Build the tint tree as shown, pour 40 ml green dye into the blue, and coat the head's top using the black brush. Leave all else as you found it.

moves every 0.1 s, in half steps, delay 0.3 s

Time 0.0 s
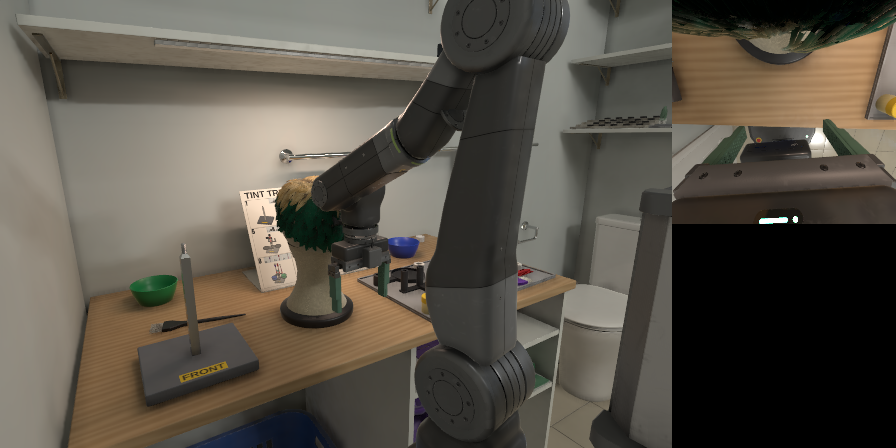C513 R512583425500600500581500559110e547471358

hold
R500496500
R500486500e500486500
R500474500e498470502
R500462500e500460500
R500452498e503460495
R500448498e505460493
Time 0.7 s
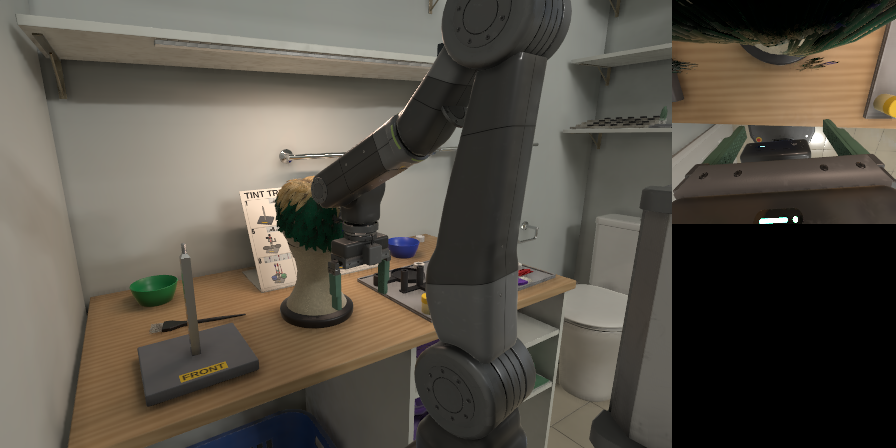C513 R512581425500600500581500559110e547470357

R500454500e502460498
R500460502e500460500
R500460500e500460500
R500460500e500460500
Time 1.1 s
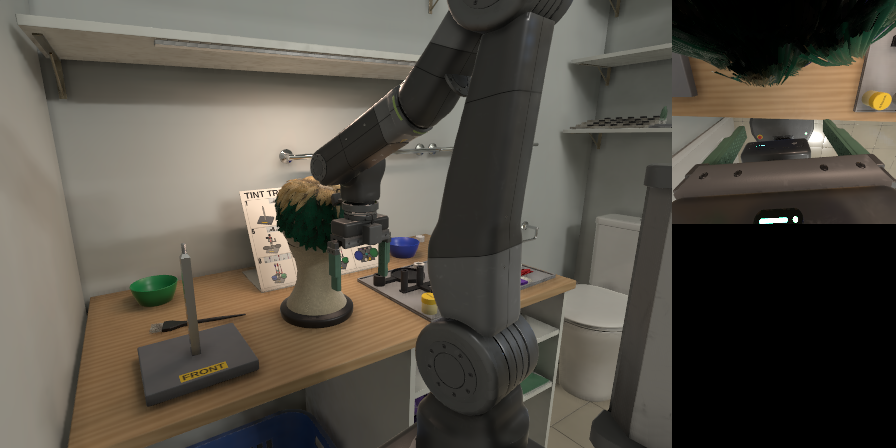C513 R512572425500600500581500559110e547462357

R500460500e500460500
R500460500e500460500
R500462500e498460502
R500462500e498460502
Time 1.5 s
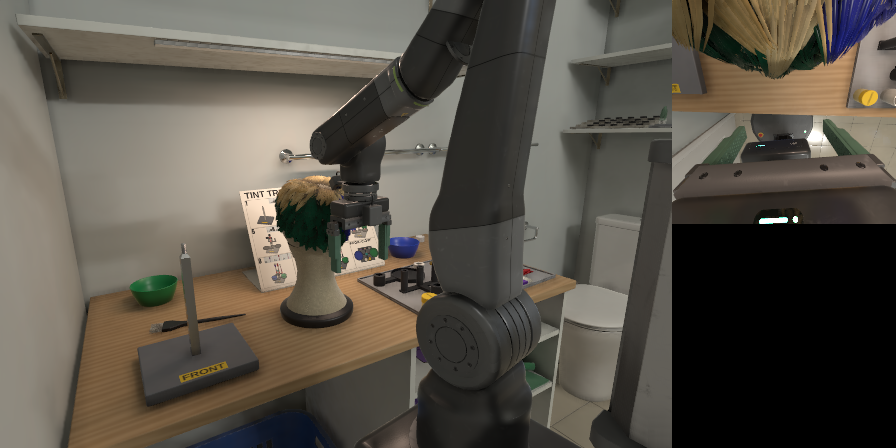C513 R512561425500600500581500559110e547453357

R500462500e500460500
R500462500e500460500
R500466500e498460502
R500474500e495462507
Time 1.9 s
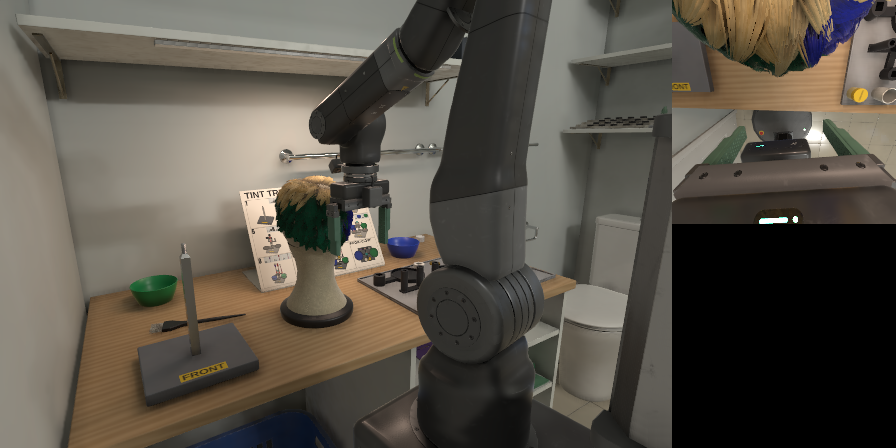C513 R512553425500600500581500559110e547444357

Re497478505
hold
hold
hold
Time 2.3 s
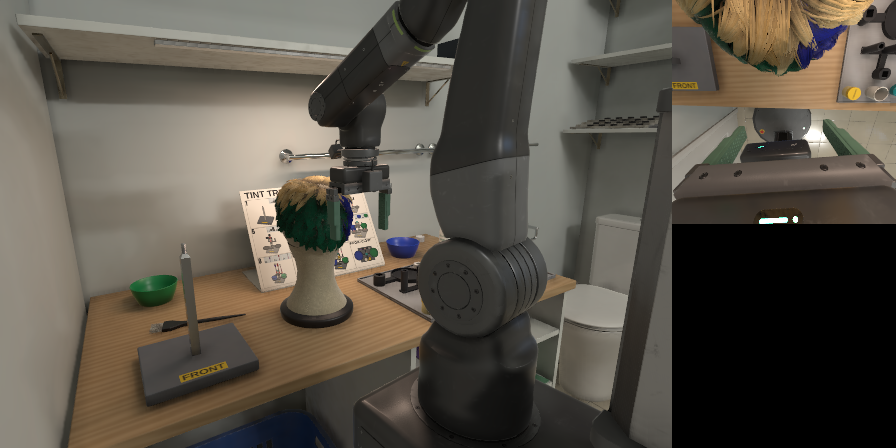C513 R512546425500600500581500559110e547436357

hold
R500498500
B499493493
B498479479
B497465467
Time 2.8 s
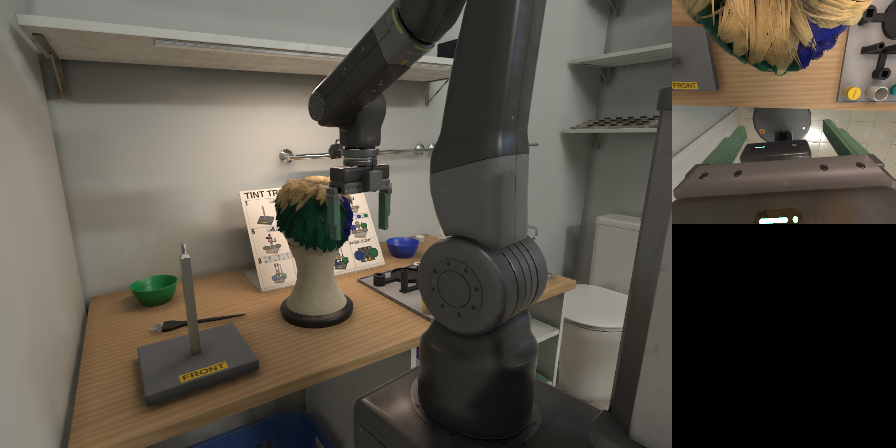C513 R512547425500600500581500559110e546435358

B497459462
B497465467
B498479479
hold
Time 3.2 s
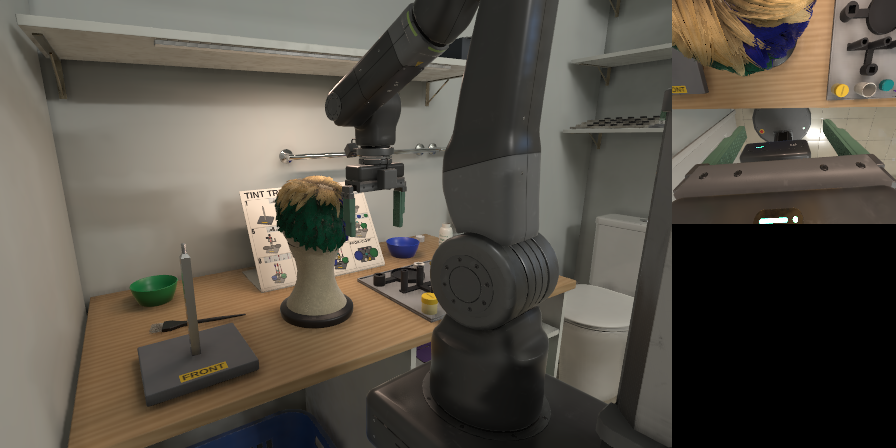C513 R524546431500600500584500554110e554435362

hold
hold
hold
hold
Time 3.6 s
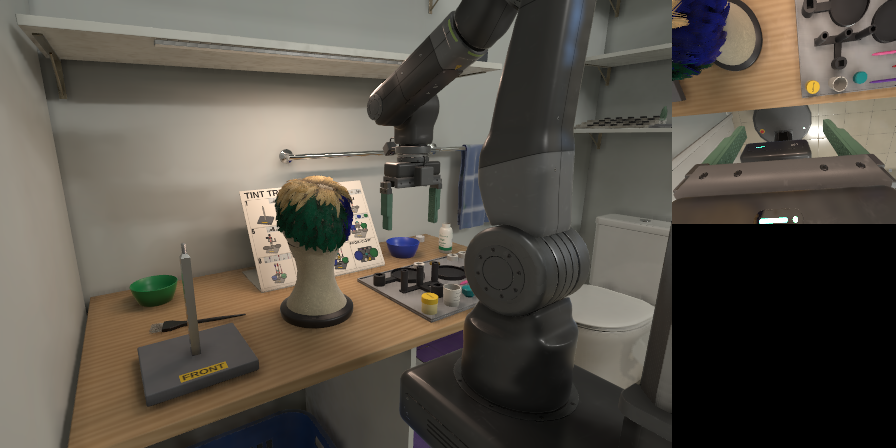C513 R540546439500600500588501548110e564435367

hold
hold
R510506515502496502500
R523512535505492503495
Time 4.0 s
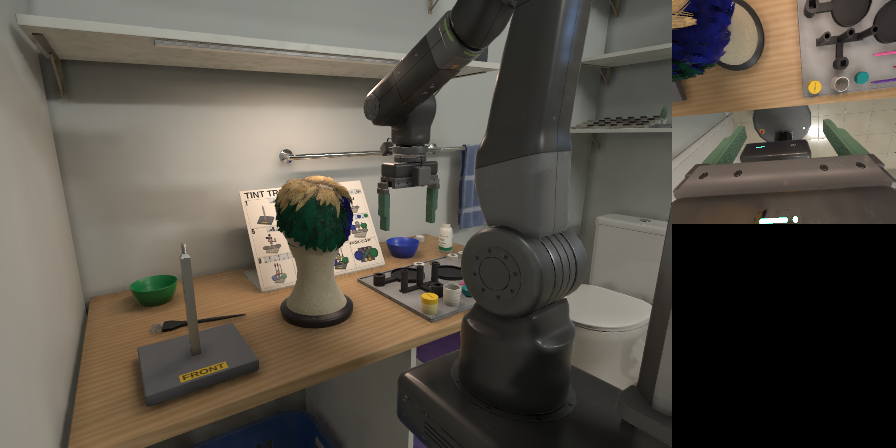C513 R538546439500600500587500549110e564435367

R538520559509488505500
R551526578513484508500
R559530591514482510500
R561530595515480508500
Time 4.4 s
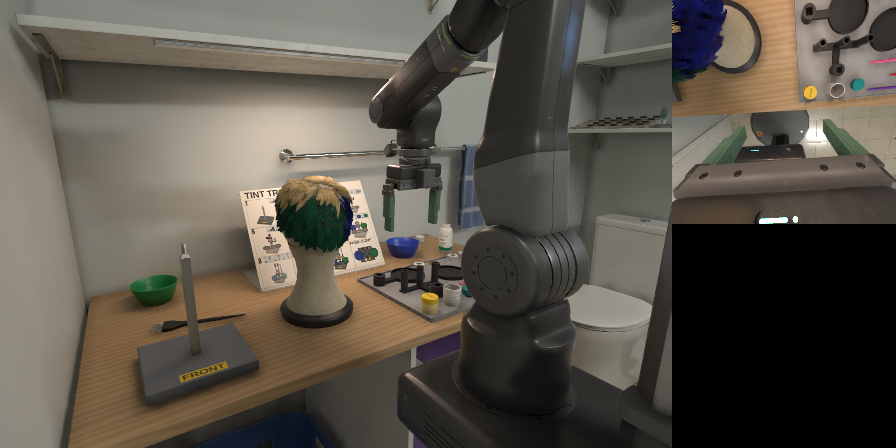C513 R541548442499600501586501551110e562435370

R562530596515480508491
R563532594514480510481
R563532594514480512500
R561530595514480512490
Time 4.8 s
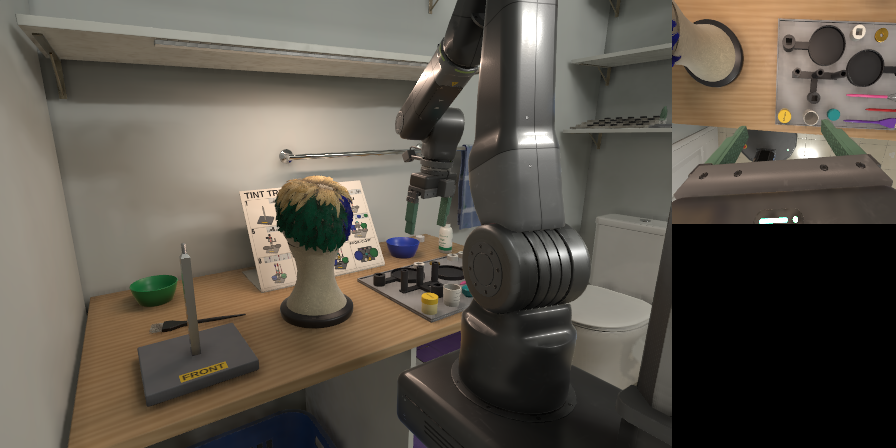C513 R553554461491599510578501562105e559436384

R561530593514480510500
R561530593512480513490
R559530591512480513500
R561530591512480513490
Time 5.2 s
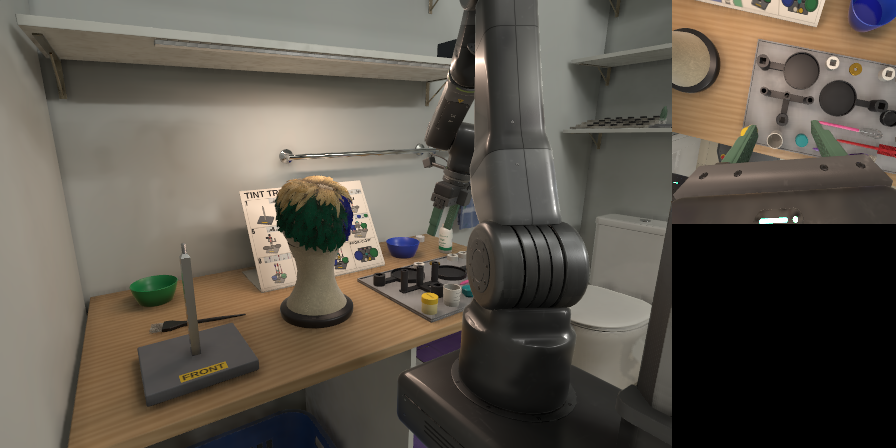C513 R568562484478596518566501575076e563441405

R559530591510480515500
R559530591510480515488
R559528589510480515500
R558528587510480515500
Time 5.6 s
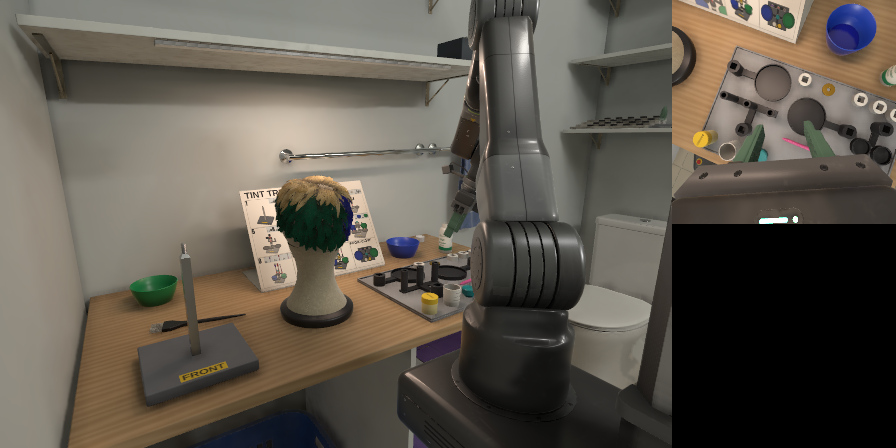C513 R582569505466592521554501584056e573452425

R558528587508480515500
R558528587506482515500
R553526579506484515500
R546524568506484513500
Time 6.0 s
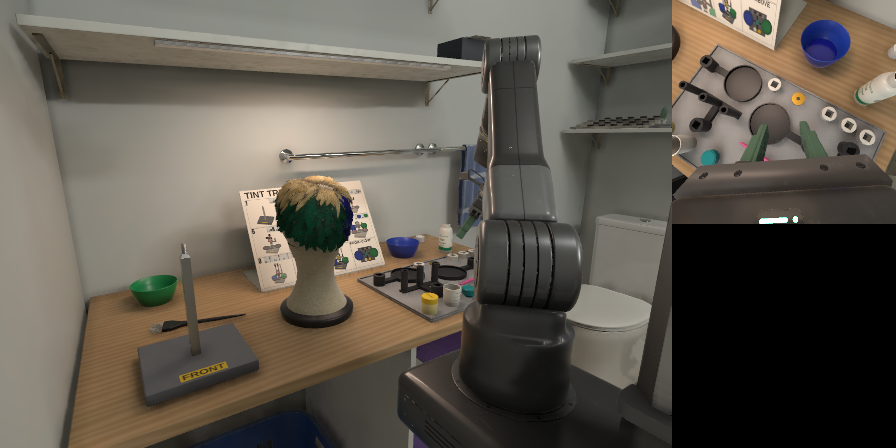C513 R595576525452586520539501592044e586468443

R527526553505488509500
R509530537505492505500
R495528521503496504500
R489522508
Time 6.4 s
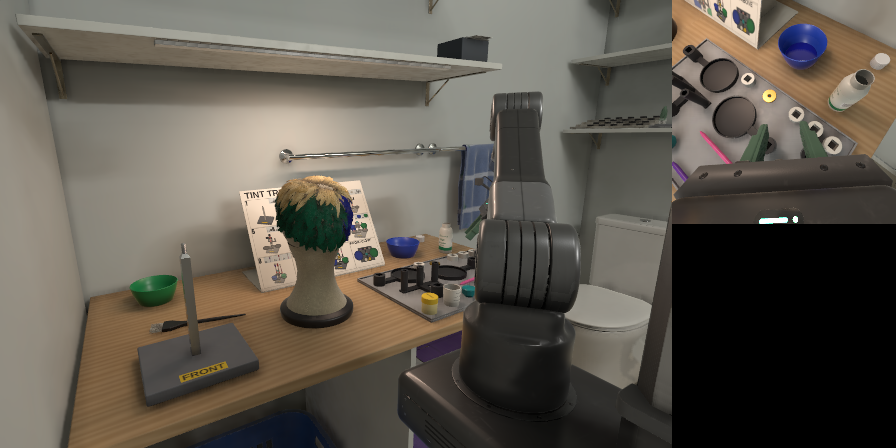C513 R606582541441579516527501596044e597492457

R492510501
hold
hold
hold
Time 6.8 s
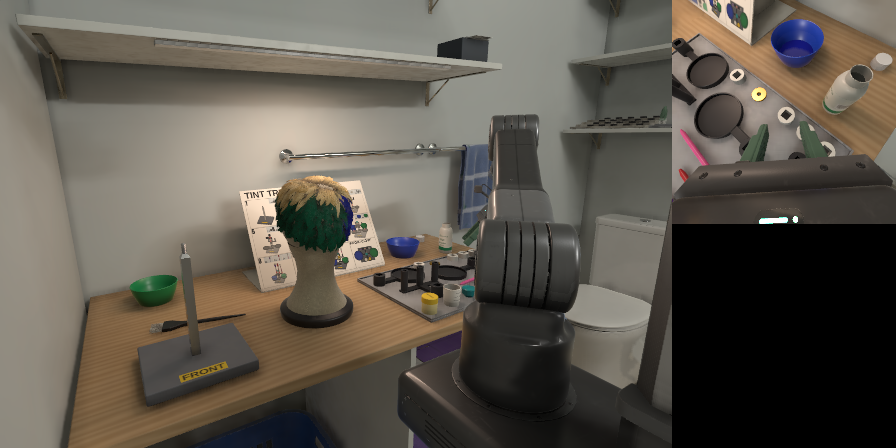C513 R606588546439578515524501597044e599503462

hold
R499496496
R499496494
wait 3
R490512501
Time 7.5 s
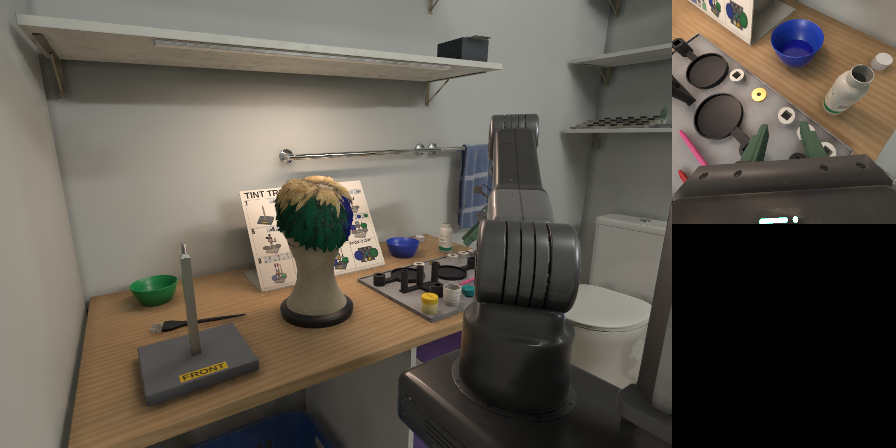C513 R605588545439578515524500597044e599503462

R480526505
R473536508
R473538508
R475534506
R480528505
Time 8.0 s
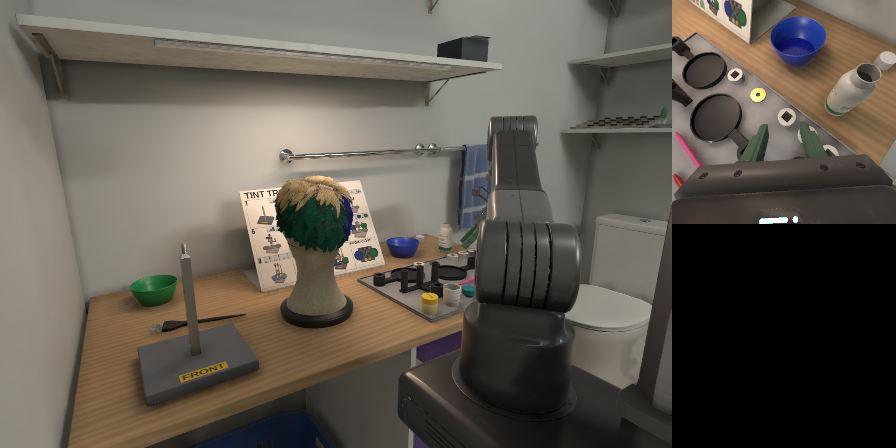C513 R603591546439578515524501597044e598504463

R484520502
R488516502
R492508499
R496502499
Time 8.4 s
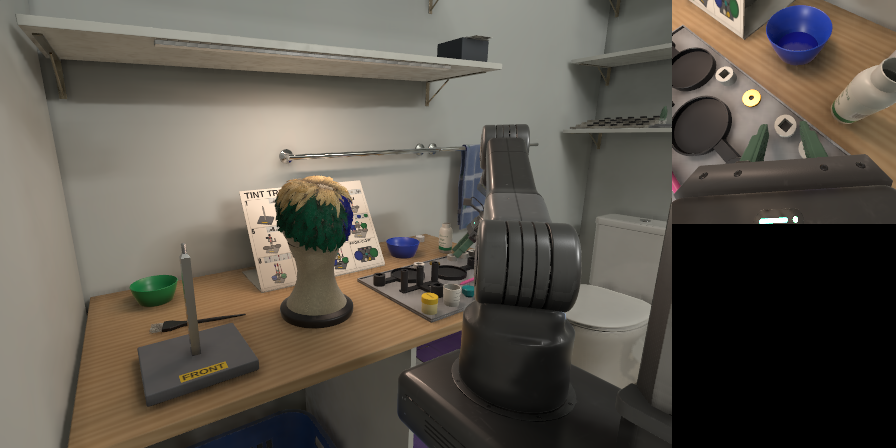C513 R599598548439578515524501597044e596509465

hold
R500498498500500500479
hold
hold
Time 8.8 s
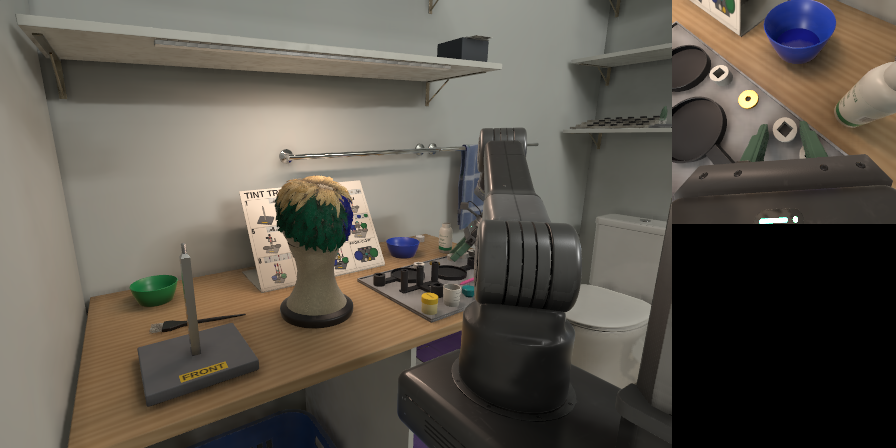C513 R597602549439578515524500597044e595510466

hold
hold
hold
R499494496
R499480496
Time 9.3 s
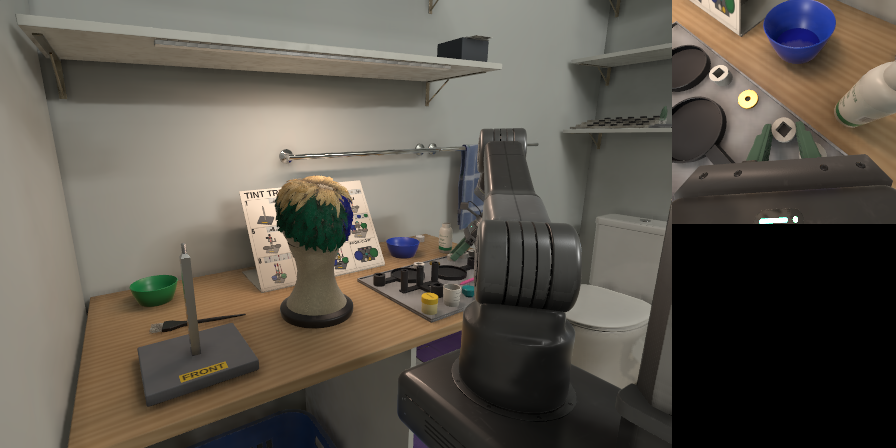C513 R597602549439578515524501597033e595510466

R500464498
R500462498
R498470498
R498482498
hold
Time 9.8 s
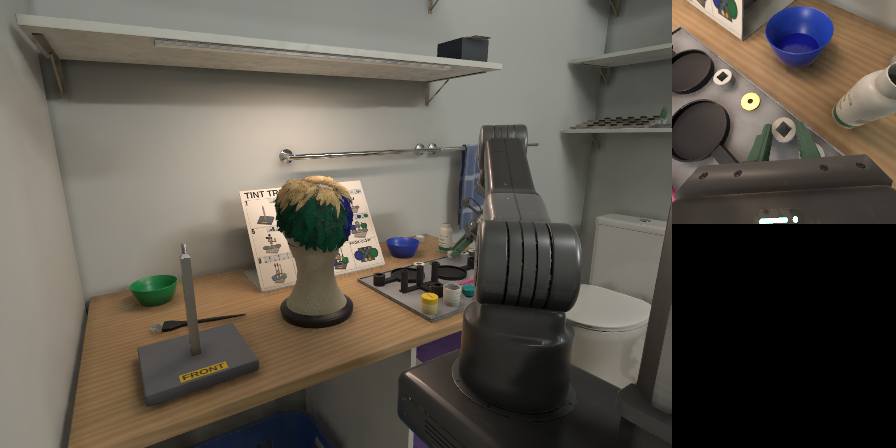C513 R597599549439578515524500597033e595508465

hold
R492486483502498500500
R480470468502492500500
R465448450500486500500
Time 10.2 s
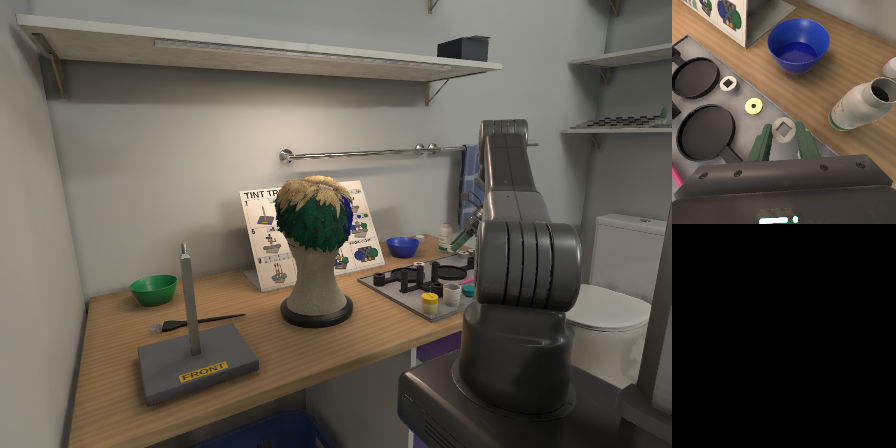C513 R596594549439578515524500597033e595505465

R453438436498482500500
R447428426500480500500
R445426421500478500500
R440424419498478500500
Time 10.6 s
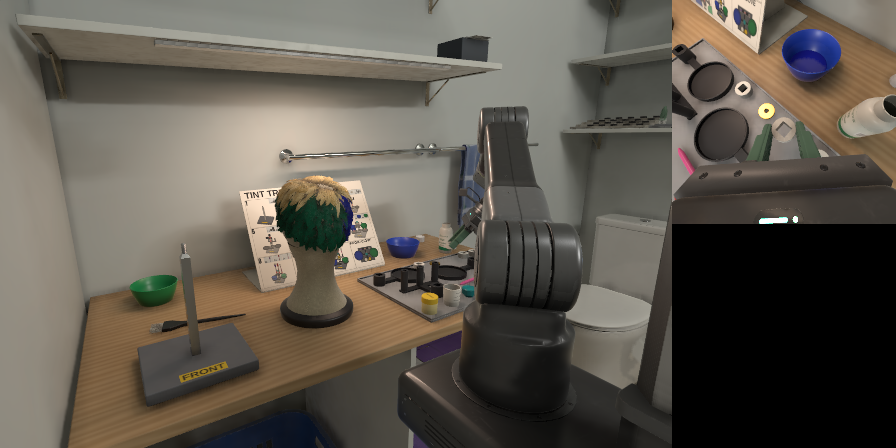C513 R592588543438578512519500598033e592497461

R441426421498478500500
R439428422500476500500
R437428422500476500500
R435430420498478500500
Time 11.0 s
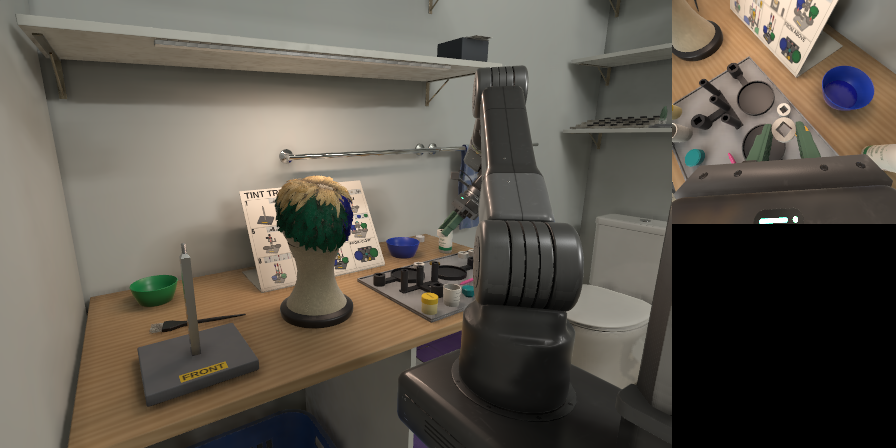C513 R580573527437578503504500600033e585478452

R435432420498478500500
R433434422498476500500
R431434423500476500500
R429436421500478500500
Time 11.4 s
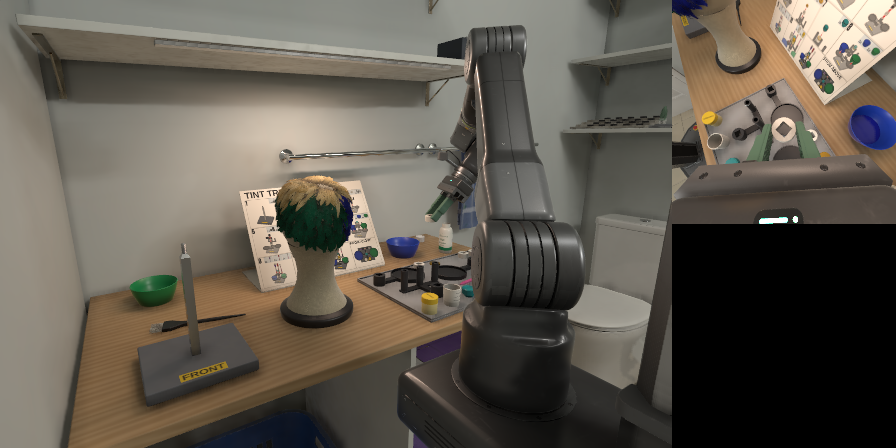C513 R568559512438578494489500599033e576462439

R429438421498478500500
R427442423498478500500
R425444424500478502500
R423446422500478502500
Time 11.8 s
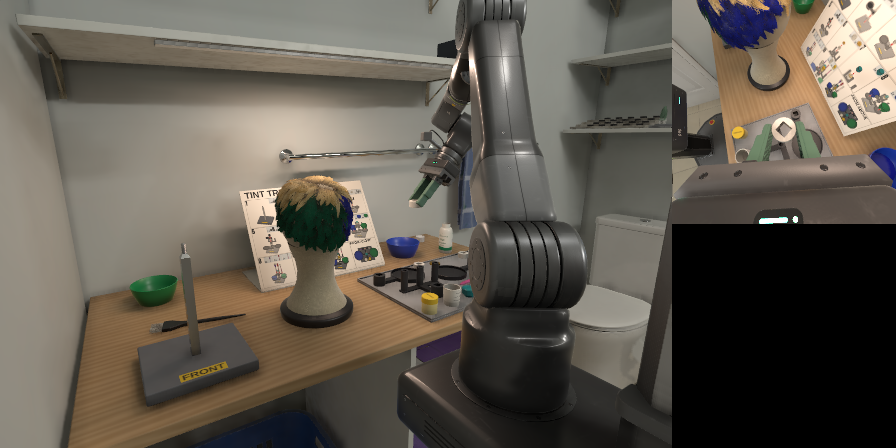C513 R551544494440578482471500596033e567451425

R423448422498478500500
R419452424498478500500
R417456427500478500500
R417460427500478500500
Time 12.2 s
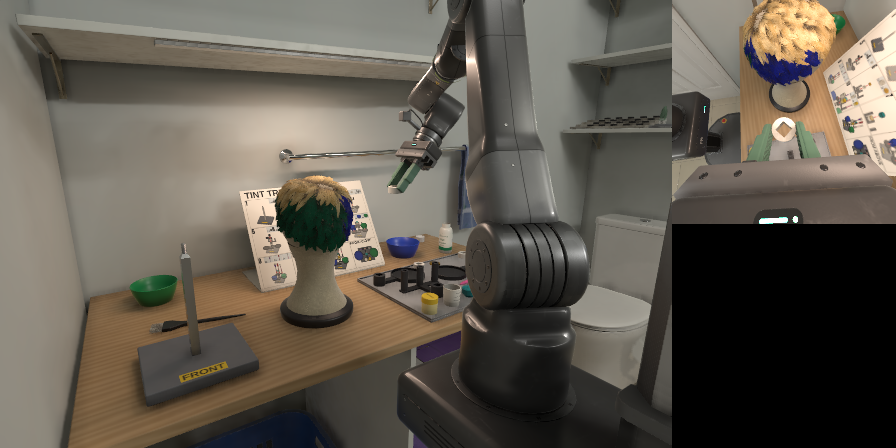C513 R537533479443578474458500591033e560443410

R415462425500478500500
R413466427498478502500
R411472427498478502500
R410478430500480500500
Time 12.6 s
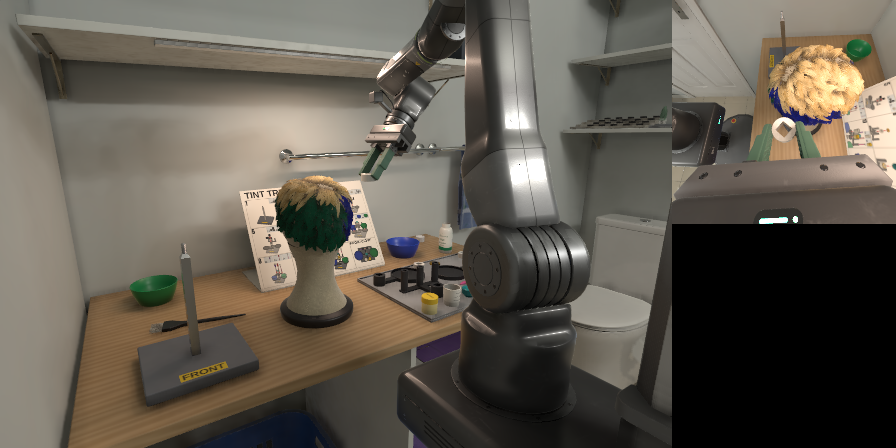C513 R517523461450578463441500581033e556439397

R408482430500480500500
R406488430498478502500
R404494432498478502500
R404502436500480500500
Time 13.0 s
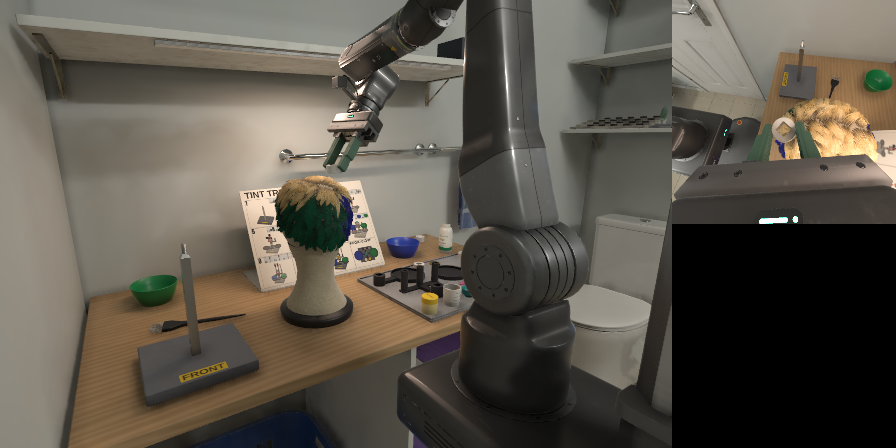C513 R497517446457578455429501570033e552438389

R403508439500480500500
R403516441500478502500
R403524443500478502500
R404532447498480502500
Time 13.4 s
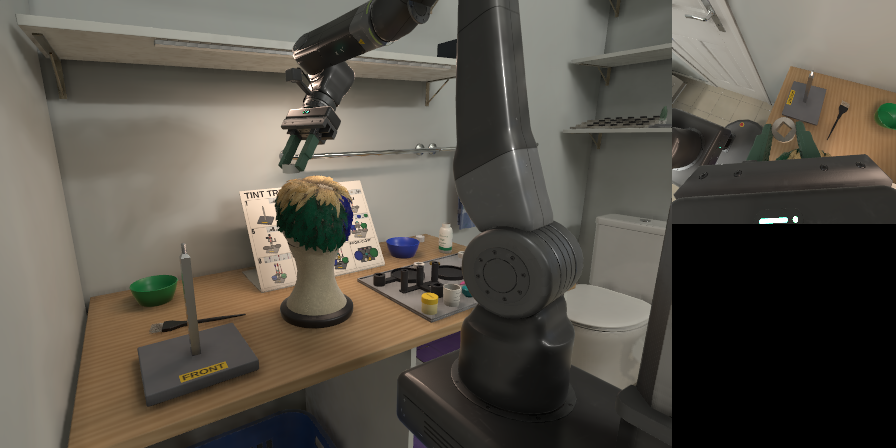C513 R476515431465578449418501558033e546438387

R404538449498480500500
R409544454500480500500
R418546459500482502500
R433542467500484502500
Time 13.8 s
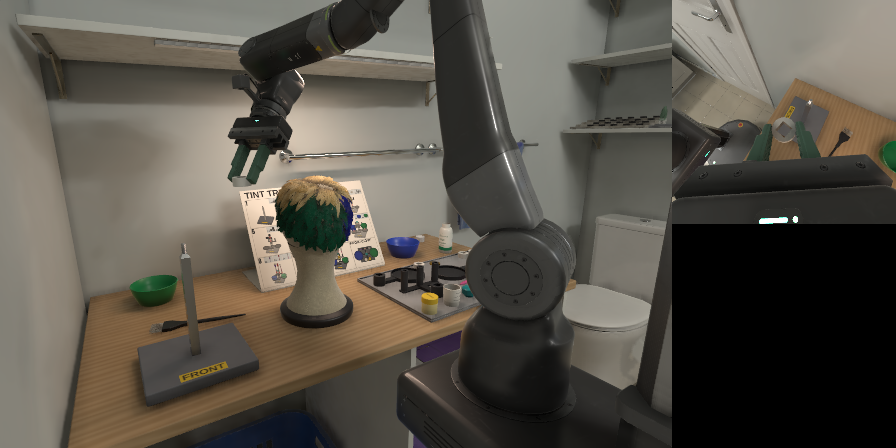C513 R455520419473578443410501543033e533441390

R448538475500488502500
R468536484500492502500
R483534492
R495530497500498500500
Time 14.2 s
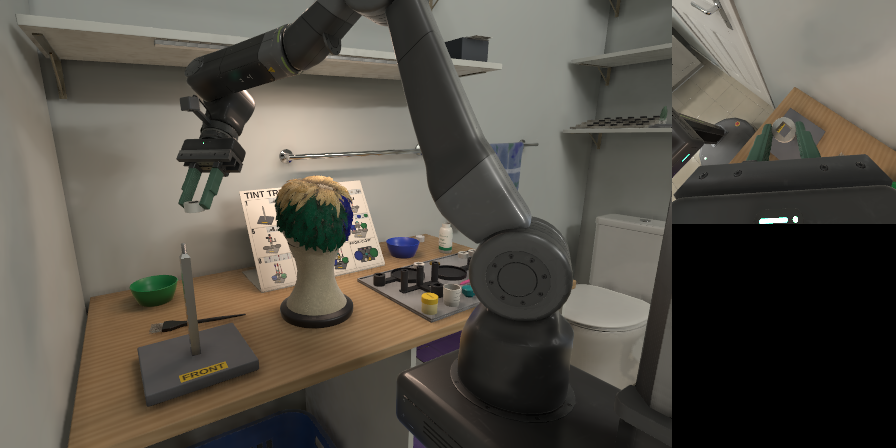C513 R437530410482578440405501530033e517448393

R500526498
R502514500
hold
hold
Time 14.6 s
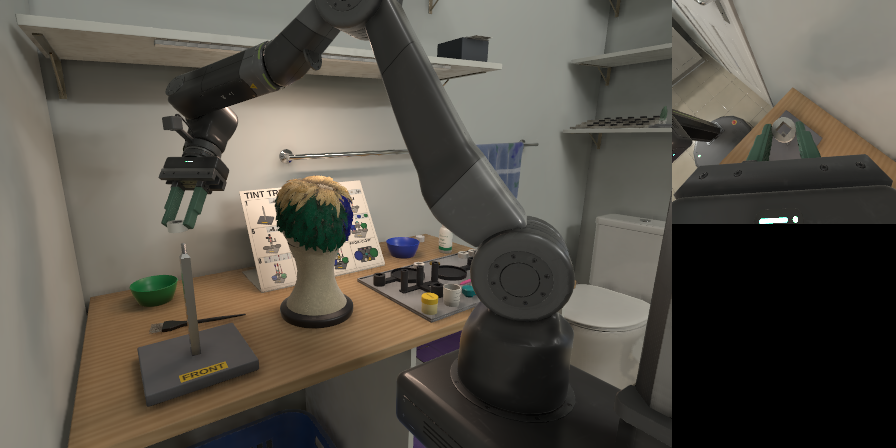C513 R431537407484578439403501526033e511452394

hold
hold
hold
R504498499
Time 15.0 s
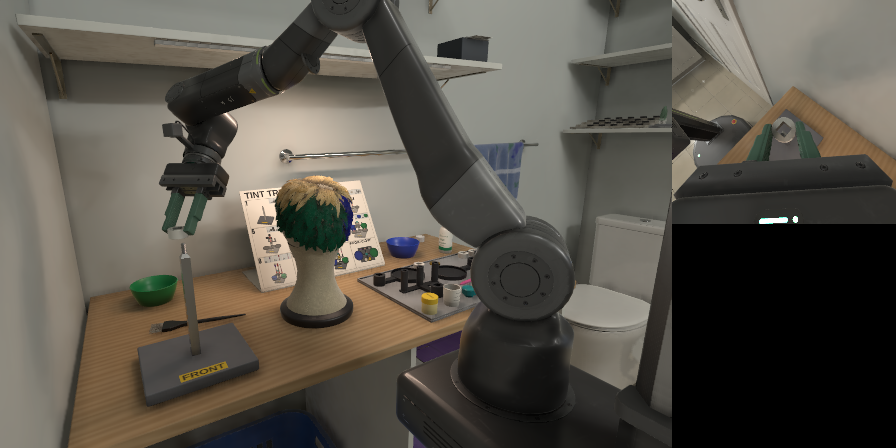C513 R431540407485578439403501526033e510453394

R506498501
hold
hold
hold
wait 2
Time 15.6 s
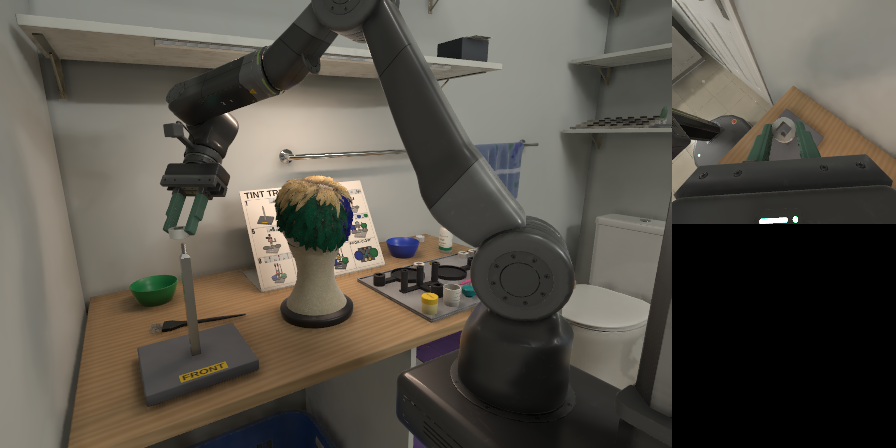C513 R432540408485578439403501526033e510453395

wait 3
R508512501
R510524503
R508532503
R504536499
R504534497
R504530499
R504538499
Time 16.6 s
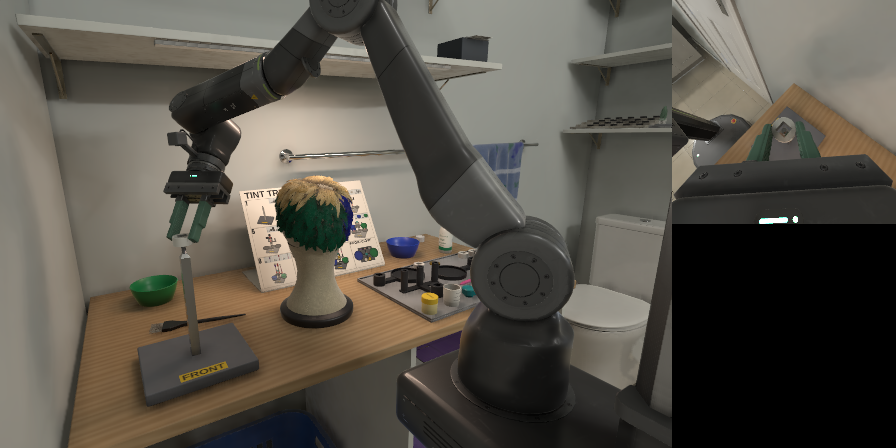C513 R433543408485578439403501526033e509454396

R504550499
R502564500500500500500
R504576499
R504580499
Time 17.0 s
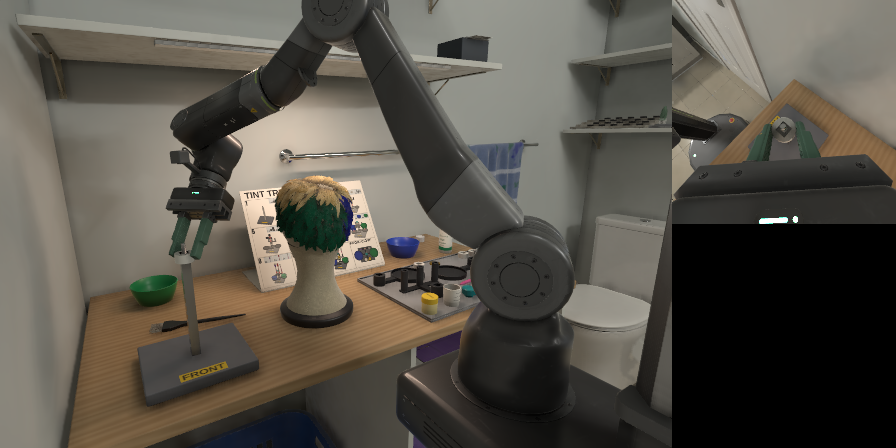C513 R433553408485578439403501526033e506456397

R504580499
R502580500
R502580500
R504572499
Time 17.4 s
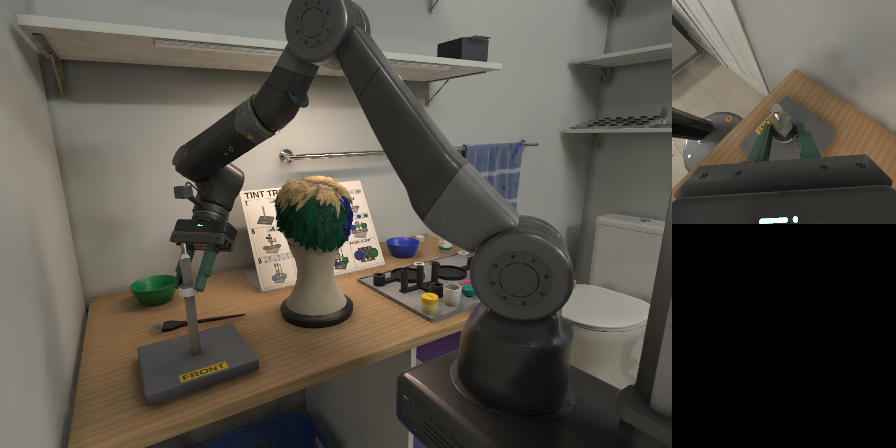C513 R433569408485578439403501525033e499462401

R502564500
R502550500
R502536500
R504526499
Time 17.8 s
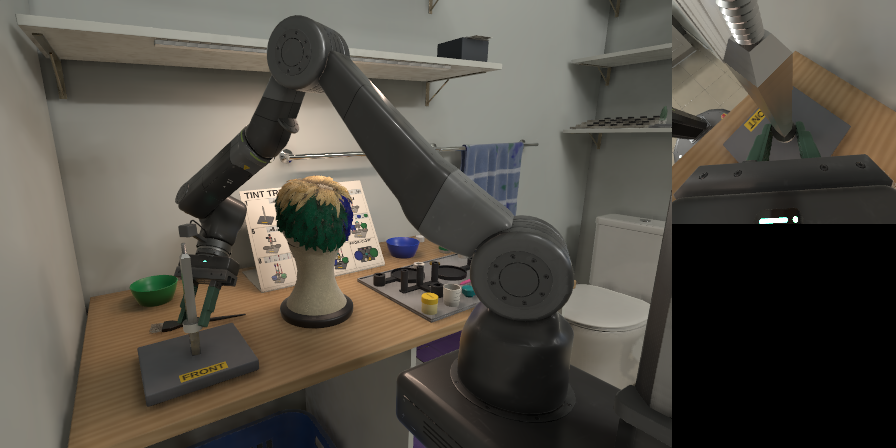C513 R433586408485578439403501526033e491471405

R504518499500500500512
R502510500
hold
hold
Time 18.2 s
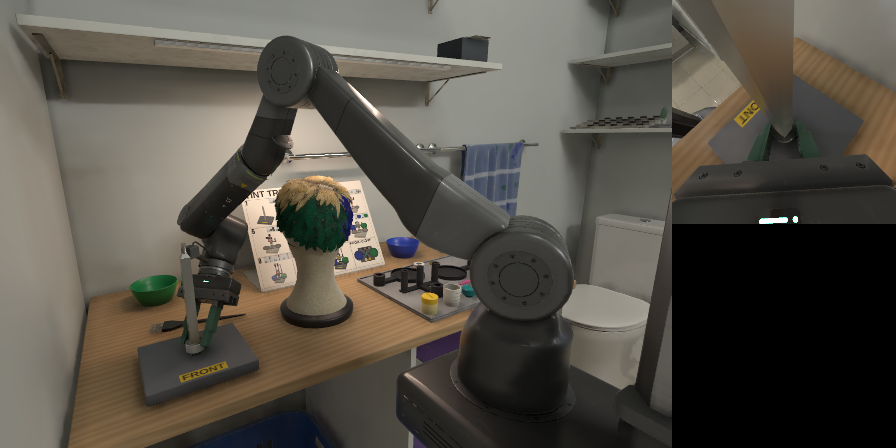C513 R433595408485578439403501526033e488476407

hold
hold
hold
hold
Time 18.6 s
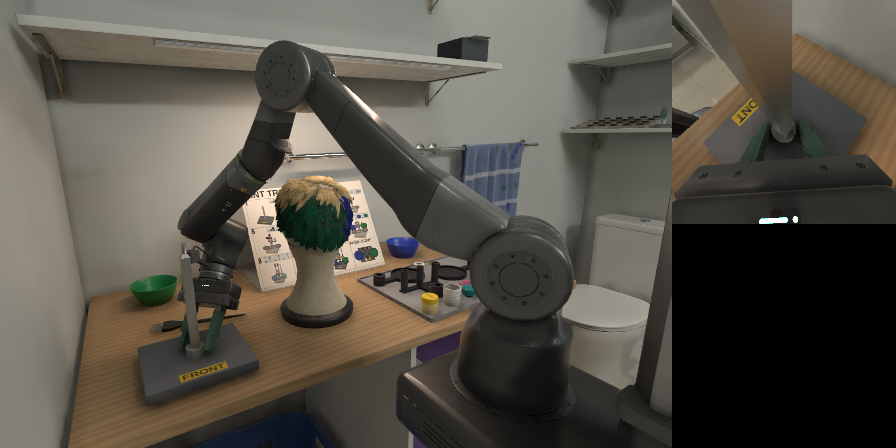C513 R433597408485578439403501526045e487477407

R506480511
R509462525
R507448539504502499500
R505442552508506497500
R495434569514512496500
R489430584521516493500
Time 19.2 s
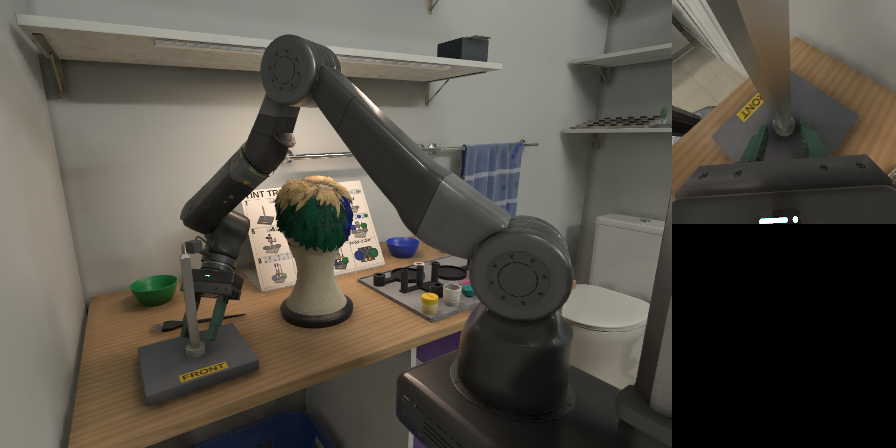C513 R434592412485578439403501526045e489475408

R487430595527520490500
R485430599529522488500
R490434606527524488500
R497438609527524488500
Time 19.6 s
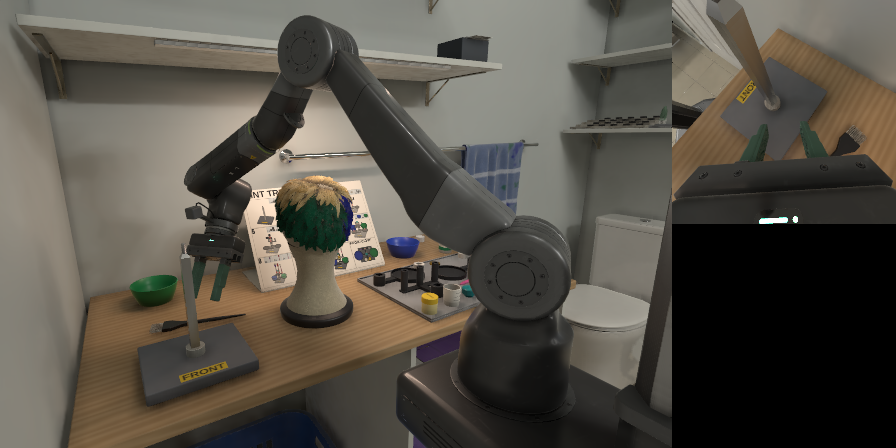C513 R432579426483584449406501534045e496469408

R507444612524524487500
R517448611520524487500
R530454613518524487500
R540458612518524487500
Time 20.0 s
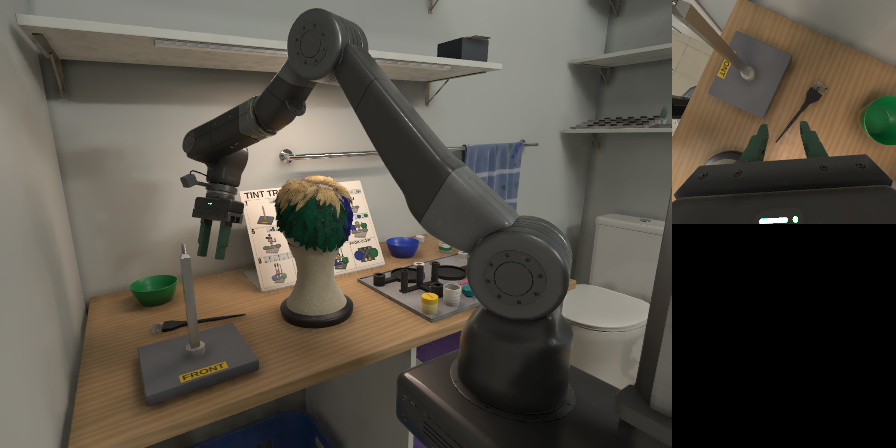C513 R430563452485595472414501552045e500466410

R549466608516524488500
R561474605513526490500
R574482601511526490500
R584486593511526490500
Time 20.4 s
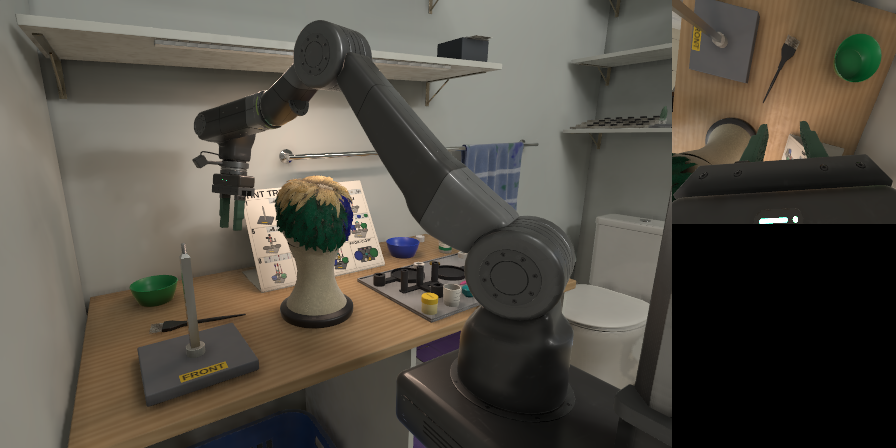C513 R436555474490598486424501565045e501468416

R592494582509526491500
R599500573507526491500
R606506566505526493500
R609510558503524495500
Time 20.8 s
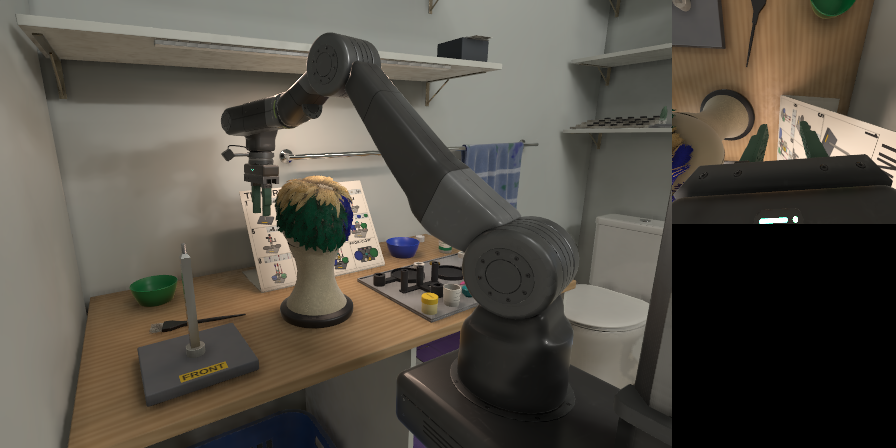C513 R453550498496600497440501580045e506471424

R612514549501526496500
R613516541502526498500
R616518533502526500500
R617520528500526502500
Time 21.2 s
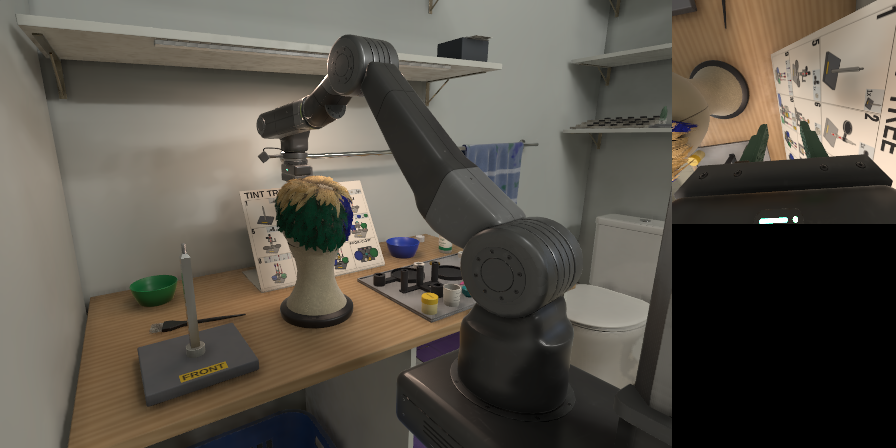C513 R474552511500600499455501589045e515470431

R616522522500528502500
R616524518501528504500
R615524512499526506500
R616526508499526508500
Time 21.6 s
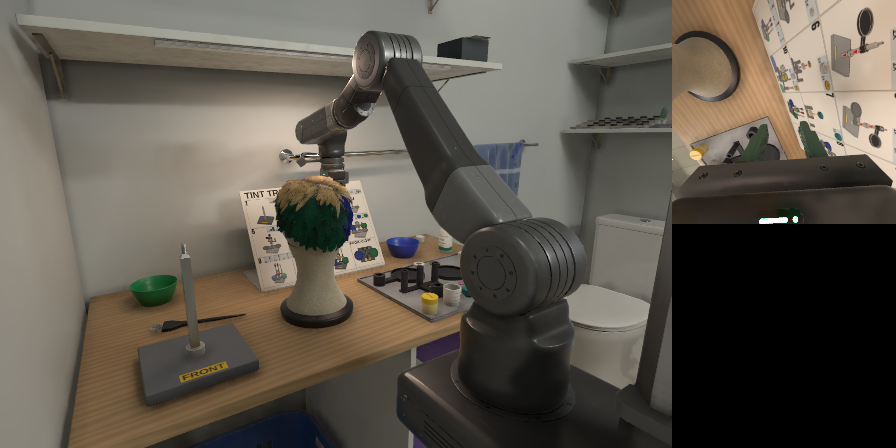C513 R502557519500600500476500597045e526467436

R616526504499528510500
R615524502501528510500
R615526500502528512500
R615526498502528516500
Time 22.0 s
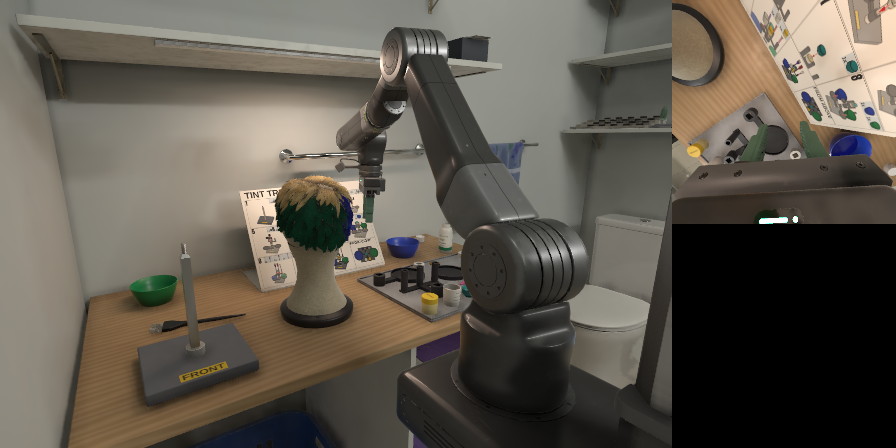C513 R527563522494600500497500600045e539465439

R615526496502528518500
R612524493504528518500
R612524493507528519500
R612522491507528519500
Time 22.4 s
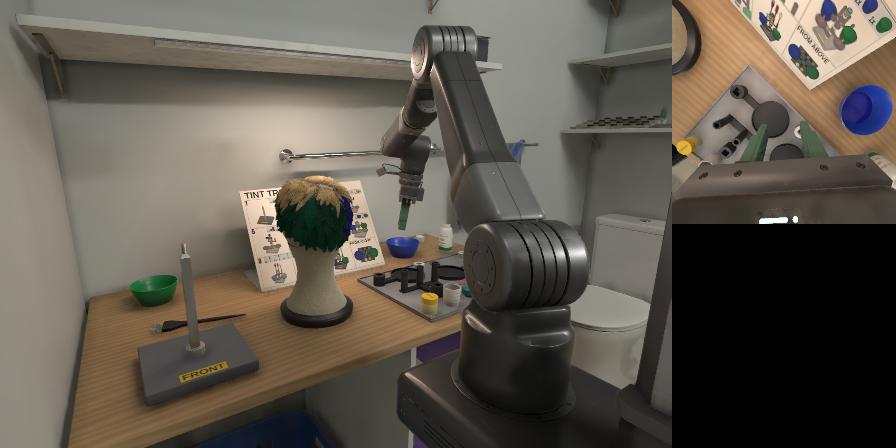C513 R553569522483599503519500598045e553463441

R614522490509530521500
R612522491511530523500
R612518491513530524500
R610514493515528524500
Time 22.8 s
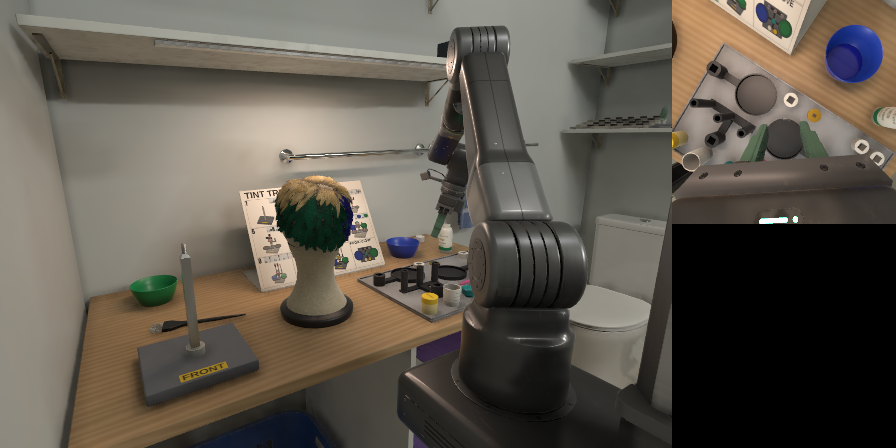C513 R577575521471595513539500592045e569464441

R602510496515526522500
R589508500515524520500
R563512505514518514500
R540518511510512511500
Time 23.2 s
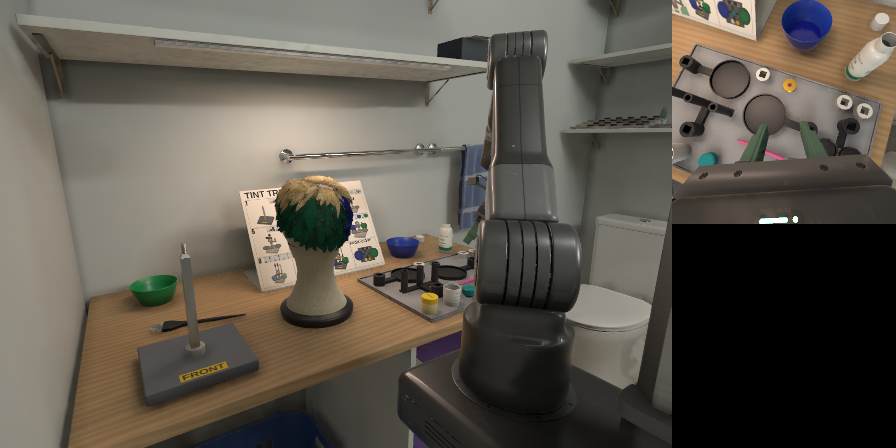C513 R602579520458586530559500581045e588467441

R516522512505508505500
R499522508502504502500
R493512505
hold
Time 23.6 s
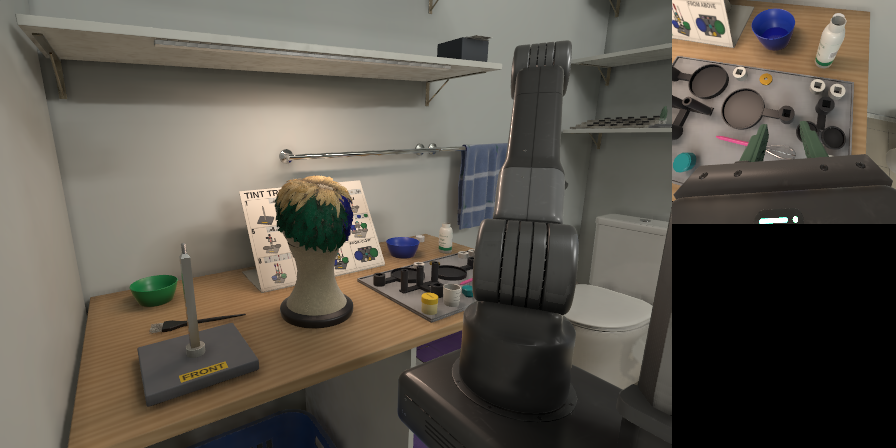C513 R614582521454579542568500574045e600472441

hold
hold
hold
hold
R495498497
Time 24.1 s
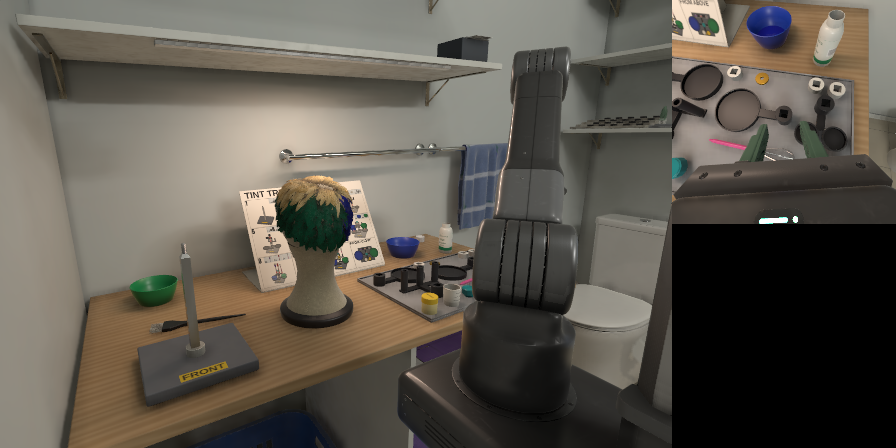C513 R614585523454578543569500573045e601474442

hold
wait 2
R490514503
R482528513
R476538519
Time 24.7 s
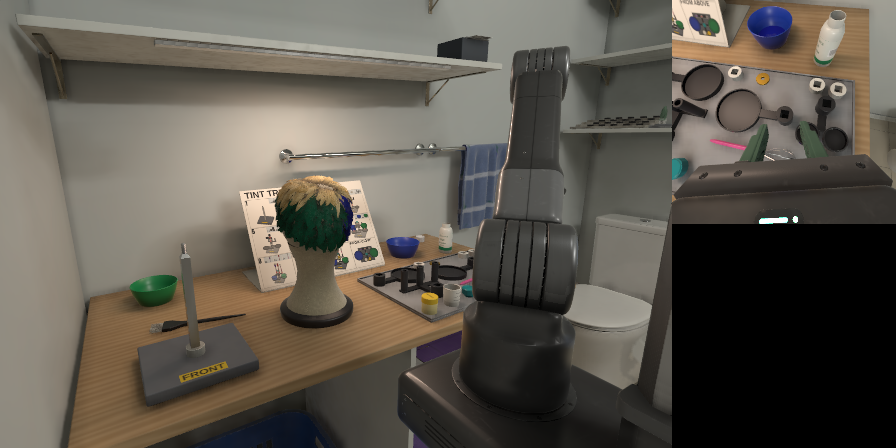C513 R614585523454578543569500573045e600474442

R476540519
R478536515
R484528512
R487522508
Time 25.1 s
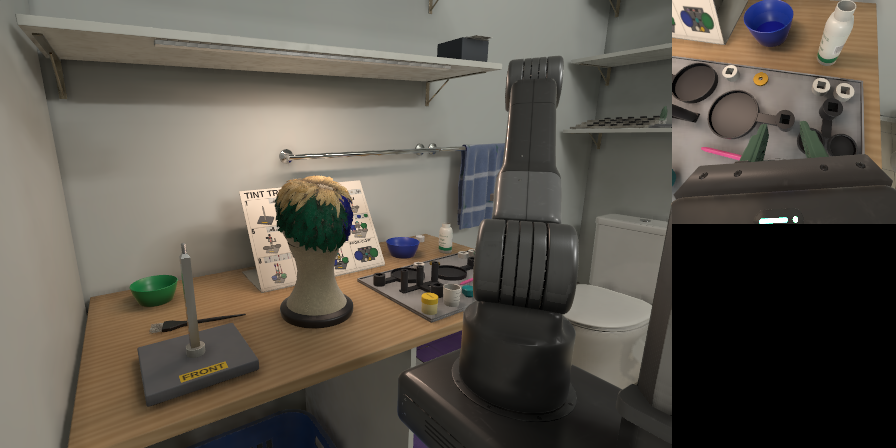C513 R610592526454578543569500573045e600477446

R489518508
R492510503
hold
hold
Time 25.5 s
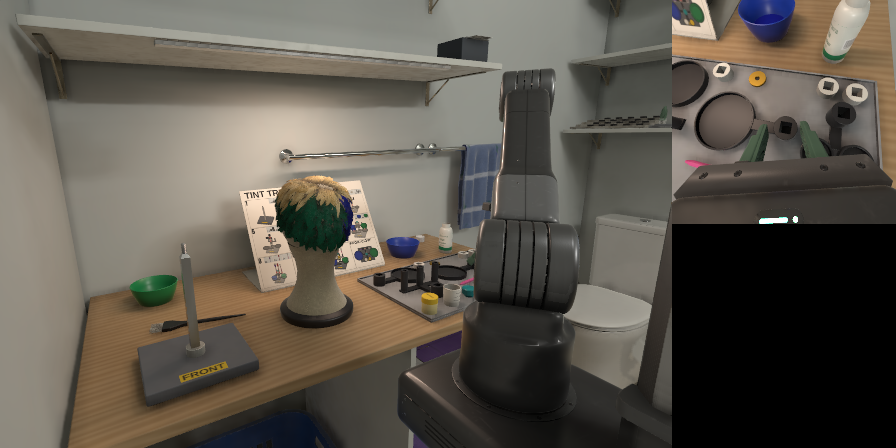C513 R607598529454578543569500573045e599482450

R500496498500498500479
hold
hold
hold
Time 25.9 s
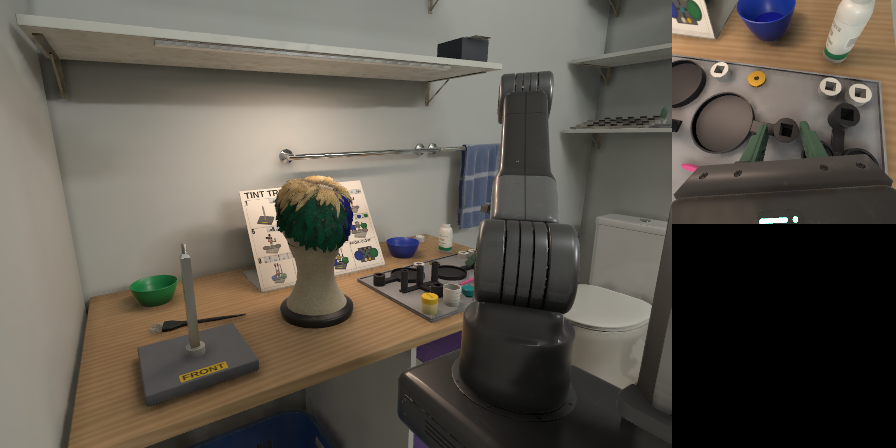C513 R606599529454578543569500573045e598483451

hold
hold
R500496498
R500480498
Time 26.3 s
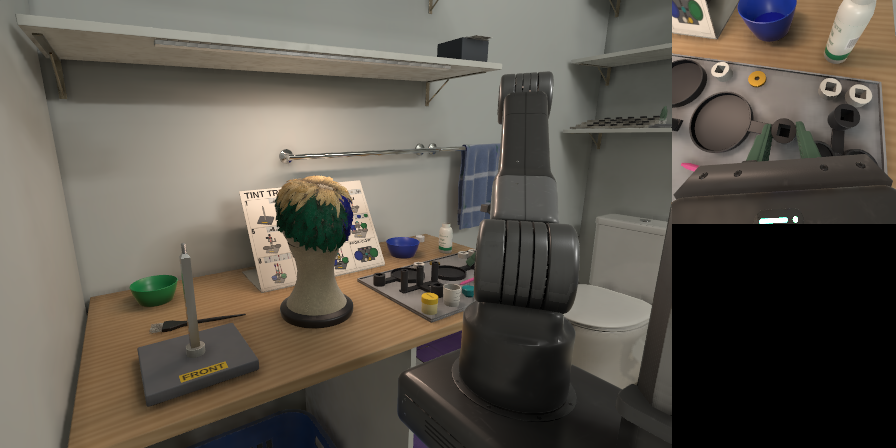C513 R606599529454578543568500573033e598483451

R500464498
R499462496
R499470496
R500480498
hold
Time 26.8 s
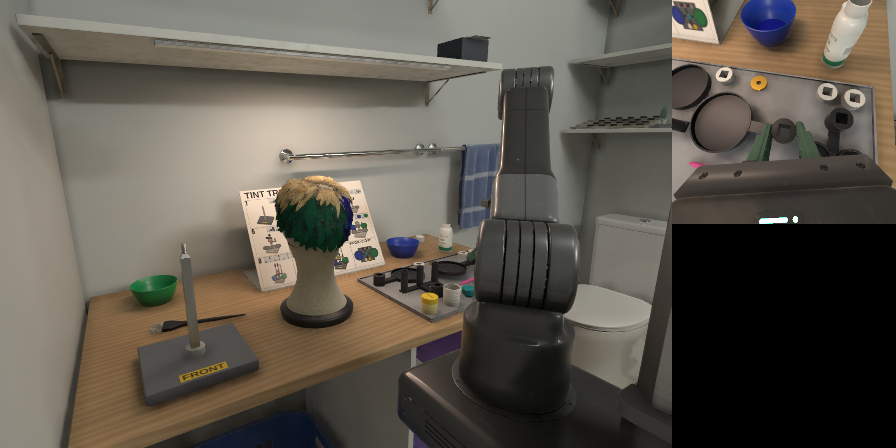C513 R606595529454578543568500573033e598481450

hold
hold
R492480497
R483458496
R471428496
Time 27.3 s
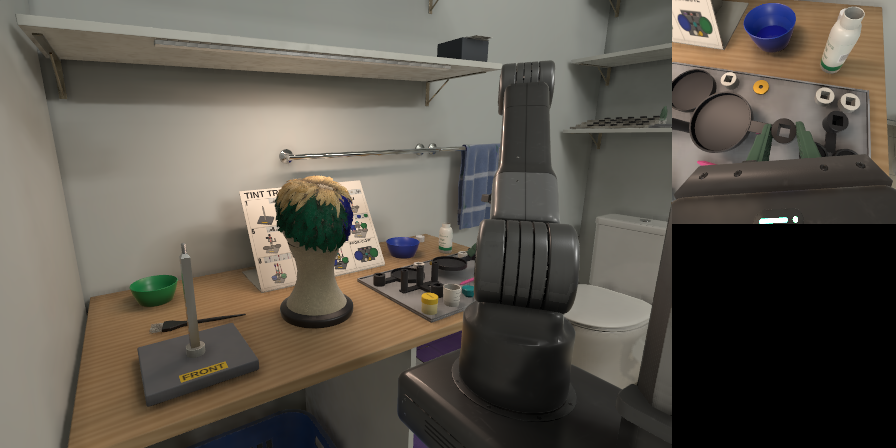C513 R606592529454578543568500573033e597479448

R463408493
R455394492
R450392489500500502500
R445396483
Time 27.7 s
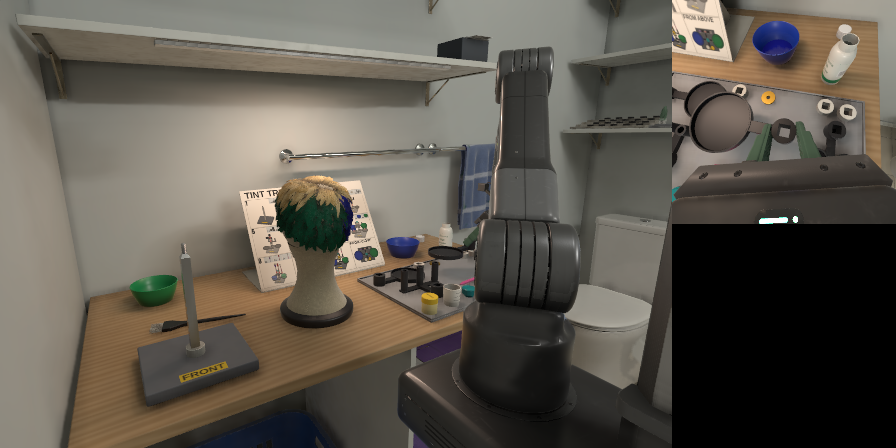C513 R602581529454578543568500573033e594473445

R438400478
R429406471500500500500
R427412468
R422418462
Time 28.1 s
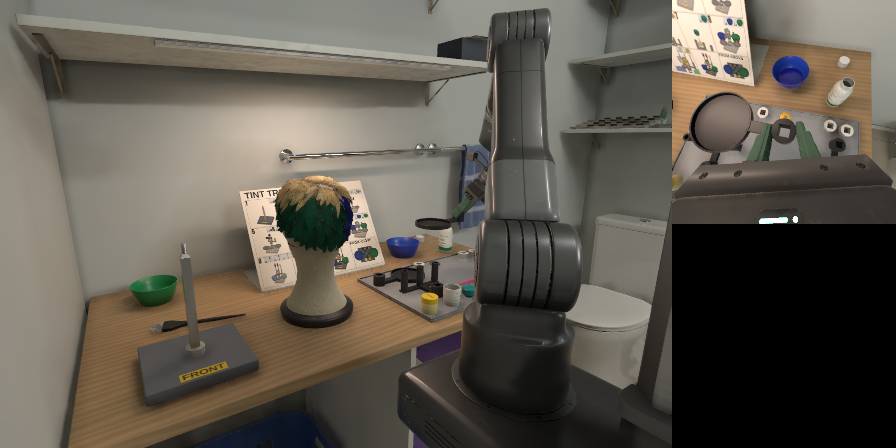C513 R590558527454578543569500573033e584460434

R418422459
R415428453
R412434449
R410440448
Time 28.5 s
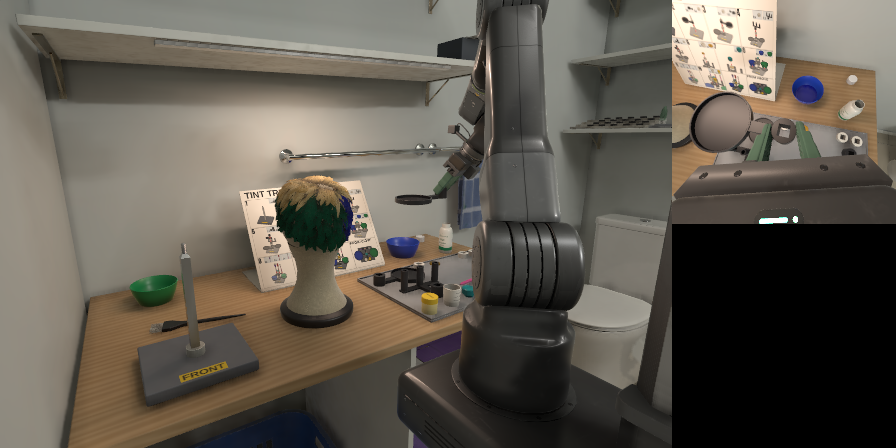C513 R574539520454578543569500573033e574448419

R410446446
R407450442
R405454440
R405458440
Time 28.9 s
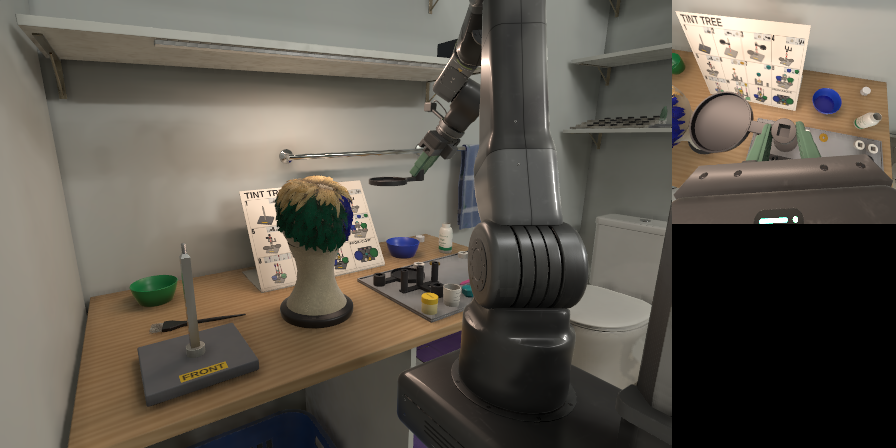C513 R554526509455578543569500573033e565441403

R407464438
R406468436
R404470434
R404474432
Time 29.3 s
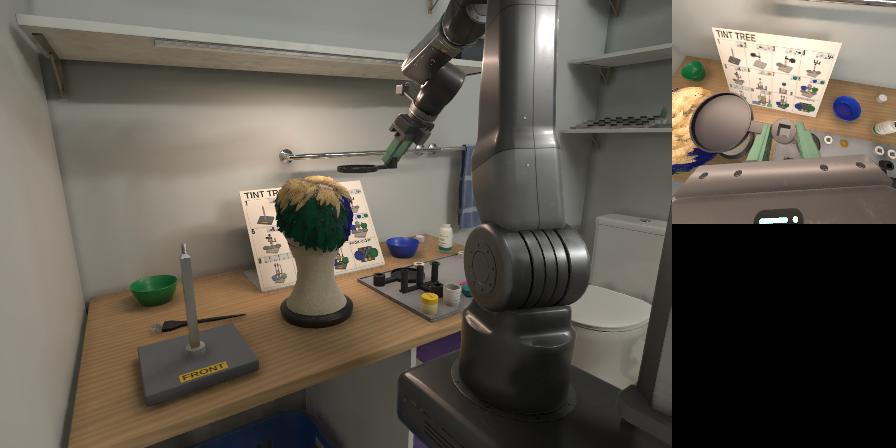C513 R536517498455578543569500573033e561436386

R406478432
R406482432498500502500
R406484430
R406488430500500502500
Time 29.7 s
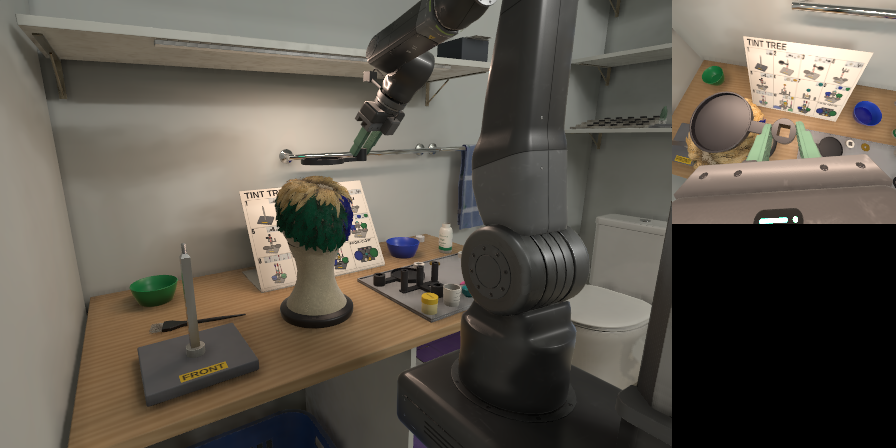C513 R513511483455578543569500573033e561435373

R406492430
R405496428
R407498426
R409504426
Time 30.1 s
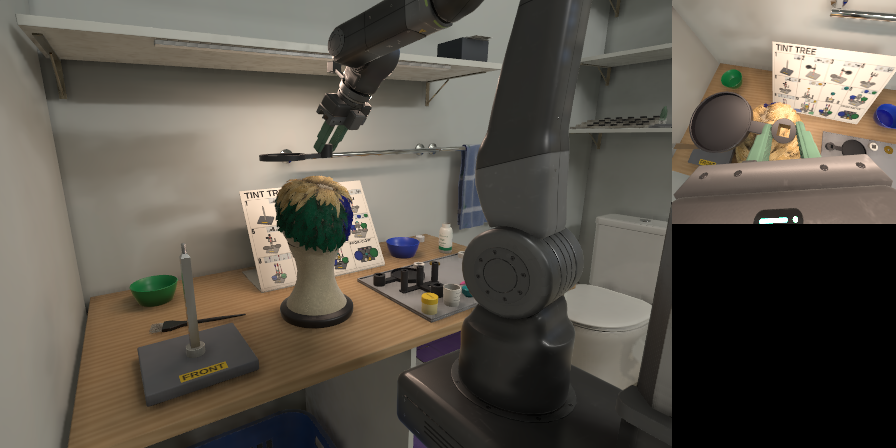C513 R494508470455578544569500572033e564435367

R409508426
R411512425
R413516425
R415522423
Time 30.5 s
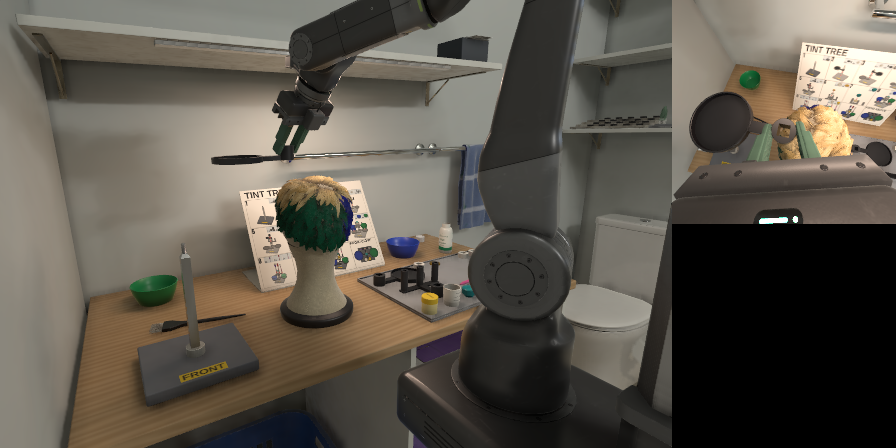C513 R474508454455578544569500572033e564435368

R417528423498500500500
R423536422
R427542421
R439550424
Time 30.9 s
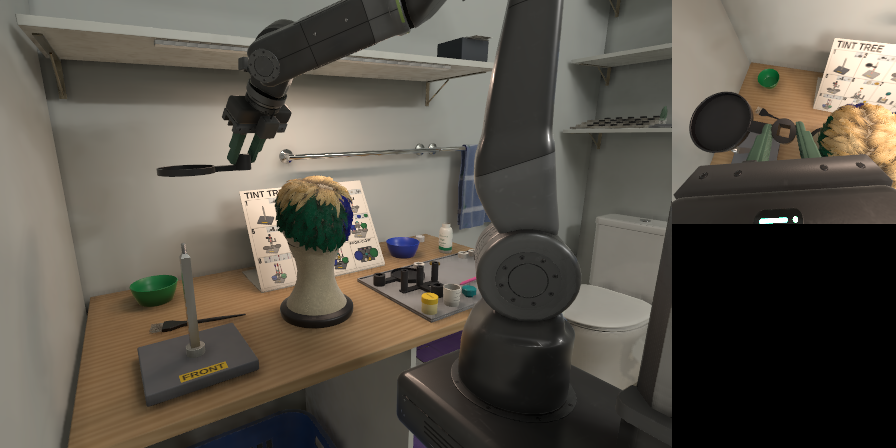C513 R452512435455578544569500572033e557435370

R452558430
R468556444
R478552459
R489544475
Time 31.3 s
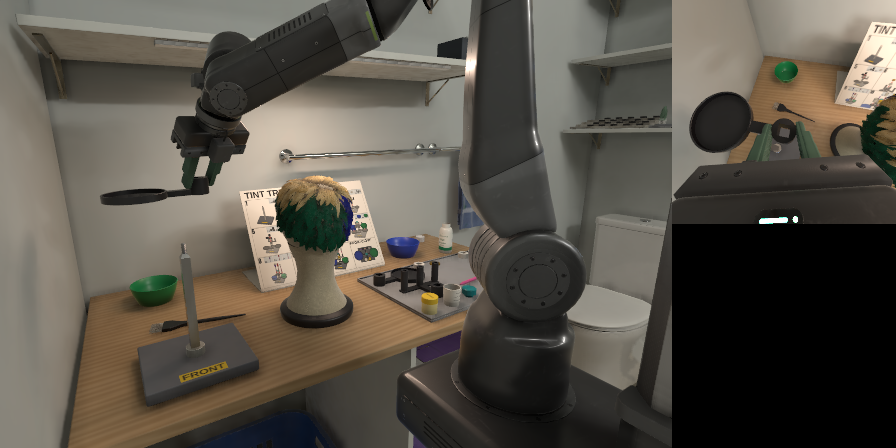C513 R436521418455578544570500572033e544437371

R496540486
R499532494
R502526498
R502514502
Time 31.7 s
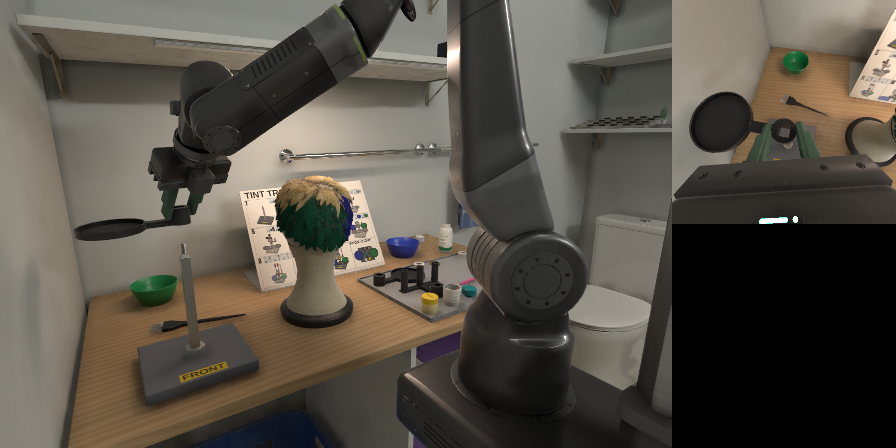C513 R432532409455578543569500572033e535439369

hold
hold
hold
R502498500
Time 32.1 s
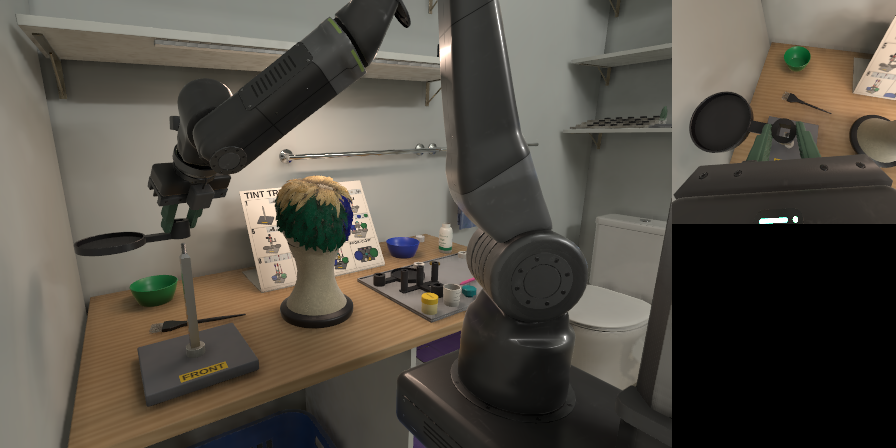C513 R431537409455578543569500572033e531440370

hold
R504498501
R505498503
R505498503
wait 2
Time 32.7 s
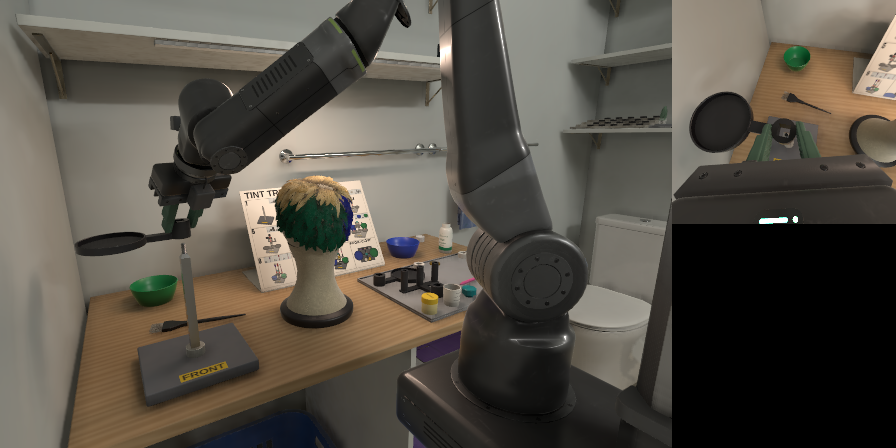C513 R432537409455578543569500572033e532440370

hold
R502514500500500502500
R504528499
R502536500
R502538500
R502536500
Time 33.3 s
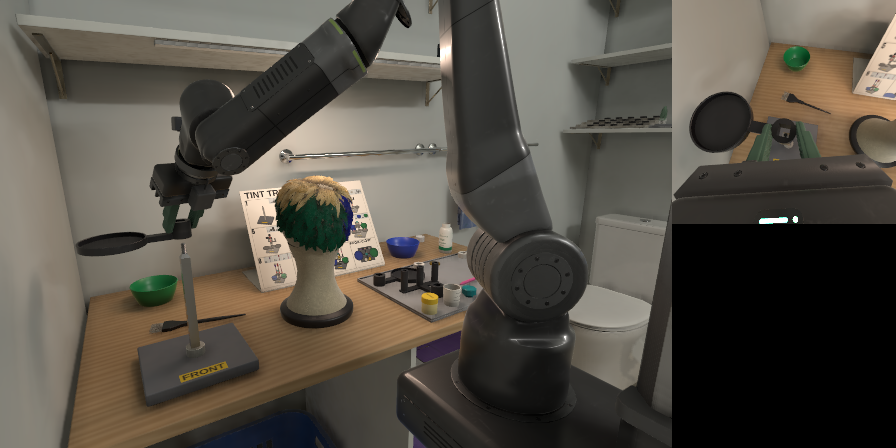C513 R432537409455578543569500572033e531440370

R504534499
R502546502
R502564502
R502576500
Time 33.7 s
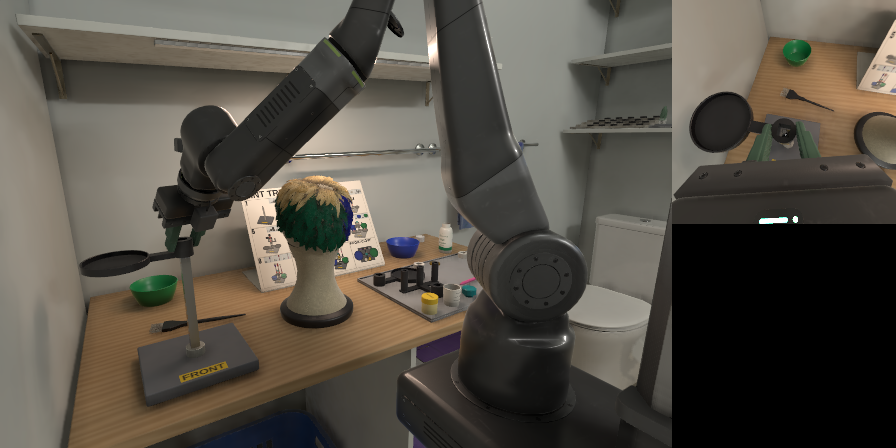C513 R432547409454578544569500572033e526442371

R502582500
R502584502
R502584502
R502578500
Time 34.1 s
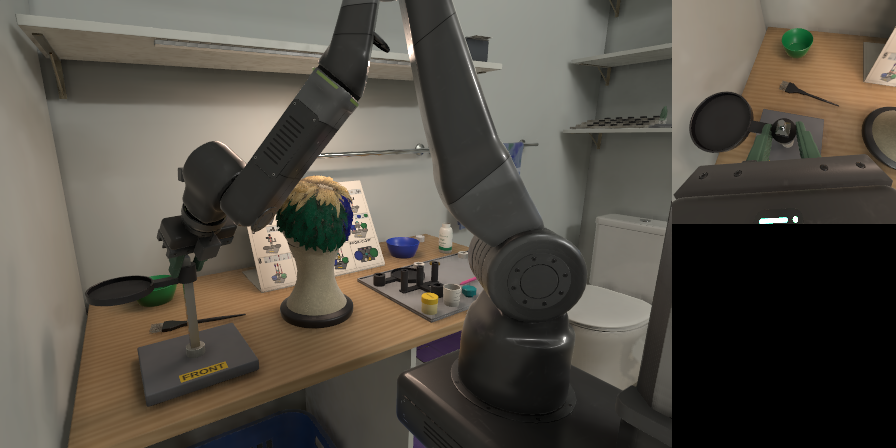C513 R432560409454577544570500572033e516446374

R502572500
R502556502
R502540502
R502526500
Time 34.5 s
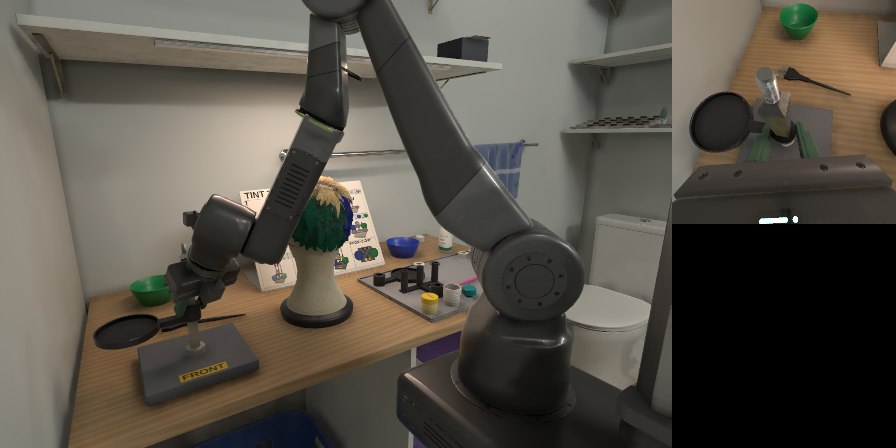C513 R432579409454578544570500572033e503454380

R502520500500500500512
R502510500
hold
hold
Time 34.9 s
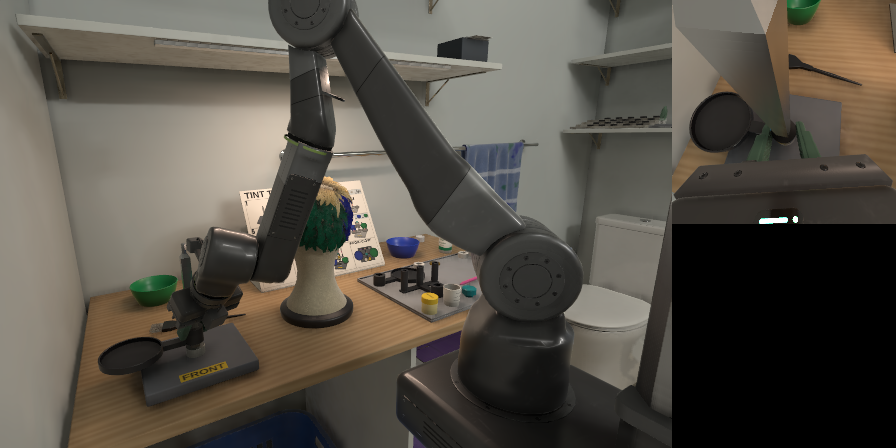C513 R432589409454578543569501572033e496460385

hold
hold
hold
hold
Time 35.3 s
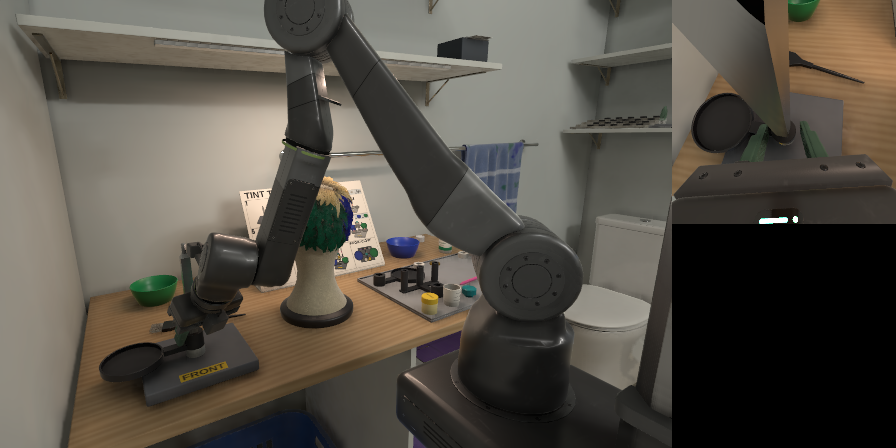C513 R432590409454578543569500572045e494461385

R511482492
R522464483
R535452473498500498500
R550452467495498495500
R573458462488496487500
R594468463483496482500
R593480475483496482500
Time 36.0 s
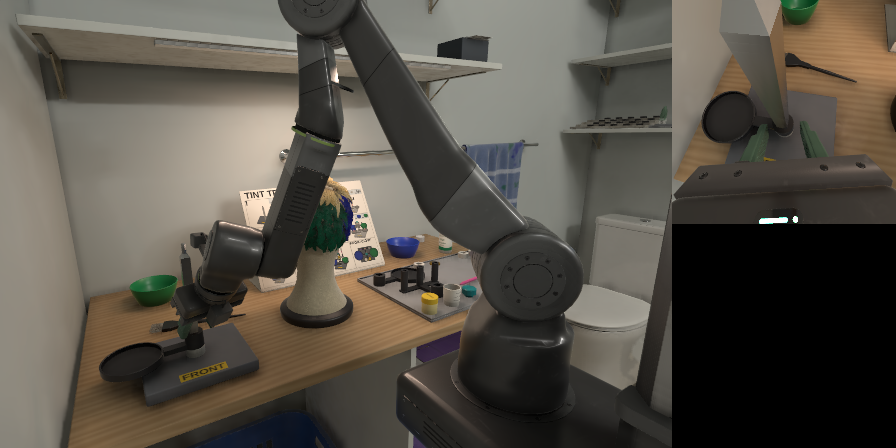C513 R436584406455578543569501572045e501456381

R585490490485496482500
R583496501487498482500
R584498509488496484500
R587498516488496484500
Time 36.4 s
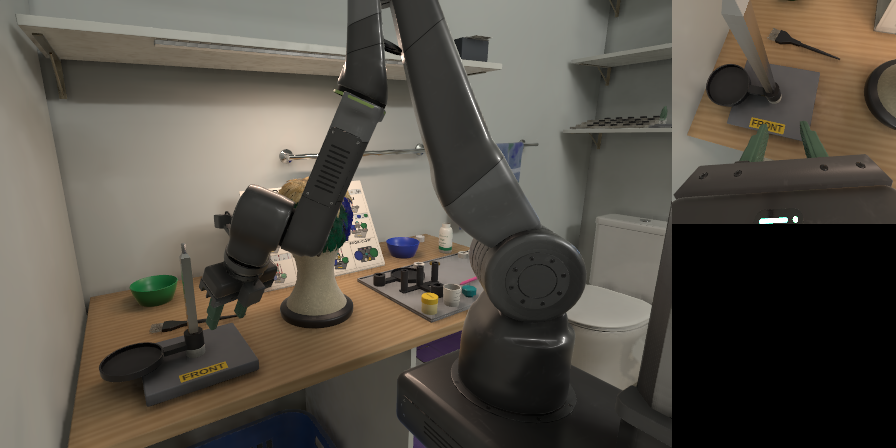C513 R454577399462587533567501574045e517446375

R592498524488496484500
R601500532487496482500
R611502543487496480500
R612502549485494482500
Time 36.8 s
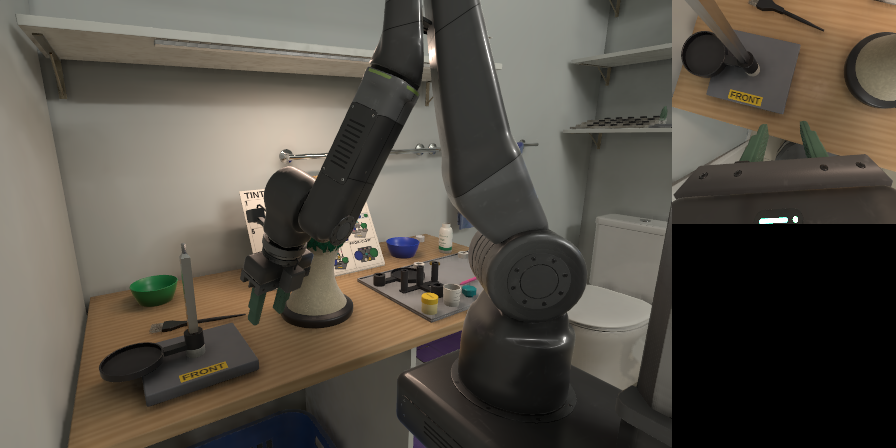C513 R471576400472593523565501576045e528441372

R610500553487494482500
R607502560490494483500
R606502564492494485500
R604504568492496485500
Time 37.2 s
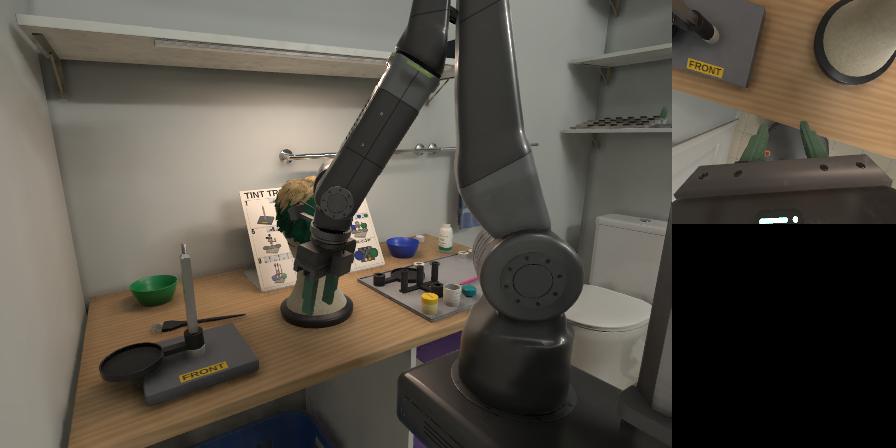C513 R494576408483598512561501579045e539438375

R603504571494496487500
R601504573496494488500
R599504575497494490500
R596506580497494492500
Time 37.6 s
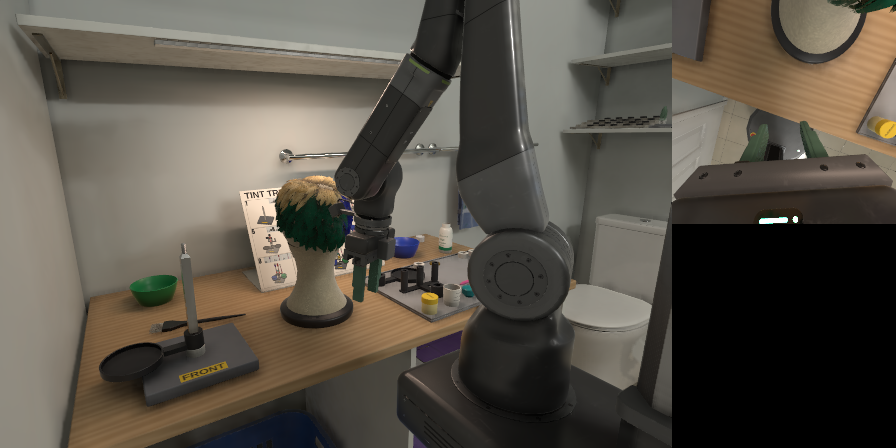C513 R514576419492600504558501581045e545437381

R594506582499494494500
R594506582501494496500
R592504584501494496500
R588504585502494498500
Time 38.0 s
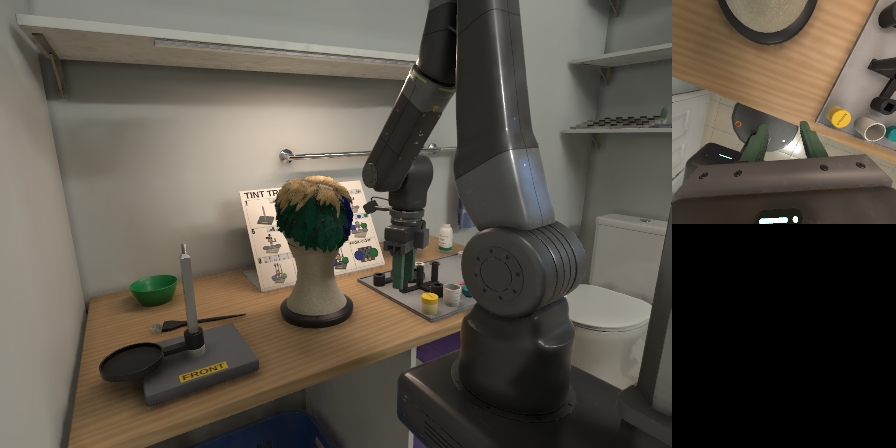C513 R535577435497600500555502584045e548439392

R587506587502494502500
R585506589505496503500
R583506592505496503500
R581506592505494505500
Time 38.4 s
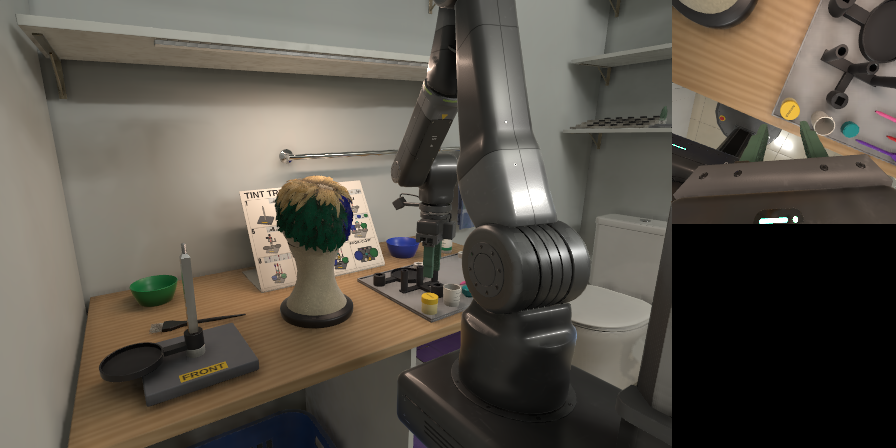C513 R557578455498600500550501587045e554442405

R579506592505494507500
R575504593508494511500
R571502593508494513500
R570502595508494515500
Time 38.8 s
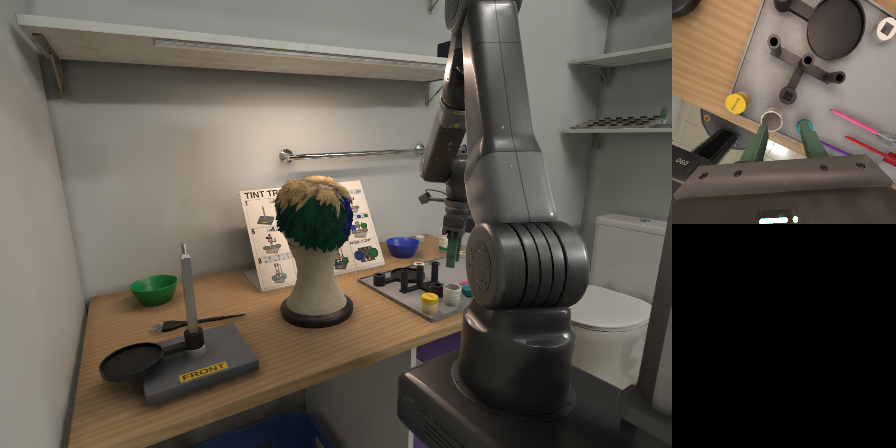C513 R575580474494600502546501589045e563448419

R566504596508494517500
R564502596511494519500
R560500599511496519500
R556500601511496521500
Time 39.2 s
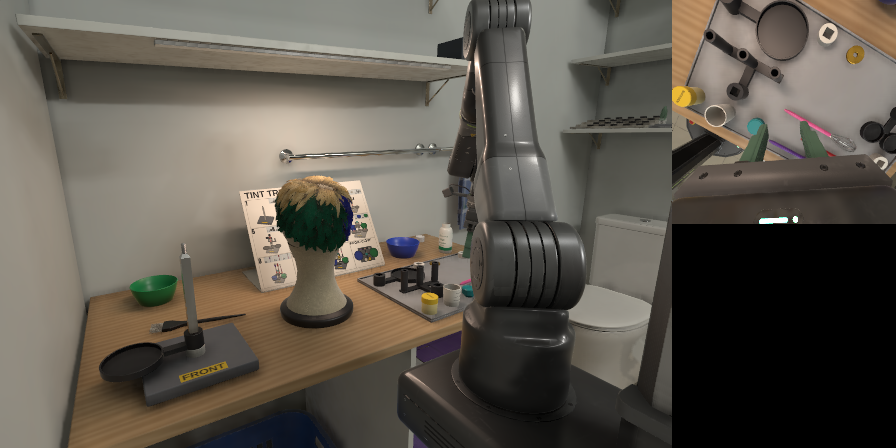C513 R591581495483598506542501591045e574456432

R554500602511494525500
R550498602512494529500
R546498603512494529500
R541498595512496527500
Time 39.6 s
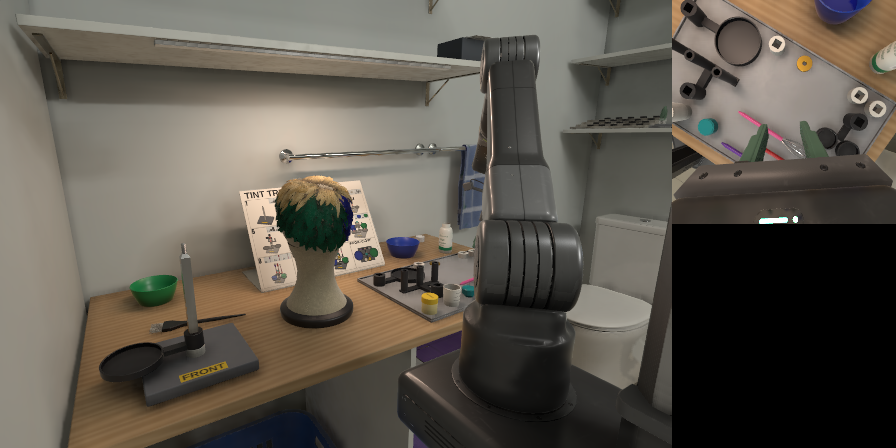C513 R603581515471595511538501592045e587470445

R534500584509496525500
R519508566509498519500
R505518548506500513500
R492520527505500507500
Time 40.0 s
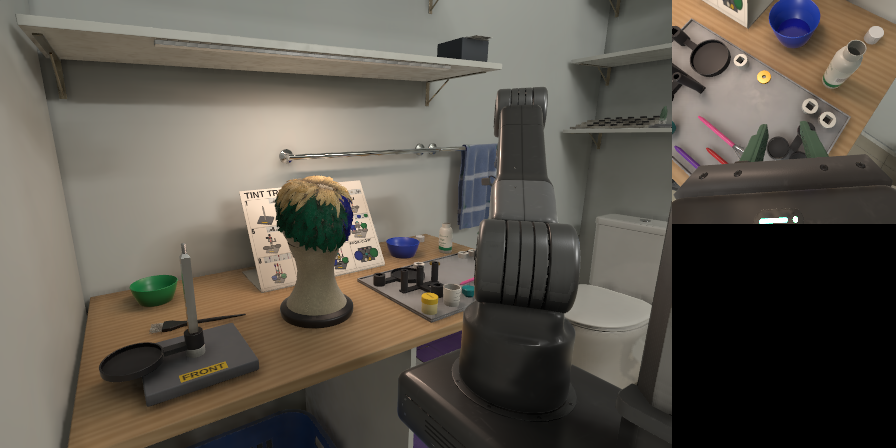C513 R616582540449585517533501594045e600493457

R487520510503500504500
R490508501
R496502499
hold
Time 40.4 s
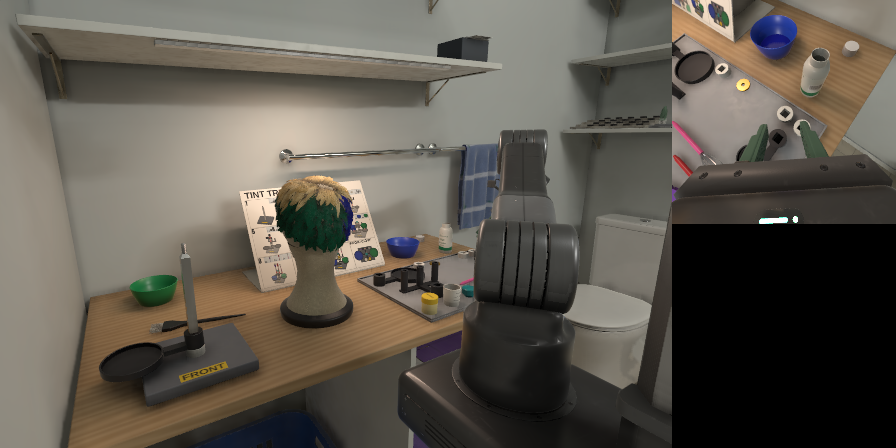C513 R618585551441578520532500595045e605512463

hold
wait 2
R497498494
R495496495
R497496496
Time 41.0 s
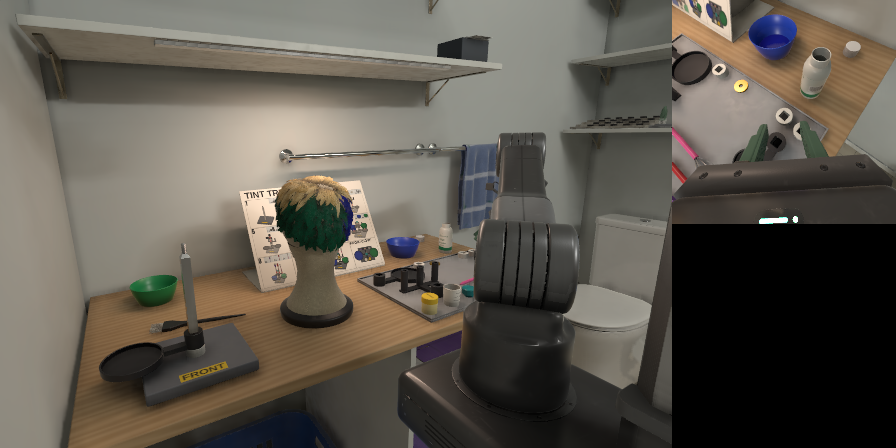C513 R617587552440578520532500595045e605513463

hold
hold
R488512500
R478528505
R471538508
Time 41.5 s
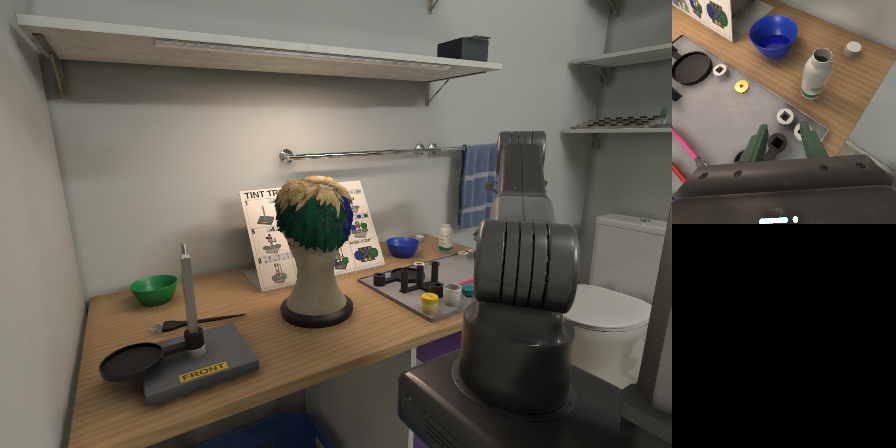C513 R616587552440578520532500595045e605512463

R471540508
R475536506
R478528505
R482522504
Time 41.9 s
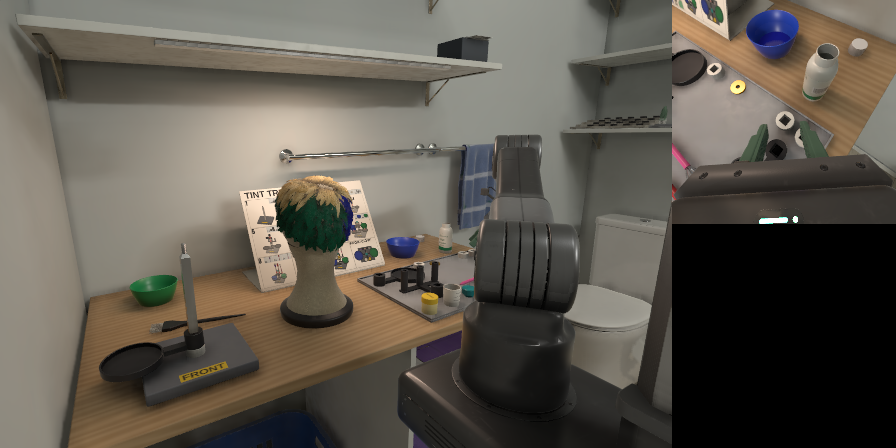C513 R613592553440578520532500595045e603514465

R486516502
R492508499
hold
R500498498
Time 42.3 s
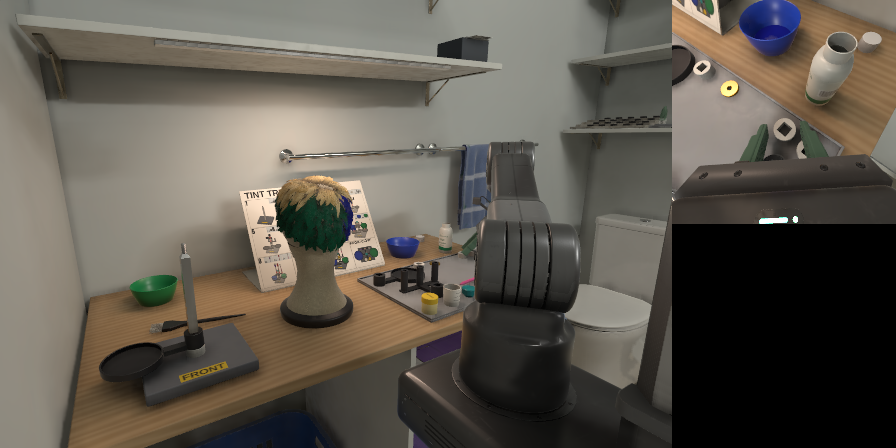C513 R608599555440578520532500595045e601518467

R500498498500500500478
hold
hold
hold
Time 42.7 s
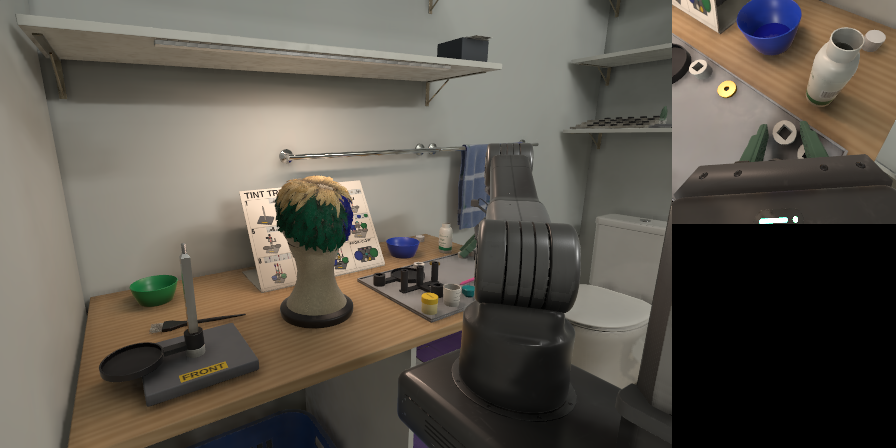C513 R607601555440578520532500595045e600519467

R499494496
R500480498
R500464498
R500462498
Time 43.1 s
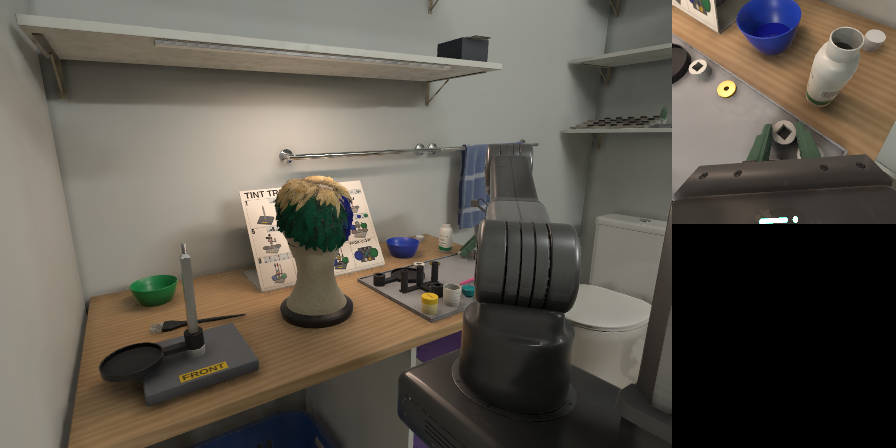C513 R607601555440578520532500595033e600519467

R499468496
R499482496
R500492498
hold
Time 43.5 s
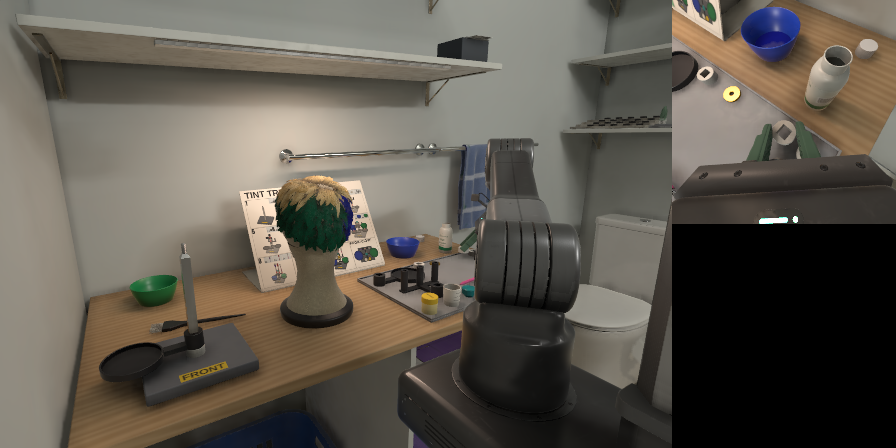C513 R607595555440578520532500595033e600515466

hold
R490484485500504500500
R478470471500508500500
R463450453502512500500
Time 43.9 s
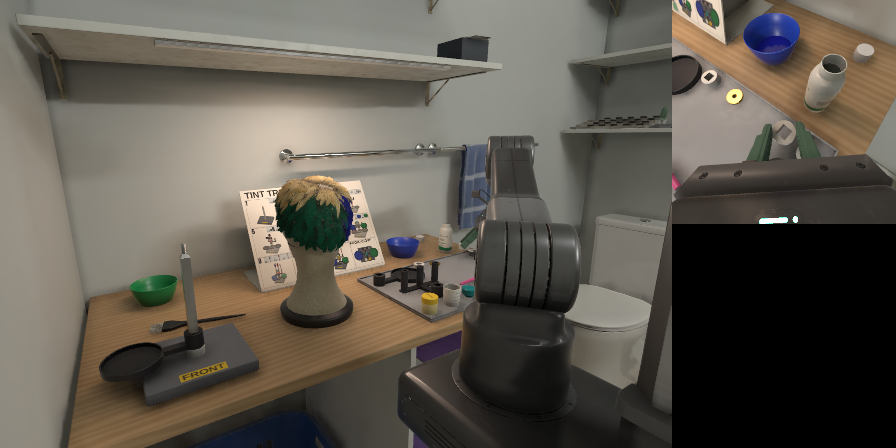C513 R607593555440578520532500595033e600514466

R453440438500514500500
R446430429500518498500
R443428425500518498500
R441428423498518500500
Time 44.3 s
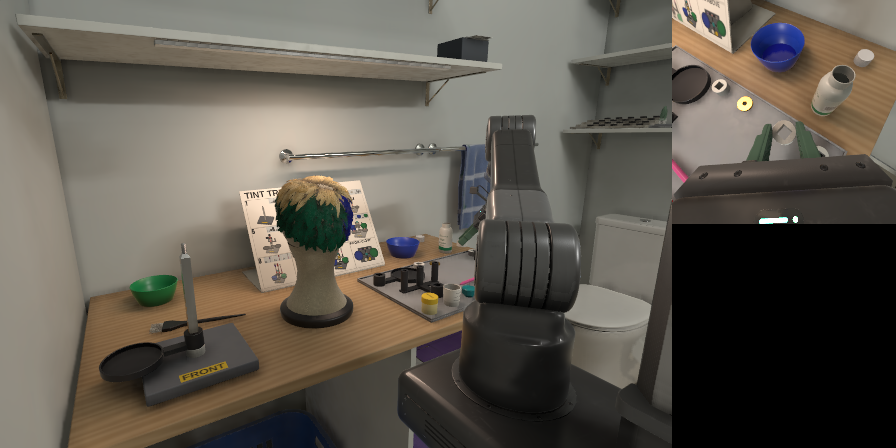C513 R604589551441577523536500593033e597500461

R439430426498520500500
R439432426500520500500
R437432426500518500500
R435434426498518500500
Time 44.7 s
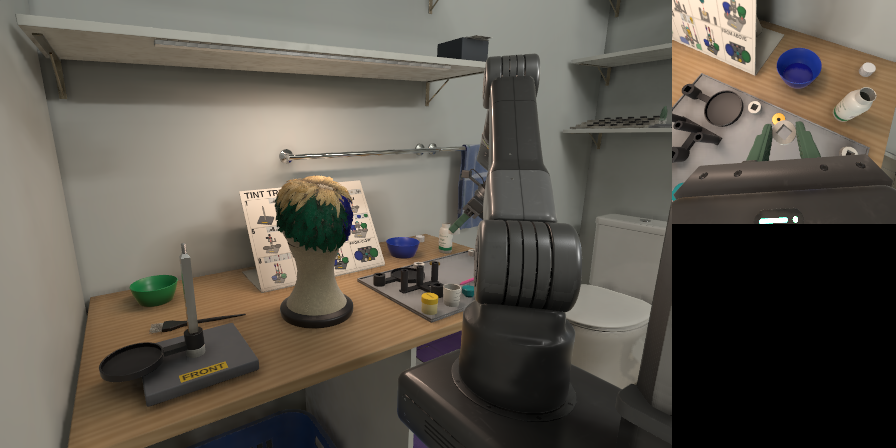C513 R590572534446578532550500587033e588472446

R435436426498518500500
R433436426500518500500
R431438427500518502500
R431440427500520502500
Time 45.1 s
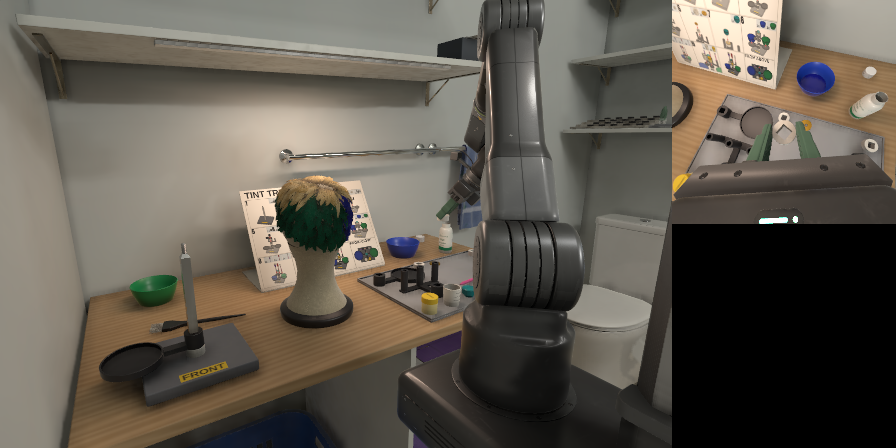C513 R576558519451578540563500578033e577453427

R429442427500520500500
R427444425500518500500
R425446426498518500500
R425448427498520500500
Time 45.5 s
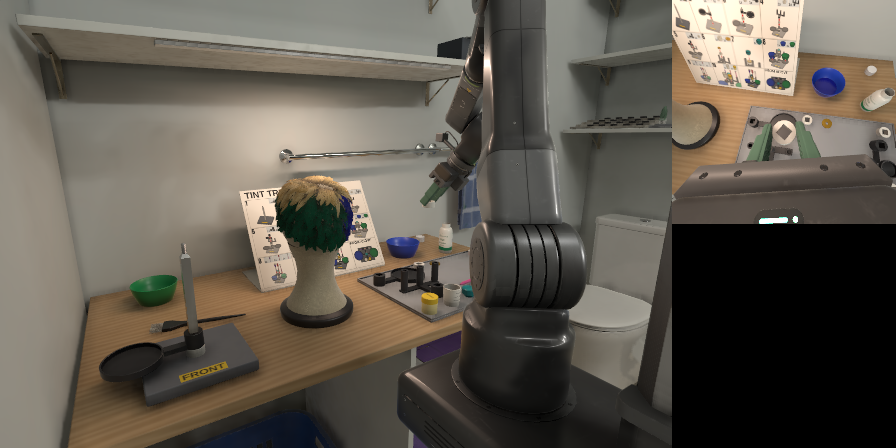C513 R564546505456577546572500569033e567441404

R423450428500520500500
R421454428500520500500
R419456428500520502500
R417460429500520502500
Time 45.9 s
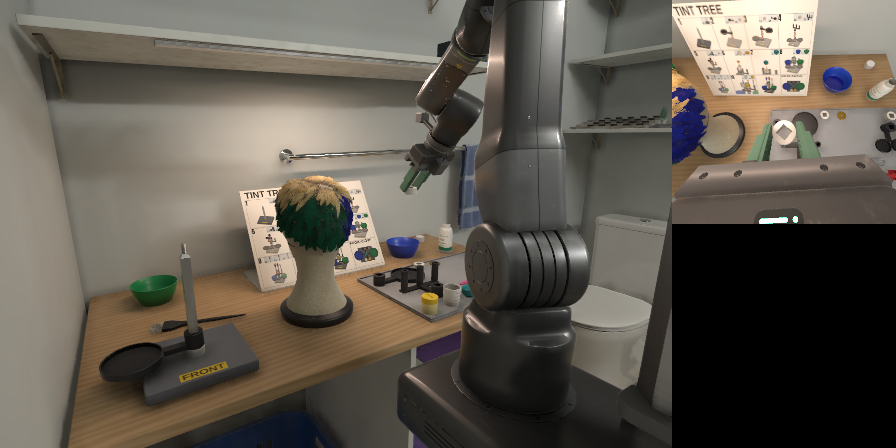C513 R545533487465578552583500556033e562435379

R417464429500518502500
R416466431500518502500
R414470431498520502500
R412476431498520502500
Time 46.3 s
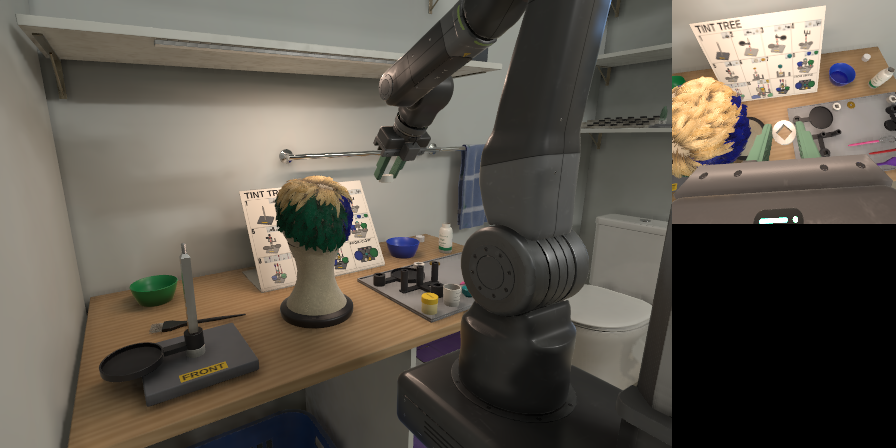C513 R528523471473578557590499543033e568435360

R410480434498520500500
R408484436498520500500
R406490436498520500500
R406496436498520500500
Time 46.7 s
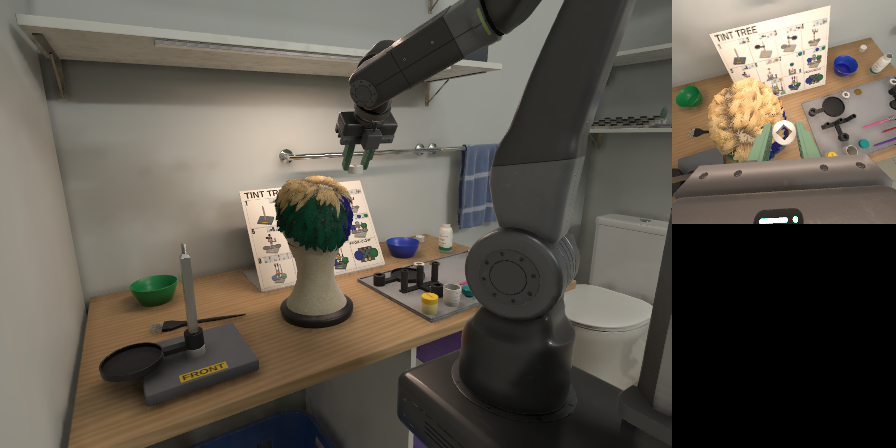C513 R511517458480577560595500531033e576436358

R404502436498520500500
R402508437500522500500
R403514439498522500500
R403522443498520500500
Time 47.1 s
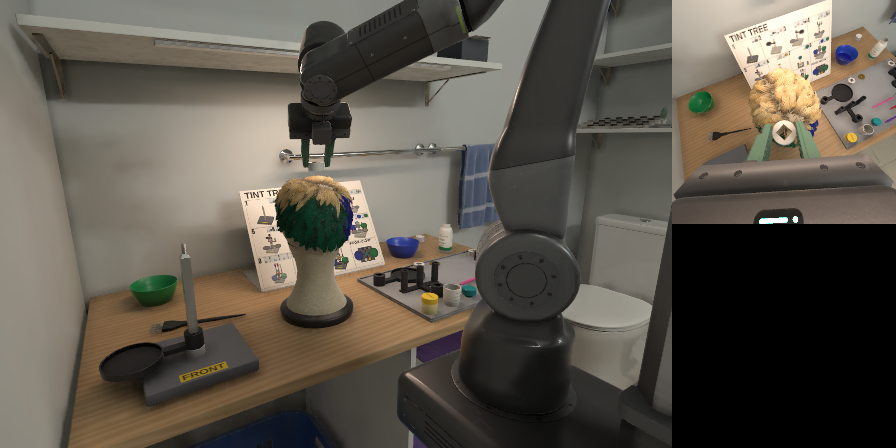C513 R488514441491577563599500515033e569435366

R406528444498520500500
R406534446498520500500
R408538450500520500500
R413544453500520500500
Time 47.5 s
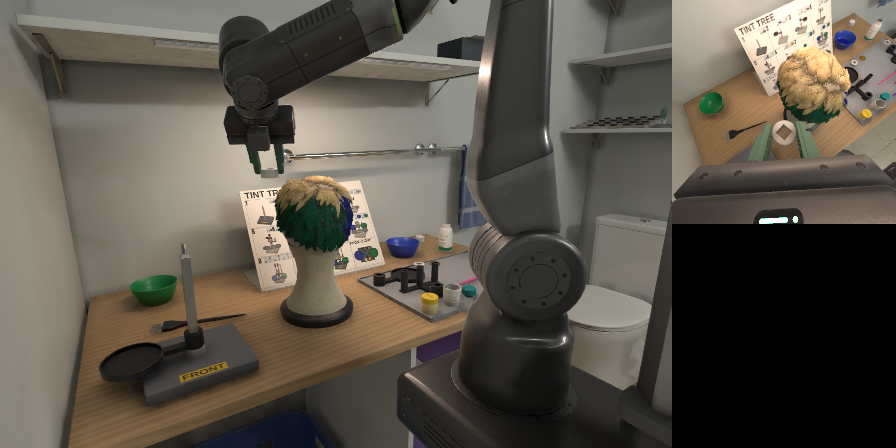C513 R467516428500577564600500499033e548436370

R417544457500518500500
R433540465498514500500
R448536475498510502500
R467534482500506502500
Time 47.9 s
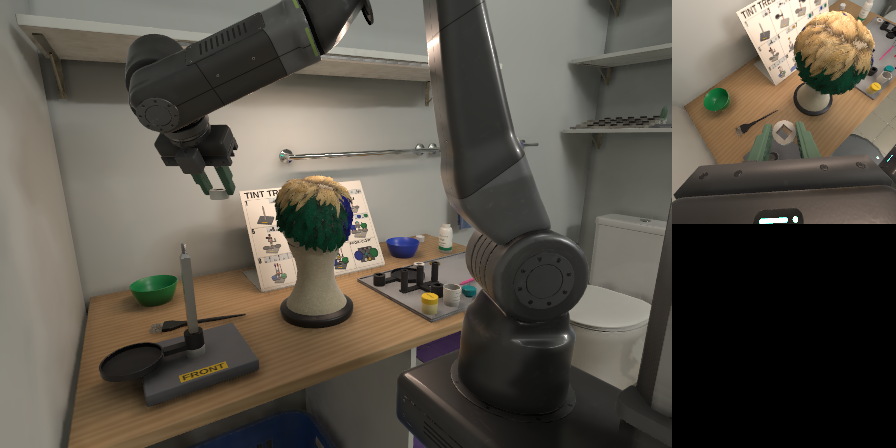C513 R449523418509577563599500486033e523443368

R483534490500504500500
R494532497
R500526500
R502514500
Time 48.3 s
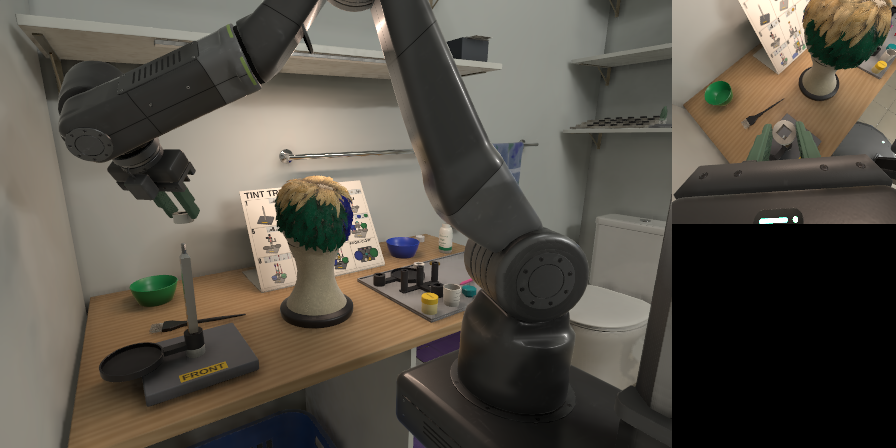C513 R434533410515577562597500475033e508450365

hold
hold
hold
hold
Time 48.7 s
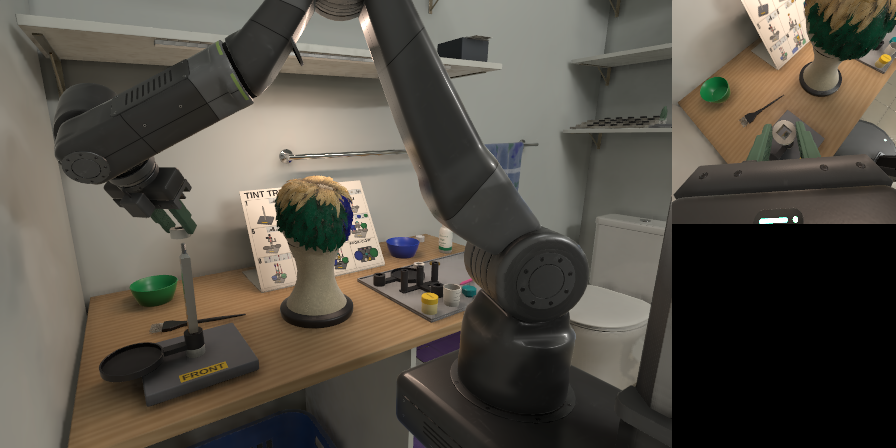C513 R433539410516577561597500475033e504452365

R504498501
R506500503
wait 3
R502514500
R502532500
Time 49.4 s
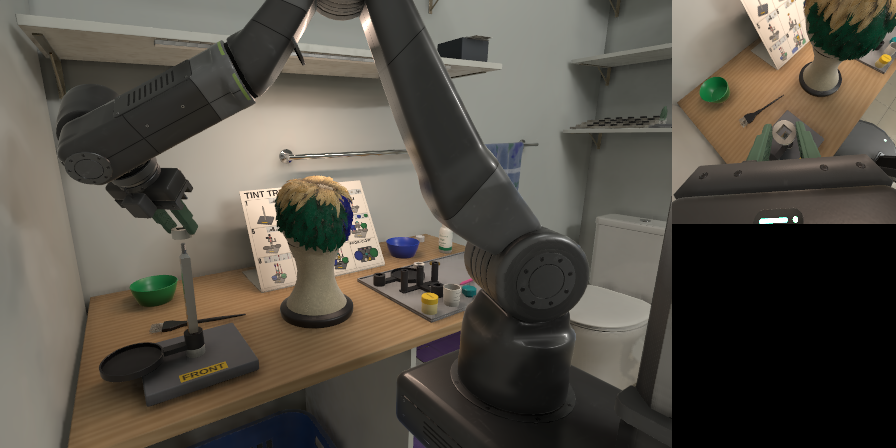C513 R433539410516577561597500475033e505452365

R502538500
R502536500
R502534502
R502536502
R502552502
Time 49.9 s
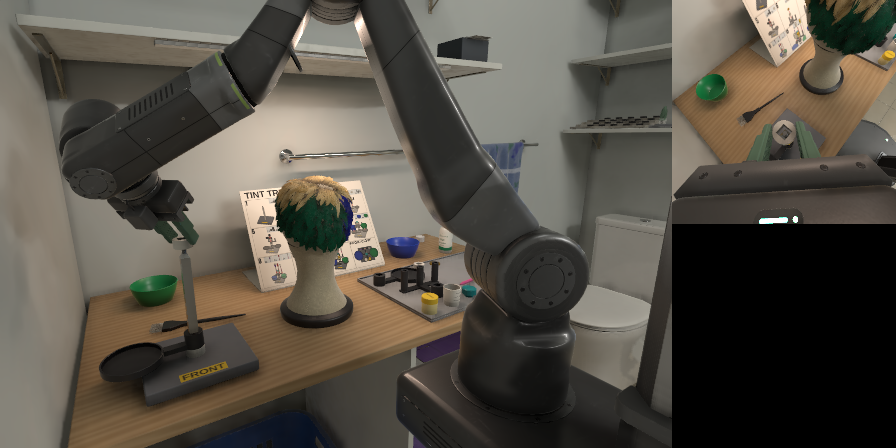C513 R433545410516577561597500475033e502454365

R500570502
R500580502
R500586502
R500584502
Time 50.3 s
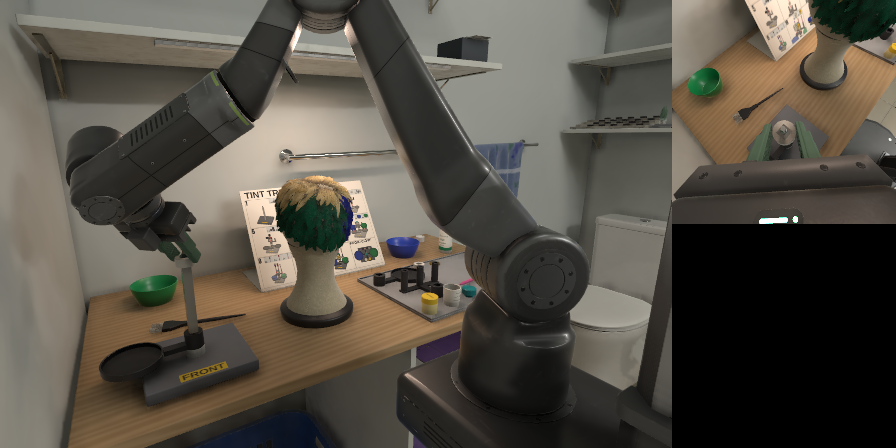C513 R433554410516577561597500474033e498457365

R500576502
R500560502
R500544502
R500530502
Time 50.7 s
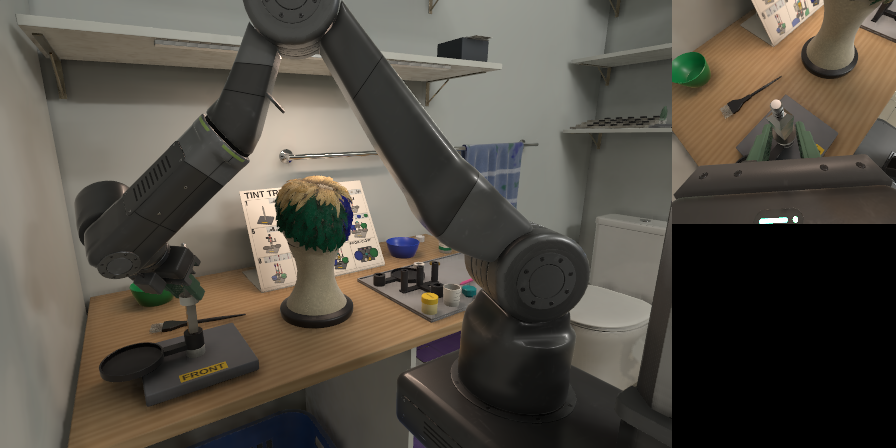C513 R433572410516577561597500474033e489464365

R500524502500500500512
R500512502
hold
hold
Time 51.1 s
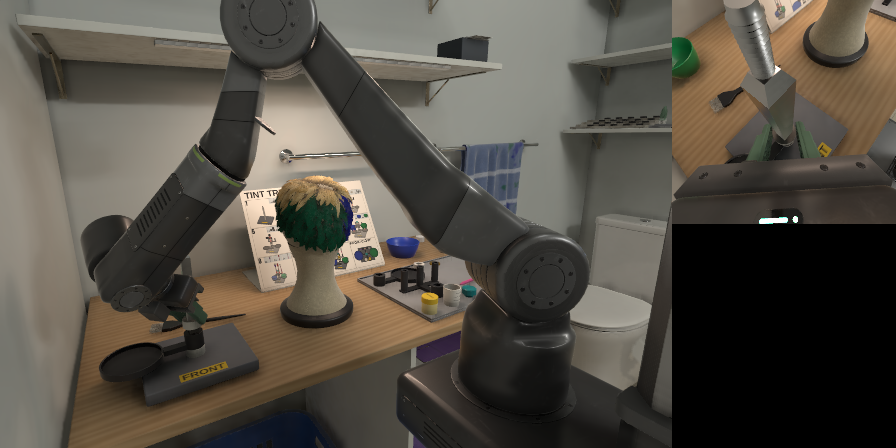C513 R433583410516577561597500474033e484470365

hold
R502498500
hold
hold
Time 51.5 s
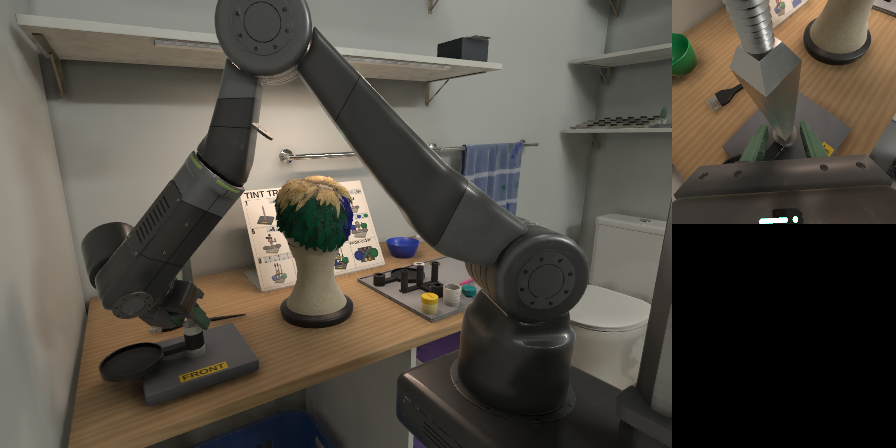C513 R433584410516577561597500474045e483471365

hold
R500482488
R498464474
R501452462498496502500
R512454454492492501500
R540474450480482503500
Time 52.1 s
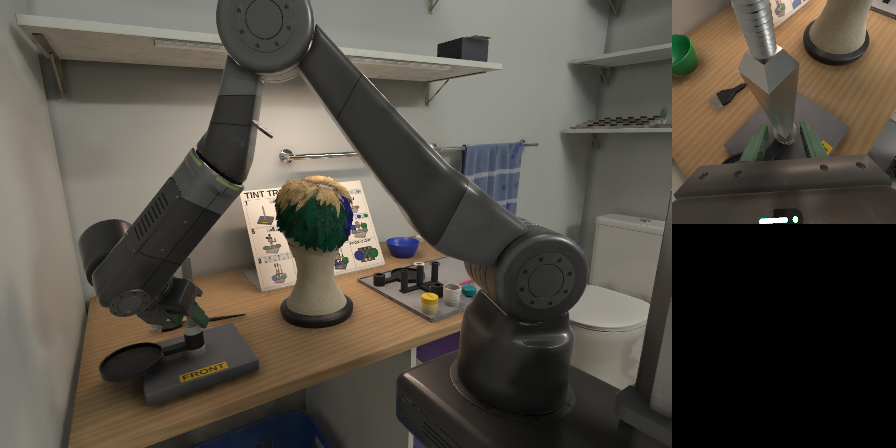C513 R433583409516577561597500474045e484470364

R570498450468472504500
R595508455460466503500
R608508461458462502500
R616504476462460499500
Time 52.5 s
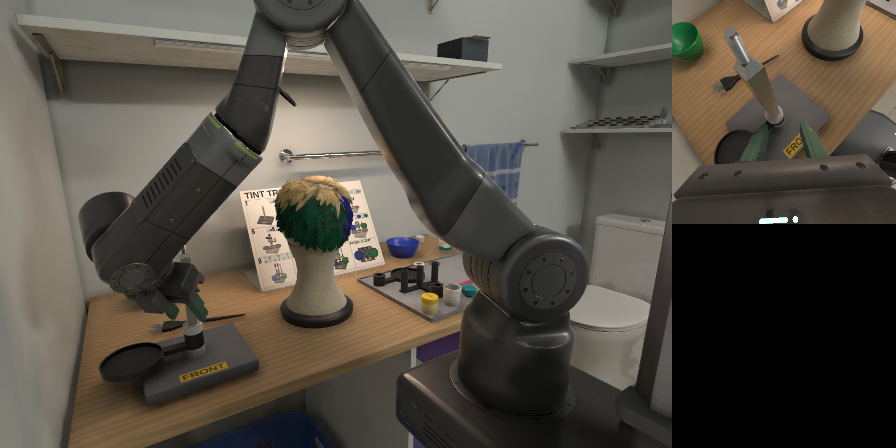C513 R436575400511582557598500482045e493461361

R620502494465460495500
R619500514469460492500
R615498531473460492500
R613496543477460491500
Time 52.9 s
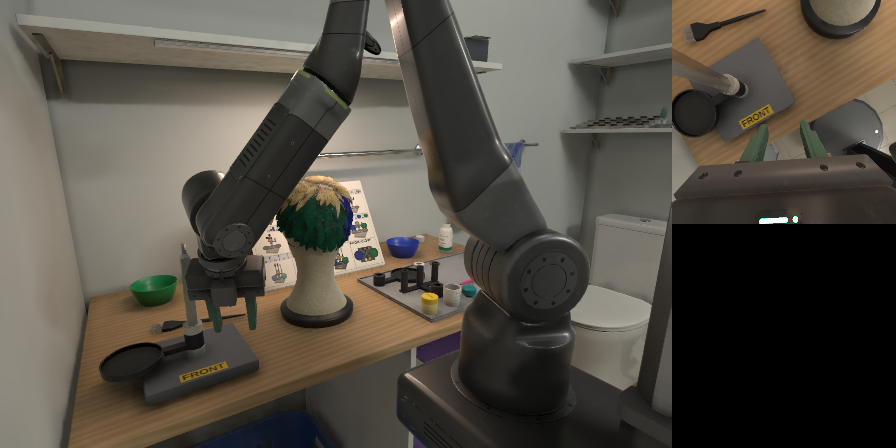C513 R461577391496596529599500514045e513447363

R610496553481460491500
R606496564486460490500
R601496571491460491500
R595496576493460493500
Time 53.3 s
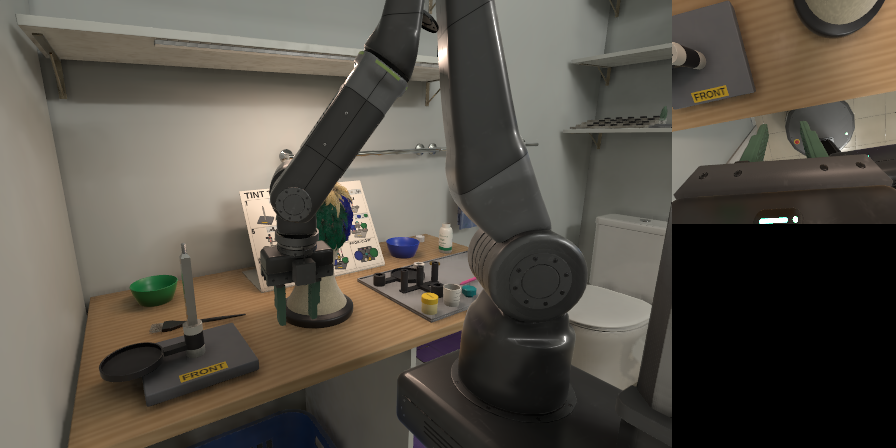C513 R483576396495599510592500540045e531440371

R592498582495462495500
R587498589499462496500
R584498593504460499500
R578500598505462503500
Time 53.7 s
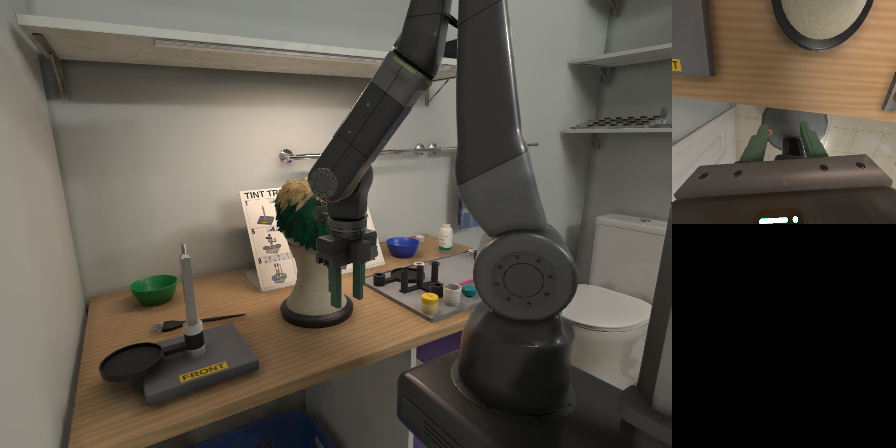C513 R505576411499600500575501566045e541438378

R572502601507462505500
R567502604507462509500
R561502607508462513500
R556504611508462517500
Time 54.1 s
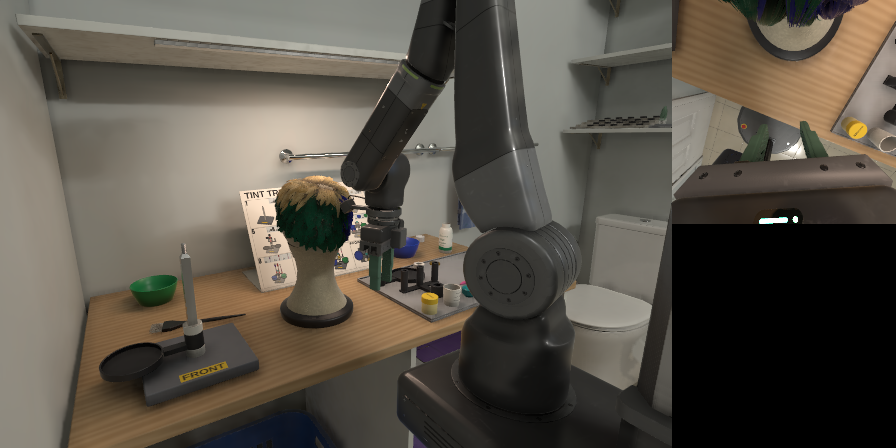C513 R525576433496600500550502586045e545438387

R550504614507462521500
R542506615506464525500
R534506614504464530500
R522506614503462534500
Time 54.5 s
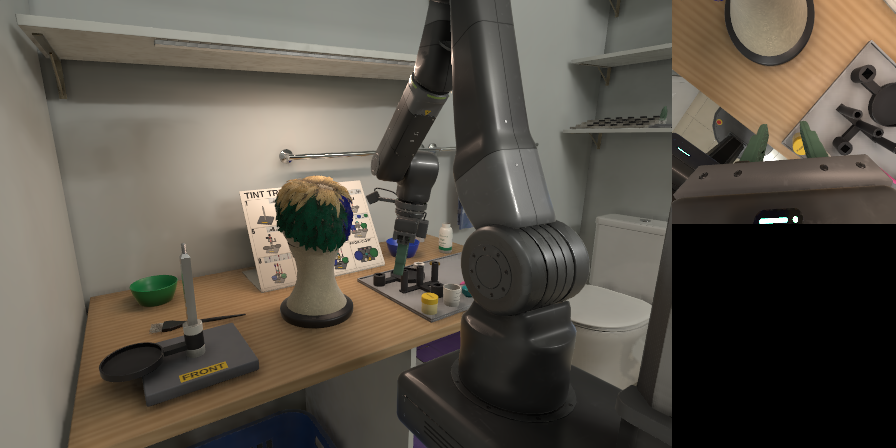C513 R538576456484599503523501597045e549441400

R512506613501464536500
R500508605499468536500
R492508590497470537500
R485514567496476529500
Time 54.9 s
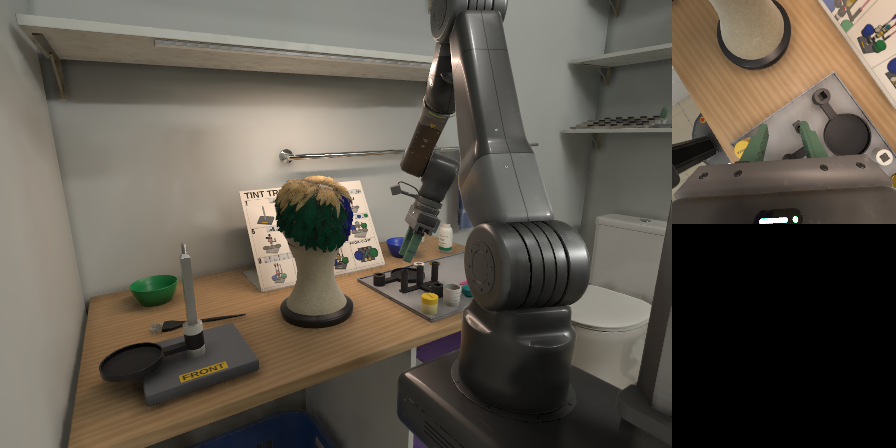C513 R544577478464593498499502600045e557449422

R480522543497484521500
R478524519500492512500
R482522502
R489512495
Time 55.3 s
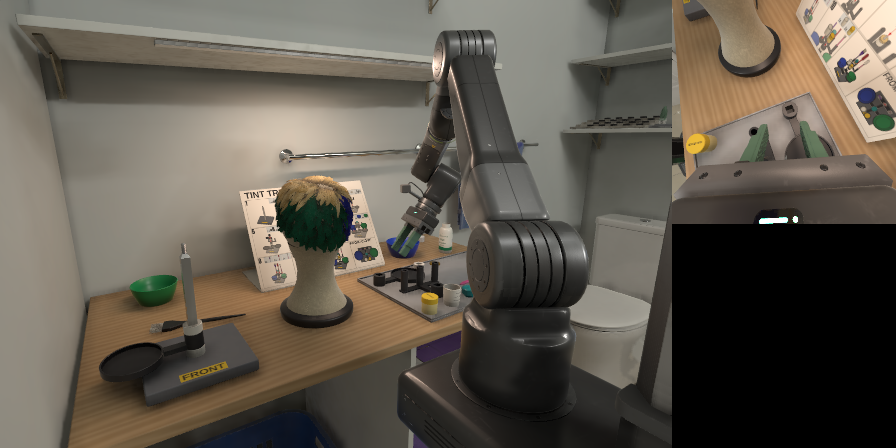C513 R542581500442580484475501597045e563465443

hold
hold
hold
hold
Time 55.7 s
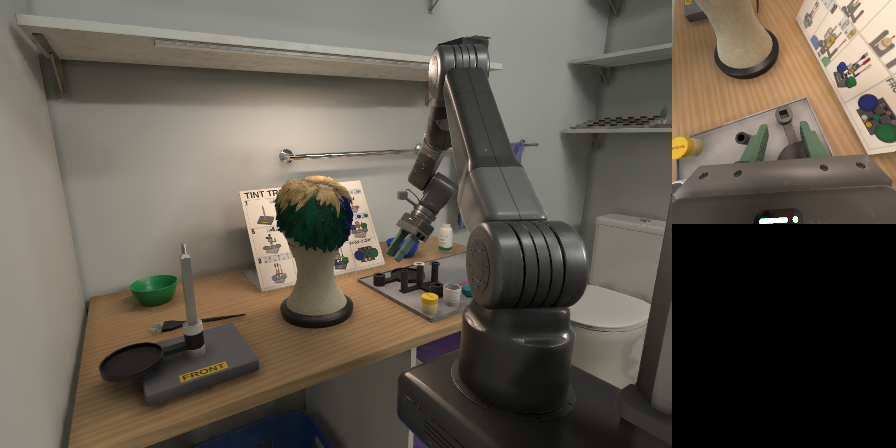C513 R539585501439578483472500596045e563470448

hold
R497498496
R497500494
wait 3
R489512495500498500500
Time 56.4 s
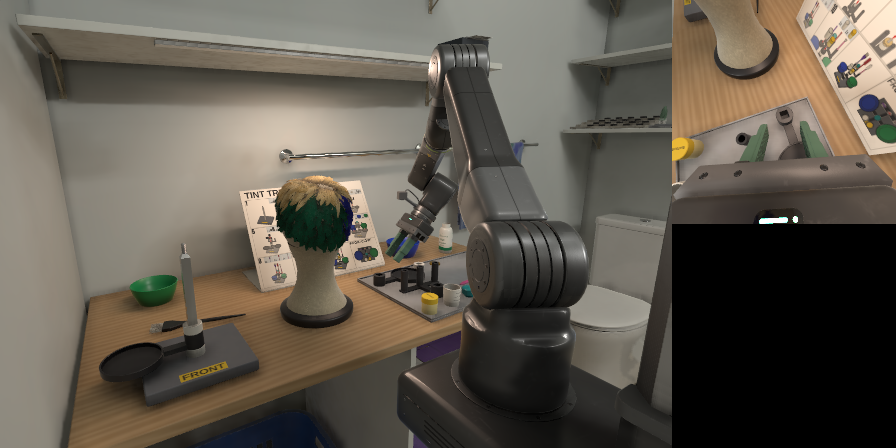C513 R539585501439578483473500596045e563470448

R481528493
R475538491500496500500
R474540489
R477536491500498500500
R481530493500498500500
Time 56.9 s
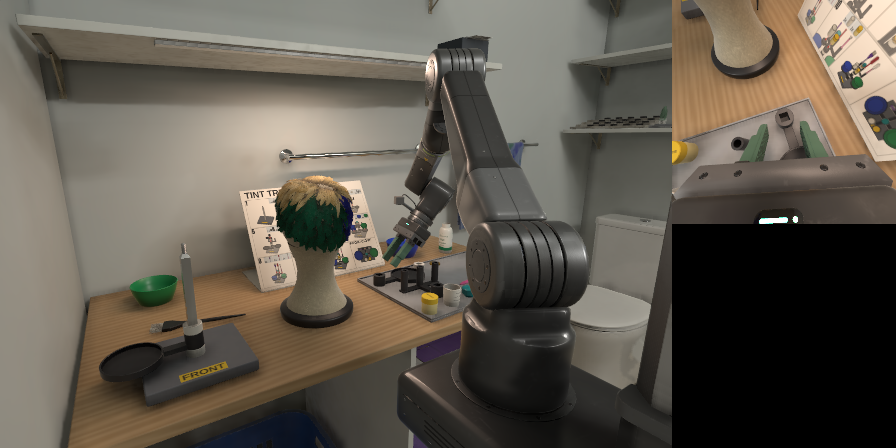C513 R536589500440578482472500596045e561472449

R485522494
R489518493
R493510495
hold
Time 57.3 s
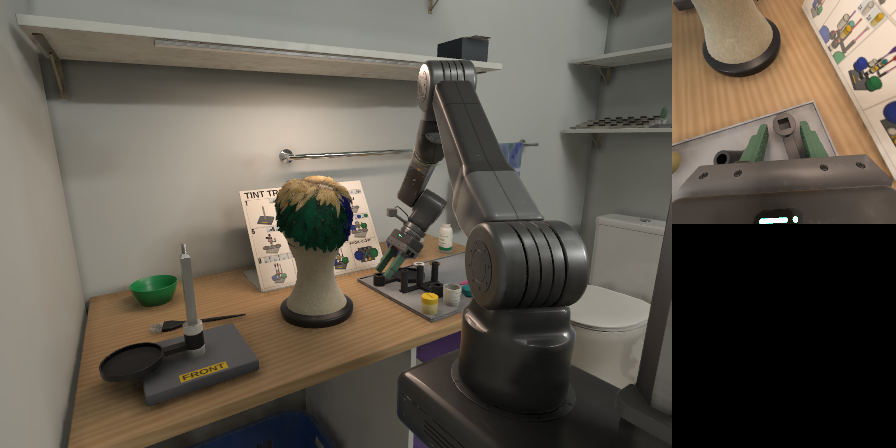C513 R532597499440577481469500595045e558476453

hold
R500498498500500500479
hold
hold
hold
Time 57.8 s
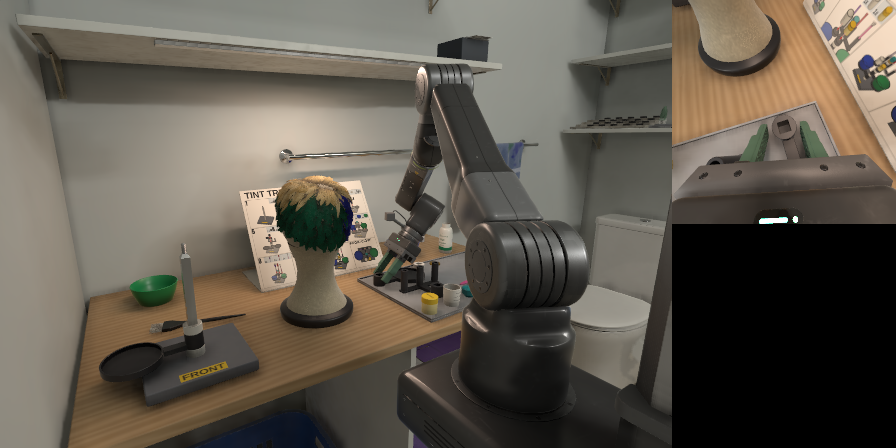C513 R531599498440577481469500595045e557478454

R500496498
R500480498
R500464498
R499462496
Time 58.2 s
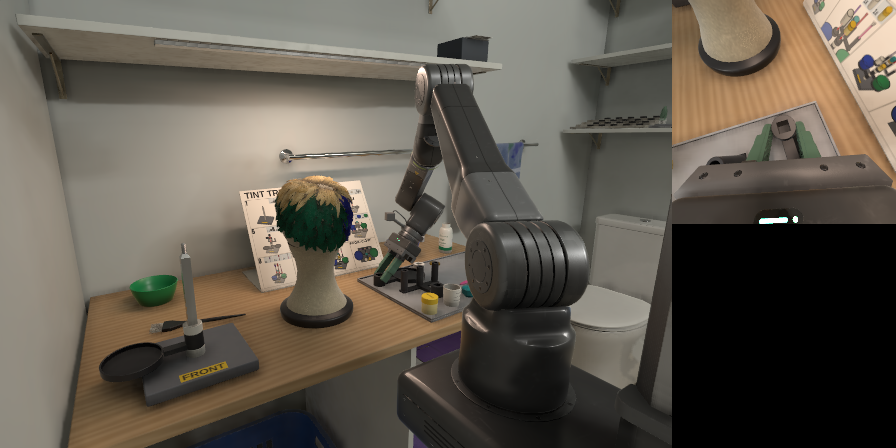C513 R531599498440577481469500595033e557478454

R499470496
R500482498
hold
hold
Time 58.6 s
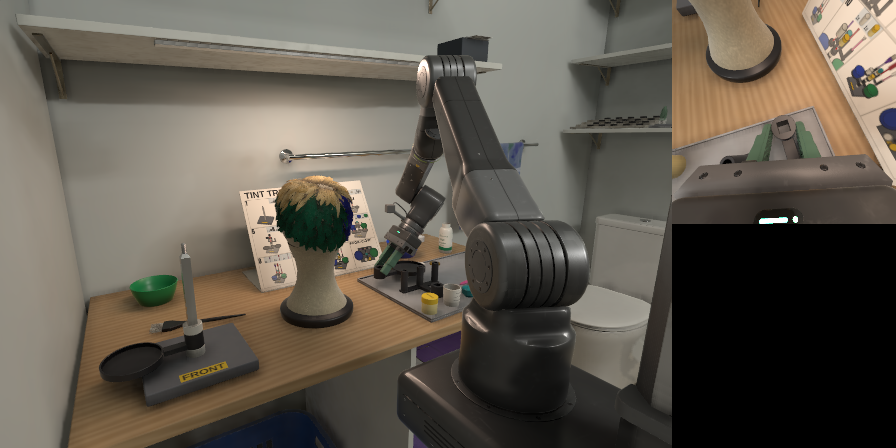C513 R531593498440577481470500595033e558474451

R501480494
R505454491
R510424486
R514402482
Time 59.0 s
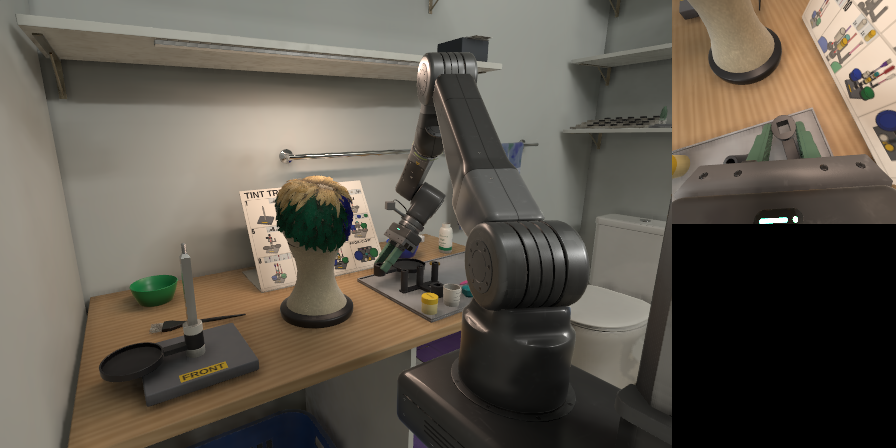C513 R531591498440577480469500595033e558473450

R511388476502500500500
R506384471
R499384464500500500500
R492388459
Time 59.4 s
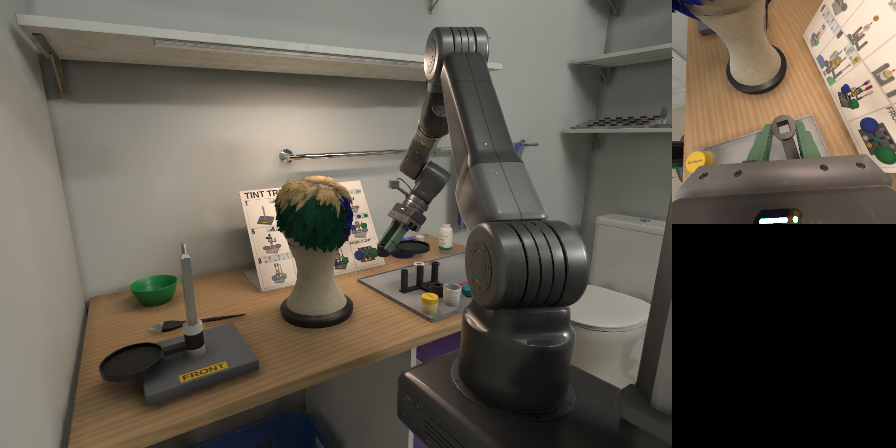C513 R533573495440578481470500595033e559464442

R481392452
R473396447500500500500
R464402440
R455408434500502500500
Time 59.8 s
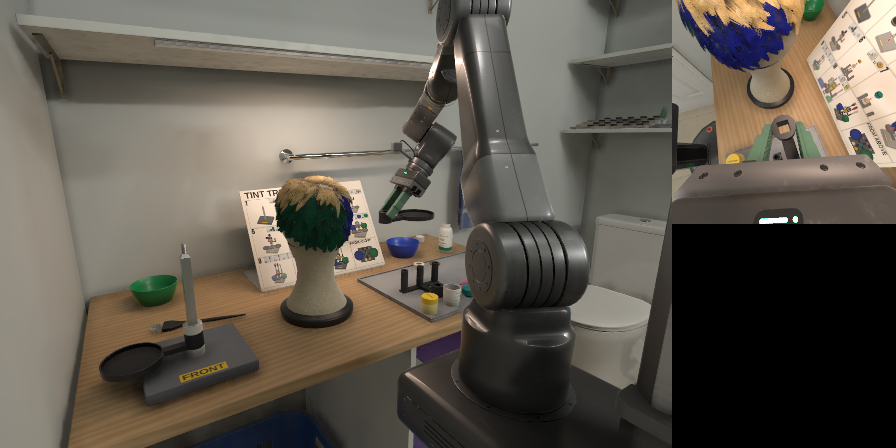C513 R532549488440578482470499595033e560450424

R446416431
R440424428
R433432426
R429440423
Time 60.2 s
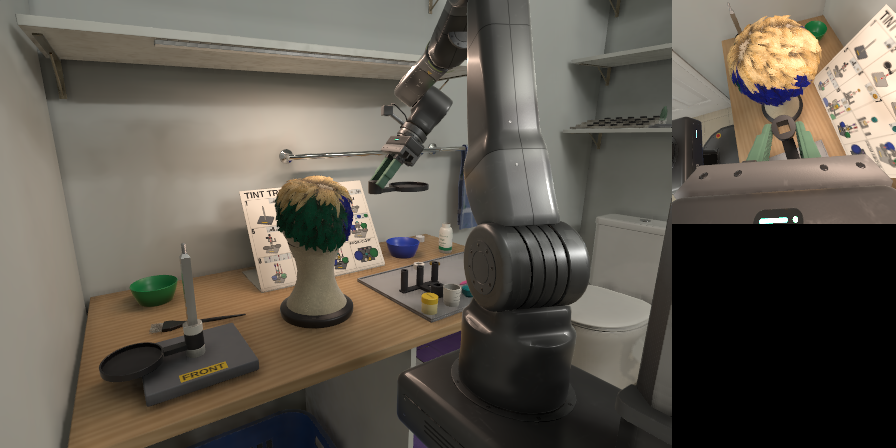C513 R523528475440578483472499596033e559441403

R425450422500500500500
R421458422
R415468425
R413476423
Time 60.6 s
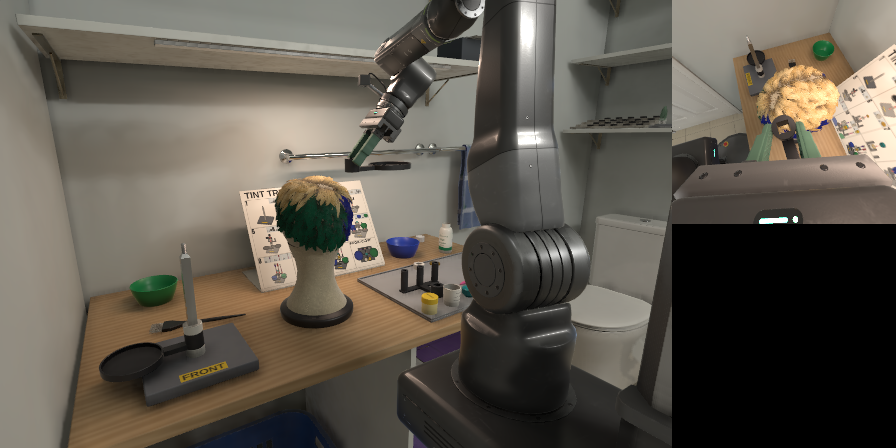C513 R508514458440578483472499596033e559436384

R409484424500502500500
R407492426
R405502428
R404510432
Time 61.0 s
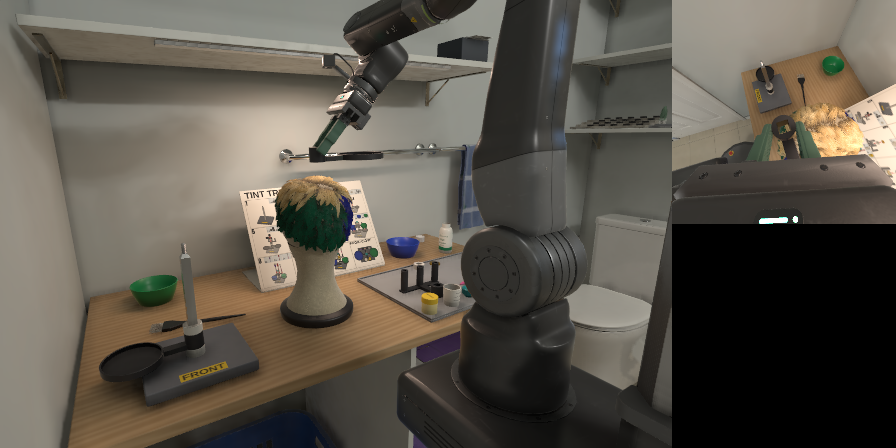C513 R492508444440578483472499596033e562435371

R404522436
R403530439
R403540443500502502500
R406550448
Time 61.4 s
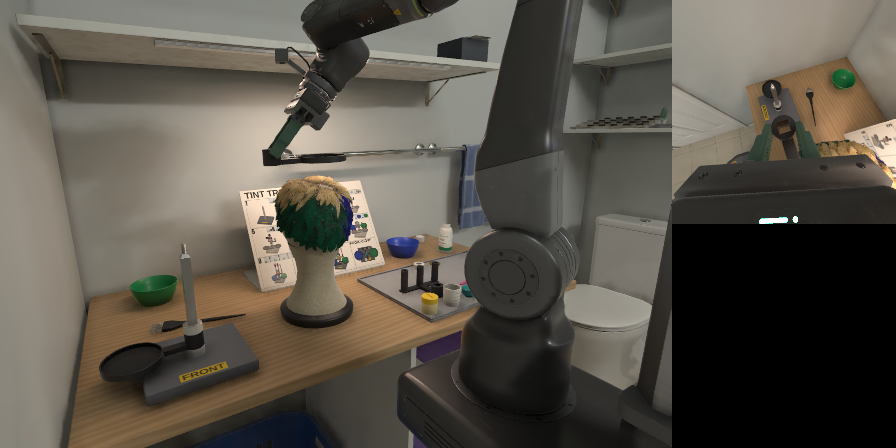C513 R471508428441579484472499596033e563435368

R411556458
R418560465
R434558475500502500500
R451550481
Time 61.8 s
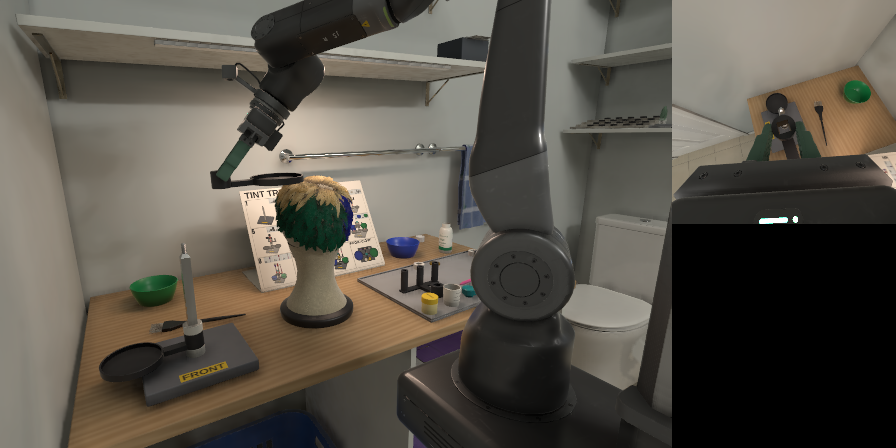C513 R448518414440578484473499596033e555435373

R468544488
R483540494
R494534499
R500526500
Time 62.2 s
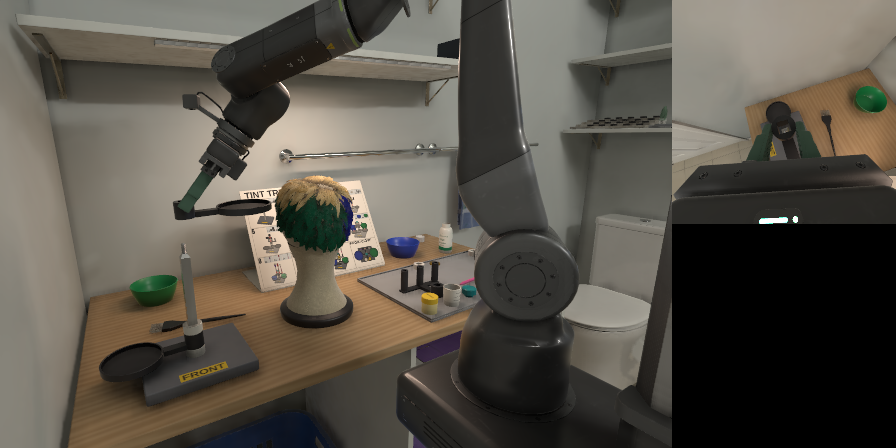C513 R434530409440579484474499597033e541438376

R502514502
hold
hold
hold
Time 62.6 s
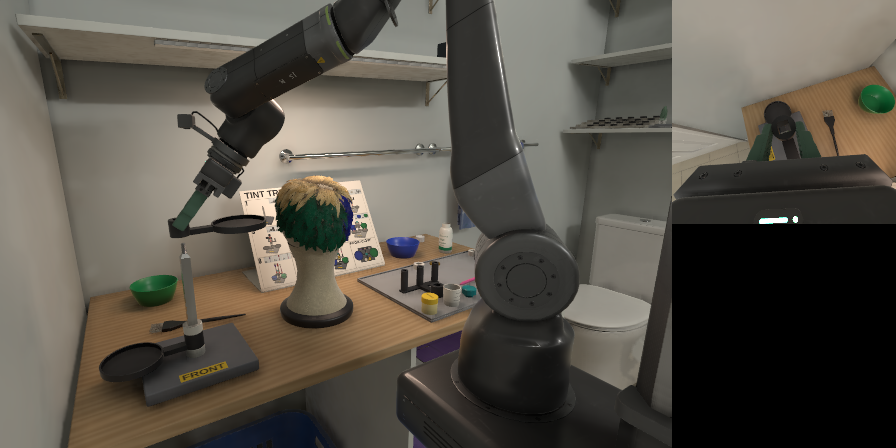C513 R432537408440578484474499597033e536439378

hold
hold
R504498501
hold
R504498501
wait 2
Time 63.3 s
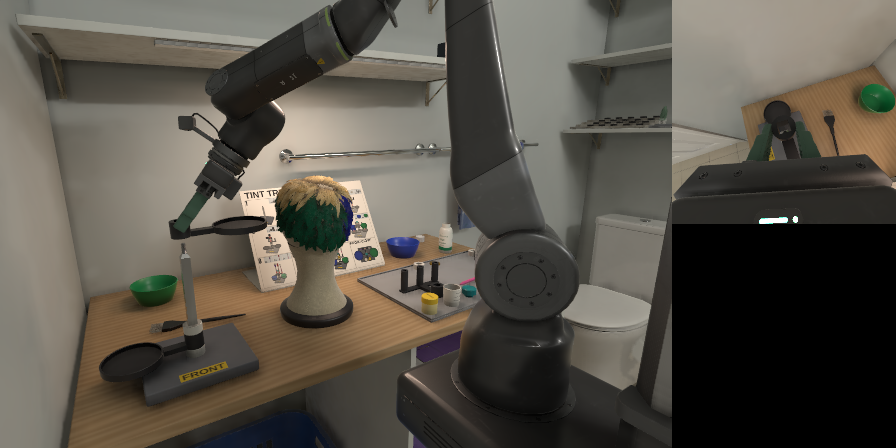C513 R432537408440578484474499597033e535439378

R504512499500496500500
R506528501498492502500
R506536501
R504536501
R502534500
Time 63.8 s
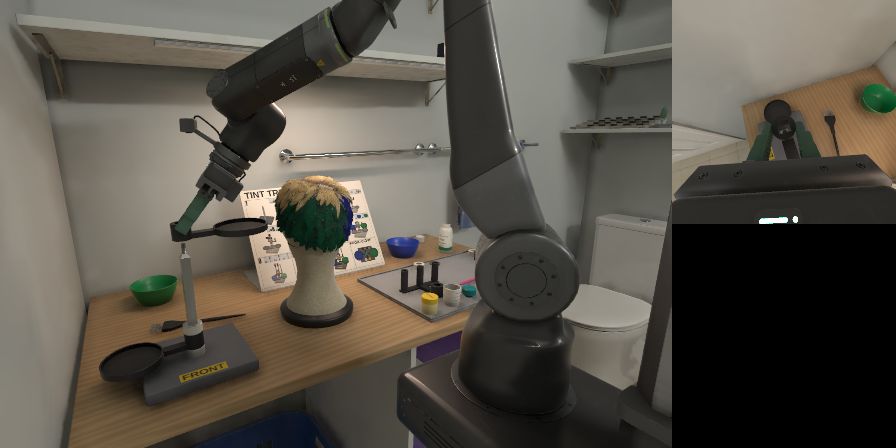C513 R433539408440578483472499596033e535439379

R502532500
R504542499
R504556501
R504570501
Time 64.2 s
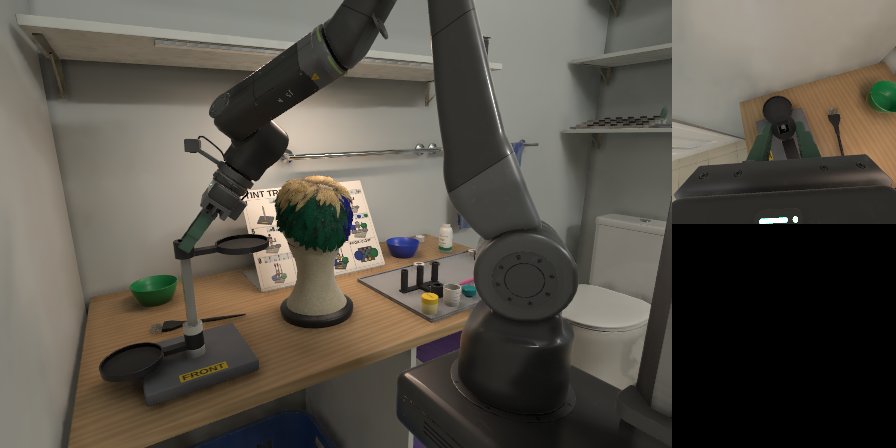C513 R433547409440578481470500596033e530441381

R504578501
R504576501
R504570501
R504554501
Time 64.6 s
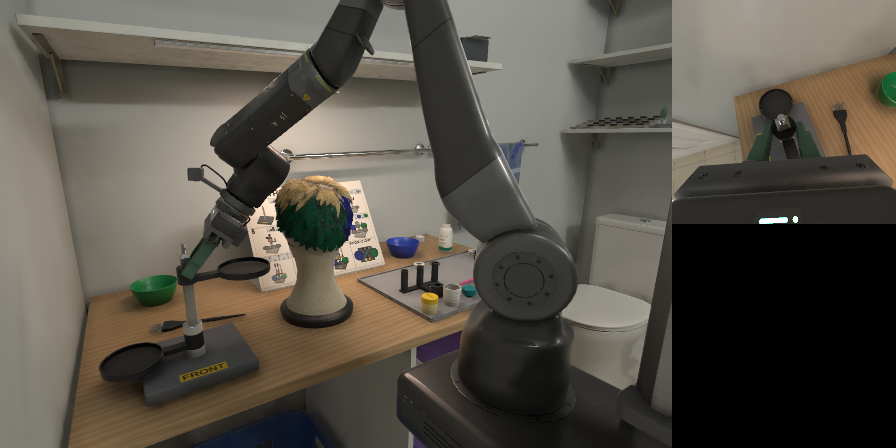C513 R433561409440578482471500596033e523444385

R504540501
R504528501
R504520501502500500512
R504510501
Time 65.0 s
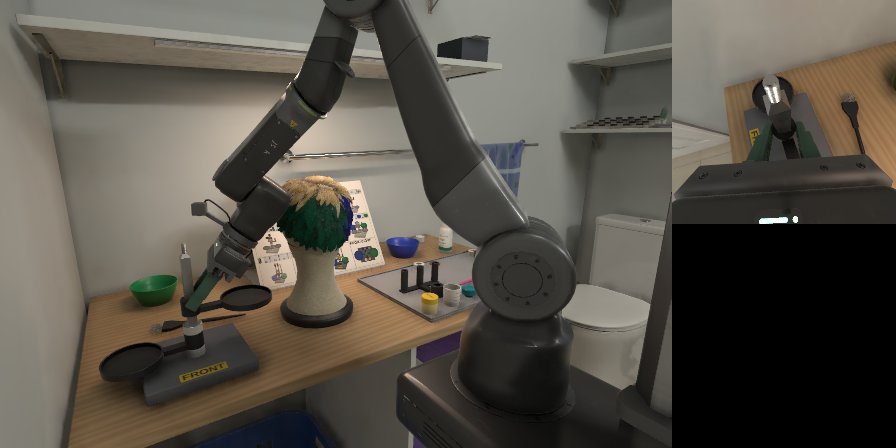C513 R433575409440578481471500596033e513450390

hold
hold
hold
hold
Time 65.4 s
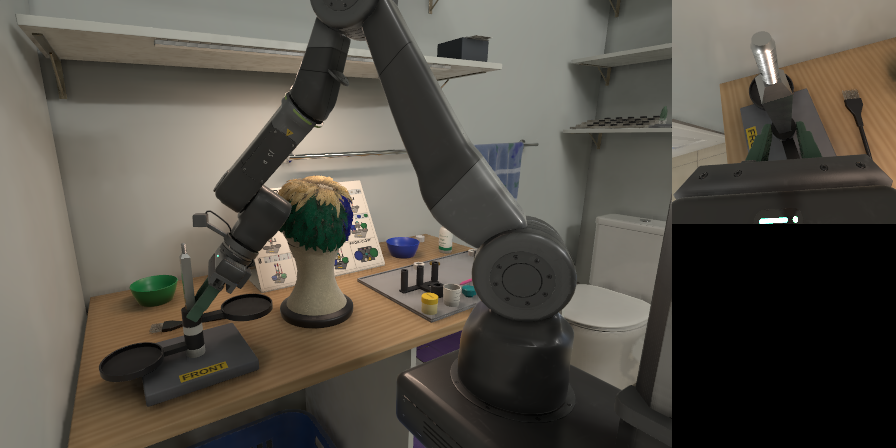C513 R433579409440578482470499596044e509452392

hold
R512482502
R527464506
R542448508
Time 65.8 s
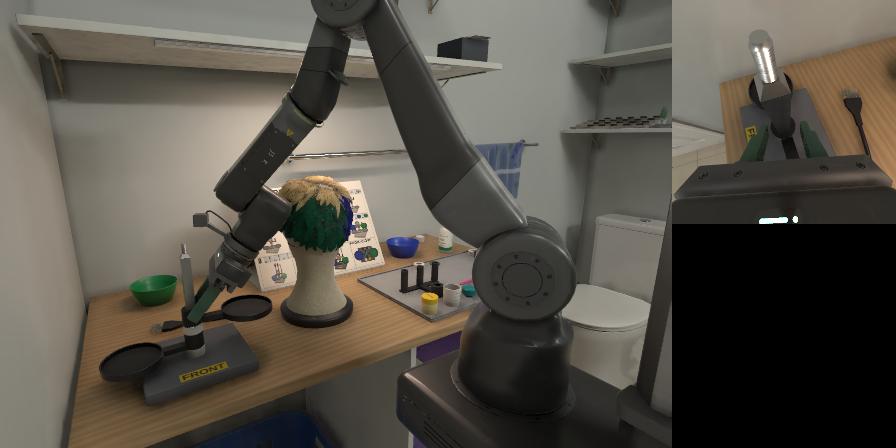C513 R433579409440578482471499596045e509452392

R551442507500504500500
R569440503500508500500
R587442502500512500500
R600450510500516500500
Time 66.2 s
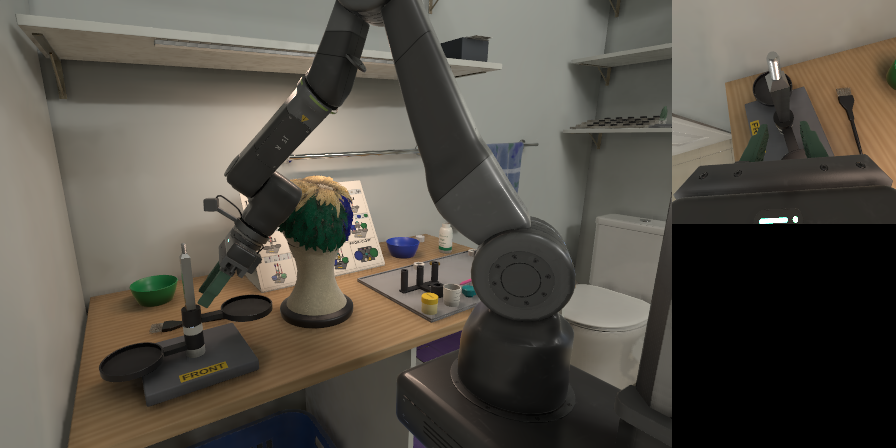C513 R438572410440578482471499596045e516448390

R610462519500518500500
R613472527500518500500
R614480533500518498500
R612486539500518498500
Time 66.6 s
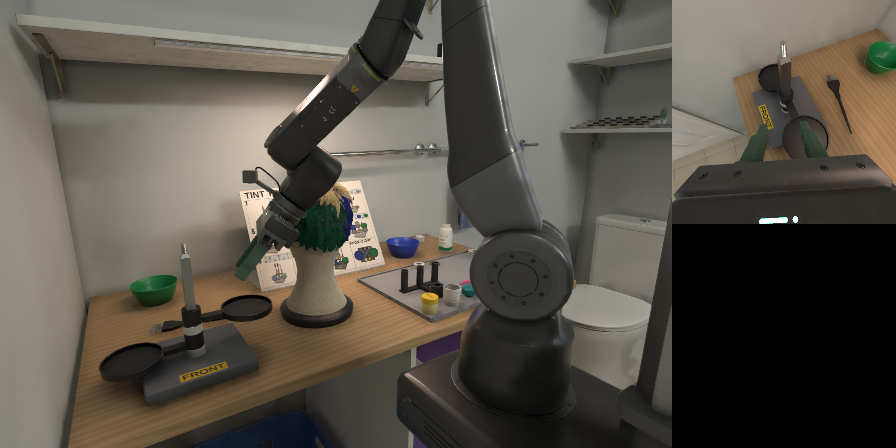C513 R459559412438578489481499598045e536439383

R611490543500518500500
R611494545500518500500
R611498547500518498500
R610500550500518498500
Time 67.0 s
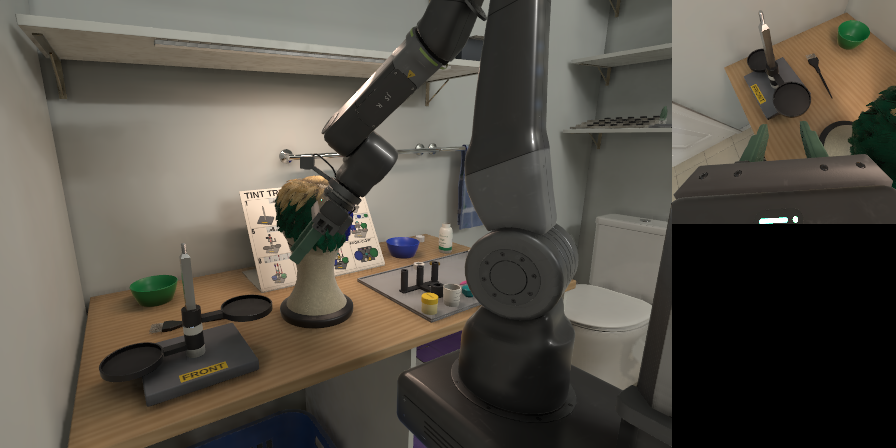C513 R480555418437578496493499600045e554436376

R608502552500518498500
R608504554500518498500
R609506556500518498500
R609506558500518500500
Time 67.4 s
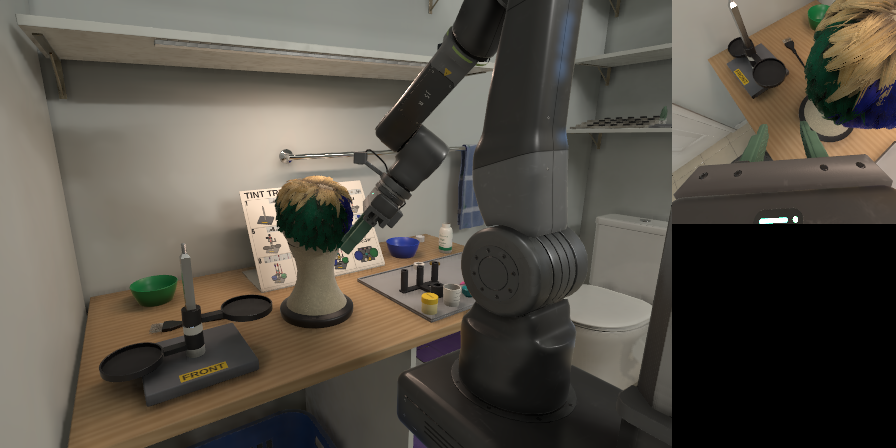C513 R508554429437577505508500600045e562435370

R607508558500518500500
R607510558500518498500
R607512560500518498500
R607514560500518498500
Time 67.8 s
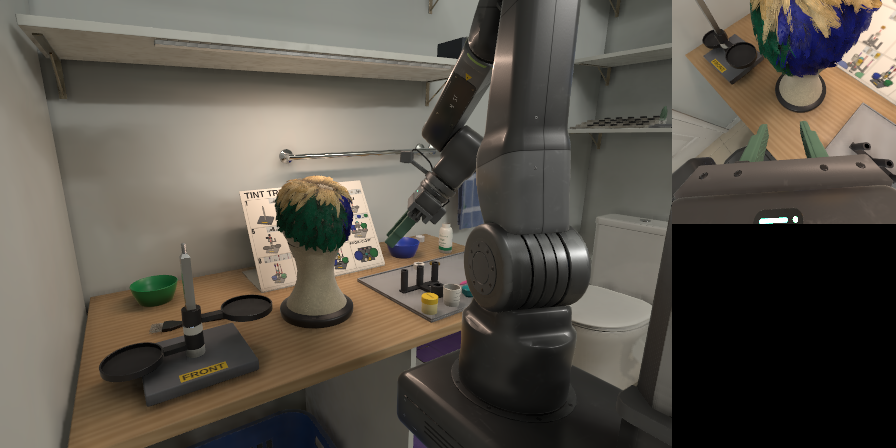C513 R531555441438577513521500598045e562435374

R605514560500518498500
R603516562502520500500
R603518562502518500500
R606518564500518498500
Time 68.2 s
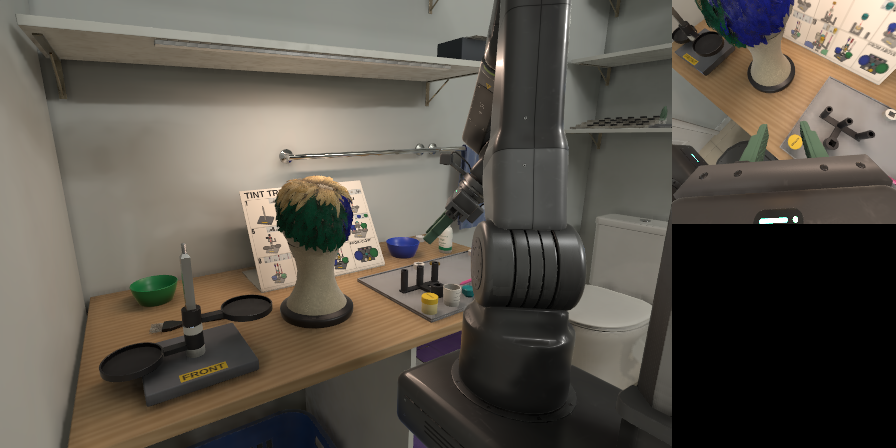C513 R555557453441578521534500594045e566437387

R604518564500518498500
R601520563500518500500
R602522565500520500500
R600524567502520498500
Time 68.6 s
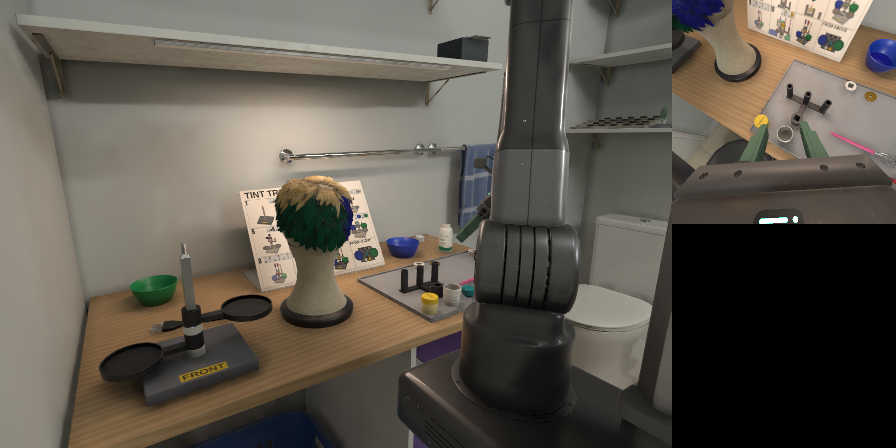C513 R577561467444578529547500589045e576440400

R598526565502518498500
R596526566500518500500
R596528568500520500500
R596530570502520498500
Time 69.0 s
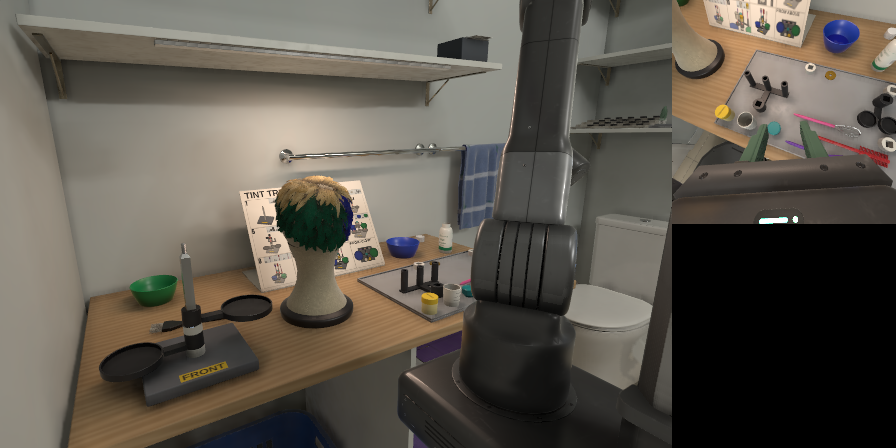C513 R597565479448578536557500582045e588447412

R594532570502518498500
R590534570500518500500
R588534571500518500500
R580532566502518498500
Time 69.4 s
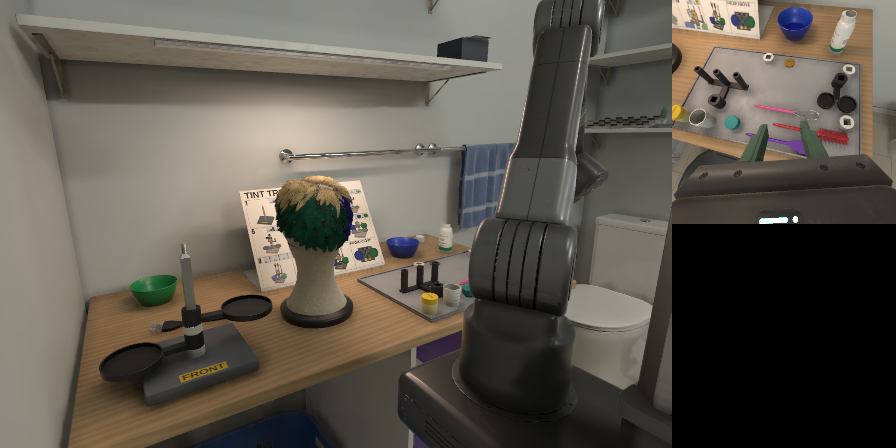C513 R621572495454578543569500572045e600457422

R567532559502516498500
R545534548502510500500
R524536539502508500500
R506532527
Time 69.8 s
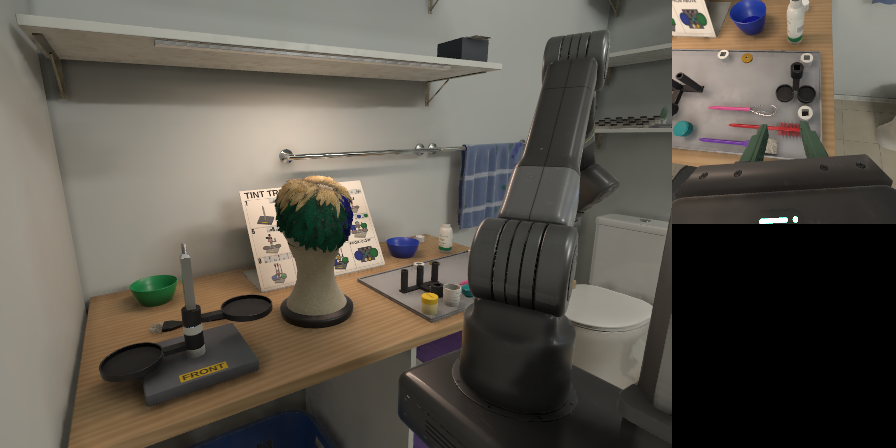C513 R640579510460578548578500563045e611470432

R496524517
R495512507
hold
hold
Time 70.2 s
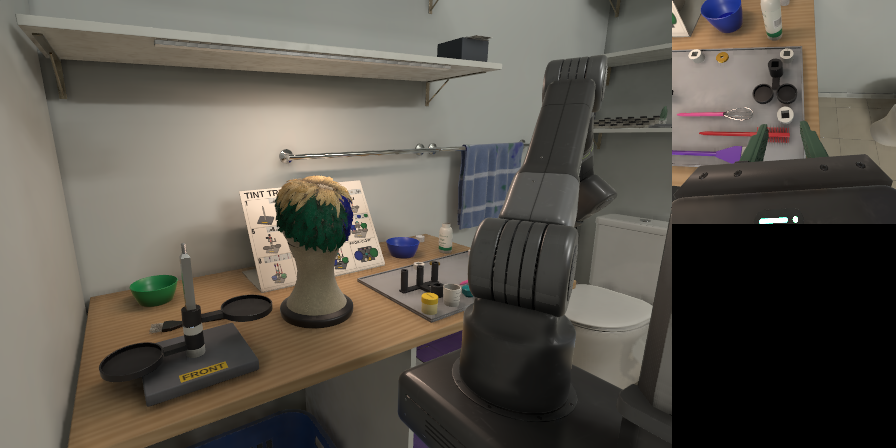C513 R644587518462578551580500560045e615479438

hold
hold
hold
R495498497
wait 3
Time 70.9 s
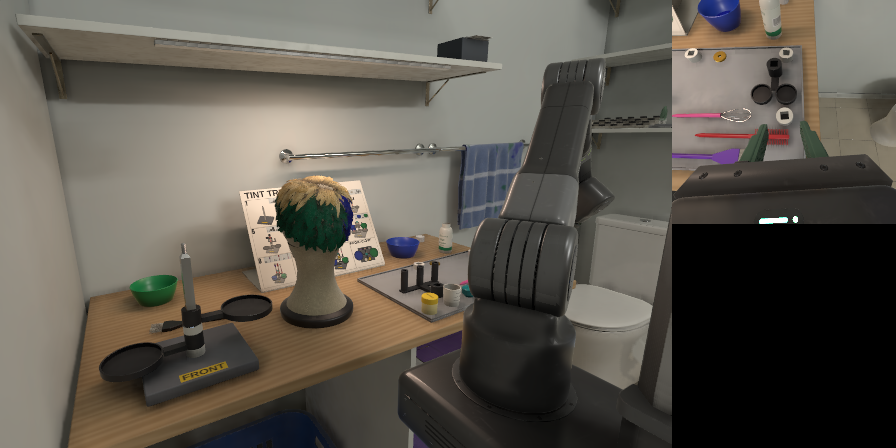C513 R644588518462577551580500559045e615480439

R493512507
R488528516
R483538521
R483540521
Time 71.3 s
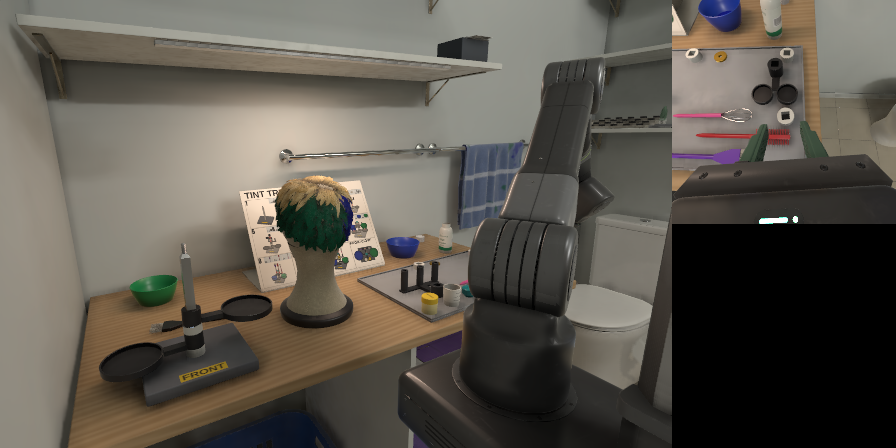C513 R644588518462577551580500559045e615480439

R484536518
R488530514
R489522512
R491518507
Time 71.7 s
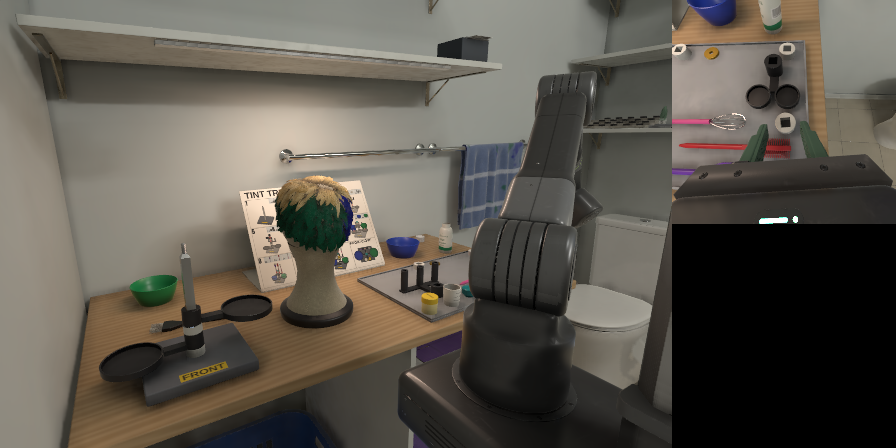C513 R640596523462578551580500559045e615485443

R494508503
R498500500
hold
R500498498500500500478
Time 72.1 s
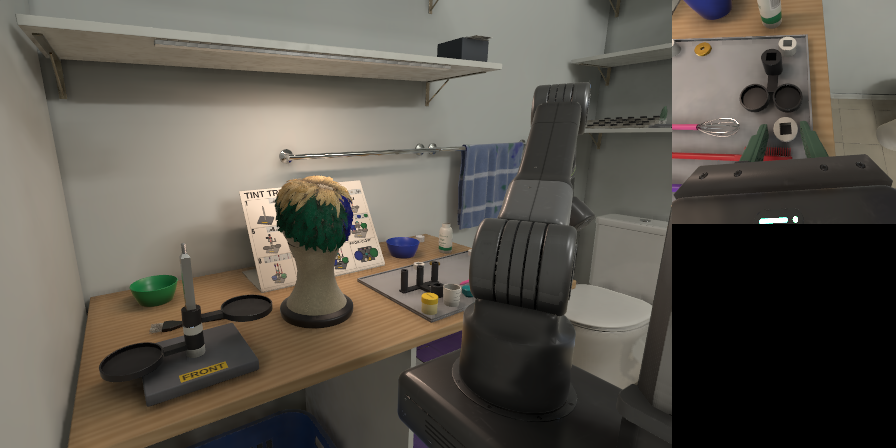C513 R638602526462578551580500560045e615489447

hold
hold
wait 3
R500488498
R500472498
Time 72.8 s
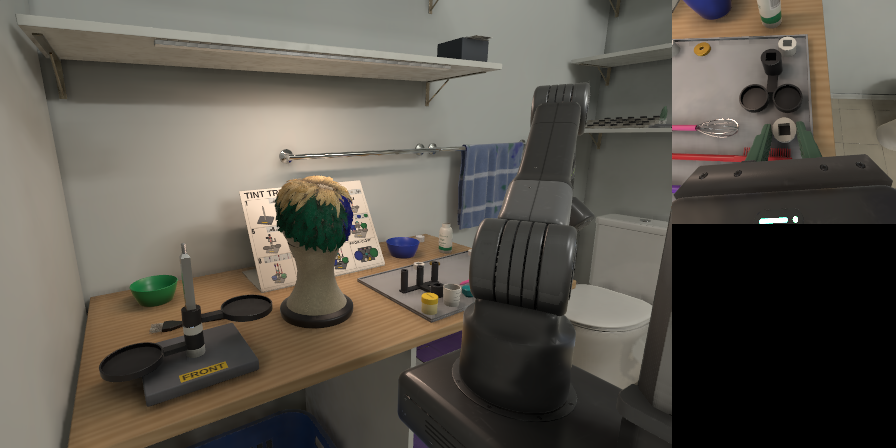C513 R638602526462578551580500559035e615489447

R500462498
R498466498
R498476498
hold
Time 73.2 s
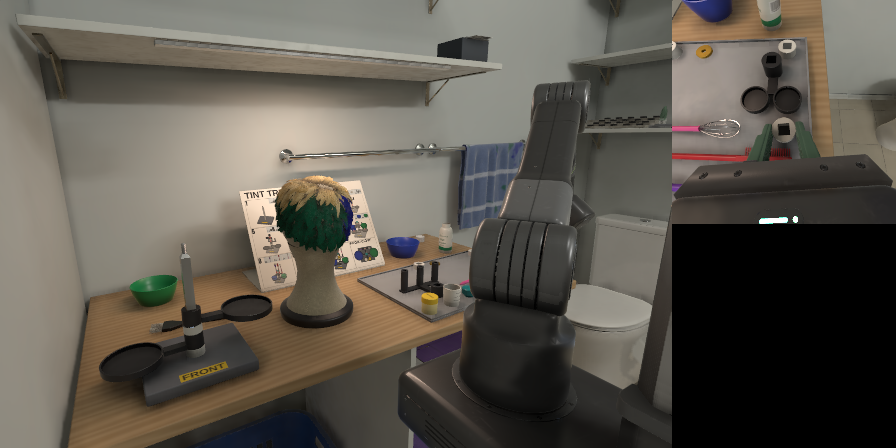C513 R638600526462578551580500559032e614488446

hold
hold
R483486494
R464470487
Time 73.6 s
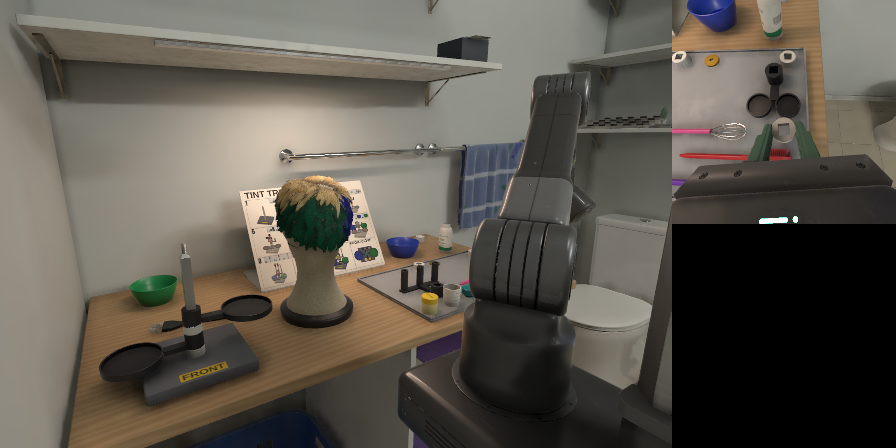C513 R638594526462578551580500559032e613485444

R441450480
R424438476
R414430474500502500500
R409428470
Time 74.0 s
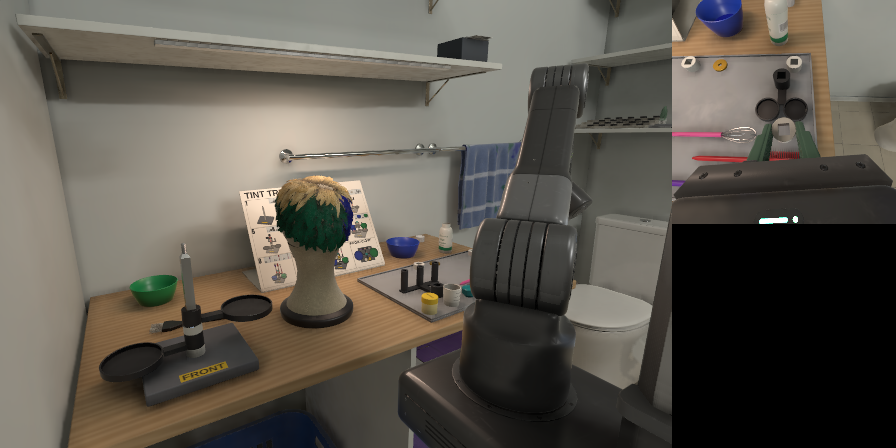C513 R633590524463577551581500559032e611481443

R407426468
R409428466498500500500
R408430464
R406432464500502500500
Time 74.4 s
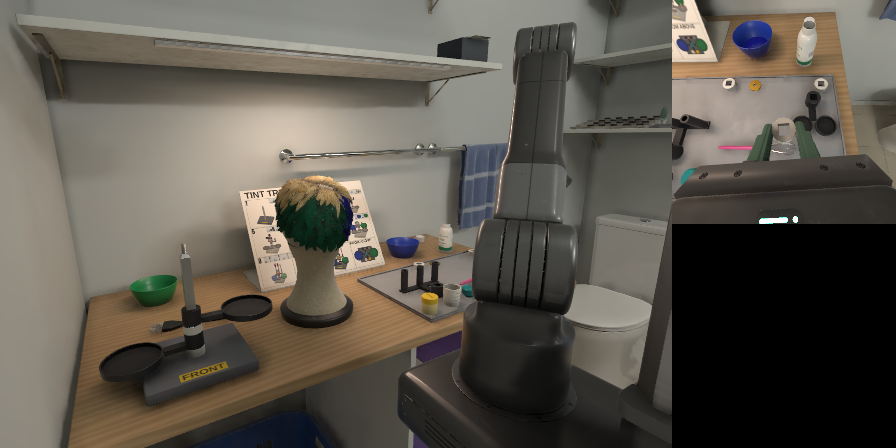C513 R617577519463577552581500558032e598465435

R406432462
R406434460
R405436458
R403438459500500502500
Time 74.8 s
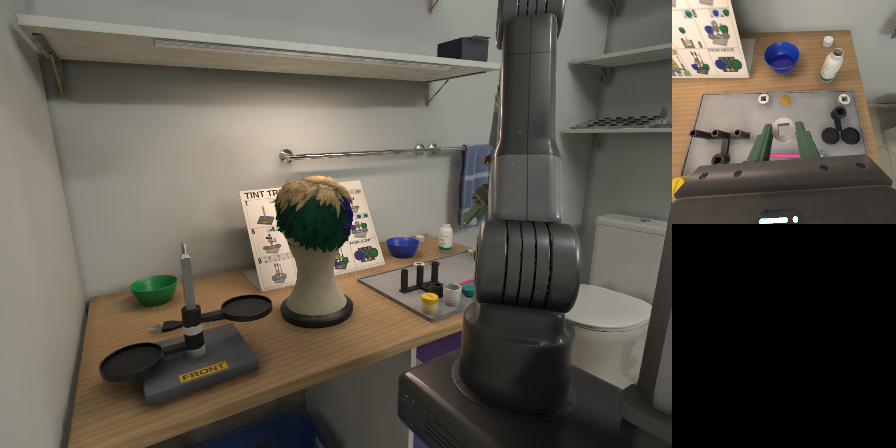C513 R594560511464578552582500557032e583452422

R403440457
R405442455500502500500
R405444453
R402446451
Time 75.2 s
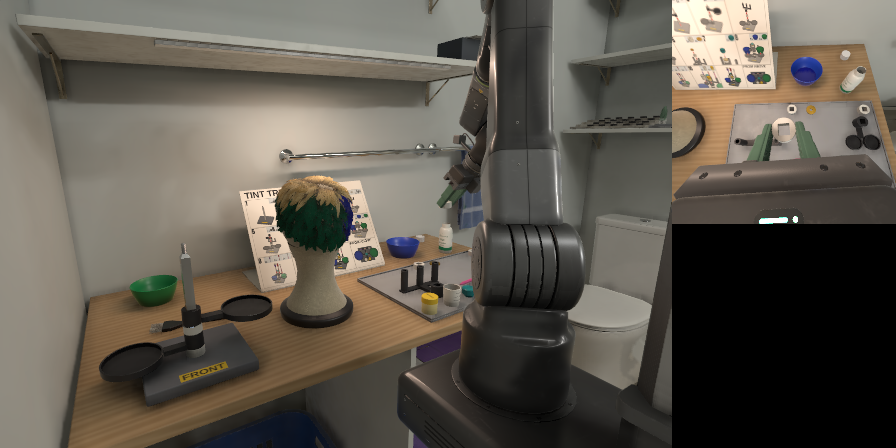C513 R573546503464578552582500557032e571442406

R402448449
R402450449
R402454447500502502500
R402458445
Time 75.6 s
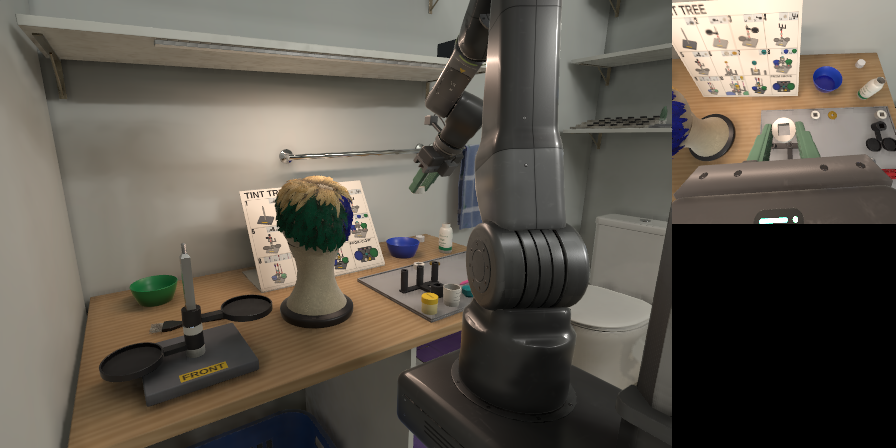C513 R552534493465578552583500556032e563437387

R401462443
R401464443
R401468441498502500500
R401470439
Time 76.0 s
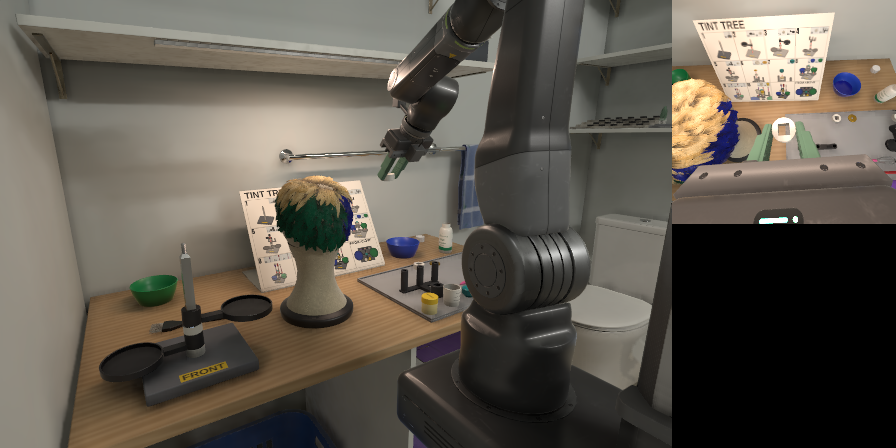C513 R530525481466577553584500555032e562435371

R400476437
R400482435500500502500
R400488435
R400490433498502502500
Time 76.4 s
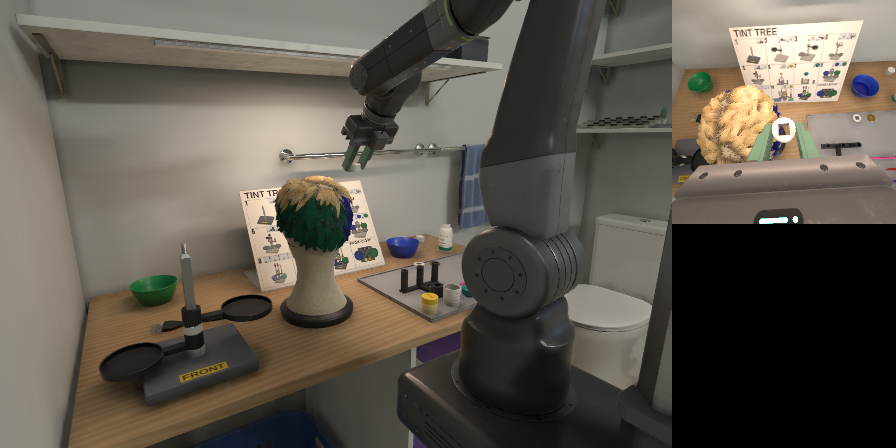C513 R508518468467578553584499554032e567435363

R402496433498502502500
R404502430
R405508428
R405516428498502500500
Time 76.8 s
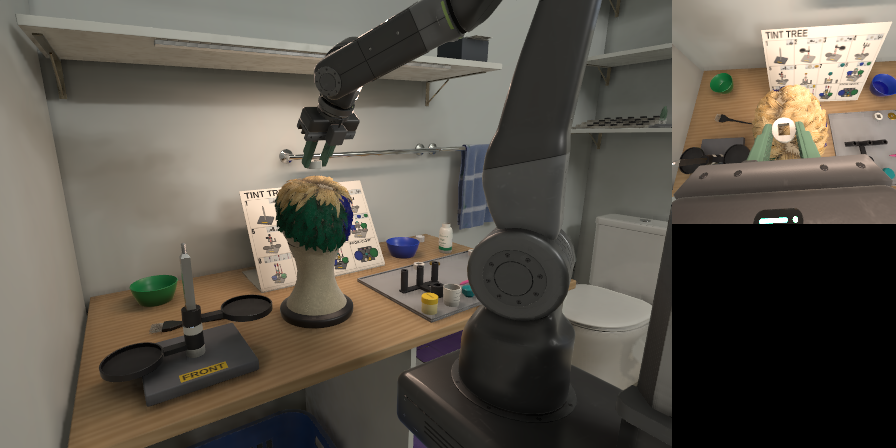C513 R486515454467578554585500553032e569435364

R407522428
R409528428
R413534427
R417540429
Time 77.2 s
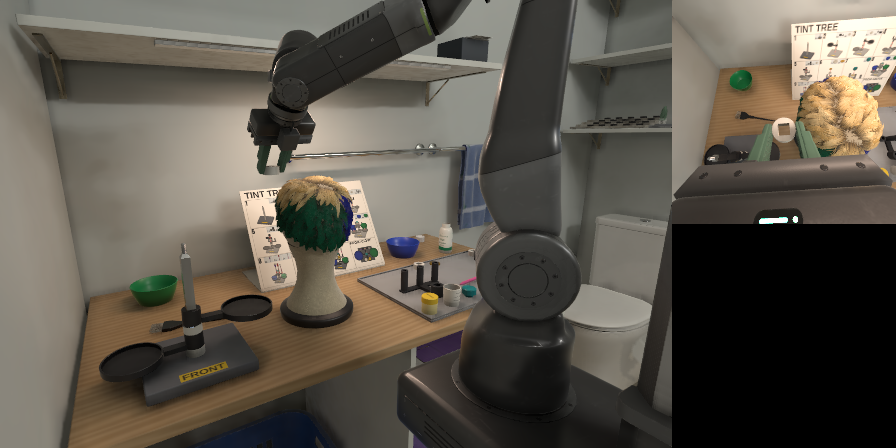C513 R468516440467577554585500552032e561435369

R422544430500502500500
R428546435
R440542444
R454536456
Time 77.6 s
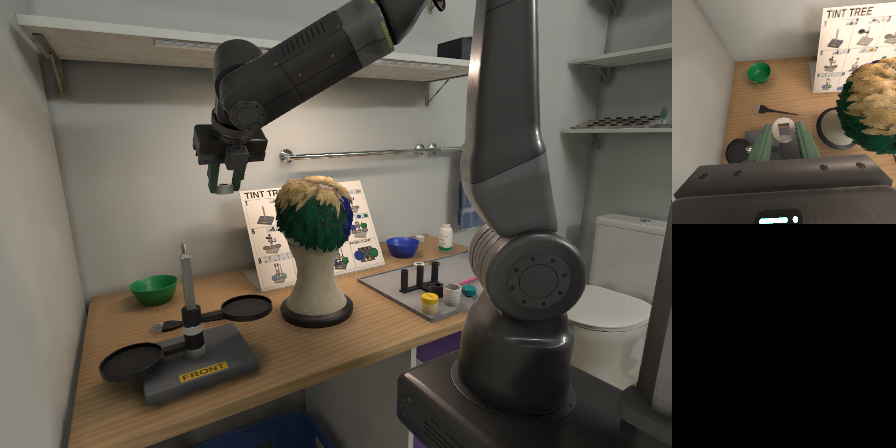C513 R446524422467577554586500552032e546436370

R470536472498500500500
R484536484
R493532493
R500526498
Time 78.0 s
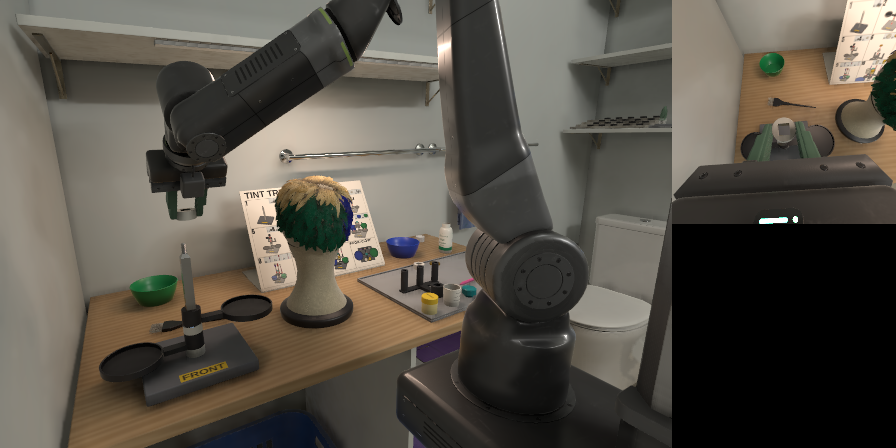C513 R434533410468577555586500551032e531440368

R502514502
hold
R504500501
hold
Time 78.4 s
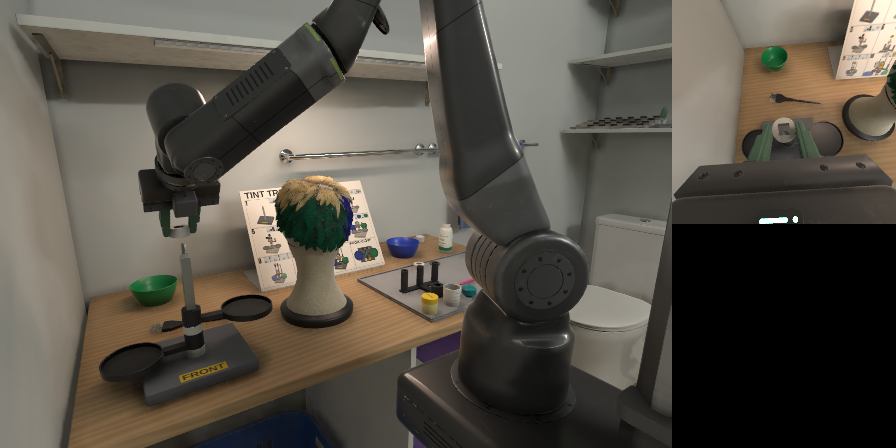C513 R432540409468578554586500551032e525442368

hold
hold
R502498502
R505498503
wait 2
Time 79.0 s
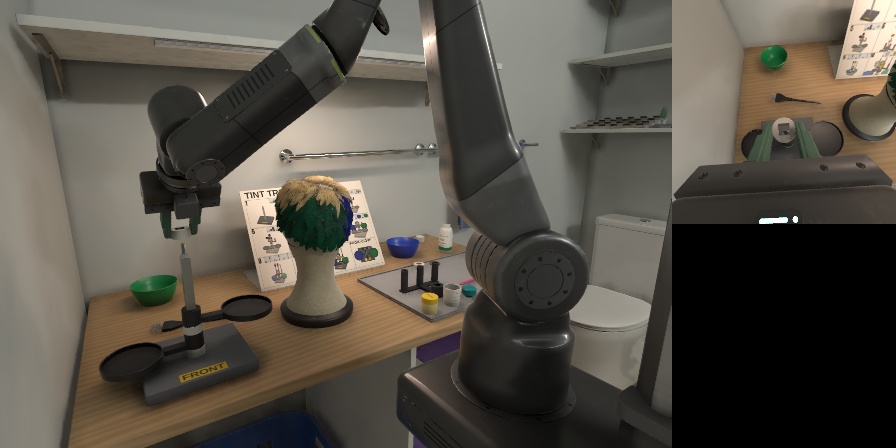C513 R432540409468578554586500551032e525442368

R502500500
hold
R502508500
R504520499500502502500
R504532499
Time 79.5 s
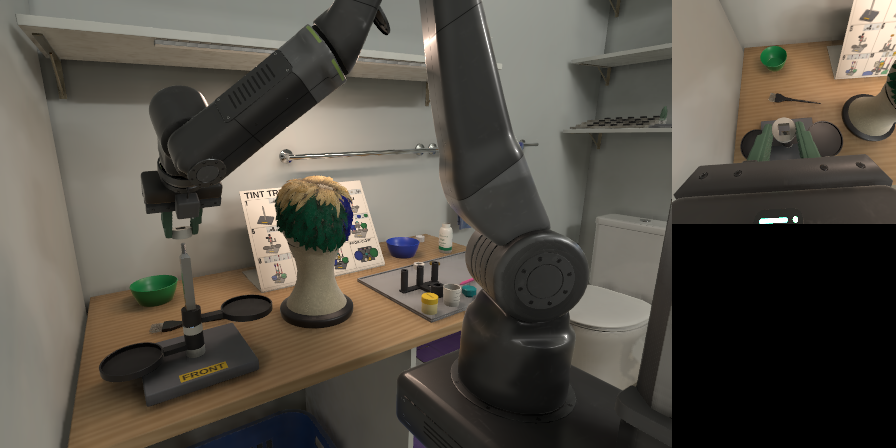C513 R432540409468578554586500551032e525442368

R502536500
R502536502
R502532502
R502540500
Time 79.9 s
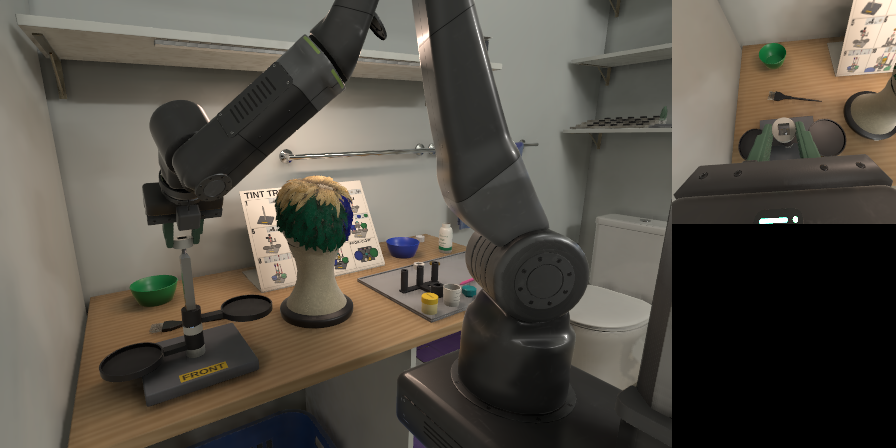C513 R432545409468577555587500550032e522443368

R500558502
R500568502
R502572502
R500566502
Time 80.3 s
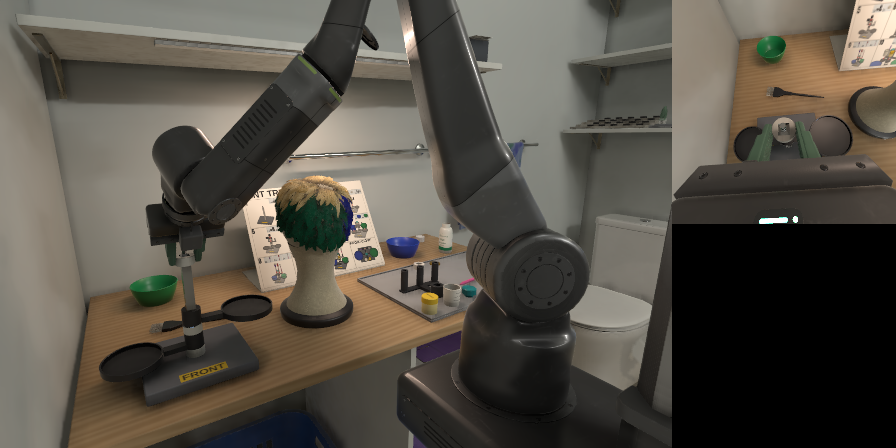C513 R432552409468577555587501550032e517445368

R500552502
R502536502
R502528502
R502516502500500500512
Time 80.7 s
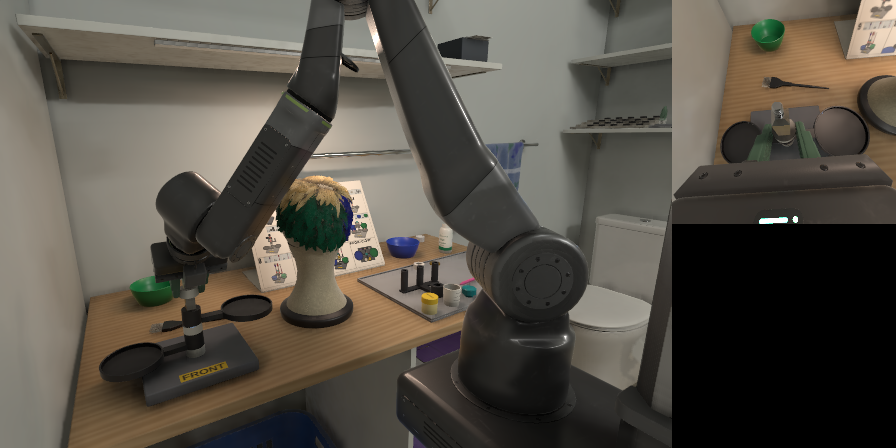C513 R432568409468577555587500550032e507451370

R500506502
hold
hold
hold
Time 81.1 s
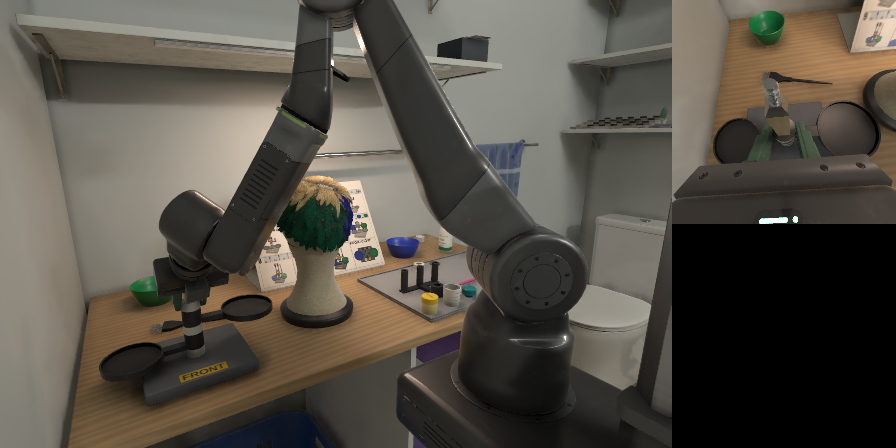C513 R432574409468577555587500550032e502454371

hold
R511480488
R519464477
R535452475498500498500
R552448485493500495500
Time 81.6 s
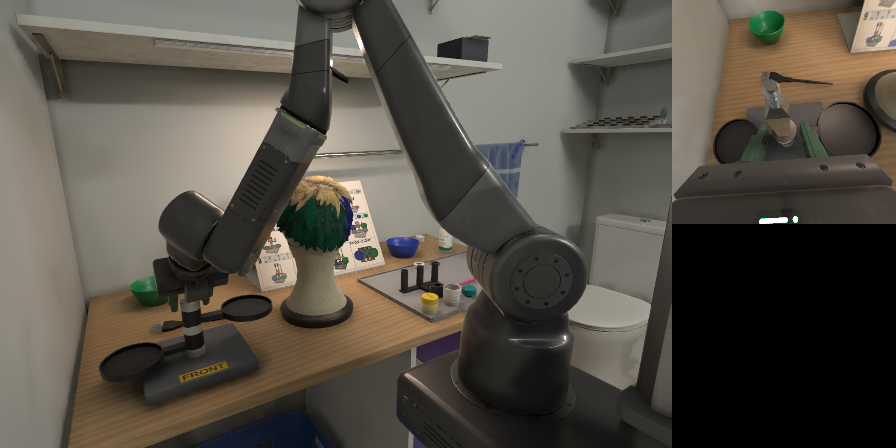C513 R432574409468577555587500550044e502454371

R578460507485500492500
R599476531480500489500
R609488546480500487500
R612492549480500489500
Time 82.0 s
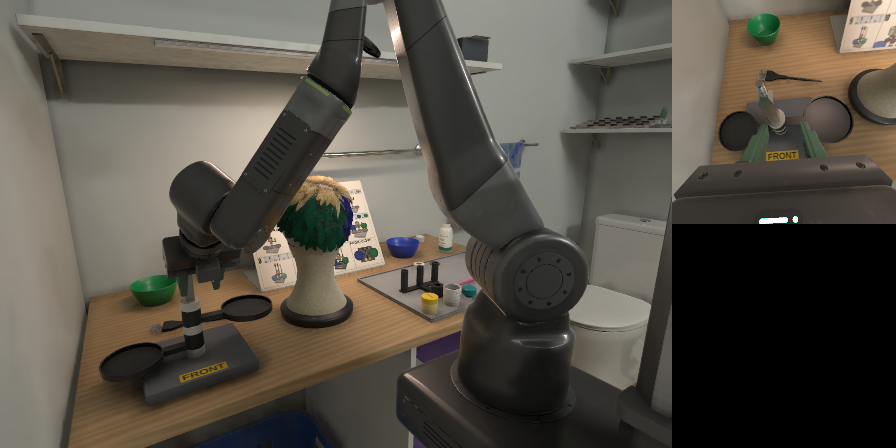C513 R439565405469579553586500550044e513447368

R614496549483500490500
R614500551484500490500
R614502553489500491500
R614504553491502491500
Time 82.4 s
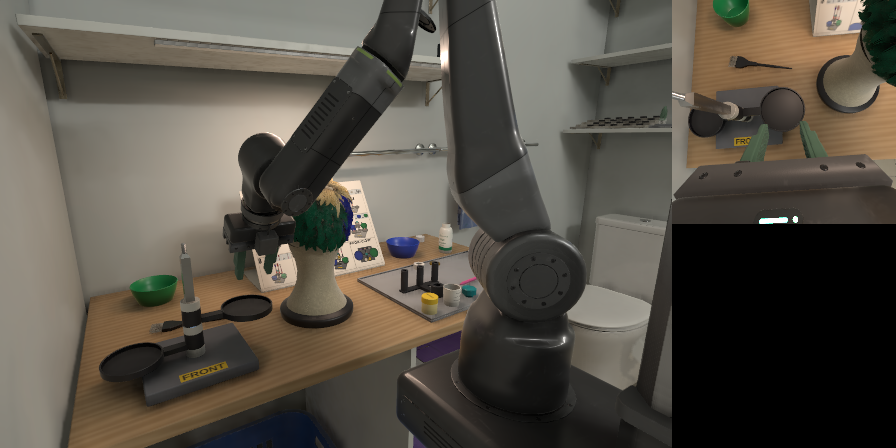C513 R465561414476589539586501551044e532440372

R612506553493502493500
R610508553495500495500
R613510555
R613512555
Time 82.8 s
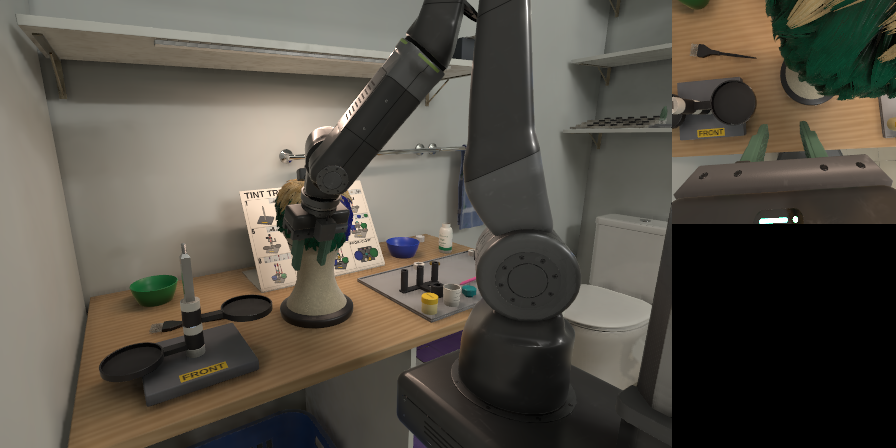C513 R487562424481593531586501551044e546436374

R611516555504502499500
R609518556506502501500
R609520556506500501500
R605520556508500503500
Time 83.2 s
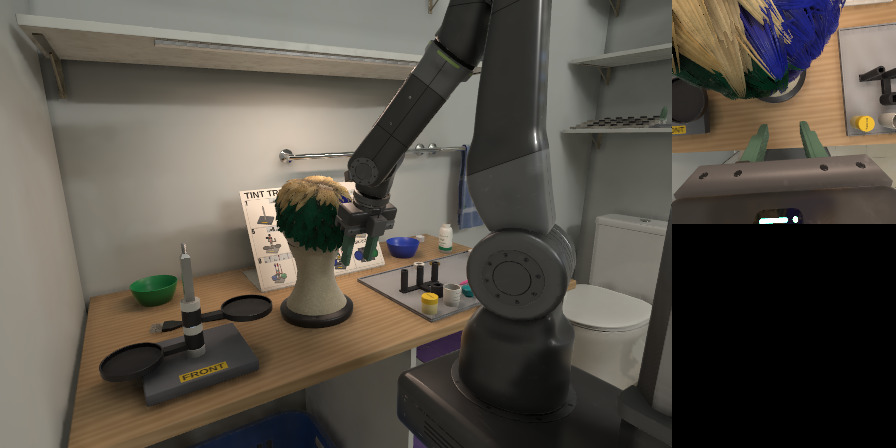C513 R514564437482594529586501551044e555435375

R594518552510500503500
R585518545512502502500
R578520542511502505500
R574522540511500505500
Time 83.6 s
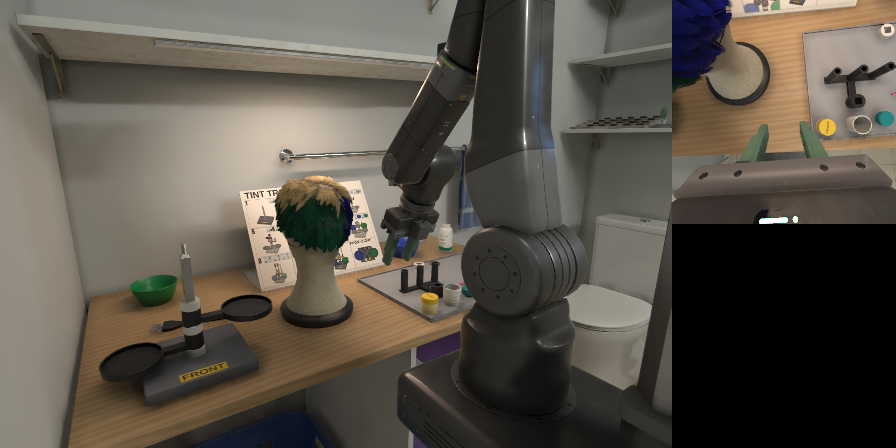C513 R536569448478592533586501551044e556436379

R570522539513500504500
R569522535513500506500
R572524539515500508500
R574526542517498510500
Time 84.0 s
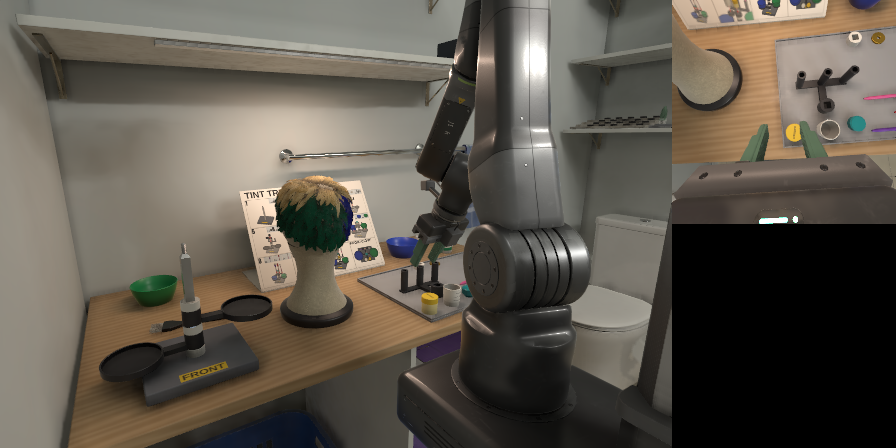C513 R552573457475588541586501551044e559437389

R560530542515498508500
R537532537511500505500
R513530524506500503500
R498524514
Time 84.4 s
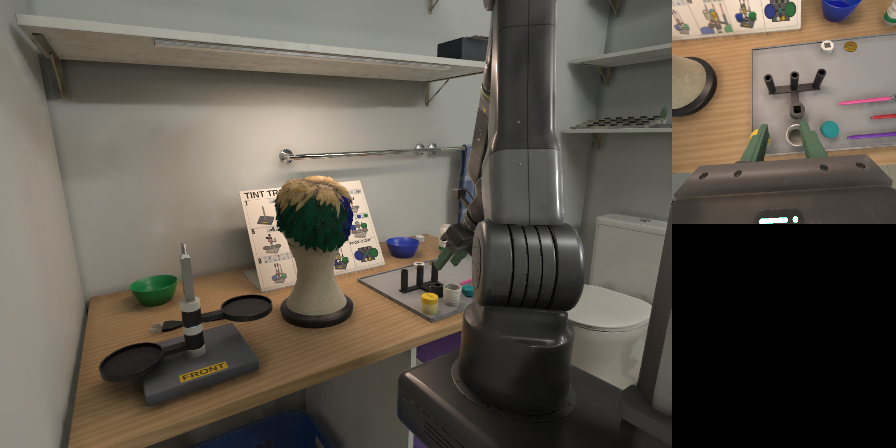C513 R566578464470581550586501551044e571441404

R495514507
hold
hold
hold
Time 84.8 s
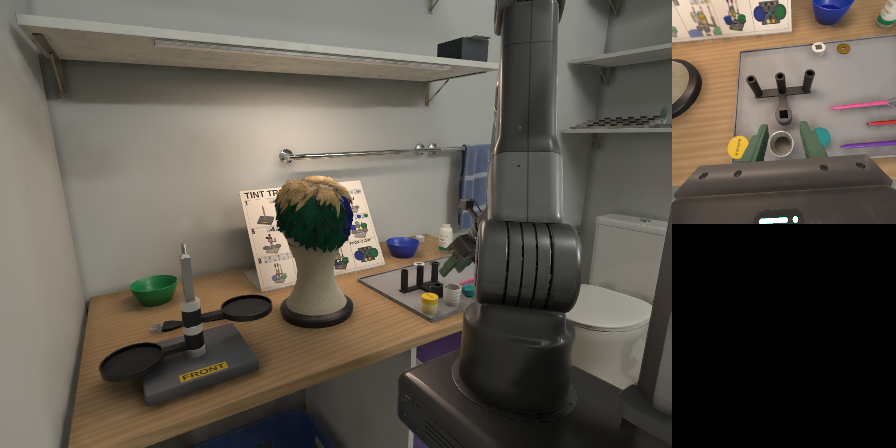C513 R571584470467578554586501551044e579447416

hold
R498500498
R495500497
hold
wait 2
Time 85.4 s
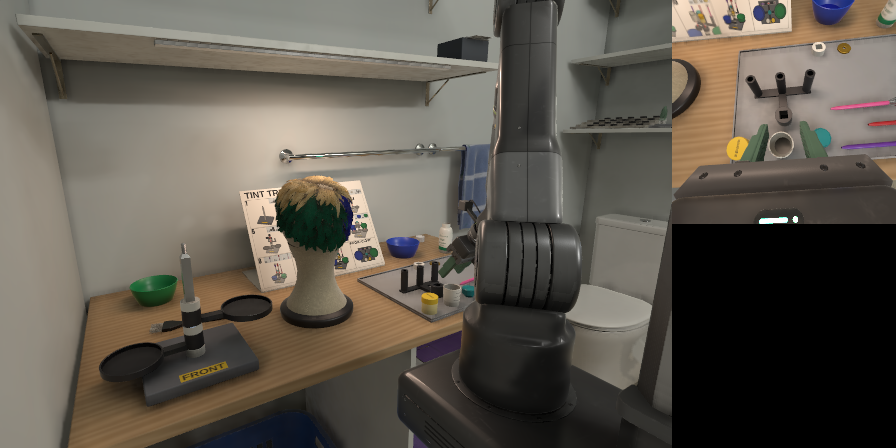C513 R571585471468578554586500551044e580448417

R493514507
R488530516
R485540522
R485540520
R486536518
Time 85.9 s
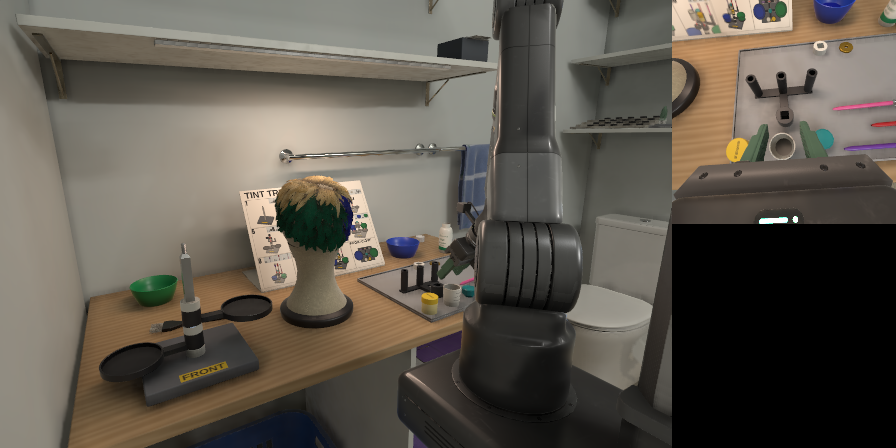C513 R570587472468578554586500551044e580449418

R488528516502502500500
R489522512
R493518507
R496510503
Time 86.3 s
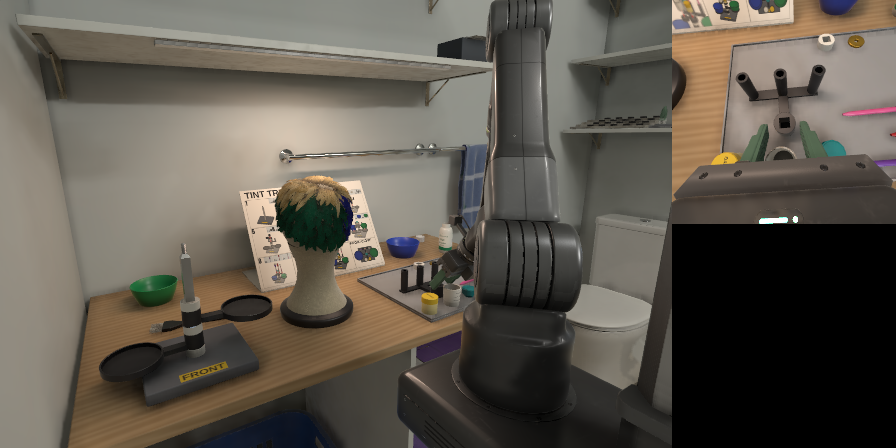C513 R567596477468578554586500551044e582456429

R498502500
hold
R498498498500500500480
hold
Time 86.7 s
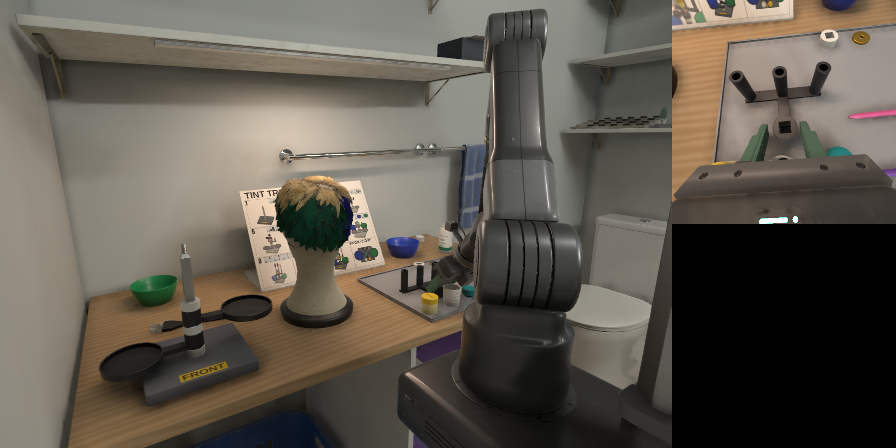C513 R565599478468578555586500550044e583460434

hold
hold
hold
hold
R500496498
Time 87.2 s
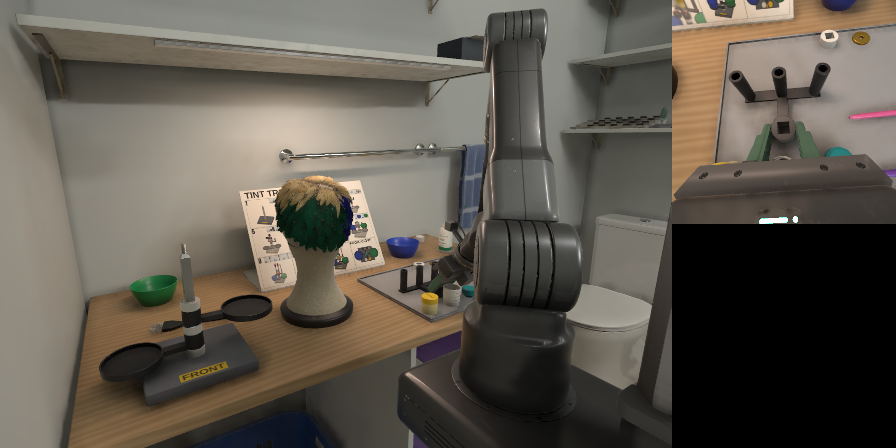C513 R565599478468578555586500550033e583460434

R500482498
R500466498
R498462498
R498470498
R500482498
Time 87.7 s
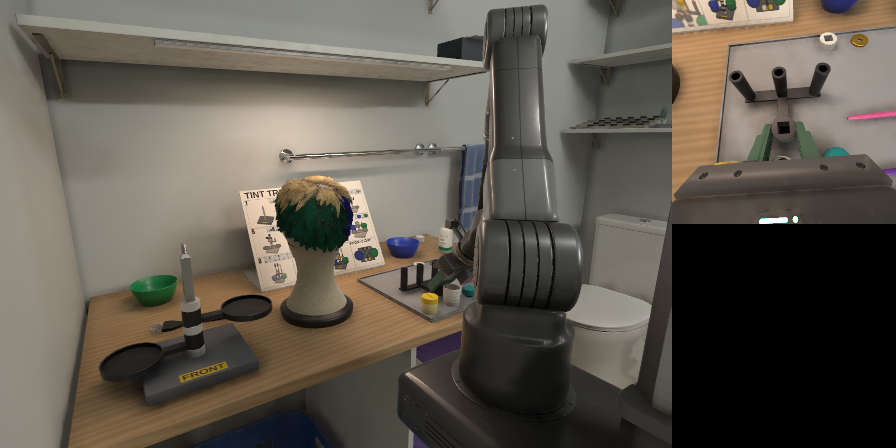C513 R565597478468578554586500550032e582458433

hold
hold
hold
R494480501
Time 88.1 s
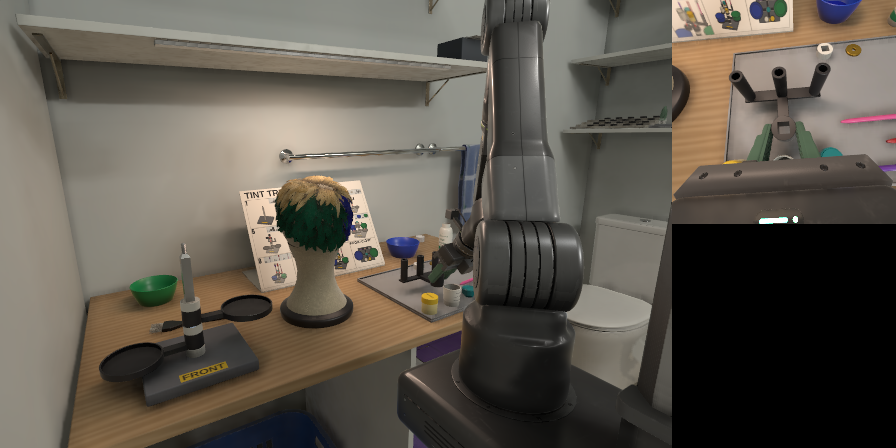C513 R565591478468578554586500550032e579453427

R486456502
R478426503
R472404504
R466390505
R462386505
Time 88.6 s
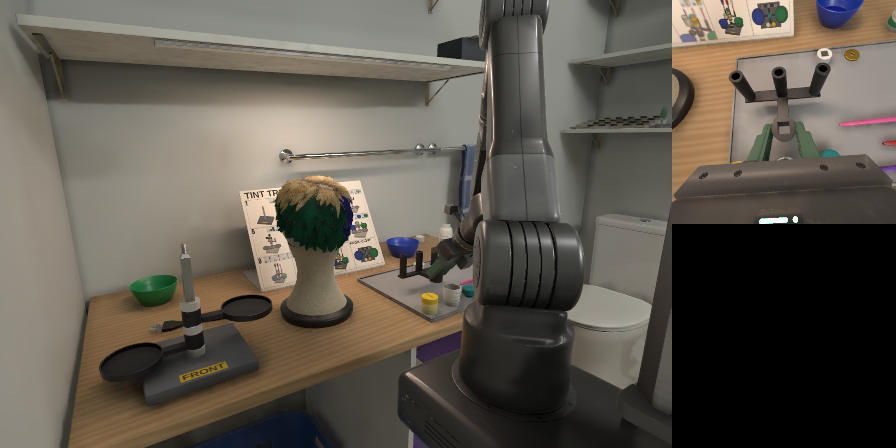C513 R564587479468578554586500550032e576450422

R458388502
R453390498
R447392493
R440396490
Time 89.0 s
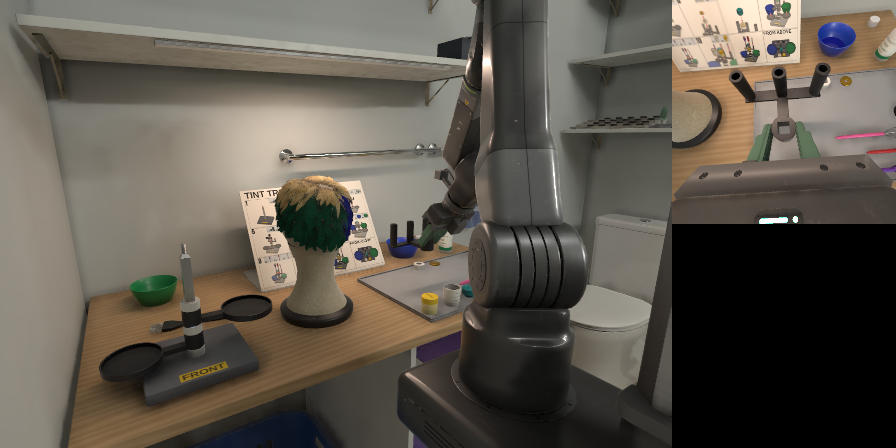C513 R557565480468578554586500551032e565439399

R433402485
R429406482
R422412476
R417420471
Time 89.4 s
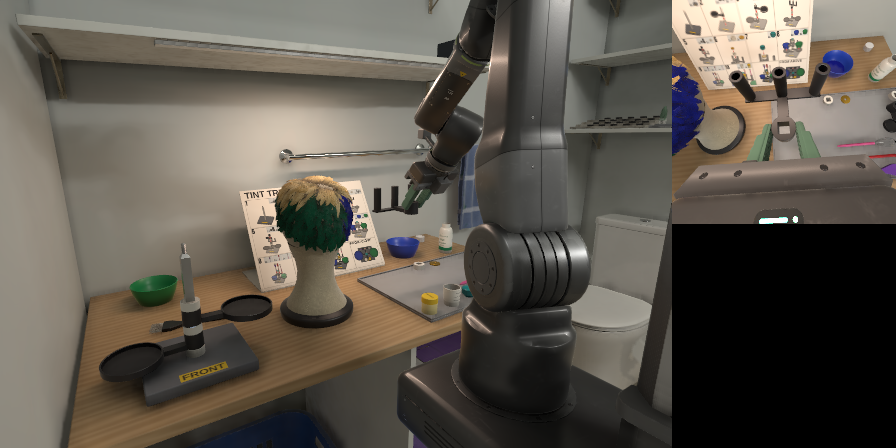C513 R546541479468578554586500550032e562435376

R412428466
R408434460
R405444457500498502500
R403452453
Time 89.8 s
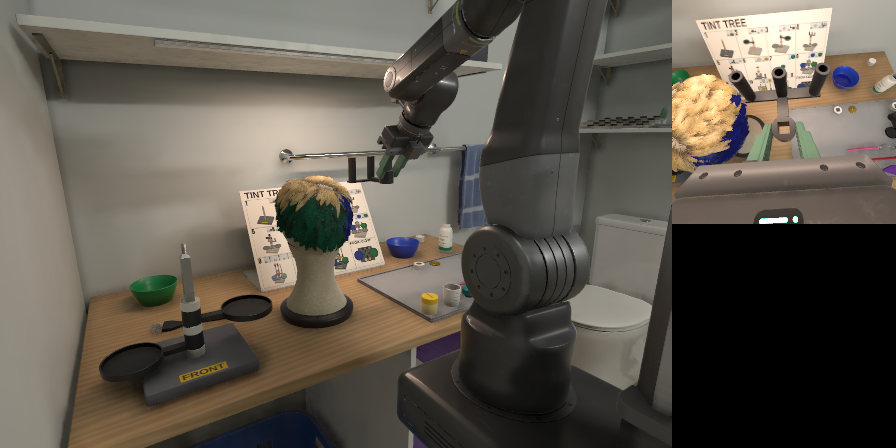C513 R531524475469578554586500550032e567435361

R400462449
R398472445
R397482441
R397490439
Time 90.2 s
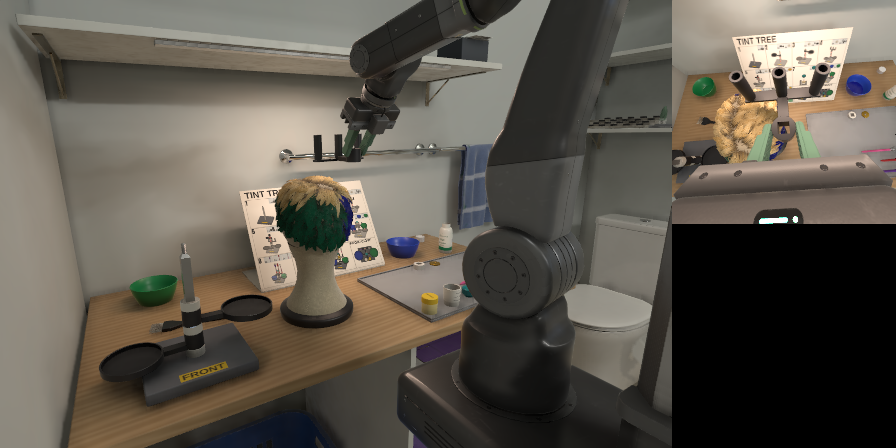C513 R508509465469578555586499551032e573436358

R399500437
R400510435
R402518433
R406526430
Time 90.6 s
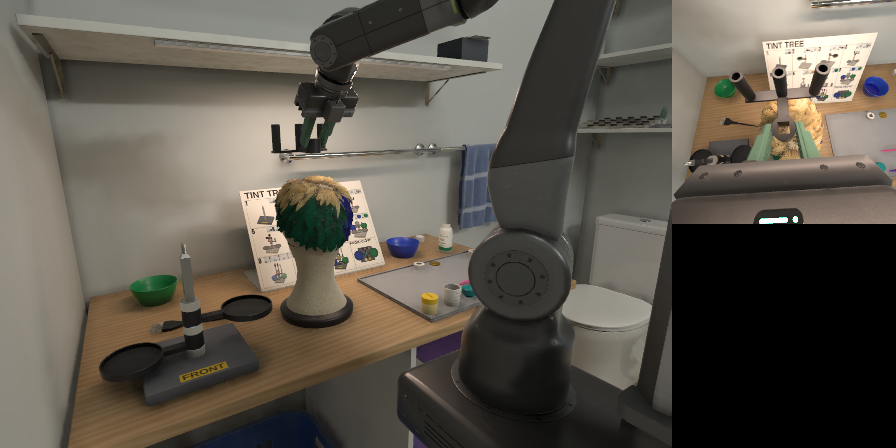C513 R486504452468577555586499550032e572435363

R408534430
R412542431
R418552431
R422558430
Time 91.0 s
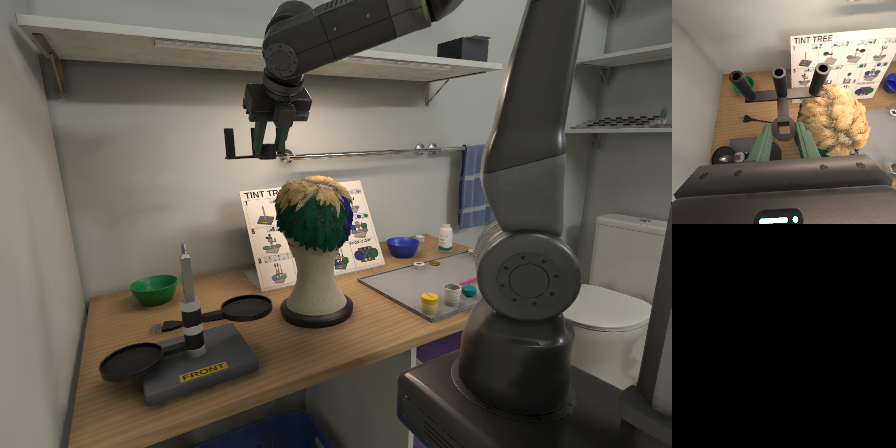C513 R465507437468577555586500550032e562435368

R430562433
R439562438
R452558448
R464550459
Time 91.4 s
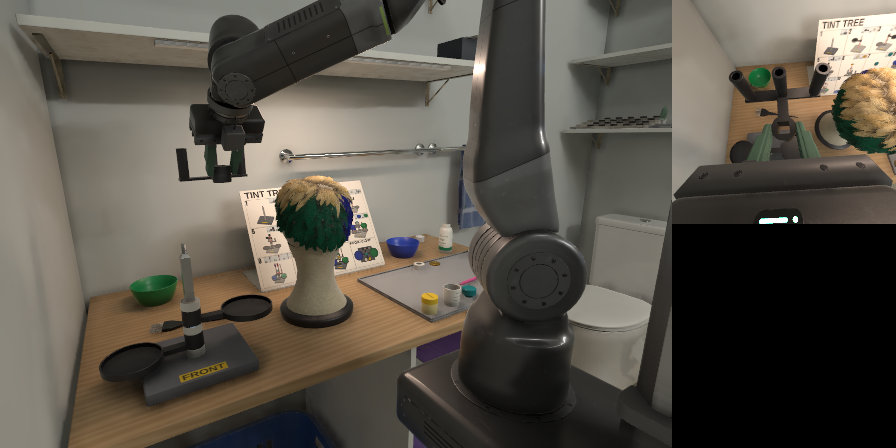C513 R448515424468577555586500551032e546436370

R478544475
R490538487
R497534494
R502526498
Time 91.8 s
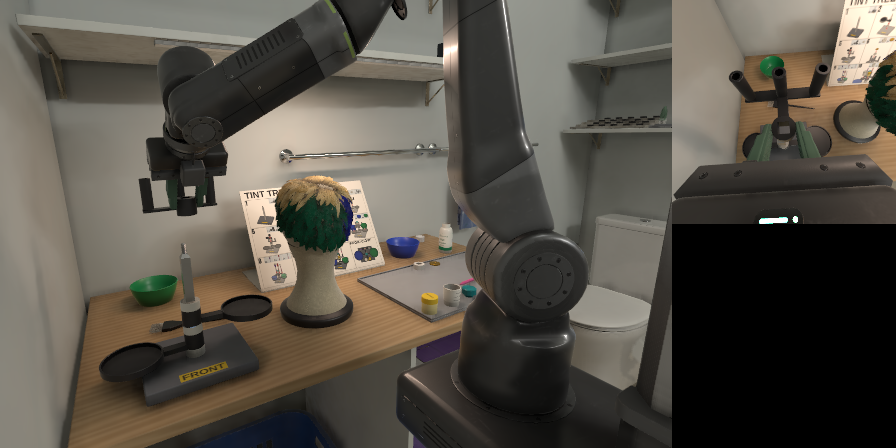C513 R434529410468577555586500551032e532440368

R502514500
hold
hold
hold
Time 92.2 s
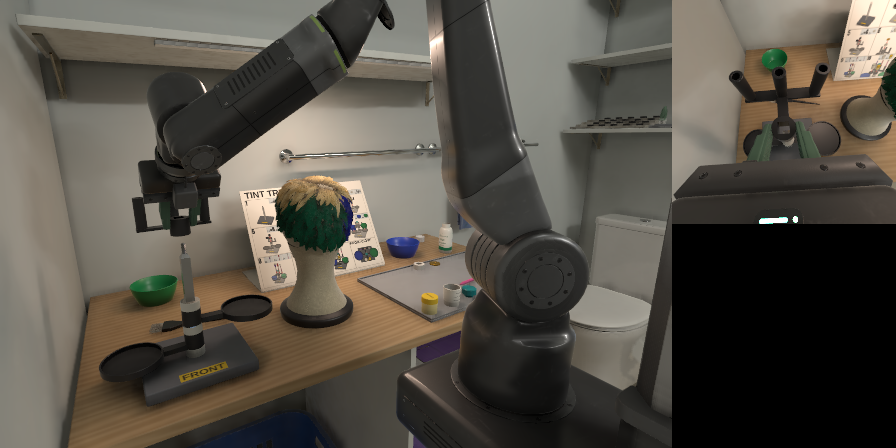C513 R432536408468578554586500551032e527441367

hold
hold
R505498503
hold
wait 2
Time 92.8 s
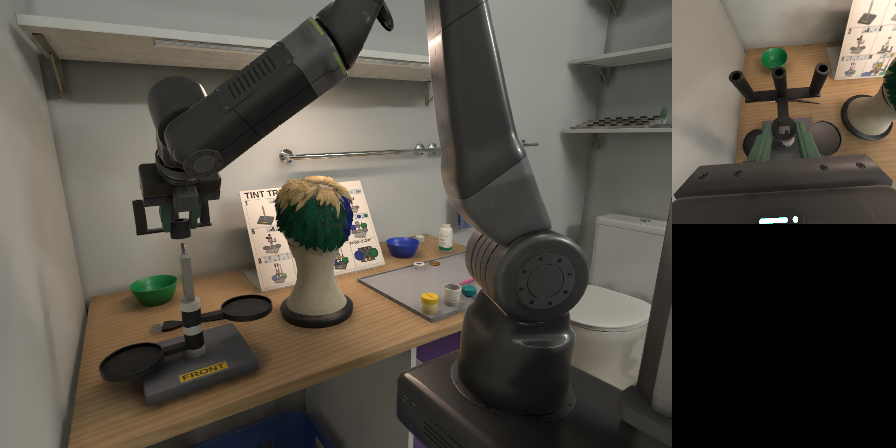C513 R432537408468578554586500551032e527441367

R504512499502500500500
R504526501
R502534502
R502536502
R504534499
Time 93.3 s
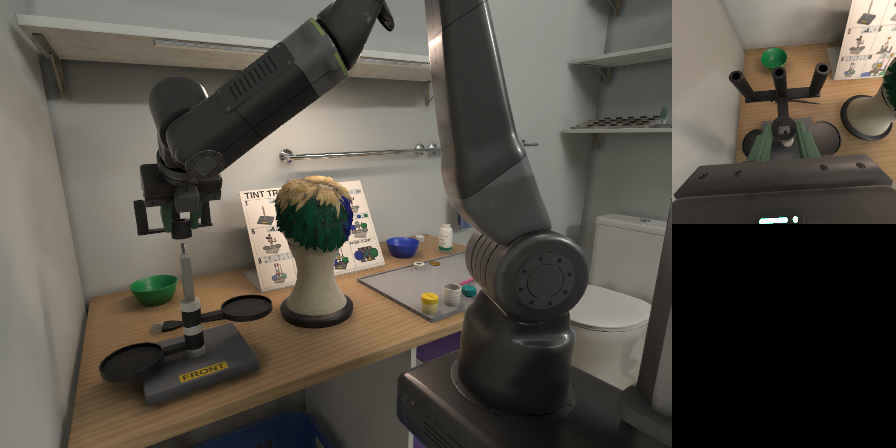C513 R433537409468578554586500551032e526441367

R502530500
R502538500
R502550502
R502558502
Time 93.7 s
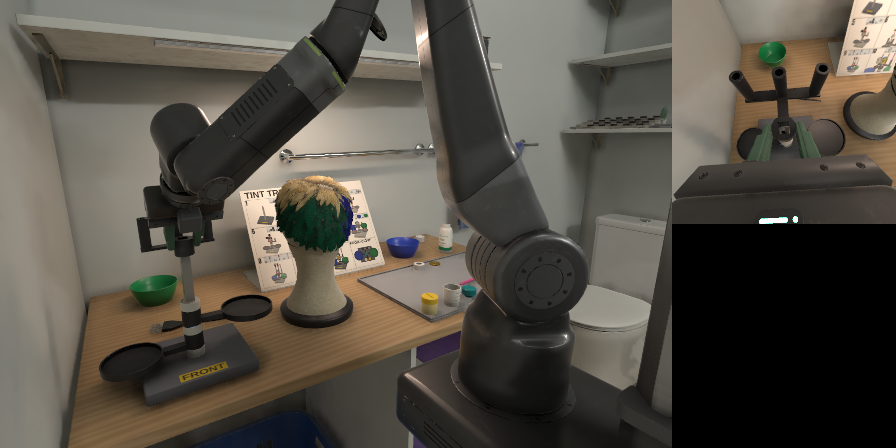C513 R433545409468577555586499551032e522443368

R502560500
R502550500
R502536500
R504526501
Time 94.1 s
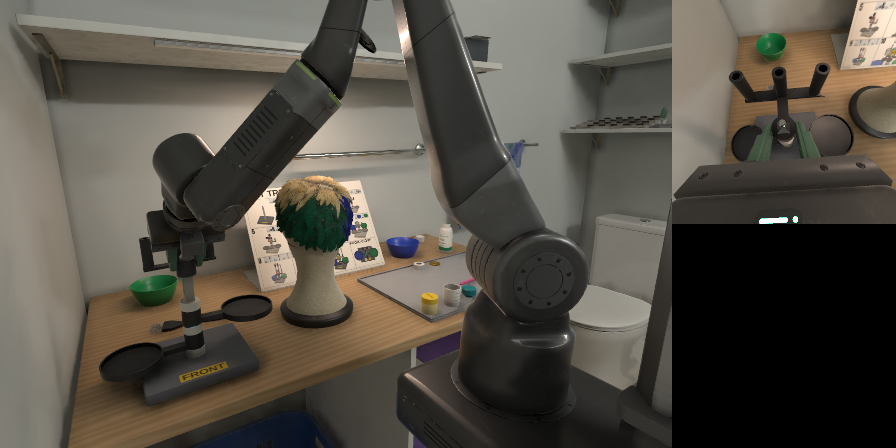C513 R433555409468577555586500551032e515446369

R502520502500500500513
R502510500
hold
hold
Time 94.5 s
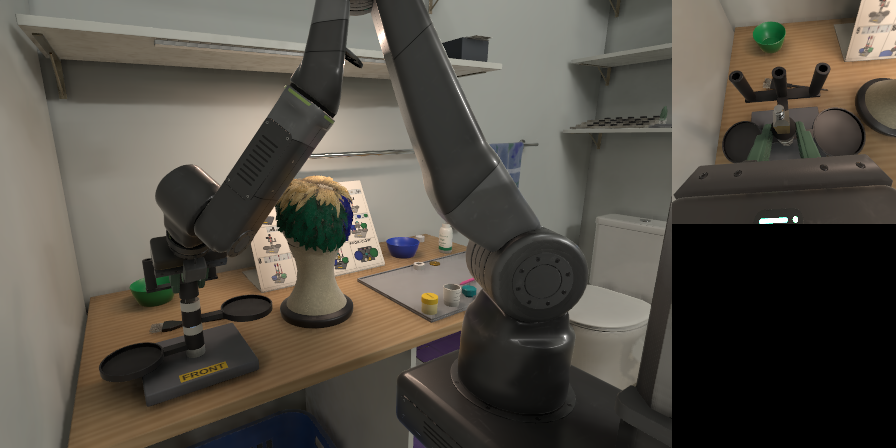C513 R433565409468577555586499551032e508450370

hold
hold
R509484491
R516466482
R523446477
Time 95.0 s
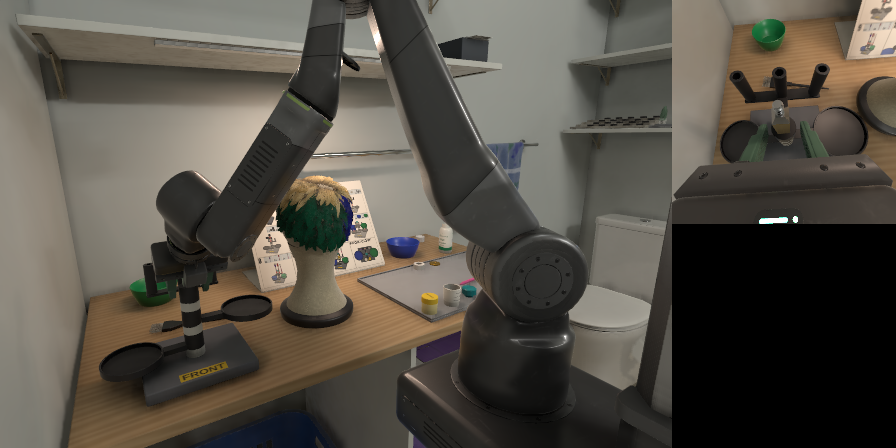C513 R433567409468577555586499551045e507451370

R528434480
R536418497
R541408517
R551408535
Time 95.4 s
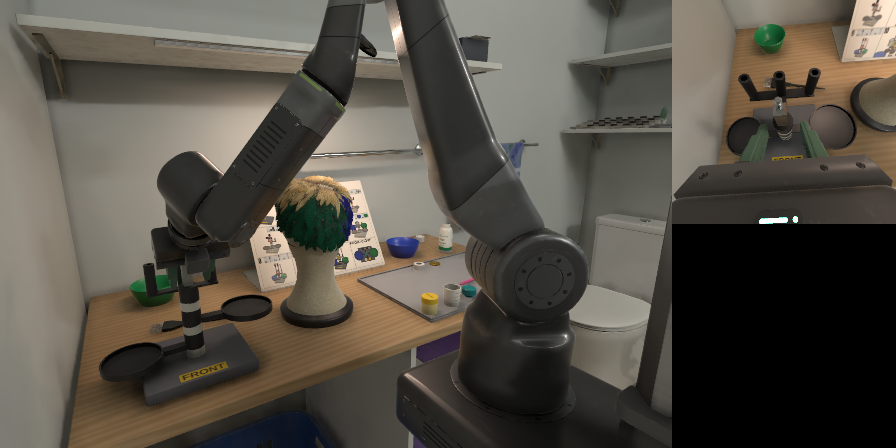C513 R435561405468577555586499551045e514447367

R559414548
R567422559
R572432565
R578442568
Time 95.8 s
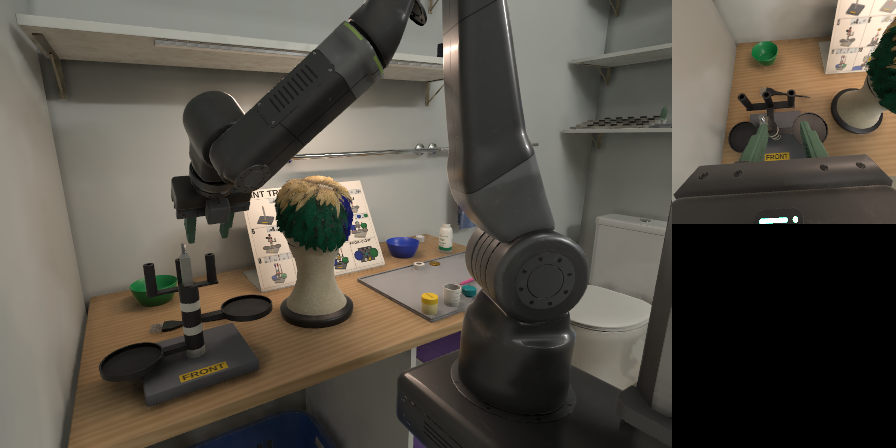C513 R446539409468577555586500551045e533439368

R580448570
R583456571
R585462573
R587470577500500500500
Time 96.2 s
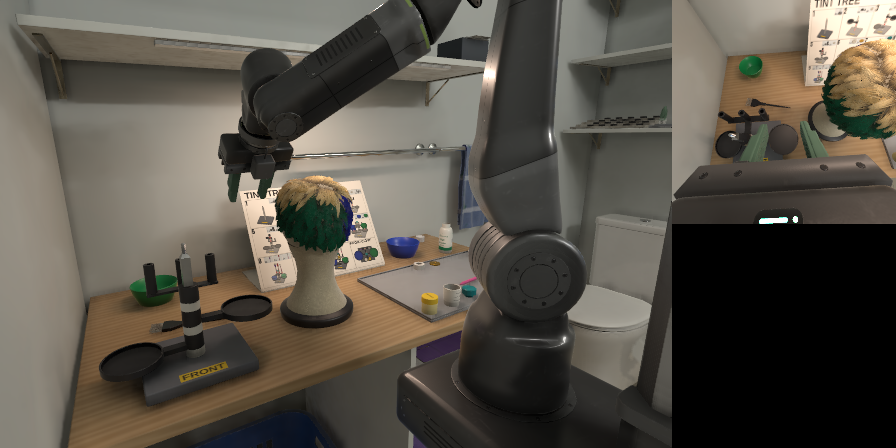C513 R459527421468577554586500551045e554435369

R587478577
R588486579
R588492579
R590498579
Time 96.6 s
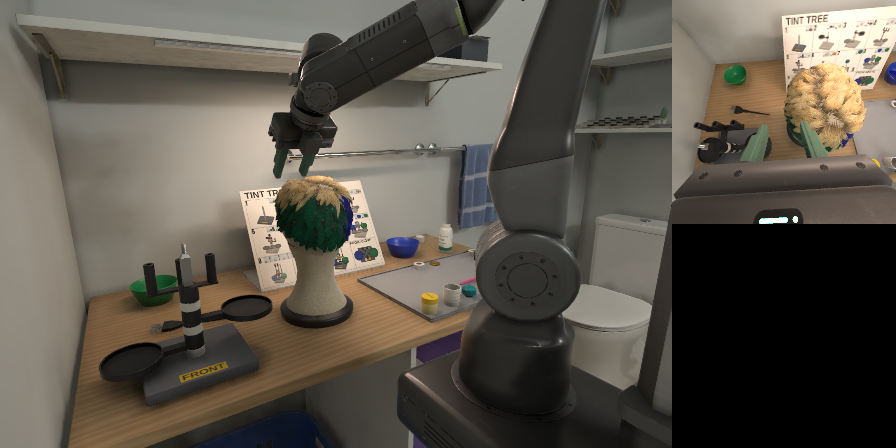C513 R480518439467577554586500552045e570435366

R590504579
R588512581
R588520581
R588528579
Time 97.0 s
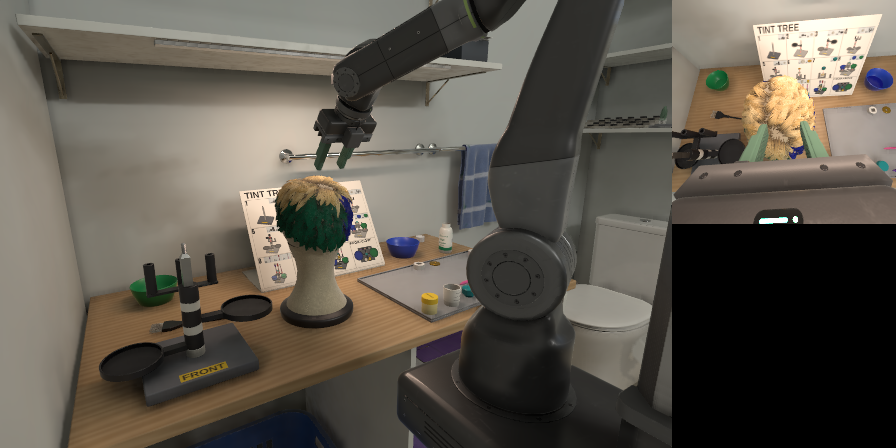C513 R500516456467577554585501552045e574436360

R585534577
R585542575
R583548573
R581554572
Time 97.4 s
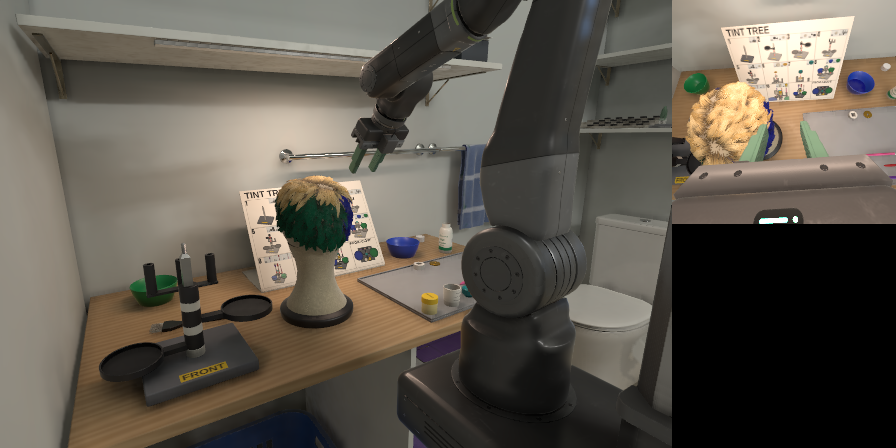C513 R519521472467577554585501552045e568435361

R578560570
R576568566
R571572563
R566576557
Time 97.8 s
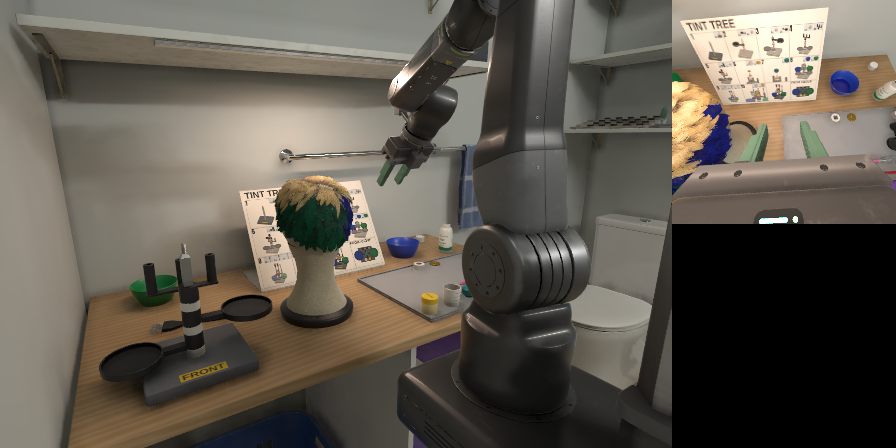C513 R536532488467577554586500552045e561435375

R564580554
R562584552
R557588549
R553590545
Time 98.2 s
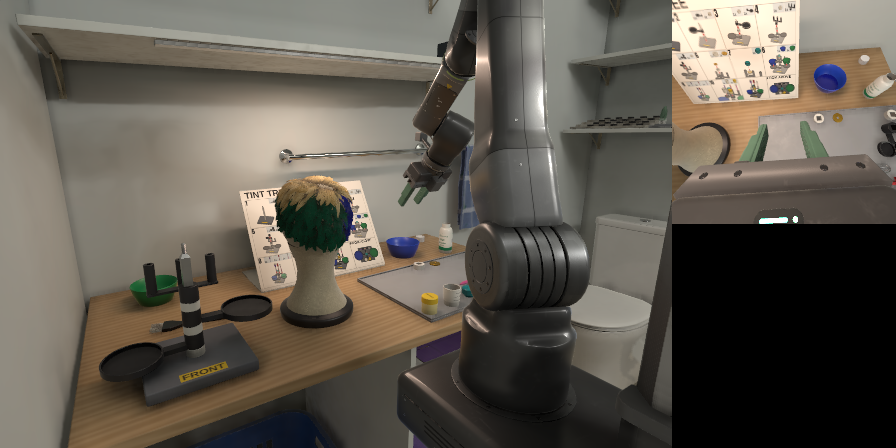C513 R552548501467577554586500552045e561439397

R550590542500500500500
R543582536
R537572531
R522560525
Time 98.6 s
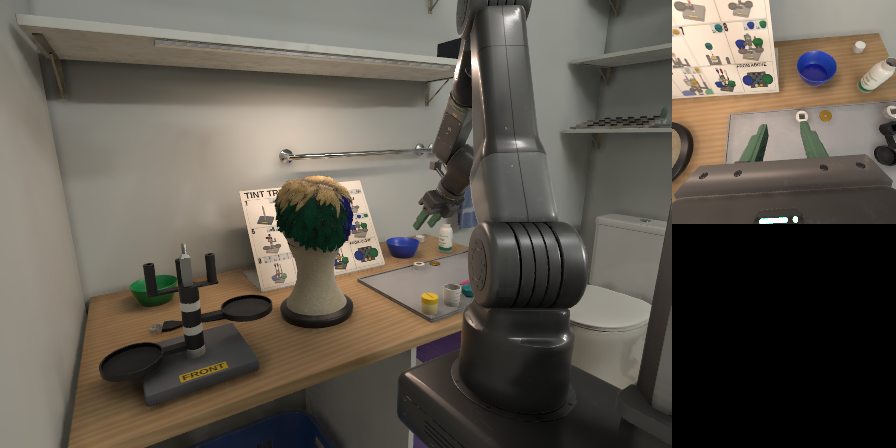C513 R563565511467577554586500552045e567448420

R507548521
R498534516
R495524511
R495510505
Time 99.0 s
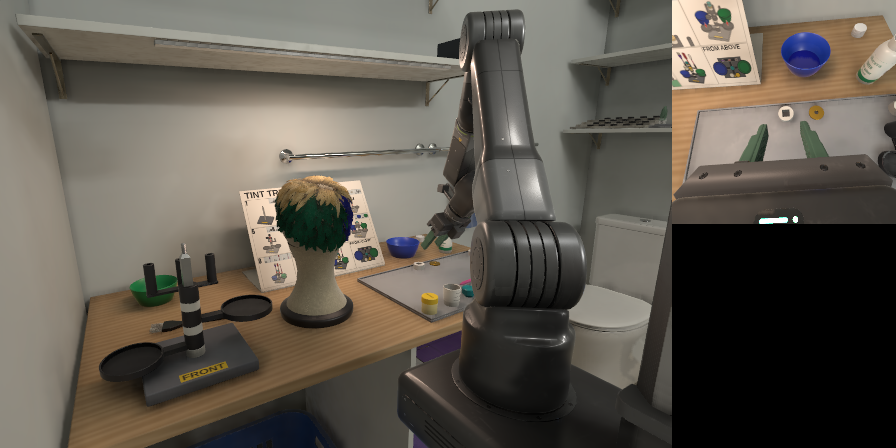C513 R571583520467578554586501552045e573459436

hold
hold
hold
hold
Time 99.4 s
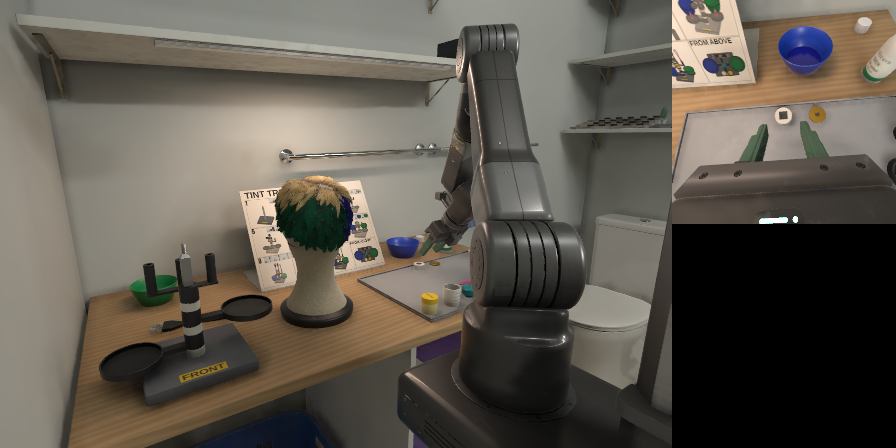C513 R570588522467577554586500552045e573463441

hold
R497498496
R497498494
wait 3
R493512507
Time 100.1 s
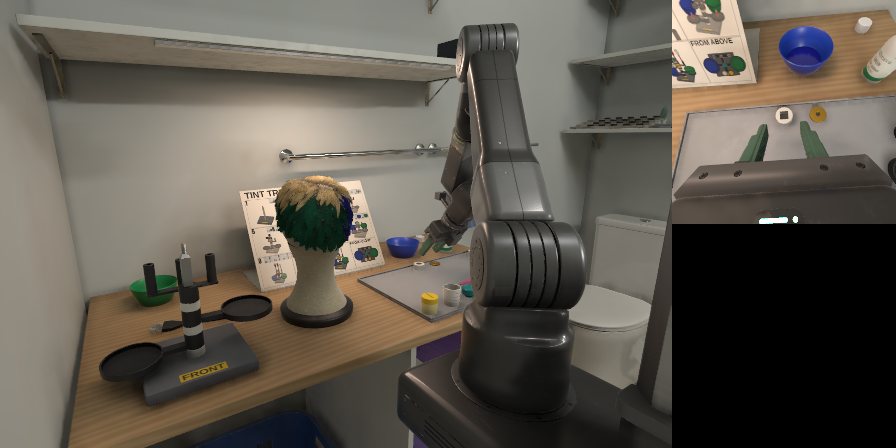C513 R570588522467577554586500552045e573463440

R488528516
R485540520
R485540520
R484536518
R488528514
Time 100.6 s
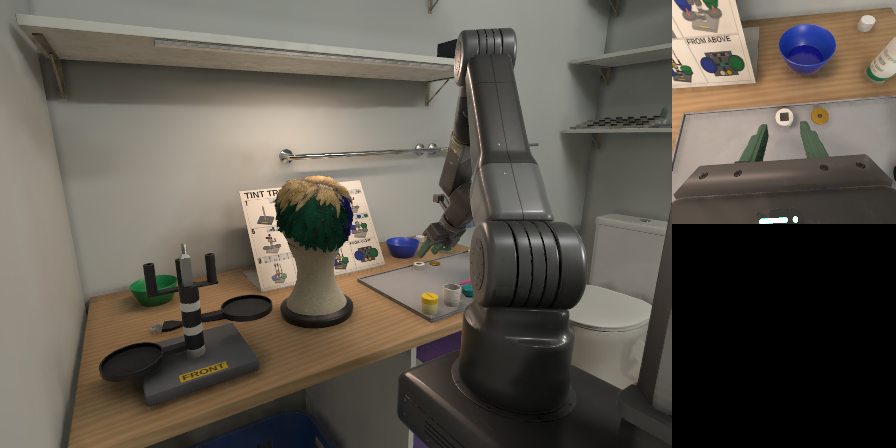C513 R569590523467577554586500552045e573466443

R491522511
R493516509
R495508505
hold
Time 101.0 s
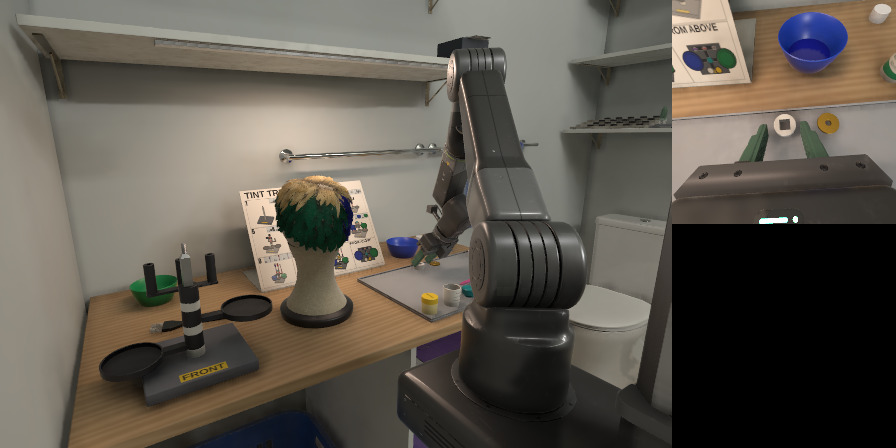C513 R565599528467578554586500552045e572472450

hold
R500498498500500500478
hold
hold
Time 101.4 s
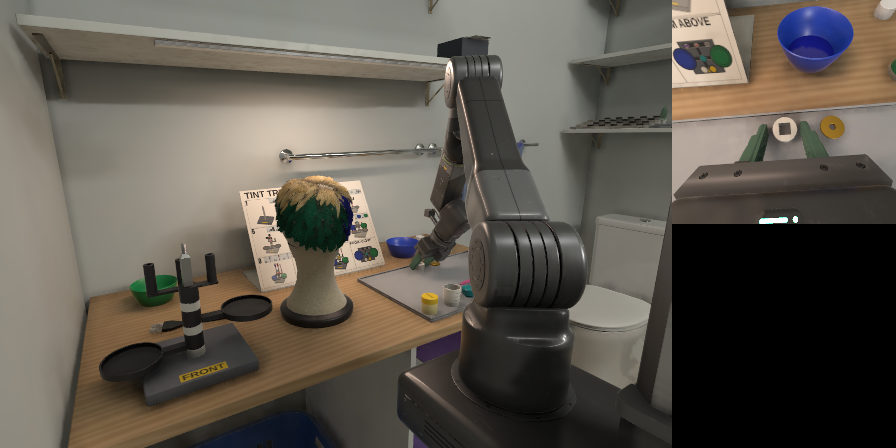C513 R565602530467577554586500552045e571475452

hold
R499494496
R499480496
R500466498
R500464498
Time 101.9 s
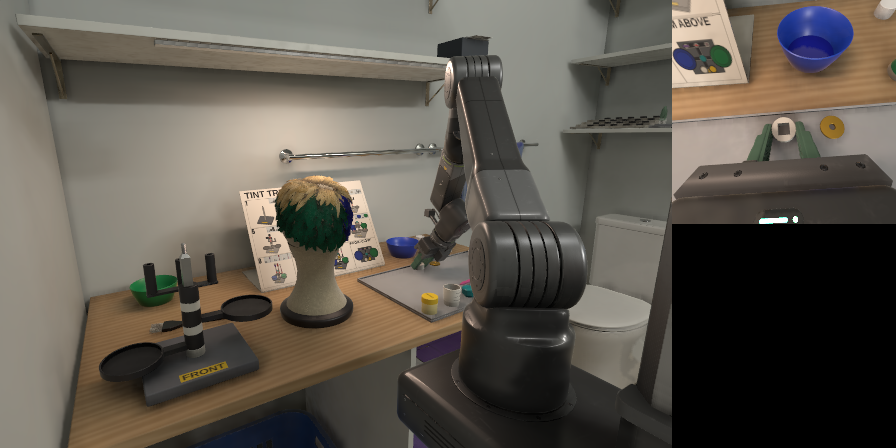C513 R565602530467578554586500552032e571475452

R500470498
R500482498
hold
hold
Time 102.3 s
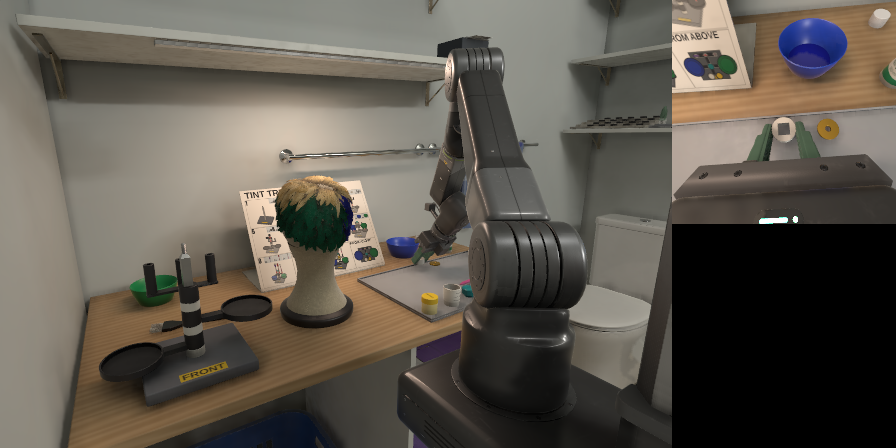C513 R565596530467578554586500552032e571471449

R491480491
R483460482
R472434472
R465414464
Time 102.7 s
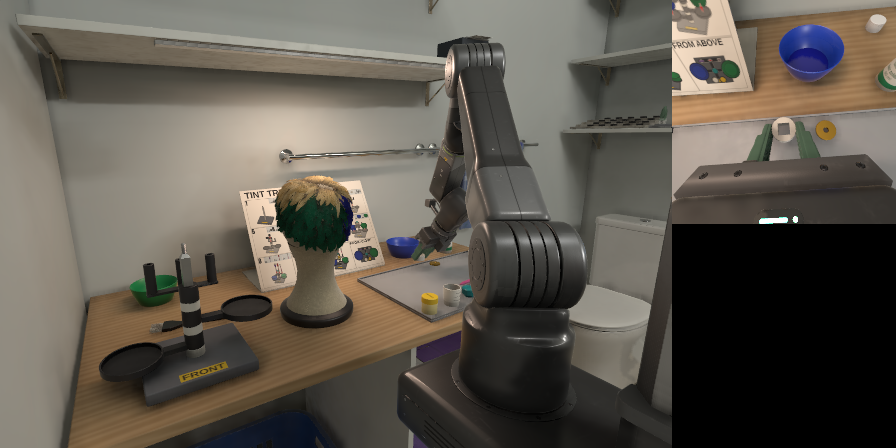C513 R565594530467578554586500552032e570470448

R458402459
R456400458
R454400456
R451402454
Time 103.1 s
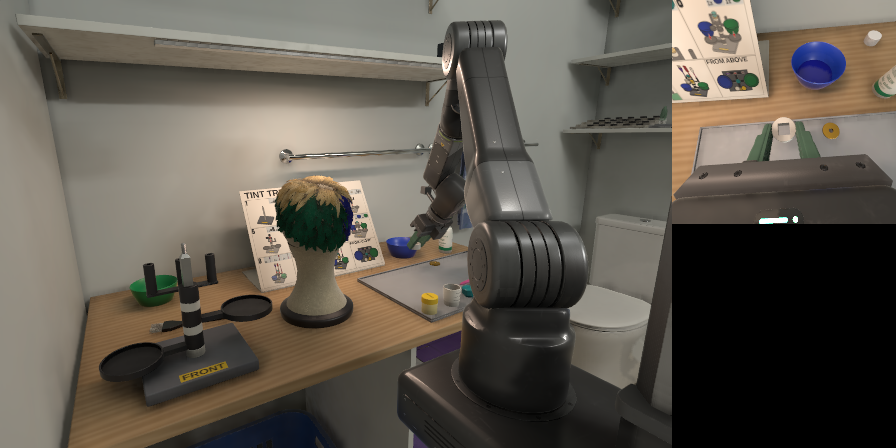C513 R560584526467577554586500551032e566460437

R449404452
R447406449
R444410445
R442414443
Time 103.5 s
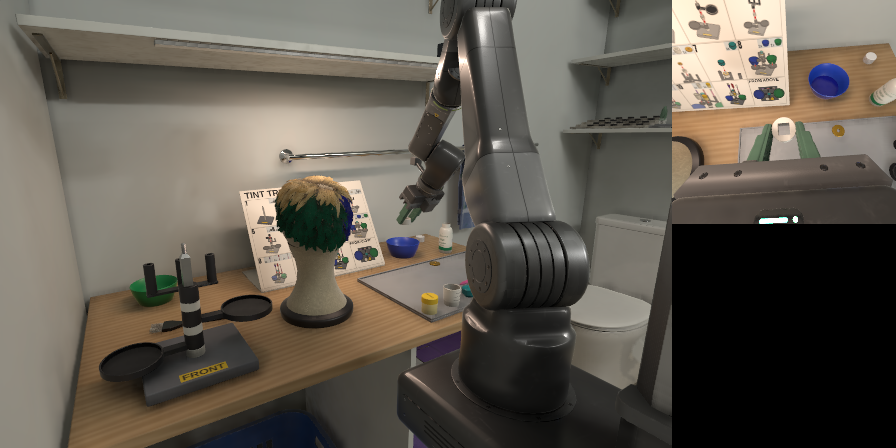C513 R549559515467578554586500551032e560447418

R438418442
R435422438
R430428435
R428434433
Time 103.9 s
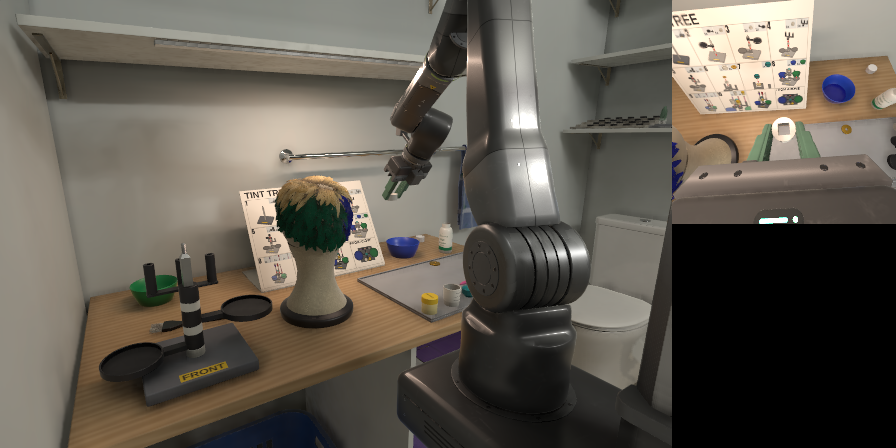C513 R537540504467578554586500551032e557439397

R424442430
R421450428
R421458426
R419466422
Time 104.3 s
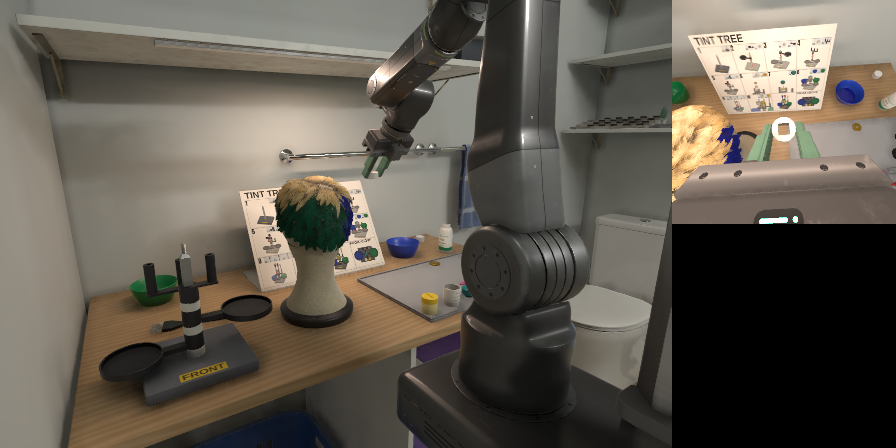C513 R522524490468578554586500551032e559435378

R414474421
R414484421
R414492421
R414502421
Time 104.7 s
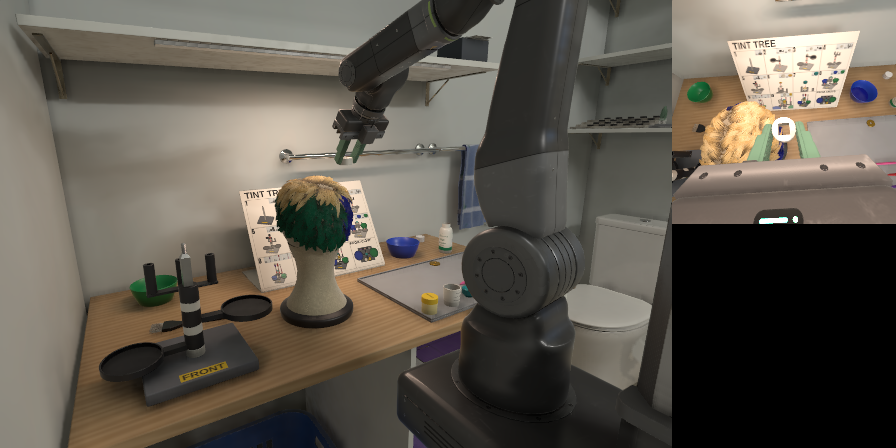C513 R504514474468577554586500551032e564435367

R412508421
R412516421498500500500
R414522421
R415528423
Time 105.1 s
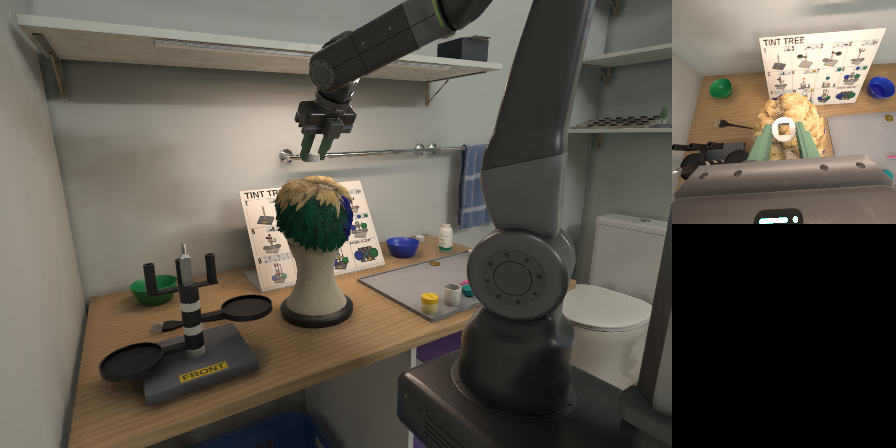C513 R486512457468577555586500551032e567435366

R417534423
R417536425
R417540425
R419544426
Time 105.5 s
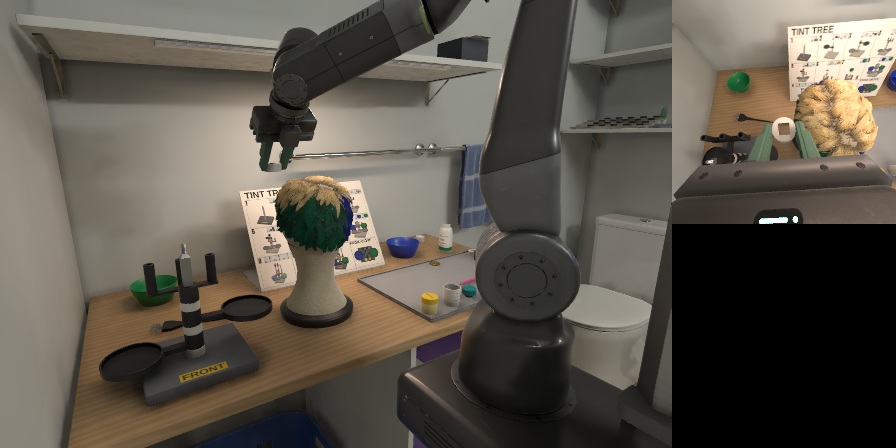C513 R467516440468577555586500551032e560435369

R424544430
R430542435
R440538446
R454534456
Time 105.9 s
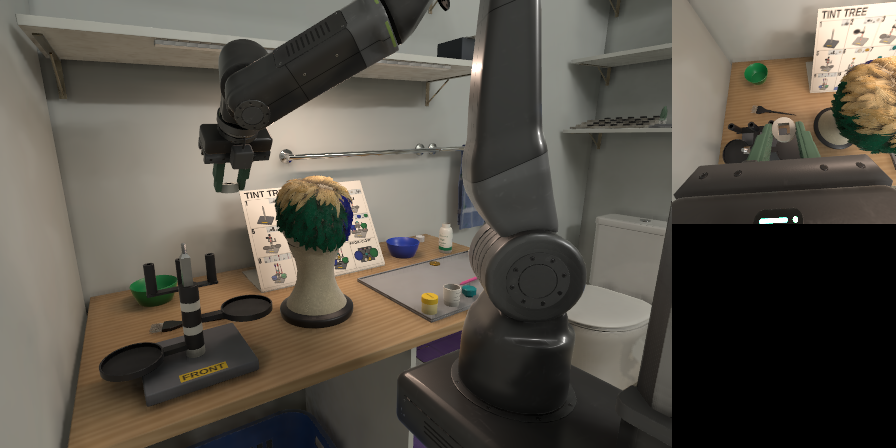C513 R448524423468577555586500551032e545436370

R472534472
R484534484500500502500
R493532495
R500526498
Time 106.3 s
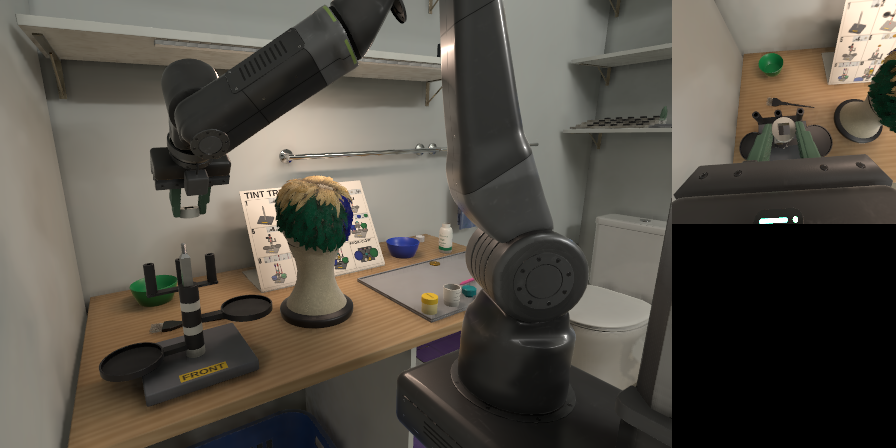C513 R435532411468578554586500551032e531440368

R504514501
hold
hold
hold
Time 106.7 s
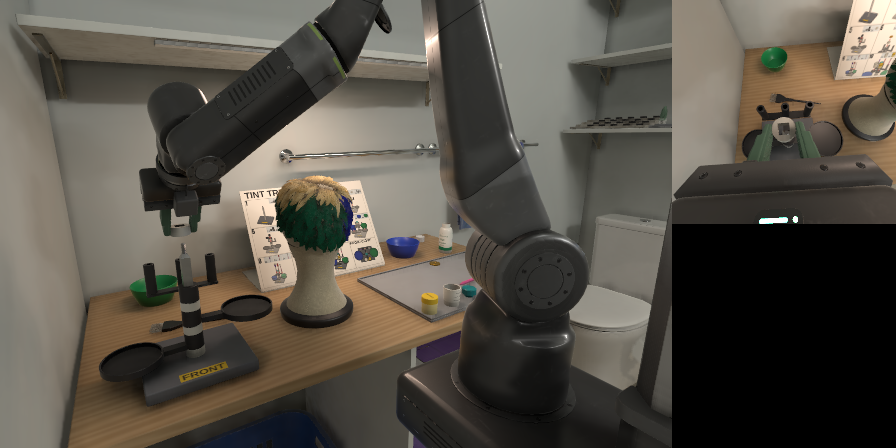C513 R432539408468577555586500551032e525442368

hold
hold
R503500504
hold
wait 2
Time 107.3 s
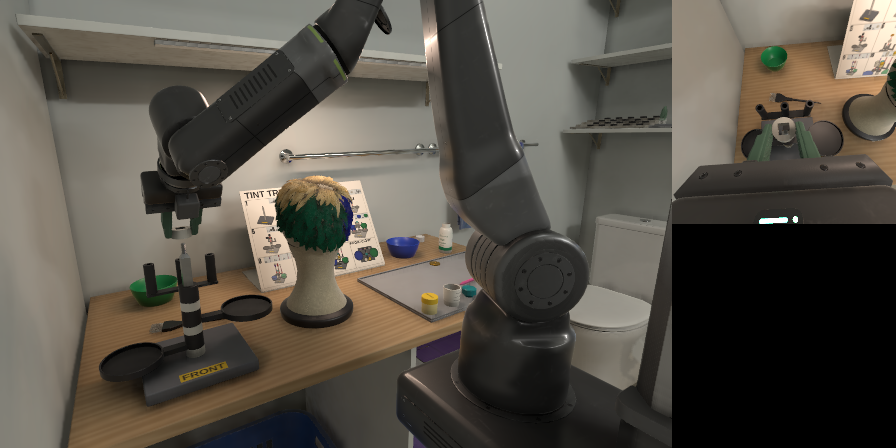C513 R432540409468577555586500551032e525442368

R504512499
R504526501
R502536502
R502538502
R502532500
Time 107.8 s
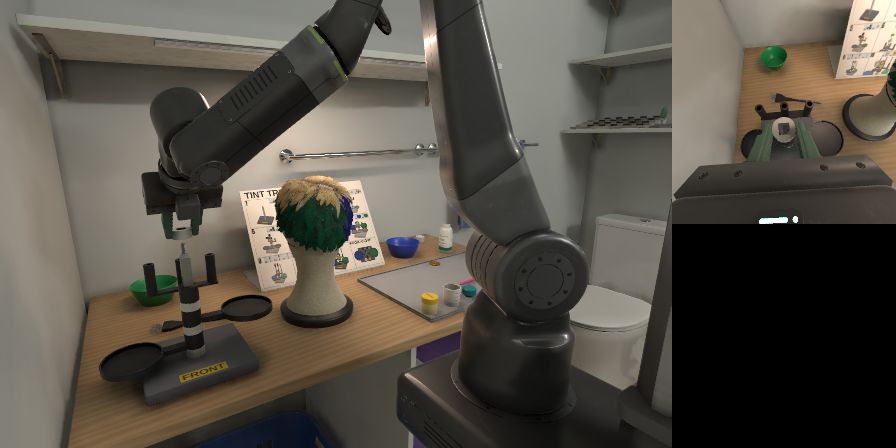C513 R433541409468577555586500551032e524442368

R502530500
R502538500
R500548502
R502542502
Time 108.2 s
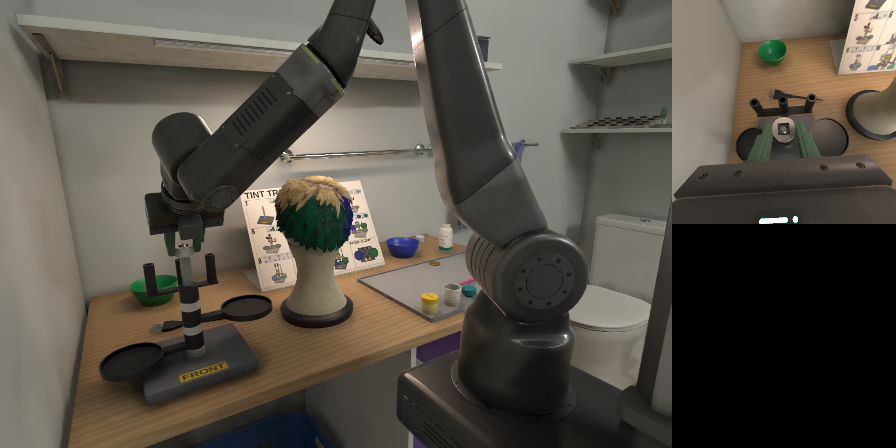C513 R432549409468577555586500551032e520444368

R502534502
R502528502
R502522502500500500512
hold
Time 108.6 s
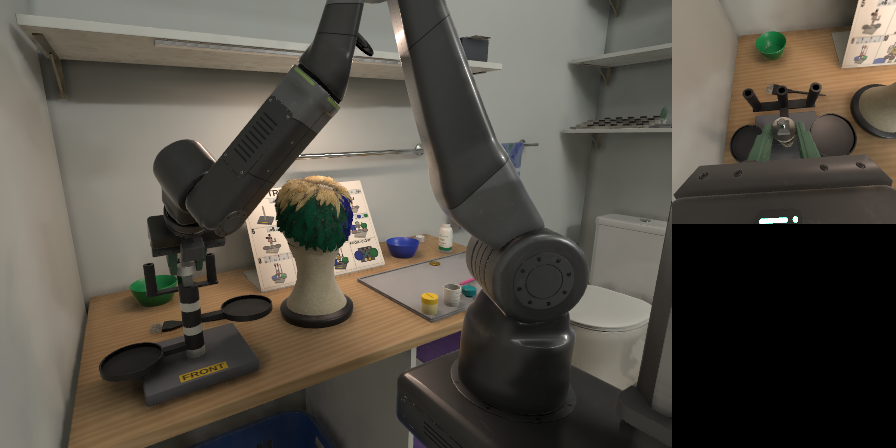C513 R433558409468577555586500551032e514447369

hold
hold
hold
hold
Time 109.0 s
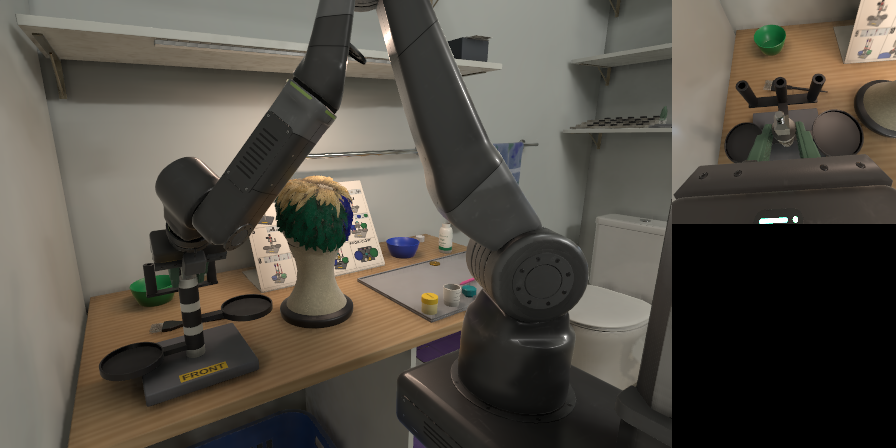C513 R433563409468577555586500551032e510449369

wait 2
R509482491
R515464480
R521444479
R524428485
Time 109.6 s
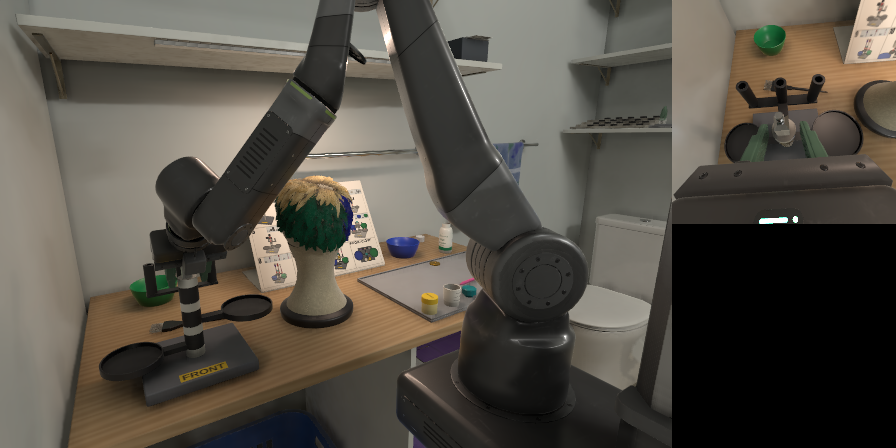C513 R433563409468577555586500551044e510449369

R529412506
R532402528
R535400548
R540404557
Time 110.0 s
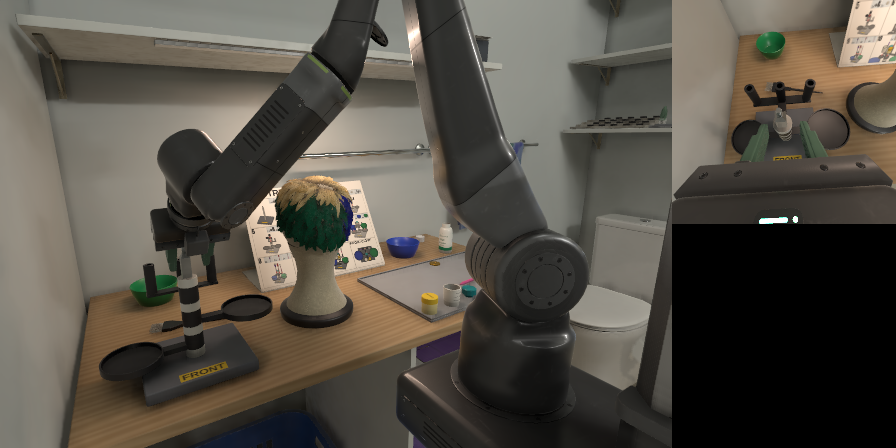C513 R436551405468577555586500551044e521443367

R551414566
R560424572
R571438577
R579452578
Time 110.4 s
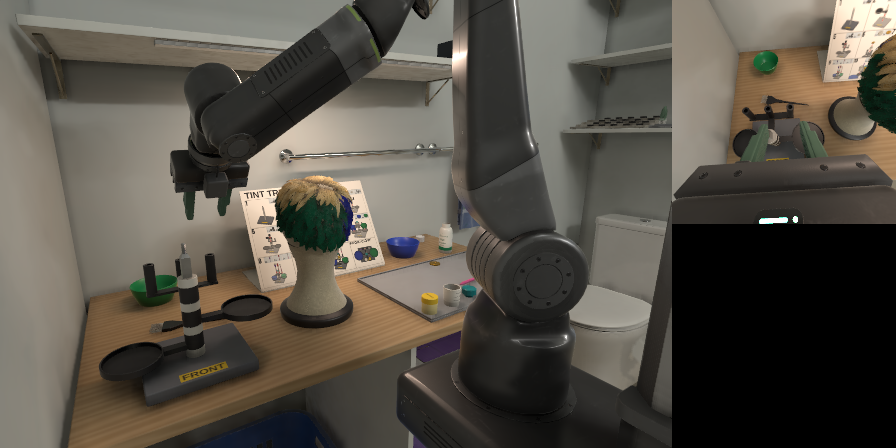C513 R444530414467577554586500551044e540438369

R586466579
R588474581
R590484581
R593494578
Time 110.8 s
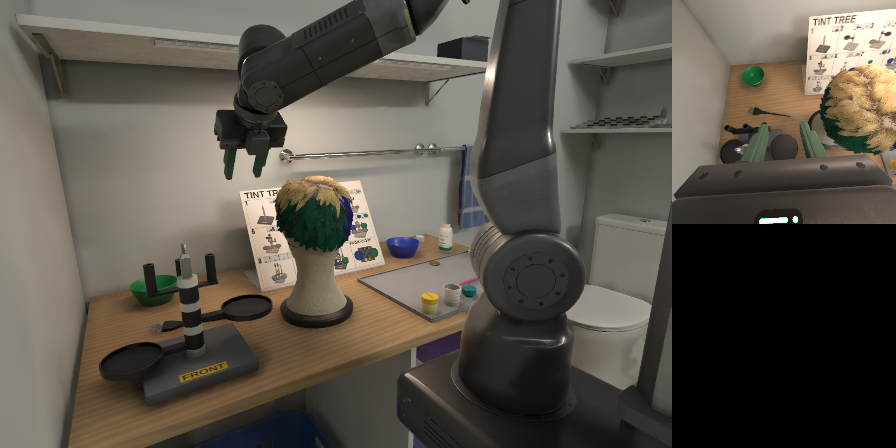C513 R459516430467577554586500551044e557435370

R593502578
R593506578
R595510576
R595516576
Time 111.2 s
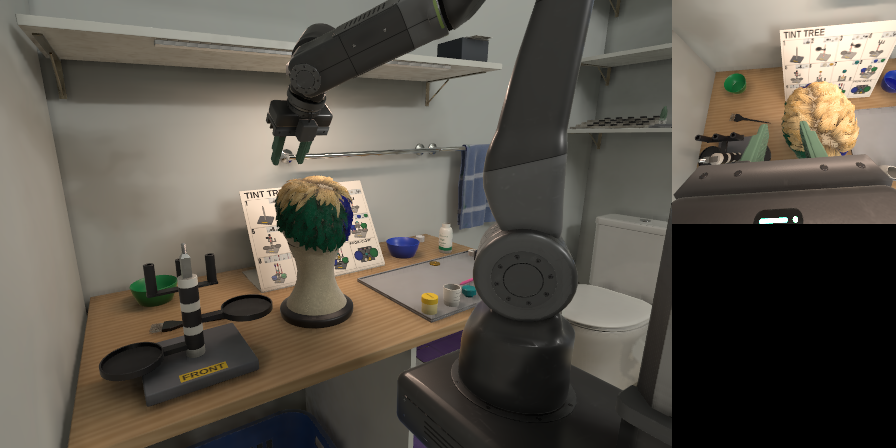C513 R478512447467577554586501551044e568435366

R595520574
R595524574500500498500
R597526573
R597530571
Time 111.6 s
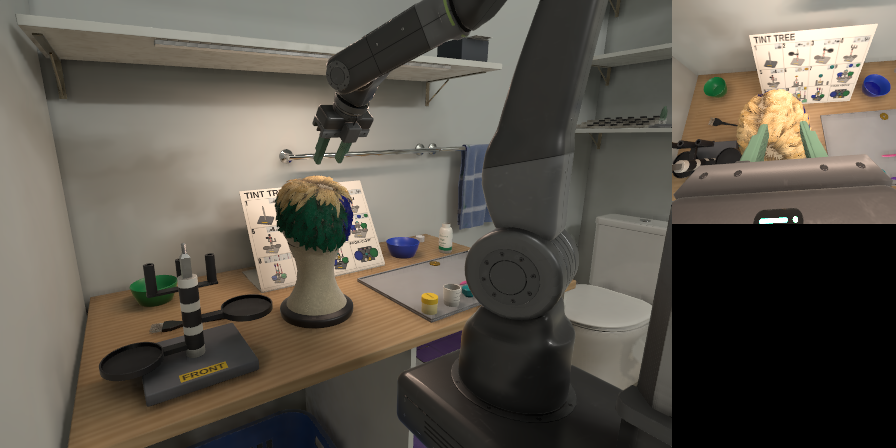C513 R499514464467577554586501551044e569435363

R596534570
R596536570
R596536568
R596538566
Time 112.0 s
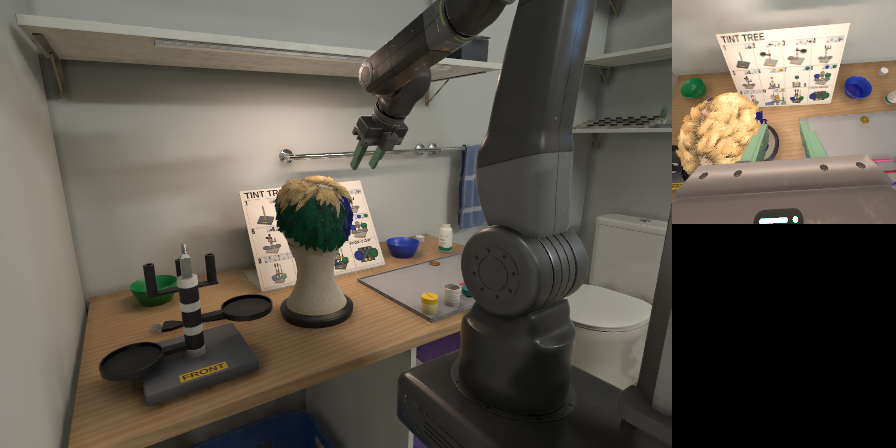C513 R520520479466577554585501552044e564435367

R596540564
R596542564
R595544562
R595546560
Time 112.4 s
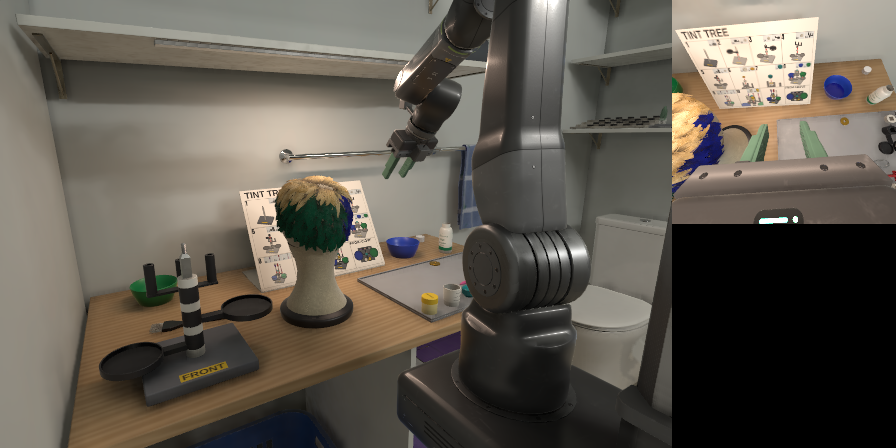C513 R541527494467577554586501552044e561436381

R595546558
R592546556
R592548554
R592550552
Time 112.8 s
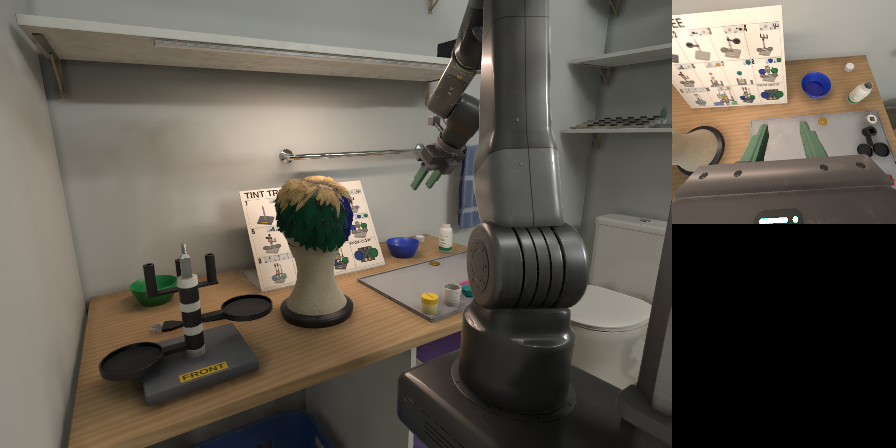C513 R562537508467577554586500552044e564440400

R592554550
R593554548
R593556544
R593558542
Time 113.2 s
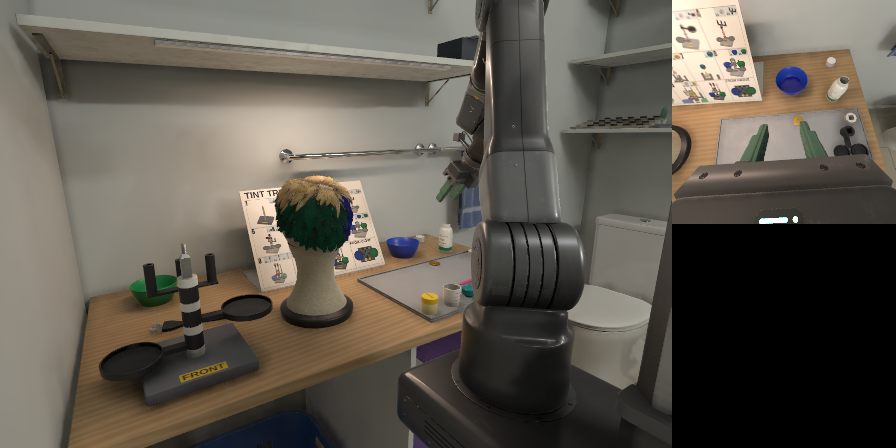C513 R582548520467578554586501552044e574447417

R590564538
R589566530
R581564519
R568560513
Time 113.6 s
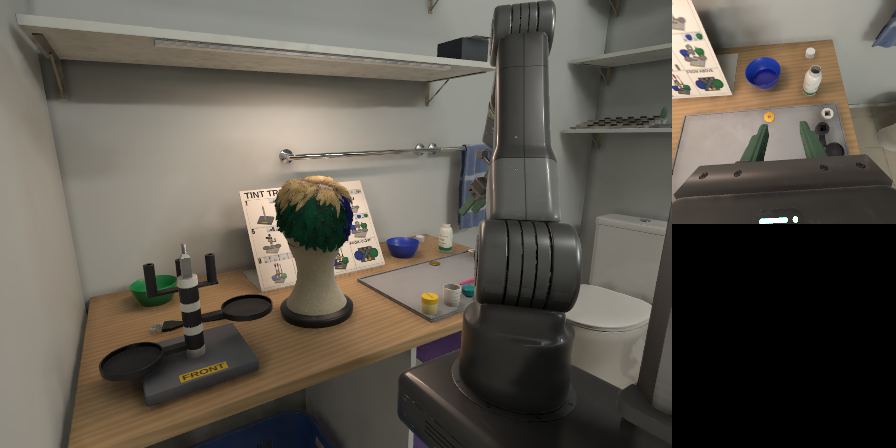C513 R601559529467578554586501552044e586459432

R544554512
R524548513
R506536513500500498500
R497526510
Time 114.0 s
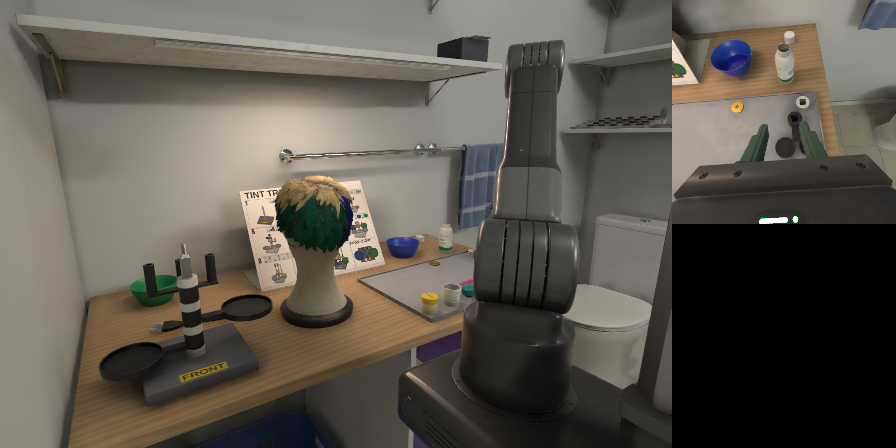C513 R621576536467578554586501552044e598472442

R495512505
hold
R500496498
hold
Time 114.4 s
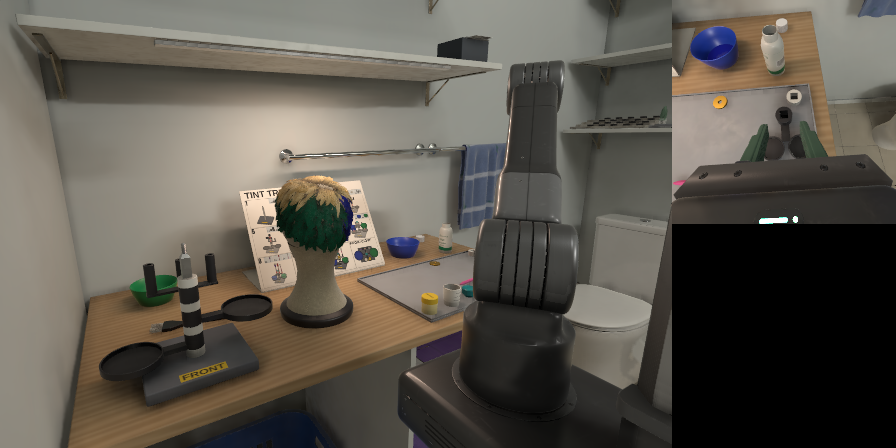C513 R624584539467578554585500552044e601479447

hold
hold
R497498496
R497498494
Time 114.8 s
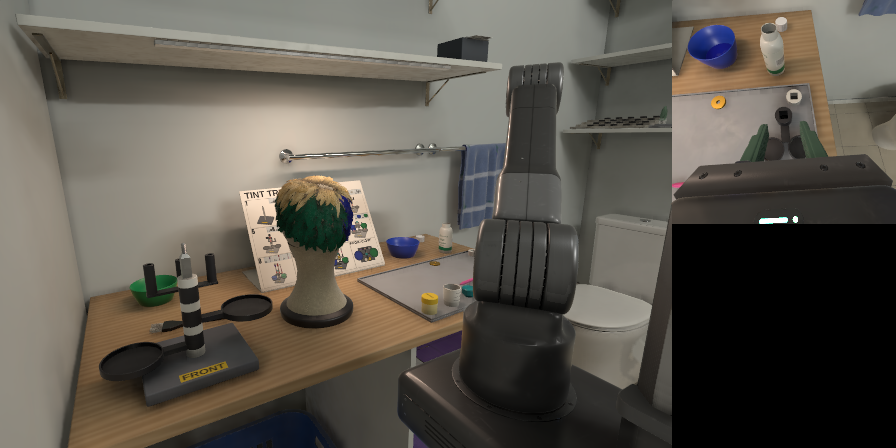C513 R624585539468578554586500552044e601480447

hold
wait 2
R493512505
R488528514
R485540520
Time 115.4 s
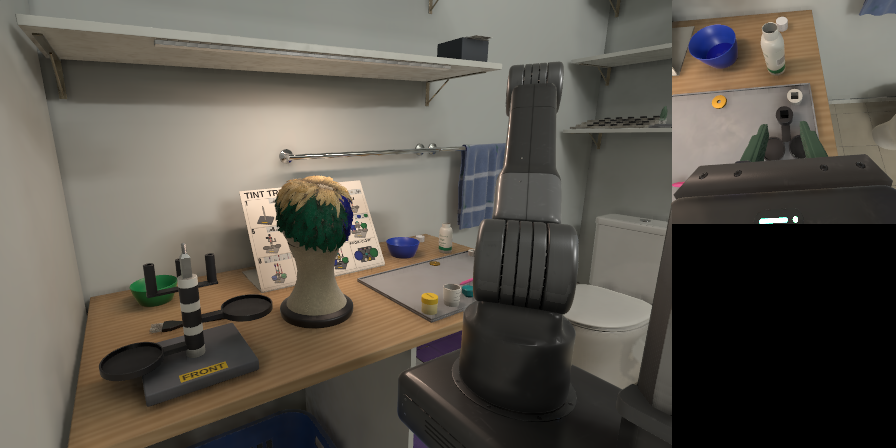C513 R623585539468578554586500552044e601479447

R485540522
R487534520
R488528516
R489522512
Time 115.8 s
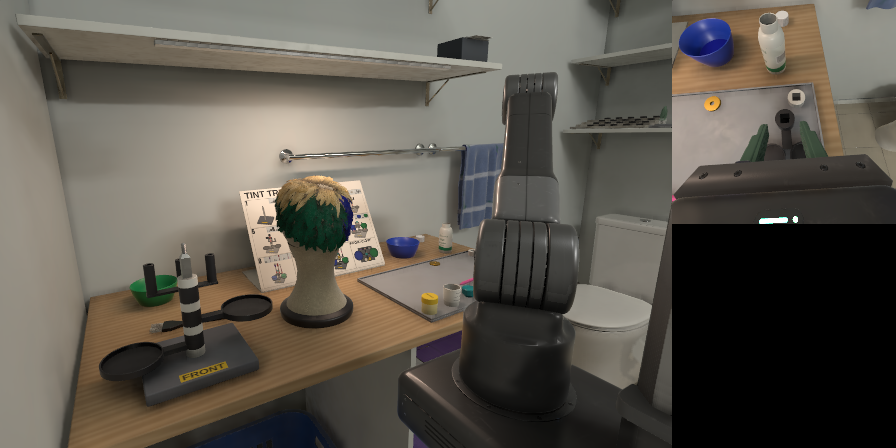C513 R621592543467578553586500552044e600484451

R491518507
R497508505
hold
hold
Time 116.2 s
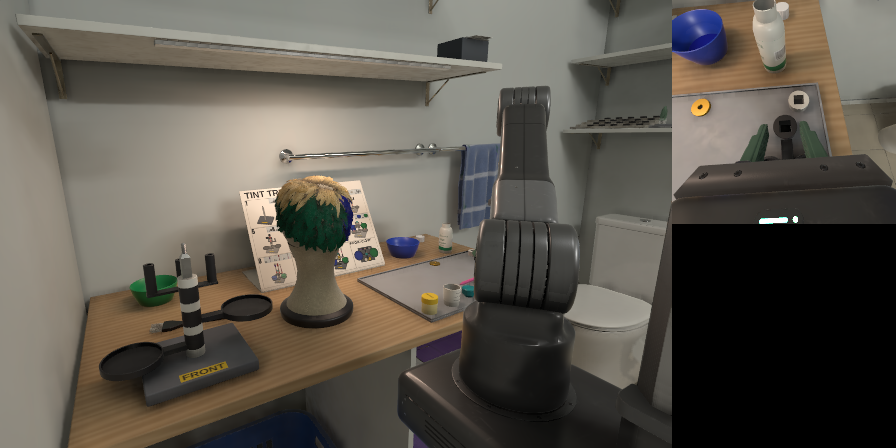C513 R619598546467578553586500552044e600489455

R499498496500500500480
hold
hold
hold
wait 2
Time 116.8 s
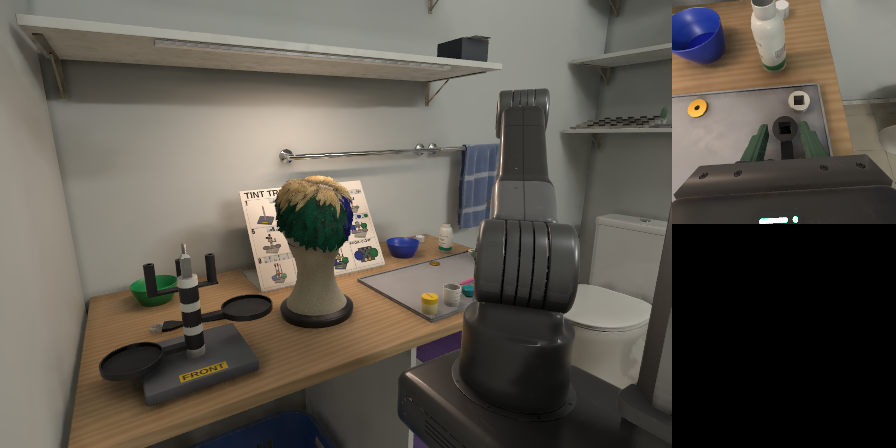C513 R618599547468578554586500552044e600491456

R500494498
R500480498
R500464498
R499462496
R498468498
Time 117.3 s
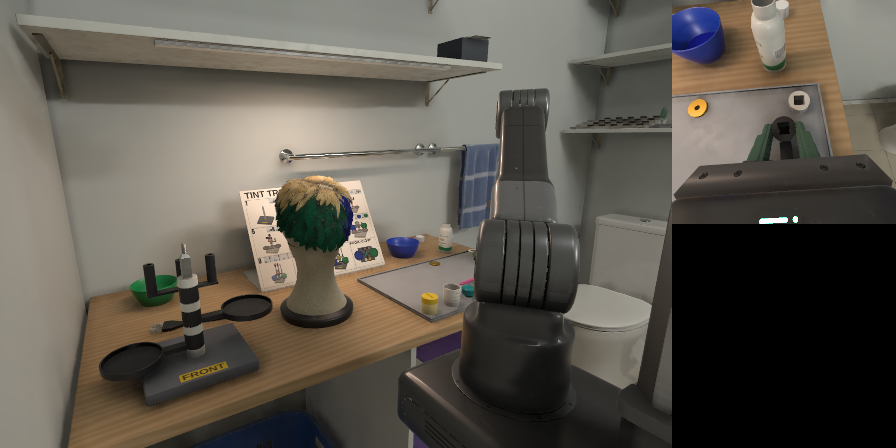C513 R618599547468578553586500552032e600491455

R498482498
R500492498
hold
hold
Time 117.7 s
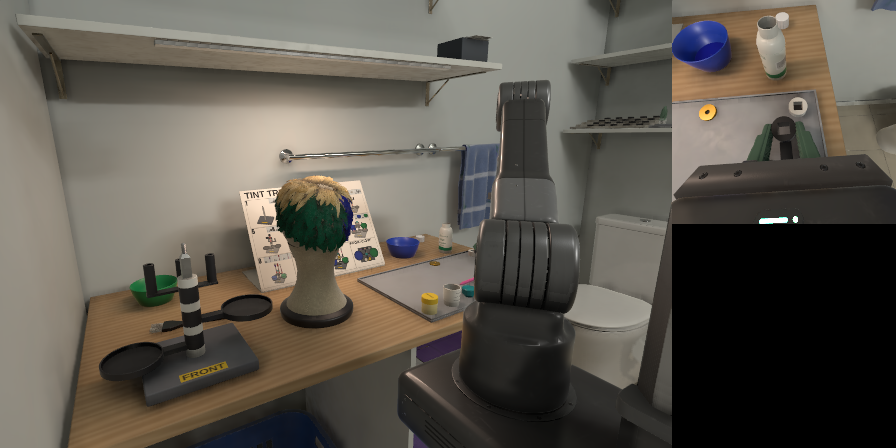C513 R618593547468578554586500552032e599487453

R486484488
R470468476
R450446460
R435434450
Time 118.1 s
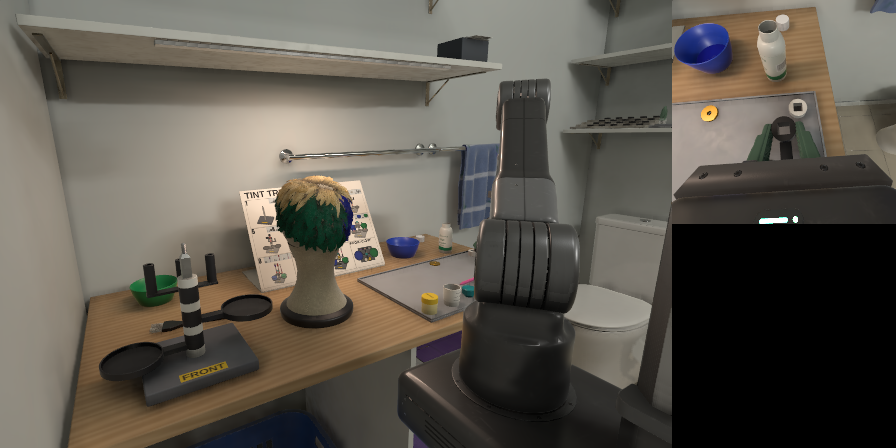C513 R618591547467578553586500552032e599486453

R426424444
R425424440
R423424438
R421426438
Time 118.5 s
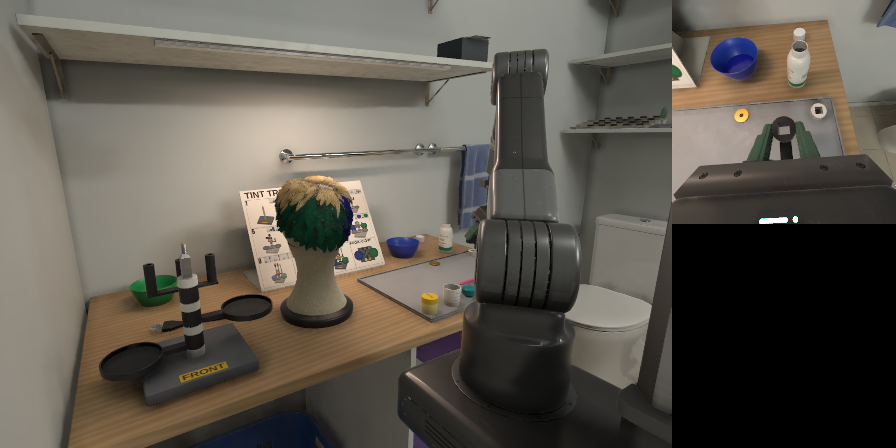C513 R606580538468578554586500551032e592474446

R419426438500500500500
R419428438
R419430437
R417432437
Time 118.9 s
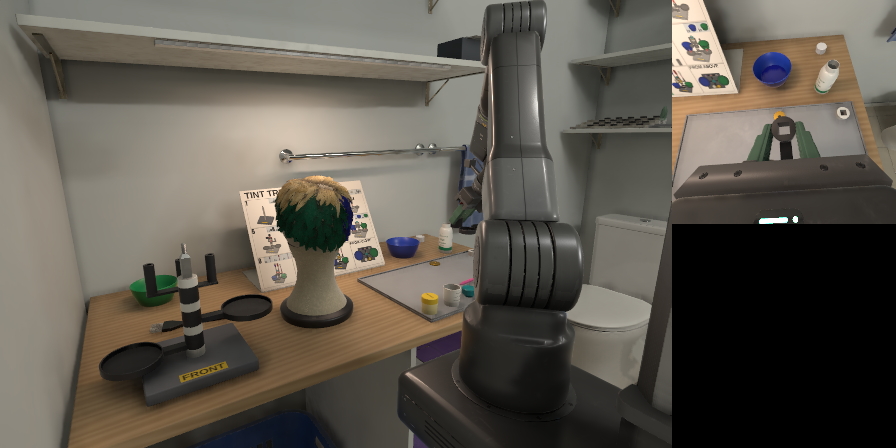C513 R589563525468578554586500551032e581457431

R416434435
R416436435
R414438433
R412442433
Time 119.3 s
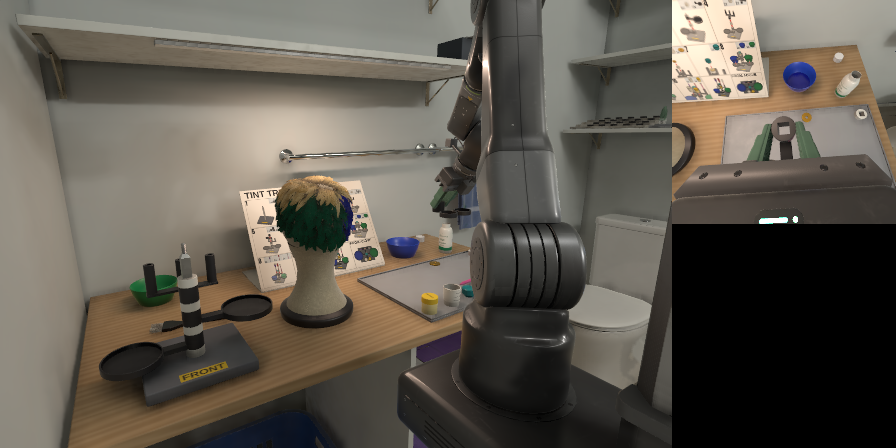C513 R571548512468578554586500551032e570445413

R412444433
R412446431
R412448431
R410450432500502500500
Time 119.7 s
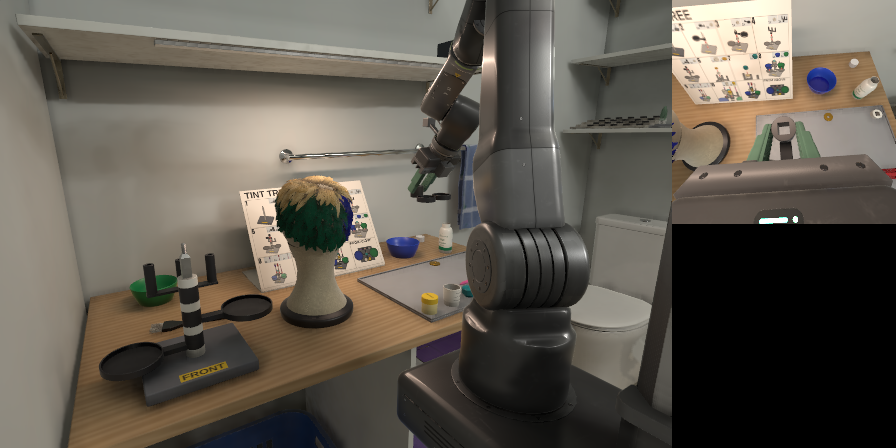C513 R552535498468578554586499551032e562437392

R408456430
R408460430
R408462430
R405466428
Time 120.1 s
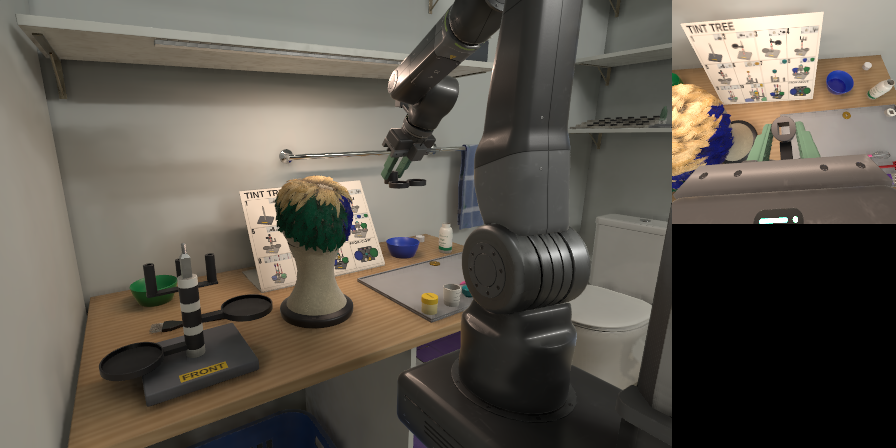C513 R533524483469578554586499550032e562435372

R405472428
R403476429
R403482429498500502500
R403486427
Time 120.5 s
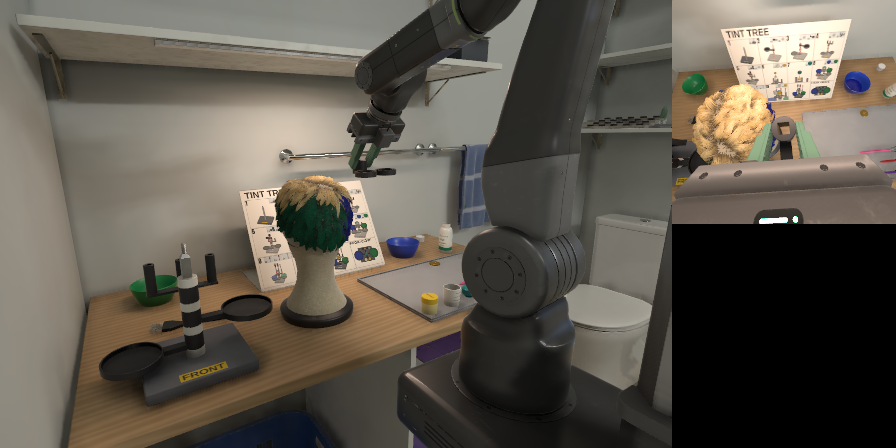C513 R512517467470578555587499550032e569435361

R401492427
R401498427
R401506427
R401512429
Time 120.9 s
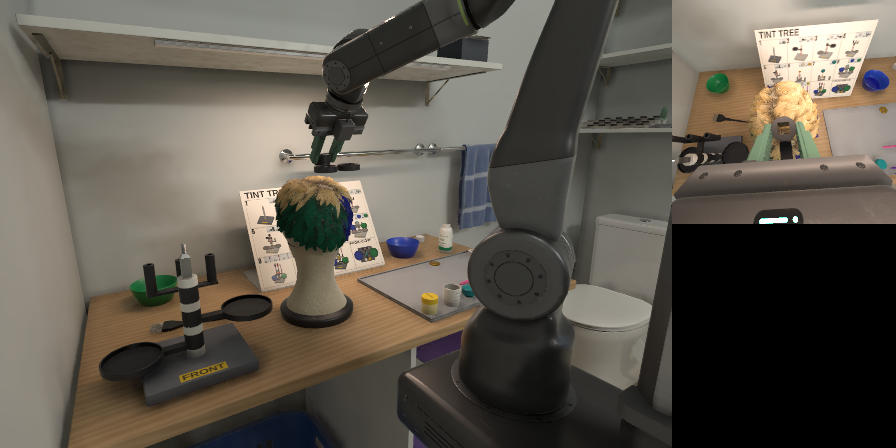C513 R491512451469578555587499550032e573436361

R403518429
R403526429
R406534430
R408540432
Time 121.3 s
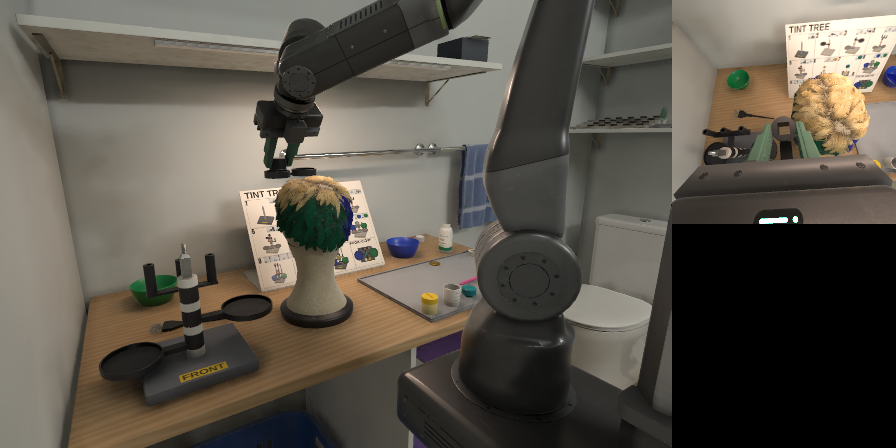C513 R469514435469578555587499550032e566435367

R412544435498500500500
R417548441
R430546449
R446542459
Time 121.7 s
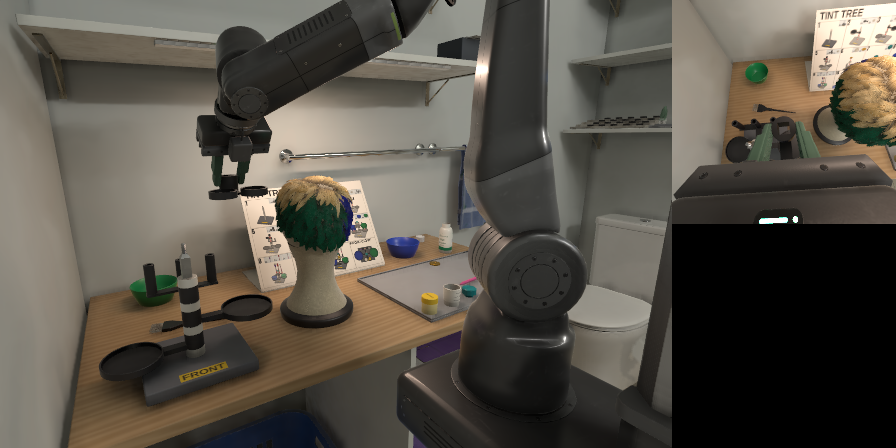C513 R449521420469578555587499550032e550436370

R466540474
R482538486
R493534495
R498528498
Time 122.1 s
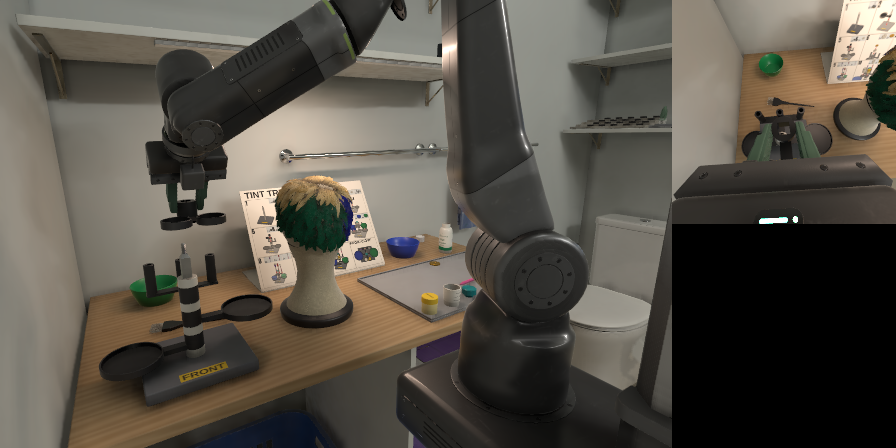C513 R434530409469578555587500550032e533439368

R502516502
R502504502
hold
hold
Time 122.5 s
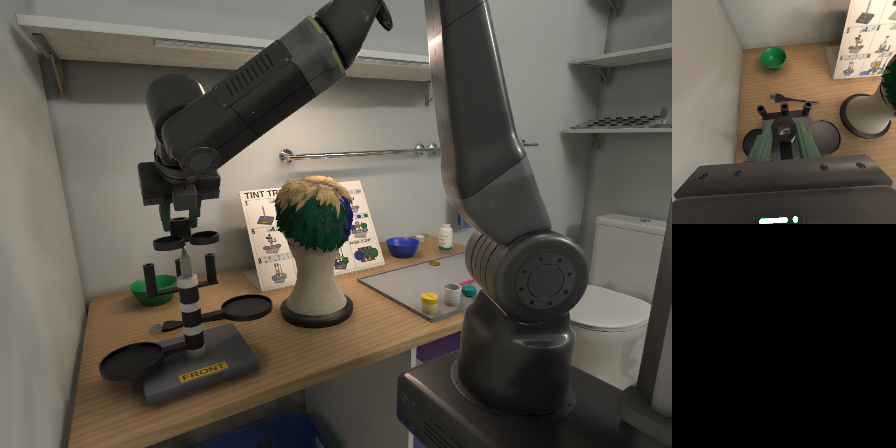C513 R432537408469578554587500550032e527441367

hold
hold
R502498502
R505498503
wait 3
R500514502500502500500
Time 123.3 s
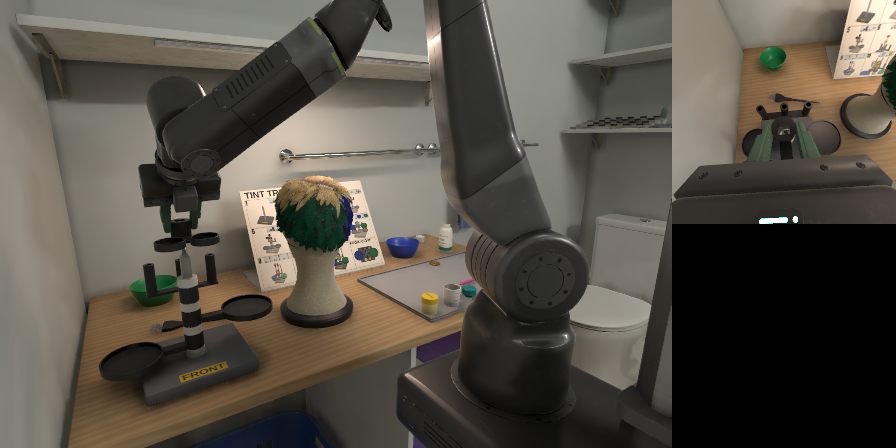C513 R432537408469578554587500550032e526441367

R501530504
R501538504
R502540502
R504536499
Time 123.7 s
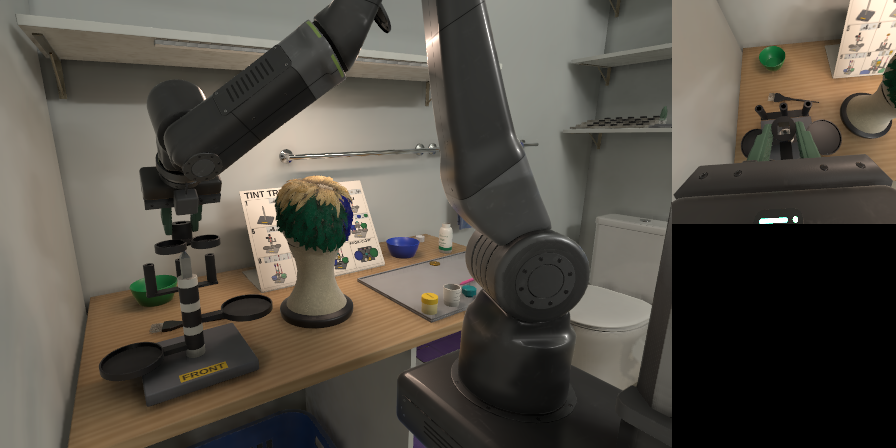C513 R432539409469578555587500549032e525442367

R504534499
R502534502
R500536502
R502530502
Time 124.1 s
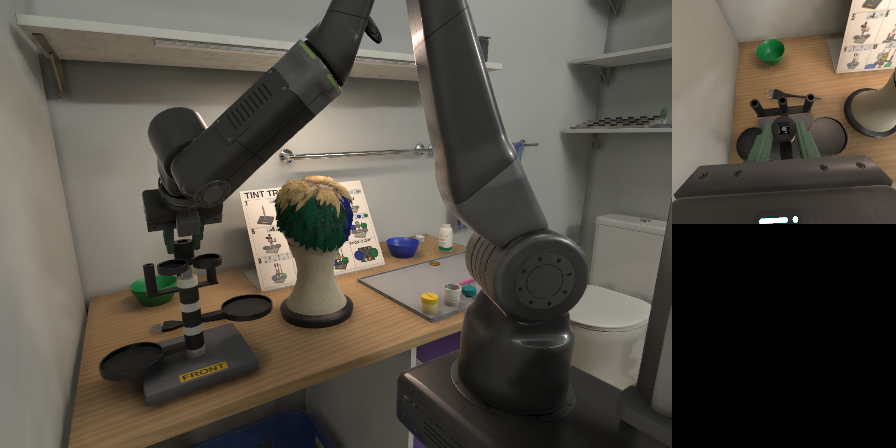C513 R433548409470578555587500549032e520444368

R502524502500500502513
hold
R502502502500500500500
hold
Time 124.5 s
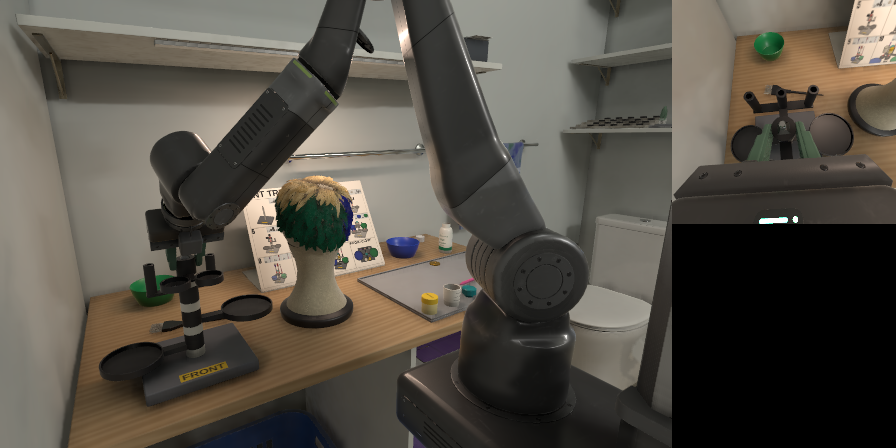C513 R433555409469578555587500549032e516446368

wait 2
R509482489
R515462480
R530444480
R541434490
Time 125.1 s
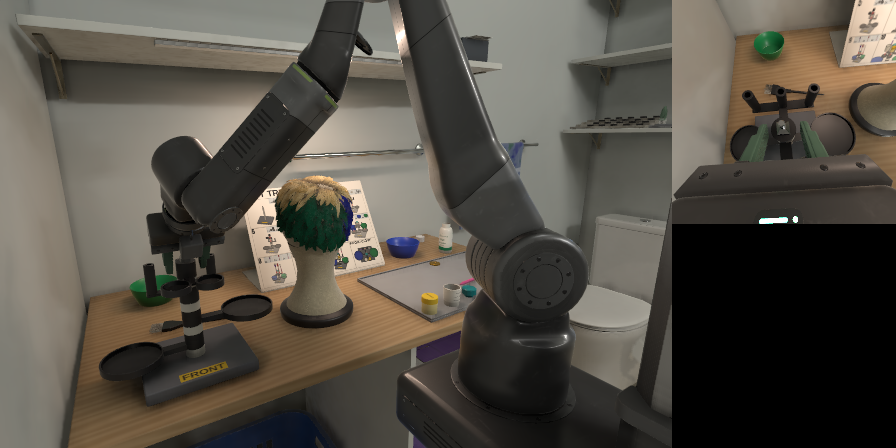C513 R433556409469578555587500549045e515446369

R556426514
R568424539
R576426554
R581430562
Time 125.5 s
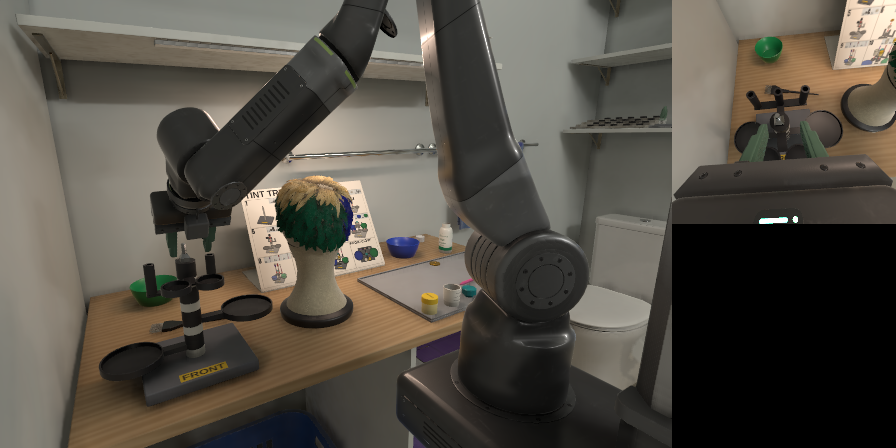C513 R438545405469578555587500549045e526442367

R584438567
R588446569
R590456570
R593464574
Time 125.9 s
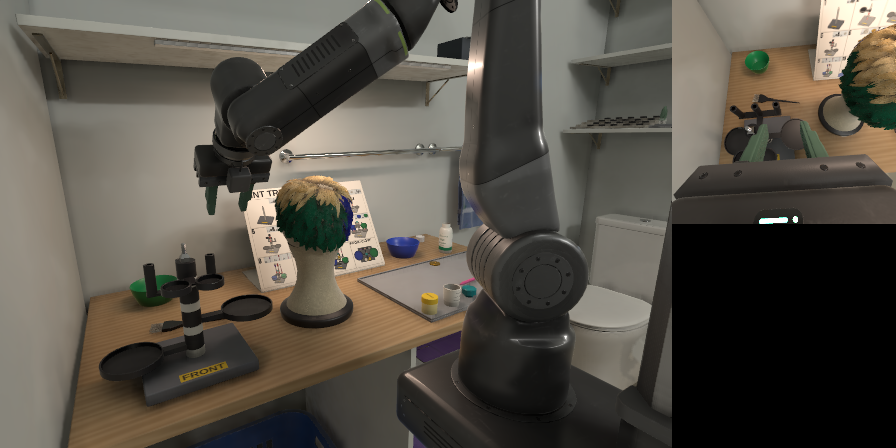C513 R452531414469578554587500549045e548436369

R593474576
R595482576
R597490577
R597496577
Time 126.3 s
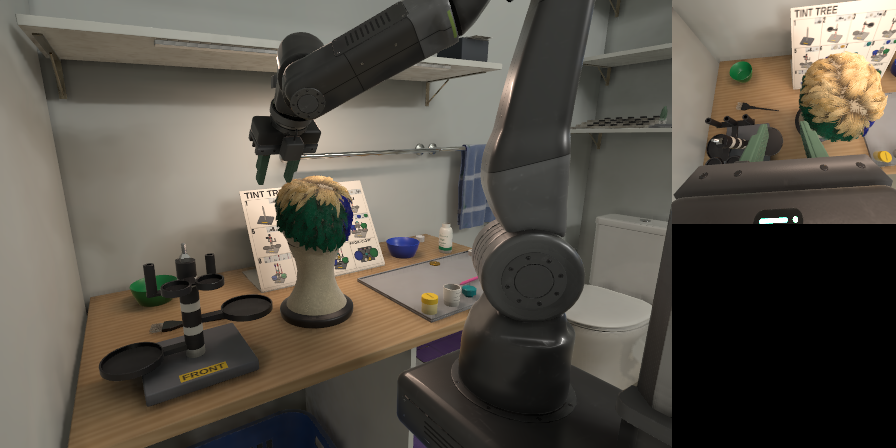C513 R474519431468578554587501550045e568435367

R595504578
R595510578
R595514578
R595518578502504498500
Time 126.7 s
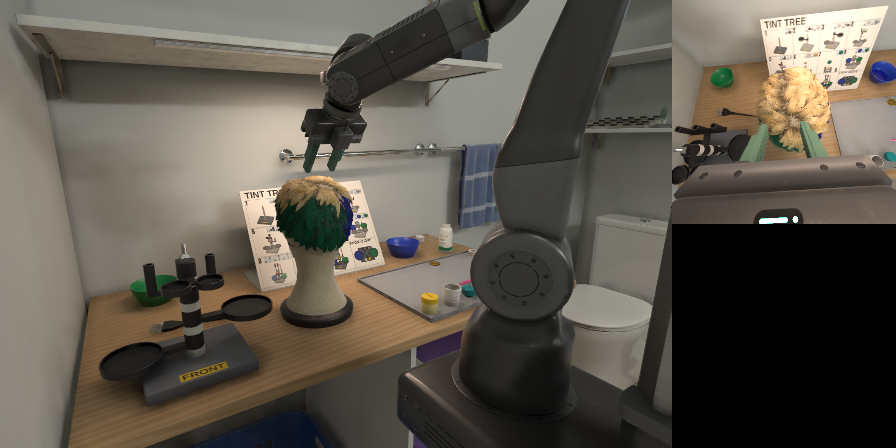C513 R492517445468578554587501550045e577436360

R595524578
R595530578
R595534578
R593538578
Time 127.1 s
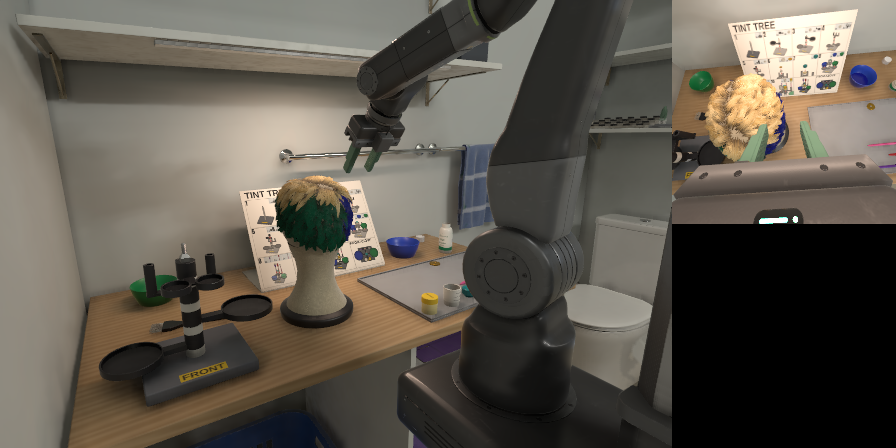C513 R516520463469578555587501549045e572436357

R593540576
R593542574
R593546572
R591548572
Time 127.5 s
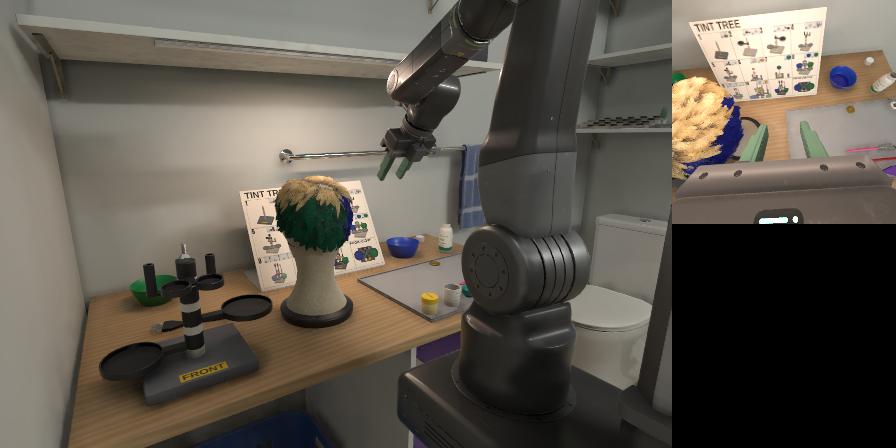C513 R533525478469578555587500549045e564435367

R590550570
R588550569
R588552567
R586552567
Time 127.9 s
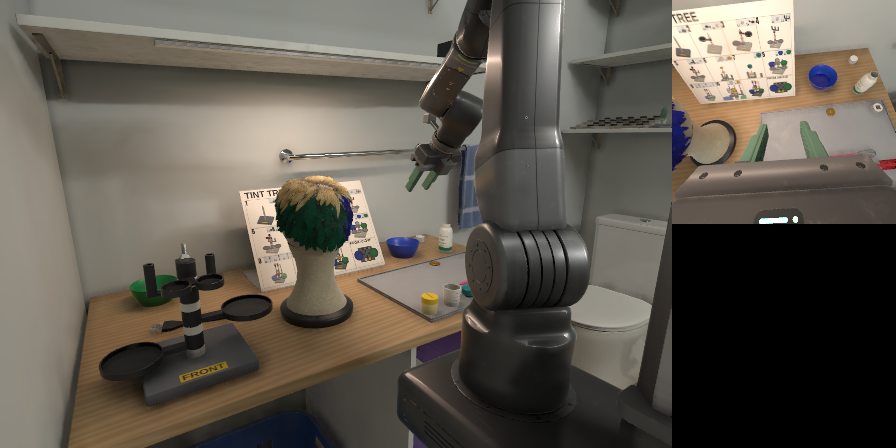C513 R554535493469578555587500549045e563437388

R586554565
R584554565
R584556565
R583558563
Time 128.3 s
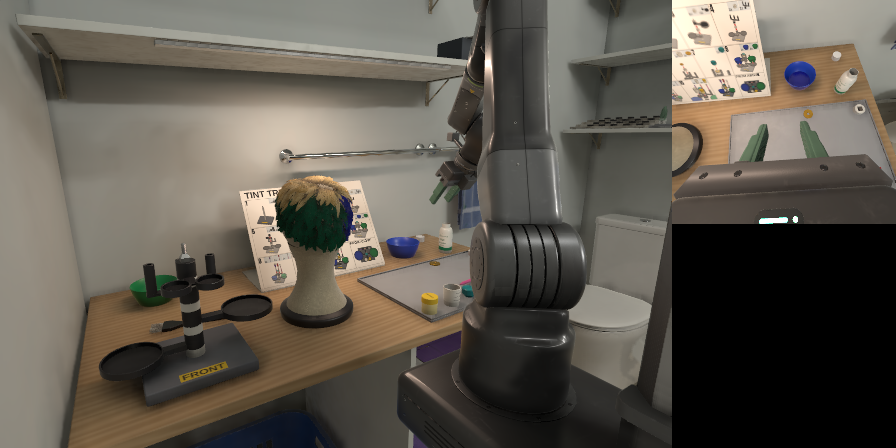C513 R573546509469578555587500549045e570443409

R581558562
R581558563
R581558563502502500500
R579558562
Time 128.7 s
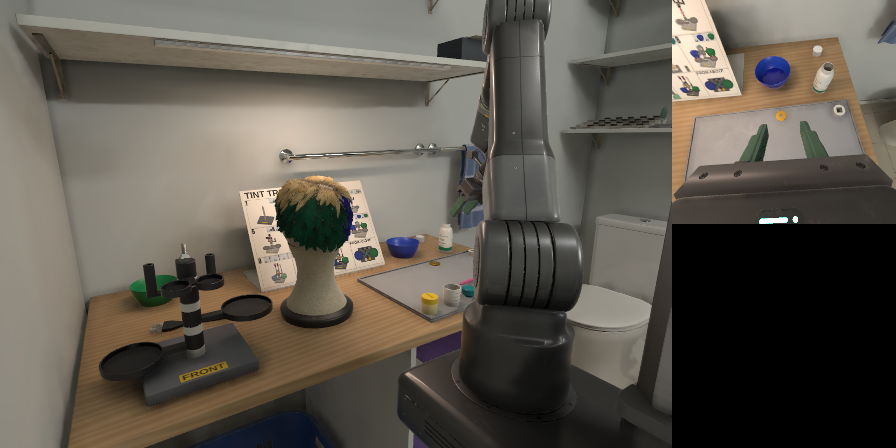C513 R594561525469578555587500549045e581455428

R574552556
R565546550
R544542542
R525538535
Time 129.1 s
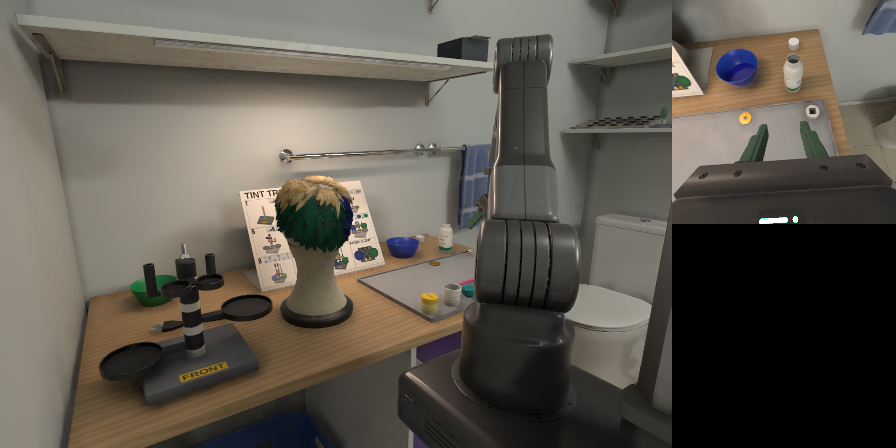C513 R612574540470578555588500548045e592471443

R506530525
R496522515
R495510507
hold
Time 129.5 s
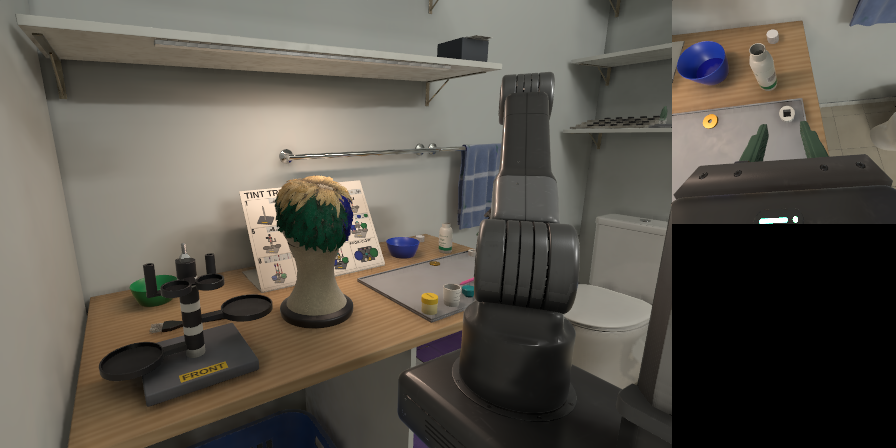C513 R623583549470578555588500548045e599485452

hold
R499498496
hold
hold
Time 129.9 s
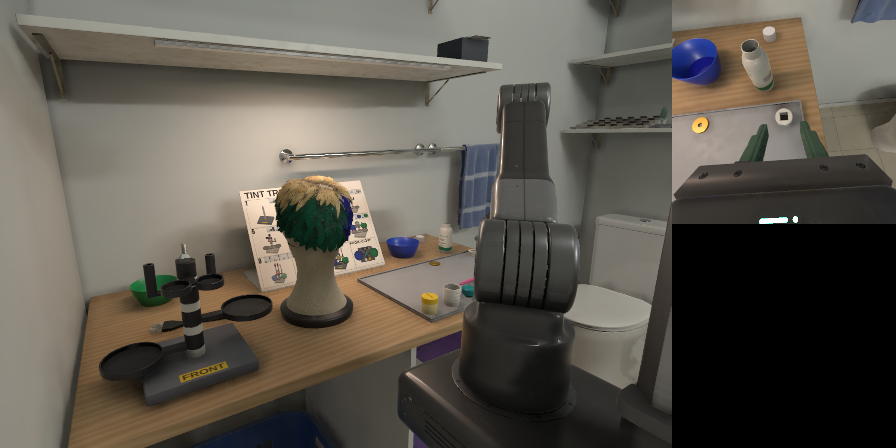C513 R623587552470578556588500548045e599488454

R499496496
R497496494
hold
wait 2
R495514505
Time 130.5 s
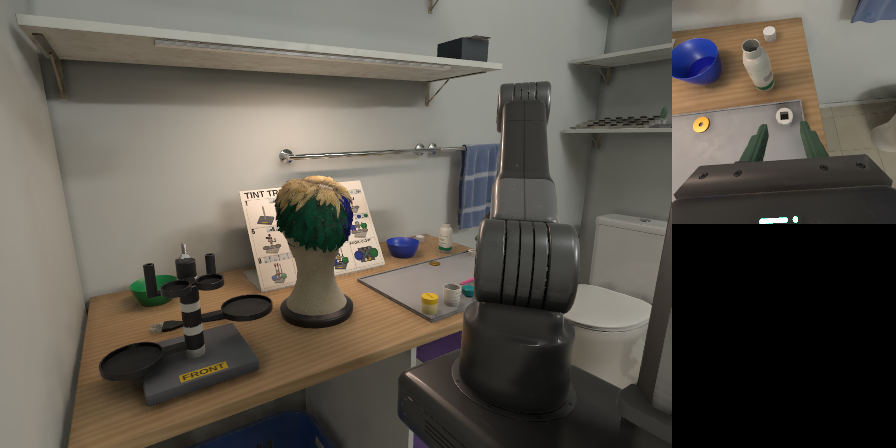C513 R622587552470577556588500548045e599487454

R490530514
R487540520
R485538522
R487534520
R488528516
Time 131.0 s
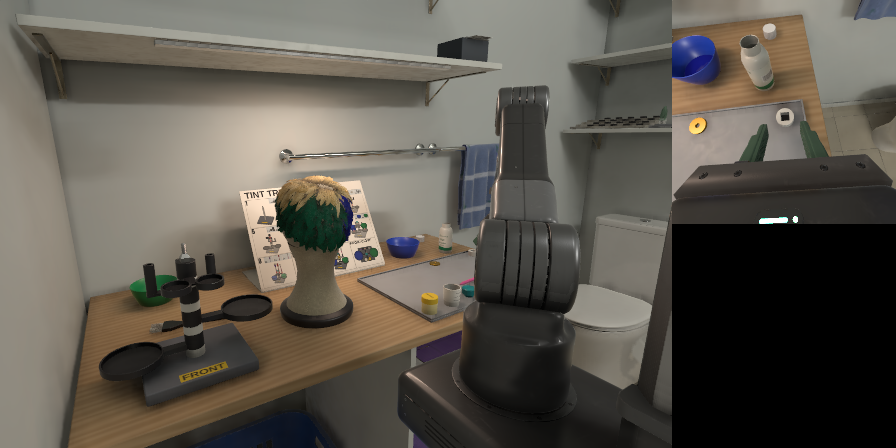C513 R621591553470578555588500548045e599490456

R491522511
R493516509
R497508505
hold
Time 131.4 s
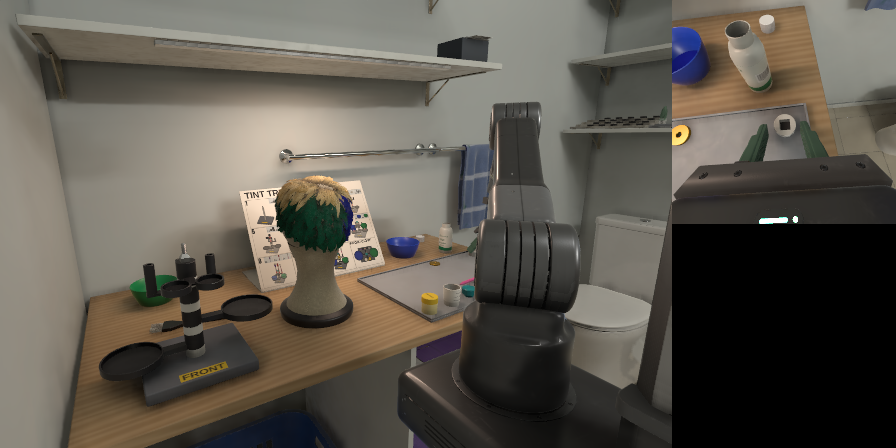C513 R619599558470578555588500548045e598497460

hold
R500496498500500500478
hold
hold
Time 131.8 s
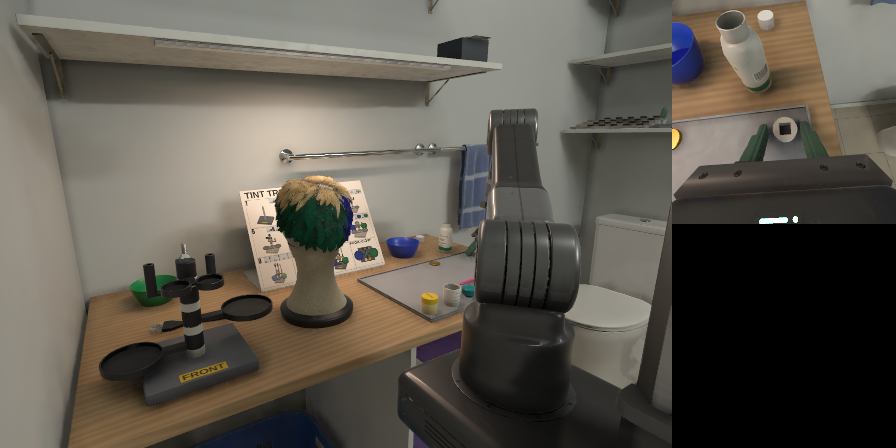C513 R618602560470578555588500548045e598500461

hold
hold
hold
R499496496
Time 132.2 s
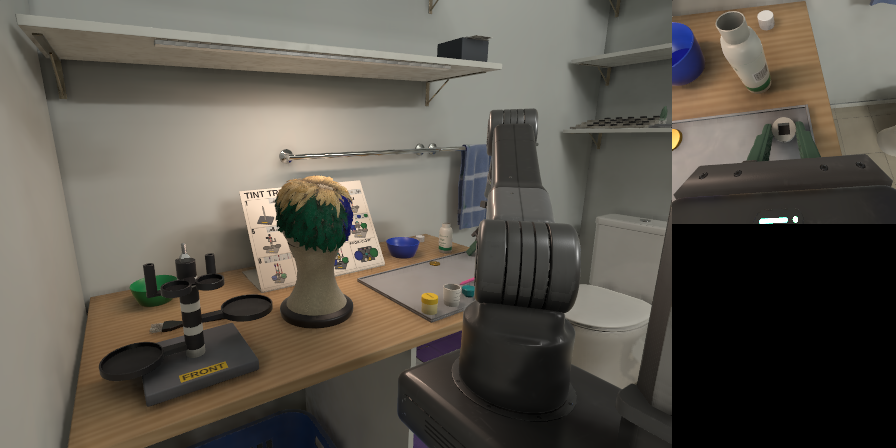C513 R618602560470578555588500548033e598500461

R499480496
R500464498
R500462498
R498470498
R497482496
hold
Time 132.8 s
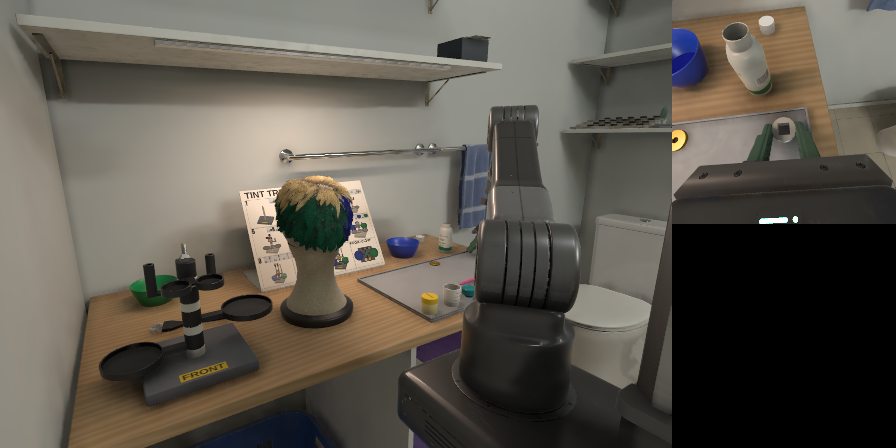C513 R618598560470578555588500548032e597498460

hold
hold
R488484487
R472470476
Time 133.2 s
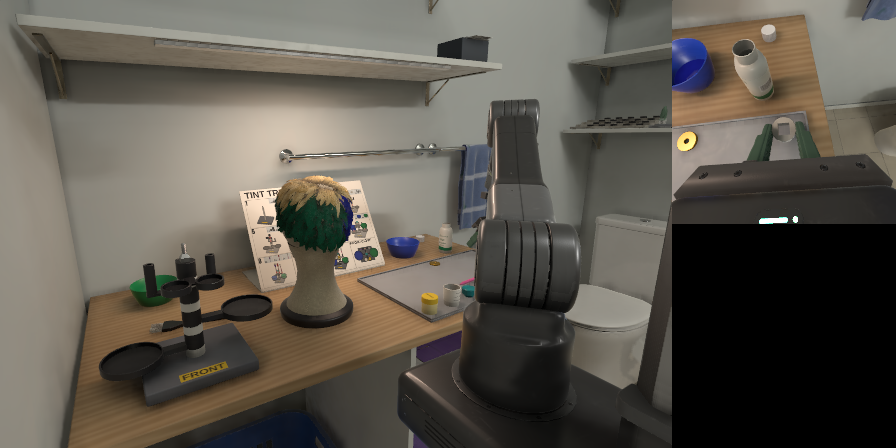C513 R618594560470578555588500548032e597495459

R454448460
R439436450
R429428441
R427426437
R427426437
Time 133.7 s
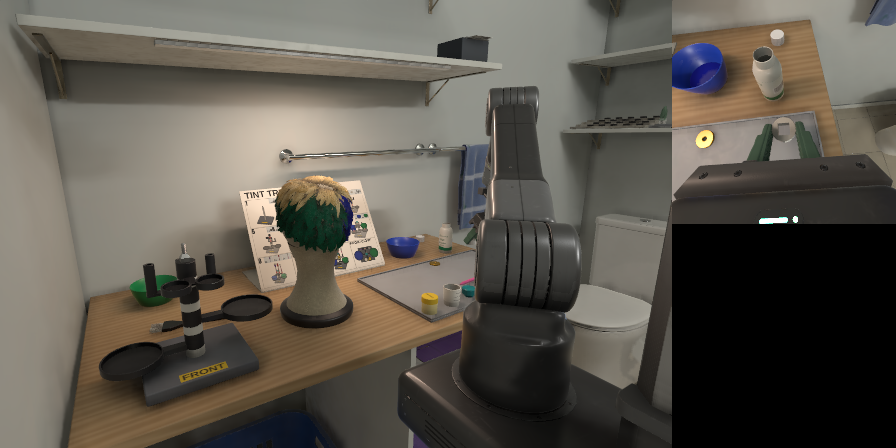C513 R612588555470577556588500548032e594487455

R425428436
R425430436
R422430434
R422432434
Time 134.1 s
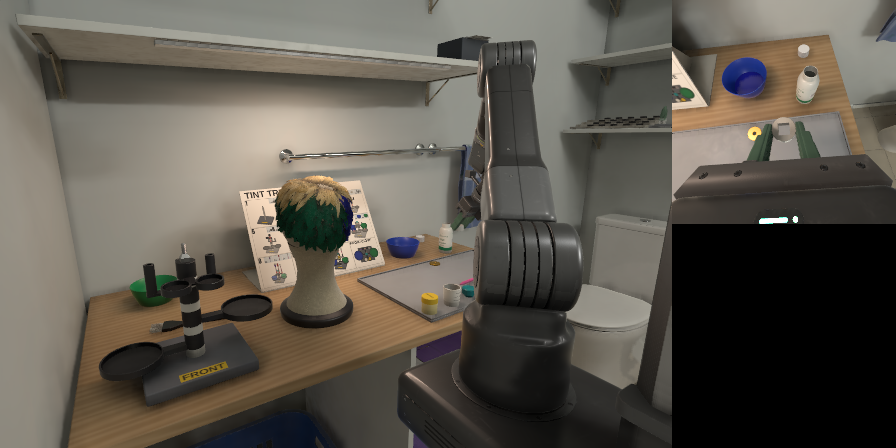C513 R599575544470577556588500547032e583468443

R422434434500498500500
R422436434
R420438432
R418440431
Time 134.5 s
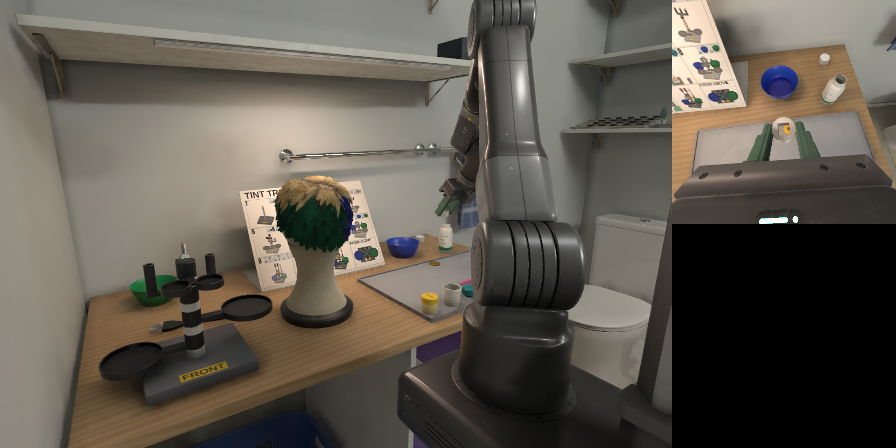C513 R580558528470577556588500548032e573453427

R418442431
R418444431
R418446431498498502500
R416450429
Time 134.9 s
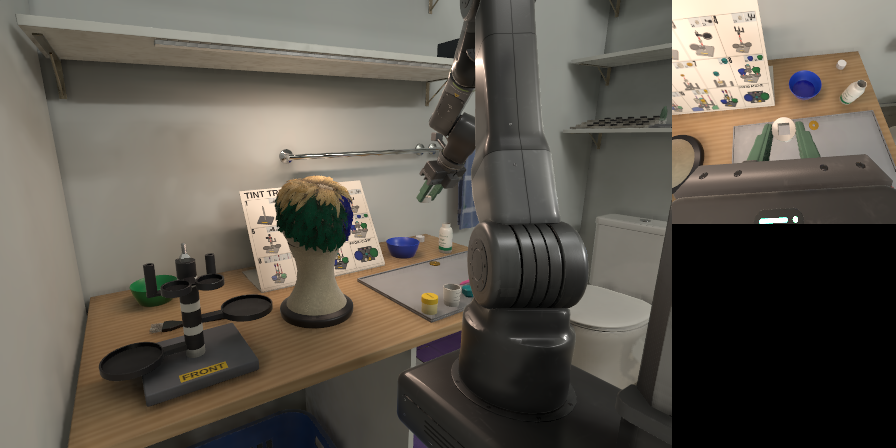C513 R562545514470577556588499548032e564443408

R415452427500498500500
R413454427
R413458427
R413462427
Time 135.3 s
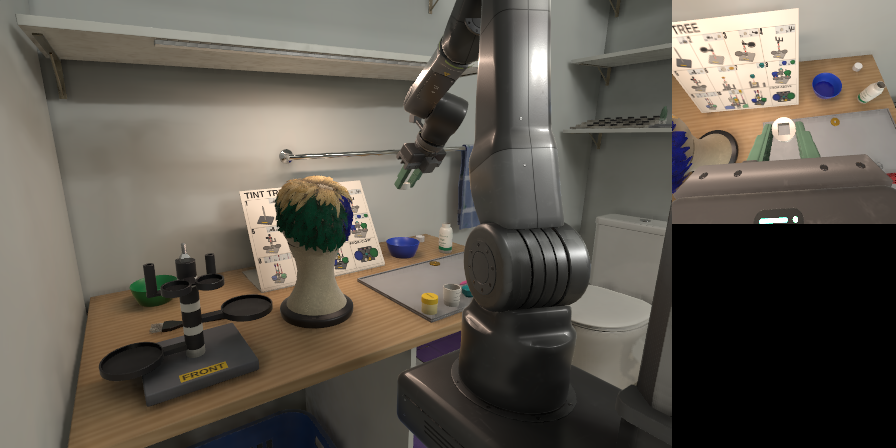C513 R544533499469578555587500549032e560437388

R411464427
R411468427
R409472426
R409476424
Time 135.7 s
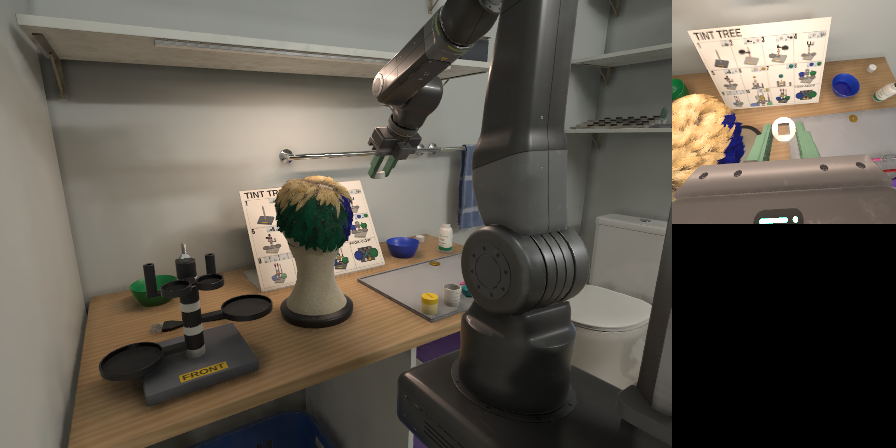C513 R525524483470578555587499549032e562435371

R409480424
R409486426
R407492426498498502500
R407498424
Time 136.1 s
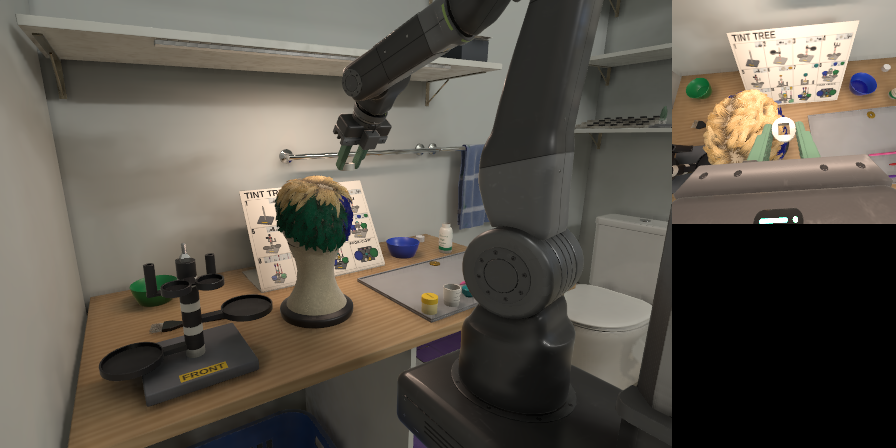C513 R505517467470577555587499549032e568435364

R407502424498498500500
R407508424
R407514426
R409520426
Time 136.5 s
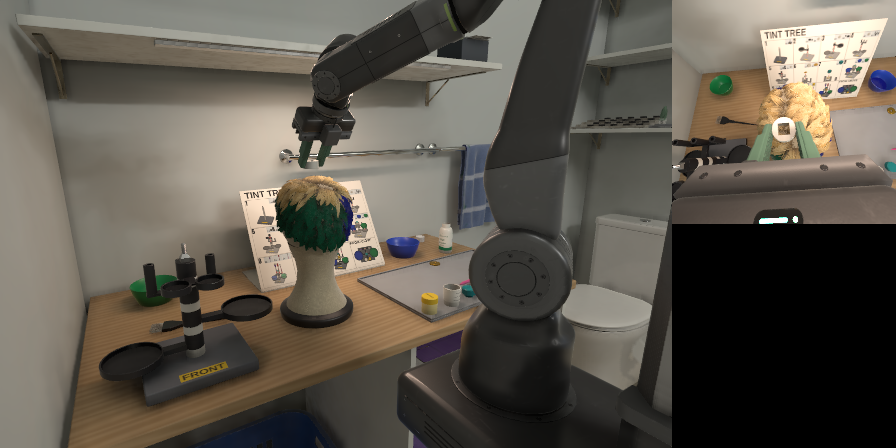C513 R487515453469577555587500549032e569435365

R409528426
R411534427500498500500
R412540429
R416544435
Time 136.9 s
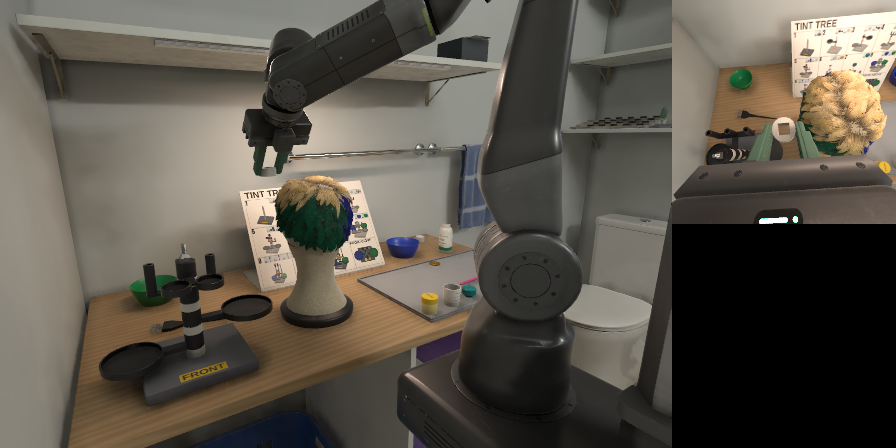C513 R465517434469577555587500550032e559435369

R423546440
R436542448
R452538458
R468536474
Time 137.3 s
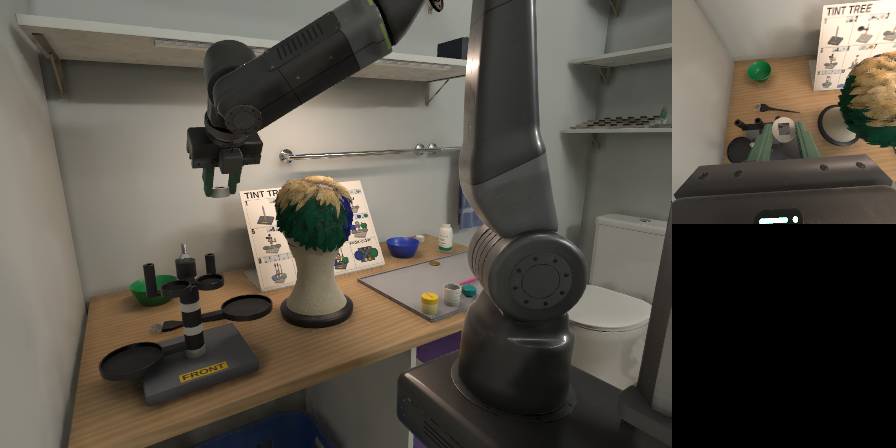C513 R447524420469577556586499550032e542437370

R482536486
R493532495
R500526498
R502516500
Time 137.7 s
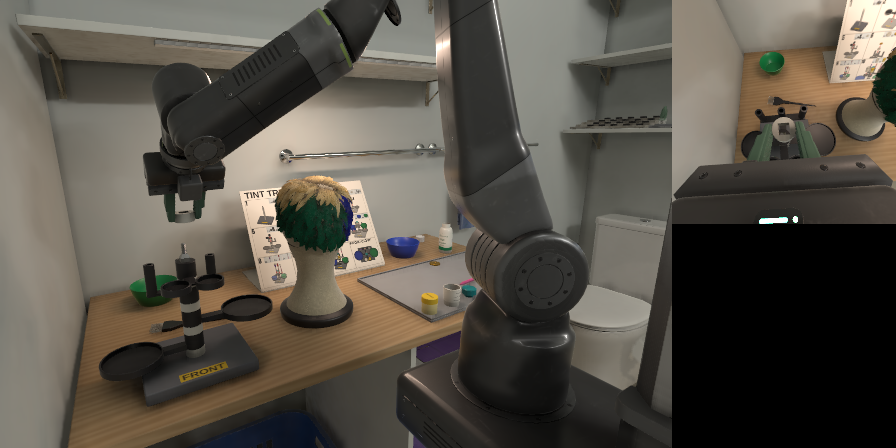C513 R434533410469577555586499550032e529441368

hold
hold
hold
hold
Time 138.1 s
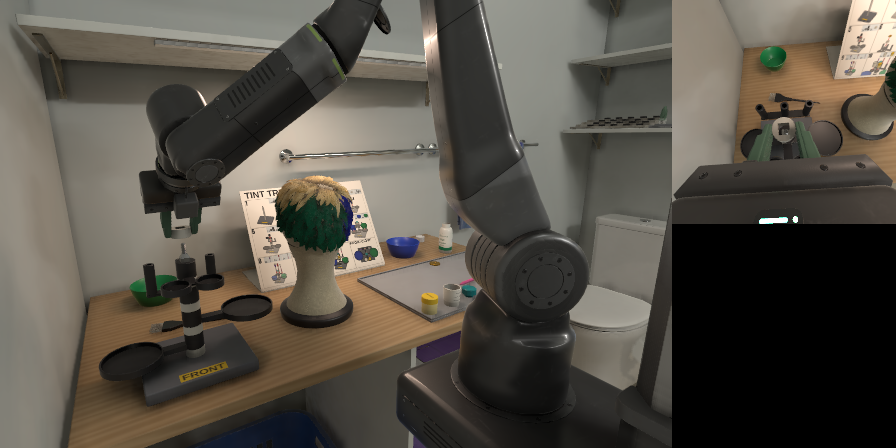C513 R432539408468577555586499550032e525442367

R502498502
R505498505
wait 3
R502516500
R500532502
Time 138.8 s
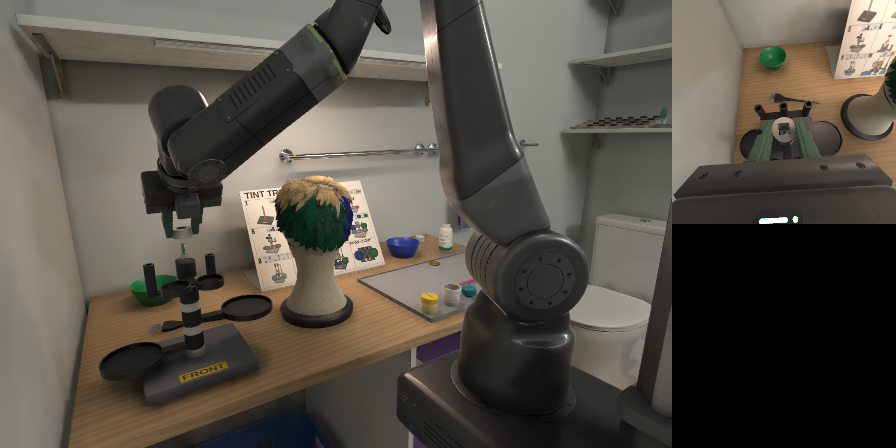C513 R433540409468577555586499550032e525442368

R500538502500498502500
R502536502
R504532501
R504526499500500500512
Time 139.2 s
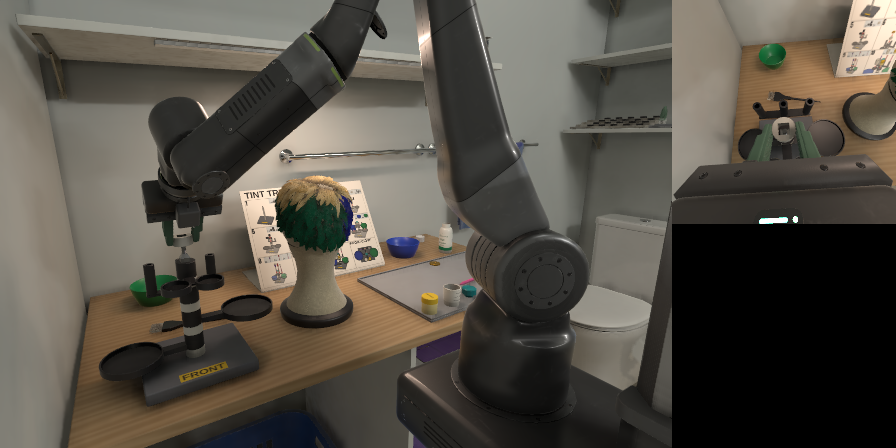C513 R432543409468577555586499550032e523443368

R502514500
hold
hold
hold
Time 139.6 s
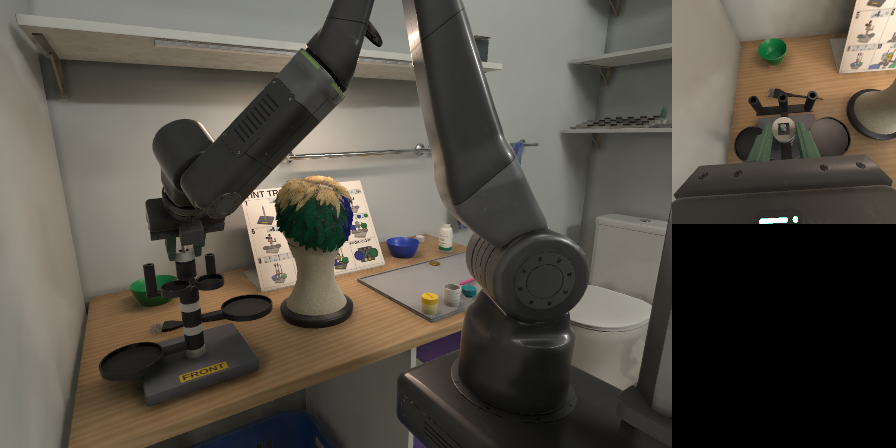C513 R433551409467577555586500551032e519444368

hold
R509482489500500500503
R517466479
R537456475498500498500
R557460476
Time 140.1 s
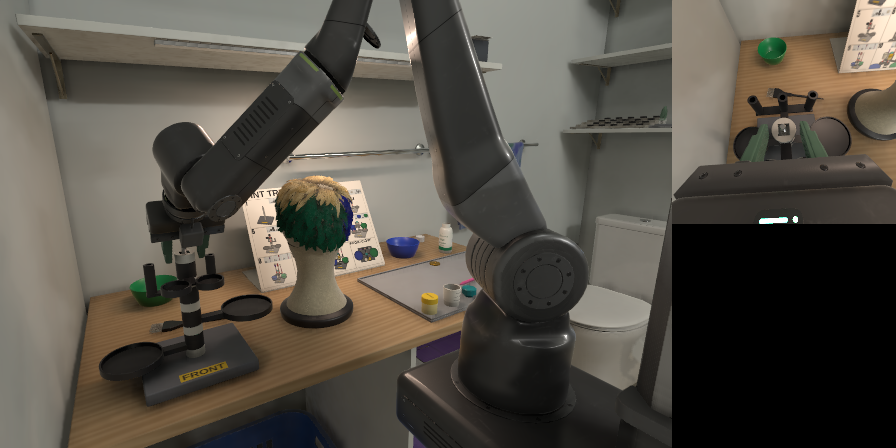C513 R433551409467577555586500551044e518445368

R583478489494500497500
R604502506491502495500
R614516519491502495500
R615522527491500493500
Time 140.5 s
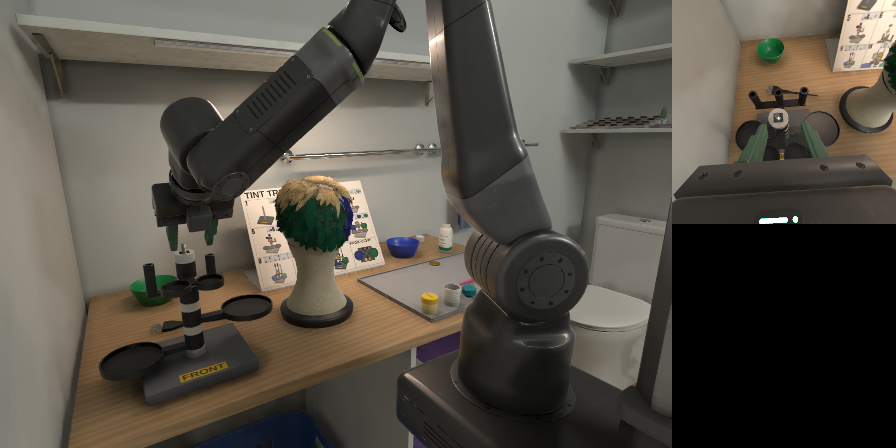C513 R440543404468578554586500551047e529440366

R614524533489500493500
R612524537489502493500
R611524543491502493500
R608524548491500493500
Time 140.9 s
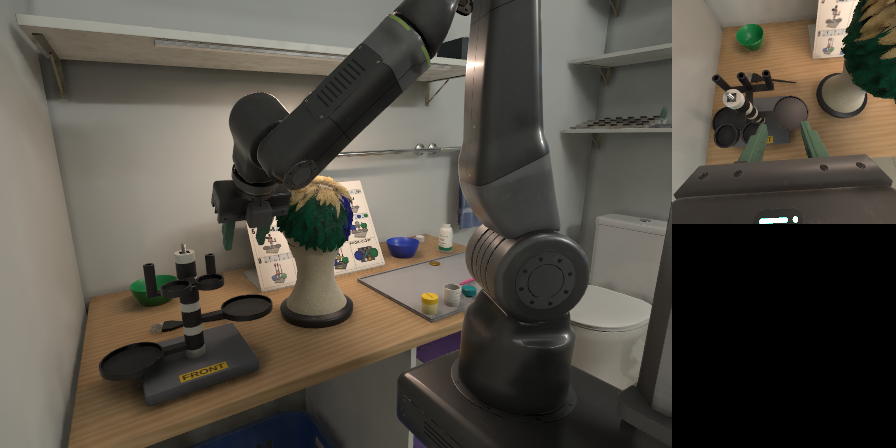C513 R460545406470582550586500551047e547436368

R604524554491500493500
R603524559491502493500
R600524563491502493500
R596522568491500493500
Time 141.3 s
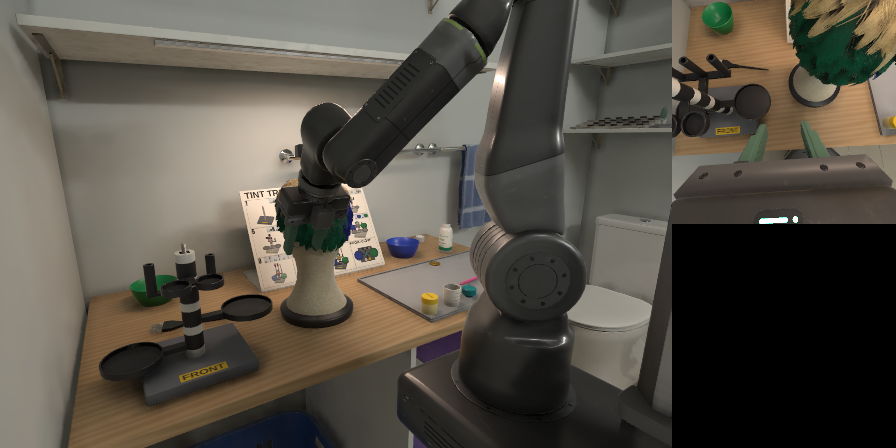C513 R488551416475587542586500551047e562435368

R593522572491500493500
R589522577493502493500
R584522583493502493500
R582522586491502493500
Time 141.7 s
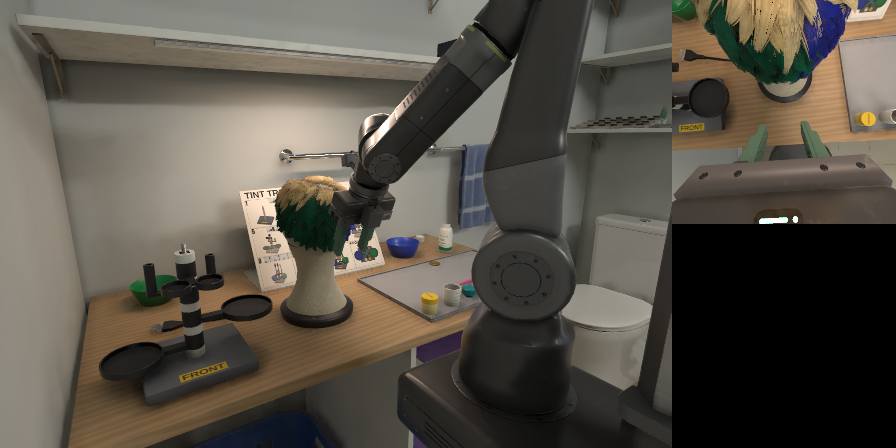C513 R507556427478590536586501550047e567435366

R581522590491502493500
R579522592491500491500
R575524593491500491500
R572524595491502493500
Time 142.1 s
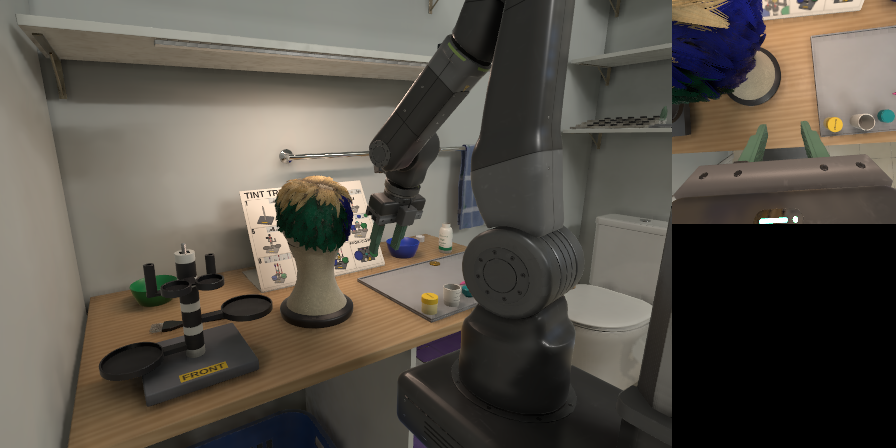C513 R528561446482594529587501550047e559435373

R568522598491502493500
R564520600491500491500
R560520601491500491500
R557520603491500493500
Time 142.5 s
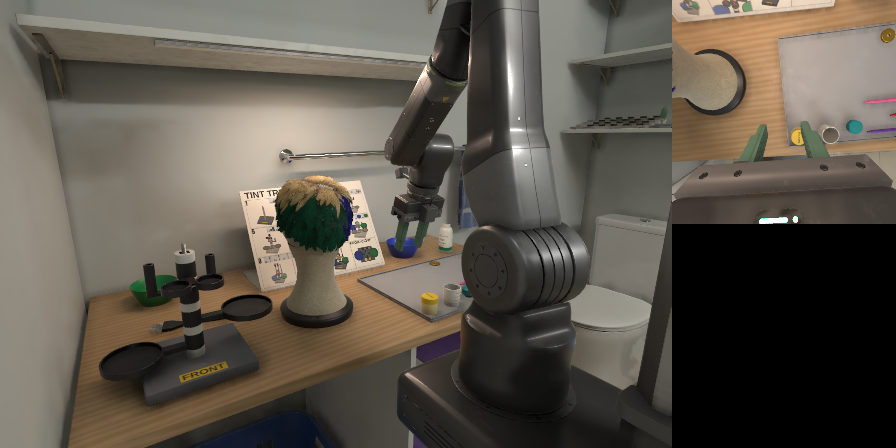C513 R545566465486596522587501550047e555438393

R555520604493500493500
R553520604493502493500
R547518605491502493500
R545516607491500495500
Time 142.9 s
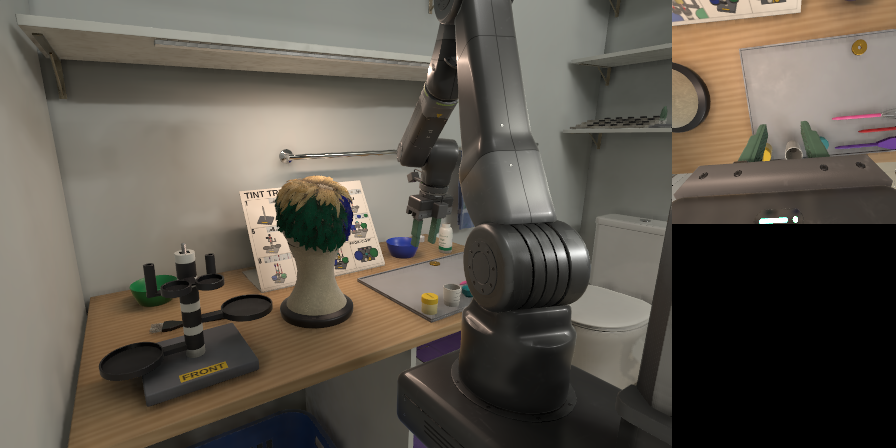C513 R558571487490598515587501550047e557446415

R541516607491500495500
R538516604493500493500
R533516596493500493500
R528514583493500495500
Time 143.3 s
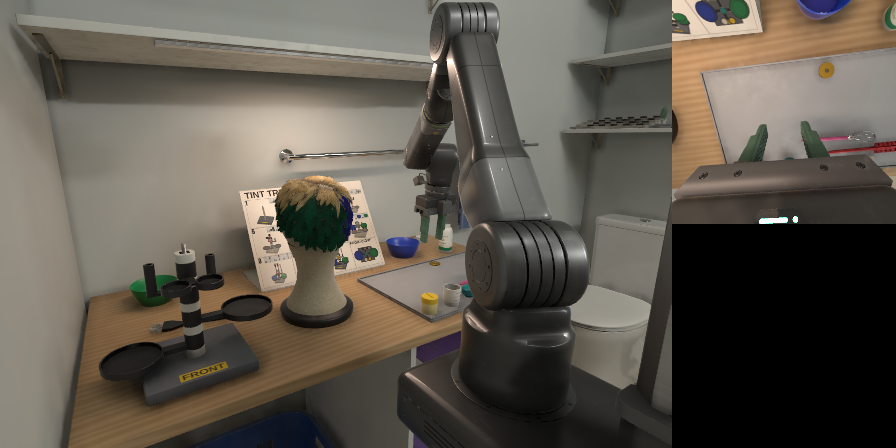C513 R569575511495600508587501549047e560458435

R521522564
R514530542500500498500
R507530519500500498500
R501524504
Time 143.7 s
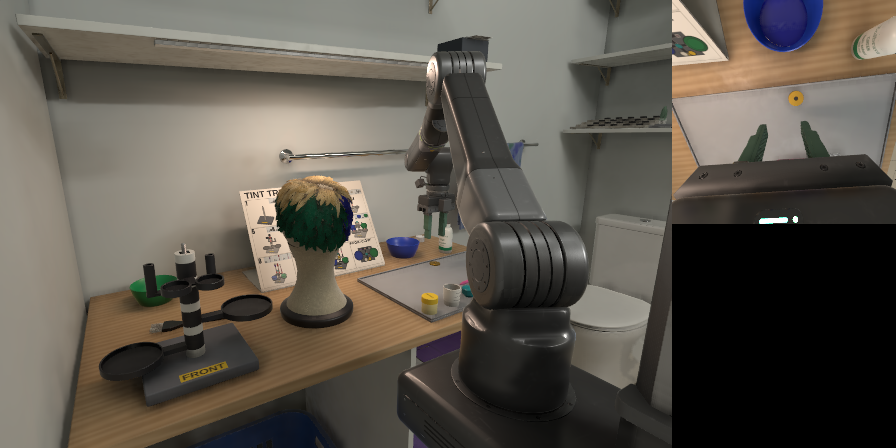C513 R577579532499600501587501549047e562475452

R498514498
hold
hold
hold
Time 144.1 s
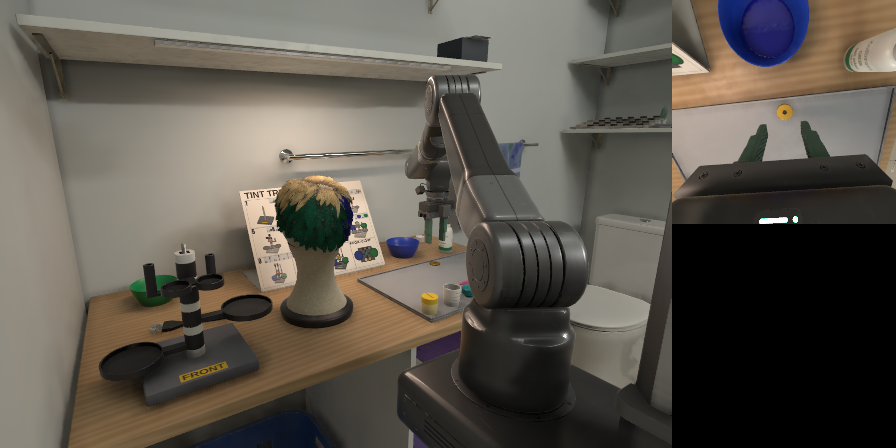C513 R579585538500600500587500549047e563483458

hold
hold
R497496496
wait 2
R499498496
hold
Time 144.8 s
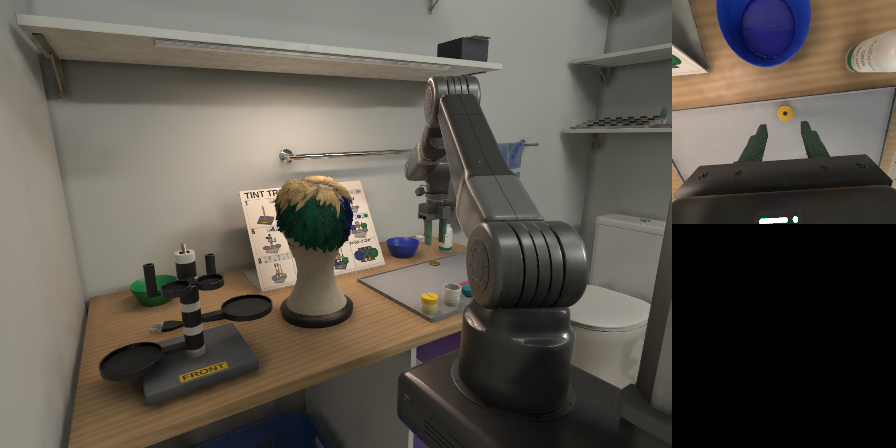C513 R579586538500600500587500549047e563483458

R500500498
R500514498
R502532498
R502546498
R502552498
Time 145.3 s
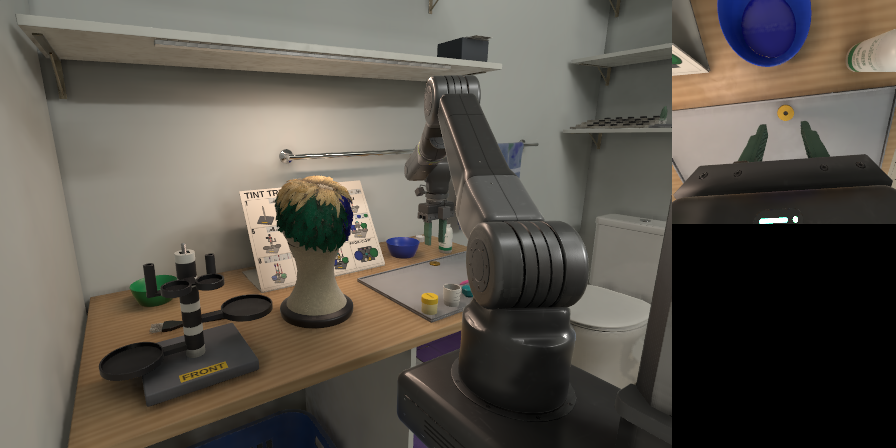C513 R579586538500600500587500549047e563483458

R501548496
R501538496
R500528498
R500522498
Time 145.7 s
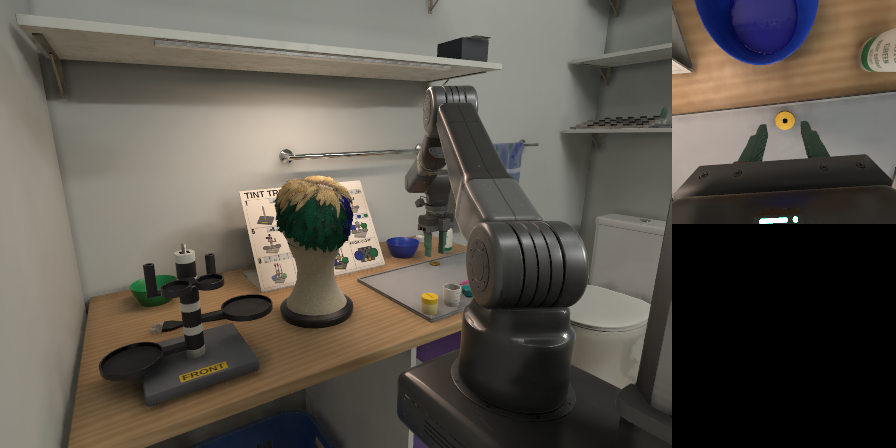C513 R579595538500600500587500549047e563488461

R500512498
hold
hold
R500498498500500500477
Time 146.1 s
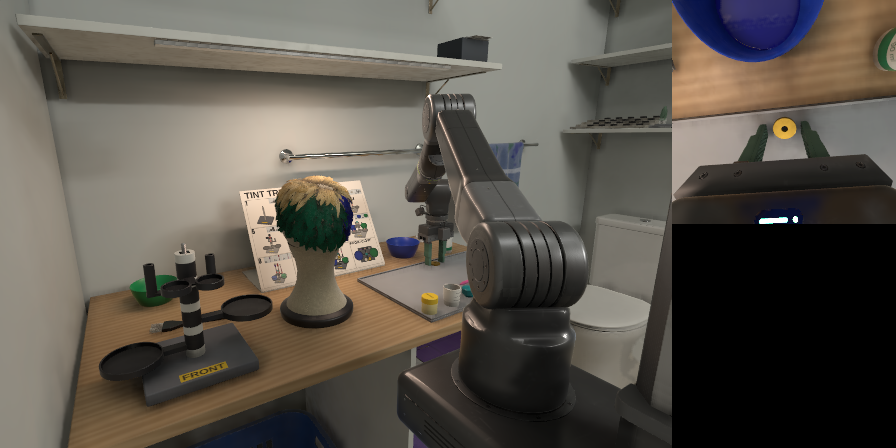C513 R580603538500600500587500549047e563491463

hold
hold
hold
hold
hold
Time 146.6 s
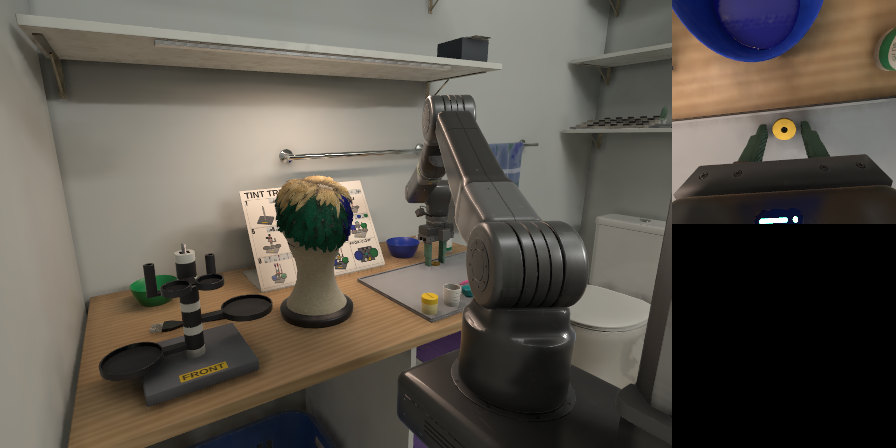C513 R580603538500600500587500549043e563492464

R497490496
R499472496
R500462498500500500490
R500464498
R500474498
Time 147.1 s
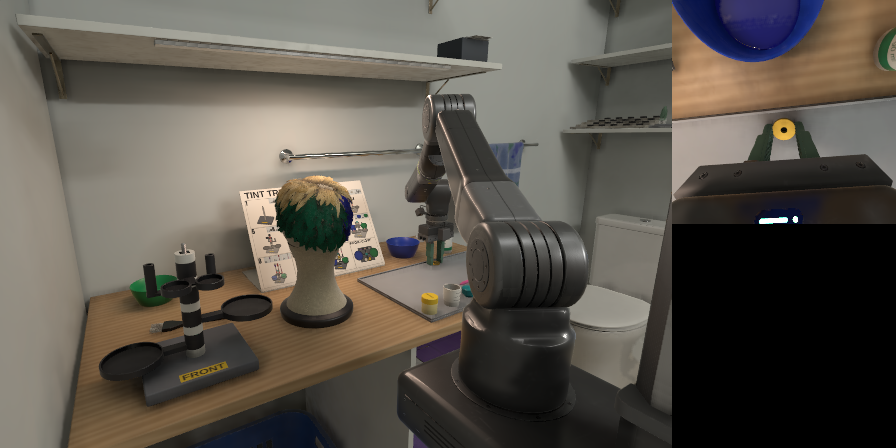C513 R580602538500600500587500549031e563492463

hold
hold
hold
hold
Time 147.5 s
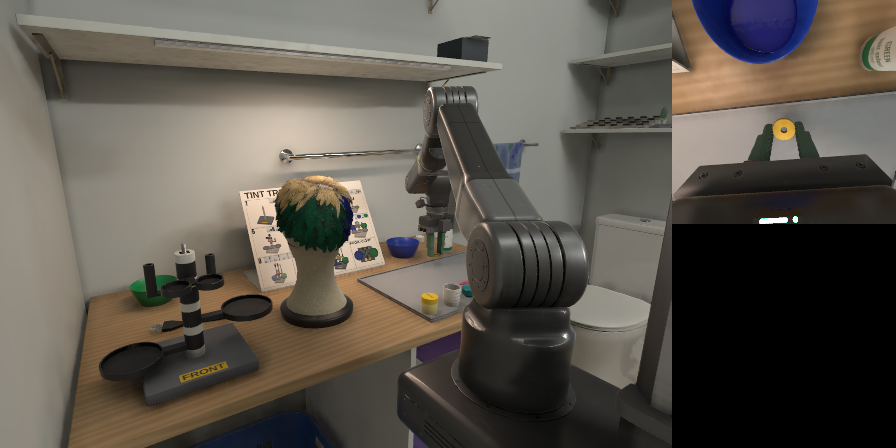C513 R580596538500600500587500549031e563488461

hold
R493486481
R487472461
R477454439
R471442419
R467434408
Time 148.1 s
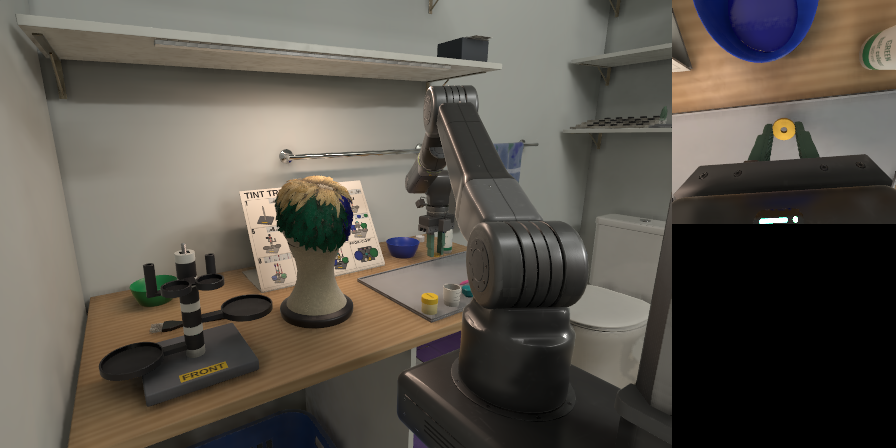C513 R579595537500600500587500549031e563486460

R465432404
R462434402
R458436401
R454440401
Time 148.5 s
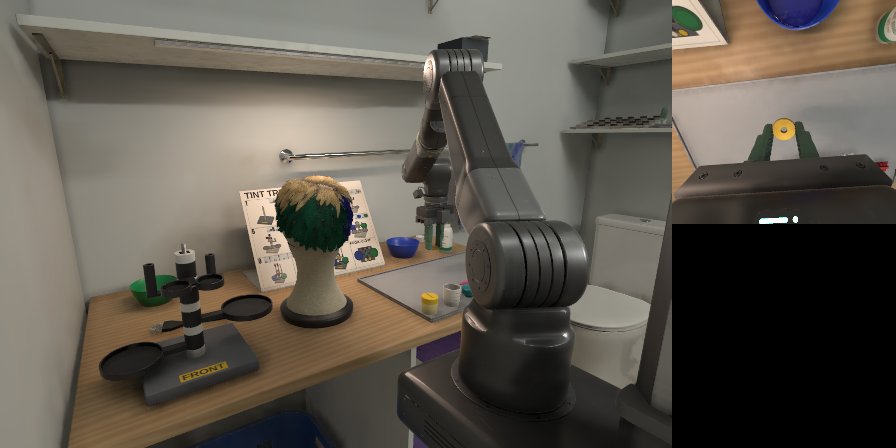C513 R574586524500600500587500549031e560470447

R452442402500500500500
R448444402
R444448403
R440452403
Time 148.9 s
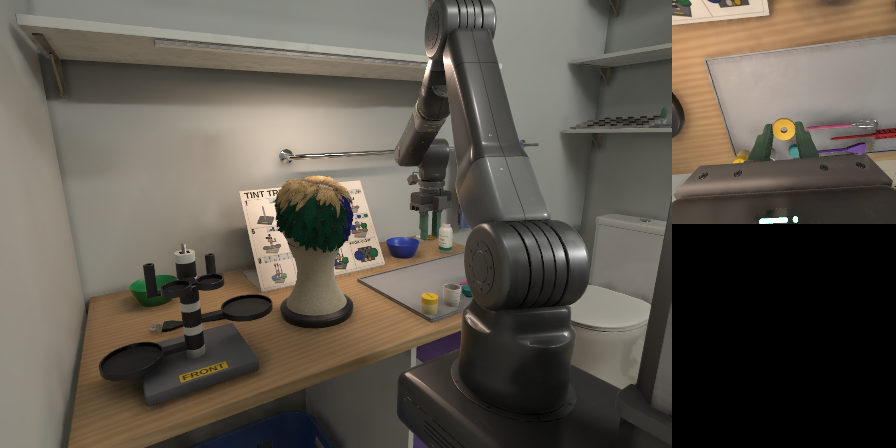C513 R566572503500600501587500549031e556453428

R438454404
R434456404
R431458407
R425462409
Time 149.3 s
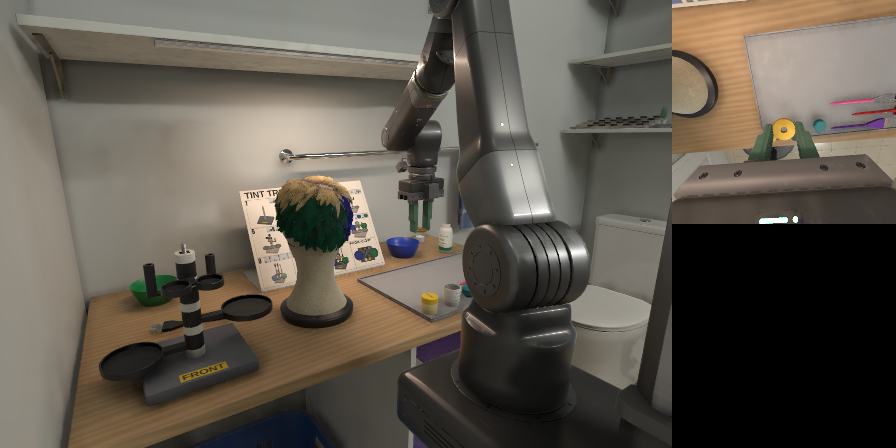C513 R552559479500600501587499549031e554442406

R421464412
R418468414
R416472417
R410474421
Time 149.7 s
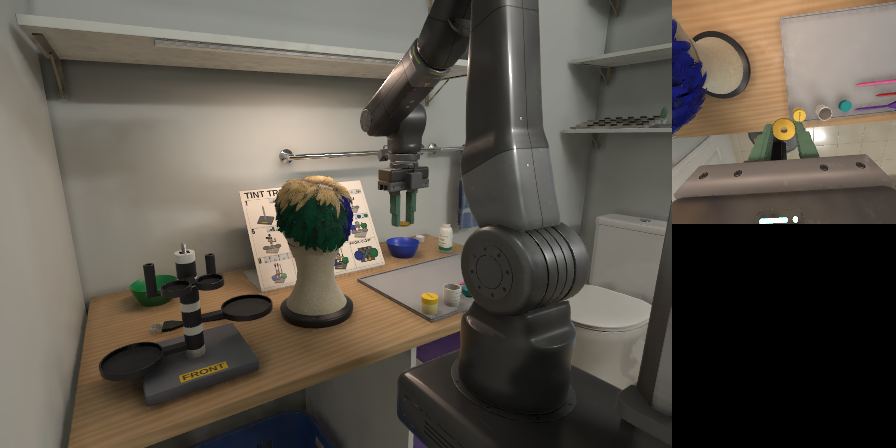C513 R539551461501600501587499549031e554437386

R407476424
R401478429500500502500
R400482431
R396484436
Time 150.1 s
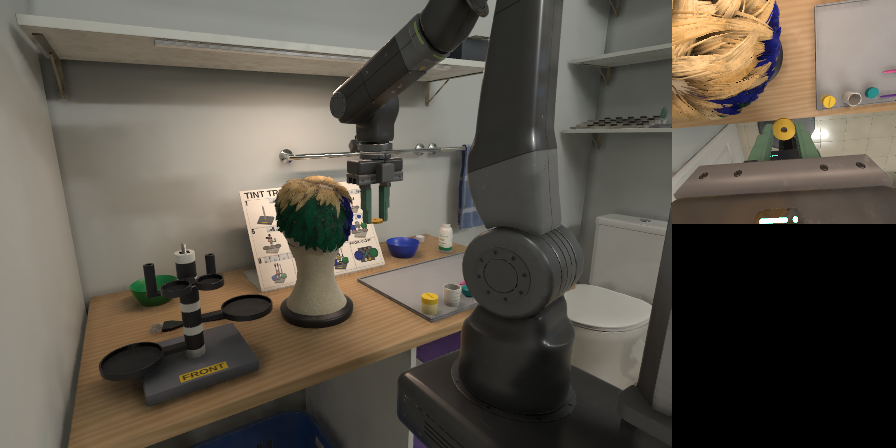C513 R519544441501600501587499549031e558435374

R393484442
R390486447
R386488451
R383490458
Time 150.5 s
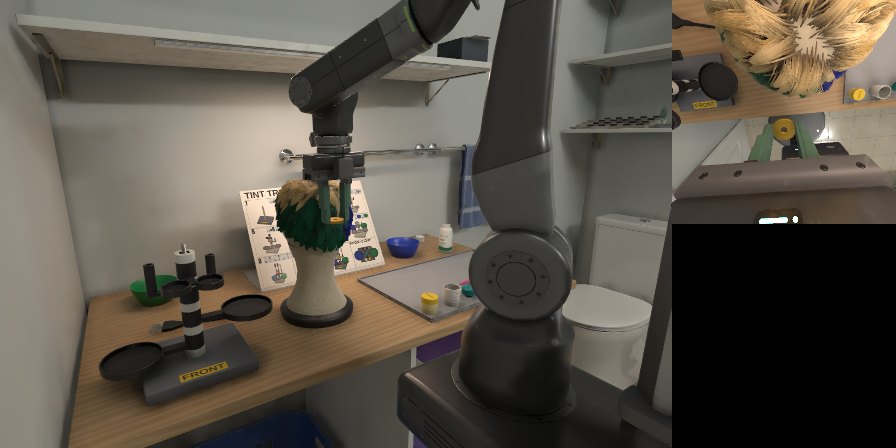C513 R497540426500600502587499549031e557435372

R382492462
R381492468
R381490474
R388490481
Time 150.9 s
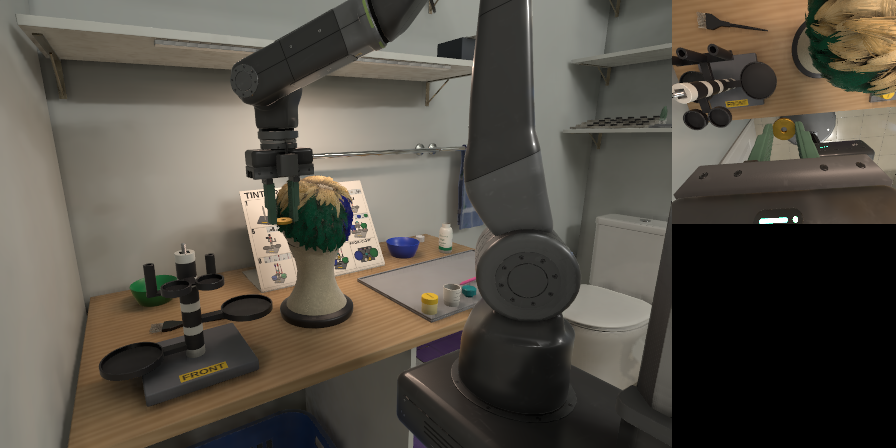C513 R473538415500600502587499549031e545437374

R399492488
R416498491
R437504495
R463514497
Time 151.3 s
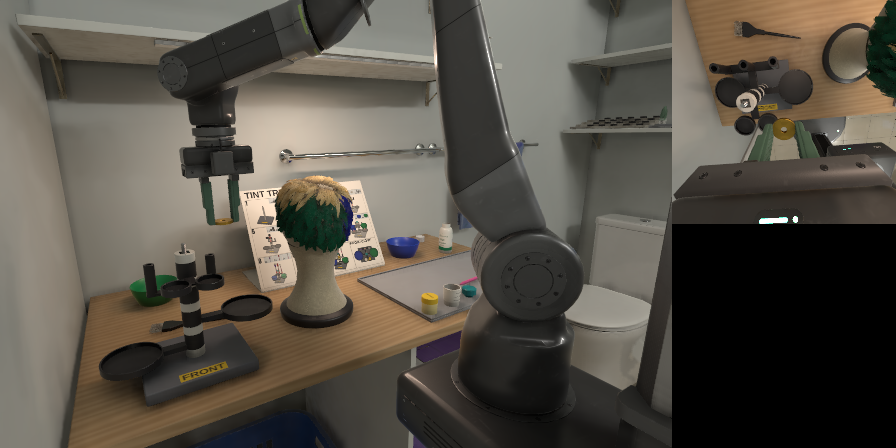C513 R451536410501600501587499549031e527442376

R482524498
R494528499
R500524500
R504514499
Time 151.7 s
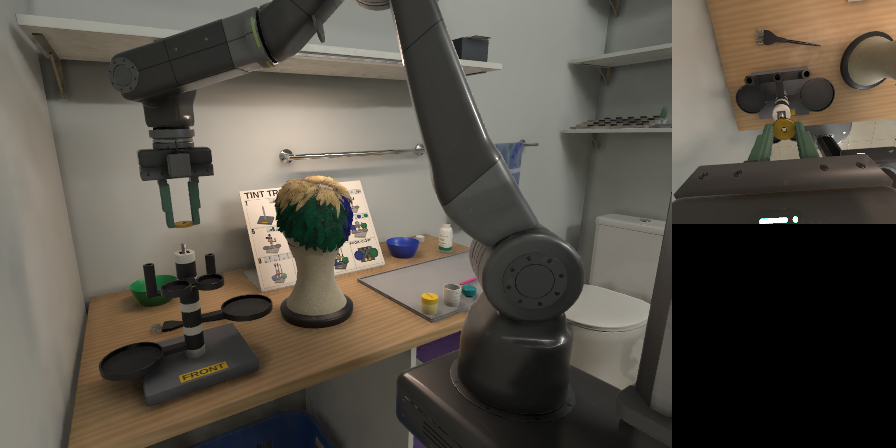C513 R434537408500600501587499549031e515447377

hold
hold
hold
R502498500
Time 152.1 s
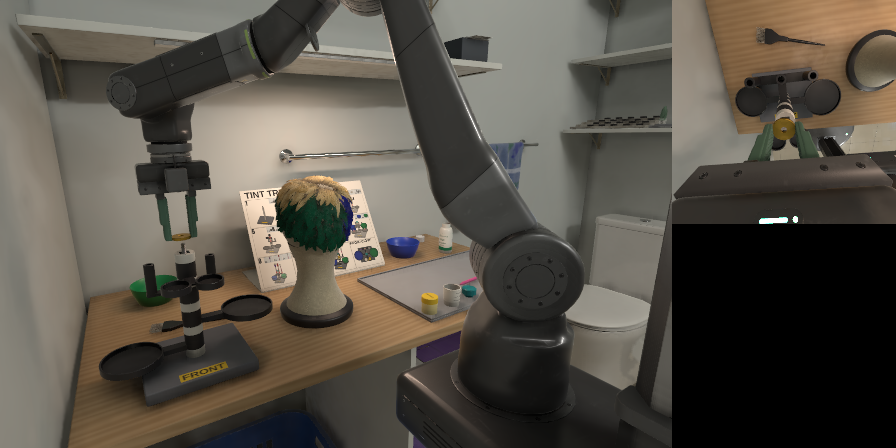C513 R432543408500600501587499549031e512448377

hold
R504498501
hold
hold
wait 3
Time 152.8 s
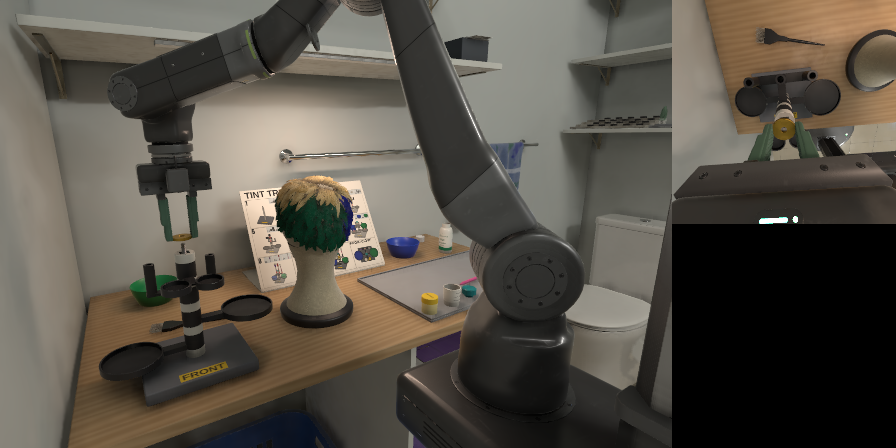C513 R433542408500600501587499549031e513448377

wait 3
R504502499
R504506499
R504506499
R504506499
R504504499
R502504502
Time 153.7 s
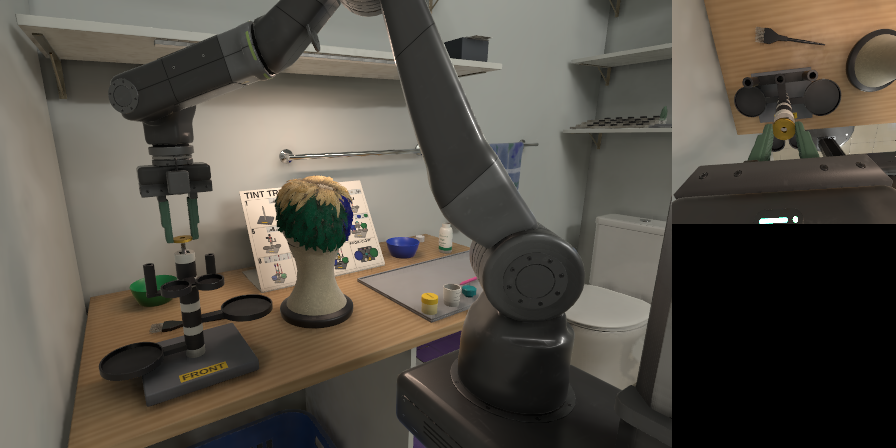C513 R433543408500600501587499549031e512448377

R502504502
R502504500
R502504500
R502506500
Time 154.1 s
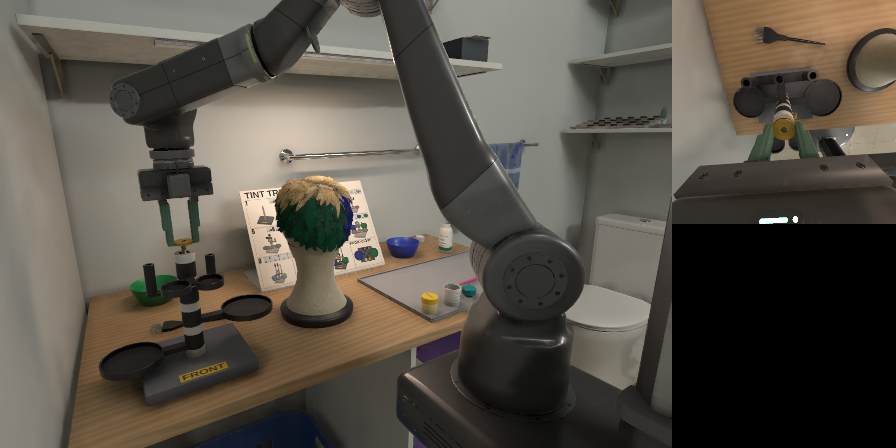C513 R433545408500600501587499549031e512448377

R504508499
R504508499
R502508500
R502508500
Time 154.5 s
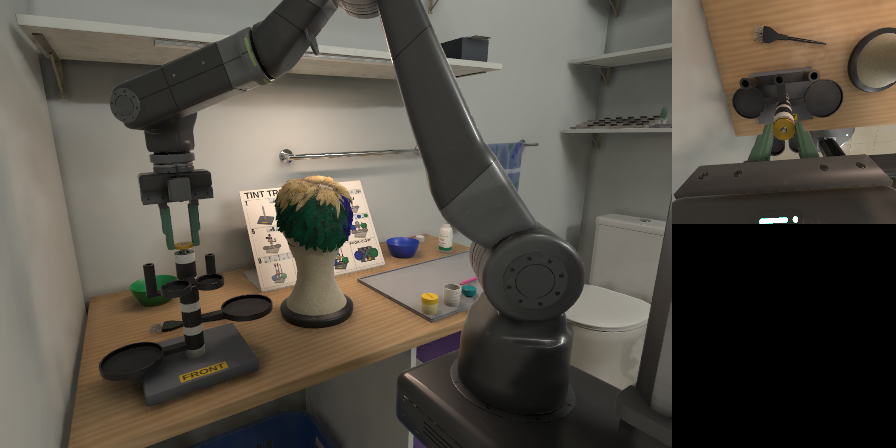C513 R433547409500600501587499549031e511449377

R504506499500500500513
hold
hold
hold
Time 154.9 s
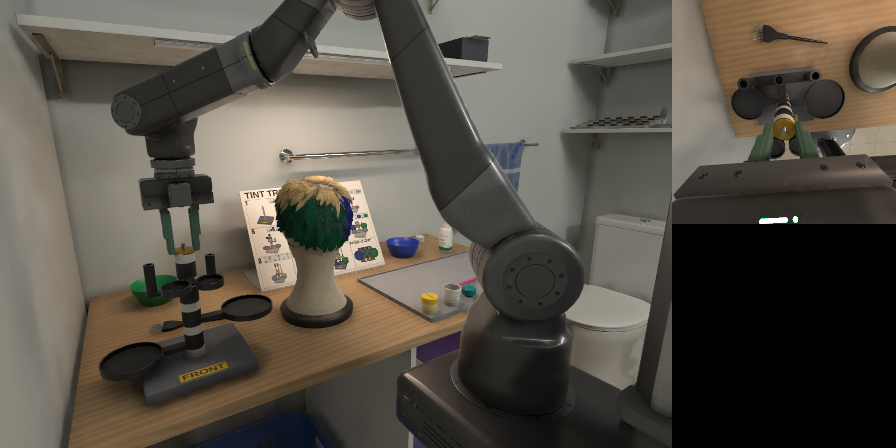C513 R433549408500600501587499549031e511449378

R502498500
hold
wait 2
R504480499500500500504
R512462500
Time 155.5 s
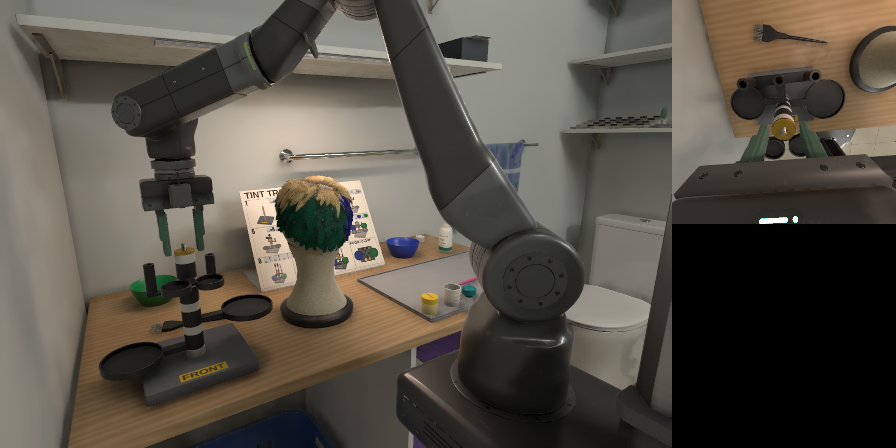C513 R433549408500600501587499549044e510449378

R535458503
R561466506
R588482510
R607498514
R615508516
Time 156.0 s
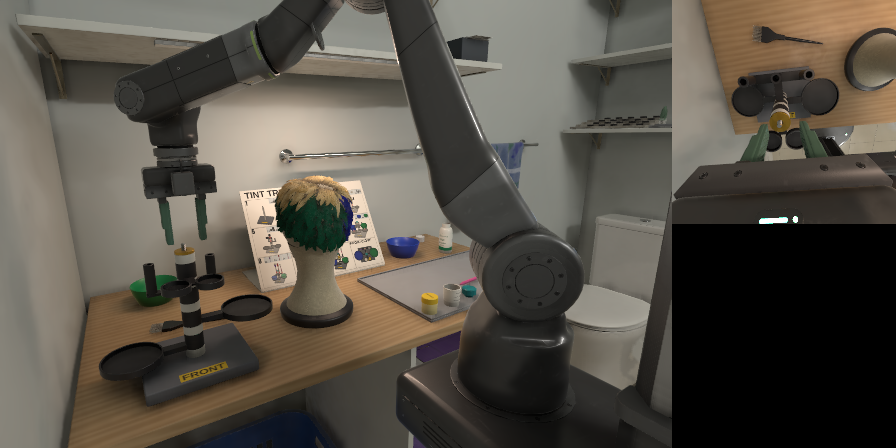C513 R436543409500600501587499549044e515447377

R616510520
R616514524
R615518527
R613520529
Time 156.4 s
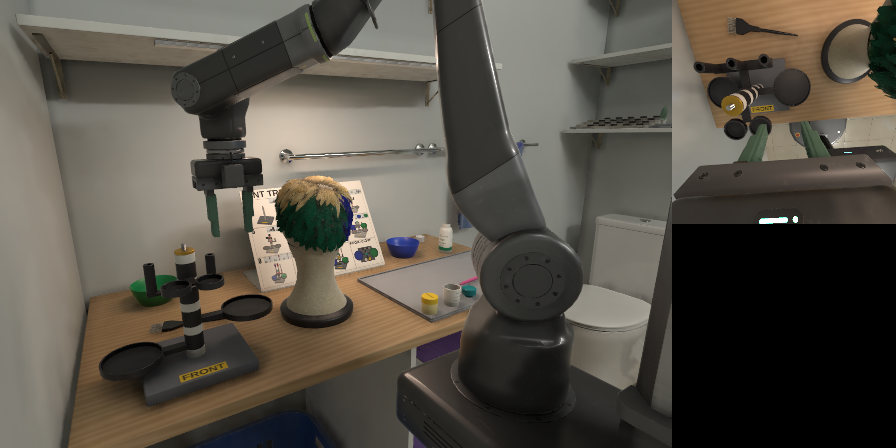C513 R458542411500600501587500549048e532440376

R611520531
R610524533
R608526538
R606528540
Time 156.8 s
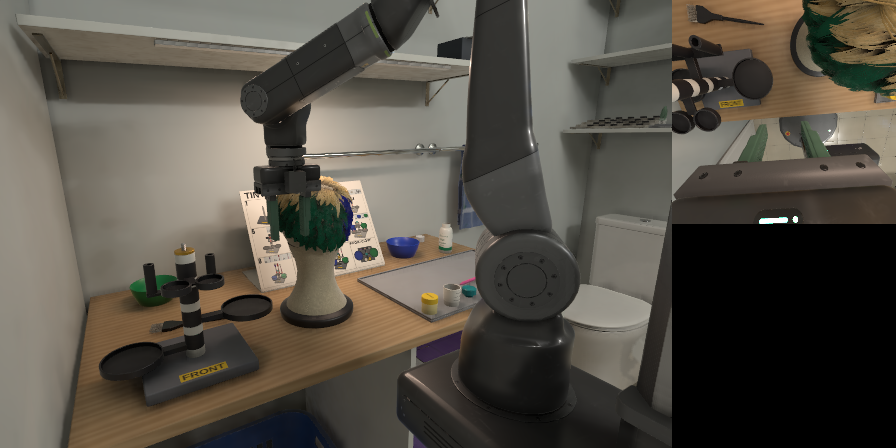C513 R482546417500600501587500549048e547436374

R605528542
R603530546
R602530549
R602532551
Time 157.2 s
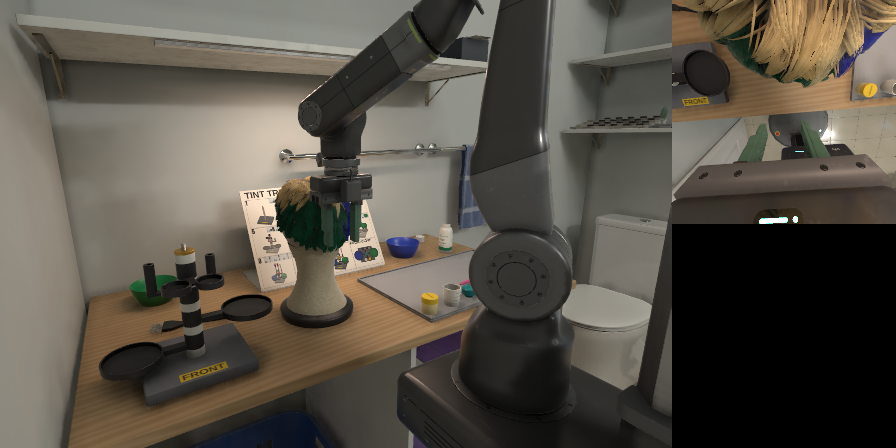C513 R503551424499600501587500549048e557435372

R600532553
R598532555500500498500
R597532559
R596534564
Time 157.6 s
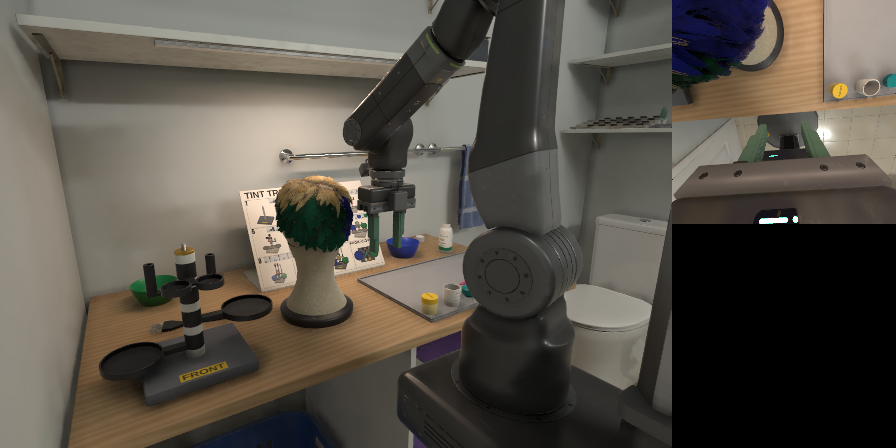C513 R529558435499600501587500549048e558435375

R594534564
R592532566
R590530570
R589530573
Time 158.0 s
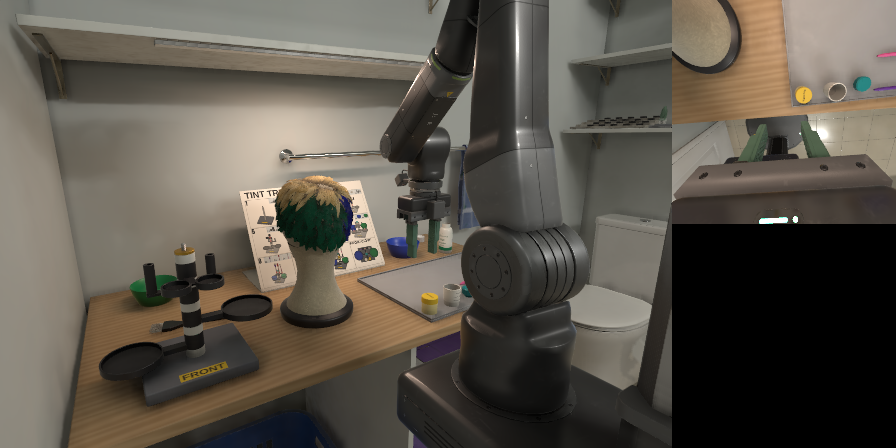C513 R550565447499600500587501549048e556437387

R585530573
R576528570
R565526562
R547530546
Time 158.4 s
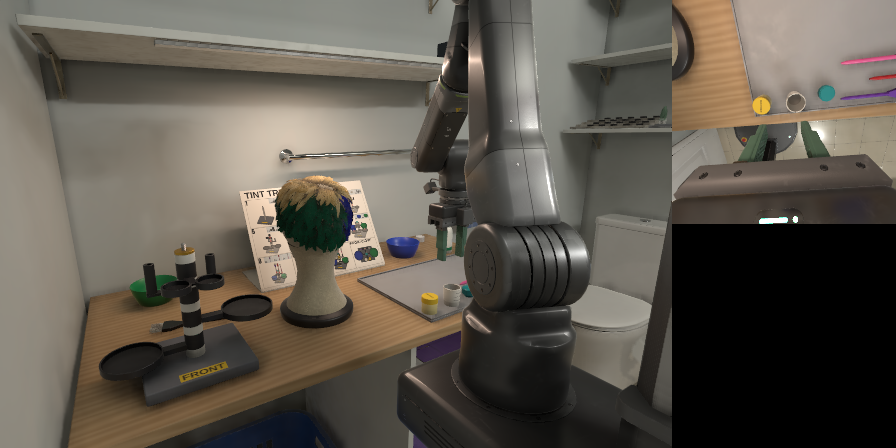C513 R568572459499600500587501549048e560441404

R531534532
R516532516
R505526505
R500514500
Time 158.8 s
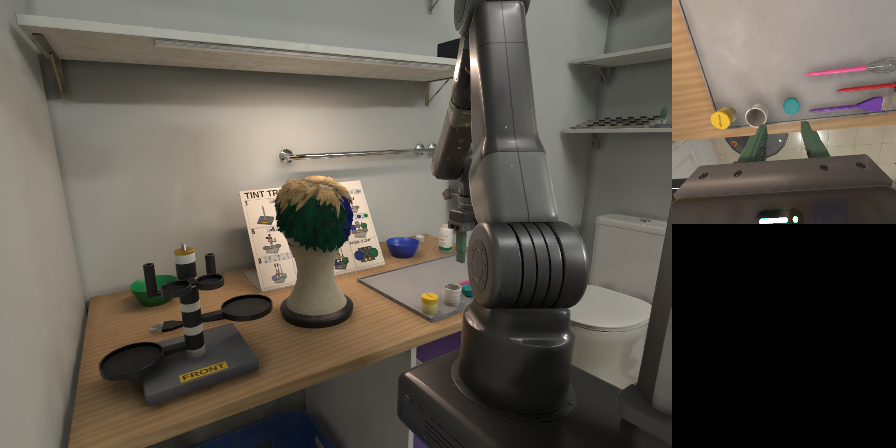C513 R584579474500600500587500549048e566448419

R498504498500500500500
hold
hold
hold
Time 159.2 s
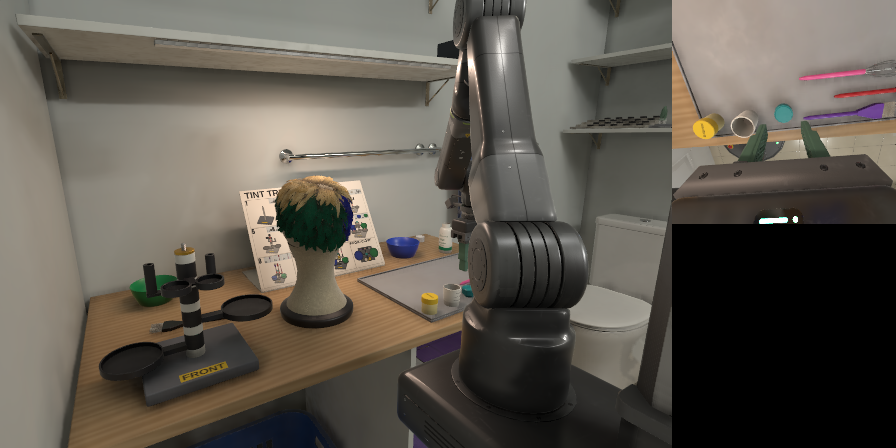C513 R586585476500600500587500549048e567451425

hold
hold
R497498496
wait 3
R498518498
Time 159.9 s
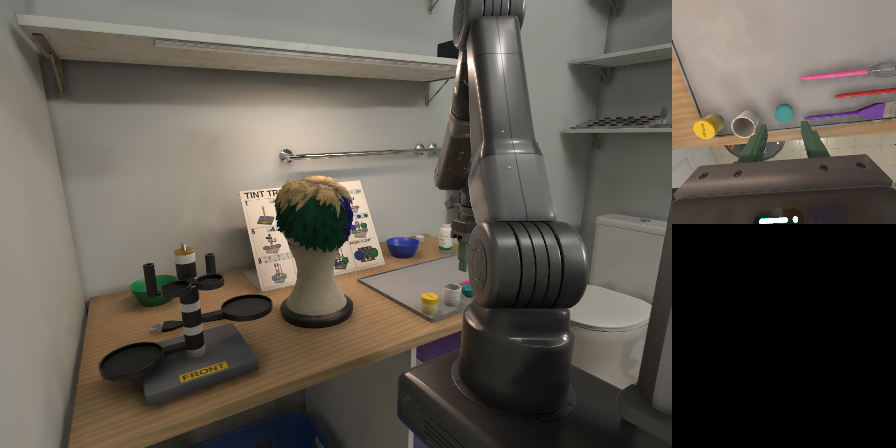C513 R586585476500600500587500549048e567451425

R498538498
R498550500
R500550500
R500544498
R499536496
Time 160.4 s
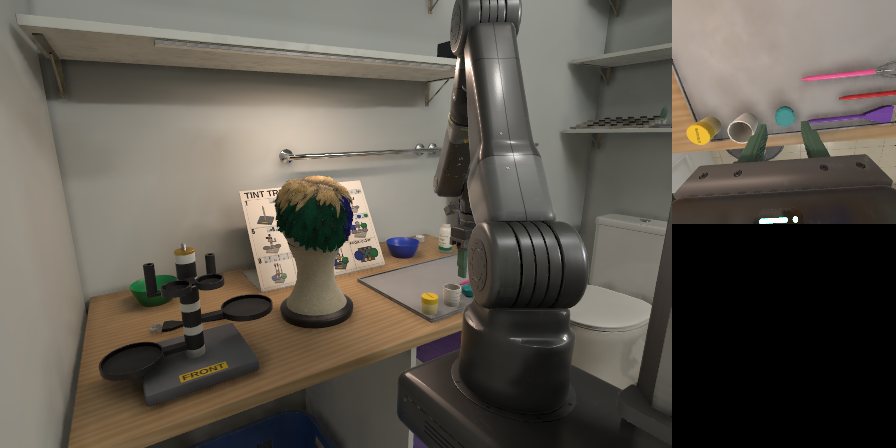C513 R586590476500600500587500549048e567453428

R498530498
R498522498
R500512498
hold
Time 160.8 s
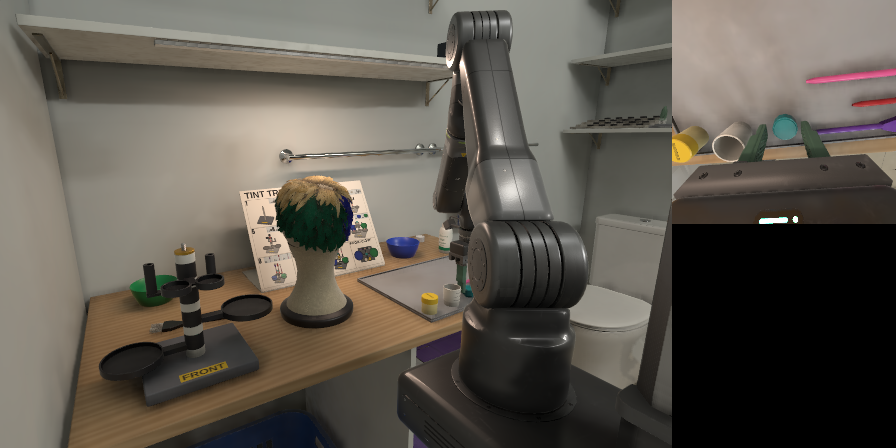C513 R586600476500600500587500549048e567459436

hold
R500498498500500500477
hold
hold
hold
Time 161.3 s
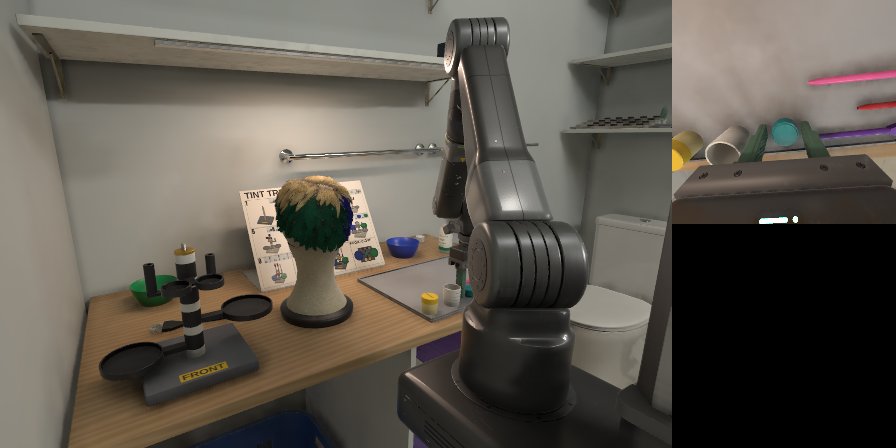C513 R586602476500600500587500549048e567461439

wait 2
R500496498
R500480498
R498466498
R497464496
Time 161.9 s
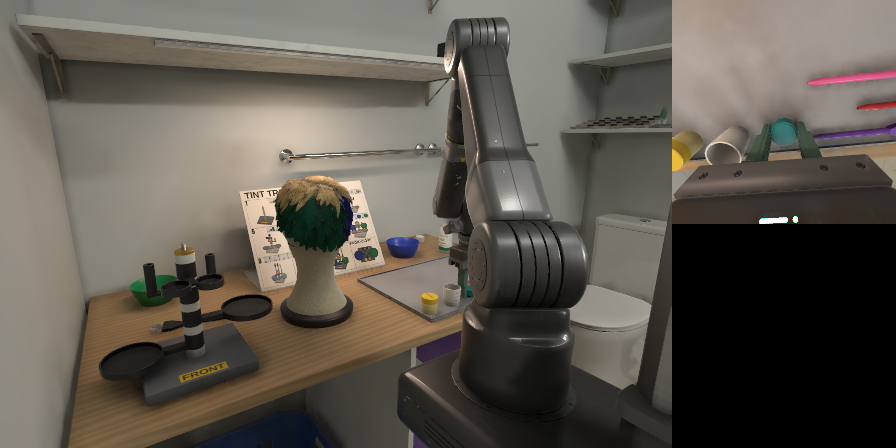C513 R586602476500600500587500549035e567461439

R499470496
R500482498
R500494498
hold
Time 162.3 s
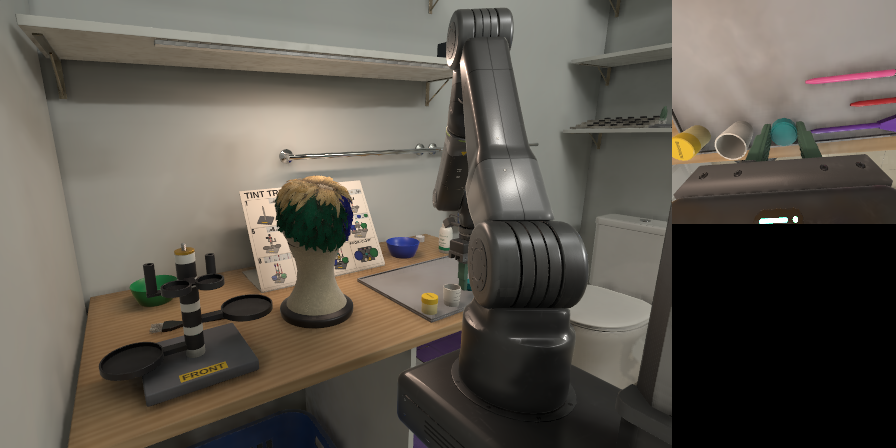C513 R586597476500600500587500549035e567458434

R500498498
R497496496
R488484487500496500500
R476468475500490500500
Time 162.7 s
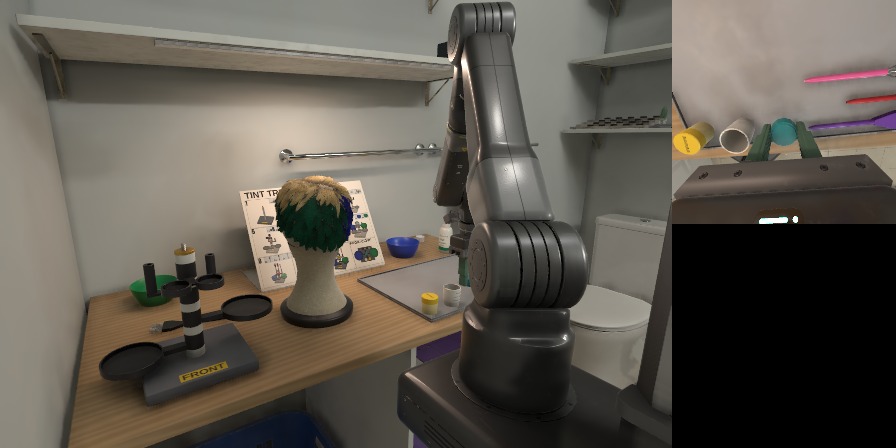C513 R586595476500600500587500549035e567456433

R460444461500482500500
R444428447500476500500
R435420438500472500500
R431422437500470500500
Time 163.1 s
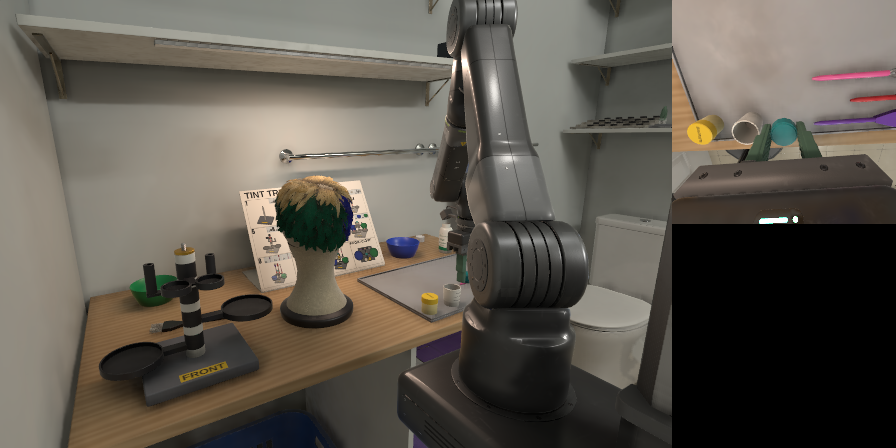C513 R582590473500600500584500554035e565454429

R425426436500470500500
R419430437498470500500
R415436437498470500500
R413442437498470502500
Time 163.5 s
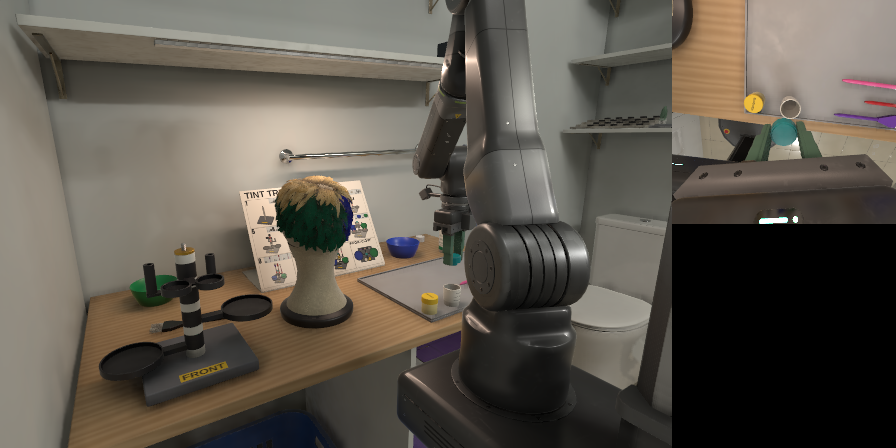C513 R568573460501600501571499570035e559442407

R409448438498470502500
R403452439498470502500
R399460441498470500500
R397464443500470500500
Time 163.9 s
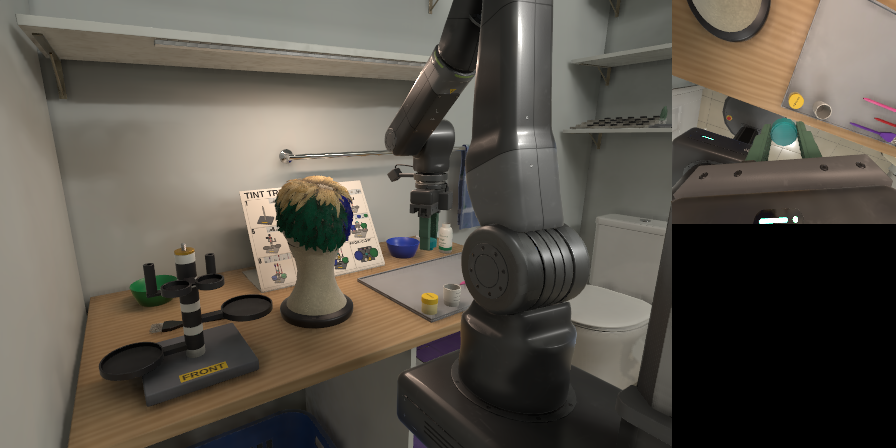C513 R549560447501600501553499585035e557436384

R394468446500470502500
R390472447498470502500
R388478451498470502500
R387480455498470502500
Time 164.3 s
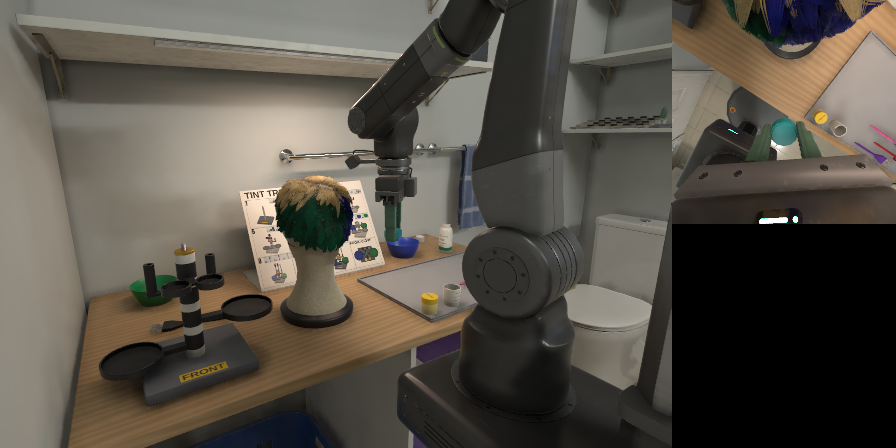C513 R527551434501600501533498594035e561435371

R385482457498470500500
R383484460498470500500
R382484462498470502500
R380484464498470502500
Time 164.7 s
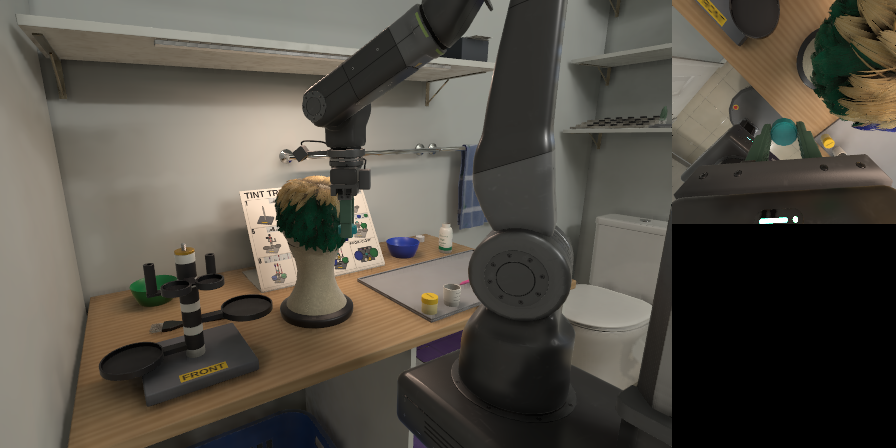C513 R506546425501600501513499599035e559435371

R381484468498470502500
R381484472500470500500
R379482474500470500500
R380480478500470502500
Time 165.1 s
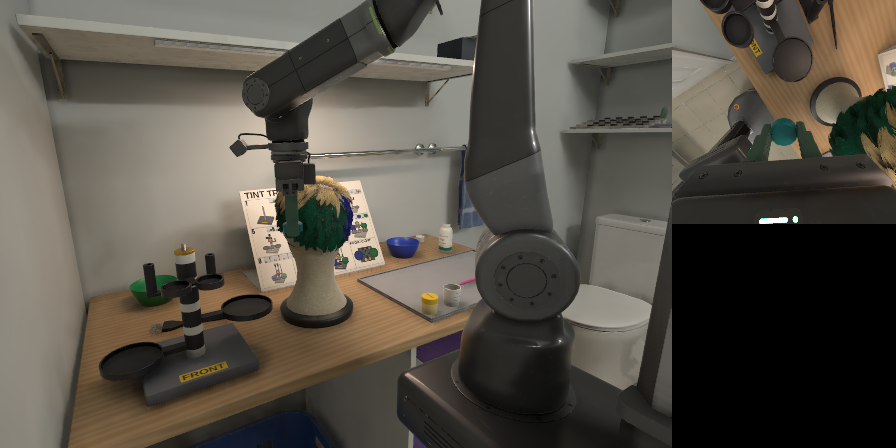C513 R481543416501600501491499600035e547436374

R389478483498472502500
R401478487498476502500
R418482489500480502500
R436490493500484500500
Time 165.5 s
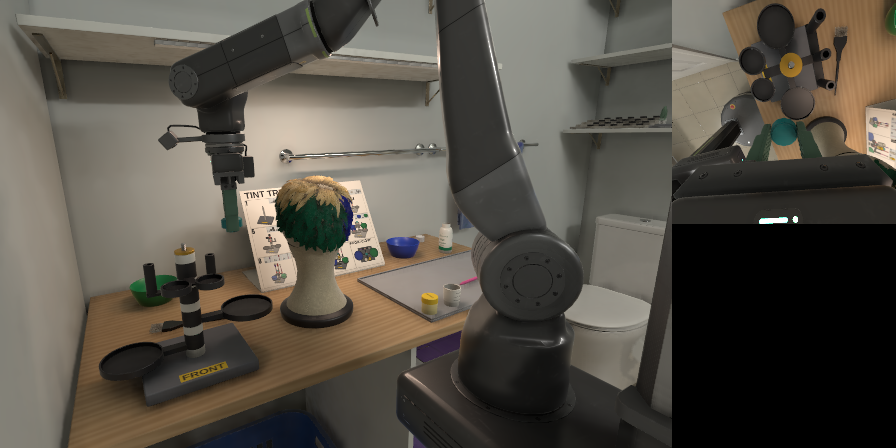C513 R451538410501600501466499594035e530440376

R459506496500488500500
R478522499
R494528499500498502500
R502524500
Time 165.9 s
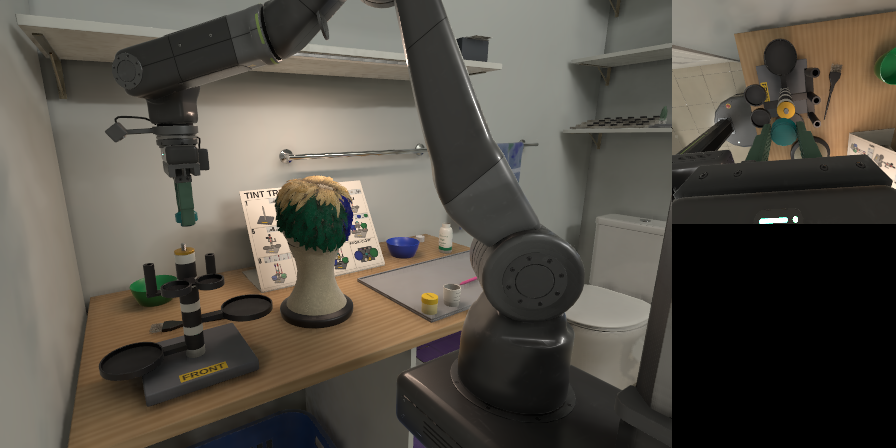C513 R434536408501600501453500588035e517446377

R504514499
hold
hold
hold
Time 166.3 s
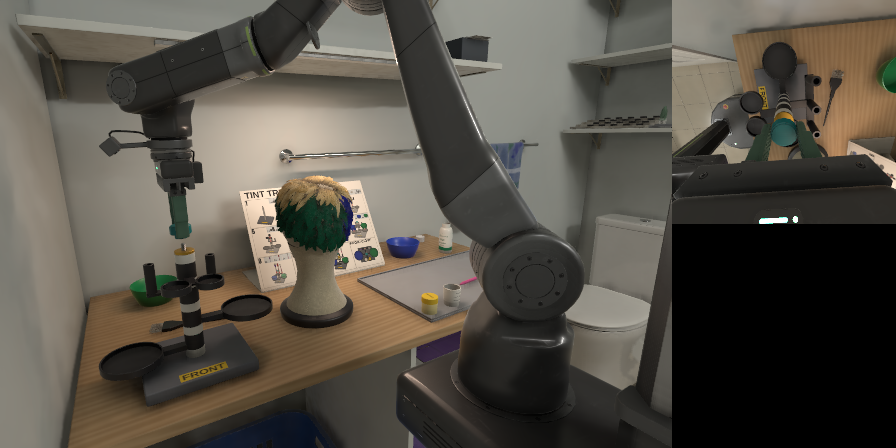C513 R433541408500600501451499587035e513448377

hold
hold
R504498501
R506498501
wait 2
R502498500
hold
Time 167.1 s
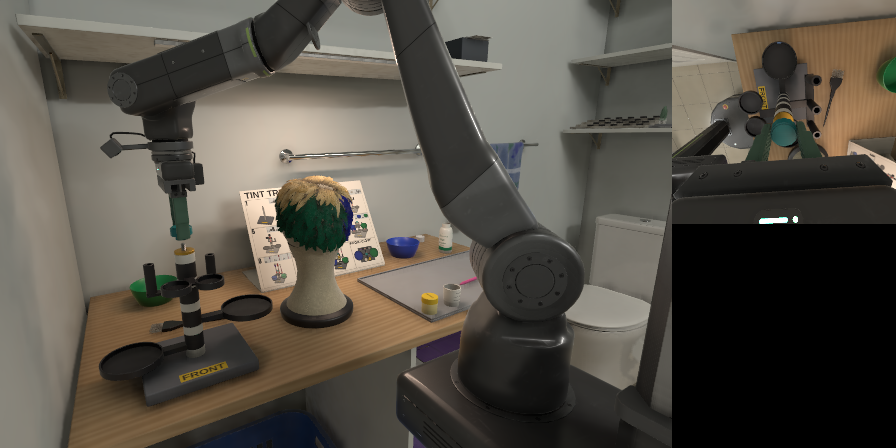C513 R433541409500600501451499587035e513448377

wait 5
R502500500
R504504499
R504508499
R502508500
R502506500
R504506499
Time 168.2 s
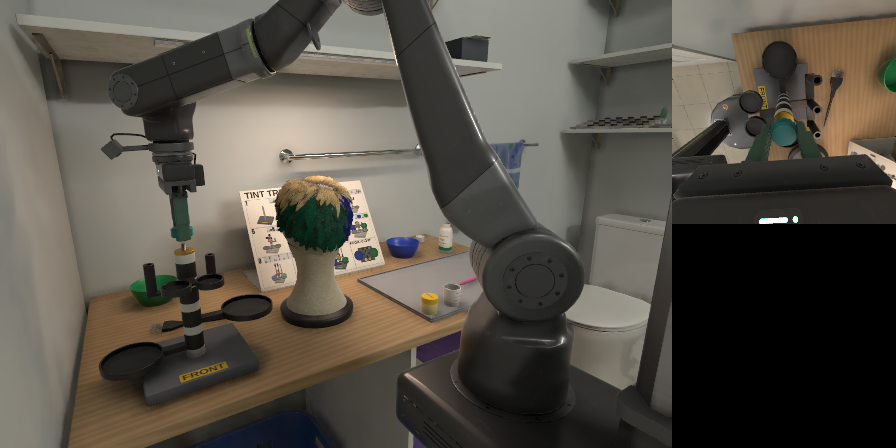C513 R433542408500600501451499587035e513448377

R504506499
R502506500
R502506502
R502506502
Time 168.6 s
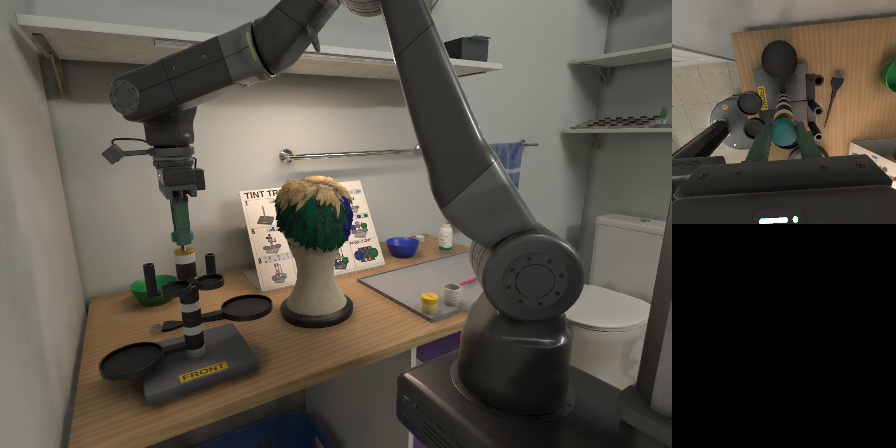C513 R433544408500600501451499587035e512448377

R504504499
R502498500
hold
hold
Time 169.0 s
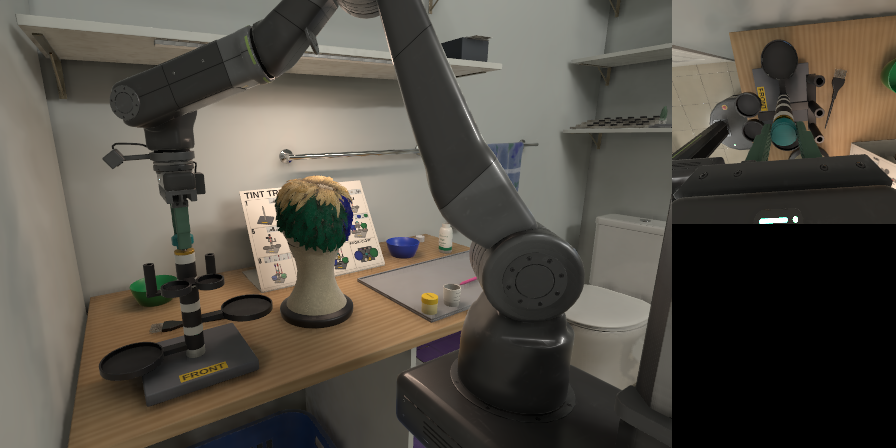C513 R433546408500600501451499587035e512449377

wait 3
R504498499500528500500
R504498499500560500500
R504498499500588500500
R504498499500606500500
R504498499500612500500
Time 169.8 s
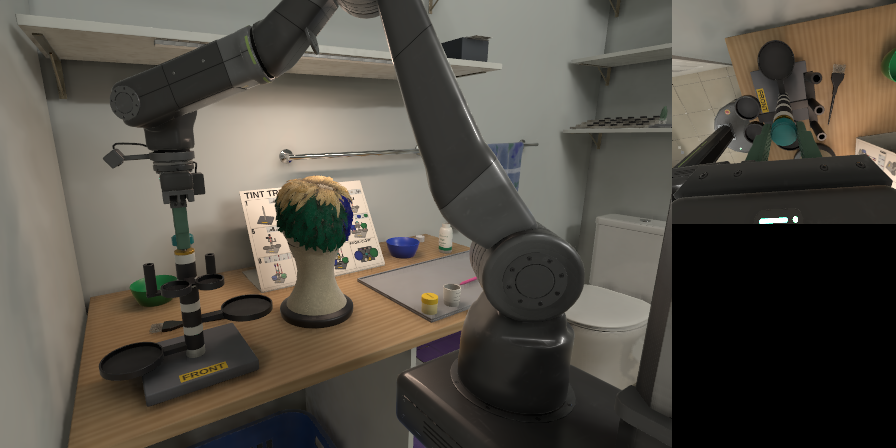C513 R433546408500600501465499594035e512449377

R504498499500614500500
R504498499500614500500
R504498499500614500500
R504498499500614500500
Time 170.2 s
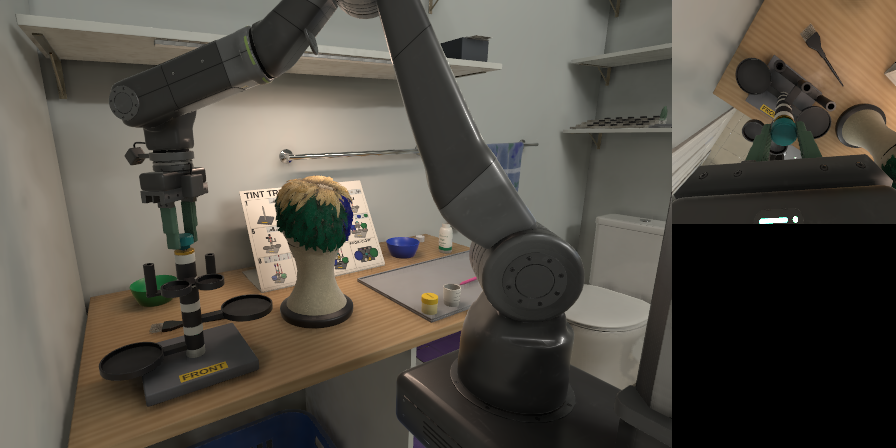C513 R433546408501600501531499595035e511449378

R504498499500614500500
R504498499500614500500
R504498499500614500500
R504498499500614500500
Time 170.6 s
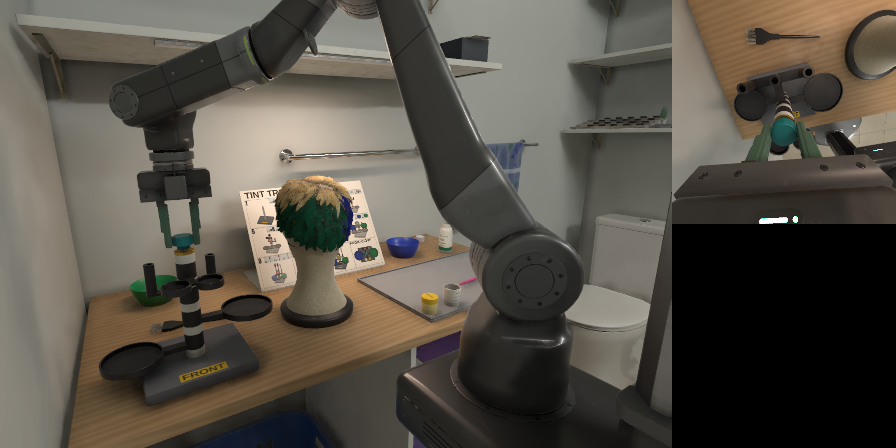C513 R433546408501600500596499528035e511449378

R504498499500614500500
R504498501500614500500
R504498501500612500500
R504498501502596500500
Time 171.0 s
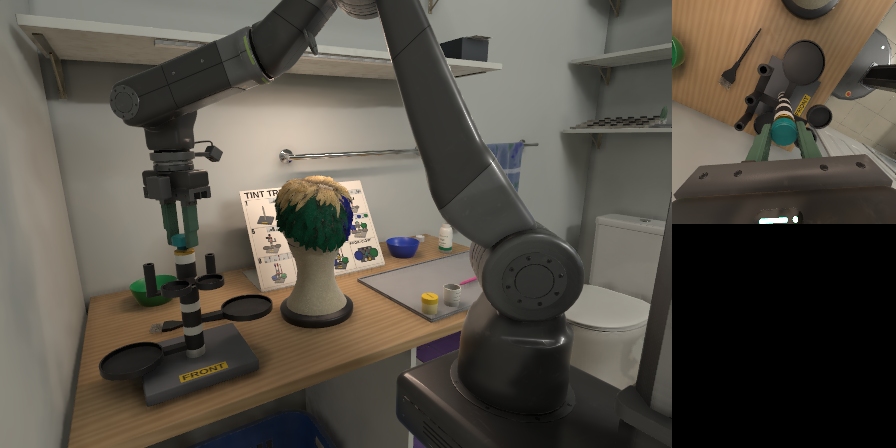C513 R433546408500600499583499445035e511449378

R504498499500572500510
R504498499500540500500
R504498499502514500500
hold
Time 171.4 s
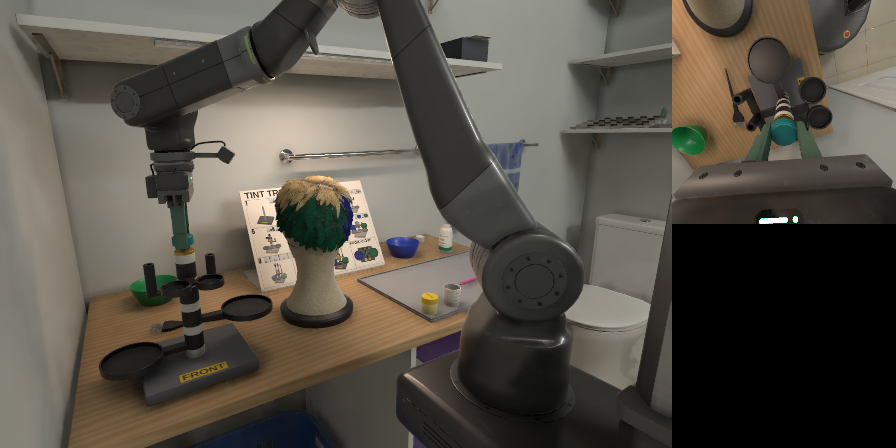C513 R433546408500600499522499402035e512449378

R502498500500494500500
R500500500500470500500
R502500500500442500500
R502498500500414500500
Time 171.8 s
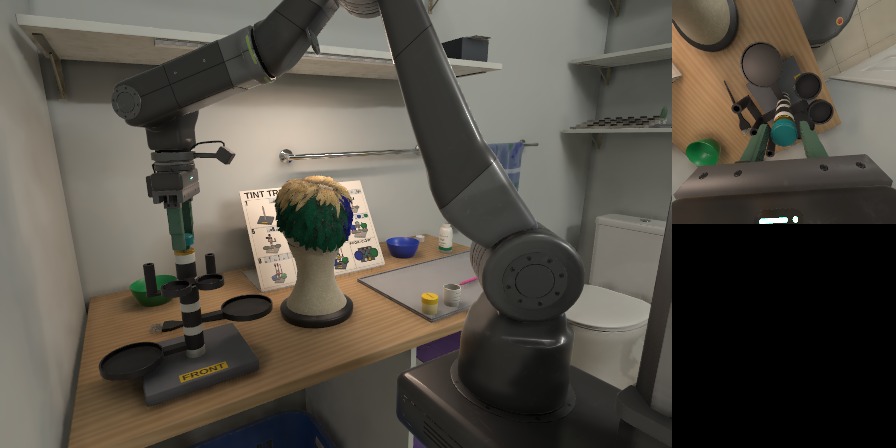C513 R433546409500600500511500401045e512448378

R502498500500396500500
R502498500500388500500
R504498499500386500500
R504498499500386500500
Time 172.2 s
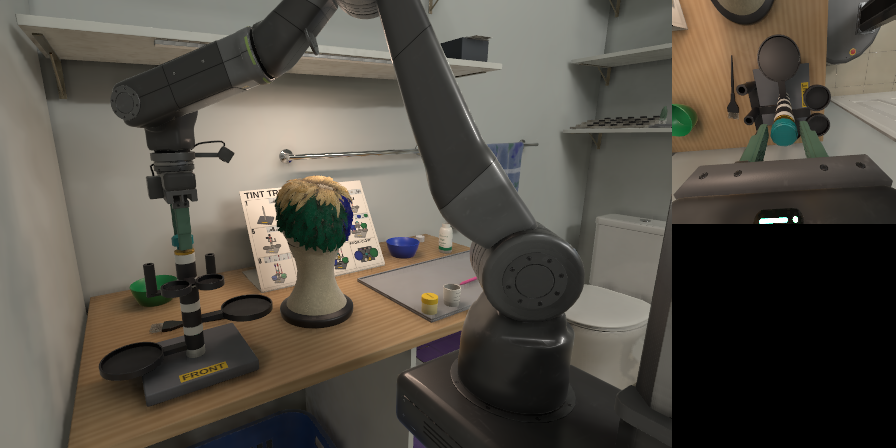C513 R433546409500600500549500413045e511449378

R502498500500386500500
R502498500500386500500
R502498500500386498500
R504498499500386498500
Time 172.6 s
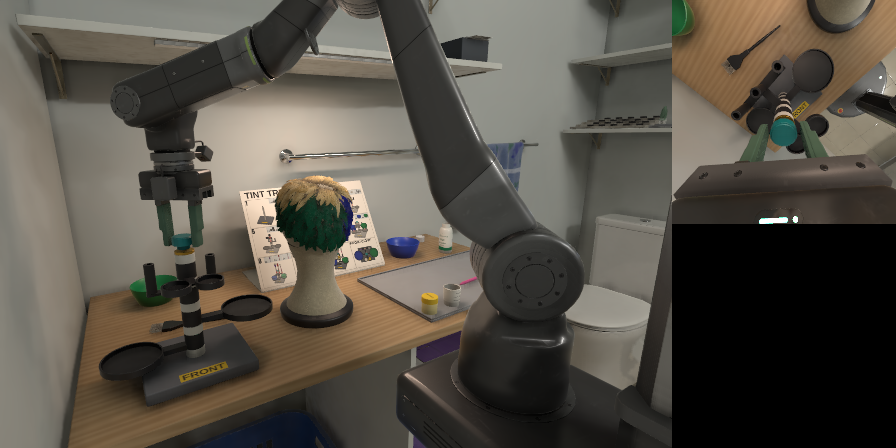C513 R433546409500600500600500491045e511449378

R504500499500386500500
R504498499500386500500
R502498500500384500500
R500498500500384500500
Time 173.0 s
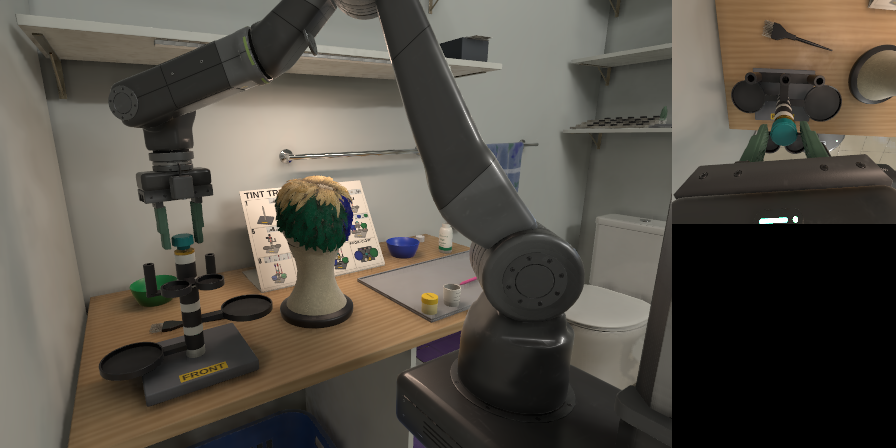C513 R433546408501600500572499570045e511449378

R502498502500386500500
R502498502500386500500
R504498499500386500500
R502498500500386500500
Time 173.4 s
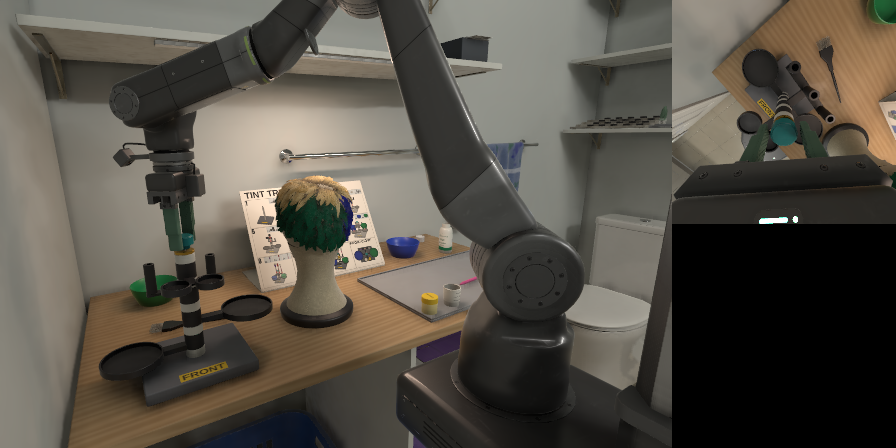C513 R433546408500600501503499600045e511449377

R502498500500386500500
R502500500500386500500
R502500500500386500500
R502498500500386500500
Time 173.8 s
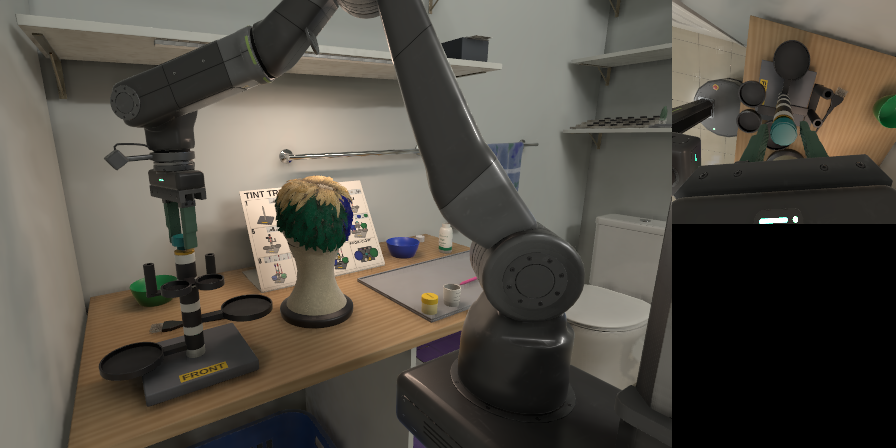C513 R433546409500600501419500559045e512449378

R502498500500386500500
R504498499500386502500
R504498499500390502500
R502498500500406500500
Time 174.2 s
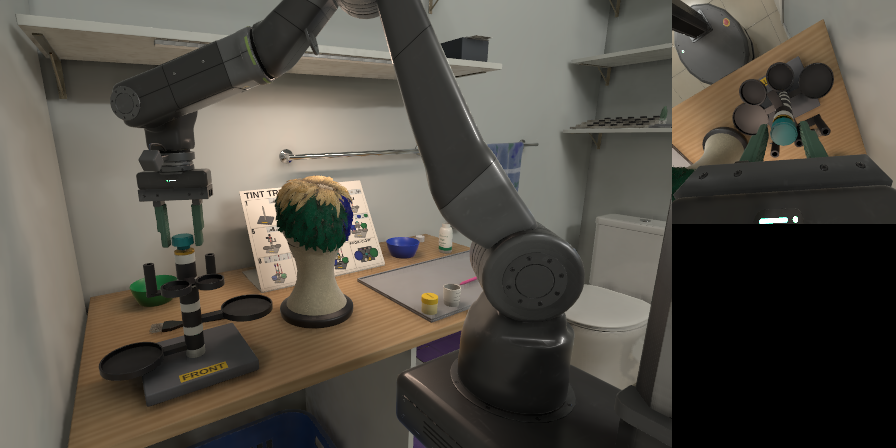C513 R433546409500600500401500487045e511449378

R502498498500426500479
R502498498500458500500
R504498499
hold
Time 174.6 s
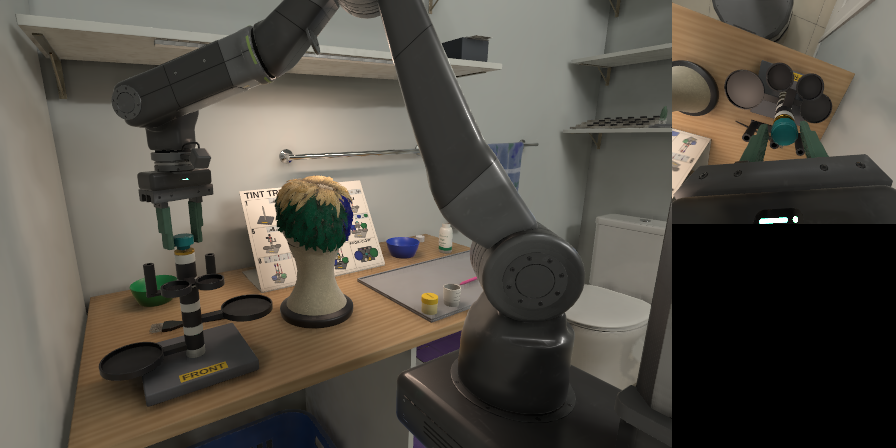C513 R433546409499600500446500416045e512448378

hold
R502498500500500500500
hold
hold
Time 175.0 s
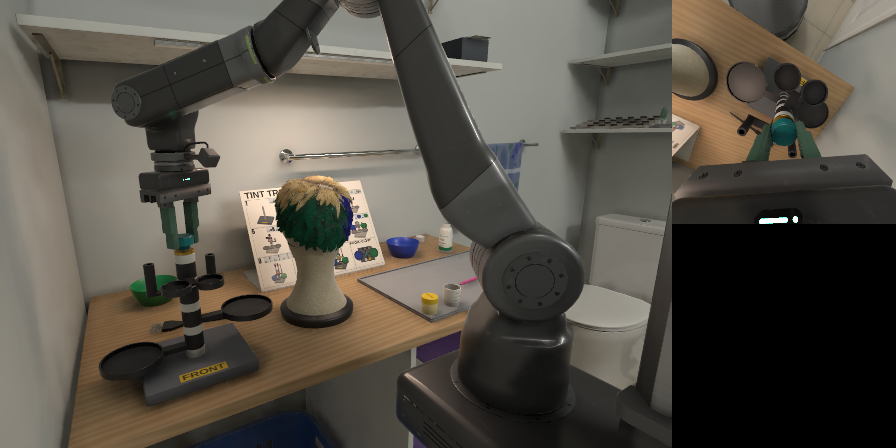C513 R433546408499600500456500410033e512448378

R502498500500528500500
R502498500500560500500
R502498500500588500500
R502498500500606500500
R502498502500612500500
R502498502500614500500
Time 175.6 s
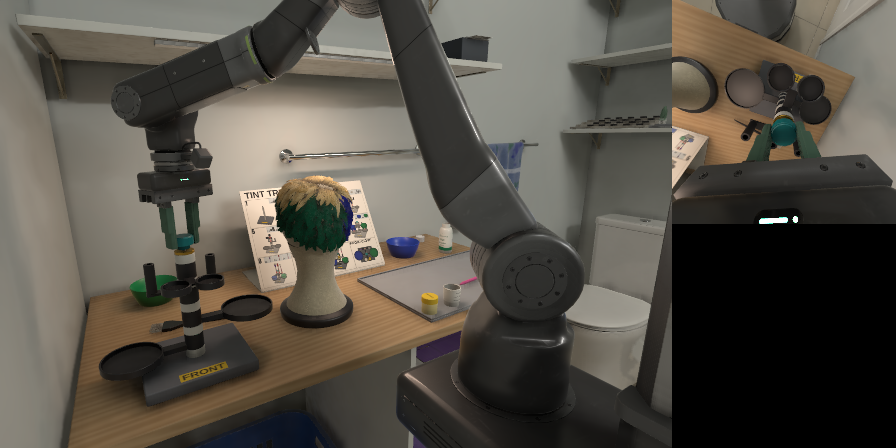C513 R433546408500600500437500422033e512448378

R502498502500614500500
R502498502500614500500
R502498502500616500500
R502498502500616500500
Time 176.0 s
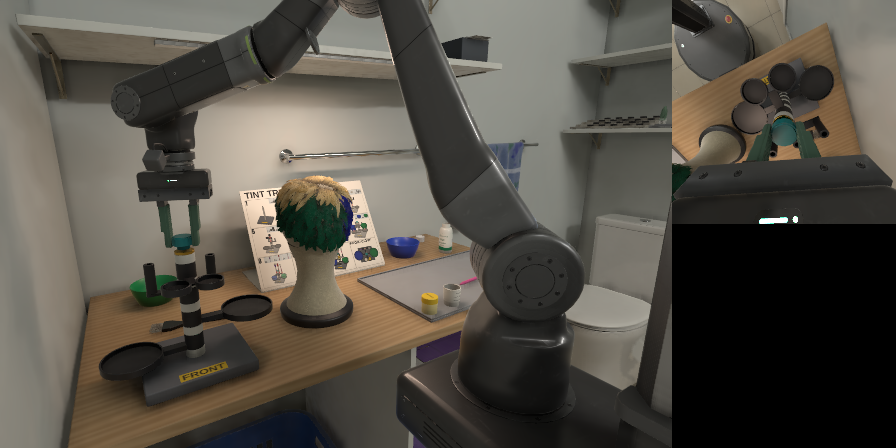C513 R433546408500600500400500493033e512449378

R502498502500614500500
R502498502500614500500
R502498502500614500500
R502498502500614500500
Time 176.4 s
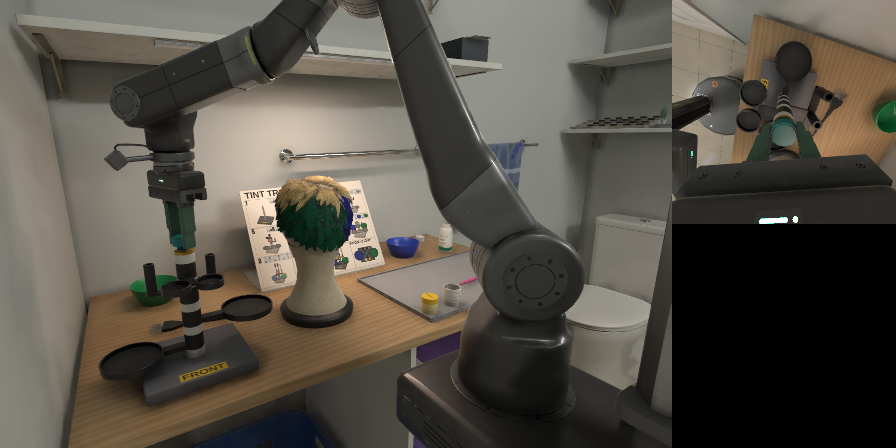C513 R433546408500600501431499572033e511449378

R504498501500616500500
R504498499500616500500
R504498499500614500500
R504498499500614500500
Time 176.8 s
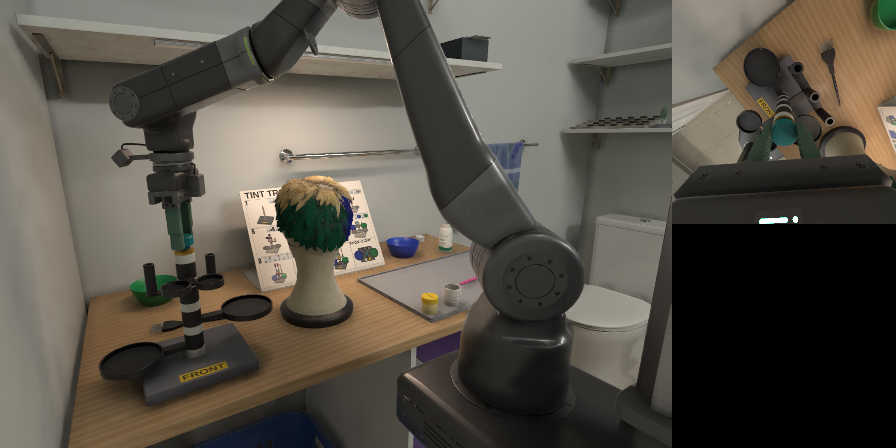C513 R433546408500600501509499600033e511449378

R504498499500614500500
R504498499500614500500
R502498500500614500500
R502498500500616500500
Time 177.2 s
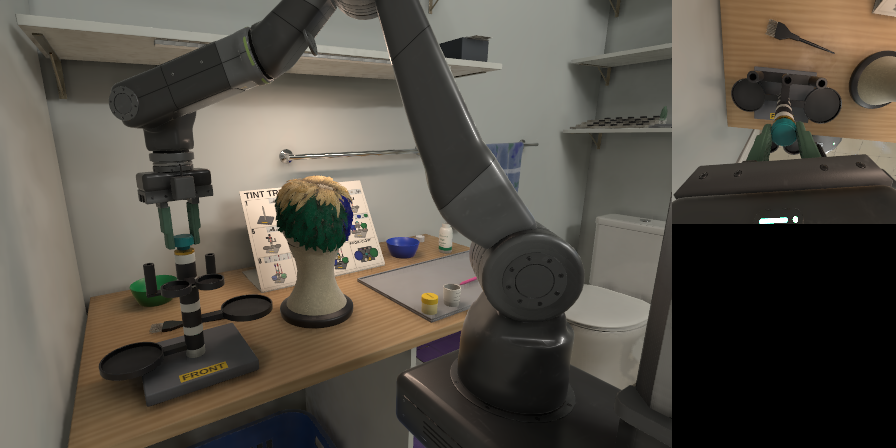C513 R433546409501600500582499557033e511449378

R502498500500616500500
R502498500500614500500
R502500500500614500500
R502500500500612500500
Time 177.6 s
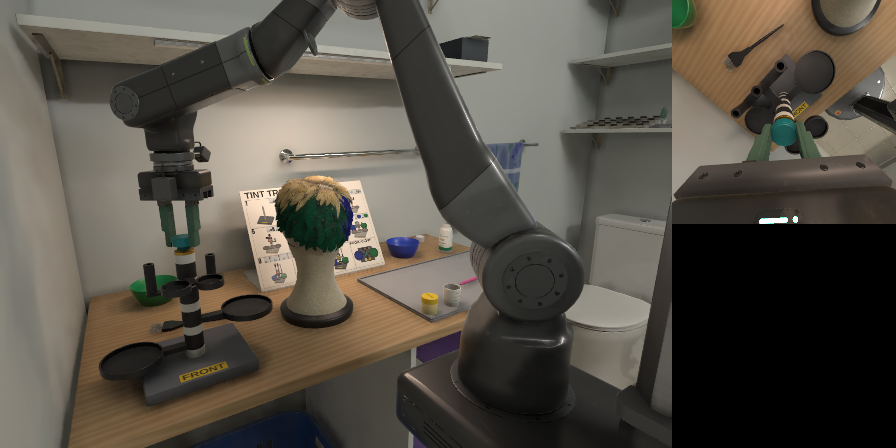C513 R433546409501600499599499485033e511449378

R502500500500596500500
R502500500500572500512
R502498500500540500500
R502498500500514500500
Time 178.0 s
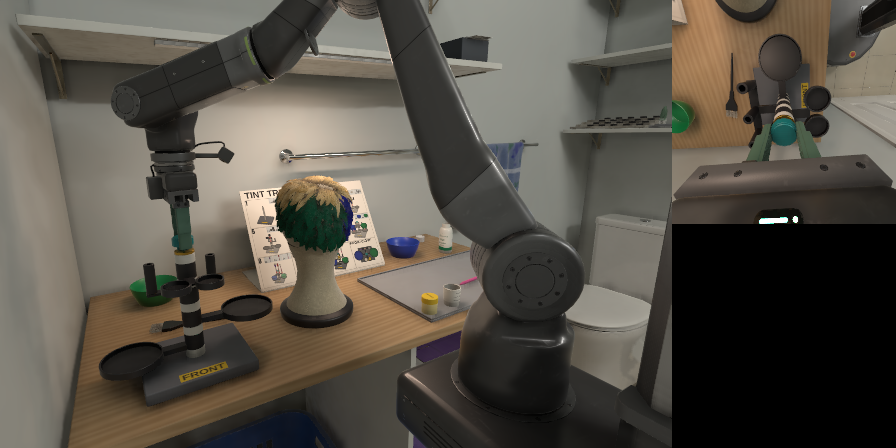C513 R433546408500600499543499410033e511449378

hold
hold
hold
R502500500500494500500
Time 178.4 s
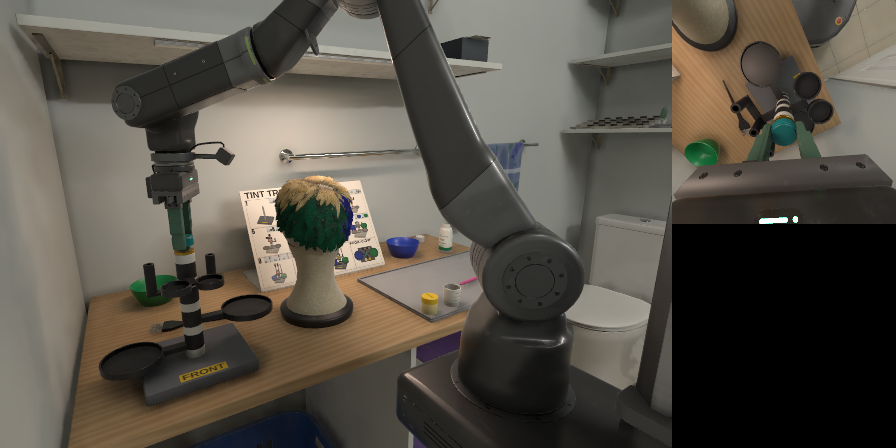C513 R433546408500600499510499400033e511449378

R502500500500472500500
R504498499500442500500
R504498499500414500500
R504498501500396502500
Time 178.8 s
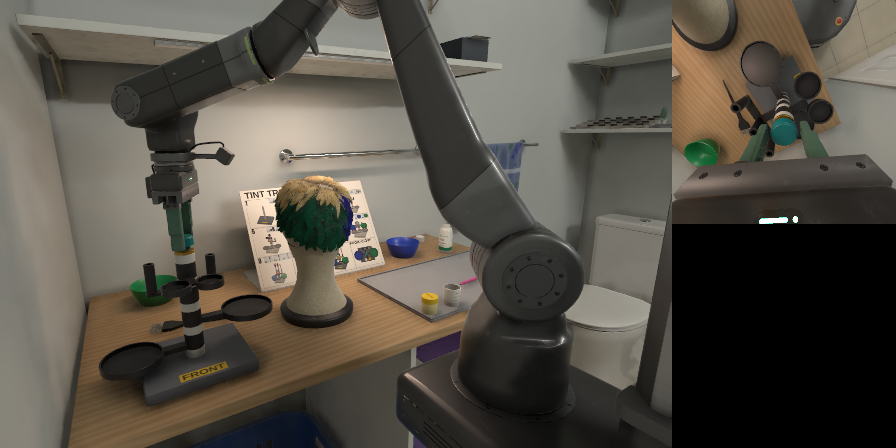C513 R433546408500600499510499401045e511449378

R502498502500388500500
R502498500500386500500
R502498498500386500500
R504498499500386500500
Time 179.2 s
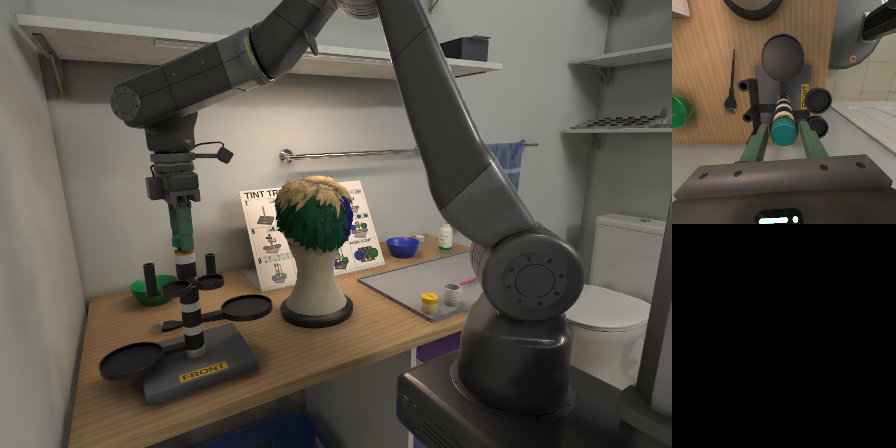C513 R433546409500600499565499424045e511449378

R504498499500386500500
R502500500500386500500
R502498500500386500500
R502498502500386500500
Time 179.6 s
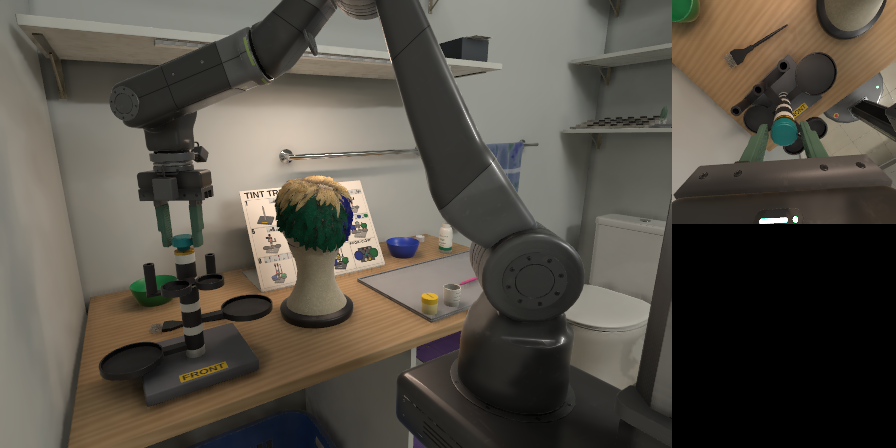C513 R433546409501600500600499501045e511449378

R502498502500386500500
R502498500500386500500
R502498500500384500500
R504498499500384500500
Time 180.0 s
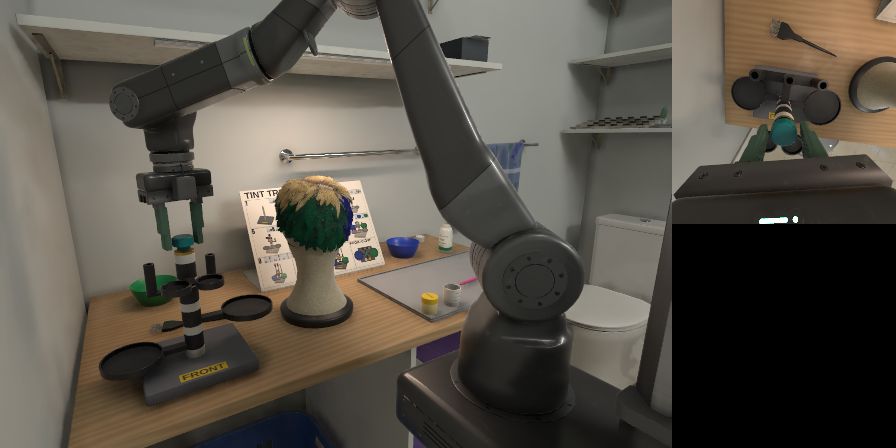C513 R433546409501600500564499577045e511449378

R504500499500386500500
R502498500500386500500
R502498500500386500500
R502498500500386500500
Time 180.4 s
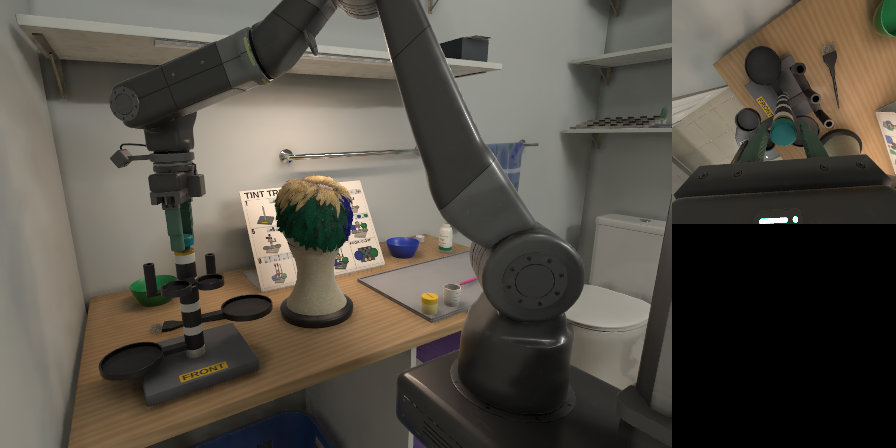C513 R433546409500600500483500598045e511449378

R502498500500386502500
R502498500500386502500
R502498500500386500500
R502500500500386500500
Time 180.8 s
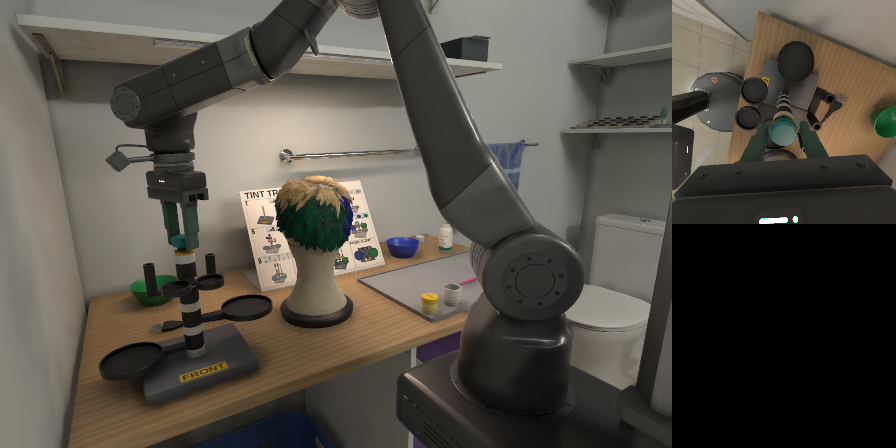C513 R433546409500600500414500551045e511449378

R502500500500386500500
R504498499500390500500
R502498500500406500500
R502498500500426502479
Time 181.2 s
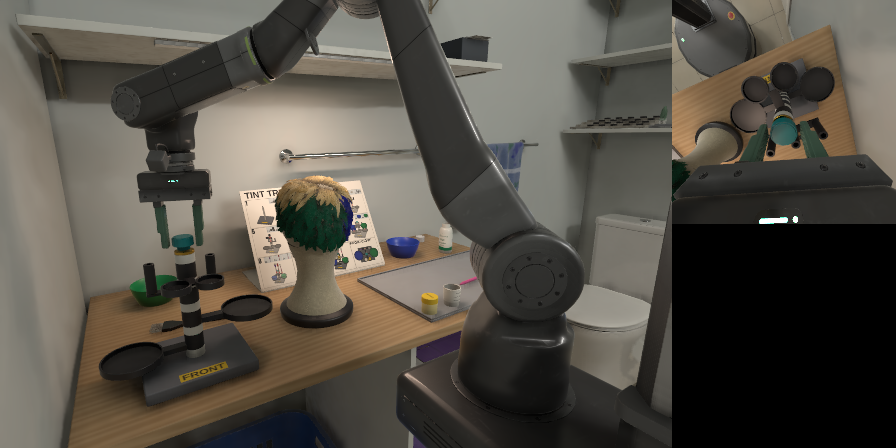C513 R433546409499600500406499467045e511449378

R502498500500458502500
R504498499500486500500
hold
hold
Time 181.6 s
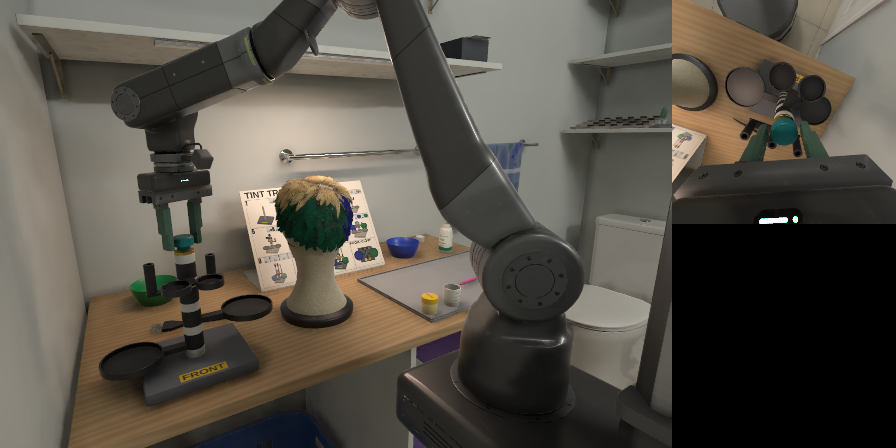C513 R433546409499600500450499413045e511449378

hold
R504498499500530500500
R504498499500562500500
R504498499500588500500
R504498499500606500500
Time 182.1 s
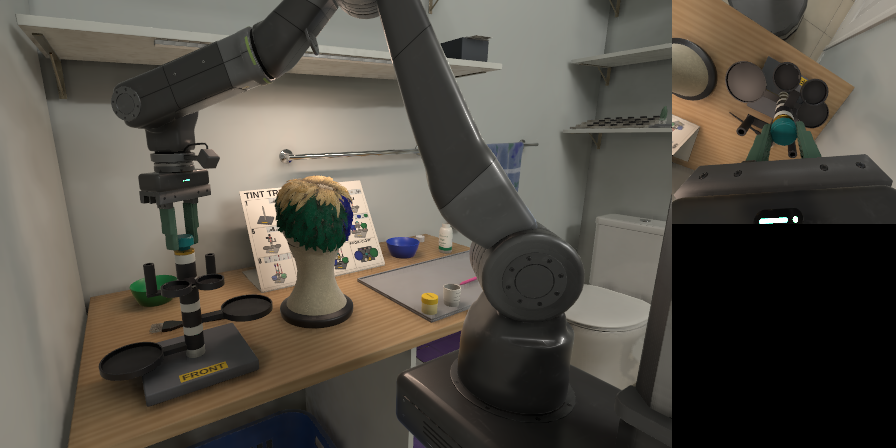C513 R433546409499600500456499410034e511449378

R504498499500612500500
R504498499500614500500
R504498499500614500500
R502498500500614500500
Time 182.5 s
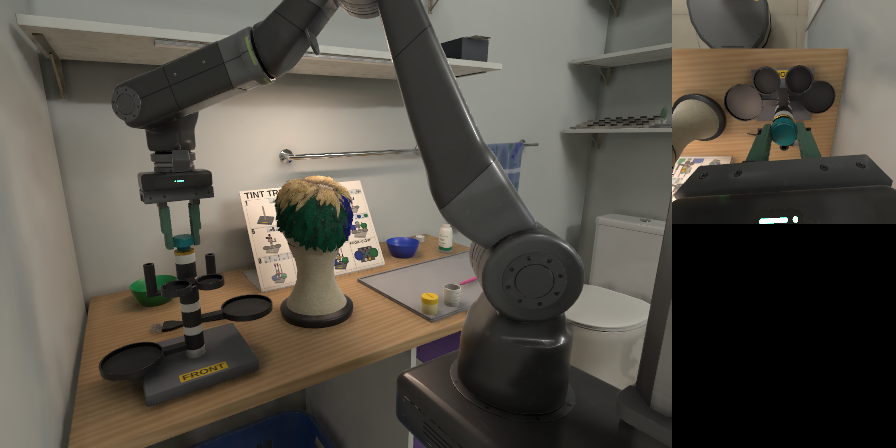C513 R433546409499600500412499453034e512449378

R502498500500614500500
R502498500500616500500
R502498500500616500500
R502498500500614500500
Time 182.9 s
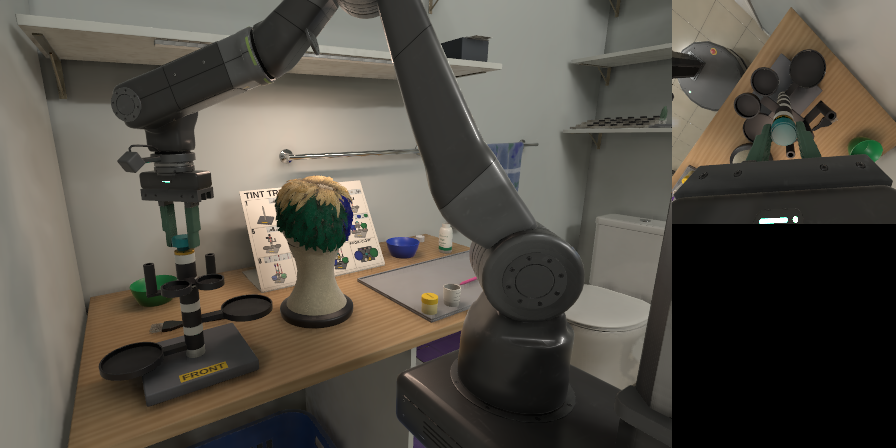C513 R433546409500600501403499526034e512449378

R502498500500614500500
R502498502500614500500
R502498502500614500500
R502498502500616500500
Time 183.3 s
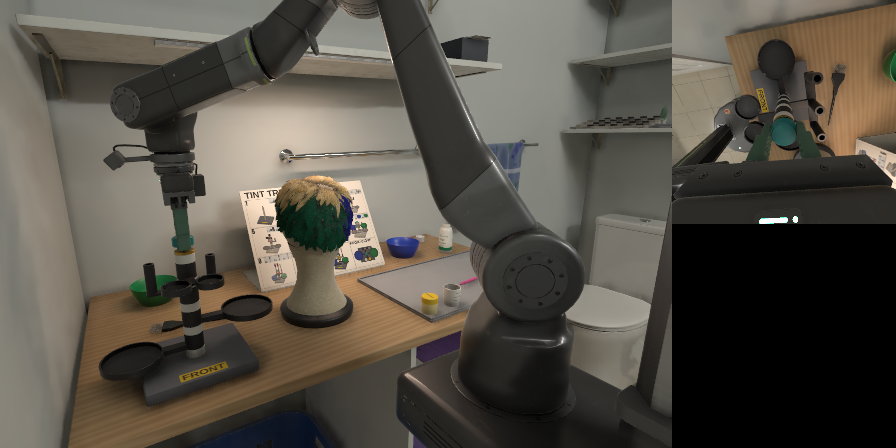C513 R433546409500600501468499595034e511449378

R502498502500616500500
R502498502500614500500
R502498502500614500500
R502498502500616500500
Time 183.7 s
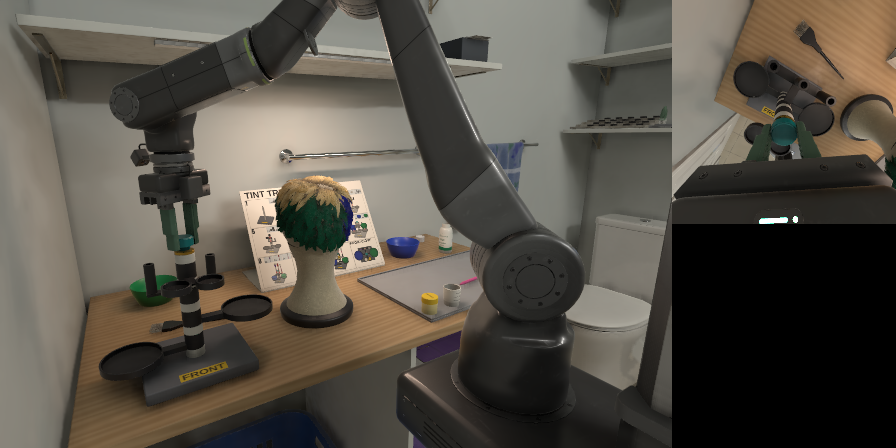C513 R433546408501600500542499591034e511449378

R502498502500616500500
R502498502500614500500
R502498502500614500500
R502498502500614500500
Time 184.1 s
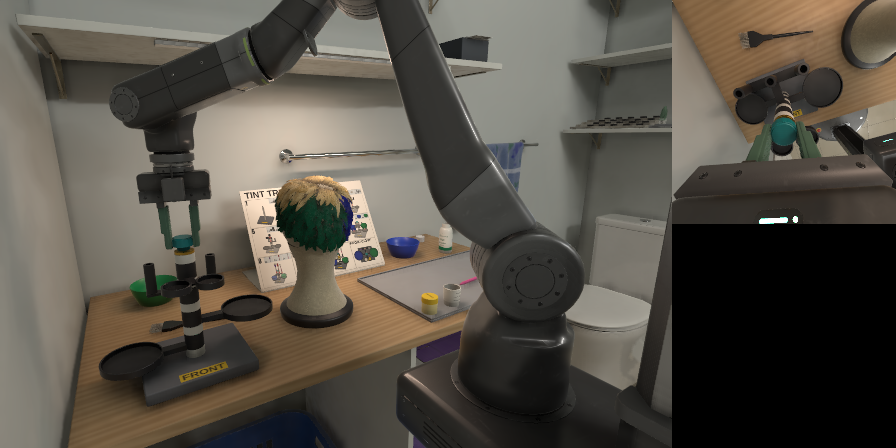C513 R433546408501600499599499516034e511449378

R502498502500614500500
R504498501500612500500
R504498501500596500500
R504498501500574500511
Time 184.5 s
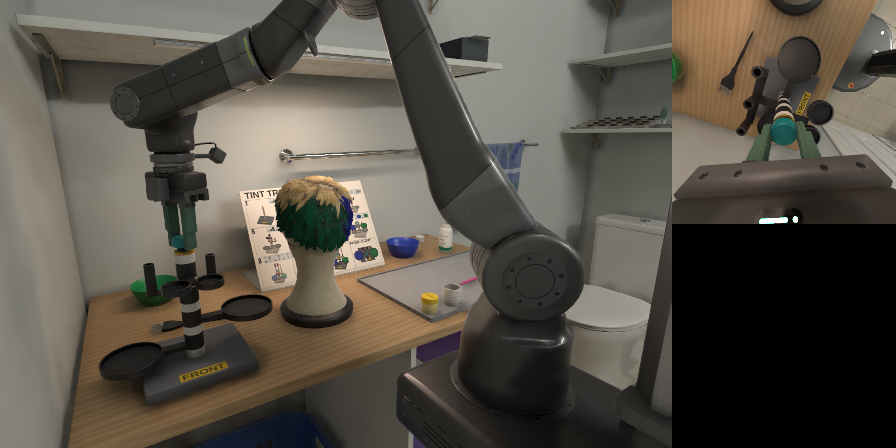C513 R433546408500600499576499435034e511449378

R504498501500542500500
hold
hold
R502500500500494500500
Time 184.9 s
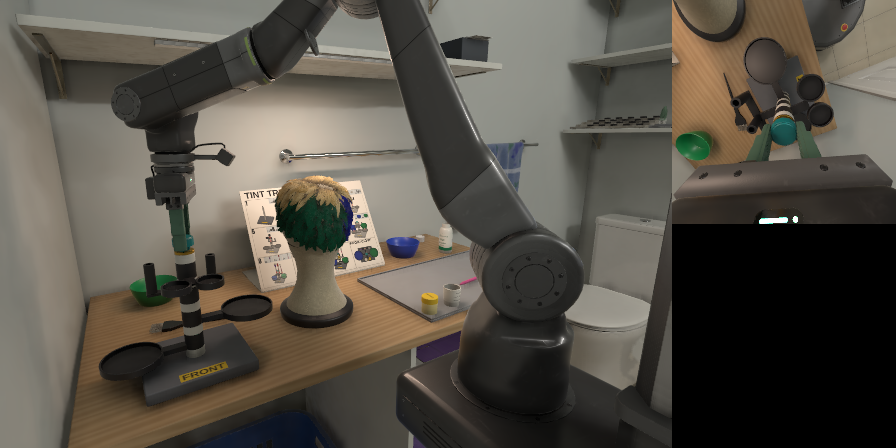C513 R433546408499600499521499402034e511449378

R502500498500470500500
R502498498500442500500
R504498499500414500500
R504498499500396500500
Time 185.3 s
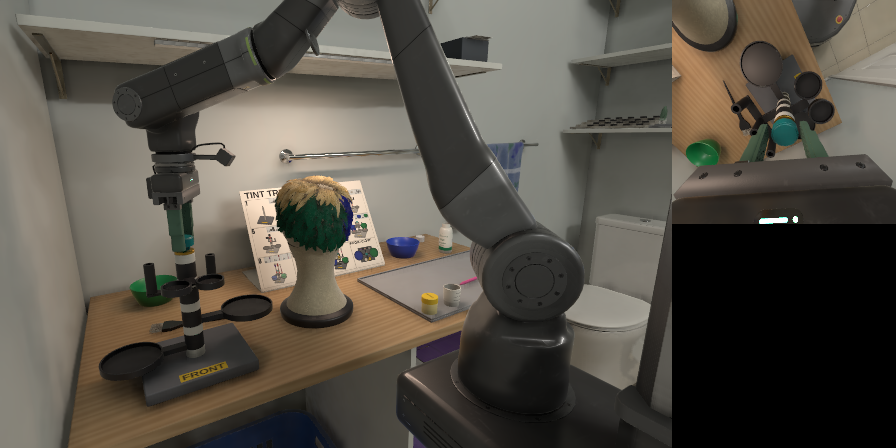C513 R433546409499600499510499401045e511449378

R502498500500388500500
R502498500500386500500
R504500499500386500500
R504498499500386500500
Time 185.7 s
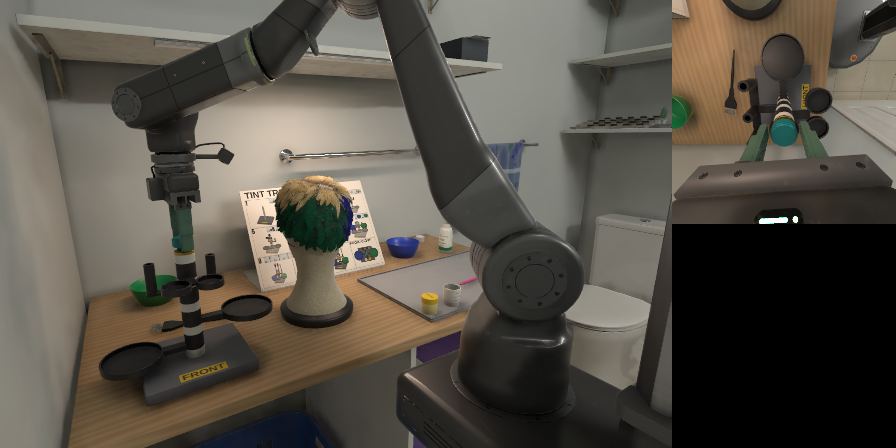C513 R433546409500600499565499424045e511449378

R502498500500386500500
R502498500500386500500
R502498500500386500500
R504498499500386500500
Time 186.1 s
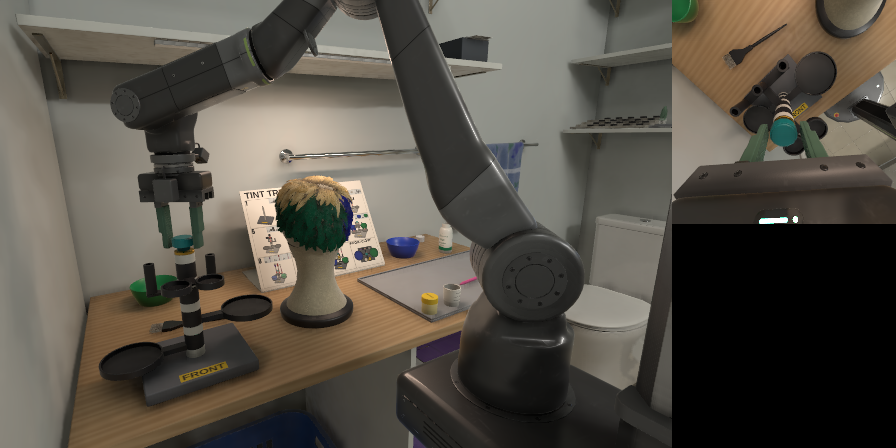C513 R433546408501600500600499500045e511449378

R504498501500386500500
R502498502500386500500
R502498500500386500500
R502500500500384500500
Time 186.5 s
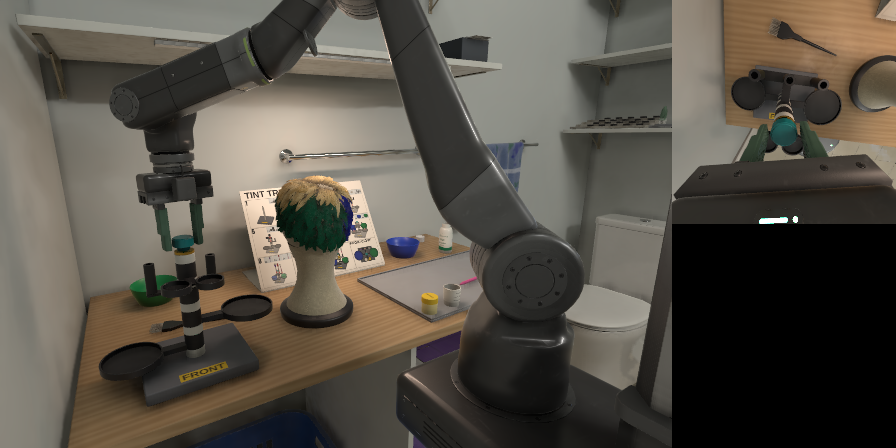C513 R433546408501600500565499576045e511449378

R502498500500384500500
R502498500500386500500
R502498500500386500500
R504498499500386500500
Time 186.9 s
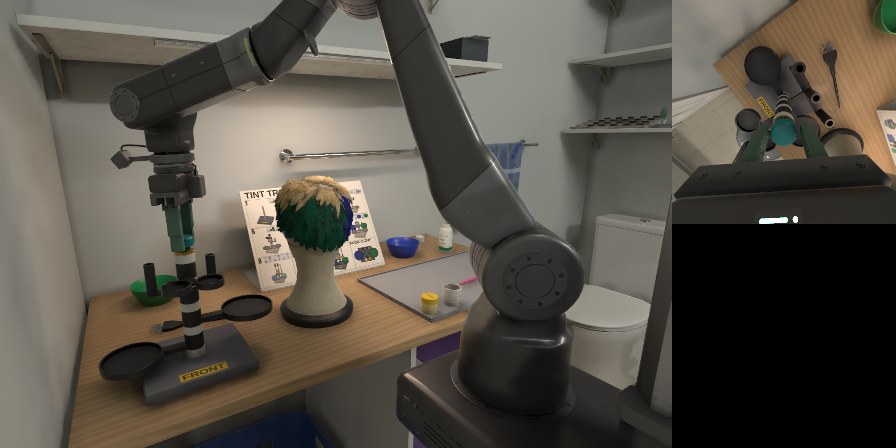C513 R433546409500600500484500599045e511449378

R502498500500386502500
R502498500500386502500
R504500499500386500500
R504500499500386500500
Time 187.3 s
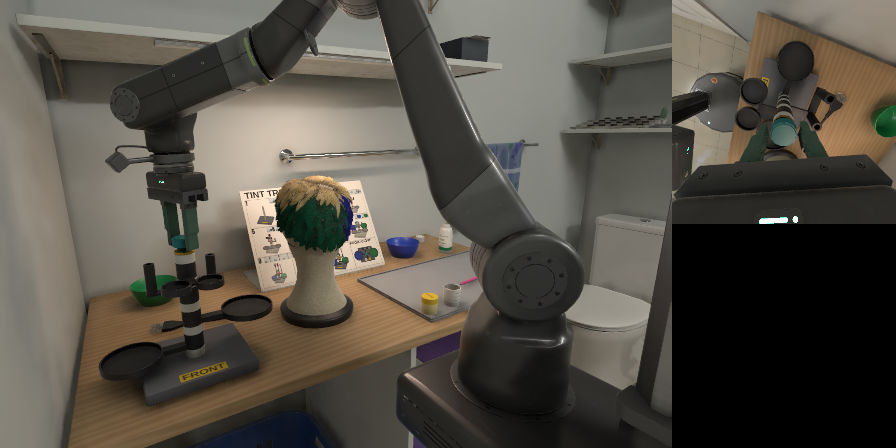C513 R433546409500600501414500551045e511449378

R502498500500386500500
R502498500500390500500
R502498500500406500500
R502498500500426500479
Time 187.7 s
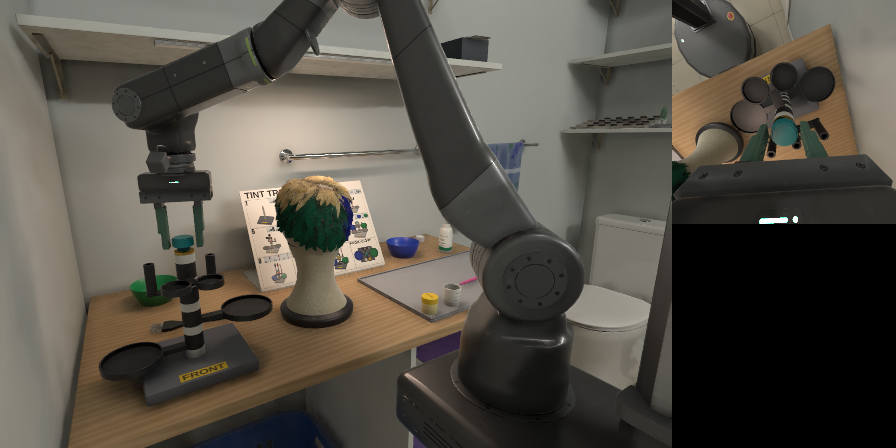C513 R433547409500600500402500478045e511449378

R502498500500458502500
hold
hold
hold
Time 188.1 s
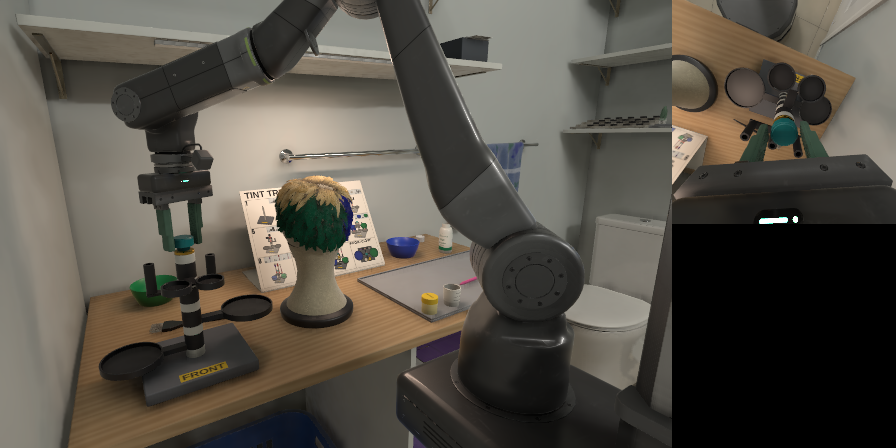C513 R433546409500600500449500414045e511449378

hold
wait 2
R504498499500528500500
R504498499500560500500
R504498499500588500500
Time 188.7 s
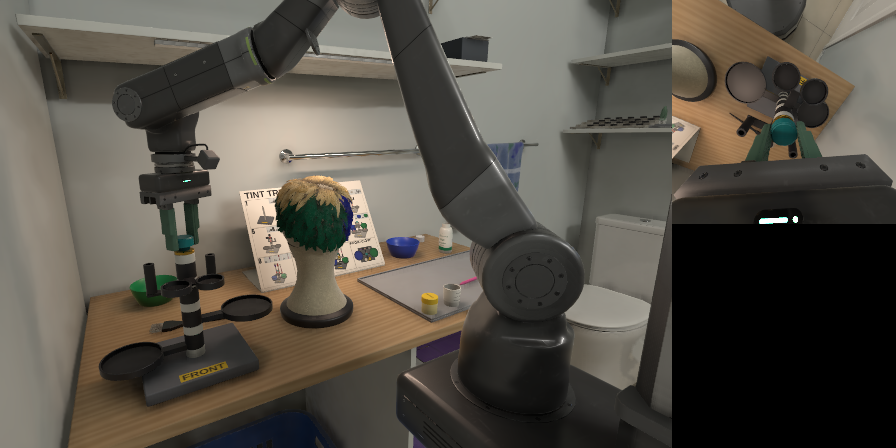C513 R433546408499600500454499411035e512449378

R504498499500606500500
R504498499500612500500
R504500499500614500500
R504500499500614500500
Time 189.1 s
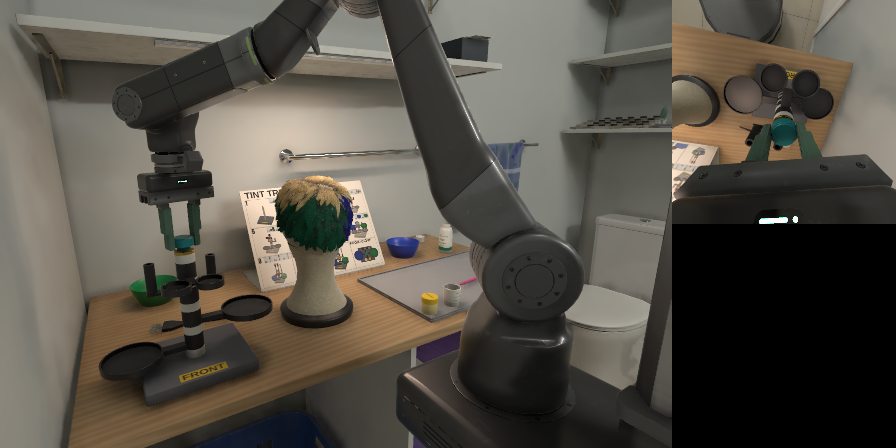C513 R433546409499600500423499436035e512448378

R504500499500614500500
R504500499500614500500
R504500499500614500500
R502500502500614500500
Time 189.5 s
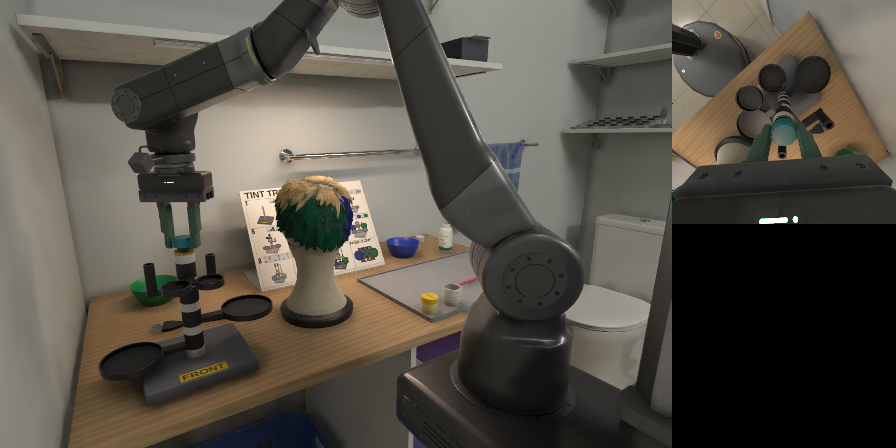C513 R433546409499600501401499516035e511449377

R502500502500614500500
R502500502500614500500
R502500500500614502500
R502500502500614502500
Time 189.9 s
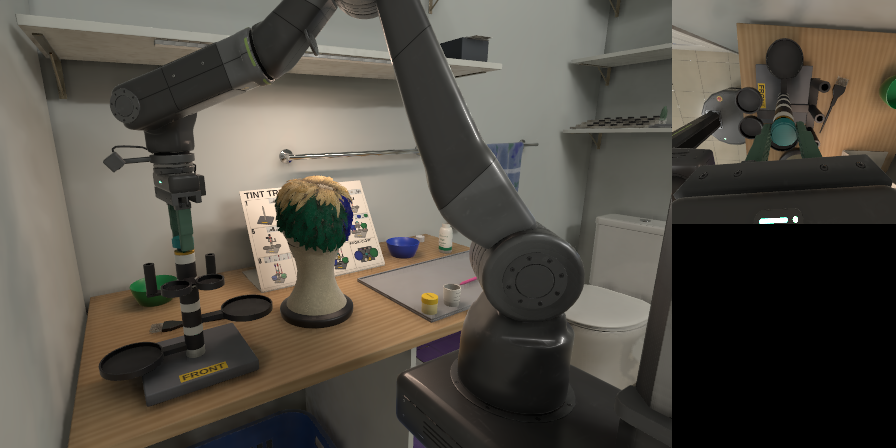C513 R433547409500600501439499580035e511449378

R502500502500614500500
R502500502500616500500
R502500502500616502500
R502500502500614500500
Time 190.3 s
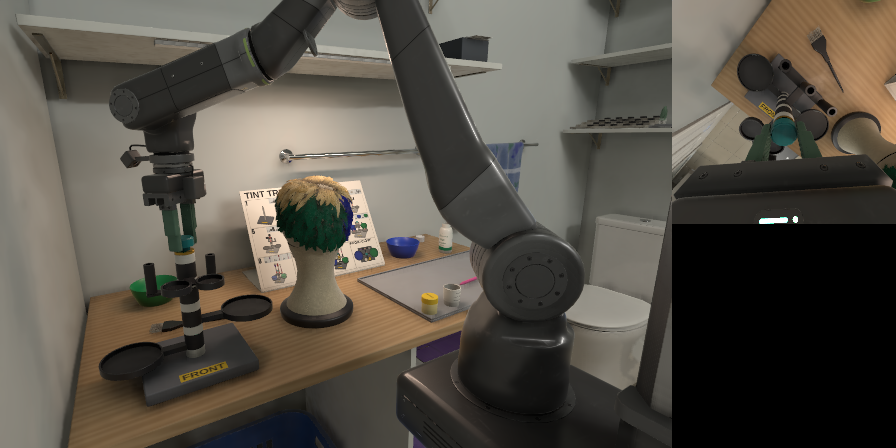C513 R433547408501600500531499595035e511449378

R504500501500614500500
R504500501502614500500
R504500501502614500500
R504500501502614500500
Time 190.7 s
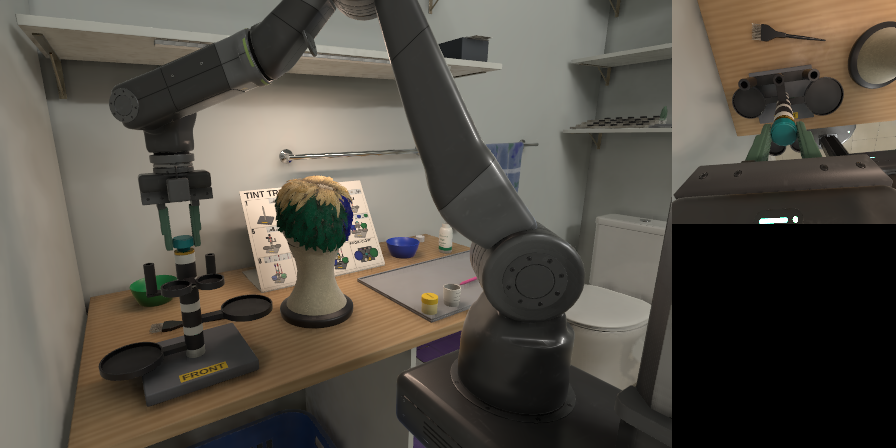C513 R433547408501600499593499537035e511449378

R504500501502614500500
R504500501502614500500
R504500501502612500500
R504500501500596500500
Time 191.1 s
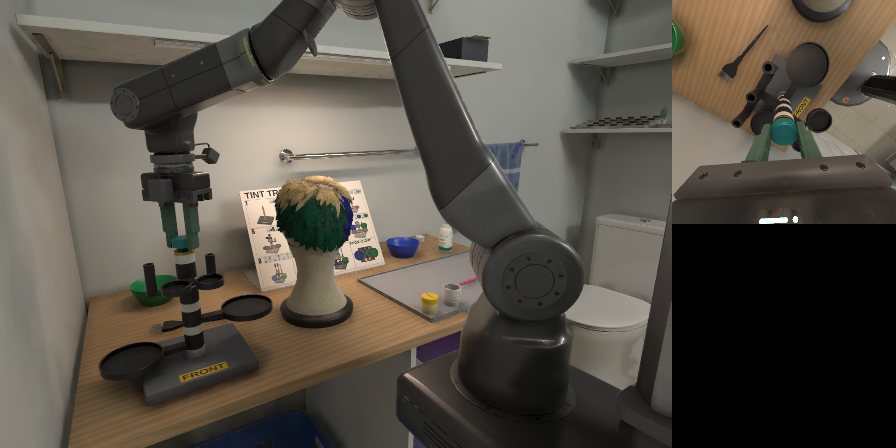C513 R433547408500600499589499454035e511449378

R504500501500574500510
R504500501502540500500
R504500501500514500500
R502498500500502500500
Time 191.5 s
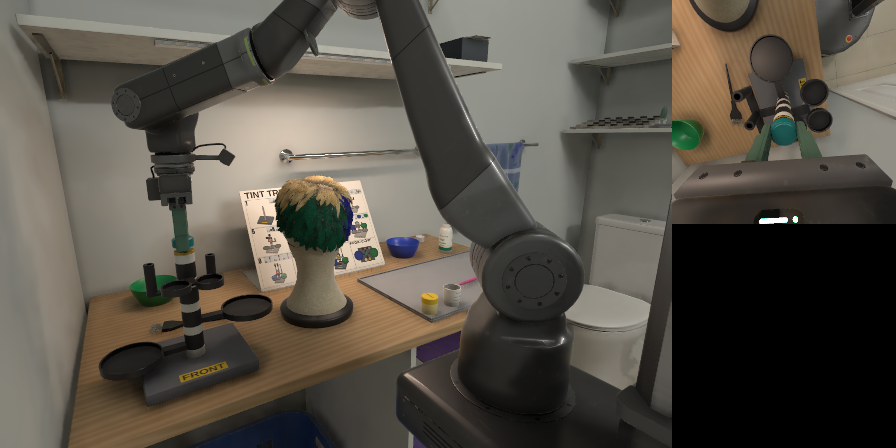C513 R433547408499600499528499404035e511449378

R502498500500494500500
R502498498500470500500
R502498500500442500500
R502498500500414500500
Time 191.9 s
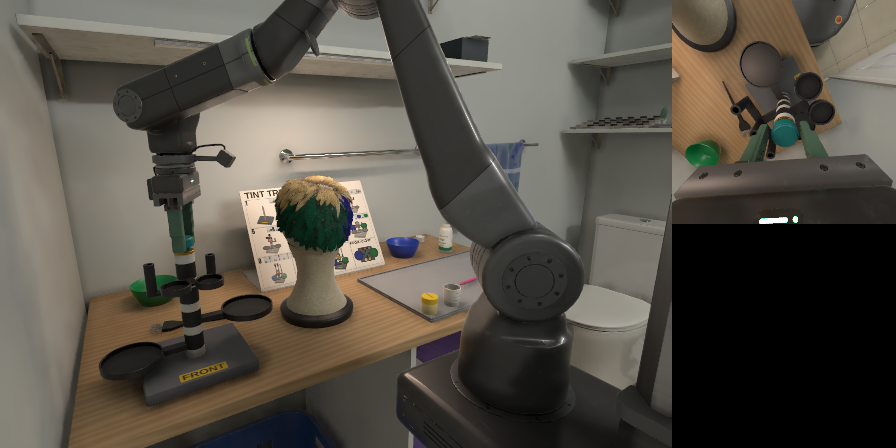C513 R433547409500600499509499400045e511449378

R502498500500396500500
R502498500500388500500
R504498499500386500500
R504498499500388500500
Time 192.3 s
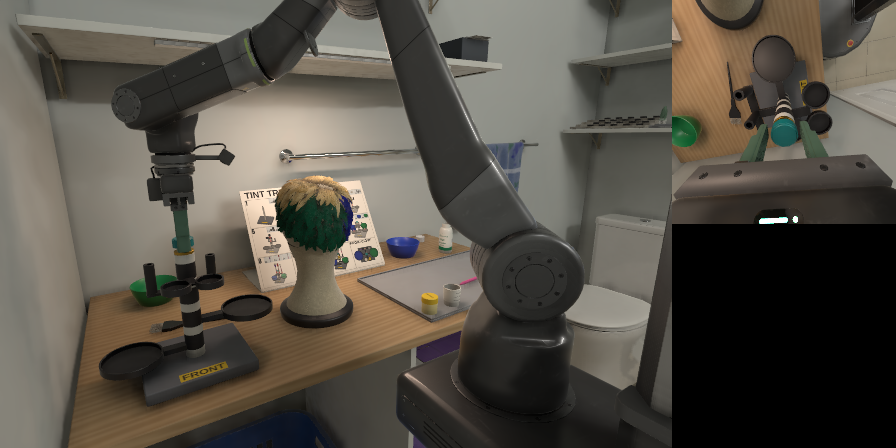C513 R433547409500600499539499408045e511449378

R502498500500388500500
R502498500500386500500
R502500500500386500500
R504500499500386500500
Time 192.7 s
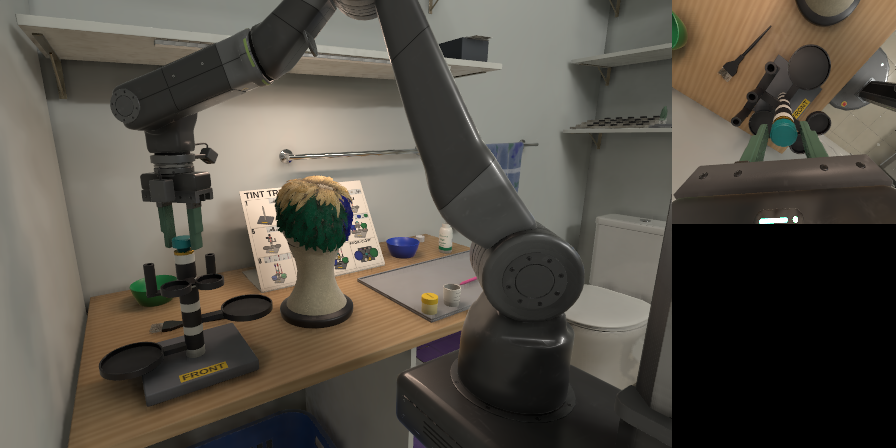C513 R433547409501600500598499478045e511449378

R504498499500386500500
R502498500500386500500
R502498500500388500500
R502498500500388500500
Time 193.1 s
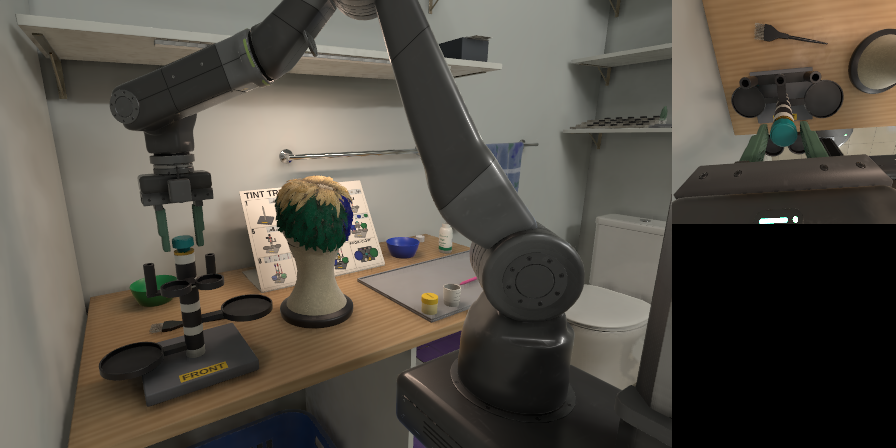C513 R433547409501600500580499560045e511449378

R502498502500386500500
R502498502500386500500
R502498500500386500500
R502498500500386500500
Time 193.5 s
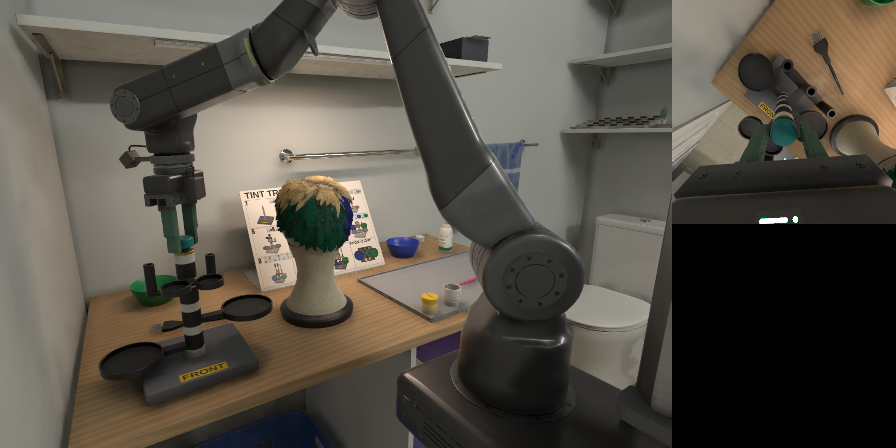C513 R433547409500600501518499598045e511449378

R504498499500386500500
R504498499500388500500
R502498500500388500500
R502500500500386500500
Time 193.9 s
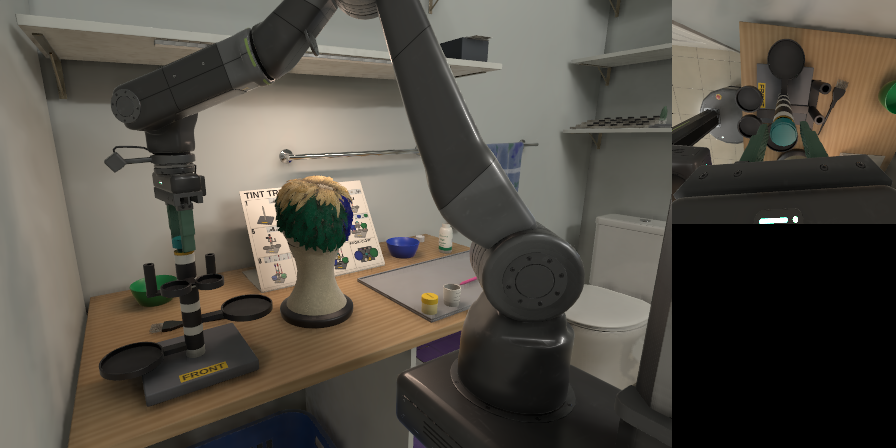C513 R433547409500600500428500570045e511449378

R502500500500386500500
R502498500500386502500
R502498500500390502500
R504498499500406500500
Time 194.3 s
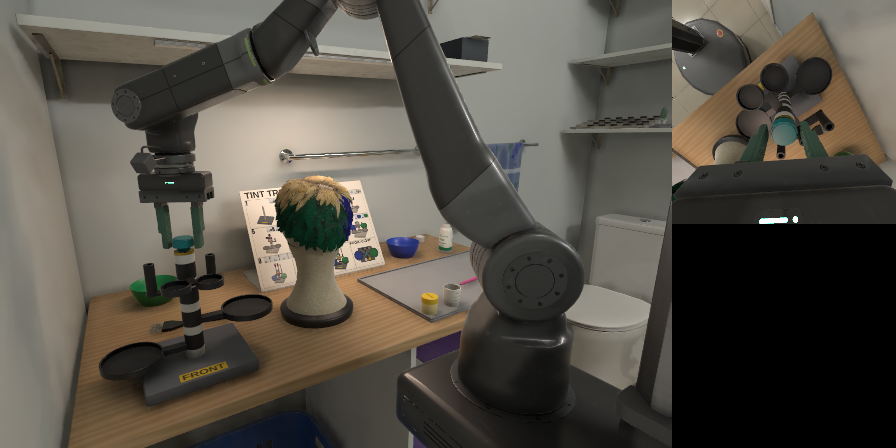C513 R433547409500600500400500491045e511449378

R504498497500428500479
R502498500500460500500
R502498500500486500500
hold
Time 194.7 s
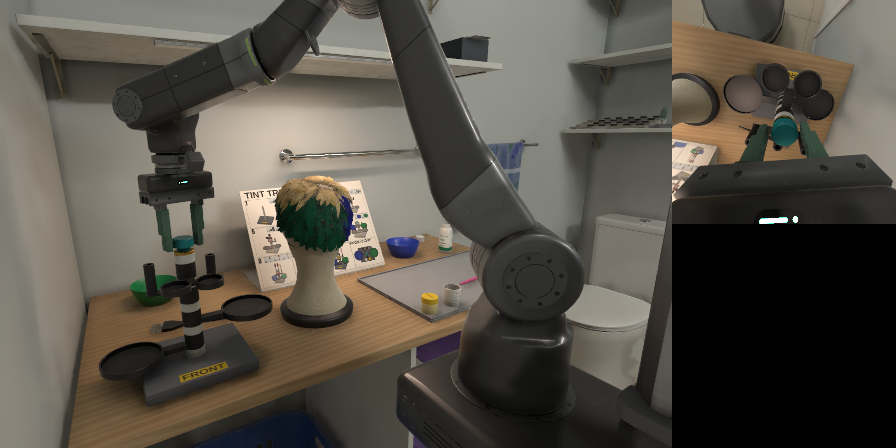C513 R433547409499600500437499422045e511449378

hold
hold
R502500502500530500500
R502500502500560500500
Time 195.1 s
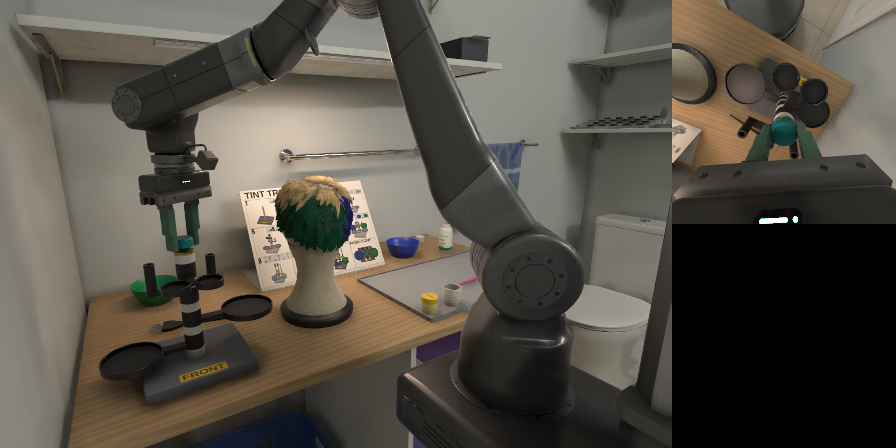C513 R433547408500600500452499412035e511449378

R502500502500586500500
R502500502500604500500
R502500502500610500500
R502500502500612500500
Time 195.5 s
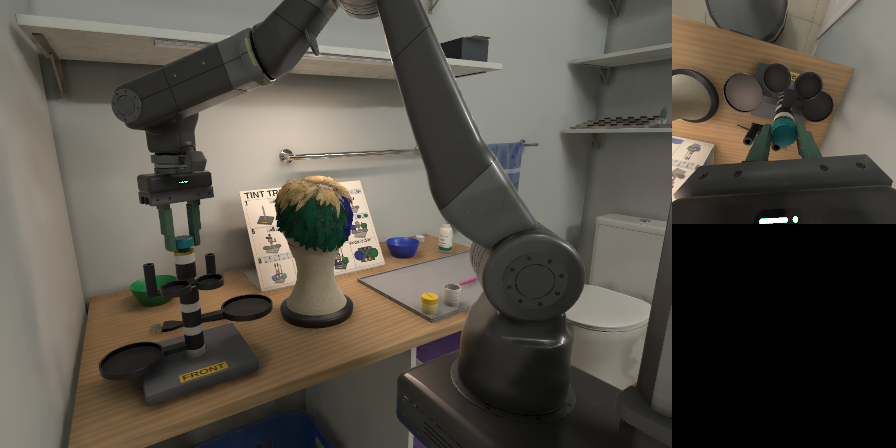C513 R433547408499600500428499430035e511449378

R502500502500614500500
R504500501500614500500
R504500501500614500500
R504500501500614500500
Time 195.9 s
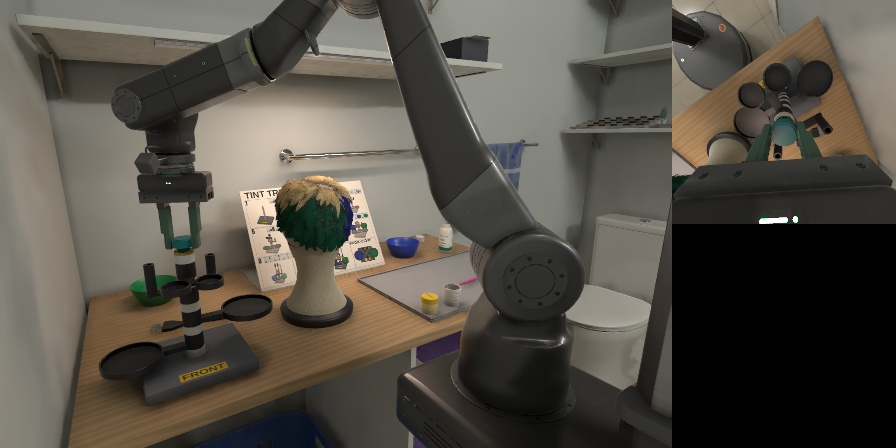C513 R433547408499600500400499495035e511449378

R504500501500612500500
R504500501500612500500
R504500501500614500500
R504500501500614500500
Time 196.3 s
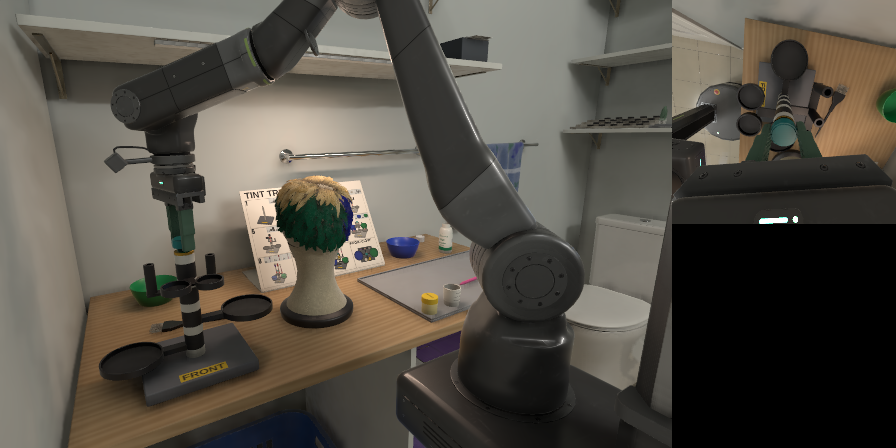C513 R433547408500600500431500572035e511449378

R504500501500614500500
R504500501500610500500
R504500501500594500500
R504500501500576500500
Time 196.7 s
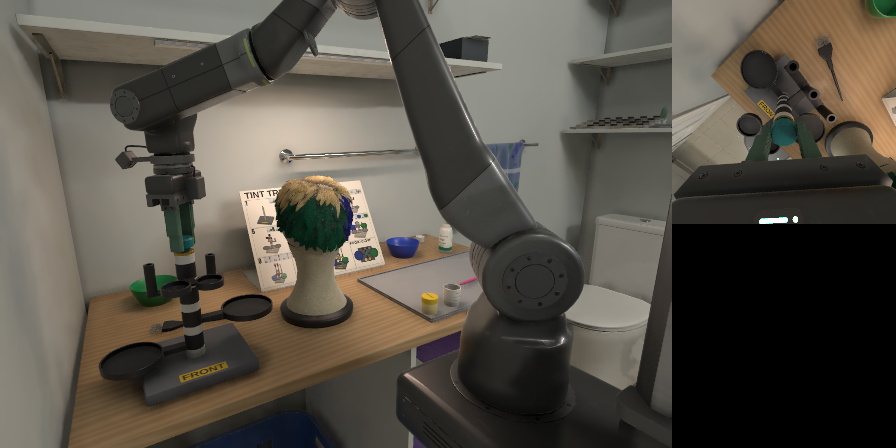C513 R433547408500600500518500598035e511449378

R504500501500558500500
R504500501500544500500
R504500501500546500500
R504500501500554500500
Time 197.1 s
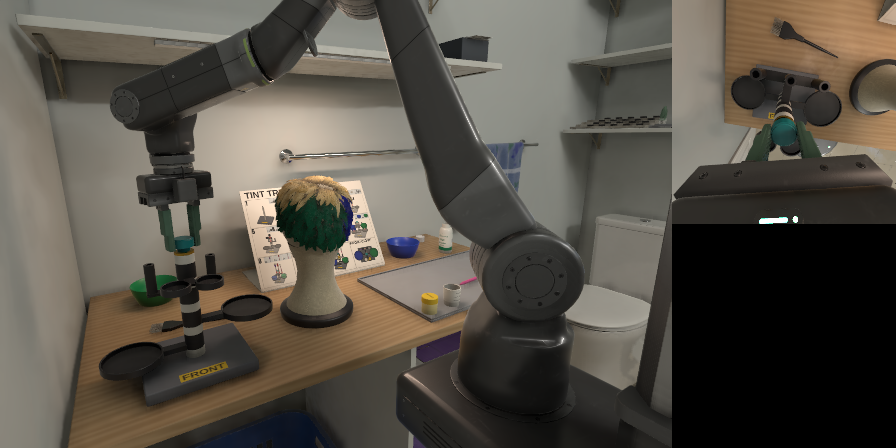C513 R433547408500600500570500571035e511449378

R504500501500558500500
R504500501500558500500
R504500501500558500500
R504500499500558500500
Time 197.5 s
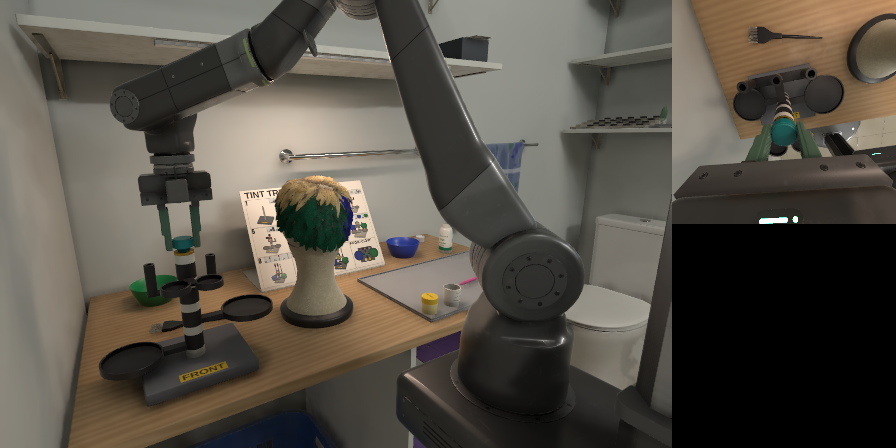C513 R433547408501600500591500541035e511449378

R504500499500558500500
R504500499500558500500
R504500501500558500500
R504500501500558500500
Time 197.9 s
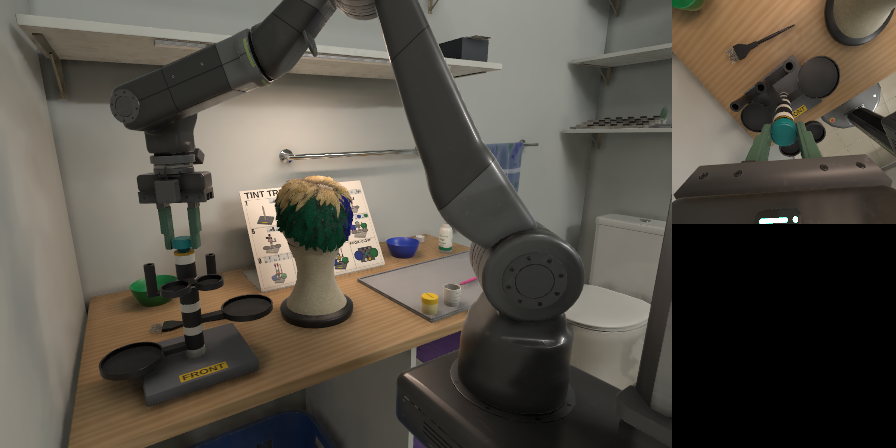C513 R433547408500600500600500499035e511449378

R504500501500558500500
R504498499500558500500
R504498499500560500500
R504498499500558500500
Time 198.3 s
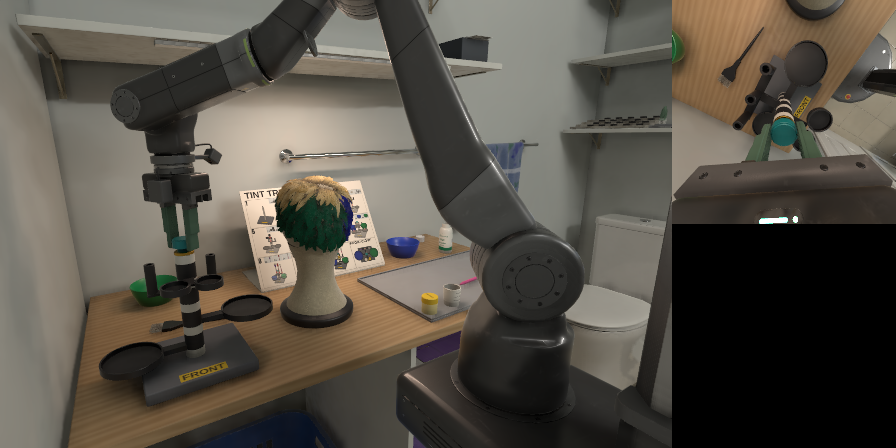C513 R433547408500600499588500453035e511449378

R502498500500492500500
hold
hold
hold
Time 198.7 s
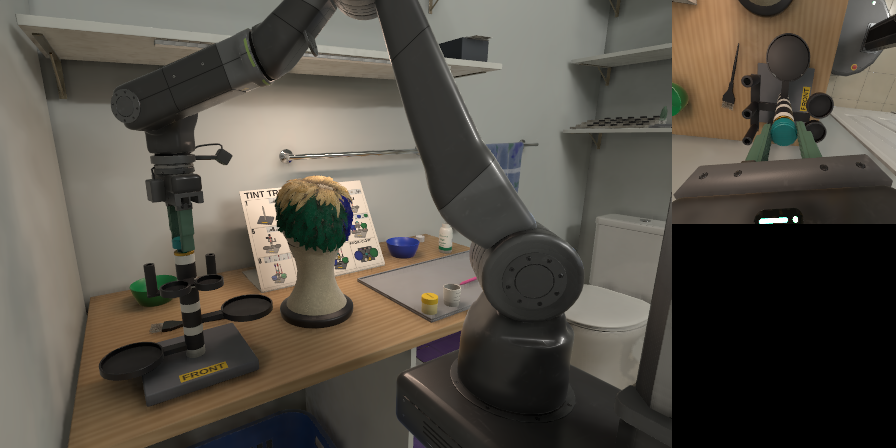C513 R433547408500600499566499425035e511449378

hold
R502498500500498500516
hold
hold
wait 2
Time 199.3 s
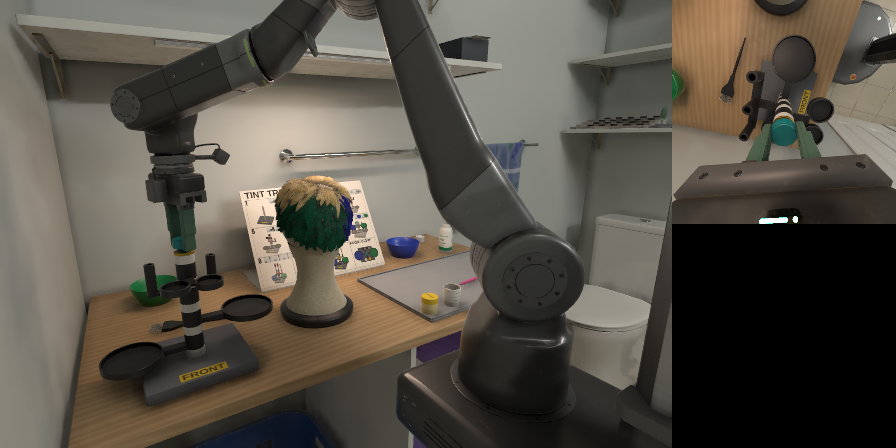C513 R433547409500600500575499434034e511449378

hold
R504478499
R506454501
R519436507500494500500
R537432519500484498500
R565434535498472498500
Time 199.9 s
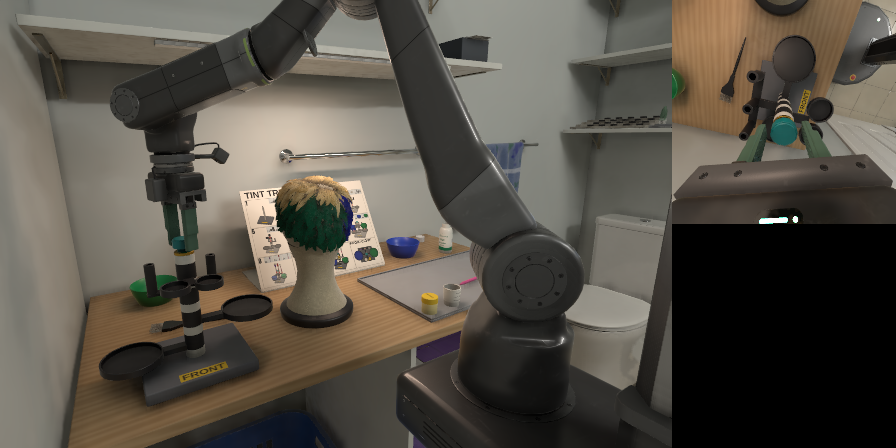C513 R433545408500600499575499434050e511449378

R589444548497462496500
R599450557497456496500
R599456561499456494500
R602462565499456494500
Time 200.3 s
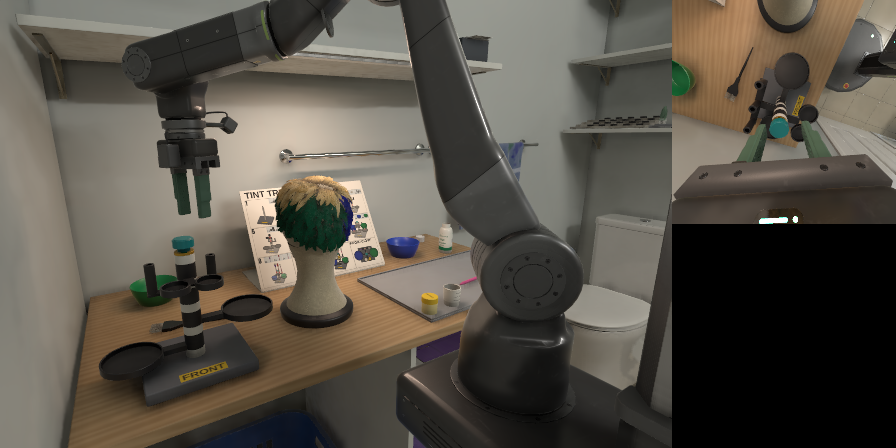C513 R440531413501600499583498444050e521444378

R600466567499454494500
R601470571499454494500
R599474575501454494492
R598480579501456494500
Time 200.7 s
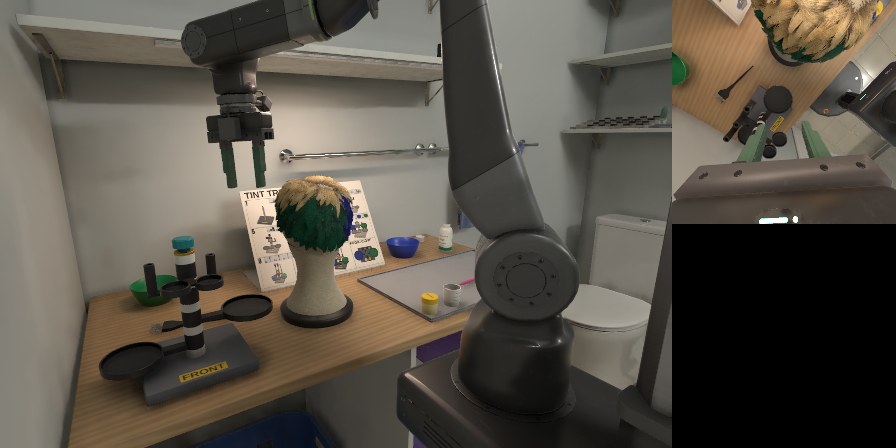C513 R462522426504600498596495474050e535439379

R596486580501456494500
R594492584501454494500
R593498586503454494500
R591504588503456494500
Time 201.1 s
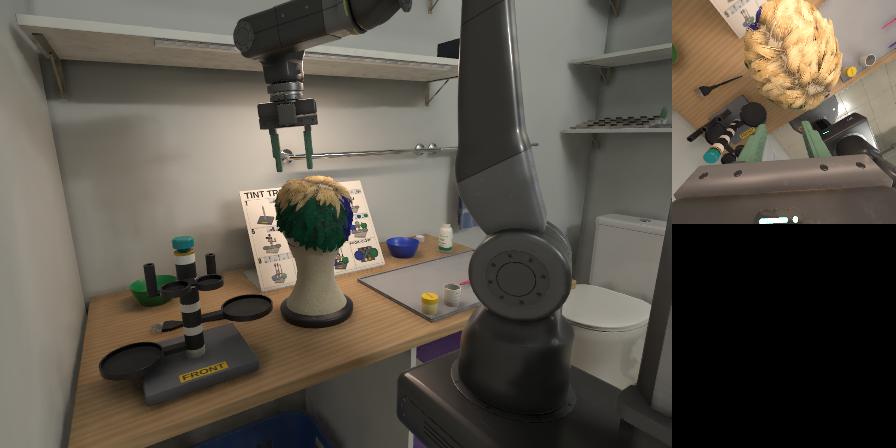C513 R481517440507600500600493504050e544437380

R591510588503456494494
R587516591505454495500
R583522592505454495500
R581528592505454495500
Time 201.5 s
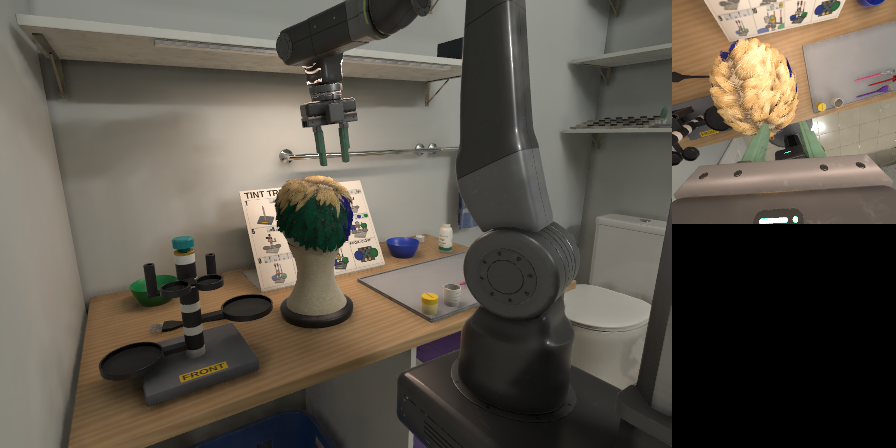C513 R503515460511599504591488540042e548437383

R579534592505456495500
R575540593505456495500
R571546593506454497494
R569550591506454497500
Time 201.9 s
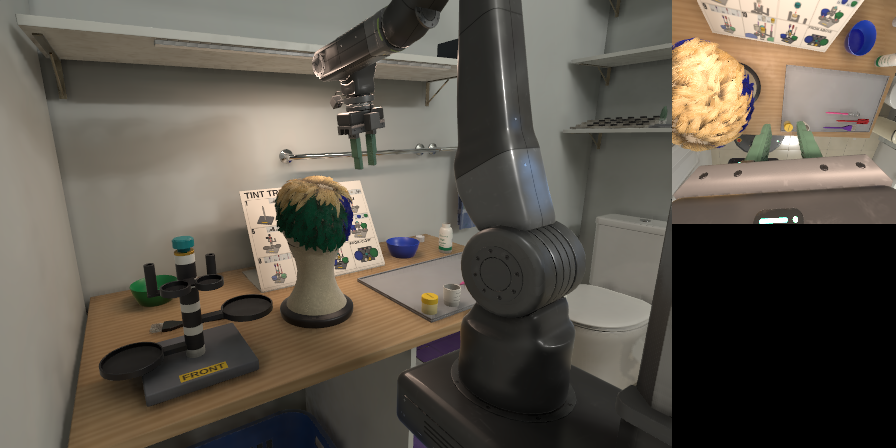C513 R519519477511599510574485565036e549438391

R567556590508456497500
R563560588508456497500
R558564587506454499500
R556570587506454499500
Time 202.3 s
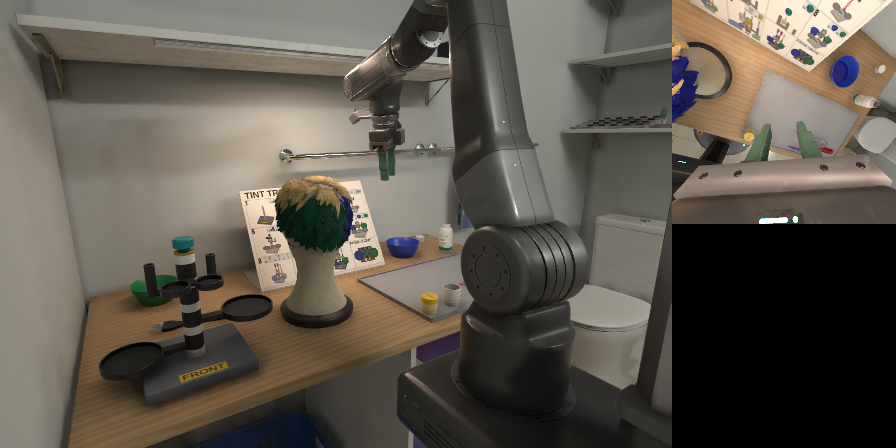C513 R537529500508598517544481588036e549442404

R554574585508454499500
R550576582508456501500
R545578581506456501500
R543582579506454501500
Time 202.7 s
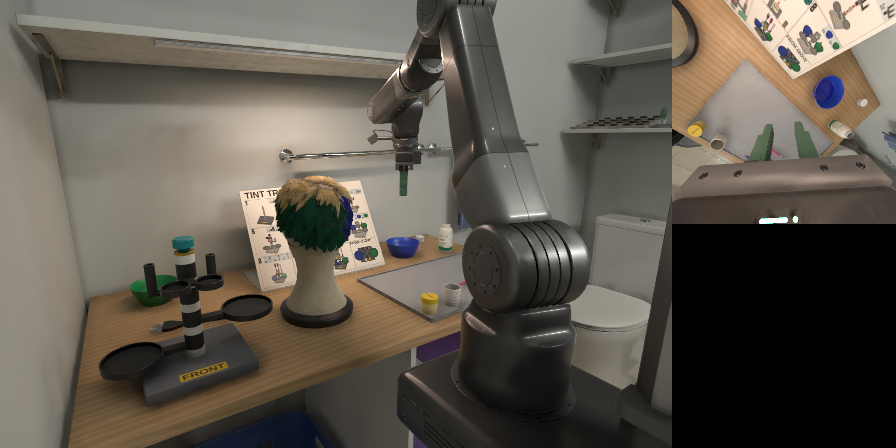C513 R550543519502597522512478597030e552449421

R541584575508456501500
R536578568506460501500
R530570556506466501500
R520562542504476501500
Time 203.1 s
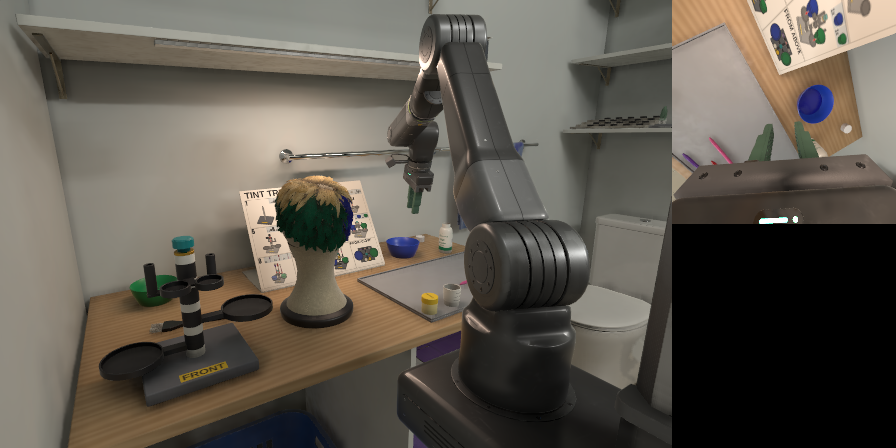C513 R561560537493597525479474594030e556462439

R508552529504484499500
R500540518502492500500
R497528510
R498514502
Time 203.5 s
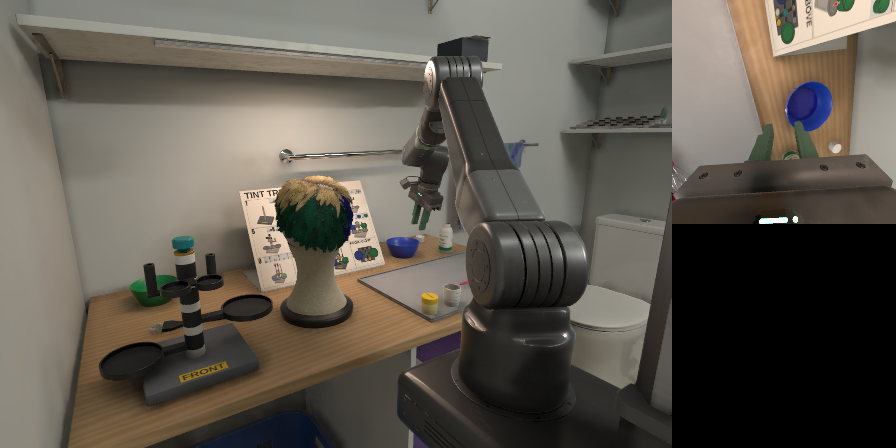C513 R567575549486596526458471586030e562476453

hold
hold
hold
hold
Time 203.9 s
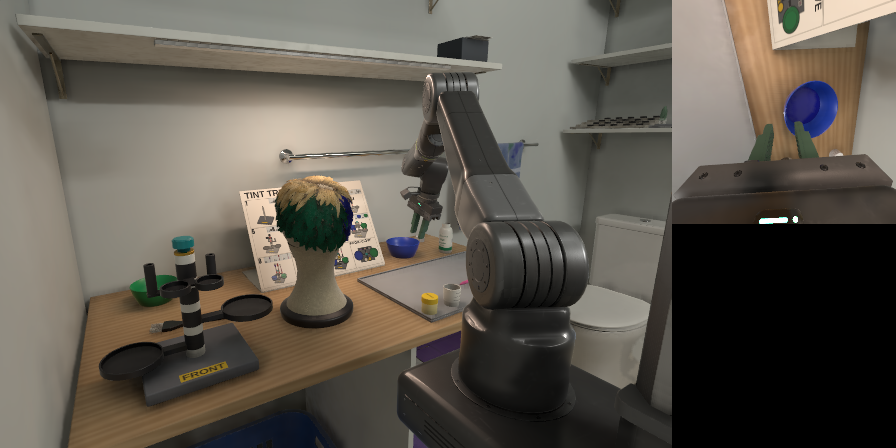C513 R568583553485595526453470583030e562481457

hold
R497498496
hold
R497498496
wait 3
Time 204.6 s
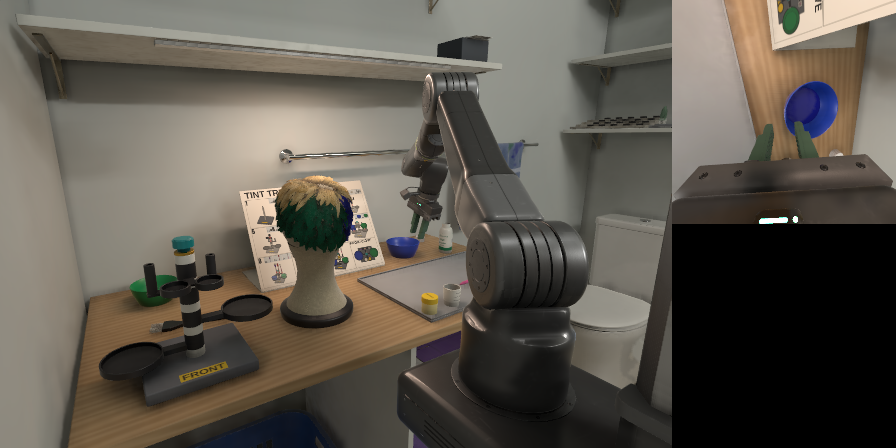C513 R567583552485595526454470583030e562481457

R496514503
R493530509
R492540513
R491540511
R491538509
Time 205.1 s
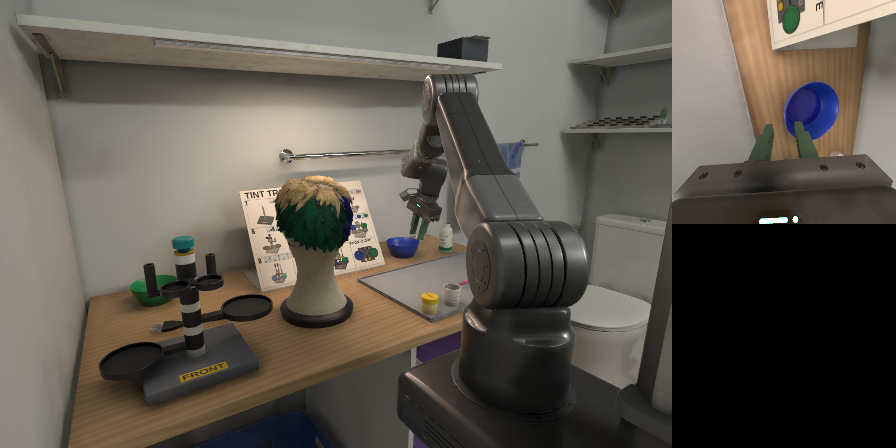C513 R567585553485595526454470583030e561482458

R493530509
R495524507
R495520505
R496510501
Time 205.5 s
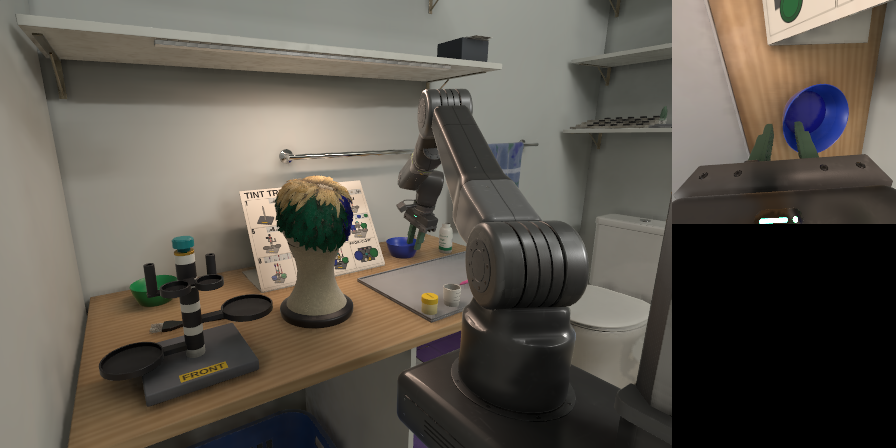C513 R565594556485595526454470583030e561489462

hold
hold
R500498498500500500470
R500498498
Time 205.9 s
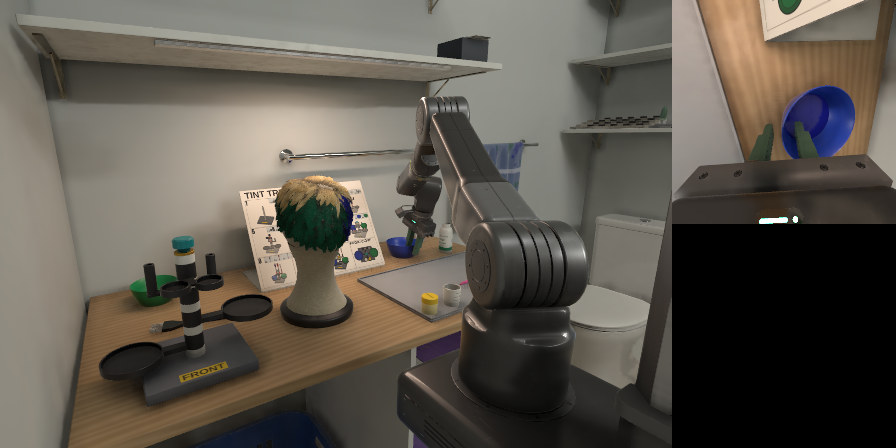C513 R564598557485595526454470583030e560493464

hold
hold
hold
hold
R500496498
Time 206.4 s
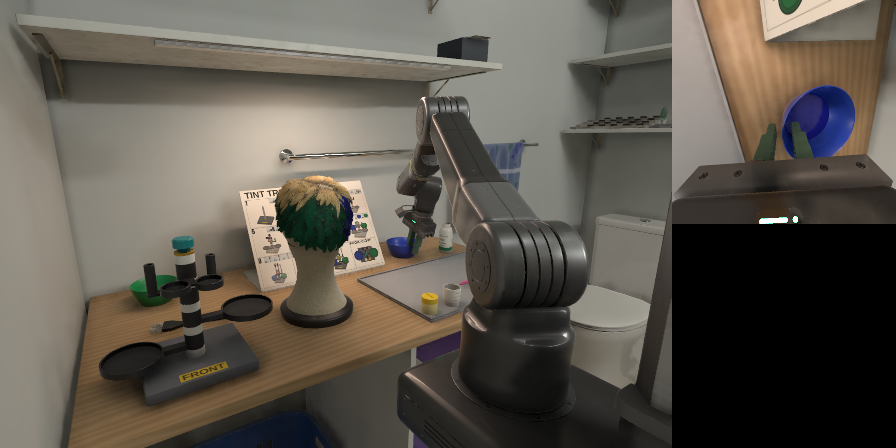C513 R565598557485595526454470583011e560493464

R500480498
R500464498
R500460498
R499468496
R500482498
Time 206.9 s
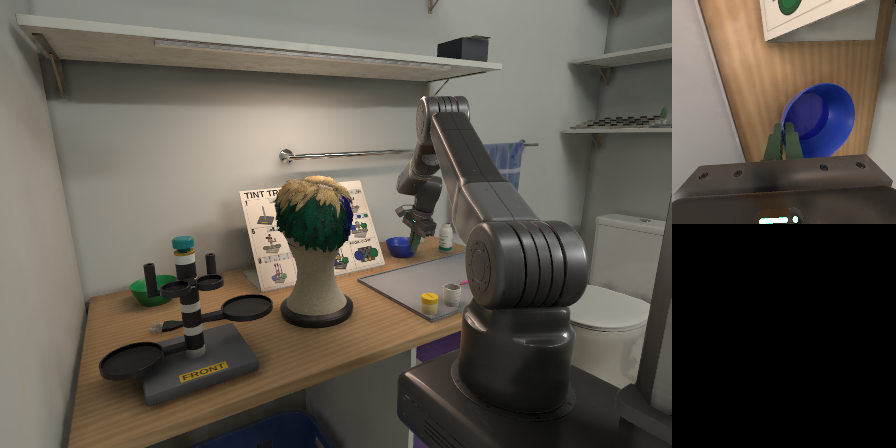C513 R565598557485595526454470583004e560492463

hold
hold
hold
R496484486502496500500
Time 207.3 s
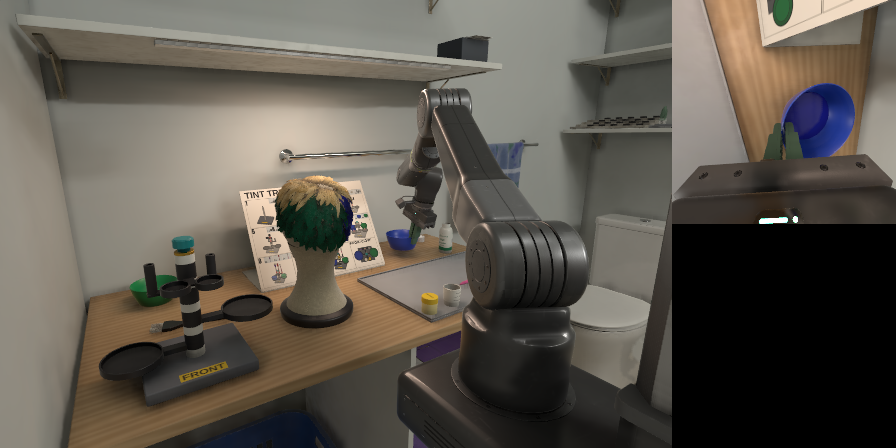C513 R565591557485595526454470583004e560489462

R492470475502492500500
R489450461502488500500
R483436450500484500500
R479422438500480500500
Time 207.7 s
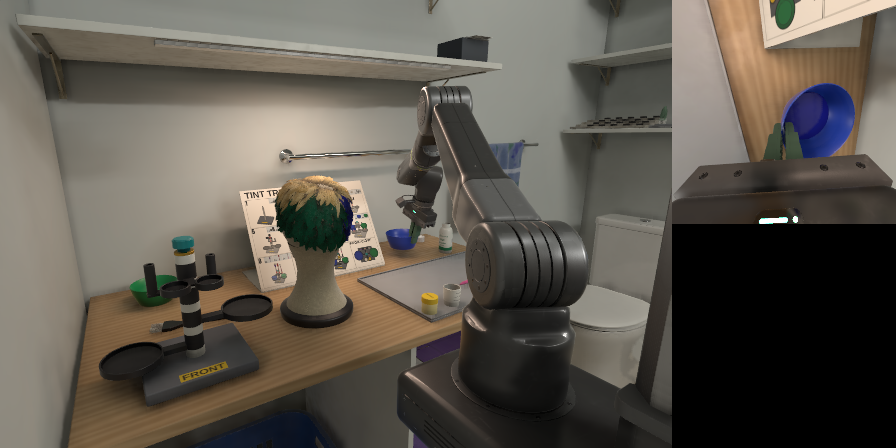C513 R564589556484595526452470582004e560488461

R476416431500478500500
R472414429498478500500
R466416428498480500500
R460418429500480500500
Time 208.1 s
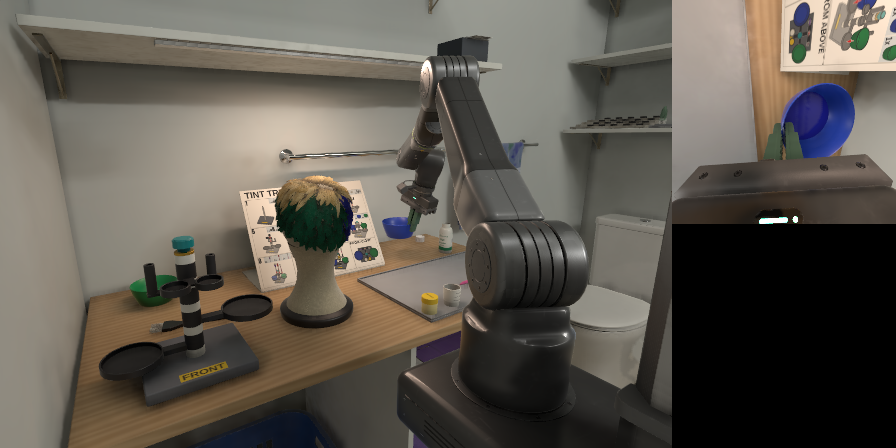C513 R561577546482595525443469576004e559474452

R458420429500480500500
R456422427498482500500
R452424428498484502500
R448426428500484500500
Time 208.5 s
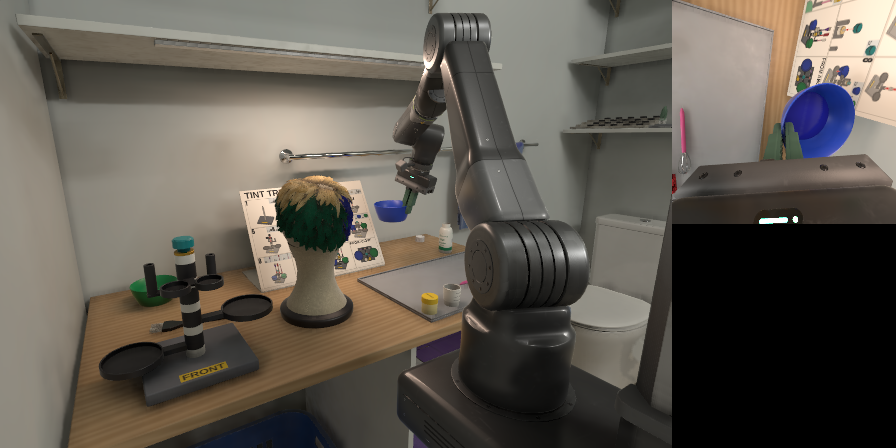C513 R553557529478595521430470565004e557459436

R446428429500486500500
R442430427500488500500
R442432427498488500500
R440436428498488500500
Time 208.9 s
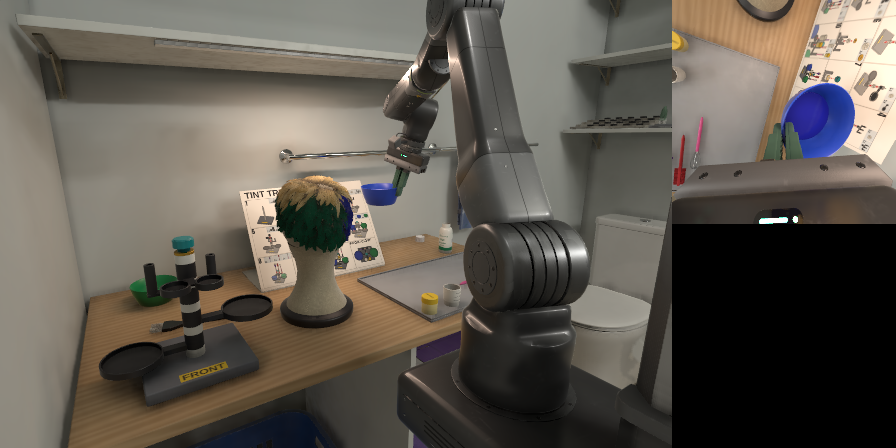C513 R542541514476595518423470556004e555449420

R438440428500490502500
R433442426500492502500
R433444426500492500500
R431448427500492500500
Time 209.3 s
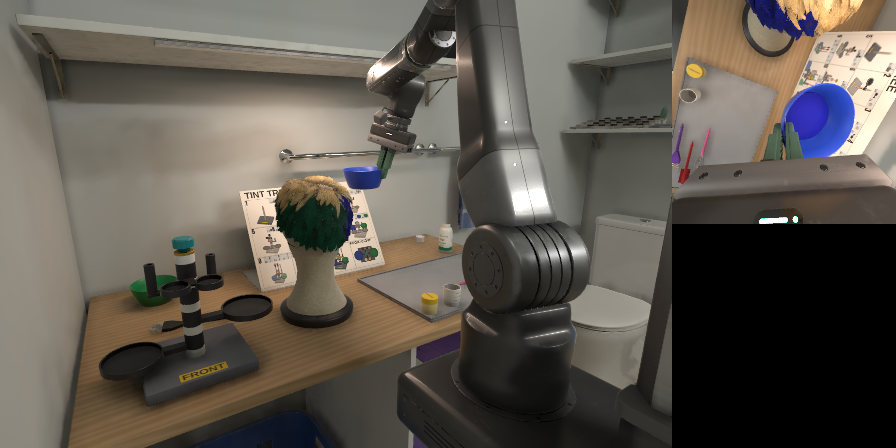C513 R529527499474595516418470549004e553441404

R429450425
R429454425498496502500
R429458425
R427464425
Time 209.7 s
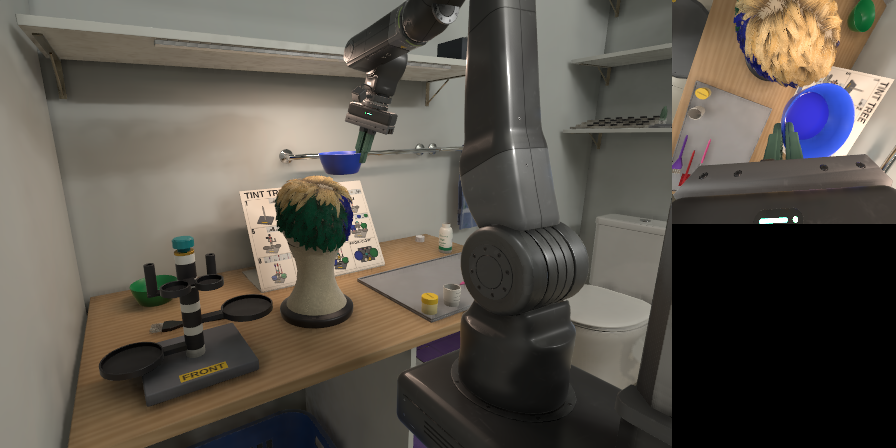C513 R514515483474595515416470544004e554437389

R425468424500498500500
R423472424
R421476424
R423482422498502502500
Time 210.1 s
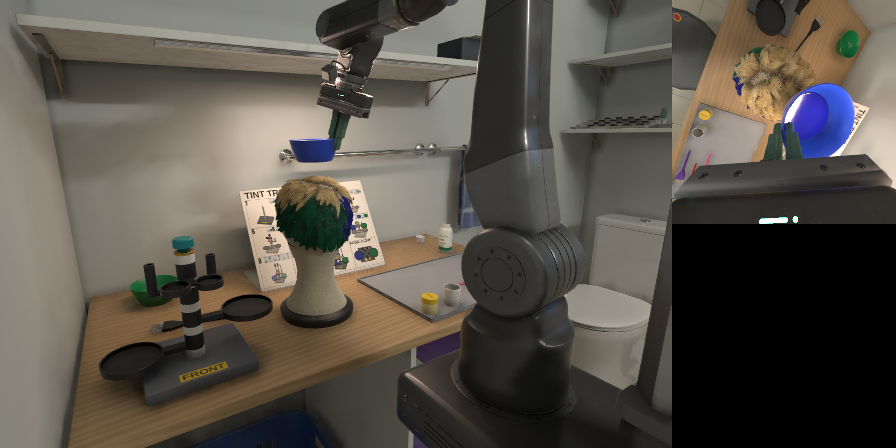C513 R498507467473595514415470543004e556436379

R423488422
R421492424500504502500
R421498424500506502500
R423506422500506502500
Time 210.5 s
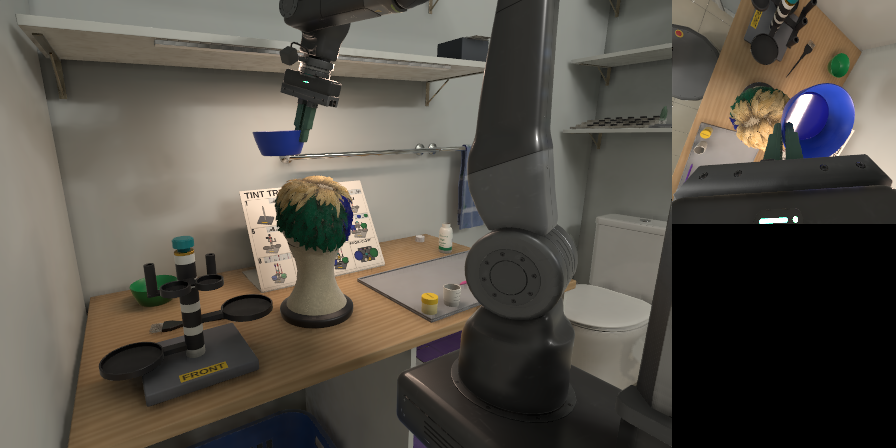C513 R482502452474595514415470543004e557435373

R423512422498506502500
R423520424498508502500
R425526426500510500500
R427532427500510500500
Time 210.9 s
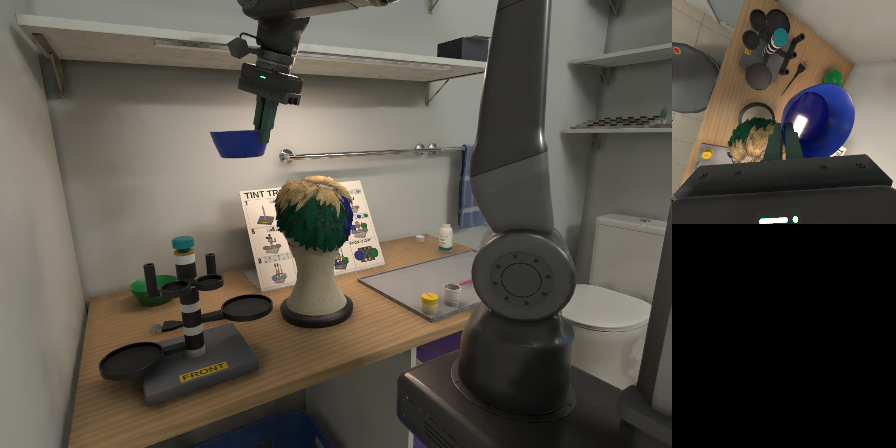C513 R463502433474595516417470547004e555435372

R430538429498512502500
R432546431498512502500
R436554432500514502500
R440560434500514502500
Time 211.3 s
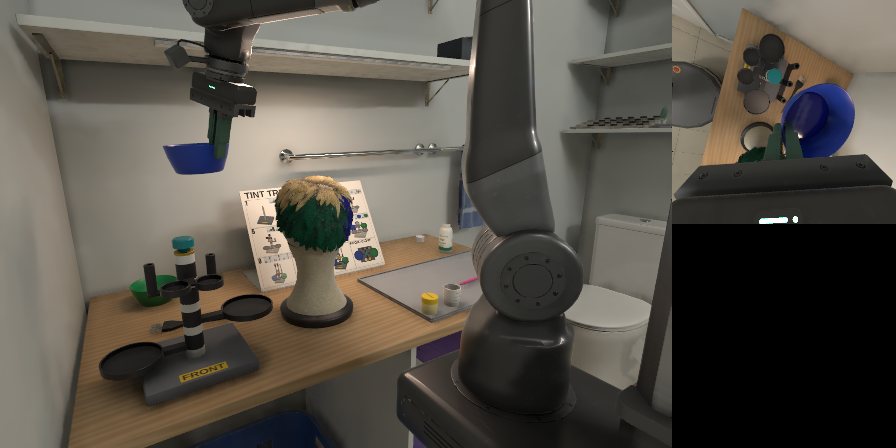C513 R446509417476595517421470553004e546436372

R445566437500516500500
R450574442500518500500
R452580446498518502500
R461584451498518502500
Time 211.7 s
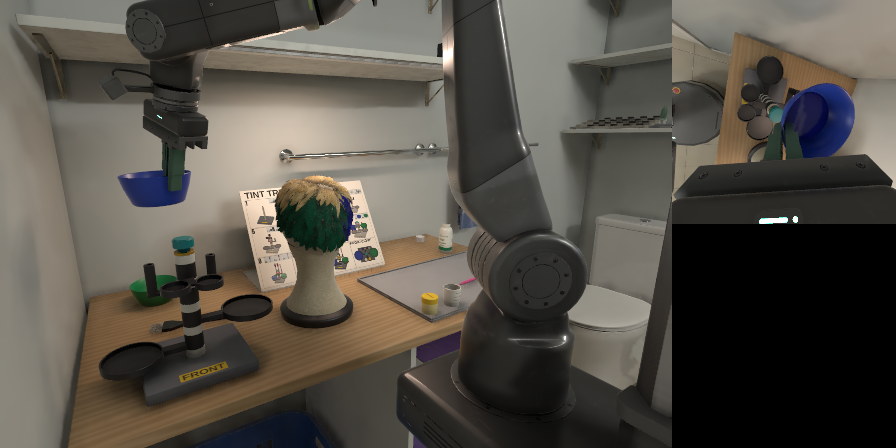C513 R433520404477595520427469561004e533439370

R466590456500520502500
R473596463500522502500
R480598468498522502500
R489594479498520502500
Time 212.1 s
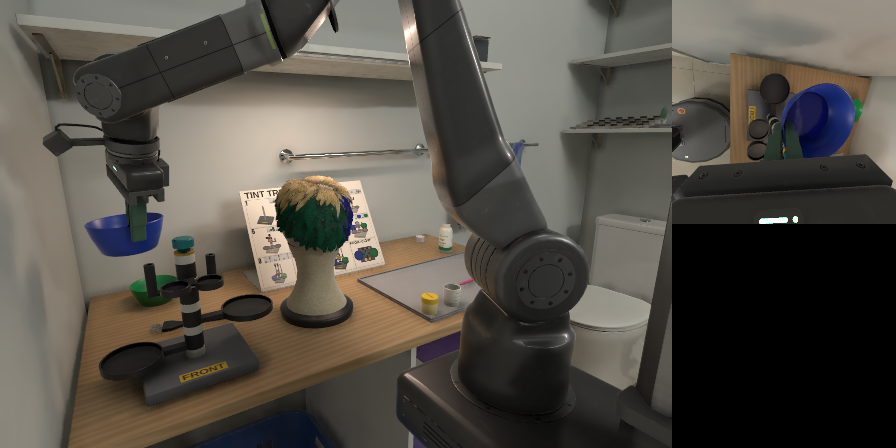C513 R421540390480595523437470572004e518445366

R494586489498516502500
R499574496498512502500
R502560498
R502544500
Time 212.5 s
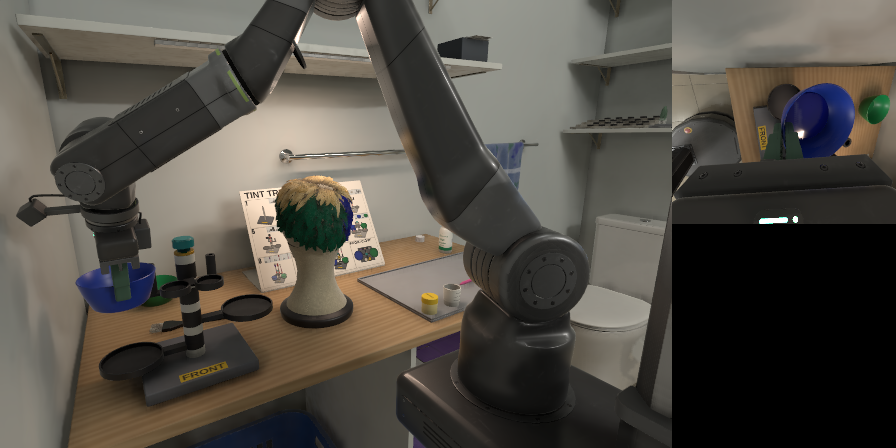C513 R417561385483595525450470581004e504453362

R502530500
R504514501
hold
R502498500500502500500
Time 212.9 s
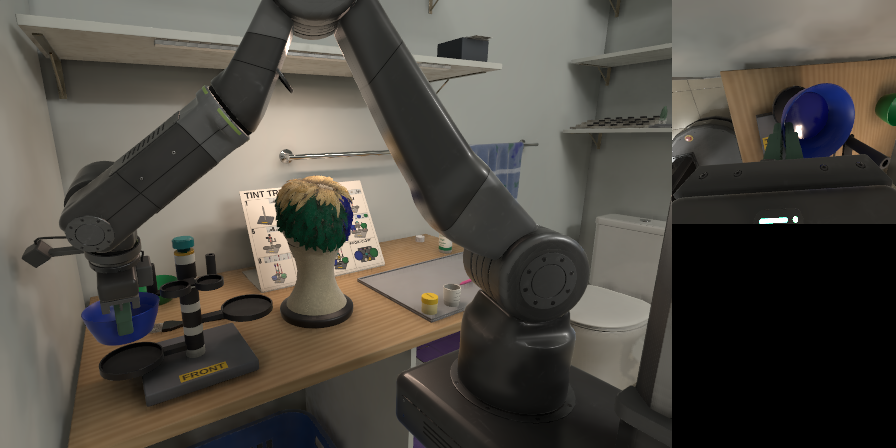C513 R416573384484595525453470583004e496458361

hold
hold
hold
hold
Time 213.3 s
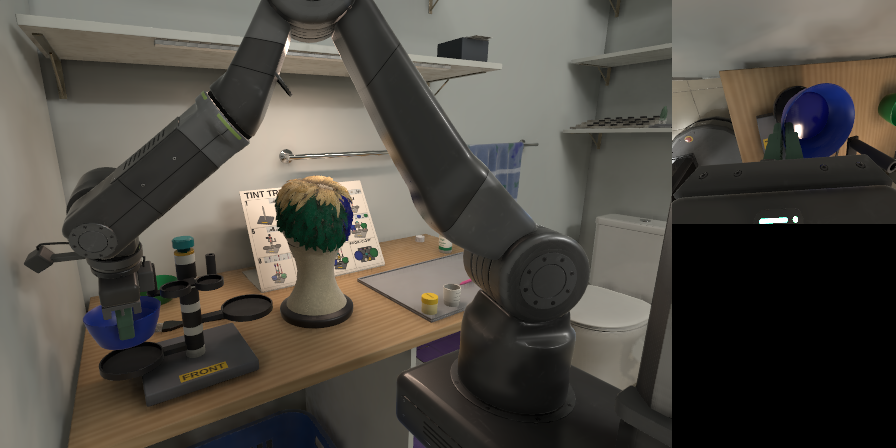C513 R416575384484595525454470583004e495459361

R505498503
hold
R505498503
hold
R502498500
hold
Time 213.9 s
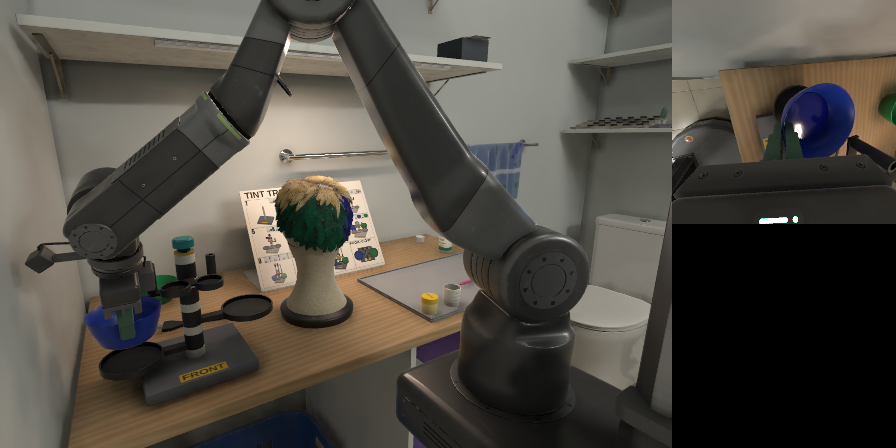C513 R417575384484595525454470583004e495459361

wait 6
R502512502
R500528502
R500538502502500502500
R500536502
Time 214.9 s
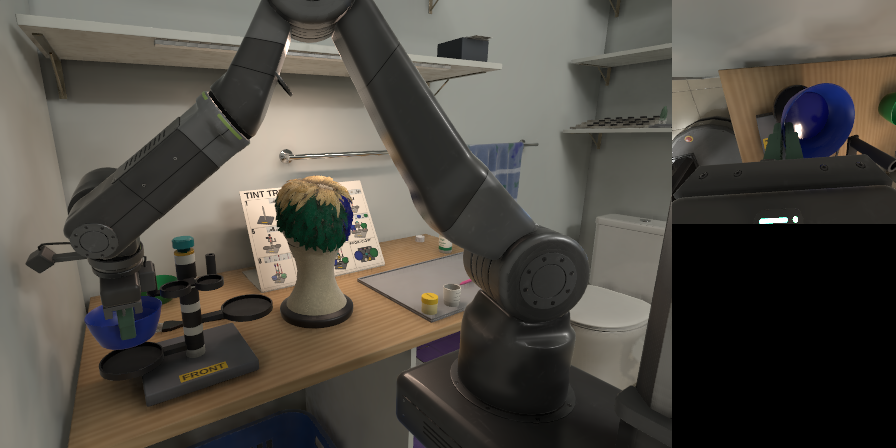C513 R417575385484595525454470583004e495459361

R500528502
R502520502
R502516500
R502514500500500500518
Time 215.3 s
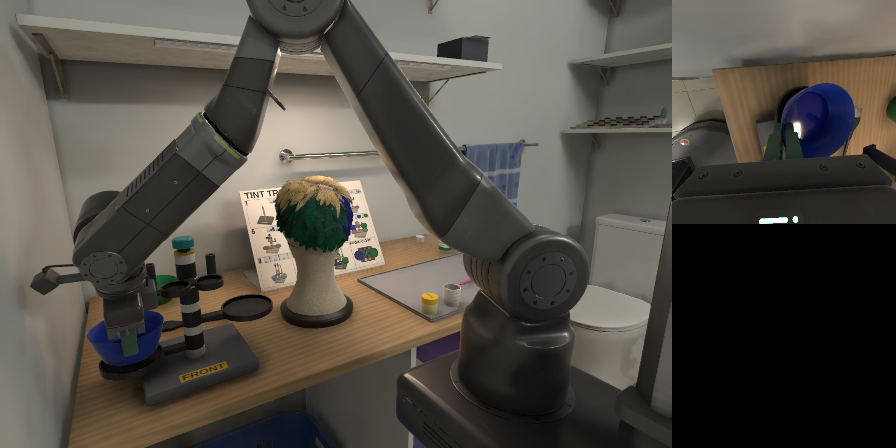C513 R416583385483595526454469583004e491463361

hold
hold
hold
hold
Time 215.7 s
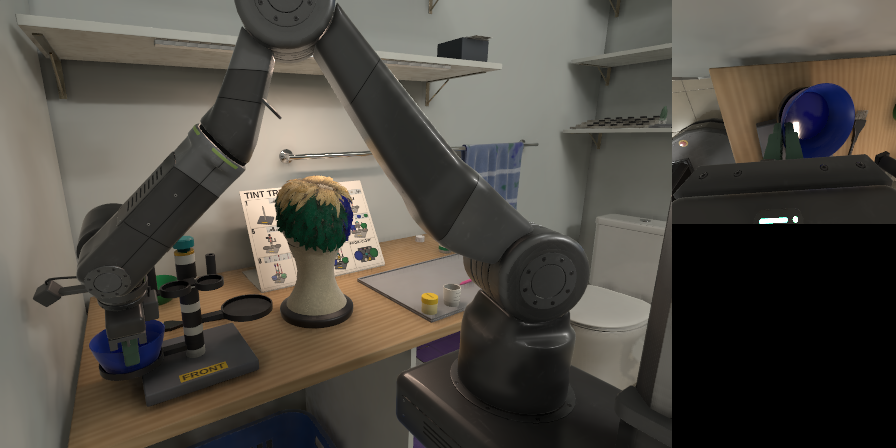C513 R416587385484595526454469583004e489465361

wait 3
R505480495
R509456491
R513436490
R510426497500498500500
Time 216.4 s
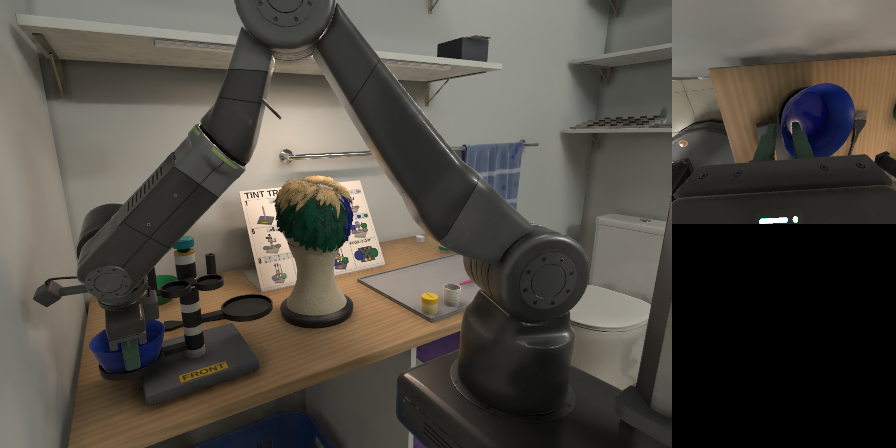C513 R416587385483595526454469583022e489465361

R498422527500496500500
R484422561500494500500
R475426584500492498500
R471432595502492498500
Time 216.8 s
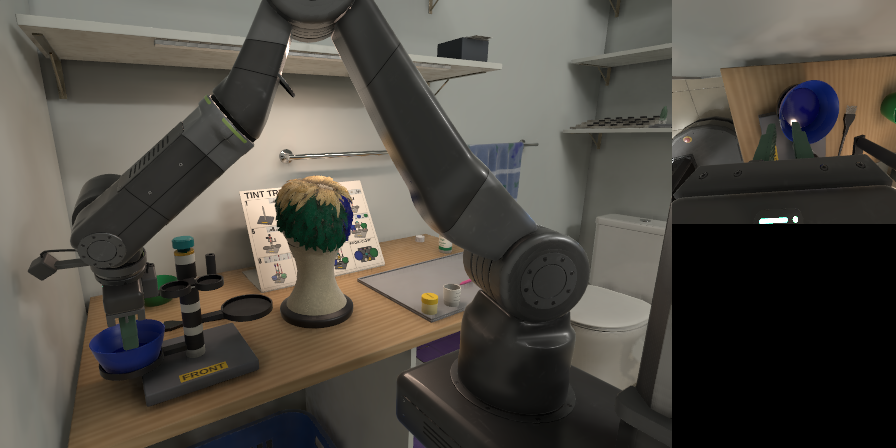C513 R418577383483595526454469583022e497458361

R469440601502492500500
R470448605500492500508
R469460611500492500500
R467472614502492500500
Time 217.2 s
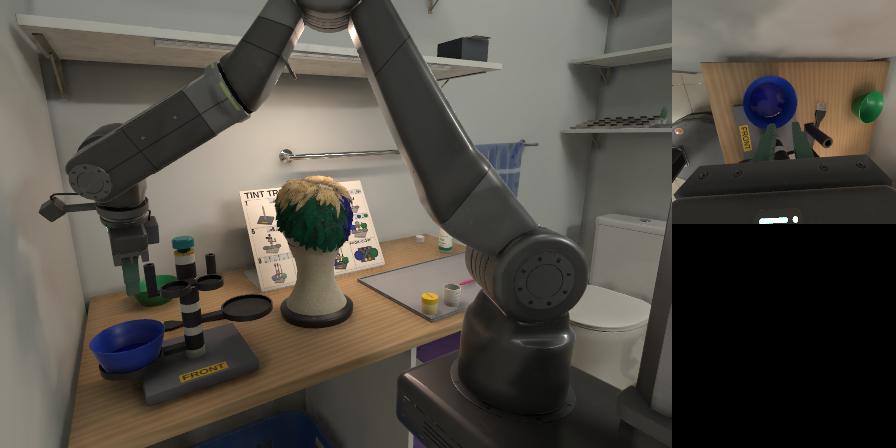C513 R413559400482595525449469580022e500455369

R465488614502492500500
R465506614502492502500
R467528612500492502500
R470544605500490500500
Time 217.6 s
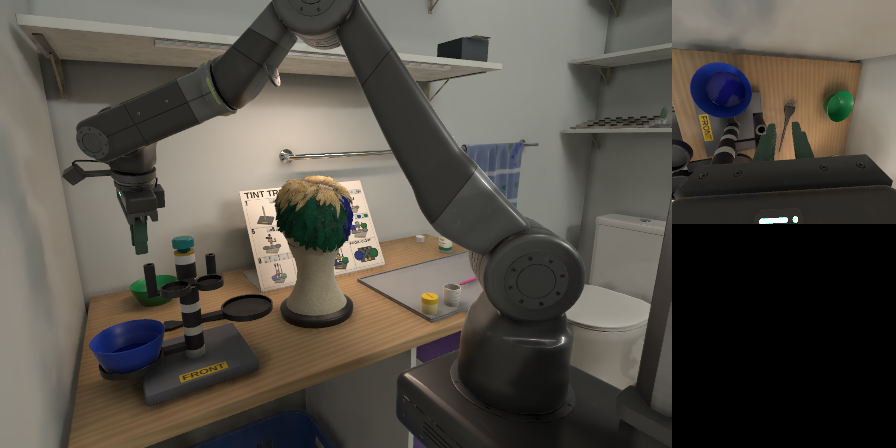C513 R406550424481595524443470577030e497459380

R473562597502490500500
R476572586502492502500
R480574571502494502500
R484570557502494500500
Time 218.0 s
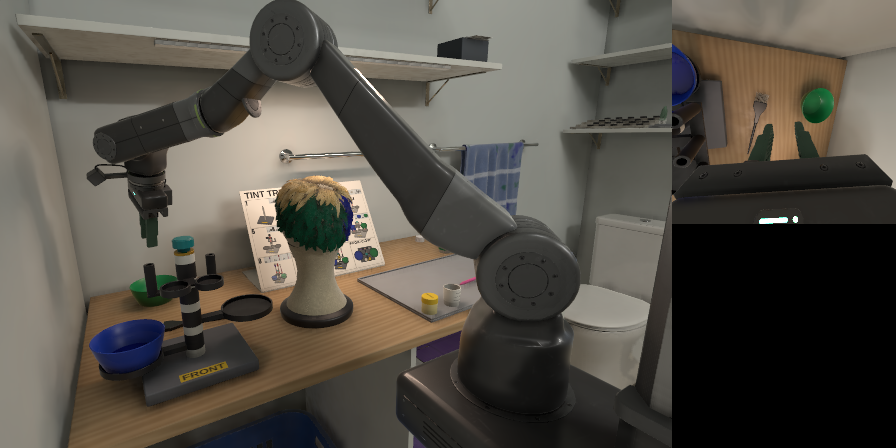C513 R398556448480595522438470573030e487471393

R487562540
R490552528500498502500
R492538515500498502500
R495528507
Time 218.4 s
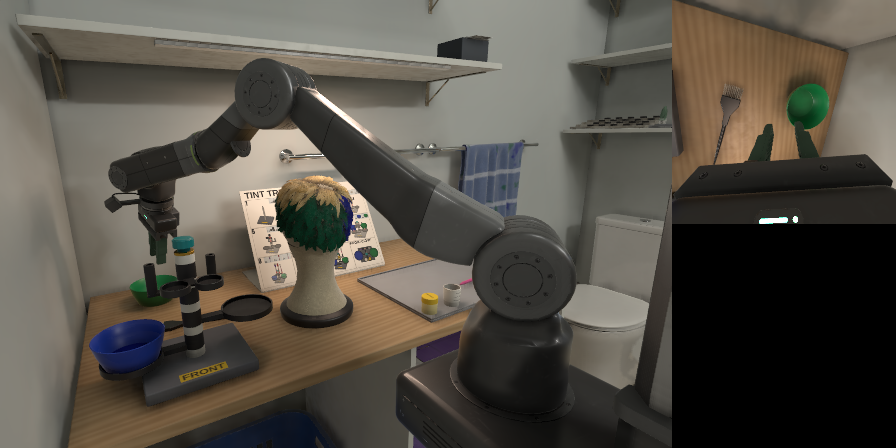C513 R394570464479595522435470569030e479486404

R500514502
hold
hold
hold
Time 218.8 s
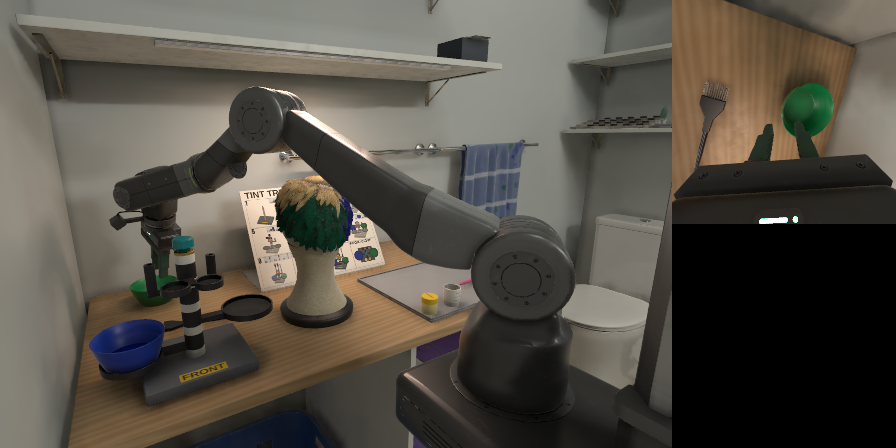C513 R391581469479595522433469568030e475494407

R502498500
hold
R500506502
R499522506
R495536509
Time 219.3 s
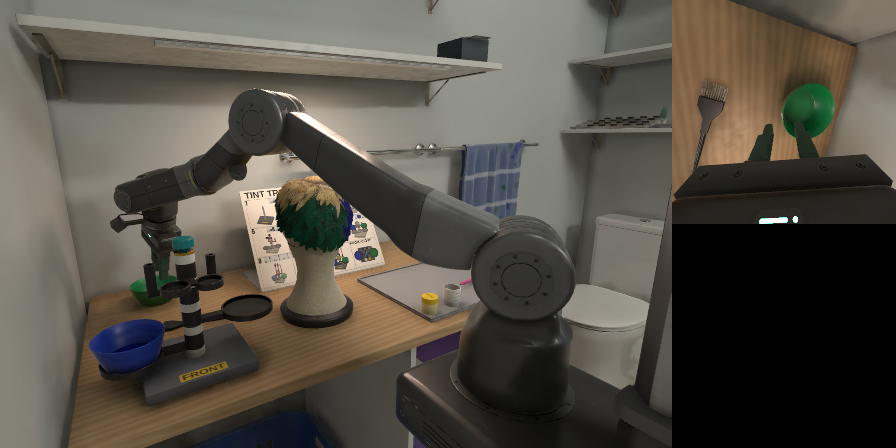C513 R391582469479595522433469568030e475494407

R493542511
R496542513
R495536511
R497528508
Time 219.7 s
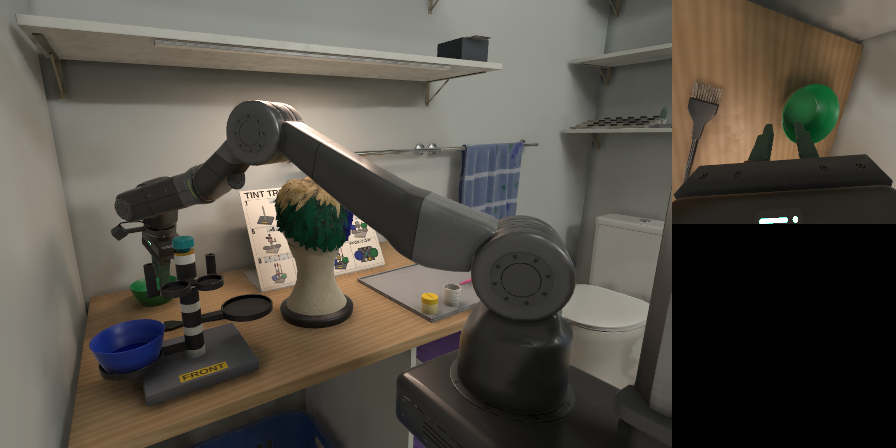C513 R390588471479595522433469568030e474498408

R499522506
R499514504
hold
hold
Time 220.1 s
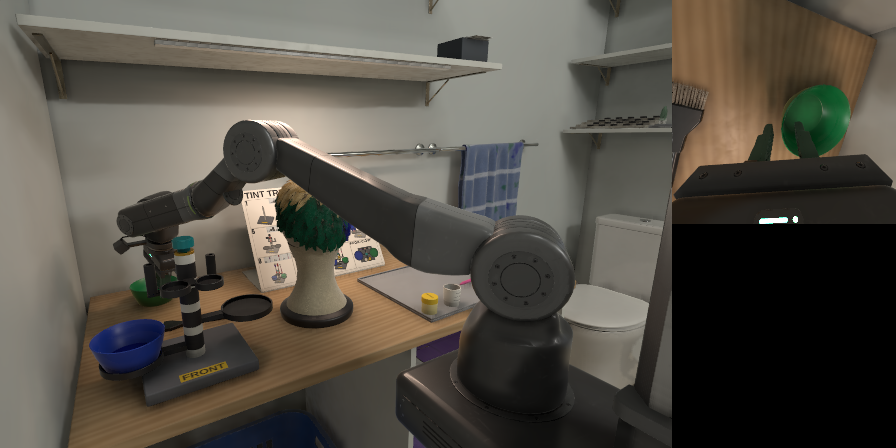C513 R388595473479595522433470568030e471505410

R504496499500500500470
hold
R502496500
hold
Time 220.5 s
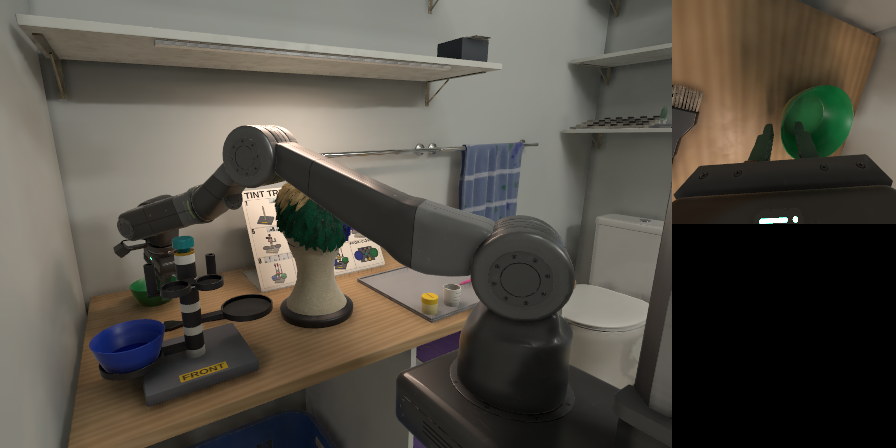C513 R388598474479595522433469568030e471507411

hold
hold
R502496498
R502480498
R502464500
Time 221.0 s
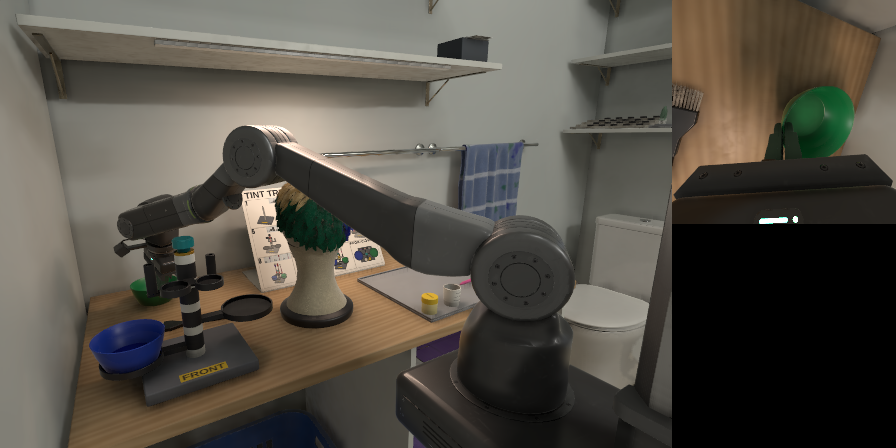C513 R388597474479595522433470568002e471507411

R504460499
R504470499
R502482500
R502492500
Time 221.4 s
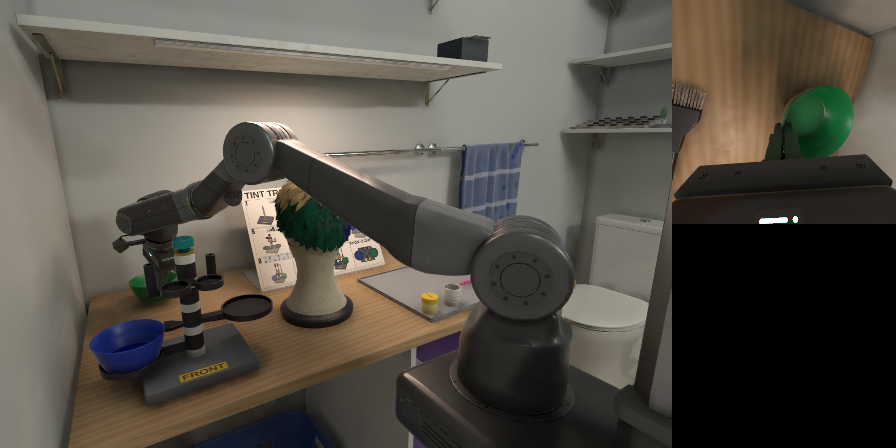C513 R388594474479595522433469568002e471505411

hold
hold
hold
hold
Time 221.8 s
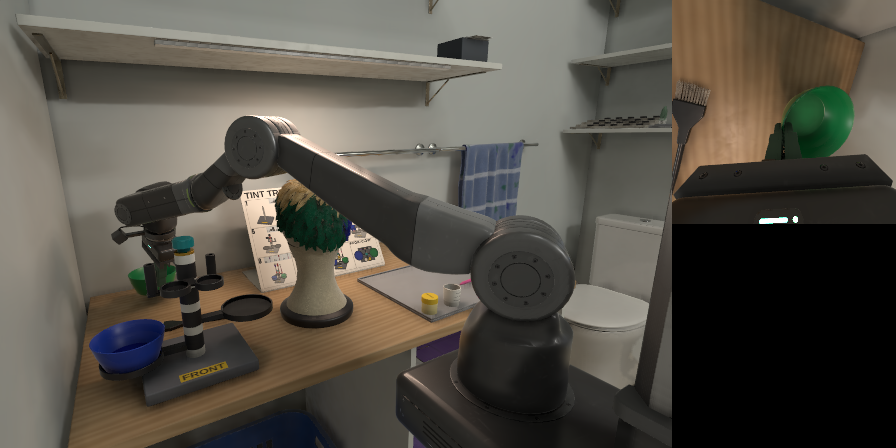C513 R388590474479595522433470568002e472503410

R504498497
hold
R502496498
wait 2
R512486496
R523472493
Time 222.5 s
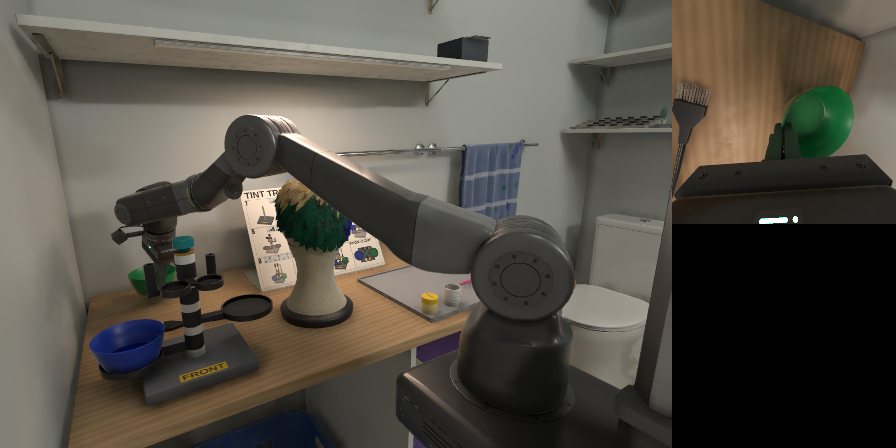C513 R388590473479595522433470568002e472503410

R537452487
R550440479
R561432471
R569430462500500500500
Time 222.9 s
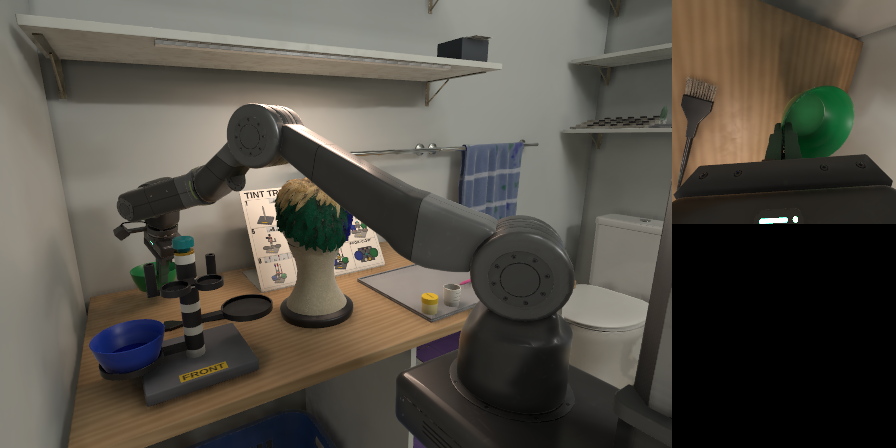C513 R390587473479595522433469568002e473499410

R575430455
R576434453
R578438449
R577442447
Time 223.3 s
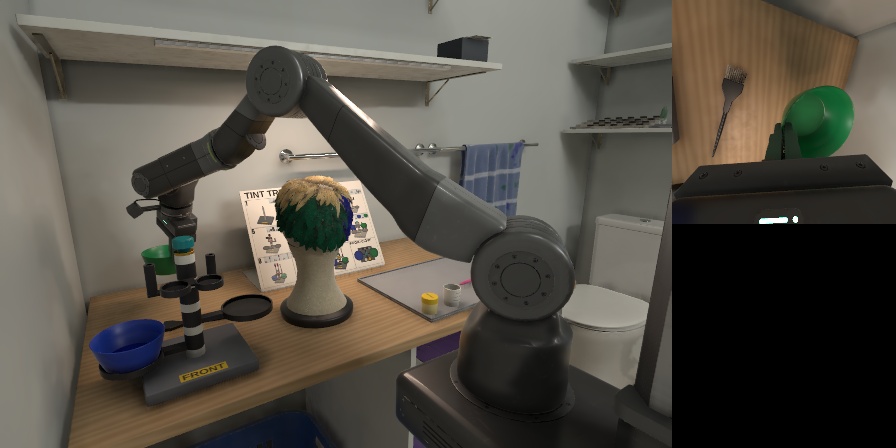C513 R402574467478595522433469568002e484480405

R579444445
R579448441
R580452438
R580456436
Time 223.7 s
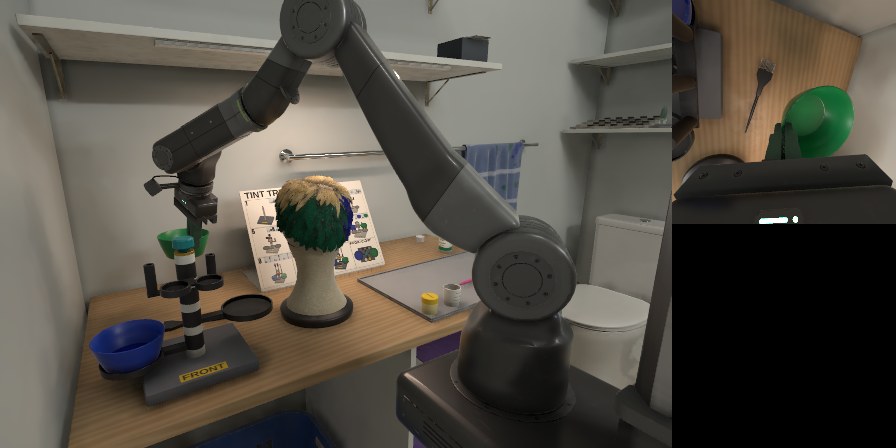C513 R421559454478595522434469568002e499461396

R580462435
R580466433
R581474430
R581484428
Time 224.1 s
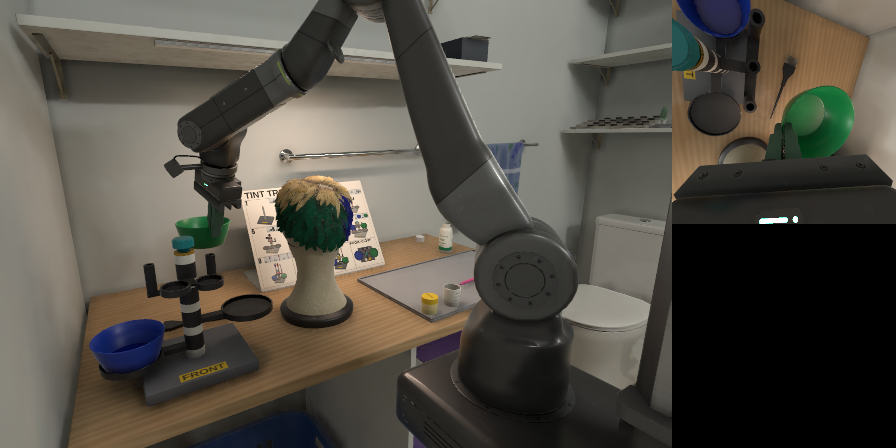C513 R438549441478595522434469568002e516448386

R573500429
R563518433
R547538443
R530554455500500498500
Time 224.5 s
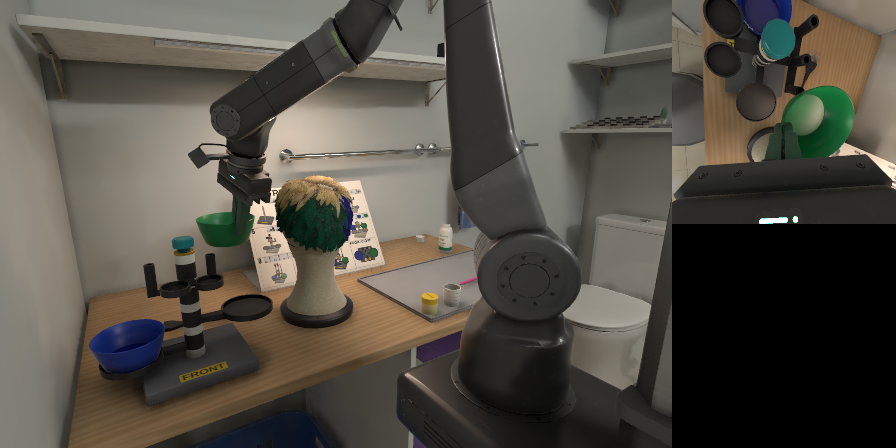C513 R453545427478595522433469568002e534439377

R516560472
R508556487
R503542495
R502530500
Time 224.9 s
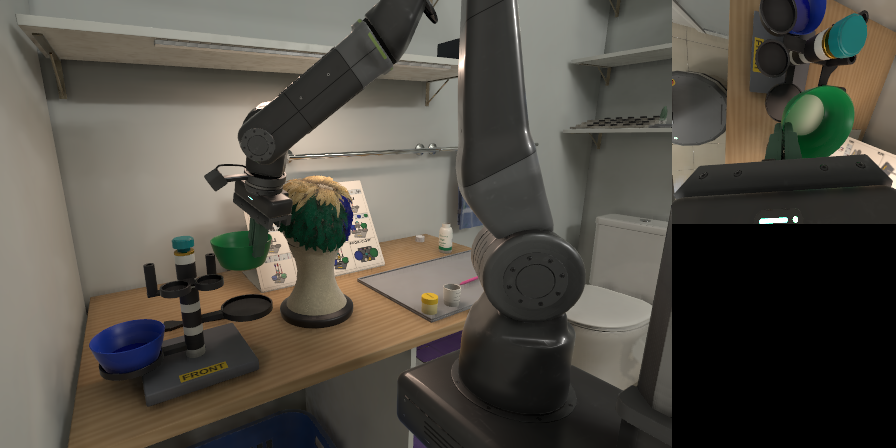C513 R464554414479595523433469568002e540438373

R502514500
hold
R502498500
hold
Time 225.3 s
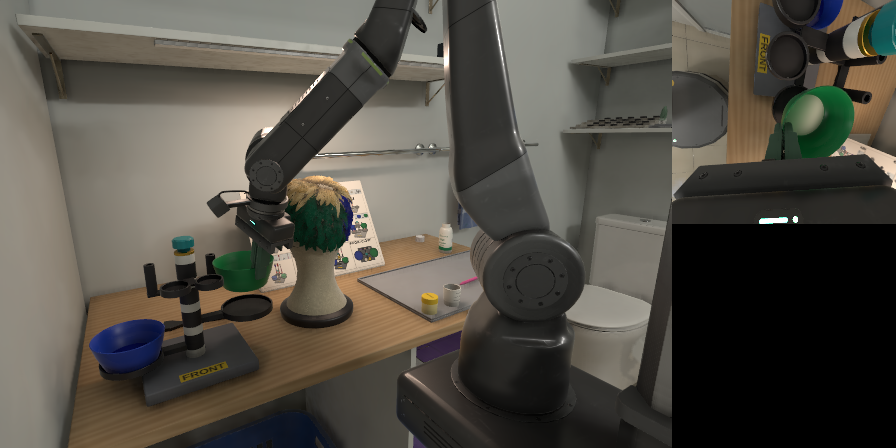C513 R464563413480595522433470568002e533439374

hold
hold
R500500502
R501500504
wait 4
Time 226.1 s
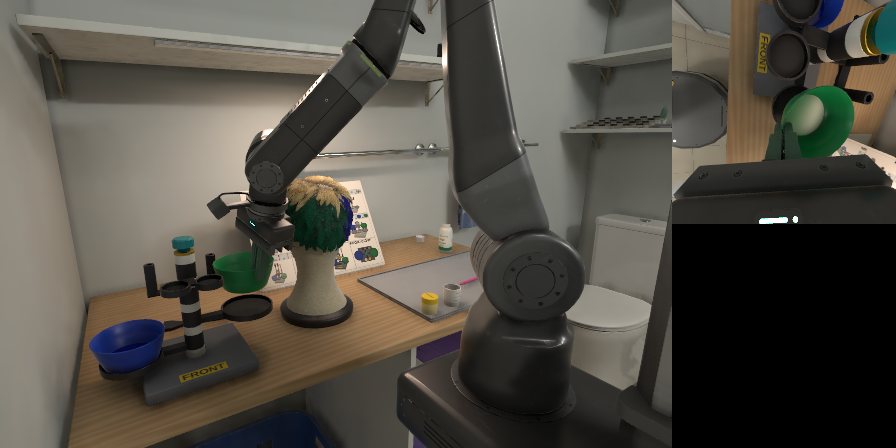C513 R464563413479595522433470568002e532440374

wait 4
R500514500
R500530500
R500538500
R500536500
R502530500
R502522500
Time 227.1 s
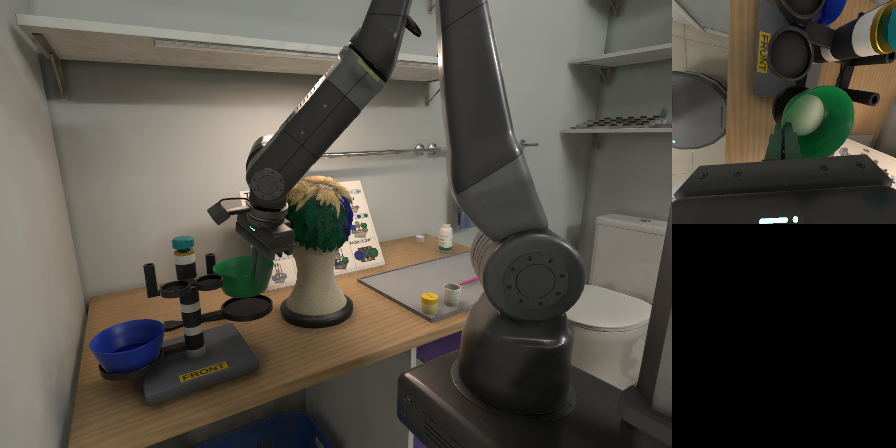C513 R464567413480595522433470568002e529441374

R502518500
R502514500500500500520
hold
hold
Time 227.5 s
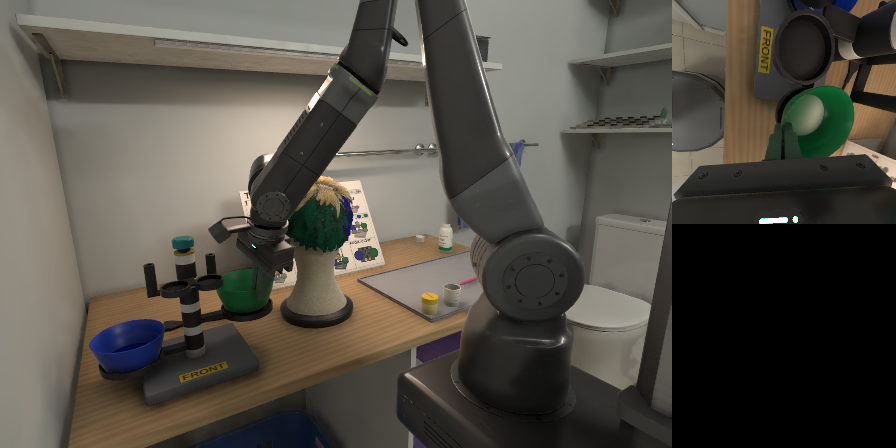C513 R464573413480595522433470568002e523443376

R502500502
hold
hold
hold
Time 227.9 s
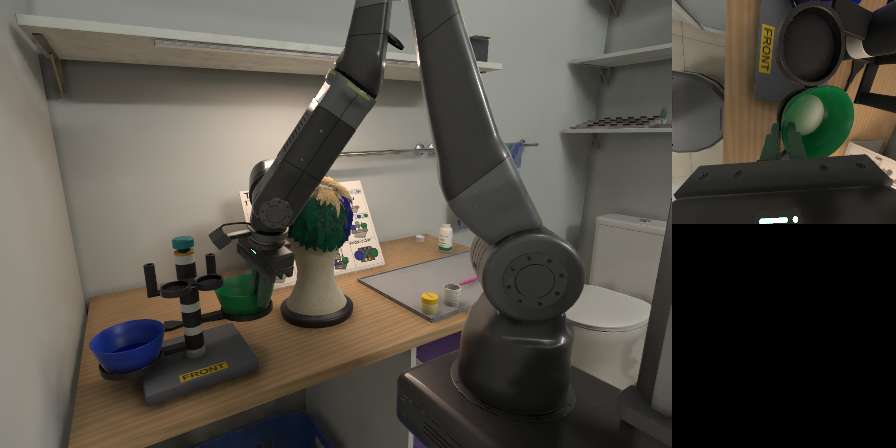C513 R464575413480595522433470568021e521444376

hold
R507478495
R513458490
R525442489500504500500
R539440491500512498500
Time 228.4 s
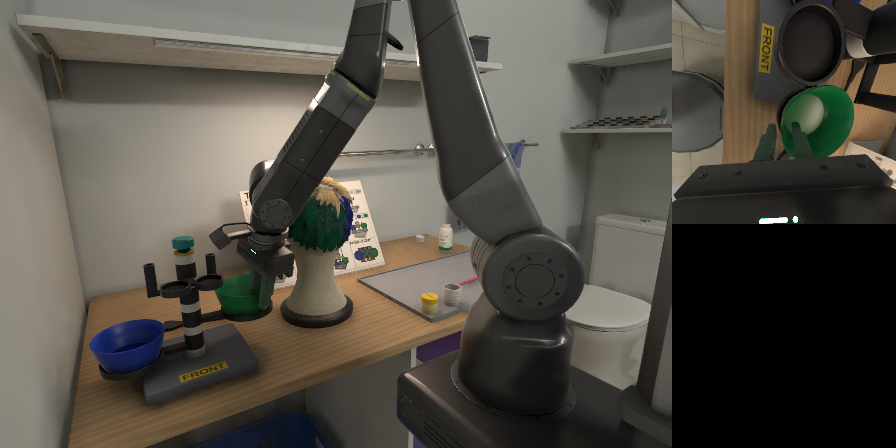C513 R464575413480595522433470568022e521444376

R567460501501528494500
R591488514503544490500
R604504522500554488500
R610510525500558486500
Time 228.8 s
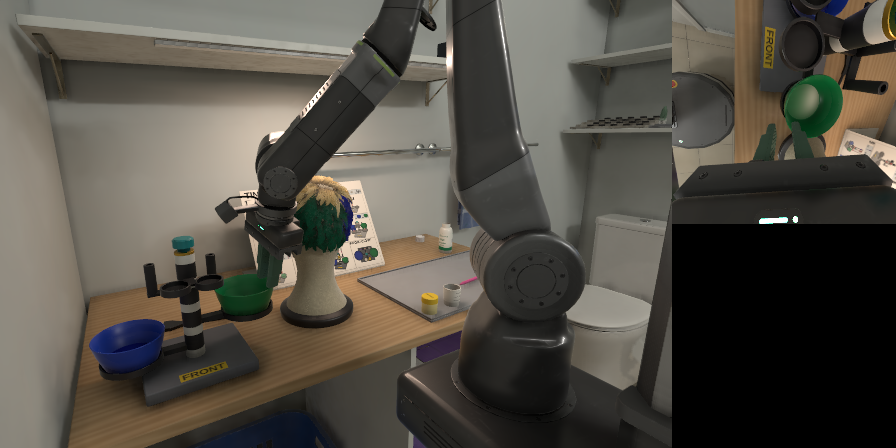C513 R468564411481595523436470571022e534439373

R613514529500560486500
R611514531498560486500
R609514531496560486500
R607514532494558487500
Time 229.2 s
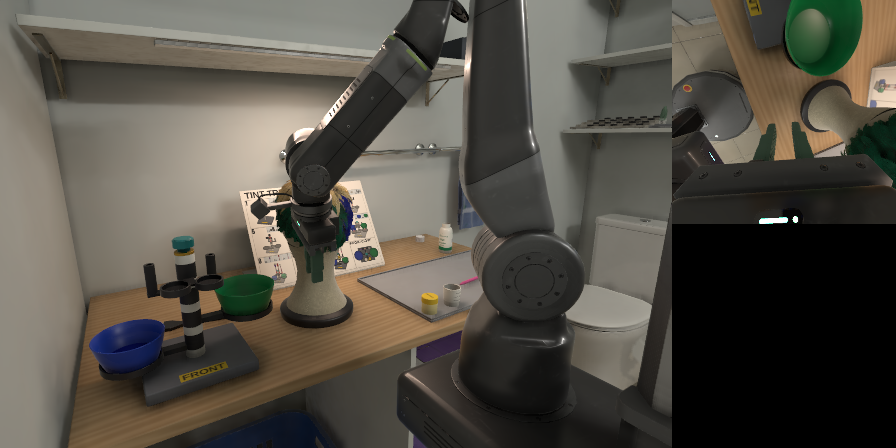C513 R490564415499596527464474590022e543437372

R607514532494558487500
R606514534492560489500
R604514536492560489500
R600514539490560489493
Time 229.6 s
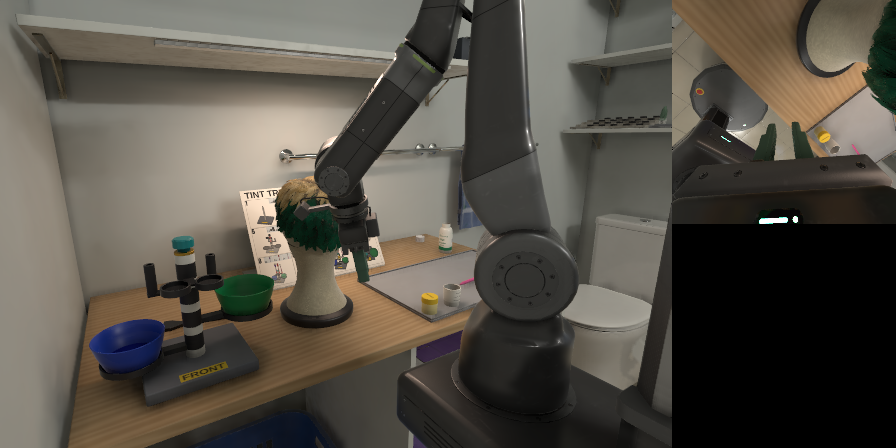C513 R514567421519596520504478598022e545437376

R598512539491558491500
R596512539489558493500
R595514542489560493500
R593514544489560493500
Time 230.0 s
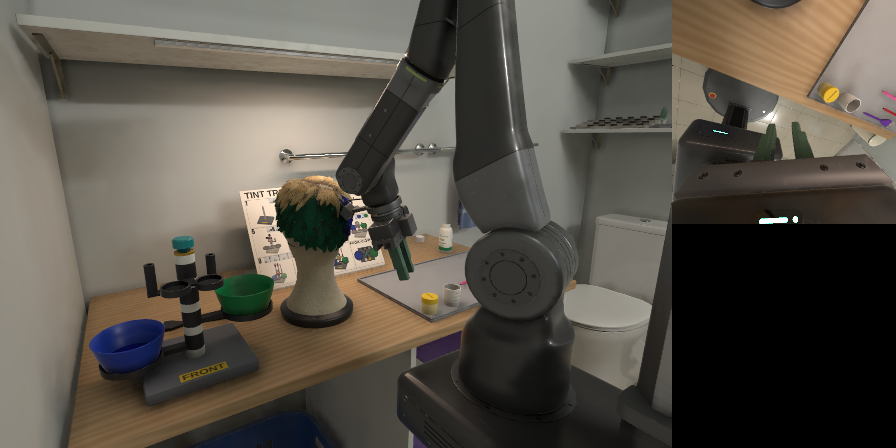C513 R539570430532595499550484585022e545438384

R589512546487558496500
R587512549488558498500
R586514551488558500500
R584514553488558500500
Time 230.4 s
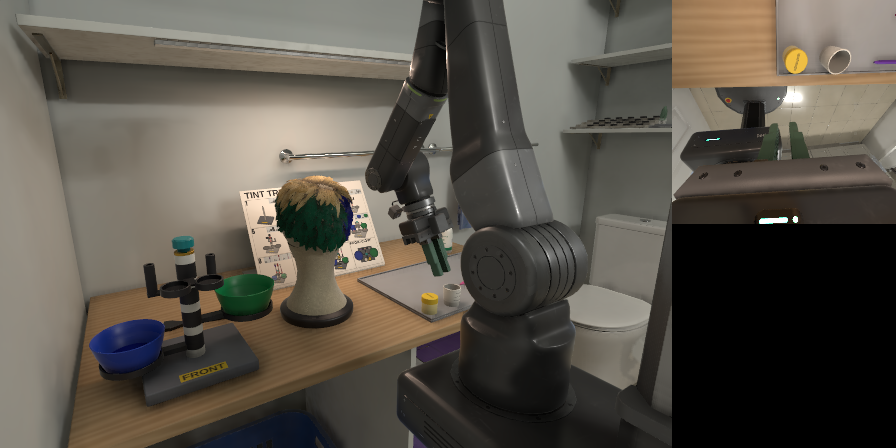C513 R557573437531593479579487560015e547441400

R580514556488558502500
R578512556488558504500
R577512558490558503500
R573512561491558505500
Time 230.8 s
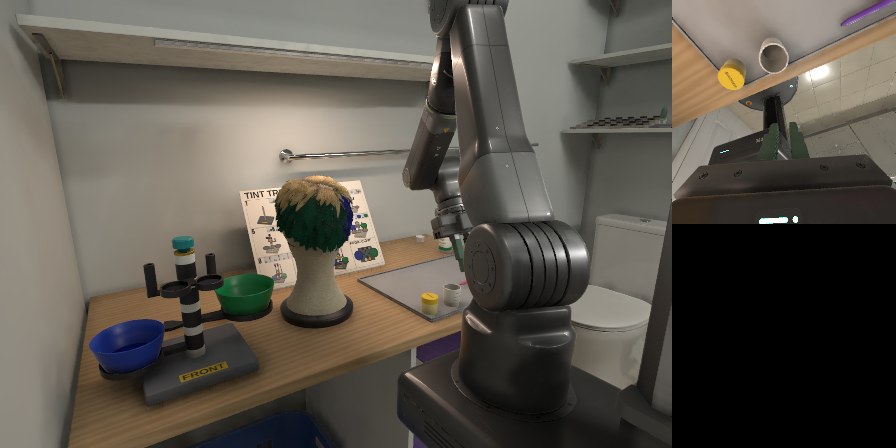C513 R578576449514589457598492516015e556448419

R569512561491558507500
R568512565491558507500
R564510568491558507500
R562510570493558509500
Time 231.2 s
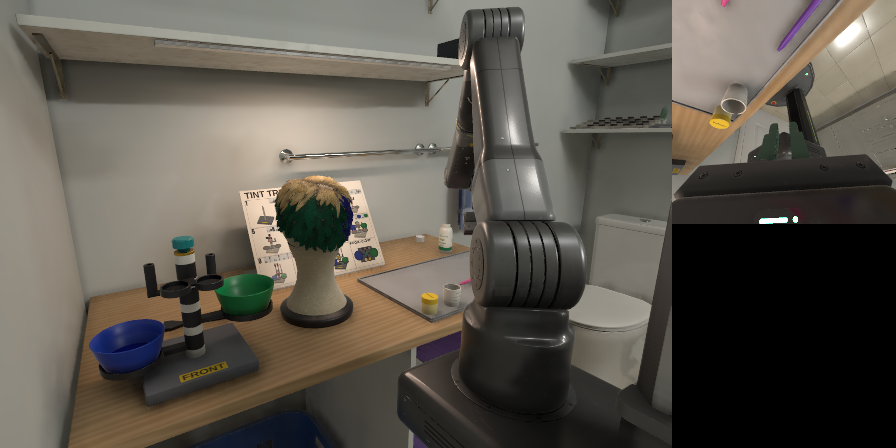C513 R594578463489585449596496472015e572458435

R560510570495558511500
R556512569495554511500
R542520557497544508500
R528528539499532504500
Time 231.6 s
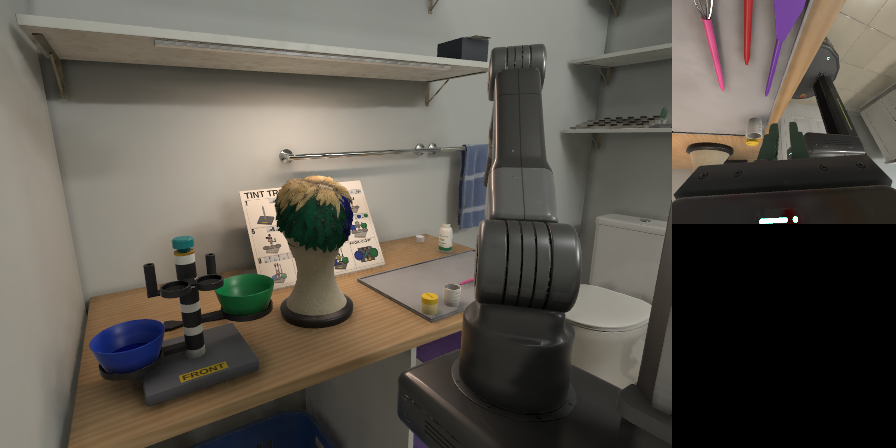C513 R609581478461580454575498434015e590472445

R511530519500518502500
R501526504
R498516498
hold
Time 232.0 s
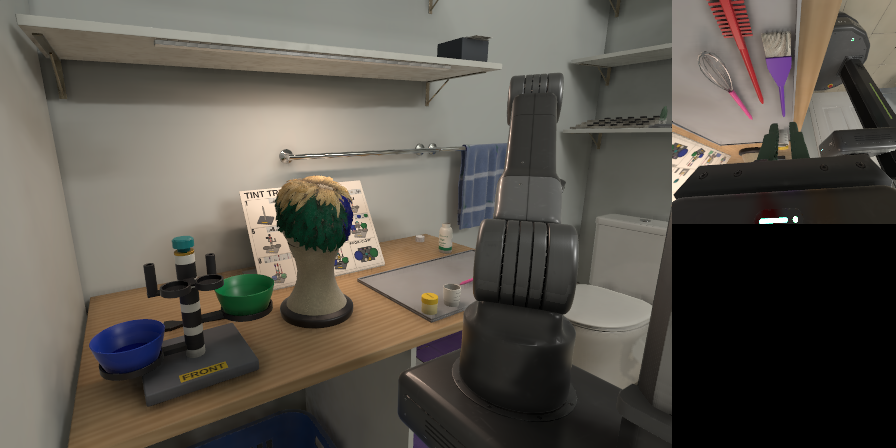C513 R617585489446577465554500416015e603484450

hold
R499498496500500500500
R497500496
R497512494
R495524493
R493532493
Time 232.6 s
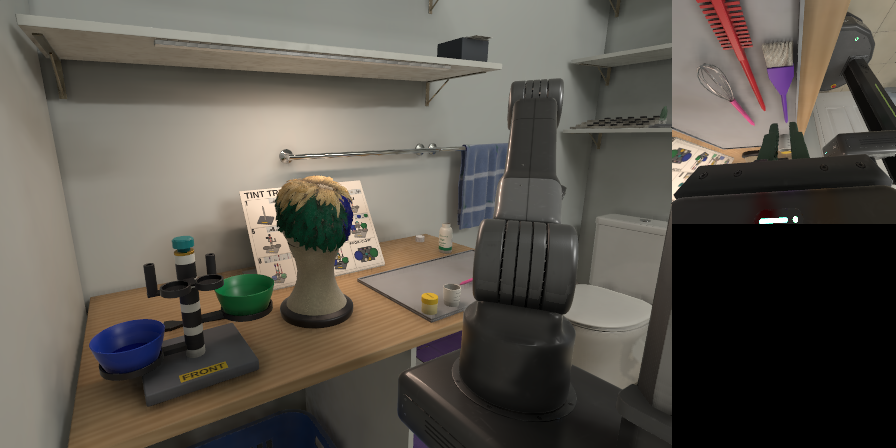C513 R617589490445576467551500414015e604487451

R493534493
R493532493
R493528495
R495522495
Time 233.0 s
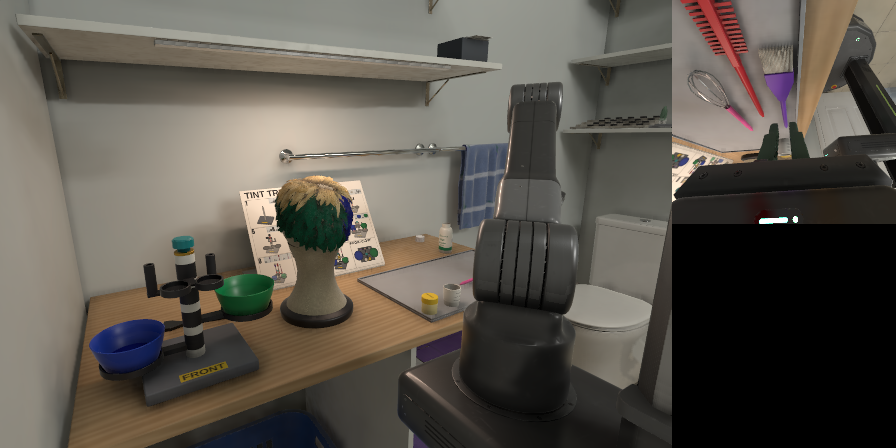C513 R616594489445576467551500414015e604489452

R497516496
R497508496
R498502498
hold
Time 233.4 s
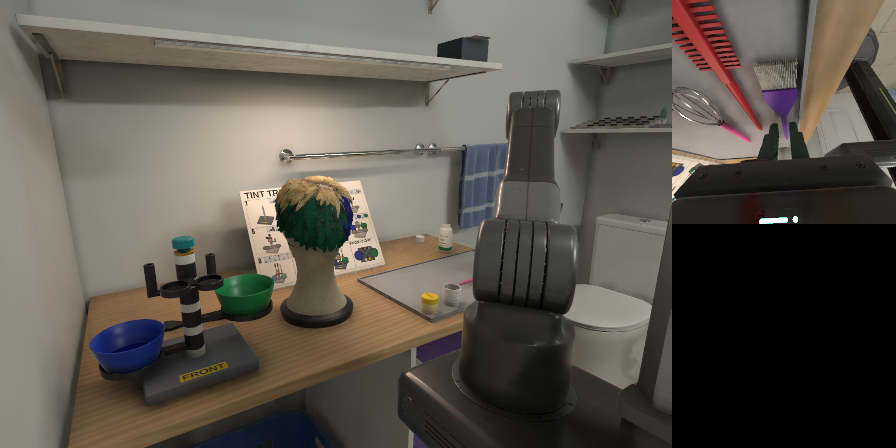C513 R615600488444576467551500414015e605492454

R500498498500498500485
hold
hold
hold
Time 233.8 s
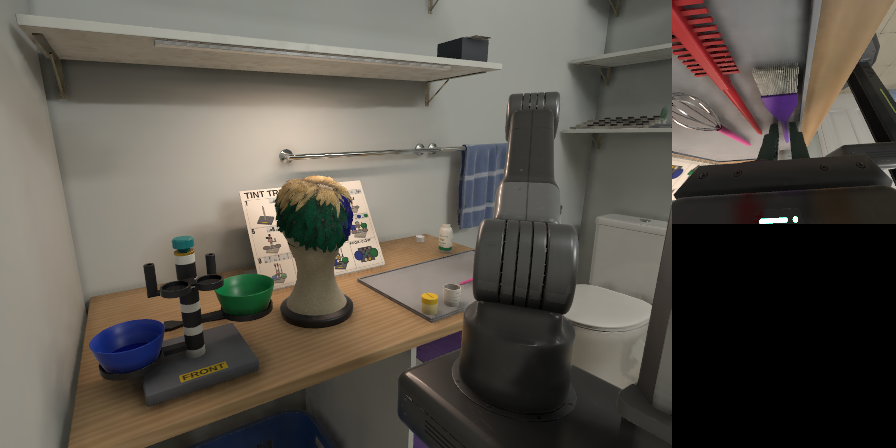C513 R615602488445576467551500414015e605493454

R500496498
R500482498
R500466498
R499462496
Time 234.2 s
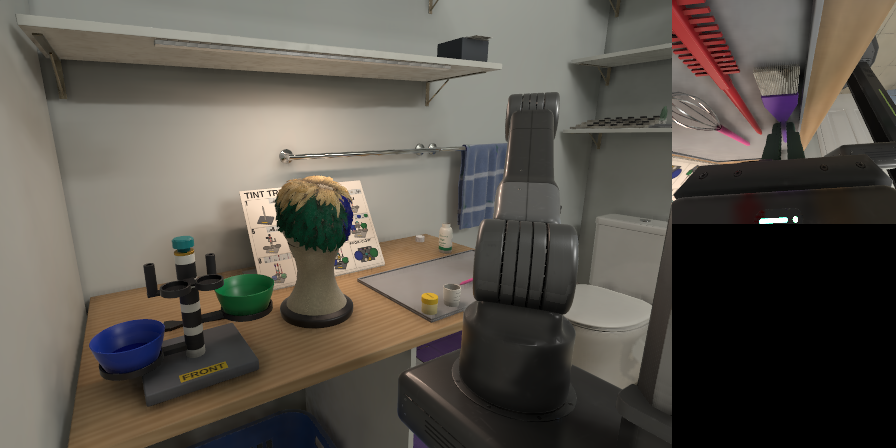C513 R615602488445576466552500415007e605493454

R497470496
R498482498
hold
R500498498
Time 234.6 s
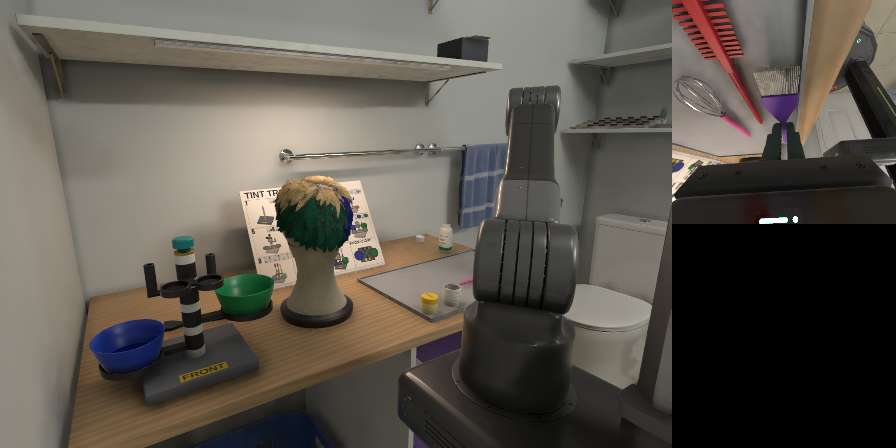C513 R615596488445577467552500415007e604489453

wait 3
R499498496
R497498494
hold
hold
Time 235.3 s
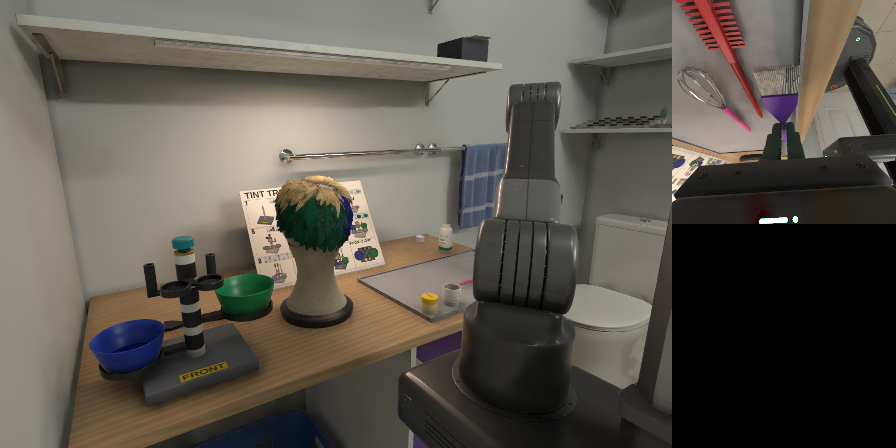C513 R615594488445576466552500415007e604488452

hold
R485488492504498497500
R467474482505494493500
R446454473509488489500
R431442467510484484500
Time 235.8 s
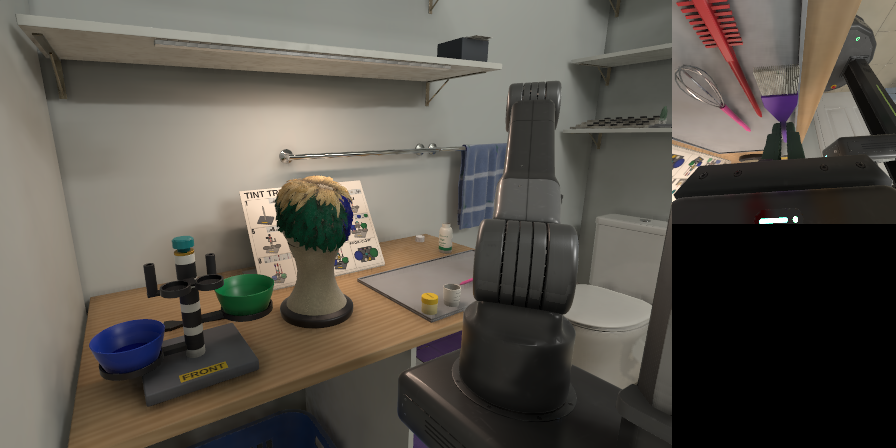C513 R614594488445576466552500415007e603488452

R422432464512482482500
R420428463512480484500
R418428461514480484500
R416430461514480484500
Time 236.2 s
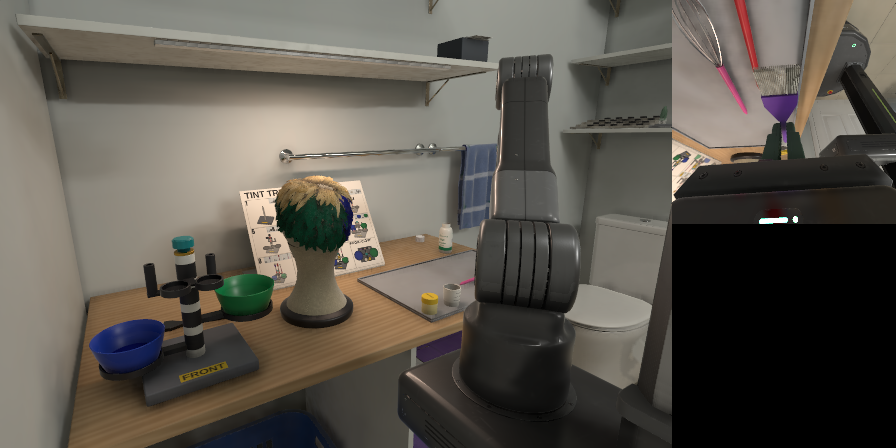C513 R604586483454582467559501419007e593473446

R416428463514480486500
R416428463514482486500
R416430463516482486500
R414432463516480488500
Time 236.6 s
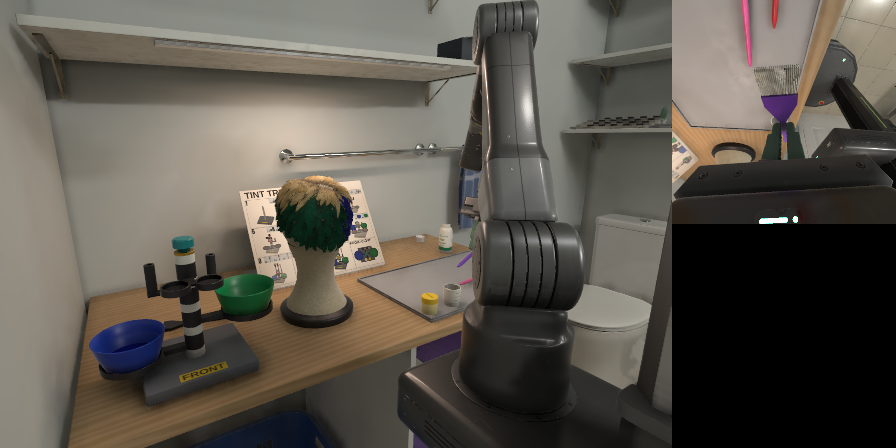C513 R588572476468590470569500427007e575455429

R412432462516480488500
R412434464517482490500
R412436464519482489500
R410436464519482489500
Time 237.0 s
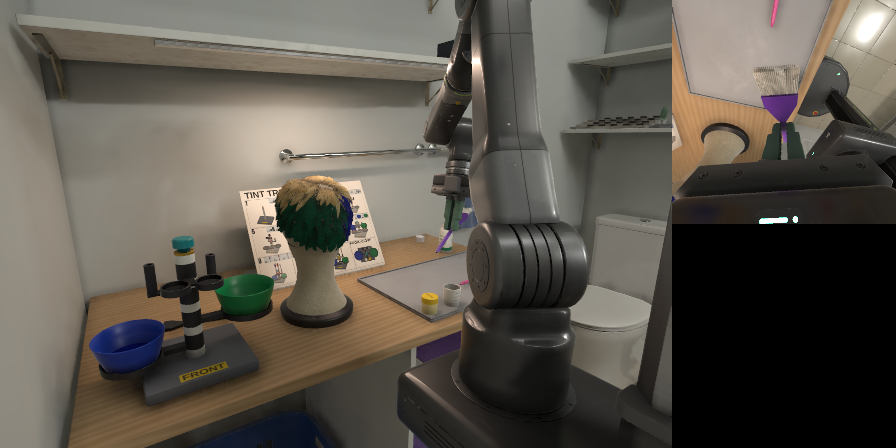C513 R570557469483596477579500438007e562442408

R408438462519482491500
R408440462517480492500
R408442464517480492500
R404444465519482493500
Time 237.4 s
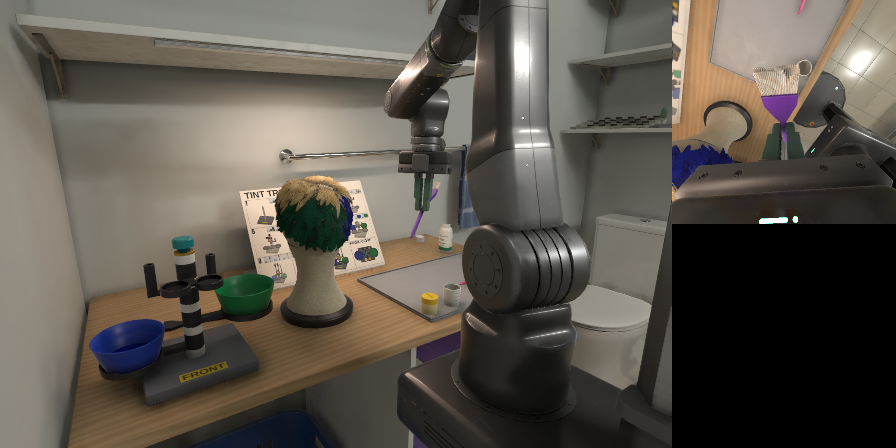C513 R547541460496599491588499452007e558436386

R402446465520482495500
R402448463520480495500
R400452463520480495500
R398454464520482495500
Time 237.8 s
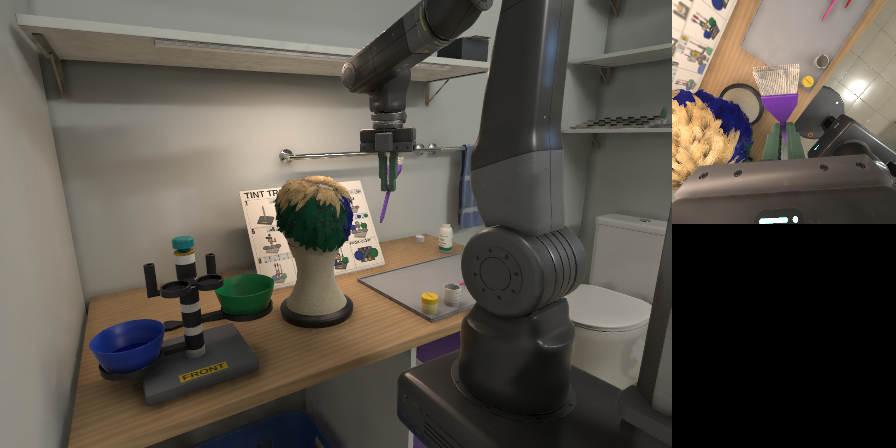C513 R527529452503600505594499465007e561435372

R396458464520482495500
R394462462522482497500
R392466462522480499500
R392472462520480497500
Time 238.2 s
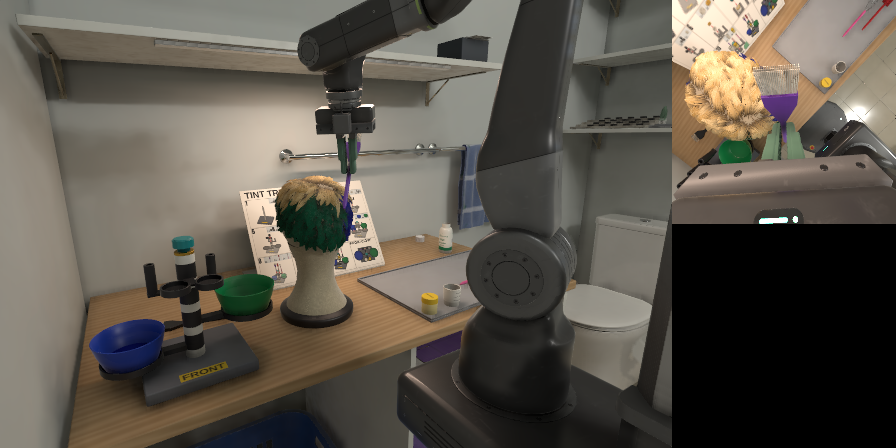C513 R505518444506598521598499478007e563435368

R390478461520482499500
R388486461522482499500
R388494461522480501500
R388502461520480501500
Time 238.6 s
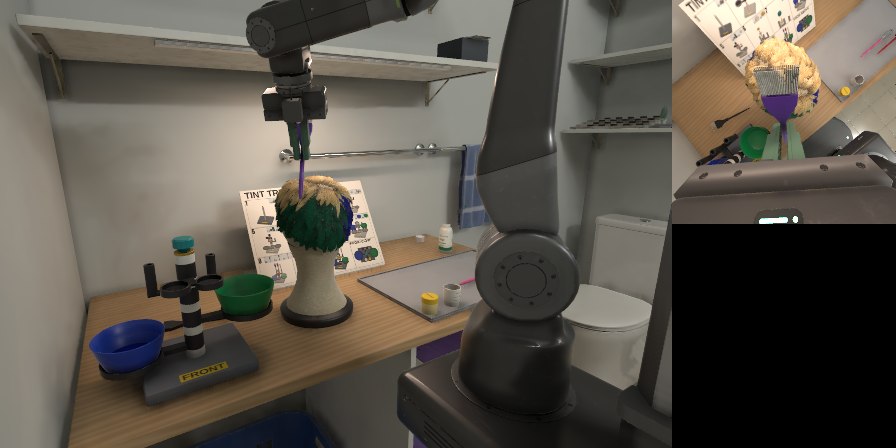C513 R485511437504593536600499491007e557435370

R388510461521480503500
R390522461523480503500
R392534462523480503500
R396544464521480505500
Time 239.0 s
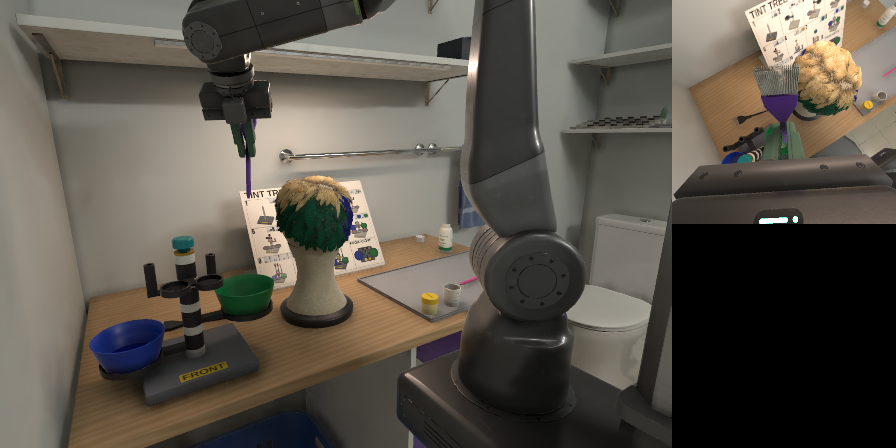C513 R460508428499586551600498505007e543437371

R405552467519480505500
R413554472519482505500
R428550478517486506500
R443546482513488504500
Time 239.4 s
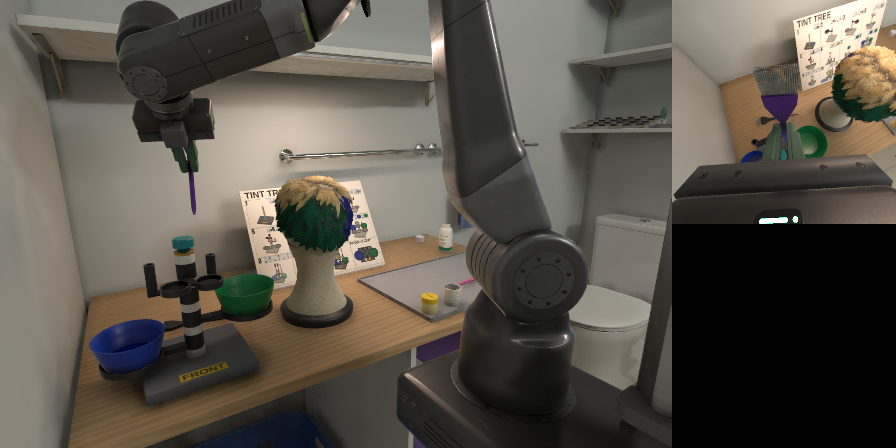C513 R433514418488575565598498520007e526442368

R464542489508492503500
R481538495504494501500
R494534499
R500528502
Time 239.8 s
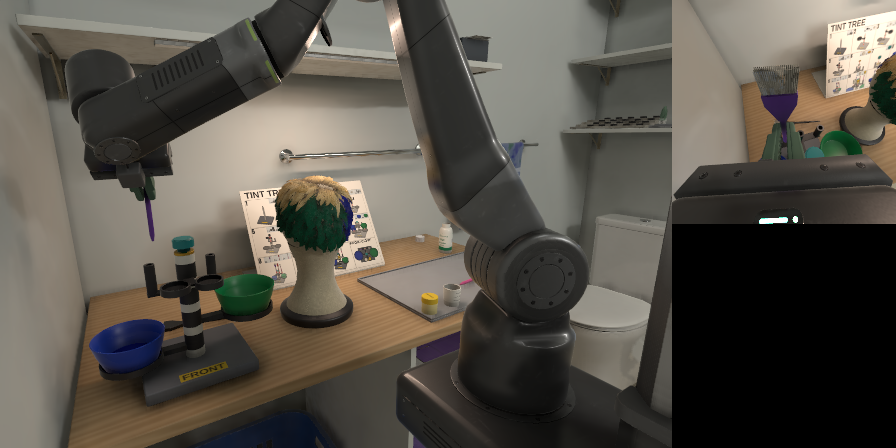C513 R416525412478566572595498531007e512448365

R502516502
hold
hold
hold
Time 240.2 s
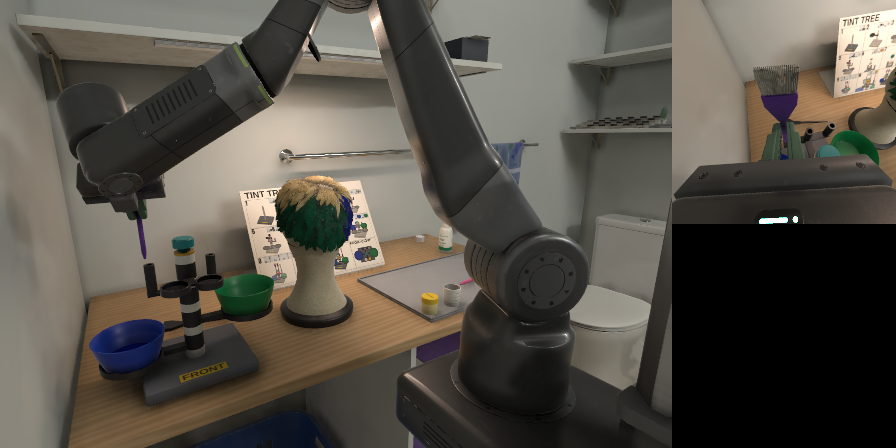C513 R414533411476565572594498533007e507451365

hold
hold
R505498503
hold
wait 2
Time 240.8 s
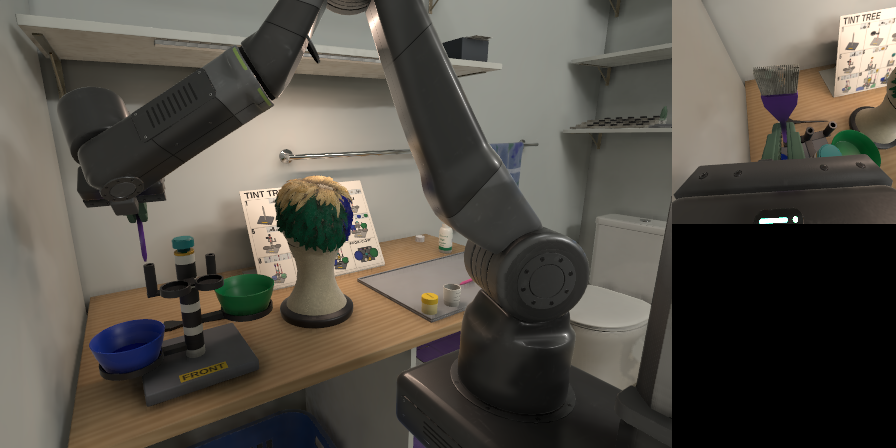C513 R414533411476565572594498533007e507451365

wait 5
R499504508
R498510514500500502500
R498512518
R498514516
R499516510
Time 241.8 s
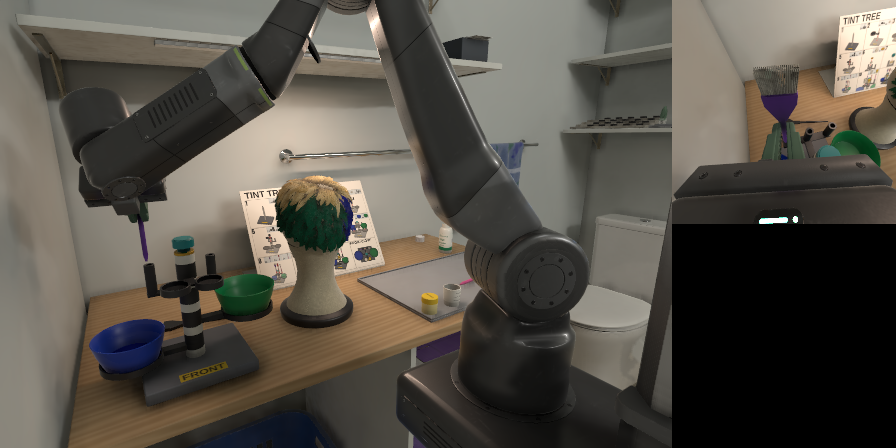C513 R414534412476565572594498533007e507451365

R501516506
R502518502
R504524497
R503532495
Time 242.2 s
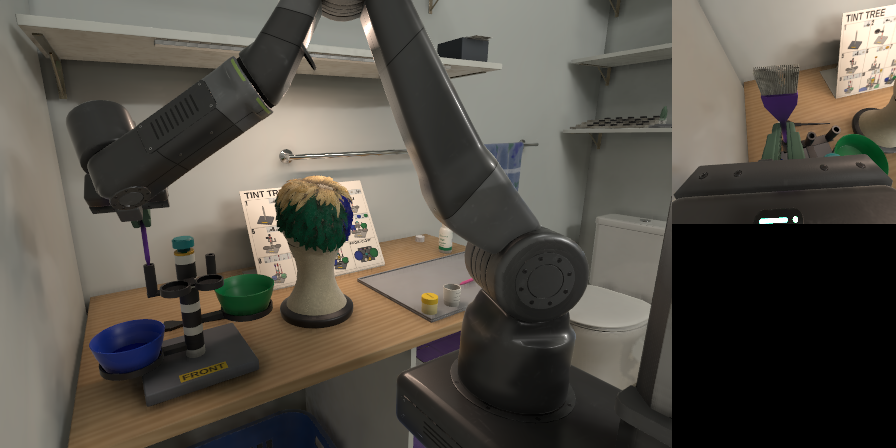C513 R413537415475564572594498533007e505452367

R504536497
R502532500
R502526500
R502520500
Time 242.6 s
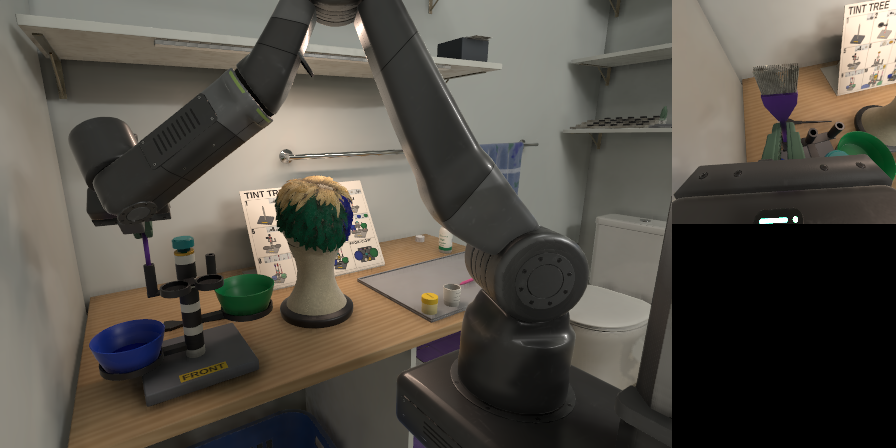C513 R413542415475564573594498533007e502454367

R502516500
hold
hold
hold
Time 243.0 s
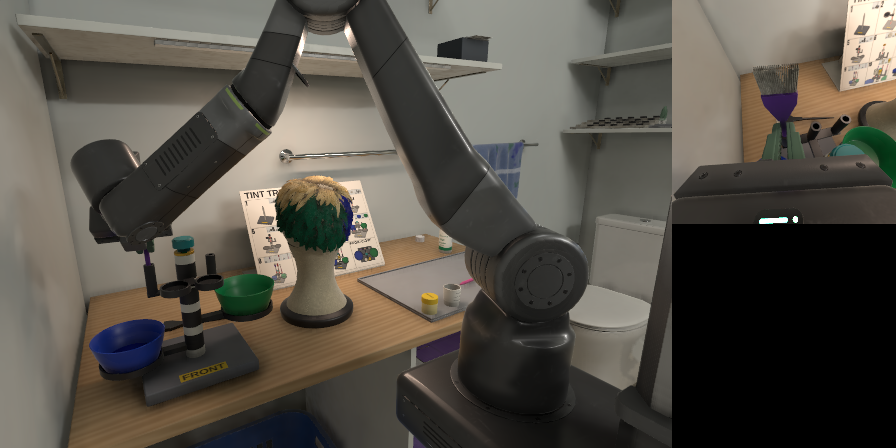C513 R413549415475564572594498533007e499456367

R502498502500500500525
hold
hold
hold
hold
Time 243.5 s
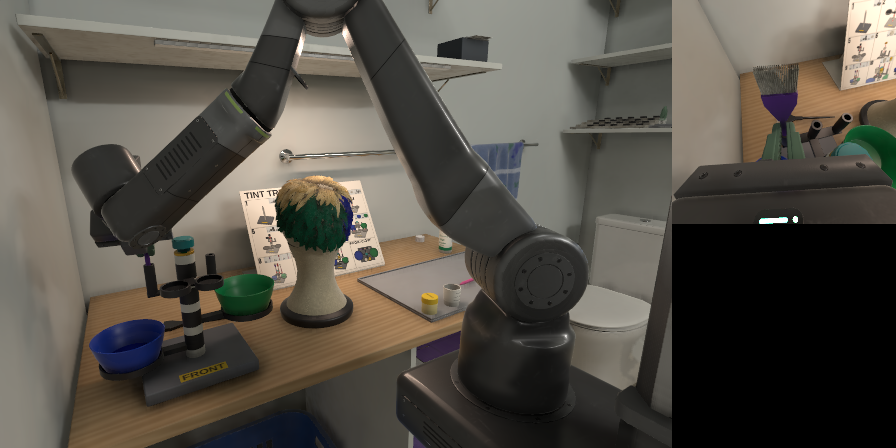C513 R413550415475564572594498533007e498456367

hold
R507494491
R511482476
R515470462500502500500
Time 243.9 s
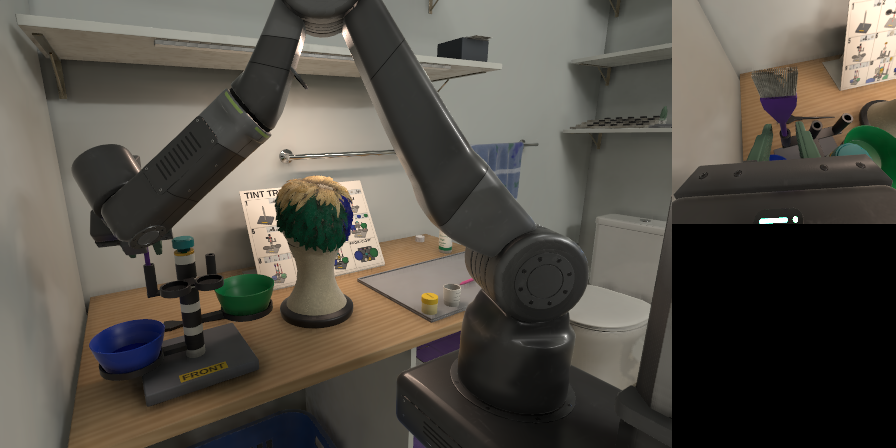C513 R413550415475564572594498533032e498456367

R517462449498504498500
R523458448494506497500
R532458455490508497500
R551464473488512498500
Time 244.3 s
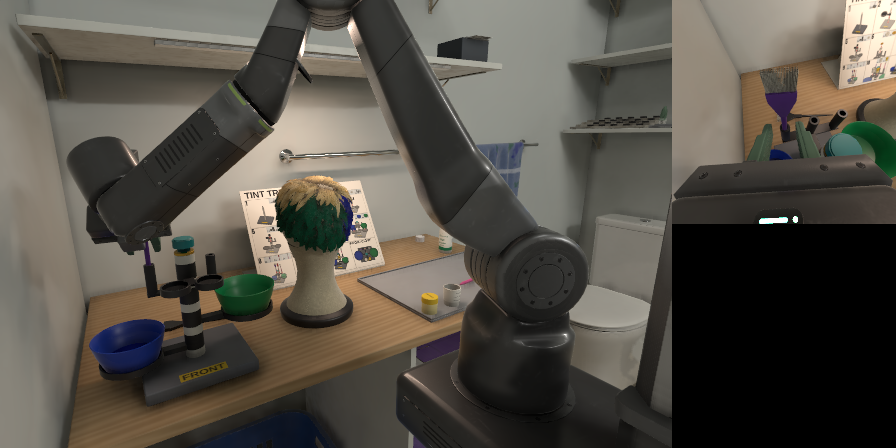C513 R414547410476564573594498533032e501455365

R580474497483516496500
R601482518481516495500
R613488531479518495500
R616494535479518497495
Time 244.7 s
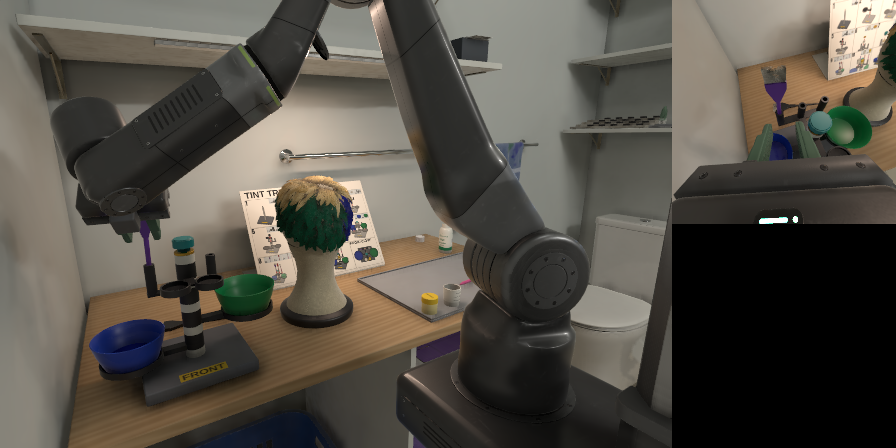C513 R420539401480569570596499529032e510449361

R616498539479520497500
R617500542479520497500
R615504545479518497500
R613506545480518499500
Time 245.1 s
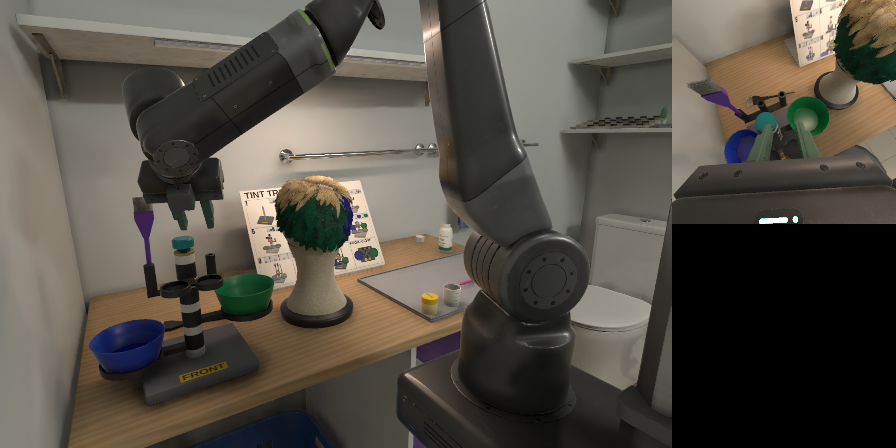C513 R445536406491580560599499515032e527441365

R611506547480520499500
R612506549480520499500
R612508549480518501500
R610510550480518503500
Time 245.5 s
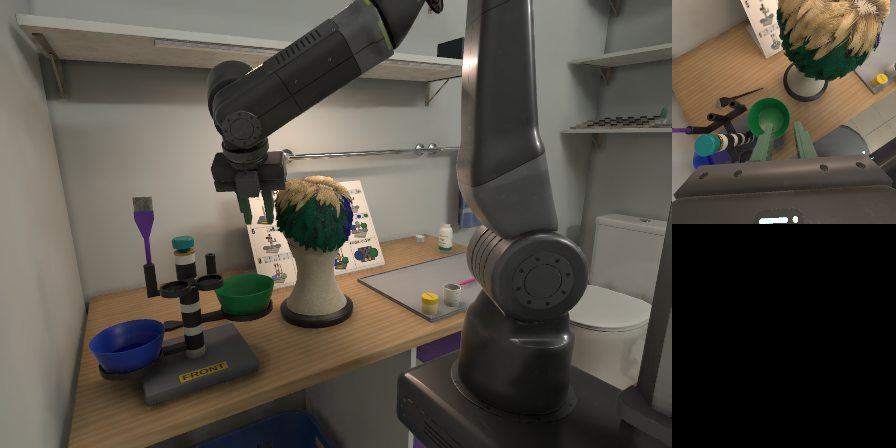C513 R469537415500588547600499502027e545436369

R608512550480518503500
R606512550480518503495
R606514552480520503500
R606514552480520503500
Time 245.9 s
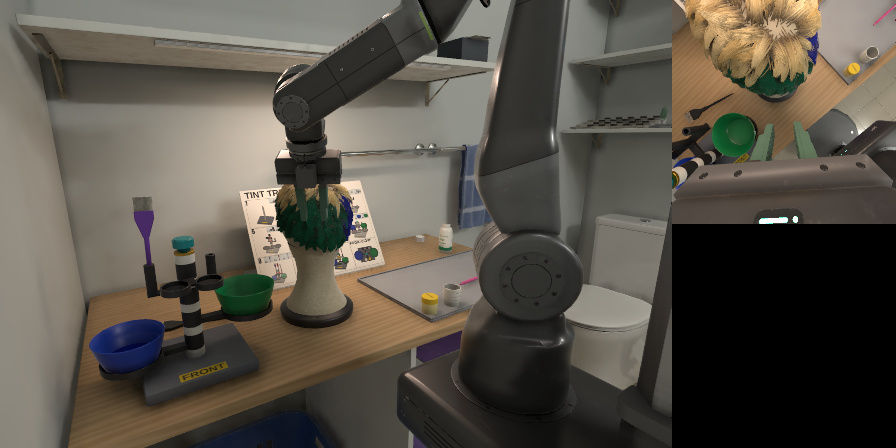C513 R493539425504595532599500488027e560435369

R604516554480518503500
R604518554480518505500
R602518555482518504500
R602520555482518504500
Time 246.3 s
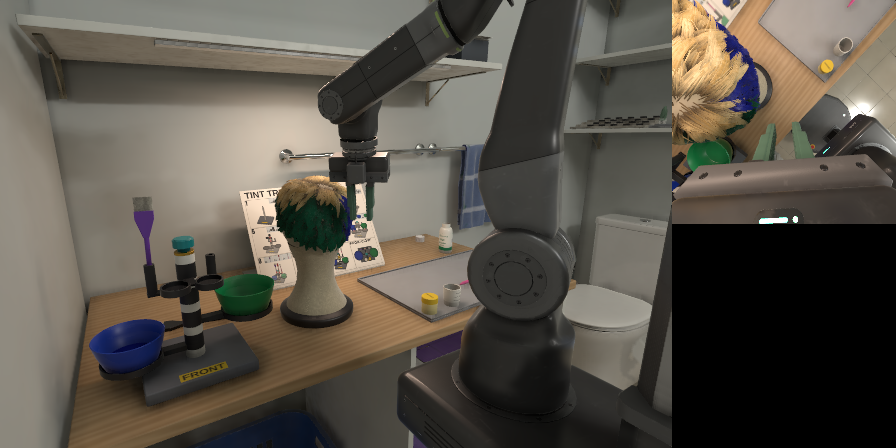C513 R517542436504599516597500474022e565435367

R603522557483518506500
R601522559481520507494
R601524559481520509500
R599526559483518508500
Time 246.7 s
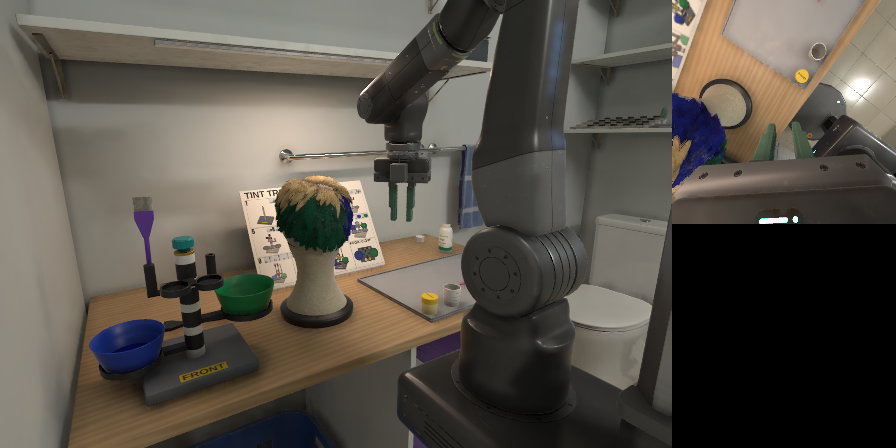C513 R539546447500600501592500461022e560435373

R599528557483518508500
R597530557483518508500
R597532559483518510500
R595532560483518510500
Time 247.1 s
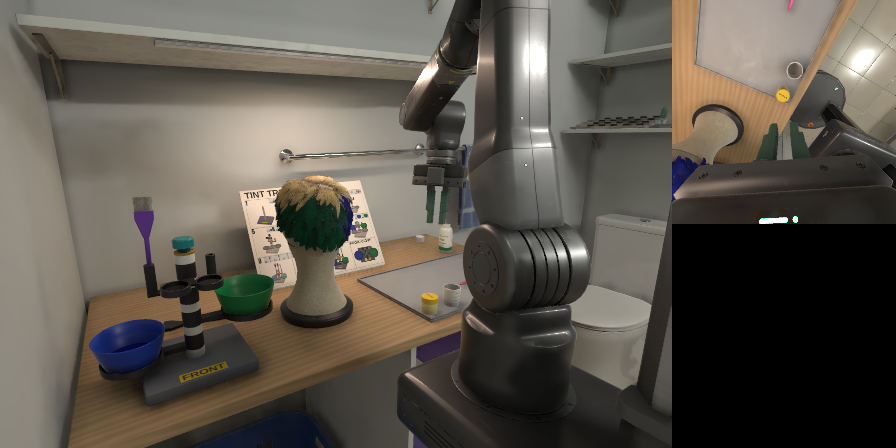C513 R557550458493599489587501450016e560438392

R591534558486518512500
R589536558486518512500
R587538559486518512500
R585540559486518514500
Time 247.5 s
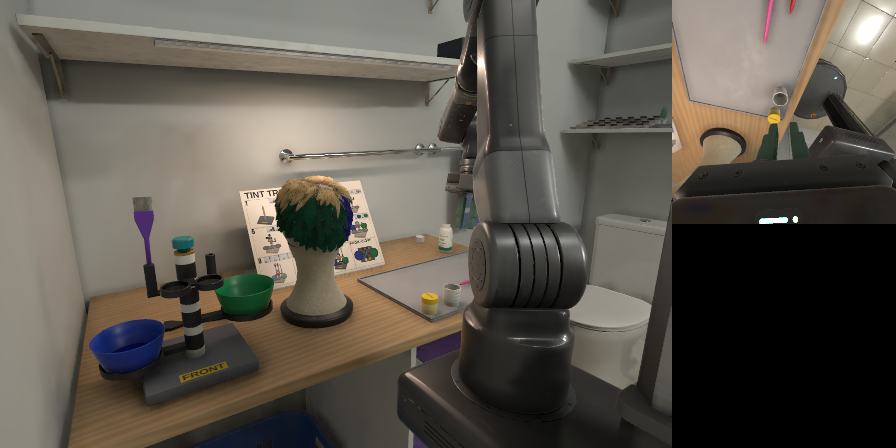C513 R581557472480595477578500437016e568446415

R583542559488518514500
R579546560488518516500
R575550560488520516500
R572550557488518514500
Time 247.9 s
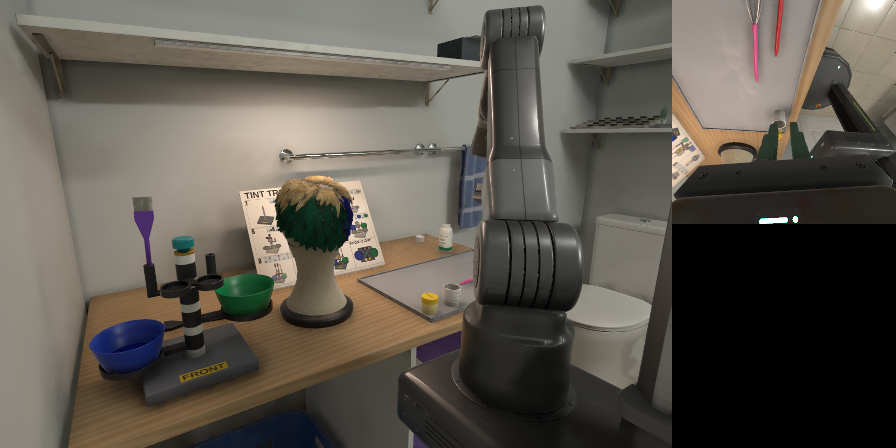C513 R600566486467589470568500427016e583461436

R564544552490516514500
R548542542493512511500
R532544526497508508500
R514540512499506504500
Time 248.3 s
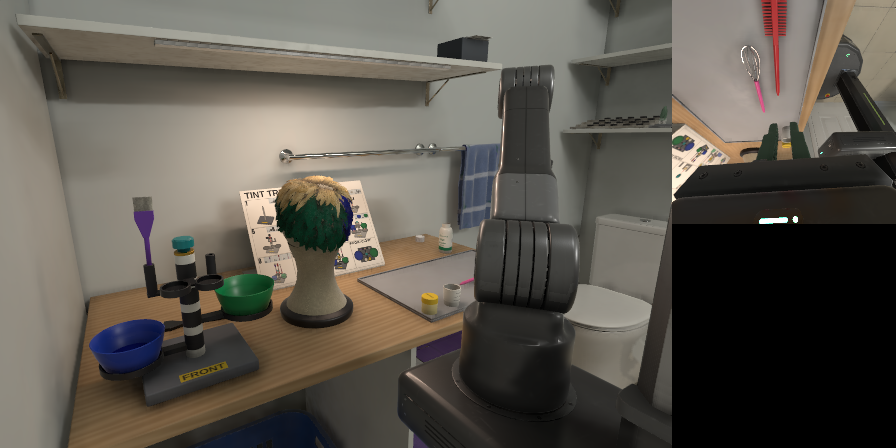C513 R616575498454582467559500419016e599483451

R502534502
R498522498
R497508496500500500500
hold
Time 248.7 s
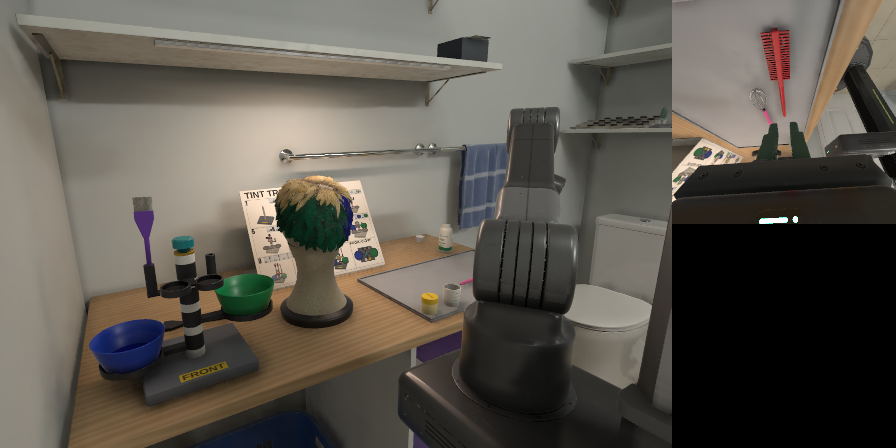C513 R626586506445577467552500414016e607501457

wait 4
R497498496
hold
R497498496
hold
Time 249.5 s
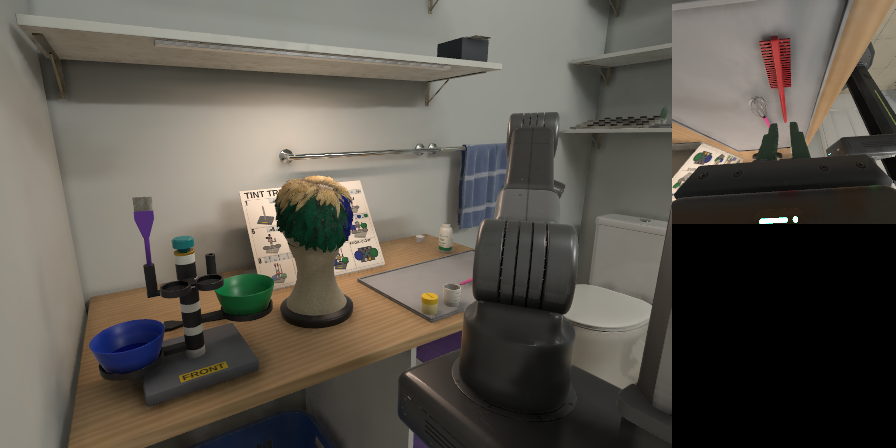C513 R625589506445576467551500414016e608502458

hold
R497510496
R495524495
R493532493
R493534493
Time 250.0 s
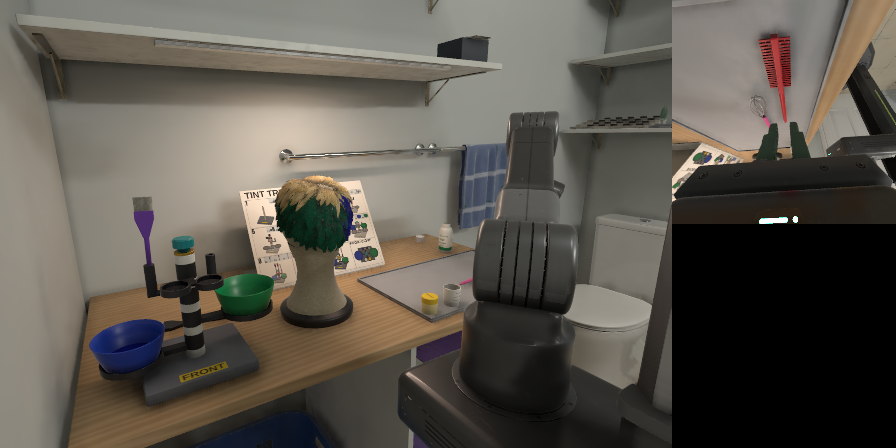C513 R625589506445576467551500414016e608502458

R493532493
R495526495
R495522497
R495518497
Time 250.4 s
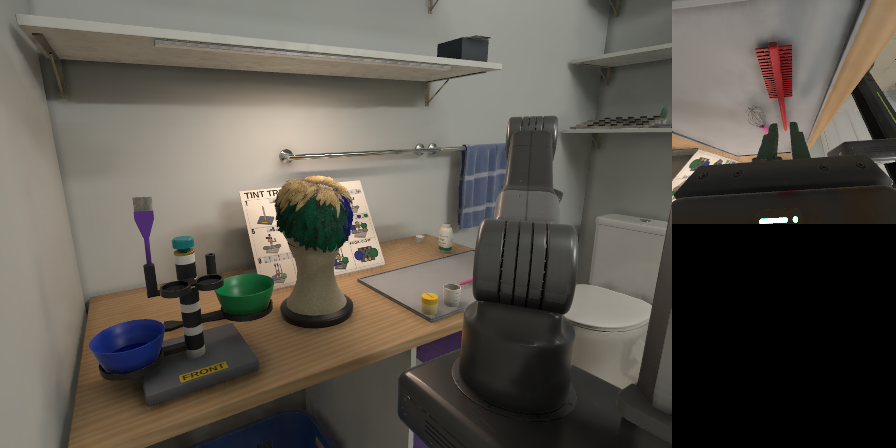C513 R624595505445576467551500414016e608505459

R497508496
hold
R500498498500500500484
R500498498
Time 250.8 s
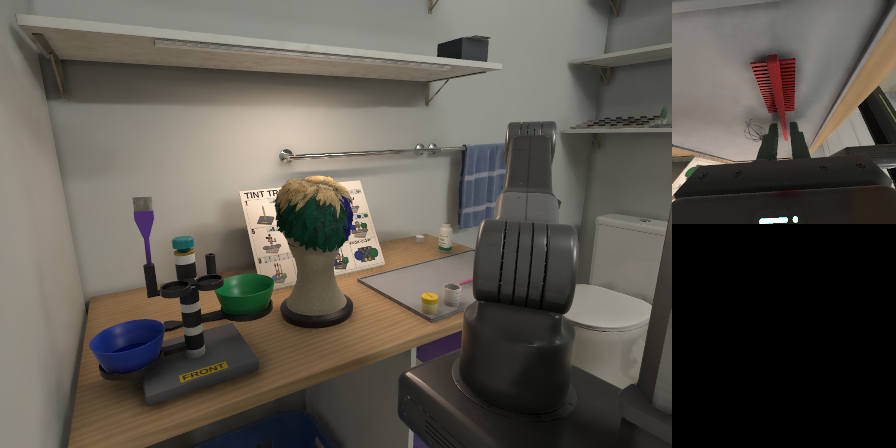C513 R623601504444576467551500414016e608507460

hold
hold
hold
hold
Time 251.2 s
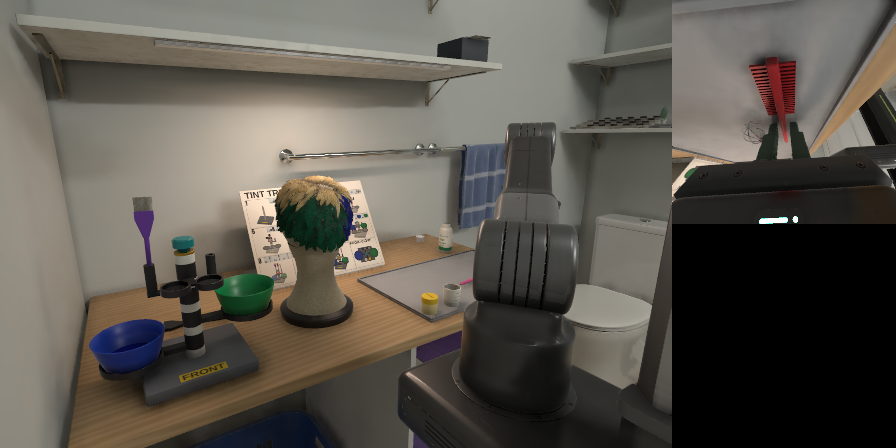C513 R623602504444576467551500414016e608507460

R500494498
R500480498
R499466496
R499464496
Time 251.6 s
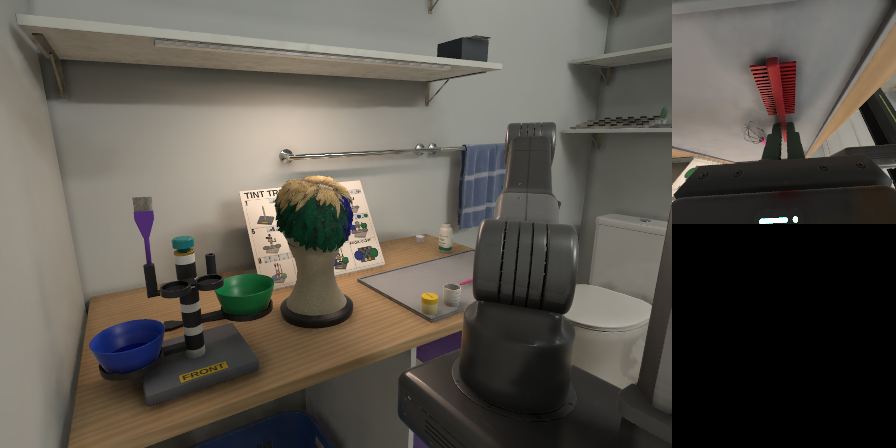C513 R623602504444576467551500414007e608507460

R497470496
R498482498
hold
hold
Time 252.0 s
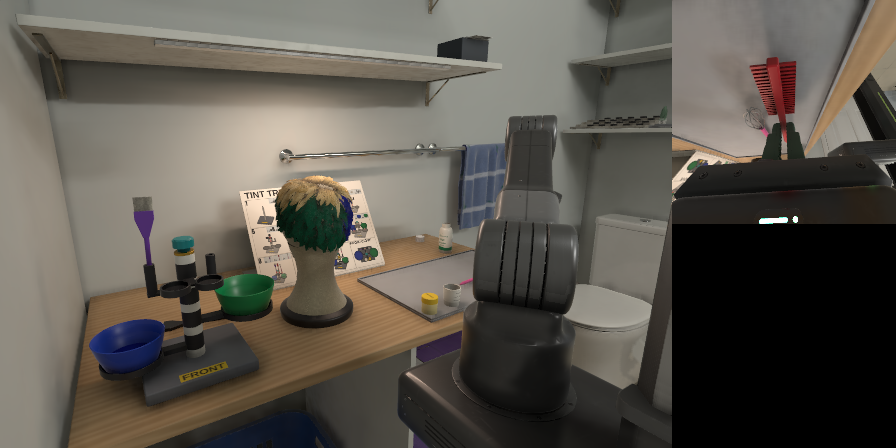C513 R623596504445576467551500414007e607504459

R491492481504492497500
R481482462507484493500
R466470440511476488500
R455464423512468486500
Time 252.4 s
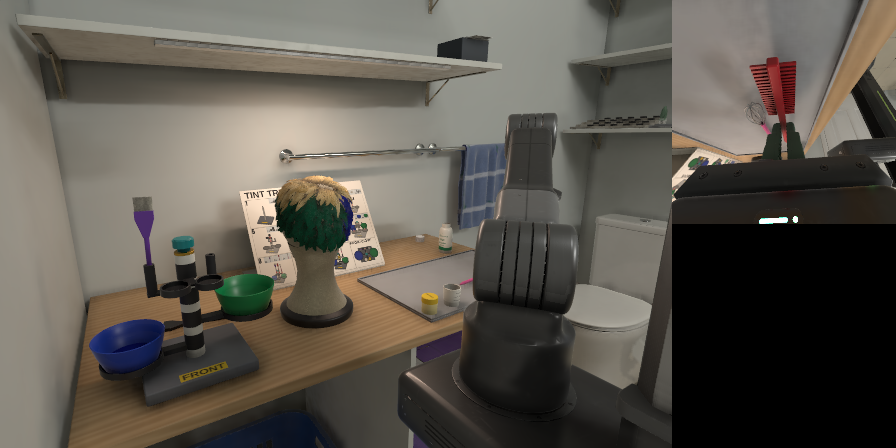C513 R623594504445576467552500415007e607503458

R448458414514462484500
R444456413516460484500
R440456413516460484500
R436458416518460485500
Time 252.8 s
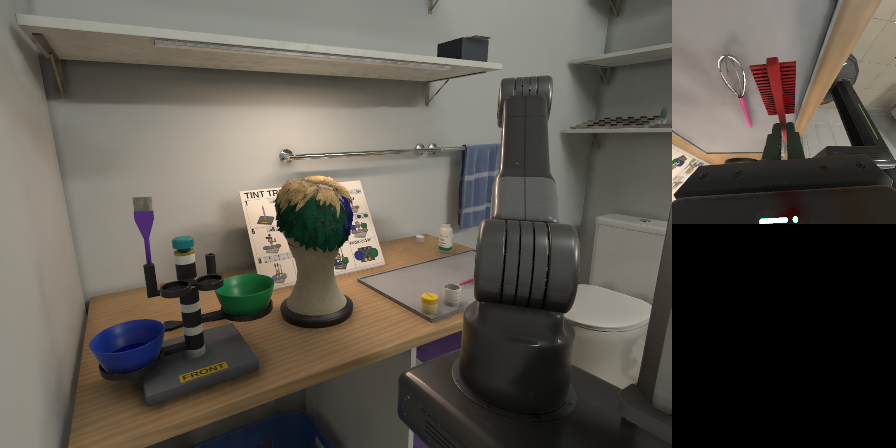C513 R615588490459584464568502427007e599485452

R432460418519460489500
R429460423519460491500
R423460428521460491500
R420462430521460493500
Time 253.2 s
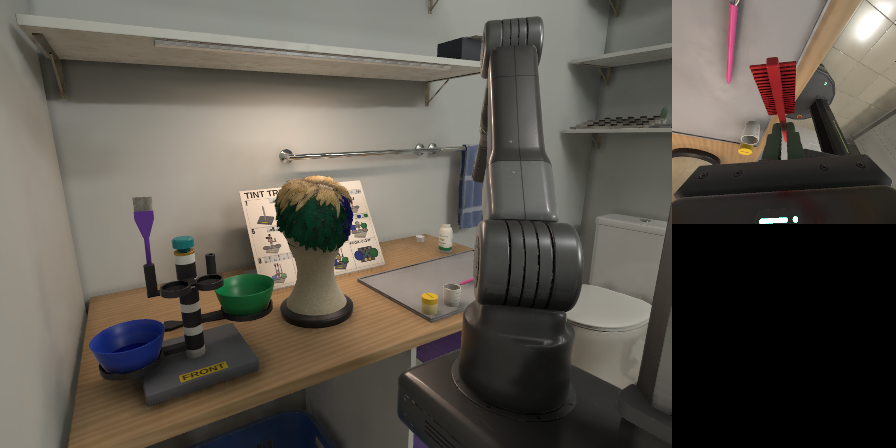C513 R603580474477591465585501447007e583462437

R416462433522460495500
R415464437522462497500
R411464440522462499500
R407466442522460501500
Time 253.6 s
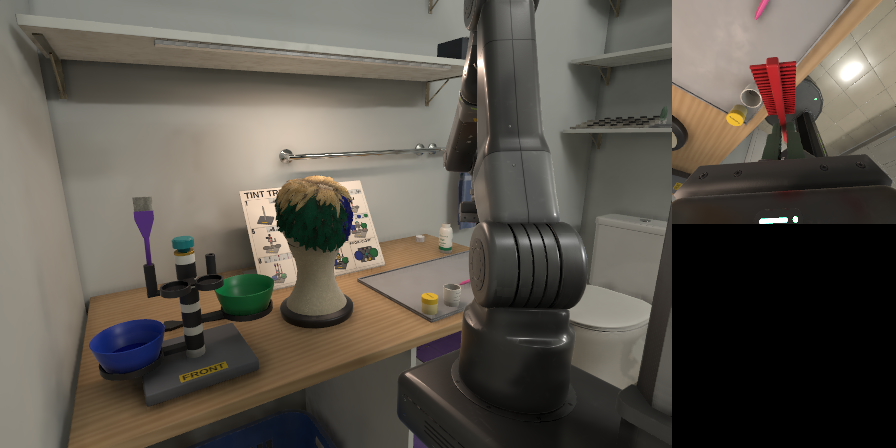C513 R584571457494597478598501480007e568446415

R402466447523460503500
R400466451521462505500
R397466456521462507500
R394468460521460509500
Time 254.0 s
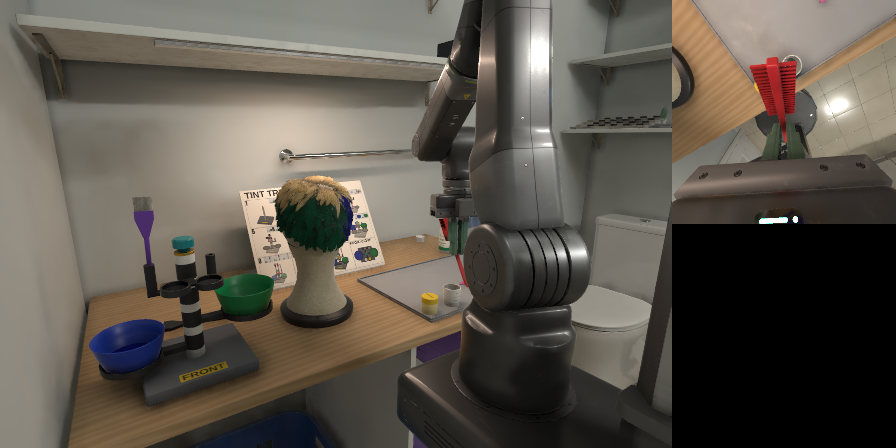C513 R564564444501600494599500510007e560437389

R392468462520460511500
R388468465518460514500
R387468469518460514500
R383468472518460514500
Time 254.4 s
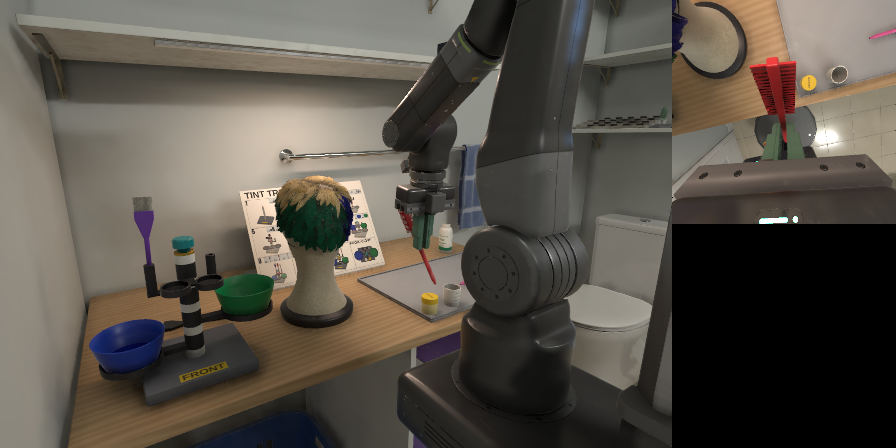C513 R542557435496599511592499539007e564435367

R381470474516462516500
R380470478515462518500
R378468480513460520500
R376468483513460520500
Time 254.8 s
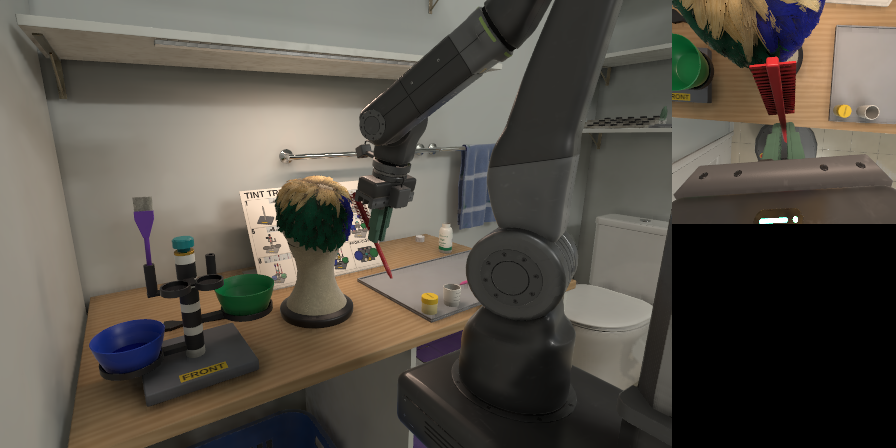C513 R517550428482596522576499565007e573436360

R377468487511460521500
R375468489509460521500
R376468493509460521500
R376468495507460523500
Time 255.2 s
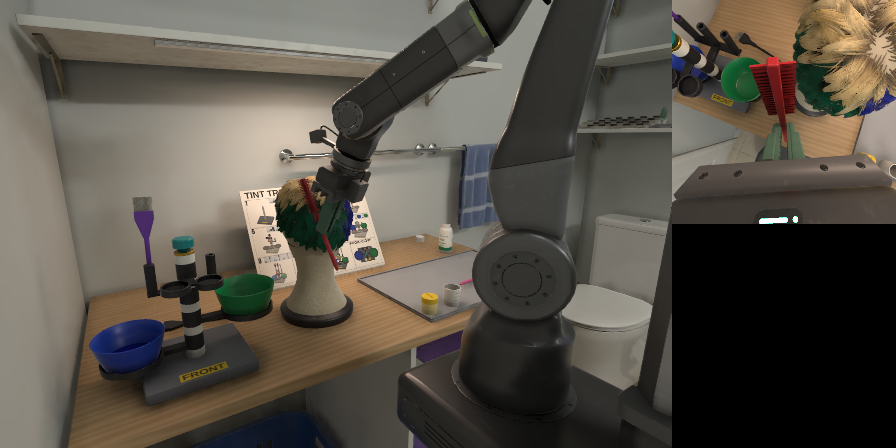C513 R491543423463590524554500584007e572435364

R376468497505460524500
R377466501503460524500
R381466504501462524500
R388468505501462522500
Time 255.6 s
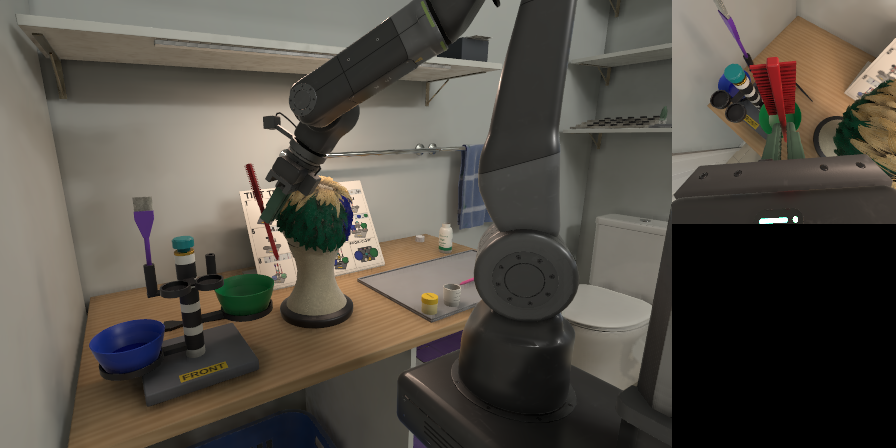C513 R465537421443581515526500597007e561435369

R402474505501466520500
R420480505498474518500
R442496506498482512500
R462512505499486508500
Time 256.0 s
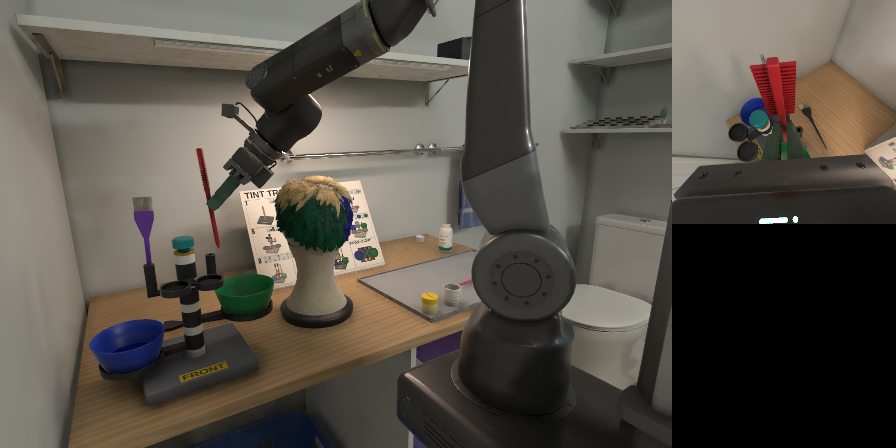C513 R440530422429571498497500600007e547436376

R480522503
R494522503
R502512500
hold
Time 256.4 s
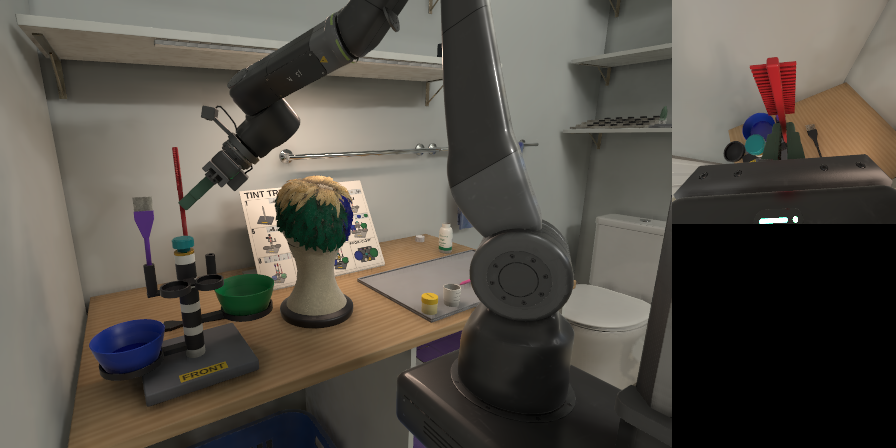C513 R429530422425565489485500599007e536439383

R502498500
hold
hold
hold
R504500501
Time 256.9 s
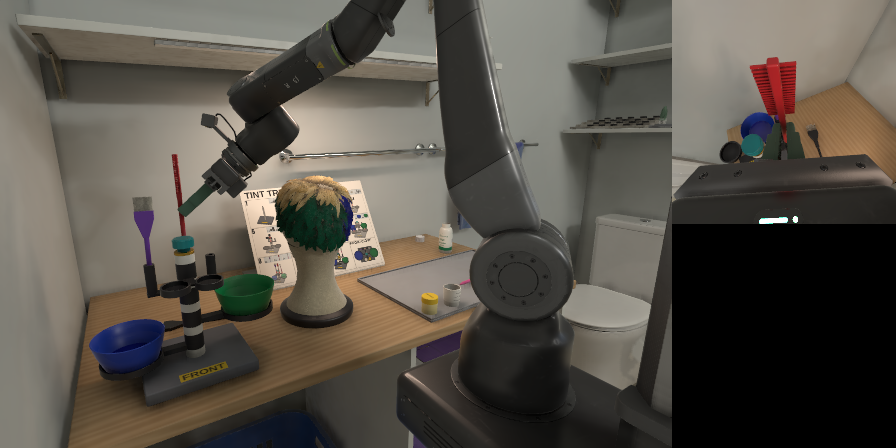C513 R428534422425565488484500599007e534440384

hold
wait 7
R498504500500500502500
R492508499
R486512500
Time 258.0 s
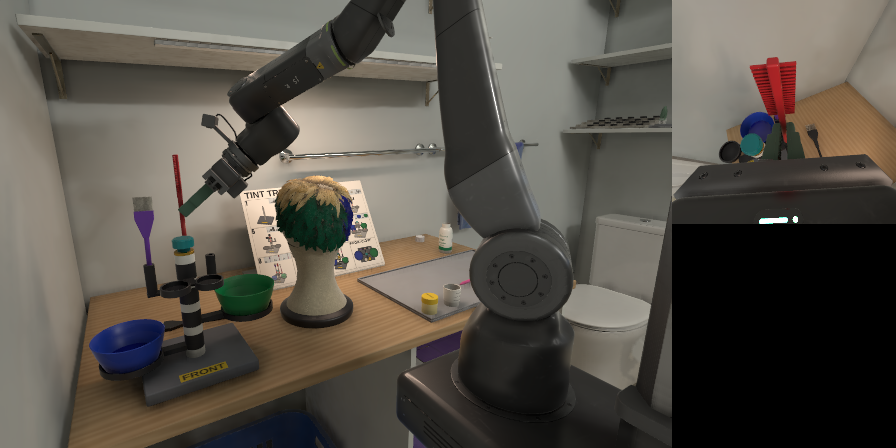C513 R428534423425565488484500599007e534440384

R486512498
R490514499
R496516499
R504520499
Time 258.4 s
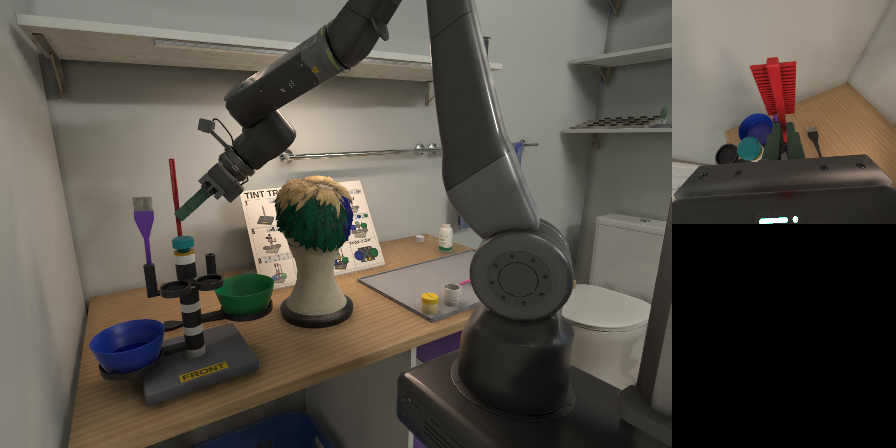C513 R426536423424564488484500599007e532441385

R506524499
R506530501
R504536501
R504532499
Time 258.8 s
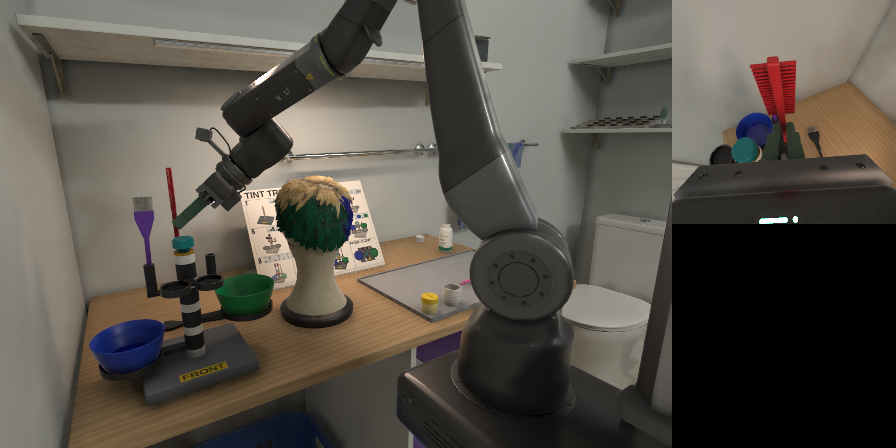C513 R425540423424564488484499599007e529442387

R504526497
R504520499
R502516500
R502508500
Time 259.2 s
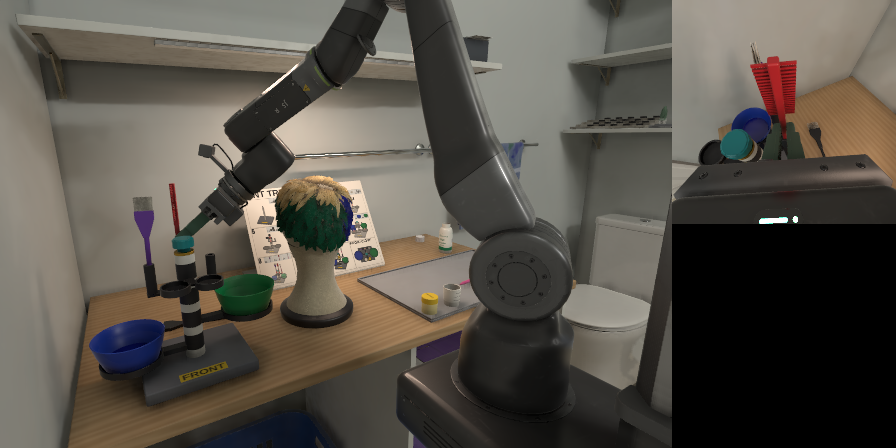C513 R425547423424564488484499599007e525444389

hold
hold
R502498500500500502525
hold
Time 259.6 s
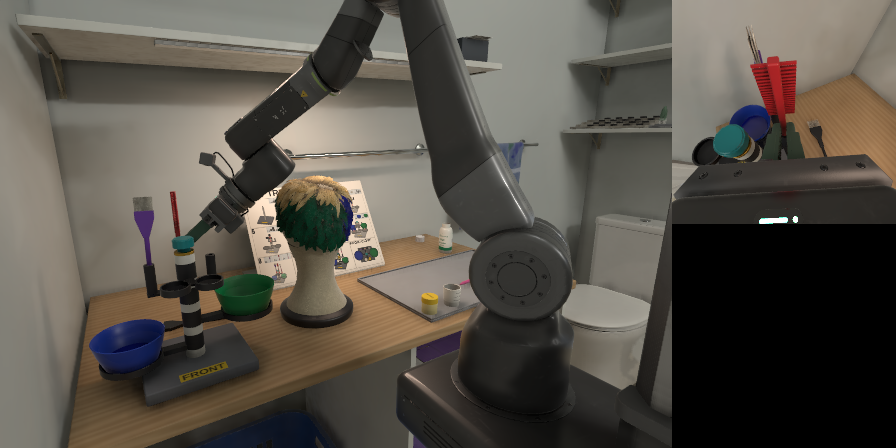C513 R425551423424564488484499599007e523445391

hold
hold
hold
hold
R504498499
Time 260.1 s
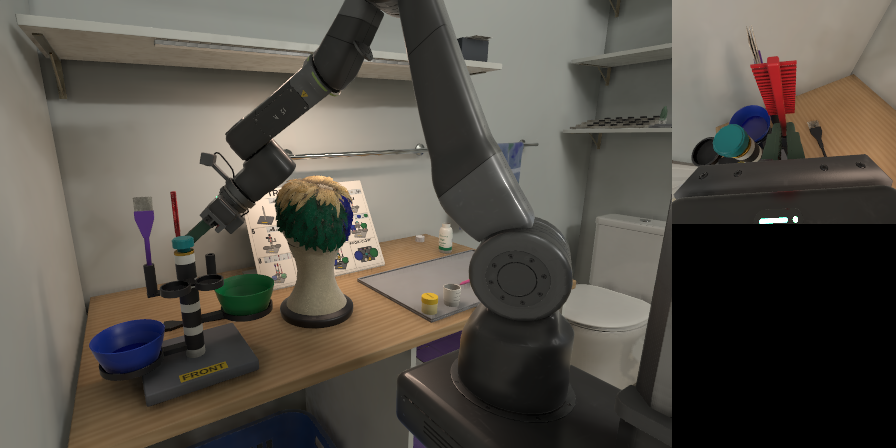C513 R425551423424564488484499599016e523445391

R516488502
R533478504
R551474505500504498500
R567476505499508494500
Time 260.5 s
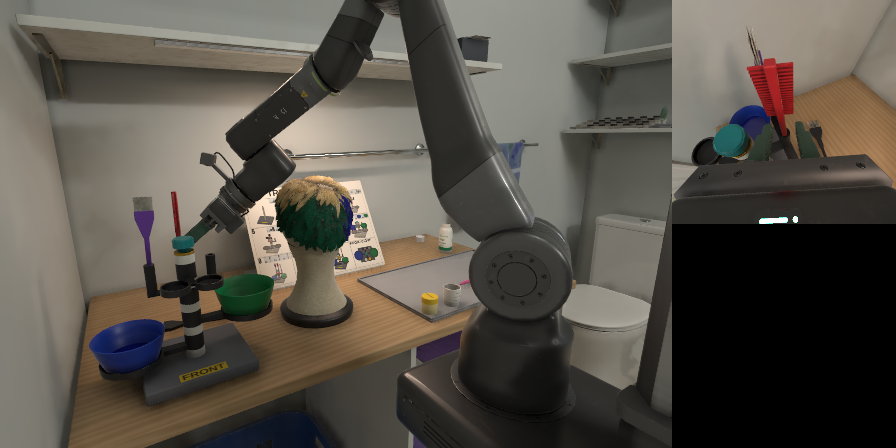C513 R425551423424564488484499599032e523445391

R587492500500522486500
R605508498499534480500
R613516497499540478500
R615518498499542476500
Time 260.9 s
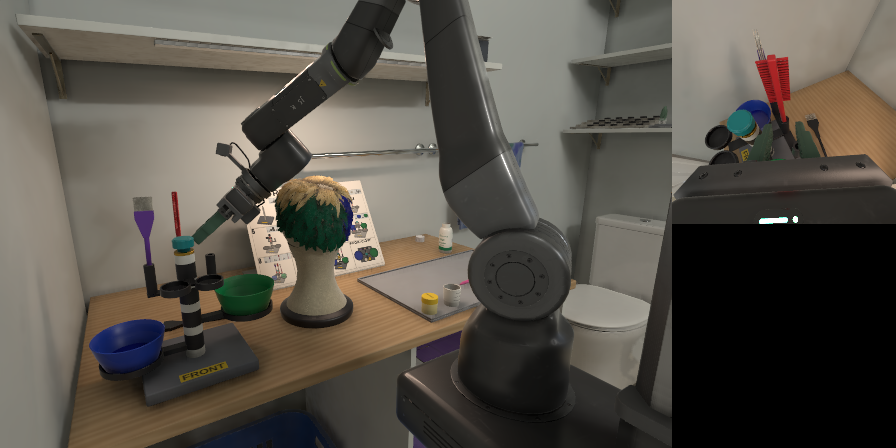C513 R436546424425565490487500599032e532441387

R615518502496542474500
R620518504494544475494
R622518507493546477500
R623518511491546477500
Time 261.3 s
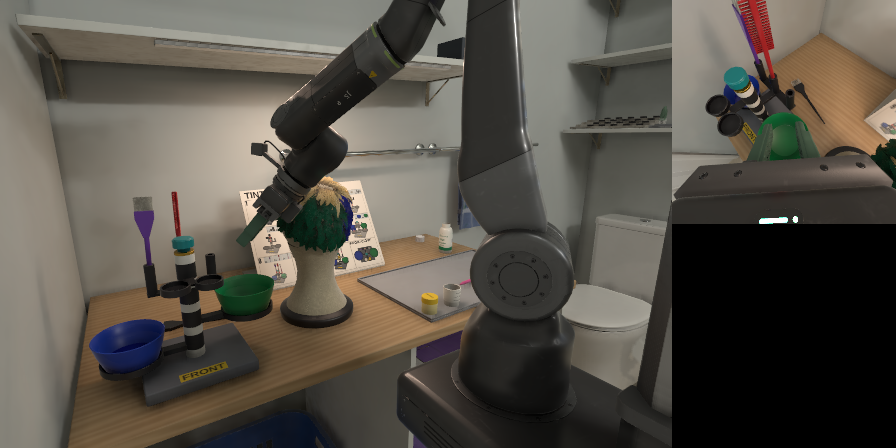C513 R459549423436576509515501599032e547436377

R624520517489544475500
R624518521487544478500
R624518523485546478500
R623518526483546478500
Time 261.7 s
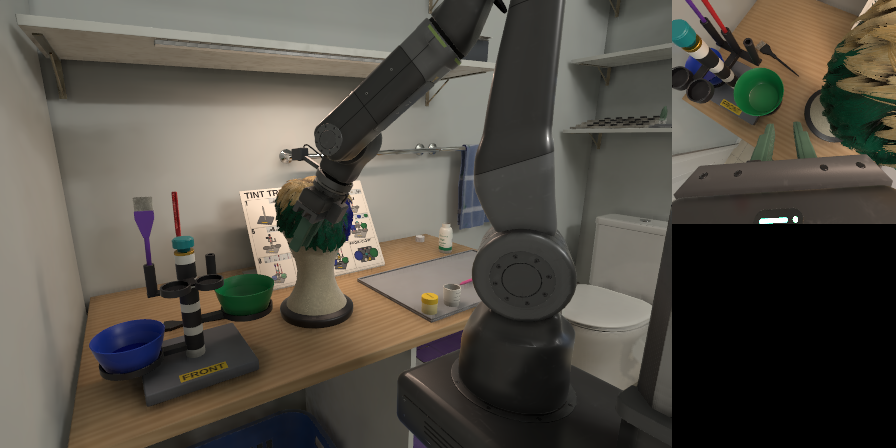C513 R485553425456587522547501588026e560435370

R619518530481546480500
R618518534479546483495
R616518539478546485500
R613516541478546487500
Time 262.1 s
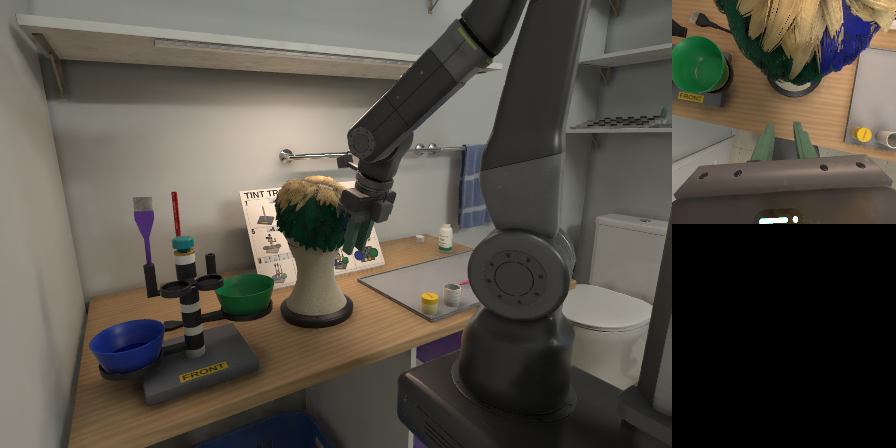C513 R509556429475594523570501571026e566435366

R609518546476544487500
R608518550474544489500
R602520555475546491500
R599520557475546493495
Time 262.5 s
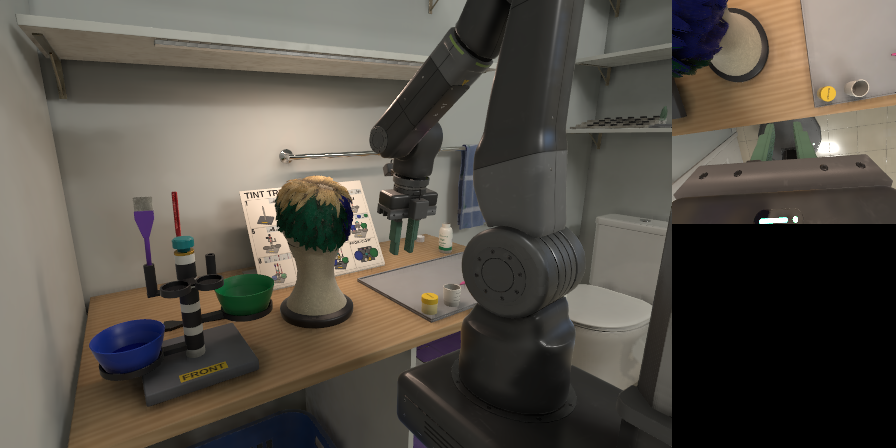C513 R537560437493599511592502539026e562435370

R595520560475544497500
R592520564476544499500
R586522569474544502500
R583524573474544504500
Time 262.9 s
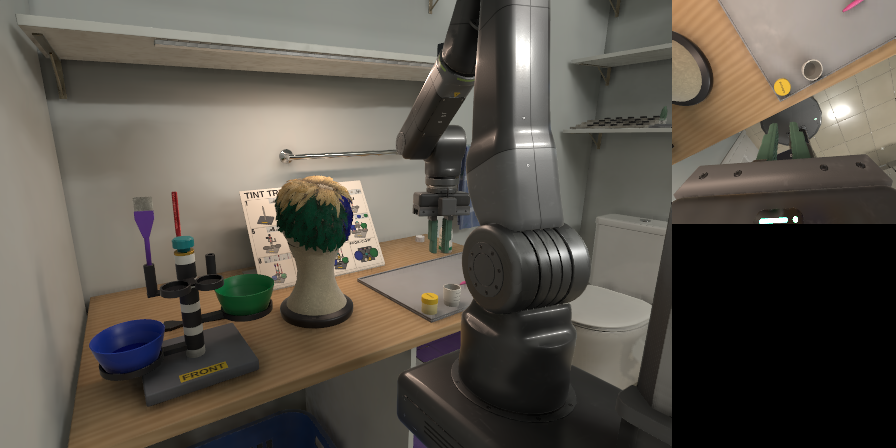C513 R560564448499600492600502506016e558437390

R577524576475544506500
R571524579477544507500
R566526582477544509500
R562526584480544513500
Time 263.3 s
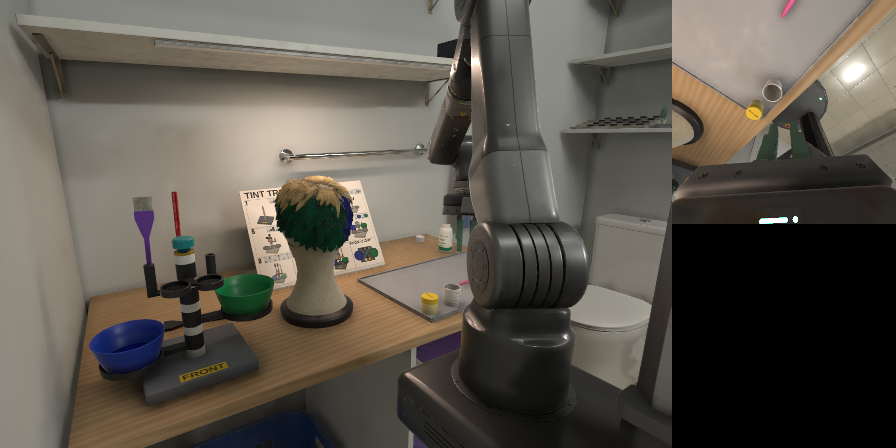C513 R579569463491596475596502473016e565446416

R556526587480544515500
R551528590482544517500
R544528585484542516500
R539524577486538514500
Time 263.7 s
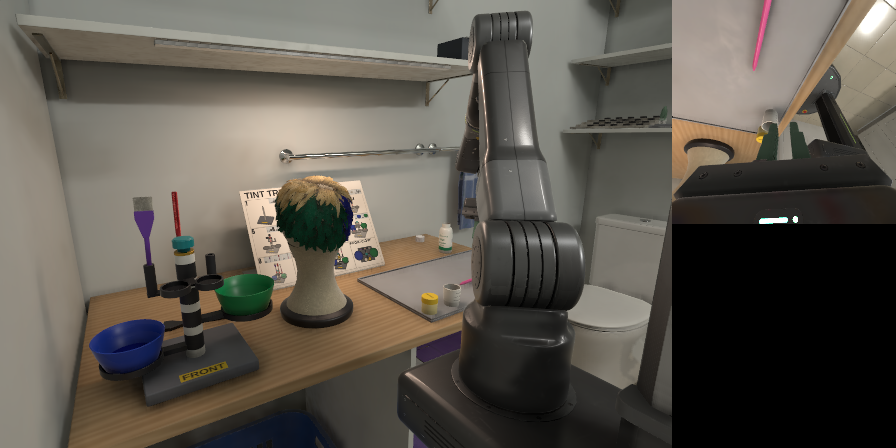C513 R594574481473589464582501442016e579462438

R527526561491528511500
R514534541495520509500
R503534520497512506500
R499528504
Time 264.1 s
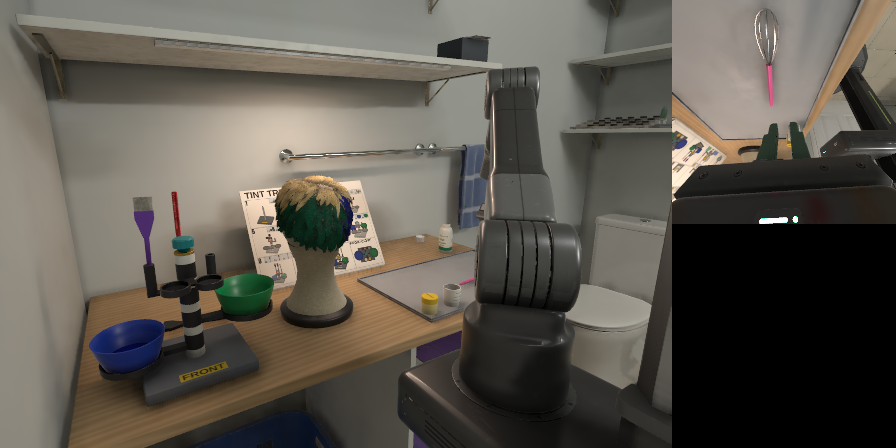C513 R603580498454581464562500422016e593483453

R498516498
R497506496
hold
R500498498
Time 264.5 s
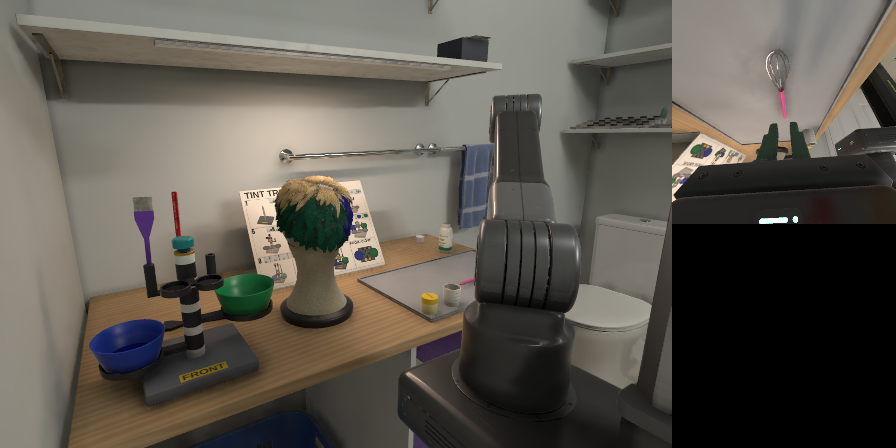C513 R606588506444576466551500414016e597493458

hold
R497508496
R495522495
R493532493
R493534493
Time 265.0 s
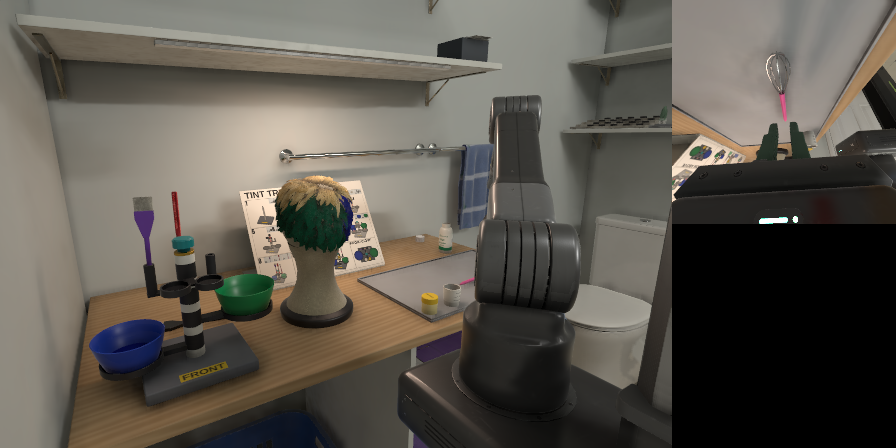C513 R606589506444576467552500414016e597494458

R493530493
R493528495
R495524495
R495520497
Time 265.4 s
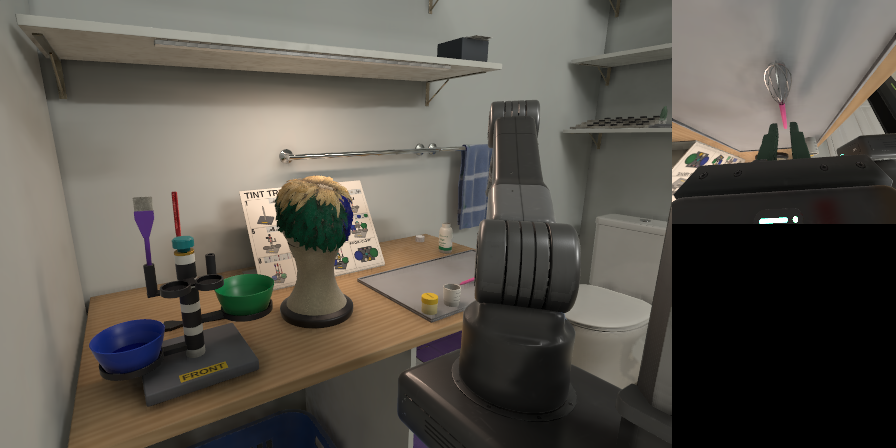C513 R605595505444576467552500414016e597496460

R497510496
hold
hold
R500498498500500500484
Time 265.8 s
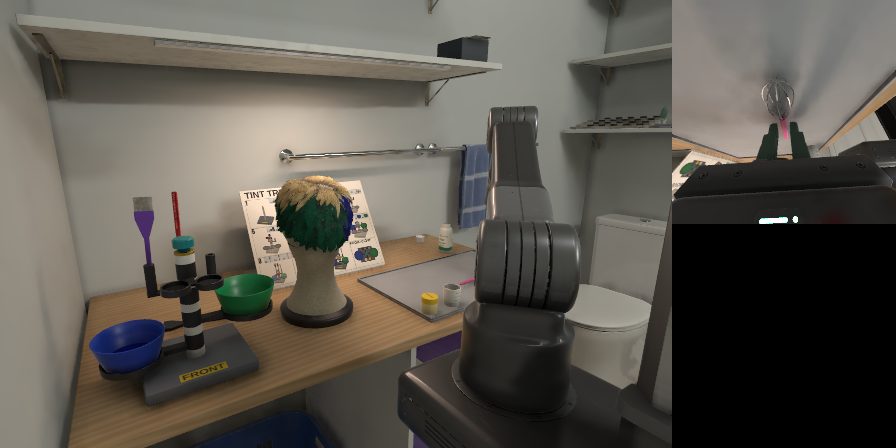C513 R604600505444576467552500414016e597499461

hold
hold
hold
hold
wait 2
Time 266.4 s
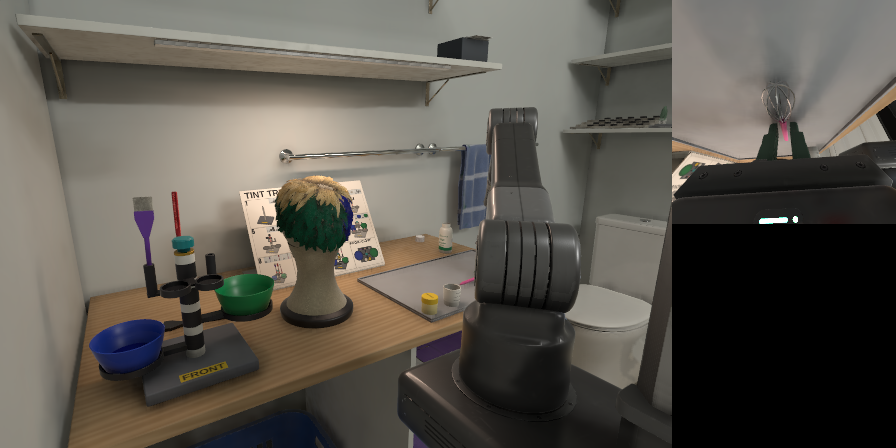C513 R604601505444576467552500414016e597499461

hold
R499494496
R499478496
R500464498
R500462498
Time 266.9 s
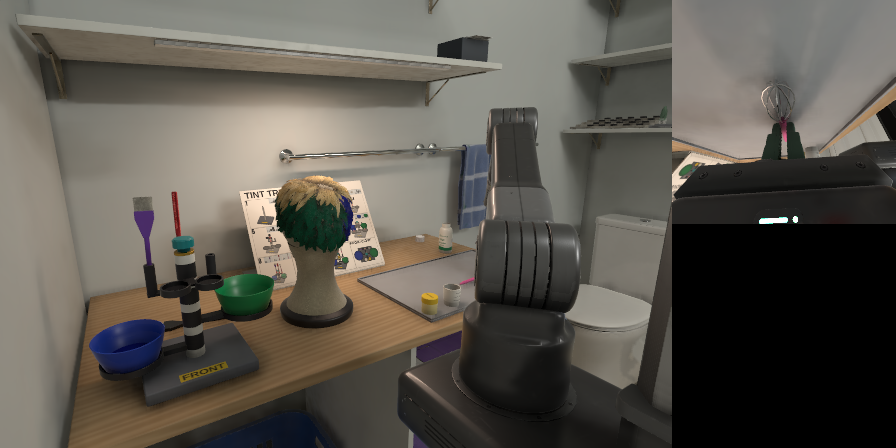C513 R604601505444576467552500414007e597499461

R498472498
R498486498
R500494498
hold
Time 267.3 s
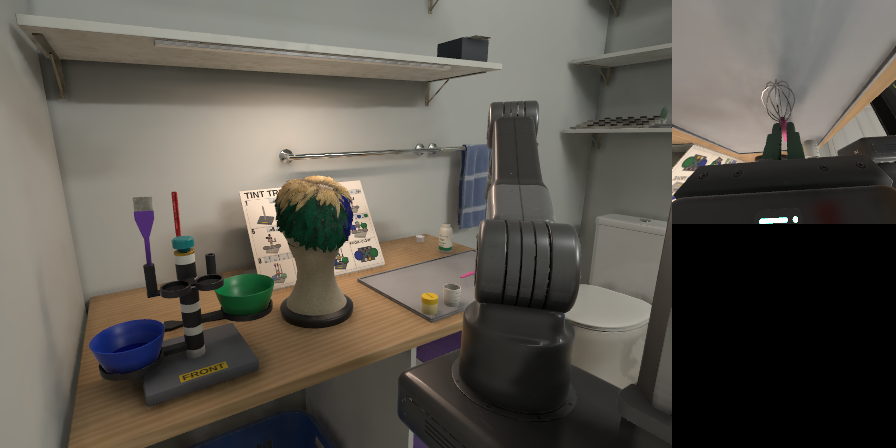C513 R604596505444576467552500414007e597496459

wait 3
R497498496
R495498495
hold
hold
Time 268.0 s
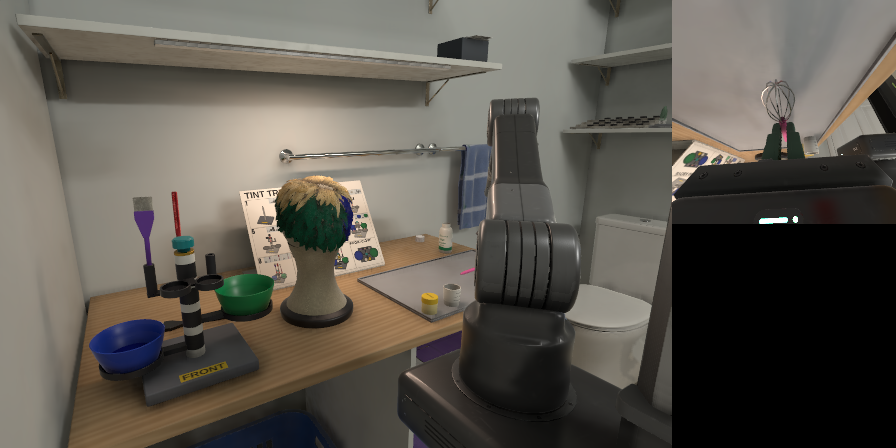C513 R604594505444576467552500414007e597495459

hold
R488490486503496495500
R474480469507490491500
R453466450510484486500
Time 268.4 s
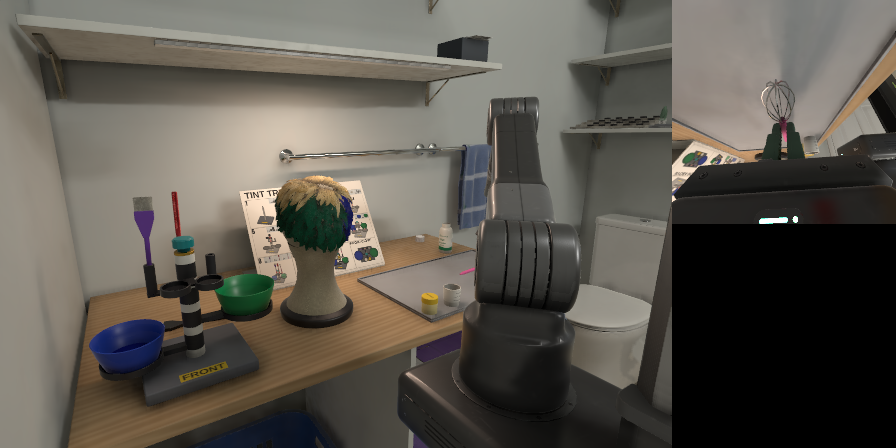C513 R603594504444576467552500414007e596494459

R438456434512480484500
R430448429514476482500
R430446429516474482500
R428442431518474481500
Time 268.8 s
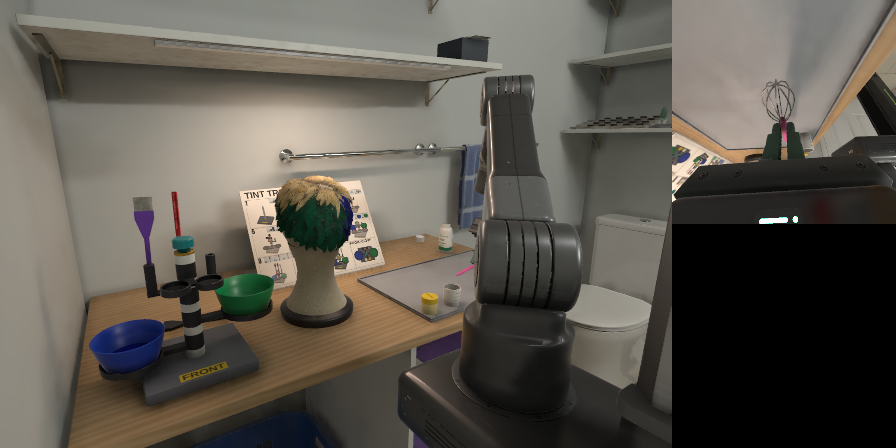C513 R596589497453582467559501419007e590484455

R426438433518474481500
R425434438518476483500
R425434440518476485500
R423434442518474487500
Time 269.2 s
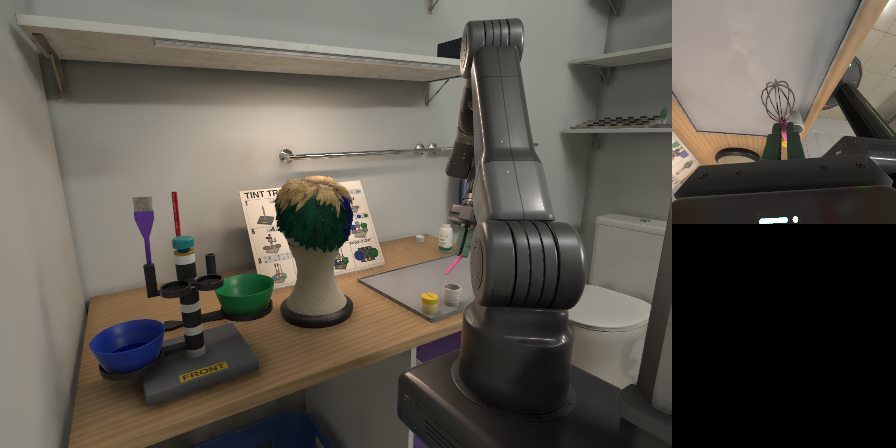C513 R580577482471591471573501432007e574462439

R422432444520474487500
R420432448521476489500
R420432448521476489500
R419434451521476491500
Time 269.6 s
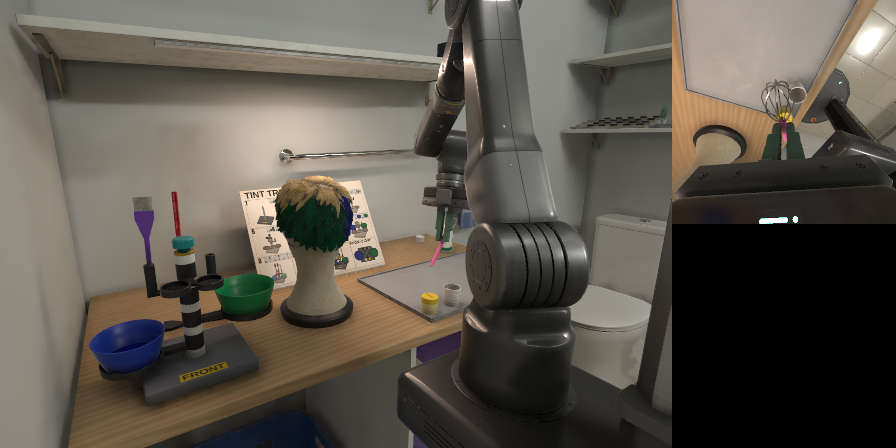C513 R565565471485597479584501445007e561446415

R417434453523476493500
R415434455523474493500
R411434456521474493500
R407438458522476495500
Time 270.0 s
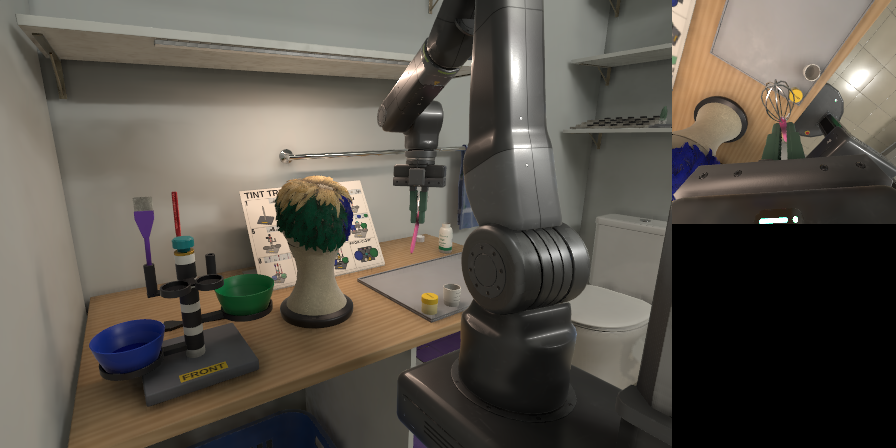C513 R545548459498600496593500464007e556437389

R407440458524476497500
R404442461524474499500
R400446461522474499500
R396452464522476501500
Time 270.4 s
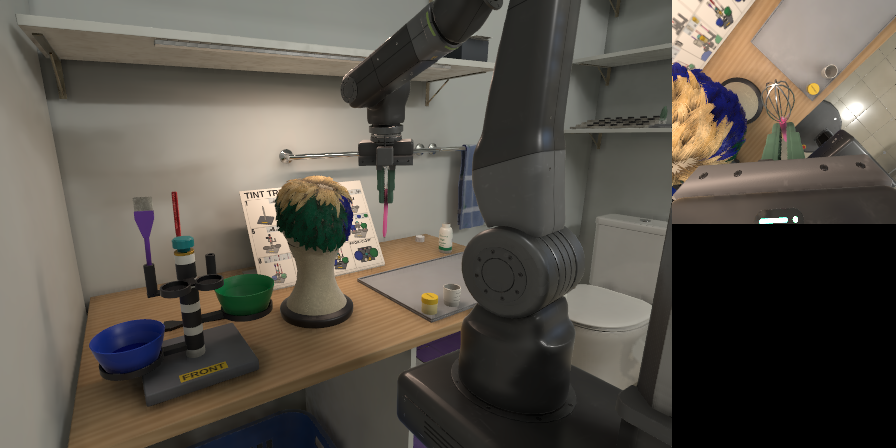C513 R526534449503599514598499483007e562435370

R392456464525476503500
R388462467525474503500
R384470467523474503500
R383480470523474505500
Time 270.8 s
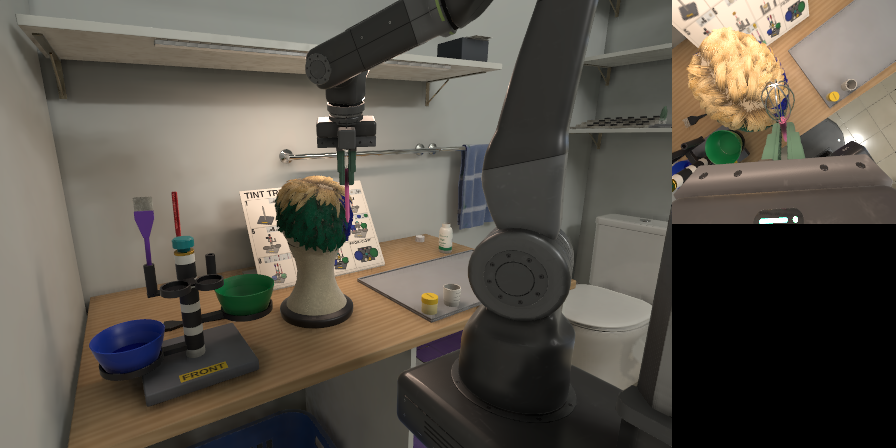C513 R504523441500595532600500501007e568435365

R379490472525474507500
R377502474523474507500
R380514476523474507500
R384526480523476509500
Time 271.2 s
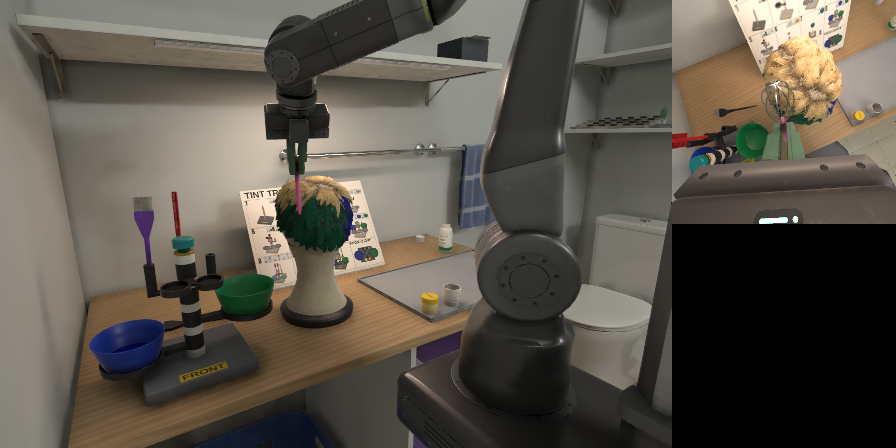C513 R482517434492588546598500518007e563435368

R393534482522476511500
R409538486517478510500
R428536492513482506500
R453536496509488505500
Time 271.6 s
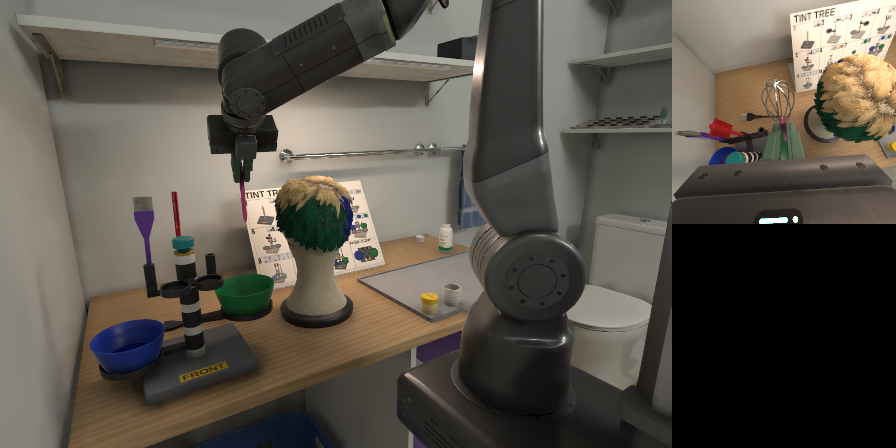C513 R456519429478578559593499536007e548436370

R474536500505494503500
R490534501502498502500
R498530502
R502516502
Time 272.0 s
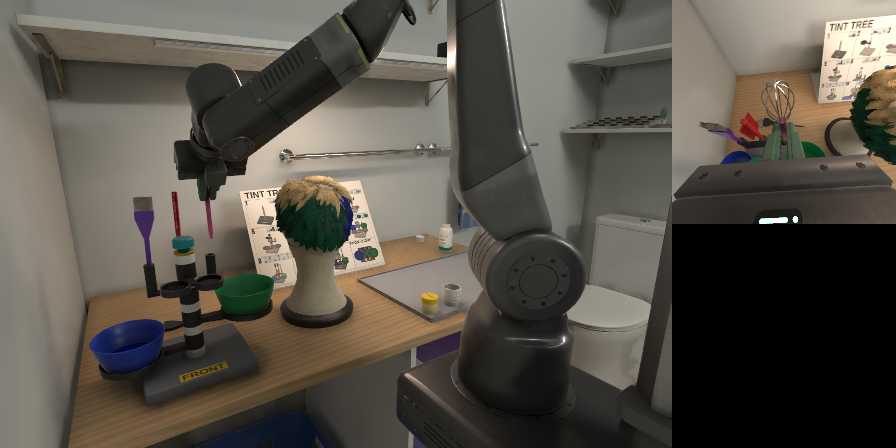C513 R439527426466570563588499548007e535439372

hold
hold
hold
R502500502
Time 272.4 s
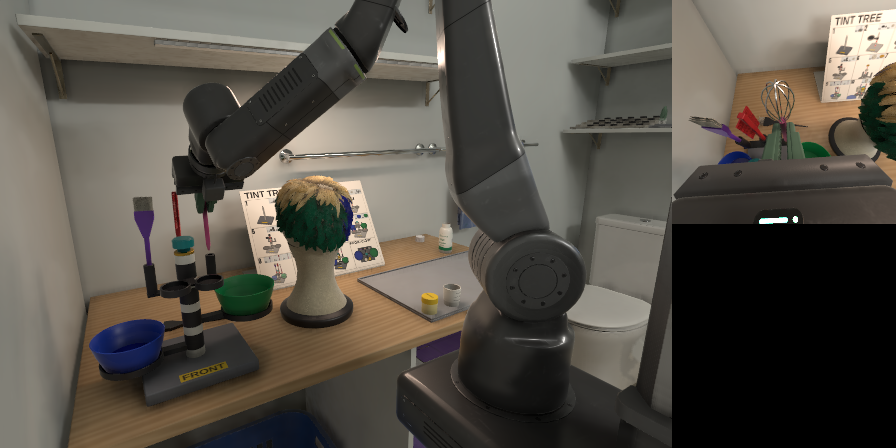C513 R438533426465569563587499549007e531440372

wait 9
R505498503
hold
hold
hold
R501504508
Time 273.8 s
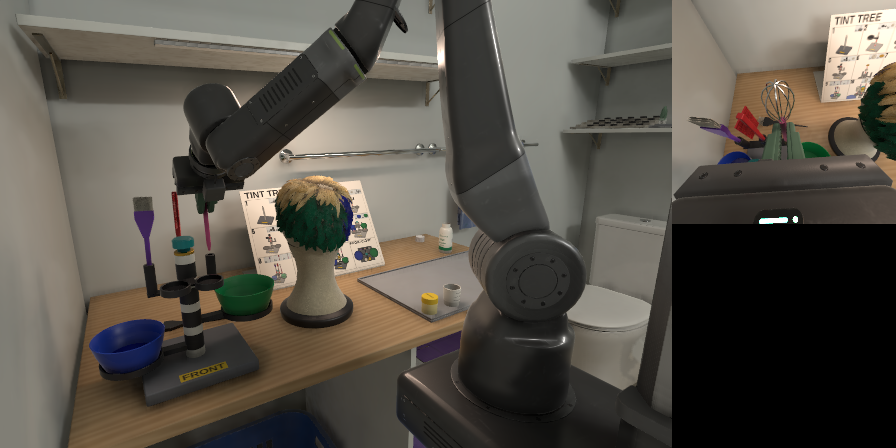C513 R438533426465569563587499549007e530440372

R500510514500500502500
R498514516
R498514514
R499514508
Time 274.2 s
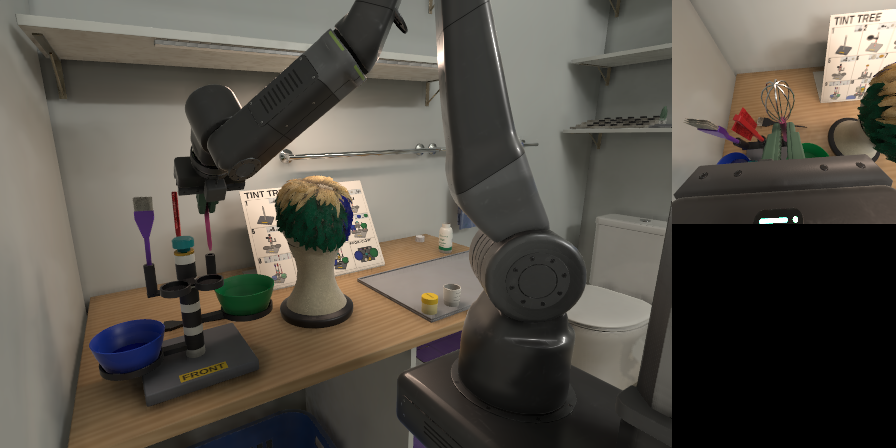C513 R438533427465569563587499549007e530440373

R501516504
R502520500
R504524499
R504532499
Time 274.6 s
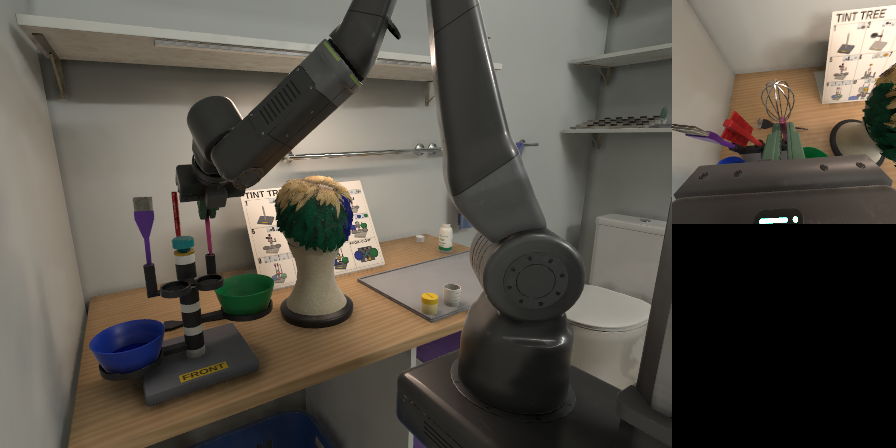C513 R437537430465569563587500549007e527441374

R504536499
R502534500
R502528500
R502522500
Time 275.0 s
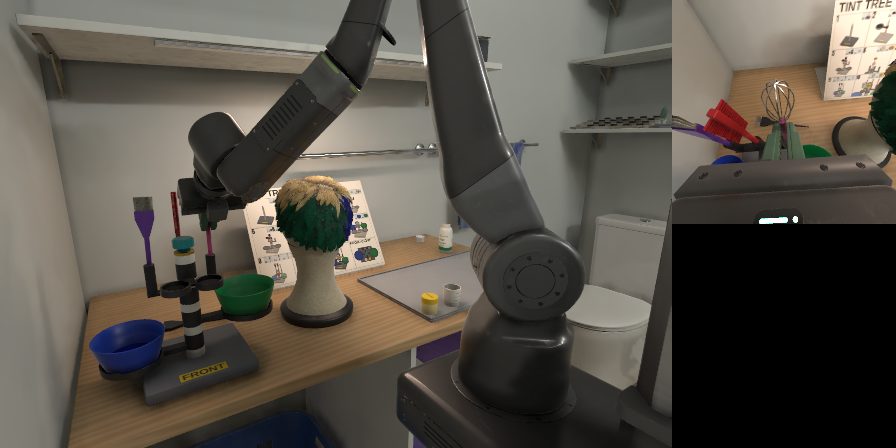C513 R437542430464569563587500549007e524443375

R504514501
R504506501
hold
R502500500
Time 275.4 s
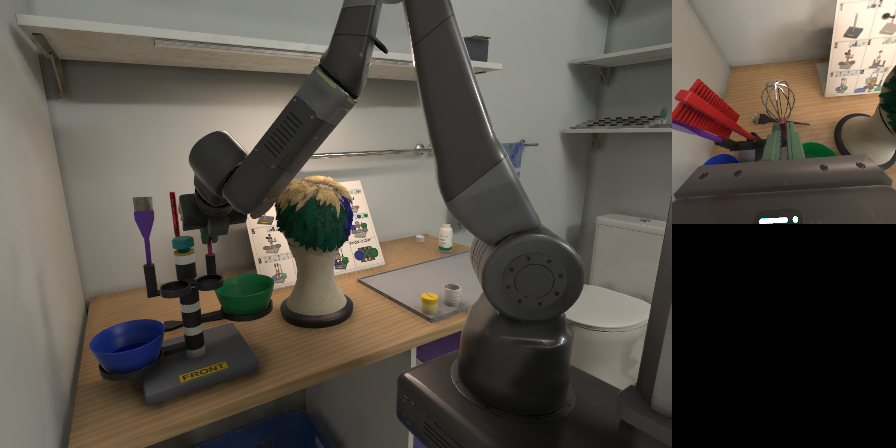C513 R437549430465569563587500549007e520444377

hold
R502498502500500500525
hold
hold
hold
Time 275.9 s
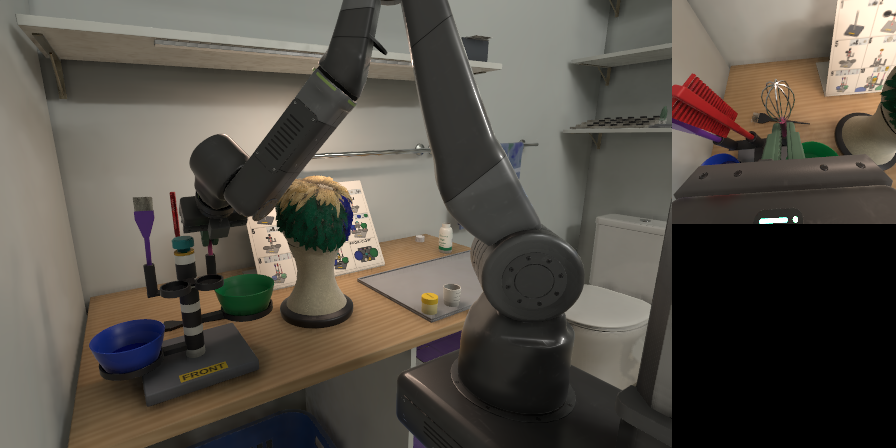C513 R437550430465569563587500549007e519445377

hold
hold
R504498497
R510488486
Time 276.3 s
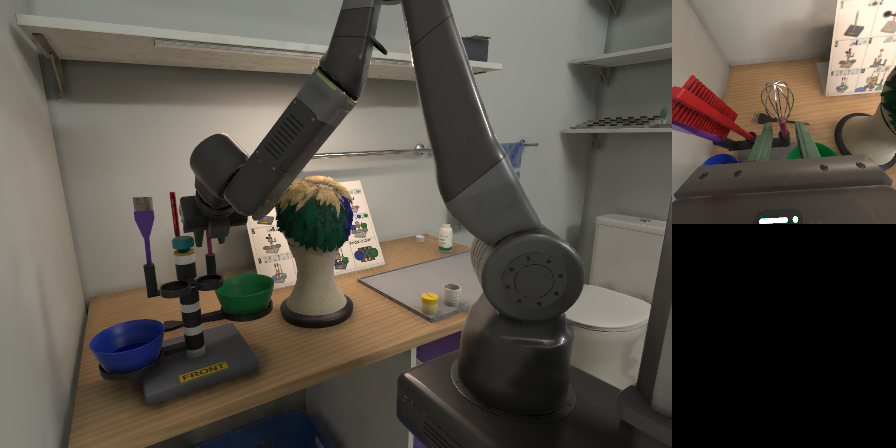C513 R437550430465569563587500549032e519445377

R519476475
R534470467498500498500
R552476469495500497500
R578494479491500495500
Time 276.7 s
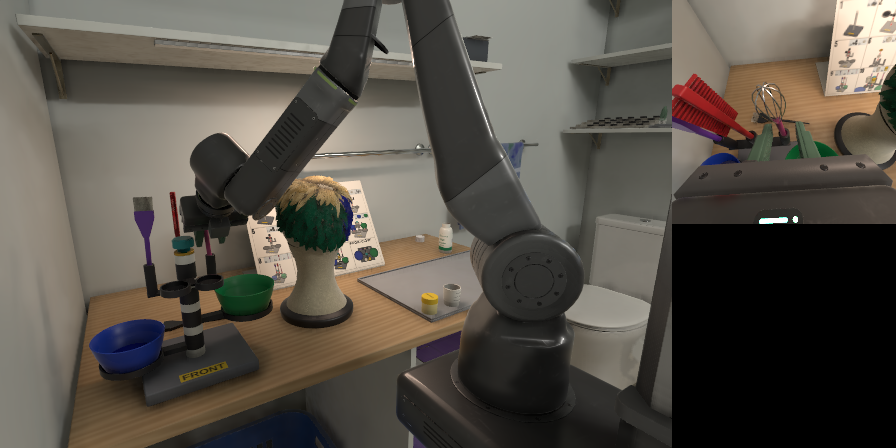C513 R437550429465569563587500549032e520444376

R598512493487500494500
R611522501485500492500
R616524504483500490500
R616524510483500490500
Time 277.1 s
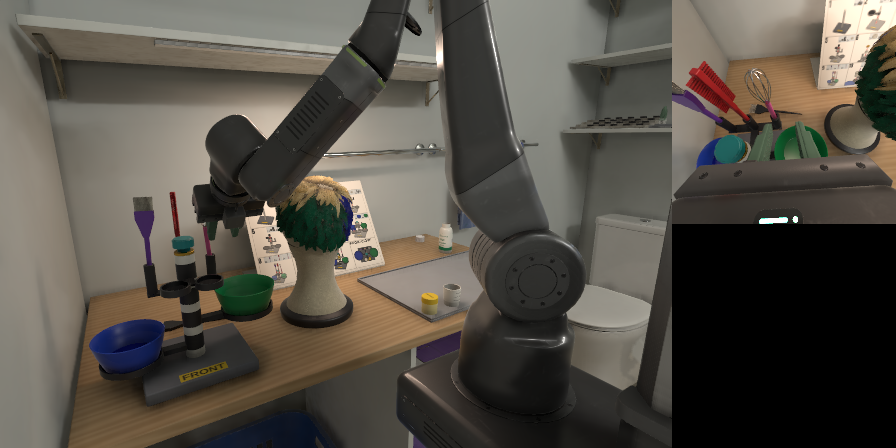C513 R449545422466572561587500549032e532440373

R615526512484500490509
R615526516484502490500
R614526521482502488500
R612526525482500488500
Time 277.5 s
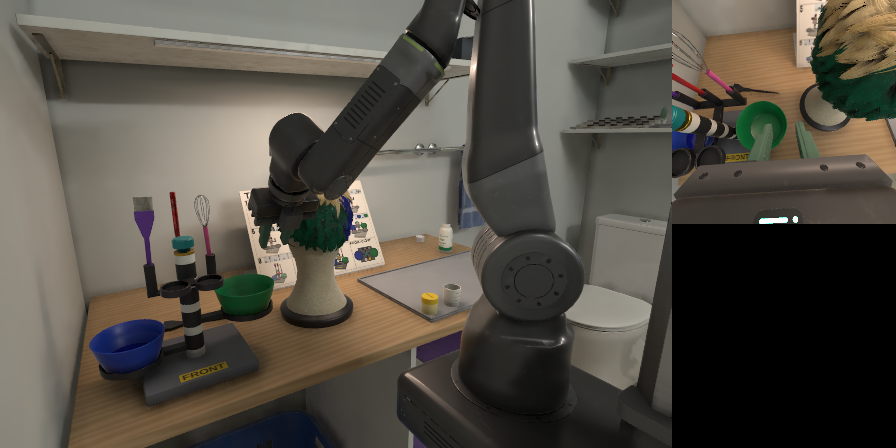C513 R473550423470581551587500550032e548436372

R613526527484500490515
R611524531484502490500
R610524535484502488500
R606524540484500488500
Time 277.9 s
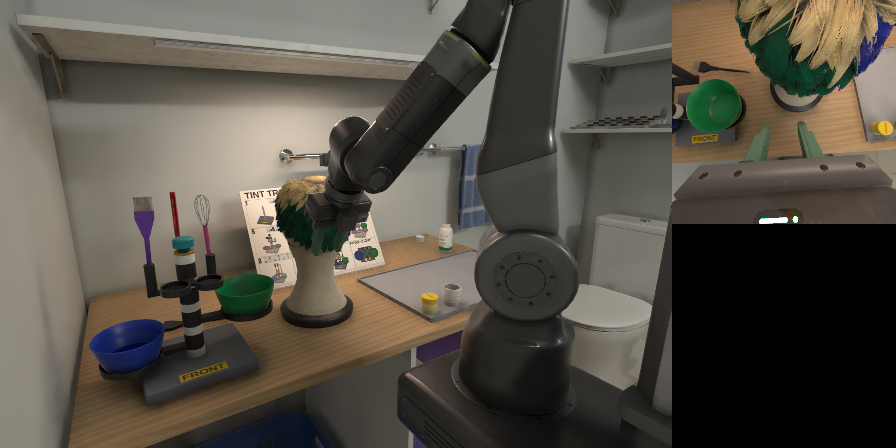C513 R498556427477588540587500549041e560435370

R605524544484500488505
R604524548484500488500
R602524553484502488500
R601526559482502488500
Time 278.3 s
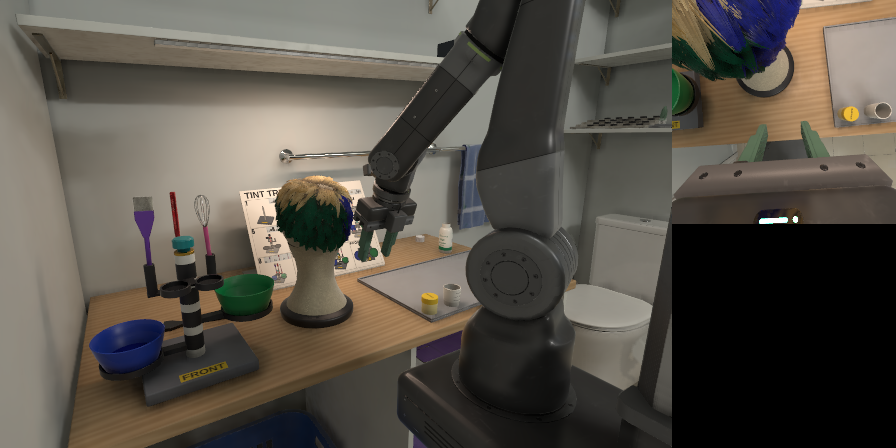C513 R522562434482594529587501549047e563435368

R599526561482500488500
R596524566484500488500
R592524566484500488500
R581522563486500488500
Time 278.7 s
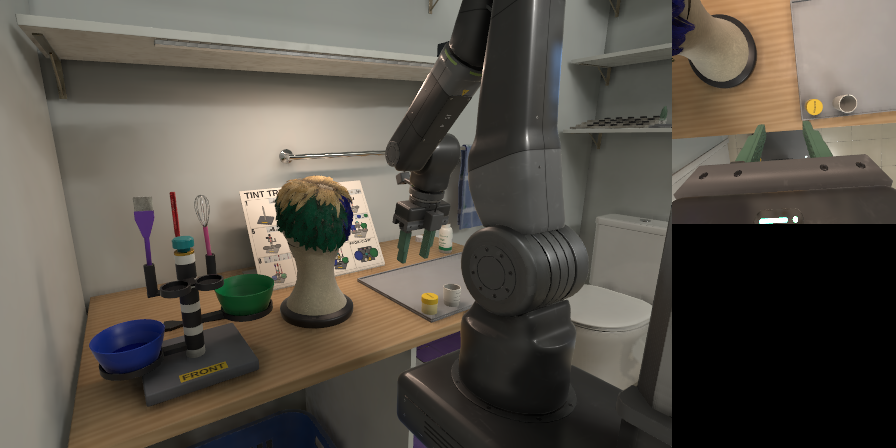C513 R544567445489598517587501549052e558436380

R569522559488500489500
R548526544491500493500
R532534530493500495500
R516534514
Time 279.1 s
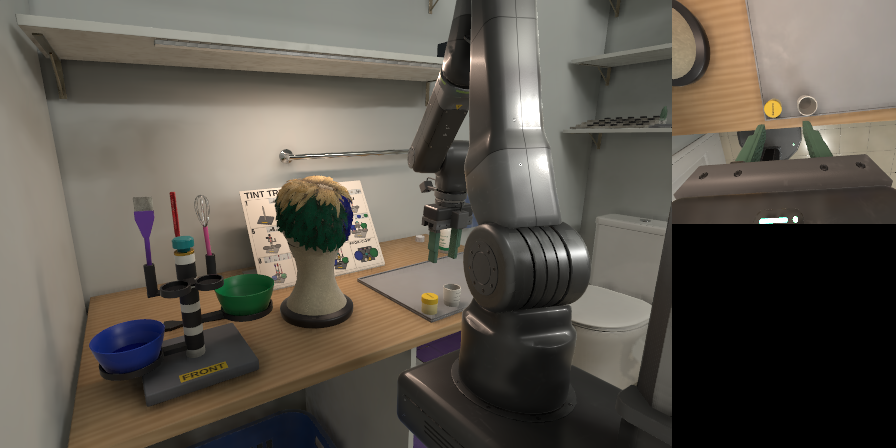C513 R562572457495600507587501549052e558440400

R505526505
R502514500
R500504498
hold
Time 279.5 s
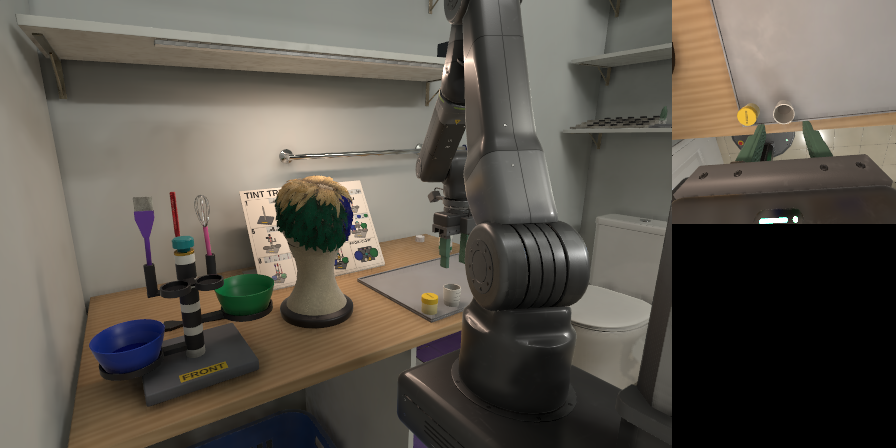C513 R572579466499600500587501549052e560445413

hold
hold
hold
hold
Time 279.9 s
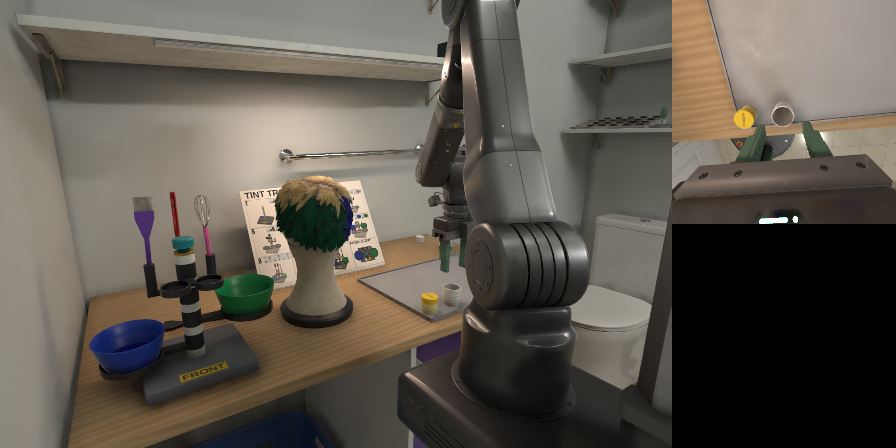C513 R572581466499600500587500549052e560446415

R497498496
hold
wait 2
R500518498
R498538498
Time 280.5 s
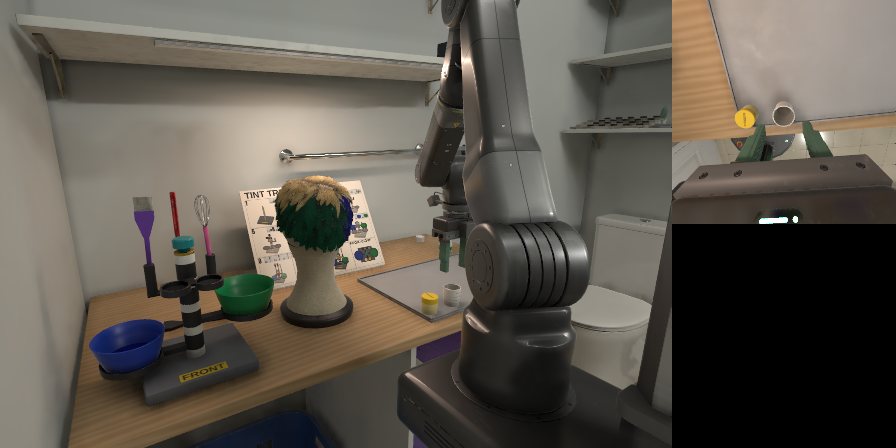C513 R572581465499600500587500549052e560445415

R498550498
R498552498
R497546496
R497536496
R500528498
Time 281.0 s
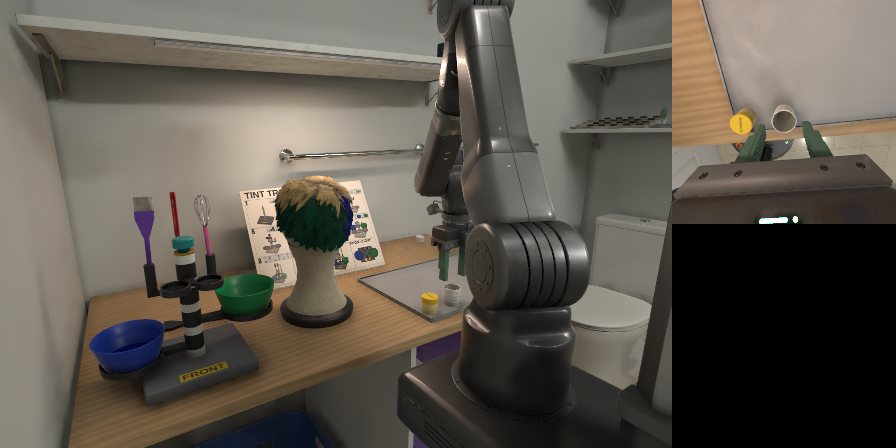C513 R571588465499600500587500549052e559449421

R500522498
R500512498
hold
hold
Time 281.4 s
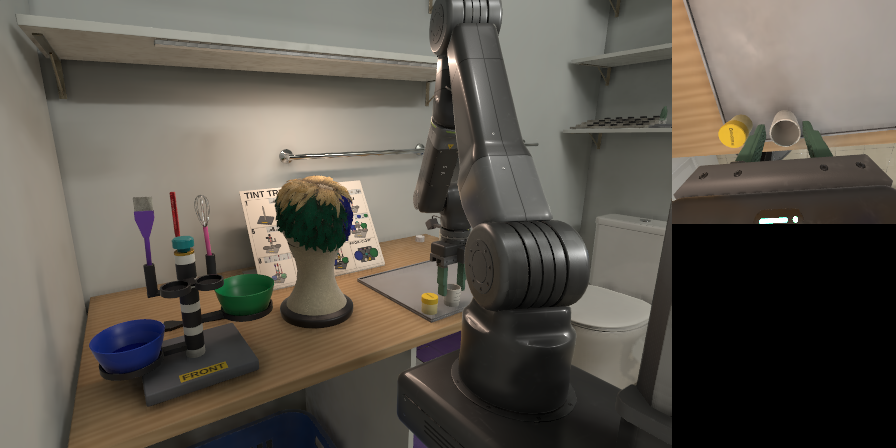C513 R571596465499600500587500549052e558454429

R500498498500500500482
hold
hold
R500500498
hold
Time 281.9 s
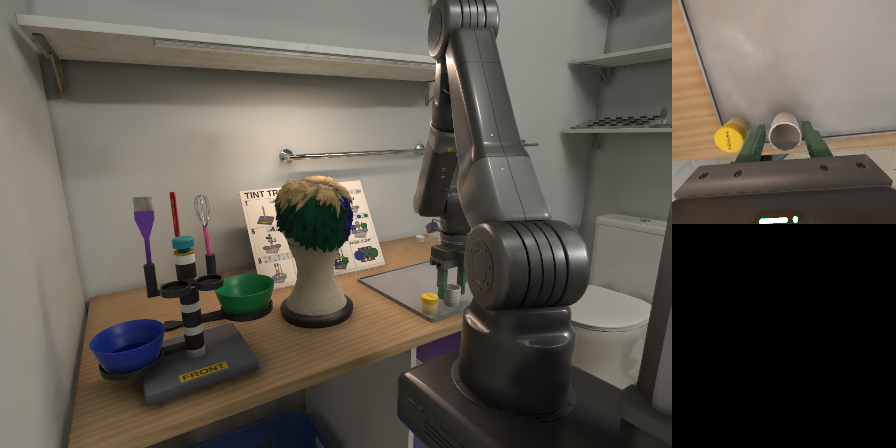C513 R571598465499600500587500549052e558455430

hold
R500496498
R500482498500500500490
R500466498
R500464498
R500472498
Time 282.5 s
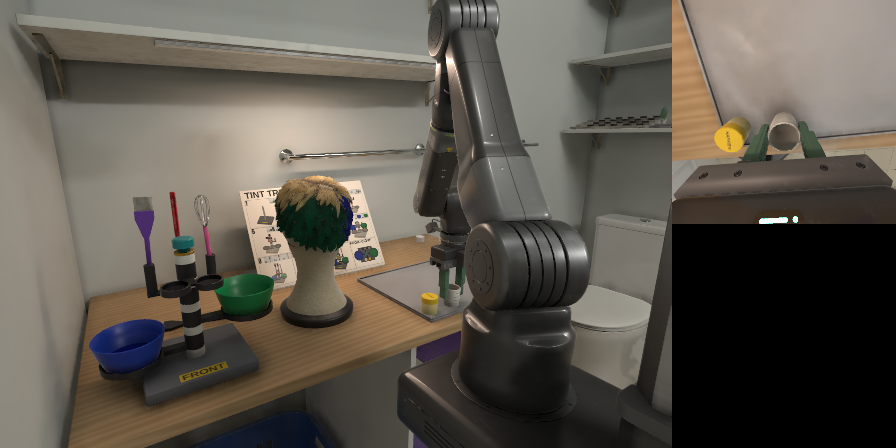C513 R571598465499600500587500549041e558455430

R500484498
hold
R500498498
hold
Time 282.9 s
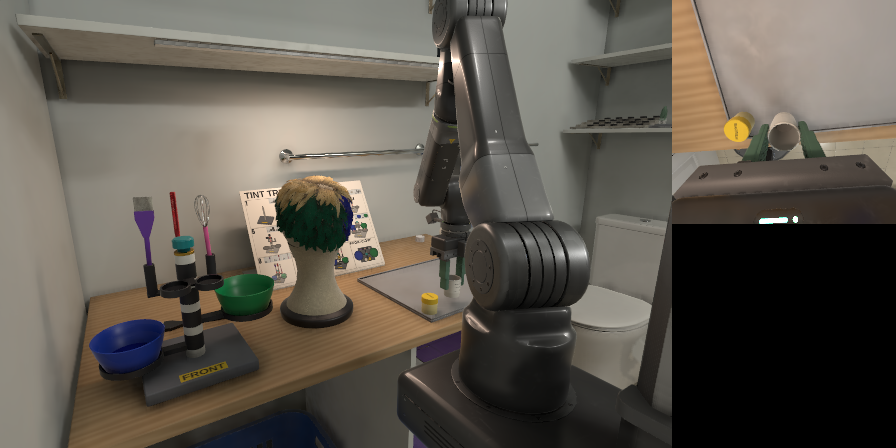C513 R571592465499600500587500549041e559451424

R497496496
R487484492
R472466484
R452444472
R436426462
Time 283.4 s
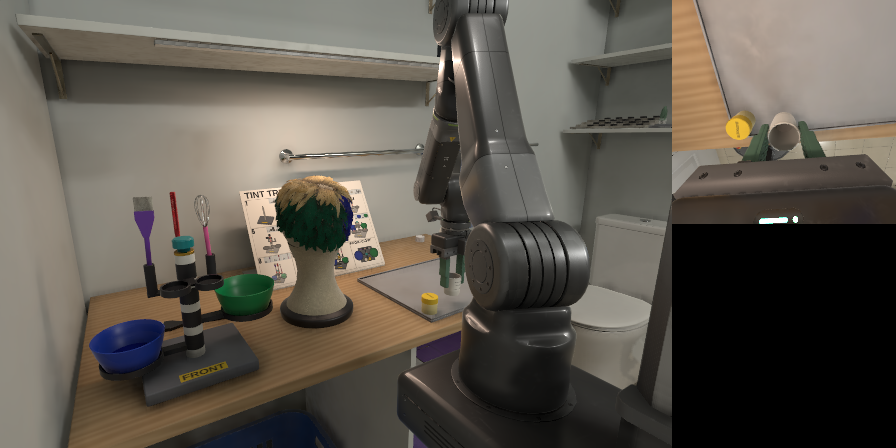C513 R571591465499600500587500549041e559450423

R426418458
R421418454
R417422453
R412428449
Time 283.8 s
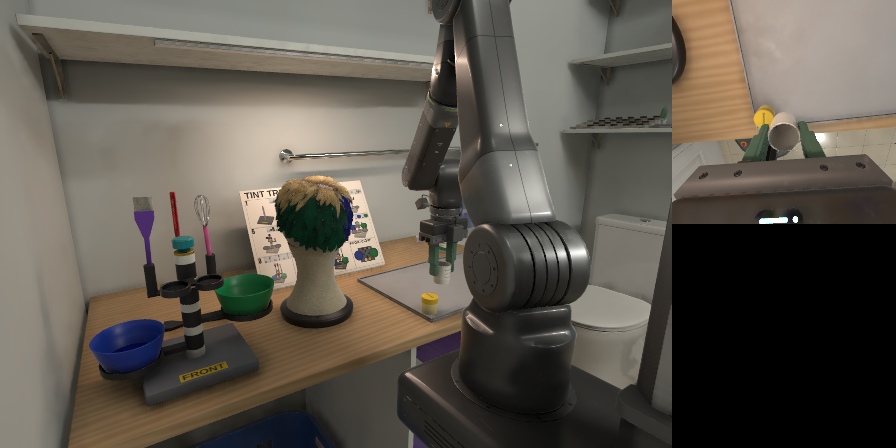C513 R561579460500600500587500549041e555443409

R408434448
R406440448
R402446447
R400452445
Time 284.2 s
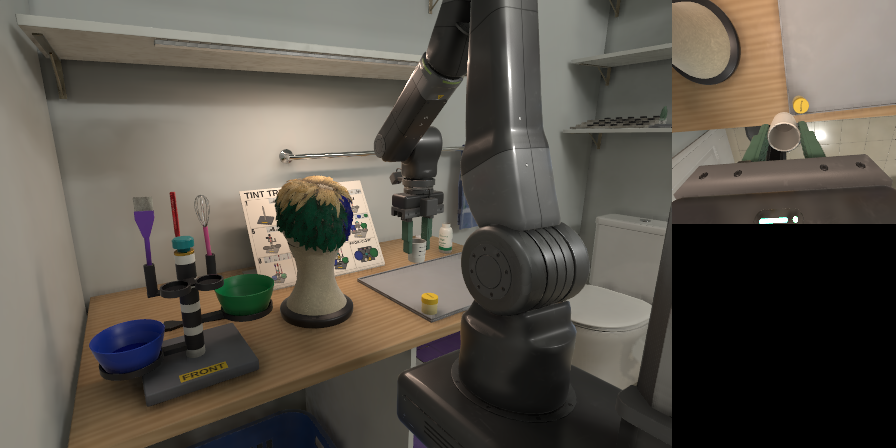C513 R543562450500600501587500549041e555437387

R397458443
R395464444
R393468444
R393474442
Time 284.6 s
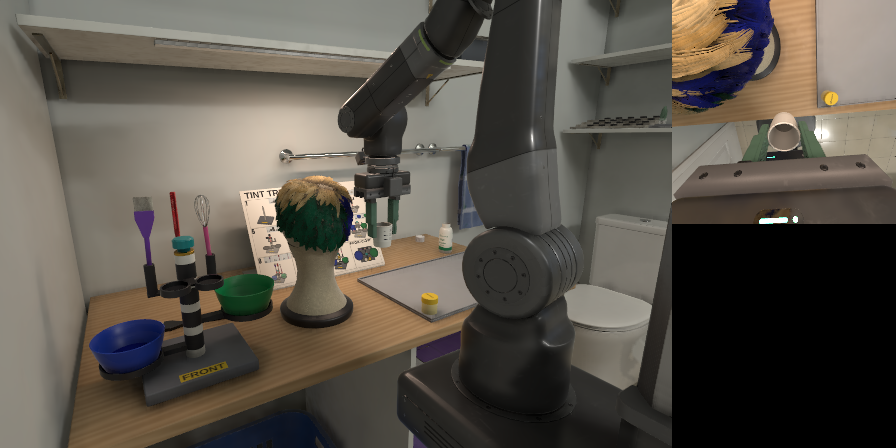C513 R522550439500600501587499549041e558435374

R393480442
R391482442
R391486440
R391490440
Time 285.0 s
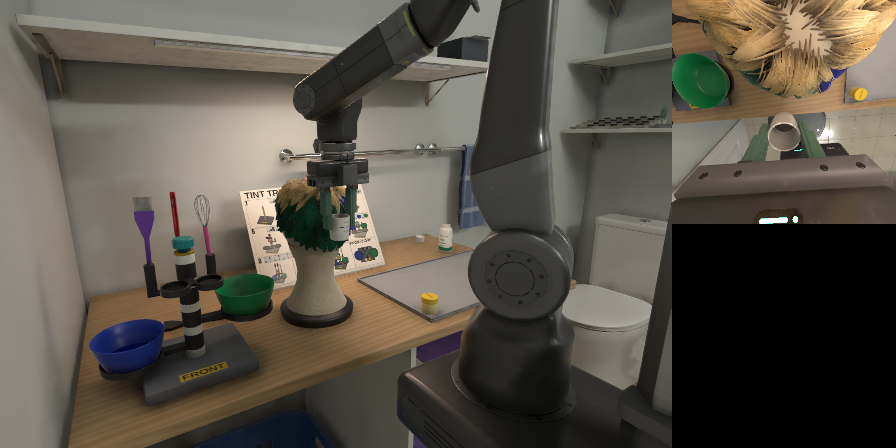C513 R499543426500600501587499549041e556435372

R391492440
R391494442
R389496443
R391498442
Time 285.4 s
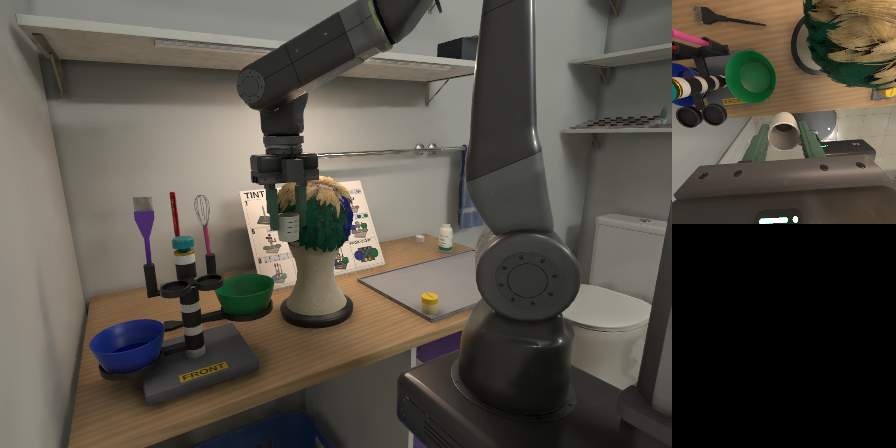C513 R476540414500600501587500549041e546436374

R398498445500500502500
R410498450
R430508461
R450520475500500500500
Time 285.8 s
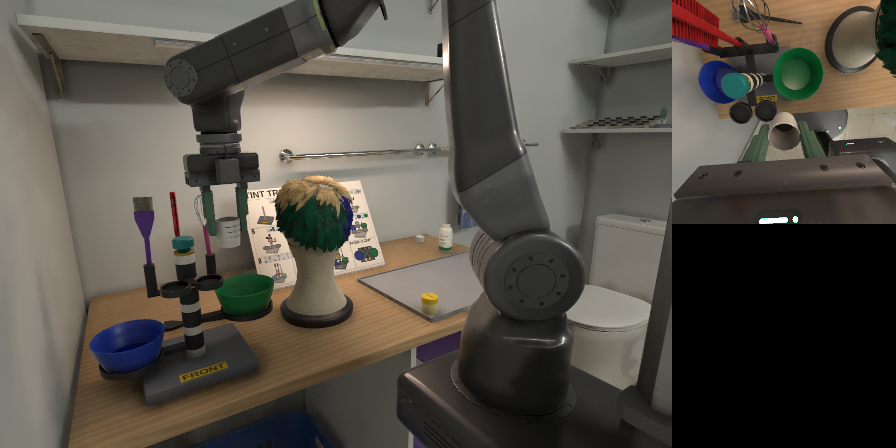C513 R452539401500600501587500549041e531440373

R474526487
R491526495500500502500
R500516500
hold
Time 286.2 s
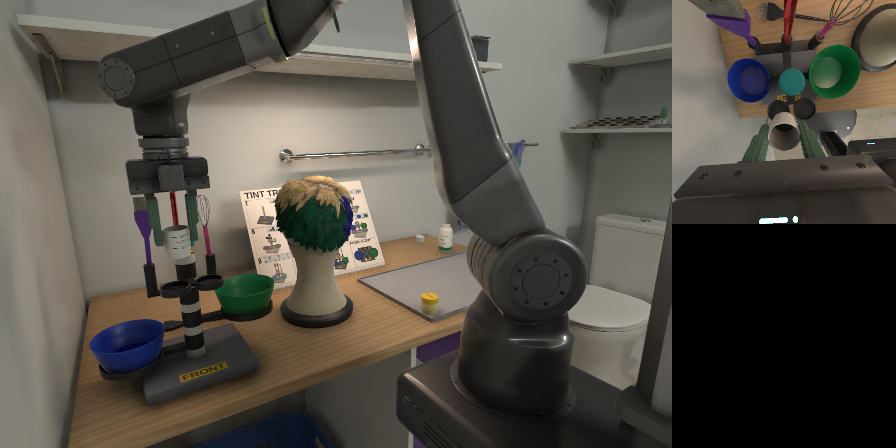C513 R436541392500600501587499549041e518445371

hold
hold
hold
hold
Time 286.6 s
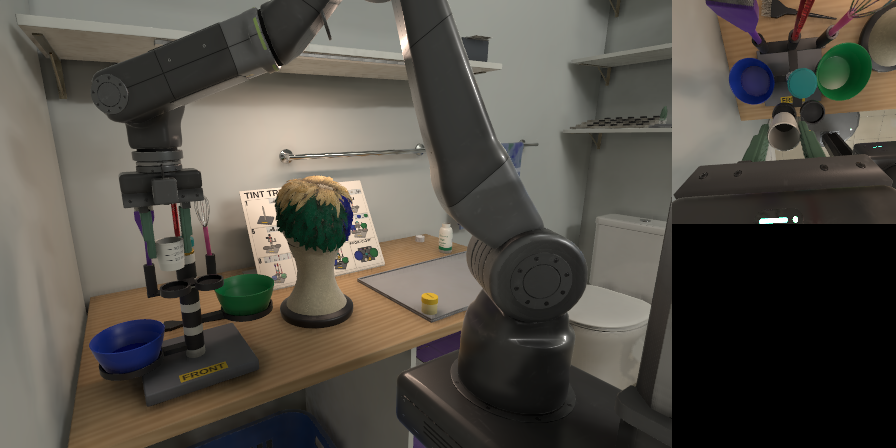C513 R434544392499600501587500549041e516446371

R506498501
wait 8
R502512500
R502526500
R500530500
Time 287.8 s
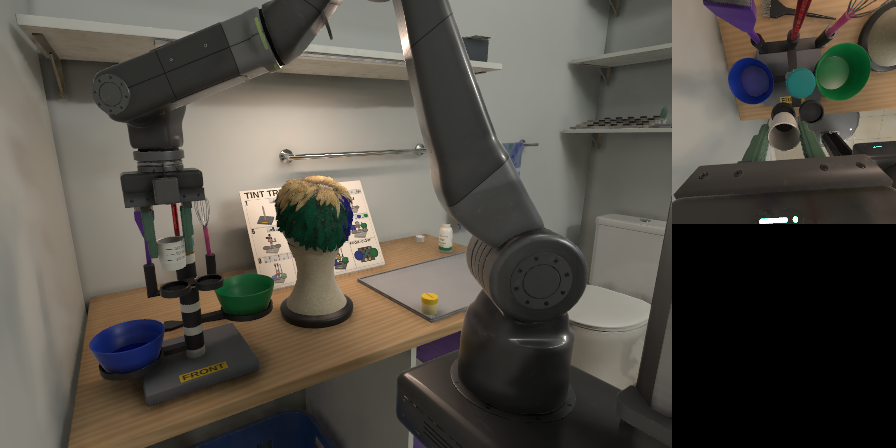C513 R435544392500600501587500549041e516446371

R502528500
R502522500
R502516500
R502514502
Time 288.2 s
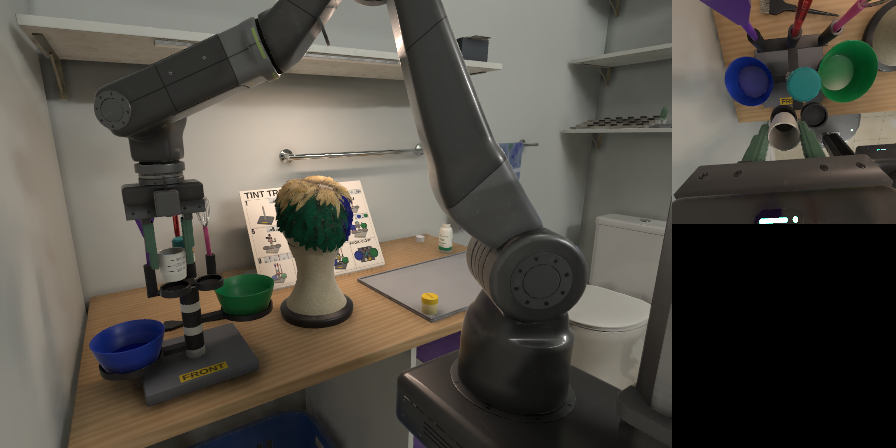C513 R435549392500600501587500549041e514447371

R502512502500500502517
R502506500
hold
R502500500
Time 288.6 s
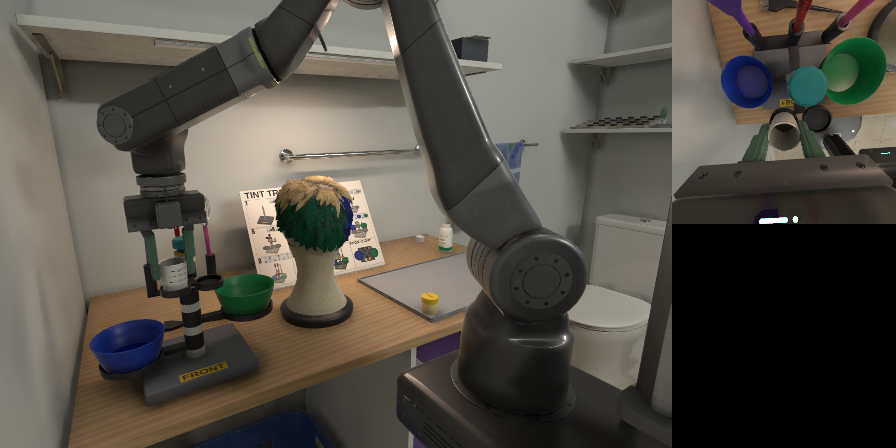C513 R435554392499600501587500549041e512448371

hold
hold
hold
R502478500
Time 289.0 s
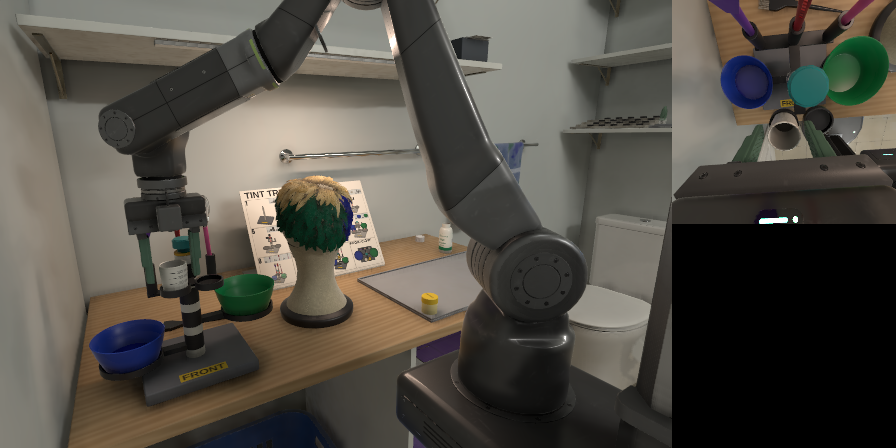C513 R435554392499600501587500549058e512448371

R504454501
R508436503
R517434508
R541450521
R570472537
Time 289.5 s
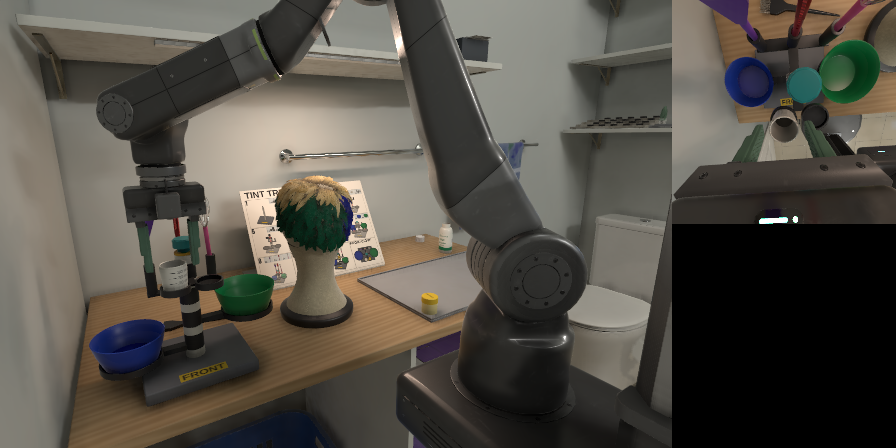C513 R435548392499600501587501549058e514447371

R591486548
R604494554500502498500
R609500556
R609504558
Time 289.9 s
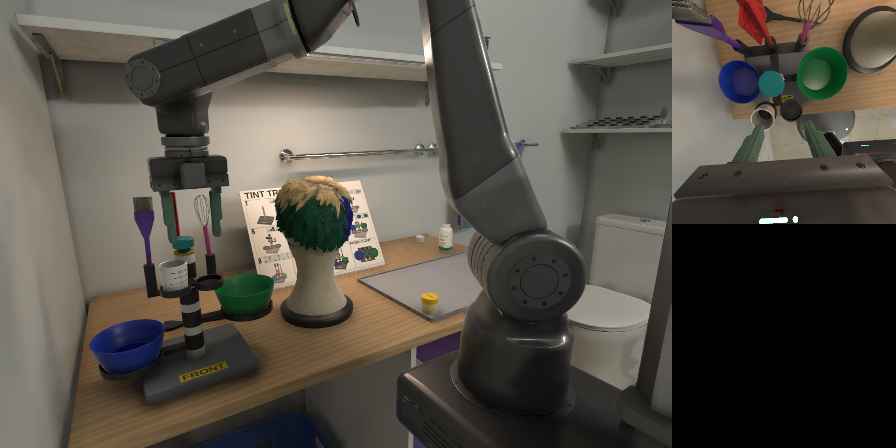C513 R443539396499600501587501549058e525442372

R609506558
R607508558
R607510556
R607514556500500498492
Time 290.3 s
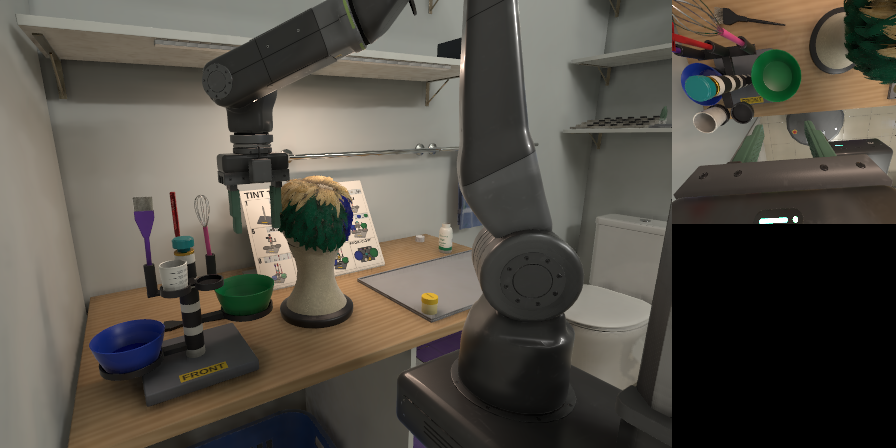C513 R466539408499600501587500549058e541437374

R607518556
R607524556
R605528556
R603532557
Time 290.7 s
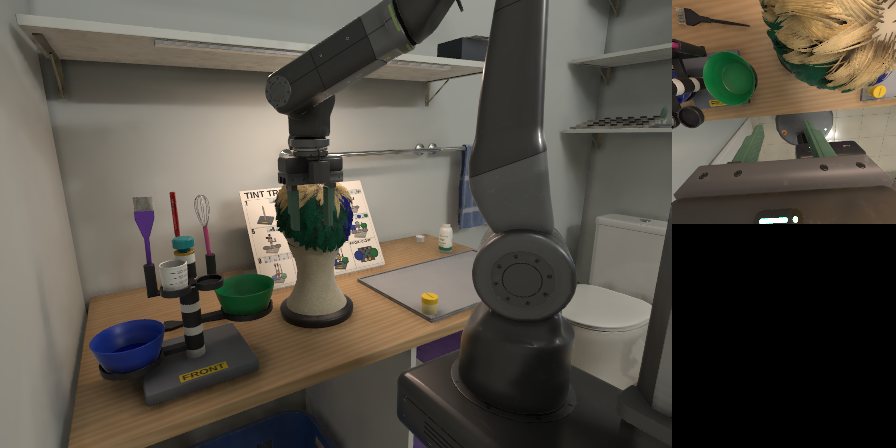C513 R492542422499600500587501549058e553435373

R603536557
R600542555
R598548553
R596552553
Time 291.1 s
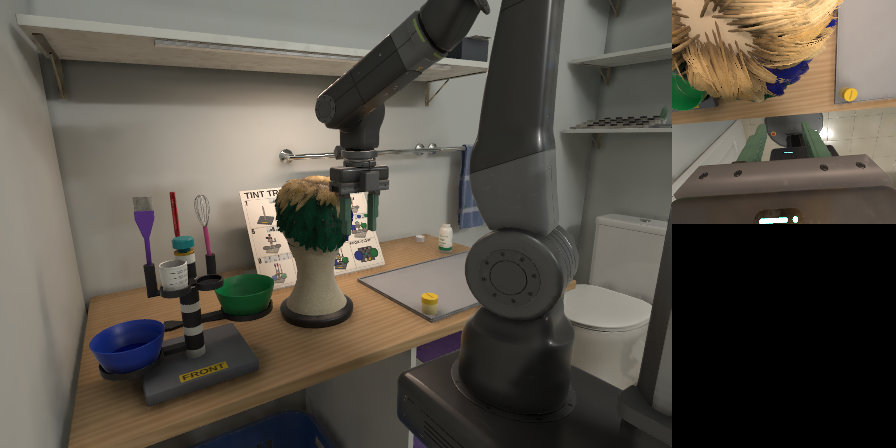C513 R515549434499600500587501549050e558435373

R594556554
R592562550
R581560543
R568556537
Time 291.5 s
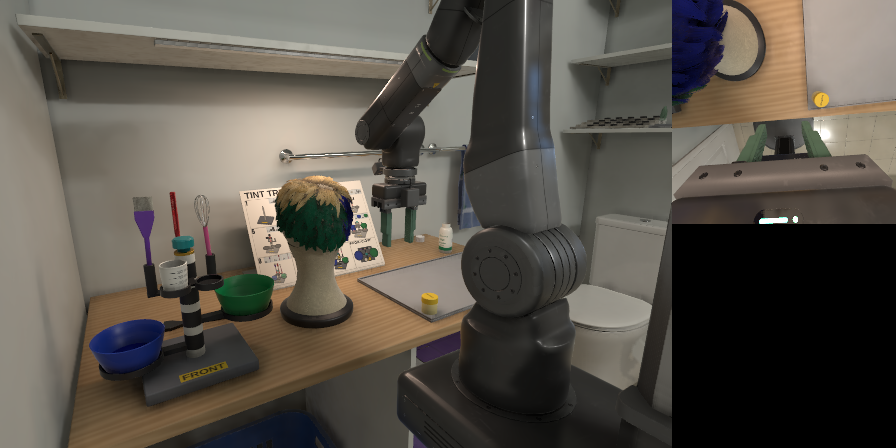C513 R536559445499600500587501549050e556436380

R548554528
R531550518
R515542508
R504530501
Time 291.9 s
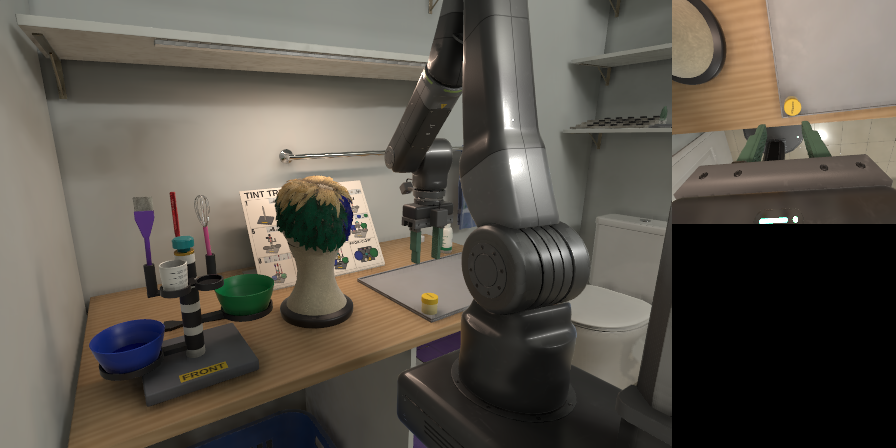C513 R551570453499600500587501549050e554439396

R500516500
hold
hold
hold
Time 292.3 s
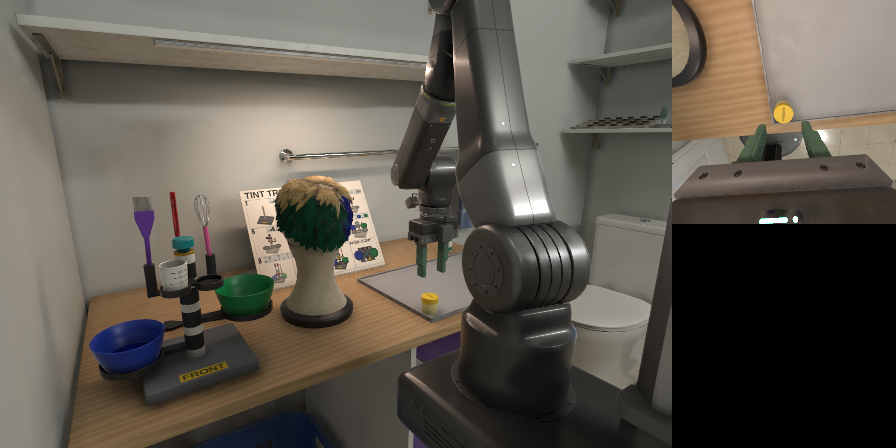C513 R556580456500600500587500549050e553442407

hold
hold
R498500498
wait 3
R500518498
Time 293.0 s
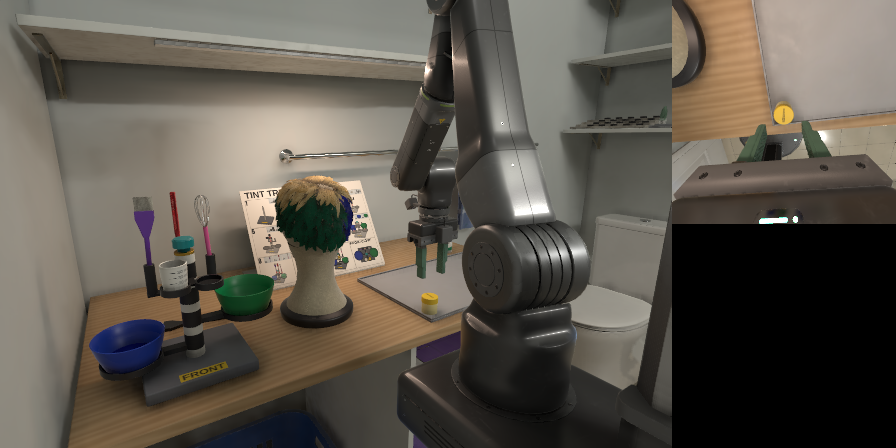C513 R555581456500600501587500549050e552443407

R499536496
R500550498
R500552498
R500546498
R500536498
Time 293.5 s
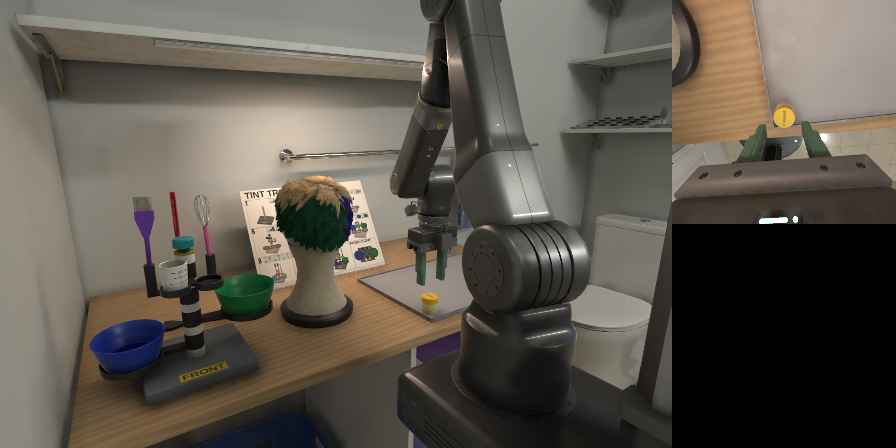C513 R555586455500600501587500549050e551445411

R500528498
R500522498
R500512498
R500504498
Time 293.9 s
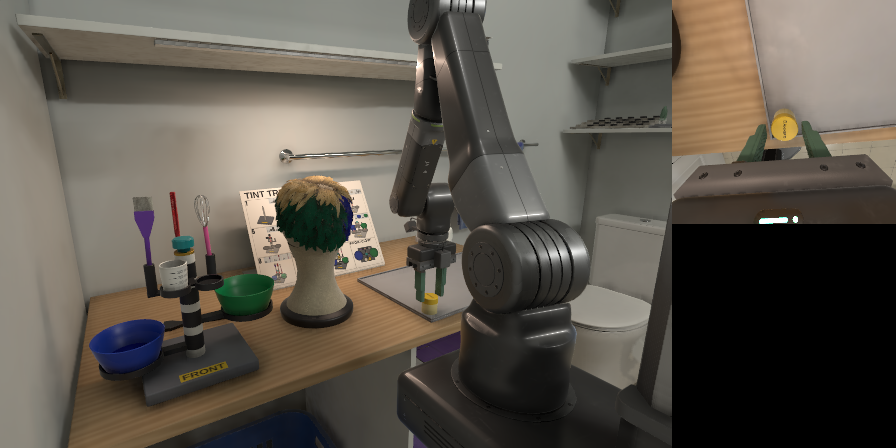C513 R555596455500600500587500549050e548450421

hold
R500498498500500500482
hold
hold
hold
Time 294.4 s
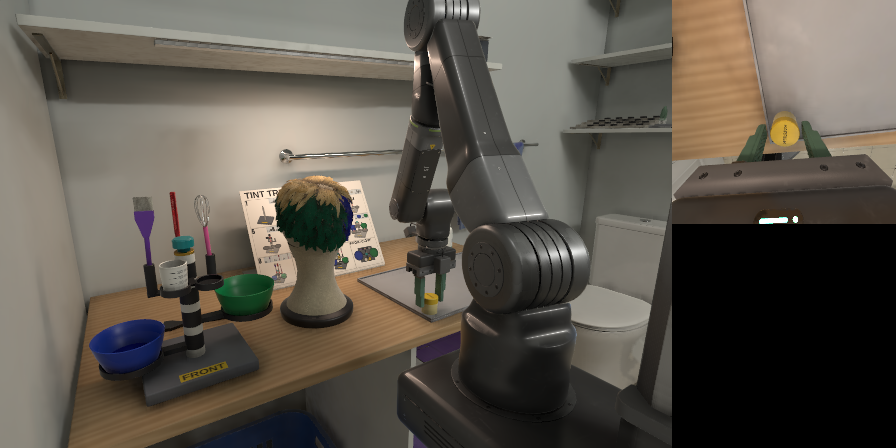C513 R555598455500600501587500549050e547452425

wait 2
R500496498500500500492
R500482498
R500468498
R500464498
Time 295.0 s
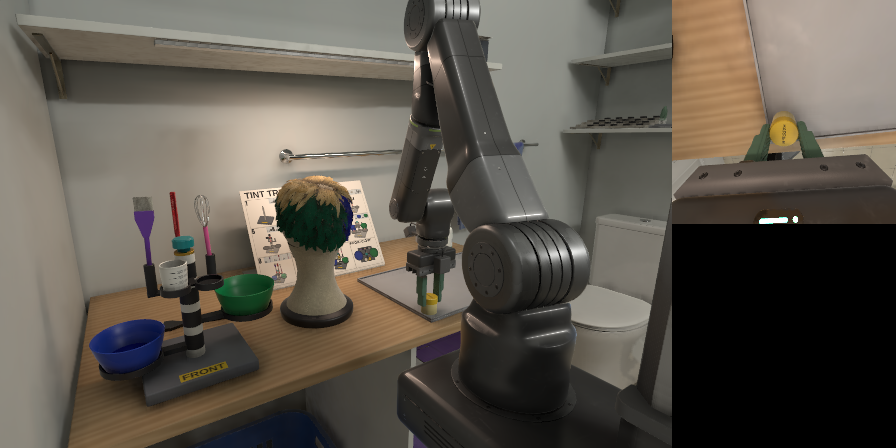C513 R555598455500600500587500549037e547452425

R500470498
R500484500
R500494500
hold
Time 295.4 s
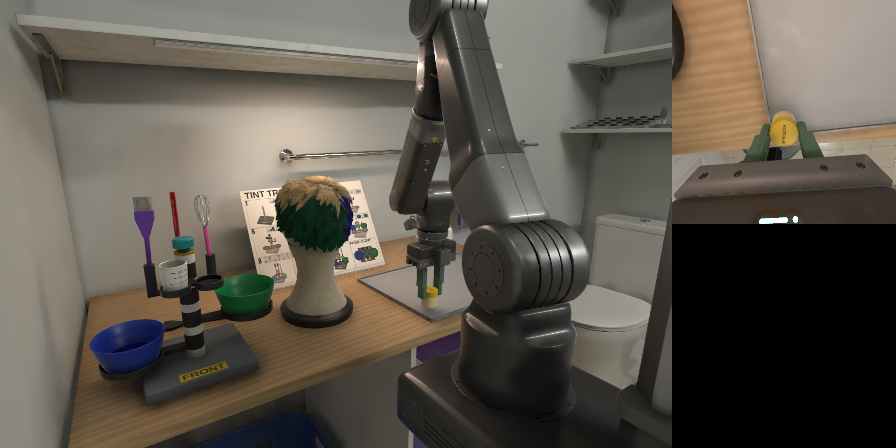C513 R555593455500600501587500549037e549449419

hold
R490492483500496500500
R475482465500490500500
R458470441500486500500
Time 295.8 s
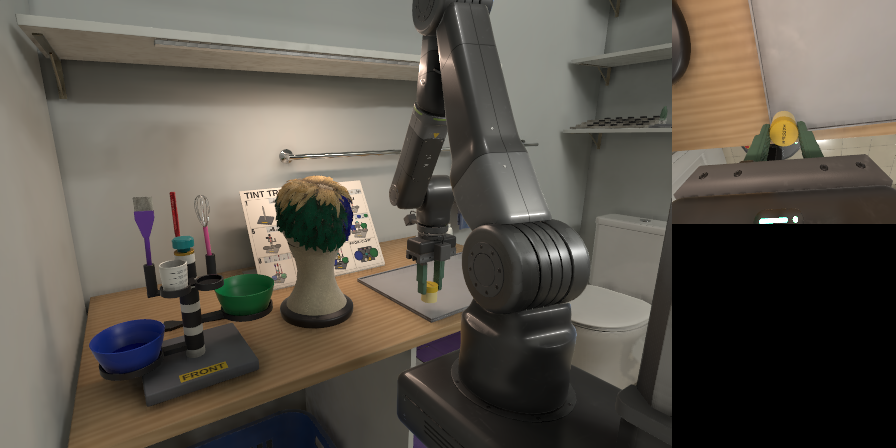C513 R555590455500600500587500549037e549448417

R441462425500482500500
R430456419500480500500
R424454420498478500500
R421454422498478502500
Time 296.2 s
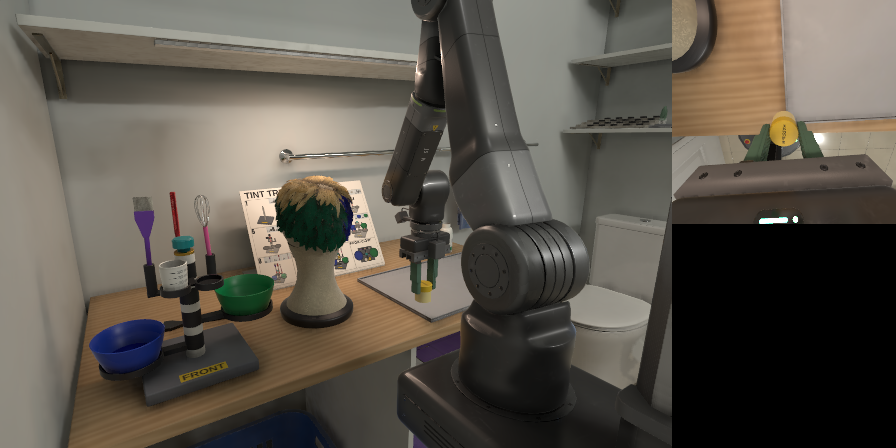C513 R548586446500600501583500555037e547444409

R417454427498478502500
R414452429498478502500
R408452434498478502500
R407452438498478500500
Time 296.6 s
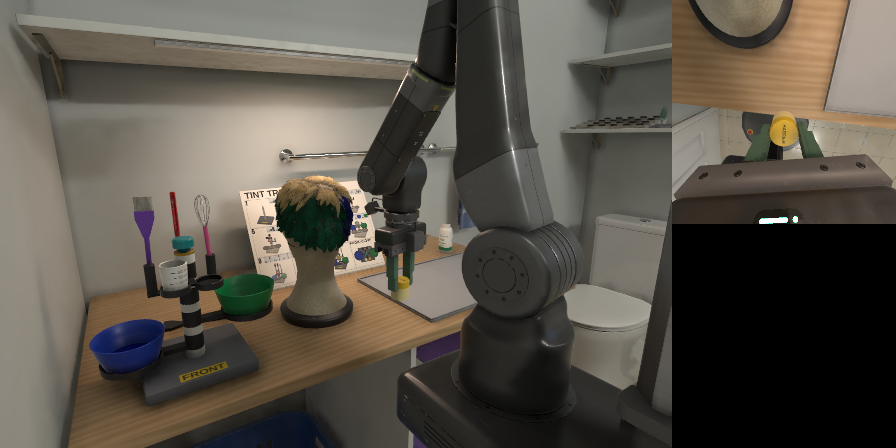C513 R533577431501600501574499567037e547438388

R404452445498478500500
R400452449498478502500
R399452453498478502500
R395450458498478500500
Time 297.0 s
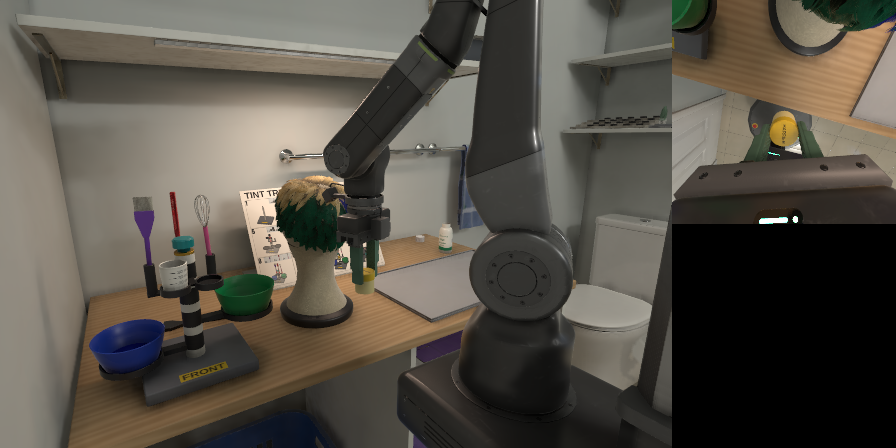C513 R511566416501600501561499579037e552436375

R394452462498478500500
R392454466498476502500
R391452471498476502500
R390454477500478500500
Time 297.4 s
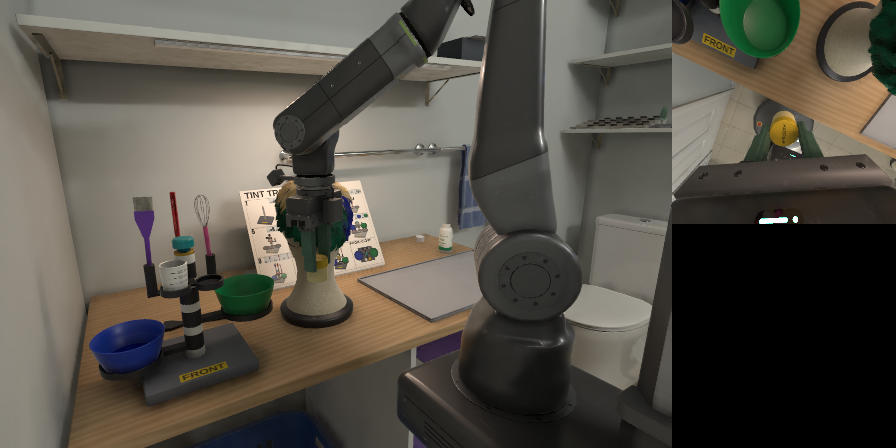C513 R489555406501600501547499588037e551436372

R393456482500480500500
R404462489498482500500
R418468493498484500500
R437486495500486502500
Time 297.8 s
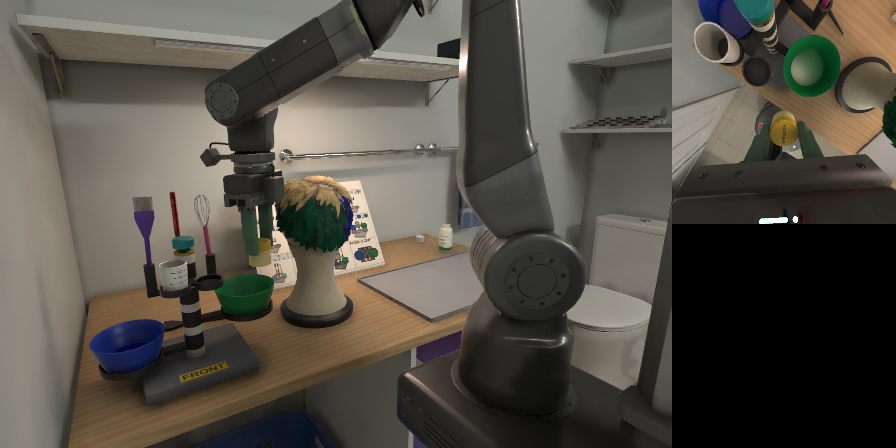C513 R468546400500600501533499595037e540437372

R455504496500490502500
R478516499
R494522501
R502514502
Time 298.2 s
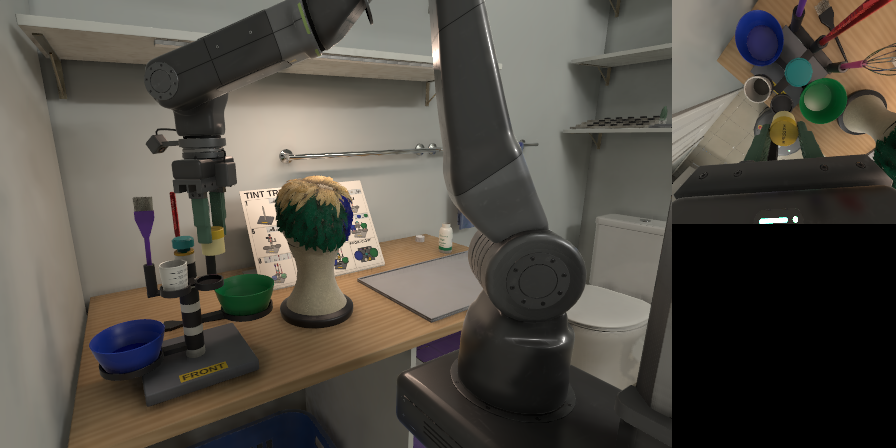C513 R448541398501600500520500598037e528441372

hold
hold
hold
hold
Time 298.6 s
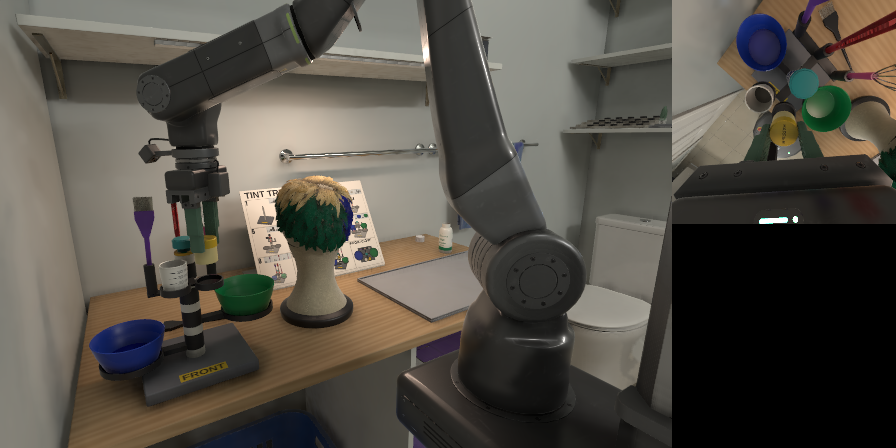C513 R446544398500600500519500598037e524442373

hold
R504498499
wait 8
R504512501
R504526501
R502530502
R502526502
R502522502500500502500
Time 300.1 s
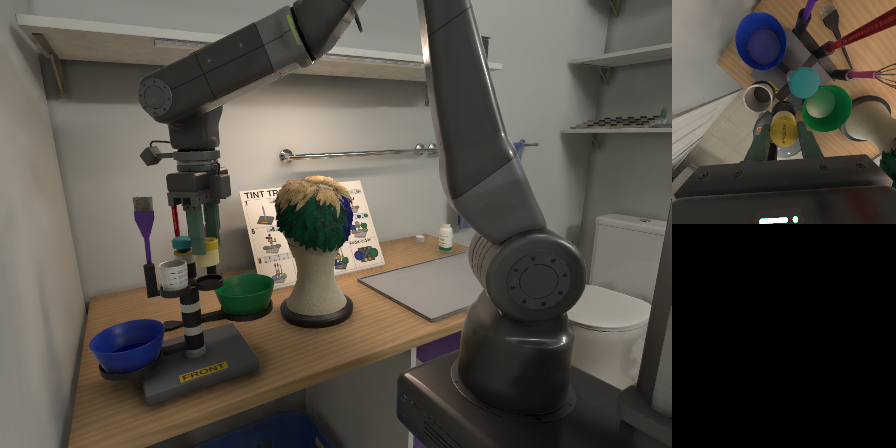C513 R447546398500600500519500598037e524442373

R502518500
R502514500
R502512500500498500515
R502506500
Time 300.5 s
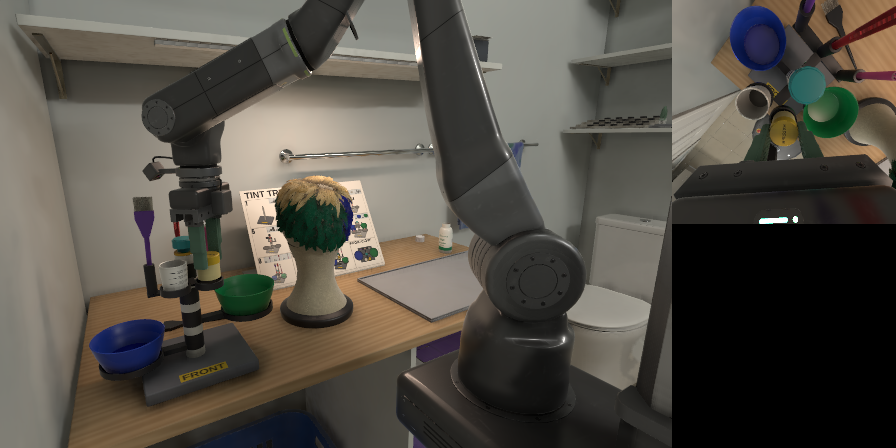C513 R447551399500600500519500598037e521444373

hold
hold
hold
hold
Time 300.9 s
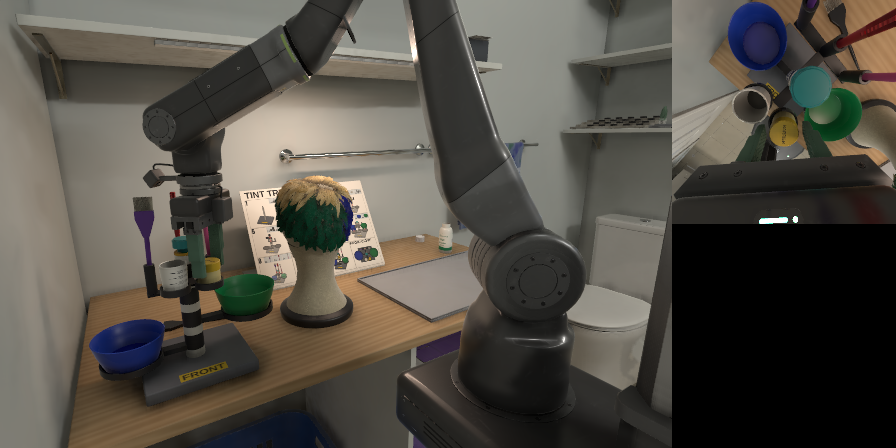C513 R447554399500600500518500598052e520444373

R502478500
R502456502
R506438503
R514428510500500498500
R528426530499496494500
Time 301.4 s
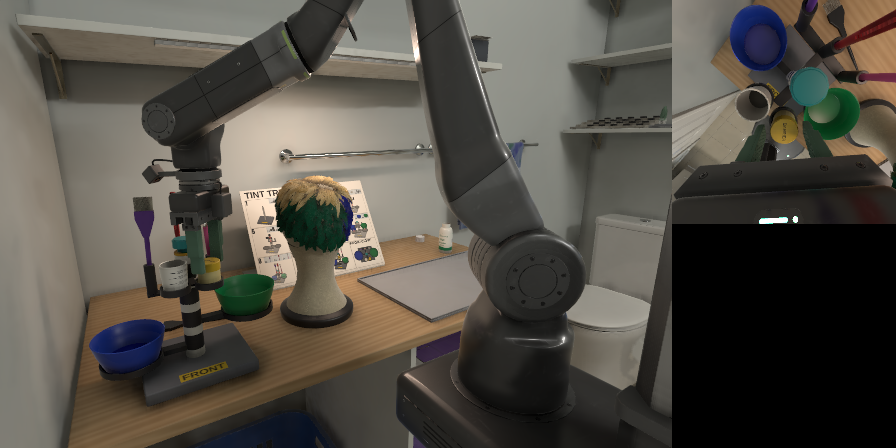C513 R446551399500600500518500598052e521444373

R548432554499490490500
R562436570500488488500
R569440579500486486500
R574448583500486484500
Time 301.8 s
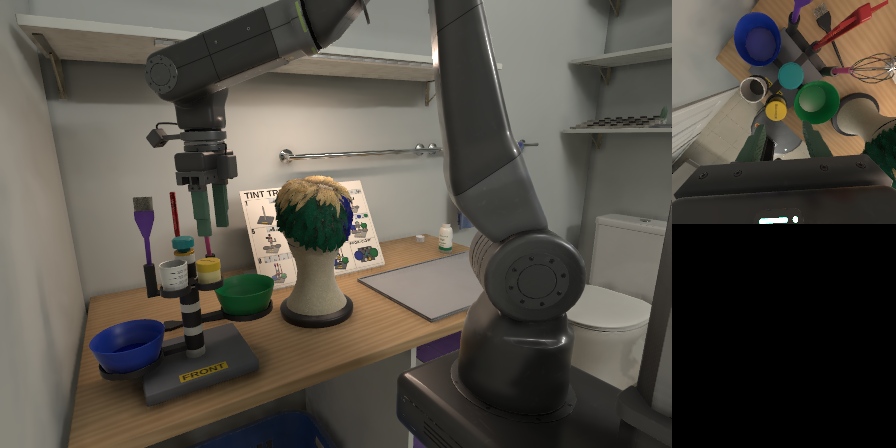C513 R451536403502600500516500599052e528441373

R576454586500486484505
R579462590500486484500
R579470592500486486500
R580478594500486486500
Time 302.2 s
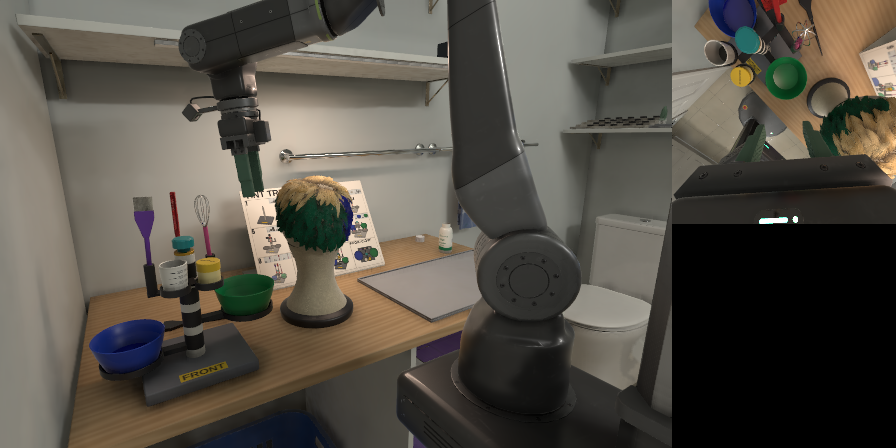C513 R466524420513599500505499600052e535439377

R582484594502486484500
R582494594504486483500
R582500596504486485500
R582506596504486485500
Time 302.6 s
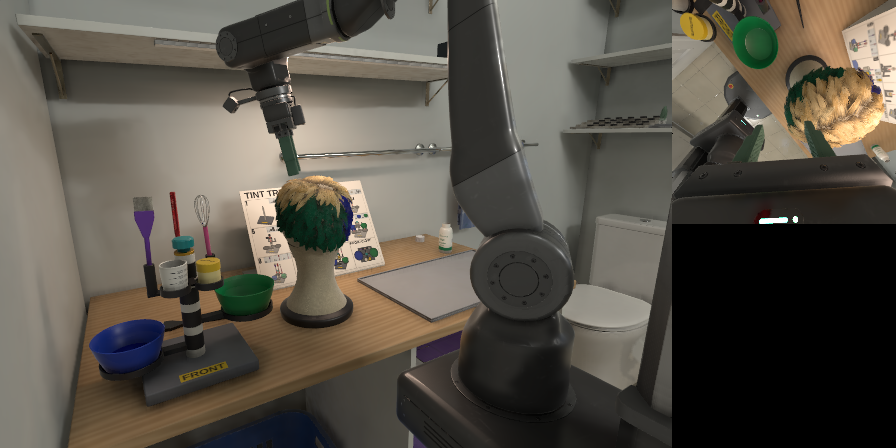C513 R483518440523597501495500600057e538439382

R580512596504484485505
R580518594504484485500
R580522594504486483500
R580524594506486485500
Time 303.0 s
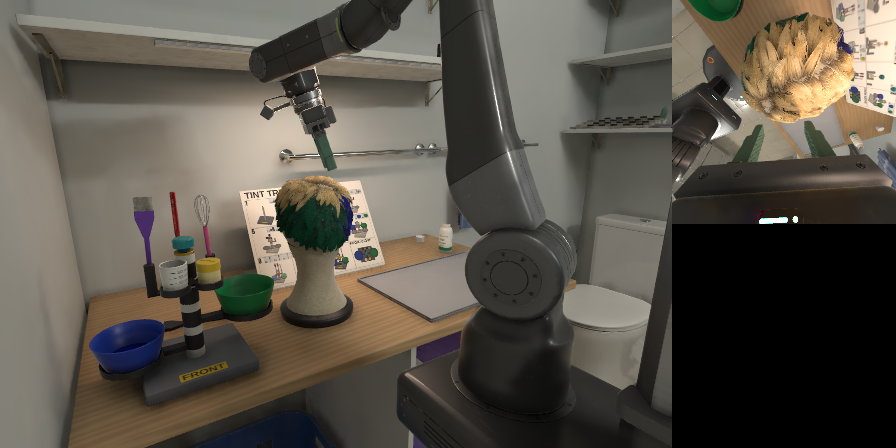C513 R498517458532595505486500599057e538440388

R578528594506486485500
R577532592506484485500
R575536593506484485500
R575536591506486487500
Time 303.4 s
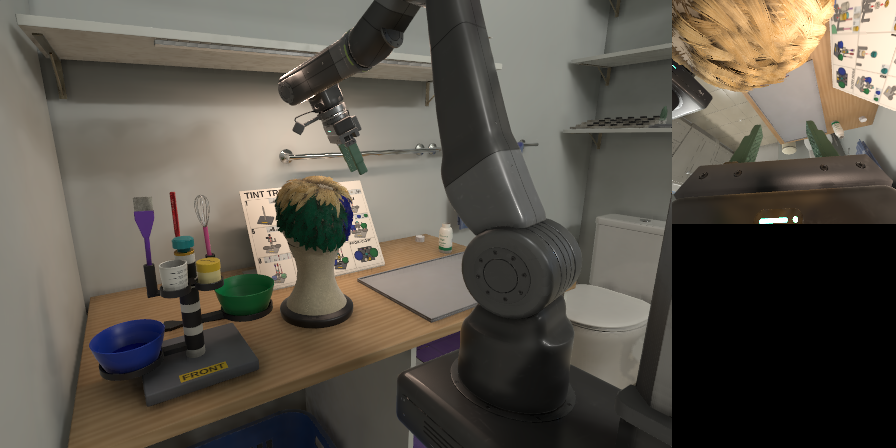C513 R517523481542590511474500597062e537442397

R575538591506486487506
R575540591508484485500
R575542589508484487500
R573544589508484487500
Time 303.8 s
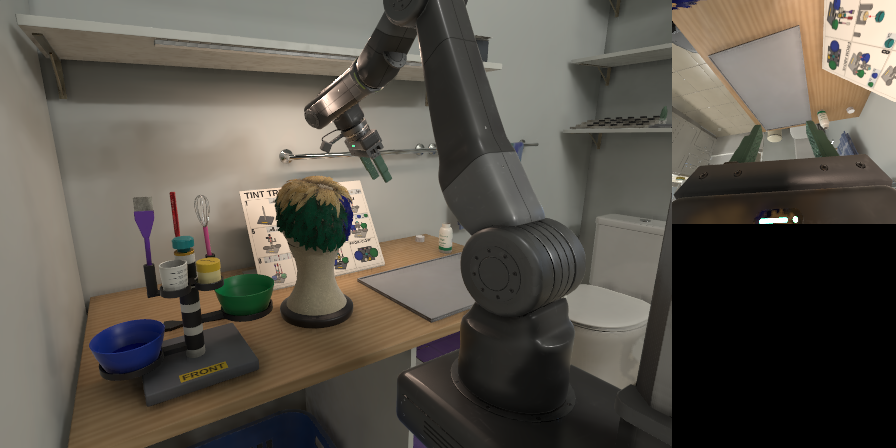C513 R532529499548586518465500594062e537447409

R573544589508484487500
R571546589508484487500
R571546589510486486500
R571546589511486488500
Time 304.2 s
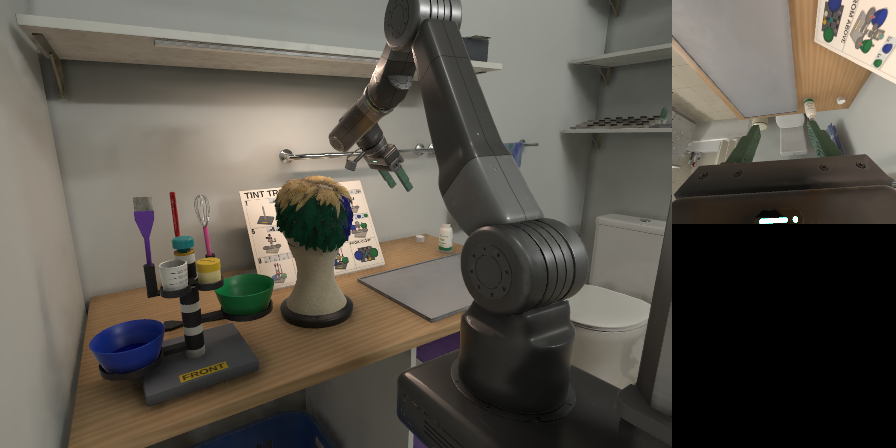C513 R550539521555579528454500589068e539453423

R571544589509484489500
R569544587509484489500
R569544587511484488500
R569544589511484488500
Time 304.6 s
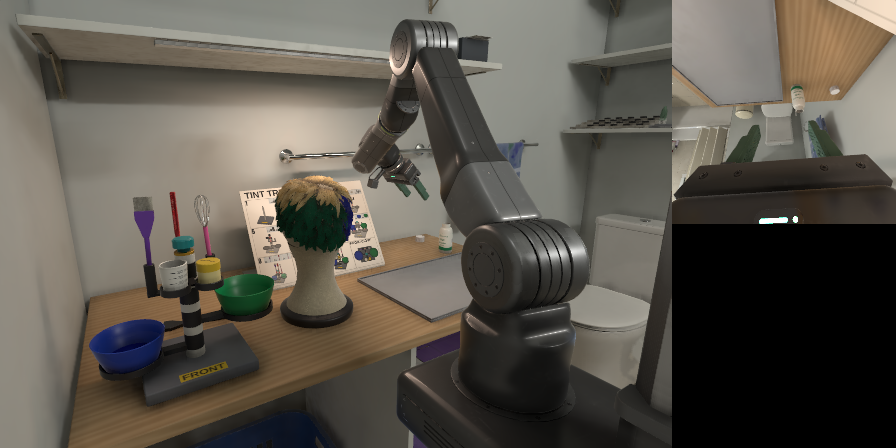C513 R564548538558573537447500585068e543462437

R569542587511484488500
R562538580511486490500
R554534569509488493500
R539536551507490493500
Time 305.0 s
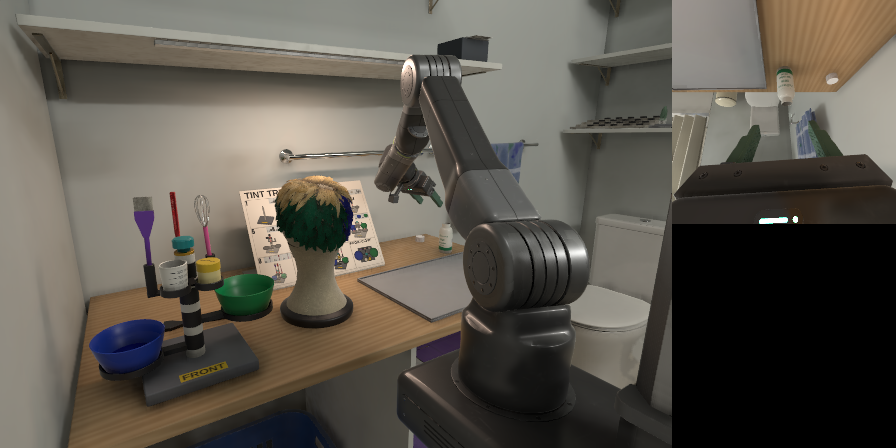C513 R582558560560564549437500577068e550474450

R527538533505492495500
R516534516
R509528505
R502516500
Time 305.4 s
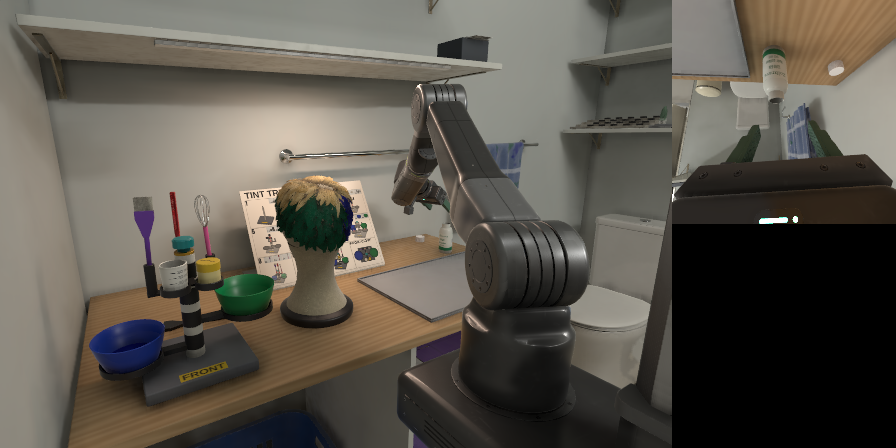C513 R593566573559558556431500573068e557487460

hold
hold
hold
hold
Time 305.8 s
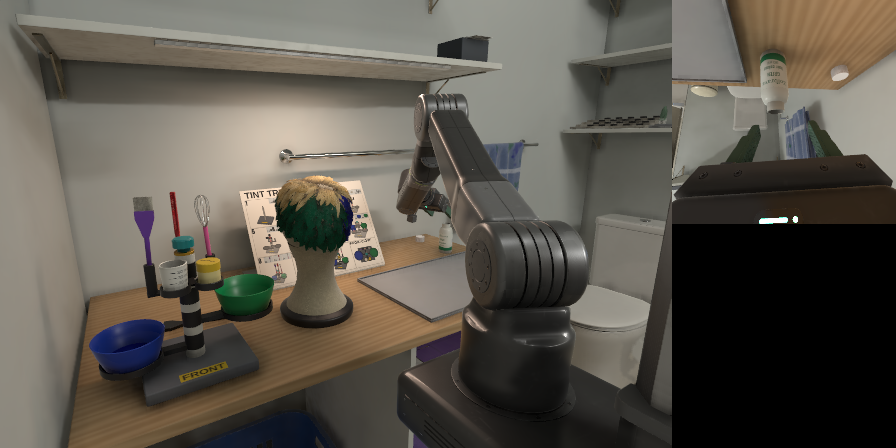C513 R595571575559557557430500572068e559491463

hold
R497496496
hold
R497496496
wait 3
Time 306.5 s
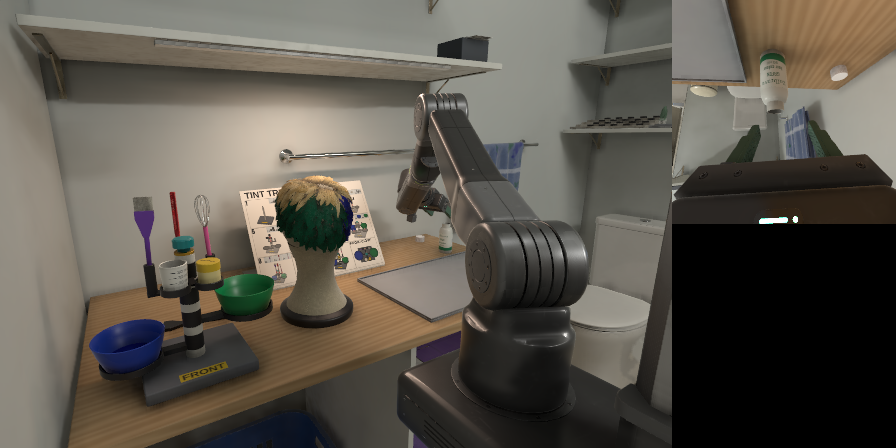C513 R594571575559557557430500572068e559491463

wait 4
R506514499505500493500
R512532502513500488500
R517548504518500483500
R519556505520500481500
R517558506518500481500
R515550506516500484500
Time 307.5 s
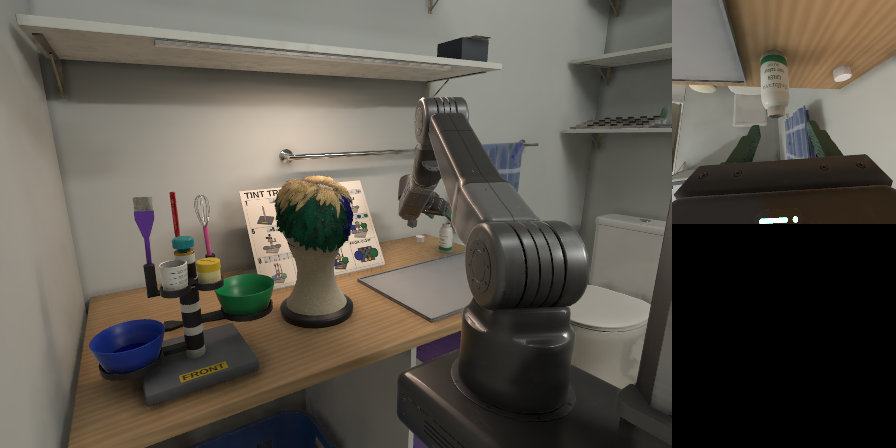C513 R596575575561552559430500572068e560494465

R510538503511498490500
R510532501507498495500
R508524501
R506522501
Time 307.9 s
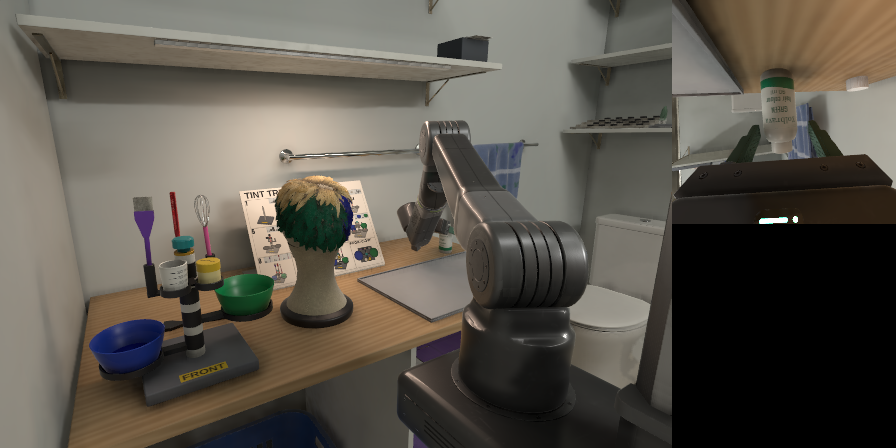C513 R599587577567535565431500572068e564507470

hold
R501502496
hold
R500498498500500500467
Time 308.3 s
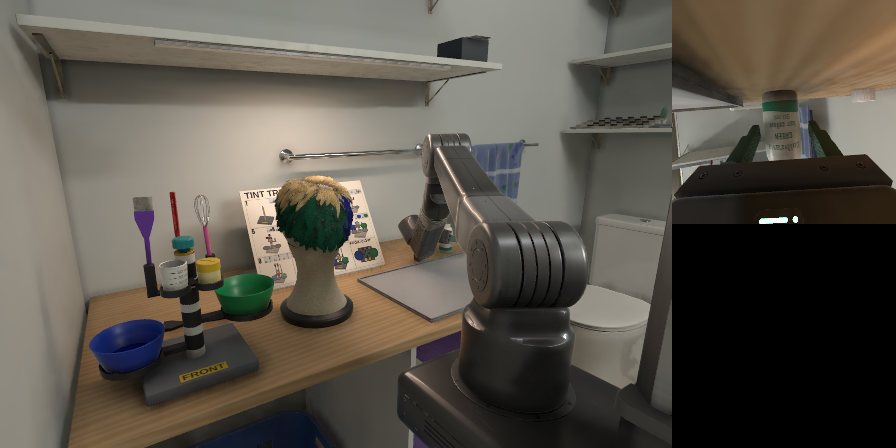C513 R601593578568532566430500571068e566513472

hold
hold
hold
hold
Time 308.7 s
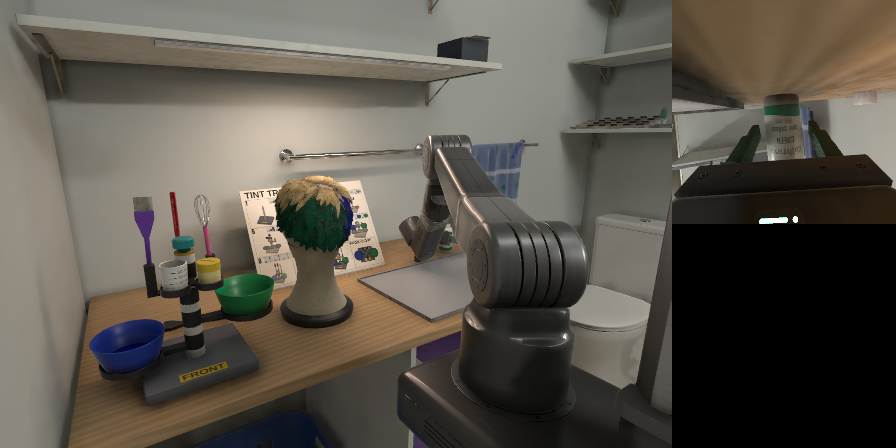C513 R602594578568532566430500571068e566513472

hold
R499494496
R500478498
R500464498
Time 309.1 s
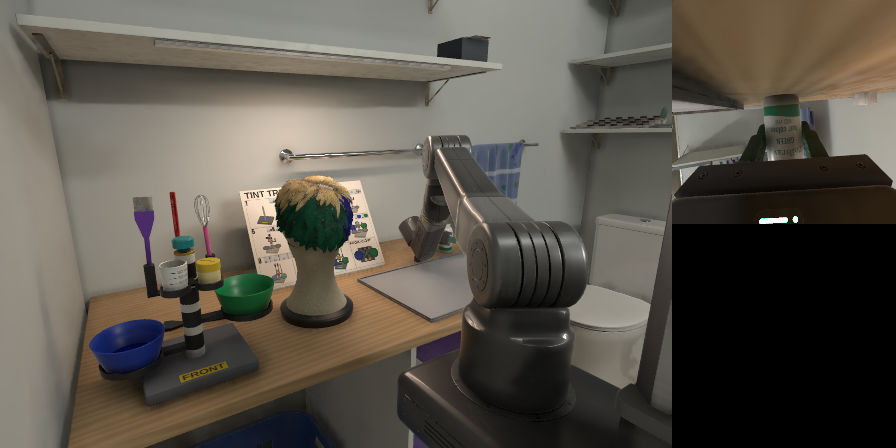C513 R602594578568532566430500571045e566513472

R497462496
R497468496
R500480498
hold
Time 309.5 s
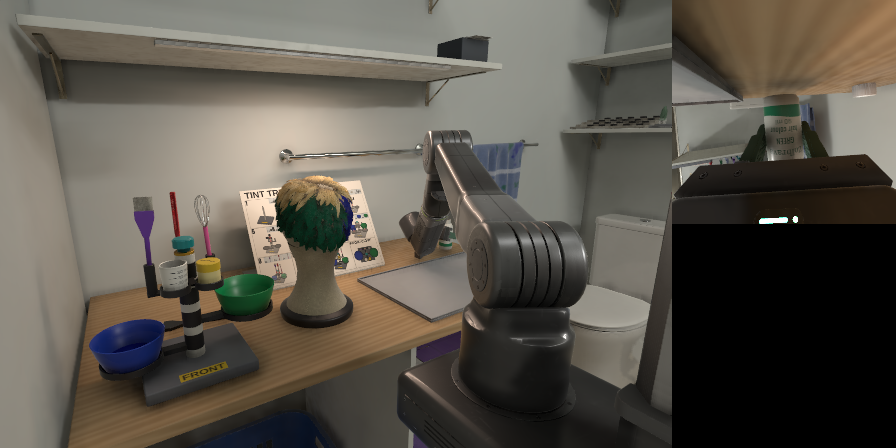C513 R602590578568532566430500571045e566511471

hold
hold
R496486484
R494474469
R489458449500498502500
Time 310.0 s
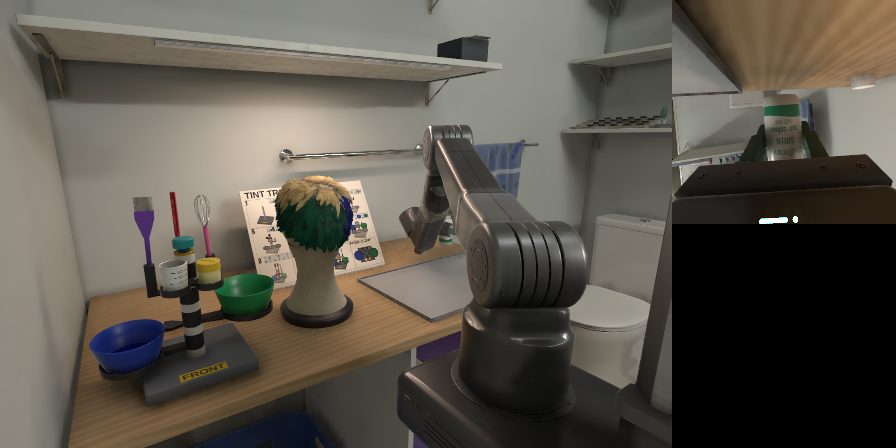C513 R601586578568532566430500571045e566508470

R485448433498496502500
R481438418498496502500
R477434406499496504500
R472432401499494504500
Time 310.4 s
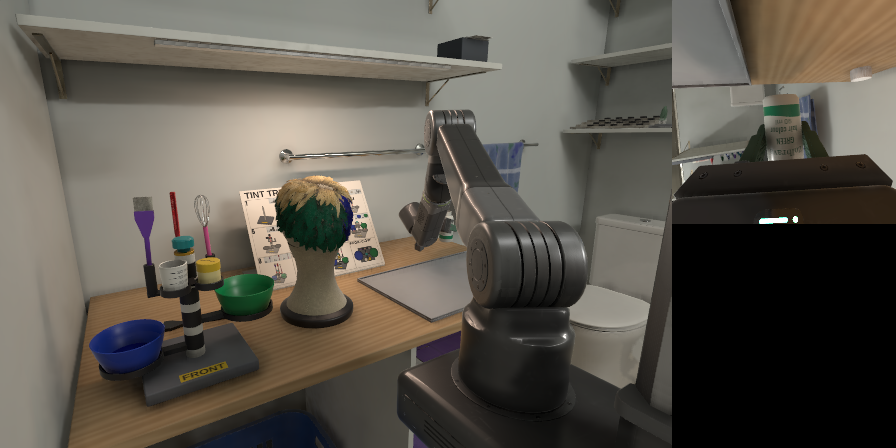C513 R600580570566532567429499570045e565500467

R468434401499494504500
R466438402501494504500
R464442400501492504500
R460444399499492504500
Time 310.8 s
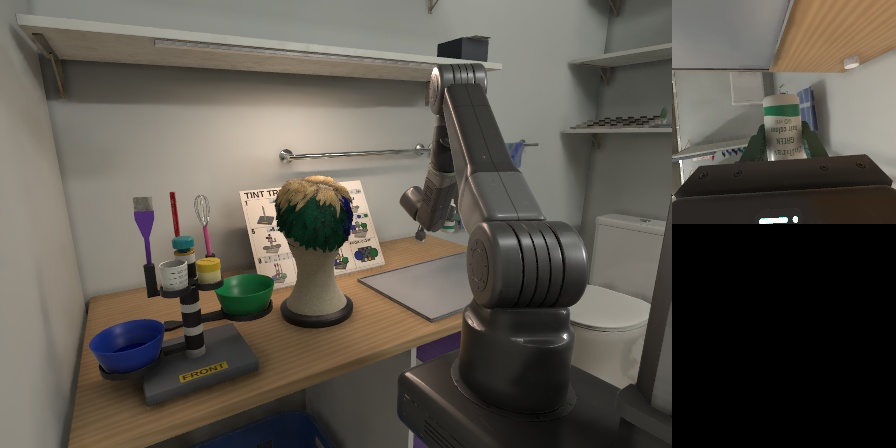C513 R594566550563535570426498567045e565478454

R456446399499492504500
R454450399499492504500
R452452400501490504500
R448454398501490504500
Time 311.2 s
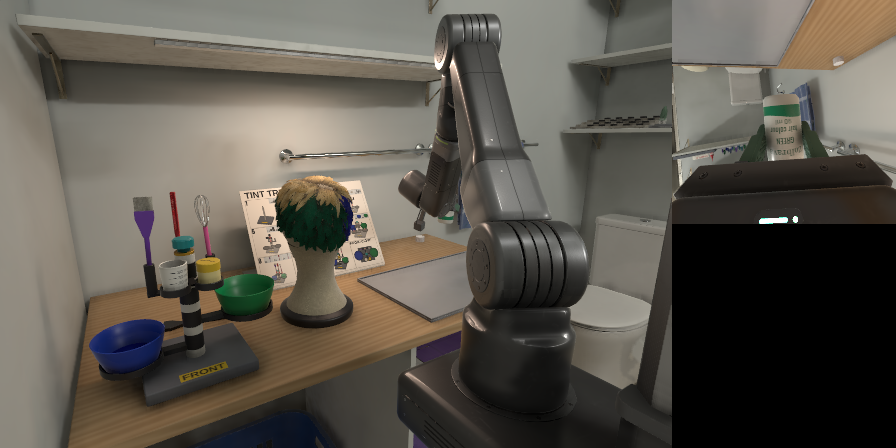C513 R586554529557537573422496563045e562460437

R448456398499490504500
R444458399499490504500
R442462401501490506500
R438464402501490506500
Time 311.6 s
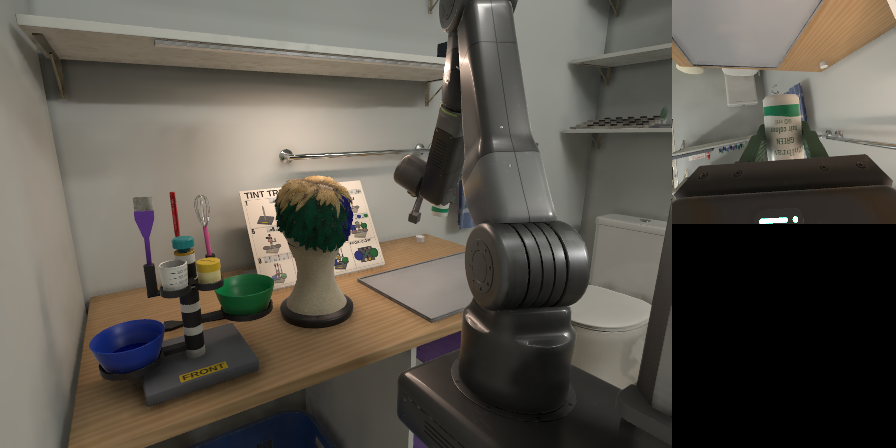C513 R576545510551538577418493557045e559447417

R432468404501488506500
R428470405501488506500
R427474407501488506500
R421478410501488506500
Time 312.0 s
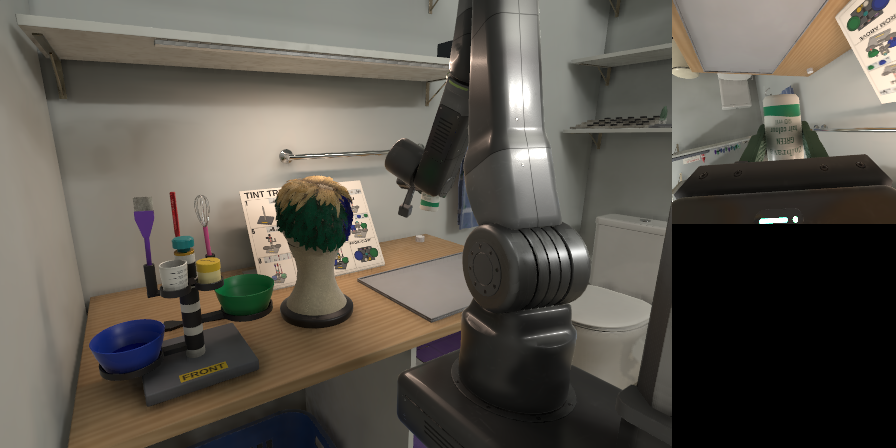C513 R561536485542540581414490550045e557438394

R417482412499486506500
R415484413499486506500
R415486413501486506500
R412492415501486506500
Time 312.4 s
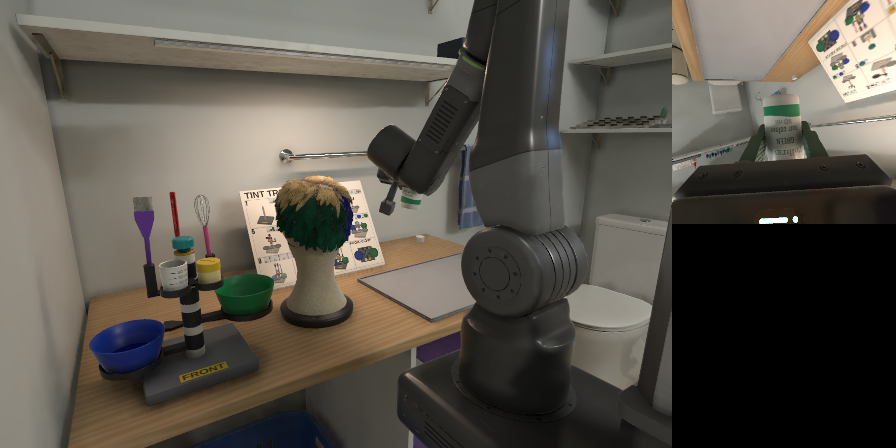C513 R547531468534541585411486543045e559435375

R412496415501486506500
R412498415501486506500
R412502415499486508500
R410506416499484508500
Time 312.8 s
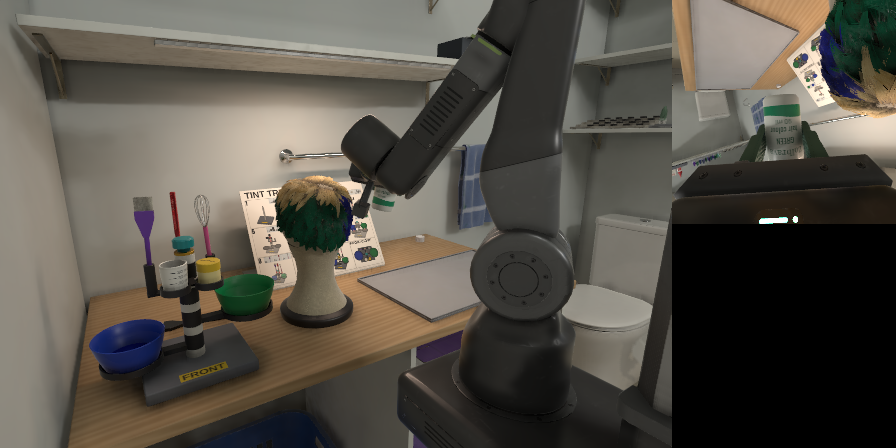C513 R526528446522541588407481532045e565435367

R409510414501484506500
R411512413501484506500
R411516413501484508500
R411520413499484508500
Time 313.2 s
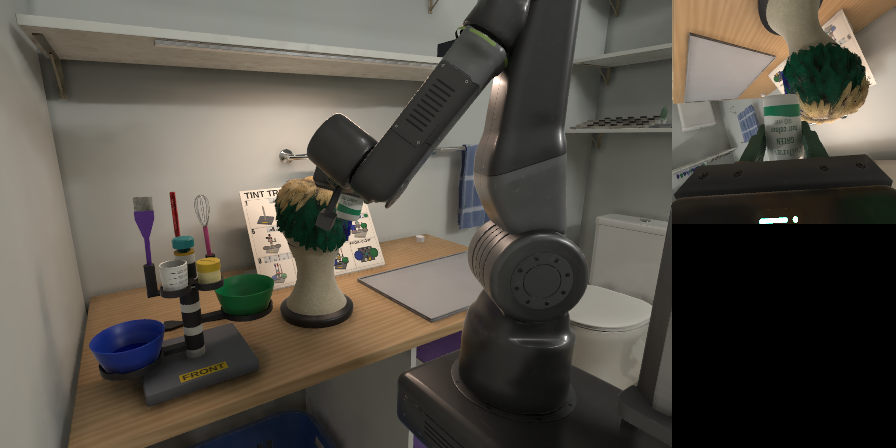C513 R510528430511541590406476523045e560435368

R411522413501484508500
R412524415501484508500
R410526418501484508500
R407530422501482508500
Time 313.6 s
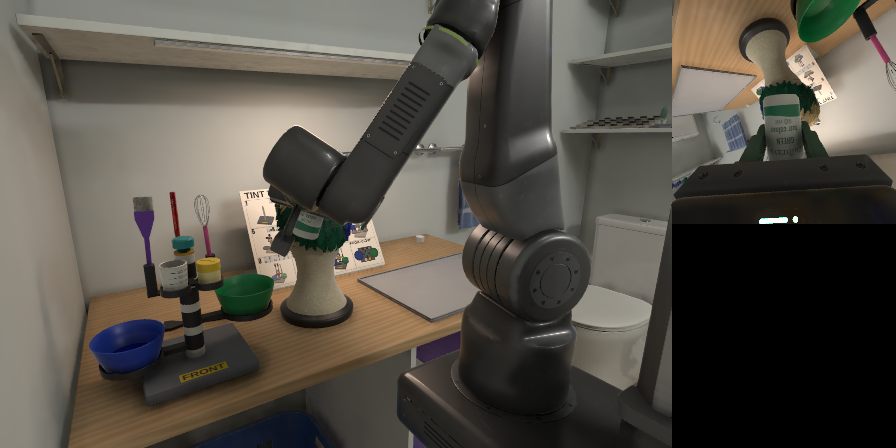C513 R491532411498540592405471511045e546436364

R403534425501482508500
R402538431501482508500
R400542437501482510500
R399546443501482510500
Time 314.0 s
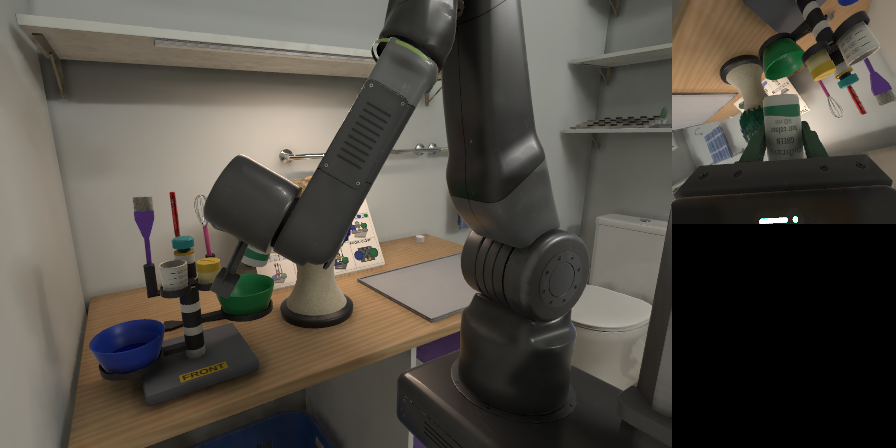C513 R468538392483538591406465498045e530441354

R398550447501482510500
R398552451501480510500
R399552457501480510500
R405548473499484510500
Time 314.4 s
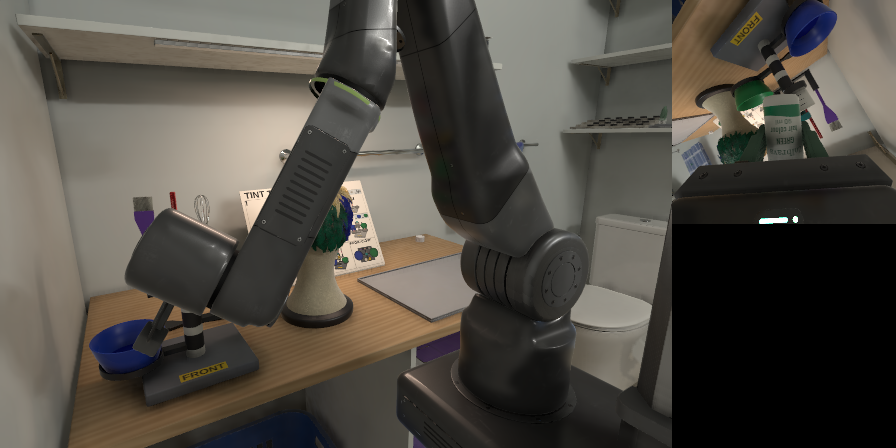C513 R449546380472535589409460487045e513450345

R414544490498486512500
R427534510496490515500
R441526524496494515500
R449520537494496517500
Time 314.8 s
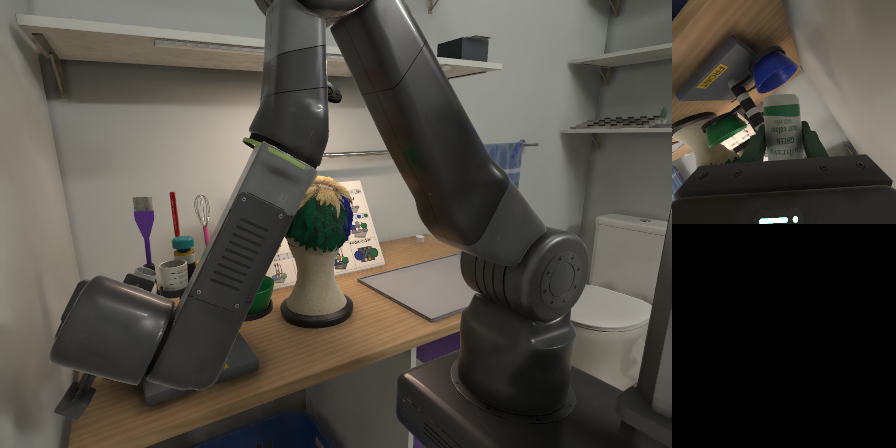C513 R428557371458532585415454476045e498462339

R454516547494496517500
R461514554492498515500
R463512556492500515500
R465510553494500517500
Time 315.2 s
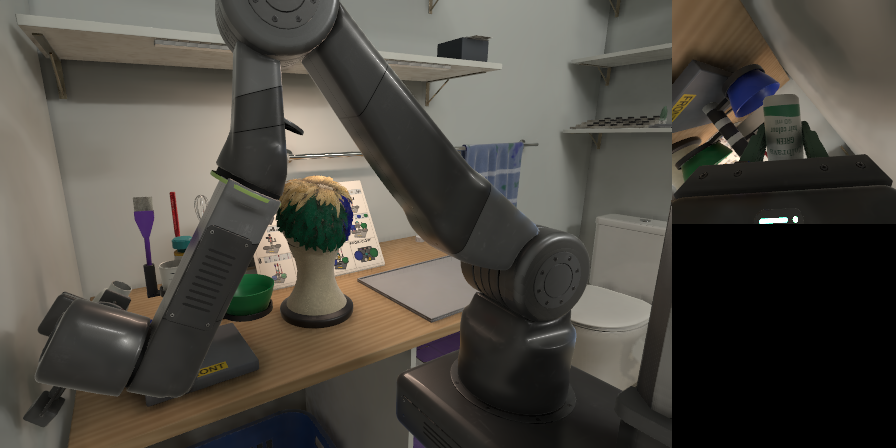C513 R412564377450528582423442473045e488470343

R466508549494500515500
R475508540495498511500
R485504526497498508500
R494500513
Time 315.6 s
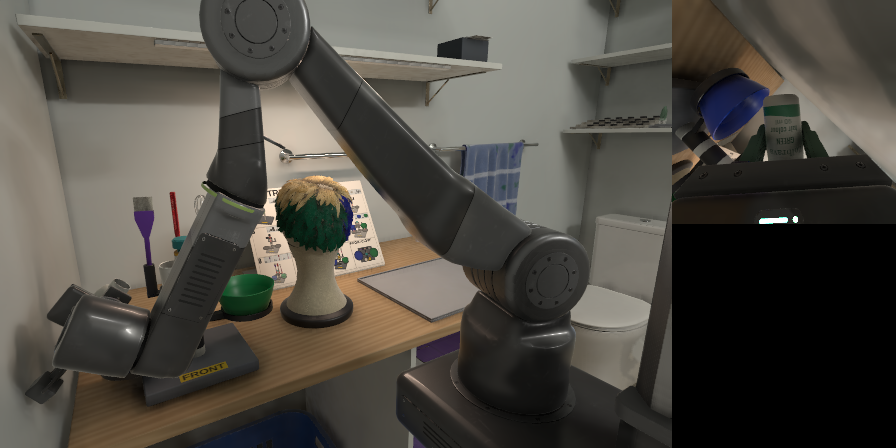C513 R405566387447527581430433476045e482473352

hold
hold
hold
hold
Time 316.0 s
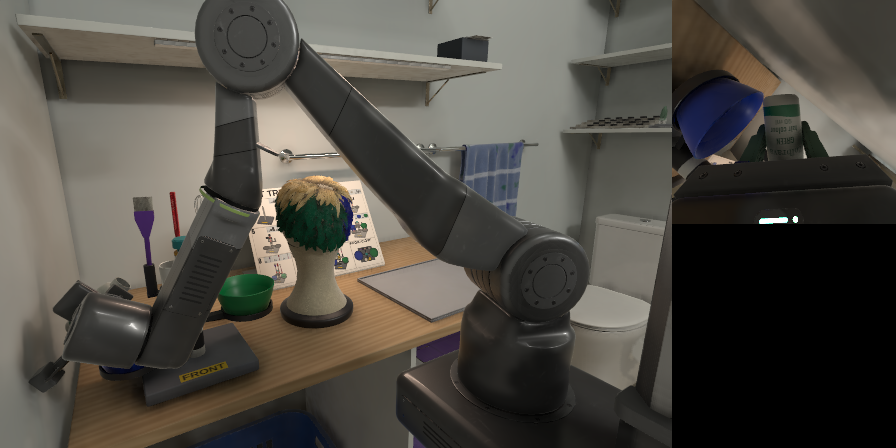C513 R401568394445525579434428477045e479476358

hold
R504498501
hold
hold
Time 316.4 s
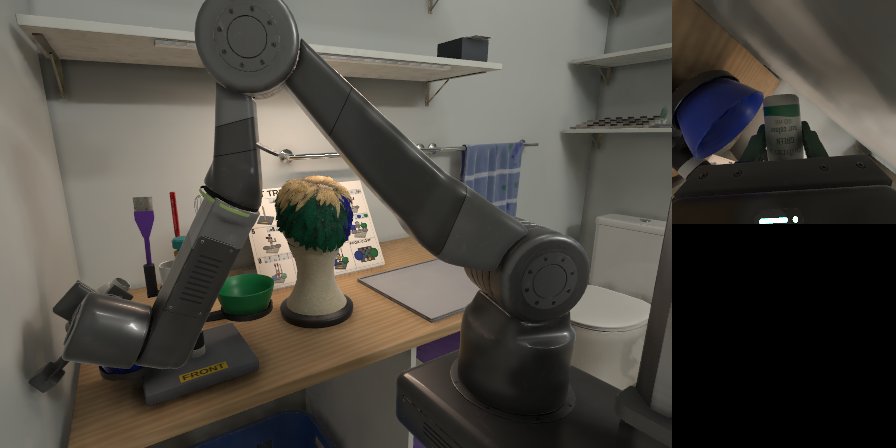C513 R401568394445525579434428477045e479476358

hold
hold
hold
hold
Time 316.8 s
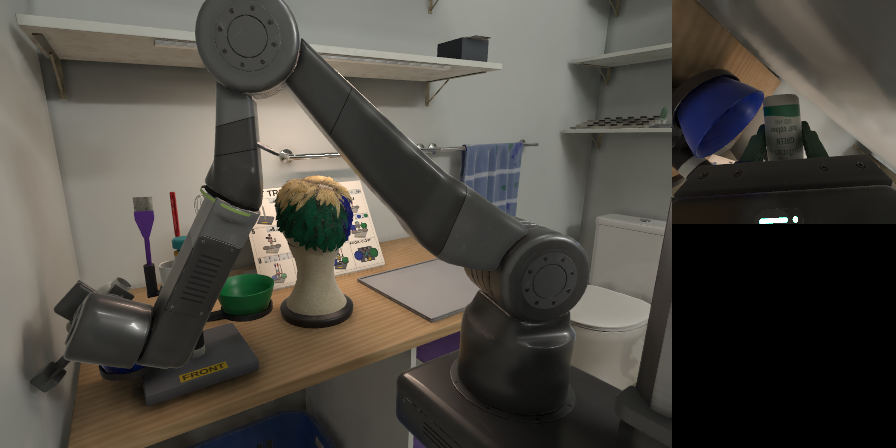C513 R401568394445525579434429477045e479475358

hold
hold
hold
hold
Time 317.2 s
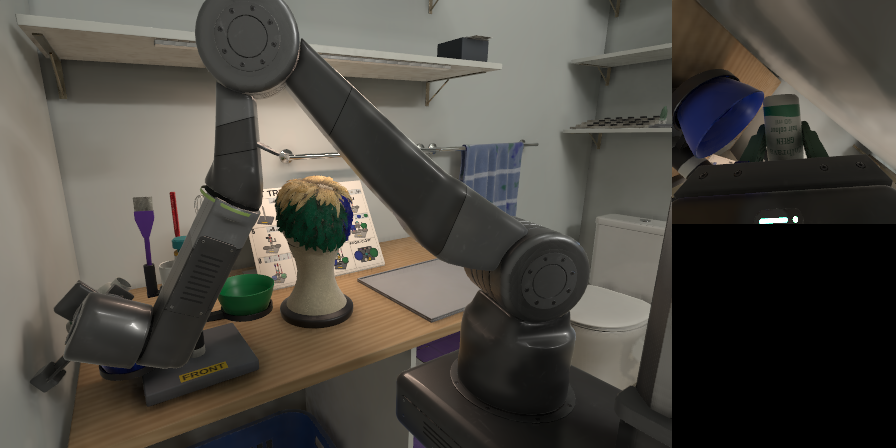C513 R401568394445525579434429477045e479475358

hold
hold
hold
hold
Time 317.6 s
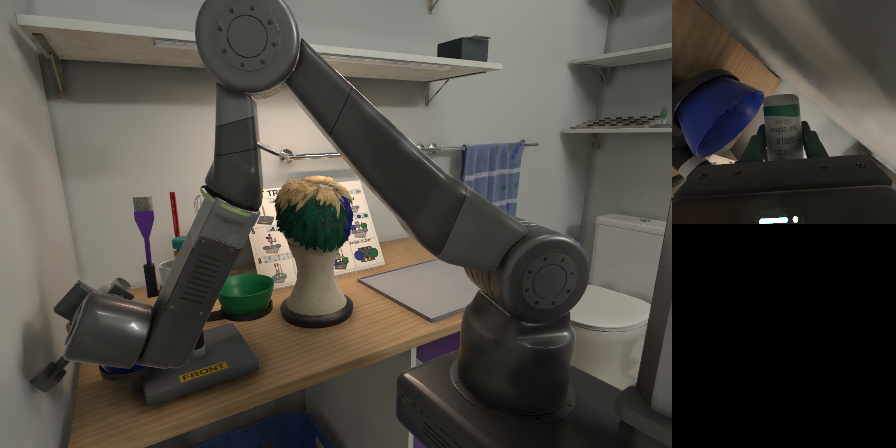C513 R401568394445525579434429477045e479475358

hold
hold
hold
hold
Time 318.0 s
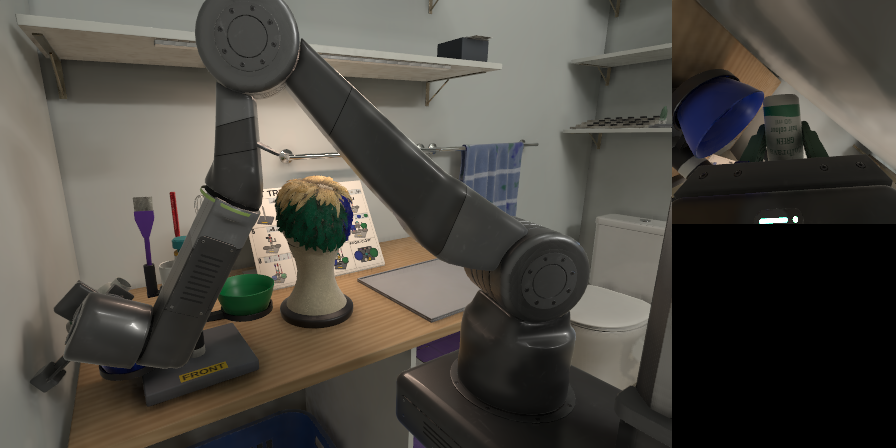C513 R401568394445525579434429477045e479475358

hold
hold
hold
hold
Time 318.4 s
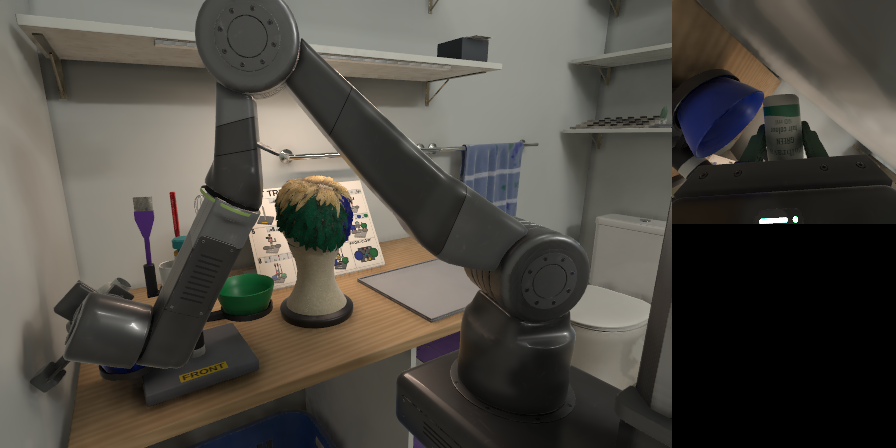C513 R401568394445525579434429477045e479475358

hold
hold
hold
hold
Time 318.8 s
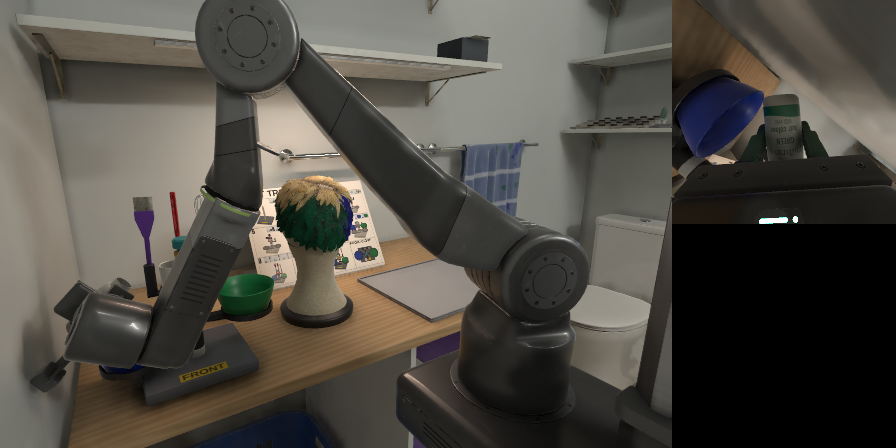C513 R401568394445525579434429477045e479475358

hold
hold
hold
hold
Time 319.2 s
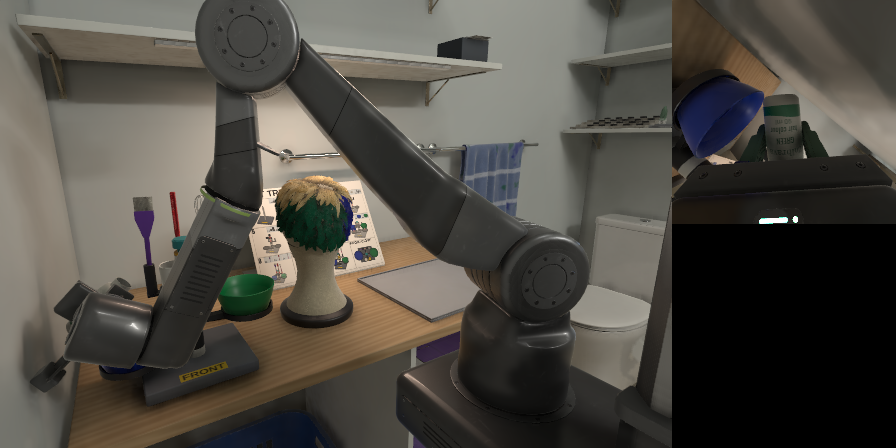C513 R401568394445525579434429477045e479475358

hold
hold
hold
hold
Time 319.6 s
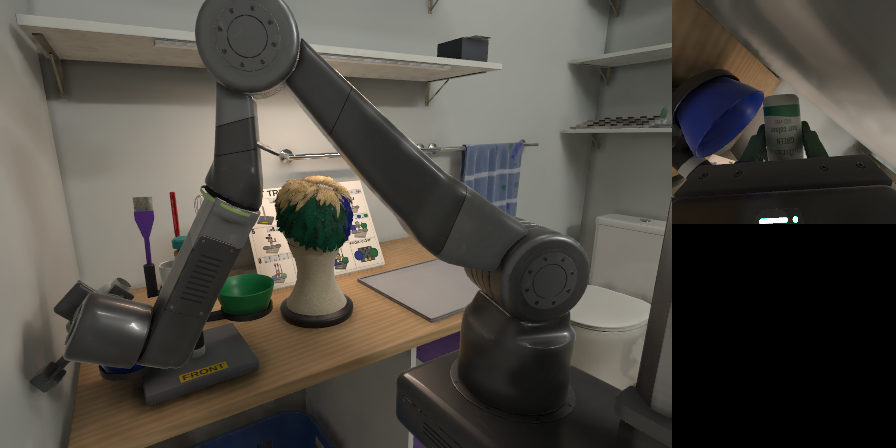C513 R401568394445525579434429477045e479475358

hold
hold
hold
hold
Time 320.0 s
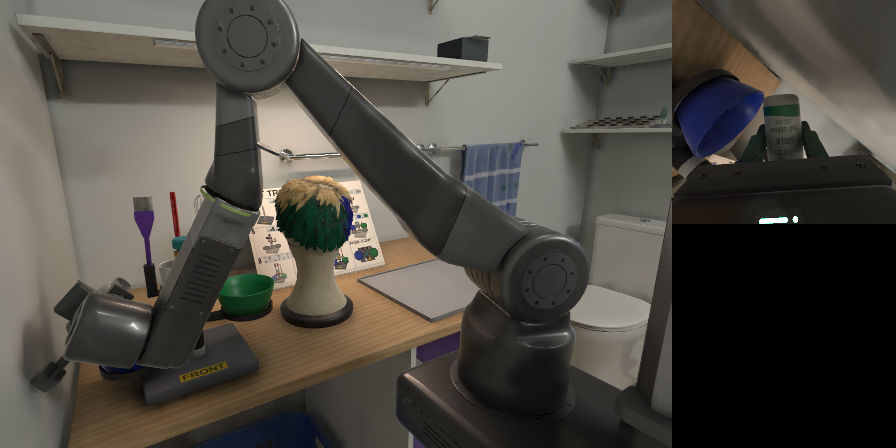C513 R401568394445525579434429477045e479475358

hold
R500502500497500506500
R498504498494500515500
R498508498491500521500
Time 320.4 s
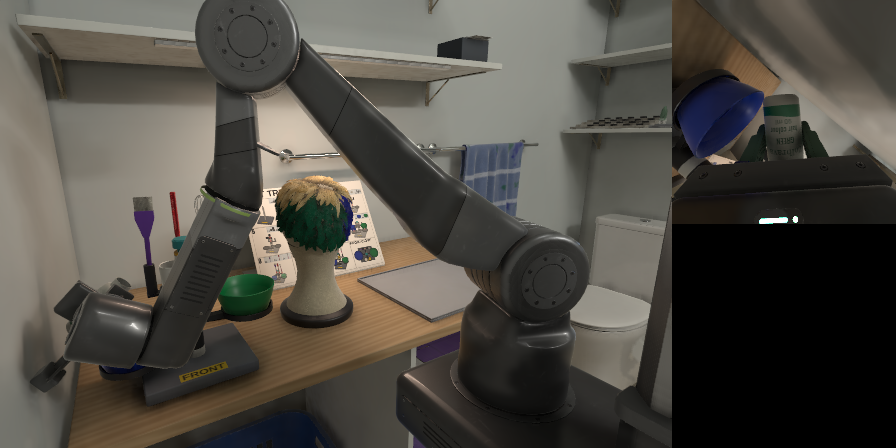C513 R401568394445525579434429477045e479475358

R498510498489500524500
R496508499489500526500
R496504499489500526500
R498502500489500526500
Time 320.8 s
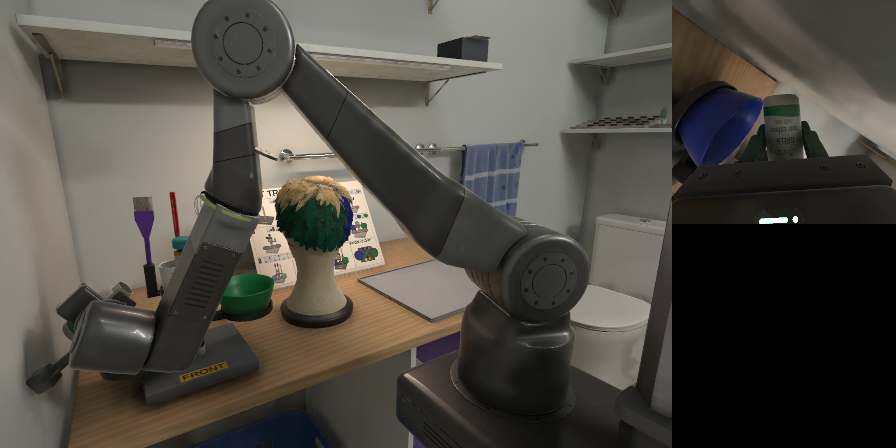C513 R400569393442523578441421480045e478477358

R500502500489500526500
R500500498489500524500
R498498498491500521500
R498496498491500521500
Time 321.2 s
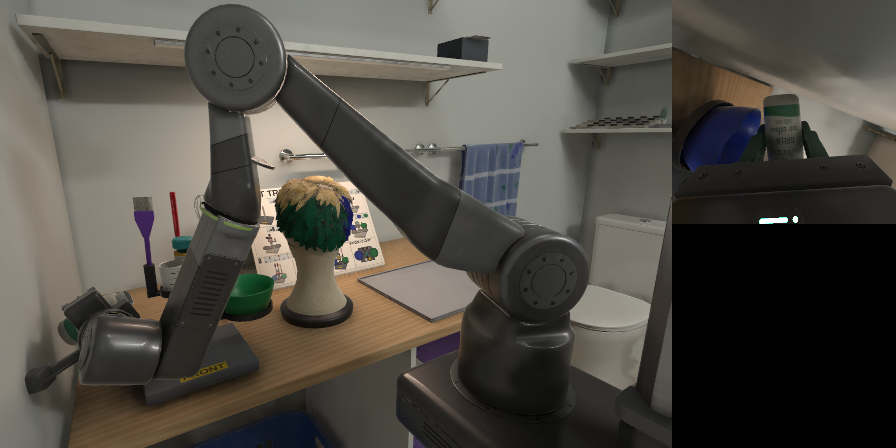C513 R399571393438517577460409488045e476480359

R498496498489500526500
R498496498489500526500
R500496500489500526500
R502494500489500526500
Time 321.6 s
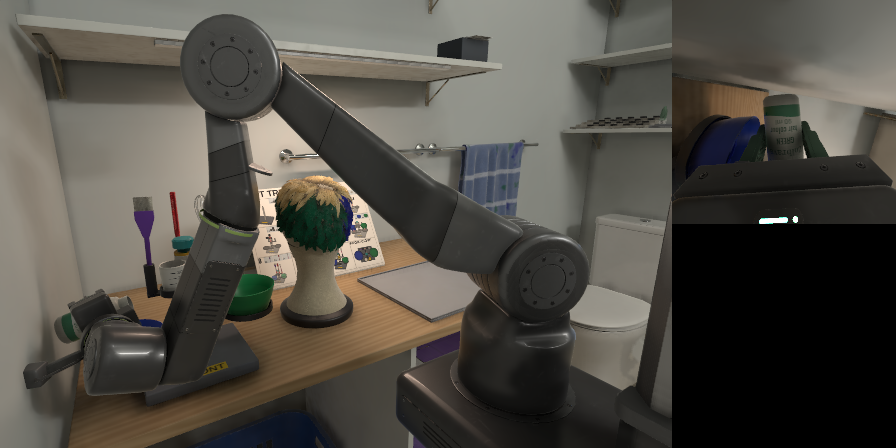C513 R398571393436512576476403495045e475482360

R502494500489500526500
R502496502491500521500
R504498501494500515500
R504498501497500508500
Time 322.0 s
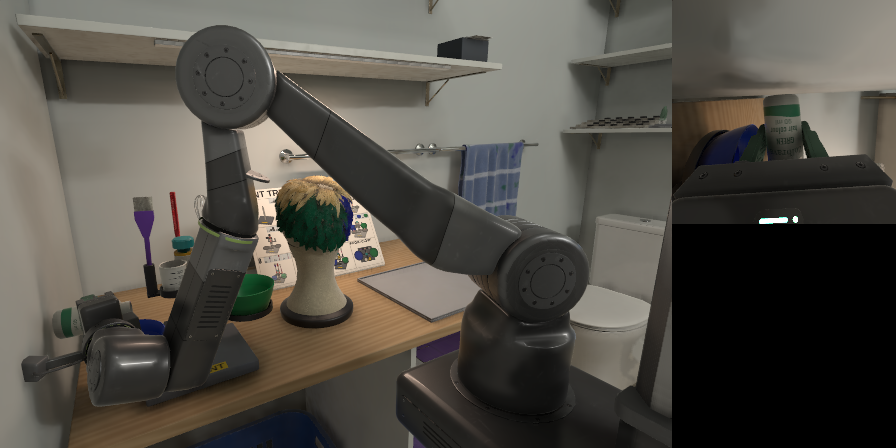C513 R398570392434505575496400503045e473484360

hold
hold
hold
hold
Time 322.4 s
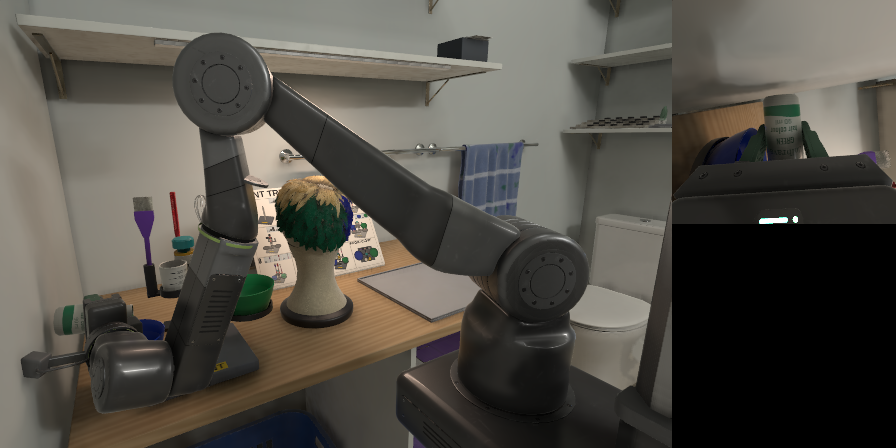C513 R398570393434502575506400507045e472486361

hold
hold
hold
hold
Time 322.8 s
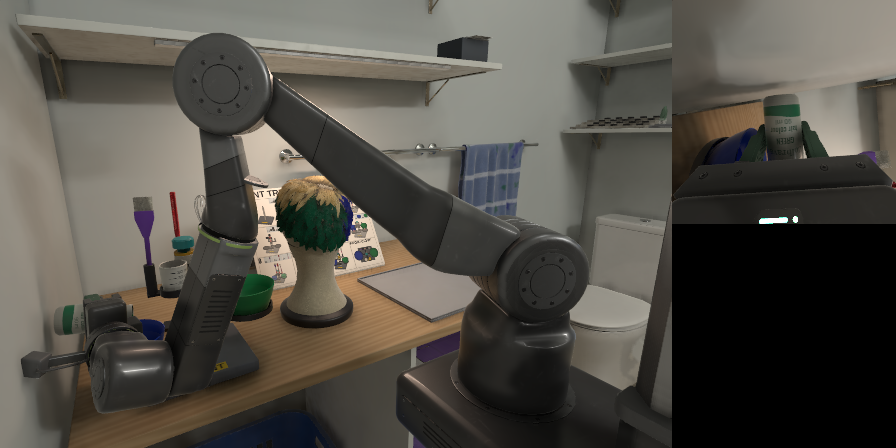C513 R398570393434502575506400507045e472486361

hold
hold
hold
hold
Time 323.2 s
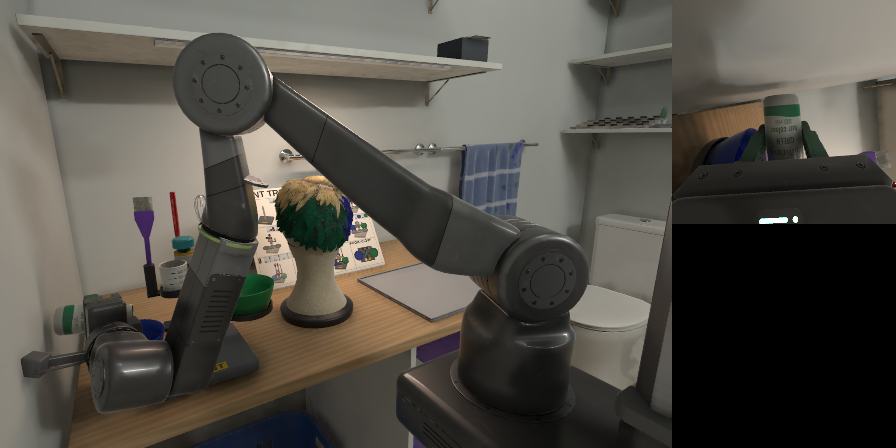C513 R398570393434502575506400507045e472486361

hold
hold
hold
hold
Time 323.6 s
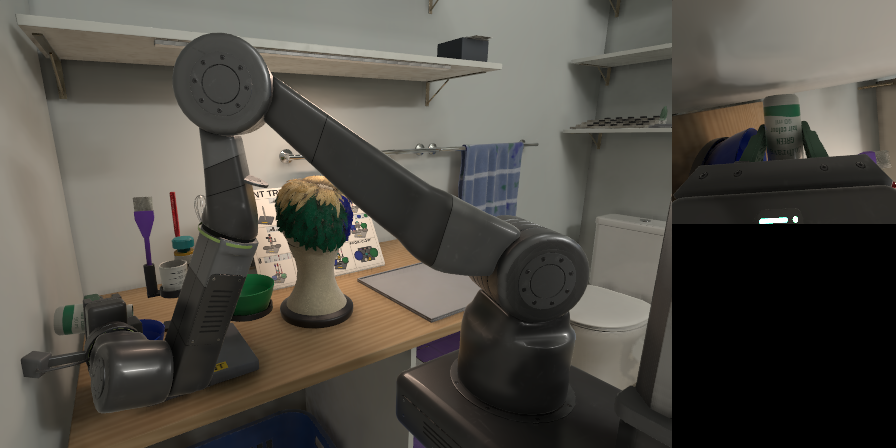C513 R398570393434502575506400507045e472486361

hold
R502498500503500494500
R500498500506500487500
R500500500508500483500
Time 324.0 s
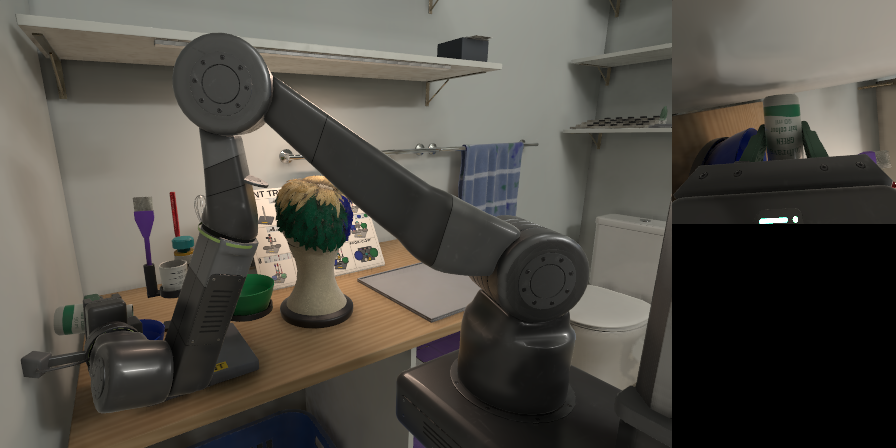C513 R398570393434502575506400507045e472486361

R502502500509500479500
R504500499511500474500
R504500499511500474500
R506500501511500474500
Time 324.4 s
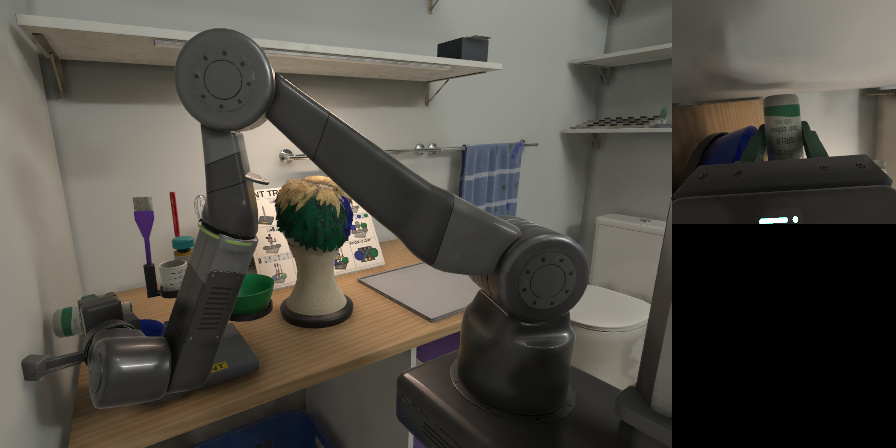C513 R398570393434504575497400503045e472485361

R506500501511500474500
R506500501509500479500
R506500501508500483500
hold
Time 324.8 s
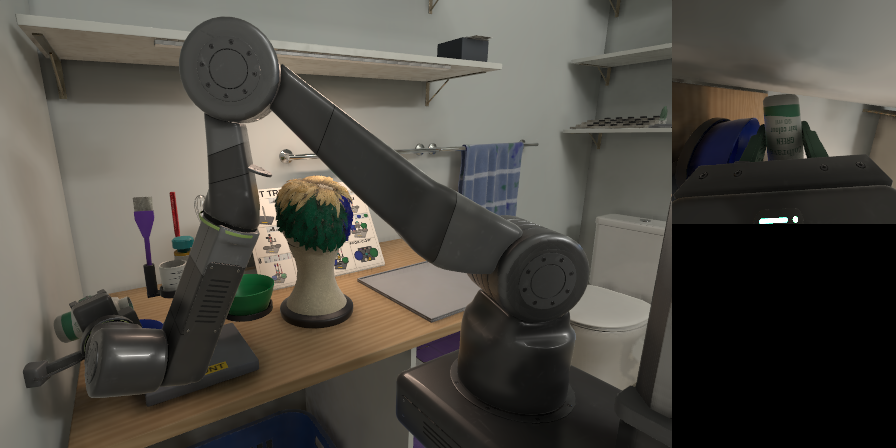C513 R398571393436512576475403494045e474482360

hold
R502498500500500500500
hold
hold
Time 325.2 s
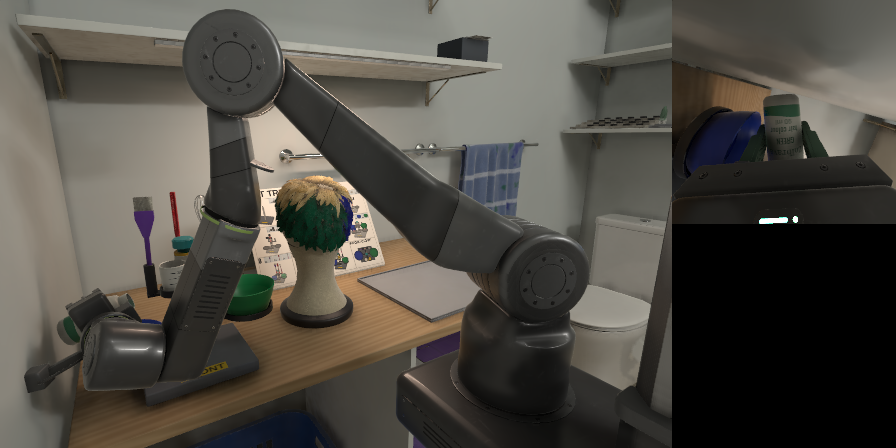C513 R399571393437515576465407490045e475481360

hold
hold
hold
hold
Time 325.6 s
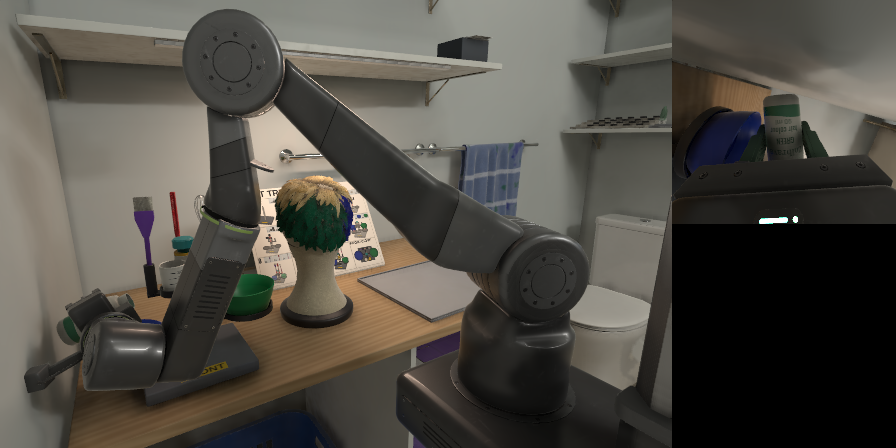C513 R399571393437516576465407490045e475481360

hold
hold
hold
hold
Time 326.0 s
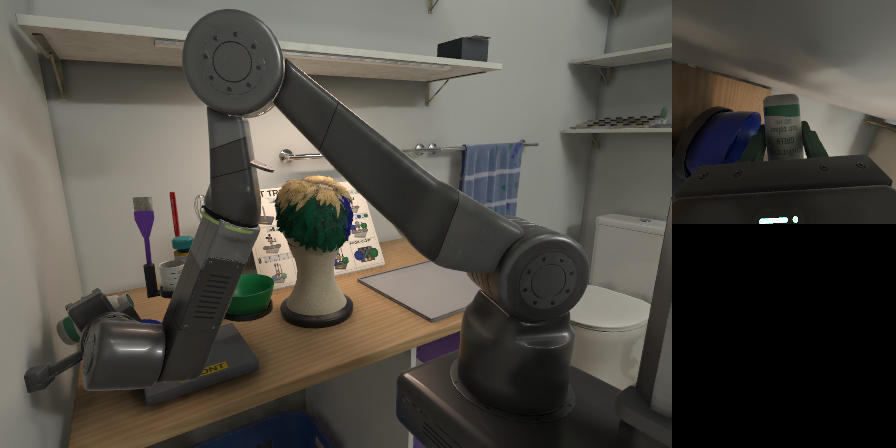C513 R399571393437516576465407490045e475481360

hold
hold
hold
hold
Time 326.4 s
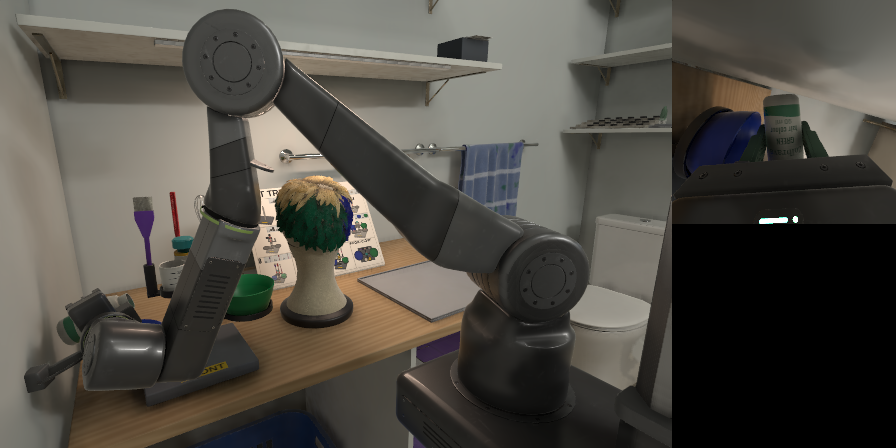C513 R399571393437516576465407490045e475481360

hold
hold
hold
hold
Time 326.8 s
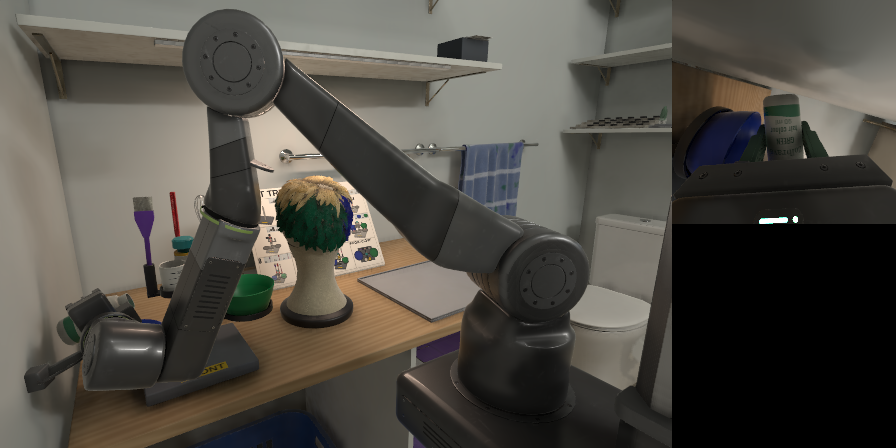C513 R399571393437516576465407490045e475481360

hold
hold
hold
hold
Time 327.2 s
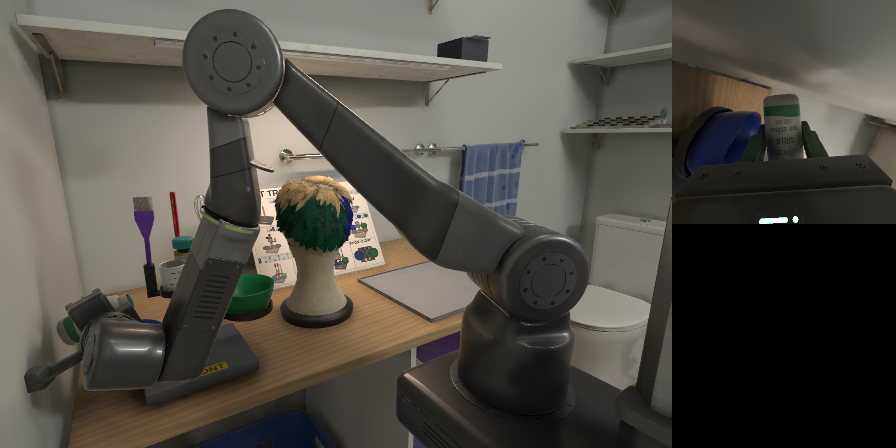C513 R399571393437516576465407490045e475481360

hold
hold
hold
hold
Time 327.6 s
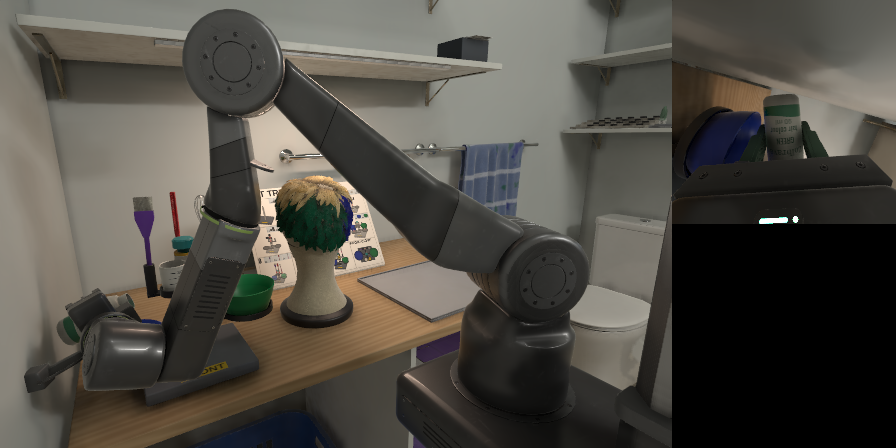C513 R399571393437516576465407490045e475481360

hold
hold
hold
hold
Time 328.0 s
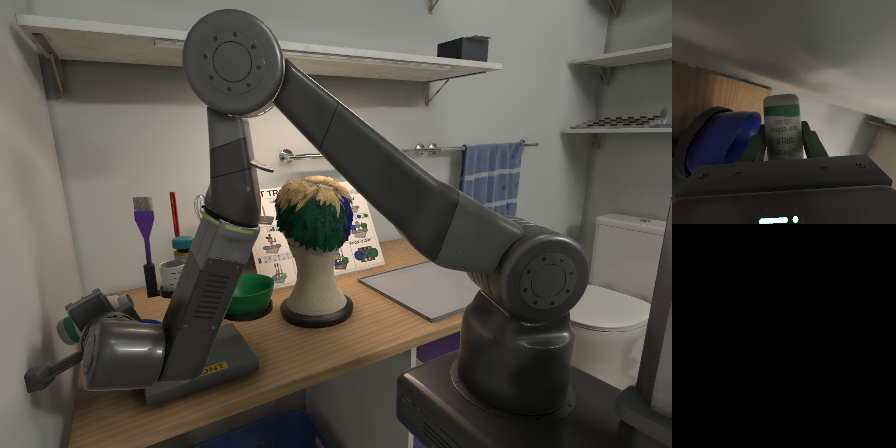C513 R399571393437516576465407490045e475481360

hold
hold
hold
hold
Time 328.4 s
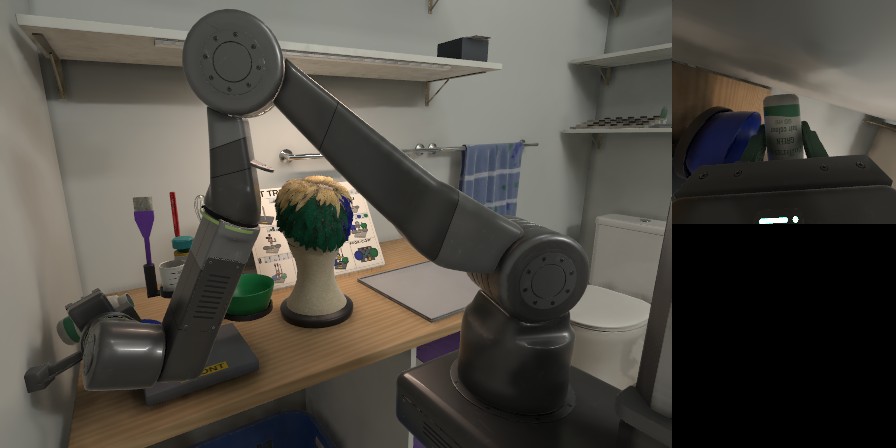C513 R399571393437516576465407490045e475481360

hold
hold
hold
hold
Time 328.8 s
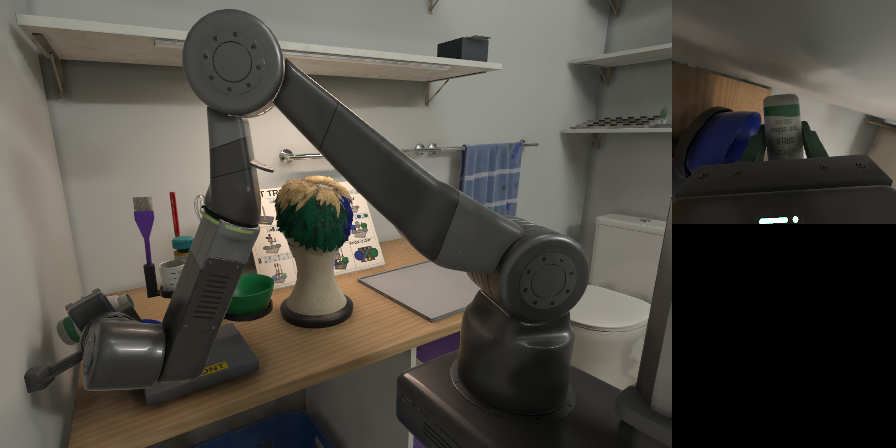C513 R399571393437516576465407490045e475481360

hold
hold
hold
hold
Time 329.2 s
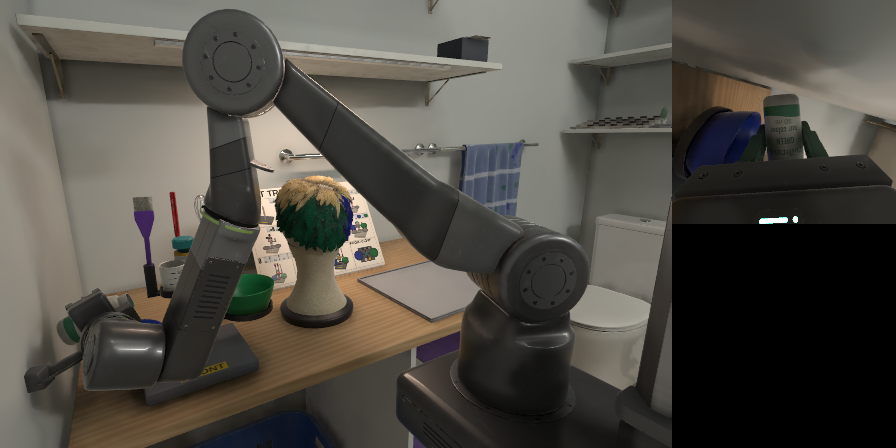C513 R399571393437516576465407490045e475481360

hold
hold
hold
hold
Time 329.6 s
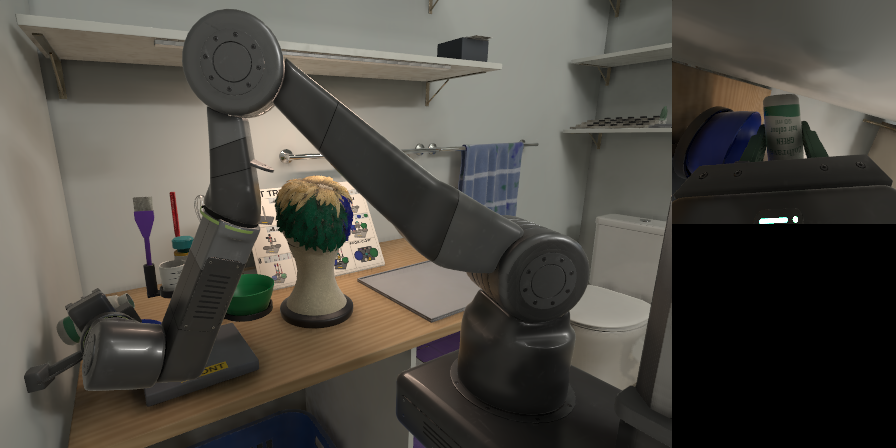C513 R399571393437516576465407490045e475481360

hold
hold
hold
R500496500497500506500
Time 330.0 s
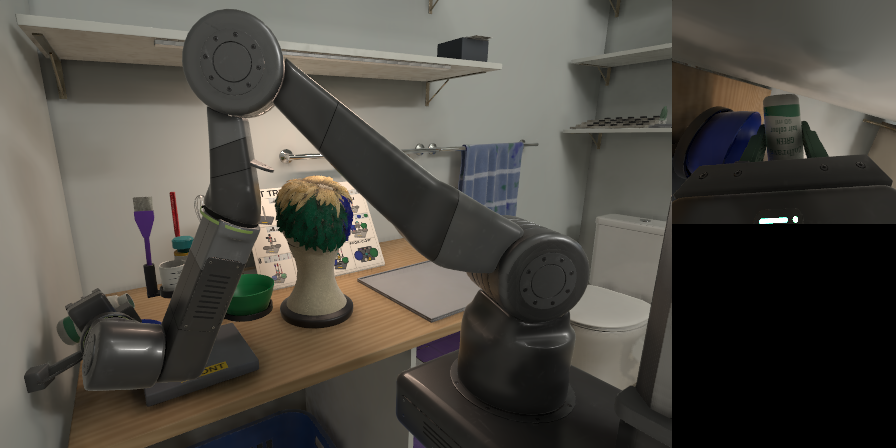C513 R399571393437516576465407490045e475481360

R498496500494500515500
R498496498491500521500
R498496498489500526500
R498496498488500528500
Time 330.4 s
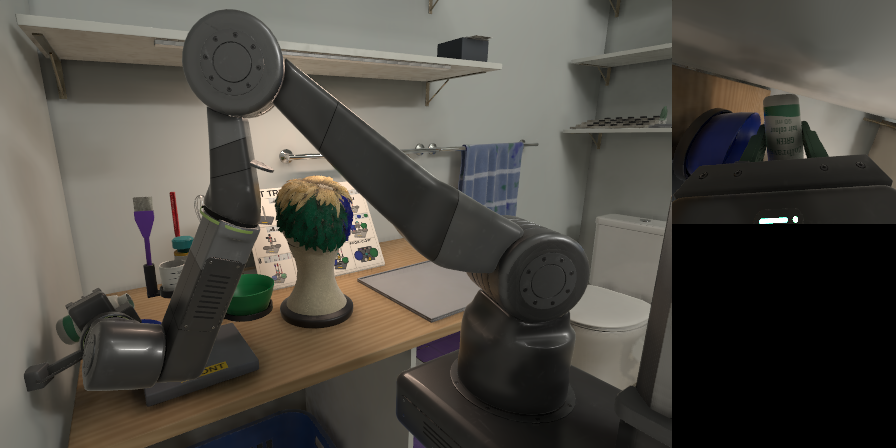C513 R399571393437515576467406491045e475481360

R500498500488500530500
R502496500490500530500
R502494502490500528500
R502494502491500521500
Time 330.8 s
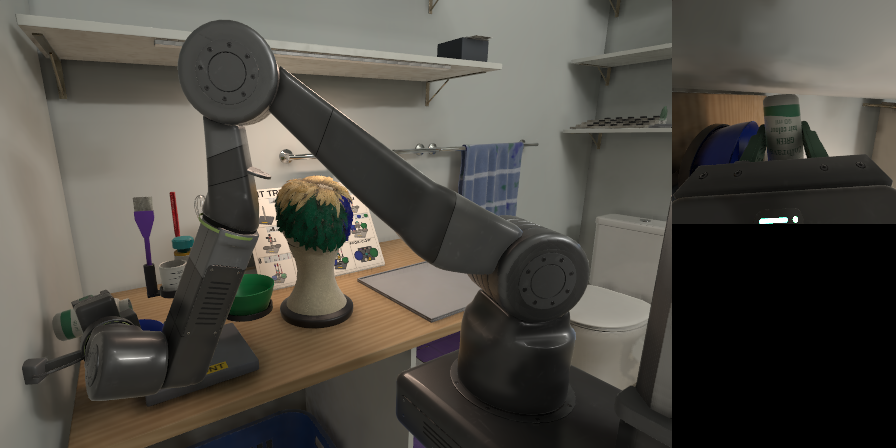C513 R398570392435509575485401499045e474483360

R504496501492500515500
hold
hold
R502498500500500502500
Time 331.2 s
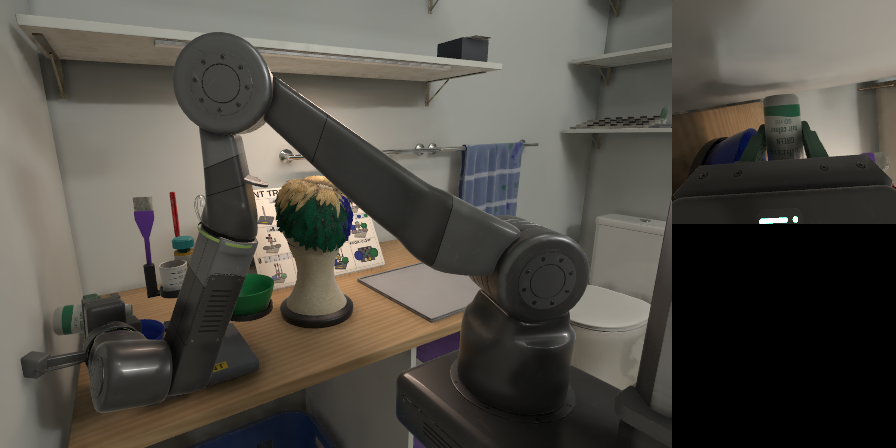C513 R398570392434501575506400507045e472486361

hold
hold
hold
hold
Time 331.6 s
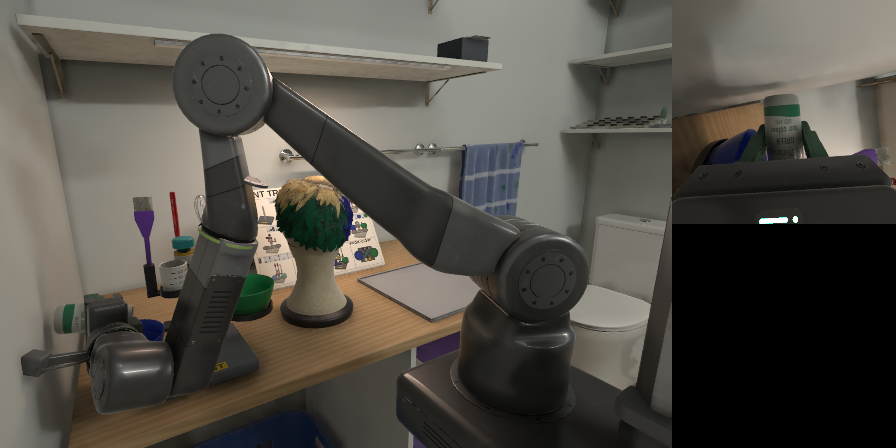C513 R398570393434501575508401508045e472486361

hold
hold
hold
hold
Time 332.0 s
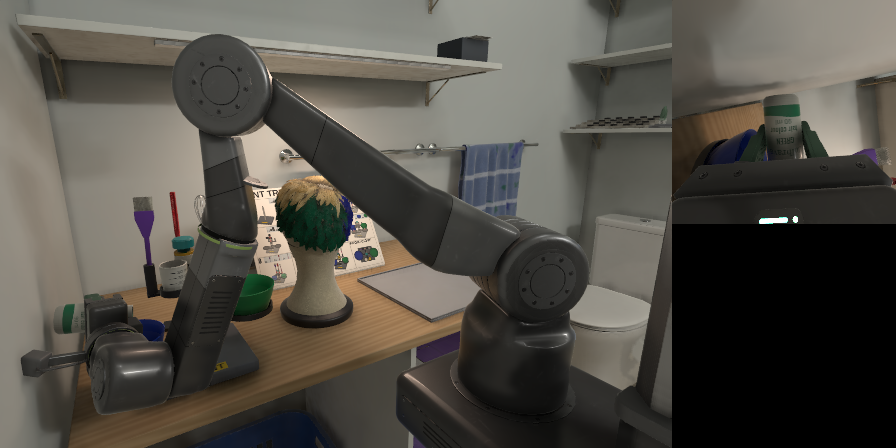C513 R398570392434501575508401508045e472486361

hold
hold
hold
hold
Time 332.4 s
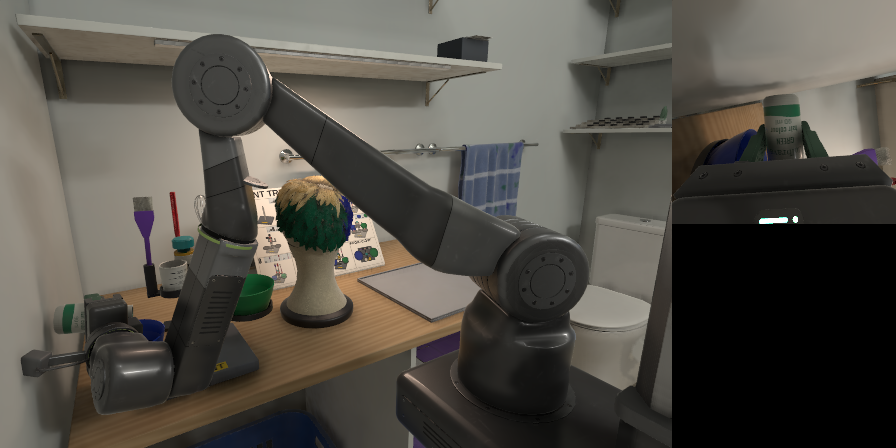C513 R398570392434501575508401508045e472486361

hold
hold
hold
hold
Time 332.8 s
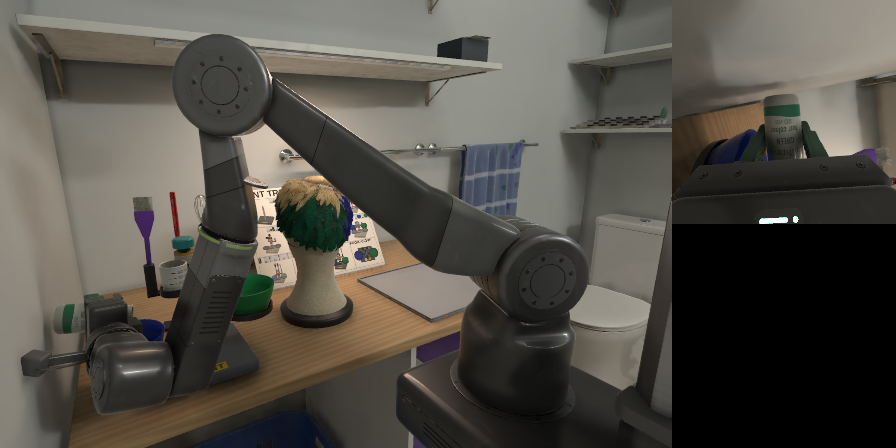C513 R398570392434501575508401508045e472486361

hold
hold
hold
hold
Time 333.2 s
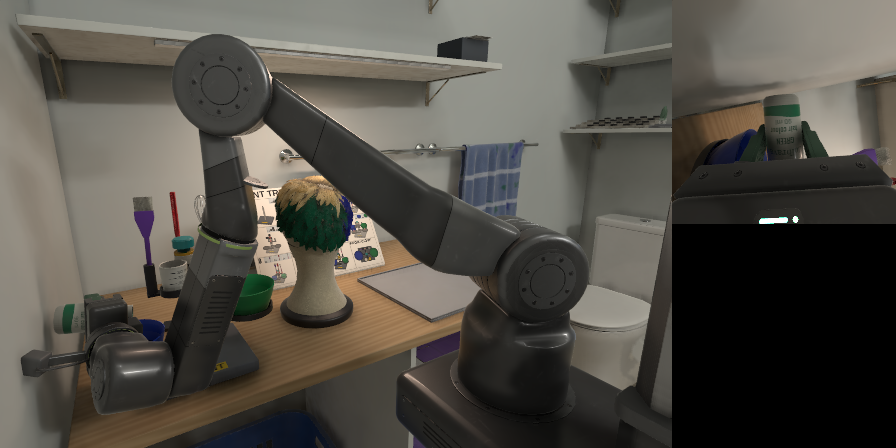C513 R398570392434501575508401508045e472486361

hold
hold
hold
hold
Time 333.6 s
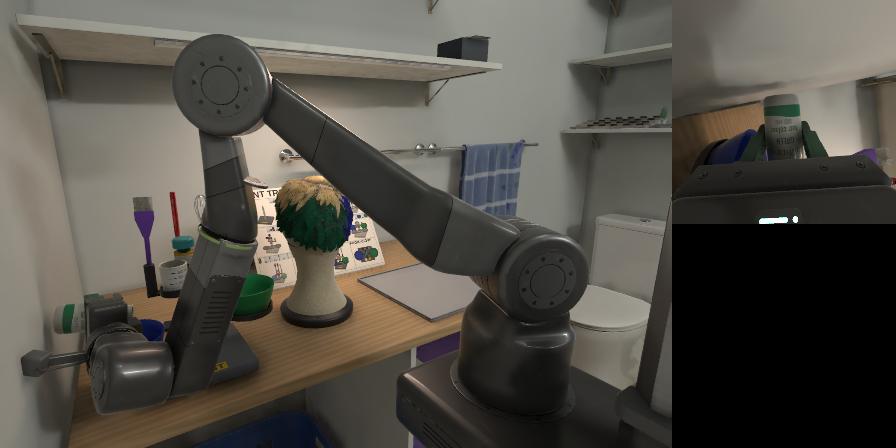C513 R398570392434501575508401508045e472486361

hold
hold
hold
hold
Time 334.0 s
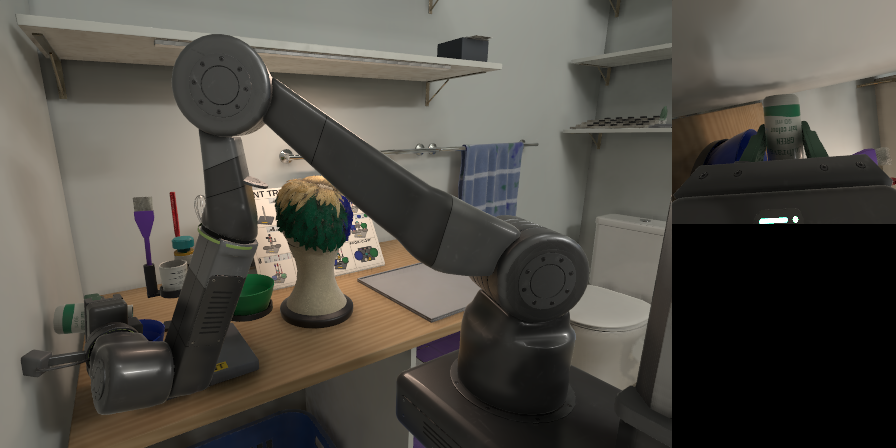C513 R398570392434501575508401508045e472486361

hold
hold
hold
hold
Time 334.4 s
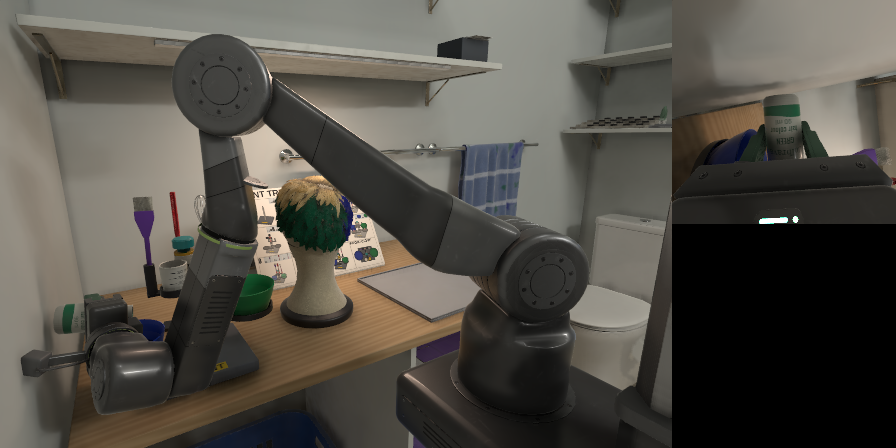C513 R398570392434501575508401508045e472486361

R502498502500500498500
R502498502503500494500
R502500500507500489500
R500502498507500481500
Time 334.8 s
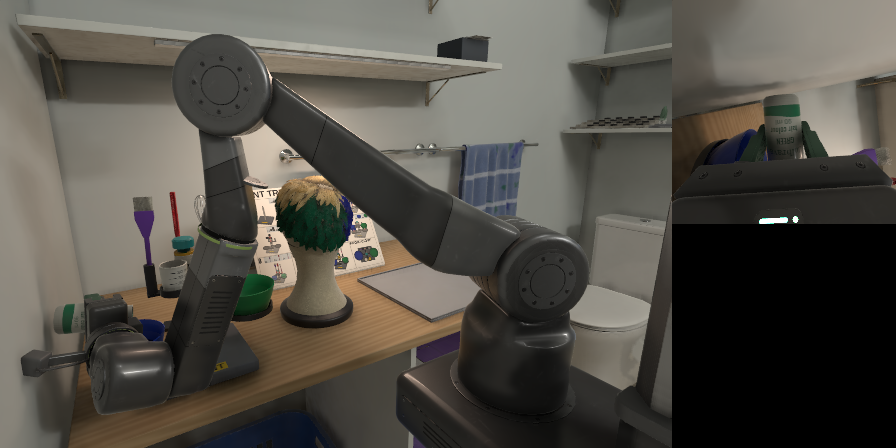C513 R398570392434501575508401508045e472486361

R500502500511500474500
R502500502512500472500
R504500501512500472500
R506500501510500472500
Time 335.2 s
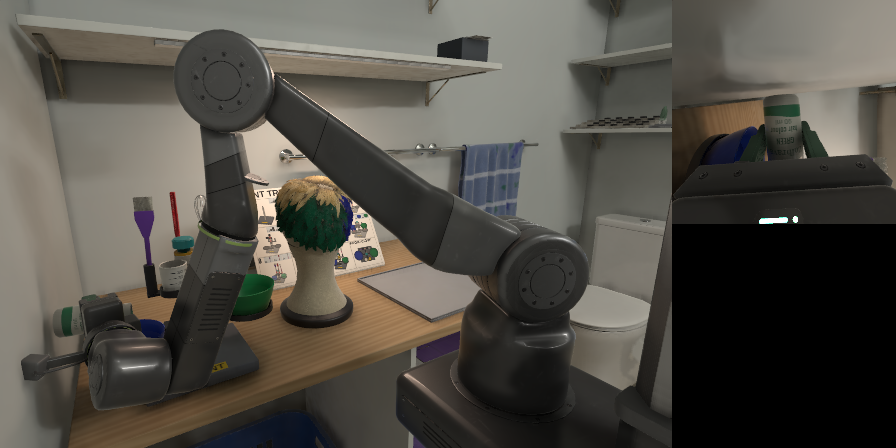C513 R398570392434505575497400503045e472485361

R506500501511500474500
R506500501509500479500
R506500501508500483500
R504498501505500489500
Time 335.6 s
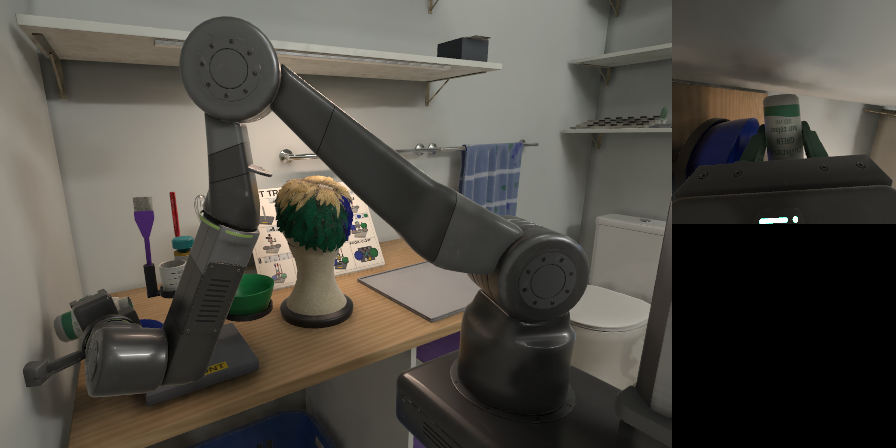C513 R398570393436512576476403495045e474482360

R504498499
hold
R502498500
hold
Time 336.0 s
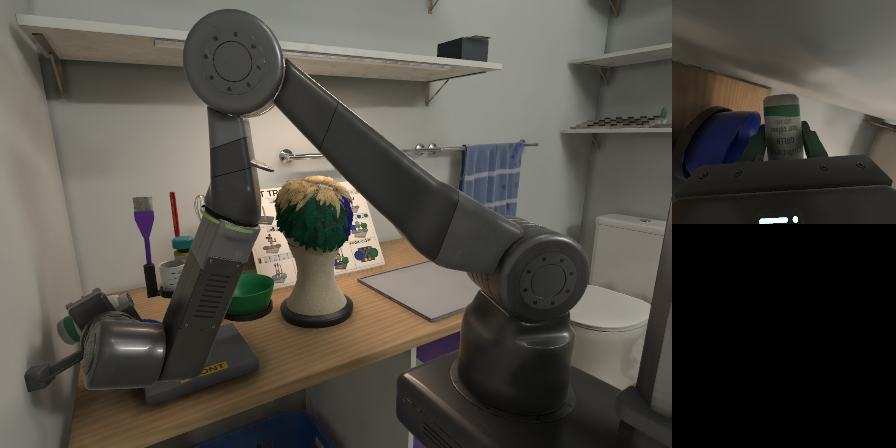C513 R399571393437516576465407490045e475481360

hold
hold
hold
hold
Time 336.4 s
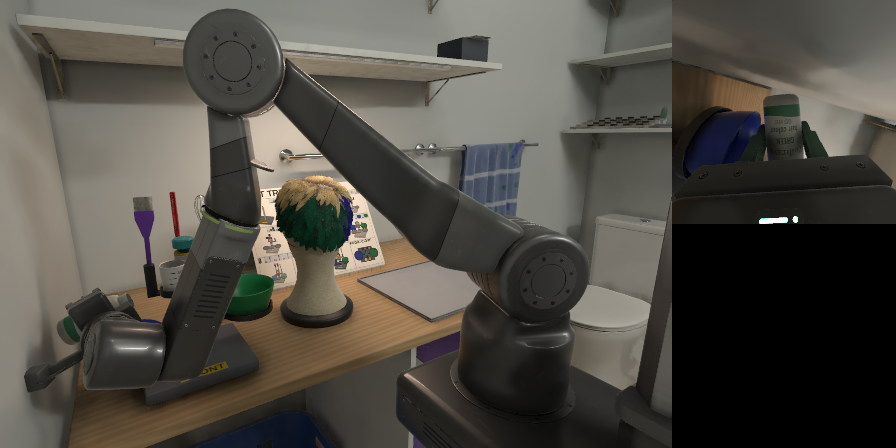C513 R399571393437516576465407490045e475481360

hold
hold
hold
hold
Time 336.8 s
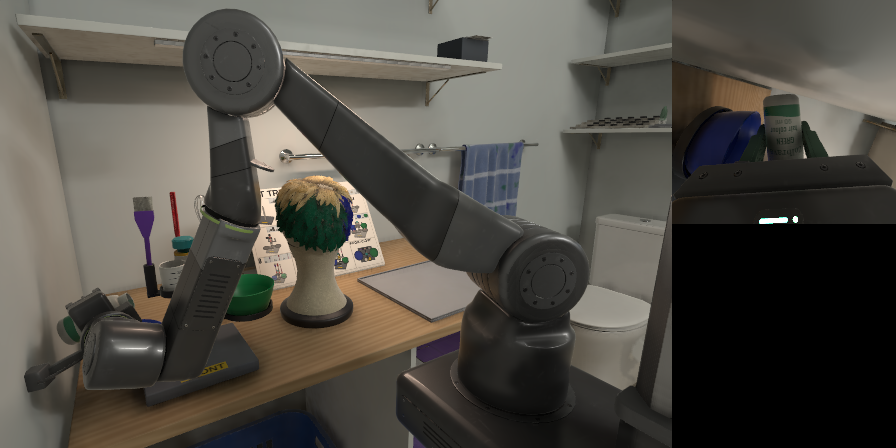C513 R399571393437516576465407490045e475481360

hold
hold
hold
hold
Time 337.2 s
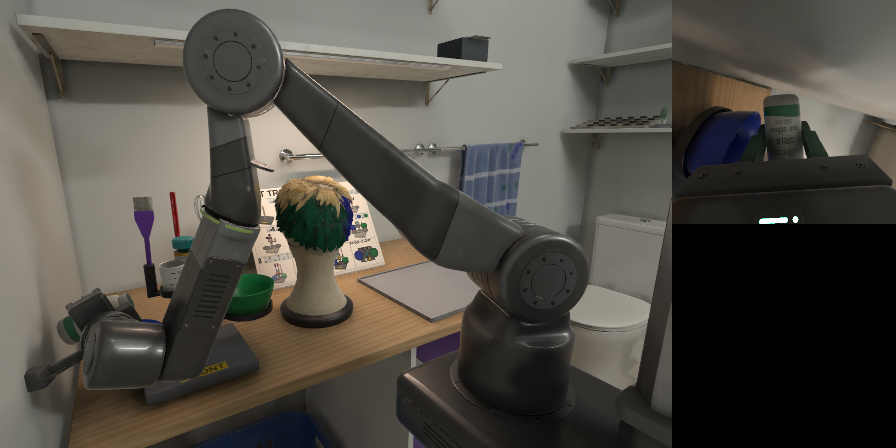C513 R399571393437516576465407490045e475481360

hold
hold
hold
hold
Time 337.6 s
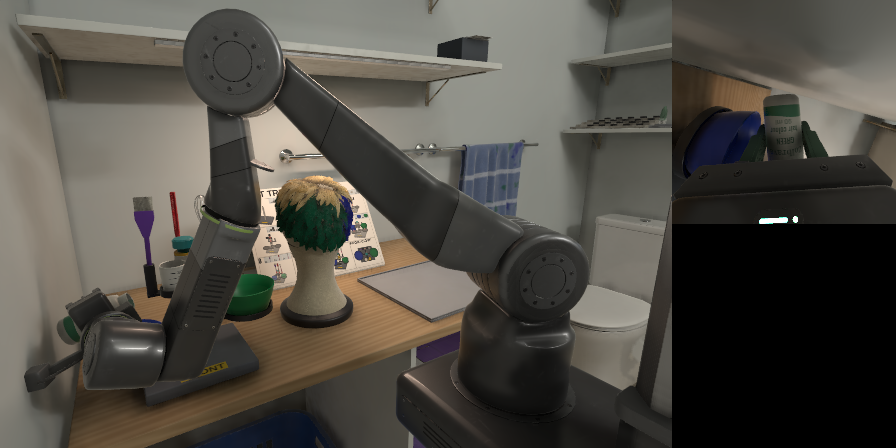C513 R399571393437516576465407490045e475481360

hold
hold
hold
hold
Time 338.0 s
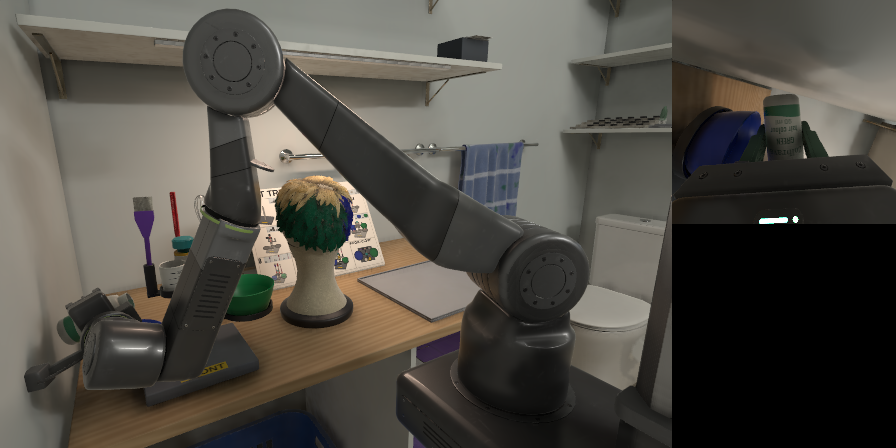C513 R399571393437516576465407490045e475481360

hold
hold
hold
hold
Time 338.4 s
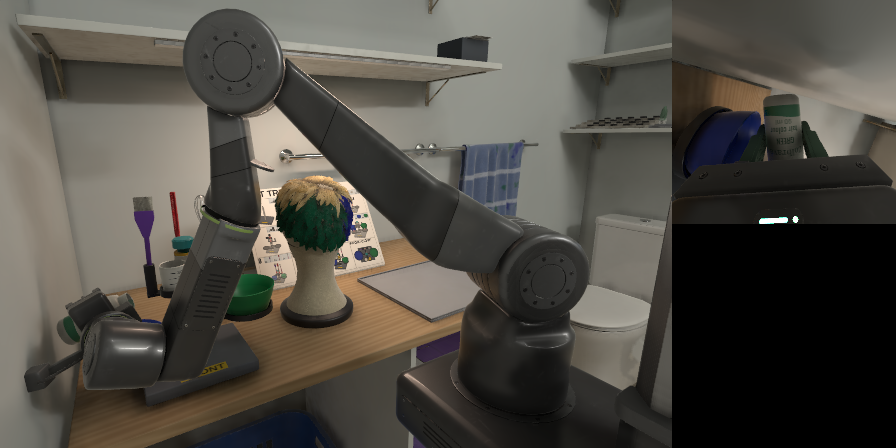C513 R399571393437516576465407490045e475481360

hold
hold
hold
hold
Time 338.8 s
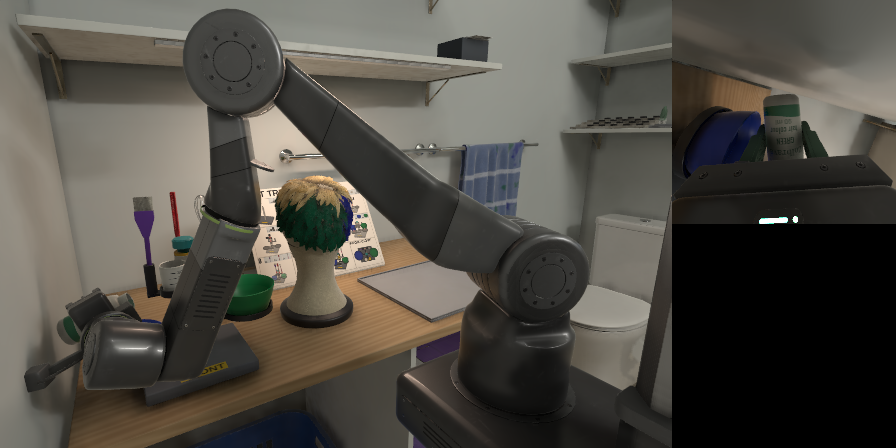C513 R399571393437516576465407490045e475481360

hold
hold
hold
R500498500497500506500
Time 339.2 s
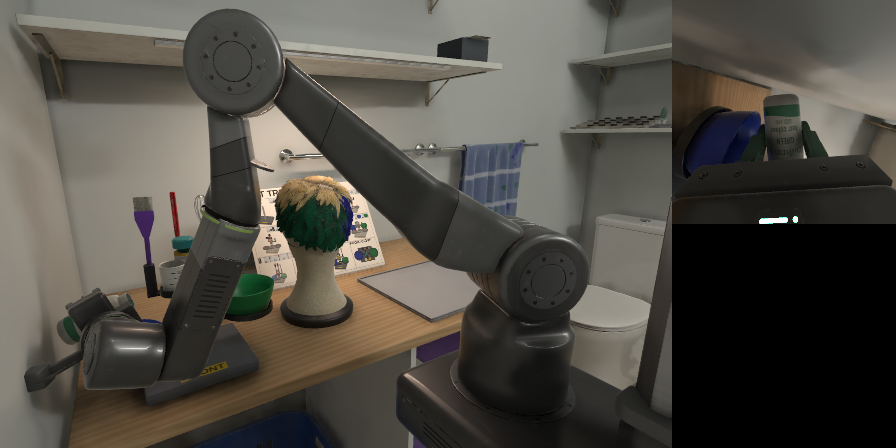C513 R399571393437516576465407490045e475481360

R498496500494500515500
R498496500493500519500
R498496498491500523500
R498496498489500526500
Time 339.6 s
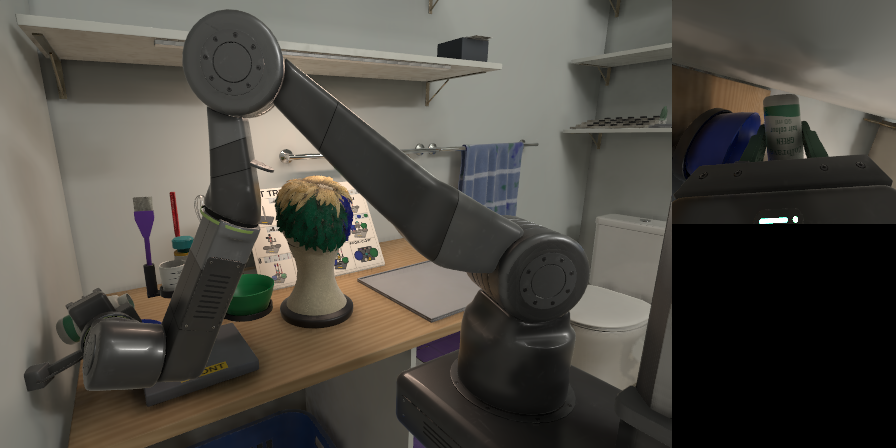C513 R399571393437515576468406492045e475481360

R500498498489500526500
R502496500489500526500
R502494502489500526500
R502496502489500524500
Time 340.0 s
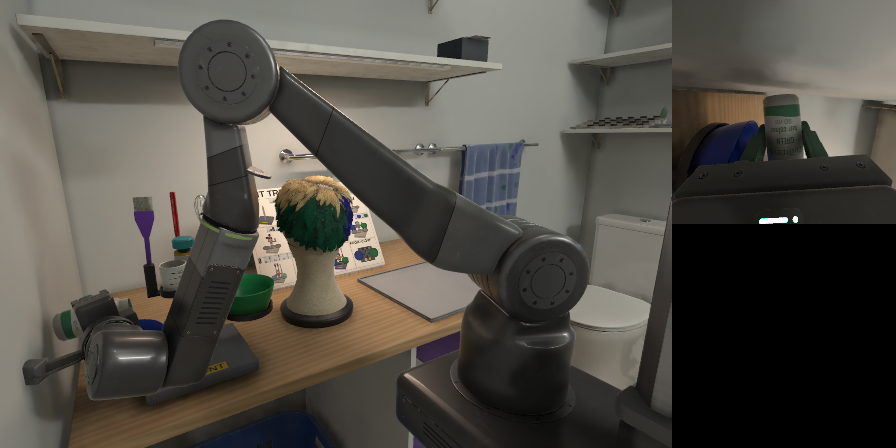C513 R398570393435509575485401499045e474483360

R504496501491500523500
R504496501493500519500
R504496501494500515500
hold
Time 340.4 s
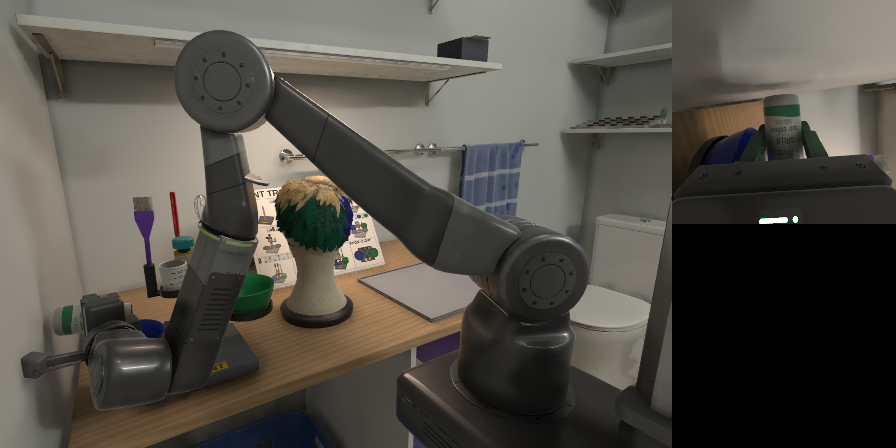C513 R398570393434503575502400506045e472485361

R502496500498500502500
hold
hold
hold
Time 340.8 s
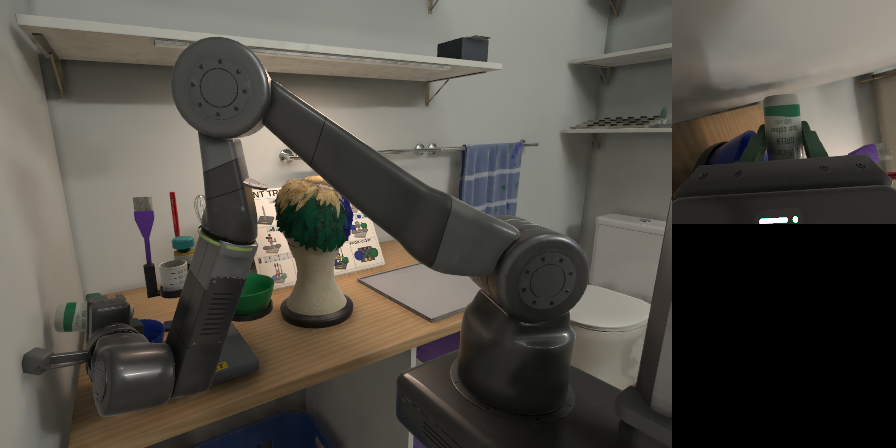C513 R398569393434499575513401510045e471487361

hold
hold
hold
hold
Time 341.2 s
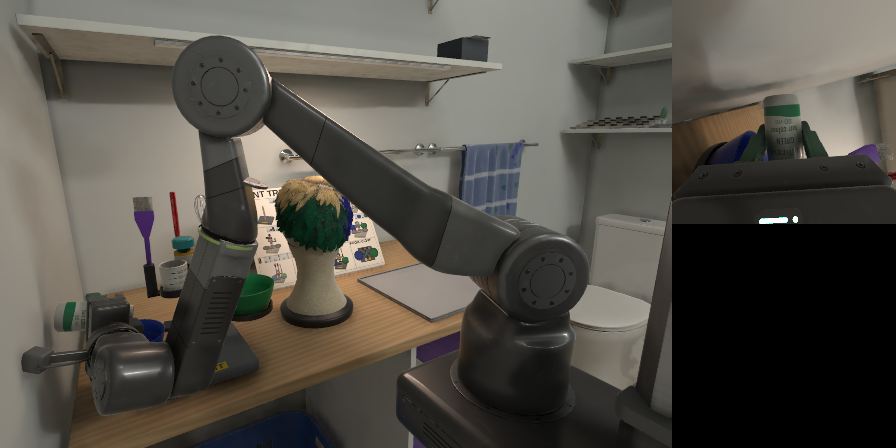C513 R398569393434499575513401510045e471486361

hold
hold
hold
hold
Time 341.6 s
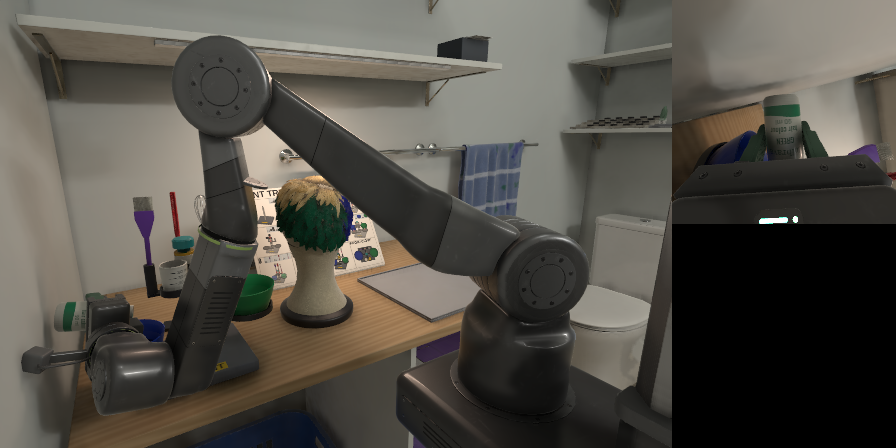C513 R398569393434499575513401510045e471486361

hold
hold
hold
hold
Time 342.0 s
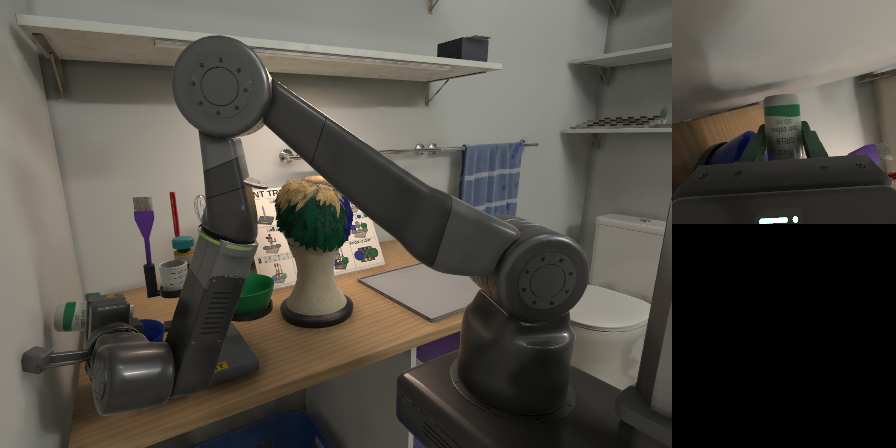C513 R398569393434499575513401510045e471486361

hold
hold
hold
hold
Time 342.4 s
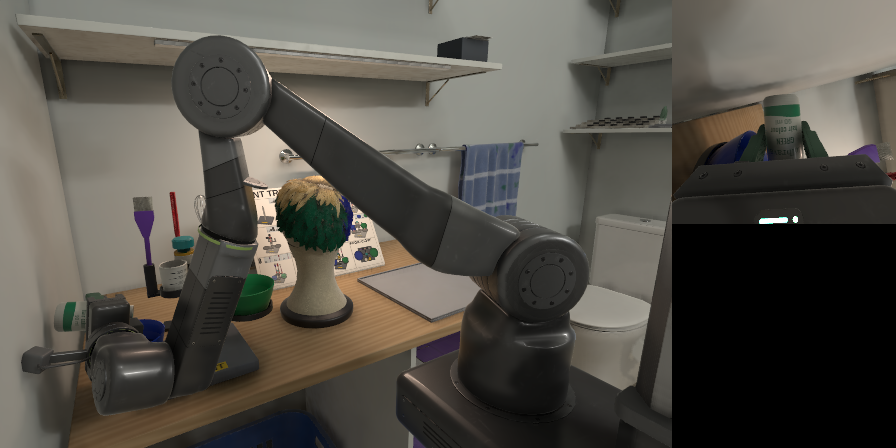C513 R398569393434499575513401510045e471486361

hold
hold
hold
R502500500503500495500
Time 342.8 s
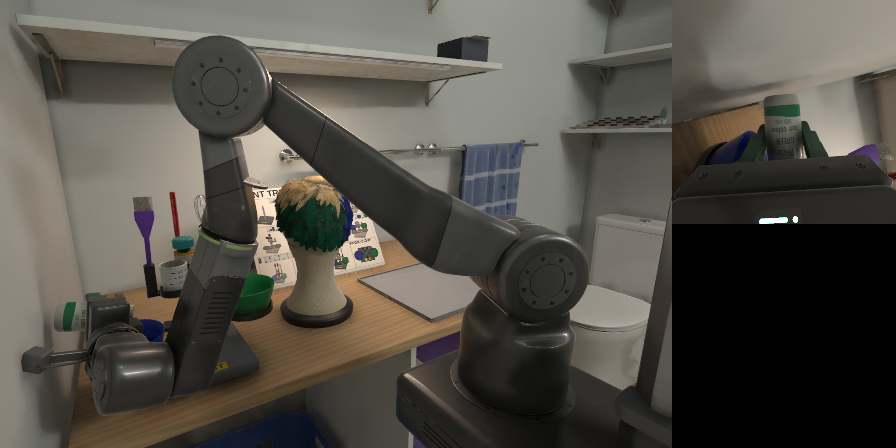C513 R398569393434499575513401510045e471486361

R502500500505500489500
R500502500508500483500
R500502500509500477500
R500502500511500474500
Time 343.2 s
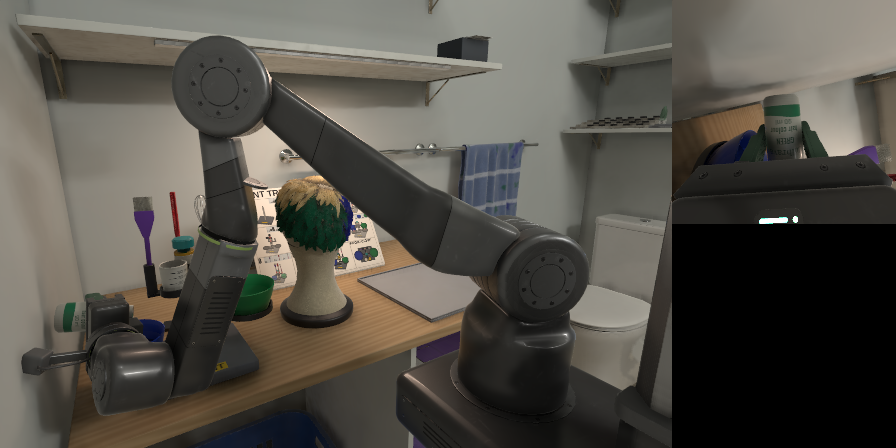C513 R398569393434499575512401509045e471486361

R502500500511500476500
R504500499511500476500
R504500501511500474500
R506500501511500474500
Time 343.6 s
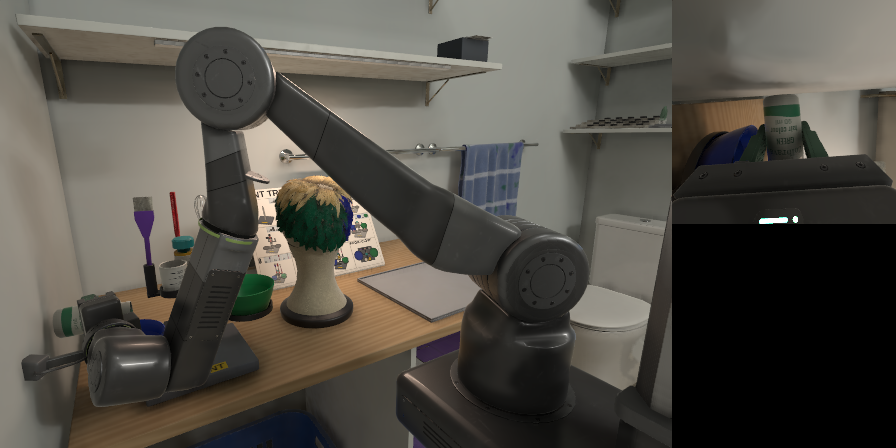C513 R398570393434505575495400503045e473484361

R506500501509500477500
R506500501507500481500
R506500501506500485500
R504498501505500491500
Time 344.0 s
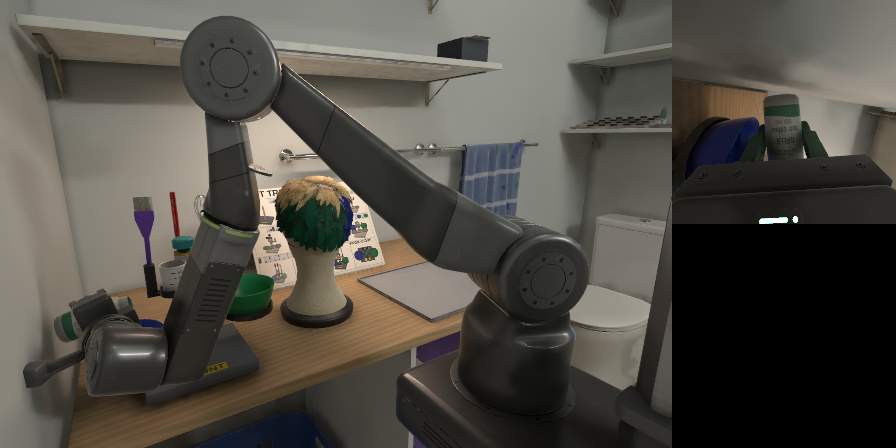C513 R398570393436512576474404494045e474482360

hold
R502498500
hold
hold
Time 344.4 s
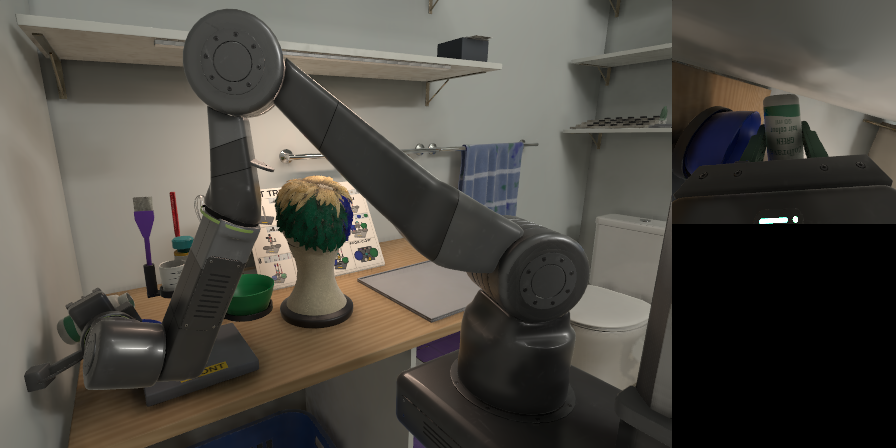C513 R399571393437515576465407490045e475481360

hold
hold
hold
hold
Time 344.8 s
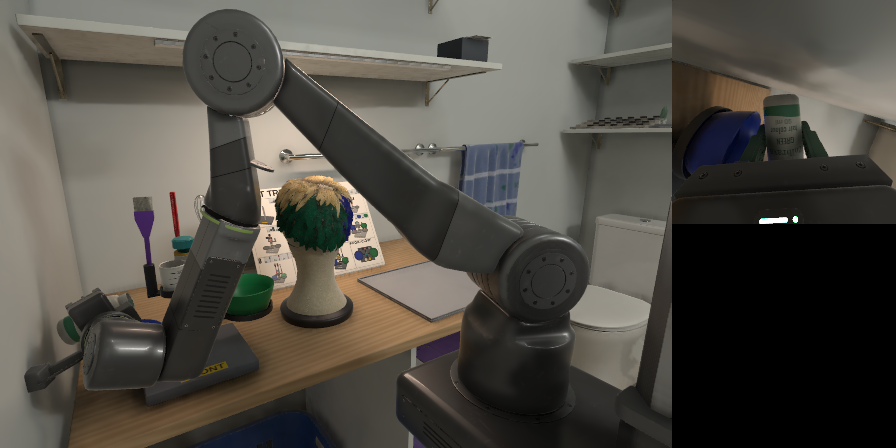C513 R399571393437515576465407490045e475481360

hold
hold
hold
hold
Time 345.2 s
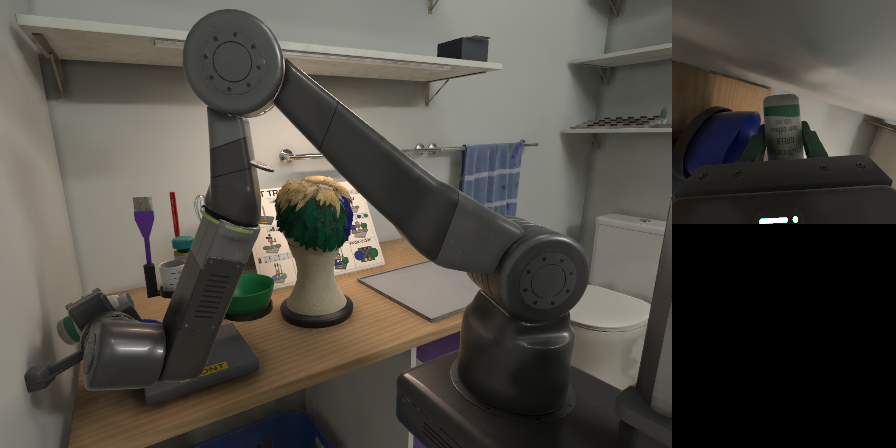C513 R399571393437515576465407490045e475481360

hold
hold
hold
hold
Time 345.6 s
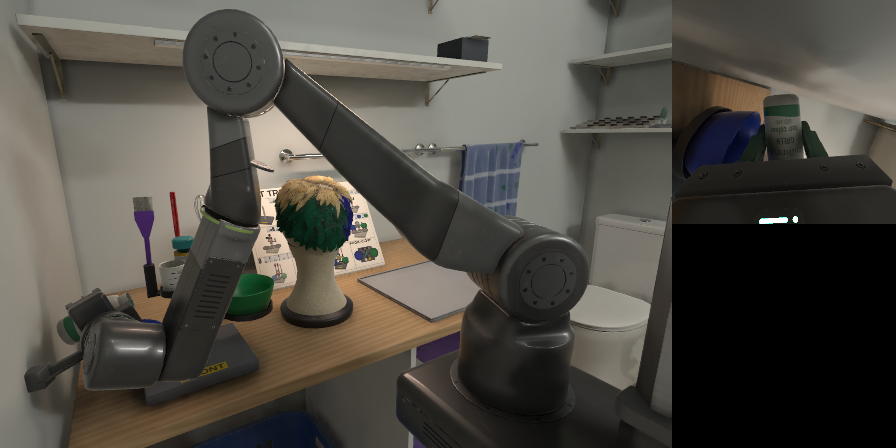C513 R399571393437515576465407490045e475481360

hold
hold
hold
hold
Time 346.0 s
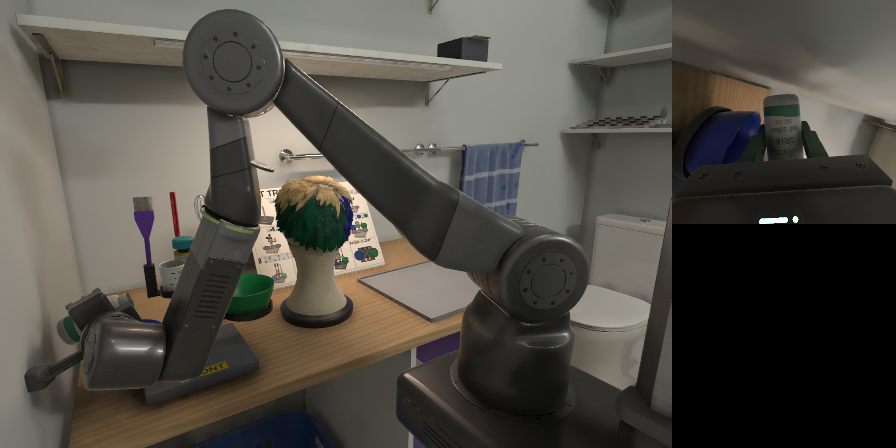C513 R399571393437515576465407490045e475481360

hold
hold
hold
hold
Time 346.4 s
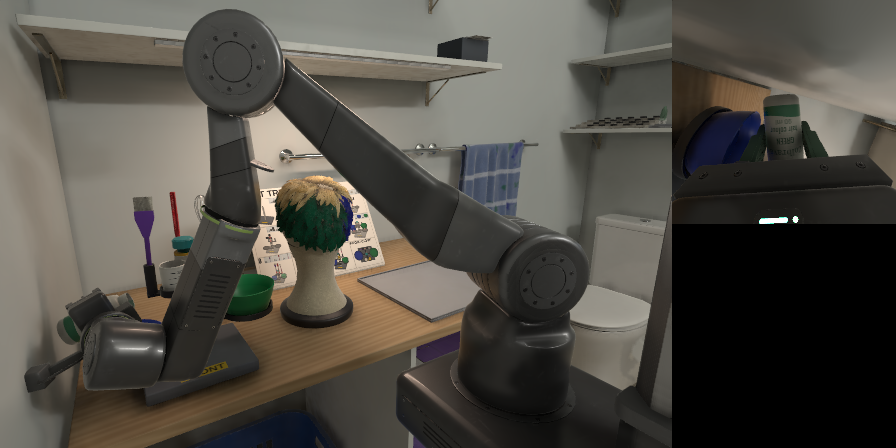C513 R399571393437515576465407490045e475481360

hold
hold
hold
hold
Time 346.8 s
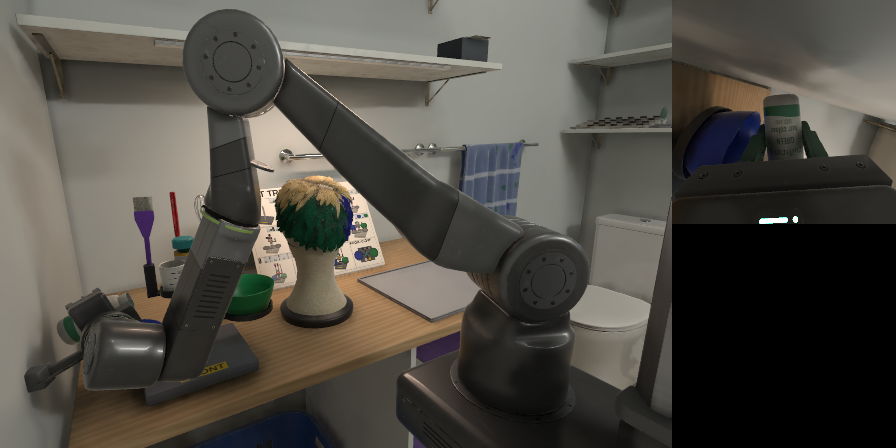C513 R399571393437515576465407490045e475481360

hold
hold
hold
hold
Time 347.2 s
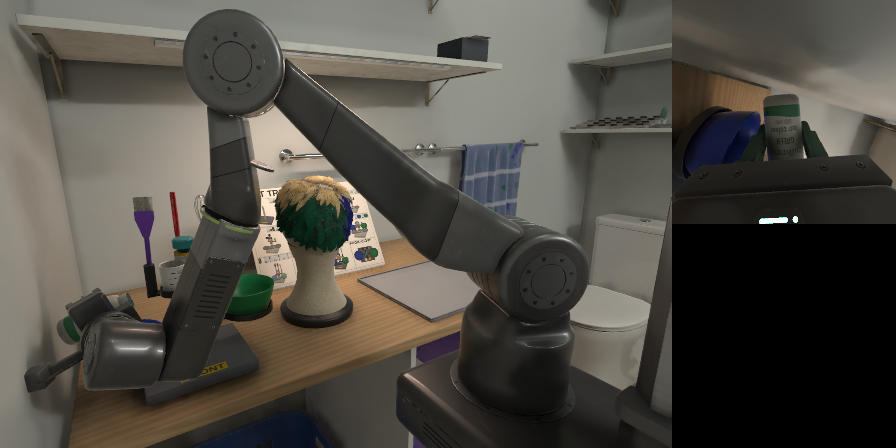C513 R399571393437515576465407490045e475481360

hold
hold
hold
hold
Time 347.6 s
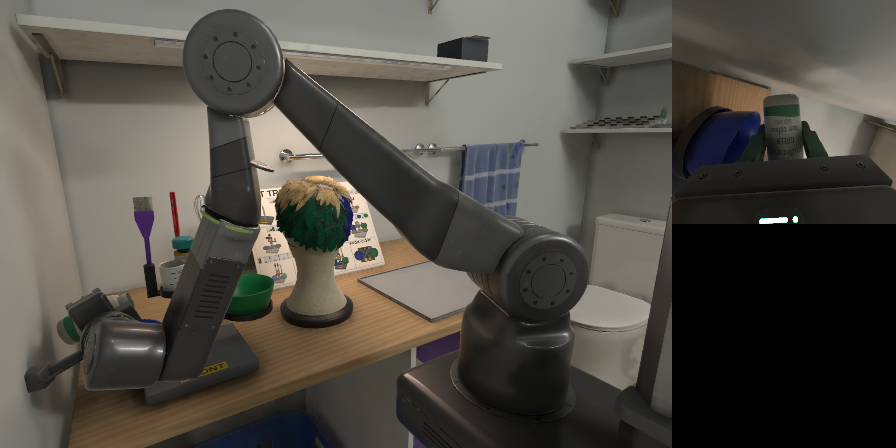C513 R399571393437515576465407490045e475481360

hold
hold
hold
hold
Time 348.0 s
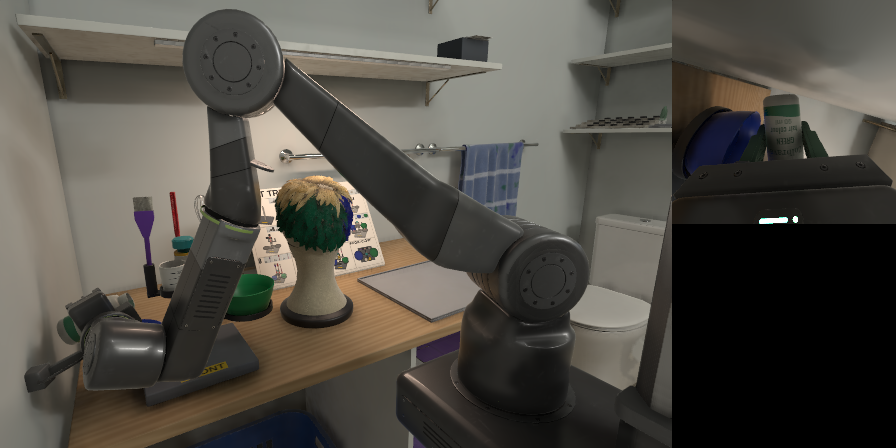C513 R399571393437515576465407490045e475481360

hold
hold
hold
hold
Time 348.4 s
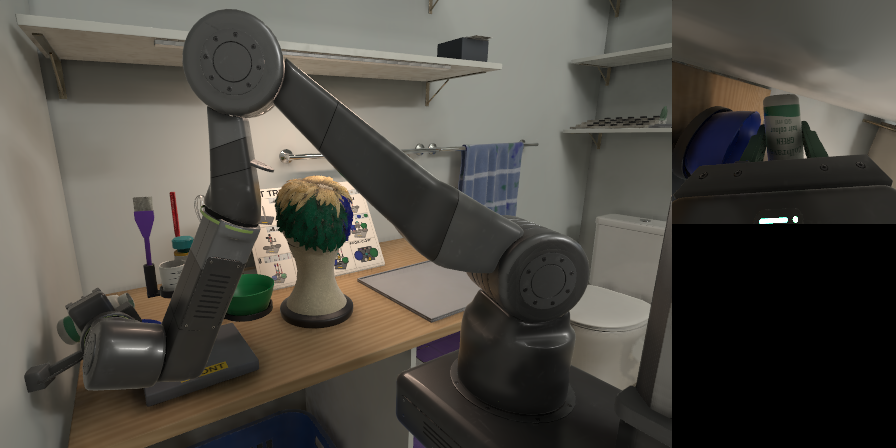C513 R399571393437515576465407490045e475481360

hold
hold
hold
hold
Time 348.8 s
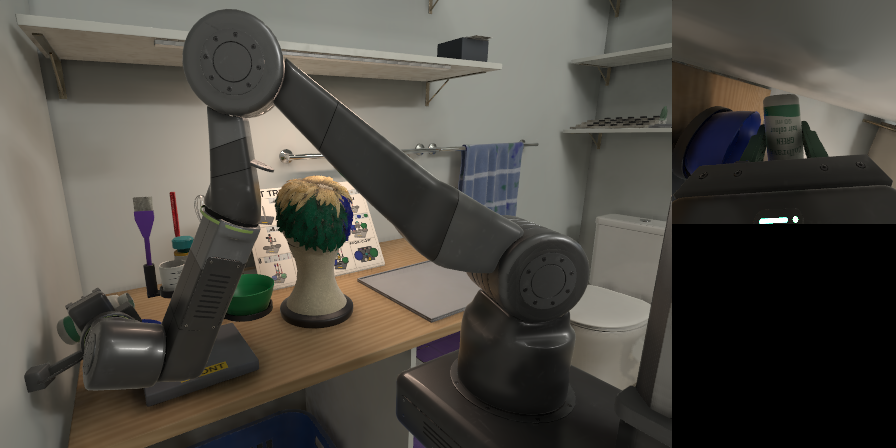C513 R399571393437515576465407490045e475481360

hold
hold
R502496502503500492500
R504496501507500481500
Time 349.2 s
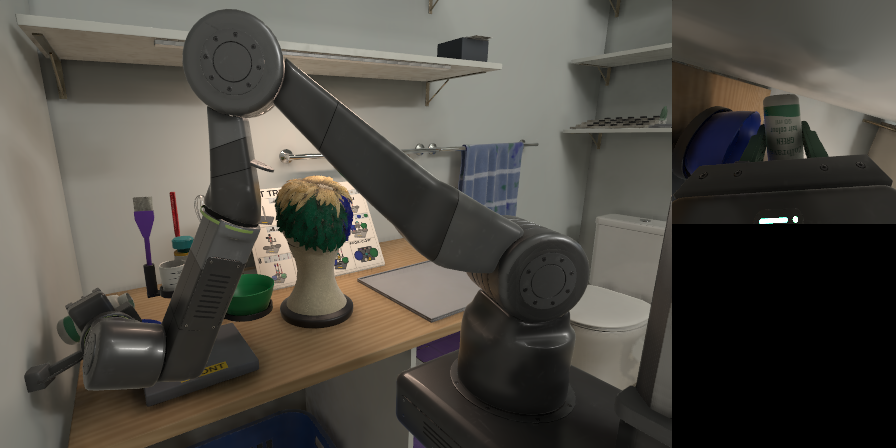C513 R399571393437515576465407490045e475481360

R506492501512500472500
R508490501515500466500
R514486498515502464500
R519484491515502466500
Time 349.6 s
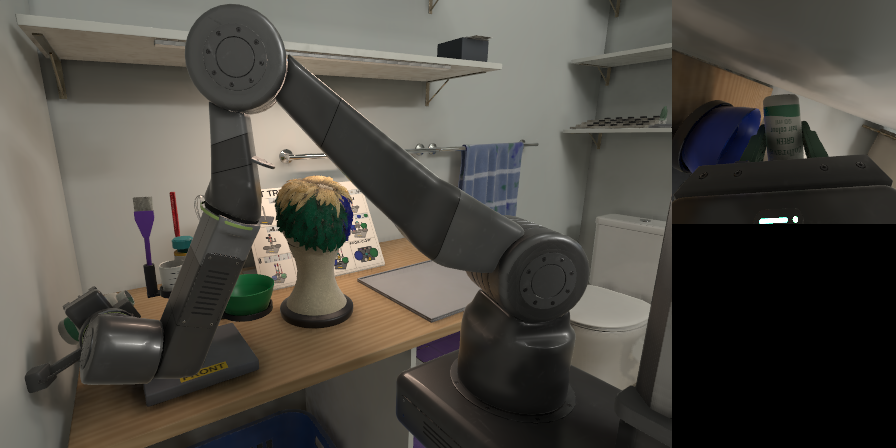C513 R399570393439519577456411486045e476480360

R528482472512500472500
R538482454509500477500
R544482441509500479500
R548484437509500481500
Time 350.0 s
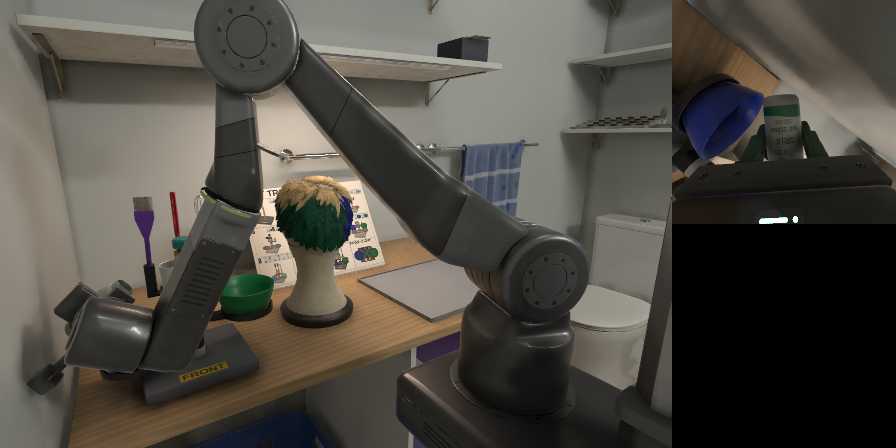C513 R402568392444524579437426478045e479476357

R552482438507502481500
R557480446507504481500
R569472462506506483500
R580464481504508483500
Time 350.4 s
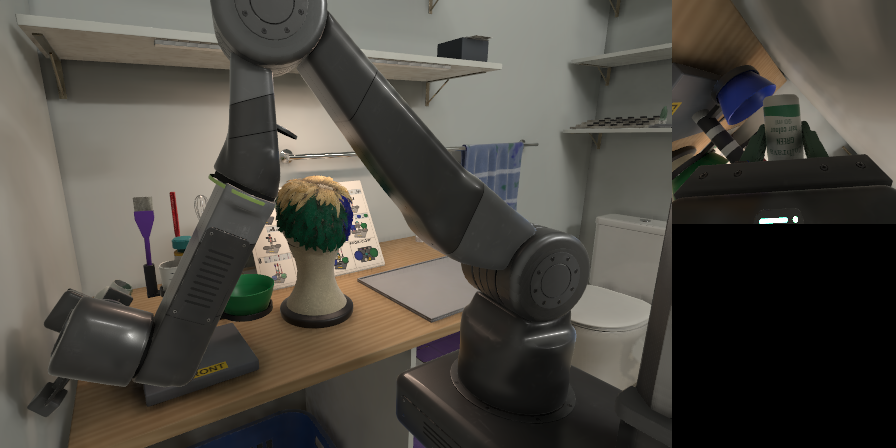C513 R412564379449528581424441473045e486471347

R596452507502514486500
R607446532500518488500
R613442547496520488500
R613442555497520490500
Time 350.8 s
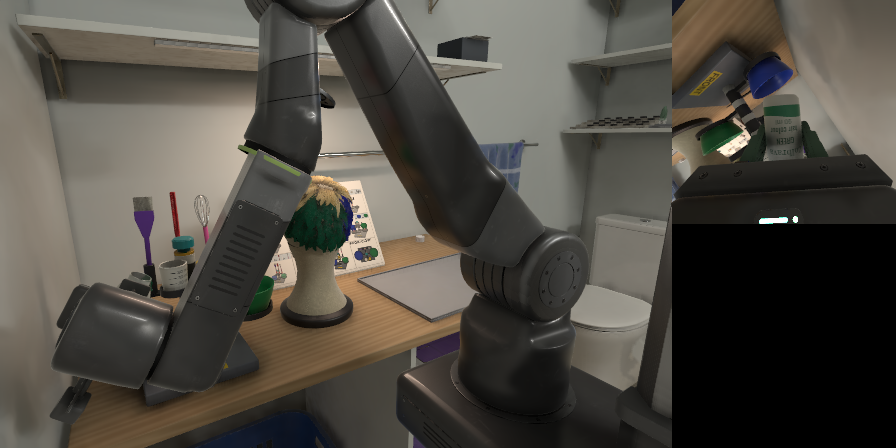C513 R427557371457532584416453474045e496463340

R611446561497520490500
R610450568499522490500
R609454576499522490500
R606458580499520490500
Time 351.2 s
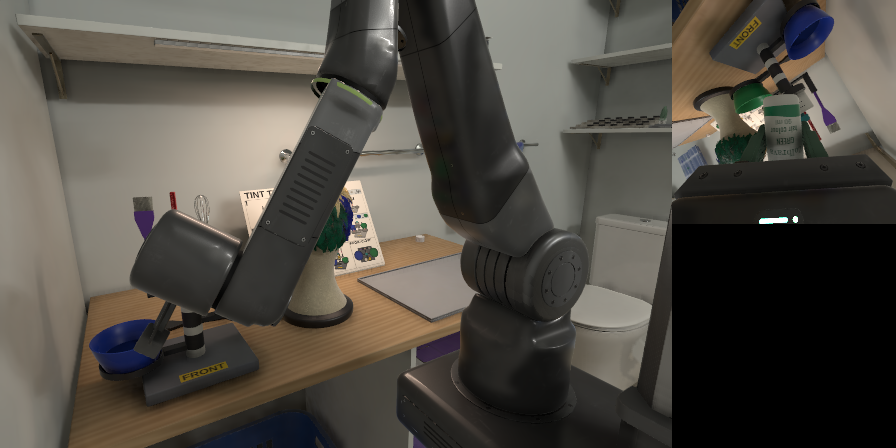C513 R452545381471536589409460487045e513450345

R603464587499520492500
R602470593499520492500
R598472596499520492500
R596474596499518492500
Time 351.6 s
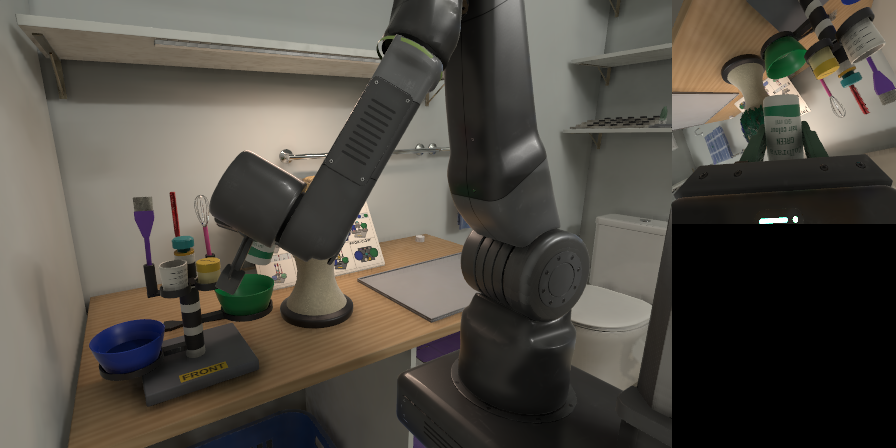C513 R472537395485539591406466499045e532440355

R596478598499518492500
R596482598499518494500
R596486598499518494500
R596490596499518492500
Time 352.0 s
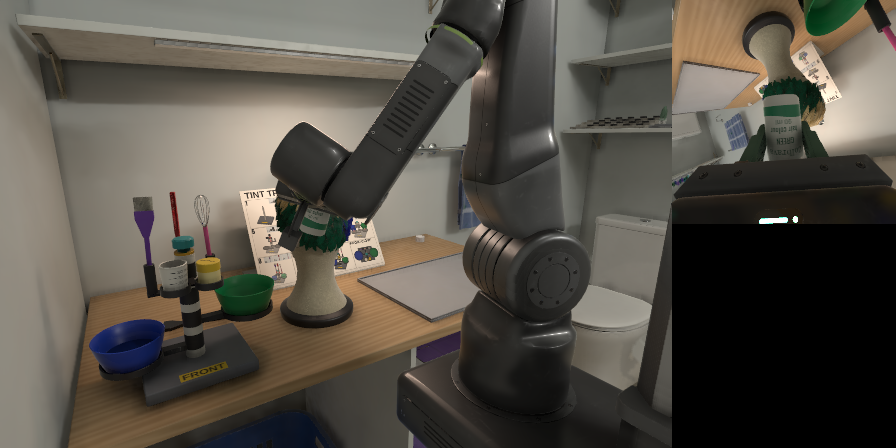C513 R496531417502541591405473514045e549436365

R596494594499516492500
R593498592501516494500
R591502588501514494500
R587506587501514494500
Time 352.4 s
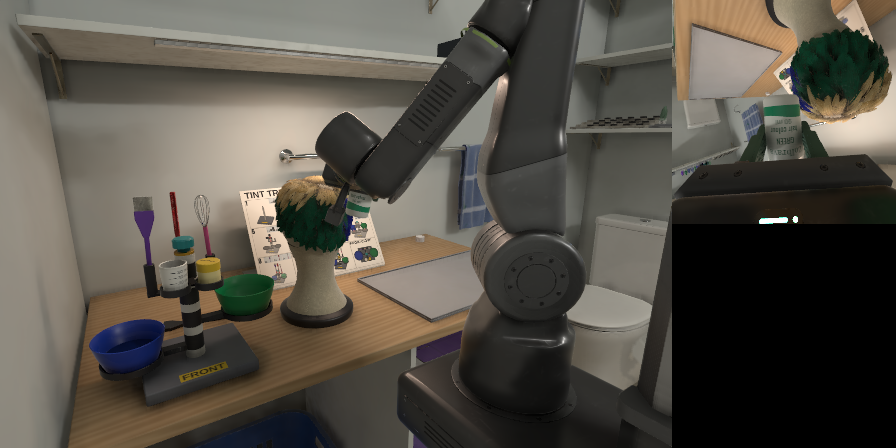C513 R517528438516543589406479527045e562435368

R587508587499514494500
R585512589499514494500
R585516591501514494500
R586522597501514494500
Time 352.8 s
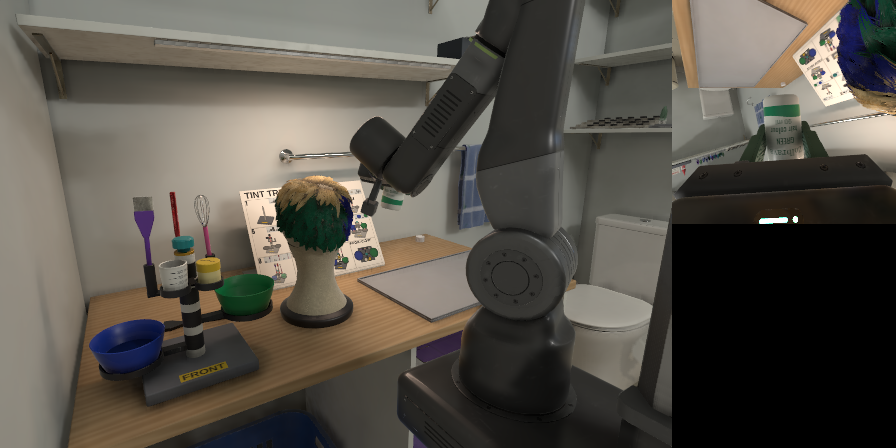C513 R536529457528542586409484537045e564435368

R583526602499514494500
R581530604499514494500
R577534606501514494500
R571538607501512494500
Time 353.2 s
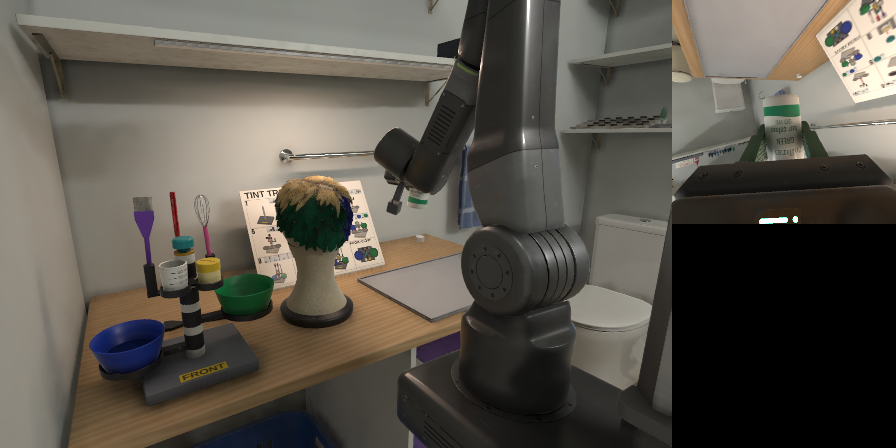C513 R555533477538541583412488547045e558436380

R565542608501512496500
R563544608501512496500
R559546609501512494500
R555548609501510494500
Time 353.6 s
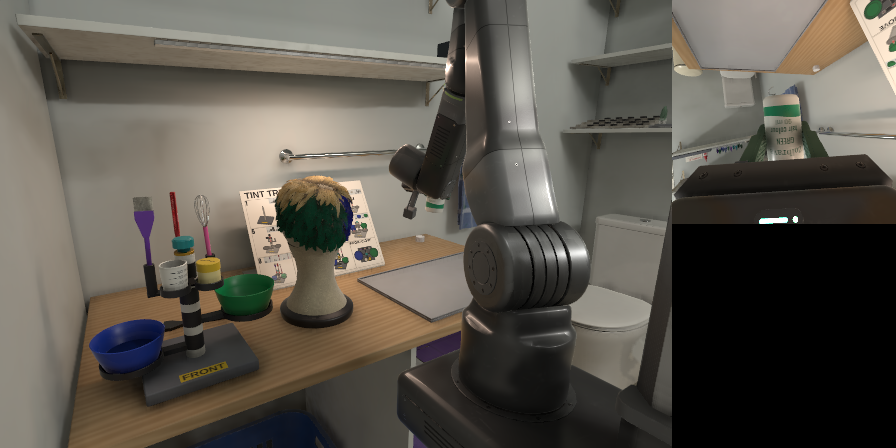C513 R571541500548539578417493555045e558441404

R553550610501510496500
R551554608501510496500
R547556605501508496500
R542558603501508496500
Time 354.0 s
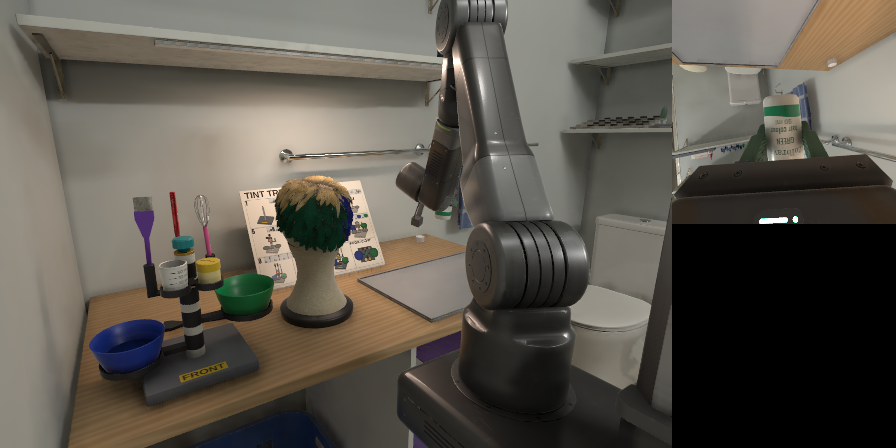C513 R583552524556537574421496562045e561453428

R538560602501508496500
R534562598501508496500
R531564593502506498500
R526564589504504497500
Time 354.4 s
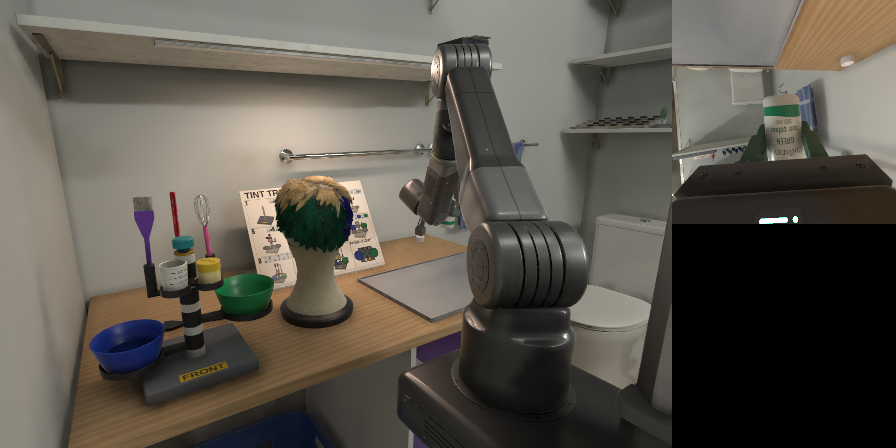C513 R592562545562535570425498566045e564470448

R523556580504504497500
R517548564502504498500
R512536547502502498500
R508524531
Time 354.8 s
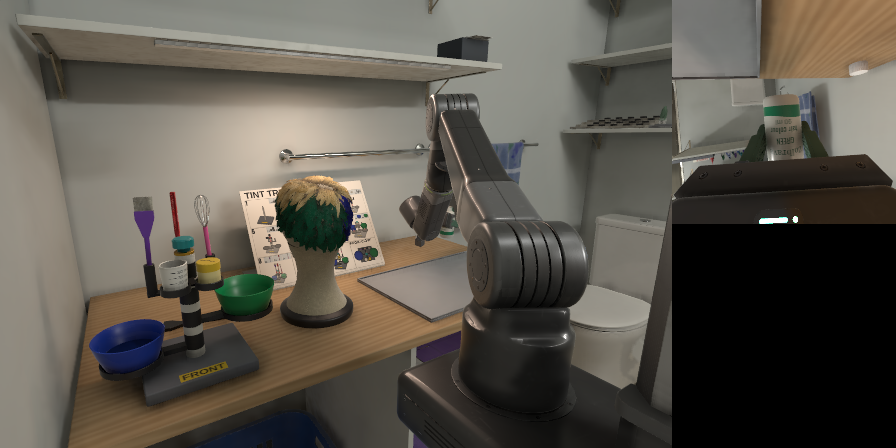C513 R599578568566533567429499570045e565491463

R508512517
R503504506
hold
R500496498
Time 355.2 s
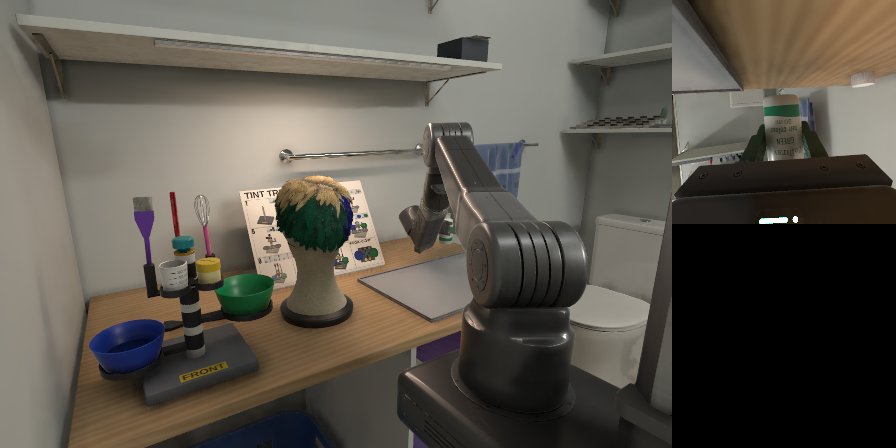C513 R601585577568532566430500571045e565506470

hold
hold
hold
R497496496
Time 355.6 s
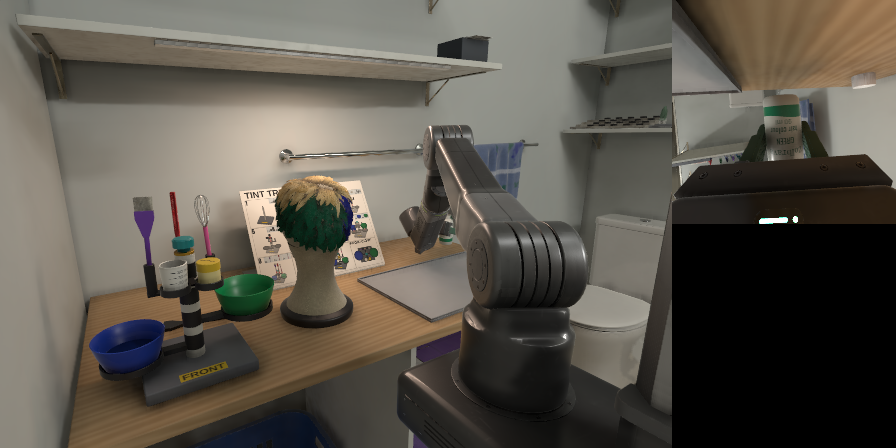C513 R602586578568532566430500571045e566508470

hold
hold
hold
R498512498
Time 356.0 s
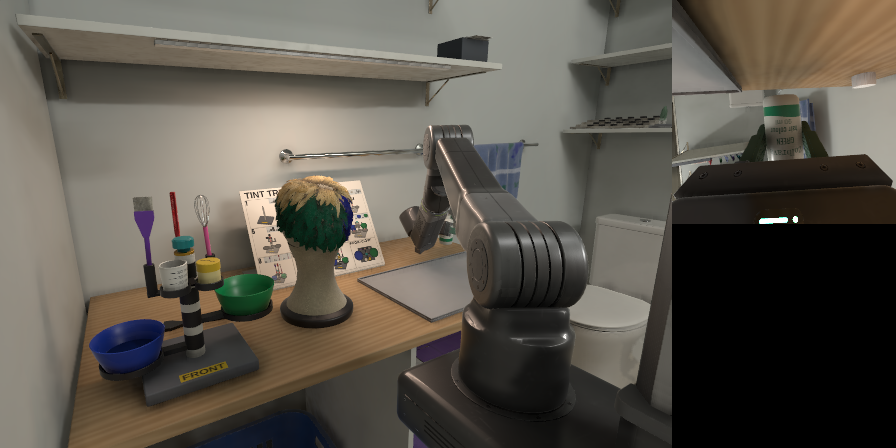C513 R602586578568532566430500571045e566508470

R497526496
R497528496
R500520498
R500514498
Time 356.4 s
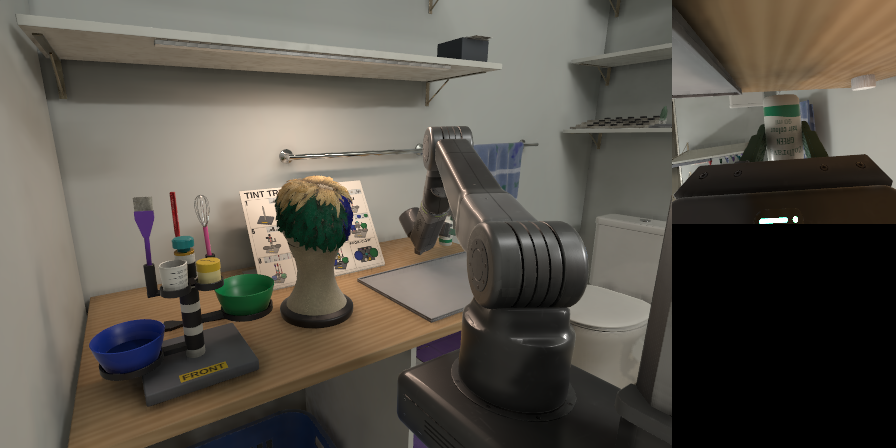C513 R601588578568532566430500571045e566508471

R499512496500500498523
R499506496
hold
hold
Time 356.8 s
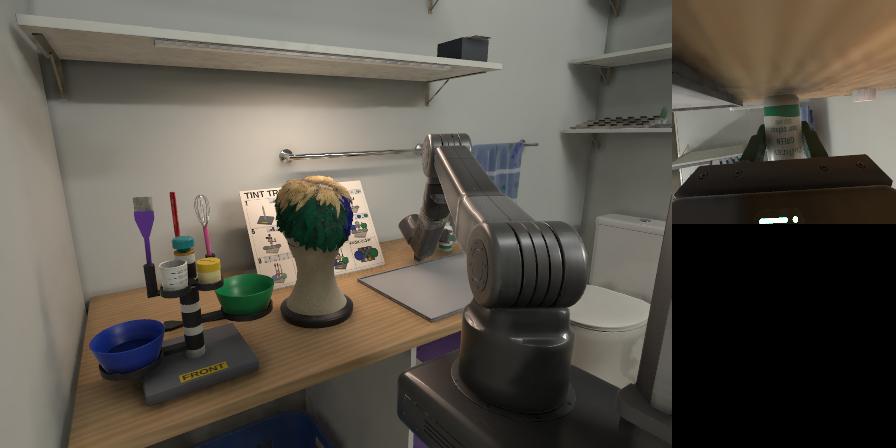C513 R601592578568532566430500571045e566512472

R500498498
hold
hold
hold
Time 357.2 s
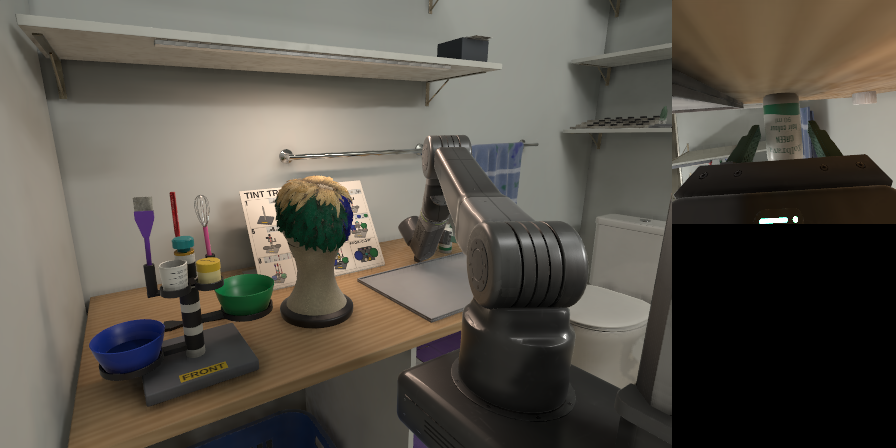C513 R601594578568532566430500571068e566513472

R500482498
R497464496500500502500
R493446495493500509500
R491436495486502516500
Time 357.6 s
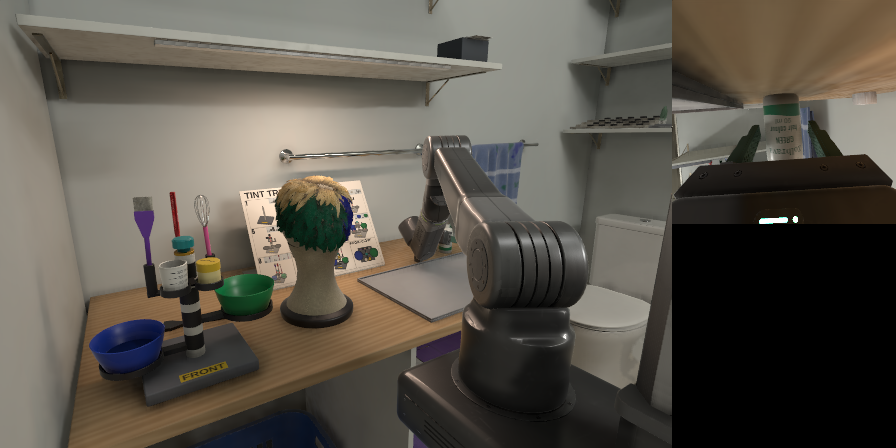C513 R601594578568532566430501571068e566514472

R487438496479502521500
R483450494471500526500
R481460495474500528500
R485470494479500523500
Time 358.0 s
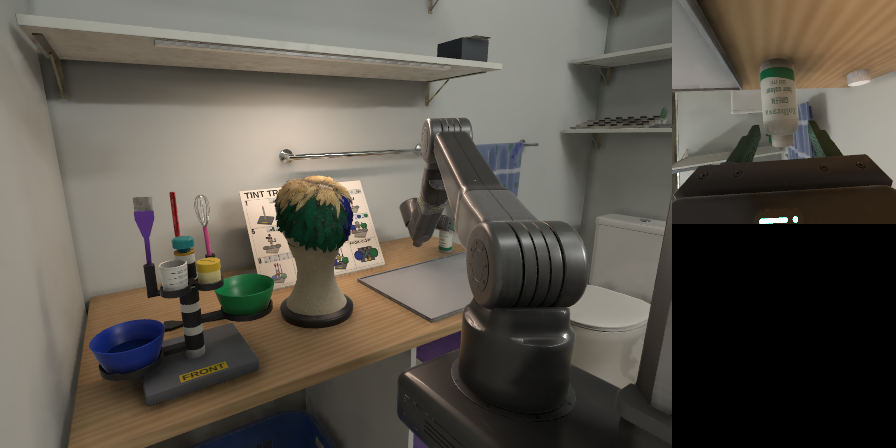C513 R601583578566539564430500572068e564504469

R489480493484500516500
R491486493487500512500
R493492495
hold
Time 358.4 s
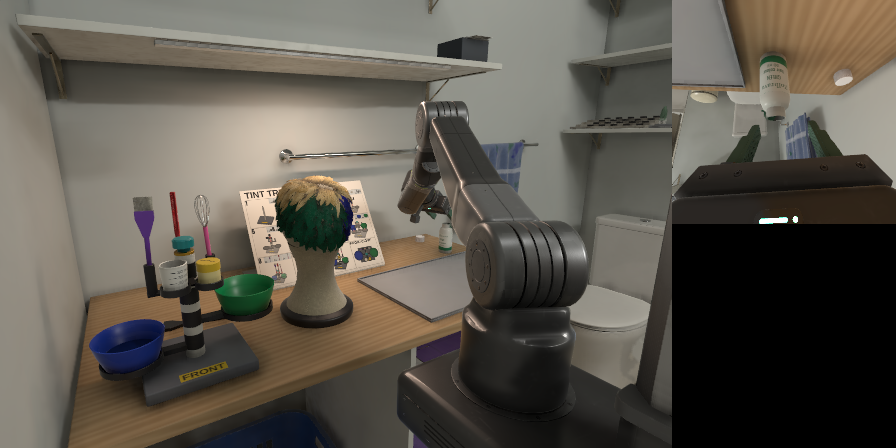C513 R597574577555563554430500571068e560495465

hold
hold
hold
R482490488497510505500
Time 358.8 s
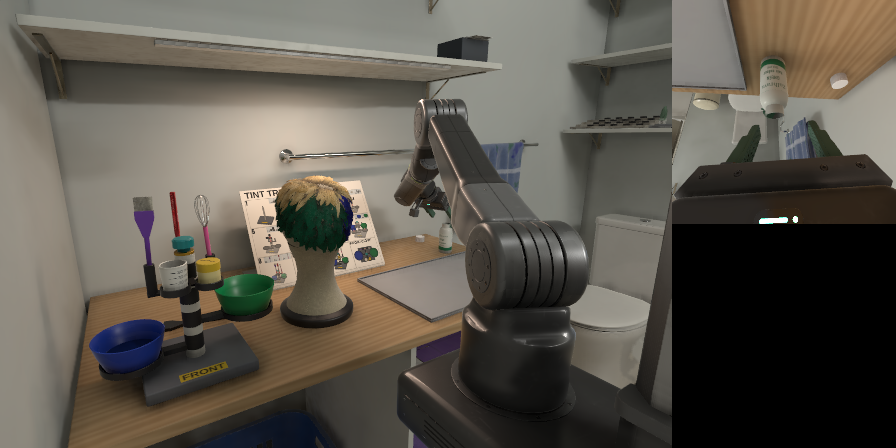C513 R596573577553568552430500571068e559494464

R463482479493520511500
R437472468490532517500
R419468457487540524500
R409466452485544526500
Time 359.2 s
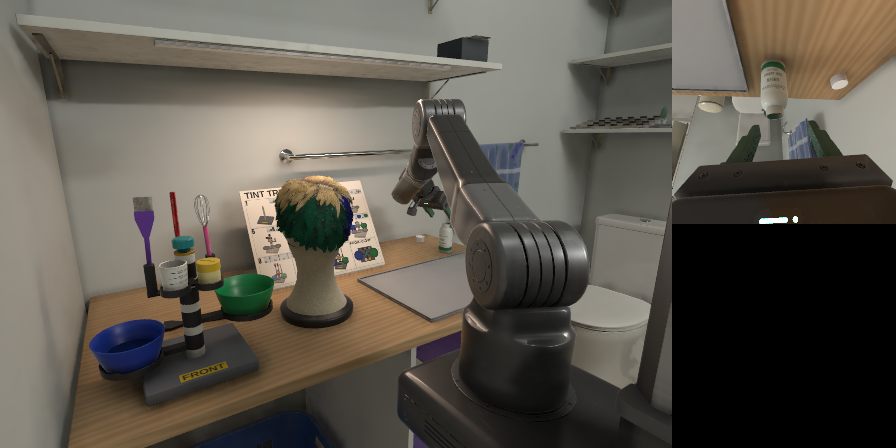C513 R594572576553570548434499575068e558494464

R408466450485546526500
R406470448487546526500
R404472447491546525500
R404474447495548523500
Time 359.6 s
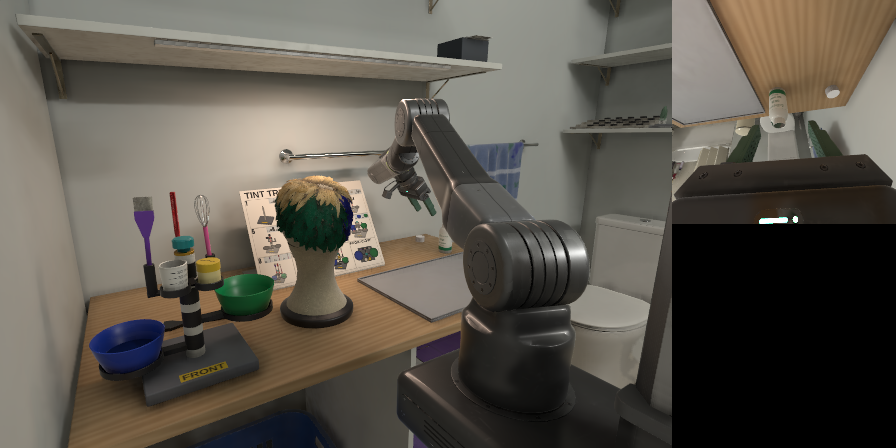C513 R576566567551582525459497591068e549494463

R406476446497548523500
R404480445497546521500
R404480445499546520500
R406484444500548518500
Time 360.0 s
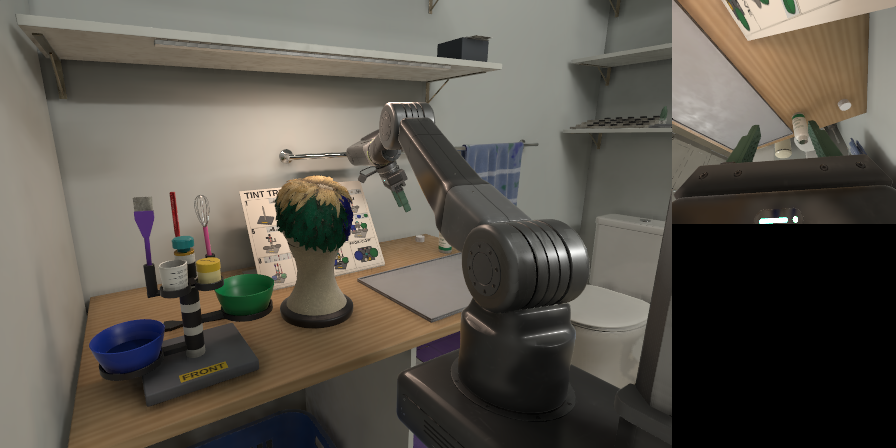C513 R558561558542591507489497599068e540495463

R407486442502548516493
R405490442504546514500
R406490444504546512500
R408494444503546510500
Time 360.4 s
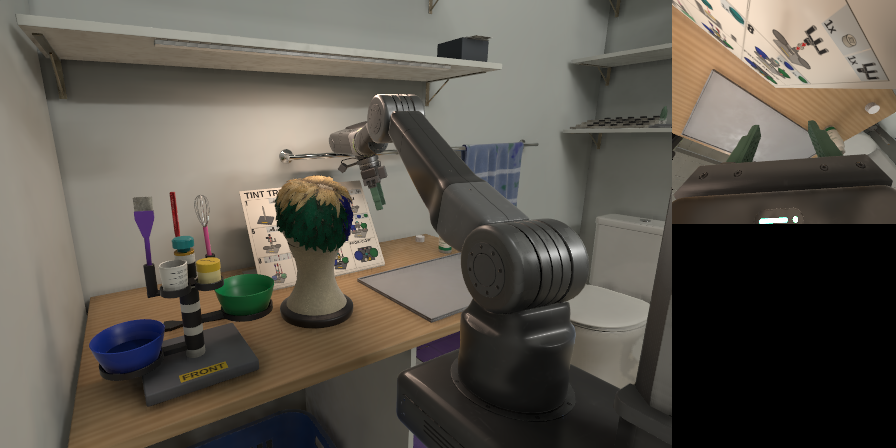C513 R537557547528596495524498597068e534492459

R409496444503546508500
R411496442503546506500
R411498442503546506500
R411500442503546504500
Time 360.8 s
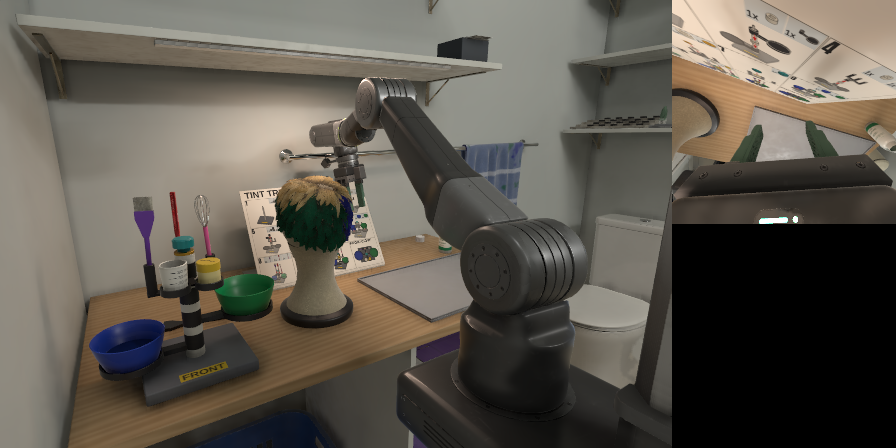C513 R514556534516598490559499581061e527484452

R413500441500546502500
R413504439498546502500
R415506439498546500495
R417506439496546501500
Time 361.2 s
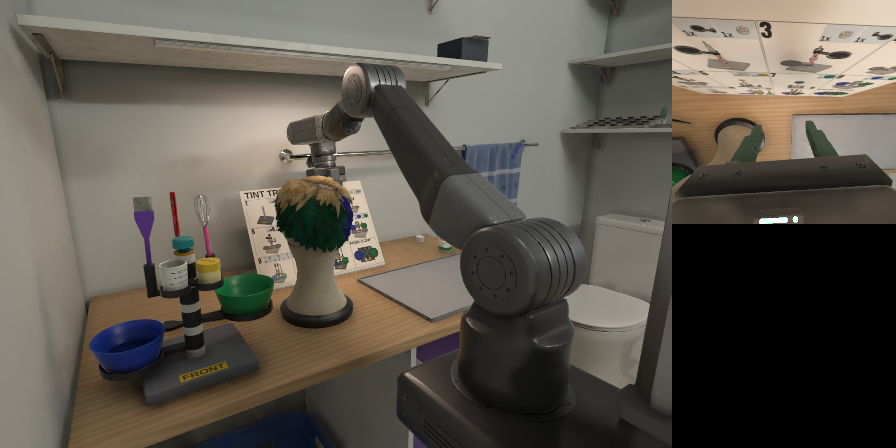C513 R494556521509599487583499555061e521479444

R417508437494546501500
R417508437494544501500
R417510437492544501500
R418512435488546502500
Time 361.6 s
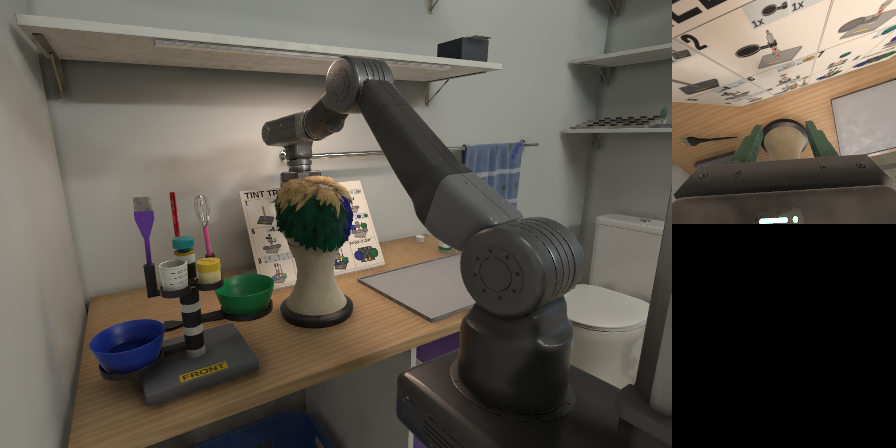C513 R475558508504598483597500523061e513477438

R418514435488546502500
R418516435486546504500
R418518433485546506500
R420520432483546506500
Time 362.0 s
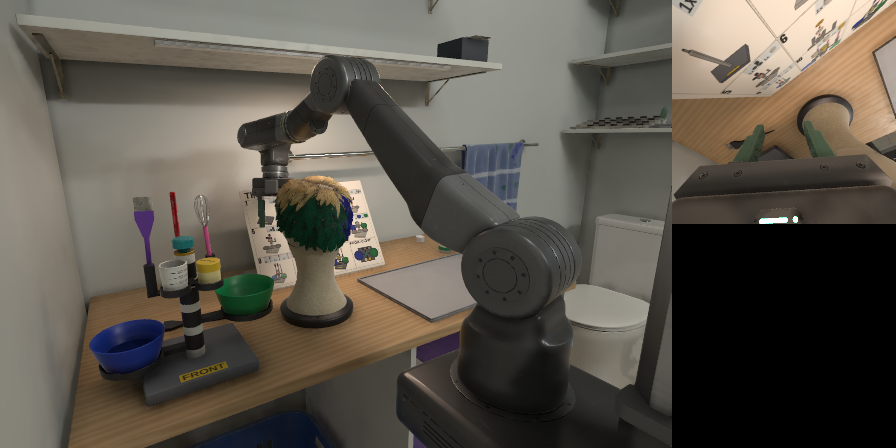C513 R459560496498597477600501493056e507477433

R422520432483546508500
R424522432482546513500
R424524432482546515500
R426528431482546517500
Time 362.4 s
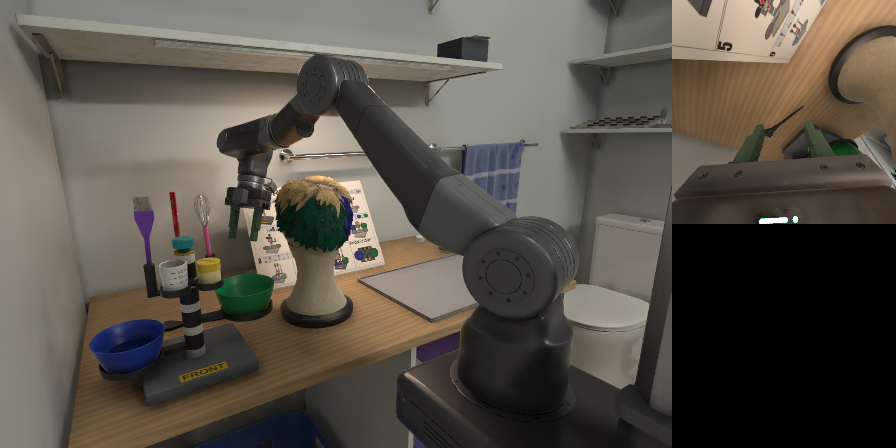C513 R438565480484593468589500455056e501478428

R428530429483546521500
R434534430483546523500
R438538430483544525500
R448542432483544527500
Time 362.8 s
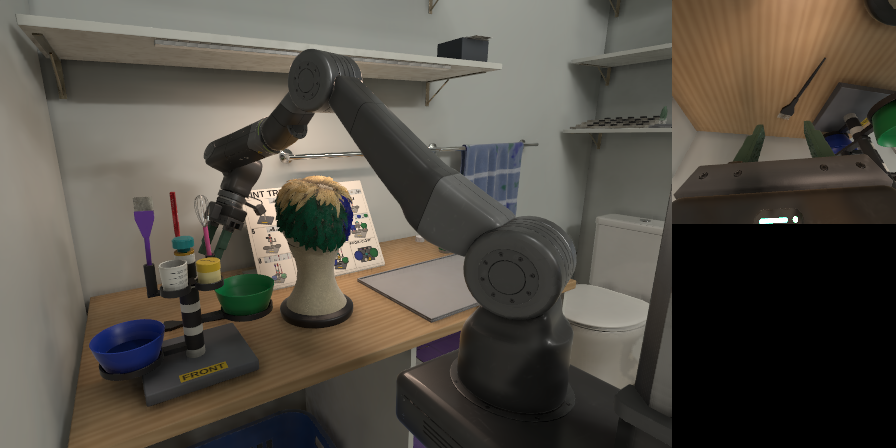C513 R421571465462586465569501427056e498477423

R461544439487540526500
R476544457493530521500
R484544474496518515500
R490538487497508506500
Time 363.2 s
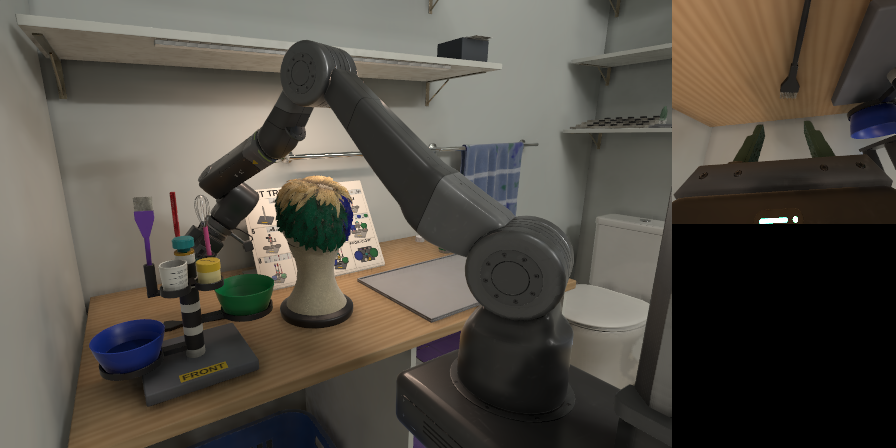C513 R407580450437573472541500409056e495475418

R495530495
R500514498
hold
hold
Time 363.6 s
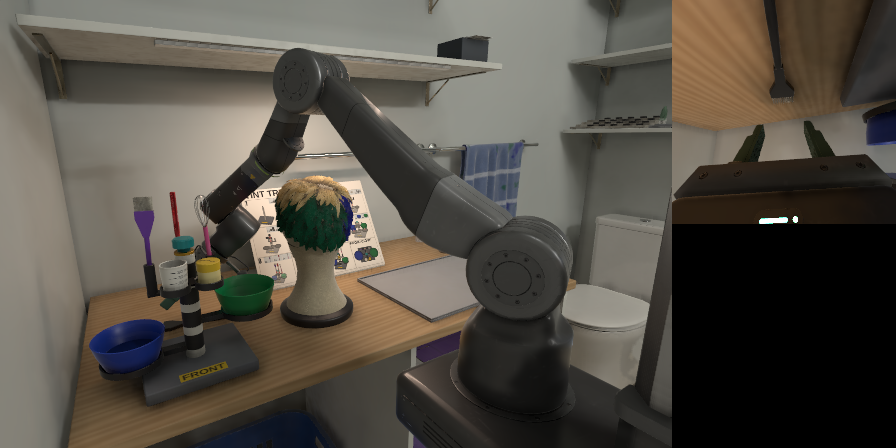C513 R403589445429566478529500404056e492478417

hold
hold
R504498499
hold
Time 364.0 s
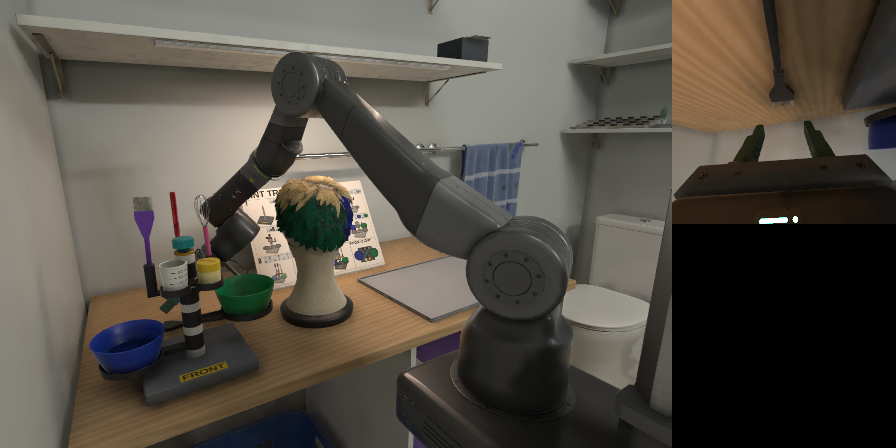C513 R403591445429566478530500404056e491479418

R504498499
hold
hold
R502512500
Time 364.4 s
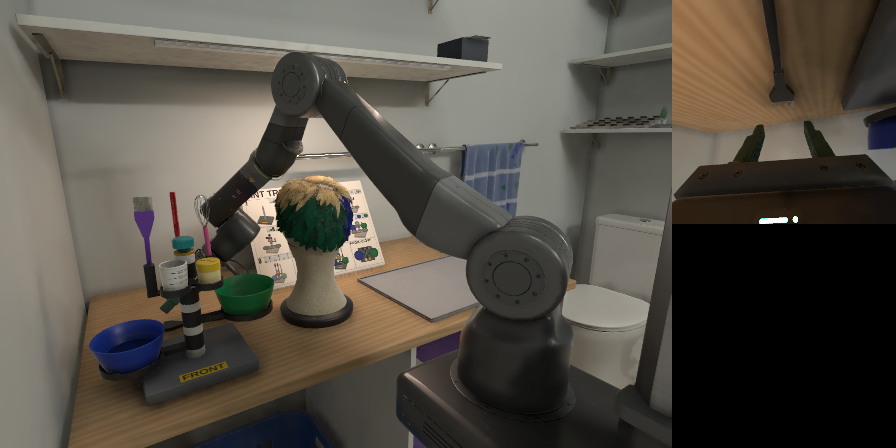C513 R403591445429566478530500405056e491479418

R498524498
R495532497
R495532497
R497530496
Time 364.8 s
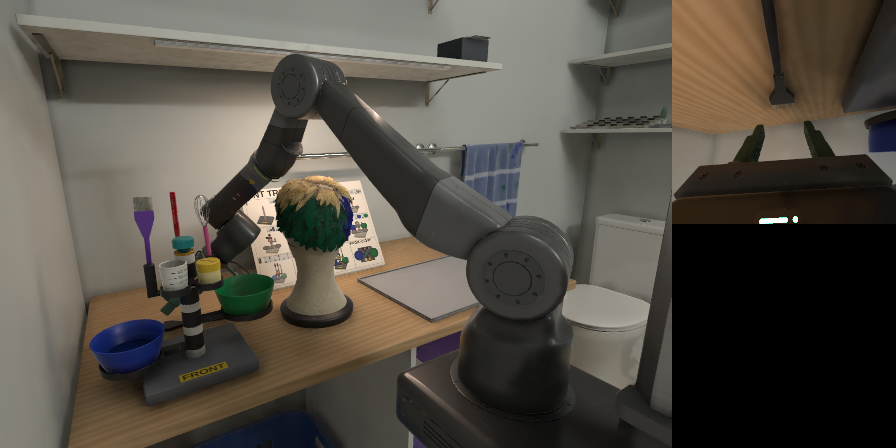C513 R403593445429566478530500404056e491480418

R497524496
R497522496
R498516498
R500508500
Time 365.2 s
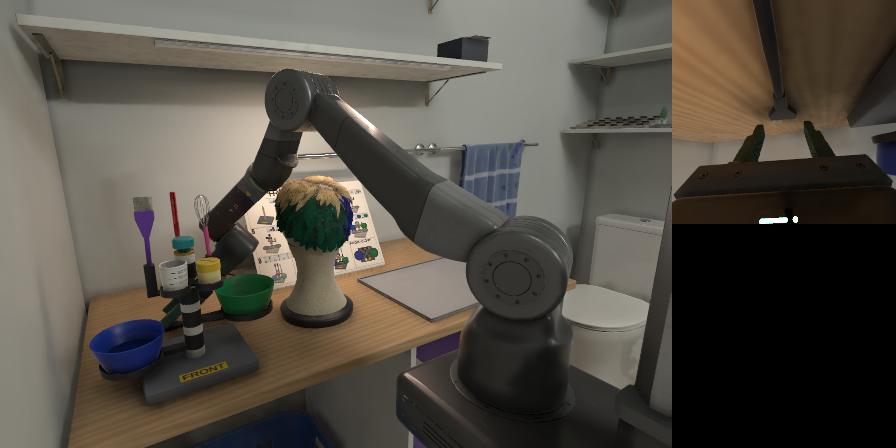C513 R402600444429566478530500405056e488485420

hold
hold
R502498498500500502473
hold
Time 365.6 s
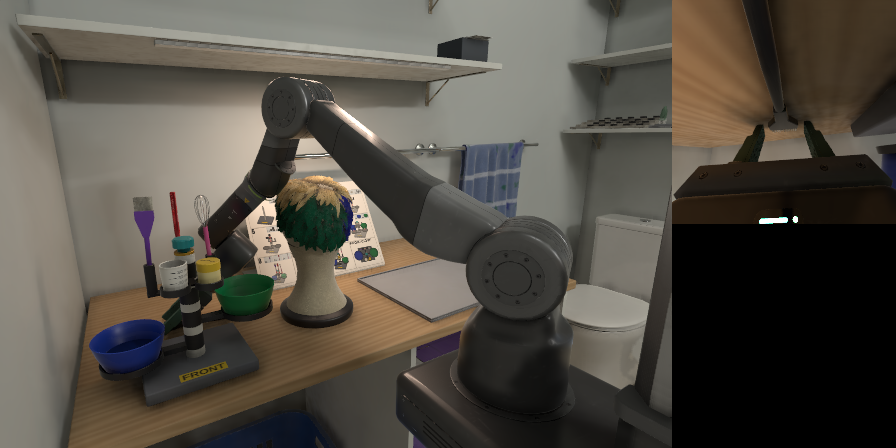C513 R401603444429566478530500405056e486488420

R504498499
hold
hold
hold
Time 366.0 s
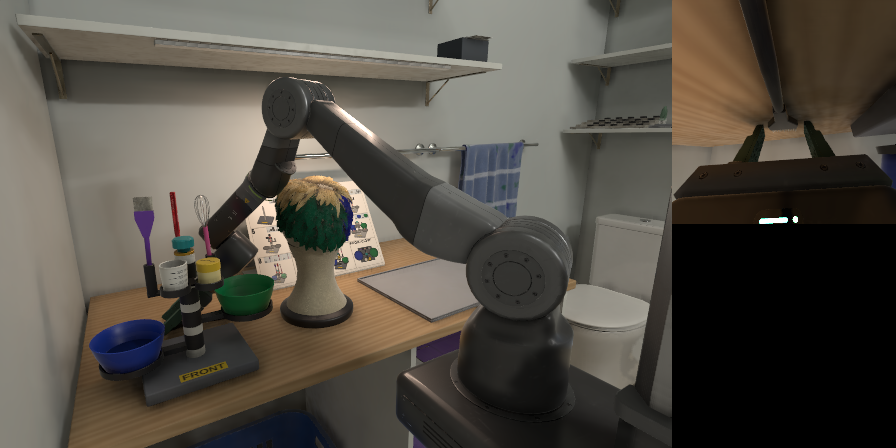C513 R401603444428566478530500405056e486488420

R502494500
R502480500
R502466498
R502464498
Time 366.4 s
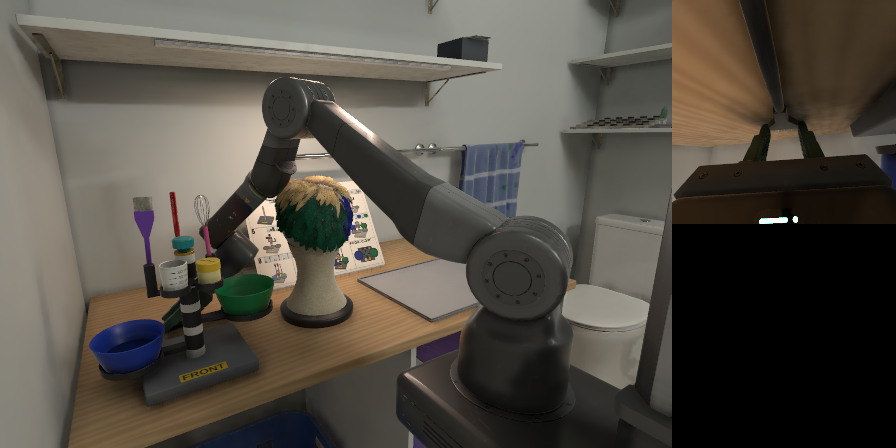C513 R401603444428566478530500405039e486488421

R502468500
R502482500
R502492500
hold
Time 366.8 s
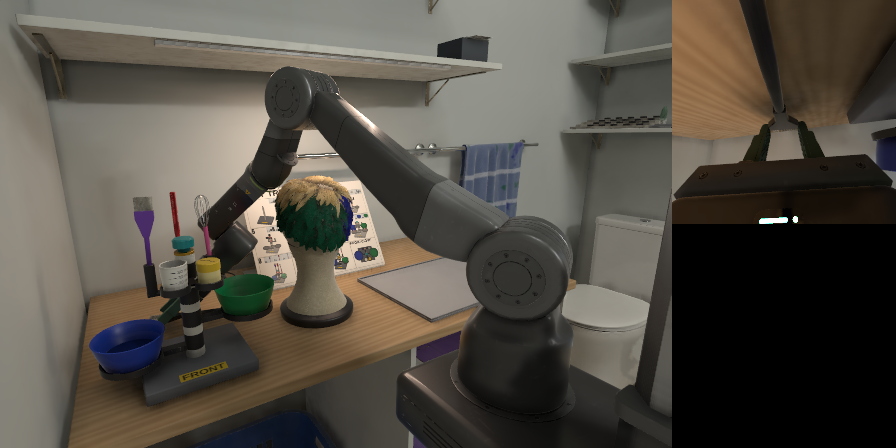C513 R401598444428566478530500405039e488484419

hold
R503480510501498496500
R505460520503494494500
R509436533505490489500
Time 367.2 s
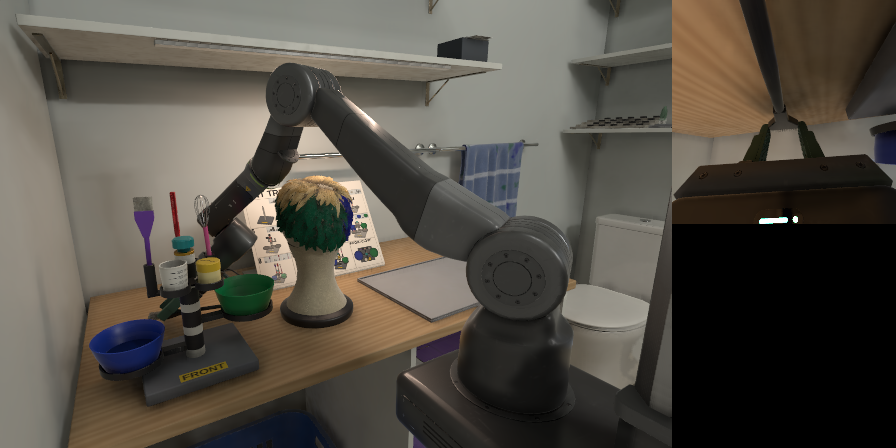C513 R401596444428566478530500405039e489483418

R515420548506486485500
R533416562506484483500
R552426570506486485500
R571446575506488487500
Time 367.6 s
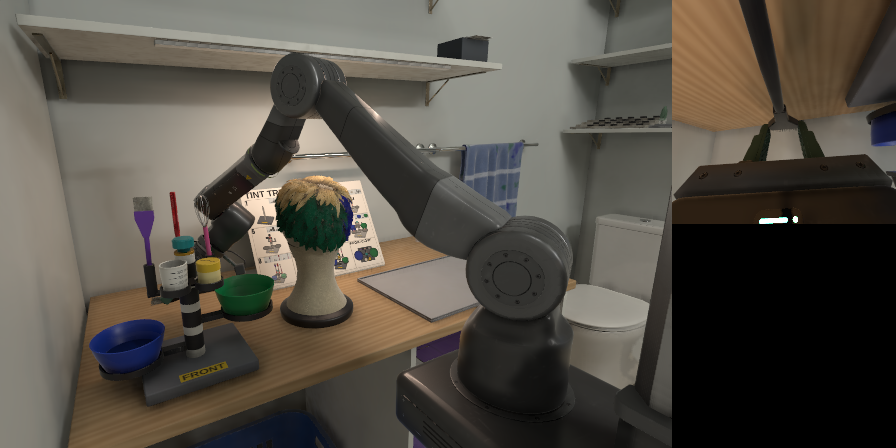C513 R402588448432570476534500406039e491480418

R587468575507488489500
R595484572505488491500
R598496569503488492500
R600506567503490494500
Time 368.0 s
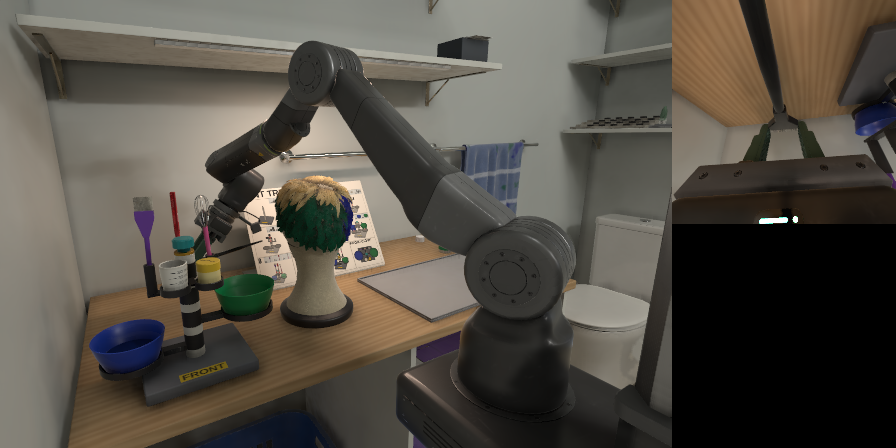C513 R415572465445579472545500411039e498475421

R602510565501492496500
R601512563501494496500
R601514563502494498500
R601516561500494500500
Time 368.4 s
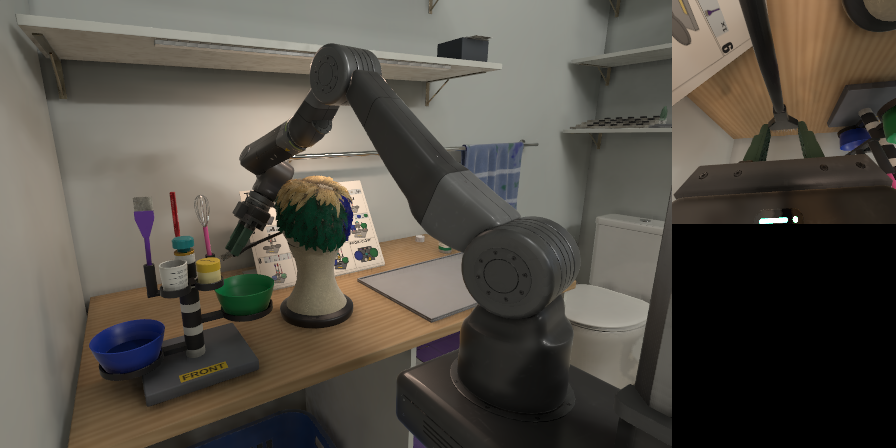C513 R436572480451582470552500414039e507474429

R603516559498496502500
R603518557498496502500
R602518553496498503500
R602518551495500505500
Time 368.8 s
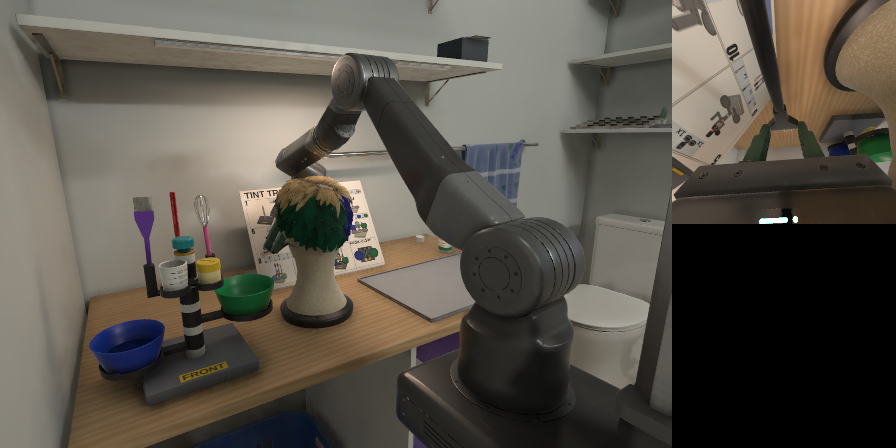C513 R456575492453583469555500417039e516476438

R604518548495500507500
R607518542495500509500
R608518536493502511500
R610518519491504511500
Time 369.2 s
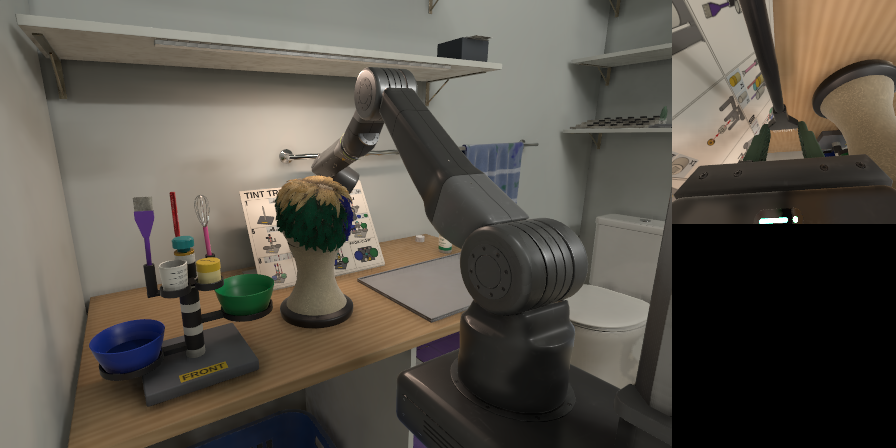C513 R481579506451580465556499417039e527480448

R609518499491504511500
R590514467492504513500
R566510440492506515500
R541512428491506511500
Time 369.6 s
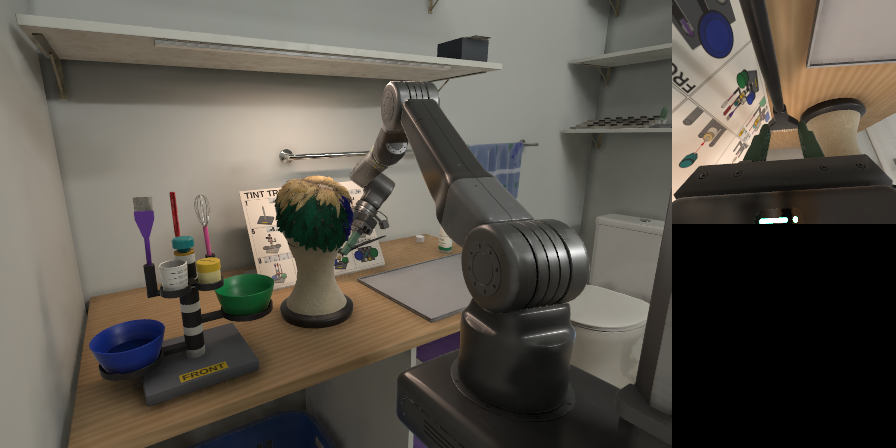C513 R502583512445574462555499417039e541485457

R519522433493504509500
R500536454495502507500
R492548475
R490544487
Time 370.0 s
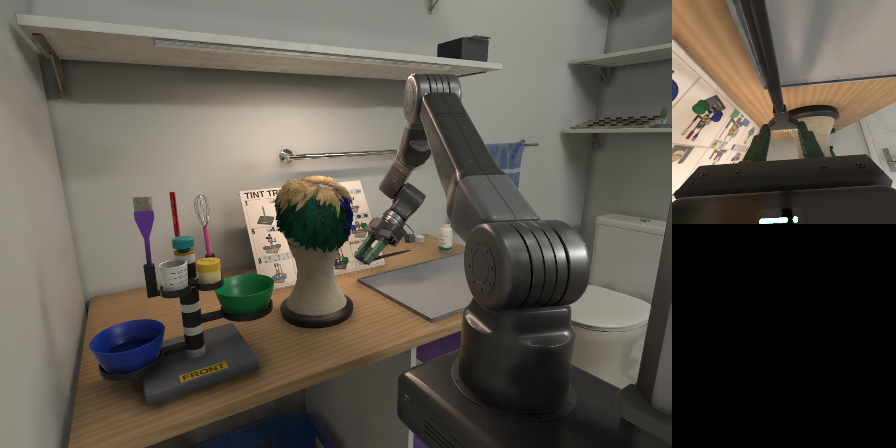C513 R518587500435565461551499414039e552482457

R493534491
R497524494
R500516498500500500510
hold
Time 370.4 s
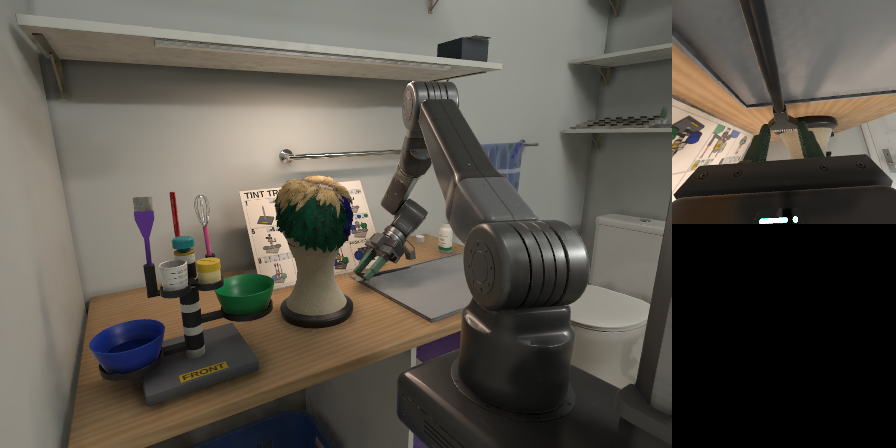C513 R517596495433563460551499414039e552486459

hold
hold
hold
hold
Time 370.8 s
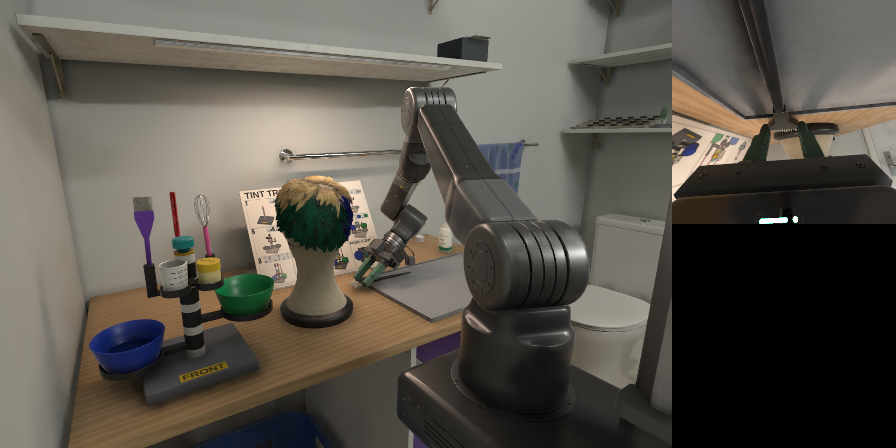C513 R516600495433563460551499414043e552488461

hold
R497500496
R495500497
hold
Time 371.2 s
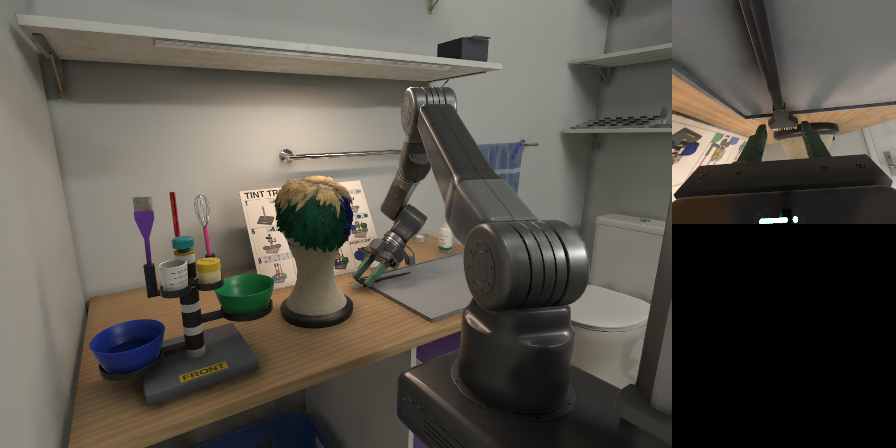C513 R516600495433563460551499414049e552488461

hold
hold
R497502496500500502500
R497508496
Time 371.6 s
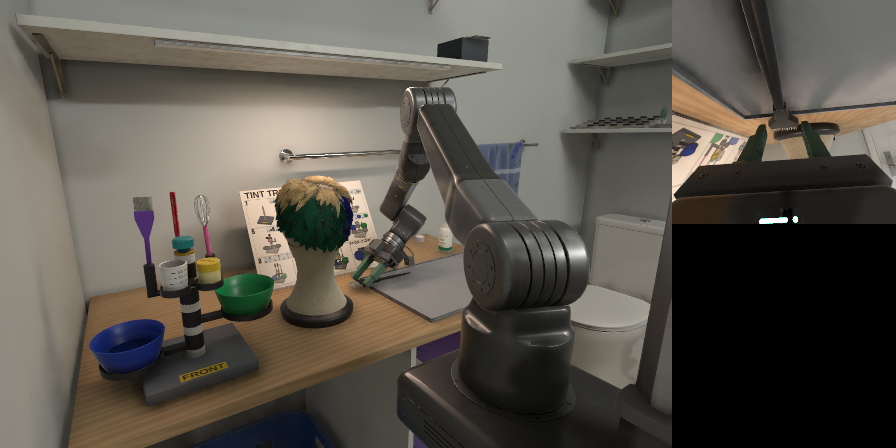C513 R516600494433563460551499414049e551488461

R497510496501500504500
R497506496501500504500
R497504496
hold
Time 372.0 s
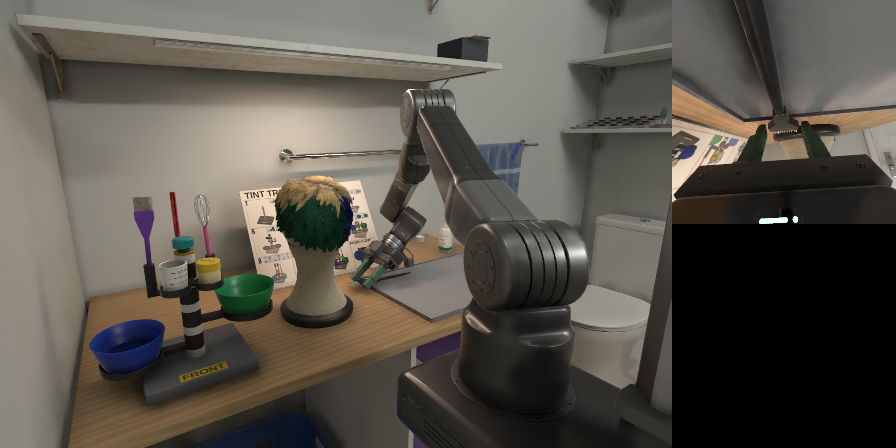C513 R516601494433562460551499414049e551489461

hold
R500498498500500500480
hold
hold
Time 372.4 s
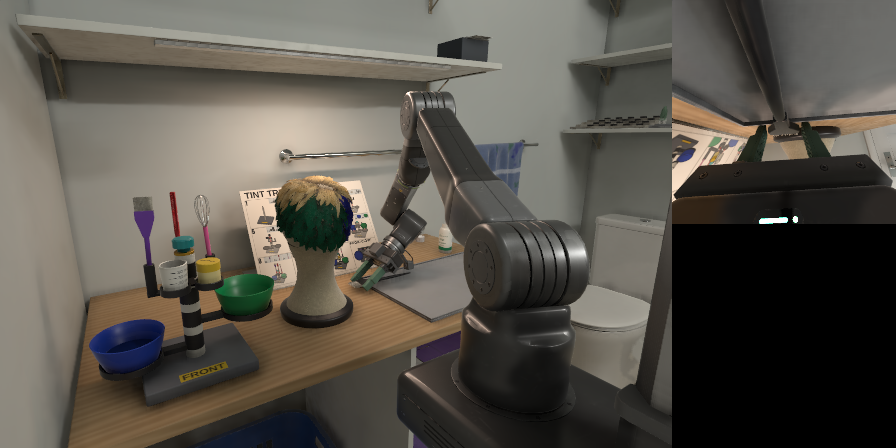C513 R515602494432561460551500414049e551490462

hold
hold
hold
R499496496
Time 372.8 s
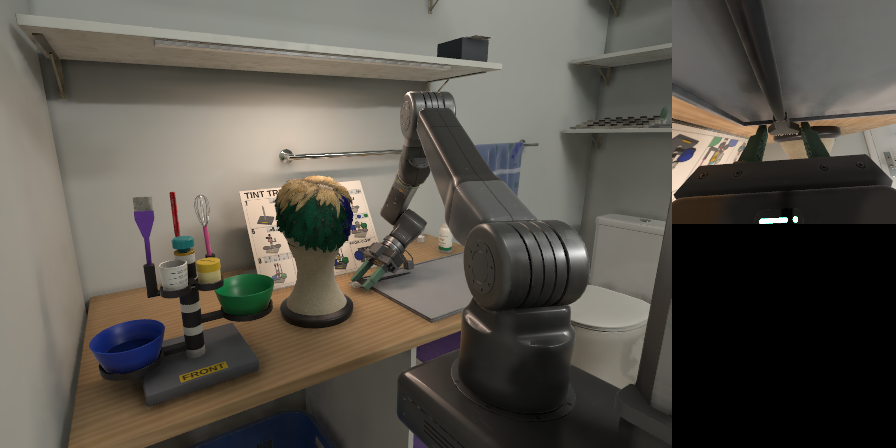C513 R515602494432561460551500414040e551490462

R499480496
R500466498
R500464498
R500470498
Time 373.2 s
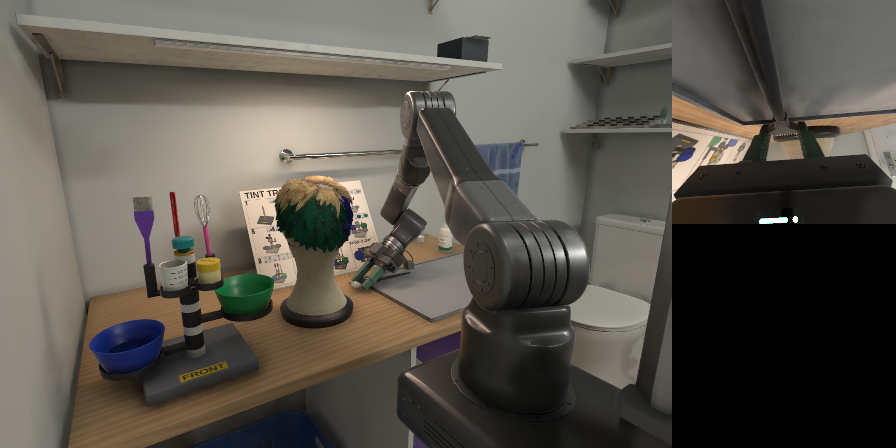C513 R515601494432561460551500414039e551490462

R500482498
R500492498
hold
hold
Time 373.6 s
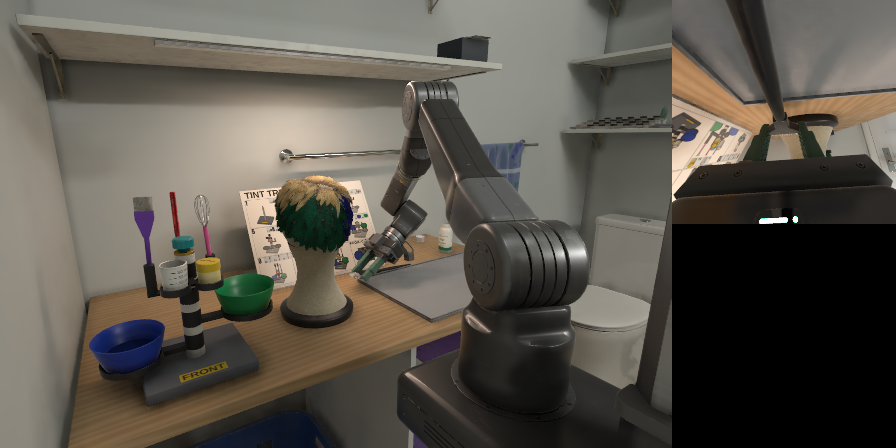C513 R515595494432561460551500414039e552485459

R500478498
R500454498
R500428498
R499410496
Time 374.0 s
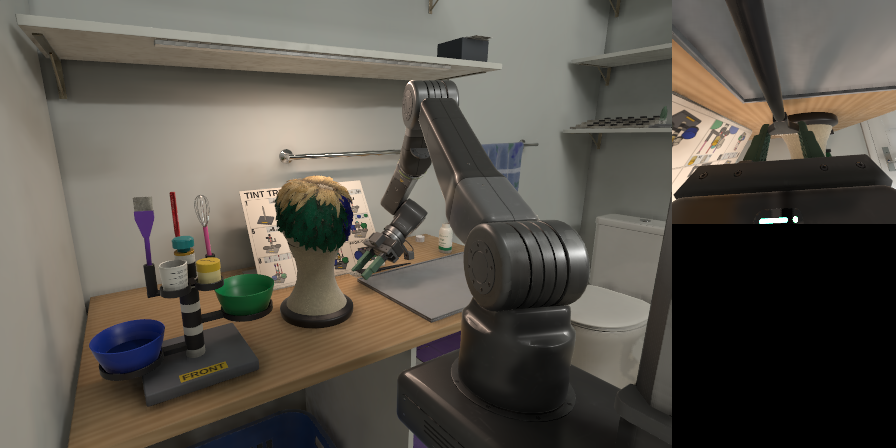C513 R515594494432561460551500414039e552485459

R499402496
R499400496
R498400498
R498400498
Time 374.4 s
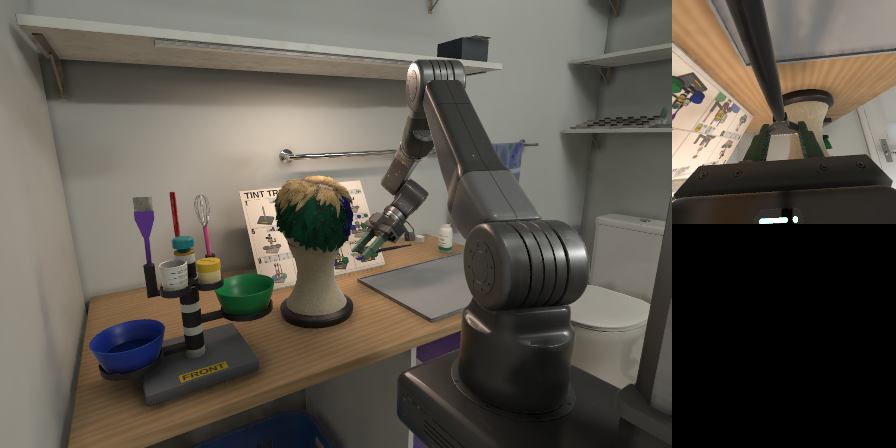C513 R515578494432561460551500414039e553476452

R500402498
R500402498
R501402496
R505406491500498500500
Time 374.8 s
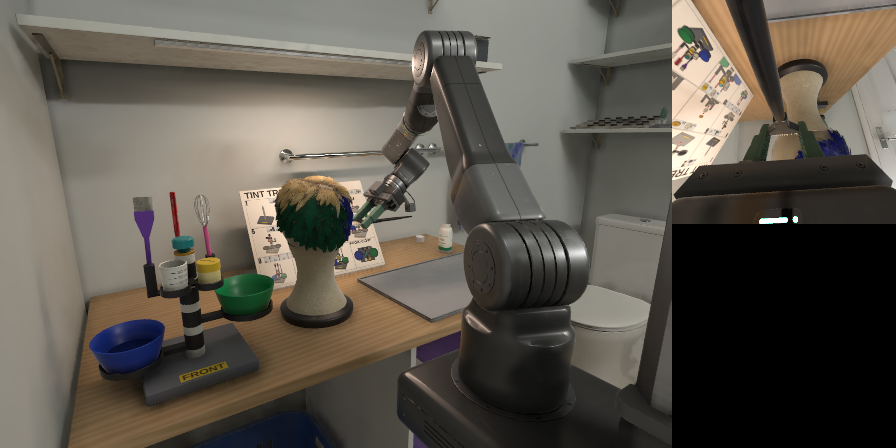C513 R515559494432561460551500414039e554465443

R515418474505490493500
R522432453508484487500
R503440431512480482500
R479446418515476480500
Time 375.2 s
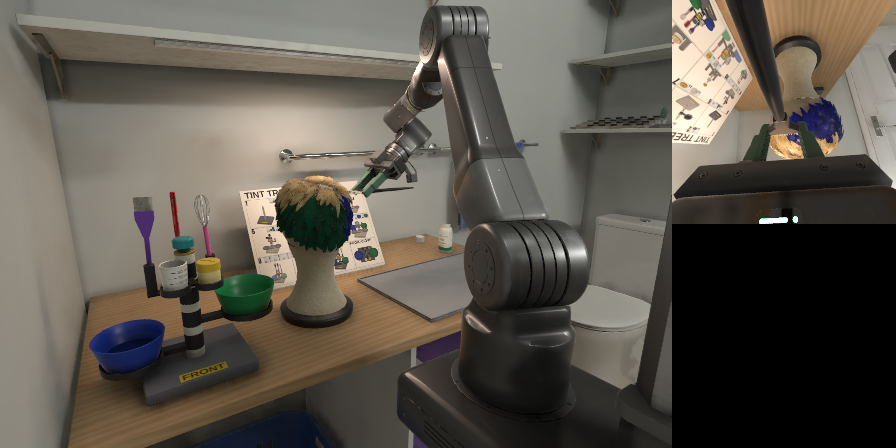C513 R516538493432561460551500414039e555457434

R455448411517474479500
R443452411519474479500
R438456414519472479500
R434458416520472481500
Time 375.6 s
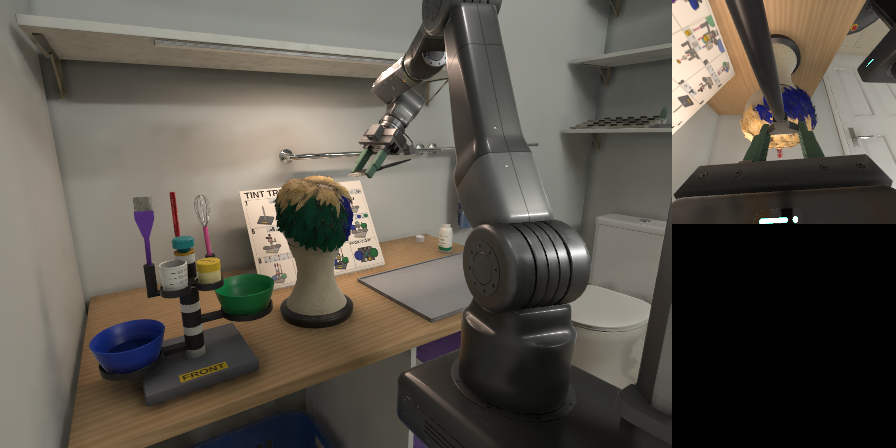C513 R516524480446573457563500422039e553447418

R430460419522474483500
R428462419522474485500
R425466422522474487500
R421470426524474487500
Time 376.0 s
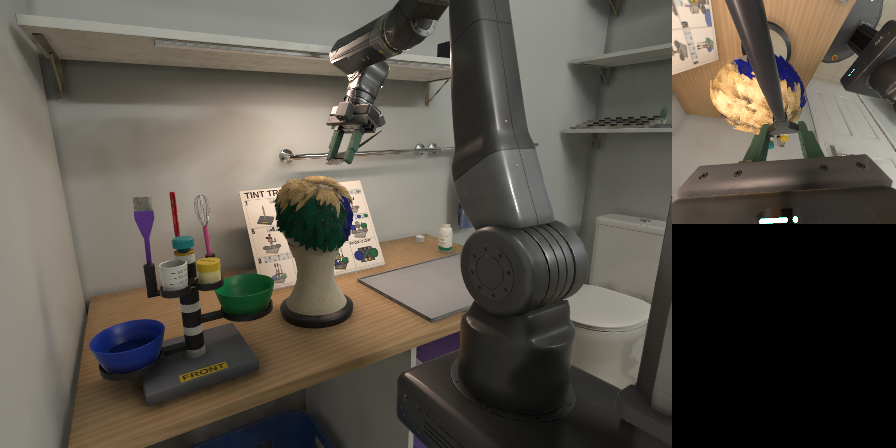C513 R501513459470587461579500439039e548440399

R419472426525474489500
R417474427525474491500
R416478429525474491500
R414482431525474492500
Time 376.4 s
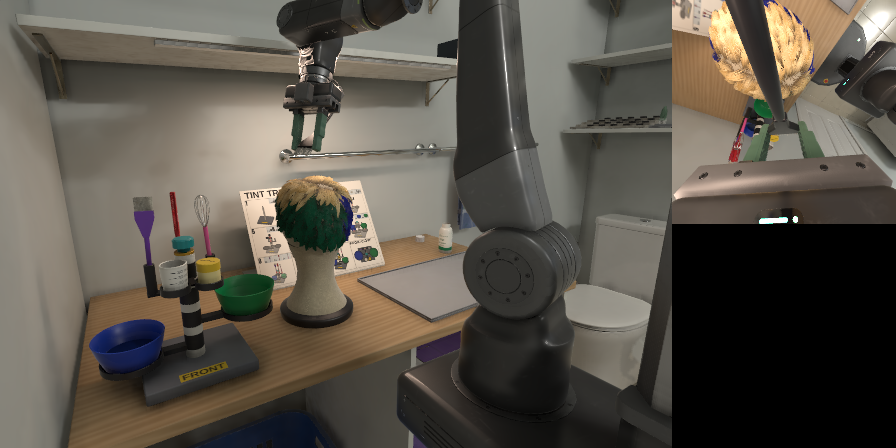C513 R486507445485595471589500454039e546438386

R410486432525474494500
R408488434525474494500
R406492436528474496500
R405498438528474498500
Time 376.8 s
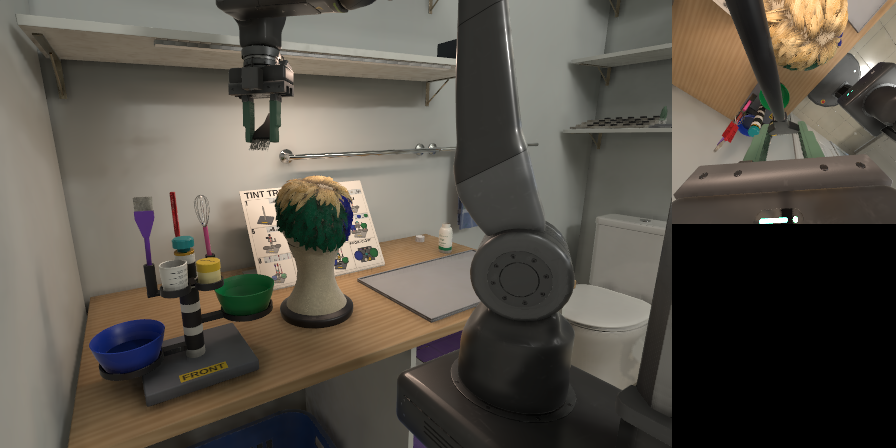C513 R464502428498600491597500475039e542438379

R403504441526474498500
R401512443526474500500
R400520447529474502500
R401530453529474504500
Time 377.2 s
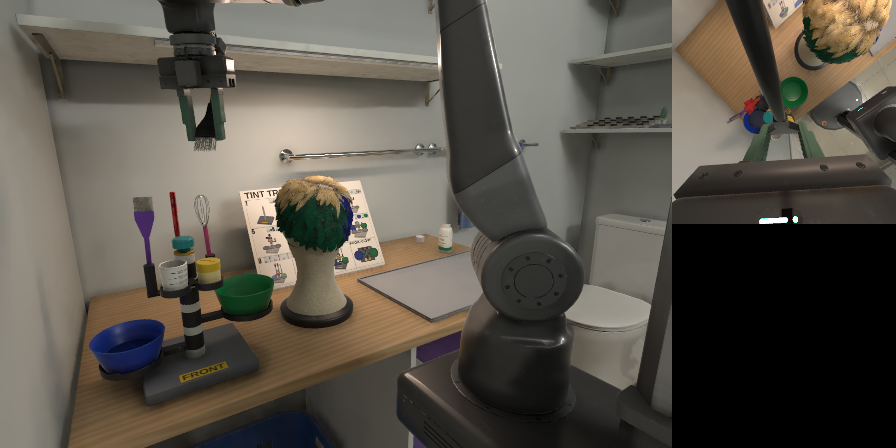C513 R443501414501599512600499494039e530440375

R406546460527476504500
R415564467523478505500
R441586480515484504500
R470606490508490503500
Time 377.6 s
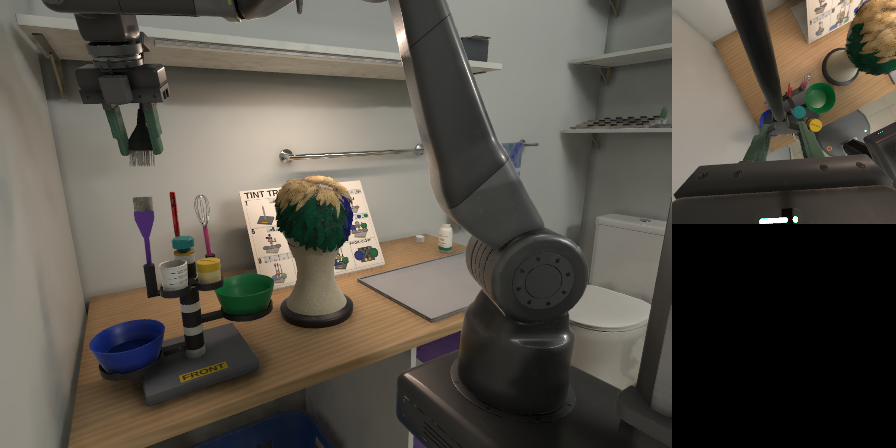C513 R420506403497594533599499514039e515446369

R492616499
R502620502
R505622503
R504620501
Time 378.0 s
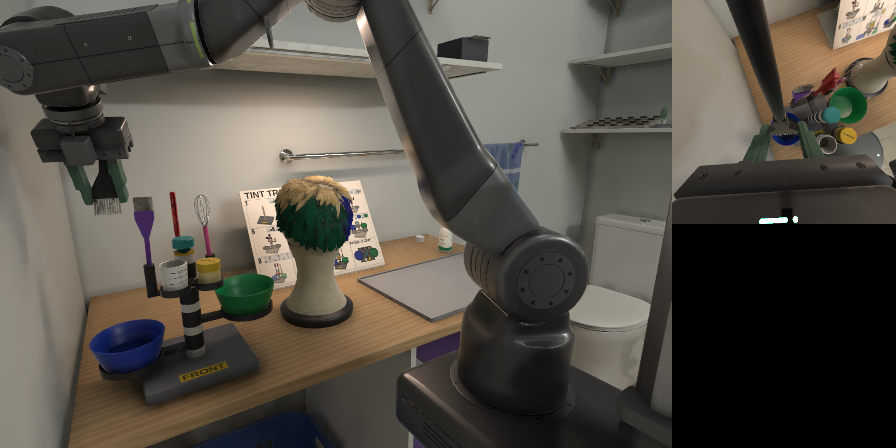C513 R408527398491590542597499524039e504453365

R504616499
R504610501
R504598501
R504586499
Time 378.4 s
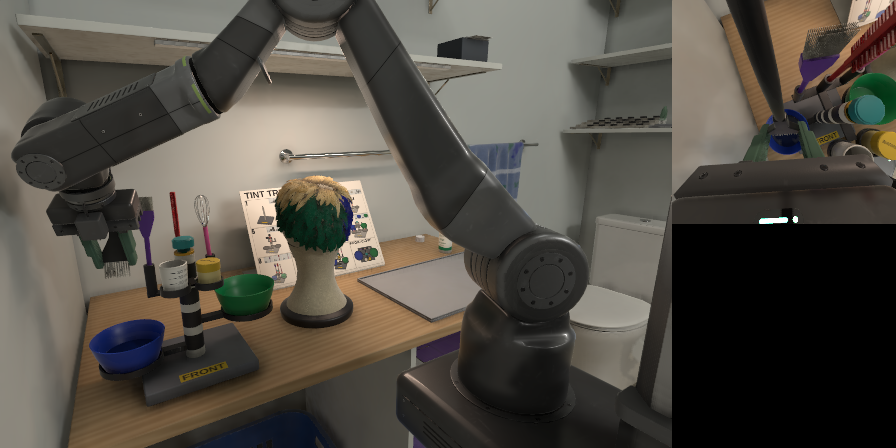C513 R409553398491590542597499524039e496458364

R502574500
R502566500
R502552502
R502540500
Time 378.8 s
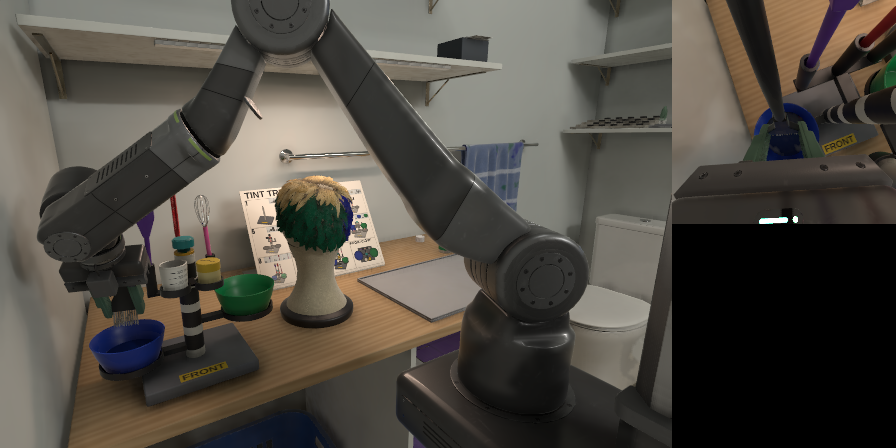C513 R409572399491590542597499524039e488466364

R504528497
R503518495
R505508491
R506502487
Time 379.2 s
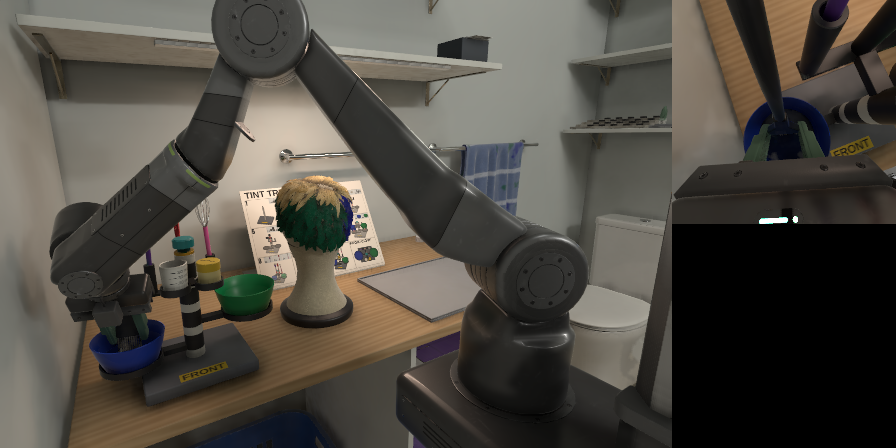C513 R409586398491590542597499524039e482471364

R506498487
R505498489
R502498498
R501498506
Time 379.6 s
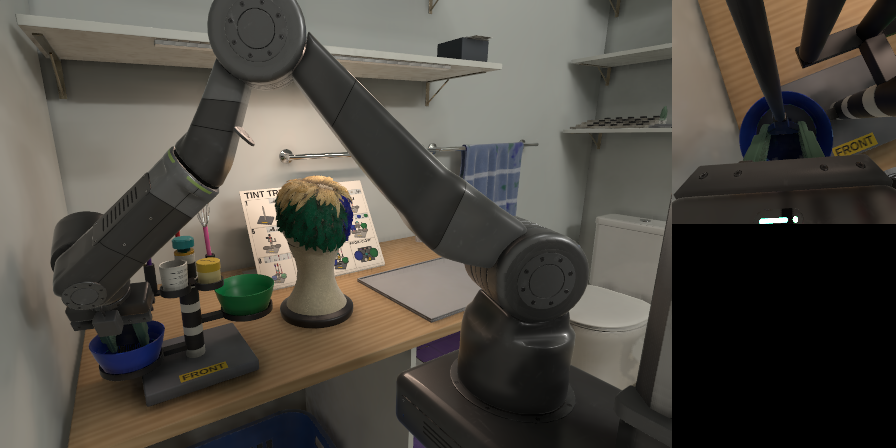C513 R409588396491590542597499524039e481472363

hold
hold
hold
hold
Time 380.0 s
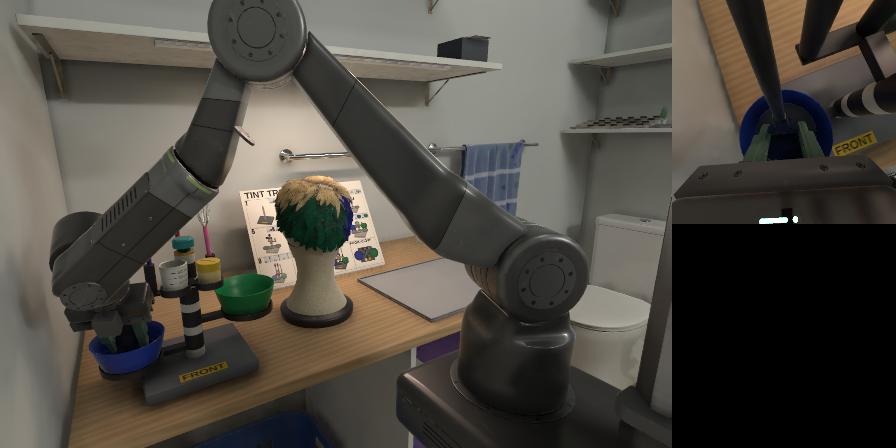C513 R409588396491591542597499524039e482472363

hold
R502498502
R504498501
hold
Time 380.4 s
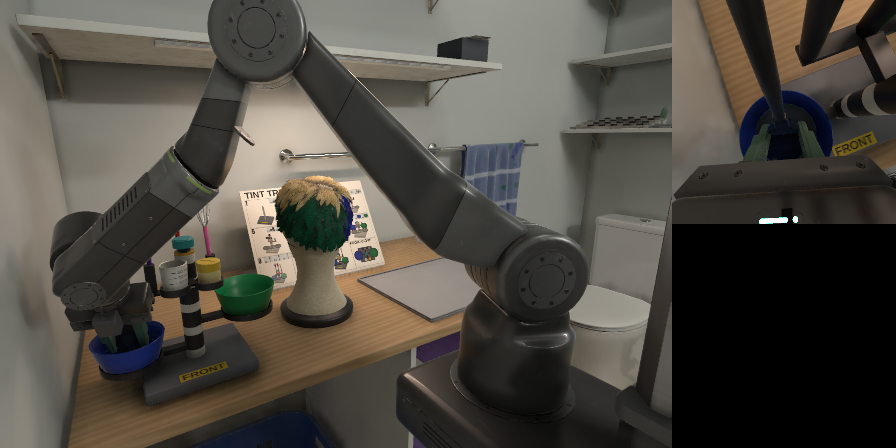C513 R409588396491591542597499524039e482472363

hold
hold
R501498504
R499498510
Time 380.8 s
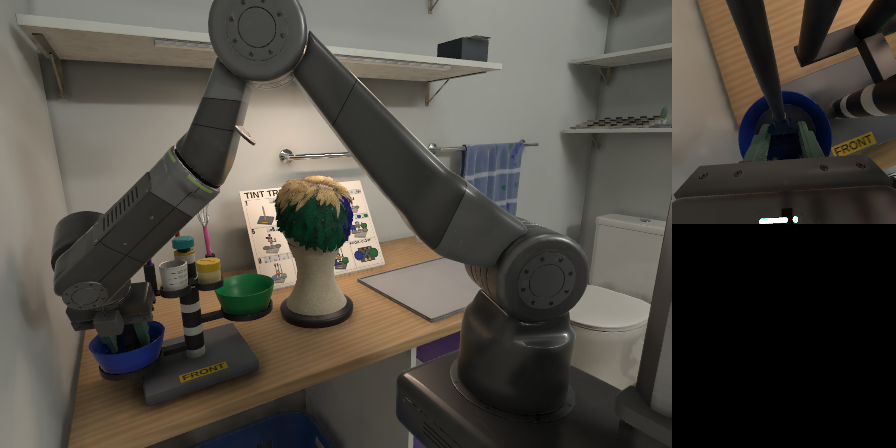C513 R410588397491591542597499524039e482472363

R500498512
R499498510
hold
hold
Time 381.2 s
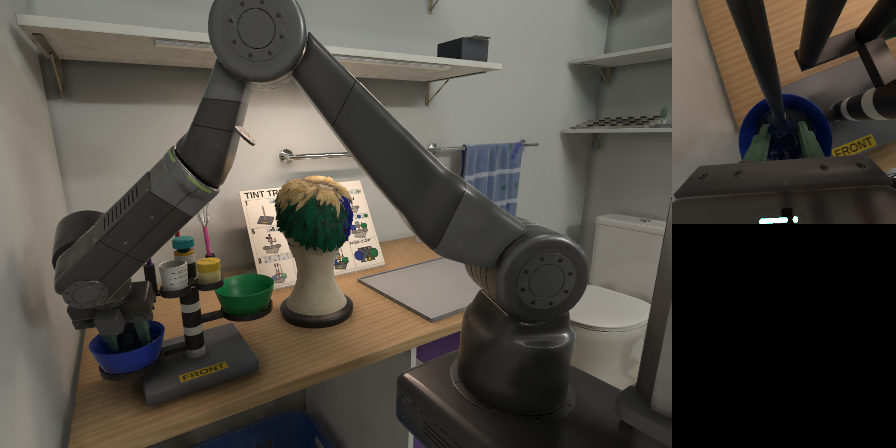C513 R409588398491591542597499524039e482472363

hold
R502486500
R502470500
R504454499
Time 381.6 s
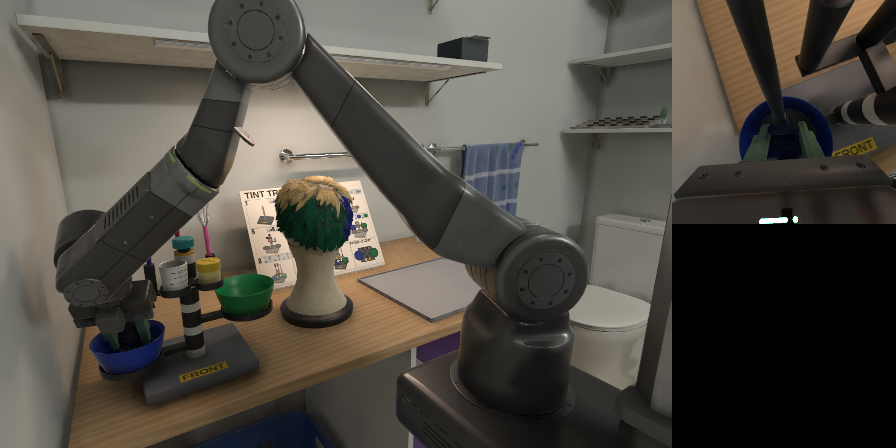C513 R409588399491591542597499524039e481473364

R504444499
R506434499502502500500
R510428499502504500500
R520412495504510501500
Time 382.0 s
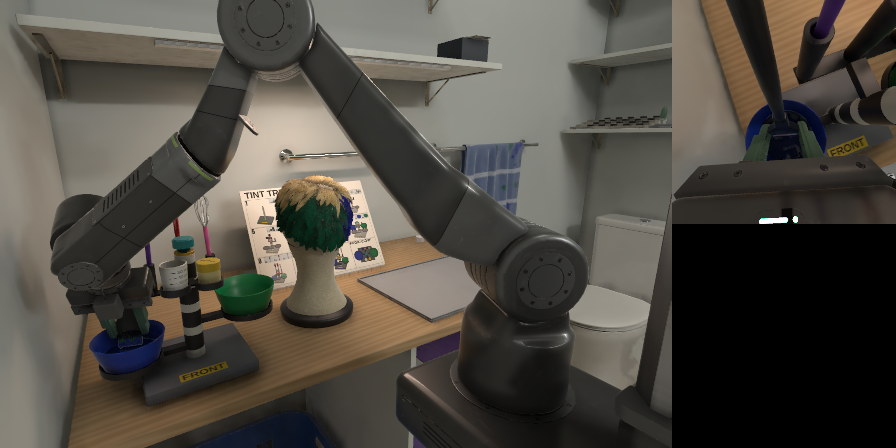C513 R409580399491590542597499524039e484470364

R529398492504516501500
R541390492506518501500
R548388497508520501500
R558392508508522501500
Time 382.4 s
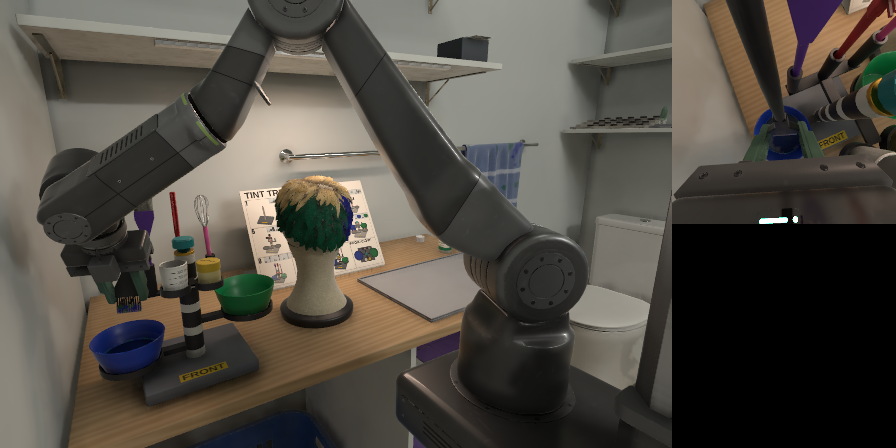C513 R412563398492589544598499519039e492462364

R567398519506522501500
R577408532506520501500
R585418543508520499500
R588432554508522499500
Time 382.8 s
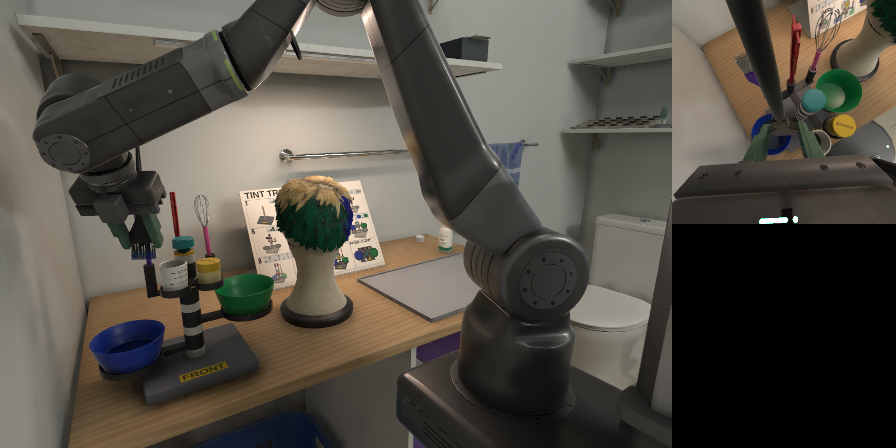C513 R423539398498587549600500504039e505452363

R591444562508522499500
R593456572508520499500
R593464578508520499500
R592474584510522497500
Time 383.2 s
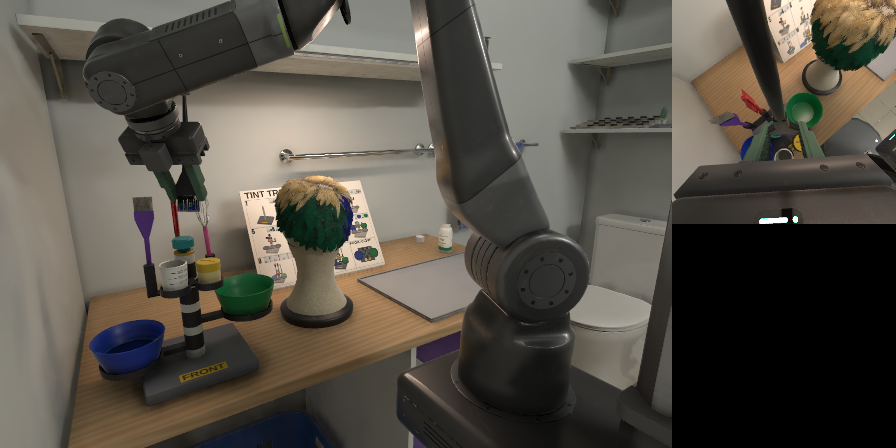C513 R439524406505585553600501490039e522443366

R589480587510522497500
R583486592508520499500
R582490594508520499500
R580492598508520497500
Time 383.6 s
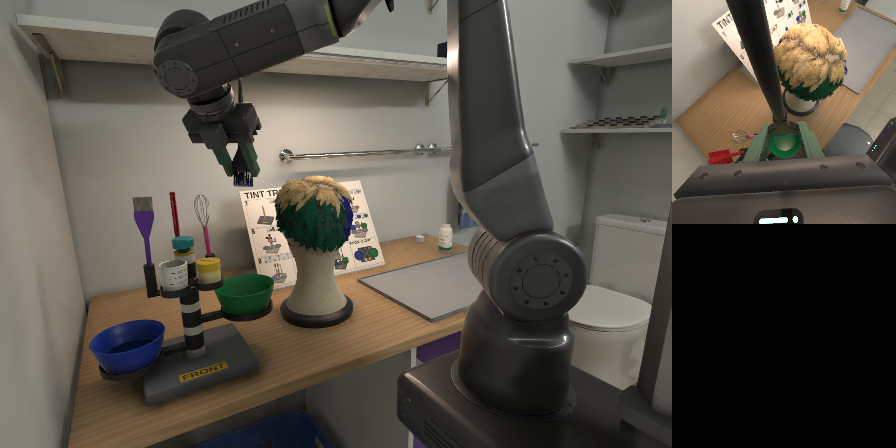C513 R461516425515581556596501473039e535439370

R574494599508520497500
R566494598508518497500
R557494595508518497500
R548494582506516497500
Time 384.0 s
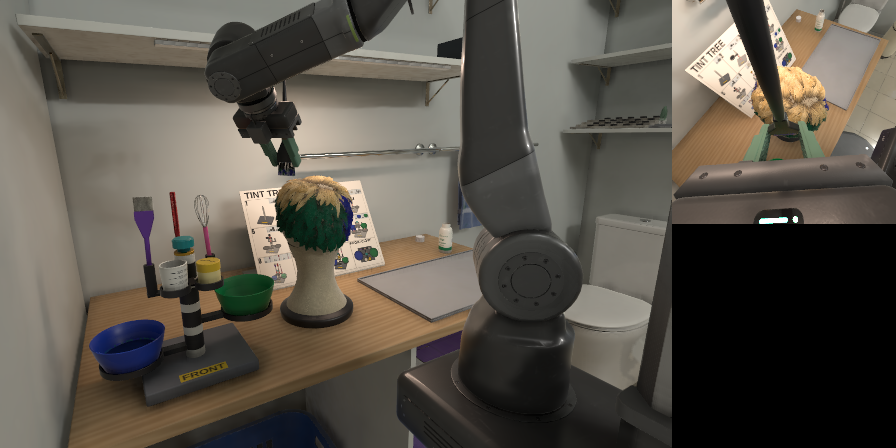C513 R478513445525578557591501459039e541437374

R535494566506512497500
R525496547506508497500
R517498532504506499500
R510498515
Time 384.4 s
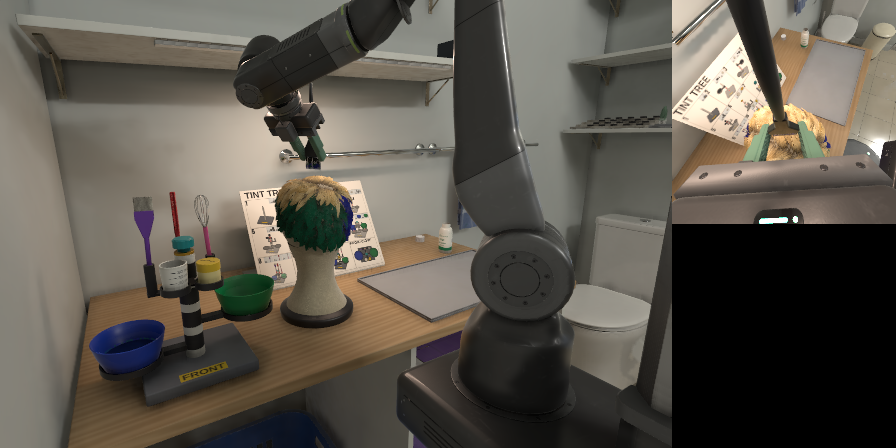C513 R490512464534575557585502447039e540438380

R505498503500500500500
hold
hold
R504510499500500502500
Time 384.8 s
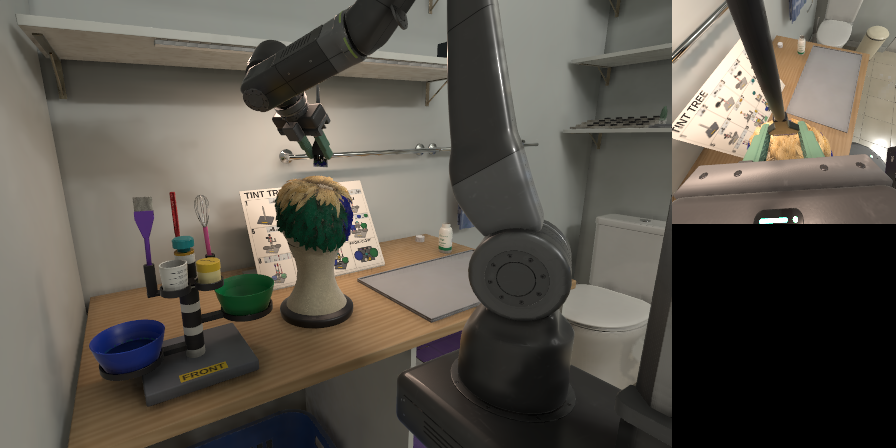C513 R493512470536574557583502444039e539439383

R508522497503498504500
R510526497503498504500
R505522495503498504500
R496520499500500500500
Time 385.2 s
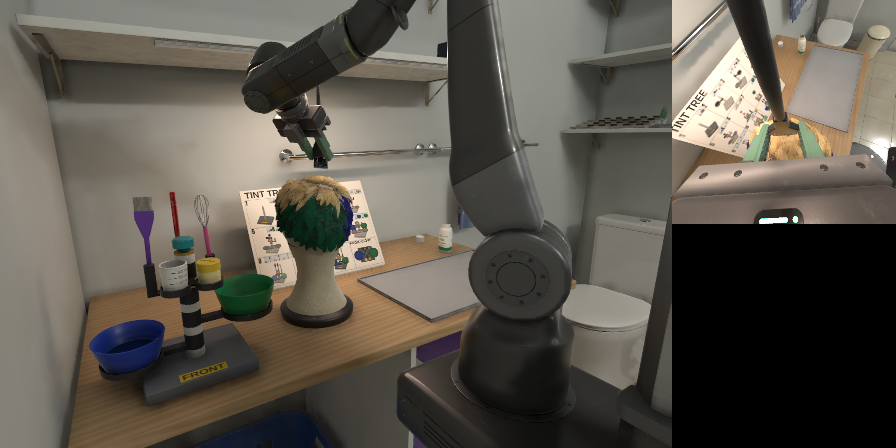C513 R493512470536574557583502445039e539439383

R488520500497500496500
R481514507495500491500
R477510511492500487500
R472510516490500489500
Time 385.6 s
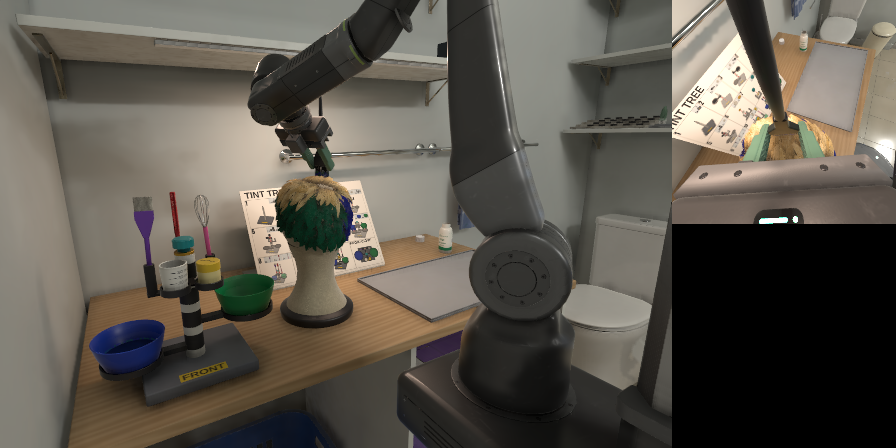C513 R494518469534574558584505445039e539439383

R472510518490500489500
R472510520492500489500
R474510520492500489500
R476512519492500489500
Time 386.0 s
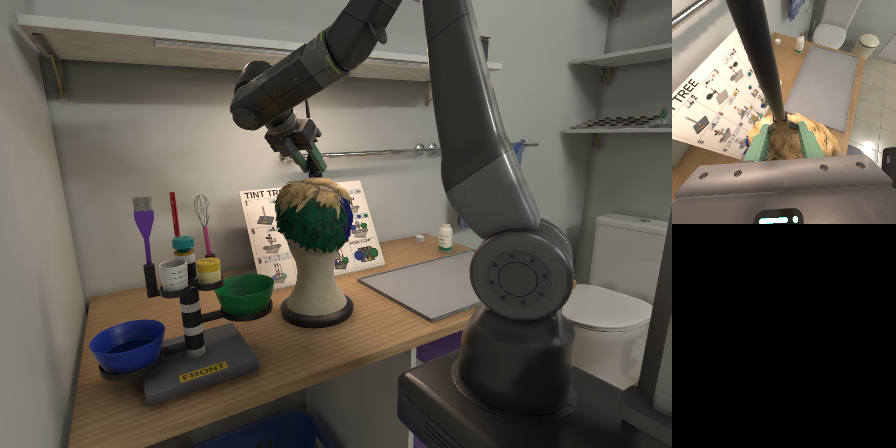C513 R489519472542573553583492445039e531442387

R476512519492500489500
R476514519490500489500
R476516519490500489500
R478518519492500489500
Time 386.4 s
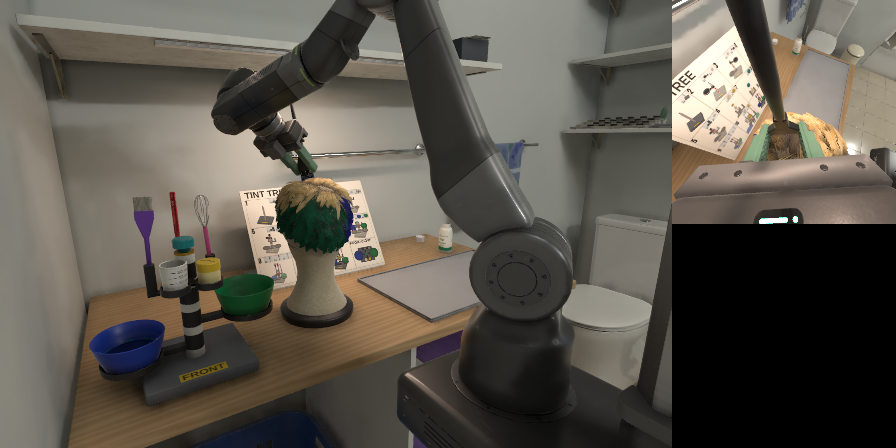C513 R484521475549572549581482445039e521446393

R478518519492500489500
R480518519492500489500
R482518517492500487500
R488516514492500487500
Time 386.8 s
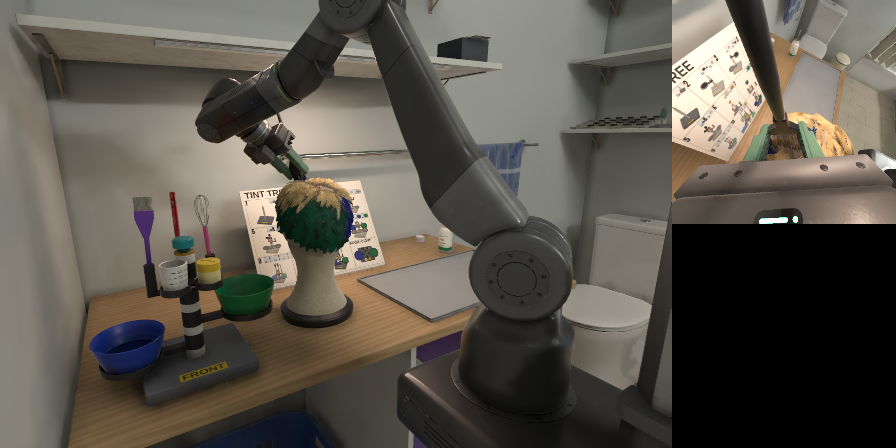C513 R478523479558569543578468446039e512453399

R490522514490502487500
R491526511488502487500
R491530511488500486500
R493532511490500487500
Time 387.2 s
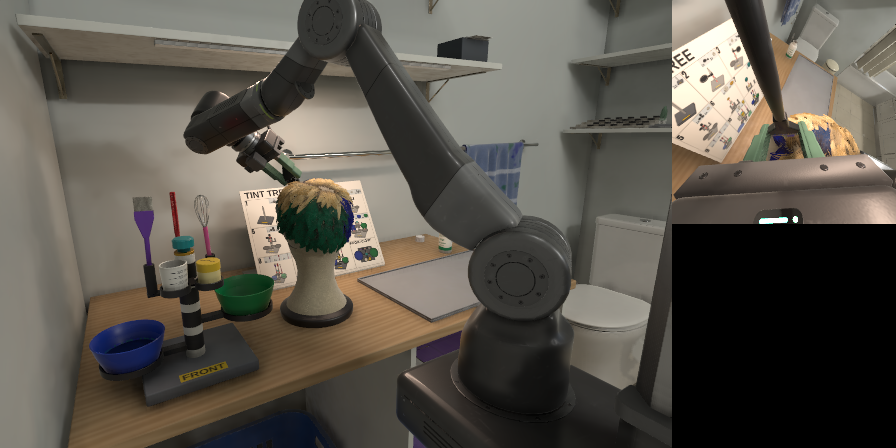C513 R475526482564566539574458448039e504460404

R497532510488502487500
R501526506488504486500
R501522504488502486500
R502506498497500496500
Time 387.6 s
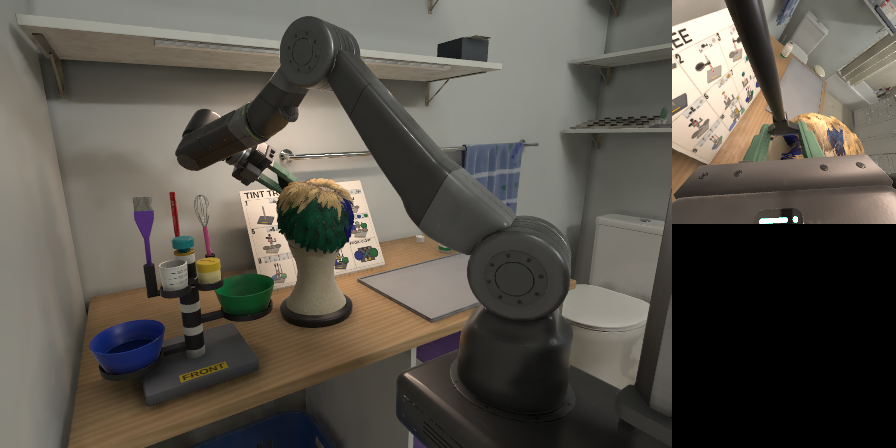C513 R472532485574559533567443453039e496469410

R505486491508500511500
R508472487512500516500
R508472485512500516500
R508474485510500517500
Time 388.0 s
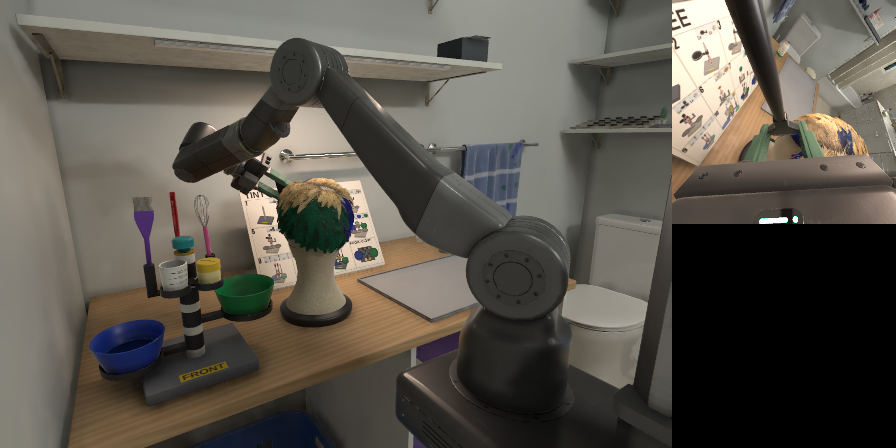C513 R471535486577556530563437455039e492475413

R508478487510500515500
R505496493502500502500
R500514498492502489500
R494526503487504482500
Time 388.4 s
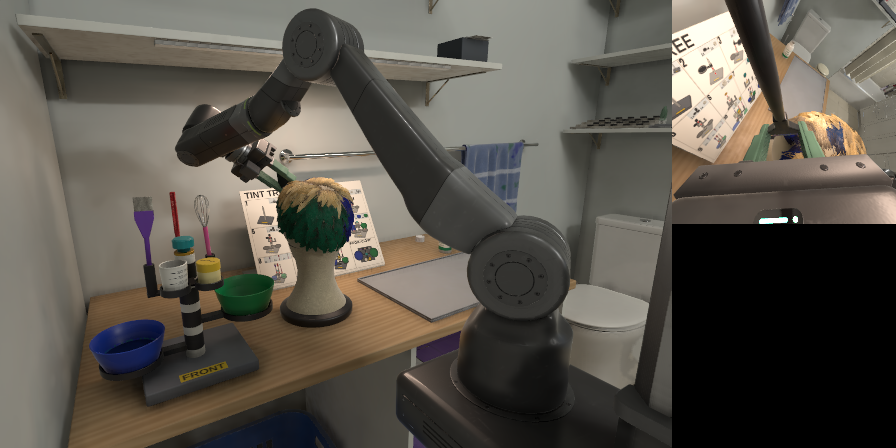C513 R472529483570562536571450450039e498467408

R495528505487504482500
R495526505488502484500
R498522502490502485500
R502504498497502496500
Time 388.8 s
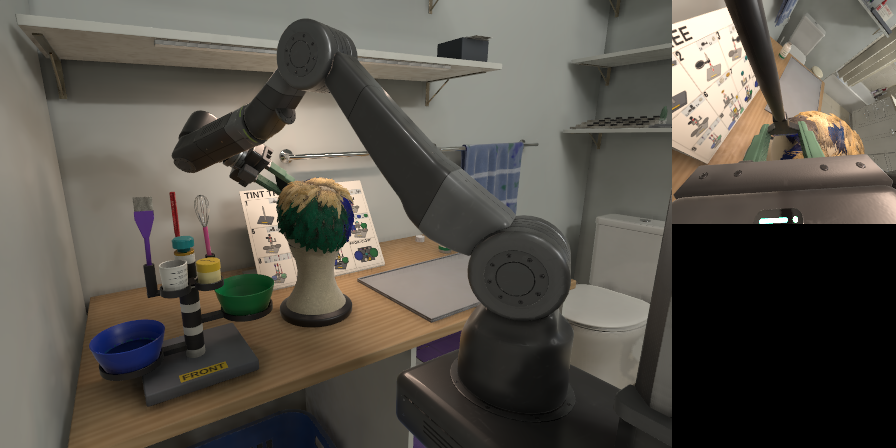C513 R471532484575557533565441452039e495470409

R505484493508500511500
R511472488513498518500
R512472486510498517500
R513476488508500515500
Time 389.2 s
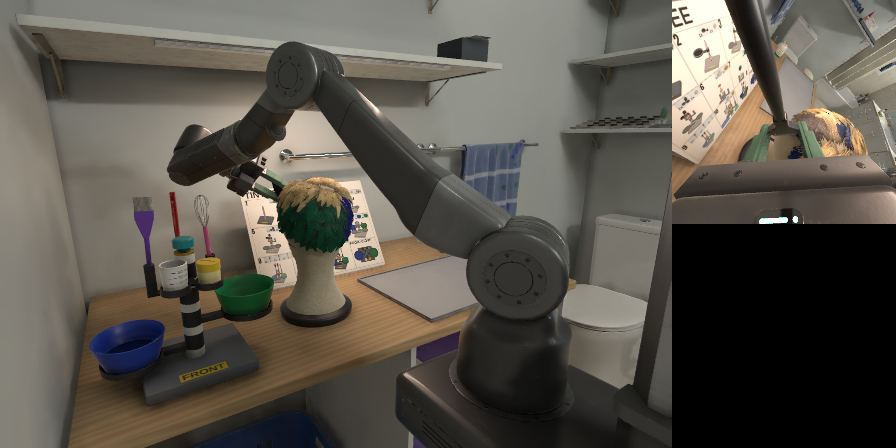C513 R469535484579554530561436454039e490476412

R513480490508500511500
R507494493502502500500
R499510496494502489500
R494522499490504483500
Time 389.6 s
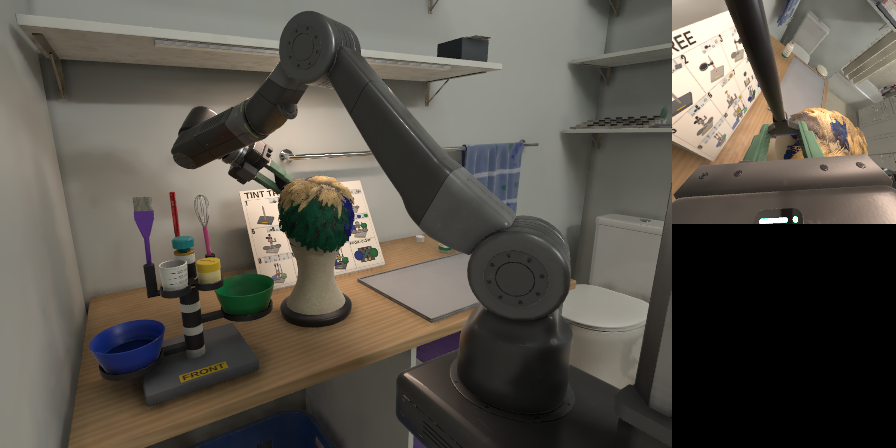C513 R470530483572560535569447451039e497467408

R492524499490504485500
R494528501487504482500
R494528501487504480500
R493516505492502487500
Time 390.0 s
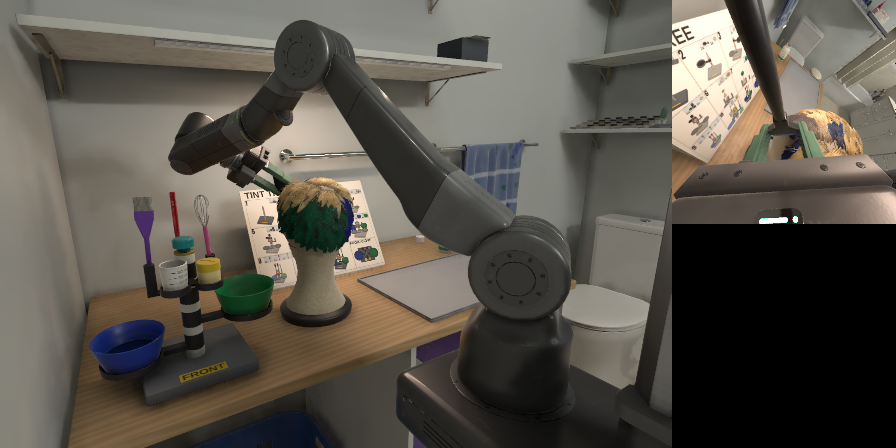C513 R470531482575557534566442451039e494470409

R491498509
R497492506500500500500
R500496502
hold
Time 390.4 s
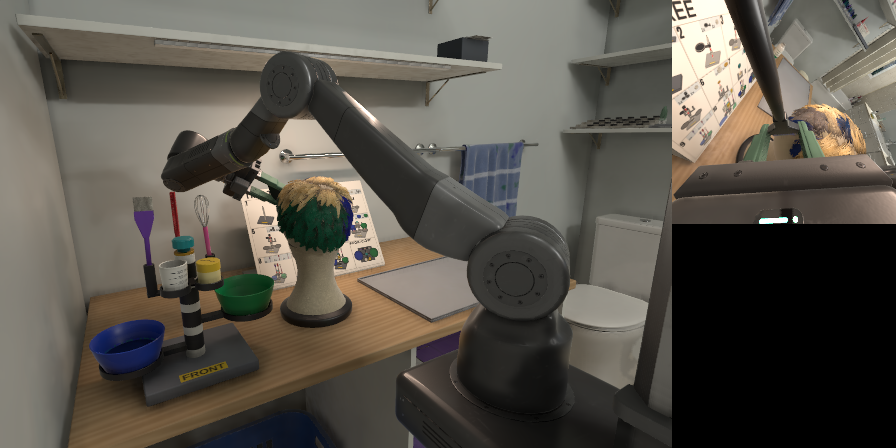C513 R467536483582549529557431455039e488480413

hold
R509470491509496521500
R518440481518492544500
R534426467521490552500
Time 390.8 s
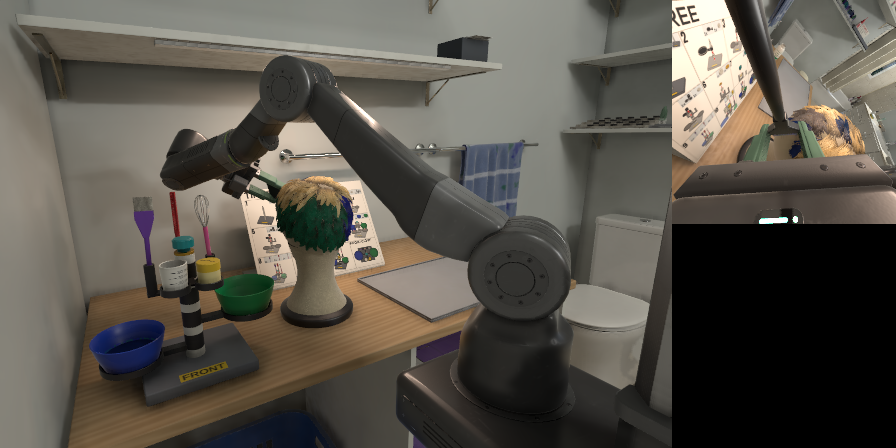C513 R466536484582549528557431455039e487481413

R543436462522488545500
R553452456522486541500
R556468454517486538500
R540490466509492523500
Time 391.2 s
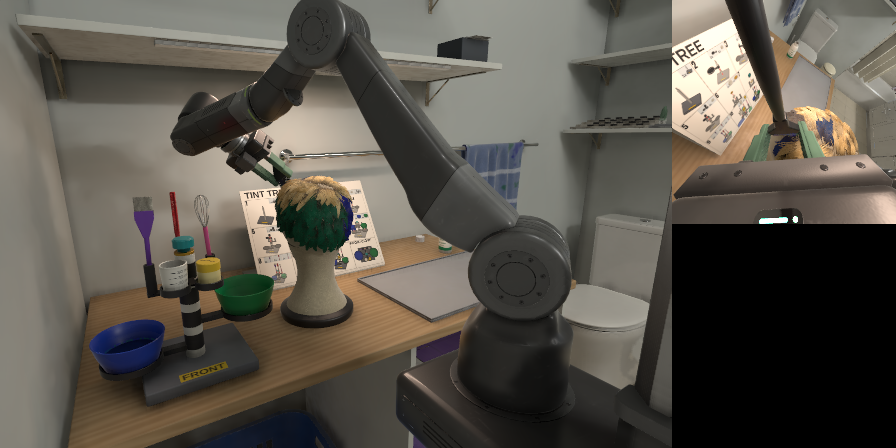C513 R469526480566564539574452452039e500463404

R516510484503498506500
R492520501497500492500
R481520509494502489500
R474522514492502489500
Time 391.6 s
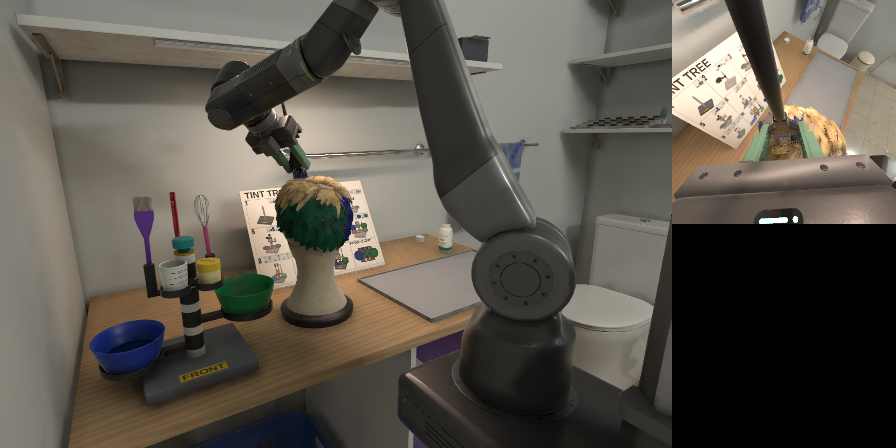C513 R480519472544572553587480455039e522445390

R474520516492500487500
R476520515492500487500
R478518515492502489500
R482522515492502487500
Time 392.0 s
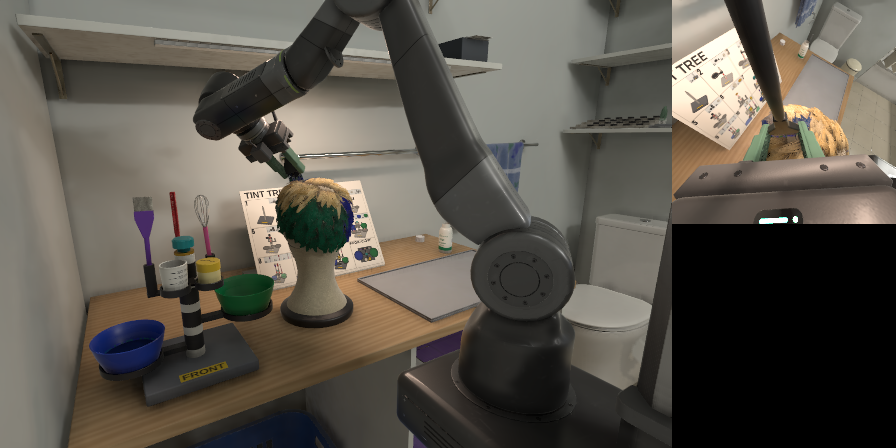C513 R476522473552569550584469455039e516449393

R484524512494502485500
R486528512492502487500
R489530510492500489500
R491530509490500489500
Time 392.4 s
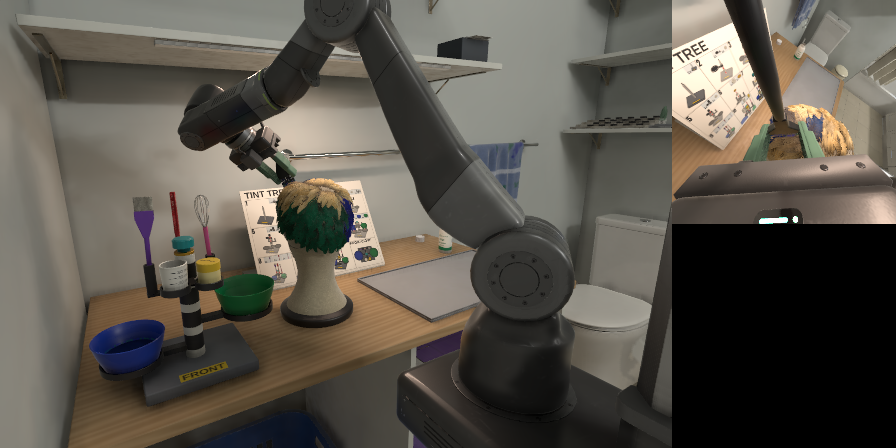C513 R472524475559566546580459456039e507456398

R491530509490502489500
R493530509492504489500
R497526508492502485500
R501524506490502483500
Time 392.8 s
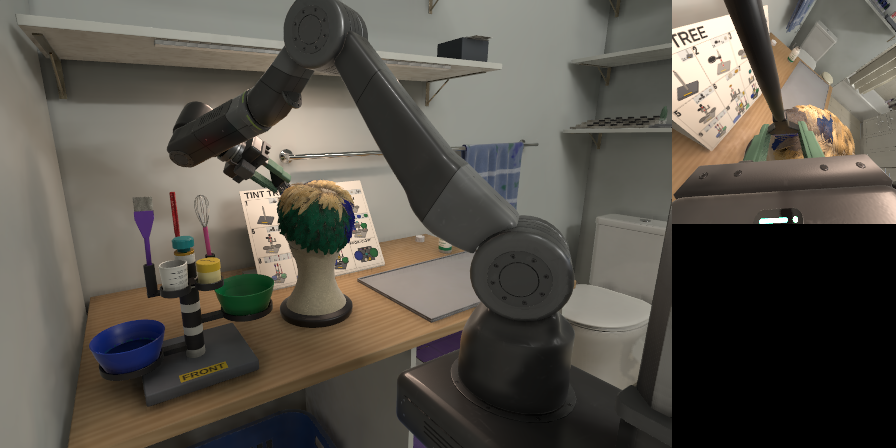C513 R469529477569560541572445458039e499463402

R503520504492504485500
R506504499499502496500
R509486495506500511500
R513474490508498517500
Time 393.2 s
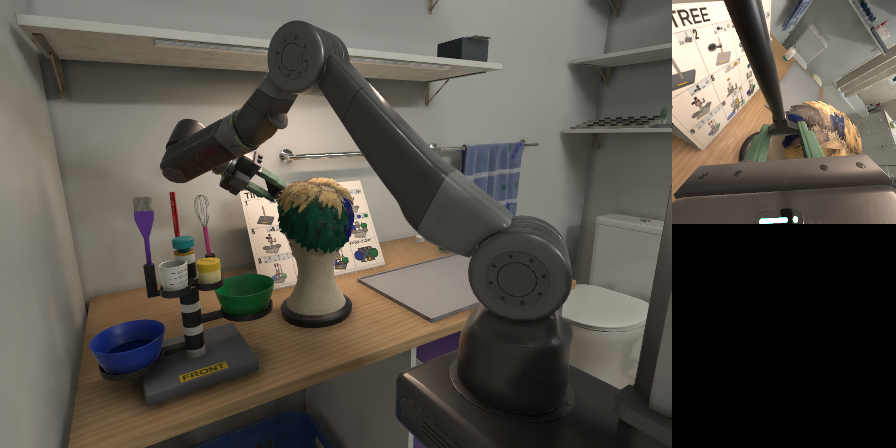C513 R466534479575554537566435461039e492471406

R514474488508498517500
R514476488508500517500
R515478490506500513500
R509494495500502500500
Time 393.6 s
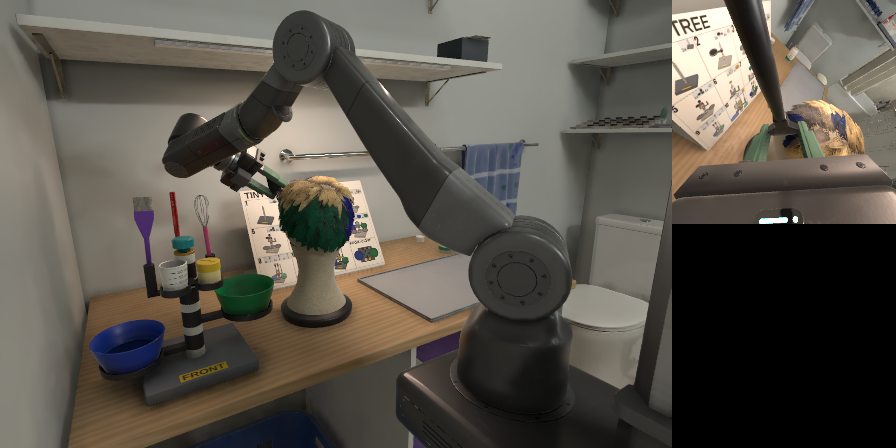C513 R467533479572557539570441459039e495468405

R502514500494504487500
R497524505491504481500
R499526504489504481500
R501528504489504481500
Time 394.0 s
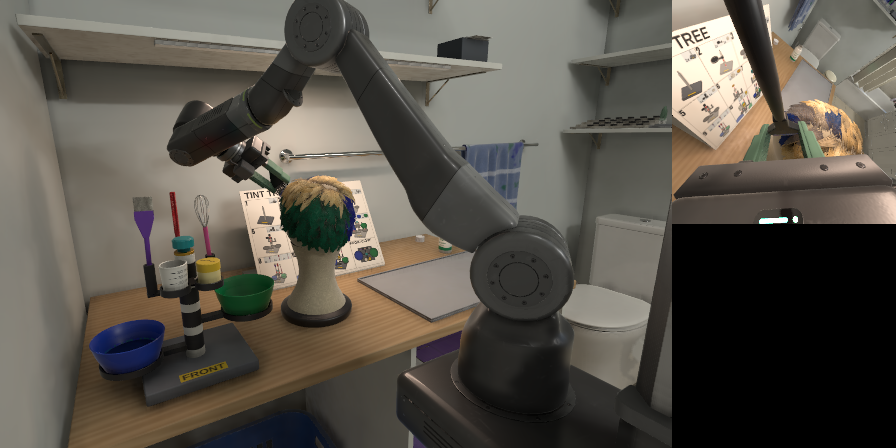C513 R468529477567561542574448458039e499462402

R501522504492504483500
R504506499497502496500
R509484495506500511500
R513472492508498517500
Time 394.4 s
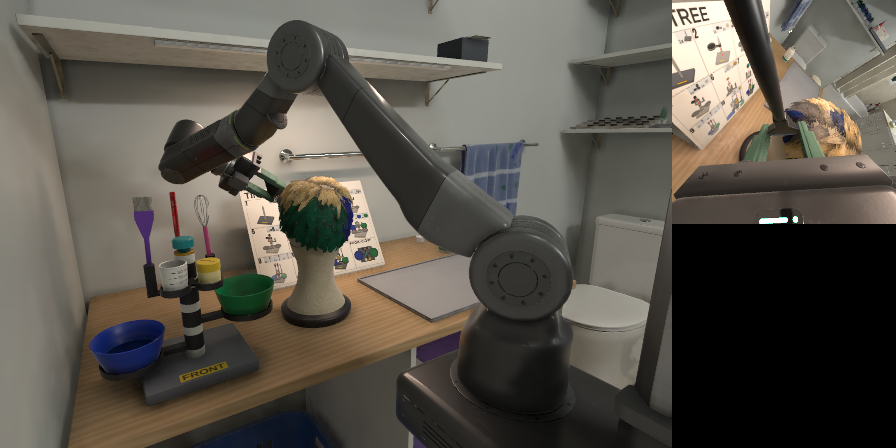C513 R466535478576553537565435460039e492471406

R515472490508498517500
R517476490508500517500
R517478492506500513500
R510494497500502500500
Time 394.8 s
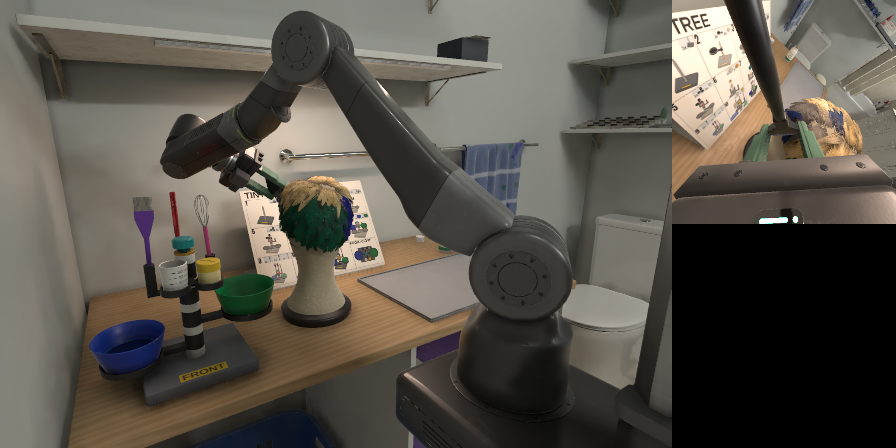C513 R466532477571558540570442459039e494468405

R500512500494502489500
R494524503491504481500
R496526503491504481500
R498524502491504481500
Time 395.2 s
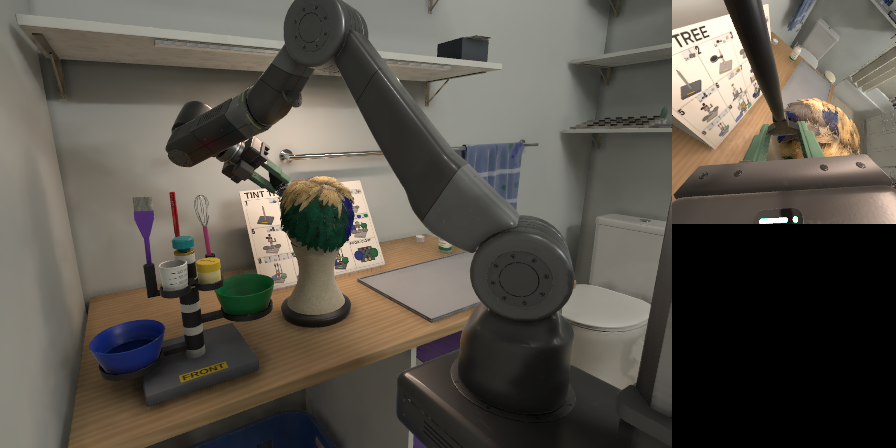C513 R468529476568560542574447458039e499463402

R498522502494502483500
R492512503496502488500
R489498506
R493492505
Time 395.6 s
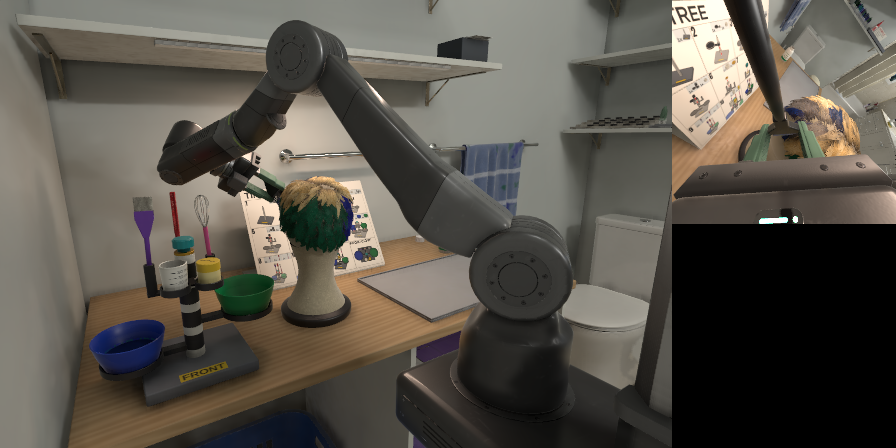C513 R466535477577553537564435460039e492471406

hold
hold
R505472495508486525500
R513444488515474548500
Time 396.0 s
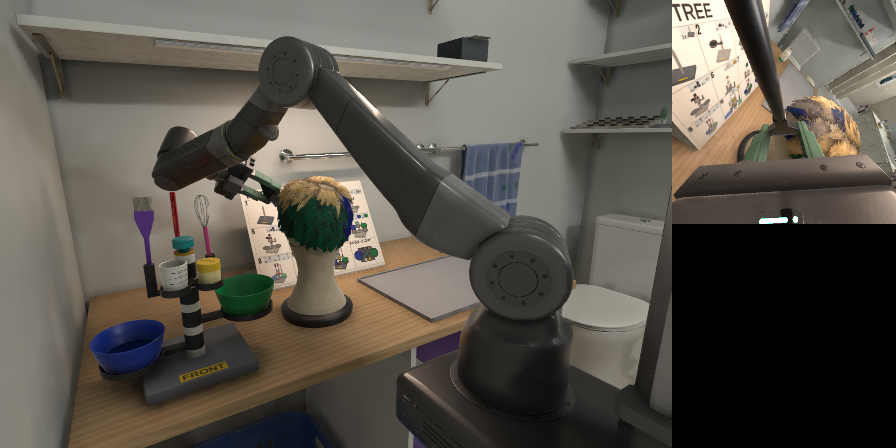C513 R463535478579550536562432460039e488476407

R525430478516470554500
R531444478513470549500
R537456477510470543500
R547464473507472539500
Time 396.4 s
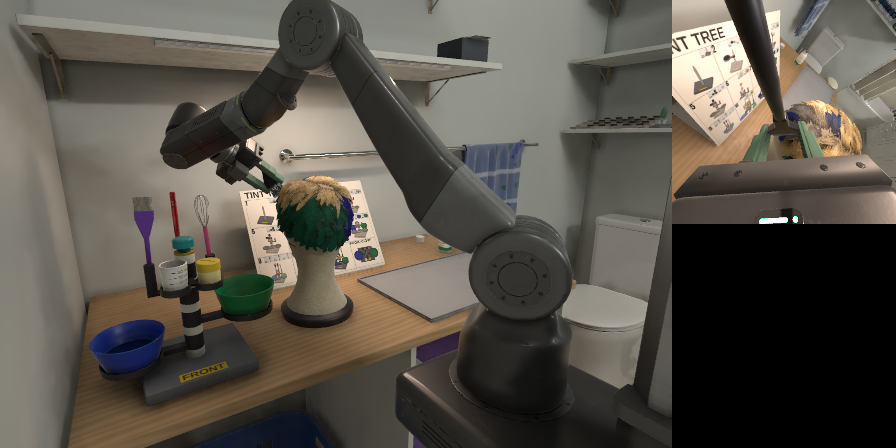C513 R465527477561563549580451465039e498464401

R561474471505474536500
R565484471502474530500
R543500478500482518500
R513516488501492506500
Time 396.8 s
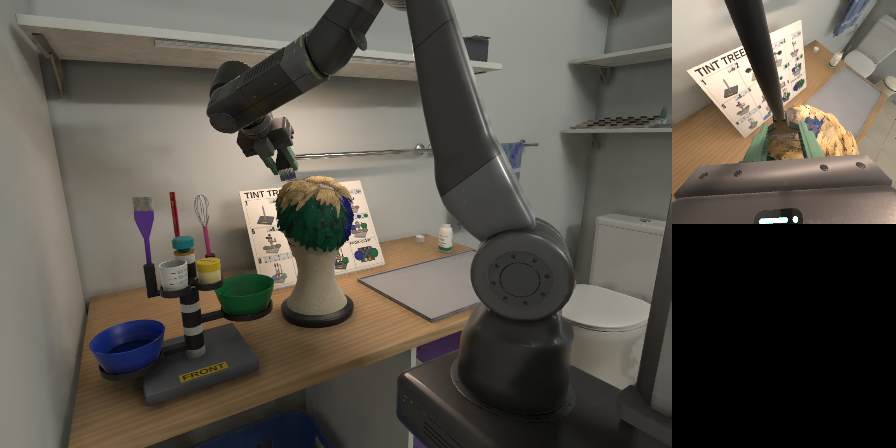C513 R472519472530572563595478479039e525444387

R486520498499498494500
R472518502497500490500
R464518505493500491500
R465518507495500493500
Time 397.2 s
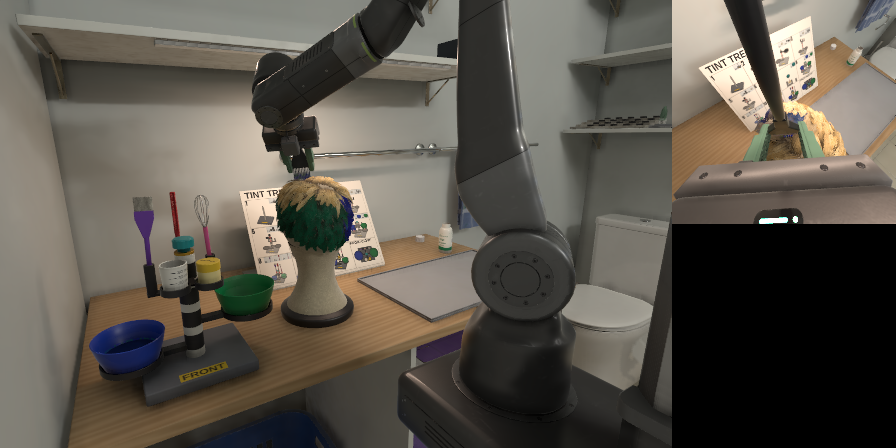C513 R481519467512573567599491492039e542438380

R469518506495500493500
R475518508495500491500
R479518507495500491500
R479518507495500493500
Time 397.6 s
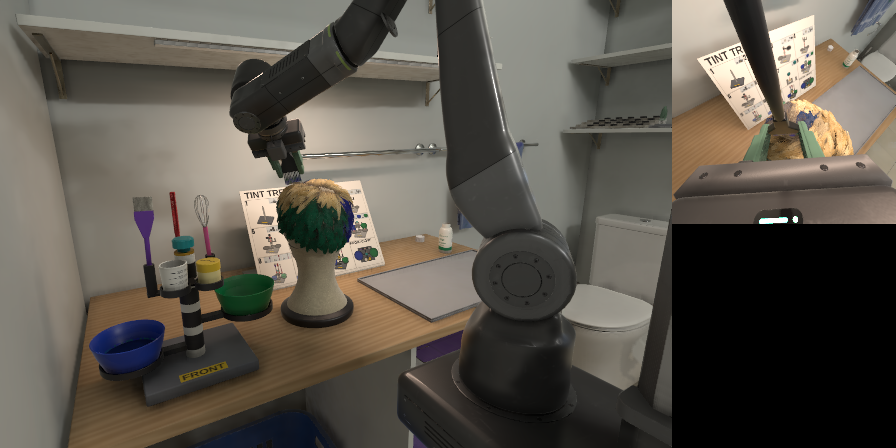C513 R475521468519574565598482491039e533440383

R485518508497500492500
R487518508497500490500
R487522508495500491500
R487524508496502488500
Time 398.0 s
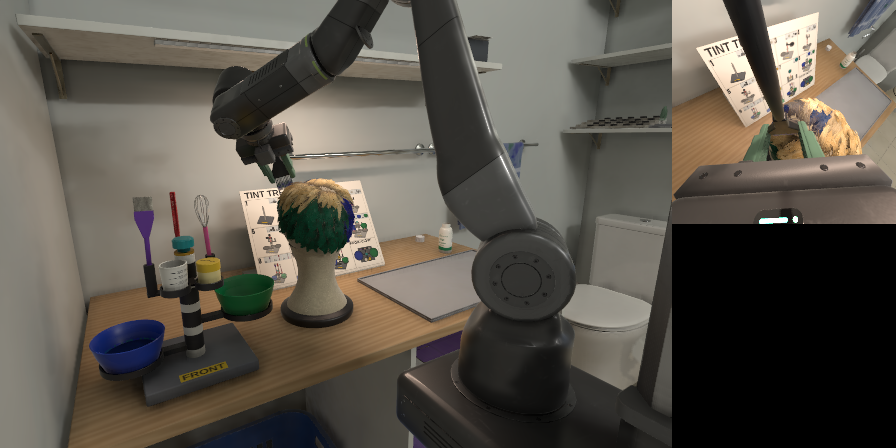C513 R470524469525574562596475492039e526443386

R487524508496500488500
R487526508495500491500
R491528507495500491500
R491530507495500491500
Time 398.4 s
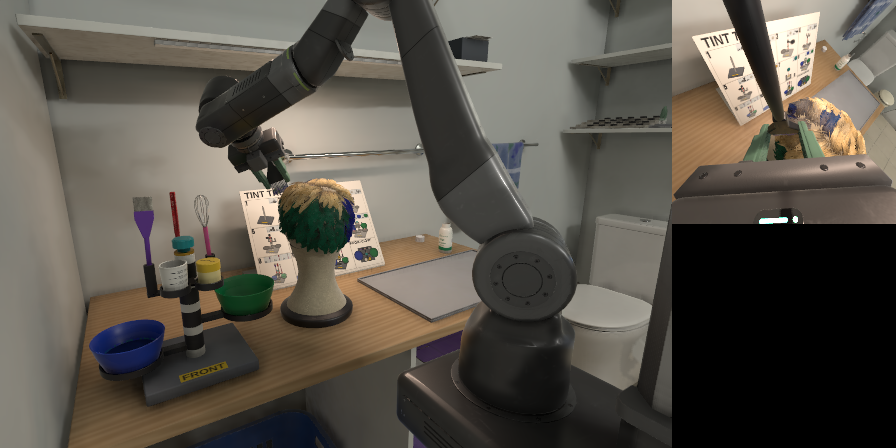C513 R467527470532573561593465492039e519447389

R495528509494500489500
R499518504497500490500
R504500497502500498500
R509482491505500507500
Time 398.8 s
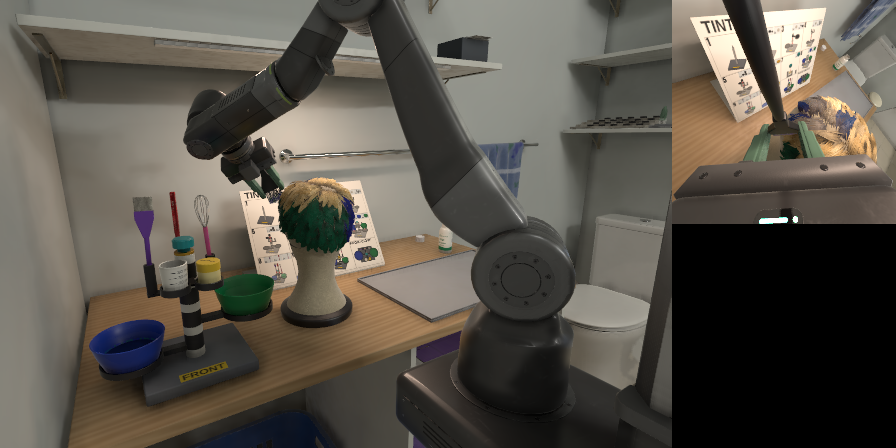C513 R464532471538572558590458494039e512451392

R514474488506502511500
R518472487504502512500
R519474489504502512500
R519478489503502510500
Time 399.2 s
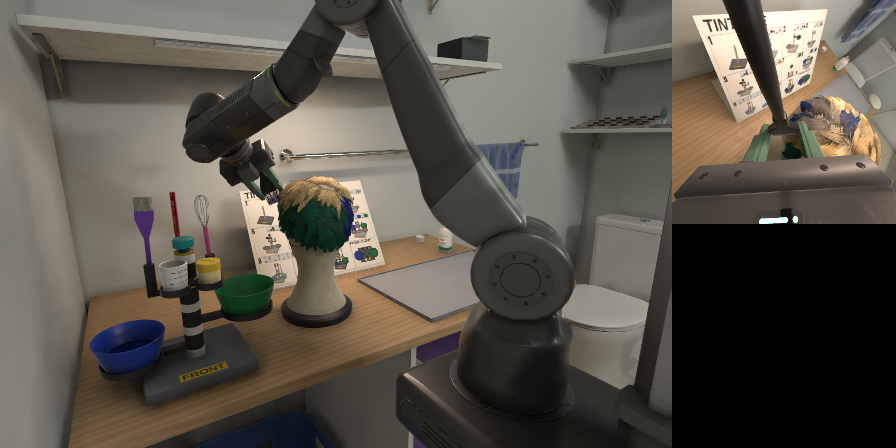C513 R463532471536572559591459494039e511451392

R511494494500502500500
R502510498499502490500
R494520501496502486500
R496524499494502487500
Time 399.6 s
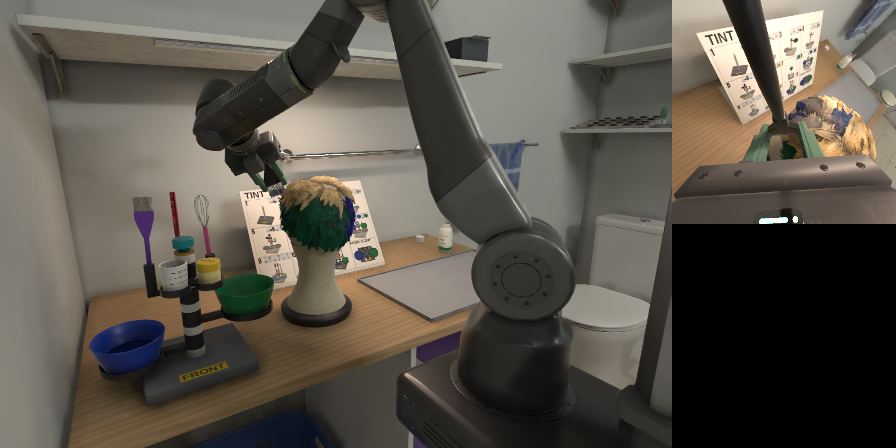C513 R466528469530573561594467493039e518447389

R498524498494502489500
R500520498497502490500
R504502497500502498500
R509484495503500506500
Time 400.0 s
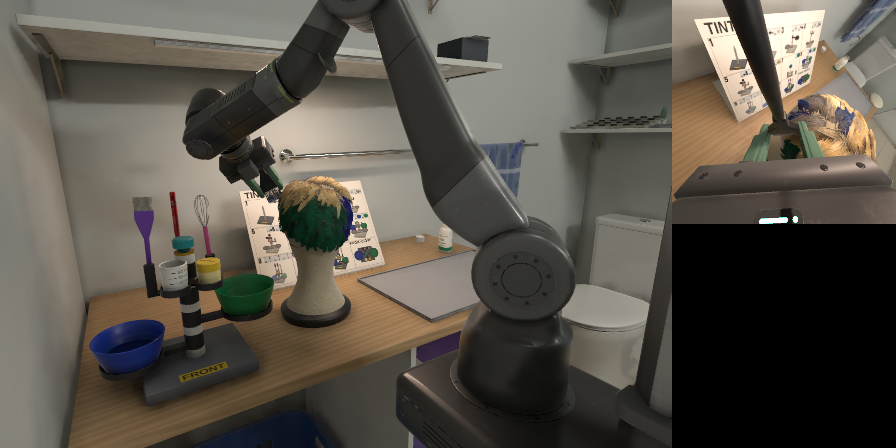C513 R463531469536572560591459493039e513450391

R515474492504500512500
R519474491504500512500
R521476493505502509500
R518480496505502507500
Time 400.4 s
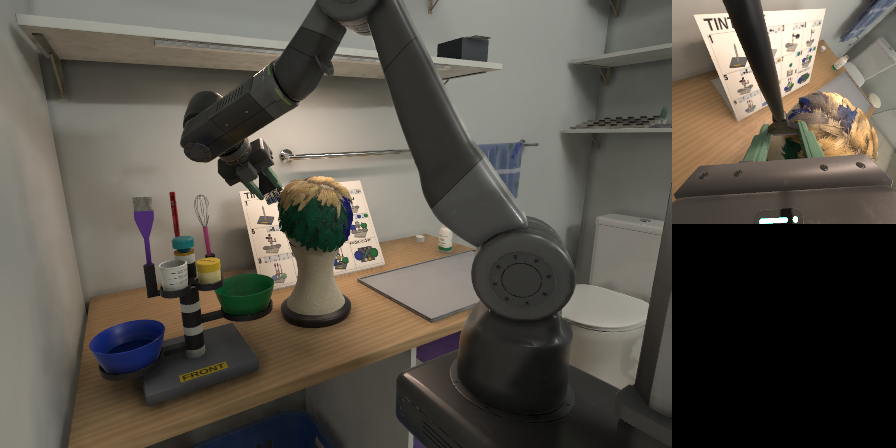C513 R463532468536572560591459494039e512451391

R510496497500502500500
R502508498499502492500
R495518497498502488500
R495520497496502488500
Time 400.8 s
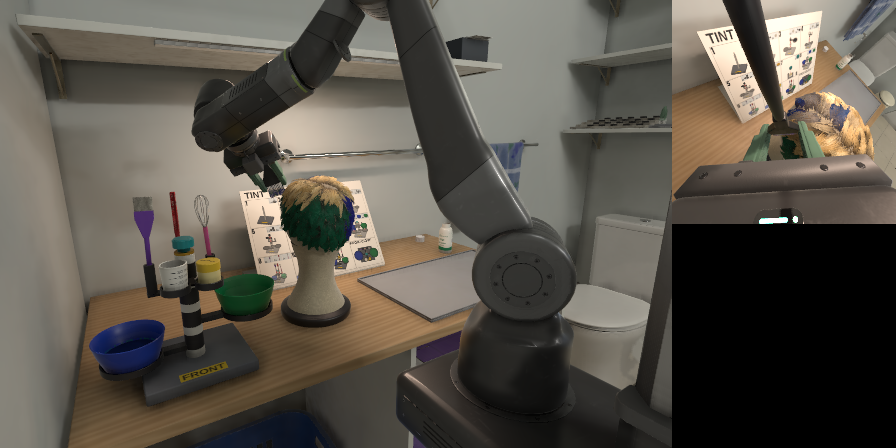C513 R466528467531573562594467492039e518447388

R499518496496502488500
R497514496497502490500
R492506497
R488494498
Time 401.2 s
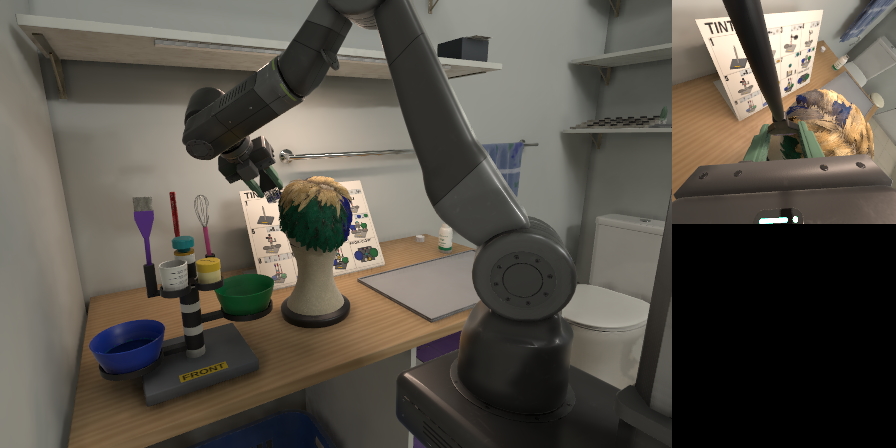C513 R464531467536571560591459493039e514449389

R490492497
R498496498
hold
hold
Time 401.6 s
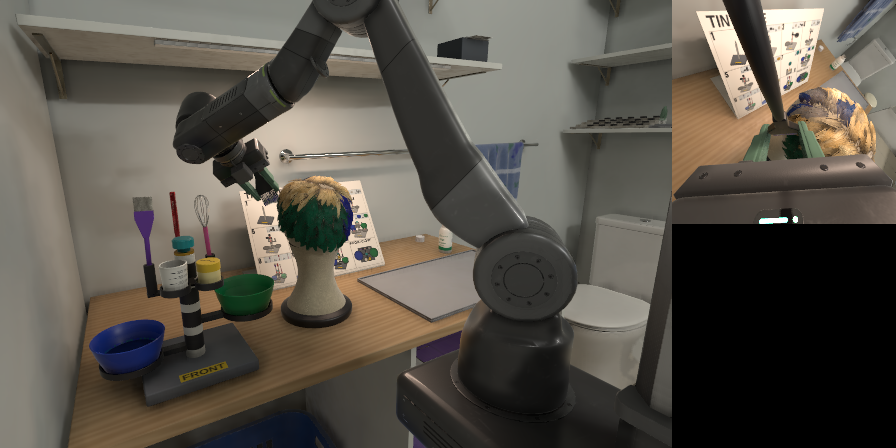C513 R461532466539571559590457492039e510452390

hold
R507482495500482500500
R511466490500464502500
R520462487501458506500
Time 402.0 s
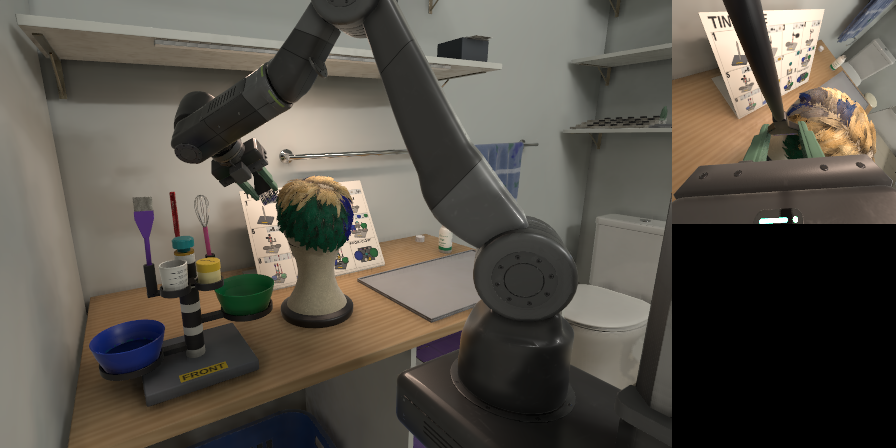C513 R461532466539571559590456492039e509452390

R527468488501458508500
R531472490500458512500
R535472493497458519500
R546472498493456523500
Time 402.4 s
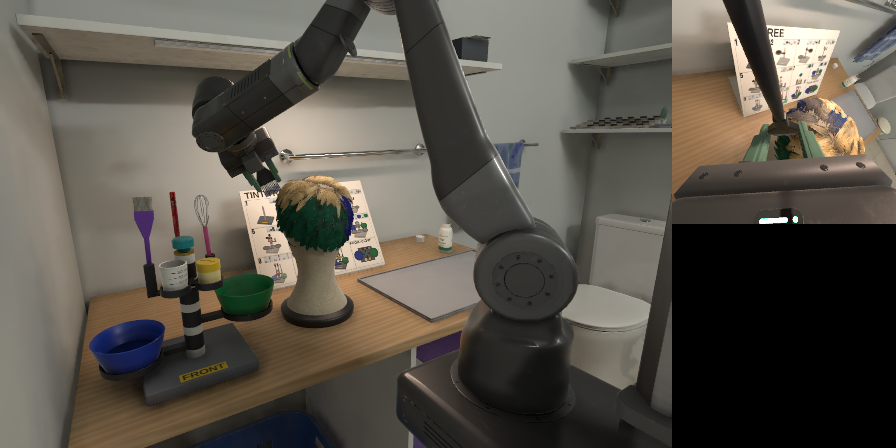C513 R463527465525571566590458512039e520446386

R550476499493458523500
R536492497498472512500
R515512494502488500500
R495522491507498491500
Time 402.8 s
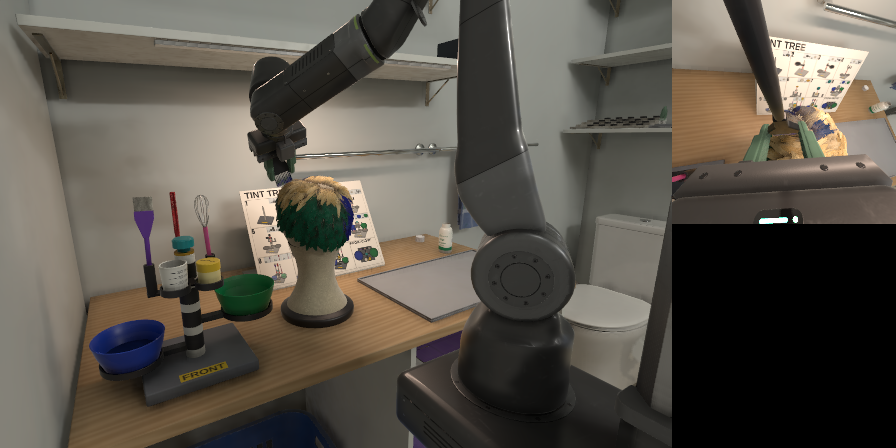C513 R472520463489574567585472545039e542438379

R484526488508502487500
R476528485504502485500
R474530487504500485500
R475526491506502485500
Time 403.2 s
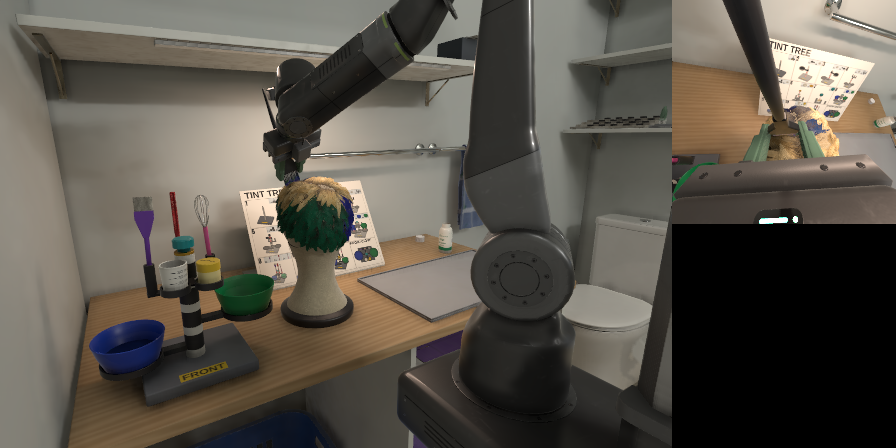C513 R474521462484570569580468551039e550436376

R477524491508502485500
R479524495506500487500
R483526496506500487500
R486524498508502487500
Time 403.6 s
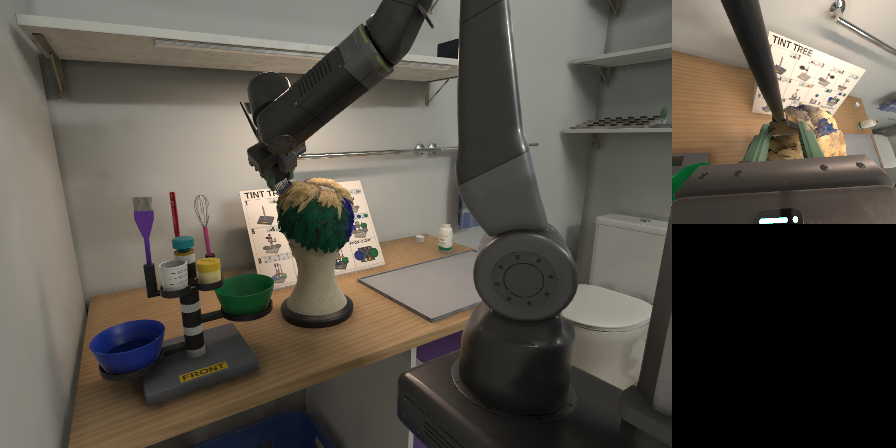C513 R470525459493568573576456548039e541438378

R488524500506502487500
R492524501503502492500
R496520503501502494500
R502506500498502500500
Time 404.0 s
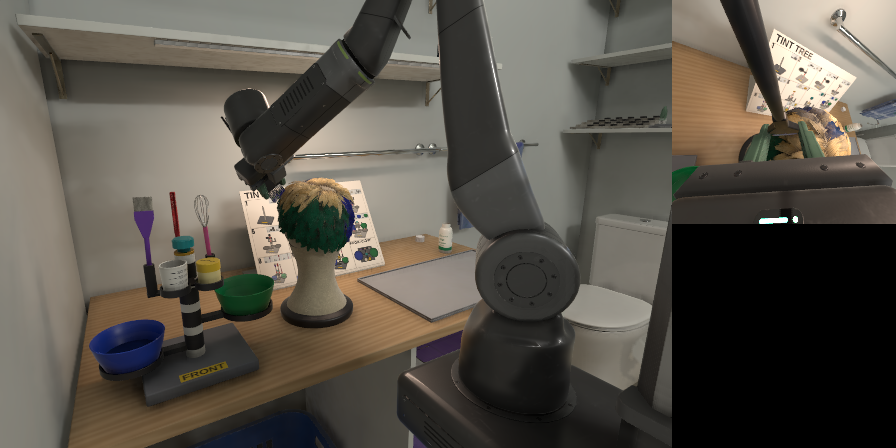C513 R466529458501562578570444544039e532440380

R508492497495500507500
R512482496493500511500
R516480498494502513500
R518478502492500515500
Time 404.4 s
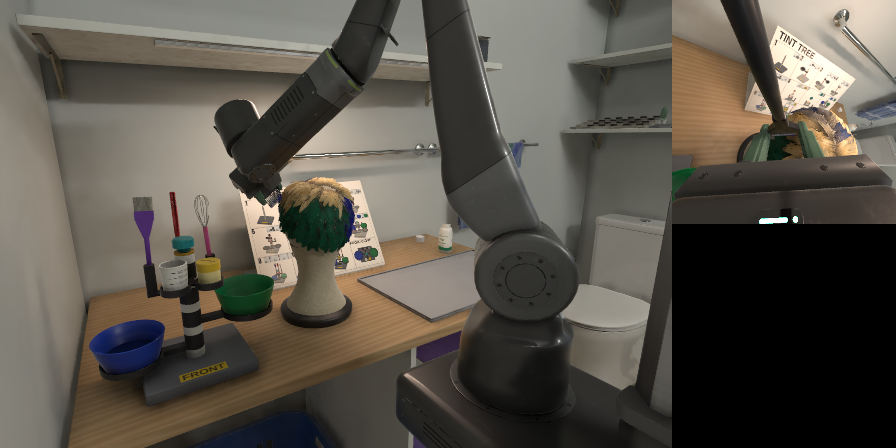C513 R464532458504560580568440542039e528442381

R519482503492500513500
R510496501498502502500
R499512496507502491500
R493522493510502484500
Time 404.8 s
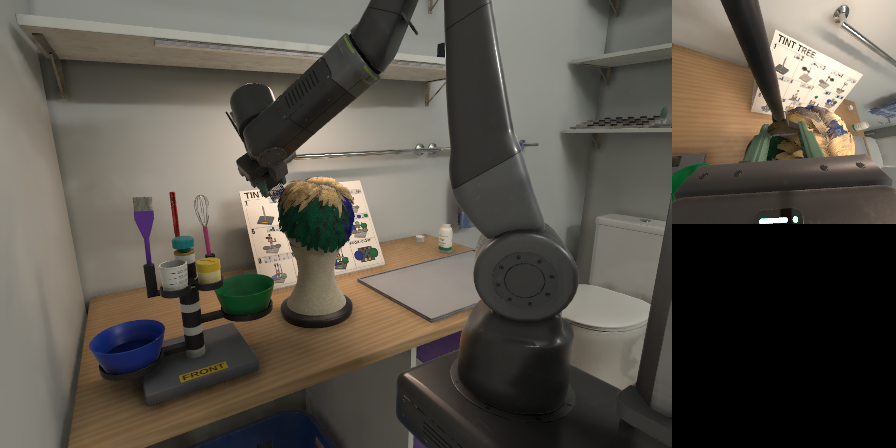C513 R466528457497565576573449546039e536439379

R491528491508502485500
R491530493508502485500
R493530495506502487500
R502510498500502498500
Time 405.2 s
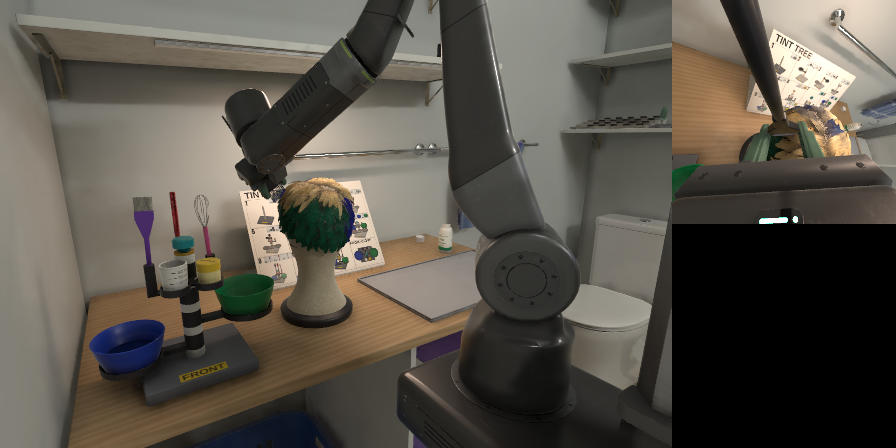C513 R466529457501561580570443543039e533440379

R510488499493500509500
R514474502490500516500
R517472504490500516500
R519476509490500516500
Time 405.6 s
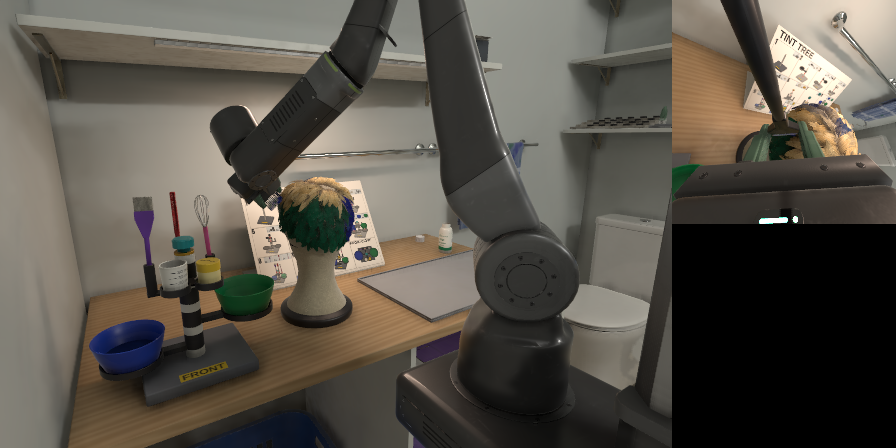C513 R464532455504559581567438541039e527442380

R519484509492500513500
R512498502498502502500
R501512494507504489500
R494522489512504482500
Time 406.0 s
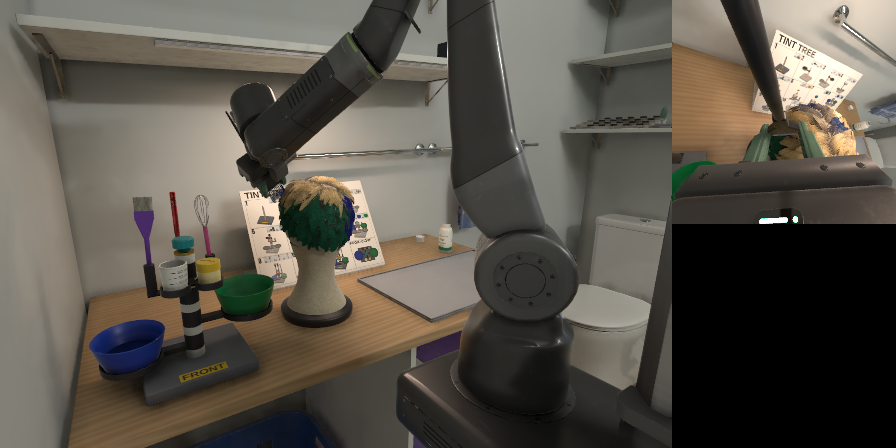C513 R467527456495565576573451547039e536439378

R492528487512504482500
R494534489510502483500
R495534491506502485500
R493516493505502491500
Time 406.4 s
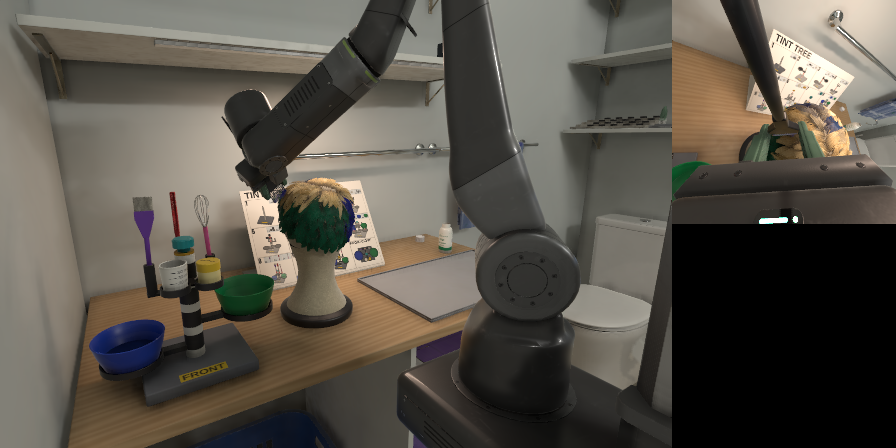C513 R467529455501559580570442542039e534440379

R489498495502502498500
R489484495
R493472495
R500456498
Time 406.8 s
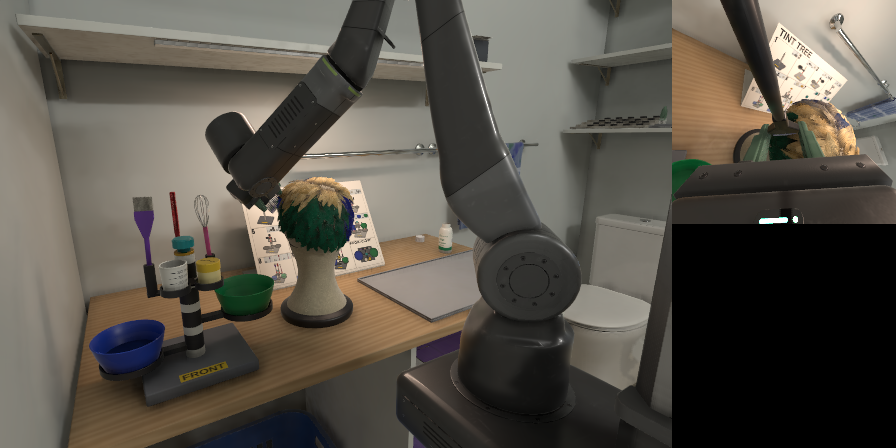C513 R465534453508555583564434538039e525443379

R502442502
R504436501
R506440499
R506452501
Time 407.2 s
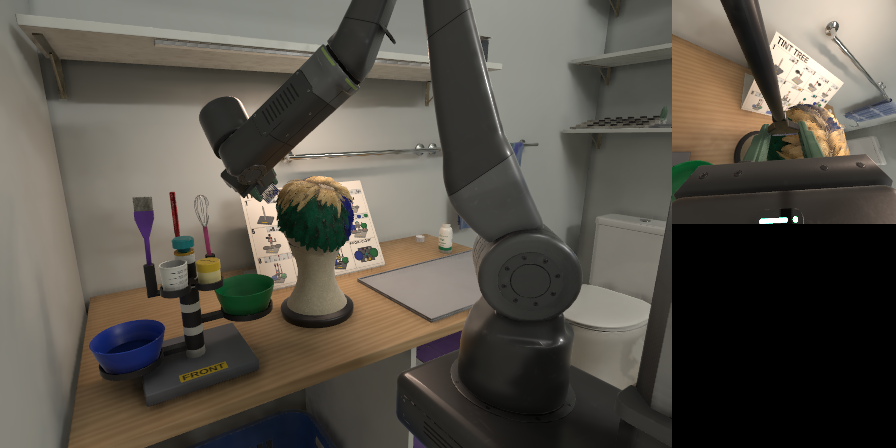C513 R463528452508555583565434538039e527442378

R504466501
R502480502
hold
hold
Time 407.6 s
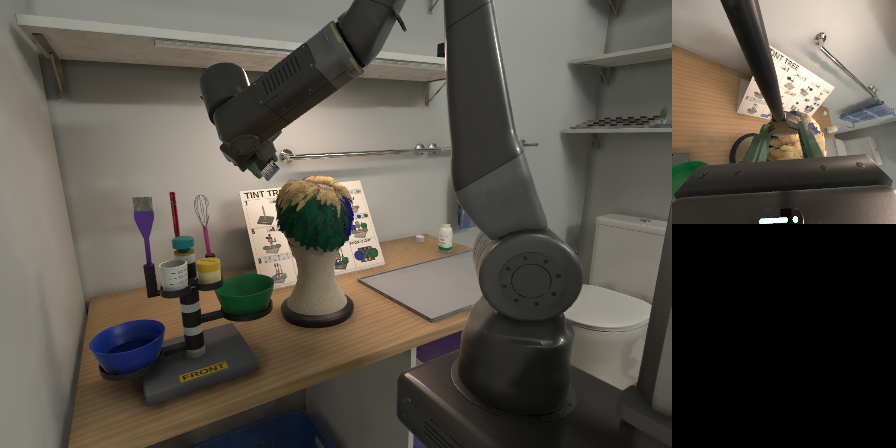C513 R464515453507555583565434538039e534439376

hold
hold
R519494507496498499500
R540490515491496495500
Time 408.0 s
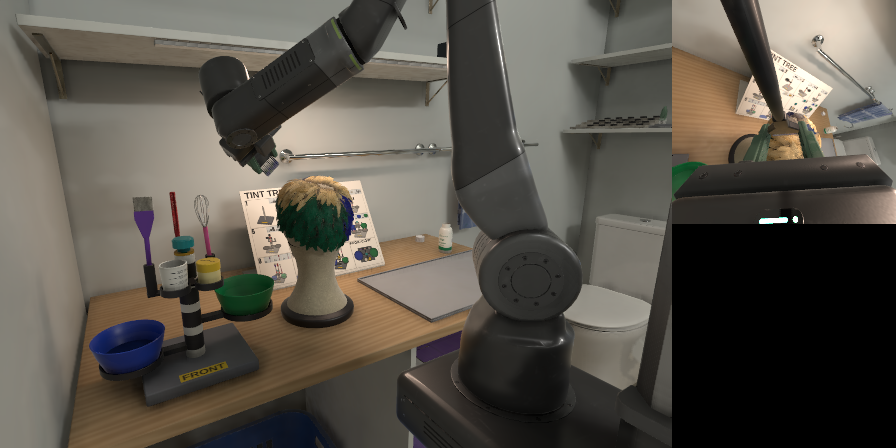C513 R464513453508555583565434538039e535439376

R566484527485492494500
R586482537481490491500
R602488540476490489500
R607500542474490487500
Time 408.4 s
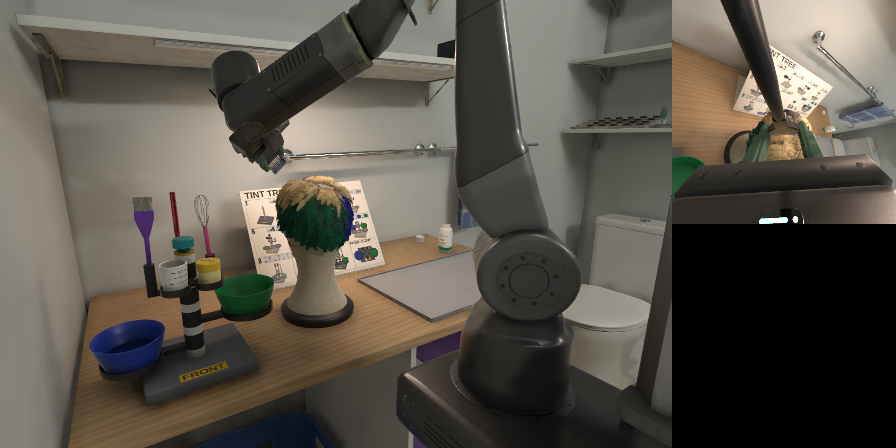C513 R469512455507559581562434543039e538438376

R607514544476490487500
R605526542476490487500
R602536540476492487500
R602544540476492487500
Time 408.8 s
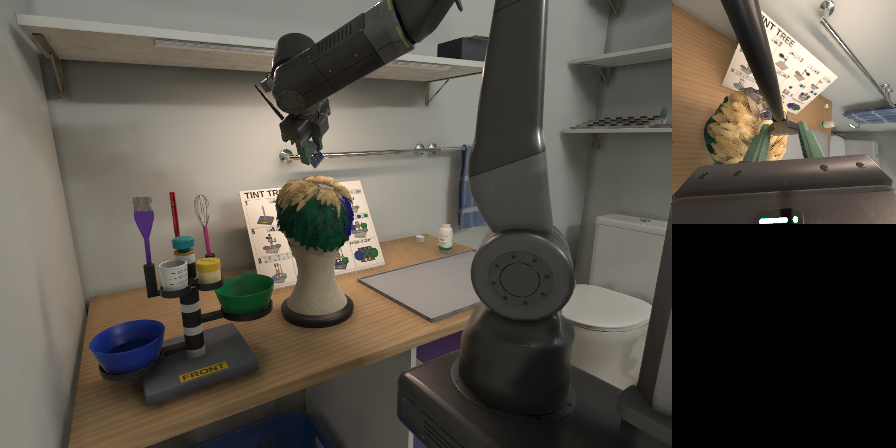C513 R491511464506572569553439559039e554435373

R598552539474492485500
R596558537474494485500
R594562538476496485500
R594566536476496485500
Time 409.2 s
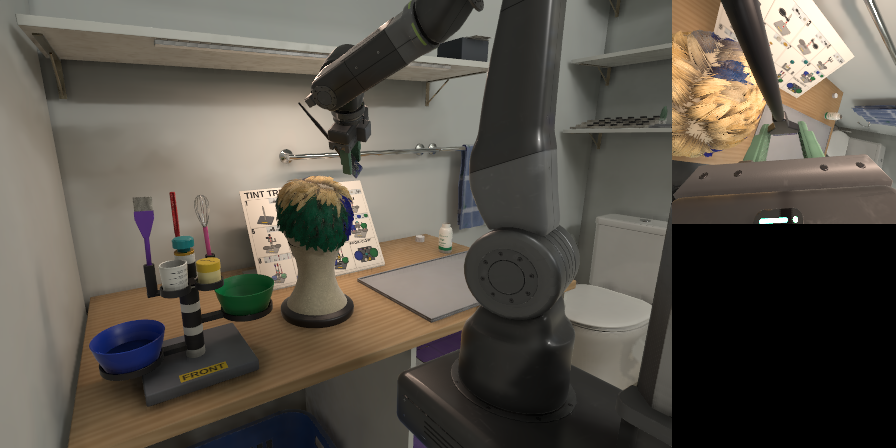C513 R513519473508583555543447573039e559435372

R591570534476496485500
R589572534474496485500
R587576532473498483500
R585578531475498483500
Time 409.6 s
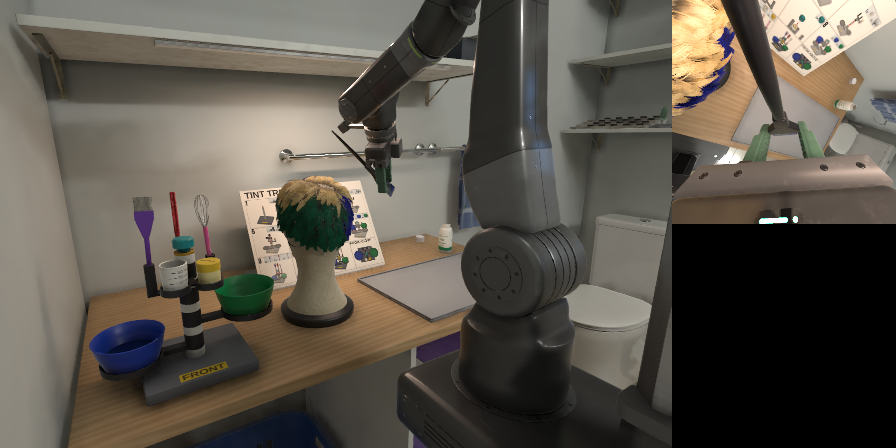C513 R534533481515591539534458584039e555436381

R583578529477500483500
R583580529478500485500
R581582529476500485500
R581582529475500483500
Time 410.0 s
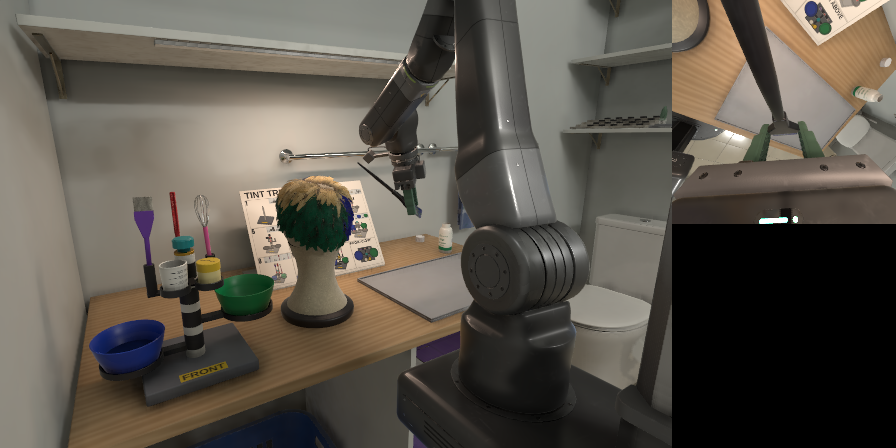C513 R550548487523594524529470591039e551440399

R578582528477502483500
R576582526479502483500
R572578522480502485500
R563572520482502484500
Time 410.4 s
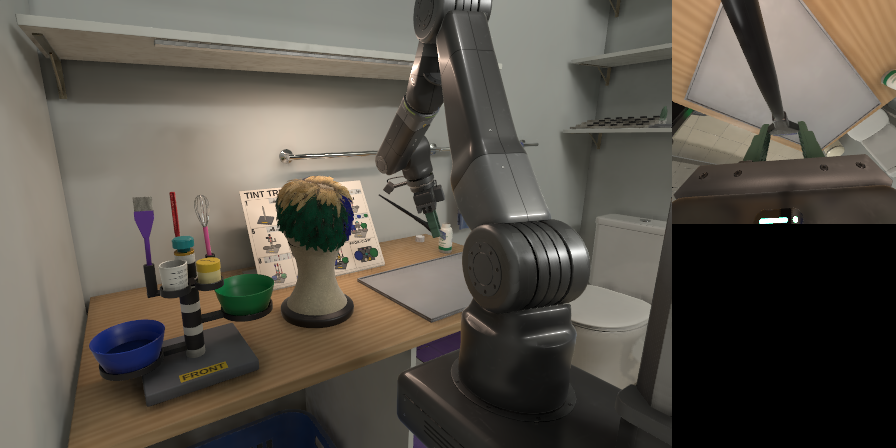C513 R571568494535594504526486595039e550450421

R548566514486502488500
R533560508491502493500
R523556503497500496500
R512554498500500498500
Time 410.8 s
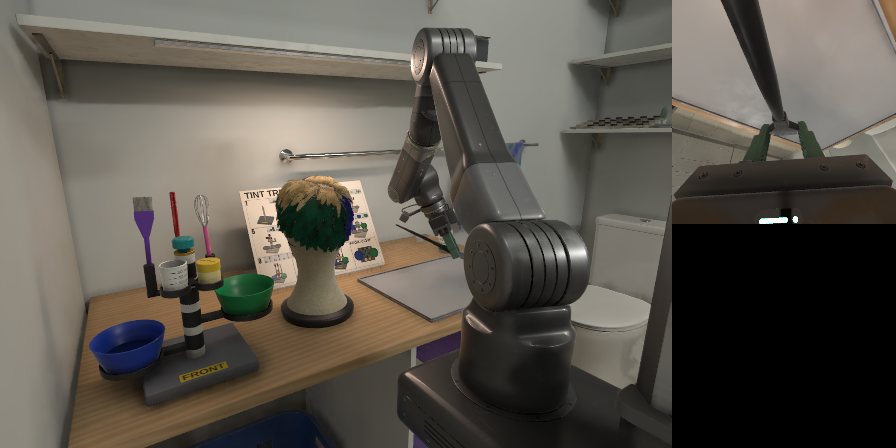C513 R586585500545589489527498596039e553464441

R506544497
R504532497
R502522498
R499516496500500500517
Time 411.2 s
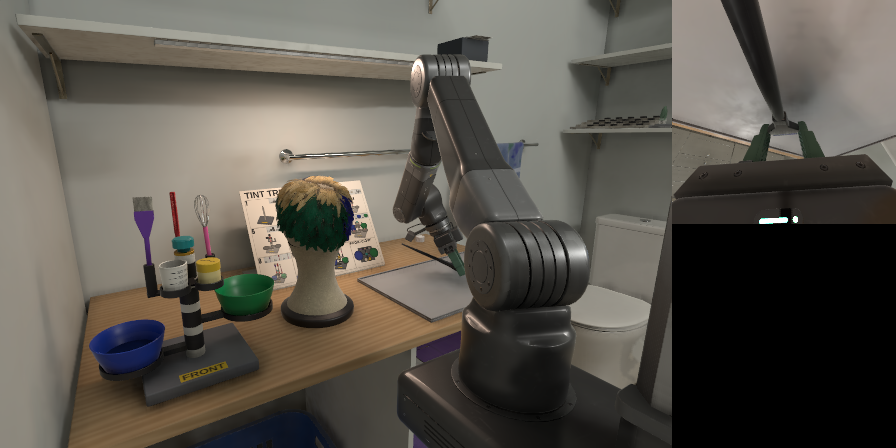C513 R590597500547587486528500596039e555474451

hold
R500502498
hold
hold
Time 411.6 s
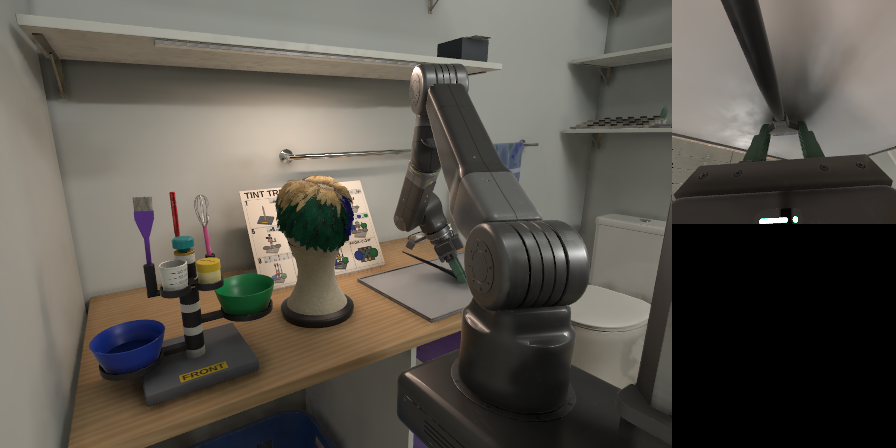C513 R590602500547587486528500596039e555478454

hold
hold
hold
hold
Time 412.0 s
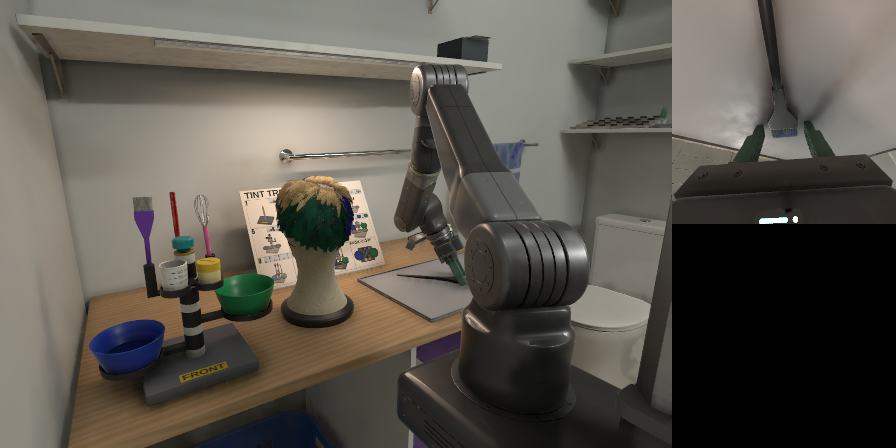C513 R591602500547587486528500596056e555478454

hold
R495498497
hold
hold
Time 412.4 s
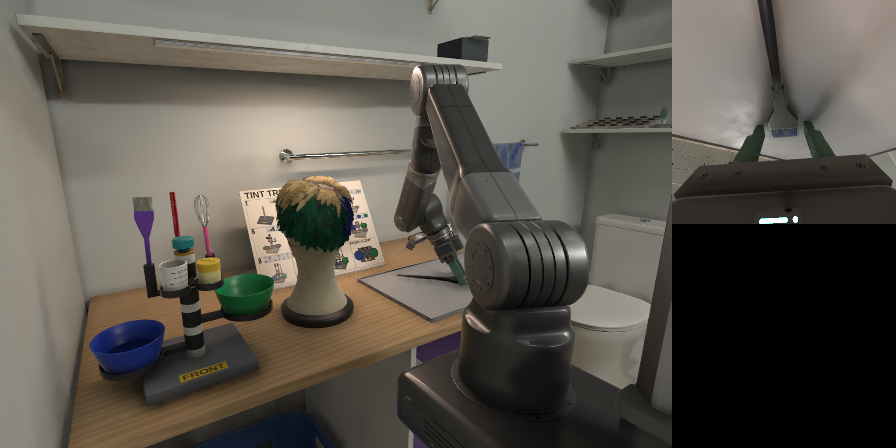C513 R591602500547587486528500596056e555478454

hold
R498480498
R494460499
R492444499
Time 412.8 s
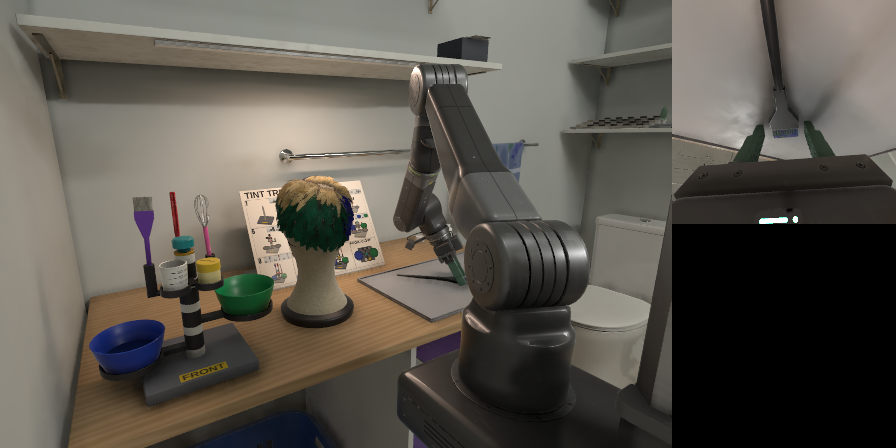C513 R590602500547587486528500596056e554478454

R490440499
R490450499499500496500
R492466499498500488500
R492478501492500475500
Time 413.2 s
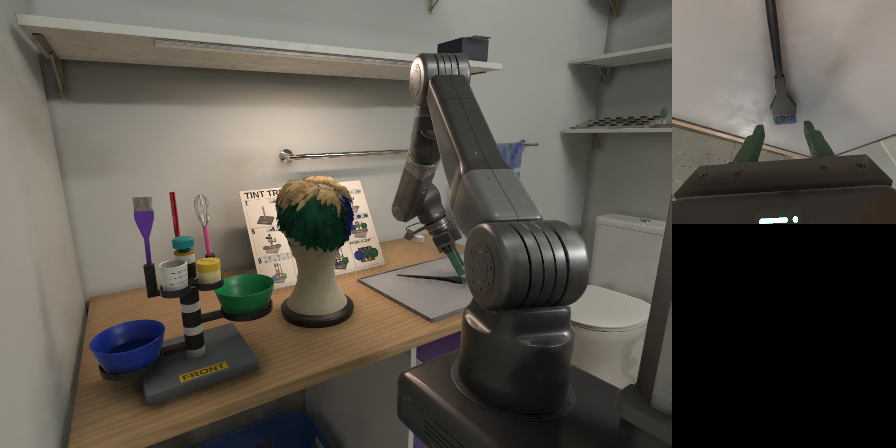C513 R589593501547587486528500596056e554473450

R490484501489500461500
R488486502488498455500
R486484502488498455500
R490486499491500461500
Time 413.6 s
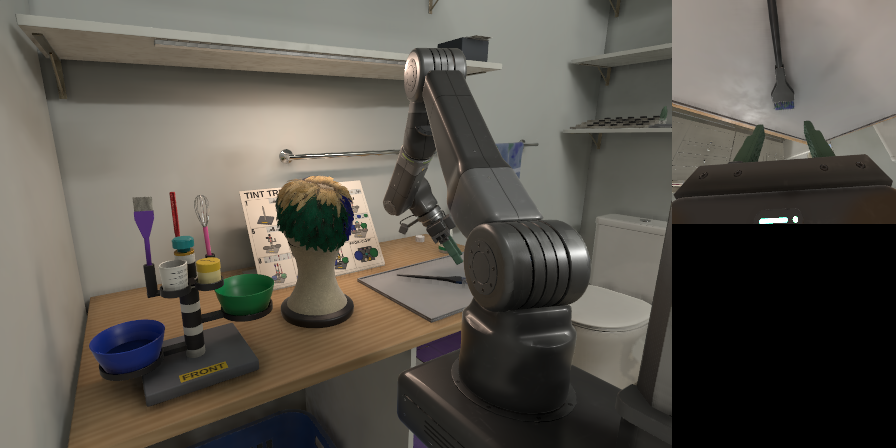C513 R587586501558580483528500596056e551472448

R492492499492500469500
R500506498495500480500
R504520497497500490500
R507526495
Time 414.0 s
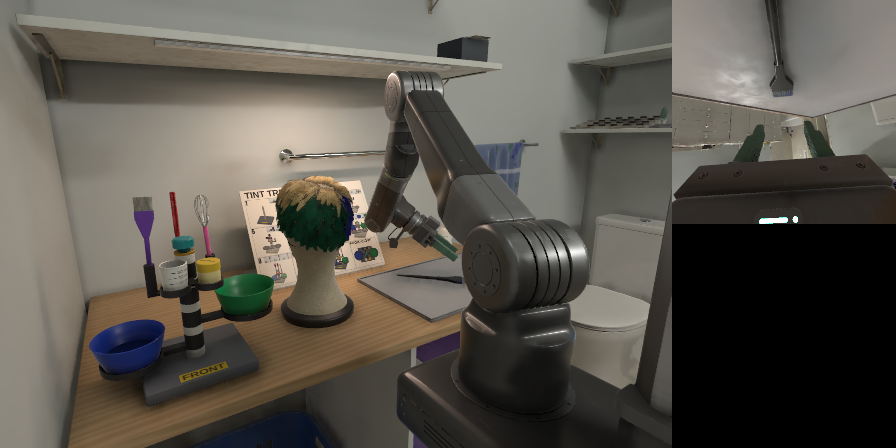C513 R584584502579557478527500596056e542481454

R505524495
R504512497
R502502498
hold
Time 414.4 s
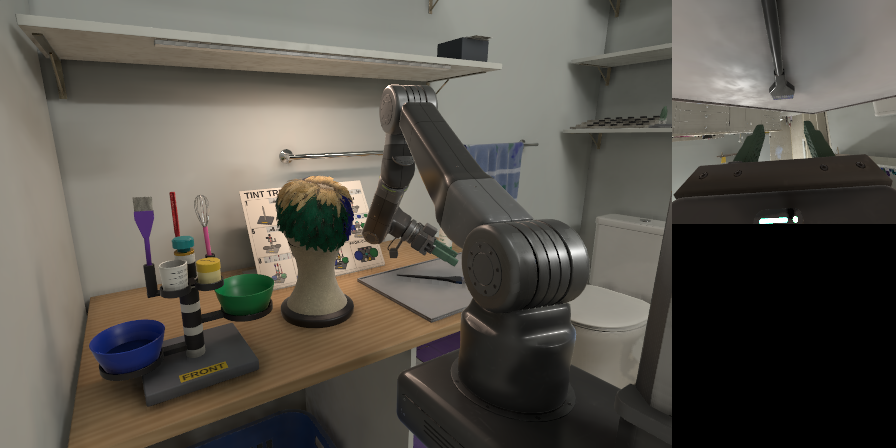C513 R585587502583551476527500596056e540487458

hold
R502512498
R506526497
R510532497
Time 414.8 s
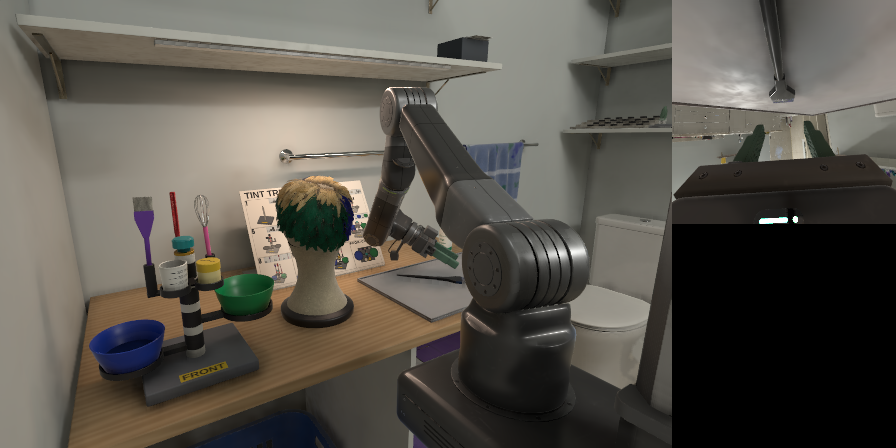C513 R586589502583551476527500596056e540488459

R510532497
R510528497
R508524497
R507522495
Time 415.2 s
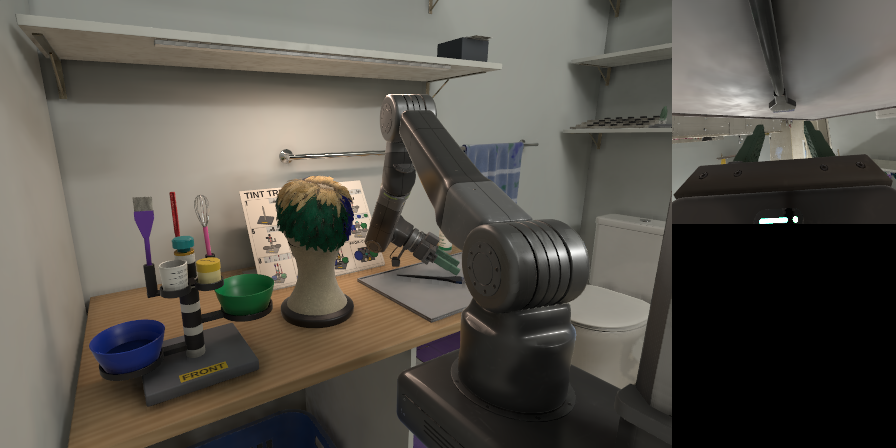C513 R587595501583551476527500596056e541491460

R506518497
hold
hold
R500498498502500500473
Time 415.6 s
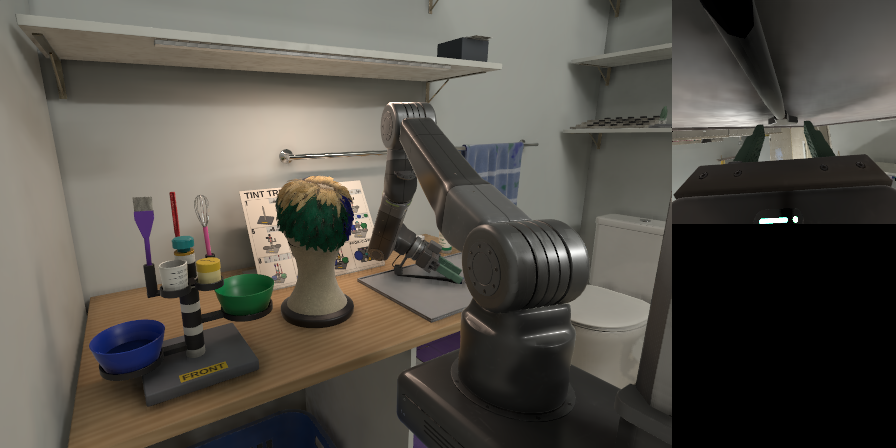C513 R589600501583551476527500596056e541495463

hold
hold
hold
hold
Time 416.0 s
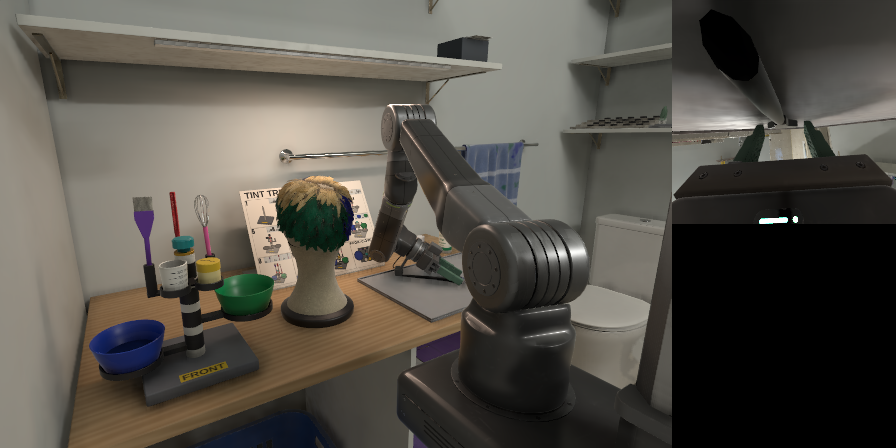C513 R589601501583551477527500596056e541496463

hold
R499496496
R499482496
R500466498
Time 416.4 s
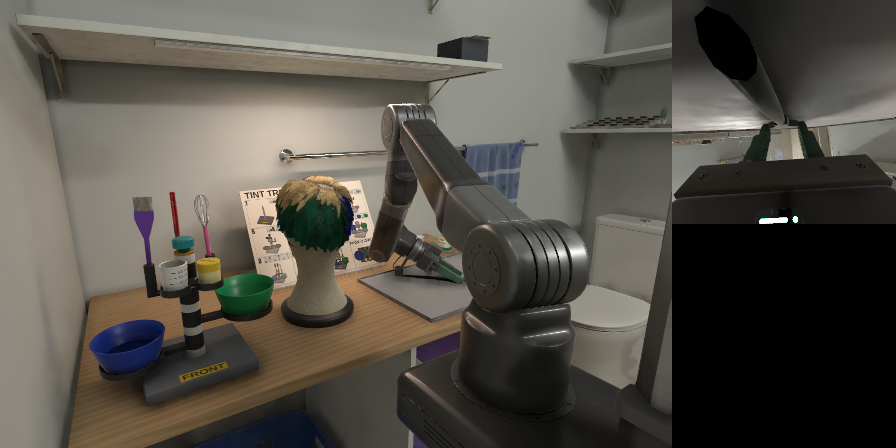C513 R589601501583551477527500596039e541496463

R500462498
R500470498
R500482498
hold
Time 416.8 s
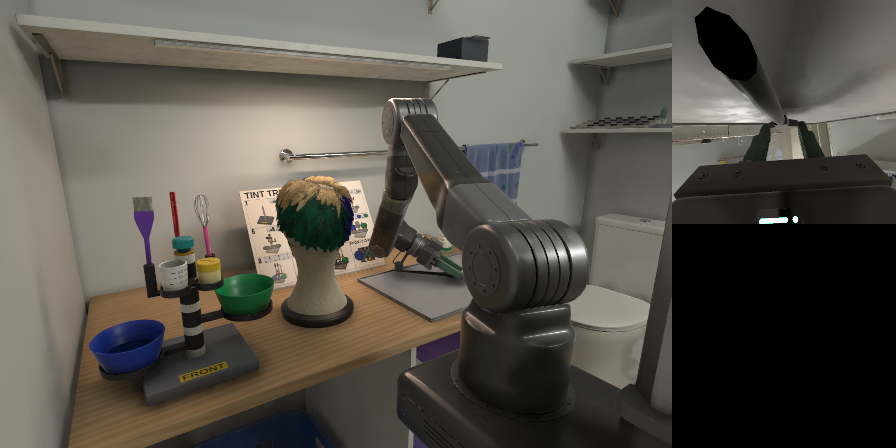C513 R589597501583551477527500596039e542494462

hold
hold
hold
R496498484500512500500
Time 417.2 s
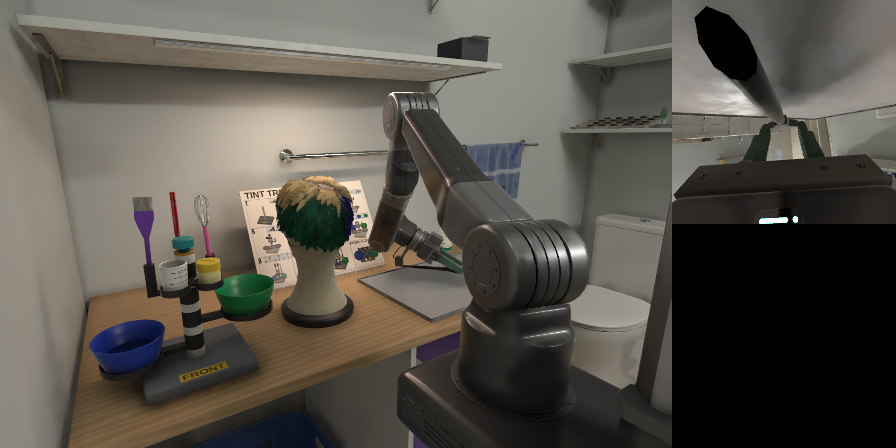C513 R589594501583551477527500596039e542491460

R492496469500528500500
R488494453500542498500
R482494440500554498500
R475494435498560500500
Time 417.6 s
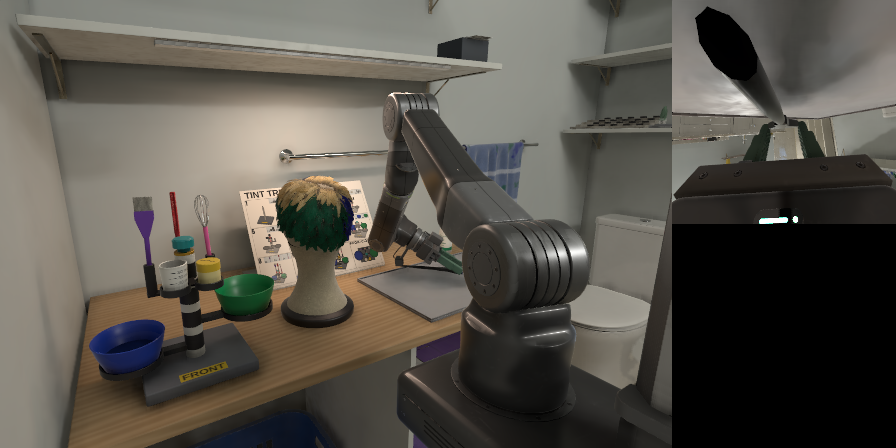C513 R588594499581551472533500594039e542491461

R471492435498560500500
R466492440498560500500
R460490443500562500500
R452490448498562498500
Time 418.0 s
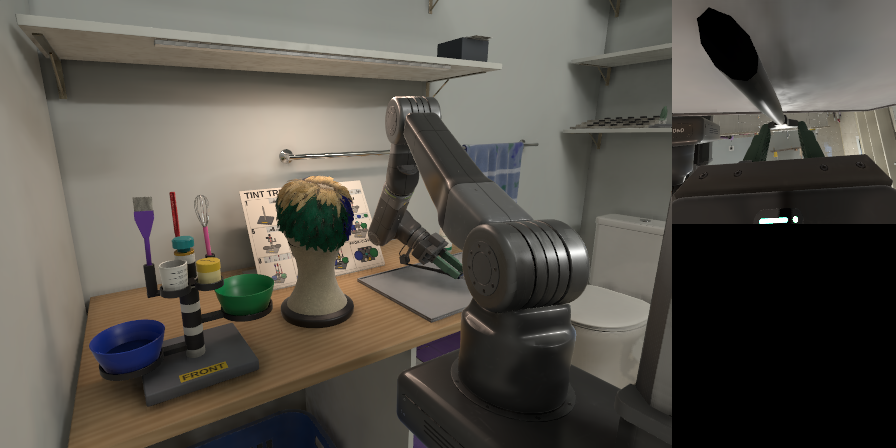C513 R585593488567550446563500578039e544493462

R449490452498562500500
R444492461500562500500
R441490468500562500500
R436490474498562500500
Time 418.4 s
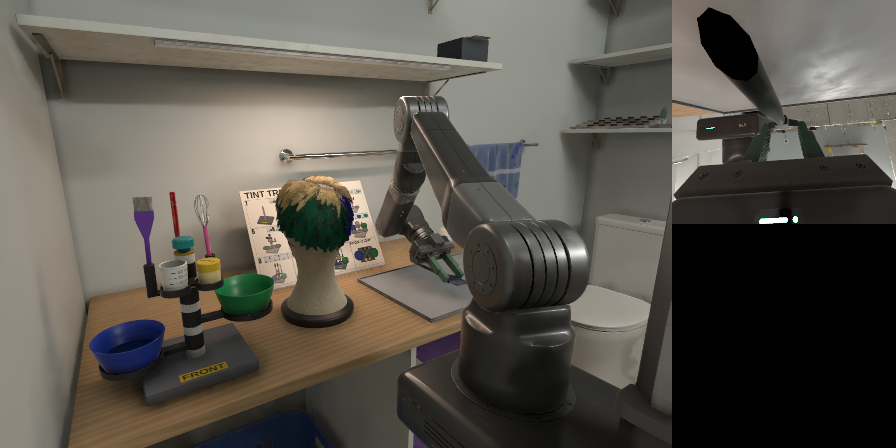C513 R575591475533549419593500537039e548492463

R433490481498562500500
R432492489500562500500
R433492495500562502500
R434492503500562502500
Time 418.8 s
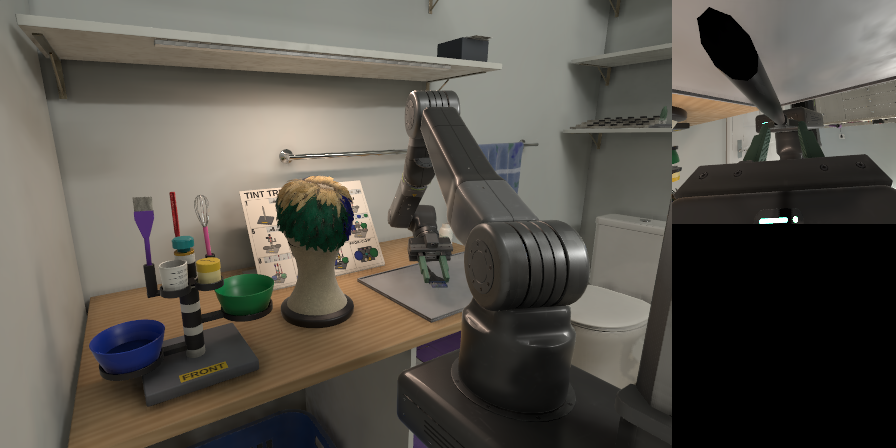C513 R561589469493548413600499492039e554490462

R433492509500562500500
R433492515500562500500
R438494519500560502500
R448498519500552502500
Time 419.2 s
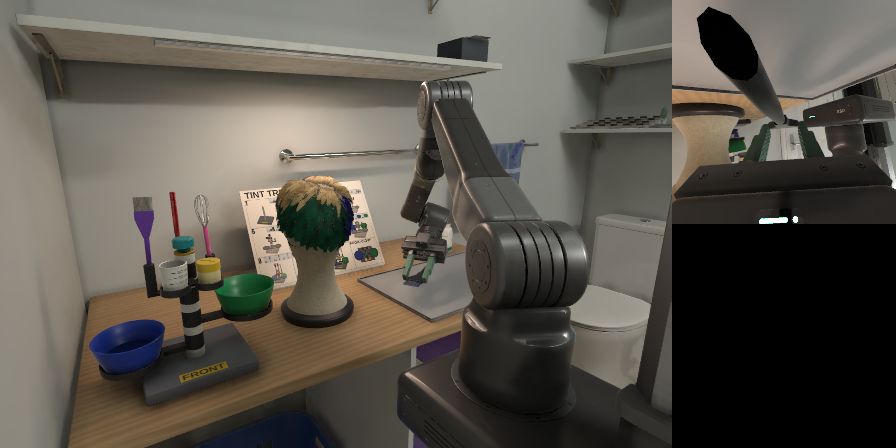C513 R547588469455548424586500449039e560485460

R458506514500542500500
R466526505500526500500
R475544497500514500500
R483546494
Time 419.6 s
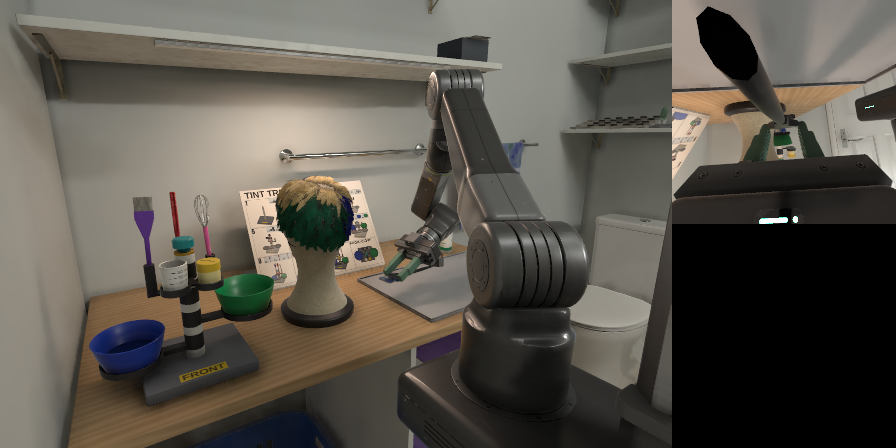C513 R535587473431547445562500422039e564480456

R489536493
R495524495
R497518496502500500510
hold
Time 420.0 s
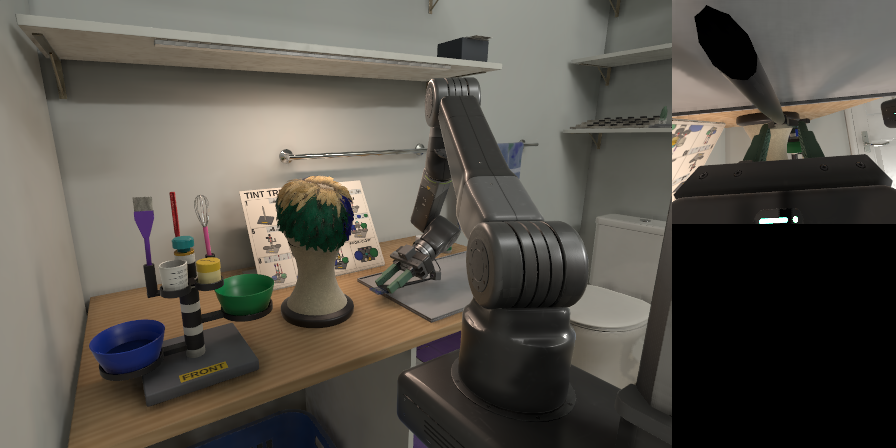C513 R529596473424547455551499414039e564484459

hold
hold
hold
hold
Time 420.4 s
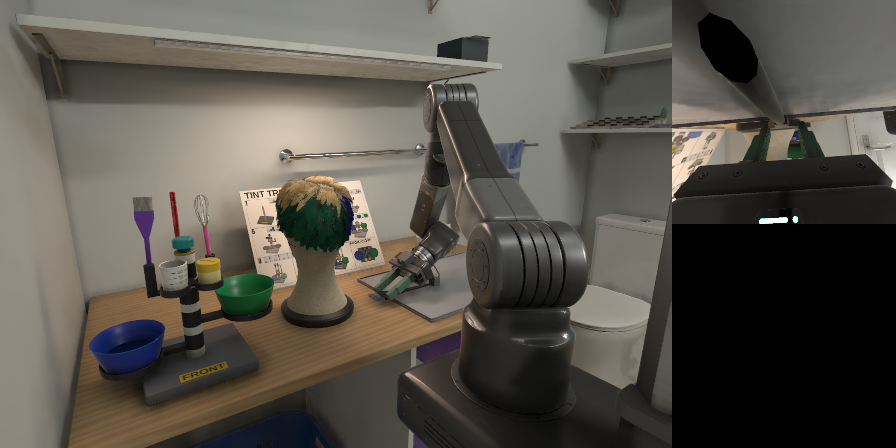C513 R529600473424547455551500414039e563487460

R499502496503500494500
R497506496507500489500
R495506497508500487500
R497508496508500487500
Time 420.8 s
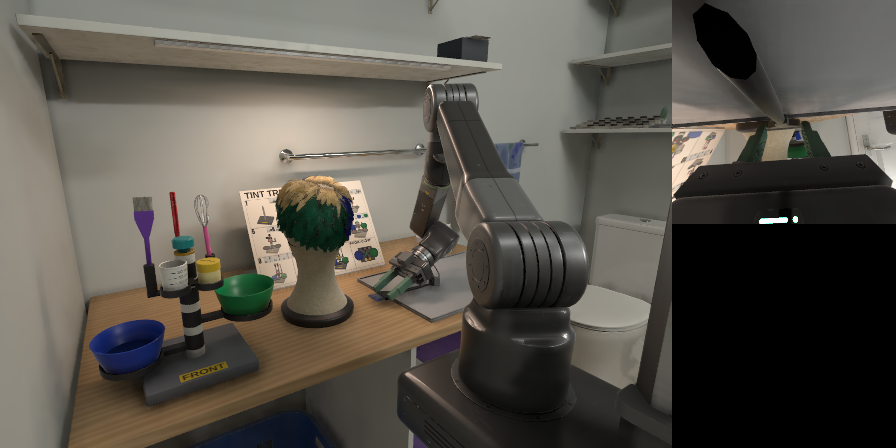C513 R529600473424547455551500414049e563487460

R497506496509500489500
R497504496507500491500
R497502496503500494500
hold
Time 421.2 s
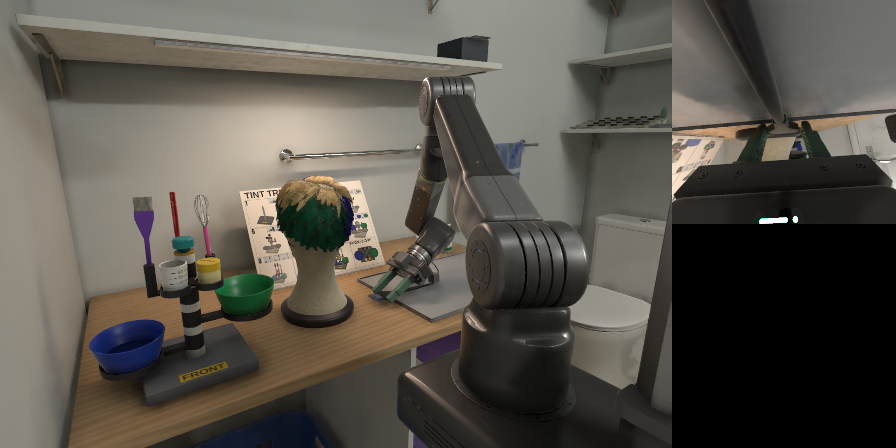C513 R529602473429557458551500414049e561483458

hold
R502498498502500500480
hold
R500498498500500500500
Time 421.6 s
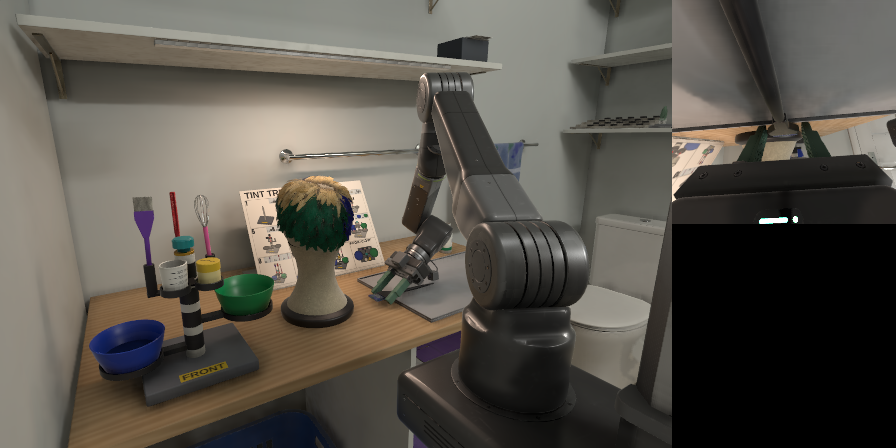C513 R528602473432561459551500414049e559481457

hold
hold
hold
R500496498
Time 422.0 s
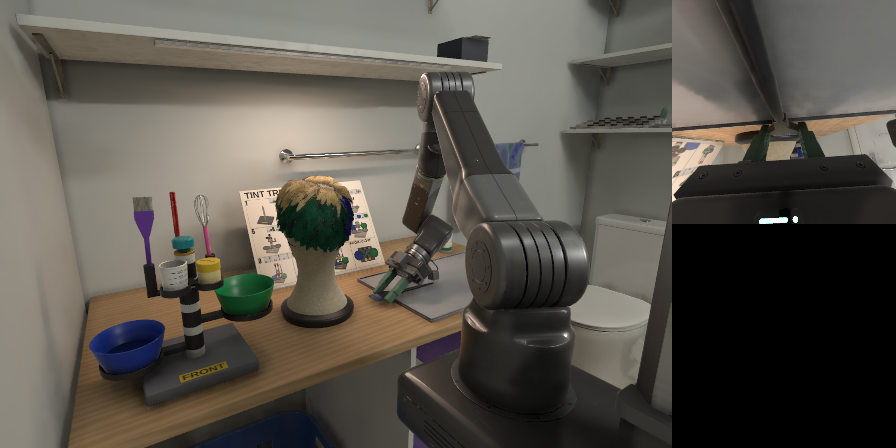C513 R528602473432561460551500414039e559481457

R499482496
R499468496
R500464498
R500470498
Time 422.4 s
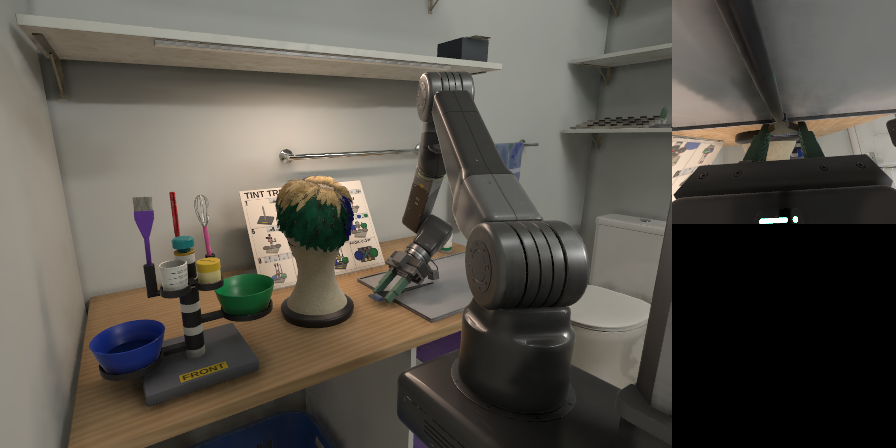C513 R528601473432561459551500414039e559481457

R500482498
hold
hold
hold
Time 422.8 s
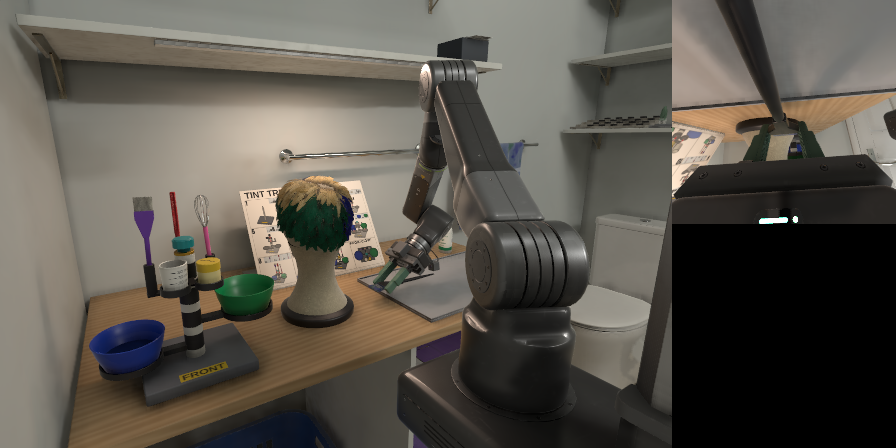C513 R528595473432561460551500414039e559476453

hold
R499496478503500495500
R498494454505500491500
R494490424510500484500
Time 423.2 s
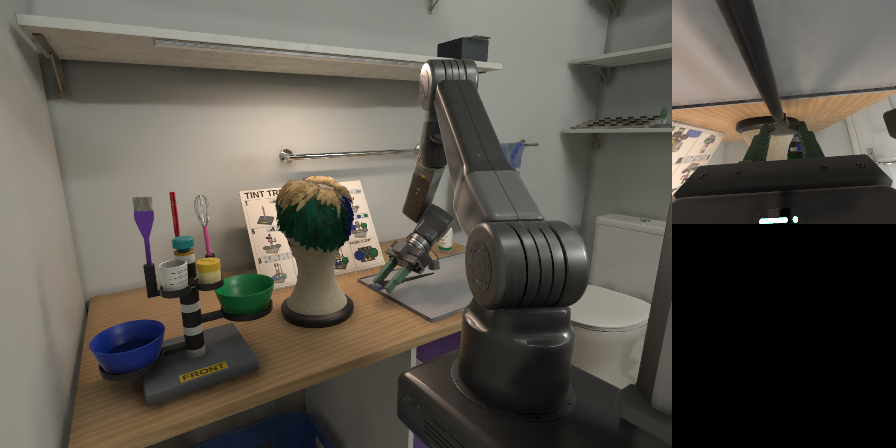C513 R528595473432561459551500414039e559476453

R491486402511498480500
R485480389513498478500
R479478388515496478500
R473474389515494478500
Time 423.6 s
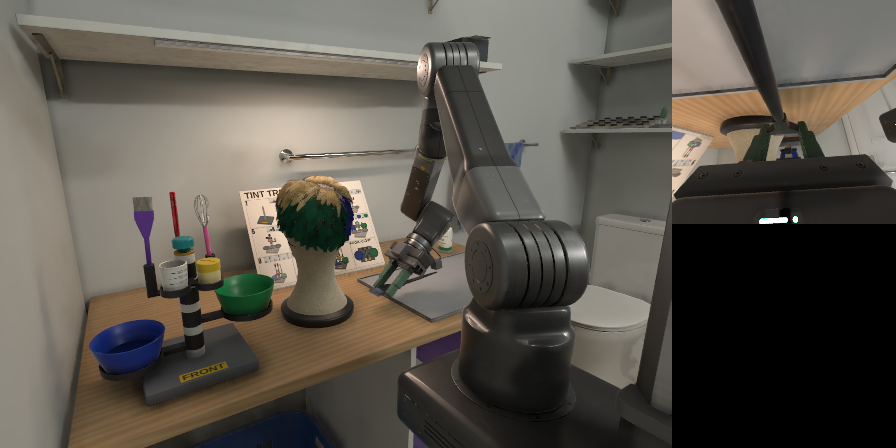C513 R527593461437568463551500414039e557469447

R467470391513494478500
R459468395513492478500
R456466399513490478500
R452464404513490480500
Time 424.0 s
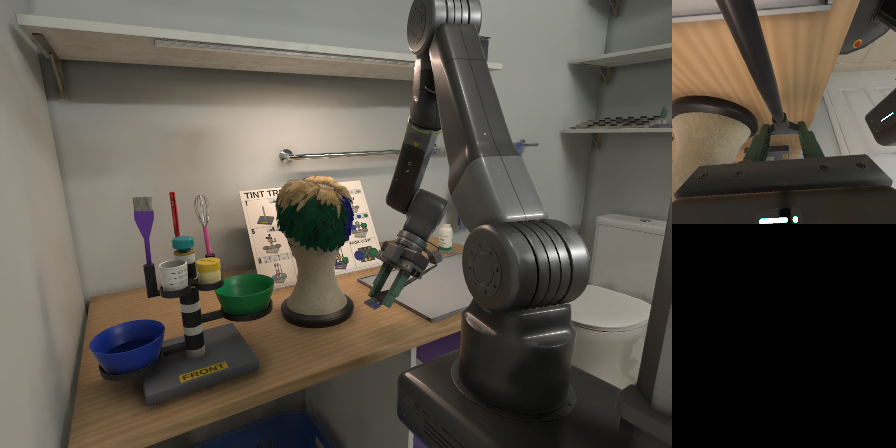C513 R522588437451581469553501416039e549454427

R451462408514490482500
R448462412514488484500
R444464419514486484500
R439464422512486484500
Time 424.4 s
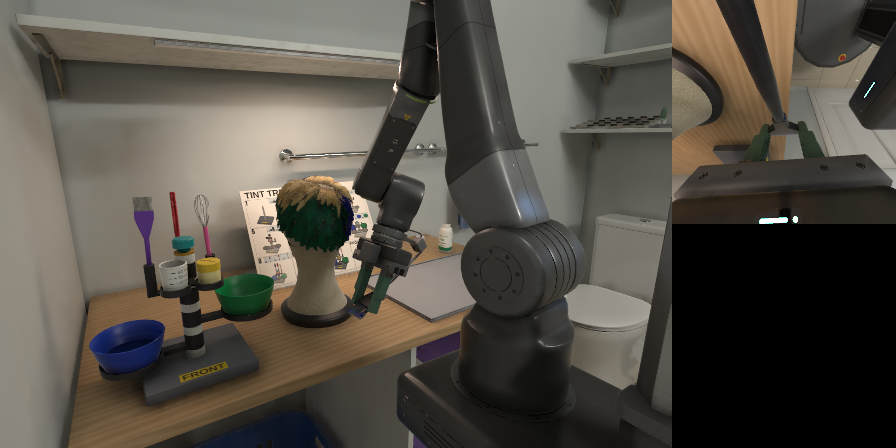C513 R512581415467591476559500419039e542442399

R435462422512486484500
R431460425514482486500
R425458427514480486500
R418458431514480486500
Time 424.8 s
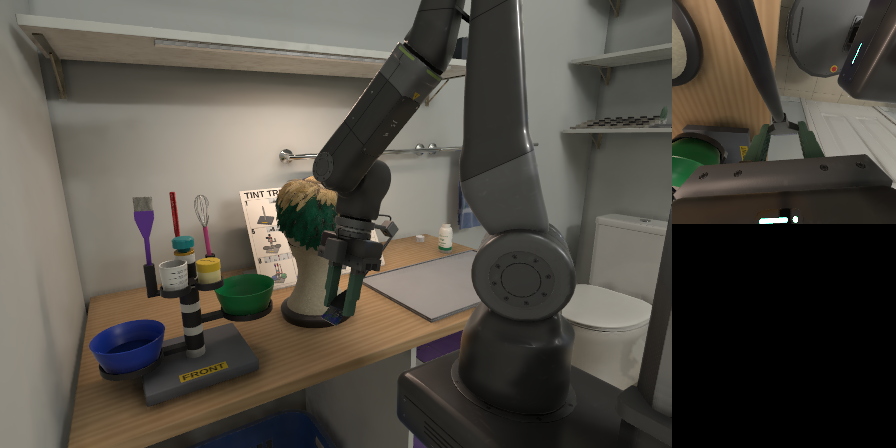C513 R501574399480596482566500425039e546437377

R412460435516478486500
R408462444516476488500
R404462451516474488500
R400464459517474490500
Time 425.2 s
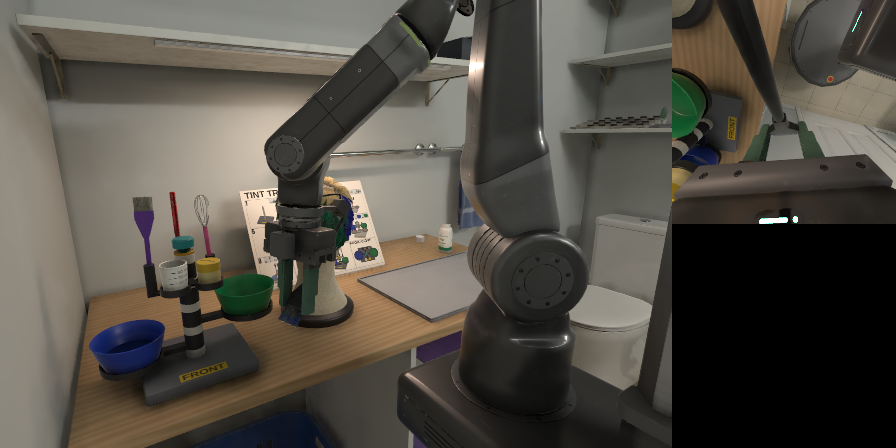C513 R485565383493599492577501436039e546436369

R393468470517472492500
R389474487517470492500
R385482502519468493500
R386492520520466495500
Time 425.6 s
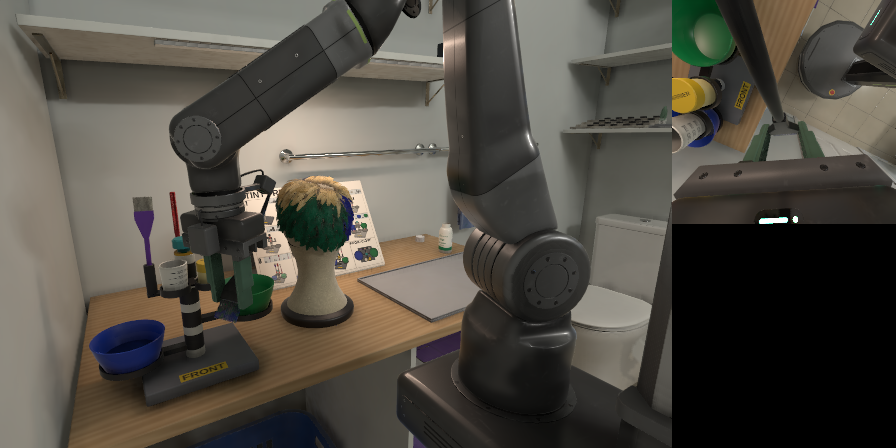C513 R463557372502600505588500452039e533439364

R388504538518466496500
R397518557518464498500
R407532571518462500500
R422546579518460502500
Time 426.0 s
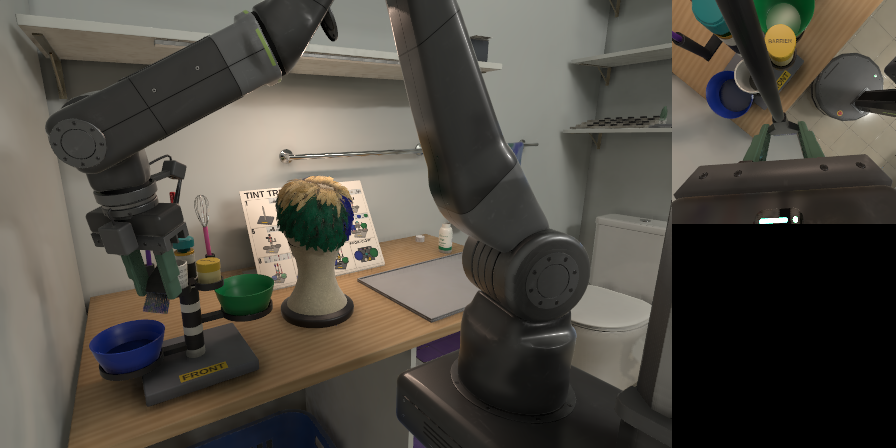C513 R435553373505597522597500477039e514447359

R437558583519460503500
R453564571517464504500
R469568553510472503500
R484568532506482503500
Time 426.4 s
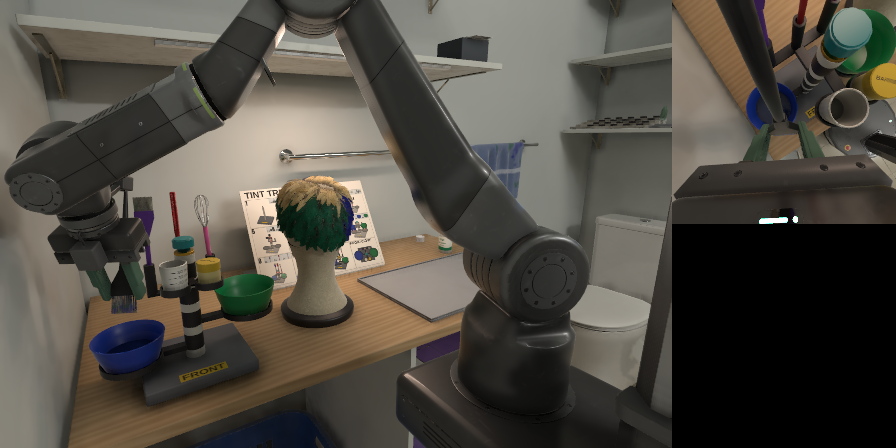C513 R415561388499594535600499506039e497458360

R496566517
R503558504
R504546501
R506534499
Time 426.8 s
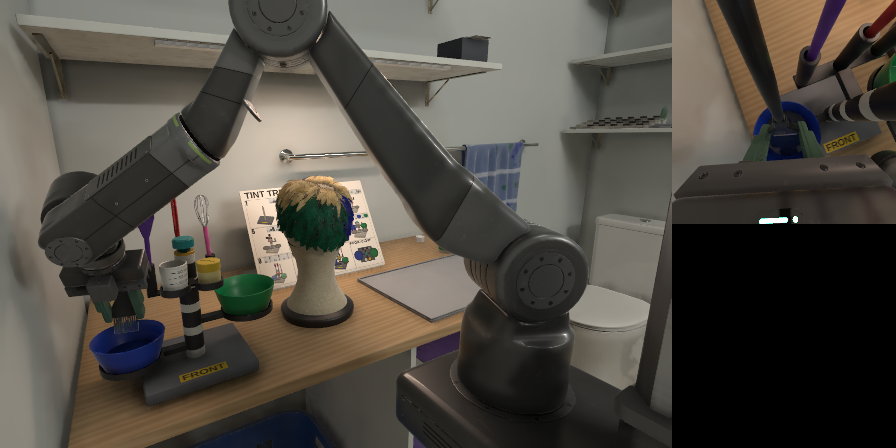C513 R409576398491591541597499523039e487466364

R505522495
R505512491
R505504489
R505500489
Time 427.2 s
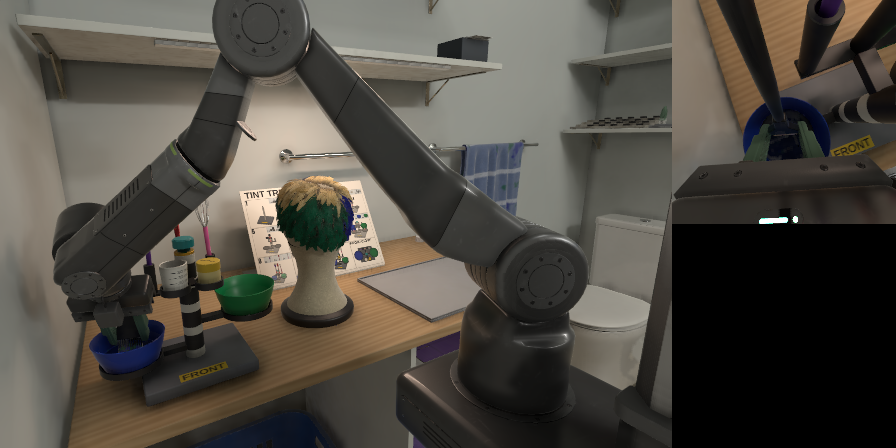C513 R409586398490591541597500523039e483471364

R504498487
hold
R503498504
R501498510
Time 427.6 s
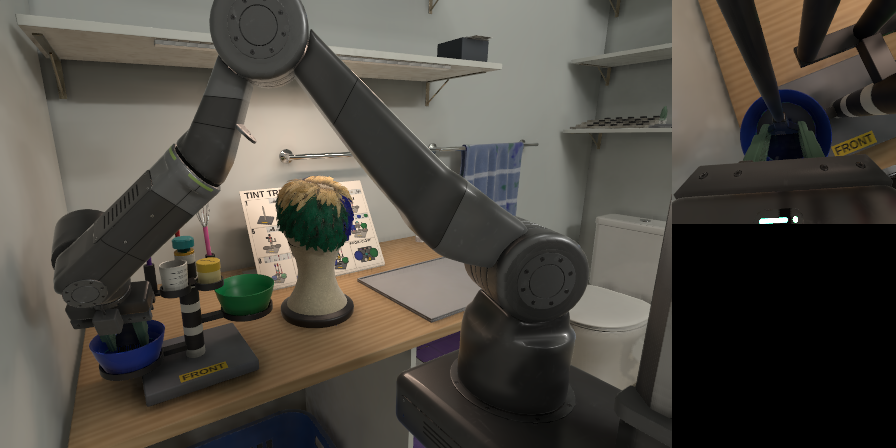C513 R409587396490591541597500523039e482472363

R500498512
R499500510
R499500510
R499498506
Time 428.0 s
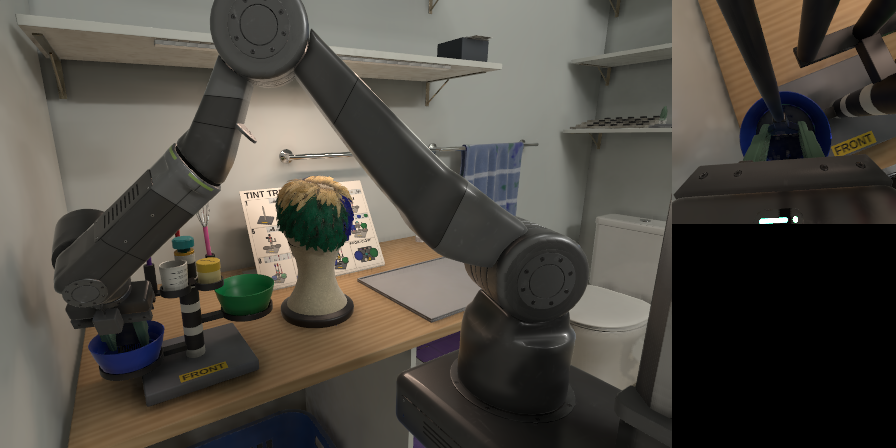C513 R410587396490591541597500523039e482472363

R501498504
hold
hold
hold
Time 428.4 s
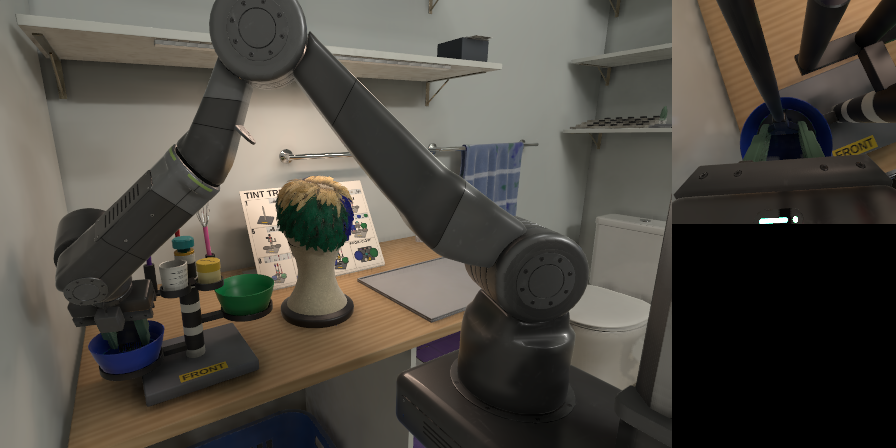C513 R409587398490591541597500523039e482472364

hold
hold
R504498501
hold
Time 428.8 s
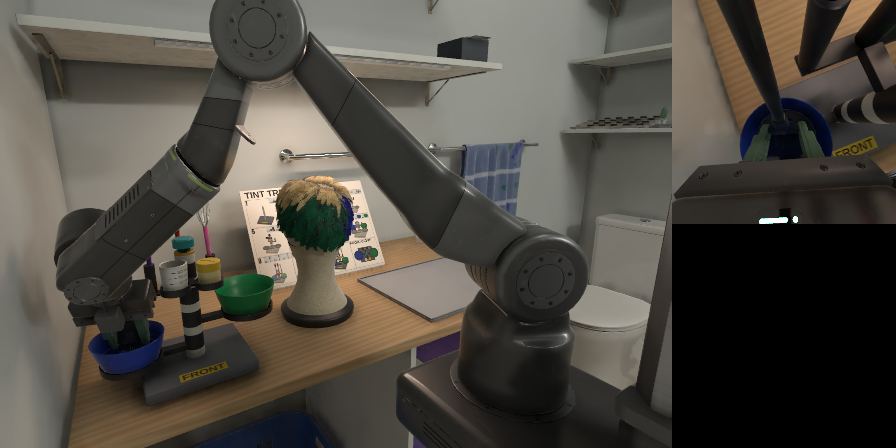C513 R409587399490591541597500523039e482472364

hold
R502496500
R502486500
R502472502
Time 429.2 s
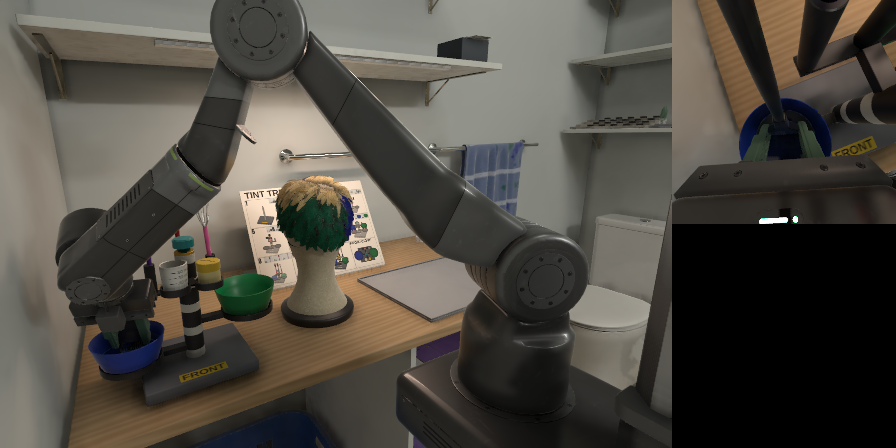C513 R409587399490591541597500523039e482472364

R502458502
R504448499
R502438498500498500500
R502432500500496500500
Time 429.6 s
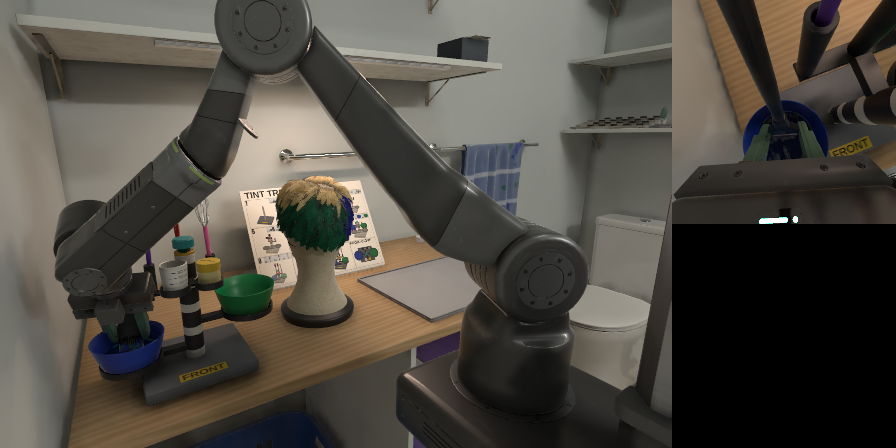C513 R409583399490591541597500523039e483470364

R500418498496494499500
R499404496492490499500
R504394499490486499500
R515390506490482499500
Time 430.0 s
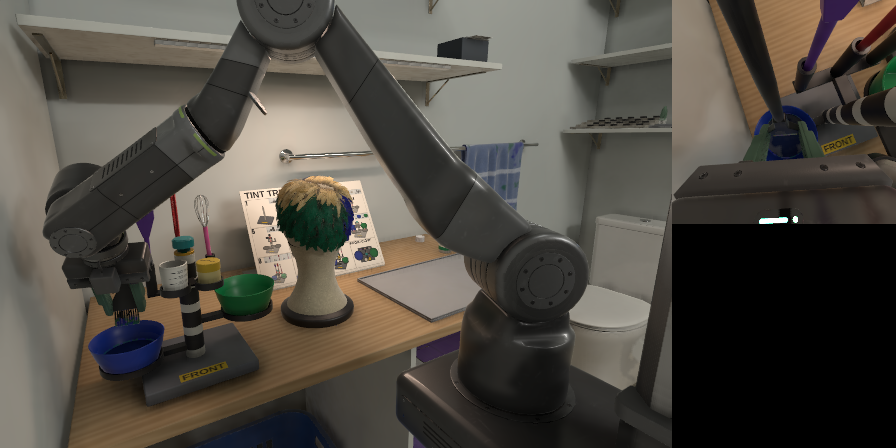C513 R409569399489591540597500525039e489464364

R531392518492482501500
R544398528494482501500
R558410538496484503500
R569422545499484504500
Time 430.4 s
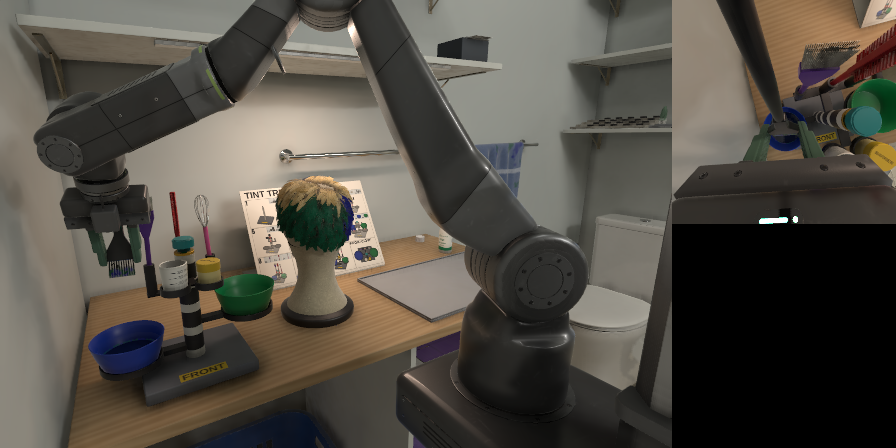C513 R411546399485593532593502537039e501455367

R578434552503484504500
R582442555505482505500
R585450559507482507500
R589456560509484509500
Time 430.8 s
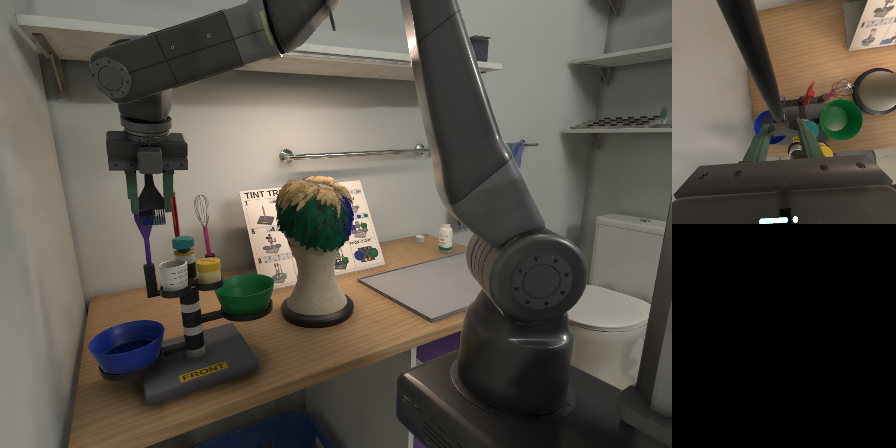C513 R424528408479594528587506548039e519444370

R589464562512484511500
R591470562514484512500
R592476564514484514500
R592478564517482518500
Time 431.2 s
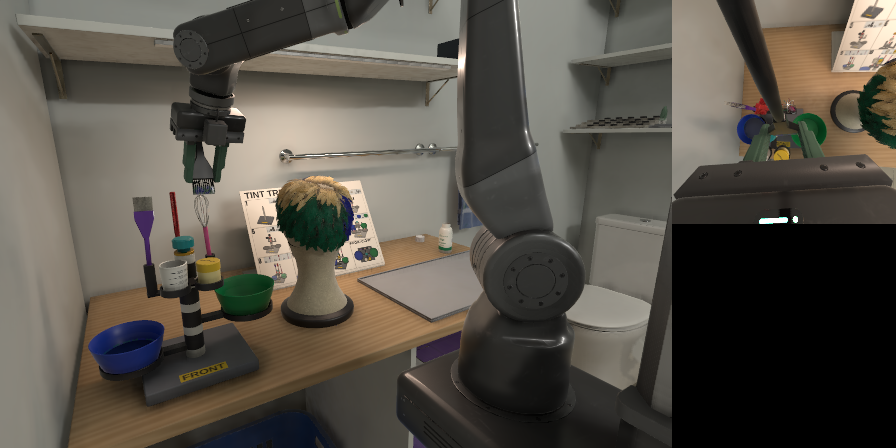C513 R443517421469590530580508560039e540437372

R592482566519482520500
R590486564519484520500
R583490559519484520500
R576494556519486522500
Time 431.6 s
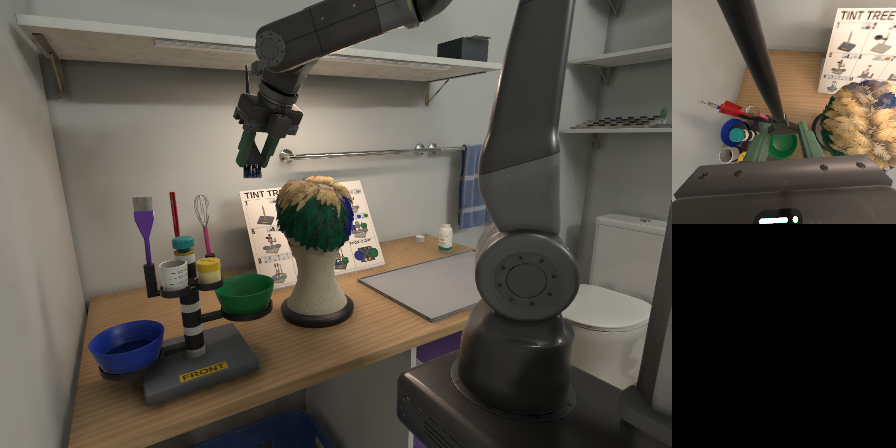C513 R462512435454582534569509571039e561435369

R570498551517486522500
R563502548517488520500
R559502544515488518500
R554502539515488518500
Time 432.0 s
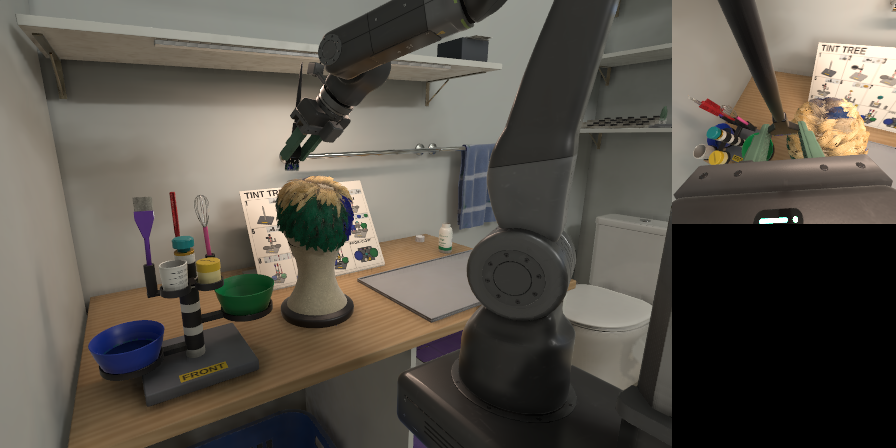C513 R480511448437568538559510580039e573436361

R547502534515488518500
R536502525512492514500
R523500519508494511500
R511500509
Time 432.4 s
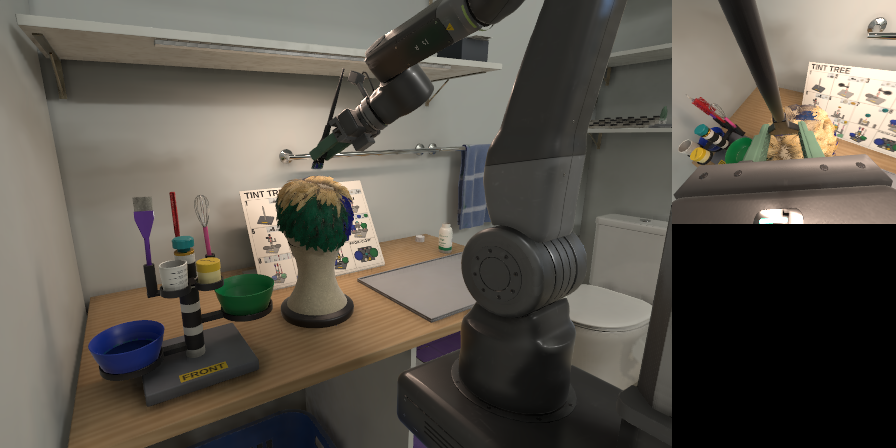C513 R492511456426555539551508585039e570436357

hold
hold
hold
R500500500
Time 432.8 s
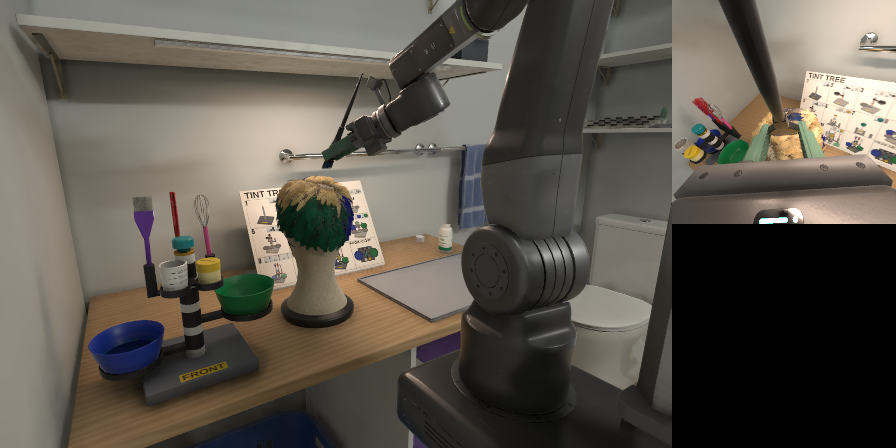C513 R498511460420546539547507588039e566435360

hold
R498502500
hold
hold
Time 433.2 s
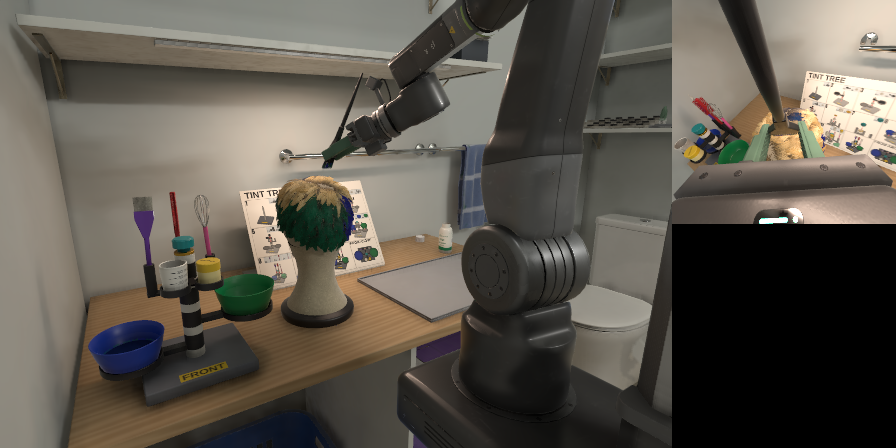C513 R498511460420546539547507588039e566435360

hold
R499510496502500500500
R497520494504500499500
R497524492504500497500
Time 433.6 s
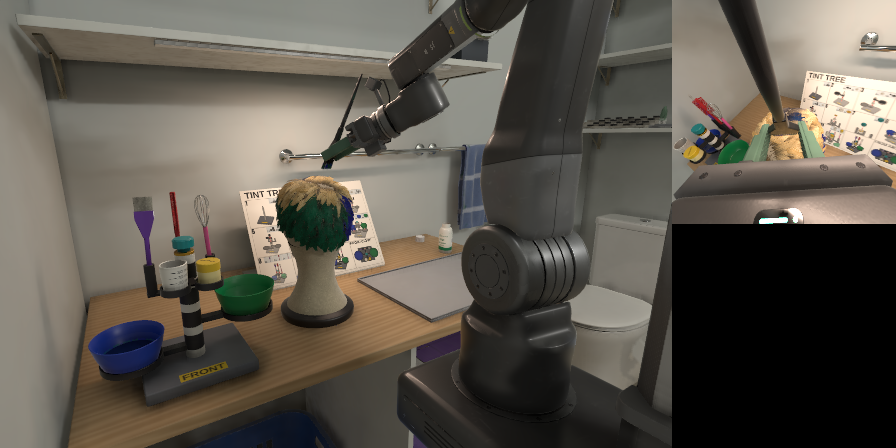C513 R497512460420546539547507588039e566435360

R497522494
R498522502500500500500
R500524512495498505500
R505522522489494508500
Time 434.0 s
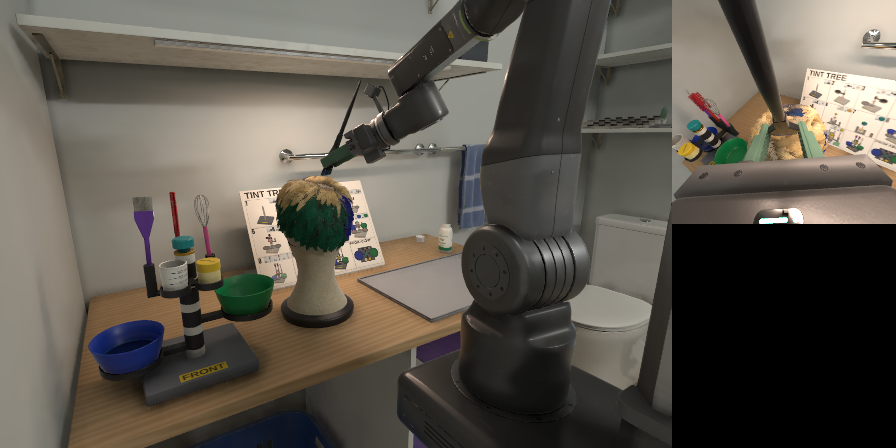C513 R497516459421546540547505588039e566435361

R511522533487492508500
R513520539485494506500
R513514537485494506500
R511512535487492508500
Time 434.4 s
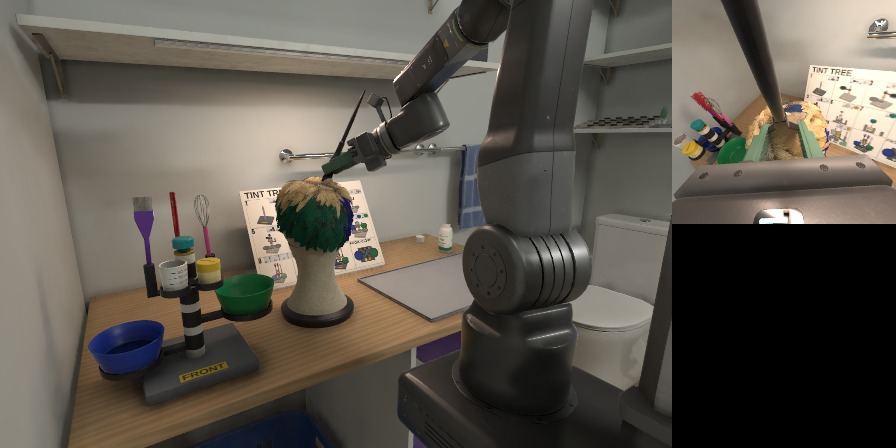C513 R497519461417544534543513589039e563435368

R511514535485492508500
R511514535485494508500
R509516533485494508500
R506518531485494508500
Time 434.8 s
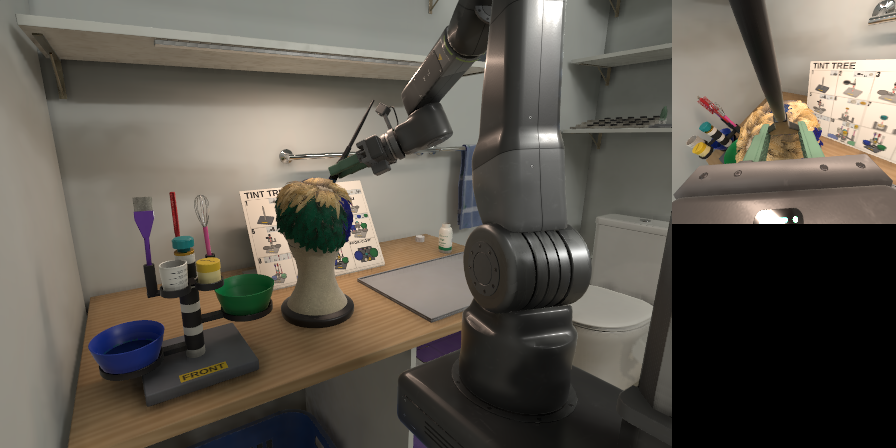C513 R500521467413542525537524590039e561436382

R506520531487494506500
R504522528487494506500
R501526520487492508500
R500528518487492508500
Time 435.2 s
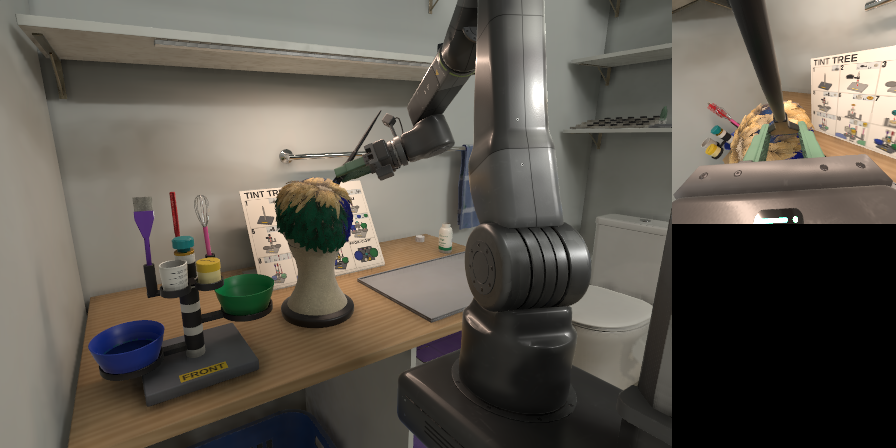C513 R503524475408536513528539588039e560439396

R498528516487492508500
R497522510487492508500
R497522510485492508500
R497520508485492508500
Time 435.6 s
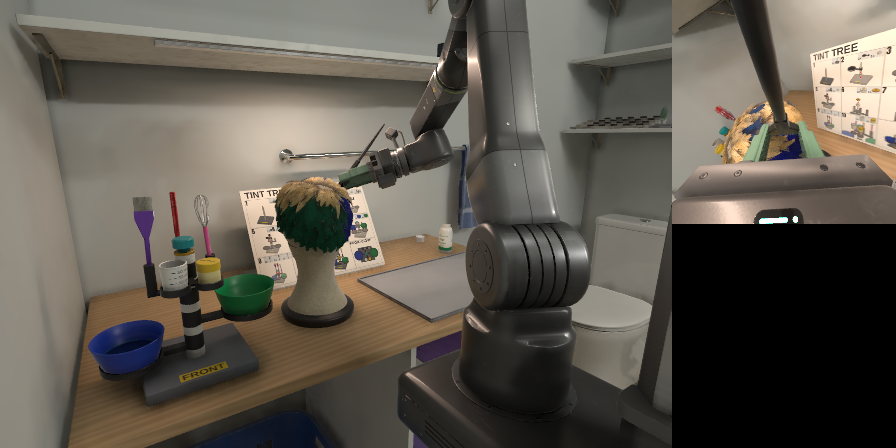C513 R504528479405531505521549585039e560443409

R497518508489492508500
R500504498498498502500
R502488486509506495500
R503476477515508492500
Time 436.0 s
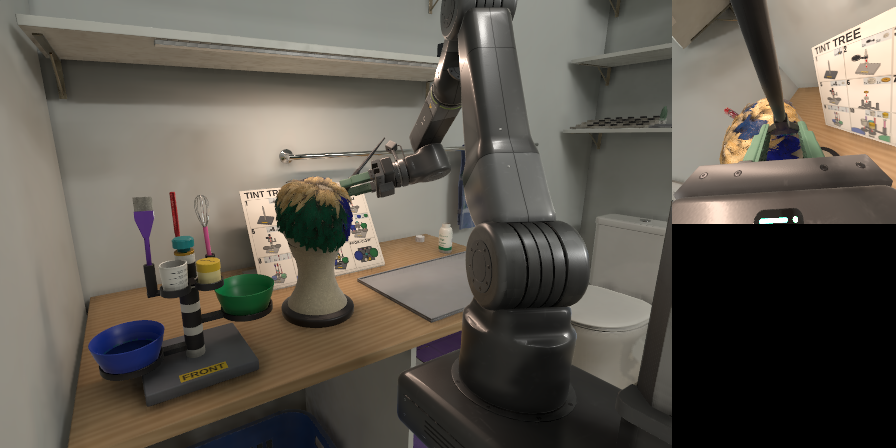C513 R504533482403525496512559580039e561449421

R500474474517508490500
R497474478517508490500
R497478480513506492500
R497496490502500500500
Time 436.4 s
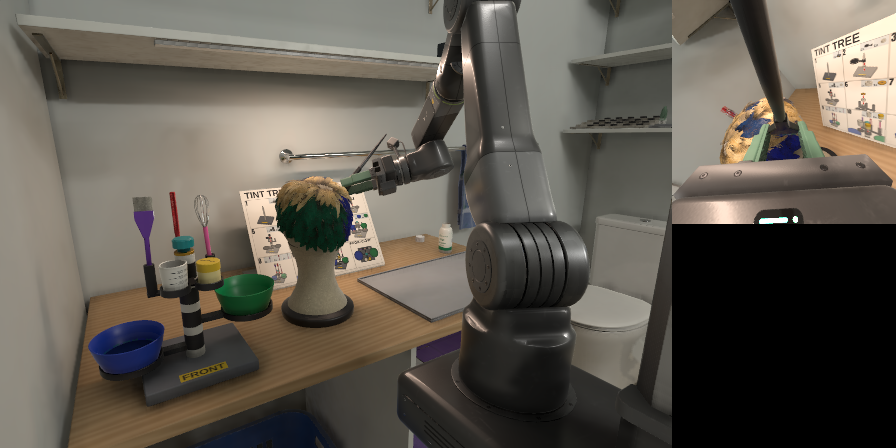C513 R505531481404527500516554582039e561447417

R498514500491494505500
R499524508485492508500
R499524510485490510500
R499526508485490510500
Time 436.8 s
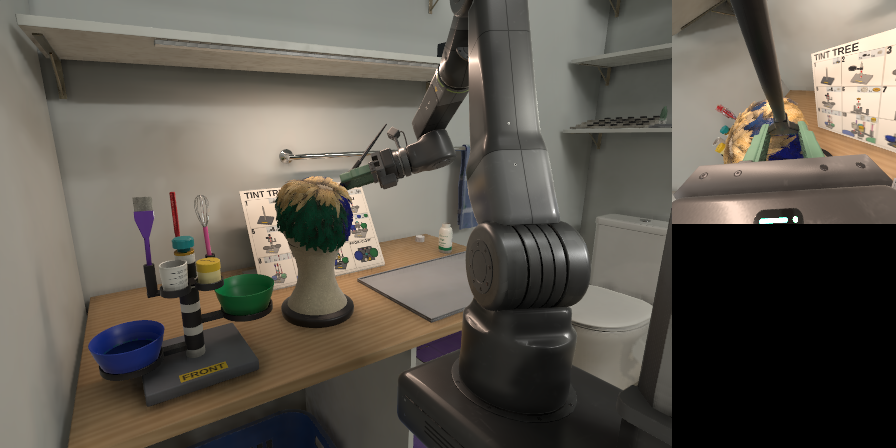C513 R505529478405530505520550585039e561443409

R499524506487492508500
R499506496498500500500
R500484486511506492500
R499472478519510489500
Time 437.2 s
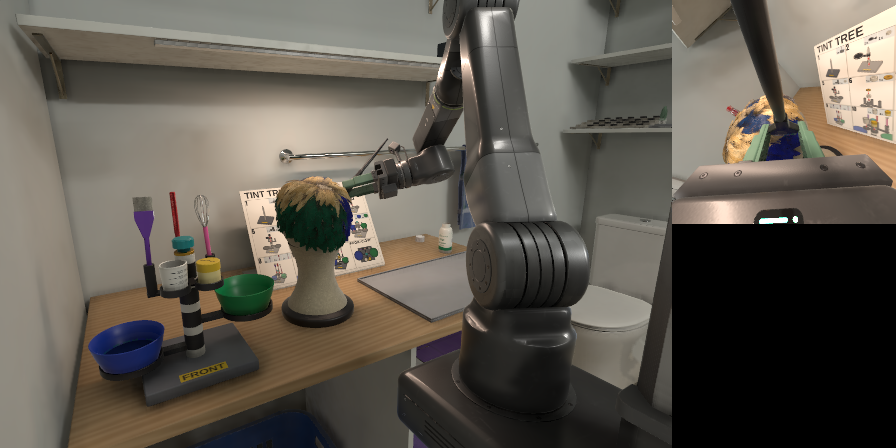C513 R506534481403522495510560579039e561448421

R497472478519510489500
R495474480517510490500
R496478484515508490500
R497494492504502497500
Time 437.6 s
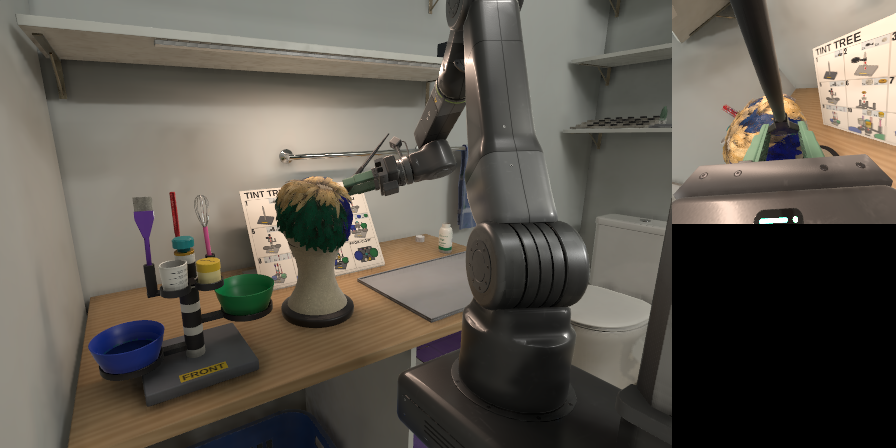C513 R506531479404527501516553583039e562446416

R498514500493494507500
R501526506485490510500
R503528508485490510500
R503524506485490510500
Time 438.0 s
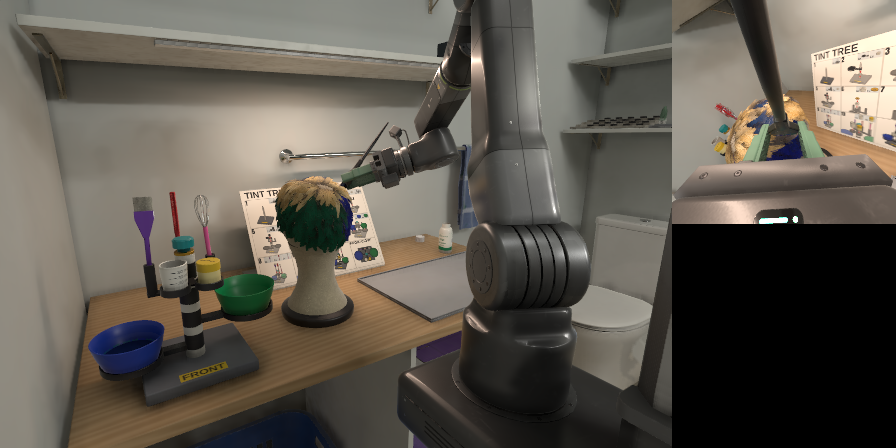C513 R506528477405531508522547586039e561442406

R503522504487492510500
R509512505493494505500
R513500506
R510494503
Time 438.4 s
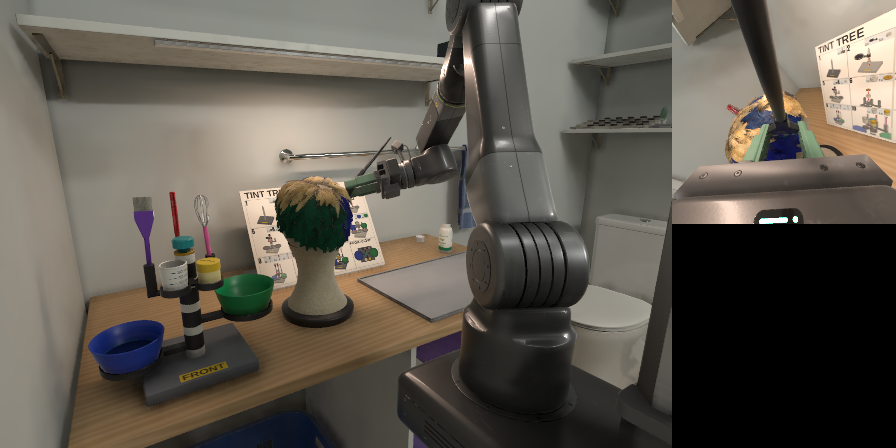C513 R507534479403522496510559580039e562447418

hold
hold
hold
hold
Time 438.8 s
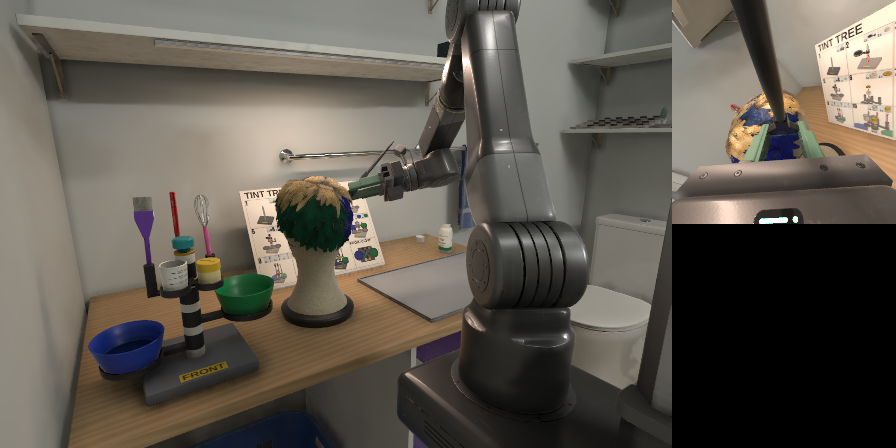C513 R509534480402521494508560579039e563449422

hold
R499496496
hold
hold
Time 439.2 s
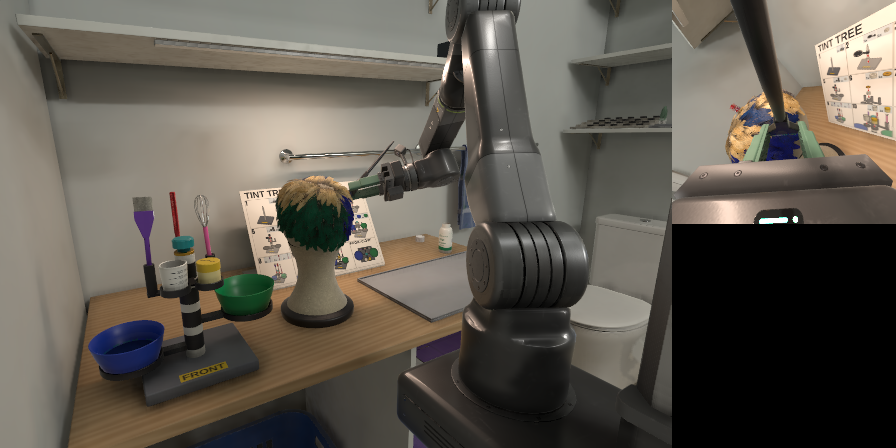C513 R509534480402521494508560579039e563449422

hold
R491472493511506476500
R482446488522512453500
R469438478525514446500
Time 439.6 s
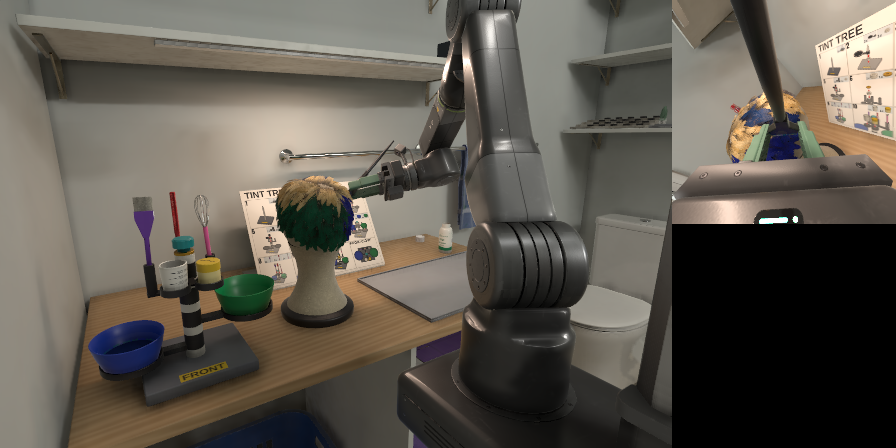C513 R509534480402521494508560579039e563449422

R459448477522514453500
R448458477520512455500
R444466475518510457500
R459488483510506472500
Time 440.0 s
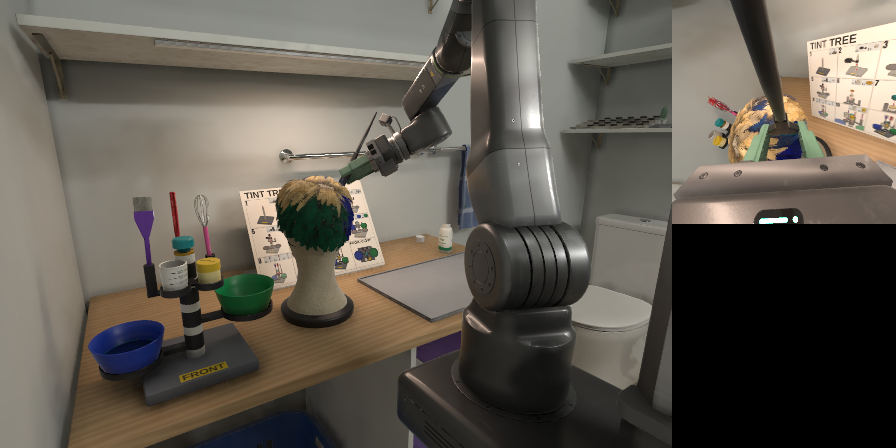C513 R504524477414550506531542585039e559440400

R481510497501502490500
R500520512495498505500
R507520521492498513500
R512522529490498516500
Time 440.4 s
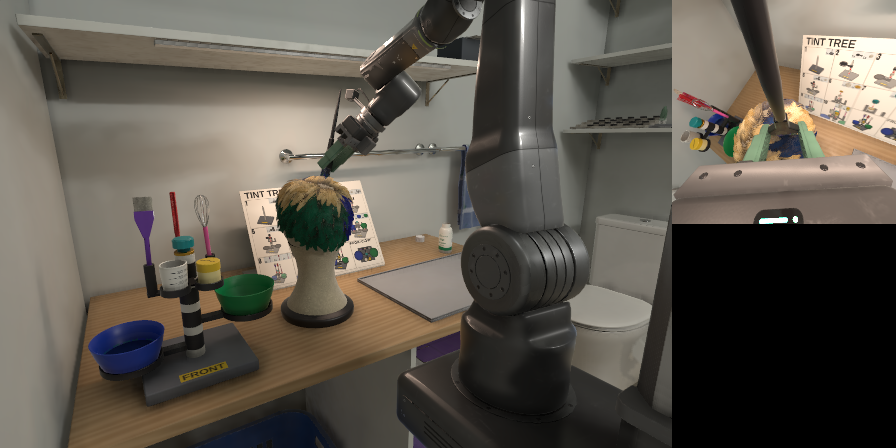C513 R494519473430569517545524586039e557436382

R512524531490498516500
R510524529492498515500
R508522525492498515500
R507522523492498515500
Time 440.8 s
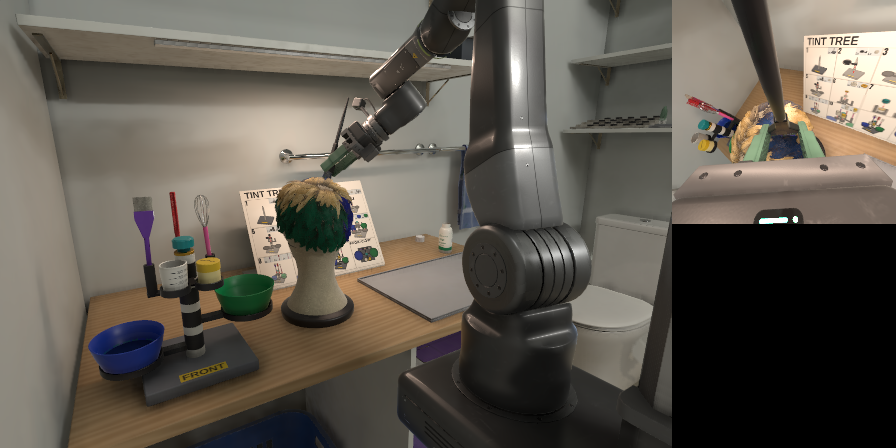C513 R496521477422562510539535585039e556437390

R505522520492496515500
R502522518494496513500
R502522516496498513500
R500524514496498513500
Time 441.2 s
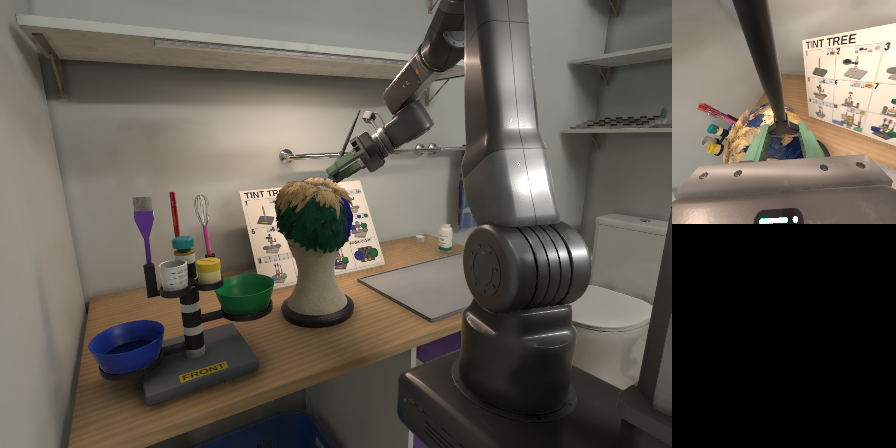C513 R498525482415552504532546583039e556440401

R498528512494496513500
R496530513493496511500
R495522507494496513500
R496516503494494515500
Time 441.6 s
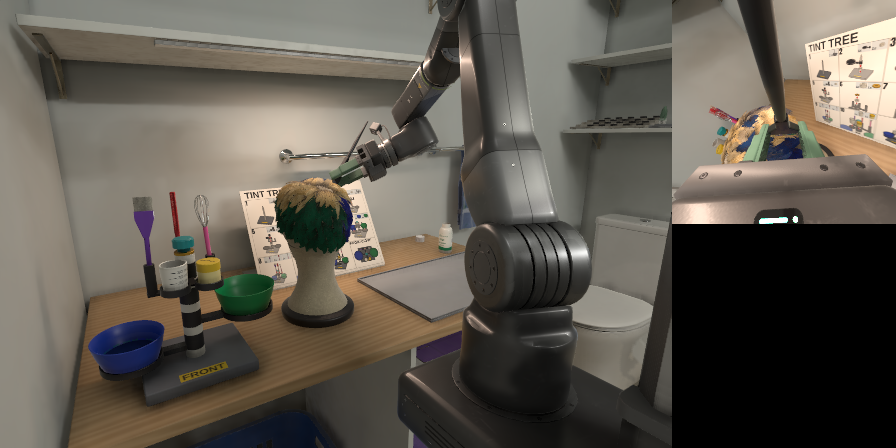C513 R499529485409542499524554581039e557444411

R498514500496494515500
R500504498499498504500
R503492492503502494500
R504482485506504487500
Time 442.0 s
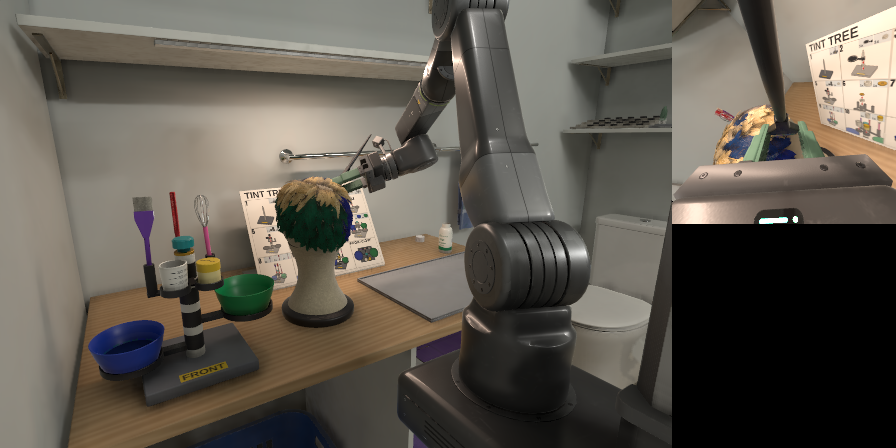C513 R499533487406532493515560579039e557449421

R506480483506504487500
R502480484506504485500
R498482486506504487500
R497496490502500500500
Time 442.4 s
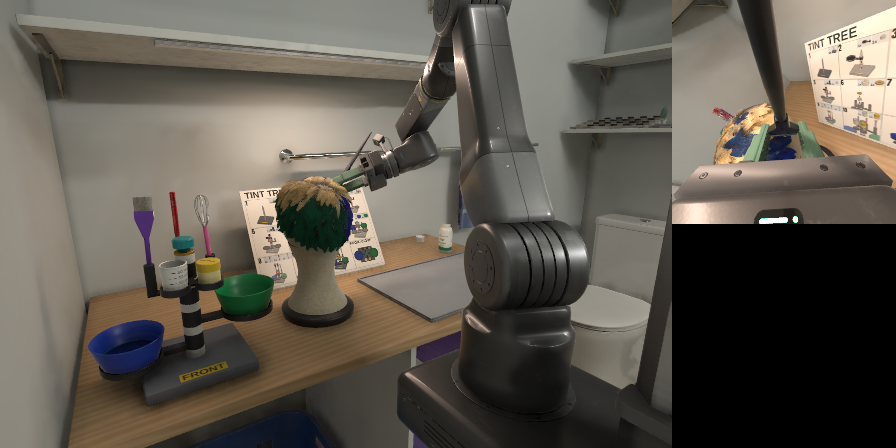C513 R500532486407537496520557580039e558448419

R499514496494496513500
R500526502488492518500
R499528504488490518500
R498528502488492518500
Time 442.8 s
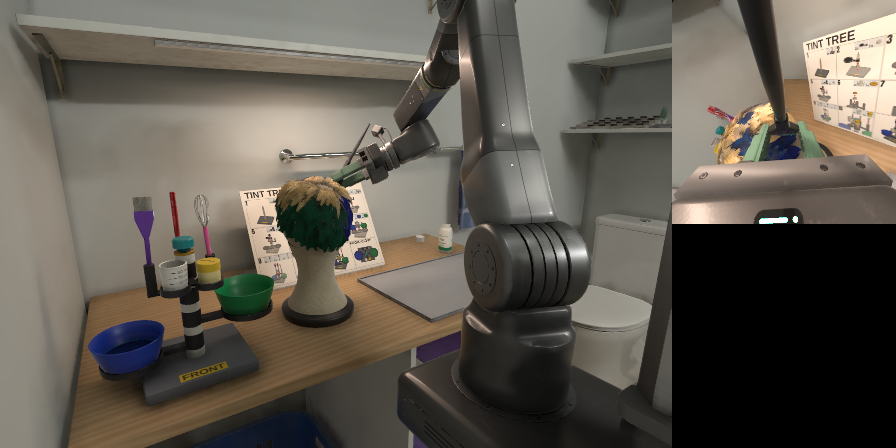C513 R500529485410543500525553581039e557444412

R500522500490494516500
R501506496499498504500
R501488492507502491500
R500474486512506484500
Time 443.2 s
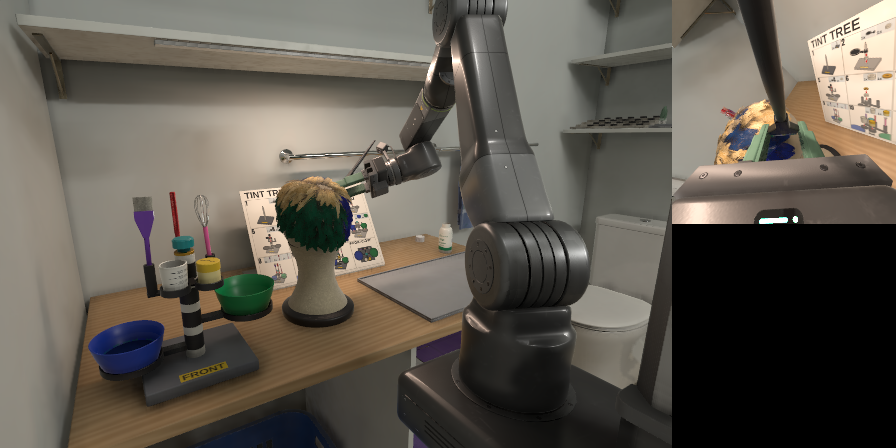C513 R501535486405529491512563577039e558451424

R500474484512508482500
R498476484510506483500
R496480486506504485500
R497494492502500498500
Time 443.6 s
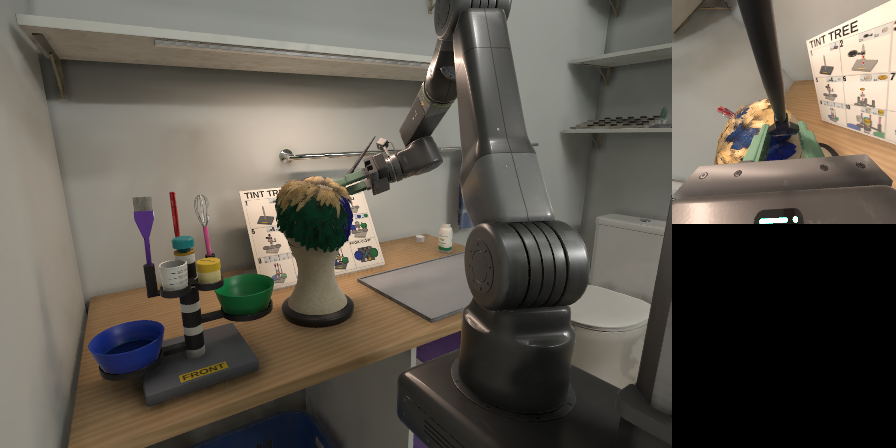C513 R502533485406535495517559579039e558449421

R499512496494494513500
R502526500489492520500
R504530501489492520500
R502526500490492517500
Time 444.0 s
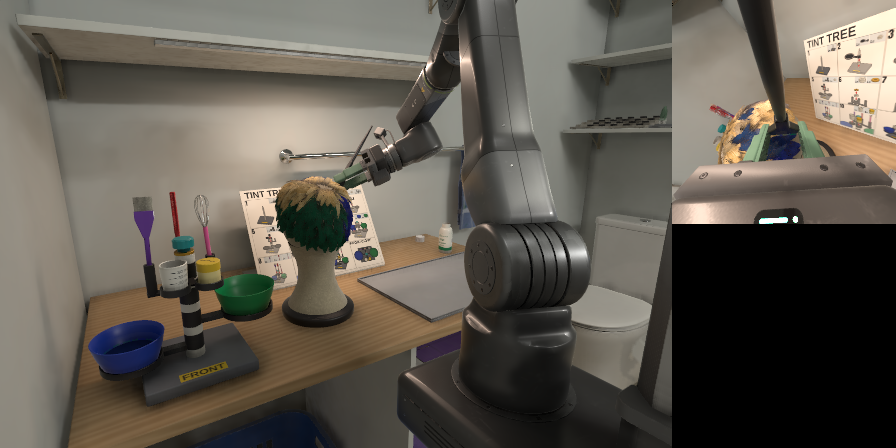C513 R502530483408540498522555580039e558445413

R502522500492492515500
R506512503495494511500
R509502509
R509496505
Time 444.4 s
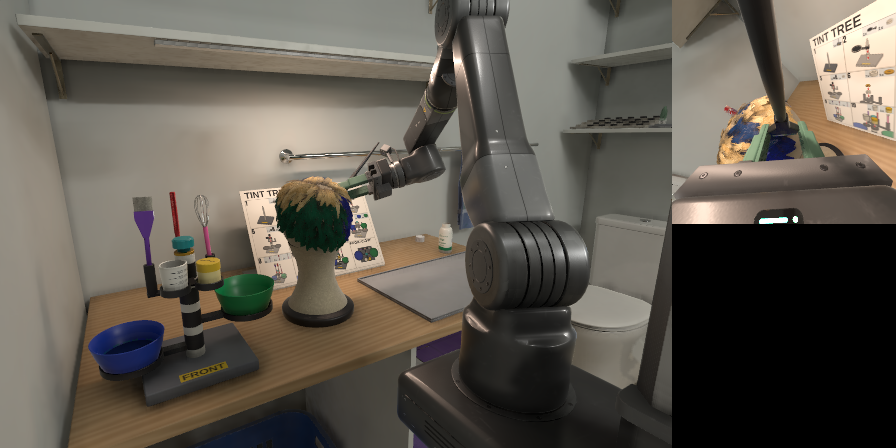C513 R503536485404526489509564576039e559451425

hold
hold
hold
R500478498
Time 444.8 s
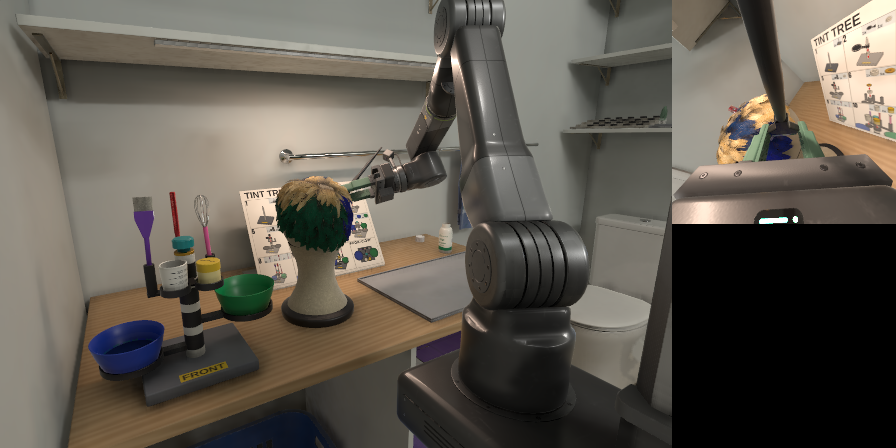C513 R505537486403523487505566575039e560454429

R500454498
R500436498502500498500
R498426498
R495420495500502498500
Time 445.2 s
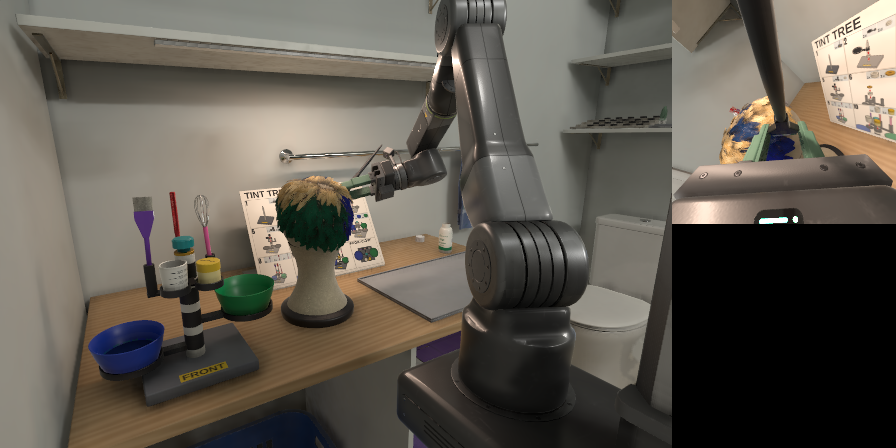C513 R505534486403522487505566575039e561453428

R488422487502504498500
R467432468503508494500
R445442449503514490500
R428450435502518488500
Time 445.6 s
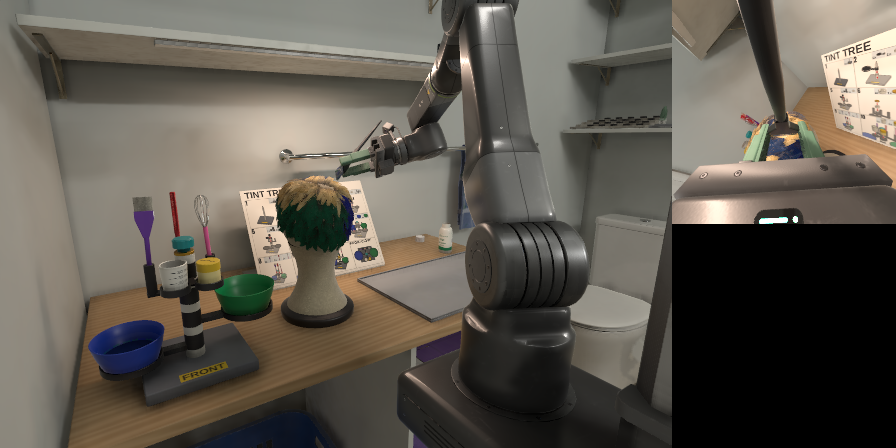C513 R504518486404524488508565575039e561447418

R421458428504518485500
R419464424504518483500
R419470424504518483500
R419476424504518483500
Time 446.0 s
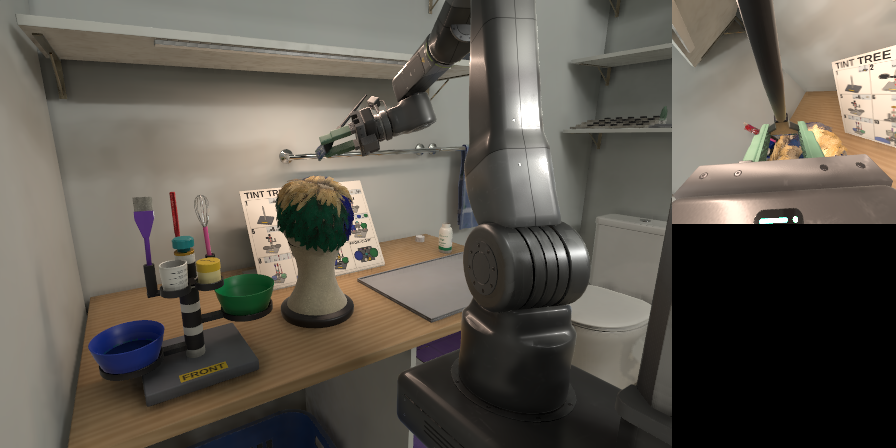C513 R491506475405532499521563575039e558439398

R417480425504518483500
R417484423504518483500
R419490424502518484500
R424496430502516486500
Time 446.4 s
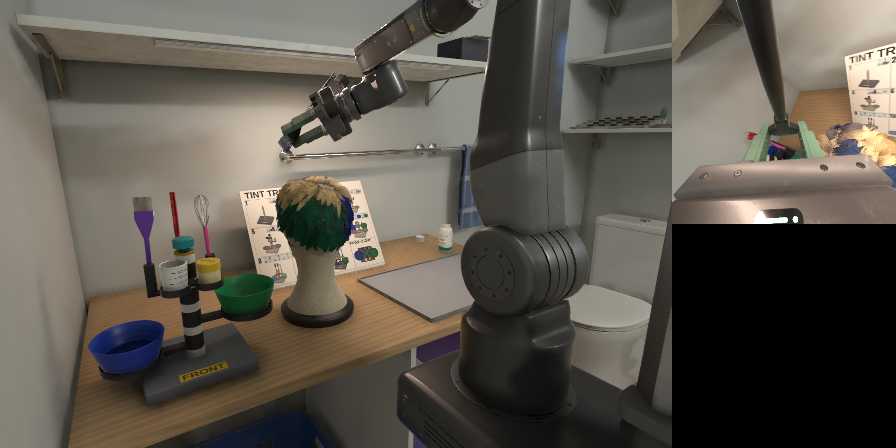C513 R473500459411544513539557573039e560435375

R428500433502514486500
R431502437502514488500
R431506437502516488500
R428512433502516488500
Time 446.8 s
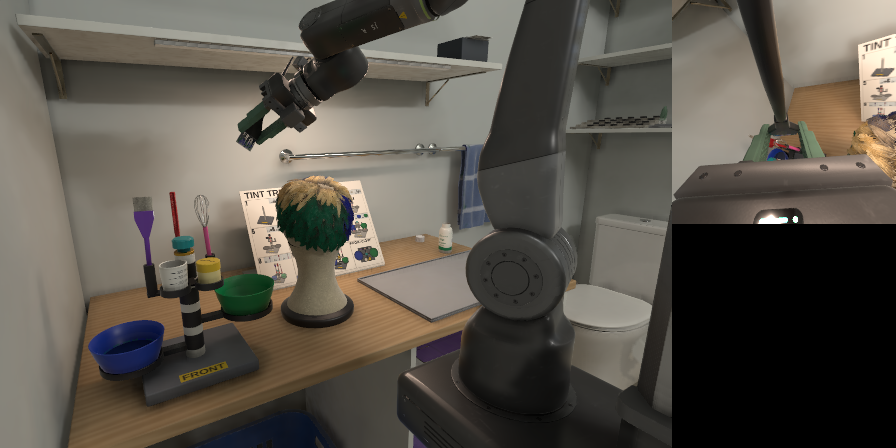C513 R455499443420554524554550568039e565435367

R424520430504516485500
R421530428504516485500
R421538428502516486500
R426548431502516484500
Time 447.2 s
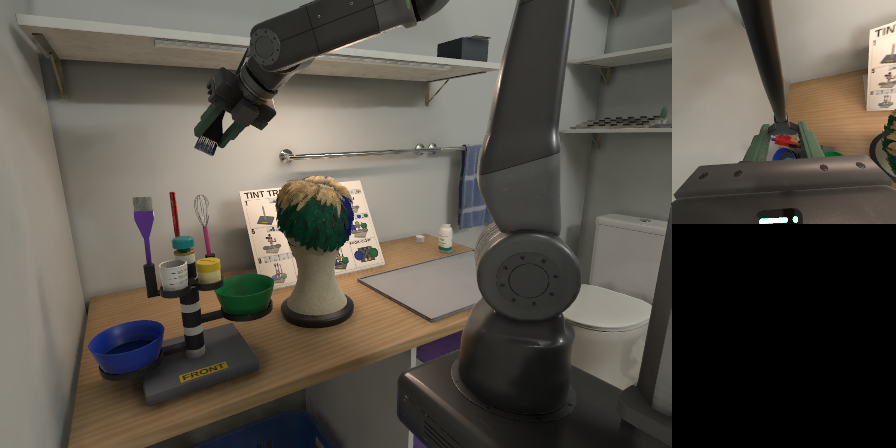C513 R439501428429562534567542562039e560435369

R430560435502518484500
R437572440502518484500
R446582447502516484500
R455592454502516484500
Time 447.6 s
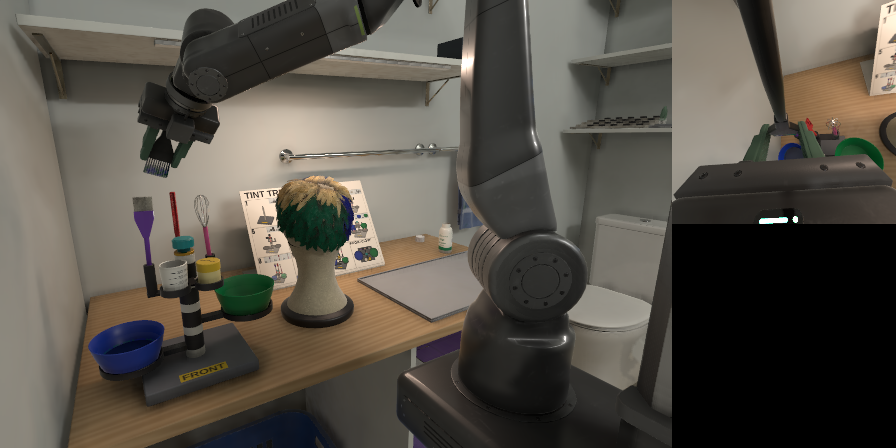C513 R422510413443569544579531553039e542437370

R467602464504516483500
R476610475503516481500
R488616486502516482500
R499616494502516484500
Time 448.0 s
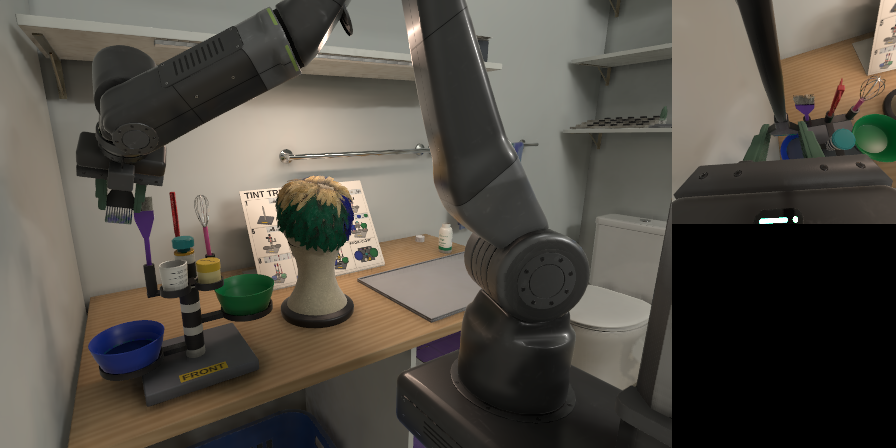C513 R410530401459575552588519542039e519444366

R508614501502514484500
R510606503500512486500
R508592503500510488500
R506580503501508492500
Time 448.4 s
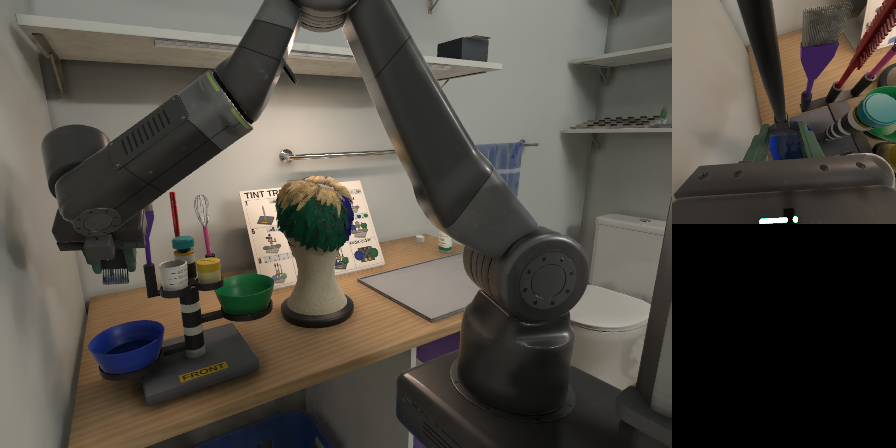C513 R408552398474578557594508533039e499456362

R504572501
R504562501
R504548499
R502536498
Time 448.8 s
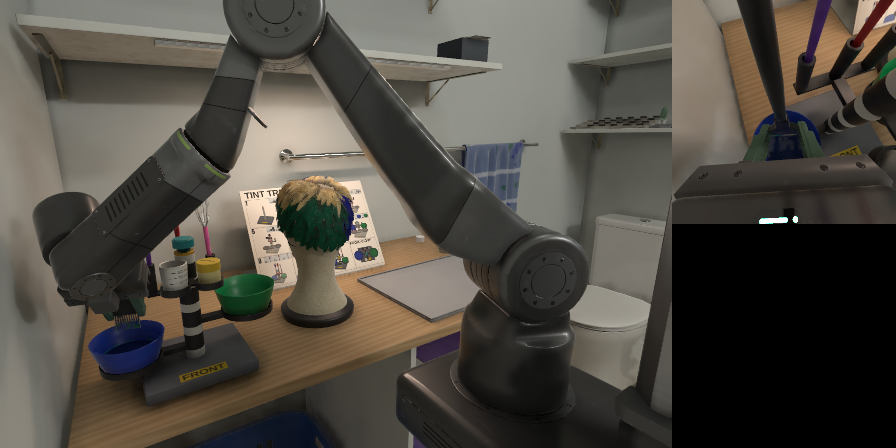C513 R409573399486579559597498525039e486467360

R504526497
R505518493
R505508489
R504504487
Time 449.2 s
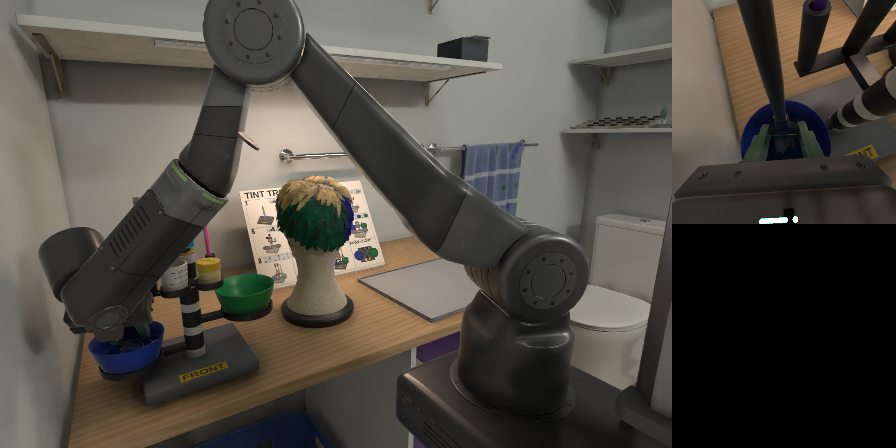C513 R409585399486579559597498525039e481473360

R504504487
R505502491
R502502502
R500502512
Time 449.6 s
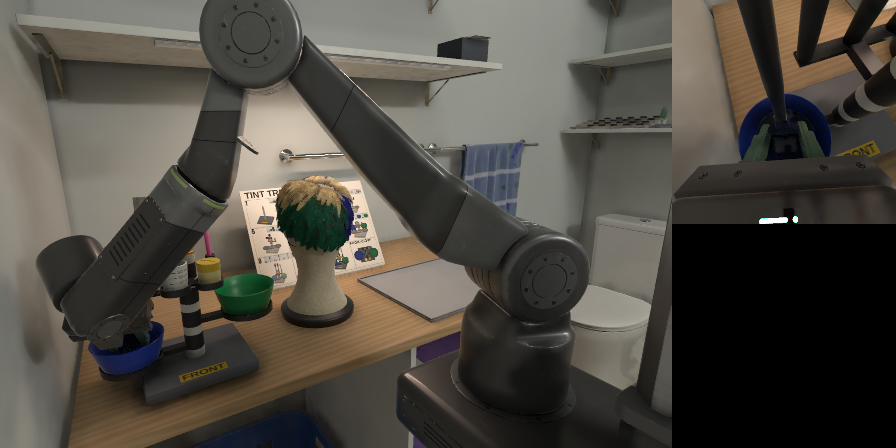C513 R409587397486579560597498525039e480474359

R498502516
R500502514
R503502504
R505502493
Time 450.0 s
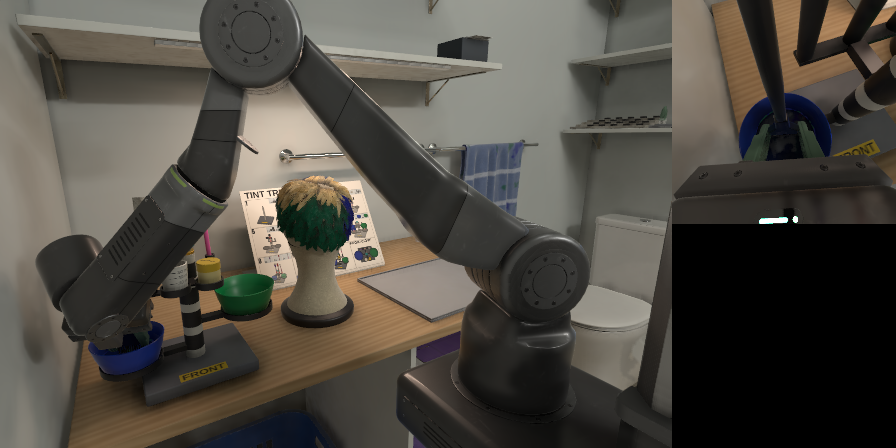C513 R410587397486579559597498525039e480474359

R506502485
R504502487
R502502500
R500502512
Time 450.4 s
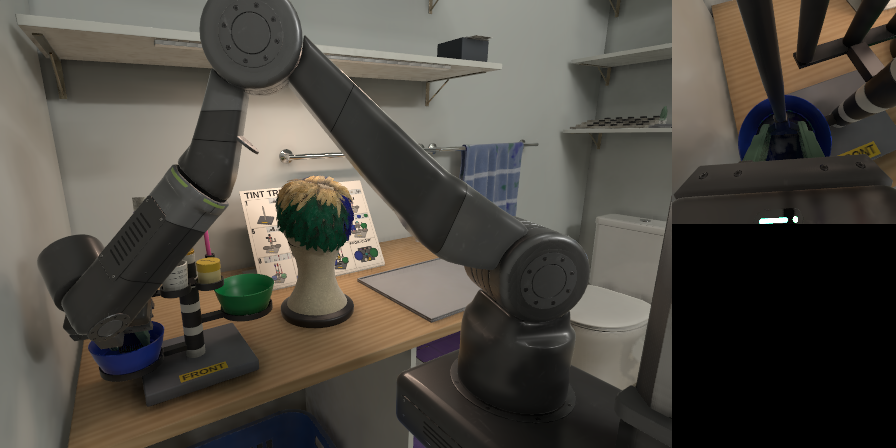C513 R410587397486579560597498525039e480474359

R498502518
R498502514
R502502502
R505502493
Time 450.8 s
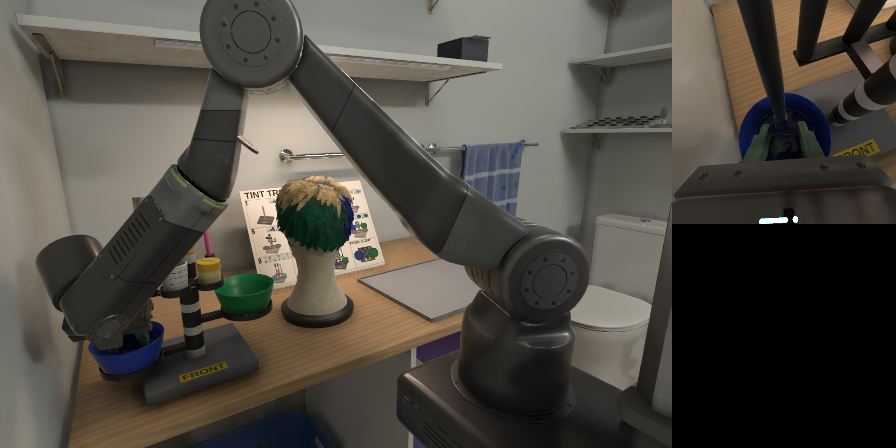C513 R409587397486579559597498525039e480474359

hold
hold
R502502500
hold
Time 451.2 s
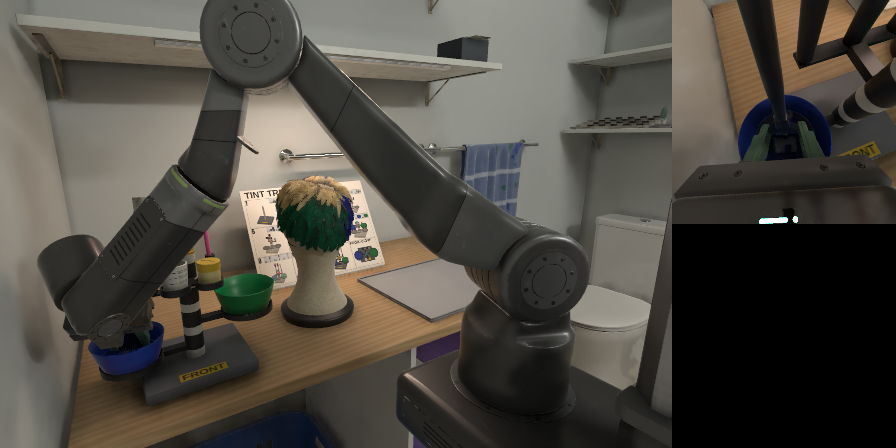C513 R410587397486579560597498525039e480474359

R502502498
R503502494
R505502491
R502502500
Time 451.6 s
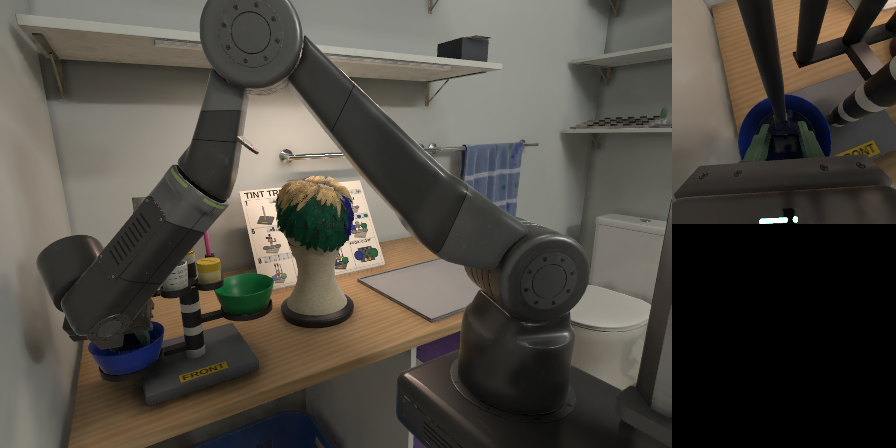C513 R410587397486579560597498525039e480474359

R499502510
R498502518
R498502518
hold
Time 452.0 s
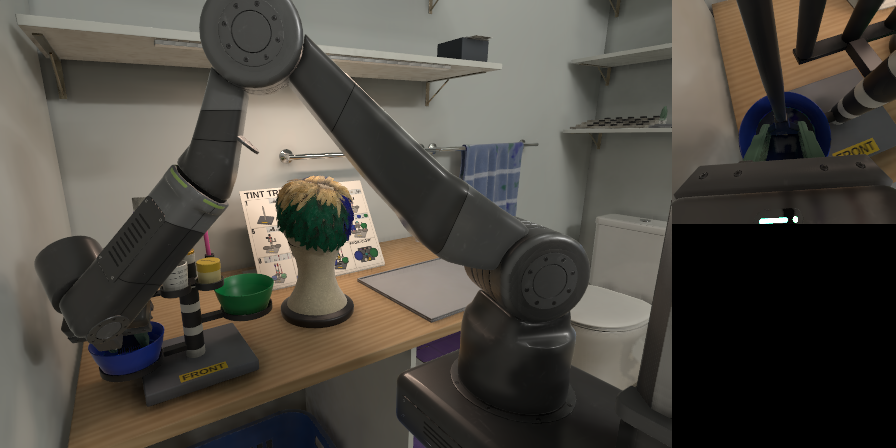C513 R410587396486579559597498525039e480474358

hold
hold
hold
hold
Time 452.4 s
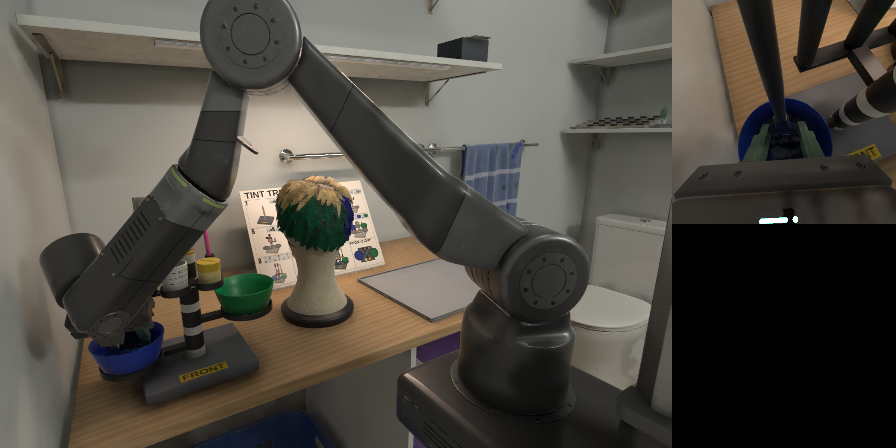C513 R409587399486579559597498525039e480474360

hold
R502488502
R502472502
R502452502
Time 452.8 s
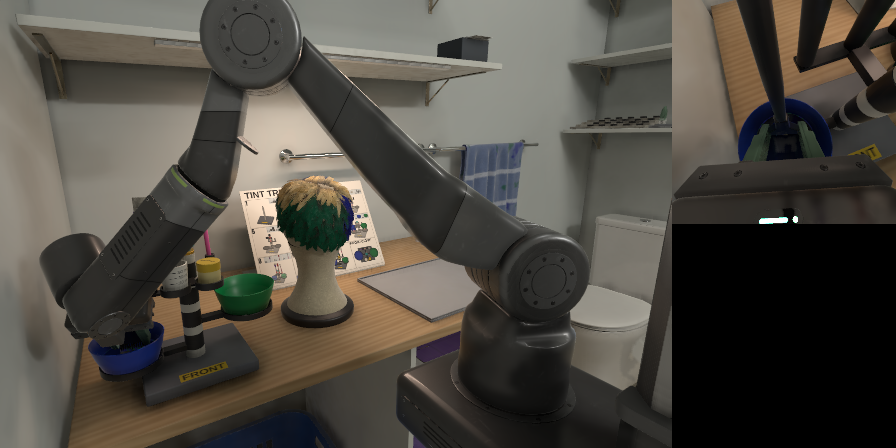C513 R409587399486579559597498525039e480475360

R502440500
R503430494500498500500
R506424487500496500500
R513410476501492504500
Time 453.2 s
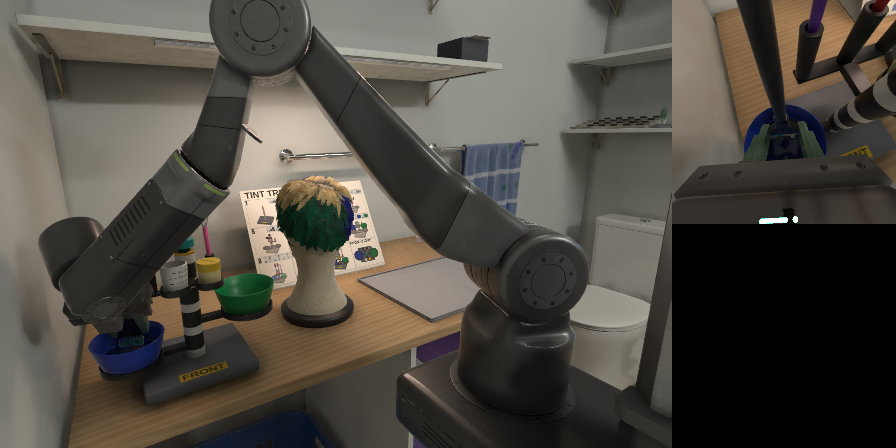C513 R409580399486580559597499525039e483471360

R522398469501486506500
R540394480501482506500
R552396499501482506500
R563402518499484506500
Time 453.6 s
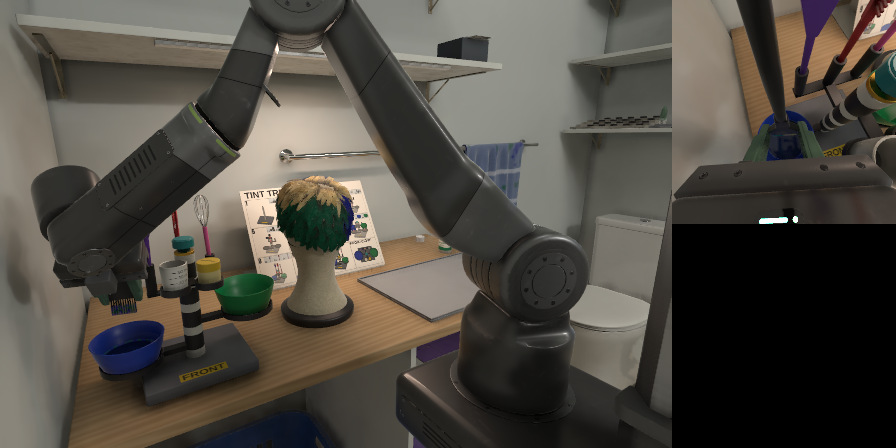C513 R410565396483579558596500528039e492462359

R569408531499484506500
R575416544499482506500
R576424552499482504500
R579432558499482504500
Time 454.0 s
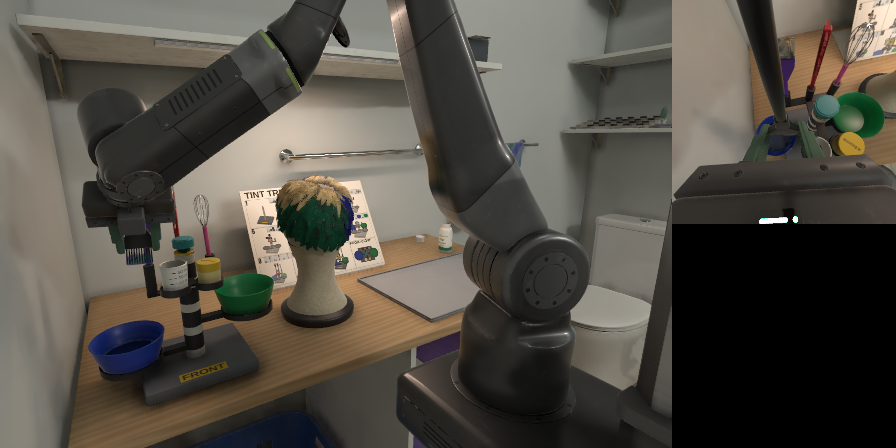C513 R420542395471578555591504541039e514447362

R579436562501484506500
R580442568501484506500
R579446572499482506500
R579452576499482506500
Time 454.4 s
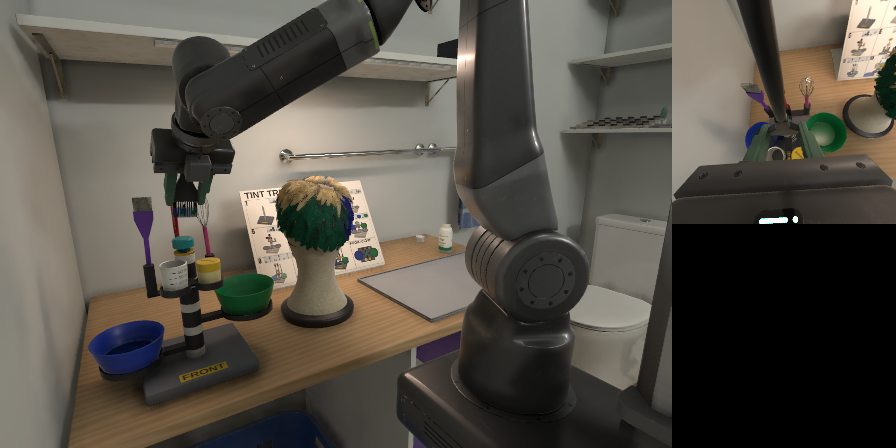C513 R439524407459577549583509555039e540437367

R579458578499484504500
R578464582499484504500
R576468584499482504500
R575476589499482504500
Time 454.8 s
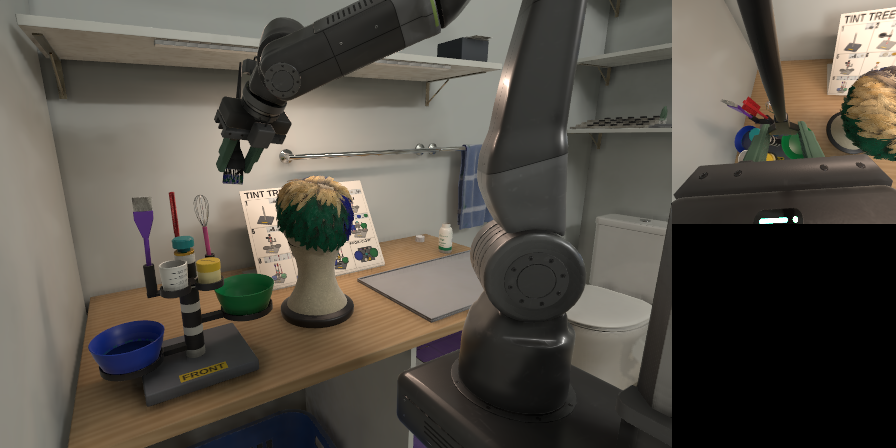C513 R454514421450575543575513564039e563435368

R573484591499484504500
R569494593499484504500
R568500596499482504500
R561510595498482502500
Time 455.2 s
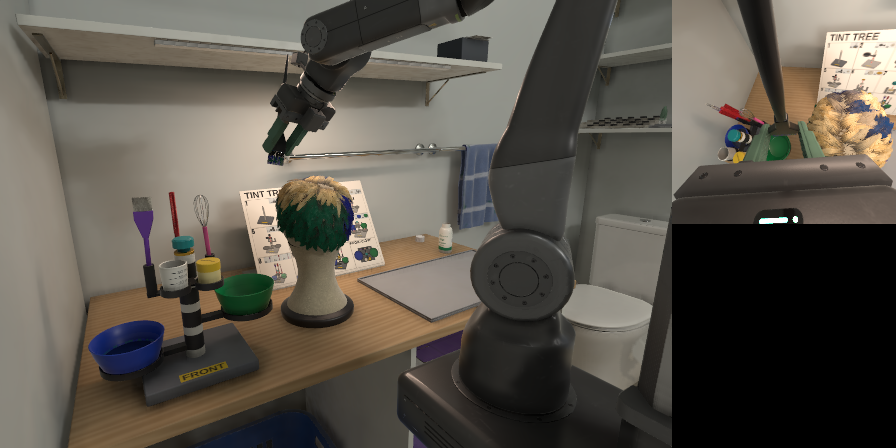C513 R473506441440573533564518575039e573435363

R554518587498484502500
R543522575499486504500
R532520560499488504500
R524514541498492502500
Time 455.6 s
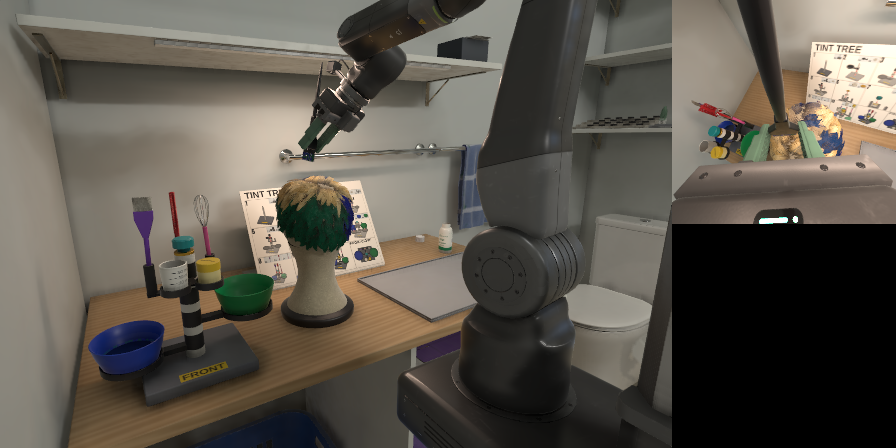C513 R486507459435572525554521581039e565435366

R516510526500496500500
R508506511
R502500502500500500500
R500498498
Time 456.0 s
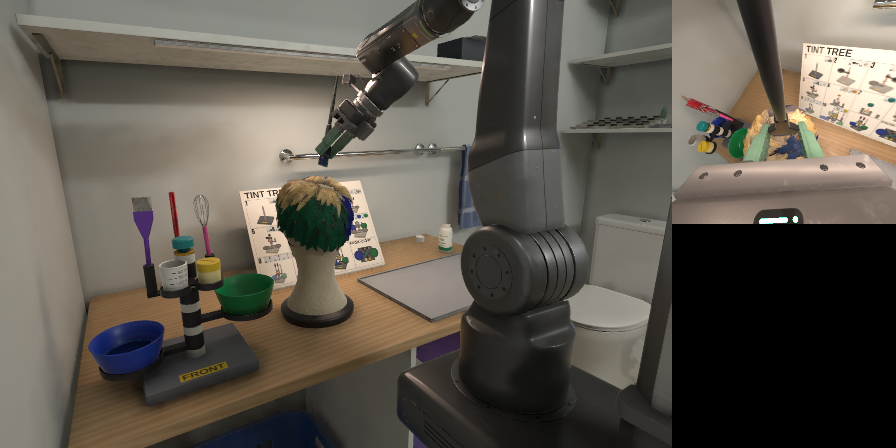C513 R494511473431570518546523586039e559435378

hold
R500502498
R499512496
R497522492502500498500
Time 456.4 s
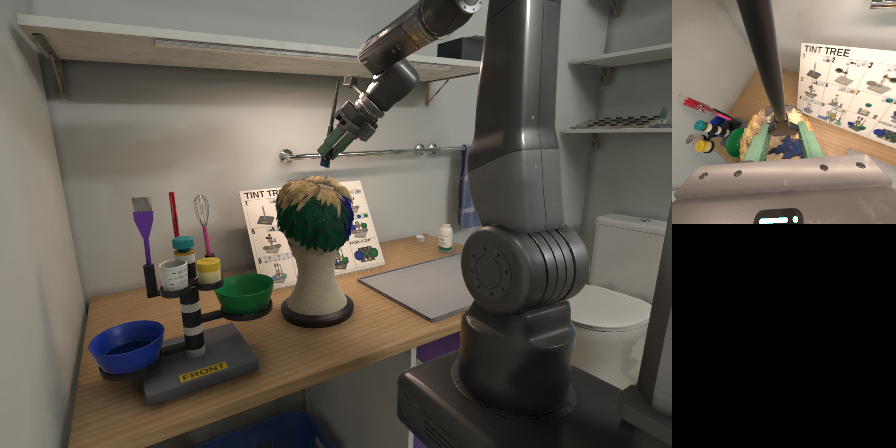C513 R495512474431570518546523586039e558436380

R497526492504500497500
R497524492
R500524498498500500500
R503524504494500503500
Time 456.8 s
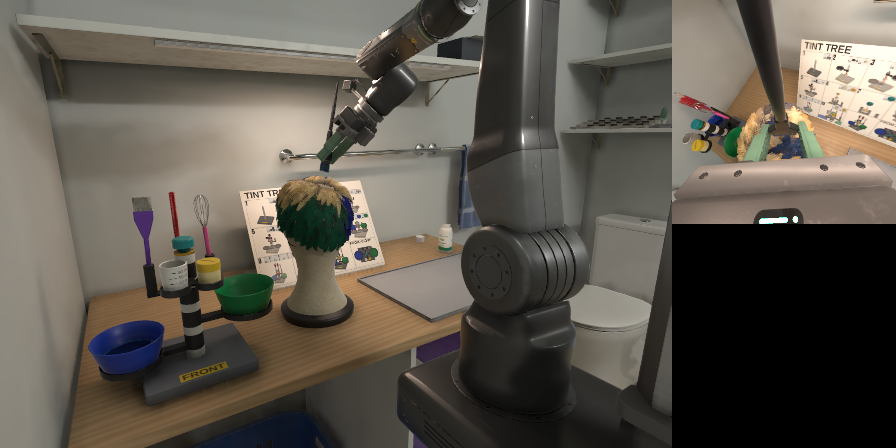C513 R494514474431570518546523586039e558436380

R506520513493500509500
R511520521492498513500
R514522528490498516500
R512520529492498515500
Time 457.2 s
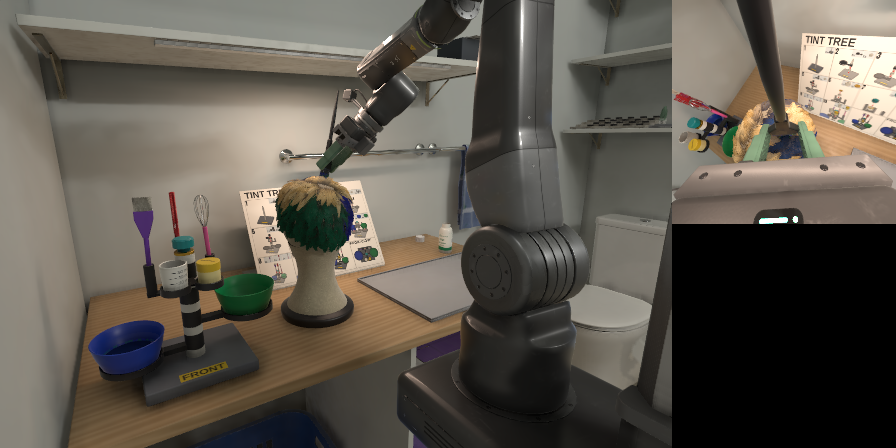C513 R494519473430569517545525586039e557436382

R510522529492498513500
R508522527492498513500
R507522523492498515500
R505520520492498515500
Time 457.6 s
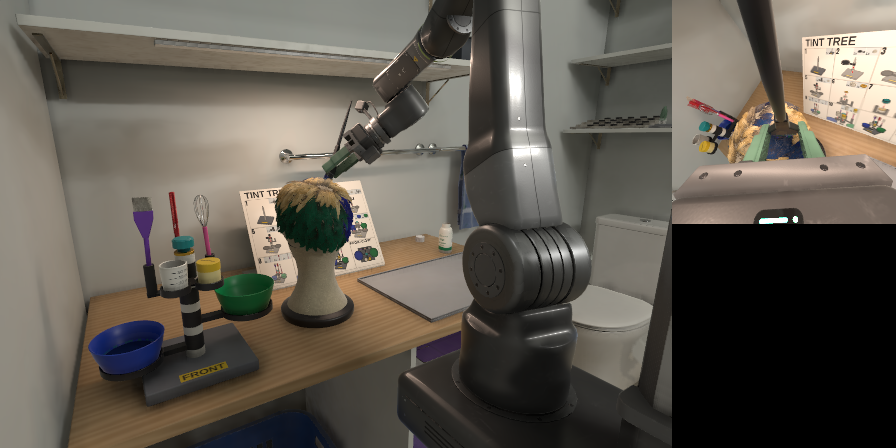C513 R497522478421560510539537584039e556438392

R502520516494498513500
R500520514496498513500
R500524512496496513500
R498526512493496511500
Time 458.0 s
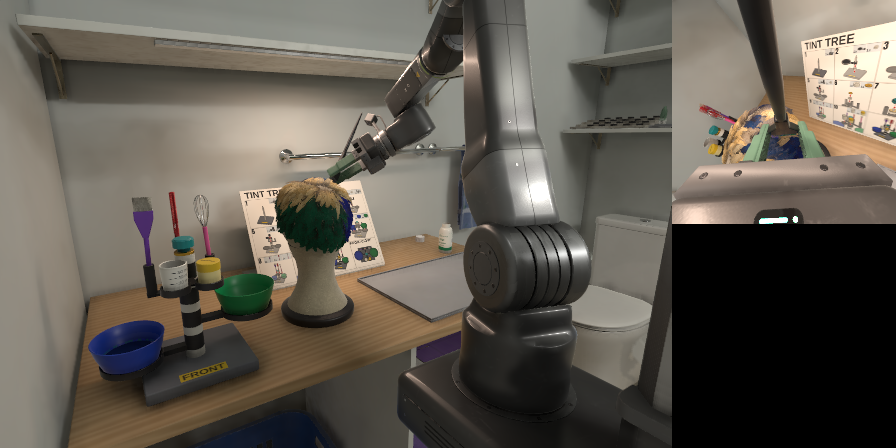C513 R499526483414550504531548582039e556441403

R495522511492496513500
R497518506492494515500
R496516503494494515500
R496514501496496513500
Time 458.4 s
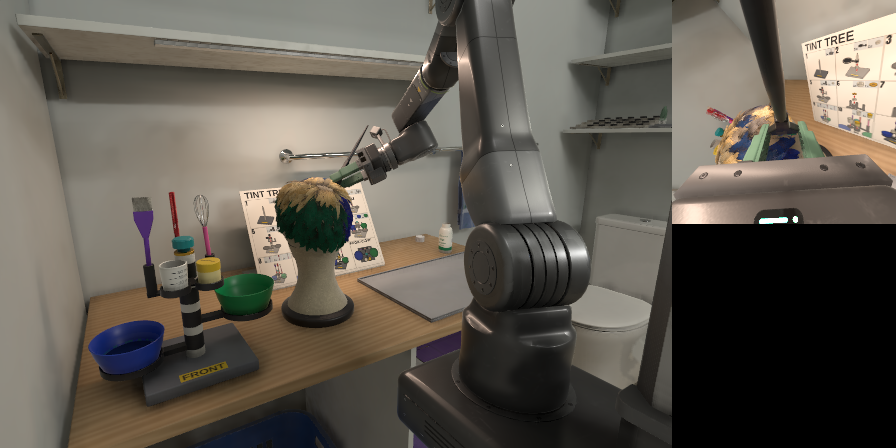C513 R499530486409541499524555580039e557445413

R499504496498498502500
R505492491503502492500
R504482485506504487500
R504480483506504487500
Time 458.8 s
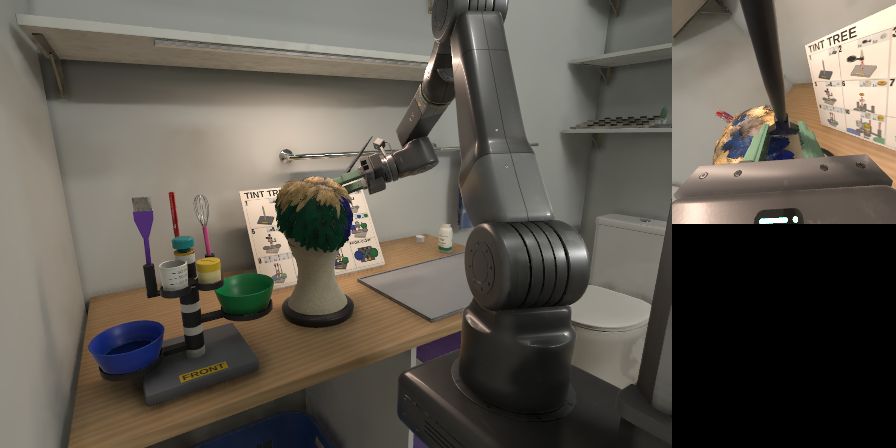C513 R499534488405532494515561578039e558450422

R500478484508504485500
R498480486508504487500
R499496490500500498500
R499516496491496511500
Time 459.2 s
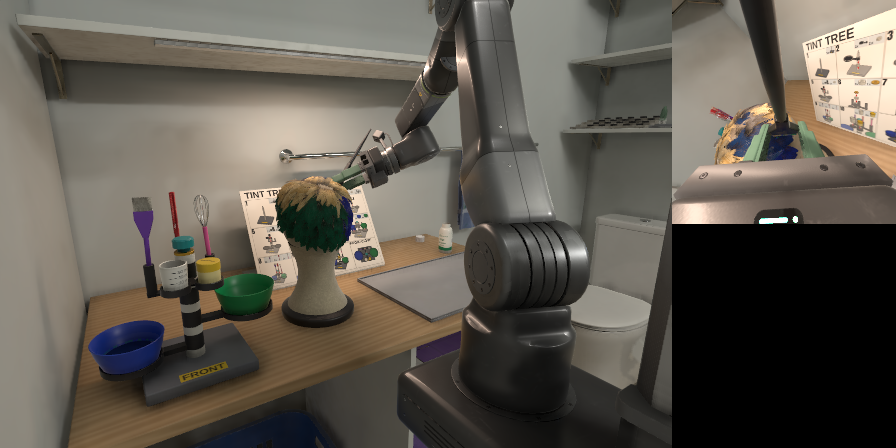C513 R500531486408539498522556580039e558446416

R500526502488492518500
R499528504490490517500
R499528504490492517500
R500524502490494516500
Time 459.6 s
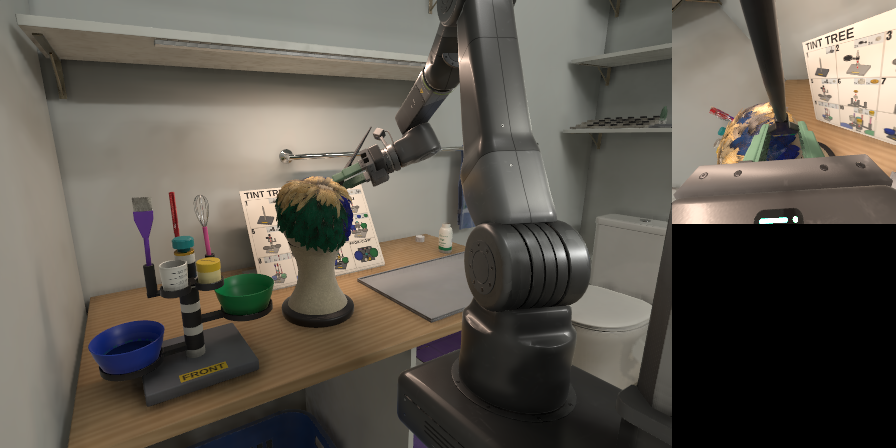C513 R501530485409541499524556580039e558445414

R501506496497498505500
R501488490507502491500
R500474484512506484500
R500472482512508482500
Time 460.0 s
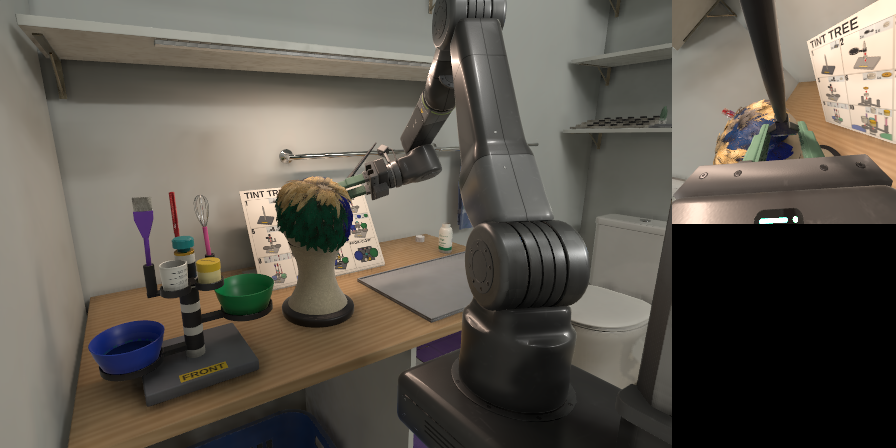C513 R502536487404527490511565576039e559452426

R498474484510506483500
R496480488506504485500
R497496494502500498500
R500512498495496511500
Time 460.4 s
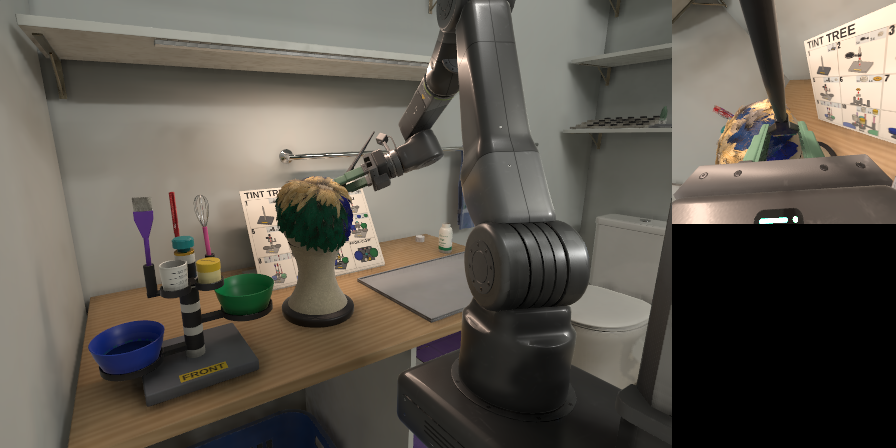C513 R502532485407537497520558579039e558447417

R502524502488492518500
R502528502489492520500
R502528502489492520500
R504524499490492517500
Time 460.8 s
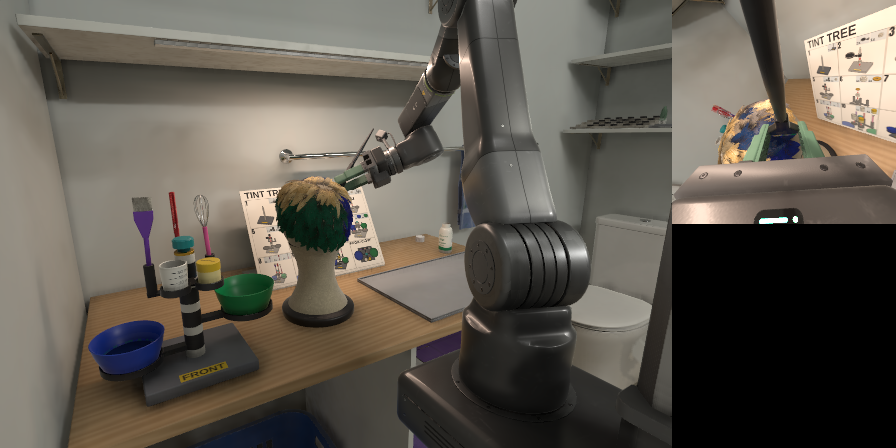C513 R502532484407538496520558579039e558445414

R508512503
R511500507
R509494505
hold
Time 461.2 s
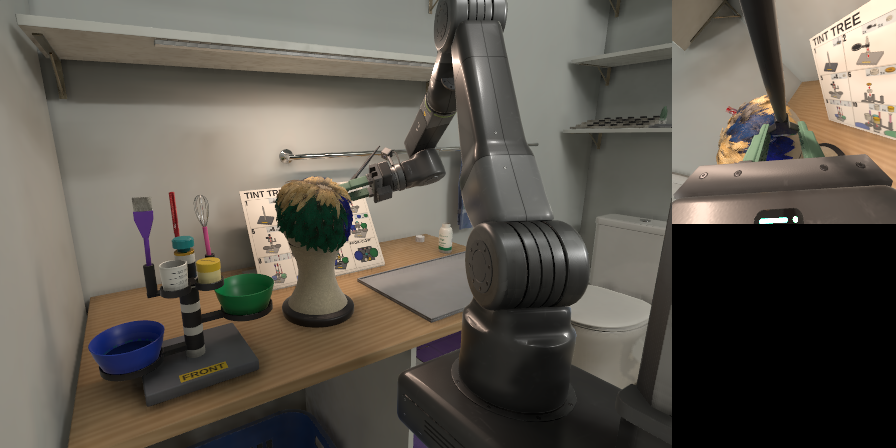C513 R503537485404525489508565575039e560452427

hold
R500498498500500502500
hold
R500500498500500500500
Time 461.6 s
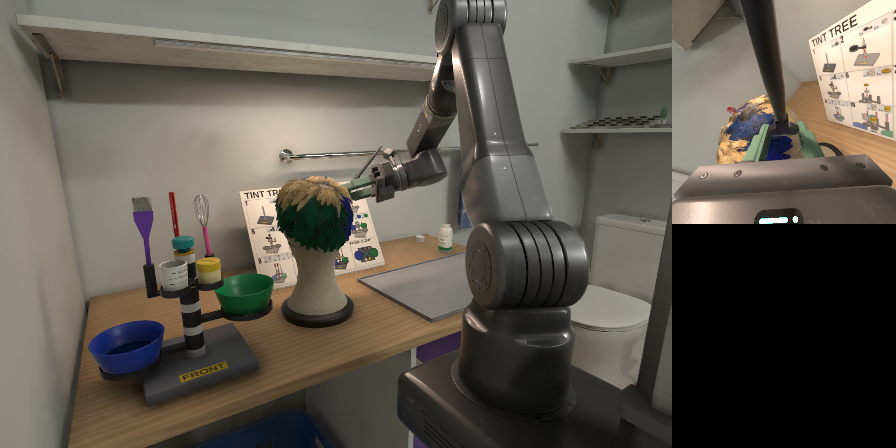C513 R505537486404524488507566575039e560453428

R497494496502500498500
R495468493516498484500
R490442489530498470500
R481432478537496463500
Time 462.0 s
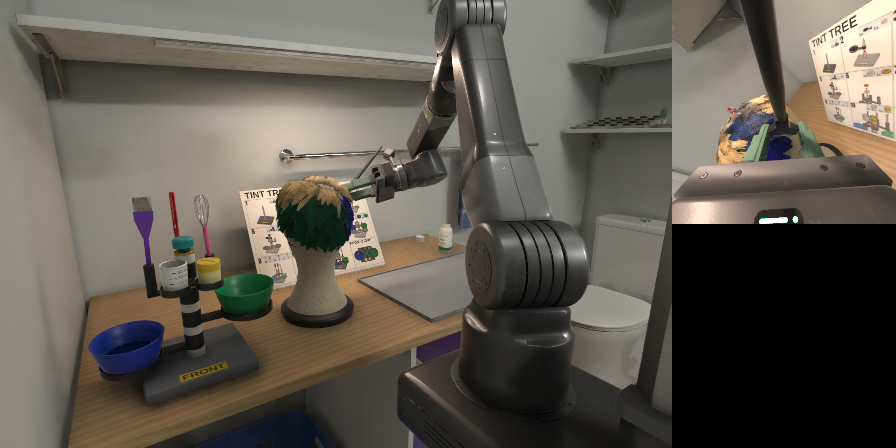C513 R505537487404524488507566575039e561453429

R472438472537492463500
R462448459536490465500
R456458447534488467500
R453468440534486469500
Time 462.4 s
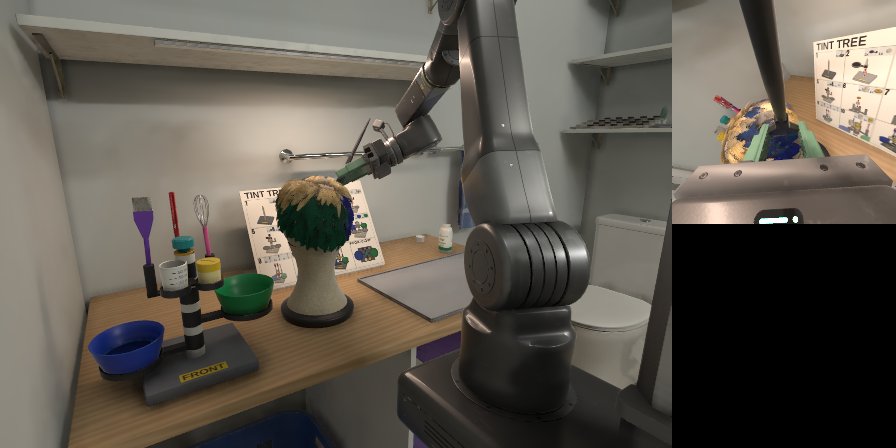C513 R502525484412546493517545588039e558445413

R454480442532484471500
R469500462520488481500
R486516488505494491500
R498518512492496499500
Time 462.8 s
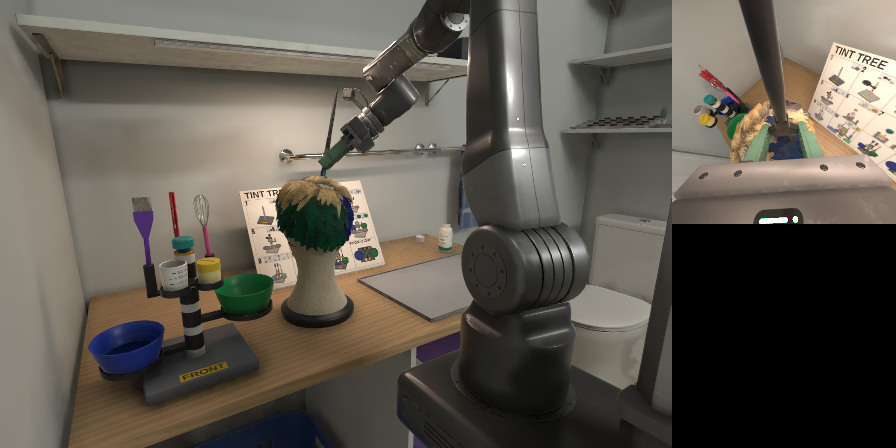C513 R492517473426567500516516597039e555438392

R500518526486498504500
R501518534487498506500
R501518536487498506500
R501516534486500504500
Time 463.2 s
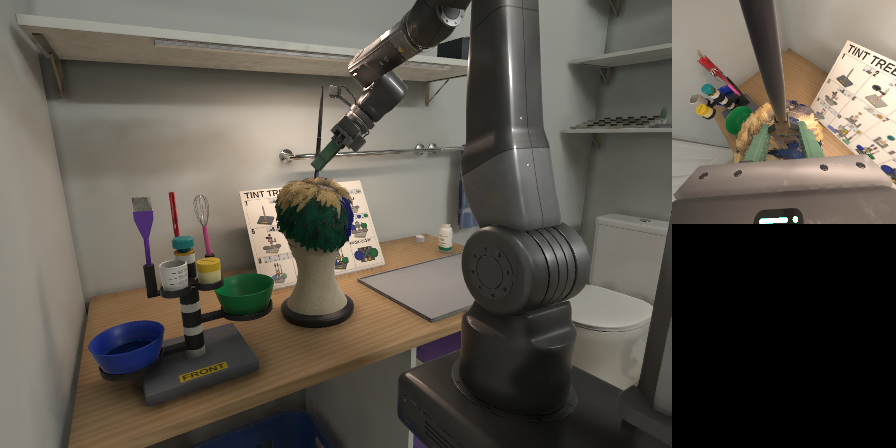C513 R489518470430571497511514598039e554437389

R501516534486500504500
R502518532487498506500
R502518530487498506500
R500520528486498504500
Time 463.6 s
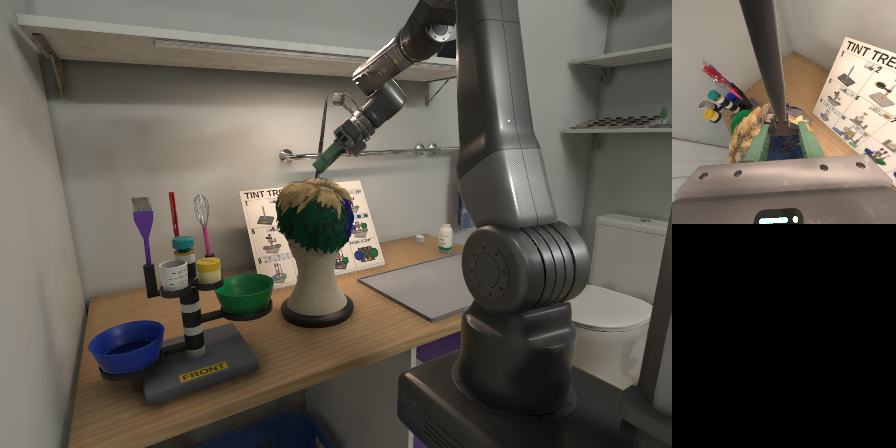C513 R489520476427567489509524597039e552440400

R500524528486498504500
R500524526487498506500
R497526521485498506500
R496526517484498504500
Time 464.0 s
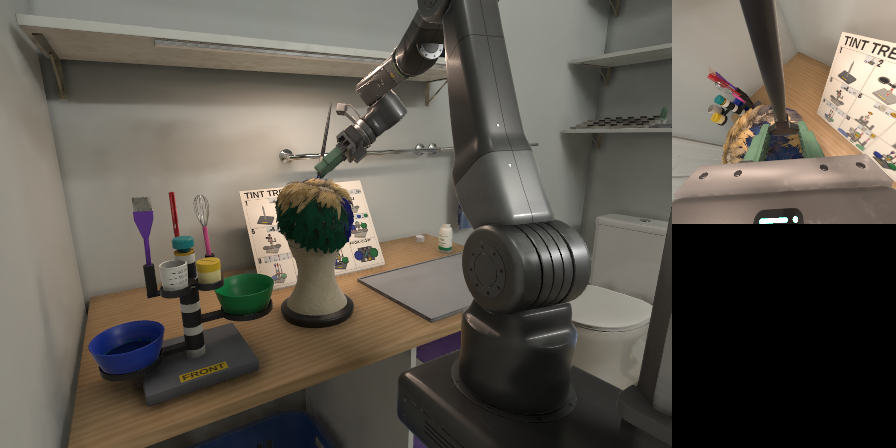C513 R490523482424562480505536593039e550445411

R496528515484496504500
R495528511486496504500
R495528509486498504500
R495526507488498504500
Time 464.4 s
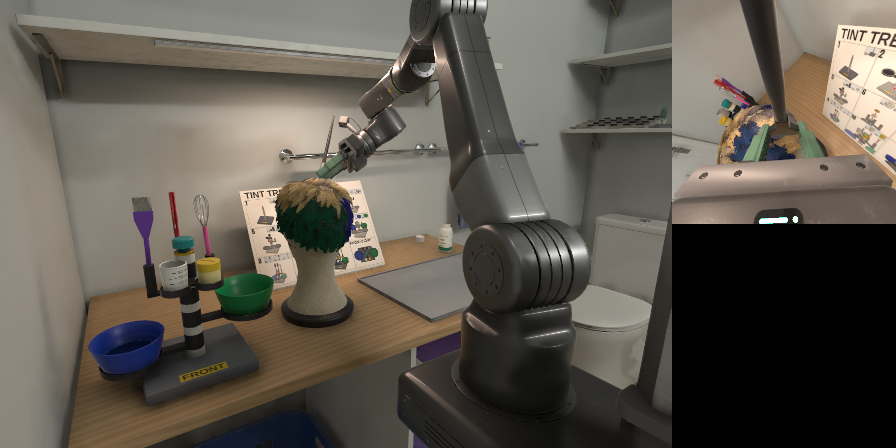C513 R490527488422555470501549587039e549450422

R494520503489496506500
R494522503485496506500
R496524501483496506500
R502508498494498503500
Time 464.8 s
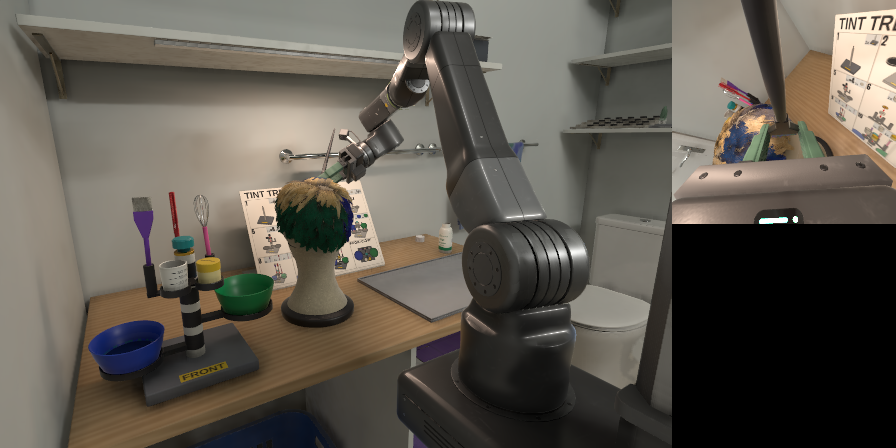C513 R489532491421548463497558581039e548456431

R507484493510502497500
R508474487518504496500
R508474485518504496500
R506478483516502496500
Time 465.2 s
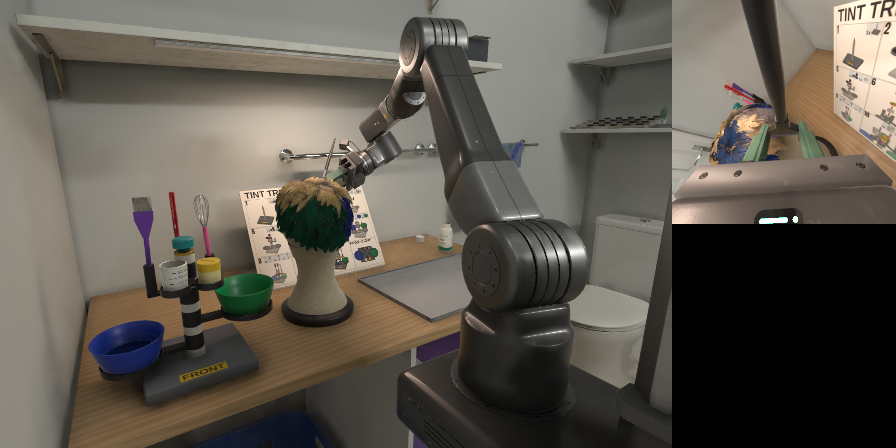C513 R489536492420542457493564577039e547461437

R504478483514502496500
R503496490500500500500
R500514498486496504500
R499526504481494507500
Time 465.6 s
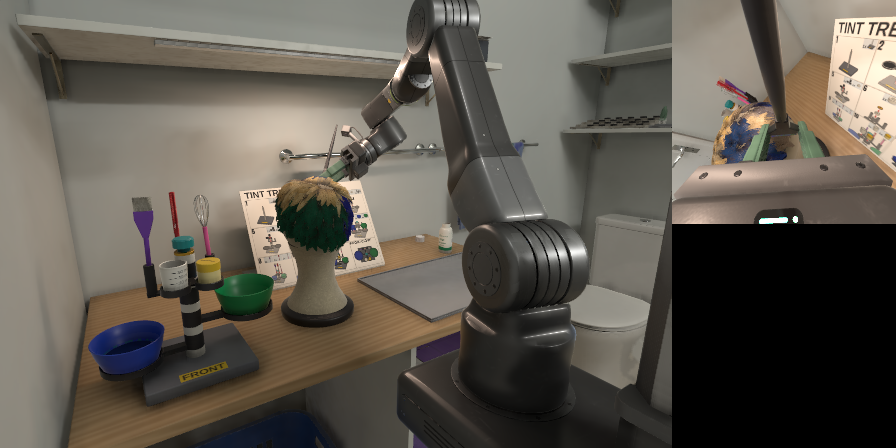C513 R491531490420550466498553585039e549454428

R498526502481494507500
R498526500481494507500
R498522500483494506500
R500506498496498503500
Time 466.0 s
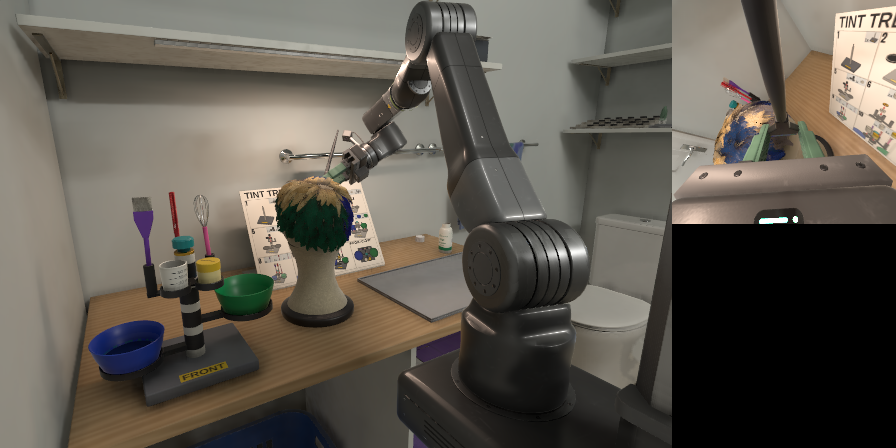C513 R491532490420547463496558582039e549456431

R505484493512504498500
R506470487520506495500
R504470483519504493500
R502472484519504493500
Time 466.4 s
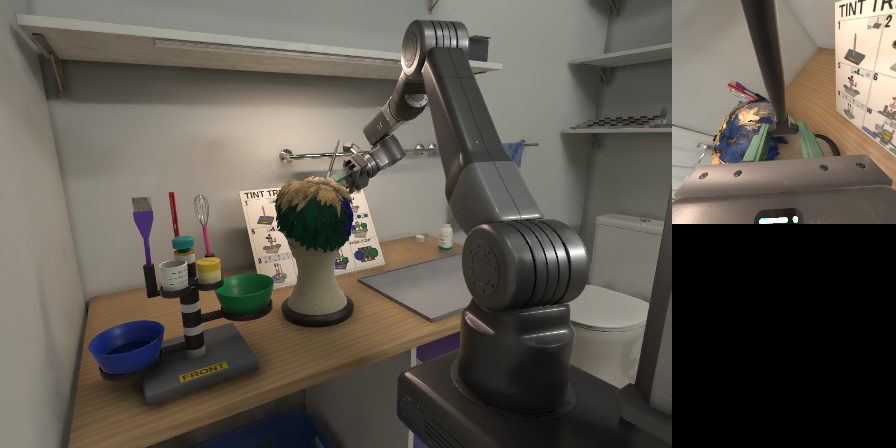C513 R491536491420540456491566575039e548462438

R500476484516504496500
R501494490502500500500
R500516498488496504500
R501526504483494506500
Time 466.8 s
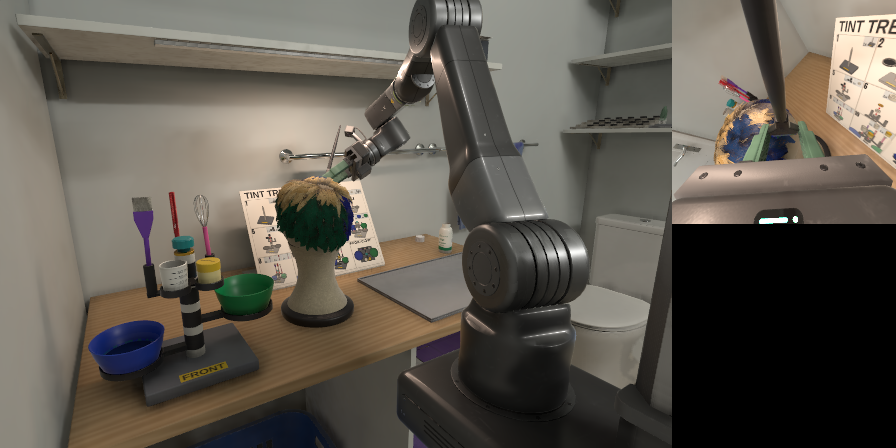C513 R493531489420549466497554584039e550454428

R501526504483494508500
R500528502483494506500
R502526502481494507500
R505512507
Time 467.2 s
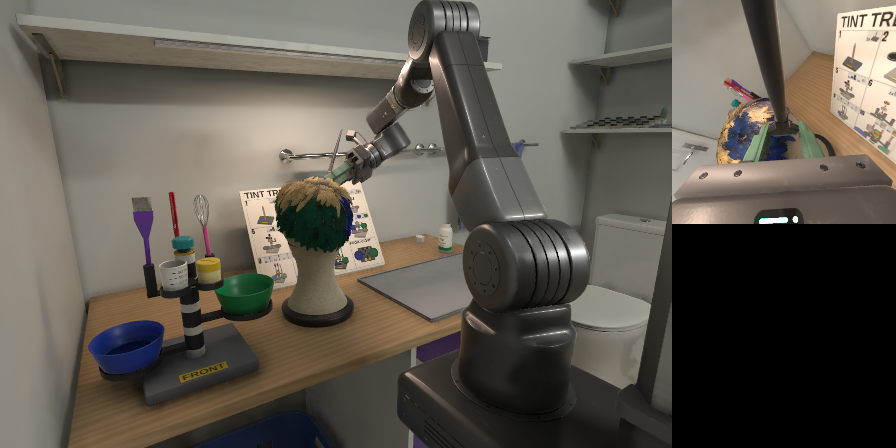C513 R493532490419545461494559581039e550456431

R506498511
R505492507500500500500
hold
hold
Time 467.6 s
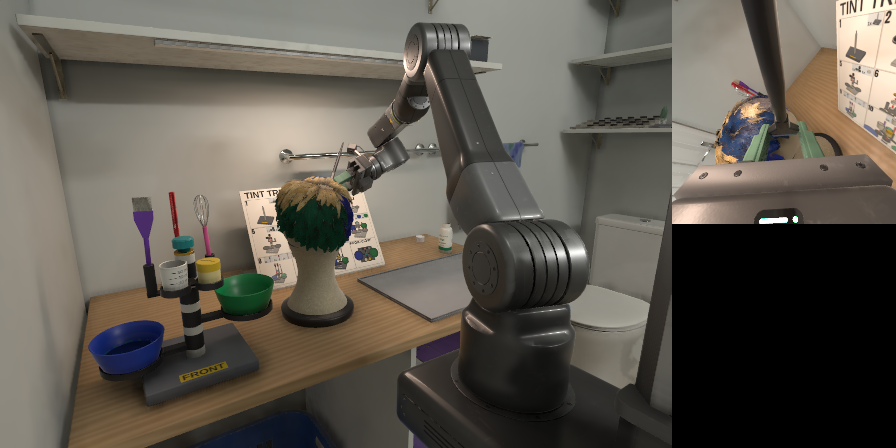C513 R494537491419537454489567574039e549463439

hold
R495462491525504492500
R489424479550506483500
R480416454558504478500
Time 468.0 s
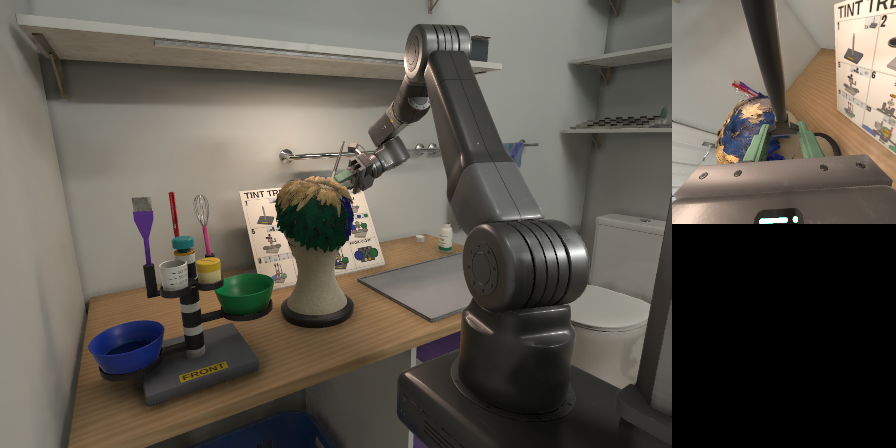C513 R495536492419537454489567574039e550463440

R468436440553502477500
R458456427547500477500
R459472423541498478500
R475496447526496484500
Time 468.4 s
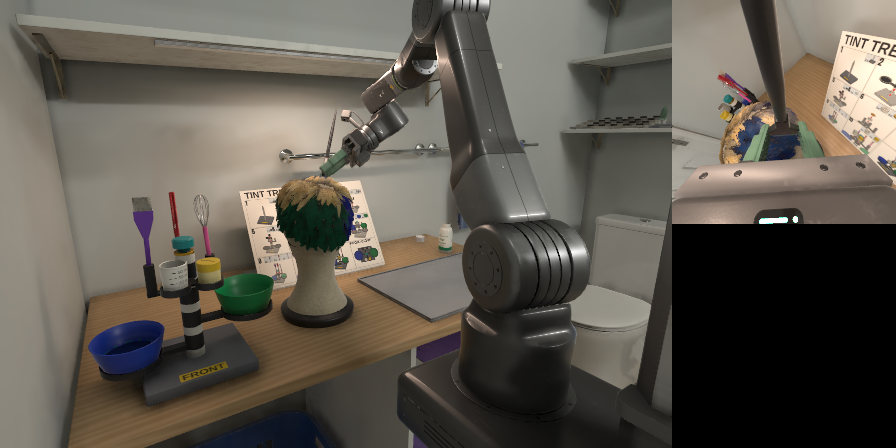C513 R491522486424559473498539592039e550450421

R491514479
R497520508494498499500
R499520522486498500500
R498522531486500500500
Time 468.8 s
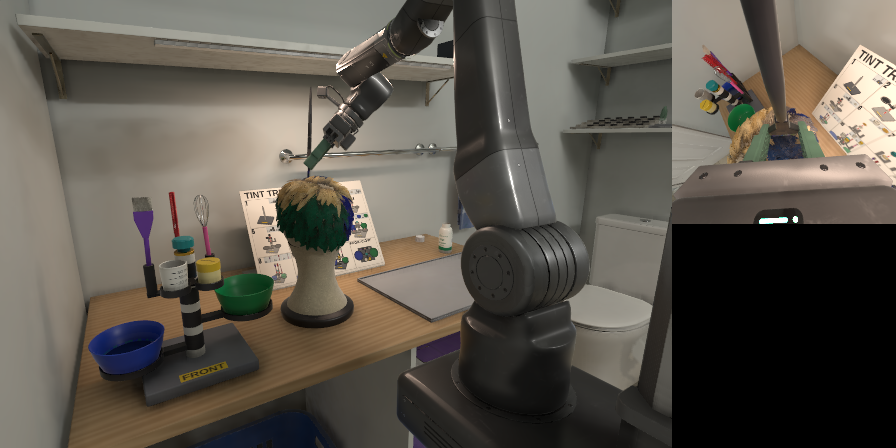C513 R484518473433574489500515599039e550440397

R498520531488500500500
R498520531488500498500
R496516529486500498500
R496518527486500500500
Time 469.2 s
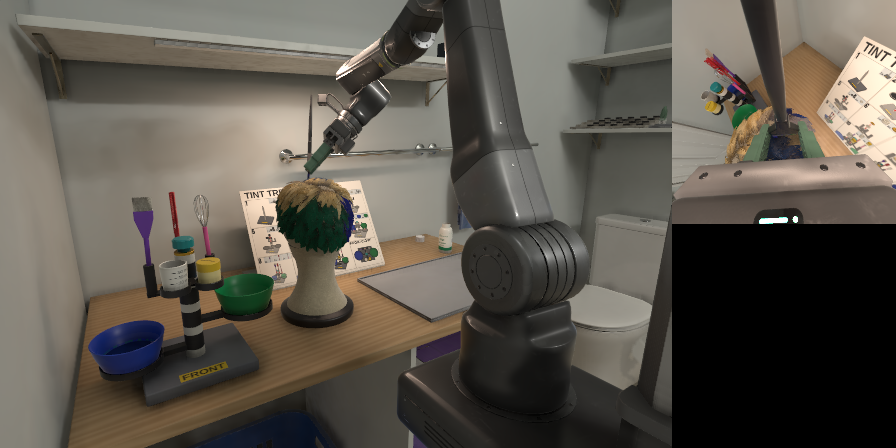C513 R484520477433572481498524597039e547442404

R498520527486500500500
R498522527486498500500
R497524525486498498500
R497526519486500498500
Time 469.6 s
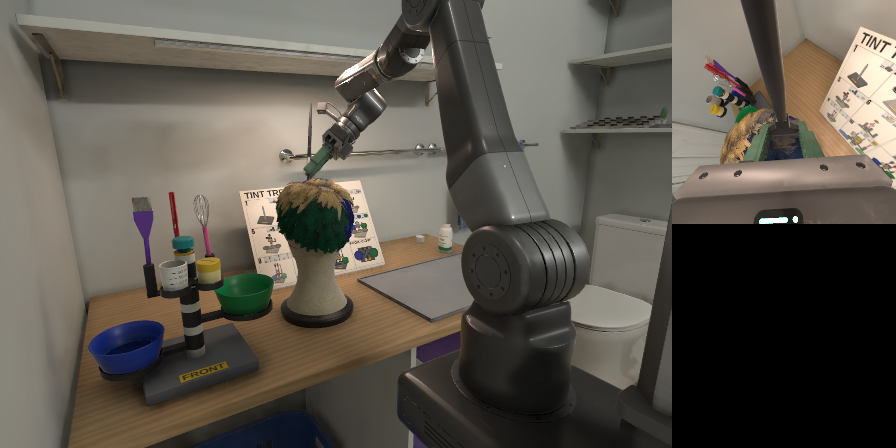C513 R483523483433569472498536593039e545447414

R497524510486500500500
R499522506484498500500
R497522505482498498500
R497524505482498498500
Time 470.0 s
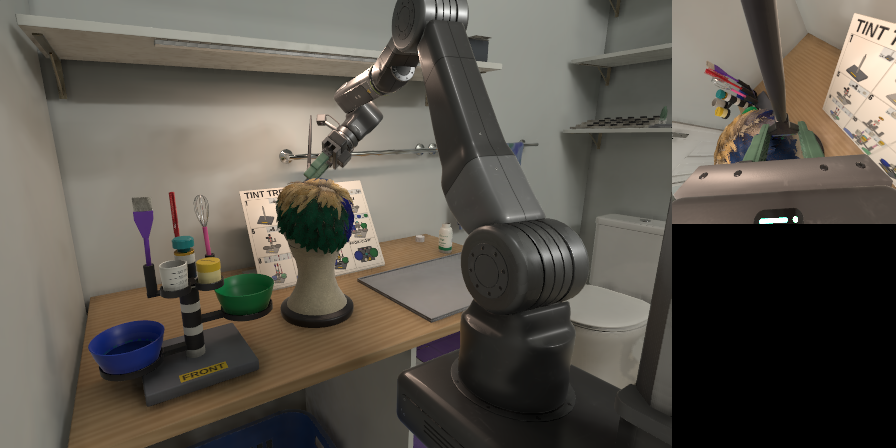C513 R483528488434566464498546589039e542453424

R497526505482498498500
R497530505480498499500
R494528501480498499500
R501504496494498501500
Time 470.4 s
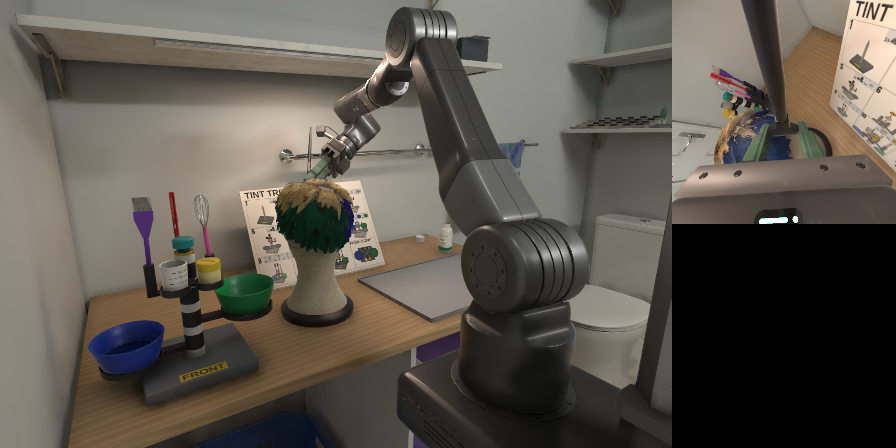C513 R482532490434561455497557582039e540459432

R507482491512500502500
R510470486521502503500
R510468484521500503500
R508472485518500502500
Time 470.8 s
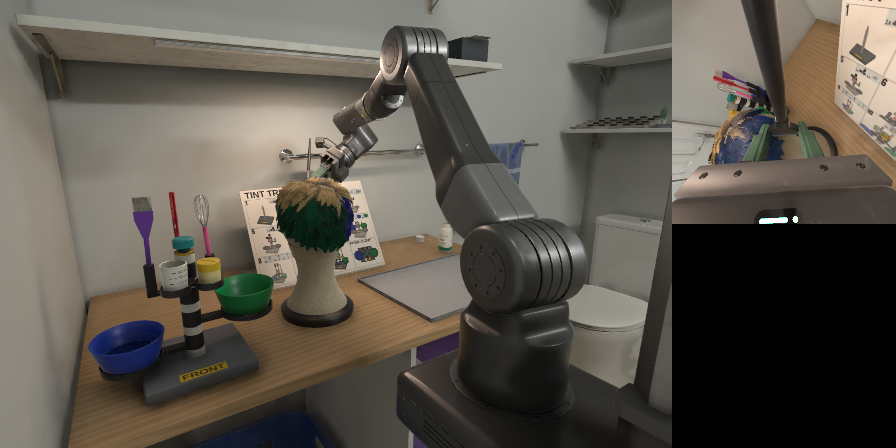C513 R482536492435557450497564577039e539464438

R506476485514500500500
R505492491502498502500
R502512500486498502500
R503526504478496499500
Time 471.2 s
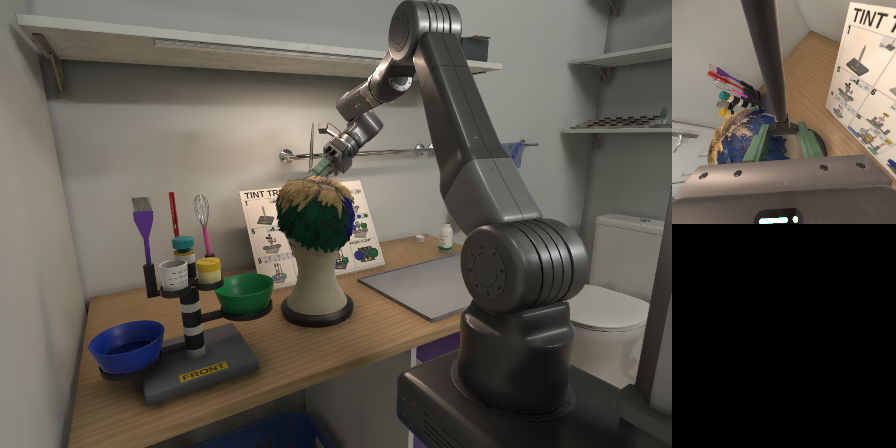C513 R483530490433563460497551586039e541457429

R502528502478496499500
R500528500480496499500
R498524500482496500500
R502506498496498501500
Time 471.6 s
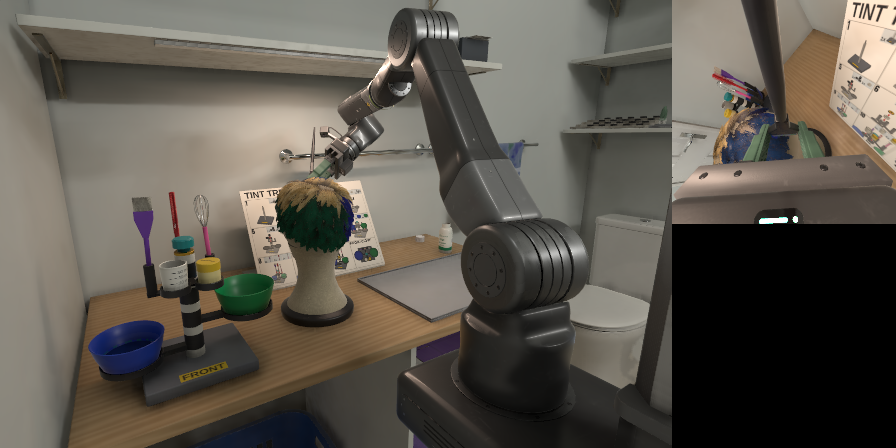C513 R484533491433559454496559581039e541459432

R505482491512500500500
R506468487520502501500
R506470483520500501500
R506472483518500502500
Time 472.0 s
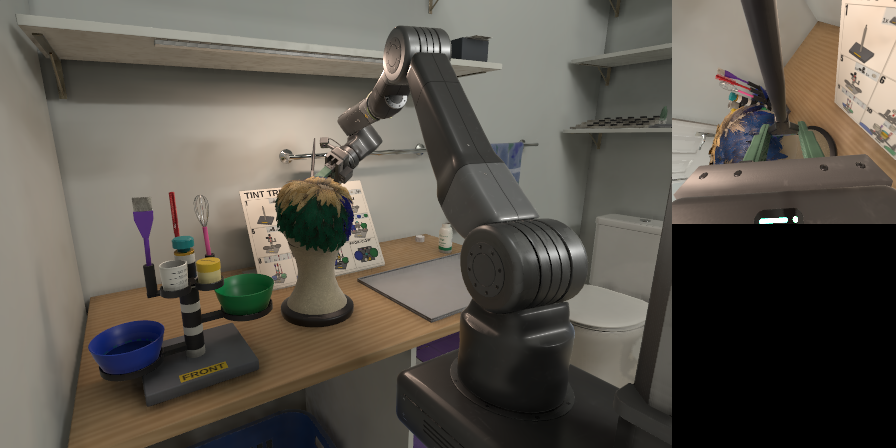C513 R484536492434554448495566575039e540464438

R504476483514500500500
R503494490502498500500
R502512500488498502500
R503524508482498502500
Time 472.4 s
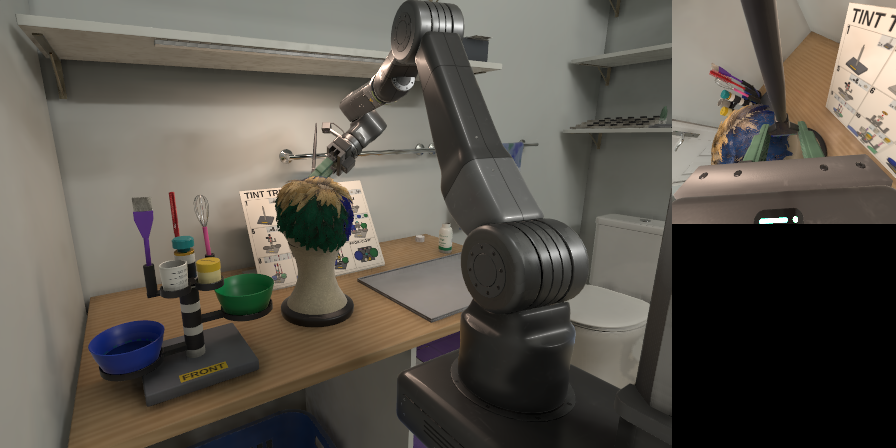C513 R485530490432562460496551586039e542456430

R503526506482498500500
R502524502480496501500
R502522502480496501500
R501514508488498500500
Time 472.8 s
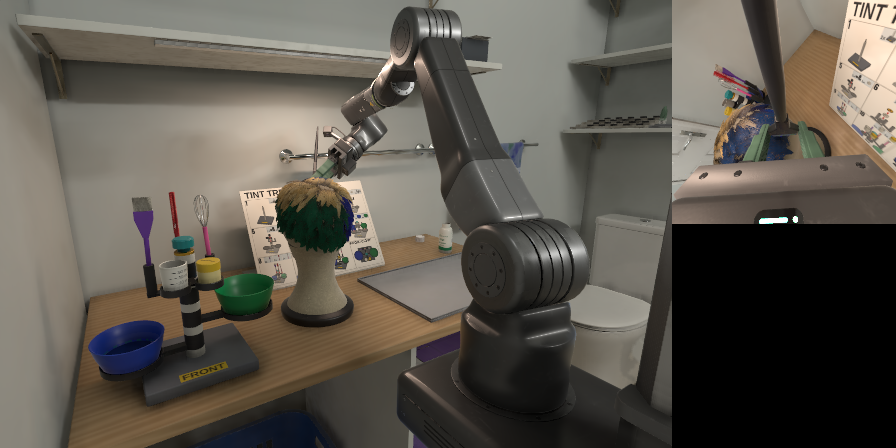C513 R486532491432559456495557582039e542458432

R502498514496500501500
R502480512501500506500
R503468508501500510500
R502452502500500518500
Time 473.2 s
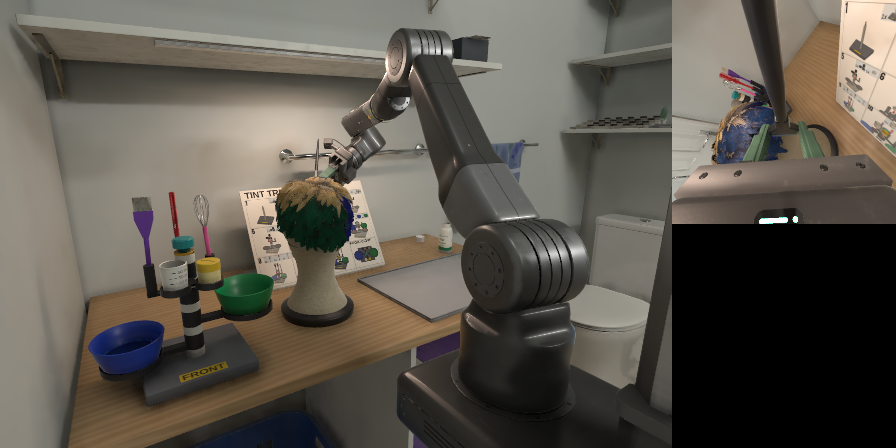C513 R486536493433552447493567574039e541465440

R500436498499500524500
R499430496500500528500
R501432494500500528500
R501444496499500522500
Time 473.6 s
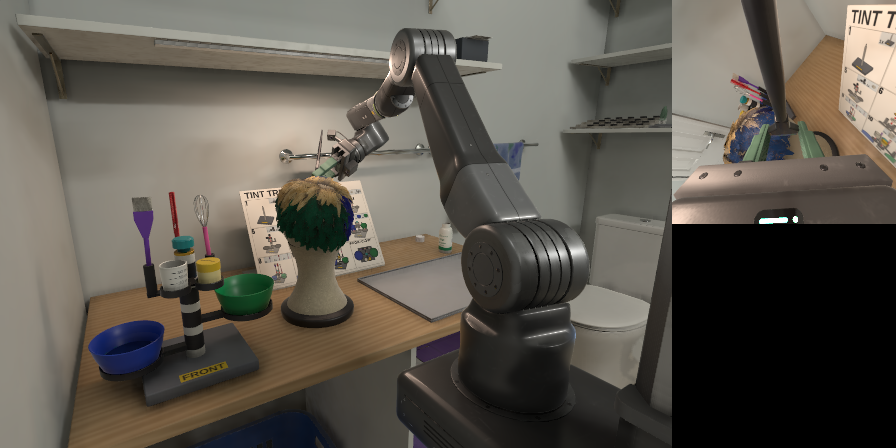C513 R486530495429547447488566574039e543465440

R501460496500500514500
R501478496499500508500
hold
hold
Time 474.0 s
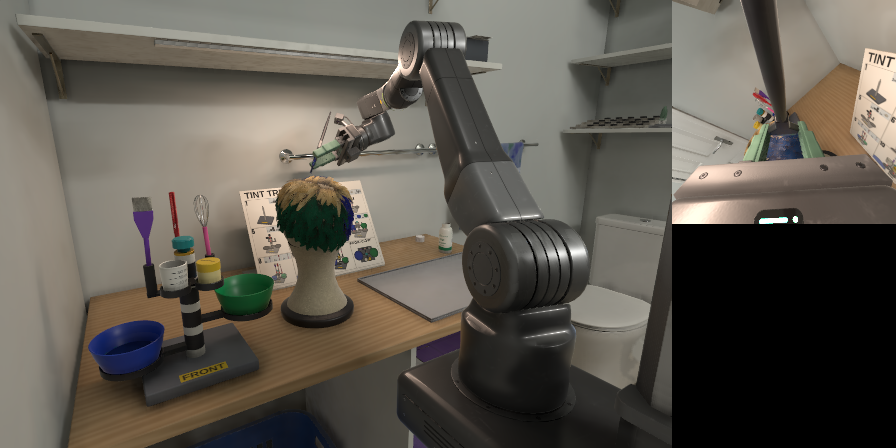C513 R487515494421532447475562574039e547462438

hold
R487496482501508496500
R473492463503516492500
R455484440502524488500
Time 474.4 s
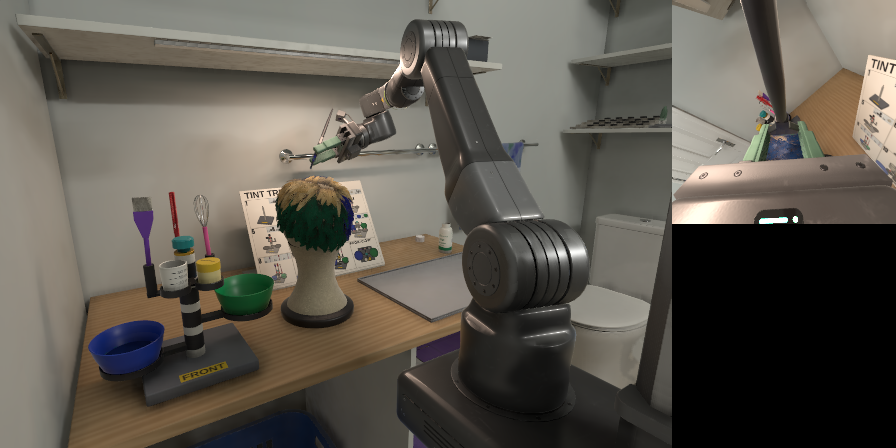C513 R487513494421530447474562574039e548462438

R443482423504532483500
R435480412503536481500
R435480408503536479500
R435480408503534479500
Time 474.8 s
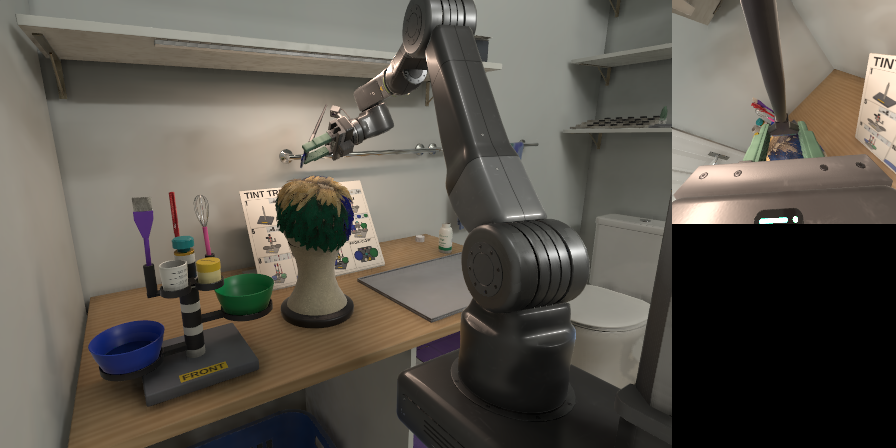C513 R479511485416536459489563577039e547454427

R435480408505534479500
R435480408505534481500
R437482408503532481500
R437486410503530481500
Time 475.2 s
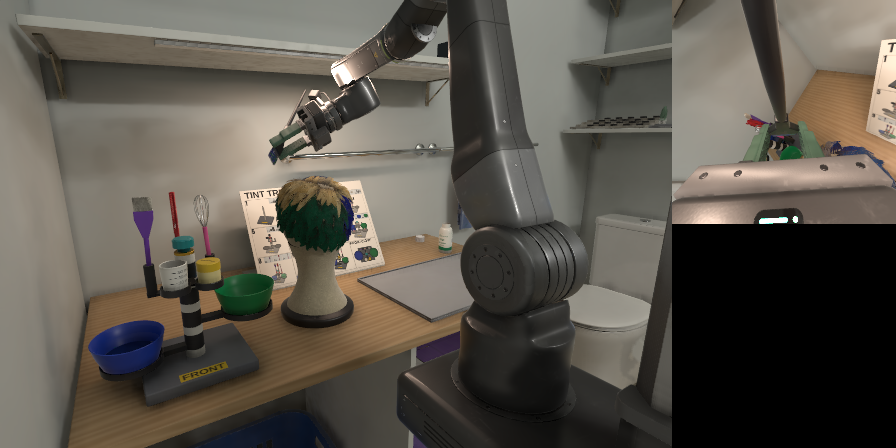C513 R464507465415549483519560577039e548441400

R435490410503530481500
R433494410503528481500
R433498410504528483500
R431504411506526483500
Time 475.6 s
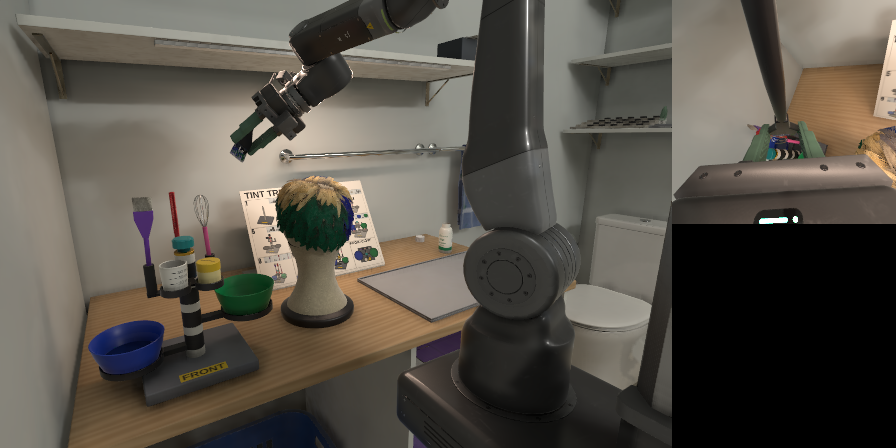C513 R450504446422562504546553571039e553436378

R429510411506526483500
R428520415506524485500
R428530419506524485500
R431544425504522485500
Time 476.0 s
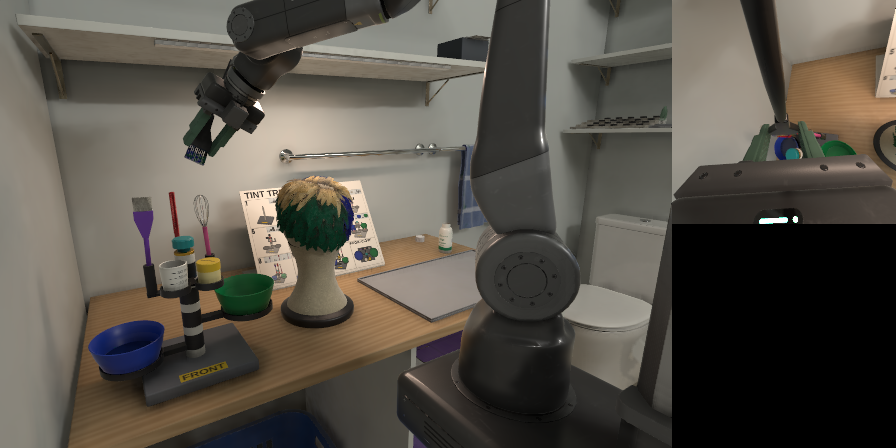C513 R435505426434572521566543562039e553435372

R434558430506520485500
R442576443506520485500
R449590454506520483500
R461602467508518483500
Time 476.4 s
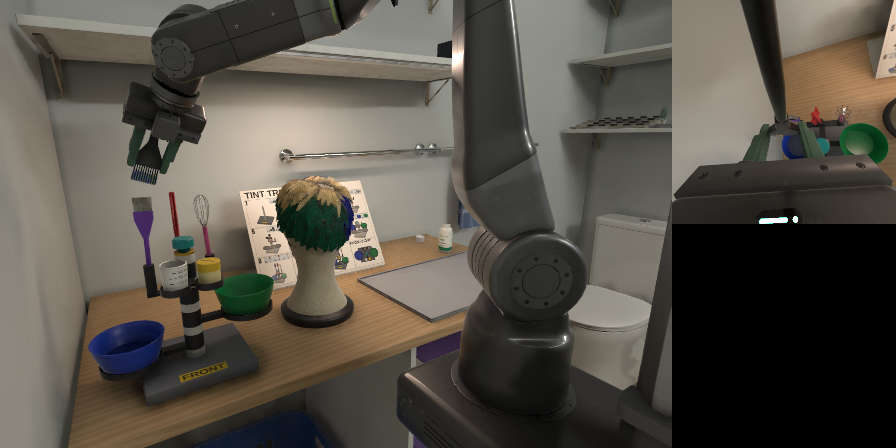C513 R419513408448578535580531551039e537438370

R475610477508516485500
R486614490508516487500
R497616496510516484500
R506616503510514484500
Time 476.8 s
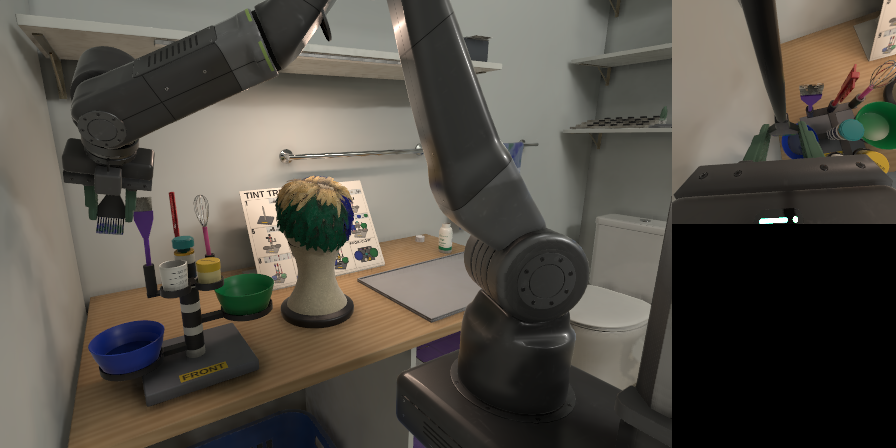C513 R409530399462581545589519541039e514447365

R513612504510512486500
R515598506509510491500
R513584504505506493500
R508572503501504496500
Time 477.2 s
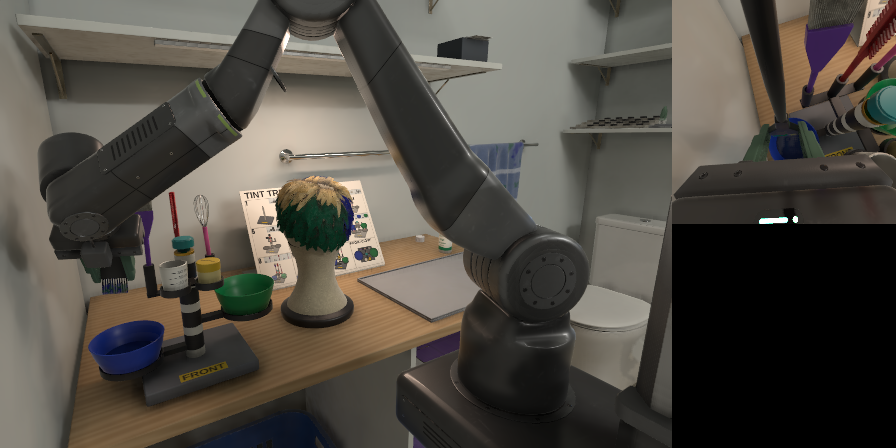C513 R407559398480581555595504529039e496458362

R504564501
R502554500
R502542500
R504528497
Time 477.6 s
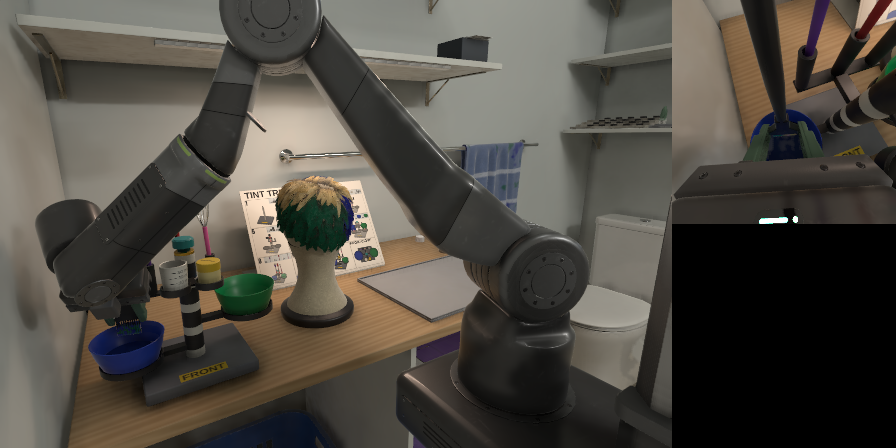C513 R409578399486580559597498525039e485468360

R503518494
R505510491
R507502489
R506502487
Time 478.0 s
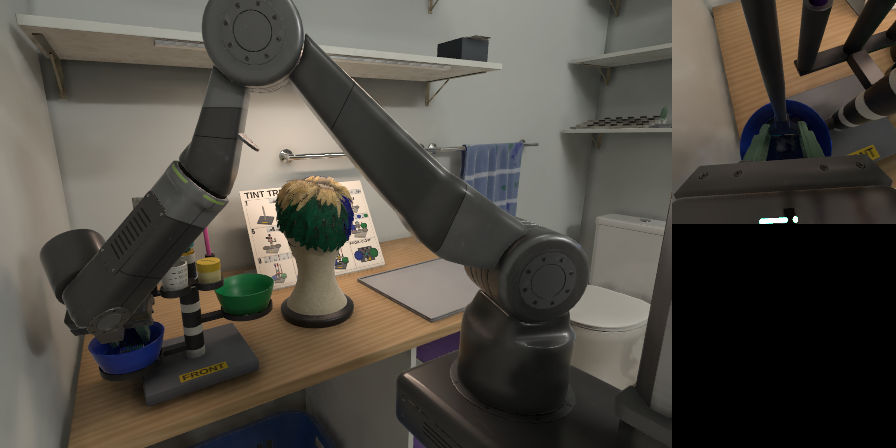C513 R409586399486580559597498525039e481474360

R505502489
R502502500
R499502510
R498502516
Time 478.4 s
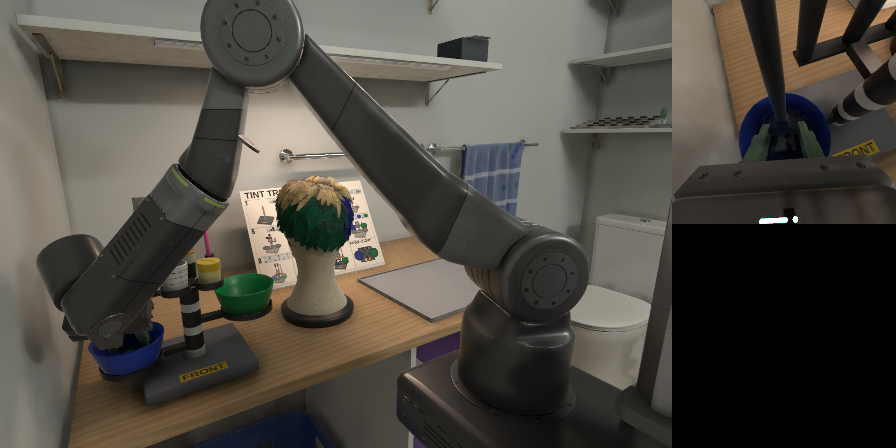C513 R410587396486579559597498525039e480474359

R498502516
R501502506
R503502494
R506502485
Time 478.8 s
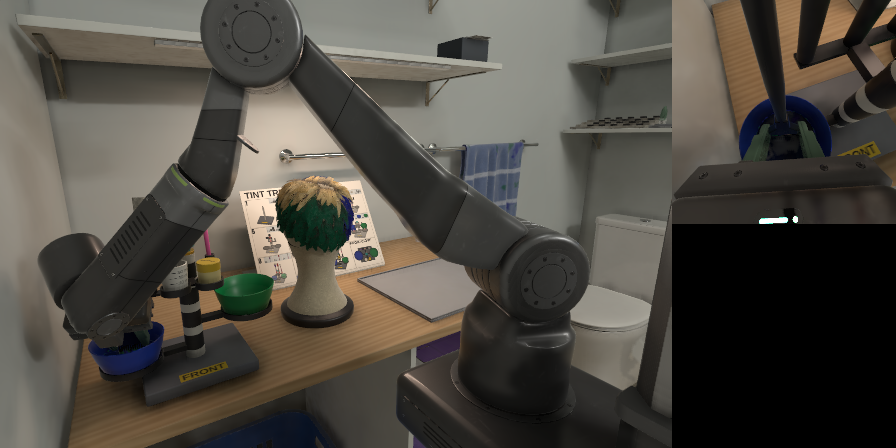C513 R409587398486580559597498525039e480474359

R506502487
R504502499
R499502510
R498502516
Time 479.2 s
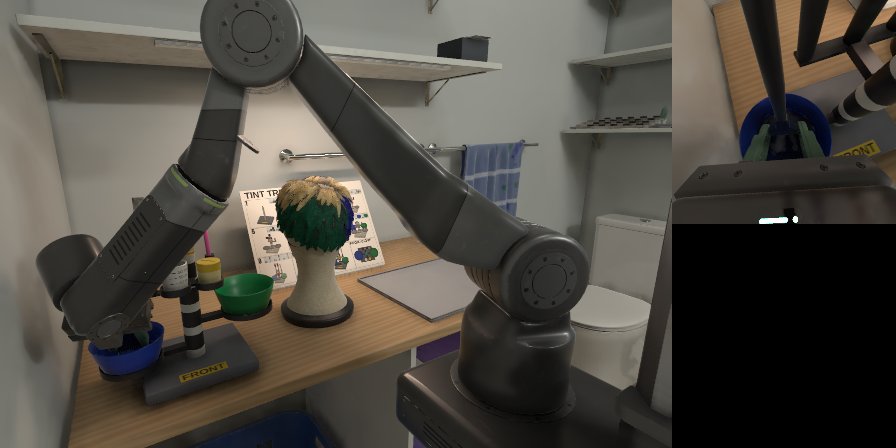C513 R410587396486579559597498525039e480474359

R498502516
R501502506
R505502493
R506502485
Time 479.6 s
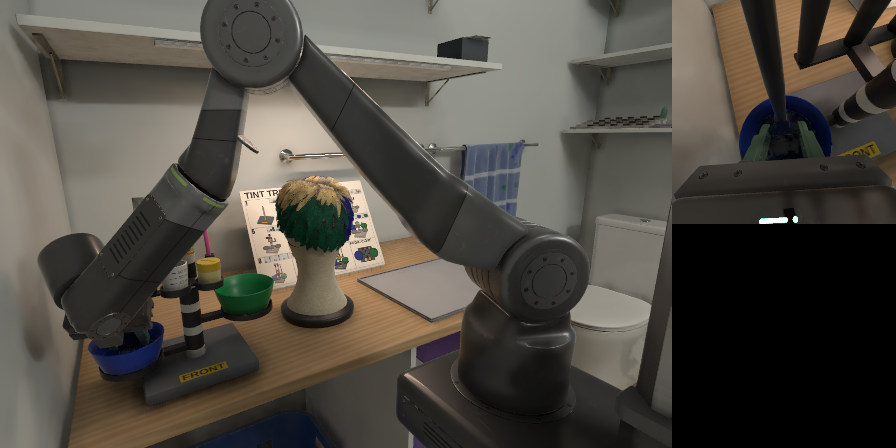C513 R409587398486580559597498525039e480474359

R506502487
R504502497
R499502510
R498502516
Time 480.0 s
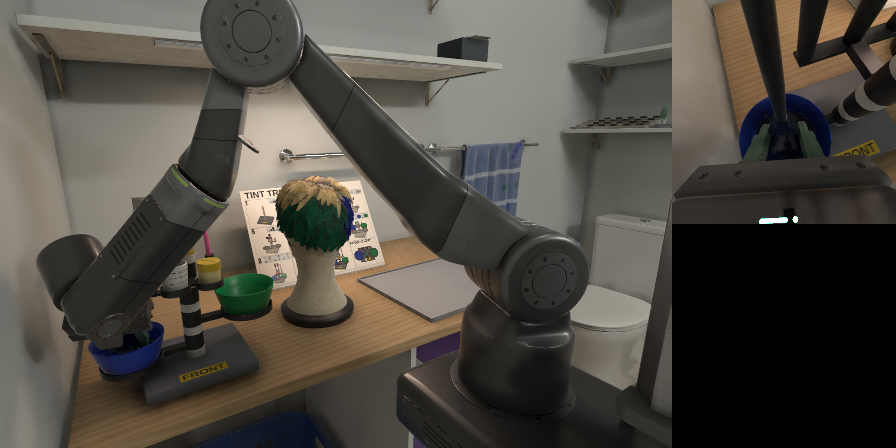C513 R410587396486579559597498525039e480474359

R498502518
R500502512
hold
hold
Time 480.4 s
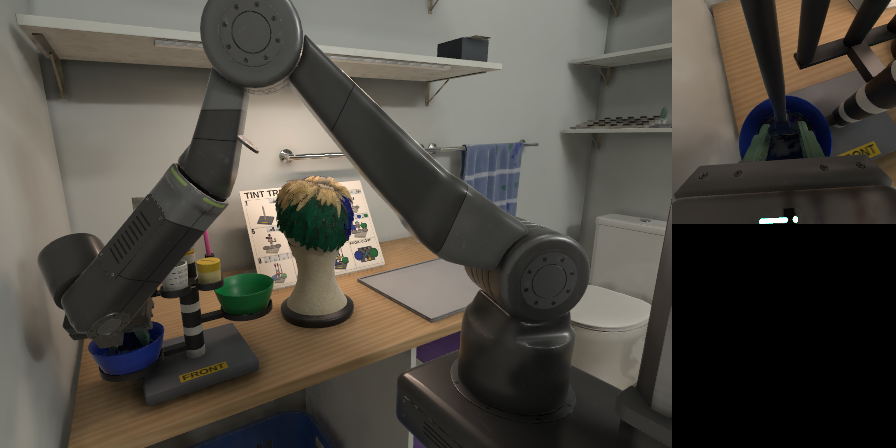C513 R409587398486580559597498525039e480474359

hold
hold
hold
hold
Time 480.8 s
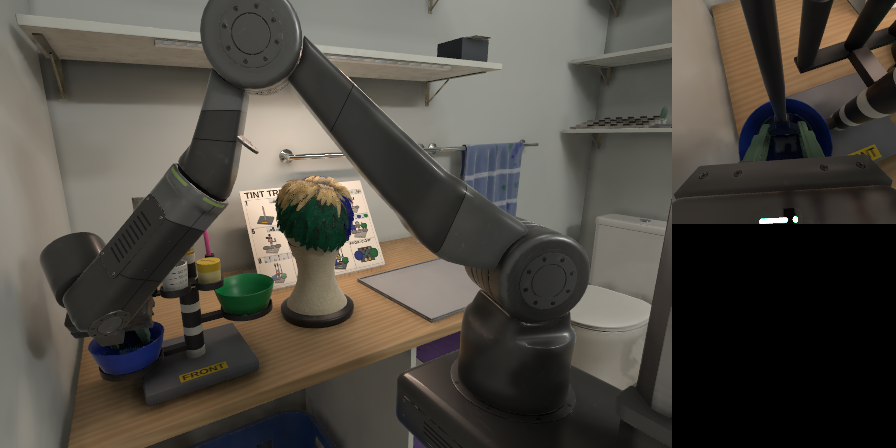C513 R409587399486580559597498525039e480474360

hold
hold
R502488502
R502472502
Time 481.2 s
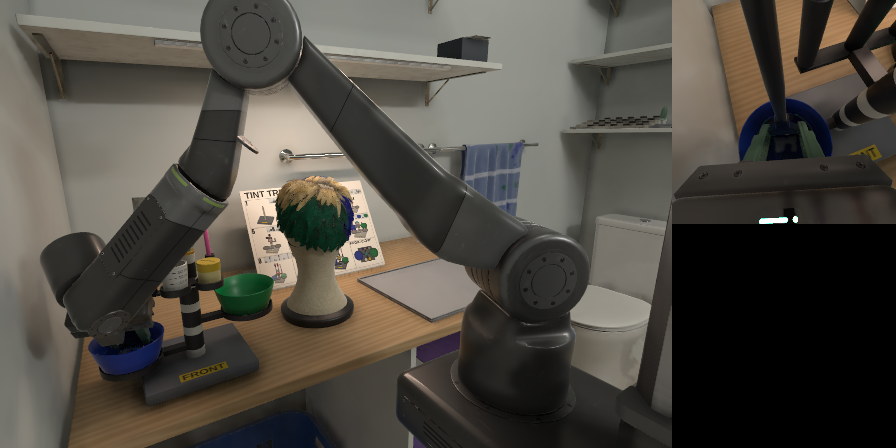C513 R409587399486580559597498525039e480474360

R502452502
R502440500
R502430498502496500500
R500424498502490500500
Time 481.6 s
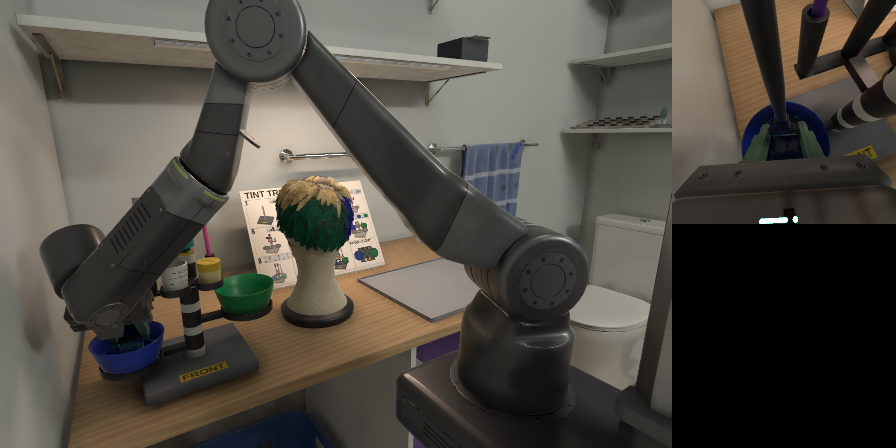C513 R409584399486580559597499525039e481473360

R498406498502478498500
R496390501503468495500
R505382503504462497500
R514384510504458497500
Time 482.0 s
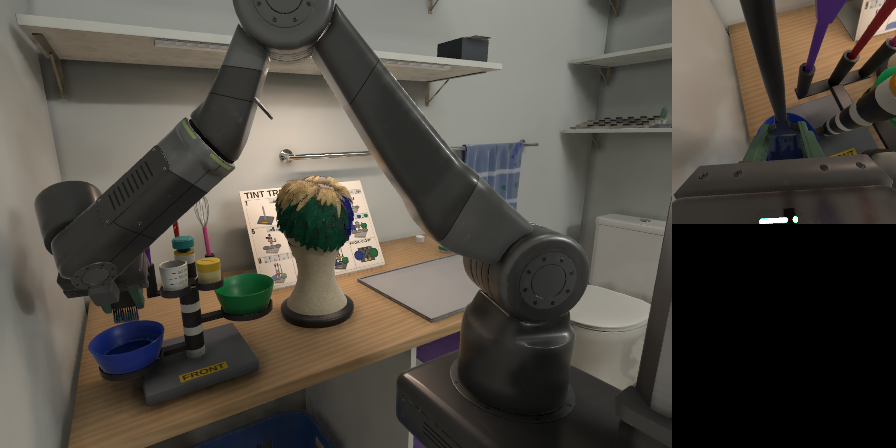C513 R409567399483579558595498531039e489465361

R529386520504456497500
R540392529504458497500
R553400535504458497500
R562408540504458497500
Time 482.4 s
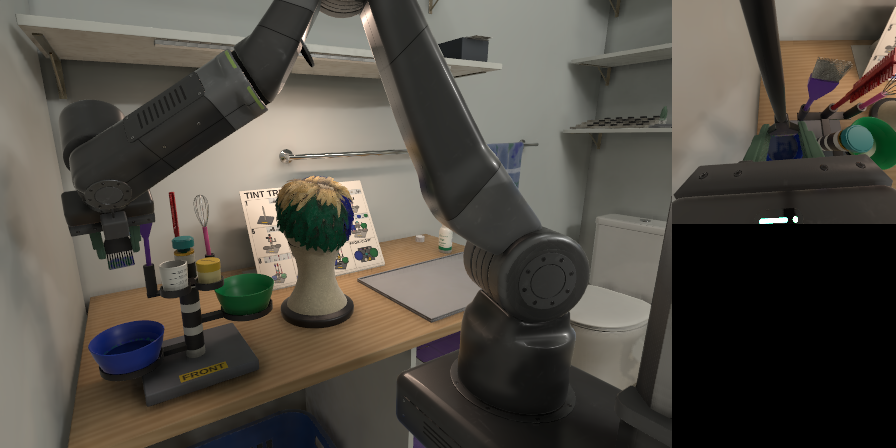C513 R410542400468579553581495558039e505452363

R571418547506458497500
R578428552506458499500
R582438553504458499500
R587446557504458499500
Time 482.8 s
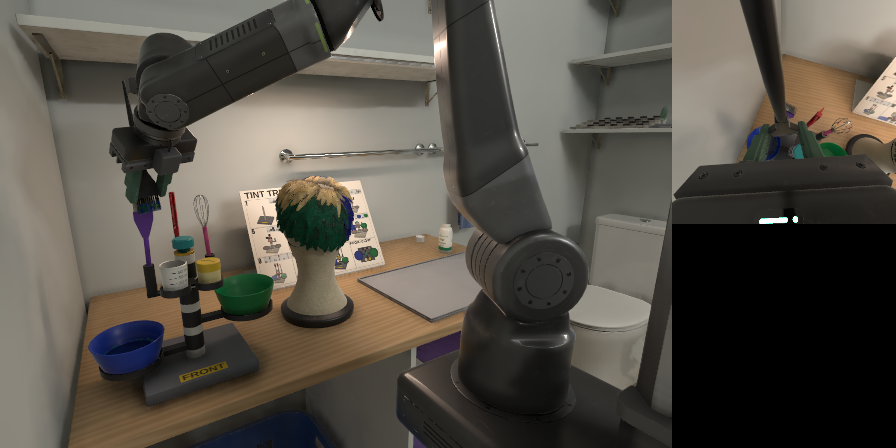C513 R422521408453578542559492581039e529440368

R591456558506458499500
R595464560506458499500
R597474561506458497500
R597484561506458499500
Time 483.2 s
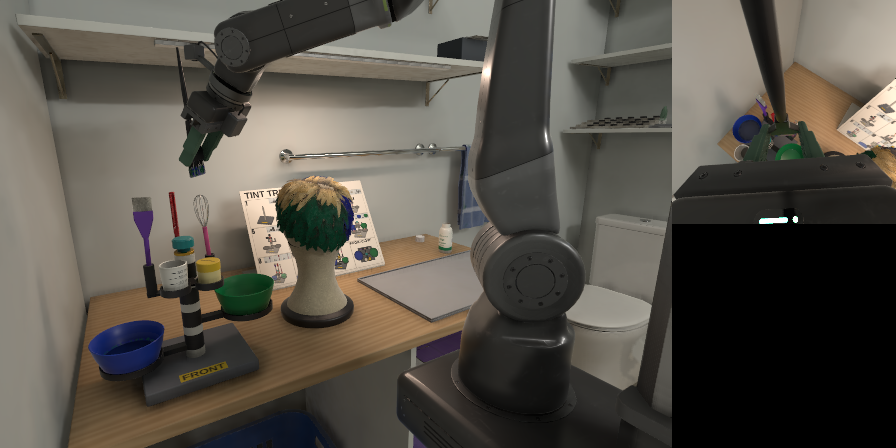C513 R440508420442576528530489595039e553435370

R597494561504458499500
R597504561504458501500
R593516558504458501500
R586526553504460499500
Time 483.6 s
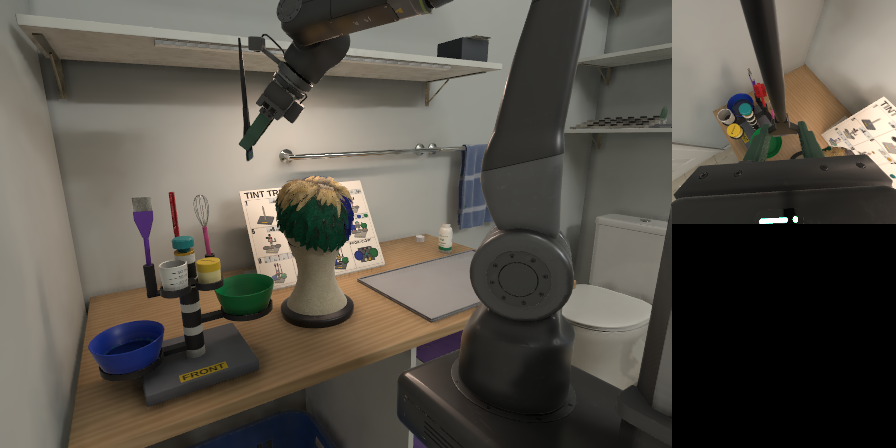C513 R459503432436575513503485599039e566435367

R571532545502466500500
R555532535500474500500
R539526523500482500500
R526518513502488500500
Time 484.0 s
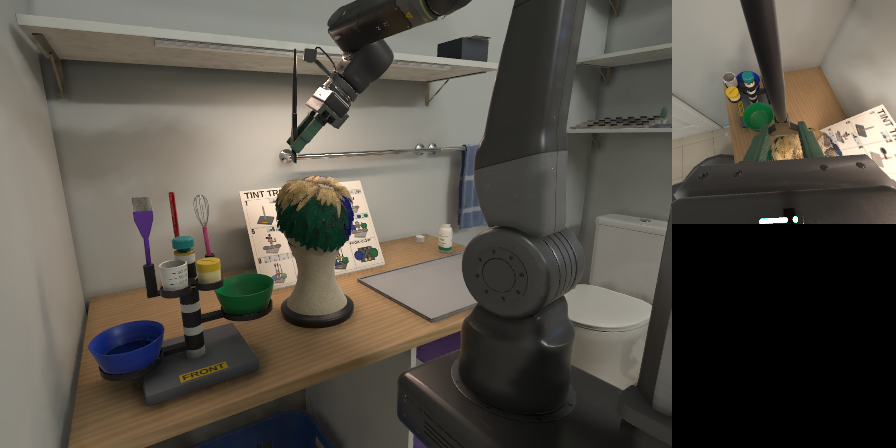C513 R479506444433574496474481595039e563435369

R513510506
R504502501500498498500
hold
hold
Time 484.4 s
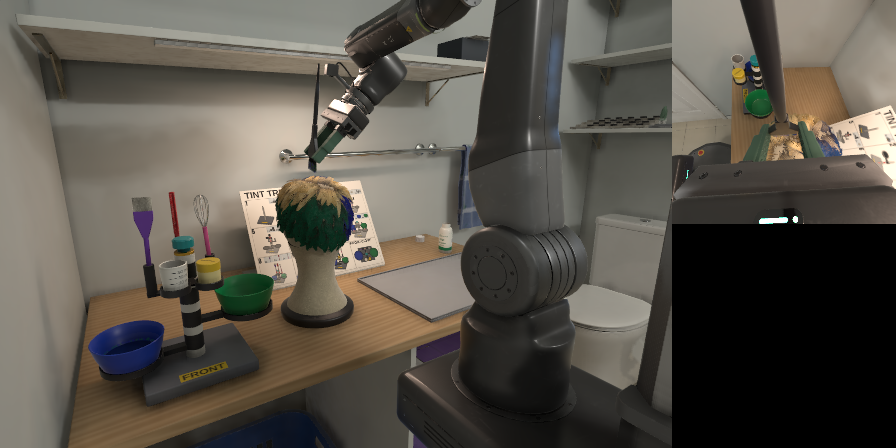C513 R488511450433573486460480589039e559435375

hold
hold
R502500500
hold
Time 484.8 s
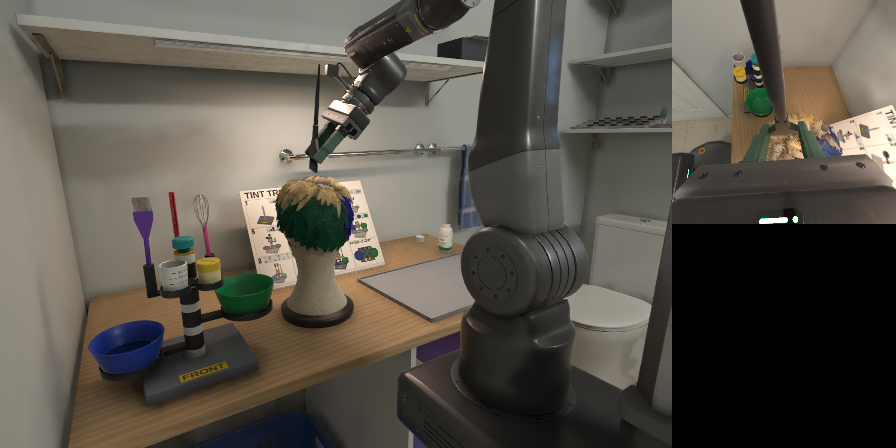C513 R489511450434574486459481589039e559435376

hold
R500500500
hold
hold
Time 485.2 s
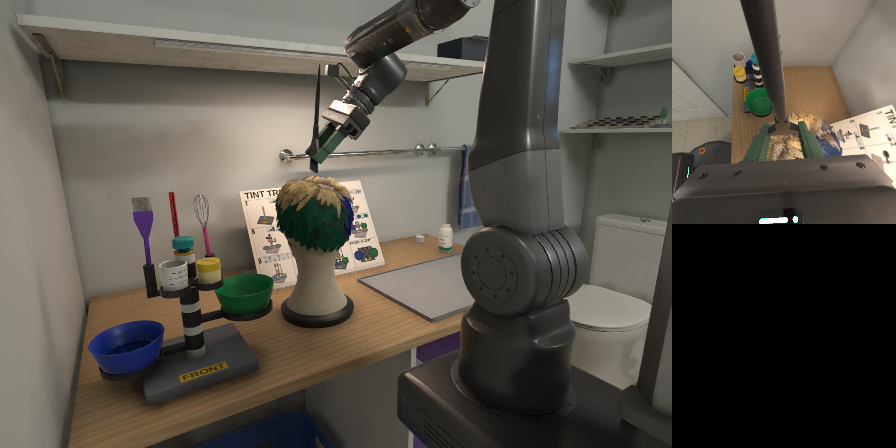C513 R489511450434574486459481589039e559435376

R500510500
R500520502498500500500
R499524504496502499500
R499522504
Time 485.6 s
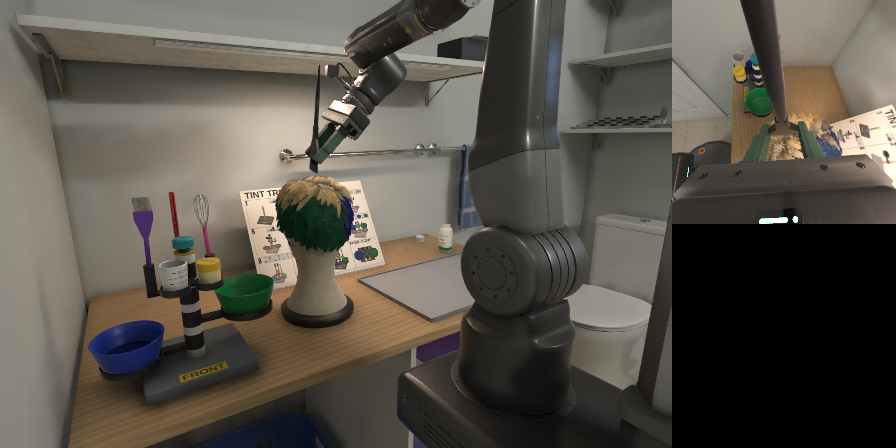C513 R489512450434574486459481589039e559435376

R502522500502500500500
R507522495504500501500
R510518486509502505500
R513520478510502503500
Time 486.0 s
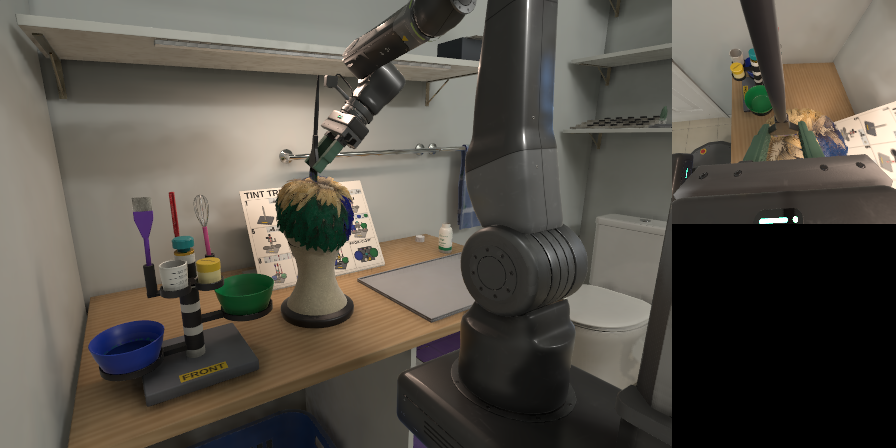C513 R488517451434574485460483590039e557436379

R514520470508500501500
R512518470508498501500
R510518470510500503500
R508520471510500503500
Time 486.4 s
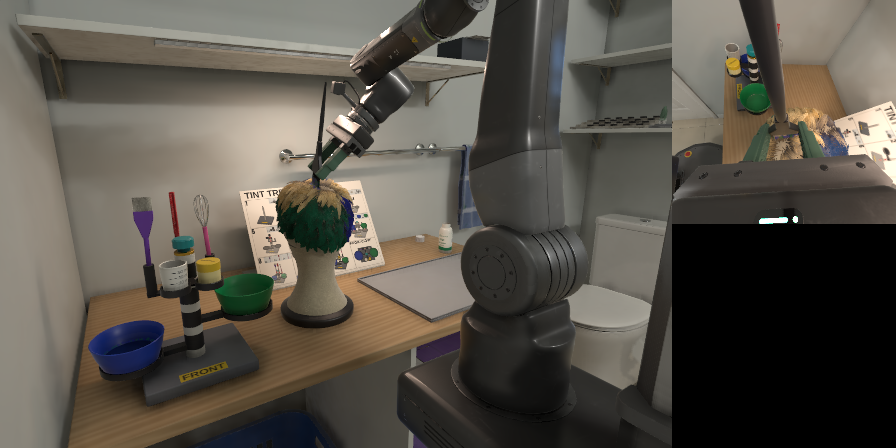C513 R490520448431572492462473589039e559435375

R508522473510500503500
R507524475512500502500
R507524475513502504500
R505526475513502504500
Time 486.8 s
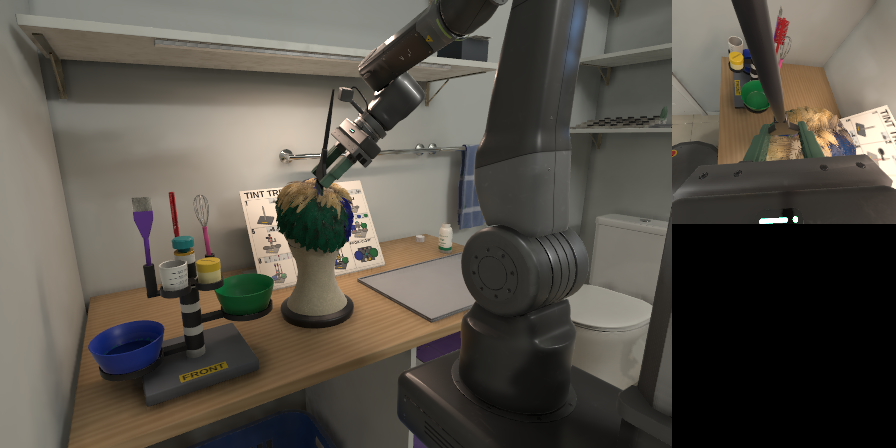C513 R492523443428570499463464586039e563435369

R503524479515500504500
R502520486513500504500
R502504498500500502500
R501490510489500495500
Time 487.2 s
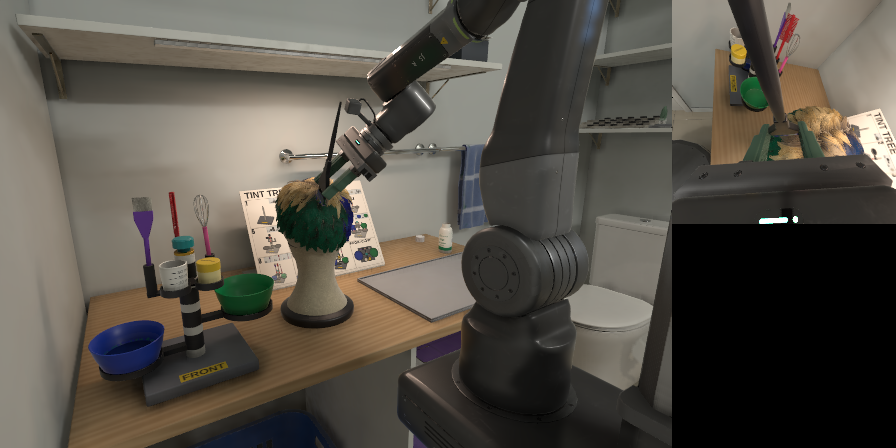C513 R493526438426567506465454582039e566435363

R499480520485500494500
R497478525485500494500
R496480527485500494500
R493484525489500495500
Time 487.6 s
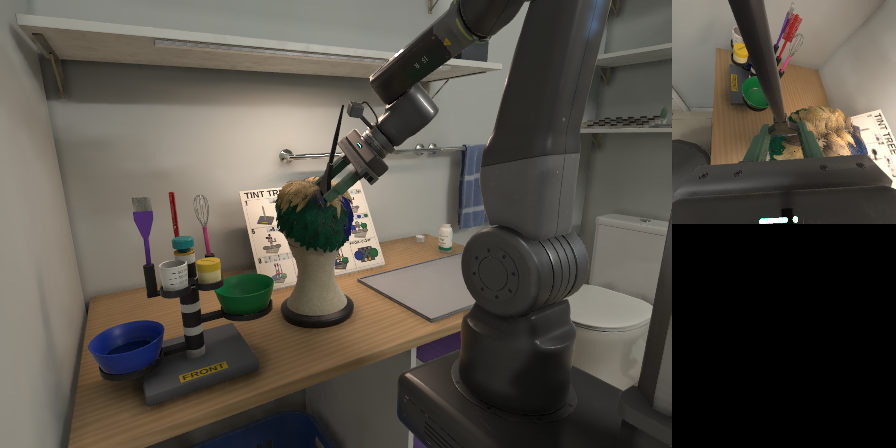C513 R494528437425566507465453581039e567435362

R497498508500500500500
R505512493511502505500
R510520484515502508500
R509524481515502506500
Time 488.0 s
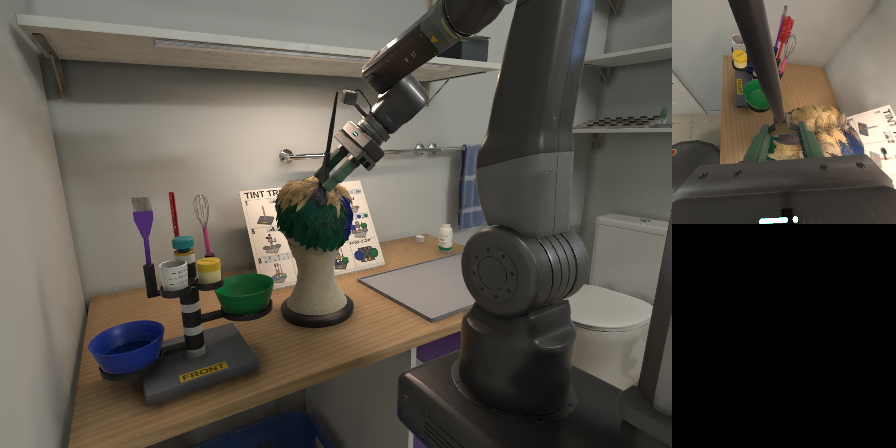C513 R493523442428570498463464585039e564435367

R509524481515502506500
R508522483513502504500
R503506495500500500500
R501490508487498496500
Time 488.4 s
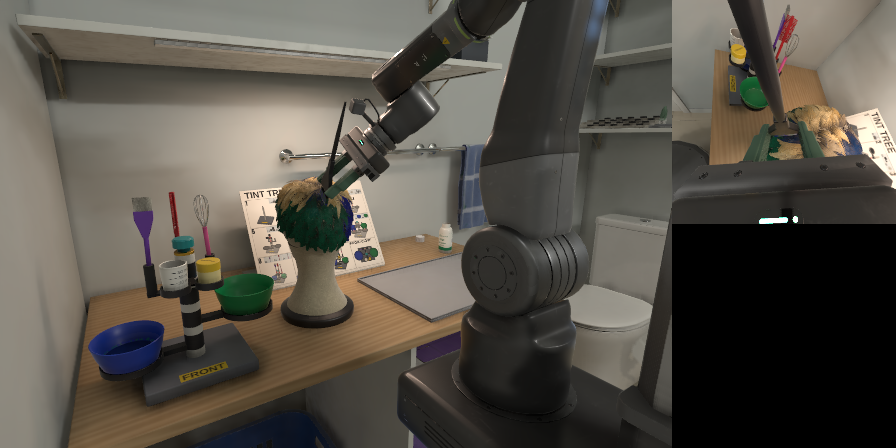C513 R495526439425565506466453582039e566435362

R495480519485498494500
R493480523485500492500
R489482524485500492500
R489484524489500495500
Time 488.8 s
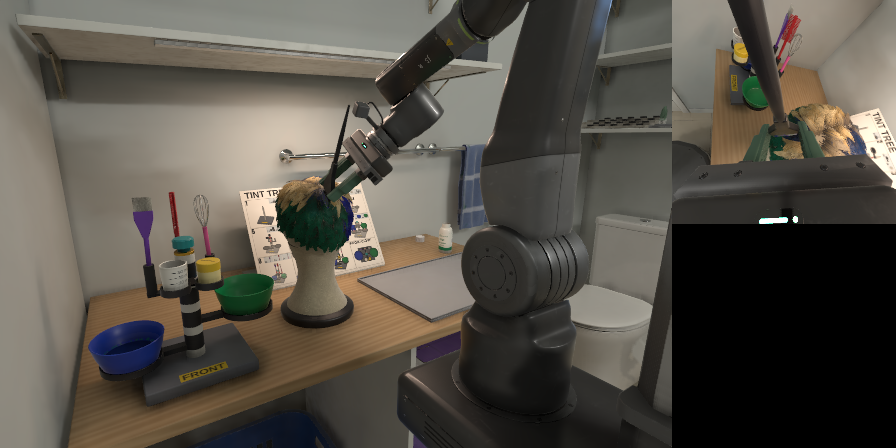C513 R496527437424565507466452581039e567435361

R497498510500500502500
R507514495511502507500
R512520484515502508500
R513522480513502506500
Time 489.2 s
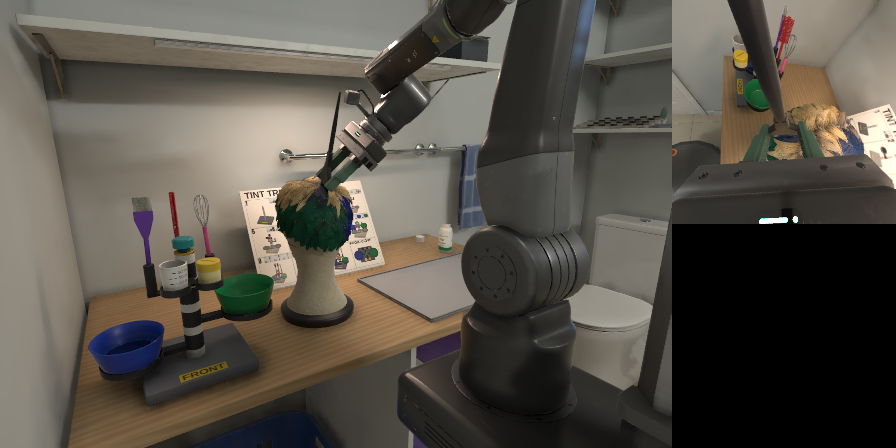C513 R494523442428569498463464586039e564435367

R514524482515502506500
R512524484515502506500
R510510484
R508496483
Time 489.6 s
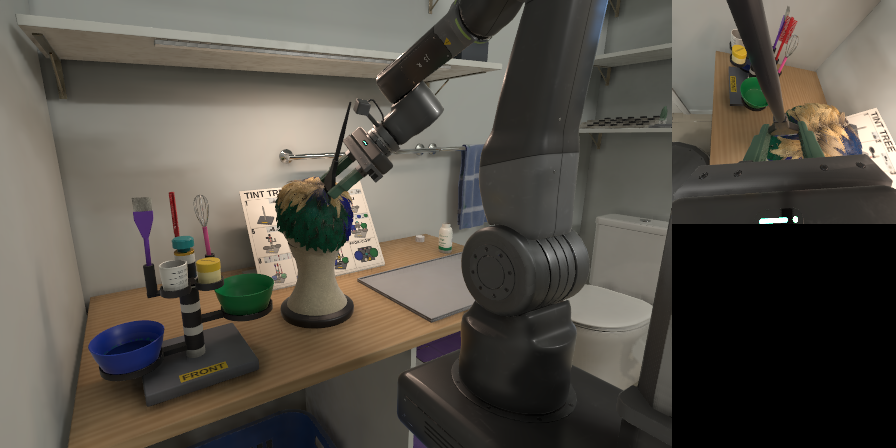C513 R497527438423564507467452581039e566435363

R504490487500500500500
hold
hold
hold
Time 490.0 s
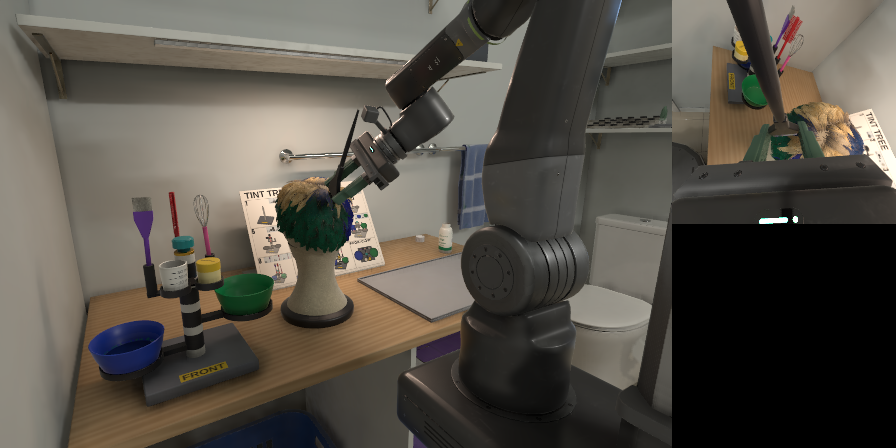C513 R498528435422562511469447579039e568436358

hold
R489478512481512495500
R479458525464526489500
R475458536460532489500
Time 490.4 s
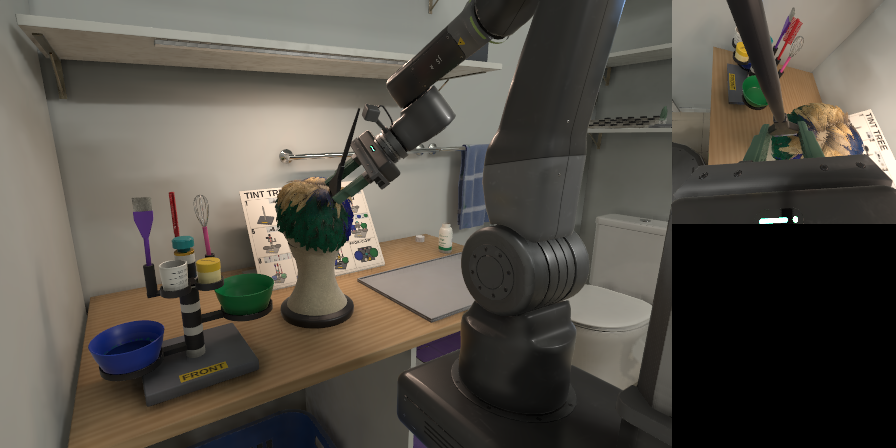C513 R499528435422562511469447579039e569436357

R471466542465532493500
R472472548469532494500
R473476552471534496500
R473484556476536499500
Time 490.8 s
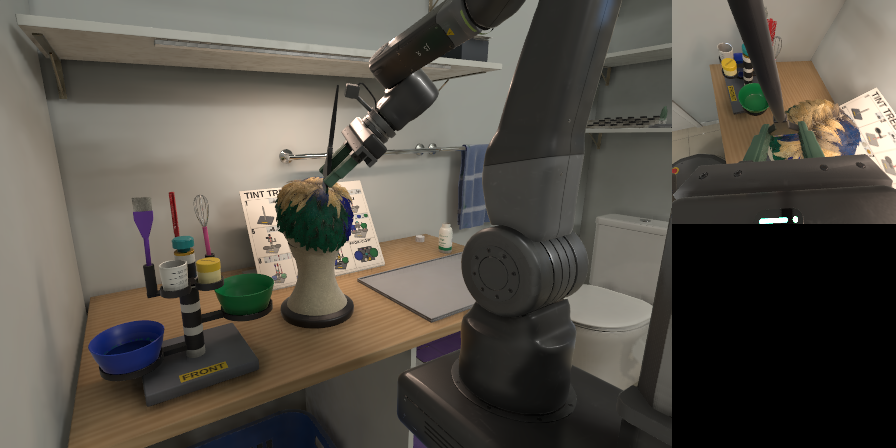C513 R494520441428569509482469594039e569435358

R477494552482532500500
R484508530490522499500
R493518505498512498500
R498518486506504499500
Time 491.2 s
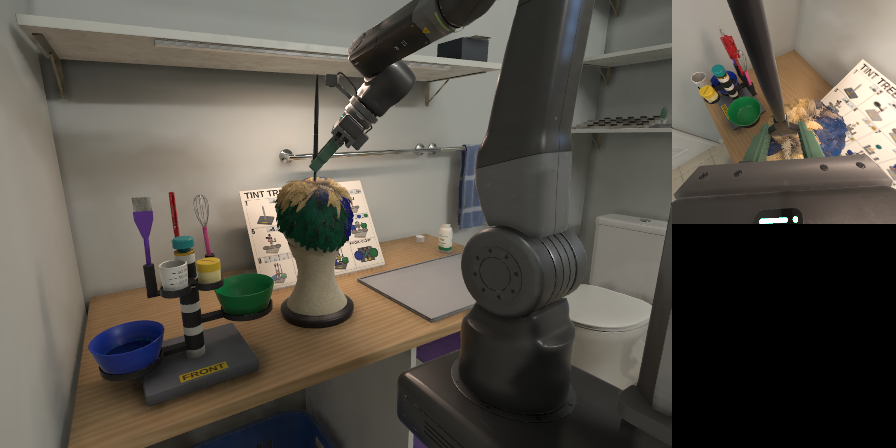C513 R489516451432572511503488599039e564435366

R498514474510502499500
R497514466508500497500
R497512462505498495500
R495512466506500497500
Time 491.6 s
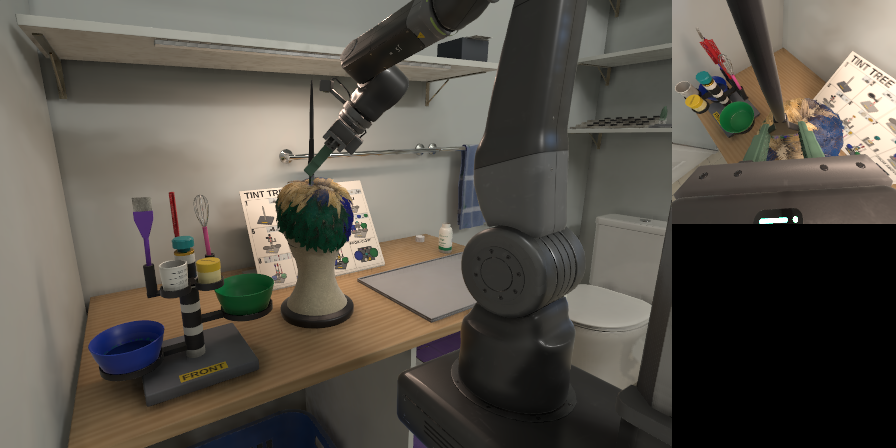C513 R487518454434573517514490598039e563435368

R498514470506500497500
R498518472506500497500
R496518474506500497500
R497516476506500497500
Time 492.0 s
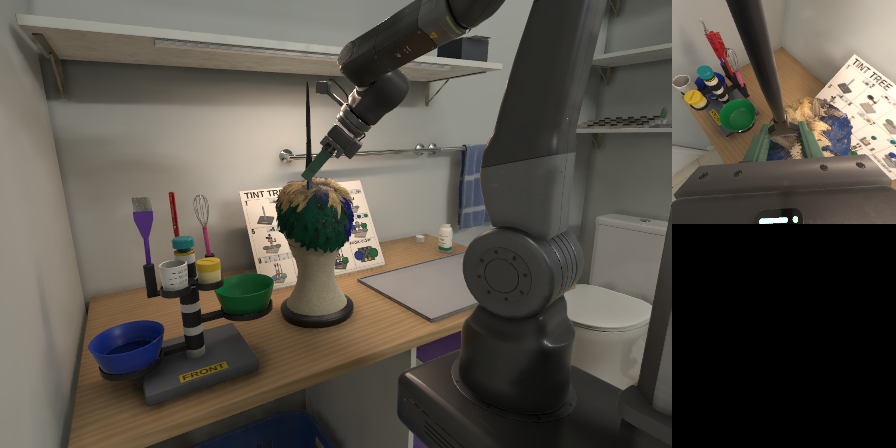C513 R486520448435572523515482597039e568435363

R497518478508500497500
R497522478508500497500
R496522482508500497500
R498522484508500497500
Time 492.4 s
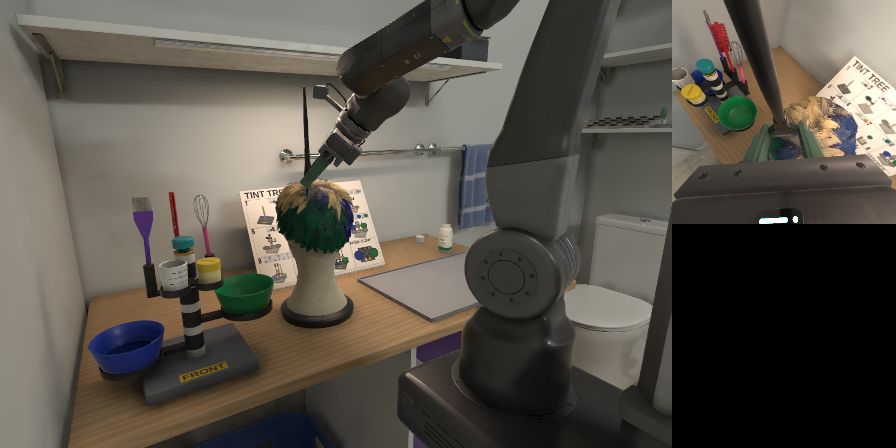C513 R486522443436571529515475596039e572436360

R498520486510502499500
R501520490512502498500
R499518492510500499500
R502506498500500498500
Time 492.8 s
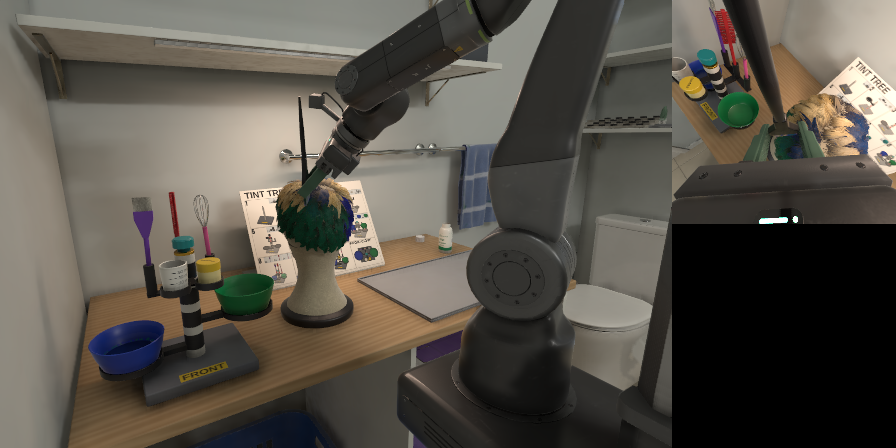C513 R485527438438570534515467593039e574436360

R501490506492500499500
R502482514490500501500
R502480518490500503500
R503482520490500501500
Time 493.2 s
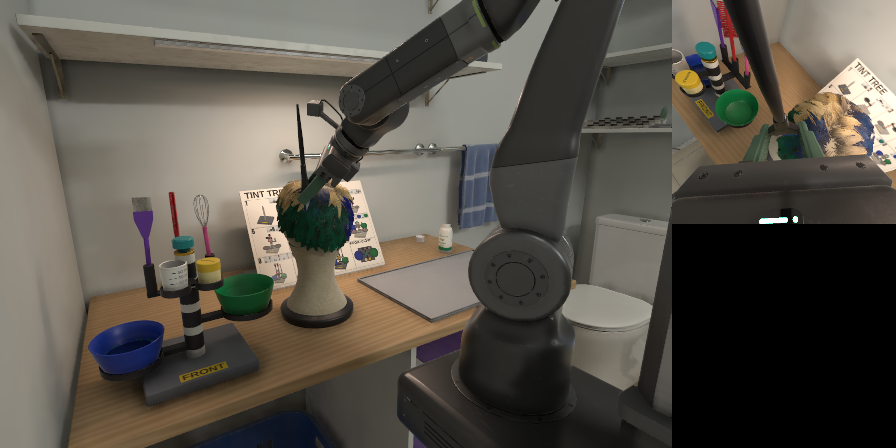C513 R485529436438569538515463592039e575436361

R502486518490498501500
R501498508498500500500
R502512498508502499500
R500520488512502496500
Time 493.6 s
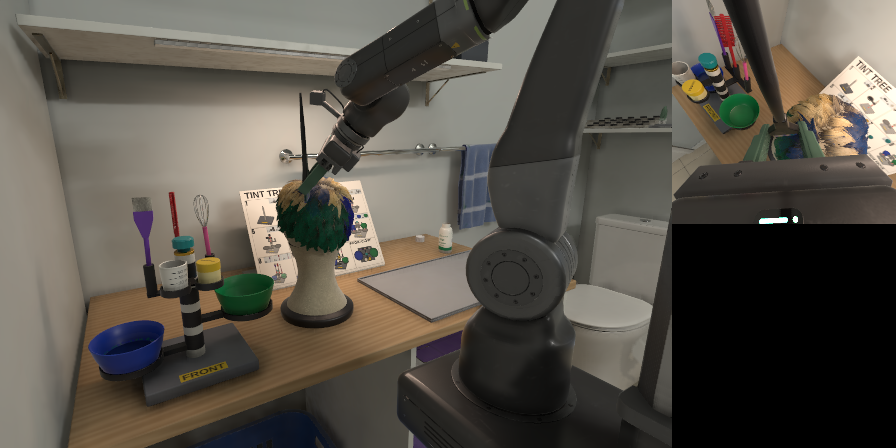C513 R485524440437571531515472595039e574436360

R500522486512502496500
R500522488512502496500
R499520490510500499500
R500506498500500500500
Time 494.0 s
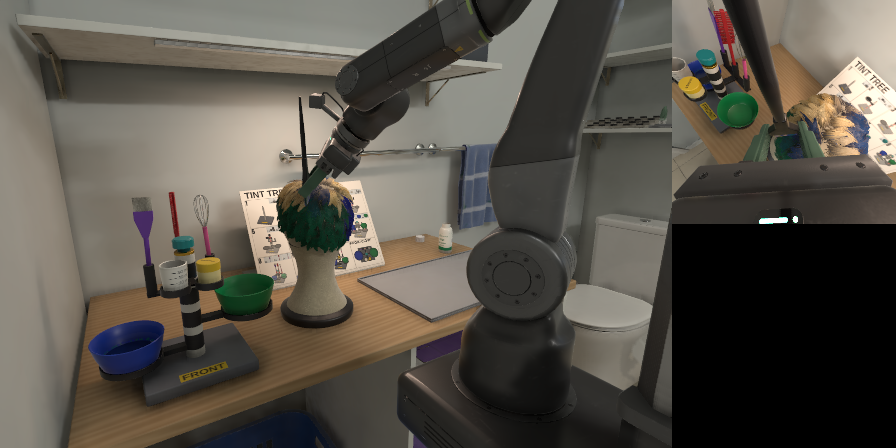C513 R485527438438570535515467593039e574436360

R501490506492500501500
R502480514488500502500
R502480516488498502500
R502482518490498501500
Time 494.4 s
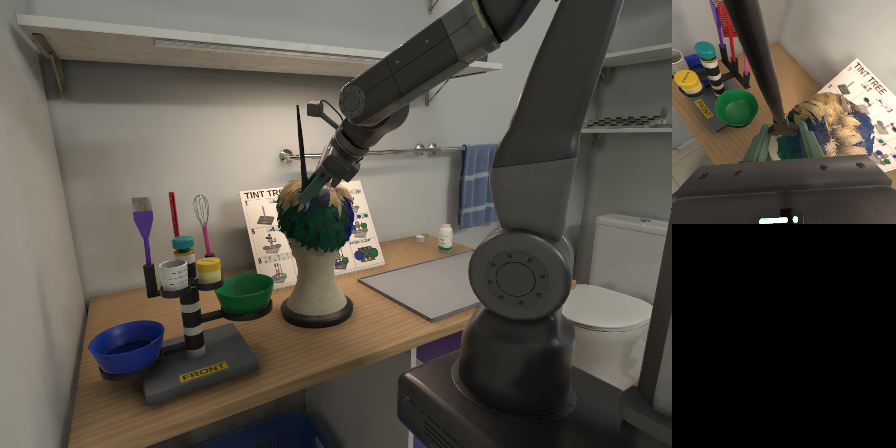C513 R485529437438569537515464592039e575436361

R502486518492500501500
R501500508500502500500
R499512496508502499500
R500520488510500497500
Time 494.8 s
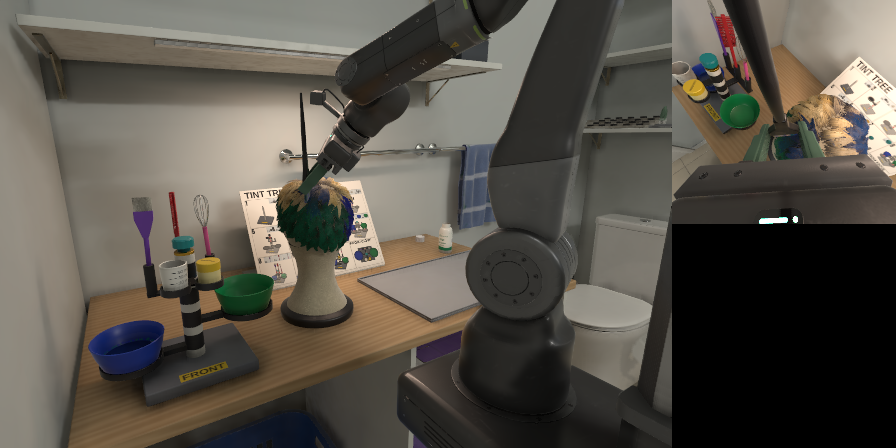C513 R485524440437571530515472595039e574436360

R500522486510500497500
R500524488512502496500
R498520488510502499500
R496510484506500499500
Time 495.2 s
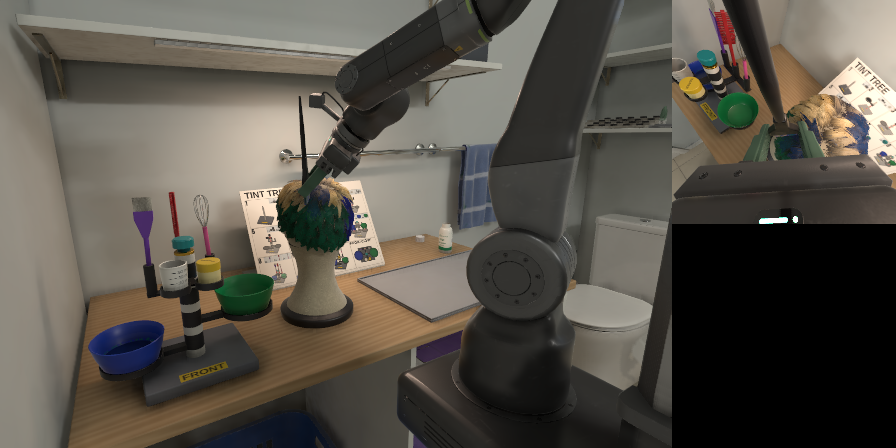C513 R485526438438570534515467593039e574436360

R494498483
R496492488
hold
hold
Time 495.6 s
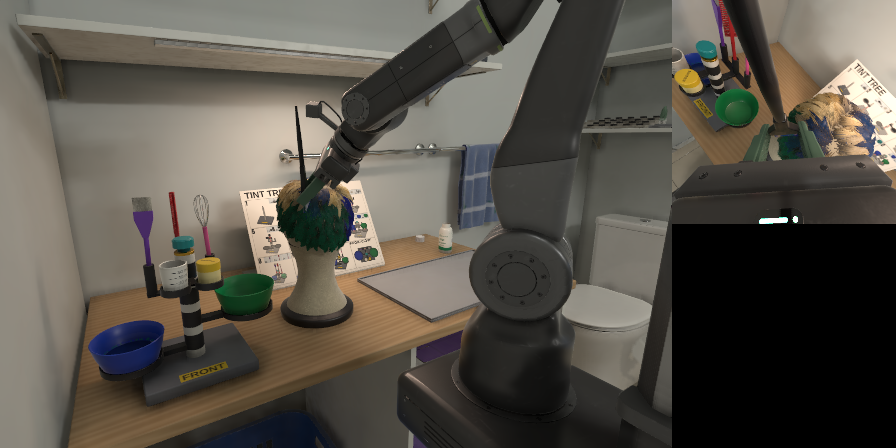C513 R484529436439569539515462591039e575436361

R498500500
hold
hold
R499492504498508500500
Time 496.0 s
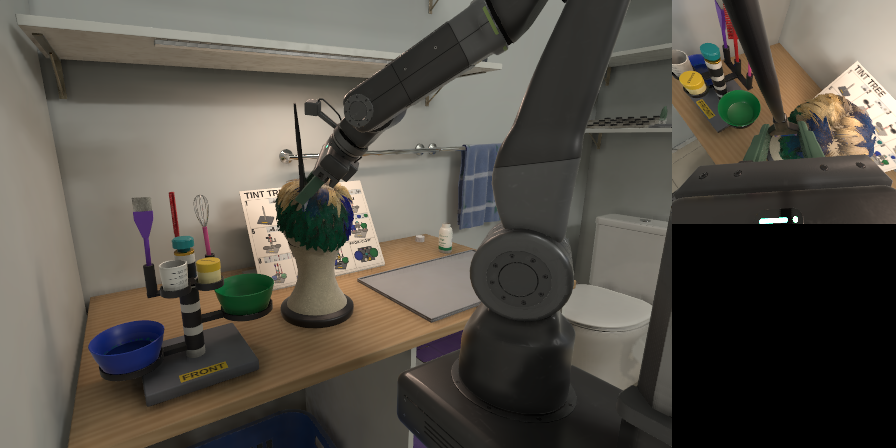C513 R484528434438569539515461591039e577436361

R497484506496516503500
R495480509499518504500
R495478511499520504500
R495478519495528505500
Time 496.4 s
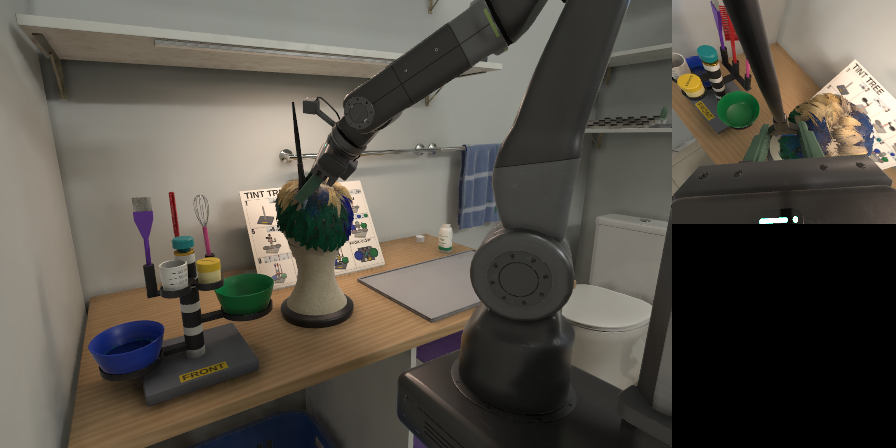C513 R484528435439569540517462591039e576436361

R496476531493534505500
R498476541491536507500
R500478544489538510500
R503480550489538510500
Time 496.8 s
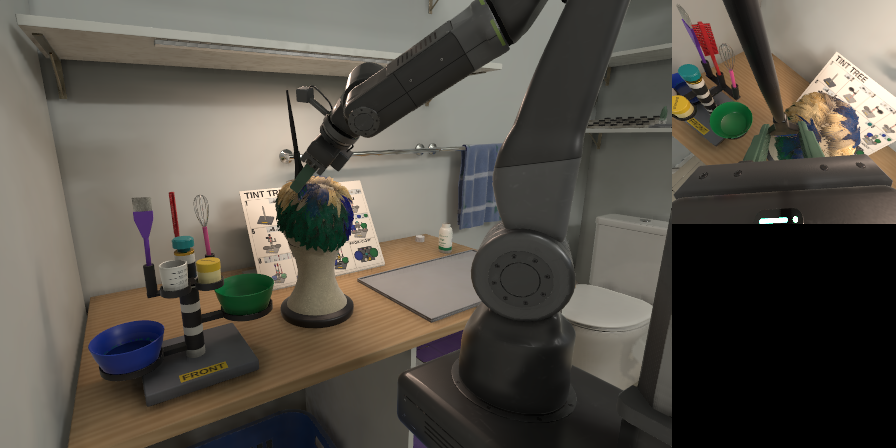C513 R482522438446568549536466587039e576436361

R505486550489534508500
R503504534494524503500
R498518514502514498500
R491520495509506493500
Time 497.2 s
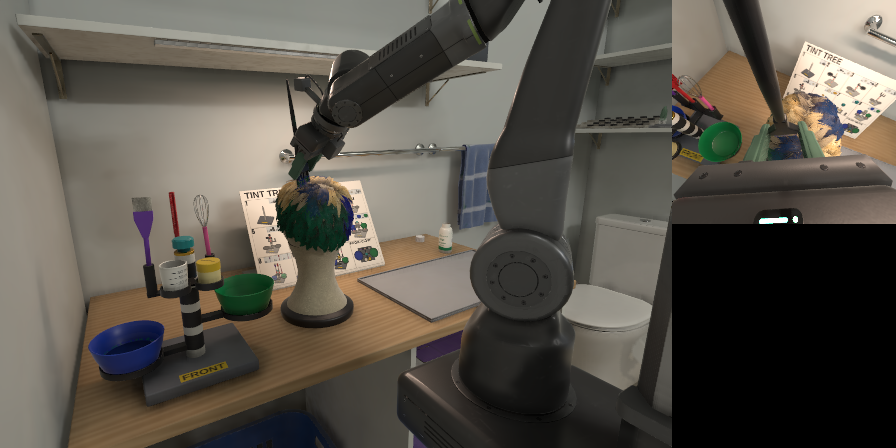C513 R483518448457570557561476575039e572435363

R482522486513502488500
R477524481512500486500
R475526479510500486500
R477526481509500489500
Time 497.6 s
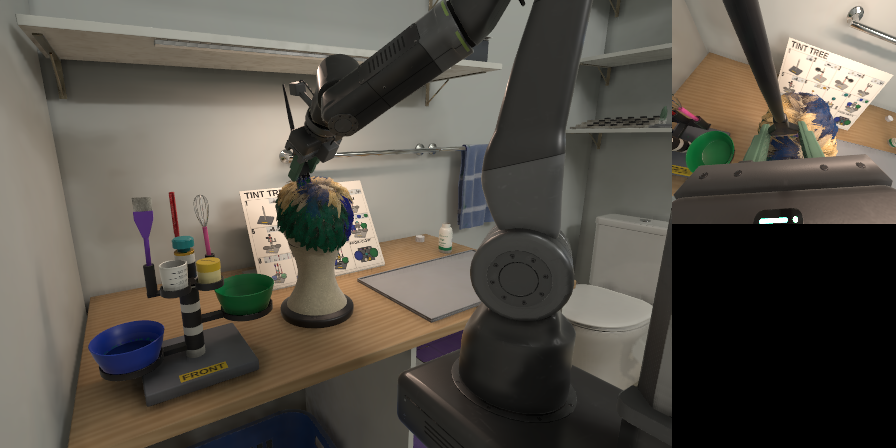C513 R482520451464569563568473568039e566435366

R478528485509500489500
R482528488508500487500
R487524492510502486500
R489522493512502486500
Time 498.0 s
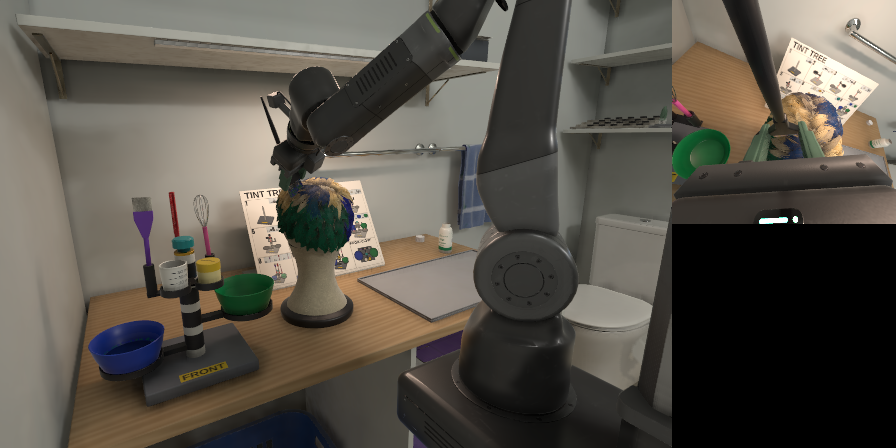C513 R477524446473564571565457563039e560435370

R489524495512500486500
R487522496512500486500
R490520497509502491500
R500504498500500500500
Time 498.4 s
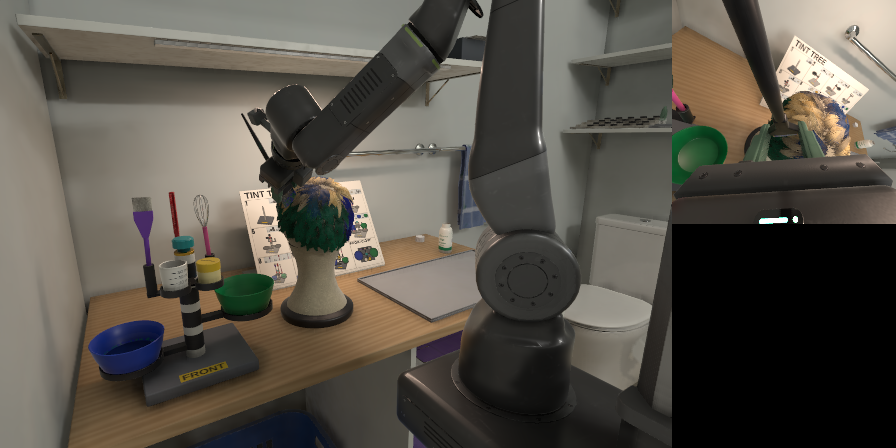C513 R474528444480561577561447559039e551436372

R514488500491498509500
R521478505486498514500
R521476507484498516500
R519476509486500514500
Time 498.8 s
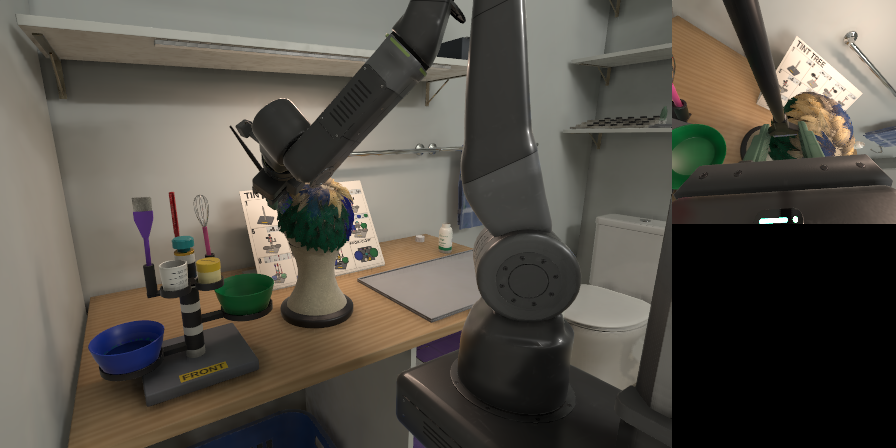C513 R472531443484557580558440555039e545437374

R517480510487498512500
R507496505498500502500
R497514496509502493500
R491524491513502488500
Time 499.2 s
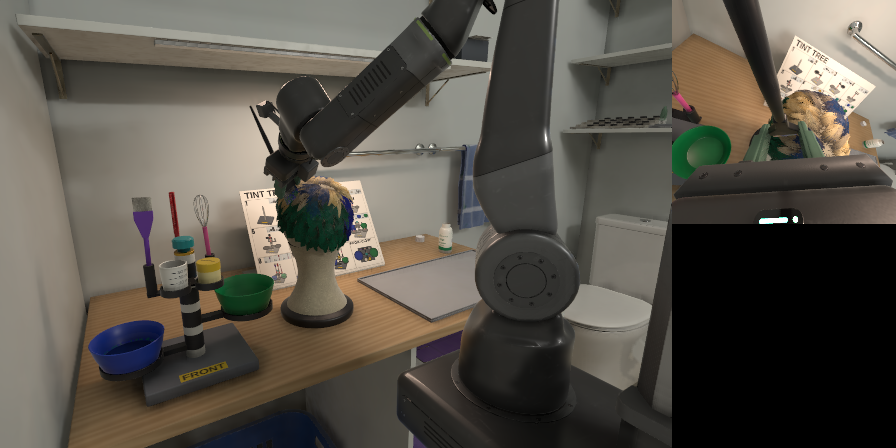C513 R476526444475564573563454562039e556435371

R491526491512502486500
R491526491514502486500
R493522493513502488500
R502506498500500498500
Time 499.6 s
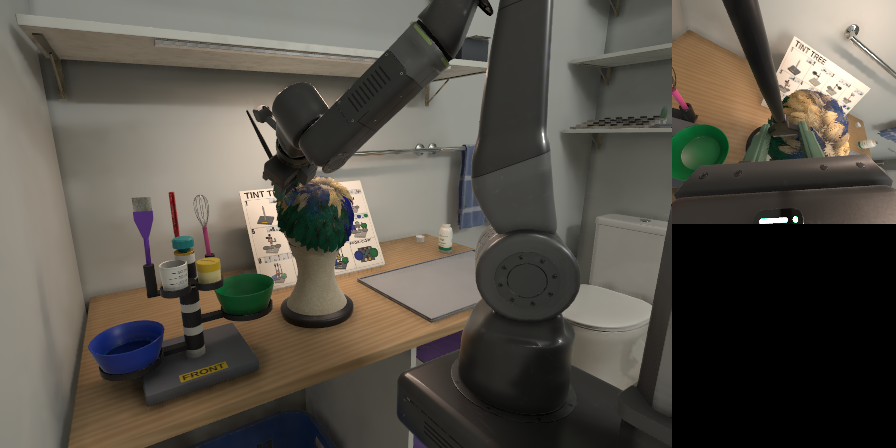C513 R475527444477561576562449560039e554435372

R511488505489498510500
R515476508486498516500
R516474510484498516500
R514476512484498514500
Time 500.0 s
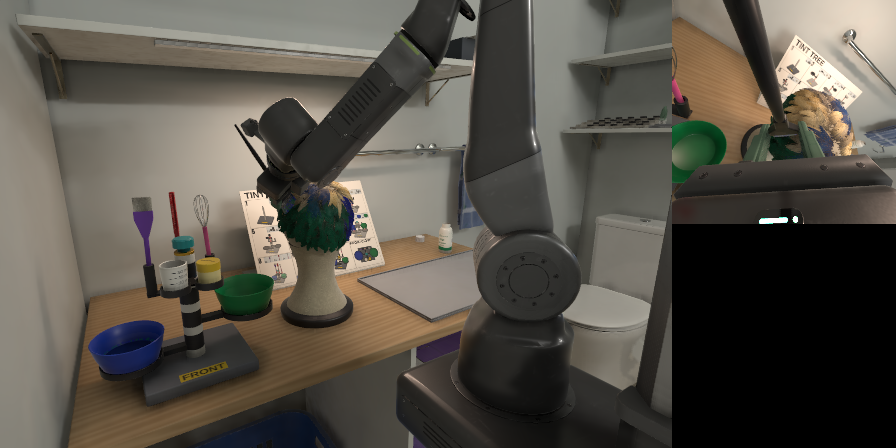C513 R474530442482558579559442556039e547436373

R514480512487498512500
R506496503498500502500
R499514494509502493500
R494524489514502488500
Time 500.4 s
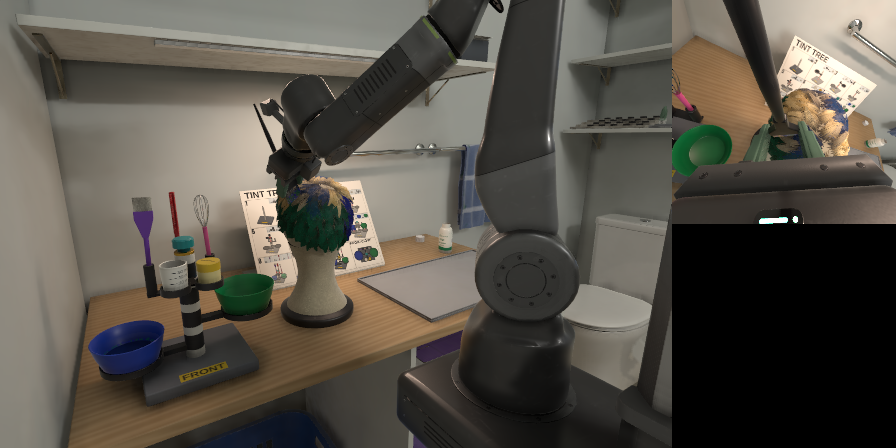C513 R477525444473564572564456563039e558435370

R494528489514502486500
R494528489514502486500
R494526487513502488500
R492512485507502493500
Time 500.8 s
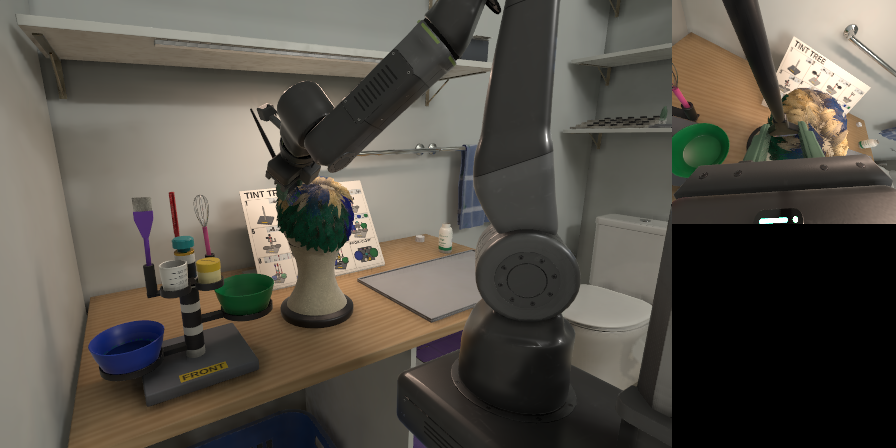C513 R477528442477560577562448559039e556435371

R492498485
R495492491
hold
hold
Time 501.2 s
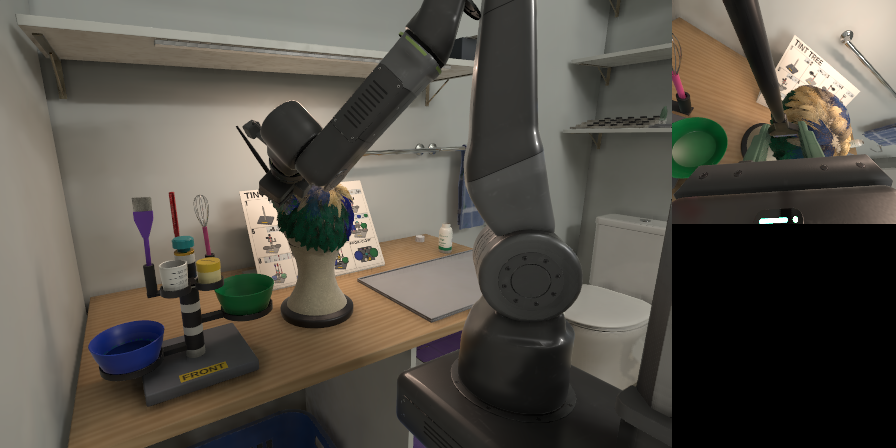C513 R475531439483555581559440554039e548436372

R500500500
R500498500
R500482502507494505500
R498464502516486514500
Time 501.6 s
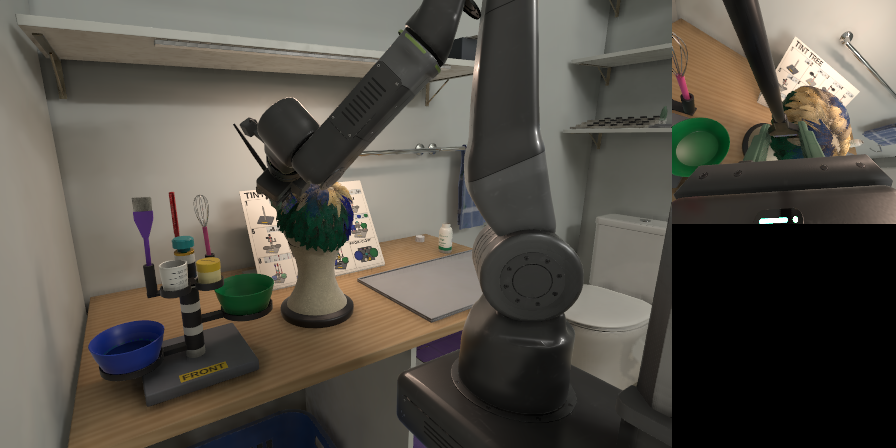C513 R474530438483556581559440554039e548436372

R500444502523476521500
R499428504528470524500
R501424510525470521500
R505426522516476510500
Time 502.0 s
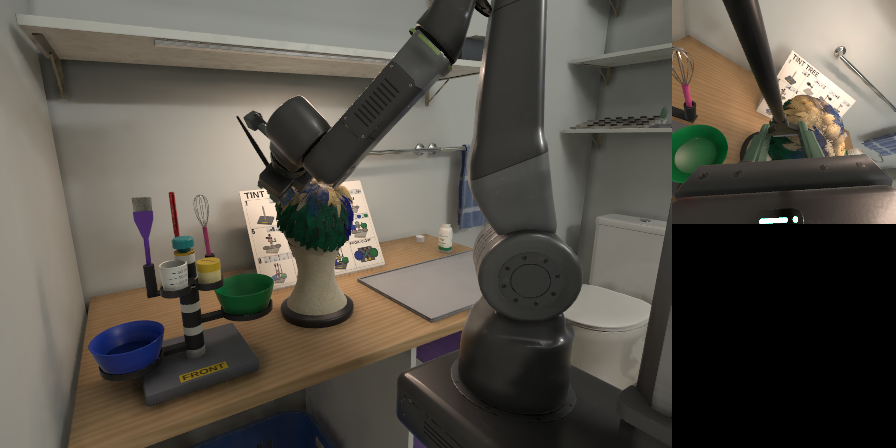C513 R473525439473547584559439553039e551436372

R517432548503484494500
R530440569495490478500
R543464577491494475500
R554490573489496475500
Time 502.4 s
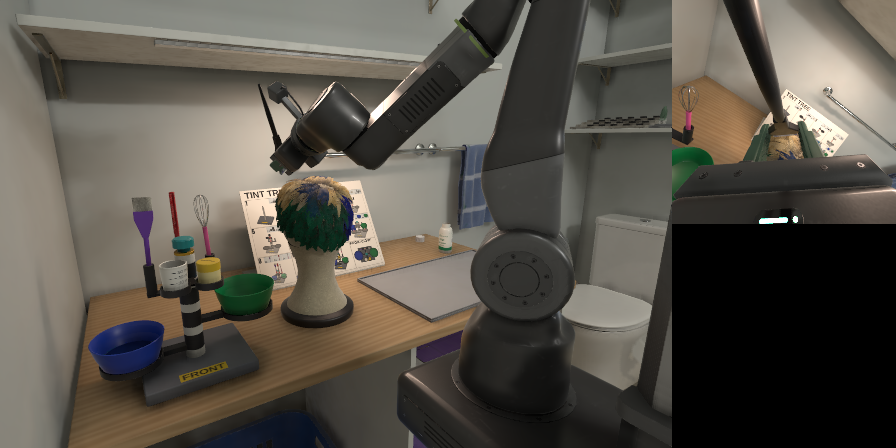C513 R474509443453532582555437555039e566435367

R564510570489498475500
R570526567486500474500
R573540565486500474500
R579552560484500472500
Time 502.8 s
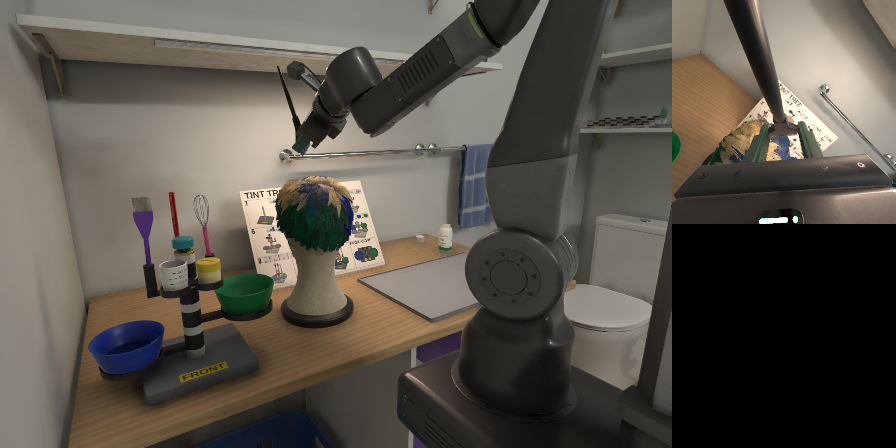C513 R485503459455546577540433563039e572435361

R585560557480502470500
R588568553478504469500
R590574550478504469500
R591576548476504471500
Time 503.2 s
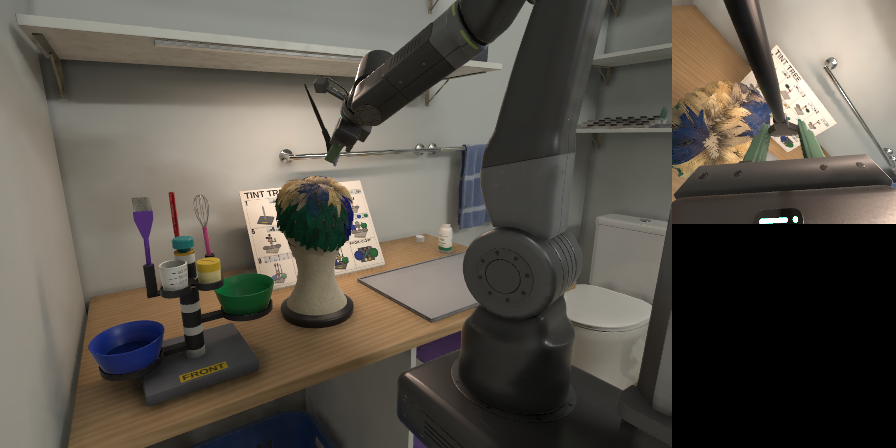C513 R501511473464561571526434570039e568435363

R591578544474506471500
R592582540474506471500
R592584536472508472500
R591584532472510472500
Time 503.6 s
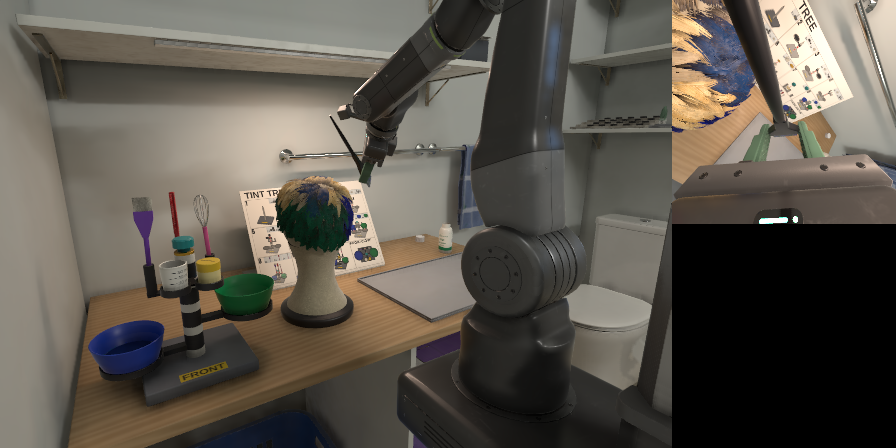C513 R521526484481578560515442580039e561435372

R589584530472510472500
R588584526472510474500
R590586524472512474500
R590586520470514474500
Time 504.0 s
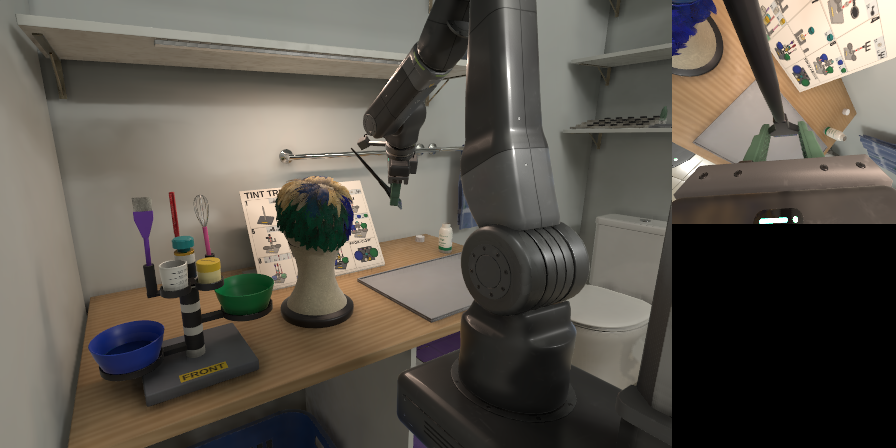C513 R541544492501590544509456590039e554437390

R589586516470516474500
R588586512470516476500
R586586508470516476500
R583584505473518478500
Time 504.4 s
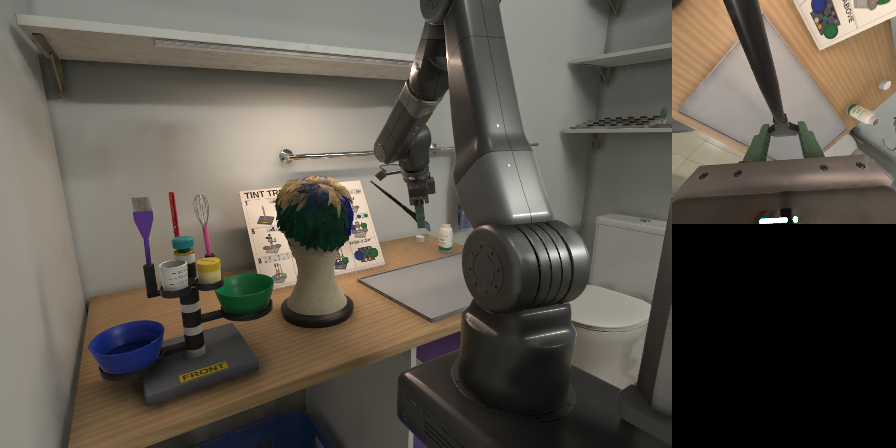C513 R561561498521595523511474596039e551445412

R577580504475518479500
R561572500479514483500
R542562498486508488500
R526558496493504493500
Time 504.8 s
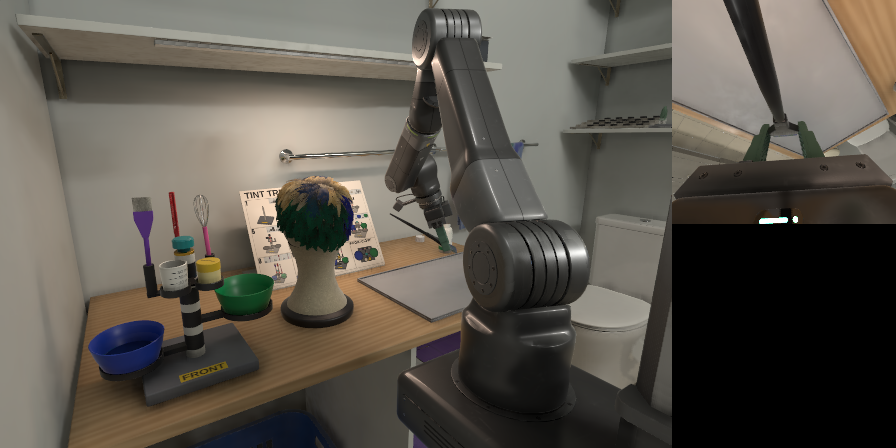C513 R577578501536593502520490598039e552458434

R516556496
R507548495500502500500
R503536495
R502524498500500500500
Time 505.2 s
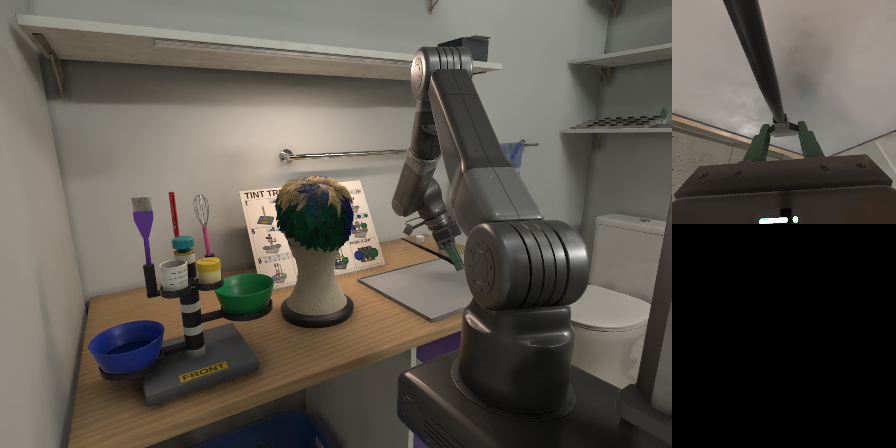C513 R588594501545589488526500596039e554471448

R500516498500500500517
R500510498
hold
hold
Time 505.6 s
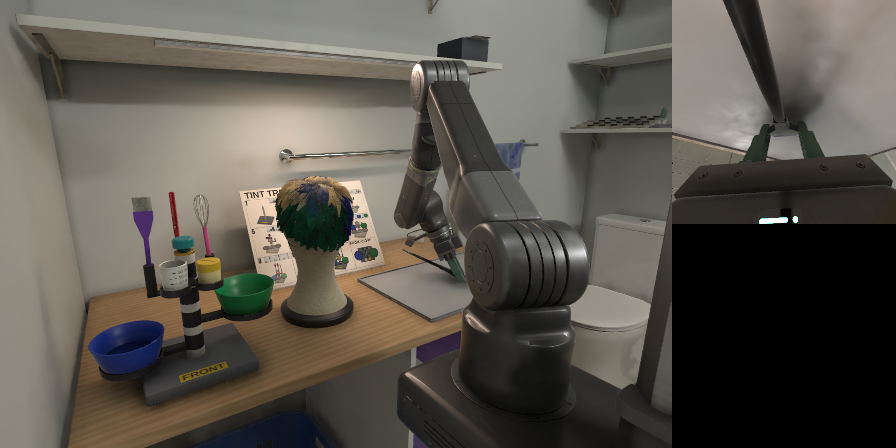C513 R589601501544589488527500596039e555476453

hold
hold
hold
hold
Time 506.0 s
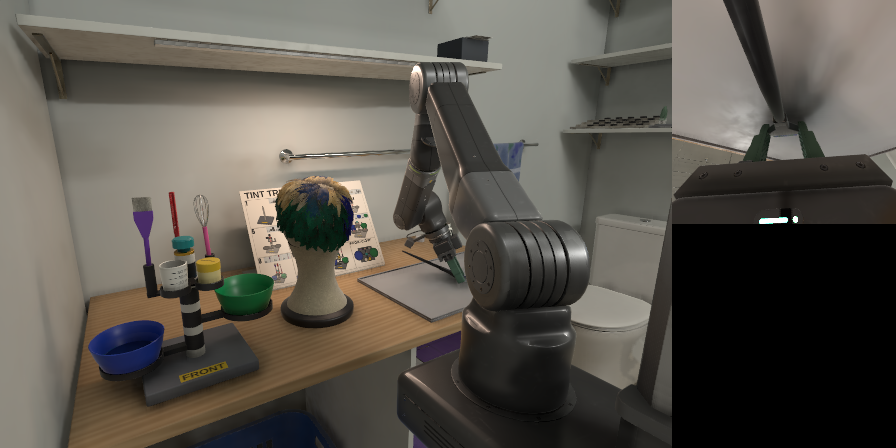C513 R589602501545588487527500596039e554477454

R499502496
hold
hold
hold
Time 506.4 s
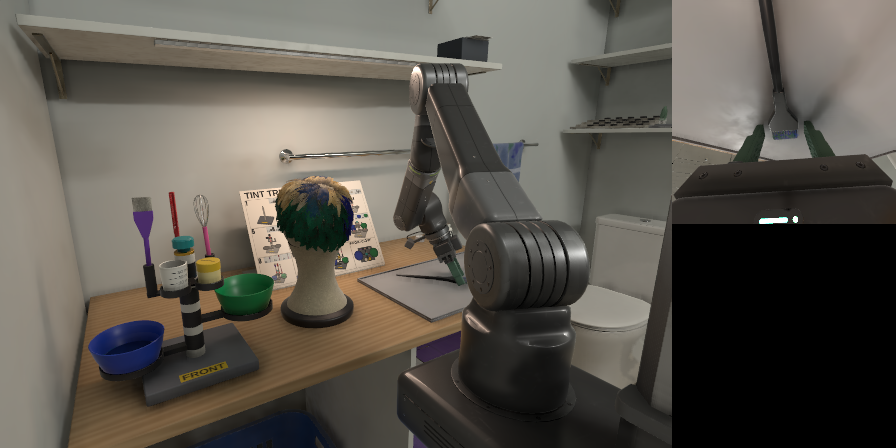C513 R589602501545589487527500596056e555478454

R496480499
R494460499
R490444499
R490440499
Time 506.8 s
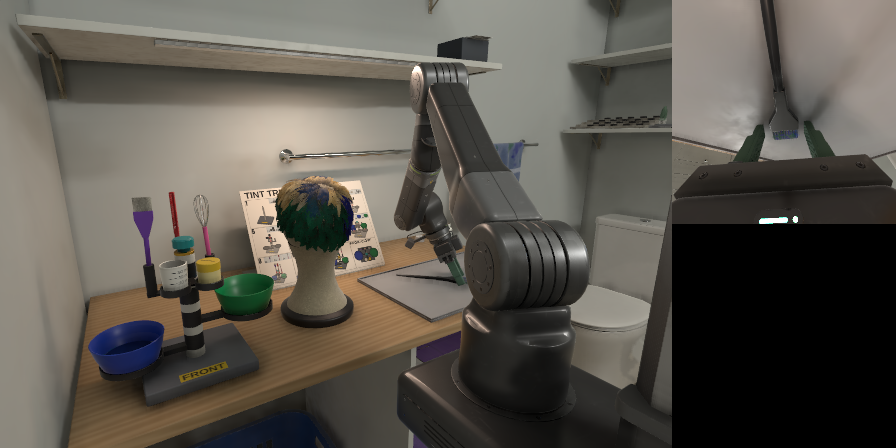C513 R589602501544589487527500596056e555477454

R492450499499500494500
R494464501496500486500
R492478501492500473500
R492484501489500461500
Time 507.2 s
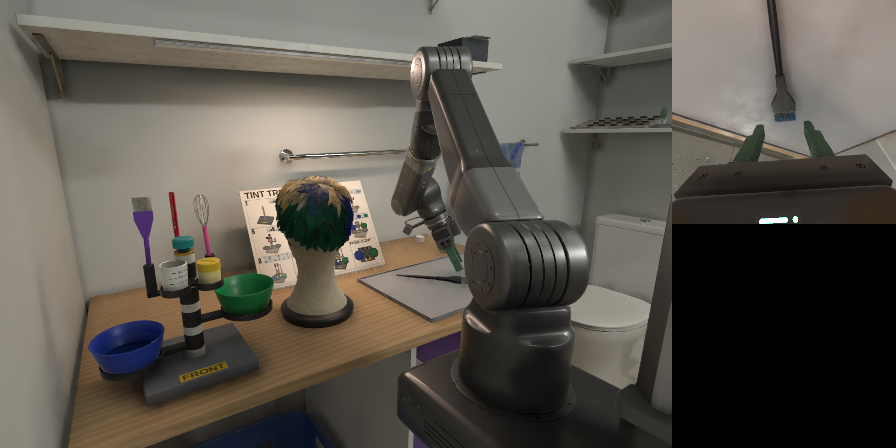C513 R587592501544589488527500596056e554471448

R492486499488500455500
R492484501488500453500
R492486499488500459500
R492492499491500467500
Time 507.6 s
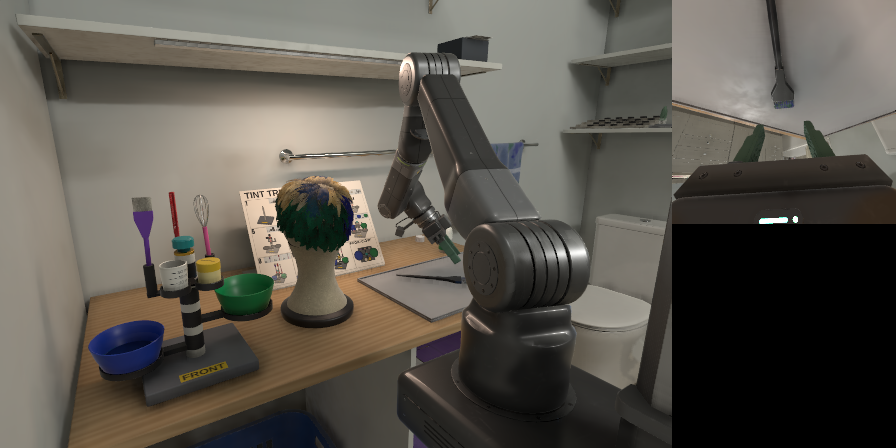C513 R586586502563575482527500596056e549473450

R500506498495500478500
R506520497496500488500
R507526495
R505524495
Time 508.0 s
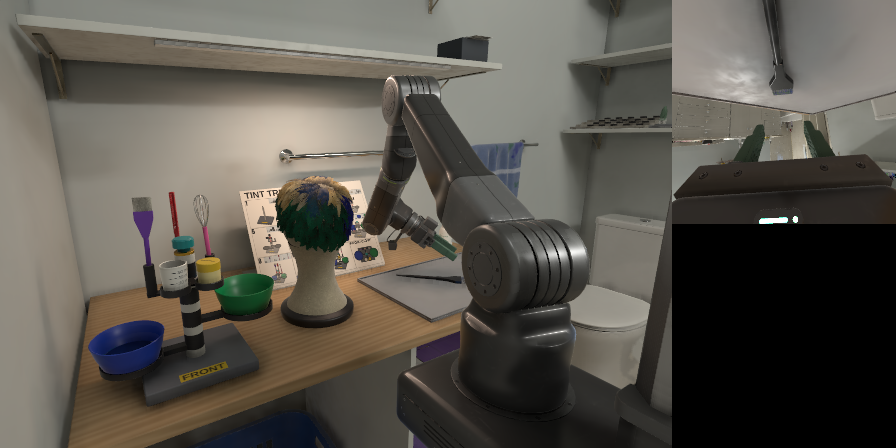C513 R584584502580555477527500596056e541483455

R504514497
hold
hold
hold
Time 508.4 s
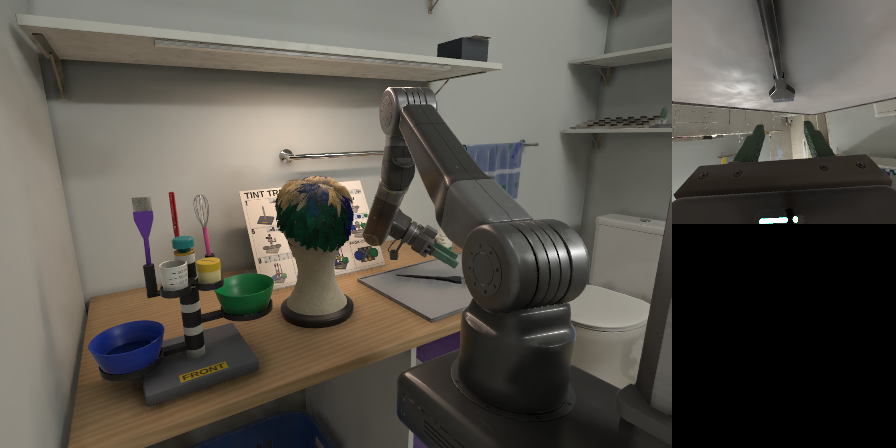C513 R585589502583551476527500596056e540488458

hold
hold
R499496496
hold
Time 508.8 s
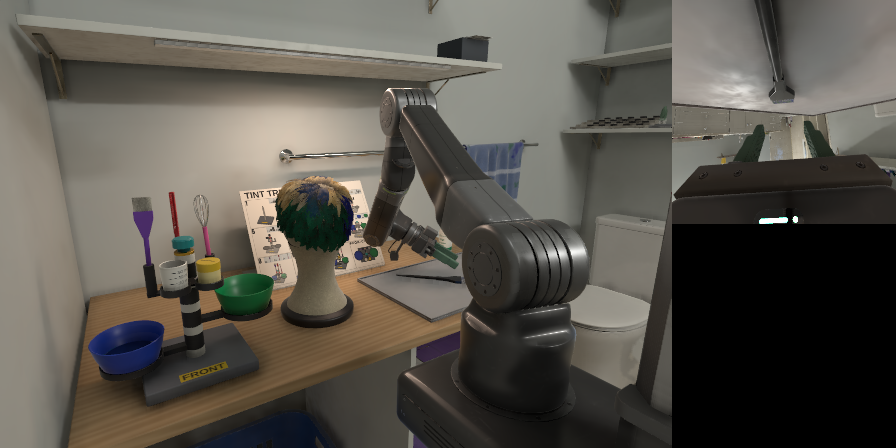C513 R586590502583551476527500596056e540489459

hold
hold
R502512498
R505526495
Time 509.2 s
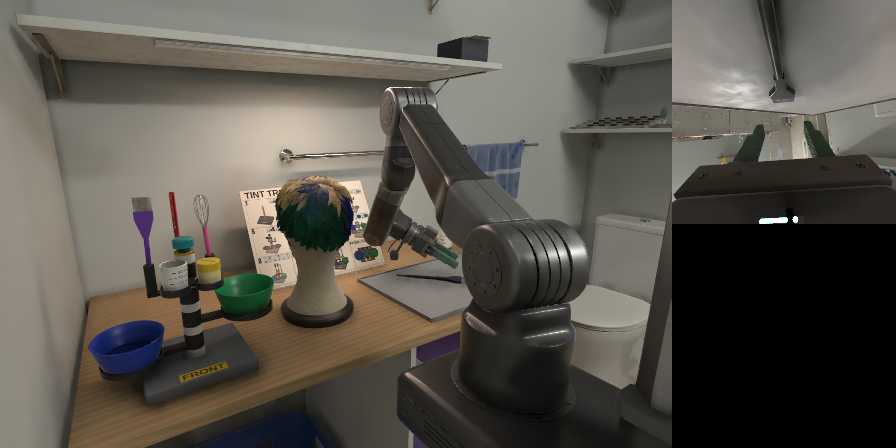C513 R585589502583551477527500596056e540488459

R509532495
R510532497
R510530497
R508526497
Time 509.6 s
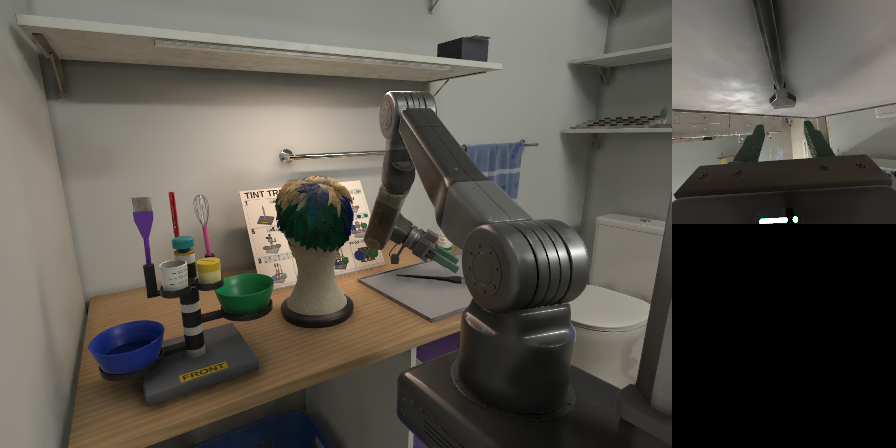C513 R586593501583551476527500596056e540490460

R506522497
R504516497
R504508497
hold
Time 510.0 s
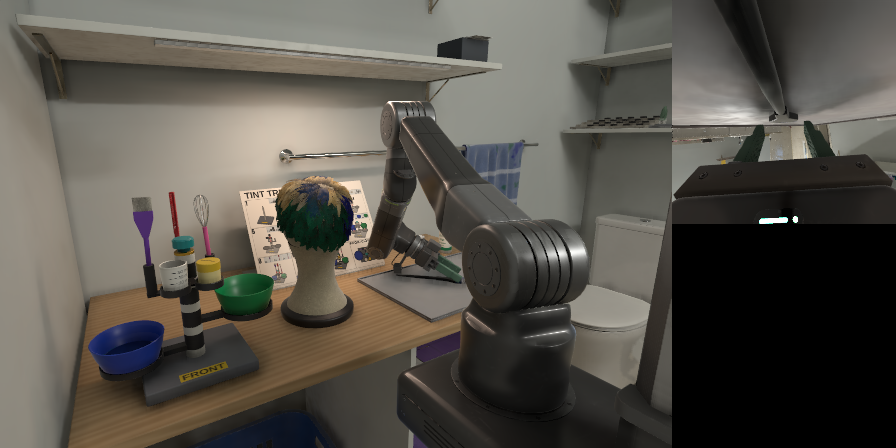C513 R588600501583551476527500596056e541495462

hold
R497498496500498500473
hold
R500498498
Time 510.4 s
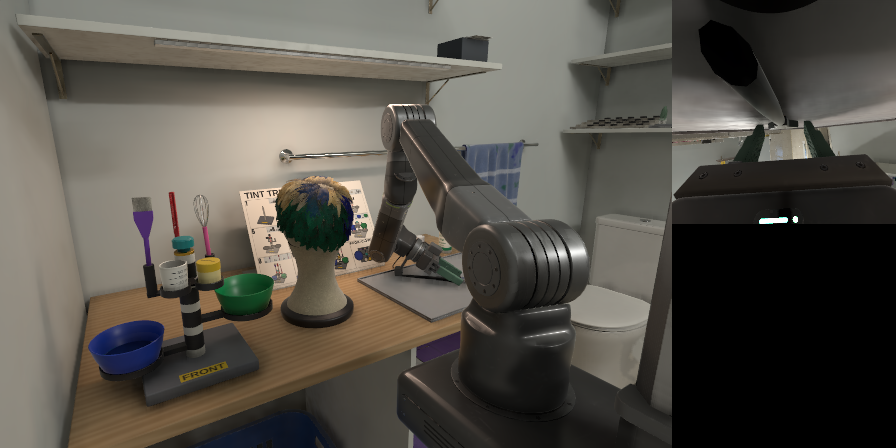C513 R589601501583551476527500596056e541496463

hold
hold
hold
R500496498
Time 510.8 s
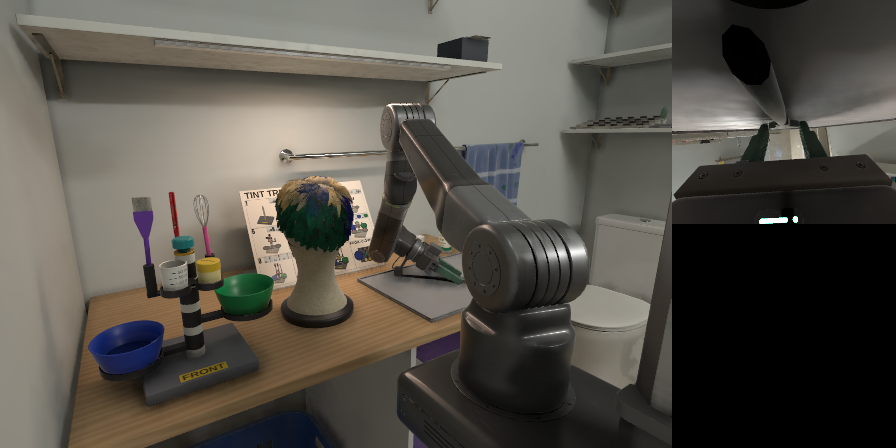C513 R589601501583551477526500596039e541496463

R500482498
R500466498
R499462496
R499470496
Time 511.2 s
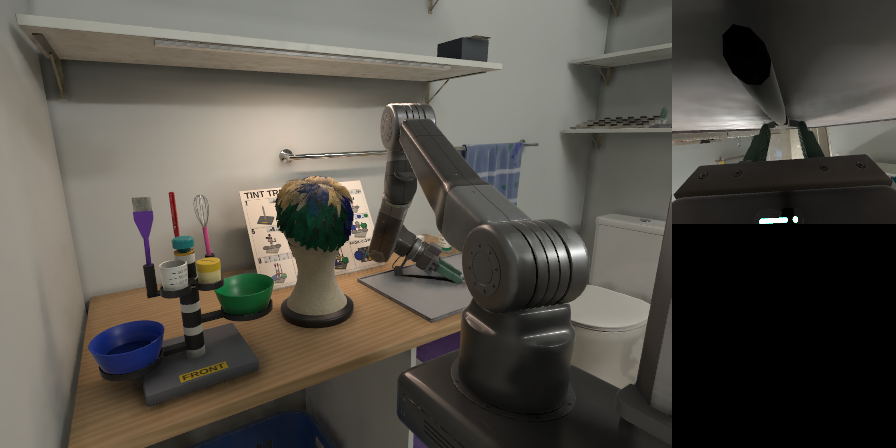C513 R589601501583551477526500596039e541496463

R500482498
hold
hold
hold
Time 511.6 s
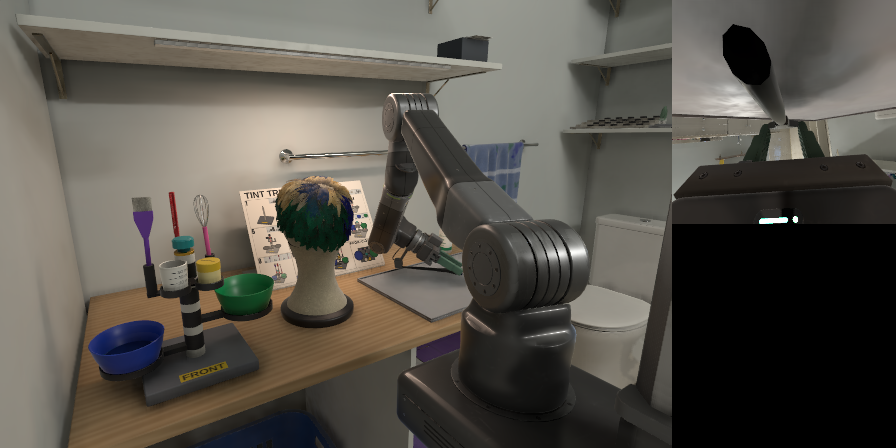C513 R589594501583551477526500596039e542491461

R496498484500512500500
R492496469500528500500
R488494453500542498500
R482494442500554498500
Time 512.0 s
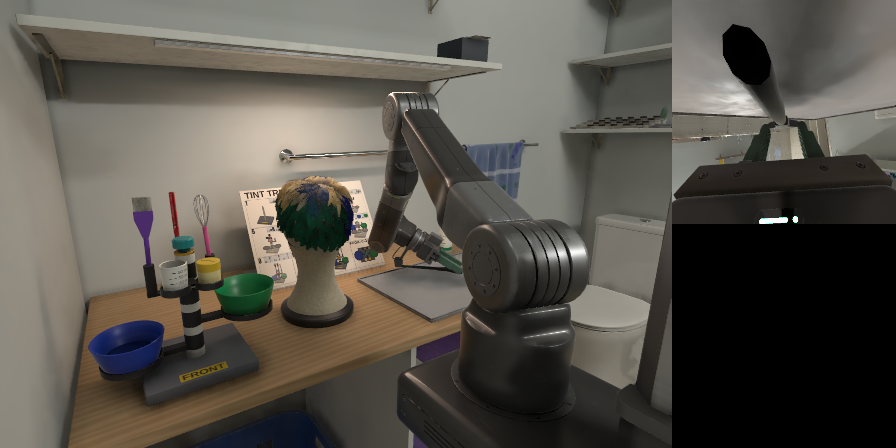C513 R589594500583551476527500596039e542491460

R475492437500560498500
R471492435500560500500
R465492438498560500500
R460490443498562500500
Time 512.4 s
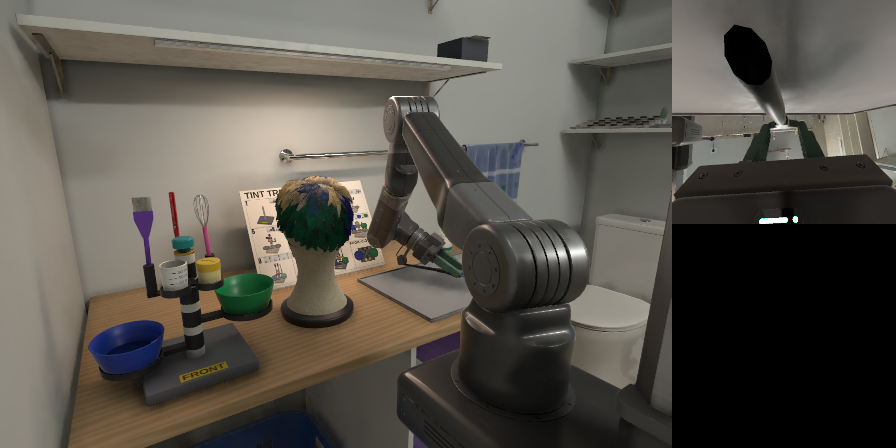C513 R586593492573550454553500585039e543492461

R454492448498562500500
R449492452500562500500
R444490459500562500500
R441490468498562500500
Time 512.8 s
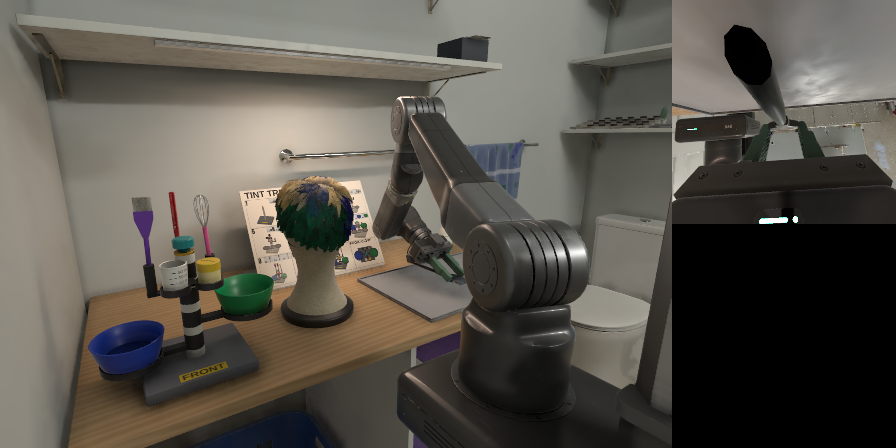C513 R577592478542550424588500548039e546493462

R438490476498562500500
R433490481498562500500
R432490489500562500500
R431492495500562500500
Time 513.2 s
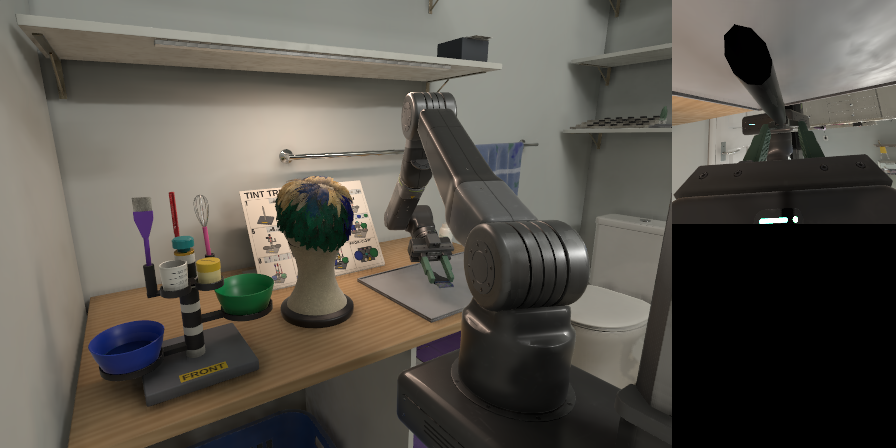C513 R567590471509549413600500510039e552491462

R432492503500562502500
R433492509500562502500
R435492515500562500500
R440494518500558500500
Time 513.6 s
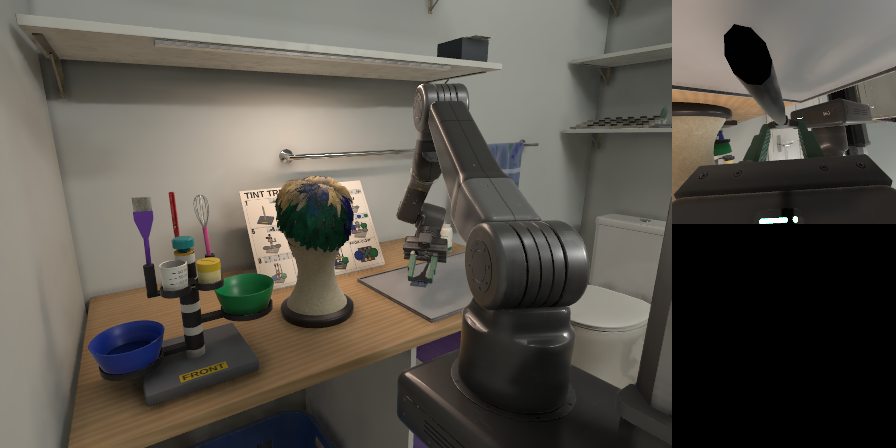C513 R550589469465548420592500460039e558487460

R448498519500550502500
R458508514500542502500
R466526505500528500500
R473544498500514500500
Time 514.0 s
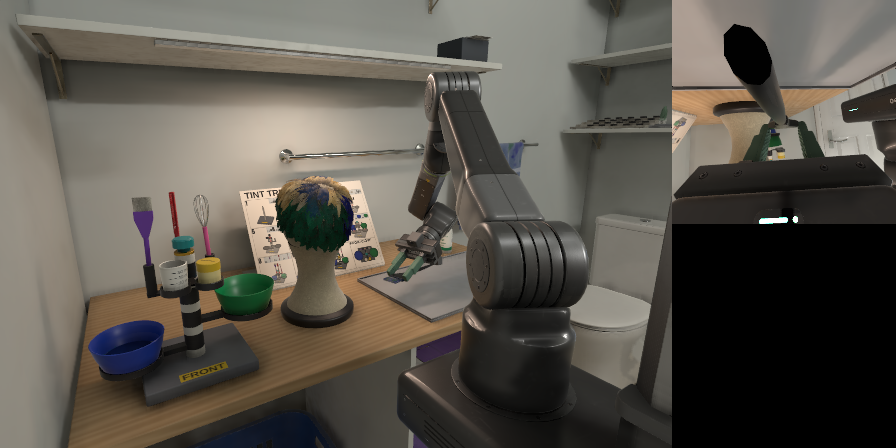C513 R537587472434547442566500425039e563481457

R483546494
R491536493502502500500
R495524495
R497518496500500498510
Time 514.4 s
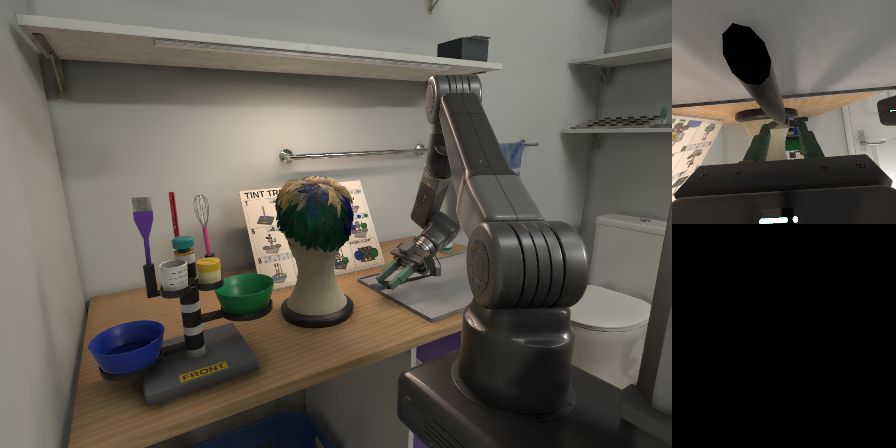C513 R530593474425547453553500415039e564482458

hold
R499502496
hold
hold
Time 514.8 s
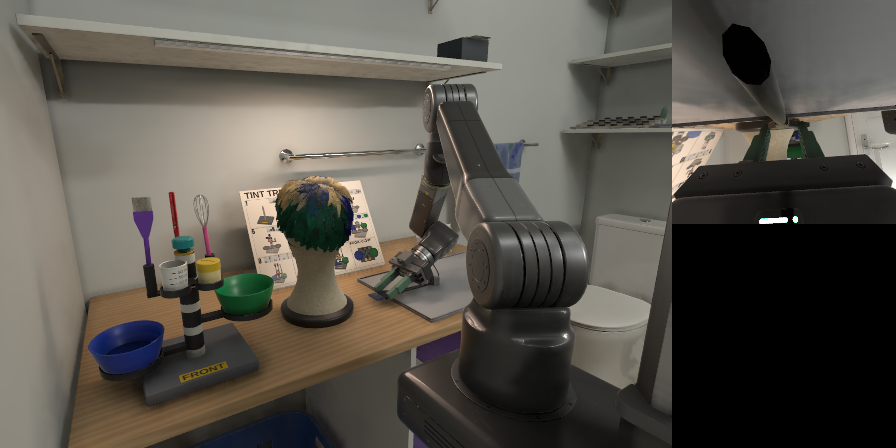C513 R529600473425547454552500415043e563487461

hold
R498502498505500495500
R497504496509500491500
R497506496508502487500
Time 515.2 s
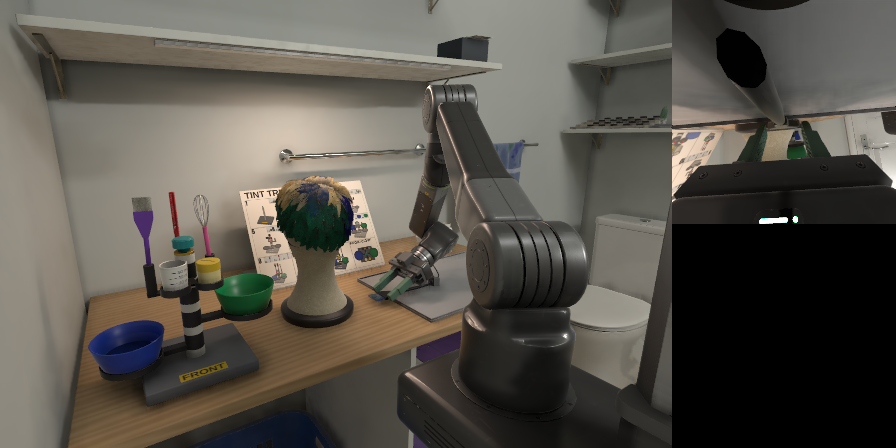C513 R529600473425547454552500415049e563487461

R497506496508502487500
R495506497508500487500
R495504497507500489500
hold
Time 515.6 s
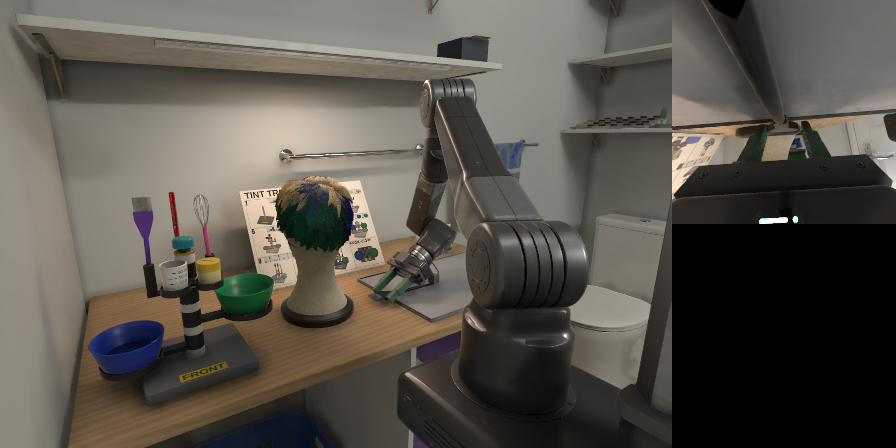C513 R529601473428554457552500414049e561484459

hold
hold
R500500498500500500480
hold
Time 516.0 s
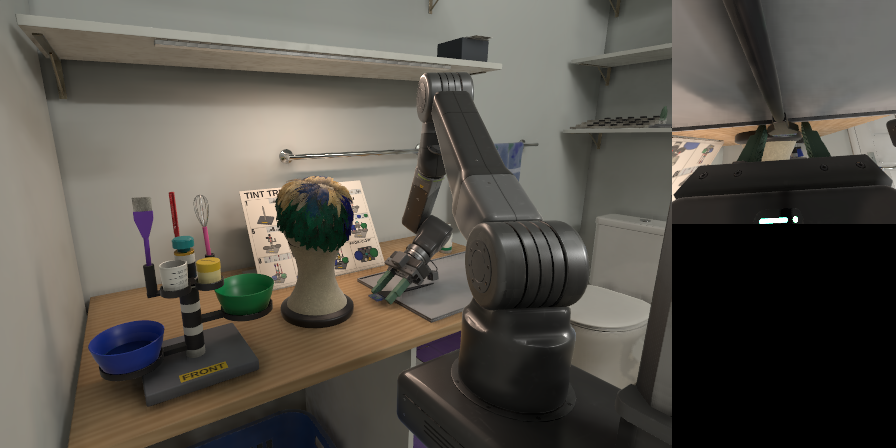C513 R528602473432560459551500414049e559481457

R500498498
hold
hold
hold
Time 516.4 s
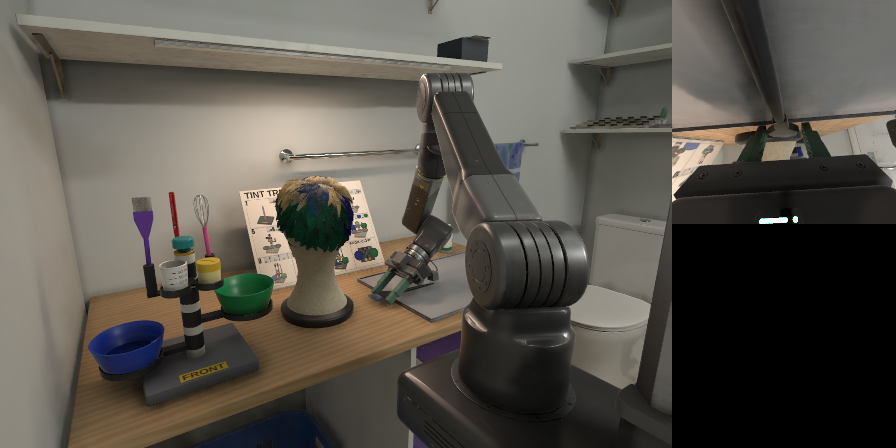C513 R528602473432560459551500414049e559482457

R500490498
R500474498
R500464498
R499464496
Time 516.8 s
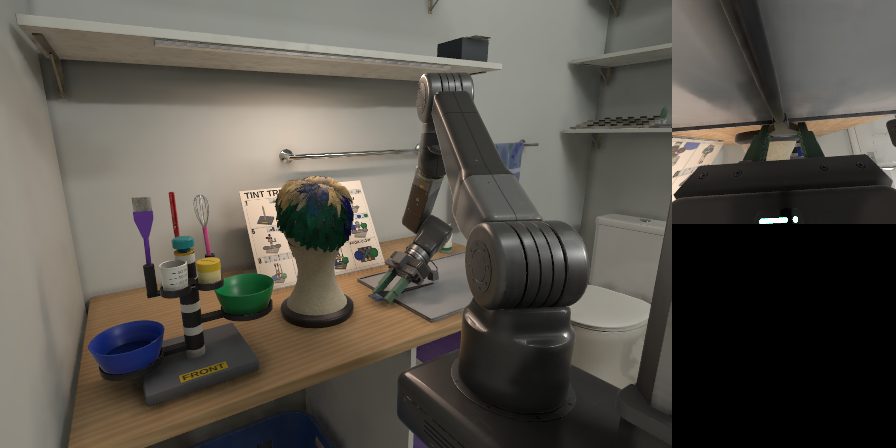C513 R528602473431560459551500414039e559482457

R499476496
hold
R500498498
hold
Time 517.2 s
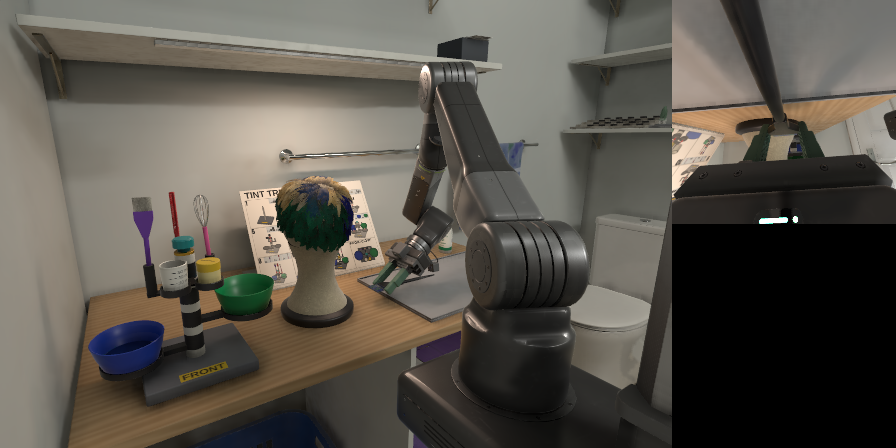C513 R528595473432560459551500414039e559477454

hold
R499492478503496495500
R500484454505490493500
R498474426509482489500
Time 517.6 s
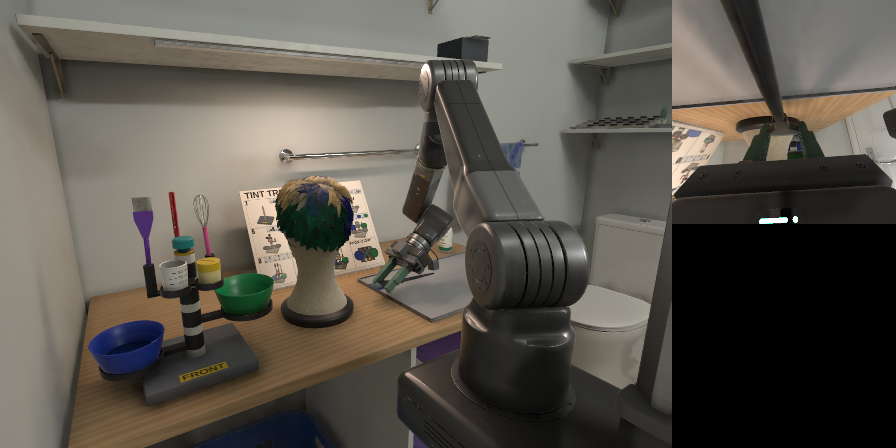C513 R528595473431560459551500414039e559476453

R497466404510474486500
R493460392512472484500
R487460389514472484500
R479458390516472484500
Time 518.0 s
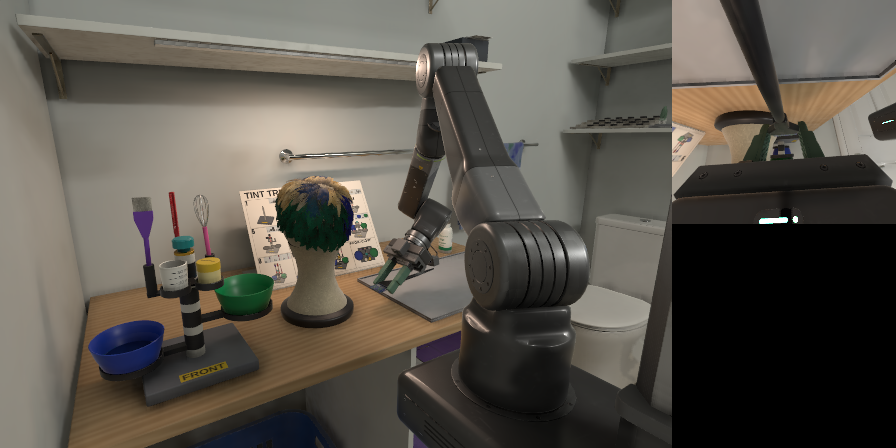C513 R528591461440566456559501420039e556469447

R473456393516472484500
R467456395516472486500
R464458398516472488500
R456458401517474490500
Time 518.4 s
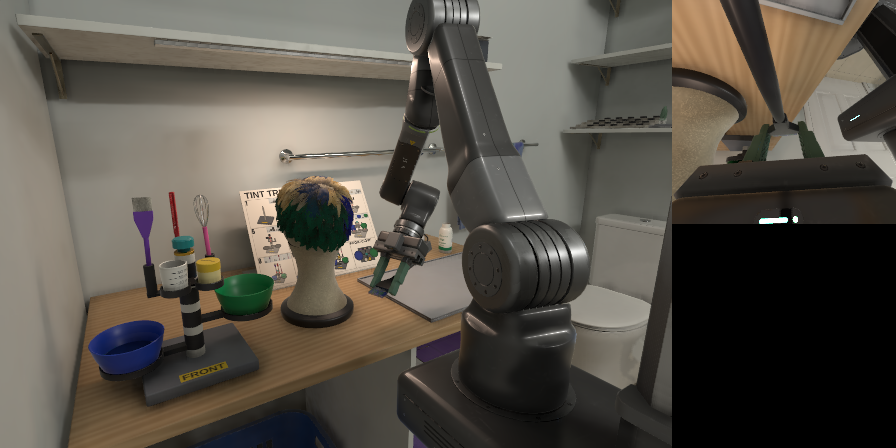C513 R524582437458578453575501434039e548454427

R450458404517476490500
R445458409519476489500
R439458411519476491500
R434460416519478493500
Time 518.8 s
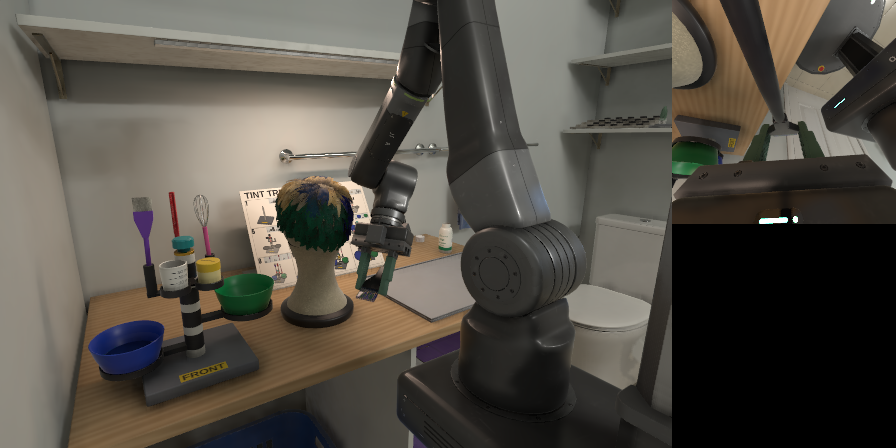C513 R515573415476587457587500451039e543441400

R429462421519478493500
R421464424520478495500
R416466429520480495500
R410468434520480495500
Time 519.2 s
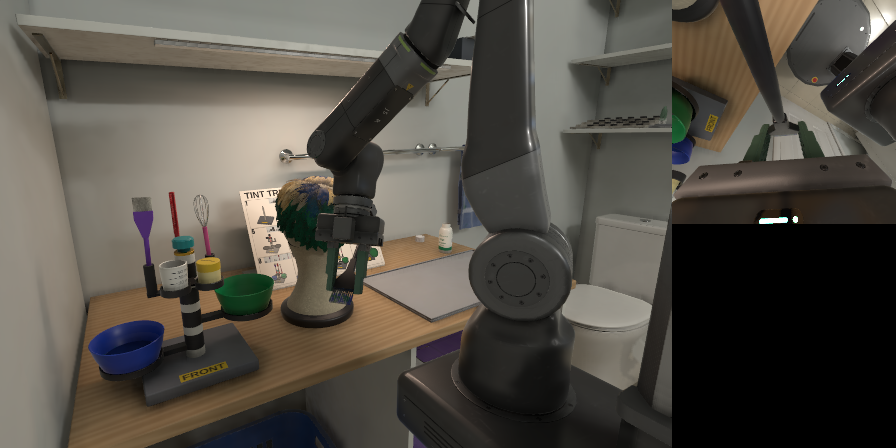C513 R504565398488594467594500465039e549436377

R405472440520480497500
R400476447520482497500
R394478452522482499500
R390484463522482499500
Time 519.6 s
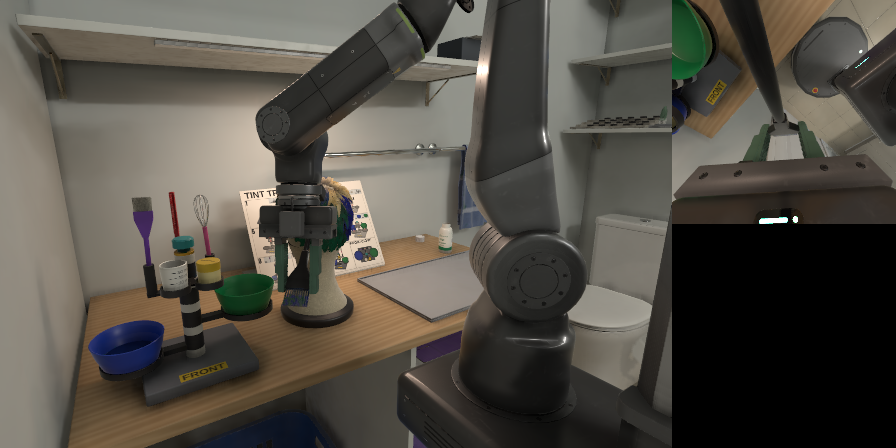C513 R483557381498599483599499483039e550436370

R385492473522482499500
R383500486522482501500
R383506500523484503500
R385516518523484503500
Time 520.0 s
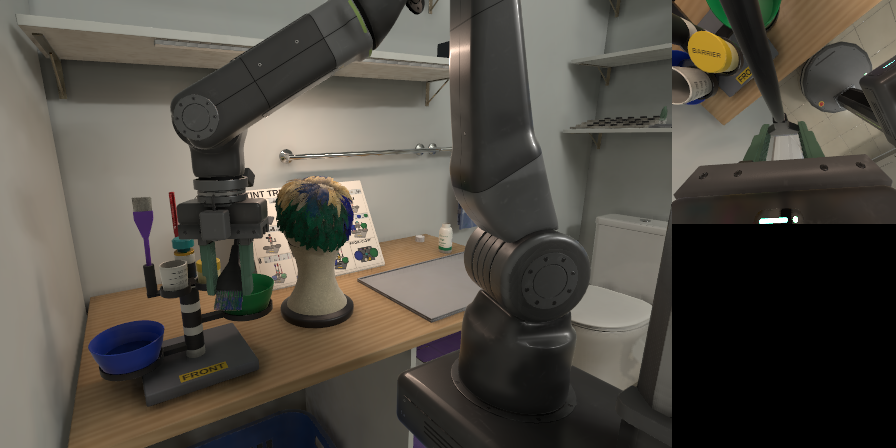C513 R463553372500600498600499495039e536438365

R388526536523484503500
R399536556523486505500
R411542571525486505500
R425546583525486505500
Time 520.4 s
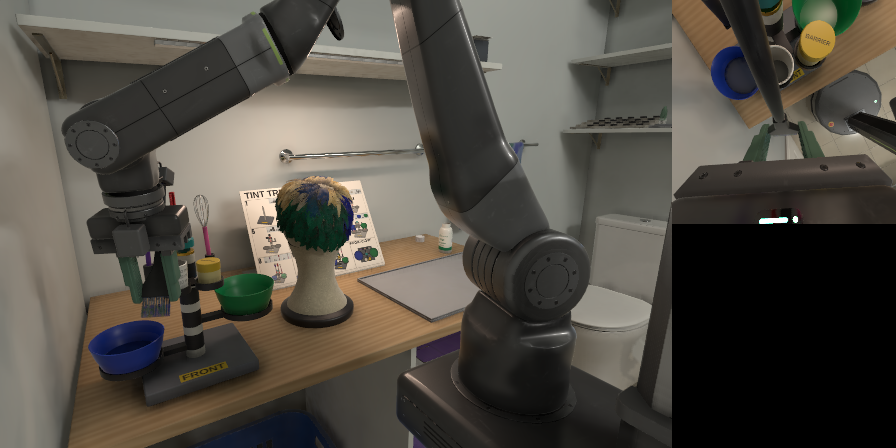C513 R434555373499599517600499509039e515447360

R437550587523488507500
R456554577519490505500
R470556559513492504500
R485560536508496503500
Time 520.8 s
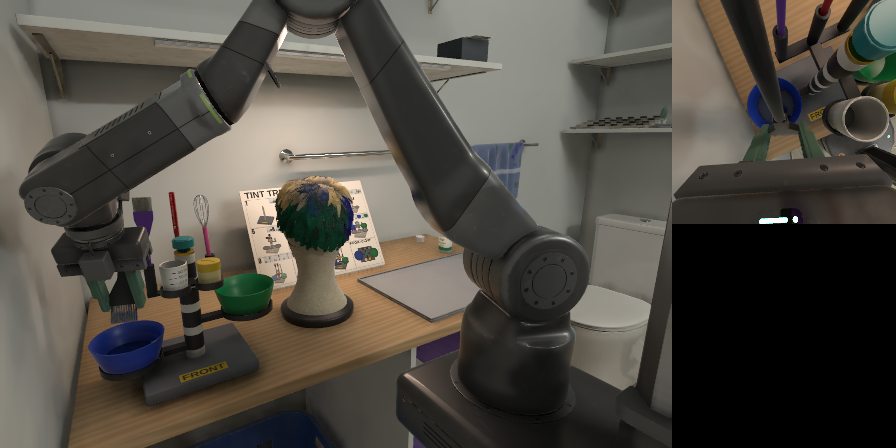C513 R415565388495594534598499519039e497458361

R496562517
R503552506
R505540503
R504528499
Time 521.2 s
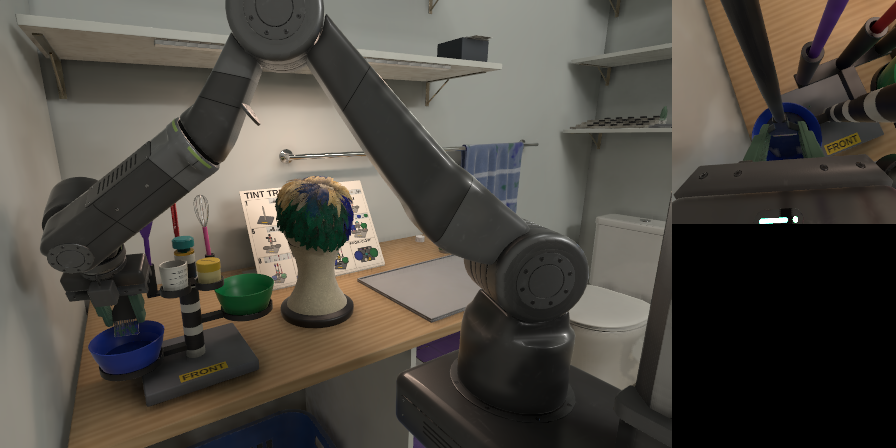C513 R409578398491590542597499523039e486467364

R505520495
R505508491
R505500489
R506498487
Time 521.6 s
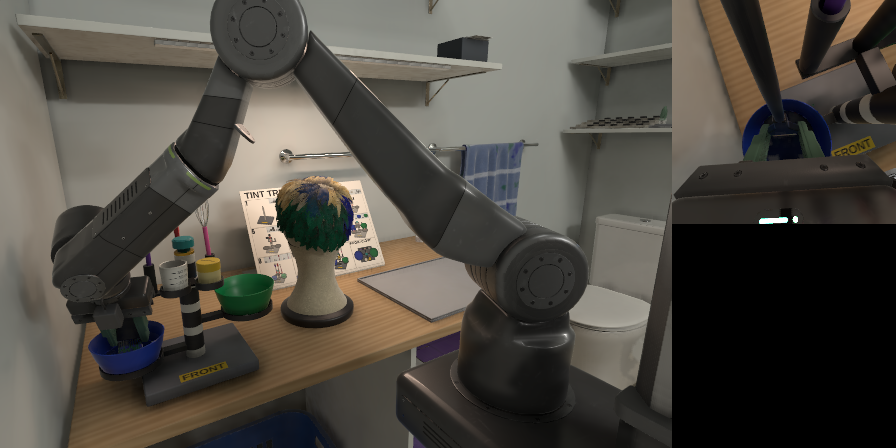C513 R409586398491590542597499523039e482472364

R507498489
R502498498
R501498506
R499500510
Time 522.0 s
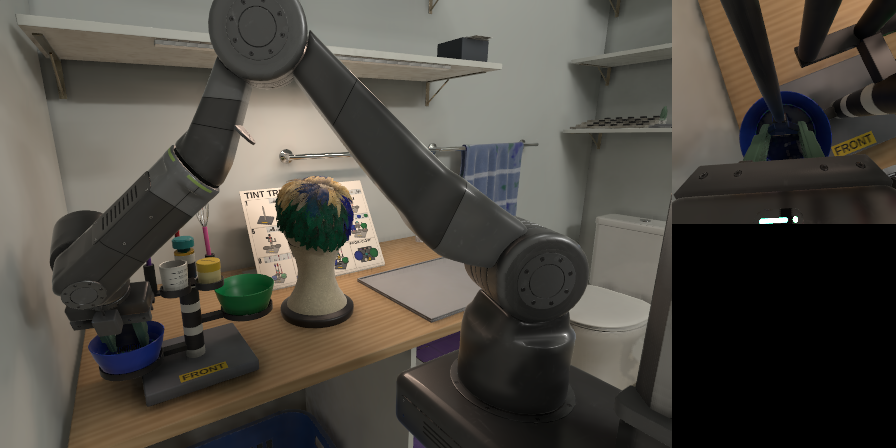C513 R410587396491590542597499523039e482472363

R499498510
R499498510
R499498510
hold
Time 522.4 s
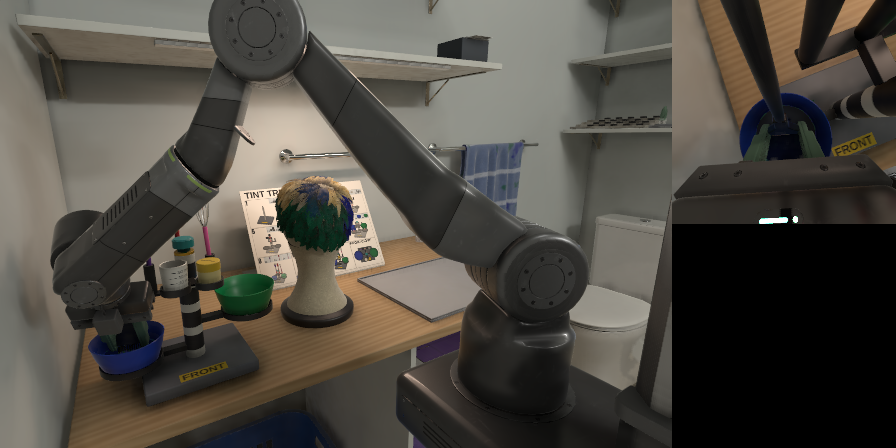C513 R409587397491590542597499523039e482472363

hold
hold
hold
hold
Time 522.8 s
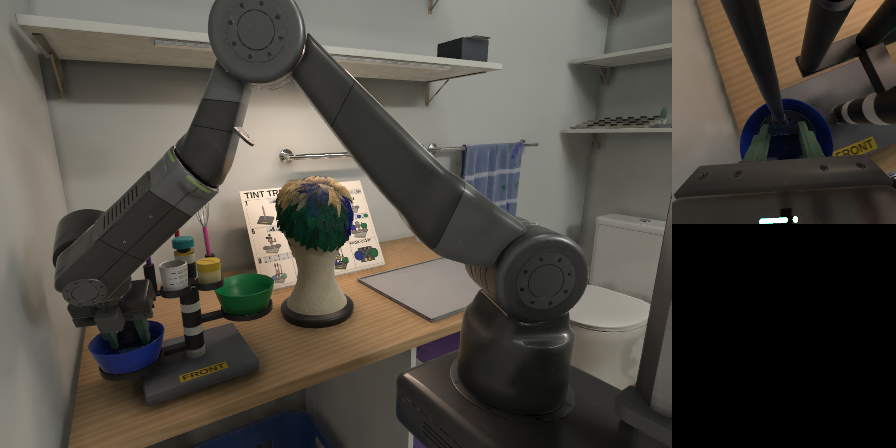C513 R409587399491590542597499523039e481473364

R504498501
R505498503
hold
hold
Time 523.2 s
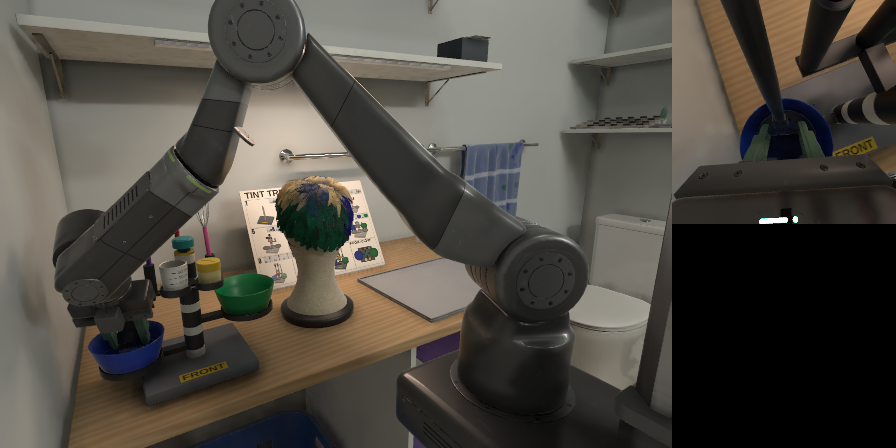C513 R409587399491590542597499523039e481473364

hold
R502484500
R504470499
R504456497
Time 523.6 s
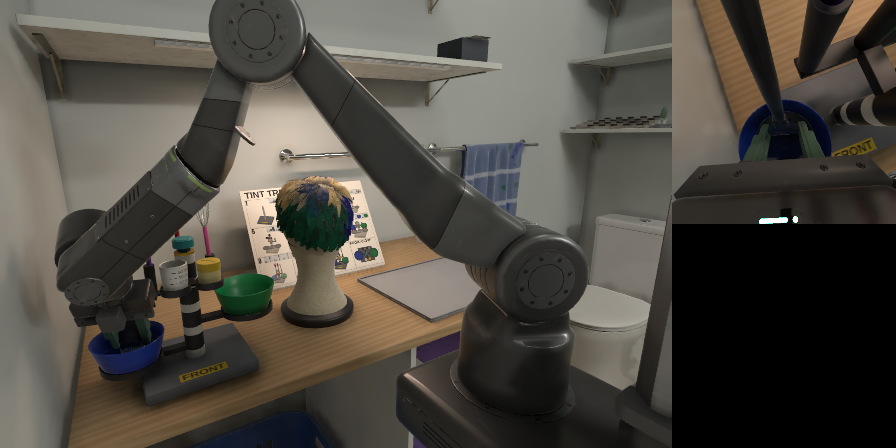C513 R409587399491590542597499523039e481472364

R504448497
R504436499
R508430499502498502500
R515416494504496501500
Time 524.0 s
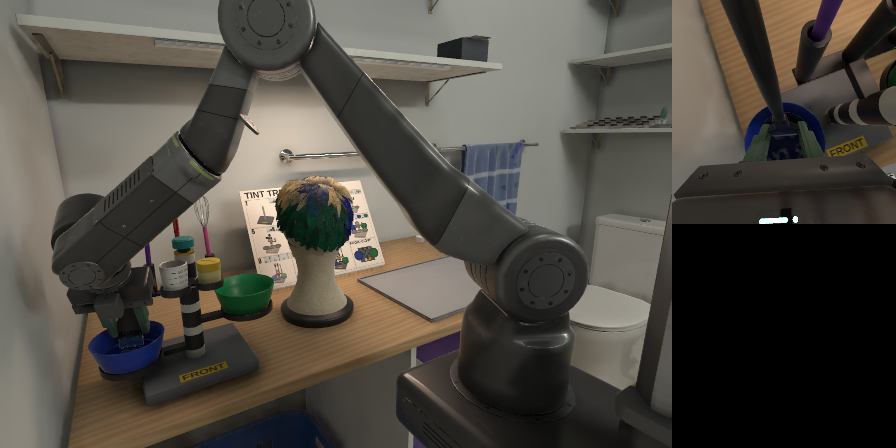C513 R409580399491590542597499524039e484469364

R525404491506494501500
R535394491508492501500
R544390494508490501500
R553394501508492501500
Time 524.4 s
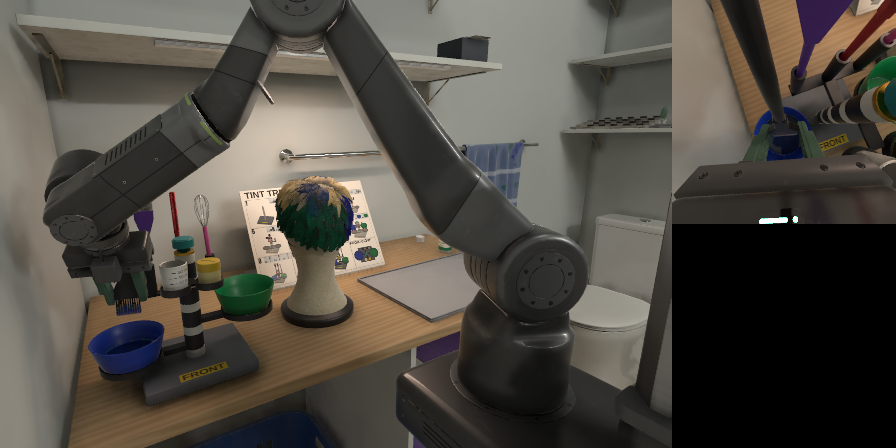C513 R411564398489590543597500526039e492462364

R558398510508492501500
R567406521508492503500
R577416530508492503500
R582428541508492503500
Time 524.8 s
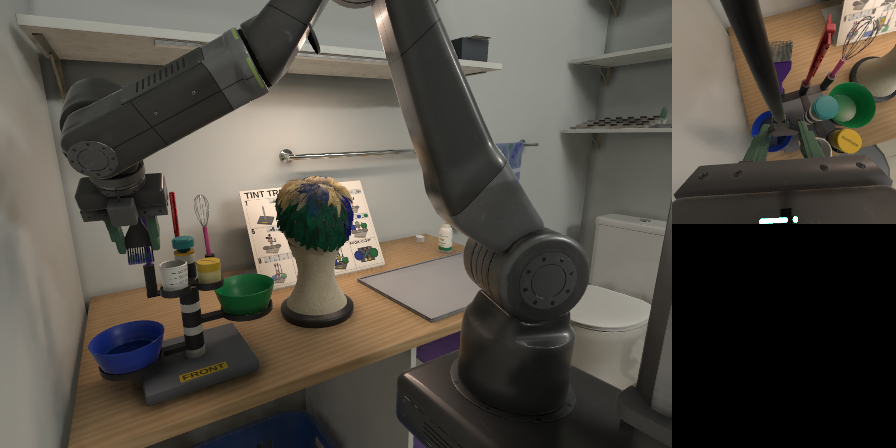C513 R421540397485587548595499532039e509449363

R586438553508492501500
R587452563508492501500
R588462569508490503500
R587470573508490503500
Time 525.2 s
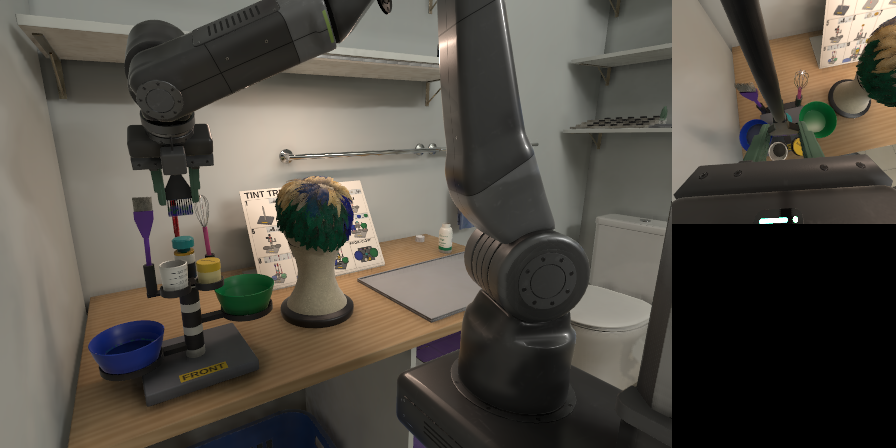C513 R435525403480583551593499538039e531440366

R585476577508492503500
R582484584508492503500
R580488586508492503500
R575490591509492505500
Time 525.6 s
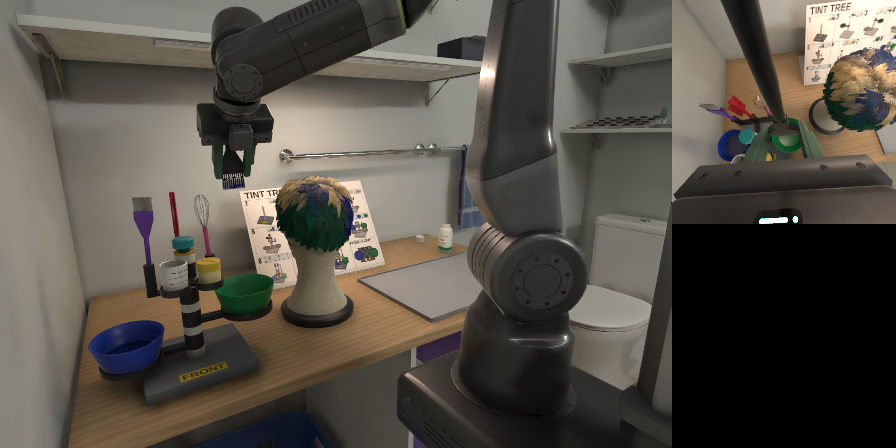C513 R457515420474579555589498545039e553435369

R569492591509492505500
R563494590508492503500
R554494587508494503500
R541492577506496503500
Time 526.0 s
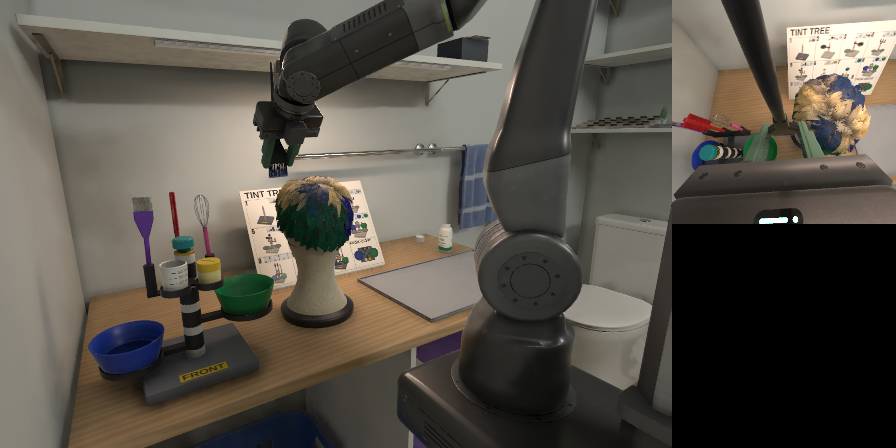C513 R474513439467575557586498551039e567435367

R531494562505496503500
R520496546504496501500
R514496530
R506496515
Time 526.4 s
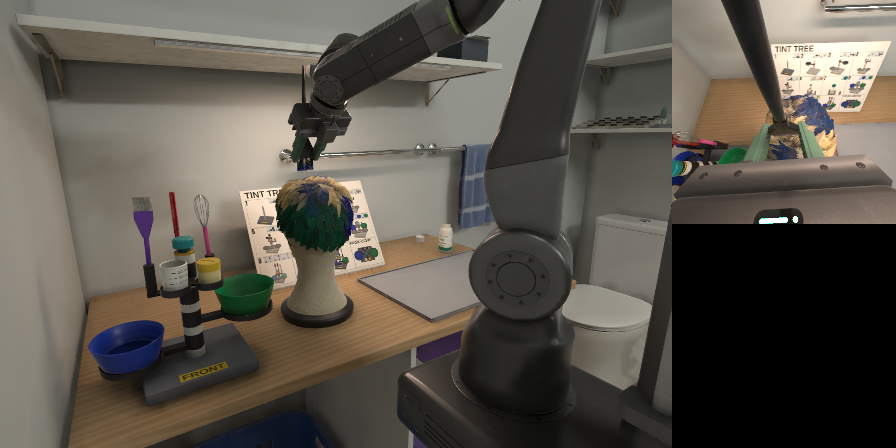C513 R485512456463572559583498555039e569435364

hold
hold
hold
hold
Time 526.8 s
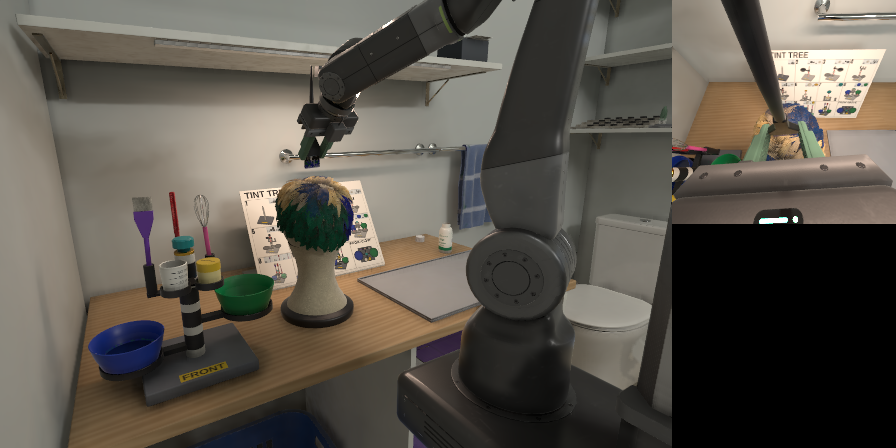C513 R487511462462571560582497557039e568435365

hold
R498502500
hold
hold
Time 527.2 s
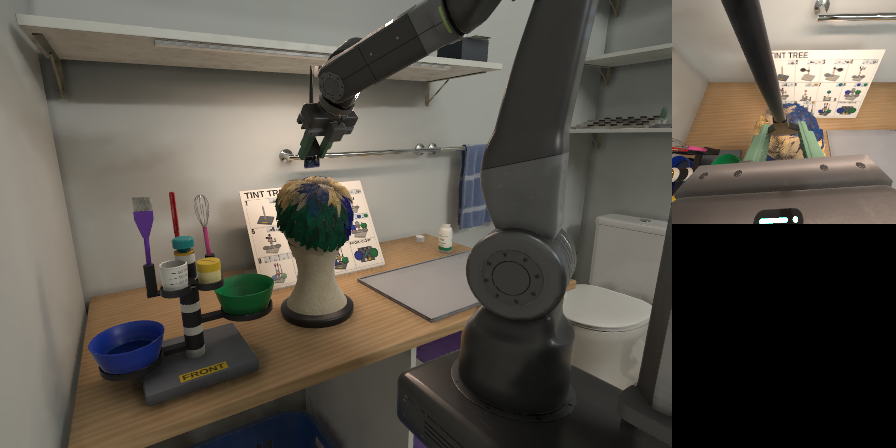C513 R487511462462571560582497557039e567435365

hold
R504508501499500504500
R506518503
R507520505499498504500
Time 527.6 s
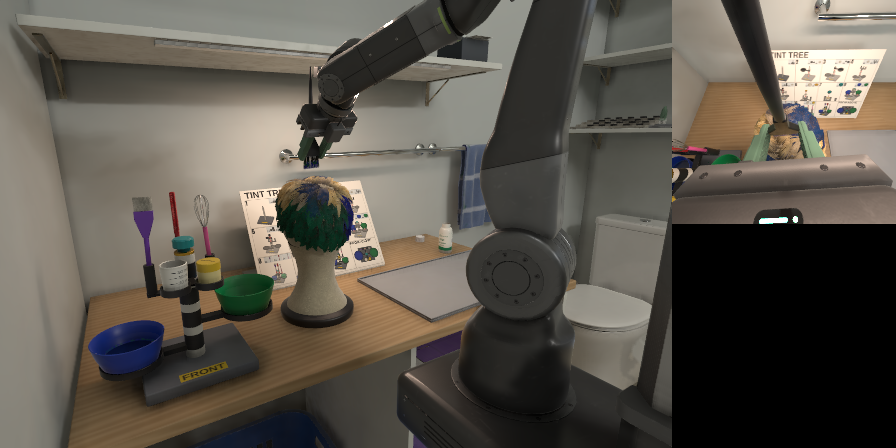C513 R487511462462571560582497557039e567435365

R505520503499500504500
R500520498500500500500
R493520493503500494500
R484518488507502489500
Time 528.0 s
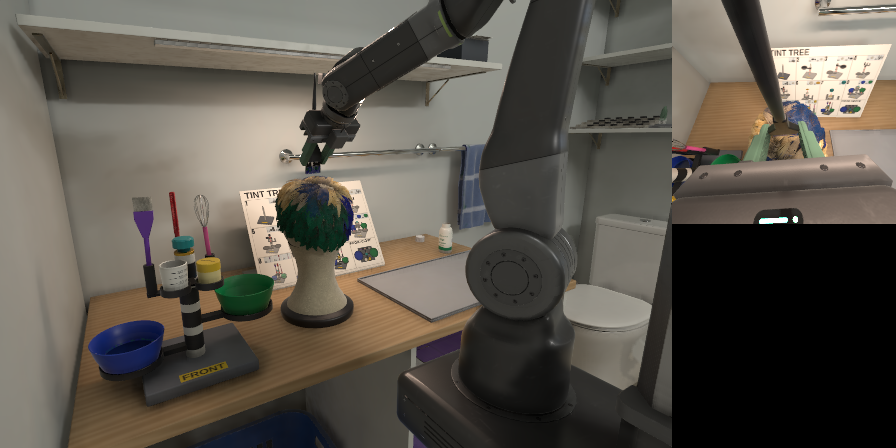C513 R488515463459570559582500557039e566435366

R475516483508502485500
R469516480508500483500
R467516480508500485500
R467516480510500486500
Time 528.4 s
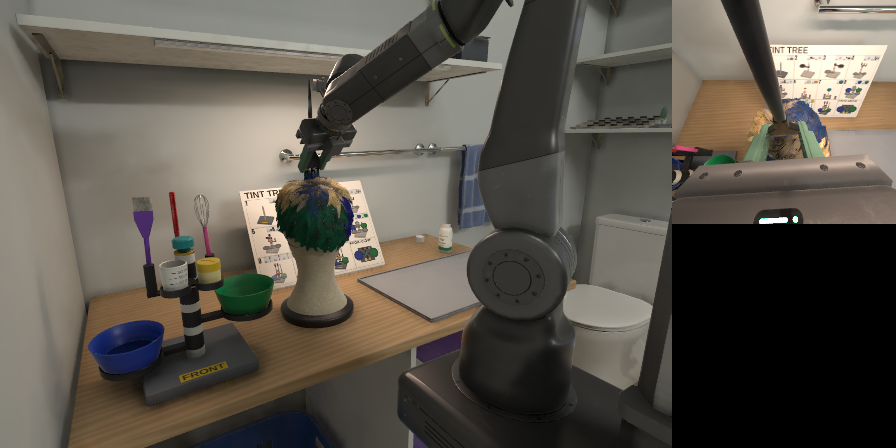C513 R486518461465570562583493555039e564435367

R469516482510500484500
R472518484508502485500
R472518486508502485500
R472520488508500485500
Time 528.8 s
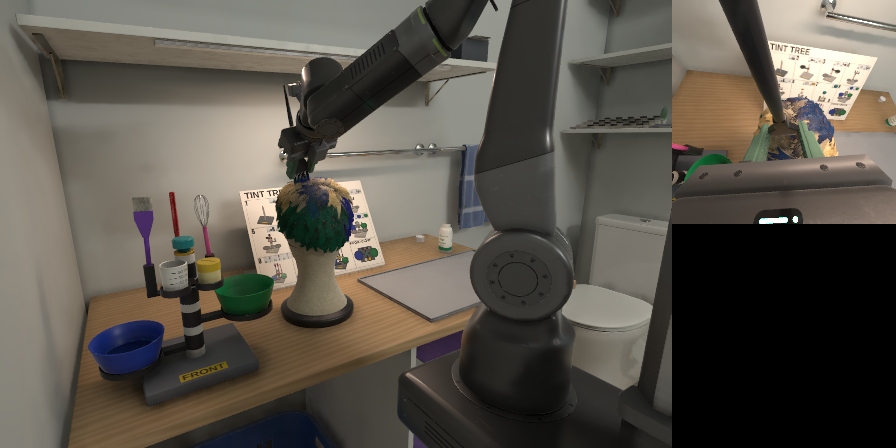C513 R480520457474568569581477553039e559435370

R472524490508500485500
R475522491510502484500
R477522491508500487500
R481524493506500487500
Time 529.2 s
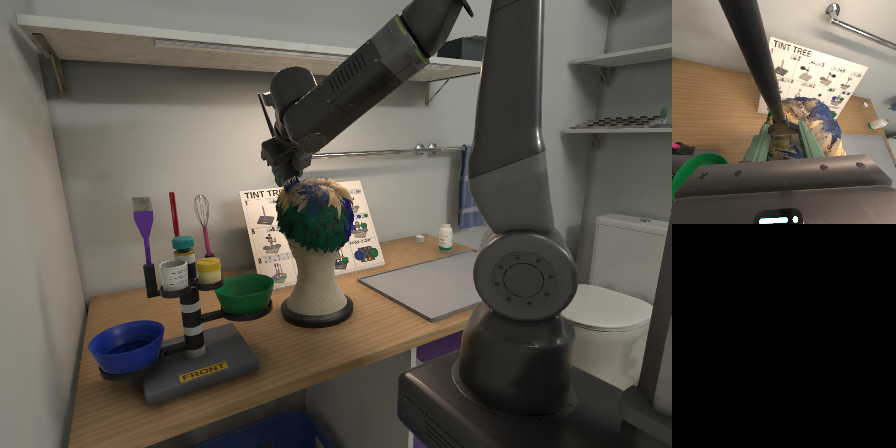C513 R475523454484565574578462550039e552436373

R485522496506502487500
R483522496506502487500
R484526498506500487500
R488528500508500485500
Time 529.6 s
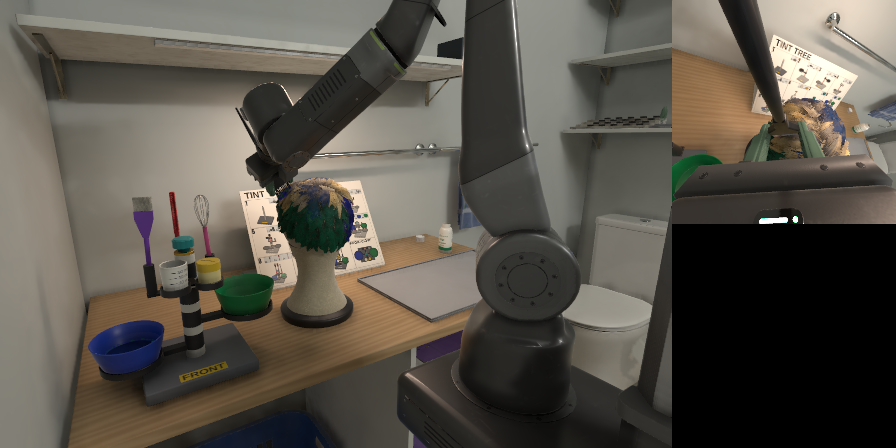C513 R471526452492560579574451545039e542437376

R494526503508502487500
R502506502502502498500
R512484498493500511500
R520474499490498516500
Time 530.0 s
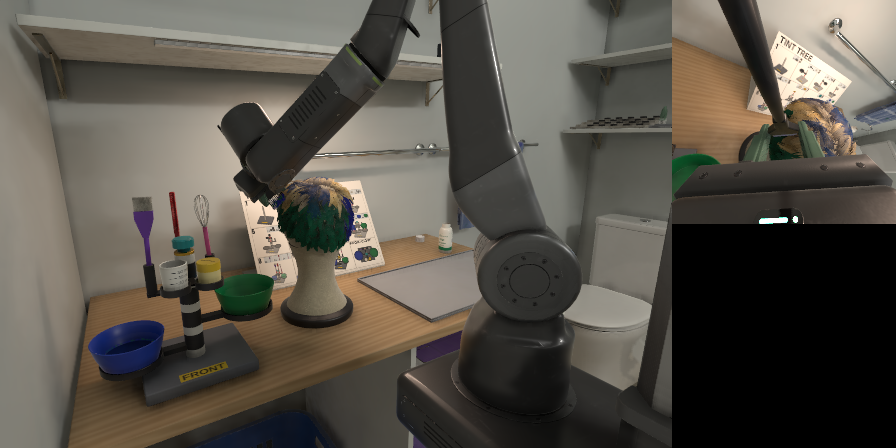C513 R467531451499556583568440542039e532440378

R522476501490498516500
R523478505490500516500
R521482507492500513500
R508498503500500502500
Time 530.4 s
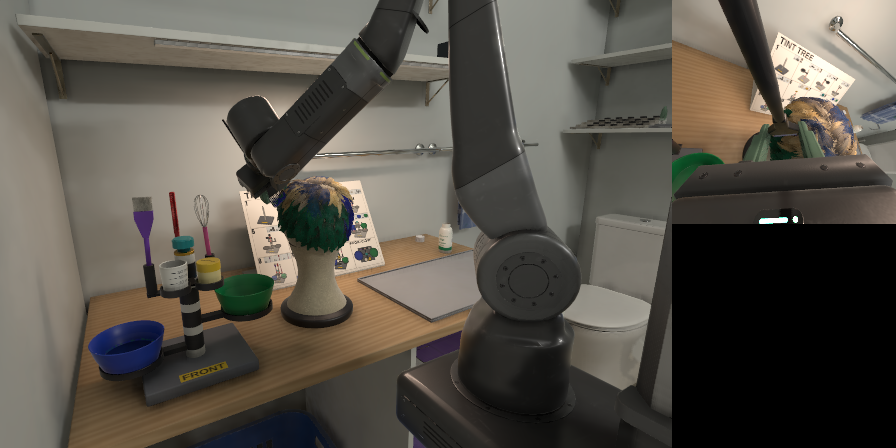C513 R468529450494558581571445544039e536439377

R497514496507502491500
R491522493510502484500
R491522493510502484500
R491524495510502484500
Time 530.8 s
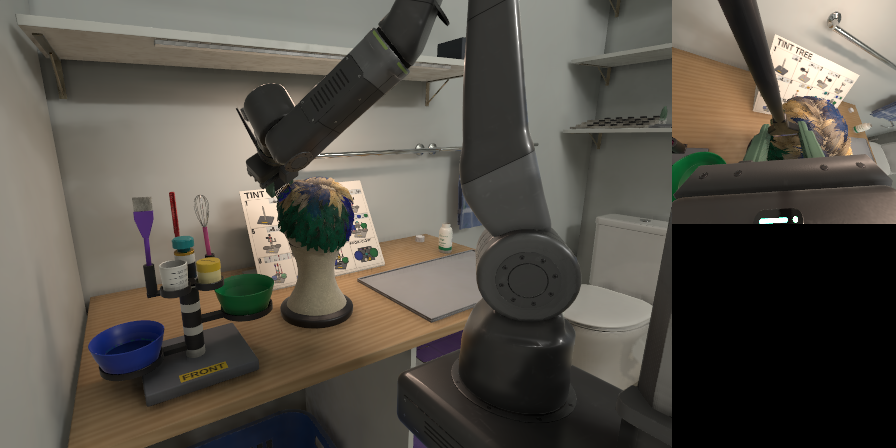C513 R471527451491560579574451546039e543437375

R494524499508502487500
R500508500500500498500
R510486501493500511500
R519476503490500516500
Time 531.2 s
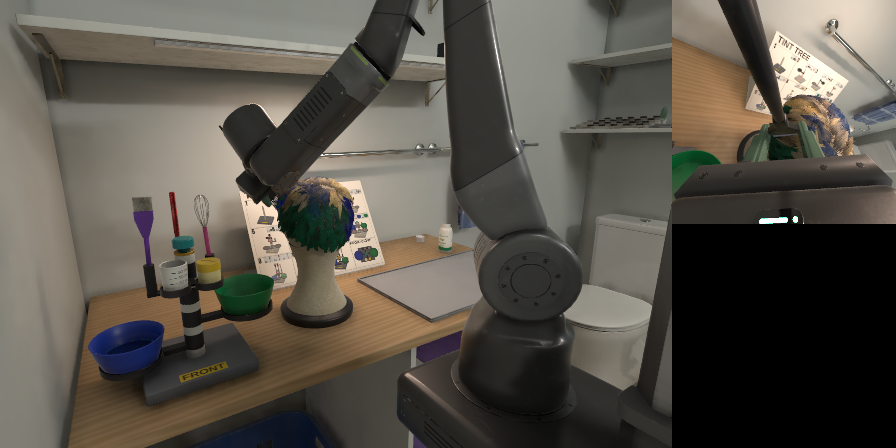C513 R468532449500553584567438540039e533440377

R519478505490498516500
R519478507490498516500
R517480508490500516500
R508496503499500504500
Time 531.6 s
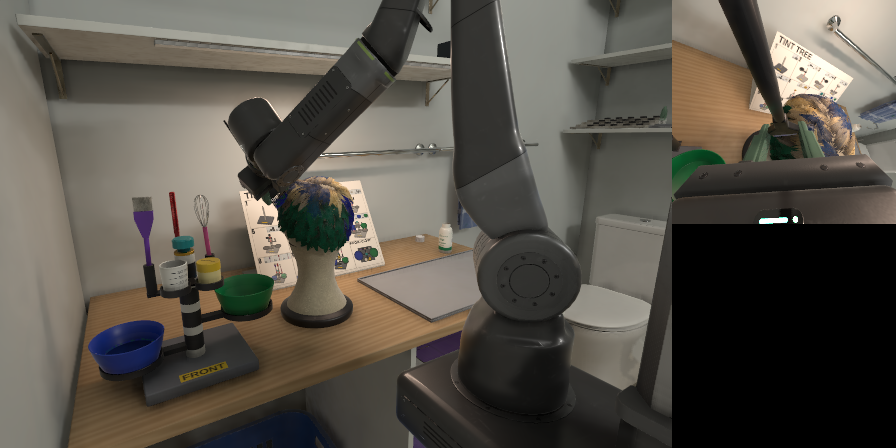C513 R469529449495557582571445543039e536439376

R499514496507502491500
R493524491510502484500
R491524491510502484500
R493520493510502486500
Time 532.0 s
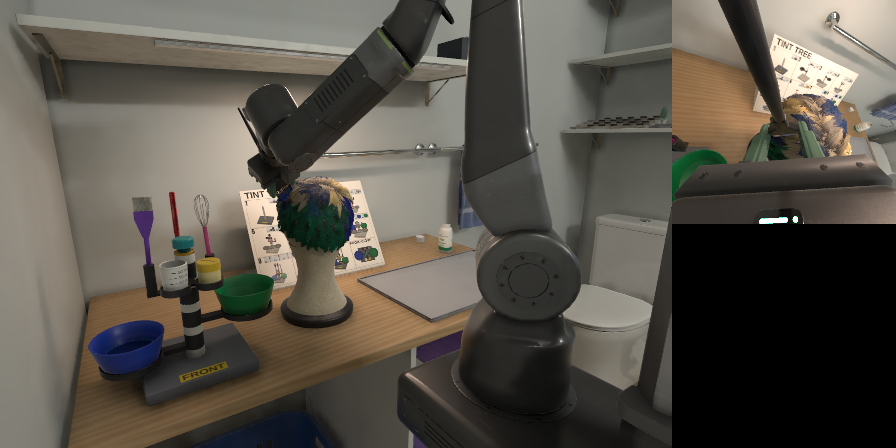C513 R472527449491559580574450545039e544437375

R495516493507502489500
R493506491
R488494489
R491492493
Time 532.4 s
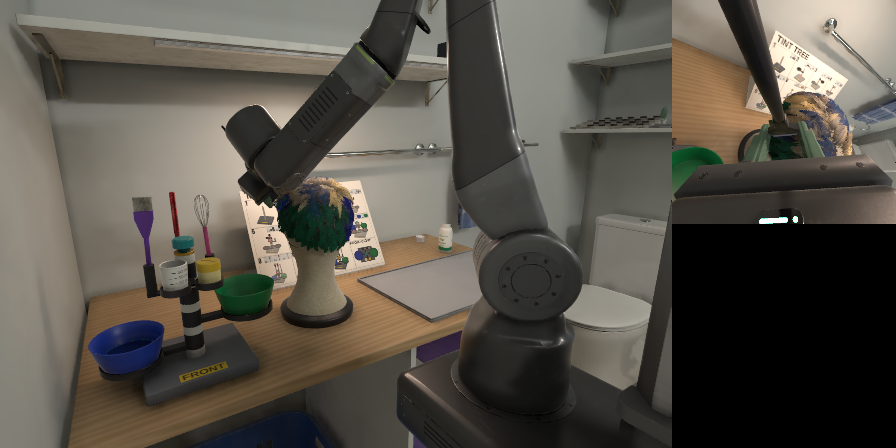C513 R469531447499553585568439539039e534439376

hold
hold
hold
hold
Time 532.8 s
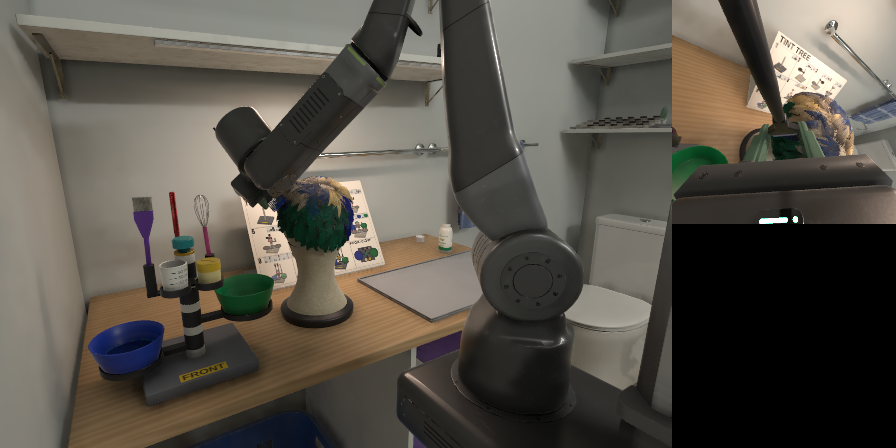C513 R467531445500553585568438539039e532440376

hold
R504498501
hold
hold
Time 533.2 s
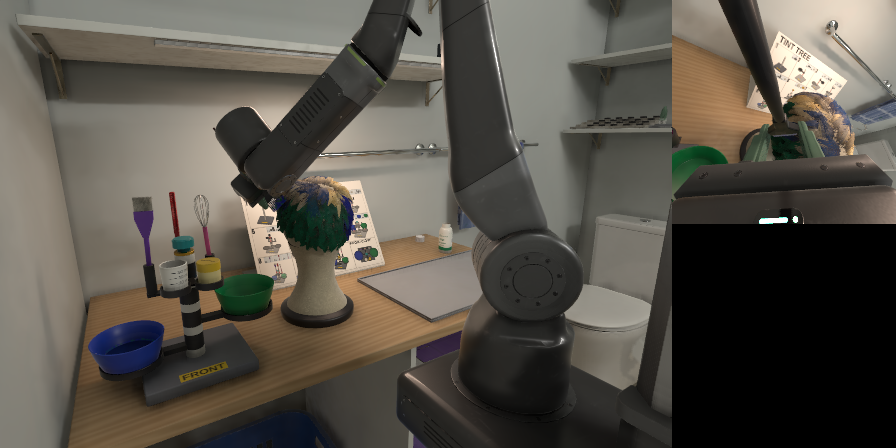C513 R467531445500553585568438539039e532440376

R502498500
hold
R502496500
R502480500
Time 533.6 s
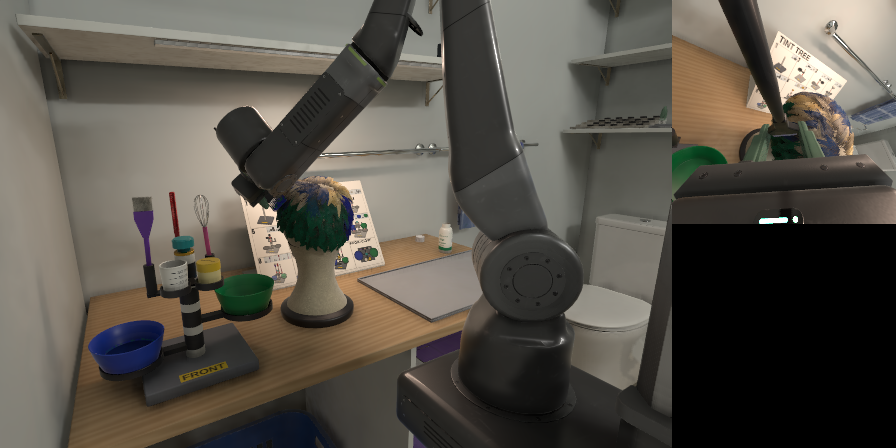C513 R468531446500553585568438539039e532440376

R502460500500502498500
R504440499498502498500
R502430498496504499500
R488432487494504501500
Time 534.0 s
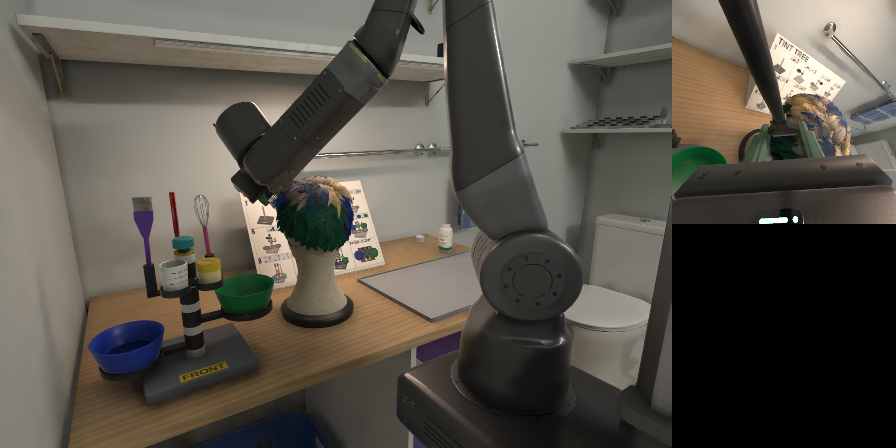C513 R468529445500553585568437539039e533439375

R470444476492506503500
R445462455489508508500
R423478438485510510500
R414490429486512512500
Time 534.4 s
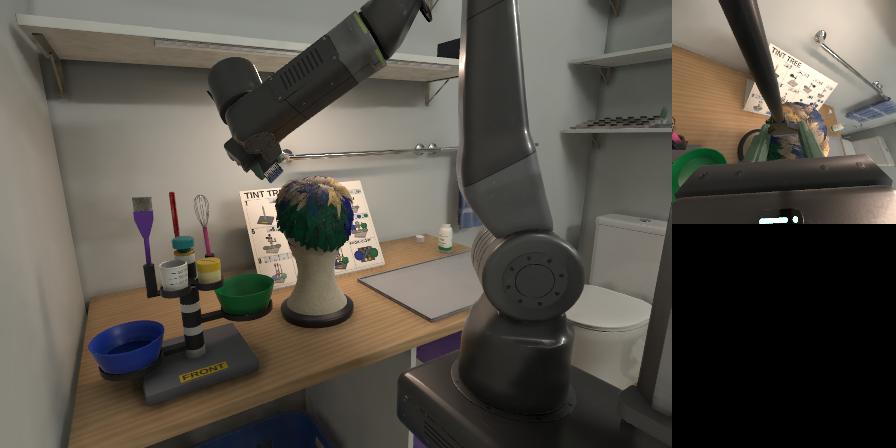C513 R466514444502556583569439540039e540437373

R411502427484510514500
R411516427484510516500
R414528429486510516500
R416544433486510518500
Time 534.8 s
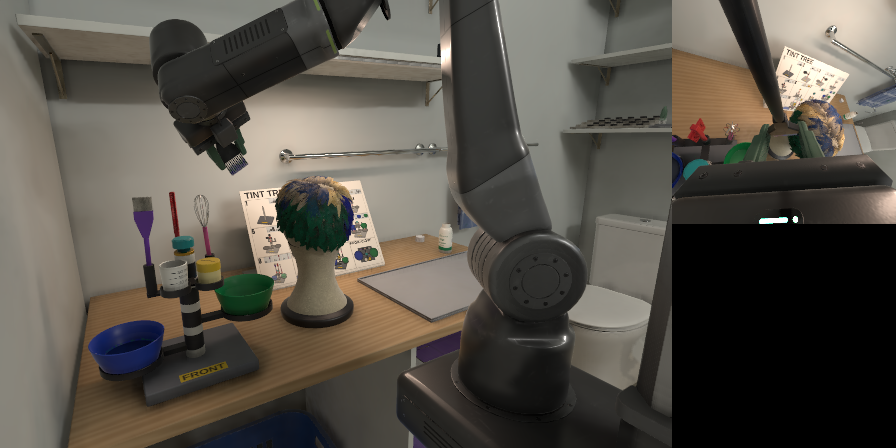C513 R451510432504564577575447539039e532440371

R423558436486510518500
R432574445488510518500
R441586452489510520500
R450596458489510522500
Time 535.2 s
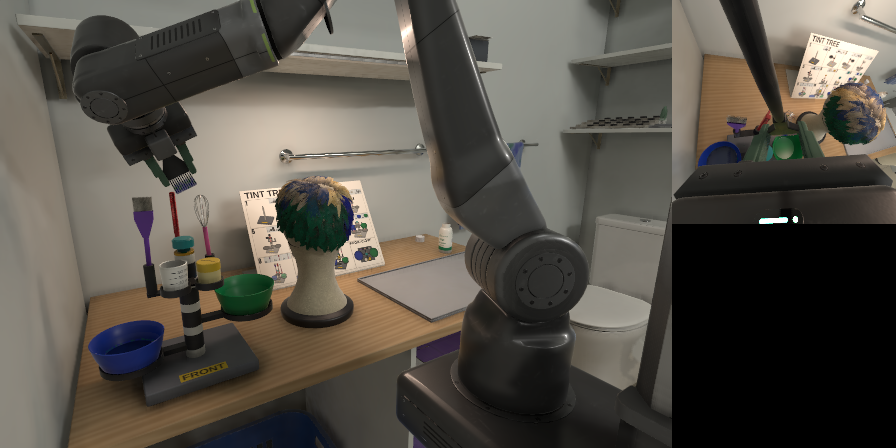C513 R429518415501573569585463538039e517445367

R459602467491510521500
R466608474493508521500
R475610479493508519500
R482608484493508519500
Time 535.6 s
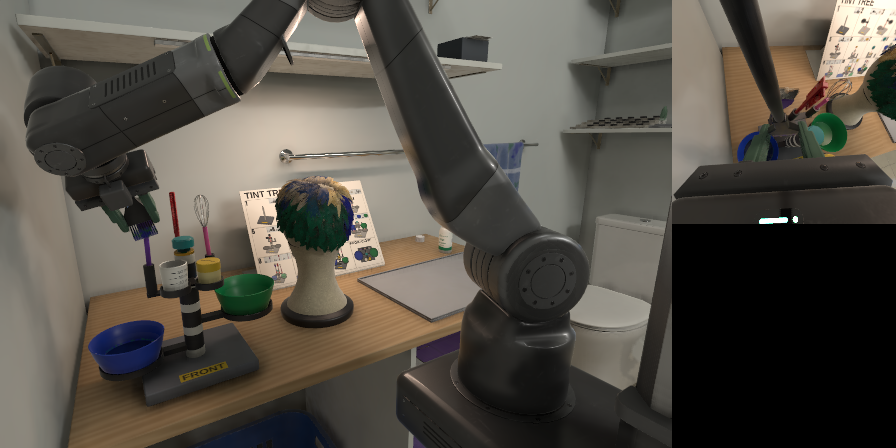C513 R416537404496578563592479532039e503453363

R486604490495508519500
R491590493496506515500
R495578497497504510500
R500568498
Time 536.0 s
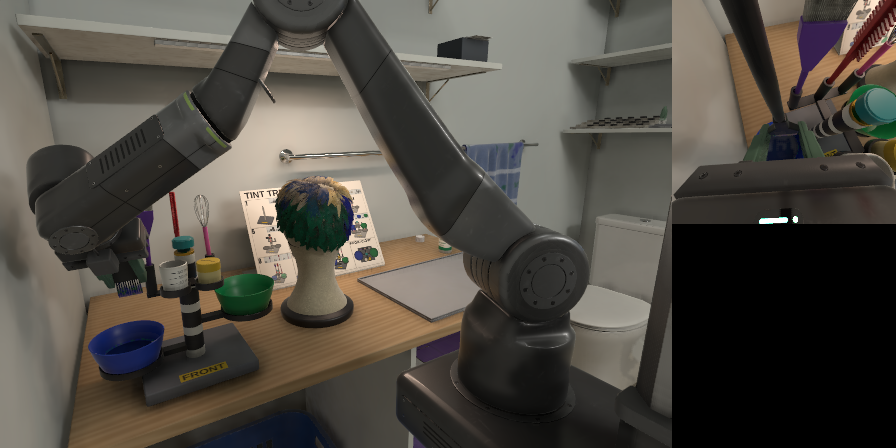C513 R410562400489579560596494526039e493461361

R502562500
R504550499
R502536500
R504524497
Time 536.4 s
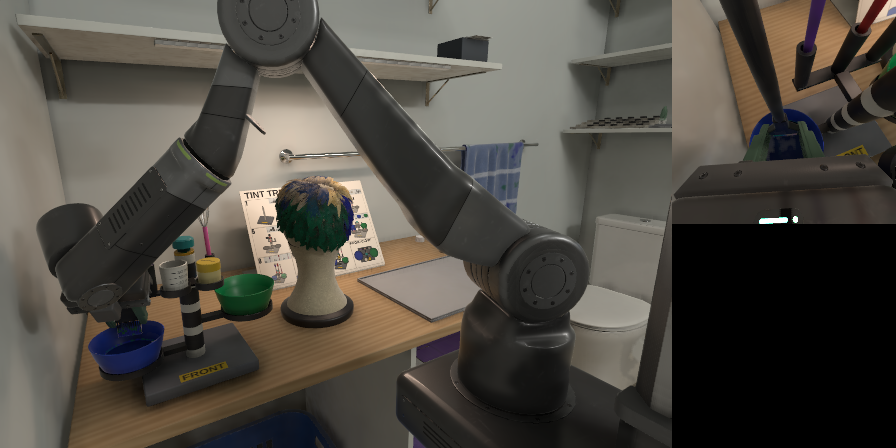C513 R409577399486579559597500524039e485469361

R503516495
R505508491
R504500487
R506500487
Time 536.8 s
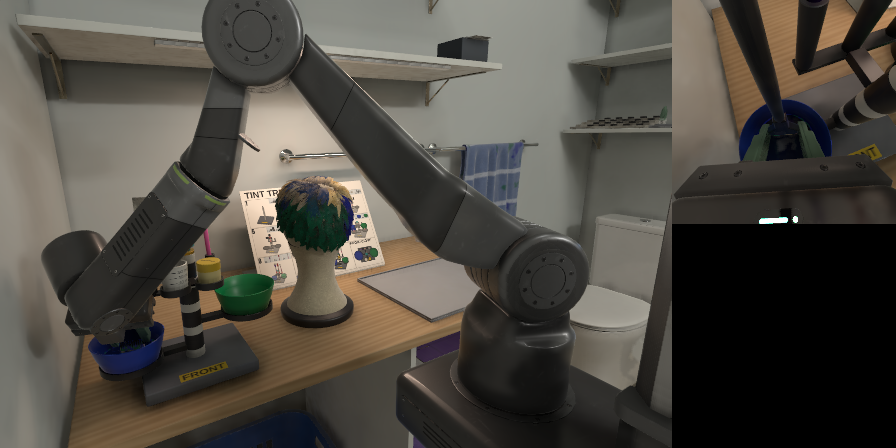C513 R409586399486579559597500524039e481474360

R505500491
R502498500
R499500510
R498500516
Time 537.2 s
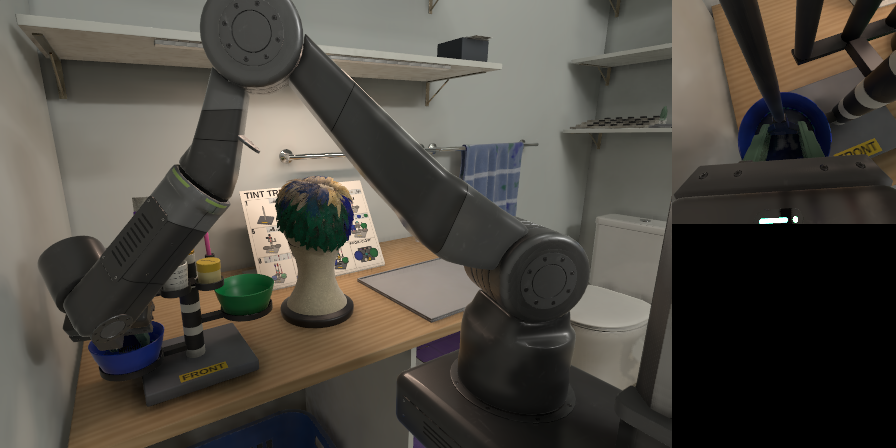C513 R410587397485579559597500524039e480474359

R498498514
R501498504
R505500491
R506500485
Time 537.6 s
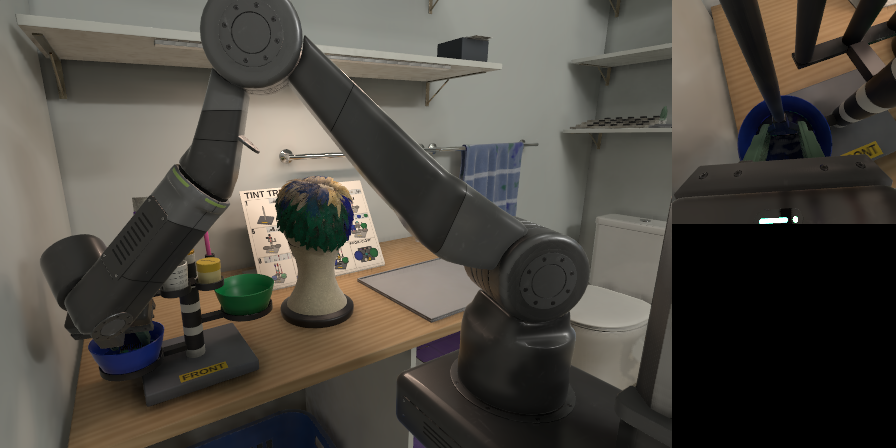C513 R409587398486579559597500524039e480474360

R506498487
R504500497
R499500510
R498498516
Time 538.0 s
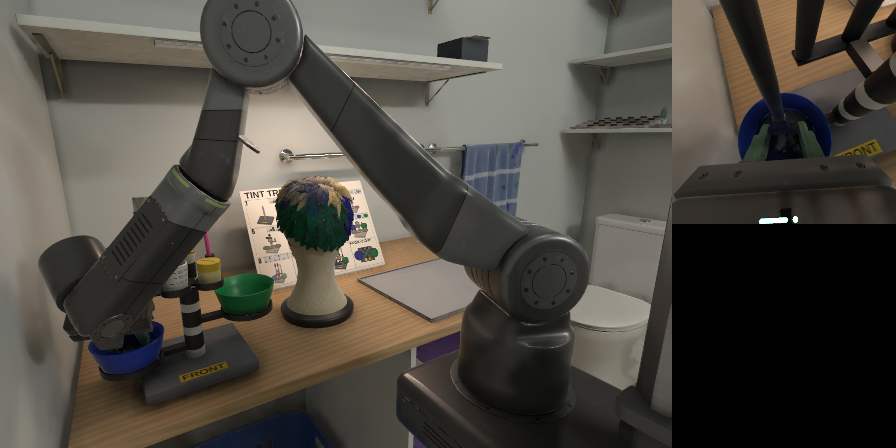C513 R410587397485579559597500524039e480474359

R498500514
R500500502
R505498491
R506498485
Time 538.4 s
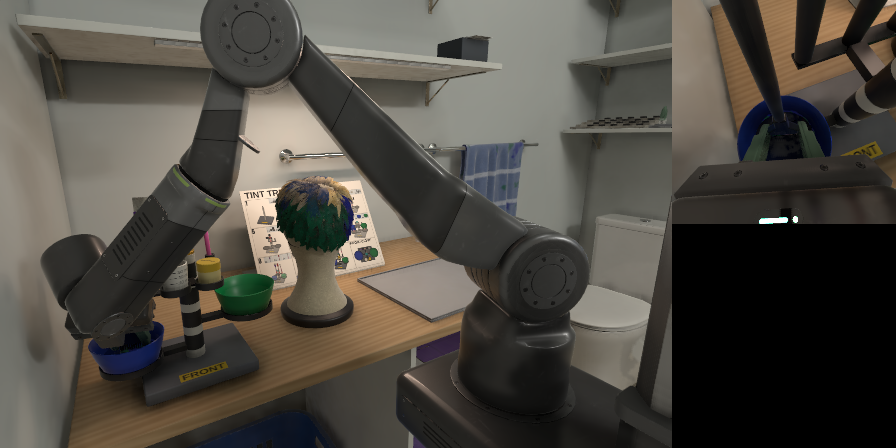C513 R409587399486579559597500524039e480474360

R504500487
R502500498
R499500510
R498500516
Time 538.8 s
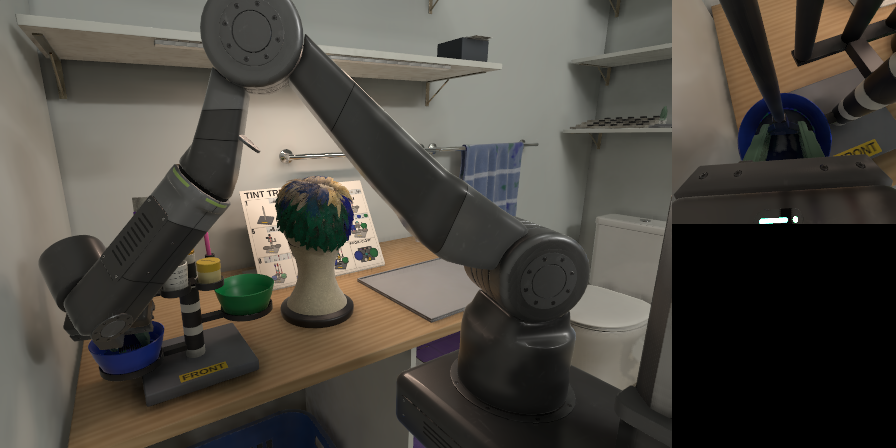C513 R410587397485579559597500524039e480474359

R498498514
R502498502
R505500491
R506500485
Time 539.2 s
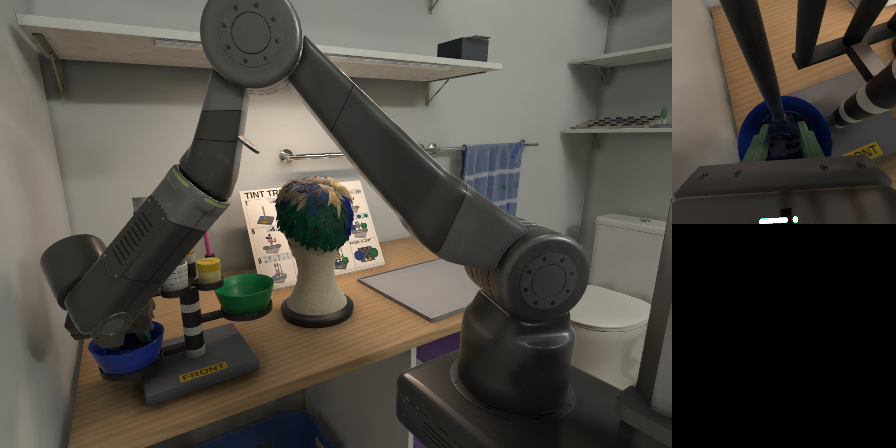C513 R409587399486579559597500524039e480474360

R506500487
R504498497
R499498508
R499500510
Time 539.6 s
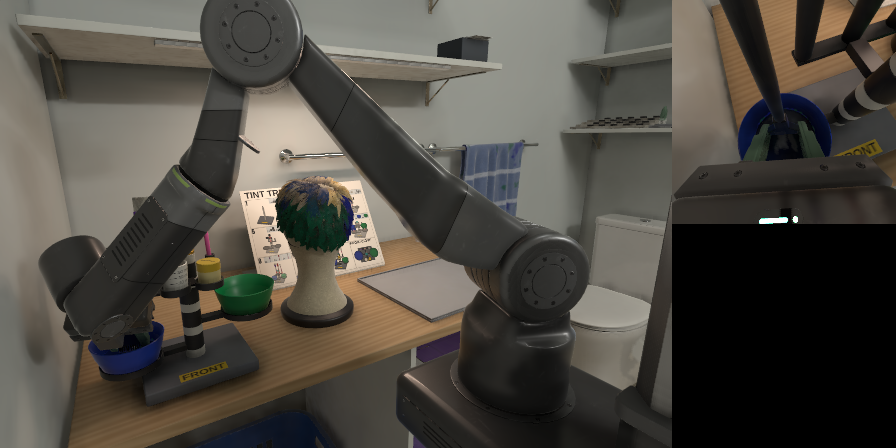C513 R410587397485579559597500524039e480474359

hold
hold
hold
R499498506
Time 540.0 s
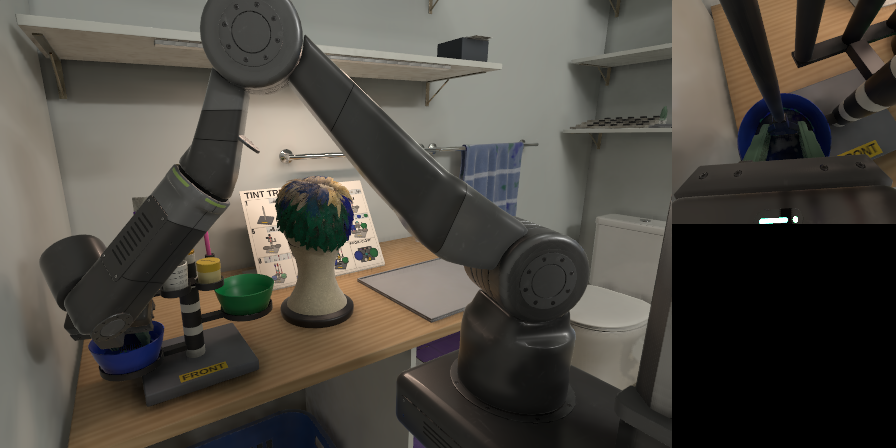C513 R410587398485579559597500524039e480474359

R499498510
R501500504
R505500491
R506500483
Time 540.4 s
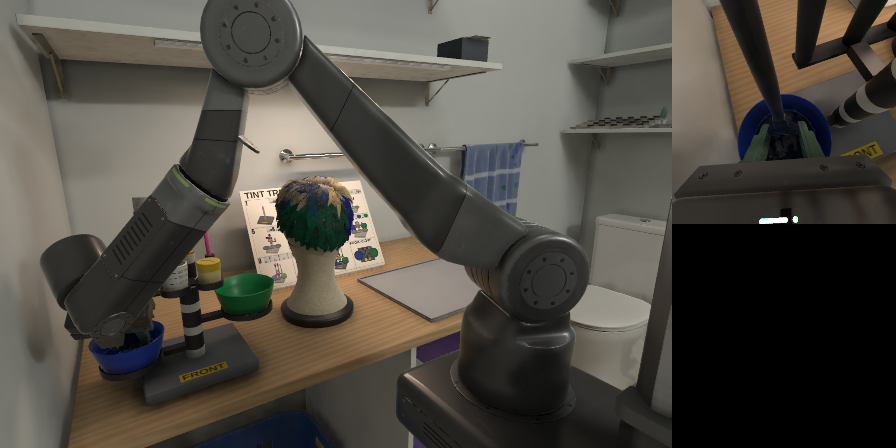C513 R409587398485579559597500524039e480474360

R506498485
R502498500
R499500510
R498500516
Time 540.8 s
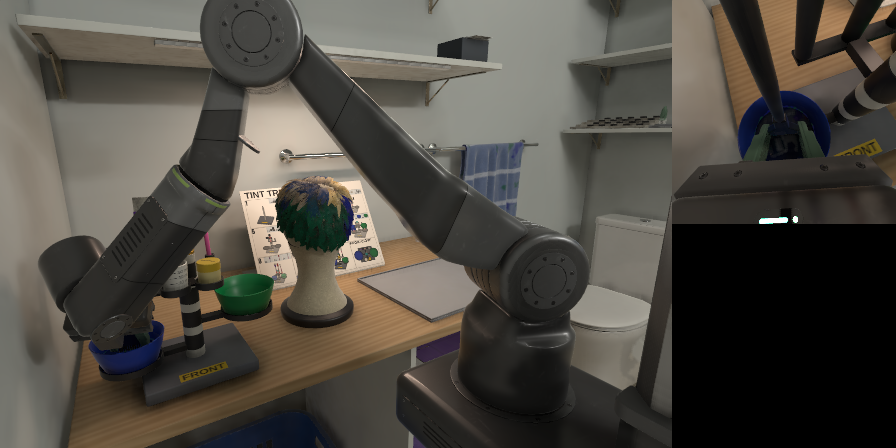C513 R410587397485579559597500524039e480474359

R498498514
R501498504
R505500489
R506500483
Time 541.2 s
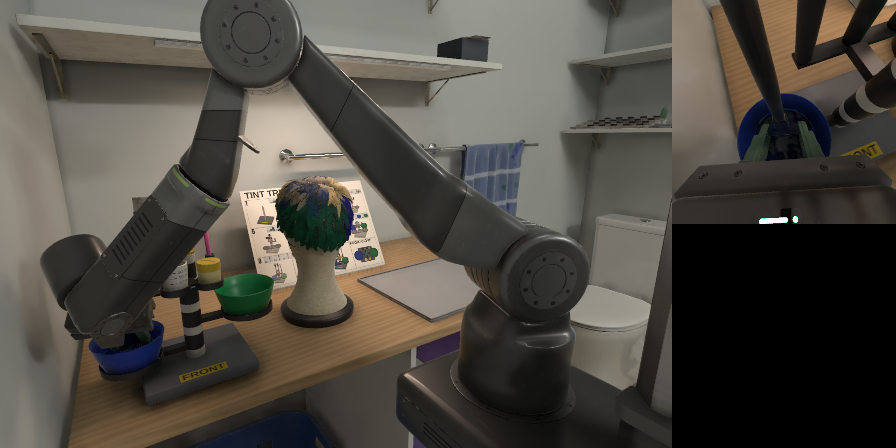C513 R409587398486579559597500524039e480474360

R506498487
R504498499
R499500510
R498500516
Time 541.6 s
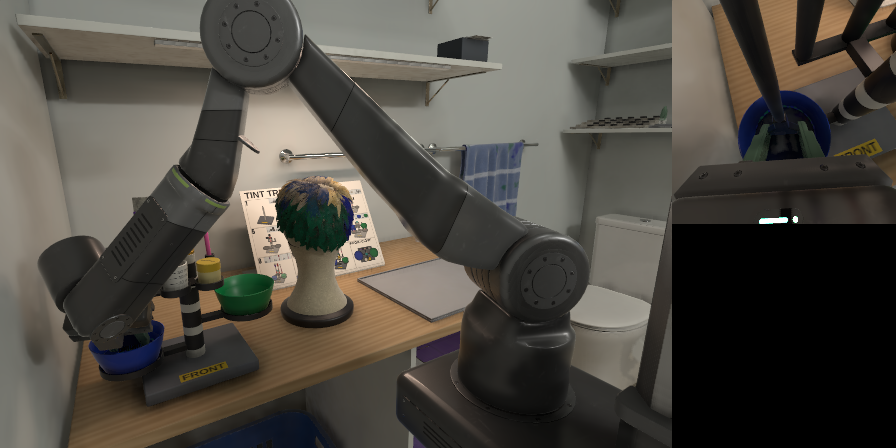C513 R410587397485579559597500524039e480474359

R498498514
R499498508
R501500504
hold
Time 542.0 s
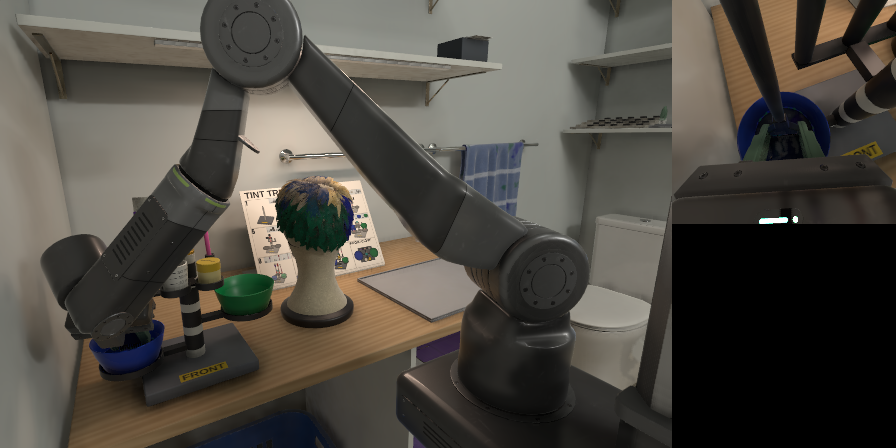C513 R409587398486579559597500524039e480474360

hold
R502486500
R502470500
R502456500
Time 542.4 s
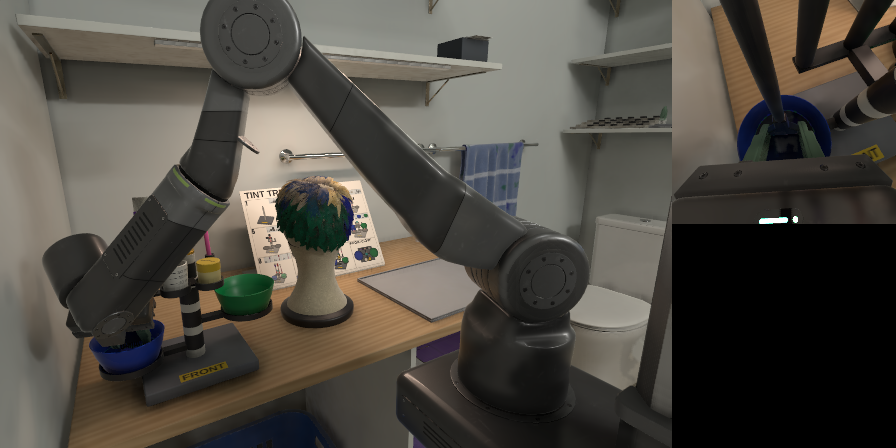C513 R409587399485579559597500524039e480474360

R502446500
R502436498
R502428500500498500500
R500414500502492498500
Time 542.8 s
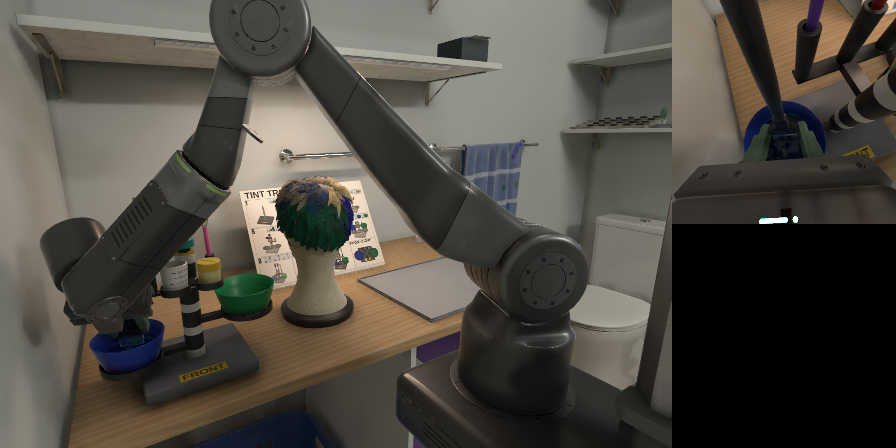C513 R409580399485579559597500524039e483471361

R500400500503488495500
R506390503505488493500
R518386512505486493500
R534390524505484495500
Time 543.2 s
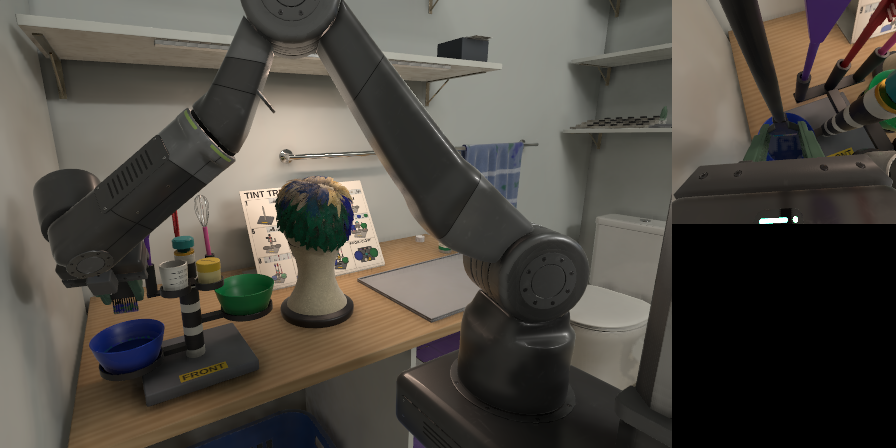C513 R409563399484579559596499528039e490464361

R549398536505484495500
R565412546505486495500
R574426552505486495500
R583438557507484495500
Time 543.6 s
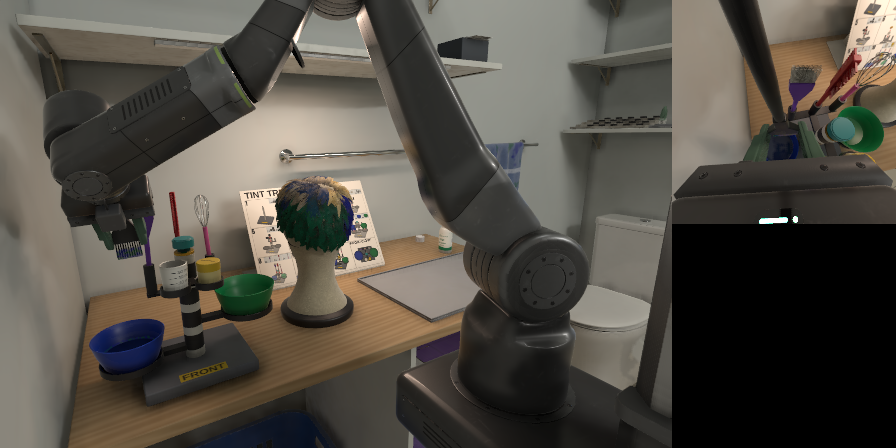C513 R414539403480578560592494539039e504453363

R587450561507486495500
R591460562507486495500
R594466564507486495500
R594472566506486497500
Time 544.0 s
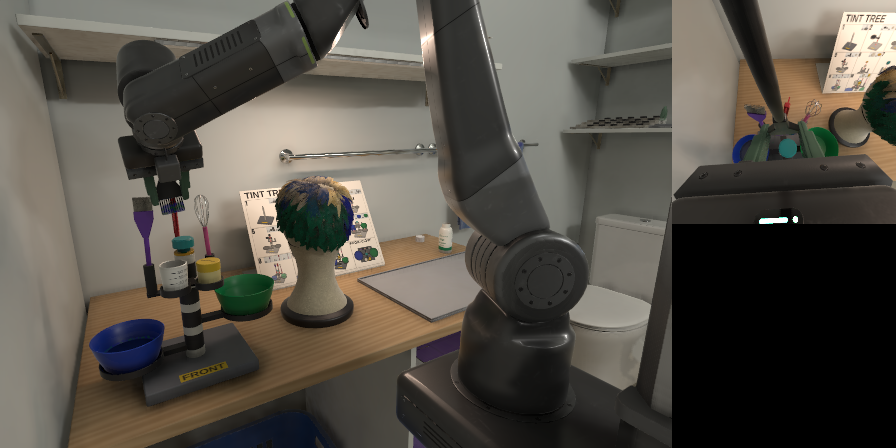C513 R428525413476576560587489548039e524442367

R594476568506486497500
R596480568508486497500
R596482566508486497500
R591484562508486497500
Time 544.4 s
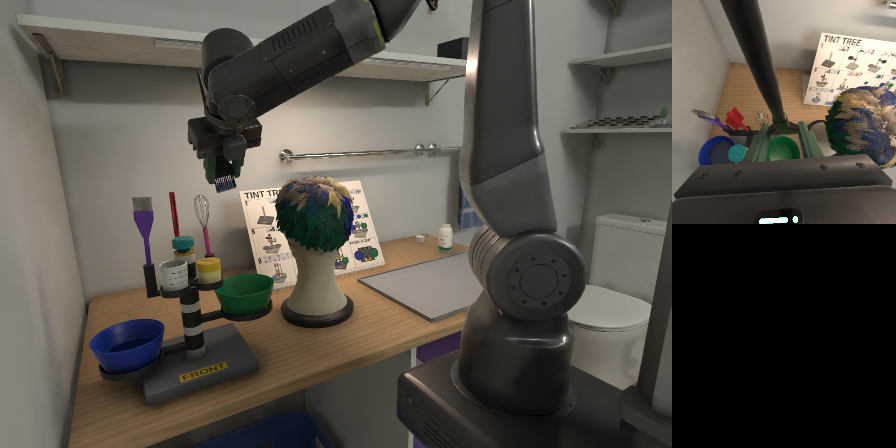C513 R450517428471574561580484558039e544437370

R583486557506486497500
R569488549506490497500
R556490541504492499500
R540494529504494499500
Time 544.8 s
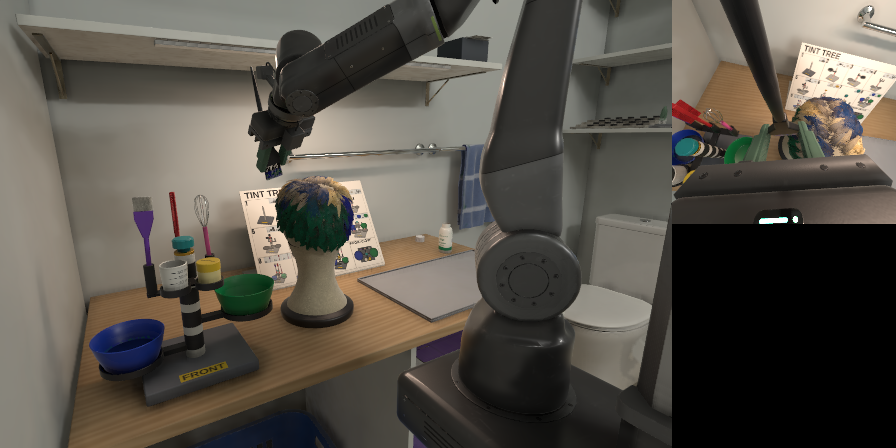C513 R471514442466571561572479566039e563435368

R527494519
R513498508
hold
hold
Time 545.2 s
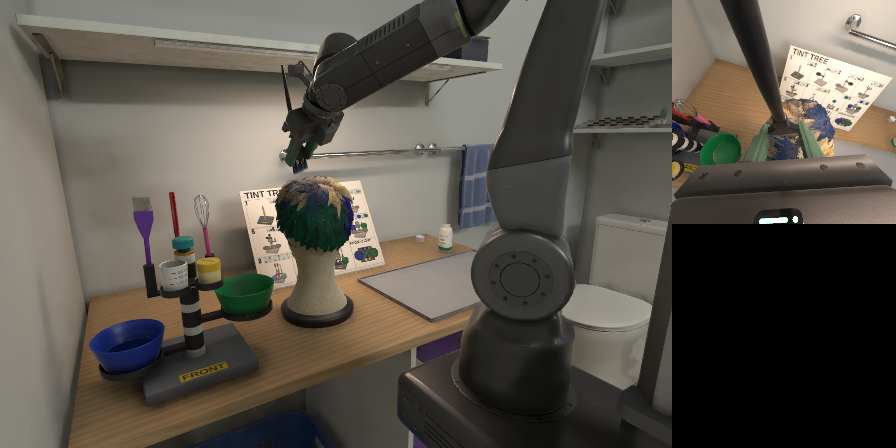C513 R482512450462570561568476569039e570435364

hold
hold
hold
R498500500
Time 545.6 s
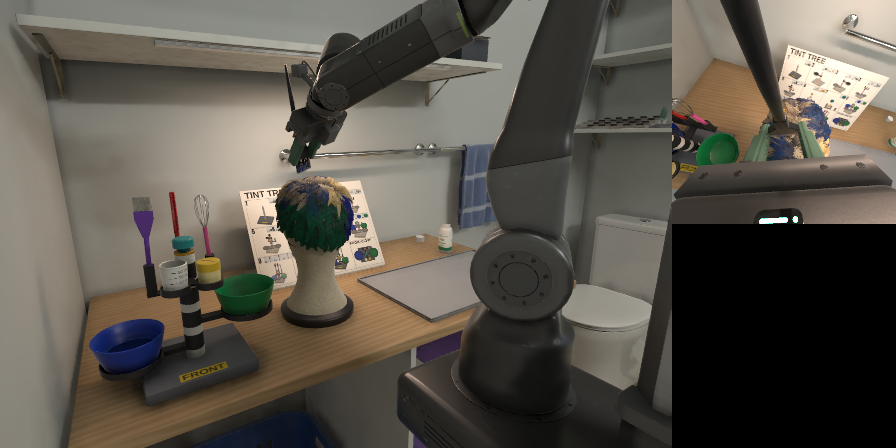C513 R483512451463570561568476569039e571435364

hold
hold
hold
R502512502498498500500
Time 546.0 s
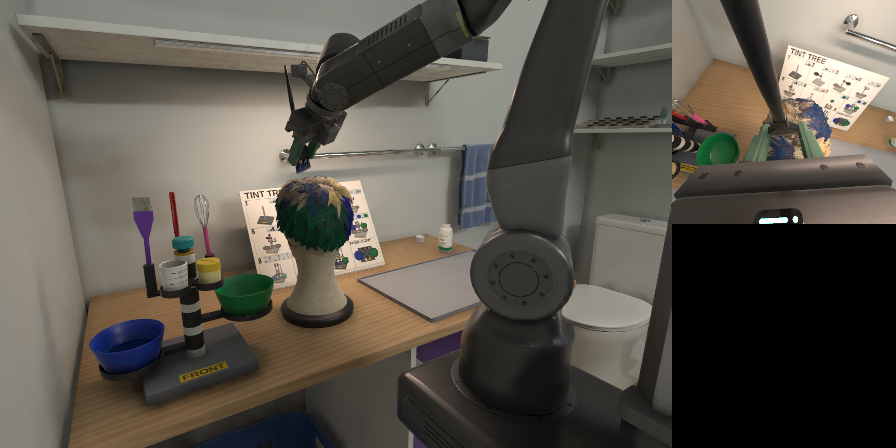C513 R482512451463570561568476569039e571435364

R505524505496498503500
R507528507
R507526505498500502500
R500526502502500500500
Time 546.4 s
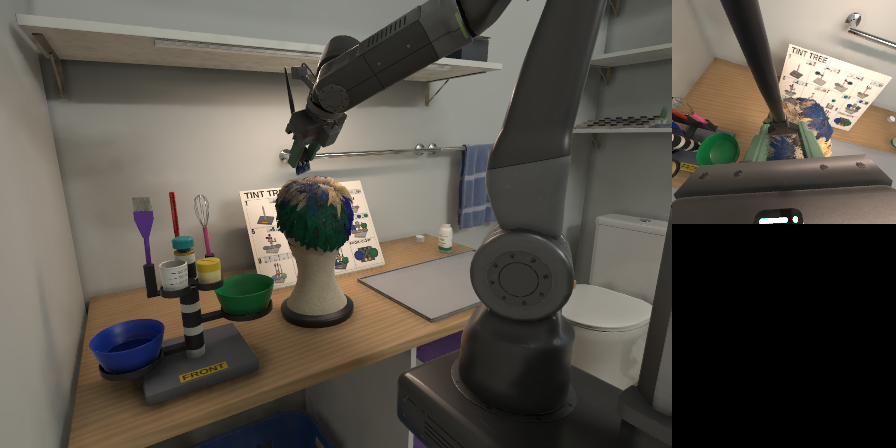C513 R482514451462570560568477570039e570435364

R495524497505502495500
R488522489509502491500
R482522484511502488500
R477524481509500489500
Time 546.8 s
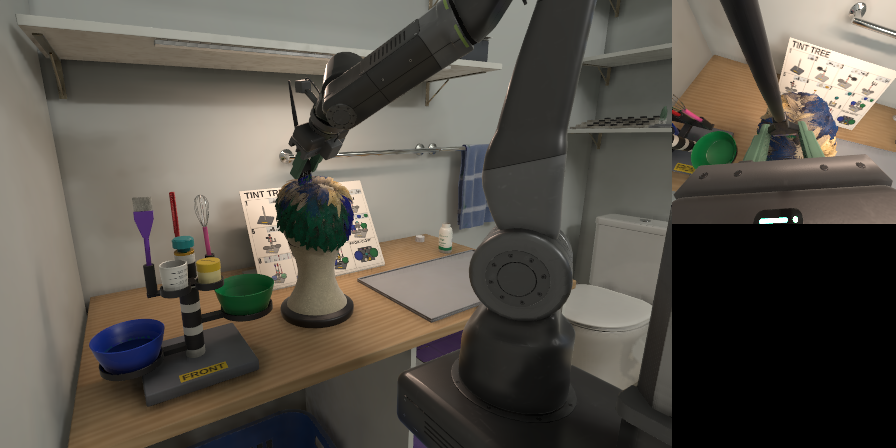C513 R483519452462570561568477570039e568435365

R475526481509500489500
R477526483510502486500
R480526487510502486500
R482526488510502486500
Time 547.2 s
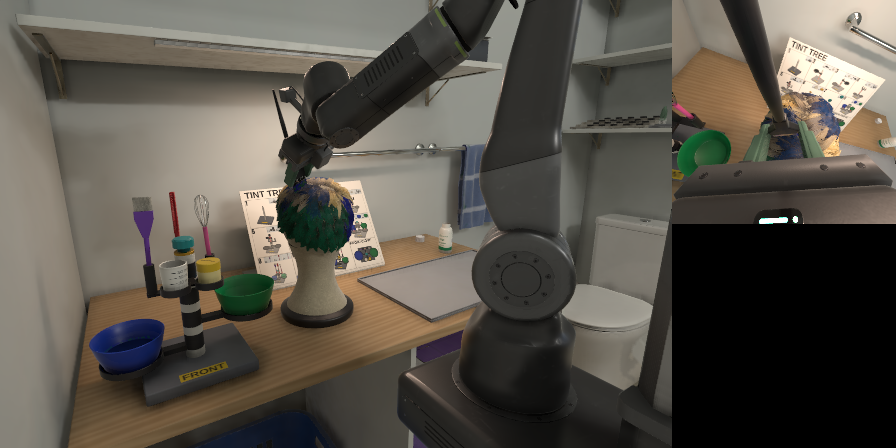C513 R480522449469566568566464565039e563435368

R487524492510502486500
R489522495513502488500
R489522495513502488500
R487522496510502486500
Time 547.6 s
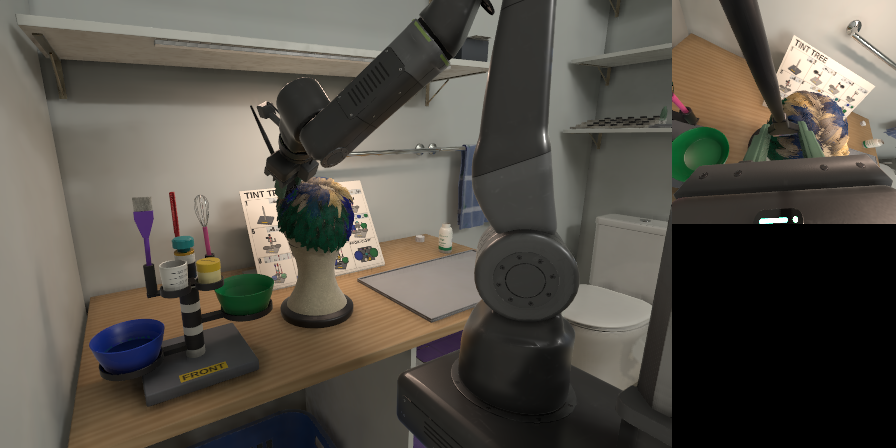C513 R476527446476563574563453561039e555435371

R490518497509502489500
R500504500500500500500
R512488502491498509500
R521476505486498514500
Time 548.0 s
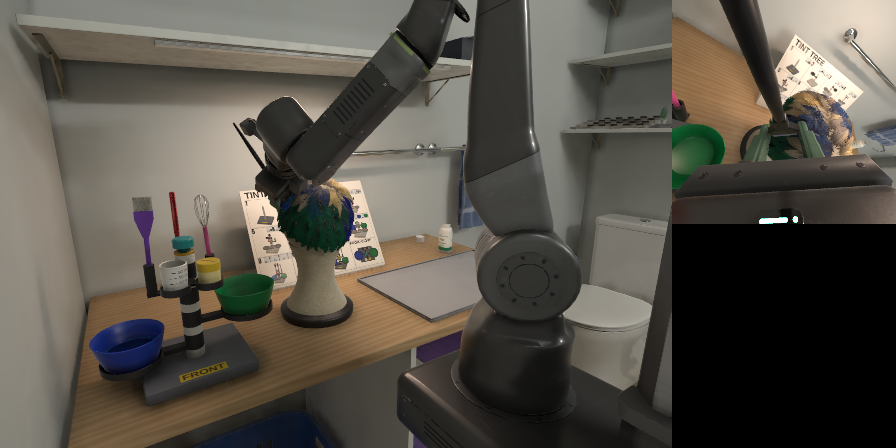C513 R472531444484557580558440555039e546437374

R521474505486498516500
R519476509486498516500
R515480508488498514500
R506496503498500502500
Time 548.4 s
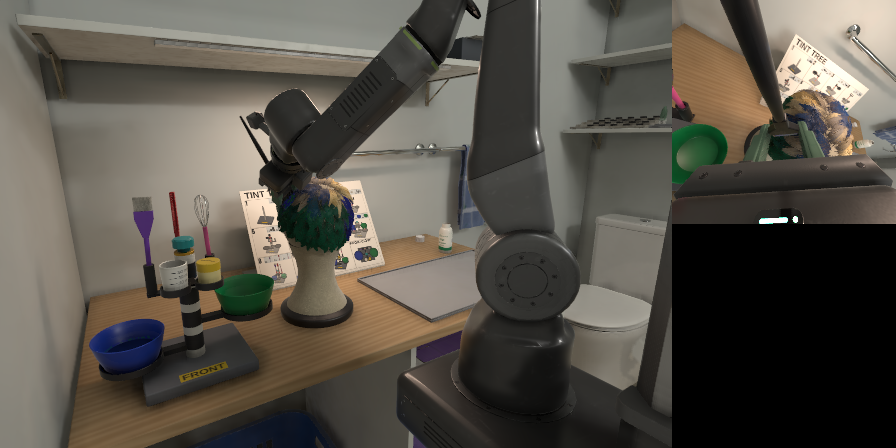C513 R474529444479561576561447559039e550436373

R497514496509502493500
R491524491513502488500
R491526491512502486500
R491526491512502486500
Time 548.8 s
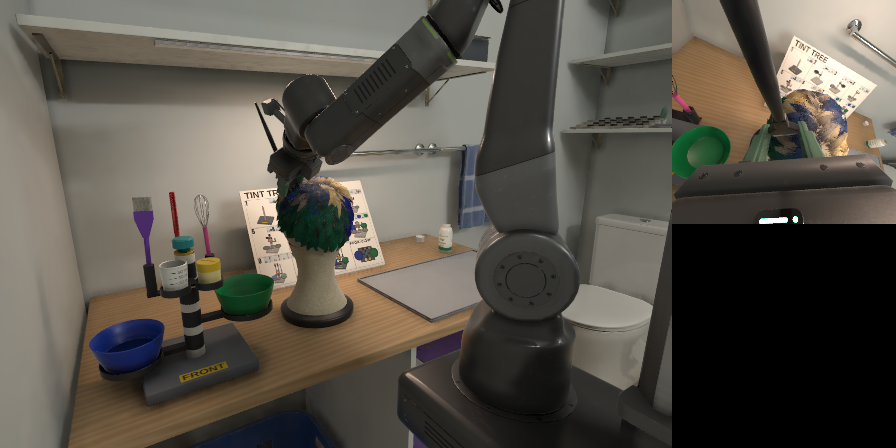C513 R477526445474564573564455562039e557435371

R493522493511502488500
R502506498502502498500
R511488505491500509500
R516476510486498514500
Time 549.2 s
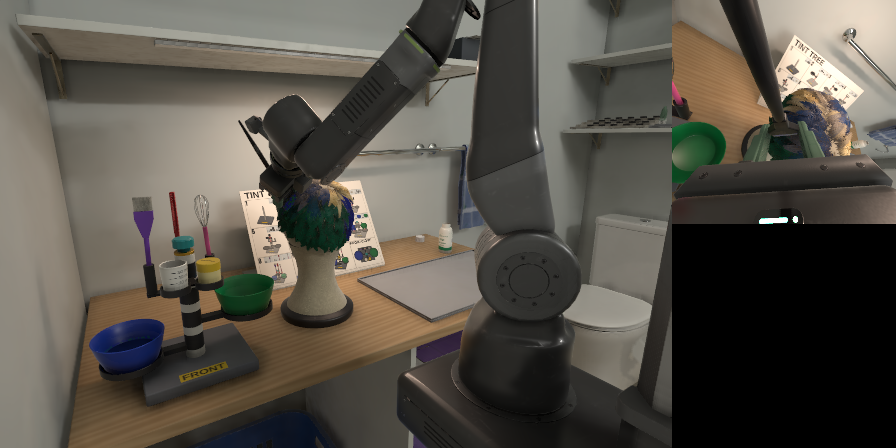C513 R474531442482557580559441555039e549436373

R517474510484498514500
R514476512484498514500
R512480511488498514500
R506498503499500504500
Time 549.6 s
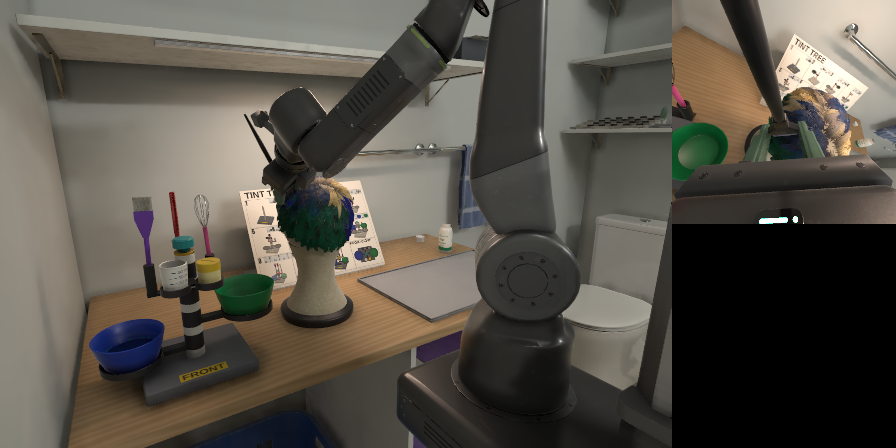C513 R476528443478561576562449559039e552436372

R499516494509502493500
R495524491514502486500
R494526489514502486500
R494526487514502488500
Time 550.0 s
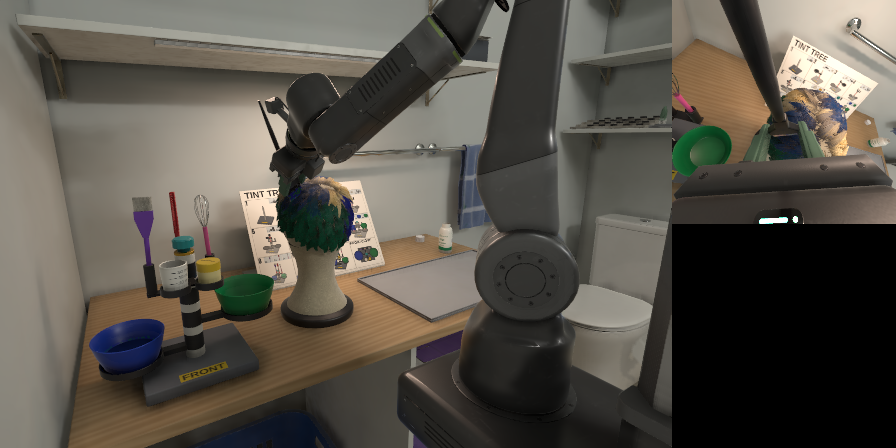C513 R478525444473564572565457563039e559435370

R494526487513502488500
R492512487507502491500
R492498485
R495492491
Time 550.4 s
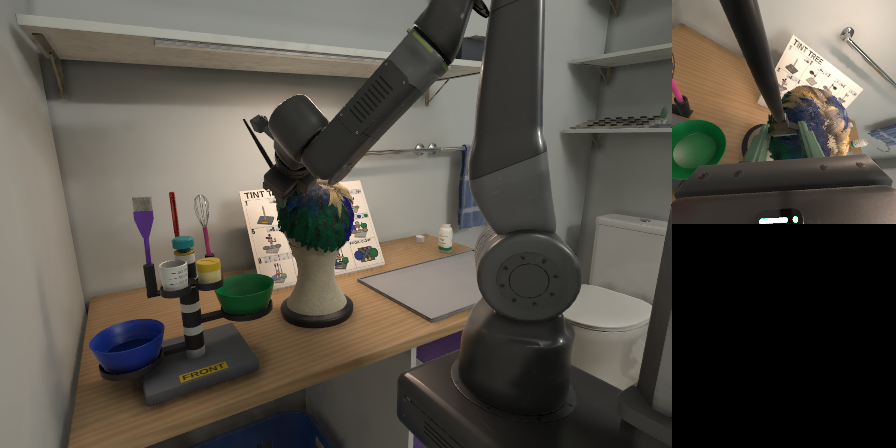C513 R476531441481556580560442555039e551436372

R499496496
hold
hold
R497470523486506514500
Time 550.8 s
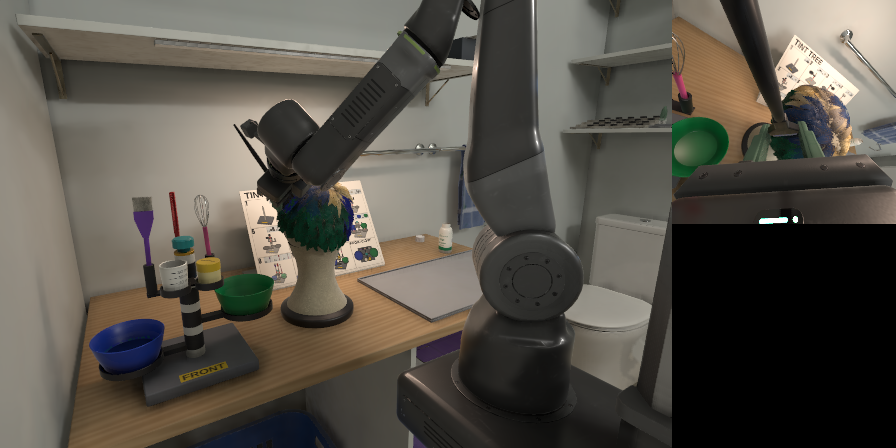C513 R475531439483556581559439553039e547436372

R494444547471512526500
R501444566468514529500
R504460574471516524500
R505472580477516521500
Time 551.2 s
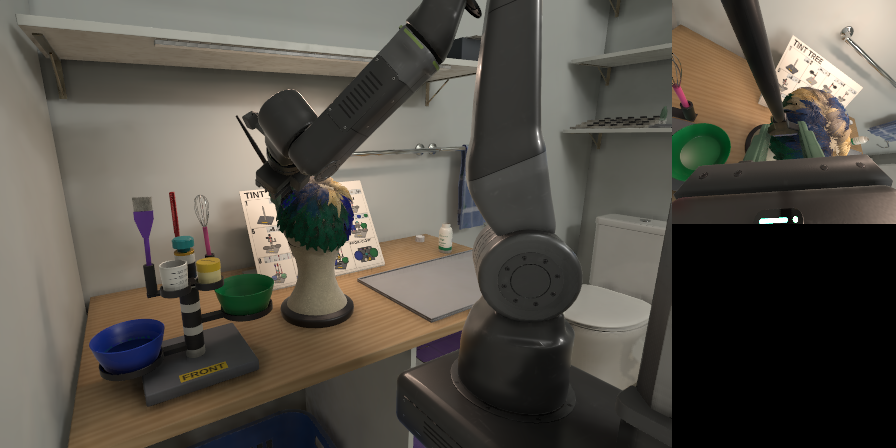C513 R474529440482558579562444555039e550436372

R506482576480516517500
R507500548489512508500
R502518516500508498500
R492522497507504491500
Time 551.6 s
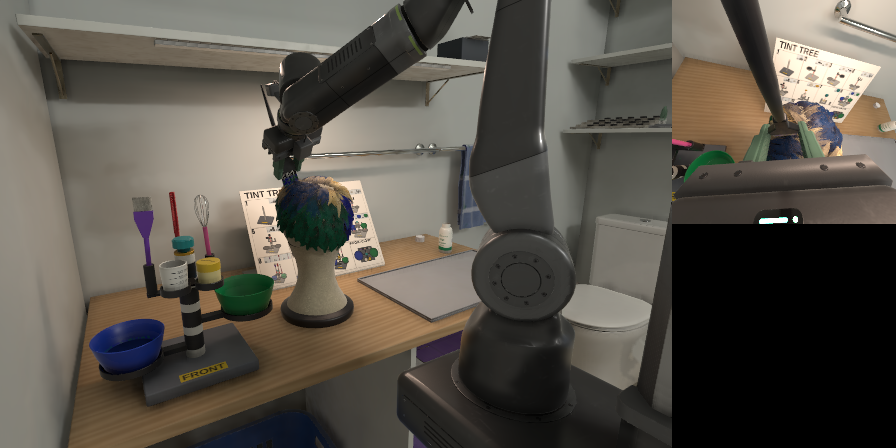C513 R475519458478572566578473556039e554435373

R482526488508502487500
R476528485506500485500
R476528487506500485500
R476526489508500485500
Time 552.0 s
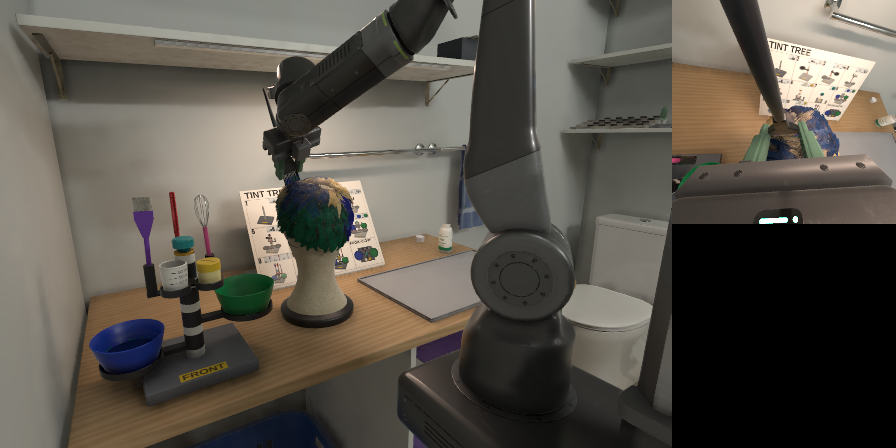C513 R474521462483571568580470551039e550436376

R477524491506500485500
R481526493506500485500
R481528495508500487500
R486526498508500487500
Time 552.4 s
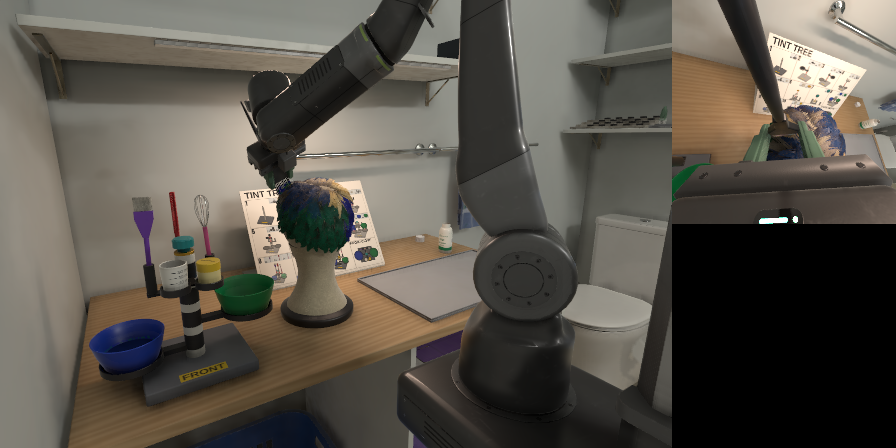C513 R469525459493568573576456548039e541438378

R490524499507500489500
R492524501503500492500
R496520501501500494500
R500508500498500500500
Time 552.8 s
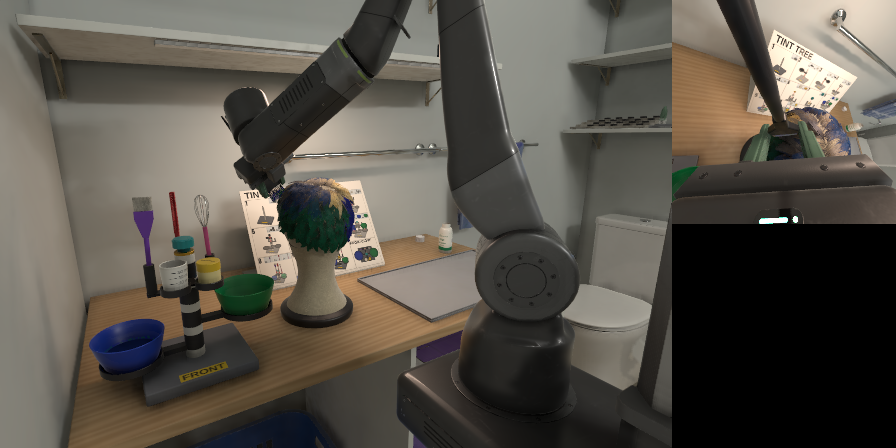C513 R466528458500562578571445544039e533440380

R507492495497500506500
R513484494493500511500
R518480498492500513500
R520478501492500513500
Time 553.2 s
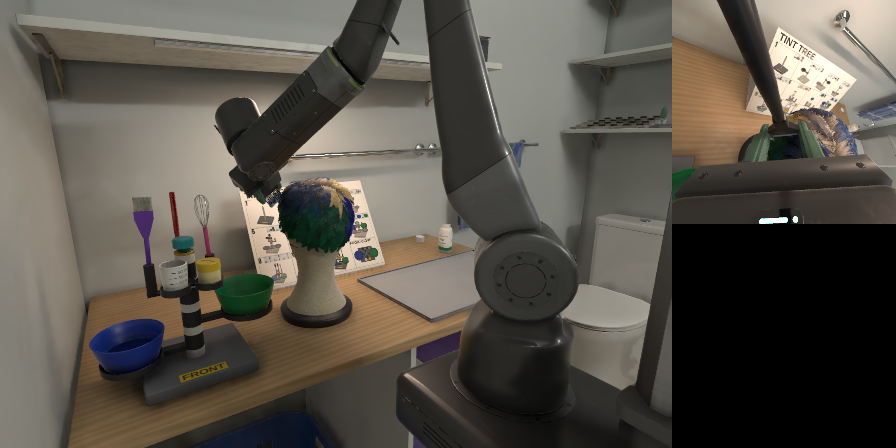C513 R464531458503561579568441543039e529441381

R521482503492502513500
R510498499498502502500
R499512494507502489500
R493524491510502483500
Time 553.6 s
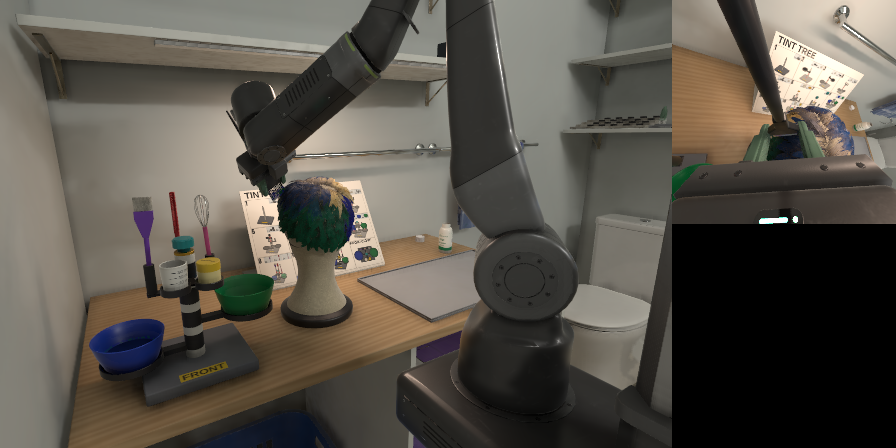C513 R466527458495566575574452547039e536439379

R491528491510502484500
R493530493508502485500
R495530495504500487500
R504512497498500498500
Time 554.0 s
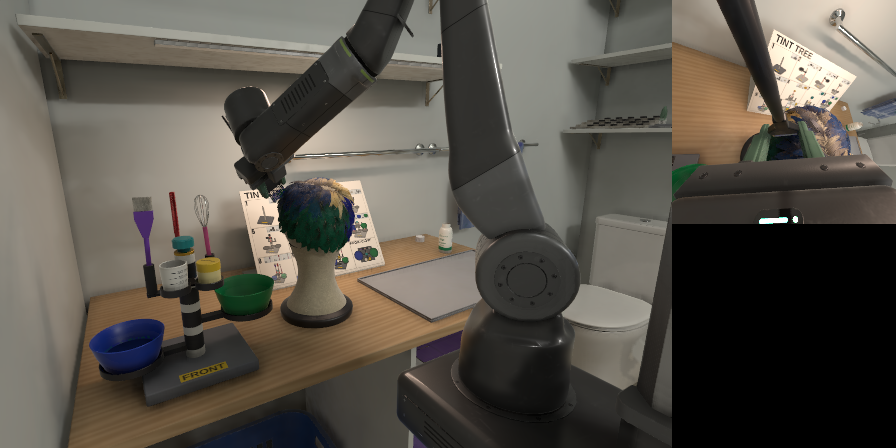C513 R466528457501561579570443542039e533440379

R510490499493500511500
R514474502490500516500
R517472504490500516500
R519476509490500516500
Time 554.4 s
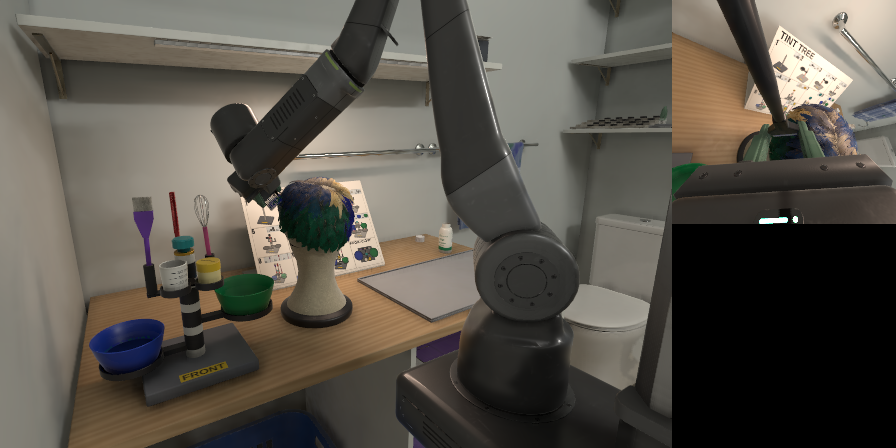C513 R464532455504558581567438541039e527442380

R519482509492500513500
R512498502498502500500
R501512492507504489500
R494524487512504484500
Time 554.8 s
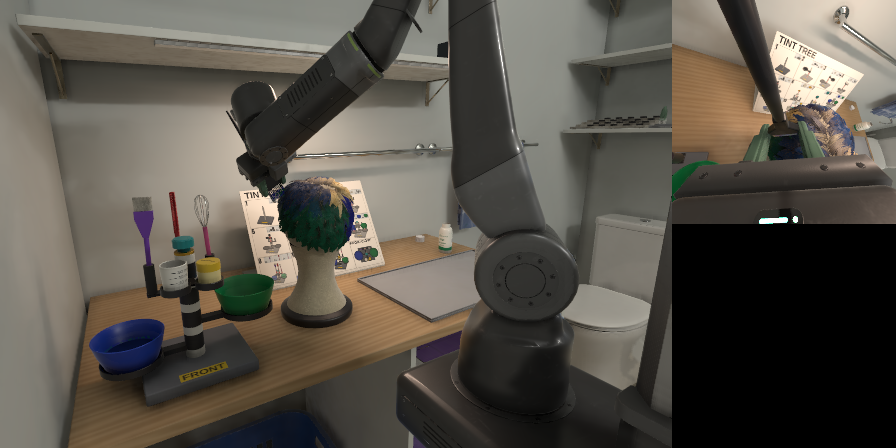C513 R467527456495565576574452547039e537439378

R492530487510502483500
R494536489508502483500
R495536491506502487500
R491518493505500493500
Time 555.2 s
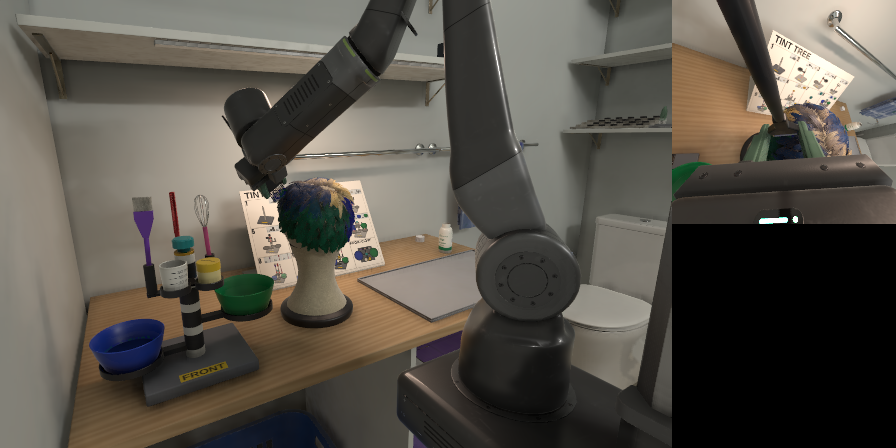C513 R467528455501560580570442542039e534439378

R489498493502500498500
R491492495
hold
hold
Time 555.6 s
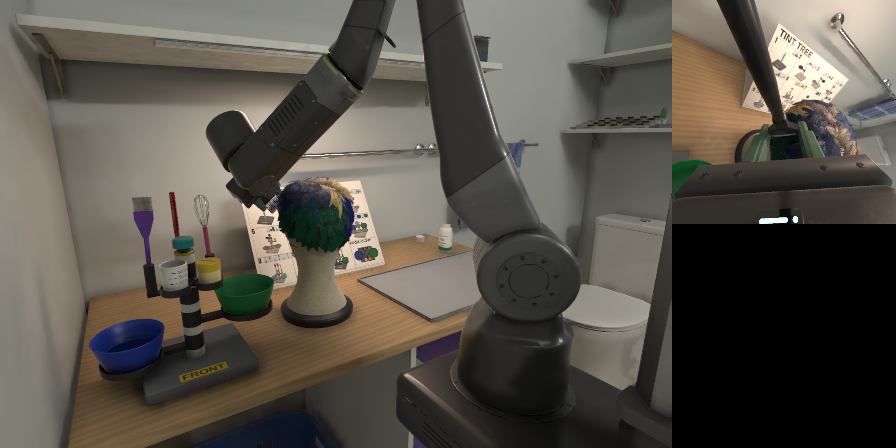C513 R464533453507556583565435538039e525442379

hold
hold
hold
R504498499
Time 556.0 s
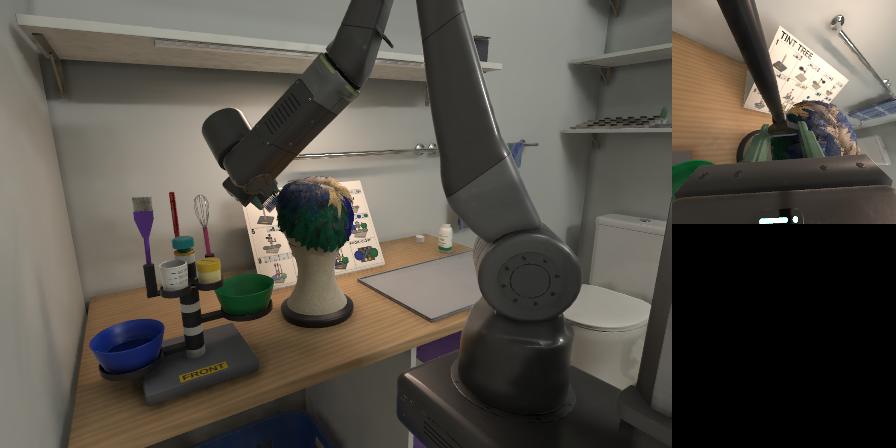C513 R463533452507556583565435538039e525443379

hold
hold
hold
R505472507491516519500
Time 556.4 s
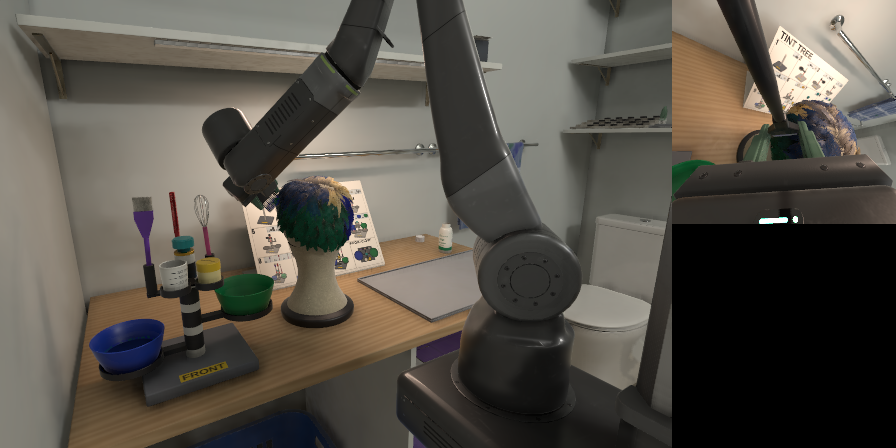C513 R463533452507556583565435538039e525443379

R510446517483532539500
R526444527482538547500
R537456533486538544500
R546464538488538542500
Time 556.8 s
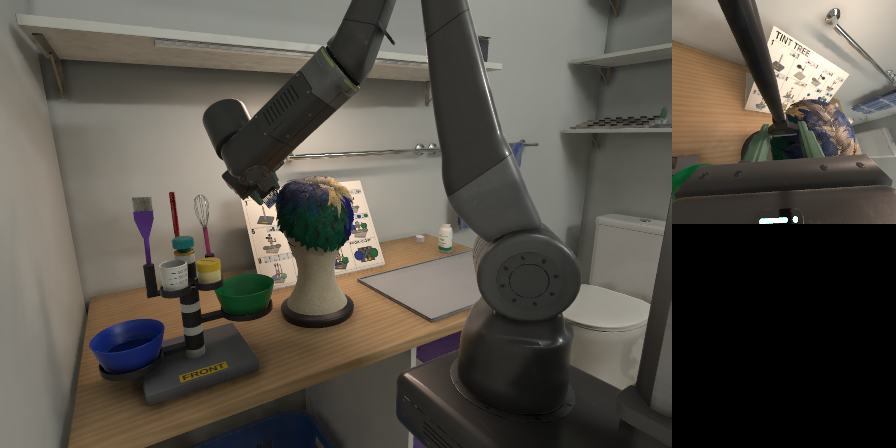C513 R464531453507558581571440537039e527442379

R550468538491538540500
R558474537495538537500
R559482534496536531500
R539500523498526516500
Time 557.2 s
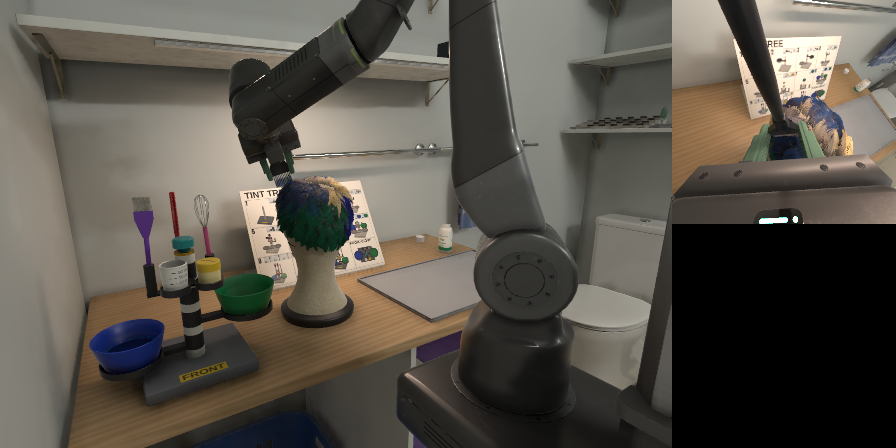C513 R470520460508570571594472518039e537439379

R511516509498512502500
R488520502499504494500
R474518504497502490500
R464518505495500491500
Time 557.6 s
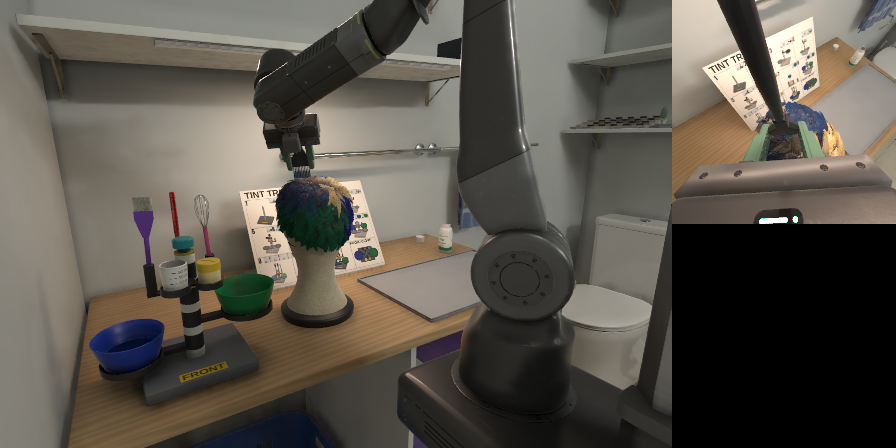C513 R482518467510574567600493493039e543437379

R465518507495498493500
R471516506497498490500
R476516505497500490500
R478518505497500490500
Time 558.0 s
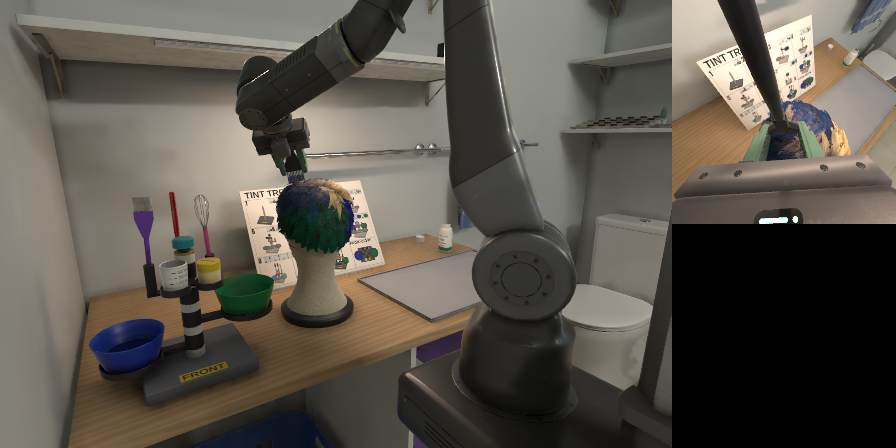C513 R477520467517574565598485491039e536439382

R479518507495500493500
R479520507495498495500
R485522508495500493500
R487522508495500491500
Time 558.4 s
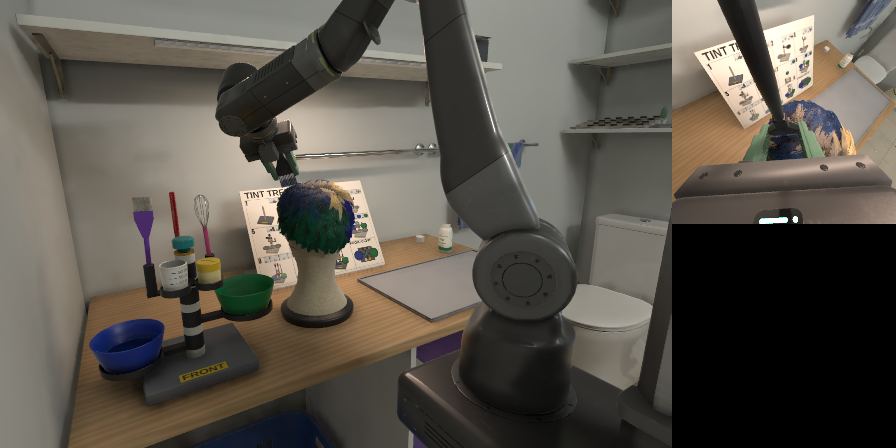C513 R473522468524573564597477491039e528442385

R487526508494500489500
R487528508496498488500
R487530508497498490500
R491530507495500493500
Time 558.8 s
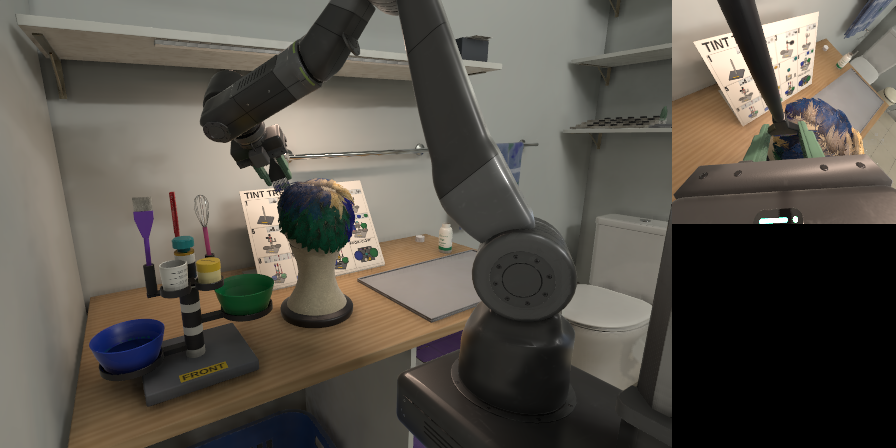C513 R468525469530574561595469492039e521445388

R491532509493500493500
R495532509495500491500
R501522504496500488500
R506504497500500498500
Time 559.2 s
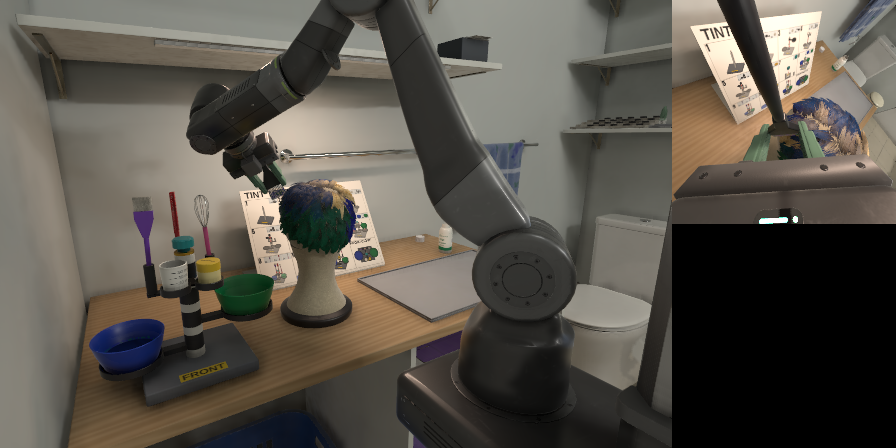C513 R465530470536572559592460493039e514449391

R509484493503500508500
R515474490504500512500
R516474488503500510500
R519476489503502510500
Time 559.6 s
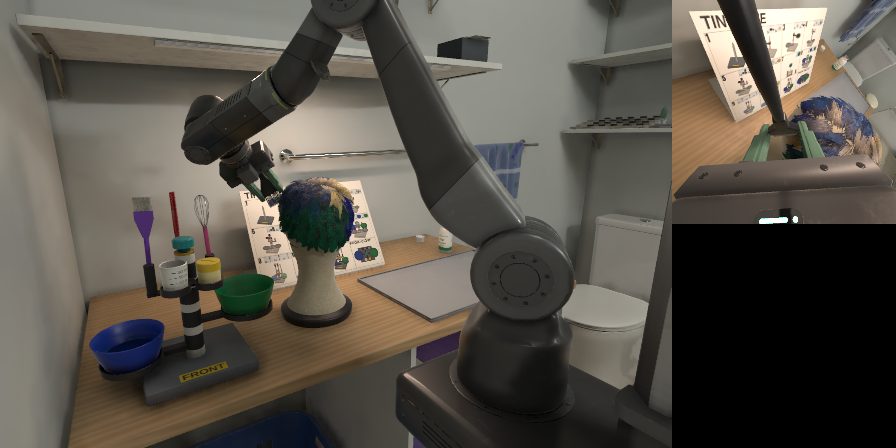C513 R463534471539572558590456494039e510452393

R519476491503502510500
R521476493503500510500
R519482493503500508500
R511496494502502500500
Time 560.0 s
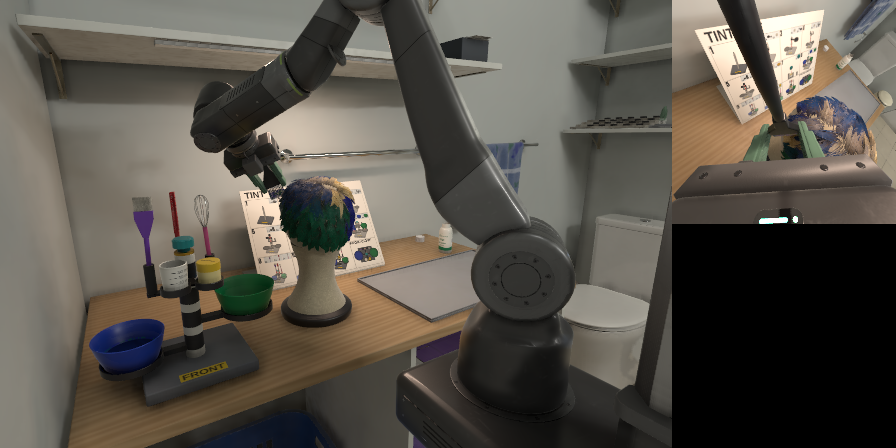C513 R465528469531573560594466493039e516448390

R502510498499502492500
R494518499496500488500
R496520499494502487500
R494522499494502489500
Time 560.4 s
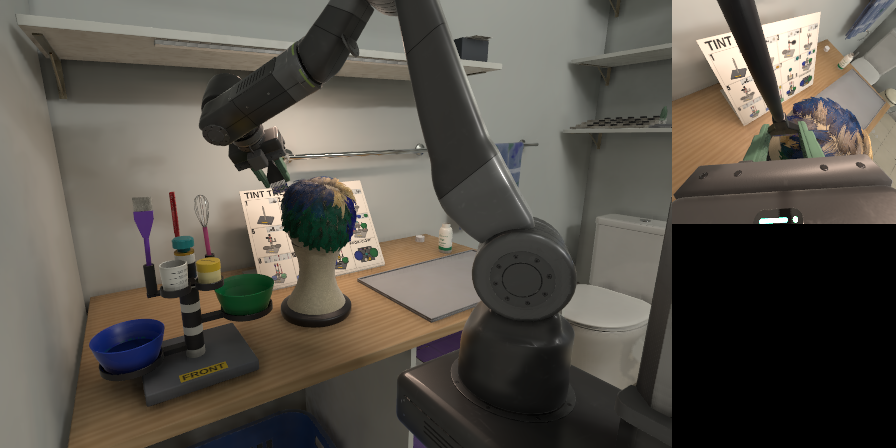C513 R467526469528573562595470492039e521445388

R492524499495500491500
R494524501497500490500
R500518500497502490500
R506502497500500498500
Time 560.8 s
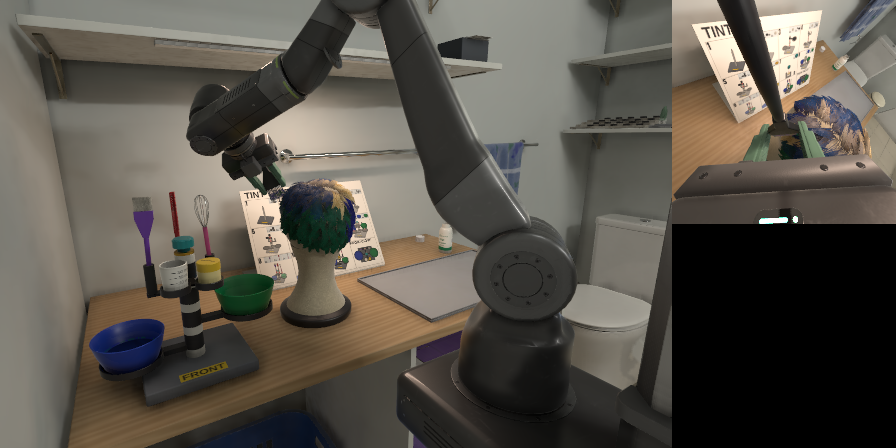C513 R464530469536572560592461493039e514449390

R509484495503500506500
R513476492503500510500
R517476494503500510500
R520478495503500510500
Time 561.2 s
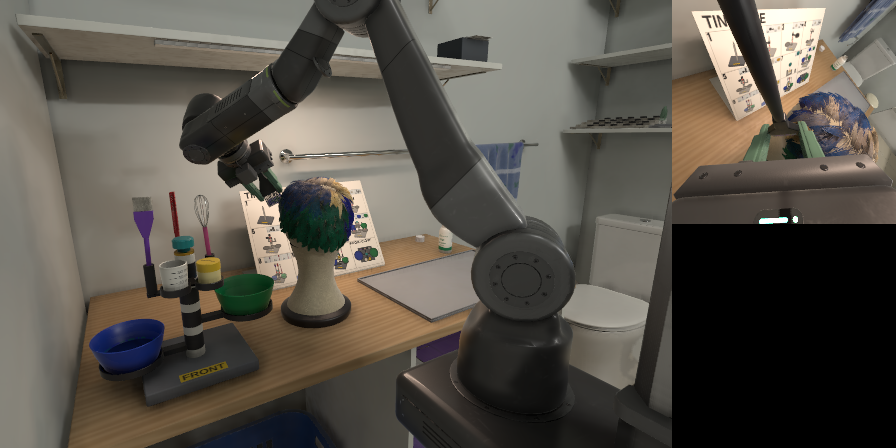C513 R463533469538571559590458493039e511451391

R520478495503502510500
R522480495503502510500
R520482497503500508500
R512494498502500500500
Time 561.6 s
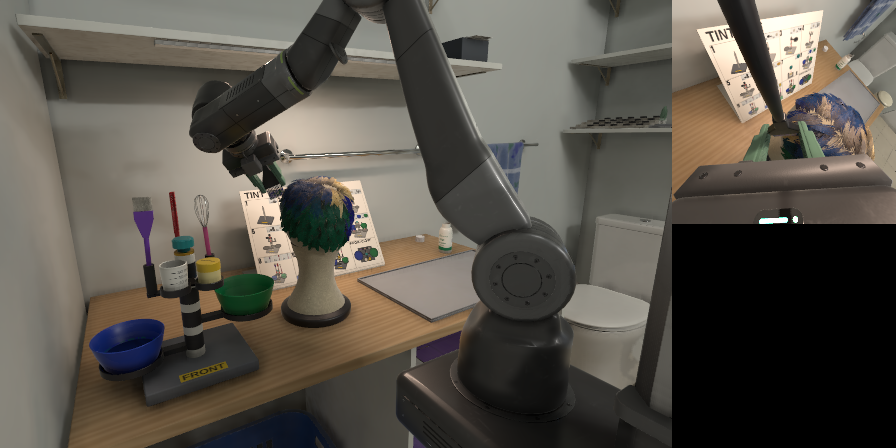C513 R465529468532573561593465493039e517448389

R500508498499500492500
R494516497496502488500
R495518497496502488500
R497518494496502488500
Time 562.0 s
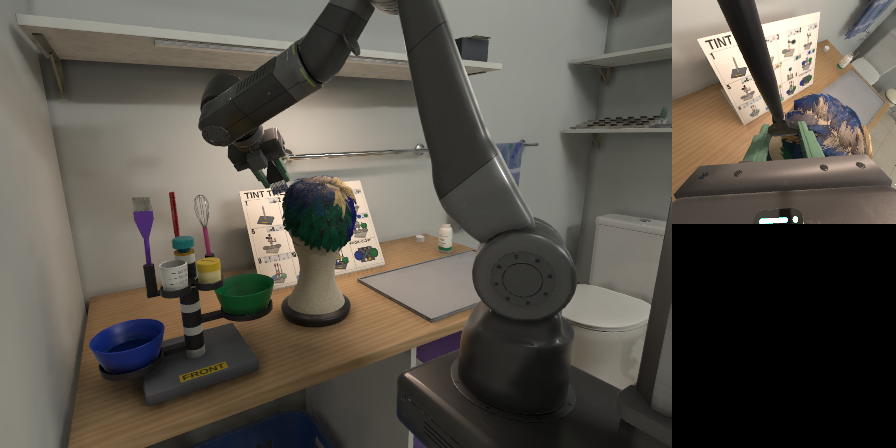C513 R467526467529573562595470492039e521445387

R499516494496502488500
R497516496497500490500
R500516498497500490500
R502510498
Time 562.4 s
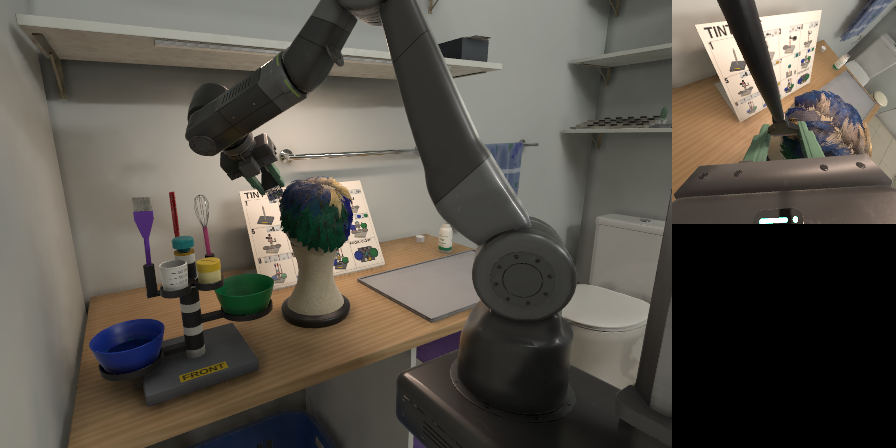C513 R464529467534572561592463492039e515448389

hold
hold
R496494499
R488490498
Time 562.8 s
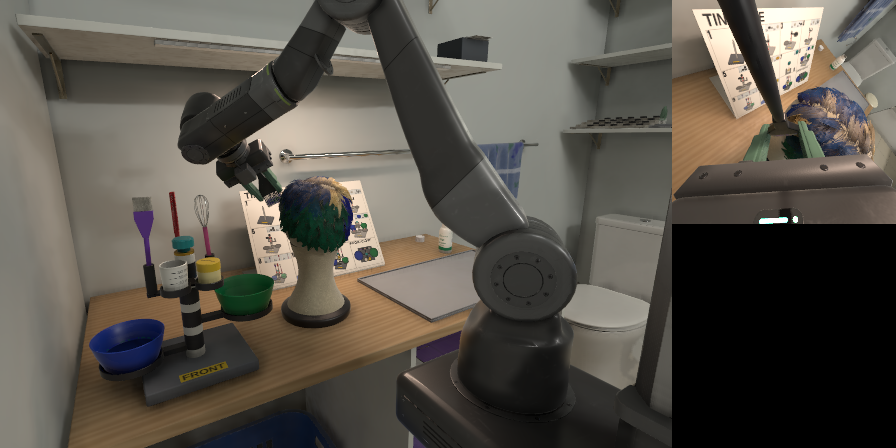C513 R463532466539571559590457493039e511451390

R490492499
hold
hold
hold
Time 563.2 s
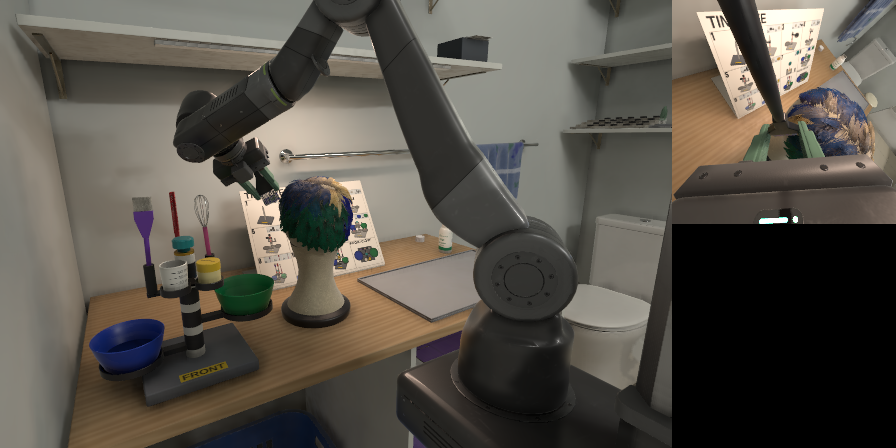C513 R461531466539571559590457493039e510451390

hold
R494486497
R485472496
R492450497500502500500
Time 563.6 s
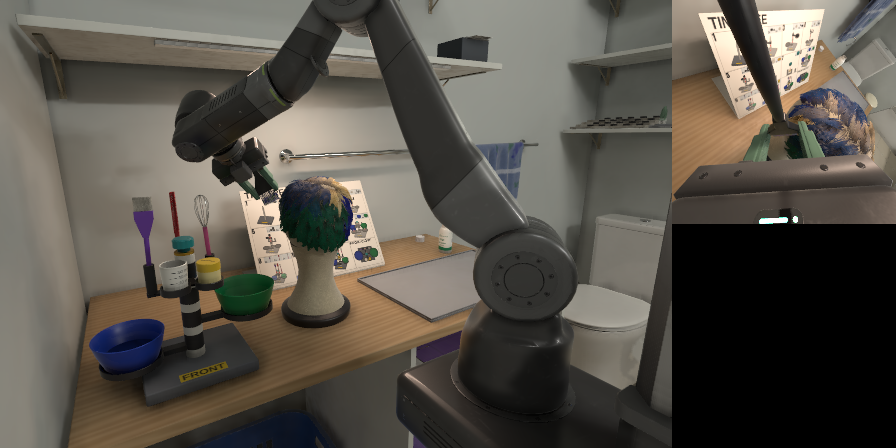C513 R461531466539571559590457493039e510452390

R502430498
R507420493500500502500
R508418485
R505414465501496504500
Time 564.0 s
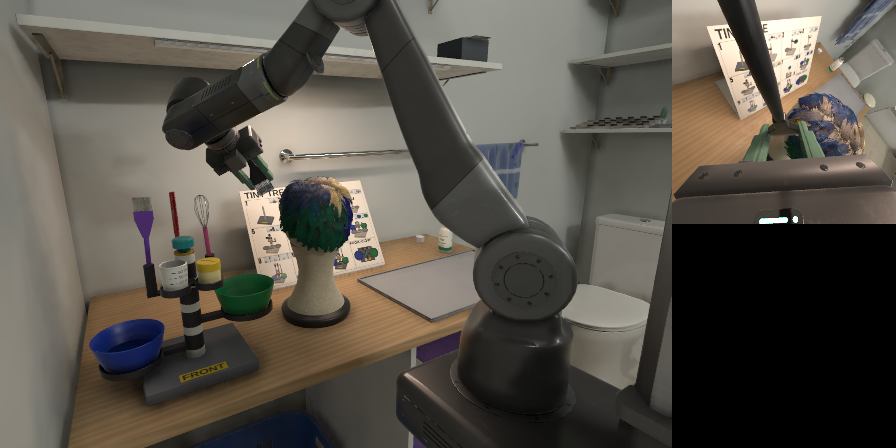C513 R459526466539571559590457492039e510451389

R502410443501494508500
R495414422499494510500
R484424411497494510500
R471440403497494510500
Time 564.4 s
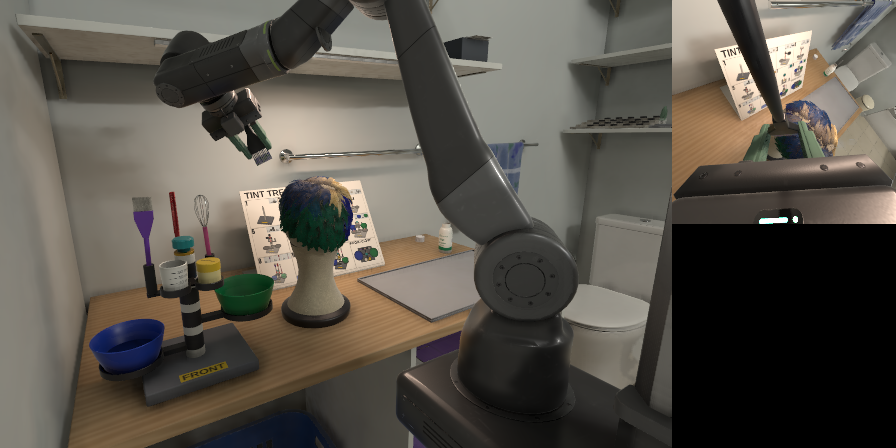C513 R459505460536572560591459494039e516447385

R460458399497494510500
R451480396499494510500
R443500397499492510500
R438522402497492510500
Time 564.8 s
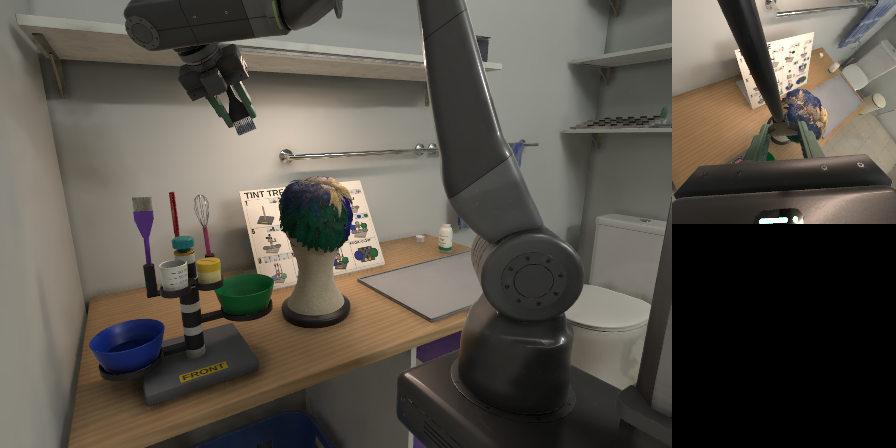C513 R454490440527575561594467499039e524443377

R437542410497494510500
R436562420498494512500
R440576430498492512500
R443588441497492510500
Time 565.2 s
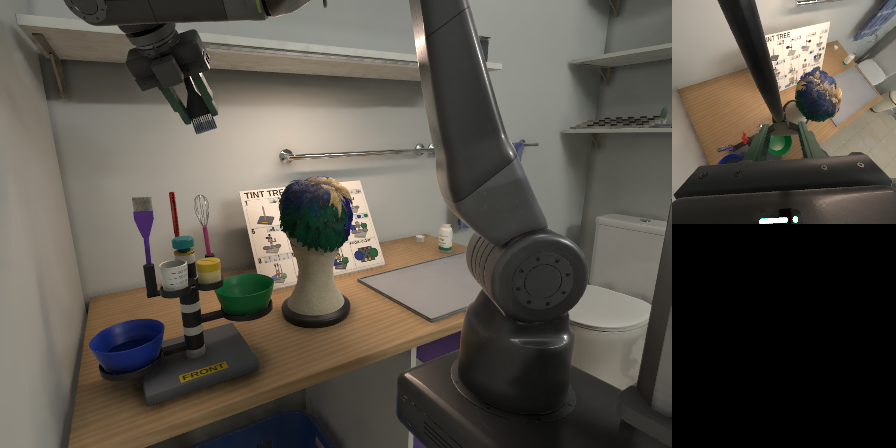C513 R441492418518577561596474504039e521443369

R447598453497492510500
R453606466497492510500
R458610473498492512500
R461612483498492512500
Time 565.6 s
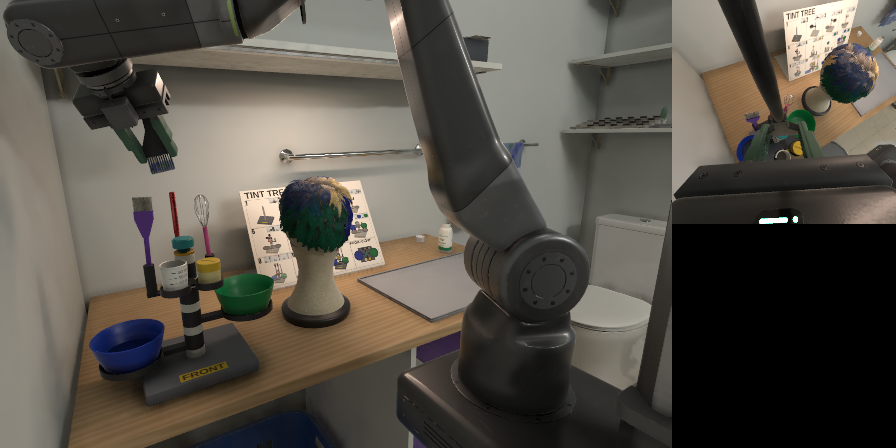C513 R429507405510578561598481509039e513447364

R466614489497492510500
R469616494497492510500
R474616500500492512500
R476614505500492512500
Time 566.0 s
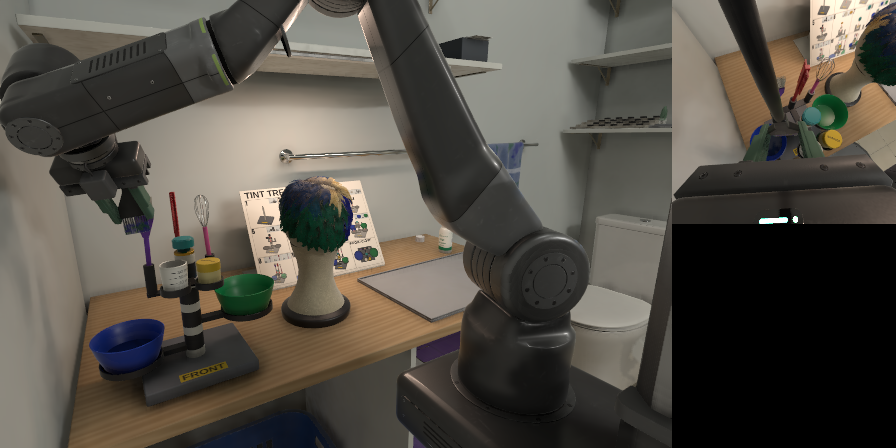C513 R418534398499580561598489515039e504453361

R479610507497492510500
R485598508497494508500
R491586507499494506500
R497576505
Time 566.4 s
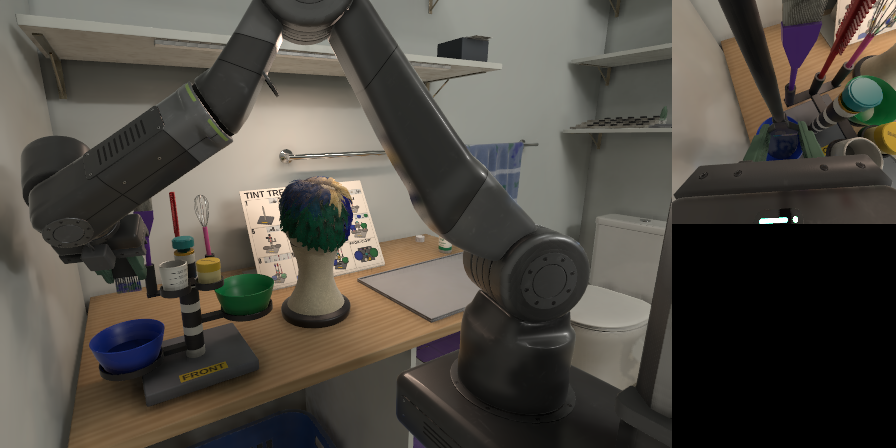C513 R411559398490579560598497521039e494460360

R500566500
R502552500
R502540500
R502528498
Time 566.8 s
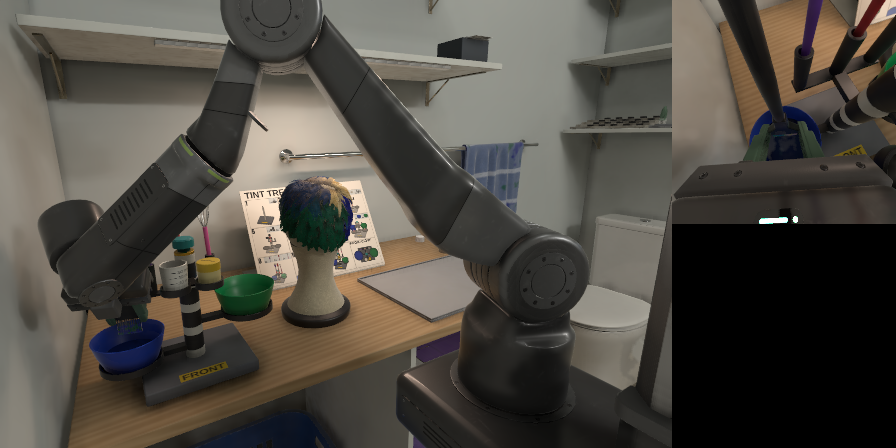C513 R409578399485579559597501524039e486468361

R503518495
R505508491
R507502489
R506500487
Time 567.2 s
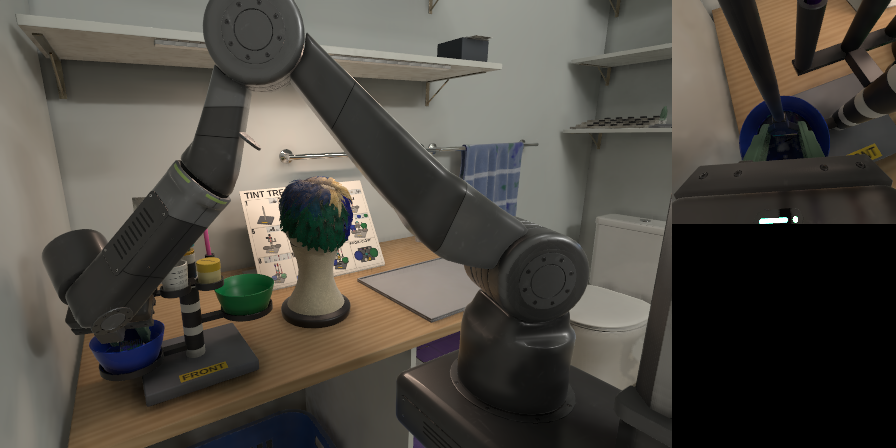C513 R409586399485580559597501524039e481473360

R505500489
R502498500
R500498512
R498500516
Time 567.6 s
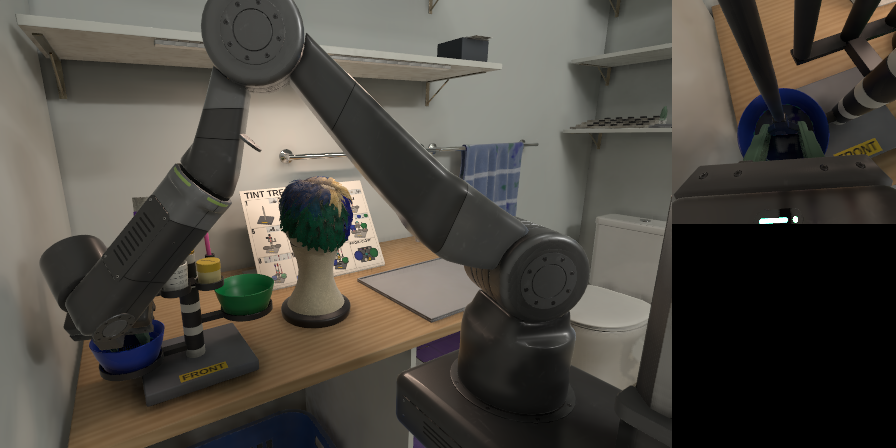C513 R410587396485579559597501524039e481474359

R498500514
R500498502
R505498491
R506498485
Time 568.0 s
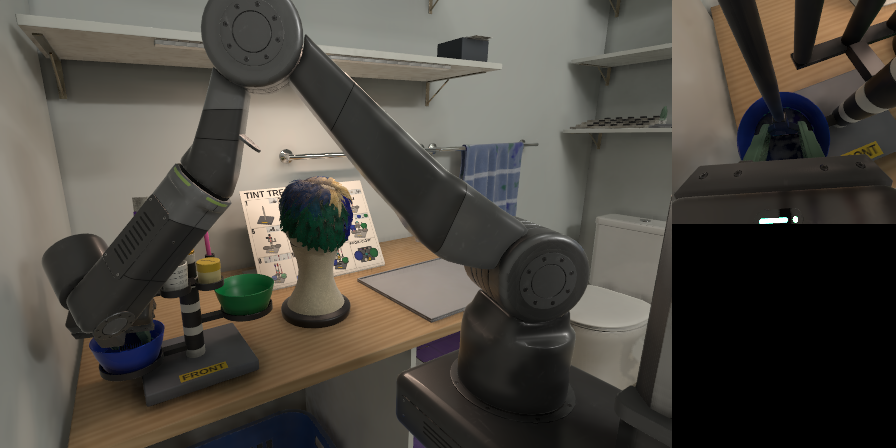C513 R409587398485580559597501524039e480474360

R506500485
R502500498
R499498510
R498498516
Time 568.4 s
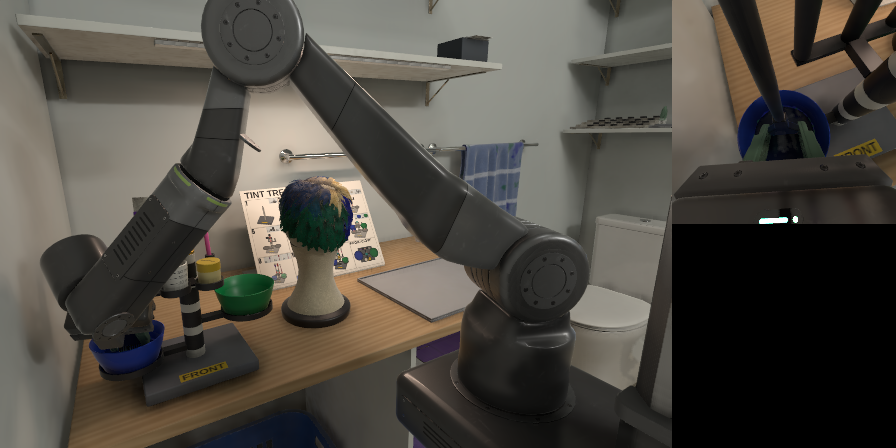C513 R410587397485579559597501524039e481474359

R498498514
R500500502
R505500489
R506498485
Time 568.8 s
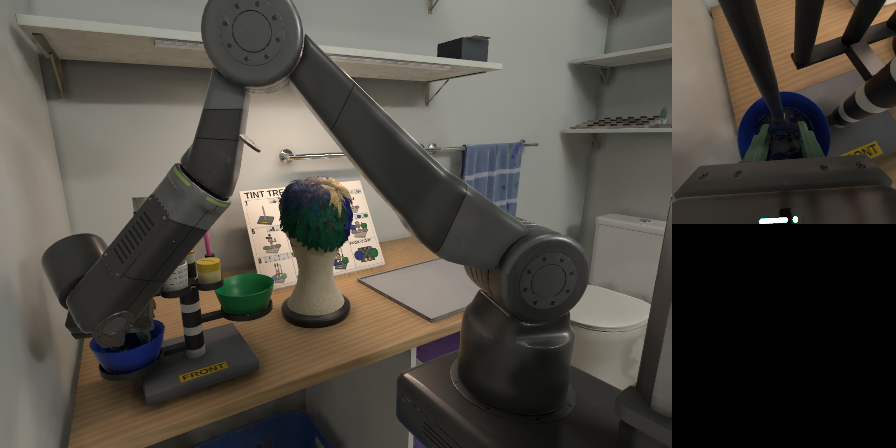C513 R409587398485580559597501524039e481474360

R506498487
R504500499
R499500510
R498498516
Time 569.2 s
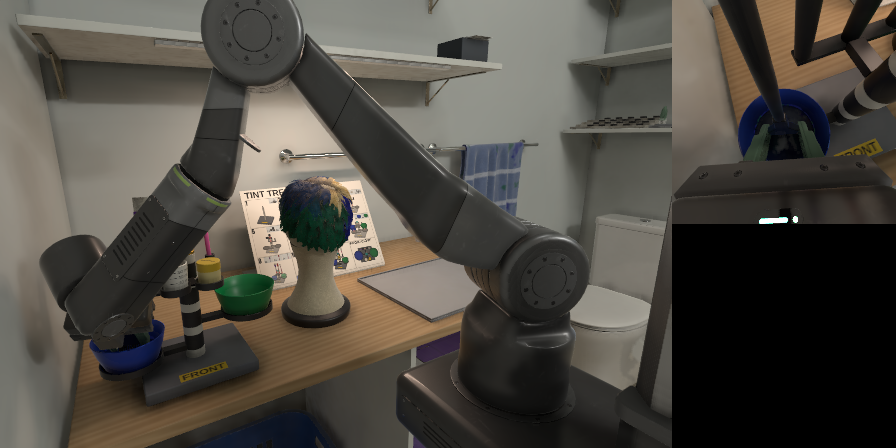C513 R410587397485579559597501524039e481474359

R498498514
R499498508
hold
hold
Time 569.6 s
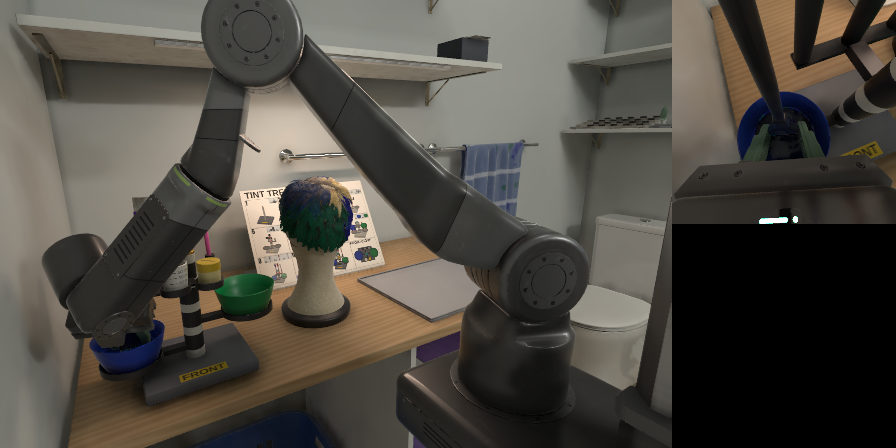C513 R409587399485580559597501524039e480474360

hold
R503500494
R504500487
R506500485
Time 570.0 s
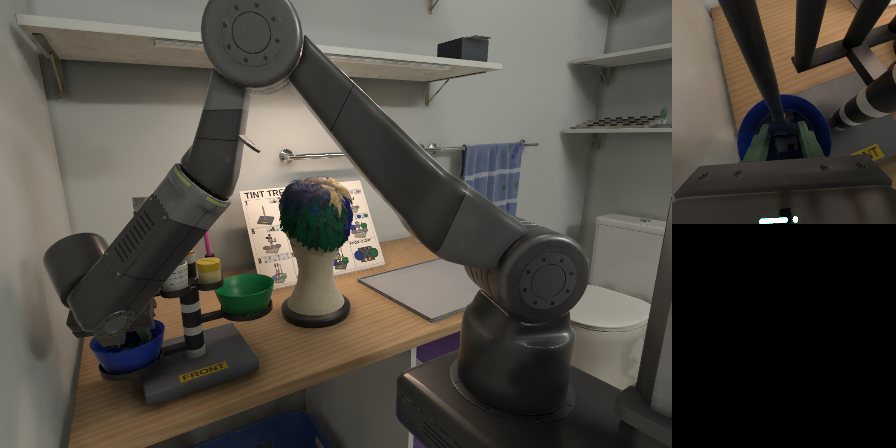C513 R409587399485580559597501524039e480474361

R506500487
R504498497
R499498510
R498500516
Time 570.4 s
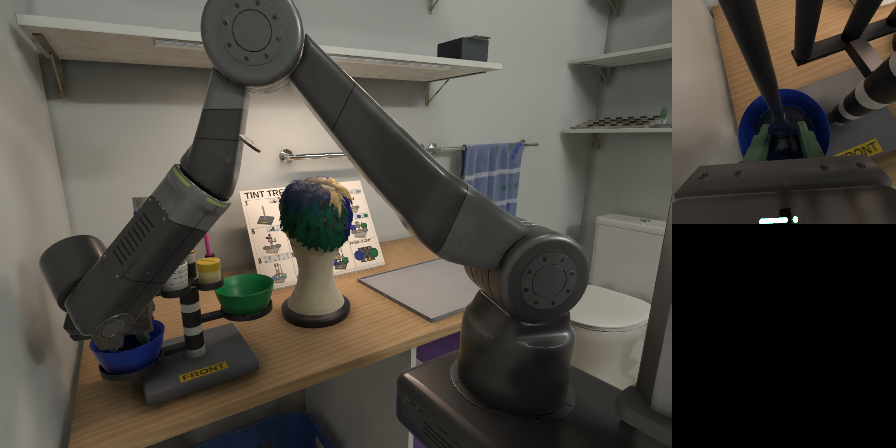C513 R410587397485579559597501524039e481474359

R498500514
R500498502
R505500491
R506500485
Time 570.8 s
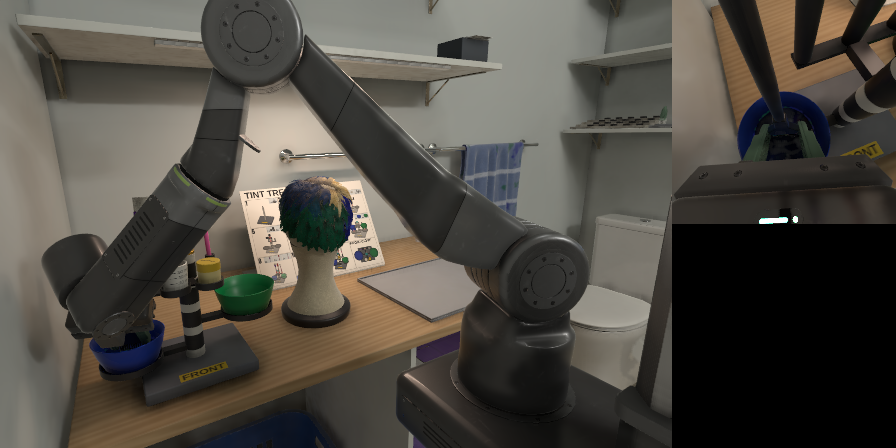C513 R409587398485580559597501524039e480474360

R506498487
R502498498
R499500510
R498500516
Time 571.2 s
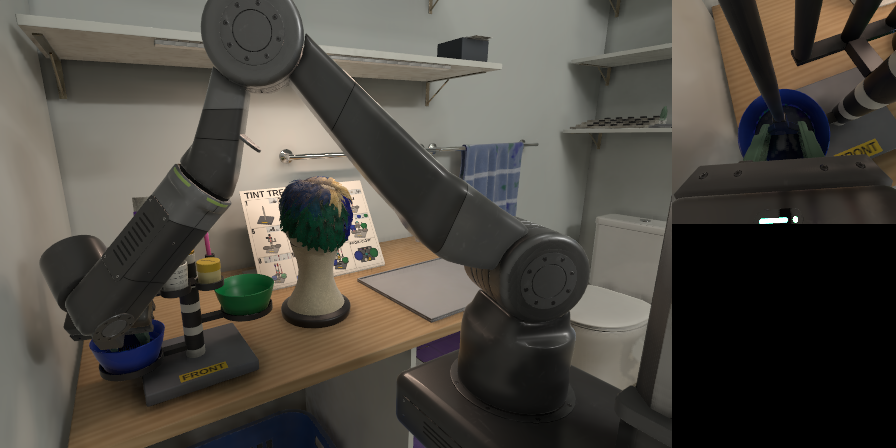C513 R410587397485579559597501524039e481474359

R498498514
R500500502
R505500489
R506498485
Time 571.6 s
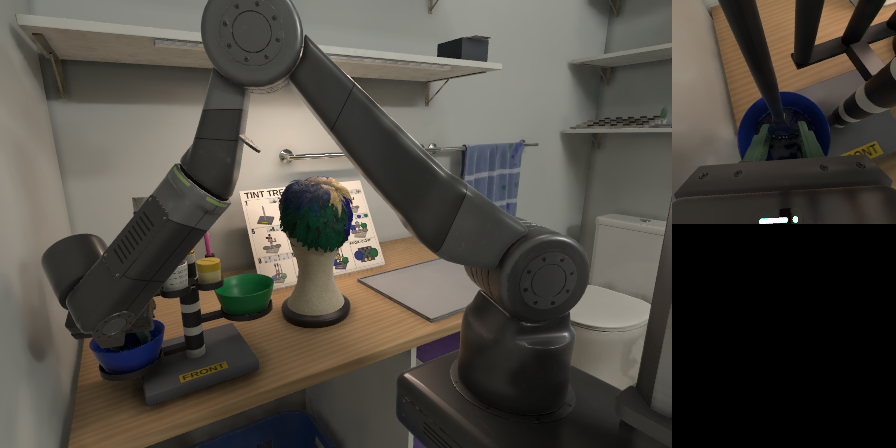C513 R409587398485580559597501524039e480474360

R506498487
R504500497
R499500510
R498500516
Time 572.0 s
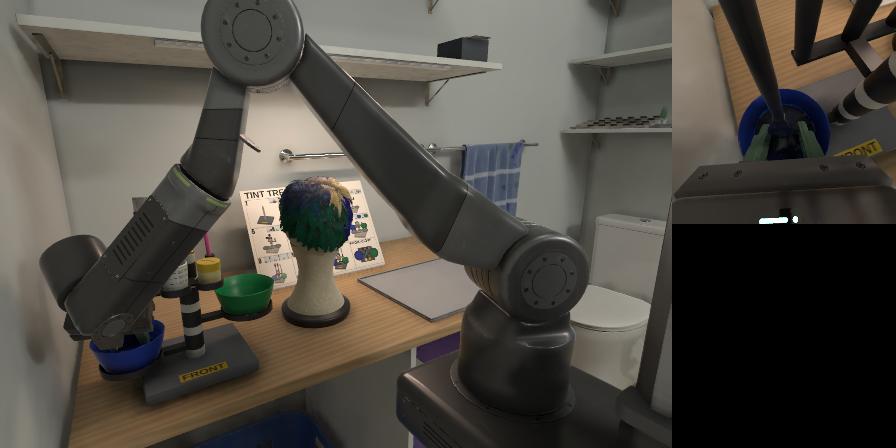C513 R410587397485579559597501524039e481474359

R498500516
hold
hold
R500498500
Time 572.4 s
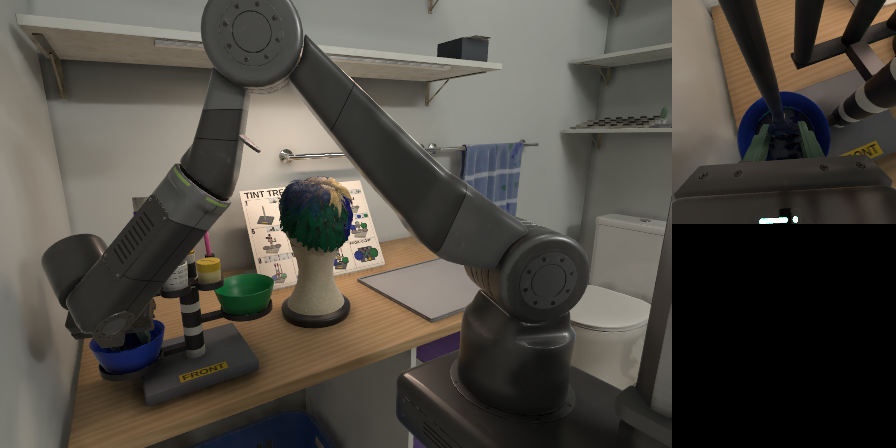C513 R409587398485580559597501524039e480474360

hold
hold
hold
hold
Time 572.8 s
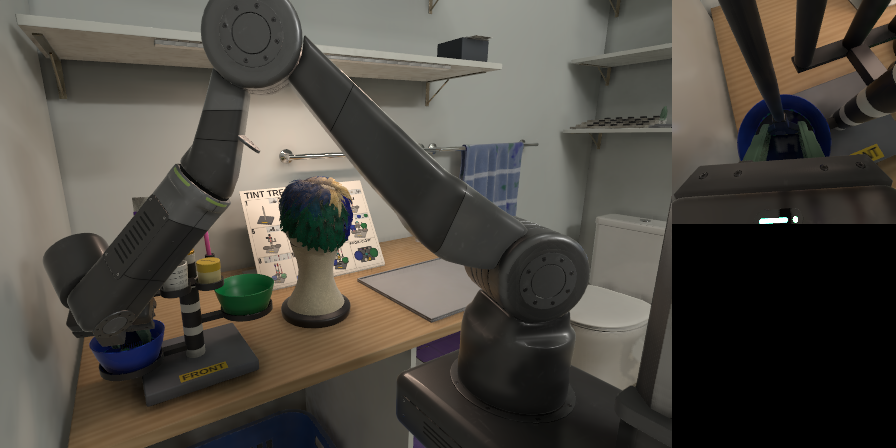C513 R409587399485579559597501524039e480474360

hold
hold
hold
hold
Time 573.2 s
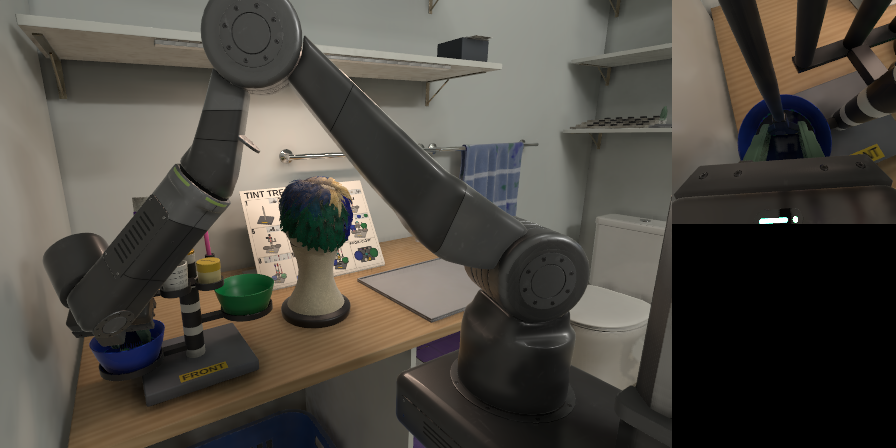C513 R409587399485580559597501524039e480474361

hold
hold
hold
R502486500
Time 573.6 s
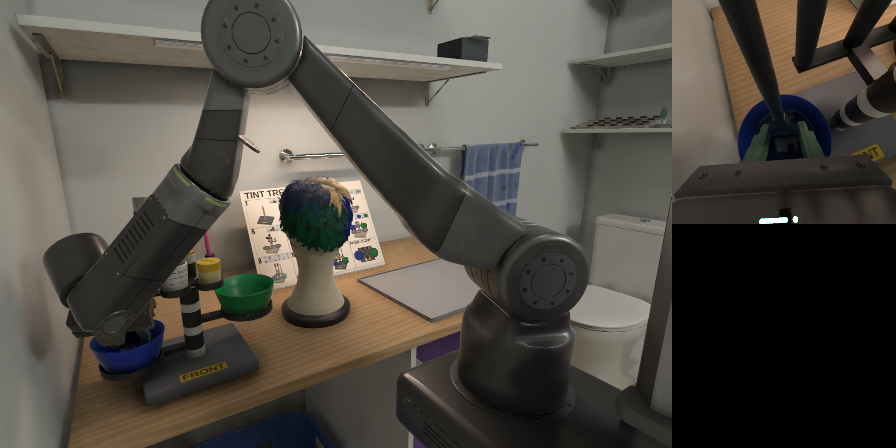C513 R409587399485580559597501524039e480474361

R502470500
R502454500
R502442500
R504432497498502500500
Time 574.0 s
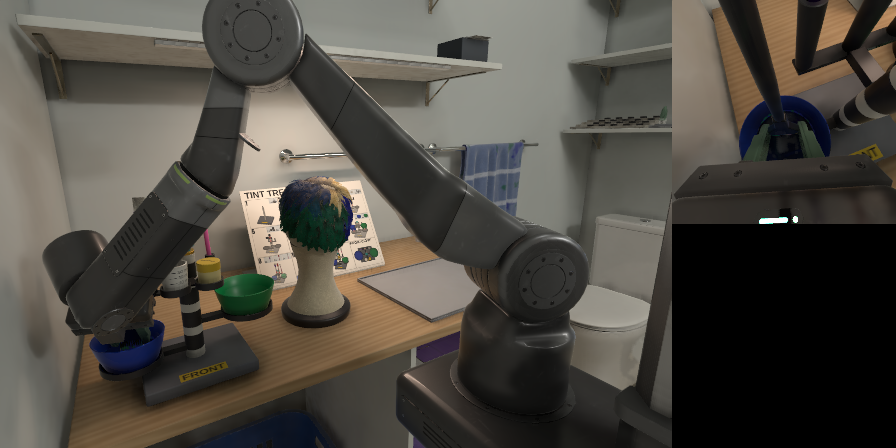C513 R409586399485580559597501524039e481474361

R507426491494504501500
R511414478486510500500
R516402470480514501500
R528394470476516501500
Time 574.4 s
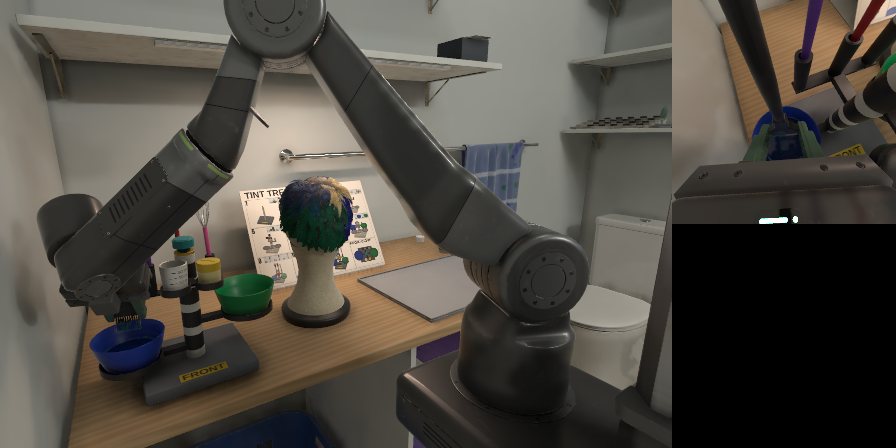C513 R409572399485580558597501523039e486467361

R539392478476518501500
R554396495478520503500
R566402509482520502500
R576412524484518504500
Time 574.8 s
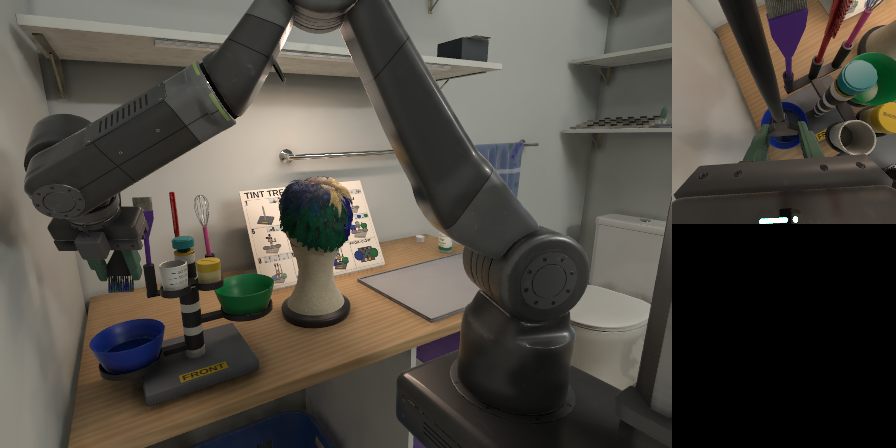C513 R413554393489587548599505514039e498457361

R584422535487518506500
R589434548491520505500
R591444556495520505500
R590452564499520506500
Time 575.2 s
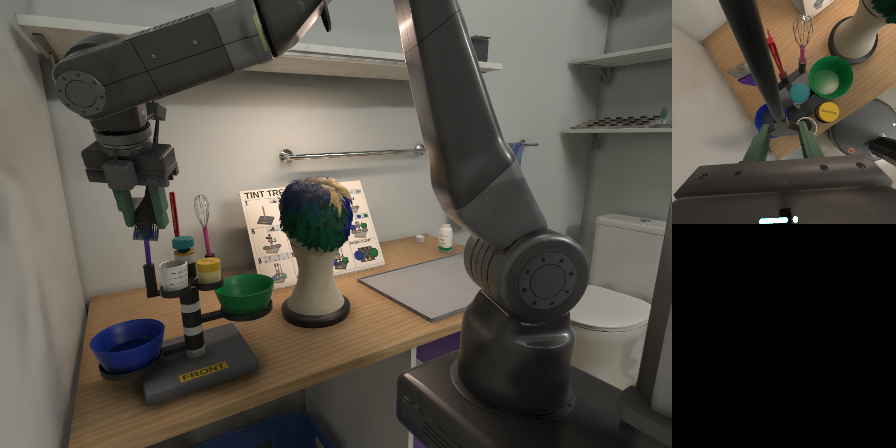C513 R428531395492593535600510498039e516446365

R590458568501520506500
R591464572503520504500
R591470576505520503500
R590476582508520503500
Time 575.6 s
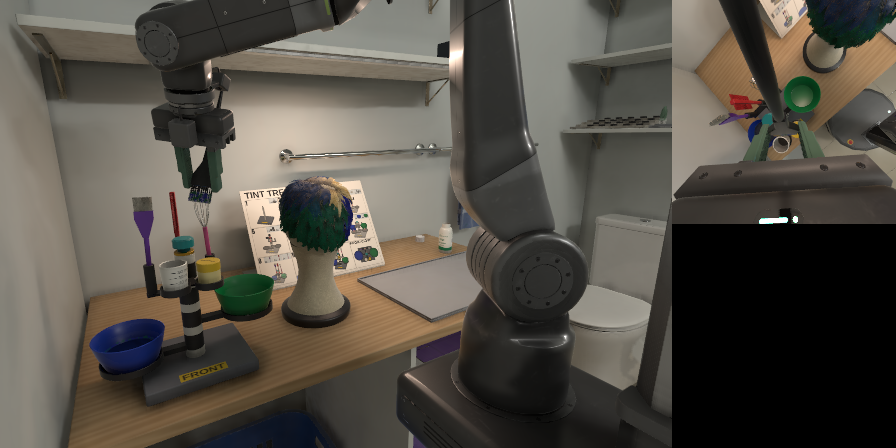C513 R448519408492594533597514483039e536438369

R589480587512520502500
R587484589514518500500
R585488591516518498500
R584492595520520495500
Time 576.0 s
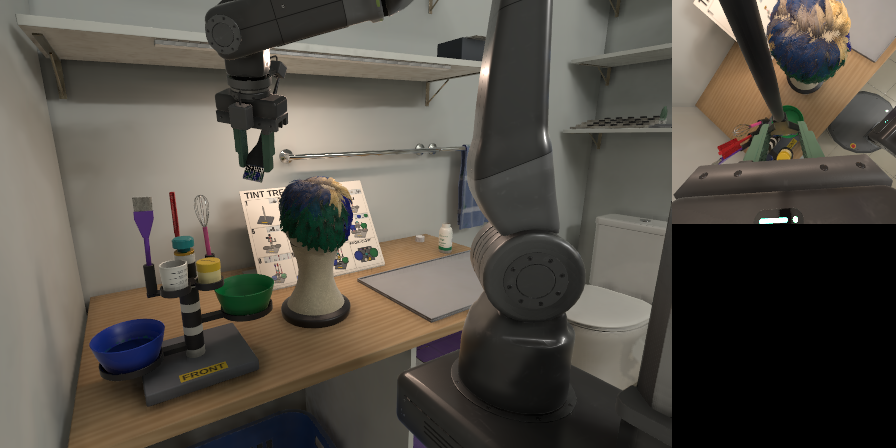C513 R467513424494593537593518469039e552436370

R580496598522520495500
R572498595521518493500
R565502590521516491500
R551504580521512491500
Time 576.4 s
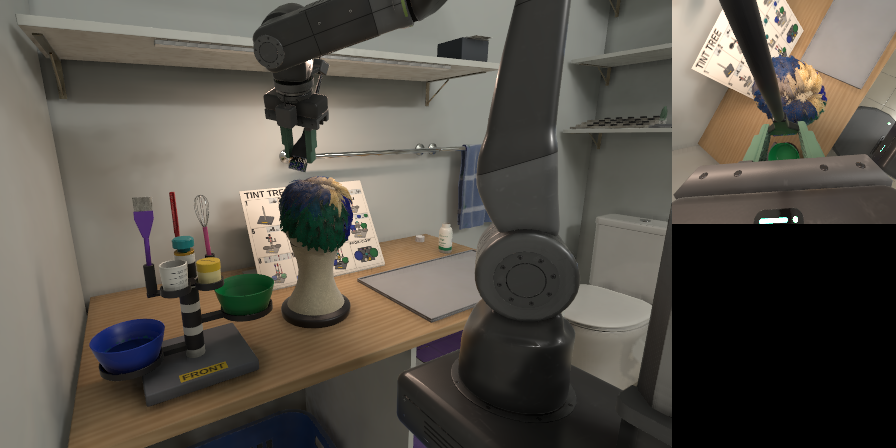C513 R486511444502588548589521459039e559435370

R541504565517510492500
R529504547513508494500
R519502532510504497500
R510500515504502497500
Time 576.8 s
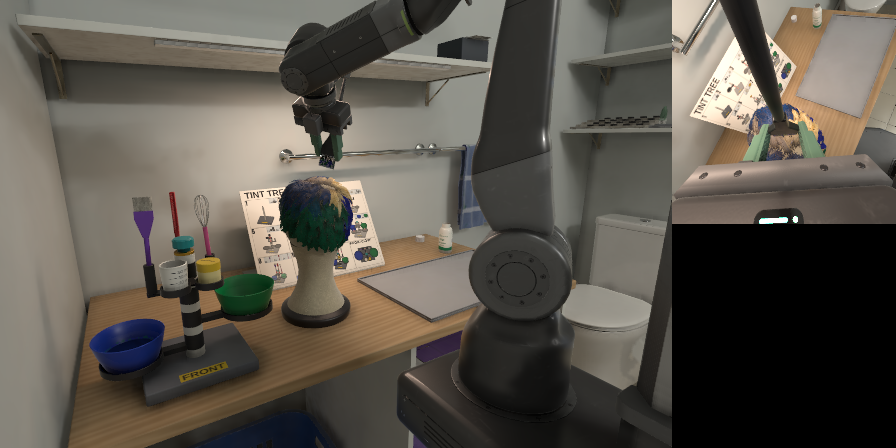C513 R499511462512580559585523452039e558435371

R503500504
hold
hold
hold
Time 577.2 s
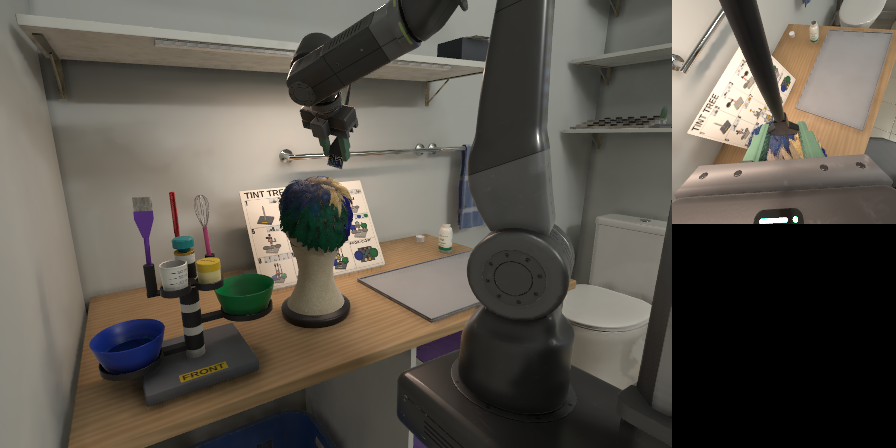C513 R502512468516576563584523451039e556435373

hold
R500500500
hold
hold
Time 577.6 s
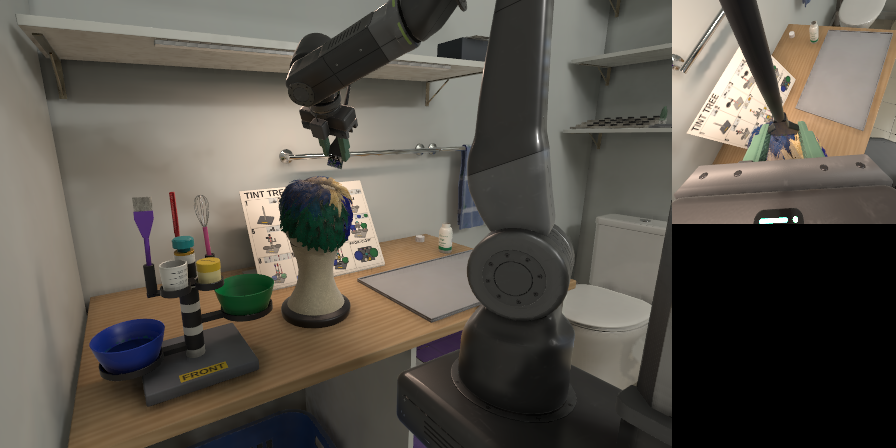C513 R502512468516576563584523451039e555435374

hold
R498514500500500498500
R494530503
R493536505499500496500
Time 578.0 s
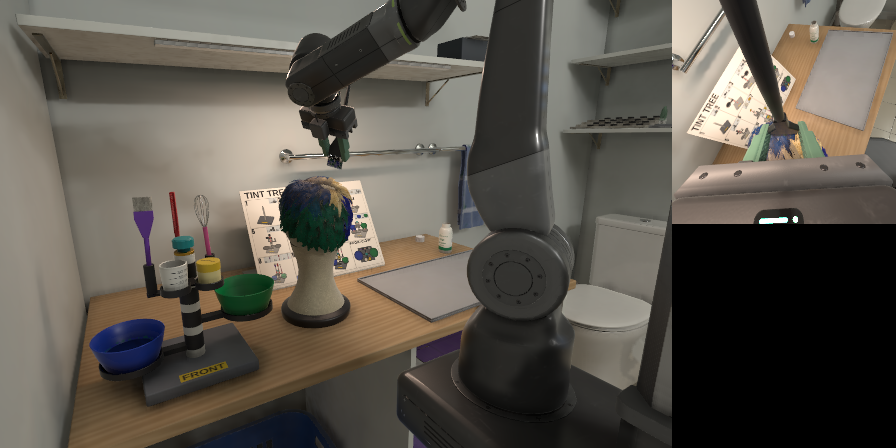C513 R502512468516576563584523451039e555435374

R496532503
R499528494500500502500
R502522488503500508500
R512518484506500511500
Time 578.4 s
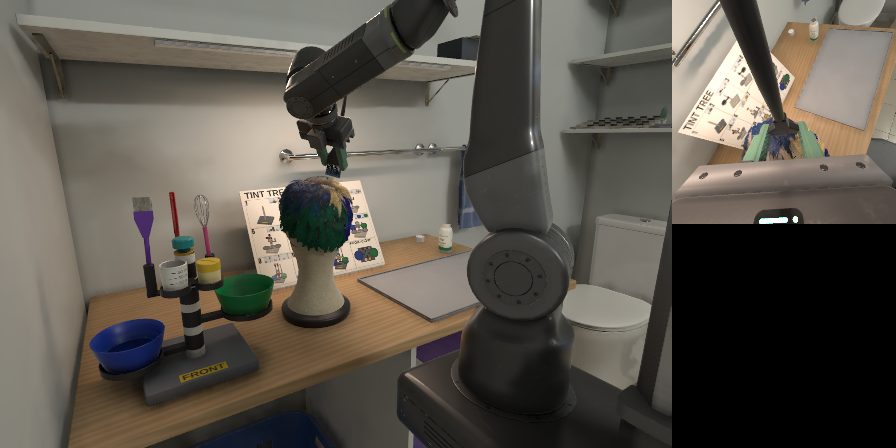C513 R501518469518576562585520451039e552436376

R524520483504498514500
R532524483504500516500
R535522487504502516500
R533524489504500516500
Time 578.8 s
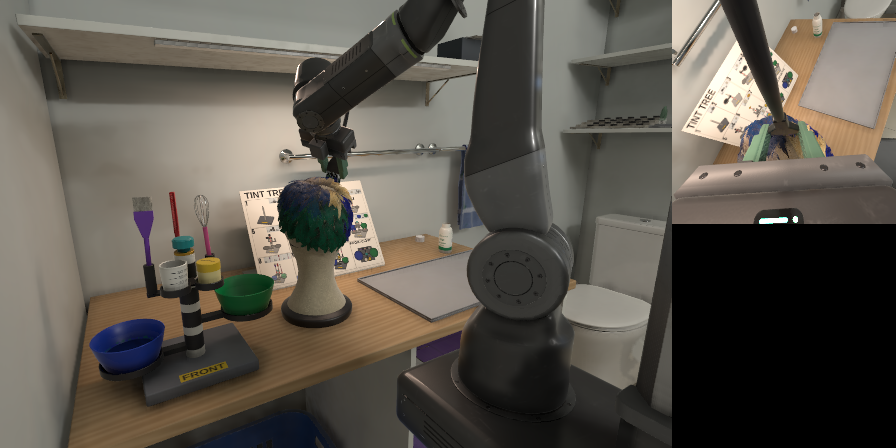C513 R501521467512574566583529453039e553436375

R529530492504500518500
R525534494504500518500
R520538497504502516500
R516538500504502516500
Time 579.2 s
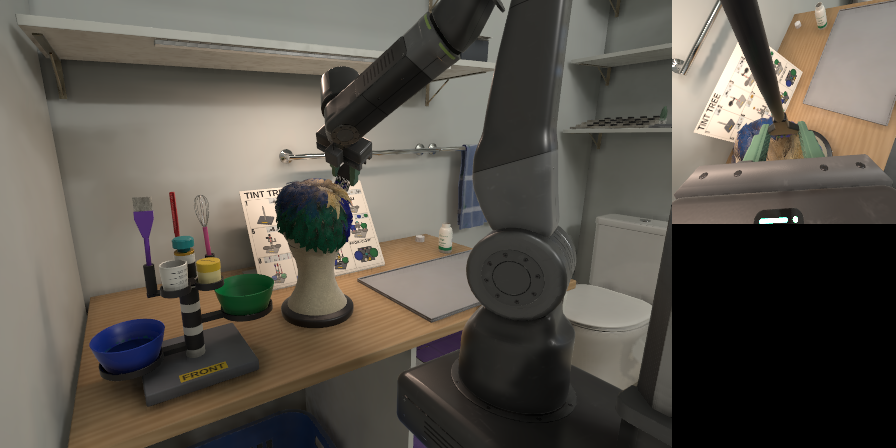C513 R507525464502570571579543456039e560435370

R514536500502500512500
R502510498500498502500
R495488495495498491500
R489476495492498485500
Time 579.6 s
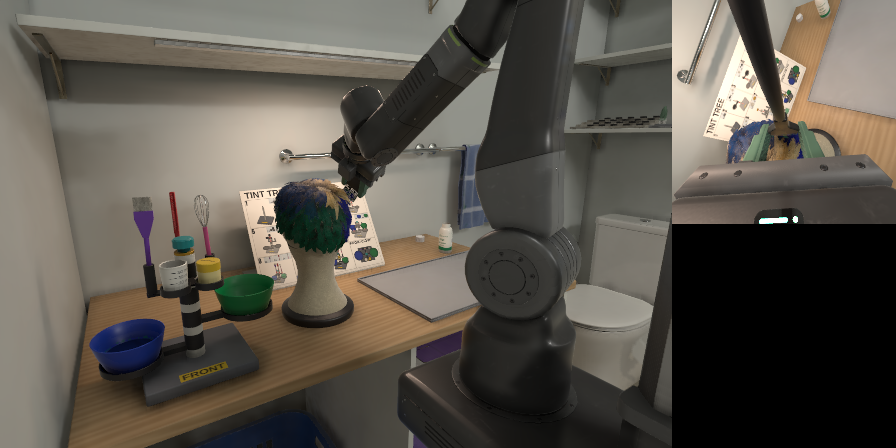C513 R512531464494566575571556457039e563435369

R487474496492500483500
R482474498492500483500
R480478501492498485500
R490496497498496498500
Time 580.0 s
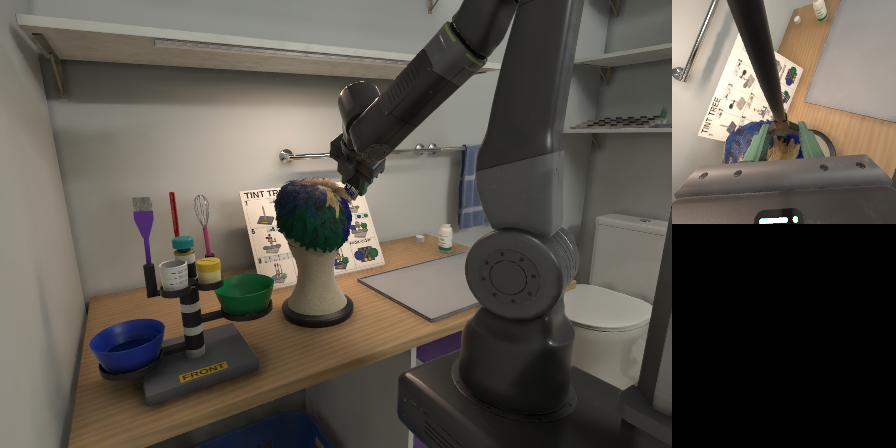C513 R511528463498569573575549456039e563435368

R503512492506498513500
R511522490509498519500
R511526490506498517500
R509526493509498519500
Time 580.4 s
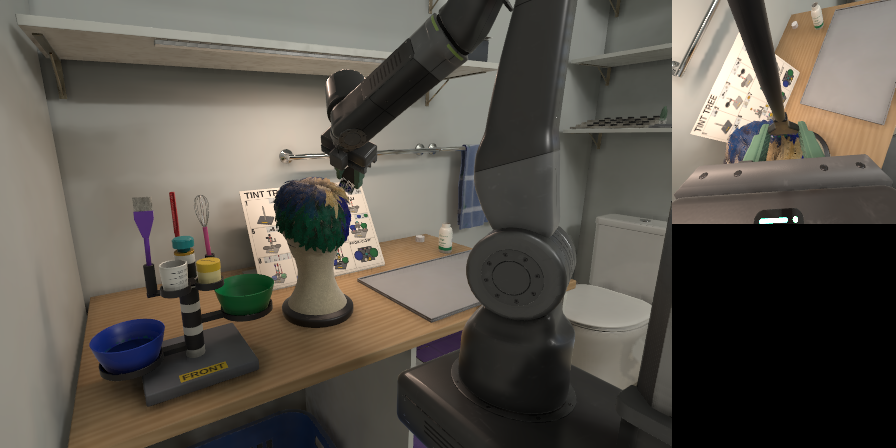C513 R509526463502570571578544455039e562435369

R507524493508498517500
R501506494501496504500
R494486497492498489500
R488476500490498483500
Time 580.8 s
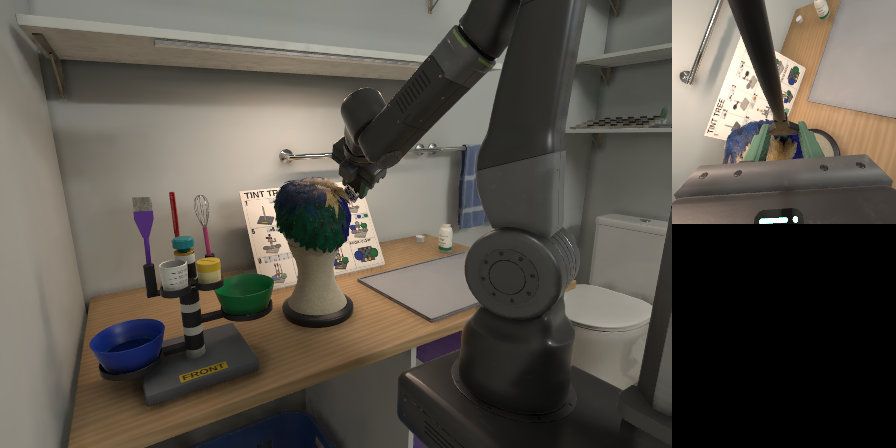C513 R512531462493564577571557458039e564435368

R486474502489500481500
R482476504492500483500
R480482505492498487500
R492498499498498498500
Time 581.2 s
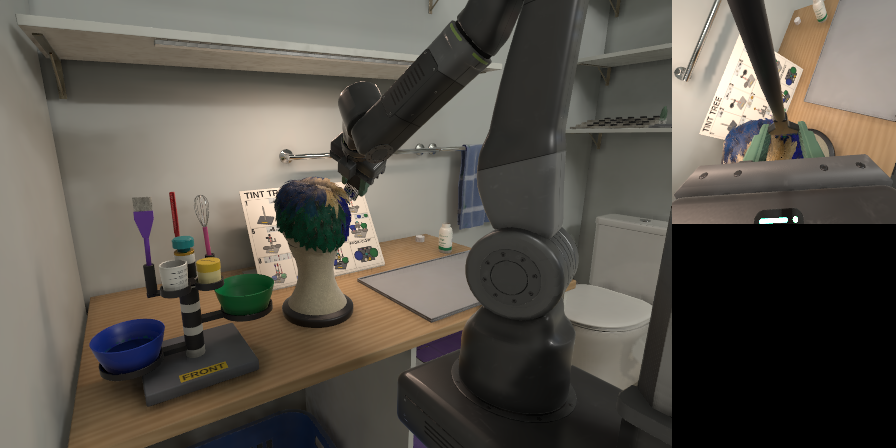C513 R511529461497567574574551457039e564435367

R505512491506498511500
R514522486508500517500
R516528486508500517500
R513530488506498515500
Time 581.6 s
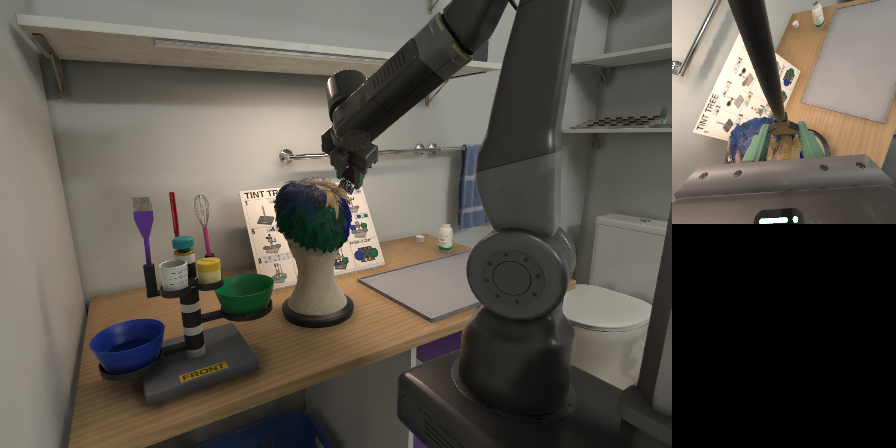C513 R509526462501569572578545455039e563435368

R509526489506498513500
R513514492503498510500
R516500498
R512496500
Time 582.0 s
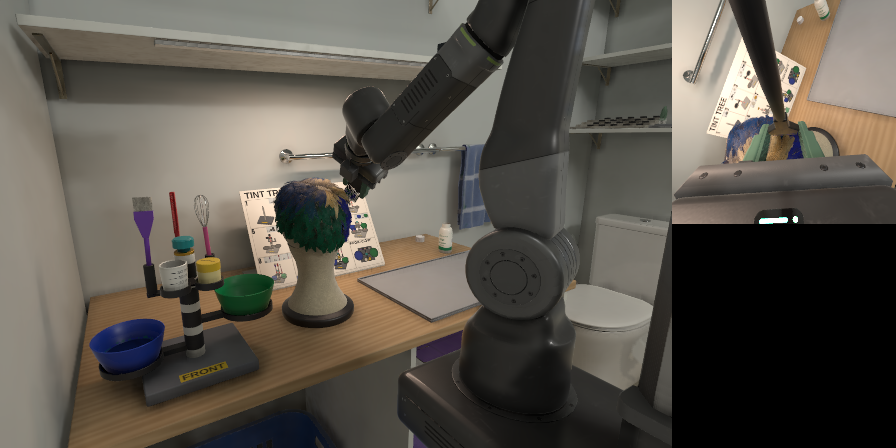C513 R512530459493563577571558459039e566435366

hold
hold
R500498502
hold
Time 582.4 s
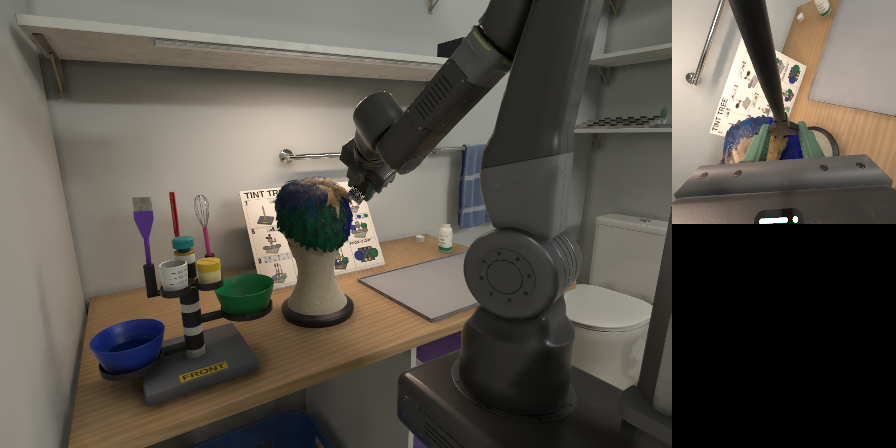C513 R515531458490562577570560461039e568435364

R500500500
R498498500500500498500
R494486503497500490500
R491474505492498483500
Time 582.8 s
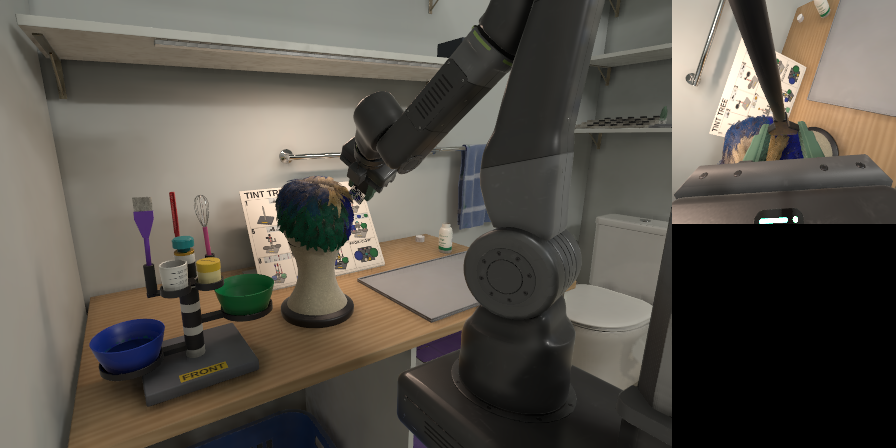C513 R515530458490562578569560460039e568435364

R488470504491498477500
R484470504491500475500
R465470509488502471500
R443468514483502466500
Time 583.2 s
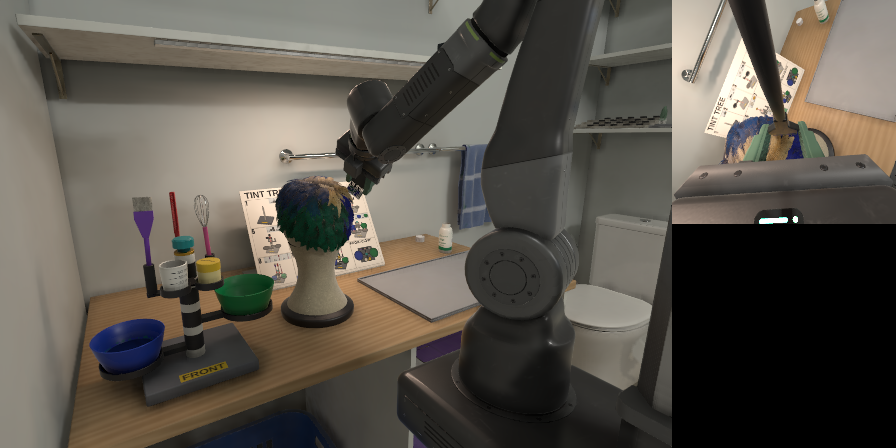C513 R513527459495566575575552459039e568435364

R430472518483502462500
R432478517485502466500
R457496508491500479500
R486514498
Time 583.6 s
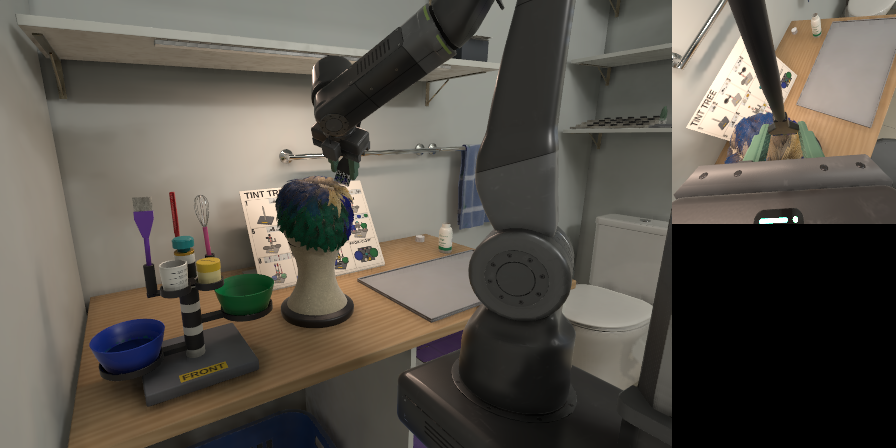C513 R504520461512573567584529454039e561435369

R511518490505498507500
R522522487504498514500
R530522484502500514500
R530518486504500514500
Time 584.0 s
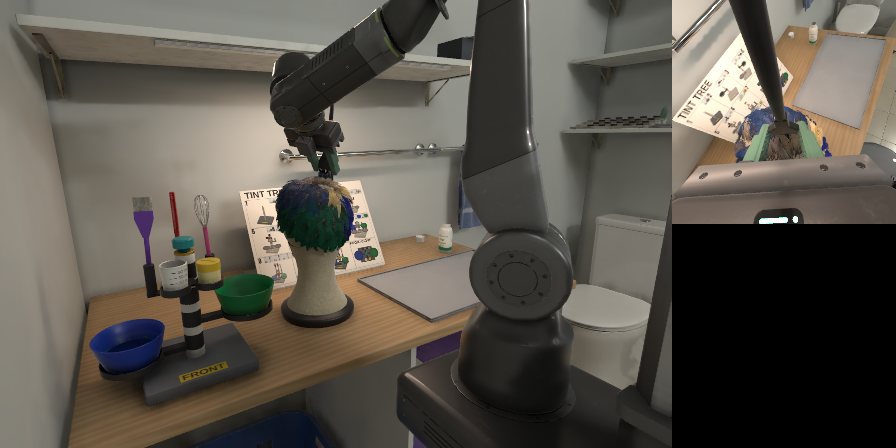C513 R496519463521573565587517453039e549436376

R532516485504500514500
R533518487504500516500
R531520490504500516500
R529520490506500515500
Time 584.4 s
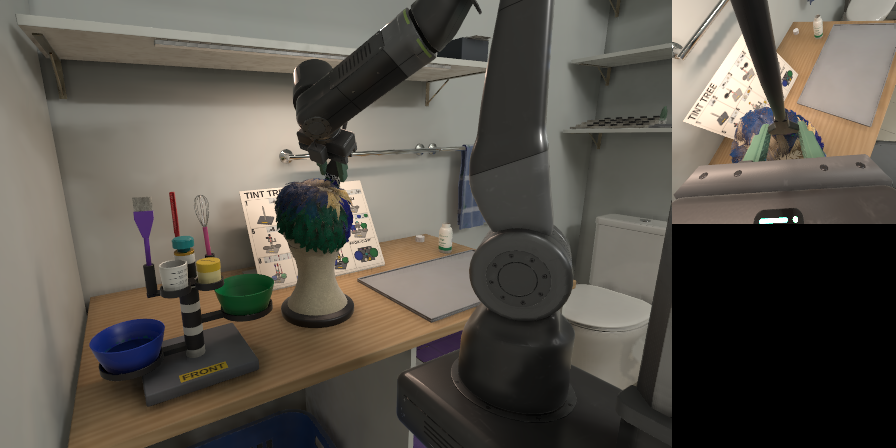C513 R501522460512571569585529455039e556435372

R527520492506498513500
R525522492504498514500
R522522495504500514500
R516524498504500514500
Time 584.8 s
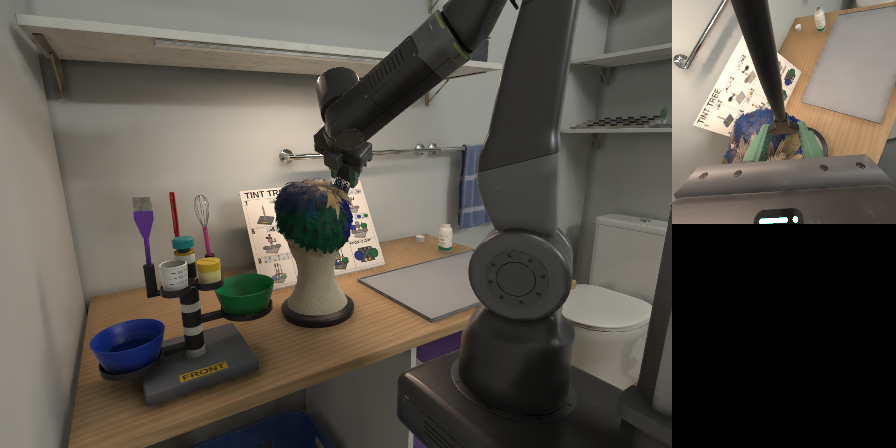C513 R507524458503568573580542458039e563435368

R514526500506500513500
R512528498504498512500
R504512497498498500500
R494494497493498491500
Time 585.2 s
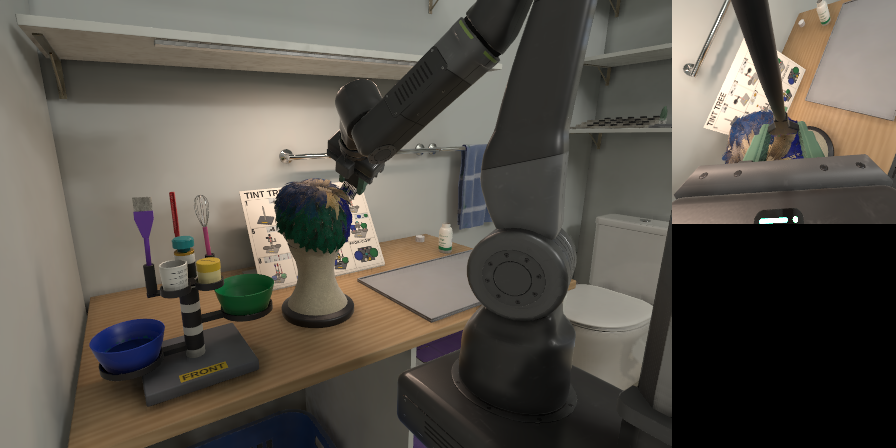C513 R510528457495564577575553461039e567435365

R488484498492500487500
R483482496492500487500
R482484500492500487500
R476484503492498487500
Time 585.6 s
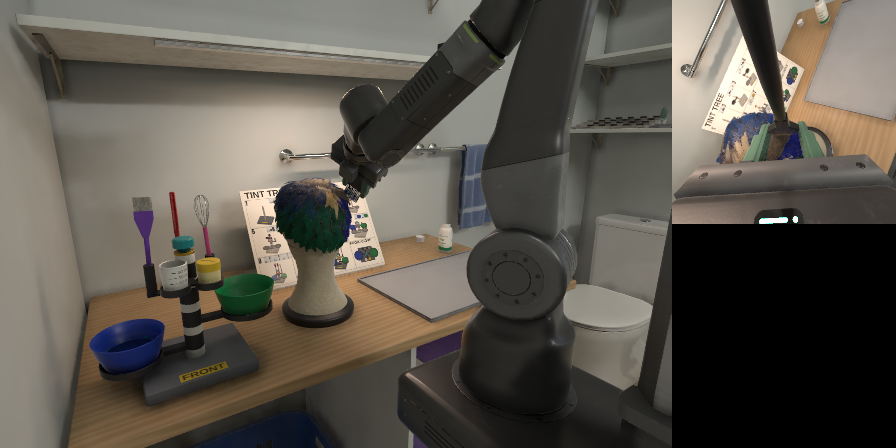C513 R511528456496565576576551460039e567435365

R473486508494500485500
R473490508494500487500
R488502502500498498500
R507512495506498511500
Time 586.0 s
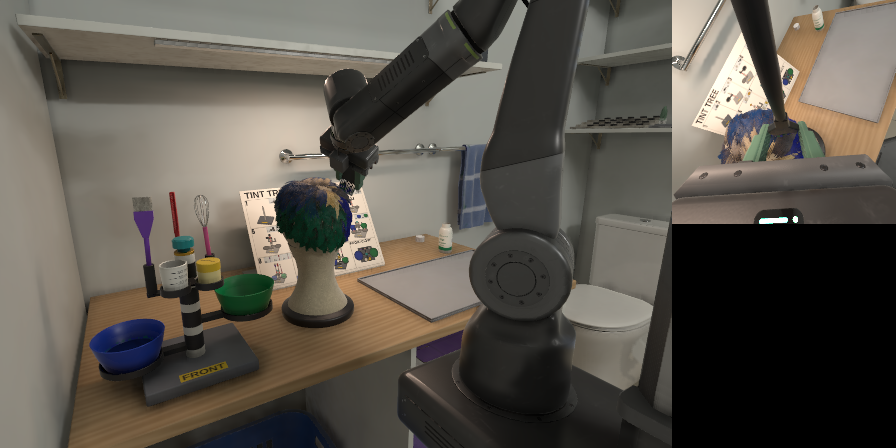C513 R509525456503569573580542457039e565435367

R517516490506498517500
R523520489506498515500
R519524491506498515500
R515528492506498515500
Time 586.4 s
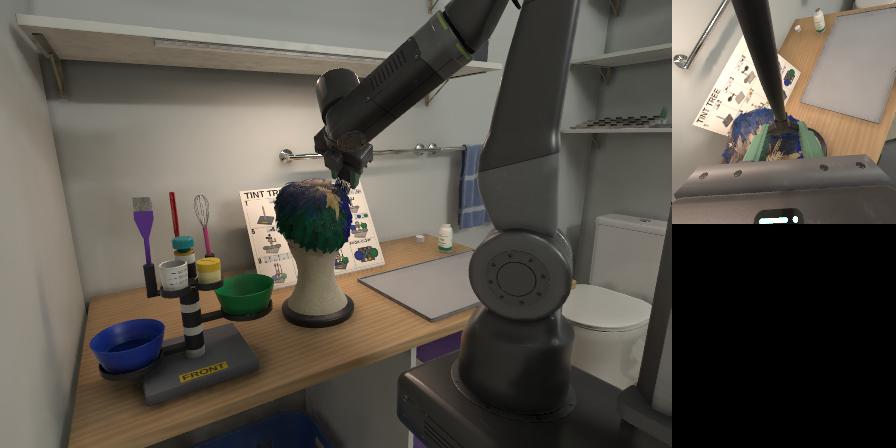C513 R507525457503568574580542458039e564435368

R513532494504498516500
R513532494502498514500
R505518495496500501500
R494494499492500489500
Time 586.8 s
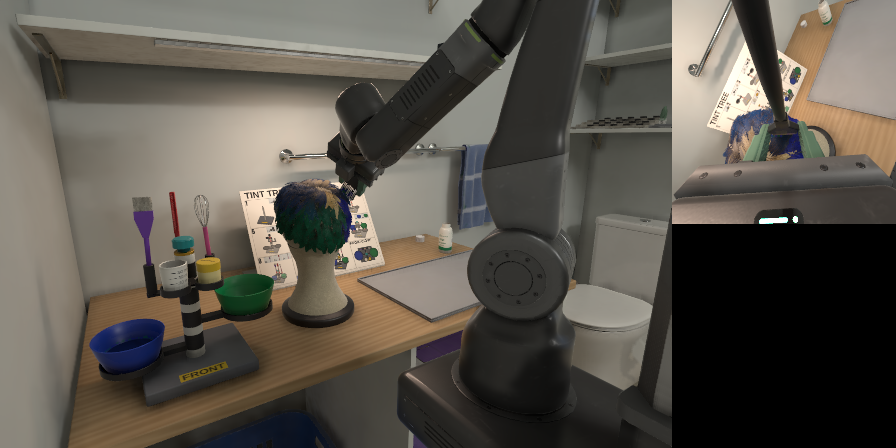C513 R510528455494562579575555463039e568435365

R484480502492500485500
R482476502492500485500
R479478507492500485500
R475480509492498485500
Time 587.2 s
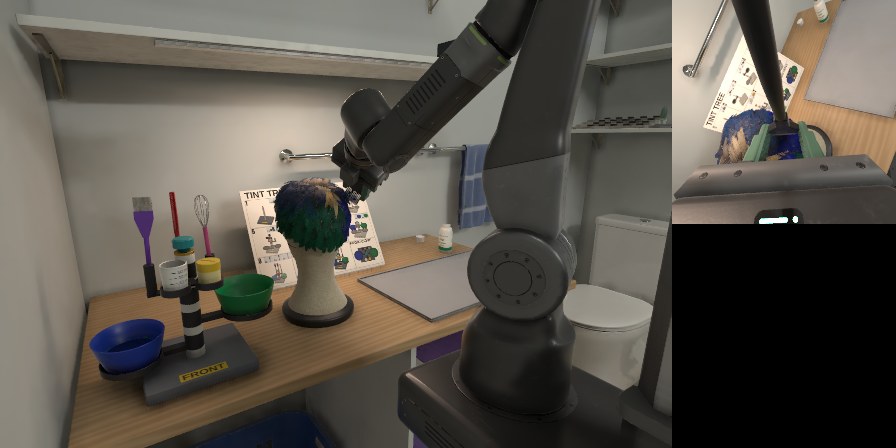C513 R512530454495563577574554461039e568435365

R473484512492498485500
R475488511492500487500
R488500504500500498500
R505512493508498511500
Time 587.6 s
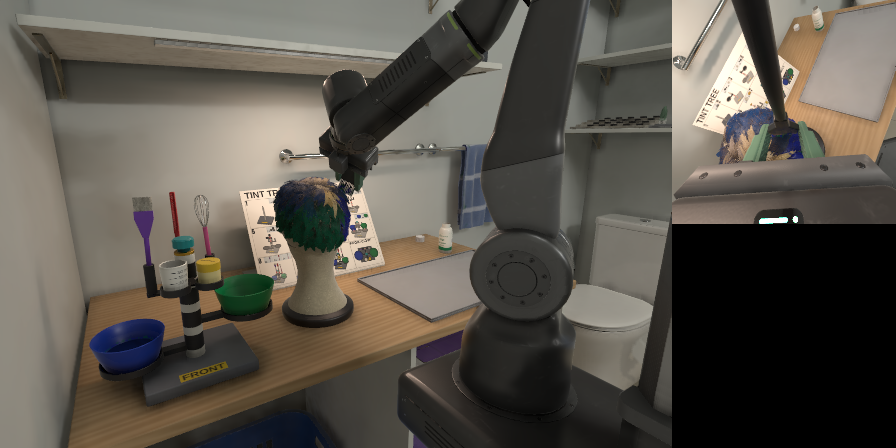C513 R508525455503568573580542457039e566435367

R518520487508498517500
R522522485506498515500
R518524485506498515500
R513528488506498515500
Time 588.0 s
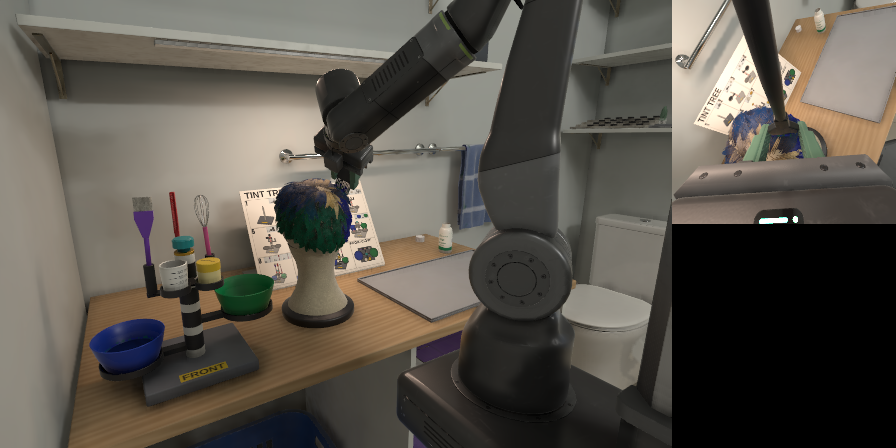C513 R506525456504568574581541458039e564435368

R511530488506498515500
R513530490504498514500
R513518492501498508500
R514504496
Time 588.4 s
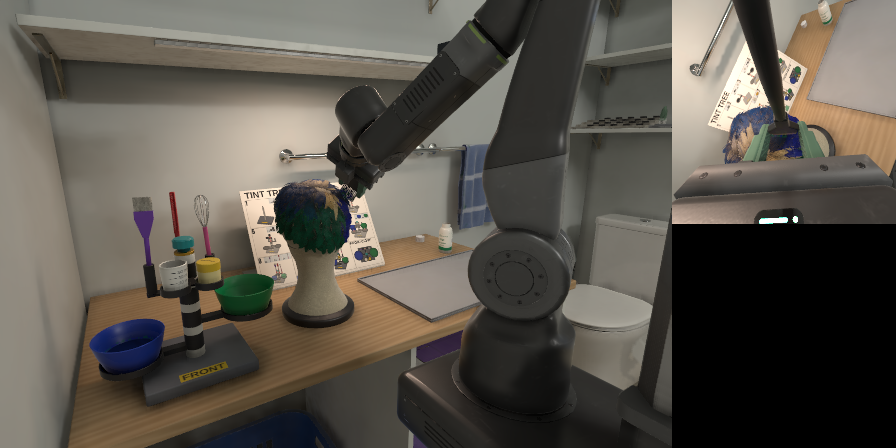C513 R510529453494560579574556463039e568435365

R510496499
hold
hold
hold
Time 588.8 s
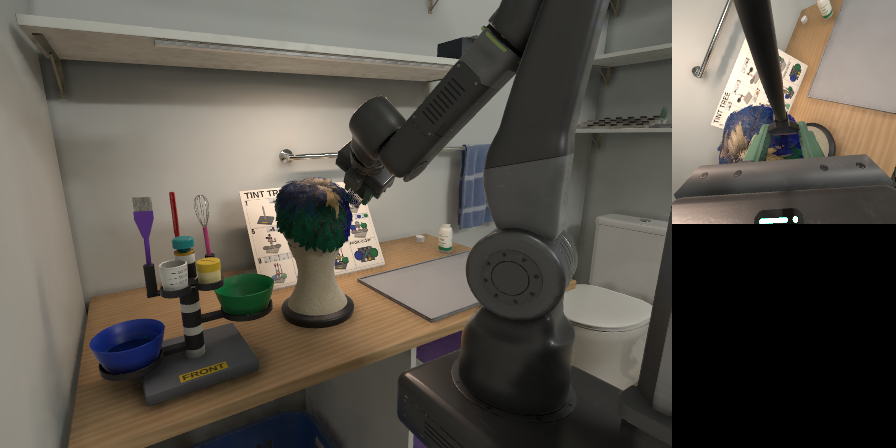C513 R513531451490559580572560465039e570435363

R494482501495512493500
R488468500488524484500
R481468495483528478500
R473468496481532476500
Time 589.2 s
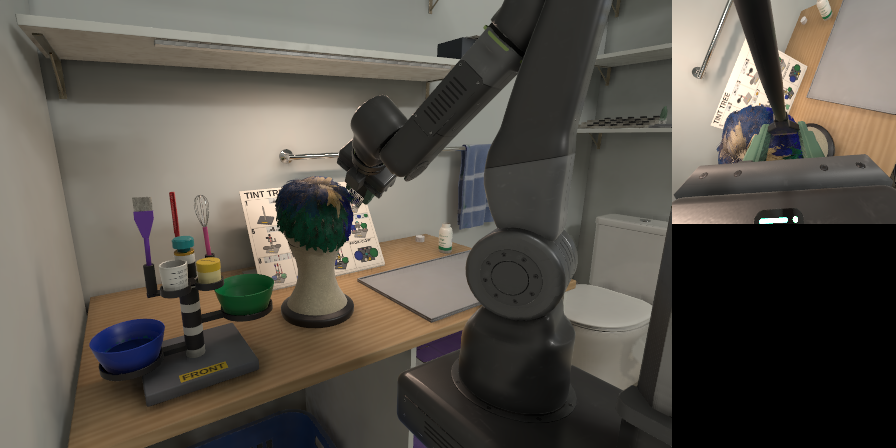C513 R513530451492559580572559463039e571435362

R465470497481534476500
R457474498483534478500
R454480500483534480500
R454484502486534484500
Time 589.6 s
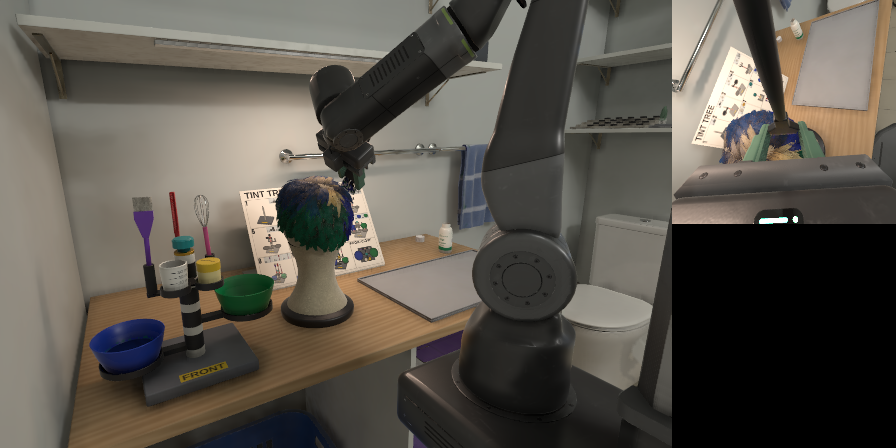C513 R509523451518568571569543441039e565435367

R464494503490528487500
R480508501497516494500
R497518494504506501500
R506522487507500507500
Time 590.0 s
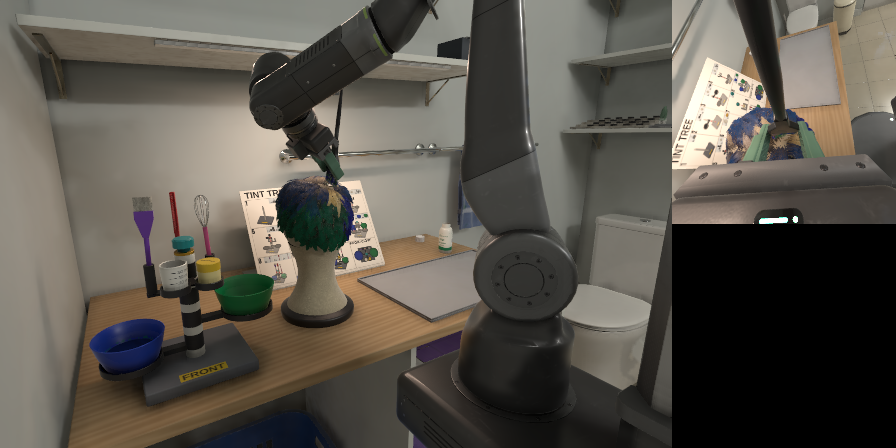C513 R499519451543572555556526421039e546437376

R513524480505500509500
R519524477505500509500
R521522479505498509500
R522520481507498509500
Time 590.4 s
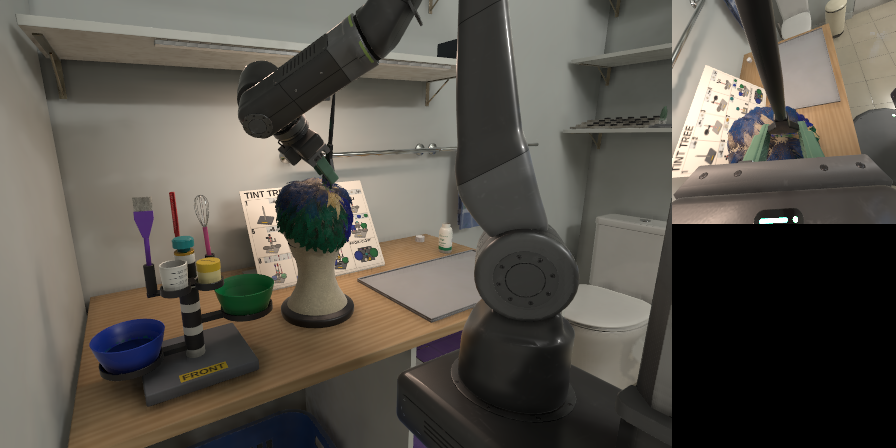C513 R497521449545569557552531421039e540438377

R520522483509500509500
R518524485511500509500
R518526487509498509500
R517526492509498509500
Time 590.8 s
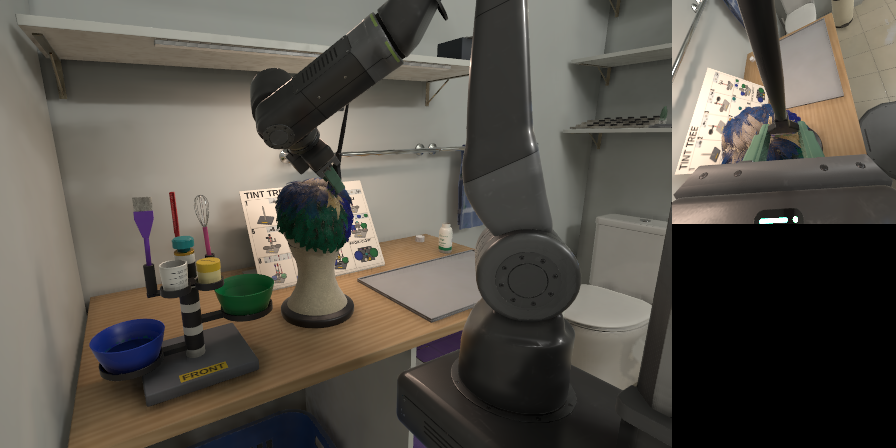C513 R501525445540567562550541424039e545437374

R514520496
R504504499494502497500
R495490505485502492500
R487482512486502490500
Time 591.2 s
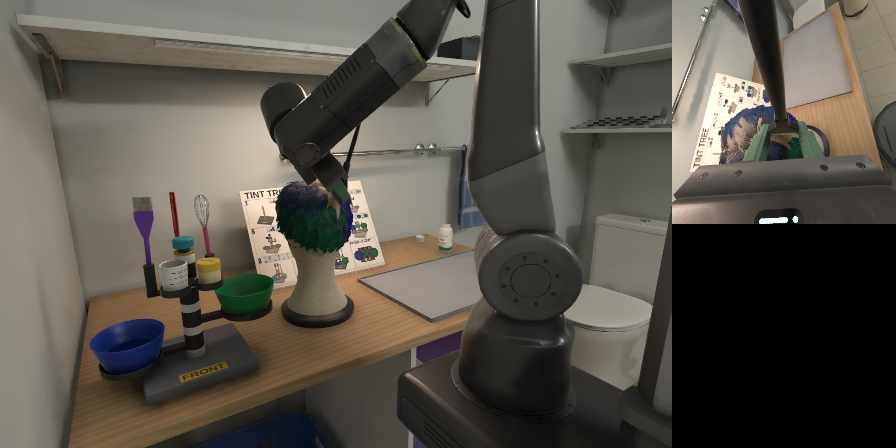C513 R503529442534563570548552430039e549436372

R486482514487500492500
R484482518487500492500
R485484520489500491500
R485486524491500491500
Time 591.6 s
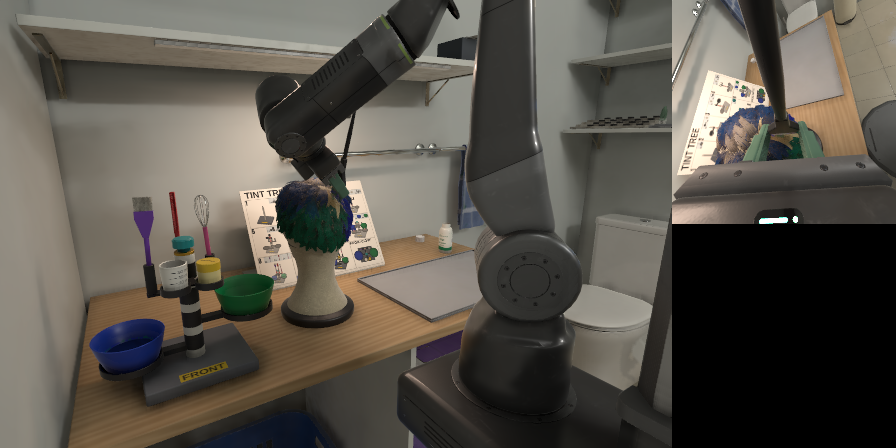C513 R502526443540567563550542424039e547436373

R490494517
R498504502503500504500
R507514489509498509500
R512518484513496508500
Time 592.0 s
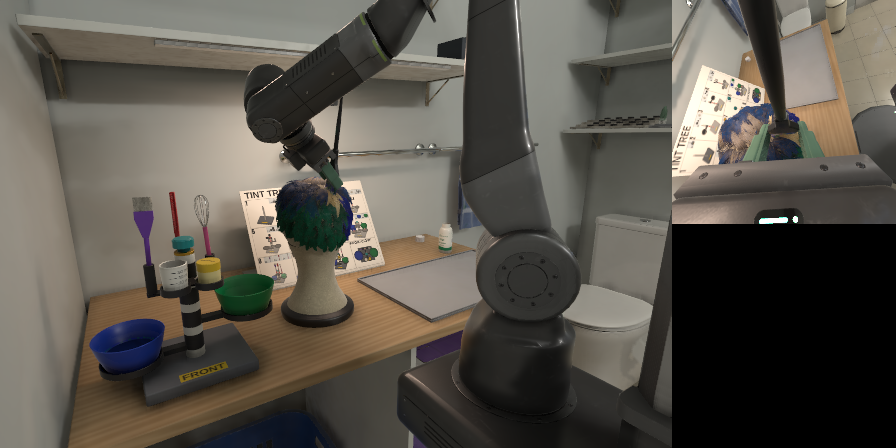C513 R499523446544569557551533421039e543437376

R515522480511498509500
R514522482511500509500
R512522484511500509500
R513524488511498509500
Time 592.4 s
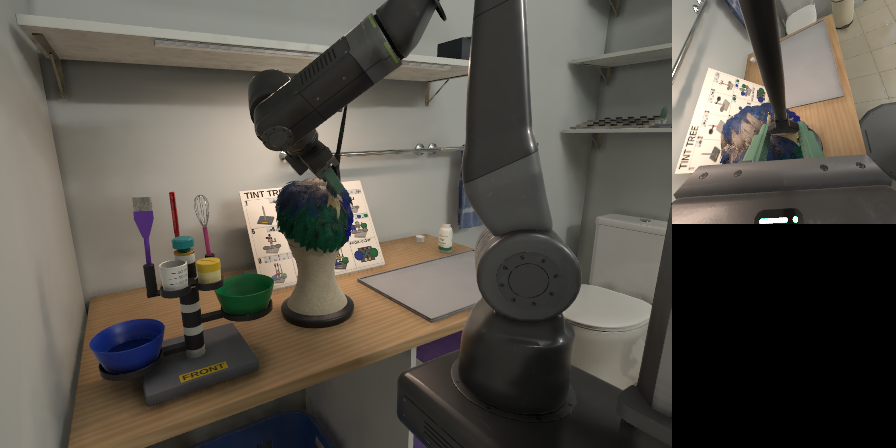C513 R500525444540567563551541424039e545437374

R509518493
R502502498494502497500
R495490507485502492500
R492482513485502492500
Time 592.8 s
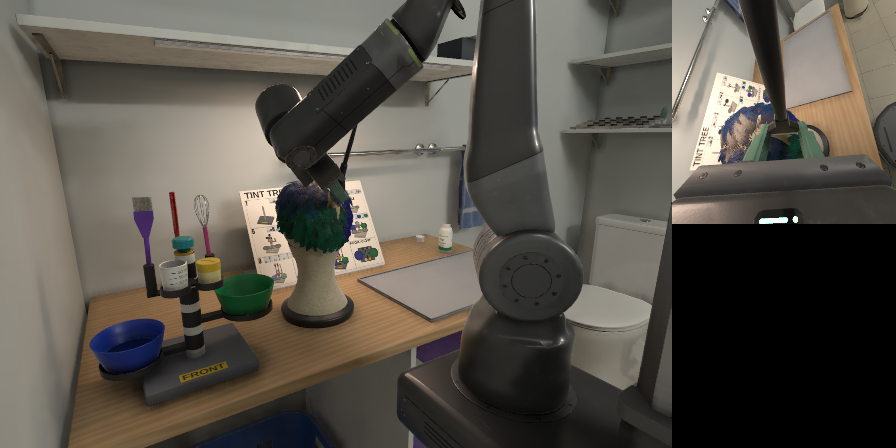C513 R502529441535562570549552430039e547436373

R488480518487500492500
R489482522489500491500
R487484524489502491500
R487486526489502493500
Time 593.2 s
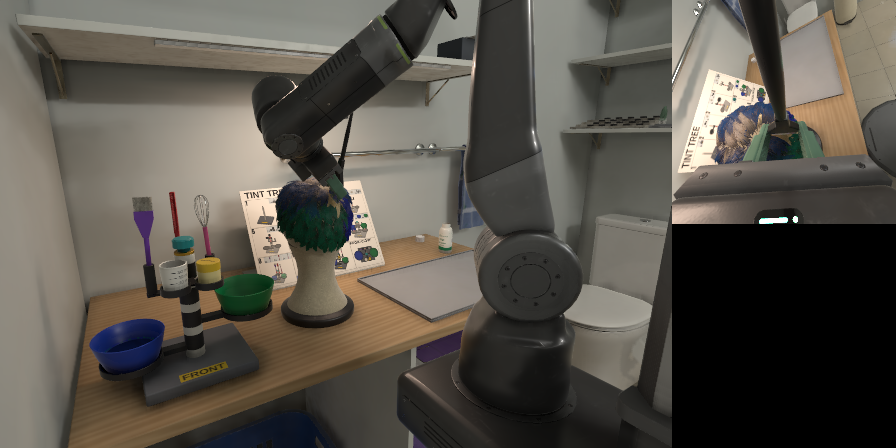C513 R501526442539567563550542424039e546436373

R493494519494500497500
R501506504504498501500
R506516487511498507500
R510520483513496508500
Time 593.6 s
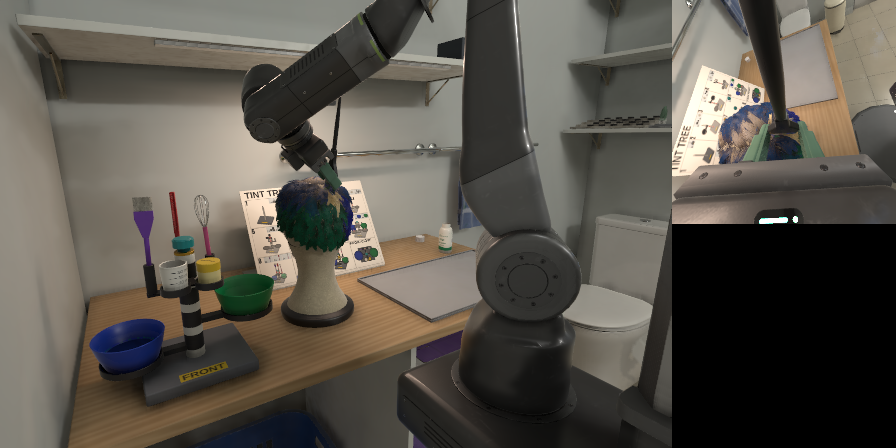C513 R499523446544570556551532420039e542437376

R511520480511498507500
R509520481511500507500
R508520483511498507500
R506522485511498509500
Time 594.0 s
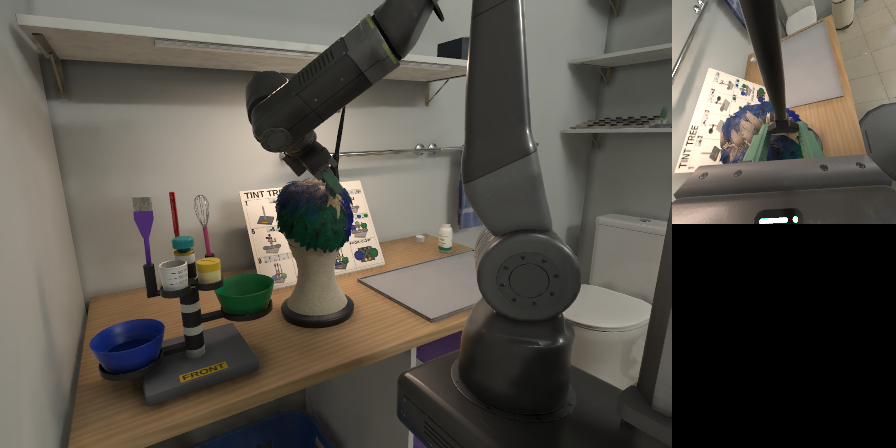C513 R499525444541567562551540424039e544437374

R506516485509500507500
R508504485
R509494489500500500500
R507492495
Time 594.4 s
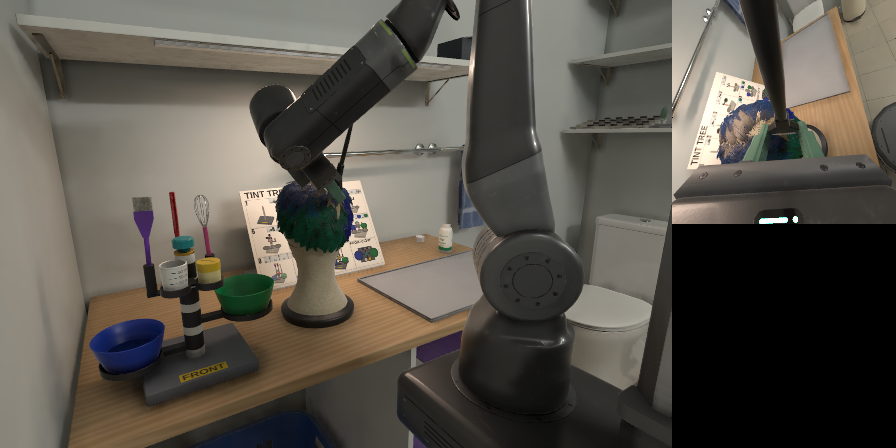C513 R501529440536561570549551430039e545436373

hold
hold
R502480500
R500458498498500500500
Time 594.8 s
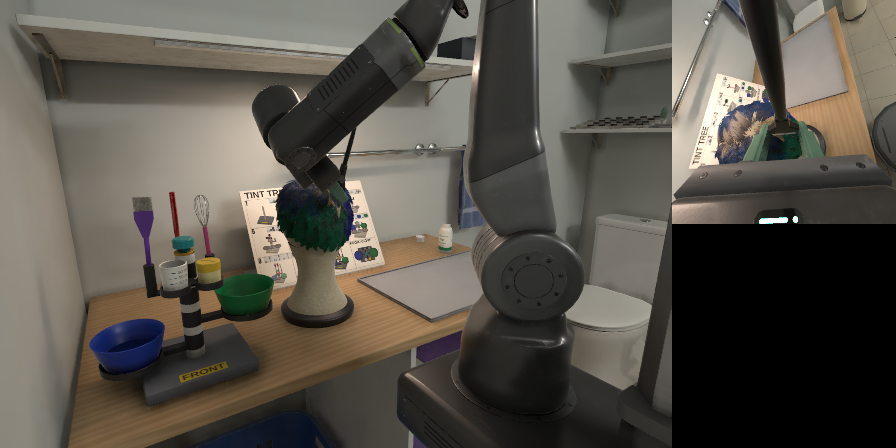C513 R502528438536561570549552430039e547436372

R497438496
R491430493498498500500
R463442483494490499500
R434460473492480497500
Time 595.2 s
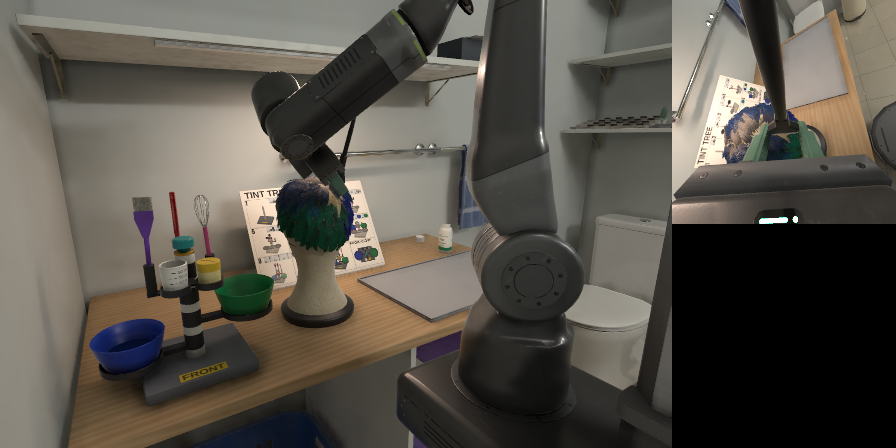C513 R502522438536562570549551429039e550436371

R406476462489474495500
R393486456487470494500
R387494455487468494500
R389502455487466494500
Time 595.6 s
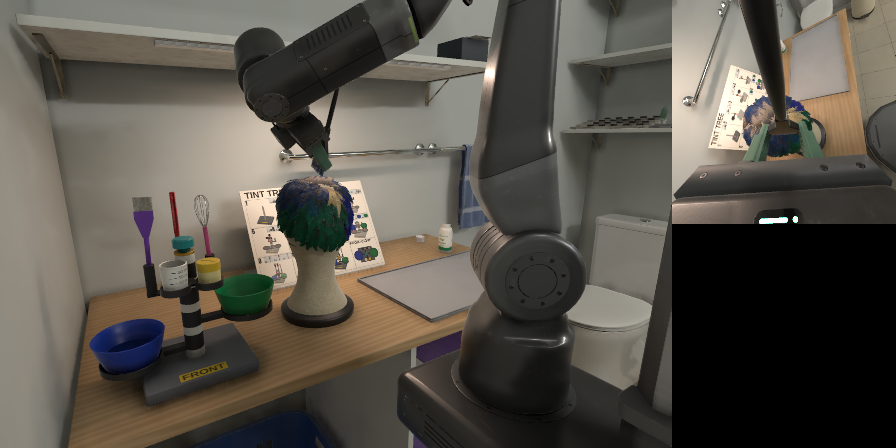C513 R491511433530565570557547432039e554435370

R389510453487466492500
R389516453487466492500
R391526454489466491500
R395536456490468489500
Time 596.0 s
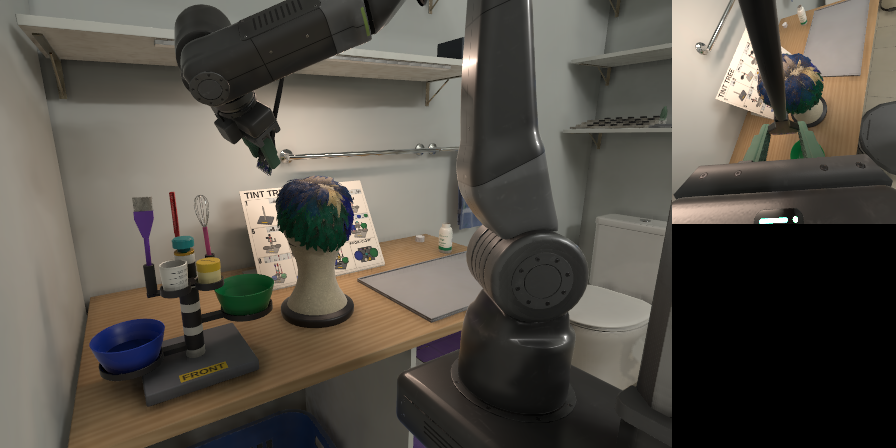C513 R466510423517570569574537444039e543437369

R400546459492468489500
R404558461492466489500
R412570462492466489500
R418580465492466487500
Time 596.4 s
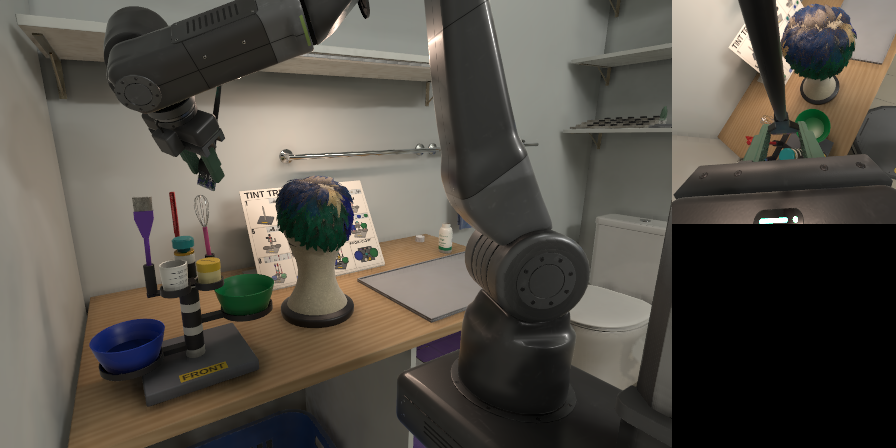C513 R442517413506575566589526462039e526441367

R429590471494466487500
R440598476496466486500
R451604479498466488500
R459610483500468488500
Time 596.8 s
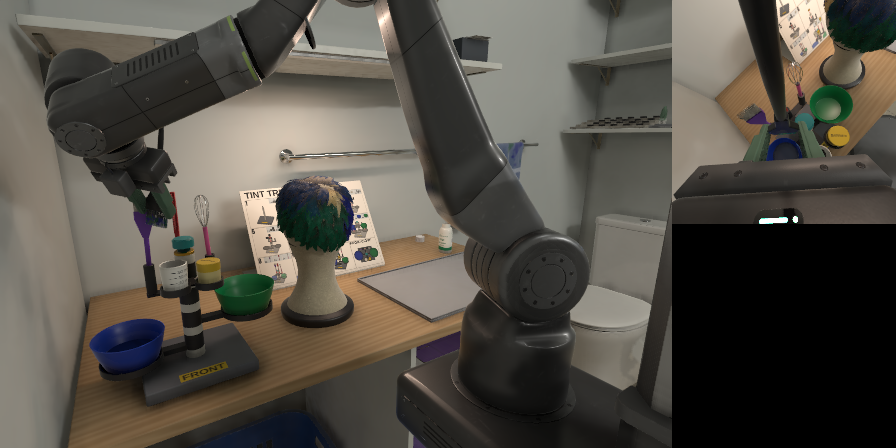C513 R423532405498578562598515484039e510449364

R470610488500468486500
R479606491500470488500
R489594495501478492500
R494580497499486494500
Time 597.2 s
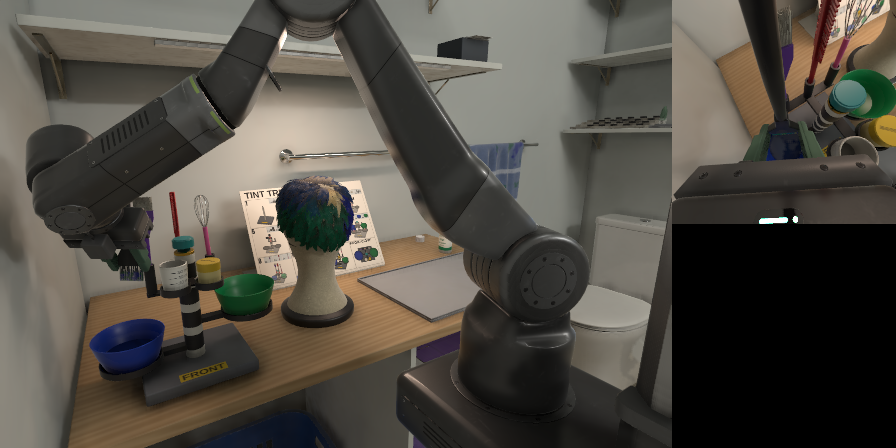C513 R412556400491579561600505508039e496459361

R498570498500492498500
R502564500
R502552502
R502538500
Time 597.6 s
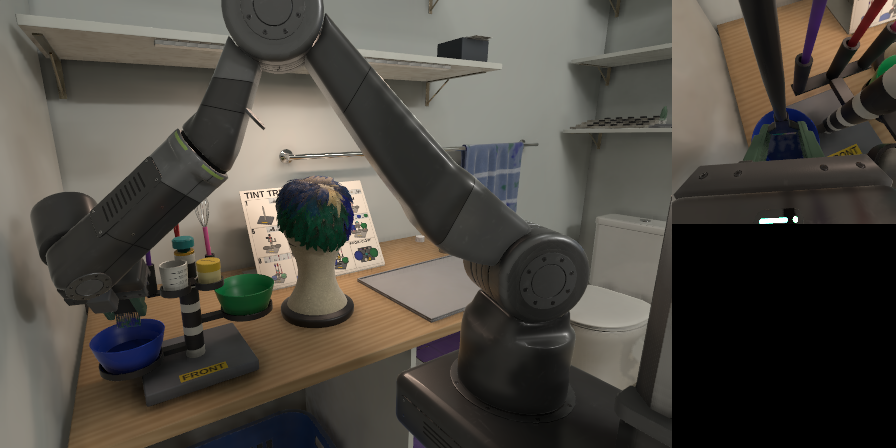C513 R409575399488580559597498523039e486468360

R504526497
R505518493
R505508491
R504502487
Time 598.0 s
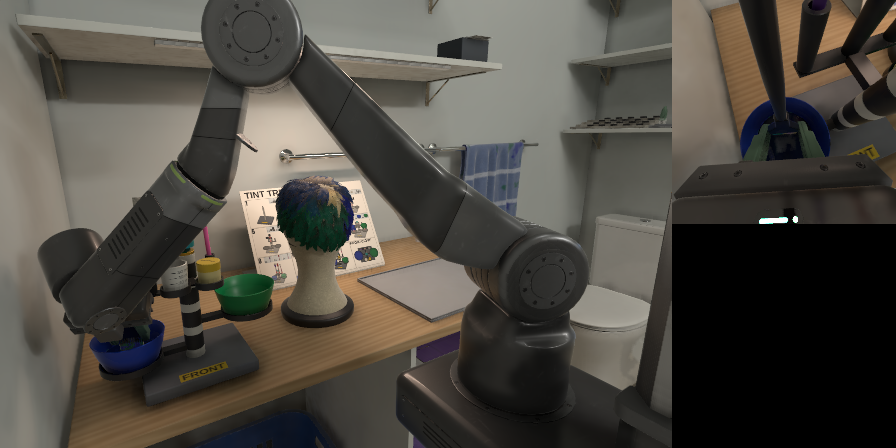C513 R409585399487579559597498524039e481474360

R504502487
R505502489
R504502499
R501502510
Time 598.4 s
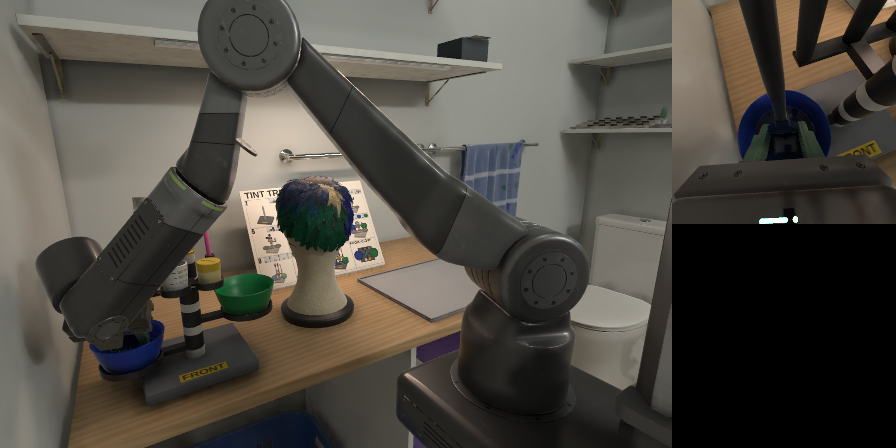C513 R409587398487579560597498524039e480475359

R498502518
R498502516
R501502506
R505502493
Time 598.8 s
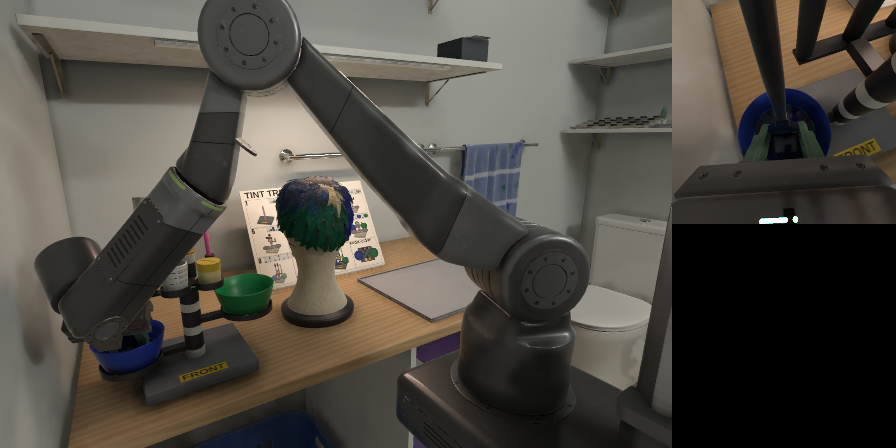C513 R409587397487579560597498524039e480475359

R506502487
R506502487
R504502497
R501502510
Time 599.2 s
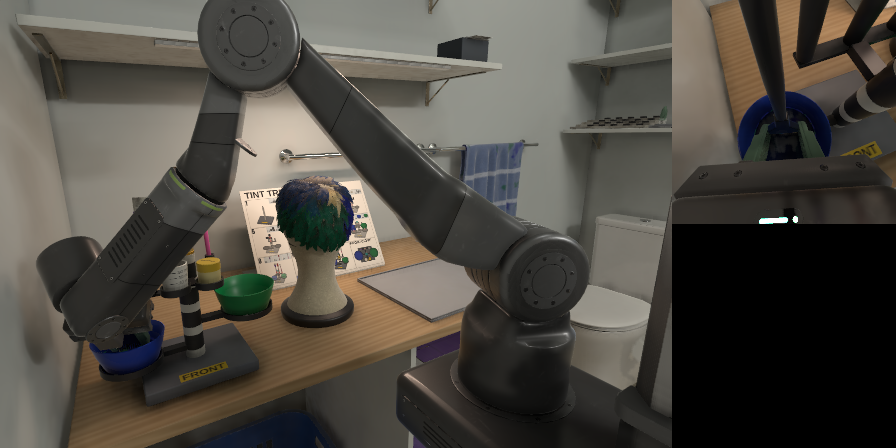C513 R409587398487579560597498524039e480475359

R498502516
R498502516
R501502506
R505502493
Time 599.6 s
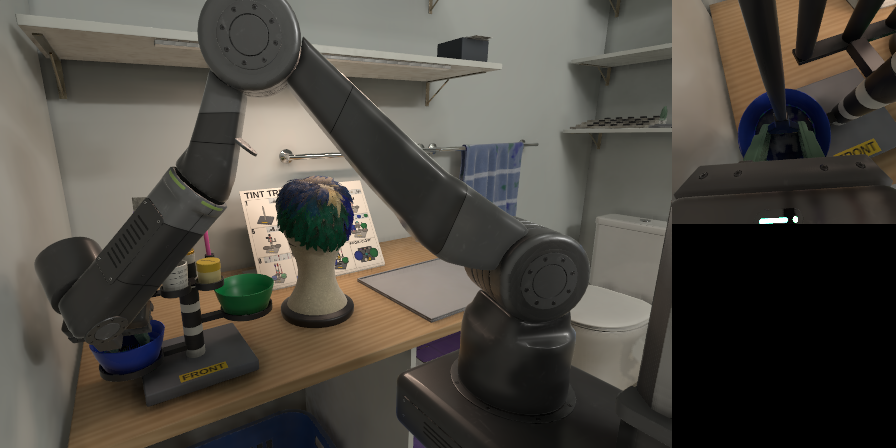C513 R410587397487579560597498524039e480475359

R506502485
R506502487
R504502499
R499502510
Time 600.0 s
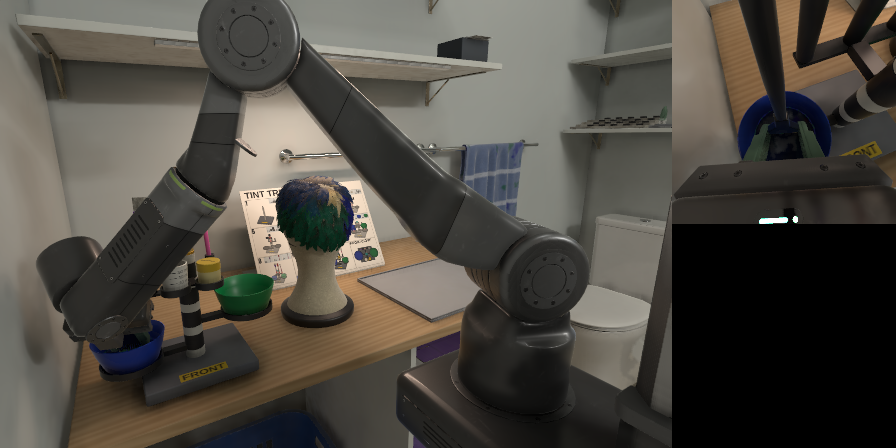C513 R409587397487579560597498524039e480475359

R498502516
R498502518
hold
hold
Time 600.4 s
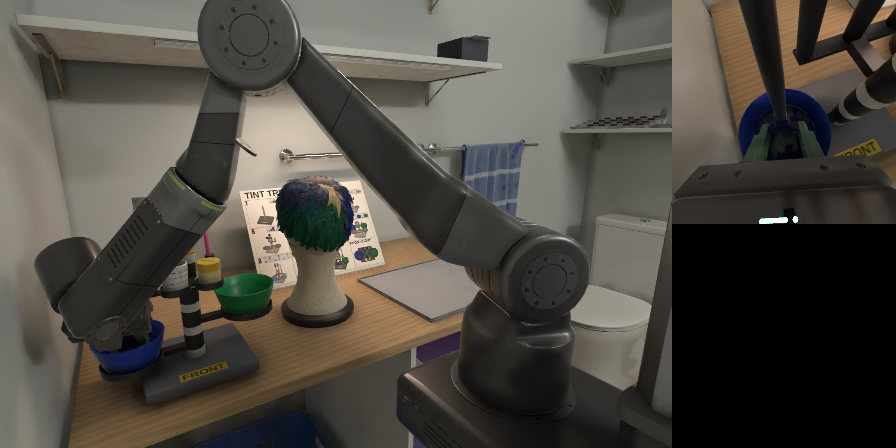C513 R409587397487579560597498524039e480475359

hold
hold
hold
hold
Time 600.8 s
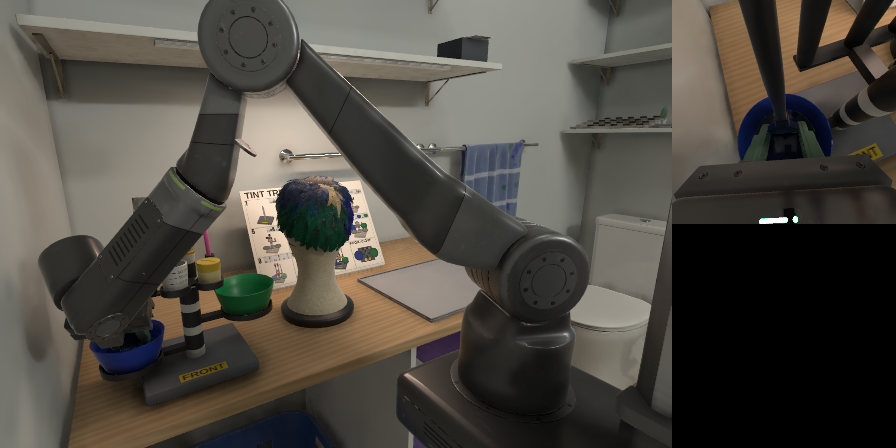C513 R409587399487579560597498524039e479475360

hold
hold
hold
R502488502
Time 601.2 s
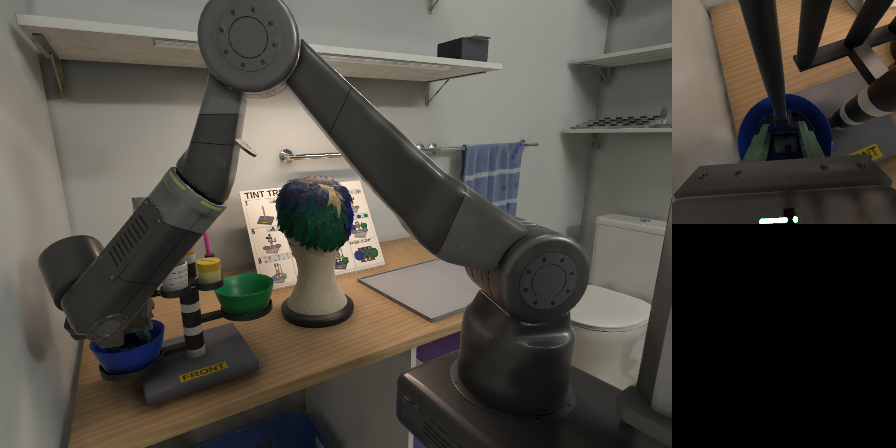C513 R409587399487579560597498524039e479475360

R502472502
R502452502
R504438499
R506428497498502498500
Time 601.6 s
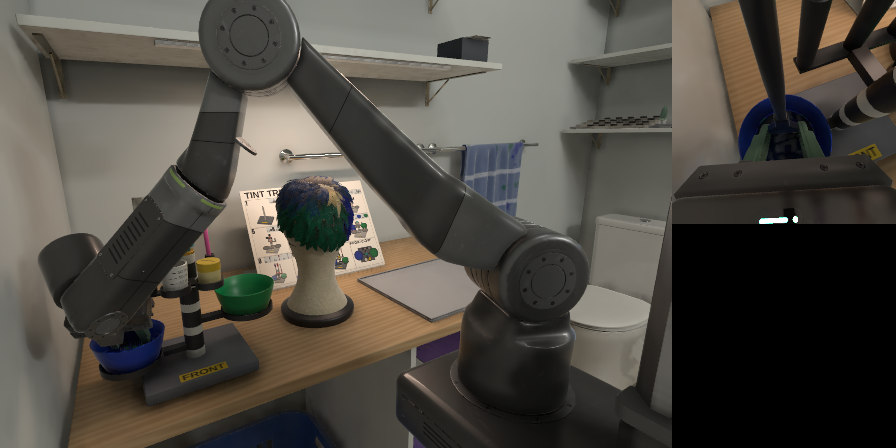C513 R409587399487579560597498524039e480475360

R512422496494506497500
R523410491485516496500
R534396485479522493500
R545390488477526491500
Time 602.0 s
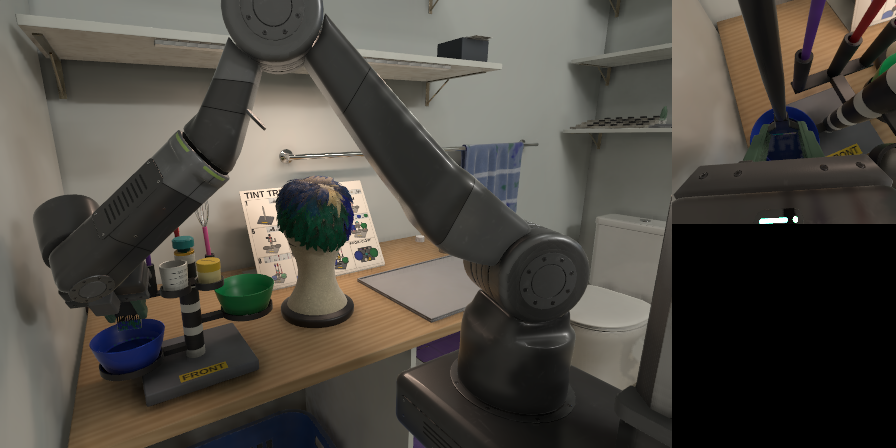C513 R410572399488580558597498523039e486468360

R552390493479528493500
R559392504481528495500
R569398517485528494500
R577408532489528495500
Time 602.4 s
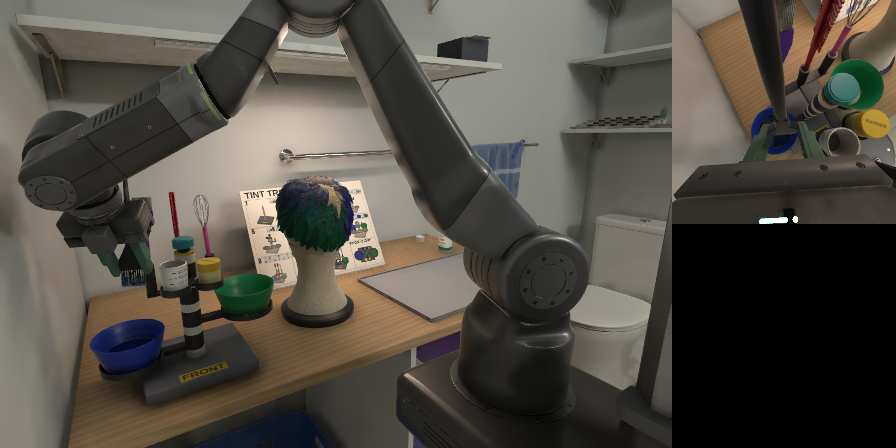C513 R417550396500589546600496507039e497458362

R583420545491528495500
R589434560495528495500
R591446572501528496500
R590458581505528495500
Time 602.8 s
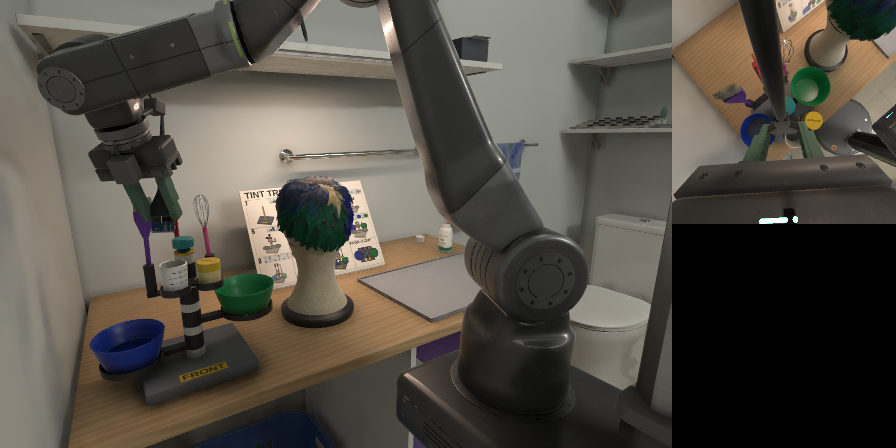C513 R432529401511593536599493487039e511448366

R587468587507528493500
R584478595511528490500
R583484602515528490500
R579488604518528487500
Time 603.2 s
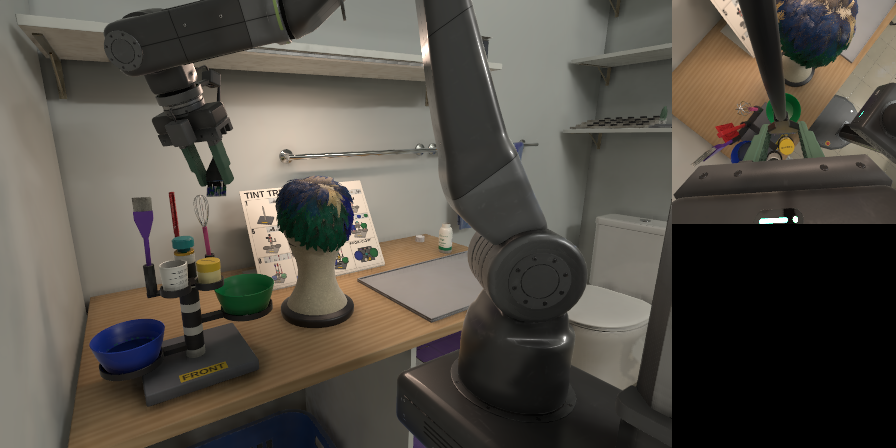C513 R451518416521592533594490467039e524443372

R573490607520528485500
R565490606522526483500
R559490603524524483500
R548490588522520483500
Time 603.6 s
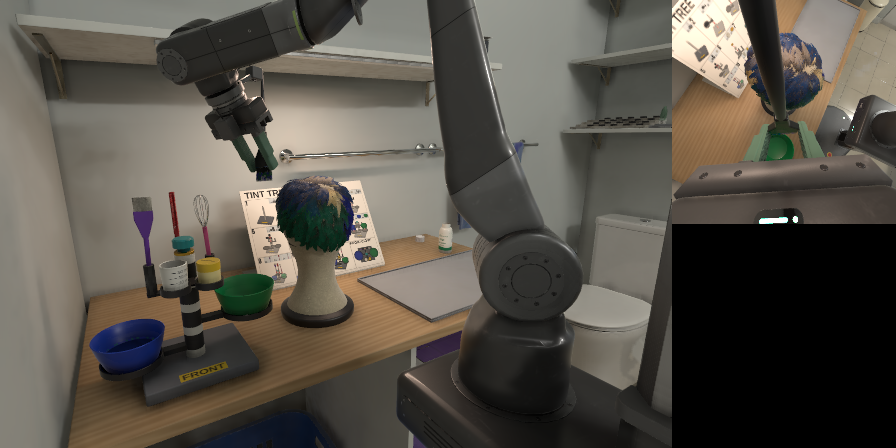C513 R466515435533588535586488450039e528441378

R536490572518518485500
R525492553515512490500
R517496536509508493500
R510498517
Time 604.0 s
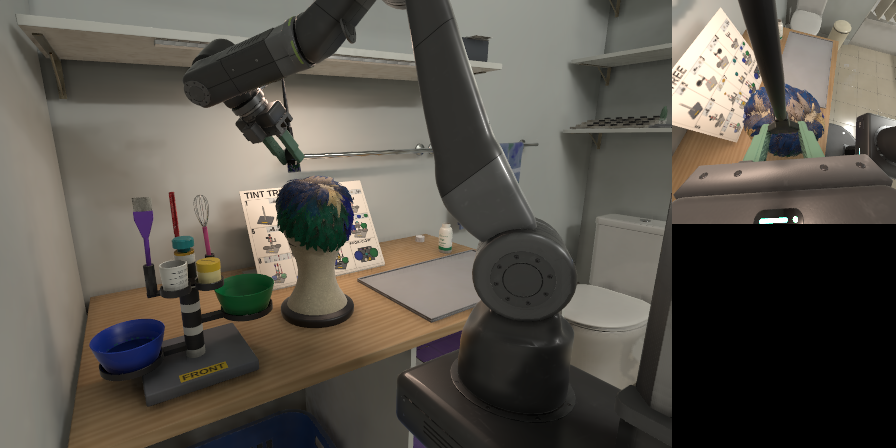C513 R479513458551576540572487432039e524444385

hold
R504498497502500500500
hold
hold
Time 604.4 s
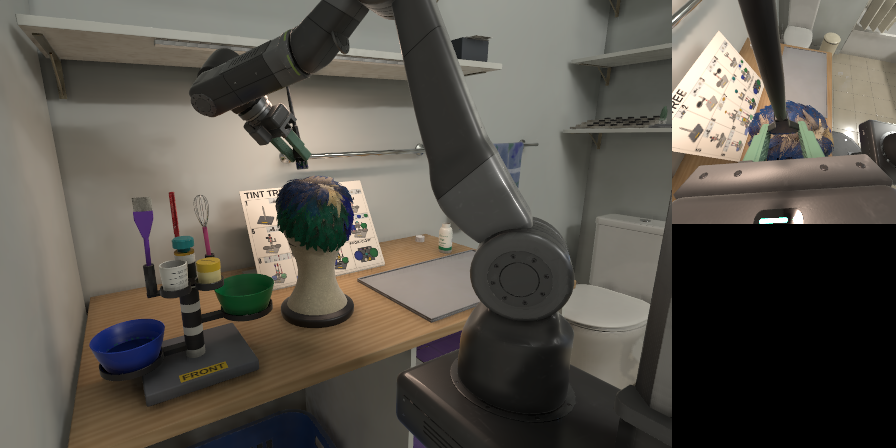C513 R482512465557571541568487428039e521446390

hold
hold
R504498499
hold
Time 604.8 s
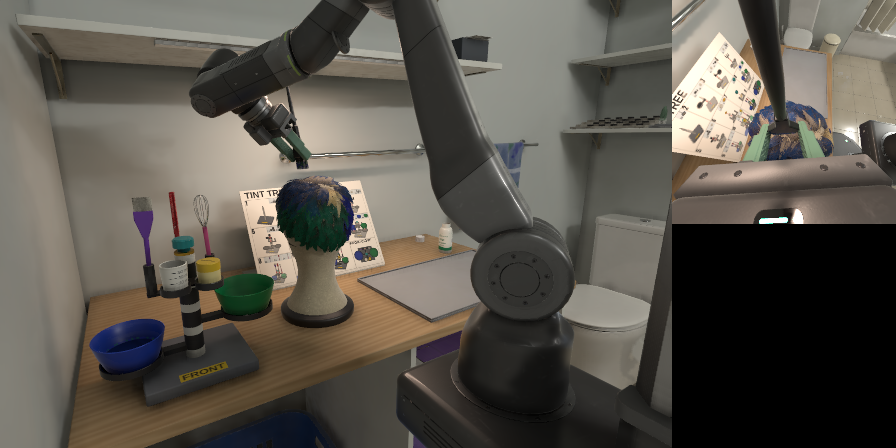C513 R482512464557570542568488428039e521446390

hold
hold
R502508500
R500518502498500498500
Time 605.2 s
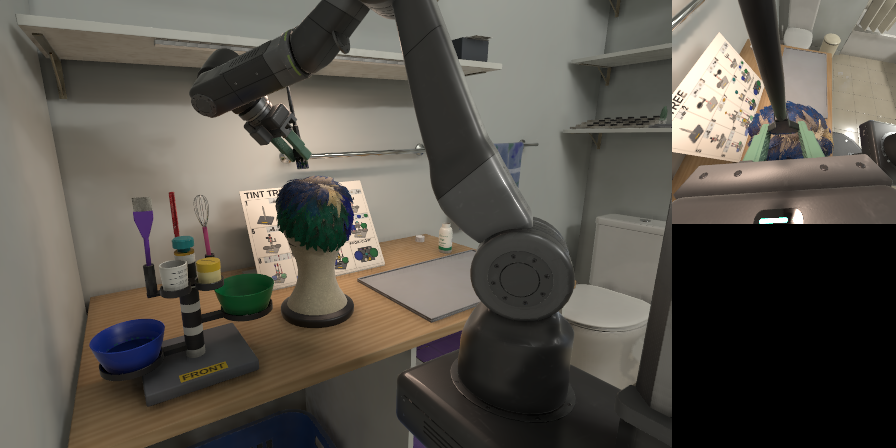C513 R482512465557571542568488428039e521446390

R499522504
R499522504
R508520497
R515518492503498504500
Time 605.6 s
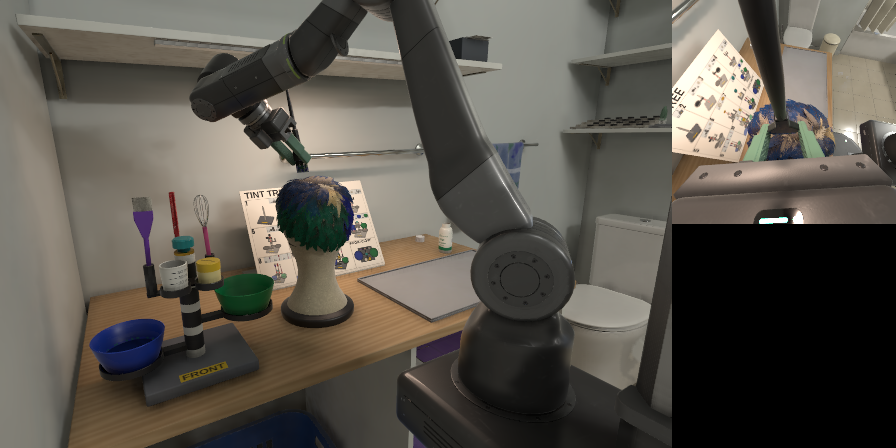C513 R482515465558570541568487428039e520447390

R520510485507498509500
R527510478507498509500
R529504478508500511500
R529502478508500511500
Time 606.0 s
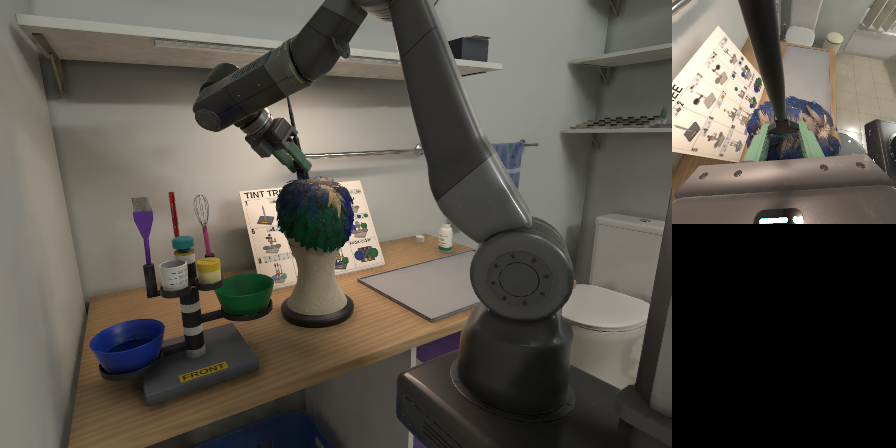C513 R482519465556570545569490429039e520447390

R530502480508498511500
R530502480508498511500
R530504480508500511500
R530504480508500511500
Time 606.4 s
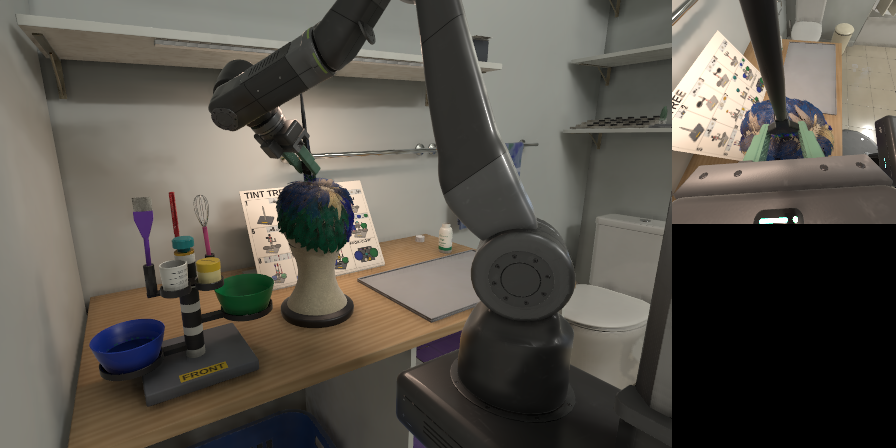C513 R487519460549571550570501429039e528442385

R530508482508500511500
R528508482508500511500
R528510482508500511500
R524510485505498509500
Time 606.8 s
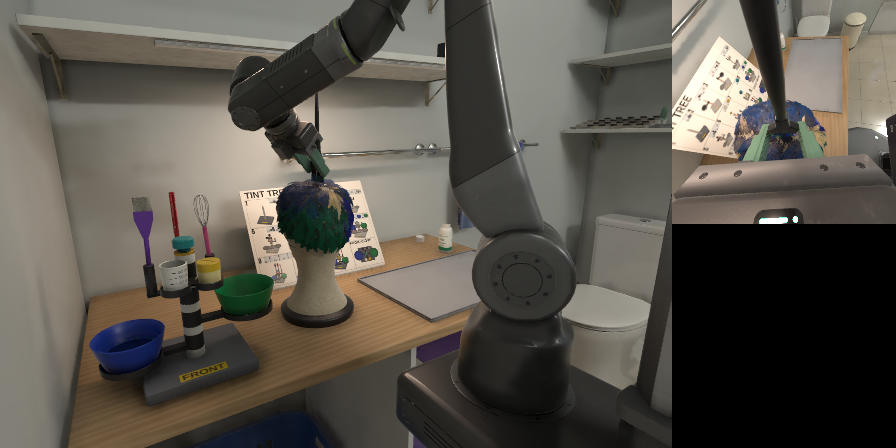C513 R492519456543572555571511430039e536439380

R508502497500500500500
R489494508493502491500
R476492517490502487500
R474494520490502489500
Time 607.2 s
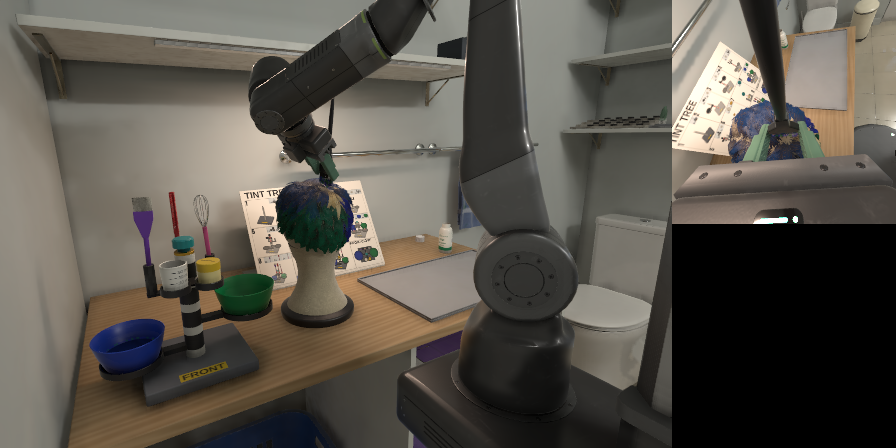C513 R496520453537571560570521432039e544437376

R473498522491500491500
R473500522491500491500
R475502524490500489500
R477502525491500491500
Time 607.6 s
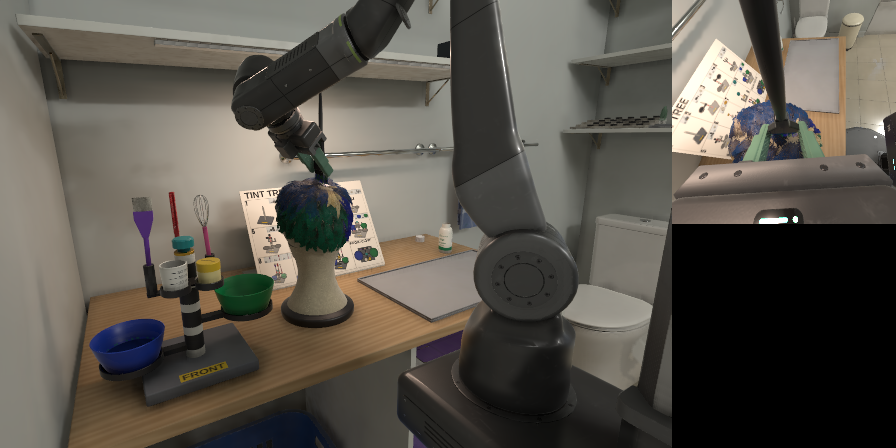C513 R493519455545572554570510429039e538439379

R477502525493500491500
R479502523492502489500
R479504523491502491500
R485504520493502491500
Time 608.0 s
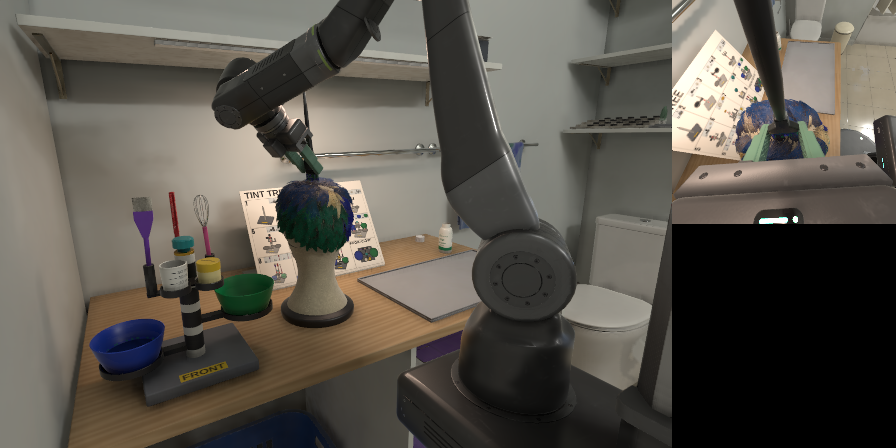C513 R488519459550572549570500429039e529442384

R499506506500500498500
R513506492505498507500
R524504483508496513500
R527500478508498511500
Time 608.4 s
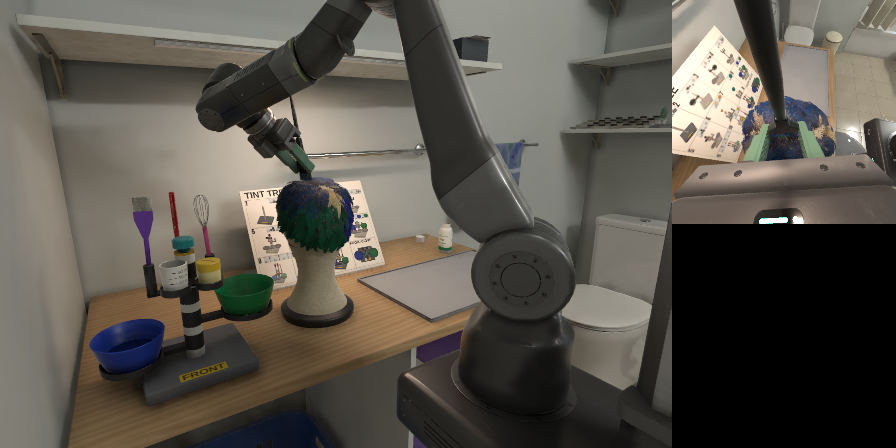C513 R484519464557570543568489428039e521446389

R527500478508500511500
R527502478508500511500
R527504478507500509500
R525504476507498509500
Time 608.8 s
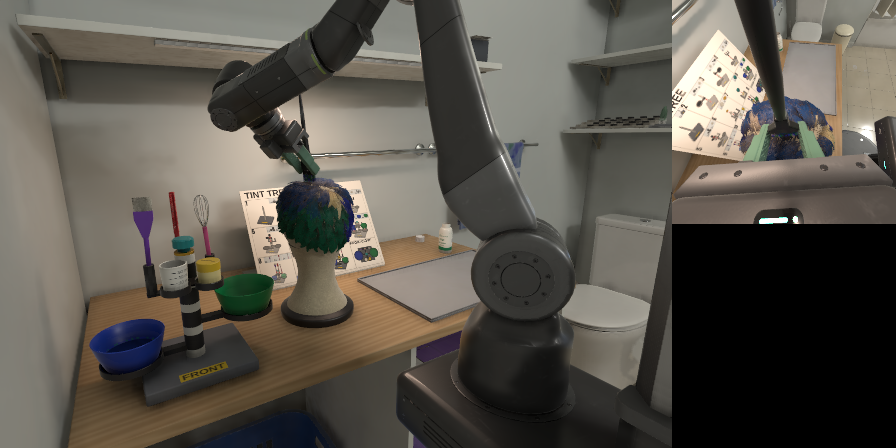C513 R487519460550571549570500429039e527443385

R525506476509498509500
R525508478510500511500
R523508479508500511500
R523508479505500509500
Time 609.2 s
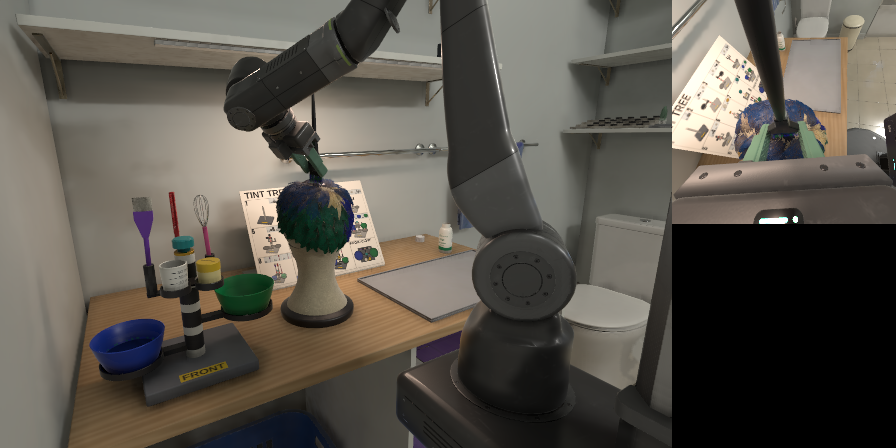C513 R491519456543571555571510431039e535439381

R518496483503500506500
R513484488
R503484495
hold
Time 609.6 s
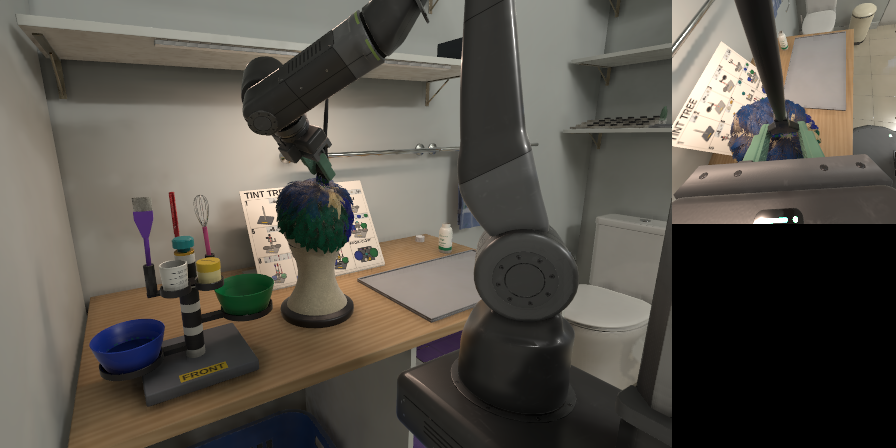C513 R495520452538570560571520432039e542437376

hold
hold
hold
hold
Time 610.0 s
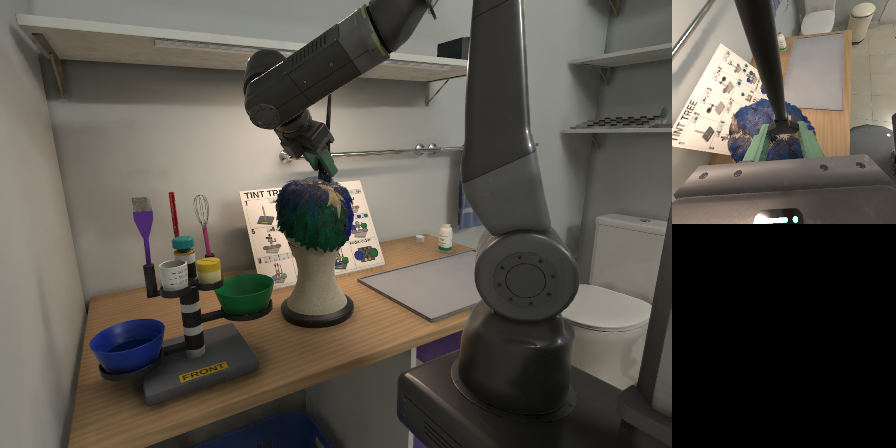C513 R496518450538571560570520432039e545437375

hold
hold
hold
R504498499502508502500
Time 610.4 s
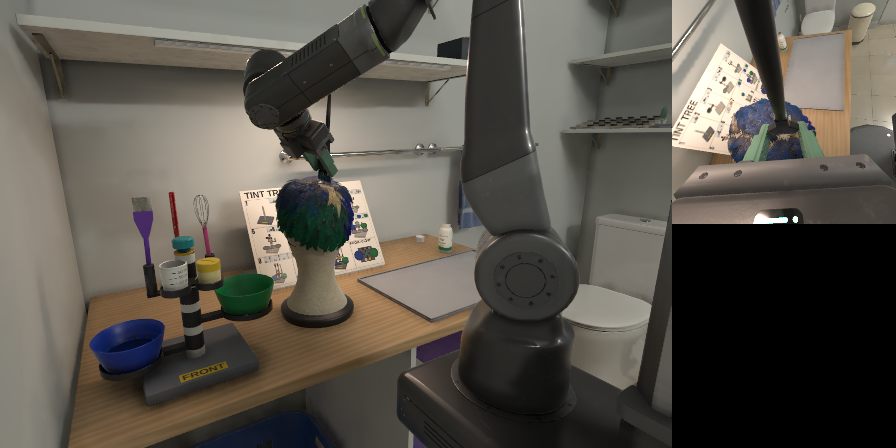C513 R496518450538571560570520432039e545437375

R508496499503516504500
R510498499503518506500
R510502499503518504500
R508504499501520504500
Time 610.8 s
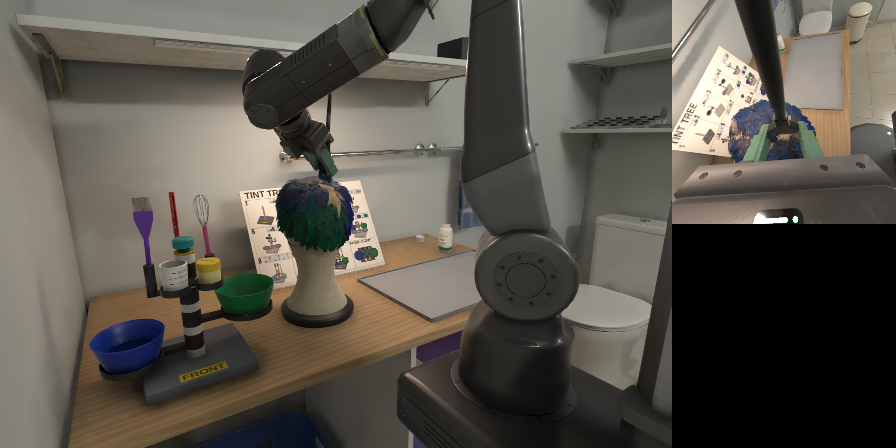C513 R496518450539570559569521430039e544437375

R506506501501520504500
R506514499503512504500
R505522495505504503500
R509522489507500507500
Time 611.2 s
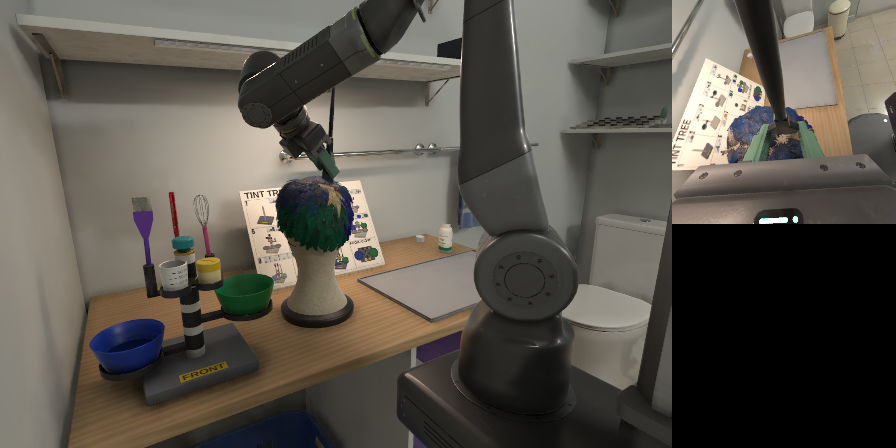C513 R498518450545571554555524420039e542437377

R515526480507500509500
R521526475507500509500
R523526475507500509500
R523526479509498509500
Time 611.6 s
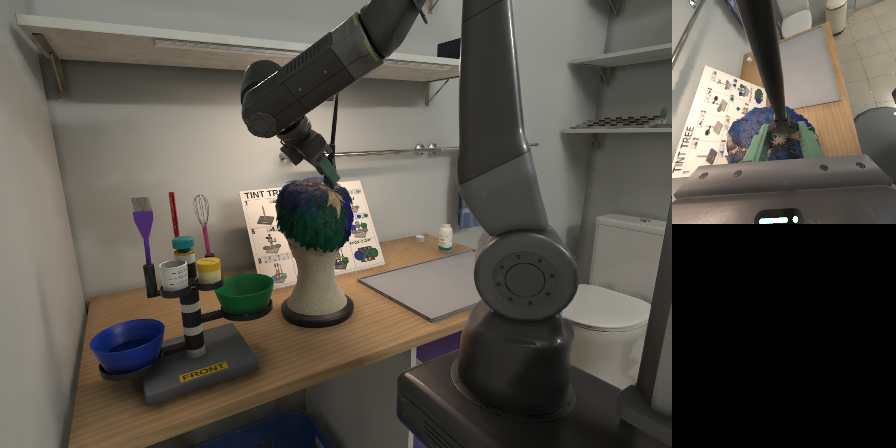C513 R498522449544569557552533421039e542437377

R524528483511498509500
R520528487512500511500
R515524492510500511500
R508512497498500502500
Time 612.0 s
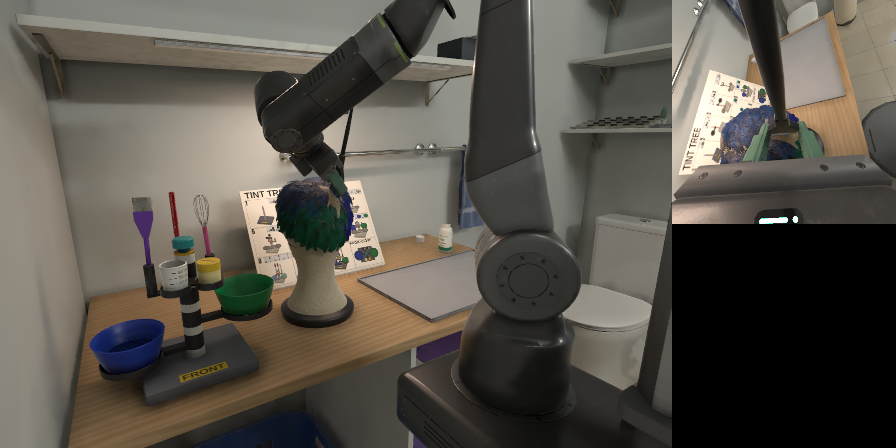C513 R502526444538566565550544425039e547436374

R498494502487502492500
R489484510486502488500
R484482514486500490500
R484482516487500492500
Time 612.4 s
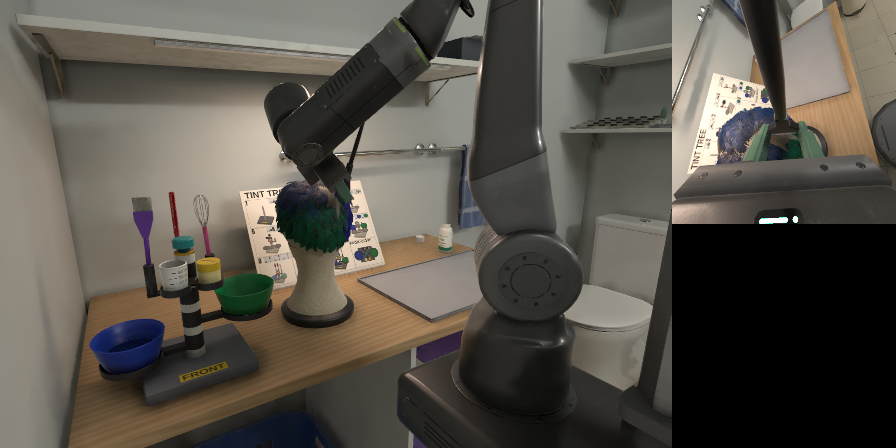C513 R504528442535565567548549427039e549436372

R485482520489500491500
R485484524489500493500
R487490522491502493500
R495502509500500498500
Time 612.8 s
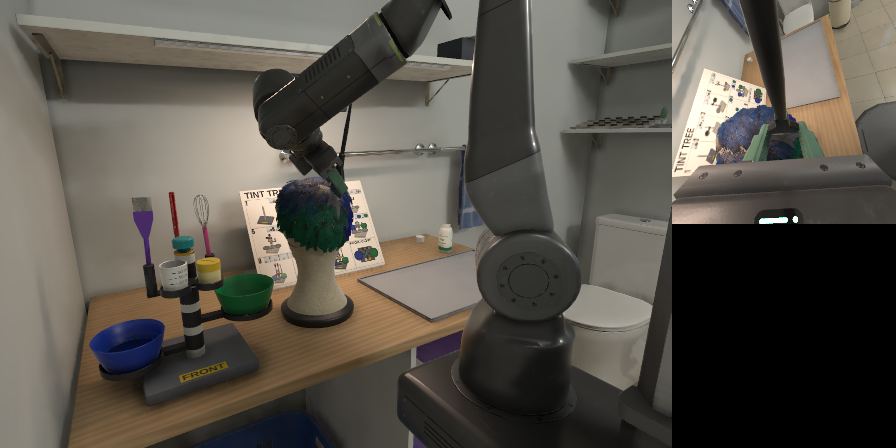C513 R502525444542569560551537422039e546436374

R503512494509498505500
R510516484514496510500
R511520480512496511500
R514520482511498509500
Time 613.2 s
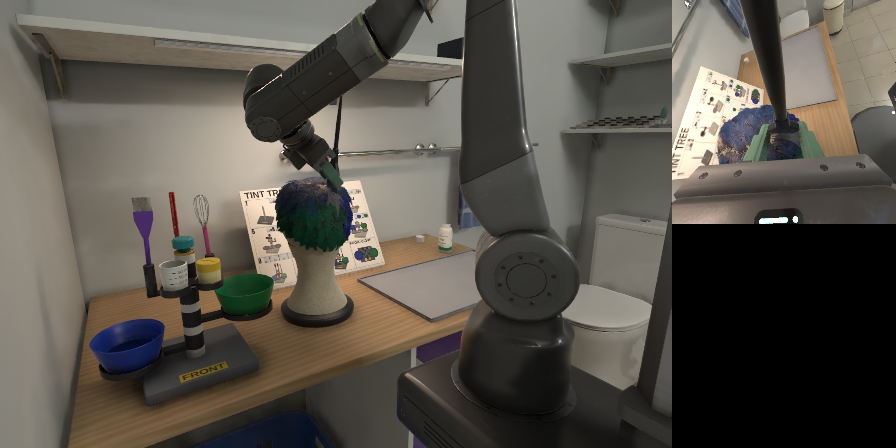C513 R500523447545570556551532420039e542437376

R514522484511498509500
R512524486511500509500
R509520489509500507500
R503506495498500500500
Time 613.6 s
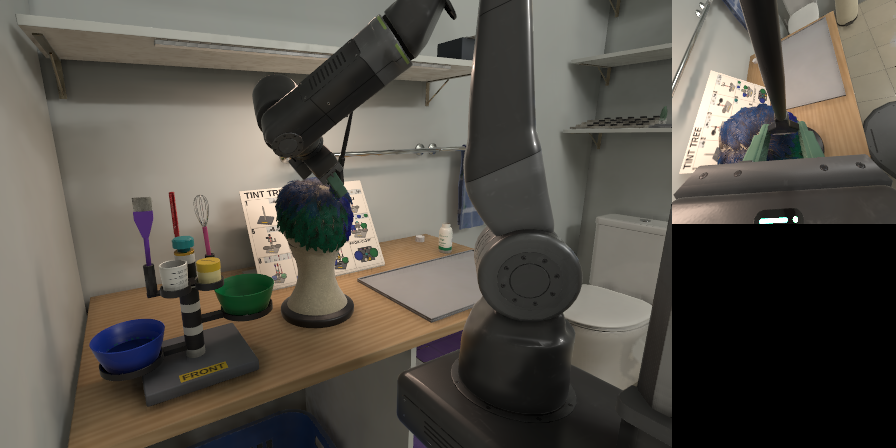C513 R502527443538565566550545426039e546436373

R499492504487500494500
R492482513487502492500
R490482516487502492500
R489482520487502492500
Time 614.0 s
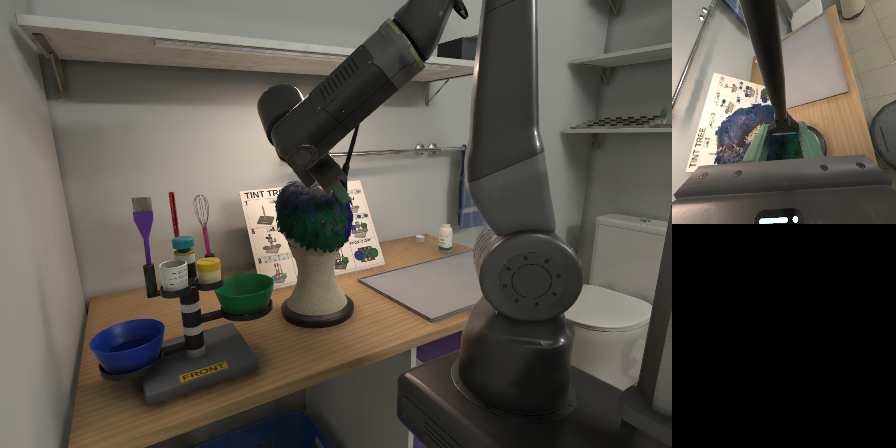C513 R503529441537564568549549428039e548436372

R489482524489502491500
R489484526489500491500
R489490524491500493500
R497502508500498500500
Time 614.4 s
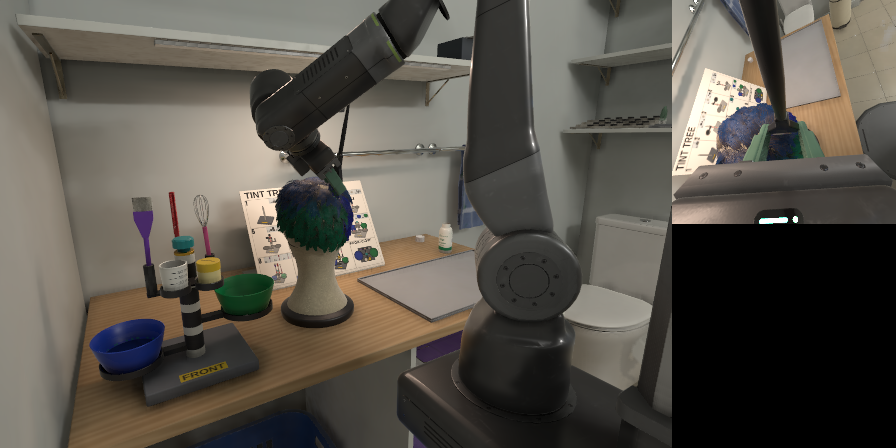C513 R501525444542568560550537422039e545437374

R505514491509498505500
R508518483513498508500
R509520481513498508500
R509520479511498509500
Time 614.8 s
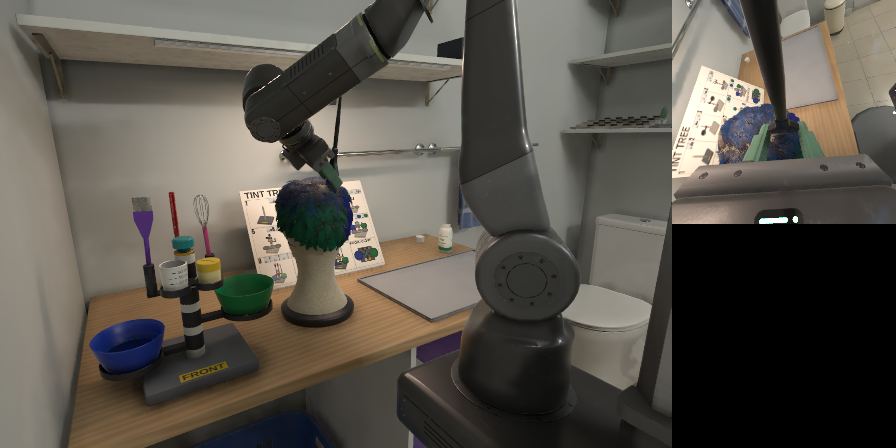C513 R500523446544569557551533421039e542437376

R507520481509498507500
R506520485509498507500
R506520485511498507500
R508508485507500505500
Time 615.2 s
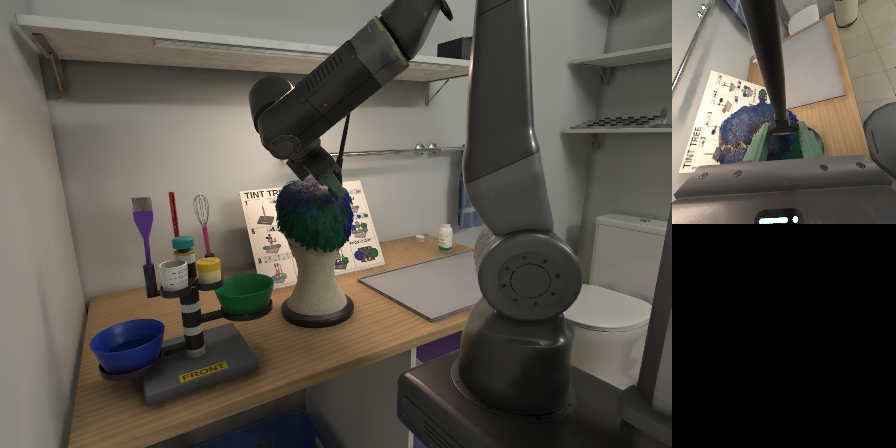C513 R501526443540565565550544426039e545437373

R510496486
R509492491
hold
R500498500
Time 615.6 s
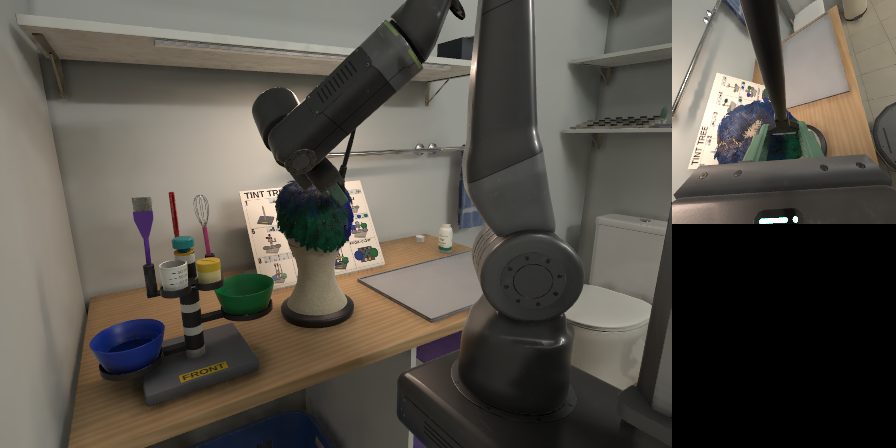C513 R502529439536561570549552430039e546436372

hold
hold
hold
R502480500
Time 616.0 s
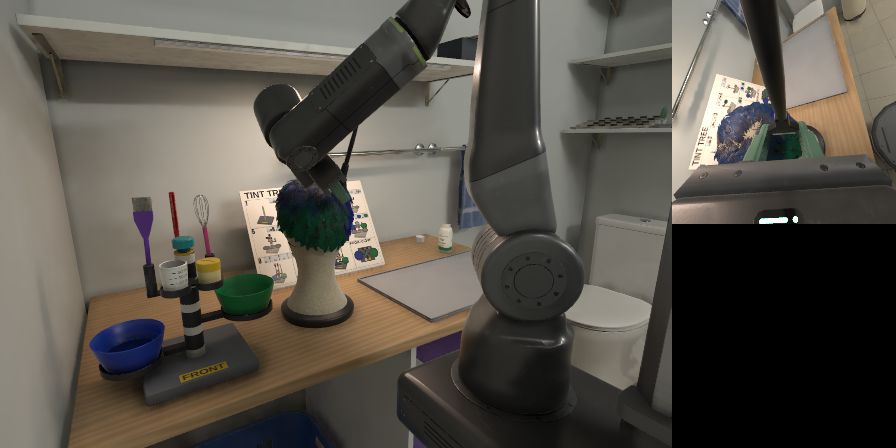C513 R502528438536561570549552430039e548436372

R502456500498500498500
R498438498
R489432495498496498500
R463442483494488497500
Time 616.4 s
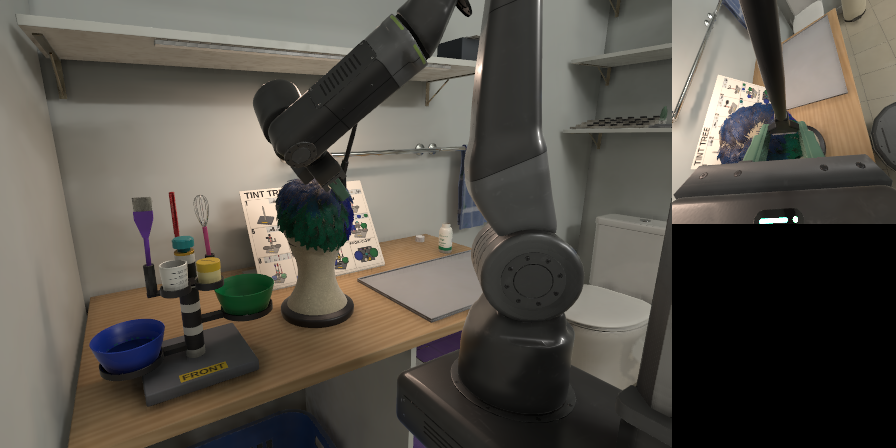C513 R502525438536562570549551429039e549436371

R434458473492480497500
R408474462489474495500
R393486456487470494500
R387494455487468494500
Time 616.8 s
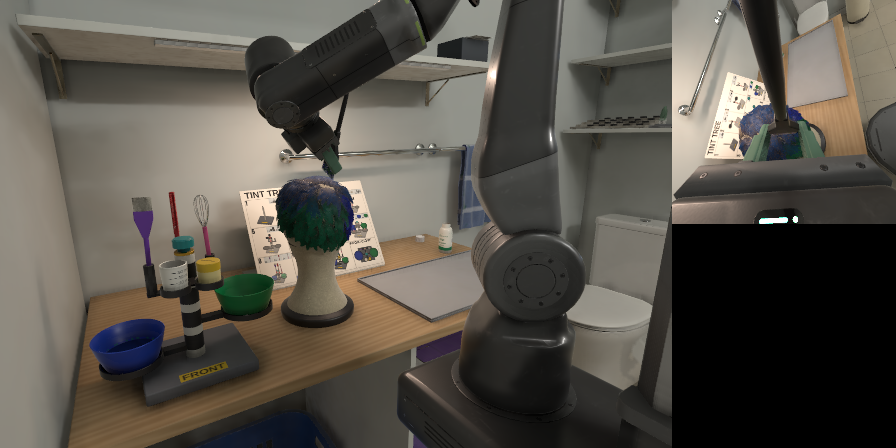C513 R499513436534563569553548430039e555435370

R387502455487468494500
R389510455487468494500
R389516453489466491500
R391526454489466491500
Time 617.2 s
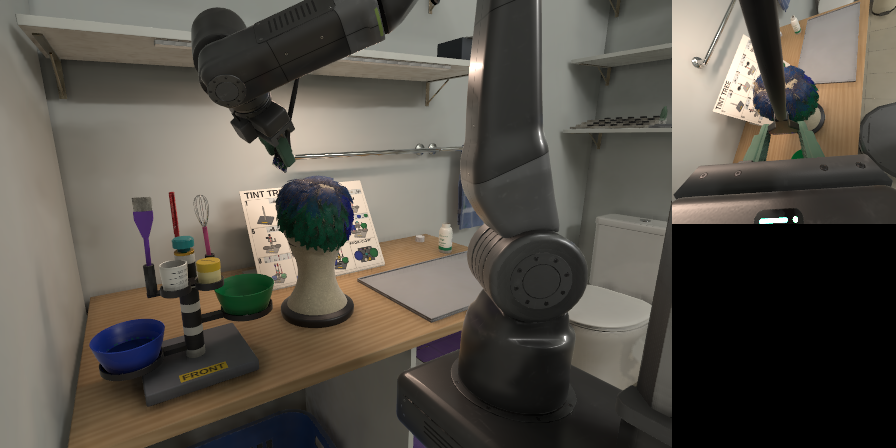C513 R473509426521569570571539441039e546436369

R393536456489466491500
R397546458490466489500
R403556459492466489500
R412568462494468489500
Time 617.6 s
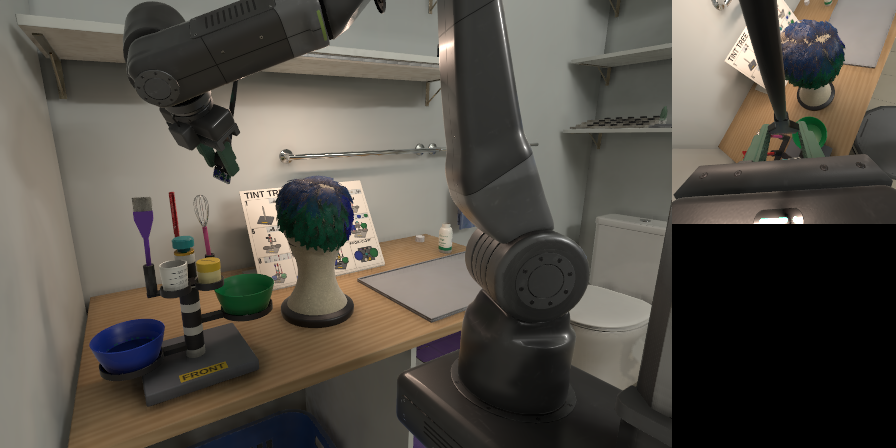C513 R449514416509574567586529457039e531440367

R418580465494468487500
R427590470494466487500
R438598476496466486500
R451604481498466488500
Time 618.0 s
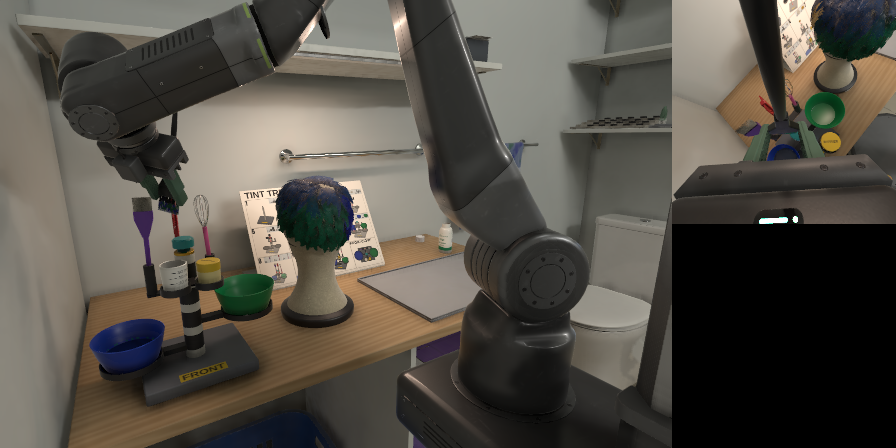C513 R428527407500577564596518479039e514447364

R459612483498466486500
R470612486500468486500
R479606491500470488500
R487594494501478492500
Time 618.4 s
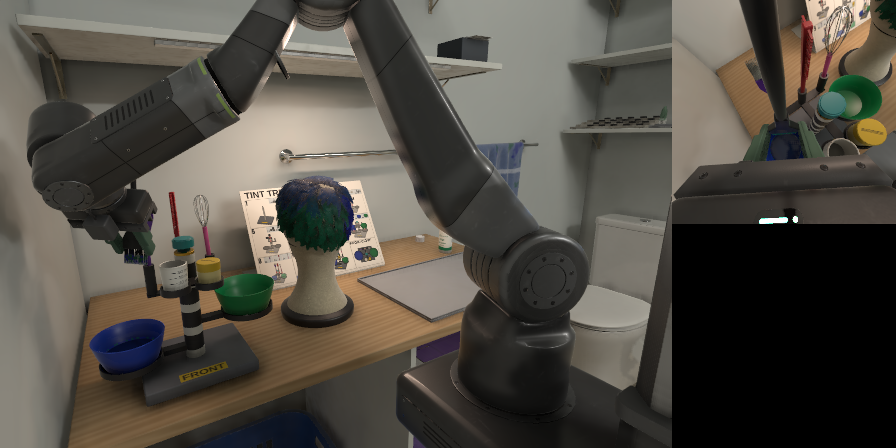C513 R415546402494579562600508500039e500456362

R494582499499486496500
R498572498500492498500
R500564500
R502552500500498500500
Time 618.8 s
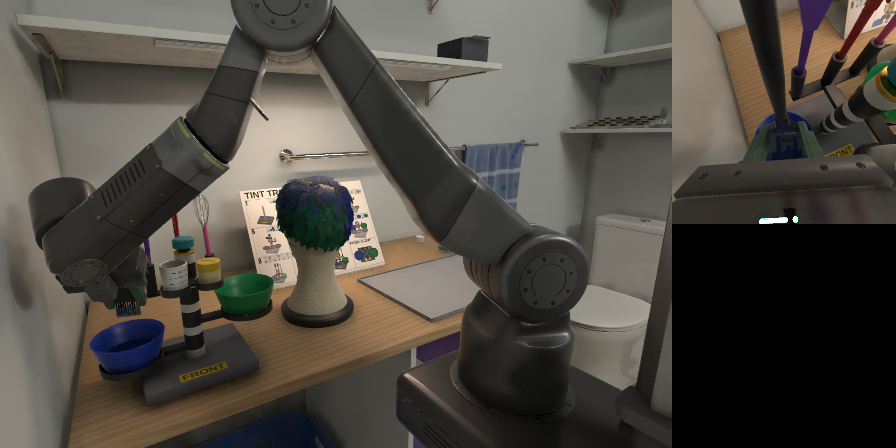C513 R409571399488579560598498522039e488466360

R502538500
R504526497
R505518495
R505508491
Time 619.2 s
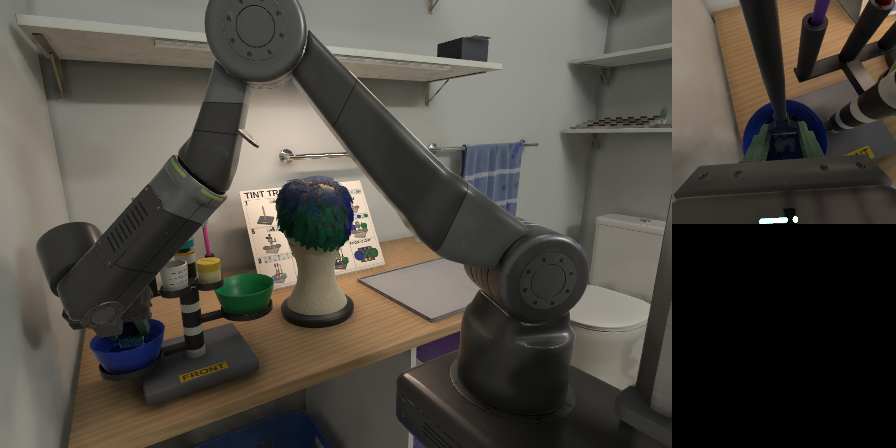C513 R409583399487579560597497524039e482473360

R504500487
R504498487
R505498491
R502498502
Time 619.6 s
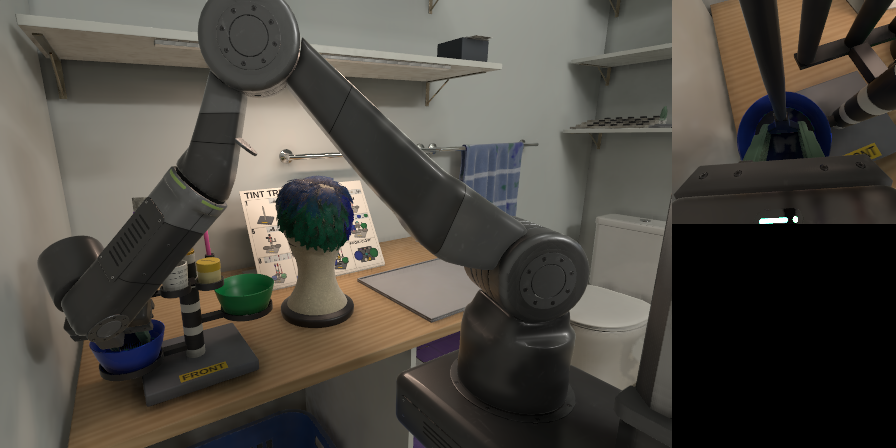C513 R409587398487579560597497525039e480475360

R499498510
R498498514
R498498514
R503498504
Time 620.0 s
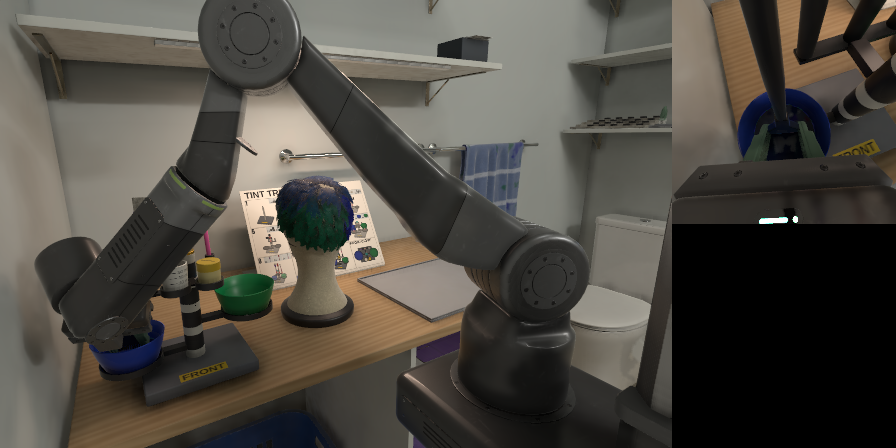C513 R410587397487579560597498525039e480475359

R505500489
R506498483
R506498487
R502498500
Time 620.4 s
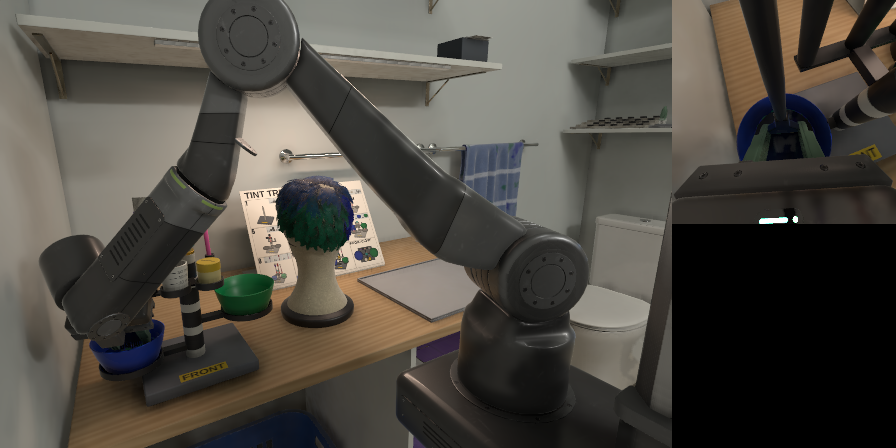C513 R409587399487579559597497525039e480475360

R499498510
R498500514
R498500514
R500498502
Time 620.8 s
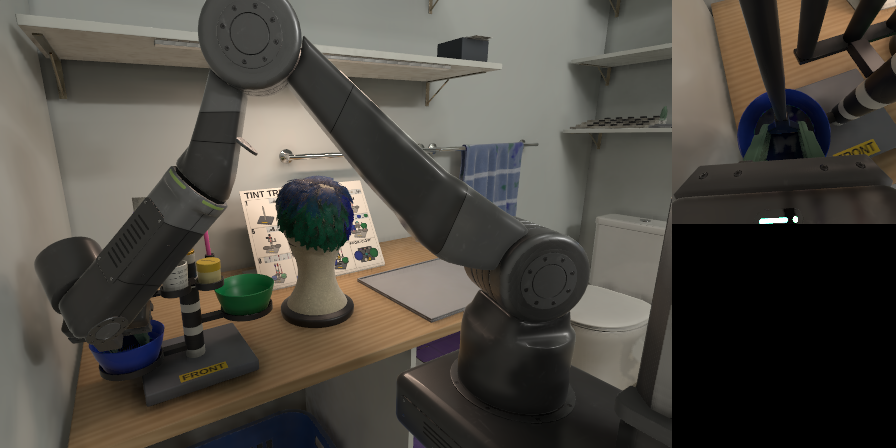C513 R410587397487579560597497525039e480475359

R505498489
R506498485
R506498487
R504498497
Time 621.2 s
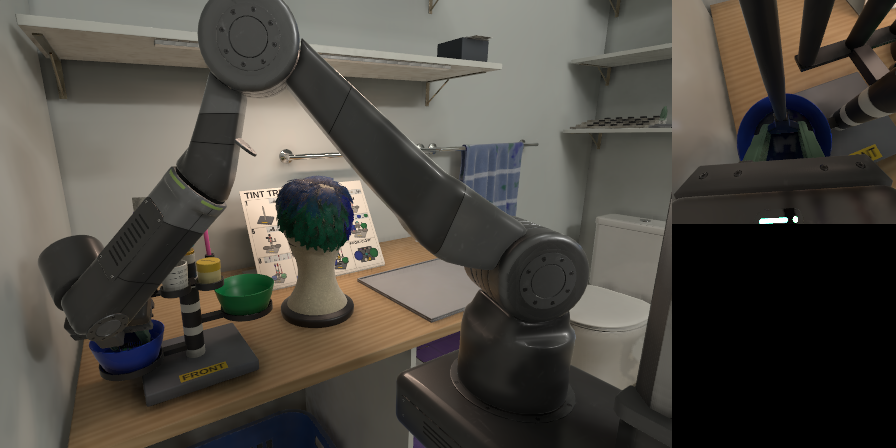C513 R409587398487579560597497525039e480475360

R499498510
R498500516
R498500514
R499498508
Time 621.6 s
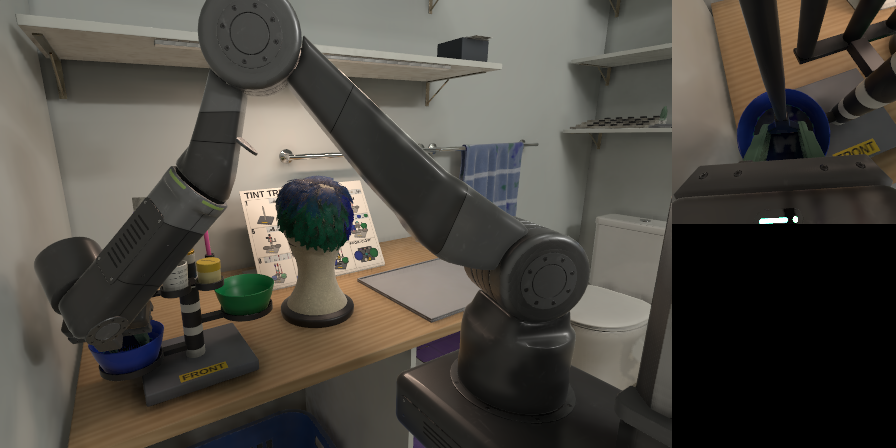C513 R410587397487579560597497525039e480475359

hold
hold
hold
R502486500
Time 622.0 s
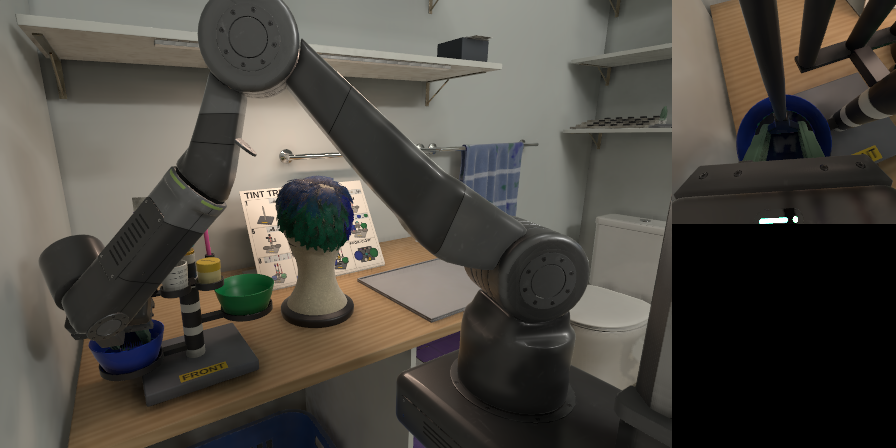C513 R409587399487579560597497525039e480475360

R502470500
R504456499
R504448499
R504438499
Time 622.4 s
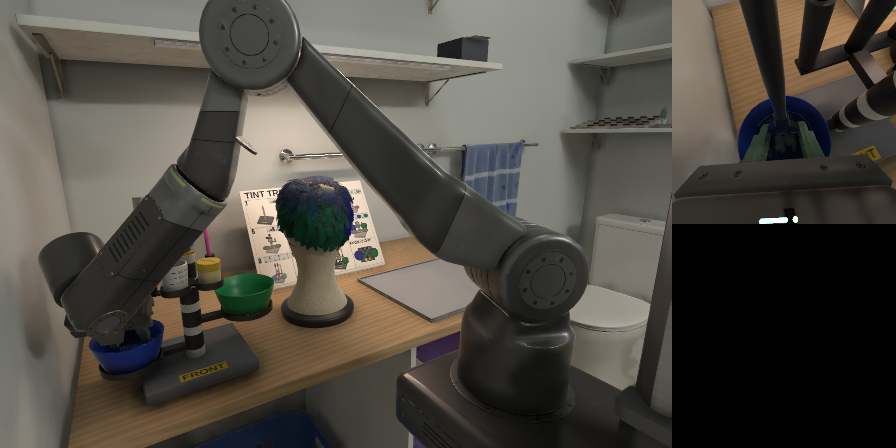C513 R409586399487579560597498525039e480475360

R506428499500502500500
R512414496500504498500
R520402495502506498500
R525392494504508497500
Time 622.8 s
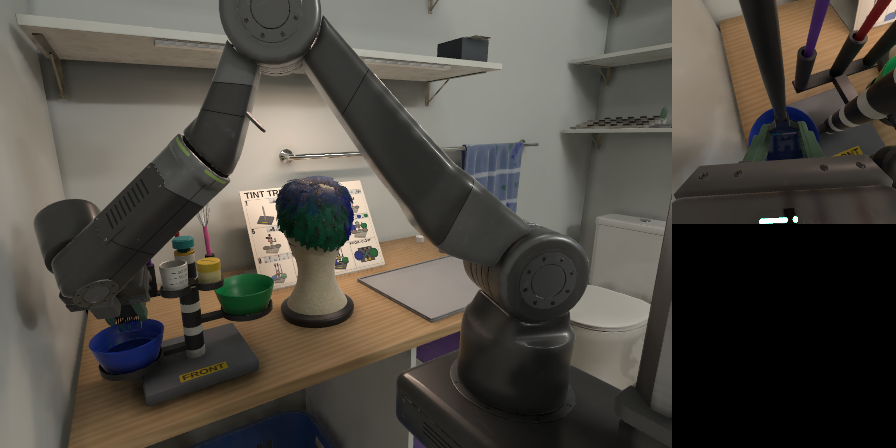C513 R409574399487579559597498525039e485469360

R529386494502508498500
R534386497501508496500
R539388503503508495500
R544392510503508495500
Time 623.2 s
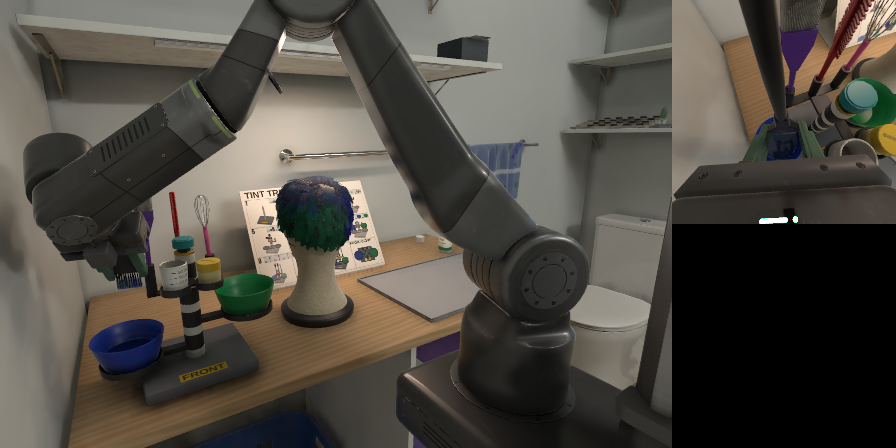C513 R413552398490579561598496520039e495459360

R553394517501508496500
R563402530502510498500
R570414541502510498500
R576432554503508495500
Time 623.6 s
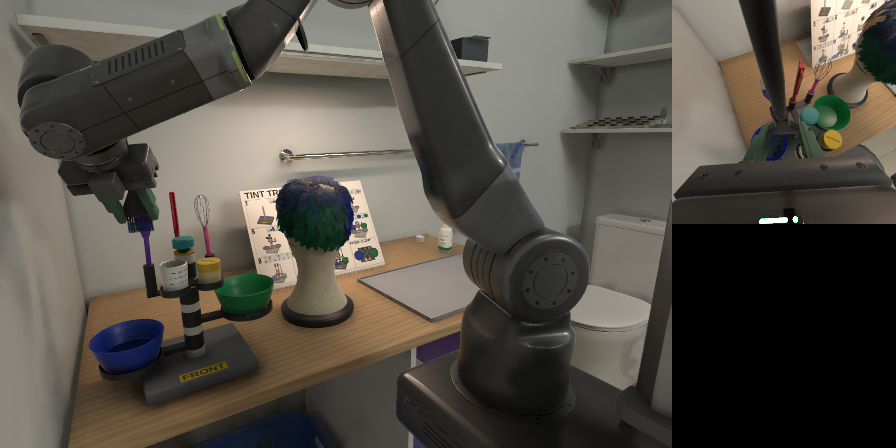C513 R421531398495578562599493516039e508450361

R582448567503508495500
R583466577501508496500
R582480584501508496500
R579494588502508498500
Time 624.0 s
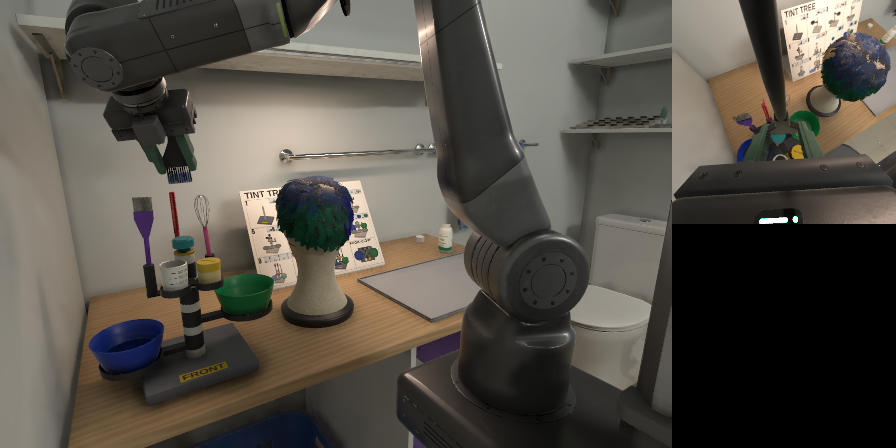C513 R435512407501578563599491509039e523443365

R577502590502508498500
R574508595503508495500
R570514597503508495500
R564516598502508498500
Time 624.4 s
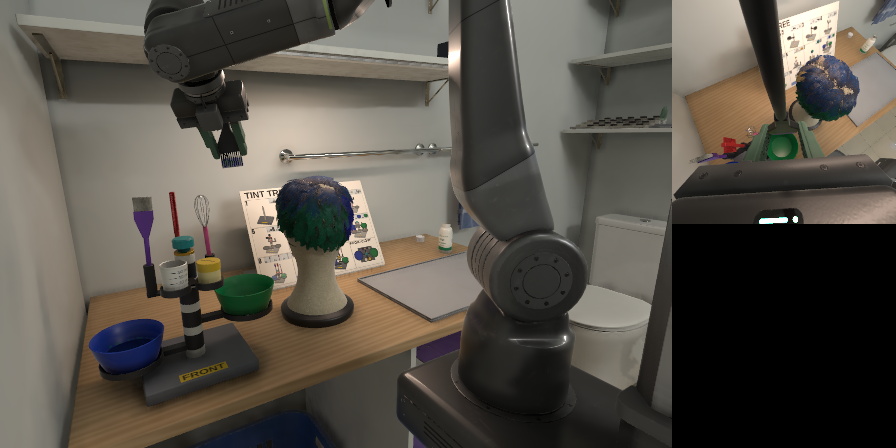C513 R455507427507577563599489503039e536439370

R560514599502508498500
R552510598504508497500
R545508593503506495500
R535504580502506498500
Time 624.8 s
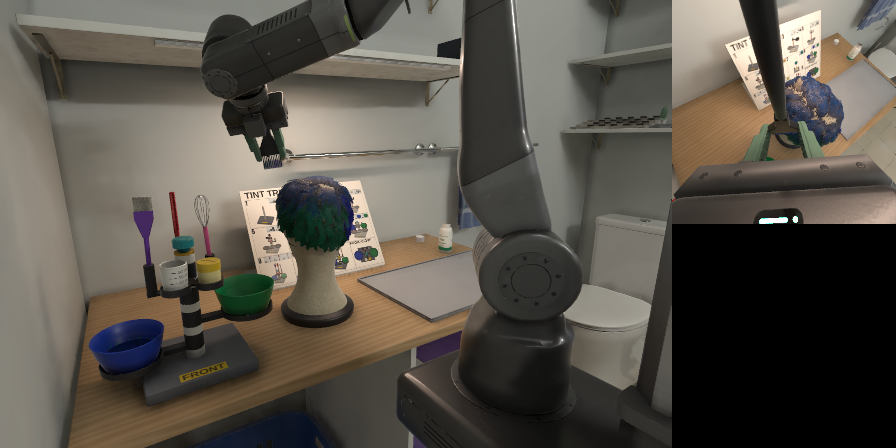C513 R470510448513576564599486496039e541437374

R527500565502504498500
R518498546502502498500
R512498531502502500500
hold
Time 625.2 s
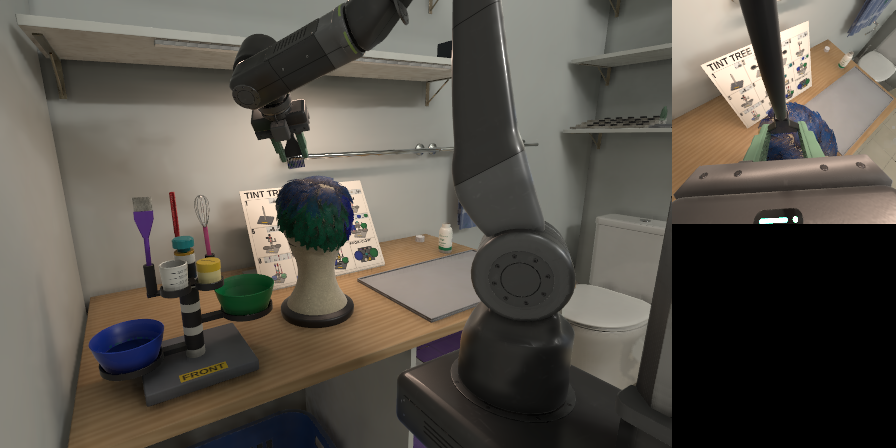C513 R478512465517575564598484492039e539438380

R503500504
hold
hold
R506512499500500502500
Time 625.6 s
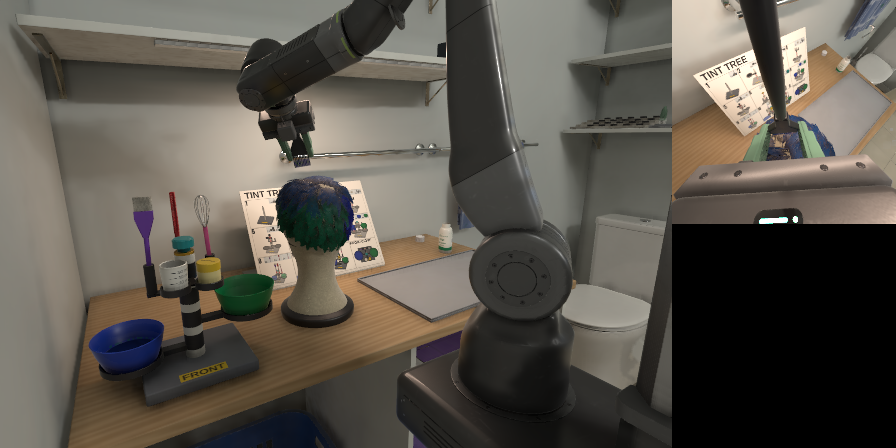C513 R481512473519574564598483490039e538439383

R510524499499500504500
R512528498499500504500
R510526499501500504500
R503524495500500500500
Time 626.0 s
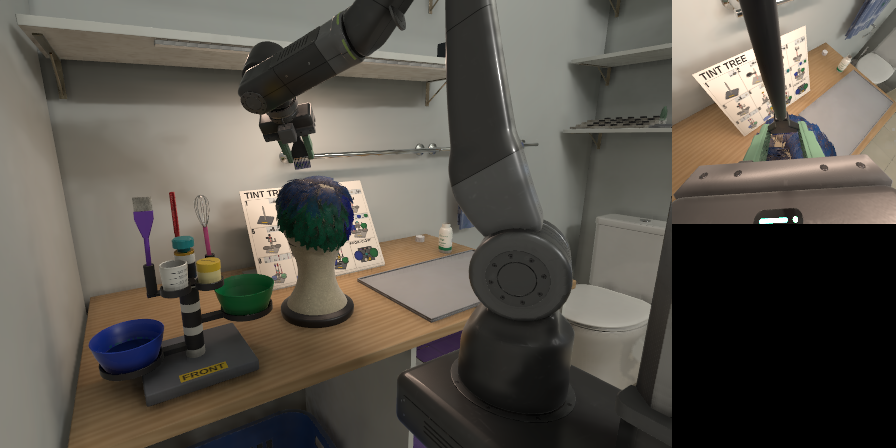C513 R481514473518575564598484490039e538439383

R493522493499500494500
R483518494500502486500
R473518498498500484500
R468520500496500484500
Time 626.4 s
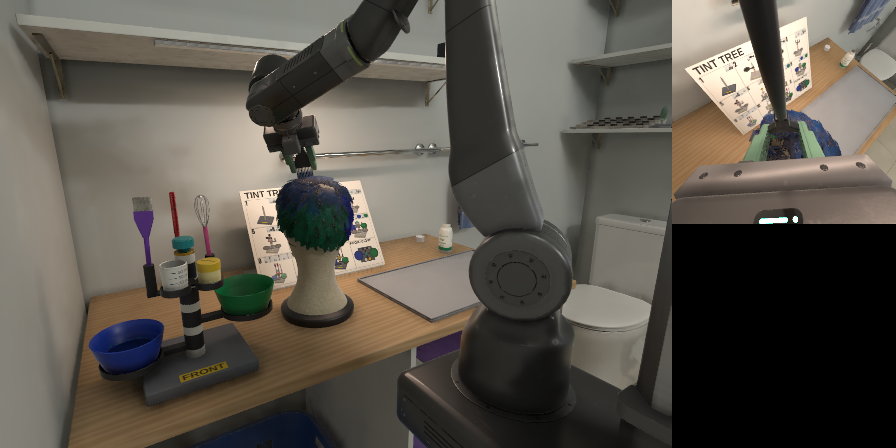C513 R483519472518575564598485490039e538439383

R468518504496500484500
R471516506496500484500
R475514506496500486500
R492506501498500498500
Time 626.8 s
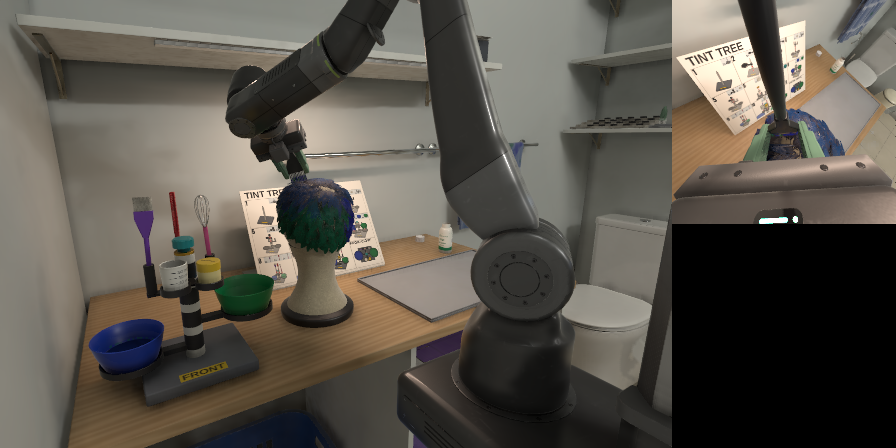C513 R478522472529571564595471489039e529442386

R512496496500500512500
R527488492500498518500
R535486493500498518500
R538490495501500520500
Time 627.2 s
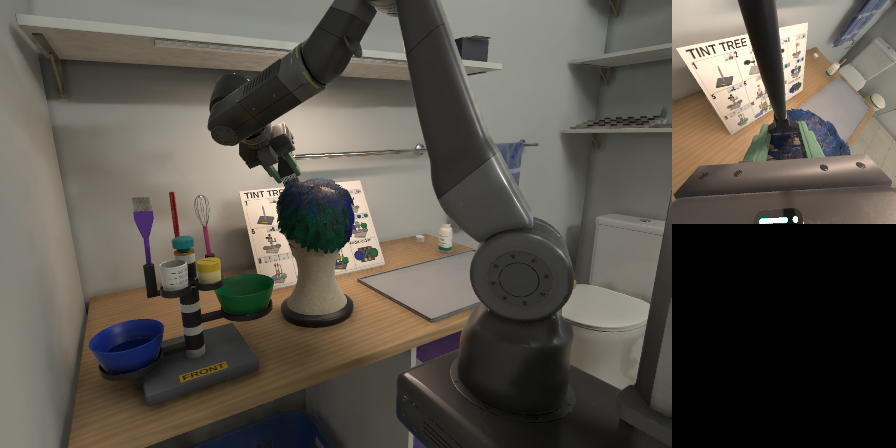C513 R473523473535570563593464489039e522445389

R536496497498500516500
R514504498498500502500
R490510497498502486500
R471514498499504478500
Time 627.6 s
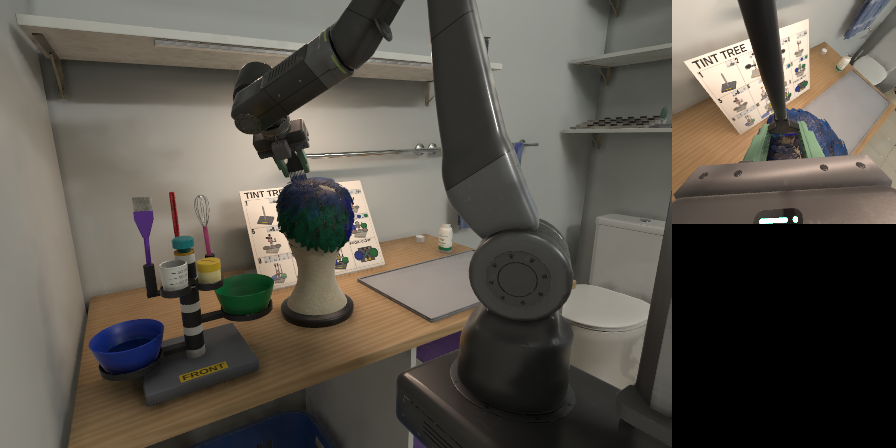C513 R478521472523573564597478490039e532441385

R465514499499502480500
R466516501498500482500
R472516500498500484500
R492506499499500496500
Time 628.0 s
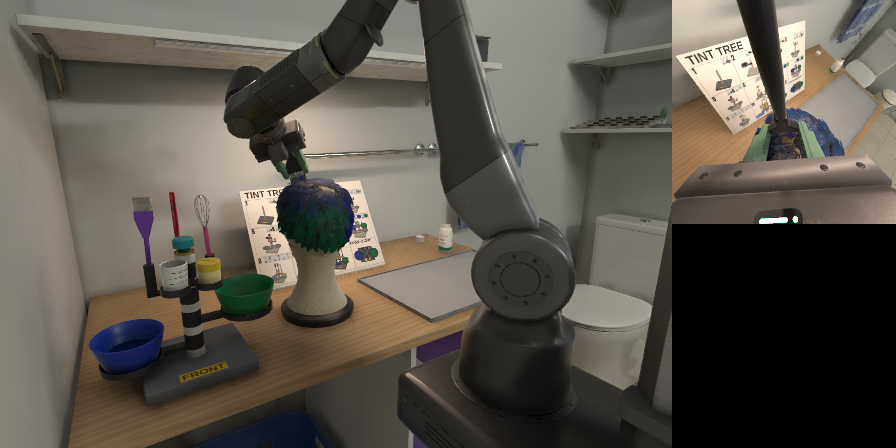C513 R477522472530571564595470488039e529442386

R512494498498498514500
R530486498499498522500
R536486499501500520500
R536492501501498522500
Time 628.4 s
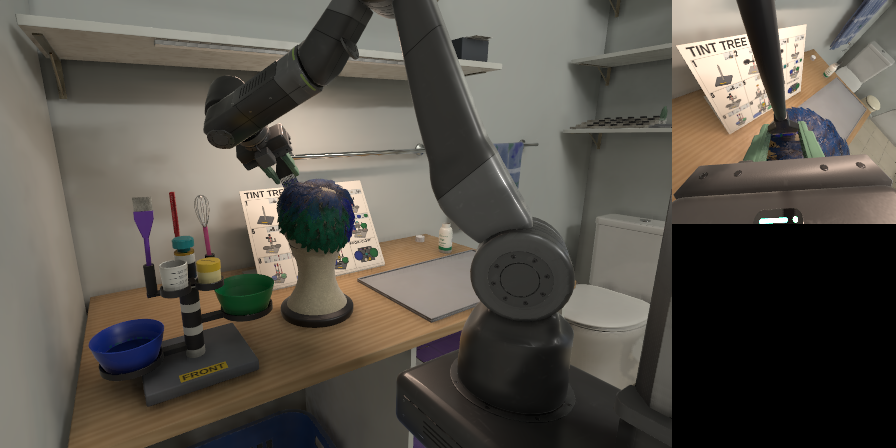C513 R473523472535569564592464489039e521446389

R536496501498500518500
R516502498498502502500
R485510496500502486500
R467512494499502478500
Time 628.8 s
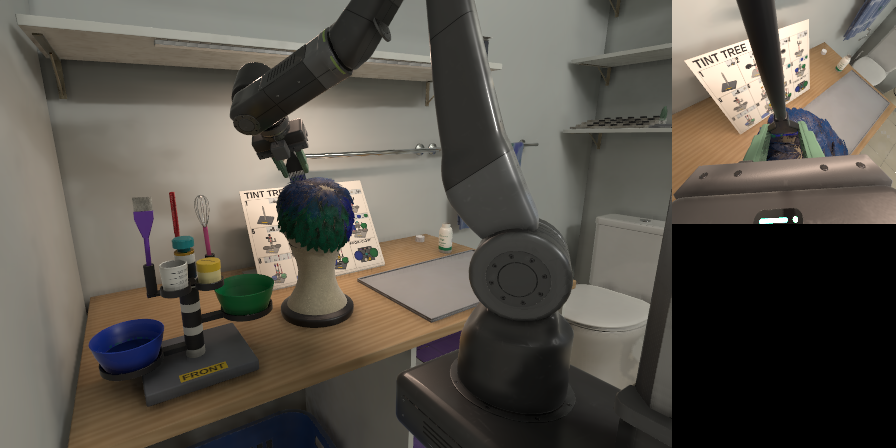C513 R479521472522573564597480490039e532441385

R463514495499500478500
R465518493499500478500
R467520492499502480500
R471508496498502488500
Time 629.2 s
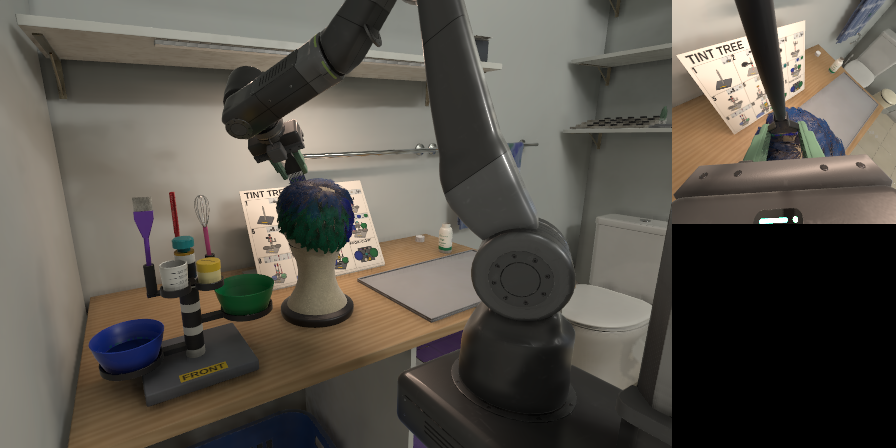C513 R477522471531571564594469488039e528442386

R478494499
R492490501
hold
R502496500
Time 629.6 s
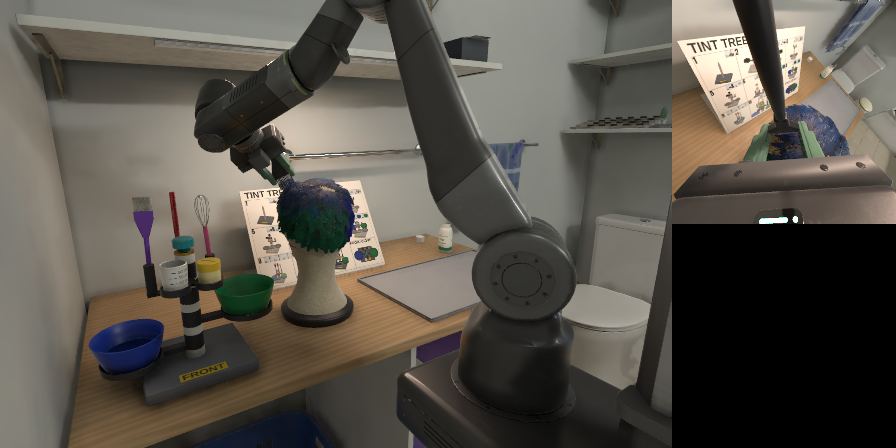C513 R471524470540566564590457487039e517447389

hold
hold
hold
R504498499
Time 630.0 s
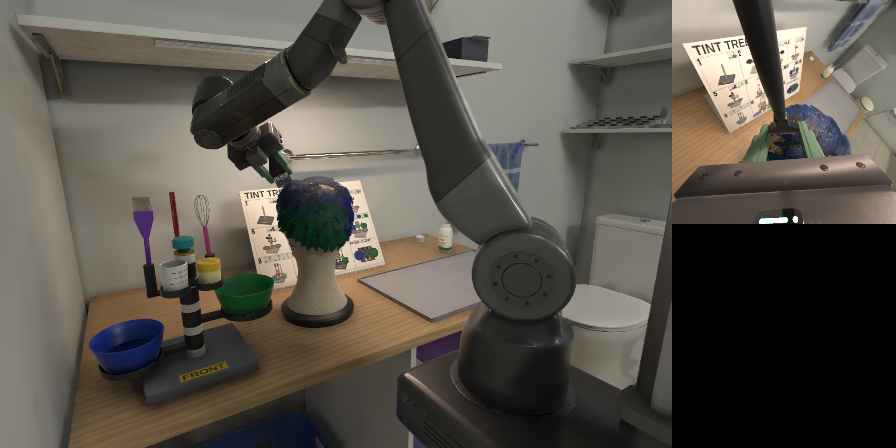C513 R469523471540566563590458488039e517448389

R506498499
hold
hold
hold
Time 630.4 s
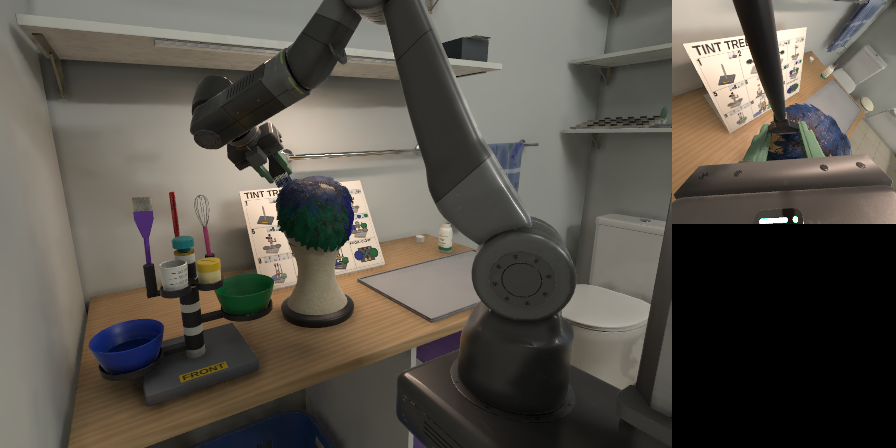C513 R469523471540566563590458488039e517448389

R498496498498484502500
R494492499497468505500
R498492498497464505500
R502498498497464505500
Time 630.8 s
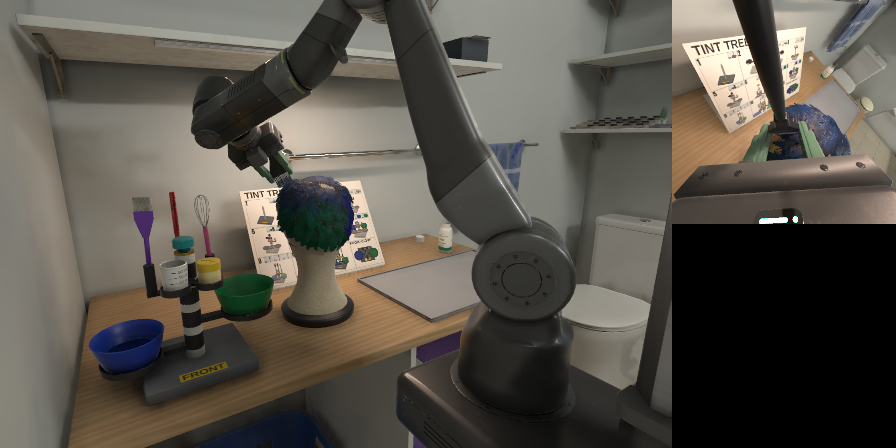C513 R469523471539567564590458489039e517448389

R504500497495464505500
R506498497495466505500
R508498497495466507500
R506502497495468505500
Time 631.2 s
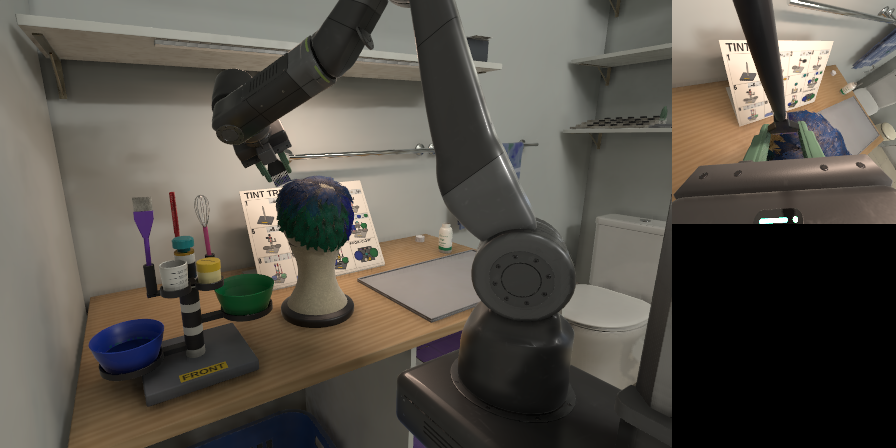C513 R468522470518569570591461515039e526443386

R505514493498478498500
R501526492503490492500
R495532493504496483500
R487542494501500480500
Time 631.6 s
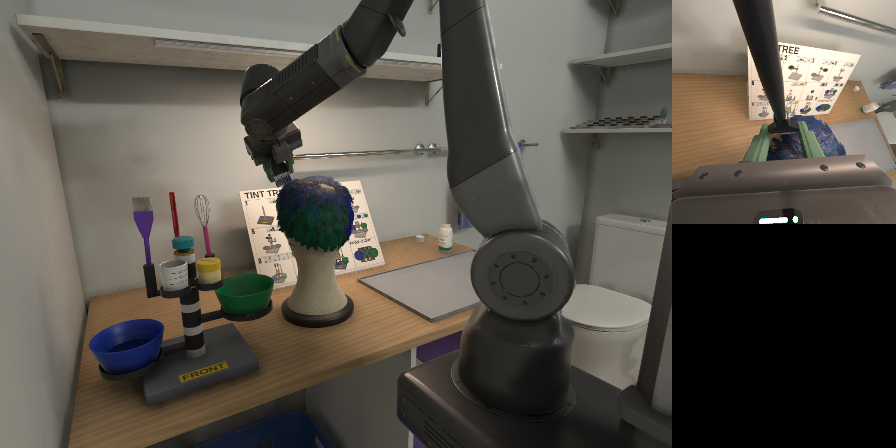C513 R469522470500572569586465536039e535440383

R483546494499502480500
R484544500497502480500
R488542504497500480500
R497532505501502480500
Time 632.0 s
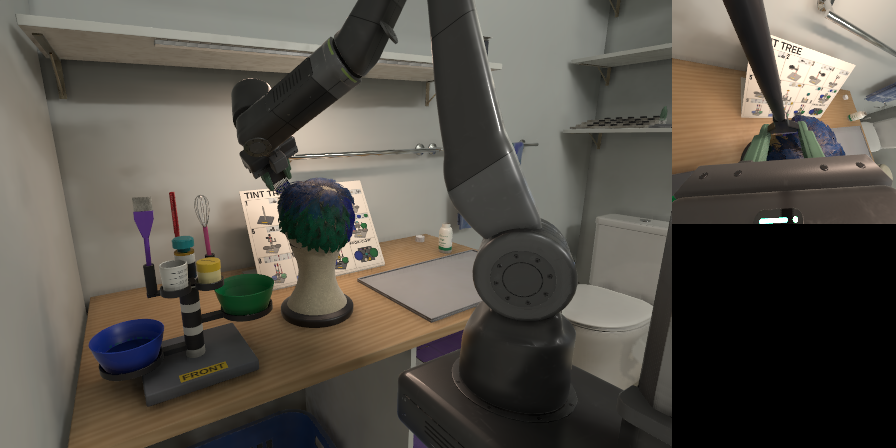C513 R467527469507567574578450537039e531441384

R504506499499504494500
R511484494496504513500
R517472494495502523500
R522472495495502525500
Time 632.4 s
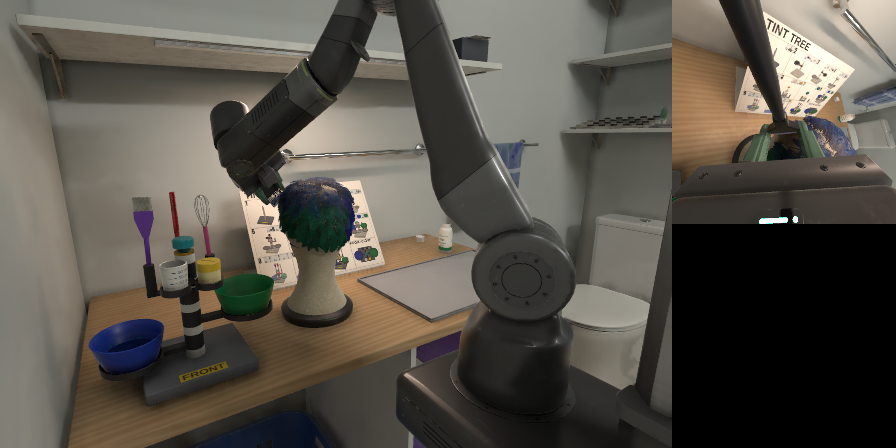C513 R464534469516565574570439538039e521446387

R524470499493502523500
R525472503495502519500
R512494498498504502500
R497520492504504483500
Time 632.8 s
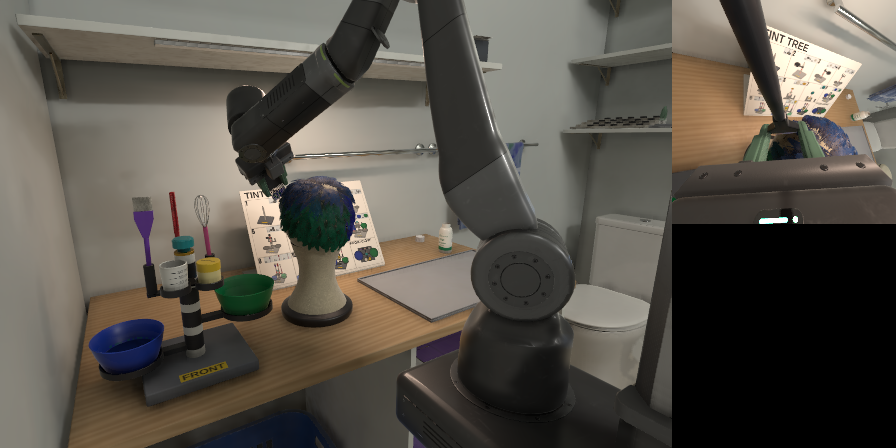C513 R466530468506569572578451539039e528442385

R488532489506504473500
R490534489506504473500
R493532493507504475500
R495526495505502477500
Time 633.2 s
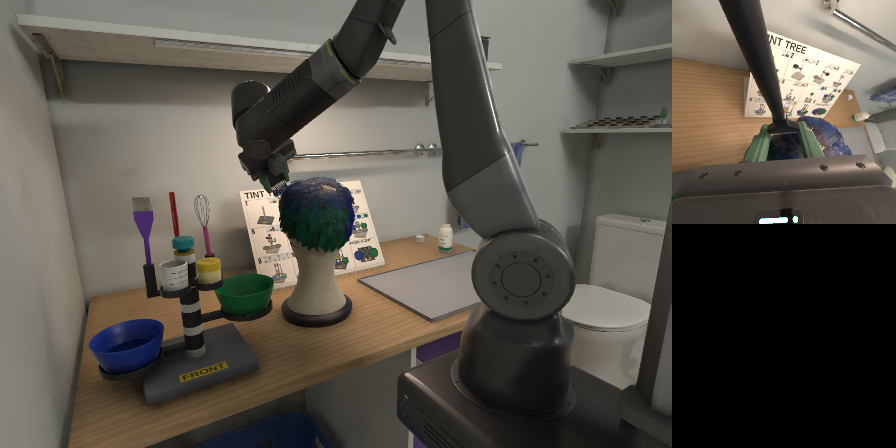C513 R466528468506568573578451539039e530441384

R503506495499502494500
R512484498494504515500
R518470502493504525500
R523470503491502525500
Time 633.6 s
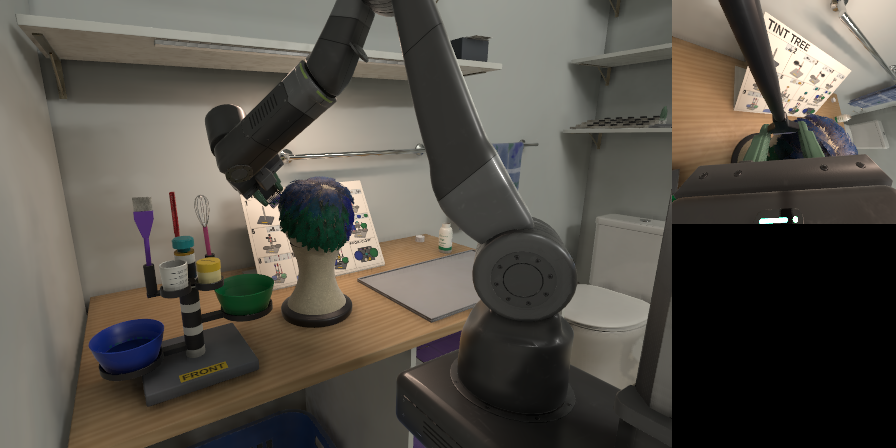C513 R463534467517562576568436536039e520446386

R525470509491502525500
R526472511493502521500
R512494500498502502500
R498520488505504481500
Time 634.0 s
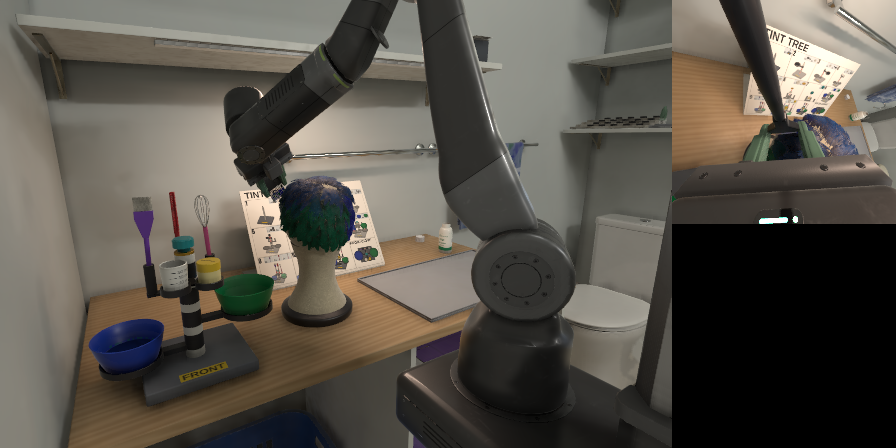C513 R466529467505569572579452540039e528442384

R487532482508506473500
R487532482506504473500
R492526483507504475500
R494520485505504479500
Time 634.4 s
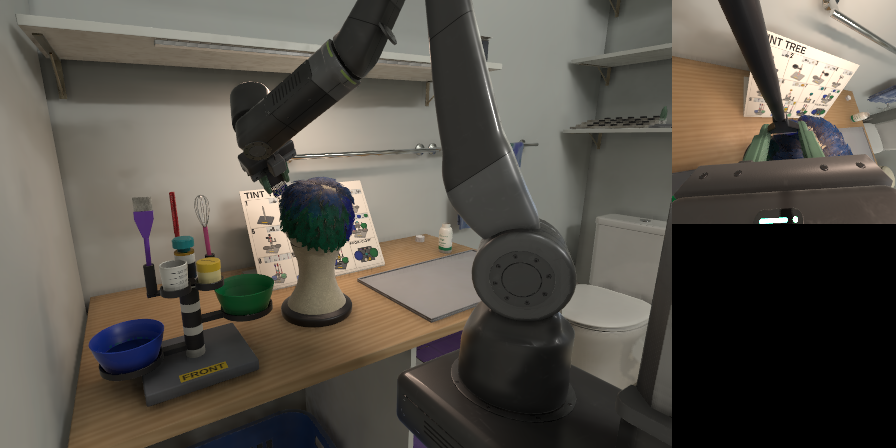C513 R466529467507567574577450539039e530441384

R490508489
R487496496499502496500
R492492499
hold
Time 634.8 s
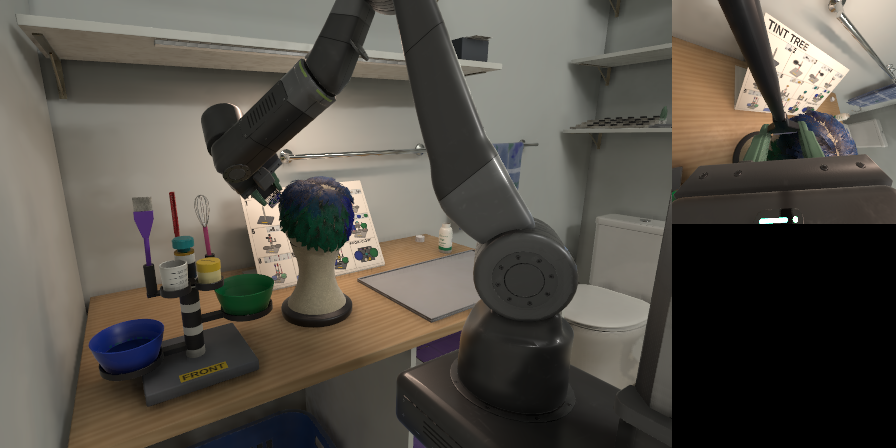C513 R463534464519562577568436535039e520446385

hold
R502498500
R502494500
R498480502500500502500
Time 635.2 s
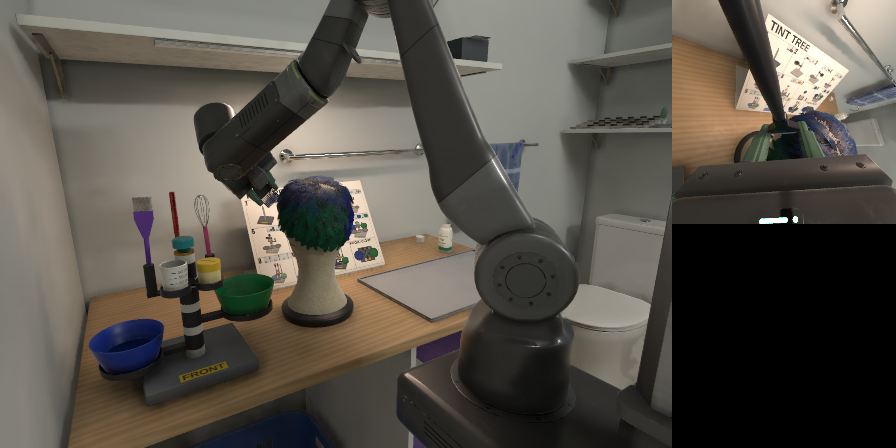C513 R461533464520562576568435535039e518447385

R496464503501500504500
R500444502
R504432499
R506436499
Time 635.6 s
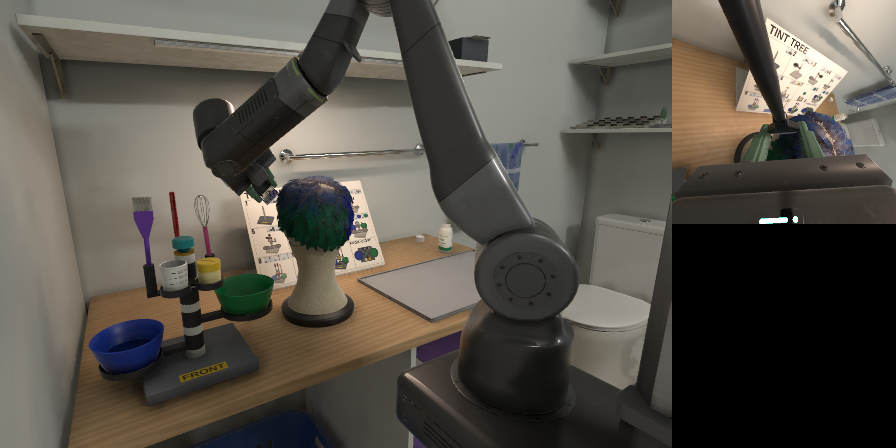C513 R460530464519562576569436535039e518446385

R504448499498502500500
R498472498494508499500
R491500493487516496500
R480528489479528493500
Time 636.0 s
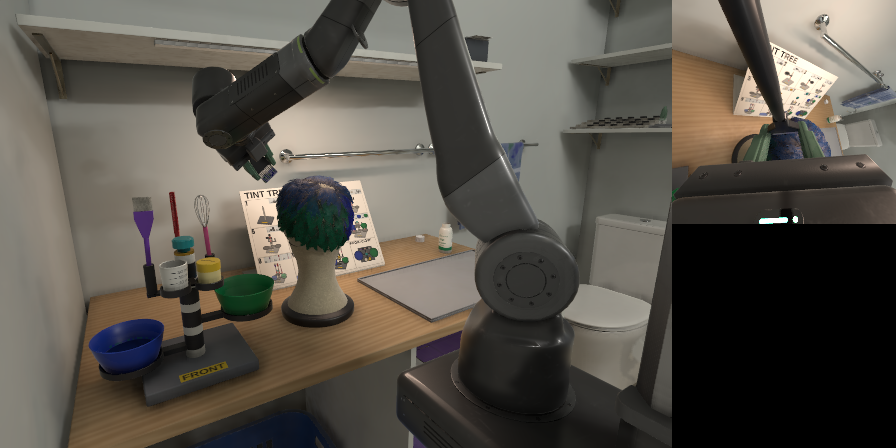C513 R461517464518562576569437535039e523444383

R472544486471538492500
R467552482467542494500
R467554480465542497500
R467552480464544501500
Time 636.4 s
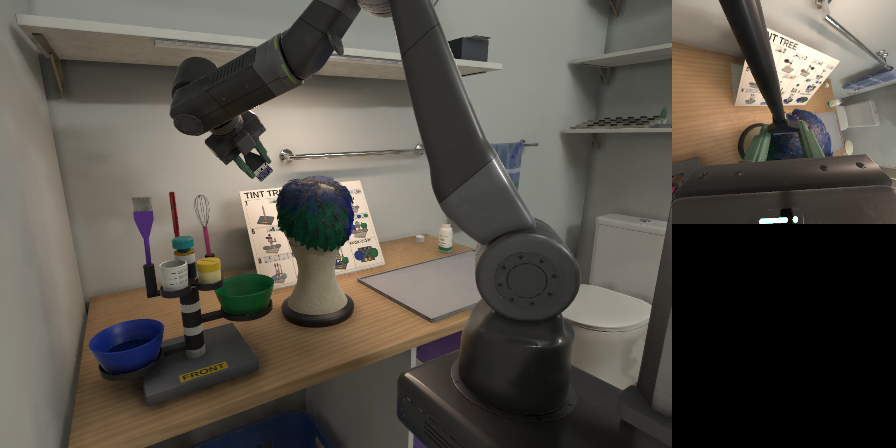C513 R457519463532570564572438531039e517447385

R465550483464544505500
R465548481467544509500
R467544480471542510500
R470536484475536509500
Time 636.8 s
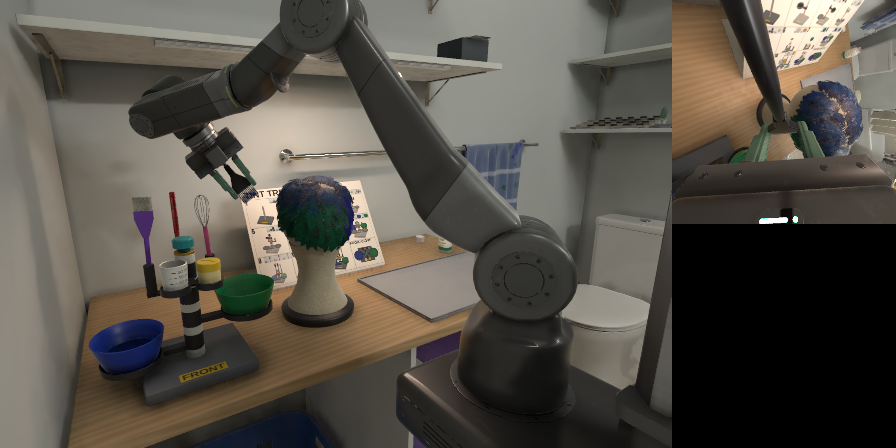C513 R449531459548582530580445522039e499460394

R476530487479530509500
R484522490485522508500
R489512493491514505500
R495504497497508505500
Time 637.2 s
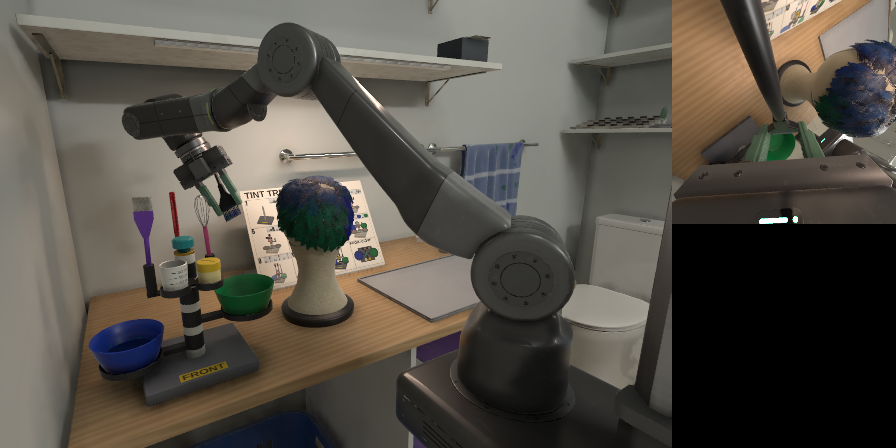C513 R442539455547588501588453509039e489473403

hold
hold
hold
R495510495494508503500
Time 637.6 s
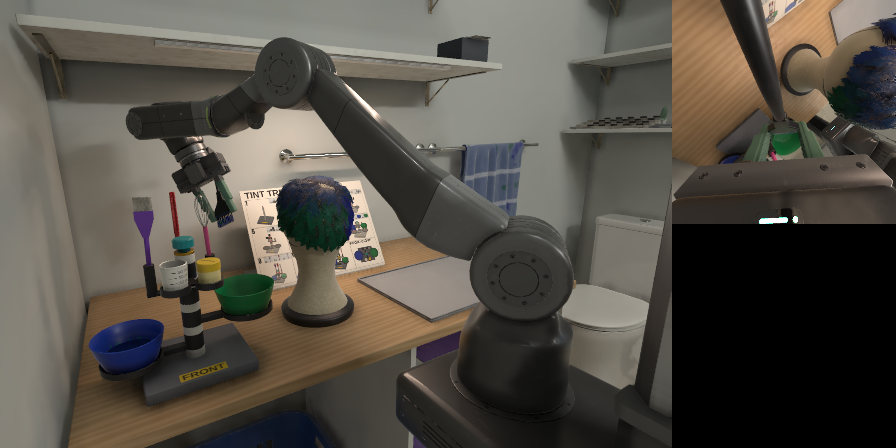C513 R439543454543590488590457502039e487476406

R484524488489520508500
R473540483484532512500
R465548481478540519500
R463554479477544523500
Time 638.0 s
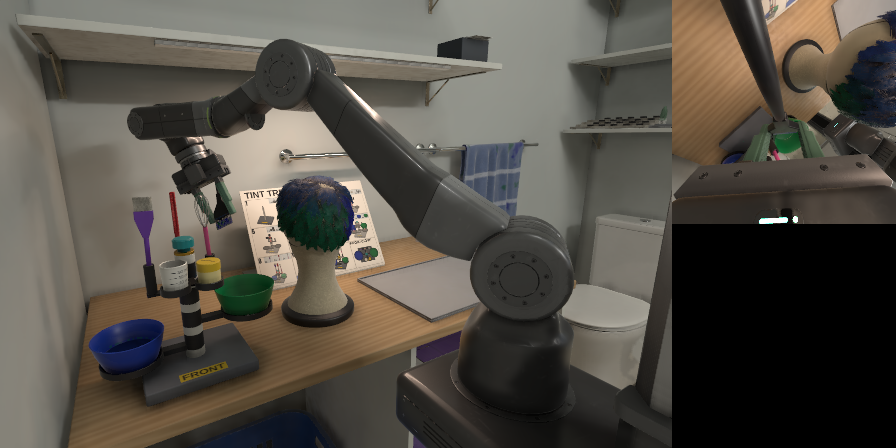C513 R438545453541590484591459499039e487477407

R459554479477546525500
R457554482479548525500
R457554482481548527500
R457552484485550526500
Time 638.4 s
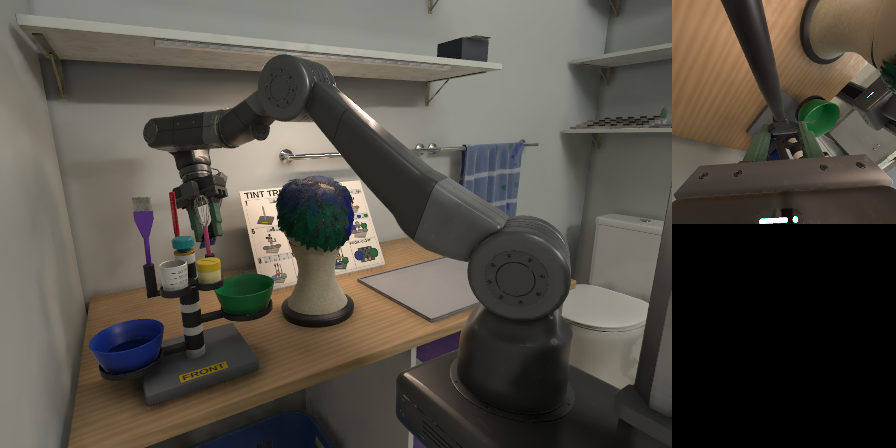C513 R429556449520590461592469477039e487481413

R458550486488550528500
R458550488490550530500
R458548490490550530500
R458548492492550527500
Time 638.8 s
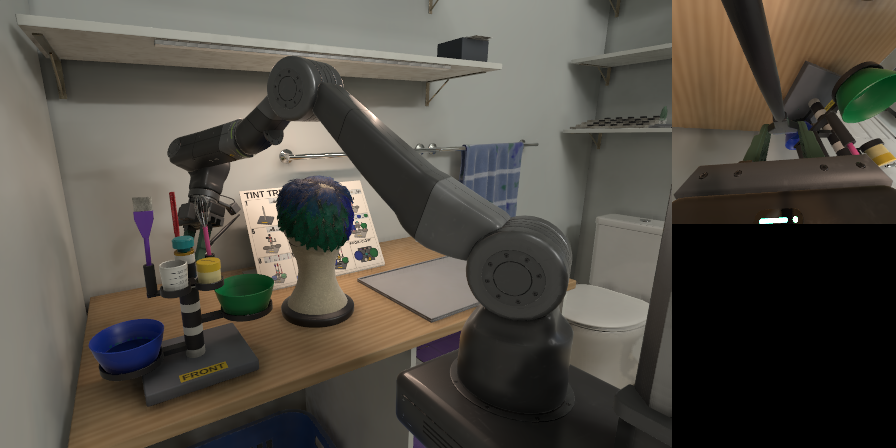C513 R419568446486584448583481448039e490481417

R459548494494550529500
R461546495498548529500
R465544497500546526500
R471546496499538520500
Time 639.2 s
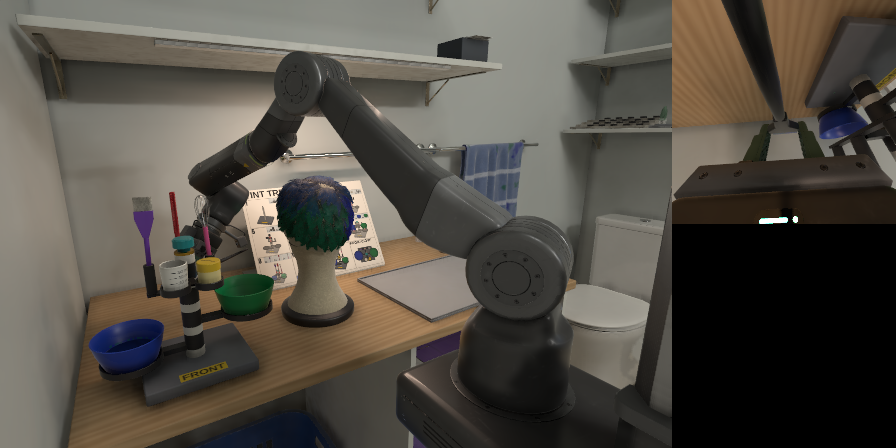C513 R409579443451574454561492421039e492479418

R477550497500530516500
R481552497499518510500
R487550496
R492540497
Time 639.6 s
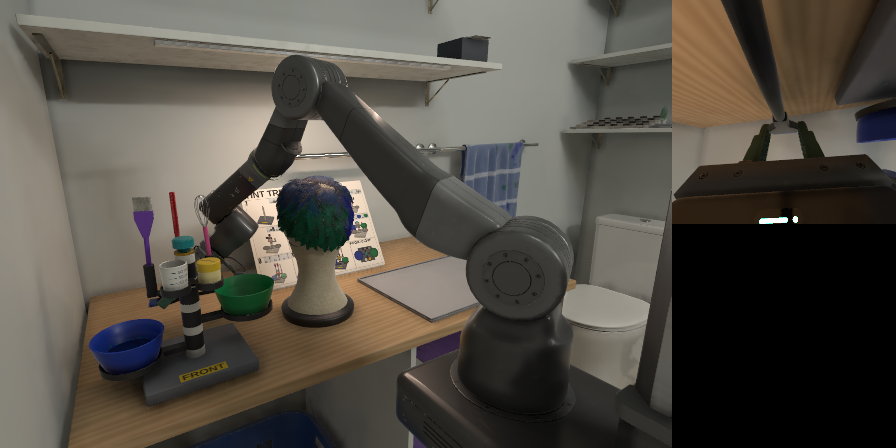C513 R402588443429564470538498407039e491480419

R495530497
R499520496
R502514498502500500517
R502506500
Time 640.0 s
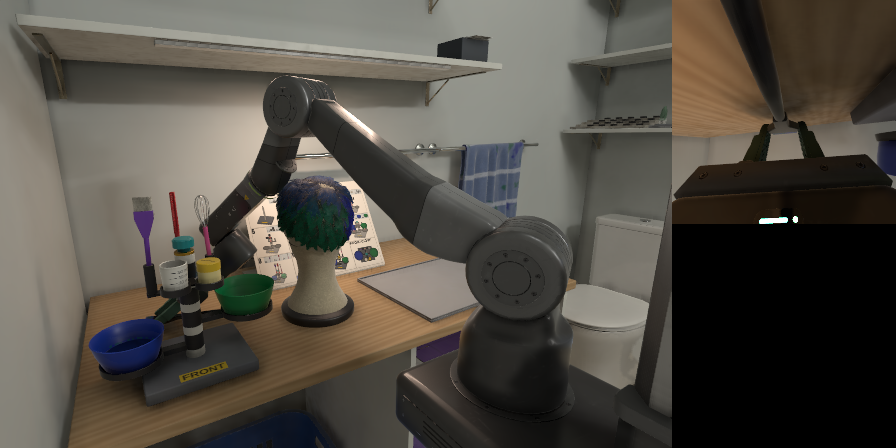C513 R398600442424560476530500405039e487487421

R502500500500500500500
hold
hold
hold
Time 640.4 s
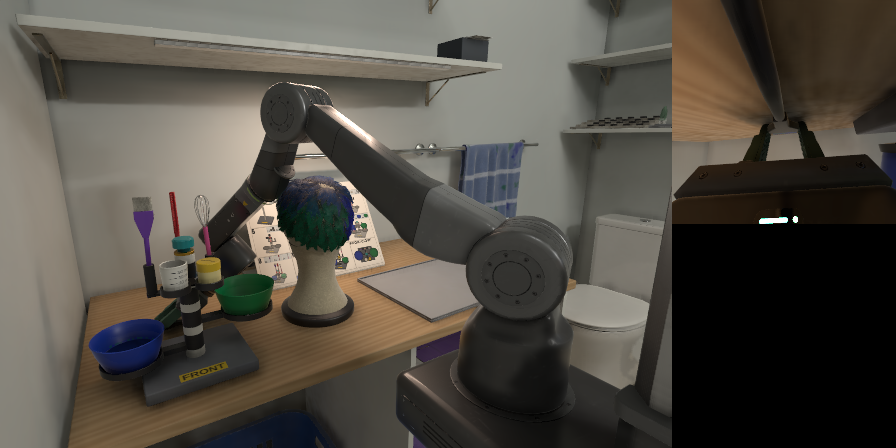C513 R398603442424561476530500405043e485490421

hold
hold
R508484501
R512466502
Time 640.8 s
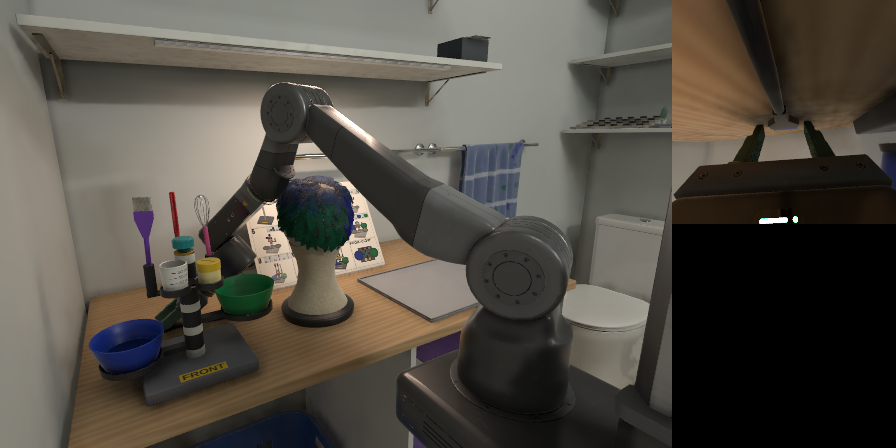C513 R398603442424561476530500405056e485490421

R517450504
R517444504
R511450509
R500460514500500500508
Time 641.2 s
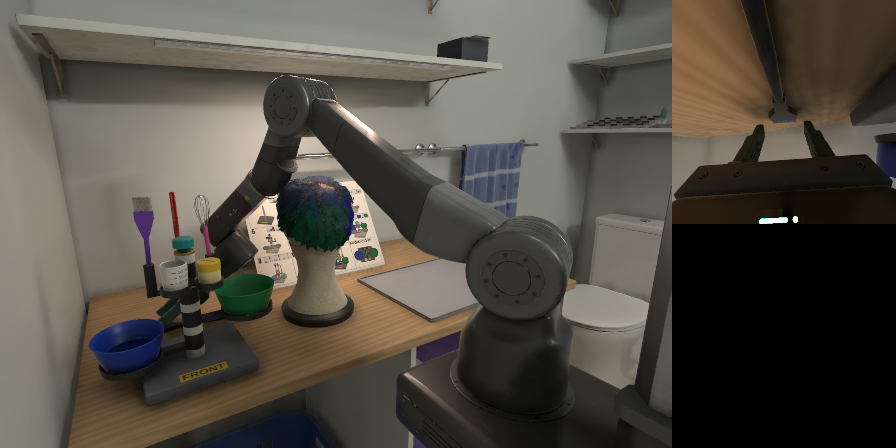C513 R399600442424561476530500405056e487487421

R486462528
R473460540500500500514
R471462540
R477468536
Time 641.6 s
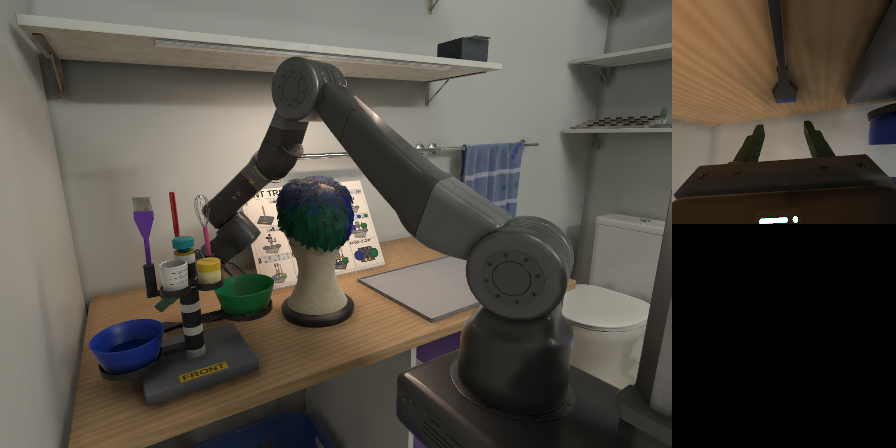C513 R400589445424561476530500405056e491481419

R483476527
R490484517
R495490507
hold
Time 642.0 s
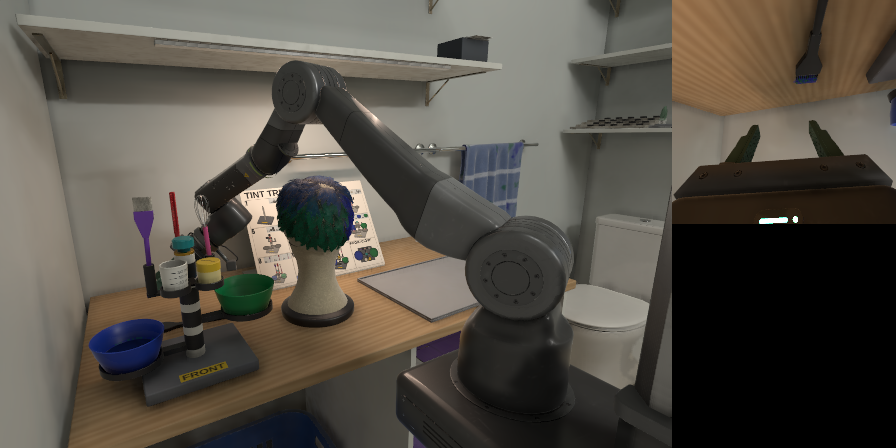C513 R394581454424561476530500405070e491482420

hold
hold
R496480501
R488460502
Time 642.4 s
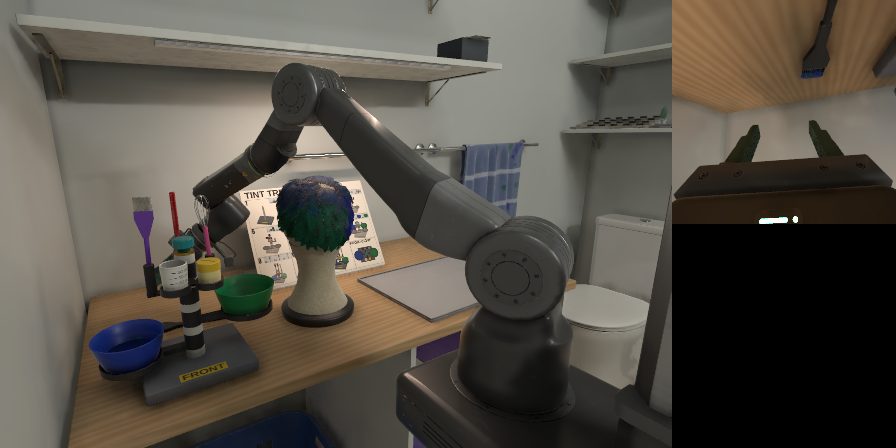C513 R393580455424561476530500405070e491483421

R480436503
R474416504
R468400504
R466396505
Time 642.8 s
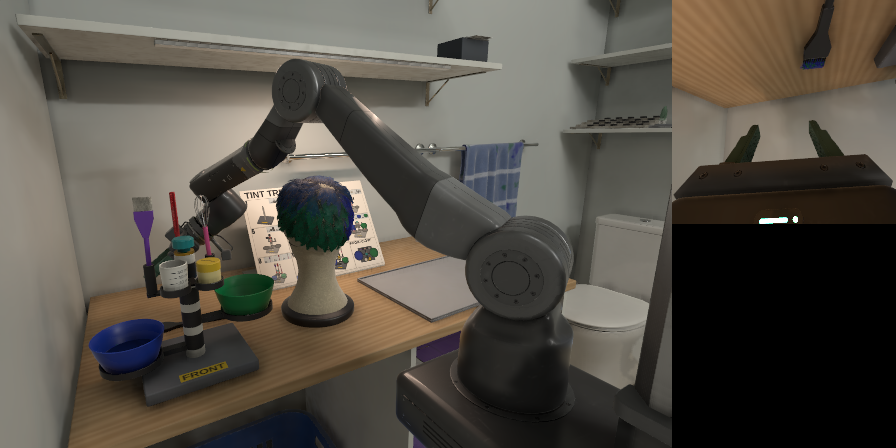C513 R391574456424561476530500405070e491481420

R464394505
R466394505
R468402504
R472412504
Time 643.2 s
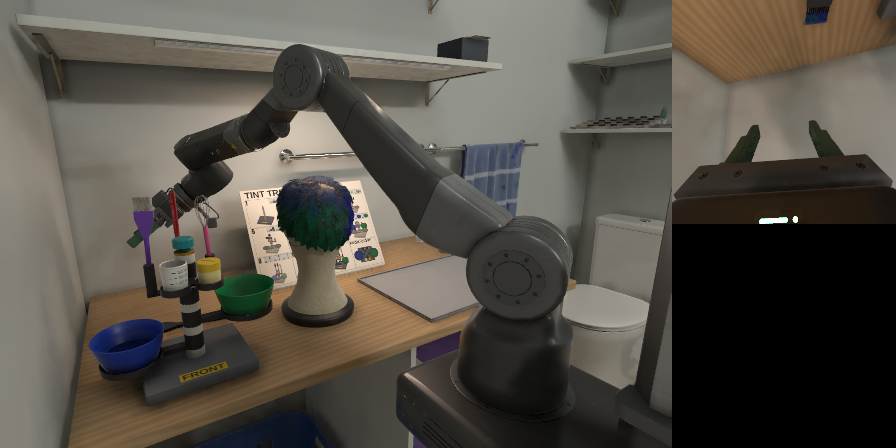C513 R383553457425561476530500405070e492477416

R476426501
R482440500
R488458502
R494472501
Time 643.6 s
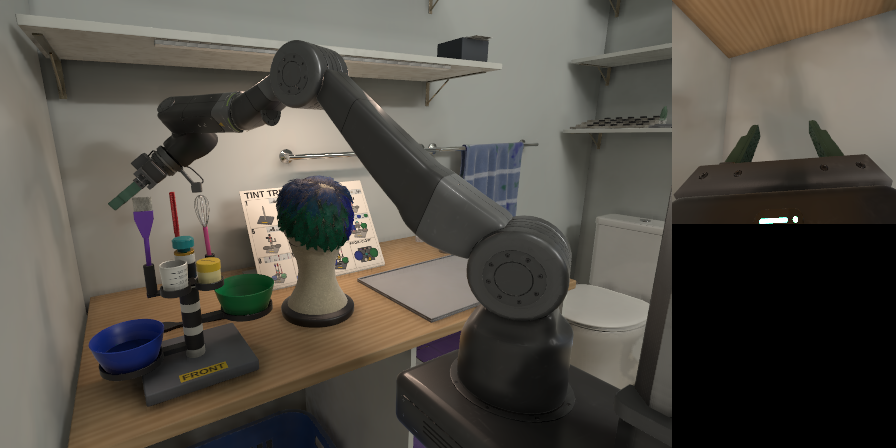C513 R376533458425561476530500405070e492476414

R498484500
hold
hold
hold
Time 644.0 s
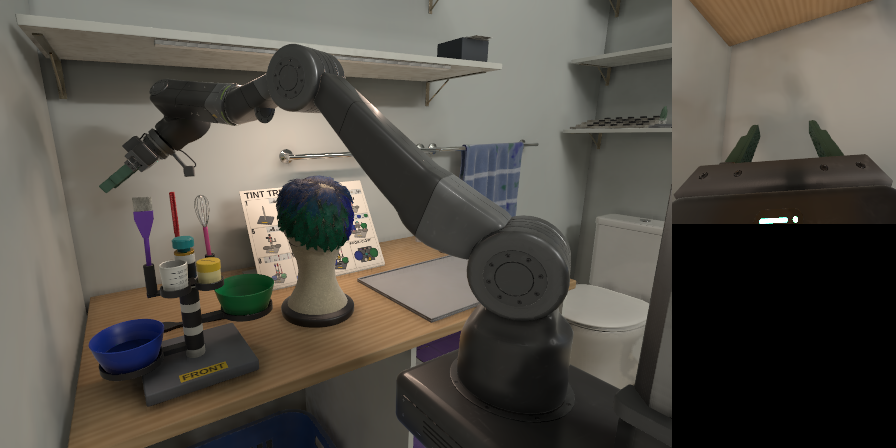C513 R373526458425561476530500405070e490477413

hold
hold
hold
hold
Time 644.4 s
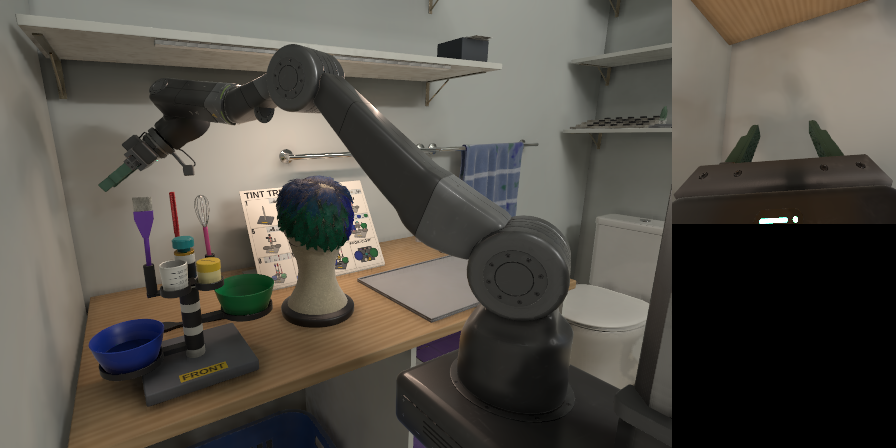C513 R373525458424561476530500405070e490477413

hold
hold
hold
hold
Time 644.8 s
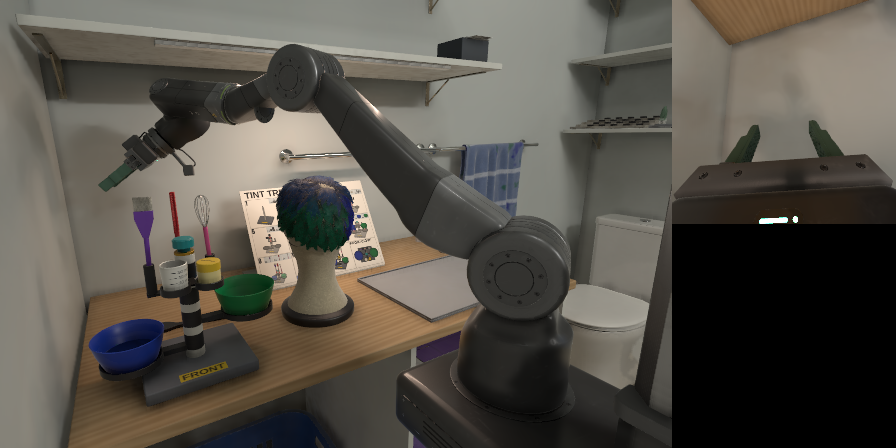C513 R373525458424561476530500405070e490477413

hold
hold
hold
hold
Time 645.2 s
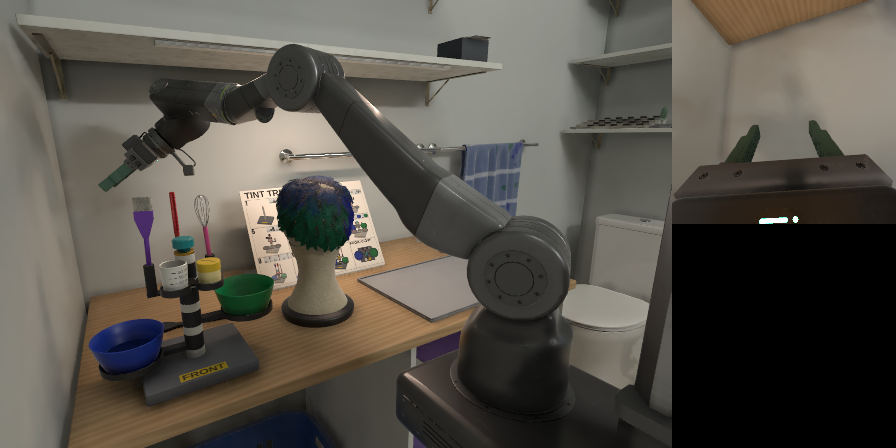C513 R373525458424561476530500405070e490477413

hold
hold
hold
hold
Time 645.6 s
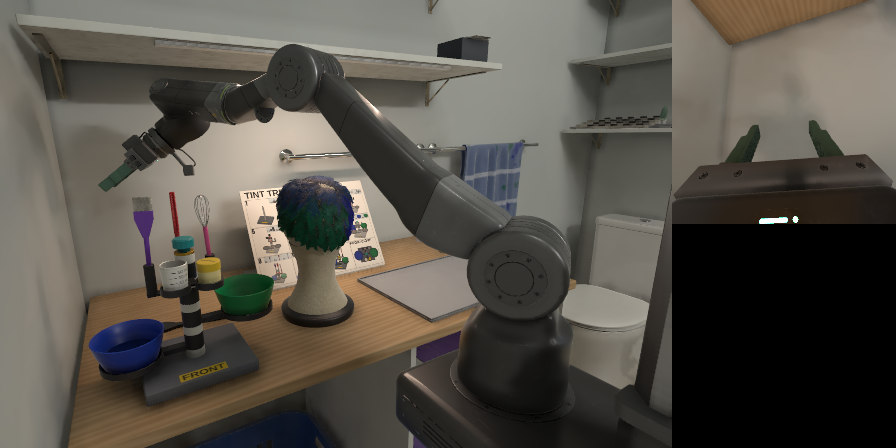C513 R373525458424561476530500405070e490477413

done
